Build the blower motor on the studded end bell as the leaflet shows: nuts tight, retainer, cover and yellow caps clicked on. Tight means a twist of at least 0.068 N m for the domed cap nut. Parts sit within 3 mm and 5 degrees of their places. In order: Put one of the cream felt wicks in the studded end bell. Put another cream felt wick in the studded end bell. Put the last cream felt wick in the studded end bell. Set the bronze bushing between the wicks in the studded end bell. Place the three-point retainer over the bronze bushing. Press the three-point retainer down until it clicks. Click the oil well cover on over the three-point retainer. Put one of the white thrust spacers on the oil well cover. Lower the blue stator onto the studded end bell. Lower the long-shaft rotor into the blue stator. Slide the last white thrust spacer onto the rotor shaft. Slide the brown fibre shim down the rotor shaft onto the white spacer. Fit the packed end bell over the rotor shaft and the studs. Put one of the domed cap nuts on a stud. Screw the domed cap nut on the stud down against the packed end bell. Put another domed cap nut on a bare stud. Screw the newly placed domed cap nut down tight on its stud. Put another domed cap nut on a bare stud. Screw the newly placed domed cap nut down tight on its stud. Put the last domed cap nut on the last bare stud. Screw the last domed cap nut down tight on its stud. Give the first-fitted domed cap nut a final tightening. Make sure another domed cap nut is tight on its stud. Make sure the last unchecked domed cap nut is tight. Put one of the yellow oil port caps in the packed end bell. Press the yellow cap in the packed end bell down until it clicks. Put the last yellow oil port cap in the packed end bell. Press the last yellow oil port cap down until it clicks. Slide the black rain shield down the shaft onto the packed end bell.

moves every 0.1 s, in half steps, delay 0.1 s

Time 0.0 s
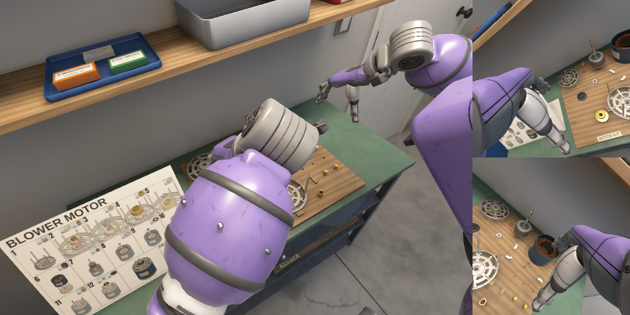C548 R558604382500600500438500579096t515488623i521606624m504606625r487607622e639594363 L492595320500600500562500421096t515512623i521394624m504394625r487393622e474577239

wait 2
R495502496499500503500
R489502488494498505500
R483504480489496510500
R478506471487494514500e508502498
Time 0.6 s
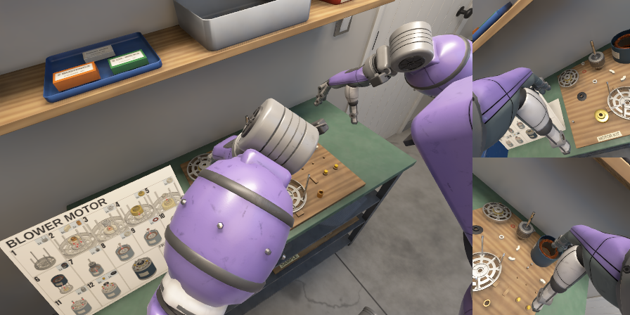C548 R556605380496600496437500578096t515488623i521606624m504606625r487607622e639594363 L492595320500600500562500421096t515512623i521394624m504394625r487393622e474577239

R473508462482494518500e514502497
R467506450478494523500e512504498
R462502441472492524500e512506498
R461500430465492527500e512506498
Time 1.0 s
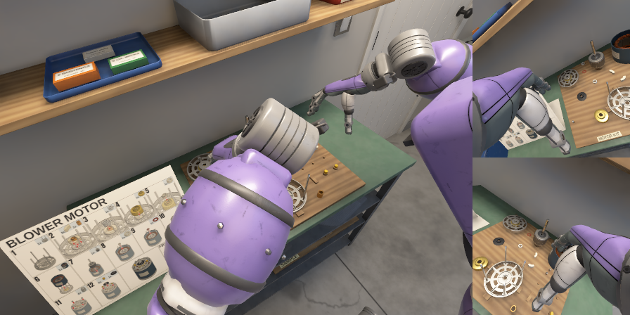C548 R548606369482596481433502574096t515488623i521606624m504606625r487607622e641595363 L492595320500600500562500421096t515512623i521394624m504394625r487393622e474577239

R461496421455494530500e514508497
R463488411447496532500e513508495
R467482402440496531500e517508498
R472470399433498531500e519510497
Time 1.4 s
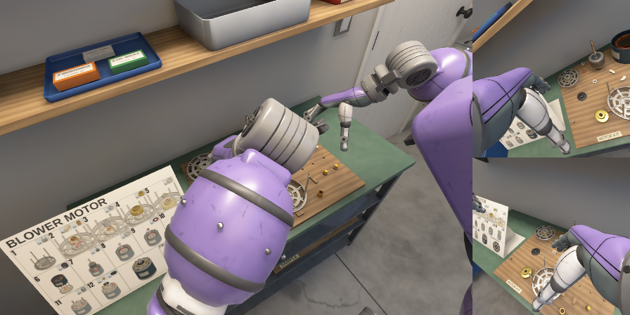C548 R540603350464577448429513569096t515488623i521606624m504606625r487607622e643596362 L492595320500600500562500421096t515512623i521394624m504394625r487393622e474576239

R480456397418502529500e522508495
R490442404405506525500e526508493
R504430421396512516500e532508492
R516422440387516505500e537508490
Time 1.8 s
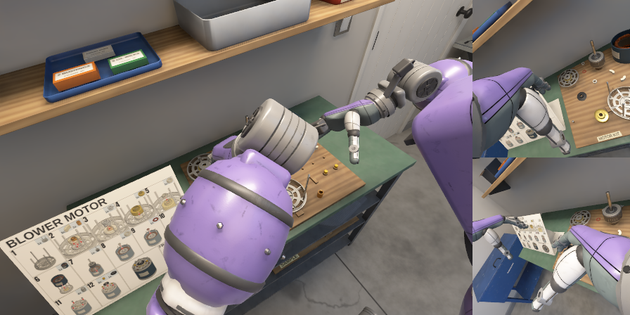C548 R537589329450524416427541555096t515488623i521606624m504606625r487607622e649598361 L492595320500600500562500421096t515512623i521394624m504394625r487393622e474576239

R526424464383516491500e540504486
R533424481380514481500e544500481 Le501496497
R537428494375512473500e549502477
R539434505373510469500e548504475
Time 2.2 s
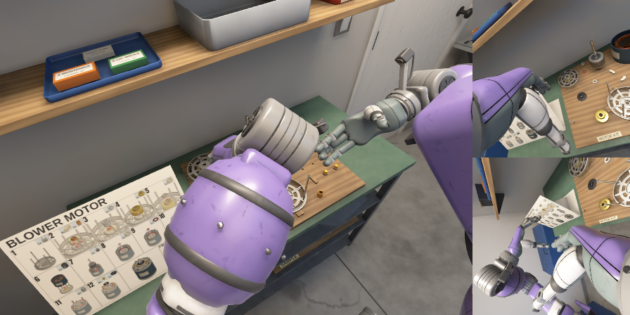C548 R543571324439460431439579508096t515488623i521606624m504606625r487607622e657598357 L492595320500600500562500421096t515512623i521394624m504394625r487393622e474576239

R539440514370506466500e549504472
R540448520367502466500e548506471
R538458525365498466500e543510471
R530460536360496469500e536510474
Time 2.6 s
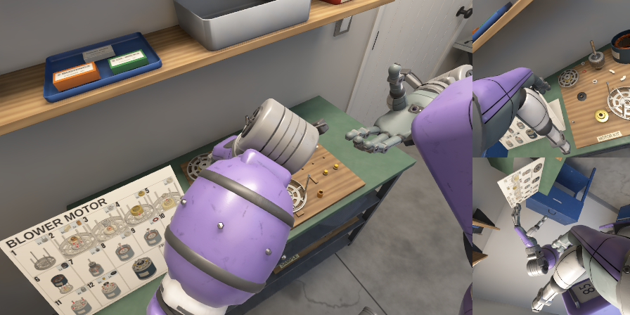C548 R550559330424436489457563435096t515488623i521606624m504606625r487607622e668599351 L492595320500600500562500421096t515512623i521394624m504394625r487393622e474576239

R514460553361500476500e524502481
R494460580364508481500
R478466597374518487500
R470482603389526490500
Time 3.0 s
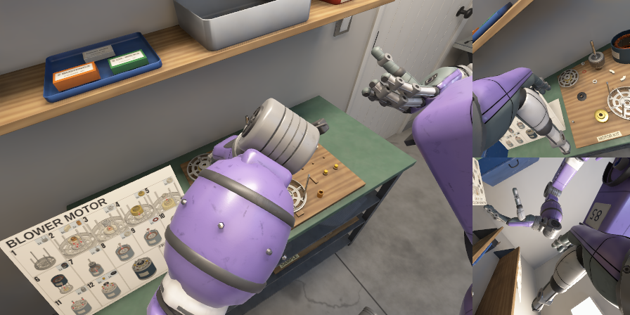C548 R550552348418466546456486411096t515488623i521606624m504606625r487607622e669598350 L492595320500600500562500421096t515512623i521394624m504394625r487393622e474576239

R472500594402528490500
R477516586406528488500
R482532573412526487500
R486544559414526486500
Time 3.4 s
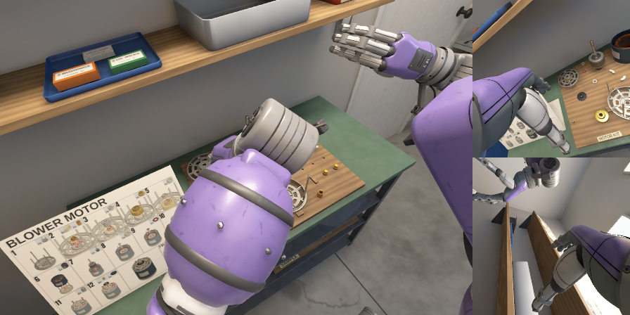C548 R546557367429514569439439449096t515488623i521606624m504606625r487607622e662596354 L492595320500600500562500421096t515512623i521394624m504394625r487393622e474576239

R491554543417526484500
R496560531420526481500
R502562517428526479500
R507564505433526479500e464490514
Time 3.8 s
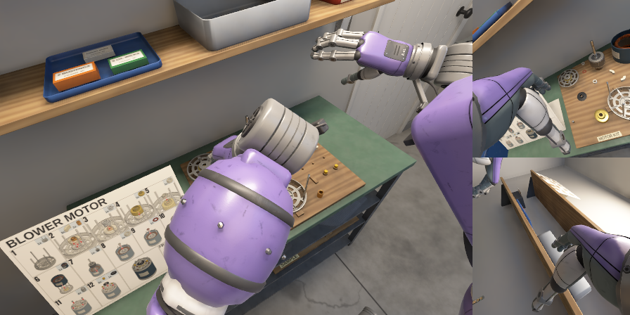C548 R546572373446561558426433501096t515488623i521606624m504606625r487607622e655593357 L492595320500600500562500421096t515512623i521394624m504394625r487393622e474576239

R512560494439524478500e464494514
R516558487442524476500e468492512
R519550481451522476500e471488509
R525546478458522475500e473494509
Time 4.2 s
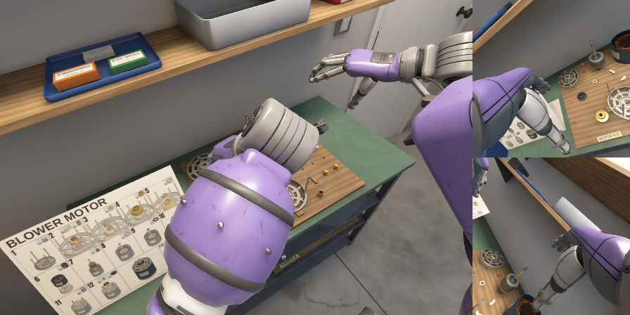C548 R550585370466588534420454539096t515488623i521606624m504606625r487607622e649592360 L492595320500600500562500421096t515512623i521394624m504394625r487393622e474576239

R527540474462520475500
R526534475467518476500
R525528478470516477500
R525522478475514479500e476496506
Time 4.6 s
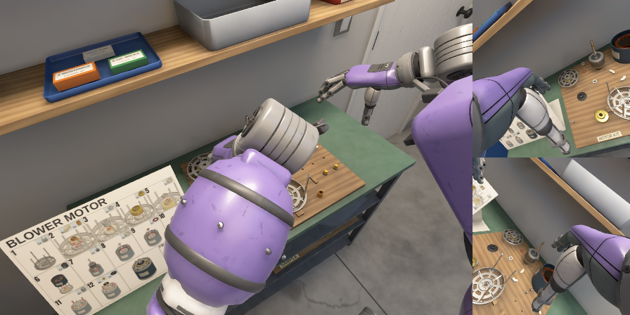C548 R556593364486598513421481558096t515488623i521606624m504606625r487607622e644590361 L492595320500600500562500421096t515512623i521394624m504394625r487393622e474576239

R522518482482512482500
R519514484485510485500
R516508487489508488500
R512506489491506491500
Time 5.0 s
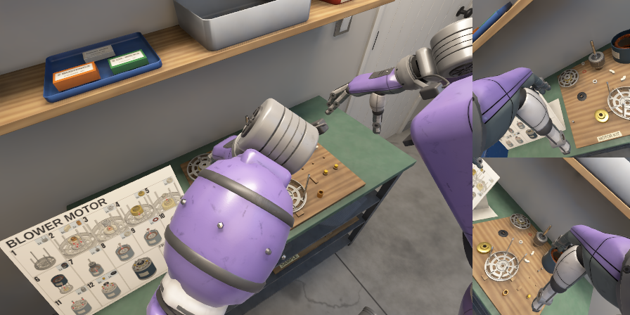C548 R561596360497600502425496566096t515488623i521606624m504606625r487607622e642589362 L492595320500600500562500421096t515512623i521394624m504394625r487393622e474576239

R508504494495502494500
hold
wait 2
Lm500502500
Li498500500m500519499r500511501
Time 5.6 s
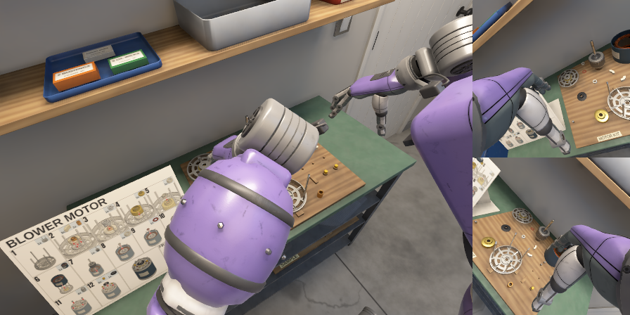C548 R562597359500600500425500566096t515488623i521606624m504606625r487607622e641589362 L492595320500600500562500421096t515512623i521394624m504394625r487393622e474576239

Li496500500m500544485r500542494
Li495500500m501555462r502563467
Lm502541456r503551448
Li498500500m502518469r503524456
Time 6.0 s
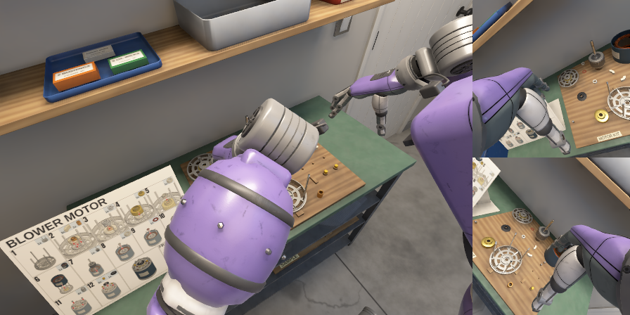C548 R562597359500600500425500566096t515488623i521606624m504606625r487607622e641589362 L492595320500600500562500421073t515512623i516395624m505452591r489457591e474576239

Lm501504487r501504478
Lm500501494r500501493
Lm500500495r500499496
Lr500499497 B502498497
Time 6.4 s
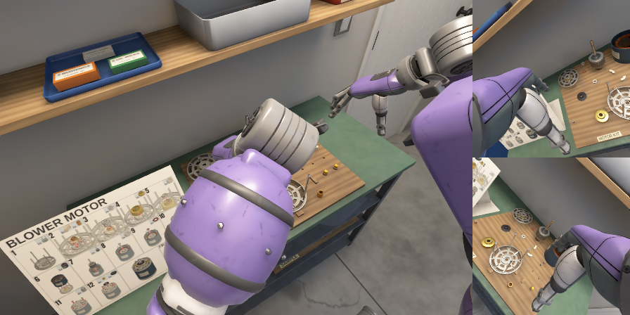C548 R562597359500600500425500566096t515488623i521606624m504606625r487607622e641589362 L492595320500600500562500421072t515512623i515395624m506456576r490461568e474576239

B506493489
B512486478
B518478467
B523472458
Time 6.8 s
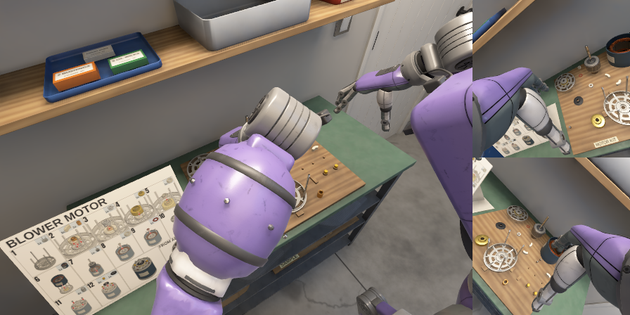C548 R569596367500600500429500571096t515488623i521606624m504606625r487607622e649589366 L498595332500600500557500418072t515512623i515394624m506456574r490460566e475576253

B526468452
B528465447
B529463445
B528465448
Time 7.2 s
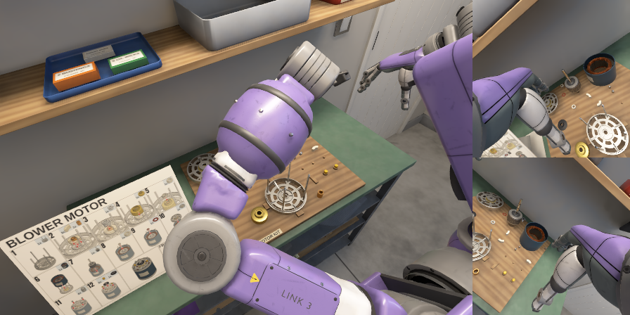C548 R593597387500600500440500580096t515488623i521606624m504606625r487607622e671589374 L517595364500600500544500410072t515512623i515394624m506456574r490460566e483576288

B526467450
B523471456
B519477465
B514484475
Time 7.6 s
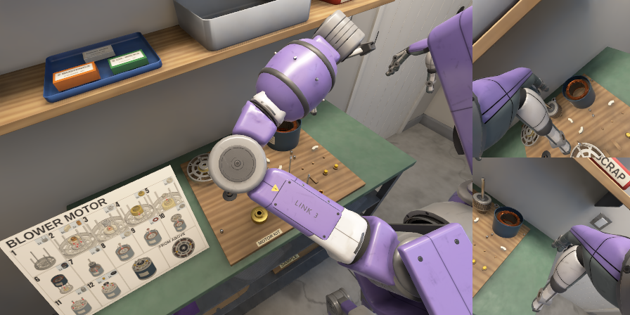C548 R616597402500600500451500587096t515488623i521606624m504606625r487607622e692589378 L537595389500600499532499405072t515512623i515394624m506456574r490460566e493576318

B508491486
hold
hold
hold
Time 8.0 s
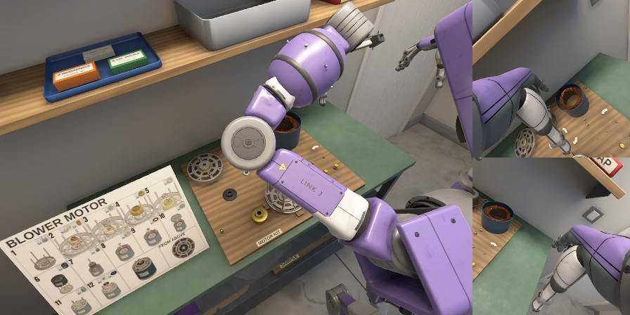C548 R620597404500600500454500589096t515488623i521606624m504606625r487607622e695589379 L541595392500600500530500405072t515512623i515394624m506456574r490460566e496576323

hold
hold
L511532512499504503500t500498501i500502501
L520566521500508504500t500493501i500507501
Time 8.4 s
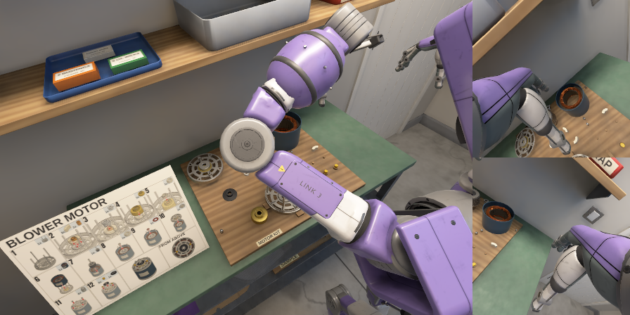C548 R620597404500600500454500589096t515488623i521606624m504606625r487607622e695589379 L542597393500600500529500404071t515512623i515395624m506456574r490460566e496577324

L528590528498510505500t500488501i500512501
L530594532498510505500t500486501i500512500
L534600534498512505500e508534532
L533598533498512505500i500508500e509532531
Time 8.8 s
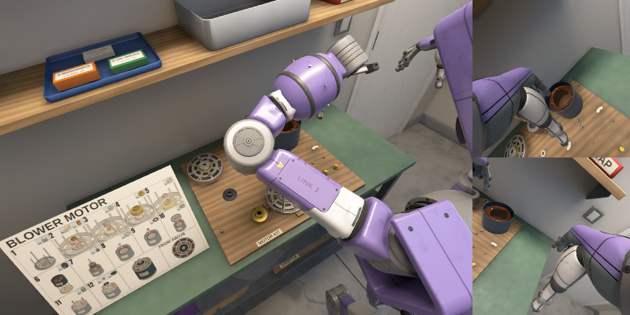C548 R620597404500600500454500589096t515488623i521606624m504606625r487607622e695589379 L548617400495600499522500402048t515497626i516410625m506456574r490460566e497584330

L533602533499512507500t500497498i500512500e515538537
L530598532501510506500t500492499i500513500e518542538
L533600533500510504500t500489500i500511500e518542538
L533598533500512504500t500489500i500512500
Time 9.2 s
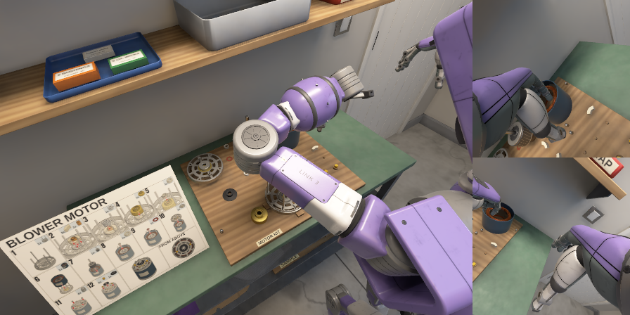C548 R620597404500600500454500589096t515488623i521606624m504606625r487607622e695589379 L555638406491600498514500401034t515489624i516424625m506456574r490460566e500593338

L530600532501512506500t500489500i500510500
L530600532501510506500t500491500i500505500
L528594528500510504500t500490500i500503500e527546531
L525584526500508504500t500498500i500506499e527538526
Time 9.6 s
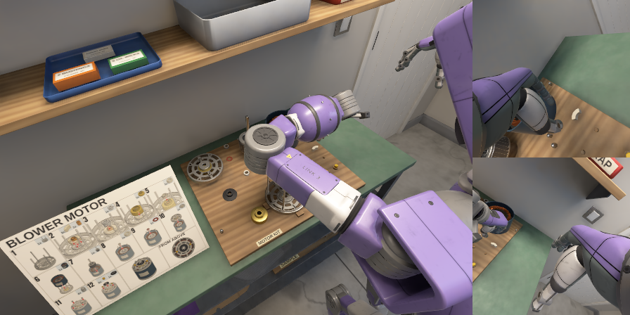C548 R620597404500600500454500589096t515488623i521606624m504606625r487607622e695589379 L561659413486599499506499400018t515477624i516432626m506456574r490460566e506603346

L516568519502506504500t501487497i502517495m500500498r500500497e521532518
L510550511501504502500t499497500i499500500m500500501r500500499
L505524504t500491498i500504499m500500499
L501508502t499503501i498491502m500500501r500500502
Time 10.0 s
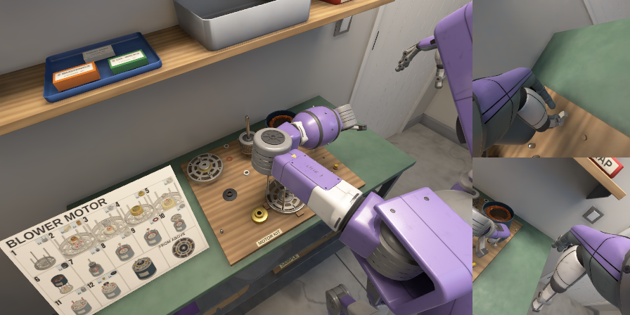C548 R620597404500600500454500589096t515488623i521606624m504606625r487607622e695589379 L564669415484599499503500400007t515470624i516439624m506456574r490460565e510608349

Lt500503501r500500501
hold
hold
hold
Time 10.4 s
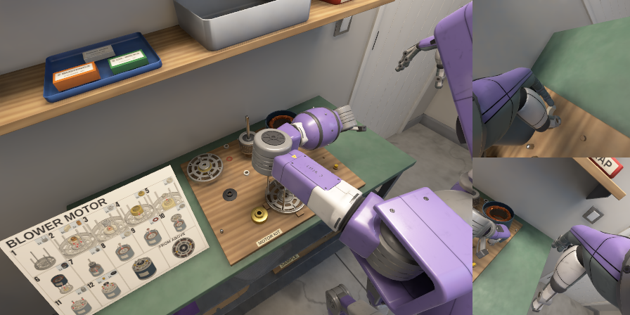C548 R620597404500600500454500589096t515488623i521606624m504606625r487607622e695589379 L563670416485599499503500400012t515473624i515435625m506456574r490460566e509608349

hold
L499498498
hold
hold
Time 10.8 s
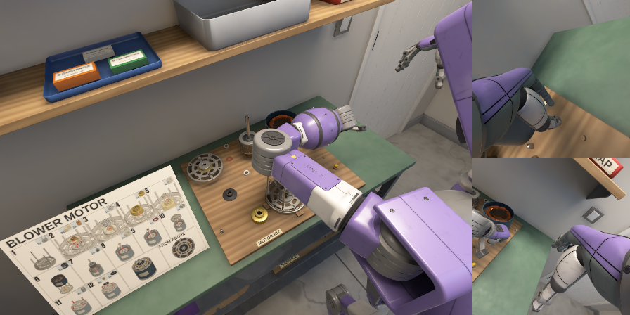C548 R620597404500600500454500589096t515488623i521606624m504606625r487607622e695589379 L563669415485599499503500400012t515473625i515434625m506456574r490460566e509608349

hold
L493490483501492502500
L483480464500482504500
L475482448500472504500
L471494436498466505500
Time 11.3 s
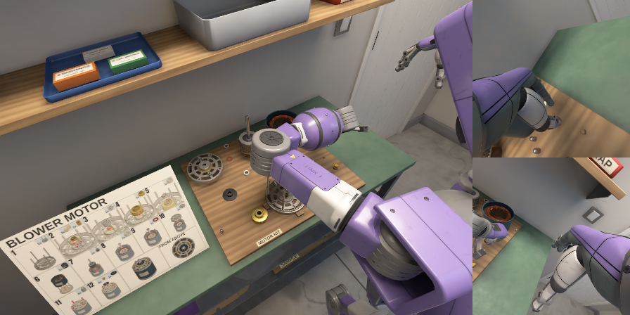C548 R620597404500600500454500589096t515488623i521606624m504606625r487607622e695589379 L561667410483599498511500401012t515473625i515434625m506456574r490460566e507607347

L468500433497464506500e487494489
L463500438497464506500e487492489
L457498448497464506500
L450500456495464507500
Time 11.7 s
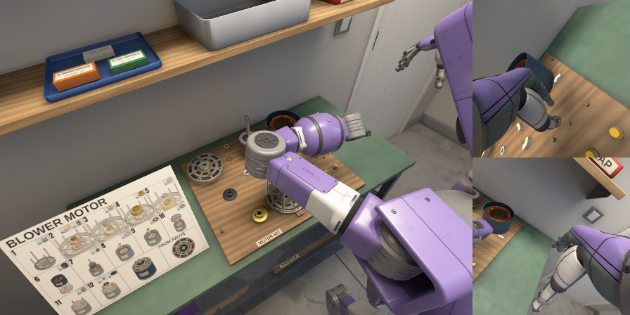C548 R620597404500600500454500589096t515488623i521606624m504606625r487607622e695589379 L554666397481598493536500407012t515473625i515434625m506456574r490460566e504606344

L442500467495464507500
L436502477497464506500
L430502487497464506500e484496481
L426502496494464505500
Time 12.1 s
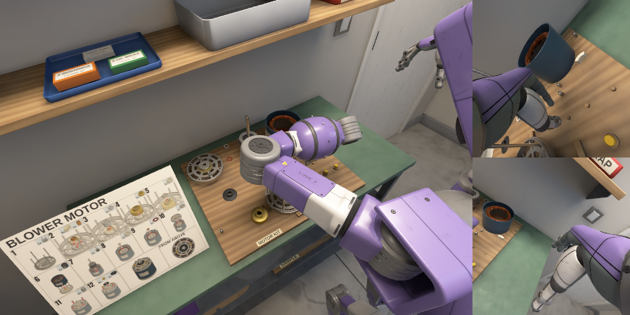C548 R620597404500600500454500589096t515488623i521606624m504606625r487607622e695589379 L541666390479597485559500419012t515473625i515434625m506456574r490460566e500607340

L428502499494466505500
L432508499496468505500
L450514499497476504500
L466518500499484503500
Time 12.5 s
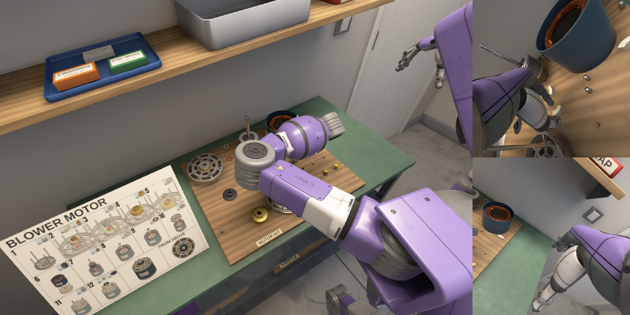C548 R620597404500600500454500589096t515488623i521606624m504606625r487607622e695589379 L527667390481595477576500435012t515473625i515434625m506456574r490460566e498607337

L485514501
hold
L500502500
L500500500
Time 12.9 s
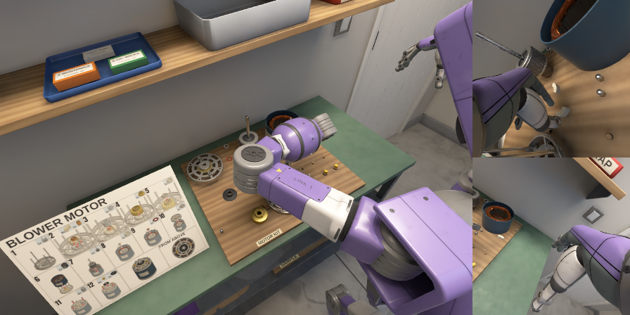C548 R620597404500600500454500589096t515488623i521606624m504606625r487607622e695589379 L524670390481595476579500439012t515473625i515434625m506456574r490460566e497608337

L500502500
L500514500
L500526500
L500530500
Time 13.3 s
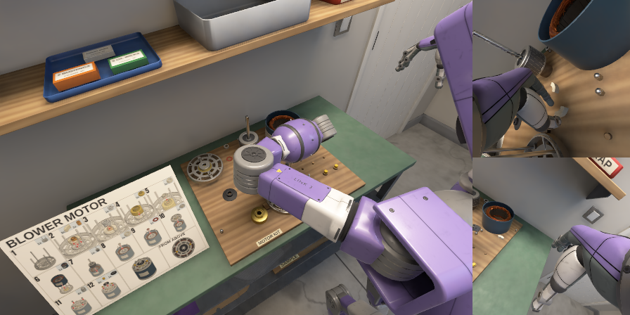C548 R620597404500600500454500589096t515488623i521606624m504606625r487607622e695589379 L524672390481595476579500439012t515473625i515434625m506456574r490460566e498610337

L500524500e505506504
L500514500500502500500
hold
L500500500
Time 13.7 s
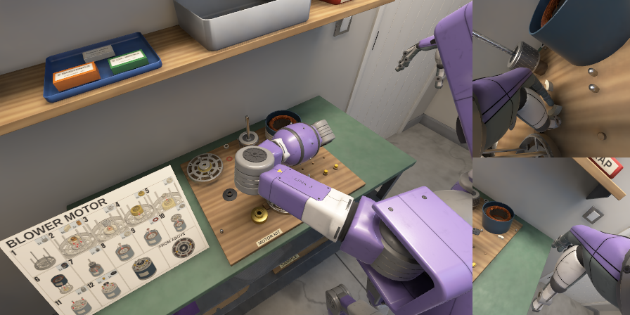C548 R620597404500600500454500589096t515488623i521606624m504606625r487607622e695589379 L524676390481595476579500438012t515473625i515434625m506456574r490460566e498611337

hold
Lt500496500i500501501
Lt500494500i500503501
Lt500494500i500504500
Lt500495500i501507500
Lt500495500i501507500
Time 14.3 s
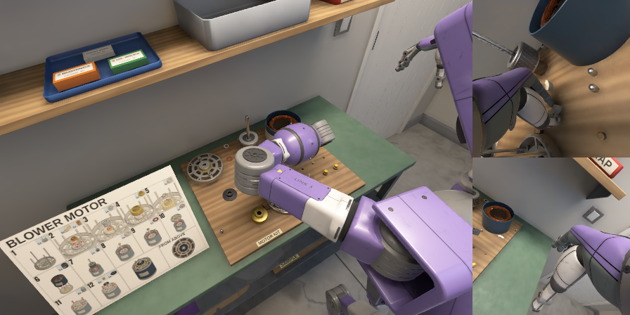C548 R620597404500600500454500589096t515488623i521606624m504606625r487607622e695589379 L524676390481595476579500438005t515467625i515437626m506456574r490460566e498611337

Lt500495500i501506500
Lt500495500i501507500
Lt500497499i500505499
L500500500t500494498i501507497m500500497r500500497
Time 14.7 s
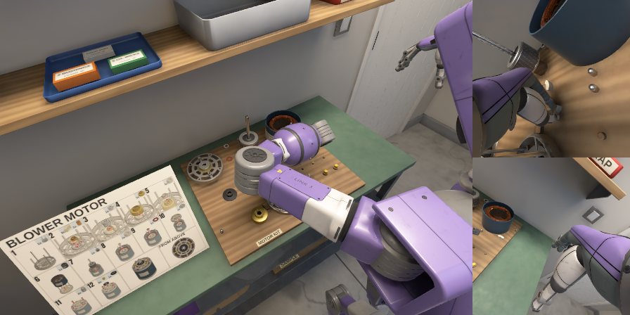C548 R620597404500600500454500589096t515488623i521606624m504606625r487607622e695589379 L524675390481595476579500438000t515464625i516442627m506456574r490460566e498611337

L500496500
L500490500t501492497m500500497r500500497
L500482500t502494498m500500497r500500497
L500476500
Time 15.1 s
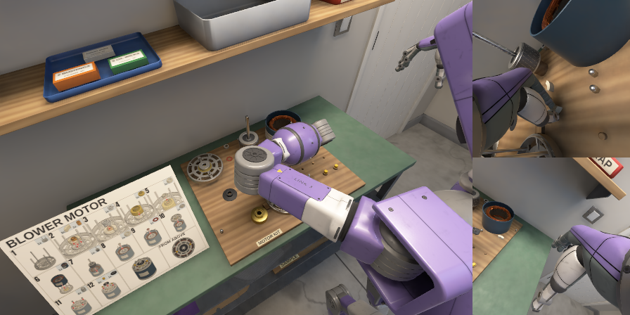C548 R620597404500600500454500589096t515488623i521606624m504606625r487607622e695589379 L524674390481595476579500438000t515463624i516443626m506456571r490460563e498610337

L500472500m500500497r500499497
L500470500
L500480500
hold
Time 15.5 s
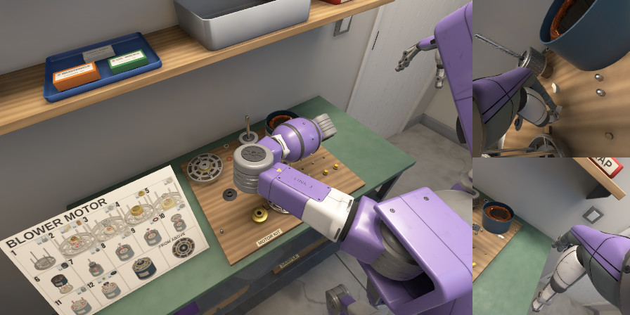C548 R620597404500600500454500589096t515488623i521606624m504606625r487607622e695589379 L524668390481595476579501438000t515464624i516444625m506456568r490459559e497607336

hold
L493494495498512501500
L486488490498524501500
L481482485500532500500
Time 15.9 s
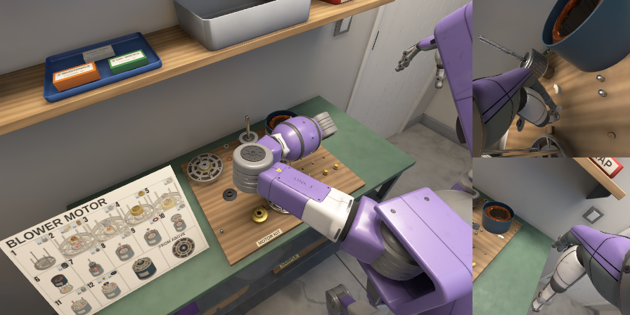C548 R620597404500600500454500589096t515488623i521606624m504606625r487607622e695589379 L523667389479595476575500434000t515464624i516444625m506456568r490459559e495607334

L479480486502536499500e465480446
L478480484500538500500e469480444
L478480484500536500500
L478480484500536500500
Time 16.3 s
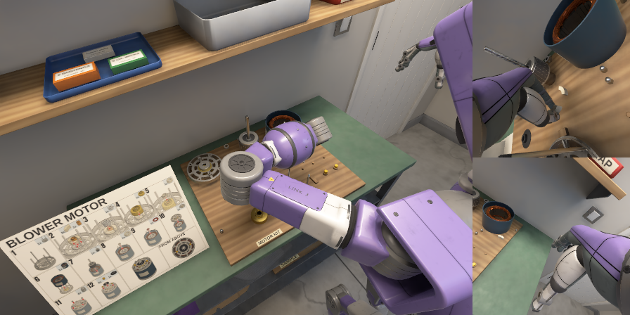C548 R620597404500600500454500589096t515488623i521606624m504606625r487607622e695588379 L518663386474595483555500417000t515464624i516444625m506456568r490459559e488603322

L478482484500536500500
L476480485500538500500
L476478485500538500500
L478480484499536498500
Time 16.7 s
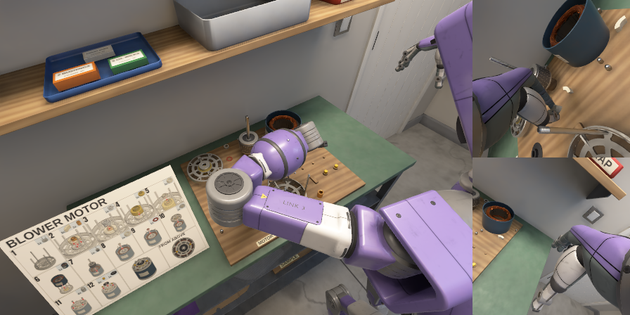C548 R620597404500600500454500589096t515488623i521606624m504606625r487607622e695589379 L513659384470595491530500405000t515464624i516444625m506456568r490459559e483602308

L478480484499536498500
L476480485500536500500
L476480483500536500500
L477482482500538500500
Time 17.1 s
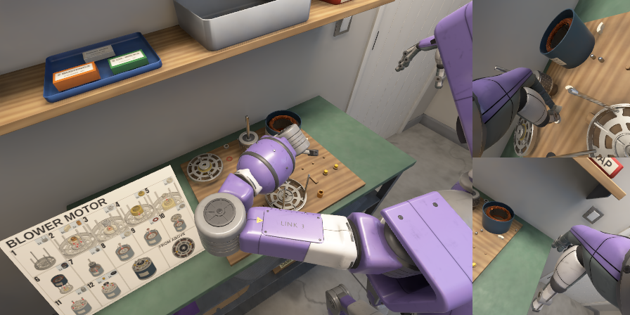C548 R620597404500600500454500589096t515488623i521606624m504606625r487607622e695589379 L508654381469595499504500400000t515464624i516444625m506456568r490459559e481603293

L476480485500538500500
L476480485500536500500
L476480483499536498500
L478482484499538498500
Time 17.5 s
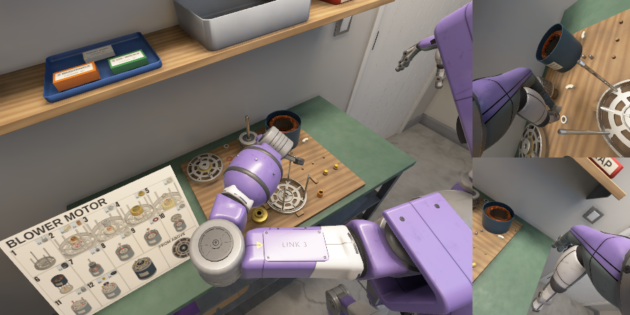C548 R620597404500600500454500589096t515488623i521606624m504606625r487607622e695589379 L504650378470595507477500403000t515464624i516444625m506456568r490459559e481604282

L476480485500538500500
L478480484500538500500
L483480484500536500500
L487480484500536500500
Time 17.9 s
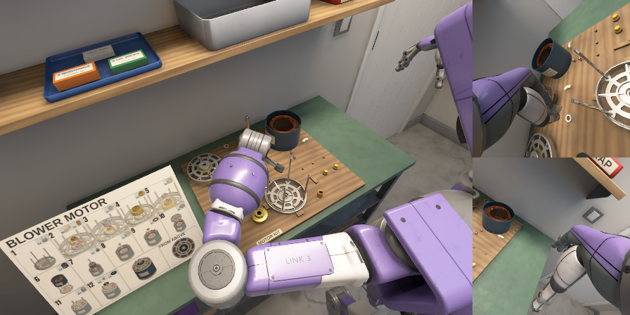C548 R620597404500600500454500589096t515488623i521606624m504606625r487607622e695589379 L499646375473595515452500413000t515464624i516444625m506456568r490459559e481604275

L489480483500538500500
L493480481500538500500
L496480484500538500500
L502480483500538500500
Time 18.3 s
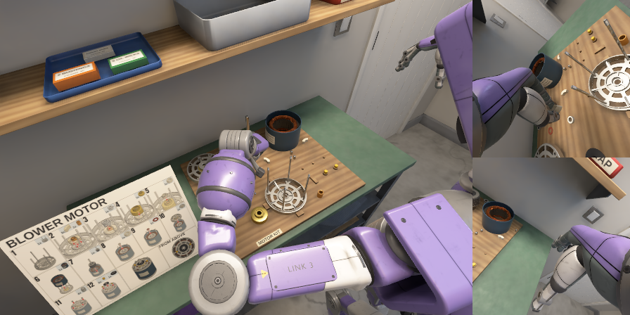C548 R620597404500600500454500589096t515488623i521606624m504606625r487607622e695589379 L497642371478595522430501429000t515464624i516444625m506456568r490459559e482604273

L509480482500538500500
L517480480500538500500
L524482481500536500500
L535482480500536500500
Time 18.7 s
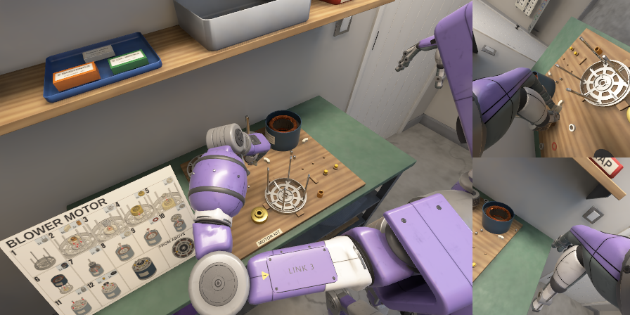C548 R620597404500600500454500589096t515488623i521606624m504606625r487607622e695589379 L500637367485595528413501451000t515464624i516444625m506456568r490459559e482604273

L545484479498538501500
L553492477498538501500
L556506478500536500500
L554540479499534498500
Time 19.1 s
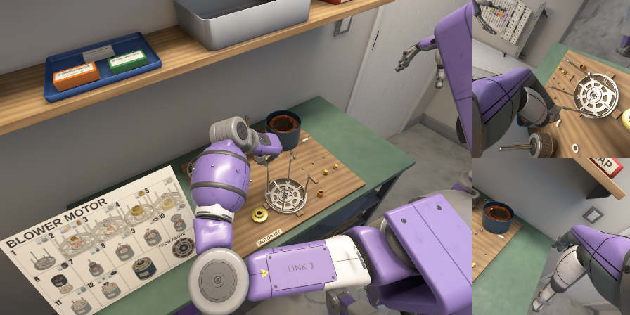C548 R620597404500600500454500589096t515488623i521606624m504606625r487607622e695589379 L510635363493595531403500476000t515464624i516444625m506456568r490459559e482604275

L549570481499530498500
L534594487500522500500
L520604492500512500500
L509600495
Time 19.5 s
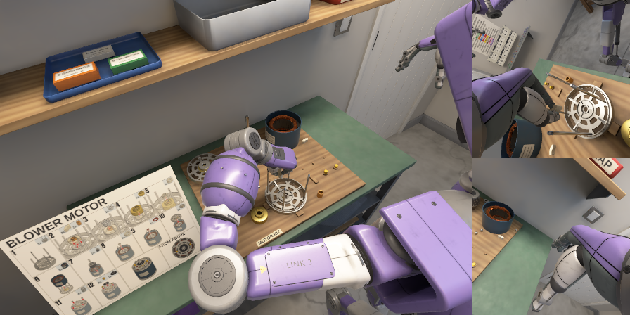C548 R620597404500600500454500589096t515488623i521606624m504606625r487607622e695589379 L519650359499595531400500495000t515464624i516444625m506456568r490459559e481606275

L502586499500502500500
L500574500
L500558500
L499532498
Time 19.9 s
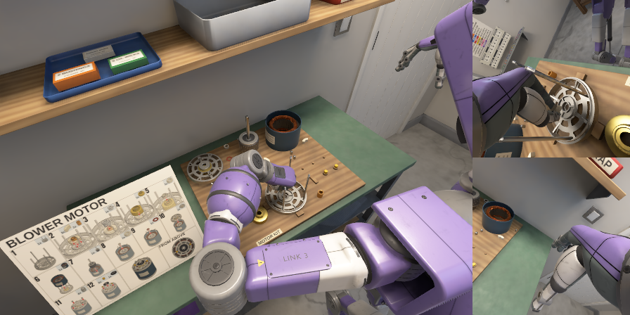C548 R620597404500600500454500589096t515488623i521606624m504606625r487607622e695589379 L520668359500595531400501497000t515464624i516444625m506456568r490459559e481608277

L499510498
L500502500
hold
hold
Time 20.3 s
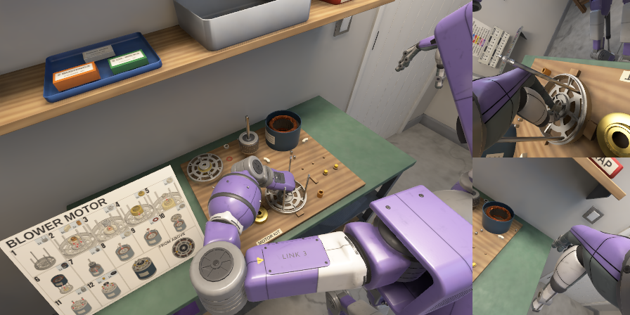C548 R620597404500600500454500589096t515488623i521606624m504606625r487607622e695589379 L520671359500595531400501497000t515464624i516444625m506456568r490459559e481608277

L500500500500502500500
L500502500500504500500
L500504500500506500500
L500506500499506503500
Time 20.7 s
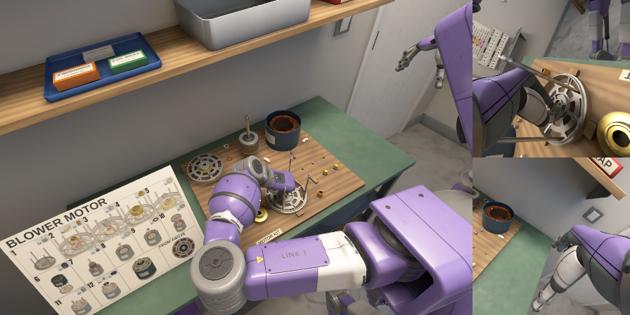C548 R620597404500600500454500589096t515488623i521606624m504606625r487607622e695589379 L520671359500595531400501499000t515464624i516444625m506456568r490459559e481608278

L500512500
L500516500500502500500
L500512500
hold
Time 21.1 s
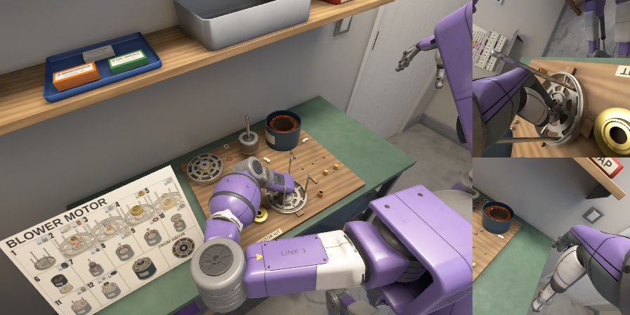C548 R620597404500600500454500589096t515488623i521606624m504606625r487607622e695589379 L520674359500595531400500501000t515464624i516444625m506456568r490459559e481609279

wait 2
Lt500497499i500502499m500500499
Lt500499500i500501500m500501500
Lt500501500i500499500m500500501
Lt500502500i500499500m500500501
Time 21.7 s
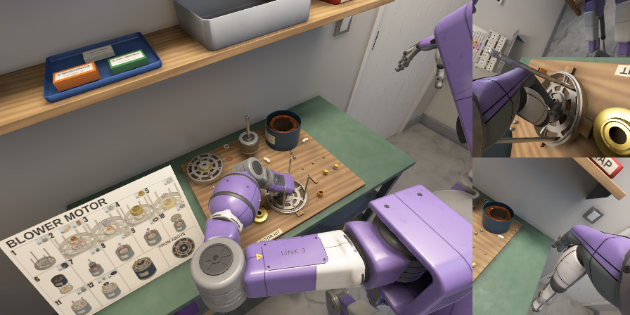C548 R620597404500600500454500589096t515488623i521606624m504606625r487607622e695589379 L520674359500595531400500501000t515464625i516443626m506456567r490459559e481609279

Lt500502500i500498500
Lt500503500i499497500m500500499
Lt500504500i499495500m500500502r500501503
Lm500501503r500501504
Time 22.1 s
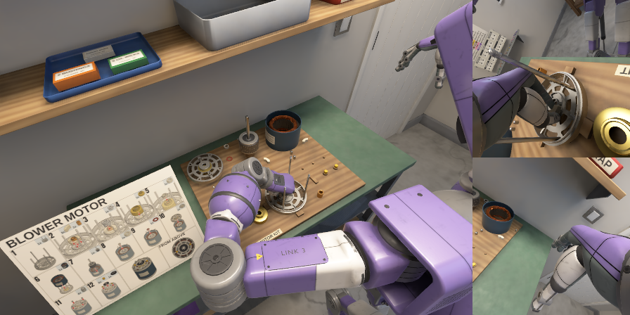C548 R620597404500600500454500589096t515488623i521606624m504606625r487607622e695589379 L520674359500595531400500501004t515467625i516440626m506456568r490459559e481609279

Lm500500505r500501505
Lm500501503r500500504
L500484500m500500502
L500456500m500500502
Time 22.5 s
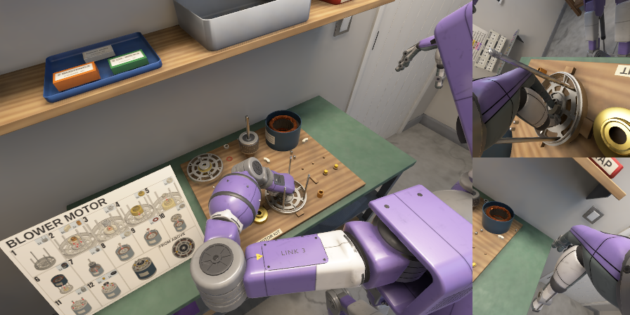C548 R620597404500600500454500589096t515488623i521606624m504606625r487607622e695589379 L520673359500595531400500501008t515470625i515437626m507457573r490460565e481609278

L500432500
L500424500
L501416502
L500406504
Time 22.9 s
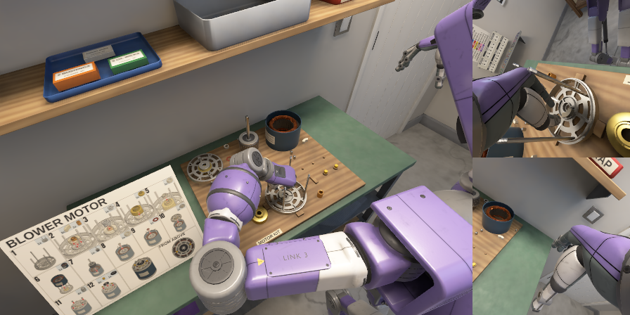C548 R620597404500600500454500589096t515488623i521606624m504606625r487607622e695589379 L520659359500595531400500501008t515470625i515437626m507457574r490460566e481606276

L498402510497496499500
L496400522497490499500
L494420539496484500500
L491452561493474499500e496482556
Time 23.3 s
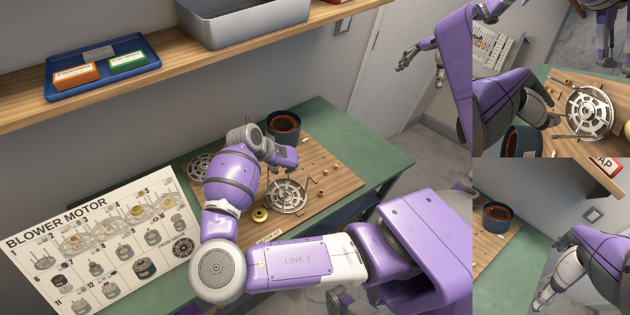C548 R620597404500600500454500589096t515488623i521606624m504606625r487607622e695589379 L519638362499595530400500496008t515470625i515437626m507457574r490460566e481604282

L488496576492468497500e496486561
L486534582493468499500
L486562577493468499500
L487574574495468498500
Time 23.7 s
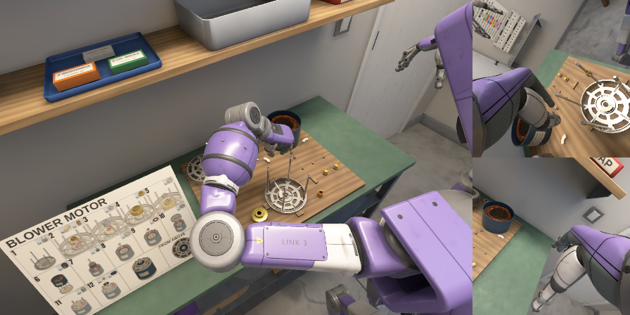C548 R620597404500600500454500589096t515488623i521606624m504606625r487607622e695589379 L517640378494597523403500475008t515470625i515437626m507457574r490460566e481603294

L488580572495470498500
L488584572495470498500
L488580567496470497500e510516554
L487578561496474497500
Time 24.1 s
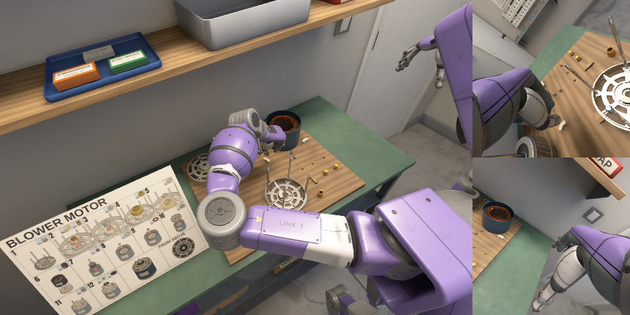C548 R620597404500600500454500589096t515488623i521606624m504606625r487607622e695589379 L514656393491598516411500454008t515470625i515437626m507457574r490460566e483606306

L488564547496480497500
L493554531497486499500
L497536515500492500500
L498518505
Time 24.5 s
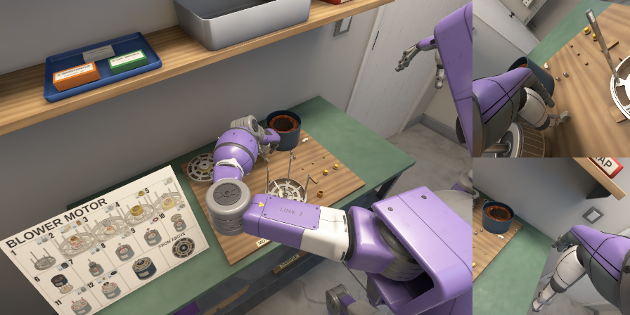C548 R620597404500600500454500589096t515488623i521606624m504606625r487607622e695589379 L513668401491599512418500443008t515470625i515437626m507457574r490460566e484610312

hold
hold
hold
L500514500t500503500i500497500
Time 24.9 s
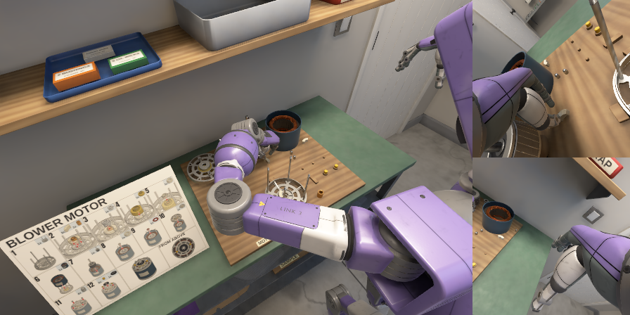C548 R620597404500600500454500589096t515488623i521606624m504606625r487607622e695589379 L513669402491599513418500442008t515470625i515437626m507457574r490460566e484610312

L499528498
L499530498
L500524500
hold
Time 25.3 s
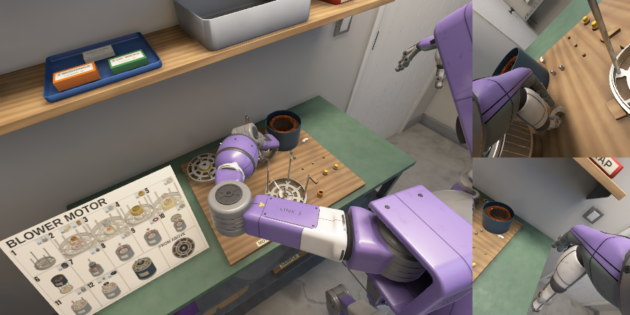C548 R620597404500600500454500589096t515488623i521606624m504606625r487607622e695589379 L512675402491599513418500442012t515473625i515434626m507457575r490460566e485613313

L500504500
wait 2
Lt500494500i500506500
hold
Lt500494500i500506500
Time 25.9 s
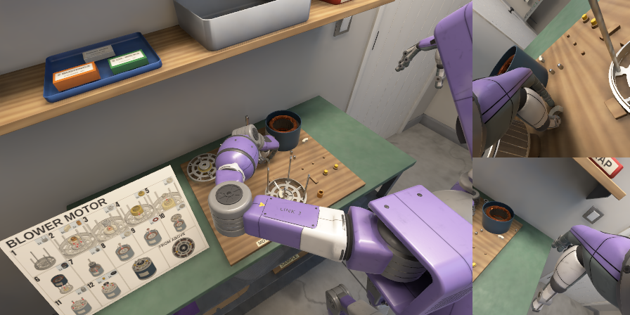C548 R620597404500600500454500589096t515488623i521606624m504606625r487607622e695589379 L512675402491599513418500442006t515469625i515438626m507457575r490460566e485613313

Lt500495500i501507500
Lt500495500i501506500
Lt500495500i501507500
Lt501497499i501504499
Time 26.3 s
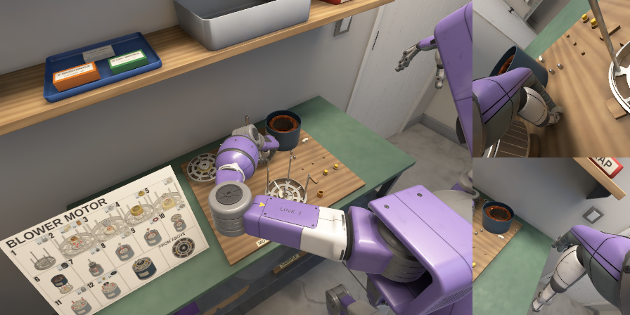C548 R620597404500600500454500589096t515488623i521606624m504606625r487607622e695589379 L512675402491599513418500442000t515465625i516443627m507457575r490460566e485613313

Lt501494498i501507497m500500497r500500498
L500500500r500500497
L500494500t501491498i501509498m500500497
L500484500i501508498m500500497r500500497
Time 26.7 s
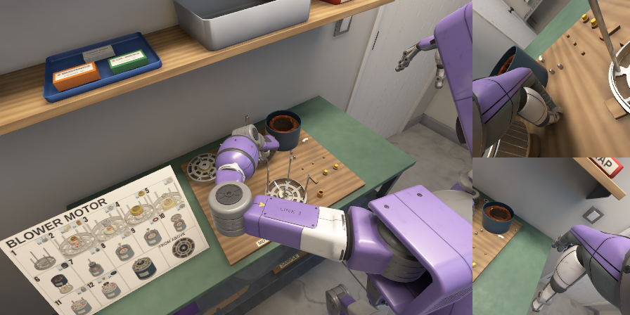C548 R620597404500600500454500589096t515488623i521606624m504606625r487607622e695589379 L512675402491599513418500442000t515464625i516444626m507456572r490460563e485613313

L500476500
L500472500m500500497r500500497
L500470500e498482496
L500478500m500500497r500499498
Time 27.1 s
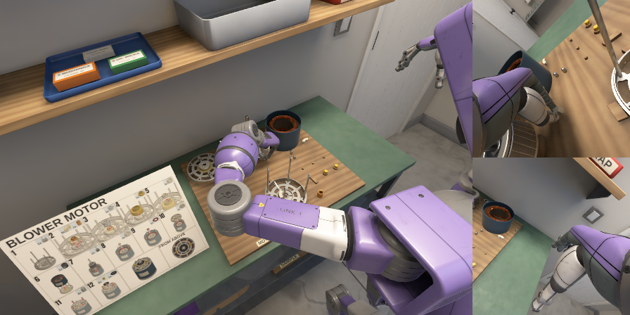C548 R620597404500600500454500589096t515488623i521606624m504606625r487607622e695589379 L512669401491599513418500442000t515464625i516444626m507456568r490459560e484610312

L501488502
hold
hold
L500500500
L506496495500508500500
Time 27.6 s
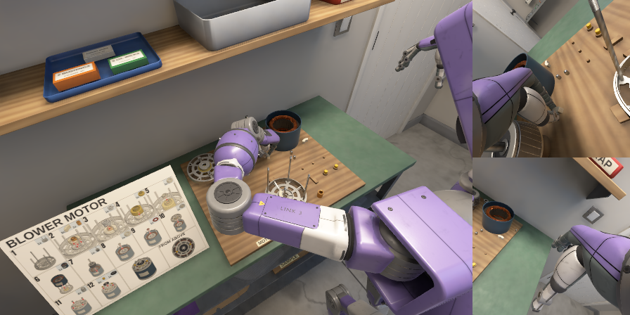C548 R620597404500600500454500589096t515488623i521606624m504606625r487607622e695589379 L513668402491599513418500442000t515464625i516444626m507456566r490458559e484609312

L518488486500520500500
L530480480500530500500
L537476476500534500500
L538474473500536500500
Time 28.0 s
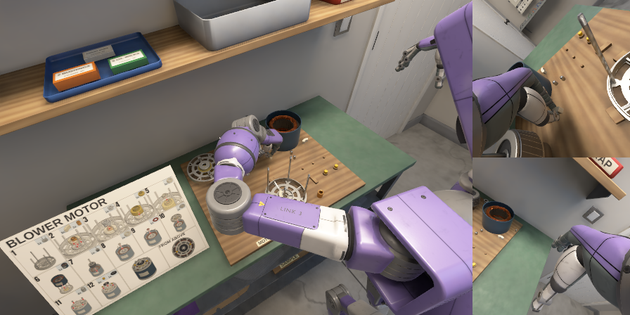C548 R620597404500600500454500589096t515488623i521606624m504606625r487607622e695589379 L517665399493599514410500456000t515464625i516444626m507456566r490458559e484609312

L538474473500538500500
L540474472500538500500
L539474475500538500500e504488512
L539474475499538498500
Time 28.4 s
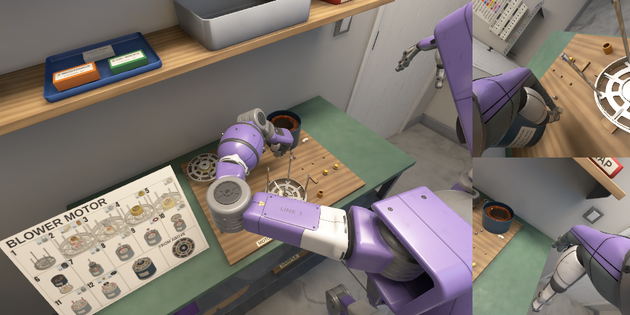C548 R620597404500600500454500589096t515488623i521606624m504606625r487607622e695589379 L525660393497599516402500481000t515464625i516444626m507456566r490458559e485608313

L539474475497538499500
L538476473498536501500
L538474473500536500500
L534474473499536498500
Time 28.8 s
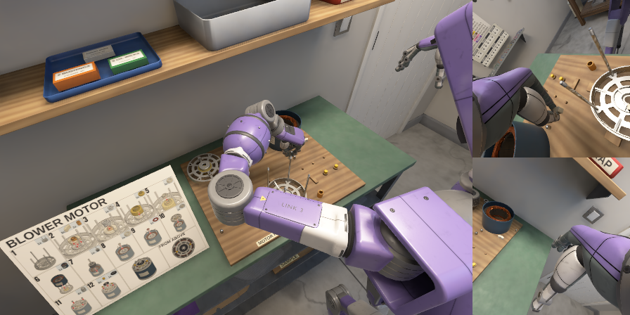C548 R620597404500600500454500589096t515488623i521606624m504606625r487607622e695589379 L534654387501599516400500509000t515464625i516444626m507456566r490458559e486606317

L534474473499538498500
L531474473500538500500e508486520
L527474470498538501500
L523474470498538501500
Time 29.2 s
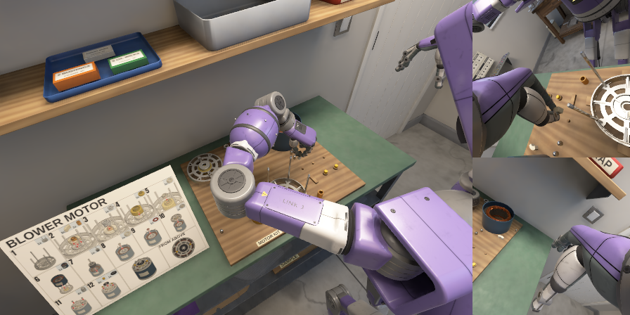C548 R620597404500600500454500589096t515488623i521606624m504606625r487607622e695589379 L540649381506599515406500535000t515464625i516444626m507456566r490458559e487604320

L519474467500538500500
L512476467500536500500
L504474464499536498500
L493474461497538499500
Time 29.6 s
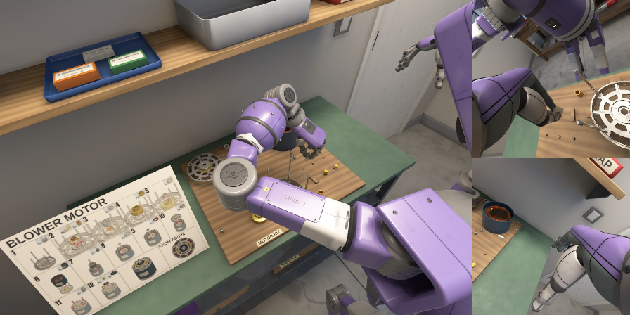C548 R620597404500600500454500589096t515488623i521606624m504606625r487607622e695589379 L544643374510599513419500559000t515464625i516444626m507456566r490458559e488603322

L480474457498538501500e497484490
L462478452500538500500
L443484446500538500500
L435512444498534501500
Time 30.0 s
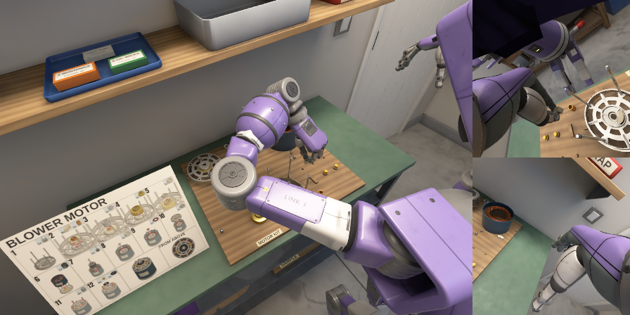C548 R620597404500600500454500589096t515488623i521606624m504606625r487607622e696588378 L538638365513599510439500579000t515464625i516444626m507456566r490458559e486601317

L437544449498530501500
L452574464498522501500
L475588482498512501500
L492588493e498524496
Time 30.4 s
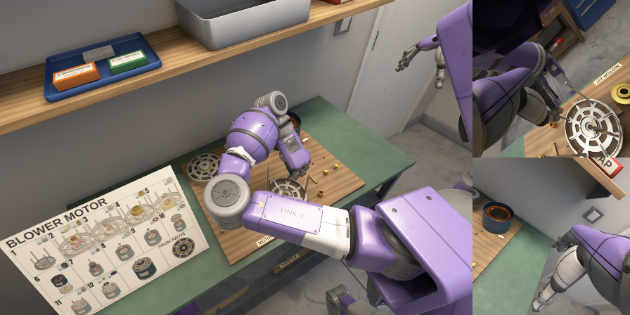C548 R620597404500600500454500589096t515488623i521606624m504606625r487607622e696588378 L527648356515599507455501590000t515464625i516444626m507456566r490458559e484607310

L499588498
L500578500
L500566500
L500546500
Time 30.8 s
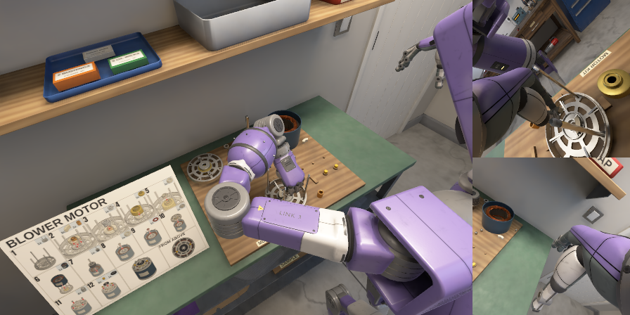C548 R620597404500600500454500589096t515488623i521606624m504606625r487607622e695589379 L526666355515599506456501590000t515464625i516444626m507456566r490458559e484612310

L500522500
hold
hold
L501504502
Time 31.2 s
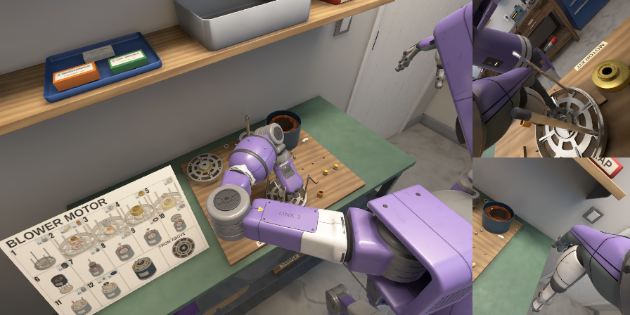C548 R620597404500600500454500589096t515488623i521606624m504606625r487607622e695589379 L526670355515599506456501590000t515464625i516444626m507456566r490458559e484613310

L501510502
L501514502
L500516500
hold
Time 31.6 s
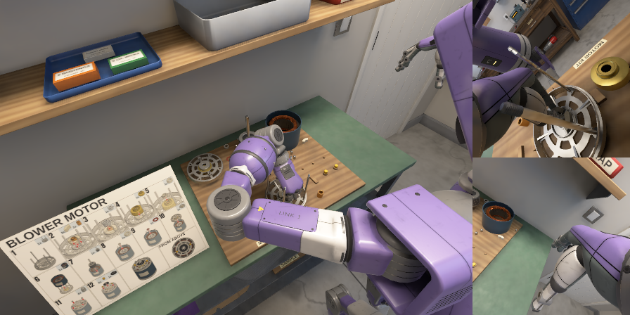C548 R620597404500600500454500589096t515488623i521606624m504606625r487607622e695589379 L526673355515599506456501590000t515464625i516444626m507456566r490458559e484614311

L500504500
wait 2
Rm500499500
Ri498500500m500485500r500492501
Ri496500500m500453485r500462496
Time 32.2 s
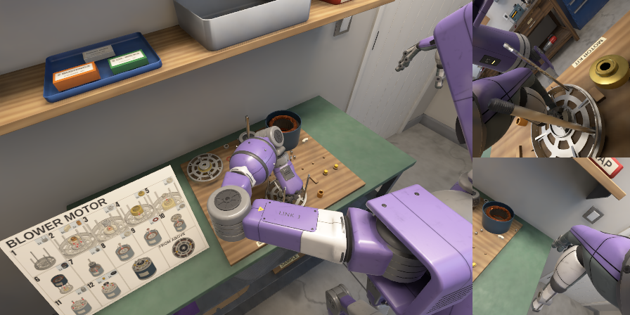C548 R620597404500600500454500589096t515488623i521606624m504603625r488605622e695589379 L526673355515599506456501590000t515464625i516444626m507456566r490458559e484614311

Ri495500500m501445465r502437471
Rm502458453r502446450
Ri498500500m502482464r503472454
Rr501495473
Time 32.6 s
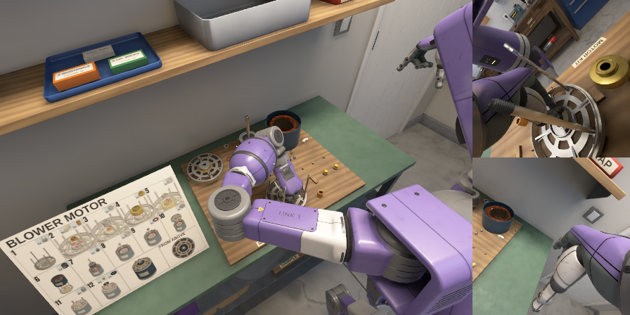C548 R620597404500600500454500589072t515488623i516604624m506545580r490540577e695589379 L526673355515599506456501590000t515464625i516444626m507456566r490458559e484614311

hold
Rr500501495
Lt501496499i501504499
Lt500499500i500501500
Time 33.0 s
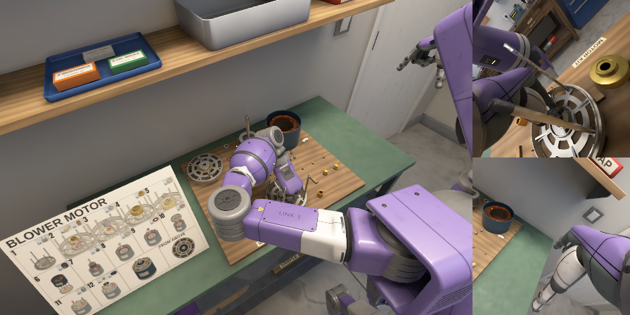C548 R620597404500600500454500589072t515488623i515606624m506543575r490540566e695589379 L526673355515599506456501590000t515464625i516444626m507456566r490458559e484614311

Lt500501500i500499500
Lt500502500i500499500
Lt500502500i500498500
Lt500503500i499497500
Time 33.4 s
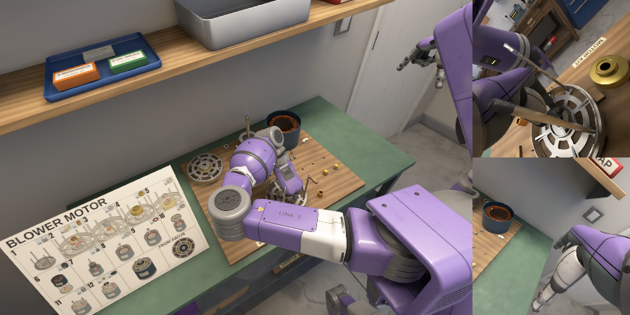C548 R620597404500600500454500589072t515488623i515606624m506543575r490540566e695589379 L526673355515599506456501590002t515467625i516442627m507456566r490458559e484614311

Lt500506499i499493499m500500502r500501503
Lt500503499i499494499r500501505
Lm500500502r500501505
Li500499500m500500502r500500504
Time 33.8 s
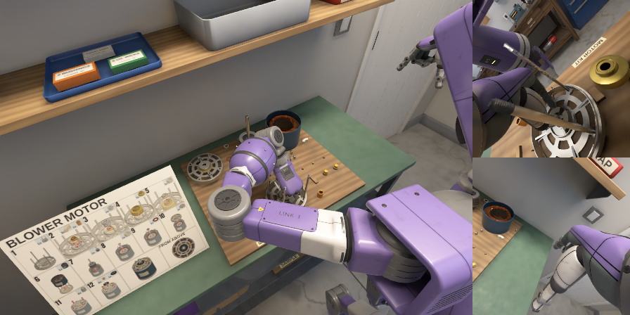C548 R620597404500600500454500589072t515488623i515606624m506543575r490540566e695589379 L526673355515599506456501590009t515470624i515436626m507456568r490460563e484614311

L500482500m500500502
L500452500m500500502
L500430500m500500502r500500501e496472493
L500418500m500500502e497466495
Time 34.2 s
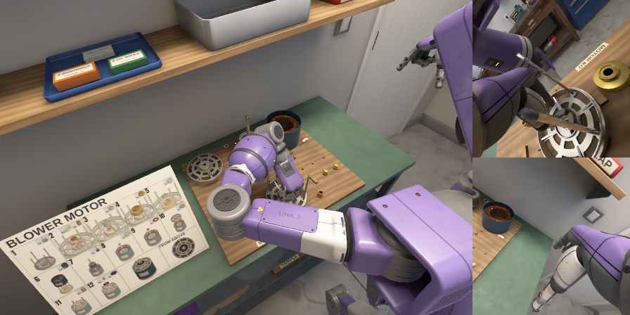C548 R620597404500600500454500589072t515488623i515606624m506543575r490540566e695589379 L526665355515599507456501590009t515470624i515436626m507457571r490459566e484611310

L498416501500498500500m499500502e498466496
L496418500500494500500m499500502e498470496
L489426501498484501500m500500502
L481444503498472501500m500500502
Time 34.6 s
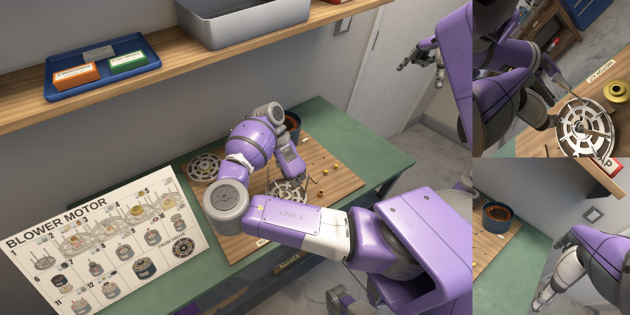C548 R620597404500600500454500589072t515488623i515606624m506543575r490540566e695589379 L525647355514599507451500587008t515470624i515436626m506457573r490460566e483605309

L475460504498466501500
L473470505498464501500
L475474504496462502500
L475478504499462503500
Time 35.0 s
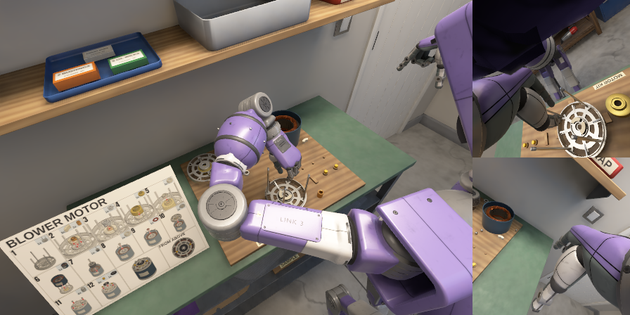C548 R620597404500600500454500589072t515488623i515606624m506543575r490540566e695588379 L520640356510599509430501571008t515470624i515436626m506457574r490460566e482603304

L475480504499464503500
L474482502498464501500
L475482504498464501500
L475484504498462501500
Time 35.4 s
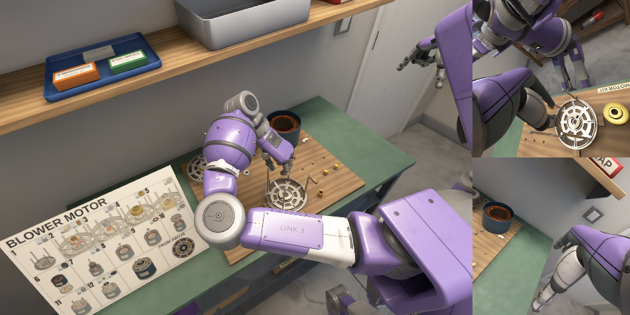C548 R620597404500600500454500589072t515488623i515606624m506543575r490540566e695588379 L514636357507599510414500550008t515470624i515436626m506457574r490460566e481602298

L475484504498462501500
L475484504498464501500
L475484504496464502500
L473484505496462502500
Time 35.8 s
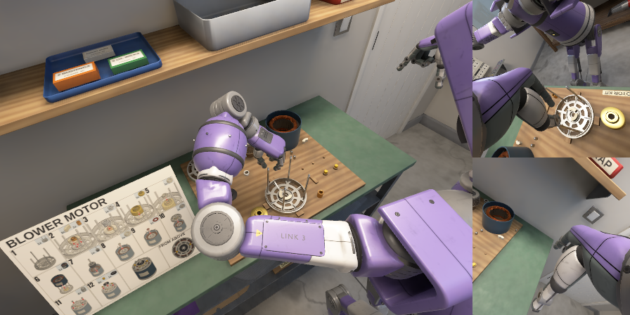C548 R620597404500600500454500589072t515488623i515606624m506543575r490540566e695588379 L509633358503599510403500525008t515470624i515436626m506457574r490460566e481602294

L473484505498464501500e499492476
L475482504497464499500
L475482504497464499500
L475484504498464501500
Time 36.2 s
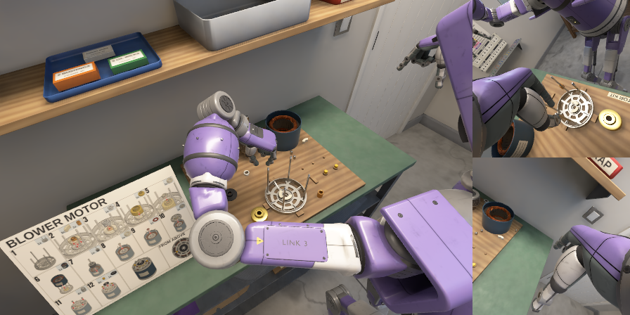C548 R620597404500600500454500589072t515488623i515606624m506543575r490540566e696588378 L503629359501600508400501498008t515470624i515436626m506457574r490460566e481601289

L475484504498464501500
L475484504497462499500
L475484504499464498500
L473484505500464500500
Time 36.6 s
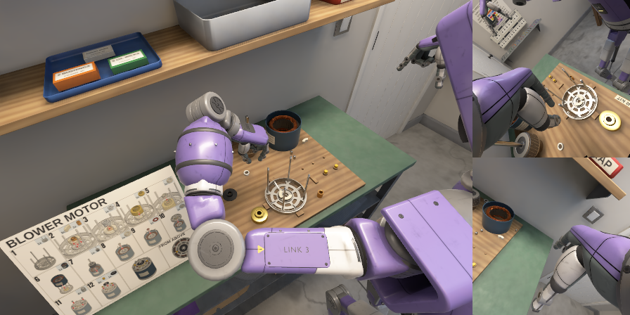C548 R620597404500600500454500589072t515488623i515606624m506543575r490540566e696588378 L498626360499600506404501471008t515470624i515436626m506457574r490460566e481601285

L473482505498464501500
L473482505497462499500
L475484504497464499500
L475484504497464499500
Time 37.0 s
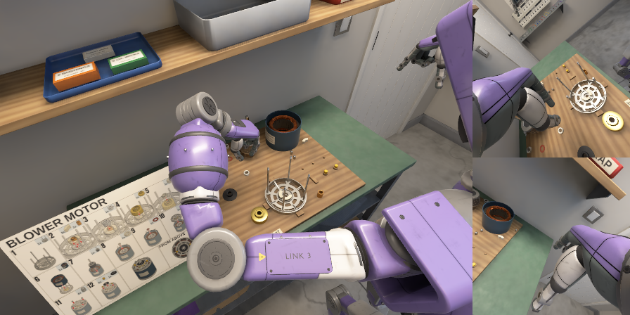C548 R620597404500600500454500589072t515488623i515606624m506543575r490540566e696588378 L492622361498600504416500446008t515470624i515436626m506457574r490460566e481601282

L475484504499464498500
L475484504499464498500
L473484505499462498500
L473484505499462498500
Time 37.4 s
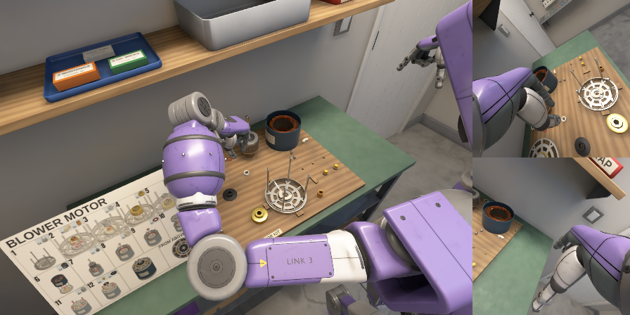C548 R620597404500600500454500589072t515488623i515606624m506543575r490540566e696588378 L487619362498600502433500426008t515470624i515436626m506457574r490460566e481600280

L475486504499464498500
L475486504499464498500
L475488504499464498500
L475490504499466498500
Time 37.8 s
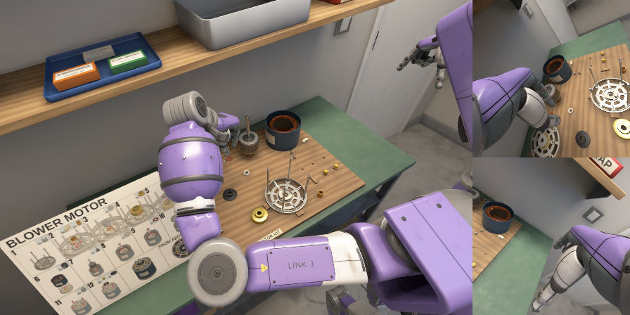C548 R620597404500600500454500589072t515488623i515606624m506543575r490540566e696588378 L481616363500600501455500411008t515470624i515436626m506457574r490460566e481600278

L479498502500472500500
L485506501500480500500
L494510501500490500500
L498506501
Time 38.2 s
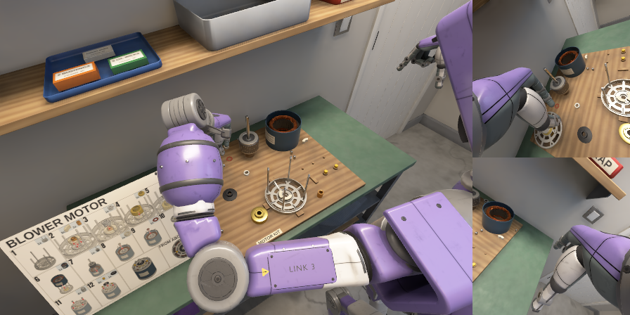C548 R620597404500600500454500589072t515488623i515606624m506543575r490540566e696588378 L478616363500600500469500405008t515470624i515436626m506457574r490460566e481601277

hold
hold
B501500505
B506501519
B513501537
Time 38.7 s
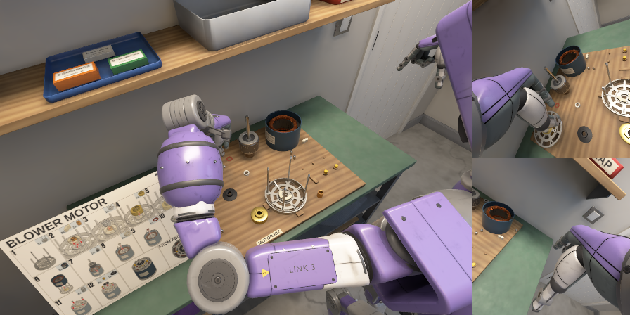C548 R619597404500600500453500588072t515488623i515606624m506543575r490540566e693588381 L477616362500600501470501405008t515470624i515436626m506457574r490460566e481601275

B518502552
B520502555
B518501549
B512501534
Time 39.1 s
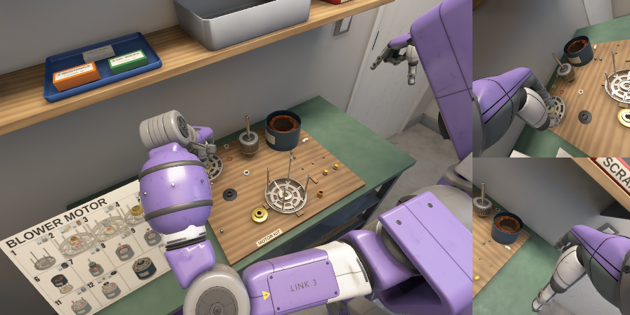C548 R598597412500600500440500580072t515488623i515606624m506543575r490540566e675588399 L464617349500600500484500401008t515470624i515436626m506457574r490460566e481601263

B505500517
hold
hold
hold
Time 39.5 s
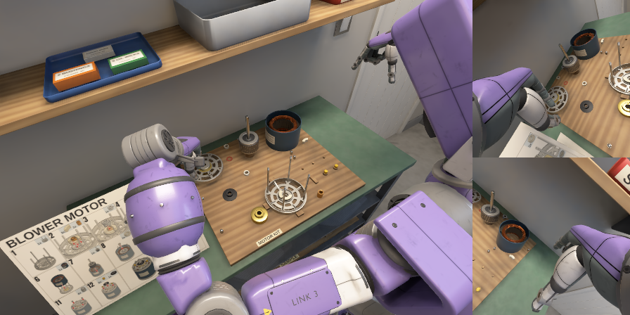C548 R592597413500600500437500578072t515488623i515606624m506543575r490540566e671588403 L461616344500600501489501401008t515470624i515436626m506457574r490460566e482601260

hold
hold
hold
hold
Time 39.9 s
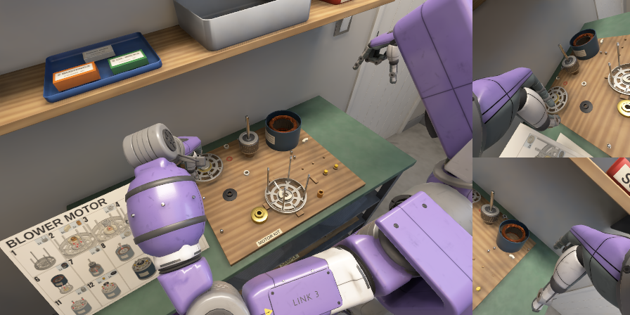C548 R592597413500600500437500578072t515488623i515606624m506543575r490540566e671588402 L461617345500600500489500401008t515470624i515436626m506457574r490460566e482601260

R490508494500488500500t500505501i500495501
R479518486502474499500t500511502i500489502
R476522483502466499500t500512501i500489501
R476524483502464499500t500513500i500488500
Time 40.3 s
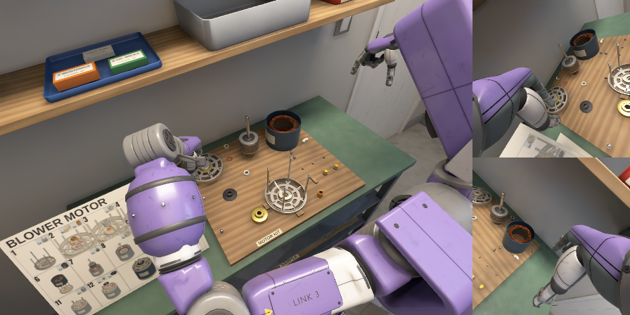C548 R589600411500600501426499567057t515497625i516595626m506543575r490540566e671590403 L461617345500600501489500401008t515470624i515436626m506457574r490460566e482601260

R474526484502464499500t500510500i500488500
R473526487502462499500t500511500i500488500
R474524489502462499500t500513500i500488500
R477524490502462499500t500511500i500488500
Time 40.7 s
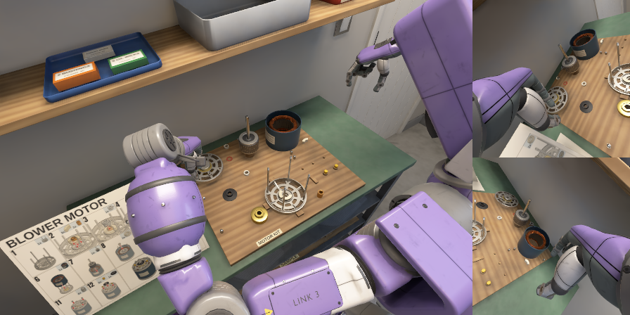C548 R583605408501600503410500544036t515511625i516580625m506543575r490540566e669594405 L461616345500600501489500401008t515470624i515436626m506457574r490460566e482601260

R478524493502462499500t500510500i500488500
R479524495502464499500t500509500i500490500
R478526498502464499500t500509500i500495500
R479526499502462499500t500502499i500496499e489516506
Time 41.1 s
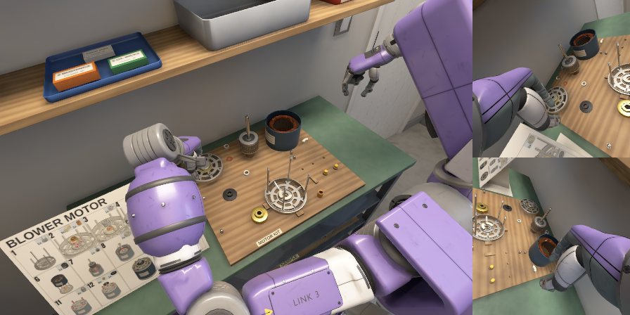C548 R579610407501600505402500519017t515523625i516568626m506543574r490540566e666599406 L461616345500600501489500401008t515470624i515436626m506457574r490460566e482601260

R480526501500462500500t501513497i502484496m500500498r500500498e491514505
R481524503501464502500t499502500i499499500m500501500r500500501
R482526505503462501500t500510498i500493498m500500499r500500499
R483526507503462501500t499497501i498508502m500500501r500500501
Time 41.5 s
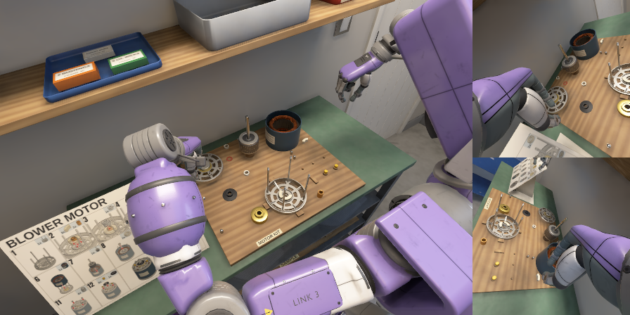C548 R574615407499600506400500491007t515530624i516561624m506544574r490540566e664602407 L461616345500600501489500401008t515470624i515436626m506457574r490460566e482601260

R485524510503462501500t500497501
R484524513503464501500
R485526515502462499500
R485526515502462499500
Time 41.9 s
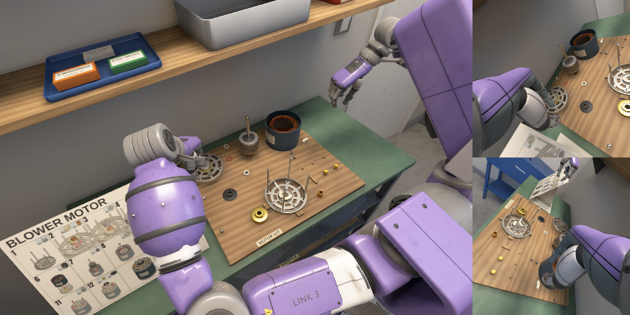C548 R571621410497600507407500464012t515528624i515566625m506544574r490540566e658606409 L461616345500600501489500401008t515470624i515436626m506457574r490460566e482601260

R488524515503462501500
R488524515503464501500
R488526515503462501500
R486526516503462501500
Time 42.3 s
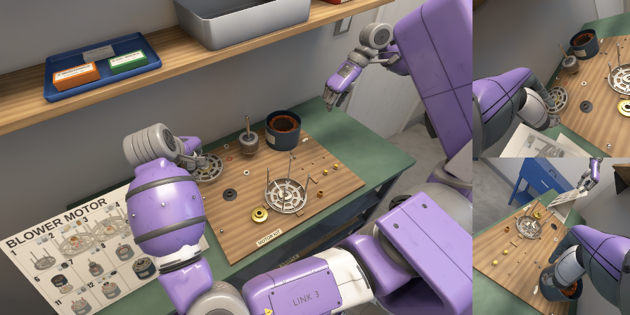C548 R568626413495600507420500440012t515528624i515566625m506544574r490540566e652610410 L461616345500600500489500401008t515470624i515436626m506457574r490460566e482601260

R486526516501462502500
R486524516501462502500e465502502
R486524516503464501500
R486522516503464501500
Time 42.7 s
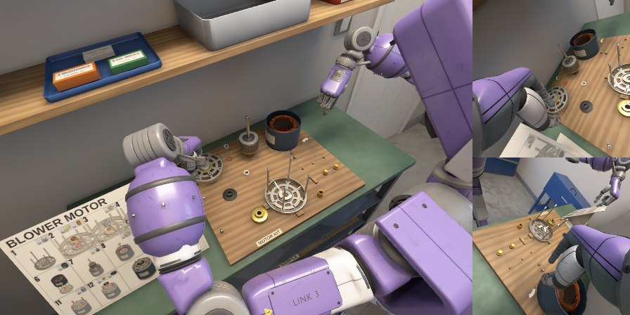C548 R565631417491599506440500420012t515528624i515566625m506544574r490540566e644611411 L461616345500600501489500401008t515470624i515436626m506457574r490460566e482601260

R486526516501462502500
R486524516501464502500
R486526516503462501500
R486526516504462503500
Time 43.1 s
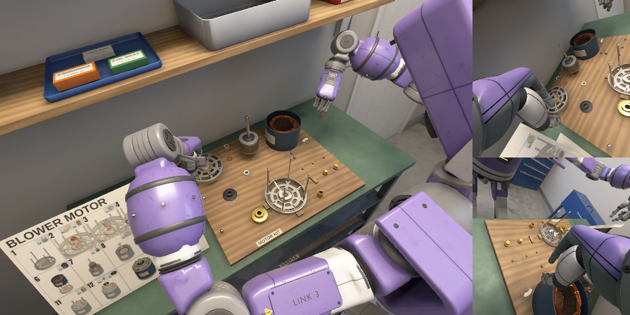C548 R562637420489599504464500407012t515528624i515566625m506544574r490540566e634612411 L461616345500600500489500401008t515470624i515436626m506457574r490460566e482601260

R486526516501462502500
R486526516501464502500e452486494
R486528516501462502500e451476492
R487528518503462501500e446478487
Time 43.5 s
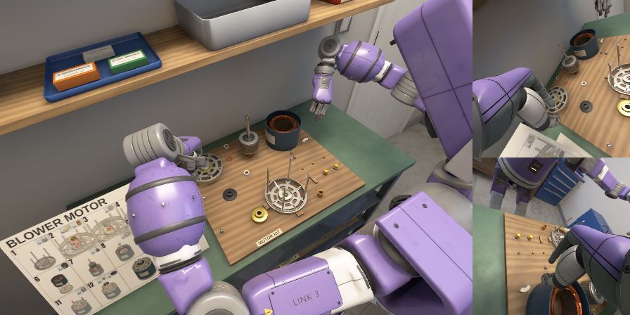C548 R559642423486599501491499400012t515528624i515566625m506544574r490540566e623610409 L461616345500600500489500401008t515470624i515436626m506457574r490460566e482601260

R486530516501464502500e442480485
R486534516501464502500e438486480
R490544514501468502500e444494479
R490556512501476502500e450506478
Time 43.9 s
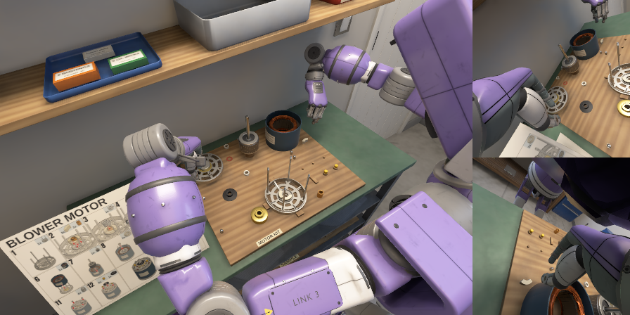C548 R557650426485599497516499401012t515528624i515566625m506544574r490540566e610607406 L461617345500600500489500401008t515470624i515436626m506457574r490460566e482601260

R495570507503488501500
R498578501
R500574500
R500558500
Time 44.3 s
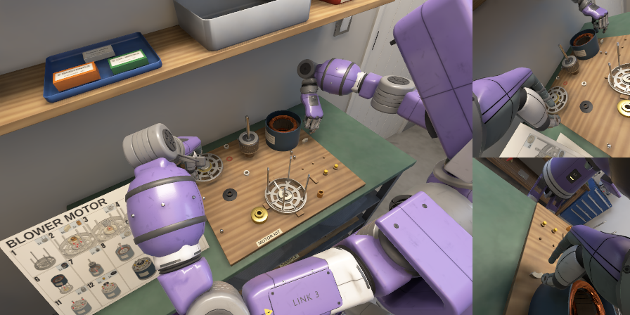C548 R556665427485599497522500402012t515528624i515566625m506544574r490540566e606613403 L461616345500600500489500401008t515470624i515436626m506457574r490460566e482601260

R500536500500500500500
hold
hold
hold
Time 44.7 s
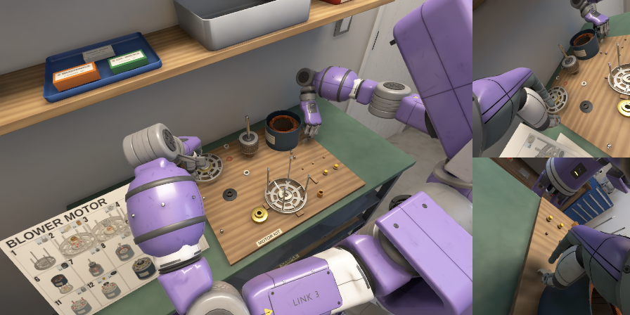C548 R556669427485599497522500402012t515528624i515566625m506544574r490540566e605615403 L461616345500600501489501401008t515470624i515436626m506457574r490460566e482601260

R497514499
R497526499
R497530499500498500500
R499524498
hold
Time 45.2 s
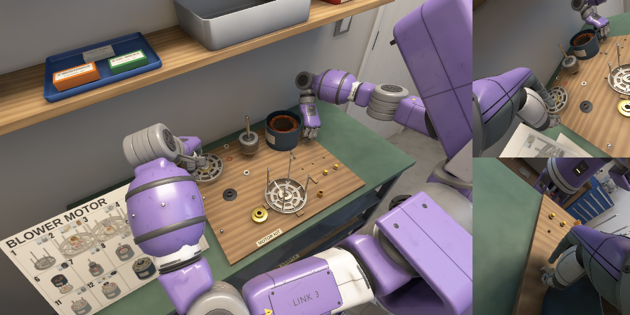C548 R556674427485599497523500403012t515528624i515566625m506544574r490540566e603618401 L461617345500600500489500401008t515470624i515436626m506457574r490460566e482601260

hold
hold
hold
Rt500504500i500497500
Rt500506500i501495500
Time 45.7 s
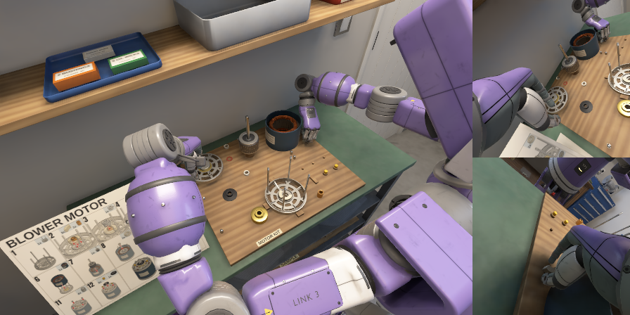C548 R556675427485599497523500403012t515528625i515566626m506543574r490540566e603618401 L461616345500600501489501401008t515470624i515436626m506457574r490460566e482601260

Rt500506500i501494500
Rt500505500i501494500
Rt500505500i500495500
Rt500505500i500495500
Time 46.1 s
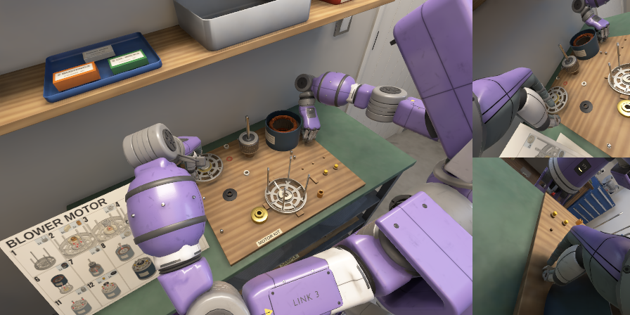C548 R556675427485599497523500403001t515535625i516559626m506543574r490540566e603618401 L461616345500600501489501401008t515470624i515436626m506457574r490460566e482601260

Rt500505500i501494500
Rt500504498i501495498m500500499
Rt500506497i501494497m500500497r500500497
R500498500
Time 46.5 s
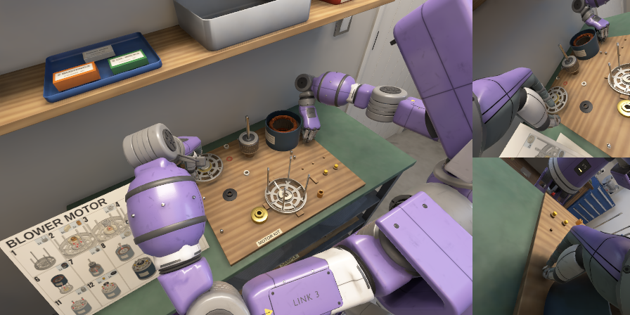C548 R556675427485599497522500403000t515536624i516557626m506544573r490540565e603618401 L461616345500600501489501401008t515470624i515436626m506457574r490460566e482601260

R500490500t501509498i501492498m500500497r500500497
R500480500m500500497r500500497
R500474500
R500472500m500500497r500501498
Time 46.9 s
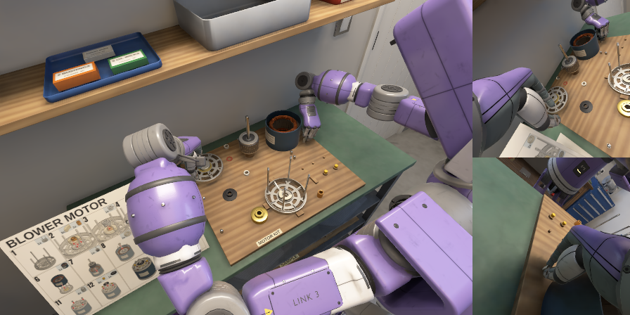C548 R556671427485599497522500403000t515537625i516557626m506544569r490540561e605616402 L461616345500600501489501401008t515470624i515436626m506457574r490460566e482601260

R500474500
R500482500
Rm500500498r500501498
hold
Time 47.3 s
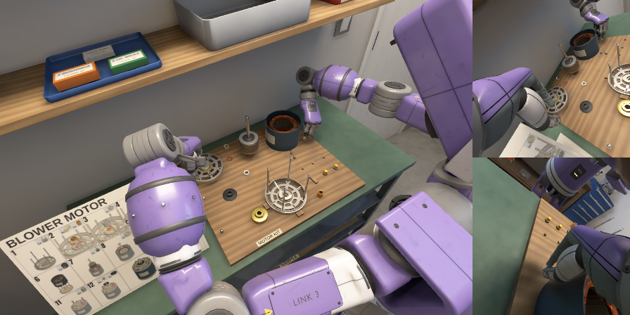C548 R556668427485599497523500403000t515537625i516557626m507544567r490541560e606615403 L461616345500600501489501401008t515470624i515436626m506457574r490460566e482601260

hold
R500470500
R500438500
R500420500e506456508
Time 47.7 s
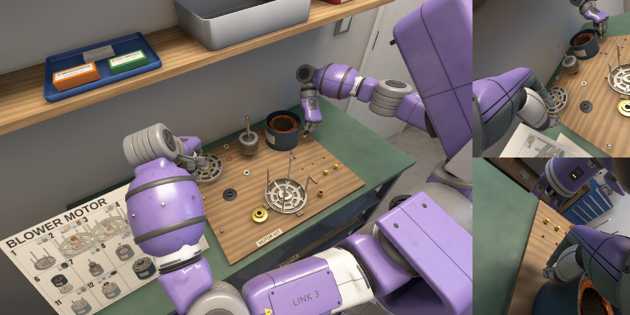C548 R556662427485599497522500403000t515537625i516557626m507544566r490542558e606612404 L461616345500600500489500401008t515470624i515436626m506457574r490460566e482601260

R498424496500502500500e507456505
R497444481500510500500e532474515
R496462462500520500500
R495482444500528500500
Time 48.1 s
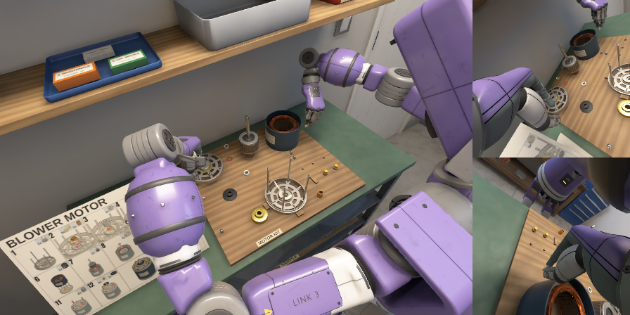C548 R555649423485599499515501401000t515537625i516557626m507544566r490542558e613606407 L461617345500600501489501401008t515470624i515436626m506457574r490460566e482601260

R494494433498534501500
R492502425498536501500
R492502423498538501500e563514512
R491502426496538502500e554510508
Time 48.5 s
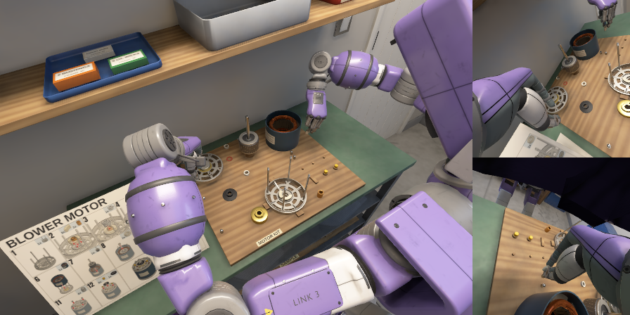C548 R554648409485599503491502400000t515537625i516557626m507544566r490542558e627610410 L461617345500600501489501401008t515470624i515436626m506457574r490460566e482601260

R492502428496536502500e546508505
R491504426498536501500
R489506427498536501500t502508498
R487504428498536501500
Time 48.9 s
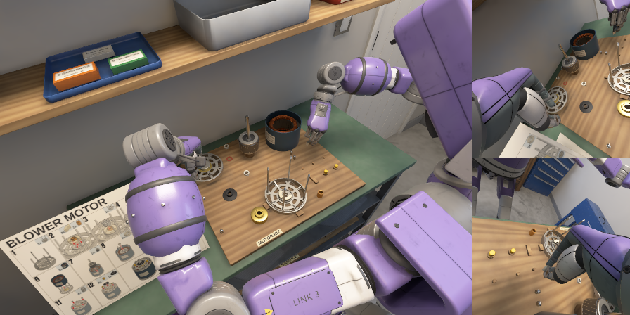C548 R551649393486599507465501406000t515537625i516557626m507544566r490542558e635611411 L461617345500600501489501401008t515470624i515436626m506457574r490460566e482601260

R486504430498536501500
R483502432498536501500
R478502432498536501500e494486501
R473502435498534501500e482480500
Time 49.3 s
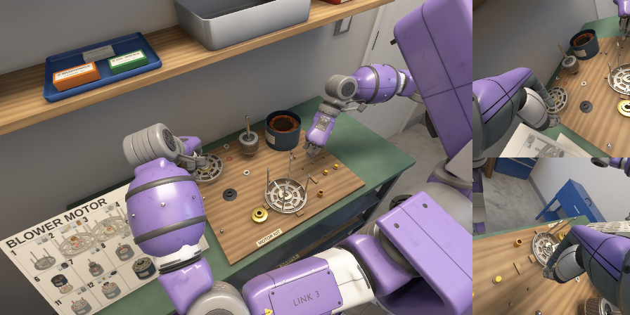C548 R548650379488599509442501419000t515537625i516557626m507544566r490542558e636609411 L461617345500600500489500401008t515470624i515436626m506457574r490460566e482601260

R465502437498536501500
R453502444498536501500
R441508447498536501500
R434524455498534501500
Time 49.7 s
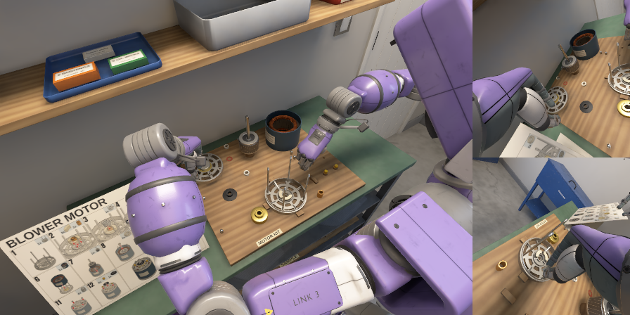C548 R538650367491599511423500437000t515537625i516557626m507544566r490542558e626606410 L461616345500600500489500401008t515470624i515436626m506457574r490460566e482601260

R433544463501532502500
R454564477501520502500e452526486
R479574491501508502500e480536492
R496570500500504500500e495540496
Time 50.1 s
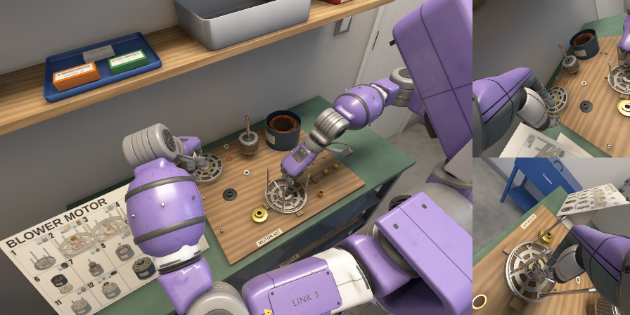C548 R528662362493599513414500449000t515537625i516557626m507544566r490542558e616610407 L461617344500600501489501401008t515470624i515436626m506457574r490460566e482601260

R501558502e501536497
R500534500e504520500
R500512500
hold
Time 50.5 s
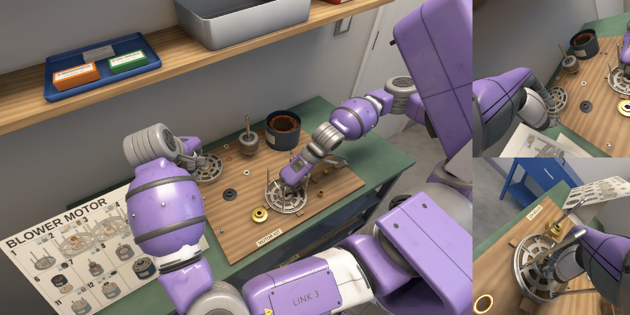C548 R528670362493599513413500450000t515537625i516557626m507544566r490542558e616615407 L461616345500600501489501401008t515470624i515436626m506457574r490460566e482601260

hold
R498502501500496500500
R496504500498494501500
hold
hold
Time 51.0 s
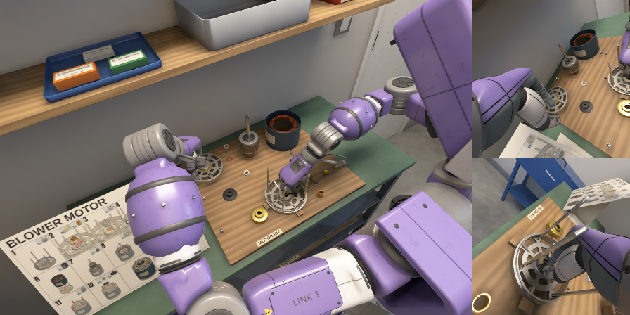C548 R528671362492599512415500448000t515537625i516557626m507544566r490542558e616615407 L461617345500600500489500401008t515470624i515436626m506457574r490460566e482601260

R500500500500498500500
R500504500500496500500
R500510500499496498500
R502516499
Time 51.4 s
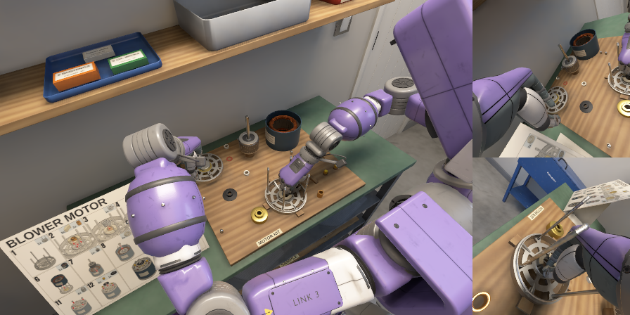C548 R528672362492599512416500446000t515537625i516557626m507544566r490542558e615616407 L461616345500600501489501401008t515470624i515436626m506457574r490460566e482601260

R502512499500498500500
hold
hold
Rt502506498i501494498
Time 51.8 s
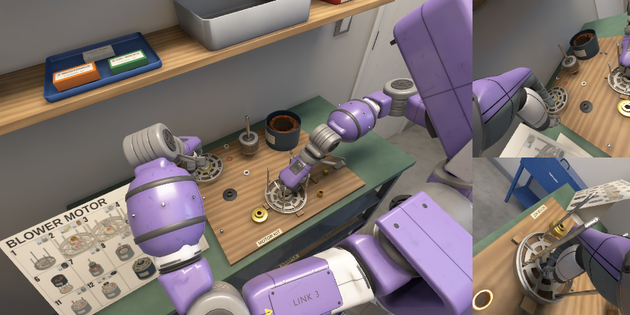C548 R528673362492599511416500445000t515537625i516557626m507544566r490542558e616617407 L461616345500600501489501401008t515470624i515436626m506457574r490460566e482601260

Rt500502500i500498500
Rt500499500i500501500
Rt500499500i500501500
Rt500498499i500502499
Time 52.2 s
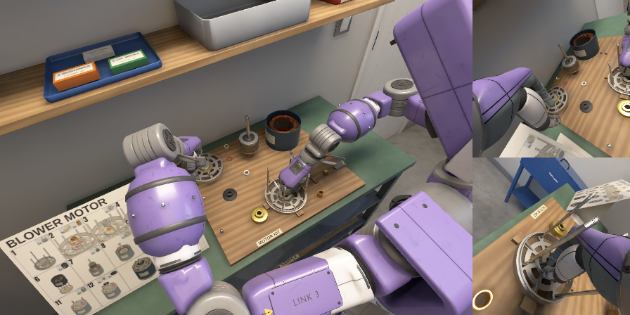C548 R528673362492599511416500445001t515535625i516558626m507544566r490542558e616617407 L461616345500600501489501401008t515470624i515436626m506457574r490460566e482601260

Rt500498500i500503500
Rt500495500i499506500m500500501r500500501
Ri499505500m500501503r500499504
Rm500501504r500499505
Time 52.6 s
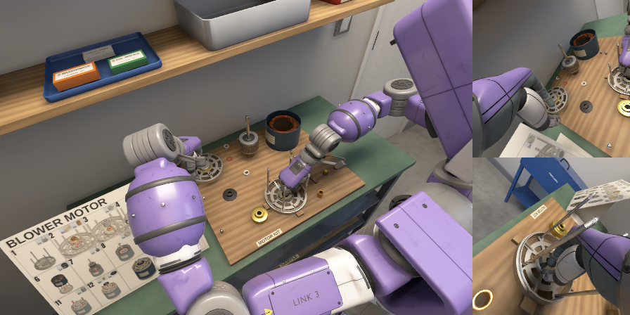C548 R528673362492599511416500445007t515531625i515563626m507544567r490542560e616617407 L461616345500600501489500401008t515470624i515436626m506457574r490460566e482601260

Rm500501504r500499505
Rr500499504
Ri500499500m500500502
R500498500m499500502
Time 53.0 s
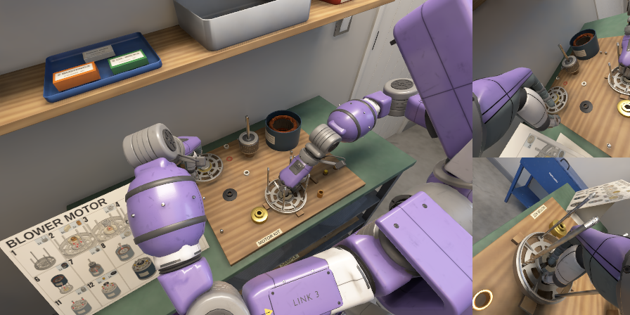C548 R528673362492599511416500445010t515530625i515564626m507545571r490540565e616617407 L461616345500600501489500401008t515470624i515436626m506457574r490460566e482601260

R500482500
R500466500
R500462500m500499501
R498468501
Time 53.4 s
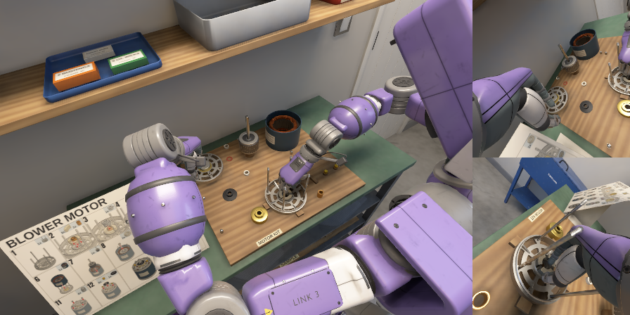C548 R528668362492599512416500445009t515530625i515563626m506544573r490540566e616614407 L461616345500600501489501401008t515470624i515436626m506457574r490460566e482601260

R500480500m500499501
R500494500m500500501
Rm500500501
hold
Ri500501500
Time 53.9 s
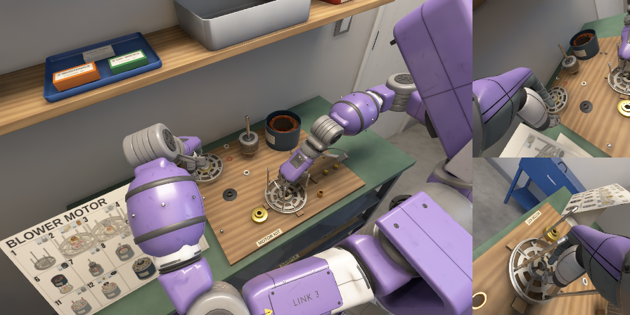C548 R528665362492599511416500445009t515530625i515563626m506544574r490540566e616612407 L461616345500600501489500401008t515470624i515436626m506457574r490460566e482601260

Rt500496500i500507501m500500504
Rt500483502i499519502m499501519
Rt500469501i505532501m498528544
Rt500464498i505532498m498554545
Rt500474496i507523496m500553528
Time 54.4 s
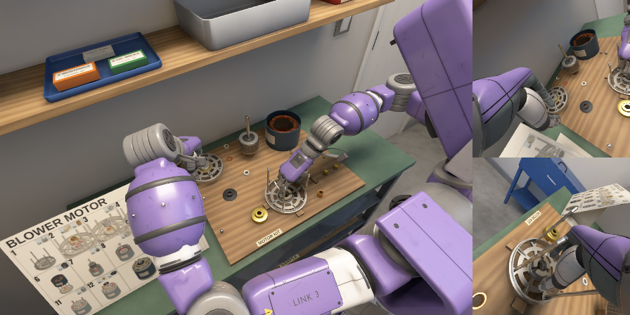C548 R528665362492599511416500445065t515501626i519595627m504567618r490540566e616612407 L461616345500600501489501401008t515470624i515436626m506457574r490460566e482601260

Ri505511497m502537507
Rm502517500
hold
hold
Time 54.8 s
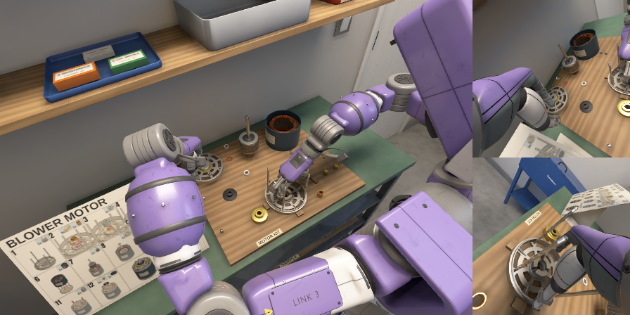C548 R528665362492599511416500445096t515488623i523604625m506606625r490540566e616612407 L461616345500600501489501401008t515470624i515436626m506457574r490460566e482601260

hold
R502466499t500507502i500498501m500497500
R504430500t500512502i500492501m500492500e505454504
R509404500500498500500t500515501i500489500m500488500e506440503
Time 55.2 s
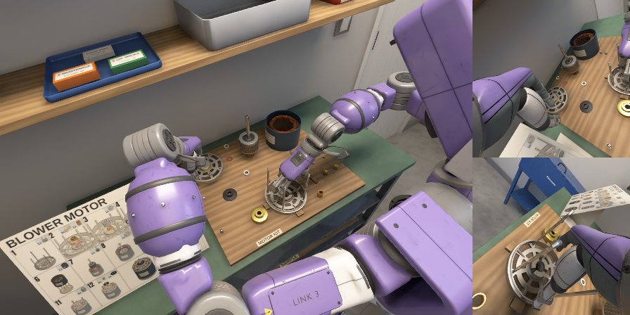C548 R528658362492599511416500445093t515494625i523600626m506603625r490540566e616608408 L461617345500600500489500401008t515470624i515436626m506457574r490460566e482601260

R520402499500494500500i500490500m500488500e513444502
R537406497500488500500t500508499i500491499m500488500e528452506
R555418494500484500500t500509500i500489500m500488500e543462509
R579446491502478499500t500513500i500489500m500488500e561480513
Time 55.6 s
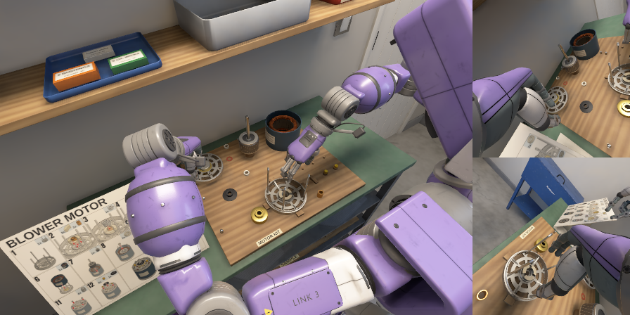C548 R536639361491599511421499439064t515507624i523586625m506587625r490540566e622598409 L461617345500600500489500401008t515470624i515436626m506457574r490460566e482601260

R592480490502474499500t500512500i500488500m500488500e570502513
R584526492502474499500t500510500i500489500m500489500e567528512
R567566494500480500500t501500500i500498500m500498500e556544507
R537586497500488500500t501504499i500497499m500497499r500501498
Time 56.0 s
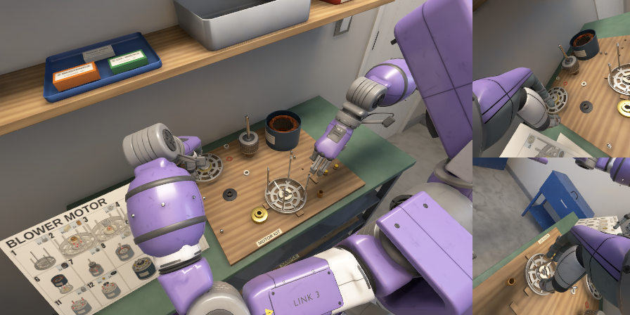C548 R552642359488599511432500426040t515519625i523574626m506574625r490540566e635602411 L461616345500600501489501401008t515470624i515436626m506457574r490460566e482601260

R517588498t500502500i500498500m500498500r500500501
R506586499i500497500m500497500r500500501
R502578499t500504500i500497500m500497500r500500498
R500568500t500501500i500499500m500499500r500501500
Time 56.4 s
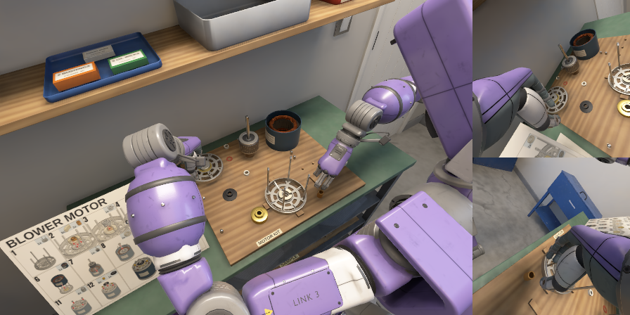C548 R555660359488599511434500425035t515522625i523572625m506572625r490540566e638613411 L461617345500600501489501401008t515470624i515436626m506457574r490460566e482601260

R500554500r500500501
R500532500r500500502
hold
hold
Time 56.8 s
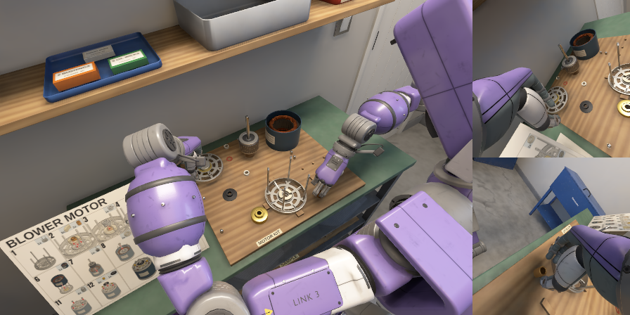C548 R554667359488599511434500425034t515522624i523571625m506572625r490540566e638617410 L461616345500600501489501401008t515470624i515436626m506457574r490460566e482601260

hold
R500514500e497502499
R500528500e496510497
R500528500e499512498
R500522500
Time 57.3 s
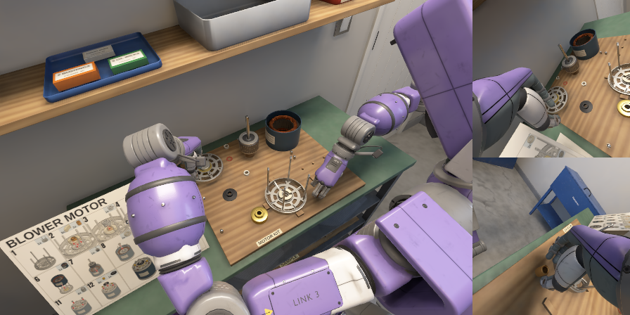C548 R554671359488599511434500425034t515522624i523571625m506572625r490540566e638619410 L461617345500600500489500401008t515470624i515436626m506457574r490460566e482601260

R500512500
hold
hold
Rt500503500i500497500m500497500
Rt500505500i500495500m500495500
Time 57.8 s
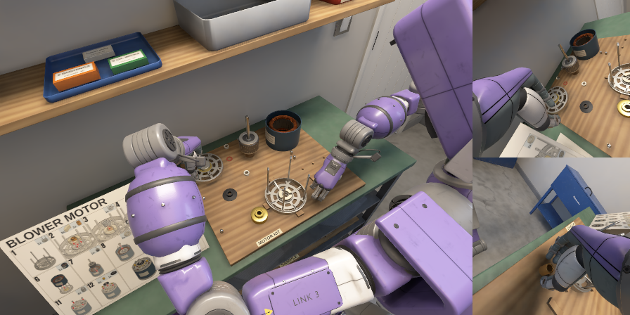C548 R554673359488599511434500425033t515523624i523571625m506571625r490540566e638619410 L461616345500600501489501401008t515470624i515436626m506457574r490460566e482601260

Rt500505500
Rt500505500i500495500m500495500
Rt500504500i500495500m500495500
Rt500504500i500495500m500495500
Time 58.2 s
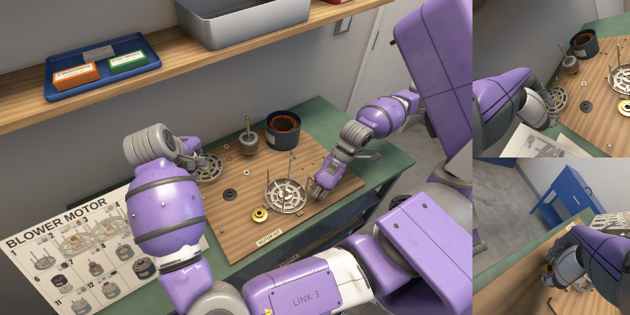C548 R554673359488599511434500425021t515529624i523564625m506565625r490540566e638619410 L461616345500600501489501401008t515470624i515436626m506457574r490460566e482601260

Rt500504500i500495500m500495500
Rt500504500i500495500m500495500
Rt499505500i500495500m500495500
Rt500502499i500499499m500499499
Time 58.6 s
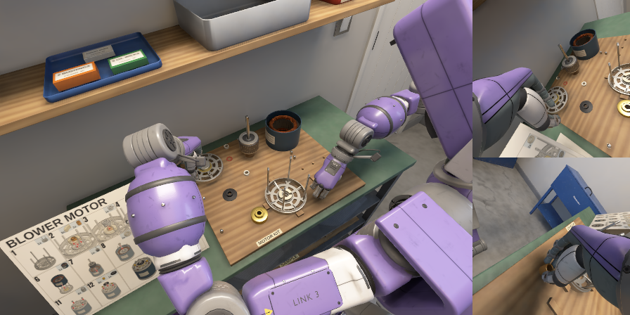C548 R554673359488599511434500425013t515531625i524559626m506560626r490540566e638619410 L461616345500600501489501401008t515470624i515436626m506457574r490460566e482601260

R500502500t500507498i500498499m500498499r500500498
Rt501510497i499497499m500497498r500500497
R500500500i499496499m500496498
R500496500i499495499m500495498r500500497
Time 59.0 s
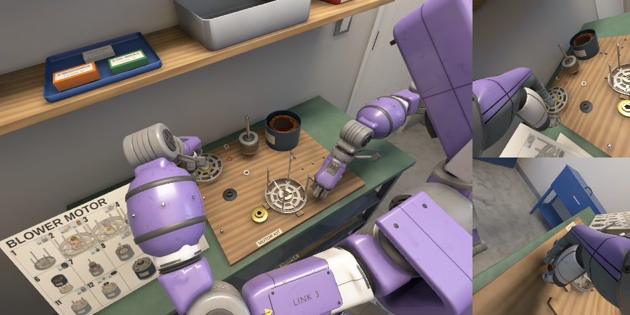C548 R554673359488599511434500425012t515533624i523560626m506560625r490540564e638619410 L461616345500600501489500401008t515470624i515436626m506457574r490460566e482601260

R500490500r500500497
R500480500
R500474500r500500497
R499470498
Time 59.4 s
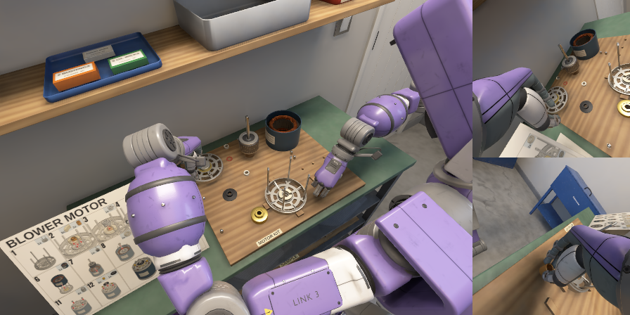C548 R554669359488599511434500425012t515532624i524559626m506560625r490541560e638618410 L461616345500600501489501401008t515470624i515436626m506457574r490460566e482601260

R499472498
R500482500r500501497
hold
hold
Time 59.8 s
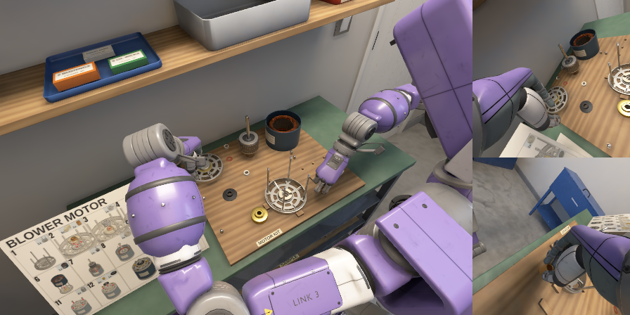C548 R554665359488599511434500425012t515532624i524559626m506560625r490541557e638616411 L461616345500600501489501401008t515470624i515436626m506457574r490460566e482601260

Rr500501499
R500494500
R500468500
R500440500
R497428504
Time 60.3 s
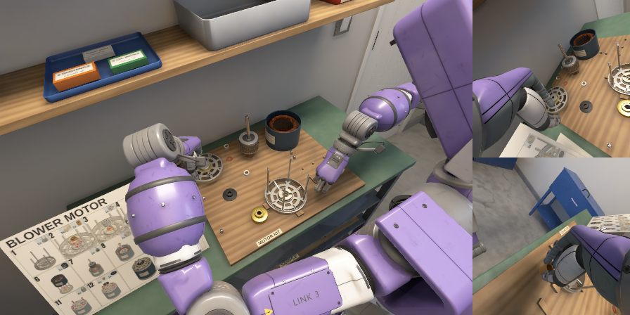C548 R554661359488599511434500425012t515532624i524559626m506560625r490542556e638612411 L461617345500600500489500401008t515470624i515436626m506457574r490460566e482601260

R491432514
R471452544499504498500e494470501
R451478566497506499500e484486499
R427492542497510499500
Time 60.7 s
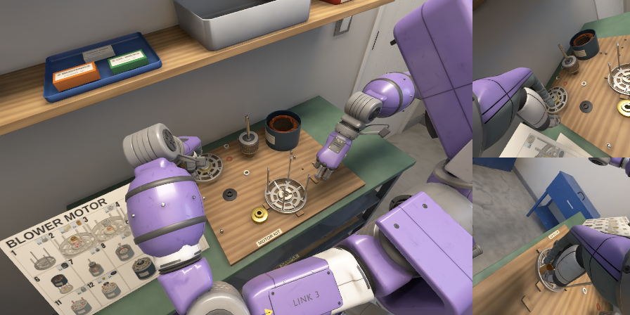C548 R550649365489599511433500426012t515532624i524559626m506560625r490542556e636606411 L461616344500600501489501401008t515470624i515436626m506457574r490460566e482601260

R408496501497512499500
R405506464497512499500
R414524452497512499500
R438552460498510501500e433516479
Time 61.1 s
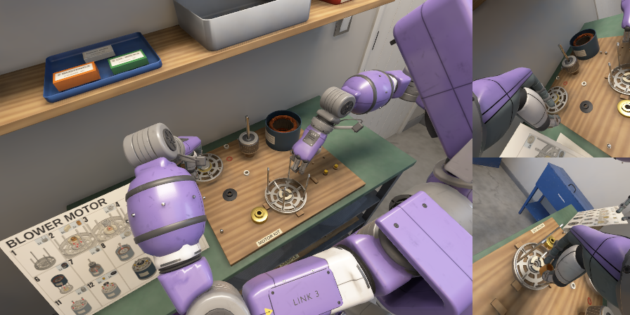C548 R532649364491599508427499432012t515532624i524559626m506560625r490542556e618607408 L461617344500600500489500401008t515470624i515436626m506457574r490460566e482601260

R461574473
R482572487501504502500
R494558492
R499532498
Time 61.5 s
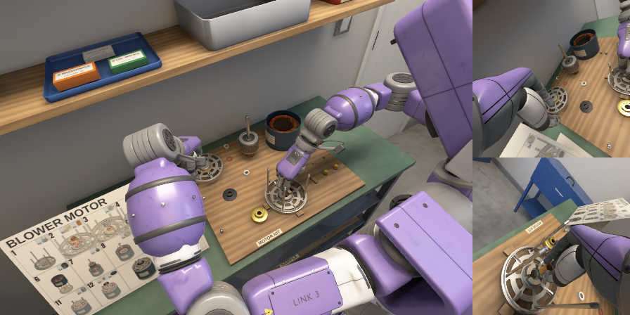C548 R525663360491599509424499435012t515532624i524559626m506560625r490542556e612613406 L461617345500600500489500401008t515470624i515436626m506457574r490460566e482601260

Rt502509498i499495498m500496499r500501500
hold
hold
R500508500
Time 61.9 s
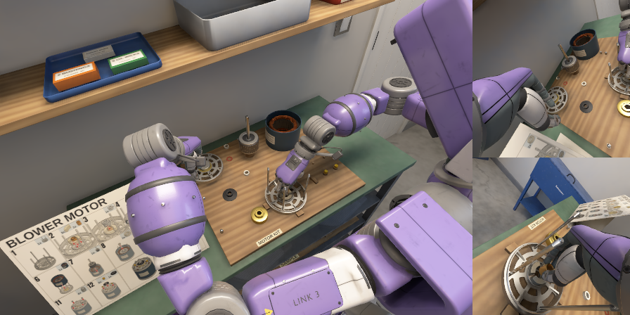C548 R525666359491599509424499435012t516532625i524559626m506560626r490543556e612614406 L461616345500600501489501401008t515470624i515436626m506457574r490460566e482601260

R500518500498498501500
R500526500
R500526500
hold
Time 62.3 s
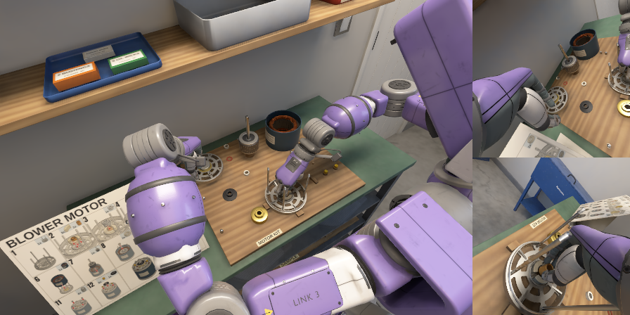C548 R525669360490599508425498434012t516532625i524559626m506560626r490543556e612617405 L461616345500600501489501401008t515470624i515436626m506457574r490460566e482601260

R500504500
hold
hold
Rt500505499i500498499m500498499 Lt500505500i499495500
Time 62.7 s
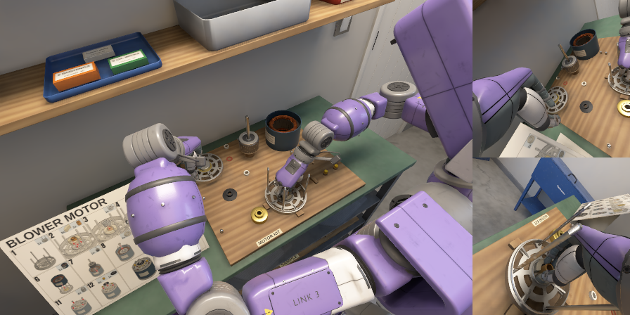C548 R525671359490599508425498434012t516532625i524559626m506560626r490543556e613618405 L461616345500600501489501401008t515470624i515436626m506457574r490460566e482601260

Rt500499500i500499500m500499500 Lt500510500i499489500
Ri500501500m500501500 Lt500510500i500490500
Rt500499500i500502500m500502500
Rt500499500i500503500m500503500
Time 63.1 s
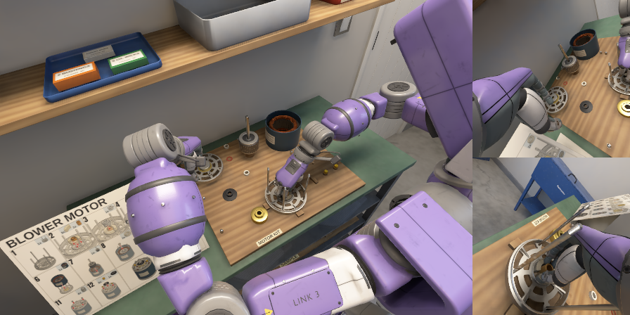C548 R525671359490599508425498434015t516530625i524560626m506560626r490543556e613618405 L461616345500600501489501401023t515479624i515427626m506457574r490460566e482601260

Rt500497500i500503500m500503500
Rt500493500i500508500m500508500r500498504
Rt500495500m500506500r500499505
Ri500505500r500499505
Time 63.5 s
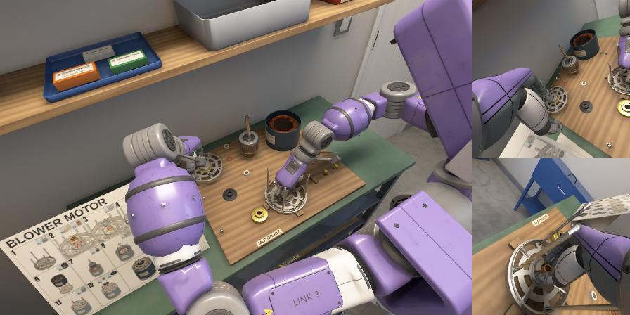C548 R525671359490599508425498434025t516526625i524566626m506566626r490542558e613618405 L461616345500600501489501401025t515481624i515426626m506457574r490460566e482601260

Ri500501500r500499505
Rt499500500r500499504
Rr500499504
L500500513500496500500
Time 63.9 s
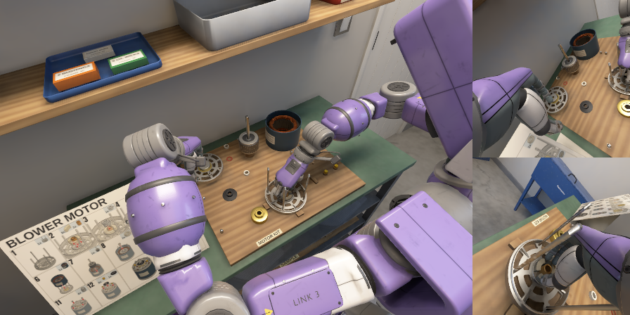C548 R525671359490599508425498434029t515525625i524569626m506569626r490541564e613618405 L461616345500600501489501401025t515481624i515426626m506457574r490460566e482601260

L502498539501486502500
L507506569499476503500
R500500500 L509522590500470504500
L509534604500464504500
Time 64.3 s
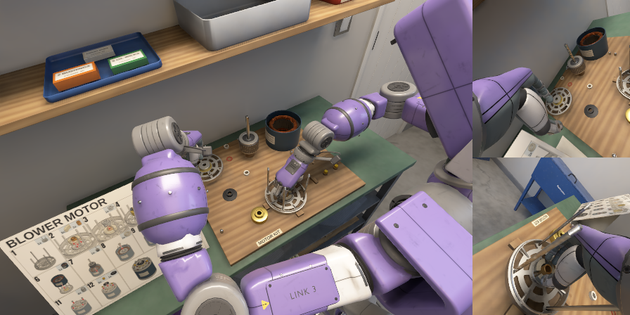C548 R525671359490599508425498434029t515525625i524569626m506569626r490540566e612618405 L462617355499600500501500400025t515481624i515426626m506457574r490460566e479600268

L508538606501462506500
R500484500 L509538608501464506500
R500454500 L509540608498464505500
R500430500e498454505 L510540605498462505500e501492597
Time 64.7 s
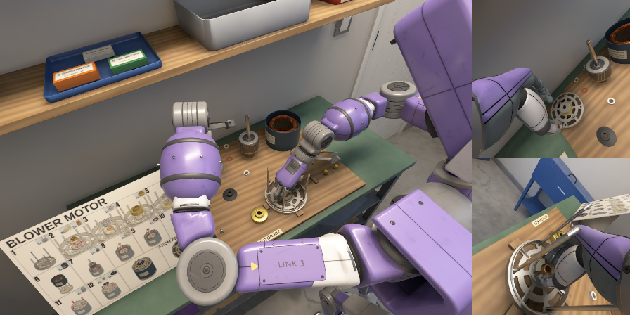C548 R525668359490599508425498434029t515525625i524569626m506569626r490540566e612616406 L464625377496600499527500404025t515481624i515426626m506457574r490460566e477600286

R500418500 L513540606499462507500
R505416506499506498500 L515538607499462507500
R515418515499512498500 L517540606498462505500
R528424528499520498500 L521540604498462505500
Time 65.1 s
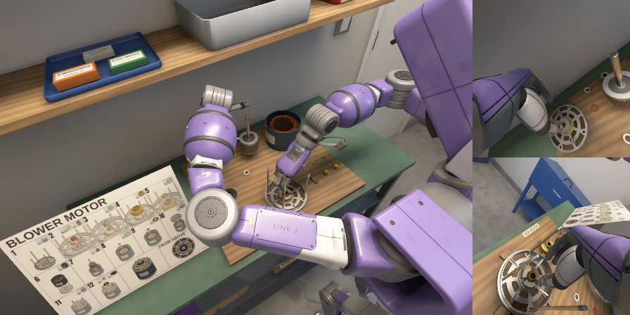C548 R526651360491599508423498437029t515525625i524569626m506569626r490540566e614605407 L467634399493600495552500415025t515481624i515426626m506457574r490460566e481599310

R541436540496528497500 L528540601498464505500
R547446548496536497500e562458515 L540542599498462505500e564502622
R549456551496538497500e565462511 L552540595497462506500
R548460549496536497500e565468509 L560544584497466506500
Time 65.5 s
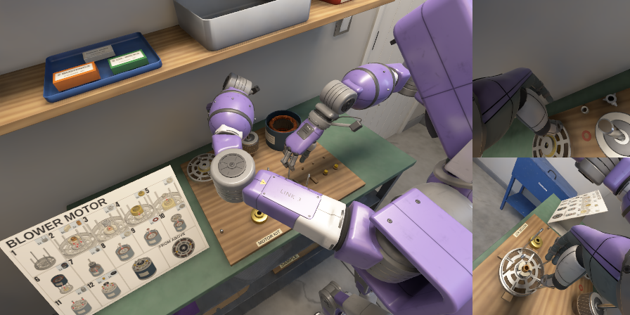C548 R534638369494599508411498455029t515525625i524569626m506569626r490540566e626597410 L474642420492599491573500432025t515481624i515426626m506457574r490460566e494600335

R550462548496536497500 L565556572497470504500
R551462550496536497500 L558572555497476504500
R549466551496536497500 L542584537499482503500
R549466551496538497500 L525586521
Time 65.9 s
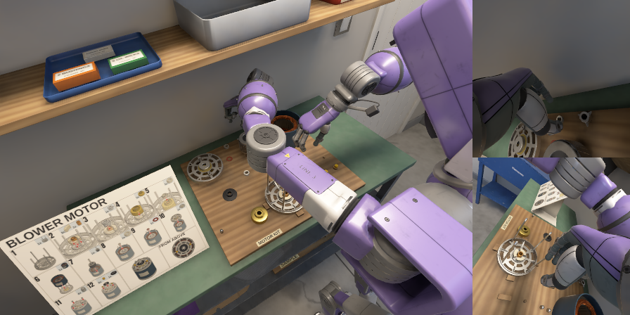C548 R545630379497600506402499480029t515525625i524569626m506569626r490540566e640592410 L486655433492599487585500448025t515481624i515426626m506457574r490460566e511607351

R548466549497538499500 L510572511501496502500
R547468548497536499500e556478491 L502544504
R549468551497536499500 L500522500
R550468553497536499500 L500504500500500500500
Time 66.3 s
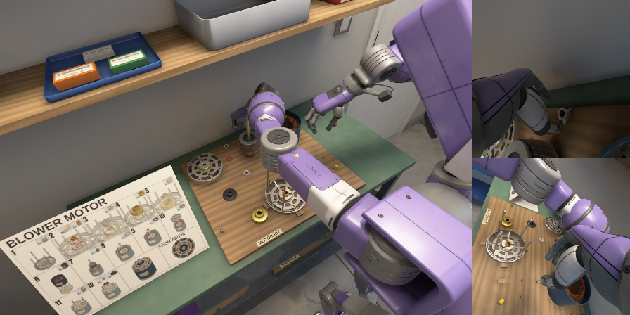C548 R555623389499600504400499507029t515525625i524569626m506569626r490540566e652588408 L488667435492599487587501451025t515481624i515426626m506457574r490460566e515612353

R549470551495536498500
R547472548497534499500
R546476546497534499500 L500500500
R538484539497528499500
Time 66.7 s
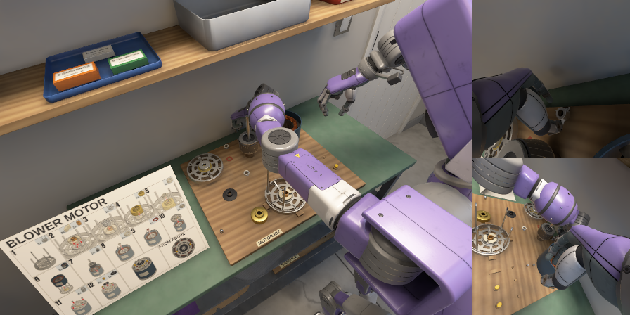C548 R566617400500600502405499532029t515525625i524569626m506569626r490540566e662587406 L488668435492599487587500451025t515481624i515426626m506457574r490460566e515612354

R526498527497520499500
R515506515500510500500
R505506506500504500500 L500500500
hold
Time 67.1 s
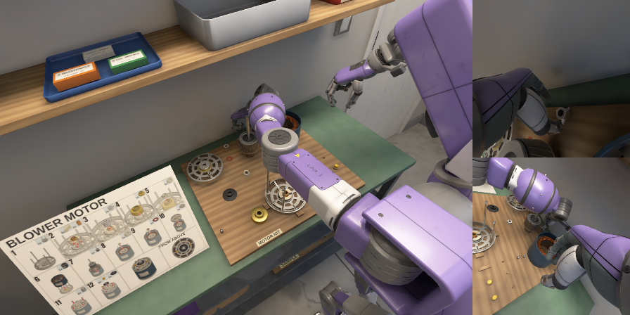C548 R571616405500600500410500544029t515525625i524569626m506569626r490540566e665588405 L488668435492599487587500451025t515481624i515426626m506457574r490460566e515612354

hold
hold
hold
L501500502
hold
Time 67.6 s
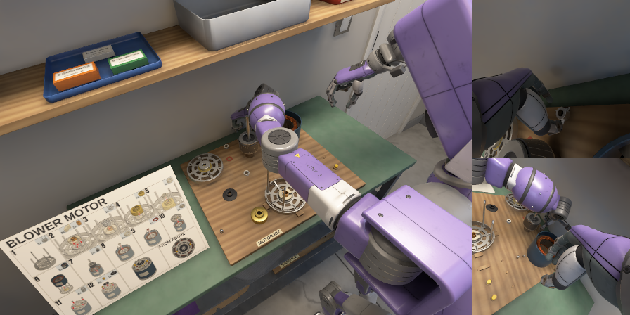C548 R571617405500600500410500544029t515525625i524569626m506569626r490540566e665588405 L488668435492599487587500451025t515481624i515426626m506457574r490460566e516612354

hold
hold
L496516500500498500500
L493532499
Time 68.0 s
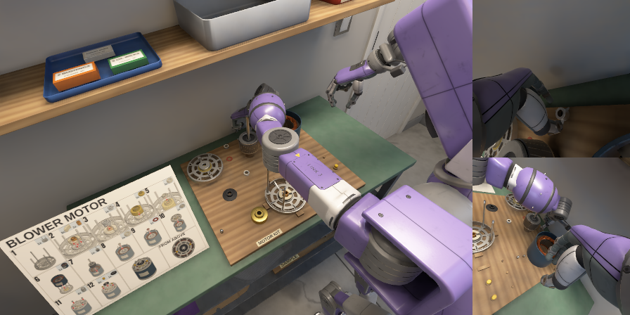C548 R571616405500600500410500544029t515525625i524569626m506569626r490540566e665588405 L488668436492599487587500451025t515481624i515426626m506457574r490460566e516613354

R500500500 L495536498
L498524501
L500514500
hold
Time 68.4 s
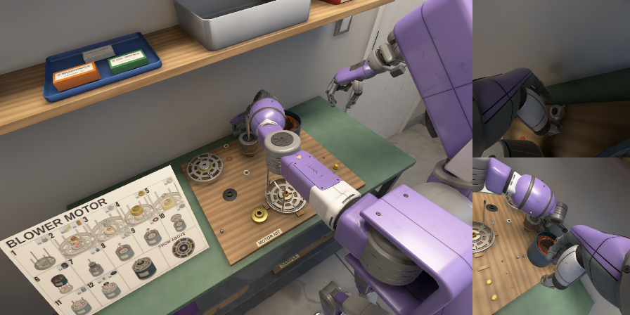C548 R571616405500600500410500544029t515525625i524569626m506569626r490540566e665588405 L487674435492599487587500451025t515481624i515426626m506457574r490460566e518616354

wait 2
Lt501495500i500506500
hold
Lt500495500i499506500
Lt500496500i500507499
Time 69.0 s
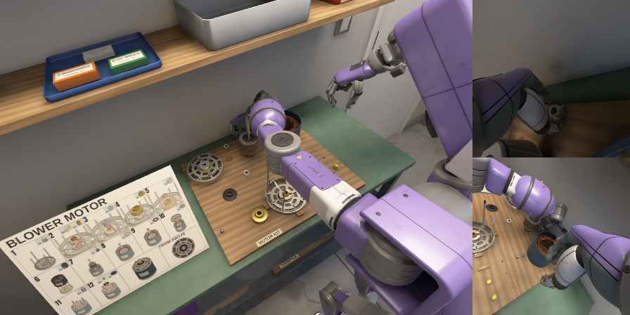C548 R571616405500600500410500544029t515525625i524569626m506569626r490540566e665588405 L487674435492599487587500451018t515477624i515430626m506457574r490460566e518616354

Lt500496500i500507499
Lt500496500i501506500
Lt500496500i500504500
Lt500498499i500502499
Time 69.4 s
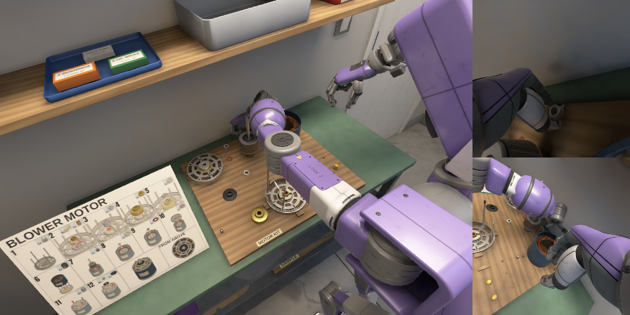C548 R571616405500600500410500544029t515525625i524569626m506569626r490540566e665588405 L487674435492599487587500451012t515473625i516436626m506457574r490460566e518616354

Lt500494498i500506497m500500497r500500497
Li501506498
L500498500t500492499i501506499m500500497r500500497
L500494500m500500497r500500497
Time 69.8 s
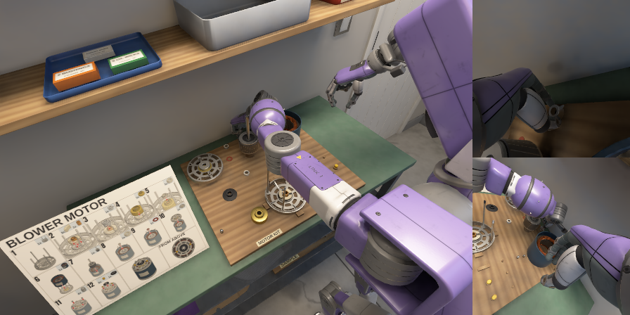C548 R571617405500600500410500544029t515525625i524569626m506569626r490540566e665588405 L487674435492599487587500451011t515473624i515437625m506456572r490460563e518616354

L500486500t501493499m500500497r500500497
L500478500i501507498m500500497r500500497
L500472500
L500470500m500500497r500499498
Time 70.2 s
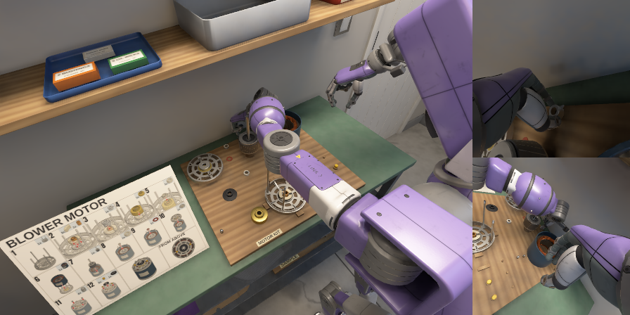C548 R571616405500600500410500544029t515525625i524569626m506569626r490540566e665588405 L487670435492599487587500451011t515472624i516437625m506456568r490459560e517614354

L500476500
hold
L500498500m500499498r499499499
hold
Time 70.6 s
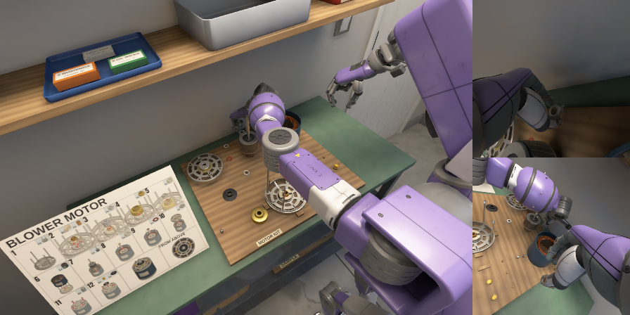C548 R571617405500600500410500544029t515525625i524569626m506569626r490540566e665588405 L487667435492599487587500451011t515473624i516437625m506456565r490458558e516612354

L500500500
L499480498
L497444495500502500500e481464494
Re503490496 L493412486500506500500
L484400470500514500500
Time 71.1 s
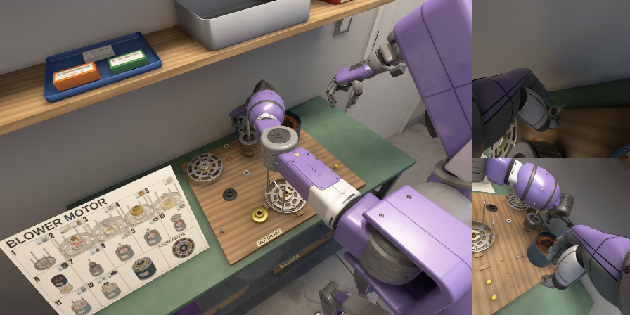C548 R571617405500600500410500544029t515525625i524569626m506569626r490540566e665587405 L487659435492599487587501450011t515473624i516437625m506455564r489458558e512606352

L476408454500522500500
L468428438499530498500
L463454429499536498500
L464474426499538498500
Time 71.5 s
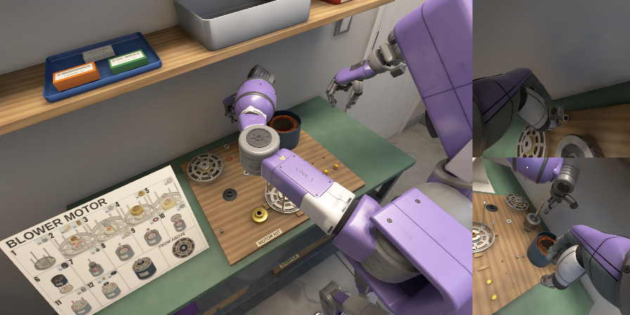C548 R571617405500600500410500544029t515525625i524569626m506569626r490540566e665587404 L481642424489599489577501436011t515473624i516437625m506455564r489458558e495599336

L470486430499538498500
L481490433500538500500e449498411
L495494442500536500500e462500423
L504492446499536498500e470502430
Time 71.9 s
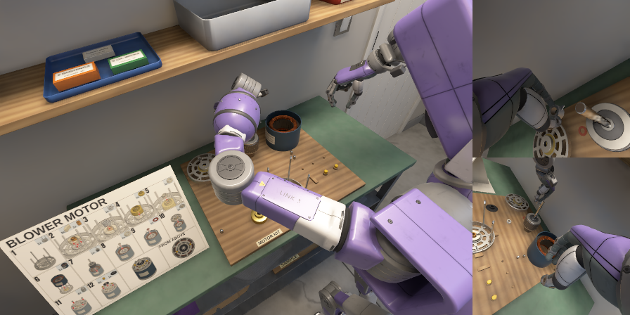C548 R571616405500600500410500544029t515525625i524569626m506569626r490540566e665587404 L476639410486599492557501418011t515473624i516437625m506455564r489458558e484599317

L510494450499538498500e476502432
L515492451500538500500
L522492455500538500500
L525496458497536499500
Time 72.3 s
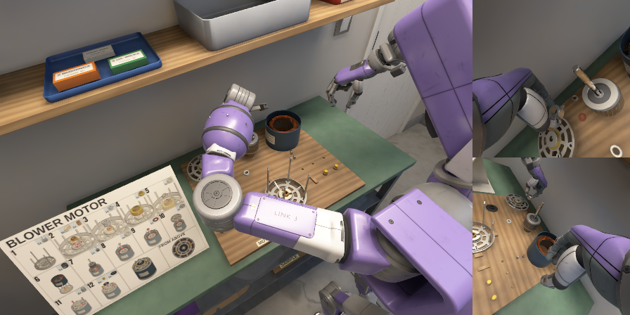C548 R571616405500600500410500544029t515525625i524569626m506569626r490540566e665587404 L478637400484599496532502405011t515473624i516437625m506455564r489458558e479600304

L529492460499538498500
L532492461499538498500
L535492464499536498500
L538494464499538498500
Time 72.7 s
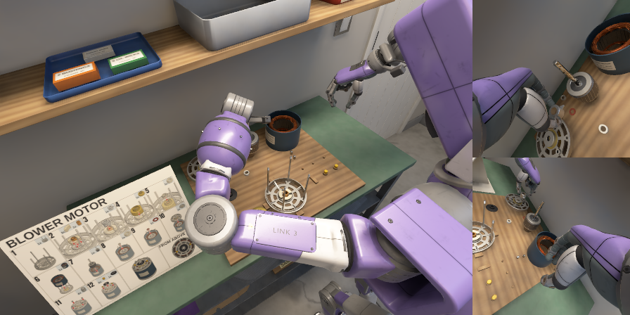C548 R571617405500600500410500544029t515525625i524569626m506569626r490540566e665587404 L485636392484599500505501400011t515473624i516437625m506455564r489458558e477601294

L541492465500538500500
L541492465500536500500
L541494467499536498500
L541494467499538498500
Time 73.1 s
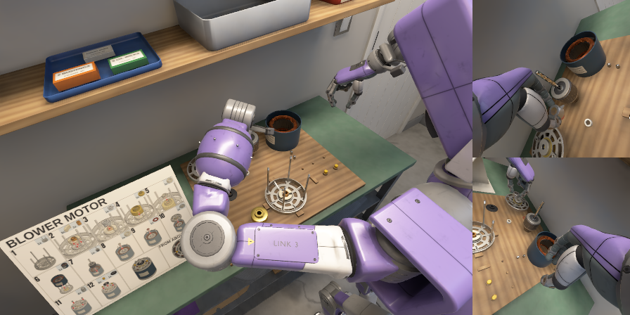C548 R571616405500600500410500544029t515525625i524569626m506569626r490540566e665587404 L493634384484599505479501402011t515473624i516437625m506455564r489458558e477602288

L541492467498538501500
L541492467500536500500e501494479
L543492466499538498500
L542492464499538498500
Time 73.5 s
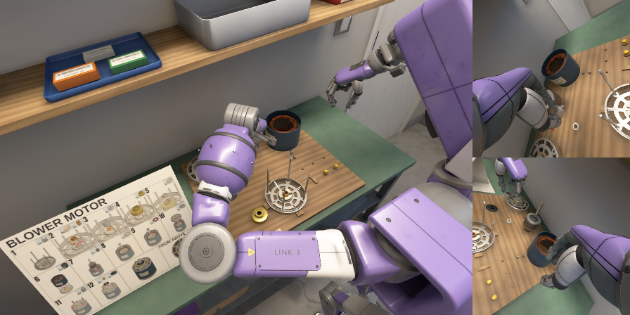C548 R571617405500600500410500544029t515525625i524569626m506569626r490540566e665587405 L502633377486599509453501412011t515473624i516437625m506455564r489458558e477601283

L541496465497536499500
L540500468500536500500
L541506467500538500500
L540512468499536498500
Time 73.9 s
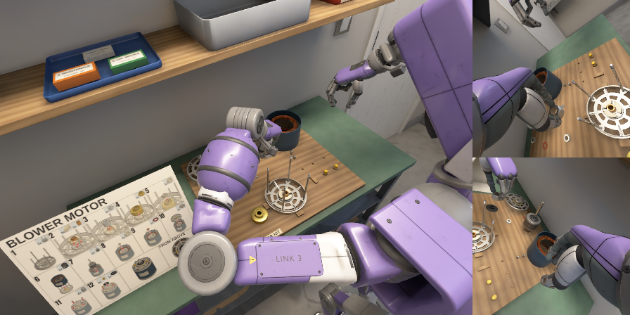C548 R571616405500600500410500544029t515525625i524569626m506569626r490540566e665587404 L511632370489599512430501428011t515473624i516437625m506455564r489458558e477602280

L540522468497536499500
L541534467498538501500
L538554469500534500500
L534580473499530498500
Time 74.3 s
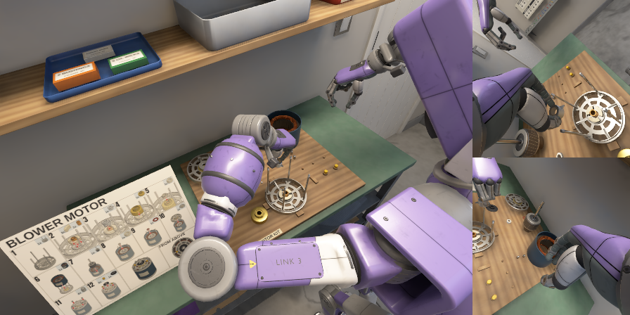C548 R571616405500600500410500544029t515525625i524569626m506569626r490540566e665587404 L520638363492599514414500450011t515473624i516437625m506455564r489458558e477605279

L526596480499522498500e502520495
L514598488500514500500
L506586495
L502570499
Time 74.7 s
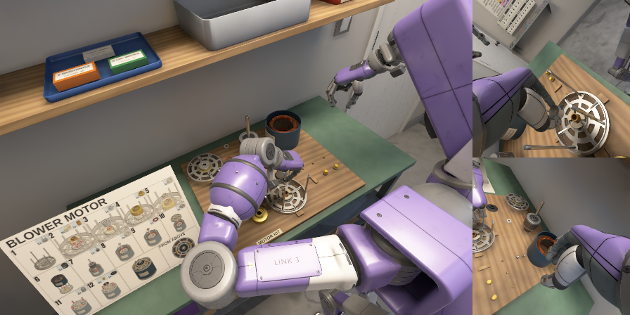C548 R571617405500600500410500544029t515525625i524569626m506569626r490540566e665587404 L524657360494599515407500462011t515473624i516437625m506455564r489458558e477610278

L500546500500500500500
L500520500
L500504500
hold
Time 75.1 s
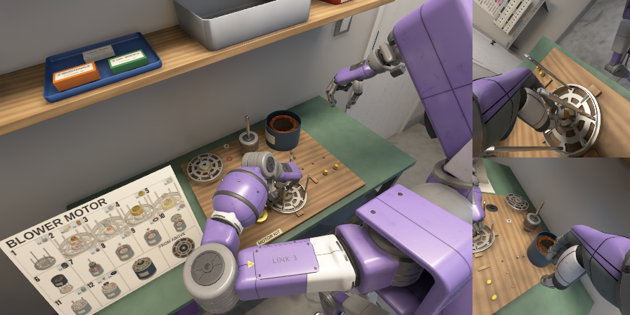C548 R571616405500600500410500544029t515525625i524569626m506569626r490540566e665587404 L524665360494599515407500462011t515473624i516437625m506455564r489458558e478612278

hold
L502502499500498500500
L503504501500494500500
L503504501
hold
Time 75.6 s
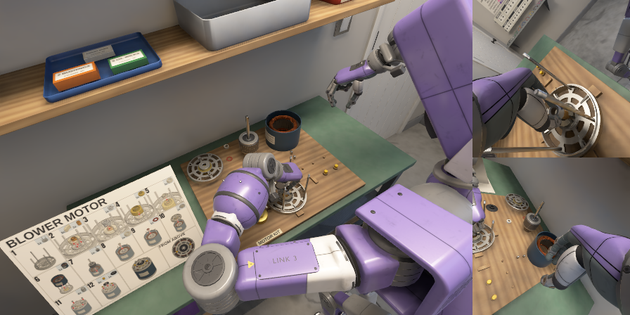C548 R571616405500600500410500544029t515525625i524569626m506569626r490540566e665587405 L525666360494599515408500460011t515473624i516437625m506455564r489458558e478612278

L500508500
L500516500500498500500t502493498
L500522500
L500522500
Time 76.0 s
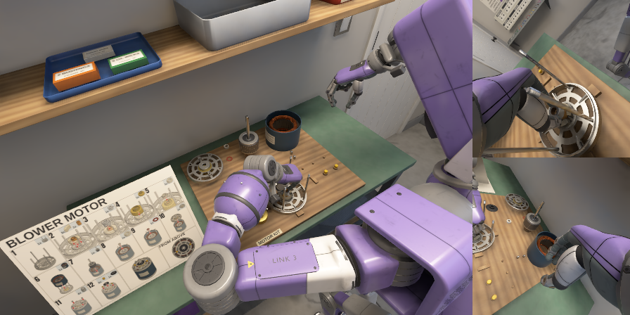C548 R571616405500600500410500544029t515525625i524569626m506569626r490540566e665587405 L525669360494599515409500459011t516473624i516437625m506455564r489458558e478613278

L500514500
hold
L500500500
hold
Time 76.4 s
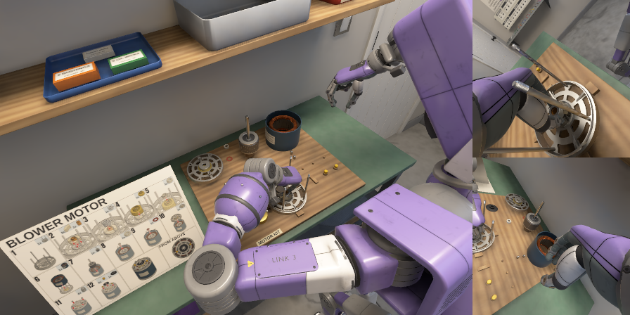C548 R571616405500600500410500544029t515525625i524569626m506569626r490540566e665587405 L525671360494599515409500459011t517472624i516437625m506455564r489458558e478613278

Lt500495499i500505499
Lt500498500i500502500
Lt500501500i500499500
Lt500501500
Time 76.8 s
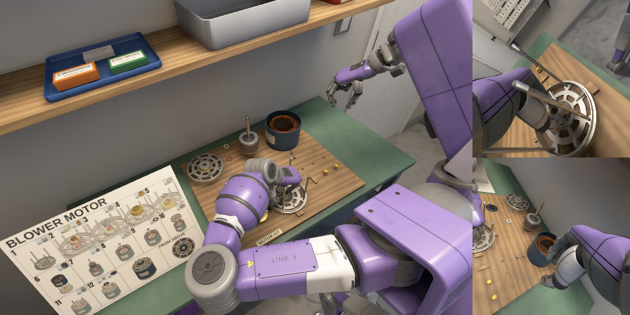C548 R571616405500600500410500544029t515525625i524569626m506569626r490540566e665587404 L525671360494599515409500459012t516473624i515436626m506455564r489458558e478613278

Lt500502500i500498500
Lt500502500i500498500
Lt500504500i500494500m500500502r500501501
Lm500501505r500501504
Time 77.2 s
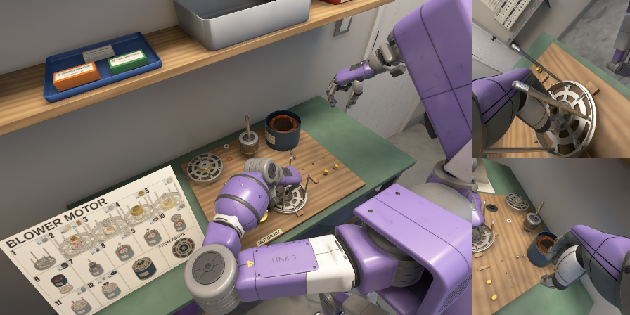C548 R571616405500600500410500544029t515525625i524569626m506569626r490540566e665587404 L525671360494599515409500459016t516476624i515433625m506455565r489458558e478613278

Lt499502500m500500504r500501505
Lm500500506r501501506
L500498500m500500505
L499486498m500501504r500501503
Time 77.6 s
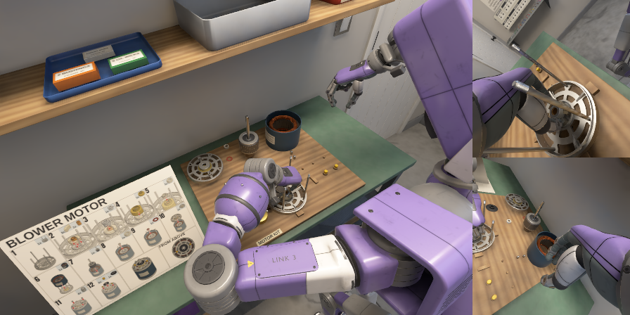C548 R571616405500600500410500544029t515525625i524569626m506569626r490540566e665587404 L525670360494599515409500459020t515478624i515429625m506456572r490460564e478613278

L496474497m500500502
L497480499m500500501r500500501
hold
L500500500
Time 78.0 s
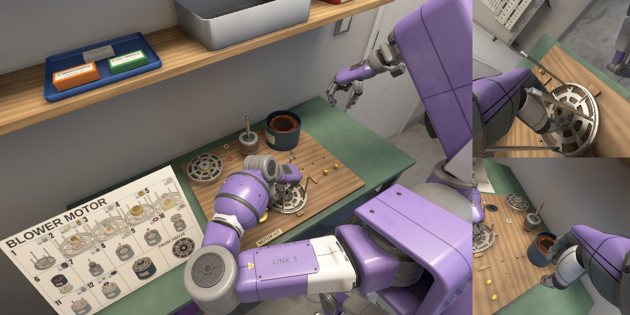C548 R571617405500600500410500544029t515525625i524569626m506569626r490540566e665587404 L524667359494599515409500459020t515478624i515429625m506456574r490460566e478612277

hold
Lt500497500i500503500
Lt500495500i500505500
hold
Lt500496500i500505500
Lt500496500i500505500
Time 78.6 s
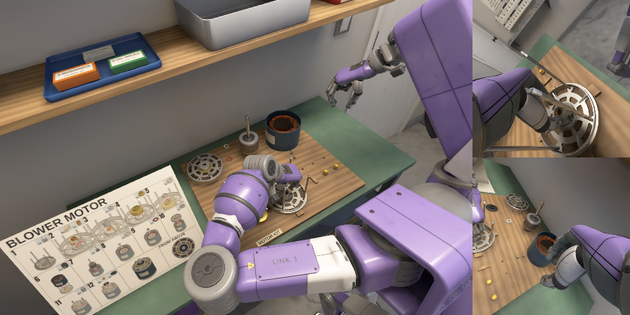C548 R571616405500600500410500544029t515525625i524569626m506569626r490540566e665587405 L524667359494599515409500459013t515473624i516433626m506456574r490460566e478612277

Lt500496500i500505500
Lt499496500i500506500
Lt499496500i500506500
Lt500496500i501506500
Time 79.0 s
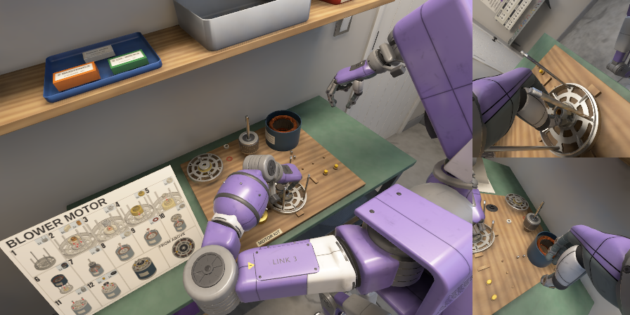C548 R571616405500600500410500544029t515525625i524569626m506569626r490540566e665587404 L524667359494599515409500459005t515469624i516440626m506456574r490460566e478612277

Lt500496500i501506500
Lt500496500i501506500
Lt500496500i501505499
Lt500495500i500504499
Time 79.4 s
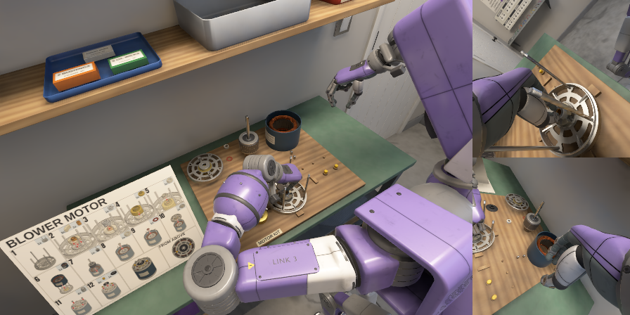C548 R571616405500600500410500544029t515525625i524569626m506569626r490540566e665587404 L524667359494599515409500459000t515464624i517447626m506456574r490460566e478612277

L500506500t500495500
L500514500t500495500
L500516500t500497499i500503499
L500514500t500495498i501506498m500500498r500500498
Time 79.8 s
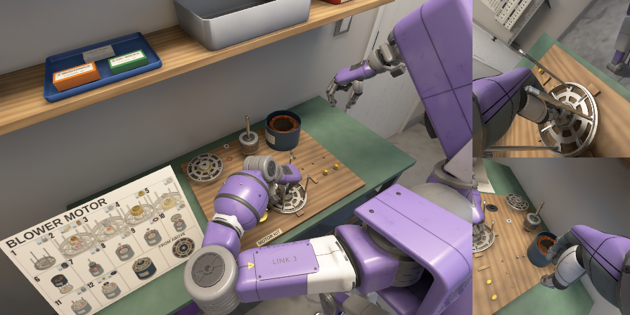C548 R571616405500600500410500544029t515525625i524569626m506569626r490540566e665587405 L524668359494599515409501459000t515461625i517448626m506456574r490460566e478613277

L500520500t501492497i502509497m500500497r500500497
L500524500m500500497
Lm500500497r500500497
Lm500500497r500500497
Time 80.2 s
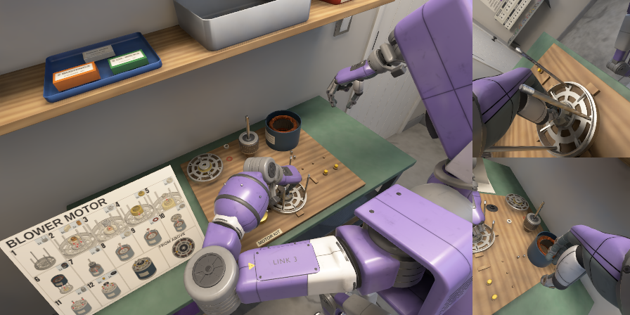C548 R571616404500600500410500544029t515525625i524569626m506569626r490540566e665587404 L524669359493599515409500459000t514460624i518450625m506456571r490460563e478613277

L501522502m500500497
R499500503 Lm500500497r500500497
Lm500500497
Lm500500497r500499498
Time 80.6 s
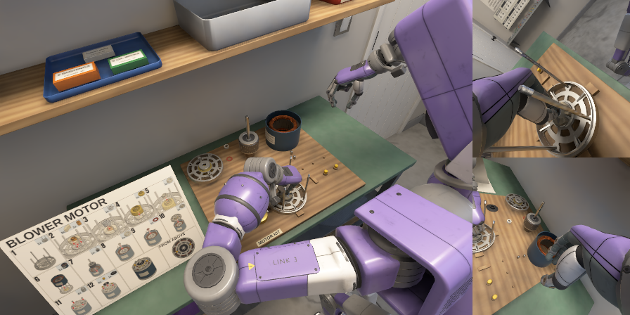C548 R571616404500600500410500544029t515525625i524569626m506569626r490540566e665587405 L524669359493599515409500459000t514460624i518450625m507456566r490460559e478613277

L501518502m500499498
L501502502r500499499
L501482502t502493498r500499499
L501466502i501507498
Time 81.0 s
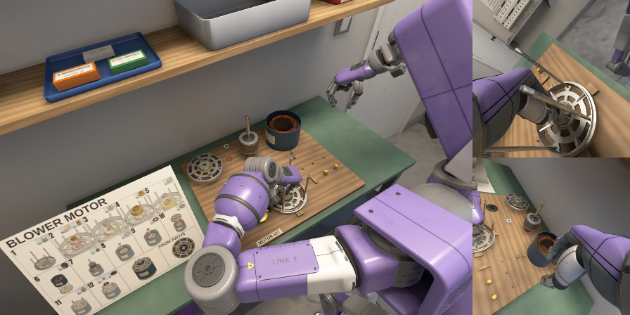C548 R571617405500600500410500544029t515525625i524569626m506569626r490540566e665587405 L524668359493599514409500459000t514460624i518450625m506455564r490458558e478613277

L500458500t501496499i500503499m500500501r500499500
L500474500m500501502r500500502
L500490500t501497499i500501500m500501503
Lt500496499m500501504r500501503
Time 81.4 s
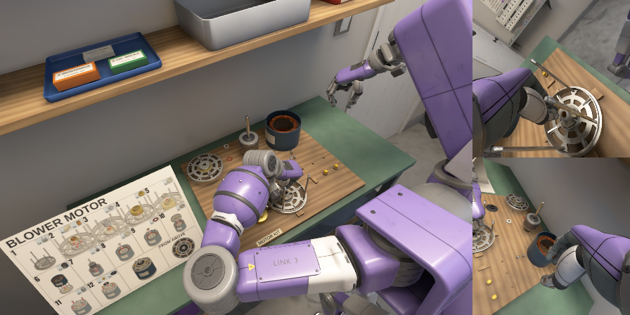C548 R571616405500600500410500544029t515525625i524569626m506569626r490540566e665587404 L524662359494599515409500459000t515461625i517450625m506456566r490458559e478611277

Lt500495498i500502499r500501503
L500496500r500501502e499490498
L500472500m500499500
L500448500m500500499r500500499
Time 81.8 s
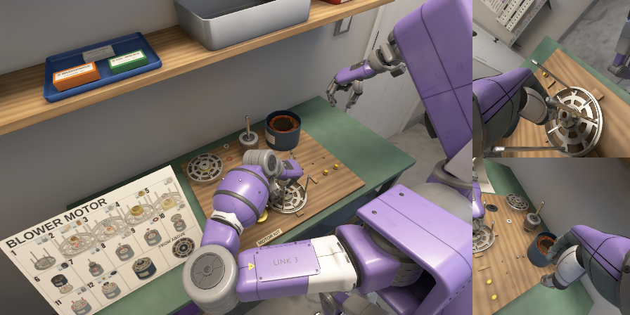C548 R571616405500600500410500544029t515525625i524569626m506569626r490540566e665587404 L524660359494599515409500459000t514460624i517449625m506456569r490459562e478609277

L500444500t501496499m500500499
L499452498
L500472500
hold
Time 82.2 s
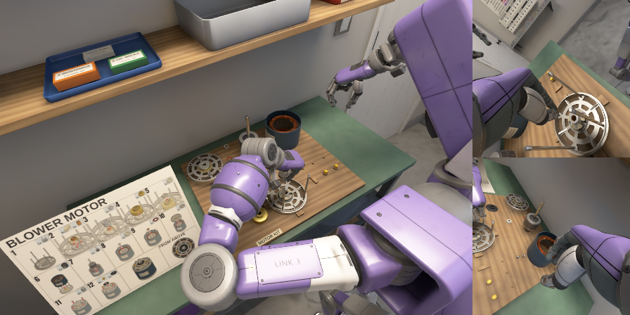C548 R571616405500600500410500544029t515525625i524569626m506569626r490540566e665587404 L524650359494599515409500459000t514460624i517449625m506456568r490459561e478607277

hold
hold
Lt501498499i501501499
Lt500510502i500487503m499501511
Lt499530503i501469504m498493534r500500502
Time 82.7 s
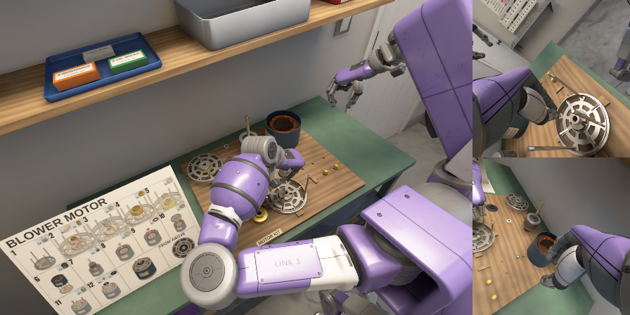C548 R571616405500600500410500544029t515525625i524569626m506569626r490540566e665587404 L524650359494599515409500459000t514460624i517448625m506456569r490459561e477607277

Lt500541501i504455500m499458553r500501504
Lt501540498i505459496m500444544r500501505
Lt501526496i506474495m500452521
Lt501515497m502476503
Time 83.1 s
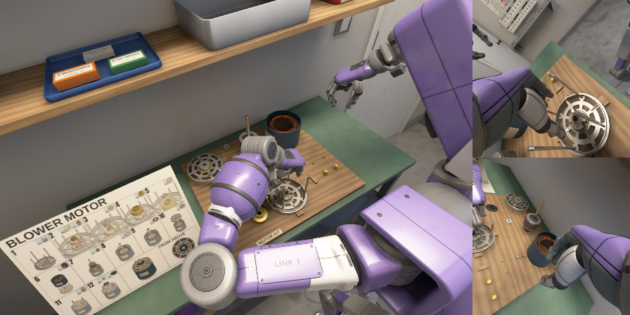C548 R571616405500600500410500544029t515525625i524569626m506569626r490540566e665587404 L524650359494599515409500459080t515503625i521403627m505413625r490460565e477607277

Lt500506498i502494498m501487499
hold
Li500498499
L493492499500504500500t500493501i500506500m500508500
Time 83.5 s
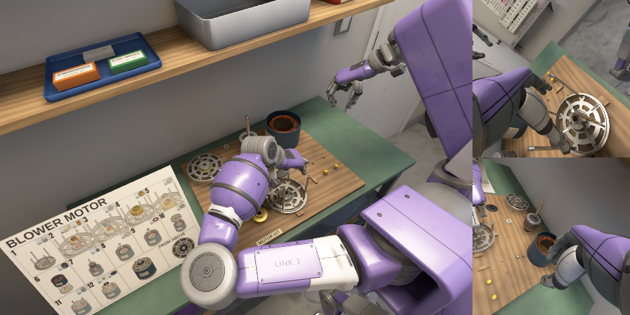C548 R571616405500600500410500544029t515525625i524569626m506569626r490540566e665587404 L524650359494599515409500459096t515512623i524396625m506395625r490460566e477607277

L478480498500512500500t500490501i500511500m500513500
L462472497500522500500t500491501i500510500m500512500
L452476498498530501500t500493501i500504500
L444482497498534501500i500501500
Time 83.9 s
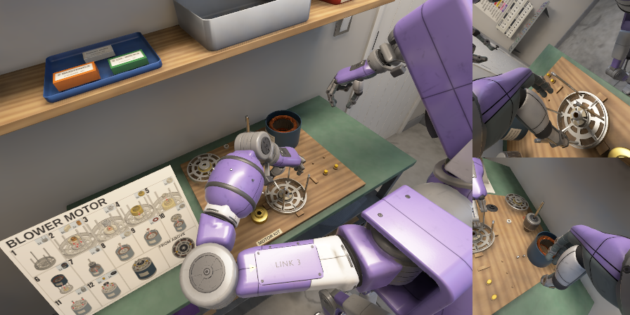C548 R571616405500600500410500544029t515525625i524569626m506569626r490540566e665587404 L519646359496599516405501469081t515503624i524407625m506407625r490460566e477606278

L442486497498534501500t500491501i500503500m500503500r500499498
L444486496498534501500t500499500i500499500m500501500r500499500
L446486492498536501500t500496500i500502500m500503500r500500499
L453486484498536501500t500501499i500501500m500499500r500501501
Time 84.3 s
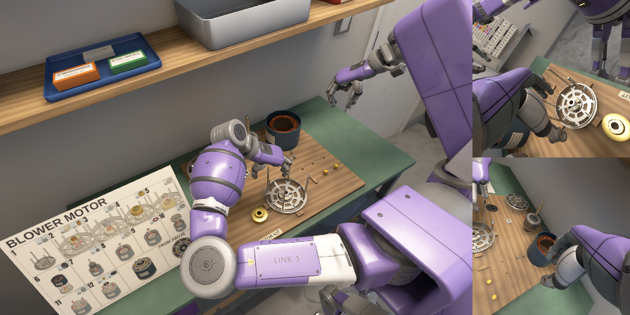C548 R571616405500600500410500544029t515525625i524569626m506569626r490540566e665587404 L507643358499599515400500494073t515497625i524408625m506409625r490459565e477607282

L457484477498536501500i500501500e499490512
L469490462498534501500r500500501
L486498442498534501500t500501500
L498524436499528503500
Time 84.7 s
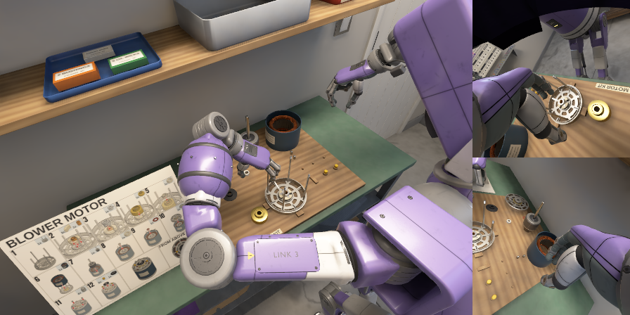C548 R571616405500600500410500544029t515525625i524569626m506569626r490540566e665587404 L500640352504599515402501520073t515497624i524409625m506409625r490460566e477605281

L504562448499520503500
L506590468498512501500
L502598483
L501584493
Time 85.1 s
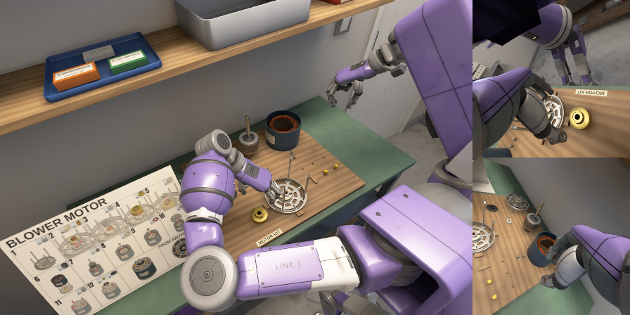C548 R571616405500600500410500544029t515525625i524569626m506569626r490540566e666587404 L500654342505599514406500533074t515498624i524409625m506409625r490460566e478609275

L501570497
L501544497
L500518500500502500500
hold
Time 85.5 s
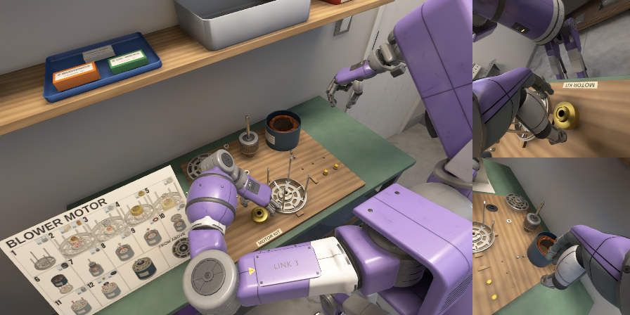C548 R571616405500600500410500544029t515525625i524569626m506569626r490540566e665587404 L500666341505599514406500533074t515498624i524409625m506409625r490460566e478612275

hold
hold
L500520500
L500538500e500502500
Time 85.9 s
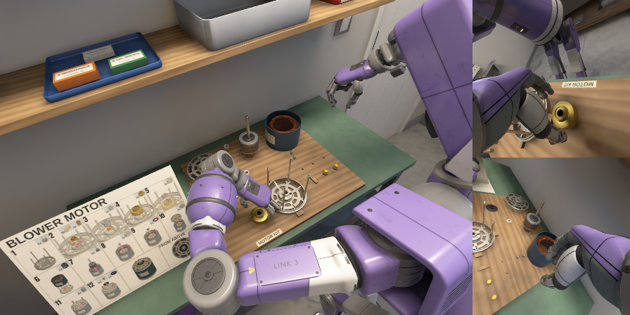C548 R571616405500600500410500544029t515525625i524569626m506569626r490540566e665587404 L500667342505599514406500534074t515498624i524409625m506409625r490460566e478612275

L500542500
L501532502
L502520499
hold
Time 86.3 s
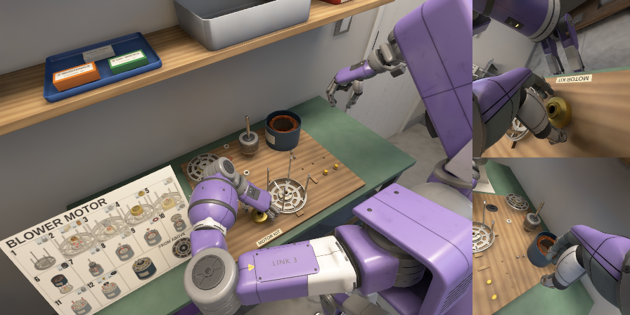C548 R571616405500600500410500544029t515525625i524569626m506569626r490540566e665587404 L501674342505599513406500534074t515498624i524409625m506409625r490460566e478613276

hold
hold
Lt500494500i500505500m500505500
hold
Lm500505500
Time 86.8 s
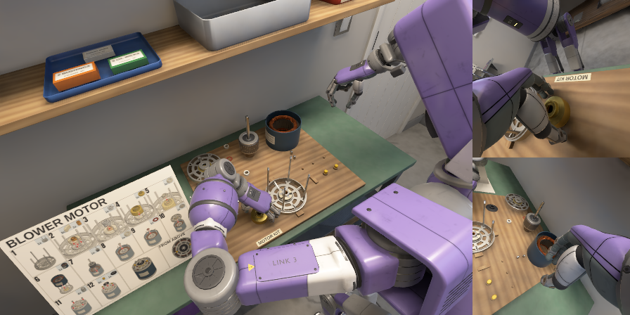C548 R571616405500600500410500544029t515525625i524569626m506569626r490540566e665587404 L500675341505599513406500534069t515495624i524411625m506411625r490460566e478613276

Lt500495500i500505500m500505500
Lt500495500i500505500m500505500
Lt500495500i500505500m500505500
Lt500496500i500505500m500505500
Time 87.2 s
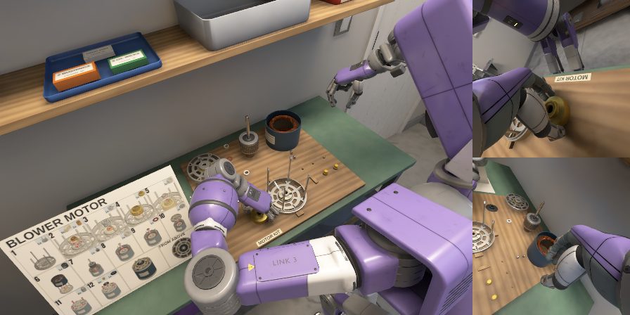C548 R571616405500600500410500544029t515525625i524569626m506569626r490540566e665587404 L500675341505599513406500534056t515489624i524417625m506417625r490460566e478613276

Lt500496500i500505500m500505500
Lt500501500i500501500m500501500
Lt501487499i500505499m500505499r500500499
Lt502472495i499512498m500511497r500500497
Lt503461490i498518497m500517495
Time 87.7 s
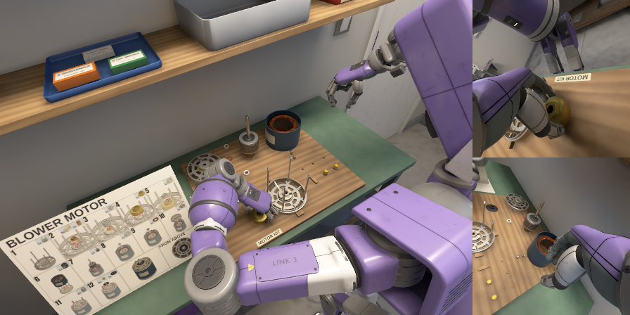C548 R571616405500600500410500544029t515525625i524569626m506569626r490540566e665587404 L500675341505599513406500534050t515486624i524420625m506421625r490460565e478613276

L500498500t503464490r500500497
L500492500t503463489i498521496m500519495r500500497
L500484500
L500478500r500500497
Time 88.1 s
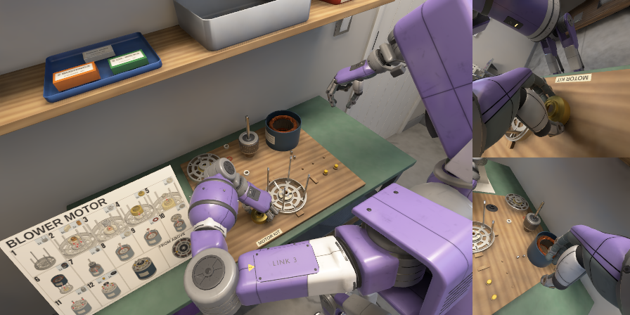C548 R571616405500600500410500544029t515525625i524569626m506569626r490540566e665587404 L500673341505599513406500534049t515484624i524420625m506421625r490460561e478613276

L500472500
L500470500r500499497
L500476500
L500488500
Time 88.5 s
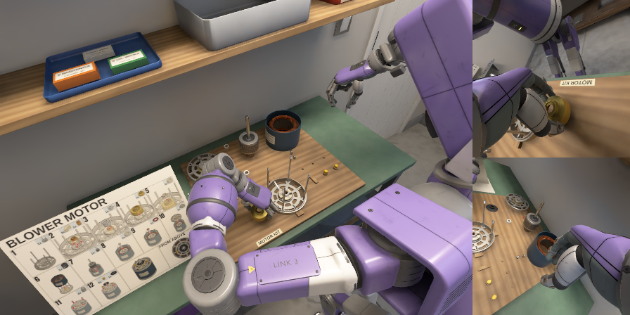C548 R571616405500600500410500544029t515525625i524569626m506569626r490540566e665587404 L500667341505599514406500534049t515484624i524420625m506421625r490459558e478612275

Lr500499498
hold
hold
L501462502500498500500
L504422503
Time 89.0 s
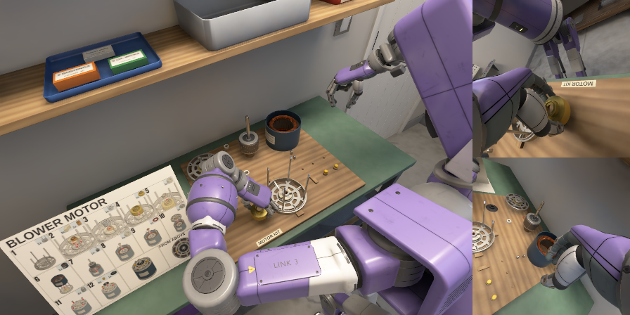C548 R571617405500600500410500544029t515525625i524569626m506569626r490540566e665587404 L500665342505599513406500533049t515484624i524420625m506421625r490458556e478611275

L506398503500494500500
L510396506500490500500
L519394515500482500500e497470508
L529404521500474500500
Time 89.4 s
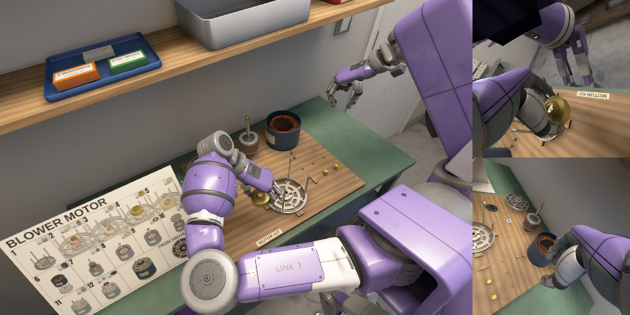C548 R571616405500600500410500544029t515525625i524569626m506569626r490540566e665587404 L503643343503599514403499526049t516484624i524420625m506421625r490458556e478606275

L536430526499468498500
L539458527499464498500
L541480531501462497500
L538496530502464499500
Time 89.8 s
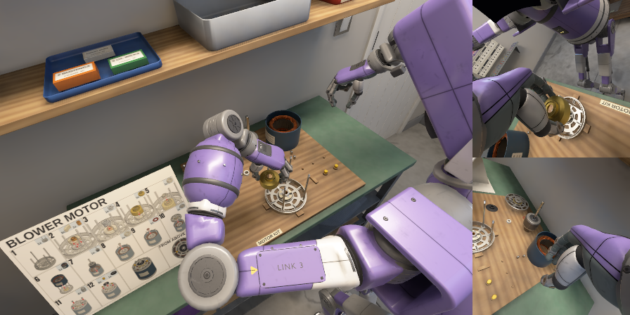C548 R571616405500600500410500544029t515525625i524569626m506569626r490540566e665587404 L511632349500599514400500501049t516484624i524420625m506421625r490458556e477603277

L539508532502464499500
L539516532502464499500
L538532530502464499500
L537548528502464499500
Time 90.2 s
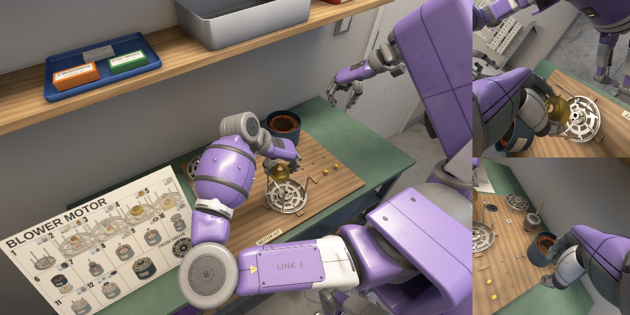C548 R571616405500600500410500544029t515525625i524569626m506569626r490540566e665587404 L519635355496599514403500475049t515484624i524420625m506421625r490458556e477604277

L533572524500468500500
L524588519502476499500e501516497
L514596510502486499500
L504586503
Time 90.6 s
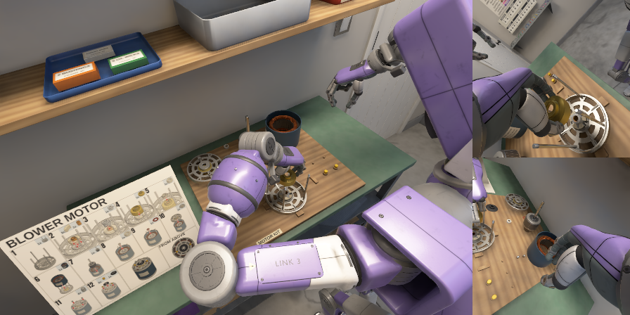C548 R571616405500600500410500544029t515525625i524569626m506569626r490540566e665587404 L524652360494599513409500458049t516484624i524420625m506421625r490458556e477607277

L500576500
L500560500
L500536500
hold
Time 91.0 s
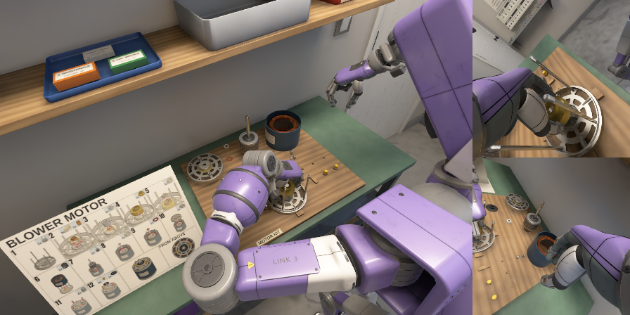C548 R571616405500600500410500544029t515525625i524569626m506569626r490540566e665587404 L524665360494599514409500458049t516484624i524420625m506421625r490458556e478611277

hold
hold
L499508498
L499516498
L499522498
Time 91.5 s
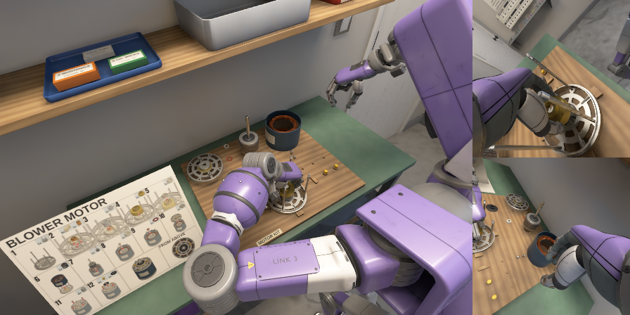C548 R571616405500600500410500544029t515525625i524569626m506569626r490540566e665587404 L524666359494599514409500458049t516484624i524420625m506421625r490458556e478612277

L499526498
L500528500
L502526499
L500516500
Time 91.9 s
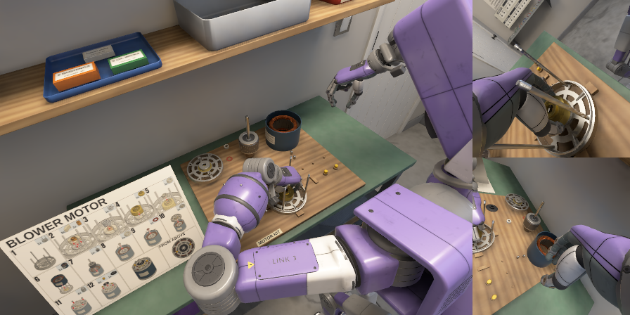C548 R571616405500600500410500544029t515525625i524569626m506569626r490540566e665587404 L524671359494599514409500458049t516484624i524420625m506421625r490458556e478613277

L500506500
hold
hold
L500504500
L500510500
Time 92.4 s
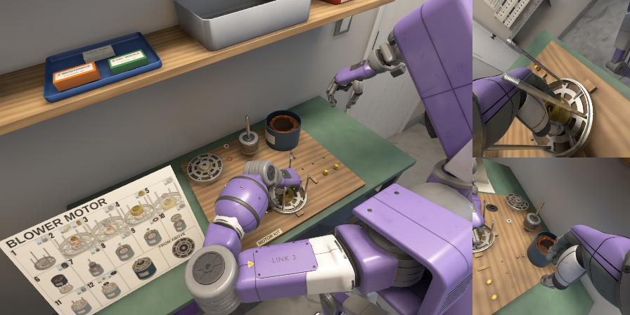C548 R571616405500600500410500544029t515525625i524569626m506569626r490540566e665587404 L524673359494599514409500458049t515484624i524420625m506421625r490458556e478614277

L500514500
L500518500
L499522498
L497526499
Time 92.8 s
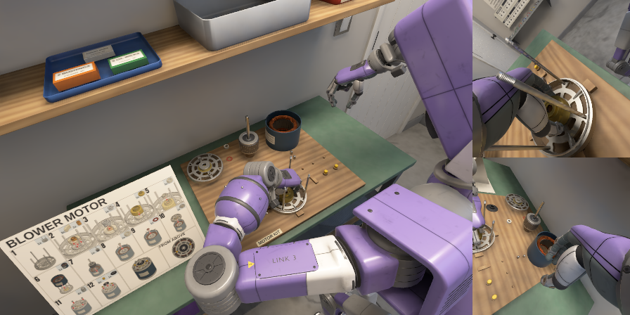C548 R571616404500600500410500544029t515525625i524569626m506569626r490540566e665587404 L524673359494599514409501458049t515485624i524421625m506422625r490458556e478614277

L497526499
hold
hold
L497516499
L496510497
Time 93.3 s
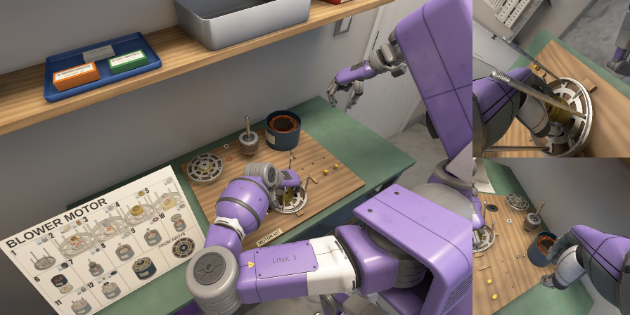C548 R571616404500600500410500544029t515525625i524569626m506569626r490540566e665587404 L525674360494599515409501458049t515486624i524422625m506422624r490458556e478614277

L497506499
L497502499
L497502499
hold
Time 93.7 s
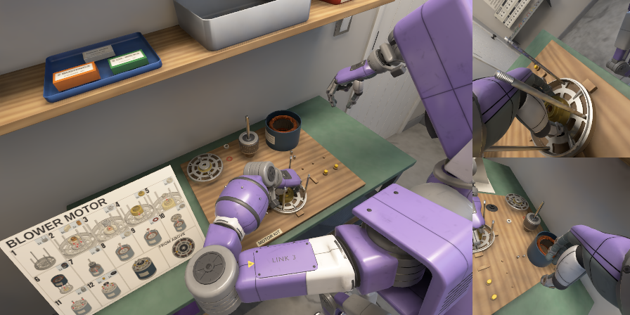C548 R571616405500600500410500544029t515525625i524569626m506569626r490540566e665587404 L524674359494599514409501458049t515485624i524421625m506422625r490458556e478614278

hold
Lt501480497i499510499m500509498
Lt500499500i500501500m500501500
Lt500501500i500499500m500499500
Lt500501500i500499500m500499500
Lt500502500i500498500m500498500
Lt500502500i500498500m500498500
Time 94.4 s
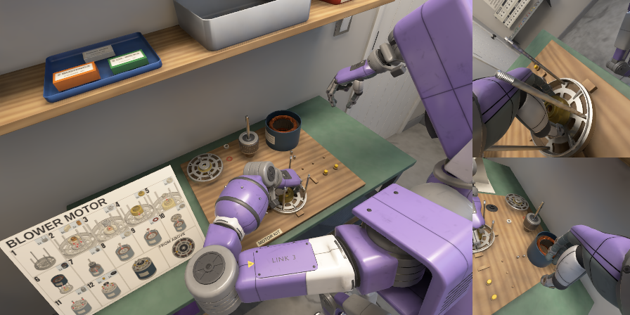C548 R571616405500600500410500544029t515525625i524569626m506569626r490540566e665587404 L524674359494599514409501458054t515488624i524418625m506419625r490458556e478614277

Lt500508500i500492500m500492500r500501504
Lt500509500i499489500m500488500r500501505
Lt500506500i500493500m500492500r500500506
Li500499500m500499500r500501506
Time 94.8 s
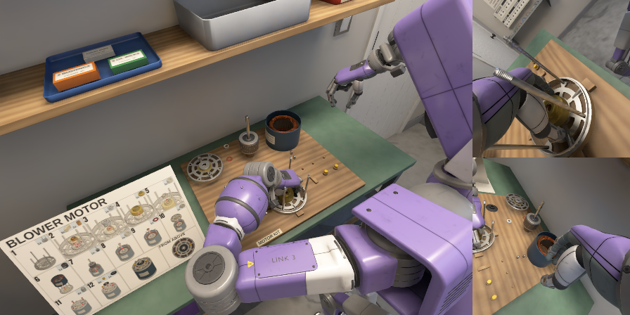C548 R571616405500600500410500544029t515525625i524569626m506569626r490540566e665587404 L524674359494599514409500458072t515496624i524408625m506408625r490459561e478614277

L500484500i500502500r500501505
L500458500i500502500e498480496
L500436500
L500426500
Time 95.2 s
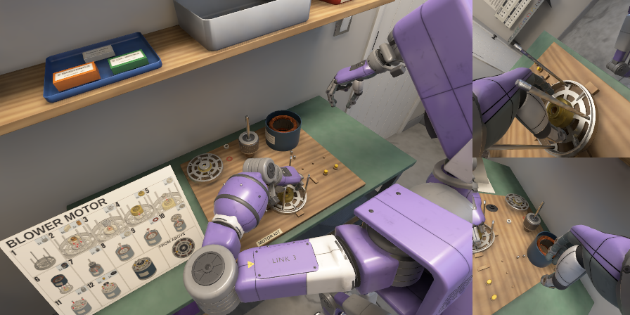C548 R571616405500600500410500544029t515525625i524569626m506569626r490540566e665587404 L524666359494599514409500458071t515496624i524410625m506410625r490460566e478611277

L500422500
L500422500
L501426497
L502426499
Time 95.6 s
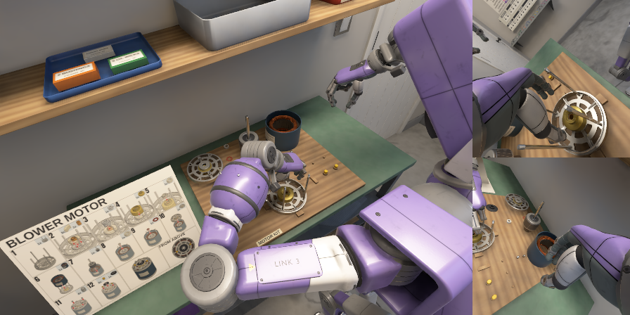C548 R571616405500600500410500544029t515525625i524569626m506569626r490540566e665587404 L524650359494599514409500458071t515496624i524410625m506410625r490460566e478607277

L500432500
L500444500
L500464500
L500484500
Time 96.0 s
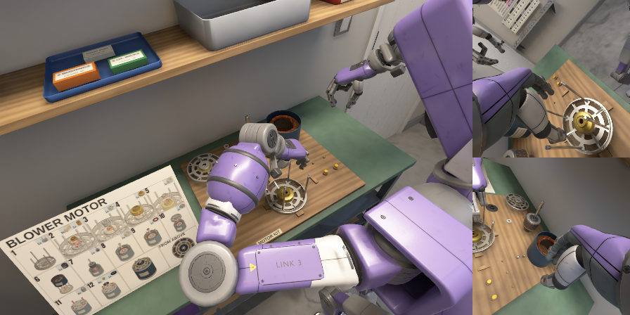C548 R571616405500600500410500544029t515525625i524569626m506569626r490540566e665587404 L524638359494599514409500458071t515496624i524410625m506410625r490460566e477604278

hold
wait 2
Li499499500m500501500
Lt500503501i497495501m499512498
Lt500509500i495489500m499531483
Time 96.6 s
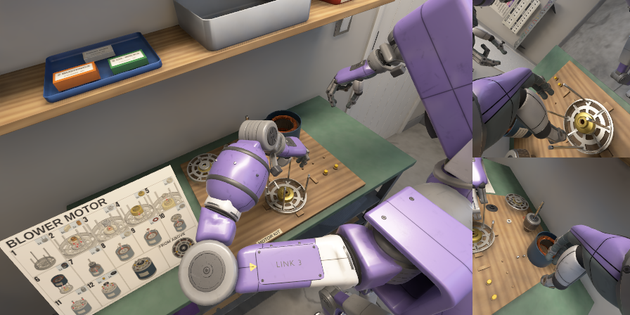C548 R571616405500600500410500544029t515525625i524569626m506569626r490540566e665587404 L524638359494599514409500458071t515497624i523409625m506413625r490460566e477604278

Lt501514499i494487499m500542461
Lt500512498i494490498m501531456
Lm501514469
Lt500503499
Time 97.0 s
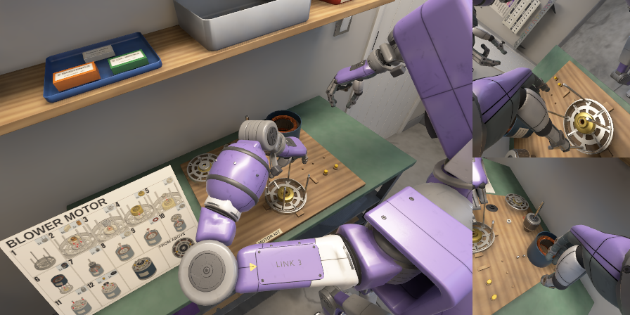C548 R571616405500600500410500544029t515525625i524569626m506569626r490540566e665587404 L524638359494599514409500458071t515511623i516395624m506456579r490460566e477604278

Lm500501495
hold
L491488509500502500500t500489502i500505502e499490507
L477468521500506500500t500484502i500511502
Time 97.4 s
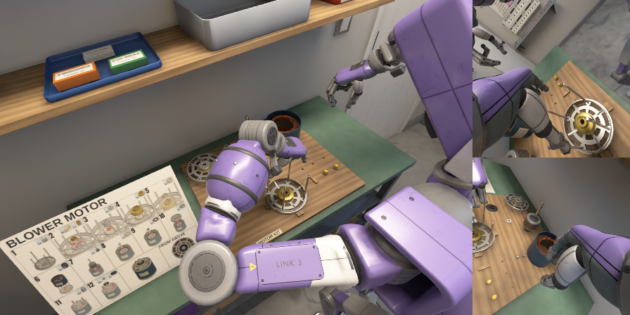C548 R571616405500600500410500544029t515525625i524569626m506569626r490540566e665587404 L524637359494599514409500458069t515510623i515395624m506457574r490460566e477604279

L455470539497512499500t500485498i500511501
L433494557496516500500t500489493i500512497
L421520568496518500500t500490487i500510491
L420534571497520499500t501490485i500512484e504510577
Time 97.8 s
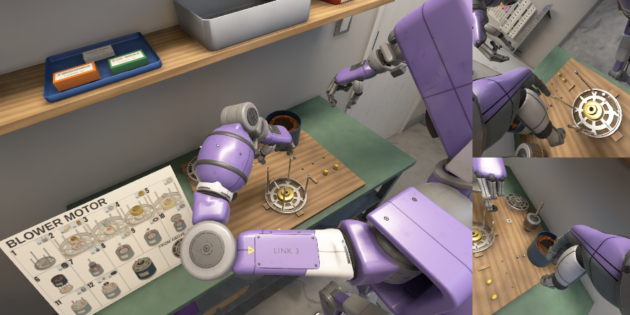C548 R571616405500600500410500544029t515525625i524569626m506569626r490540566e665587404 L511635371496599512405500468041t515491618i515413622m506457574r490460566e477604290

L424548567497520499500t501489488i501511485e508512575
L429564562496518502500t500494494i501510491e512518575
L438582555496514502500t500497498i501504497e515528571
L451592544498512501500t501496500i501504500e516532557
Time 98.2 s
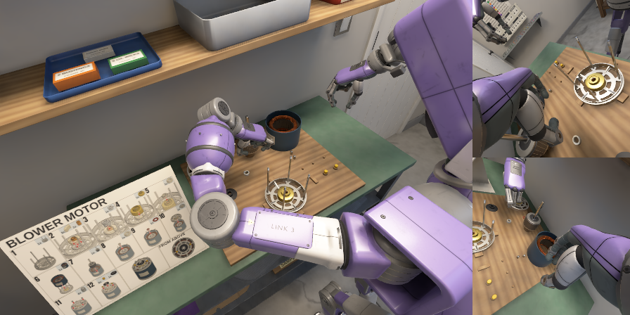C548 R571616405500600500410500544029t515525625i524569626m506569626r490540566e665586404 L497648384499600510402501481025t516482607i516426608m506457574r490460566e479608306

L466600529499508503500t500498499i500502499e514534540
L478604518499504503500t501492498i501508497m500500498r500500498
L489594508t500498500i500502500m501500500r500500501
L496576505t501496499i501506499m500500499r500500499
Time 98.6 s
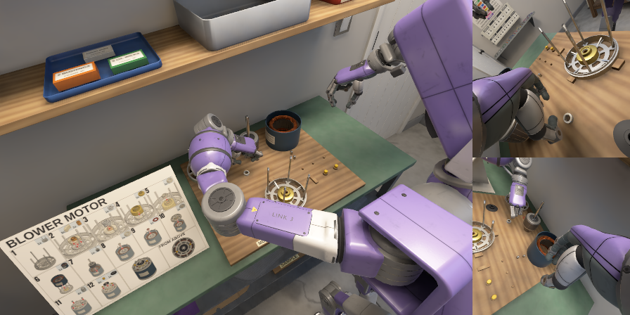C548 R571616405500600500410500544029t515525625i524569626m506569626r490540566e665587404 L492668388499600509401501485017t517476605i517431606m506457573r490460565e482616313

L498548501501500502500t500503501i500497502m500500501r500500501
L500524500t500502501
Lt500502501
Li499499500
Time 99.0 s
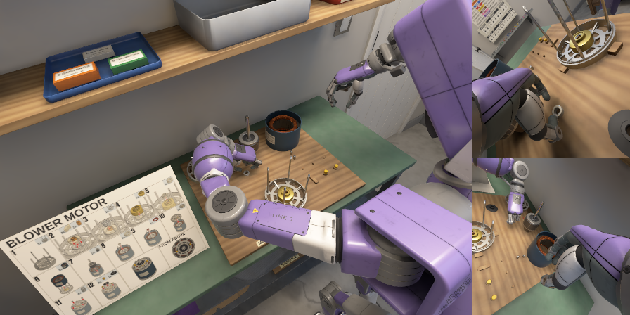C548 R571616405500600500410500544029t515525625i524569626m506569626r490540566e665587404 L491675388499600509401500485020t517478607i517428608m506457574r490460566e483619314

hold
L500506500
L498520501
L498530501
L498528501
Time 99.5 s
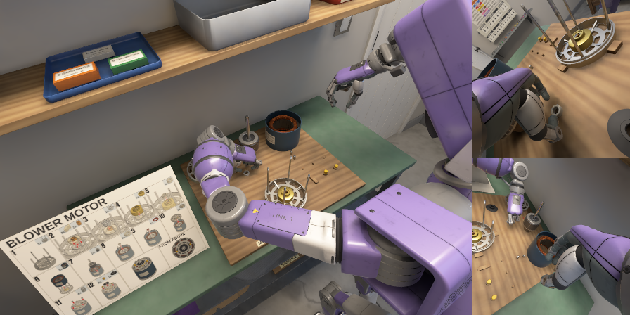C548 R571616405500600500410500544029t515525625i524569626m506569626r490540566e665587404 L491677388499600509401500485020t517477607i517429608m506457574r490460566e484621314

L497518499
hold
hold
L500500500
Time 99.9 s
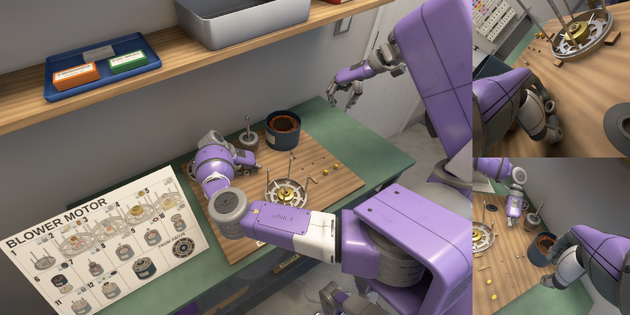C548 R571616405500600500410500544029t515525625i524569626m506569626r490540566e665587404 L491681388499600509401500485020t517477607i517429607m506457574r490460566e484622314

hold
Lt500495500i500505501
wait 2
Li501505500
Li501506500
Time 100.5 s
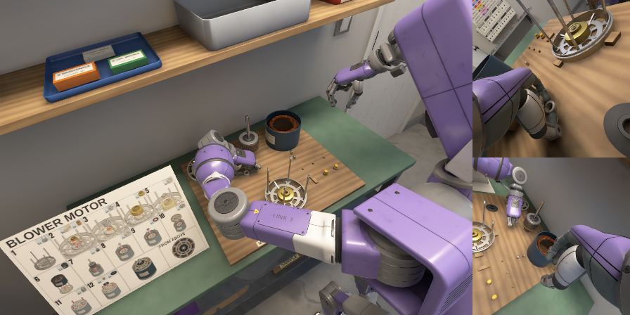C548 R571616405500600500410500544029t515525625i524569626m506569626r490540566e665587404 L491681388499600509401500485013t517473607i517433608m506457574r490460566e484622315

Lt501498500
Lt501497500i501505500
Lt500500499i500501499
Lt500498498i500503498m500500498r500500498
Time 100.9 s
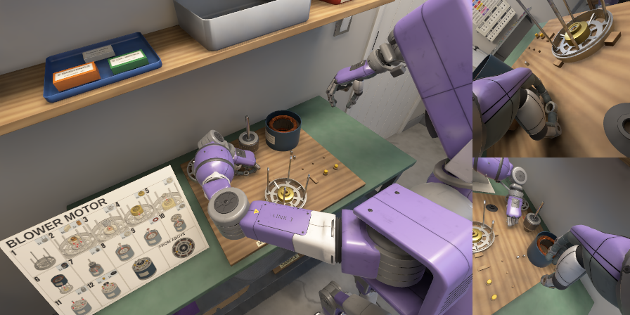C548 R571616405500600500410500544029t515525625i524569626m506569626r490540566e665587404 L491680388499600509401500485009t518471607i518438608m506457574r490460566e484622315

Li500503498m500500497r500500497
L500496500t500496499i500504499m500500497
L500488500m500500497r500500497
L500482500i501505498m500500497r500500497
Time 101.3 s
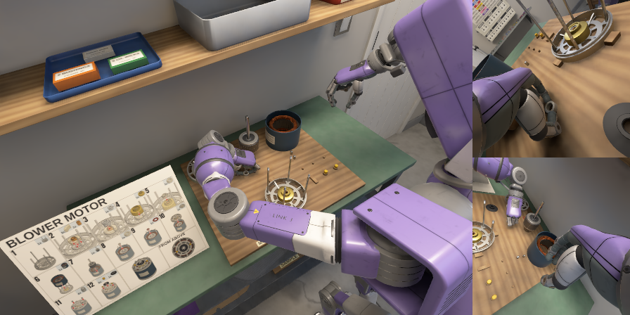C548 R571616405500600500410500544029t515525625i524569626m506569626r490540566e665587404 L491680388499600509401500485008t517471606i518438608m506457571r490460563e484621314

L500480500m500500497
L500478500m500500497r500500497
L500476500
L500480500m500500497r500499498e497484499
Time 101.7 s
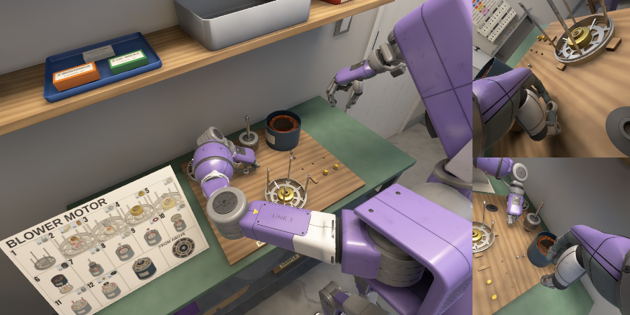C548 R571616405500600500410500544029t515525625i524569626m506569626r490540566e665587404 L491676388499600509401500485008t517470606i518438608m506456567r490460559e483619314

L500488500
hold
Lm500499499r500499499
hold
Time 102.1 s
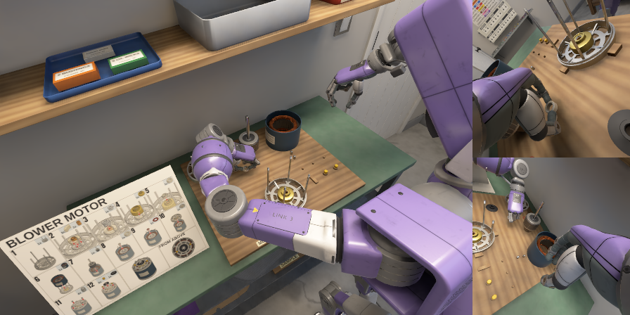C548 R571617405500600500410500544029t515525625i524569626m506569626r490540566e666586404 L491674388499600509401500485008t517470607i518438608m506456565r490459558e483618314

L504480498
L505444497
L511412492500496500500
L522402482500490500500
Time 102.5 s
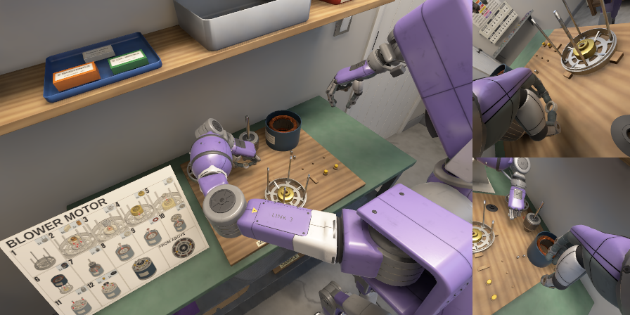C548 R571616405500600500410500544029t515525625i524569626m506569626r490540566e666586404 L492663387498600509401500484008t517470607i518438608m506455564r490458557e482614312

L535402468500486500500e481458451
L550412458499482498500e483462437
L563424447499476498500e484470427
L571438441499472498500e489478422
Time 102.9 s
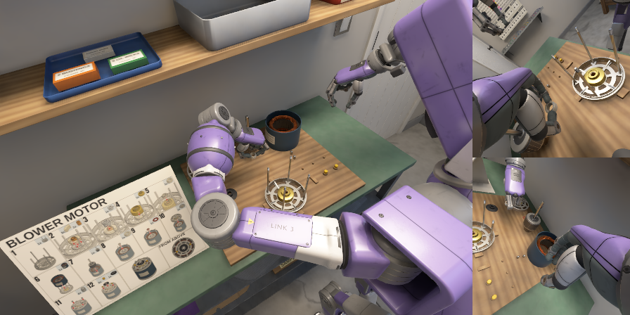C548 R571616405500600500410500544029t515525625i524569626m506569626r490540566e665587404 L502645379497600509404499471008t517470607i518438608m506455564r490458557e478606299

L579456434501470497500e492484416
L582474432501468497500e498488422
L579506436499470498500e501498428
L565544448501476497500e504510444
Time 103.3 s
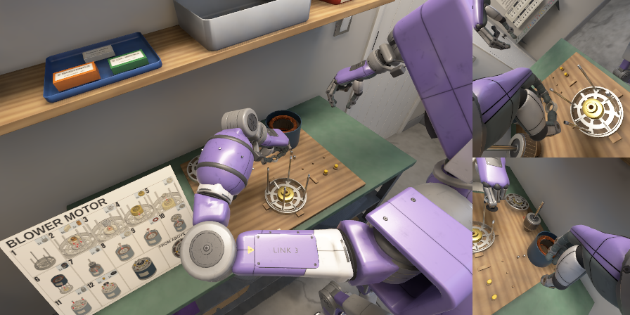C548 R571616405500600500410500544029t515525625i524569626m506569626r490540566e665587404 L518639365495599509413499450008t517470607i518438608m506455564r490458557e477604283

L545574465500482496500e504518455
L520586483e503522476
L506586495
L500586500
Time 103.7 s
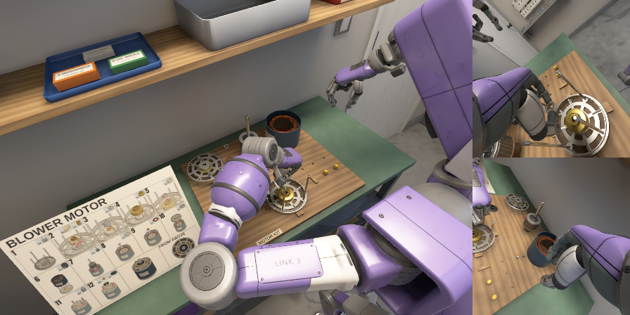C548 R571616405500600500410500544029t515525625i524569626m506569626r490540566e665587404 L524656360496600508417501444008t517470607i518438608m506455564r490458557e478608277

L500576500
L500566500
L500546500
L500522500
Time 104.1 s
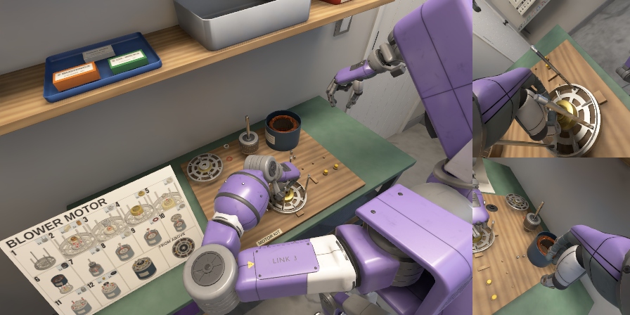C548 R571616405500600500410500544029t515525625i524569626m506569626r490540566e665587404 L524669360496600508417501444008t517470607i518438608m506455564r490458557e478612277

hold
L500500500
hold
L498504501
L498512501
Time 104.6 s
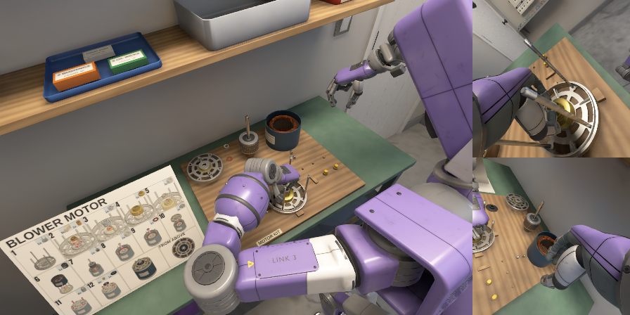C548 R571616405500600500410500544029t515525625i524569626m506569626r490540566e665587404 L524670360496600508417501444008t517470607i518438608m506455564r490458557e478613277

L498514501
hold
L500500500501500502500
L500500500
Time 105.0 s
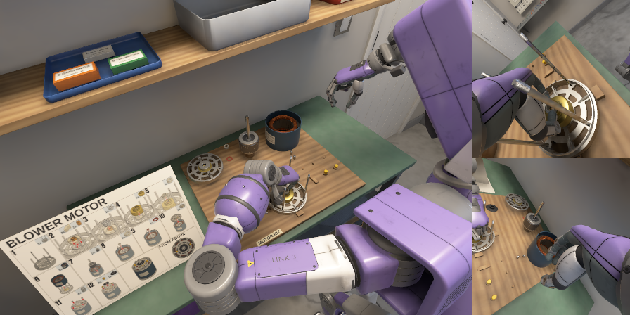C548 R571616405500600500410500544029t515525625i524569626m506569626r490540566e665587404 L524672360495600508417501444008t517470607i518438608m506455564r490458557e478613278

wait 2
Lt499499499i500503499
Lt500499500i500501500
Lt500501500i500499500
Lt500502500i500498500
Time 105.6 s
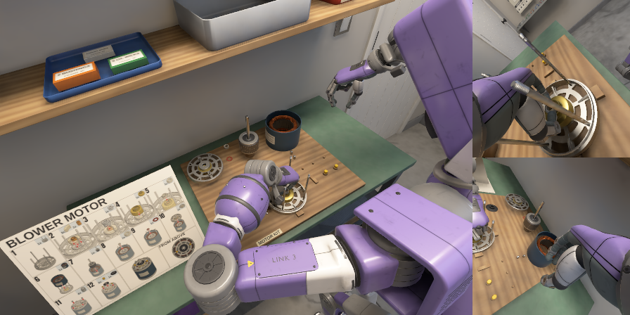C548 R571616405500600500410500544029t515525625i524569626m506569626r490540566e665587404 L524672360495600508417501444008t517470607i518437608m506455564r490458557e478613277

Lt500503500i500498500
Lt500503500i500497500
Lt499505500i499494500m500501504r500501503
Lt500502500i499493500m500500506r500501505
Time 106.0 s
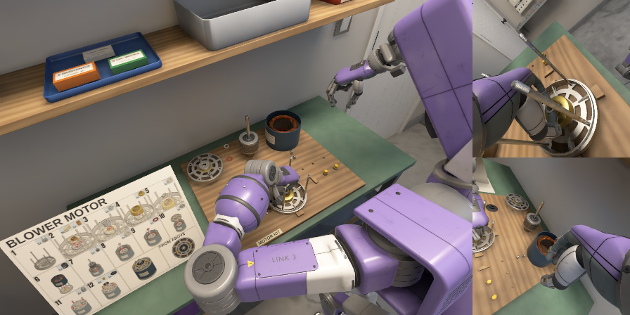C548 R571616405500600500410500544029t515525625i524569626m506569626r490540566e665587404 L524672360495600508417501444013t517474607i518435608m506456564r490458557e478613277

Lm500500506r500501506
Li500499500m500500506r500501505
L500486500i500502500r500501504
L500458500
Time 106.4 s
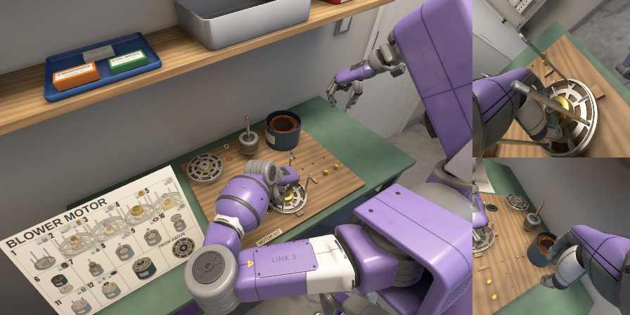C548 R571616405500600500410500544029t515525625i524569626m506569626r490540566e665587404 L524672360495600508417501444017t517475607i517429608m506456572r490460564e478613277

L500436500m500500501
L500426500m500500501
L500424500e499470503
L500422500
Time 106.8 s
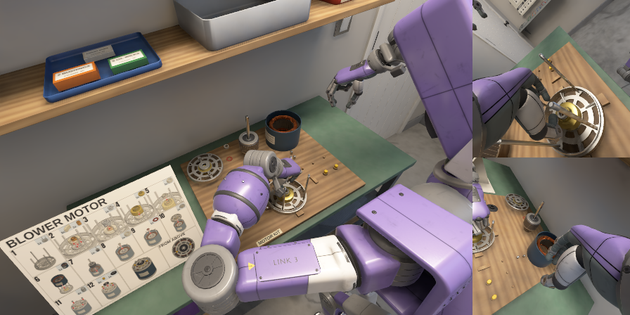C548 R571616405500600500410500544029t515525625i524569626m506569626r490540566e665587404 L524659361495599509417501444016t517475607i517431608m506456574r490460566e478608277

L500422500
L500426500
L500432500
L500444500
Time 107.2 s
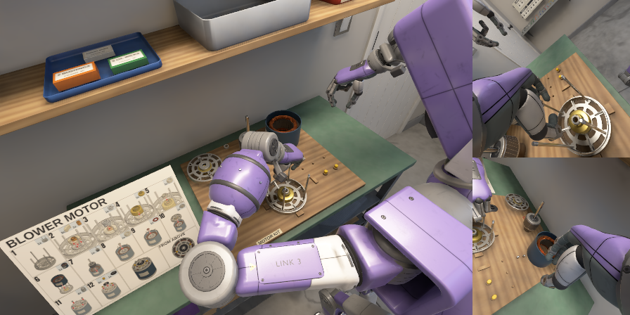C548 R571616405500600500410500544029t515525625i524569626m506569626r490540566e665587404 L524642360495599509417501444016t517475607i517431608m506456574r490460566e477604278

L500464500
hold
L500498500
hold
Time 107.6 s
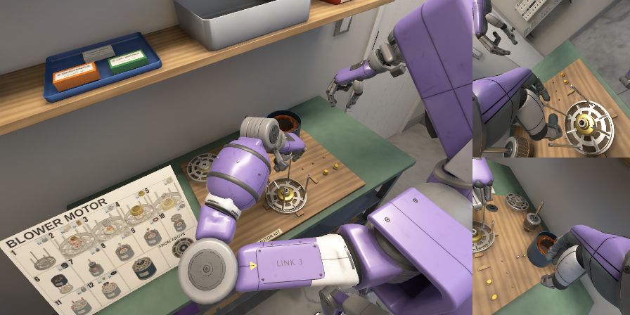C548 R571616405500600500410500544029t515525625i524569626m506569626r490540566e665587404 L524636360495600508417501444016t517475607i517431608m506456574r490460566e477603279

hold
Lt500501501i500499502m500500501
Lt500506508i499492510m499499511r500501505
Lt500519516i501478517m498486535r499498526
Lt501528516i502472514m498463547r497472551
Lt499529508i504477506m499443537r497444549
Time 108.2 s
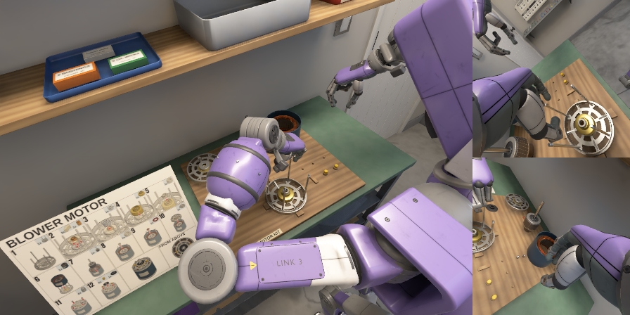C548 R571616405500600500410500544029t515525625i524569626m506569626r490540566e665587404 L524636360495600508417501444039t518487620i516415623m505451599r490462583e477603279

Li504489500m500458517r499443528
Lt497509498i503493499m500476502r500463506
Lm500488499r500481498
Lr500490498
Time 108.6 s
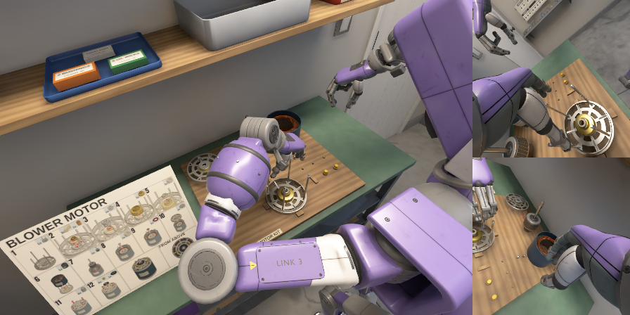C548 R571616405500600500410500544029t515525625i524569626m506569626r490540566e665587404 L524636360495600508417501444096t516511623i521397625m504400626r488401623e477603279

Lr500494499
hold
hold
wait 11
R522478504 L500492522499492498500t500492501i500509501m500504500r500504500
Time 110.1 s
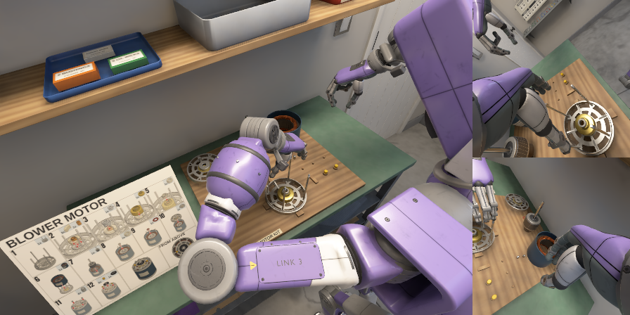C548 R571616405500600500410500544029t515525625i524569626m506569626r490540566e665587404 L524636360495600508417501444096t515512623i521394624m504394625r488393622e477603279

R548456509 L503488548497484499500t500486501i500514501m500509500r500510500
R574444516 L505496574497476499500t500485501i500515501m500512500r500512500
R588446517 L505508588496470497500t500487500i500513500m500512500r500512500
R595448518 L505514597498468496500t500487500i500513500m500512500r500512500e506492580
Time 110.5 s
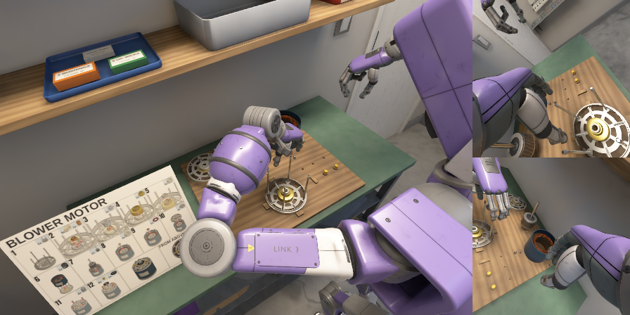C548 R585606407499600500410499544029t515525625i524569626m506569626r490540566e676587400 L525636374495600505428500431072t515496624i521411625m504406625r488406622e477602292

R595452518 L503516597498468496500t500487500i500512500m500512500r500512500e510492580
R593454519 L503516600499466498500t500494500i500505500m500512500r500512500e514494578
R585462516 L503518597499466498500t500496500i500504500m500507500r500505500e519500580
R566478513 L504518599500466496500t500498500m500505500r500505500e524500580
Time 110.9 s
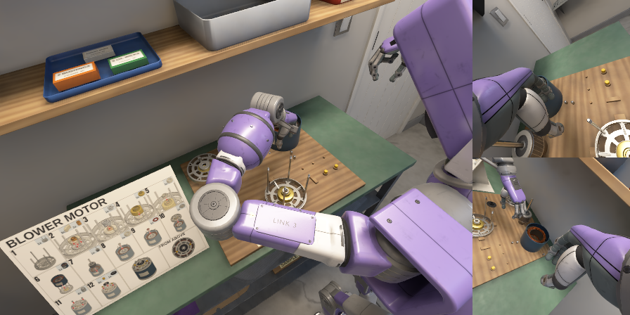C548 R604597411499600500410499544029t515525625i524569626m506569626r490540566e688589392 L526639395497600502446500416049t515485624i521422625m504420625r488420622e480601309

R543498509 L503522597500466496500t500499500m500500499r500503500e527498574
R520504503 L502520591501468497500t500494500i500504500m500502500r500503500
R505504502 L501524580501472497500t500501500i499500500m500501500
L501528558499480498500t500496500i500502500m500502500
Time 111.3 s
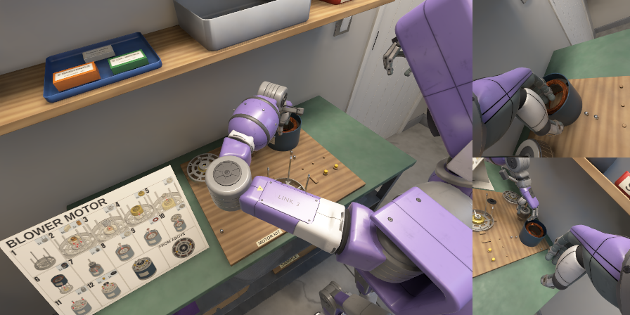C548 R610597412500600500410500544029t515525625i524569626m506569626r490540566e692590389 L527643413500600500466500406042t515481624i521425625m504422625r488423622e486601324

L501524536500488500500t500501500i500498500
L499516516i500499500m500501500
L498506505503498501500
hold
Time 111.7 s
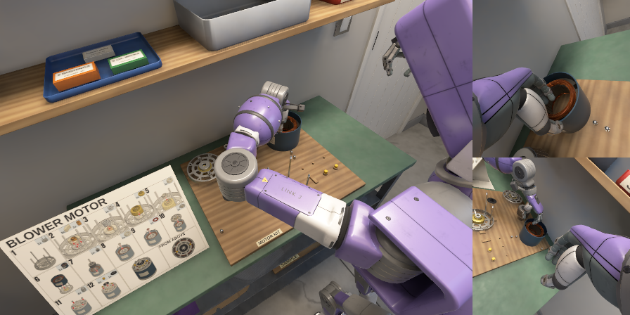C548 R610596412500600500410500544029t515525625i524569626m506569626r490540566e692590389 L527647418500600500471500404043t515482624i521424625m504423625r488423622e489602327

L499500498
Re492510506 L499504498e496510497
L499518498
L499536498
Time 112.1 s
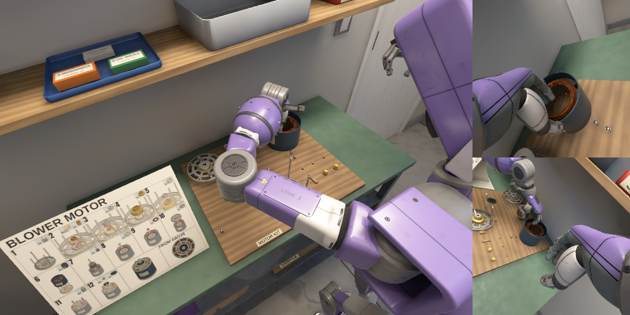C548 R610597412500600500410500544029t515525625i524569626m506569626r490540566e691592390 L527649418500600500471500404043t515482624i521424625m504423625r488423622e488605327

L500542500
L500552500
L500552500
L500546500
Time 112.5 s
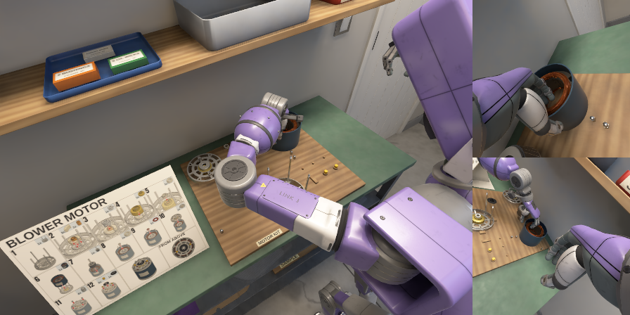C548 R610596412500600500410500544029t515525625i524569626m506569626r490540566e691591390 L527658418500600500471500404043t515482624i521424625m504423625r488423622e488609327

L500528500
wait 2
Lr499502500
Lt500497500i500503500m500502500r499500500
Lt500495500i500505500m500505500
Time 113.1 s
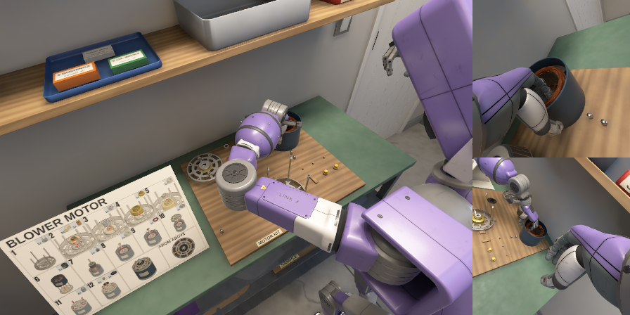C548 R610596412500600500410500544029t515525625i524569626m506569626r490540566e691591390 L527662418500600501471501404043t515482624i521424625m504424625r488422622e488611327

hold
Lt500496500i500505500m500505500
Lt500496500i500505500m500505500
Lt500496500i500505500m500505500
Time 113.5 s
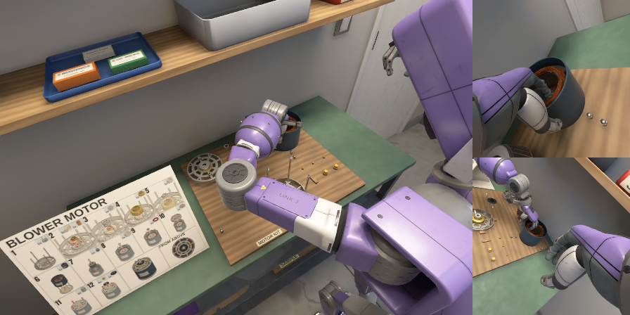C548 R610596412500600500410500544029t515525625i524569626m506569626r490540566e691591390 L527662418500600501471501404031t515477625i521430625m504430625r487421622e488611327

Lt500496500i501500500m499500500
Lt500496500i500499500m500499500
Lt501488497i500508498m500504499r500502500
Lt502475491i499517495m501510497r500504499
Lt504466485i499523492m500513495r500506499
L500498500t503467486r500506499
L500494500t503467486m500512496
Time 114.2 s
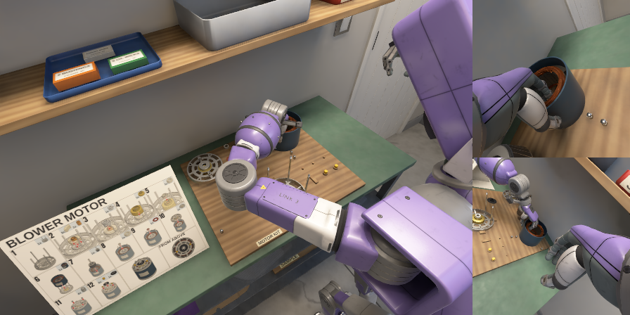C548 R610596412500600500410500544029t515525625i524569626m506569626r490540566e691591390 L527662418500600501471500404025t515472624i521432625m504431625r488422621e488611327

L502492499500494500500
L504492500500486500500
L508494498502478499500e501490502
L514494497502472499500e503486505
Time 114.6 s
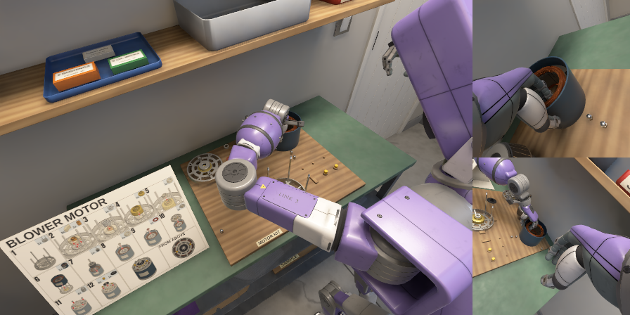C548 R610596412500600500410500544029t515525625i524569626m506569626r490540566e691591390 L527662418500600501479500402025t512473624i520433625m504431625r488421621e488611327

L519494497499468498500
L521494498499464498500t509466486i500519494
L522494500500462500500
L523494501500460500500t512465485i500517494r498507499
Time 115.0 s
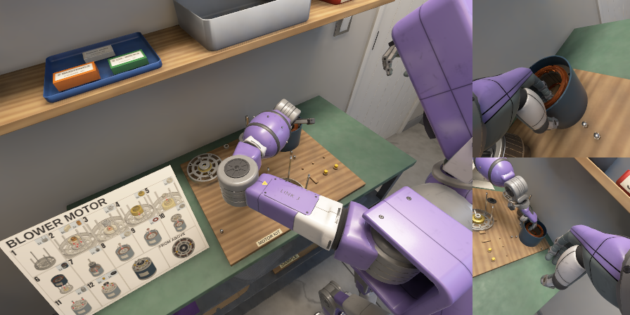C548 R610597412500600500410500544029t515525625i524569626m506569626r490540566e691591390 L531662418500600500503500400025t510474624i521435625m504431625r489419621e490610330

L522494502502460499500
L520494503502460499500t513464485i499516494r497507499
L519494506500460500500
L517494507500460500500t515464485e527492535
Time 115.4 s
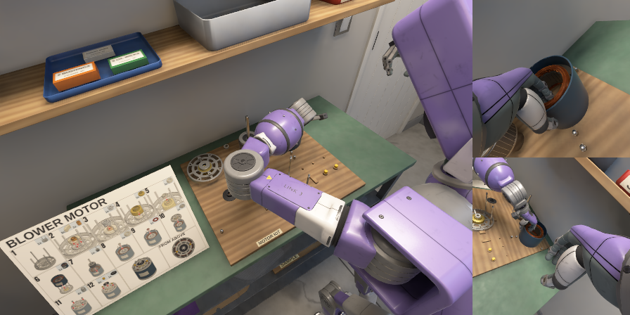C548 R610596412500600500410500544029t515525625i524569626m506569626r490540566e691591390 L535662418500600500528500404025t509474624i521436625m504431625r490419621e494610335

L515494508500460500500e531490538
L515494508500458500500t517463485
L514494509500458500500
L514494509500458500500
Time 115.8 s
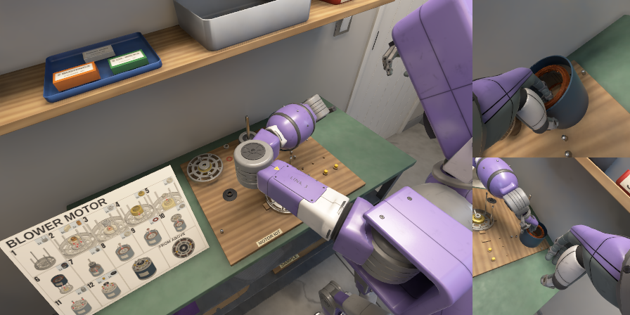C548 R610597412500600500410500544029t515525625i524569626m506569626r490540566e691591390 L539662420500600500553500415025t510474624i521436625m504431625r490419621e500610342

L512494510500458500500t517463484r496507499
L513494511500460500500
L513494511500460500500
L513494511500458500500e545494535
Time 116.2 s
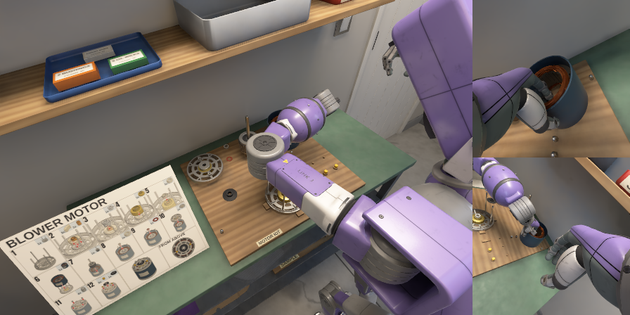C548 R610597412500600500410500544029t515525625i524569626m506569626r490540566e691591390 L541661423500600500573500432025t512474624i521435625m504431625r489420621e508611349

L511494512500458500500
L509494513500458500500t516463483
L507494514501460502500
L507494514501460502500
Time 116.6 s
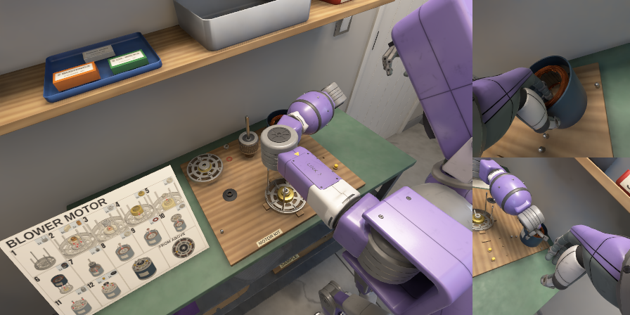C548 R610597412500600500410500544029t515525625i524569626m506569626r490540566e691591390 L543661426500600500589500454025t514474624i521435625m504431625r489420621e518611355

L507494514500460500500
L510494515500458500500
L517494516500462500500
L526494516500466500500
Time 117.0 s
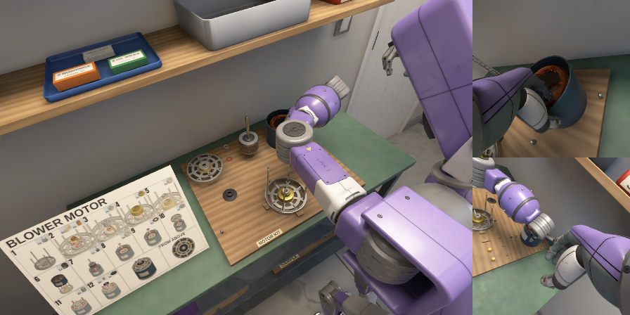C548 R610597412500600500410500544029t515525625i524569626m506569626r490540566e691591390 L545661429500600500598500478025t516473624i521434625m504431625r488420621e529611360

L528494510501478502500t514465484i499519494m500513495r497506500
L524496503501488502500
L515498499t509466485i500521493
L510502497t507467486i500522492r498506499
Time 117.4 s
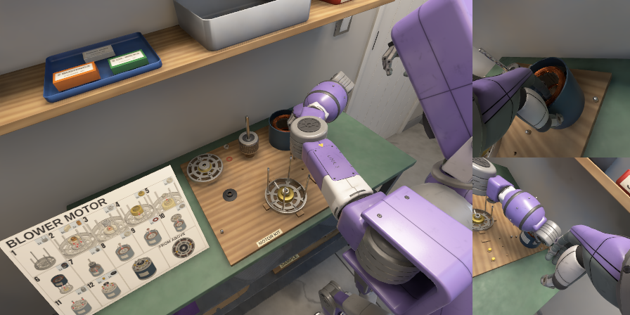C548 R610597412500600500410500544029t515525625i524569626m506569626r490540566e691591390 L549661431499600501599501488024t521471624i520432626m504431626r487422622e536612362

hold
L505502497t505468486
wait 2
Lt502483495i500512497m500507498r500503500
Lt501500500i500501500m500501500r501500500
Lt500501500i500499500m500499500r500499500
L505504497499500498500t500501500i500499500m500498500r499498500
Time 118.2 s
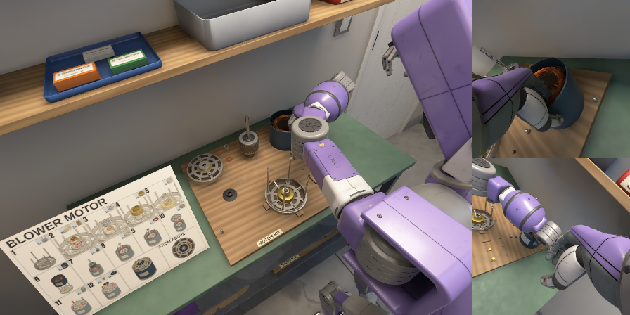C548 R610597412500600500410500544029t515525625i524569626m506569626r490540566e691591390 L549661431499600501599501489028t520473624i520430626m504430626r488421622e537612363

L505504497t500502500i500499500r499498500
Lt500503500i500498500m500498500r499498500
Lt498509500i500493499m500492499r500492500
Lt497508500i501492499m500492499r500491500
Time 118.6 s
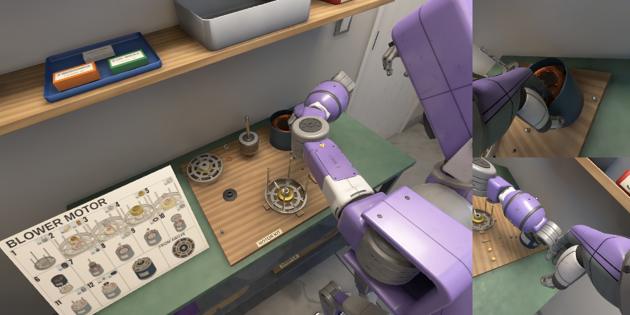C548 R610597412500600500410500544029t515525625i524569626m506569626r490540566e691591390 L550661431500600501599500489035t520476624i520426626m504426626r487417622e537612363

Lt496506500i501495499m500495499r500491499
Li501500500m500501500r500498500
L500490500t498501500m500503500r500503500
L500470500i500502500r500506500e498472501
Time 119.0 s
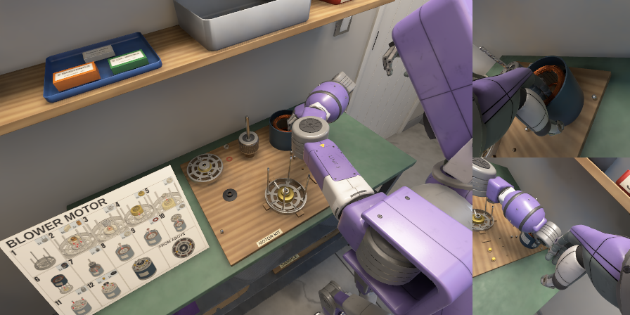C548 R610597412500600500410500544029t515525625i524569626m506569626r490540566e691591390 L550661431500600500599500489045t516482624i521422625m504422625r487411622e537612363

L500452500r500506500e498456501
L500448500t499500500r500505500e501456502
L500450500r500505500
L500456500r500505500
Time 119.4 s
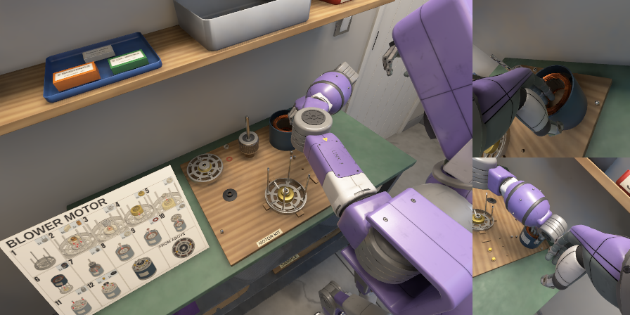C548 R610597412500600500410500544029t515525625i524569626m506569626r490540566e691591390 L550651431500600501599500488044t515483624i521423625m504423625r487418621e536603363

L500468500r500505500e502474499
hold
hold
L500500500
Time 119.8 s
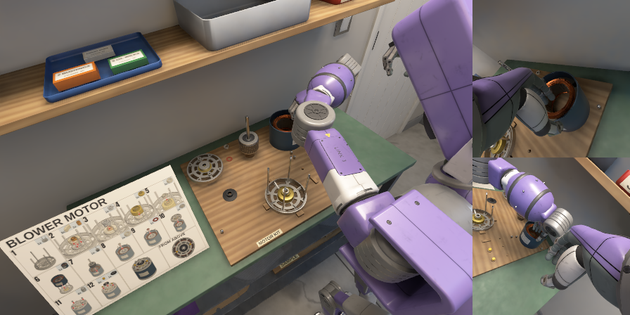C548 R610596412500600500410500544029t515525625i524569626m506569626r490540566e691591390 L550647431500600500599500488044t515483624i521423625m504423625r487423622e537600362

hold
Rt500499500i500502501
Rt500491501i500511502m500506501r500499505
Rt500478501i499520502m499518502r499500525
Rt500469499i498530499m499525502r498527550
Rt500472497i497526497m498526500r498554550
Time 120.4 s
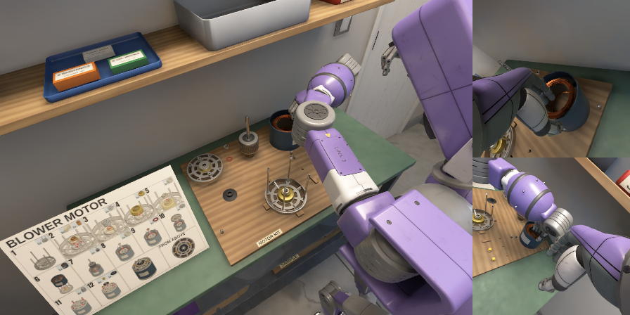C548 R610596412500600500410500544068t515505626i523590628m506585628r489542594e691591390 L550647431500600500599500488044t515483624i521423625m504423625r487423622e537600362

Rm498521497r498564528
Ri499506498m499513497
hold
Rr500506498
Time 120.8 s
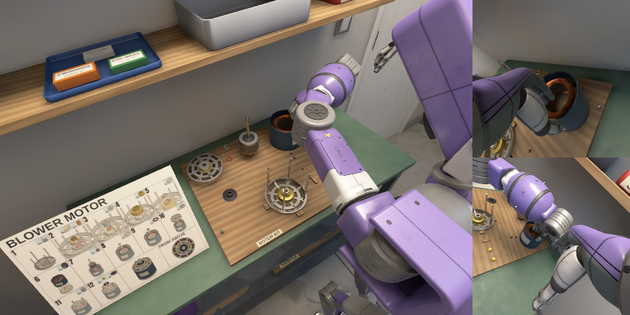C548 R610596412500600500410500544096t515488623i521606624m504606625r487604622e691591390 L550647431500600500599500488044t515483624i521423625m504423625r487423622e537600362

Rt500505501i500490501m500494500r500496499 L500494500500504500500
Rt500510501i500485501m500488500r500489500 L500484500500514500500
Rt500513501i500486500m500488500r500488500 L501480502500524500500
Rt500513500i500489500m500488500r500488500 L502486504501532502500
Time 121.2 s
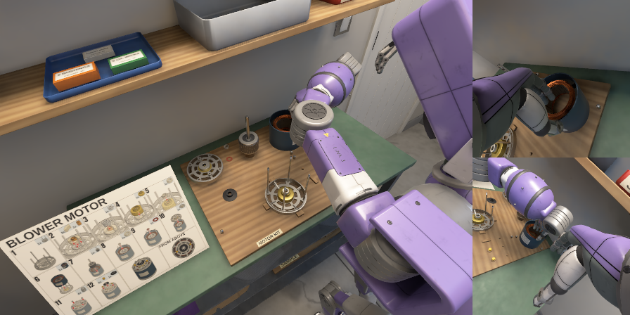C548 R610596412500600500410500544081t515498624i521591625m504596625r487596622e691591390 L550644431500600500598500479044t515483624i521423625m504423625r487423622e534599362

Rt500512500i500488500m500488500r500489500 L500492504501536502500
Rt500512500i500488500m500488500r500488500 L500494504500538500500
Rt500512500i500495500m500488500r500488500 L500494504500538500500
Rt500504500i500496500m500495500r500495500 L499494503500536500500
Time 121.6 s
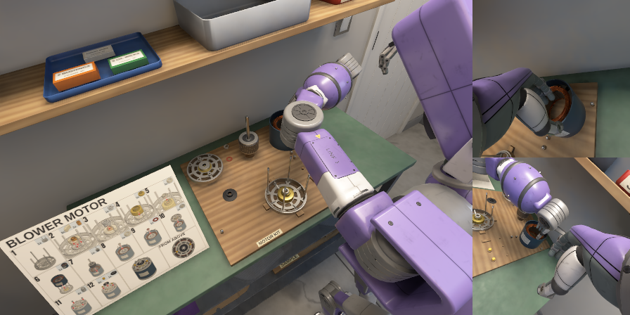C548 R610596412500600500410500544052t515513624i521579625m504581625r487581622e691591390 L550643432499600501589501454044t515483624i521423625m504423625r487423622e527597359

R493502508t500503500m500495500r500496500 L499496503501536502500e467490484
R481508524t500499500i500499500m500499500 L502496504501538502500
R463524542t500504500i500498500m500498500 L502496504500538500500
R450548555t500501500i500499500 L500496504500536500500
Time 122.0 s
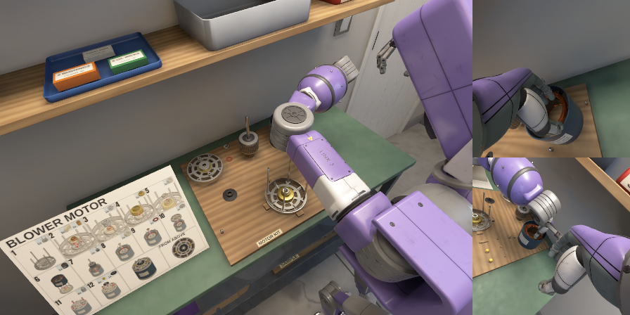C548 R606599417500600500410500544047t515515624i521577625m504577625r487577622e688591393 L550642432498600501572502431044t515483624i521423625m504423625r487423622e520596356

R443562564502498499500t500502500 L498496505500536500500
R443568568t500501500e465512527 L500496504500538500500
R442568566501494502500e462510527 L499496503502538499500
R444568565501488502500 L499496503502536499500
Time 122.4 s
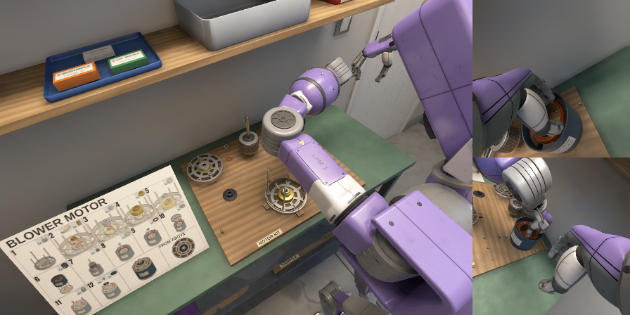C548 R594612430500600500409501542044t515517624i521576625m504577625r487577622e680593399 L550641433499600502551503414044t515483624i521423625m504423625r487423622e514597353

R445566563501480502500 L500496504500536500500
R449562558502472504500 L502496504500538500500
R460550548502466504500 L500496504502536499500
R468540539502462504500 L500496504502538499500e478504484
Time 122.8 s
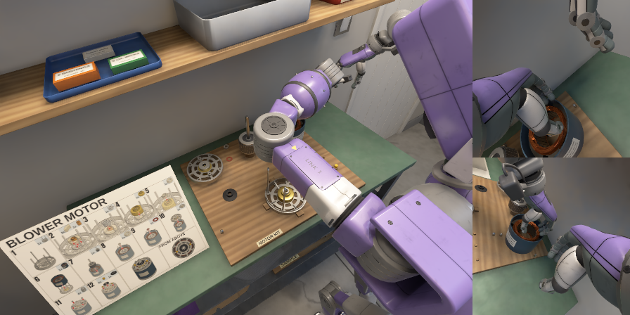C548 R584625442499600500403499524044t515517624i521576625m504577625r487577622e670598405 L550640434499600503526503404044t515483624i521423625m504423625r487423622e509598350

R475528529502462504500 L499496503502538499500
R482524521501464502500 L499496503501536502500
R484518517501464502500e461504511 L500496504500536500500
R488516515501464502500 L502498504500538500500
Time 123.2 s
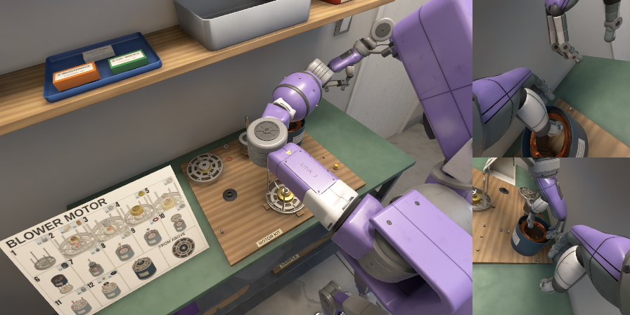C548 R579630447497600500400497497044t515517624i521576625m504577625r487577622e661601408 L550639435499600503500503400044t515483624i521423625m504423625r487423622e506599348

R490514514501464502500 L500496504502538499500
R489516513501464502500 L500496504502536499500
R487514514501464502500 L500496504502538499500
R490516514500464500500 L499496503500538500500
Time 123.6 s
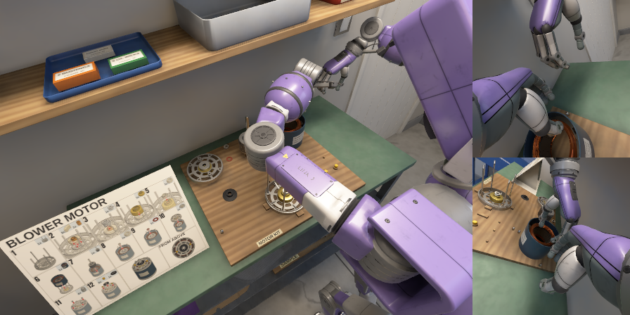C548 R577633450496600499404496471044t515517624i521576625m504577625r487577622e651603411 L551639436501600504472504404044t515483624i521423625m504423625r487423622e505602347

R490518514500464500500 L499496503500538500500
R490518512500466500500 L502498504500538500500e508506507
R491520509500474500500 L500498504502536499500
R494522505500480500500 L500496504502538499500
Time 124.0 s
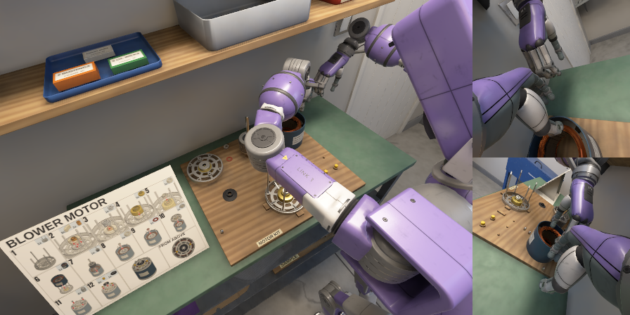C548 R575637453496600498414495449044t515517624i521576625m504577625r487577622e637603411 L551638437502600504447505415044t515483624i521423625m504423625r487423622e507604348

R497518504500488500500 L500498504500538500500
R499510503 L502498504500538500500
L502500504500536500500
L499502503500534500500
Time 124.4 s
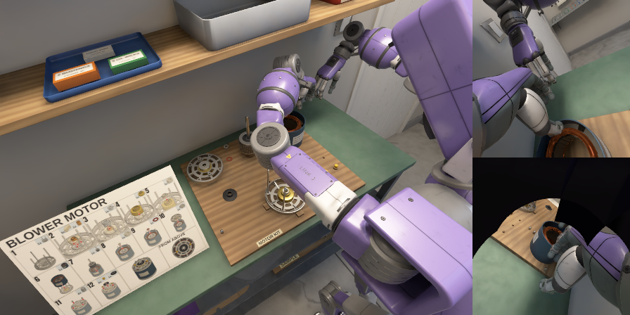C548 R574640453496600497417495445044t515517624i521576625m504577625r487577622e633604411 L551637437504600504426505433044t515483624i521423625m504423625r487423622e512606352

L499508503501528502500
L499514503501520502500
L501514502500512500500
L502510499m501500500
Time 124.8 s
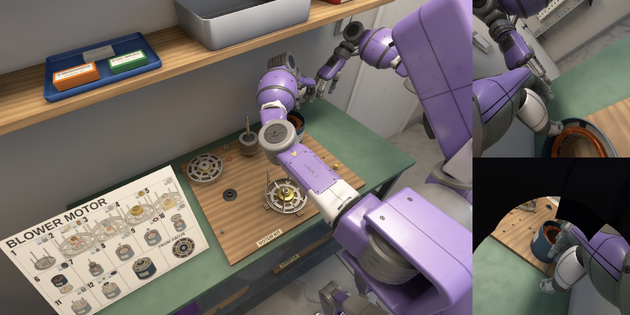C548 R575640454496600497417495445043t515517624i521576625m504574625r487577622e633604411 L550639438505600504417506445043t515483624i521423625m503424625r487423622e516607354

hold
Rm499504500
L503502501
Lm500498500
Rm500505500
B499500505
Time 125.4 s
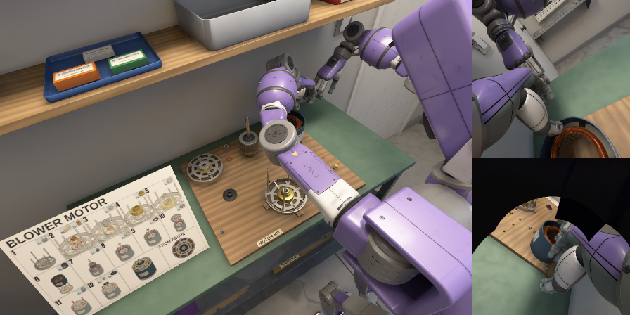C548 R575640454496600497417495445043t515517624i521576625m504575625r487577622e633604411 L550640438505600504416506445043t515482624i521423625m504425625r487423622e516607355

Lm500497500 B498500519
Rm500505500 B497500537
Lm500496501 B496500551
B496500555
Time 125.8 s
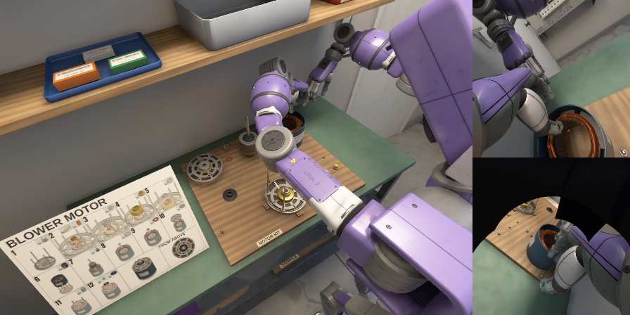C548 R561640449496600497422495438044t515517624i521576625m504576625r487577622e623604412 L538640431505600504422506438043t515482624i521423625m504425625r487423622e511607345

B496500550
Lm500497500 B497500536
Rm499505501 B499500516
hold
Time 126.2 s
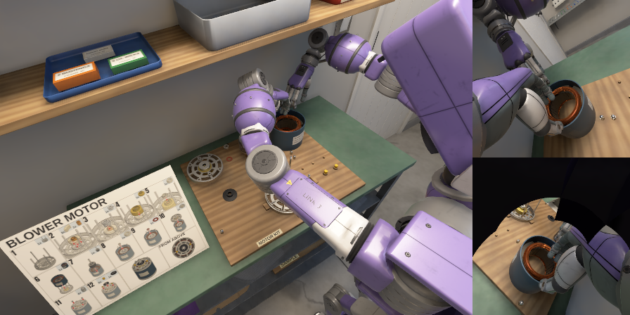C548 R545640442497600496429495429044t515517624i521576625m504576625r487577622e610604412 L524639421505600505429507430044t515482624i521423625m504424626r487423622e507607333

hold
Rm500504500
hold
hold
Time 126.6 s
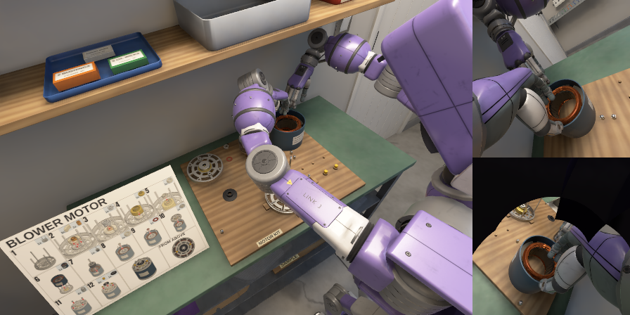C548 R545640443497600496429495430044t515517624i521576625m504577626r487577622e611604412 L524640422505600505429507430044t515482624i521423625m504424626r487423622e507607334

hold
R496516497m500503499 L504520503
R496532497 L504538503m500497499
R496536497 L504542503
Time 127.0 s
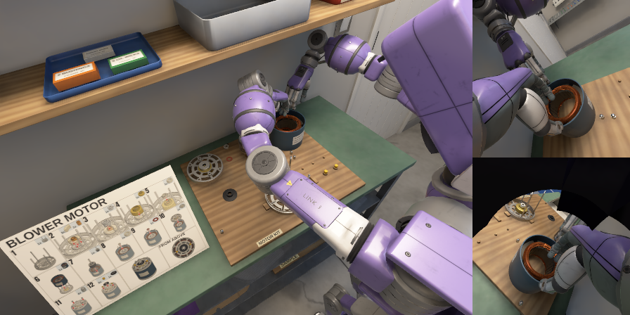C548 R545644443497600496429495430044t515517624i521576625m504576625r487577622e611606413 L524643422505600505429506430043t515482624i521423625m504424625r487423622e507609333

R496526497 L503530501
R497514495 L504518500m500496500
Rm500505500
R496498497 Lm500496500
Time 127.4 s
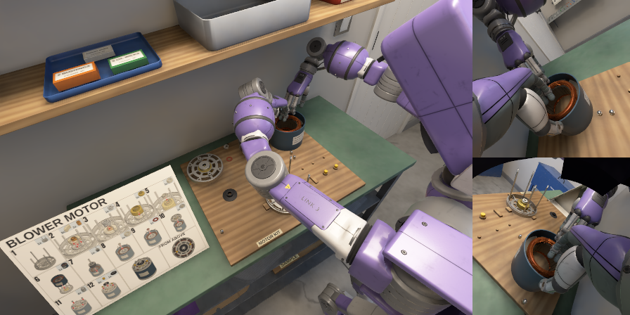C548 R545647443496600496429495430044t515517624i521576625m504576625r487577622e612608413 L524647422504600505429507430043t515482624i521423625m504424625r487423622e507611333

Rm500505501
Rm500505501
R495496496 Lm500496501
R495486494 L505492502
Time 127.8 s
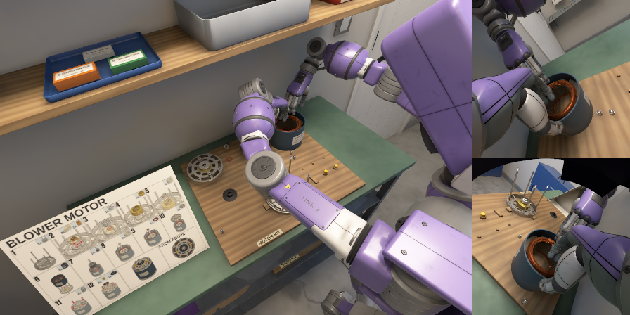C548 R545647443496600496429495430044t515517624i521576625m504577626r487577622e612608413 L524647422504600505429506430044t515482624i521423625m504423625r487423622e507611333

R492480493 L505486502497500504500
R491492491 L505498502
R492508493 L505514502
R493510495 L506516503
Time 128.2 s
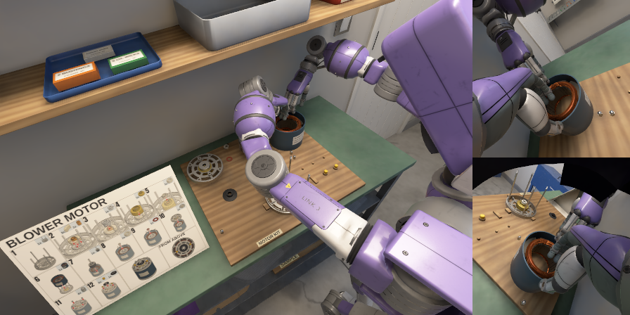C548 R545647442497600496429495430043t515517624i521576625m504575626r487577622e612608413 L524647422504600504429506430043t515482624i521423625m504424626r487423622e507611333

Rm500507500 L506508503
hold
hold
R492516493m500508499 L507524501
R492536493 L507544501
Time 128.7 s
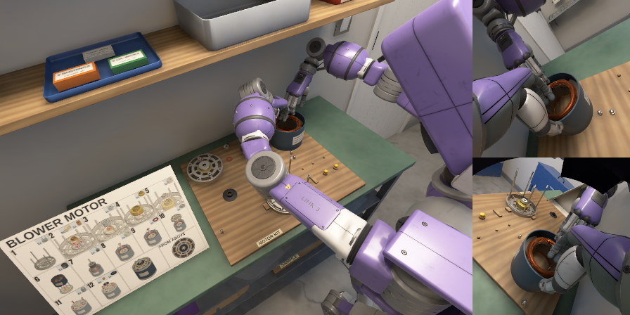C548 R545648442496600496429495430043t515517624i521576625m504575625r487577622e612609413 L524647422504600505429506430043t515482624i521423625m504424626r487423622e506612333

R492548493 L508556503
R492548493m500510500 L508556503
R494546492 L508556503
R492542493m499511500 L506552503m501494499
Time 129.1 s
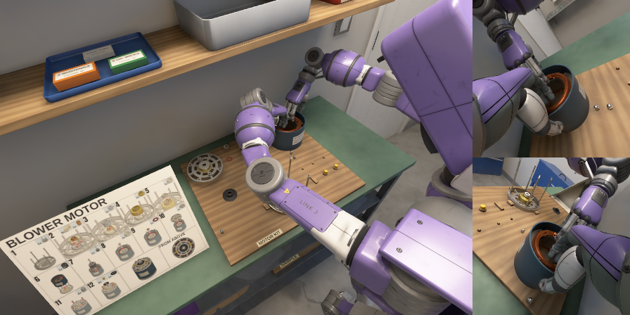C548 R545658442497600496429495430043t515517624i521576625m504574625r487578622e612614412 L524658422504600505429506430043t515482624i521423625m504425625r487422621e507619332

R490526494r500499500 L506536503r500502500
Rm499511501r500498500 Lm500492500
Rm500512501r500497500 Lr500504500
R490496494 Lm500490500r500505500
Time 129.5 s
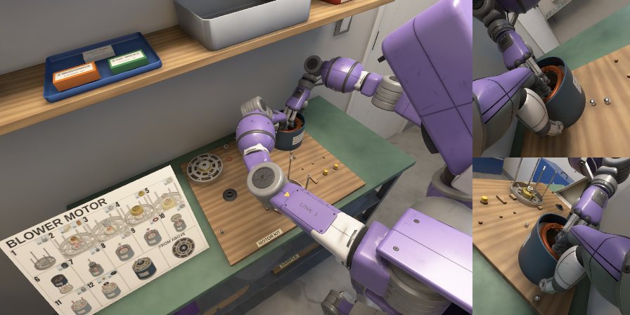C548 R545663442496600496429495430044t515517624i521576625m504576626r488578622e612616412 L525663422504600505429507430043t515482624i521423625m504426625r488420622e507621332

Rt500503500i500497500m500502500r500499500 Lt500498500i500502500m500498500r500501500
Rt500505500i500495500m500496500 Lt500496500i500504500m500503500
Rt500505500m500495500r499500500 Lt500496500i500504500r499500500
Rt500505500i500495500m500495500 Lt500496500i500504500m500504500
Rt500504500i500495500m500495500 L503502501t500497500i500504500m500504500
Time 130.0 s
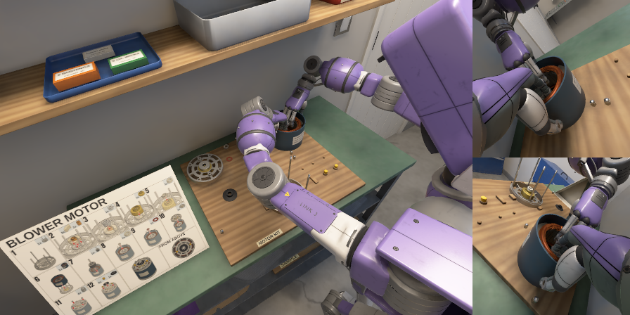C548 R544663442496600496429495430033t515522624i521571625m504568625r488578622e612616412 L525664422504600505429506430035t515479624i521427625m504430625r487420622e508621332

Rt500499500i500495500m500495500 Lt500497500i500504500
Ri500495500m500495500 Lt500497500i500504500m500499500r501500500
Ri500495500m500500499 L500500500498500501500t500497500i500504500
Ri500495500m500501499 Lt500501500i500504500m500499500
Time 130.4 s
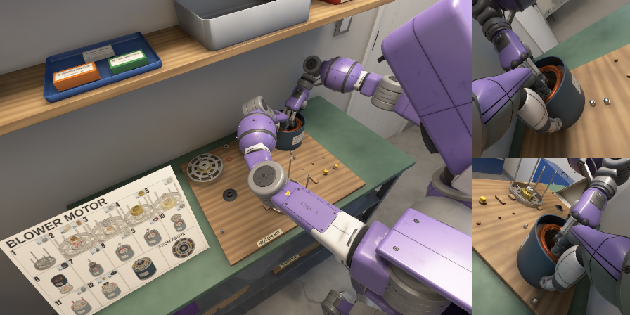C548 R544663441496600496429495430030t515520625i521565625m504565626r487577622e612616412 L525664422503600504429505430030t515476624i521432625m504431625r487421622e508620333

Ri500497500 Lt500495499i500502500m500502500r500501500
Rt501515497i500493498m500495499r500498499 Lt501481495i499509498m500506499r500503499
R500500500t502528492i499486495m500491498r500496499 Lt503468489i499517494m500509497r500505499
Rt504538486i499480492m500488496r501494499 Lt504466486i499519493m500510496r500506499
R500496500 L500496500t504466486i500520493m500511496e498490501
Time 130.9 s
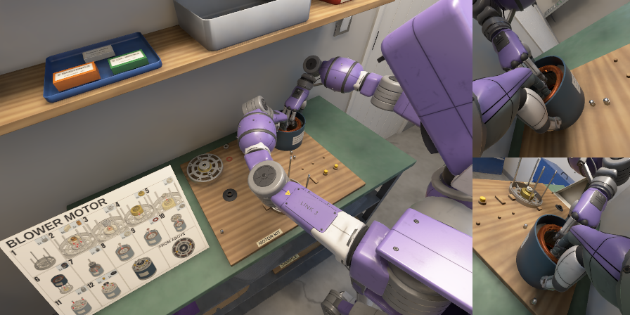C548 R544663441496600496429495429025t515523624i520563625m504564625r487575621e612616412 L525664422503600503429505430025t515474624i520434625m504433625r488423621e508620333

R500490500i500480492m500488495 L500490500
R500482500r500496499 L500482500
R500472500m501487495 L500472500
R500460500 L500460500
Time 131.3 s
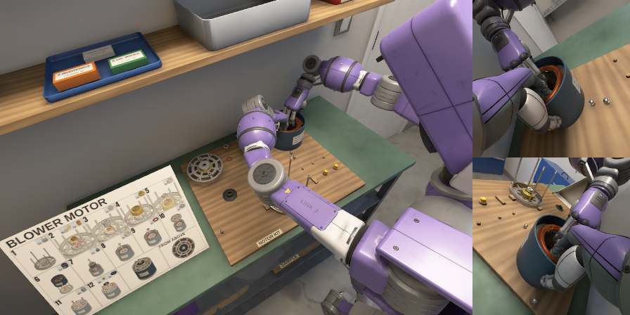C548 R544662442497600496429495429025t515523624i521563625m504564625r488574621e612615412 L525663423503600503429504430025t515473624i522434625m504432625r488423622e508619333

R501454497e504472503 L502454499
R503448496 L503456496
R503454496 L503454496
R501468497 L501466497
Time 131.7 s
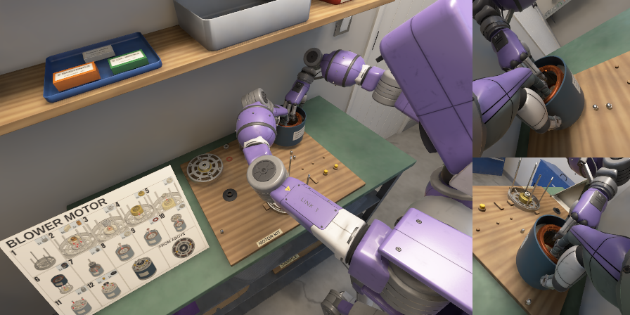C548 R544654442497600497429495429025t516523624i522563625m504564626r488574621e612611413 L525655423503600503429504430025t515473624i522434625m504433625r488423622e507615333

hold
hold
hold
hold
hold
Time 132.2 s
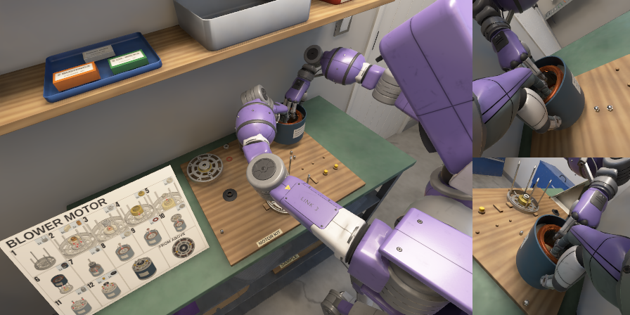C548 R544654442497600496429495429025t516523624i522563625m504563626r488574621e612611413 L525654423503600503429504430025t515473624i522434625m504433625r488423622e507615333

R502488495 L503488496
R503488494 L503488494
hold
hold
hold
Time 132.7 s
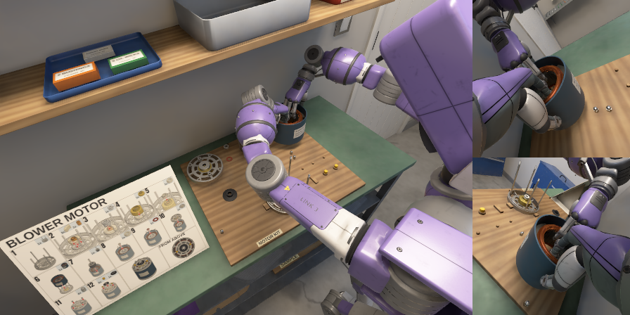C548 R544653441497600496429495429025t516523624i522563625m504563626r488574621e613611413 L525654422503600503429504430025t515474624i522434625m504433625r488423622e507615333

R506466481 L507468483
R513446464 L515446463500498500500
R521434444 L524432442503496501500e451482449
R527440432500498500500 L529440431e449482441
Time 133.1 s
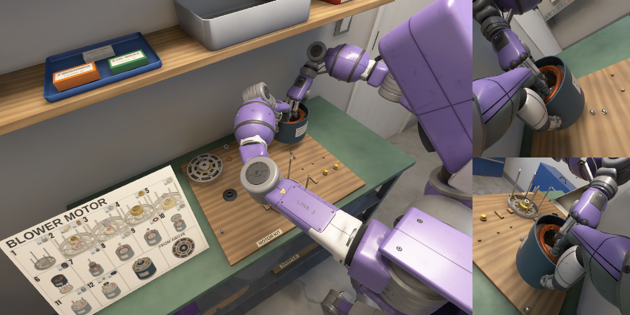C548 R546646436497600497429495429025t515523624i522562625m504563626r488574621e621609415 L528647416502600503429504429025t515474624i522434625m504433625r488423622e501613327

R529444426 L530444423502496499500e452482442
R528450424498496501500m500487493r499497500 L530448423499496498500e460482444
R530452423 L531452421e464484444
R529452422498498501500 L531452421499496498500e468480447
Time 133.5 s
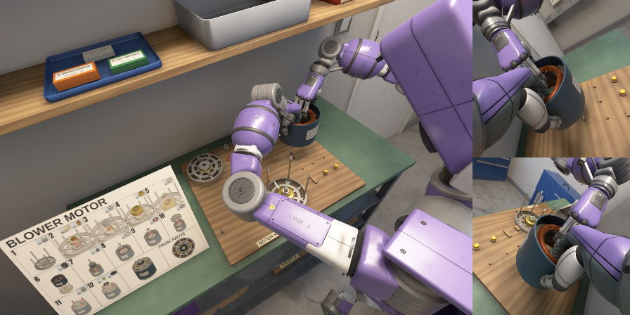C548 R552638420496600497431495427025t515523624i522562625m504563625r488574621e633608415 L533638400503600504431504428025t515474624i522434625m504433625r488423622e492610315

R529454422500498500500 L531452421e471480449
R527454423500498500500e535484498 L529454422500496500500e476480449
R523454423498496501500e528482497 L526454421e478478448
R519454420e524482499 L523452418500496500500e480474445
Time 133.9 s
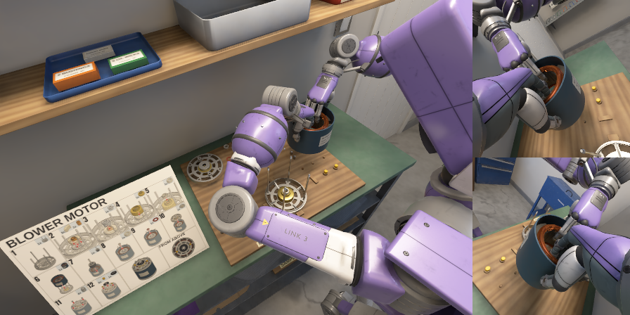C548 R557630404496600497433495426025t515523624i522562625m504563625r488574622e641605415 L539631384502600504433504426025t515474624i522434625m504433625r488424622e486606304

R512456419499498498500e508484498 L516454417499496498500e480480445
R504452421500498500500e496480500 L507450418500496500500e483480441
R491452421500496500500e480478501 L494452420500496500500e484478434
R479454425e465474502 L481452424500496500500e486480430
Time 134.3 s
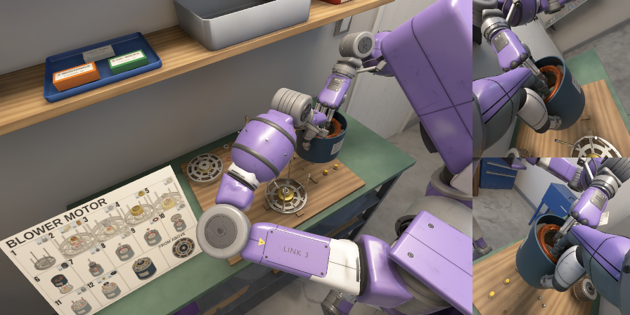C548 R558622388496600497435495424025t515523624i522562625m504563625r488574622e641602415 L541623367502600504435504425025t516474624i522434625m504433625r488424622e483602292

R459458434498498501500e444470500 L462456432499496498500e490484429
R443460442498498501500e429472499 L444460441499496498500
R428466452e416474494 L430464453
R423476461500500500500e416478490 L423474461500498500500
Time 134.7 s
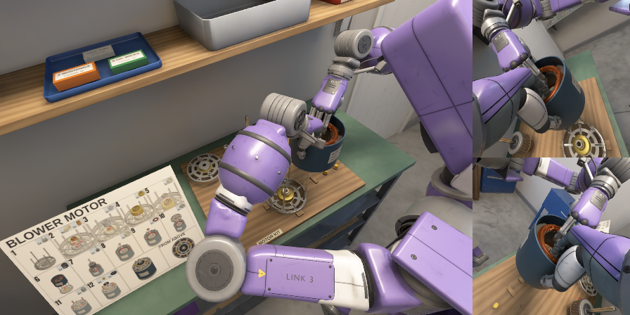C548 R547616376497600496437495423025t515523624i522562625m504563625r488574622e627597415 L530616354502600504436504423025t516474624i522434625m504433625r488424622e481601277

R427490468500498500500e426484487 L429488467
R438502472e439490487 L436500472500498500500
R460518480e462508493 L459516481500498500500
R478522489e483512498 L477522490t502466486m501511495r500505499
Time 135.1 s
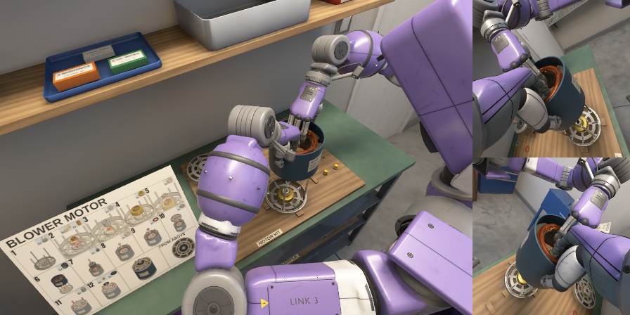C548 R533617370497600496438495422025t515523624i522562625m504563625r488574622e614596412 L517618349502600504437504422025t516474624i522434625m504433625r488424622e481603266

R495514496e498510501 L494512497
Re503500501
hold
hold
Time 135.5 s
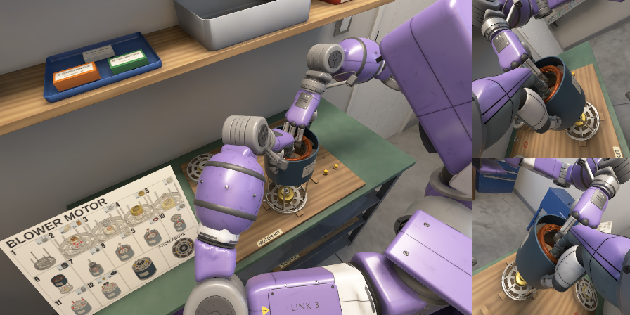C548 R532621370497600496438495422025t515523624i522562625m504563625r488574622e613597413 L516621348502600503437504422025t515474624i522434625m505433625r488424622e481605265

L502490499
hold
L502492499502498499500
L503492501
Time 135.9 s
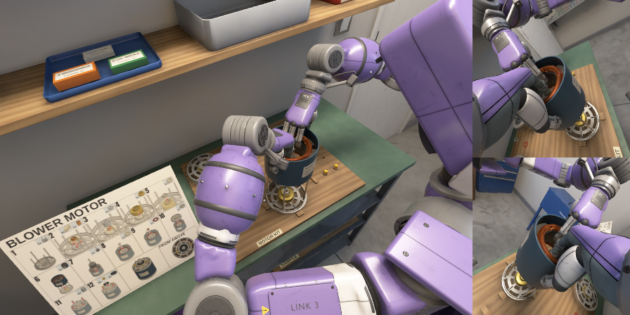C548 R532620370497600496438495422025t515523624i522562625m504563625r488574622e613597413 L516621349502600504437504422025t515474624i522434625m505433625r488424622e481605265

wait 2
L502490499
hold
L502490499500502500500
R503490496501504502500t504538485m501486493r499496500 L500490500500504500500
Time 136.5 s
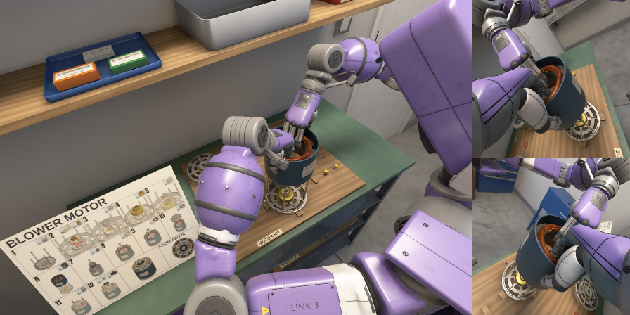C548 R532620370497600496437495422025t516523625i522562625m504563625r488574622e613597413 L516621349502600504437504423025t515474624i522434625m505433625r488424622e481605265

R504490495501508502500 L500490500502506499500
R506490495500508500500 L501492502503506501500
R506492495500508500500 L501492502501506502500
R504492495500508500500 L499490503500506500500
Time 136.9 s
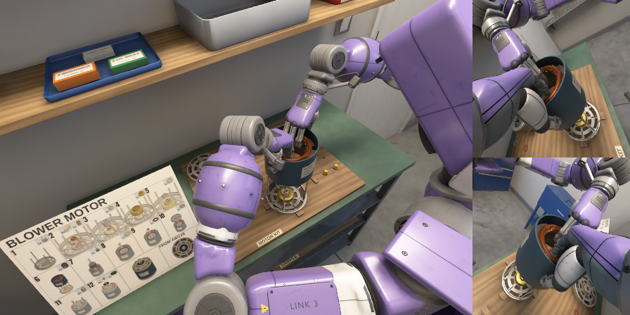C548 R533621369497600497434495425025t516522625i522562625m505563625r488573622e615597413 L515621349502600504433505426025t515474624i522434625m505433625r488424622e481606267

R504490495500508500500 L498490501502508499500
R505490493500508500500 L500492500502508499500
R505492493501508502500e512488501 L500492500500506500500
R506492495501508502500e512488501 L501490502501506502500t504465486
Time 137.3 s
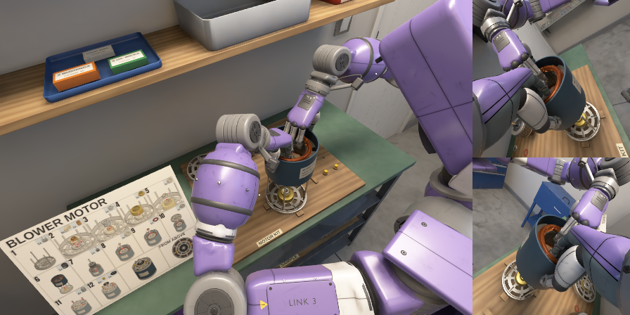C548 R534621368496600497430496429025t516522625i522562625m505563625r488573622e616596413 L515622350503600504429505430025t515474624i522434625m505433625r488424622e481606268

R504490495500508500500e510494502 L499490503503506501500
R504492495500508500500e507494501 L501494502500506500500
R503490494500508500500t503538485i498481493m500487494r499496499e507492501 L498490501500506500500
R506490495500508500500e507494501 L500490500502506499500
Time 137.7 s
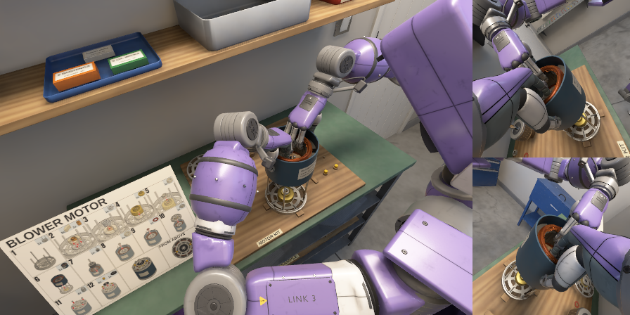C548 R534621368496600498426495433025t516523625i521562625m505563625r487573622e618595413 L514622350503600504425505434025t515474624i522435625m505433625r488424622e481606270

R506492495500508500500e507494501 L501492502502506499500
R504490495501508502500e509488500 L501490502501506502500
R504492495500508500500 L501490502501506502500
R504492495500508500500 L500490500500506500500
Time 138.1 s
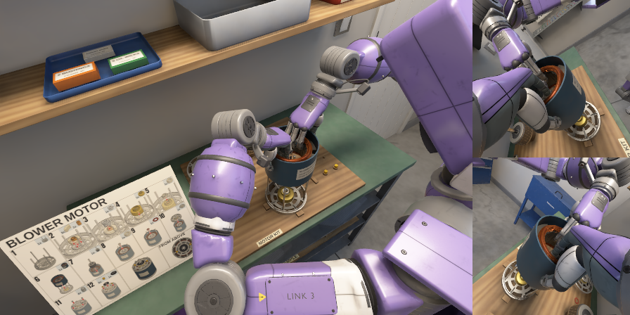C548 R535621367496600498422495437025t515523625i519562625m504563625r487573622e619594413 L514622351503600504422505438025t515474624i522435625m505433625r488424622e481606271

R503492494500510500500 L498492501502506499500
R503490494501510502500 L499492503502506499500
R504490495501508502500 L501490502500506500500
R504490495500508500500 L501490502500506500500t506465485i498518493r499505499
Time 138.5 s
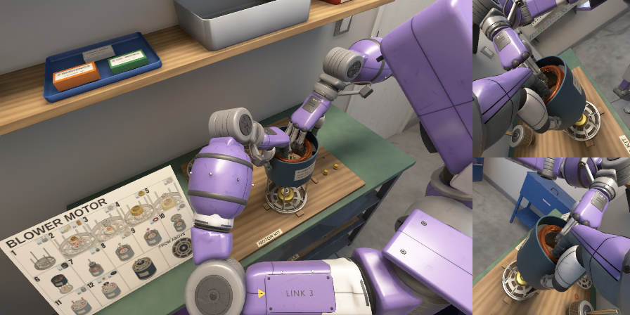C548 R535621367495600498419495442025t515523625i519562626m504563625r487573622e621593413 L513622352503600504418505442025t515474624i522435625m505433625r488424622e481607273

R504496495500508500500 L501494502500506500500
R504502495 L500502500502504499500
R504510495502504499500 L502510499
R503518496t502538485 L502516499
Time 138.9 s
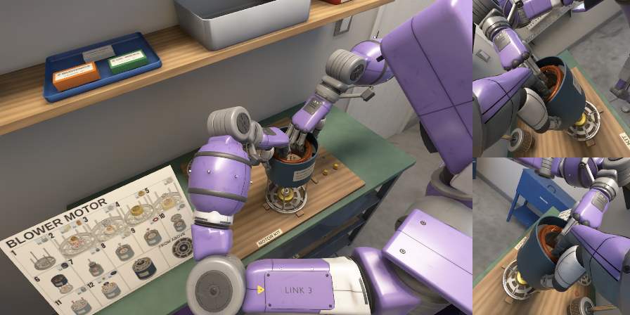C548 R536623366496600499417496445025t515523625i519562626m504563625r487573622e621594414 L513624352504600504416506446025t515474624i520435625m505433625r488423622e481608274

R501520497 L502520499
R502524499 L502522499
R504526498 L502524499
R504526498 L502526499
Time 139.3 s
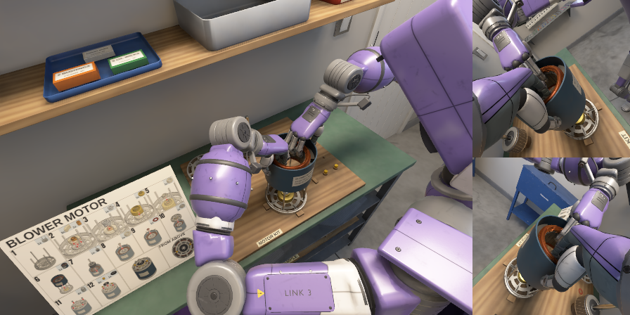C548 R535630366496600499416496445025t515523624i519562626m504563625r487573622e622597414 L513631352504600504416506446025t515474624i520435625m505433625r488423621e481611272

R503532496e506514503 L501532497
R503540496e504518503 L501538497
R503544496e504522503 L501542497e502514487
R504546498e504524503 L502544499e502512487
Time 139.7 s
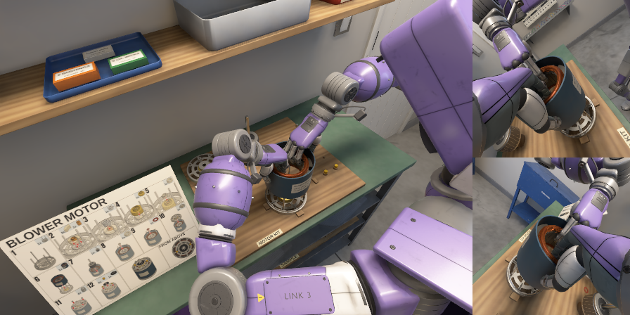C548 R536640366496600499416496445025t515523624i519562626m504563625r487573622e622602415 L513641352504600504416506446025t515474624i520435625m505433625r488423621e481615270

R502544499e505522502 L500544500e502514490
R504548498e503524501 L502546499e503516492
R503542496e503520501 L501540497e503512494
R503534496e503516501 L501532497e503512494
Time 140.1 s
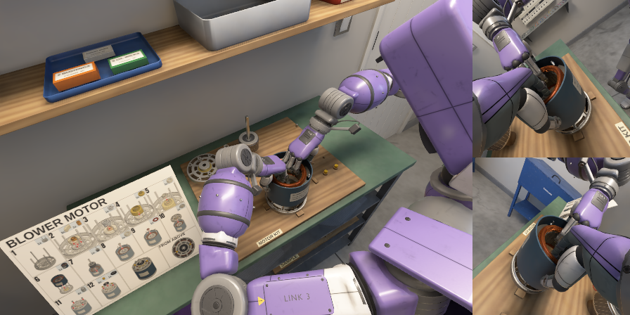C548 R535651366496600499416496445025t515523624i519562626m504563625r487573622e623607415 L513652352504600504416506446025t515474624i520435625m505433625r488423621e482619268

R504524498e502512499 L501524497e503510496
R504516498e502508499 L502516499e501506497
R502510499e502506499 L500508500e500502500
R502508499e500504500 L499506498e500502500
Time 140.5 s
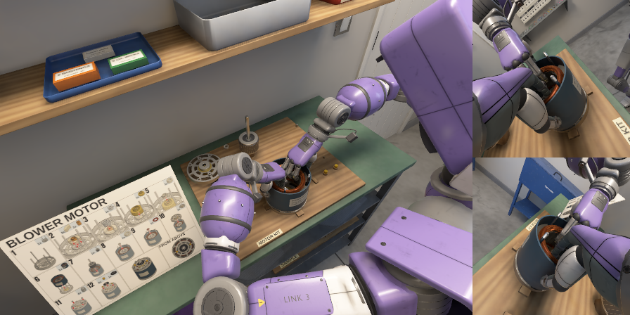C548 R535657366496600499416496445025t515523624i519562626m504563625r487573622e623610415 L513658352504600504416506446025t515474624i520434625m505433625r488423621e482621267

R504504498e500502500 L501504497
R504498498e503500501
R502496499500500500500e500498500
Re500496500
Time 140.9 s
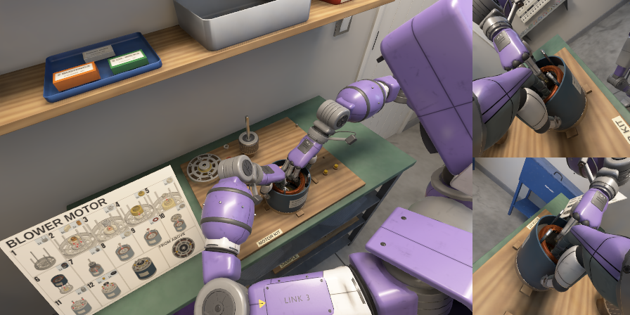C548 R535658366496600499416496445025t515523624i519562626m504563625r487573622e623611415 L513659352504600505416506446025t515474624i520434625m505433625r488423621e482621267

hold
R502504499t501520495i501490497m500493497r500498500 L500504500498500501500t503482495i500510497m500506498r500502500
Rt500499500i500499500m500499500r500499500 Lt500501500i500501500m500501500r500501500
Ri500501500m500501500r500501500 Li500499500m500499500r500499500
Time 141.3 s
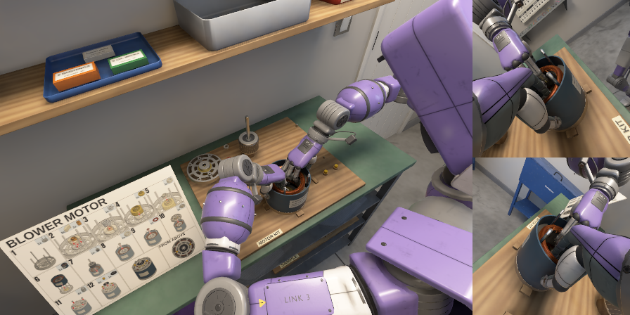C548 R535658366495600499416495445026t514522625i520563626m504563625r487573622e623611415 L513659352503600504416505446026t515475624i520434625m505433625r488423622e482621268

Rt500499500i499502500m500502500r500502500 Lt500501500i500498500m500498500r500498500
Rt500499500i500502500m500502500r500503500 Lt500501500i500498500m500497500r500497500
R502502499t500498500i500502500m500503500r500503500 Lt500502500i500498500m500497500r500497500
Rt501495499i501510499m500510499r500508500 Lt500508500i500491500m500491500r500491500
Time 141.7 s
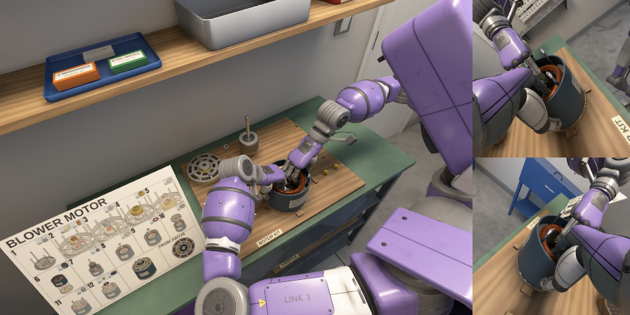C548 R536659366496600499416496445031t514520625i519566626m504565625r487576622e623611415 L513660352503600504416505446031t514477624i520431625m505430625r488420622e482621267

Ri501512499m500513499r501510500 Lt500507500i501492500m500489500r499490500
Rt500498500i501509500m500515500r501511499 Lt501504500i501495500m499488500r499490500
Rm500515500r501509499 Lm499489500
Rt500501500i501500500m501514500r501506499 Lm499489500
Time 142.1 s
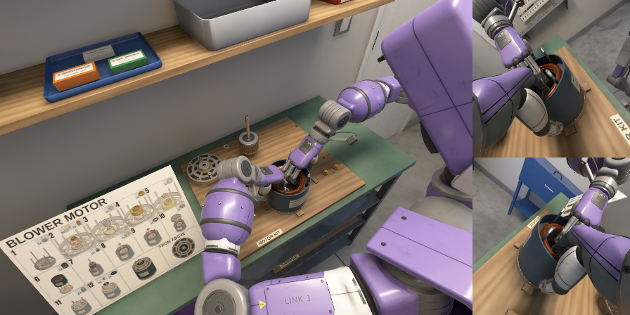C548 R536659367495600499416495446044t515516624i520577626m504573624r488587622e624612415 L512660351504600504416505445043t515483624i521424625m504425625r487410622e482621266

Rt500501500m501513501 Lm499489500
R495482494r500501499 L509486504m499488500r500500499
R495458494m500512501 L509460504
R494438492r500499500 L509440504m499488500r500501500
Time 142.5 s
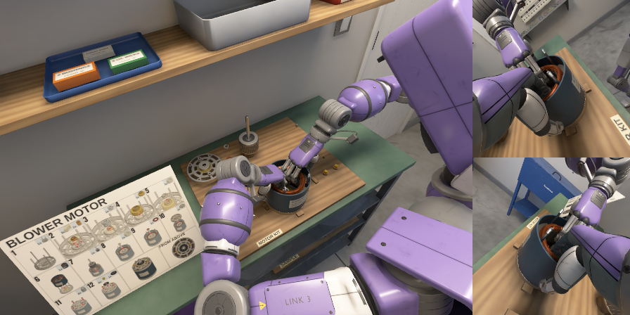C548 R536656367495600498416495446044t515517624i521576625m504576625r488589621e625610415 L512656351504600505417506445044t515483624i521424625m504423625r487410621e482620266

R494432492r500498501e487460500 L512432505r500501500
R494428492e486454498 L510430506r500502500
R495428494r499496501 L512430505r500503500
R499432498r499495500 L503434501m499488499r500504500
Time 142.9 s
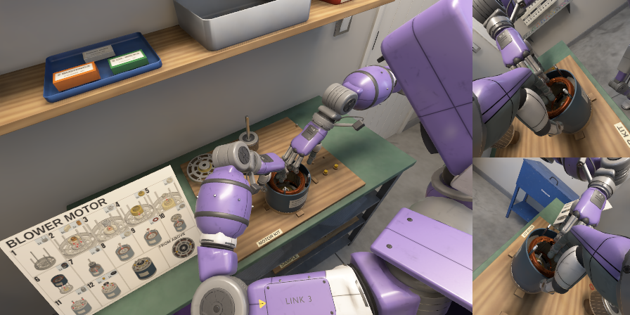C548 R537641367495600498416494446044t515517624i521576625m504576626r488587622e625602415 L512642351504600505417506445044t515483624i521424625m504423625r487412621e481616268

R513444507m501511499r500495500 L491446491r500505500
R525458514m501509499r500495500 L476458483r500505500e498476496
R533476521m501500500r500495500 L468474478m500499500r500505500
R528486519m500492500r500495500 L473486483m501510501r500504500
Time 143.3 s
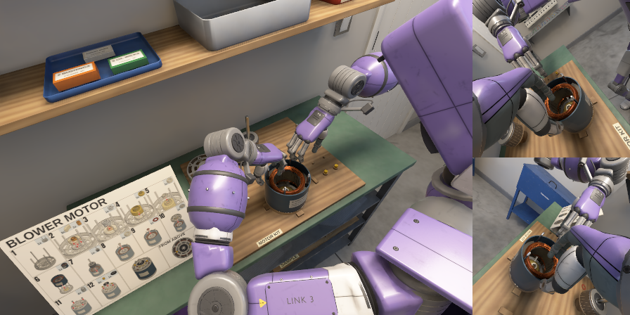C548 R541633369495600499416495445049t515517624i521576625m505586625r487580622e629599415 L508633348504600504416505446050t515483624i521424625m503412625r487418621e481612267

Rm499491500 L486494491m501511501r500504500
Rm499493500 L495500498500500500500m501509500r500504500
Lm500504500
R500500500 L500500500
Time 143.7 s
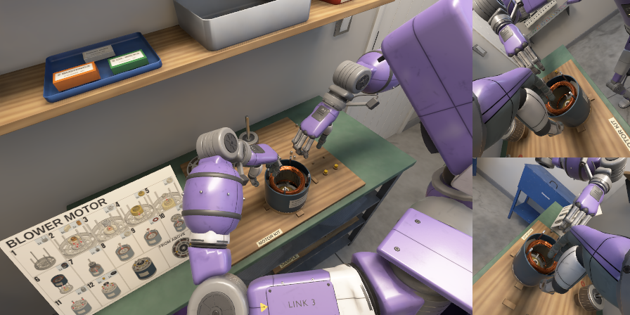C548 R543632371496600499416496445045t515517624i521576625m504577625r488577622e631599415 L506633347504600504416505446044t515483624i521424625m504423625r487422621e481611267

hold
hold
R499502503
R498502505
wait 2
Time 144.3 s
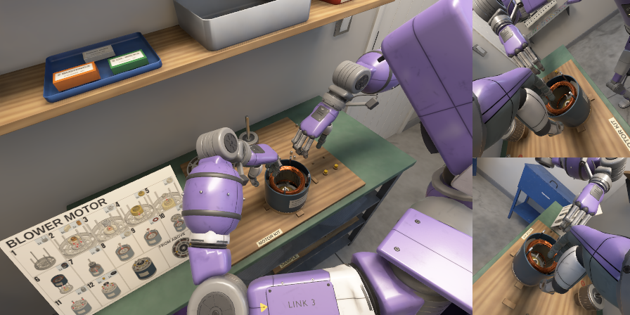C548 R543632371496600499416496445045t515517624i521576625m504576625r488577622e631599415 L506633347504600504416505446044t515483624i521424625m504423625r487423621e481611267

hold
Li500499500
Lt500505501i501493501m500497500r500504499
Lt499515501i502483501m501488501r501517491
Lt500524500i502479501m502478501r502536469
Lt500524498i502481499m502475500r502530456
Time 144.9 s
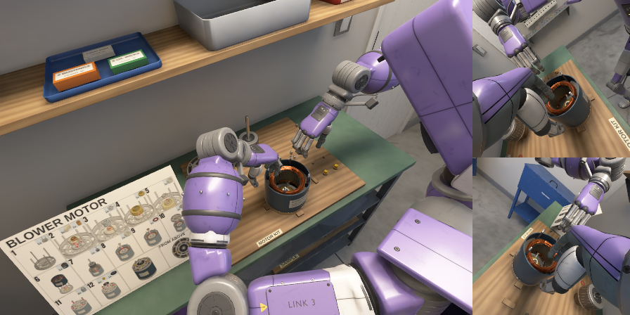C548 R543632371496600499416496445045t515517624i521576625m504576625r488577622e631599415 L506633347504600504416505446063t515492625i522412627m504416626r488435616e481611267

Li501489498m502482499r502516457
Li501493498r501504478
Lm500497499
Lr500500496
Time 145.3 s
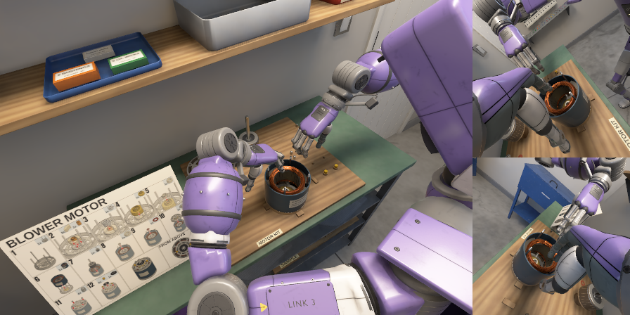C548 R543632371496600499416496445045t515517624i521576625m504576625r488577622e631599415 L506633347504600504416505446096t515512623i524396625m507394626r490460569e481611267

Ri500501500
Rt500495501i500507502m500503501r500497499
Rt500485502i501514502m501512502r501480490
Rt500476500i502523500m502522501r502465470
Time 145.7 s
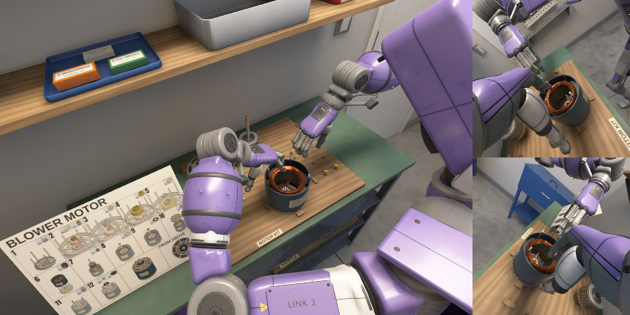C548 R543632371496600499416496445051t515514625i521581627m504578626r488575621e631599415 L506633347504600504416505446096t515512623i524394624m506394625r490460566e481611267

Rt501477497i502522497m502525499r502469453
Rm502518498r502484460
Rt500494498
Ri501503499r500501491
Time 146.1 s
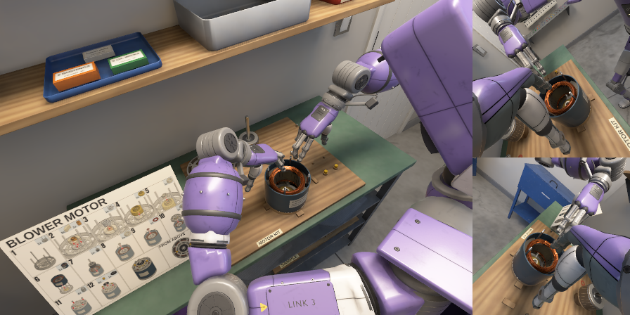C548 R543632371496600499416496445096t516489623i523603625m506605625r490539573e631599415 L506633347504600504416505446096t515512623i524394624m506394625r490460566e481611267

Rm500501500r500501495
hold
hold
hold
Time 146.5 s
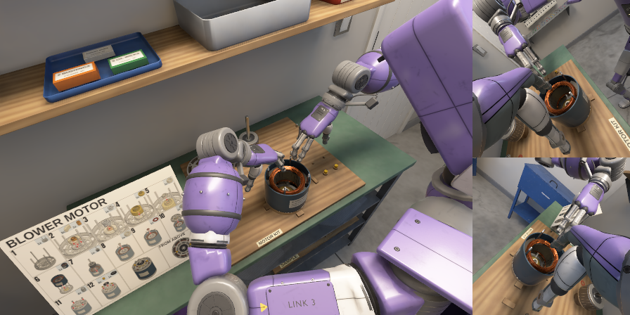C548 R543632371496600499416496445096t515488623i524604625m507606625r490540566e631599415 L506633347504600504416505446096t515512623i524394624m506394625r490460566e481611267

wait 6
R493490508497508499500t500509501i500496500m500496500 L496490513496492497500t500497501i500504501m500504500
R483484520494516497500t500515501i500491500m500490500 L490482528493484495500t500491501i500509501m500510500
R475488534490524494500t500516501i500490500m500488500 L483484545489476492500t500489501i500512501m500512500
R469498541487530493500t500514500i500493499m500488500e490492498 L479492554487470493500t500488500i500512500m500512500
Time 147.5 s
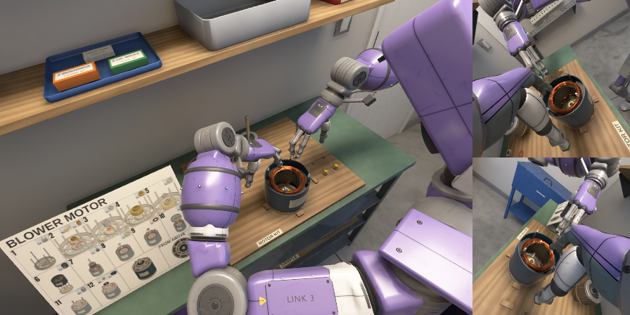C548 R540630375498600495411496454079t515502624i524594626m506597625r490540566e629598415 L504630352507600500422505437086t515504624i524403626m506403625r490460566e481610272

R466504543487532493500t500514500i500492499m500488500e488496499 L479498556488468490500t500489500i500511500m500512500
R466504543486532494500t500514500i500489500m500488500e488498499 L479498556488468490500t500488500i500511500m500512500
R468506542484532495500t500514500i500488500m500488500 L478500557489468488500t500486500i500512500m500512500
R469504543485534497500t500511500i500488500m500488500 L478498557489468488500t500487500i500511500m500512500
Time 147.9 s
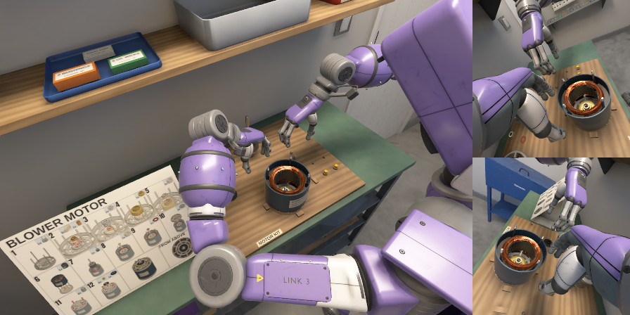C548 R533631384500599484403497477049t515518624i524583625m506583625r490540566e627598415 L500629364515599493439504421056t515489624i524418626m506417625r490460566e481609282

R469506543487534496500i500488500m500488500 L479500554491468487500t500489500i500512500m500512500
R469506543486534498500t500501500i500489500m500490500 L477498555491468487500t500491500i500507500m500510500e506492537
R469506543484532499500t500501500i500495500m500495500 L477500555493468486500t500496500i500506500m500505500e506490537
R470506543485532501500t500501500 L479500554494468488500t500497500i500504500m500503500
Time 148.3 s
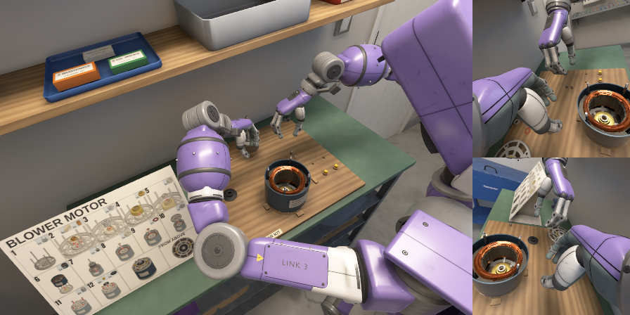C548 R526632392497596473400497501031t515524624i524570625m506570625r490540566e625599415 L496629376528596491460503409033t515478624i524429626m506430625r490460566e482608291

R470506543487532500500t501513497i499495499m500494498r500500498 L479502554495468487500t500501500i500501500m500501500
R469506543485532501500t500501500i500499500m500499500r500499500 L477502555496468484500t501493499i499504499m500505499r500500499
R469506543486532503500t501508498i500494499m500495499r500500499 L477502555496468484500t500498500i500501500m500501500r500500501
R470506543487532505500t500494501i501501500m500502501r500500501e493500499 L478500552496468484500t500494499i500503499m500502499r500500499
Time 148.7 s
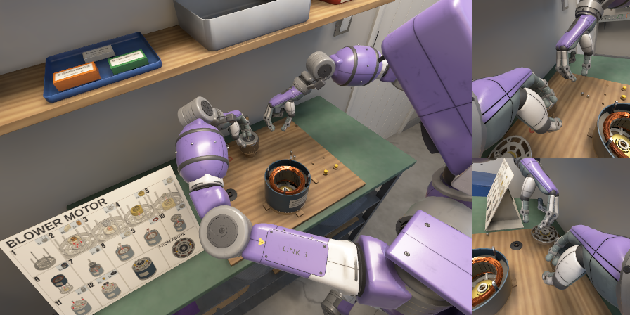C548 R520633401489593464403498525022t515530623i523567625m506567625r490540566e622601415 L491629388540591494482502402025t515474624i523433625m506434625r490460565e484608299

R471506540485532506500e493498499 L478500552499468485500t500501500i500499500m500498500r500500501
R471504540485532506500 L478500552499470485500t500501500i500499500
R469506541485534506500 L479500554501468484500
R470508543486534507500 L479500554501468484500
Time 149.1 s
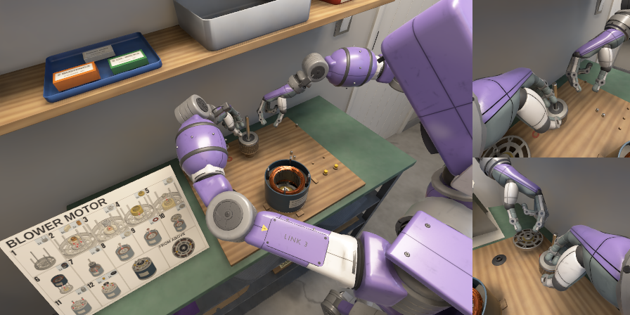C548 R513634410477588458412499547027t515526624i524568625m506568625r490540566e620601414 L487629399551586503505501400027t515474624i524432625m506432625r490460566e487607306

R470508543487532509500 L478502552502468483500
R472506542489532508500 L479502551503468485500
R471508540489532508500 L479504551503468485500e513498525
R470508538488532511500 L479506551505468484500e513498525
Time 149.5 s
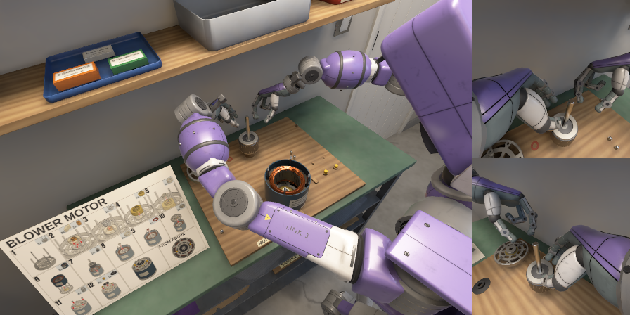C548 R506635419462582457425500566028t515525624i524568625m506568625r490540566e618603414 L483629411559579517528500404027t515474624i524432625m506432625r490460566e490608313

R471510540489532513500 L480506549506470486500
R473510539490532512500 L484510542505474488500
R474512536492530511500 L487514532504480491500
R475512531492528511500 L491516521503486494500
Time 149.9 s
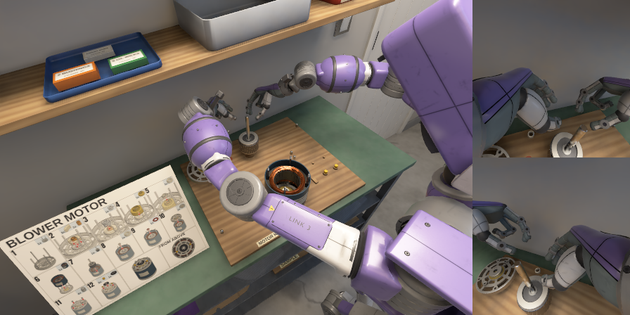C548 R500637427446575462442500581028t515525624i524568625m506568625r490540566e615605413 L480631420562572531545500411027t515474624i524432625m506432625r490460566e493609317

R481518524494522510500 L496512509
R488518515497514506500e490506498 L499504503
R496514509
L500500500
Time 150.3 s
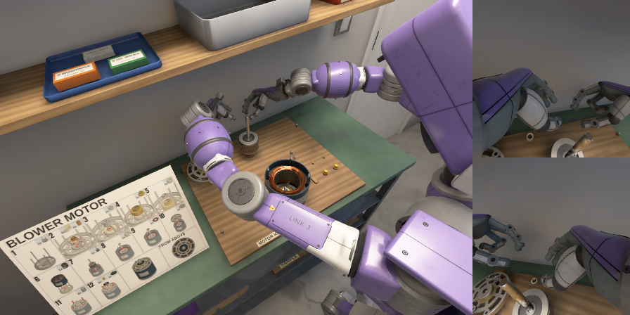C548 R497640431438571466451500587028t515525624i524568625m506568625r490540566e613607413 L479633421562571533548500412027t515474624i524432625m506432625r490460566e493610318

R500500500
hold
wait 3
L498500501
hold
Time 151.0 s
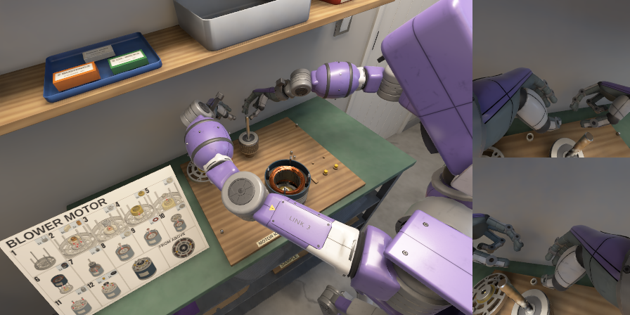C548 R497640431438571466451500587028t515525624i524568625m506568625r490540566e613607413 L479633422562571533548500412027t515474624i524432625m506432625r490460566e494610318

hold
hold
B496501500
B484503499
B470506499
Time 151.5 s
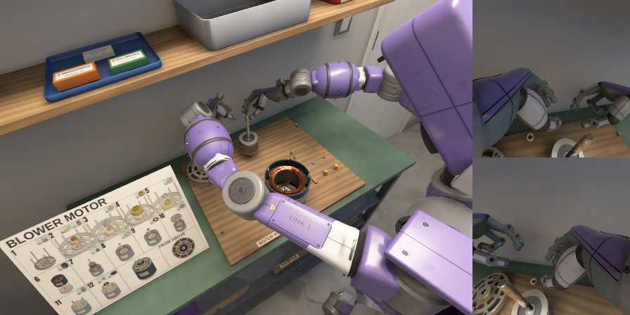C548 R497641430438571466451500587028t515525624i524568625m506568625r490540566e614607411 L479633421562571533548500412027t515474624i524432625m506432625r490460566e495610316

B462508499
B467507500
B482504500
hold
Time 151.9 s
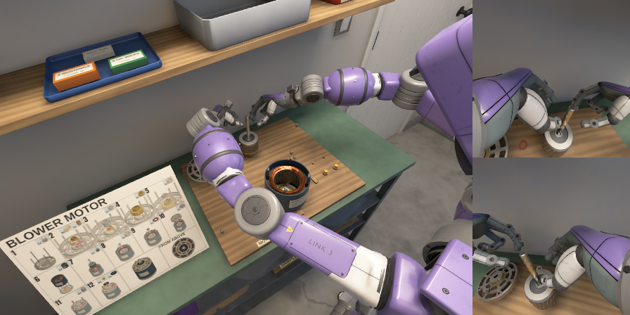C548 R505639416438571466452499587028t515525624i524568625m506568625r490540566e621607399 L487631407561571534548501412027t515474624i524432625m506432625r490460566e501610304

hold
hold
hold
L503496496
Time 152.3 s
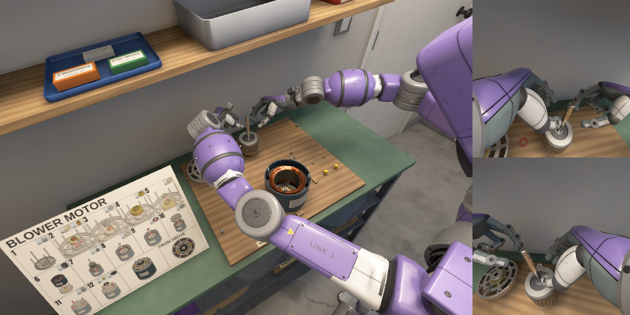C548 R504641418438571466452500588028t515525624i524568625m506568625r490540566e620607400 L486633409562571533548500412027t515474624i524432625m506432625r490460566e501610305

hold
hold
hold
hold
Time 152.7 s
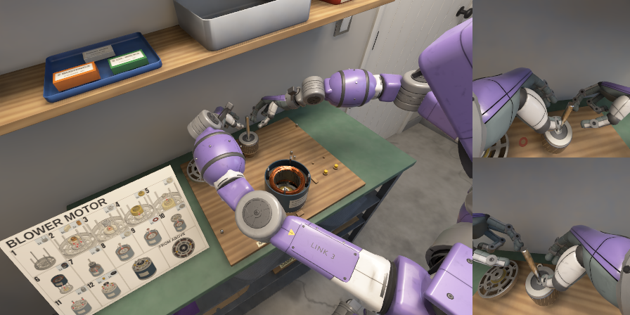C548 R504640418438571466452500588028t515525624i524568625m506568625r490540566e620607400 L487633409562571533548500412027t515474624i524432625m506432625r490460566e501610305

R488500495 L509498504
R477502491 L519498510501498497500
R473502487 L524500512
R475500486 L523500513
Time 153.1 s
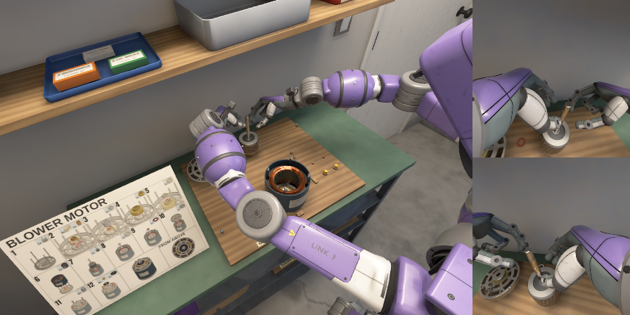C548 R501641417438571466452500587028t515525624i524568625m506568625r490540566e617607399 L489632410562571534548500412027t515474624i524432625m506432625r490460566e501610305

R474500484 L525500514
R477500487 L523500513
R484500490 L514500509
hold
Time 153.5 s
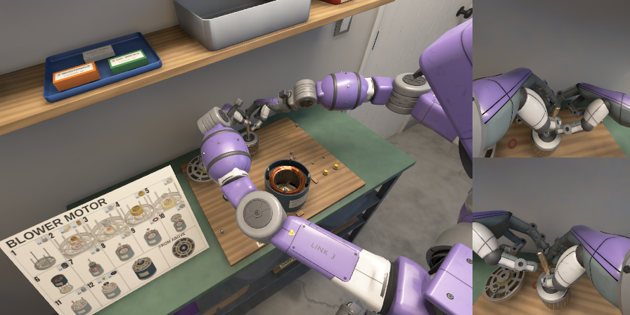C548 R496640414438571466452500587028t515525624i524568625m506568625r490540566e612607397 L494632413562571534548500412027t515474624i524432625m506432625r490460566e501611306

L500500500
hold
Rt500502500i500498500m500497500 Lt500498500i500502500m500502500
Rt500504500i500496500m500495500 Lt500496500i500504500m500504500
Rm500495500 Li500504500
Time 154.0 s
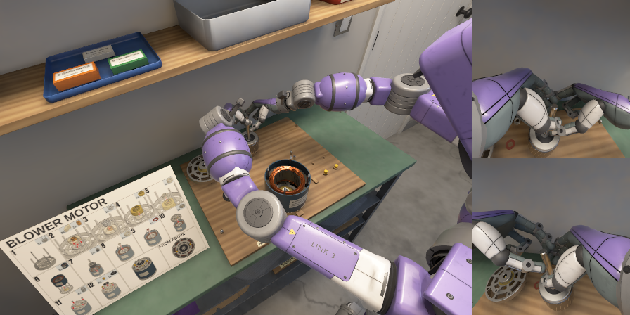C548 R496640413438571466452500588026t515526624i524567625m506567625r490540566e612607397 L494632413562571534548500412025t515474624i524433625m506433625r490460566e501611306

Rt500503500i500496500m500495500 Lt500496500i500504500m500504500
Rt500503500i500496500m500495500 Lt500497500i500504500m500504500
Ri500496500m500495500 Lt500497500i500504500
Rt499503500i500496500m500495500 Lt500497500i500504500m500504500
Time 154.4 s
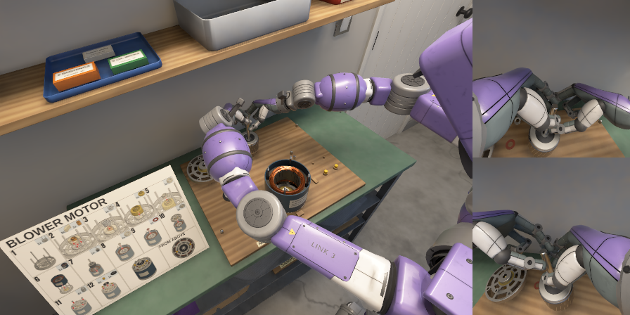C548 R496641413438571466452500588016t516530624i524562625m506560625r490540566e612607397 L494632413562571534548500412016t515469624i524438625m506438625r490460566e501611306

Rt499503501i500496501m500499500 Lt500497500i500505500m500504500
Rt500503500i500496500 Lt500497500i500505500
Rt500504500i500495500 Lt500497500i500505500m500504500
Rt500505500i500493500 Lt500501500i500500499m500504500
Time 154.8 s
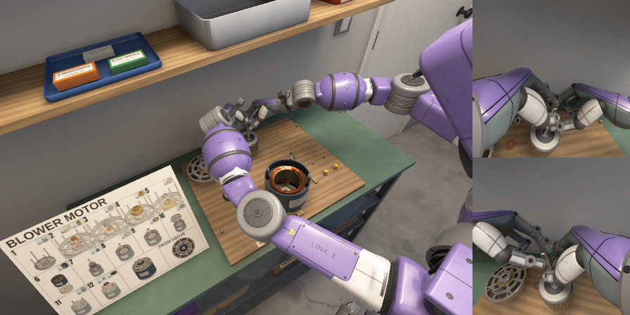C548 R496640414438571466452500588010t515534624i524558626m507559626r490540566e612607397 L494632413562571534548500412009t515466624i524443626m506442625r490460566e501611306

Rt500501500i499498500m500499500 Lt500494498i499504498m500502499r500500499
Rt501513496i498493497m499493497r500500499 Lt502480493i498510496m500506496r500500497
Rt503526488i496487493m499487493r500500497 Lt503474489i497513495m500508495
Rt505534482i496482490m499483490 Lt503476490m499510495r500500497
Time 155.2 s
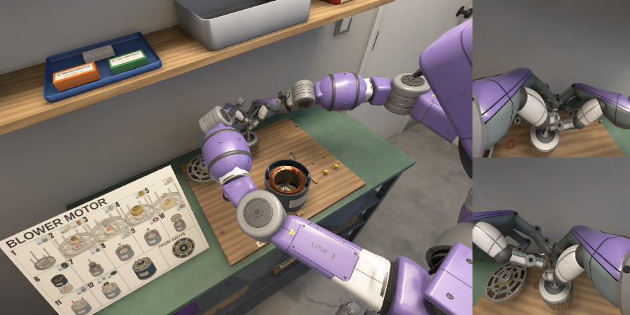C548 R496641414438571466452500588006t515536624i524556626m506558625r490540566e612607397 L494632413562571534548500412005t516464624i524444625m506443624r490460564e501611306

R500496500t505532483i496482491m499484491r500500497 L499494498i497513495r500500497
R500490500t504532484i495482492m498483492r500500497 L499490498t502477490
R500478500 L499480498t503476490i498514495m500511495r500500497
R503468501r500500497 L499468498t504473488i497516494m500513494r500499497
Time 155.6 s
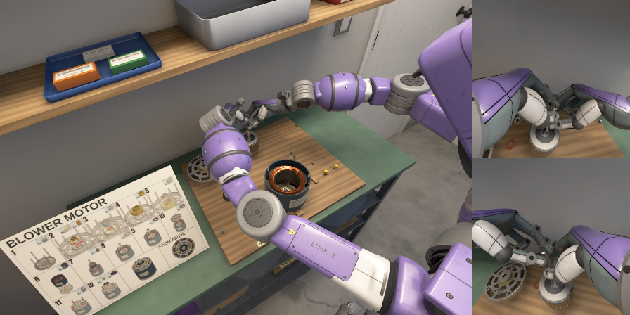C548 R495640413439571466452500588005t514537624i520556625m508557624r490540561e612607397 L494632413562571534548499412005t514464623i524444625m505443624r490460561e501610306

R504456500t507534483i502481491 L499454498503500501500t505469485i496517492m500514492
R506448499m497485492r500501497e503472501 L499446498t506467484m499515492r500499497
R504450500e500474500 L498444496i496517492
R504456500e500478500 L496450497t508467483r500499498
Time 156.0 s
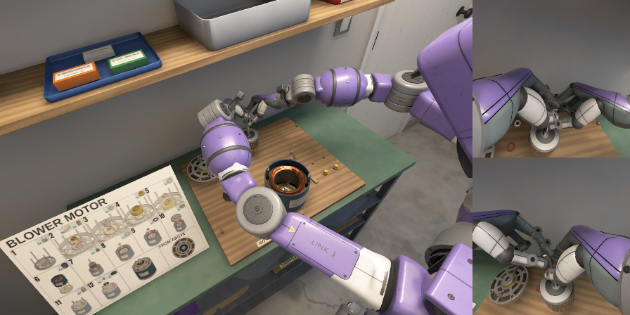C548 R495633413439571466452500587005t512536624i517556625m506556624r490541558e612603397 L494625413562571533548499412004t512464624i523445625m504444624r490458557e502606306

R507466501i503480491m500485493r500501498 L496464497
R507474501 L498472496
L499480498
L499486498t510468484i492516493m503519490r500499499
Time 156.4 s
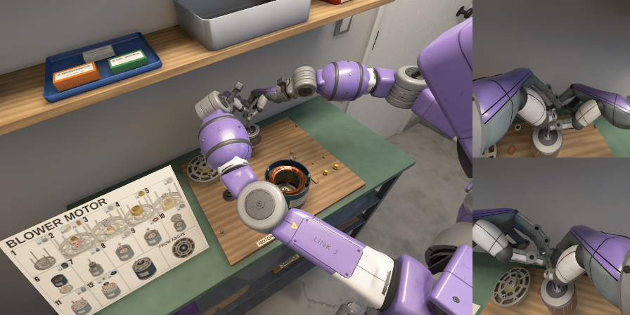C548 R496629414439571466452500588005t515535624i518556625m507556624r490542556e612601397 L494620413562571534548500412001t512461623i527448624m502444625r490458556e502604307

hold
Li492517492m502519489
R506488495 L503488494t510468484i493520490
R518484477504500507500 L515482476505500504500
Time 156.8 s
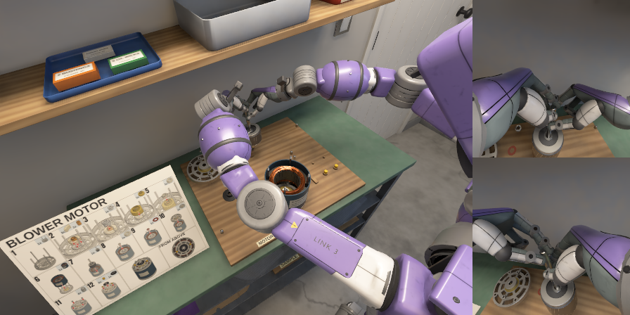C548 R495629414439571466452500588005t514536624i518556625m507556624r490542556e612601397 L494620413562571534548500412002t513462623i526446626m506443625r490457555e502604307

R529478456506498511500t504535482r500501500 L528476454507500510500e457500426
R538470439505498513500 L538468435508500511500t510466482m498517490e453494410
R544462432506500515500 L544458429507500510500e462486414
R543450435 L544452432504500507500e474484428
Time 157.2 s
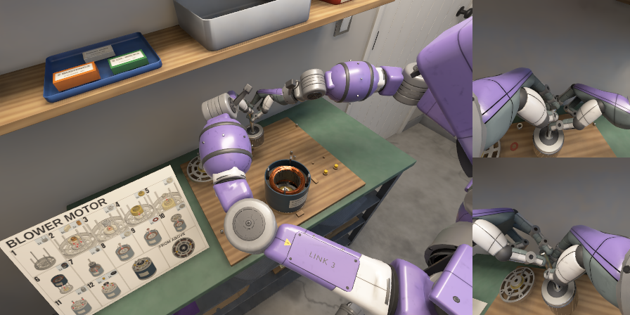C548 R501625405434568468452493587005t513535624i518555625m507556624r490543556e622600400 L499616404556574537548507413003t514464624i524446626m508444625r490457555e493603290

R541442440503500505500 L538444435503500505500e481476438
R536434443 L533436438e487472446
R534440444 L534440439t510464482i495519491e491474453
R533436442 L534436439e493476452
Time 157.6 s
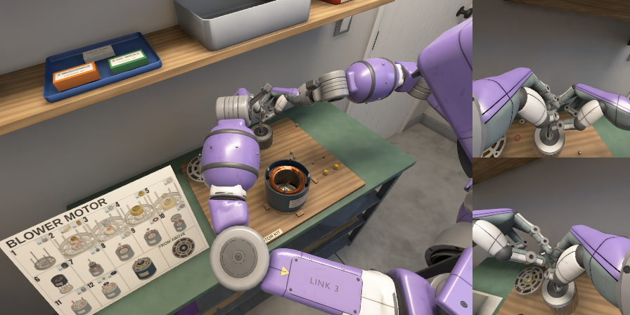C548 R508614392431566470452490587005t513535624i518555625m507556624r490543556e627595400 L507606391553575539548510413004t515464624i524446626m510444624r490457555e490598279

R537446440 L536446439e495478455
R539458437 L536458434e496484448
R541472431 L539472428i492519490m495517491e495490439
R541488431 L539490428e495502439
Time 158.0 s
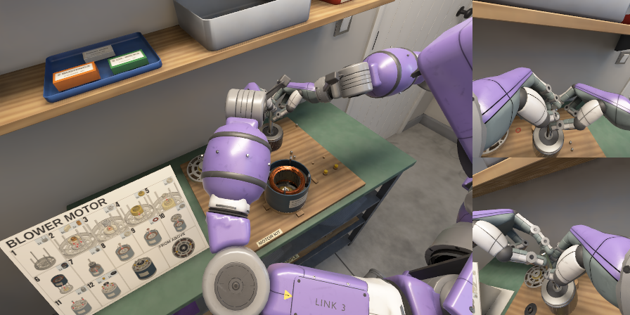C548 R515605379431566470452490587005t513535624i518555625m507556624r490543556e630590400 L514596378553575539548510413003t516464624i527447625m510444624r490457555e489594268

R539490432 L538492430e498502440
R537494440 L534496439t511464481e501498450
R532494449 L530496446
R526494459 L524496456
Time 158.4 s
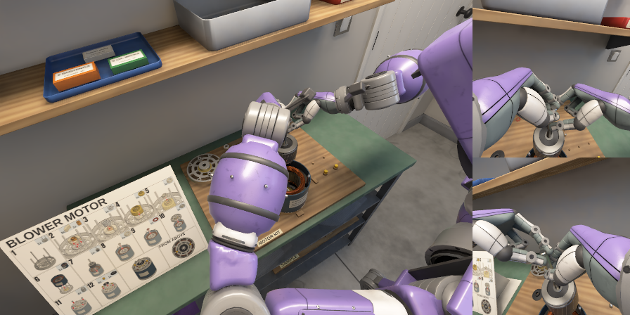C548 R523604365431566470452490587005t513535624i518555625m507556624r490543556e630587399 L522596364553575539548510413003t515464624i524446626m508444624r490457555e489594257

R521494471 L518496466
R512494485 L509496479
hold
hold
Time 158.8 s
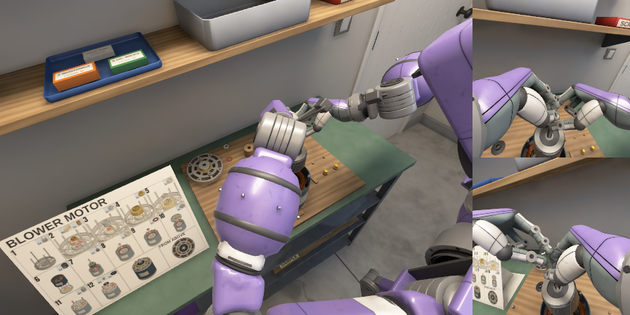C548 R526604359431566470452490587005t513535624i518555625m507556624r490543556e630586399 L525596358554575539548510413003t516464624i524446626m508444624r490457555e489595253

hold
R496506500 L494508497
R491520500e492510502 L489522497
R491536500e490520503 L489538497
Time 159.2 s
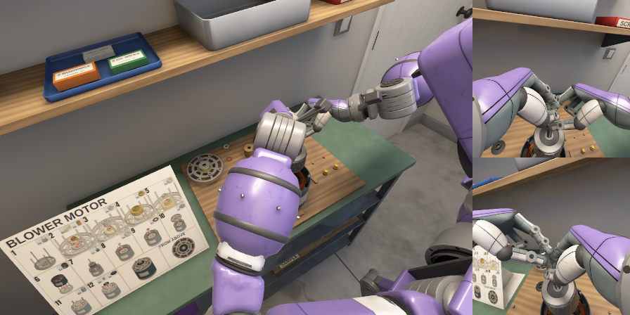C548 R525606359431566470452490587005t513535624i518555625m507556624r490543556e628588399 L524597358554575538548510413003t516464624i524446626m508444625r490457555e489596252

R496544502e497528506 L495544498
R503548501e497532506 L499550498
R503544501e501524506 L501544497
R503538501 L501538497
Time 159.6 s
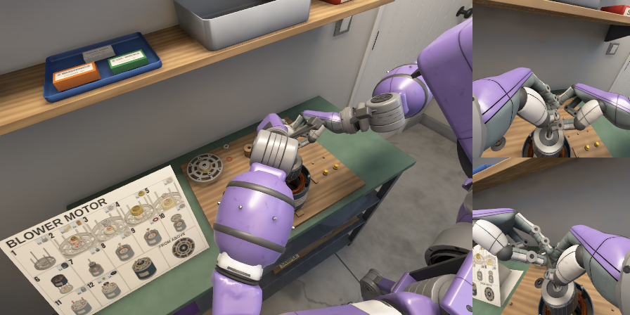C548 R524616359431566470452490587005t513535624i518555625m507556624r490543556e627594400 L523607358554575538548510413003t516464624i524446626m508445625r490457555e489600249

R503526501 L501528497
R503512501t505535482m498484492 L501512497
L501504497
hold
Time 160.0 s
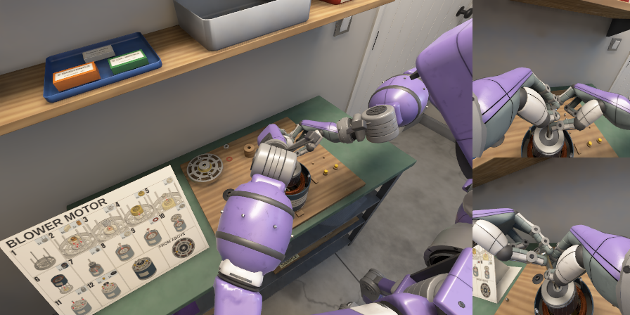C548 R524622359431566470452490587005t513535624i519555625m508556624r490543556e627596400 L523613358554575538548510413003t516464624i524446626m508444625r490457555e489602249

hold
R503494501498500501500 L499496498499500498500
hold
R503494501498500501500 L500496500496500497500
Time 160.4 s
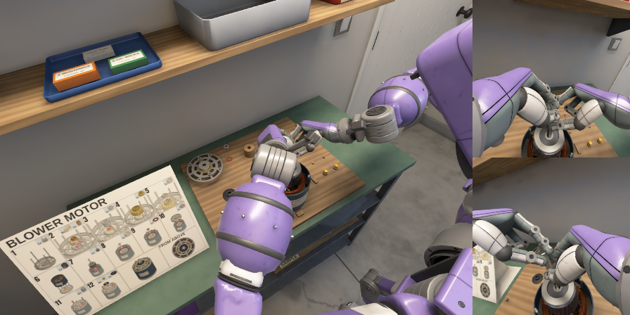C548 R524622360431566469452491587005t513535624i519555625m508556624r490543556e627597400 L523613358554575538548510413003t516464624i524446626m508445625r490457555e489602249

R503496501497500499500 Le500490500
R504500500 L502502499
R504504500 L501506497499500498500
R504512500m497483491 L501514497
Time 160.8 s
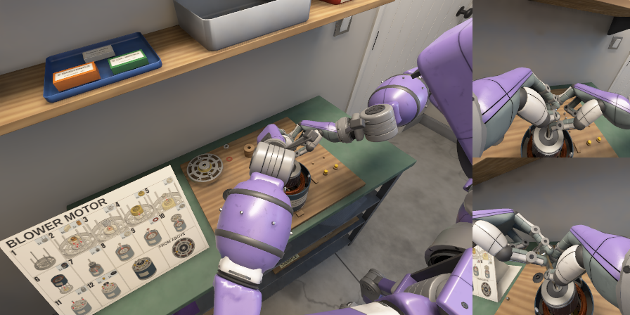C548 R524622360432566468452493587005t512535624i519555625m508556624r490543556e627597400 L523614359555575537548508413003t516464624i524446626m508445624r490457555e489602249

R503512501 L499514498t511464481i495519491
R503516501m498485492 L501516497
R503516501500500500500i501480490m502489495 L501514497
R504514500m503490496 L501512497
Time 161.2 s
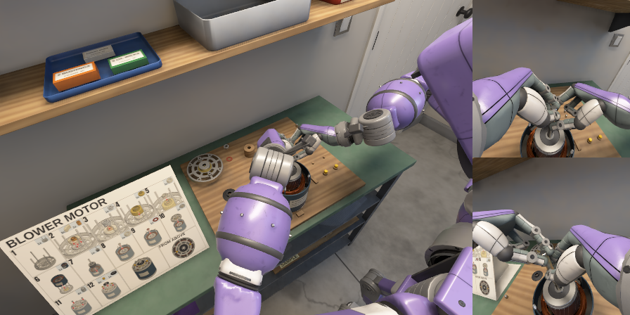C548 R524626360432566468452493587005t510535624i518555625m503555624r490543556e627600401 L523618359555575536548507412003t517464624i524446626m508444625r490457555e489603248

R503508501i500482492m501488495 L501506497
R503502501i498488495m499485492 L501502497
R503498501t508535482i497490496m499484491 Lt507465481m497517490
Ri497491496m501486492
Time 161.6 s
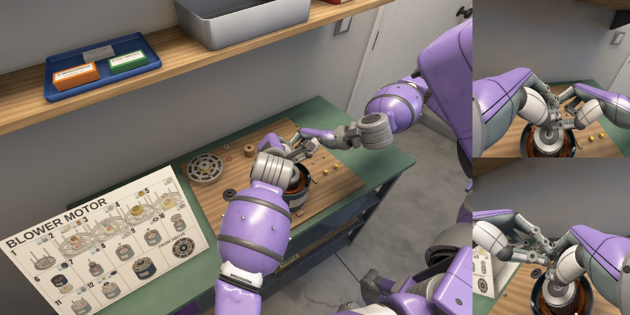C548 R524629360432566468452493587004t510536623i525553625m503556625r490543556e627601401 L523620359555575537548507413003t519464624i524446626m508445625r490457555e489604248

Ri497490495m503489495
Ri497488495m504491496 Lt506465482
R502494499m502487494 L500494496
R501494497i496488495m500485492 L499494494
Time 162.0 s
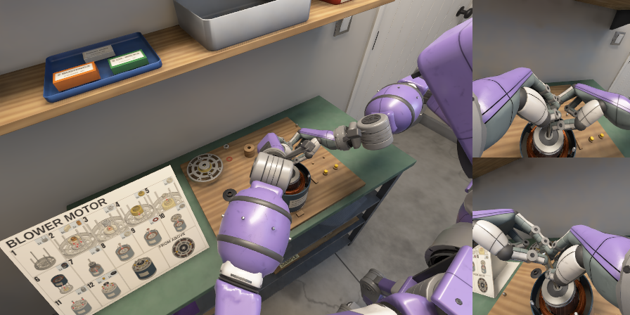C548 R524629360432566468452493587004t512537623i526554625m505557625r490543556e627601401 L523620359555575537548507413003t519463624i524446626m507445624r490457555e489604248

R498494496 L498496492
R498494496
Rt509534482i496487494m501487493
L502494495t505465482i495519491m498517491
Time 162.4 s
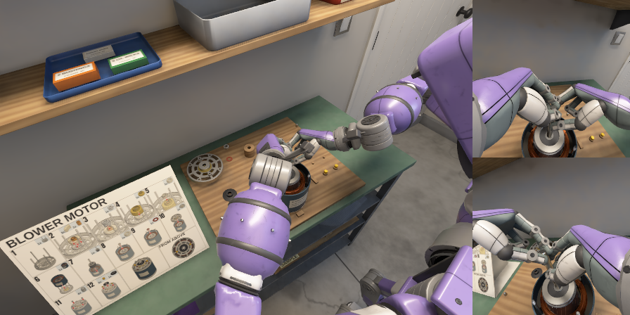C548 R524629359432566468452493587004t511537623i525555625m503556625r490543556e626601401 L522620358555575537548508413003t519463624i524446626m507445625r490457555e489604247

hold
hold
R503498501 L501500497
R504500503e504498500 L501504497
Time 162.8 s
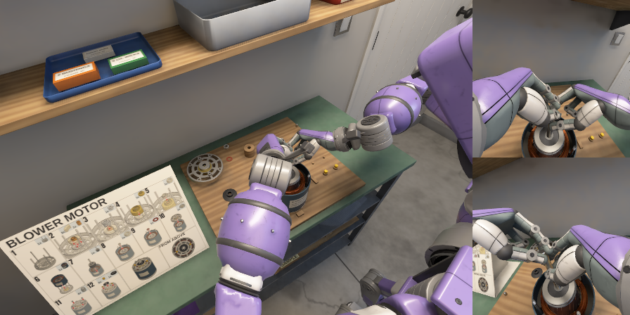C548 R524629359432566468452493587004t512537623i525555625m504557625r490543556e626602401 L522620358555575537548508413002t517463624i525447625m504444625r490457555e489604247

R504502503e504498500 L501506497
R503502501t509534483i495486494e502500499 L501504497
R503504501e503506501 L501506497t506466483i494517492m501517491
R504502503e502508499 L501506497
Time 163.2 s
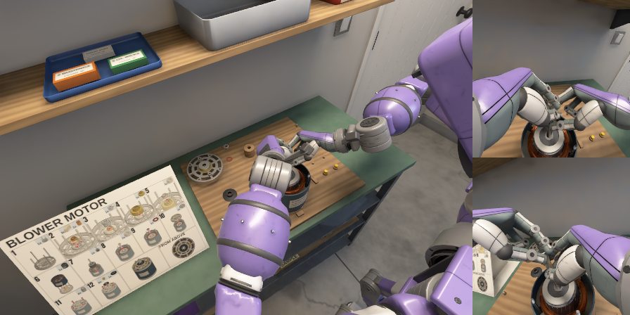C548 R524631359432566468452493587004t512537623i524555625m504557625r490543556e626602401 L522622358555575537548508413001t517462624i525447625m504444625r490457555e489605247

R504502503t510534482i496483492m501486493e505506502 L502506499
R506500503e507504501 L502504499
Re507502501 Lt505468483i494514493m503518489
Ri497481491m500484492
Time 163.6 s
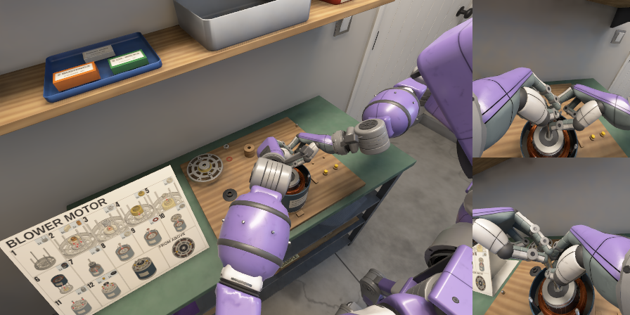C548 R524633359432566468452493587004t512537623i523556626m505557625r490543556e626604401 L523624358555575537548508413000t517461624i526450625m502443625r490457555e489605247

hold
hold
R504498500m497482490 L500502496m502520489
R504502500 L500506496
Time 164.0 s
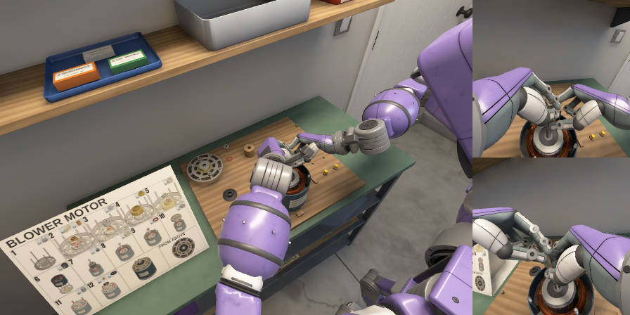C548 R524633359432566468452493587005t513537623i523556626m508557625r490543556e626604401 L523624358555575537548508413000t517461624i526450625m503443625r490457555e489605247

R504506500 L501510497
R505506502e504502500 L500510500
R508508503t511534482i497482492m498483491e506504499 L503512501t504469484m501521488
R509510504e509506500 L504514500
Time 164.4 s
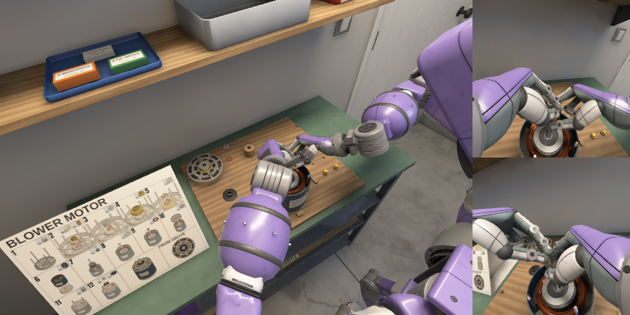C548 R524635360432566468452493587005t513537623i523555625m507557625r490543556e627606401 L523626358555575537548508413000t517461624i526450625m504443625r490457555e489606247

R509510504e509508500 L504516500
R507508501t509535482i495485493m495481489e507508501 L503514501
R505506502e507510501 L502514499i493515492
R505506502e507506501 L502512499
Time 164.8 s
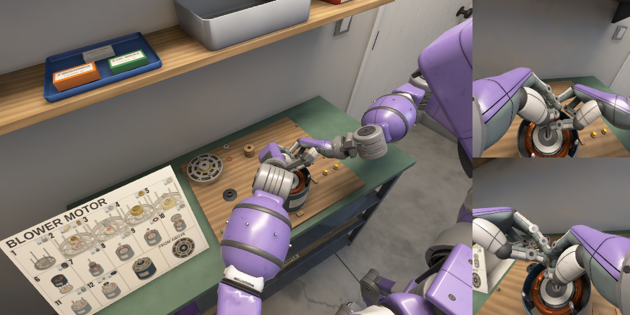C548 R525639360432566468452493587004t515536624i525555625m508557625r490543556e628608401 L524630359555575537548508413000t517461624i526450625m505443625r490457555e489607247

Ri495484493m497482491e504502500 L501508497
L499508498m500519489
hold
Rt510534482i497481491m499484492 Lt503470484m500520489
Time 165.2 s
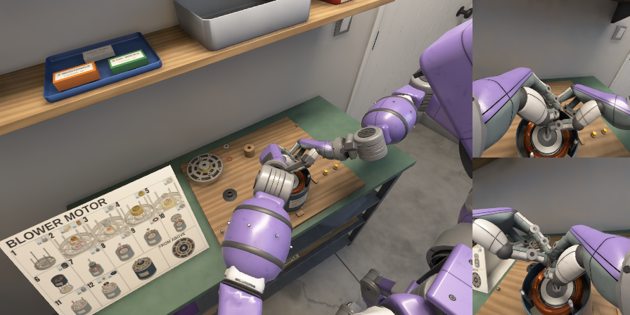C548 R525639360432566468451492587005t514537624i522556626m506557625r490543556e628608401 L524630359555575537548508413000t517461624i525449625m505442625r490457555e489608248

R503506501t508526489i499484493m499488494 L499512498t502477489i495512494m500517491
Rt502510497i501493498m499496498 Lt501492497i498504498m500506497
Rt499500500i501501500m498500500 Lt501501500i501499500m501500500
Rt499500499i499502500m499502500 Lt501501500i501498500m503498501
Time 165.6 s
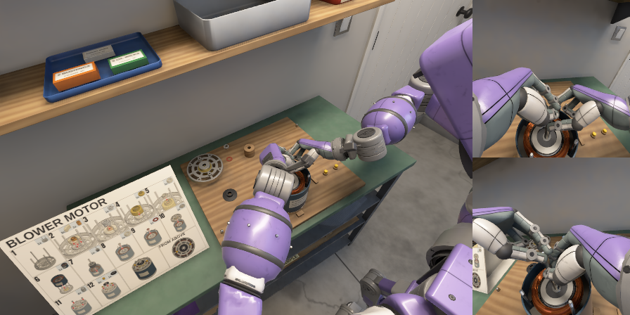C548 R525640360432566468452492587006t515535624i522557626m507557625r490543556e628609401 L524630359555575537548509413001t516461624i524449625m502442624r490457555e489608247

Rt499499499i500502499m499502500 Lt500502500i500498500m501498500
Rt500499500i500502500m500502500 Lt500502500i500498500m501498500
Rt500495500i500506500m500505500r500499502 Lt499505500i500494500m501494500r500501502
Rt500490500i501510500m500510500r500499505 Lt499512500i499486500m501489500r500501505
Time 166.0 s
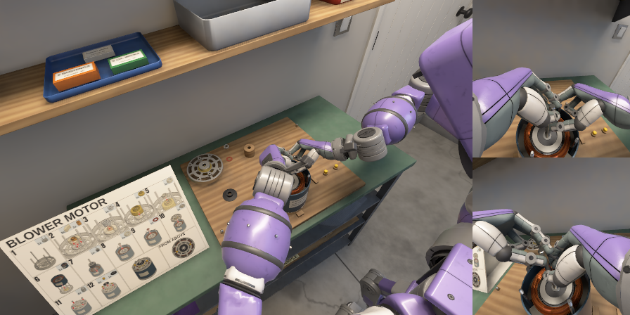C548 R525640360432566468452492587012t515533624i521560626m506559625r490543556e628609401 L524632359555575537548507413008t517465624i526444625m504439625r490457555e489608247

Rt500492500i502508499m500508500r500497506 Li499484499m501492500r500501506
Rt500496500r500498506 Lt499506500i498491500m501497500r500501505
Ri501501500r500499505 Li499498500r500501505
Lr500501504
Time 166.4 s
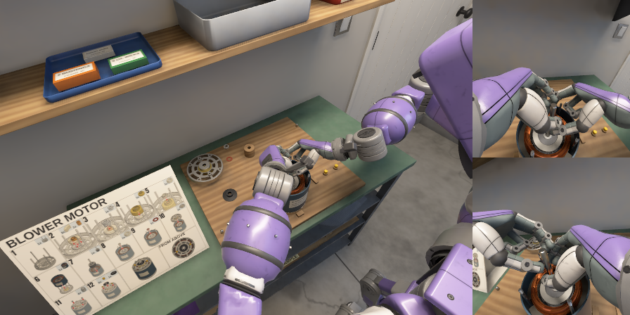C548 R525640360432566468452493587028t514525624i523569625m506568625r490540563e628609401 L524632359555575537548507413029t516475624i524430625m506431625r490458562e489608247

R503500501r500500502 Lr500501503
R509496504497500495500 L489496497497500495500i500501500r500501502
R516490510497500490500 L479492491497500490500
R524482512496500488500e524464503 L468482485496500488500
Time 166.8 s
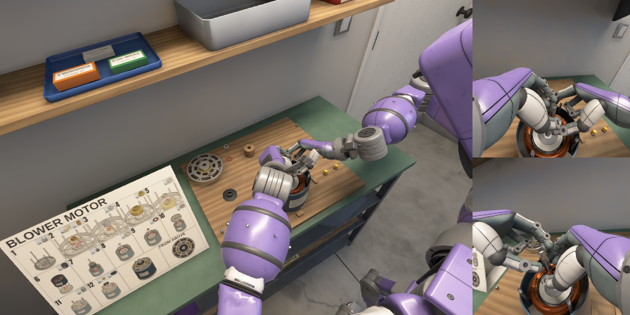C548 R527640361433567467452495587028t514525624i523569625m506568625r490540566e630607401 L523631358557574536548505413028t515475624i524431625m506431625r490460566e489608246

R533476516496500488500 L461474482496500488500
R543464523498500492500 L456462476498500492500
R549454529 L451456471
R547454525499500498500 L458458475
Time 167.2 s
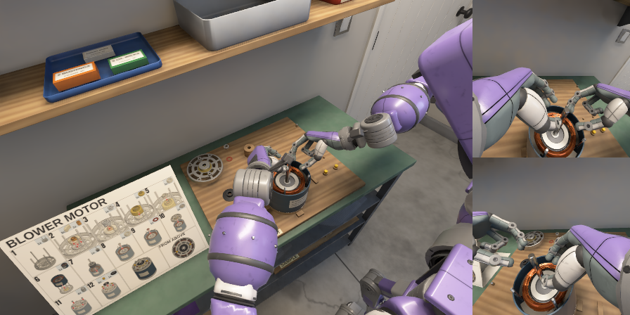C548 R534634365438571466452499588028t514525624i523569625m506568625r490540566e640600402 L514625354562571535548500413028t515475624i524432625m506431625r490460566e490607241

R538464521 L466466482
R520480512 L479482491
hold
hold
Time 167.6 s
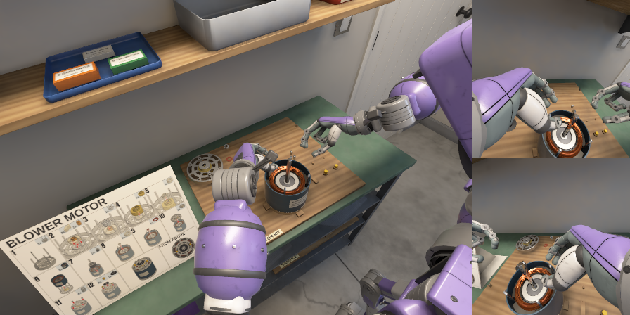C548 R541627368438571466452500588028t514525624i523569625m506568625r490540566e648598401 L508619351562571534548500412028t515475624i524432625m506431625r490460566e491606240

hold
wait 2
Lt500501501i500498501m500501500
Lt499509502i498489503m500508496
Lt500522502i497476502m499519479
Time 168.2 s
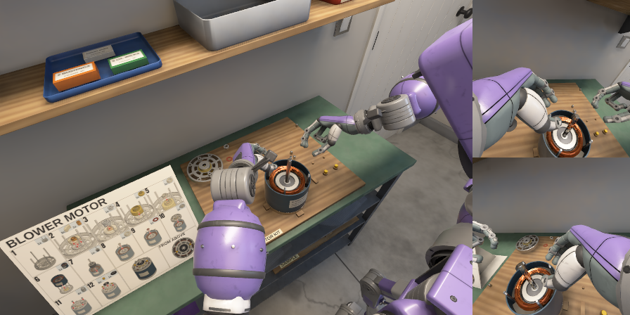C548 R541627368438571466452500588028t514525624i523569625m506568625r490540566e648598401 L508619351562571534548500412029t515475624i524430626m506432625r490460566e491606240

Lt500531499i494472499m500524460
Lt501528497i495475496m501515458
Lt500518497i494485496m501505472
hold
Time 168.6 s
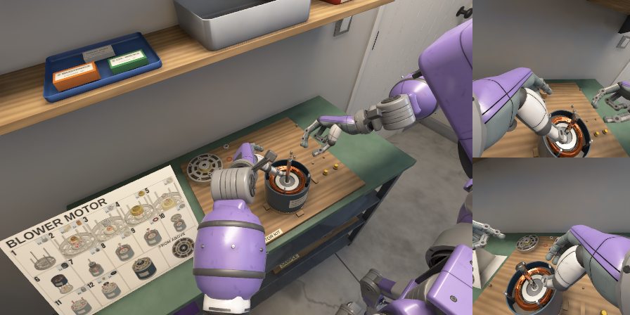C548 R541627368438571466452500588028t514525624i523569625m506568625r490540566e648598401 L508619351562571534548500412065t515507624i518398625m506457581r490460566e491606240

Lm500500496
hold
R507492505503498496500e511486499
R518480513505492493500e526474493
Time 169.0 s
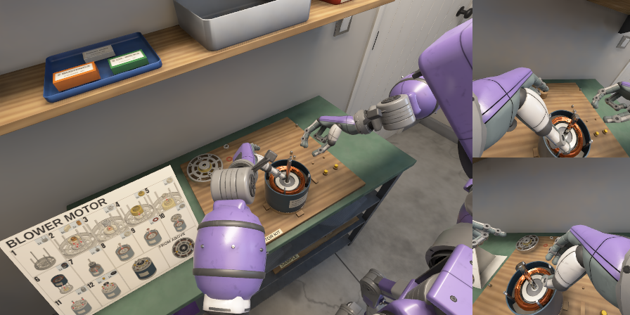C548 R541627368439571466451500587028t514525624i523569625m506568625r490540566e648597401 L508619351562571534548500412072t515512623i515394624m506456574r490460566e491606240

R533472524509486486500
R545474531512482480500
R551482532515480476500
R553480533518478477500 L500498500
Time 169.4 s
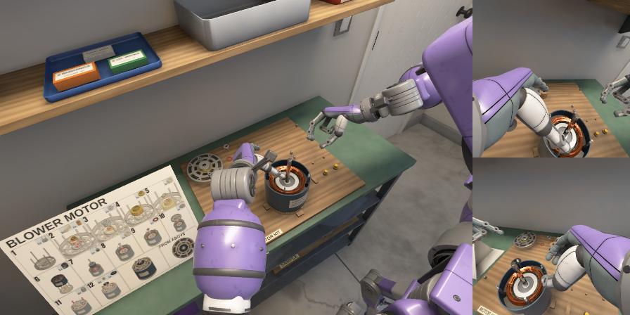C548 R549623374451580466443500582028t514525624i523569625m506568625r490540566e658592398 L508619351562571534548500412072t515512623i515394624m506456574r490460566e491605239

R553482533518478479500
R554484535518478479500
R552484536518478479500
R552484534518478479500
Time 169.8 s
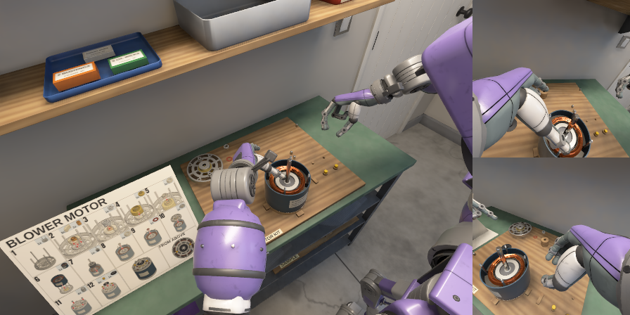C548 R561619381469590470431500572028t515525624i523569625m506568625r490540566e667591396 L508619351562571534548500412072t515512623i515394624m506456574r490460566e491605239

R553484533521478480500
R553486533522478482500
R553488533523478484500
R553488533525478483500
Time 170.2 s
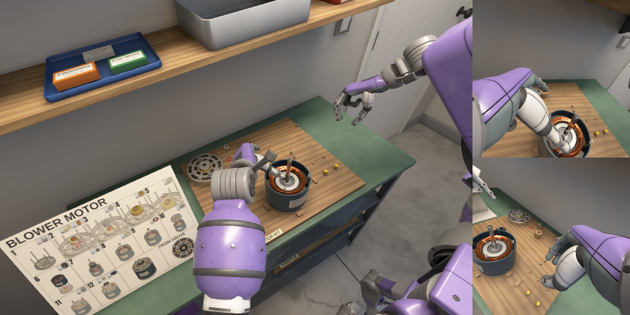C548 R573617388485597481420500560028t515525624i523569625m506568625r490540566e673591393 L508619351562571534548500412072t515512623i515394624m506456574r490460566e491605239

R550490530523480484500
R548494527520482487500
R541500522517484489500
R529508517514488493500
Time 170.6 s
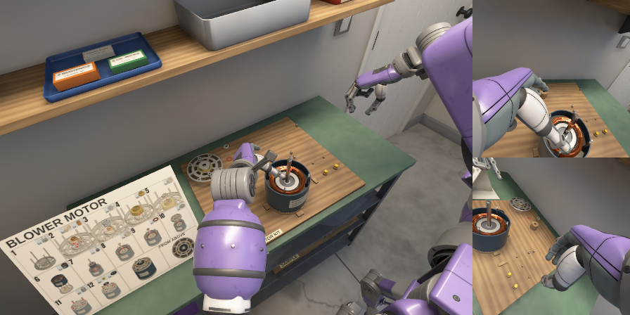C548 R584615395497600495412500548028t514525624i523569625m506568625r490540566e678593391 L508619351562571534548500412072t515512623i515394624m506456574r490460566e491605239

R514510510509494495500
hold
hold
R500502500
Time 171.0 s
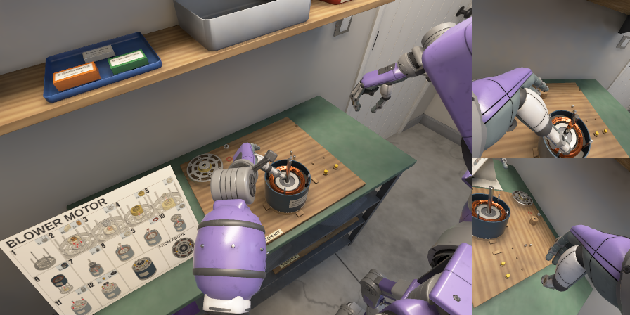C548 R587616397500600500410500544028t515525624i523569625m506568625r490540566e680593390 L508619351562571534548500412072t515512623i515394624m506456574r490460566e491605239

hold
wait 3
B501500500
B508503500
B522509500
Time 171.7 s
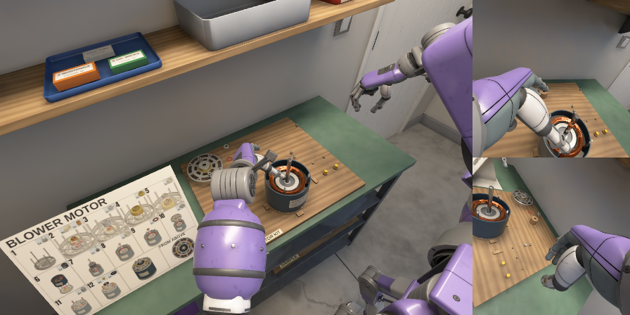C548 R587617397500600500410500544028t515525624i523569625m506568625r490540566e679593391 L508619351562571534548500412072t515512623i515394624m506456574r490460566e490605240

B534514500
B540516501
B533514501
B519508500
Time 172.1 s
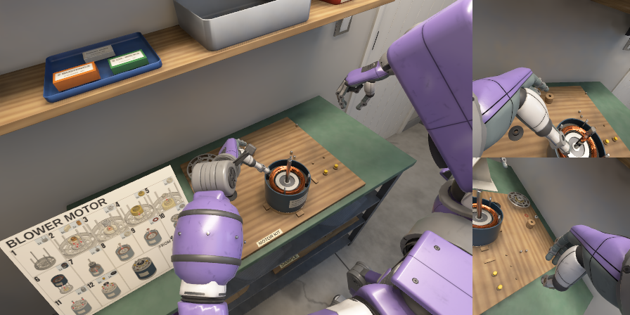C548 R573617404500600500410500544028t515525624i523569625m506568625r490540566e665593398 L494620358562571534549500413072t515512623i515394624m506456574r490460566e476605247

hold
hold
hold
hold
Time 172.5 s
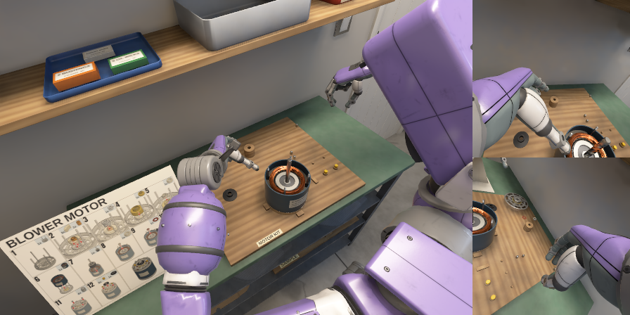C548 R572616405500600500410500544028t515525624i523569625m506568625r490540566e664593398 L493619359562571534548500412072t515512623i515394624m506456574r490460566e475605248

hold
hold
hold
hold
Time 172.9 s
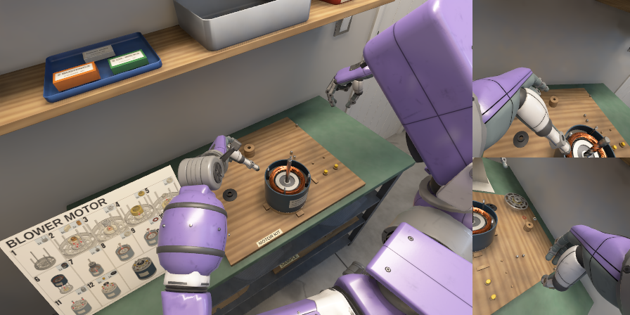C548 R571617405500600500410500544028t515525624i523569625m506568625r490540566e664593398 L492619359562571534548500413072t515512623i515394624m506456574r490460566e475605248

hold
hold
hold
hold
hold
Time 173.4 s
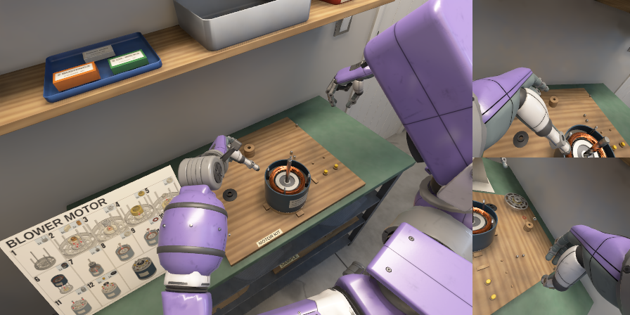C548 R571617405500600500410500544028t515525624i523569625m506568625r490540566e664593398 L492619359562571534548500413072t515512623i515394624m506456574r490460566e475605248

L492518524497492504500t500490502i500511502
L484538551495482507500t500484502i500516502
L478550570494476510500t500485501i500516501
L476554576492474511500t500490500i500512500
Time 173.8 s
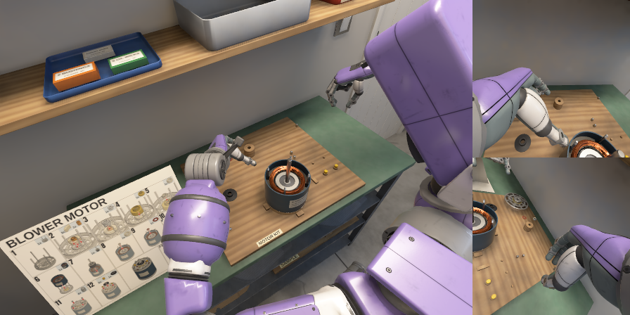C548 R571617405500600500410500544028t515525624i523569625m506568625r490540566e664593398 L489626368555574538557500418050t515498625i515409626m506456574r490460566e473606255

L475556578490472512500t500491500i500511500
L475558578490472512500t500488500i500512500
L475560581490472512500i500512500e498508587
L475560581490472512500t500491500i500505500e503508593
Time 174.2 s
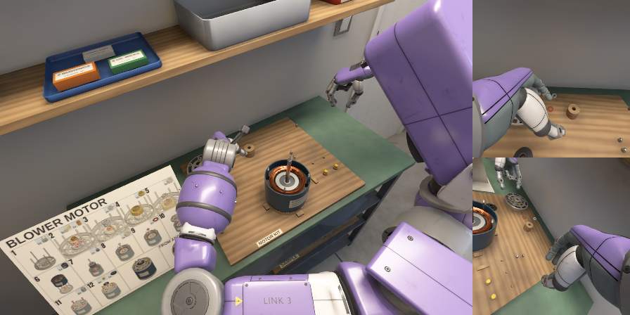C548 R571617405500600500410500544028t515525624i523569625m506568625r490540566e664593398 L484638384542581542572499430031t515486625i515424626m506456574r490460566e472608272

L475558581489470510500t500502500e510512596
L475560581489470510500t501493498i501510498m500500499r500500499e517518597
L475558581489472510500t500499500i500502500m500500501r500499500e524516598
L475560581489472508500t500495500m500500501r500500501
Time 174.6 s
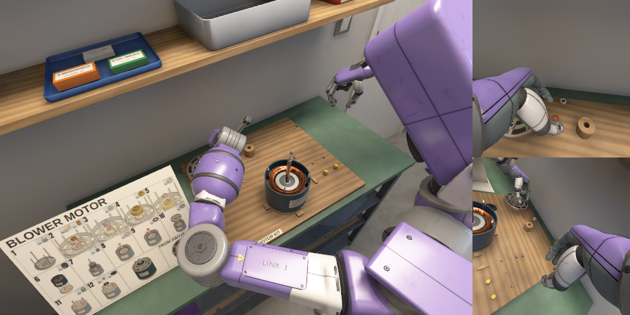C548 R571617405500600500410500544028t515525624i523569625m506568625r490540566e664593398 L478650401527586542584500446022t516481624i516431625m506457574r490460566e475610292

L475560578489472508500t500491499i500507499m500500499r500500499
L476562580488472506500t501479495i502520494m500500497r500500497
L477558573488474506500t499500500i500498500m500499500r500500499
L481554564489478506500t499507501i499490502m500500501r500500501
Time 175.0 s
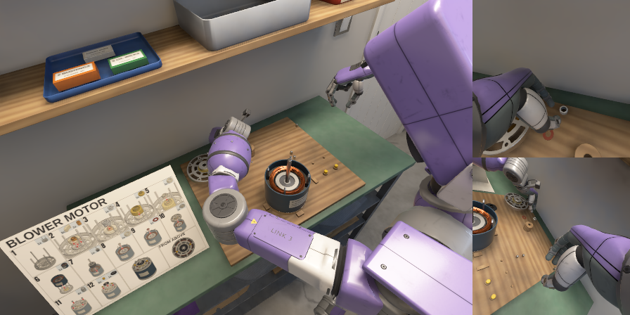C548 R571617405500600500410500544028t515525624i523569625m506568625r490540566e664593398 L472663418516591538593499463003t516467622i517441622m506456572r490460564e486615314

L486544543494484505500m500500502
L492536527497488504500t500505501
L495520512
hold
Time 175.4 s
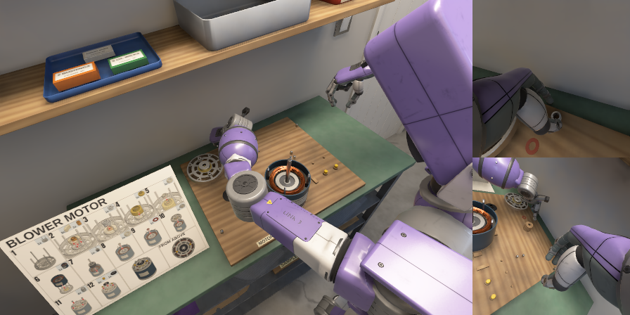C548 R571617405500600500410500544028t515525624i523569625m506568625r490540566e664593398 L470670424511593536596500471021t515479624i515428625m506456574r490460566e495618324

L500500500
hold
L500504500
L498516501
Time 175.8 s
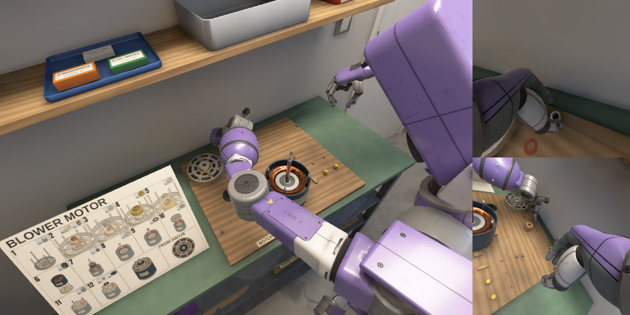C548 R571617405500600500410500544028t515525624i523569625m506568625r490540566e664593398 L470670424511592536596500471022t515479625i515428625m506456574r490460566e495618324

L498528501
L500530500
L500524500e505504506
L500514500
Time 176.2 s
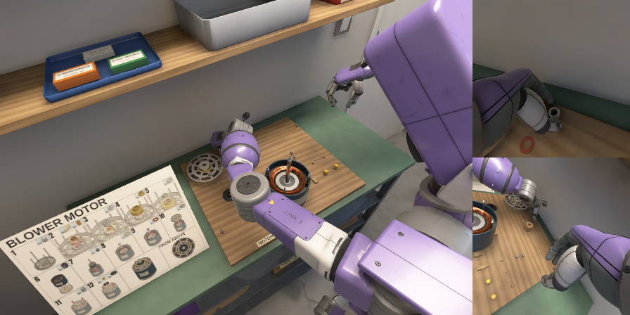C548 R571617405500600500410500544028t515525624i523569625m506568625r490540566e664593398 L470676424511592536596500471022t515479625i515428625m506456574r490460566e496620325

hold
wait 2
Lt500493500i500505500
L500504500498500501500
Li500505500
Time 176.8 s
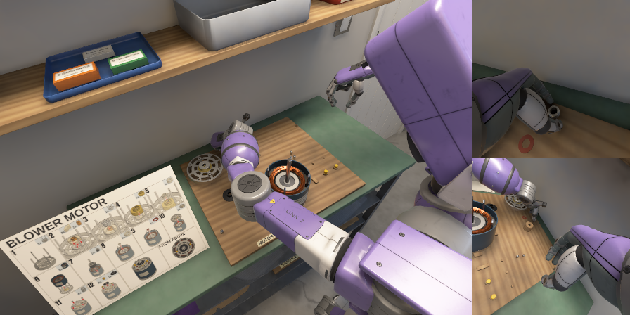C548 R571617405500600500410500544028t515525624i523569625m506568625r490540566e664593398 L470676424511592536596500471019t515478625i515430626m506456574r490460566e496620325

L498504501t499494500i500505500
Lt499494500i500505500
Lt499494500i500506500
Lt499493499i500506500
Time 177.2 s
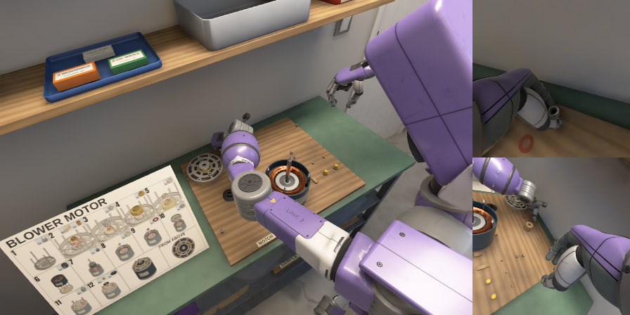C548 R571617405500600500410500544028t515525624i523569625m506568625r490540566e664593398 L470676424511593536596500471011t516473625i515436626m506456574r490460566e497620325

Lt499492499i501506500
Lt499493498i500504498m500500499
Lt499490497i501508497m500500497r500500497
L498502501
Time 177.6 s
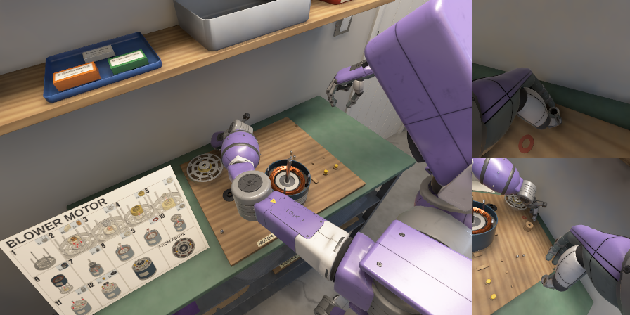C548 R571617405500600500410500544028t515525624i523569625m506568625r490540566e664593398 L470676424511593536596500471009t516471625i515438626m506456574r490460566e497620325

L500496500t499489497i501509498m500500497r500500497
L500488500m500500497r500500497
L500478500t501492498i501507498m500500497
L500472500i501506498m500500497r500499498
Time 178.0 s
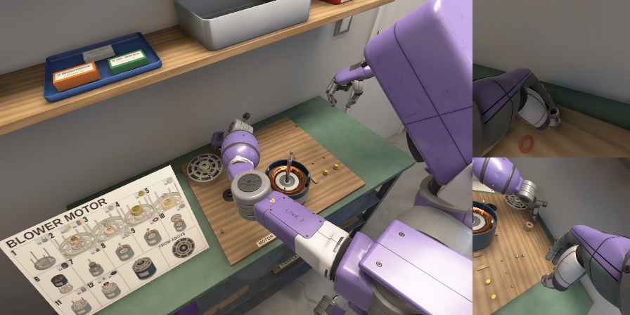C548 R571617405500600500410500544028t515525624i523569625m506568625r490540566e664593398 L470674424511593536596500471008t515470625i515438626m506456570r490460561e496619325

L500468500
L498476501t501493499
L497488499
L500498500
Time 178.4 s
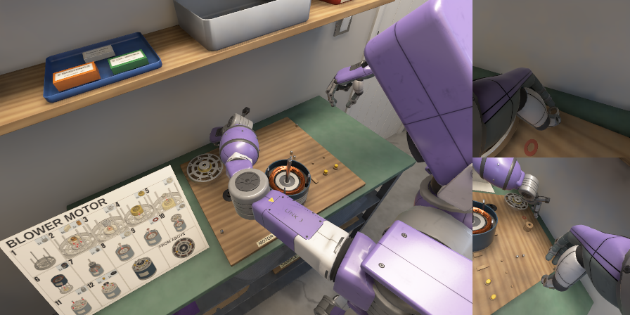C548 R571617405500600500410500544028t515525624i523569625m506568625r490540566e664593398 L470669424511593536596500471008t515470625i515438626m506456568r490459560e495617324

hold
hold
L516484483500512500500
L531468464500526500500
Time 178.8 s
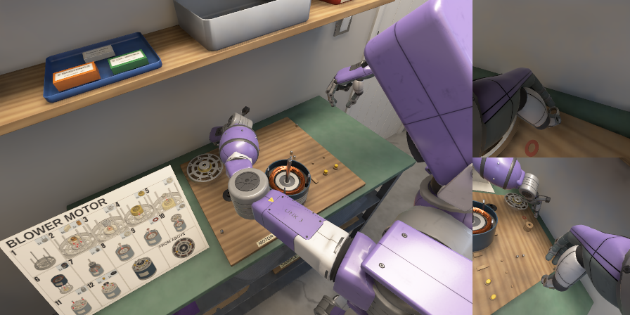C548 R571617405500600500410500544028t515525624i523569625m506568625r490540566e664593398 L470669424511593536595500470008t515470625i515438626m506456568r490459560e493616322

L538454448502534499500
L544452446501536497500e446474427
L547450444499538498500t501492498i501507498e454470429
L547450444499540498500t501491498i501508498e462472436
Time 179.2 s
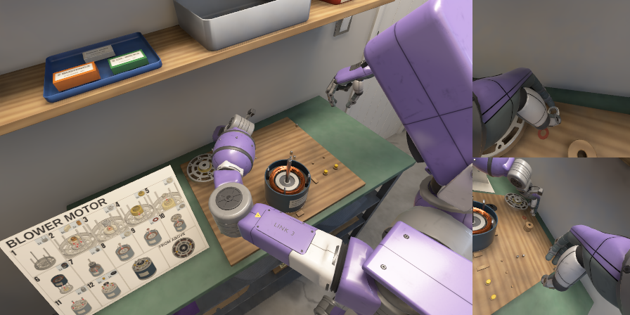C548 R571617405500600500410500544028t515525624i523569625m506568625r490540566e664594398 L479660414519592533586500449008t515470625i515438626m506456568r490459560e482612307

L546450445499540498500i501509498m500500499r500500499
L547450444499540498500t501490498m500500498r500499498
L548450446499538498500
L548448446499538498500m500500498
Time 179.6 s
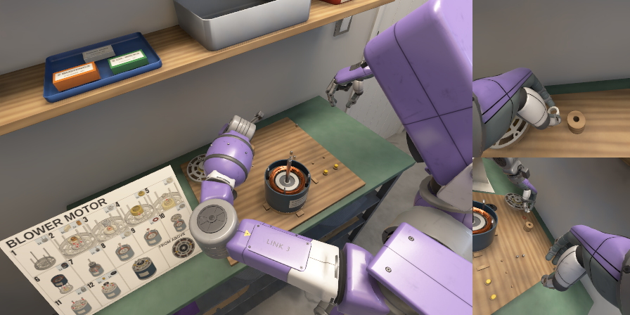C548 R571617405500600500410500544028t515525624i523569625m506568625r490540566e664594398 L489649402528592526568500427008t516470625i515438626m507456566r490458559e476607295

L547450446499540498500r500500499
L547450446499540498500e489476456
L548450446500540500500
L548450446500538500500
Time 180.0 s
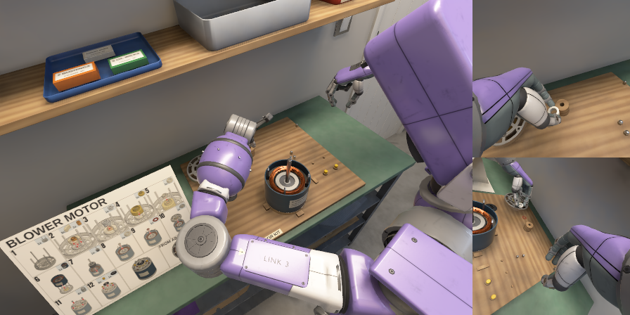C548 R571617405500600500410500544028t515525624i523569625m506568625r490540566e664594398 L499639390534592518546500411008t516470625i515438626m507456565r490458557e474603286

L547450446499538498500
L547452446499538498500
L548454446499540498500
L548456446497540499500
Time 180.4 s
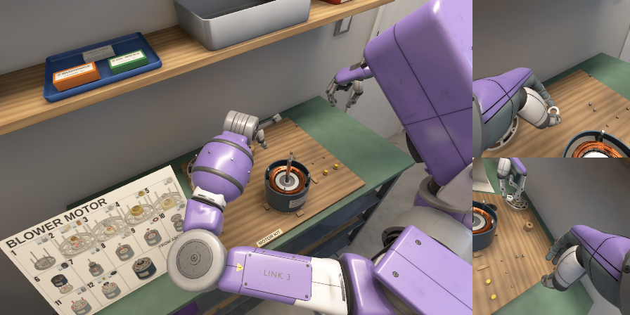C548 R571617405500600500410500544028t515525624i523569625m506568625r490540566e664594398 L509629378537592508521501402008t516470625i515438626m507456565r490458557e473601280

L548458446497540499500e499482480
L548462446499538498500e500488487
L546472449499536498500e500496491
L541484454499534498500e500504496
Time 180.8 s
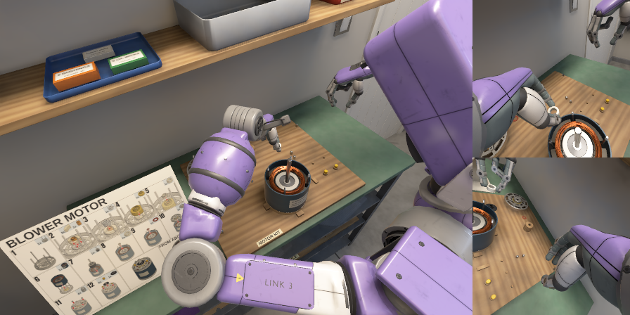C548 R571617405500600500410500544028t515525624i523569625m506568625r490540566e664594398 L519621367538592497493500400008t516470625i515438626m507456565r490458557e472599277

L530502466499524498500e500506496
L518520479499514498500e500510496
L507518492t501492498i501508498
L504508498500504500500t502494498i501507498m500500501r500500501
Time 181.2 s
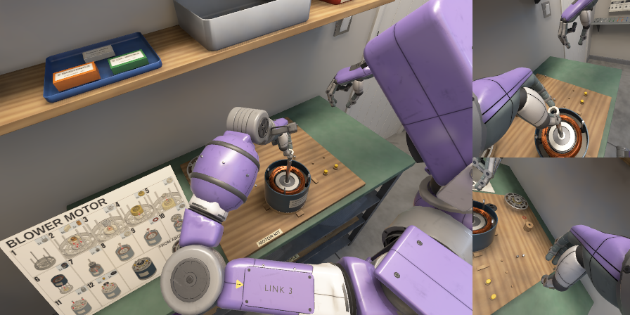C548 R571617405500600500410500544028t515525624i523569625m506568625r490540566e664593398 L524622360538592491479500402008t516470625i515438626m507456565r490458557e472601275

Lm500500502r500500502
Lt501493498r500501502
Lm500500502
L499506498
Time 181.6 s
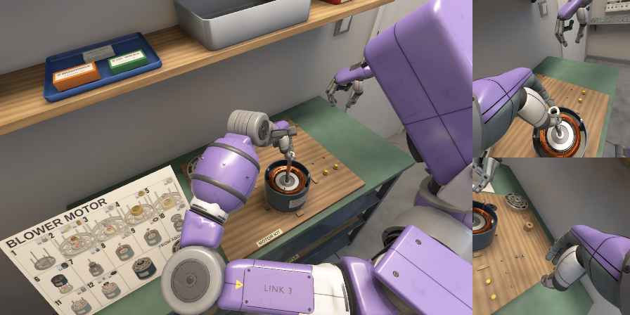C548 R571617405500600500410500544028t515525624i523569625m506568625r490540566e664594398 L524622360538592491477500403008t517470625i515438626m507456567r490458559e472601275

L497512499
L497514499
L500512500
L500512500
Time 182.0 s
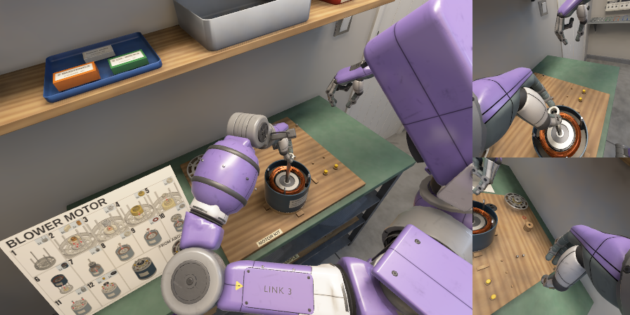C548 R571617405500600500410500544028t515525624i523569625m506568625r490540566e664594398 L524625360538592491477500403008t517470625i515438626m507456568r490459559e472602275

L500512500
hold
hold
Lt499493498r500500501
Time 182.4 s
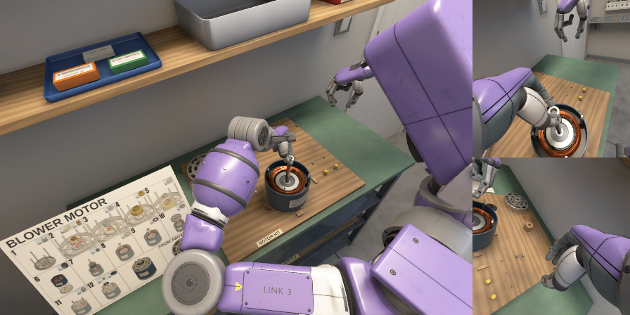C548 R571617405500600500410500544028t515525624i523569625m506568625r490540566e664594398 L524626360538592491477500403008t517470625i515438626m507456568r490459559e472603274

hold
L500504500
L500522500
L500542500
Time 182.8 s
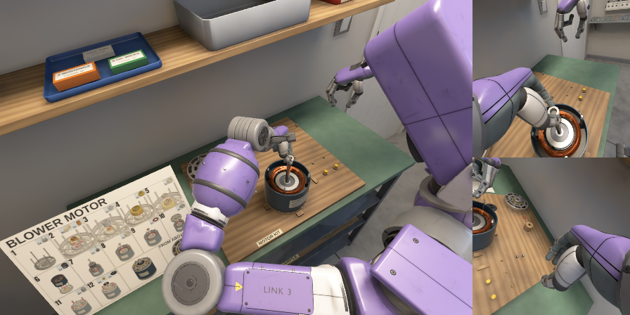C548 R571617405500600500410500544028t515525624i523569625m506568625r490540566e664593398 L524627360538592491477500403008t516470625i515438626m507456568r490459560e472604274

L500554500
L500556500
L500554500
L500554500e500516491
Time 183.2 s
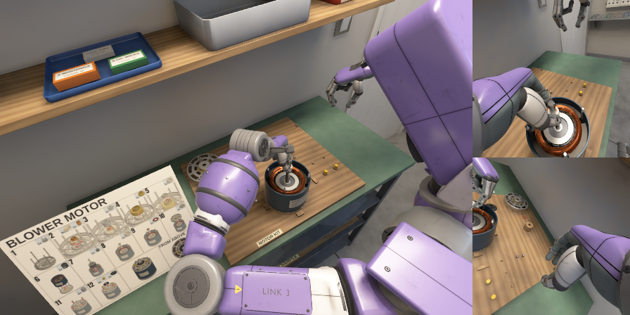C548 R571617405500600500410500544028t515525624i523569625m506568625r490540566e664594398 L524638360538592491477500403008t516470625i515438626m507456568r490459560e472609273

L500552500
L498548501
L500542500
L499530498
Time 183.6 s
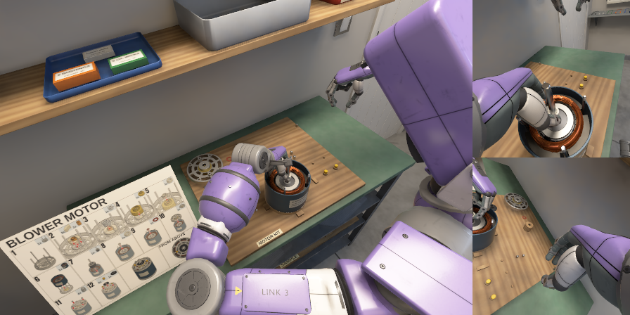C548 R571617405500600500410500544028t515525624i523569625m506568625r490540566e664594398 L524649360538592491477500403008t516470625i515438626m507456568r490459560e472612272

L499516498
hold
hold
hold
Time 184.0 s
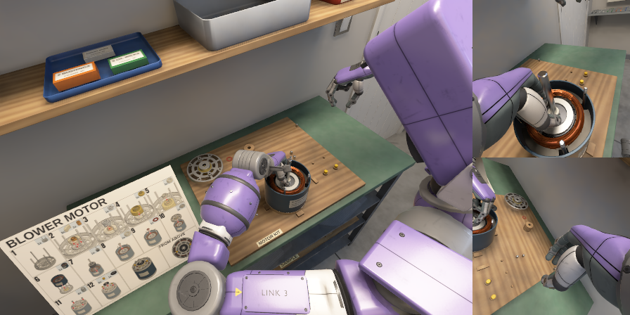C548 R571617405500600500410500544028t515525624i523569625m506568625r490540566e664594398 L524652360538592491477500403008t516470625i515438626m507456568r490459560e472613271

Rt500496501i500505501m500496498
Rt500485502i498517502m499484486
Rt500473501i496529500m499477469
Rt501471499i495530497m500482458
Rt501476497i494520496m501492466
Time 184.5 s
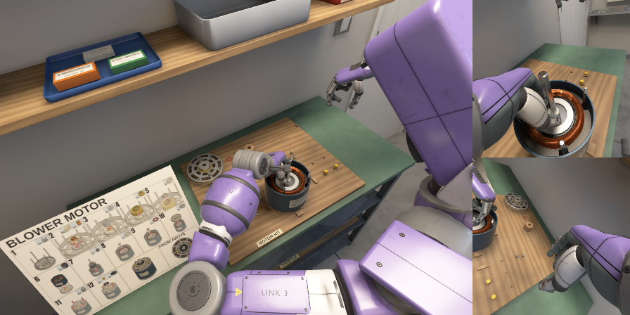C548 R571617405500600500410500544049t514506626i521591627m505547602r490540566e664594398 L524652360538592491477500403008t516470625i515438626m507456568r490459560e472613271

Rm501498484
Rm500499494
Rm500500497
hold
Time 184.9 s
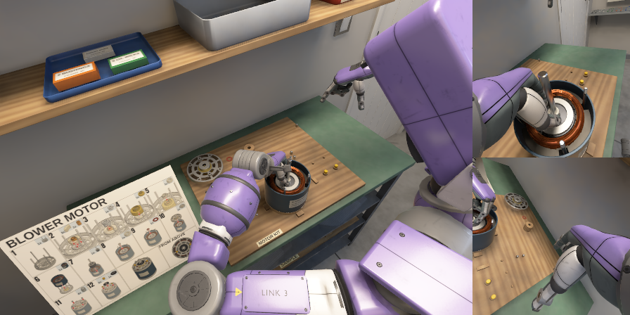C548 R571617405500600500410500544072t515488623i516605624m506543576r490540566e664594398 L524652360538592491477500403008t516470625i515438626m507456568r490459560e472613271

hold
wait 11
R476504501498502501500t500503501i500491502 Lt501495499i501505499
R449510502495506503500t500508502i500485502 Lt500498500i500502500
R425528503493508504500t500511501i500483496 Lt500501500i500499500
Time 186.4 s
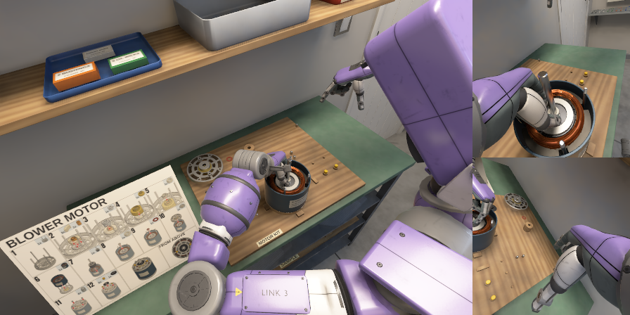C548 R568617405500600499411500545068t515489623i516600625m506544575r490540566e659593401 L524651360538592491477500403008t516471625i515438626m507456568r490459560e472613271

R411544503491510505500t499511500i499487491 Lt500501500i500499500
R404554503489512506500t500510498i500489484 Lt500502500i500498500
R404554503490512507500t500510494i501490487 Lt500502500i500498500
R404556503492512506500t500512486i501490492e425506521 Lt500505499i500494499m500500501r500500501
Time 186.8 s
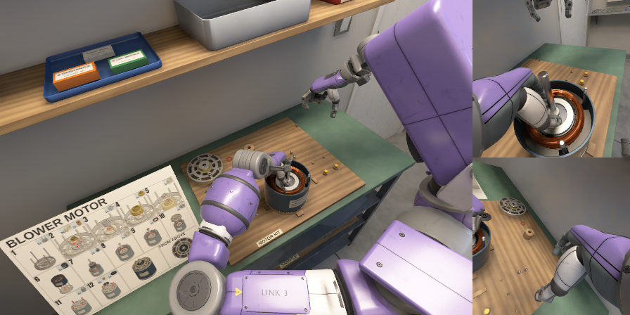C548 R549626406496600492415501552044t515503623i515580613m506544575r490540566e644593407 L524652360538592491477500403011t516472625i515436626m507456568r490459560e472613272

R404558503493512508500t500511484i500497497e416508517 L500496500i500494499m500501503r500501503
R407554503493512508500t500510488i500497499e421516512 L500470500t500503500m500501504r500501504
R407556503493512508500t500500501i501497499e419522509 L500442500r500501504
R404556503493512508500t500506502i501490497m500500497r500500498 L500424500m500500502
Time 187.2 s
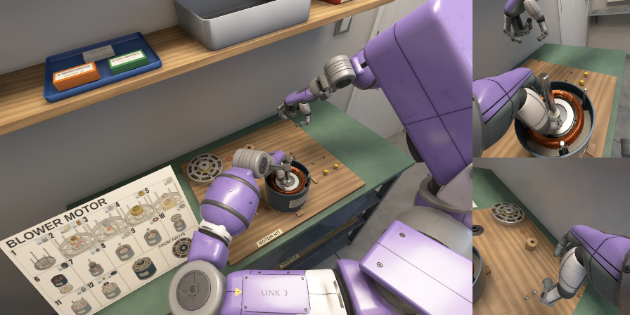C548 R529638406491599487419501559027t516517607i516574607m506544575r490540566e626596410 L524647360538592491478500403018t516477624i515430625m507457571r490460564e472611272

R404556503493512508500t501502498i500499500m500500499r500500501 L500422500t500499500i500501500m500500502
R404554503491512509500t501501495r500500501 L500420500r500500501e500462509
R407556503491512509500t500498497i499505502m500500502 L497422499m499499502e501462511
R405558504493512508500t500502499m500500501 L477432494500498504500e500470496
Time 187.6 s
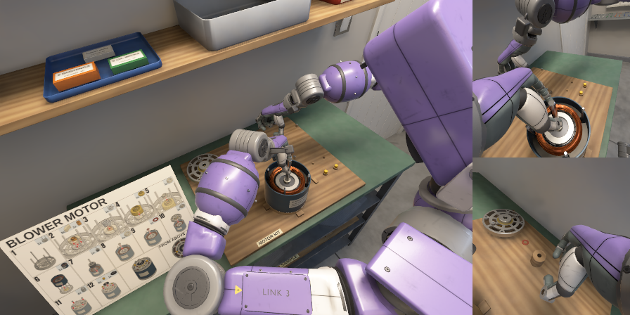C548 R509649407485597481424501565024t517519607i517571607m506544573r490540566e608602409 L524631360538592491478500403018t516476625i515430625m507457573r490460566e472603274

R405560504493512508500t500507499i501494498m500500499r500500499 L452450486502496508500e501480484
R403556503494512510500t500502500i500501500m501500500r499500500 L425462481503496514500e500482466
R406560502494512510500t500503499i500498499m500500499r500500499 L407476474502496517500e501488459
R411556503496512509500t500499500i499503501m500500501r500500501 L398480474503494519500e502492456
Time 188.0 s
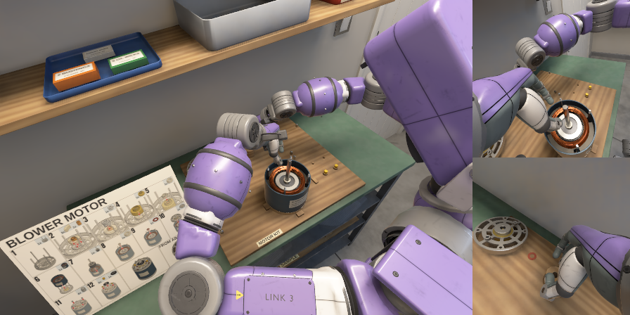C548 R489661408478595477430501571020t516522606i517570607m507544574r490540566e590610402 L512621357531595493480500402018t516476625i516430625m506456574r490460566e472600268

R422556502496510509500 L398484474503494519500e503494462
R445550504497508506500 L398484474504494521500
R472546503i500501500 L400484473504494521500
R490528503 L398486474503494519500
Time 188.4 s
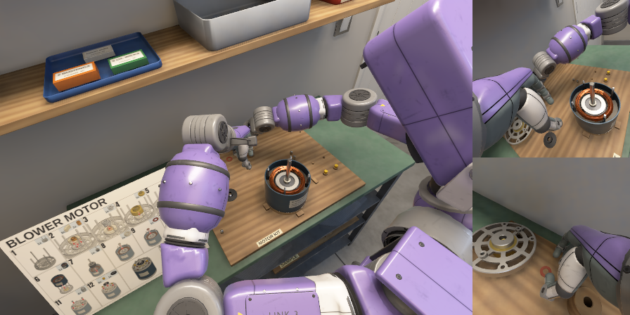C548 R474673408473593475434501575021t516522606i517572608m506544574r490540567e578618394 L490617352518598498484500401018t516476625i516430625m506456574r490460566e473599261

R496510502 L401488475501494520500
R498502501501500502500 L406490475500496518500
L414494477502496517500
L437504483502496512500e502496490
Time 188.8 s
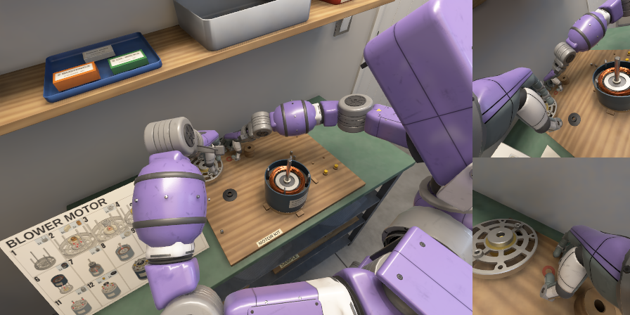C548 R474675408472593476434500576021t516522606i517572607m506544574r490540567e578619394 L469615347506600500488500401018t516476625i516430625m506456574r490460566e473599258

L460512489500496509500e502498487
L482510496
hold
R500498500
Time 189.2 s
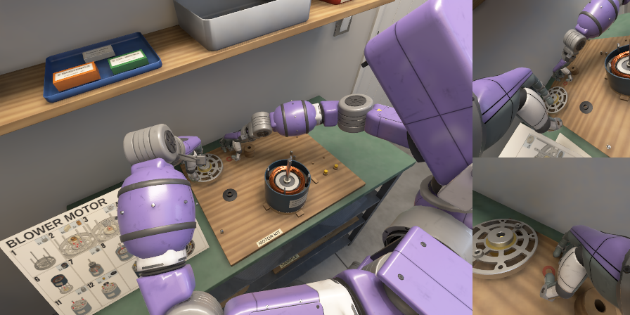C548 R474675408472593476434500576021t516522606i517572607m506544574r490540567e578619394 L461617345501600500490500401018t516476625i516430625m506456574r490460566e473599256

hold
R500502500
R497514499
R496526497
R496526497
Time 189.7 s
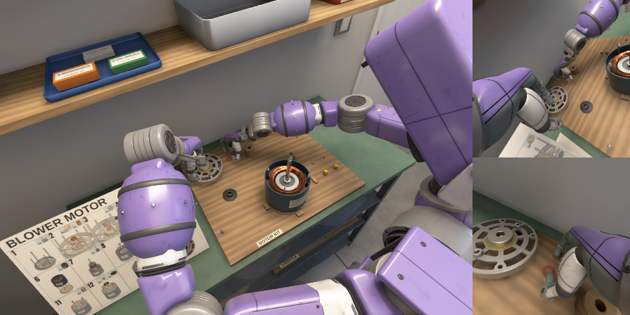C548 R473677408472593476434500576021t516522606i517572607m506544574r490540567e577620393 L461617345500600500490500401018t516476625i516430625m506456574r490460566e473599256

R498522501
R500512500
hold
hold
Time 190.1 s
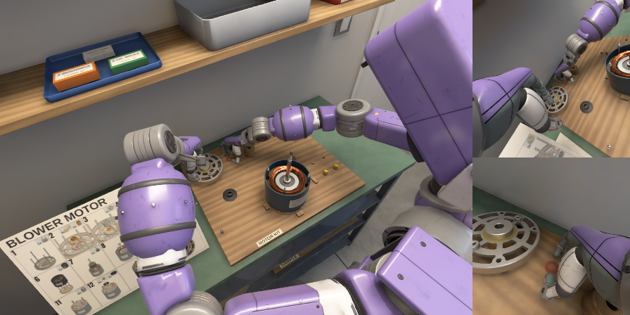C548 R473681408472593476434500576021t516522606i517572607m506544574r490540567e577622392 L461617345500600500490500401018t516476625i516430625m506456574r490460566e473599256

hold
Rt501504500i501495500
hold
hold
Rt500502500i500495500
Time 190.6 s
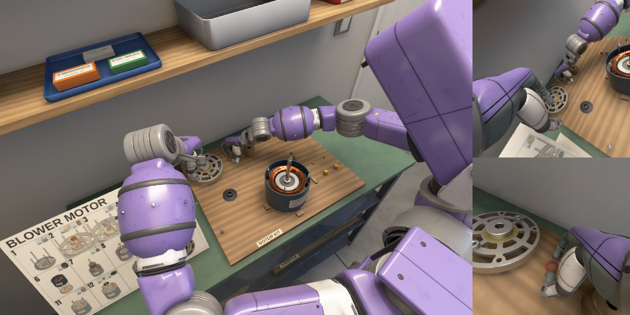C548 R473681408472593476435500576015t517525606i518568607m506544574r490540567e577622392 L461617345500600500490500401018t516476625i516430625m506456574r490460566e473599256

hold
Rt500502500i500495500
Rt501503500i501495500
Rt501503500i501495500
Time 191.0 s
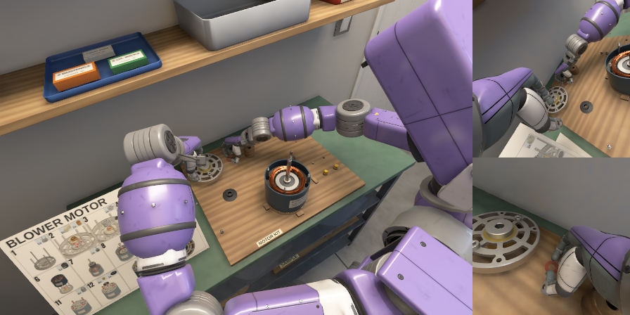C548 R473681408472593476435500576012t517527606i518563608m506544574r490540567e577622392 L461617345500600500490500401018t516476625i516430625m506456574r490460566e473599256

R500502500t500501499i500498499m500500499r500500499
Rt499503498i500497497m500500497r500500497
R500498500
R500490500t500504499i501495498m500500497r500500497
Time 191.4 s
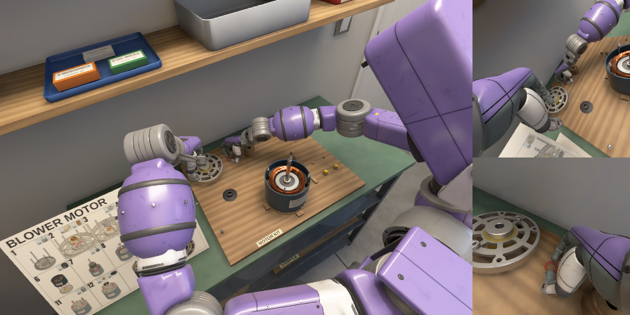C548 R473681408472593476434500576011t517528606i518564608m506544572r490540564e577622392 L461617345500600500490500401018t516476625i516430625m506456574r490460566e473599256

R500482500i501494498m500500497r500500497
R500480500
R500478500m500500497r500500497
R500474500
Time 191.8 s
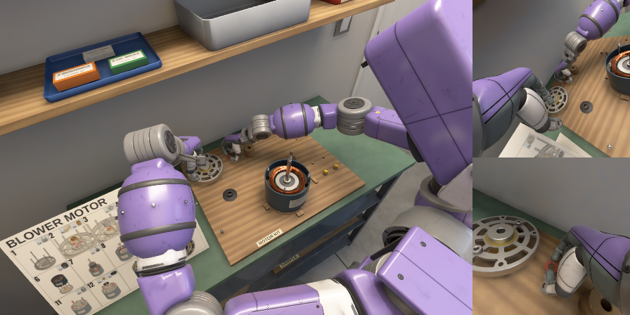C548 R473677408472593476435500576011t518528607i518564608m506544569r490540561e577620393 L461617345500600500490500401018t516476625i516430625m506456574r490460566e473599256

R500480500m500500497r500501497
R500488500
hold
Rm500501498r500501499
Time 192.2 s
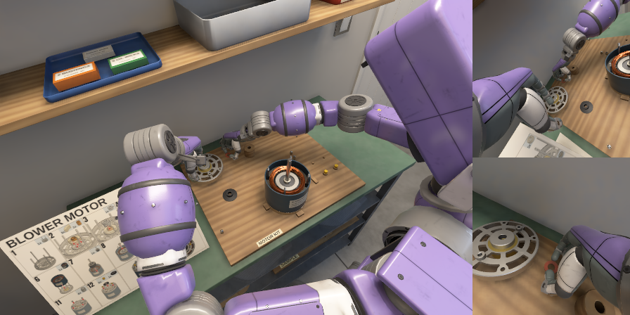C548 R473674408472593476435500576011t518528607i518564608m506544566r490541558e578619394 L461617345500600500490500401018t516476625i516430625m506456574r490460566e473599256

hold
R509490491500494500500e511488512
R526472475500484500500e533478528
R541454463500474500500e549472538
R549442456500466500500
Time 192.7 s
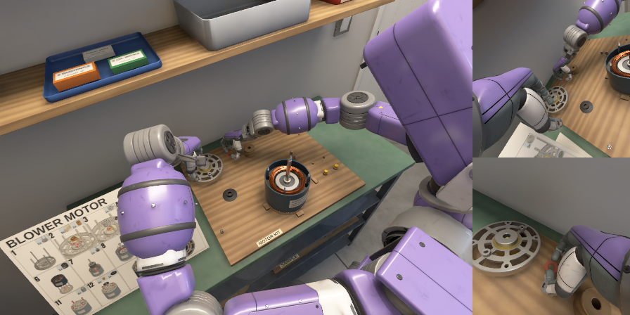C548 R476670404474593474429500571011t518528607i518564608m506545564r490542558e583615398 L461617345500600500490500401018t516476625i516430625m506456574r490460566e473599256

R553440450499464498500
R555438449499464498500
R554440447497462499500
R553438450497462499500
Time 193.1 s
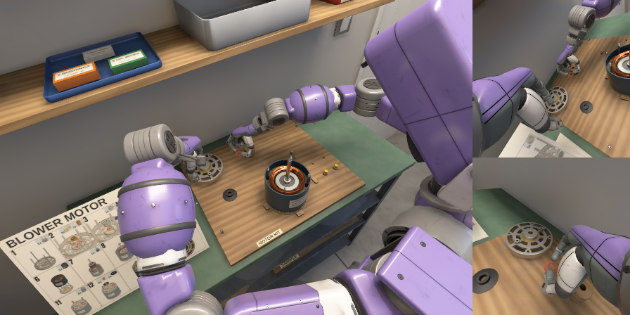C548 R488657394481593469414499551011t518528607i518564608m506545564r490542557e594610404 L461617345500600500490500401018t516476625i516430625m506456574r490460566e473599256

R555438449499462498500t499504497i501495498e535470516
R555438449499464498500e532470513
R554440447499464498500e532476510
R554440447499462498500
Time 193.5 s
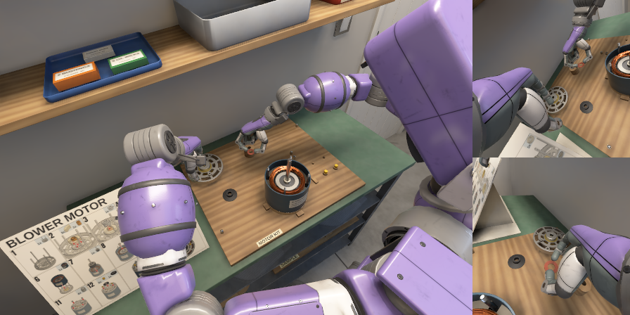C548 R499645383490593465404500527011t517528607i518564608m506545564r490542557e602604407 L461617345500600500490500401018t516476625i516430625m506456574r490460566e473599256

R554440447499462498500
R552446448498462496500
R552446448498464496500
R554448447497464499500
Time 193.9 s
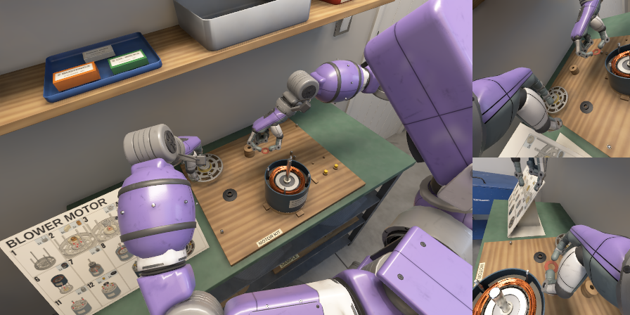C548 R511633372501593464400501501011t517528607i518564608m506545564r490542557e606601408 L461617345500600500490500401018t516476625i516430625m506456574r490460566e473599256

R553456450497464499500e510488502
R548468454499466498500e507488501
R537486463499472498500
R525506474499482498500
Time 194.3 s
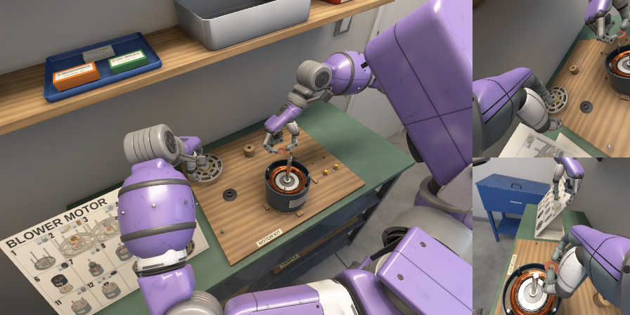C548 R521625362510593465403501477011t517528607i518564608m506545564r490542557e608599408 L461617345500600500490500401018t516476625i516430625m506456574r490460566e473599256

R511518487499490498500
R504512495
hold
hold
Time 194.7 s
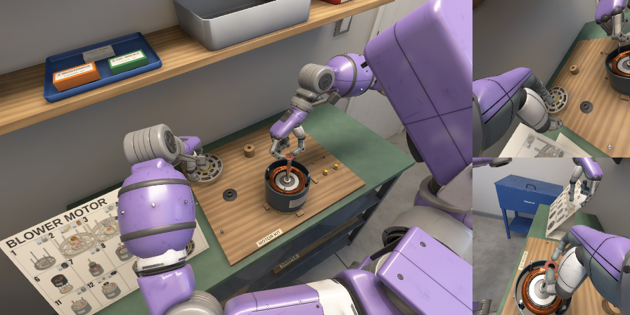C548 R524627359513593465404502471011t517528607i518564608m506545564r490542557e608601409 L461617345500600500490500401018t516476625i516430625m506456574r490460566e473599256

hold
R504506503
R505512502499500503500
R504516503
R501514502
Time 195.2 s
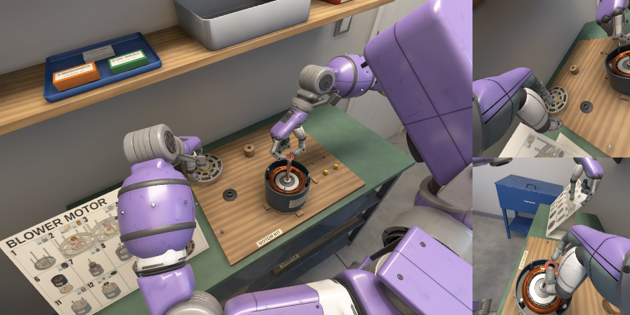C548 R524629359512593465404501471011t517528607i518564608m506545564r490542557e610602409 L461617345500600500490500401018t516476625i516430625m506456574r490460566e473599256

R500512500
R500510500
R500506500
hold
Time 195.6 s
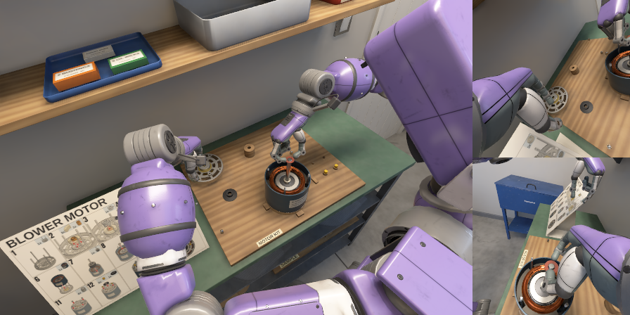C548 R524631360512593465404501471011t517528607i518564608m506545564r490542557e610604409 L461617345500600500490500401018t516476625i516430625m506456574r490460566e473599256

hold
R500526500
R500550500
R500562500
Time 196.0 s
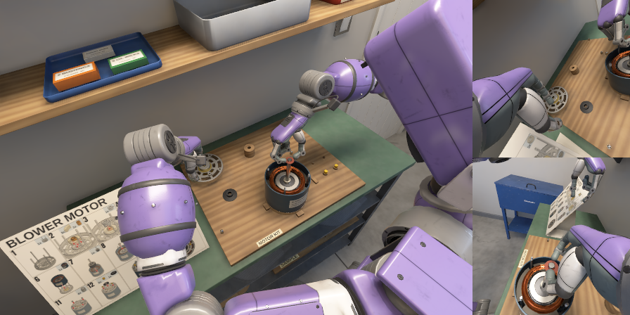C548 R524635360512593465404501471011t517528607i518564608m506545564r490542557e610606409 L461617345500600500490500401018t516476625i516430625m506456574r490460566e473599256

R501560502e507524501
R500560500e507522501
R500558500
R500548500
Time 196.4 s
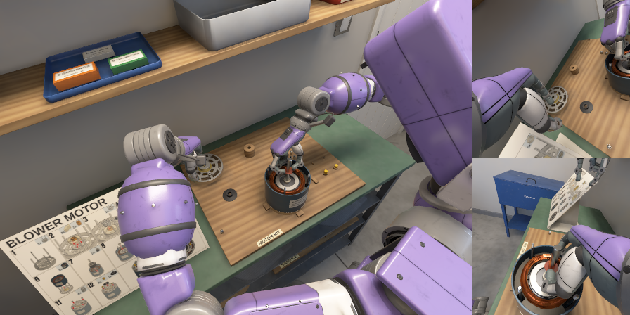C548 R524647360512593464404501471011t517529607i518564608m506545564r490542557e612612409 L461617345500600500490500401018t516476625i516430625m506456574r490460566e473599256

R500536500
R500518500
hold
hold
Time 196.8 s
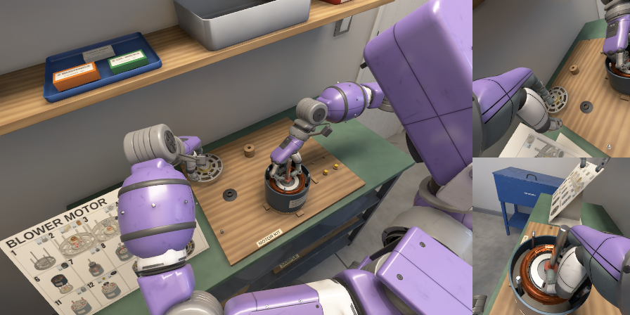C548 R524654360512593465404501471011t517529607i518564608m506545564r490542557e612614409 L461617345500600500490500401018t516476625i516430625m506456574r490460566e473599256

hold
Lt499501500i500498501m500500501
Lt499508501i501489502m500499509
Lt499521502i503479502m499489533
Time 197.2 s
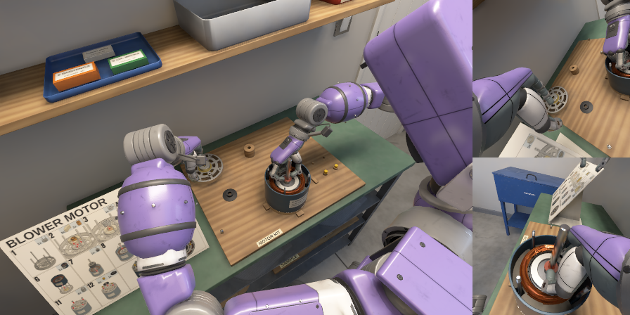C548 R524653360512593465404501471011t517529607i518564608m506545564r490542557e612614409 L461617345500600500490500401019t515477625i516428626m506456575r490460566e473599256

Lt500529499i505474499m498459547
Lt501527497i506479498m499446540
Li505485497m502452518
Lt500508498m502473502
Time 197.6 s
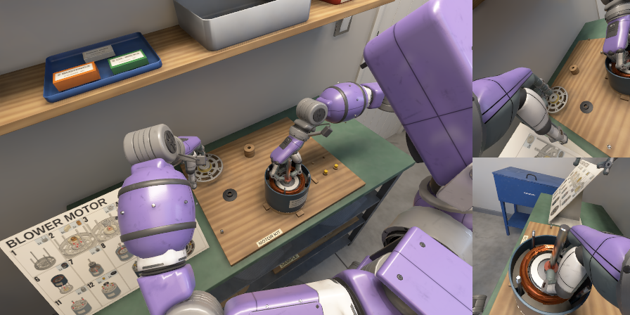C548 R524653360512593465404501471011t517529607i518564608m506545564r490542557e612614409 L461617345500600500490500401086t515507624i521399626m504412626r490460566e473599256

Lm502488499
hold
hold
Rt500501499i501497499 L498500510500492500500t500490502i501505501m500506500
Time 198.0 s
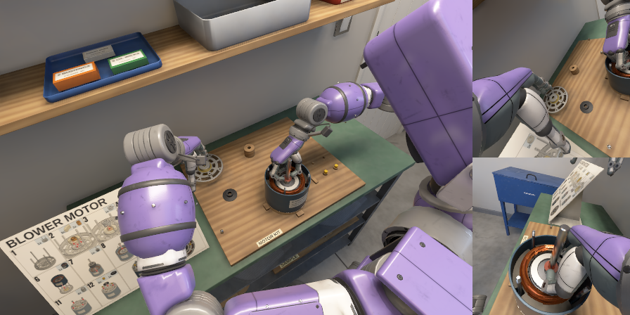C548 R524653360512593465404501471011t517529607i518564608m506545564r490542557e612614409 L461617345500600500490500401096t515512623i523395624m507394626r490460566e473599256

Rt500501500i500499500 L495502521500484500500t500485502i501511501m500512500
Rt500499500i500501500 L494514532500474500500t500485501i500512501
Rt500498500i500502500 L491528539500468500500t500490500i500511500m500511500
Rt500497500i500503500 L490536541501466502500t500492499i500510499m500511499
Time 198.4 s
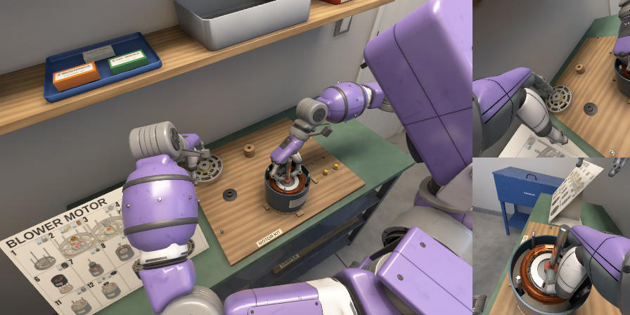C548 R524653360512593465404501471012t517528607i518565609m506545564r490542557e612614409 L460619350501600500504500400075t515497625i524407626m507405626r490460566e473599260

Rt499494500i499506499m500499504r500499503 L491538543501466502500t500496500i500509500m500510500
Rt500496500m500500506r500499505 L493540542500466500500t500496500i500504500m500505500e498500522
R500494500m500500506r500499506 L491540543500464500500t500497500m500501500
R500468500m500500506r500499505 L491538543501464502500t500492500i500502500m500502500r500500497
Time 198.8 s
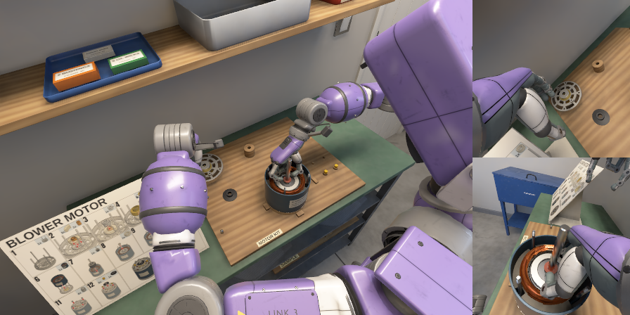C548 R524653360512593465404501471020t517523607i517571608m506544569r490541561e612614409 L458627359500600500529500404060t515491625i524416626m507416625r490460566e472600265

R500438500 L490538541501466502500t500501500i500500499m500501500r500499500
R500420500r500500502e494456501 L491540543500466500500t500501500i500501500r500500501
R500418500m500500501e496454500 L491540543500464500500
R500414500r500500501e493454499 L491540543501464502500
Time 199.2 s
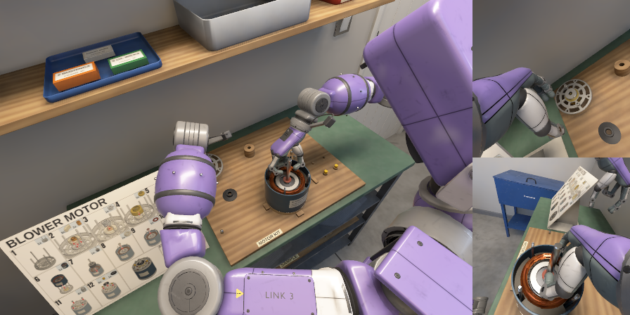C548 R525640360511593465404501471020t517523607i517571608m506544573r490540565e611607409 L456635368501600500552500415057t515489625i524417625m507417625r490460566e472601274

R505420504500502500500 L491542543501464502500
R527438526505514502500 L491542543500464500500
R555460553513526502500 L490538541500466500500
R574472568517532502500 L493540542500466500500
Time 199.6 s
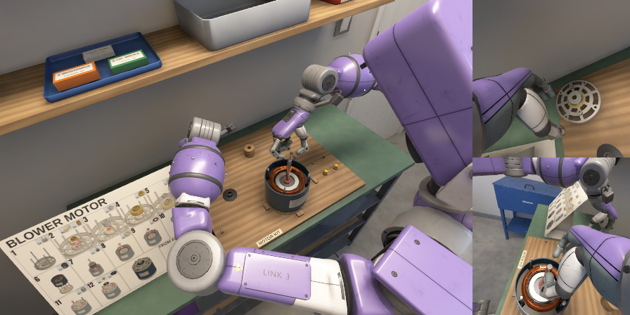C548 R528626363508594467403501477020t517523607i517571608m506544574r490540566e618599410 L454644377501600500573500431057t515489625i524417626m507417625r490460566e474604286

R574476568517532502500e600476497 L493540542501466502500
R571478567517532502500e596478490 L491542543501466502500
R572478569516532501500 L490544541500464500500
R572480569517534498500 L494544539500466500500
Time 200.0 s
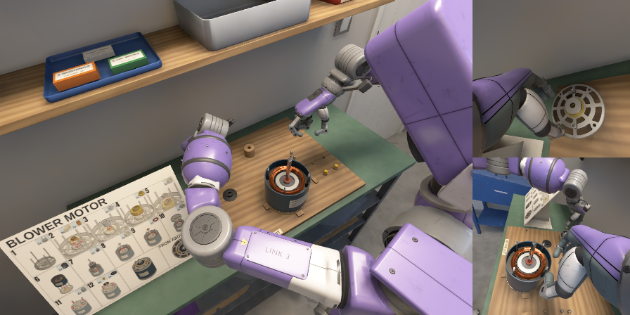C548 R543621378500598478400500501020t517523607i517571608m506544574r490540566e639596408 L452652386501600500587500452057t515489625i524417626m507417625r490460566e478607299

R572478569517534498500 L493540535501472502500
R572480569518532495500 L493538526501480502500
R569482568518532495500 L495530516500486500500
R565484563515532494500 L499518507
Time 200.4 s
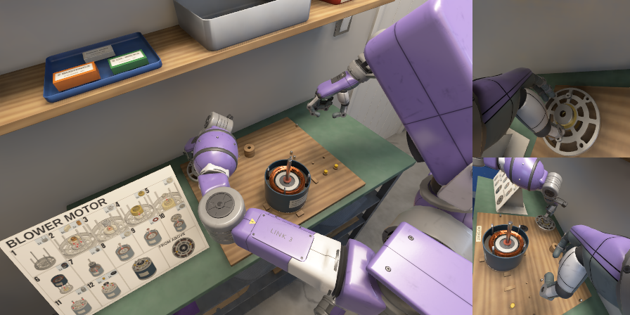C548 R559617393498599490403500525020t517523607i517571608m506544574r490540566e654595403 L451660392500600500595500469057t515489625i524417626m507417625r490460566e483610309

R559490557513528495500
R545500544511520494500 L500500500501500502500
R528508528507514496500
R512510514
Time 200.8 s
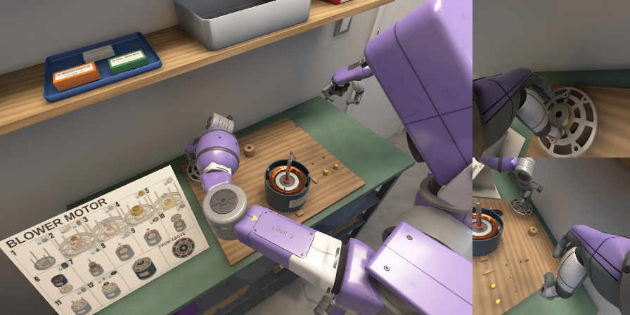C548 R570615404499600499409500542020t517523607i517571608m506544574r490540566e662596400 L451662393500600500596500471057t515489625i524417626m507417625r490460566e483611309

R505504504502502499500
hold
hold
hold
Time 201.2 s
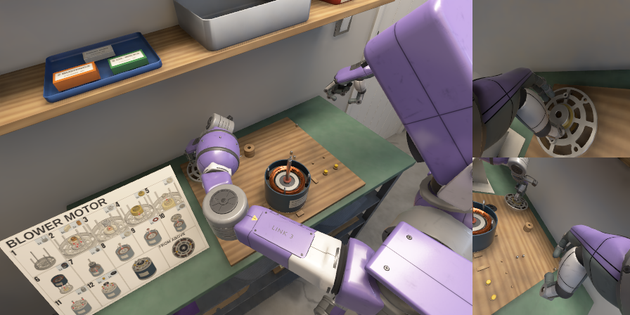C548 R571616405500600500410500544020t517523607i517571608m506544574r490540566e662597400 L451662393500600500596500470057t515489625i524417626m507417625r490460566e483611309

hold
L500514500
L500528500
L500532500
L500524500
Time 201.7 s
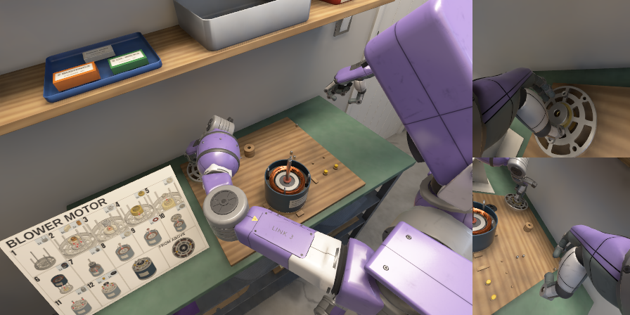C548 R571616405500600500410500544020t517523607i517571608m506544574r490540566e662597400 L451666393500600500596500470057t515489625i524417626m507417625r490460566e483613310

L500514500
hold
hold
hold
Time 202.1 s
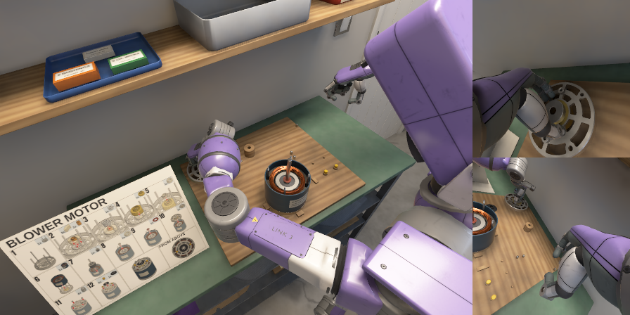C548 R571616405500600500410500544020t517523607i517571608m506544574r490540566e662597400 L451668393500600500596500470057t515489625i524417626m507417625r490460566e483614310

Lt500496500i500505500m500505500
hold
Lt500496500i500505500m500505500
Lt500496500i500505500m500505500
Lt500496500i500505500m500505500
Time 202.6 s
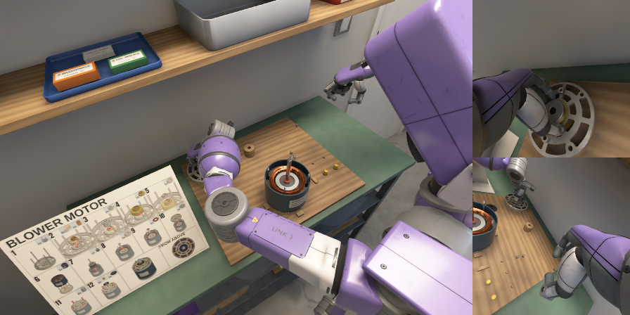C548 R571616405500600500410500544020t517523607i517571608m506544574r490540566e662597400 L451668393500600500596500470047t515485625i524423626m507423625r490460566e483614310

Lt500496500i500506500m500505500
Lt500496500i500506500m500505500
Lt500496500i500501500m500502500
Lt500493499i500504499m500503499r500500499
L503500501t501479495i499511497m499509496r500500497
Lt503467489i498518495m499516494
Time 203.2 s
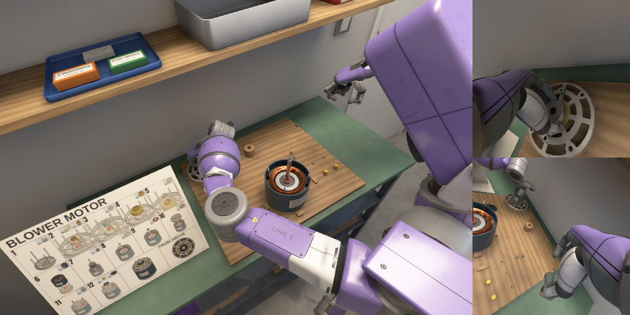C548 R571616405500600500410500544020t517523607i517571608m506544574r490540566e662597400 L451668393500600500596500470037t515480625i524428625m506427625r490460565e483614310

Lt503464488i498519495m499518494r500500497
L500496500t504464487i497520494m500519493r500500497
L500492500r500500497
L500484500r500500497
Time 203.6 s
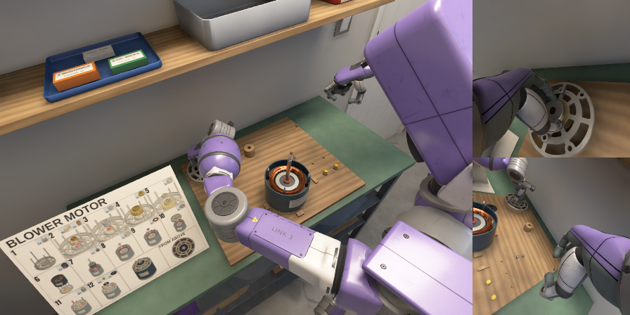C548 R571616405500600500410500544020t517523607i517571608m506544574r490540566e662597400 L451668393500600500596500470035t515479624i524428625m506428625r490460561e483614310

R500500500 L500474500r500500497e497480499
L500468500
L500462500i498521494r500499498
L500470500
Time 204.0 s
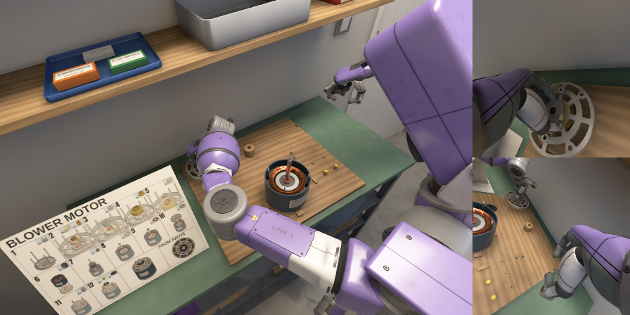C548 R571616405500600500410500544020t517523607i517571608m506544574r490540566e662597400 L451662393500600500596500470035t515479624i524428625m506428625r490460558e483610309

hold
Li497520494r500499498
hold
hold
L516472492500508500500r500499499
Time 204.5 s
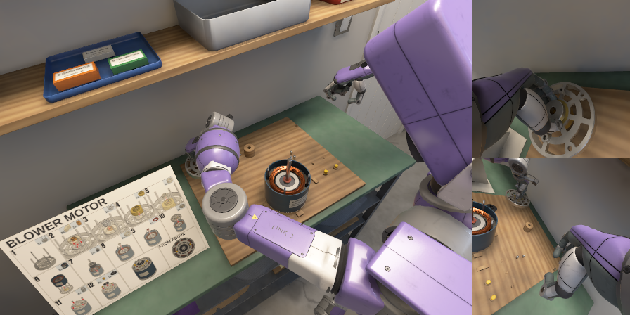C548 R571616405500600500410500544020t517523607i517571608m506544574r490540566e662597400 L451661393500600500596500470035t515479624i524429625m507428625r490458556e483610310

L533448485500520500500
L547436478500528500500
L557440475500534500500
L559446474500536500500
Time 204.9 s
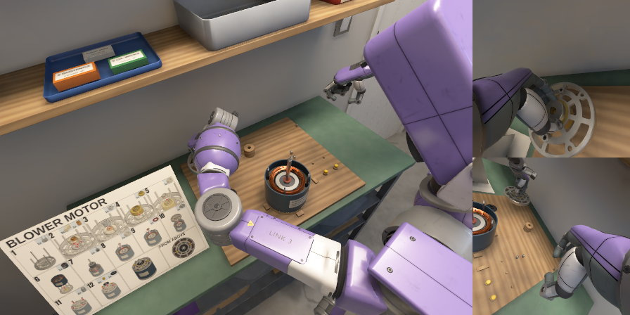C548 R571616405500600500410500544020t517523607i517571608m506544574r490540566e662597400 L458651390500600501590500456035t515479624i524429625m507428625r490457555e478606301

L559448474499538498500e483474455
L560450473499538498500e486472456
L560454473499538498500
L563454474499538498500
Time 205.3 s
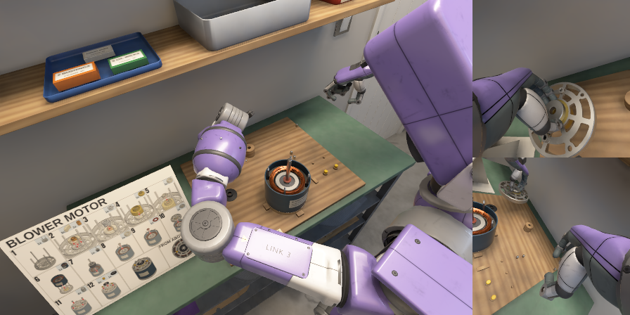C548 R571616405500600500410500544020t517523607i517571608m506544574r490540566e662597400 L471641384500600501575501434035t515479624i524429625m507428625r490457555e475601292

L561456475500536500500
L560458476500536500500
L559458474499536498500
L559456474499538498500
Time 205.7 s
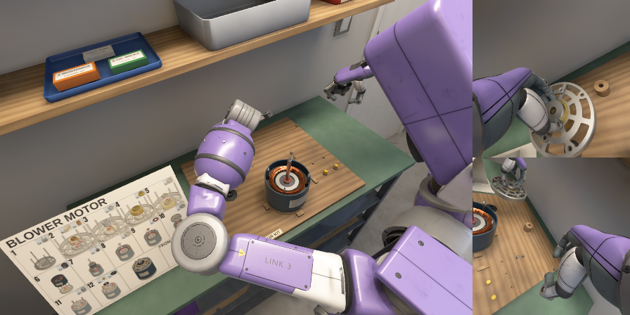C548 R571616405500600500410500544020t517523607i517571608m506544574r490540566e662597400 L483632378500600501555501416035t515479624i524429625m507428625r490457555e474598286

L559456474500538500500
L561458475500538500500e499478480
Re502492499 L559458474499536498500e497480486
L560458473499536498500e500482491
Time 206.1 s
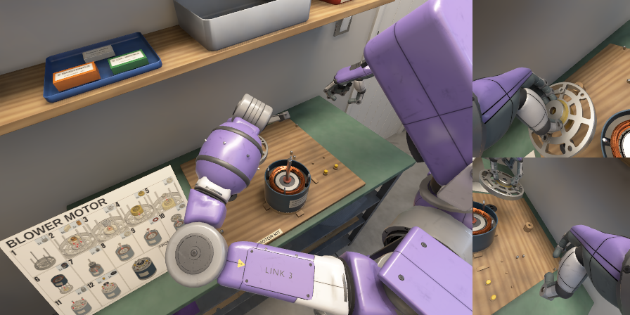C548 R571616405500600500410500544020t517523607i517571608m506544574r490540566e662596399 L496624373500600501530501405035t515479624i524429625m507428625r490457555e474595282

L559460474499536498500
L559462474500536500500
L561460475500538500500
L559468474499536498500
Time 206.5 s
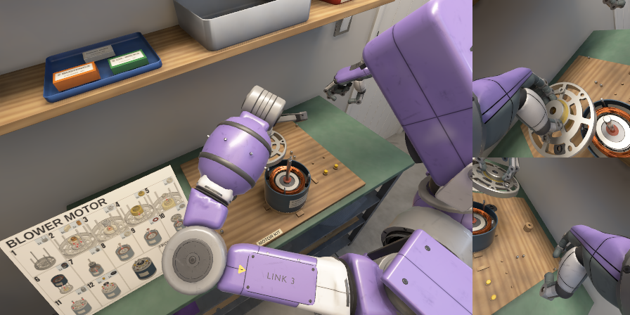C548 R571616405500600500410500544020t517523607i517571608m506544574r490540566e662596399 L508616367500600501504501400035t515479624i524429625m507428625r490457555e474592281

L557472475499536498500
L555480476500534500500
L550490479500530500500
L537508485499522498500
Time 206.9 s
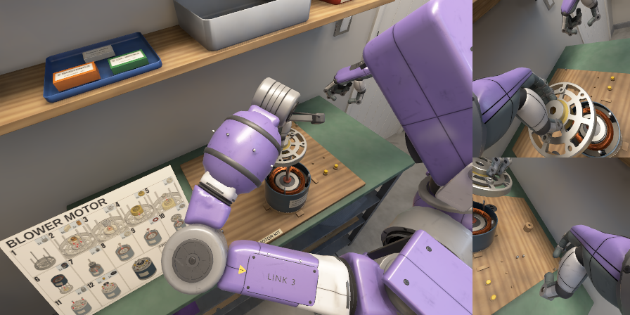C548 R571616405500600500410500544020t517523607i517571608m506544574r490540566e662596399 L520611362500600501479501402035t515479624i524429625m507428625r490457555e474592282

L523520492499514498500
L510518497
hold
hold
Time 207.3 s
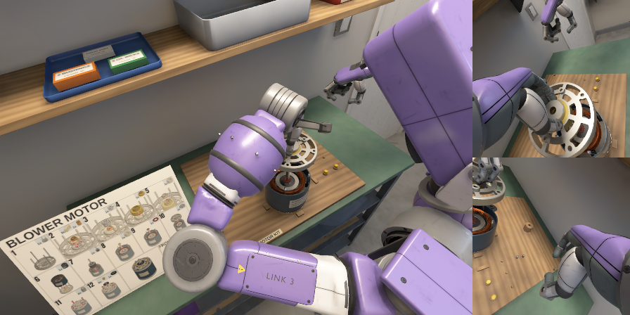C548 R571616405500600500410500544020t517523607i517571608m506544574r490540566e662596399 L524614360500600500470500405035t515479624i524429625m507428625r490457555e474594282

hold
L500506500e502498495
L500512500500502500500
L502514499
L500512500
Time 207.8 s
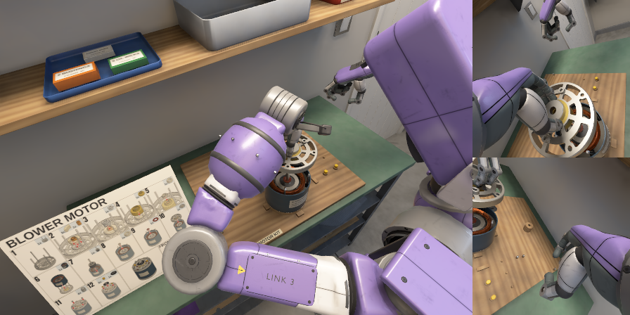C548 R571616405500600500410500544020t517523607i517571608m506544574r490540566e663596399 L525616360500600500469500405035t515479624i524429625m507428625r490457555e474594281

L499510498
L499510498
hold
hold
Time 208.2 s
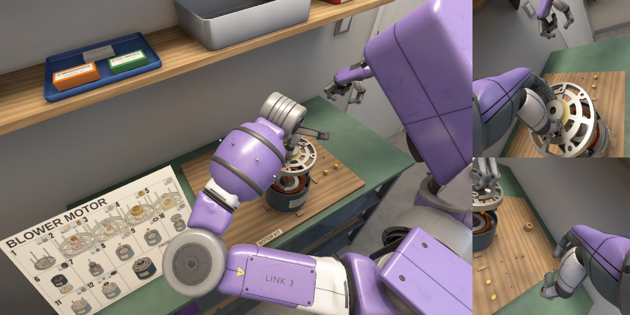C548 R571616405500600500410500544020t517523607i517571608m506544574r490540566e663596399 L524619360500600500469500405035t515479624i524429625m507428625r490457555e473596281

hold
L500522500
L500548500
L500562500
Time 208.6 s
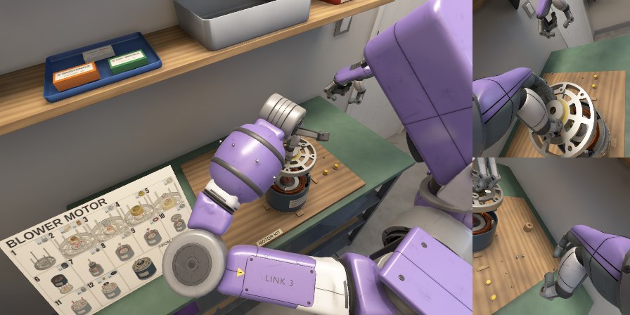C548 R571616405500600500410500544020t517523607i517571608m506544574r490540566e663596399 L524622360500600500469500405035t515479624i524429625m507428625r490457555e473598280

L500558500
L500550500t505464487i497521494m499518494
L500536500
L500516500
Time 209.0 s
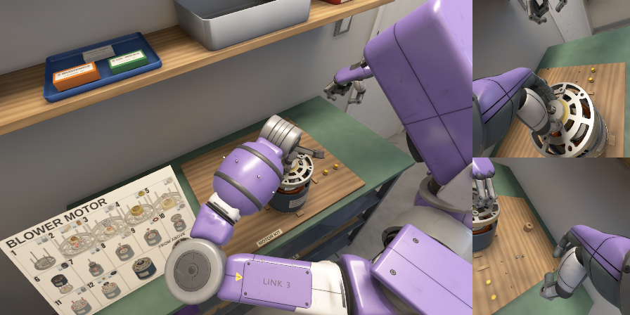C548 R571616405500600500410500544020t517523607i517571608m506544574r490540566e663596399 L524634360501600500469500405035t516479624i524429625m506428625r490457555e472604279

L500504500
hold
hold
hold
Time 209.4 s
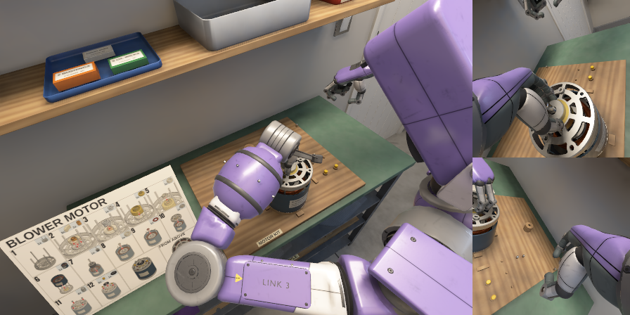C548 R571616405500600500410500544020t517523607i517571608m506544574r490540566e663596399 L524635360500600500469500405035t517479624i524429625m506429625r490457555e472604278

hold
L500500500500502500500
L500502500501504502500
L500502500499506503500t502464487e500492500
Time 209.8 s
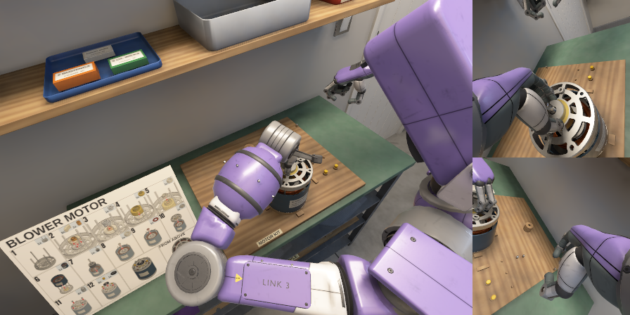C548 R571616405500600500410500544020t517523607i517571608m506544574r490540566e663596399 L524636360500600500468500405035t517479624i524429625m506429625r490457555e472605278

L500502500499506503500
L500508500
L500516500
L500516500
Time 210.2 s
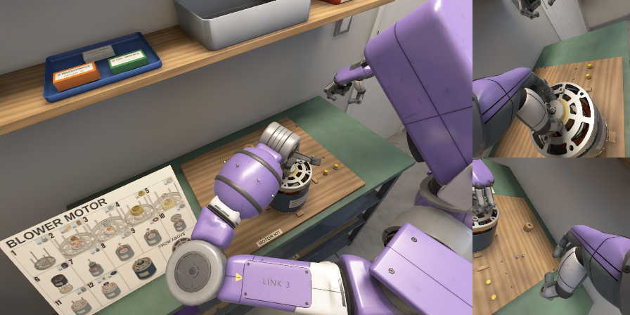C548 R571616405500600500410500544020t517523607i517571608m506544574r490540566e663596399 L524638360499600500465500406035t517479624i524429625m506429625r490457555e472605278

L500516500
L500518500
L500516500
hold
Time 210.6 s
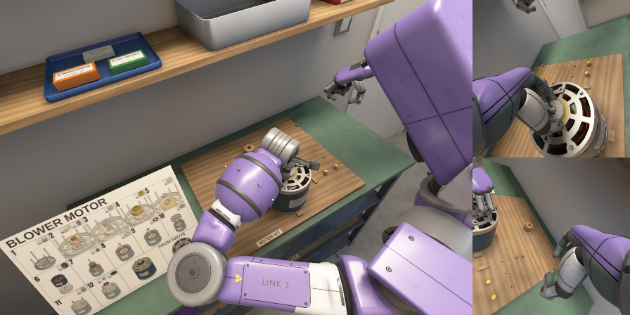C548 R571616405500600500410500544020t517523607i517571608m506544574r490540566e663596399 L524642360499600500465500406035t517480624i524429625m506429625r490457555e472607278

L497502499
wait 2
Lt501464487
Rt500498504i499503506
Rt501489513i498514514
Rt500477517i498526516
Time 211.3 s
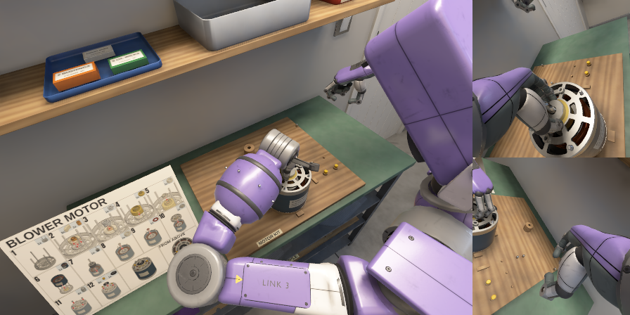C548 R571616405500600500410500544022t517521609i516573612m506544574r490540566e663596399 L524642360499600500465500406035t516479624i524429625m506429625r490457555e472607278

Rt499470512i500529509
Rt498476504
Rt498487499
hold
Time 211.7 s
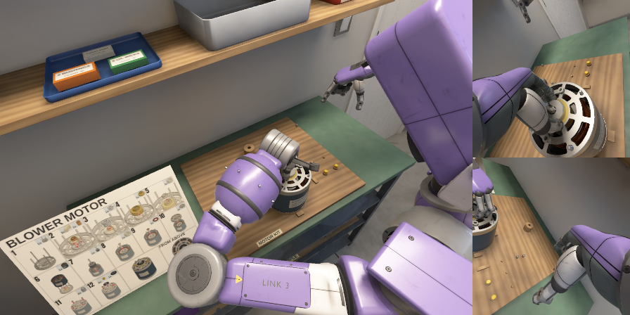C548 R571616405500600500410500544069t516490624i515605624m506544574r490540566e663596399 L524642360499600500465500406035t516479624i524429625m506429625r490457555e472607278

hold
hold
R491502500500492500500t500503501i500497501 L498504501t500472492i498516496m500513496
R484508499500482500500t500508501i500492501 Lt500490498i499505499m500505499
R475524500500472500500t500511501i500488501 Lt500501500i500499500m500499500
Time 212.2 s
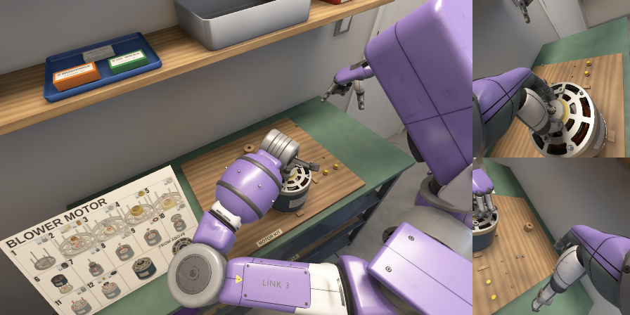C548 R570617405500600500409500541069t515489624i516602625m506544574r490540566e662596400 L524642360499600500466500406036t516480624i524429625m506429625r490457555e472607278

R472540499500466500500t499511501i499490500 Lt500501500i500499500m500499500
R470548500500464500500t499512500 Lt500501500i500498500m500498500
R468550499500464500500t500511500i500494499 L499504498t500501500i500498500m500498500
R468550499500464500500t500510500i500490500 Lt499505500i500494500m500494500r500501502
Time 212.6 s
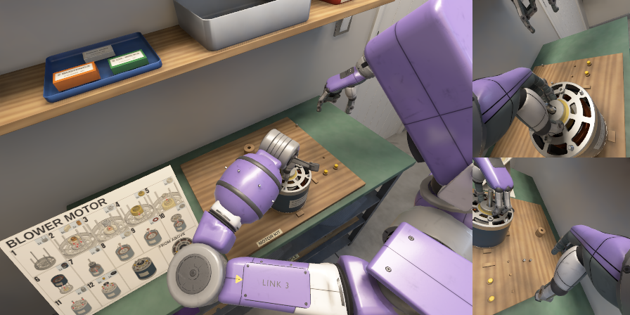C548 R564625405500600500401500517048t515504625i515590626m506544574r490540566e658599402 L524642360499600500465500406040t517482624i524427625m506427626r490457555e472607278

R470550500500464500500t500511500i500489500 L500500500t499510500i499488500m500488500r500501505
R470550500500464500500t500510500i500489500 L495476498500498500500t498511500i499488500m500488500r500501505
R468552499500464500500t500509500i500488500 L485452497500494500500t498507500i500496500m500490500r500501505
R470550498500464500500t500509500i500487500e466512513 L459450490501484497500t499500500m500499500r500501505
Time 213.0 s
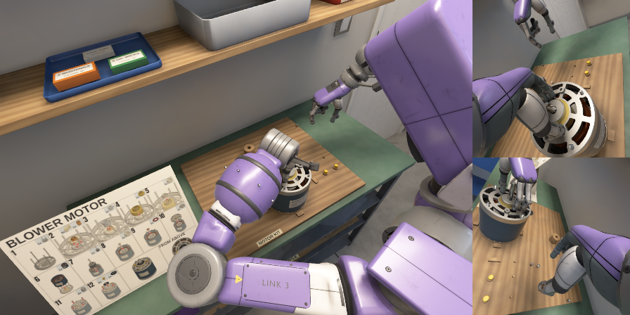C548 R558635405500600500400500491028t515517625i515576626m506544574r490540566e652603405 L523639360499600500466500406061t515491625i524415625m506415625r490459560e472605277

R470552498500462500500t500509500i500494500 L434460482501474497500t500497500i500503500m500503500r500501505
R470548498500464500500t500500499i500497499 L416466478499472498500m500504500
R470550498500464500500t501505499i501492498m500500499r500500499 L407466477500478500500m500503500
R470550500501464502500t500502500i500498500m500500501r500500501 L404466476500486500500t500499500r500500501
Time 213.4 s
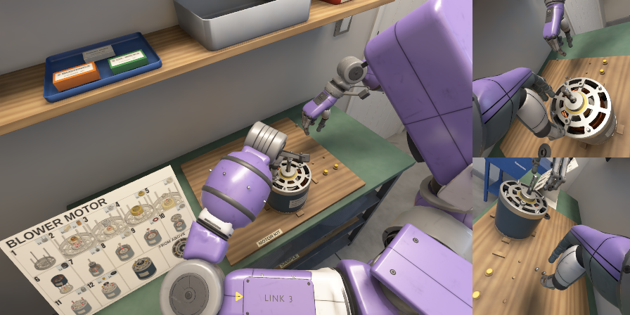C548 R551646404501600500407501464017t515523624i515567625m506544574r490540566e644607408 L509630356500600500483500401057t515490624i524417625m506417625r490460565e472602266

R470552500501464502500t500504500r500500501 L401466475500492500500e505486454
R469552501500464500500t499500500i500501500m500500501r500500501 L402466477500496500500
R469554501500464500500t500505499i500495499m500500498r500500498 L402466477
R470554498500466500500t500501500i500499500m499500500r500500499 L402468477498498501500
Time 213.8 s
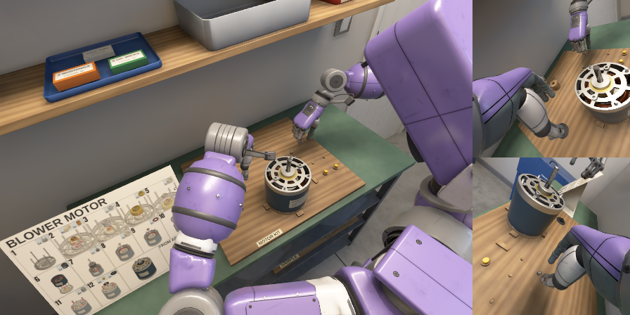C548 R545657404500600500419500441012t515527624i516564625m506544574r490540567e633613409 L488623351501600501488501401056t515489624i524418625m506418626r490460566e473601258

R474552498500468500500t500505499i500496499m500500499r500500498e449520502 L402468477
R481544499502476499500t500499501i500503501m500500501r500500501 L408472476
R488534499502486499500 L416478478
R496520500500494500500 L440492484
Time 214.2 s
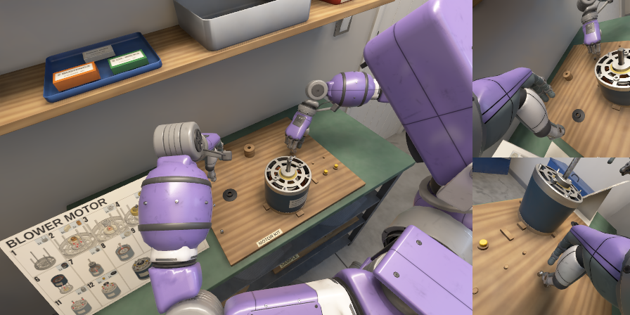C548 R540667404500600500433500426009t515529624i516563625m506544574r490540565e624617409 L468616346501600500489500401056t515489624i524418625m506418626r490460566e473600257

L464506492
L482508496
hold
hold
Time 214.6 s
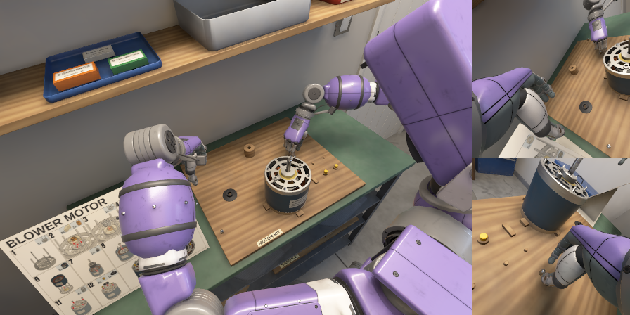C548 R539669404500600500434500425011t515528625i516565626m506544574r490540566e624617409 L461617345500600500489500401056t515489624i524418625m506418626r490460566e473601257

hold
R499516498
R496532497500502500500
R496536497
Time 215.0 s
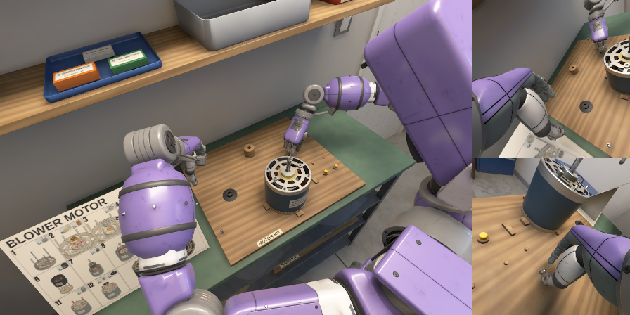C548 R539672404500600500434500425011t515528625i516565626m506544574r490540566e624619409 L461617345500600500489500401056t515489624i524418625m506418626r490460566e473601257

R500528500
R502516499
hold
Ri499501500
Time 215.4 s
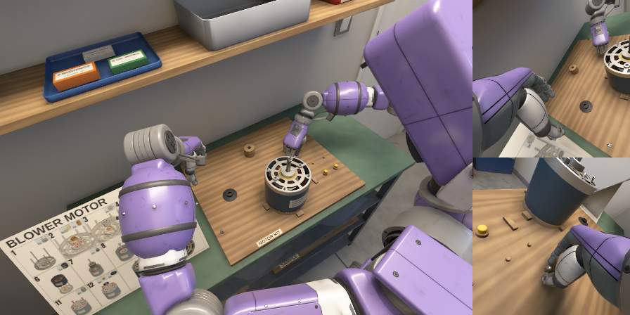C548 R539676404500600500433500425011t515528625i515565626m506544574r490540566e624621409 L461617345500600500489500401056t515489624i524418625m506418626r490460566e473601257

hold
Rt500504500i500497500
Rt500507500i500494500
Ri501494500
Rt500506500i501493500
Rt500506500i501494500
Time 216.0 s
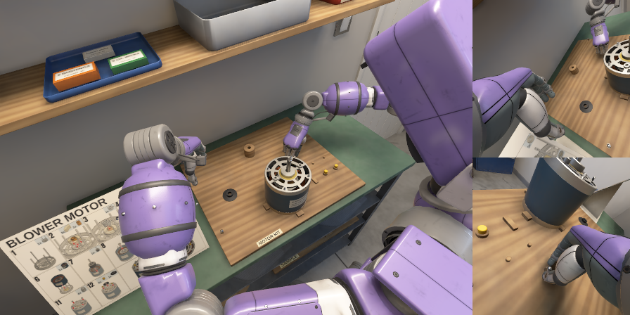C548 R539676403500600500433500425003t515534625i516560626m506544574r490540566e624621409 L461617345500600500489500401056t515489624i524418625m506418626r490460566e473601257

Rt500506500i501493500
Rt500504498i500495498
Rt501508496i501491496m500500497r500500497
hold
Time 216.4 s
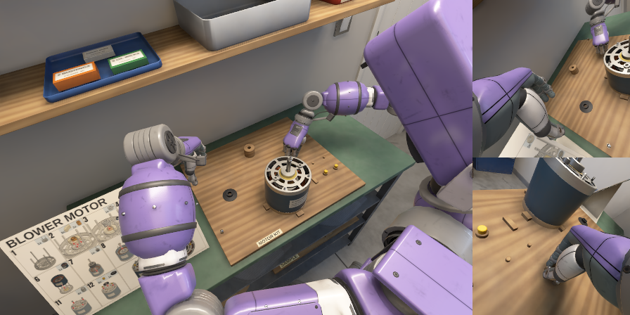C548 R539676404500600500433500425000t515536625i516557626m506544574r490540566e624621409 L461617345500600500489500401056t515489624i524418625m506418626r490460566e473601257

R500496500t501510497i501490497m500500497r500500497
R500490500m500500497r500500497
R498480501
R500474500m500500497r500500497
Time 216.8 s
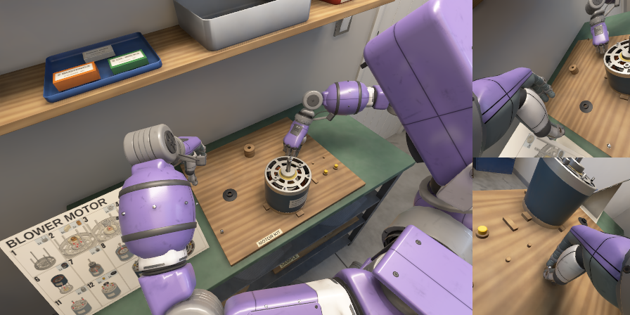C548 R539675404500600500433500425000t515536624i516557626m506544570r490540562e624620409 L461617345500600500489500401056t515489624i524418625m506418626r490460566e473601257

R500470500
R500472500m500500497r500501497
R498482501
R500494500
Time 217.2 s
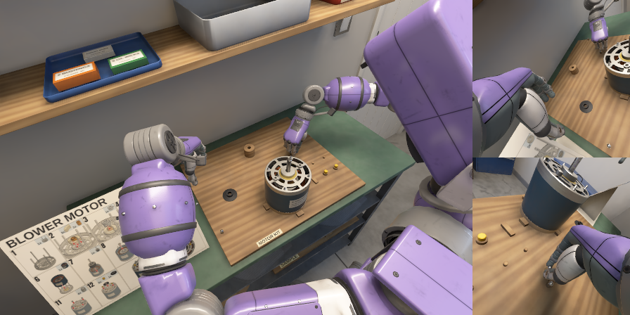C548 R539669404500600500433500425000t515536624i516557626m506544567r490541559e624618409 L461617345500600500489500401056t515489624i524418625m506418626r490460566e473601257

Rm500501498r500501499
hold
R499498498500498500500
R496484488500488500500e489488501
R492468477500478500500e479480502
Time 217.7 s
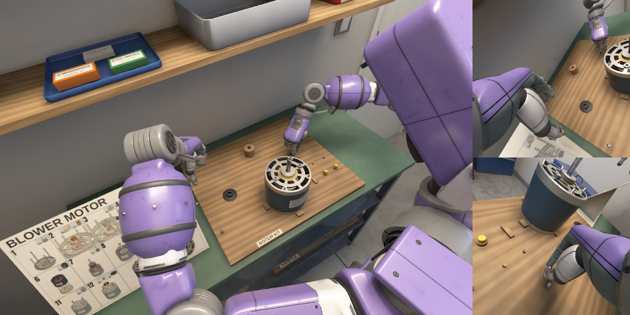C548 R539667403500600500436500423000t515536624i516556626m506545565r490542557e623617409 L461617345500600500489500401056t515489624i524418625m506418626r490460566e473600257

R489456470500472500500
R487452466500468500500
R486448464500466500500
R488450464500466500500
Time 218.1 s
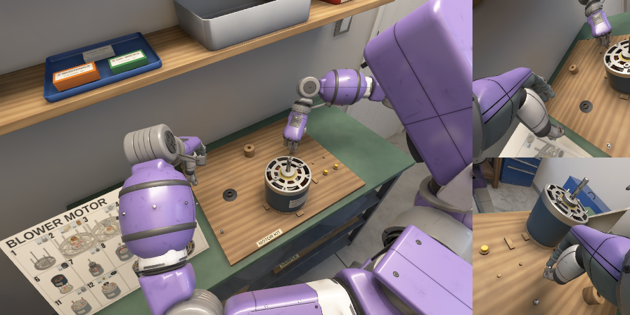C548 R536657396500600500455500411000t515536624i516556626m506545565r490542557e616613410 L461617345500600500489500401056t515489624i524418625m506418626r490460566e473600257

R489448465500466500500
R489450465499466498500
R488450464499466498500
R486452464500466500500e454472490
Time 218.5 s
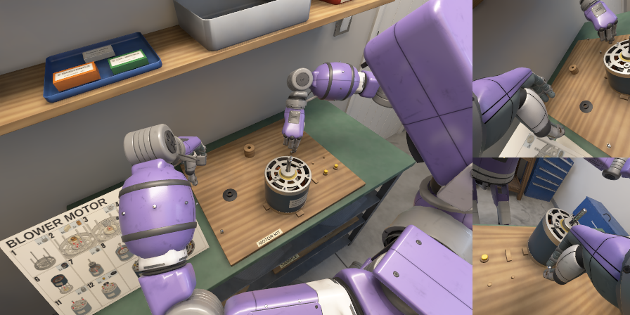C548 R534647388500600500478500402000t515536624i516556626m506545565r490542557e607609408 L461617345500600500489500401056t515489624i524418625m506418626r490460566e473600257

R486452464500466500500e451470487
R488456464500466500500e450474486
R488460464500466500500e453478484
R488464464500466500500
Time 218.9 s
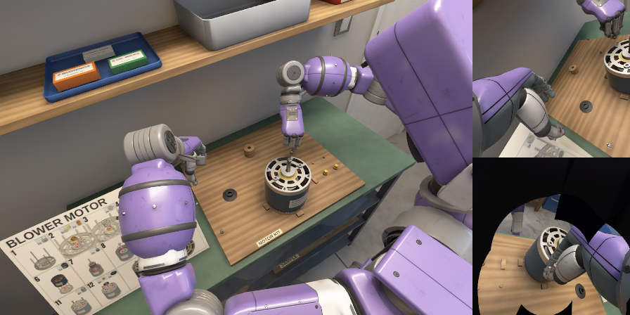C548 R531637381500600500504500400000t515536624i516556626m506545565r490542557e597603406 L461617345500600500489500401056t515489624i524418625m506418626r490460566e473600257

R488474468499468498500
R490482472499472498500
R492502480500480500500
R496518488500488500500
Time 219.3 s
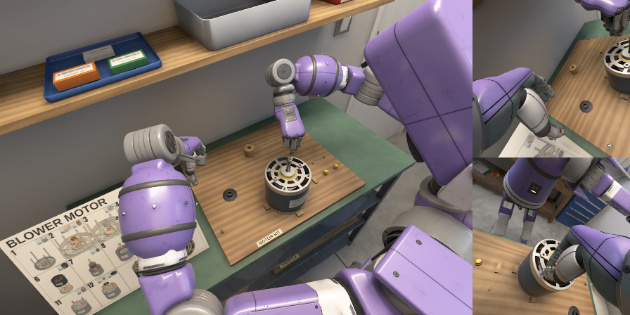C548 R529633375500600500523500403000t515536624i516556626m506545565r490542557e589601402 L461617345500600500489500401056t515489624i524418625m506418626r490460566e473600257

R500518496
R500508500
hold
R500500500
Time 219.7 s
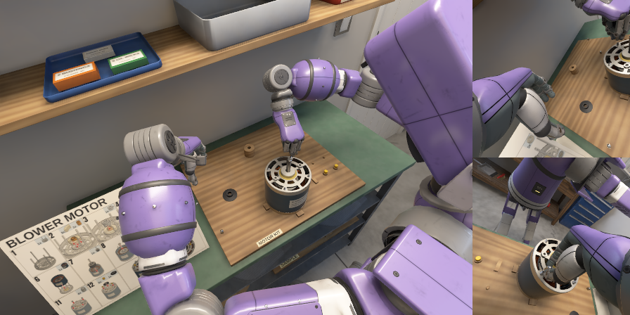C548 R529636374500600500526500403000t515536624i516556626m506545565r490542557e589603402 L461617345500600500489500401056t515489624i524418625m506418626r490460566e473600257

R500500500t502509498
R500508500
R501518502
R501520502
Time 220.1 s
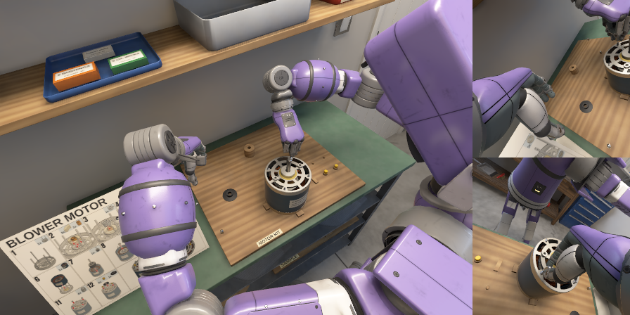C548 R529638374500600500525500403000t515536625i516556626m506545565r490542557e589604402 L461617345500600500489500401056t515489624i524418625m506418626r490460566e473600257

R501514502
R500512500
R500510500
R500506500
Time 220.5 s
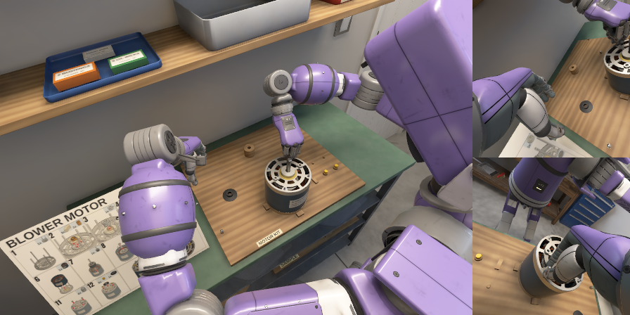C548 R529640374500600500525500403000t515536625i516556626m506545565r490542557e589605402 L461617345500600500489500401056t515489624i524418625m506418626r490460566e473600257

hold
R500502500
hold
R500502500500502500500t502512496i502489496
R502502499500516500500t502514495i502487495m500500499r500501499e515494508
R502502499500534500500
R500502500503566501500t502514496
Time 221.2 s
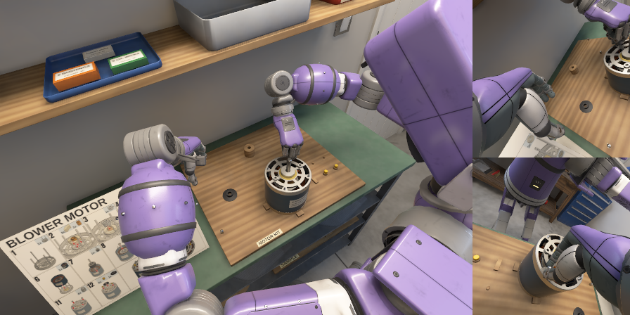C548 R529641374500600500514500401000t514536625i516555626m506545564r490543557e592605404 L461617345500600500489500401056t515489624i524418625m506418626r490460566e473600257

R501502502501596502500t503514496m500500499r500500499
R501500502501610502500e594492530
R501500502498610501500
R501500502498610501500
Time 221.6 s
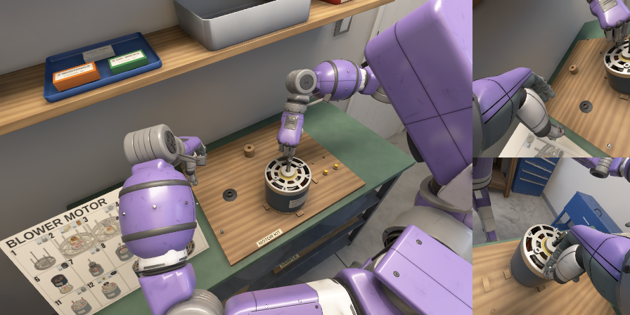C548 R529641374501600501444502417000t514537625i516556626m507545563r490543556e610604409 L461617345500600500489500401056t515489624i524418625m506418626r490460566e473601257

R501500502499608503500e569464507
R502502499499604503500
R502502499499598503500
R502502499500600500500e499482498
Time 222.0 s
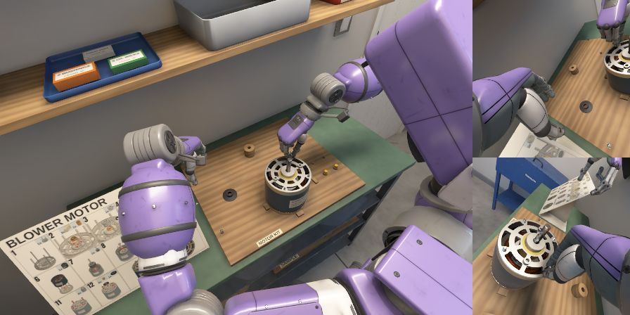C548 R529641374501600500402501478000t514537625i516557626m507545563r490543556e620596410 L461617345500600500489500401056t515489624i524418625m506418626r490460566e473600257

R503502501500602500500
R500500500501608502500
R500500500501610502500
R500500500503612501500e405470477
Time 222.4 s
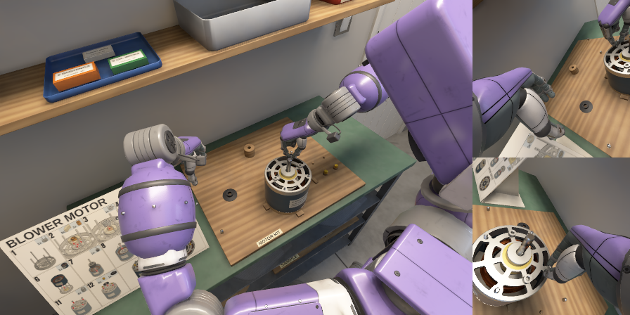C548 R529641375500600499414501551000t515537625i516557626m507545563r490543556e611593408 L461617345500600500489500401056t515489624i524418625m506418626r490460566e473600257

R500500500502614499500e396460464 Le499506503
R502500499502614499500e399438449
R502500499502614499500e408410431 Le500494496
R502500499504612498500e419410423
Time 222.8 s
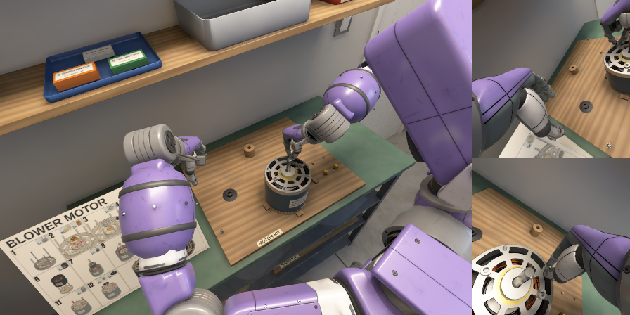C548 R529641375500600499478501598000t515537625i516557626m507545563r490543556e591581399 L461617345500600500489500401056t515489624i524418625m506418626r490460566e473601257

R502500499504614498500e427434425
R502500499502612499500e437456431
R501500502502610499500e447468437
R500500500502588499500
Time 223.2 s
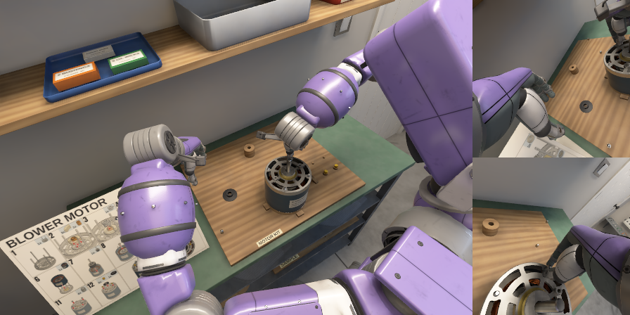C548 R529641375500600500556500583000t516536625i516556626m507545563r490543556e578570384 L461617345500600500489500401056t515489624i524418625m506418626r490460566e473600257

R502500499500544500500
Re498498496
hold
hold
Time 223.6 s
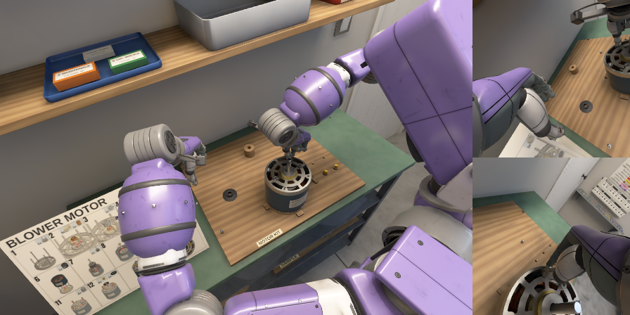C548 R529641374500600500571500570000t516536625i516556626m507545563r490543556e575569382 L461617345500600500489500401056t515489624i524418625m506418626r490460566e473600257

hold
Rt500507498i501493498
R500500500500488500500t499500500i500500501
R500500500500450500500t500499500i500501500
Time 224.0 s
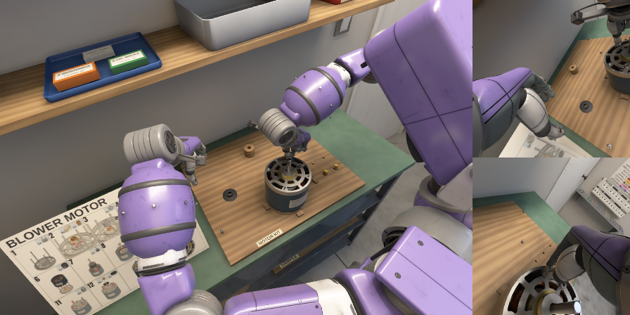C548 R529641375500600500569500572000t516535625i516557626m507545563r490543556e576569382 L461617345500600500489500401056t515489624i524418625m506418626r490460566e473600257

R501500502500410500500t500498500i500501499
R501500502500390500500t500498500i500502499e554478530
R500500500500386500500t500498499i500503499
R500500500500384500500t499496499i499506499m500498503r500499504e579490544
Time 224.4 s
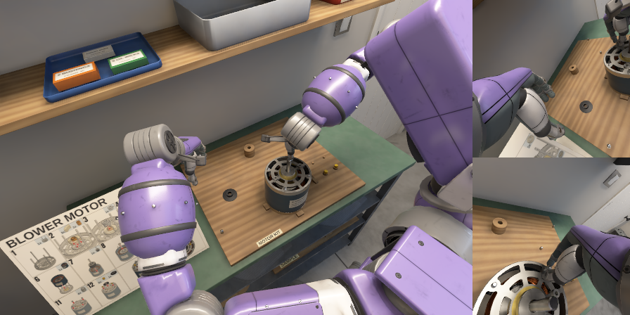C548 R529641375500600500503500600004t516533625i516559626m507545563r490543556e586566388 L461617345500600500489500401056t515489624i524418625m506418626r490460566e473599257

R500500500500386500500t499497499i499504500m500499503r500498506
R500500500500386500500t499498500m500499507r500497507e599516556
R500498500498386501500r500499505
R500500500497390499500t500501500r500500504e599536548
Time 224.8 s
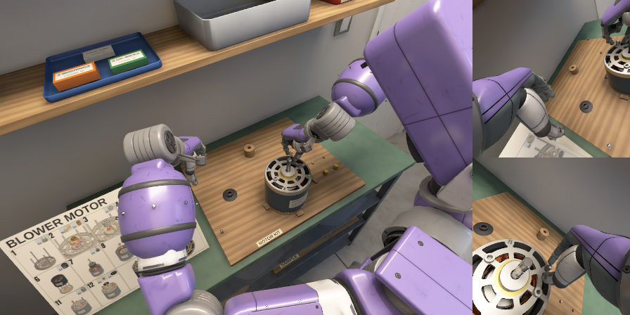C548 R529641374501600501429500570009t515530625i515564626m507543569r490540563e605569399 L461617345500600500489500401056t515489624i524418625m506418626r490460566e473600257

R501500502497390499500m500500502
R499500503498402501500m500500502r500500502e568536526
R499500503498414501500m500500502
R498500501498418501500m500500502
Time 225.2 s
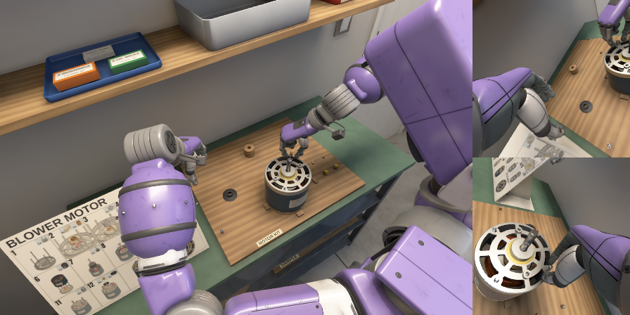C548 R529641374501600501400501504008t515531624i515563626m507543572r490540566e620576404 L461617345500600500489500401056t515489624i524418625m506418626r490460566e473600257

R496500502498420501500m499500502e510554520
R496500502498420501500e497580524
R499500503497416499500e478600523 Le500498500
R501502502499402498500
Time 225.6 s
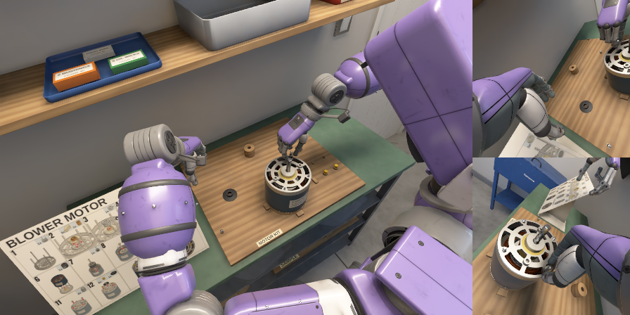C548 R529640375500600501414501449008t515531624i515563626m506543574r490540566e619591409 L461617345500600500489500401056t515489624i524418625m506418626r490460566e473599257

R500502500499390498500m500500501
R497500499500386500500
R499502498499386498500
R499502498501384497500e395506467
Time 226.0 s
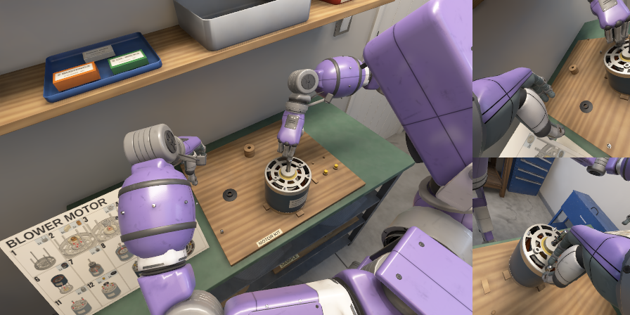C548 R529641375500600500479500402007t515531624i515563626m506543574r490540566e602601407 L461617345500600500489500401056t515489624i524418625m506418626r490460566e473599257

R499500498501400497500e406486463
R499498498502440499500
R500500500502478499500
R501500502
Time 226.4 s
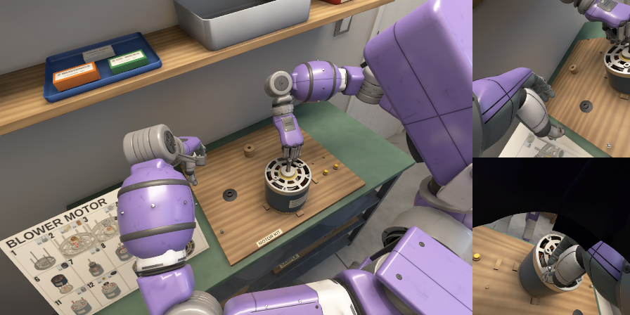C548 R529641374500600500525500403007t515531624i515563626m506543574r490540566e591600403 L461617345500600500489500401056t515489624i524418625m506418626r490460566e473599256

hold
Rt500504500i501495500
Rt500505500i501494500
R500502500500502500500t500505500i501494500
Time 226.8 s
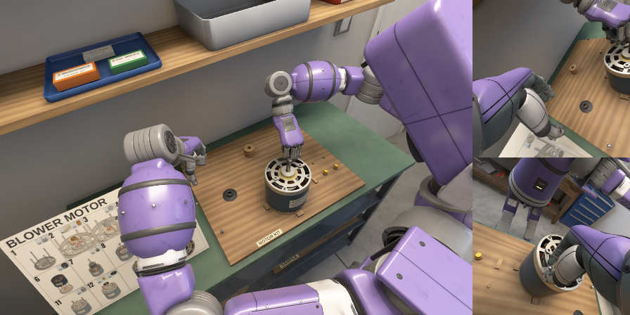C548 R529641374500600500525500403003t515534624i516560626m506543574r490540566e590600402 L461617345500600500489500401056t515489624i524418625m506418626r490460566e473599256

Rt500505500i501494500
R500500500500506500500t500499500i501494500
R500500500502514499500t500504498i500495498m500500499
R500502500500532500500t501509497i501492496m500500497r500500498
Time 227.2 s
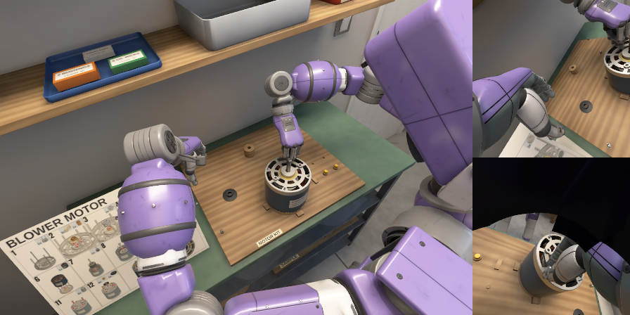C548 R529641374500600500520500402000t515534625i516556627m506543574r490540566e591600403 L461617345500600500489500401056t515489624i524418625m506418626r490460566e473599256

R501502502500566500500t501513496i501489495r500500497e562494524
R501500502500596500500m500500497
R501498502501610502500i502489496m500500497r500500497
R501500502501612502500t502511497m500500497r500500497e593476519
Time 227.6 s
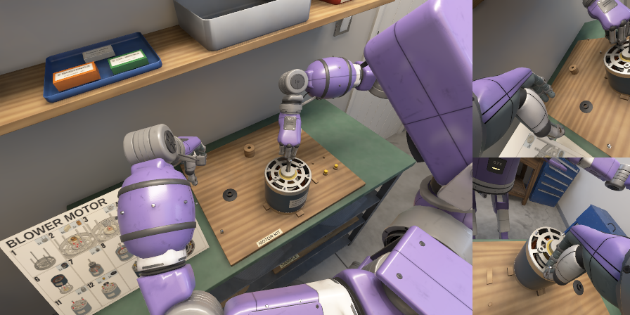C548 R529641374501600501460501408000t514536624i516556626m506543571r490540563e607598408 L461617345500600500489500401056t515489624i524418625m506418626r490460566e473599256

R501500502499610503500m500500497
R501498502499606503500m500500497r500500497e566438497
R501498502499598503500
R501500502499588503500t502510497m500500497r500501497
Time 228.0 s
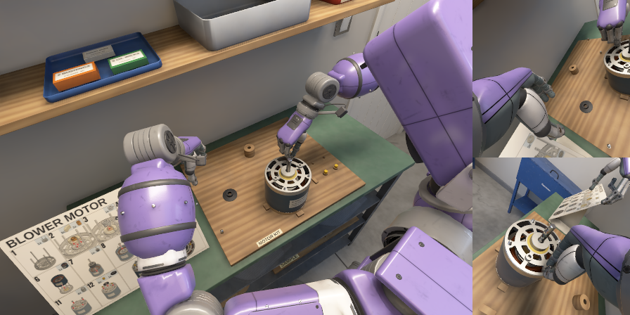C548 R529641375501600501408501460000t515537624i516557626m506544567r490540559e620587408 L461617345500600500489500401056t515489624i524418625m506418626r490460566e473599257

R500500500499586503500
R500500500500584500500m500500497r500501498e486480494
R501500502502586499500
R501500502502596499500
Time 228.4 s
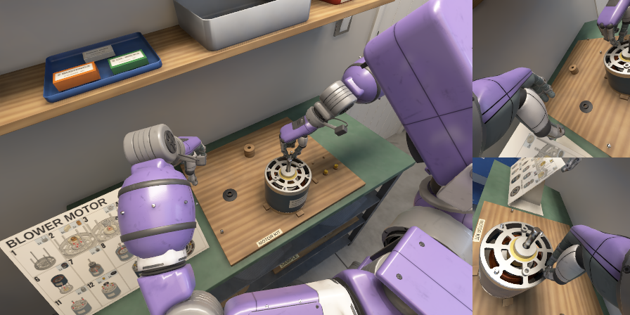C548 R529641375501600500402501521000t515537624i516557626m506544564r490542557e618582406 L461617345500600500489500401056t515489624i524418625m506418626r490460566e473599256

R501500502503606501500m500501499r500501499
R500500500503612501500
R500498500502612499500e396470457
R501498502502614499500e400464446
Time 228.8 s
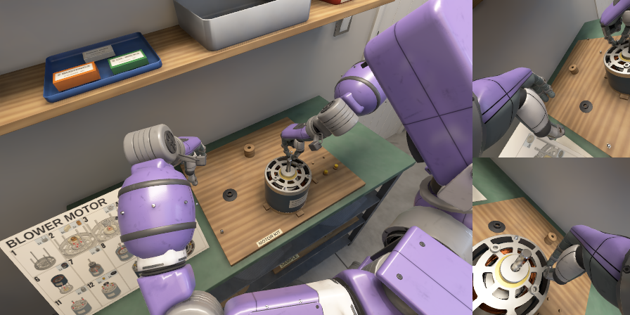C548 R529641375500600499445501583000t515537624i516557626m506545563r490543556e600576401 L461617345500600500489500401056t515489624i524418625m506418626r490460566e473599257

R503500501502616499500
R502500499503614501500e414492448
R502500499502610499500e428484445
R502498499502612499500e439474439
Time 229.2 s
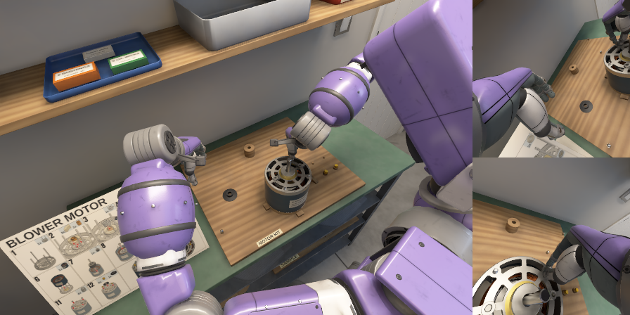C548 R529641375500600500525500597000t516536624i516556625m506545563r490543556e582572389 L461617345500600500489500401056t515489624i524418625m506418626r490460566e473599257

R502498499502608499500e452474442
R502498499500576500500
R500498500500532500500
hold
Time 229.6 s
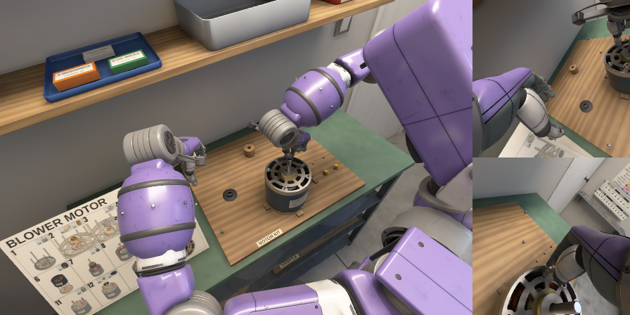C548 R529641375500600500571500570000t515536625i516556625m506545563r490543556e575570382 L461617345500600500489500401056t515489624i524418625m506418626r490460566e473599257

hold
R502500499500498500500t501510497i501491497
R503500501500488500500t500504499i500496499
R501498502500450500500t500499500i500501500e523482509
R501498502500410500500t500499500
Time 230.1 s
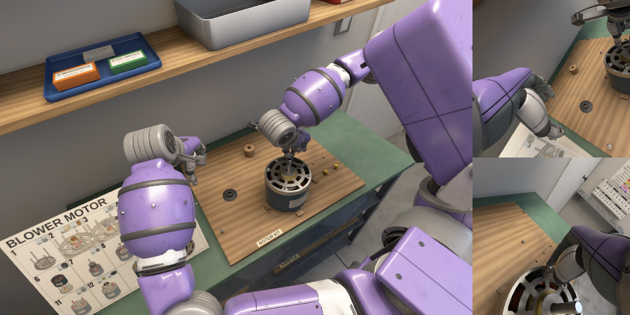C548 R529641375500600500566499575000t515535625i516556626m506545563r490543556e577568383 L461617345500600500489500401056t515489624i524418625m506418626r490460566e473599257

R502500499500388500500t500499500i500502500e556474529
R502500499498382501500t500498500i500502500e567496546
R500500500498384501500t499496500i499505500m500500501r500500501e580516562
R500500500500388500500m500499505r500498505
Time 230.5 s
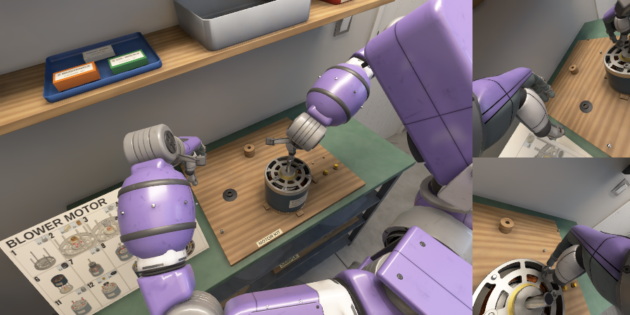C548 R529641375500600500493500600004t516533625i516559626m506545563r490543556e590567392 L461617345500600500489500401056t515489624i524418625m506418626r490460566e473599256

R500500500500386500500t499499500m500499504r500497506
R499500498498386501500m500499507r500498506e604530552
R500500500498386501500r500500505
R500500500500390500500m500500505r500500504
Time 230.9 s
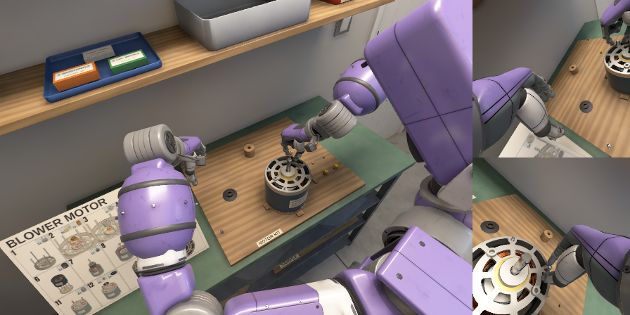C548 R529641375501600500422500563008t515530625i515563626m506543570r490540562e610573402 L461617345500600500489500401056t515489624i524418625m506418626r490460566e473599256

R500500500498398501500e568534523
R498500501498408501500m500500502
R496498502498414501500m500500502
R498498501498416501500e510560520
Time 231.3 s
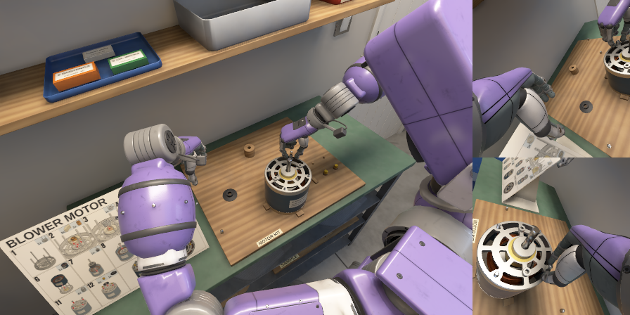C548 R529641375501600502400501496007t515531625i515563626m506543573r490540566e621580406 L461617345500600500489500401056t515489624i524418625m506418626r490460566e473599256

R498498501498418501500e491588523
R498502501497412499500e473598518
R498502501497400499500
R500500500499390498500
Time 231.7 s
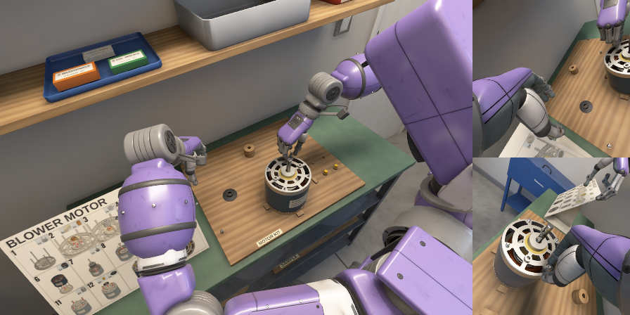C548 R529641375501600501422501438007t515531625i515563626m506543574r490540566e615598409 L461617345500600500489500401056t515489624i524418625m506418626r490460566e473599257

R499500498500386500500
R499502498500384500500e404516476
R499502498500384500500e397496466
R499498498501406497500
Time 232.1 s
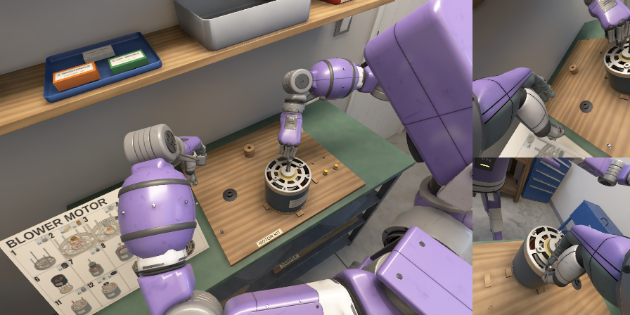C548 R529641375499600500493500400007t515531625i515563626m506543574r490540566e596602405 L461617345500600500489500401056t515489624i524418625m506418626r490460566e473599257

R499498498503450496500
R500500500504484498500
hold
hold
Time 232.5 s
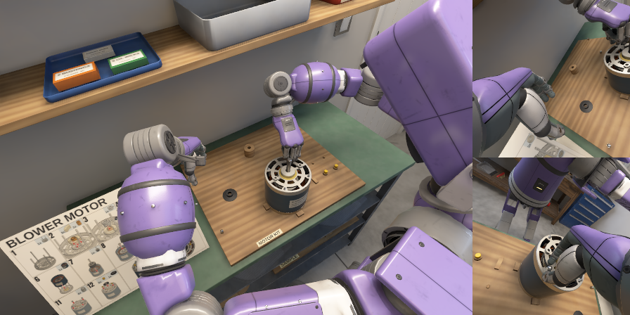C548 R529641374500600500525500403007t515531625i515563626m506543574r490540566e590601403 L461617345500600500489500401056t515489624i524418625m506418626r490460566e473599257

Rt500507500i500494500
R500500500500502500500
Rt500507500i501494500
R500500500500504500500t500502499i501493499
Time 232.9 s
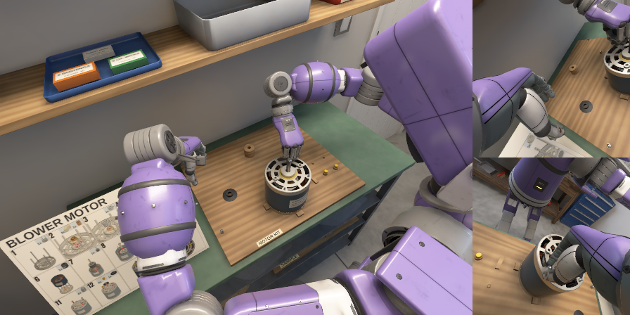C548 R529641375500600500525500403001t515535625i516558626m506543574r490540566e590601403 L461617345500600500489500401056t515489624i524418625m506418626r490460566e473599257

R500500500500512500500t501505498i501496499
R500500500500526500500t501510497i501493497m500500498r500501499e523494510
R501500502500558500500t502514496i502489496m500500497r500500497
R501500502501590502500t502515496i502488496m500500497
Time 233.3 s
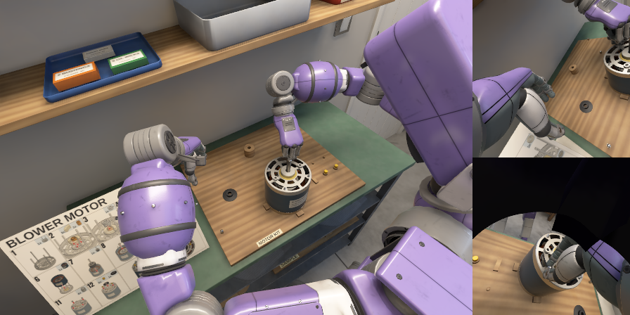C548 R529641374500600500511500401000t514536625i516557626m506543573r490540565e596600405 L461617345500600500489500401056t515489624i524418625m506418626r490460566e473599256

R501500502501610502500i502488496m500500497r500500497e596486529
R500500500500612500500t502513496m500500497r500500497
R500500500498612501500t502512496m500500497
R500500500499608503500m500500497r500500497e572448503
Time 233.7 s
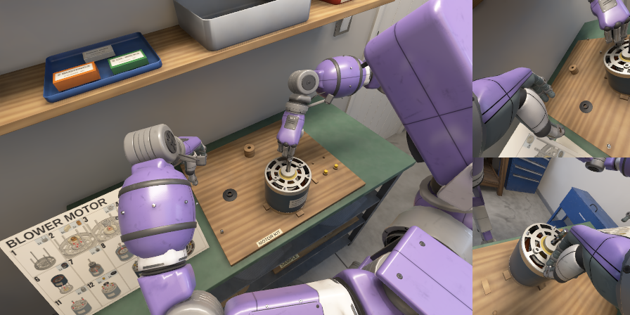C548 R529641375501600501438502422000t514538625i516557626m506544570r490540561e614596409 L461617345500600500489500401056t515489624i524418625m506418626r490460566e473599257

R500500500499598503500 Le500504500
R500500500499592503500m500500497r500501497e528440490
R501500502499590503500
R501498502500586500500m500500497r500501498e489444483
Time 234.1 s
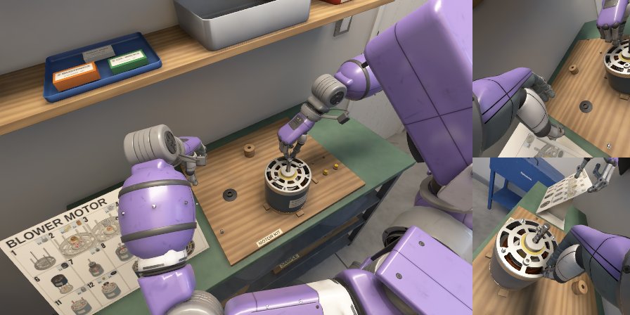C548 R529641375500600500402501481000t515537625i516557626m506544566r490541558e621584407 L461617345500600500489500401056t515489624i524418625m506418626r490460566e473599257

R501500502500586500500
R500500500500596500500e446458479
R500500500500606500500m500501498r500502499
R499500503501610502500e408458462
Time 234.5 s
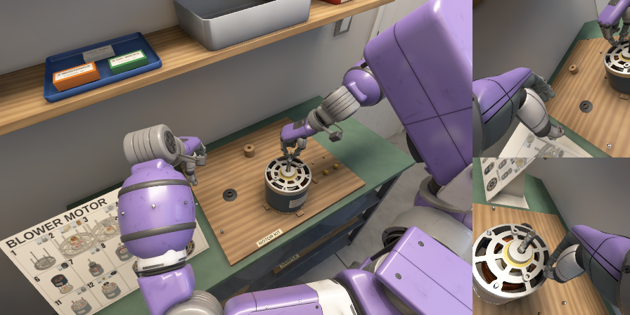C548 R529641375501600500411501545000t515538625i516557626m507544564r490542556e611576403 L461617345500600500489500401056t515489624i524418625m506418626r490460566e473600257

R499500503501612502500
R501500502502614499500
R501500502502614499500e403488449
R501500502502612499500
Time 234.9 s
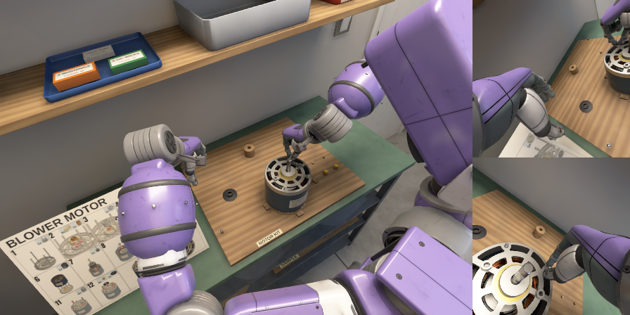C548 R529641375500600500473500596000t515537625i516556626m507545563r490543556e590571394 L461617345500600500489500401056t515489624i524418625m506418626r490460566e473599257

R501500502500612500500e426504453
R502500499500614500500e437494449
R502500499502610499500e449482445
R500498500502578499500e467484459
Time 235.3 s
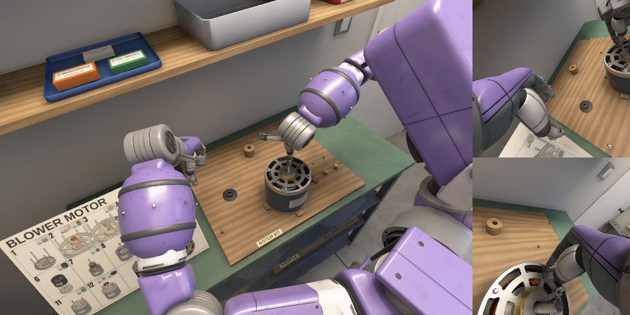C548 R529641375500600500551500586000t515536625i517556626m507545563r490543556e577569384 L461617345500600500489500401056t515489624i524418625m506418626r490460566e473599257

R501498502500536500500
hold
hold
R500500500500496500500t502513496i501491497
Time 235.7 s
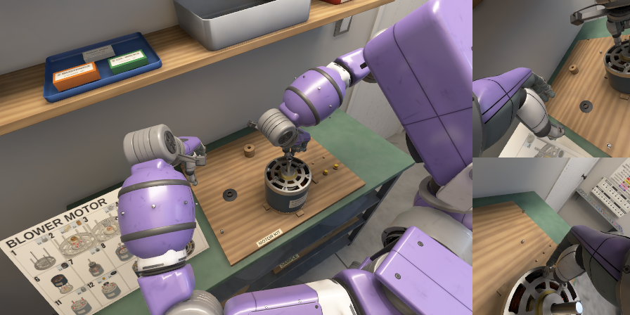C548 R529641375500600500572500570000t515536625i517556626m507545563r490543556e575569381 L461617345500600500489500401056t515489624i524418625m506418626r490460566e473600257

R501500502500488500500t501506498i500496498
R501500502500450500500t500499500i501500500
R501500502500410500500t500499500i500501500e540476520
R503498501500388500500t500499500i500502500
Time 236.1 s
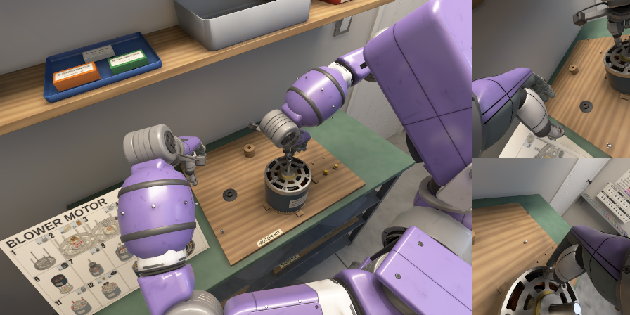C548 R529641375500600500553499585001t515534625i517557626m507545563r490543556e579566383 L461617345500600500489500401056t515489624i524418625m506418626r490460566e473599257

R502500499500386500500t499498500i499502500e568502553
R500500500500384500500t499497500i500504500
R498500501498384501500t499496499i499505500m500499505r500498504
R500498500498384501500t500498499m500499504r500497506
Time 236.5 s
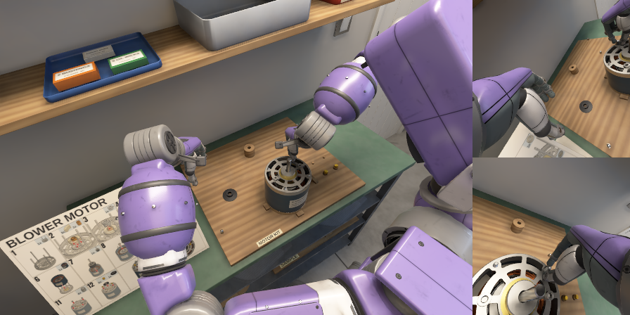C548 R529641375500600501473499596006t515531625i516560626m507545563r490543556e595568394 L461617345500600500489500401056t515489624i524418625m506418626r490460566e473600257

R502500499500384500500i499502500m500499508r500498507e604528552
R500500500500388500500t501501500r500499506
R498500501498390501500r500500504
R498502501498400501500m500500502r500500503e569536525
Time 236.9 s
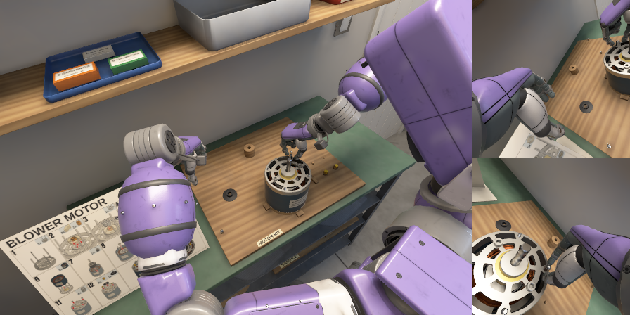C548 R529641375501600501411501545008t515530625i515563626m507543571r490540564e615575404 L461617345500600500489500401056t515489624i524418625m506418626r490460566e473599257

R498500501498412501500m500500502
R498500501498416501500m500500502
R498498501498420501500m499500502e509554518
R498500501497420499500e491584523
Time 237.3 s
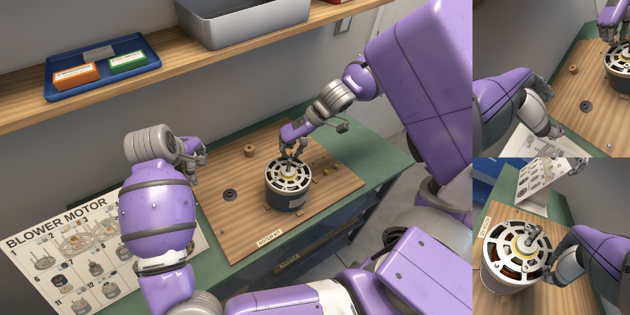C548 R529641375500600501402501482007t515531625i515563626m507543573r490540566e621583407 L461617345500600500489500401056t515489624i524418625m506418626r490460566e473599257

R498500501497414499500e472600519
R500502500499400498500
R499502498500390500500
R497498499500384500500
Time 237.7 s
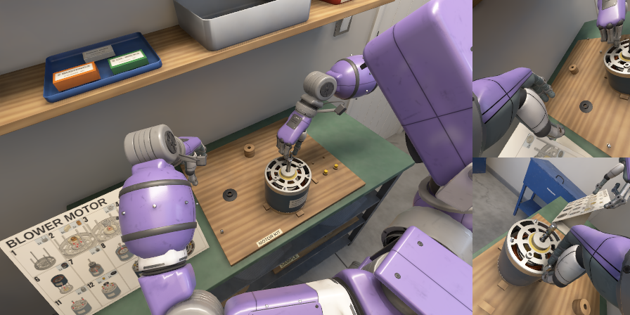C548 R529641375501600501434501425007t515531625i515563626m506543574r490540566e612599409 L461617345500600500489500401056t515489624i524418625m506418626r490460566e473600257

R499502498499382498500e397518475
R499500498499386498500e401496466
R499500498500404500500
R499500498502446499500
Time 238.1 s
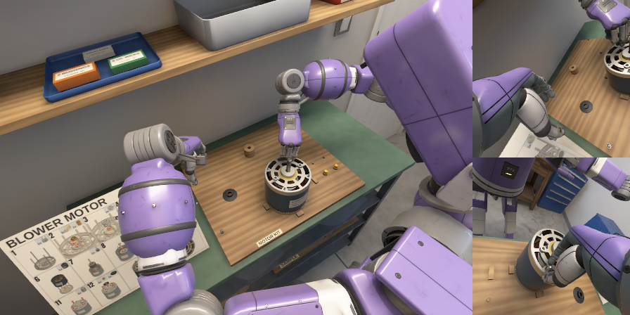C548 R529641375500600499510499401007t515531625i515563626m506543574r490540566e593601404 L461617345500600500489500401056t515489624i524418625m506418626r490460566e473599257

hold
hold
hold
Rt500506500i501495500
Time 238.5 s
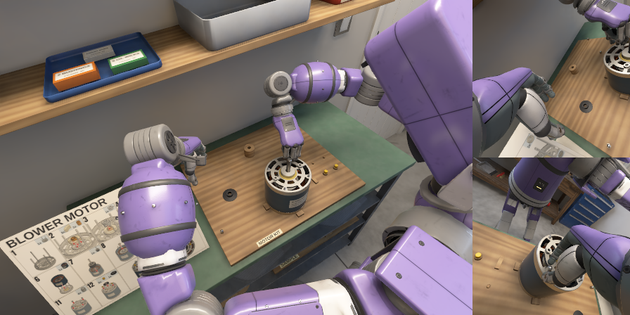C548 R529641375500600500525500403007t515531625i515563626m506543574r490540566e590601402 L461617345500600500489500401056t515489624i524418625m506418626r490460566e473599257

R500502500i501494500
R500502500502502499500t500506500i501494500
R501500502500504500500i500494500
R500500500500512500500t500503499i500497499e512492505
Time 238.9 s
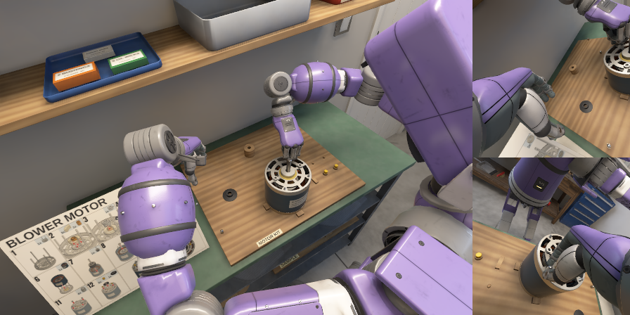C548 R529641375500600500524500403000t515535625i516558626m506543574r490540566e590601403 L461617345500600500489500401056t515489624i524418625m506418626r490460566e473599257

R500500500500526500500t501507497i501493497m500501499r500500499
R501500502500560500500t501512496i502489496m501500497r500500497
R501500502501592502500t501513496i502488496e581496530
R501500502501608502500m500500497r500500497
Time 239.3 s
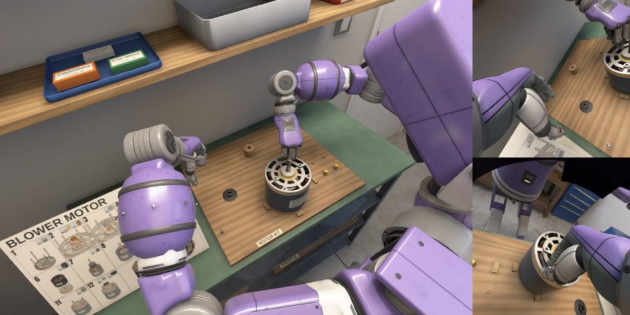C548 R529641375501600501493501400000t515537624i516557626m506544572r490541564e601600407 L461617345500600500489500401056t515489624i524418625m506418626r490460566e473600257

R501500502499610503500i502488495m500500497r500500497e596474520
R499500503499612503500m500500497
R499500503499610503500t502510496m500500497r500500497e571446501 Le500500500
R501498502499602503500
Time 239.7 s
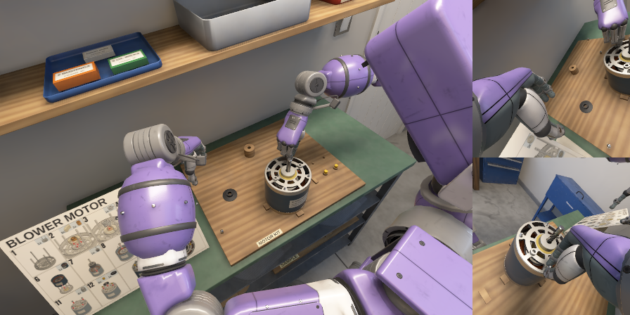C548 R529641375501600501424501435000t515537624i517557625m506543569r490541561e618592409 L461617345500600500489500401056t515489624i524418625m506418626r490460566e473599257

R501498502499592503500i501488496m500500497r500501497e528438488
R500500500498586501500
R501498502500586500500m500500497r500501498e488484495
R501498502501586502500
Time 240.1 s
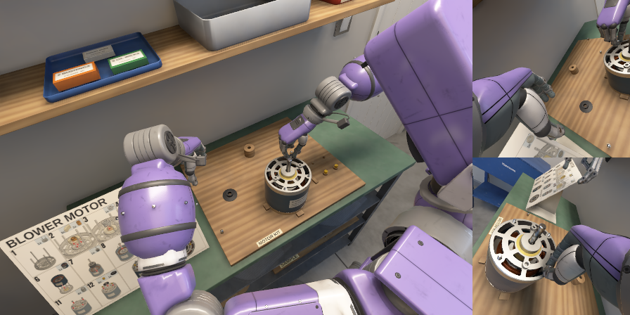C548 R529641375501600500400501496000t516537624i516557626m506544566r490542558e620583407 L461617345500600500489500401056t515489624i524418625m506418626r490460566e473600257

R501500502501596502500t500510497m500501498r500501499
R501498502500604500500
R500498500500612500500
R500498500502612499500e397466459
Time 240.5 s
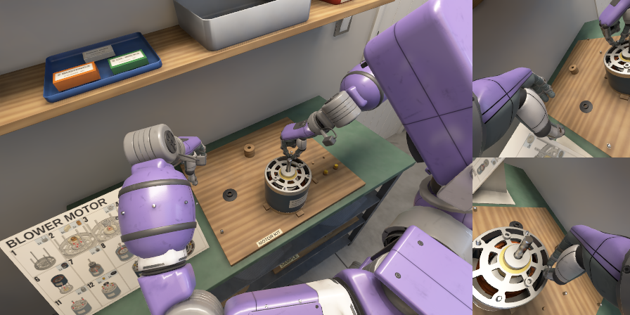C548 R529641375500600499422501562000t516537624i516557625m507545563r490543556e606580404 L461617345500600500489500401056t515489624i524418625m506418626r490460566e473600257

R501498502502612499500e398462447
R501500502502612499500e406472445
R503500501502614499500e415482445
R503500501502614499500e426476440
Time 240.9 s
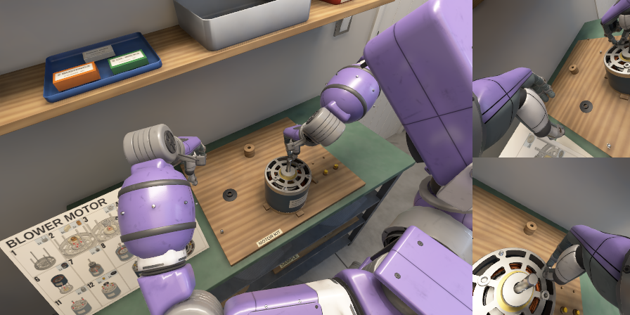C548 R529641375500600500491500600000t516536624i516556625m507545563r490543556e586574393 L461617345500600500489500401056t515489624i524418625m506418626r490460566e473600257

R503500501502614499500e439472439
R503498501502612499500e449480445
R500498500500578500500e470488464
R500498500500534500500
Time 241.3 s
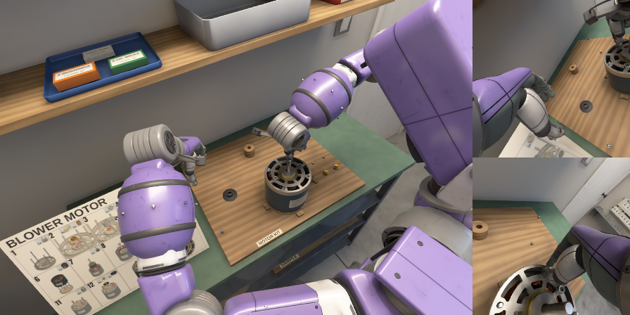C548 R529641375501600500566499575000t516535625i516556625m507545563r490543556e576570382 L461617345500600500489500401056t515489624i524418625m506418626r490460566e473600257

hold
hold
R501500502500496500500i502491497r500501499
R503498501500488500500t500505499i501496499
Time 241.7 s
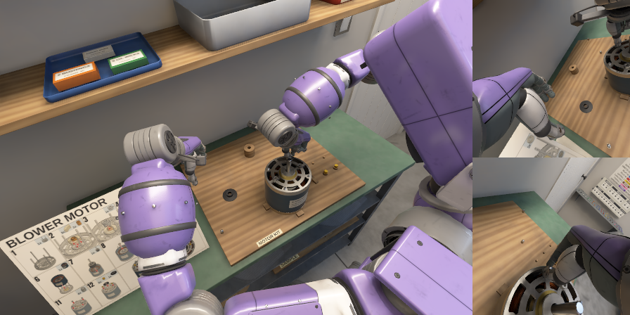C548 R529641375501600500571499570000t515535624i516556625m507545563r490543556e575570382 L461617345500600500489500401056t515489624i524418625m506418626r490460566e473600257

R503498501500450500500t500499500i500501500r500499500
R501500502500410500500t500499500r500499501
R501500502500390500500t499499500i499502500e554478530
R500500500498386501500t499499500i499502500e567494546
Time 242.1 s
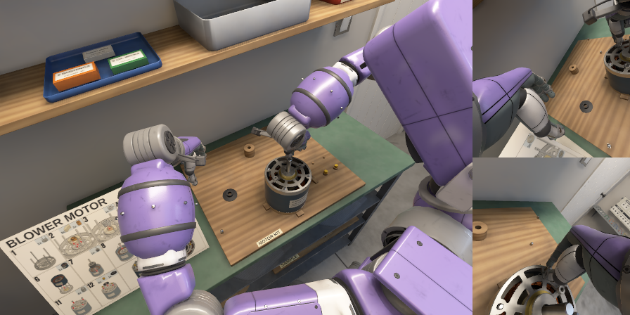C548 R529641375501600501534499594003t516533625i516557625m507545563r490542556e582567386 L461617345500600500489500401056t515489624i524418625m506418626r490460566e473600257

R500500500498384501500t499497500i499504500e582514563
R500500500500384500500t500497499
R500500500500382500500t500498499i500503500m500500502r500499502
R501500497500382500500i500502500r500499505e606528553
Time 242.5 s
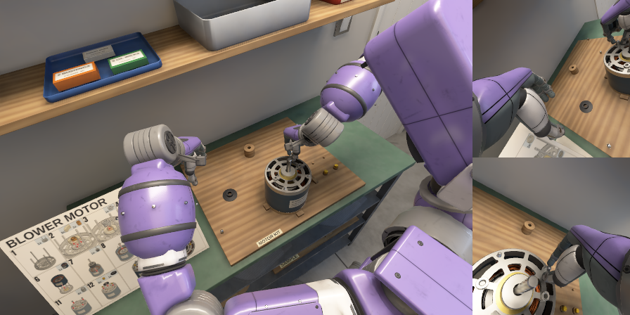C548 R529641375501600501455500589007t515530625i515560625m507545563r490542557e600570398 L461617345500600500489500401056t515489624i524418625m506418626r490460566e473600257

R502500499498384501500t500501500m500499507r500498506
R500498500498388501500m500499504r500499506
R500500500498398501500i500501500r500499504e571534524
R498500501498406501500m500500502r500500503
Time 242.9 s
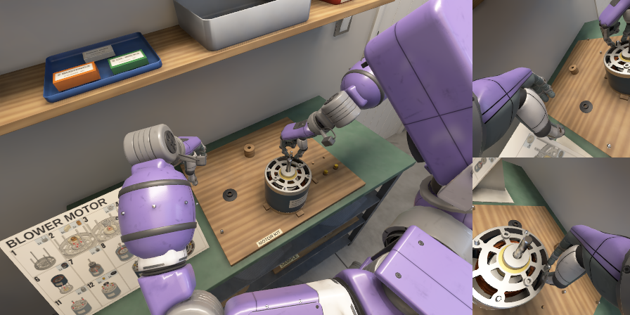C548 R529641375502600501404501528007t515531624i516562625m507544569r490540564e618577405 L461617345500600500489500401056t515489624i524418625m506418626r490460566e473600257

R497498499499412503500
R497498499499414503500m500500502
R498498501498418501500m500500502e495578521
R497500499497412499500m500500502e472604519
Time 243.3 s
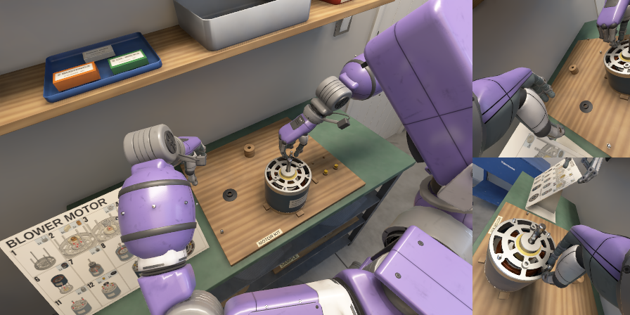C548 R529641375501600501406501467007t515531624i516563625m507543571r490540566e620587408 L461617345500600500489500401056t515489624i524418625m506418626r490460566e473600257

R500502500497398499500m500500502
R500502500498390501500m499500502
R499502498500386500500
R499500498500384500500
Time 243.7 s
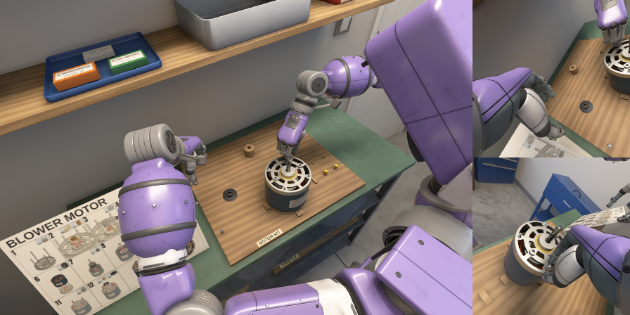C548 R529641375500600500453500412007t515531624i516563625m506543573r490540566e606602408 L461617345500600500489500401056t515489624i524418625m506418626r490460566e473600257

R499500498502386499500m500500501e399496467
R499500498501406497500
R500498500501450497500
R500500500502484499500
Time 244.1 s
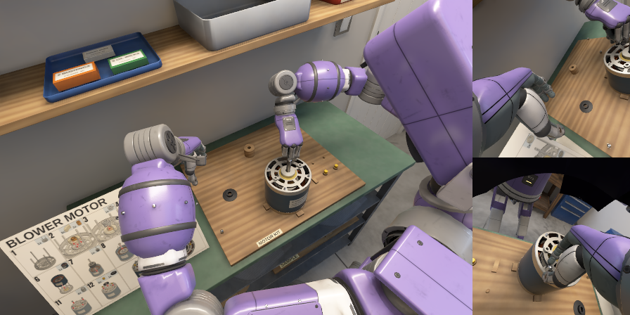C548 R529641374500600499523499403007t515531624i516563625m506543574r490540566e590602403 L461617345500600500489500401056t515489624i524418625m506418626r490460566e473600257

hold
hold
Rt500505500i500495500
R500502500502502499500
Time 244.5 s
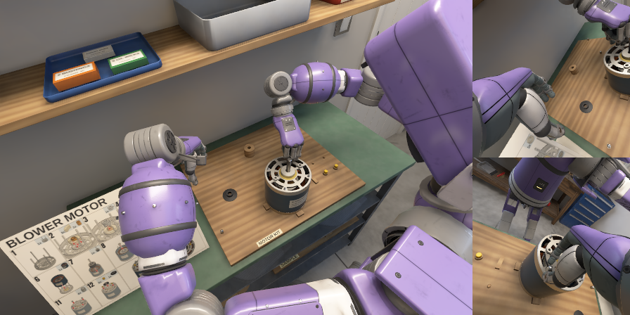C548 R529641375500600500525500403007t515531624i516563625m506543574r490540566e590602403 L461617345500600500489500401056t515489624i524418625m506418626r490460566e473600257

Rt500505500i500495500
R500500500500504500500t500505500i500495500
R500500500500512500500t500499500i500495500
R500500500500526500500t501504499i501496499e523494510
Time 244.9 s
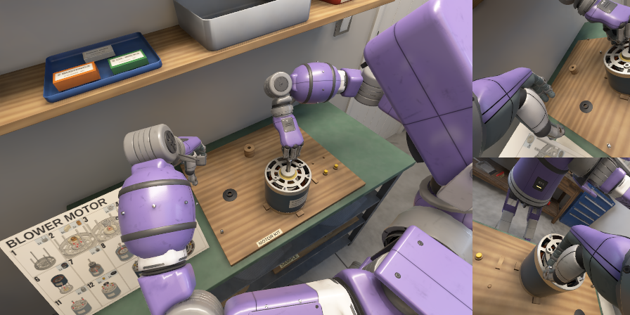C548 R529641375500600500523500403000t515535625i516558626m506543574r490540566e591602403 L461617345500600500489500401056t515489624i524418625m506418626r490460566e473600257

R500500500500558500500t501508497i501492497m500500498r500500498
R499500503501592502500t502513495i502490495m500500497r500500497
R501500502501610502500t501512496m500500497e599490530
R501500502499614503500t501512497i502488496m500500497r500500497
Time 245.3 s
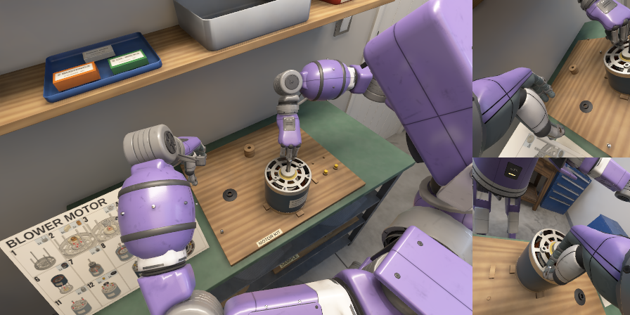C548 R529641375501600501475501403000t515537624i516557625m506543572r490540564e605600408 L461617345500600500489500401056t515489624i524418625m506418626r490460566e473600257

R500498500499612503500m500500497r500500497e585466512
R501498502499606503500m500500497e569444502
R501500502499602503500m500500497r500500497
R501500502499594503500e528440490
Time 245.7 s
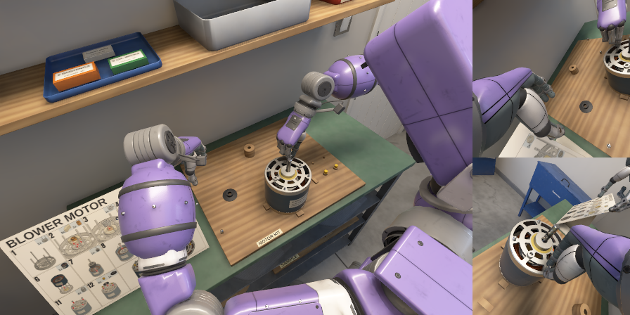C548 R529641375501600501413501450000t515537624i516557626m506544569r490540560e620590409 L461617345500600500489500401056t515489624i524418625m506418626r490460566e473599257

R501500502498588501500m500500497r500501497
R500500500500588500500e489484497
R501500502500590500500m500500497r500501498e467502497
R499500503501598502500
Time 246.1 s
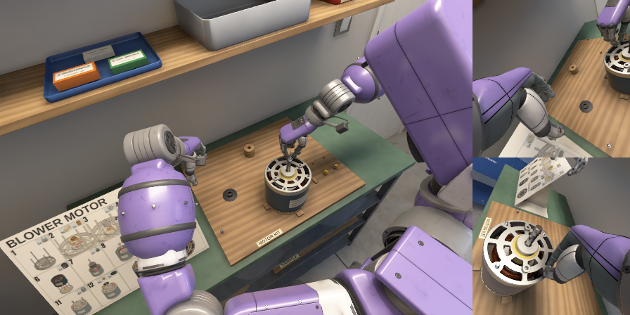C548 R529641375501600500401501513000t515537624i516558626m506544566r490541557e618585407 L461617344500600500489500401056t515489624i524418625m506418626r490460566e473600257

R501500502501606502500
R500500500501612502500m500501498r500502499e405464469
R500500500500612500500e395458453
R501500502502612499500
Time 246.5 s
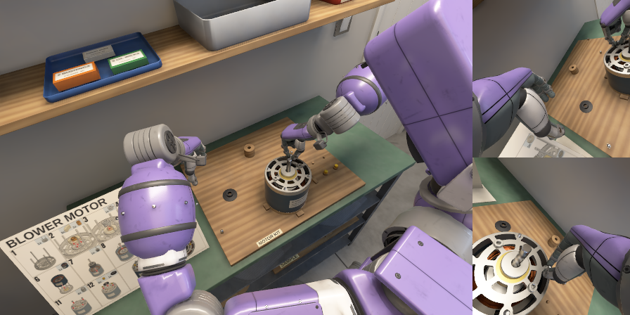C548 R529641375500600500437500578000t516537625i516557626m506544563r490543556e600579402 L461617345500600500489500401056t515489624i524418625m506418626r490460566e473600257

R501500502501614497500e406462441
R501500502502614499500e418456434
R503500501502612499500e428468436
R503500501502612499500e439482444
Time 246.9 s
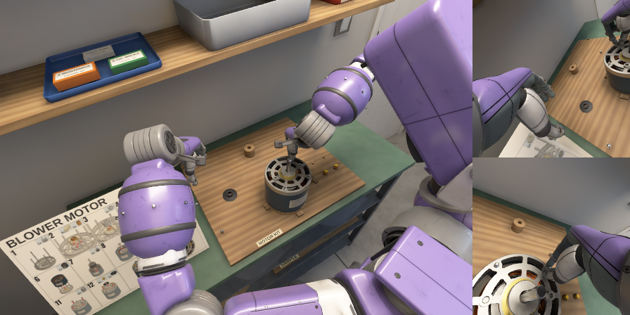C548 R529641375500600500514500599000t516536625i516556626m506545563r490544555e582572389 L461617345500600500489500401056t515489624i524418625m506418626r490460566e473600257

R501500502500610500500e448480444
R501498502500576500500
R500498500500530500500
R503500501500506500500
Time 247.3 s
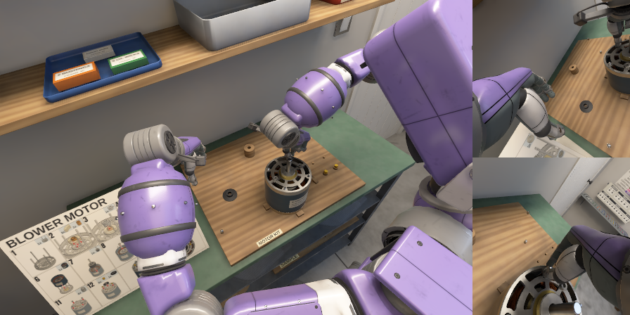C548 R529641375500600500571500571000t515536625i516556626m506545563r490544555e575570382 L461617345500600500489500401056t515489624i524418625m506418626r490460566e473600257

hold
Rt500511496i501491497
R501500502500498500500t500505499i501496499
R501500502500492500500t500499500i500501500
R501500502500458500500
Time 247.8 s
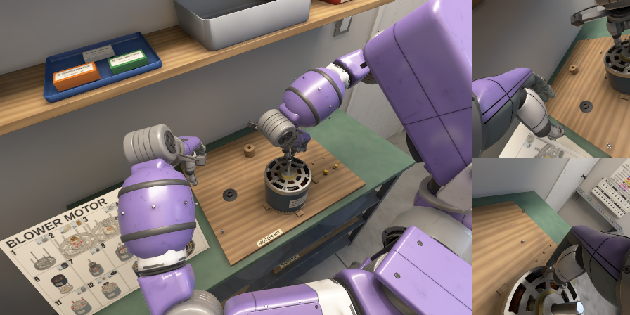C548 R529641375500600500571499571001t515535625i516556626m506545563r490544555e575570382 L461617345500600500489500401056t515489624i524418625m506418626r490460566e473600257

R500500500500416500500t500499500i500502500e536478517
R502500499500392500500t500498500i500503500
R502500499500386500500t499496500i499505500m500500501
R500500500498386501500t499496499i499505500m500500502r500498505e576514560
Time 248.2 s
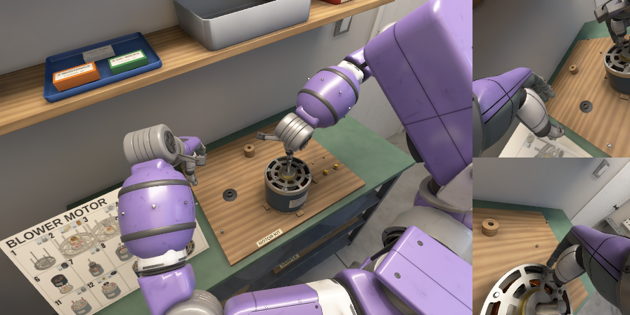C548 R529641375500600501519499598004t516532625i516559626m506545563r490544555e585566388 L461617345500600500489500401056t515489624i524418625m506418626r490460566e473600257

R498500501497384499500m500499507r500499505
R501500502500386500500t500500499m500499505r500499505
R500500500500384500500m500497505r500499505e604526552
R500500500498388501500m500498504r500499505
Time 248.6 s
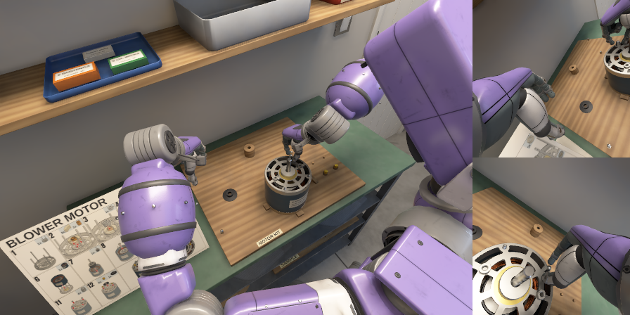C548 R529641375501600501439500579009t515530624i515563626m506544568r490542561e604572400 L461617345500600500489500401056t515489624i524418625m506418626r490460566e473600257

R500500500498390501500t500501500r500499504e593536535
R500500500498396501500r500499502
R498500501498408501500m500501501
R496498502498412501500m500501501
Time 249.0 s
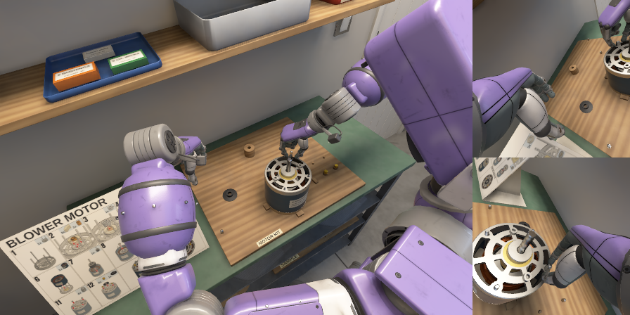C548 R529641375501600501401501514007t515531624i515563626m506542572r490540566e619579405 L461617345500600500489500401056t515489624i524418625m506418626r490460566e473600257

R496498502496418502500m500501501
R498500501496420502500m500501501e496568518
R498500501498414501500m500501501e478596518
R501502502499402498500m500501501e454590511
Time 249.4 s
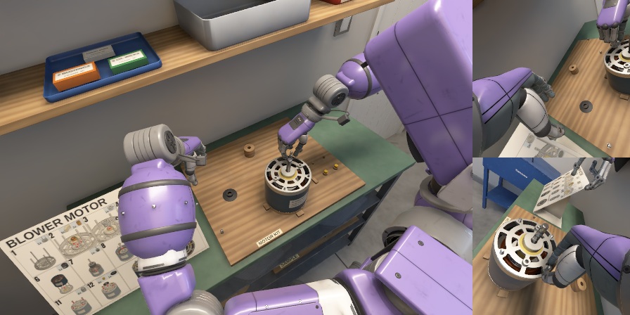C548 R529641375500600501410500456007t515531624i515563626m507543573r490540566e619592409 L461617345500600500489500401056t515489624i524418625m506418626r490460566e473600257

R500502500499388498500m500501501
R499500498500384500500
R499502498500386500500
R499502498502382499500e397500468
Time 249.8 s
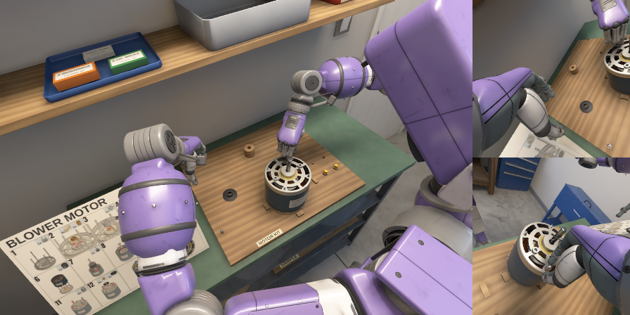C548 R529641375500600500468500405008t515531624i515563626m507544574r490540566e603603407 L461617345500600500489500401056t515489624i524418625m506418626r490460566e473600257

R499500498501398497500
R499498498501440497500
R500500500502480499500
hold
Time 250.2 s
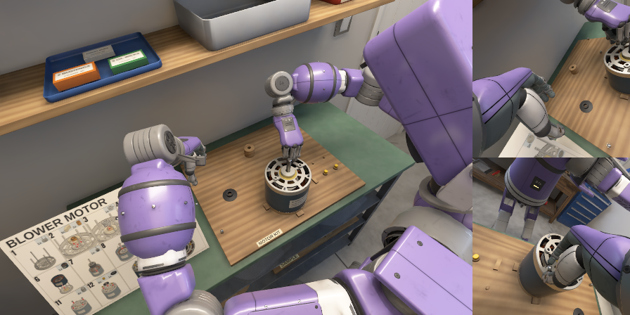C548 R529641374500600499525499403008t515531624i515563626m507544574r490540566e590602403 L461617345500600500489500401056t515489624i524418625m506418626r490460566e473600257

R501500502
Rt500503500i501495500
Rt500504500i501494500
R500500500502502499500t500504500i501494500
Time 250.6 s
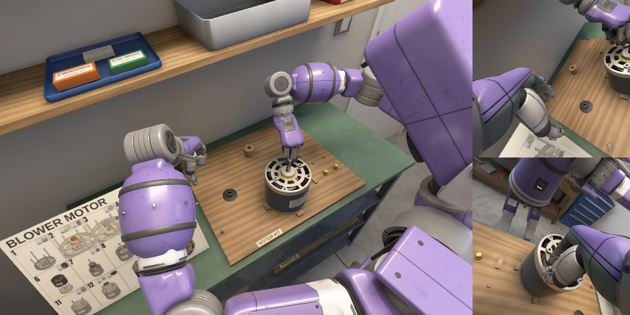C548 R529641375500600500525500403005t515532624i516561626m507544574r490540566e590602403 L461617345500600500489500401056t515489624i524418625m506418626r490460566e473600257

Rt499504500i500494500
R500500500500506500500t500504500i500499499e508492503
R500500500500514500500t500501500i500497499
R500500500500530500500t501504499i501493498
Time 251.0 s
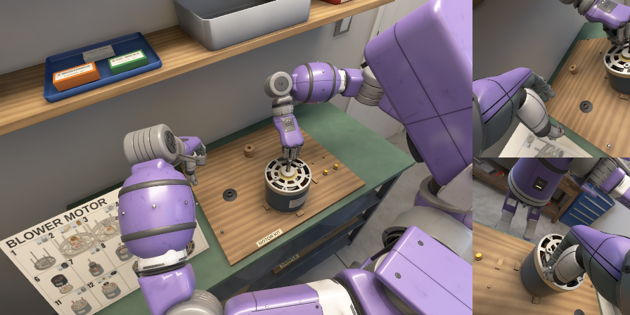C548 R529641375500600500522500402001t515535625i516558626m507544574r490540566e592601403 L461617345500600500489500401056t515489624i524418625m506418626r490460566e473600257

R500502500500566500500t501508497i502488497m500500497r500500497
R501500502501596502500t501512496i502487495e588492531
R502500504501610502500m500500497r500500497
R500500504498610501500m500500497r500500497
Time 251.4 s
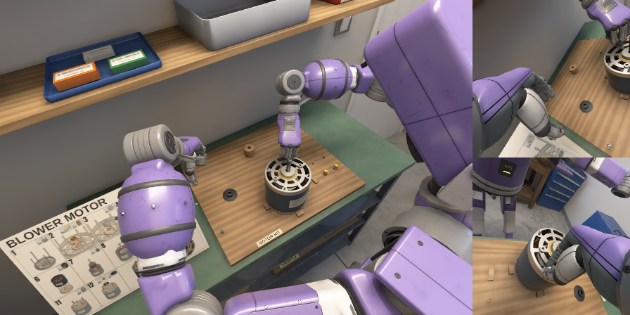C548 R529641375501600501470502405000t515536624i516557626m507544571r490540563e607599408 L461617345500600500489500401056t515489624i524418625m506418626r490460566e473600257

R499500503498610501500t502510497m500500497e584464510
R499500503499606503500t502509497m500500497r500500497e566442502
R501500502501600502500
R502500504501590502500i502487496m500500497r500501497
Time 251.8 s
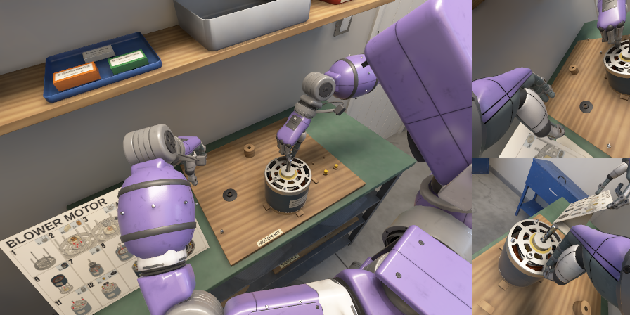C548 R529641375501600500412501453000t515536624i516557626m507544568r490540560e620590409 L461617345500600500489500401056t515489624i524418625m506418626r490460566e473599257

R501498502501588502500e507446487
R501498502501588502500e487446484
R501500502501590502500m500500497r500501498
R502500504501598502500e443460478
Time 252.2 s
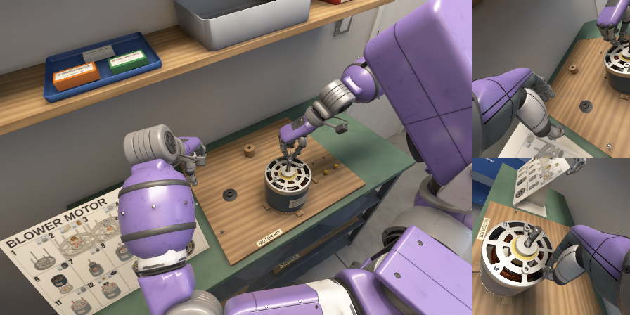C548 R529641375501600500401501515000t516537624i516557626m507544566r490541557e618580406 L461617345500600500489500401056t515489624i524418625m506418626r490460566e473600257

R502500504502606499500
R501500502502610499500e404462462
R503500501502612499500
R503500501502612499500e398476447
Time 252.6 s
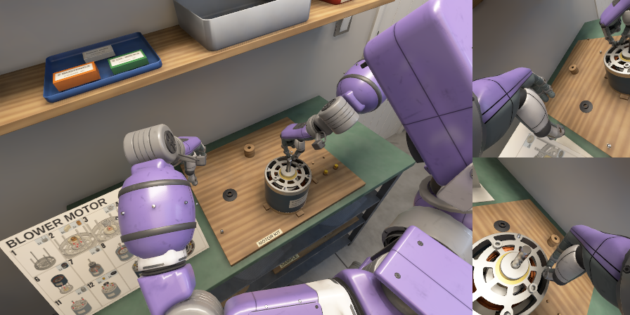C548 R529641375500600499439500579000t516536624i516556626m507544563r490542556e600573399 L461617345500600500489500401056t515489624i524418625m506418626r490460566e473600257

R503500501502614499500t499511496m500501499r500501500
R502500499502612499500
R502500499502614499500e427498450
R502500499502610499500e440486446
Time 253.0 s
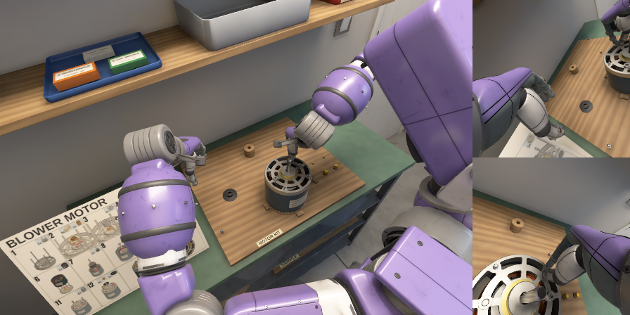C548 R529641375500600500517500599000t516535624i516555626m507545562r490543556e582572389 L461617345500600500489500401056t515489624i524418625m506418626r490460566e473600257

R502498499502606499500e452480446
R502498499500570500500
R502498499500528500500
hold
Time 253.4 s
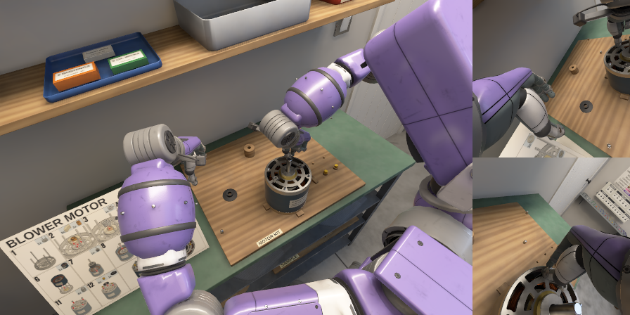C548 R529641375500600500571500570000t515535624i516555626m507545562r490543556e575570382 L461617345500600500489500401056t515489624i524418625m506418626r490460566e473600257

hold
R500500500500496500500t500509497i501492497
R500500500500488500500t500503499i501497499
R500498500500454500500t500499500i500501500e519484506
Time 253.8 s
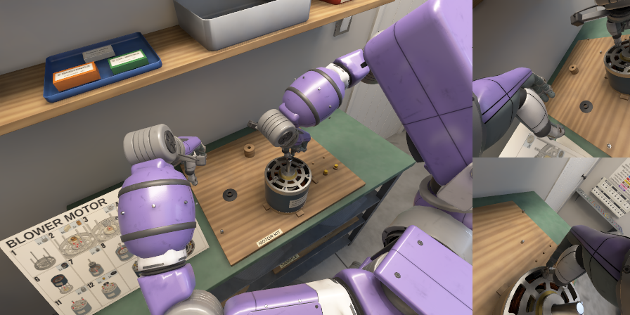C548 R529641375501600501571499571000t515535624i516555626m507545562r490543556e575570382 L461617345500600500489500401056t515489624i524418625m506418626r490460566e473600257

R501498502498416501500t500499500i500501500
R503498501500398500500t500498500i500501500
R502500499500394500500t500498500i500502500
R500500500500396500500t499496500i499504500e568510553
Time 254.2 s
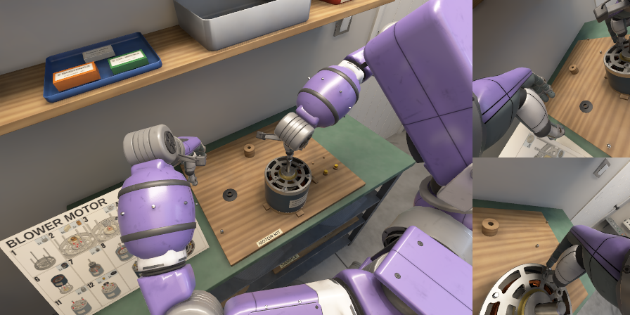C548 R529641375500600501519499598004t515532624i516557626m507545562r490543556e585566388 L461617345500600500489500401056t515489624i524418625m506418626r490460566e473600257

R498500501498396501500t500497500
R500500500498394501500t500499500i499503500m500500501r500500501
R500500500500396500500t500502500i500503500m500499505r500498505e593518549
R500500500500398500500t500502500m500499504r500497506
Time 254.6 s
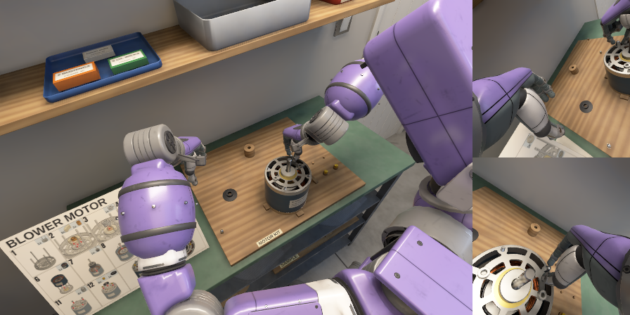C548 R529641375500600500445500584009t515529624i515561626m507545563r490543556e602571399 L461617345500600500489500401056t515489624i524418625m506418626r490460566e473600257

R500500500497398499500m499499507r500498507
R501502502497400499500m499500503r500499505e581536530
R499500503498404501500r500500504
R498500501498408501500m500500502
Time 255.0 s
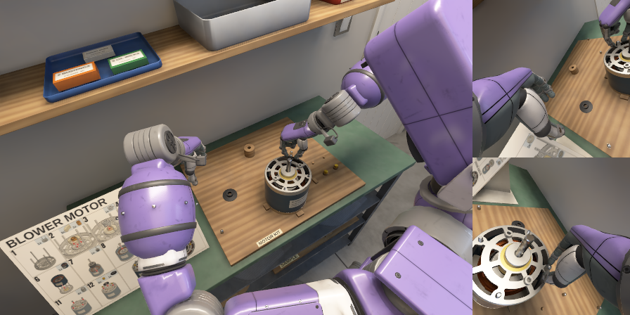C548 R529641375501600501403501525007t515531624i516563626m506544569r490540564e618577405 L461617345500600500489500401056t515489624i524418625m506418626r490460566e473600257

R498500501498416501500
R496500502498418501500e502558517
R496500502497416499500m500500502e486584521
R498502501497410499500m500500502
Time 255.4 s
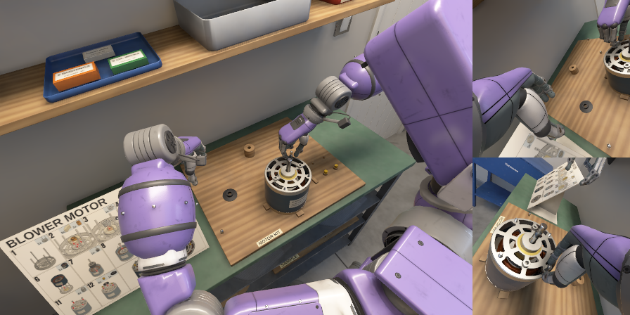C548 R529641375500600501407501464007t515531624i516563626m506544571r490540566e620589409 L461617345500600500489500401056t515489624i524418625m506418626r490460566e473600257

R500502500499404498500m500500502
R499500498500402500500m500500502
R499500498498434501500
R500500500500472500500
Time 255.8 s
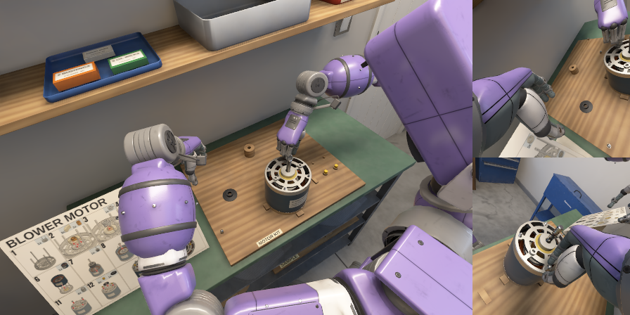C548 R529641375500600500449500414007t515531624i516563626m506543574r490540566e610599409 L461617345500600500489500401056t515489624i524418625m506418626r490460566e473600257

hold
hold
R499502498t500502500i500496500
R498502496500502500500t500505500i500494500
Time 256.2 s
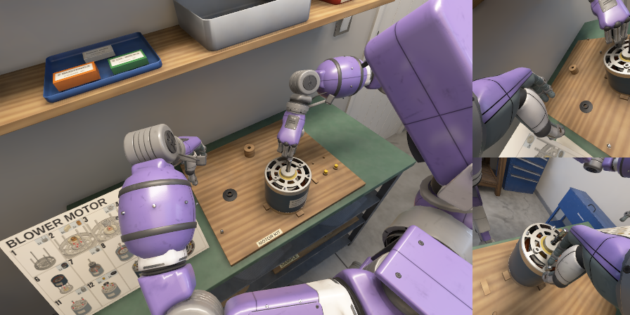C548 R529641375500600501454500411007t515531624i516563626m506543574r490540566e609599409 L461617345500600500489500401056t515489624i524418625m506418626r490460566e473600257

R499502498i501493500
R500500500500504500500t500504500i501493500
R500500500500512500500t500500499
R500502500500524500500t500506498i501492497m500500499r500500499e517488502
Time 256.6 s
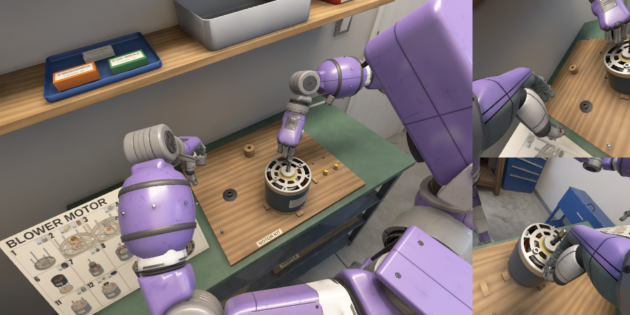C548 R528641374500600500452500412001t515535625i516557627m506544574r490540566e610599409 L461617345500600500489500401056t515489624i524418625m506418626r490460566e473600257

R501502502500548500500t501512496i502487494m500500497r500500497
R502502504500572500500t502517495i503484493
R502500504500584500500i503485494m500500497r500500497e550462501
R501500502500582500500m500500497r500500497
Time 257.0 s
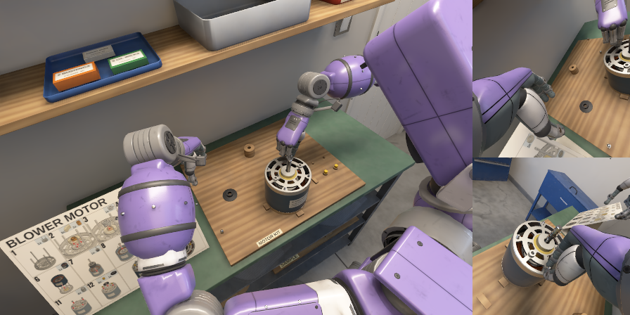C548 R528641374500600500422501438000t513536624i517555626m506544571r490540563e618593409 L461617345500600500489500401056t515489624i524418625m506418626r490460566e473600257

R501500502501570502500t505514495m500500497
R501500502501554502500i501484493m500500497r500500497e512468494
R501500502500546500500
R501500502500544500500t506514495m500500497r500501497
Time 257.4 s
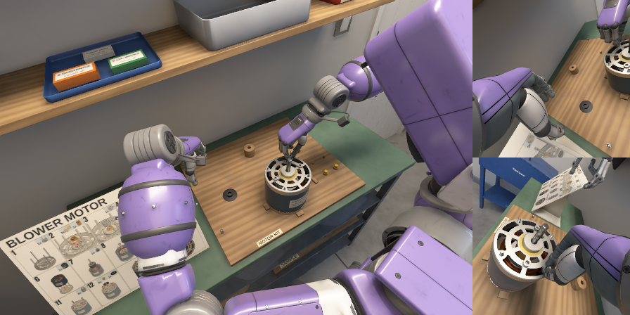C548 R529641374500600500402500480000t513537624i517556626m506544568r490540560e621586408 L461617345500600500489500401056t515489624i524418625m506418626r490460566e473600257

R501498502501544502500
R501500502500544500500
R501500502500544500500t505514495i502484494m500501497r500501498
R503500501500542500500e483480493
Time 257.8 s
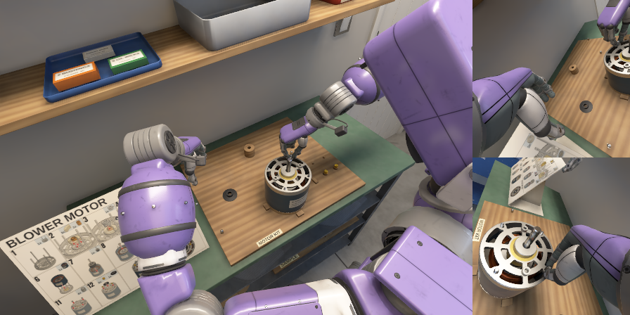C548 R528642375500600500401500512000t514537624i516556626m506544565r490541557e619584407 L461617345500600500489500401056t515489624i524418625m506418626r490460566e473600257

R503500501500542500500
R503500501502544499500
R501500502502546499500
R501500502500542500500
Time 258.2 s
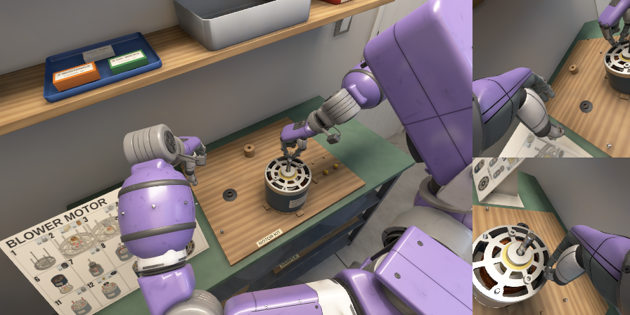C548 R529641375500600500409500542000t514537624i516556626m506545563r490542556e613580405 L461617345500600500489500401056t515489624i524418625m506418626r490460566e473600257

R503500501500526500500
hold
Rt507514495i503485494r500501500
hold
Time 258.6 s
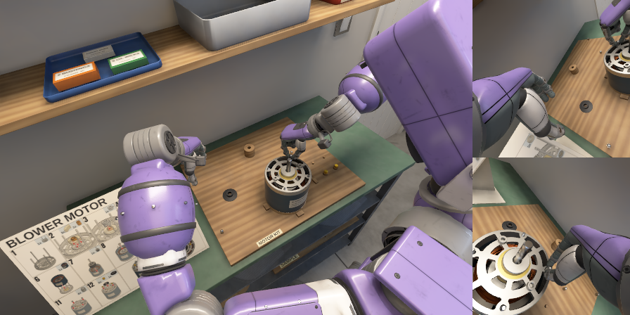C548 R529641375500600500417499556000t514536624i517556626m506545563r490543556e610579405 L461617345500600500489500401056t515489624i524418625m506418626r490460566e473600257

Rt506511497i502489496
Rt502504499i500496499
R502500499499490498500t499499500i499500500r500499500
R502500499499452498500t499499500i499501500e536508508
R503500501499416498500t500498500i499501500
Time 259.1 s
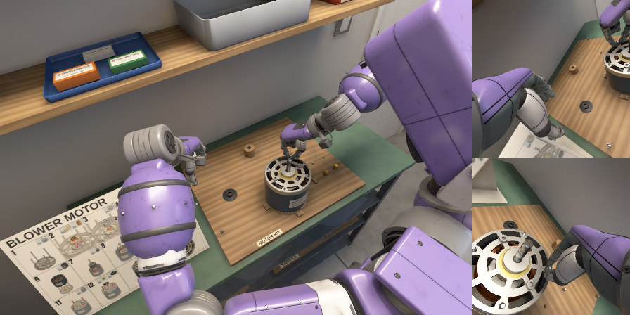C548 R529641374500600500410500544001t513535624i516558626m506545563r490542556e613580405 L461617345500600500489500401056t515489624i524418625m506418626r490460566e473600257

R501500502500404500500t500497500i499502499
R500500500498408501500t500496500i499505499m500500502r500500502
R497500499498410501500t501497500r500499505
R498498501498410501500i500504499m500499507r500499506e495556512
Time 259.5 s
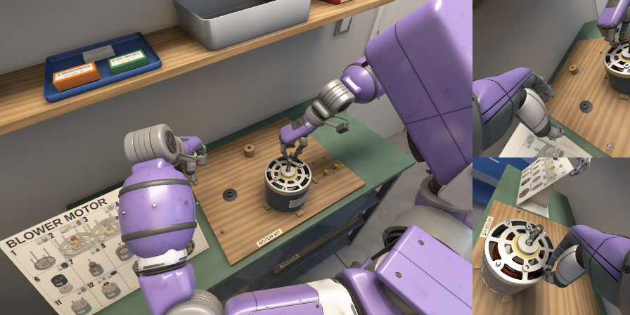C548 R529642375501600501402501478007t513532624i515563625m506545564r490542558e621587408 L461617345500600500489500401056t515489624i524418625m506418626r490460566e473600257

R498498501498410501500i500501500m500499504r500499506e477576512
R500502500498404501500t501500500m500498505r500499505
R499502498498404501500i500499500m500499504
R497500499498434501500r500500502
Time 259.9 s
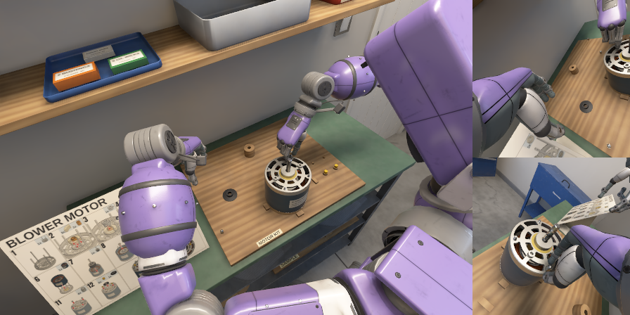C548 R529641375500600500437500422007t514531624i515564625m507542570r490540565e613600409 L461617345500600500489500401056t515489624i524418625m506418626r490460566e473600257

R497500499500472500500i500499500
Rm500501502r500500501
hold
Rt500501500i500498500m500501502
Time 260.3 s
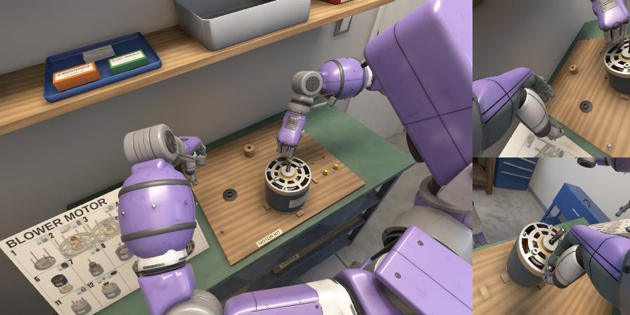C548 R529641374500600500447500415007t515531624i515563625m507543573r490540566e610601409 L461617345500600500489500401056t515489624i524418625m506418626r490460566e473600257

R500500500500502500500t500503500i500495500
hold
R503500501500502500500t500503500i500495500
R500500500500504500500t501503500i501495500
R500500500500512500500t500503501i500499500
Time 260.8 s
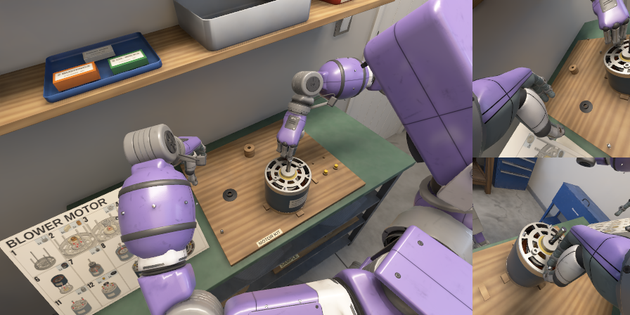C548 R529641374500600500446500416002t515534624i516559626m507544574r490540566e611601409 L461617345500600500489500401056t515489624i524418625m506418626r490460566e473600257

R500500500500520500500t500501500
R501500502500530500500t500504499i501493498m500500499r500500499
R501500502500536500500t501510496i502486495m500500497r500500497
R500500500500540500500t502514494i503482493
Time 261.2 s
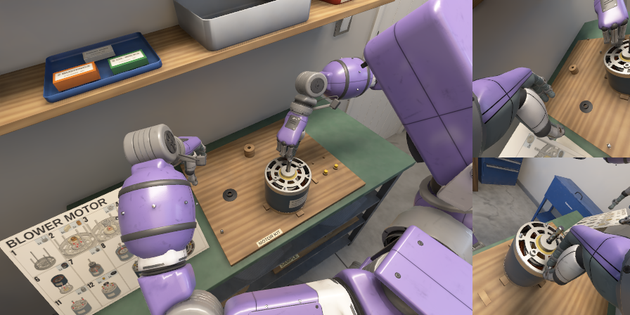C548 R529641375500600500433500426000t515536624i516558626m507544574r490540565e615600410 L461617345500600500489500401056t515489624i524418625m506418626r490460566e473600257

R500500500500540500500t502513495m500500497r500500497
R501498502501540502500t502514495m500500497r500500497e522478500
R501498502501540502500t503514495i503484494m500500497
R501498502500540500500m500500497r500500497
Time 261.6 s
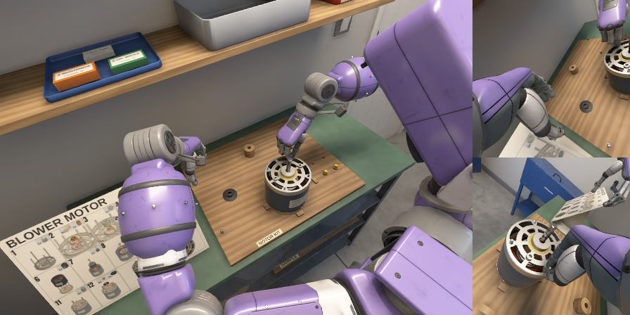C548 R529641374500600500414500449000t513536623i516556625m507544570r490540561e619596410 L461617345500600500489500401056t515489624i524418625m506418626r490460566e473600257

R502498504500540500500t505514495m500500497r500500497
R502500504500540500500
R501500502500538500500t507514496m500500497r500501498e505480497
R501498502502524499500
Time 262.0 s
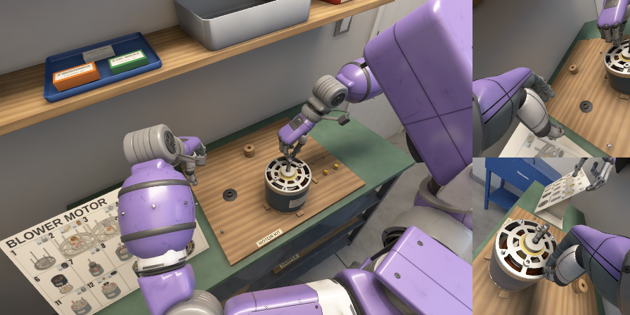C548 R529641374500600500403500475000t512537623i517556626m507544567r490540558e621592409 L461617345500600500489500401056t515489624i524418625m506418626r490460566e473600257

R499498503503510501500m500500497r500501499
R500500504
Rt507515495i501485494m500501498r500501499
Rt506512496i501489496m500501499
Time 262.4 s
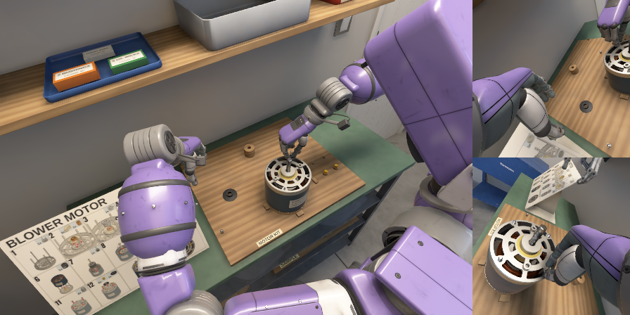C548 R529641374500600500402500482000t513536624i517555626m507544563r490541557e621591409 L461617345500600500489500401056t515489624i524418625m506418626r490460566e473600257

R500500504500498500500t501504499i500496499m500500501
R501500506500492500500t496498500i501500500r500499501
R501500506501464497500t496497500i501501500
R500500504501434497500t497497500i501501499
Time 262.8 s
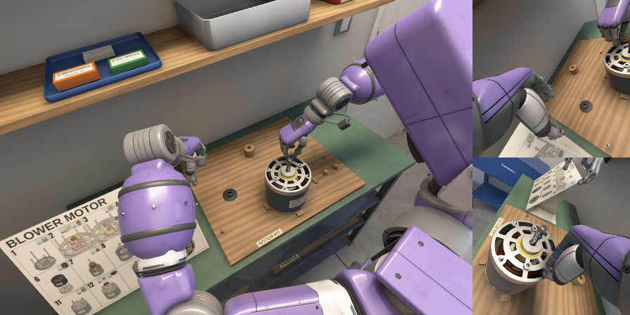C548 R529641374500600500403500477000t515536624i517557626m507544564r490542557e621593409 L461617345500600500489500401056t515489624i524418625m506418626r490460566e473600257

R499500503500416500500t498497500i500501499
R499500503498420501500t499496500i499503499
R498500501498448501500t499498500
R499500498500480500500t500499500i500502500
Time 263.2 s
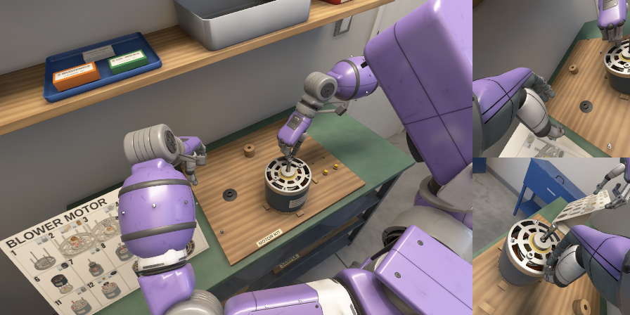C548 R529641375500600500428500431005t512532624i517560625m507544564r490541557e615599410 L461617345500600500489500401056t515489624i524418625m506418626r490460566e473600257

Ri500502500m500500502r500500502
Rt502500500i499502500m500499505r500499505
R500500500500498500500m500499507r500499506
R500500500500494500500m500500506r500499505
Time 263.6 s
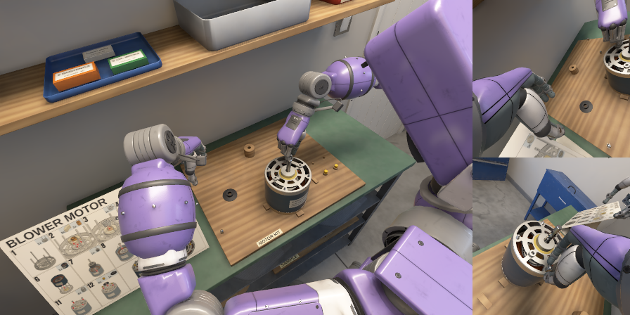C548 R529641375500600500431500428007t513531624i516563625m507543567r490540561e615599410 L461617345500600500489500401056t515489624i524418625m506418626r490460566e473600257

R497500499500488500500t501499500i499500500m499500505r500500504e490496498
R499500498500478500500m499500502
R500500500500474500500m500500502
R500502500500482500500
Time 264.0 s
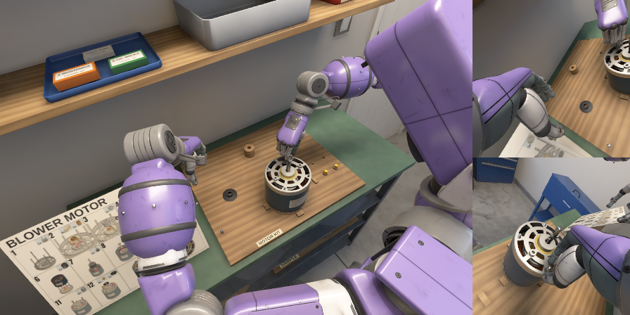C548 R529641374500600500440500420008t514531624i515563625m506543573r490540566e612600409 L461617345500600500489500401056t515489624i524418625m506418626r490460566e473600257

R500500500500492500500
hold
hold
R498500501500502500500t500502500i500498500
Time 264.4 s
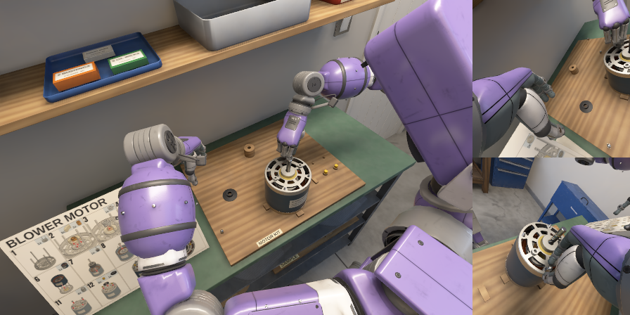C548 R529641374500600500445500417008t515531624i515563625m507543574r490540566e611600409 L461617345500600500489500401056t515489624i524418625m506418626r490460566e473600257

Rt500504500i500496500
R498500501500504500500
R500500500500504500500t500503500i500496500
R500500500500510500500t500503500i500496500
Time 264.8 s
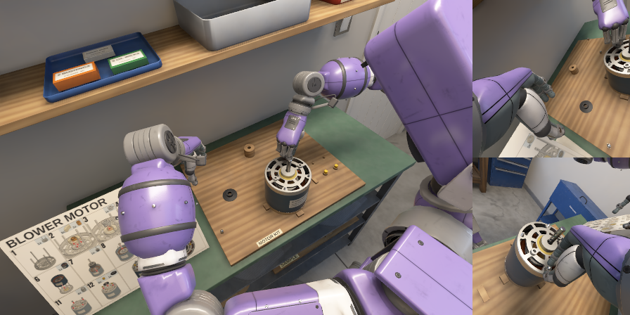C548 R528641374500600500443500418003t515534624i516559625m507543574r490540566e611600409 L461617345500600500489500401056t515489624i524418625m506418626r490460566e473600257

R500500500500520500500t500503500i500496500
R500500500500530500500t500498500i500495500
R500500500500536500500t501504499i501496499
R500500500500538500500t502513496i502488495m500500498r500500498e521480501
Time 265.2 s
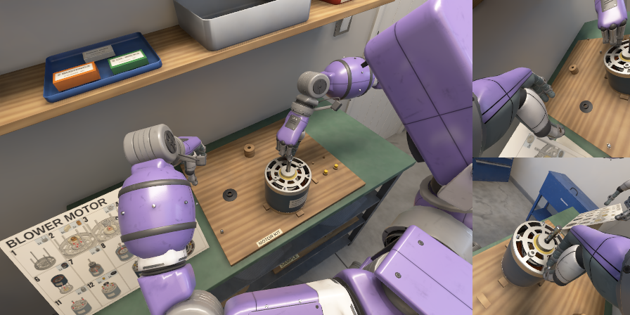C548 R528641374500600500428500430001t514534624i516556626m507543574r490540566e615599409 L461617345500600500489500401056t515489624i524418625m506418626r490460566e473600257

R501500502500538500500t503522492i504480490m500500497r500500497
R501500502500538500500t503522491i504479490m500500497
R501498502500538500500t504522491i504479490m500500497r500500497
R501498502501538502500m500500497r500500497
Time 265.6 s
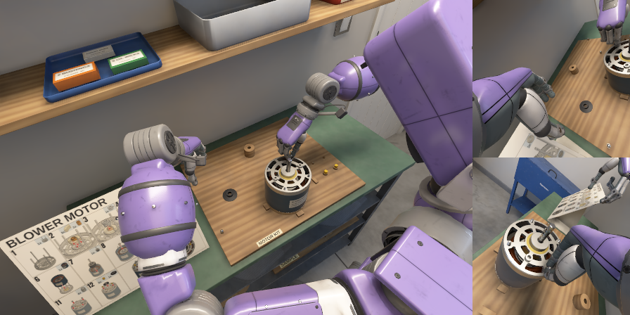C548 R528641374501600500412501453000t513537623i516555625m507544571r490540563e619595409 L461617345500600500489500401056t515489624i524418625m506418626r490460566e473600257

R501498502501536502500m500500497e512478498
R501498502500522500500m500500497r500500497
R499498503500508500500
Rt508521492m500500497r500501497
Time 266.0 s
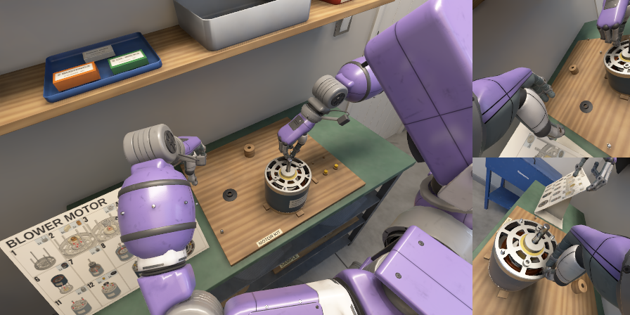C548 R528641374500600500405500468000t511537623i517555625m507544567r490540559e621592409 L461617345500600500489500401056t515489624i524418625m506418626r490460566e473600257

R501498502
R501498502500500500500t509522492i503480491m500500497
Rm500501498r500501499
hold
hold
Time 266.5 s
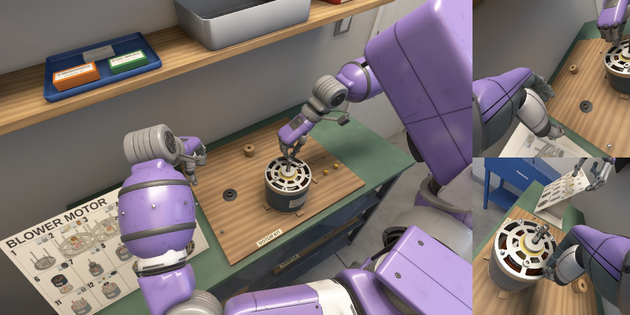C548 R528641374500600500405500469000t511537624i516555625m507545563r490543556e621592409 L461617345500600500489500401056t515489624i524418625m506418626r490460566e473600257

Rt510522491m500501499r499501499
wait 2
R499500503500498500500t506511496i502490496
R499500503500492500500t499500500i500499500m500499500r501499501
R501500502502464499500t500499500i500501500
R501500502502434499500t500499500i499502500
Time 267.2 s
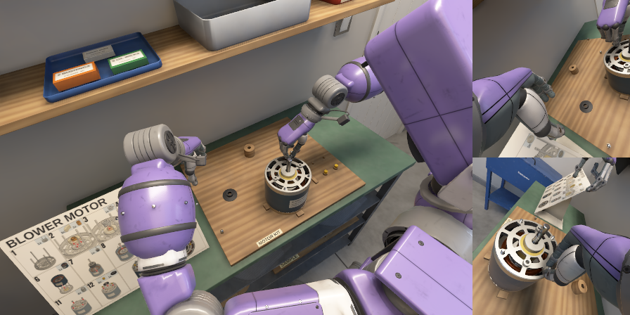C548 R528641374500600500407500464000t511535624i516556625m507545563r490542556e620593409 L461617345500600500489500401056t515489624i524418625m506418626r490460566e473600257

R499500503499418498500t500498500
R498500501497418499500t500497500i500502500
R499500498498448501500t500496500i500503499e467514497
R501500497500480500500 L500500500
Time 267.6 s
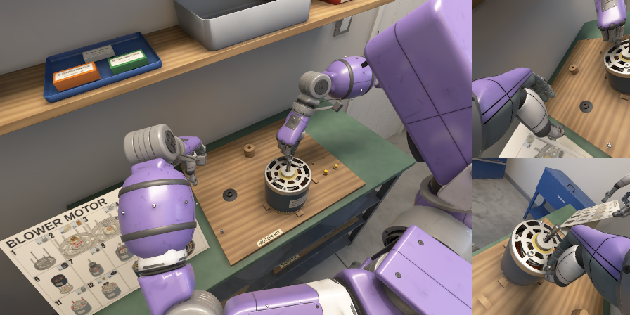C548 R528641375500600500439500421004t511533624i516559625m507545563r490542557e612599409 L461617345500600500489500401056t515489624i524418625m506418626r490460566e473600257

Rt501498500i499502500m500499504r500499503
Rt503500501r500499505
Rt504503501m499499511r500499509
R498500501500502500500t503505500i501496500
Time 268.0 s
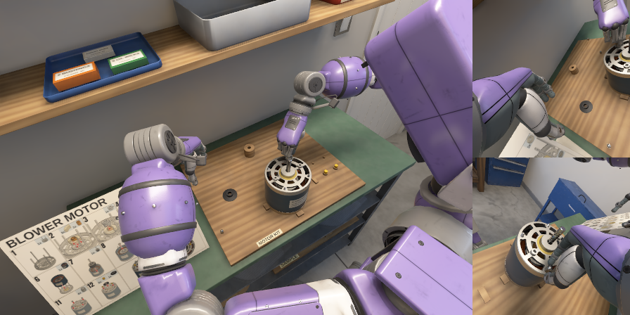C548 R529641374500600501442501419007t513531624i515562625m507543566r490541560e612599409 L461617345500600500489500401056t515489624i524418625m506418626r490460566e473600257

R499500498t501506500
R500500500500502500500t500506500i500496500
R500500500500504500500t501500500i500496500
R500500500500512500500i500496500
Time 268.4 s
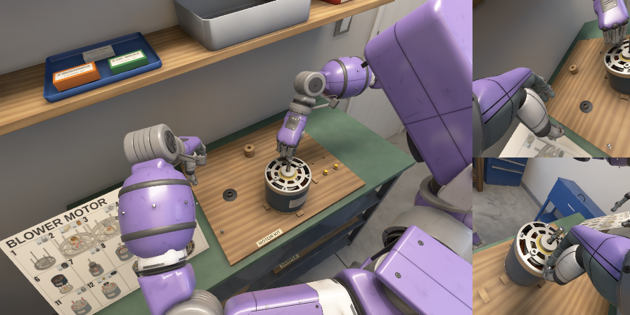C548 R528641375500600501441501420001t514535625i516558625m506543574r490541566e612599409 L461617345500600500489500401056t515489624i524418625m506418626r490460566e473600257

R499500498500520500500t501510497i501493498m500500499r500500499
R500500500500528500500t502520493i503486494m500500497r500500497
R502500499500532500500t502527489i504480490
R500500500498536501500m500500497r500500497
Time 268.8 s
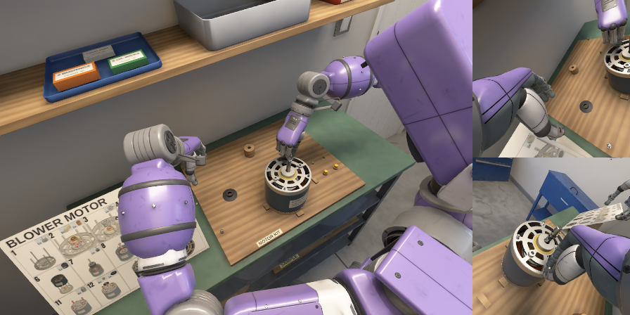C548 R528641375501600501428501430000t515537624i517556625m506543572r490541564e616597409 L461617345500600500489500401056t515489624i524418625m506418626r490460566e473600257

R500500500498536501500t503524490i503480490m500500497r500500497e525480500
R500498500500536500500i504480491m500500497
R500498500500536500500t506524490m500500497r500500497
R499498498501534502500
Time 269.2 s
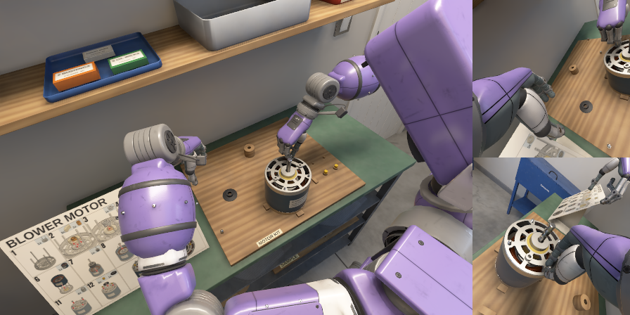C548 R529641374501600500412500452000t512538624i517556625m506543569r490541561e620593409 L461617345500600500489500401056t515489624i524418625m506418626r490460566e473600257

R498498501501534502500m500500497r500501497
R498498501500522500500
Rt510524490m500500497r500501498
hold
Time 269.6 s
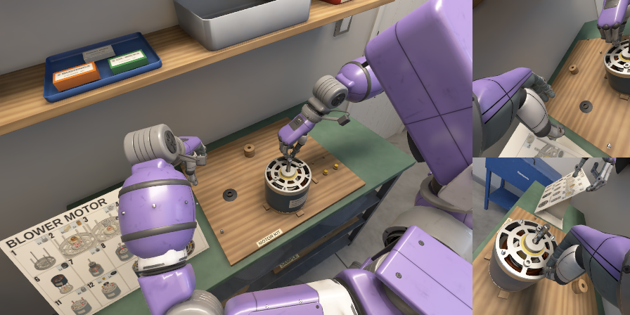C548 R529641374500600500405500469000t510537624i516555625m506544566r490542558e621591409 L461617345500600500489500401056t515489624i524418625m506418626r490460566e473600257

Rm500501498r499501498
hold
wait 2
Rt511524491i503481492m500500499r500501500
hold
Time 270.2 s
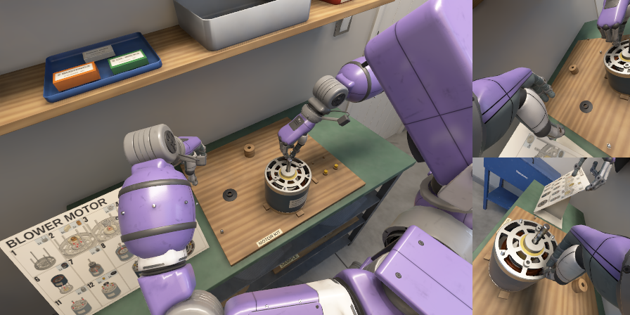C548 R529641374500600500405500469000t511538624i519555625m506545564r489543555e621591409 L461617345500600500489500401056t515489624i524418625m506418626r490460566e473600257

Rt511524490i501481491
Rt505523491i494487493
R495498498
Ri501490495
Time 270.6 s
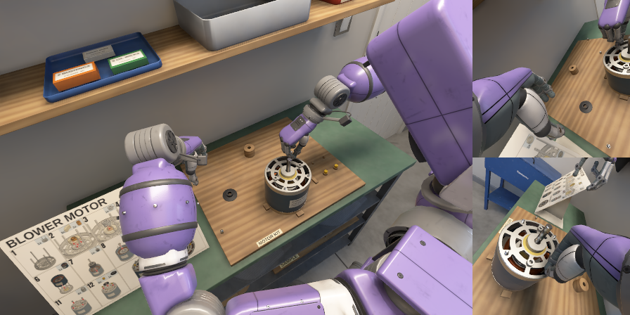C548 R530642373501600500405501469000t514542623i518545621m506545563r489544556e621591409 L462616344500600500489500401056t515489624i524418625m506418626r490460566e473600257

Ri502491495
Rt503512495i501498499m500500502r500499502
Rt501498499i498510502m500500504r500499505
Rt501488501i497519504m500498508r501497507
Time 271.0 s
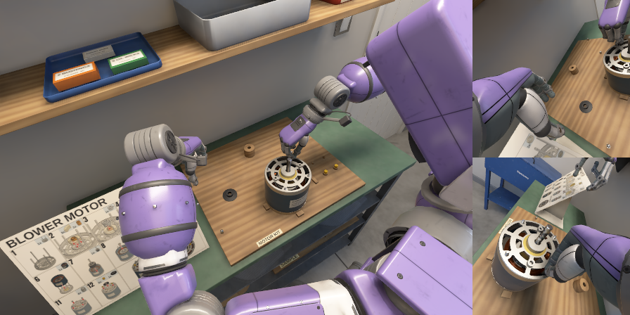C548 R530641373501600500405500469000t515541623i519545621m506545565r489543558e621591409 L462617344500600500489500401056t515489624i524418625m506418626r490460566e473600257

Rt500487501i497521504m500499509r500499506
Ri496523506m500498505r500499505
Ri495525506m500500502r500499504
Rm500501502
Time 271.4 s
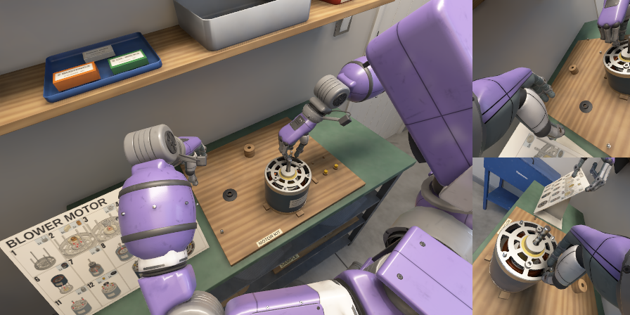C548 R528641374500600500405500469012t515528624i515568626m506543573r490541565e621591409 L461617345500600500489500401056t515489624i524418625m506418626r490460566e473600257

R500500500i499500500
R502490499i501494499
R502482499
R500478500
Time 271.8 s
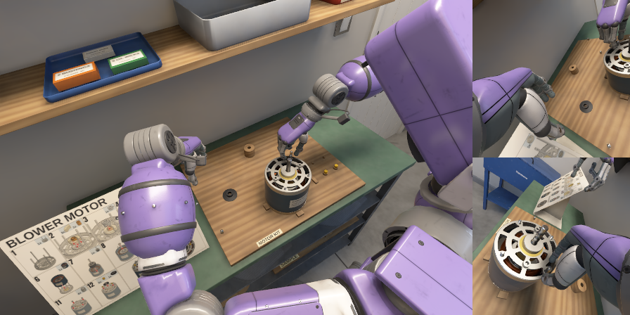C548 R528639374500600500405500469013t515528624i515567625m506544574r490540566e621591409 L461617345500600500489500401056t515489624i524418625m506418626r490460566e473600257

R500478500
hold
R500494500
hold
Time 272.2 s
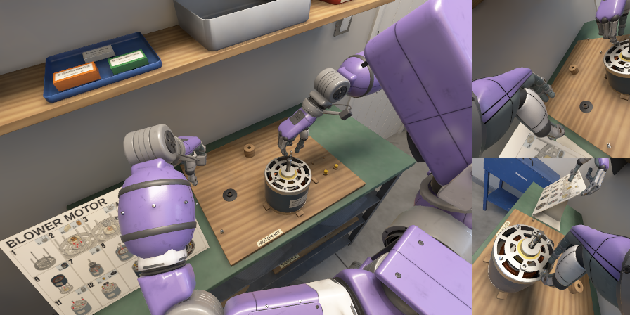C548 R528636374500600500405500469012t515528624i515566625m506544574r490540566e621589409 L461617345500600500489500401056t515489624i524418625m506418626r490460566e473600257

hold
R500500500500498500500
R500500500500492500500
R500502500500472500500
R500502500500452500500e484518504
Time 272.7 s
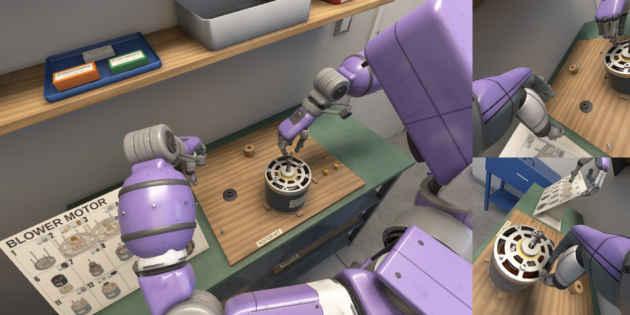C548 R528636374500600500406500465012t515528624i515566625m506544574r490540566e620591409 L461617345500600500489500401056t515489624i524418625m506418626r490460566e473600257

R500500500500442500500
R500500500500442500500
R500500500500462500500
hold
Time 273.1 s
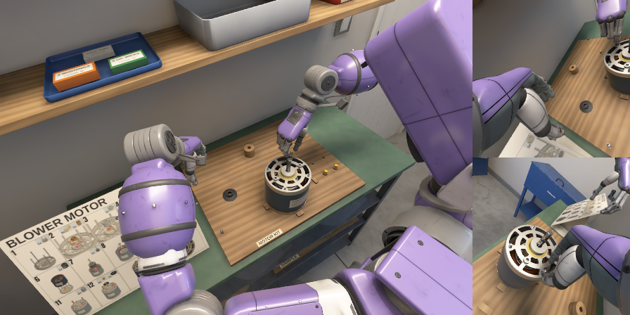C548 R529636375500600500427500432012t515528624i515566625m506544574r490540566e615595409 L461617345500600500489500401056t515489624i524418625m506418626r490460566e473600257

R500500500
R500500500500500500500
hold
hold
R505488518500494500500
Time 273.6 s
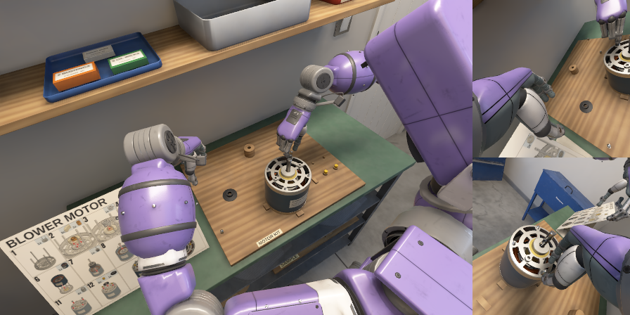C548 R528636375500600500429500430012t515528624i515566625m506544574r490540566e615595409 L461617345500600500489500401056t515489624i524418625m506418626r490460566e473600257

R510482540500486500500
R515506564500478500500
R518544578500474500500e502528504
R518566583499472498500
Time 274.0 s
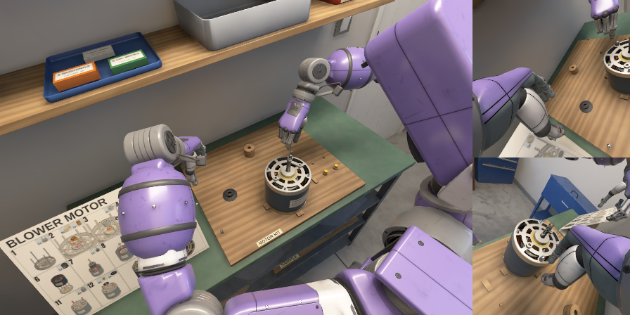C548 R531638387500600500440500420012t515528624i515566625m506544574r490540566e616599410 L461617345500600500489500401056t515489624i524418625m506418626r490460566e473600257

R518570578502474499500
R517576577502474499500
R516578575502474499500
R514580562502478499500e479532495
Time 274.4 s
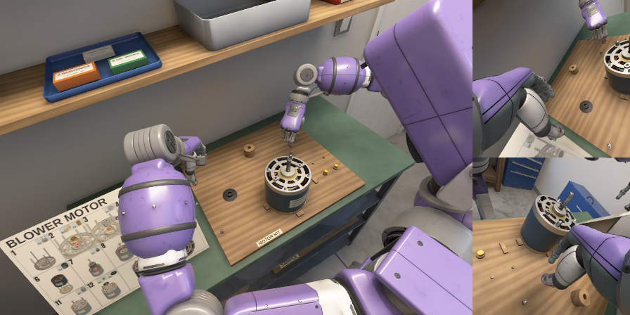C548 R535654403500600500456500410012t515528624i515566625m506544574r490540566e613608410 L461617345500600500489500401056t515489624i524418625m506418626r490460566e473600257

R511578551502484499500e477530494
R507566530502490499500e484526495
R503552514502494499500e487522496
R500526504
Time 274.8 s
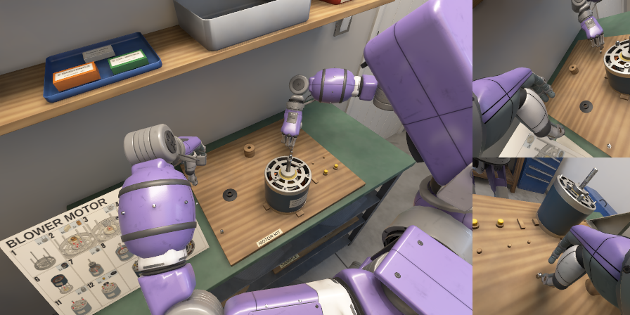C548 R537668410501600500464500407012t515528624i515566625m506544574r490540566e610614409 L461617345500600500489500401056t515489624i524418625m506418626r490460566e473600257

R501508502
hold
hold
R499516498500502500500
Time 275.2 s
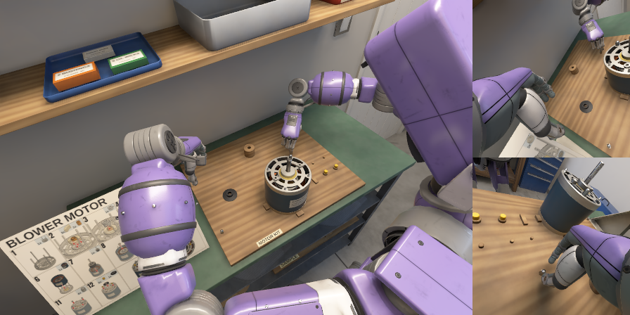C548 R537669410501600500464501407012t515528624i515566625m506544574r490540566e610614408 L461617345500600500489500401056t515489624i524418625m506418626r490460566e473600257

R499530498500504500500
R499534498
R500526500
R500514500
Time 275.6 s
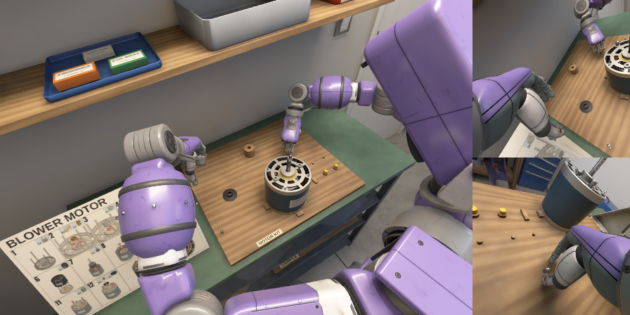C548 R537675410501600500463501407012t515528624i515566625m506544574r490540566e610617408 L461617345500600500489500401056t515489624i524418625m506418626r490460566e473600257

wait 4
Rt500502500i500498500
Rt500504500i500495500
hold
Rt500504500i500495500
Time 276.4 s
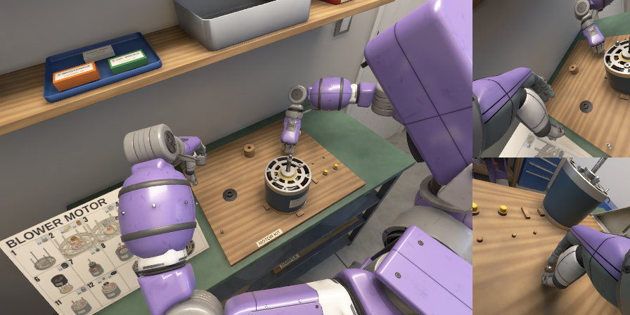C548 R537676410501600500463501407008t515530624i515563625m506544574r490540566e609617408 L461617345500600500489500401056t515489624i524418625m506418626r490460566e473600257

Rt500504500i501495500
Ri501495500
Rt500504500i501495500
Rt500504500i500495500
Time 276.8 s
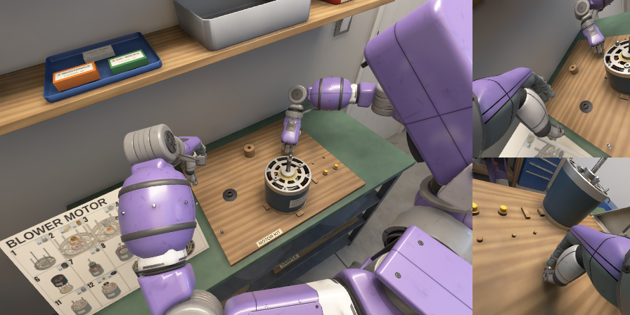C548 R537676410501600500463501407002t515534624i516558626m506544575r490540566e609617408 L461617345500600500489500401056t515489624i524418625m506418626r490460566e473600257

Rt500502499i500497499m500500499
R500502500t501506498i501493497m500500497r500500498
Rr500500497
R500496500t501509498i501493498m500500497
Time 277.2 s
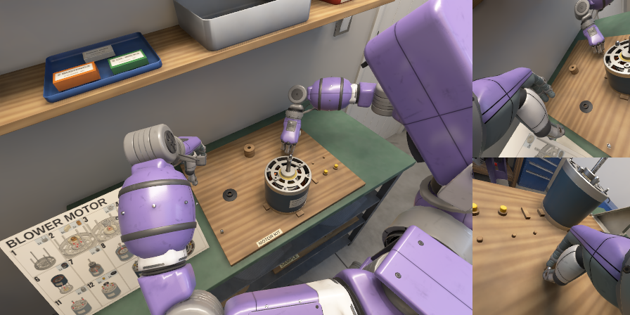C548 R537676410501600500463501407000t515535624i516556625m506544573r490540565e609617408 L461617345500600500489500401056t515489624i524418625m506418626r490460566e473600257

R500490500m500500497r500500497
R500480500m500500497r500500497
R500474500t500507498i501492497m500500497
R500470500m500500497r500500497
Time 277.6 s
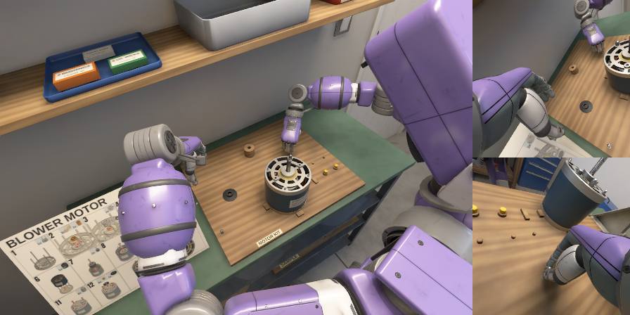C548 R537673410500600501463501407000t515536624i516557626m506544569r490540561e610616408 L461617345500600500489500401056t515489624i524418625m506418626r490460566e473600257

R500472500
R500482500t501507498m500500497r500501498
hold
hold
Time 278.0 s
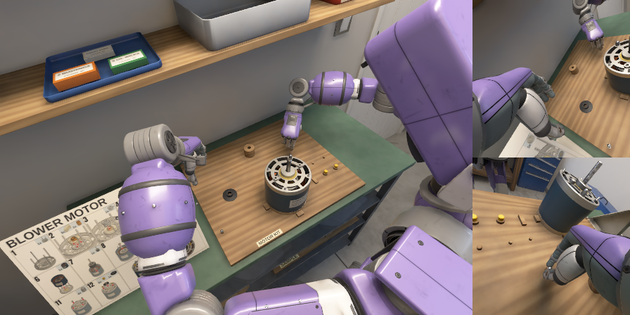C548 R537668410500600500463501407000t515535624i516556625m506544566r490541559e610614408 L461617345500600500489500401056t515489624i524418625m506418626r490460566e473600257

Rm500500499r500501499
R499494498e503488501
R497462495
R493426490500496500500
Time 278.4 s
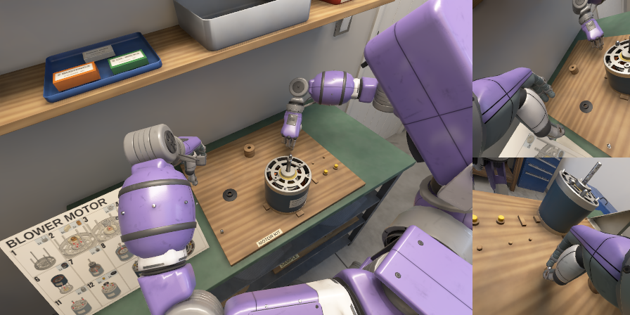C548 R537667410501600500463501407000t515535624i516556625m506545565r490542558e610612409 L461617345500600500489500401056t515489624i524418625m506418626r490460566e473600257

R485408476500490500500
R475404457500484500500
R463414438500476500500e452456489
R454428425500470500500e439458482
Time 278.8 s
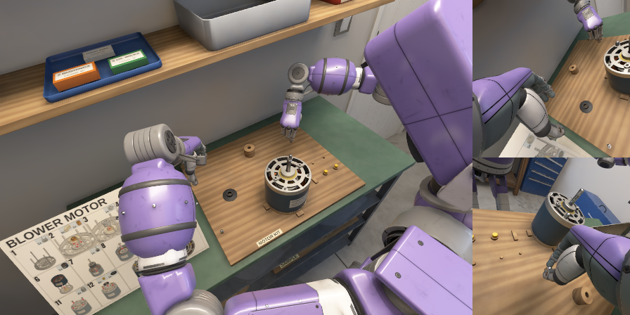C548 R533648403500600501471501404000t515535624i516556625m506545565r490542558e605604408 L461617345500600500489500401056t515489624i524418625m506418626r490460566e473600257

R449448416500466500500e426470475
R446462409499464498500e422480466
R445472403499462498500e415486458
R447480406498464501500e418486455
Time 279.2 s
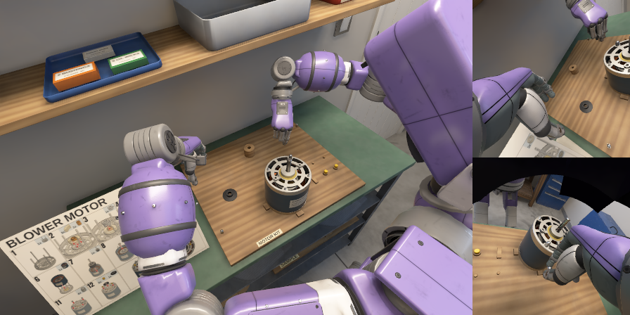C548 R522638385501600501496501400000t515535624i516556625m506545565r490542558e588598401 L461617345500600500489500401056t515489624i524418625m506418626r490460566e473600257

R447484411498464501500
R453490418500468500500
R464500435500476500500
R477510460500484500500
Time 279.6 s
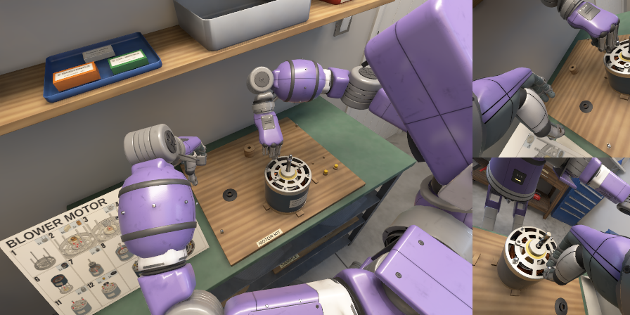C548 R511635367500600500521500402000t515535624i516556625m506545565r490542558e573597391 L461617345500600500489500401056t515489624i524418625m506418626r490460566e473599257

R489510483
hold
hold
hold
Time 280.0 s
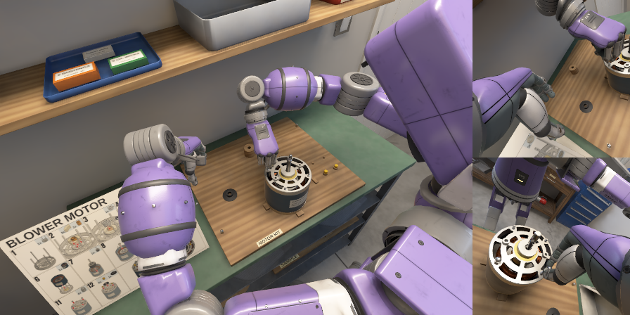C548 R509636363500600500525500403000t515535624i516556625m506545565r490542558e570598389 L461617345500600500489500401056t515489624i524418625m506418626r490460566e473599257

R500508500
R501516502
R501516502
R501514502
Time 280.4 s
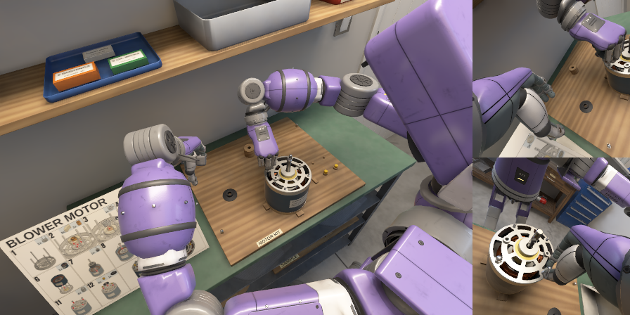C548 R509638364500600500525500403000t515535624i516556625m506545565r490542558e571599389 L461617345500600500489500401056t515489624i524418625m506418626r490460566e473600257

R500512500
R500510500
R500506500
hold
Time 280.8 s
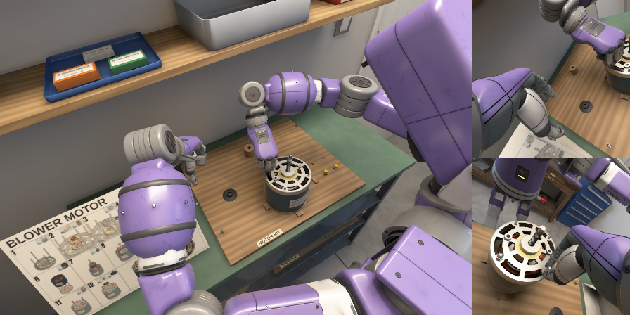C548 R509640364500600500525500403000t515535624i516556625m506545565r490542558e571600389 L461617345500600500489500401056t515489624i524418625m506418626r490460566e473600257

hold
R500502500500514500500t503511497i502490497m500500499r500501499e515494512
R500502500500536500500t503512496i502489496
R501502502501568502500r500501499
R501502502501596502500t502512496m500500499e581496559
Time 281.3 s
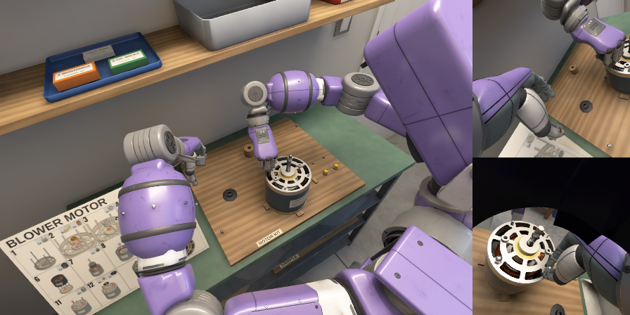C548 R509640363500600501508501400000t515536624i516556625m506545564r490543557e577600395 L461617345500600500489500401056t515489624i524418625m506418626r490460566e473600257

R501502502500610500500
R501500502498612501500r500500499e588466544
R501502502499606503500
R501502502499598503500e557426511 Le499500498
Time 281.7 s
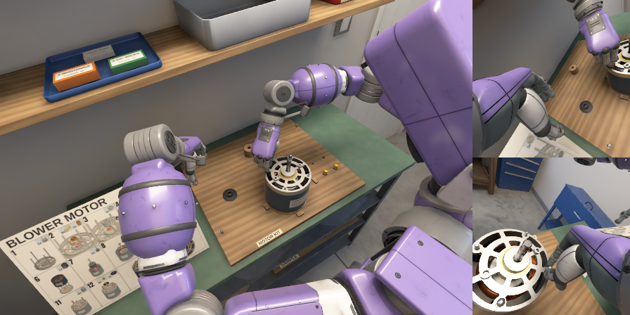C548 R509640364501600501437502423000t515537624i516557626m506545563r490543556e594593403 L461617345500600500489500401056t515489624i524418625m506418626r490460566e473600257

R501500502499592503500
R501500502498588501500
R501502502498582501500
R503502501500584500500e489456479
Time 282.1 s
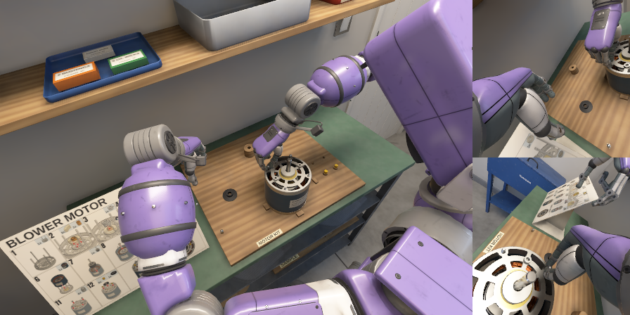C548 R509641364501600500403501477000t515537624i516557626m506545563r490543556e599577400 L461617345500600500489500401056t515489624i524418625m506418626r490460566e473600257

R503500501501588502500e474478480
R500502500501596502500
R500502500503604501500
R500500500502610499500e425466438
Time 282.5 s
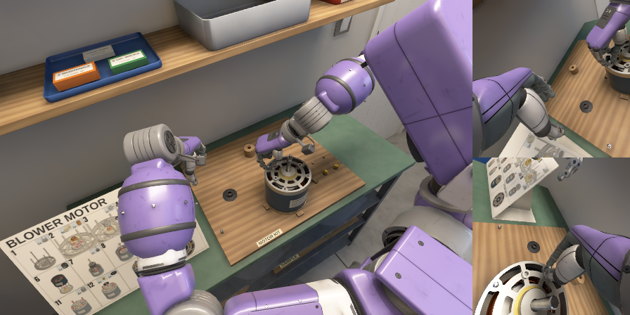C548 R509641364500600499409500541000t515537624i516557626m506545563r490543556e591572395 L461617345500600500489500401056t515489624i524418625m506418626r490460566e473599257

R501500502502612499500
R501500502503614501500
R500500500503612501500
R500500500502610499500e428546456
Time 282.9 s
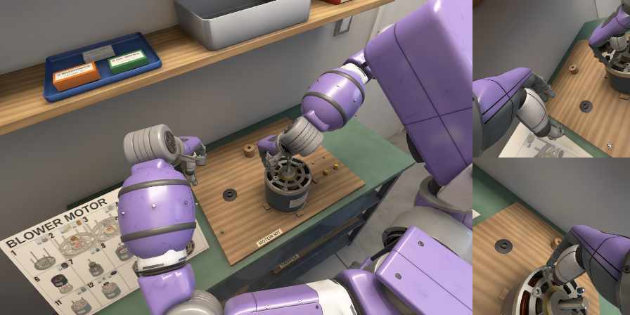C548 R510641364500600500467500595000t516536624i516556625m506545563r490543556e574570381 L461617345500600500489500401056t515489624i524418625m506418626r490460566e473600257

R500500500500610500500e432580474
R502502499500612500500
R503502501502610499500e451536453
R502500499502592499500e463508451
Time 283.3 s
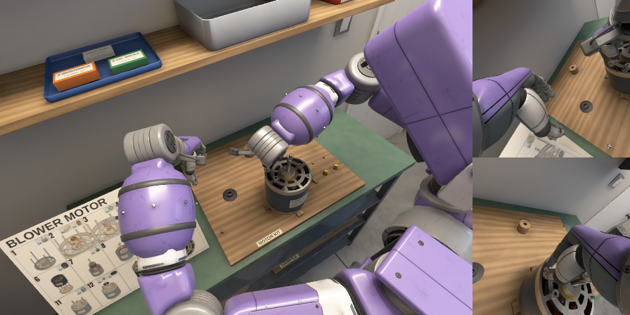C548 R510641364500600500546501589000t515536624i516556625m506545563r490543556e562582374 L461617345500600500489500401056t515489624i524418625m506418626r490460566e473599257

R502500499502548499500
hold
R500500500500500500500
hold
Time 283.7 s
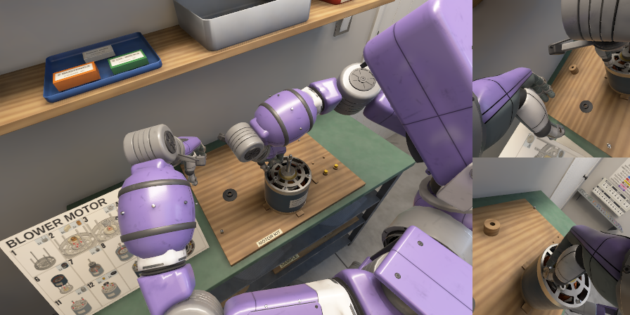C548 R510641364500600500571499570000t516536624i516556625m506545563r490543556e560582370 L461617345500600500489500401056t515489624i524418625m506418626r490460566e473600257

hold
R501500502500496500500t501506498i501494498
R501500502500488500500t500501500i500499500
R501500502500452500500t500499500i500501500e517496525
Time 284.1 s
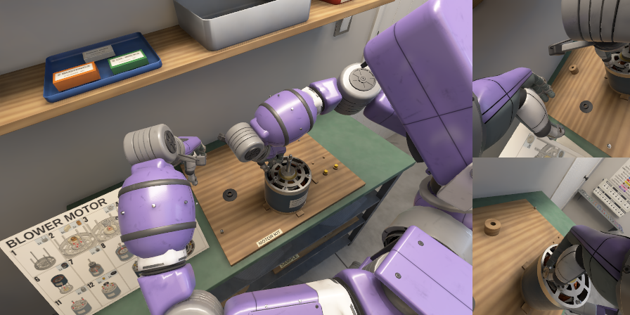C548 R510641364500600500569499573000t515535624i517556625m506545563r490543556e560582371 L461617345500600500489500401056t515489624i524418625m506418626r490460566e473600257

R500502500500410500500t500499500i500502500
R500502500500390500500t500498500i500502500e545498560
R500498500500386500500t500498500i500503500e555488562
R501498502498388501500t500497500i500503500
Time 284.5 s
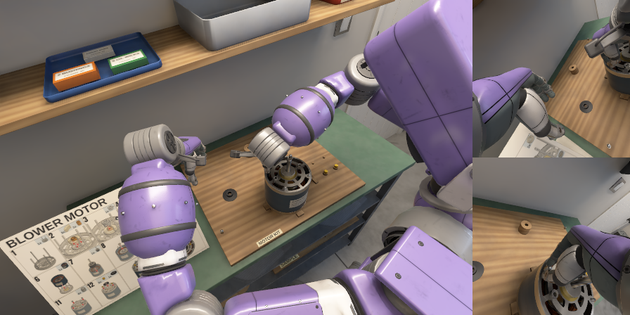C548 R510641364500600501503499600004t516533625i516559626m506545563r490543556e569580382 L461617345500600500489500401056t515489624i524418625m506418626r490460566e473600257

R500500500499388498500t500499500i499503500m500500501r500500501
R500502500499386498500t500499500m500500502r500499505
R500500500498388501500m500499507r500497506
R501500502498386501500i500501500m500499505r500497507e586522561
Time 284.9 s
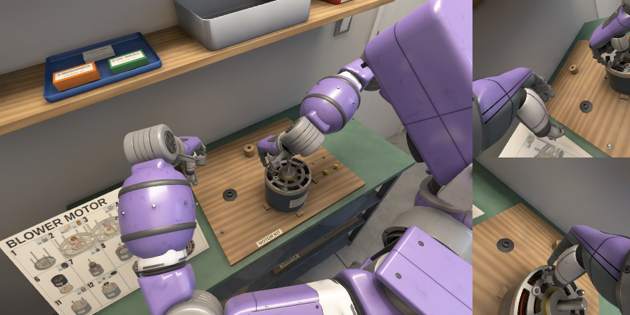C548 R510641364501600501428500569007t516531625i516562626m507544566r490541560e585582395 L461617345500600500489500401056t515489624i524418625m506418626r490460566e473600257

R501500502497388499500r500499505
R500500500497392499500m500499504r500500504
R498500501498400501500t499500500
R497500504498406501500
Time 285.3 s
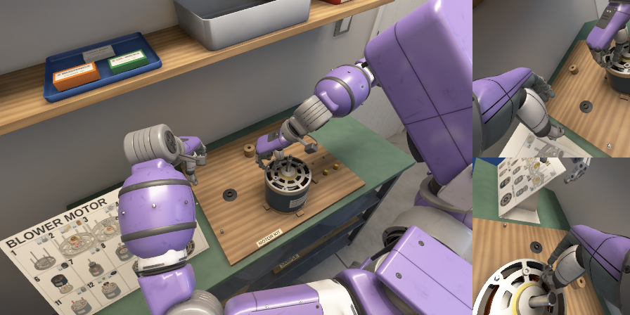C548 R510641364501600501400501499007t516531625i516563626m507542572r490540565e598588404 L461617345500600500489500401056t515489624i524418625m506418626r490460566e473600257

R497500504497408499500m500501502
R498500501497408499500e488538502
R498502501497402499500
R498500501499398498500m500500501
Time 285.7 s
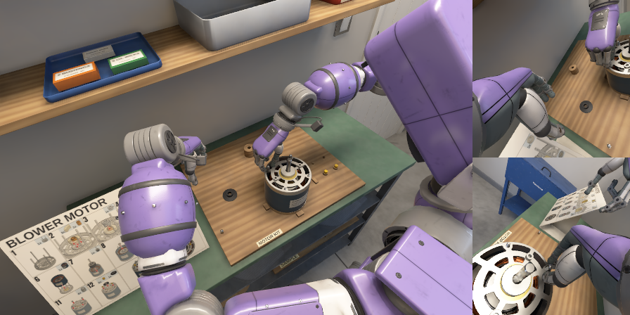C548 R510640364500600501423501436007t515531625i516563626m507543574r490540566e596597405 L461617345500600500489500401056t515489624i524418625m506418626r490460566e473599257

R499502498499392498500e425536469
R499500498500388500500
R499500498500384500500
R499500498499390498500e404496428
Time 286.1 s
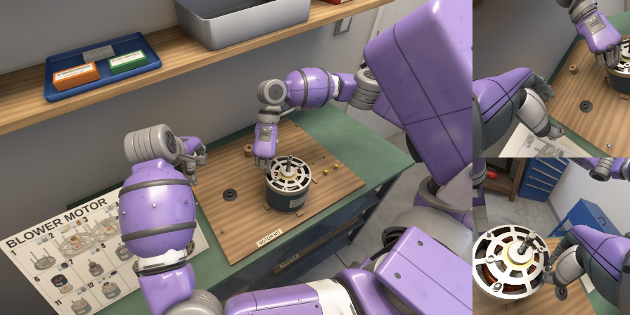C548 R509640364499600500492500400007t515531625i516563626m507543574r490540566e579603396 L461617345500600500489500401056t515489624i524418625m506418626r490460566e473600257

R501502497501426497500
R502500499502470499500
R501500502
hold
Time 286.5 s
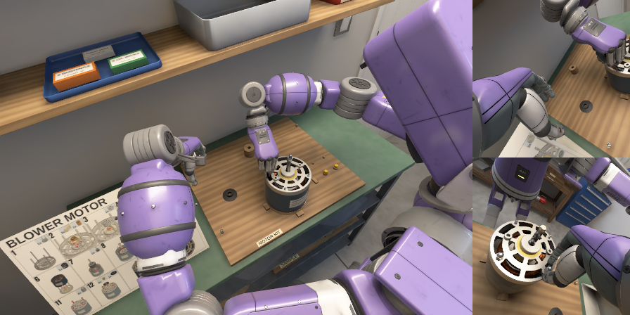C548 R510641364500600499525499403007t515531625i516563626m507543574r490540566e571602390 L461617345500600500489500401056t515489624i524418625m506418626r490460566e473600257

R500500500502500499500
Rt500503500i500497500
R500502500t500506500i500494500
Ri500494500
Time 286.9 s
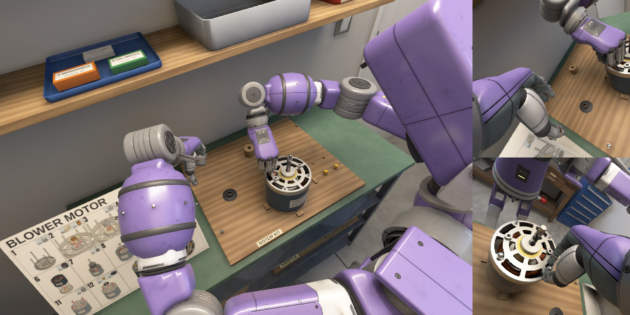C548 R510641364500600500525500403003t515533625i516560626m507543574r490540566e571602390 L461617345500600500489500401056t515489624i524418625m506418626r490460566e473600257

R498502501500502500500t500505500i500494500
R499500498500504500500t500500499i501493500
R500500500500512500500t501504498i501495498
R500502500500522500500t501509497i502491496m500500498r500500498
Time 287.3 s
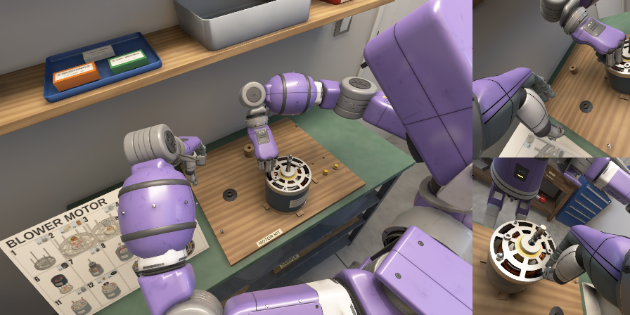C548 R509641363500600500521500402000t515534624i516556627m507543574r490540566e572602390 L461617345500600500489500401056t515489624i524418625m506418626r490460566e473600257

R499502503500556500500t501514496i502489495m500500497r500500497
R499500503500590500500m500500497e577498557
R501500502500608500500m500500497r500500497
R501500502501610502500m500500497r500500497
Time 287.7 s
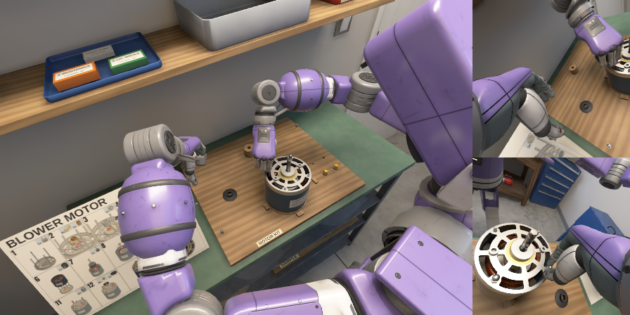C548 R509641364501600501467501406000t515537624i516557626m507543571r490540562e585602400 L461617345500600500489500401056t515489624i524418625m506418626r490460566e473599257

R500500500499608503500t502511497m500500497e580464537
R498498501499604503500m500500497r500501497e562434520
R501498502499596503500
R501498502499590503500m500500497r500501497e523426492
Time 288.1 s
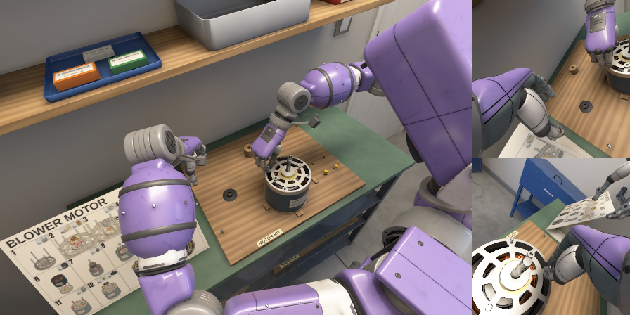C548 R509641364501600501412501453000t515537624i516557626m507543567r490541559e598591404 L461617345500600500489500401056t515489624i524418625m506418626r490460566e473600257

R500500500498588501500
R500500500500592500500m500500497r500501498e487474489
R500500500500598500500
R501500502501604502500
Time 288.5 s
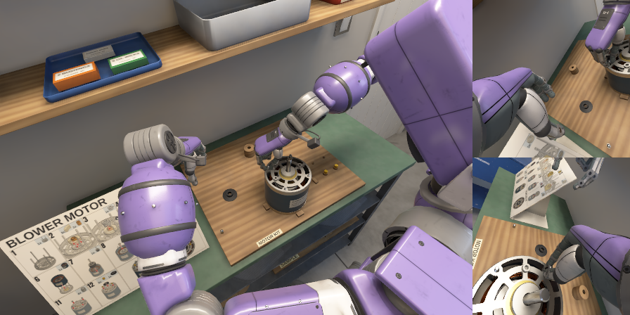C548 R509641364501600500402501518000t515537624i516557626m507543564r490542556e596583402 L461617345500600500489500401056t515489624i524418625m506418626r490460566e473600257

R501500502501608502500m500501499r500501499
R500500500500612500500
R500500500500612500500e418480437
R500500500502612499500
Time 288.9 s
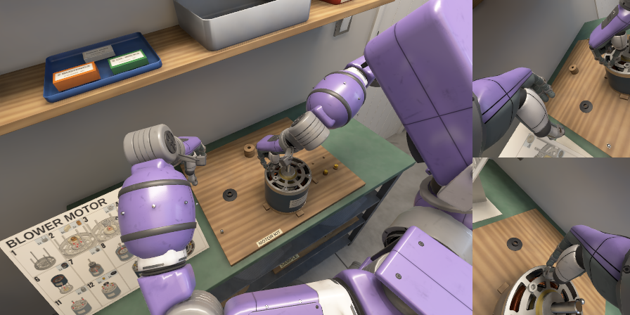C548 R509641364500600499444501583000t515537624i516557626m507544563r490543555e581578392 L461617345500600500489500401056t515489624i524418625m506418626r490460566e473600257

R500498500502614499500
R500500500502614499500e427530441
R501500502502612499500
R503500501502614499500e445524443
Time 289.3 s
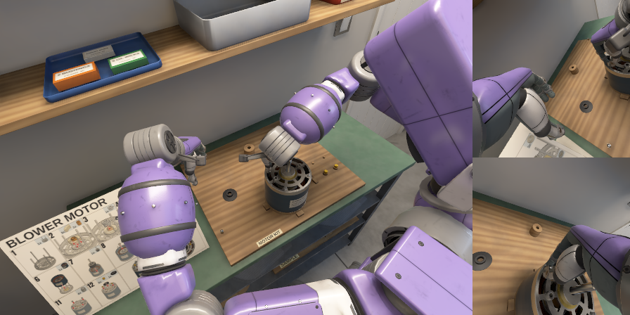C548 R509641364500600500522500598000t515536625i516556626m507544563r490543555e566583379 L461617345500600500489500401056t515489624i524418625m506418626r490460566e473599257

R502500499502612499500e459498438
R500498500503578501500e473488453
R500498500501534502500
hold
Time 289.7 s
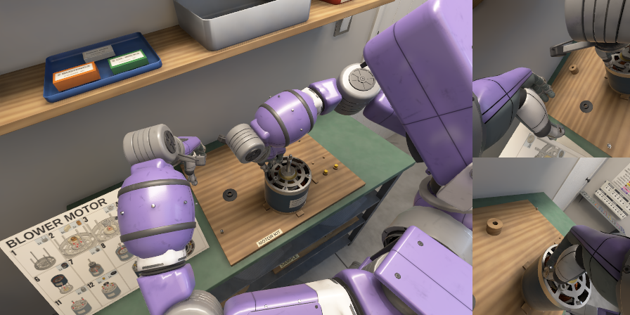C548 R509641364500600501571500570000t515536625i516556626m507544563r490543555e560582370 L461617345500600500489500401056t515489624i524418625m506418626r490460566e473599257

hold
R500498500500496500500t501511496i501490496
R501500502500488500500t501505499i501495499
R501500502500452500500t500499500i501500500e516494523
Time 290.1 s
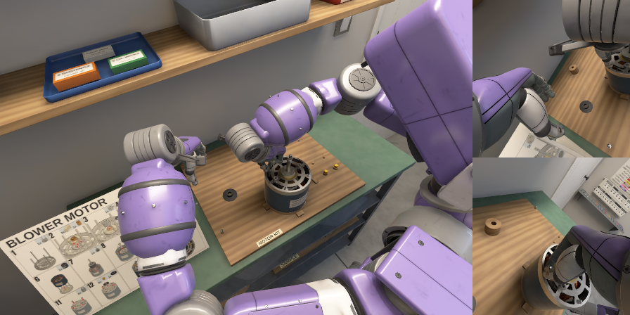C548 R509641364500600500569500573000t515536625i516556626m507544563r490543555e560582371 L461617345500600500489500401056t515489624i524418625m506418626r490460566e473599257

R503500501500412500500t500499500i500501500e532492544
R501500502500390500500t500498500i500502500e542500559
R500498500500384500500i499502500e555488562
R500500500500386500500t500497500i500504500e565478561
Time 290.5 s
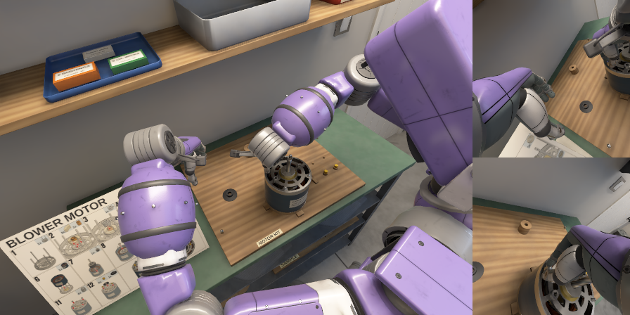C548 R510641364500600500503500600004t516533625i516559626m507544563r490543555e569581382 L461617345500600500489500401056t515489624i524418625m506418626r490460566e473600257

R500500500500386500500t499496499i499504499m500501503r500498504
R500500500499386498500t499498499m500499504r500499505
R500500500497388499500i499502500m499499508r500500507
R500500500497388499500r500499506
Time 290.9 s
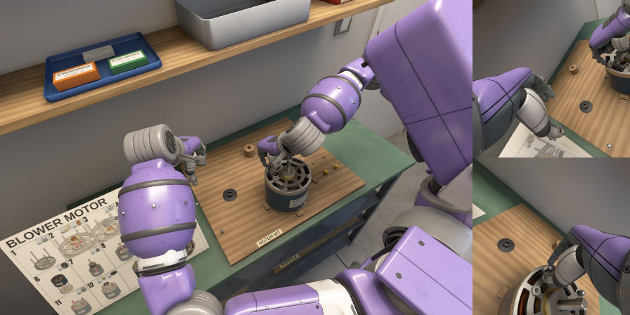C548 R510641364501600501428500569008t515530624i515563625m507544568r490542560e584581395 L461617345500600500489500401056t515489624i524418625m506418626r490460566e473599257

R501500502498388501500m500501504r500499505
R499500503498394501500m500500502e562532537
R498500501498400501500m500500502r500499502
R496500502497406499500
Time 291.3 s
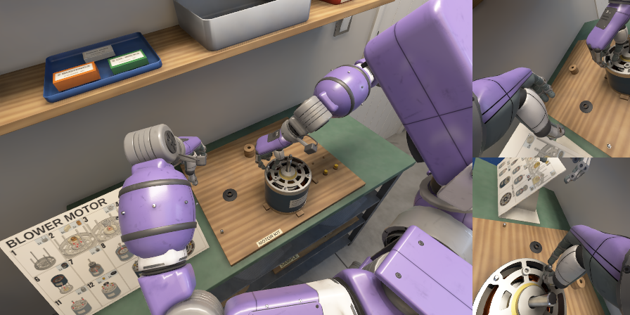C548 R510641364501600502400501498008t515531624i515563626m506543572r490541566e598588404 L461617345500600500489500401056t515489624i524418625m506418626r490460566e473600257

R496500502497408499500m500500502
R498502501497408499500e488544504
R498500501497408499500
R498500501497404499500e451542485
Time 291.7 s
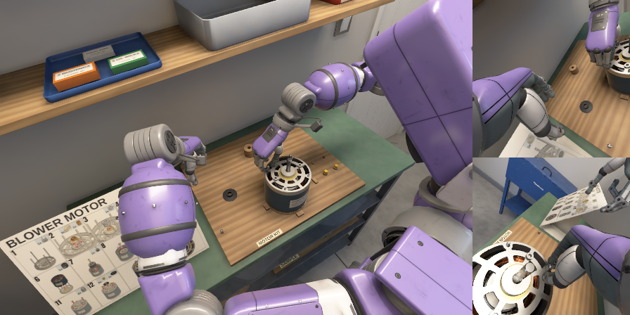C548 R509641364501600501423501437008t515531624i515563626m506543574r490540566e596597405 L461617345500600500489500401056t515489624i524418625m506418626r490460566e473600257

R499502498497394499500
R499500498500388500500
R499500498500384500500e403510440
R499500498502388499500
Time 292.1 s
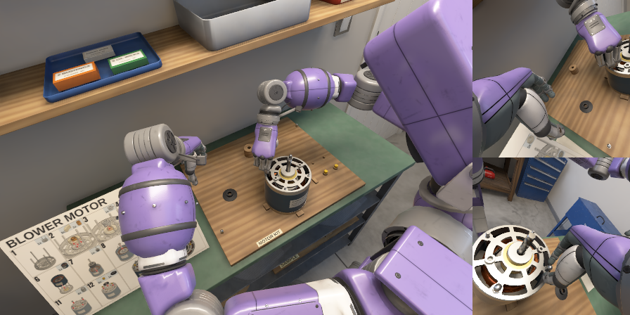C548 R509641364500600500491500400008t515531624i515563626m506543574r490540566e579603396 L461617345500600500489500401056t515489624i524418625m506418626r490460566e473600257

R499500498502422499500
hold
R501500502502494499500
hold
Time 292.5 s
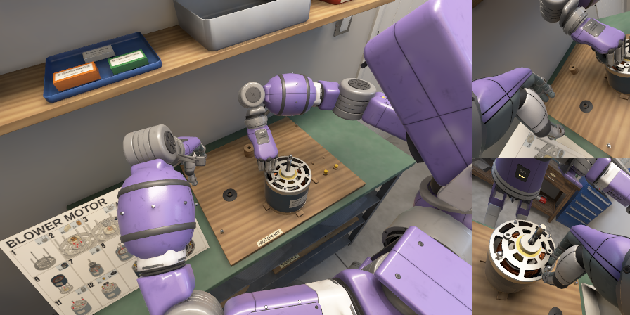C548 R509641364500600500525500403008t515531624i515563626m506543574r490540566e571602389 L461617345500600500489500401056t515489624i524418625m506418626r490460566e473599257

Ri500498500
R500502500t501504500i501494500
R503502501502502499500
Ri500494500
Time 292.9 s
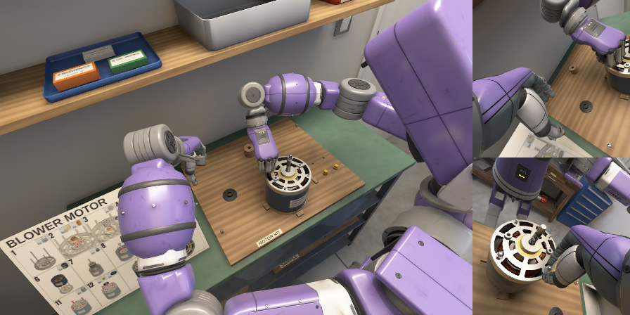C548 R510641364500600500525500403003t515533624i516559626m506543574r490540566e571602390 L461617345500600500489500401056t515489624i524418625m506418626r490460566e473599257

R501500502500504500500t500503501i500494500
R500500500500510500500t500503501i500498500
R500500500500520500500t500502500i500499499
R499502503500552500500t500504498i501493497r500500499e546498537
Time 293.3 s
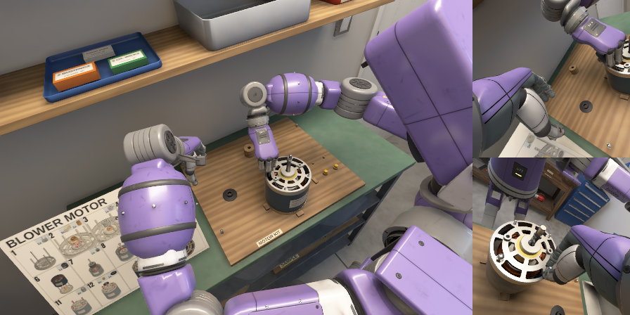C548 R510641364500600501517501402001t515534625i516557626m506543574r490540566e573603391 L461617345500600500489500401056t515489624i524418625m506418626r490460566e473599257

R499502503500586500500t501509496i502488496m500500497r500500497
R501500502500606500500t501511496i503485495
R499500503499614503500m500500497r500500497e593482553
R499498503499610503500m500500497r500500497
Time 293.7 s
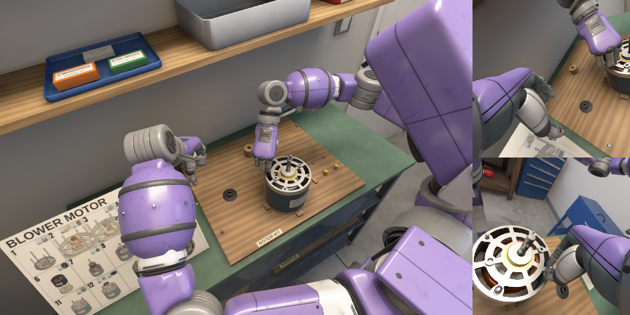C548 R509641364501600501449502414000t515536624i517556626m506544571r490540563e589601402 L461617345500600500489500401056t515489624i524418625m506418626r490460566e473600257

R500498504499602503500i501486495m500500497e566442522
R500498504499598503500m500500497r500500497e548422506
R502500504499592503500
R502500504500588500500t502510497m500500497r500501497
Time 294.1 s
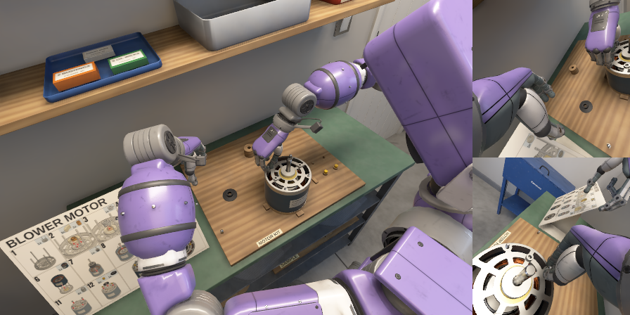C548 R509641363500600500406501466000t515536624i516556626m506544568r490540560e599587404 L461616345500600500489500401056t515489624i524418625m506418626r490460566e473599257

R502500504500592500500e489470488
R502500504503594501500e470492486
R503500505501602502500t501509497m500500497r500501498
R502500504503610501500
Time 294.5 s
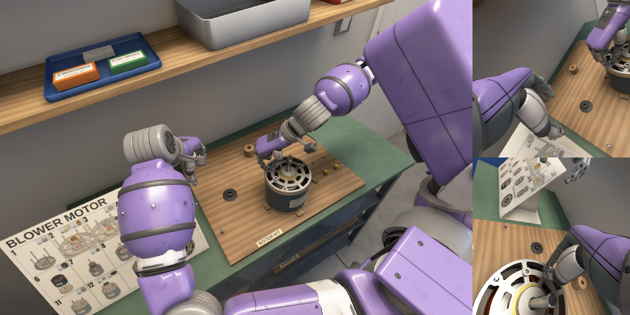C548 R509641364500600499406500534000t517536624i516557626m506544565r490541557e593583401 L461617345500600500489500401056t515489624i524418625m506418626r490460566e473599257

R502500504502612499500e421468444
R504498503502614499500t499509497m500501499r500502499
R503500501502616499500e417478428
R503500501504612498500
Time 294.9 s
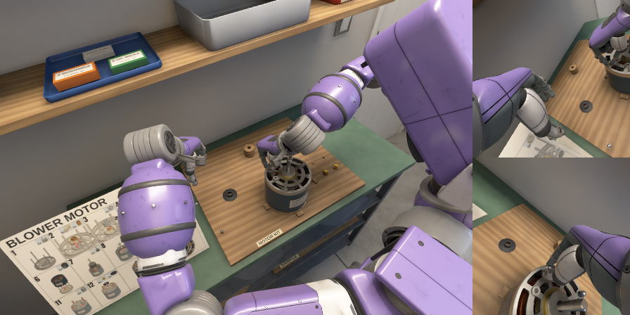C548 R509641364500600499460501592000t517535624i516556626m507545563r490543556e577578389 L461617345500600500489500401056t515489624i524418625m506418626r490460566e473599257

R503498501504612498500e427520439
R502498499502612499500
R502500499502614499500
R504500498502612499500e453510441
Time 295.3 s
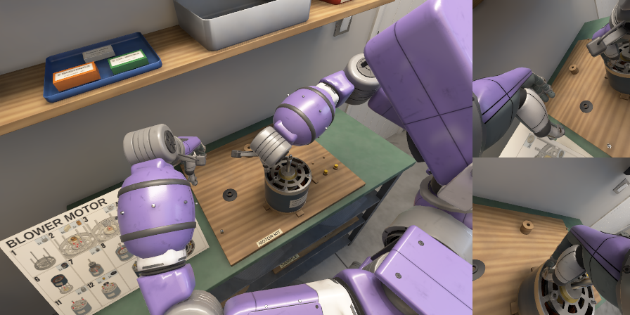C548 R510641364500600500540500591000t517535624i516555626m507545563r490544555e563583377 L461617345500600500489500401056t515489624i524418625m506418626r490460566e473599257

R502498499502582499500e473492453
R502498499501538502500
Rt499512496i502488496
R500498500500500500500t499510497i502490497
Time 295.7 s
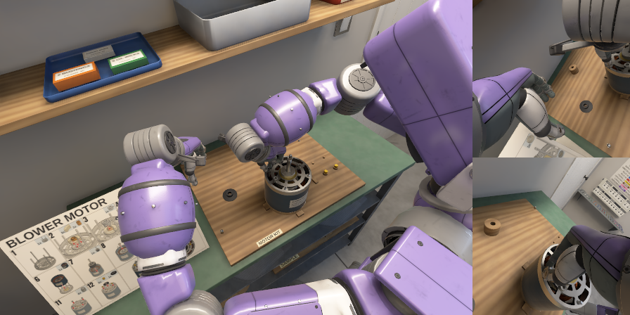C548 R510641364500600500571500570000t516534624i516554626m507545563r490544555e560583371 L461617345500600500489500401056t515489624i524418625m506418626r490460566e473600257

Rt499511496i502489496
Rt499513496
Rt498510497i501490496
Rt499505499i500495499
R502500499500496500500t501500500i501500500
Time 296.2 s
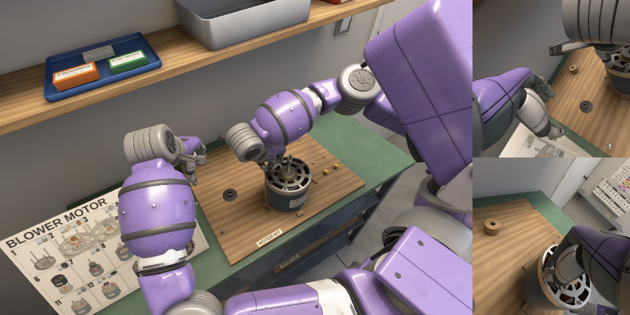C548 R510641364500600500571499570001t516534624i516555626m507545563r490544555e560583371 L461617345500600500489500401056t515489624i524418625m506418626r490460566e473600257

R502500499500468500500t500499500i500501500e514496518
R500500500500424500500t500498500i500502500
R501500502500394500500t500498500i500502500e540496556
R501498502500384500500t500497500i500503500
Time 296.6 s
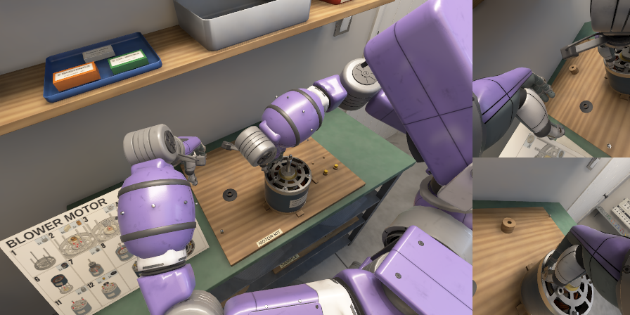C548 R510641364500600501531499595004t516532625i516557626m507545563r490544555e565581377 L461617345500600500489500401056t515489624i524418625m506418626r490460566e473600257

R500500500498388501500t499496500i499507499m500501503r500498504e561482561
R500498500500388500500t499498500i499506499m500500505r500499505
R500500500499388498500t499500500i499504500m500497506r500499505
R500500500499384498500t499502500m500498506r500499506
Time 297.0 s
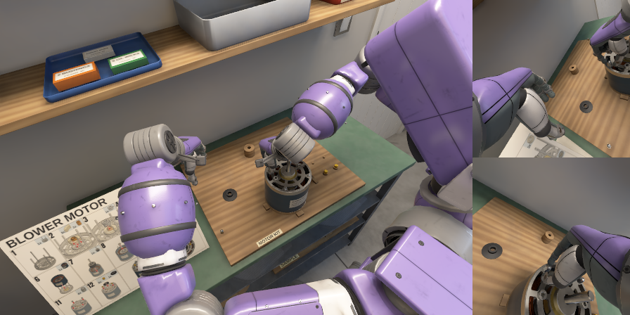C548 R510641364501600501452500588010t516529625i516563625m507544568r490542560e578579390 L461617345500600500489500401056t515489624i524418625m506418626r490460566e473599257

R501500502497384499500m500501504
R501502502497388499500i500499500m500501504r500499504
R498500501498390501500r500499502e574536547
R498500501498396501500
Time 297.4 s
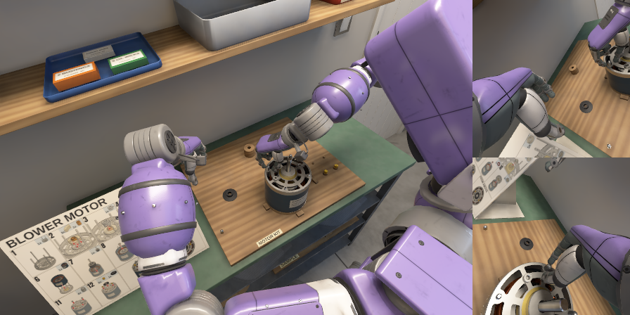C548 R510641364501600501403501523008t515531625i515563626m507544573r490541565e595586402 L461617345500600500489500401056t515489624i524418625m506418626r490460566e473600257

R498500501497406499500m499500501
R499500503497408499500
R496502502497410499500m500500501e497540506
R496502502497408499500
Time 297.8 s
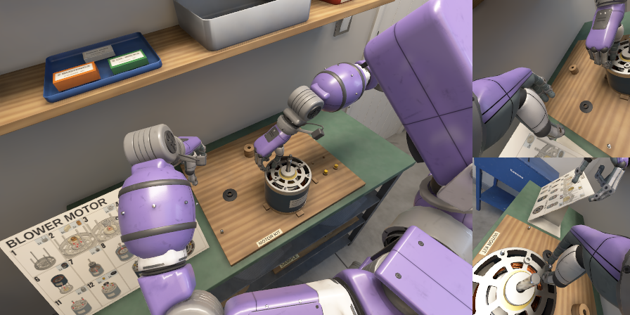C548 R510641364501600501410501457008t515531625i515563626m506544574r490540566e599594405 L461617345500600500489500401056t515489624i524418625m506418626r490460566e473600257

R498500501497402499500e458540488
R500500500497396499500
R499500498500390500500
R499502498500386500500
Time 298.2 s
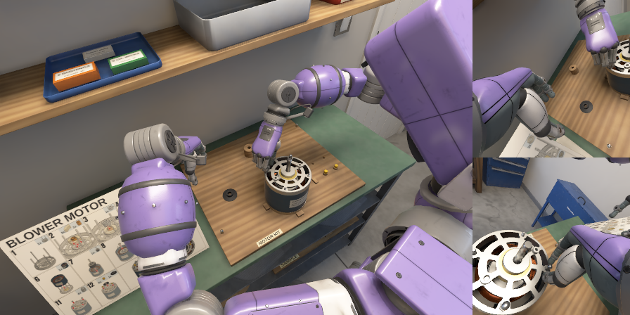C548 R510641364500600500463500407008t515531625i515563626m507544574r490540566e587602401 L461617345500600500489500401056t515489624i524418625m506418626r490460566e473599257

R499500498502386499500e402502434
R501500497501406497500
R501500497501448497500
hold
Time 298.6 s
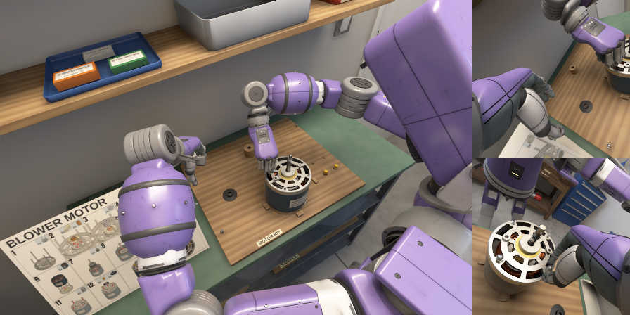C548 R509641364500600499525499403008t515531625i515563626m507544574r490540566e571603390 L461617345500600500489500401056t515489624i524418625m506418626r490460566e473600257

hold
hold
R498500501t500506500i500493500
R498500501503502501500
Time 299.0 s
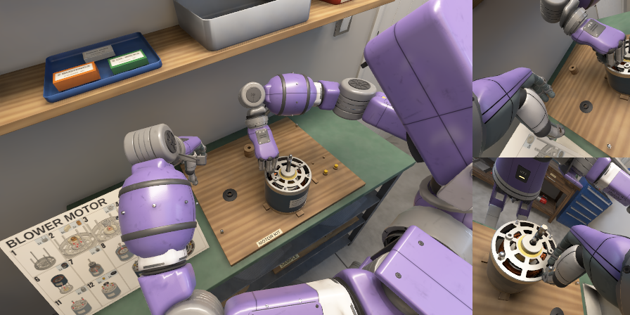C548 R510641364500600500525500403006t515532625i515562626m507544574r490540566e571602390 L461617345500600500489500401056t515489624i524418625m506418626r490460566e473600257

Rt500506500i501492500
R501500502500504500500t500505500
R500500500500512500500t500503499i501494498
R500502500500526500500t501507497i502489496m500500498r500500498
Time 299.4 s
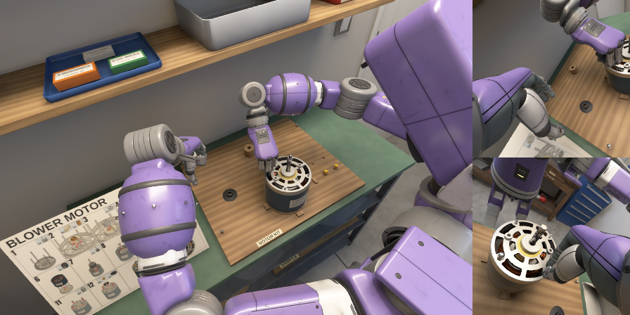C548 R509641364500600501521501402000t515536625i516557627m507544574r490540566e572602390 L461617345500600500489500401056t515489624i524418625m506418626r490460566e473600257

R501502502500558500500t502512495i503486494m500500497r500500497e551500541
R499500503500592500500i502487495m500500497
R500500504500610500500m500500497r500500497e597488560
R502498504499612503500m500500497r500500497
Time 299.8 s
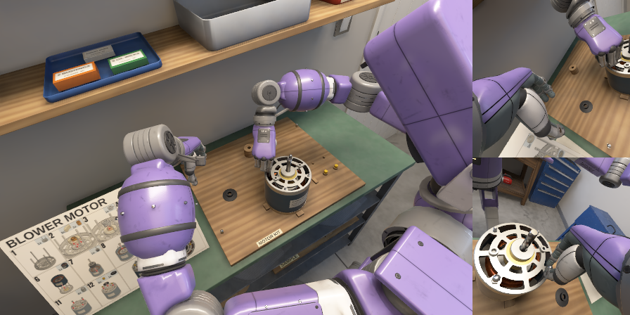C548 R509641364501600501464502407000t515537624i516557626m507544571r490540563e586602400 L461617345500600500489500401056t515489624i524418625m506418626r490460566e473600257

R499498503499606503500t502510497m500500497
R499498503499602503500m500500497r500500497e562440520
R499498503499596503500e545418504
R502498504499590503500m500500497r500501497
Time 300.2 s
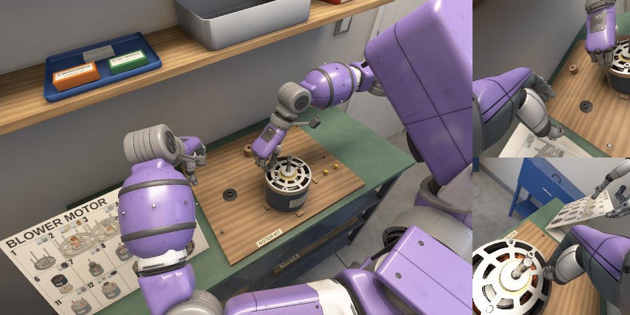C548 R509641364501600501411501455000t516537624i516557626m507544567r490540559e598590404 L461617345500600500489500401056t515489624i524418625m506418626r490460566e473600257

R502498504501588502500
R502500504500592500500m500500497e485478488
R501500502500596500500t500510497m500500497r500501499
R502498504501602502500
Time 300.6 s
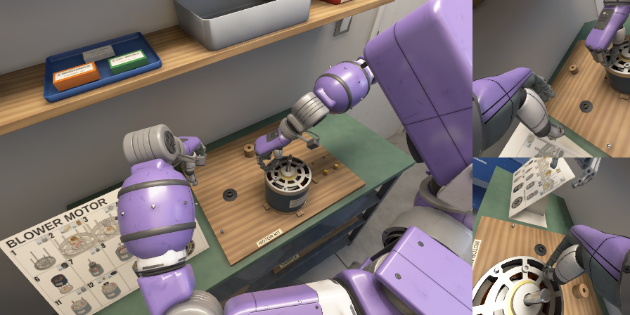C548 R509641364501600499402501519000t516537624i516557626m507544564r490541557e596583402 L461617345500600500489500401056t515489624i524418625m506418626r490460566e473600257

R501498502503612501500
R501498502503614501500m500501499r500501499
R501498502502612499500e415484436
R501498502502614499500e418476425
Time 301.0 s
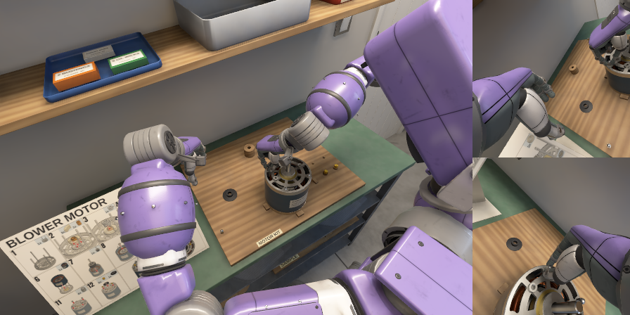C548 R509641364500600499446501584000t516536624i516556626m507545562r490543556e580579391 L461617345500600500489500401056t515489624i524418625m506418626r490460566e473600257

R501498502502614499500
R501498502503612501500e428534445
R503500501502612499500
R503500501502612499500e445532447
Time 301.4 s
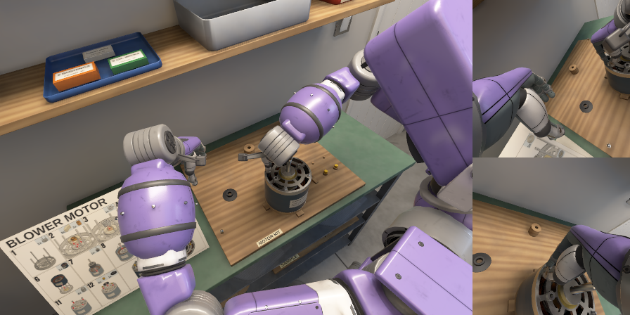C548 R510641364500600499524501597000t515535625i516555626m507545562r490543556e566583379 L461617345500600500489500401056t515489624i524418625m506418626r490460566e473599257

R503500501502608499500e458500441
R502498499502574499500e474488455
hold
R501498502500506500500t501513495i502489496
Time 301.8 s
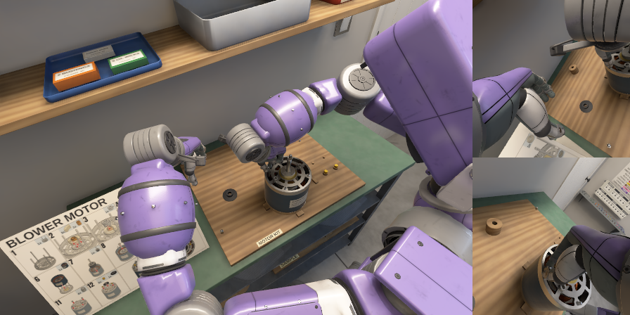C548 R510641364501600500571499570000t515535625i516555626m507545562r490543556e560582371 L461617345500600500489500401056t515489624i524418625m506418626r490460566e473599257

hold
Rt501511497i502491497
Rt500505499i500496499
R501498502500492500500t500499500i499500500
R501500502500458500500t500499500i499501500e514500522
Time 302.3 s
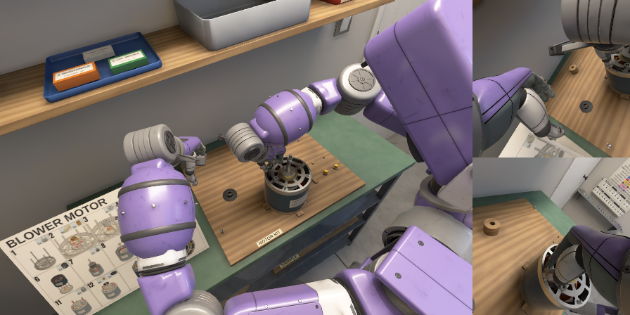C548 R510641364501600500571499571001t515534625i516555626m507545562r490543556e560582371 L461617345500600500489500401056t515489624i524418625m506418626r490460566e473599257

R500500500500416500500t500499500i500502500
R500500500498392501500t500498500i500503500e544494558
R500498500500388500500t500496500i500505500m500500501r500500501
R501500502500388500500t500496499i499506499m500500502r500498505e563480560
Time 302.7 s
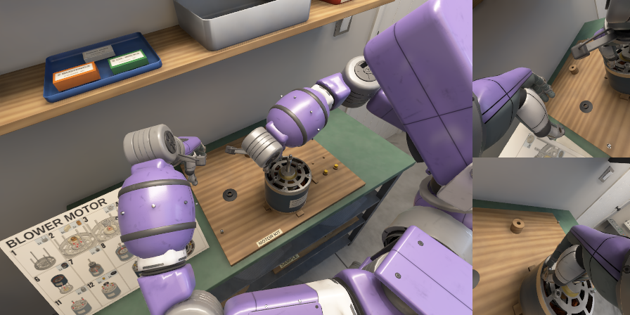C548 R510641364500600500517500599005t515531625i516558626m507545562r490543556e568581381 L461617345500600500489500401056t515489624i524418625m506418626r490460566e473600257

R500500500500386500500t500499500i499504500m500499507r500499505
R500500500497388499500t500501500m500499504r500499505
R500500500497386499500m499499507r500499505
R501500502498386501500m499501504r500499505
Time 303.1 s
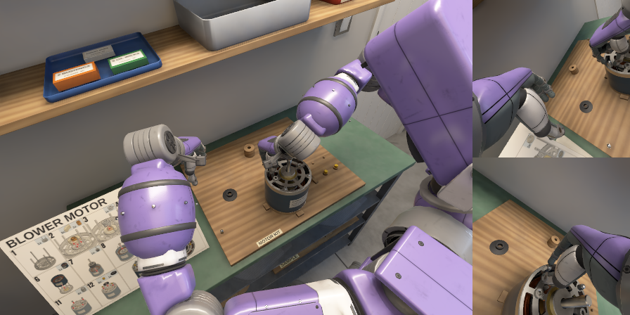C548 R510641364501600500439500580009t515530625i515563626m507544568r490541561e584581394 L461617345500600500489500401056t515489624i524418625m506418626r490460566e473600257

R500500500498384501500
R498500501498390501500m500500502e570534543
R499500503498402501500m500500502
R499500503497406499500
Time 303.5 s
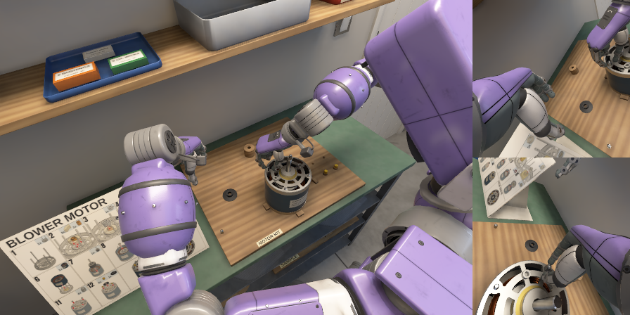C548 R510641364500600501401500511008t515530625i515563626m506544572r490540566e598587404 L461617345500600500489500401056t515489624i524418625m506418626r490460566e473600257

R496500502497408499500m500500502
R496502502497408499500e491542505
R498502501497404499500m500499501
R498500501500402500500e454540486
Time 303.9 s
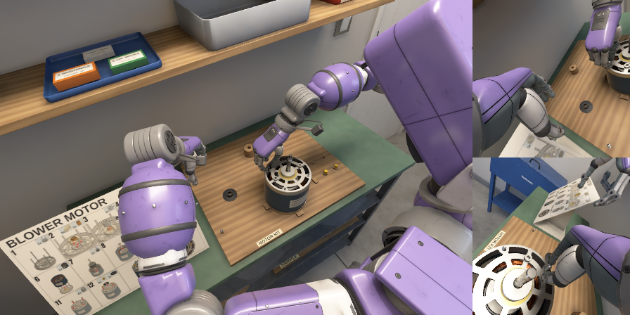C548 R510641364500600501415501447008t515530625i515563626m506544574r490540566e597596405 L461617345500600500489500401056t515489624i524418625m506418626r490460566e473600257

R499502498500396500500
R499500498500390500500
R499504498499386498500
R499500498501384497500e395498428
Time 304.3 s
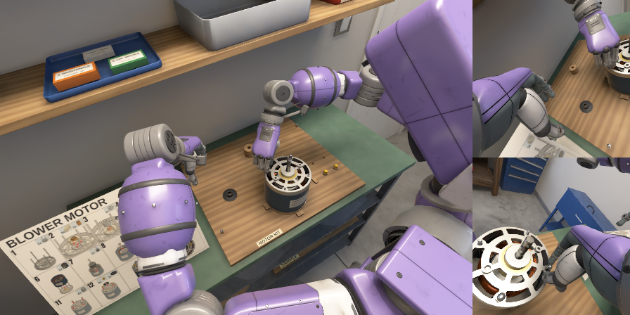C548 R510641364499600500476500403008t515530625i515563626m506543574r490540566e581603397 L461617345500600500489500401056t515489624i524418625m506418626r490460566e473599257

R501500497501414497500
R502498499502460499500
hold
hold
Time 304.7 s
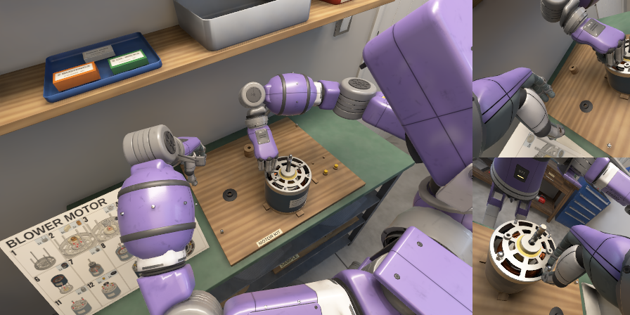C548 R510641364500600499526499403008t515530625i515563626m506543574r490540566e571602390 L461617345500600500489500401056t515489624i524418625m506418626r490460566e473600257

hold
hold
hold
R497502499
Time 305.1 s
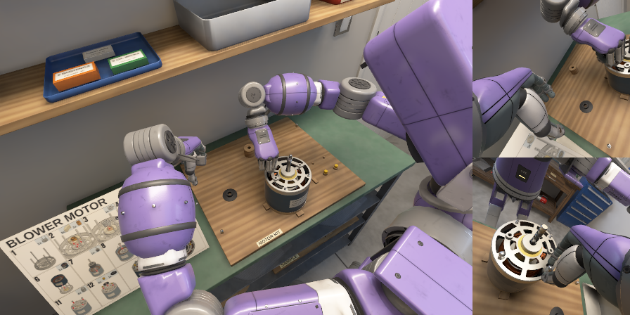C548 R510641364500600500525500403008t515530625i515563626m506543574r490540566e571602390 L461617345500600500489500401056t515489624i524418625m506418626r490460566e473600257

hold
hold
hold
Rt500502500i500498500
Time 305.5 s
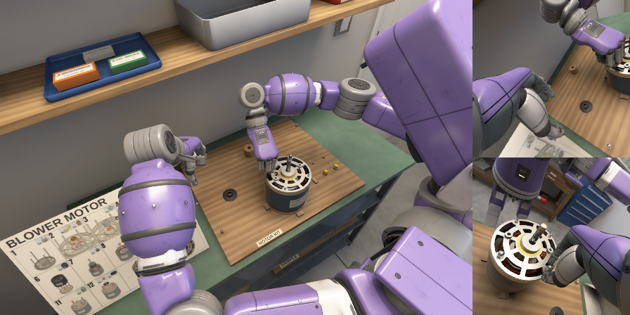C548 R509641364500600500525500403008t515530625i515563626m506543574r490540566e571602389 L461617345500600500489500401056t515489624i524418625m506418626r490460566e473600257

R502498499t500506500i501494500
R502498499500502500500i501494500
Rt500506500i501493500
R502500499500504500500t500502500
R502500499500512500500t500505498i501494498m500500499
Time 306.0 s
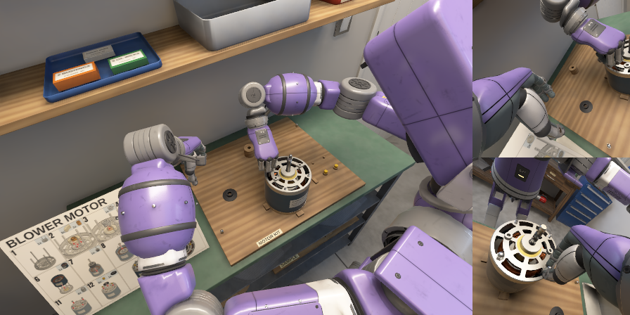C548 R509641364500600500524500403000t515535625i516557627m506543574r490540566e571602390 L461617345500600500489500401056t515489624i524418625m506418626r490460566e473600257

R500500500500526500500t501510496i501491496m500500497r500500498
R499502503500558500500t502514495i502488495r500500497e550500539
R501500502500592500500t502513496m500500497
R501498502500608500500m500500497r500500497
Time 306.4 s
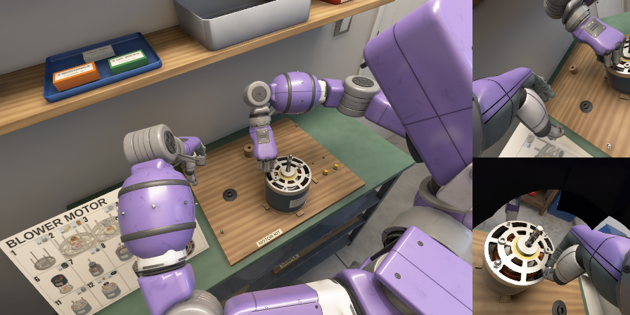C548 R509641364500600501494501400000t515536624i516556626m506544572r490541563e581602397 L461617345500600500489500401056t515489624i524418625m506418626r490460566e473600257

R501500502499612503500m500500497r500500497e588476549
R501500502499608503500t502511497m500500497
R501498502499602503500m500500497r500500497e561434518
R501498502499594503500
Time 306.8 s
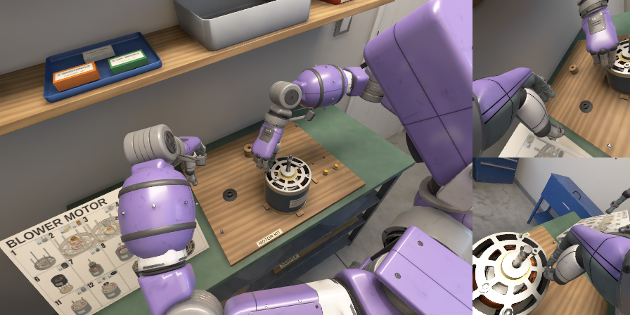C548 R509641364501600501425501434000t515537624i516557626m506544568r490541560e596594404 L461617345500600500489500401056t515489624i524418625m506418626r490460566e473600257

R501498502499590503500m500500497r500501497
R501500502500588500500
R501500502500592500500m500500497e485476488
R501500502501596502500m500501498r500501499
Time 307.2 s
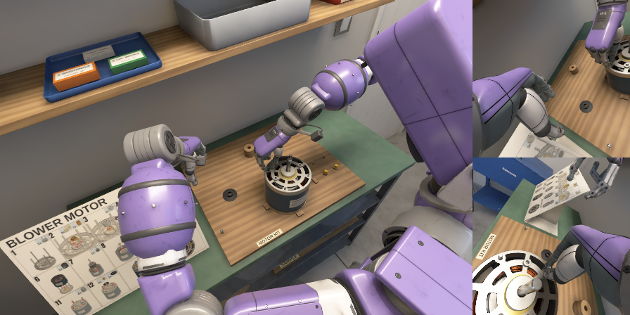C548 R509641364501600500400501493000t515537624i516557626m506544565r490541557e598583403 L461617345500600500489500401056t515489624i524418625m506418626r490460566e473600257

R501500502501604502500
R501500502502608499500
R501498502504612498500e418472441
R501498502504614498500
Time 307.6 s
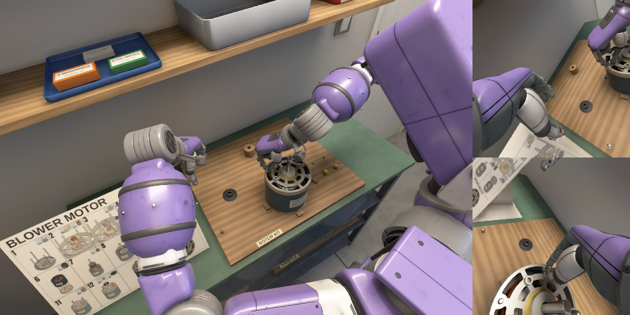C548 R509641364500600499423501563000t515537624i516557626m506545563r490542556e585579395 L461617345500600500489500401056t515489624i524418625m506418626r490460566e473600257

R501500502504614500500e419478427
R503500501503614501500
R503498501503612501500e431532446
R503498501502612499500
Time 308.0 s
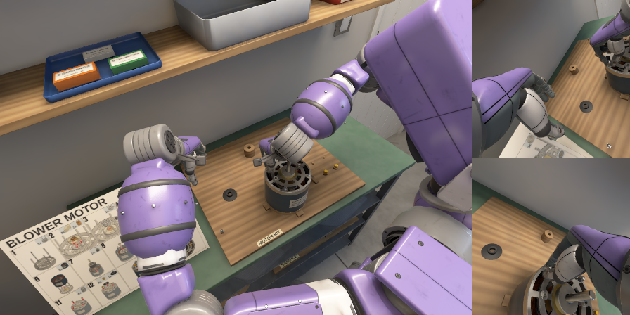C548 R510641364500600500494500600000t516536625i516556626m506545563r490542556e569580382 L461617345500600500489500401056t515489624i524418625m506418626r490460566e473600257

R503500501501612497500e447528446
R502500499502608499500e457498439
R502498499503574501500
R500498500501532502500e493494483
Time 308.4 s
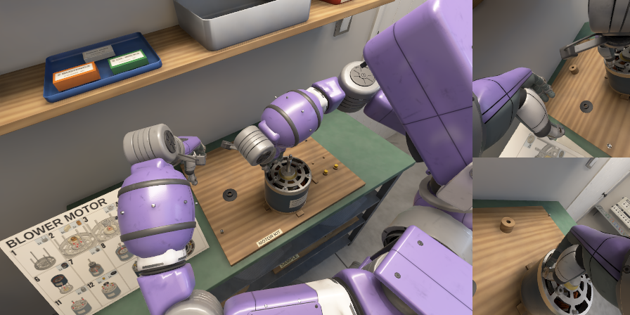C548 R510641364500600500567499575000t516536625i517556626m506545563r490542556e560583371 L461617345500600500489500401056t515489624i524418625m506418626r490460566e473599257

hold
hold
R503498501500496500500t501510497i501491497r500501499
R503500501500488500500t500504499i500496499r500501500
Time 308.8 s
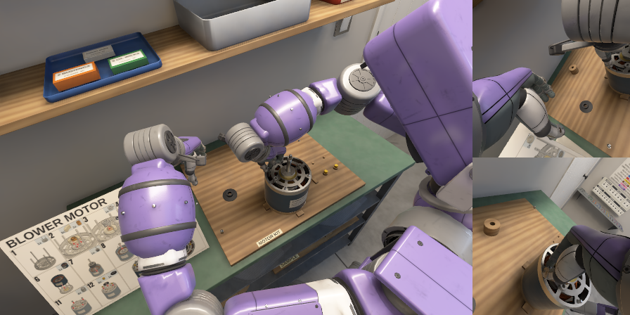C548 R510641364500600500571500570000t516536625i517556626m506545563r490542556e560582371 L461617345500600500489500401056t515489624i524418625m506418626r490460566e473600257

R501500502500450500500t500499500i500501500r500499500e515498524
R501500502499410498500i500501500r500499501
R501500502499388498500t499498500i500502500e545498560
R500498500500384500500t499498500i500502500e555488562
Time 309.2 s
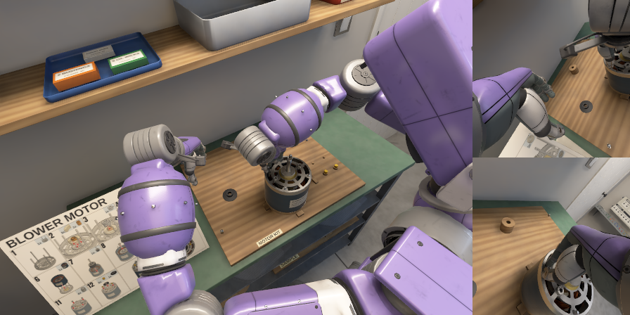C548 R510641364501600500534500594003t516533625i516557626m506545563r490542556e566581378 L461617345500600500489500401056t515489624i524418625m506418626r490460566e473600257

R500500500500386500500t499496500i499505500m500500501
R500498500498386501500i499505499m500499505r500499504
R500500500498384501500t499499499m500500505r500498506
R500500500498386501500t500501499i500502500m500497505r500498506
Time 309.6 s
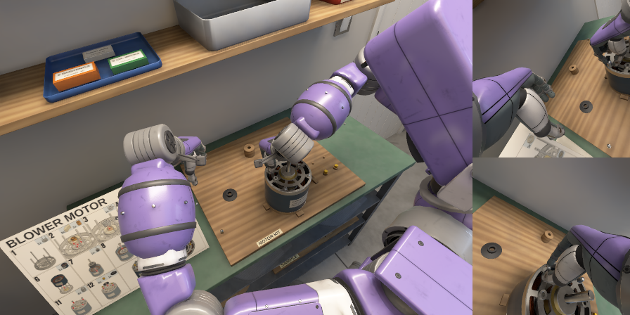C548 R510641364501600500454500589009t515529625i516562625m506544566r490541559e580580392 L461617345500600500489500401056t515489624i524418625m506418626r490460566e473600257

R500500500498384501500m500498504r500499505e586524561
R500500500498388501500m500500505
R500500500498394501500r500500502
R498500501497400499500m500500502
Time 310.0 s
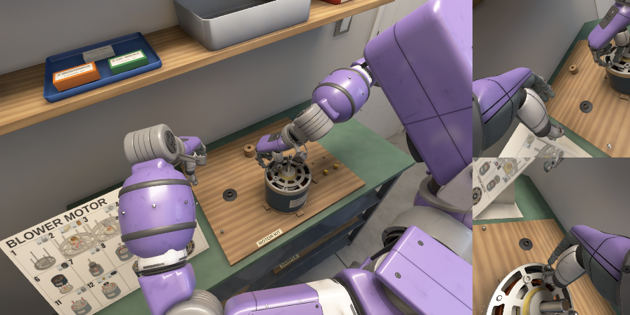C548 R510641364501600501403500525007t515531624i516563626m506543572r490540565e596586403 L461617345500600500489500401056t515489624i524418625m506418626r490460566e473600257

R497500504497408499500m500500501r500500501
R496500502498410501500m500500501
R498500501498408501500e488538502
R498500501497404499500
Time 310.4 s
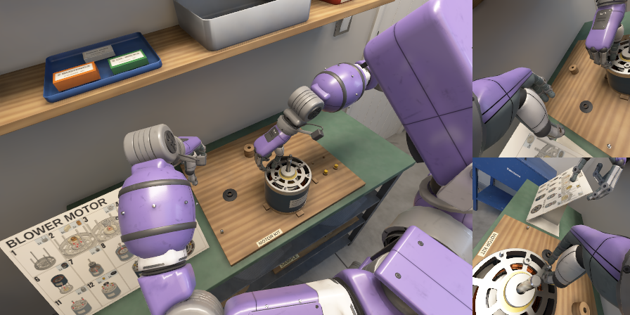C548 R510641364500600501409501458007t515531624i516563626m506543574r490540566e598595405 L461617345500600500489500401056t515489624i524418625m506418626r490460566e473600257

R498500501497400499500e449542484
R499502498499394498500
R499500498500390500500
R499500498500384500500e406510441
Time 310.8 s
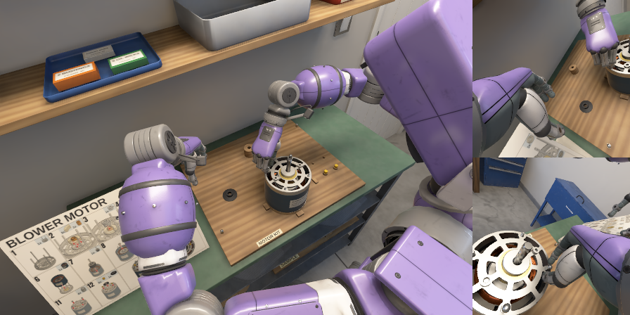C548 R510641364500600500460500408007t515531624i516563626m506543574r490540566e585603400 L461617345500600500489500401056t515489624i524418625m506418626r490460566e473600257

R499502498500386500500
R499500498502420499500
R502502499503468496500
R504500503504494498500
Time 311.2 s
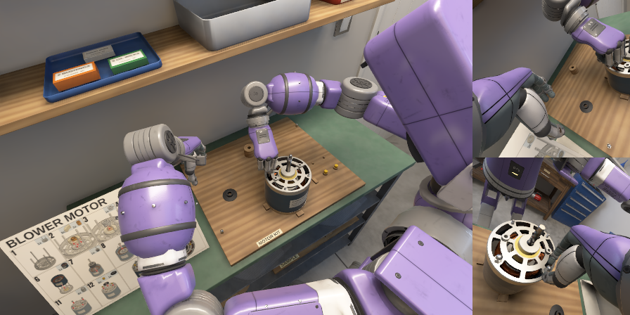C548 R509641363500600499524499403007t515531624i516563626m506543574r490540566e571602390 L461617345500600500489500401056t515489624i524418625m506418626r490460566e473600257

R501500502
Rt500501500i500498500
Rt500505500i500495500
R500502500i500495500
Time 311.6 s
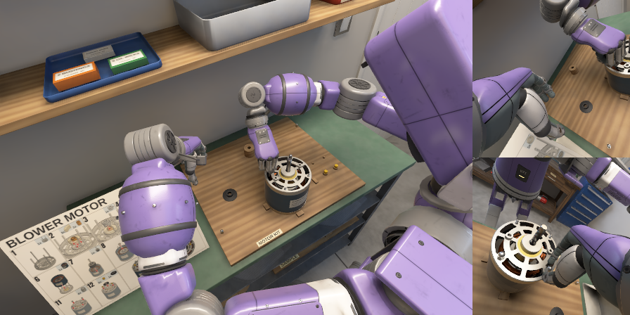C548 R509641364500600500525500403006t515531624i516562626m506543574r490540566e571602389 L461617345500600500489500401056t515489624i524418625m506418626r490460566e473600257

R500502500500502500500t500504500i501494500
R500502500500504500500t500504500i501494500
R500500500500510500500t500500499i500497500
R500500500500520500500t500505499i500495498m500500499
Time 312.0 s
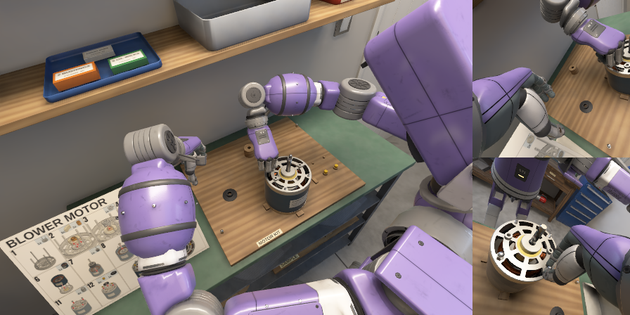C548 R509641364500600500523500403000t515535625i516557626m506543574r490540566e572602390 L461617345500600500489500401056t515489624i524418625m506418626r490460566e473600257

R499502503500552500500t501509497i501491496m500500497r500500498e546498537
R499502503501586502500t501512496i502489495r500500497
R501500502501608502500m500500497
R501500502498614501500t501510497m500500497r500500497e590482552
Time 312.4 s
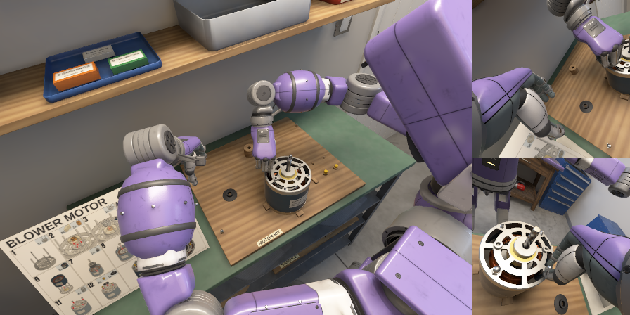C548 R509641364500600501479501402000t515537624i516557625m507543572r490540564e584602400 L461617345500600500489500401056t515489624i524418625m506418626r490460566e473599257

R499498503498610501500m500500497r500500497
R499498503499602503500m500500497e563442521
R501498502499598503500m500500497r500500497e547424507
R501498502499592503500
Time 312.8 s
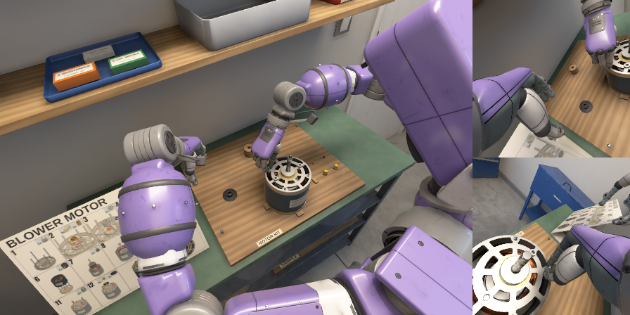C548 R509641364501600501417501445000t515537624i516557625m507544568r490540560e598591404 L461617345500600500489500401056t515489624i524418625m506418626r490460566e473599257

R501500502501588502500m500500497r500501497
R501500502501592502500e489470488
R501498502501596502500e468488483
R499500503501602502500t501509497m500501498r500501499
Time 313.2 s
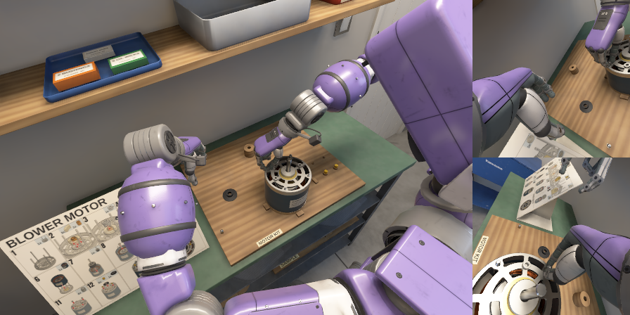C548 R509641364501600500400501508000t515537624i516557625m507544565r490541557e596583402 L461617345500600500489500401056t515489624i524418625m506418626r490460566e473600257

R501498502503608501500
R501498502502610499500e422472446
R501500502500614500500r500501499
R501498502501614502500e421478431
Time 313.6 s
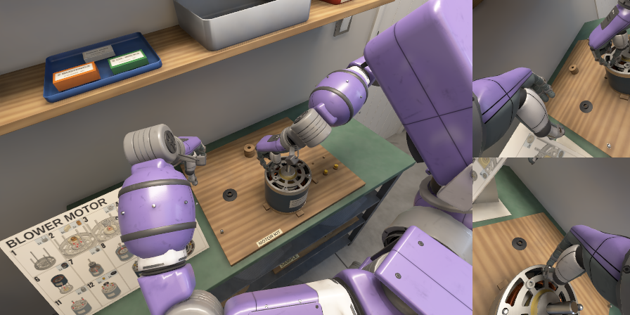C548 R509641364501600500434501575000t516536624i516557625m507545563r490542556e581579392 L461617345500600500489500401056t515489624i524418625m506418626r490460566e473600257

R501498502503612501500e425482426
R500498500502614499500e427522439
R500498500502614499500e432556452
R503500501502612499500e446540452
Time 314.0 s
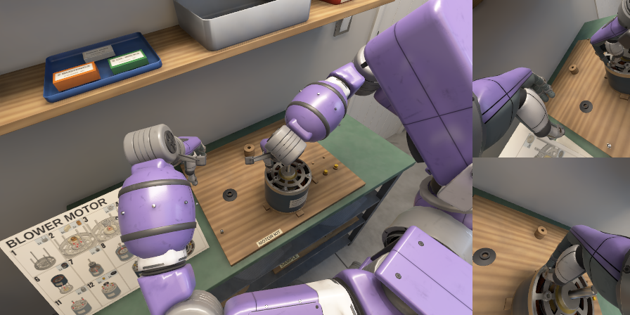C548 R509641364500600500511500599000t515536624i516556625m507545563r490543556e566583380 L461617345500600500489500401056t515489624i524418625m506418626r490460566e473600257

R503500501502610499500e458500441
R500498500502580499500e471486449
R500498500501540502500
R500498500501510502500
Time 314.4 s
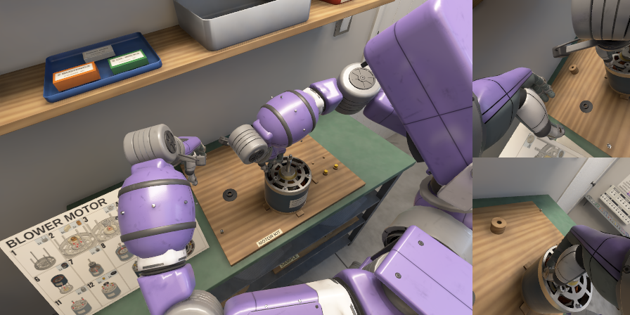C548 R510641364501600500570499571000t515535624i516556625m507545563r490543556e560583371 L461617345500600500489500401056t515489624i524418625m506418626r490460566e473600257

hold
Ri501491497r500501500
R501498502500498500500t501505499i501496499
R501498502500496500500t500499500i501500500r500499500
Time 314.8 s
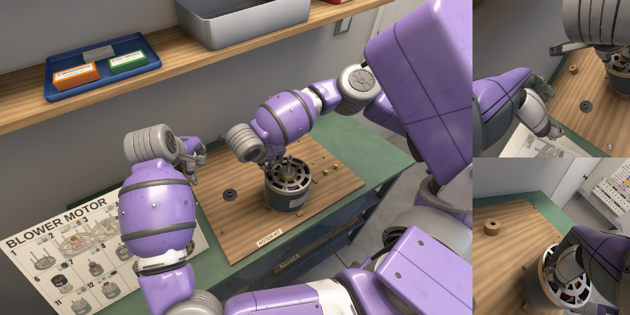C548 R510641364500600501571499570000t515535624i516556625m507545563r490543556e560583371 L461617345500600500489500401056t515489624i524418625m506418626r490460566e473600257

R501500502500470500500t500499500i500501500r500499500e511500517
R500500500500430500500t500499500i499502500
R500500500499402498500t500498500i499502500e537492549
R500500500499398498500t500497500i500503500e546496557
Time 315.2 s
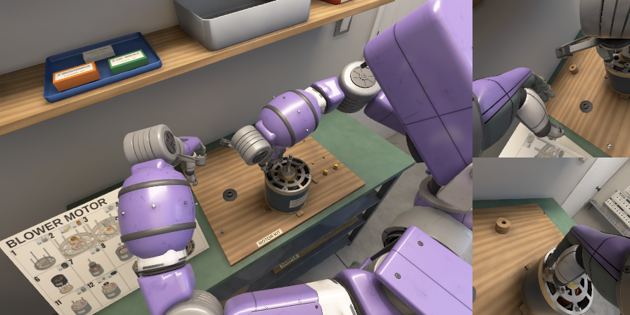C548 R510641364500600501544499590003t515533625i516558625m507545563r490542556e564581376 L461617345500600500489500401056t515489624i524418625m506418626r490460566e473600257

R500500500498396501500i500502500e556486559
R500500500498398501500i500502500m500500502r500499502
R501500502500396500500i499502500r500499505
R500500500500398500500i499502500m500499507r500498506
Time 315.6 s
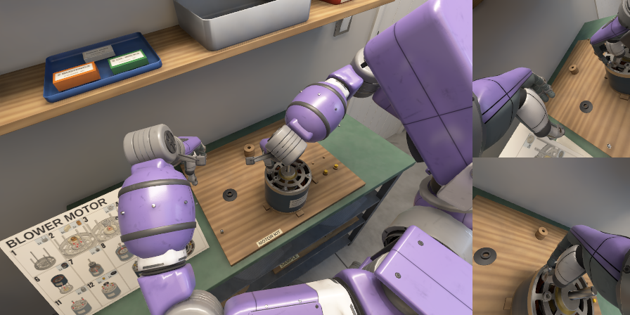C548 R509641364500600500469500595007t515531625i516560625m507545564r490542557e576580389 L461617345500600500489500401056t515489624i524418625m506418626r490460566e473600257

R500500500499396498500i499502500m500499504r500499506
R500500500499396498500m500498505r500499505
R501500502498396501500m500499504r500500504e575526549
R501500502498396501500
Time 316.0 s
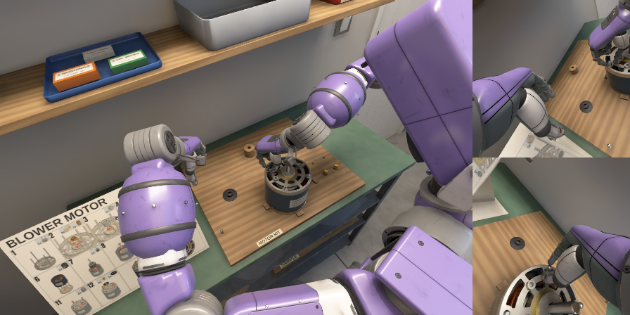C548 R509641364501600501412500548007t515530624i515563625m507543570r490540564e592584400 L461617345500600500489500401056t515489624i524418625m506418626r490460566e473600257

R499500503497398499500
R496500502497404499500m499501502
R496500502497408499500
R498502501497412499500
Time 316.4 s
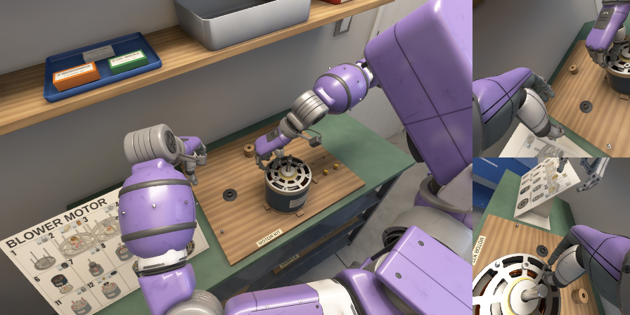C548 R510641364501600502403501477007t515530624i515563625m506543573r490540566e599592405 L461617345500600500489500401056t515489624i524418625m506418626r490460566e473600257

R498502501497410499500e472568499
R498500501497402499500
R500500500500404500500
R499498498498438501500
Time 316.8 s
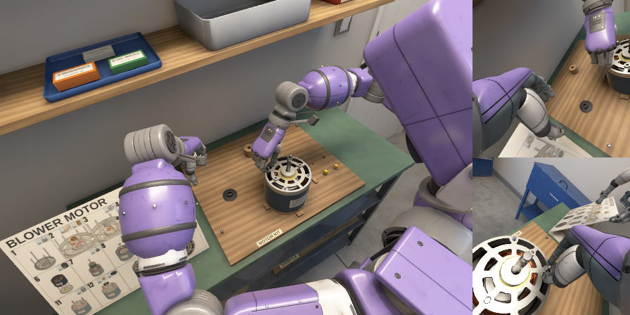C548 R509641364500600500439500421008t515530625i515563625m506543574r490540566e590604403 L461617345500600500489500401056t515489624i524418625m506418626r490460566e473600257

hold
R500500500502496499500
hold
R500502500t500503500i500498500
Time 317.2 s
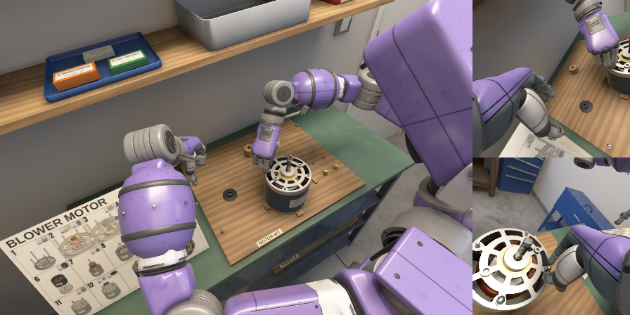C548 R509641364500600500454500411008t515530625i515563625m506543574r490540566e588605402 L461617345500600500489500401056t515489624i524418625m506418626r490460566e473600257

R500502500500502500500t500506500i501496500
R502502499i501496500
R501500497500502500500t500505500i501495500
R499500498500504500500t500505500i500495500
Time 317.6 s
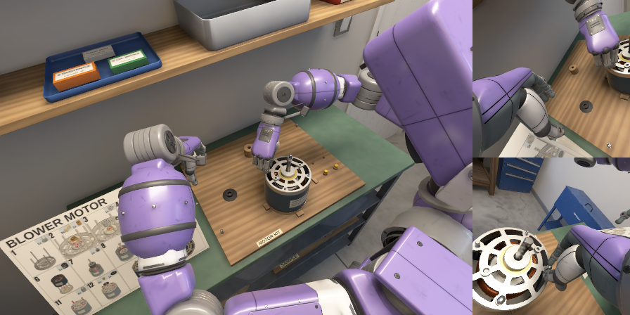C548 R509641364500600500454500411001t515535625i516560625m506543574r490540566e588605402 L461617345500600500489500401056t515489624i524418625m506418626r490460566e473600257

R500500500500512500500t500503499i500498499
R500500500500524500500t501509496i501493497m500500498r500500498
R501502502500550500500t501515494i502488495m500500497r500500497e535480516
R500500500500572500500t502516494i502486495
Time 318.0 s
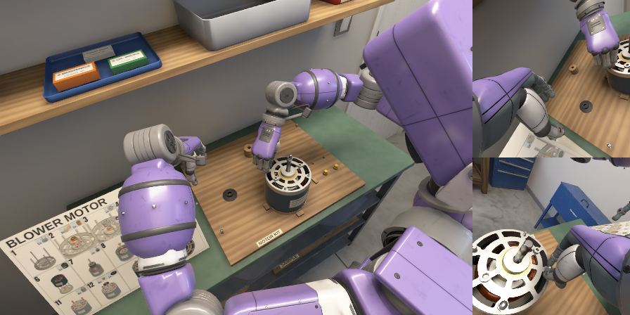C548 R509642364500600501442501418000t515536624i516557625m506544573r490540565e592603404 L461617345500600500489500401056t515489624i524418625m506418626r490460566e473600257

R500498500500586500500m500500497r500500497
R500498500501584502500m500500497r500500497
R501500502499570503500m500500497
R501500502498554501500m500500497r500500497
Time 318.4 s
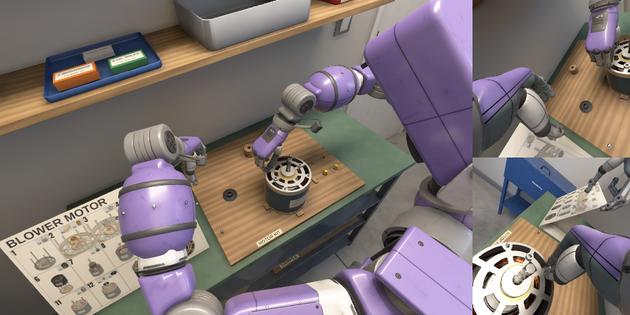C548 R509642364500600501407501463000t513537624i516557625m506544569r490540561e599595405 L461617345500600500489500401056t515489624i524418625m506418626r490460566e473600257

R501498502500548500500e500472496
R501498502500546500500m500500497r500501497
R499500503500544500500
R499500503500544500500t504514495m500500497r500501498
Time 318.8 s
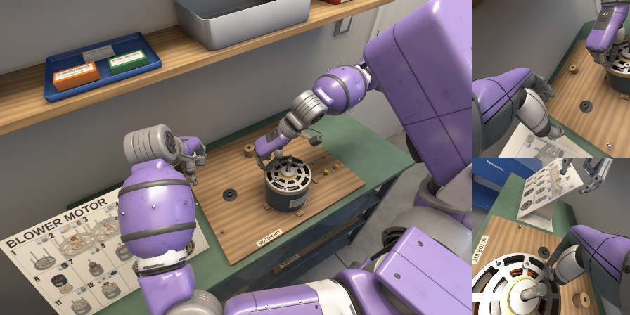C548 R509642364500600500400500497000t514538624i516557625m506544566r490541558e598591404 L461617345500600500489500401056t515489624i524418625m506418626r490460566e473600257

R501498502500544500500
R501498502500546500500
R501500502500544500500t504515495m500501498r500502499e476480485
R501500502500544500500
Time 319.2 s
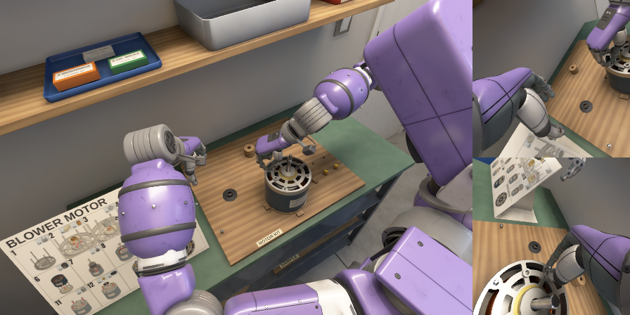C548 R509642364500600500404500529000t514537624i516557625m506544564r490542556e593588402 L461617345500600500489500401056t515489624i524418625m506418626r490460566e473600257

R501500502500544500500
R501500502502542499500
R501498502502526499500
hold
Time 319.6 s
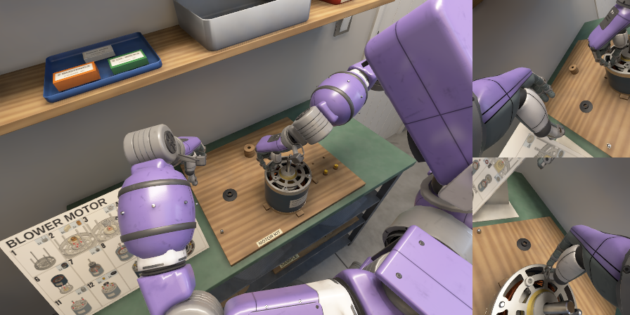C548 R509641364500600501417500556000t513537624i516557625m506545563r490543555e588586399 L461617345500600500489500401056t515489624i524418625m506418626r490460566e473599257

hold
R501500502500498500500t505512496i502491496
R501500502500488500500t501504499i500497499
R503500501499452498500t499500500i500501500e535508520
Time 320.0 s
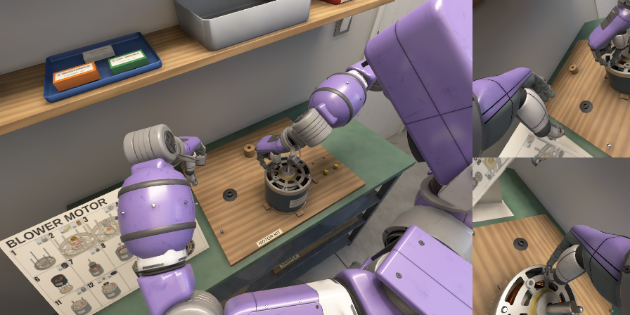C548 R509642364500600501417499556000t513537624i517557625m506545563r490543555e588586399 L461617345500600500489500401056t515489624i524418625m506418626r490460566e473599257

R501500502499414498500t499499500i499501500
R501500502499398498500t500498500i500502500
R500500500498398501500t500497500i500502500
R499500498498404501500t500496500i500503500
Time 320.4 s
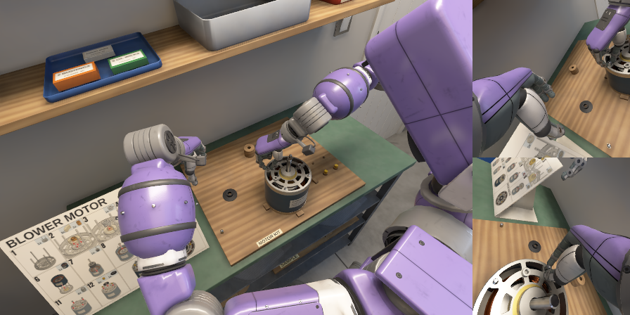C548 R510641364501600501400501502003t513535624i516560625m506545562r490543555e598591404 L461617345500600500489500401056t515489624i524418625m506418626r490460566e473599257

R499498498498406501500
R497498499498404501500e479560499
R497500499498398501500t501499500m500499504r500498504
R499502498498410501500r500497506
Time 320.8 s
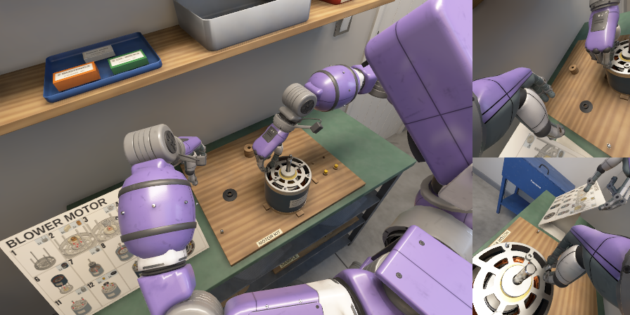C548 R509641364501600501422501438007t513532624i516562625m506545562r490543556e594602404 L461617345500600500489500401056t515489624i524418625m506418626r490460566e473600257

R499500498498448501500r500497506
Rt501500500m500499507r500499505
R500500500500498500500r500500504
Rm500501504r500500503
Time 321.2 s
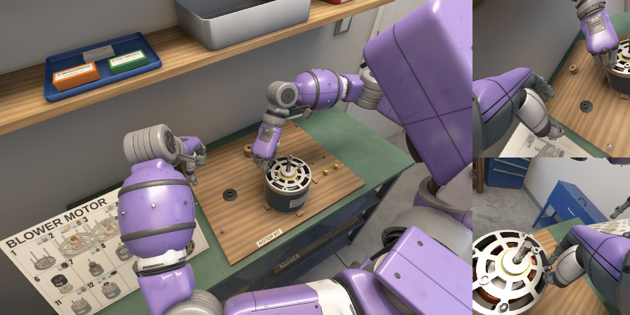C548 R509641364500600500446500416006t514531624i516563625m506543569r490540563e590605403 L461617345500600500489500401056t515489624i524418625m506418626r490460566e473600257

R500500500m500500502r500500502
Rt501504500i500496500m500500503
Rt501505500r500500501
R500498500500502500500i500496500
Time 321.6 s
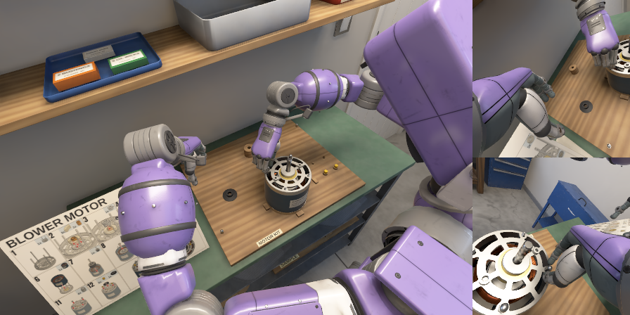C548 R509641364500600500446500416004t515533624i516561625m506543574r490540565e590605403 L461617345500600500489500401056t515489624i524418625m506418626r490460566e473600257

Rt500504500i500495500
R500500500500506500500t500499500
R500500500500514500500t500504499i500496499m500500499
R500500500500524500500t501510496i502491496m500500497r500500498
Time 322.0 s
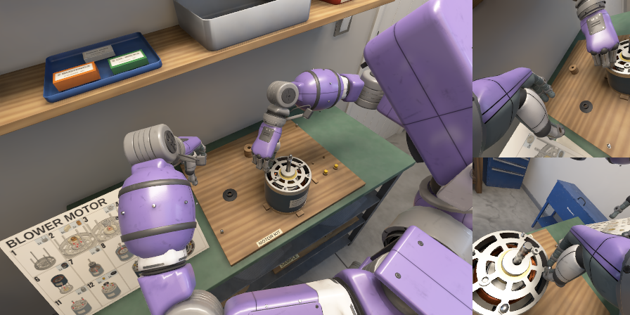C548 R509641364500600500443500418001t515534625i516558626m506543574r490540566e591605403 L461617345500600500489500401056t515489624i524418625m506418626r490460566e473600257

R501500502500534500500t502517494i503486494r500500497
R501500502500542500500m500500497
R500498500500544500500m500500497r500500497
R500498500500544500500m500500497r500500497e522474507
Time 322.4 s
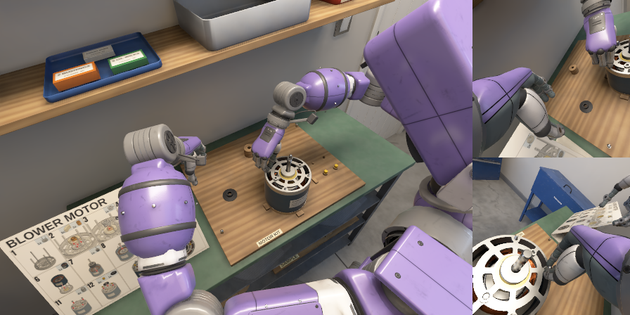C548 R509641364500600500424500435000t515537624i517557625m506543571r490540563e596602405 L461617345500600500489500401056t515489624i524418625m506418626r490460566e473600257

R500498500500544500500m500500497
R500498500501542502500m500500497r500500497
R500498500501544502500
R501498502500544500500t506514495m500500497r500501497
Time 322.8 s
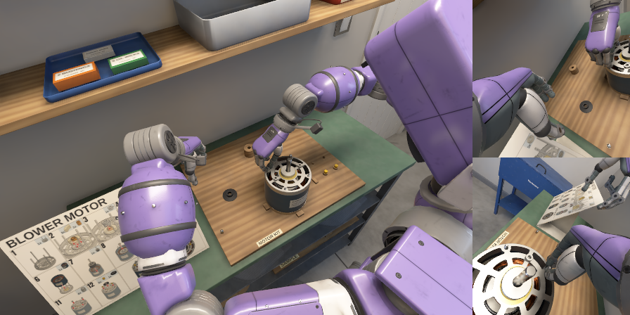C548 R509641364500600500407500462000t512537624i518556625m506543567r490540560e599597406 L461617345500600500489500401056t515489624i524418625m506418626r490460566e473600257

R499498503500544500500
R499500503500538500500
R501498502500520500500t508514495m500501498r500501499e495484496
hold
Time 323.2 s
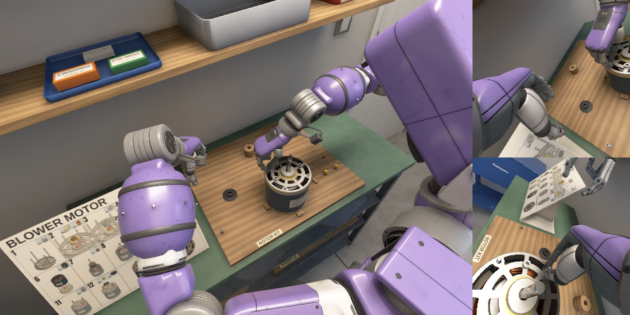C548 R509641364500600500401500490000t512537623i518556625m506543565r490541557e598594405 L461617345500600500489500401056t515489624i524418625m506418626r490460566e473600257

hold
Rt509515495m500501499r500501499
Rt506509497i500492497
R499500503500498500500t501501500i500499500m500500501r500499500
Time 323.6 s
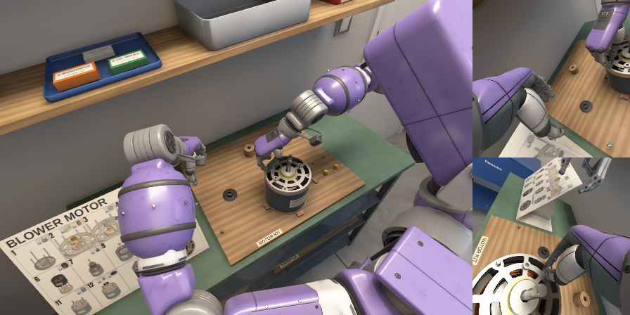C548 R509641364500600500400500490000t512537624i518556625m506545563r490543556e598593405 L461617345500600500489500401056t515489624i524418625m506418626r490460566e473600257

R501500502500484500500t500499500i500501500m500499501r500499501
R501500502500454500500t500499500i500501500
R500500500499428498500t500498500i500502500
R500500500499418498500t500497500i500502500
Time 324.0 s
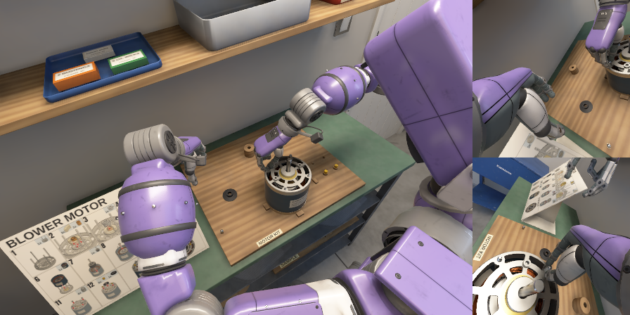C548 R510641364500600501405500470001t512536624i518559626m506544564r490542557e598597406 L461617345500600500489500401056t515489624i524418625m506418626r490460566e473600257

R499500498500426500500
R499500498498458501500
Rm500500501r500500501
Rt502499500i499501500m500499505r500499505
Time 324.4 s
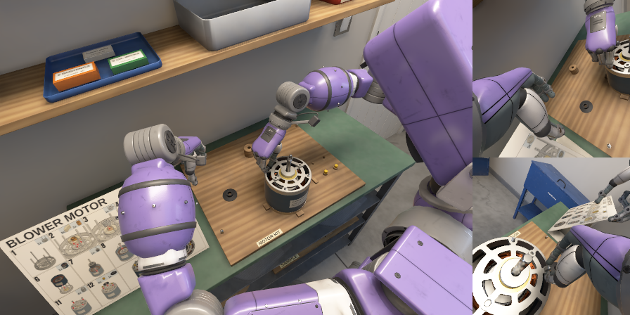C548 R509641364500600500425500434004t512533624i518560626m506544564r490542557e595602405 L461617345500600500489500401056t515489624i524418625m506418626r490460566e473600257

R500500500500500500500t502498501i498502500m500499507r500499505
Rt502498501m500499507r500499506
Rm500500502r500499504
R500502500t502505500i500495500m500501504r500500504
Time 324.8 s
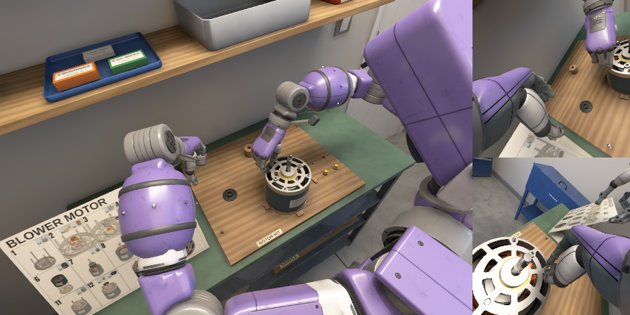C548 R509641364500600500425500434007t514531625i516562626m506543571r490540563e595602405 L461617345500600500489500401056t515489624i524418625m506418626r490460566e473600257

Rt501506500
R500502500500502500500t501506500i500494500
Rt500505500i500494500
R500500500500506500500t501505498i501495498
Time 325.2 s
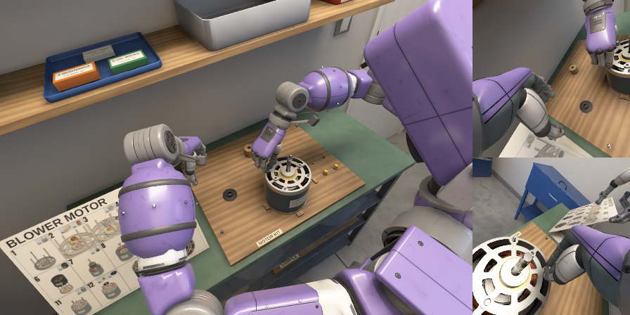C548 R509641364500600500425500434001t515535625i516558626m506544574r490541566e595602405 L461617345500600500489500401056t515489624i524418625m506418626r490460566e473600257

R500500500500514500500t501510496i502490496m500500497r500500497
R500502500500524500500t502516494i503485493
R500500500500530500500m500500497r500500497e513474502
R500498500500534500500i502485494m500500497r500500497
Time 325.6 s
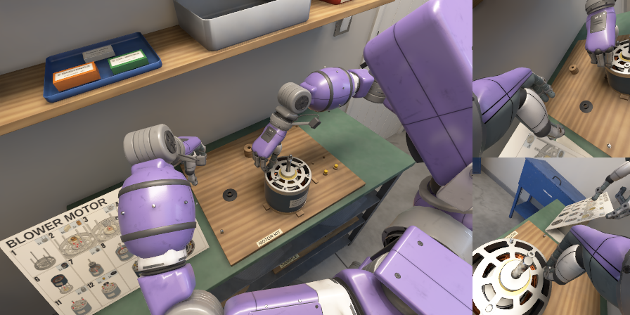C548 R509642364500600500417500444000t515537624i517556625m507544572r490541564e597599405 L461617345500600500489500401056t515489624i524418625m506418626r490460566e473600257

R500498500500536500500t502516494m500500497r500500497
R501500502500538500500m500500497r500500497
R501498502500536500500t504516495m500500497r500500497
R501498502500536500500
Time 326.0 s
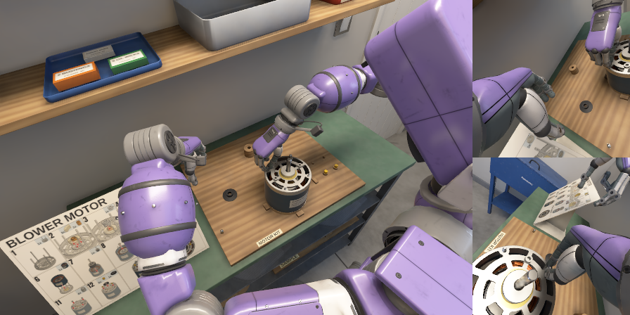C548 R509642364500600500405500468000t512537624i516556625m507544568r490541560e599595405 L461617345500600500489500401056t515489624i524418625m506418626r490460566e473599257

R499500503501536502500t506515495m500500497r500501497
R499500503501532502500
Rm500500497
Rt508516495r500501499
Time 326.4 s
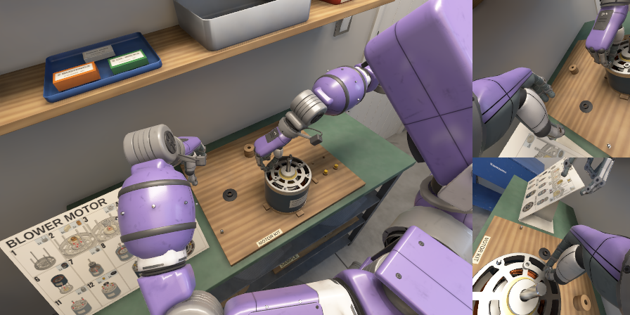C548 R509641363499600500400499490000t511537624i516556625m507544565r490542557e598593405 L461617345500600500489500401056t515489624i524418625m506418626r490460566e473599257

hold
hold
Rt505510497i501492497
R502500504501492497500t501502500i500499500
R502500504501464497500t500499500i500501500
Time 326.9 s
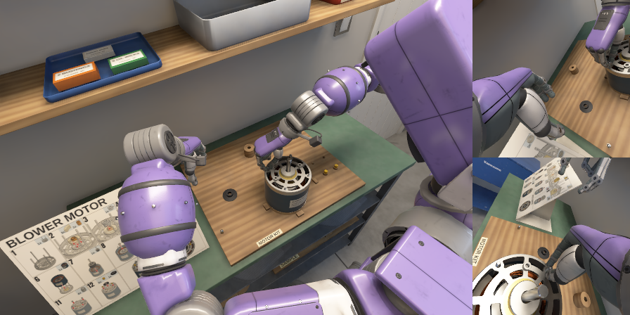C548 R509641363500600500401500489000t511536624i516557625m507544564r490542556e598593405 L461617345500600500489500401056t515489624i524418625m506418626r490460566e473599257

R499500503502434499500t500498500i500501500
R499500503500418500500t501498500i500501500
R500500500498420501500t500497500i499502500
R500500500498448501500t500496500i499503499
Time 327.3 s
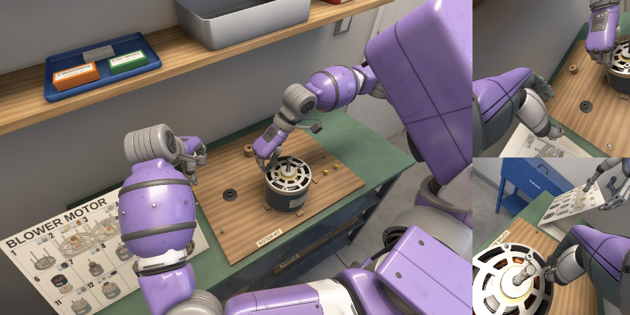C548 R509641364500600501419501442003t511534624i516559626m507544564r490542556e597600405 L461617345500600500489500401056t515489624i524418625m506418626r490460566e473599257

Ri500503499
R500500500499496498500t502498500i500502500m500500502r500499503
Rt503499500m500500504r500499505
R500500500500500500500r500499505
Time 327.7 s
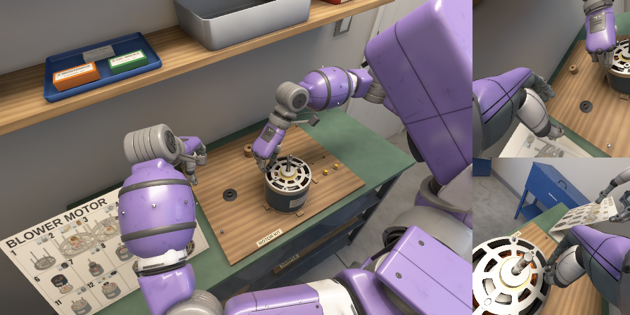C548 R509641364500600500425500434007t512531624i516562625m507544565r490541559e595601405 L461617345500600500489500401056t515489624i524418625m506418626r490460566e473599257

Rt502500500i499500500m499499507r500499506
Rr500499505
Rt501500500m500500505
Rm500500502r500500502
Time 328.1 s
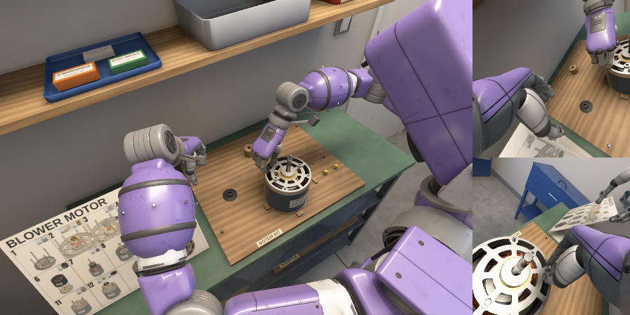C548 R509641364500600500425500434007t514531624i515562625m506543573r490540565e595601405 L461617345500600500489500401056t515489624i524418625m506418626r490460566e473599257

Rt501505500i501495500m500501502
R499498498500502500500
Ri501495500m500500501
R499500498500502500500t500504500i500495500
R500500500500508500500t500501500i500499500e503490501
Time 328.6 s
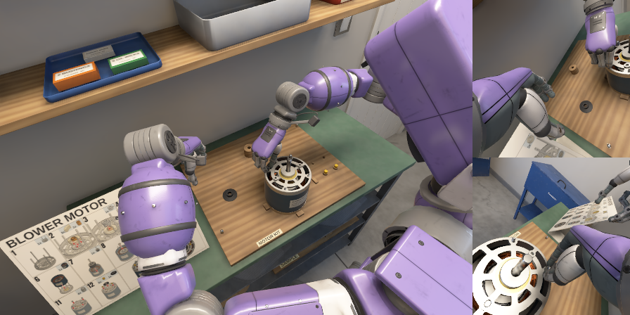C548 R509641364500600500424500435001t515535624i516558626m506544574r490540566e595601405 L461617345500600500489500401056t515489624i524418625m506418626r490460566e473599257

R500500500500516500500t501509497i501491497m500500499r500500499e508484503
R500500500500526500500t502518493i503484493m500500497r500500497
R500500500500534500500t502523490i504478489
R500500500500540500500i504479490m500500497r500500497
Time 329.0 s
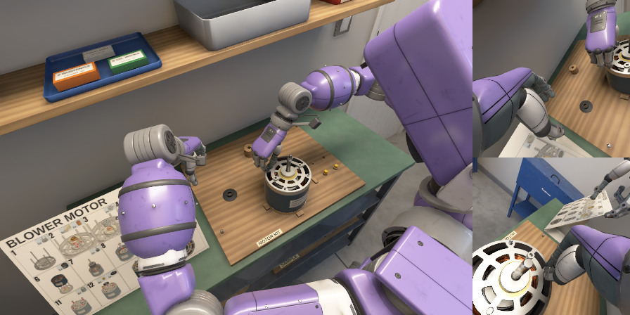C548 R509641364500600500415500447000t515536624i516556625m506544572r490540564e597597405 L461617345500600500489500401056t515489624i524418625m506418626r490460566e473600257

R500498500500542500500t503523491i503479490m500500497r500500497
R500498500501542502500m500500497
R500498500501544502500t505522491m500500497r500500497
R500498500500534500500e501480497
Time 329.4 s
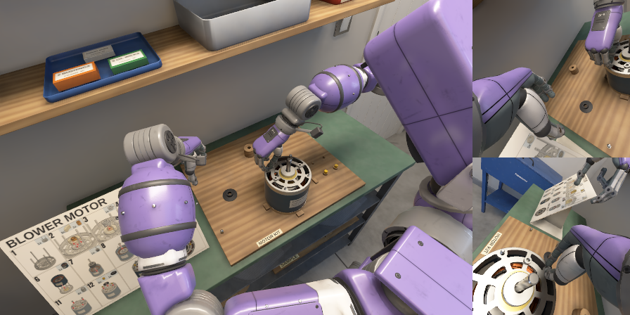C548 R509641364500600501403500475000t513537624i519555625m506544569r490541561e599593405 L461617345500600500489500401056t515489624i524418625m506418626r490460566e473600257

R500498500500518500500t507522491i501479490m500500497r500501497
hold
R500498500500500500500t508522491m500500497r500501498
hold
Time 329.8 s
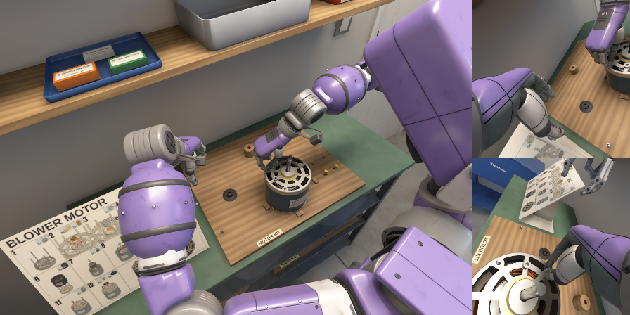C548 R509641363500600500401500486000t511537624i516555625m506544565r490541558e598592405 L461617345500600500489500401056t515489624i524418625m506418626r490460566e473600257

Rt510523491i504480491m500501498r500501499
hold
hold
hold
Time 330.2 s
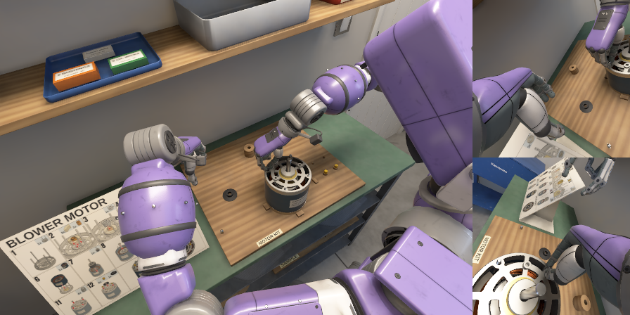C548 R509641364500600500401500486000t512537624i516556625m506545563r490542556e599592405 L461617345500600500489500401056t515489624i524418625m506418626r490460566e473600257

hold
R501500502500498500500t505512496i502489496
R501500502500492500500t499500500i500499500
R501500502500464500500t500499500i500501500
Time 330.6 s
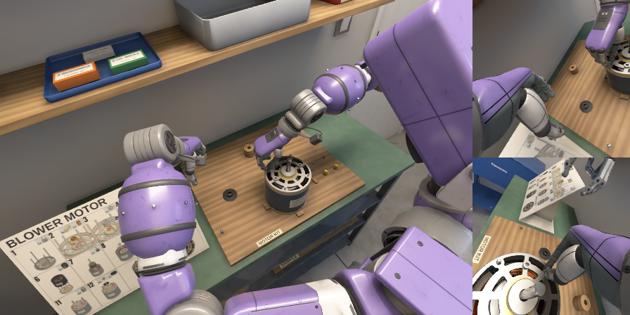C548 R509641364500600500401500485000t513537624i516556625m506545563r490543556e599592405 L461617345500600500489500401056t515489624i524418625m506418626r490460566e473600257

R500500500499434498500t500498500i500501500
R498500501499418498500i500501499
R500500500500420500500t500497500i500502500
R499500498498450501500t500497500i499503500e481520494
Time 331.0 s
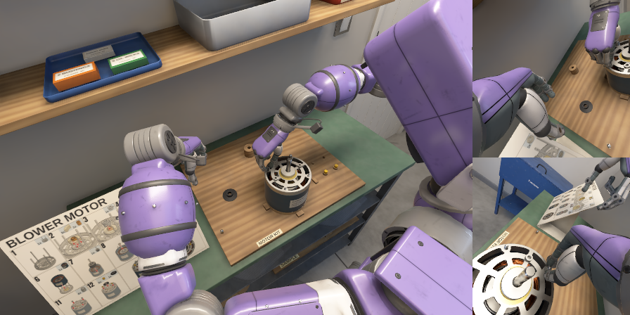C548 R509641364501600500418501442003t513534624i516559625m506545563r490543556e596600405 L461617345500600500489500401056t515489624i524418625m506418626r490460566e473600257

Ri499503500
Rt501498500m500500502r500499503
Rt502499500m500497504r500499505
R500502500t502503500i500498500m500499511r500498509
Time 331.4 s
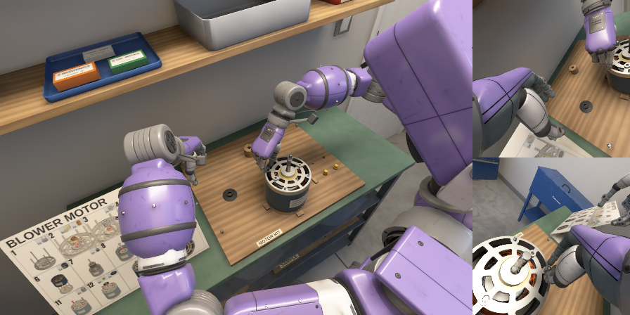C548 R509641364500600500428500431007t513531624i515562625m506544564r490542558e594600404 L461617345500600500489500401056t515489624i524418625m506418626r490460566e473600257

Rt502505500i501496500
R503502501502502499500
Rt501502500i501496500
R500500500500504500500t501500500i500499500
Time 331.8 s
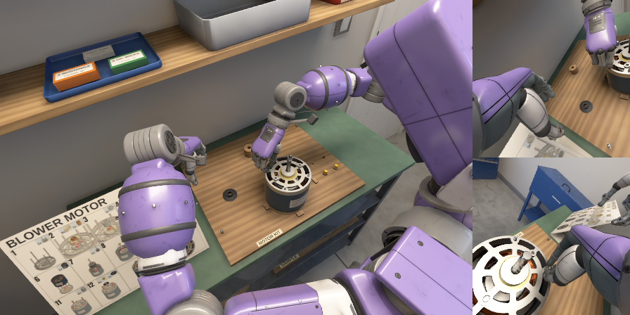C548 R509641364501600500427501431002t515535624i516559625m506543574r490540566e595600404 L461617345500600500489500401056t515489624i524418625m506418626r490460566e473600257

R500500500500512500500t501508497i501492497m500500499r500500499
R500500500500520500500t501516494i502485494m500500497r500500497
R500500500500530500500i502485494
R500500500501538502500t501515495m500500497r500500497
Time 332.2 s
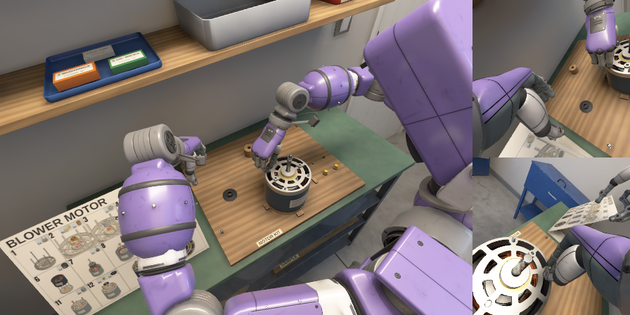C548 R509641364501600500421501439000t515537623i516557625m506544573r490540564e596598405 L461617345500600500489500401056t515489624i524418625m506418626r490460566e473600257

R500500500501538502500t502516495i503484494m500500497r500500497
R500500500500538500500t502518493i503483493m500500497
R501500502500540500500t503520492i503481492m500500497r500500497
R501500502500542500500m500500497e505472497
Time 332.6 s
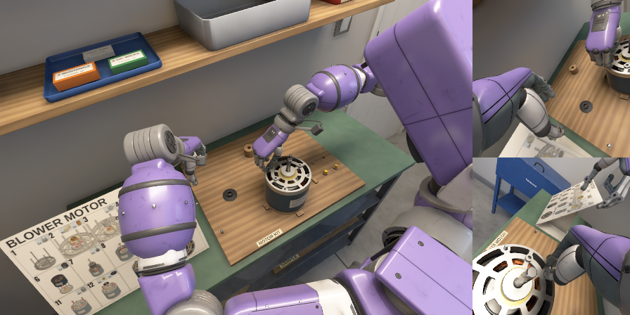C548 R509642364500600501407501464000t513537623i516556625m507544569r490540561e599594405 L461617345500600500489500401056t515489624i524418625m506418626r490460566e473600257

R501498502500540500500t505520492m500500497r500501497
R499500503500540500500i504481491m500500497
R499500503500542500500
R501498502500540500500t507520492m500500497r500501498
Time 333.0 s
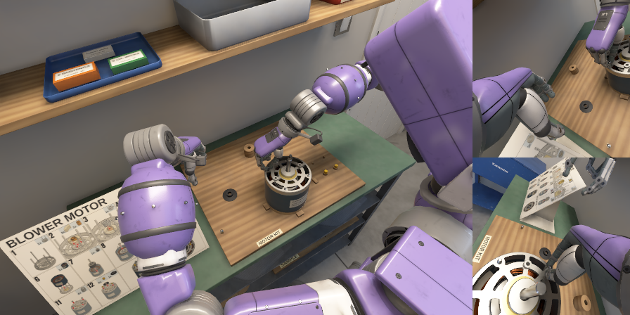C548 R509642363500600500400500493000t511537623i516556624m507544566r490541557e598589404 L461617345500600500489500401056t515489624i524418625m506418626r490460566e473600257

R502500504500540500500
R502500504500538500500t510520492i503482492m500501498r499501499e486482490
R502498504502524499500
R501498502502510499500
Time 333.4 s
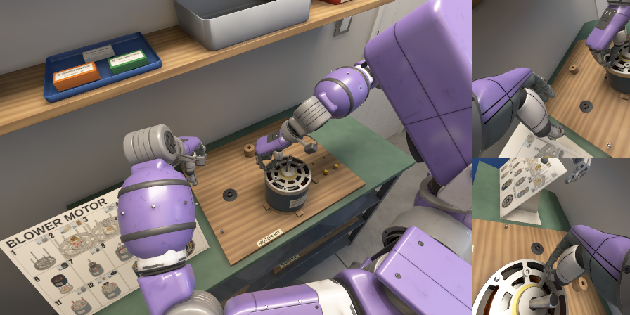C548 R509642364500600500402500520000t511538623i520555624m507545563r490542556e596587403 L461617345500600500489500401056t515489624i524418625m506418626r490460566e473600257

hold
hold
Rt510520492i498482491r500501500
Rt511513495i497488495
Rt509507498i495494498
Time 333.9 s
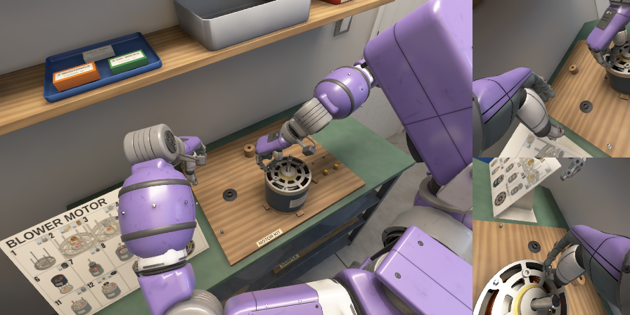C548 R510642364500600500402500522000t512538623i521555624m507545563r489543556e595586402 L461617345500600500489500401056t515489624i524418625m506418626r490460566e473600257

R502498499
Rt509511496i499491496
Rt502511496i501489495
Rt499511496i502486494
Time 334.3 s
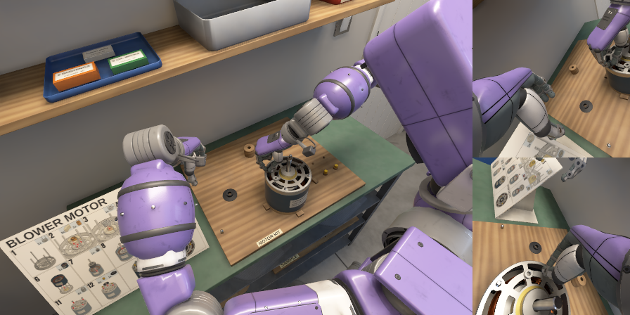C548 R509641363500600500402500521000t522543622i516556624m507545563r489543556e595586402 L461617344500600500489500401056t515489624i524418625m506418626r490460566e473600257

Rt495511496i503484494
Rt495506498i503487495m500500501
Rt495493502i501497498m500500502r501498504
Rt493483504i498508501m500499506r500499505
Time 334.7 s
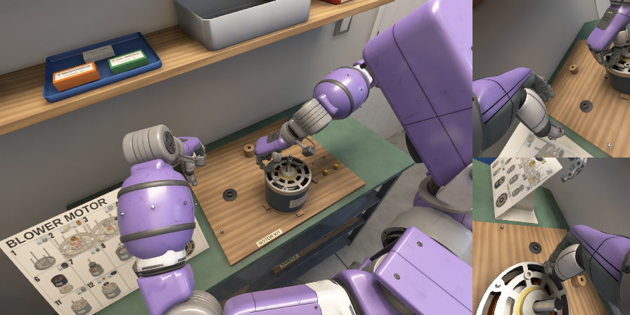C548 R509641363500600500402500521000t522549620i518554624m507545564r490543557e595586402 L461617345500600500489500401056t515489624i524418625m506418626r490460566e473600257

Rt493479505i497511501m500497509r501497507
Rt492477505i497511502m500499505r500498507
Rt492482503i499506501r500499505
Rt498495500i500502500m499500502
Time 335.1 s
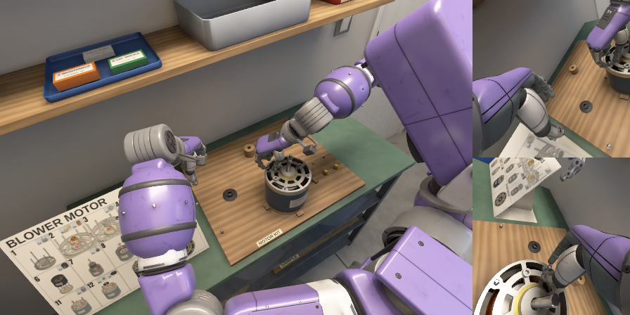C548 R510641364500600500402500522013t514526625i515566626m507543570r490540565e596586402 L461617345500600500489500401056t515489624i524418625m506418626r490460566e473600257

R499500498t500502500m499500502
R499494498i500499500m500500502
R500486500t501503500m500501502
R500478500
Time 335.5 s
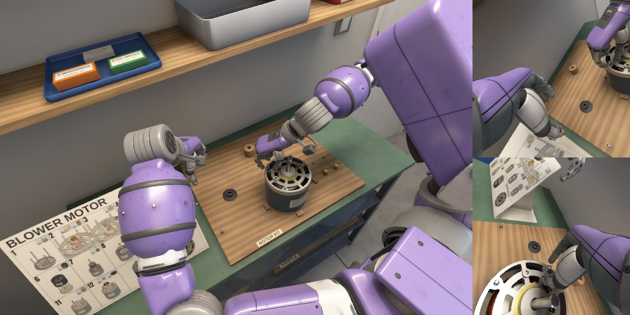C548 R510640364500600500402500521012t514528625i515566626m506543573r490540566e595586402 L461617345500600500489500401056t515489624i524418625m506418626r490460566e473600257

R500476500
R500482500
R500490500
hold
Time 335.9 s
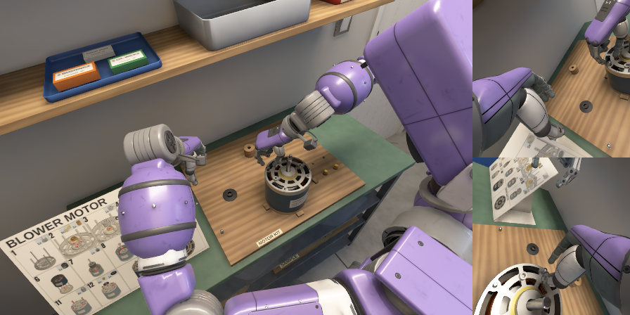C548 R510636364500600500402500521011t515528625i515565626m506544574r490540566e596584402 L461617345500600500489500401056t515489624i524418625m506418626r490460566e473600257

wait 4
R500502500
hold
hold
hold
R498500501
R498498501500492500500
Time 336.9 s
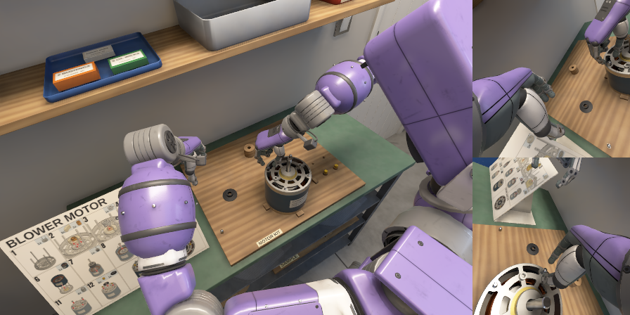C548 R510636364500600500402500521011t515528625i515565626m506544574r490540566e596584402 L461617345500600500489500401056t515489624i524418625m506418626r490460566e473600257

R498498501500460500500
R499500503500428500500
R499502503500412500500
R500500500498412501500e500542509
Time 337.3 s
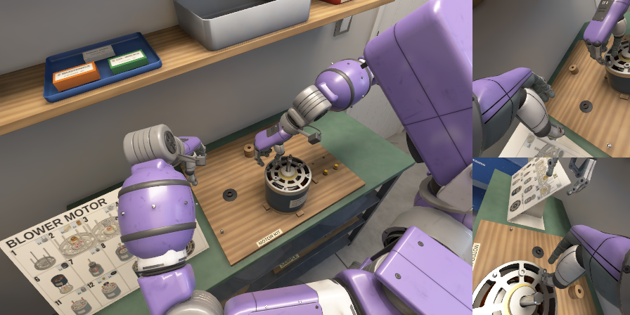C548 R509636364501600501401501486011t515528625i515565626m506544574r490540566e599590405 L461617345500600500489500401056t515489624i524418625m506418626r490460566e473600257

R500500500498412501500
R500500500500416500500
R500500500500446500500
R499500498500478500500
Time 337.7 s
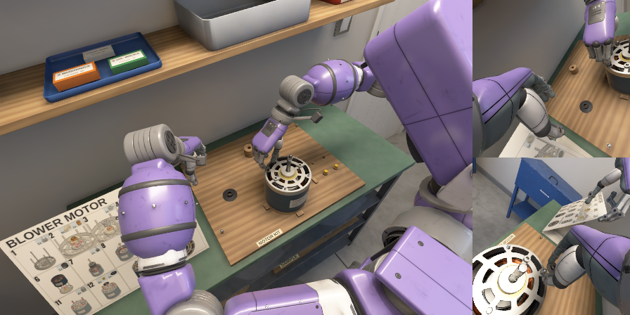C548 R509636364500600500426500433011t515528625i515565626m506544574r490540566e595598404 L461617345500600500489500401056t515489624i524418625m506418626r490460566e473600257

hold
R500500500
R499500503500502500500t500501500i500498500
R500502500500508500500i500499500
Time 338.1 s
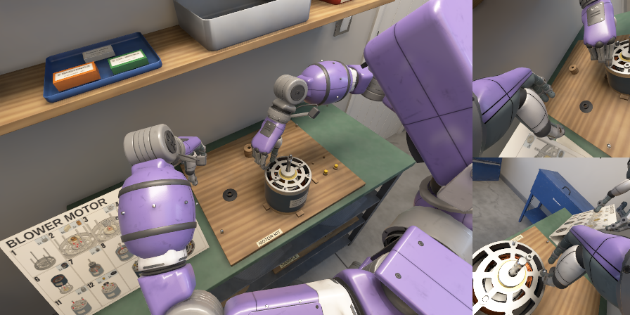C548 R509636364500600500429500429011t515528625i515565626m506544574r490540566e594598404 L461617345500600500489500401056t515489624i524418625m506418626r490460566e473600257

R500506500500514500500
R500506500500518500500t500501500e511490503
R500506500500518500500
R500506500500516500500
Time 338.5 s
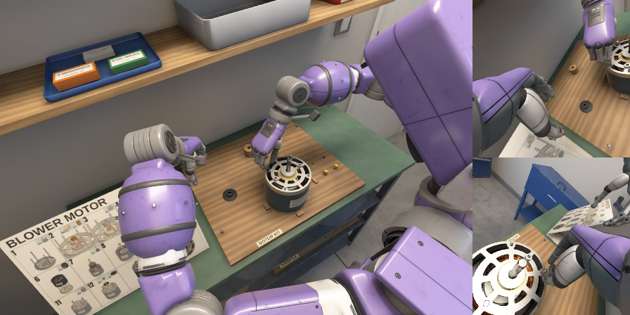C548 R509637364500600500422500437010t515529625i515564626m506544574r490540566e596597405 L461617345500600500489500401056t515489624i524418625m506418626r490460566e473600257

R501510502500512500500
R500516500
R500522500500502500500
R500516500
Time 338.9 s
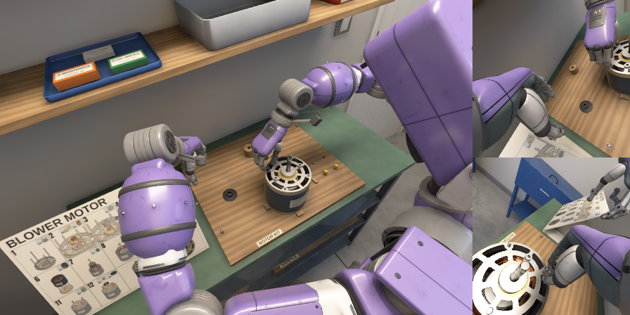C548 R509640364500600500418500443010t515530625i515564626m506544574r490540566e597598405 L461617345500600500489500401056t515489624i524418625m506418626r490460566e473600257

hold
hold
R501498497500502500500t500503500i500496500
Rt500506500i500494500
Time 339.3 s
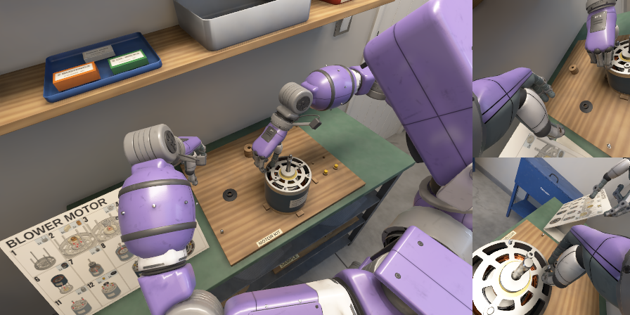C548 R509641364500600500418500443009t515530625i515564626m506544574r490540566e597598405 L461617345500600500489500401056t515489624i524418625m506418626r490460566e473600257

R499500498500502500500i500494500
R500500500500504500500t500505500i501494500
R500500500500512500500t500505500i501494500
R500500500500520500500t500502499i500497499
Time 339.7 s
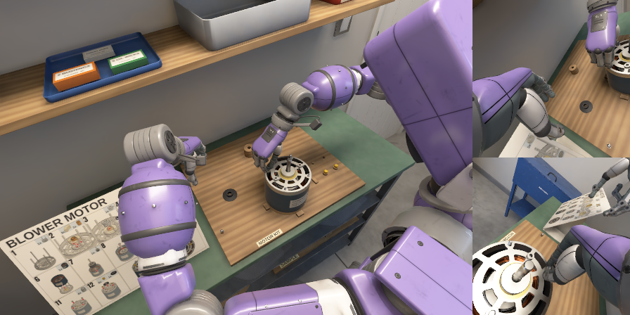C548 R509641364500600500415500447001t515535625i516558627m506544574r490540566e597597405 L461617345500600500489500401056t515489624i524418625m506418626r490460566e473600257

R500500500500530500500t501510497i502489496m500500499r500500499e509474500
R500500500500536500500t502519493i503481492m500500497r500500497
R501500502500540500500t503524490i504477489
R501500502500540500500m500500497r500500497
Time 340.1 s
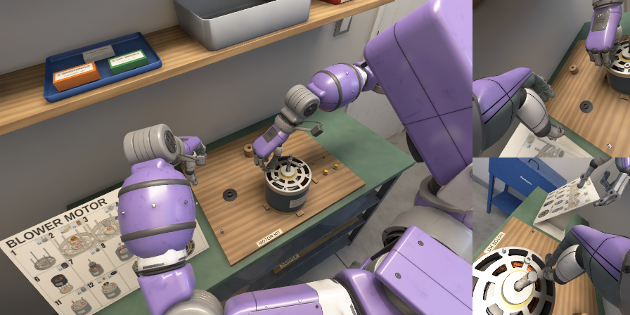C548 R509641364500600500405500469000t514537624i516556626m506544572r490540564e599592405 L461617345500600500489500401056t515489624i524418625m506418626r490460566e473600257

R501498502501540502500t504524490i504477489m500500497r500500497
R500498500501540502500m500500497
R500498500500542500500t505523490m500500497r500500497
R500498500500538500500
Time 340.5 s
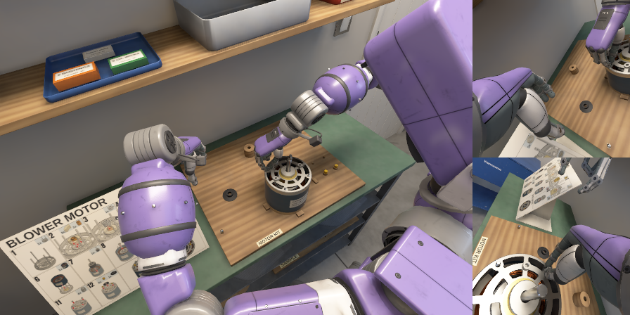C548 R509641364500600500400500498000t512538624i518555625m506544568r490540560e598589404 L461617345500600500489500401056t515489624i524418625m506418626r490460566e473600257

R500498500500524500500t508523490i502477489m500500497r500501497
R500498500500510500500
Rt510523491m500500497r500501498
hold
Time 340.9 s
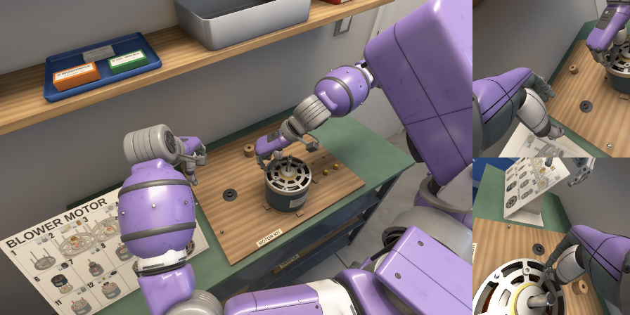C548 R509641363500600500400500509000t511538624i517555625m506544565r490541557e597588403 L461617345500600500489500401056t515489624i524418625m506418626r490460566e473600257

Rt509518494i502483493r500501499
R501500502500498500500t503506498i501494498m500500501r500500501
R501500502500490500500t499500500i500501500e504494500
R501500502501464497500t499499500i499501500
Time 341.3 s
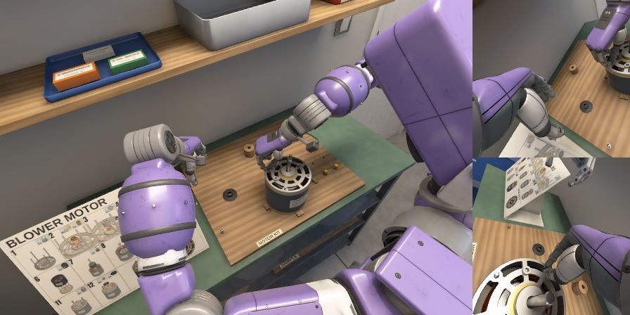C548 R509641364500600500400500506000t511536624i518556626m506544565r490542558e597588403 L461617345500600500489500401056t515489624i524418625m506418626r490460566e473600257

R501500502501436497500t500498500i499502500
R500500500500420500500t500498500
R500500500498420501500t501495500i499504499m500500502r500499501
R500500500498448501500t503496500i499505499r500499504
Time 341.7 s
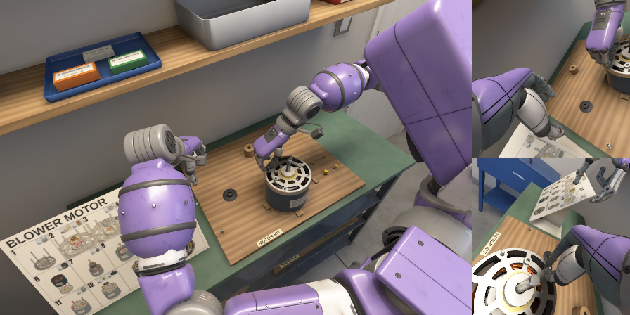C548 R509641364500600501410501457003t511534624i517559626m506544566r490541558e598594405 L461617345500600500489500401056t515489624i524418625m506418626r490460566e473600257

Ri498504499m500500502r500499506
Rt503499500i499502500m500500502r500499506
Rm500500502r500500504
R500496500t501497500i499502500m500500502
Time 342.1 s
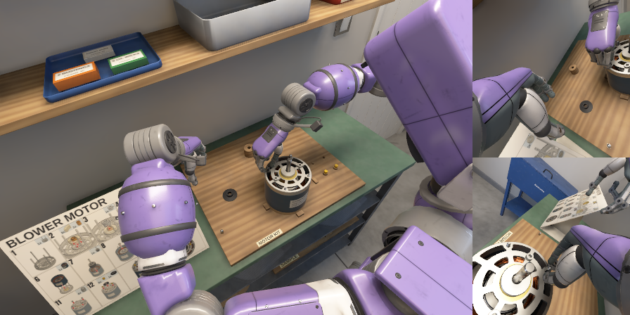C548 R509641364500600500414500449008t514531624i516563625m506544568r490540565e598596405 L461617345500600500489500401056t515489624i524418625m506418626r490460566e473600257

R502472504m500500502
R505448513500504500500m500500502
R519460544500510500500m500500502e533478507
R535492576500516500500m500500502
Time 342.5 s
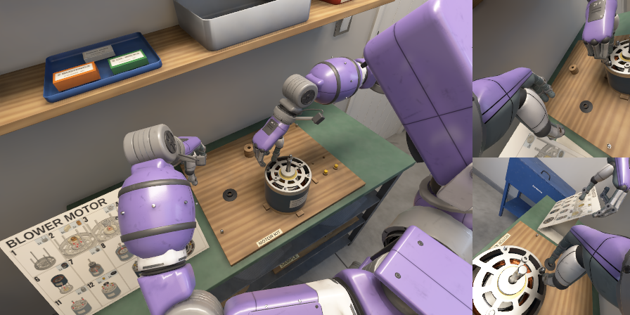C548 R511634368500600500412500452011t514528624i515565625m506544571r490540566e601592406 L461617345500600500489500401056t515489624i524418625m506418626r490460566e473599257

R542514593500520500500m500500502
R544528597500520500500m500500502
R542532593500520500500m500500502
R541532591500520500500e557516509
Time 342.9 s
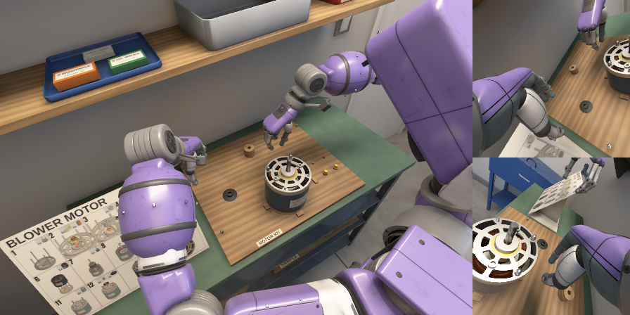C548 R520638387500600500406500465011t514528624i515565625m507544573r490540566e615597409 L461617345500600500489500401056t515489624i524418625m506418626r490460566e473599257

R541536591502520499500e557514506
R542536593502520499500m500500501e552520504
R540538590500520500500e544518502
R541538591500520500500
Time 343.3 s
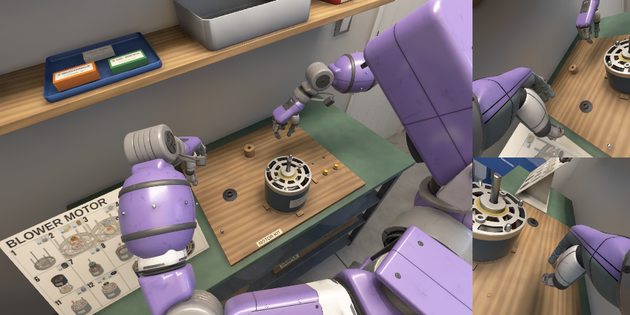C548 R529646407500600500402500479011t514528624i515565625m507544574r490540566e626600410 L461617345500600500489500401056t515489624i524418625m506418626r490460566e473600257

R540538590500518500500
R541540591502520499500
R541538591502520499500
R540540590500520500500
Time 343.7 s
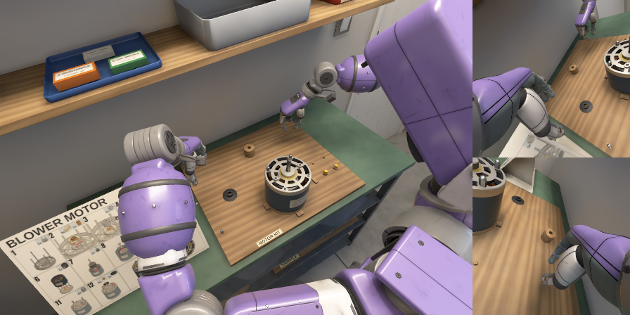C548 R538654425500600500400500493011t514528624i515565625m507544574r490540566e633605410 L461617345500600500489500401056t515489624i524418625m506418626r490460566e473600257

R540542590500520500500
R539542588502518499500e506512499
R538540582502518499500
R533536573500516500500
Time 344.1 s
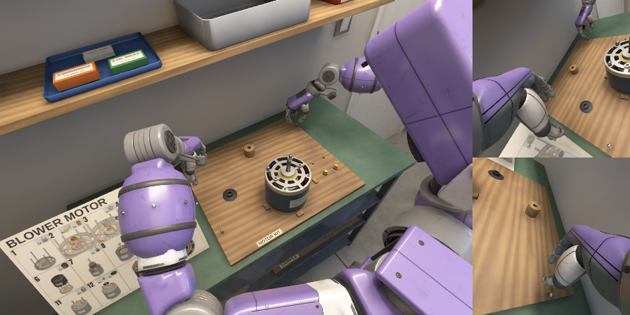C548 R546663444500600500400500506011t514528624i515565625m507544574r490540566e635608409 L461617345500600500489500401056t515489624i524418625m506418626r490460566e473599257

R524534551500512500500
R514528531
R505518513
R500506504503502501500
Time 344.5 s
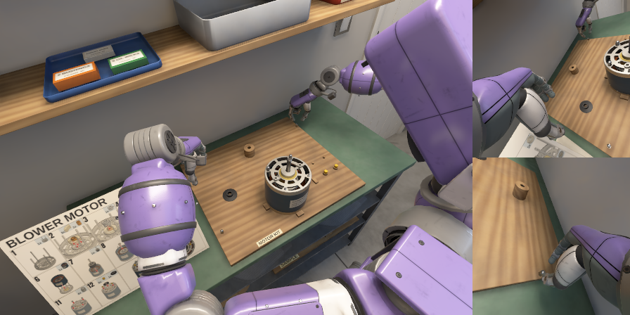C548 R550669452500600500401500512011t514528624i515565625m507544574r490540566e634612409 L461617345500600500489500401056t515489624i524418625m506418626r490460566e473599257

hold
hold
R500504500499508498500
R500510500499514498500
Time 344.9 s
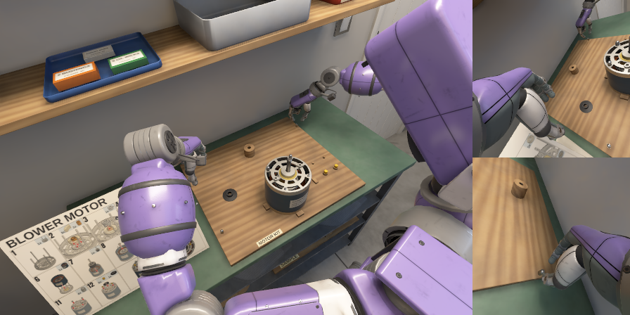C548 R550669452500600501401500515011t514528624i515565625m507544574r490540566e634611409 L461617345500600500489500401056t515489624i524418625m506418626r490460566e473599257

R500514500500518500500
R500518500501516502500
R500526500501510502500
R500532500500504500500
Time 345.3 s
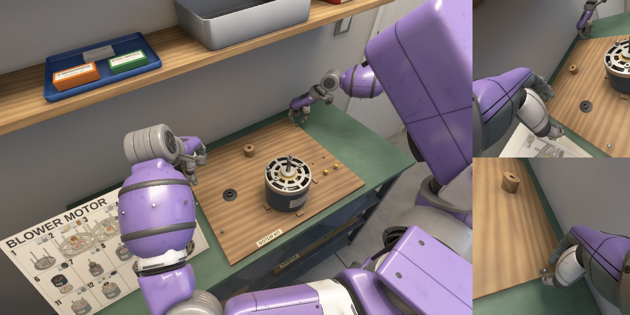C548 R550673452500600501403500525011t514528624i515565625m507544574r490540566e635612409 L461617345500600500489500401056t515489624i524418625m506418626r490460566e473599257

R499522498
R500508500
hold
hold
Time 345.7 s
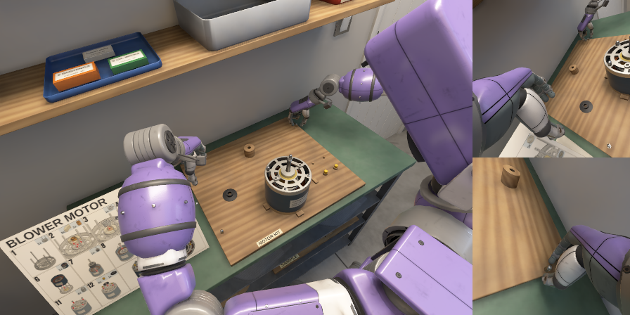C548 R550676452500600501403500525011t514528624i515565625m507544574r490540566e635613409 L461617345500600500489500401056t515489624i524418625m506418626r490460566e473599257

Rt500502500i500499500
Rt500504500i500497500
hold
Rt500504500i500496500
Rt500503500i500496500
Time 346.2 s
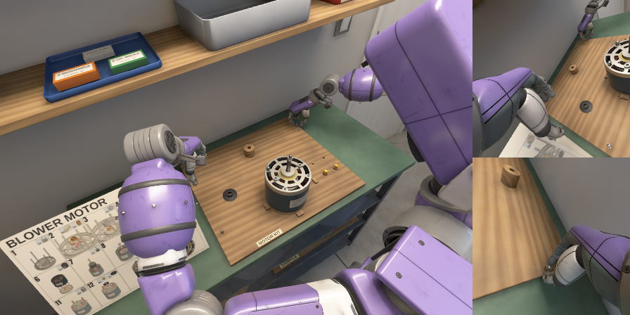C548 R550676452500600501403500525006t515532624i515562625m507544574r490540566e635613409 L461617345500600500489500401056t515489624i524418625m506418626r490460566e473599257

Rt500503500
Rt500503500i500496500
Rt500503500i500496500
Rt500503500i500496500
Rt500501500i500499500
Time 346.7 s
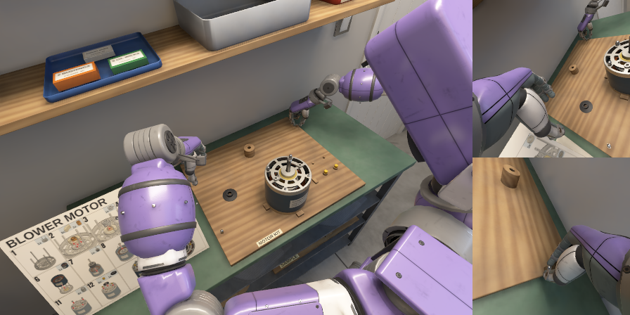C548 R550676452500600501403500525001t515535624i516558626m507544574r490540566e635613409 L461617345500600500489500401056t515489624i524418625m506418626r490460566e473599257

Rt501505498i501495498m500500498r500500499
Rt501506498i501494498m500500497r500500497
Rt501508498i501492498m500500497
R500496500i501493498m500500497r500500497
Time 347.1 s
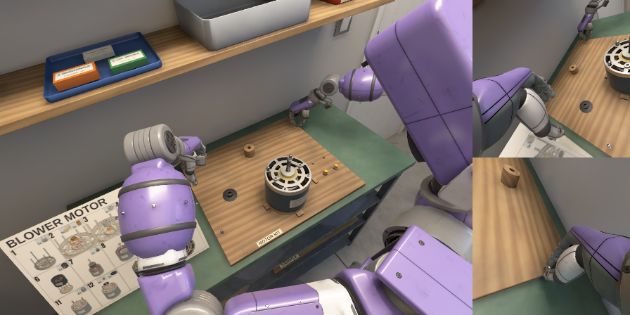C548 R550676452500600501403500525000t515536624i516557625m507544572r490540564e635613409 L461617345500600500489500401056t515489624i524418625m506418626r490460566e473599257

R500490500m500500497r500500497e501488502
R500480500m500500497
R497474499m500500497r500501497
R497470499
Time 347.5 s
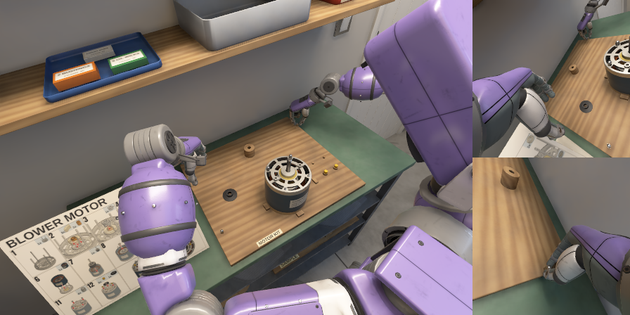C548 R550673452500600501403500525000t515536624i516557625m507544569r490541560e635611409 L461617345500600500489500401056t515489624i524418625m506418626r490460566e473600257

R500472500m500500497r500501498
R500480500
R500492500
hold
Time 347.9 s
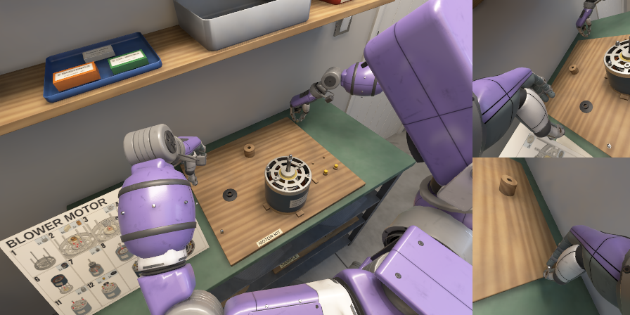C548 R550668452500600501403500525000t515536624i516557625m507544566r490542558e636610409 L461617345500600500489500401056t515489624i524418625m506418626r490460566e473600257

hold
R476492483500488500500
R451484467500476500500
R432478456500470500500
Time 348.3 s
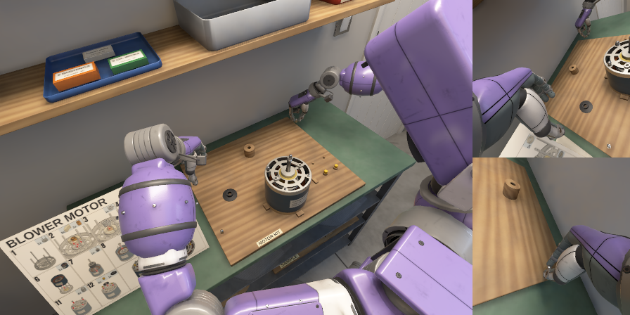C548 R545667448500600501401500517000t515536624i516557625m507544565r490542558e632610410 L461617345500600500489500401056t515489624i524418625m506418626r490460566e473600257

R426476453500466500500
R425474451500464500500e431492502
R425474451500464500500e425490499
R428474452500464500500e425494494
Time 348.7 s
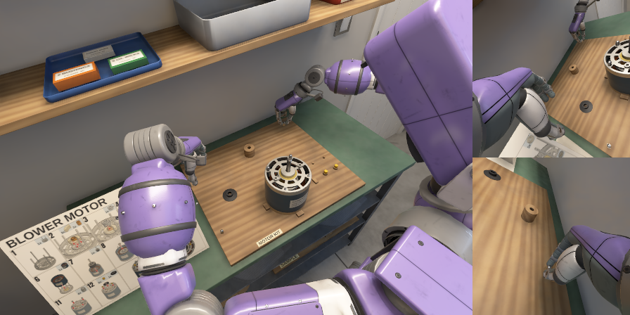C548 R529662439500600501400500492000t515536624i516557625m507544565r490542558e619609410 L461617345500600500489500401056t515489624i524418625m506418626r490460566e473600257

R426476448500464500500e420496490
R430476448500464500500
R432474447500464500500
R441476447500464500500
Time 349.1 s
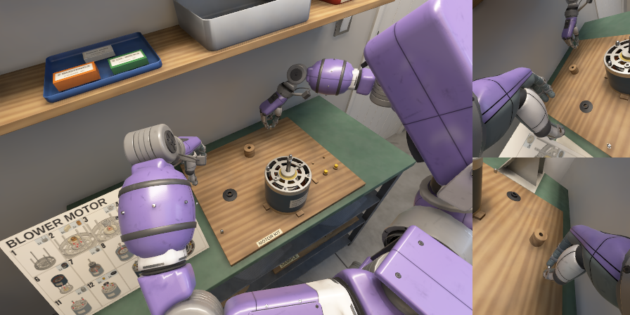C548 R514656428500600500406500466000t515536624i516557625m507544565r490542558e602608407 L461617345500600500489500401056t515489624i524418625m506418626r490460566e473600257

R447476446500466500500
R453474445500466500500
R459474443500464500500
R464474440500464500500
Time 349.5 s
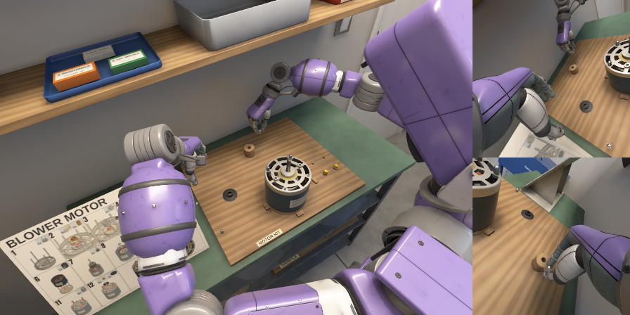C548 R504651416500600500418500443000t515536624i516557625m507544565r490542558e588607401 L461617345500600500489500401056t515489624i524418625m506418626r490460566e473600257

R470476439500464500500
R476474436500464500500e458480472
R485476436499466498500
R493476434499466498500
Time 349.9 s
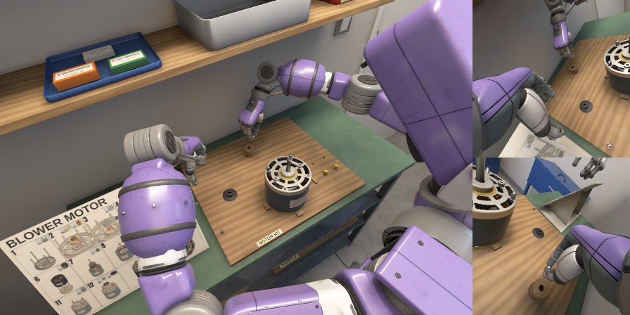C548 R499646403500600500436500423000t515536624i516557625m507544565r490542558e579603396 L461617345500600500489500401056t515489624i524418625m506418626r490460566e473600257

R499476433500464500500
R507474431500464500500
R514474427500464500500
R522476425499464498500
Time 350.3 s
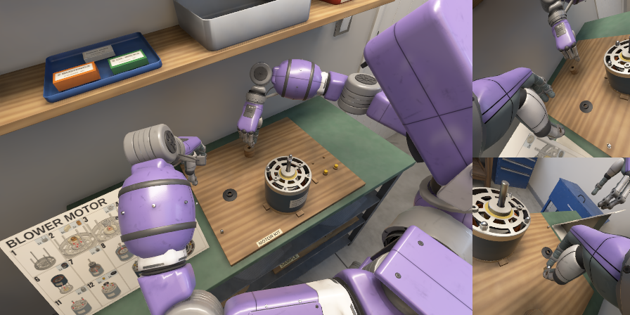C548 R500640388500600501458501409000t515536624i516557625m507544565r490542558e577602394 L461617345500600500489500401056t515489624i524418625m506418626r490460566e473600257

R527476423499464498500e504488503
R535474421499464498500e510486506
R540476421500464500500e508490507
R542478420497464499500e506494503
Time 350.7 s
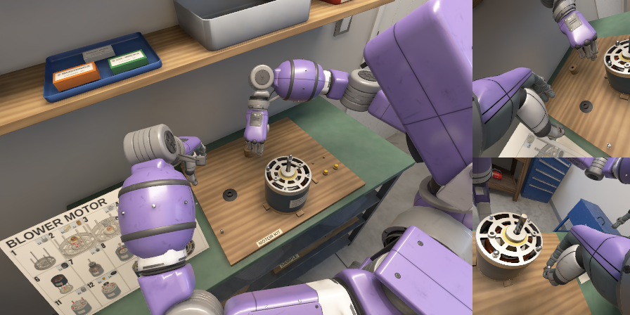C548 R507635372500600501483501401000t515536624i516557625m507544565r490542558e578599395 L461617345500600500489500401056t515489624i524418625m506418626r490460566e473600257

R541480422497464499500
R541484422499466498500
R540490421499466498500
R537496424497466499500e489500492
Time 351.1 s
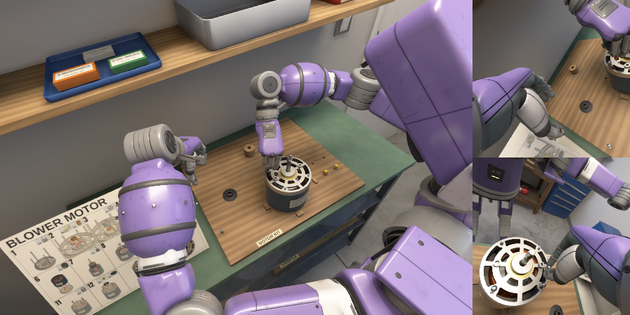C548 R515632355500600501509501400000t515536624i516557625m507544565r490542558e578599395 L461617345500600500489500401056t515489624i524418625m506418626r490460566e473600257

R534506435497470499500
R524520456500480500500
R512528476500488500500
R504522491
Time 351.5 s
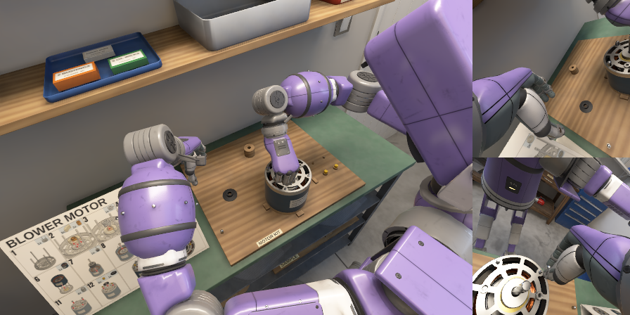C548 R520635345500600501525501403000t515536624i516557625m507544565r490542558e576601394 L461617345500600500489500401056t515489624i524418625m506418626r490460566e473600257

hold
hold
hold
R498508501
R496514502
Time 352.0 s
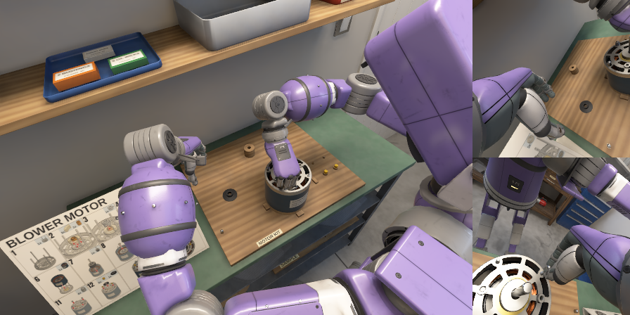C548 R520637344500600501525501403000t515536624i516557625m507544565r490542558e576602394 L461617345500600500489500401056t515489624i524418625m506418626r490460566e473600257

R498516501
R498512501
R500512500
R500510500
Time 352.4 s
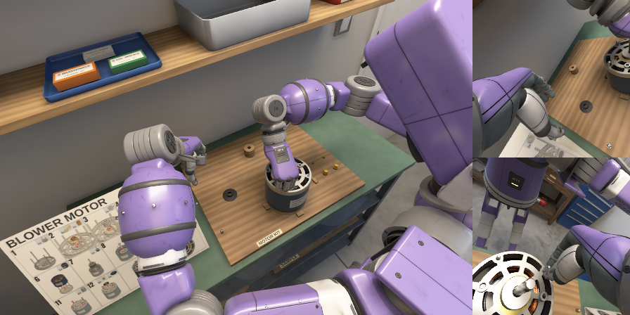C548 R520640344500600500525500403000t515536624i516557625m507544565r490542558e576604394 L461617345500600500489500401056t515489624i524418625m506418626r490460566e473600257

hold
R500502500
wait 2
R503502501500516500500t502510497i501493498m500501499r500501499
R504502500500536500500t502512496i502490497m500501498e533494524
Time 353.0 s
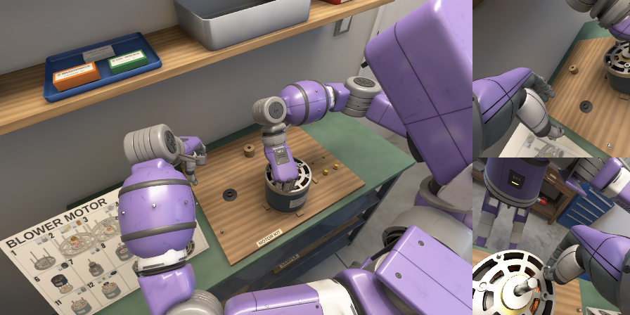C548 R520640345500600501524501403000t515536624i516557625m507544565r490542558e577604395 L461617345500600500489500401056t515489624i524418625m506418626r490460566e473600257

R504502500500568500500r500501498
R503502501500594500500
R503502501500608500500i501490496e580468542
R503500501498610501500t504511496m500500499
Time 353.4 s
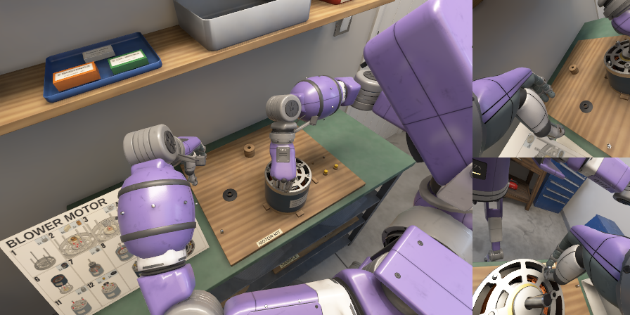C548 R520641345501600501471501404000t513537624i517557626m507545563r490543556e590600403 L461617345500600500489500401056t515489624i524418625m506418626r490460566e473600257

R502500499499602503500e558428515
R502500499499594503500
R502500499498590501500
R502500499498586501500e499462489
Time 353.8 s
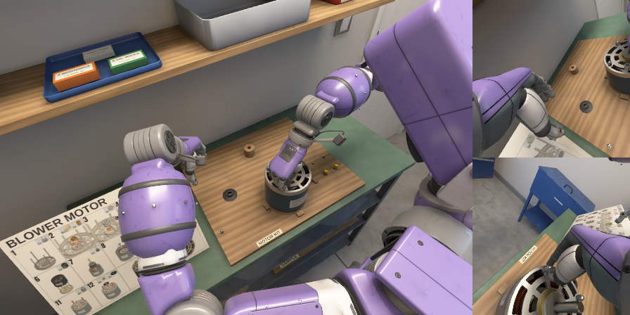C548 R520641345501600501415501447000t514537624i516557625m507545563r490543556e599586404 L461617345500600500489500401056t515489624i524418625m506418626r490460566e473600257

R502500499500588500500e479492491
R502500499501596502500
R502500499501608502500
R501500497501612502500
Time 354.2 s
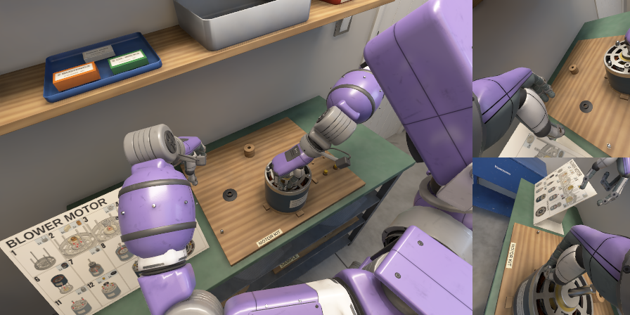C548 R520641345501600500401501512000t514538623i516558625m507545563r490543556e591583399 L461617345500600500489500401056t515489624i524418625m506418626r490460566e473600257

R499500498503612501500e413462433
R499500498502612499500e415456418
R500500500502614499500
R500500500502612499500e430490426
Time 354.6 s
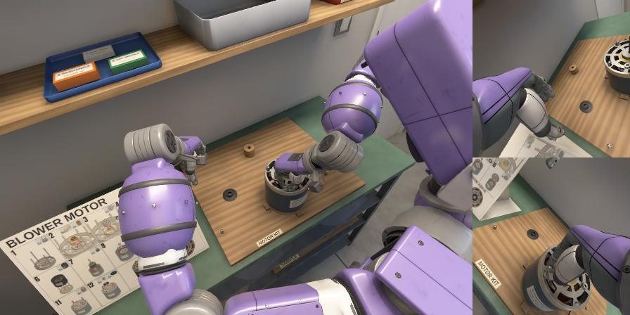C548 R521641345500600499440501580000t514537624i516557625m507545563r490543556e574576385 L461617345500600500489500401056t515489624i524418625m506418626r490460566e473600257

R500500500502610499500
R500500500504612498500
R500500500504610498500e455516449
R500500500502588499500t504511497
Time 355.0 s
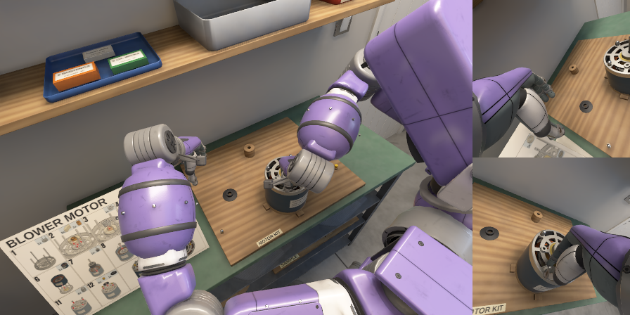C548 R521641345500600500517500599000t515536624i516556625m507545563r490543556e563578373 L461617345500600500489500401056t515489624i524418625m506418626r490460566e473600257

R500500500502566499500e483504475
R502500499502552499500e496450453
R502500499502550499500e507410427
R500500500501540502500e508426433
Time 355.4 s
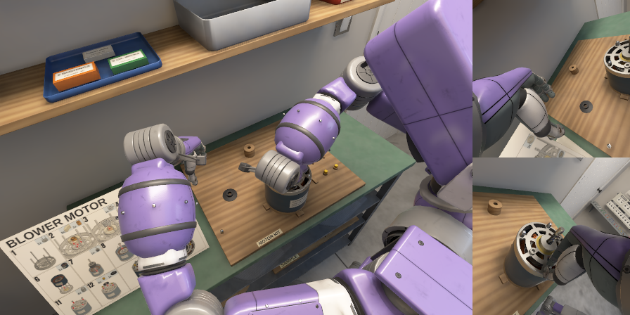C548 R521641345501600501561499580000t516536624i516556625m507545563r490543556e561570363 L461617345500600500489500401056t515489624i524418625m506418626r490460566e473600257

R498498501
R499500503498506501500
R499500503
hold
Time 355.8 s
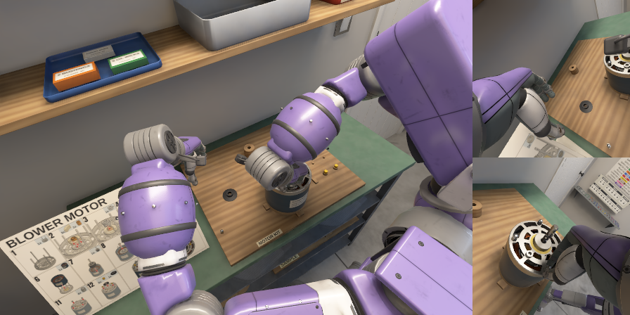C548 R521641345500600500571500570000t516536624i516556625m507545563r490543556e562566360 L461617345500600500489500401056t515489624i524418625m506418626r490460566e473600257

R499500503500498500500t501506498i501496498
R499500503500496500500t500499500i500499500
R501500502500470500500i500501500e503508519
R501500502500428500500t501499500i500502500e507530553
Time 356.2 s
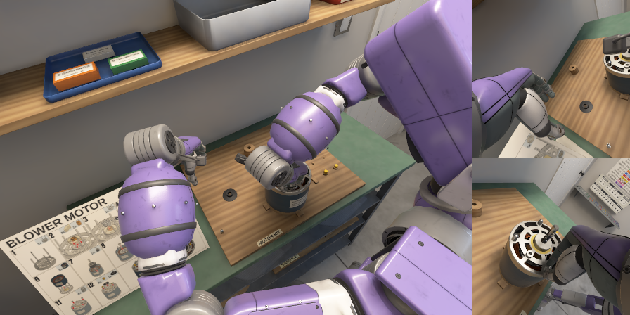C548 R521641345500600500569500573002t515535624i516557625m507545563r490543556e562567361 L461617345500600500489500401056t515489624i524418625m506418626r490460566e473600257

R500502500499398498500t501498500i500502500e512544570
R500500500500386500500t500498500i499503500e521550579
R500500500501386502500t499497500
R498500501501386502500t500498500i500502500m500500502r500499502
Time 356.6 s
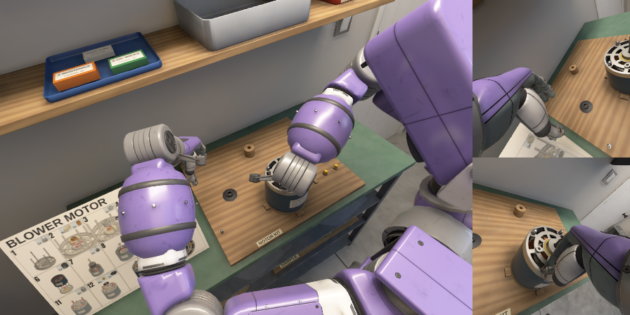C548 R521641345501600500503500600005t516532625i516559625m507545563r490543556e567575376 L461617345500600500489500401056t515489624i524418625m506418626r490460566e473600257

R498500501500386500500t500499500i500502500r500499505
R500500500499388498500t499500500i500502500m500499507r500499505e571504571
R500500500499386498500m500499504r500499506
R500500500498386501500m499499507r500499505e588524574
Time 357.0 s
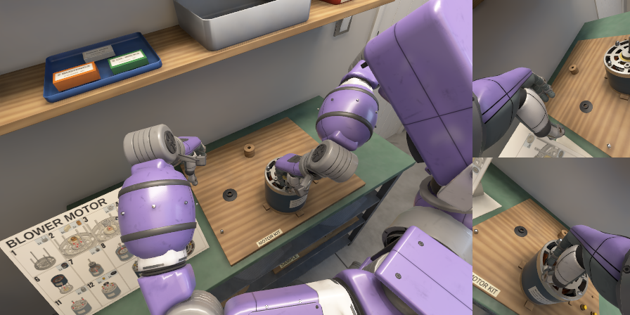C548 R521641345501600501428500570008t516531625i516562625m507544567r490542561e581576390 L461617345500600500489500401056t515489624i524418625m506418626r490460566e473600257

R500500500498388501500m499500505r500499504
R501500502498392501500m499500505
R498500501497398499500m500500502
R496500502497404499500m500500501r500500501
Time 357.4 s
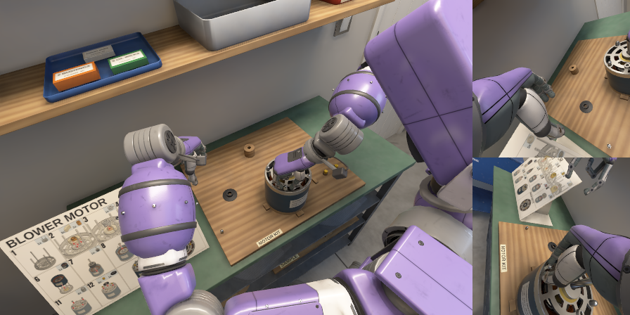C548 R521641345500600501400500497007t515531625i516563625m506544573r490540565e597583402 L461617345500600500489500401056t515489624i524418625m506418626r490460566e473600257

R498500501497408499500m500500501
R497500499497410499500
R497500499497410499500
R497500499499408498500
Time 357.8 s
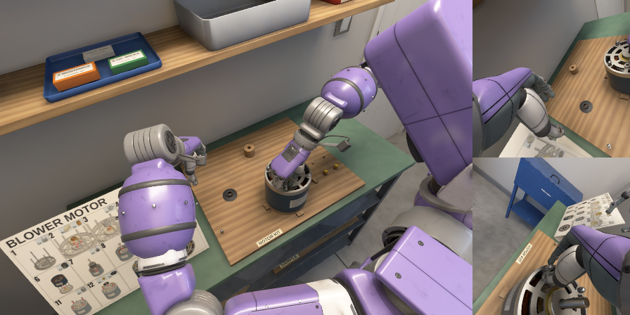C548 R521641345500600501423501436007t515531625i516562625m506543574r490541566e597593405 L461617345500600500489500401056t515489624i524418625m506418626r490460566e473600257

R498500501499396498500
R498500501499390498500
R499502498500386500500e415528454
R501500497500398500500
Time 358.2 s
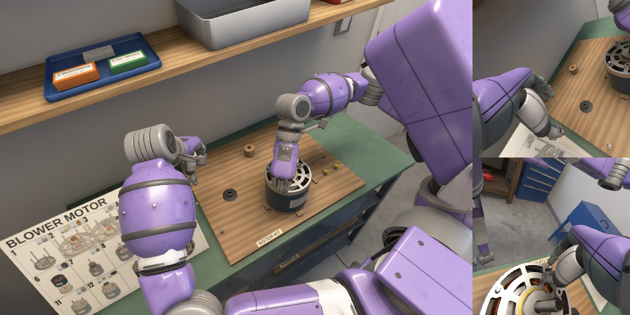C548 R520641345500600500488500401007t515531625i516562625m506543574r490541566e583603399 L461617345500600500489500401056t515489624i524418625m506418626r490460566e473600257

R501500497499440498500
R500500500502480499500
hold
R500500500502500499500
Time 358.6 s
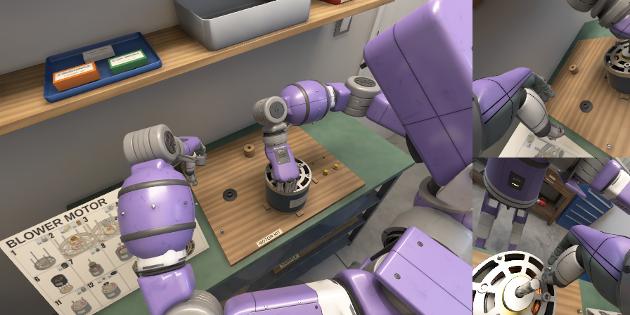C548 R521641345500600500526500403007t515531625i516562625m506543574r490541566e577604395 L461617345500600500489500401056t515489624i524418625m506418626r490460566e473600257

hold
hold
R498502501t500505500i500497500
R498502501500502500500t500506500i500496500
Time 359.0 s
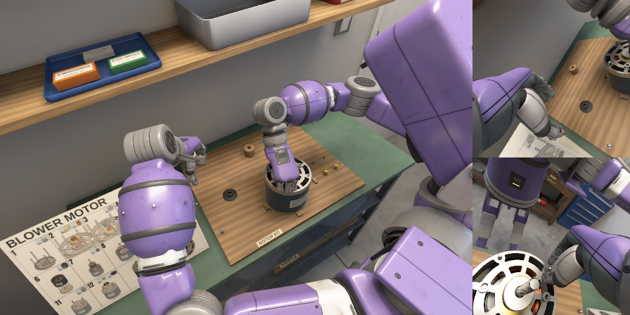C548 R520641345500600500525500403007t515531625i516562625m506543574r490541566e577604394 L461617345500600500489500401056t515489624i524418625m506418626r490460566e473600257

R498502501500504500500t500506500
R500500500500504500500t500505500i500496500
R500500500500510500500t500500499i500496500
R500500500500524500500i500495500e521494514
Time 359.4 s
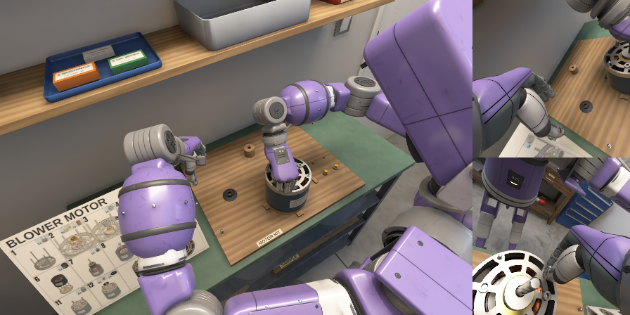C548 R520641345501600500523500403000t515536625i516558626m506543574r490541566e577604395 L461617345500600500489500401056t515489624i524418625m506418626r490460566e473600257

R500500500501560502500t500506498i500497499
R500500500501594502500t501512497i501494497m500500497r500500498e573482545
R501500502500610500500t502516496i502491496r500500497
R500500500498610501500t502514496i502490496m500500497e573454532
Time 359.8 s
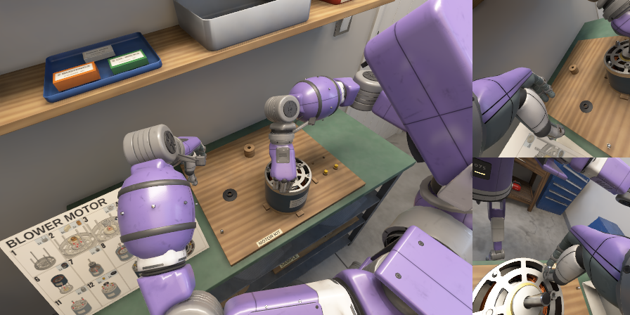C548 R520641345500600501474501403000t514537624i516557625m506544573r490541565e590600402 L461617345500600500489500401056t515489624i524418625m506418626r490460566e473600257

R499498498499604503500t502512496m500500497r500500497e561430518
R500498500499590503500m500500497r500500497
R500500500498586501500m500500497
R499500498498586501500m500500497r500500497e501456488
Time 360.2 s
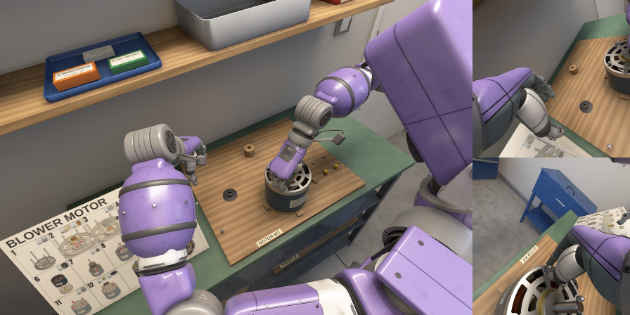C548 R520641345501600501417501445000t515537624i516557625m506544569r490541561e599587404 L461617345500600500489500401056t515489624i524418625m506418626r490460566e473600257

R499498498498586501500e484474486
R500498500500594500500m500500497r500501497
R500500500500602500500
R497500499501610502500t503512496m500500497r500501498
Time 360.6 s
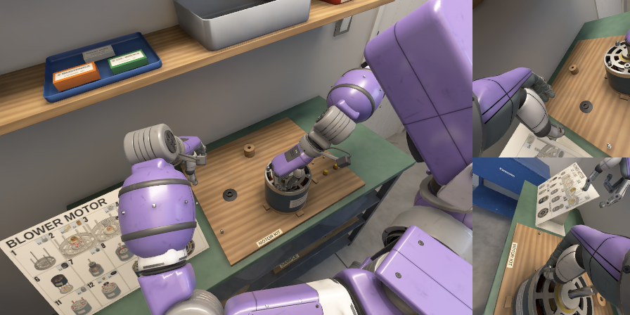C548 R520641345501600500400501507000t514538624i516558625m506544566r490541558e592581399 L461617345500600500489500401056t515489624i524418625m506418626r490460566e473600257

R498498501503610501500e417464435
R498498501502612499500
R498500501502614499500m500501499r500501499e418478421
R498498501502614499500
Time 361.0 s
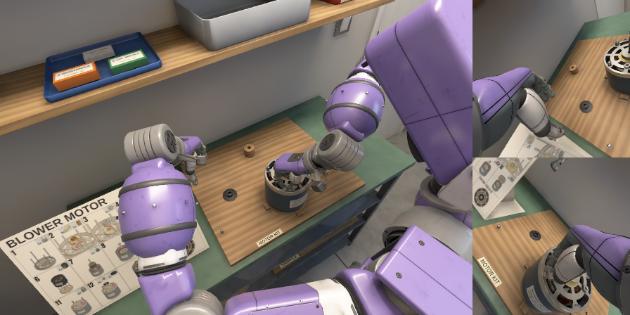C548 R520641345500600499436501577000t515537624i516557625m506544564r490542557e575575385 L461617345500600500489500401056t515489624i524418625m506418626r490460566e473600257

R500498500502612499500
R500500500502612499500
R500500500501612497500e453518448
R500498500501598497500
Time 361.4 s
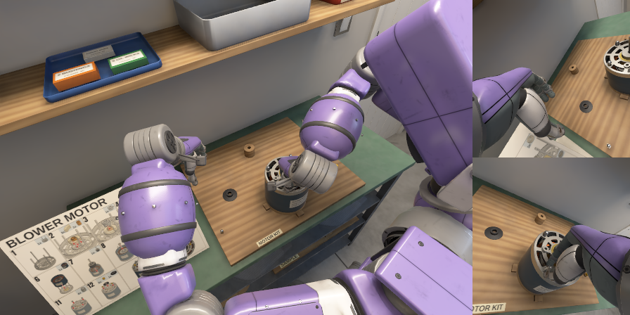C548 R520641345499600500511500599000t514537624i517557625m506545563r490543556e564577374 L461617345500600500489500401056t515489624i524418625m506418626r490460566e473600257

R500498500501576497500
R502500499501560497500t504513496e493462456
R503500501499556498500e504412426
R500498500500542500500e509422430
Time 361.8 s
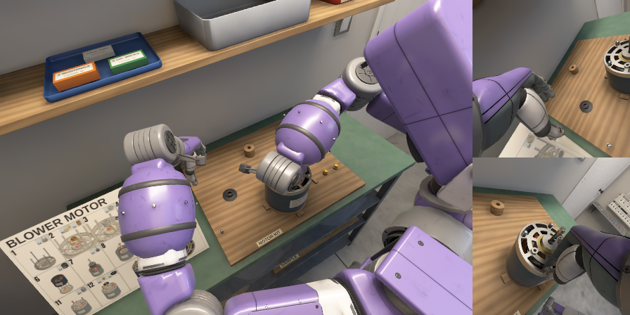C548 R520641345500600501560499580000t514537624i517557625m506545563r490543556e561570363 L461617345500600500489500401056t515489624i524418625m506418626r490460566e473600257

R500498500498522501500
R501498502497506499500
hold
Rt504512496i501491497
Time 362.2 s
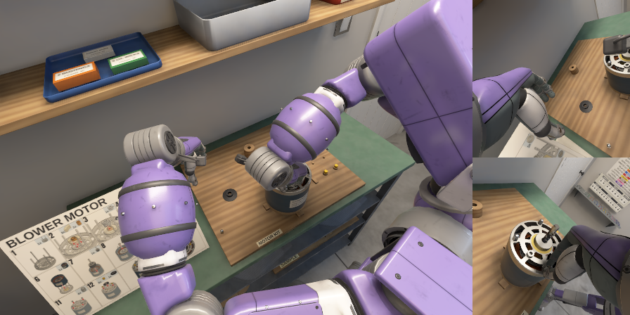C548 R520641345499600500571500570000t515537624i516557625m506545563r490543556e562566360 L461617345500600500489500401056t515489624i524418625m506418626r490460566e473600257

Rt502506499i500496499
R501498502499496498500t499500500i501500500
R501500502499468498500t499499500i500501500e501514524
R501500502499424498500t500499500i500502500e507534557
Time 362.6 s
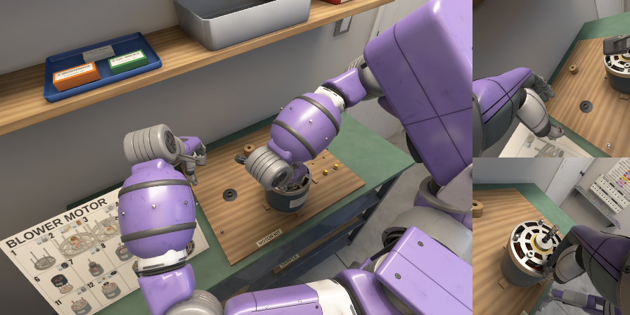C548 R520641345500600501568500573001t514535625i517558625m506545563r490543556e562567361 L461617345500600500489500401056t515489624i524418625m506418626r490460566e473600257

R500502500499396498500t501499500i500503500e514546574
R500500500500388500500t500498499i499504500e523542574
R500500500500384500500t500498499i500502500
R500500500500384500500t500498499
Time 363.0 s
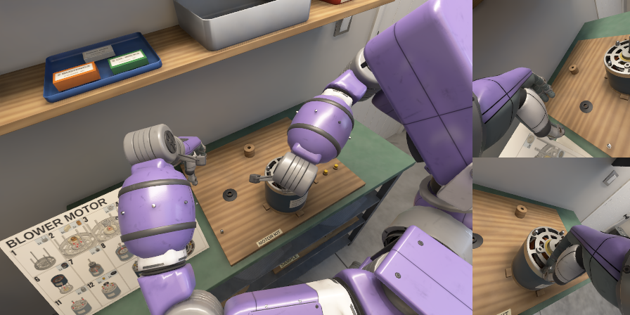C548 R520641345500600500501500600005t515533625i516561625m506545563r490543556e567574376 L461617345500600500489500401056t515489624i524418625m506418626r490460566e473600257

R502500499500388500500t500499500
R502500499498386501500t500499500m500501503r500499504
R500500500497386499500i499501500m500500505r500499505e583516576
R500500500499386498500m500499505r500499505
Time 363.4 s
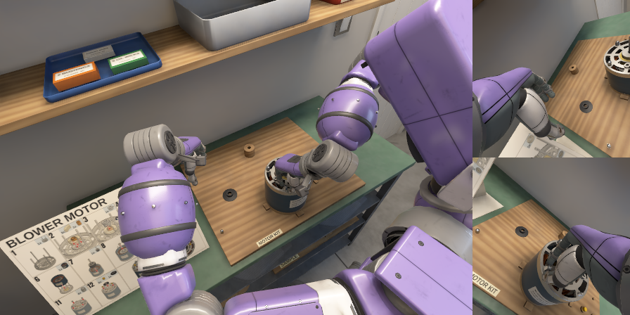C548 R520641345500600500427500568007t515531624i516561625m506545565r490542558e582576391 L461617345500600500489500401056t515489624i524418625m506418626r490460566e473600257

R500500500500386500500i499501500m500498507r500499505
R500500500498392501500r500499505e575540553
R498500501497398499500m500500505r500499504
R496500502497406499500
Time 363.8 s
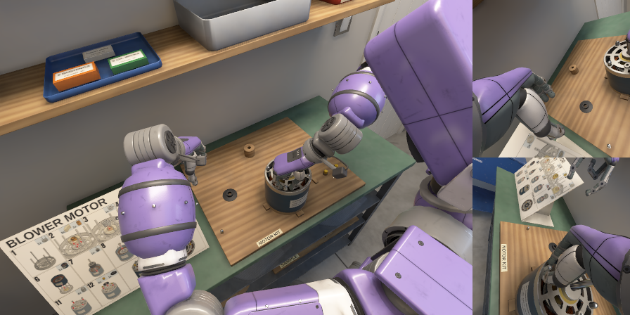C548 R521641345501600502400501495007t515531624i515563625m506543572r490541564e597583402 L461617345500600500489500401056t515489624i524418625m506418626r490460566e473600257

R498500501496412500500
R498500501497412499500
R497500499497410499500
R497500499499406498500
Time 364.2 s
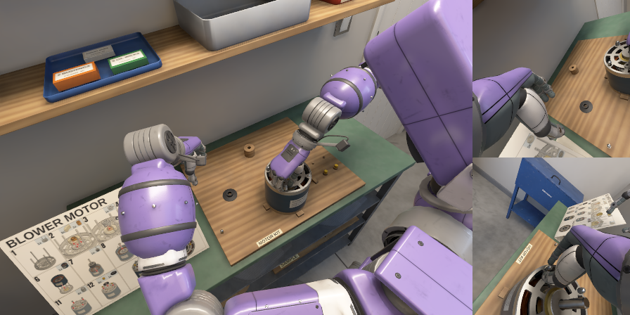C548 R520641345500600501424501435007t515531624i515563625m506544574r490540566e597594405 L461617345500600500489500401056t515489624i524418625m506418626r490460566e473600257

R499502498500396500500
R499500498500388500500
R499500498499386498500e417526453
R499500498499400498500
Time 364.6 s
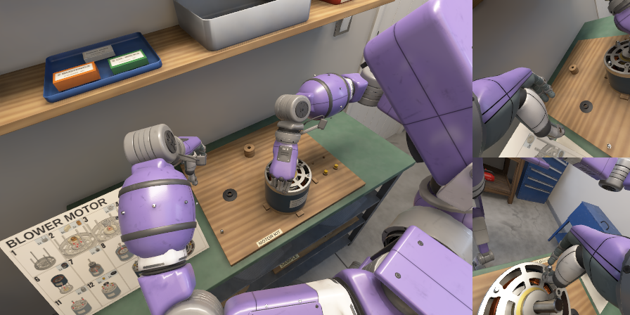C548 R520641345500600500491500400007t515531624i515563625m506544574r490540566e582603398 L461617345500600500489500401056t515489624i524418625m506418626r490460566e473600257

R500500500502444499500
hold
hold
hold
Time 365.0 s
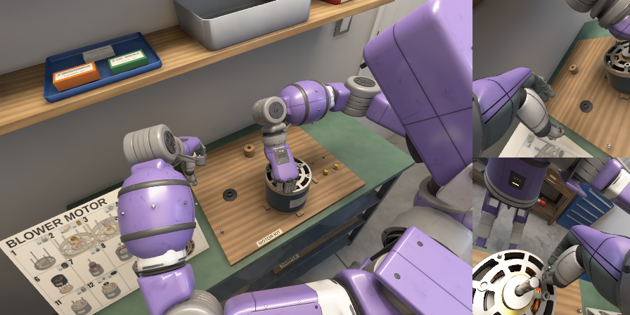C548 R520641345500600500526500403007t515531624i515563625m506544574r490540566e577604394 L461617345500600500489500401056t515489624i524418625m506418626r490460566e473600257

R499502498500502500500t500504500i500496500
hold
R502502499500502500500t500504500i500495500
R503500501500504500500t500504500i501495500
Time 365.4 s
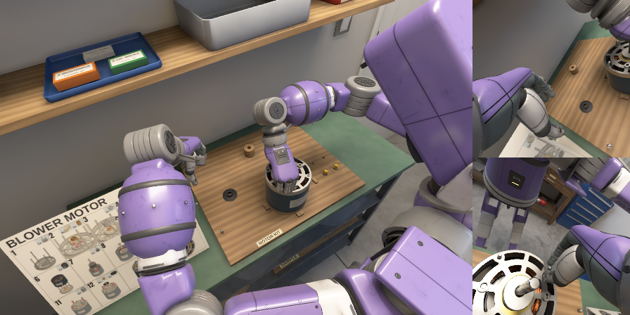C548 R520641345500600500525500403003t515534624i516559625m506544574r490540566e577604395 L461617345500600500489500401056t515489624i524418625m506418626r490460566e473600257

R500500500500512500500t500499500i501495500
R500500500500526500500t500501500i500497500
R500502500502558499500t501505498i501496498e548490531
R499502503500592500500t501511497i501492497m500500497r500500497
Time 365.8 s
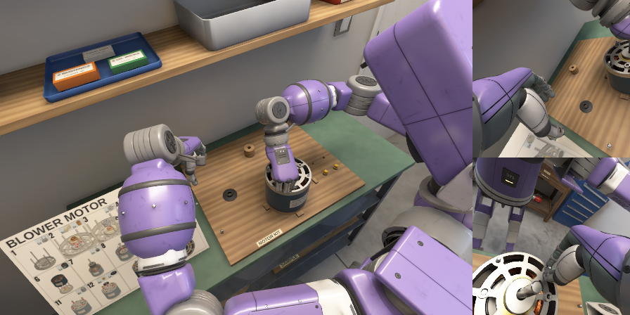C548 R520641344500600500510500401002t514534625i516556626m506544574r490540566e582603398 L461617345500600500489500401056t515489624i524418625m506418626r490460566e473600257

R499500503500610500500t502513496i502490496e584468544
R501500502499610503500m500500497r500500497
R500498500499602503500i502488496m500500497r500500497e561430518
R500498500498592501500t502510497m500500497
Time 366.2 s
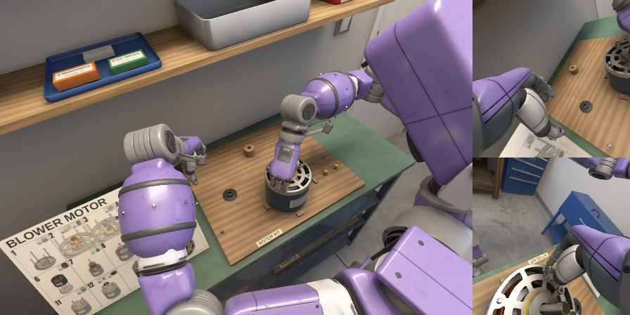C548 R520641345500600501439501421000t515536624i517557626m506544571r490540563e596594404 L461617345500600500489500401056t515489624i524418625m506418626r490460566e473600257

R501500502498588501500m500500497r500500497
R503500501501588502500m500500497r500501497e507454492
R503500501501586502500e486472487
R500500500500594500500m500500497r500501498
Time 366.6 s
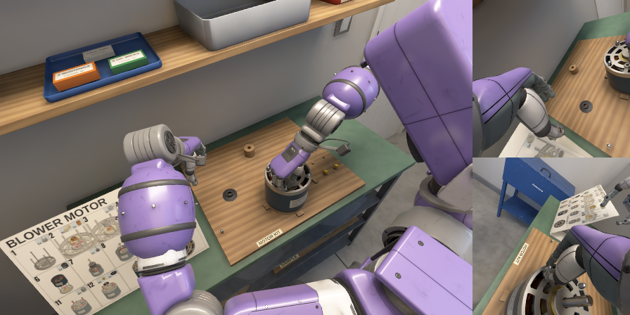C548 R520641345501600500404501473000t515537624i517557626m506544567r490541559e598584403 L461617345500600500489500401056t515489624i524418625m506418626r490460566e473600257

R500500500500602500500
R500500500503608501500m500500497r500501498
R500500500503612501500e418462437
R500498500503616501500
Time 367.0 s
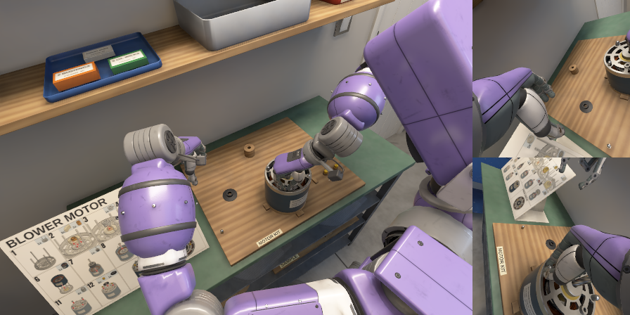C548 R520641345500600499410501544000t515537624i517557626m507544564r490542557e584577393 L461617345500600500489500401056t515489624i524418625m506418626r490460566e473600257

R501498502502614499500
R502500499502614499500e424492424
R502500499504616498500
R502498499504614498500
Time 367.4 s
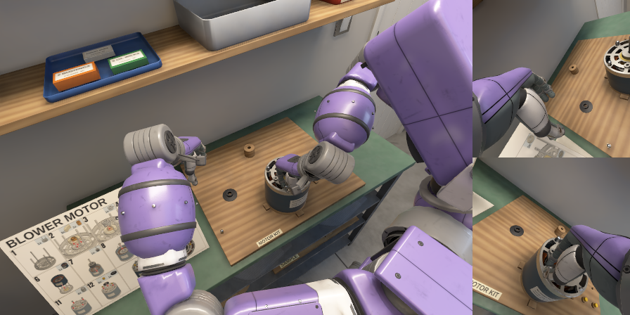C548 R520641345499600499471501596000t515536624i517556626m507544563r490542556e568575379 L461617345500600500489500401056t515489624i524418625m506418626r490460566e473600257

R502500499502612499500
R502500499502594499500e468518465
R500498500502568499500
R502500499502552499500e494470467
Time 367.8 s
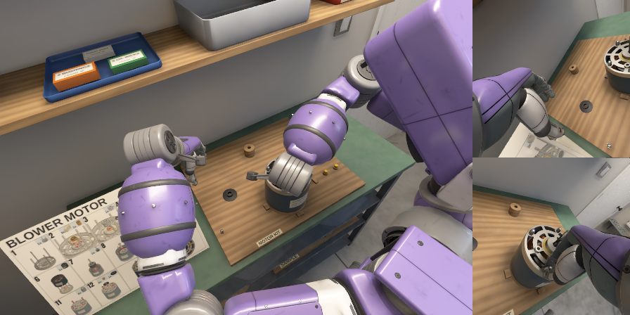C548 R521641345500600500543500590000t515536624i517556626m507544563r490542556e561579371 L461617345500600500489500401056t515489624i524418625m506418626r490460566e473600257

R502500499500548500500e504422439
R500498500500542500500e510414427
R500498500498526501500
R500498500498510501500e503484485
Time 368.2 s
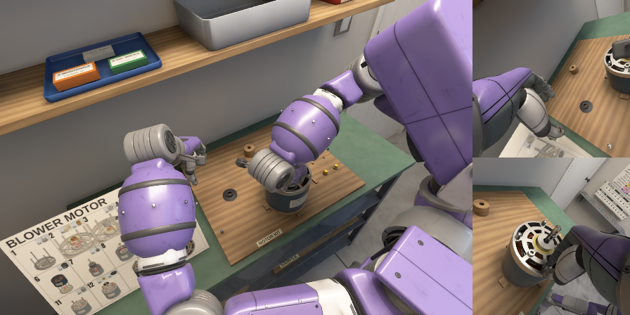C548 R521641345501600501570499572000t515536624i517556626m507544563r490542556e562566359 L461617345500600500489500401056t515489624i524418625m506418626r490460566e473600257

hold
hold
hold
Ri501490496m500501499r500501500
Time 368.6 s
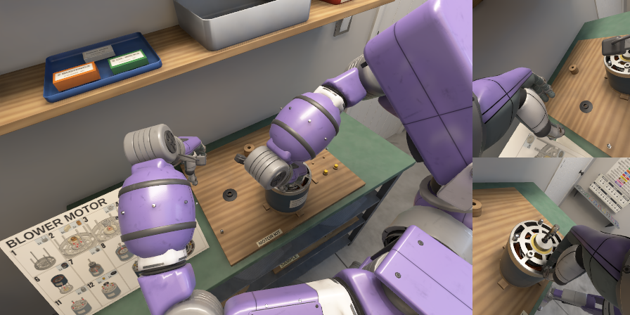C548 R521641345500600500571500570000t515536624i517556626m507544563r490542556e562566359 L461617345500600500489500401056t515489624i524418625m506418626r490460566e473600257

R500500500500498500500t501505498i501495498
R500500500500488500500t500499500i500501500m500499500r500499500e500506509
R503500501500450500500m500499501r500499500e505522540
R503500501500410500500t500498500i500501500e510544571
R500500500500392500500t500498500i500502500e516556582
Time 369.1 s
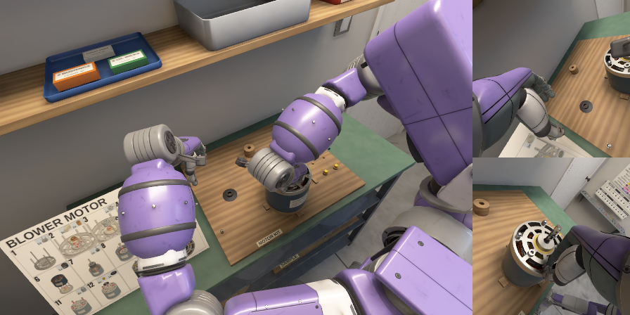C548 R521641345500600500551500586002t515534624i517557626m507544563r490542556e563570367 L461617345500600500489500401056t515489624i524418625m506418626r490460566e473600257

R498500501500388500500t500497500i500503500
R498500501500388500500t500497500i500504500
R500498500500386500500t500499500i499504500m500500501r500500502
R500500500500386500500m500500504r500499505
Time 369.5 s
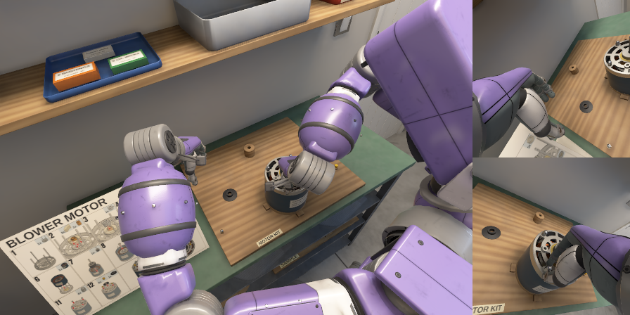C548 R520641345501600500473500596007t515531624i517561626m507544563r490542556e571574381 L461617345500600500489500401056t515489624i524418625m506418626r490460566e473599257

R500500500498386501500r500499505
R500500500498386501500m500500508r500499506e584522576
R500500500499386498500r500499505
R501500502499390498500m500500505e580536558
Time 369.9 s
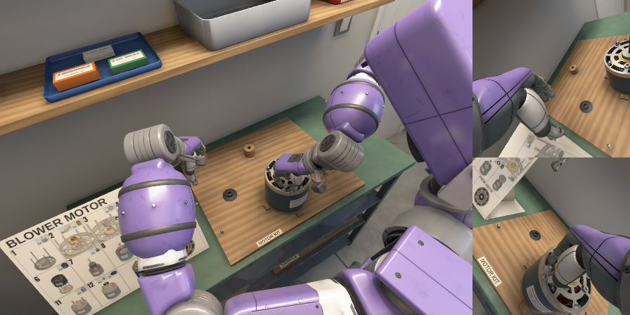C548 R521641345500600501410500544007t515531624i516563626m507544570r490541563e588578396 L461617345500600500489500401056t515489624i524418625m506418626r490460566e473600257

R499500503497396499500r500500502
R498500501496402502500m499500502r500500501
R496500502496410502500
R496502502497410499500m500500501
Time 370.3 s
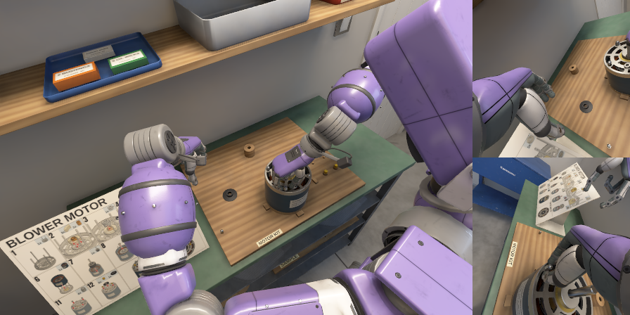C548 R521641345500600501404500471007t515531624i516563626m506544574r490540566e599586404 L461617345500600500489500401056t515489624i524418625m506418626r490460566e473600257

R498500501499410498500
R497500499499410498500
R497502499499402498500
R499502498499392498500
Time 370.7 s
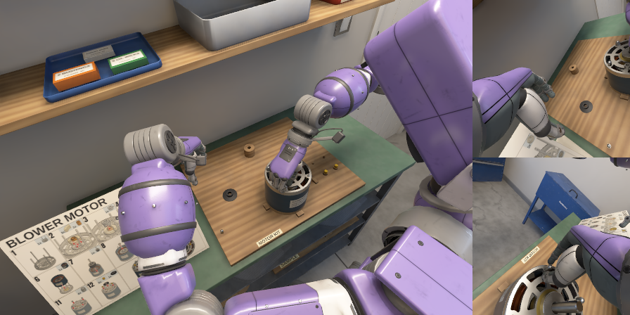C548 R520641345500600501442501419007t515531624i516563626m507544574r490540566e593598404 L461617345500600500489500401056t515489624i524418625m506418626r490460566e473600257

R500500500499386498500
R499500498500388500500e415518450
R499500498500418500500
R500500500502462499500
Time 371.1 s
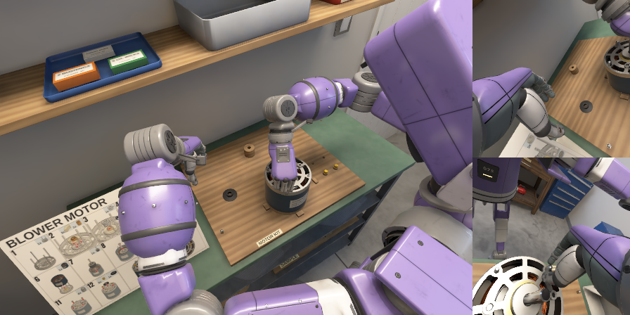C548 R520641345500600500517500401007t515531624i516563626m507544574r490540566e578604395 L461617345500600500489500401056t515489624i524418625m506418626r490460566e473600257

hold
hold
Rt500501500i500498500
R499500498500502500500t500505500i500494500
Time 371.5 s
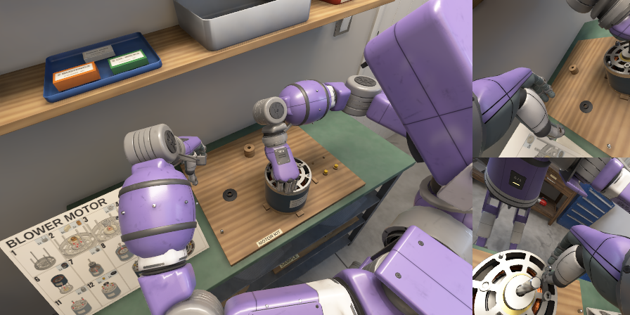C548 R520641345500600500526500403007t515531624i516563626m507544574r490540566e577604395 L461617345500600500489500401056t515489624i524418625m506418626r490460566e473600257

R501500497500504500500
R502500499500506500500t500505500i501494500
R501500502500512500500t500499500i501494500
R500500500500524500500t500499500i501493500
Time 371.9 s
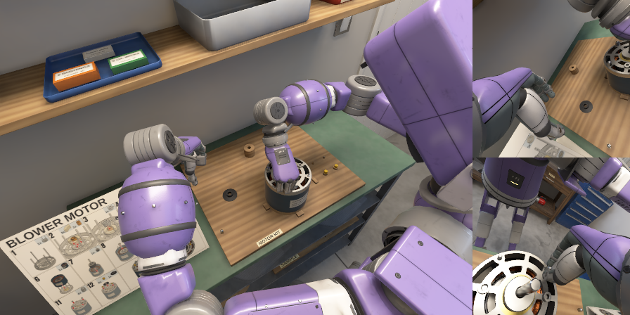C548 R520641345500600500522500403001t515534625i516557626m507544574r490540566e578604395 L461617345500600500489500401056t515489624i524418625m506418626r490460566e473600257

R500502500500558500500t501505499i501495498e545492531
R499502503500592500500t501511497i501492496m500500497r500500498
R500502504500610500500t502516495i502490495r500500497
R500500504501610502500t502514496i502489495m500500497e572452530
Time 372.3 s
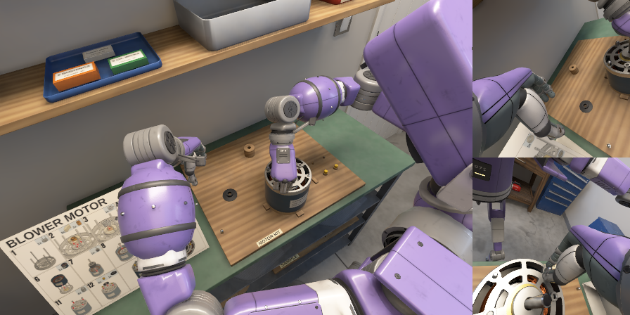C548 R520641345501600501474501403000t515535625i516556627m507544573r490540565e590601402 L461617345500600500489500401056t515489624i524418625m506418626r490460566e473600257

R501498502499602503500t502511497i502487495m500500497r500500497e560426516
R500498500499594503500m500500497r500500497
R500500500498588501500m500500497
R501500502498586501500m500500497r500501497e503456489
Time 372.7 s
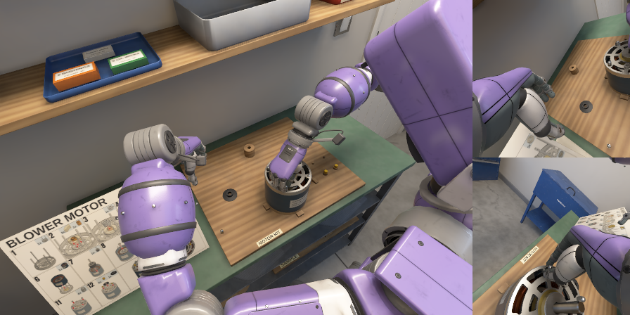C548 R520641345501600501417501445000t515537624i516557626m507544569r490540561e599586404 L461617345500600500489500401056t515489624i524418625m506418626r490460566e473600257

R501500502501588502500e487474489
R501500502501592502500i502487495m500500497r500501497
R500500500501602502500
R500498500500608500500m500500497r500501498e428460448
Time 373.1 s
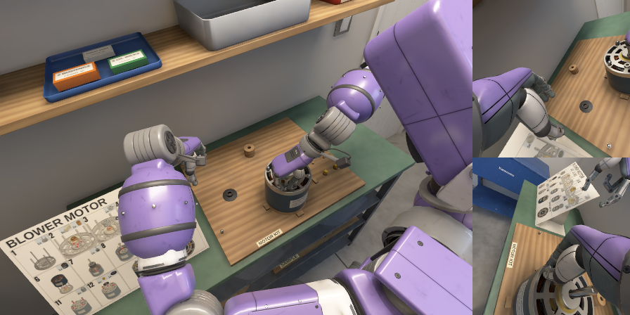C548 R520641345500600500400500507000t515537624i516557626m507544566r490541558e592581399 L461617345500600500489500401056t515489624i524418625m506418626r490460566e473600257

R501498502502610499500
R501500502502614499500
R502498499503616501500m500501499r500501499e415480420
R502498499503614501500
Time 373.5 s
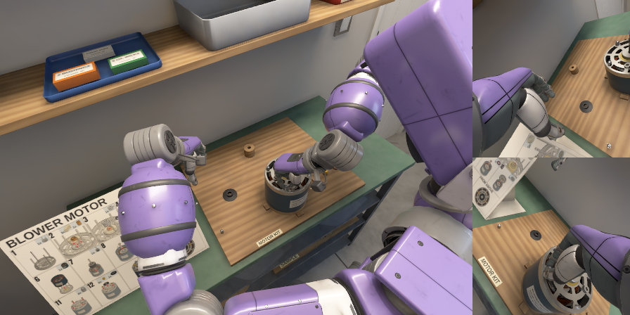C548 R520641345500600499436501577000t516536625i516556626m507544563r490542556e575575385 L461617345500600500489500401056t515489624i524418625m506418626r490460566e473600257

R502500499502612499500
R502500499502614499500e446508440
R502498499502614499500
R502498499502594499500
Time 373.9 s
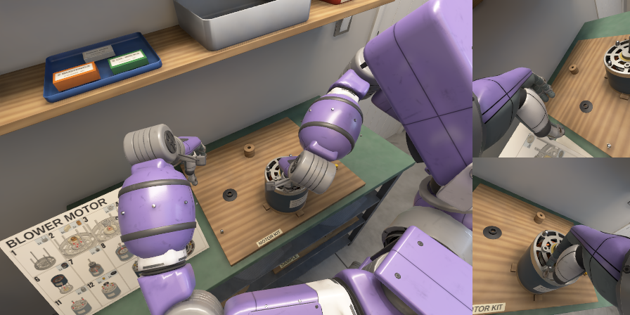C548 R521641345500600500513500599000t516536625i516556626m507545563r490543555e563577373 L461617345500600500489500401056t515489624i524418625m506418626r490460566e473600257

R502500499500570500500
R502500499500556500500e495462460
R503500501500552500500e504412426
R500498500501542502500e507424431
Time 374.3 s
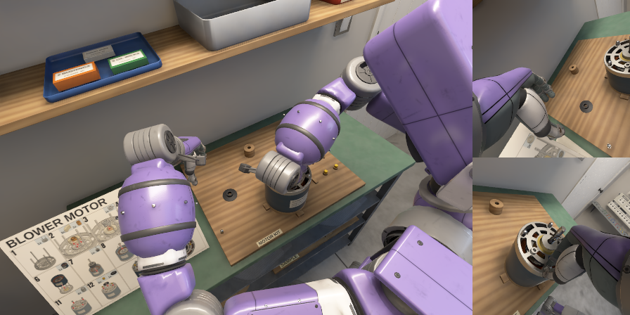C548 R521641345501600500560500580000t516536625i516556625m507545563r490543555e561570364 L461617345500600500489500401056t515489624i524418625m506418626r490460566e473600257

hold
hold
R501498502500500500500
hold
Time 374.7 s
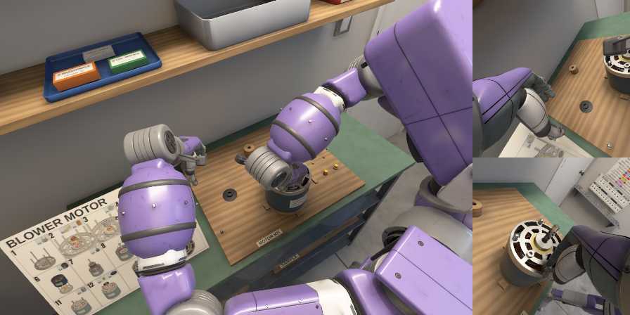C548 R521641345500600500571500570000t516536625i516556625m507545563r490543555e562566359 L461617345500600500489500401056t515489624i524418625m506418626r490460566e473600257

hold
R500498500500498500500t500506498i501494498
R500498500499488498500t500500499i500499500e502504508
R503500501499450498500t500499500i500501500e505520536
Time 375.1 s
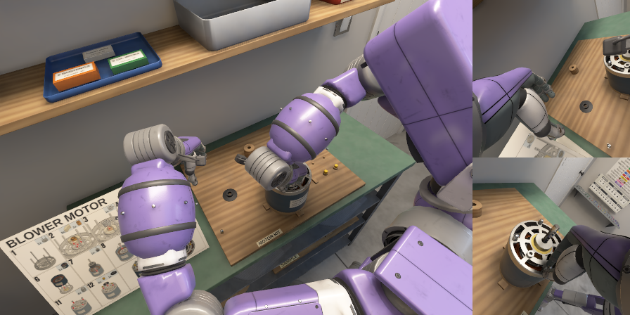C548 R521641345500600501570500571000t516535625i516556626m507545563r490543555e562567360 L461617345500600500489500401056t515489624i524418625m506418626r490460566e473600257

R503500501499410498500t500498500i500501500e512542570
R500500500500388500500t500498500i500502500e517556584
R498500501499388503500t500498500i500503500
R498500501499386503500t499497500i499506500m500499504r500498504
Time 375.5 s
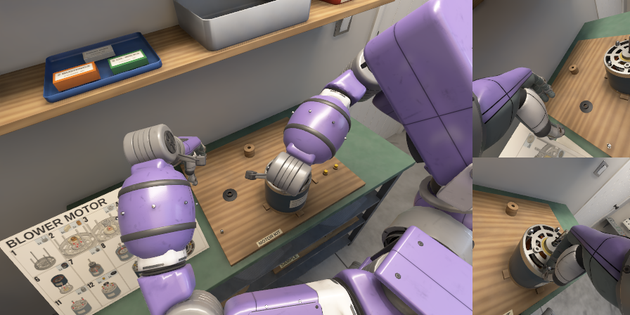C548 R521641345501600500513500599004t516532625i516558626m507545563r490543555e566575375 L461617345500600500489500401056t515489624i524418625m506418626r490460566e473600257

R500498500500388500500t499498500r500499505
R500500500500386500500i499503500m500499508r500499506
R500502500500388500500m500500505r500499506e575510574
R500500500500384500500t500501500m499501504r500499505
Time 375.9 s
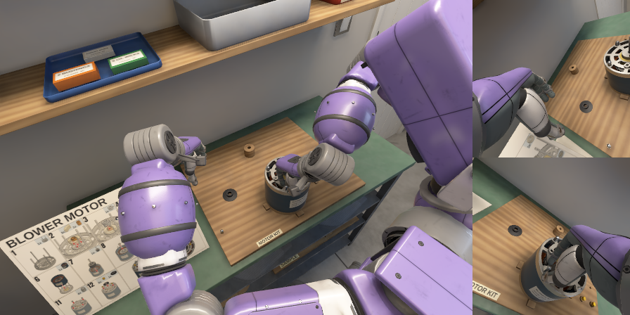C548 R520641345500600500437500577008t515530625i515563626m507543569r490542561e579575389 L461617345500600500489500401056t515489624i524418625m506418626r490460566e473600257

R500500500499384498500m499500502r500499504
R500502500497390499500m500500502e582540561
R498500501497394499500m500500502
R498500501497402499500m500500502
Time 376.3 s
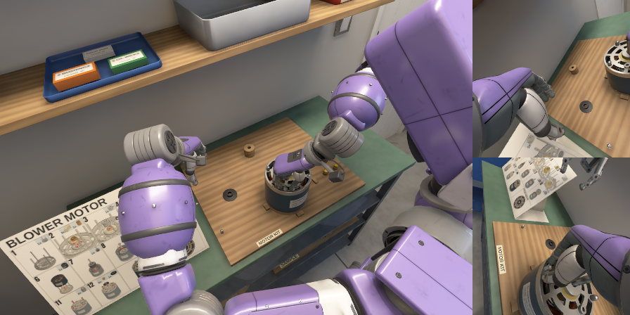C548 R521641345501600501400501505008t515531625i515563626m506544572r490540566e595582401 L461617345500600500489500401056t515489624i524418625m506418626r490460566e473600257

R498500501497410499500
R498500501497410499500
R498500501497410499500
R498500501497408499500
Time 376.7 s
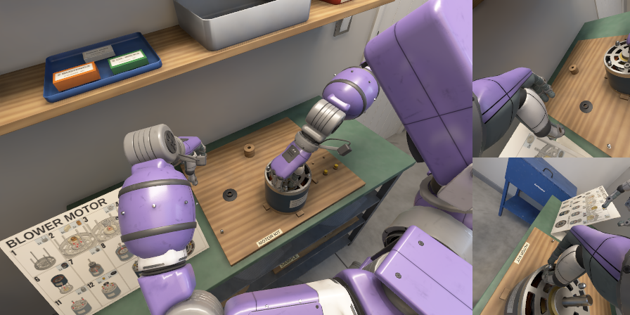C548 R521641345501600501418501442007t515531625i515563626m506544574r490540566e598591405 L461617345500600500489500401056t515489624i524418625m506418626r490460566e473600257

R497502499497402499500
R497500499500392500500
R499500498500384500500
R499500498500386500500e415518450
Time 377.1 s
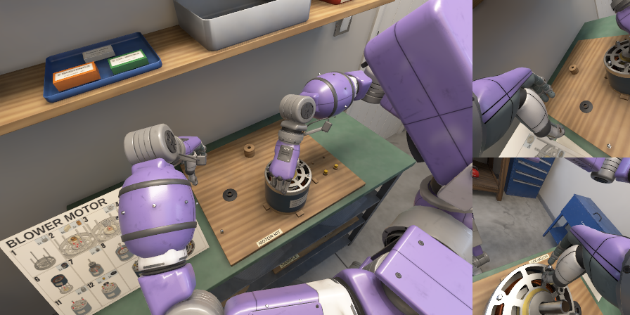C548 R520641345500600500478500402007t515531625i515563626m506544574r490540566e585603400 L461617345500600500489500401056t515489624i524418625m506418626r490460566e473600257

R501500497499418498500
R500500500502464499500
hold
R501500502502498499500
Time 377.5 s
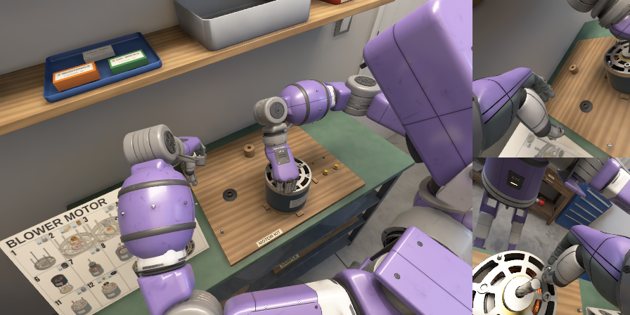C548 R520641345500600500525500403007t515531625i515563626m506544574r490540566e577604395 L461617345500600500489500401056t515489624i524418625m506418626r490460566e473600257

hold
hold
R499502498502502499500t500502500i500497500
Rt500506500i501494500
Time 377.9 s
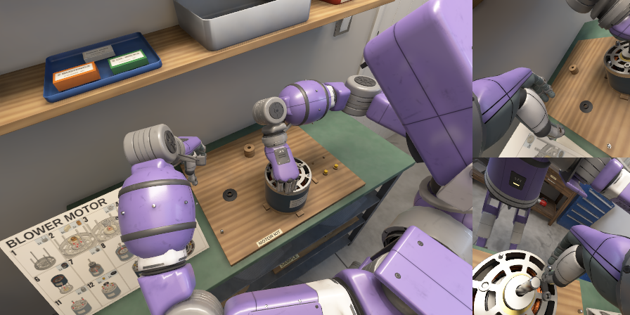C548 R520641345500600500526500403007t515531625i515563626m506544574r490540566e577604394 L461617345500600500489500401056t515489624i524418625m506418626r490460566e473600257

R499502498500502500500i501494500
R500500500500504500500t500506500i501493500
R500500500500512500500t500501499i501494499
R500500500500526500500t500503499i500497499
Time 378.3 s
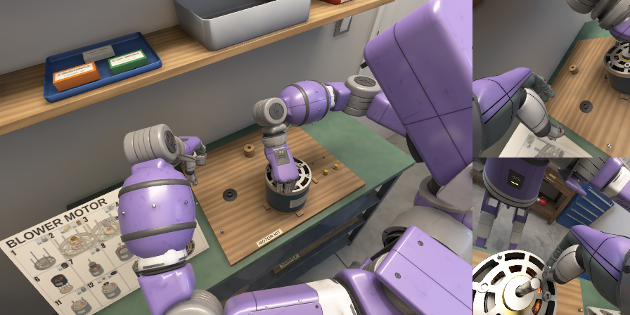C548 R520641345501600500523500403000t515535625i516557626m506544574r490540566e577604395 L461617345500600500489500401056t515489624i524418625m506418626r490460566e473600257

R500502500501560502500t501508497i501493497m500500499r500500499e545492531
R501500502501592502500t501513496i501490496m500500497r500500497
R501500502499608503500t502515496i502488496e578468541
R500500500498612501500m500500497r500500497
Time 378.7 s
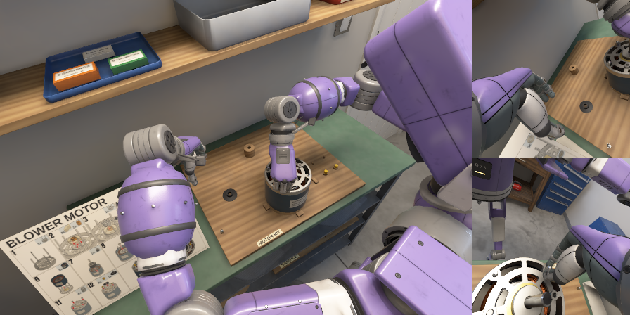C548 R520641345500600501474501403000t515536624i516556626m506544572r490540564e590600402 L461617345500600500489500401056t515489624i524418625m506418626r490460566e473600257

R500498500498602501500t502513496m500500497r500500497e558432517
R500498500499590503500m500500497
R500500500499586503500m500500497r500500497e523428492
R500500500498584501500e503454489
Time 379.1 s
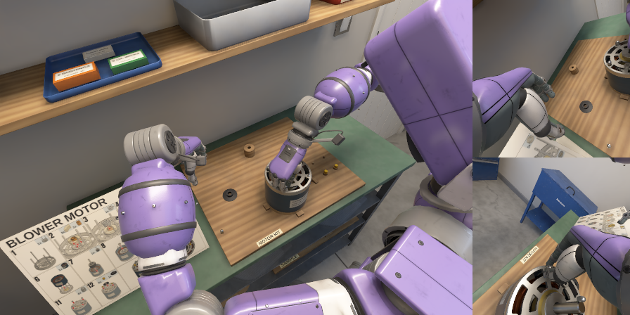C548 R520641345500600501417501445000t515537625i517556626m506544568r490540561e599586404 L461617345500600500489500401056t515489624i524418625m506418626r490460566e473600257

R500500500500588500500m500500497r500501497e481476485
R500500500500594500500
R500500500500602500500t503512496m500500497r500501498
R500500500500608500500e428462448
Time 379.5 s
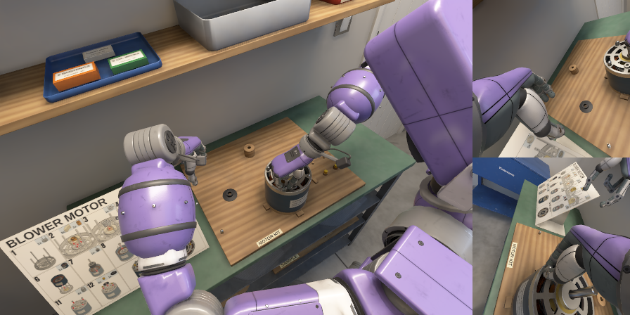C548 R520641345501600500400501507000t514537625i517557626m506544565r490541558e592580399 L461617345500600500489500401056t515489624i524418625m506418626r490460566e473600257

R500500500503612501500i501487495m500501498r500501499
R500500500503612501500e414472425
R500498500502614499500
R502498499502614499500
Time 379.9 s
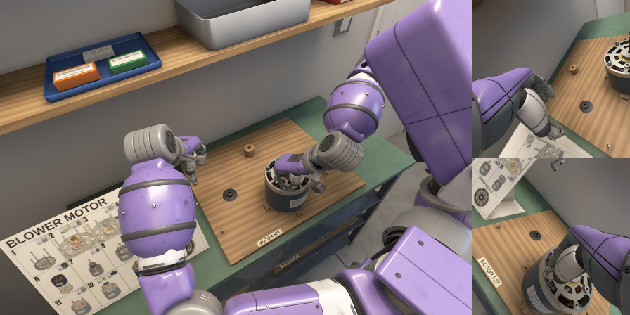C548 R520641345499600500436500577000t515536625i516556626m506545563r490542557e575575385 L461617345500600500489500401056t515489624i524418625m506418626r490460566e473600257

R502500499502612499500
R502500499501614497500e442512436
R502498499501612497500
R501498497501596497500
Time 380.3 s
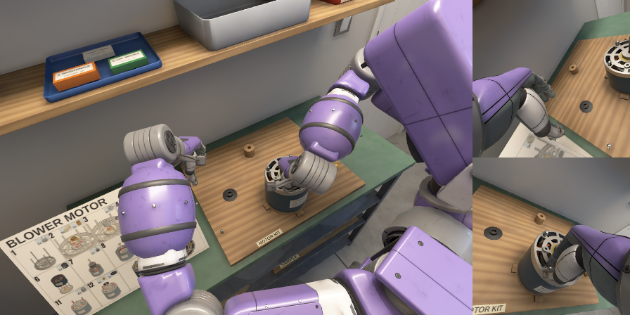C548 R520641345500600500512500599000t515536625i516556626m506545563r490542556e563577373 L461617345500600500489500401056t515489624i524418625m506418626r490460566e473600257

R501500497499572498500e481510476
R503500496499556498500e495462460
R504500498500552500500e504416430
R501498497500542500500e507424431
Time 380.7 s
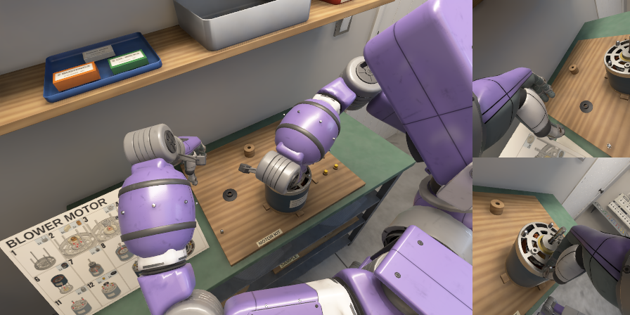C548 R521641345501600500560499580000t516536625i516556626m506545563r490542556e561570364 L461617345500600500489500401056t515489624i524418625m506418626r490460566e473600257

R499498498500522500500
hold
R500498500500500500500
hold
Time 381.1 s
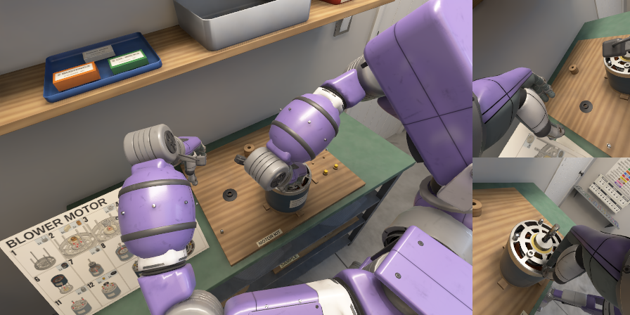C548 R520641345501600500571499570000t516536625i516556626m506545563r490542556e561567359 L461617345500600500489500401056t515489624i524418625m506418626r490460566e473600257

Rt500507498i501493498
R500498500500498500500t500501500i500499500
R500500500500476500500t500499500i500501500e505506518
R503500501500432500500t500498500i500501500e508526550
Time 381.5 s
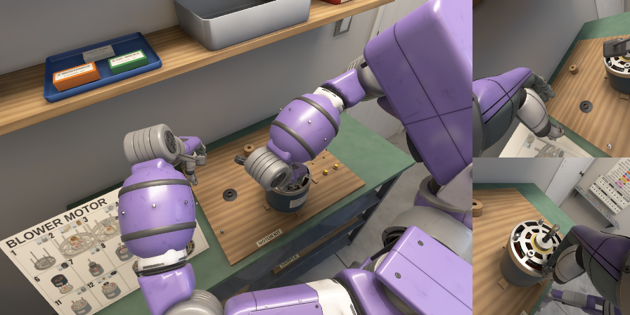C548 R520641345500600501567499575001t516535625i516558626m506545563r490542556e562567360 L461617345500600500489500401056t515489624i524418625m506418626r490460566e473600257

R501500502499398498500i500502499e514550578
R498500501498388501500t500498500i500503500e520548577
R498500501498386501500t499495499i499506499m500500502r500499503
R500500500500388500500t499496500m500501504r500499505
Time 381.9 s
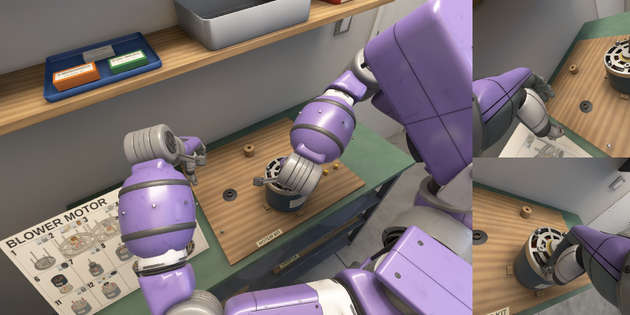C548 R520641345500600500494500600006t516532625i516561626m506545563r490542557e567574376 L461617345500600500489500401056t515489624i524418625m506418626r490460566e473600257

R500500500500388500500t499498500i499502500m500499505r500498506
R500500500500384500500m500499508r500499506
R500500500500384500500i500499500e581514577
R500500500498388501500t500501500m500500505r500500503
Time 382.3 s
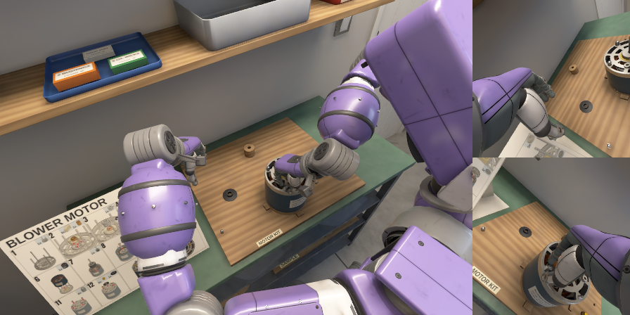C548 R520641345501600501422500563009t515530625i515563626m506544572r490540564e581576390 L461617345500600500489500401056t515489624i524418625m506418626r490460566e473600257

R500500500497390499500e588530569
R499500503497392499500
R499500503498398501500
R498500501498404501500
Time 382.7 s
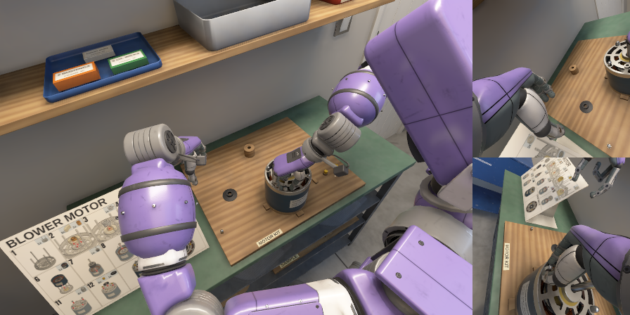C548 R521641345501600501401501489008t515531625i515563625m506544574r490540566e596583402 L461617345500600500489500401056t515489624i524418625m506418626r490460566e473600257

R498500501497410499500
R496500502497414499500
R496500500497414499500
R497500499499410498500
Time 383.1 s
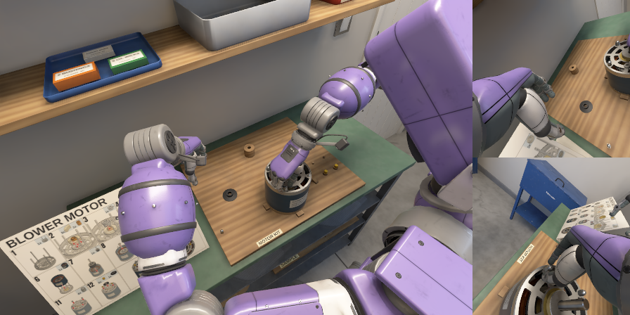C548 R520641345500600501427501431008t515531625i515563625m506544574r490540566e597593405 L461617345500600500489500401056t515489624i524418625m506418626r490460566e473600257

R499502498499402498500
R500502500500392500500
R500500500500386500500
R499500498499392498500e417514449
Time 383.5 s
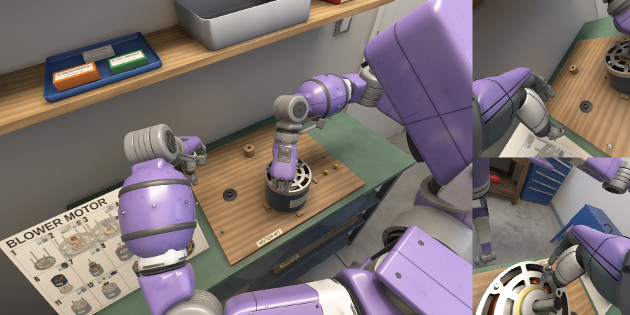C548 R520641345500600500495500400008t515531625i515563625m506544574r490540566e584603399 L461617345500600500489500401056t515489624i524418625m506418626r490460566e473600257

R499500498501432497500
R500500500502474499500
hold
hold
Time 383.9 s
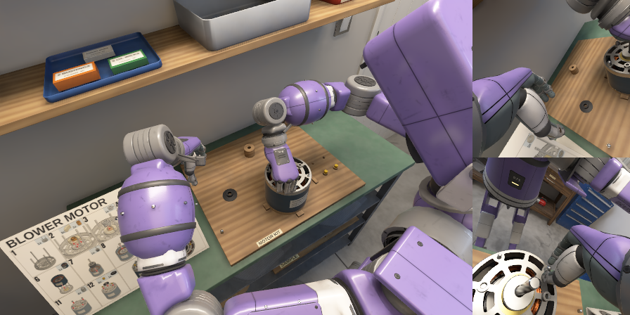C548 R520641345500600500525500403008t515531625i515563625m506544574r490540566e577603395 L461617345500600500489500401056t515489624i524418625m506418626r490460566e473600257

hold
R499500498
Rt500506499i501496500
hold
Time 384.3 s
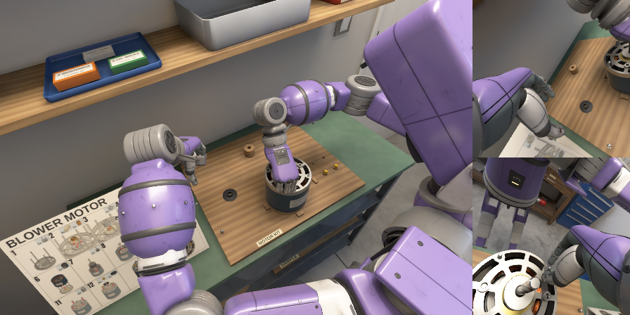C548 R520641345500600500525500403007t515532625i515562625m506544574r490540566e577603395 L461617345500600500489500401056t515489624i524418625m506418626r490460566e473600257

R500500500500502500500i501496500
Rt500499500i500496500
R499500498500508500500i500496500
R499500498500516500500i500496500
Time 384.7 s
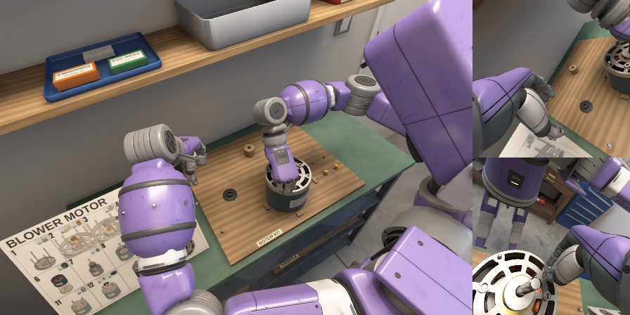C548 R520641344500600500522500403002t515533624i516557626m506544574r490540566e577603395 L461617345500600500489500401056t515489624i524418625m506418626r490460566e473600257

R500500500500540500500
R501502502500576500500t500505499i500496499e558488537
R501502502501602502500t500509498i501493497m500500498r500500498
R501500502501614502500t501512496i502489495m500500497r500500497
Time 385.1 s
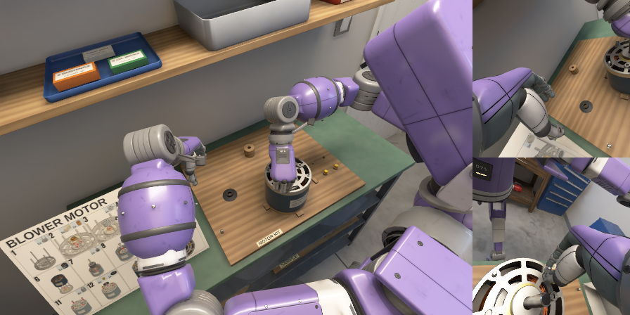C548 R520641344500600501474501403001t515534624i516556626m506544573r490540566e588601401 L461617345500600500489500401056t515489624i524418625m506418626r490460566e473600257

R501498502498606501500m500500497e567442524
R501498502498596501500t502510497i502488496m500500497r500500497e549424508
R500498500499590503500m500500497r500500497
R500498500499586503500m500500497
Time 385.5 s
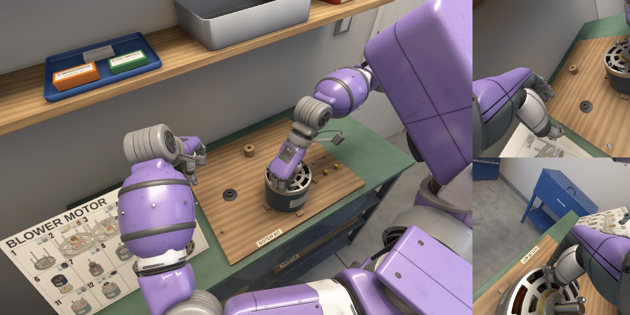C548 R520641345501600501417501445000t514535624i516556625m506544569r490540561e598587404 L461617345500600500489500401056t515489624i524418625m506418626r490460566e473599257

R502500499500586500500m500500497r500500497e494476492
R502500499500590500500e469508489
R500500500501600502500t503510497i502489496m500500497r500501497
R500500500503608501500
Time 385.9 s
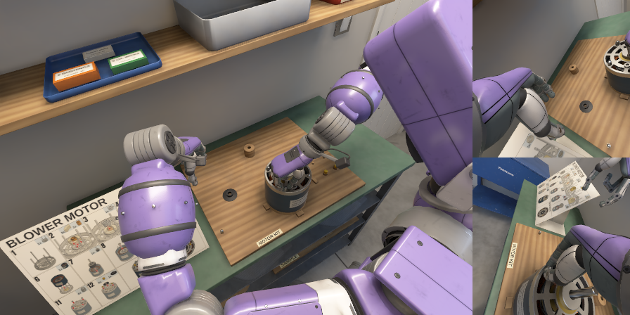C548 R520641345501600500400501508000t514536624i516556626m507544566r490541558e593585401 L461617345500600500489500401056t515489624i524418625m506418626r490460566e473600257

R502500499503612501500
R502500499503614501500m500501498r500501499e413470433
R502498499502614499500e415472423
R502498499502614499500e423472418
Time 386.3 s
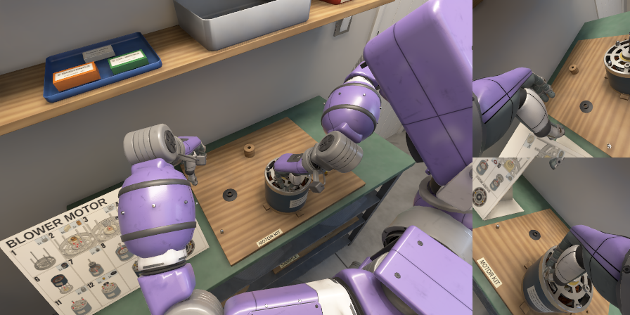C548 R520641345500600499437501578000t515536624i516556626m507545564r490542557e576579388 L461617345500600500489500401056t515489624i524418625m506418626r490460566e473600257

R501500497502614499500m500500499r500501499
R501498497504614498500i502488495e443494430
R501498497504614498500e451500436
R501498497502604499500
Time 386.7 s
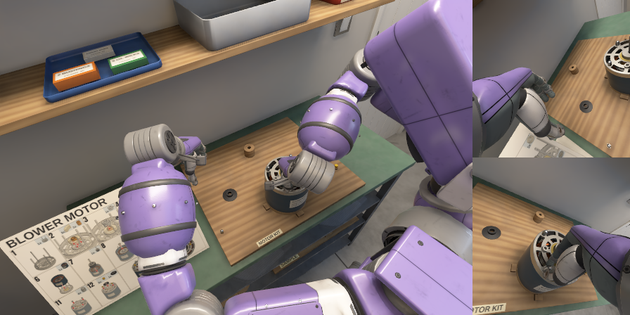C548 R520641345500600500514500599000t515536624i516556625m507545563r490543556e564577374 L461617345500600500489500401056t515489624i524418625m506418626r490460566e473600257

R499498498502580499500
R501500497501560497500e487490471
R501500497501554497500e502428438
R499498498500550500500e507410422
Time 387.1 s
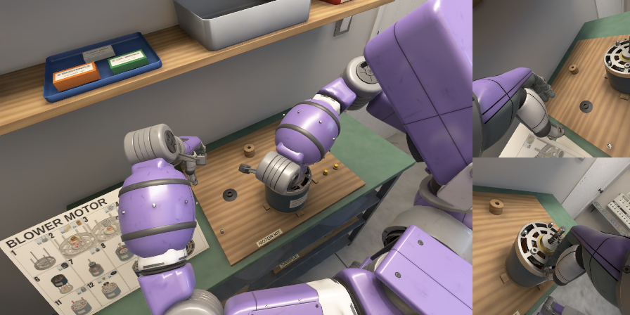C548 R521642345501600500560499580000t516536624i517556625m507545563r490543556e561573366 L461617345500600500489500401056t515489624i524418625m506418626r490460566e473600257

R499498498501532502500e506446447
hold
hold
hold
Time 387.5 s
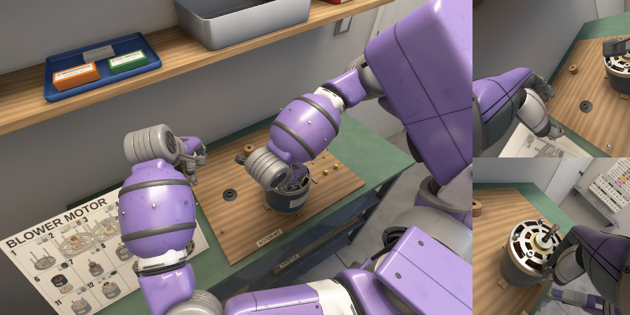C548 R521642345500600500571500570000t516536624i516556625m507545563r490543556e562566359 L461617345500600500489500401056t515489624i524418625m506418626r490460566e473600257

hold
hold
R500498500
R499496498
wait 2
R500498500500498500500t501507498i501491497
R500498500500490500500t500502499i500497499e501506511
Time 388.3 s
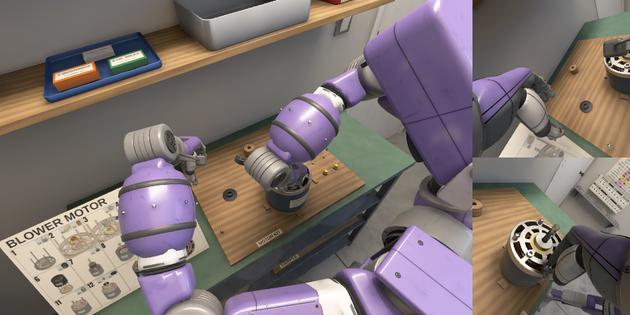C548 R521641345500600500571499571000t516536624i516556625m507545563r490543556e562566359 L461617345500600500489500401056t515489624i524418625m506418626r490460566e473600257

R500498500500456500500t500499500i500501500e504522538
R500498500499418498500i500501500e506544564
R500498500500400500500t500498500i500502500e514556578
R500500500498394501500t500497500i500502500
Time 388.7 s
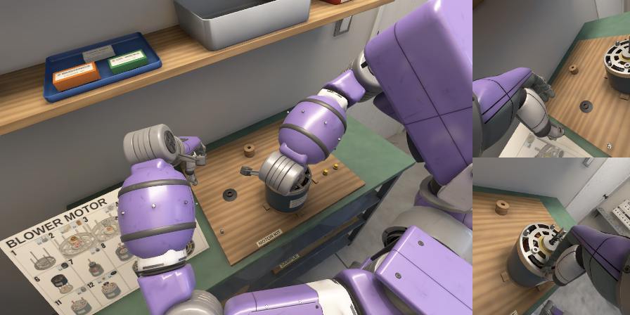C548 R521641345501600500528500596003t516534624i516559626m507545563r490543556e563574370 L461617345500600500489500401056t515489624i524418625m506418626r490460566e473600257

R498500501498396501500t500497500i500502499
R498500501500396500500t500499500
R500500500500394500500i500502500m500500502r500499502
R500500500500396500500t500499500m500498504r500499505e563504564
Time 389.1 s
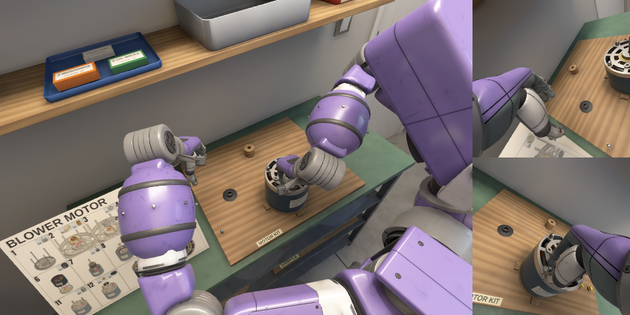C548 R520641345501600500454500589006t516532624i516561625m507545563r490543556e573574383 L461617345500600500489500401056t515489624i524418625m506418626r490460566e473600257

R500500500500396500500i499501500m500499508r500499505
R501502502498398501500i499501500m500499504r500499505e577520566
R501502502497396499500m500500502r500499505
R501500502497398499500m500500502r500499505
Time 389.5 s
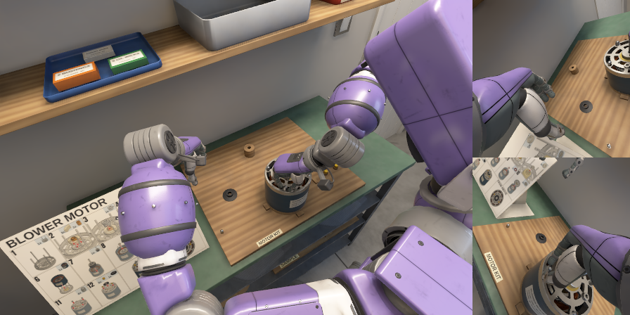C548 R520641345501600501405500532007t516531624i515563625m507544569r490541563e588578396 L461617345500600500489500401056t515489624i524418625m506418626r490460566e473600257

R498500501497402499500
R498500501498406501500t499500500e548534531
R498500501498412501500m499500502
R498502501497412499500m499500502
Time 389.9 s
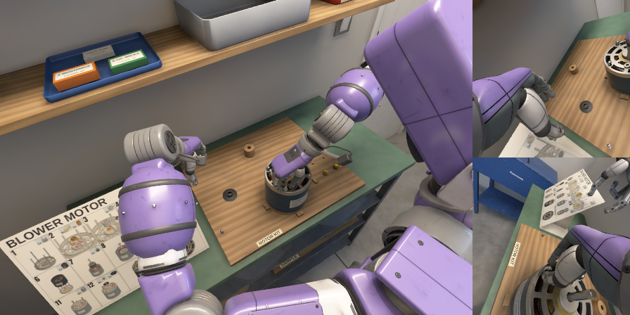C548 R520641345500600502407501464007t515531624i515563625m507544571r490541566e598586403 L461617345500600500489500401056t515489624i524418625m506418626r490460566e473600257

R496500500497410499500m500500502e488572511
R498500501499402498500m500500502
R500502500499410498500
R499500498498448501500
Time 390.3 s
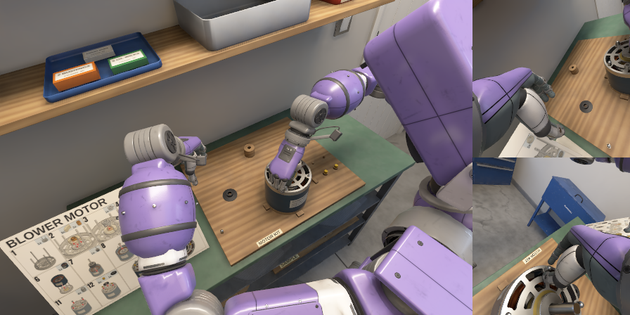C548 R520641345500600501448501415007t515531624i515563625m506543574r490541566e593599404 L461617345500600500489500401056t515489624i524418625m506418626r490460566e473600257

R499500498500484500500
R500500500500498500500
R500500500
hold
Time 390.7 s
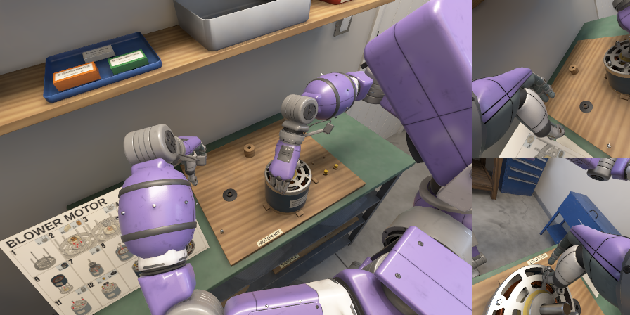C548 R520641345500600500454500411007t515531624i515563625m506543574r490541566e592600403 L461617345500600500489500401056t515489624i524418625m506418626r490460566e473600257

hold
hold
hold
R501502502
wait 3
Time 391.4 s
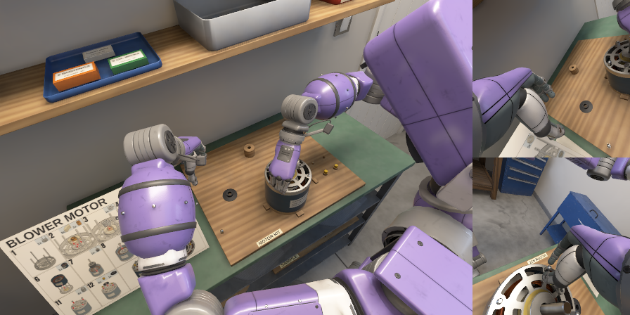C548 R520641345500600500454500411007t515531624i515563625m506543574r490541566e592601404 L461617345500600500489500401056t515489624i524418625m506418626r490460566e473600257

R501500497t500503500i500496500
R501500497500502500500t500504500
Ri500495500
R500500500500504500500t500503500i500495500
R500500500500512500500t500499500i500495500
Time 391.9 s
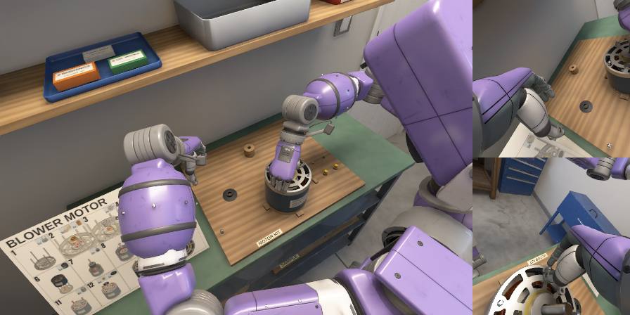C548 R520641344500600500453500412002t515534624i516558626m506543574r490541566e593600404 L461617345500600500489500401056t515489624i524418625m506418626r490460566e473600257

R500500500500524500500i501495500
R501500502502548499500t501504499i501496499
R501500502502570499500t501510497i502491496m500500498r500500498
R501500502500582500500t502516495i503485493m500500497r500500497
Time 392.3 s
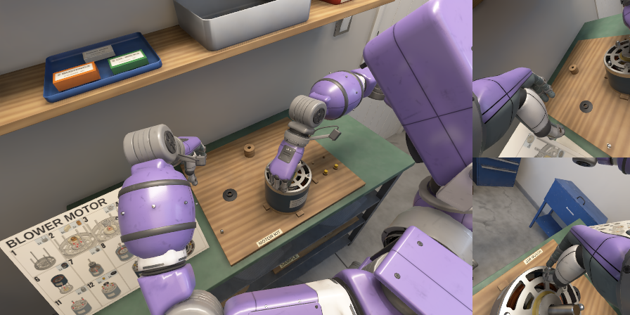C548 R520641344501600501427501431000t515535624i516556626m506543574r490541566e597595405 L461617345500600500489500401056t515489624i524418625m506418626r490460566e473600257

R501500502498584501500m500500497
R501498502499570503500i502485494m500500497r500500497e504452491
R500498500501554502500m500500497r500500497
R500498500500546500500m500500497
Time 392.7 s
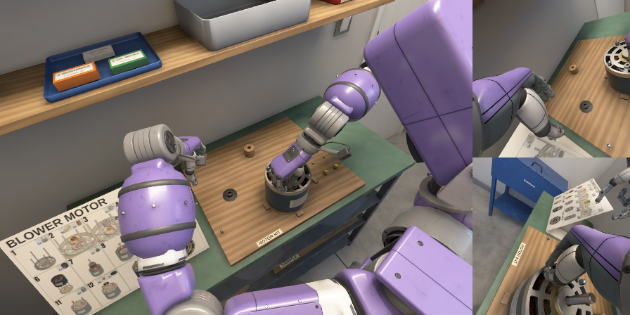C548 R520641345500600500403500475000t514536624i517556625m506544570r490541562e598586403 L461617345500600500489500401056t515489624i524418625m506418626r490460566e473599257

R501498502500546500500m500500497r500500497
R501498502500544500500
R500500500503544501500t504513496m500500497r500501497
R502498499500544500500
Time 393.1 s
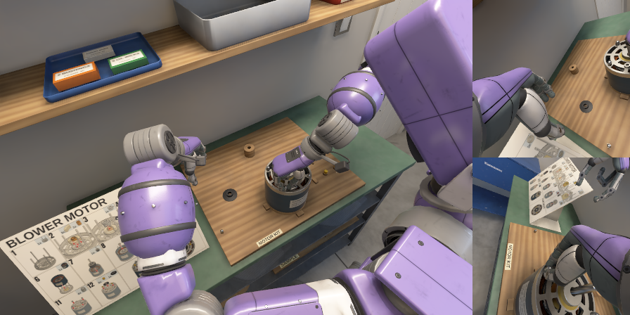C548 R520641345500600500400500508000t514536624i517556625m506544566r490541558e593584401 L461617345500600500489500401056t515489624i524418625m506418626r490460566e473599257

R503498501500544500500m500500497r500501498e471482479
R501500502500544500500
R502500499502544499500
R503498501502542499500m500501499r500501499e467480472
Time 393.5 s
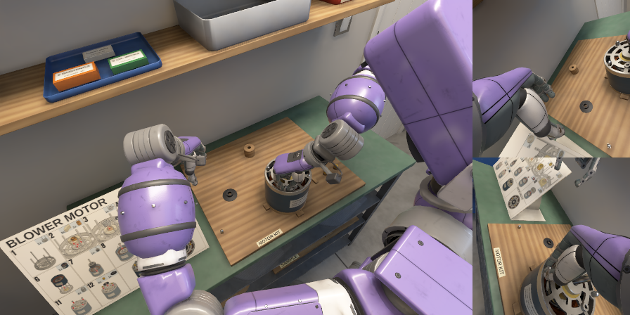C548 R520641345500600500408500539000t514536624i517556625m506544564r490542557e587581396 L461617345500600500489500401056t515489624i524418625m506418626r490460566e473599257

R503500501500540500500
R503500501500526500500
hold
Rt505513495i501486494
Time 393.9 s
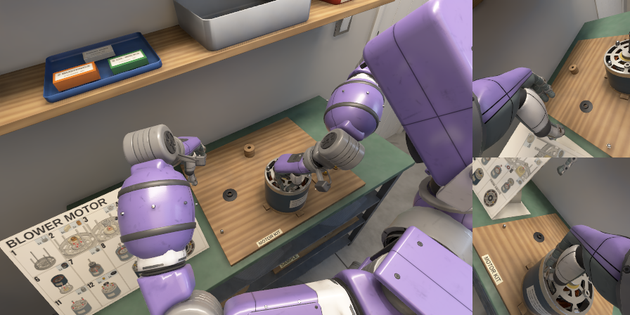C548 R520641345500600500417500556000t514536624i517556625m506545563r490543556e583579393 L461617345500600500489500401056t515489624i524418625m506418626r490460566e473600257

hold
Rt504510497i501489496
Rt501503499i501496499
R503498501500490500500t500499500i501500500
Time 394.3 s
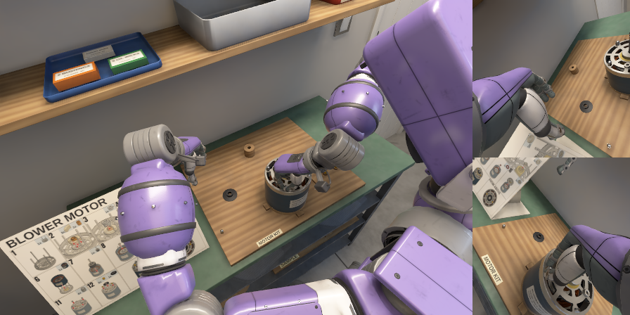C548 R520641345500600500417500556000t514536624i517557626m506545563r490543556e583579393 L461617345500600500489500401056t515489624i524418625m506418626r490460566e473600257

R501500502499452498500t500499500i500501500
R501500502499414498500t500498500i500501500e566526549
R501500502500396500500t500497500i500502500
R502500499500394500500t500497500i500503499e562526537
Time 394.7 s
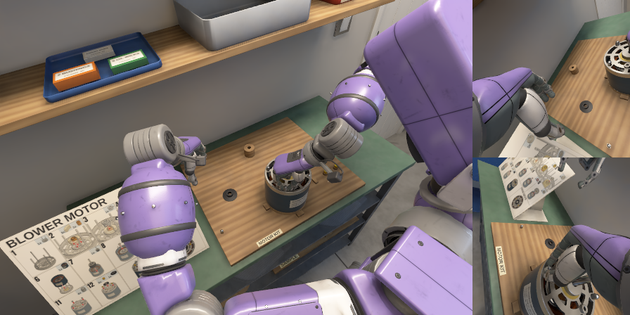C548 R520641345501600501400501509003t514534624i517560626m506545563r490543556e593583400 L461617345500600500489500401056t515489624i524418625m506418626r490460566e473599257

R500500500498400501500e544524524
R498500501498406501500
R498500501498410501500i500501500m500500501r500500501e500558513
R497500499498408501500i499501500m500499505r500499505e480588508
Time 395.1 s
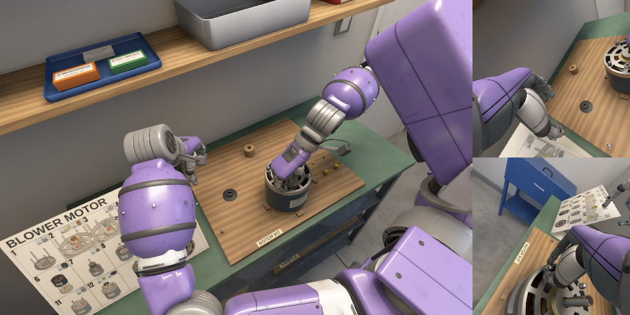C548 R521641345501600502417502444006t514532624i517562625m506545563r490543556e598590404 L461617345500600500489500401056t515489624i524418625m506418626r490460566e473600257

R497500499496412500500t501499501m500498507r500497506
R497498499497448499500m500499507r500498507
R499500498498480501500i499500500m500501504r500499505
R502500499m500501504r500500504
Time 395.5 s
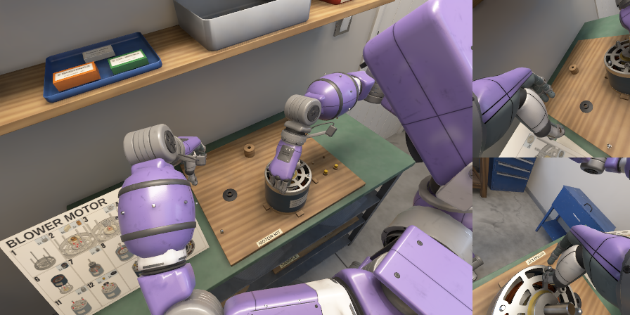C548 R520641344500600500447500415007t515531625i516562625m506543571r490540564e593601404 L461617345500600500489500401056t515489624i524418625m506418626r490460566e473600257

Rm500500502
Rm500500502
Rt500501500i499501501m500500502
R498500501t500506500i500497501
R499500503502502499500i500496500
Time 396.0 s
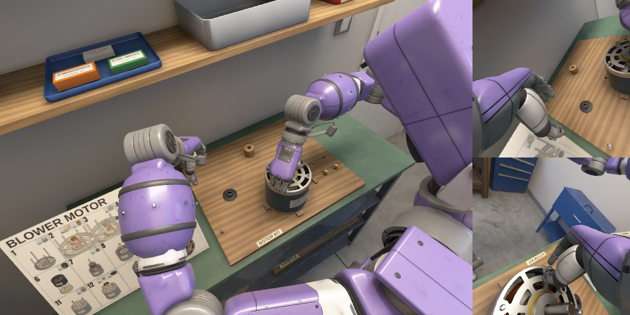C548 R520641345500600500447500415007t515531625i515563626m506543574r490540566e594601404 L461617345500600500489500401056t515489624i524418625m506418626r490460566e473600257

Rt500506500i501493500
R498500501500502500500i501493500
R499500498500508500500t500500499i500495500
R500500500500518500500t501507497i501494497m500500499
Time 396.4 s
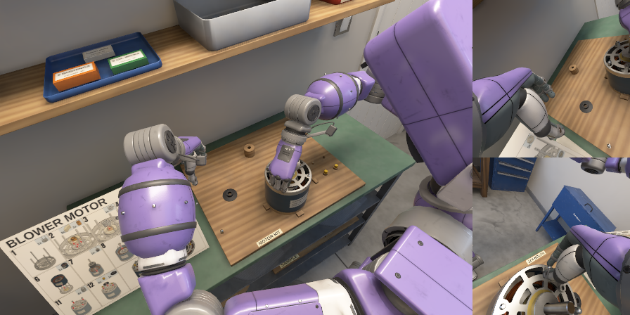C548 R520641345500600500446500416000t515535625i516558627m506543574r490540566e594600404 L461617345500600500489500401056t515489624i524418625m506418626r490460566e473600257

R500500500500528500500t501514495i502489495m500500497r500500497
R500500500500536500500t502519494i503485493
R500498500501542502500t502517494m500500497r500500497
R500498500501544502500m500500497r500500497
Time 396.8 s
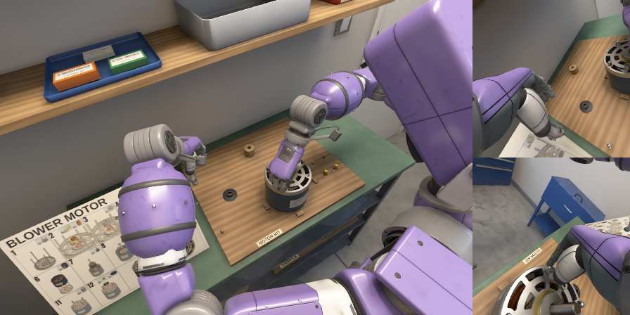C548 R520641345501600500429501430000t514537624i516556625m506544572r490540563e597597405 L461617345500600500489500401056t515489624i524418625m506418626r490460566e473600257

R500500500500544500500m500500497e511466499
R498498501498544501500m500500497r500500497
R498498501500544500500
R500498500500544500500t506516495m500500497r500501497
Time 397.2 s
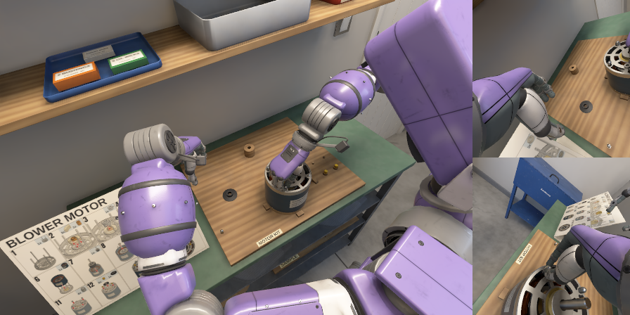C548 R520641345500600500410500456000t512537624i517556625m506544568r490540560e598591405 L461617345500600500489500401056t515489624i524418625m506418626r490460566e473600257

R498498501501534502500
R499498503501518502500i501487495m500500497r500501498
hold
Rt507517494m500501498r500501499
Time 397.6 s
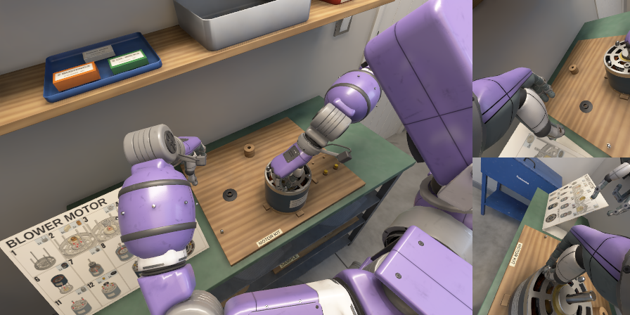C548 R520641345500600501403500475000t512537624i516556625m507544565r490541557e598589404 L461617345500600500489500401056t515489624i524418625m506418626r490460566e473600257

Rt507516494
R498500501499498498500t503508498i501494498
R500500500499496498500t499500500i500501500m500499501r500499500
R500500500500476500500t499499500
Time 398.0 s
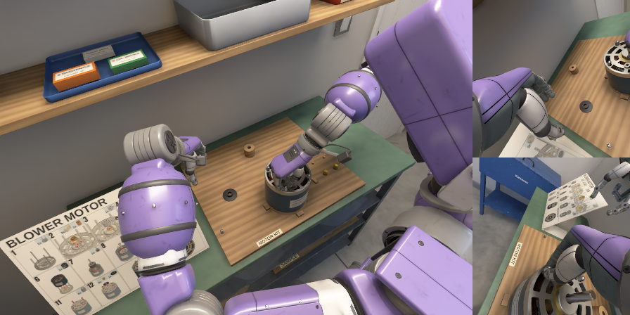C548 R520641345500600500403500474000t513536624i516557625m507545564r490542557e598589404 L461617345500600500489500401056t515489624i524418625m506418626r490460566e473600257

R501500502500444500500t500499500i500502500
R501500502500422500500t500498500
R498500501500416500500t500497500i499503500
R499500498499436498500t500496500i499504500
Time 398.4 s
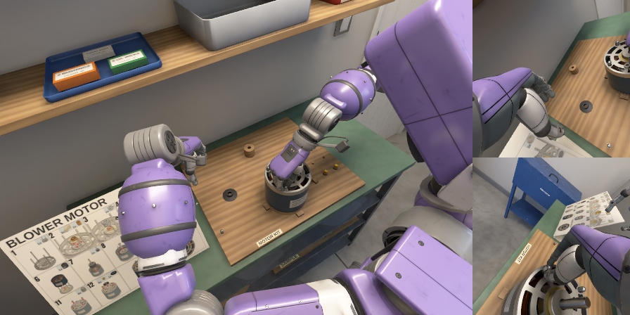C548 R520641345500600501422501438002t512534625i516559625m507544565r490541557e597596405 L461617345500600500489500401056t515489624i524418625m506418626r490460566e473600257

R499500498497468499500
Rt502498500i500501500m500501503r500499504
Rm500500504r500499506
Rt502502500m500500509r500499509
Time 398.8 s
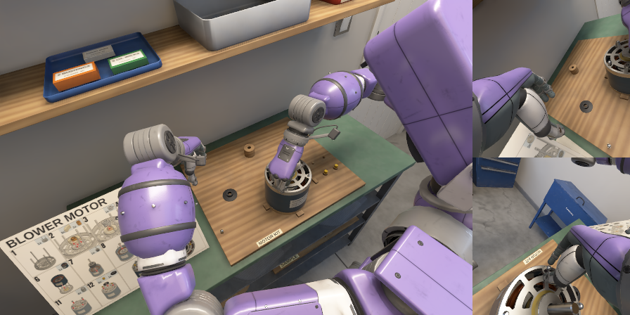C548 R520641345500600500437500422008t513531625i515563625m507544566r490540559e595599405 L461617345500600500489500401056t515489624i524418625m506418626r490460566e473600257

R502500499t501506500i500495500r500500506
Rt501506500
R502500499503502501500t501506500i501495500
R502500499502504499500t500501500i500496500
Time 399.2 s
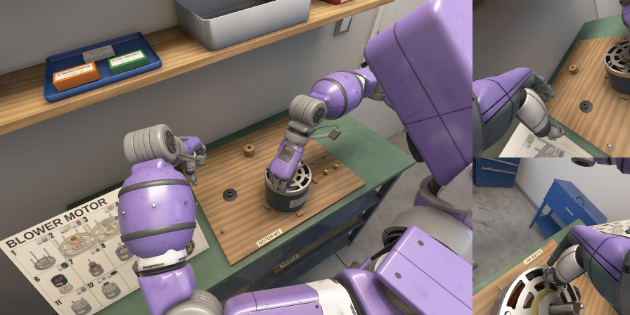C548 R520641345500600500437500423002t515535625i516559626m507544574r490540566e596598405 L461617345500600500489500401056t515489624i524418625m506418626r490460566e473600257

R502500499500508500500t501507498i501493498m500500499r500500499
R500502500500516500500t501512495i502488495m500500497r500500497
R500502500500526500500t502517493i503484493e510480502
R500500500500536500500t501511496i502489496m500500497r500500497
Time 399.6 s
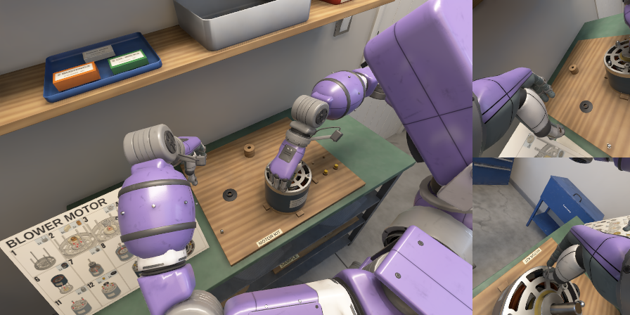C548 R520641345500600501430501428000t515537624i516557625m507544572r490540564e597596405 L461617345500600500489500401056t515489624i524418625m506418626r490460566e473600257

R500498500500542500500t501508497i502491497m500500497r500500497
R500498500500542500500t501510497i501490497m500500497
R500500500501542502500t502512496i501488496m500500497r500500497
R501500502501544502500t503513496i502487495m500500497
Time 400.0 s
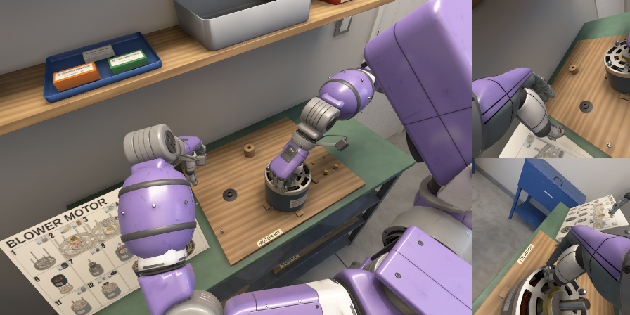C548 R520641345501600500412501452000t514537624i516557625m507544569r490540561e598591405 L461617345500600500489500401056t515489624i524418625m506418626r490460566e473600257

R501498502500544500500m500500497r500501497e496474493
R501498502500542500500m500500497
R501500502500542500500t505514495i502486494m500500497r500501498
R501500502500544500500t506515495m500500497r500501498
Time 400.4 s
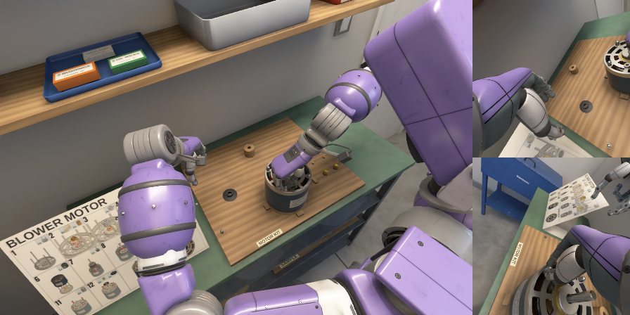C548 R520641345500600500402500481000t512537624i517556625m507544565r490541558e597586403 L461617345500600500489500401056t515489624i524418625m506418626r490460566e473600257

R501498502500544500500m500501498
R501498502500542500500r500501499
R502498504500532500500e484480486
Rt509515495i502487495
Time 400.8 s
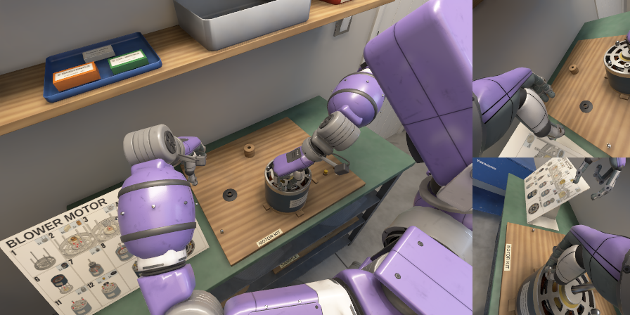C548 R520641345500600500401500511000t511537624i517556625m507545563r490542556e593584400 L461617345500600500489500401056t515489624i524418625m506418626r490460566e473600257

hold
hold
R501500502t506510497i500491497
R501500502502492499500t501503499i500497499
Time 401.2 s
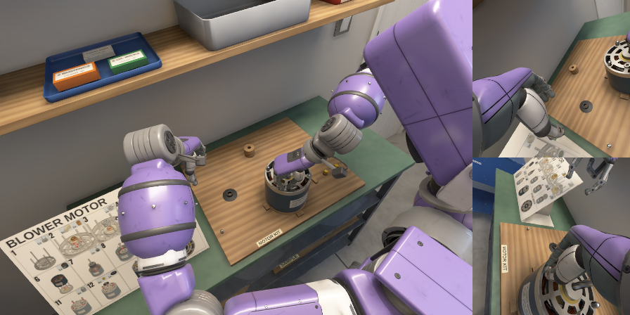C548 R520641345500600500401500515000t512537624i517557625m507545563r490543556e592583400 L461617345500600500489500401056t515489624i524418625m506418626r490460566e473600257

R501500502502464499500t499499500i500501500
R501500502499434498500t499499500
R501500502499420498500t500498500i500502500
R501500502498420501500t500497500i500502500
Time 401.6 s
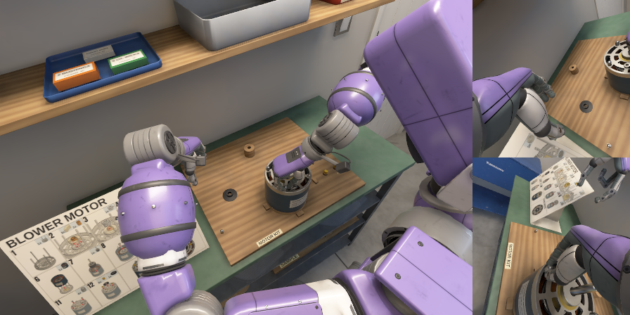C548 R521641345501600501401501483001t511536624i517559625m507545563r490543556e598587403 L461617345500600500489500401056t515489624i524418625m506418626r490460566e473600257

R500498500498448501500t500497500i500502499
hold
R499500498
Rt501498500i499500500m500499504r500499503
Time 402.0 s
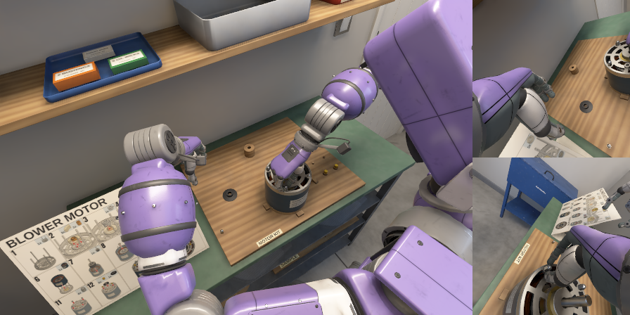C548 R521641345500600501411500454005t511533624i517561624m507545563r490543556e599590405 L461617345500600500489500401056t515489624i524418625m506418626r490460566e473600257

Rt504503501i498501501m499498512r500498510
Rt504505501i499499501
R499500498500502500500i500497500
Rt501506500i501495500m500501502
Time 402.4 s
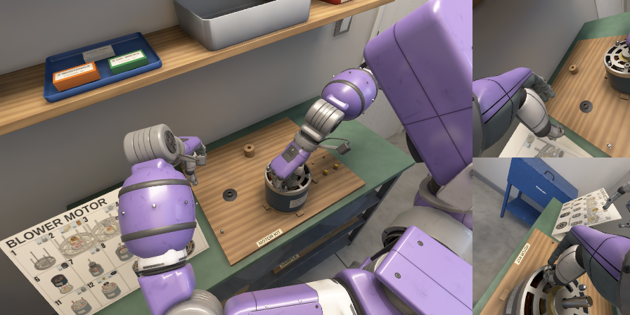C548 R520641345500600500411500454002t514535625i516562625m506543574r490540565e599590405 L461617345500600500489500401056t515489624i524418625m506418626r490460566e473600257

R499500498500504500500t500501499i500495500
R498500501500510500500
R498500501500520500500t501509497i500496498m500500499e497484495
R500500500500530500500t502515495i502491496m500500497r500500497
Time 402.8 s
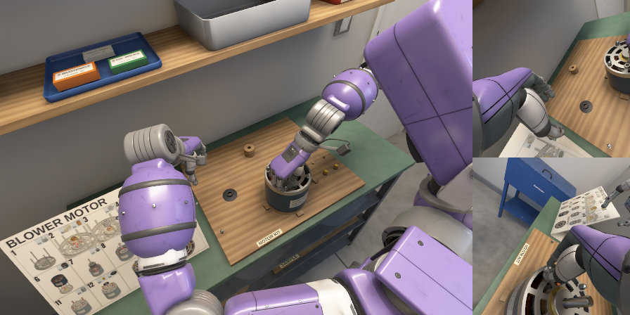C548 R520641345500600500408500460001t515535625i516558626m506544575r490541566e598589404 L461617345500600500489500401056t515489624i524418625m506418626r490460566e473600257

R500500500500538500500t502518494i502489495
R500500500500542500500i502488496m500500497r500500497
R499498498501542502500t502517494i502487495m500500497r500500497
R499498498501540502500t503515495i502489496m500500497
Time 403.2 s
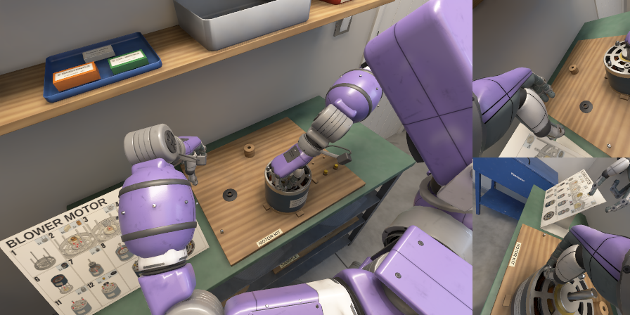C548 R520641345500600500401500486000t513538624i516557625m506544571r490541562e596585402 L461617345500600500489500401056t515489624i524418625m506418626r490460566e473600257

R498500501500542500500t504510498i501494498m500500497r500500497
R498500501500542500500t505512497i501492498m500500497r500501497e475478482
R500500500500538500500t505509498i500496499m500500497
R500500500500526500500t506510497i500495498m500500497r500501498
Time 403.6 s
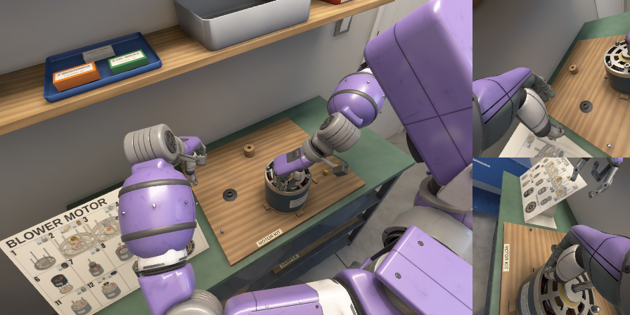C548 R520641345500600500401500516000t512537625i517557625m506544567r490541559e591582399 L461617345500600500489500401056t515489624i524418625m506418626r490460566e473600257

Ri500495498m500500497r500501498
Rm500501498
Rt507511497i500494498
Rt505509498i500495498
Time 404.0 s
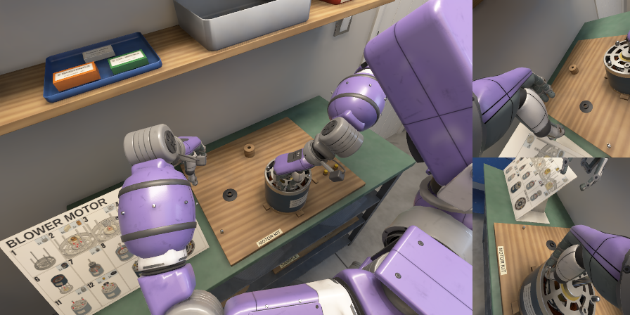C548 R520641345500600500403500523000t512537625i516558625m506545564r490542556e590581399 L461617345500600500489500401056t515489624i524418625m506418626r490460566e473600257

R498500501502498499500t502503499i500498499m500499500
R498500501502492499500t500499500i500501500
R500500500500464500500t500499500
R500500500499434498500t500499500i500502500
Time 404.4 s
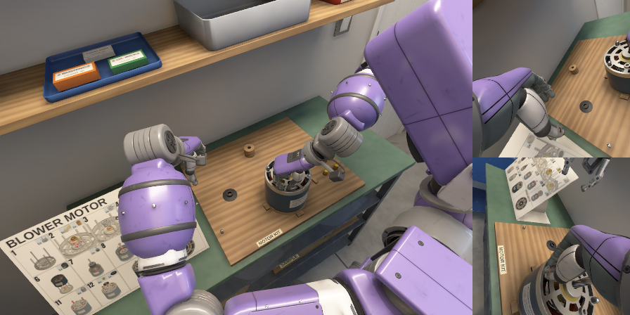C548 R520641345500600501402500518001t511536625i516558625m506544564r490542556e592582400 L461617345500600500489500401056t515489624i524418625m506418626r490460566e473600257

R501500502499420498500t501498500i500503500
R500500500498420501500t501496500i500504500e530526518
R498500501497448504500t501495499m500500502r500499502
Rt502496500i500501501r500499505
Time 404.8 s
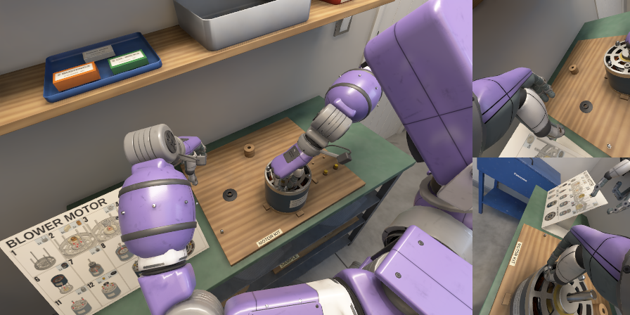C548 R520641345500600501406500465005t512533625i516562625m506544564r490542556e599587404 L461617345500600500489500401056t515489624i524418625m506418626r490460566e473600257

R500500500t502498500i499500500m500500507r500499505
Rt502500500m500500505r500499506
Rt502504500i500497500m500500507r500499506
R502500499t501506500i500496500r500499504
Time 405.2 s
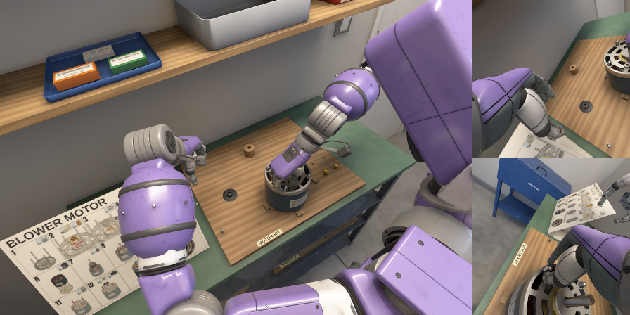C548 R520641345499600500408500462008t514530624i515562625m507544570r490541563e599588404 L461617345500600500489500401056t515489624i524418625m506418626r490460566e473600257

R502500499501502497500i500496500
Rt500505500i500495500
R500498500500504500500t500505500i501495500
R500500500500512500500t500503499i500497499
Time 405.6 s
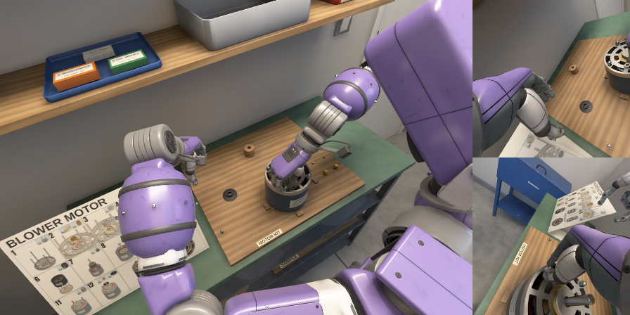C548 R520641345501600500407501463001t515536625i516559626m507544574r490540566e599587404 L461617345500600500489500401056t515489624i524418625m506418626r490460566e473600257

R500500500500520500500t501509497i501492497m500500498r500500498
R500500500500528500500t501515494i502486494m500500497r500500497
R500500500501536502500t502516494i503486494m500500497
R500498500501538502500t502516494i503485494m500500497r500500497
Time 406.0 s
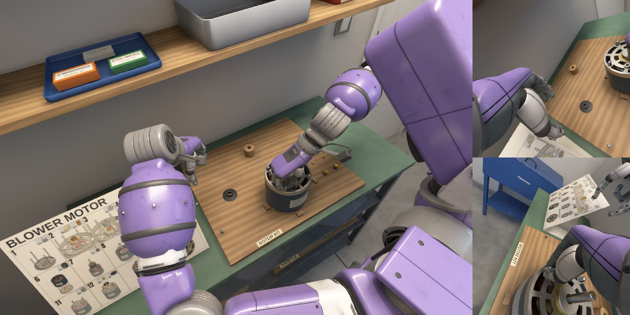C548 R520641345500600500402500479000t515537624i516557625m507544572r490540564e597585403 L461617345500600500489500401056t515489624i524418625m506418626r490460566e473600257

R500498500500540500500m500500497r500500497e482482487
R500498500500540500500m500500497
R500498500500538500500m500500497r500500497
R500498500500538500500
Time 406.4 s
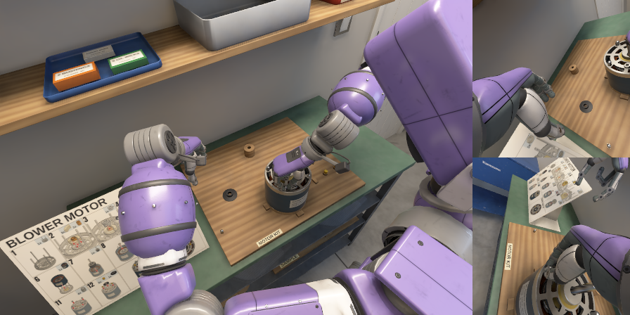C548 R520641345500600500400500508000t513538624i517557625m507544568r490540561e593583400 L461617345500600500489500401056t515489624i524418625m506418626r490460566e473600257

R501498502500536500500t506516495m500500497r500501497e476480481
R501498502502524499500
Rt508516495m500500497
Rm500501498r500501499
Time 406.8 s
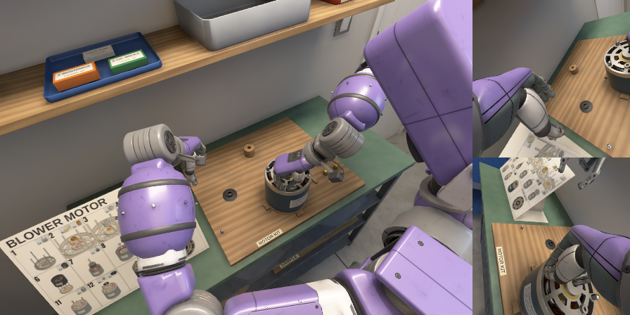C548 R520641345500600500404500528000t512538624i518557625m507544565r490541557e589580398 L461617345500600500489500401056t515489624i524418625m506418626r490460566e473600257

hold
Rt506512496i500489496
R501500502500498500500t502504499i500496499
R501500502500490500500t500499500i500501500m500499501r500499501
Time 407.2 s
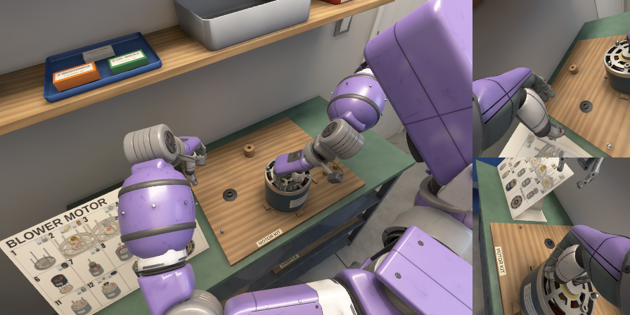C548 R520641345500600500404500528000t512538624i517557625m507545563r490542557e589580398 L461617345500600500489500401056t515489624i524418625m506418626r490460566e473600257

R501500502500462500500t500499500i501501500
R501500502500434500500t500498500i500502500
R500500500500420500500t500498500i500502500
R500500500498422501500t500496500i500504500
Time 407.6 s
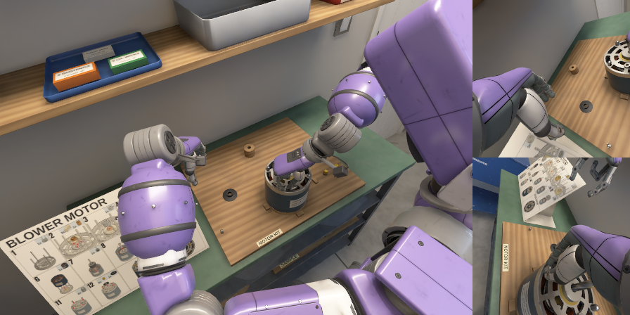C548 R521641345500600501400500496001t512535624i517560626m507544564r490541557e596584402 L461617345500600500489500401056t515489624i524418625m506418626r490460566e473600257

R499500498498450501500t500497500e520514512
R500500500498480501500t501497500i499502500m500500502r500500502
Rt502498500i499500500m500500506r500499505
R500500500t502499500i498500500m500499507r500499506
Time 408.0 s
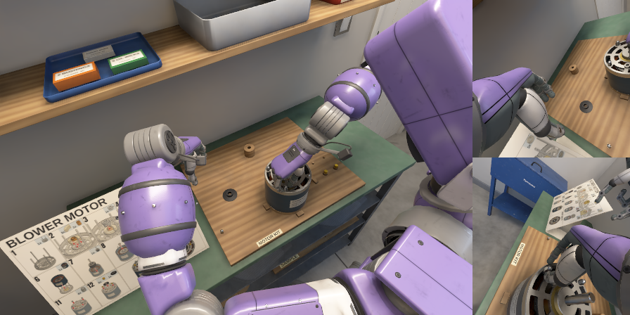C548 R520641345500600501406500467007t512532624i517563625m507544565r490541559e599586404 L461617345500600500489500401056t515489624i524418625m506418626r490460566e473600257

R498496501t502497500i499502500m500500506r500500505 L497496499
R488478504m500499503r500500504 L480482492
R474460507500504500500i499502500m500500502 L459466483
R441472517500512500500t501499500m499500502 L434460473
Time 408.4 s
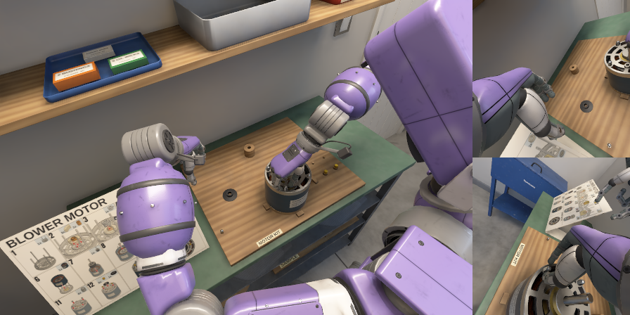C548 R519638345500600500406500467010t514529624i516564625m507543572r490540565e598584403 L459614344500600500489500401056t515489624i524418625m506418626r490460566e473598258

R410500527500520500500 L418464468
R392518531500524500500e431506468 L410466466
R389520533500524500500e429510463 L409468464
R390520535501524502500e430516460 L414472464
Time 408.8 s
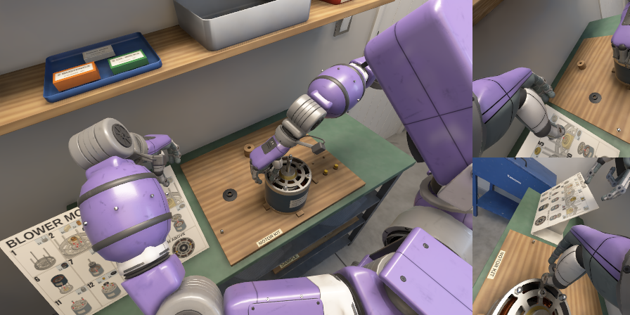C548 R501638351501600500402501480011t515528624i515565625m506543574r490540566e585585397 L442607337501600500489500401056t515489624i524418625m506418626r490460566e473595264

R391522534501522502500e428522456 L423480468
R393524533501522502500e431520450 L446494479
R395532532501522502500e427534443 L464508487
R405540529504520503500e433560445 L483510493
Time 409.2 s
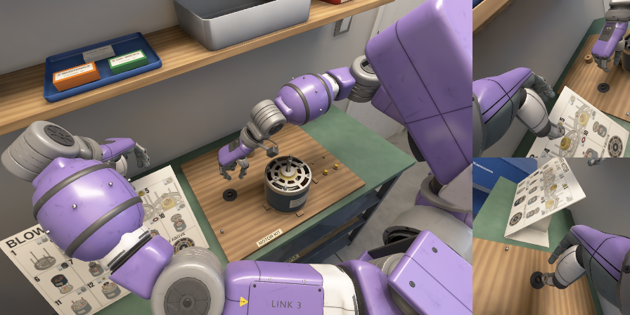C548 R478643358501600499400501496011t515528624i515565626m506543574r490540566e569591386 L428604331501600500489500401056t515489624i524418625m506418626r490460566e473590271

R418544525502518504500e444574448 L494500497
R447550516501514502500
R473546509
R488528504
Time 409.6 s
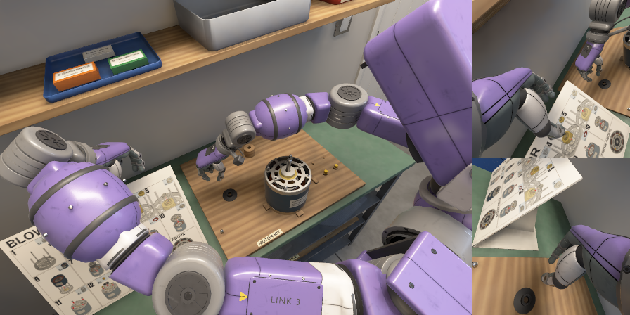C548 R464652362501600500400501507011t515528624i515565626m506543574r490540566e560603378 L426604331500600500489500401056t515489624i524418625m506418626r490460566e474590271

R496512502
hold
hold
B499500500
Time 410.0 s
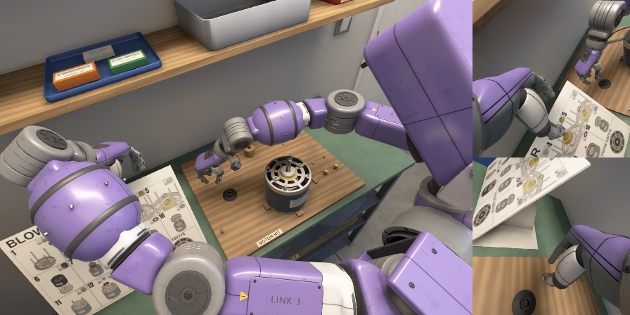C548 R463654363500600500400500508011t515528624i515565626m506543574r490540566e560604377 L426604331500600500489500401056t515489624i524418625m506418626r490460566e474590271

B492504500
B479511500
B466519500
B456524500
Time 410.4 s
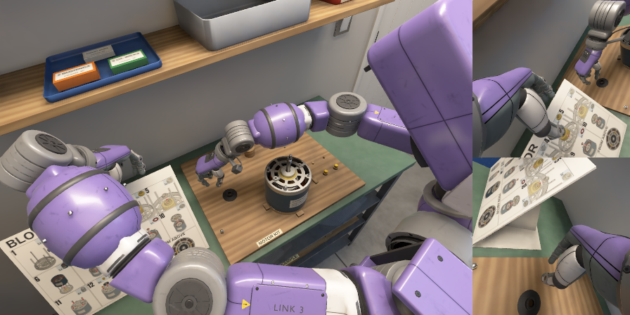C548 R464655355500600500400500508011t515528624i515565626m506543574r490540566e562604369 L428605323500600499489499401056t515489624i524418625m506418626r490460566e475590263

B452526499
B453525499
B461521499
B474515500
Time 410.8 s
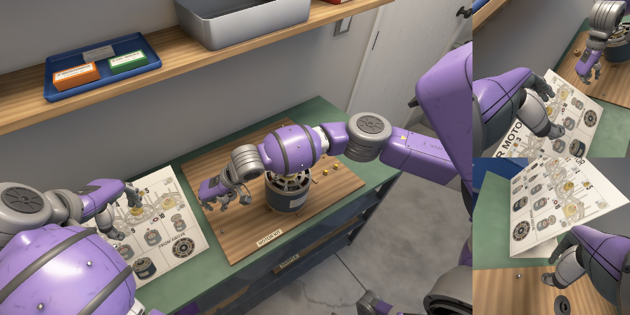C548 R469654332500600501400500508011t515528624i515565626m506543574r490540566e567604347 L433604300500600500489500401056t515489624i524418625m506418626r490460566e480590242

B489507500
hold
hold
L500500504500500500500
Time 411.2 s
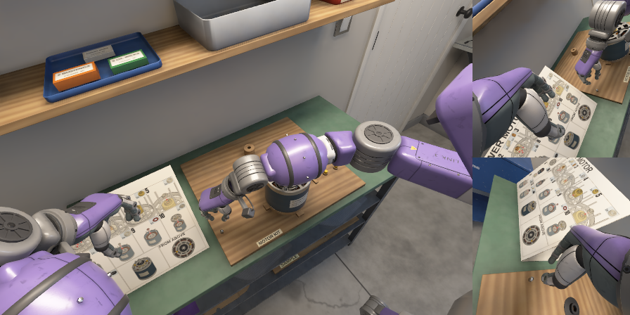C548 R470654330500600500400500508011t515528624i515565626m506543574r490540566e567603344 L433605298500600500489500401056t515489624i524418625m506418626r490460566e480590238

hold
hold
L500500500
hold
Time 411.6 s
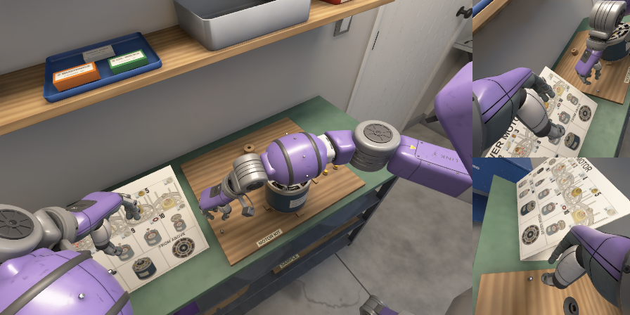C548 R470654330500600500400500508011t515528624i515565626m506543574r490540566e567604344 L433604298500600500489500401056t515489624i524418625m506418626r490460566e480590238

hold
hold
R499522498
R499544498
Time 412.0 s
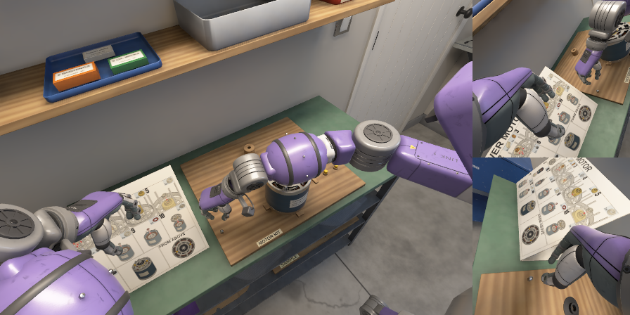C548 R470656330500600501400500508011t515528624i515565626m506543574r490540566e567604344 L433604298500600500489500401056t515489624i524418625m506418626r490460566e480590238

R501556497
R500552500e501542497
R500548500
R500538500
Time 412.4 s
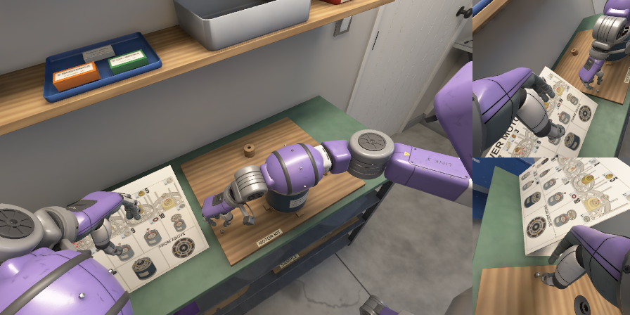C548 R470667329500600500400500508011t515528624i515565626m506543574r490540566e567612343 L433604298500600500489500401056t515489624i524418625m506418626r490460566e480590238

R500520500
hold
hold
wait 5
R500516500500502500500
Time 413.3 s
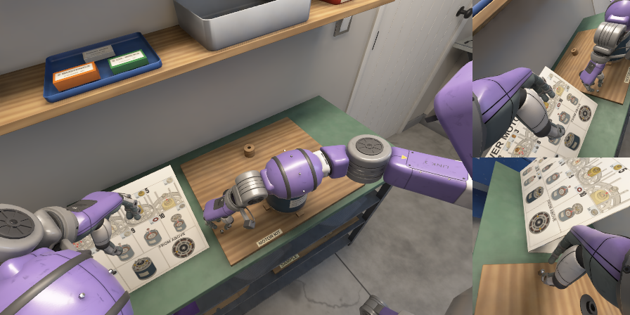C548 R470669329500600500400500508011t515528624i515565626m506543574r490540566e567614343 L433604298500600500489500401056t515489624i524418625m506418626r490460566e480590238

R499530498
R499534498500502500500
R500526500
R502516499
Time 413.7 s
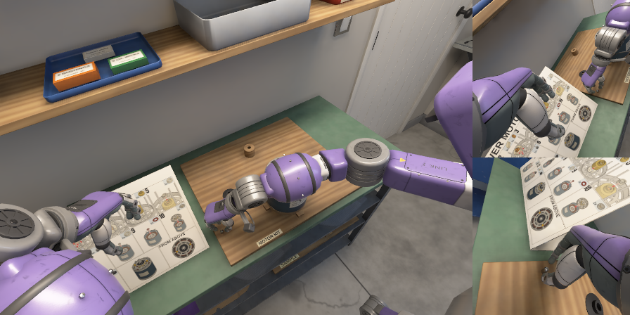C548 R469675329500600500400500509011t515528624i515565626m506543574r490540566e566617342 L433604298500600500489500401056t515489624i524418625m506418626r490460566e480590238

hold
hold
hold
Rt500505500i501495500
hold
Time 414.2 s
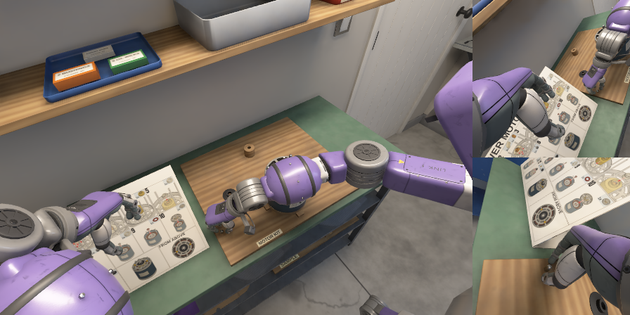C548 R470676329500600501400500509010t515529624i515565626m506543574r490540566e567617342 L433604298500600500489500401056t515489624i524418625m506418626r490460566e480590238

Rt500505500i501494500
Rt500505500i500494500
Rt500504500i500495500
Rt500504500i500494500
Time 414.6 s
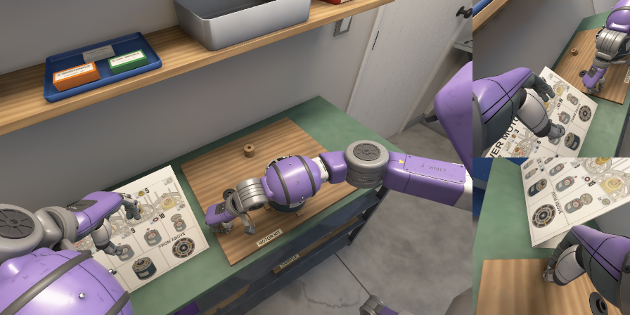C548 R470676329500600501400500509001t515535625i516558626m506543574r490540566e567617342 L433604298500600500489500401056t515489624i524418625m506418626r490460566e480590238

Rt500502499i500496499
Rt500506498i501492497m500500498r500501498
R500498500t500508497m501500497r500500497
R500494500t501510497i502492497
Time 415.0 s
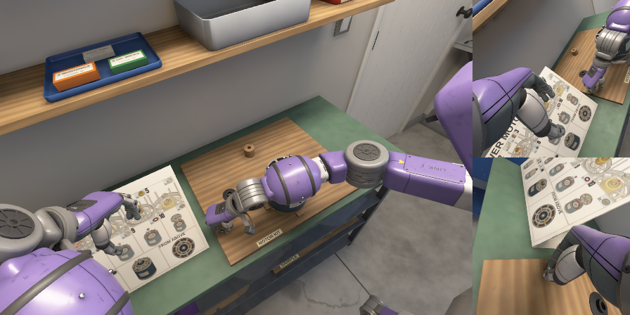C548 R470676329500600501400500509000t515535624i516556626m506543572r490541564e567617342 L433604298500600500489500401056t515489624i524418625m506418626r490460566e480590238

R500484500i501492498m500500497r500500497
R500478500t501508498m500500497r500500497
R500472500m500500497
R500470500m500500497r500500497
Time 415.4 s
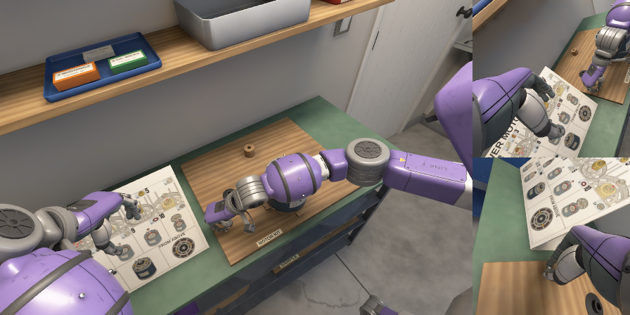C548 R470672329500600501400500509000t515536624i516556626m506543569r490540561e567615343 L433604298500600500489500401056t515489624i524418625m506418626r490460566e480590238

R500476500
R500488500m500500497r500501498
hold
hold
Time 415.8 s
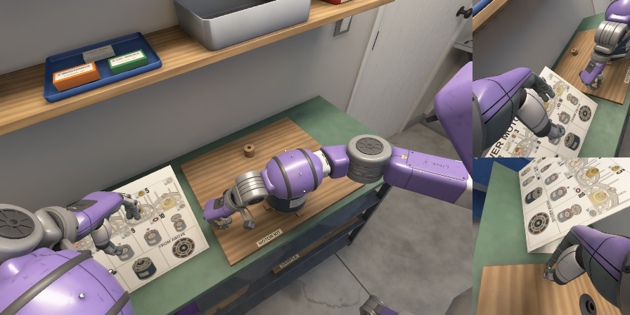C548 R470668329500600500400500509000t515536624i516556626m506544566r490541558e567614343 L433604298500600500489500401056t515489624i524418625m506418626r490460566e480590238

R515482490500492500500m500501499r500501499
R532464479500484500500e522476534
R551460469500476500500e533474546
R566470459499468498500e539480549
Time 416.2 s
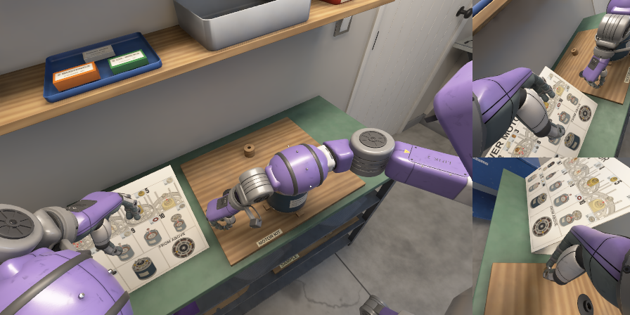C548 R476663325500600501400500499000t515536624i516556626m506544565r490542557e571610349 L433604298500600500489500401056t515489624i524418625m506418626r490460566e480590238

R573478455499464498500
R575476454499464498500
R573476455499464498500
R573478453499464498500
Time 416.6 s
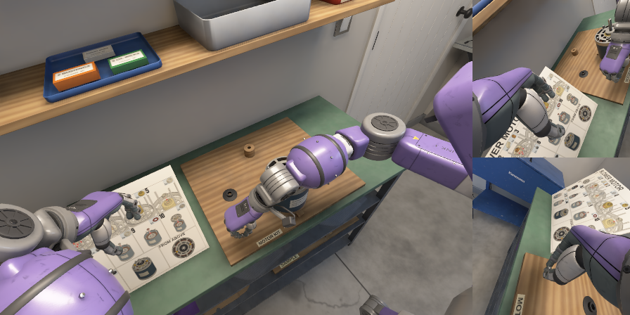C548 R491658316500600501404500474000t515536624i516556626m506545565r490542557e580608358 L433604298500600500489500401056t515489624i524418625m506418626r490460566e480590238

R573478458499464498500e532490526
R571478463499462498500e534490525
R567478472499464498500e533494524
R564478480499464498500e532498522
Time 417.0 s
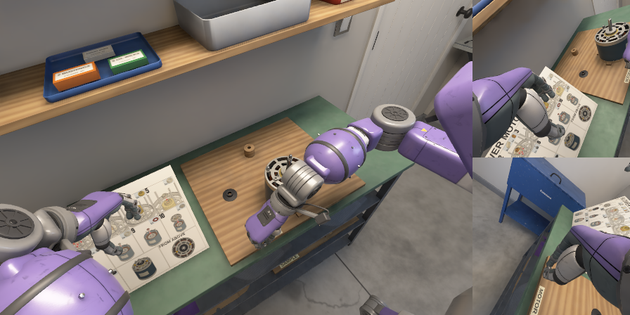C548 R506653308499600501414500449000t515536624i516556626m506545565r490542557e587606364 L433604298500600500489500401056t515489624i524418625m506418626r490460566e480590238

R559478492499464498500e531498520
R555476501499464498500
R550478510499464498500
R546478519499464498500
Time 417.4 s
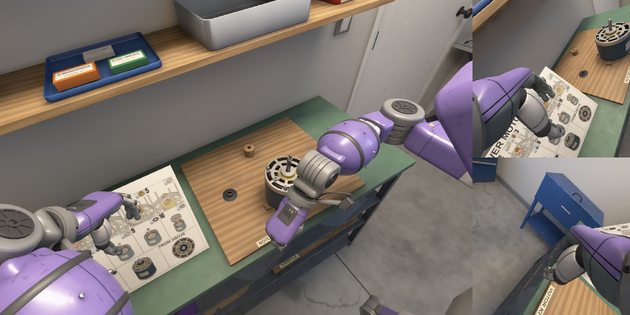C548 R517648307499600501429500429000t515536624i516556626m506545565r490542557e594606368 L433604298500600500489500401056t515489624i524418625m506418626r490460566e480590238

R543478530498464496500
R541478540499462498500
R538478550499462498500
R532478558499464498500
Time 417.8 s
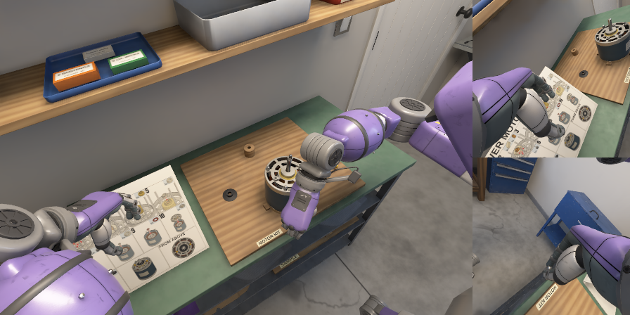C548 R526644315500600501451500413000t515536624i516556626m506545565r490542557e600608371 L433604298500600500489500401056t515489624i524418625m506418626r490460566e480590238

R529476568499464498500
R525478575499464498500e514492506
R524478580501464497500
R522478586502464499500t502508498
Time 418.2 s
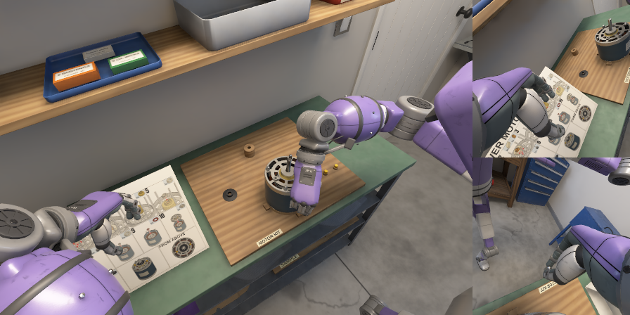C548 R532639330500600500475500403000t515536624i516556626m506545565r490542557e603607372 L433604298500600500489500401056t515489624i524418625m506418626r490460566e480590238

R522478586500464500500
R521480584499464498500
R521484579501466497500
R519488571502470499500
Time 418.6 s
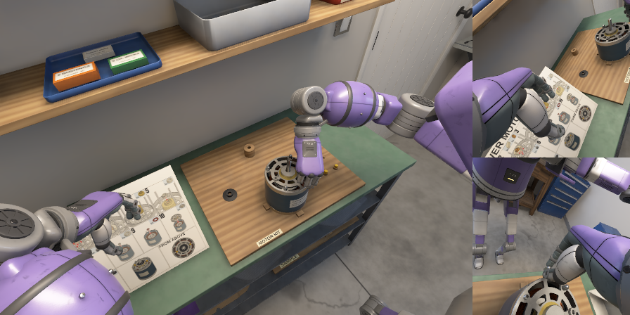C548 R537635347500600500500500400000t515536625i516556626m506545565r490542557e603606372 L433604298500600500489500401056t515489624i524418625m506418626r490460566e480590238

R514498553502478499500
R510508536502484499500
R504510516
Re500496500
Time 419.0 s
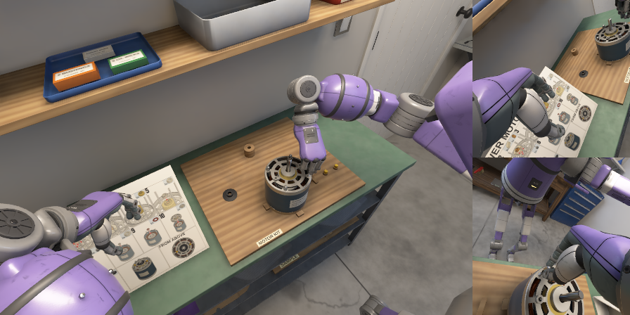C548 R539635355500600500512500401000t515536625i516556626m506545565r490542557e602606371 L433604298500600500489500401056t515489624i524418625m506418626r490460566e480590238

hold
hold
hold
Re505476502
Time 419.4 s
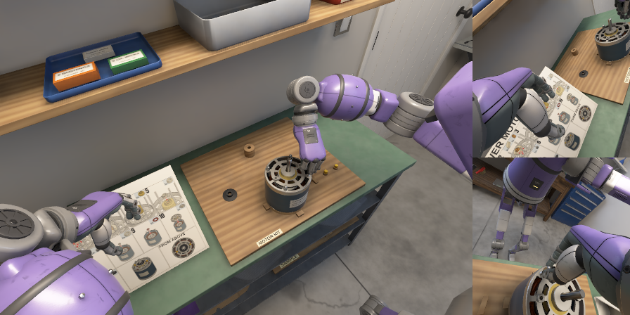C548 R539635355500600500512500401000t515536625i516556626m506545565r490542557e602605371 L433604298500600500489500401056t515489624i524418625m506418626r490460566e480590238

Re510456502
Re509448500
Re508450498
Re504450495
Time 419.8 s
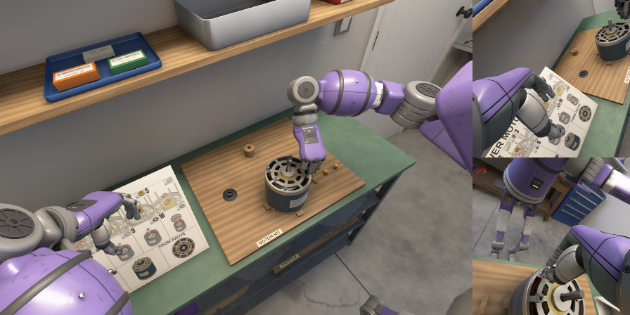C548 R539635355500600501512501401000t515536625i516556626m506545565r490542557e603595371 L433604298500600500489500401056t515489624i524418625m506418626r490460566e480590238

Re500448491
Re498448488
Re496444484
Re495436482
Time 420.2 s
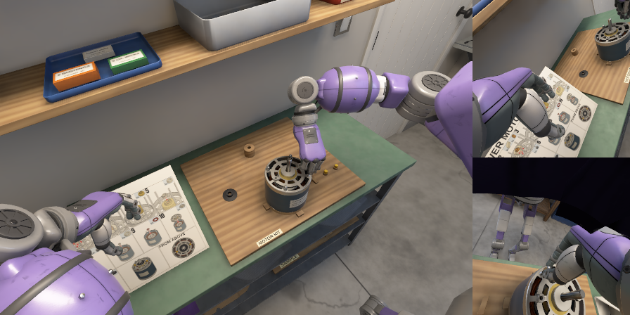C548 R539635355500600501512500401000t515536625i516556626m506545565r490542557e604591371 L433604298500600500489500401056t515489624i524418625m506418626r490460566e480590238

Re495434482
Re492400468
hold
hold
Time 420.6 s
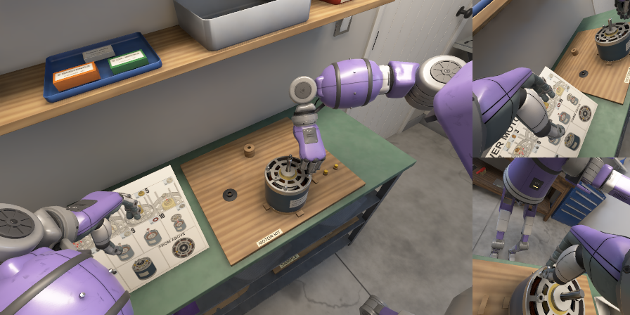C548 R539635355500600501512501401000t516536625i516556626m506545565r490542557e603579367 L433604298500600500489500401056t515489624i524418625m506418626r490460566e480590238

hold
hold
R501510502
R499520503e499518507
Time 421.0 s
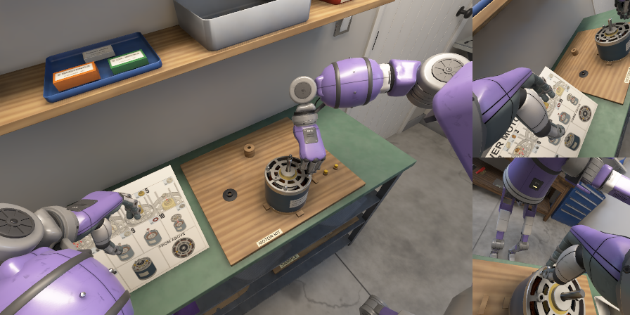C548 R539636356500600501512501401000t516536625i516556626m506545565r490542557e603579367 L433604298500600500489500401056t515489624i524418625m506418626r490460566e480590238

R499522503e500524509
R501516502e502520508
R502514499e499518507
R500512500e501518506
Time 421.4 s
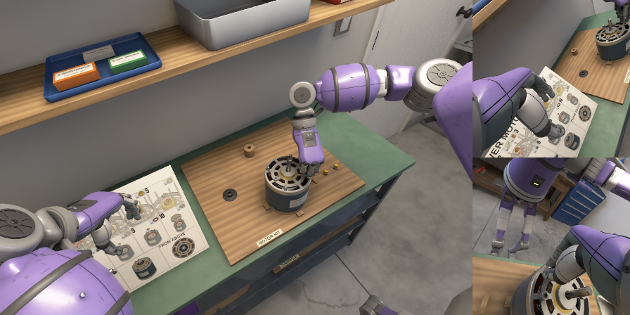C548 R539639356500600501512501401000t515535625i516556626m506545565r490542557e603583369 L433604298500600500489500401056t515489624i524418625m506418626r490460566e480590238

R500512500e500514504
Re501504502
hold
hold
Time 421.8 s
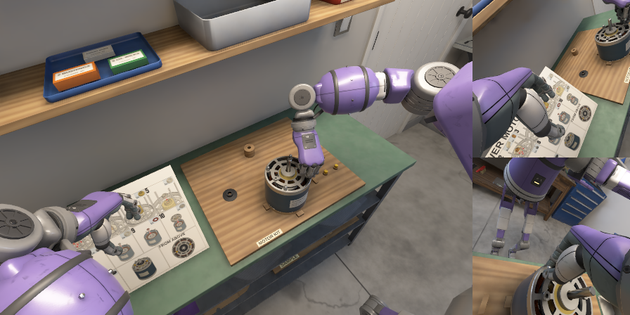C548 R539641356500600500512500401000t516536625i516556626m506545565r490542557e603585369 L433604298500600500489500401056t515489624i524418625m506418626r490460566e480590238

R501502502500516500500t501510497i502489496
R504502503500536500500t501512496i503487495m500500499r499501499e536512517
R505502504500568500500e568520527
R502502504500594500500i502487495
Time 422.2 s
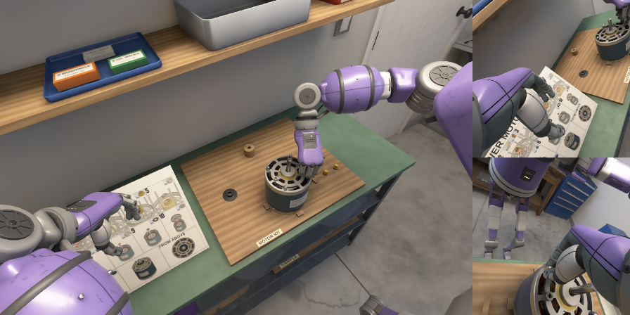C548 R539641356501600501486501401000t514537624i517556626m506545564r490543557e611587372 L433604298500600500489500401056t515489624i524418625m506418626r490460566e480590238

R502500504501608502500m500500499
R502500504501610502500t504511497i501486495e594466503
R502500504499610503500
R502500504499604503500e558430477
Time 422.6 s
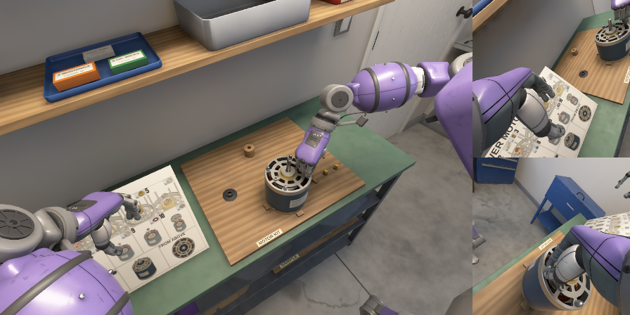C548 R539641356501600501420501440000t515537624i517557626m507545563r489543556e629581373 L433604298500600500489500401056t515489624i524418625m506418626r490460566e480590238

R503500501499592503500
R502500499501580502500
R500502500500576500500e474382428
R503500501500566500500e467402432
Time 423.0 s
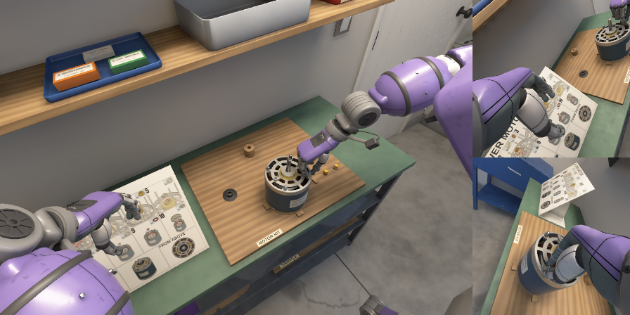C548 R539641356500600500400500497000t516536625i517556626m507545563r489543556e630561363 L433604298500600500489500401056t515489624i524418625m506418626r490460566e480590238

R503500501500556500500e479448459
R503502501500552500500e486484487
R503500501500552500500e490504503
R501502502500560500500e487518514
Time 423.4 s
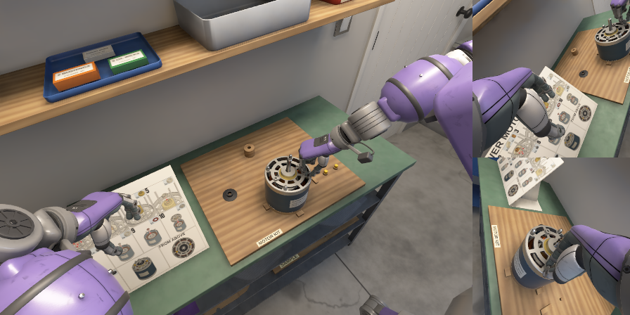C548 R539641356500600500407500535000t516537625i517557626m507545563r489543556e626554358 L433604298500600500489500401056t515489624i524418625m506418626r490460566e480590238

R501502502502582499500e469534523
R501500502503604501500e443544525
R501500502501610502500e423550520
R501500502500612500500
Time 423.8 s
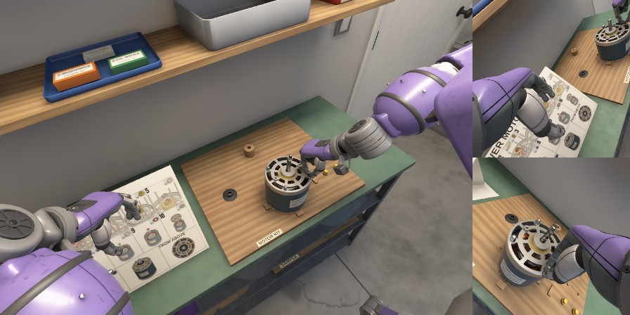C548 R540641356500600500450500587000t516536625i517555626m507545563r489543556e616563363 L433604298500600500489500401056t515489624i524418625m506418626r490460566e480590238

R500500500500612500500
R500500500502612499500t500513496i501489496r500500499
R500500500501612497500e413510462
R500502500499612498500
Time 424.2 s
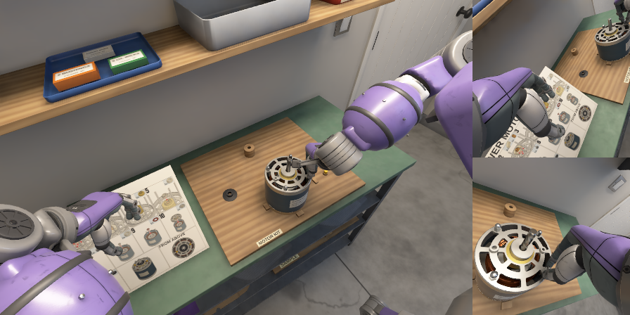C548 R540641356500600500527500596000t515535625i516554626m507545563r489543556e598564357 L433604298500600500489500401056t515489624i524418625m506418626r490460566e480590238

R500500500500614500500t503514496i502490496
R502500499500596500500e451522480
R500500500499554498500
hold
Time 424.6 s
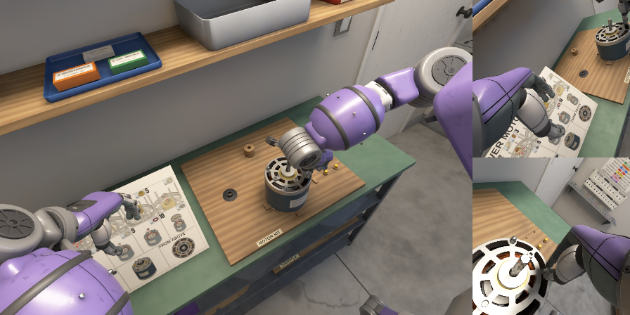C548 R540641356500600501579499561000t514535625i517555625m507545563r489543555e588568353 L433604298500600500489500401056t515489624i524418625m506418626r490460566e480590238

hold
R501500502500500500500
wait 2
Rt503508498i501494498
R501500502498490501500t500501500i500499500
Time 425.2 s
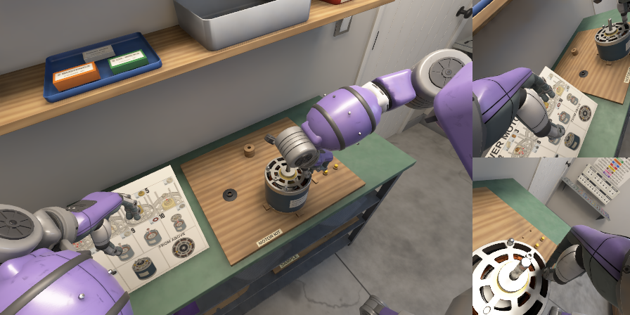C548 R540641356500600501580499560000t514535625i517555625m507545563r489543555e588568353 L433604298500600500489500401056t515489624i524418625m506418626r490460566e480590238

R501500502497450499500t500499500i500501500
R501500502497410499500t500499500i500502500
R500500500499390498500t500499500i500502500e561492536
R500500500500384500500t500498500i500503500
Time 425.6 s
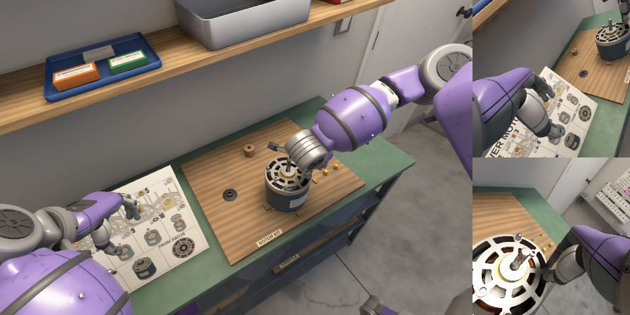C548 R540641356500600500547499588004t514532626i517556626m507545563r489543555e595566357 L433604298500600500489500401056t515489624i524418625m506418626r490460566e480590238

R500500500500384500500t500496499i499506500m500500502r500499503
R500500500497386499500t501497499m500500504r500499505
R500500500497386499500t501500499m500499504r500499506e604518543
R500500500498384501500m500499507r501499506
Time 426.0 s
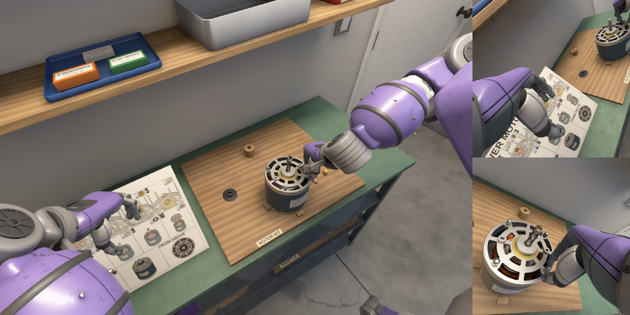C548 R540641356501600500466500594009t515529625i516562626m507544566r489542559e615569366 L433604298500600500489500401056t515489624i524418625m506418626r490460566e480590238

R502500499498386501500r501499505e603536532
R502502499498390501500t500501500m500500505r500499504
R500500500498400501500r500499502
R499500503498410501500m500500502e544528511
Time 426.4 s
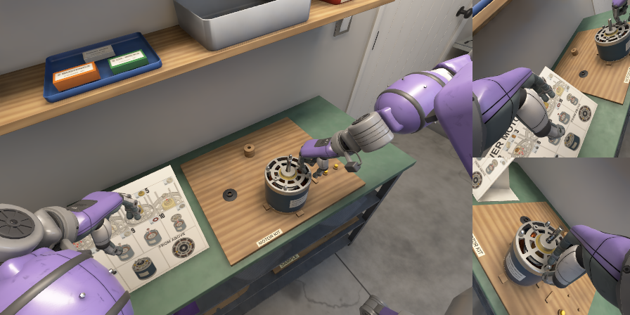C548 R540641356501600501409501541008t515530624i516563626m507543572r490540565e632576371 L433604298500600500489500401056t515489624i524418625m506418626r490460566e480590238

R497498504498416501500
R496498502498418501500e513562520
R498500501498416501500e493592526
R501502502497410499500e474602523 Le500500500
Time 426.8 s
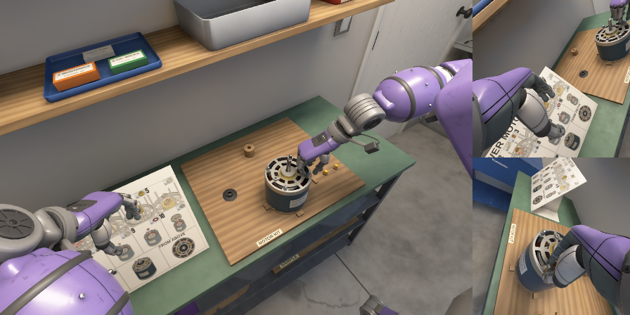C548 R539641356501600501402501481007t515531624i516563626m507543574r490540566e635588375 L433604298500600500489500401056t515489624i524418625m506418626r490460566e480590238

R501502502499398498500
R499502498500388500500
R496500497500384500500
R499500498499386498500
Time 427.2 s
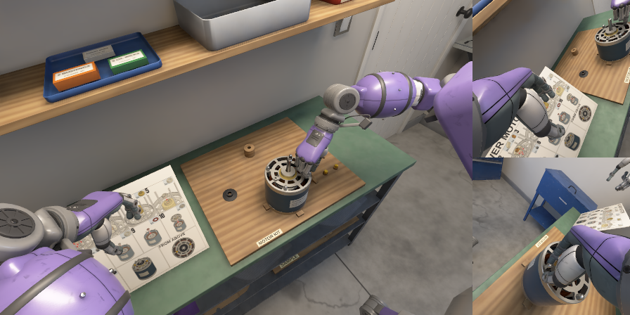C548 R540641356500600501441501419008t515531624i516563626m507543574r490540566e621600376 L433604298500600500489500401056t515489624i524418625m506418626r490460566e480590238

R499500498499384498500e392498475
R499500498499404498500
R499498498501448497500
hold
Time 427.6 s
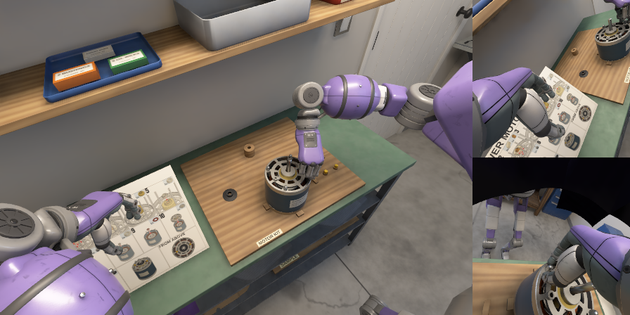C548 R539641356500600499509499400008t515531624i516563626m507543574r490540566e604601372 L433604298500600500489500401056t515489624i524418625m506418626r490460566e480590238

R501500502
hold
Rt500505500i500494500
R500500500503502501500
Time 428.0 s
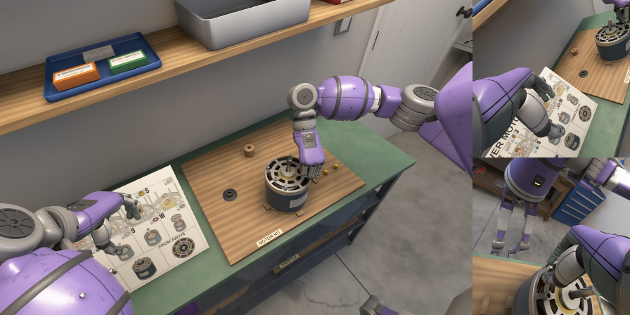C548 R540641356500600500512500401007t515531624i516563626m507543574r490540566e604600372 L433604298500600500489500401056t515489624i524418625m506418626r490460566e480590238

R500502500t500505500i500494500
R500500500500502500500t500505500i500498500
R500500500500508500500t500505500
R500500500500516500500t500502499i501494498
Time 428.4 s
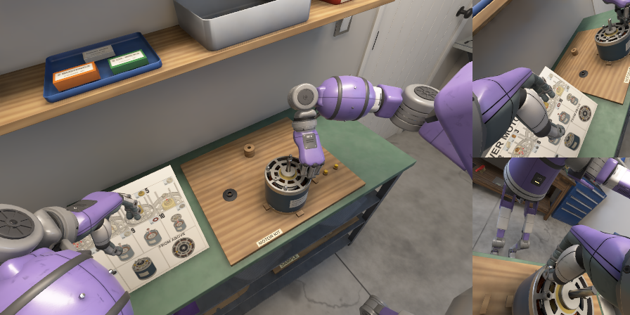C548 R539641356500600500511500401000t515536625i516559626m507543574r490540566e604600372 L433604298500600500489500401056t515489624i524418625m506418626r490460566e480590238

R500502500500538500500t501506498i502490497m500500499r500500499e535494511
R500502500500572500500t501510496i502486495m500500497r500500497
R501500502501600502500t501512496
R502500504499612503500m500500497r500500497e604490518
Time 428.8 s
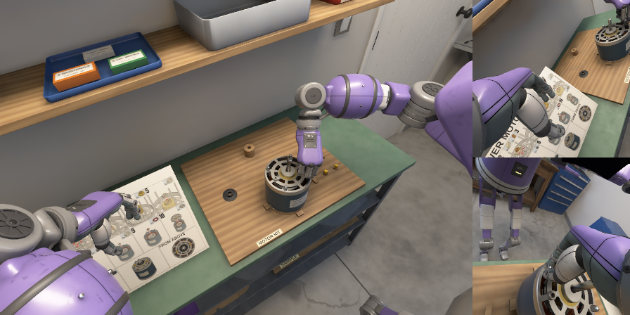C548 R539641356501600501473501404000t515537624i516557626m507543572r490540564e617600376 L433604298500600500489500401056t515489624i524418625m506418626r490460566e480590238

R500500504499612503500m500500497r500500497
R499500503499610503500i502487495m500500497e581464500
R499498503499604503500t501510497m500500497r500500497e563446492
R501498502499598503500
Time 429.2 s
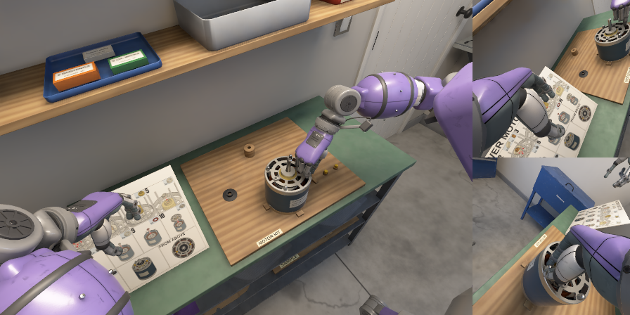C548 R539641356501600501412501452000t515537624i516557626m507544568r490540560e633592376 L433604298500600500489500401056t515489624i524418625m506418626r490460566e480590238

R501500502501590502500i502487496m500500497r500501497
R502500504501588502500
R502500504501590502500t501511496m500500497r500501498e482484496
R501500502500592500500e462500502
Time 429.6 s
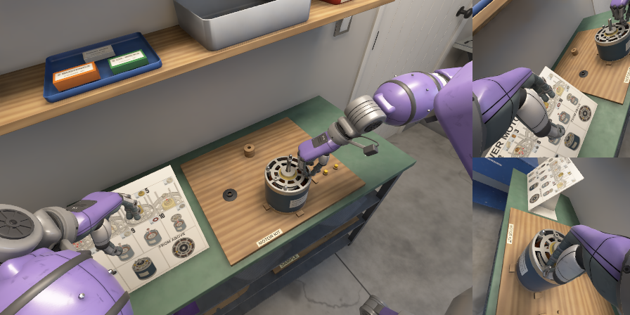C548 R539641356500600500401500516000t516537624i516557626m507544565r490541557e634585374 L433604298500600500489500401056t515489624i524418625m506418626r490460566e480590238

R501500502500602500500
R501500502500610500500m500501499r500502499
R501500502501612502500e403468478
R501500502502612499500e397458466
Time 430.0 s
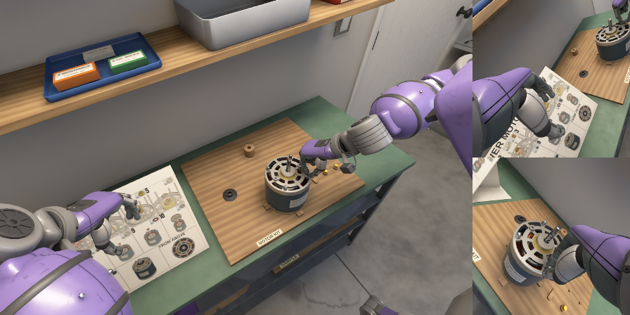C548 R539641356500600499439501579000t517536624i516556626m507544563r490542556e618582373 L433604298500600500489500401056t515489624i524418625m506418626r490460566e480590238

R501500502502612499500e397464459
R502500499502612499500e403460449
R503500501502614499500e411450438
R501498502502614499500e423466443
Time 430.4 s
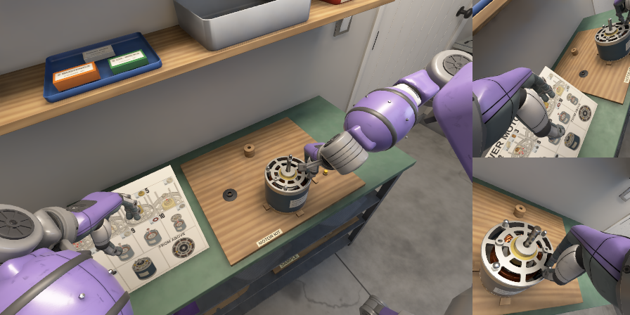C548 R540641356500600500516500599000t516535624i516555626m507545563r490543556e598573362 L433604298500600500489500401056t515489624i524418625m506418626r490460566e480590238

R501498502502610499500e437492456
R501500502500600500500e450498465
R500498500500558500500
hold
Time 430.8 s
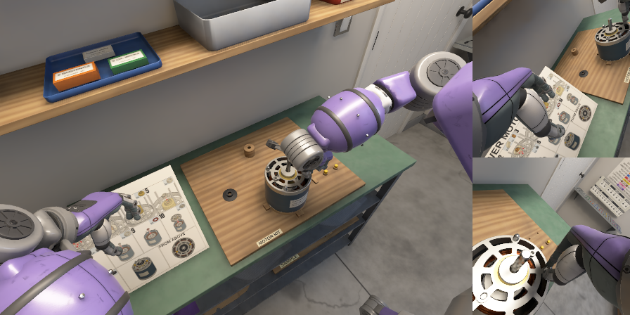C548 R540641356501600500578499562000t515535624i516555626m507545563r490543556e588572355 L433604298500600500489500401056t515489624i524418625m506418626r490460566e480590238

Rt501512497i502491497
Rt500510497i501493497
Rt500507498i501495498
R501500502501498502500t500502500i500499500
R501500502501484502500t500499500i500501500
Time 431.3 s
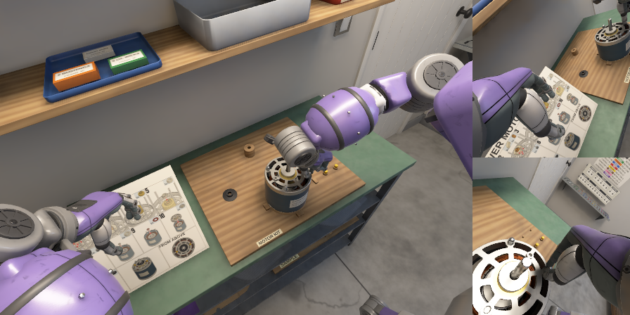C548 R540641356501600500580499560001t515535625i516556626m507545563r490543556e588572355 L433604298500600500489500401056t515489624i524418625m506418626r490460566e480590238

R501500502500442500500t500499500
R503500501499404498500t500498499i499502499e548476518
R502500499499388498500t500498499i499503500
R500500500500384500500t500496499i499506500m500500502r500499502e576484533
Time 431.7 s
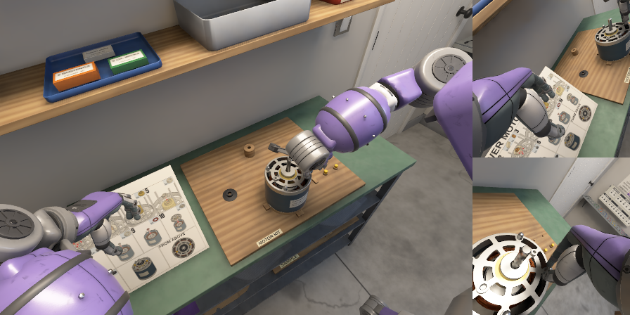C548 R540641356501600500543499590004t515532625i516557625m507545563r490543556e596568359 L433604298500600500489500401056t515489624i524418625m506418626r490460566e480590238

R500500500498386501500m500499505r500498506
R500500500498384501500t500499500m500499504r500497507e600504540
R500500500500384500500t500501500m499499506r500498506
R500500500500386500500m499500505r500499505e605528538
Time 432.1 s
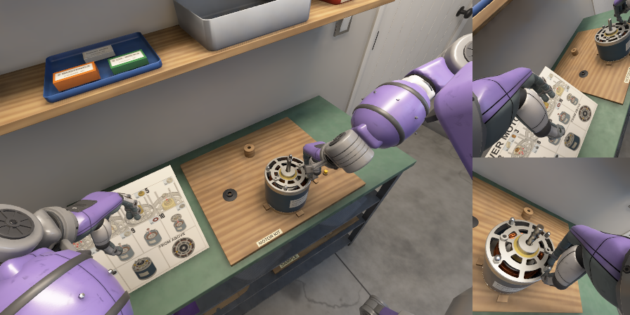C548 R540641356501600500462500593009t515529624i515562625m507544568r490540562e616569366 L433604298500600500489500401056t515489624i524418625m506418626r490460566e480590238

R500500500498388501500m499500505r500500503
R500500500498392501500t500501500m500500502
R501502502498402501500m500500502e565536516
R499500503498414501500
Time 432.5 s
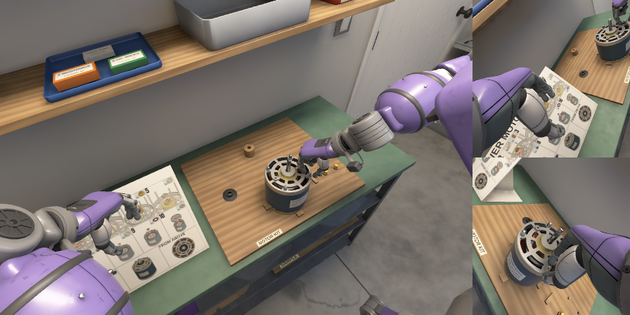C548 R540641356501600501407501537008t515530624i515563625m506543573r490540566e633576372 L433604298500600500489500401056t515489624i524418625m506418626r490460566e480590238

R498498501498418501500
R496498502498416501500e507560519
R496500502498416501500e490586523
R499502503497412499500e470590520 Le500498500
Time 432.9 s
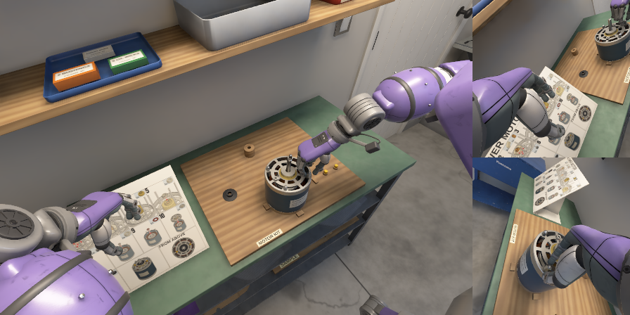C548 R539641356500600501403501478007t515531624i515563625m506543574r490540566e635588375 L433604298500600500489500401056t515489624i524418625m506418626r490460566e480590238

R501502502499400498500
R500502500499390498500
R499500498499384498500
R499500498500384500500e395512485
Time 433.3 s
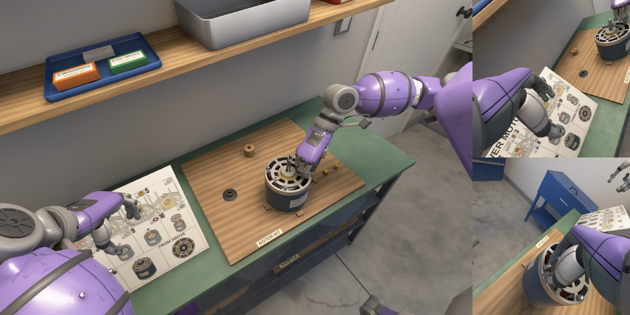C548 R540641356500600500443501418007t515531624i515563625m506543574r490540566e621599376 L433604298500600500489500401056t515489624i524418625m506418626r490460566e480590238

R499502498500384500500e392498475
R499500498501410497500
R499500498501454497500e453490484
hold
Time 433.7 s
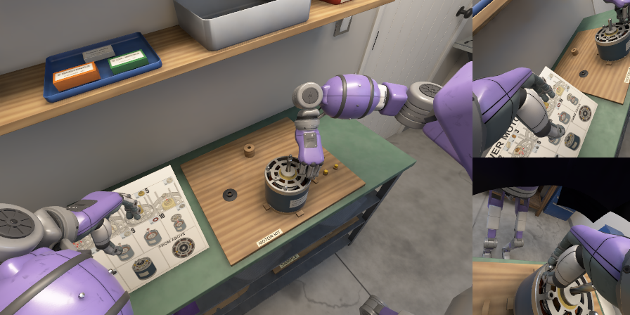C548 R539641356500600499510499401007t515531624i515563625m506543574r490540566e604599372 L433604298500600500489500401056t515489624i524418625m506418626r490460566e480589238

hold
R500500500502500499500
Rt500504500i501495500
R501502497
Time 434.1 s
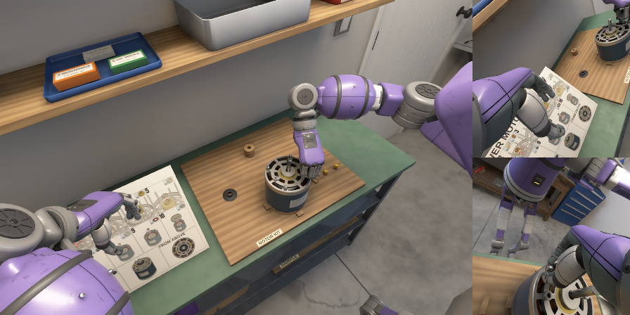C548 R539641356500600500512500401007t515531624i515563625m506543574r490540566e604598372 L433604298500600500489500401056t515489624i524418625m506418626r490460566e480589238

R502502499502502499500i501495500
R502502499500504500500t500503500i500495500
R500500500500508500500t500503500i500495500
R500500500500516500500t500499500i500498499
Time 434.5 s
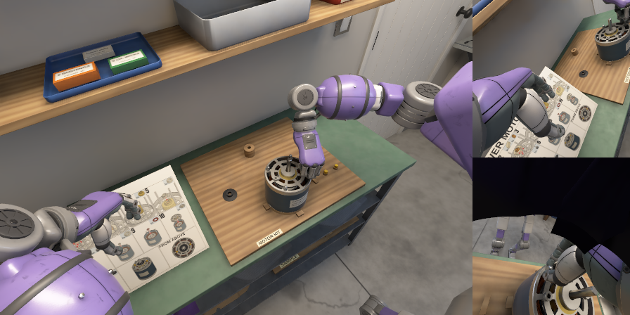C548 R540641356500600500510500401001t515534624i516557626m506543574r490540566e605599372 L433604298500600500489500401056t515489624i524418625m506418626r490460566e480589238

R501500502500540500500t501504499i501495498
R501502502500576500500t501509497i502491496m500500497r500500497e571494519
R499500503501602502500t501510497i502490497
R499500503501612502500t501510497i502489496m500500497r500500497
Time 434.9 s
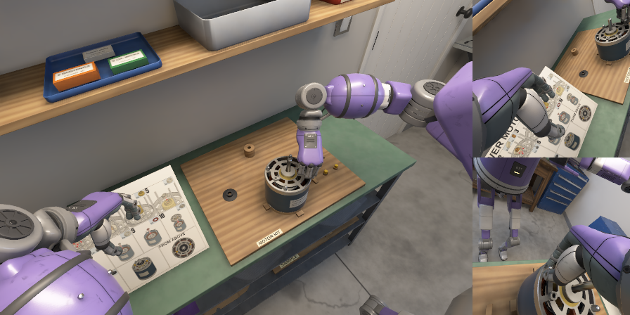C548 R540641356501600501471501404000t515536624i517557625m506544572r490540564e618597376 L433604298500600500489500401056t515489624i524418625m506418626r490460566e480589238

R499500503499612503500m500500497r500500497e594476507
R499498503499612503500m500500497
R502498504499604503500m500500497r500500497e561448491
R502498504499596503500m500500497r500501497
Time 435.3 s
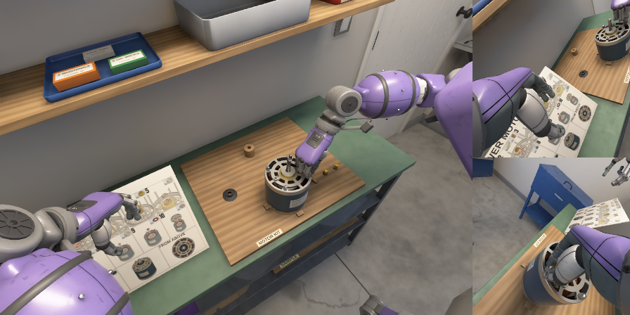C548 R539641356501600501411501454000t515536624i517557626m506544569r490540561e634590376 L433604298500600500489500401056t515489624i524418625m506418626r490460566e480590238

R502498504501590502500
R501500502501586502500m500500497r500501498
R501500502501588502500e483488498
R502500504501592502500m500501497r500501498
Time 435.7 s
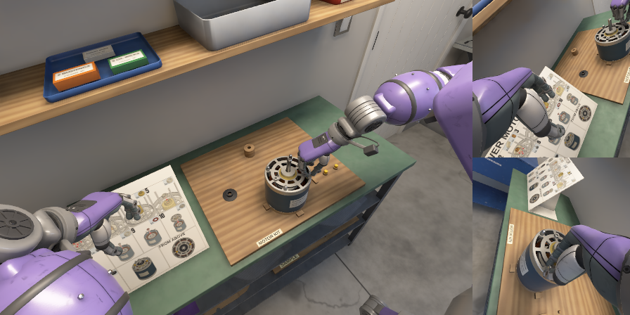C548 R539641356501600500401501517000t515537624i517557626m506544565r490541558e634583374 L433604298500600500489500401056t515489624i524418625m506418626r490460566e480589238

R502500504502600499500
R502498504502608499500
R501498502502614499500e399466476
R503500501502614499500e394462465
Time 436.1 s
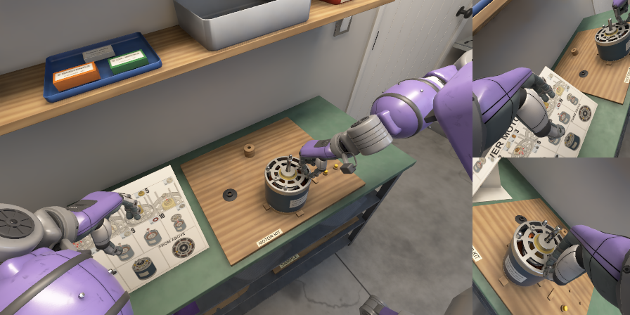C548 R539641356500600499439501579000t516536624i517557626m506545563r490542556e618579371 L433604298500600500489500401056t515489624i524418625m506418626r490460566e480590238

R503500501502612499500e397470459
R503498501502614499500e403480456
R502498499502614499500e411472447
R503498501502612499500e423476448
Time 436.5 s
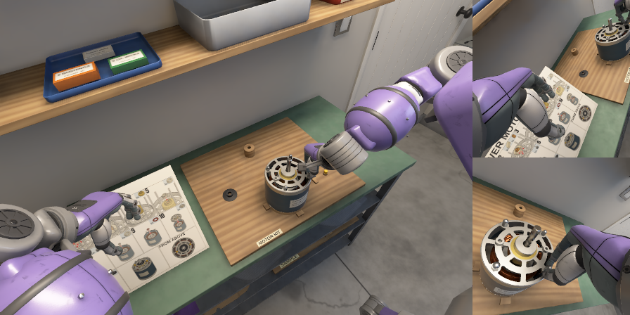C548 R540641356500600499516501599000t516536624i517556625m506545563r490542556e598573362 L433604298500600500489500401056t515489624i524418625m506418626r490460566e480589238

R503498501502610499500e436490455
R502500499502596499500e452496464
R502498499502556499500
hold
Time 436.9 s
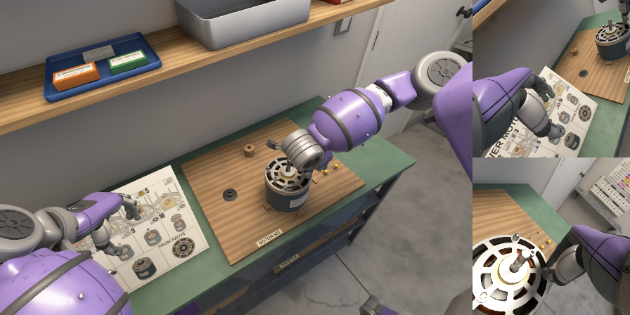C548 R540641356500600501578499562000t516535624i517555625m506545563r490542556e588571355 L433604298500600500489500401056t515489624i524418625m506418626r490460566e480589238

R502500499500502500500t501511496i500491497r500501500
hold
hold
R502498499500496500500t501507498i501494498
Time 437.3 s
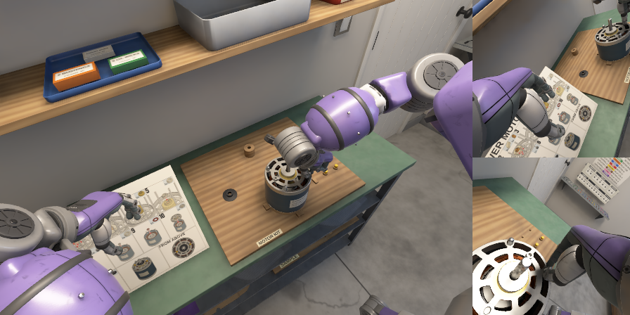C548 R540641356501600501580499559000t516535624i516555625m506545563r490543556e588572355 L433604298500600500489500401056t515489624i524418625m506418626r490460566e480589238

R502498499500486500500t500502500i500499500
R501500502498450501500t500499500i500501500
R501500502498410501500t499499500i500501500e542478516
R502500499500390500500t499498500i500502500
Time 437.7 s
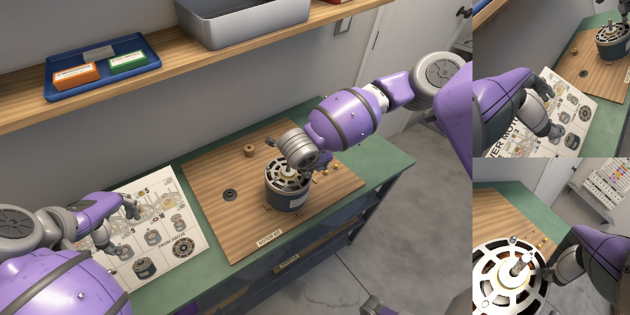C548 R540641356500600500564500577002t516533624i516556626m506545563r490543556e592569357 L433604298500600500489500401056t515489624i524418625m506418626r490460566e480589238

R502498499500384500500t500498500i500503500
R500498500500384500500t500497500i500504500e586494539
R498500501498384501500t500499500e594500537
R500500500497384499500i499503500m500498503r500498504
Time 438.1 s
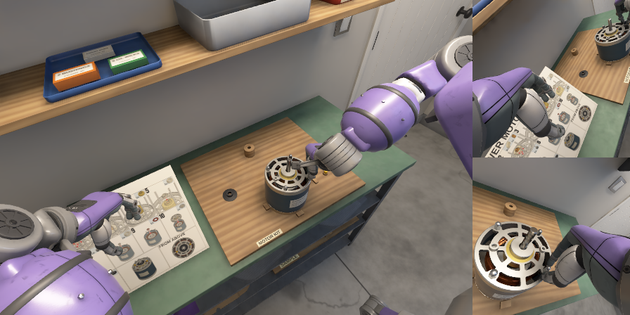C548 R540641356501600501486499599007t516530624i516560625m506545563r490543556e609567364 L433604298500600500489500401056t515489624i524418625m506418626r490460566e480589238

R500500500498386501500t499501500i499502500m500499507r500497506
R500500500498386501500i499502500m500500505r500497507e603538534
R500500500498390501500m500500503r500499506
R500500500498400501500m500500502
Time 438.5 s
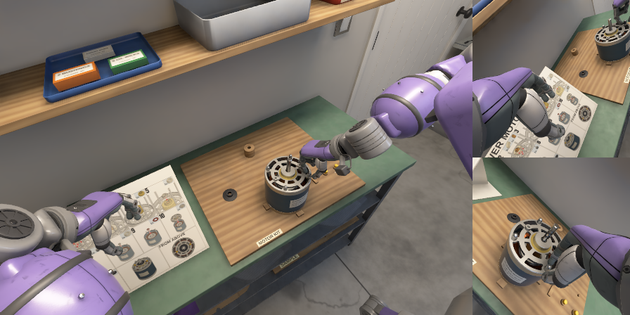C548 R540641356501600501418501557007t515531624i515563626m506544568r490540563e630574371 L433604298500600500489500401056t515489624i524418625m506418626r490460566e480590238

R498500501498412501500m500500502e545530513
R498500501498418501500m500500502r500500501
R496500502498420501500m500500502e514552518
R498500501498418501500m500500502e499580523
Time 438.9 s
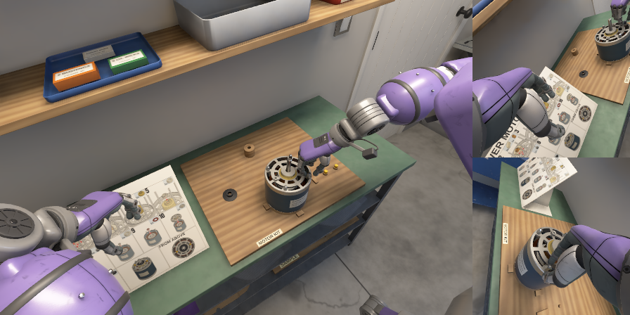C548 R540641356501600501400501496007t515531624i515563626m506543570r490540565e635582373 L433604298500600500489500401056t515489624i524418625m506418626r490460566e480589238

R499500503498412501500m500500502e476592524
R501502502500402500500m500500502
R500502500499390498500m500500502
R497500499499386498500
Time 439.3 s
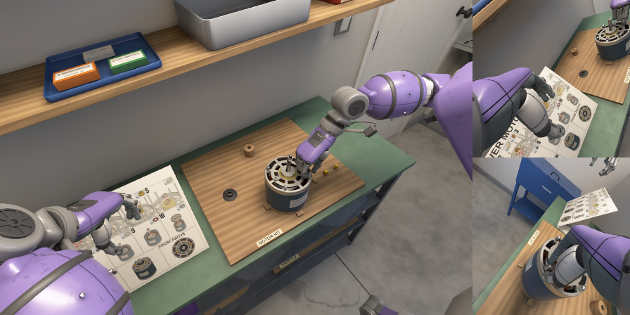C548 R540641356500600501424501435007t515531624i515563626m507543573r490540566e627597377 L433604298500600500489500401056t515489624i524418625m506418626r490460566e480590238

R497500499499384498500e398516486
R499500498500384500500
R499500498500404500500e407488474
R499502498501446497500
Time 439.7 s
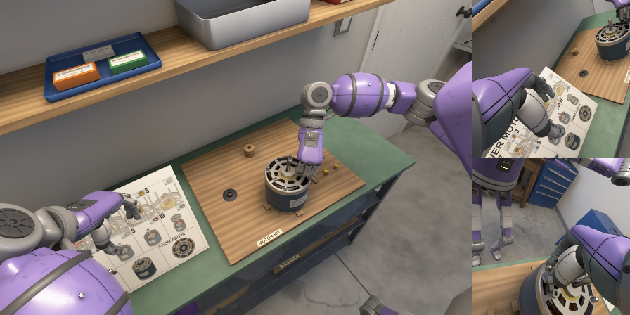C548 R539641356499600499497499400007t515531624i515563626m507543574r490540566e607599373 L433604298500600500489500401056t515489624i524418625m506418626r490460566e480589238

hold
hold
hold
R500500500t500505500i501495500
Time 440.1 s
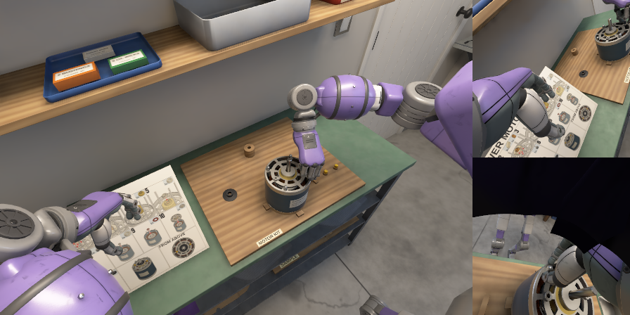C548 R540641356500600500512500401007t515531624i515563626m507543574r490540566e604598372 L433604298500600500489500401056t515489624i524418625m506418626r490460566e480589238

hold
R503500501502502499500t500505500i501494500
R503500501500504500500t500505500i500494500
R500500500501512502500t500501500i500497500
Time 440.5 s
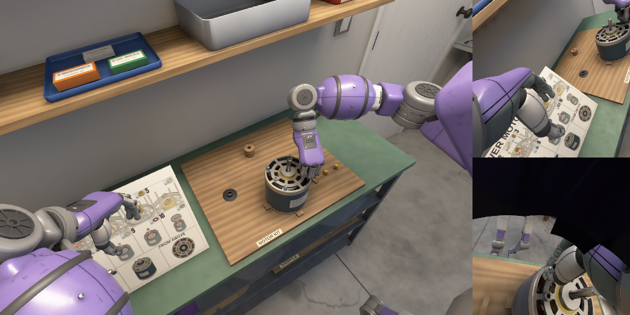C548 R540641356501600500511500401001t515535625i516558626m507543574r490540566e605598372 L433604298500600500489500401056t515489624i524418625m506418626r490460566e480589238

R500500500501526502500t501505498i501495498
R500500500500560500500t501509496i501491496m500500497r500501498
R499500503500592500500t502512495i502489495r500500497e585494521
R499500503500610500500t502511496m500500497
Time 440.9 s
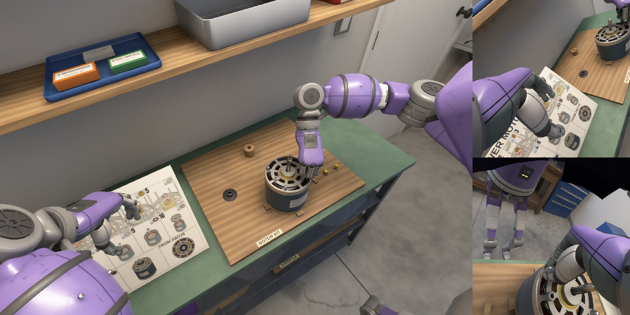C548 R540641356501600501480501402000t515536624i516557625m507543572r490540565e615598375 L433604298500600500489500401056t515489624i524418625m506418626r490460566e480589238

R501498502501612502500t501510497m500500497r500500497e596480511
R501498502499612503500m500500497r500500497e592468504
R499498503499608503500m500500497e569450493
R499498503499602503500m500500497r500500497
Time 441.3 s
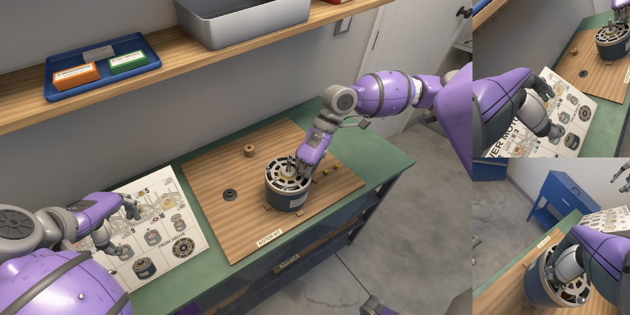C548 R540641356501600501416502446000t515537624i516558625m507543569r490540561e633591376 L433604298500600500489500401056t515489624i524418625m506418626r490460566e480589238

R501498502502590504500e527446486
R502498504501588502500t501509497m500500497r500501497
R502498504501588502500e493480495
R502498504501588502500
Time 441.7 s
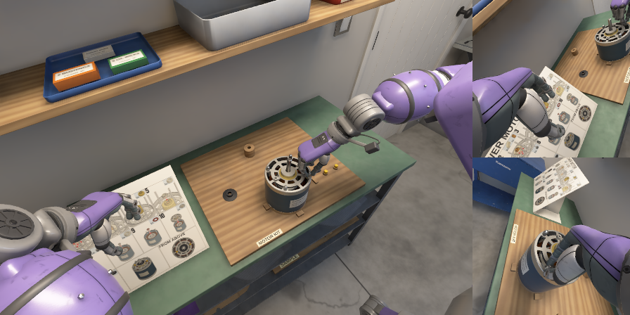C548 R540641356501600500400501510000t515538624i516558625m507543565r490541558e635583374 L433604298500600500489500401056t515489624i524418625m506418626r490460566e480589238

R502498504503594501500m500501498r500501499
R502498504502606499500
R502498504502610499500
R502498504502612499500t499509497i502488496m500501499r500501499e396474473
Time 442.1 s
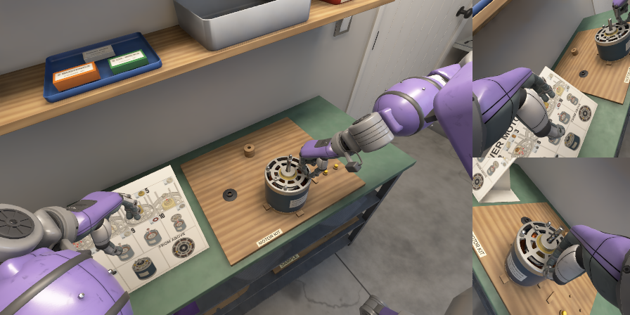C548 R540641356500600499431501572000t517537624i516558625m507544563r490542556e621579372 L433604298500600500489500401056t515489624i524418625m506418626r490460566e480589238

R501498502502614499500e394464461
R501498502502612499500
R503498501502612499500e408480453
R503500501502614499500e418472446
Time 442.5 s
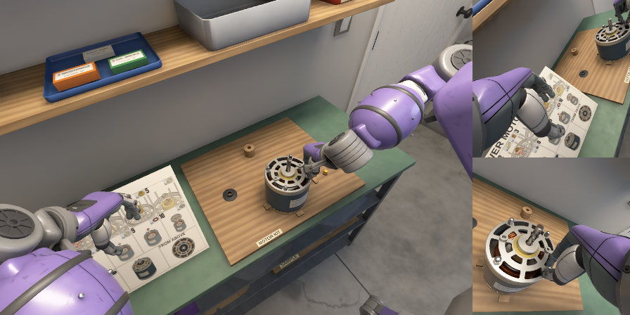C548 R540641356500600499506501600000t516536624i517556625m507545563r490543555e601574364 L433604298500600500489500401056t515489624i524418625m506418626r490460566e480589238

R503498501502612499500e429482451
R503498501502608499500i500492497e441498461
R503500501502578499500e462496470
R503498501502536499500
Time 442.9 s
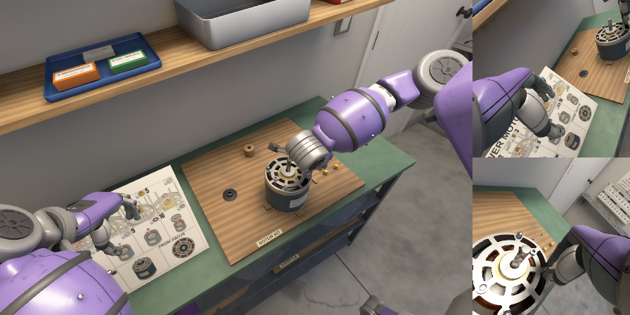C548 R540641356500600500575500566000t515535624i517555625m507545563r490543555e588571355 L433605298500600500489500401056t515489624i524418625m506418626r490460566e480590238

hold
hold
R503500501498496501500t500511497
R503500501498486501500t500505499i500497499
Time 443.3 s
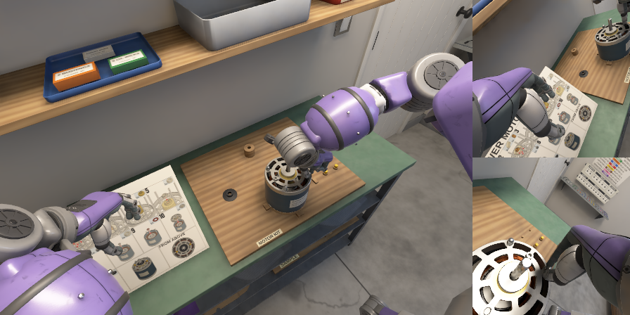C548 R540641356501600501581499559001t515535624i516555625m507545562r490543555e588571355 L433604298500600500489500401056t515489624i524418625m506418626r490460566e480589238

R503500501500448500500t500499500i500501500
R503500501500408500500e544476515
R501500502498386501500t500499500i500502500
R500500500498382501500t500499500i500503500
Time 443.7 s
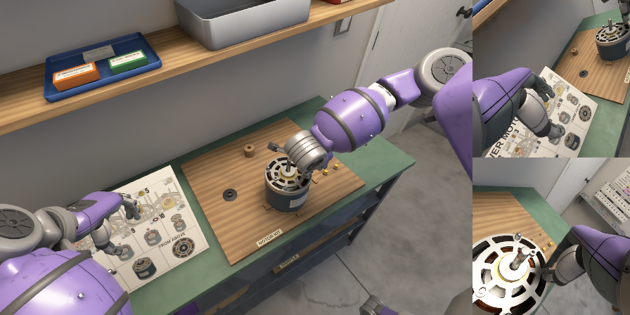C548 R540641356501600501548499588004t516532625i516556625m507545563r490543555e595568358 L433604298500600500489500401056t515489624i524418625m506418626r490460566e480590238

R500500500500380500500t499498499i499503500e587490538
R500500500500380500500
R499498498498382501500i499503500m500500502r500499503e605514542
R499500498498382501500t499500500m500499507r500499505
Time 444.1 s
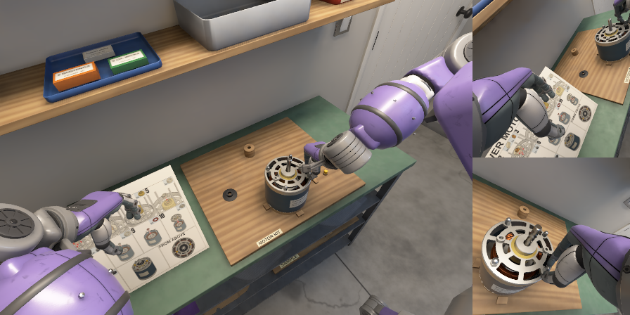C548 R540641357501600500467500594007t515530624i516559625m507545563r490543556e614568366 L433604298500600500489500401056t515489624i524418625m506418626r490460566e480589238

R501500497500384500500t500501500i500503500m500499505r500499506e603536534
R501500497499386503500m499499507r500499506
R499498498499398503500m499501504r500499505e570536518
R499498498499408503500r500499504
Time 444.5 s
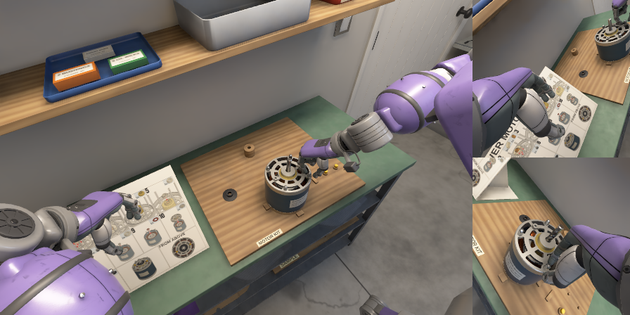C548 R540641356502600500409502542007t515531624i516563625m506544570r490541563e632575371 L433604298500600500489500401056t515489624i524418625m506418626r490460566e480589238

R498498496499414503500m500500502
R497498499499414503500e513564520
R498498501499416503500e497586524
R500500500499412503500m500500502e480596522 Le500500500
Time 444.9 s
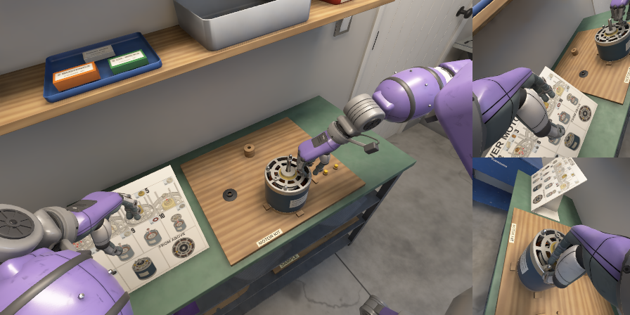C548 R540641356501600501402502481007t515531624i516563625m506544573r490540566e635587375 L433604298500600500489500401056t515489624i524418625m506418626r490460566e480590238

R500500500498400501500e451584514
R500502500500392500500m500500501
R499500498500384500500
R499500498500386500500e396514487
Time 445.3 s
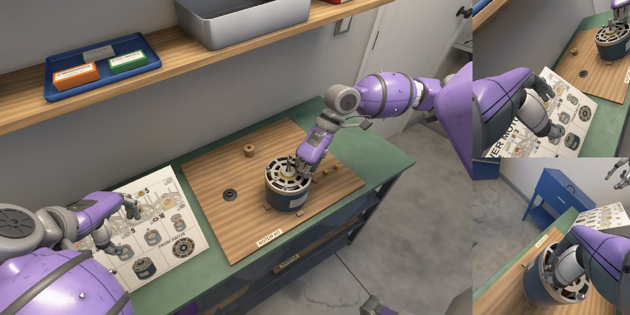C548 R540641356500600501439501421007t515531624i516563625m506544574r490540566e622601376 L433604298500600500489500401056t515489624i524418625m506418626r490460566e480590238

R499500498499384498500e390492476
R499500498501400497500
R497500499502442499500
hold
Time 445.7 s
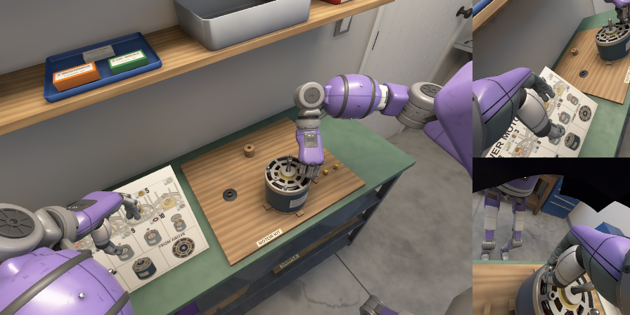C548 R540641356500600499509499400007t515531624i516563625m506544574r490540566e604600372 L433604298500600500489500401056t515489624i524418625m506418626r490460566e480589238

hold
hold
R500500500
Ri499501500
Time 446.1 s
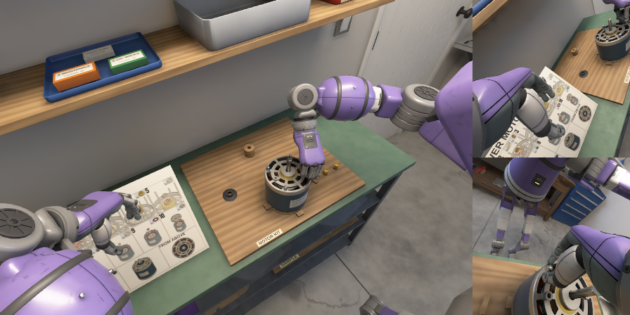C548 R540641356500600500512500401007t515531624i516563625m506544574r490540566e604600372 L433604298500600500489500401056t515489624i524418625m506418626r490460566e480589238

R500500500t500504500i500498500
R499500498500502500500
Rt500504500
R499500498500504500500t500504500i500497500
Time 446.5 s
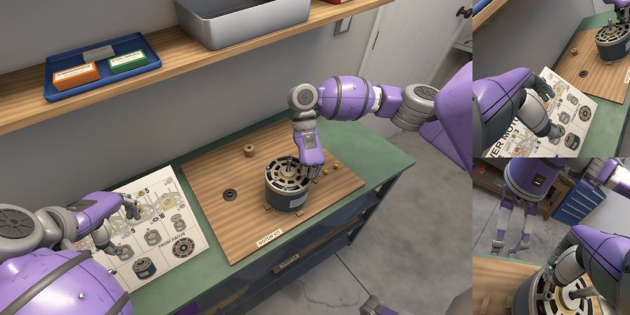C548 R539641356500600500511500401004t515534624i516561625m506544574r490540566e604600372 L433604298500600500489500401056t515489624i524418625m506418626r490460566e480589238

R500500500500510500500t500499500
R500500500500520500500i500497501
R500502500502552499500i500497501e550492514
R500502500502588499500i500496500
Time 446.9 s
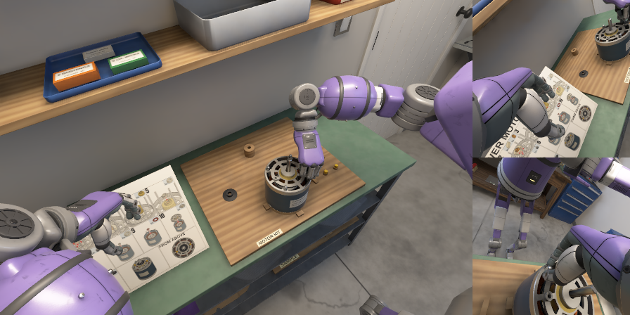C548 R539641356500600500500500400003t515533624i516559626m506544574r490540566e609600374 L433604298500600500489500401056t515489624i524418625m506418626r490460566e480590238

R501500502501608502500i501495500
R502498504499610503500t500504499i501494498e600484514
R502498504499612503500t501509498i502490496m500500497r500500498
R501500502499610503500t501511497i502487495r500500497e579460500
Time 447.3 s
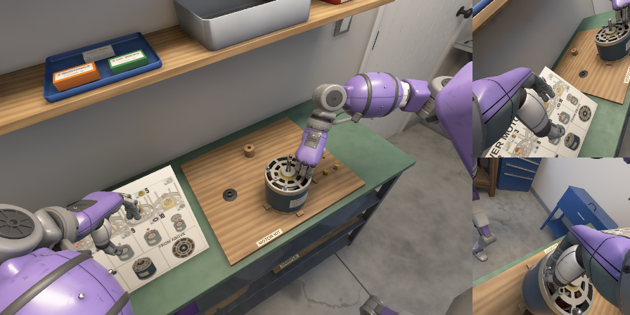C548 R539641356501600501431502427001t515535624i516557626m506544574r490540566e628596376 L433604298500600500489500401056t515489624i524418625m506418626r490460566e480590238

R501498502500602504500m500500497e556448491
R501498502499594503500m500500497r500500497
R501498502501588502500m500500497r500500497
R501498502501590502500m500500497e493478495
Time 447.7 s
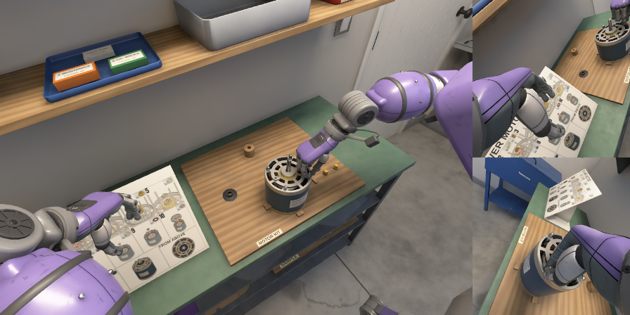C548 R539641356501600500401501490000t515536624i516557626m506544570r490540562e636587375 L433604298500600500489500401056t515489624i524418625m506418626r490460566e480590238

R501498502501592502500m500500497r500500497e475494500
R502498504500596500500
R502498504502606499500m500500497r500501497
R501498502503612501500
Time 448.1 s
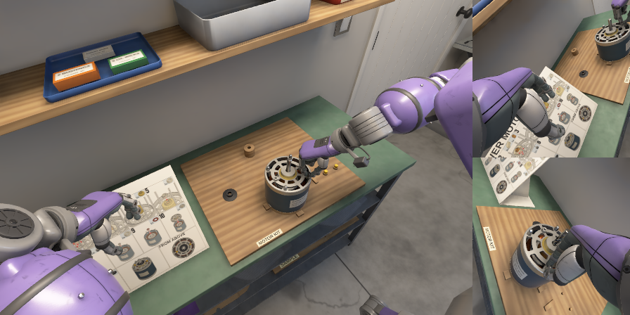C548 R539641356501600499417501555000t515537624i516557626m506544567r490540559e626584374 L433604298500600500489500401056t515489624i524418625m506418626r490460566e480589238

R503498501503612501500m500500497r500501498e397462470
R503498501502612499500e395462462
R503498501502614499500e396472457
R502500499502614499500i502489496m500501499r499501499e403460444
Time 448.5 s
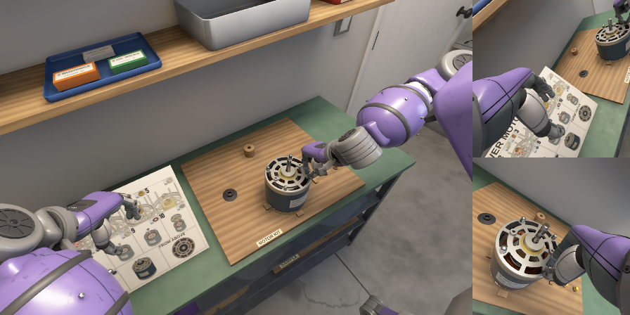C548 R539641356500600499482500598000t516536624i516556626m506544563r490542556e606578368 L433604298500600500489500401056t515489624i524418625m506418626r490460566e480590238

R502500499502614499500e414448434
R502498499502614499500
R502498499500612500500e438492455
R502498499500584500500
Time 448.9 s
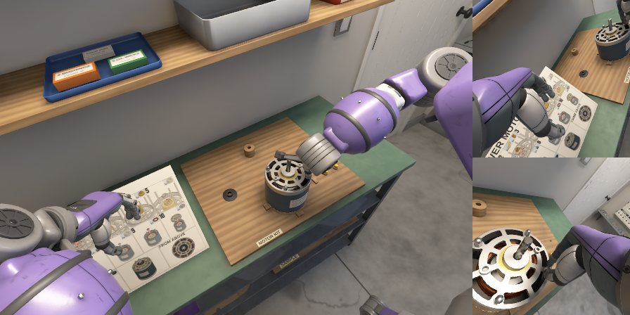C548 R540641356500600500561500579000t515536624i517556626m506545563r489543556e590572357 L433604298500600500489500401056t515489624i524418625m506418626r490460566e480590238

R502498499502538499500e485494485
R502498499
Rt502511496i501491496r500501500
hold
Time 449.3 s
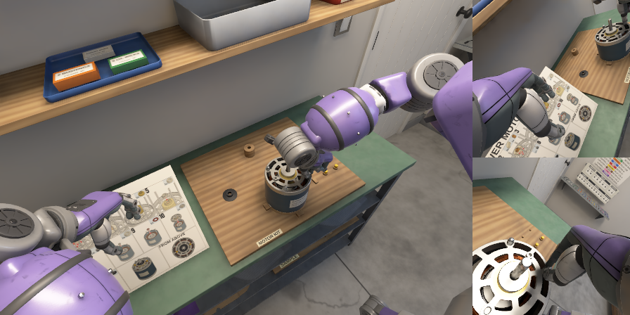C548 R540641356501600501580499559000t515535624i517555625m506545563r489543556e588572355 L433604298500600500489500401056t515489624i524418625m506418626r490460566e480590238

Rt502511497
R500498500498498501500t500505499i500496499
R500498500498496501500t500499500i500499500r500499500
R502498499500468500500t500499500i500501500
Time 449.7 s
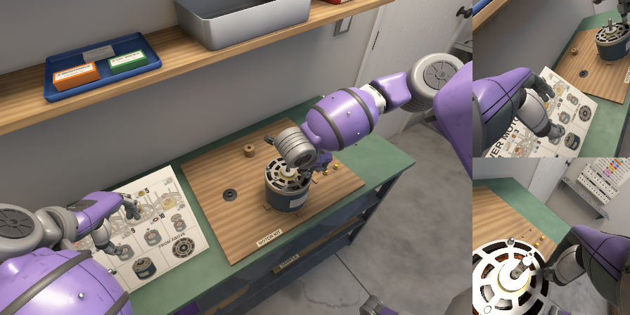C548 R540641356500600500580500560001t515535624i517556625m506545563r489543556e588572355 L433604298500600500489500401056t515489624i524418625m506418626r490460566e480590238

R500498500500424500500t500498500i500501500
R500500500500394500500t500498500i500502500e553474520
R501500502500386500500t500497500i500503500
R502500499500384500500t500497500
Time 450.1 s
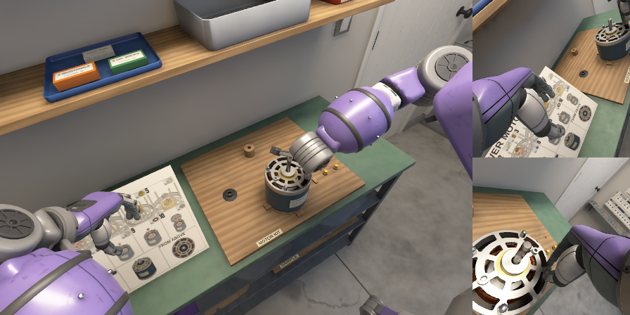C548 R540641356500600500535499594005t515532624i517558626m506545563r489543556e598568359 L433604298500600500489500401056t515489624i524418625m506418626r490460566e480590238

R500500500500384500500t500499500i500504500m500500502r500500502e593496540
R500500500498386501500i499503500m500501504r500499505
R500500500497388499500m500499505r501497506
R501500502499388498500m500498507r501498507e605534538
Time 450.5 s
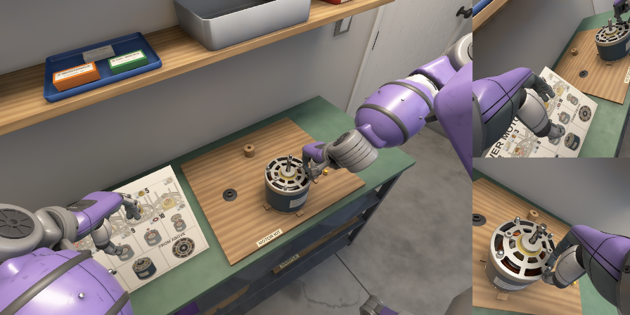C548 R540641356501600500454500589008t515531624i516562626m506546565r489542559e618570367 L433604298500600500489500401056t515489624i524418625m506418626r490460566e480590238

R501500502498388501500
R500500500498398501500m500501503r500500504e577532518
R499500503498408501500m500500502
R497500504498416501500m500500502
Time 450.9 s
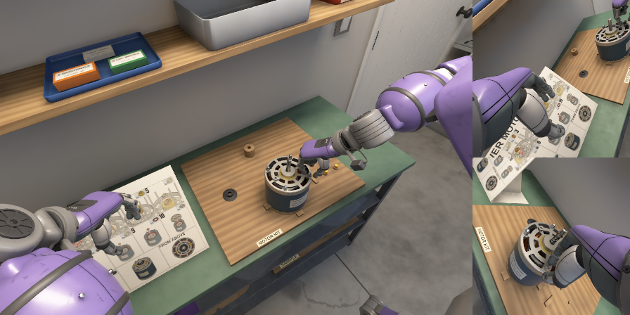C548 R540641356501600501405501531008t515531624i516563626m506544571r490540565e633576371 L433604298500600500489500401056t515489624i524418625m506418626r490460566e480590238

R496500502496420502500m500499503
R498500501498420501500e502570521
R498500501497416499500e488590524
R499504503499406498500
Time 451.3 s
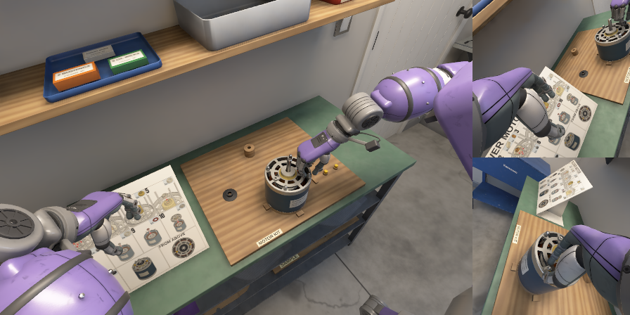C548 R539641356500600501404501472007t515531624i516563626m507543574r490540566e634590375 L433604298500600500489500401056t515489624i524418625m506418626r490460566e480590238

R499502503499394498500
R500500500500386500500
R499500498499382498500
R499502498499384498500
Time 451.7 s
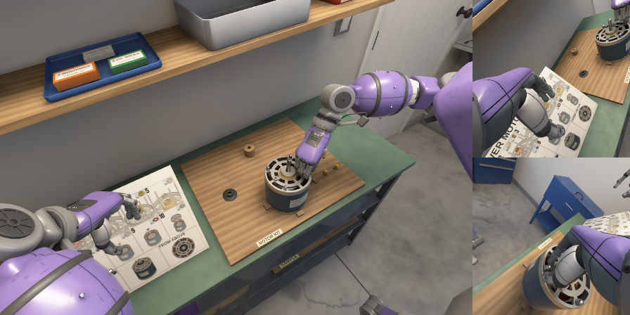C548 R540641356500600501450501414007t515531624i516563626m507543574r490540566e619599376 L433604298500600500489500401056t515489624i524418625m506418626r490460566e480590238

R499502498499388498500e393496472
R499500498501428497500
R499498498502470499500
hold
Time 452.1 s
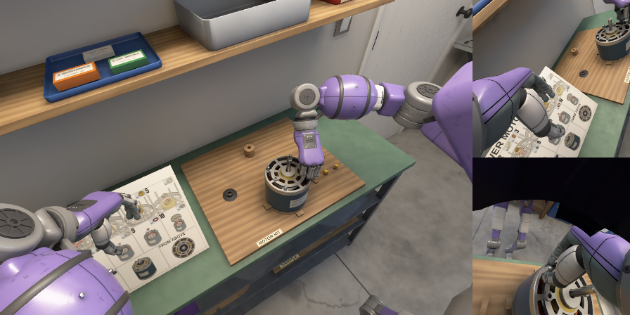C548 R539641356500600499511499401007t515531624i516563626m507543574r490540566e604599372 L433604298500600500489500401056t515489624i524418625m506418626r490460566e480590238

hold
hold
R500500500502500499500
R500500500t500504500i500494500
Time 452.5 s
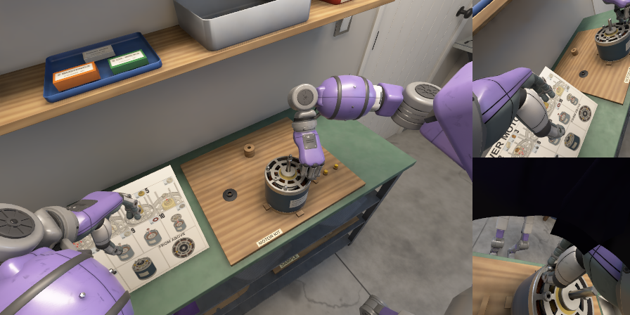C548 R539641356500600500512500401007t515531624i516563626m507543574r490540566e604599372 L433604298500600500489500401056t515489624i524418625m506418626r490460566e480590238

hold
R500502500500502500500t500504500i500494500
Rt500504500i501494500
R500500500500506500500t500504500i500499499
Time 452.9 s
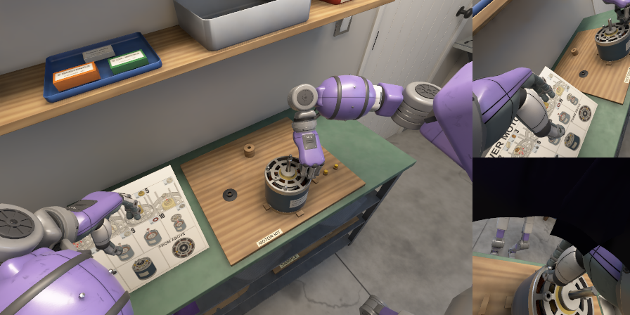C548 R539641356500600500511500401001t515534624i516558626m507543574r490540566e604599372 L433604298500600500489500401056t515489624i524418625m506418626r490460566e480590238

R500500500500516500500t500503499i501495498
R498500501500538500500t501507497i502491496m500500497r500501498
R499500503500572500500t501511496i502487496r500500497e566490518
R501500502500600500500m500500497
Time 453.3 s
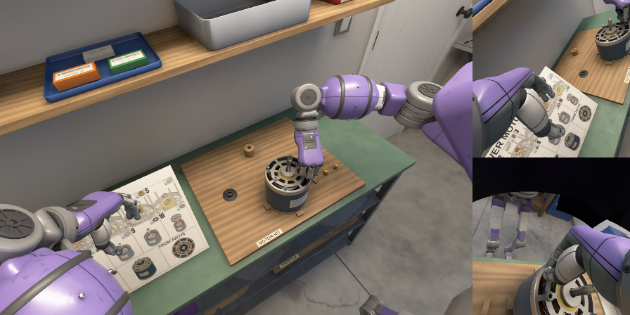C548 R539641356500600501492501400000t515535624i516556625m507543573r490540565e611598374 L433604298500600500489500401056t515489624i524418625m506418626r490460566e480590238

R501500502501614502500m500500497r500500497
R501500502501614502500t501509497m500500497r500500497e597474508
R501498502499610503500t502509497m500500497
R501498502499606503500m500500497r500500497e563448492
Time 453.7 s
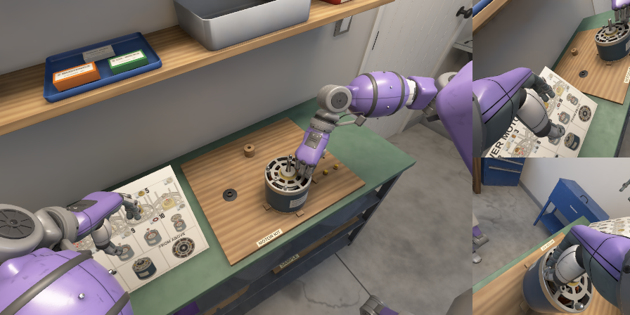C548 R539641356501600501423502436000t515536624i516556626m507543569r490540561e630593376 L433604298500600500489500401056t515489624i524418625m506418626r490460566e480589238

R501500502499596503500
R501500502501588502500m500500497r500501497e520448487
R501500502501584502500
R503500501501586502500m500500497r500501498e484484495
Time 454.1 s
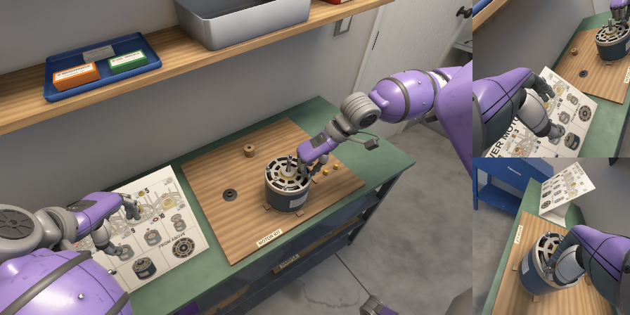C548 R539641356501600500400501499000t515536624i516556626m507544566r490541558e635583374 L433604298500600500489500401056t515489624i524418625m506418626r490460566e480590238

R503498501500588500500
R501500502500596500500
R500500500502608499500m500501499r500502499
R502498499504612498500
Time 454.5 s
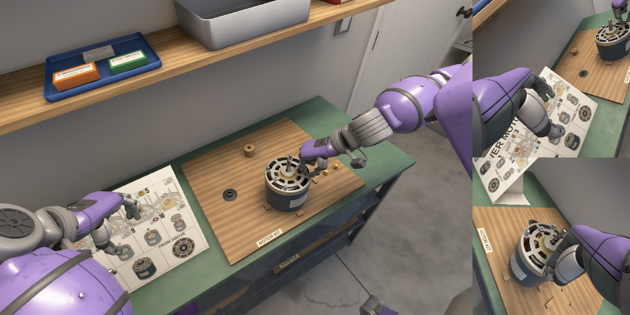C548 R539641356500600499421501561000t516536624i516556626m507544564r490542556e625580373 L433604298500600500489500401056t515489624i524418625m506418626r490460566e480590238

R502498499504614498500e391470469
R500500500502614499500e395466458
R502500499502614499500
R502498499504616498500e408476449
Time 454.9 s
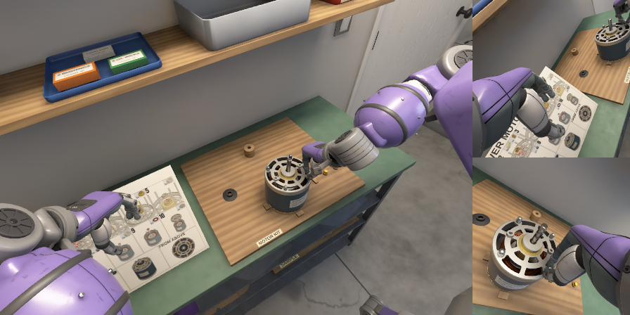C548 R539641356499600499491501600000t515535624i516556626m507545563r490543556e604575366 L433604298500600500489500401056t515489624i524418625m506418626r490460566e480590238

R502498499501614497500e417474444
R500498500502614499500e430488453
R499498498502604499500e443496460
R499498498502566499500e464492469
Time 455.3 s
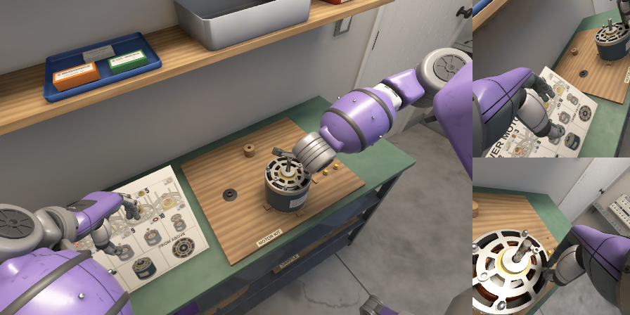C548 R540641356500600500567500575000t515535624i516555626m507545563r490543556e589572356 L433604298500600500489500401056t515489624i524418625m506418626r490460566e480590238

R500498500500524500500
R500498500500504500500
hold
Rt501508498i501492497
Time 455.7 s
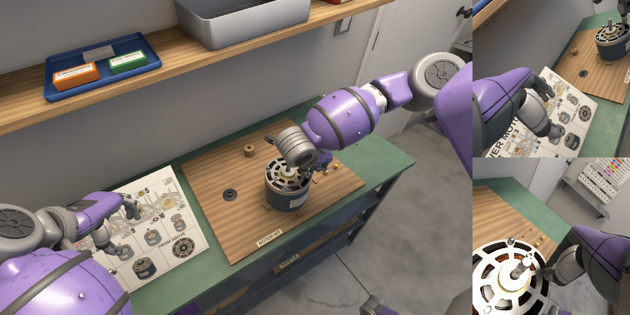C548 R540641356500600501580500560000t515535624i516555626m507545563r490543556e588571354 L433604298500600500489500401056t515489624i524418625m506418626r490460566e480590238

R500500500500496500500t500503499i500497499
R500500500500488500500t500499500i500501500
R500498500500456500500t500499500i500501500
R500500500500418500500t500498500i500502500
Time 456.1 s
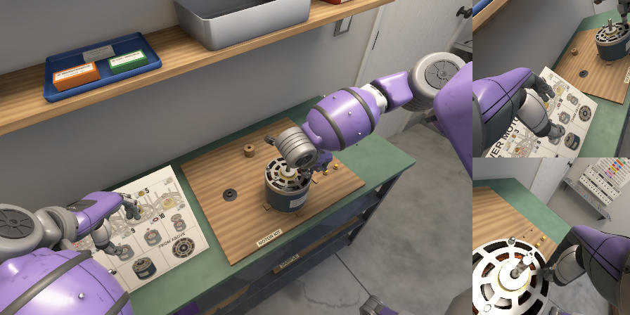C548 R539641356500600501575499566002t515534624i516557626m507545563r490543556e589570355 L433604298500600500489500401056t515489624i524418625m506418626r490460566e480590238

R502500499500400500500t500497500i500502500e554476521
R500498500499396498500t500496500i499504500
R501498502499396498500
R500500500500396500500t500499500i499504500m500500502r500499502e585498537
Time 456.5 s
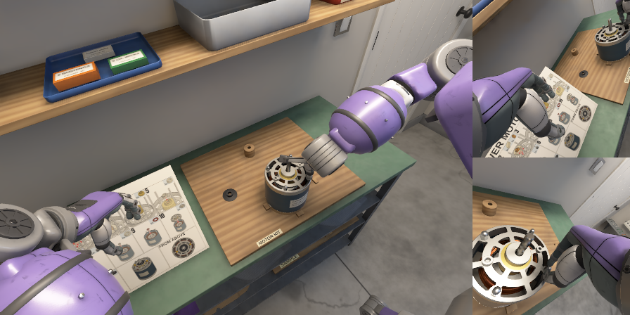C548 R539641356501600501514499599007t515531624i516560626m507545563r490543556e602567361 L433604298500600500489500401056t515489624i524418625m506418626r490460566e480589238

R500500500498394501500t500501500m500499505r500499505
R500500500498396501500m500499504r500499505e596520538
R501500502498398501500m499499507r500499505
R501502502500396500500r500499505e594530528
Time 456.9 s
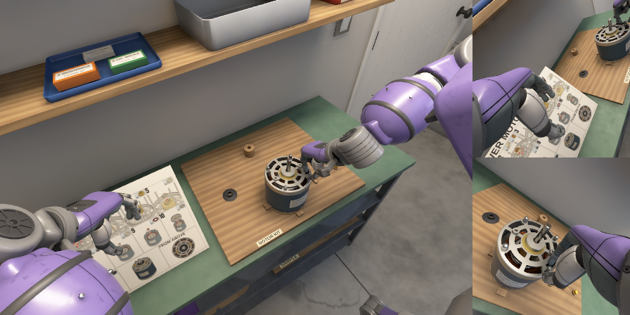C548 R539641356501600501441500581008t515531624i515563626m507544567r490542560e621570368 L433604298500600500489500401056t515489624i524418625m506418626r490460566e480590238

R501502502500402500500i500499499m500500505r500499504
R500500500498406501500r500499503
R499500503497410499500m500500502
R497500504497418499500
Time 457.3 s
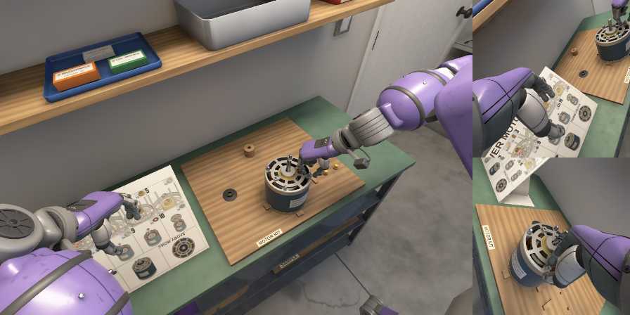C548 R540641356501600501403500523007t515531624i515563625m507543573r490541565e634577372 L433604298500600500489500401056t515489624i524418625m506418626r490460566e480590238

R496498502498418501500e508564520
R498500501498416501500e491592525
R501502502497410499500
R501502502499404498500
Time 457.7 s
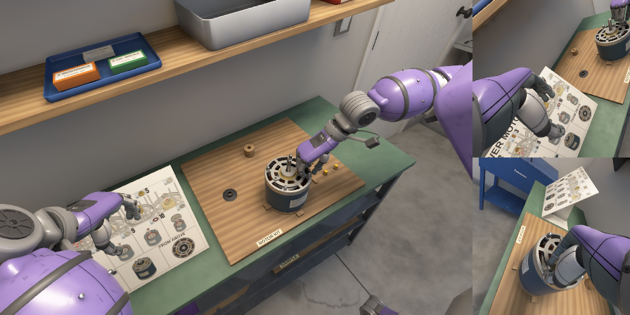C548 R539641356500600501407501463007t515531624i515563625m506543574r490540566e633592376 L433604298500600500489500401056t515489624i524418625m506418626r490460566e480589238

R499500498500402500500
R499500498498430501500
hold
hold
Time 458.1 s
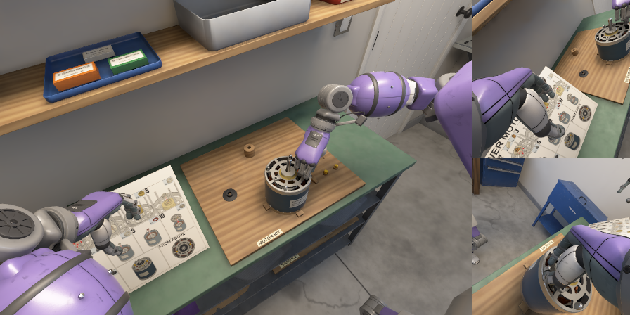C548 R539641356499600500442500419007t515531624i515563625m506543574r490540566e624598376 L433604298500600500489500401056t515489624i524418625m506418626r490460566e480589238

R500500500502500499500
Rt500501500
R499502498t500504500i500496500
hold
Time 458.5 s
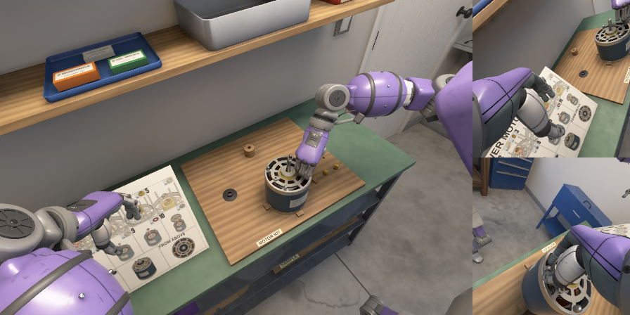C548 R539641356500600500442500418006t515531624i515563625m506543574r490540566e623598376 L433604298500600500489500401056t515489624i524418625m506418626r490460566e480589238

R502502499499502498500t500504500i500496500
R500500500500504500500t500504500i500496500
R500500500500510500500t500504500i500496500
R500500500500520500500t500501500i500499500
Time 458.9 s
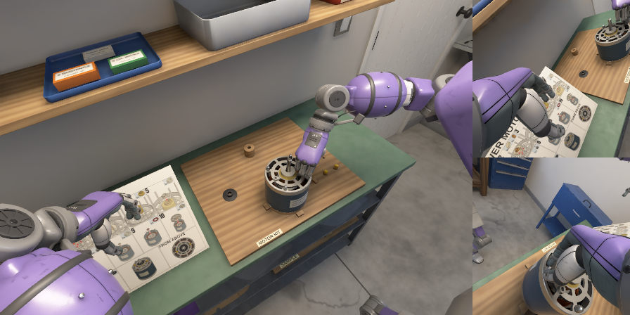C548 R539641356500600500441500419000t515535624i516558626m506543574r490540566e624598376 L433604298500600500489500401056t515489624i524418625m506418626r490460566e480589238

R500502500500542500500t501507498i501493498m500500499r500500499
R501502502500568500500t501513495i502488495m500500497r500500497
R503500501500580500500t502515494i503486494e551468498
R502500499501584502500m500500497r500500497
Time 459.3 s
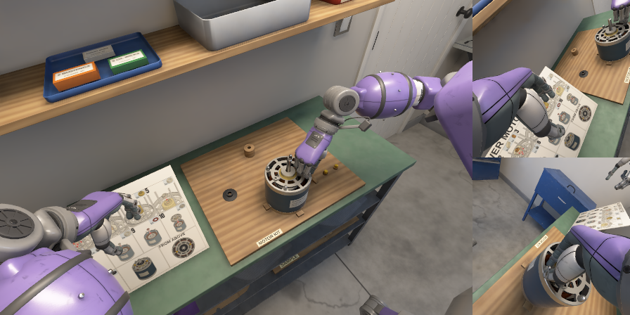C548 R539642356501600500416501446000t514537624i516557625m506543572r490541564e632594376 L433604298500600500489500401056t515489624i524418625m506418626r490460566e480589238

R500498500501572502500t503514495i503484494m500500497r500500497
R500498500501558502500m500500497
R500498500500548500500m500500497r500500497
R500498500500544500500e500478496
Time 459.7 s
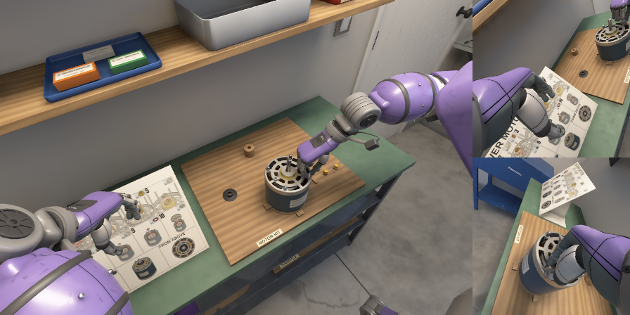C548 R539641356500600501400500492000t514537624i518556625m506543568r490541560e636589375 L433604298500600500489500401056t515489624i524418625m506418626r490460566e480589238

R500498500500544500500t505515495i501485494m500500497r500501497
R502498499501544502500
R502498499500544500500m500500497r500501498
R500498500500544500500e479480495
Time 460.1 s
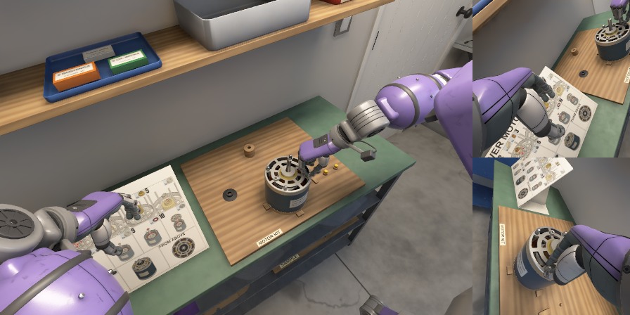C548 R539641356500600501403500524000t515537624i517557625m506543565r490541557e634585374 L433604298500600500489500401056t515489624i524418625m506418626r490460566e480589238

R500498500500544500500
R500498500500544500500m500501499r500501499
R500500500500544500500
R502498499500542500500
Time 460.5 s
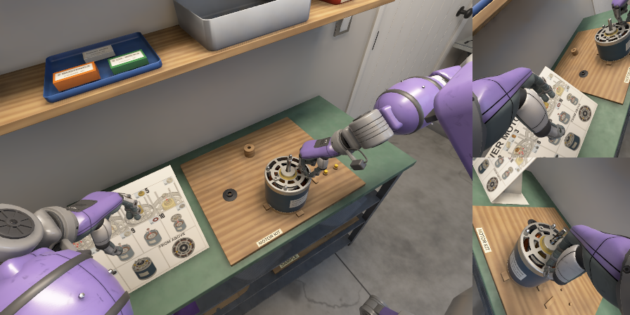C548 R539641356500600500415500553000t515537624i517557625m506544563r490542556e628582373 L433604298500600500489500401056t515489624i524418625m506418626r490460566e480590238

R502498499500528500500
hold
R500498500502504499500
hold
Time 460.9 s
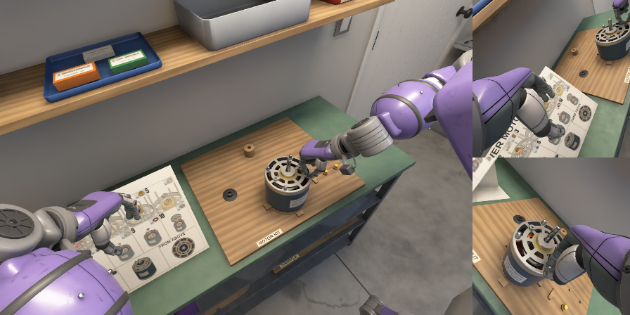C548 R540641356500600500425500566000t516537624i517557625m506544563r490543556e625581373 L433604298500600500489500401056t515489624i524418625m506418626r490460566e480590238

R500498500500500500500
hold
Rt502513496i501487495
R500500500500498500500t501505498i500495498
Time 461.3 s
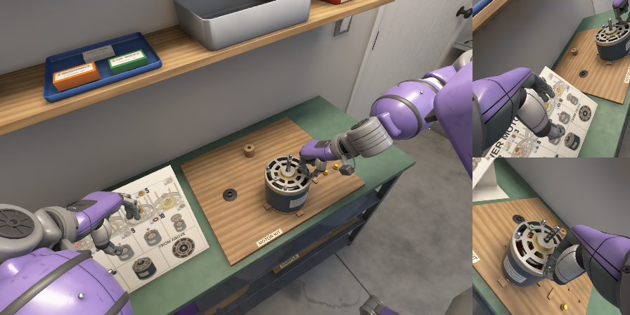C548 R539641356500600501425500567000t516537624i517557625m506544563r490543556e625581373 L433604298500600500489500401056t515489624i524418625m506418626r490460566e480590238

R500500500500494500500t500499500i501500500
R502500499499462498500t500499500i501501500e531506504
R502500499499422498500t500499500i500502500
R500500500500404500500t500498500i500502500
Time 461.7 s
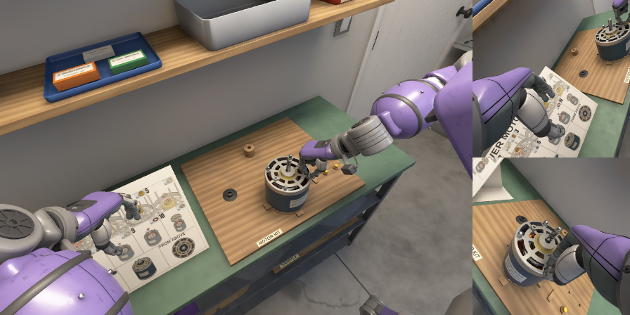C548 R539641356501600500414501551001t516535624i517559626m506544563r490543556e631583374 L433604298500600500489500401056t515489624i524418625m506418626r490460566e480590238

R500500500498406501500t500497500i500502500e537524506
R500500500498412501500i500502500
R498500501498412501500e498544510
R498500501500410500500t500499500i499501500m500499504r500499504e480572513
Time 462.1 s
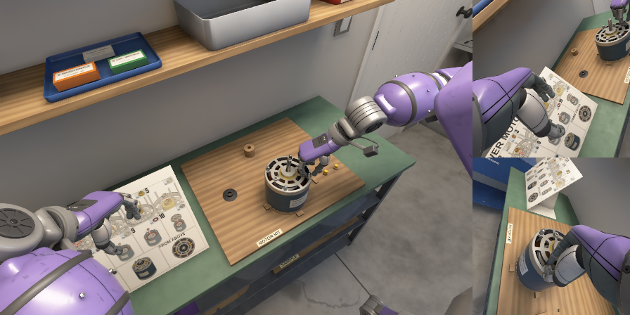C548 R539641356501600501401501487005t515533624i517562626m506544563r490543556e635590375 L433604298500600500489500401056t515489624i524418625m506418626r490460566e480589238

R500502500500404500500t500499500r500499505
R500504500499400498500m500498505r500499505
R499498498498426501500m500500506r500499506
R499500498500468500500t500499500r500499505
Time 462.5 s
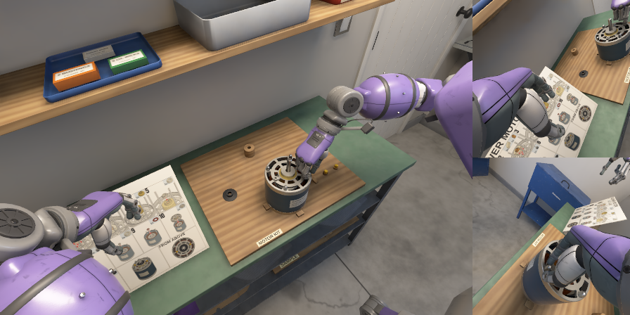C548 R539641356500600500431500428006t515532624i516562626m506542568r490541561e626600377 L433604298500600500489500401056t515489624i524418625m506418626r490460566e480590238

Rm500501504r500499504
hold
R500500500500500500500m500500502
R499498498500504500500
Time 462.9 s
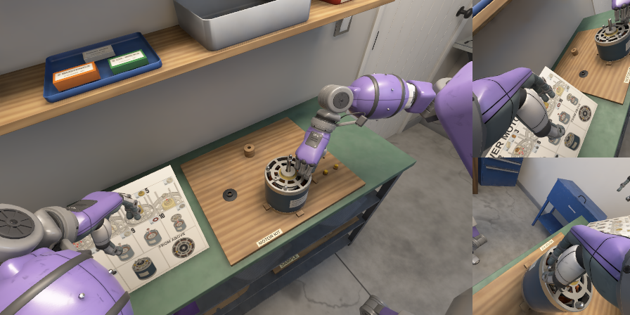C548 R539641356500600501436501423007t515531624i516562626m507543573r490540566e625600377 L433604298500600500489500401056t515489624i524418625m506418626r490460566e480589238

R499498498500512500500
R502498499500534500500
R501500502500554500500
R501500502500546500500
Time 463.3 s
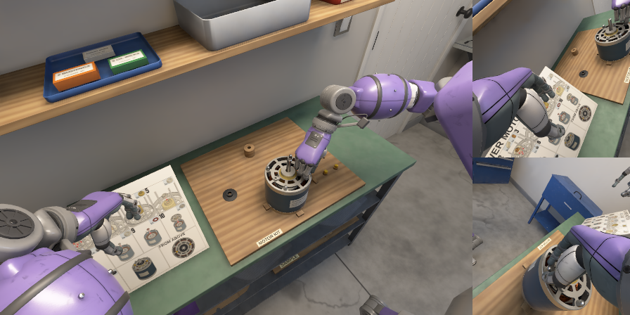C548 R539641356500600500424501435007t515531624i516562626m507543574r490540566e630599377 L433604298500600500489500401056t515489624i524418625m506418626r490460566e480590238

hold
hold
R500500500
Rt500501500i500498500
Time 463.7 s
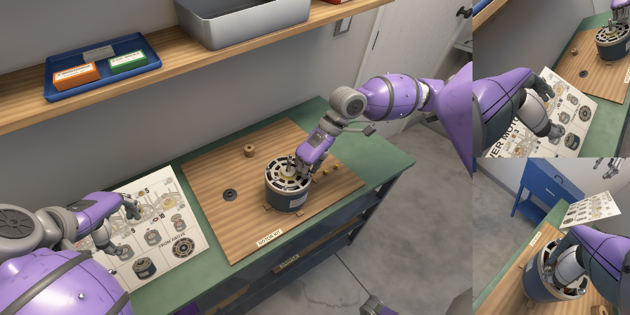C548 R539641356500600500415501447007t515531624i516562626m507543574r490540566e631599377 L433604298500600500489500401056t515489624i524418625m506418626r490460566e480590238

Rt499504500i500494500
R500502500500502500500
R500502500500504500500t500504500i501494500
R500500500500504500500t500504500i500499499
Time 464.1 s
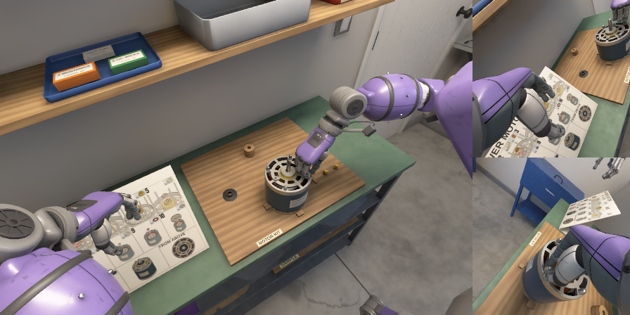C548 R539641356500600500415500448001t515534624i516558626m507543574r490540566e631599377 L433604298500600500489500401056t515489624i524418625m506418626r490460566e480590238

R501500502500510500500t500502500e506490499
R501500502500518500500t501504499i501492498e511488499
R500500500500530500500t501509497i502485496m500500497r500500497
R500500500500538500500t501514495i503481493
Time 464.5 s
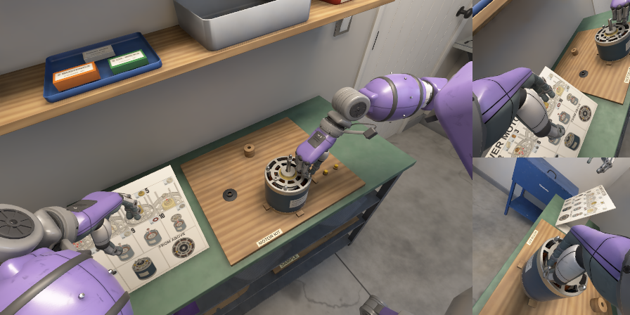C548 R539641356501600500409501460000t515536624i516557626m507543573r490540565e633597377 L433604298500600500489500401056t515489624i524418625m506418626r490460566e480590238

R502500499501544502500m500500497r500500497
R503500501501546502500t502515495i503482493m500500497r500500497
R503500501500546500500m500500497e509474495
R501500502500546500500t504515495m500500497r500500497
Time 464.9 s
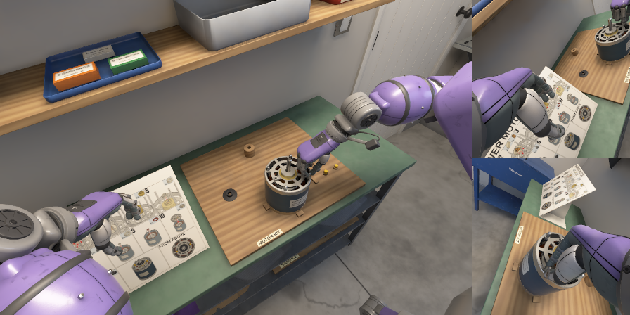C548 R539641356500600500400500490000t513537624i516556626m507543569r490540561e636593376 L433604298500600500489500401056t515489624i524418625m506418626r490460566e480590238

R501500502500548500500m500500497r500501497
R503500501500548500500
R503500501502546499500m500500497r500501498
R503500501502544499500
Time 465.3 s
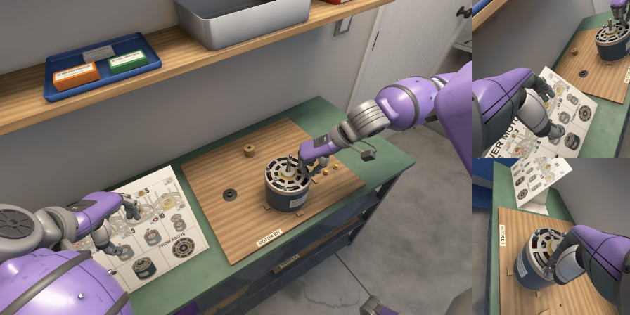C548 R539641356500600500403500524000t514537624i516556626m507543566r490541558e634590375 L433604298500600500489500401056t515489624i524418625m506418626r490460566e480589238

R503500501500532500500m500501497r500501498
hold
hold
hold
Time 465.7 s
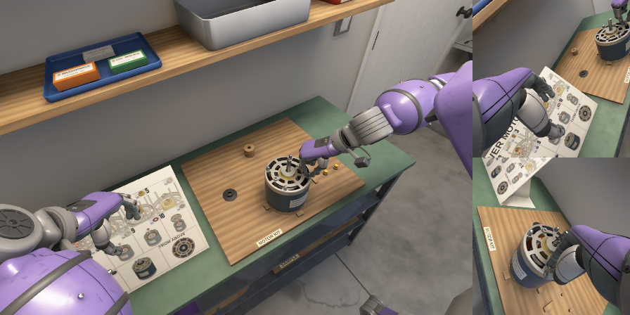C548 R539641356500600500407500537000t514537624i516556626m507545563r490542556e633589375 L433604298500600500489500401056t515489624i524418625m506418626r490460566e480589238

Rt502509497i502489496
R503500501502492499500t500502500i500498500
R503500501501462497500t500499500i500501500
R503500501499434498500t500498500i500501500
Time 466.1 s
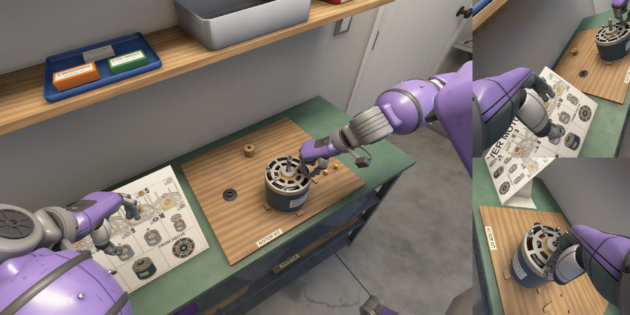C548 R539641356500600501404500527000t514536624i516558627m507545563r490542556e634590375 L433604298500600500489500401056t515489624i524418625m506418626r490460566e480589238

R501502502499420498500t500498500i500501499
R500502500500422500500t500497500i500501499e503520505
R499500498498448501500t500495500i499505499m500499503r500499503
Rt501497500m500500504r500499505
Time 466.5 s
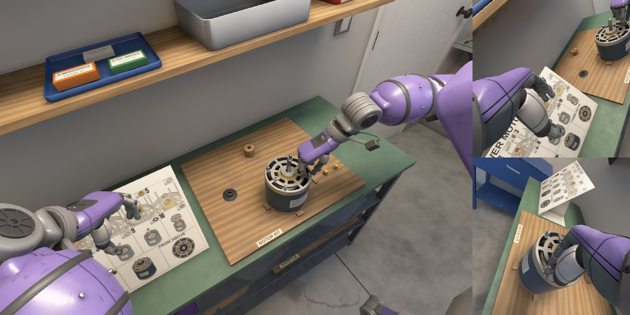C548 R539641356500600501403501477005t514533624i515561626m507544564r490542557e635594376 L433604298500600500489500401056t515489624i524418625m506418626r490460566e480590238

R500500500i500503499m500498505r500498506
Ri500500499m500500507r500499506
Ri500499500r500499505
Rm499501504
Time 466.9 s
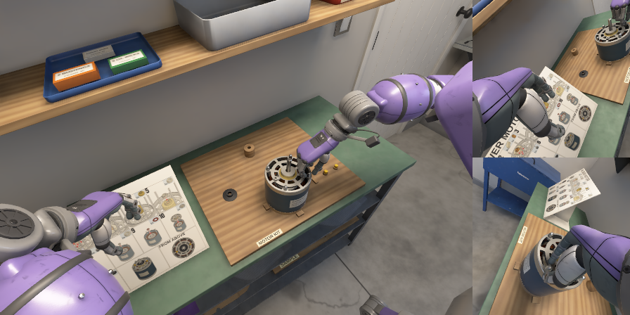C548 R539641356500600500403500476007t515531624i515564625m507543571r490540564e635594376 L433604298500600500489500401056t515489624i524418625m506418626r490460566e480589238

R500500500500504500500m499500502
R498500501501508502500i500499500m500500502
R499500503500526500500
R501500502500554500500m500500501
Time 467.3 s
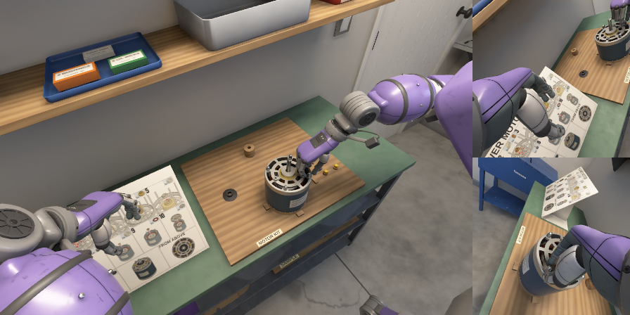C548 R539641356500600500401500485007t515531624i515563625m507543574r490540566e636593376 L433604298500600500489500401056t515489624i524418625m506418626r490460566e480589238

R500498500500556500500e500474496
R499498498501532502500
hold
hold
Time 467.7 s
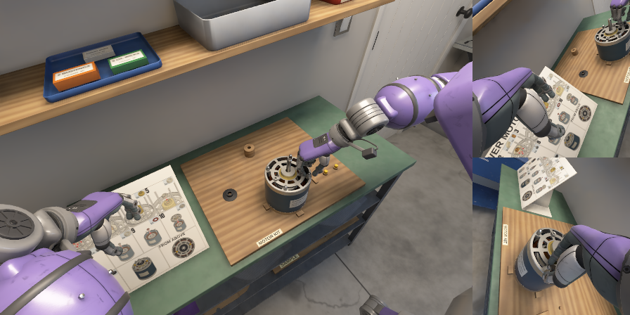C548 R539641356500600500401500511007t515531624i515563625m506543574r490540566e636590375 L433604298500600500489500401056t515489624i524418625m506418626r490460566e480590238

hold
Rt500505500i500495500
hold
R502500499500502500500i500495500
R503500501500504500500t500504500i500495500
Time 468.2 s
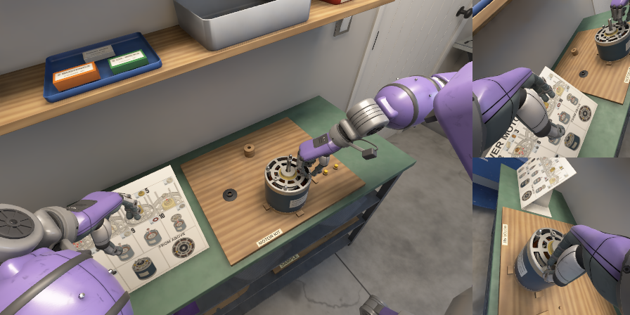C548 R539641356500600500401500511002t515535624i516559626m506543574r490540566e636590375 L433604298500600500489500401056t515489624i524418625m506418626r490460566e480590238

R500500500500512500500t500502499i500497499
R500500500500520500500t501507498i502491497m500500498r500501499
R500500500500532500500t502513495i503486494m500500497r500500497
R500500500500542500500t502515495i503485494m500500497
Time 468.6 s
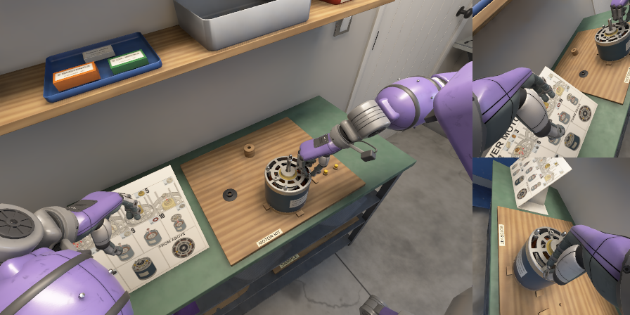C548 R539641356500600500402500521000t515536624i516557626m506543573r490540565e634589375 L433604298500600500489500401056t515489624i524418625m506418626r490460566e480590238

R500500500500546500500t502515495i502485494m500500497r500500497
R502498499500546500500m500500497r500500497e469478493
R502498499500546500500m500500497
R502498499502546499500m500500497r500500497
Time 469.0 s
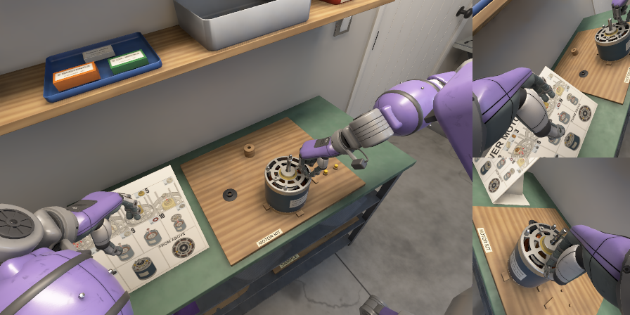C548 R539641356500600500414500552000t514537624i516557625m506544569r490540561e629586375 L433604298500600500489500401056t515489624i524418625m506418626r490460566e480590238

R500498500502546499500
R501500502500546500500t504514495m500500497r500501497
R503498501500546500500
R503498501500542500500t505515495m500500497
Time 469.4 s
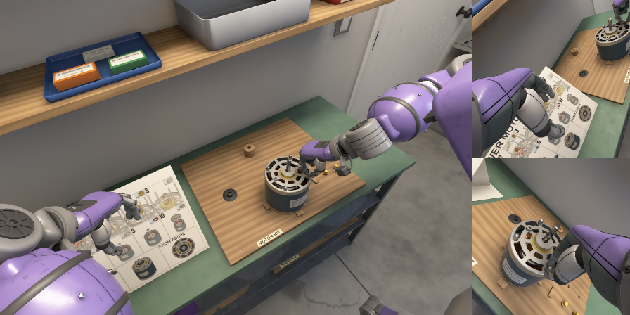C548 R539641356500600500437500577000t513537624i516556625m506544566r490541558e620584373 L433604298500600500489500401056t515489624i524418625m506418626r490460566e480590238

R503500501502526499500r500501499
hold
Rt506515495i502486495m500501498r500501499
hold
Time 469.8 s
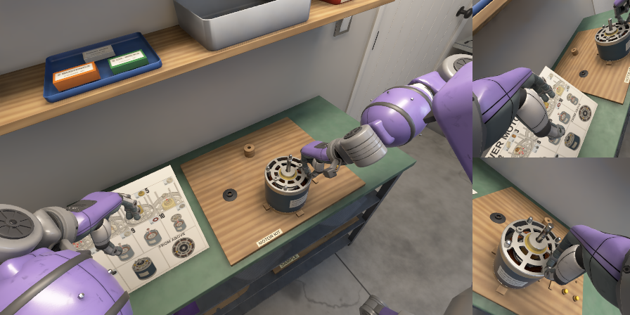C548 R539641356500600501450499586000t513537624i516556625m506544564r490542556e617583373 L433604298500600500489500401056t515489624i524418625m506418626r490460566e480590238

Rt505511496i502489496m500501499
Rt501504499i500496499m500499501
R501500502499492498500t499500500i500501500m500499501e509492500
R500500500499462498500t500499500m500499501
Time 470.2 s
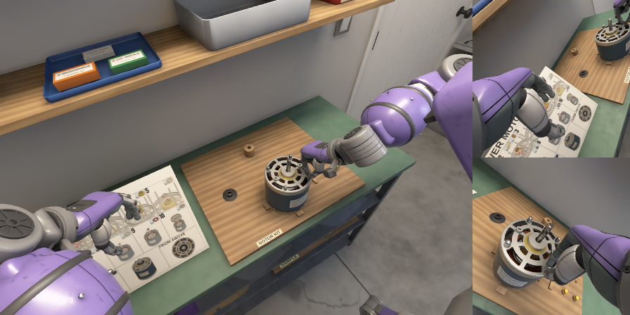C548 R539641356500600501449499586000t513536624i516557626m506544563r490542556e617583372 L433604298500600500489500401056t515489624i524418625m506418626r490460566e480590238

R502500499497432499500t500498500i500502500
R502500499498418501500t500498500i500502500
R500500500498420501500t500497500i500503500e564524510
R500500500501448502500i500503499
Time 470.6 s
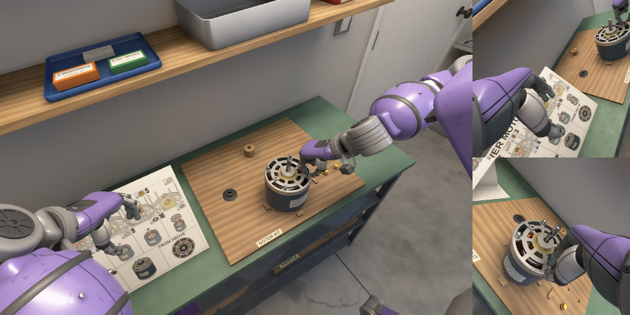C548 R540641356501600500416500555003t513534624i516560626m506544564r490542556e630587375 L433604298500600500489500401056t515489624i524418625m506418626r490460566e480590238

hold
Rt501499500i499501500m500500502r500499504
R500500500498498501500t501499500m500500507r500498506
Rt501499500r500498507
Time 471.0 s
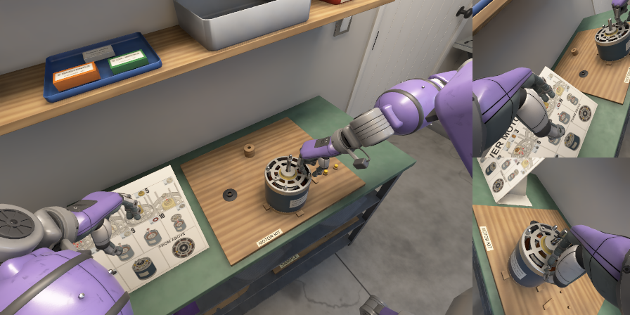C548 R540641356500600501409500541006t513532624i516563625m507544565r490542558e632588375 L433604298500600500489500401056t515489624i524418625m506418626r490460566e480589238

Rt501499500m500500504r500499506
R499500498500502500500m500500502
R497500499500506500500m500500502
R497500499500512500500r500500501
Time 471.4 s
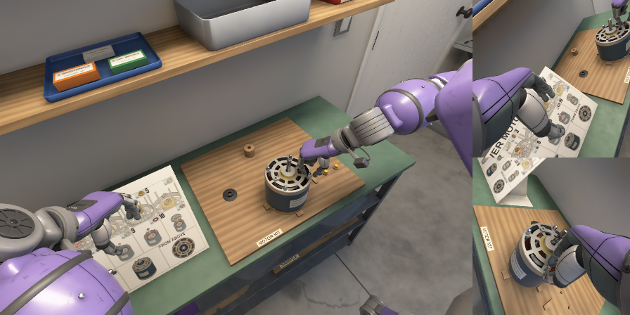C548 R540641356500600500409500541007t514531624i515562625m507543571r490540565e632588375 L433604298500600500489500401056t515489624i524418625m506418626r490460566e480589238

R499500498500522500500m500500502
R499500498500528500500m500500502
R500500500500520500500
hold
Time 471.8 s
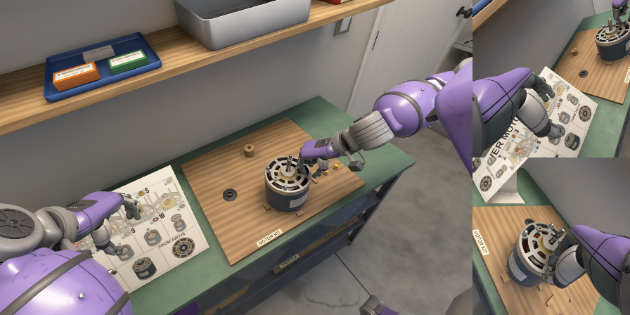C548 R539641356500600500416500555007t514531624i515562625m507543573r490540566e628587375 L433604298500600500489500401056t515489624i524418625m506418626r490460566e480589238

hold
Ri500501500
Rt500502500i500497500
R500500500500502500500t501505500i501495500
hold
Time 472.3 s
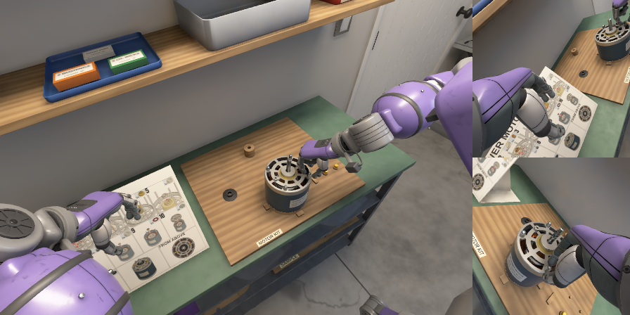C548 R539641356500600500417500556006t515532624i515561626m507543574r490540566e628587375 L433604298500600500489500401056t515489624i524418625m506418626r490460566e480589238

R500500500500502500500t500504500i500495500
R500500500500504500500t500504500i500499500
R500500500500512500500t500503499i500496499e488486495
R502500499502520499500t501508497i502491496m500500498r500501498
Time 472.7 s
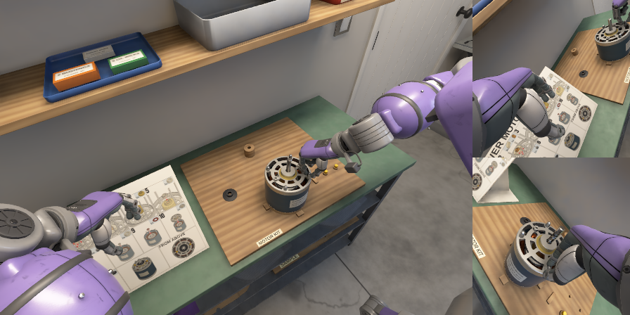C548 R539641356500600500419500559000t515535625i516558626m507543574r490540566e627586374 L433604298500600500489500401056t515489624i524418625m506418626r490460566e480590238

R502500499502530499500t502514495i503485494m500500497r500500497
R500500500500536500500i503484494m500500497
R500498500500538500500t501513495m500500497r500500497
R500498500500538500500m500500497r500500497
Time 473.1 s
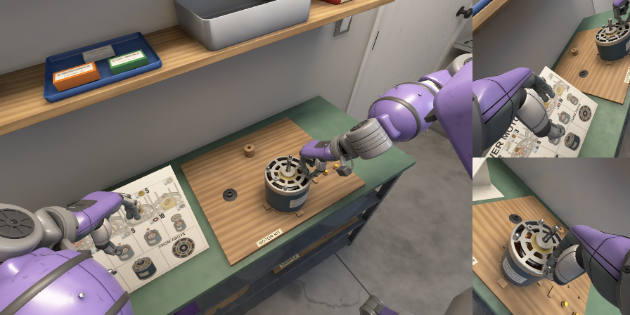C548 R539641356500600500434500575000t515537624i517556625m507543571r490540563e621584373 L433604298500600500489500401056t515489624i524418625m506418626r490460566e480590238

R500500500500540500500m500500497
R502500499500540500500t503514495m500500497r500500497
R502498499500540500500e461486486
R502500499500540500500t505514495m500500497r500501497
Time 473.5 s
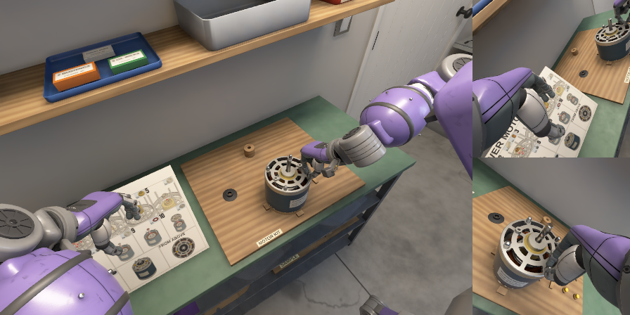C548 R539641356500600500458500591000t513537623i517556625m507544567r490540559e613582371 L433604298500600500489500401056t515489624i524418625m506418626r490460566e480590238

R502498499502540499500
R502498499501536497500
R502500499499522498500t507514495i501486494m500501498r500501499
R502500499500508500500
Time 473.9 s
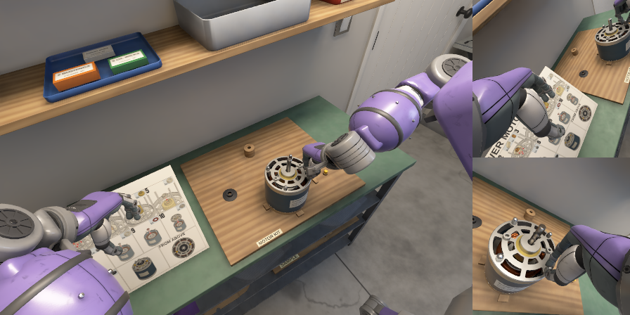C548 R539641356500600501484500599000t511537623i517556625m507544565r490541557e607581369 L433604298500600500489500401056t515489624i524418625m506418626r490460566e480590238

Rt509514496r499501499
hold
Rt507511497i502490497
R501498497500496500500t501504499i500496499r501500500
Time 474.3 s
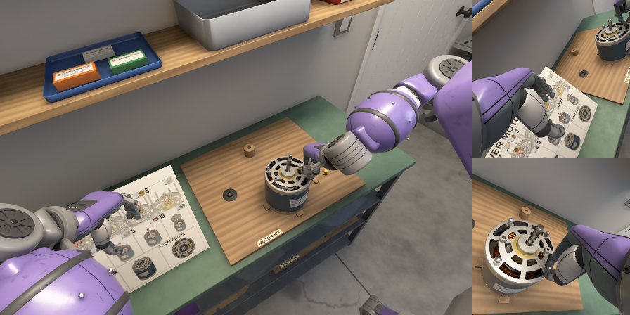C548 R540641356500600501486499599000t513537624i516556625m507545563r489542556e607581369 L433604298500600500489500401056t515489624i524418625m506418626r490460566e480590238

R501500497500490500500t499500500i500500499
R500500500499464498500t499498499i500500499
R500500500499434498500i500501499e559506519
R500500500498418501500t500497500i500501500
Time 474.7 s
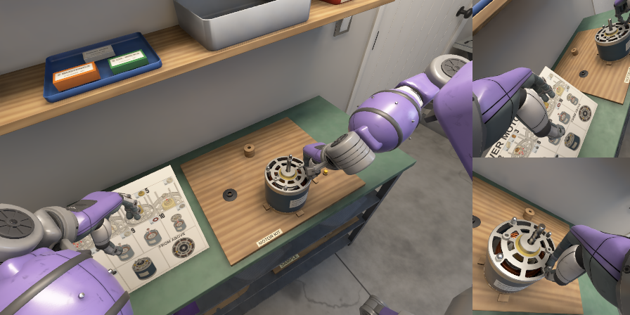C548 R539641356501600501468500595001t512535623i516559625m507545563r490542556e613582371 L433604298500600500489500401056t515489624i524418625m506418626r490460566e480590238

R500498500498422501500i500502500
R500500500500450500500
R500500500501480502500t500499500m500500501r500499501
Rt501499500i499501500m500500502r500498505
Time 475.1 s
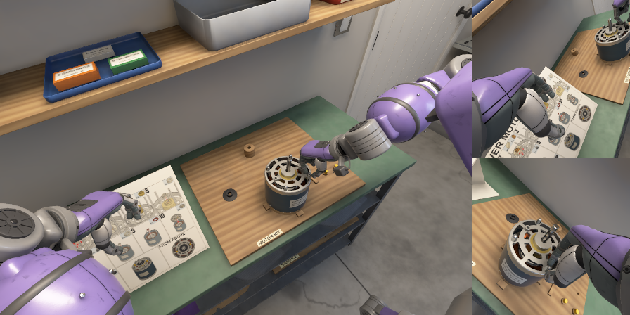C548 R540641356501600501430500572005t512533624i516561625m507545563r490542556e623585374 L433604298500600500489500401056t515489624i524418625m506418626r490460566e480590238

Rt502498500i499502500m500499507r500498506
R501500502t503501501i500499501m499499510r499499509
R501502502500502500500t502503501i500497501
Ri501495500
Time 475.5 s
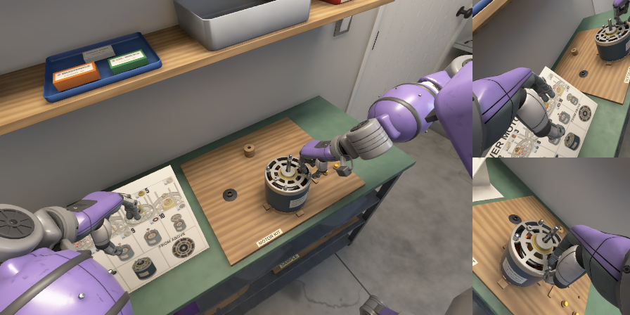C548 R539641356500600501430499571005t514532624i515562626m506543571r490540564e624585374 L433604298500600500489500401056t515489624i524418625m506418626r490460566e480590238

R500500500499502498500t501505500i501493500r500500501
R500500500499504498500t501505500i501493500e496490497
R500500500500512500500t501503500i500499499
R500500500500520500500t501506498i501492497r500500499
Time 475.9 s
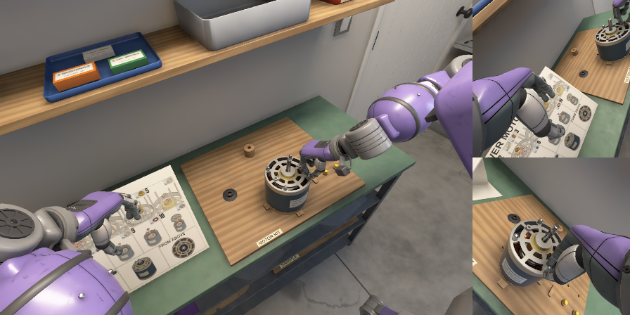C548 R539641356500600500432500573000t515536625i516558627m506544574r490540566e622584374 L433604298500600500489500401056t515489624i524418625m506418626r490460566e480589238

R500500500500530500500t501512495i502487494m500500497r500500497
R500500500500538500500t502516494i503482493
R502500499500542500500m500500497r500500497
R502500499500542500500i503484494m500500497r500500497
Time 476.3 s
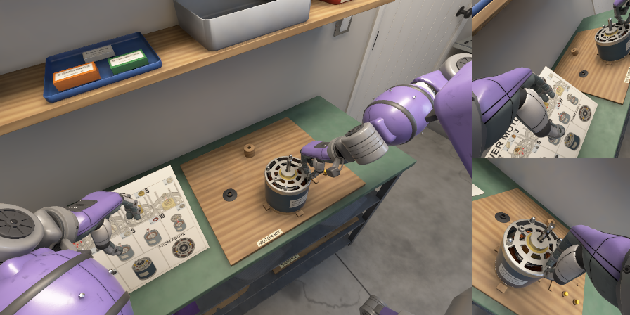C548 R539641356500600500451500587000t514537624i516556626m506544571r490540564e616583372 L433604298500600500489500401056t515489624i524418625m506418626r490460566e480589238

R502500499502540499500m500500497e462490488
R502500499502540499500m500500497r500500497
R502498499500542500500m501500497r500501497
R502498499500538500500
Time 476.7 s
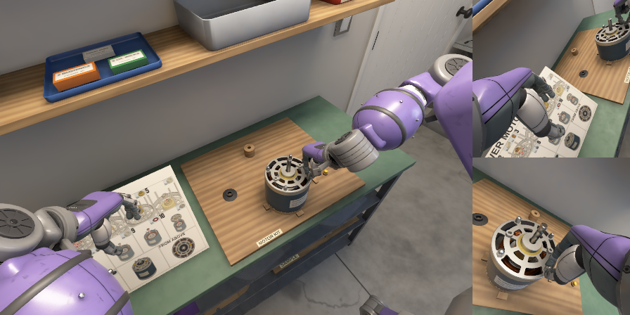C548 R540641356500600500479500598000t512537624i518556626m506544568r490540560e608582370 L433604298500600500489500401056t515489624i524418625m506418626r490460566e480590238

R502500499500524500500t506515495m500500497r500501497
hold
Rt508515495m500500497r500501498
hold
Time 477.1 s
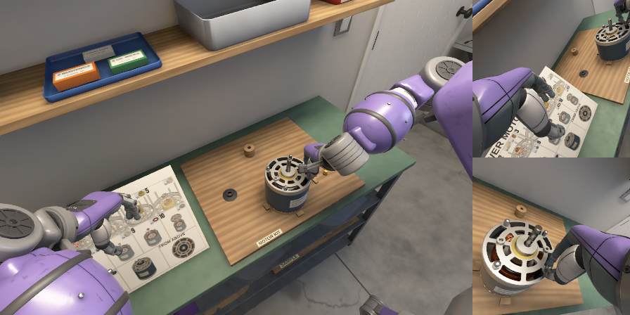C548 R539641356500600500493500600000t511537624i518556626m506544565r490541557e605582369 L433604298500600500489500401056t515489624i524418625m506418626r490460566e480590238

Rt506512496i500488495m500501499
R502500499500498500500t502504499i500496499m500500501
R502500499500490500500t499500500i501500500r500499501
R500500500499462498500t500499500i501501500e531494508
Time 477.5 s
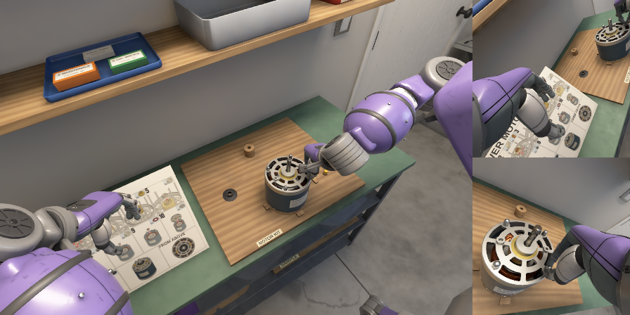C548 R540641356500600501492499600000t512537624i517558626m506544564r490542556e606582369 L433604298500600500489500401056t515489624i524418625m506418626r490460566e480590238

R500500500499434498500t500498500i501501500
R500500500500418500500t500497500i500502500
R500498500501422502500t500495500i499505500m500500502r500500501
R500498500500450500500t502496500i499505499m500499506r500499505e546508510
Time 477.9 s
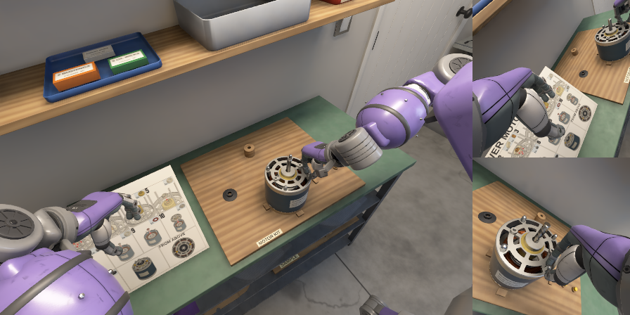C548 R540641356501600501448500585003t511534624i518560626m507544564r490541557e619584373 L433604298500600500489500401056t515489624i524418625m506418626r490460566e480590238

Rt503497500i498503499m500500506r500499506
Rt503499500m500500506r500499506
Rm500500502r500500504
R501496502t501499500i499500500m500500502
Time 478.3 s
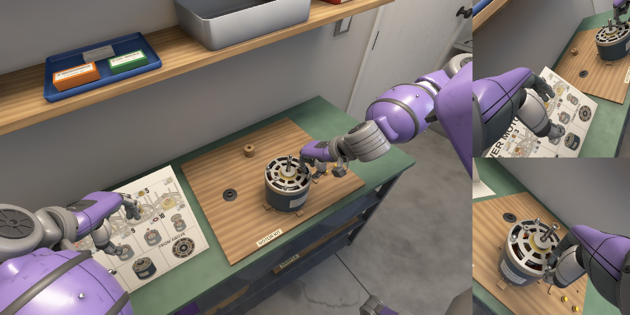C548 R539641356501600501436500577008t514531624i516564625m507543571r490540564e621584373 L433604298500600500489500401056t515489624i524418625m506418626r490460566e480590238

R501470502498498501500m500500502
R499444503500494500500r500500501
R495444507501482502500
R491464514501472502500m500500501
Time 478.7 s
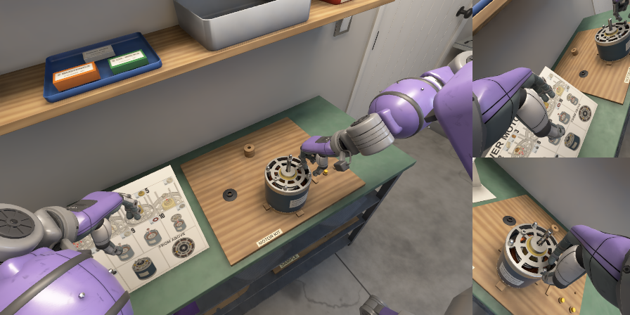C548 R539634356500600501433500575009t515530624i515564625m507543573r490540566e624581373 L433604298500600500489500401056t515489624i524418625m506418626r490460566e480590238

R491480518500466500500
R491490518500464500500e527508504
R490496516500464500500e522510504
R490498514498464501500e521514505
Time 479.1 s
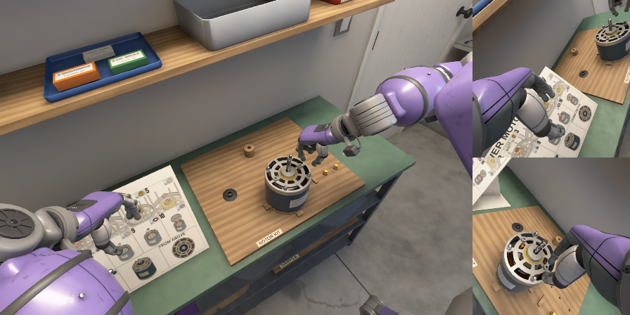C548 R537630360500600501417499556008t515530624i515564625m507543574r490540566e629582374 L433604298500600500489500401056t515489624i524418625m506418626r490460566e480589238

R490500516498464501500e516518505
R490502516501464502500e513516504
R490504516501464502500
R492504515500464500500
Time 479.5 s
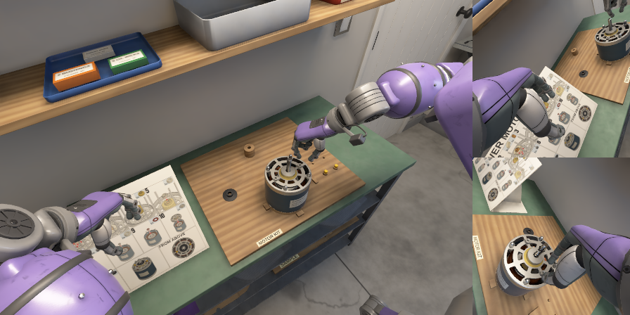C548 R535630363499600501405499532008t515530624i515564625m507543574r490540566e632586375 L433604298500600500489500401056t515489624i524418625m506418626r490460566e480590238

R492504515500464500500
R490504516500464500500
R490504516500464500500
R490504516500464500500
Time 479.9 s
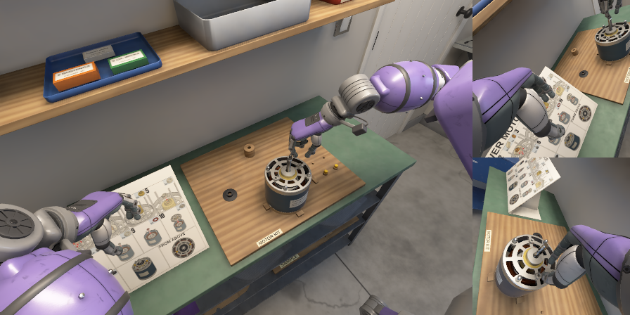C548 R534631366499600500400499506008t515530624i515564625m507543574r490540566e631590376 L433604298500600500489500401056t515489624i524418625m506418626r490460566e480590238

R490506516500464500500
R490506516500464500500
R490506514500464500500
R490506514500464500500e478514500
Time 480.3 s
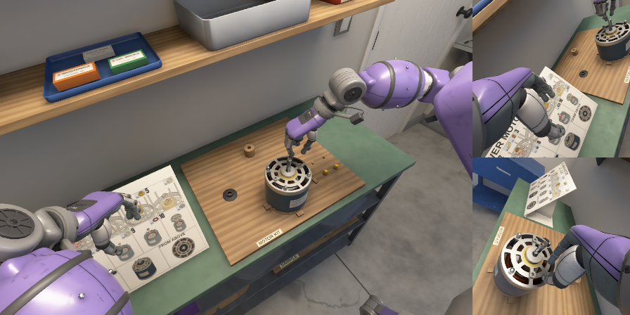C548 R532632370499600500402499480008t515530624i515564625m507543574r490540566e628594376 L433604298500600500489500401056t515489624i524418625m506418626r490460566e480590238

R490508516500464500500e470510500
R490506516500466500500
R491510514500466500500
R493510513500470500500
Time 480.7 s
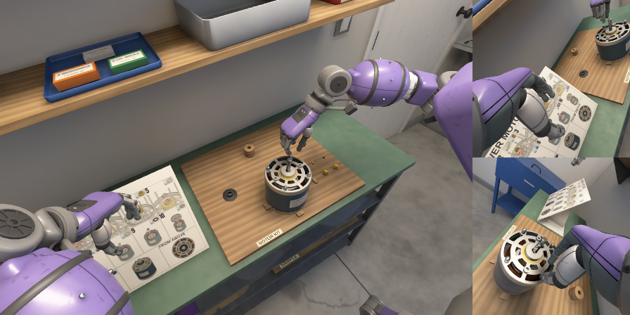C548 R530633373499600499410499456008t515530624i515564625m507543574r490540566e621597376 L433604298500600500489500401056t515489624i524418625m506418626r490460566e480590238

R494516510500478500500
R497518506500486500500
R497512504
hold
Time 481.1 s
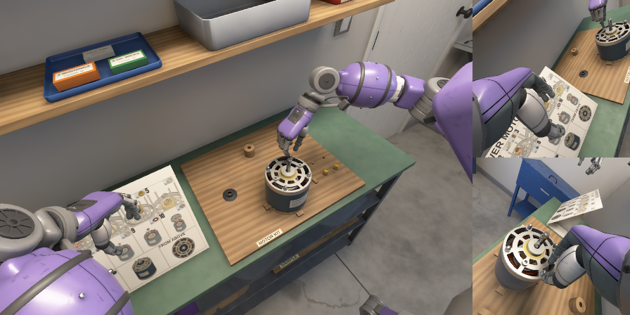C548 R529636375499600499418499443008t515530624i515564625m507543574r490540566e618600376 L433604298500600500489500401056t515489624i524418625m506418626r490460566e480590238

hold
hold
R500500500500492500500
R500502500500484500500
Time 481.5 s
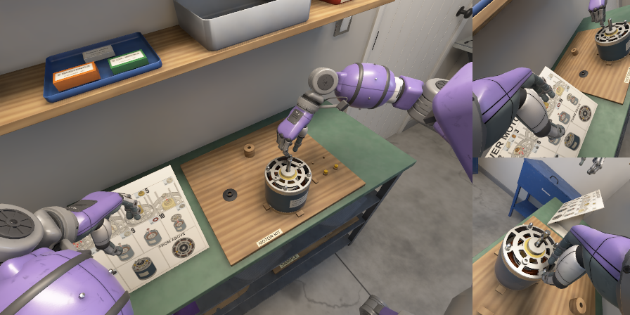C548 R528636375499600499419499442008t515530624i515564625m507543574r490540566e617600376 L433604298500600500489500401056t515489624i524418625m506418626r490460566e480590238

R500502500500480500500
R500502500500480500500
R500502500500480500500
R500504500502480499500
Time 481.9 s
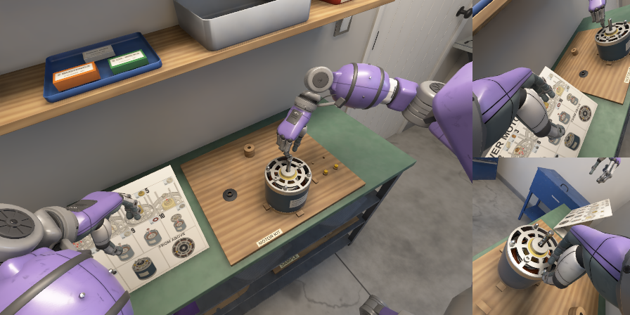C548 R528637375499600499428499430008t515530624i515564625m507543574r490540566e613601375 L433604298500600500489500401056t515489624i524418625m506418626r490460566e480590238

R499502498502480499500
R500502500500480500500e481496494
R500502500500480500500
R500502500500480500500
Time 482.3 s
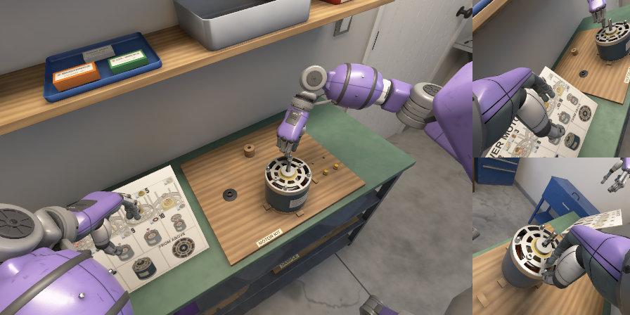C548 R528637375499600500439499421008t515530624i515564625m507543574r490540566e609601374 L433604298500600500489500401056t515489624i524418625m506418626r490460566e480590238

R499504498500482500500
R498506501500484500500
R500516500
R500522500
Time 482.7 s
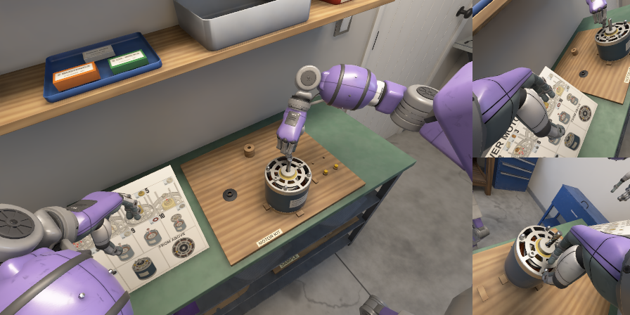C548 R528639374499600499449499414008t515530624i515564625m507543574r490540566e605602373 L433604298500600500489500401056t515489624i524418625m506418626r490460566e480590238

R501518502
hold
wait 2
Rt500504500i500496500
R499500498500502500500
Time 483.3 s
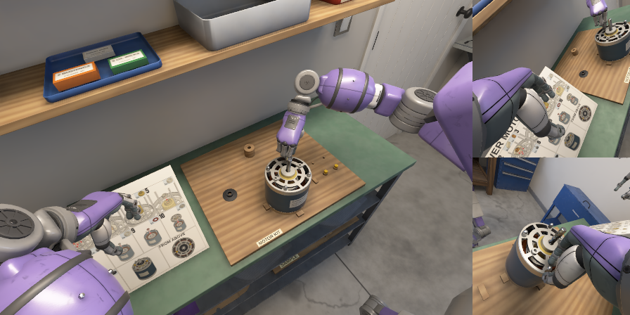C548 R528641375499600499448499414008t515530624i515564625m507543574r490540566e606603373 L433604298500600500489500401056t515489624i524418625m506418626r490460566e480590238

Rt500504500i500495500
R500500500500504500500t500504500i501495500
R500500500500510500500t500504500i501495500
R500500500500520500500t500499500i501495500
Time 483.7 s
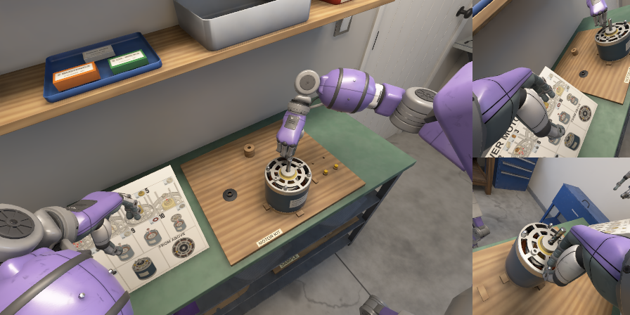C548 R528641375499600499446499416001t515534624i516558626m507543574r490540566e607603373 L433604298500600500489500401056t515489624i524418625m506418626r490460566e480590238

R500500500500530500500t500504499i500496499
R500500500500538500500t501510496i501491496m500500498r500500498e540492511
R501500502500540500500t502516495i502487494m500500497r500500497
R501498502500540500500t502516494i502487494m500500497
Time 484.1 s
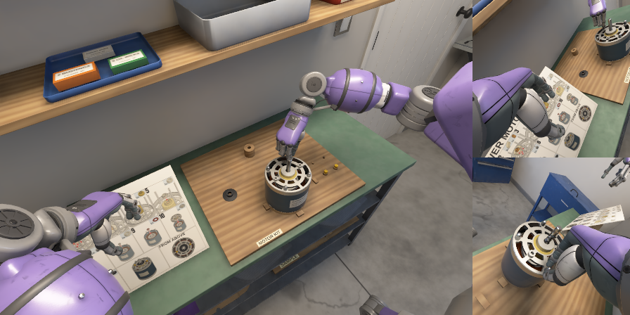C548 R528641374500600500428500430000t514535624i516556625m507543573r490540565e614602375 L433604298500600500489500401056t515489624i524418625m506418626r490460566e480590238

R500498500498540501500t503515495i503486495m500500497r500500497
R500498500498540501500m500500497r500500497
R500498500500542500500m500500497
R500498500500538500500m500500497r500501497e526482502
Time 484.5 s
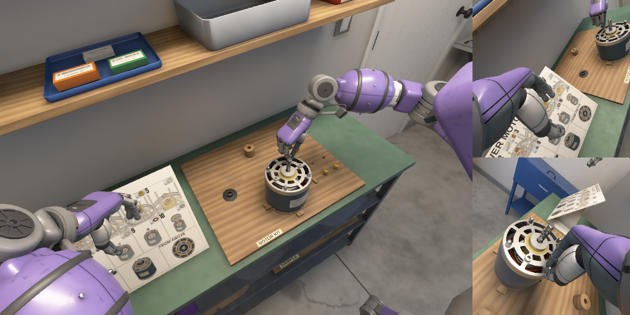C548 R528641375500600499411499454000t513536624i518555625m507543569r490540561e621601376 L433604298500600500489500401056t515489624i524418625m506418626r490460566e480590238

R500498500501524502500
Rt506515495m500500497r500501497
hold
Rt507515495m500500497r500501498
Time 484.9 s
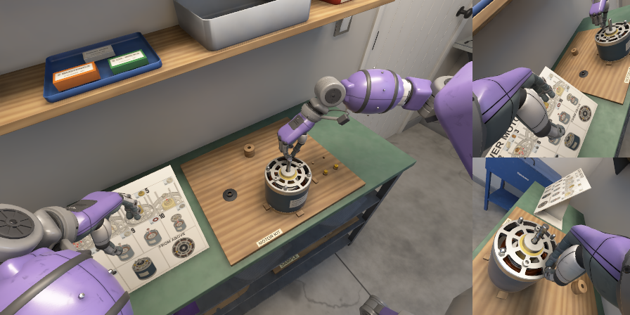C548 R528641375499600500405499468000t513536624i518555625m507543566r490541558e623599376 L433604298500600500489500401056t515489624i524418625m506418626r490460566e480590238

Rt505511497i500490496
R500500500500498500500t502504499i500497499m500500501r500500501
R500500500500490500500t499500500i500501500
R500500500500464500500t500499500
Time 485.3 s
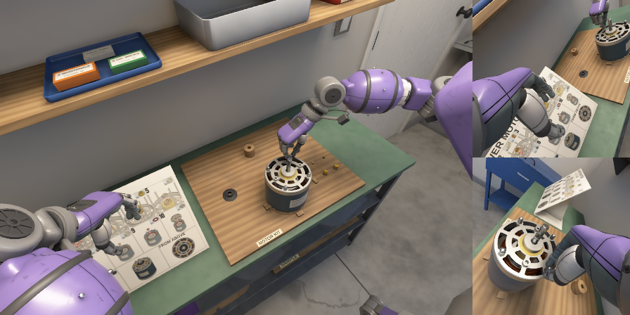C548 R528641375499600500406499466000t513536624i518556626m507543565r490542557e623599376 L433604298500600500489500401056t515489624i524418625m506418626r490460566e480590238

R500500500499434498500t499498500i500501500
R500500500500418500500t500498500i500502500
R499500498500422500500t500497500i500503500
R501500497500450500500i500503499e448498487
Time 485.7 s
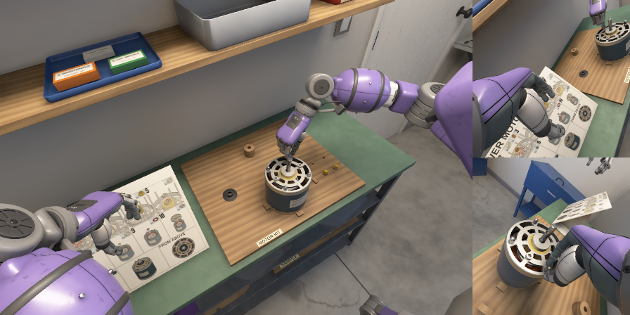C548 R528641375499600499431499427003t512533624i518559626m507543566r490542558e610603374 L433604298500600500489500401056t515489624i524418625m506418626r490460566e480590238

Rt501499500i500503500m500500502r500499501
Ri499502500m500500503r500499503
Rt501499500i498501500m500500505r500499505
Rt502499500i498501500m500500505r500499505
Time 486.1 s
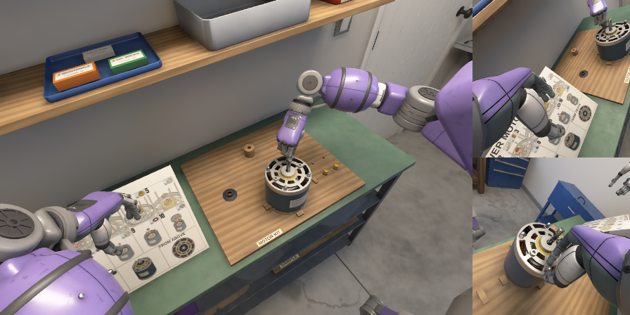C548 R528641374499600499442499418006t513532624i517562626m507543568r490541560e608602374 L433604298500600500489500401056t515489624i524418625m506418626r490460566e480589238

Rm499500505r500500504
R499500503502502499500m499500502r500500503
R500502504502508499500m500500502
R500502504502532499500i499500500
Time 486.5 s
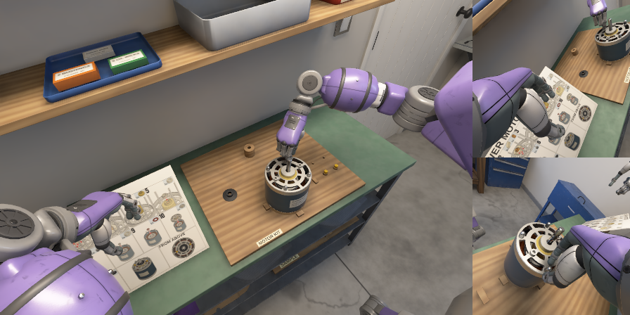C548 R528641375500600500441500419007t515531624i516563626m506543573r490540565e608602374 L433604298500600500489500401056t515489624i524418625m506418626r490460566e480589238

R502502504502566499500
R501500502500570500500e564486514
R502500499499540503500
hold
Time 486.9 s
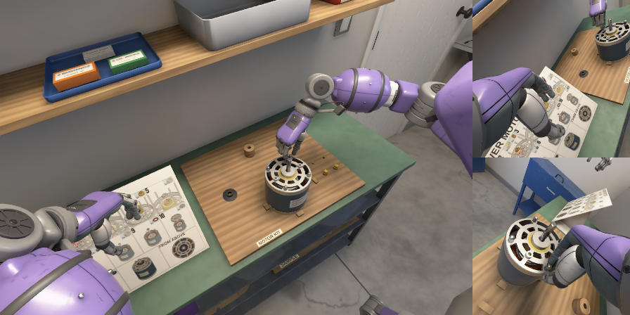C548 R528641375501600500415501447007t515531624i515563626m507543574r490540566e619600376 L433604298500600500489500401056t515489624i524418625m506418626r490460566e480590238

hold
hold
hold
Rt500504500i501495500
R500498500500502500500
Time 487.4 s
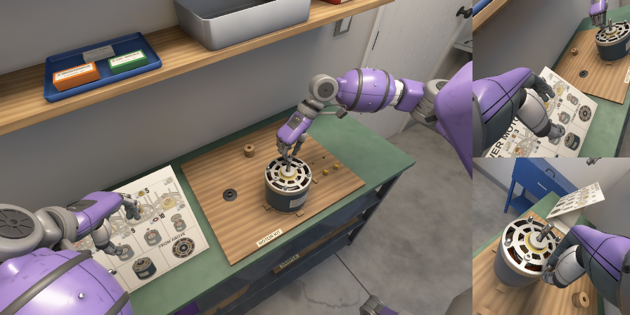C548 R528641375500600500414500448007t515531624i515563626m507543574r490540566e619601376 L433604298500600500489500401056t515489624i524418625m506418626r490460566e480590238

Ri501494500
R500500500500504500500t500503500i500498500
R500500500500512500500t500503500i500499499
R501500502500520500500t500503500
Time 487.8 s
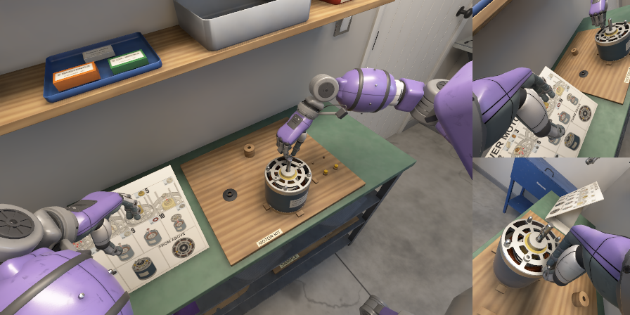C548 R528641375500600500413500451001t515535624i516559626m507543574r490540566e620600376 L433604298500600500489500401056t515489624i524418625m506418626r490460566e480590238

R500500500500532500500t500502500i500494499
R500500500500542500500t501507498i502488497m500500498r500500498
R500500500500546500500t502512495i503483494m500500497r500500497
R501500502500544500500t502514494i503483493m500500497
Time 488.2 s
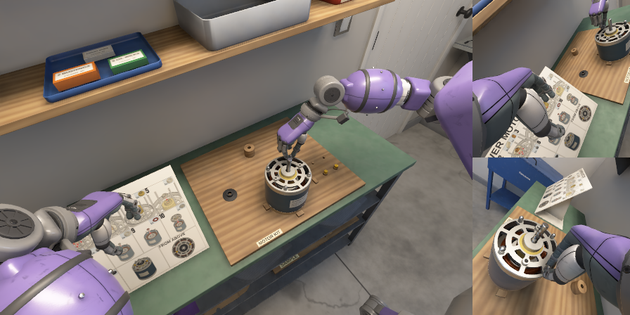C548 R528641375500600500403500474000t514536624i516557626m507543573r490540565e625598376 L433604298500600500489500401056t515489624i524418625m506418626r490460566e480590238

R503500501500546500500t503515495i503483494m500500497r500500497e515476499
R502498499500546500500t503515495m500500497r500500497
R501498497500546500500m500500497
R501500497500544500500m500500497r500501497
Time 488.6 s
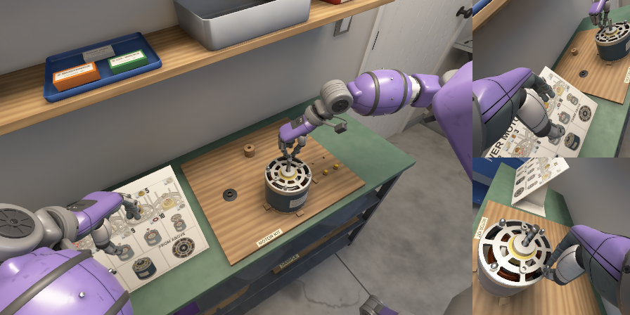C548 R528641376500600500400500507000t513538624i518556626m507543569r490540561e627594376 L433604298500600500489500401056t515489624i524418625m506418626r490460566e480590238

R501500497500546500500
R501500497500542500500t506514495m500500497r500501497e491480496
R501498497500528500500
Rt508514496m500500497r500501498
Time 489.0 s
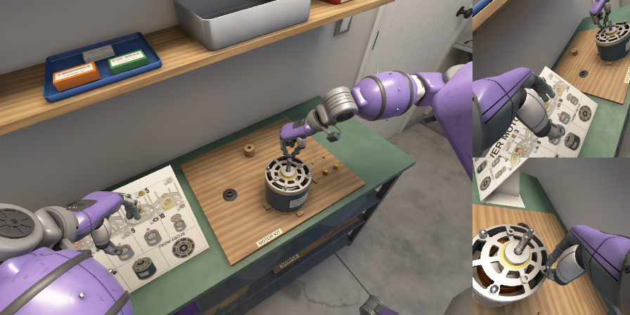C548 R528641376500600500407500537000t511538623i519555626m507543566r490541558e626590375 L433604298500600500489500401056t515489624i524418625m506418626r490460566e480590238

hold
hold
R500500496502498499500t505507498i500492497
R500500496502490499500t500500499i500499500m500500501
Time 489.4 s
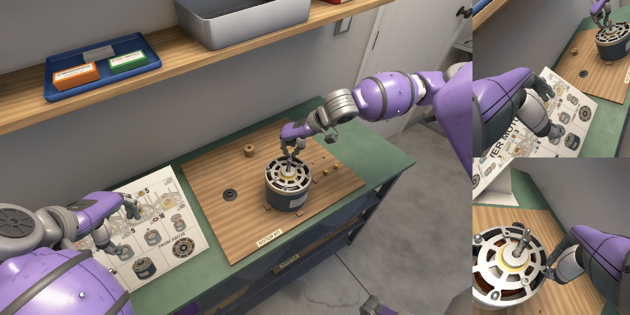C548 R528641376499600500408499539000t512538624i519555626m507543563r490542556e626590375 L433604298500600500489500401056t515489624i524418625m506418626r490460566e480590238

R500500496499462498500t500499500i500501500r500499501
R501500497499434498500t500499500i500501500
R500500500500418500500t500498500i500501499
R500500500500420500500t500497500i500501499
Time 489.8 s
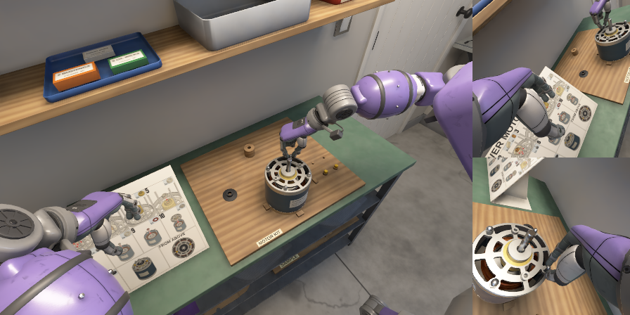C548 R528641375500600501400500508000t511536624i518559627m507543564r490541557e627594376 L433604298500600500489500401056t515489624i524418625m506418626r490460566e480590238

R500500500500448500500t502495500i499504499m500500504r500500503
Rt503497500i499504499m500500506r500499506
R500500500500496500500t503498501i498503500m500500506
Ri498501500m500500505r500499505
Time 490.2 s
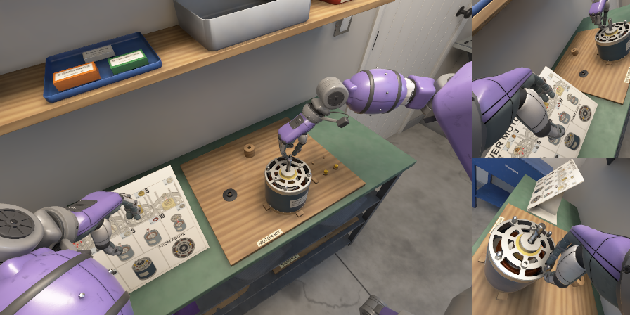C548 R528641375500600500403500478006t513532624i517563625m507543569r490541561e625598376 L433604298500600500489500401056t515489624i524418625m506418626r490460566e480590238

Rm500500504r500500503
R500500500500502500500t501499500r500500503
R500500500500506500500e502488499
R499500498500514500500
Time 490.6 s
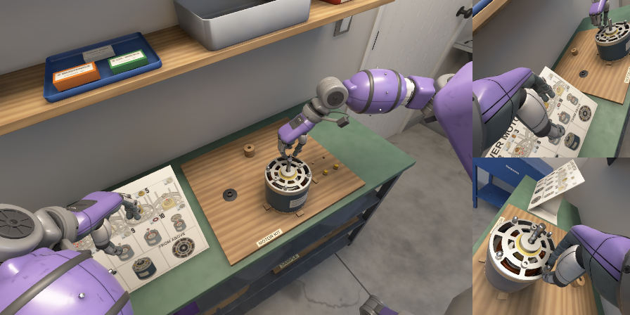C548 R528641375500600500402500478007t514531625i516563625m507543574r490540566e625597376 L433604298500600500489500401056t515489624i524418625m506418626r490460566e480590238

R501500497500532500500
R502500499500550500500
R500498500500560500500
R500500500500556500500
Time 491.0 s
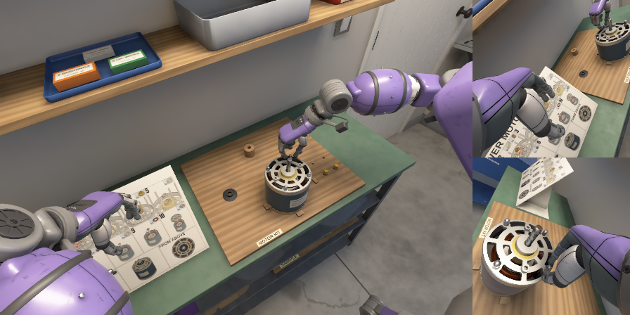C548 R528641375500600500400500504008t515531624i516563625m507543574r490540566e627592376 L433604298500600500489500401056t515489624i524418625m506418626r490460566e480590238

R500500500501536502500
R500500500501514502500
hold
hold
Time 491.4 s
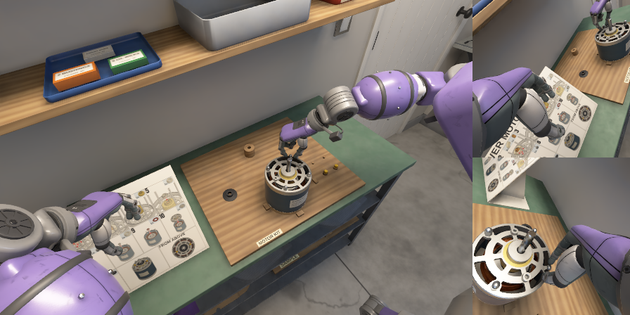C548 R528641375499600501403499526008t515531624i516563625m507543574r490540566e627591376 L433604298500600500489500401056t515489624i524418625m506418626r490460566e480590238

R499500498499500498500t500503500i500498500
R499500498499502498500t500505500i500495500
Rt500505500
R500500500500504500500t500505500i500495500
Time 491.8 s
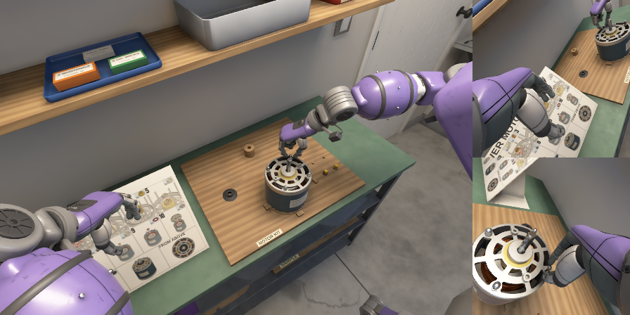C548 R528641375500600500404500527003t515534624i516560626m507543574r490540566e627591376 L433604298500600500489500401056t515489624i524418625m506418626r490460566e480590238

R500500500500512500500t500505500i500495500
R500500500500520500500t500501500i500498500
R500500500500532500500t501506498i501494498r500500499e491482496
R500502500500540500500t501512495i502488495m500500497r500500497
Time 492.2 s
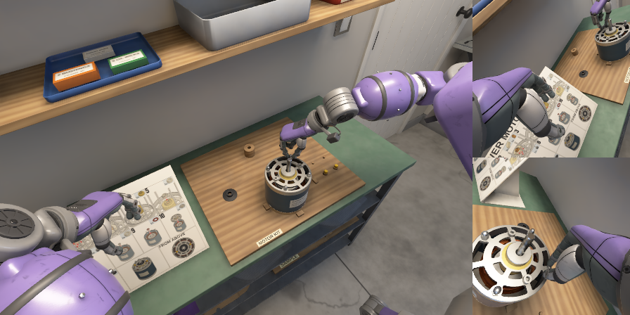C548 R528641375500600500407500537000t515535625i516558626m507543574r490540566e626589375 L433604298500600500489500401056t515489624i524418625m506418626r490460566e480590238

R502502499500544500500t502516494i503485494
R502500499502546499500m500500497r500500497
R500500500502546499500t503516495i502485494m500500497r500500497
R500500500500546500500t504515495i502485494m500500497
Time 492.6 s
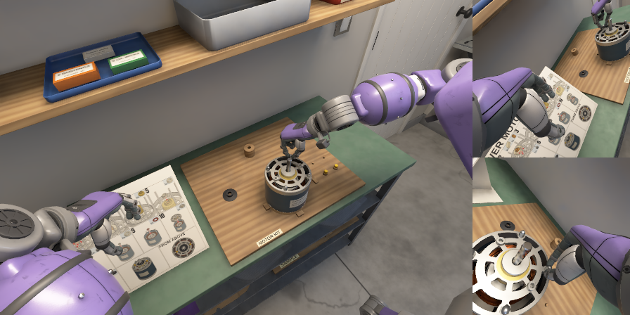C548 R528641375500600500424500565000t513537624i517557625m507543571r490540563e621586374 L433604298500600500489500401056t515489624i524418625m506418626r490460566e480589238

R503500501500546500500m500500497r500500497e466488491
R503500501500548500500
R502500499500546500500t506515495m500500497r500501497
R502500499500542500500
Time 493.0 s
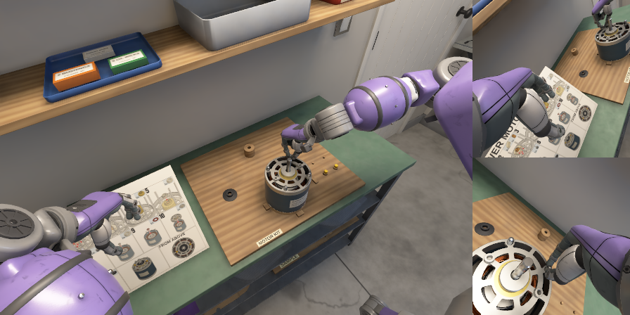C548 R528641375500600500450500587000t512537624i517556625m507543567r490540559e613585372 L433604298500600500489500401056t515489624i524418625m506418626r490460566e480590238

R503500501502526499500e475492491
R502500499502510499500t507516494m500501498r500501498
R502500499500502500500
Rt508516494m500501498r500501499
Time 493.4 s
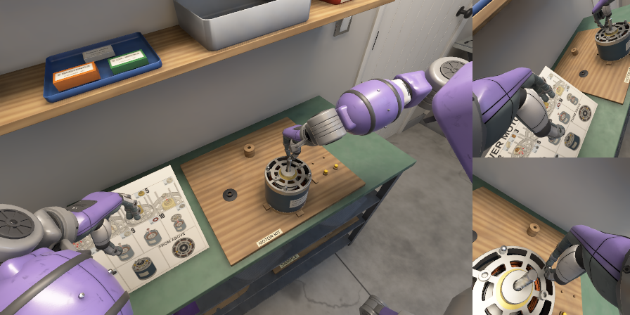C548 R528641375500600501464499593000t512537624i517556625m507544564r490542557e610584371 L433604298500600500489500401056t515489624i524418625m506418626r490460566e480590238

Rt507512496i501489496
R501500502500498500500t502504499i500496499m500500501
R501500502500490500500t499500500i500501500r500499500
R500500500499462498500t500499500i500501500
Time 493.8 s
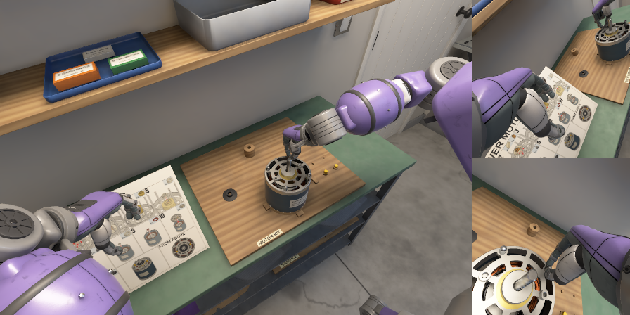C548 R528641375500600501464499593000t512536624i517557626m507545564r490542556e611584371 L433604298500600500489500401056t515489624i524418625m506418626r490460566e480590238

R500500500499434498500t500499500i500502500e553510515
R503500501500420500500t500498500i500502500
R500500500501422502500t500496500i500504500
R500500500501448502500t500497500
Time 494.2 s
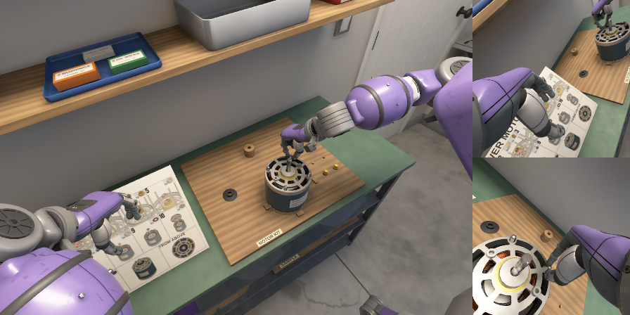C548 R529641375501600501426500567003t512535624i517560626m507545565r490541556e622587374 L433604298500600500489500401056t515489624i524418625m506418626r490460566e480590238

Rm500499501r500500501
R499498498498496501500t502499500i499501500m500499504r500499505
Rm500500506r500499505
Rt502499500i498500500m499500506r500499506
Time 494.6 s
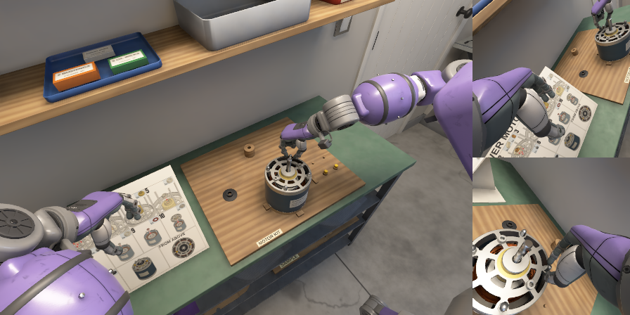C548 R529641375500600501416500555006t513532624i517562626m507544567r490541559e624588375 L433604298500600500489500401056t515489624i524418625m506418626r490460566e480590238

Rt502503500i499497500m499500506r500500506
R498500501t502505500i500495500
R498500501500502500500t501504500i501494500
Rt500504500i500494500
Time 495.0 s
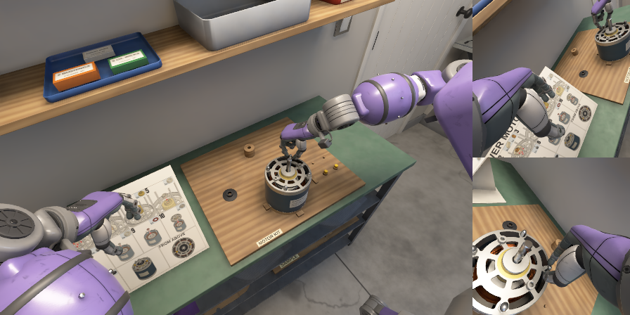C548 R528641375500600500416500555002t515535624i516559626m506543574r490540566e624588375 L433604298500600500489500401056t515489624i524418625m506418626r490460566e480590238

R500500500500504500500t500499500i500497500
R500500500500512500500t501506498i501494497m500500499r500500499e494488497
R500500500500520500500t501512496i502488495m500500497r500500497
R500500500500530500500t502516494i503485493
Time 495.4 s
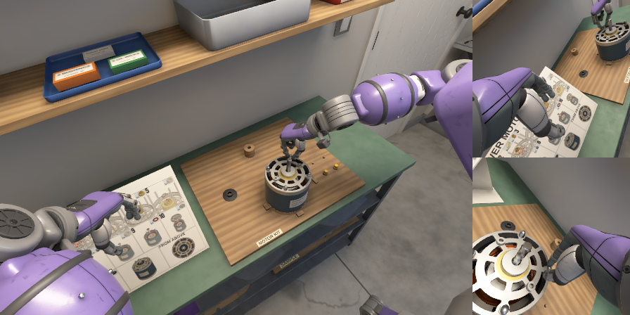C548 R528641375500600500420500560000t515535624i516557625m506544574r490540565e622586374 L433604298500600500489500401056t515489624i524418625m506418626r490460566e480590238

R500500500500536500500i502486495m500500497r500500497
R500500500500540500500m500500497r500500497
R500500500500540500500m500500497
R500500500502540499500m500500497r500500497
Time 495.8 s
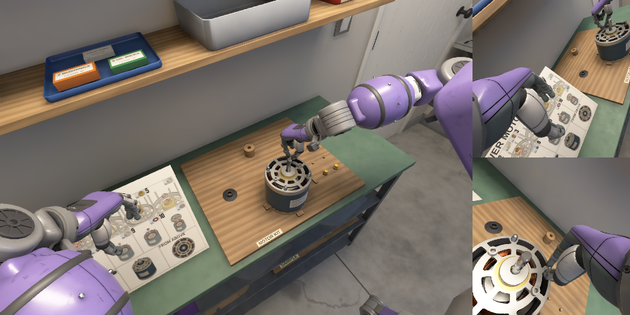C548 R528641375500600500439500579000t514537623i516556625m506544570r490540561e617585373 L433604298500600500489500401056t515489624i524418625m506418626r490460566e480590238

R500500500502540499500e464484487
R501500502500540500500m500500497r500501497
R503500501500538500500
R503500501499524498500t507515496m500500497r500501498
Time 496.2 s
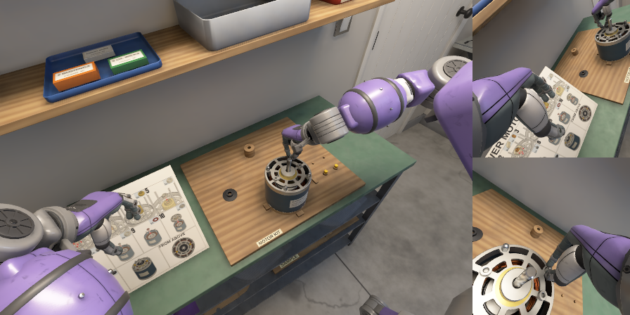C548 R528641375499600500464499593000t511536623i516555625m506544567r490541558e610583371 L433604298500600500489500401056t515489624i524418625m506418626r490460566e480590238

hold
Rt508515495m500500497r500501499
R502500499
Rt506512496i502490496m500501499
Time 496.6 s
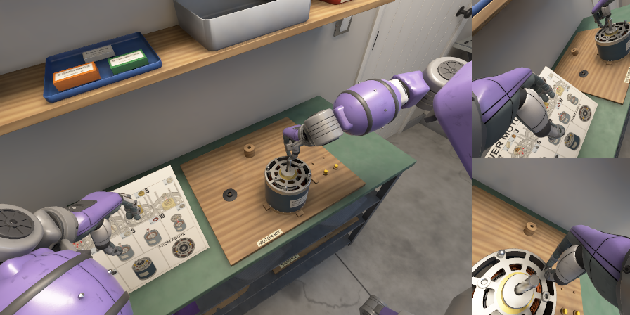C548 R528641375500600500471500596000t512536624i516556625m506544564r490542557e609583371 L433604298500600500489500401056t515489624i524418625m506418626r490460566e480590238

R502500499500498500500t502504499i501496499m500500501
R502500499500492500500t500499500i500501500r500499500
R500500500500464500500
R500500500500434500500t500498500i499501500
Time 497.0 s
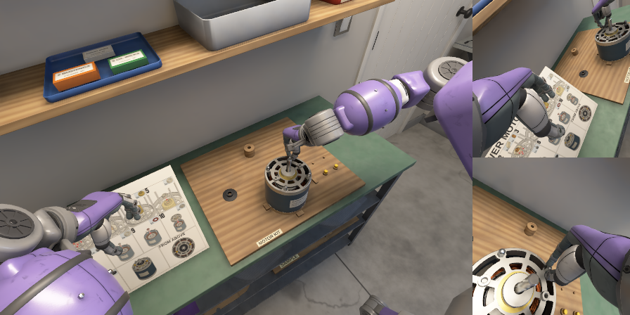C548 R528641375500600500466500594001t512535624i516557626m506544564r490542557e611584371 L433604298500600500489500401056t515489624i524418625m506418626r490460566e480590238

R503500501500418500500t500497500i499502500e566512518
R503500501500420500500t500496500i499504500
R500498500501448502500t500497500i500504499
R497500499501480502500
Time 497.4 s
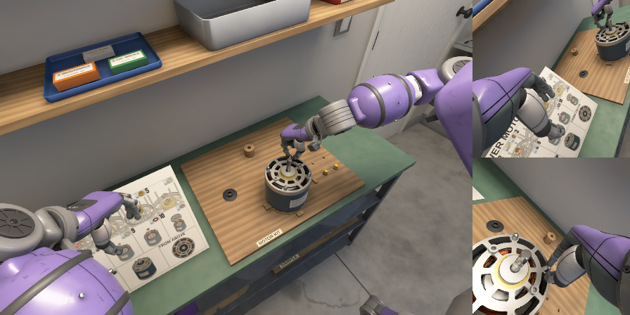C548 R529641375501600501423500564006t512531624i516560625m506544564r490542557e622587374 L433604298500600500489500401056t515489624i524418625m506418626r490460566e480590238

R497500499t502500500i500502500m500500502r500499504
Rm500500504r500499505
R500500500498500501500t503503501m500499510r500499509
Rt502504500i500496500
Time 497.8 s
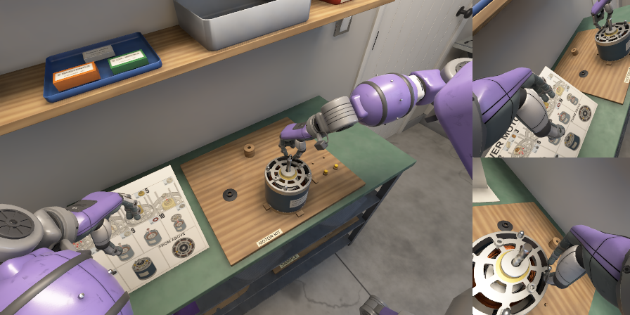C548 R528641375500600501420499560007t513531624i516563625m506544567r490540561e622587374 L433604298500600500489500401056t515489624i524418625m506418626r490460566e480590238

R502498499497502499500t501505500
Rt501505500i500496500
R499498498498504501500i500496500
R498500501500512500500t500499500i500495500
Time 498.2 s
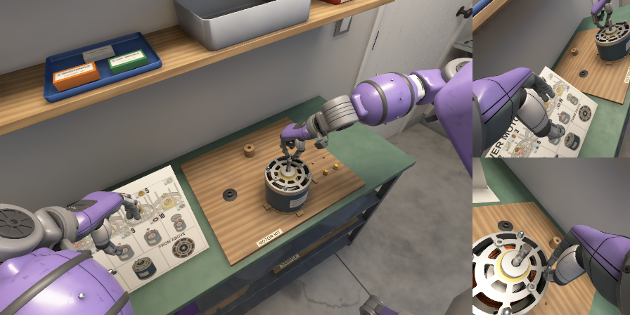C548 R528641375500600500421500561001t515535625i516559625m506543574r490540566e622587374 L433604298500600500489500401056t515489624i524418625m506418626r490460566e480589238

R500502500500520500500t501504499i501496499m500500499
R500502500500530500500t501511496i501492496m500500497r500500497
R500500500500536500500t502517494i502487494
R500500500499540498500m500500497r500500497e468484490
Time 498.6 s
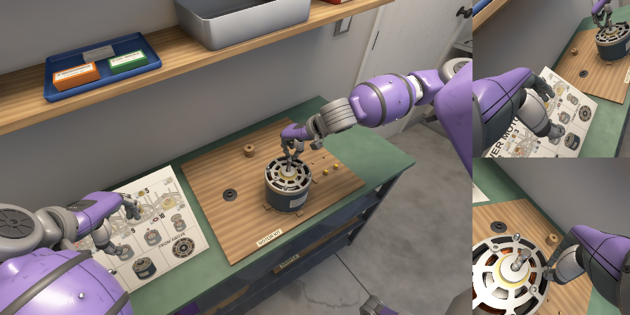C548 R528641375500600499432500574000t515536624i516557625m506543573r490540565e619586374 L433604298500600500489500401056t515489624i524418625m506418626r490460566e480590238

R500498500500540500500i502487495m500500497r500500497
R500498500502540499500m500500497
R500500500502540499500t504515495m500500497r500500497
R500500500499540498500m500500497r500501497
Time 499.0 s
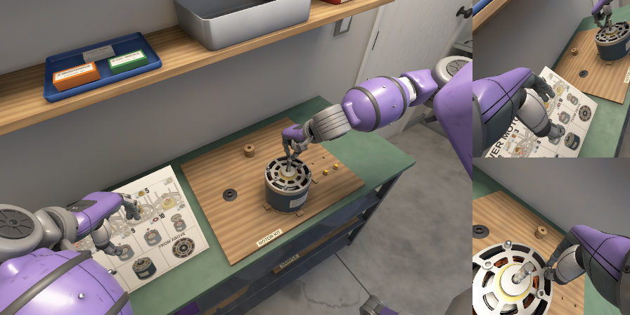C548 R528641375500600499457500590000t513537624i516557625m506544569r490540561e612584371 L433604298500600500489500401056t515489624i524418625m506418626r490460566e480590238

R503498501499536498500
R502498499502524499500t506515495m500500497r500501497
hold
Rt508515495m500500497r500501498
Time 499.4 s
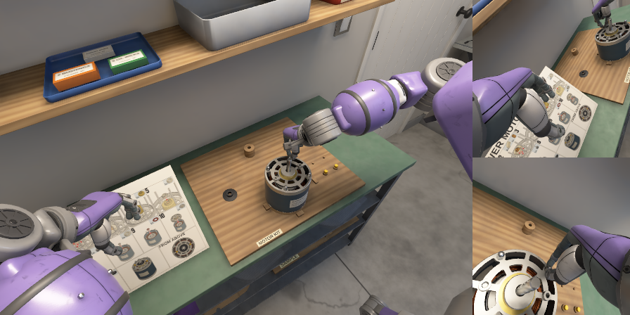C548 R528641375500600500477500597000t511537624i516557625m506544566r490541558e607583370 L433604298500600500489500401056t515489624i524418625m506418626r490460566e480590238

R503500501
Rt506511497i501490497
R502500499500498500500t502504499i501497499m500500501
R500500500500490500500t499500500i500501500r500499501
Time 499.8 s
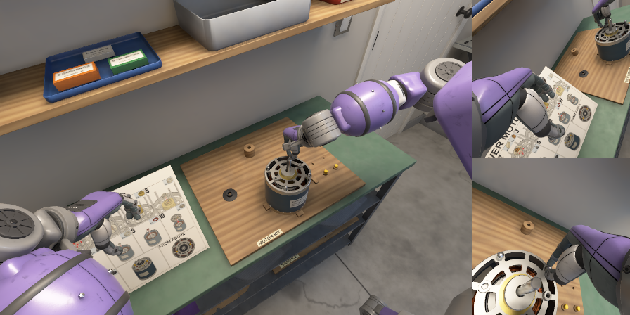C548 R528641375500600500477500597000t512537624i516557625m506544564r490542556e607583370 L433604298500600500489500401056t515489624i524418625m506418626r490460566e480590238

R500500500498464501500t499499500e531496508
R500500500498434501500t500498500i500502500
R502500499500420500500t500498500i499502500
R500500500500420500500t500497500i499503500
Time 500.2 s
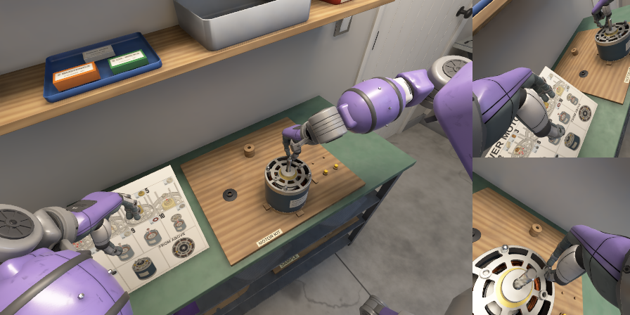C548 R528641375500600499447501585002t511535624i516559625m507544565r490541557e617585373 L433604298500600500489500401056t515489624i524418625m506418626r490460566e480590238

R498498501500448500500
R498498501t501497500i500501500m500500502r500500502
Rt502498500m500498504r500499505
Rt503499500i500501500m500498504r500499506
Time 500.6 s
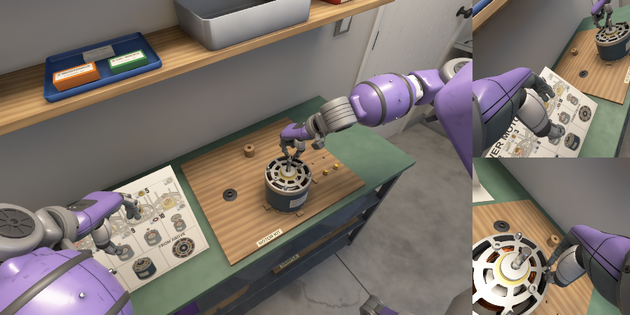C548 R528641375501600500424501565006t511532624i515561625m507544566r490541558e621587374 L433604298500600500489500401056t515489624i524418625m506418626r490460566e480590238

Rm500498504r500499506
Rt502500500m500500502
R500488500498498501500t501498500i499501500m500500502
R499464498500496500500i500501500m500500502r500500501
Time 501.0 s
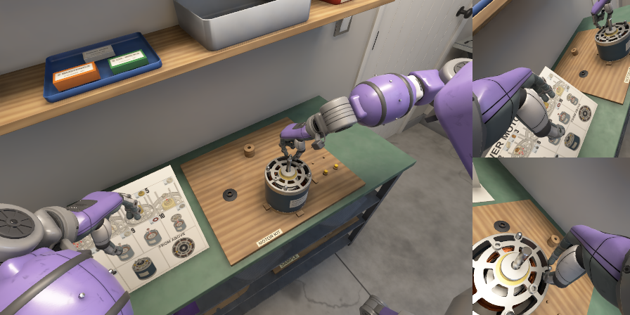C548 R528641375500600499424501565006t514531624i515563625m507542570r490540565e621587374 L433604298500600500489500401056t515489624i524418625m506418626r490460566e480590238

R494456497500488500500m500500502e506476495
R487472493500476500500m500501502
R484490490500468500500
R484496490500464500500
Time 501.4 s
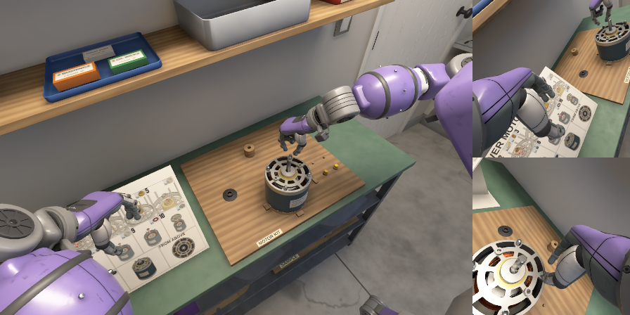C548 R527634374500600499417501555008t514529624i516564625m507542573r490540566e622584374 L433604298500600500489500401056t515489624i524418625m506418626r490460566e480590238

R484498490501466502500m499501501
R484498490499466503500
R483498489498466501500
R481500490500464500500m500501501
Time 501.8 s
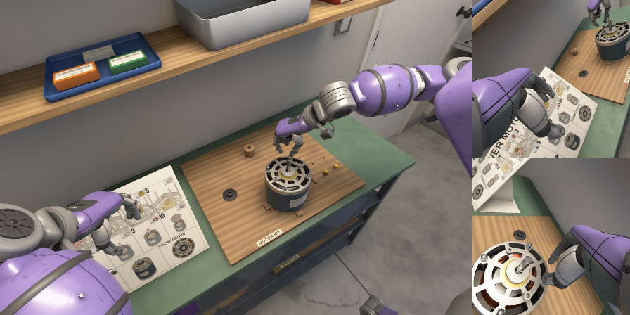C548 R523634372500600499406500533009t515530624i516564625m506543574r490540566e621587374 L433604298500600500489500401056t515489624i524418625m506418626r490460566e480590238

R482498491500464500500
R484498490500466500500
R484498490500466500500e483506498
R483500489500466500500
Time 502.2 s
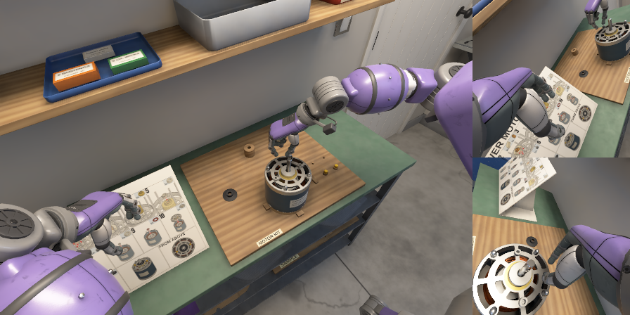C548 R519633370500600500400500508009t515530624i516564625m506544574r490540566e617589374 L433604298500600500489500401056t515489624i524418625m506418626r490460566e480590238

R483500489500464500500
R483500489498464501500
R482500491498466501500
R482500491500466500500
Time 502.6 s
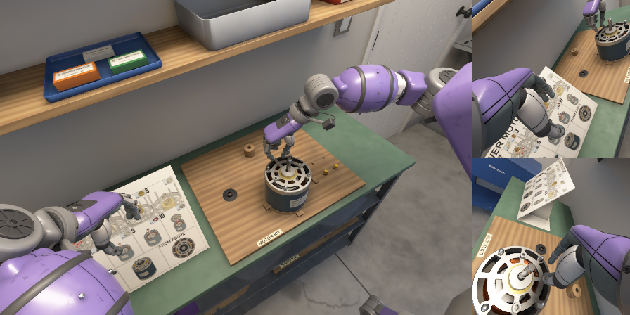C548 R516633367500600499402500482009t515530624i516564625m506544574r490540566e612593374 L433604298500600500489500401056t515489624i524418625m506418626r490460566e480590238

R484500490501464502500
R484502490501466502500
R484504490500466500500
R484506490500468500500
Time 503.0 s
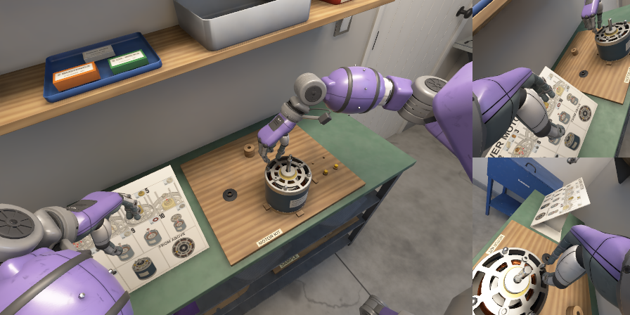C548 R512634365500600499409499458009t515530624i516564625m506544574r490540566e604597372 L433604298500600500489500401056t515489624i524418625m506418626r490460566e480590238

R486510491500476500500
R493514495500484500500
R496512497500490500500
hold
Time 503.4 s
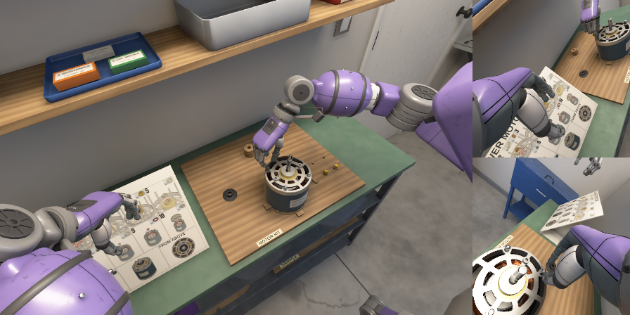C548 R510636364500600499417499444009t515530624i516564625m506544574r490540566e600599370 L433604298500600500489500401056t515489624i524418625m506418626r490460566e480590238

hold
R500500500
Re500494500
hold
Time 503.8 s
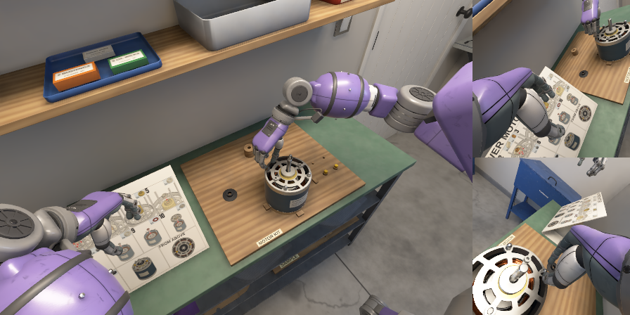C548 R510636364500600499418499443009t515530624i516564625m506544574r490540566e600599370 L433604298500600500489500401056t515489624i524418625m506418626r490460566e480590238

hold
hold
R499510498500496500500
R497520499500492500500
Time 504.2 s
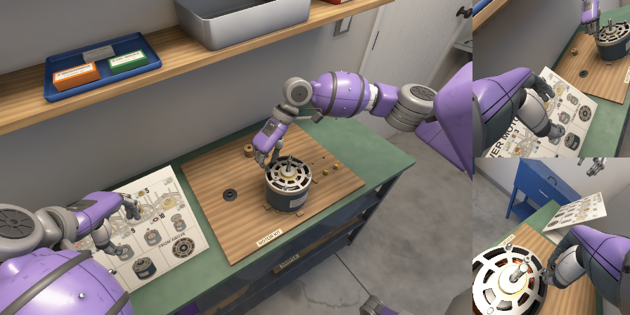C548 R510637364500600499418499442009t515530624i516564625m506544574r490540566e599599370 L433604298500600500489500401056t515489624i524418625m506418626r490460566e480590238

R497524499
R499522498
R500516500
hold
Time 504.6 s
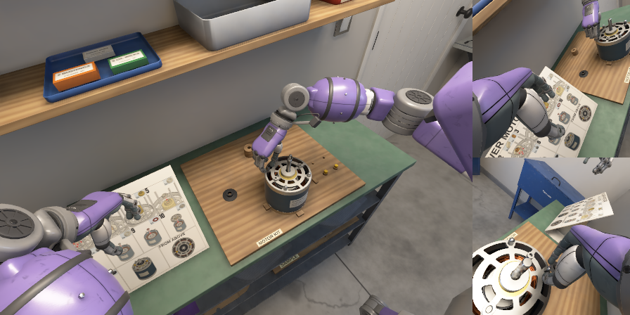C548 R509641364500600499420499440009t515530624i516564625m506544574r490540566e599602370 L433604298500600500489500401056t515489624i524418625m506418626r490460566e480590238

hold
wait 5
R500498500t501504500i500496500
R500498500500502500500
R499498498t500504500i500496500
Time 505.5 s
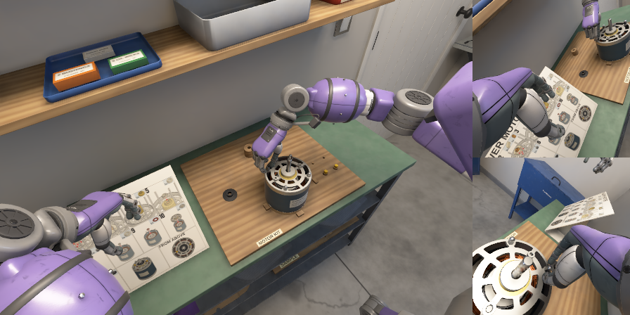C548 R509641364500600499420499441005t515532624i516561625m506544574r490540566e599602370 L433604298500600500489500401056t515489624i524418625m506418626r490460566e480590238

R500498500500504500500t500504500i500496500
R500500500500512500500t500504500i500496500
R500500500500520500500t500504500i500496500
R500500500500530500500t500501500i500499500e523484509
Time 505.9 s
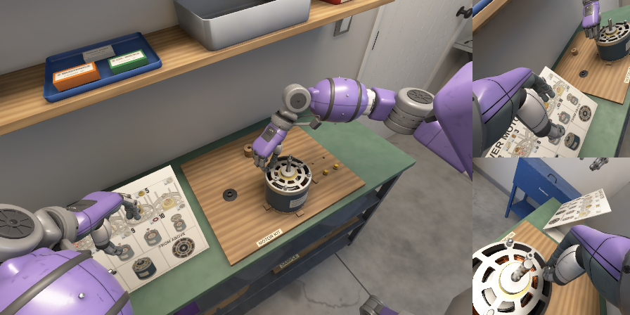C548 R509641364500600499415500447001t515535625i516558626m506544574r490540566e601601371 L433604298500600500489500401056t515489624i524418625m506418626r490460566e480590238

R500500500500536500500t501506498i501494498m500500499
R500500500500540500500t501512496i502489496m500500497r500500497
R500500500500540500500t502516494i503485494
R500500500500540500500m500500497r500500497
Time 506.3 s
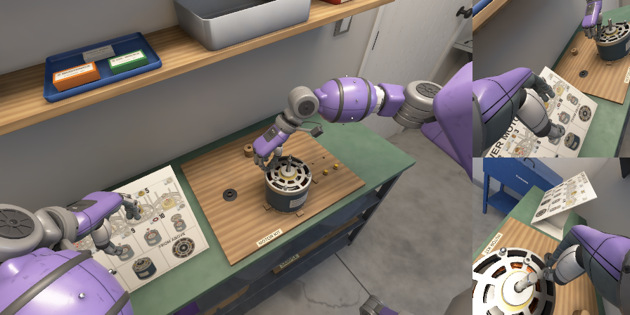C548 R509641364500600499404500473000t514536624i517556625m506544572r490540563e605597372 L433604298500600500489500401056t515489624i524418625m506418626r490460566e480590238

R500500500500540500500t503516495m500500497r500500497
R500500500500540500500t504515495m500500497e511472499
R500500500500538500500m500500497r500500497
R500498500500526500500t506515495m500500497r500501497
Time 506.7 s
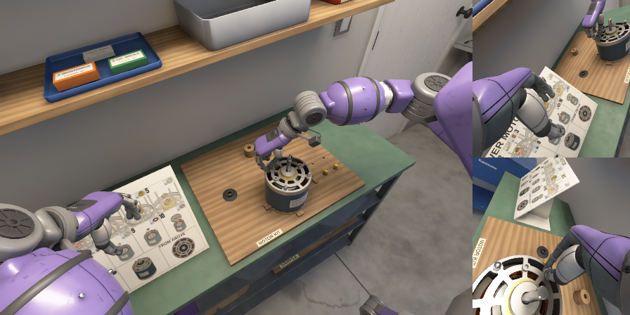C548 R509641364500600499400500501000t512537624i517556625m506544569r490540560e608592372 L433604298500600500489500401056t515489624i524418625m506418626r490460566e480589238

hold
Rm500500497r500501498
hold
Rt506512496i501490496r500501499
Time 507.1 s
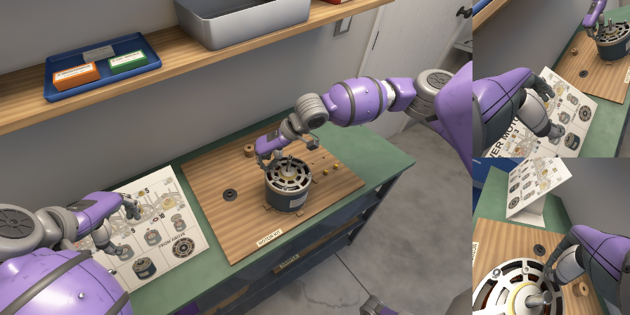C548 R509641364500600499400500506000t512537624i517556625m506544565r490541557e608591372 L433604298500600500489500401056t515489624i524418625m506418626r490460566e480589238

R501500502500498500500t502504499i500496499m500500501r500500501
R500500500500490500500t500499500i500501500
R500500500500464500500t500499500i500501500
R500500500500434500500t500498500i500502500m500500501
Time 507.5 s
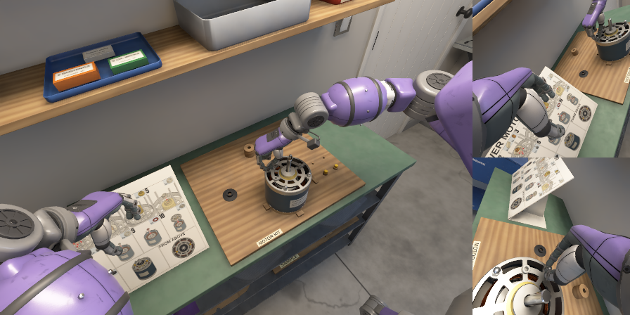C548 R509641364500600500400500495001t512535624i517558625m506544566r490541558e607593372 L433604298500600500489500401056t515489624i524418625m506418626r490460566e480589238

R501502502500418500500t500498500i500502500
R500500500500422500500t500497500i500503500
R499500498500450500500
Re486500494
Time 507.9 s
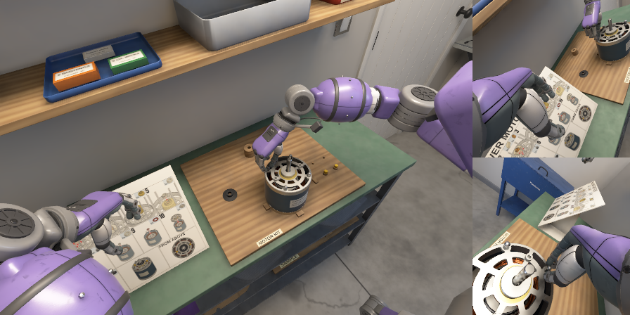C548 R509641364500600499415500447005t512532624i517561625m506544567r490541558e600601371 L433604298500600500489500401056t515489624i524418625m506418626r490460566e480589238

Rt502499500i499501500m500499503r500499504
Ri499501500m500498504r500499505
Rt502499500i499501500m500499504r500499506
Ri499501500m500500503r500500504
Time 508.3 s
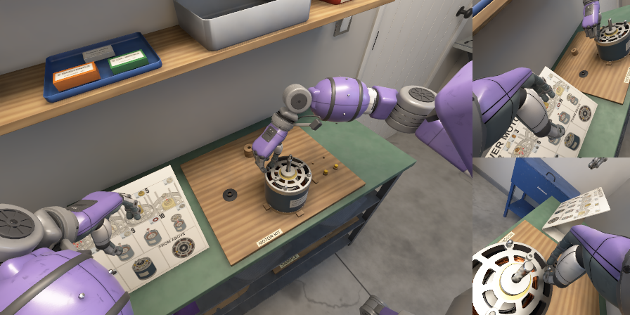C548 R509641364500600499416500446006t514531624i516562626m506542570r490540563e600600371 L433604298500600500489500401056t515489624i524418625m506418626r490460566e480589238

Rt501505500i499495500m500501504r500500503
R501502502500502500500t501505500
Ri500494500m500501502
R501502502500502500500t500504500i501494500
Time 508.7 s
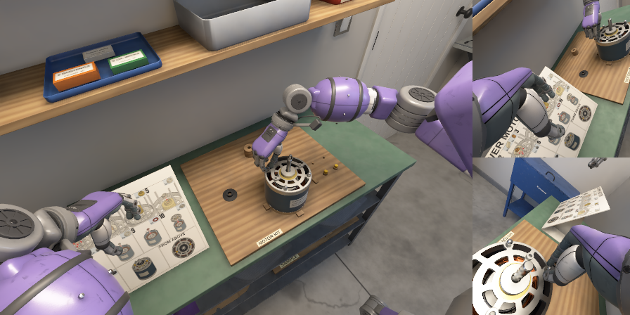C548 R509641364500600499416500446001t515535624i516559626m506543574r490540566e600600371 L433604298500600500489500401056t515489624i524418625m506418626r490460566e480589238

R500500500500508500500t500504499i501494498r500500499
R500500500500516500500t501510497i502488495m500500497r500500497
R500502500500524500500t501515495i503484493
R501500502500532500500m500500497r500500497
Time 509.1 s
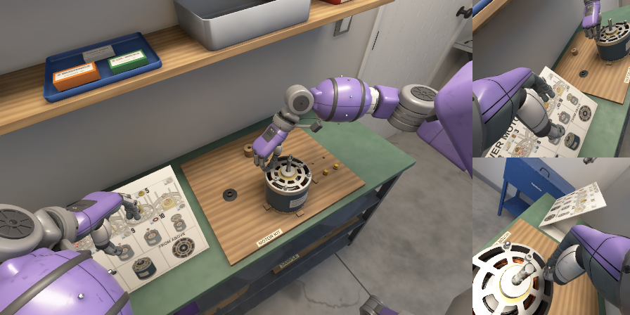C548 R509641364500600499410500456000t515536624i516556625m506544572r490540564e603599372 L433604298500600500489500401056t515489624i524418625m506418626r490460566e480589238

R501498502500536500500t502515495i503484494m500500497r500500497
R501500502500538500500m500500497e521478505
R500500500500538500500m500500497r500500497
R502500499500538500500m500500497r500501497
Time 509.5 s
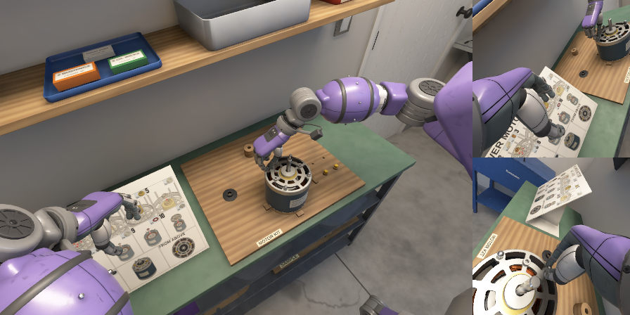C548 R509641364500600499402500481000t514537624i517556625m506544569r490540560e606595372 L433604298500600500489500401056t515489624i524418625m506418626r490460566e480590238

R501500502500538500500
R501500502500538500500t505514495m500500497r500501498e508472498
R501500502500538500500
R501500502500540500500t506515495m500500497r500501498
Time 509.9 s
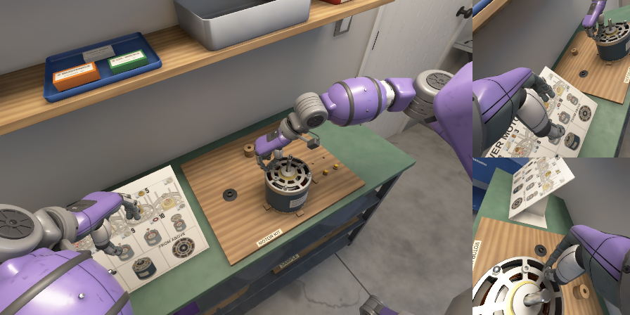C548 R509641364500600499400500509000t512537624i517556625m506544565r490541558e608590372 L433604298500600500489500401056t515489624i524418625m506418626r490460566e480589238

R501500502500530500500
R501500502500514500500
Rt508515495i501485494m500501499r500501499
hold
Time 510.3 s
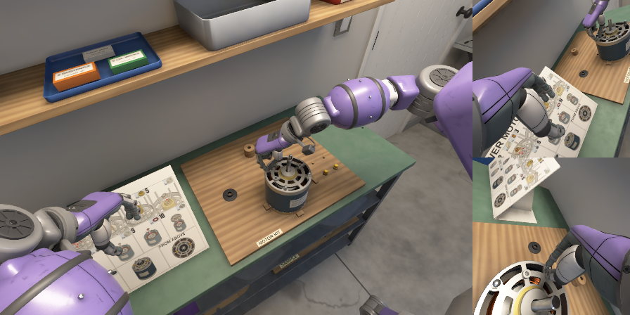C548 R509641364500600499403500523000t512537624i517556625m506544563r490542556e607588371 L433604298500600500489500401056t515489624i524418625m506418626r490460566e480590238

hold
Rt509515495
hold
hold
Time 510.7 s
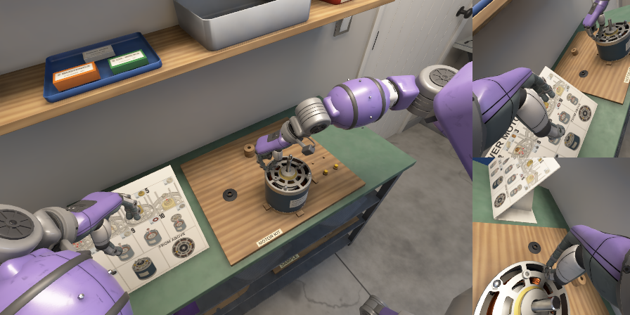C548 R509641364500600499403500522000t512537624i516556625m506545563r490543556e607588371 L433604298500600500489500401056t515489624i524418625m506418626r490460566e480590238

hold
Rt509515495i502486495
hold
hold
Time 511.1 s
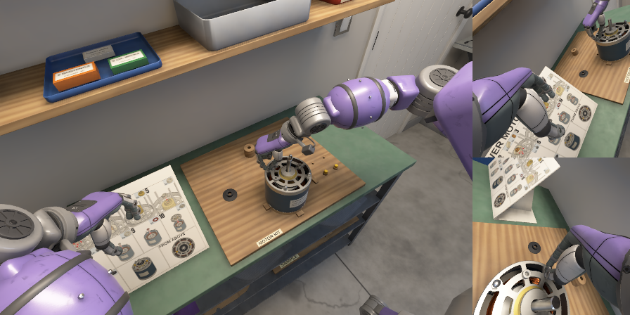C548 R509641364500600499403500522000t513537624i516556626m506545563r490543556e607588371 L433604298500600500489500401056t515489624i524418625m506418626r490460566e480590238

Rt504508498i501492498
R501500502500492500500t499500500i500499500
R501500502500464500500t499499500i500501500
R501500502500434500500t500498500
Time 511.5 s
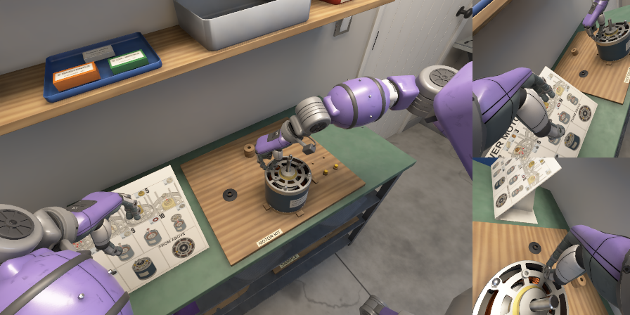C548 R509641364500600499401500512001t513535624i516558626m506545563r490543556e608590372 L433604298500600500489500401056t515489624i524418625m506418626r490460566e480590238

R501500502500418500500t500498500i500502499e486540503
R500500500500420500500t500497500
R499500498498446501500t501497500i499504499m500499504r500499504
R501502497498480501500t502497500i499504499r500499505
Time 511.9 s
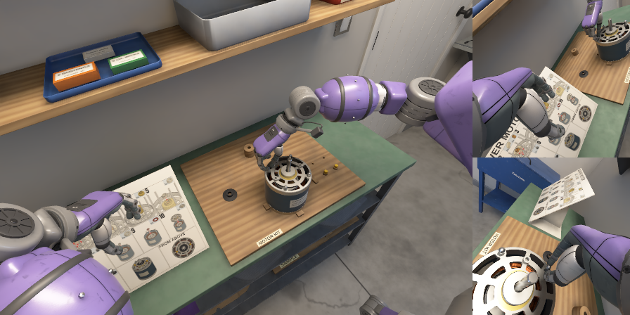C548 R509641364500600499407500463005t513533624i516560625m507545564r490543556e604597372 L433604298500600500489500401056t515489624i524418625m506418626r490460566e480589238

Rm500499508r500499506
Ri500501500m500500505r500499505
Rt501504500i500499501m500500507r500498506
R497500499t500505500i500497501r500499504
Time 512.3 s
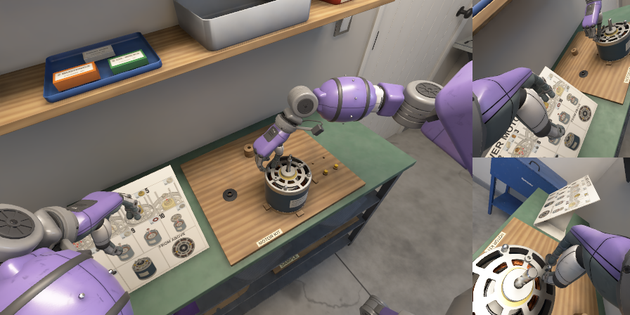C548 R510641364500600499408500461007t514531624i515564625m507543571r490541564e604598372 L433604298500600500489500401056t515489624i524418625m506418626r490460566e480589238

R497498499500502500500t500505500i500496500
Rt500505500i500494500
R499498498500504500500t501500500i501494500
R499500498500512500500i501495500
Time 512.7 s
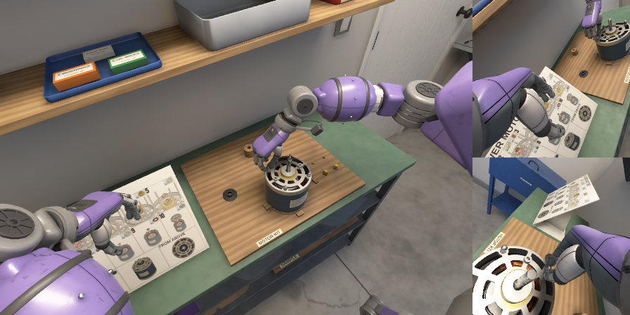C548 R509641364500600499407500463001t515535625i516559626m507544574r490540566e604597372 L433604298500600500489500401056t515489624i524418625m506418626r490460566e480589238

R500500500500520500500t501505499i501496499
R500500500500532500500t501512497i501492497m500500498r500500498
R501500502500542500500t501518494i502487494m500500497r500500497
R500500500500546500500t501518494i502485494m500500497e511466499
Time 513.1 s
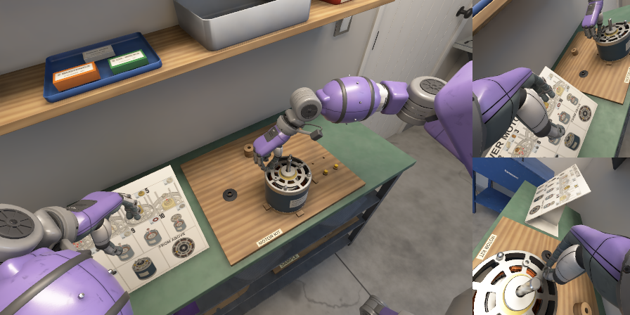C548 R509641364500600499401500484000t515536625i516557625m507544573r490540564e607594372 L433604298500600500489500401056t515489624i524418625m506418626r490460566e480589238

R500500500500546500500i503485494m500500497r500500497
R500498500500546500500t503517494m500500497r500500497
R500500500500546500500m500500497
R500500500500548500500m500500497r500500497
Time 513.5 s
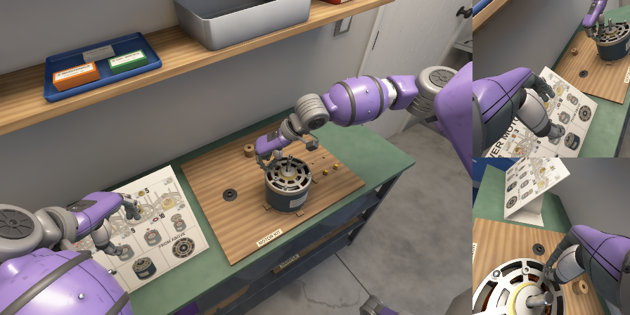C548 R509641364500600499401500517000t513537624i517556625m507544569r490540561e607588371 L433604298500600500489500401056t515489624i524418625m506418626r490460566e480590238

R500498500500544500500e490474489
R500498500500528500500t506516494m500500497r500501497
hold
Rt509516494m500500497r500501498
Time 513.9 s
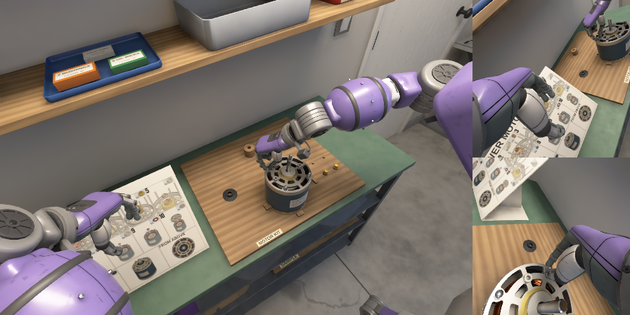C548 R509641364500600499407500537000t511538624i518556625m507544566r490541558e606584370 L433604298500600500489500401056t515489624i524418625m506418626r490460566e480590238

hold
Rt507512496i501489496r500501499
R500500500500498500500t502504499i500496499m500500501r500500501
R500500500500492500500t499500500i500501500
R500500500500464500500t500499500i500501500
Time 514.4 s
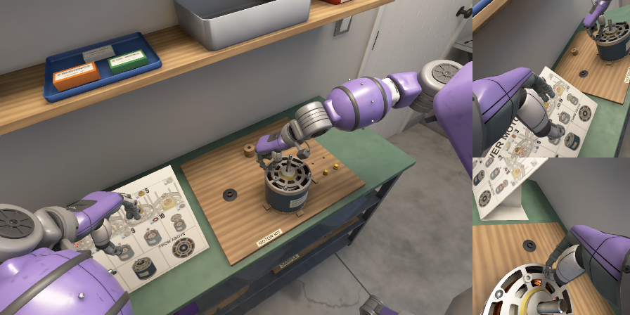C548 R509641364500600499407500536000t511537624i518557626m507544564r490542557e606585370 L433604298500600500489500401056t515489624i524418625m506418626r490460566e480590238

R501500502500434500500t500498500i500502500
R501500502500420500500t501498500i500502500
R498500501500422500500t500496500i499504500
R499500498500448500500e489530501
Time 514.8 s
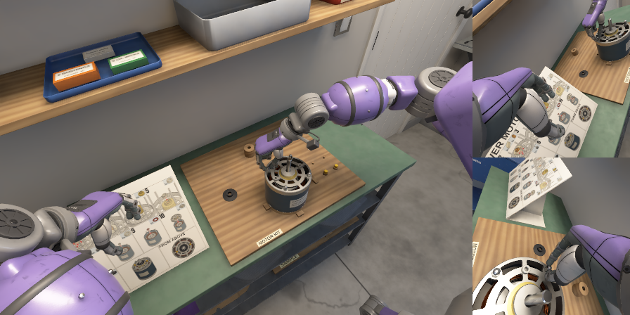C548 R509641364500600499400500491002t511534624i518559626m507544565r490542558e607593372 L433604298500600500489500401056t515489624i524418625m506418626r490460566e480590238

R499500498t501497500m500500503r500499502
R500500500t503499500i499501500r500499505
Rm500498504r500499506
Rt503500500m500498504r500500505
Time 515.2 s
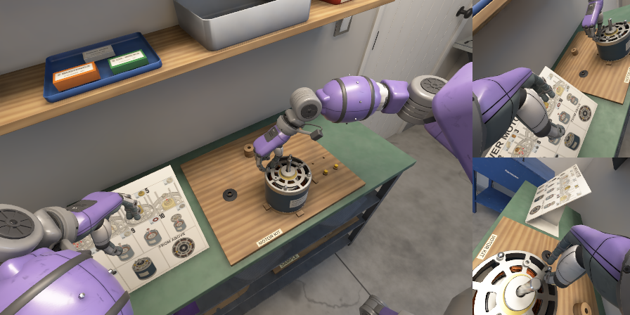C548 R509641364500600499403500476007t513531624i516562626m507544568r490541561e606595372 L433604298500600500489500401056t515489624i524418625m506418626r490460566e480590238

Ri499500500m500499504r500500504
hold
R500502500
Rm499501502
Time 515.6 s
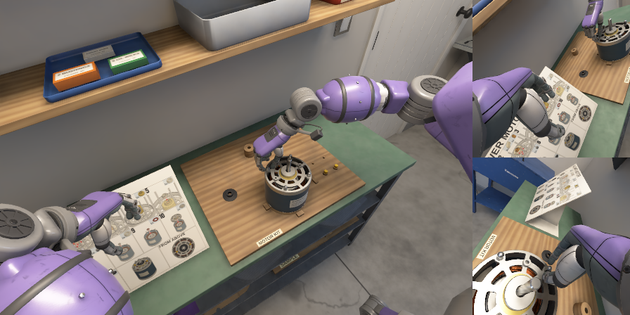C548 R509641364500600499403500476006t515531624i515563626m507542572r490540566e606595372 L433604298500600500489500401056t515489624i524418625m506418626r490460566e480590238

hold
hold
R504470495500498500500t500499500i500501500m500501501
R509440486500492500500
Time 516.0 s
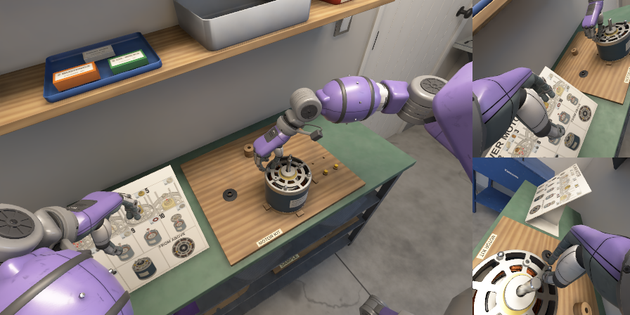C548 R509641364500600499403500476007t515531624i515563626m506543574r490540566e606594372 L433604298500600500489500401056t515489624i524418625m506418626r490460566e480590238

R521430467500482500500t500499500e511468499
R532436445500470500500e512470498
R538446435500464500500e516480501
R539468437500464500500e513492502
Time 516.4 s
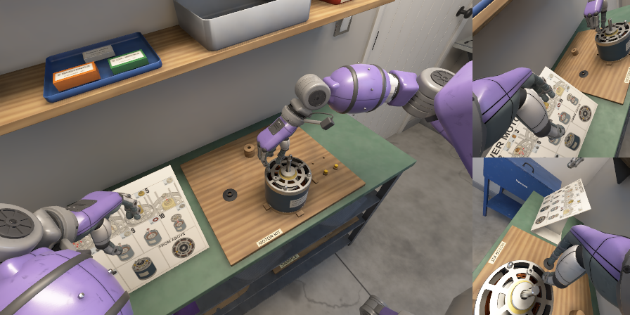C548 R514627355500600500408500461008t515530624i515564626m506544574r490540566e609589372 L433604298500600500489500401056t515489624i524418625m506418626r490460566e480590238

R531508448498470501500e512508505
R524548460497478499500
R514562479499488498500
R504548491
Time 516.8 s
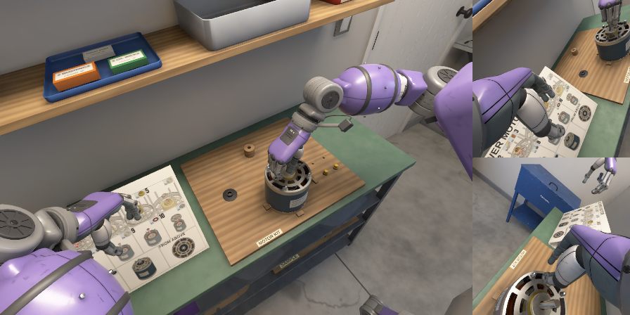C548 R520631345500600500417500444009t515530624i515564626m506544574r490540566e611592373 L433604298500600500489500401056t515489624i524418625m506418626r490460566e480590238

R501528497
hold
R498502501
hold
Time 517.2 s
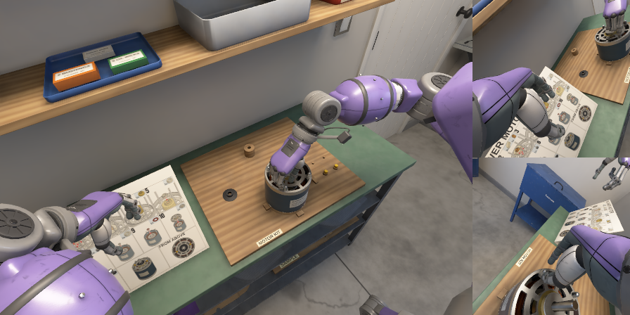C548 R521636345500600500418500443009t515530624i515564626m506544574r490540566e611594374 L433604298500600500489500401056t515489624i524418625m506418626r490460566e480590238

hold
R500502500500508500500
R500504500500516500500
R500504500500520500500
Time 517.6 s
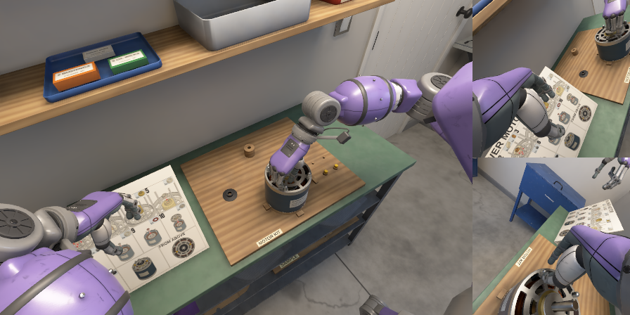C548 R520637345500600500416500446009t515530624i515564626m506544574r490540566e612594374 L433604298500600500489500401056t515489624i524418625m506418626r490460566e480590238

R500506500500520500500
R500506500500520500500
R500508500498518501500
R500516500500512500500e504494500
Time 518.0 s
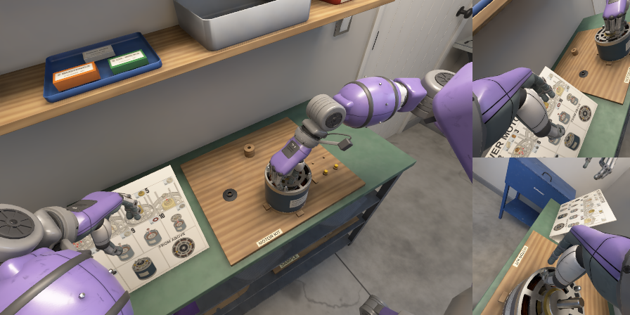C548 R520638345500600500409500459009t515530624i515564626m506544574r490540566e614592374 L433604298500600500489500401056t515489624i524418625m506418626r490460566e480590238

R500524500
R500518500
R500508500
hold
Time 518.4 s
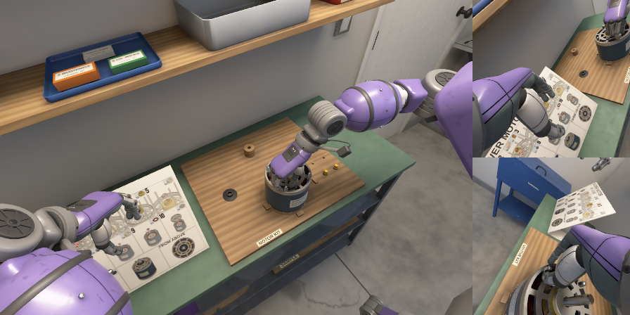C548 R520641345500600500407500462009t515530624i515564626m506544574r490540566e614593374 L433604298500600500489500401056t515489624i524418625m506418626r490460566e480590238

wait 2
Rt500502500i500496500
R500500500500502500500t500505500i500494500
Ri500494500
R500498500500504500500t501504500i501493500
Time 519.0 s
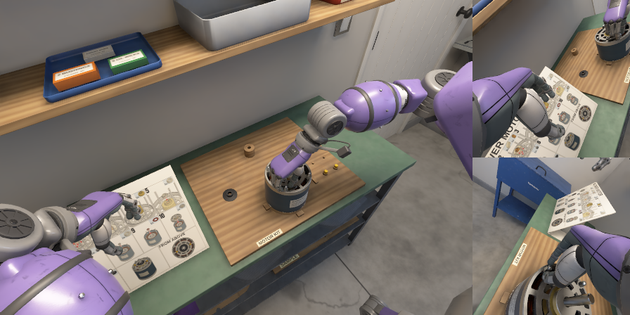C548 R520641345500600500407500463004t515533624i516559626m506544574r490540566e614593374 L433604298500600500489500401056t515489624i524418625m506418626r490460566e480590238

R500498500500512500500t500504500i501493500
R500500500500520500500t501502499i501496498
R503500501500530500500t501508497i502491496m500500498r500500499
R503500501500536500500t501514495i502486493m500500497r500500497
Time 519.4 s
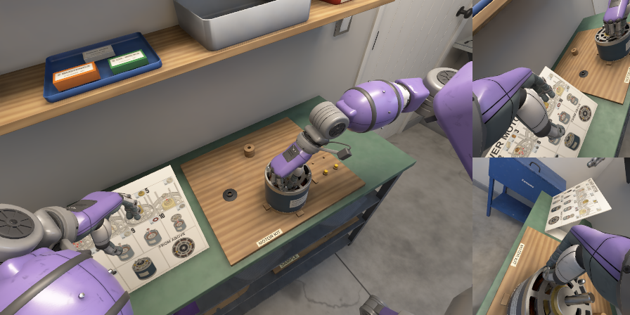C548 R520641345500600500404500473001t515535624i516557626m506544574r490540566e615590374 L433604298500600500489500401056t515489624i524418625m506418626r490460566e480590238

R500500500500540500500t502514495i503483493m500500497e501468493
R500500500500540500500m500500497r500500497
R501498502500540500500m500500497r500500497
R502498499500540500500m500500497
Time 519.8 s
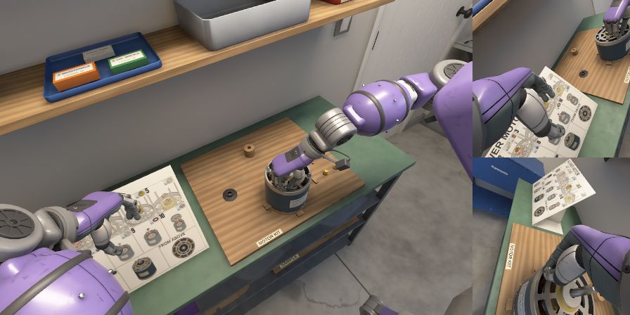C548 R520641345500600499400500501000t514537623i518556625m506544570r490541562e614585372 L433604298500600500489500401056t515489624i524418625m506418626r490460566e480590238

R502498499500542500500m500500497r500500497
R500498500500538500500
R500498500500524500500t506513496m500500497r500501497
hold
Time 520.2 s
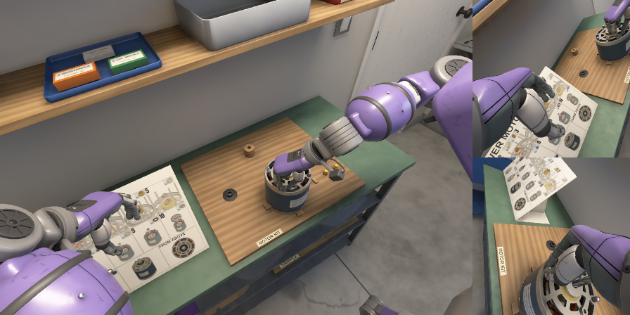C548 R520641345500600499404500529000t512537623i518555625m506544567r490541559e612583371 L433604298500600500489500401056t515489624i524418625m506418626r490460566e480590238

Rt508514495i501485494m500500497r500501498
hold
Rt506511497i500489496r500501499
R501498502500498500500t502503499i500496499m500500501r500500501
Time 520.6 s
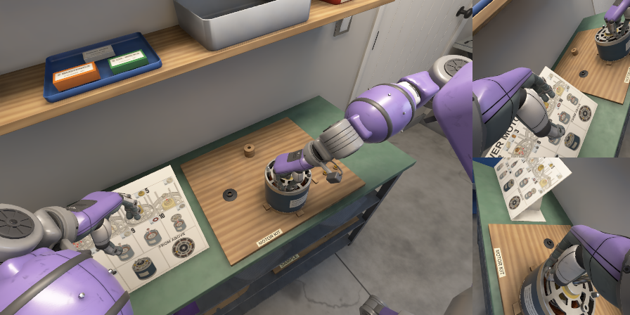C548 R520641345500600499405500530000t512537623i518556625m506544564r490542557e611583371 L433604298500600500489500401056t515489624i524418625m506418626r490460566e480590238

R501500502500492500500t500499500i501500500
R503500501499464498500t500499500i501501500
R503500501499434498500t500498500i500502500e522520511
R500500500500420500500t500497500i500502499
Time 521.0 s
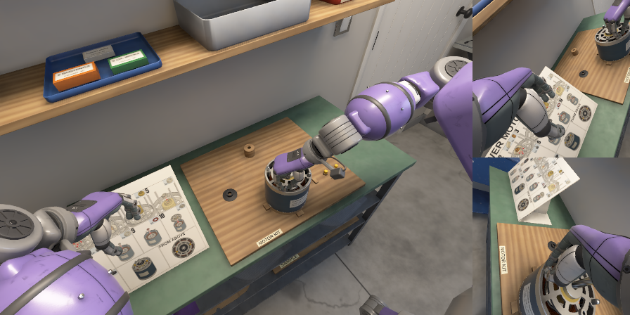C548 R521641345501600499400501506001t512535623i518559626m506544565r490542558e614585372 L433604298500600500489500401056t515489624i524418625m506418626r490460566e480590238

R500500500499422503500i500502499
R500500500499448503500
hold
R499500498t501500500i499502500m500500503r500499502
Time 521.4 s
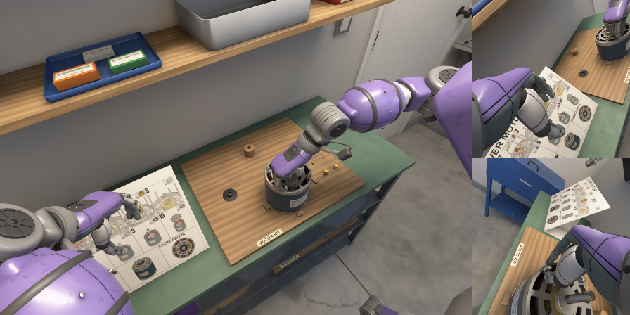C548 R520641345500600499405499469005t512532623i518560625m506544565r490542558e615591374 L433604298500600500489500401056t515489624i524418625m506418626r490460566e480590238

Rt502499500i498502500m500499506r500499505
Rt503499501m500500506r500499506
Rm500500502r500499505
R500494500i499500500m500500502r500500503
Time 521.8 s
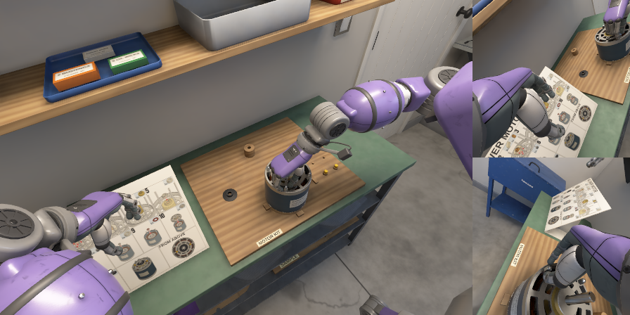C548 R520641345500600499405499469007t514531624i516562625m506543571r490540564e614591374 L433604298500600500489500401056t515489624i524418625m506418626r490460566e480590238

R500480500m500500502r500500502
R500472500
R500472500m500500502
R500480500m500500502
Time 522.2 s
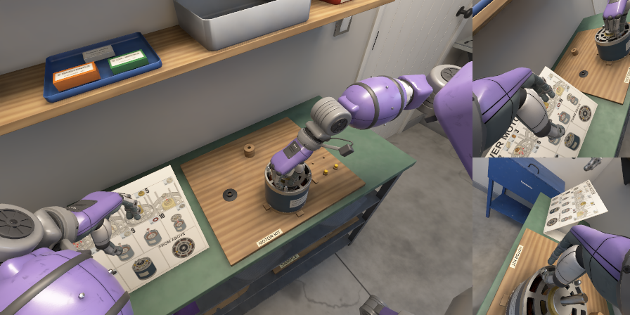C548 R520637345500600499405499469007t515531624i516563625m506543573r490540566e615589374 L433604298500600500489500401056t515489624i524418625m506418626r490460566e480590238

hold
R500498500
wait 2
Rt500498500i500502501m500500501
Rt500489502i500513503m499501510
Rt500474502i502527502m498515535
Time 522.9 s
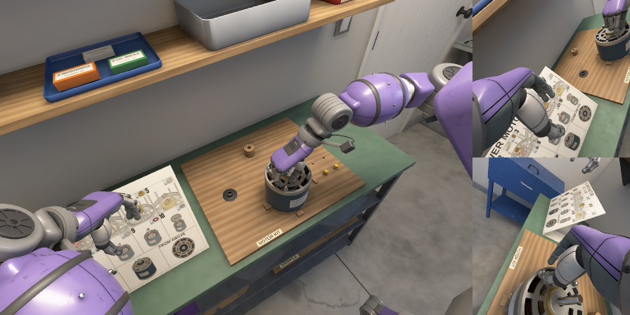C548 R520635345500600499405499469008t515530625i516564626m506543575r490540566e615589374 L433604298500600500489500401056t515489624i524418625m506418626r490460566e480590238

Rt501466500i505533500m499537547
Rt501468497i508530496m499557538
Rt500480496m502544516
Rm502526502
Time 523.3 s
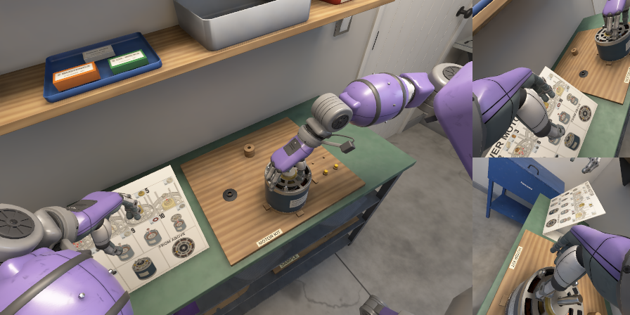C548 R520635345500600499405499469086t515494625i522602626m505588626r490540566e615589374 L433604298500600500489500401056t515489624i524418625m506418626r490460566e480590238

Rm501512499
hold
hold
Rm500501500
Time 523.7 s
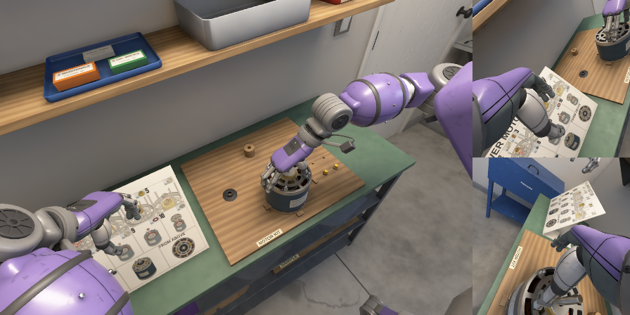C548 R520635345500600499405499469096t515488623i524606624m506606625r490540566e615589374 L433604298500600500489500401056t515489624i524418625m506418626r490460566e480590238

hold
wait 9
R515474503t500508501i500494501m500497500e515482499
R534454509t500514501i500488501m500491500
R565466516500498500500t500516501i500485501m500488500
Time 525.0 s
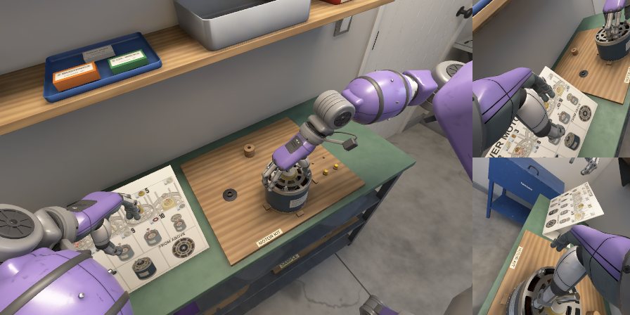C548 R523630346499600499405499469091t515496624i524599625m506603625r490540566e618586374 L433604298500600500489500401056t515489624i524418625m506418626r490460566e480590238

R591492523t500514500i500488500m500488500
R600512531499498498500t500514500i500488500m500488500e601516508
R596520538t500514500i500488500m500488500
R590526548499498498500t500514500i500488500m500488500
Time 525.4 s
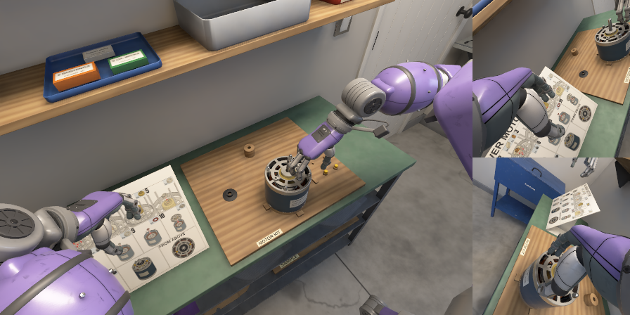C548 R543631352499600499405499468056t515513624i524583625m506587625r490540566e638589375 L433604298500600500489500401056t515489624i524418625m506418626r490460566e480590238

R582526561t500511500i500488500m500488500
R569528577499496498500t500509500i500488500m500488500
R554528587t500501500i500495500m500488500e549524490
R543540586t500501500i500495500m500495500e537518492
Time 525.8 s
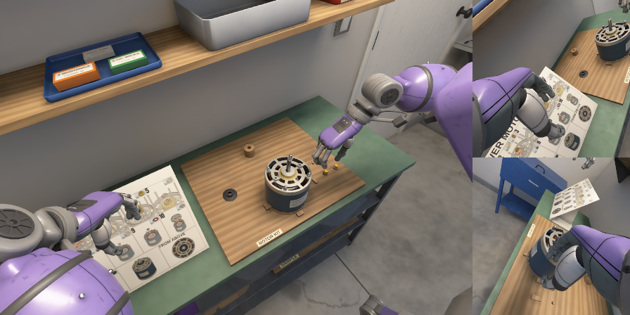C548 R558637367499600499406499466031t515525624i524569626m506572625r490540566e653596373 L433604298500600500489500401056t515489624i524418625m506418626r490460566e480590238

R534556579502498499500t500502500m500495500
R526576563t501503500m500500499
R517588545t501500500m500498500
R510594528t500502500i500499500
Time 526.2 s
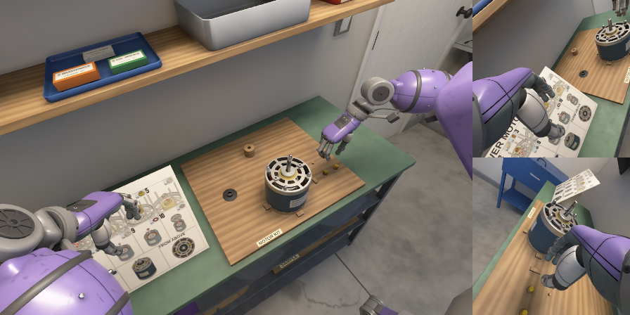C548 R564652380500600499406499465026t515526624i524567625m506568625r490540566e656602373 L433604298500600500489500401056t515489624i524418625m506418626r490460566e480590238

R507592517t500507498i499496499m500496499r500500498
R504578507t500501500i500499500m500499500r500500501e498520501
R501554502i500501500r500500501
R500528500r500500501
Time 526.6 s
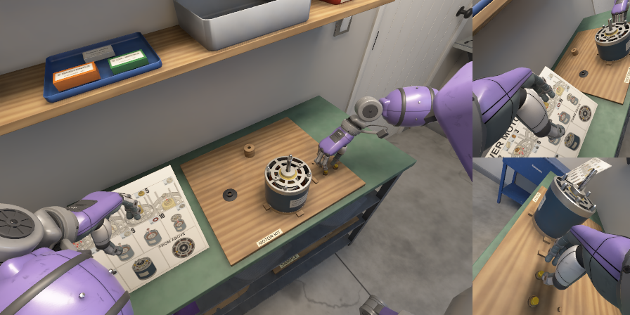C548 R565668383500600499406500465022t515528624i523565625m506566625r490540566e656607373 L433604298500600500489500401056t515489624i524418625m506418626r490460566e480590238

Ri500502500
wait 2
R500500500
R500502500
R500514500
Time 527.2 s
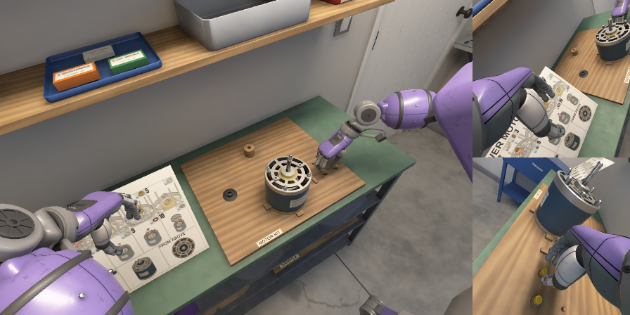C548 R565669382500600499406500465025t515527624i523567625m506567625r490540566e656608373 L433604298500600500489500401056t515489624i524418625m506418626r490460566e480590238

R498526501
R500528500
R500522500
R500512500
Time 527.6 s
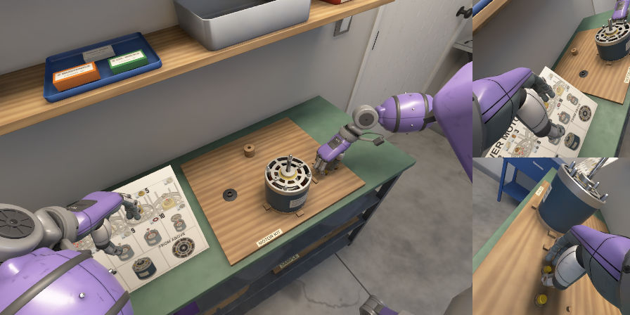C548 R565674383500600499406500465025t515527624i523567625m506567625r490540566e655610373 L433604298500600500489500401056t515489624i524418625m506418626r490460566e480590238

hold
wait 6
Rt500505500i500495500m500495500
hold
Ri500495500m500495500
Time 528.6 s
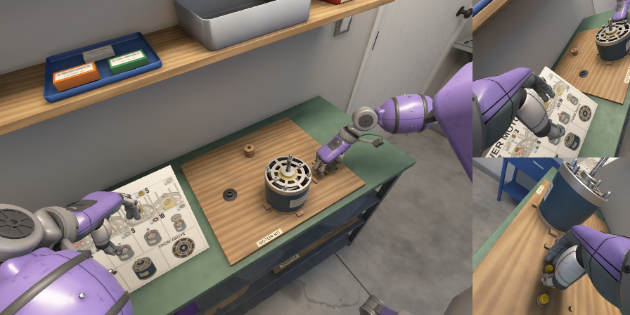C548 R565675382500600499406500465020t515529624i524565625m506564625r490540566e655610373 L433604298500600500489500401056t515489624i524418625m506418626r490460566e480590238

Rt500504500i500495500m500495500
Rt500503500i500495500m500495500
Rt500503500i500495500m500495500
Rt500504500i500495500m500495500
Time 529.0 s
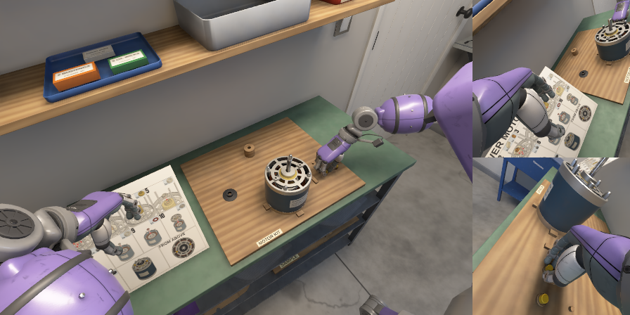C548 R565675382500600499406500465010t515534624i524558625m506558625r490540566e655610373 L433604298500600500489500401056t515489624i524418625m506418626r490460566e480590238

Ri500495500m501500500
Rt500499500i500494500
Rt500503499i500498499m500497498
Rt500507498i499498498m499494498r500500498
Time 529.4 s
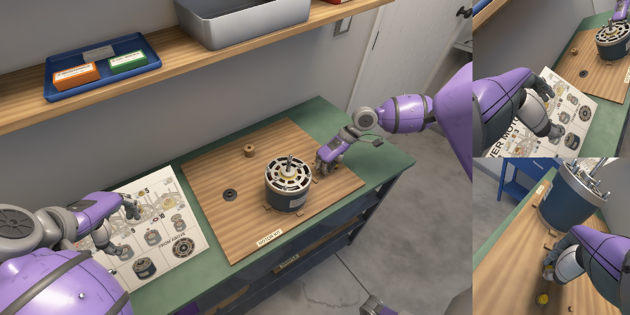C548 R565675382500600499406500465007t515534625i524554626m507558626r490540566e655610373 L433604298500600500489500401056t515489624i524418625m506418626r490460566e480590238

Rt500507498r500500497
R500498500i499498499r500500497
R500492500r500500497
R500484500t500504499i499497499r500500497
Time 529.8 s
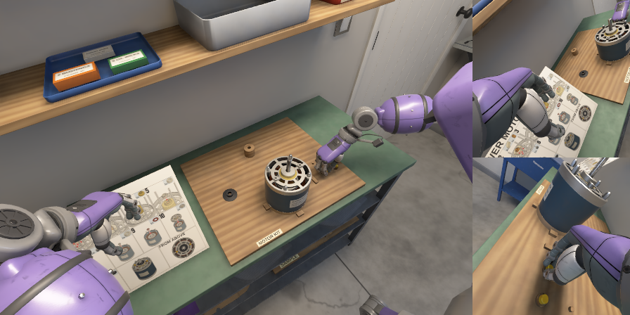C548 R565674382500600499406500465005t515537624i524554625m506558626r490540563e655610373 L433604298500600500489500401056t515489624i524418625m506418626r490460566e480590238

R502478499r500500497
R500472500
R500470500t500505498r500501498
R500476500
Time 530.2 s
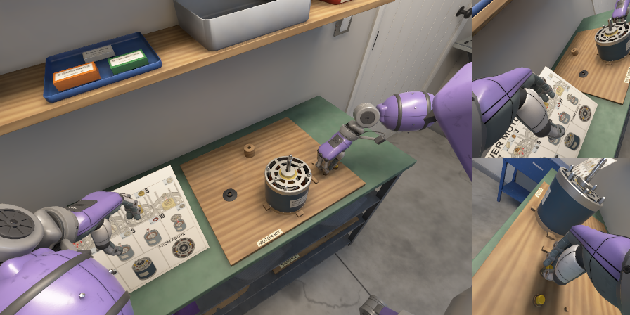C548 R565669382500600500406500465004t515536624i523554625m506556626r490540560e656608373 L433604298500600500489500401056t515489624i524418625m506418626r490460566e480590238

R500488500
hold
hold
R490474494500508500500
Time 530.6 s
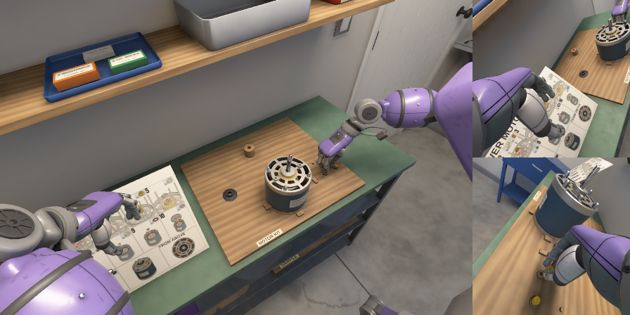C548 R565667382500600499406500465004t515536624i523554625m506556626r490541559e656608373 L433604298500600500489500401056t515489624i524418625m506418626r490460566e480590238

R478446489500518500500e500472500
R469434484500528500500
R465442480499534498500t499506499i500499500r500501500
R462446479500536500500
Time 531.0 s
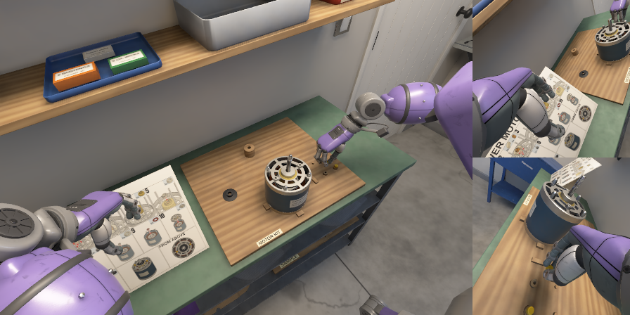C548 R560657380500600499402500479004t515536624i523554625m506556626r490541559e655602373 L433604298500600500489500401056t515489624i524418625m506418626r490460566e480590238

R462448479500536500500t499507499i500498500m500495498r500501499
R461450477500536500500t500508498i500497499
R464454478498536501500m500494497r500500498
R464456478498536501500e470466502
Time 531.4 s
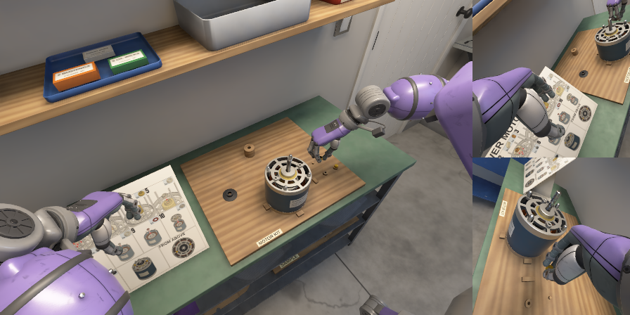C548 R552646376500600499400500505004t515536624i524553625m506557626r490542558e650596374 L433604298500600500489500401056t515489624i524418625m506418626r490460566e480590238

R462456479500538500500r500501499e461460502
R462460479500536500500t499508497r500501499
R462460479501536502500
R461464477500536500500
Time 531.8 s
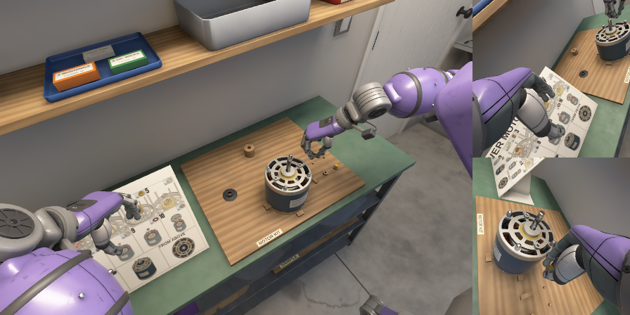C548 R544637371500600499405500531004t515536624i524553625m506556626r490543556e641589375 L433604298500600500489500401056t515489624i524418625m506418626r490460566e480590238

R461468477500536500500
R465480480500534500500
R468490483500530500500
R477510487500522500500e461486495
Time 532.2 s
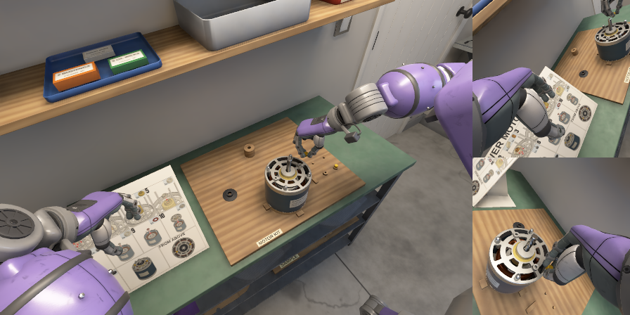C548 R536632367500600499416500554004t515536624i524553625m506556626r490543556e630583374 L433604298500600500489500401056t515489624i524418625m506418626r490460566e480590238

R487524493500512500500
R496520497
R500508500500502500500
hold
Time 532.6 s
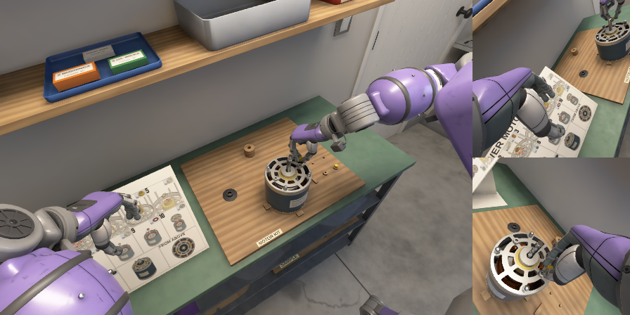C548 R534635366499600499421500561004t515536624i524553625m506556626r490543556e627583374 L433604298500600500489500401056t515489624i524418625m506418626r490460566e480589238

hold
R501510497
R501520497
R501524497
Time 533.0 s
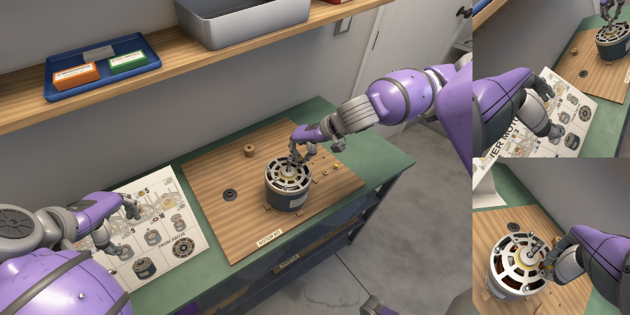C548 R534636365500600499421500561004t515536624i524553625m506556626r490543556e626584374 L433604298500600500489500401056t515489624i524418625m506418626r490460566e480589238

R500518500
R500510500
hold
hold
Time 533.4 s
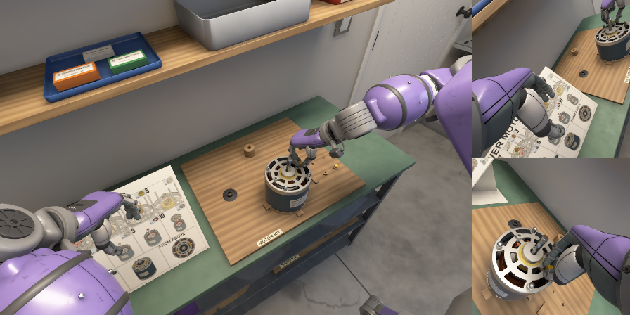C548 R534640365500600499421500561004t515536624i524553625m506556626r490543556e626586374 L433604298500600500489500401056t515489624i524418625m506418626r490460566e480589238

hold
Rt500504499i500499500m500497499
Rt501500500i500499500m500499500
Rt500499500i500501500m500501500
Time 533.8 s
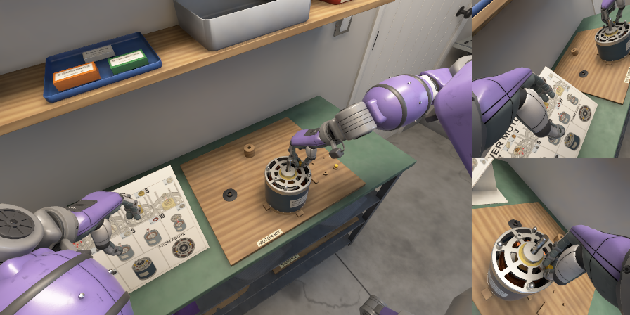C548 R534640365500600499421500561005t515536624i524554625m506557626r490543556e626586374 L433604298500600500489500401056t515489624i524418625m506418626r490460566e480589238

Rt500498500i500502500m500502500
Rt499498500i500503500m500503500
Rt500497500i500503500m500503500
Rt500494500i500509500m500507499r500498504
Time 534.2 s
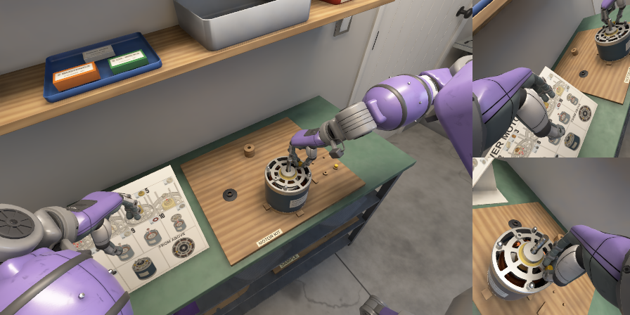C548 R534640365500600499421500561010t515533624i524556625m506560626r490543556e626585374 L433604298500600500489500401056t515489624i524418625m506418626r490460566e480589238

Rt500496500i500509500r500499505
Rt500497500r500499505
Rr500499505
R500492500r500499505
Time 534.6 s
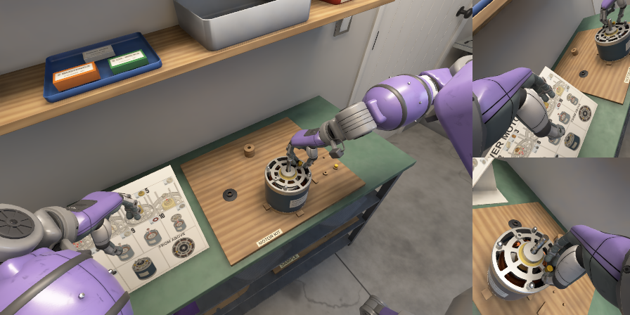C548 R534640365500600499421500561022t515529624i524565625m506566625r490541562e626585374 L433604298500600500489500401056t515489624i524418625m506418626r490460566e480589238

R500480500r500499504
R500478500
R500488500
R500496500
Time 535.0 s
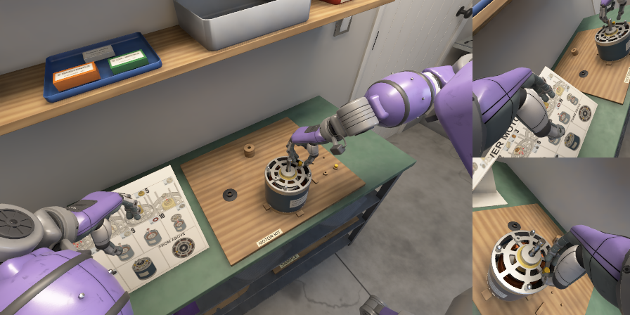C548 R534636365500600499421500561022t515528624i524565625m506566625r490541566e626584374 L433604298500600500489500401056t515489624i524418625m506418626r490460566e480589238

hold
hold
R496500502t500505500i500495500m500496500
R496500505
Rt500505500i500495500m500495500
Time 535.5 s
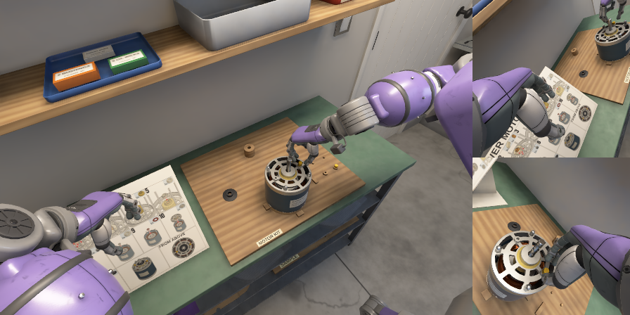C548 R534636365500600499421500561018t515530624i524563625m506564625r490541566e626584374 L433604298500600500489500401056t515489624i524418625m506418626r490460566e480589238

R499500503t500504500i499495500m500495500
Rt500504500i500495500m500495500
Rt500504500i500495500m500495500
R500504500t500504500i500495500m500495500
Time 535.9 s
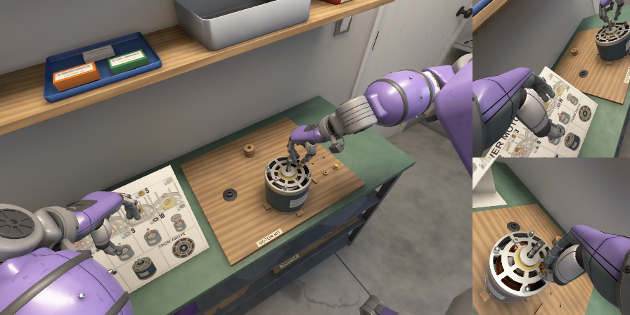C548 R534636366500600499421500561006t515536624i524557626m506558625r490541566e626584374 L433604298500600500489500401056t515489624i524418625m506418626r490460566e480589238

R500508500t500504500i500494500m500495500
R500510500t500504500m500495500
R500512500t500505500
R500512500t500505499i499497499m500498499
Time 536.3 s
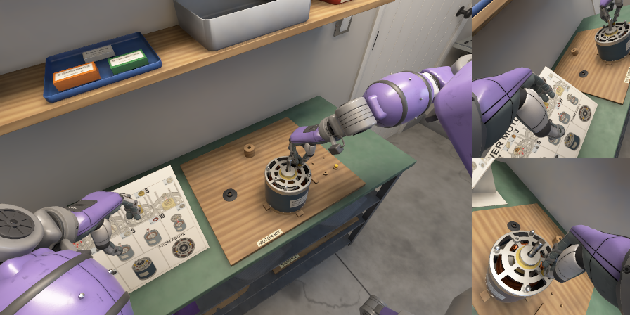C548 R533637366499600499421500561000t515540625i524551626m506552625r490541566e626585374 L433604298500600500489500401056t515489624i524418625m506418626r490460566e480589238

R500512500t501509497i498495498m500496498r500500498
R500514500t501511496i498493498m499494497r500500497
hold
Rt501511496r500500497
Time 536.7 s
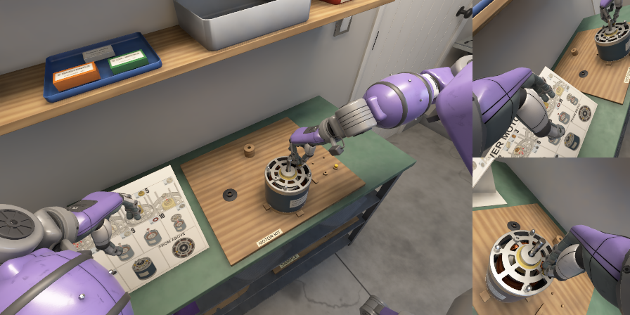C548 R534638366499600499421500561000t515541625i524549625m506552626r490541563e626585374 L433604298500600500489500401056t515489624i524418625m506418626r490460566e480590238

Rr500500497
hold
Rr500500497
R499508503e499494498
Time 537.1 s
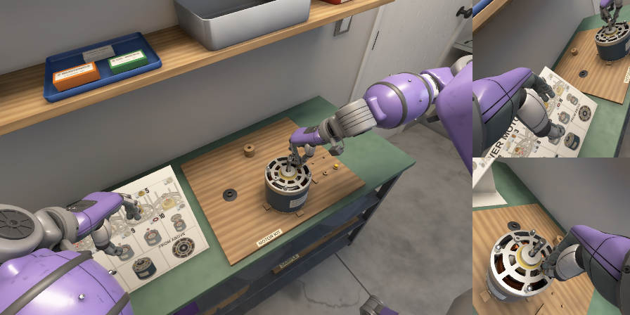C548 R534638366499600499421500561000t514541624i524548625m506552625r490541560e626585374 L433604298500600500489500401056t515489624i524418625m506418626r490460566e480590238

R499494503
R501476502r500501498
R498462501t501509497i499497499m500496498
R500462500t501509497m500497498
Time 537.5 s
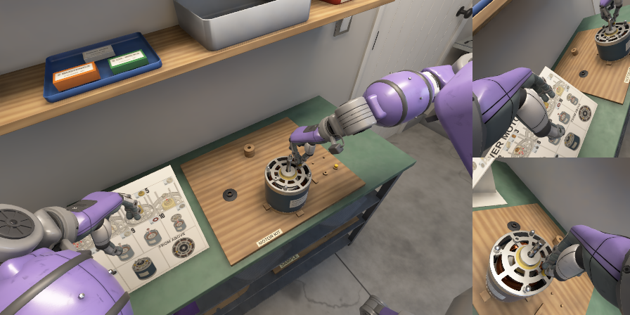C548 R533635366500600499421500561000t514542624i524549625m505550625r490541558e626583374 L433604298500600500489500401056t515489624i524418625m506418626r490460566e480589238

R499476498t502510496i498496498m500496498r500501499
hold
Rt502511496r500501499
hold
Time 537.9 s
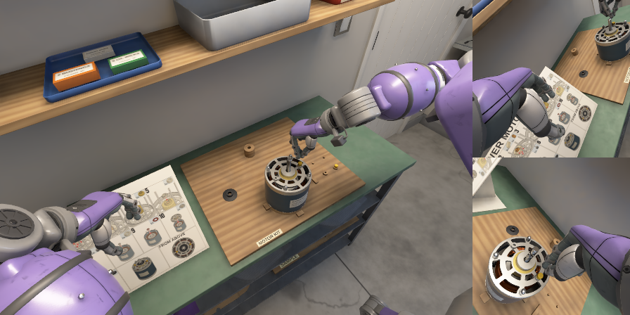C548 R533630366500600499421500561000t515543624i523550625m506550625r490542556e626581373 L433604298500600500489500401056t515489624i524418625m506418626r490460566e480589238

R504502503t501510497
R518506509500508500500t501504498i500500499m500501499r500499502
R534514518500516500500t501492500i501511501m501510500r500498506
R553532529500524500500t500484501i501515501m500514501r500497507
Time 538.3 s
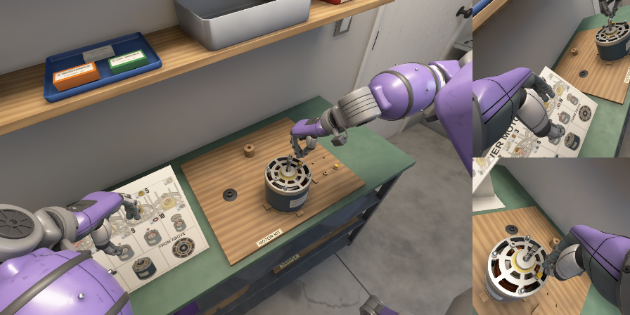C548 R536631367500600499423500564000t515543623i524551625m506552625r490542557e629582374 L433604298500600500489500401056t515489624i524418625m506418626r490460566e480589238

R566552536500532500500i500512500m500514501r500498507e547520505
R572562539499534498500i500508500r500500505e549524504
R572564539499534498500t500496500e547530503
R572564539502534499500i500502500e548530502
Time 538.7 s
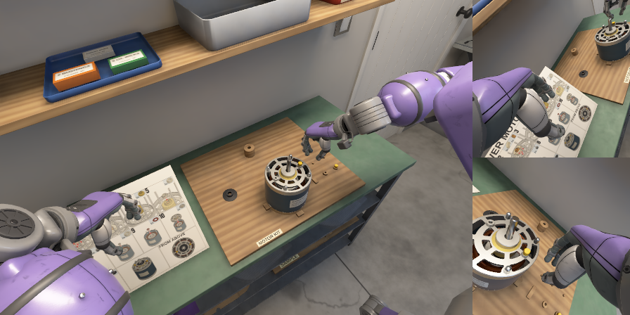C548 R550642375500600499439500580023t515528625i524565626m506566625r490540565e640588374 L433604298500600500489500401056t515489624i524418625m506418626r490460566e480590238

R572566539502534499500
R572566539499534498500
R569568536499532498500
R565564534500530500500
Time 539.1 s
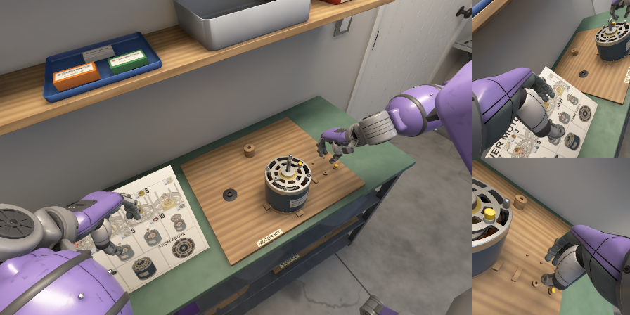C548 R565656383500600499461501592025t515527624i524566626m506567625r490540566e650595374 L433604298500600500489500401056t515489624i524418625m506418626r490460566e480589238

R556558529502526499500
R541550522501520497500
R523538513499512498500
R510520506
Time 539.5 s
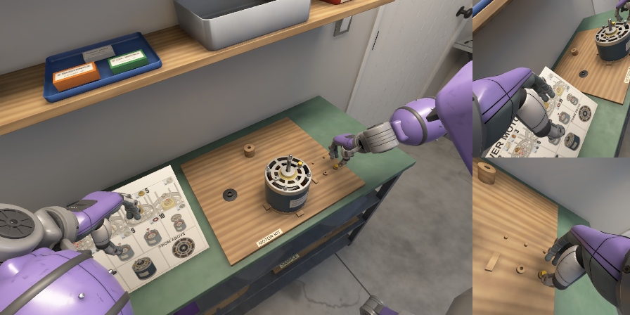C548 R575667388500600499477501597025t515527624i524566626m506567625r490540566e654601373 L433604298500600500489500401056t515489624i524418625m506418626r490460566e480589238

R503506501
hold
hold
R496514502e495498503
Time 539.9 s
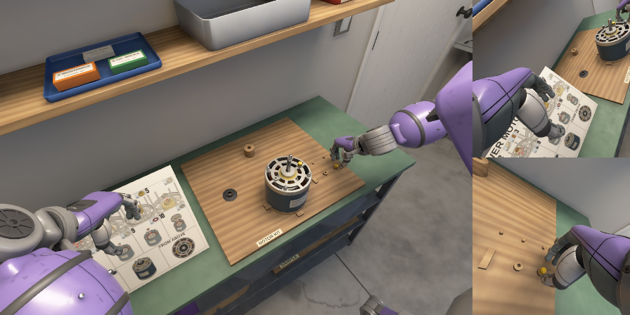C548 R576669388500600499478501598025t515527624i524566626m506567625r490540566e655601373 L433604298500600500489500401056t515489624i524418625m506418626r490460566e480589238

R496528502e488500504
R496528502e490508503
R498522501e492510502
R500514500
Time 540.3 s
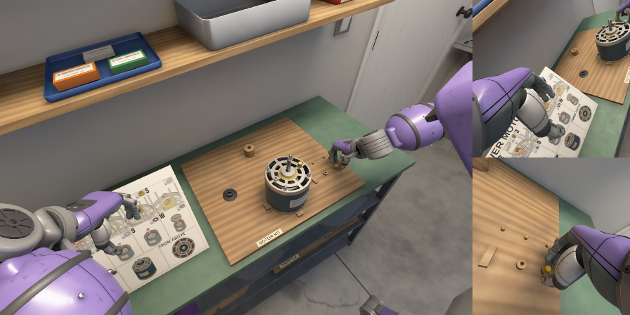C548 R575674389500600499478501598025t515527624i524566626m506567625r490540566e653602374 L433604298500600500489500401056t515489624i524418625m506418626r490460566e480589238

hold
hold
hold
Rt500504500i500497500m500497500
Rt500506500i500494500m500495500
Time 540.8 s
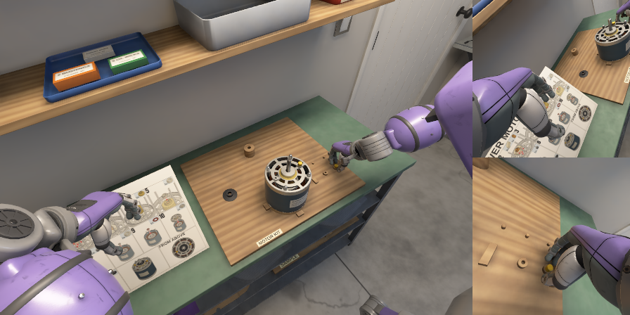C548 R575675389500600499478501598024t515527624i524566626m506566625r490540566e652602374 L433604298500600500489500401056t515489624i524418625m506418626r490460566e480589238

Rm500495500
Rt500505500i500494500m500495500
Rt500504500i500494500m500495500
Rt500504500i500494500m500495500
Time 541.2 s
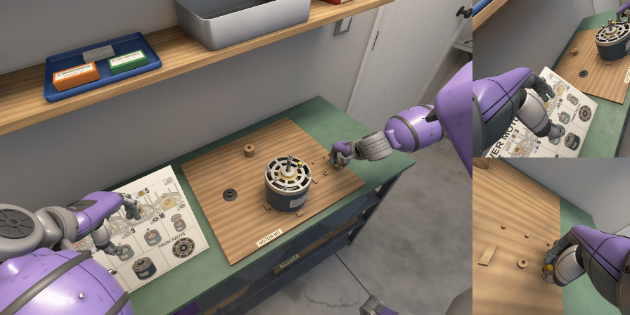C548 R575675389500600499478501598010t515534625i524558626m506560626r490540566e653602374 L433604298500600500489500401056t515489624i524418625m506418626r490460566e480589238

Rt500505500i500494500m500495500
Rt500500499i499494500m500495500
Rt500504499i499497499m500498499
Rt501509497i498496498m500496497r500500497
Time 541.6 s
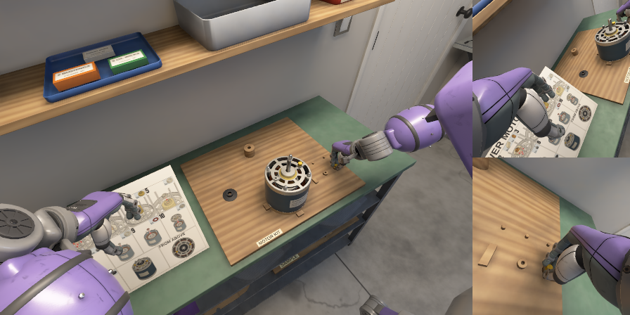C548 R575675389500600499478501598006t515535624i524554627m506557627r490540566e653602374 L433604298500600500489500401056t515489624i524418625m506418626r490460566e480589238

R499500498t501510497i499497497
R501496497r500500497
R499490498r500500497
R500482500t501504499
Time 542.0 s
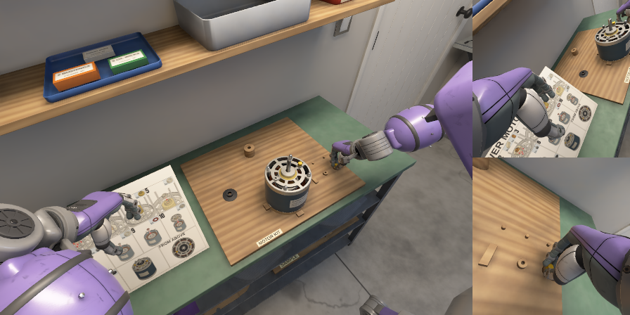C548 R575674389500600499478501598004t515538624i524555625m506558626r490541562e653602374 L433604298500600500489500401056t515489624i524418625m506418626r490460566e480590238

R500474500r500500497
R500470500r500501497
R501472502i499497499m500497499
R501482502
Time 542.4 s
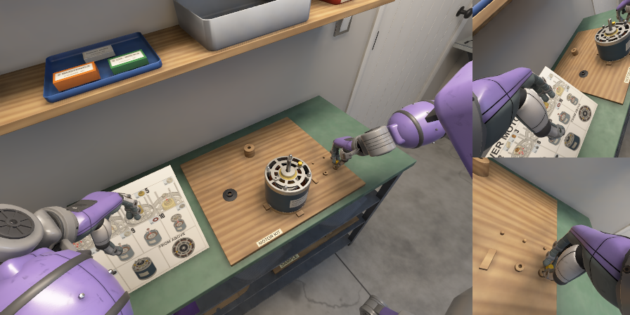C548 R575668389500600499478501598004t515537624i524555625m506557625r490541559e654600373 L433604298500600500489500401056t515489624i524418625m506418626r490460566e480589238

Rr500501499
Rt501505498
hold
R497496499t501506498m500496498
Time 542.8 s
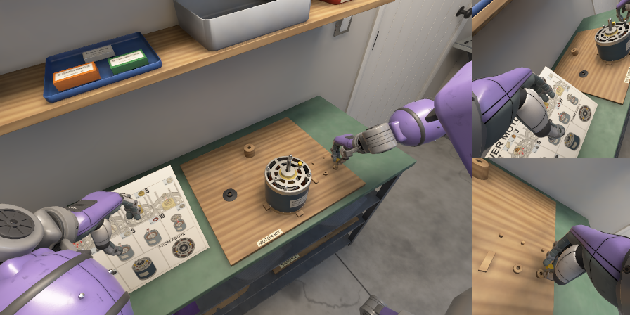C548 R575667389500600499478501598004t515537624i524555625m506557625r490542558e654600373 L433604298500600500489500401056t515489624i524418625m506418626r490460566e480589238

R479472495500492500500i499496499
R459444490500482500500e479472504
R438432485500472500500r500500499e467464506
R425432481500466500500e457462504
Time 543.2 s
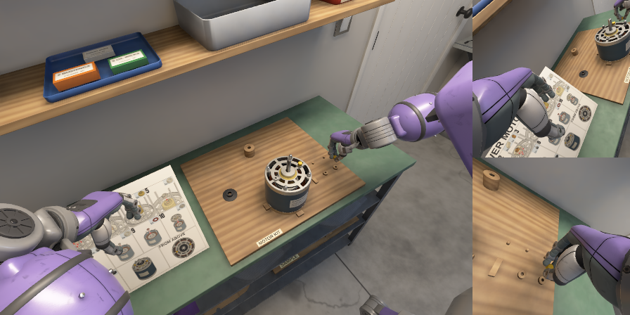C548 R568658387500600499467501594004t515537624i524555626m506557625r490542558e650595374 L433604298500600500489500401056t515489624i524418625m506418626r490460566e480589238

R417438480500462500500e451468505
R417442480500462500500e450472504
R417444480499462503500t500507498r500501499e448468500
R416448478498462501500
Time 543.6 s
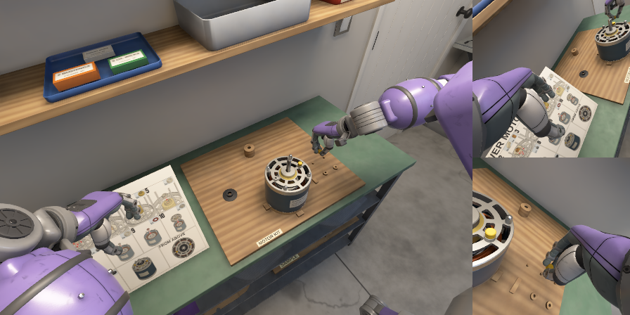C548 R550646383501600499442501581004t515537624i524555626m506557625r490543557e639589375 L433604298500600500489500401056t515489624i524418625m506418626r490460566e480590238

R418446477500462500500
R418448473500462500500
R422448471501462502500
R426448466499462503500
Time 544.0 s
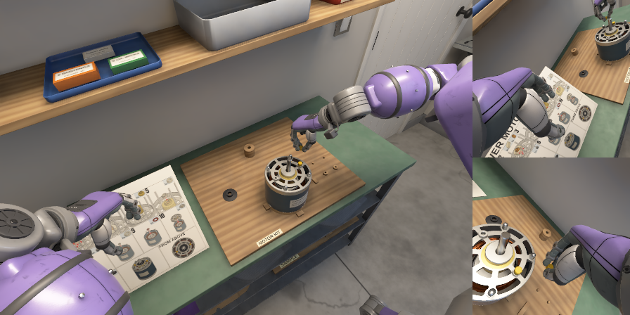C548 R533634377502600499422502562004t515537624i524555626m506557625r490543556e627584374 L433604298500600500489500401056t515489624i524418625m506418626r490460566e480590238

R430448457499462503500e446478487
R436450450500464500500
R444454432500464500500
R456468419500464500500
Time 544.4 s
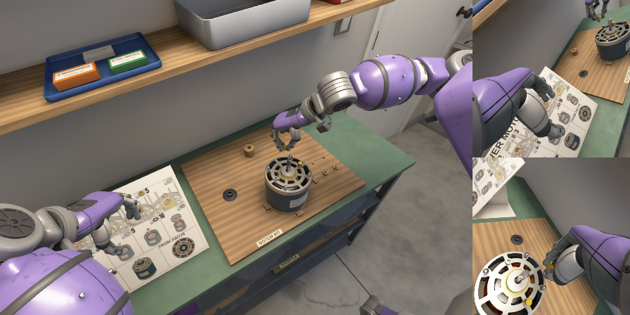C548 R519624366502600499408502539004t515537624i524555626m506557625r490543556e615580371 L433604298500600500489500401056t515489624i524418625m506418626r490460566e480590238

R469510428501470502500
R481554447498480501500e478518500
R491570469498488501500
R496556488
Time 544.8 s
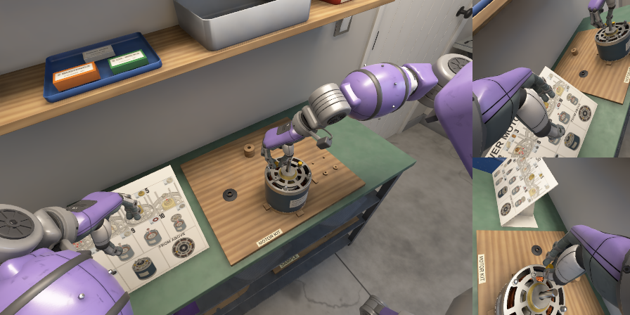C548 R514631354501600499403502523004t515537624i524555626m506557625r490543556e610583371 L433604298500600500489500401056t515489624i524418625m506418626r490460566e480589238

R501532497
R500512500
hold
hold
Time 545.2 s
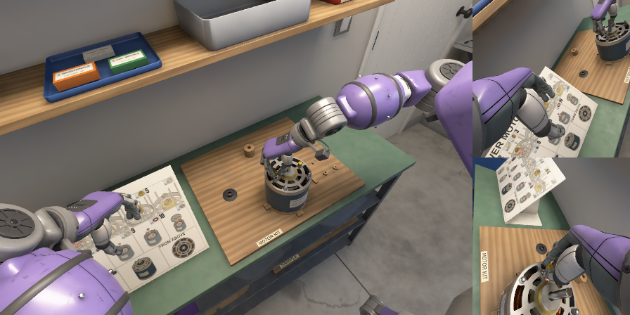C548 R514635354501600499403501523004t515537624i524555626m506557625r490543556e610585371 L433604298500600500489500401056t515489624i524418625m506418626r490460566e480589238

R502510499
R504520498
R504522498
R500518500
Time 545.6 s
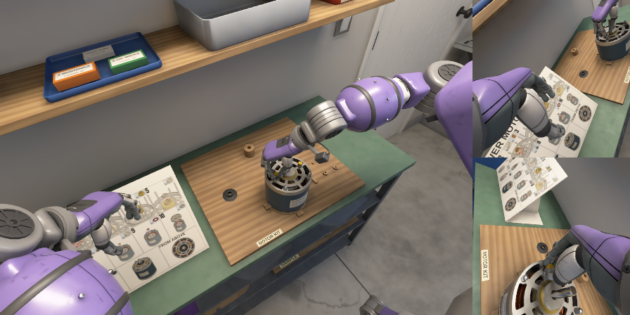C548 R515638354501600499403501523004t515537624i524555626m506557625r490543556e610586372 L433604298500600500489500401056t515489624i524418625m506418626r490460566e480589238

hold
R500504500
hold
hold
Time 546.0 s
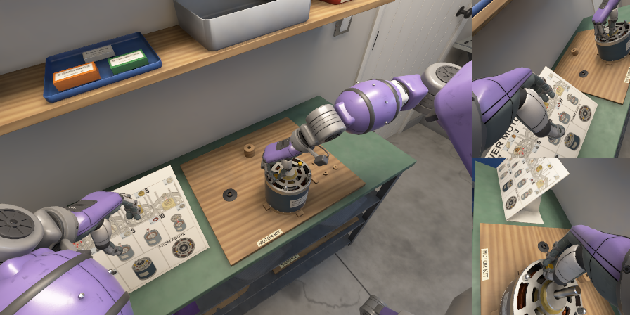C548 R515640354501600499403501523004t515537624i524555626m506557625r490543556e610587372 L433604298500600500489500401056t515489624i524418625m506418626r490460566e480589238

Rt500504499m500497499
Rt500501500i500499500m500499500
Rt500499500i500501500m500501500
Rt500499500i500502500m500501500
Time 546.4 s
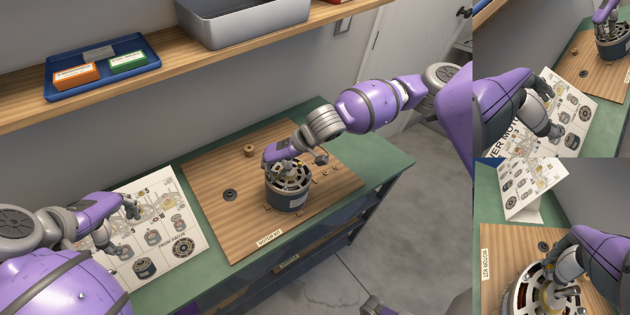C548 R515640354501600499403501523005t515536624i524556626m506557625r490543556e610587372 L433604298500600500489500401056t515489624i524418625m506418626r490460566e480589238

Rt500498500i500502500m500502500
Rt500498500i500503500m500503500
Rt500494500i500507500m500506500r500499501
Ri500508500m500506500r500499505
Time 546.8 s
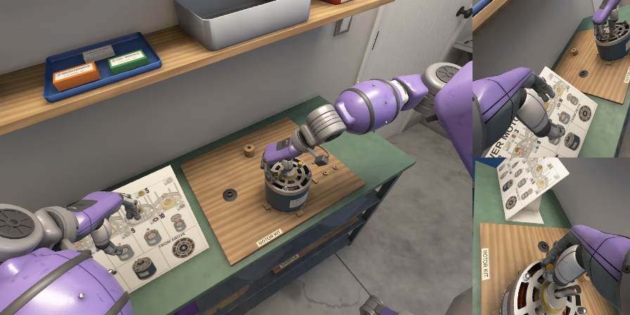C548 R515640354501600499403501523012t515533624i524559626m506561625r490543556e610587372 L433604298500600500489500401056t515489624i524418625m506418626r490460566e480589238

Rr500497507
Rt500498500r500498507
R500498500r500499505
R500486500r500500503
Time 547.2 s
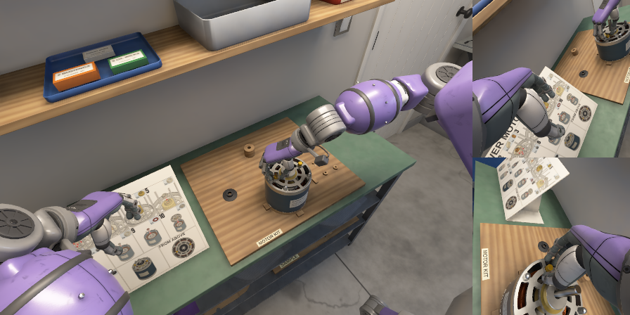C548 R515640354501600499403501523021t515529624i524565626m506565625r490540564e610587372 L433604298500600500489500401056t515489624i524418625m506418626r490460566e480589238

R500474500
R500478500
hold
hold
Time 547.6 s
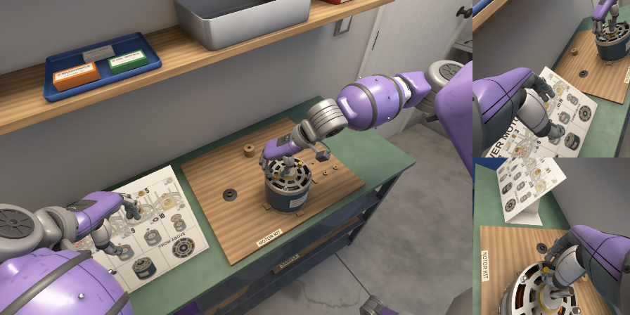C548 R515636354501600499403501523021t515529624i524566626m506565625r490540566e610586372 L433604298500600500489500401056t515489624i524418625m506418626r490460566e480589238

hold
R495500503t500504500i499493499m500495500
R490500503
R492500502m500495500
Rt500503500i500496500m500495500
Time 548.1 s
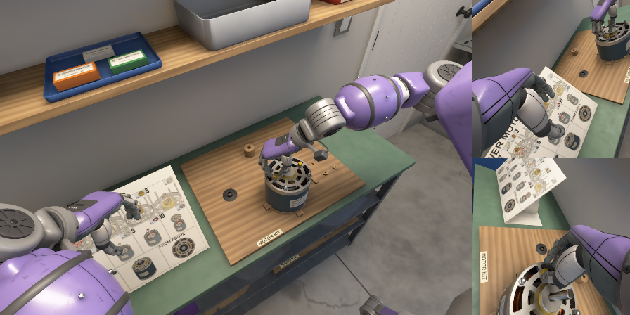C548 R513636354501600499403501523012t515532624i523559625m506561625r490540566e609586371 L433604298500600500489500401056t515489624i524418625m506418626r490460566e480589238

Rt500503500i500496500m500495500
R500502500m500495500
R500504500t500503500i500496500m500495500
R500508500t500503500i500496500m500495500
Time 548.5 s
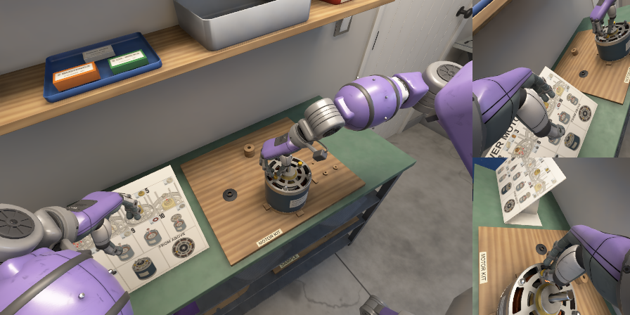C548 R513636354501600499403501523004t515536624i523555625m506555625r490540566e609586371 L433604298500600500489500401056t515489624i524418625m506418626r490460566e480589238

R500510500t500503501i500496501m500496500
R500510500t500504500i500497500
R500510500t500504500
R500512500t500502499i500497499
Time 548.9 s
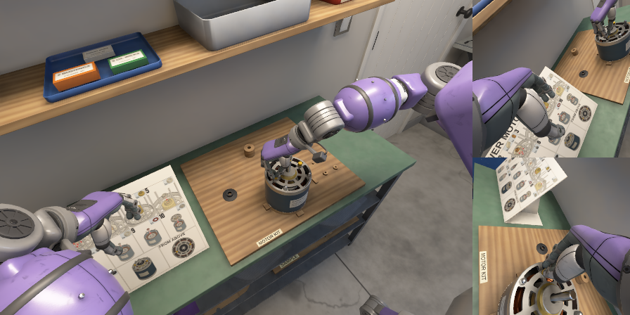C548 R513638354501600499403501523000t515539625i523551625m506551626r490540566e609587372 L433604298500600500489500401056t515489624i524418625m506418626r490460566e480589238

Rt500506498i499497499m500497498
Rt501510496i499495498m500495497r500500497
Rt501512496i499495498m499494497
Rr500500497
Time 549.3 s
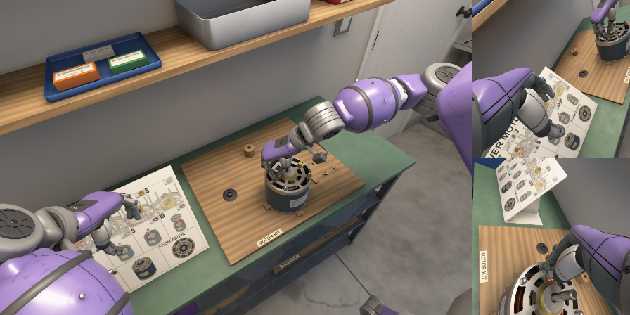C548 R513638354501600499403501523000t515540624i523548625m506552626r490540563e609587372 L433604298500600500489500401056t515489624i524418625m506418626r490460566e480589238

Rr500500497
hold
R499506503r500500497
R499492503r500501497e501490497
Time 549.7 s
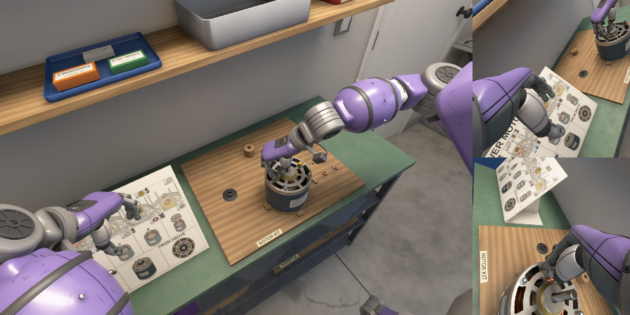C548 R513638354501600499403501523000t515540624i524548625m505551626r490540560e609587372 L433604298500600500489500401056t515489624i524418625m506418626r490460566e480589238

R498474501t501510497e502478495
R499460498t501506498i499497499m501497498r500501498
R500460500t501507498m500497498r500501498
R500480500t501508497i498496498m500496498
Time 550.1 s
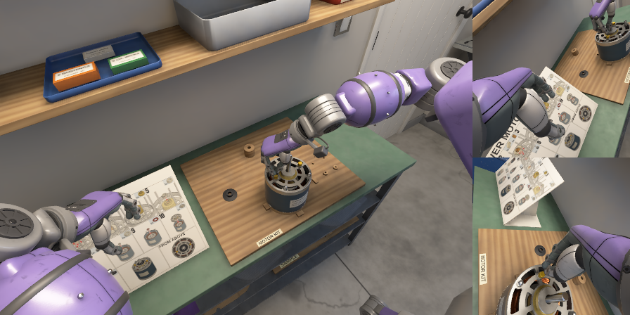C548 R513631354501600499403501523000t515542624i524549625m506549625r490542557e609583371 L433604298500600500489500401056t515489624i524418625m506418626r490460566e480589238

R500492500t501509497r500501499
hold
hold
R514474513500502500500t501505498i499497499m500497499r500501499 L512500519500494500500t500498500i500503500m500503500
R530450527500504500500t500501500i500499500m500499500r499500500 L526506541500488500500t500495500i500505500m500505500
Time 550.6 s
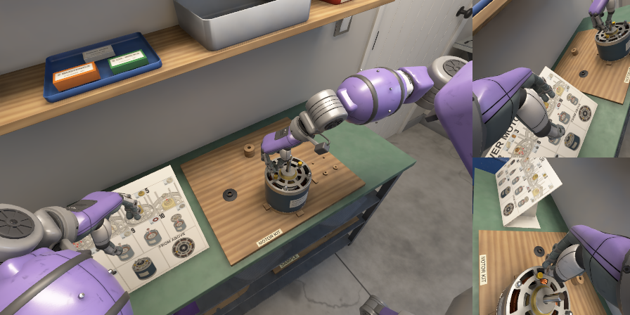C548 R514630354501600499403501523000t515542623i523550625m506549625r490543556e610582371 L433604298500600500489500401056t515489624i524418625m506418626r490460566e480590238

R552450547500506500500r500499502 L539520561500484500500i500505500m500505500
R571464562500508500500m500499499r500499503 L547536573500480500500t500496500i500505500m500505500
R582474575500510500500r500499503e585500512 L551546581500478500500t500496500i500504500m500504500
R584480576500510500500t500503499i499498499r500499502e590502507 L552548583502478499500i500502500
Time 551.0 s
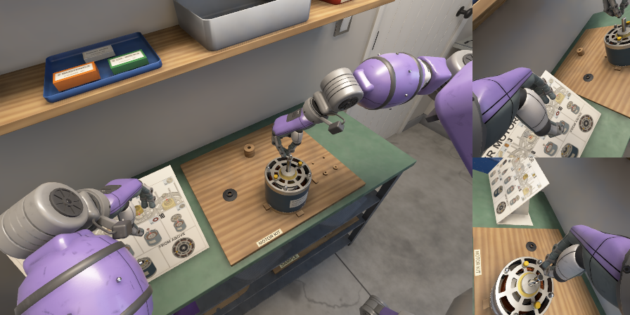C548 R526620365500600499404501528000t515541624i524550625m506549625r490542558e625581373 L441610311500600500502500400045t515484625i524424626m506424626r490460566e479595237

R584484574500508500500r500499502 L551546580502478499500t501486498i499507499m500507498r500500498
R581486573499508498500 L550546578502478499500t500499500i500501500m500501500r499500500
R581488573499510498500 L550546578500478500500i500499500m500499500r500500501
R582490575500510500500e569514493 L550550578500478500500r500500501e502510535
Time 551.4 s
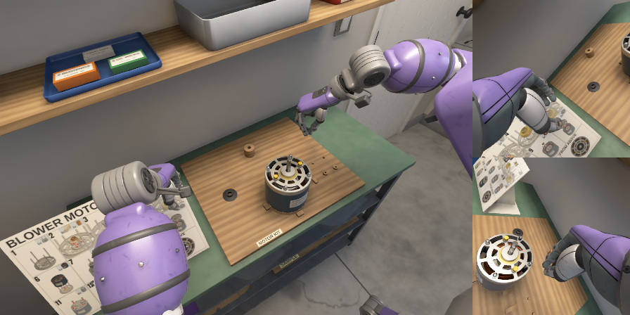C548 R543617380500600499406501534000t515541624i523550625m506550625r490541560e641584373 L452620328500600500518500402033t516477624i523428625m506428625r490460565e479599242

R585490577500510500500e568514492 L551554580500478500500m500498500e502510539
R582492575502510499500e558514490 L548554574502480499500e504512543
R577494570502510499500e551514489 L545560573502480499500
R570498565500508500500 L543564570501480502500
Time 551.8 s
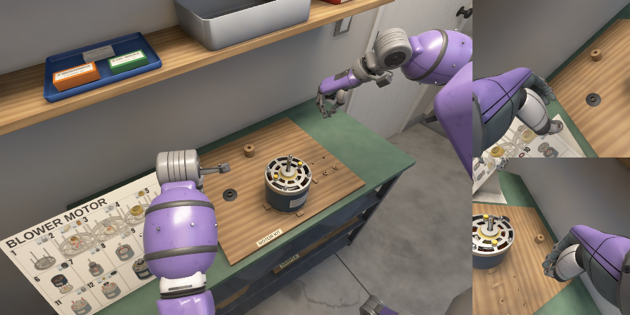C548 R561615396500600500409500541000t515541624i523550625m506550625r490541560e655587371 L463631344501600500534500406040t515481625i523426625m506426625r490460566e480602251

R554506547500506500500 L540572565501482502500
R534514530 L538578559500484500500
R514512513 L531584551500484500500
L527588542501488502500
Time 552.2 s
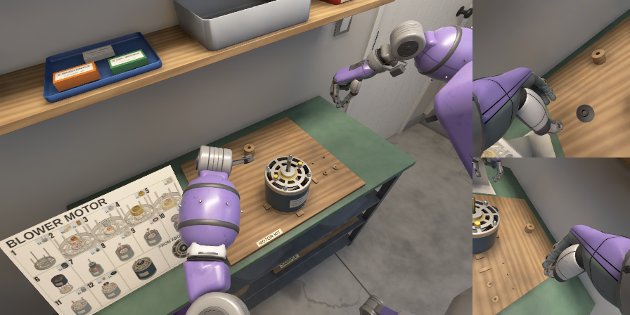C548 R571617405500600499410500544000t515541624i523550625m506550625r490541560e660590370 L471646358500600499545499411040t515481625i523425625m506426625r490460566e483608262

R500500500 L521590532503492501500
L513584520502494499500e510534520
L507572510
L503552505500498500500
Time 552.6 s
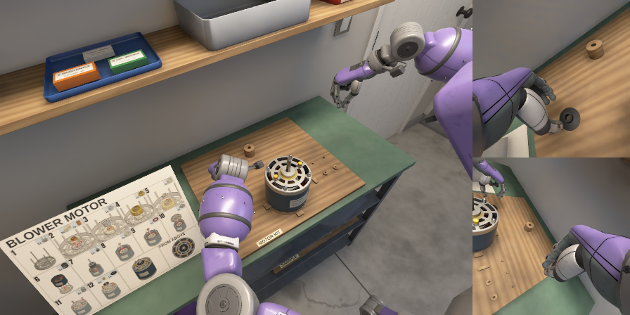C548 R571617405500600500410500544000t515541624i523550625m506550625r490541560e660590370 L475664364500600500551500414040t515481625i523425625m506425625r490460566e485616267

L501526502
hold
hold
hold
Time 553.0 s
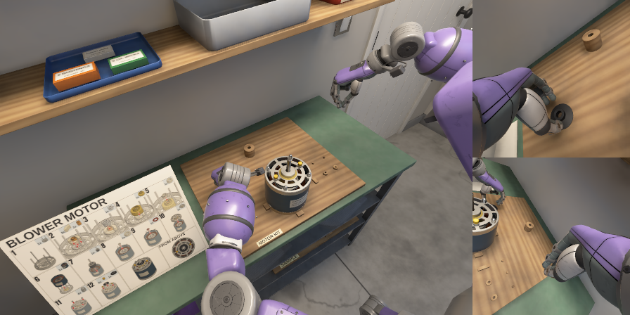C548 R571617405500600500410500544000t515541624i523550625m506550625r490541560e660590370 L475669364500600500551500414040t515481625i523425625m506425625r490460566e486617267

hold
L497500499
hold
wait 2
L501514502
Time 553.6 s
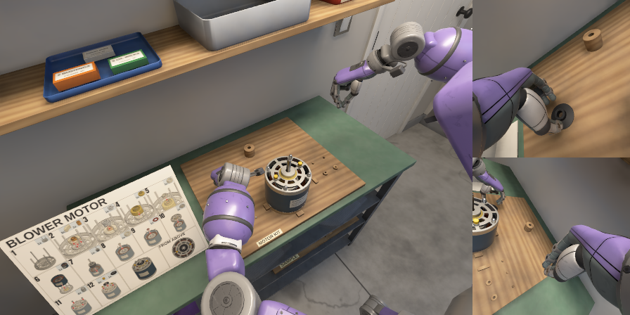C548 R571617405500600500410500544000t515541624i523550625m506550625r490541560e659590370 L475669364500600500551500414040t515481625i523425625m506425625r490460566e486617267

L504528503
L503532501
L500524500
L500512500
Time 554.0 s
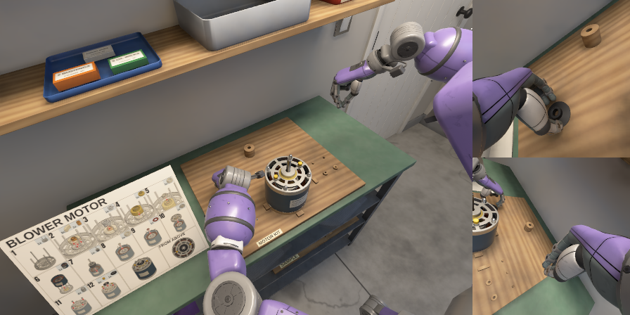C548 R571617405500600500410500544000t515541624i523550625m506550625r490541560e659590370 L475674364500600500551500414040t515481625i523425625m506425625r490460566e486620268

hold
hold
hold
Lt500494500i500505500m500505500
hold
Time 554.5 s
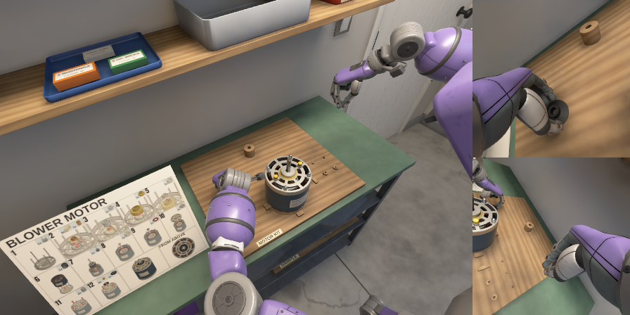C548 R571617405500600500410500544000t515541624i523550625m506550625r490541560e659590370 L475675364500600500551500414038t515480625i523426625m506426625r490460566e487620268

Lt500494500i500505500m500505500
Lt500495500i500505500m500505500
Lt500496500i500505500m500505500
Lt500496500i500505500m500505500
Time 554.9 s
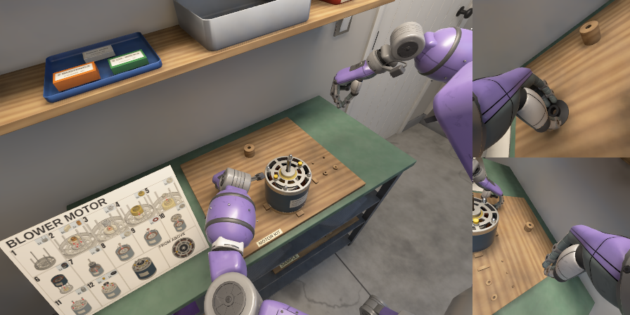C548 R571617405500600500410500544000t515541624i523550625m506550625r490541560e659590370 L475675364500600500551500414024t515473625i523433625m506433625r490460566e487620268

Lt500495500i500505500m500505500
Lt500495500i500505500m500505500
Lt499500500i500503500m500501500
Lt500492498i500503499m500503499r500500499
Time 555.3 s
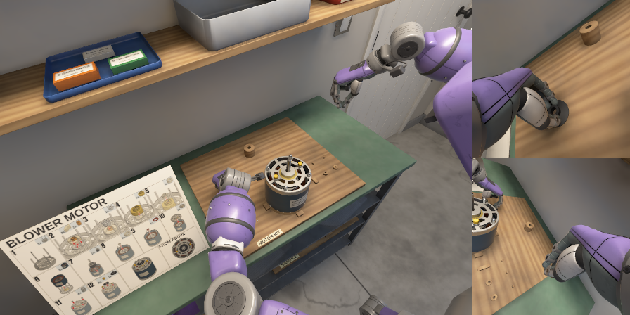C548 R571617405500600500410500544000t515541624i523550625m506550625r490541560e659590370 L475675364500600500551500414019t515471625i524437626m506437626r490460566e486620268

Lt501483495i499507498m500506497r500500497
Lt503477492i498509497m500510496
L500498500i498510496r500500497
L500494500t502478492i498512496m499512495r500500497
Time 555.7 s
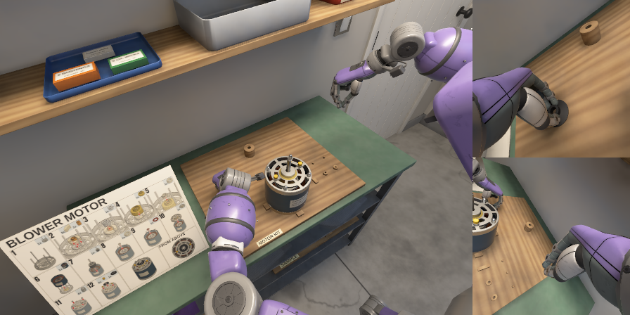C548 R571617405500600500410500544000t515541624i523550625m506550625r490541560e659590370 L475675364500600500551500414016t516468624i524438626m507437625r490460563e486620268

L500486500t502479493
L500478500r500500497
L500472500
L500468500r500499497
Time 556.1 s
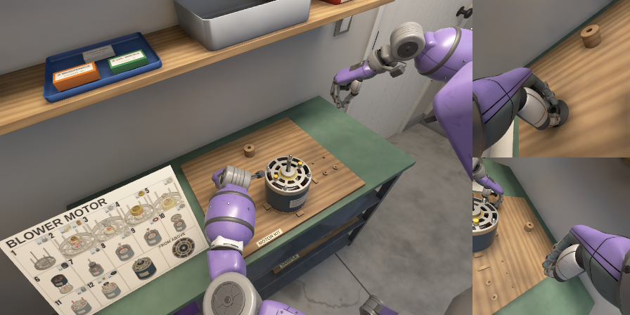C548 R571617405500600500410500544000t515541624i523550625m506550625r490541560e659590370 L476671364500600500551500414015t516469624i524438625m506438625r490460560e486619267

L500474500
hold
Lt501479492r500499498
hold
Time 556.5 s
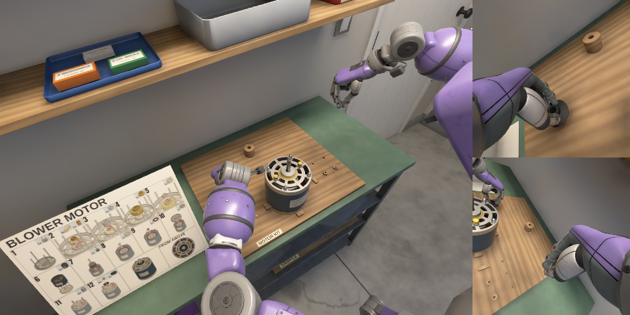C548 R571617405500600500410500544000t515541624i523550625m506550625r490541560e659590370 L476668364500600500551500414015t516469624i524438625m506438625r490458557e486617267

hold
L506468499e497478499
L515436499e496464500
L530412498500498500500e496456500
L546414497e498458505
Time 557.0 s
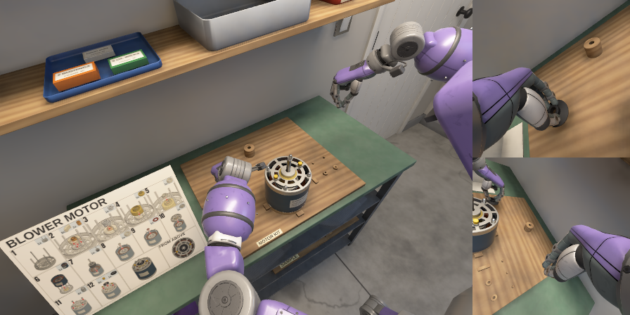C548 R571617405500600500410500544000t515541624i523550625m506550625r490541560e660590370 L478659364500600500551500414015t516469624i524438625m506438625r490458556e485612267

L557412497500498500500
L565418495500498500500
L571424494
L576426494499496498500
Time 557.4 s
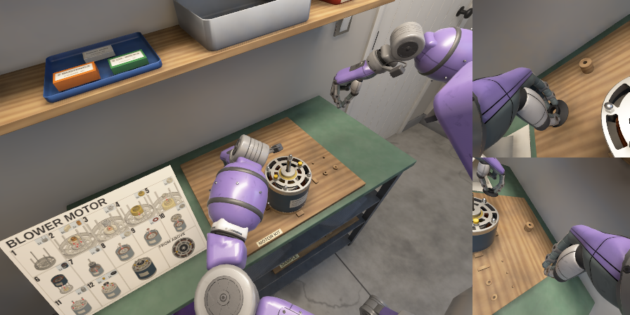C548 R571617405500600500410500544000t515541624i523550625m506550625r490541560e660590370 L490642363500600501553501415015t516469624i524438625m506438625r490458556e486603269

L578432493
L578434493499496498500e517458527
L582436493e520456530
L582440493497496499500e523454531
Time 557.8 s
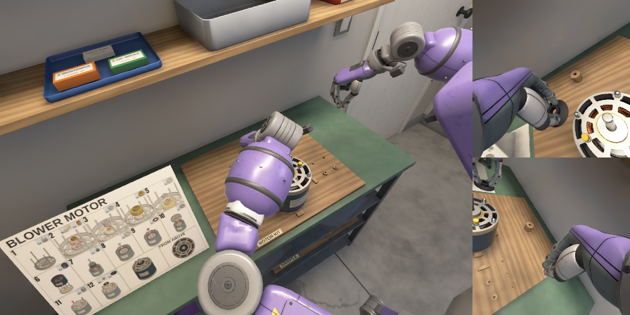C548 R571617405500600500410500544000t515541624i523550625m506550625r490541560e659591370 L506627361501600501555500417015t516469624i524438625m506438625r490458556e489595274

L580452494
L574470495500498500500
L550496496500498500500
L526516498
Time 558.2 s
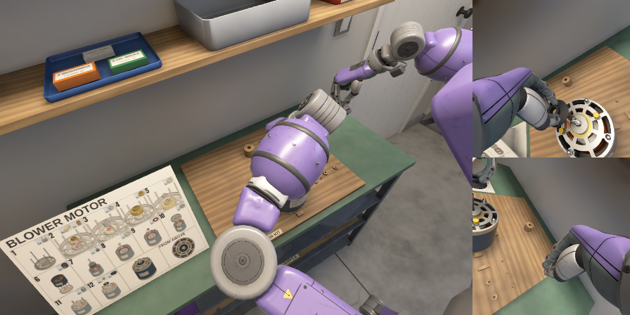C548 R571617405500600500410500544000t515541624i523550625m506550625r490541560e659591370 L523619360500600501557500418015t516469624i524438625m506438625r490458556e493589280

L509520500
R500500500
hold
hold
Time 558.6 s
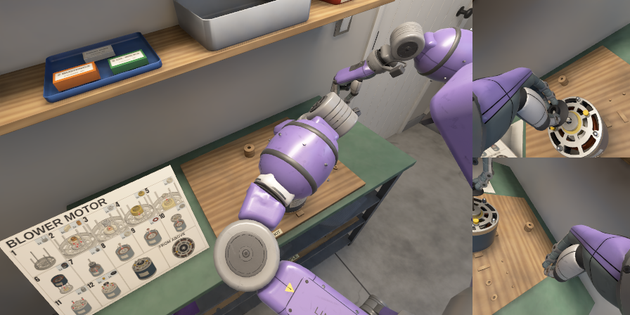C548 R571617405500600500410500544000t515541624i523550625m506550625r490541560e659591370 L524621360501600500557500418015t516469624i524438625m506438625r490458556e494591280

L499508498502500499500
L499516498
L499518498503500501500
L500514500
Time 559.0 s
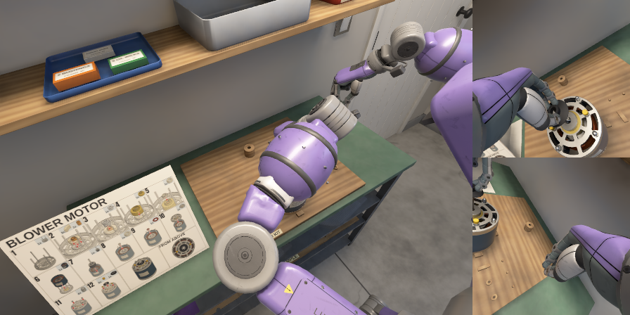C548 R571617405500600500410500544000t515541624i523550625m506550625r490541560e659591370 L525623360501600501557500418015t516469624i524438625m506438625r490458556e493592280

L500512500
L500512500
hold
hold
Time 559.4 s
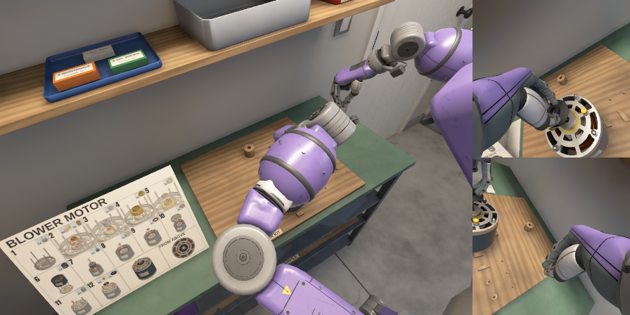C548 R571617405500600500410500544000t515541624i523550625m506550625r490541560e659591370 L524626360500600502557501418015t516469624i524438625m506438625r490458556e492594280

hold
L500520500
L500540500
L500548500
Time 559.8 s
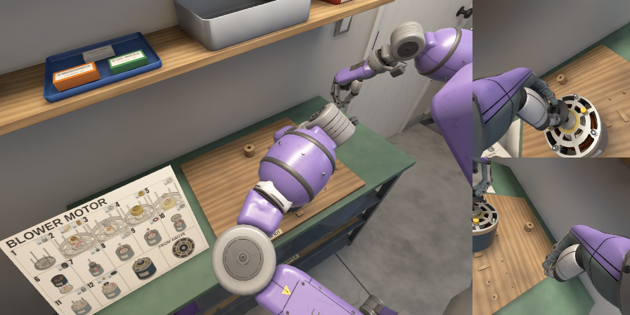C548 R571617405500600500410500544000t515541624i523550625m506550625r490541560e659591370 L525629360501600502557501418015t516468624i524438625m506438625r490458556e492596280

L500544500
L500534500
L500524500
L500514500
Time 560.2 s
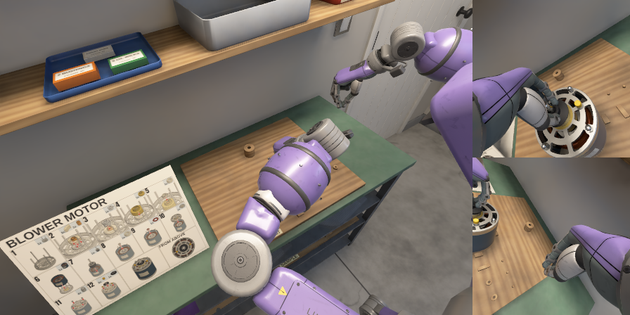C548 R571617405500600500410500544000t515541624i523550625m506550625r490541560e659591370 L524637360500600502557501418015t516469624i524438625m506438625r490458556e491600279

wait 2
Lt500489497i499506498m500506498
Lt500499500i500500501m500501500
Lt500501500i500499500m500499500
Lt500501500i500498500m500498500
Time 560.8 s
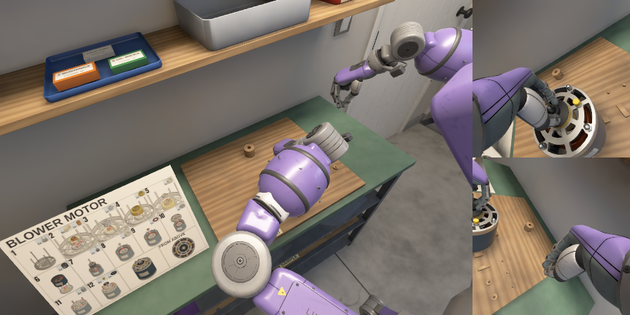C548 R571617405500600500410500544000t515541624i523550625m506550625r490541560e659591370 L524638360500600502557501418018t516471625i524437626m506437625r490458556e491601279

Lt500502499i500498499m500498499
Lt500502500i500497500m500497500
Lt500508500i500492500m500491500r500501504
Li500492500r500501505
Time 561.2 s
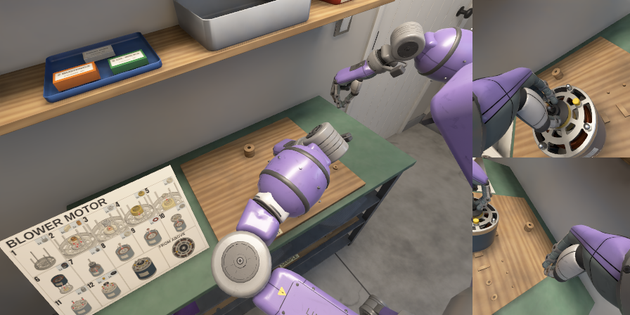C548 R571617405500600500410500544000t515541624i523550625m506550625r490541560e659591370 L525638360501600502557501418025t515474624i524433626m506433625r490458557e491601279

Lr500501505
Lm501498500r500501506
hold
hold
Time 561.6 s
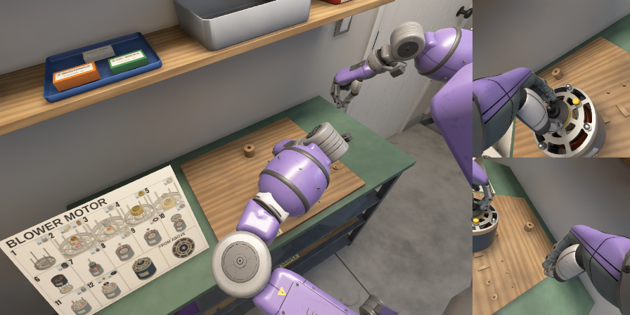C548 R571617405500600500410500544000t515541624i523550625m506550625r490541560e659591370 L525638360501600502557501418037t515479624i524427625m506427625r490460564e491601279

L500484500r500500502e501484497
L500454500r500500501
L489436497500504500500
L469440492500510500500
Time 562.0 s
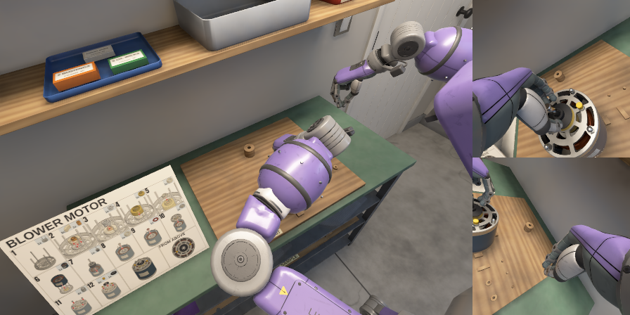C548 R571617405500600500410500544000t515541624i523550625m506550625r490541560e660590370 L524630359501600502556501417037t515479624i524427625m507427625r490460566e491596279

L441448486500520500500
L415464479500528500500
L397476475500532500500
L392480475500534500500e470510430
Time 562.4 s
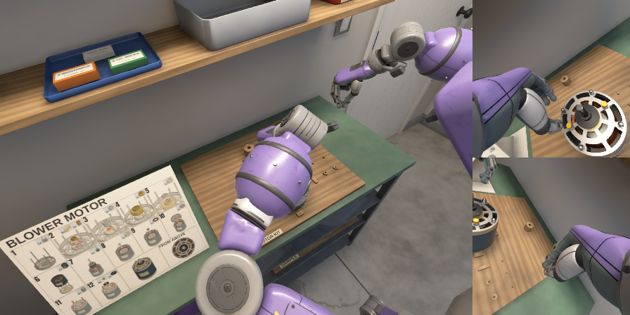C548 R571617405500600500410500544000t515541624i523550625m506550625r490541560e660590370 L508622356501600501541501409037t515479624i524427625m507427625r490460566e485596267

L392480475498536501500e478506441
L397480475498534501500e486502456
L394482474500534500500
L394482474501534502500
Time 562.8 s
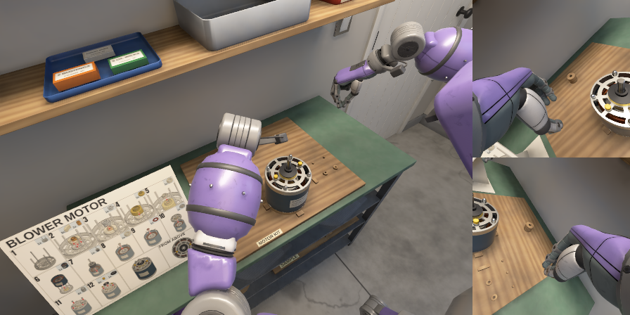C548 R571617405500600500410500544000t515541624i523550625m506550625r490541560e660590370 L485618350501600501516500401037t515479624i524427625m507427625r490460566e482597257

L397486475499534503500
L404488476499532503500
L422496480499526503500
L445508486501520502500
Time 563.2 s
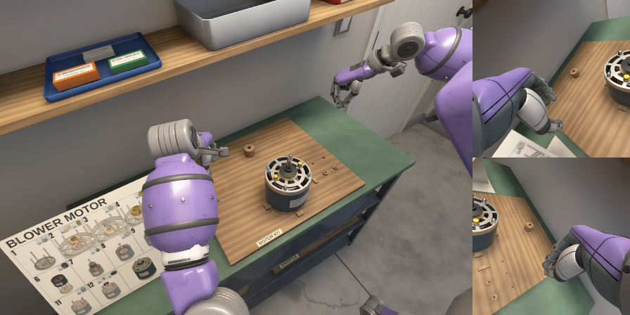C548 R571617405500600500410500544000t515541624i523550625m506550625r490541560e660590370 L465615346501600500494500400037t515479624i524427625m507427625r490460566e482597258

L470512495
L487506498498504501500
hold
hold
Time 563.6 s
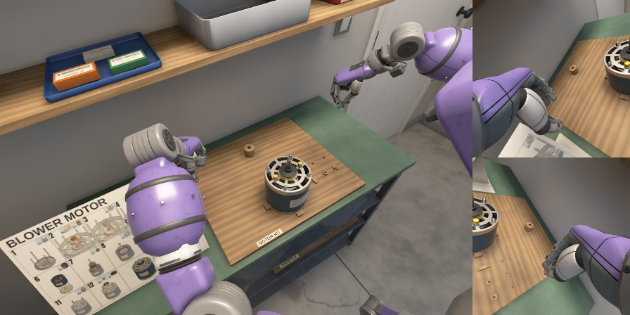C548 R571617405500600500410500544000t515541624i523550625m506550625r490541560e660590370 L461617345501600500489500401037t515479624i524427625m507427625r490460566e482597259

hold
Rt500500499i500501500m500501500r500500501
Rt500492501i501510502m500510501r500500503
Rt500482501i502518501m501519501r500499505
Rt500480501i501520500m500521500r500499505
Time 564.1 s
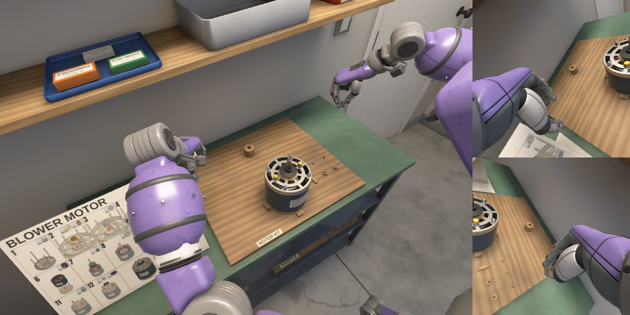C548 R571617405500600500410500544003t515537624i524555626m506555625r490541562e660590370 L461617345500600500489500401037t515479624i524427625m507427625r490460566e482597259

Ri499515499m500515500
Rr500500501
Rm500503500
hold
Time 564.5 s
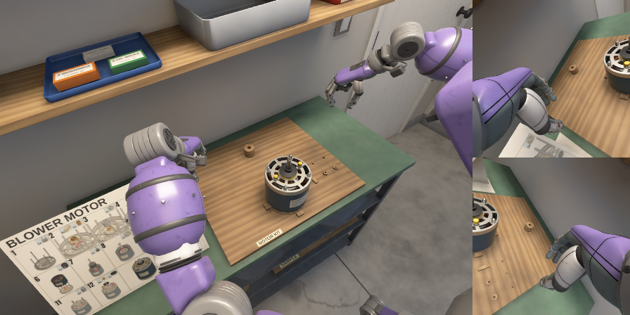C548 R571617405500600500410500544038t515520625i524573626m506574626r490540566e660590370 L461617345500600500489500401037t515479624i524427625m507427625r490460566e482597259

Ri500501500
hold
hold
hold
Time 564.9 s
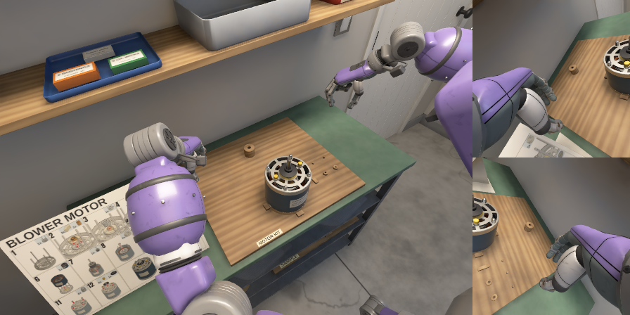C548 R571617405500600500410500544040t515520625i523574626m507574625r490540566e660590370 L461617345500600500489500401037t515479624i524427625m507427625r490460566e482597259

hold
hold
hold
hold
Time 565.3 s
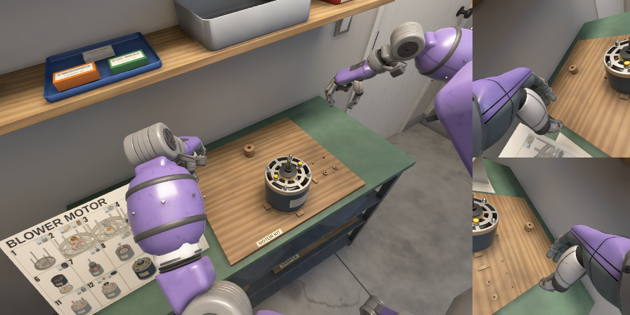C548 R571617405500600500410500544040t515520625i523574626m507574625r490540566e660590370 L461617345500600500489500401037t515479624i524427625m507427625r490460566e482597259

done
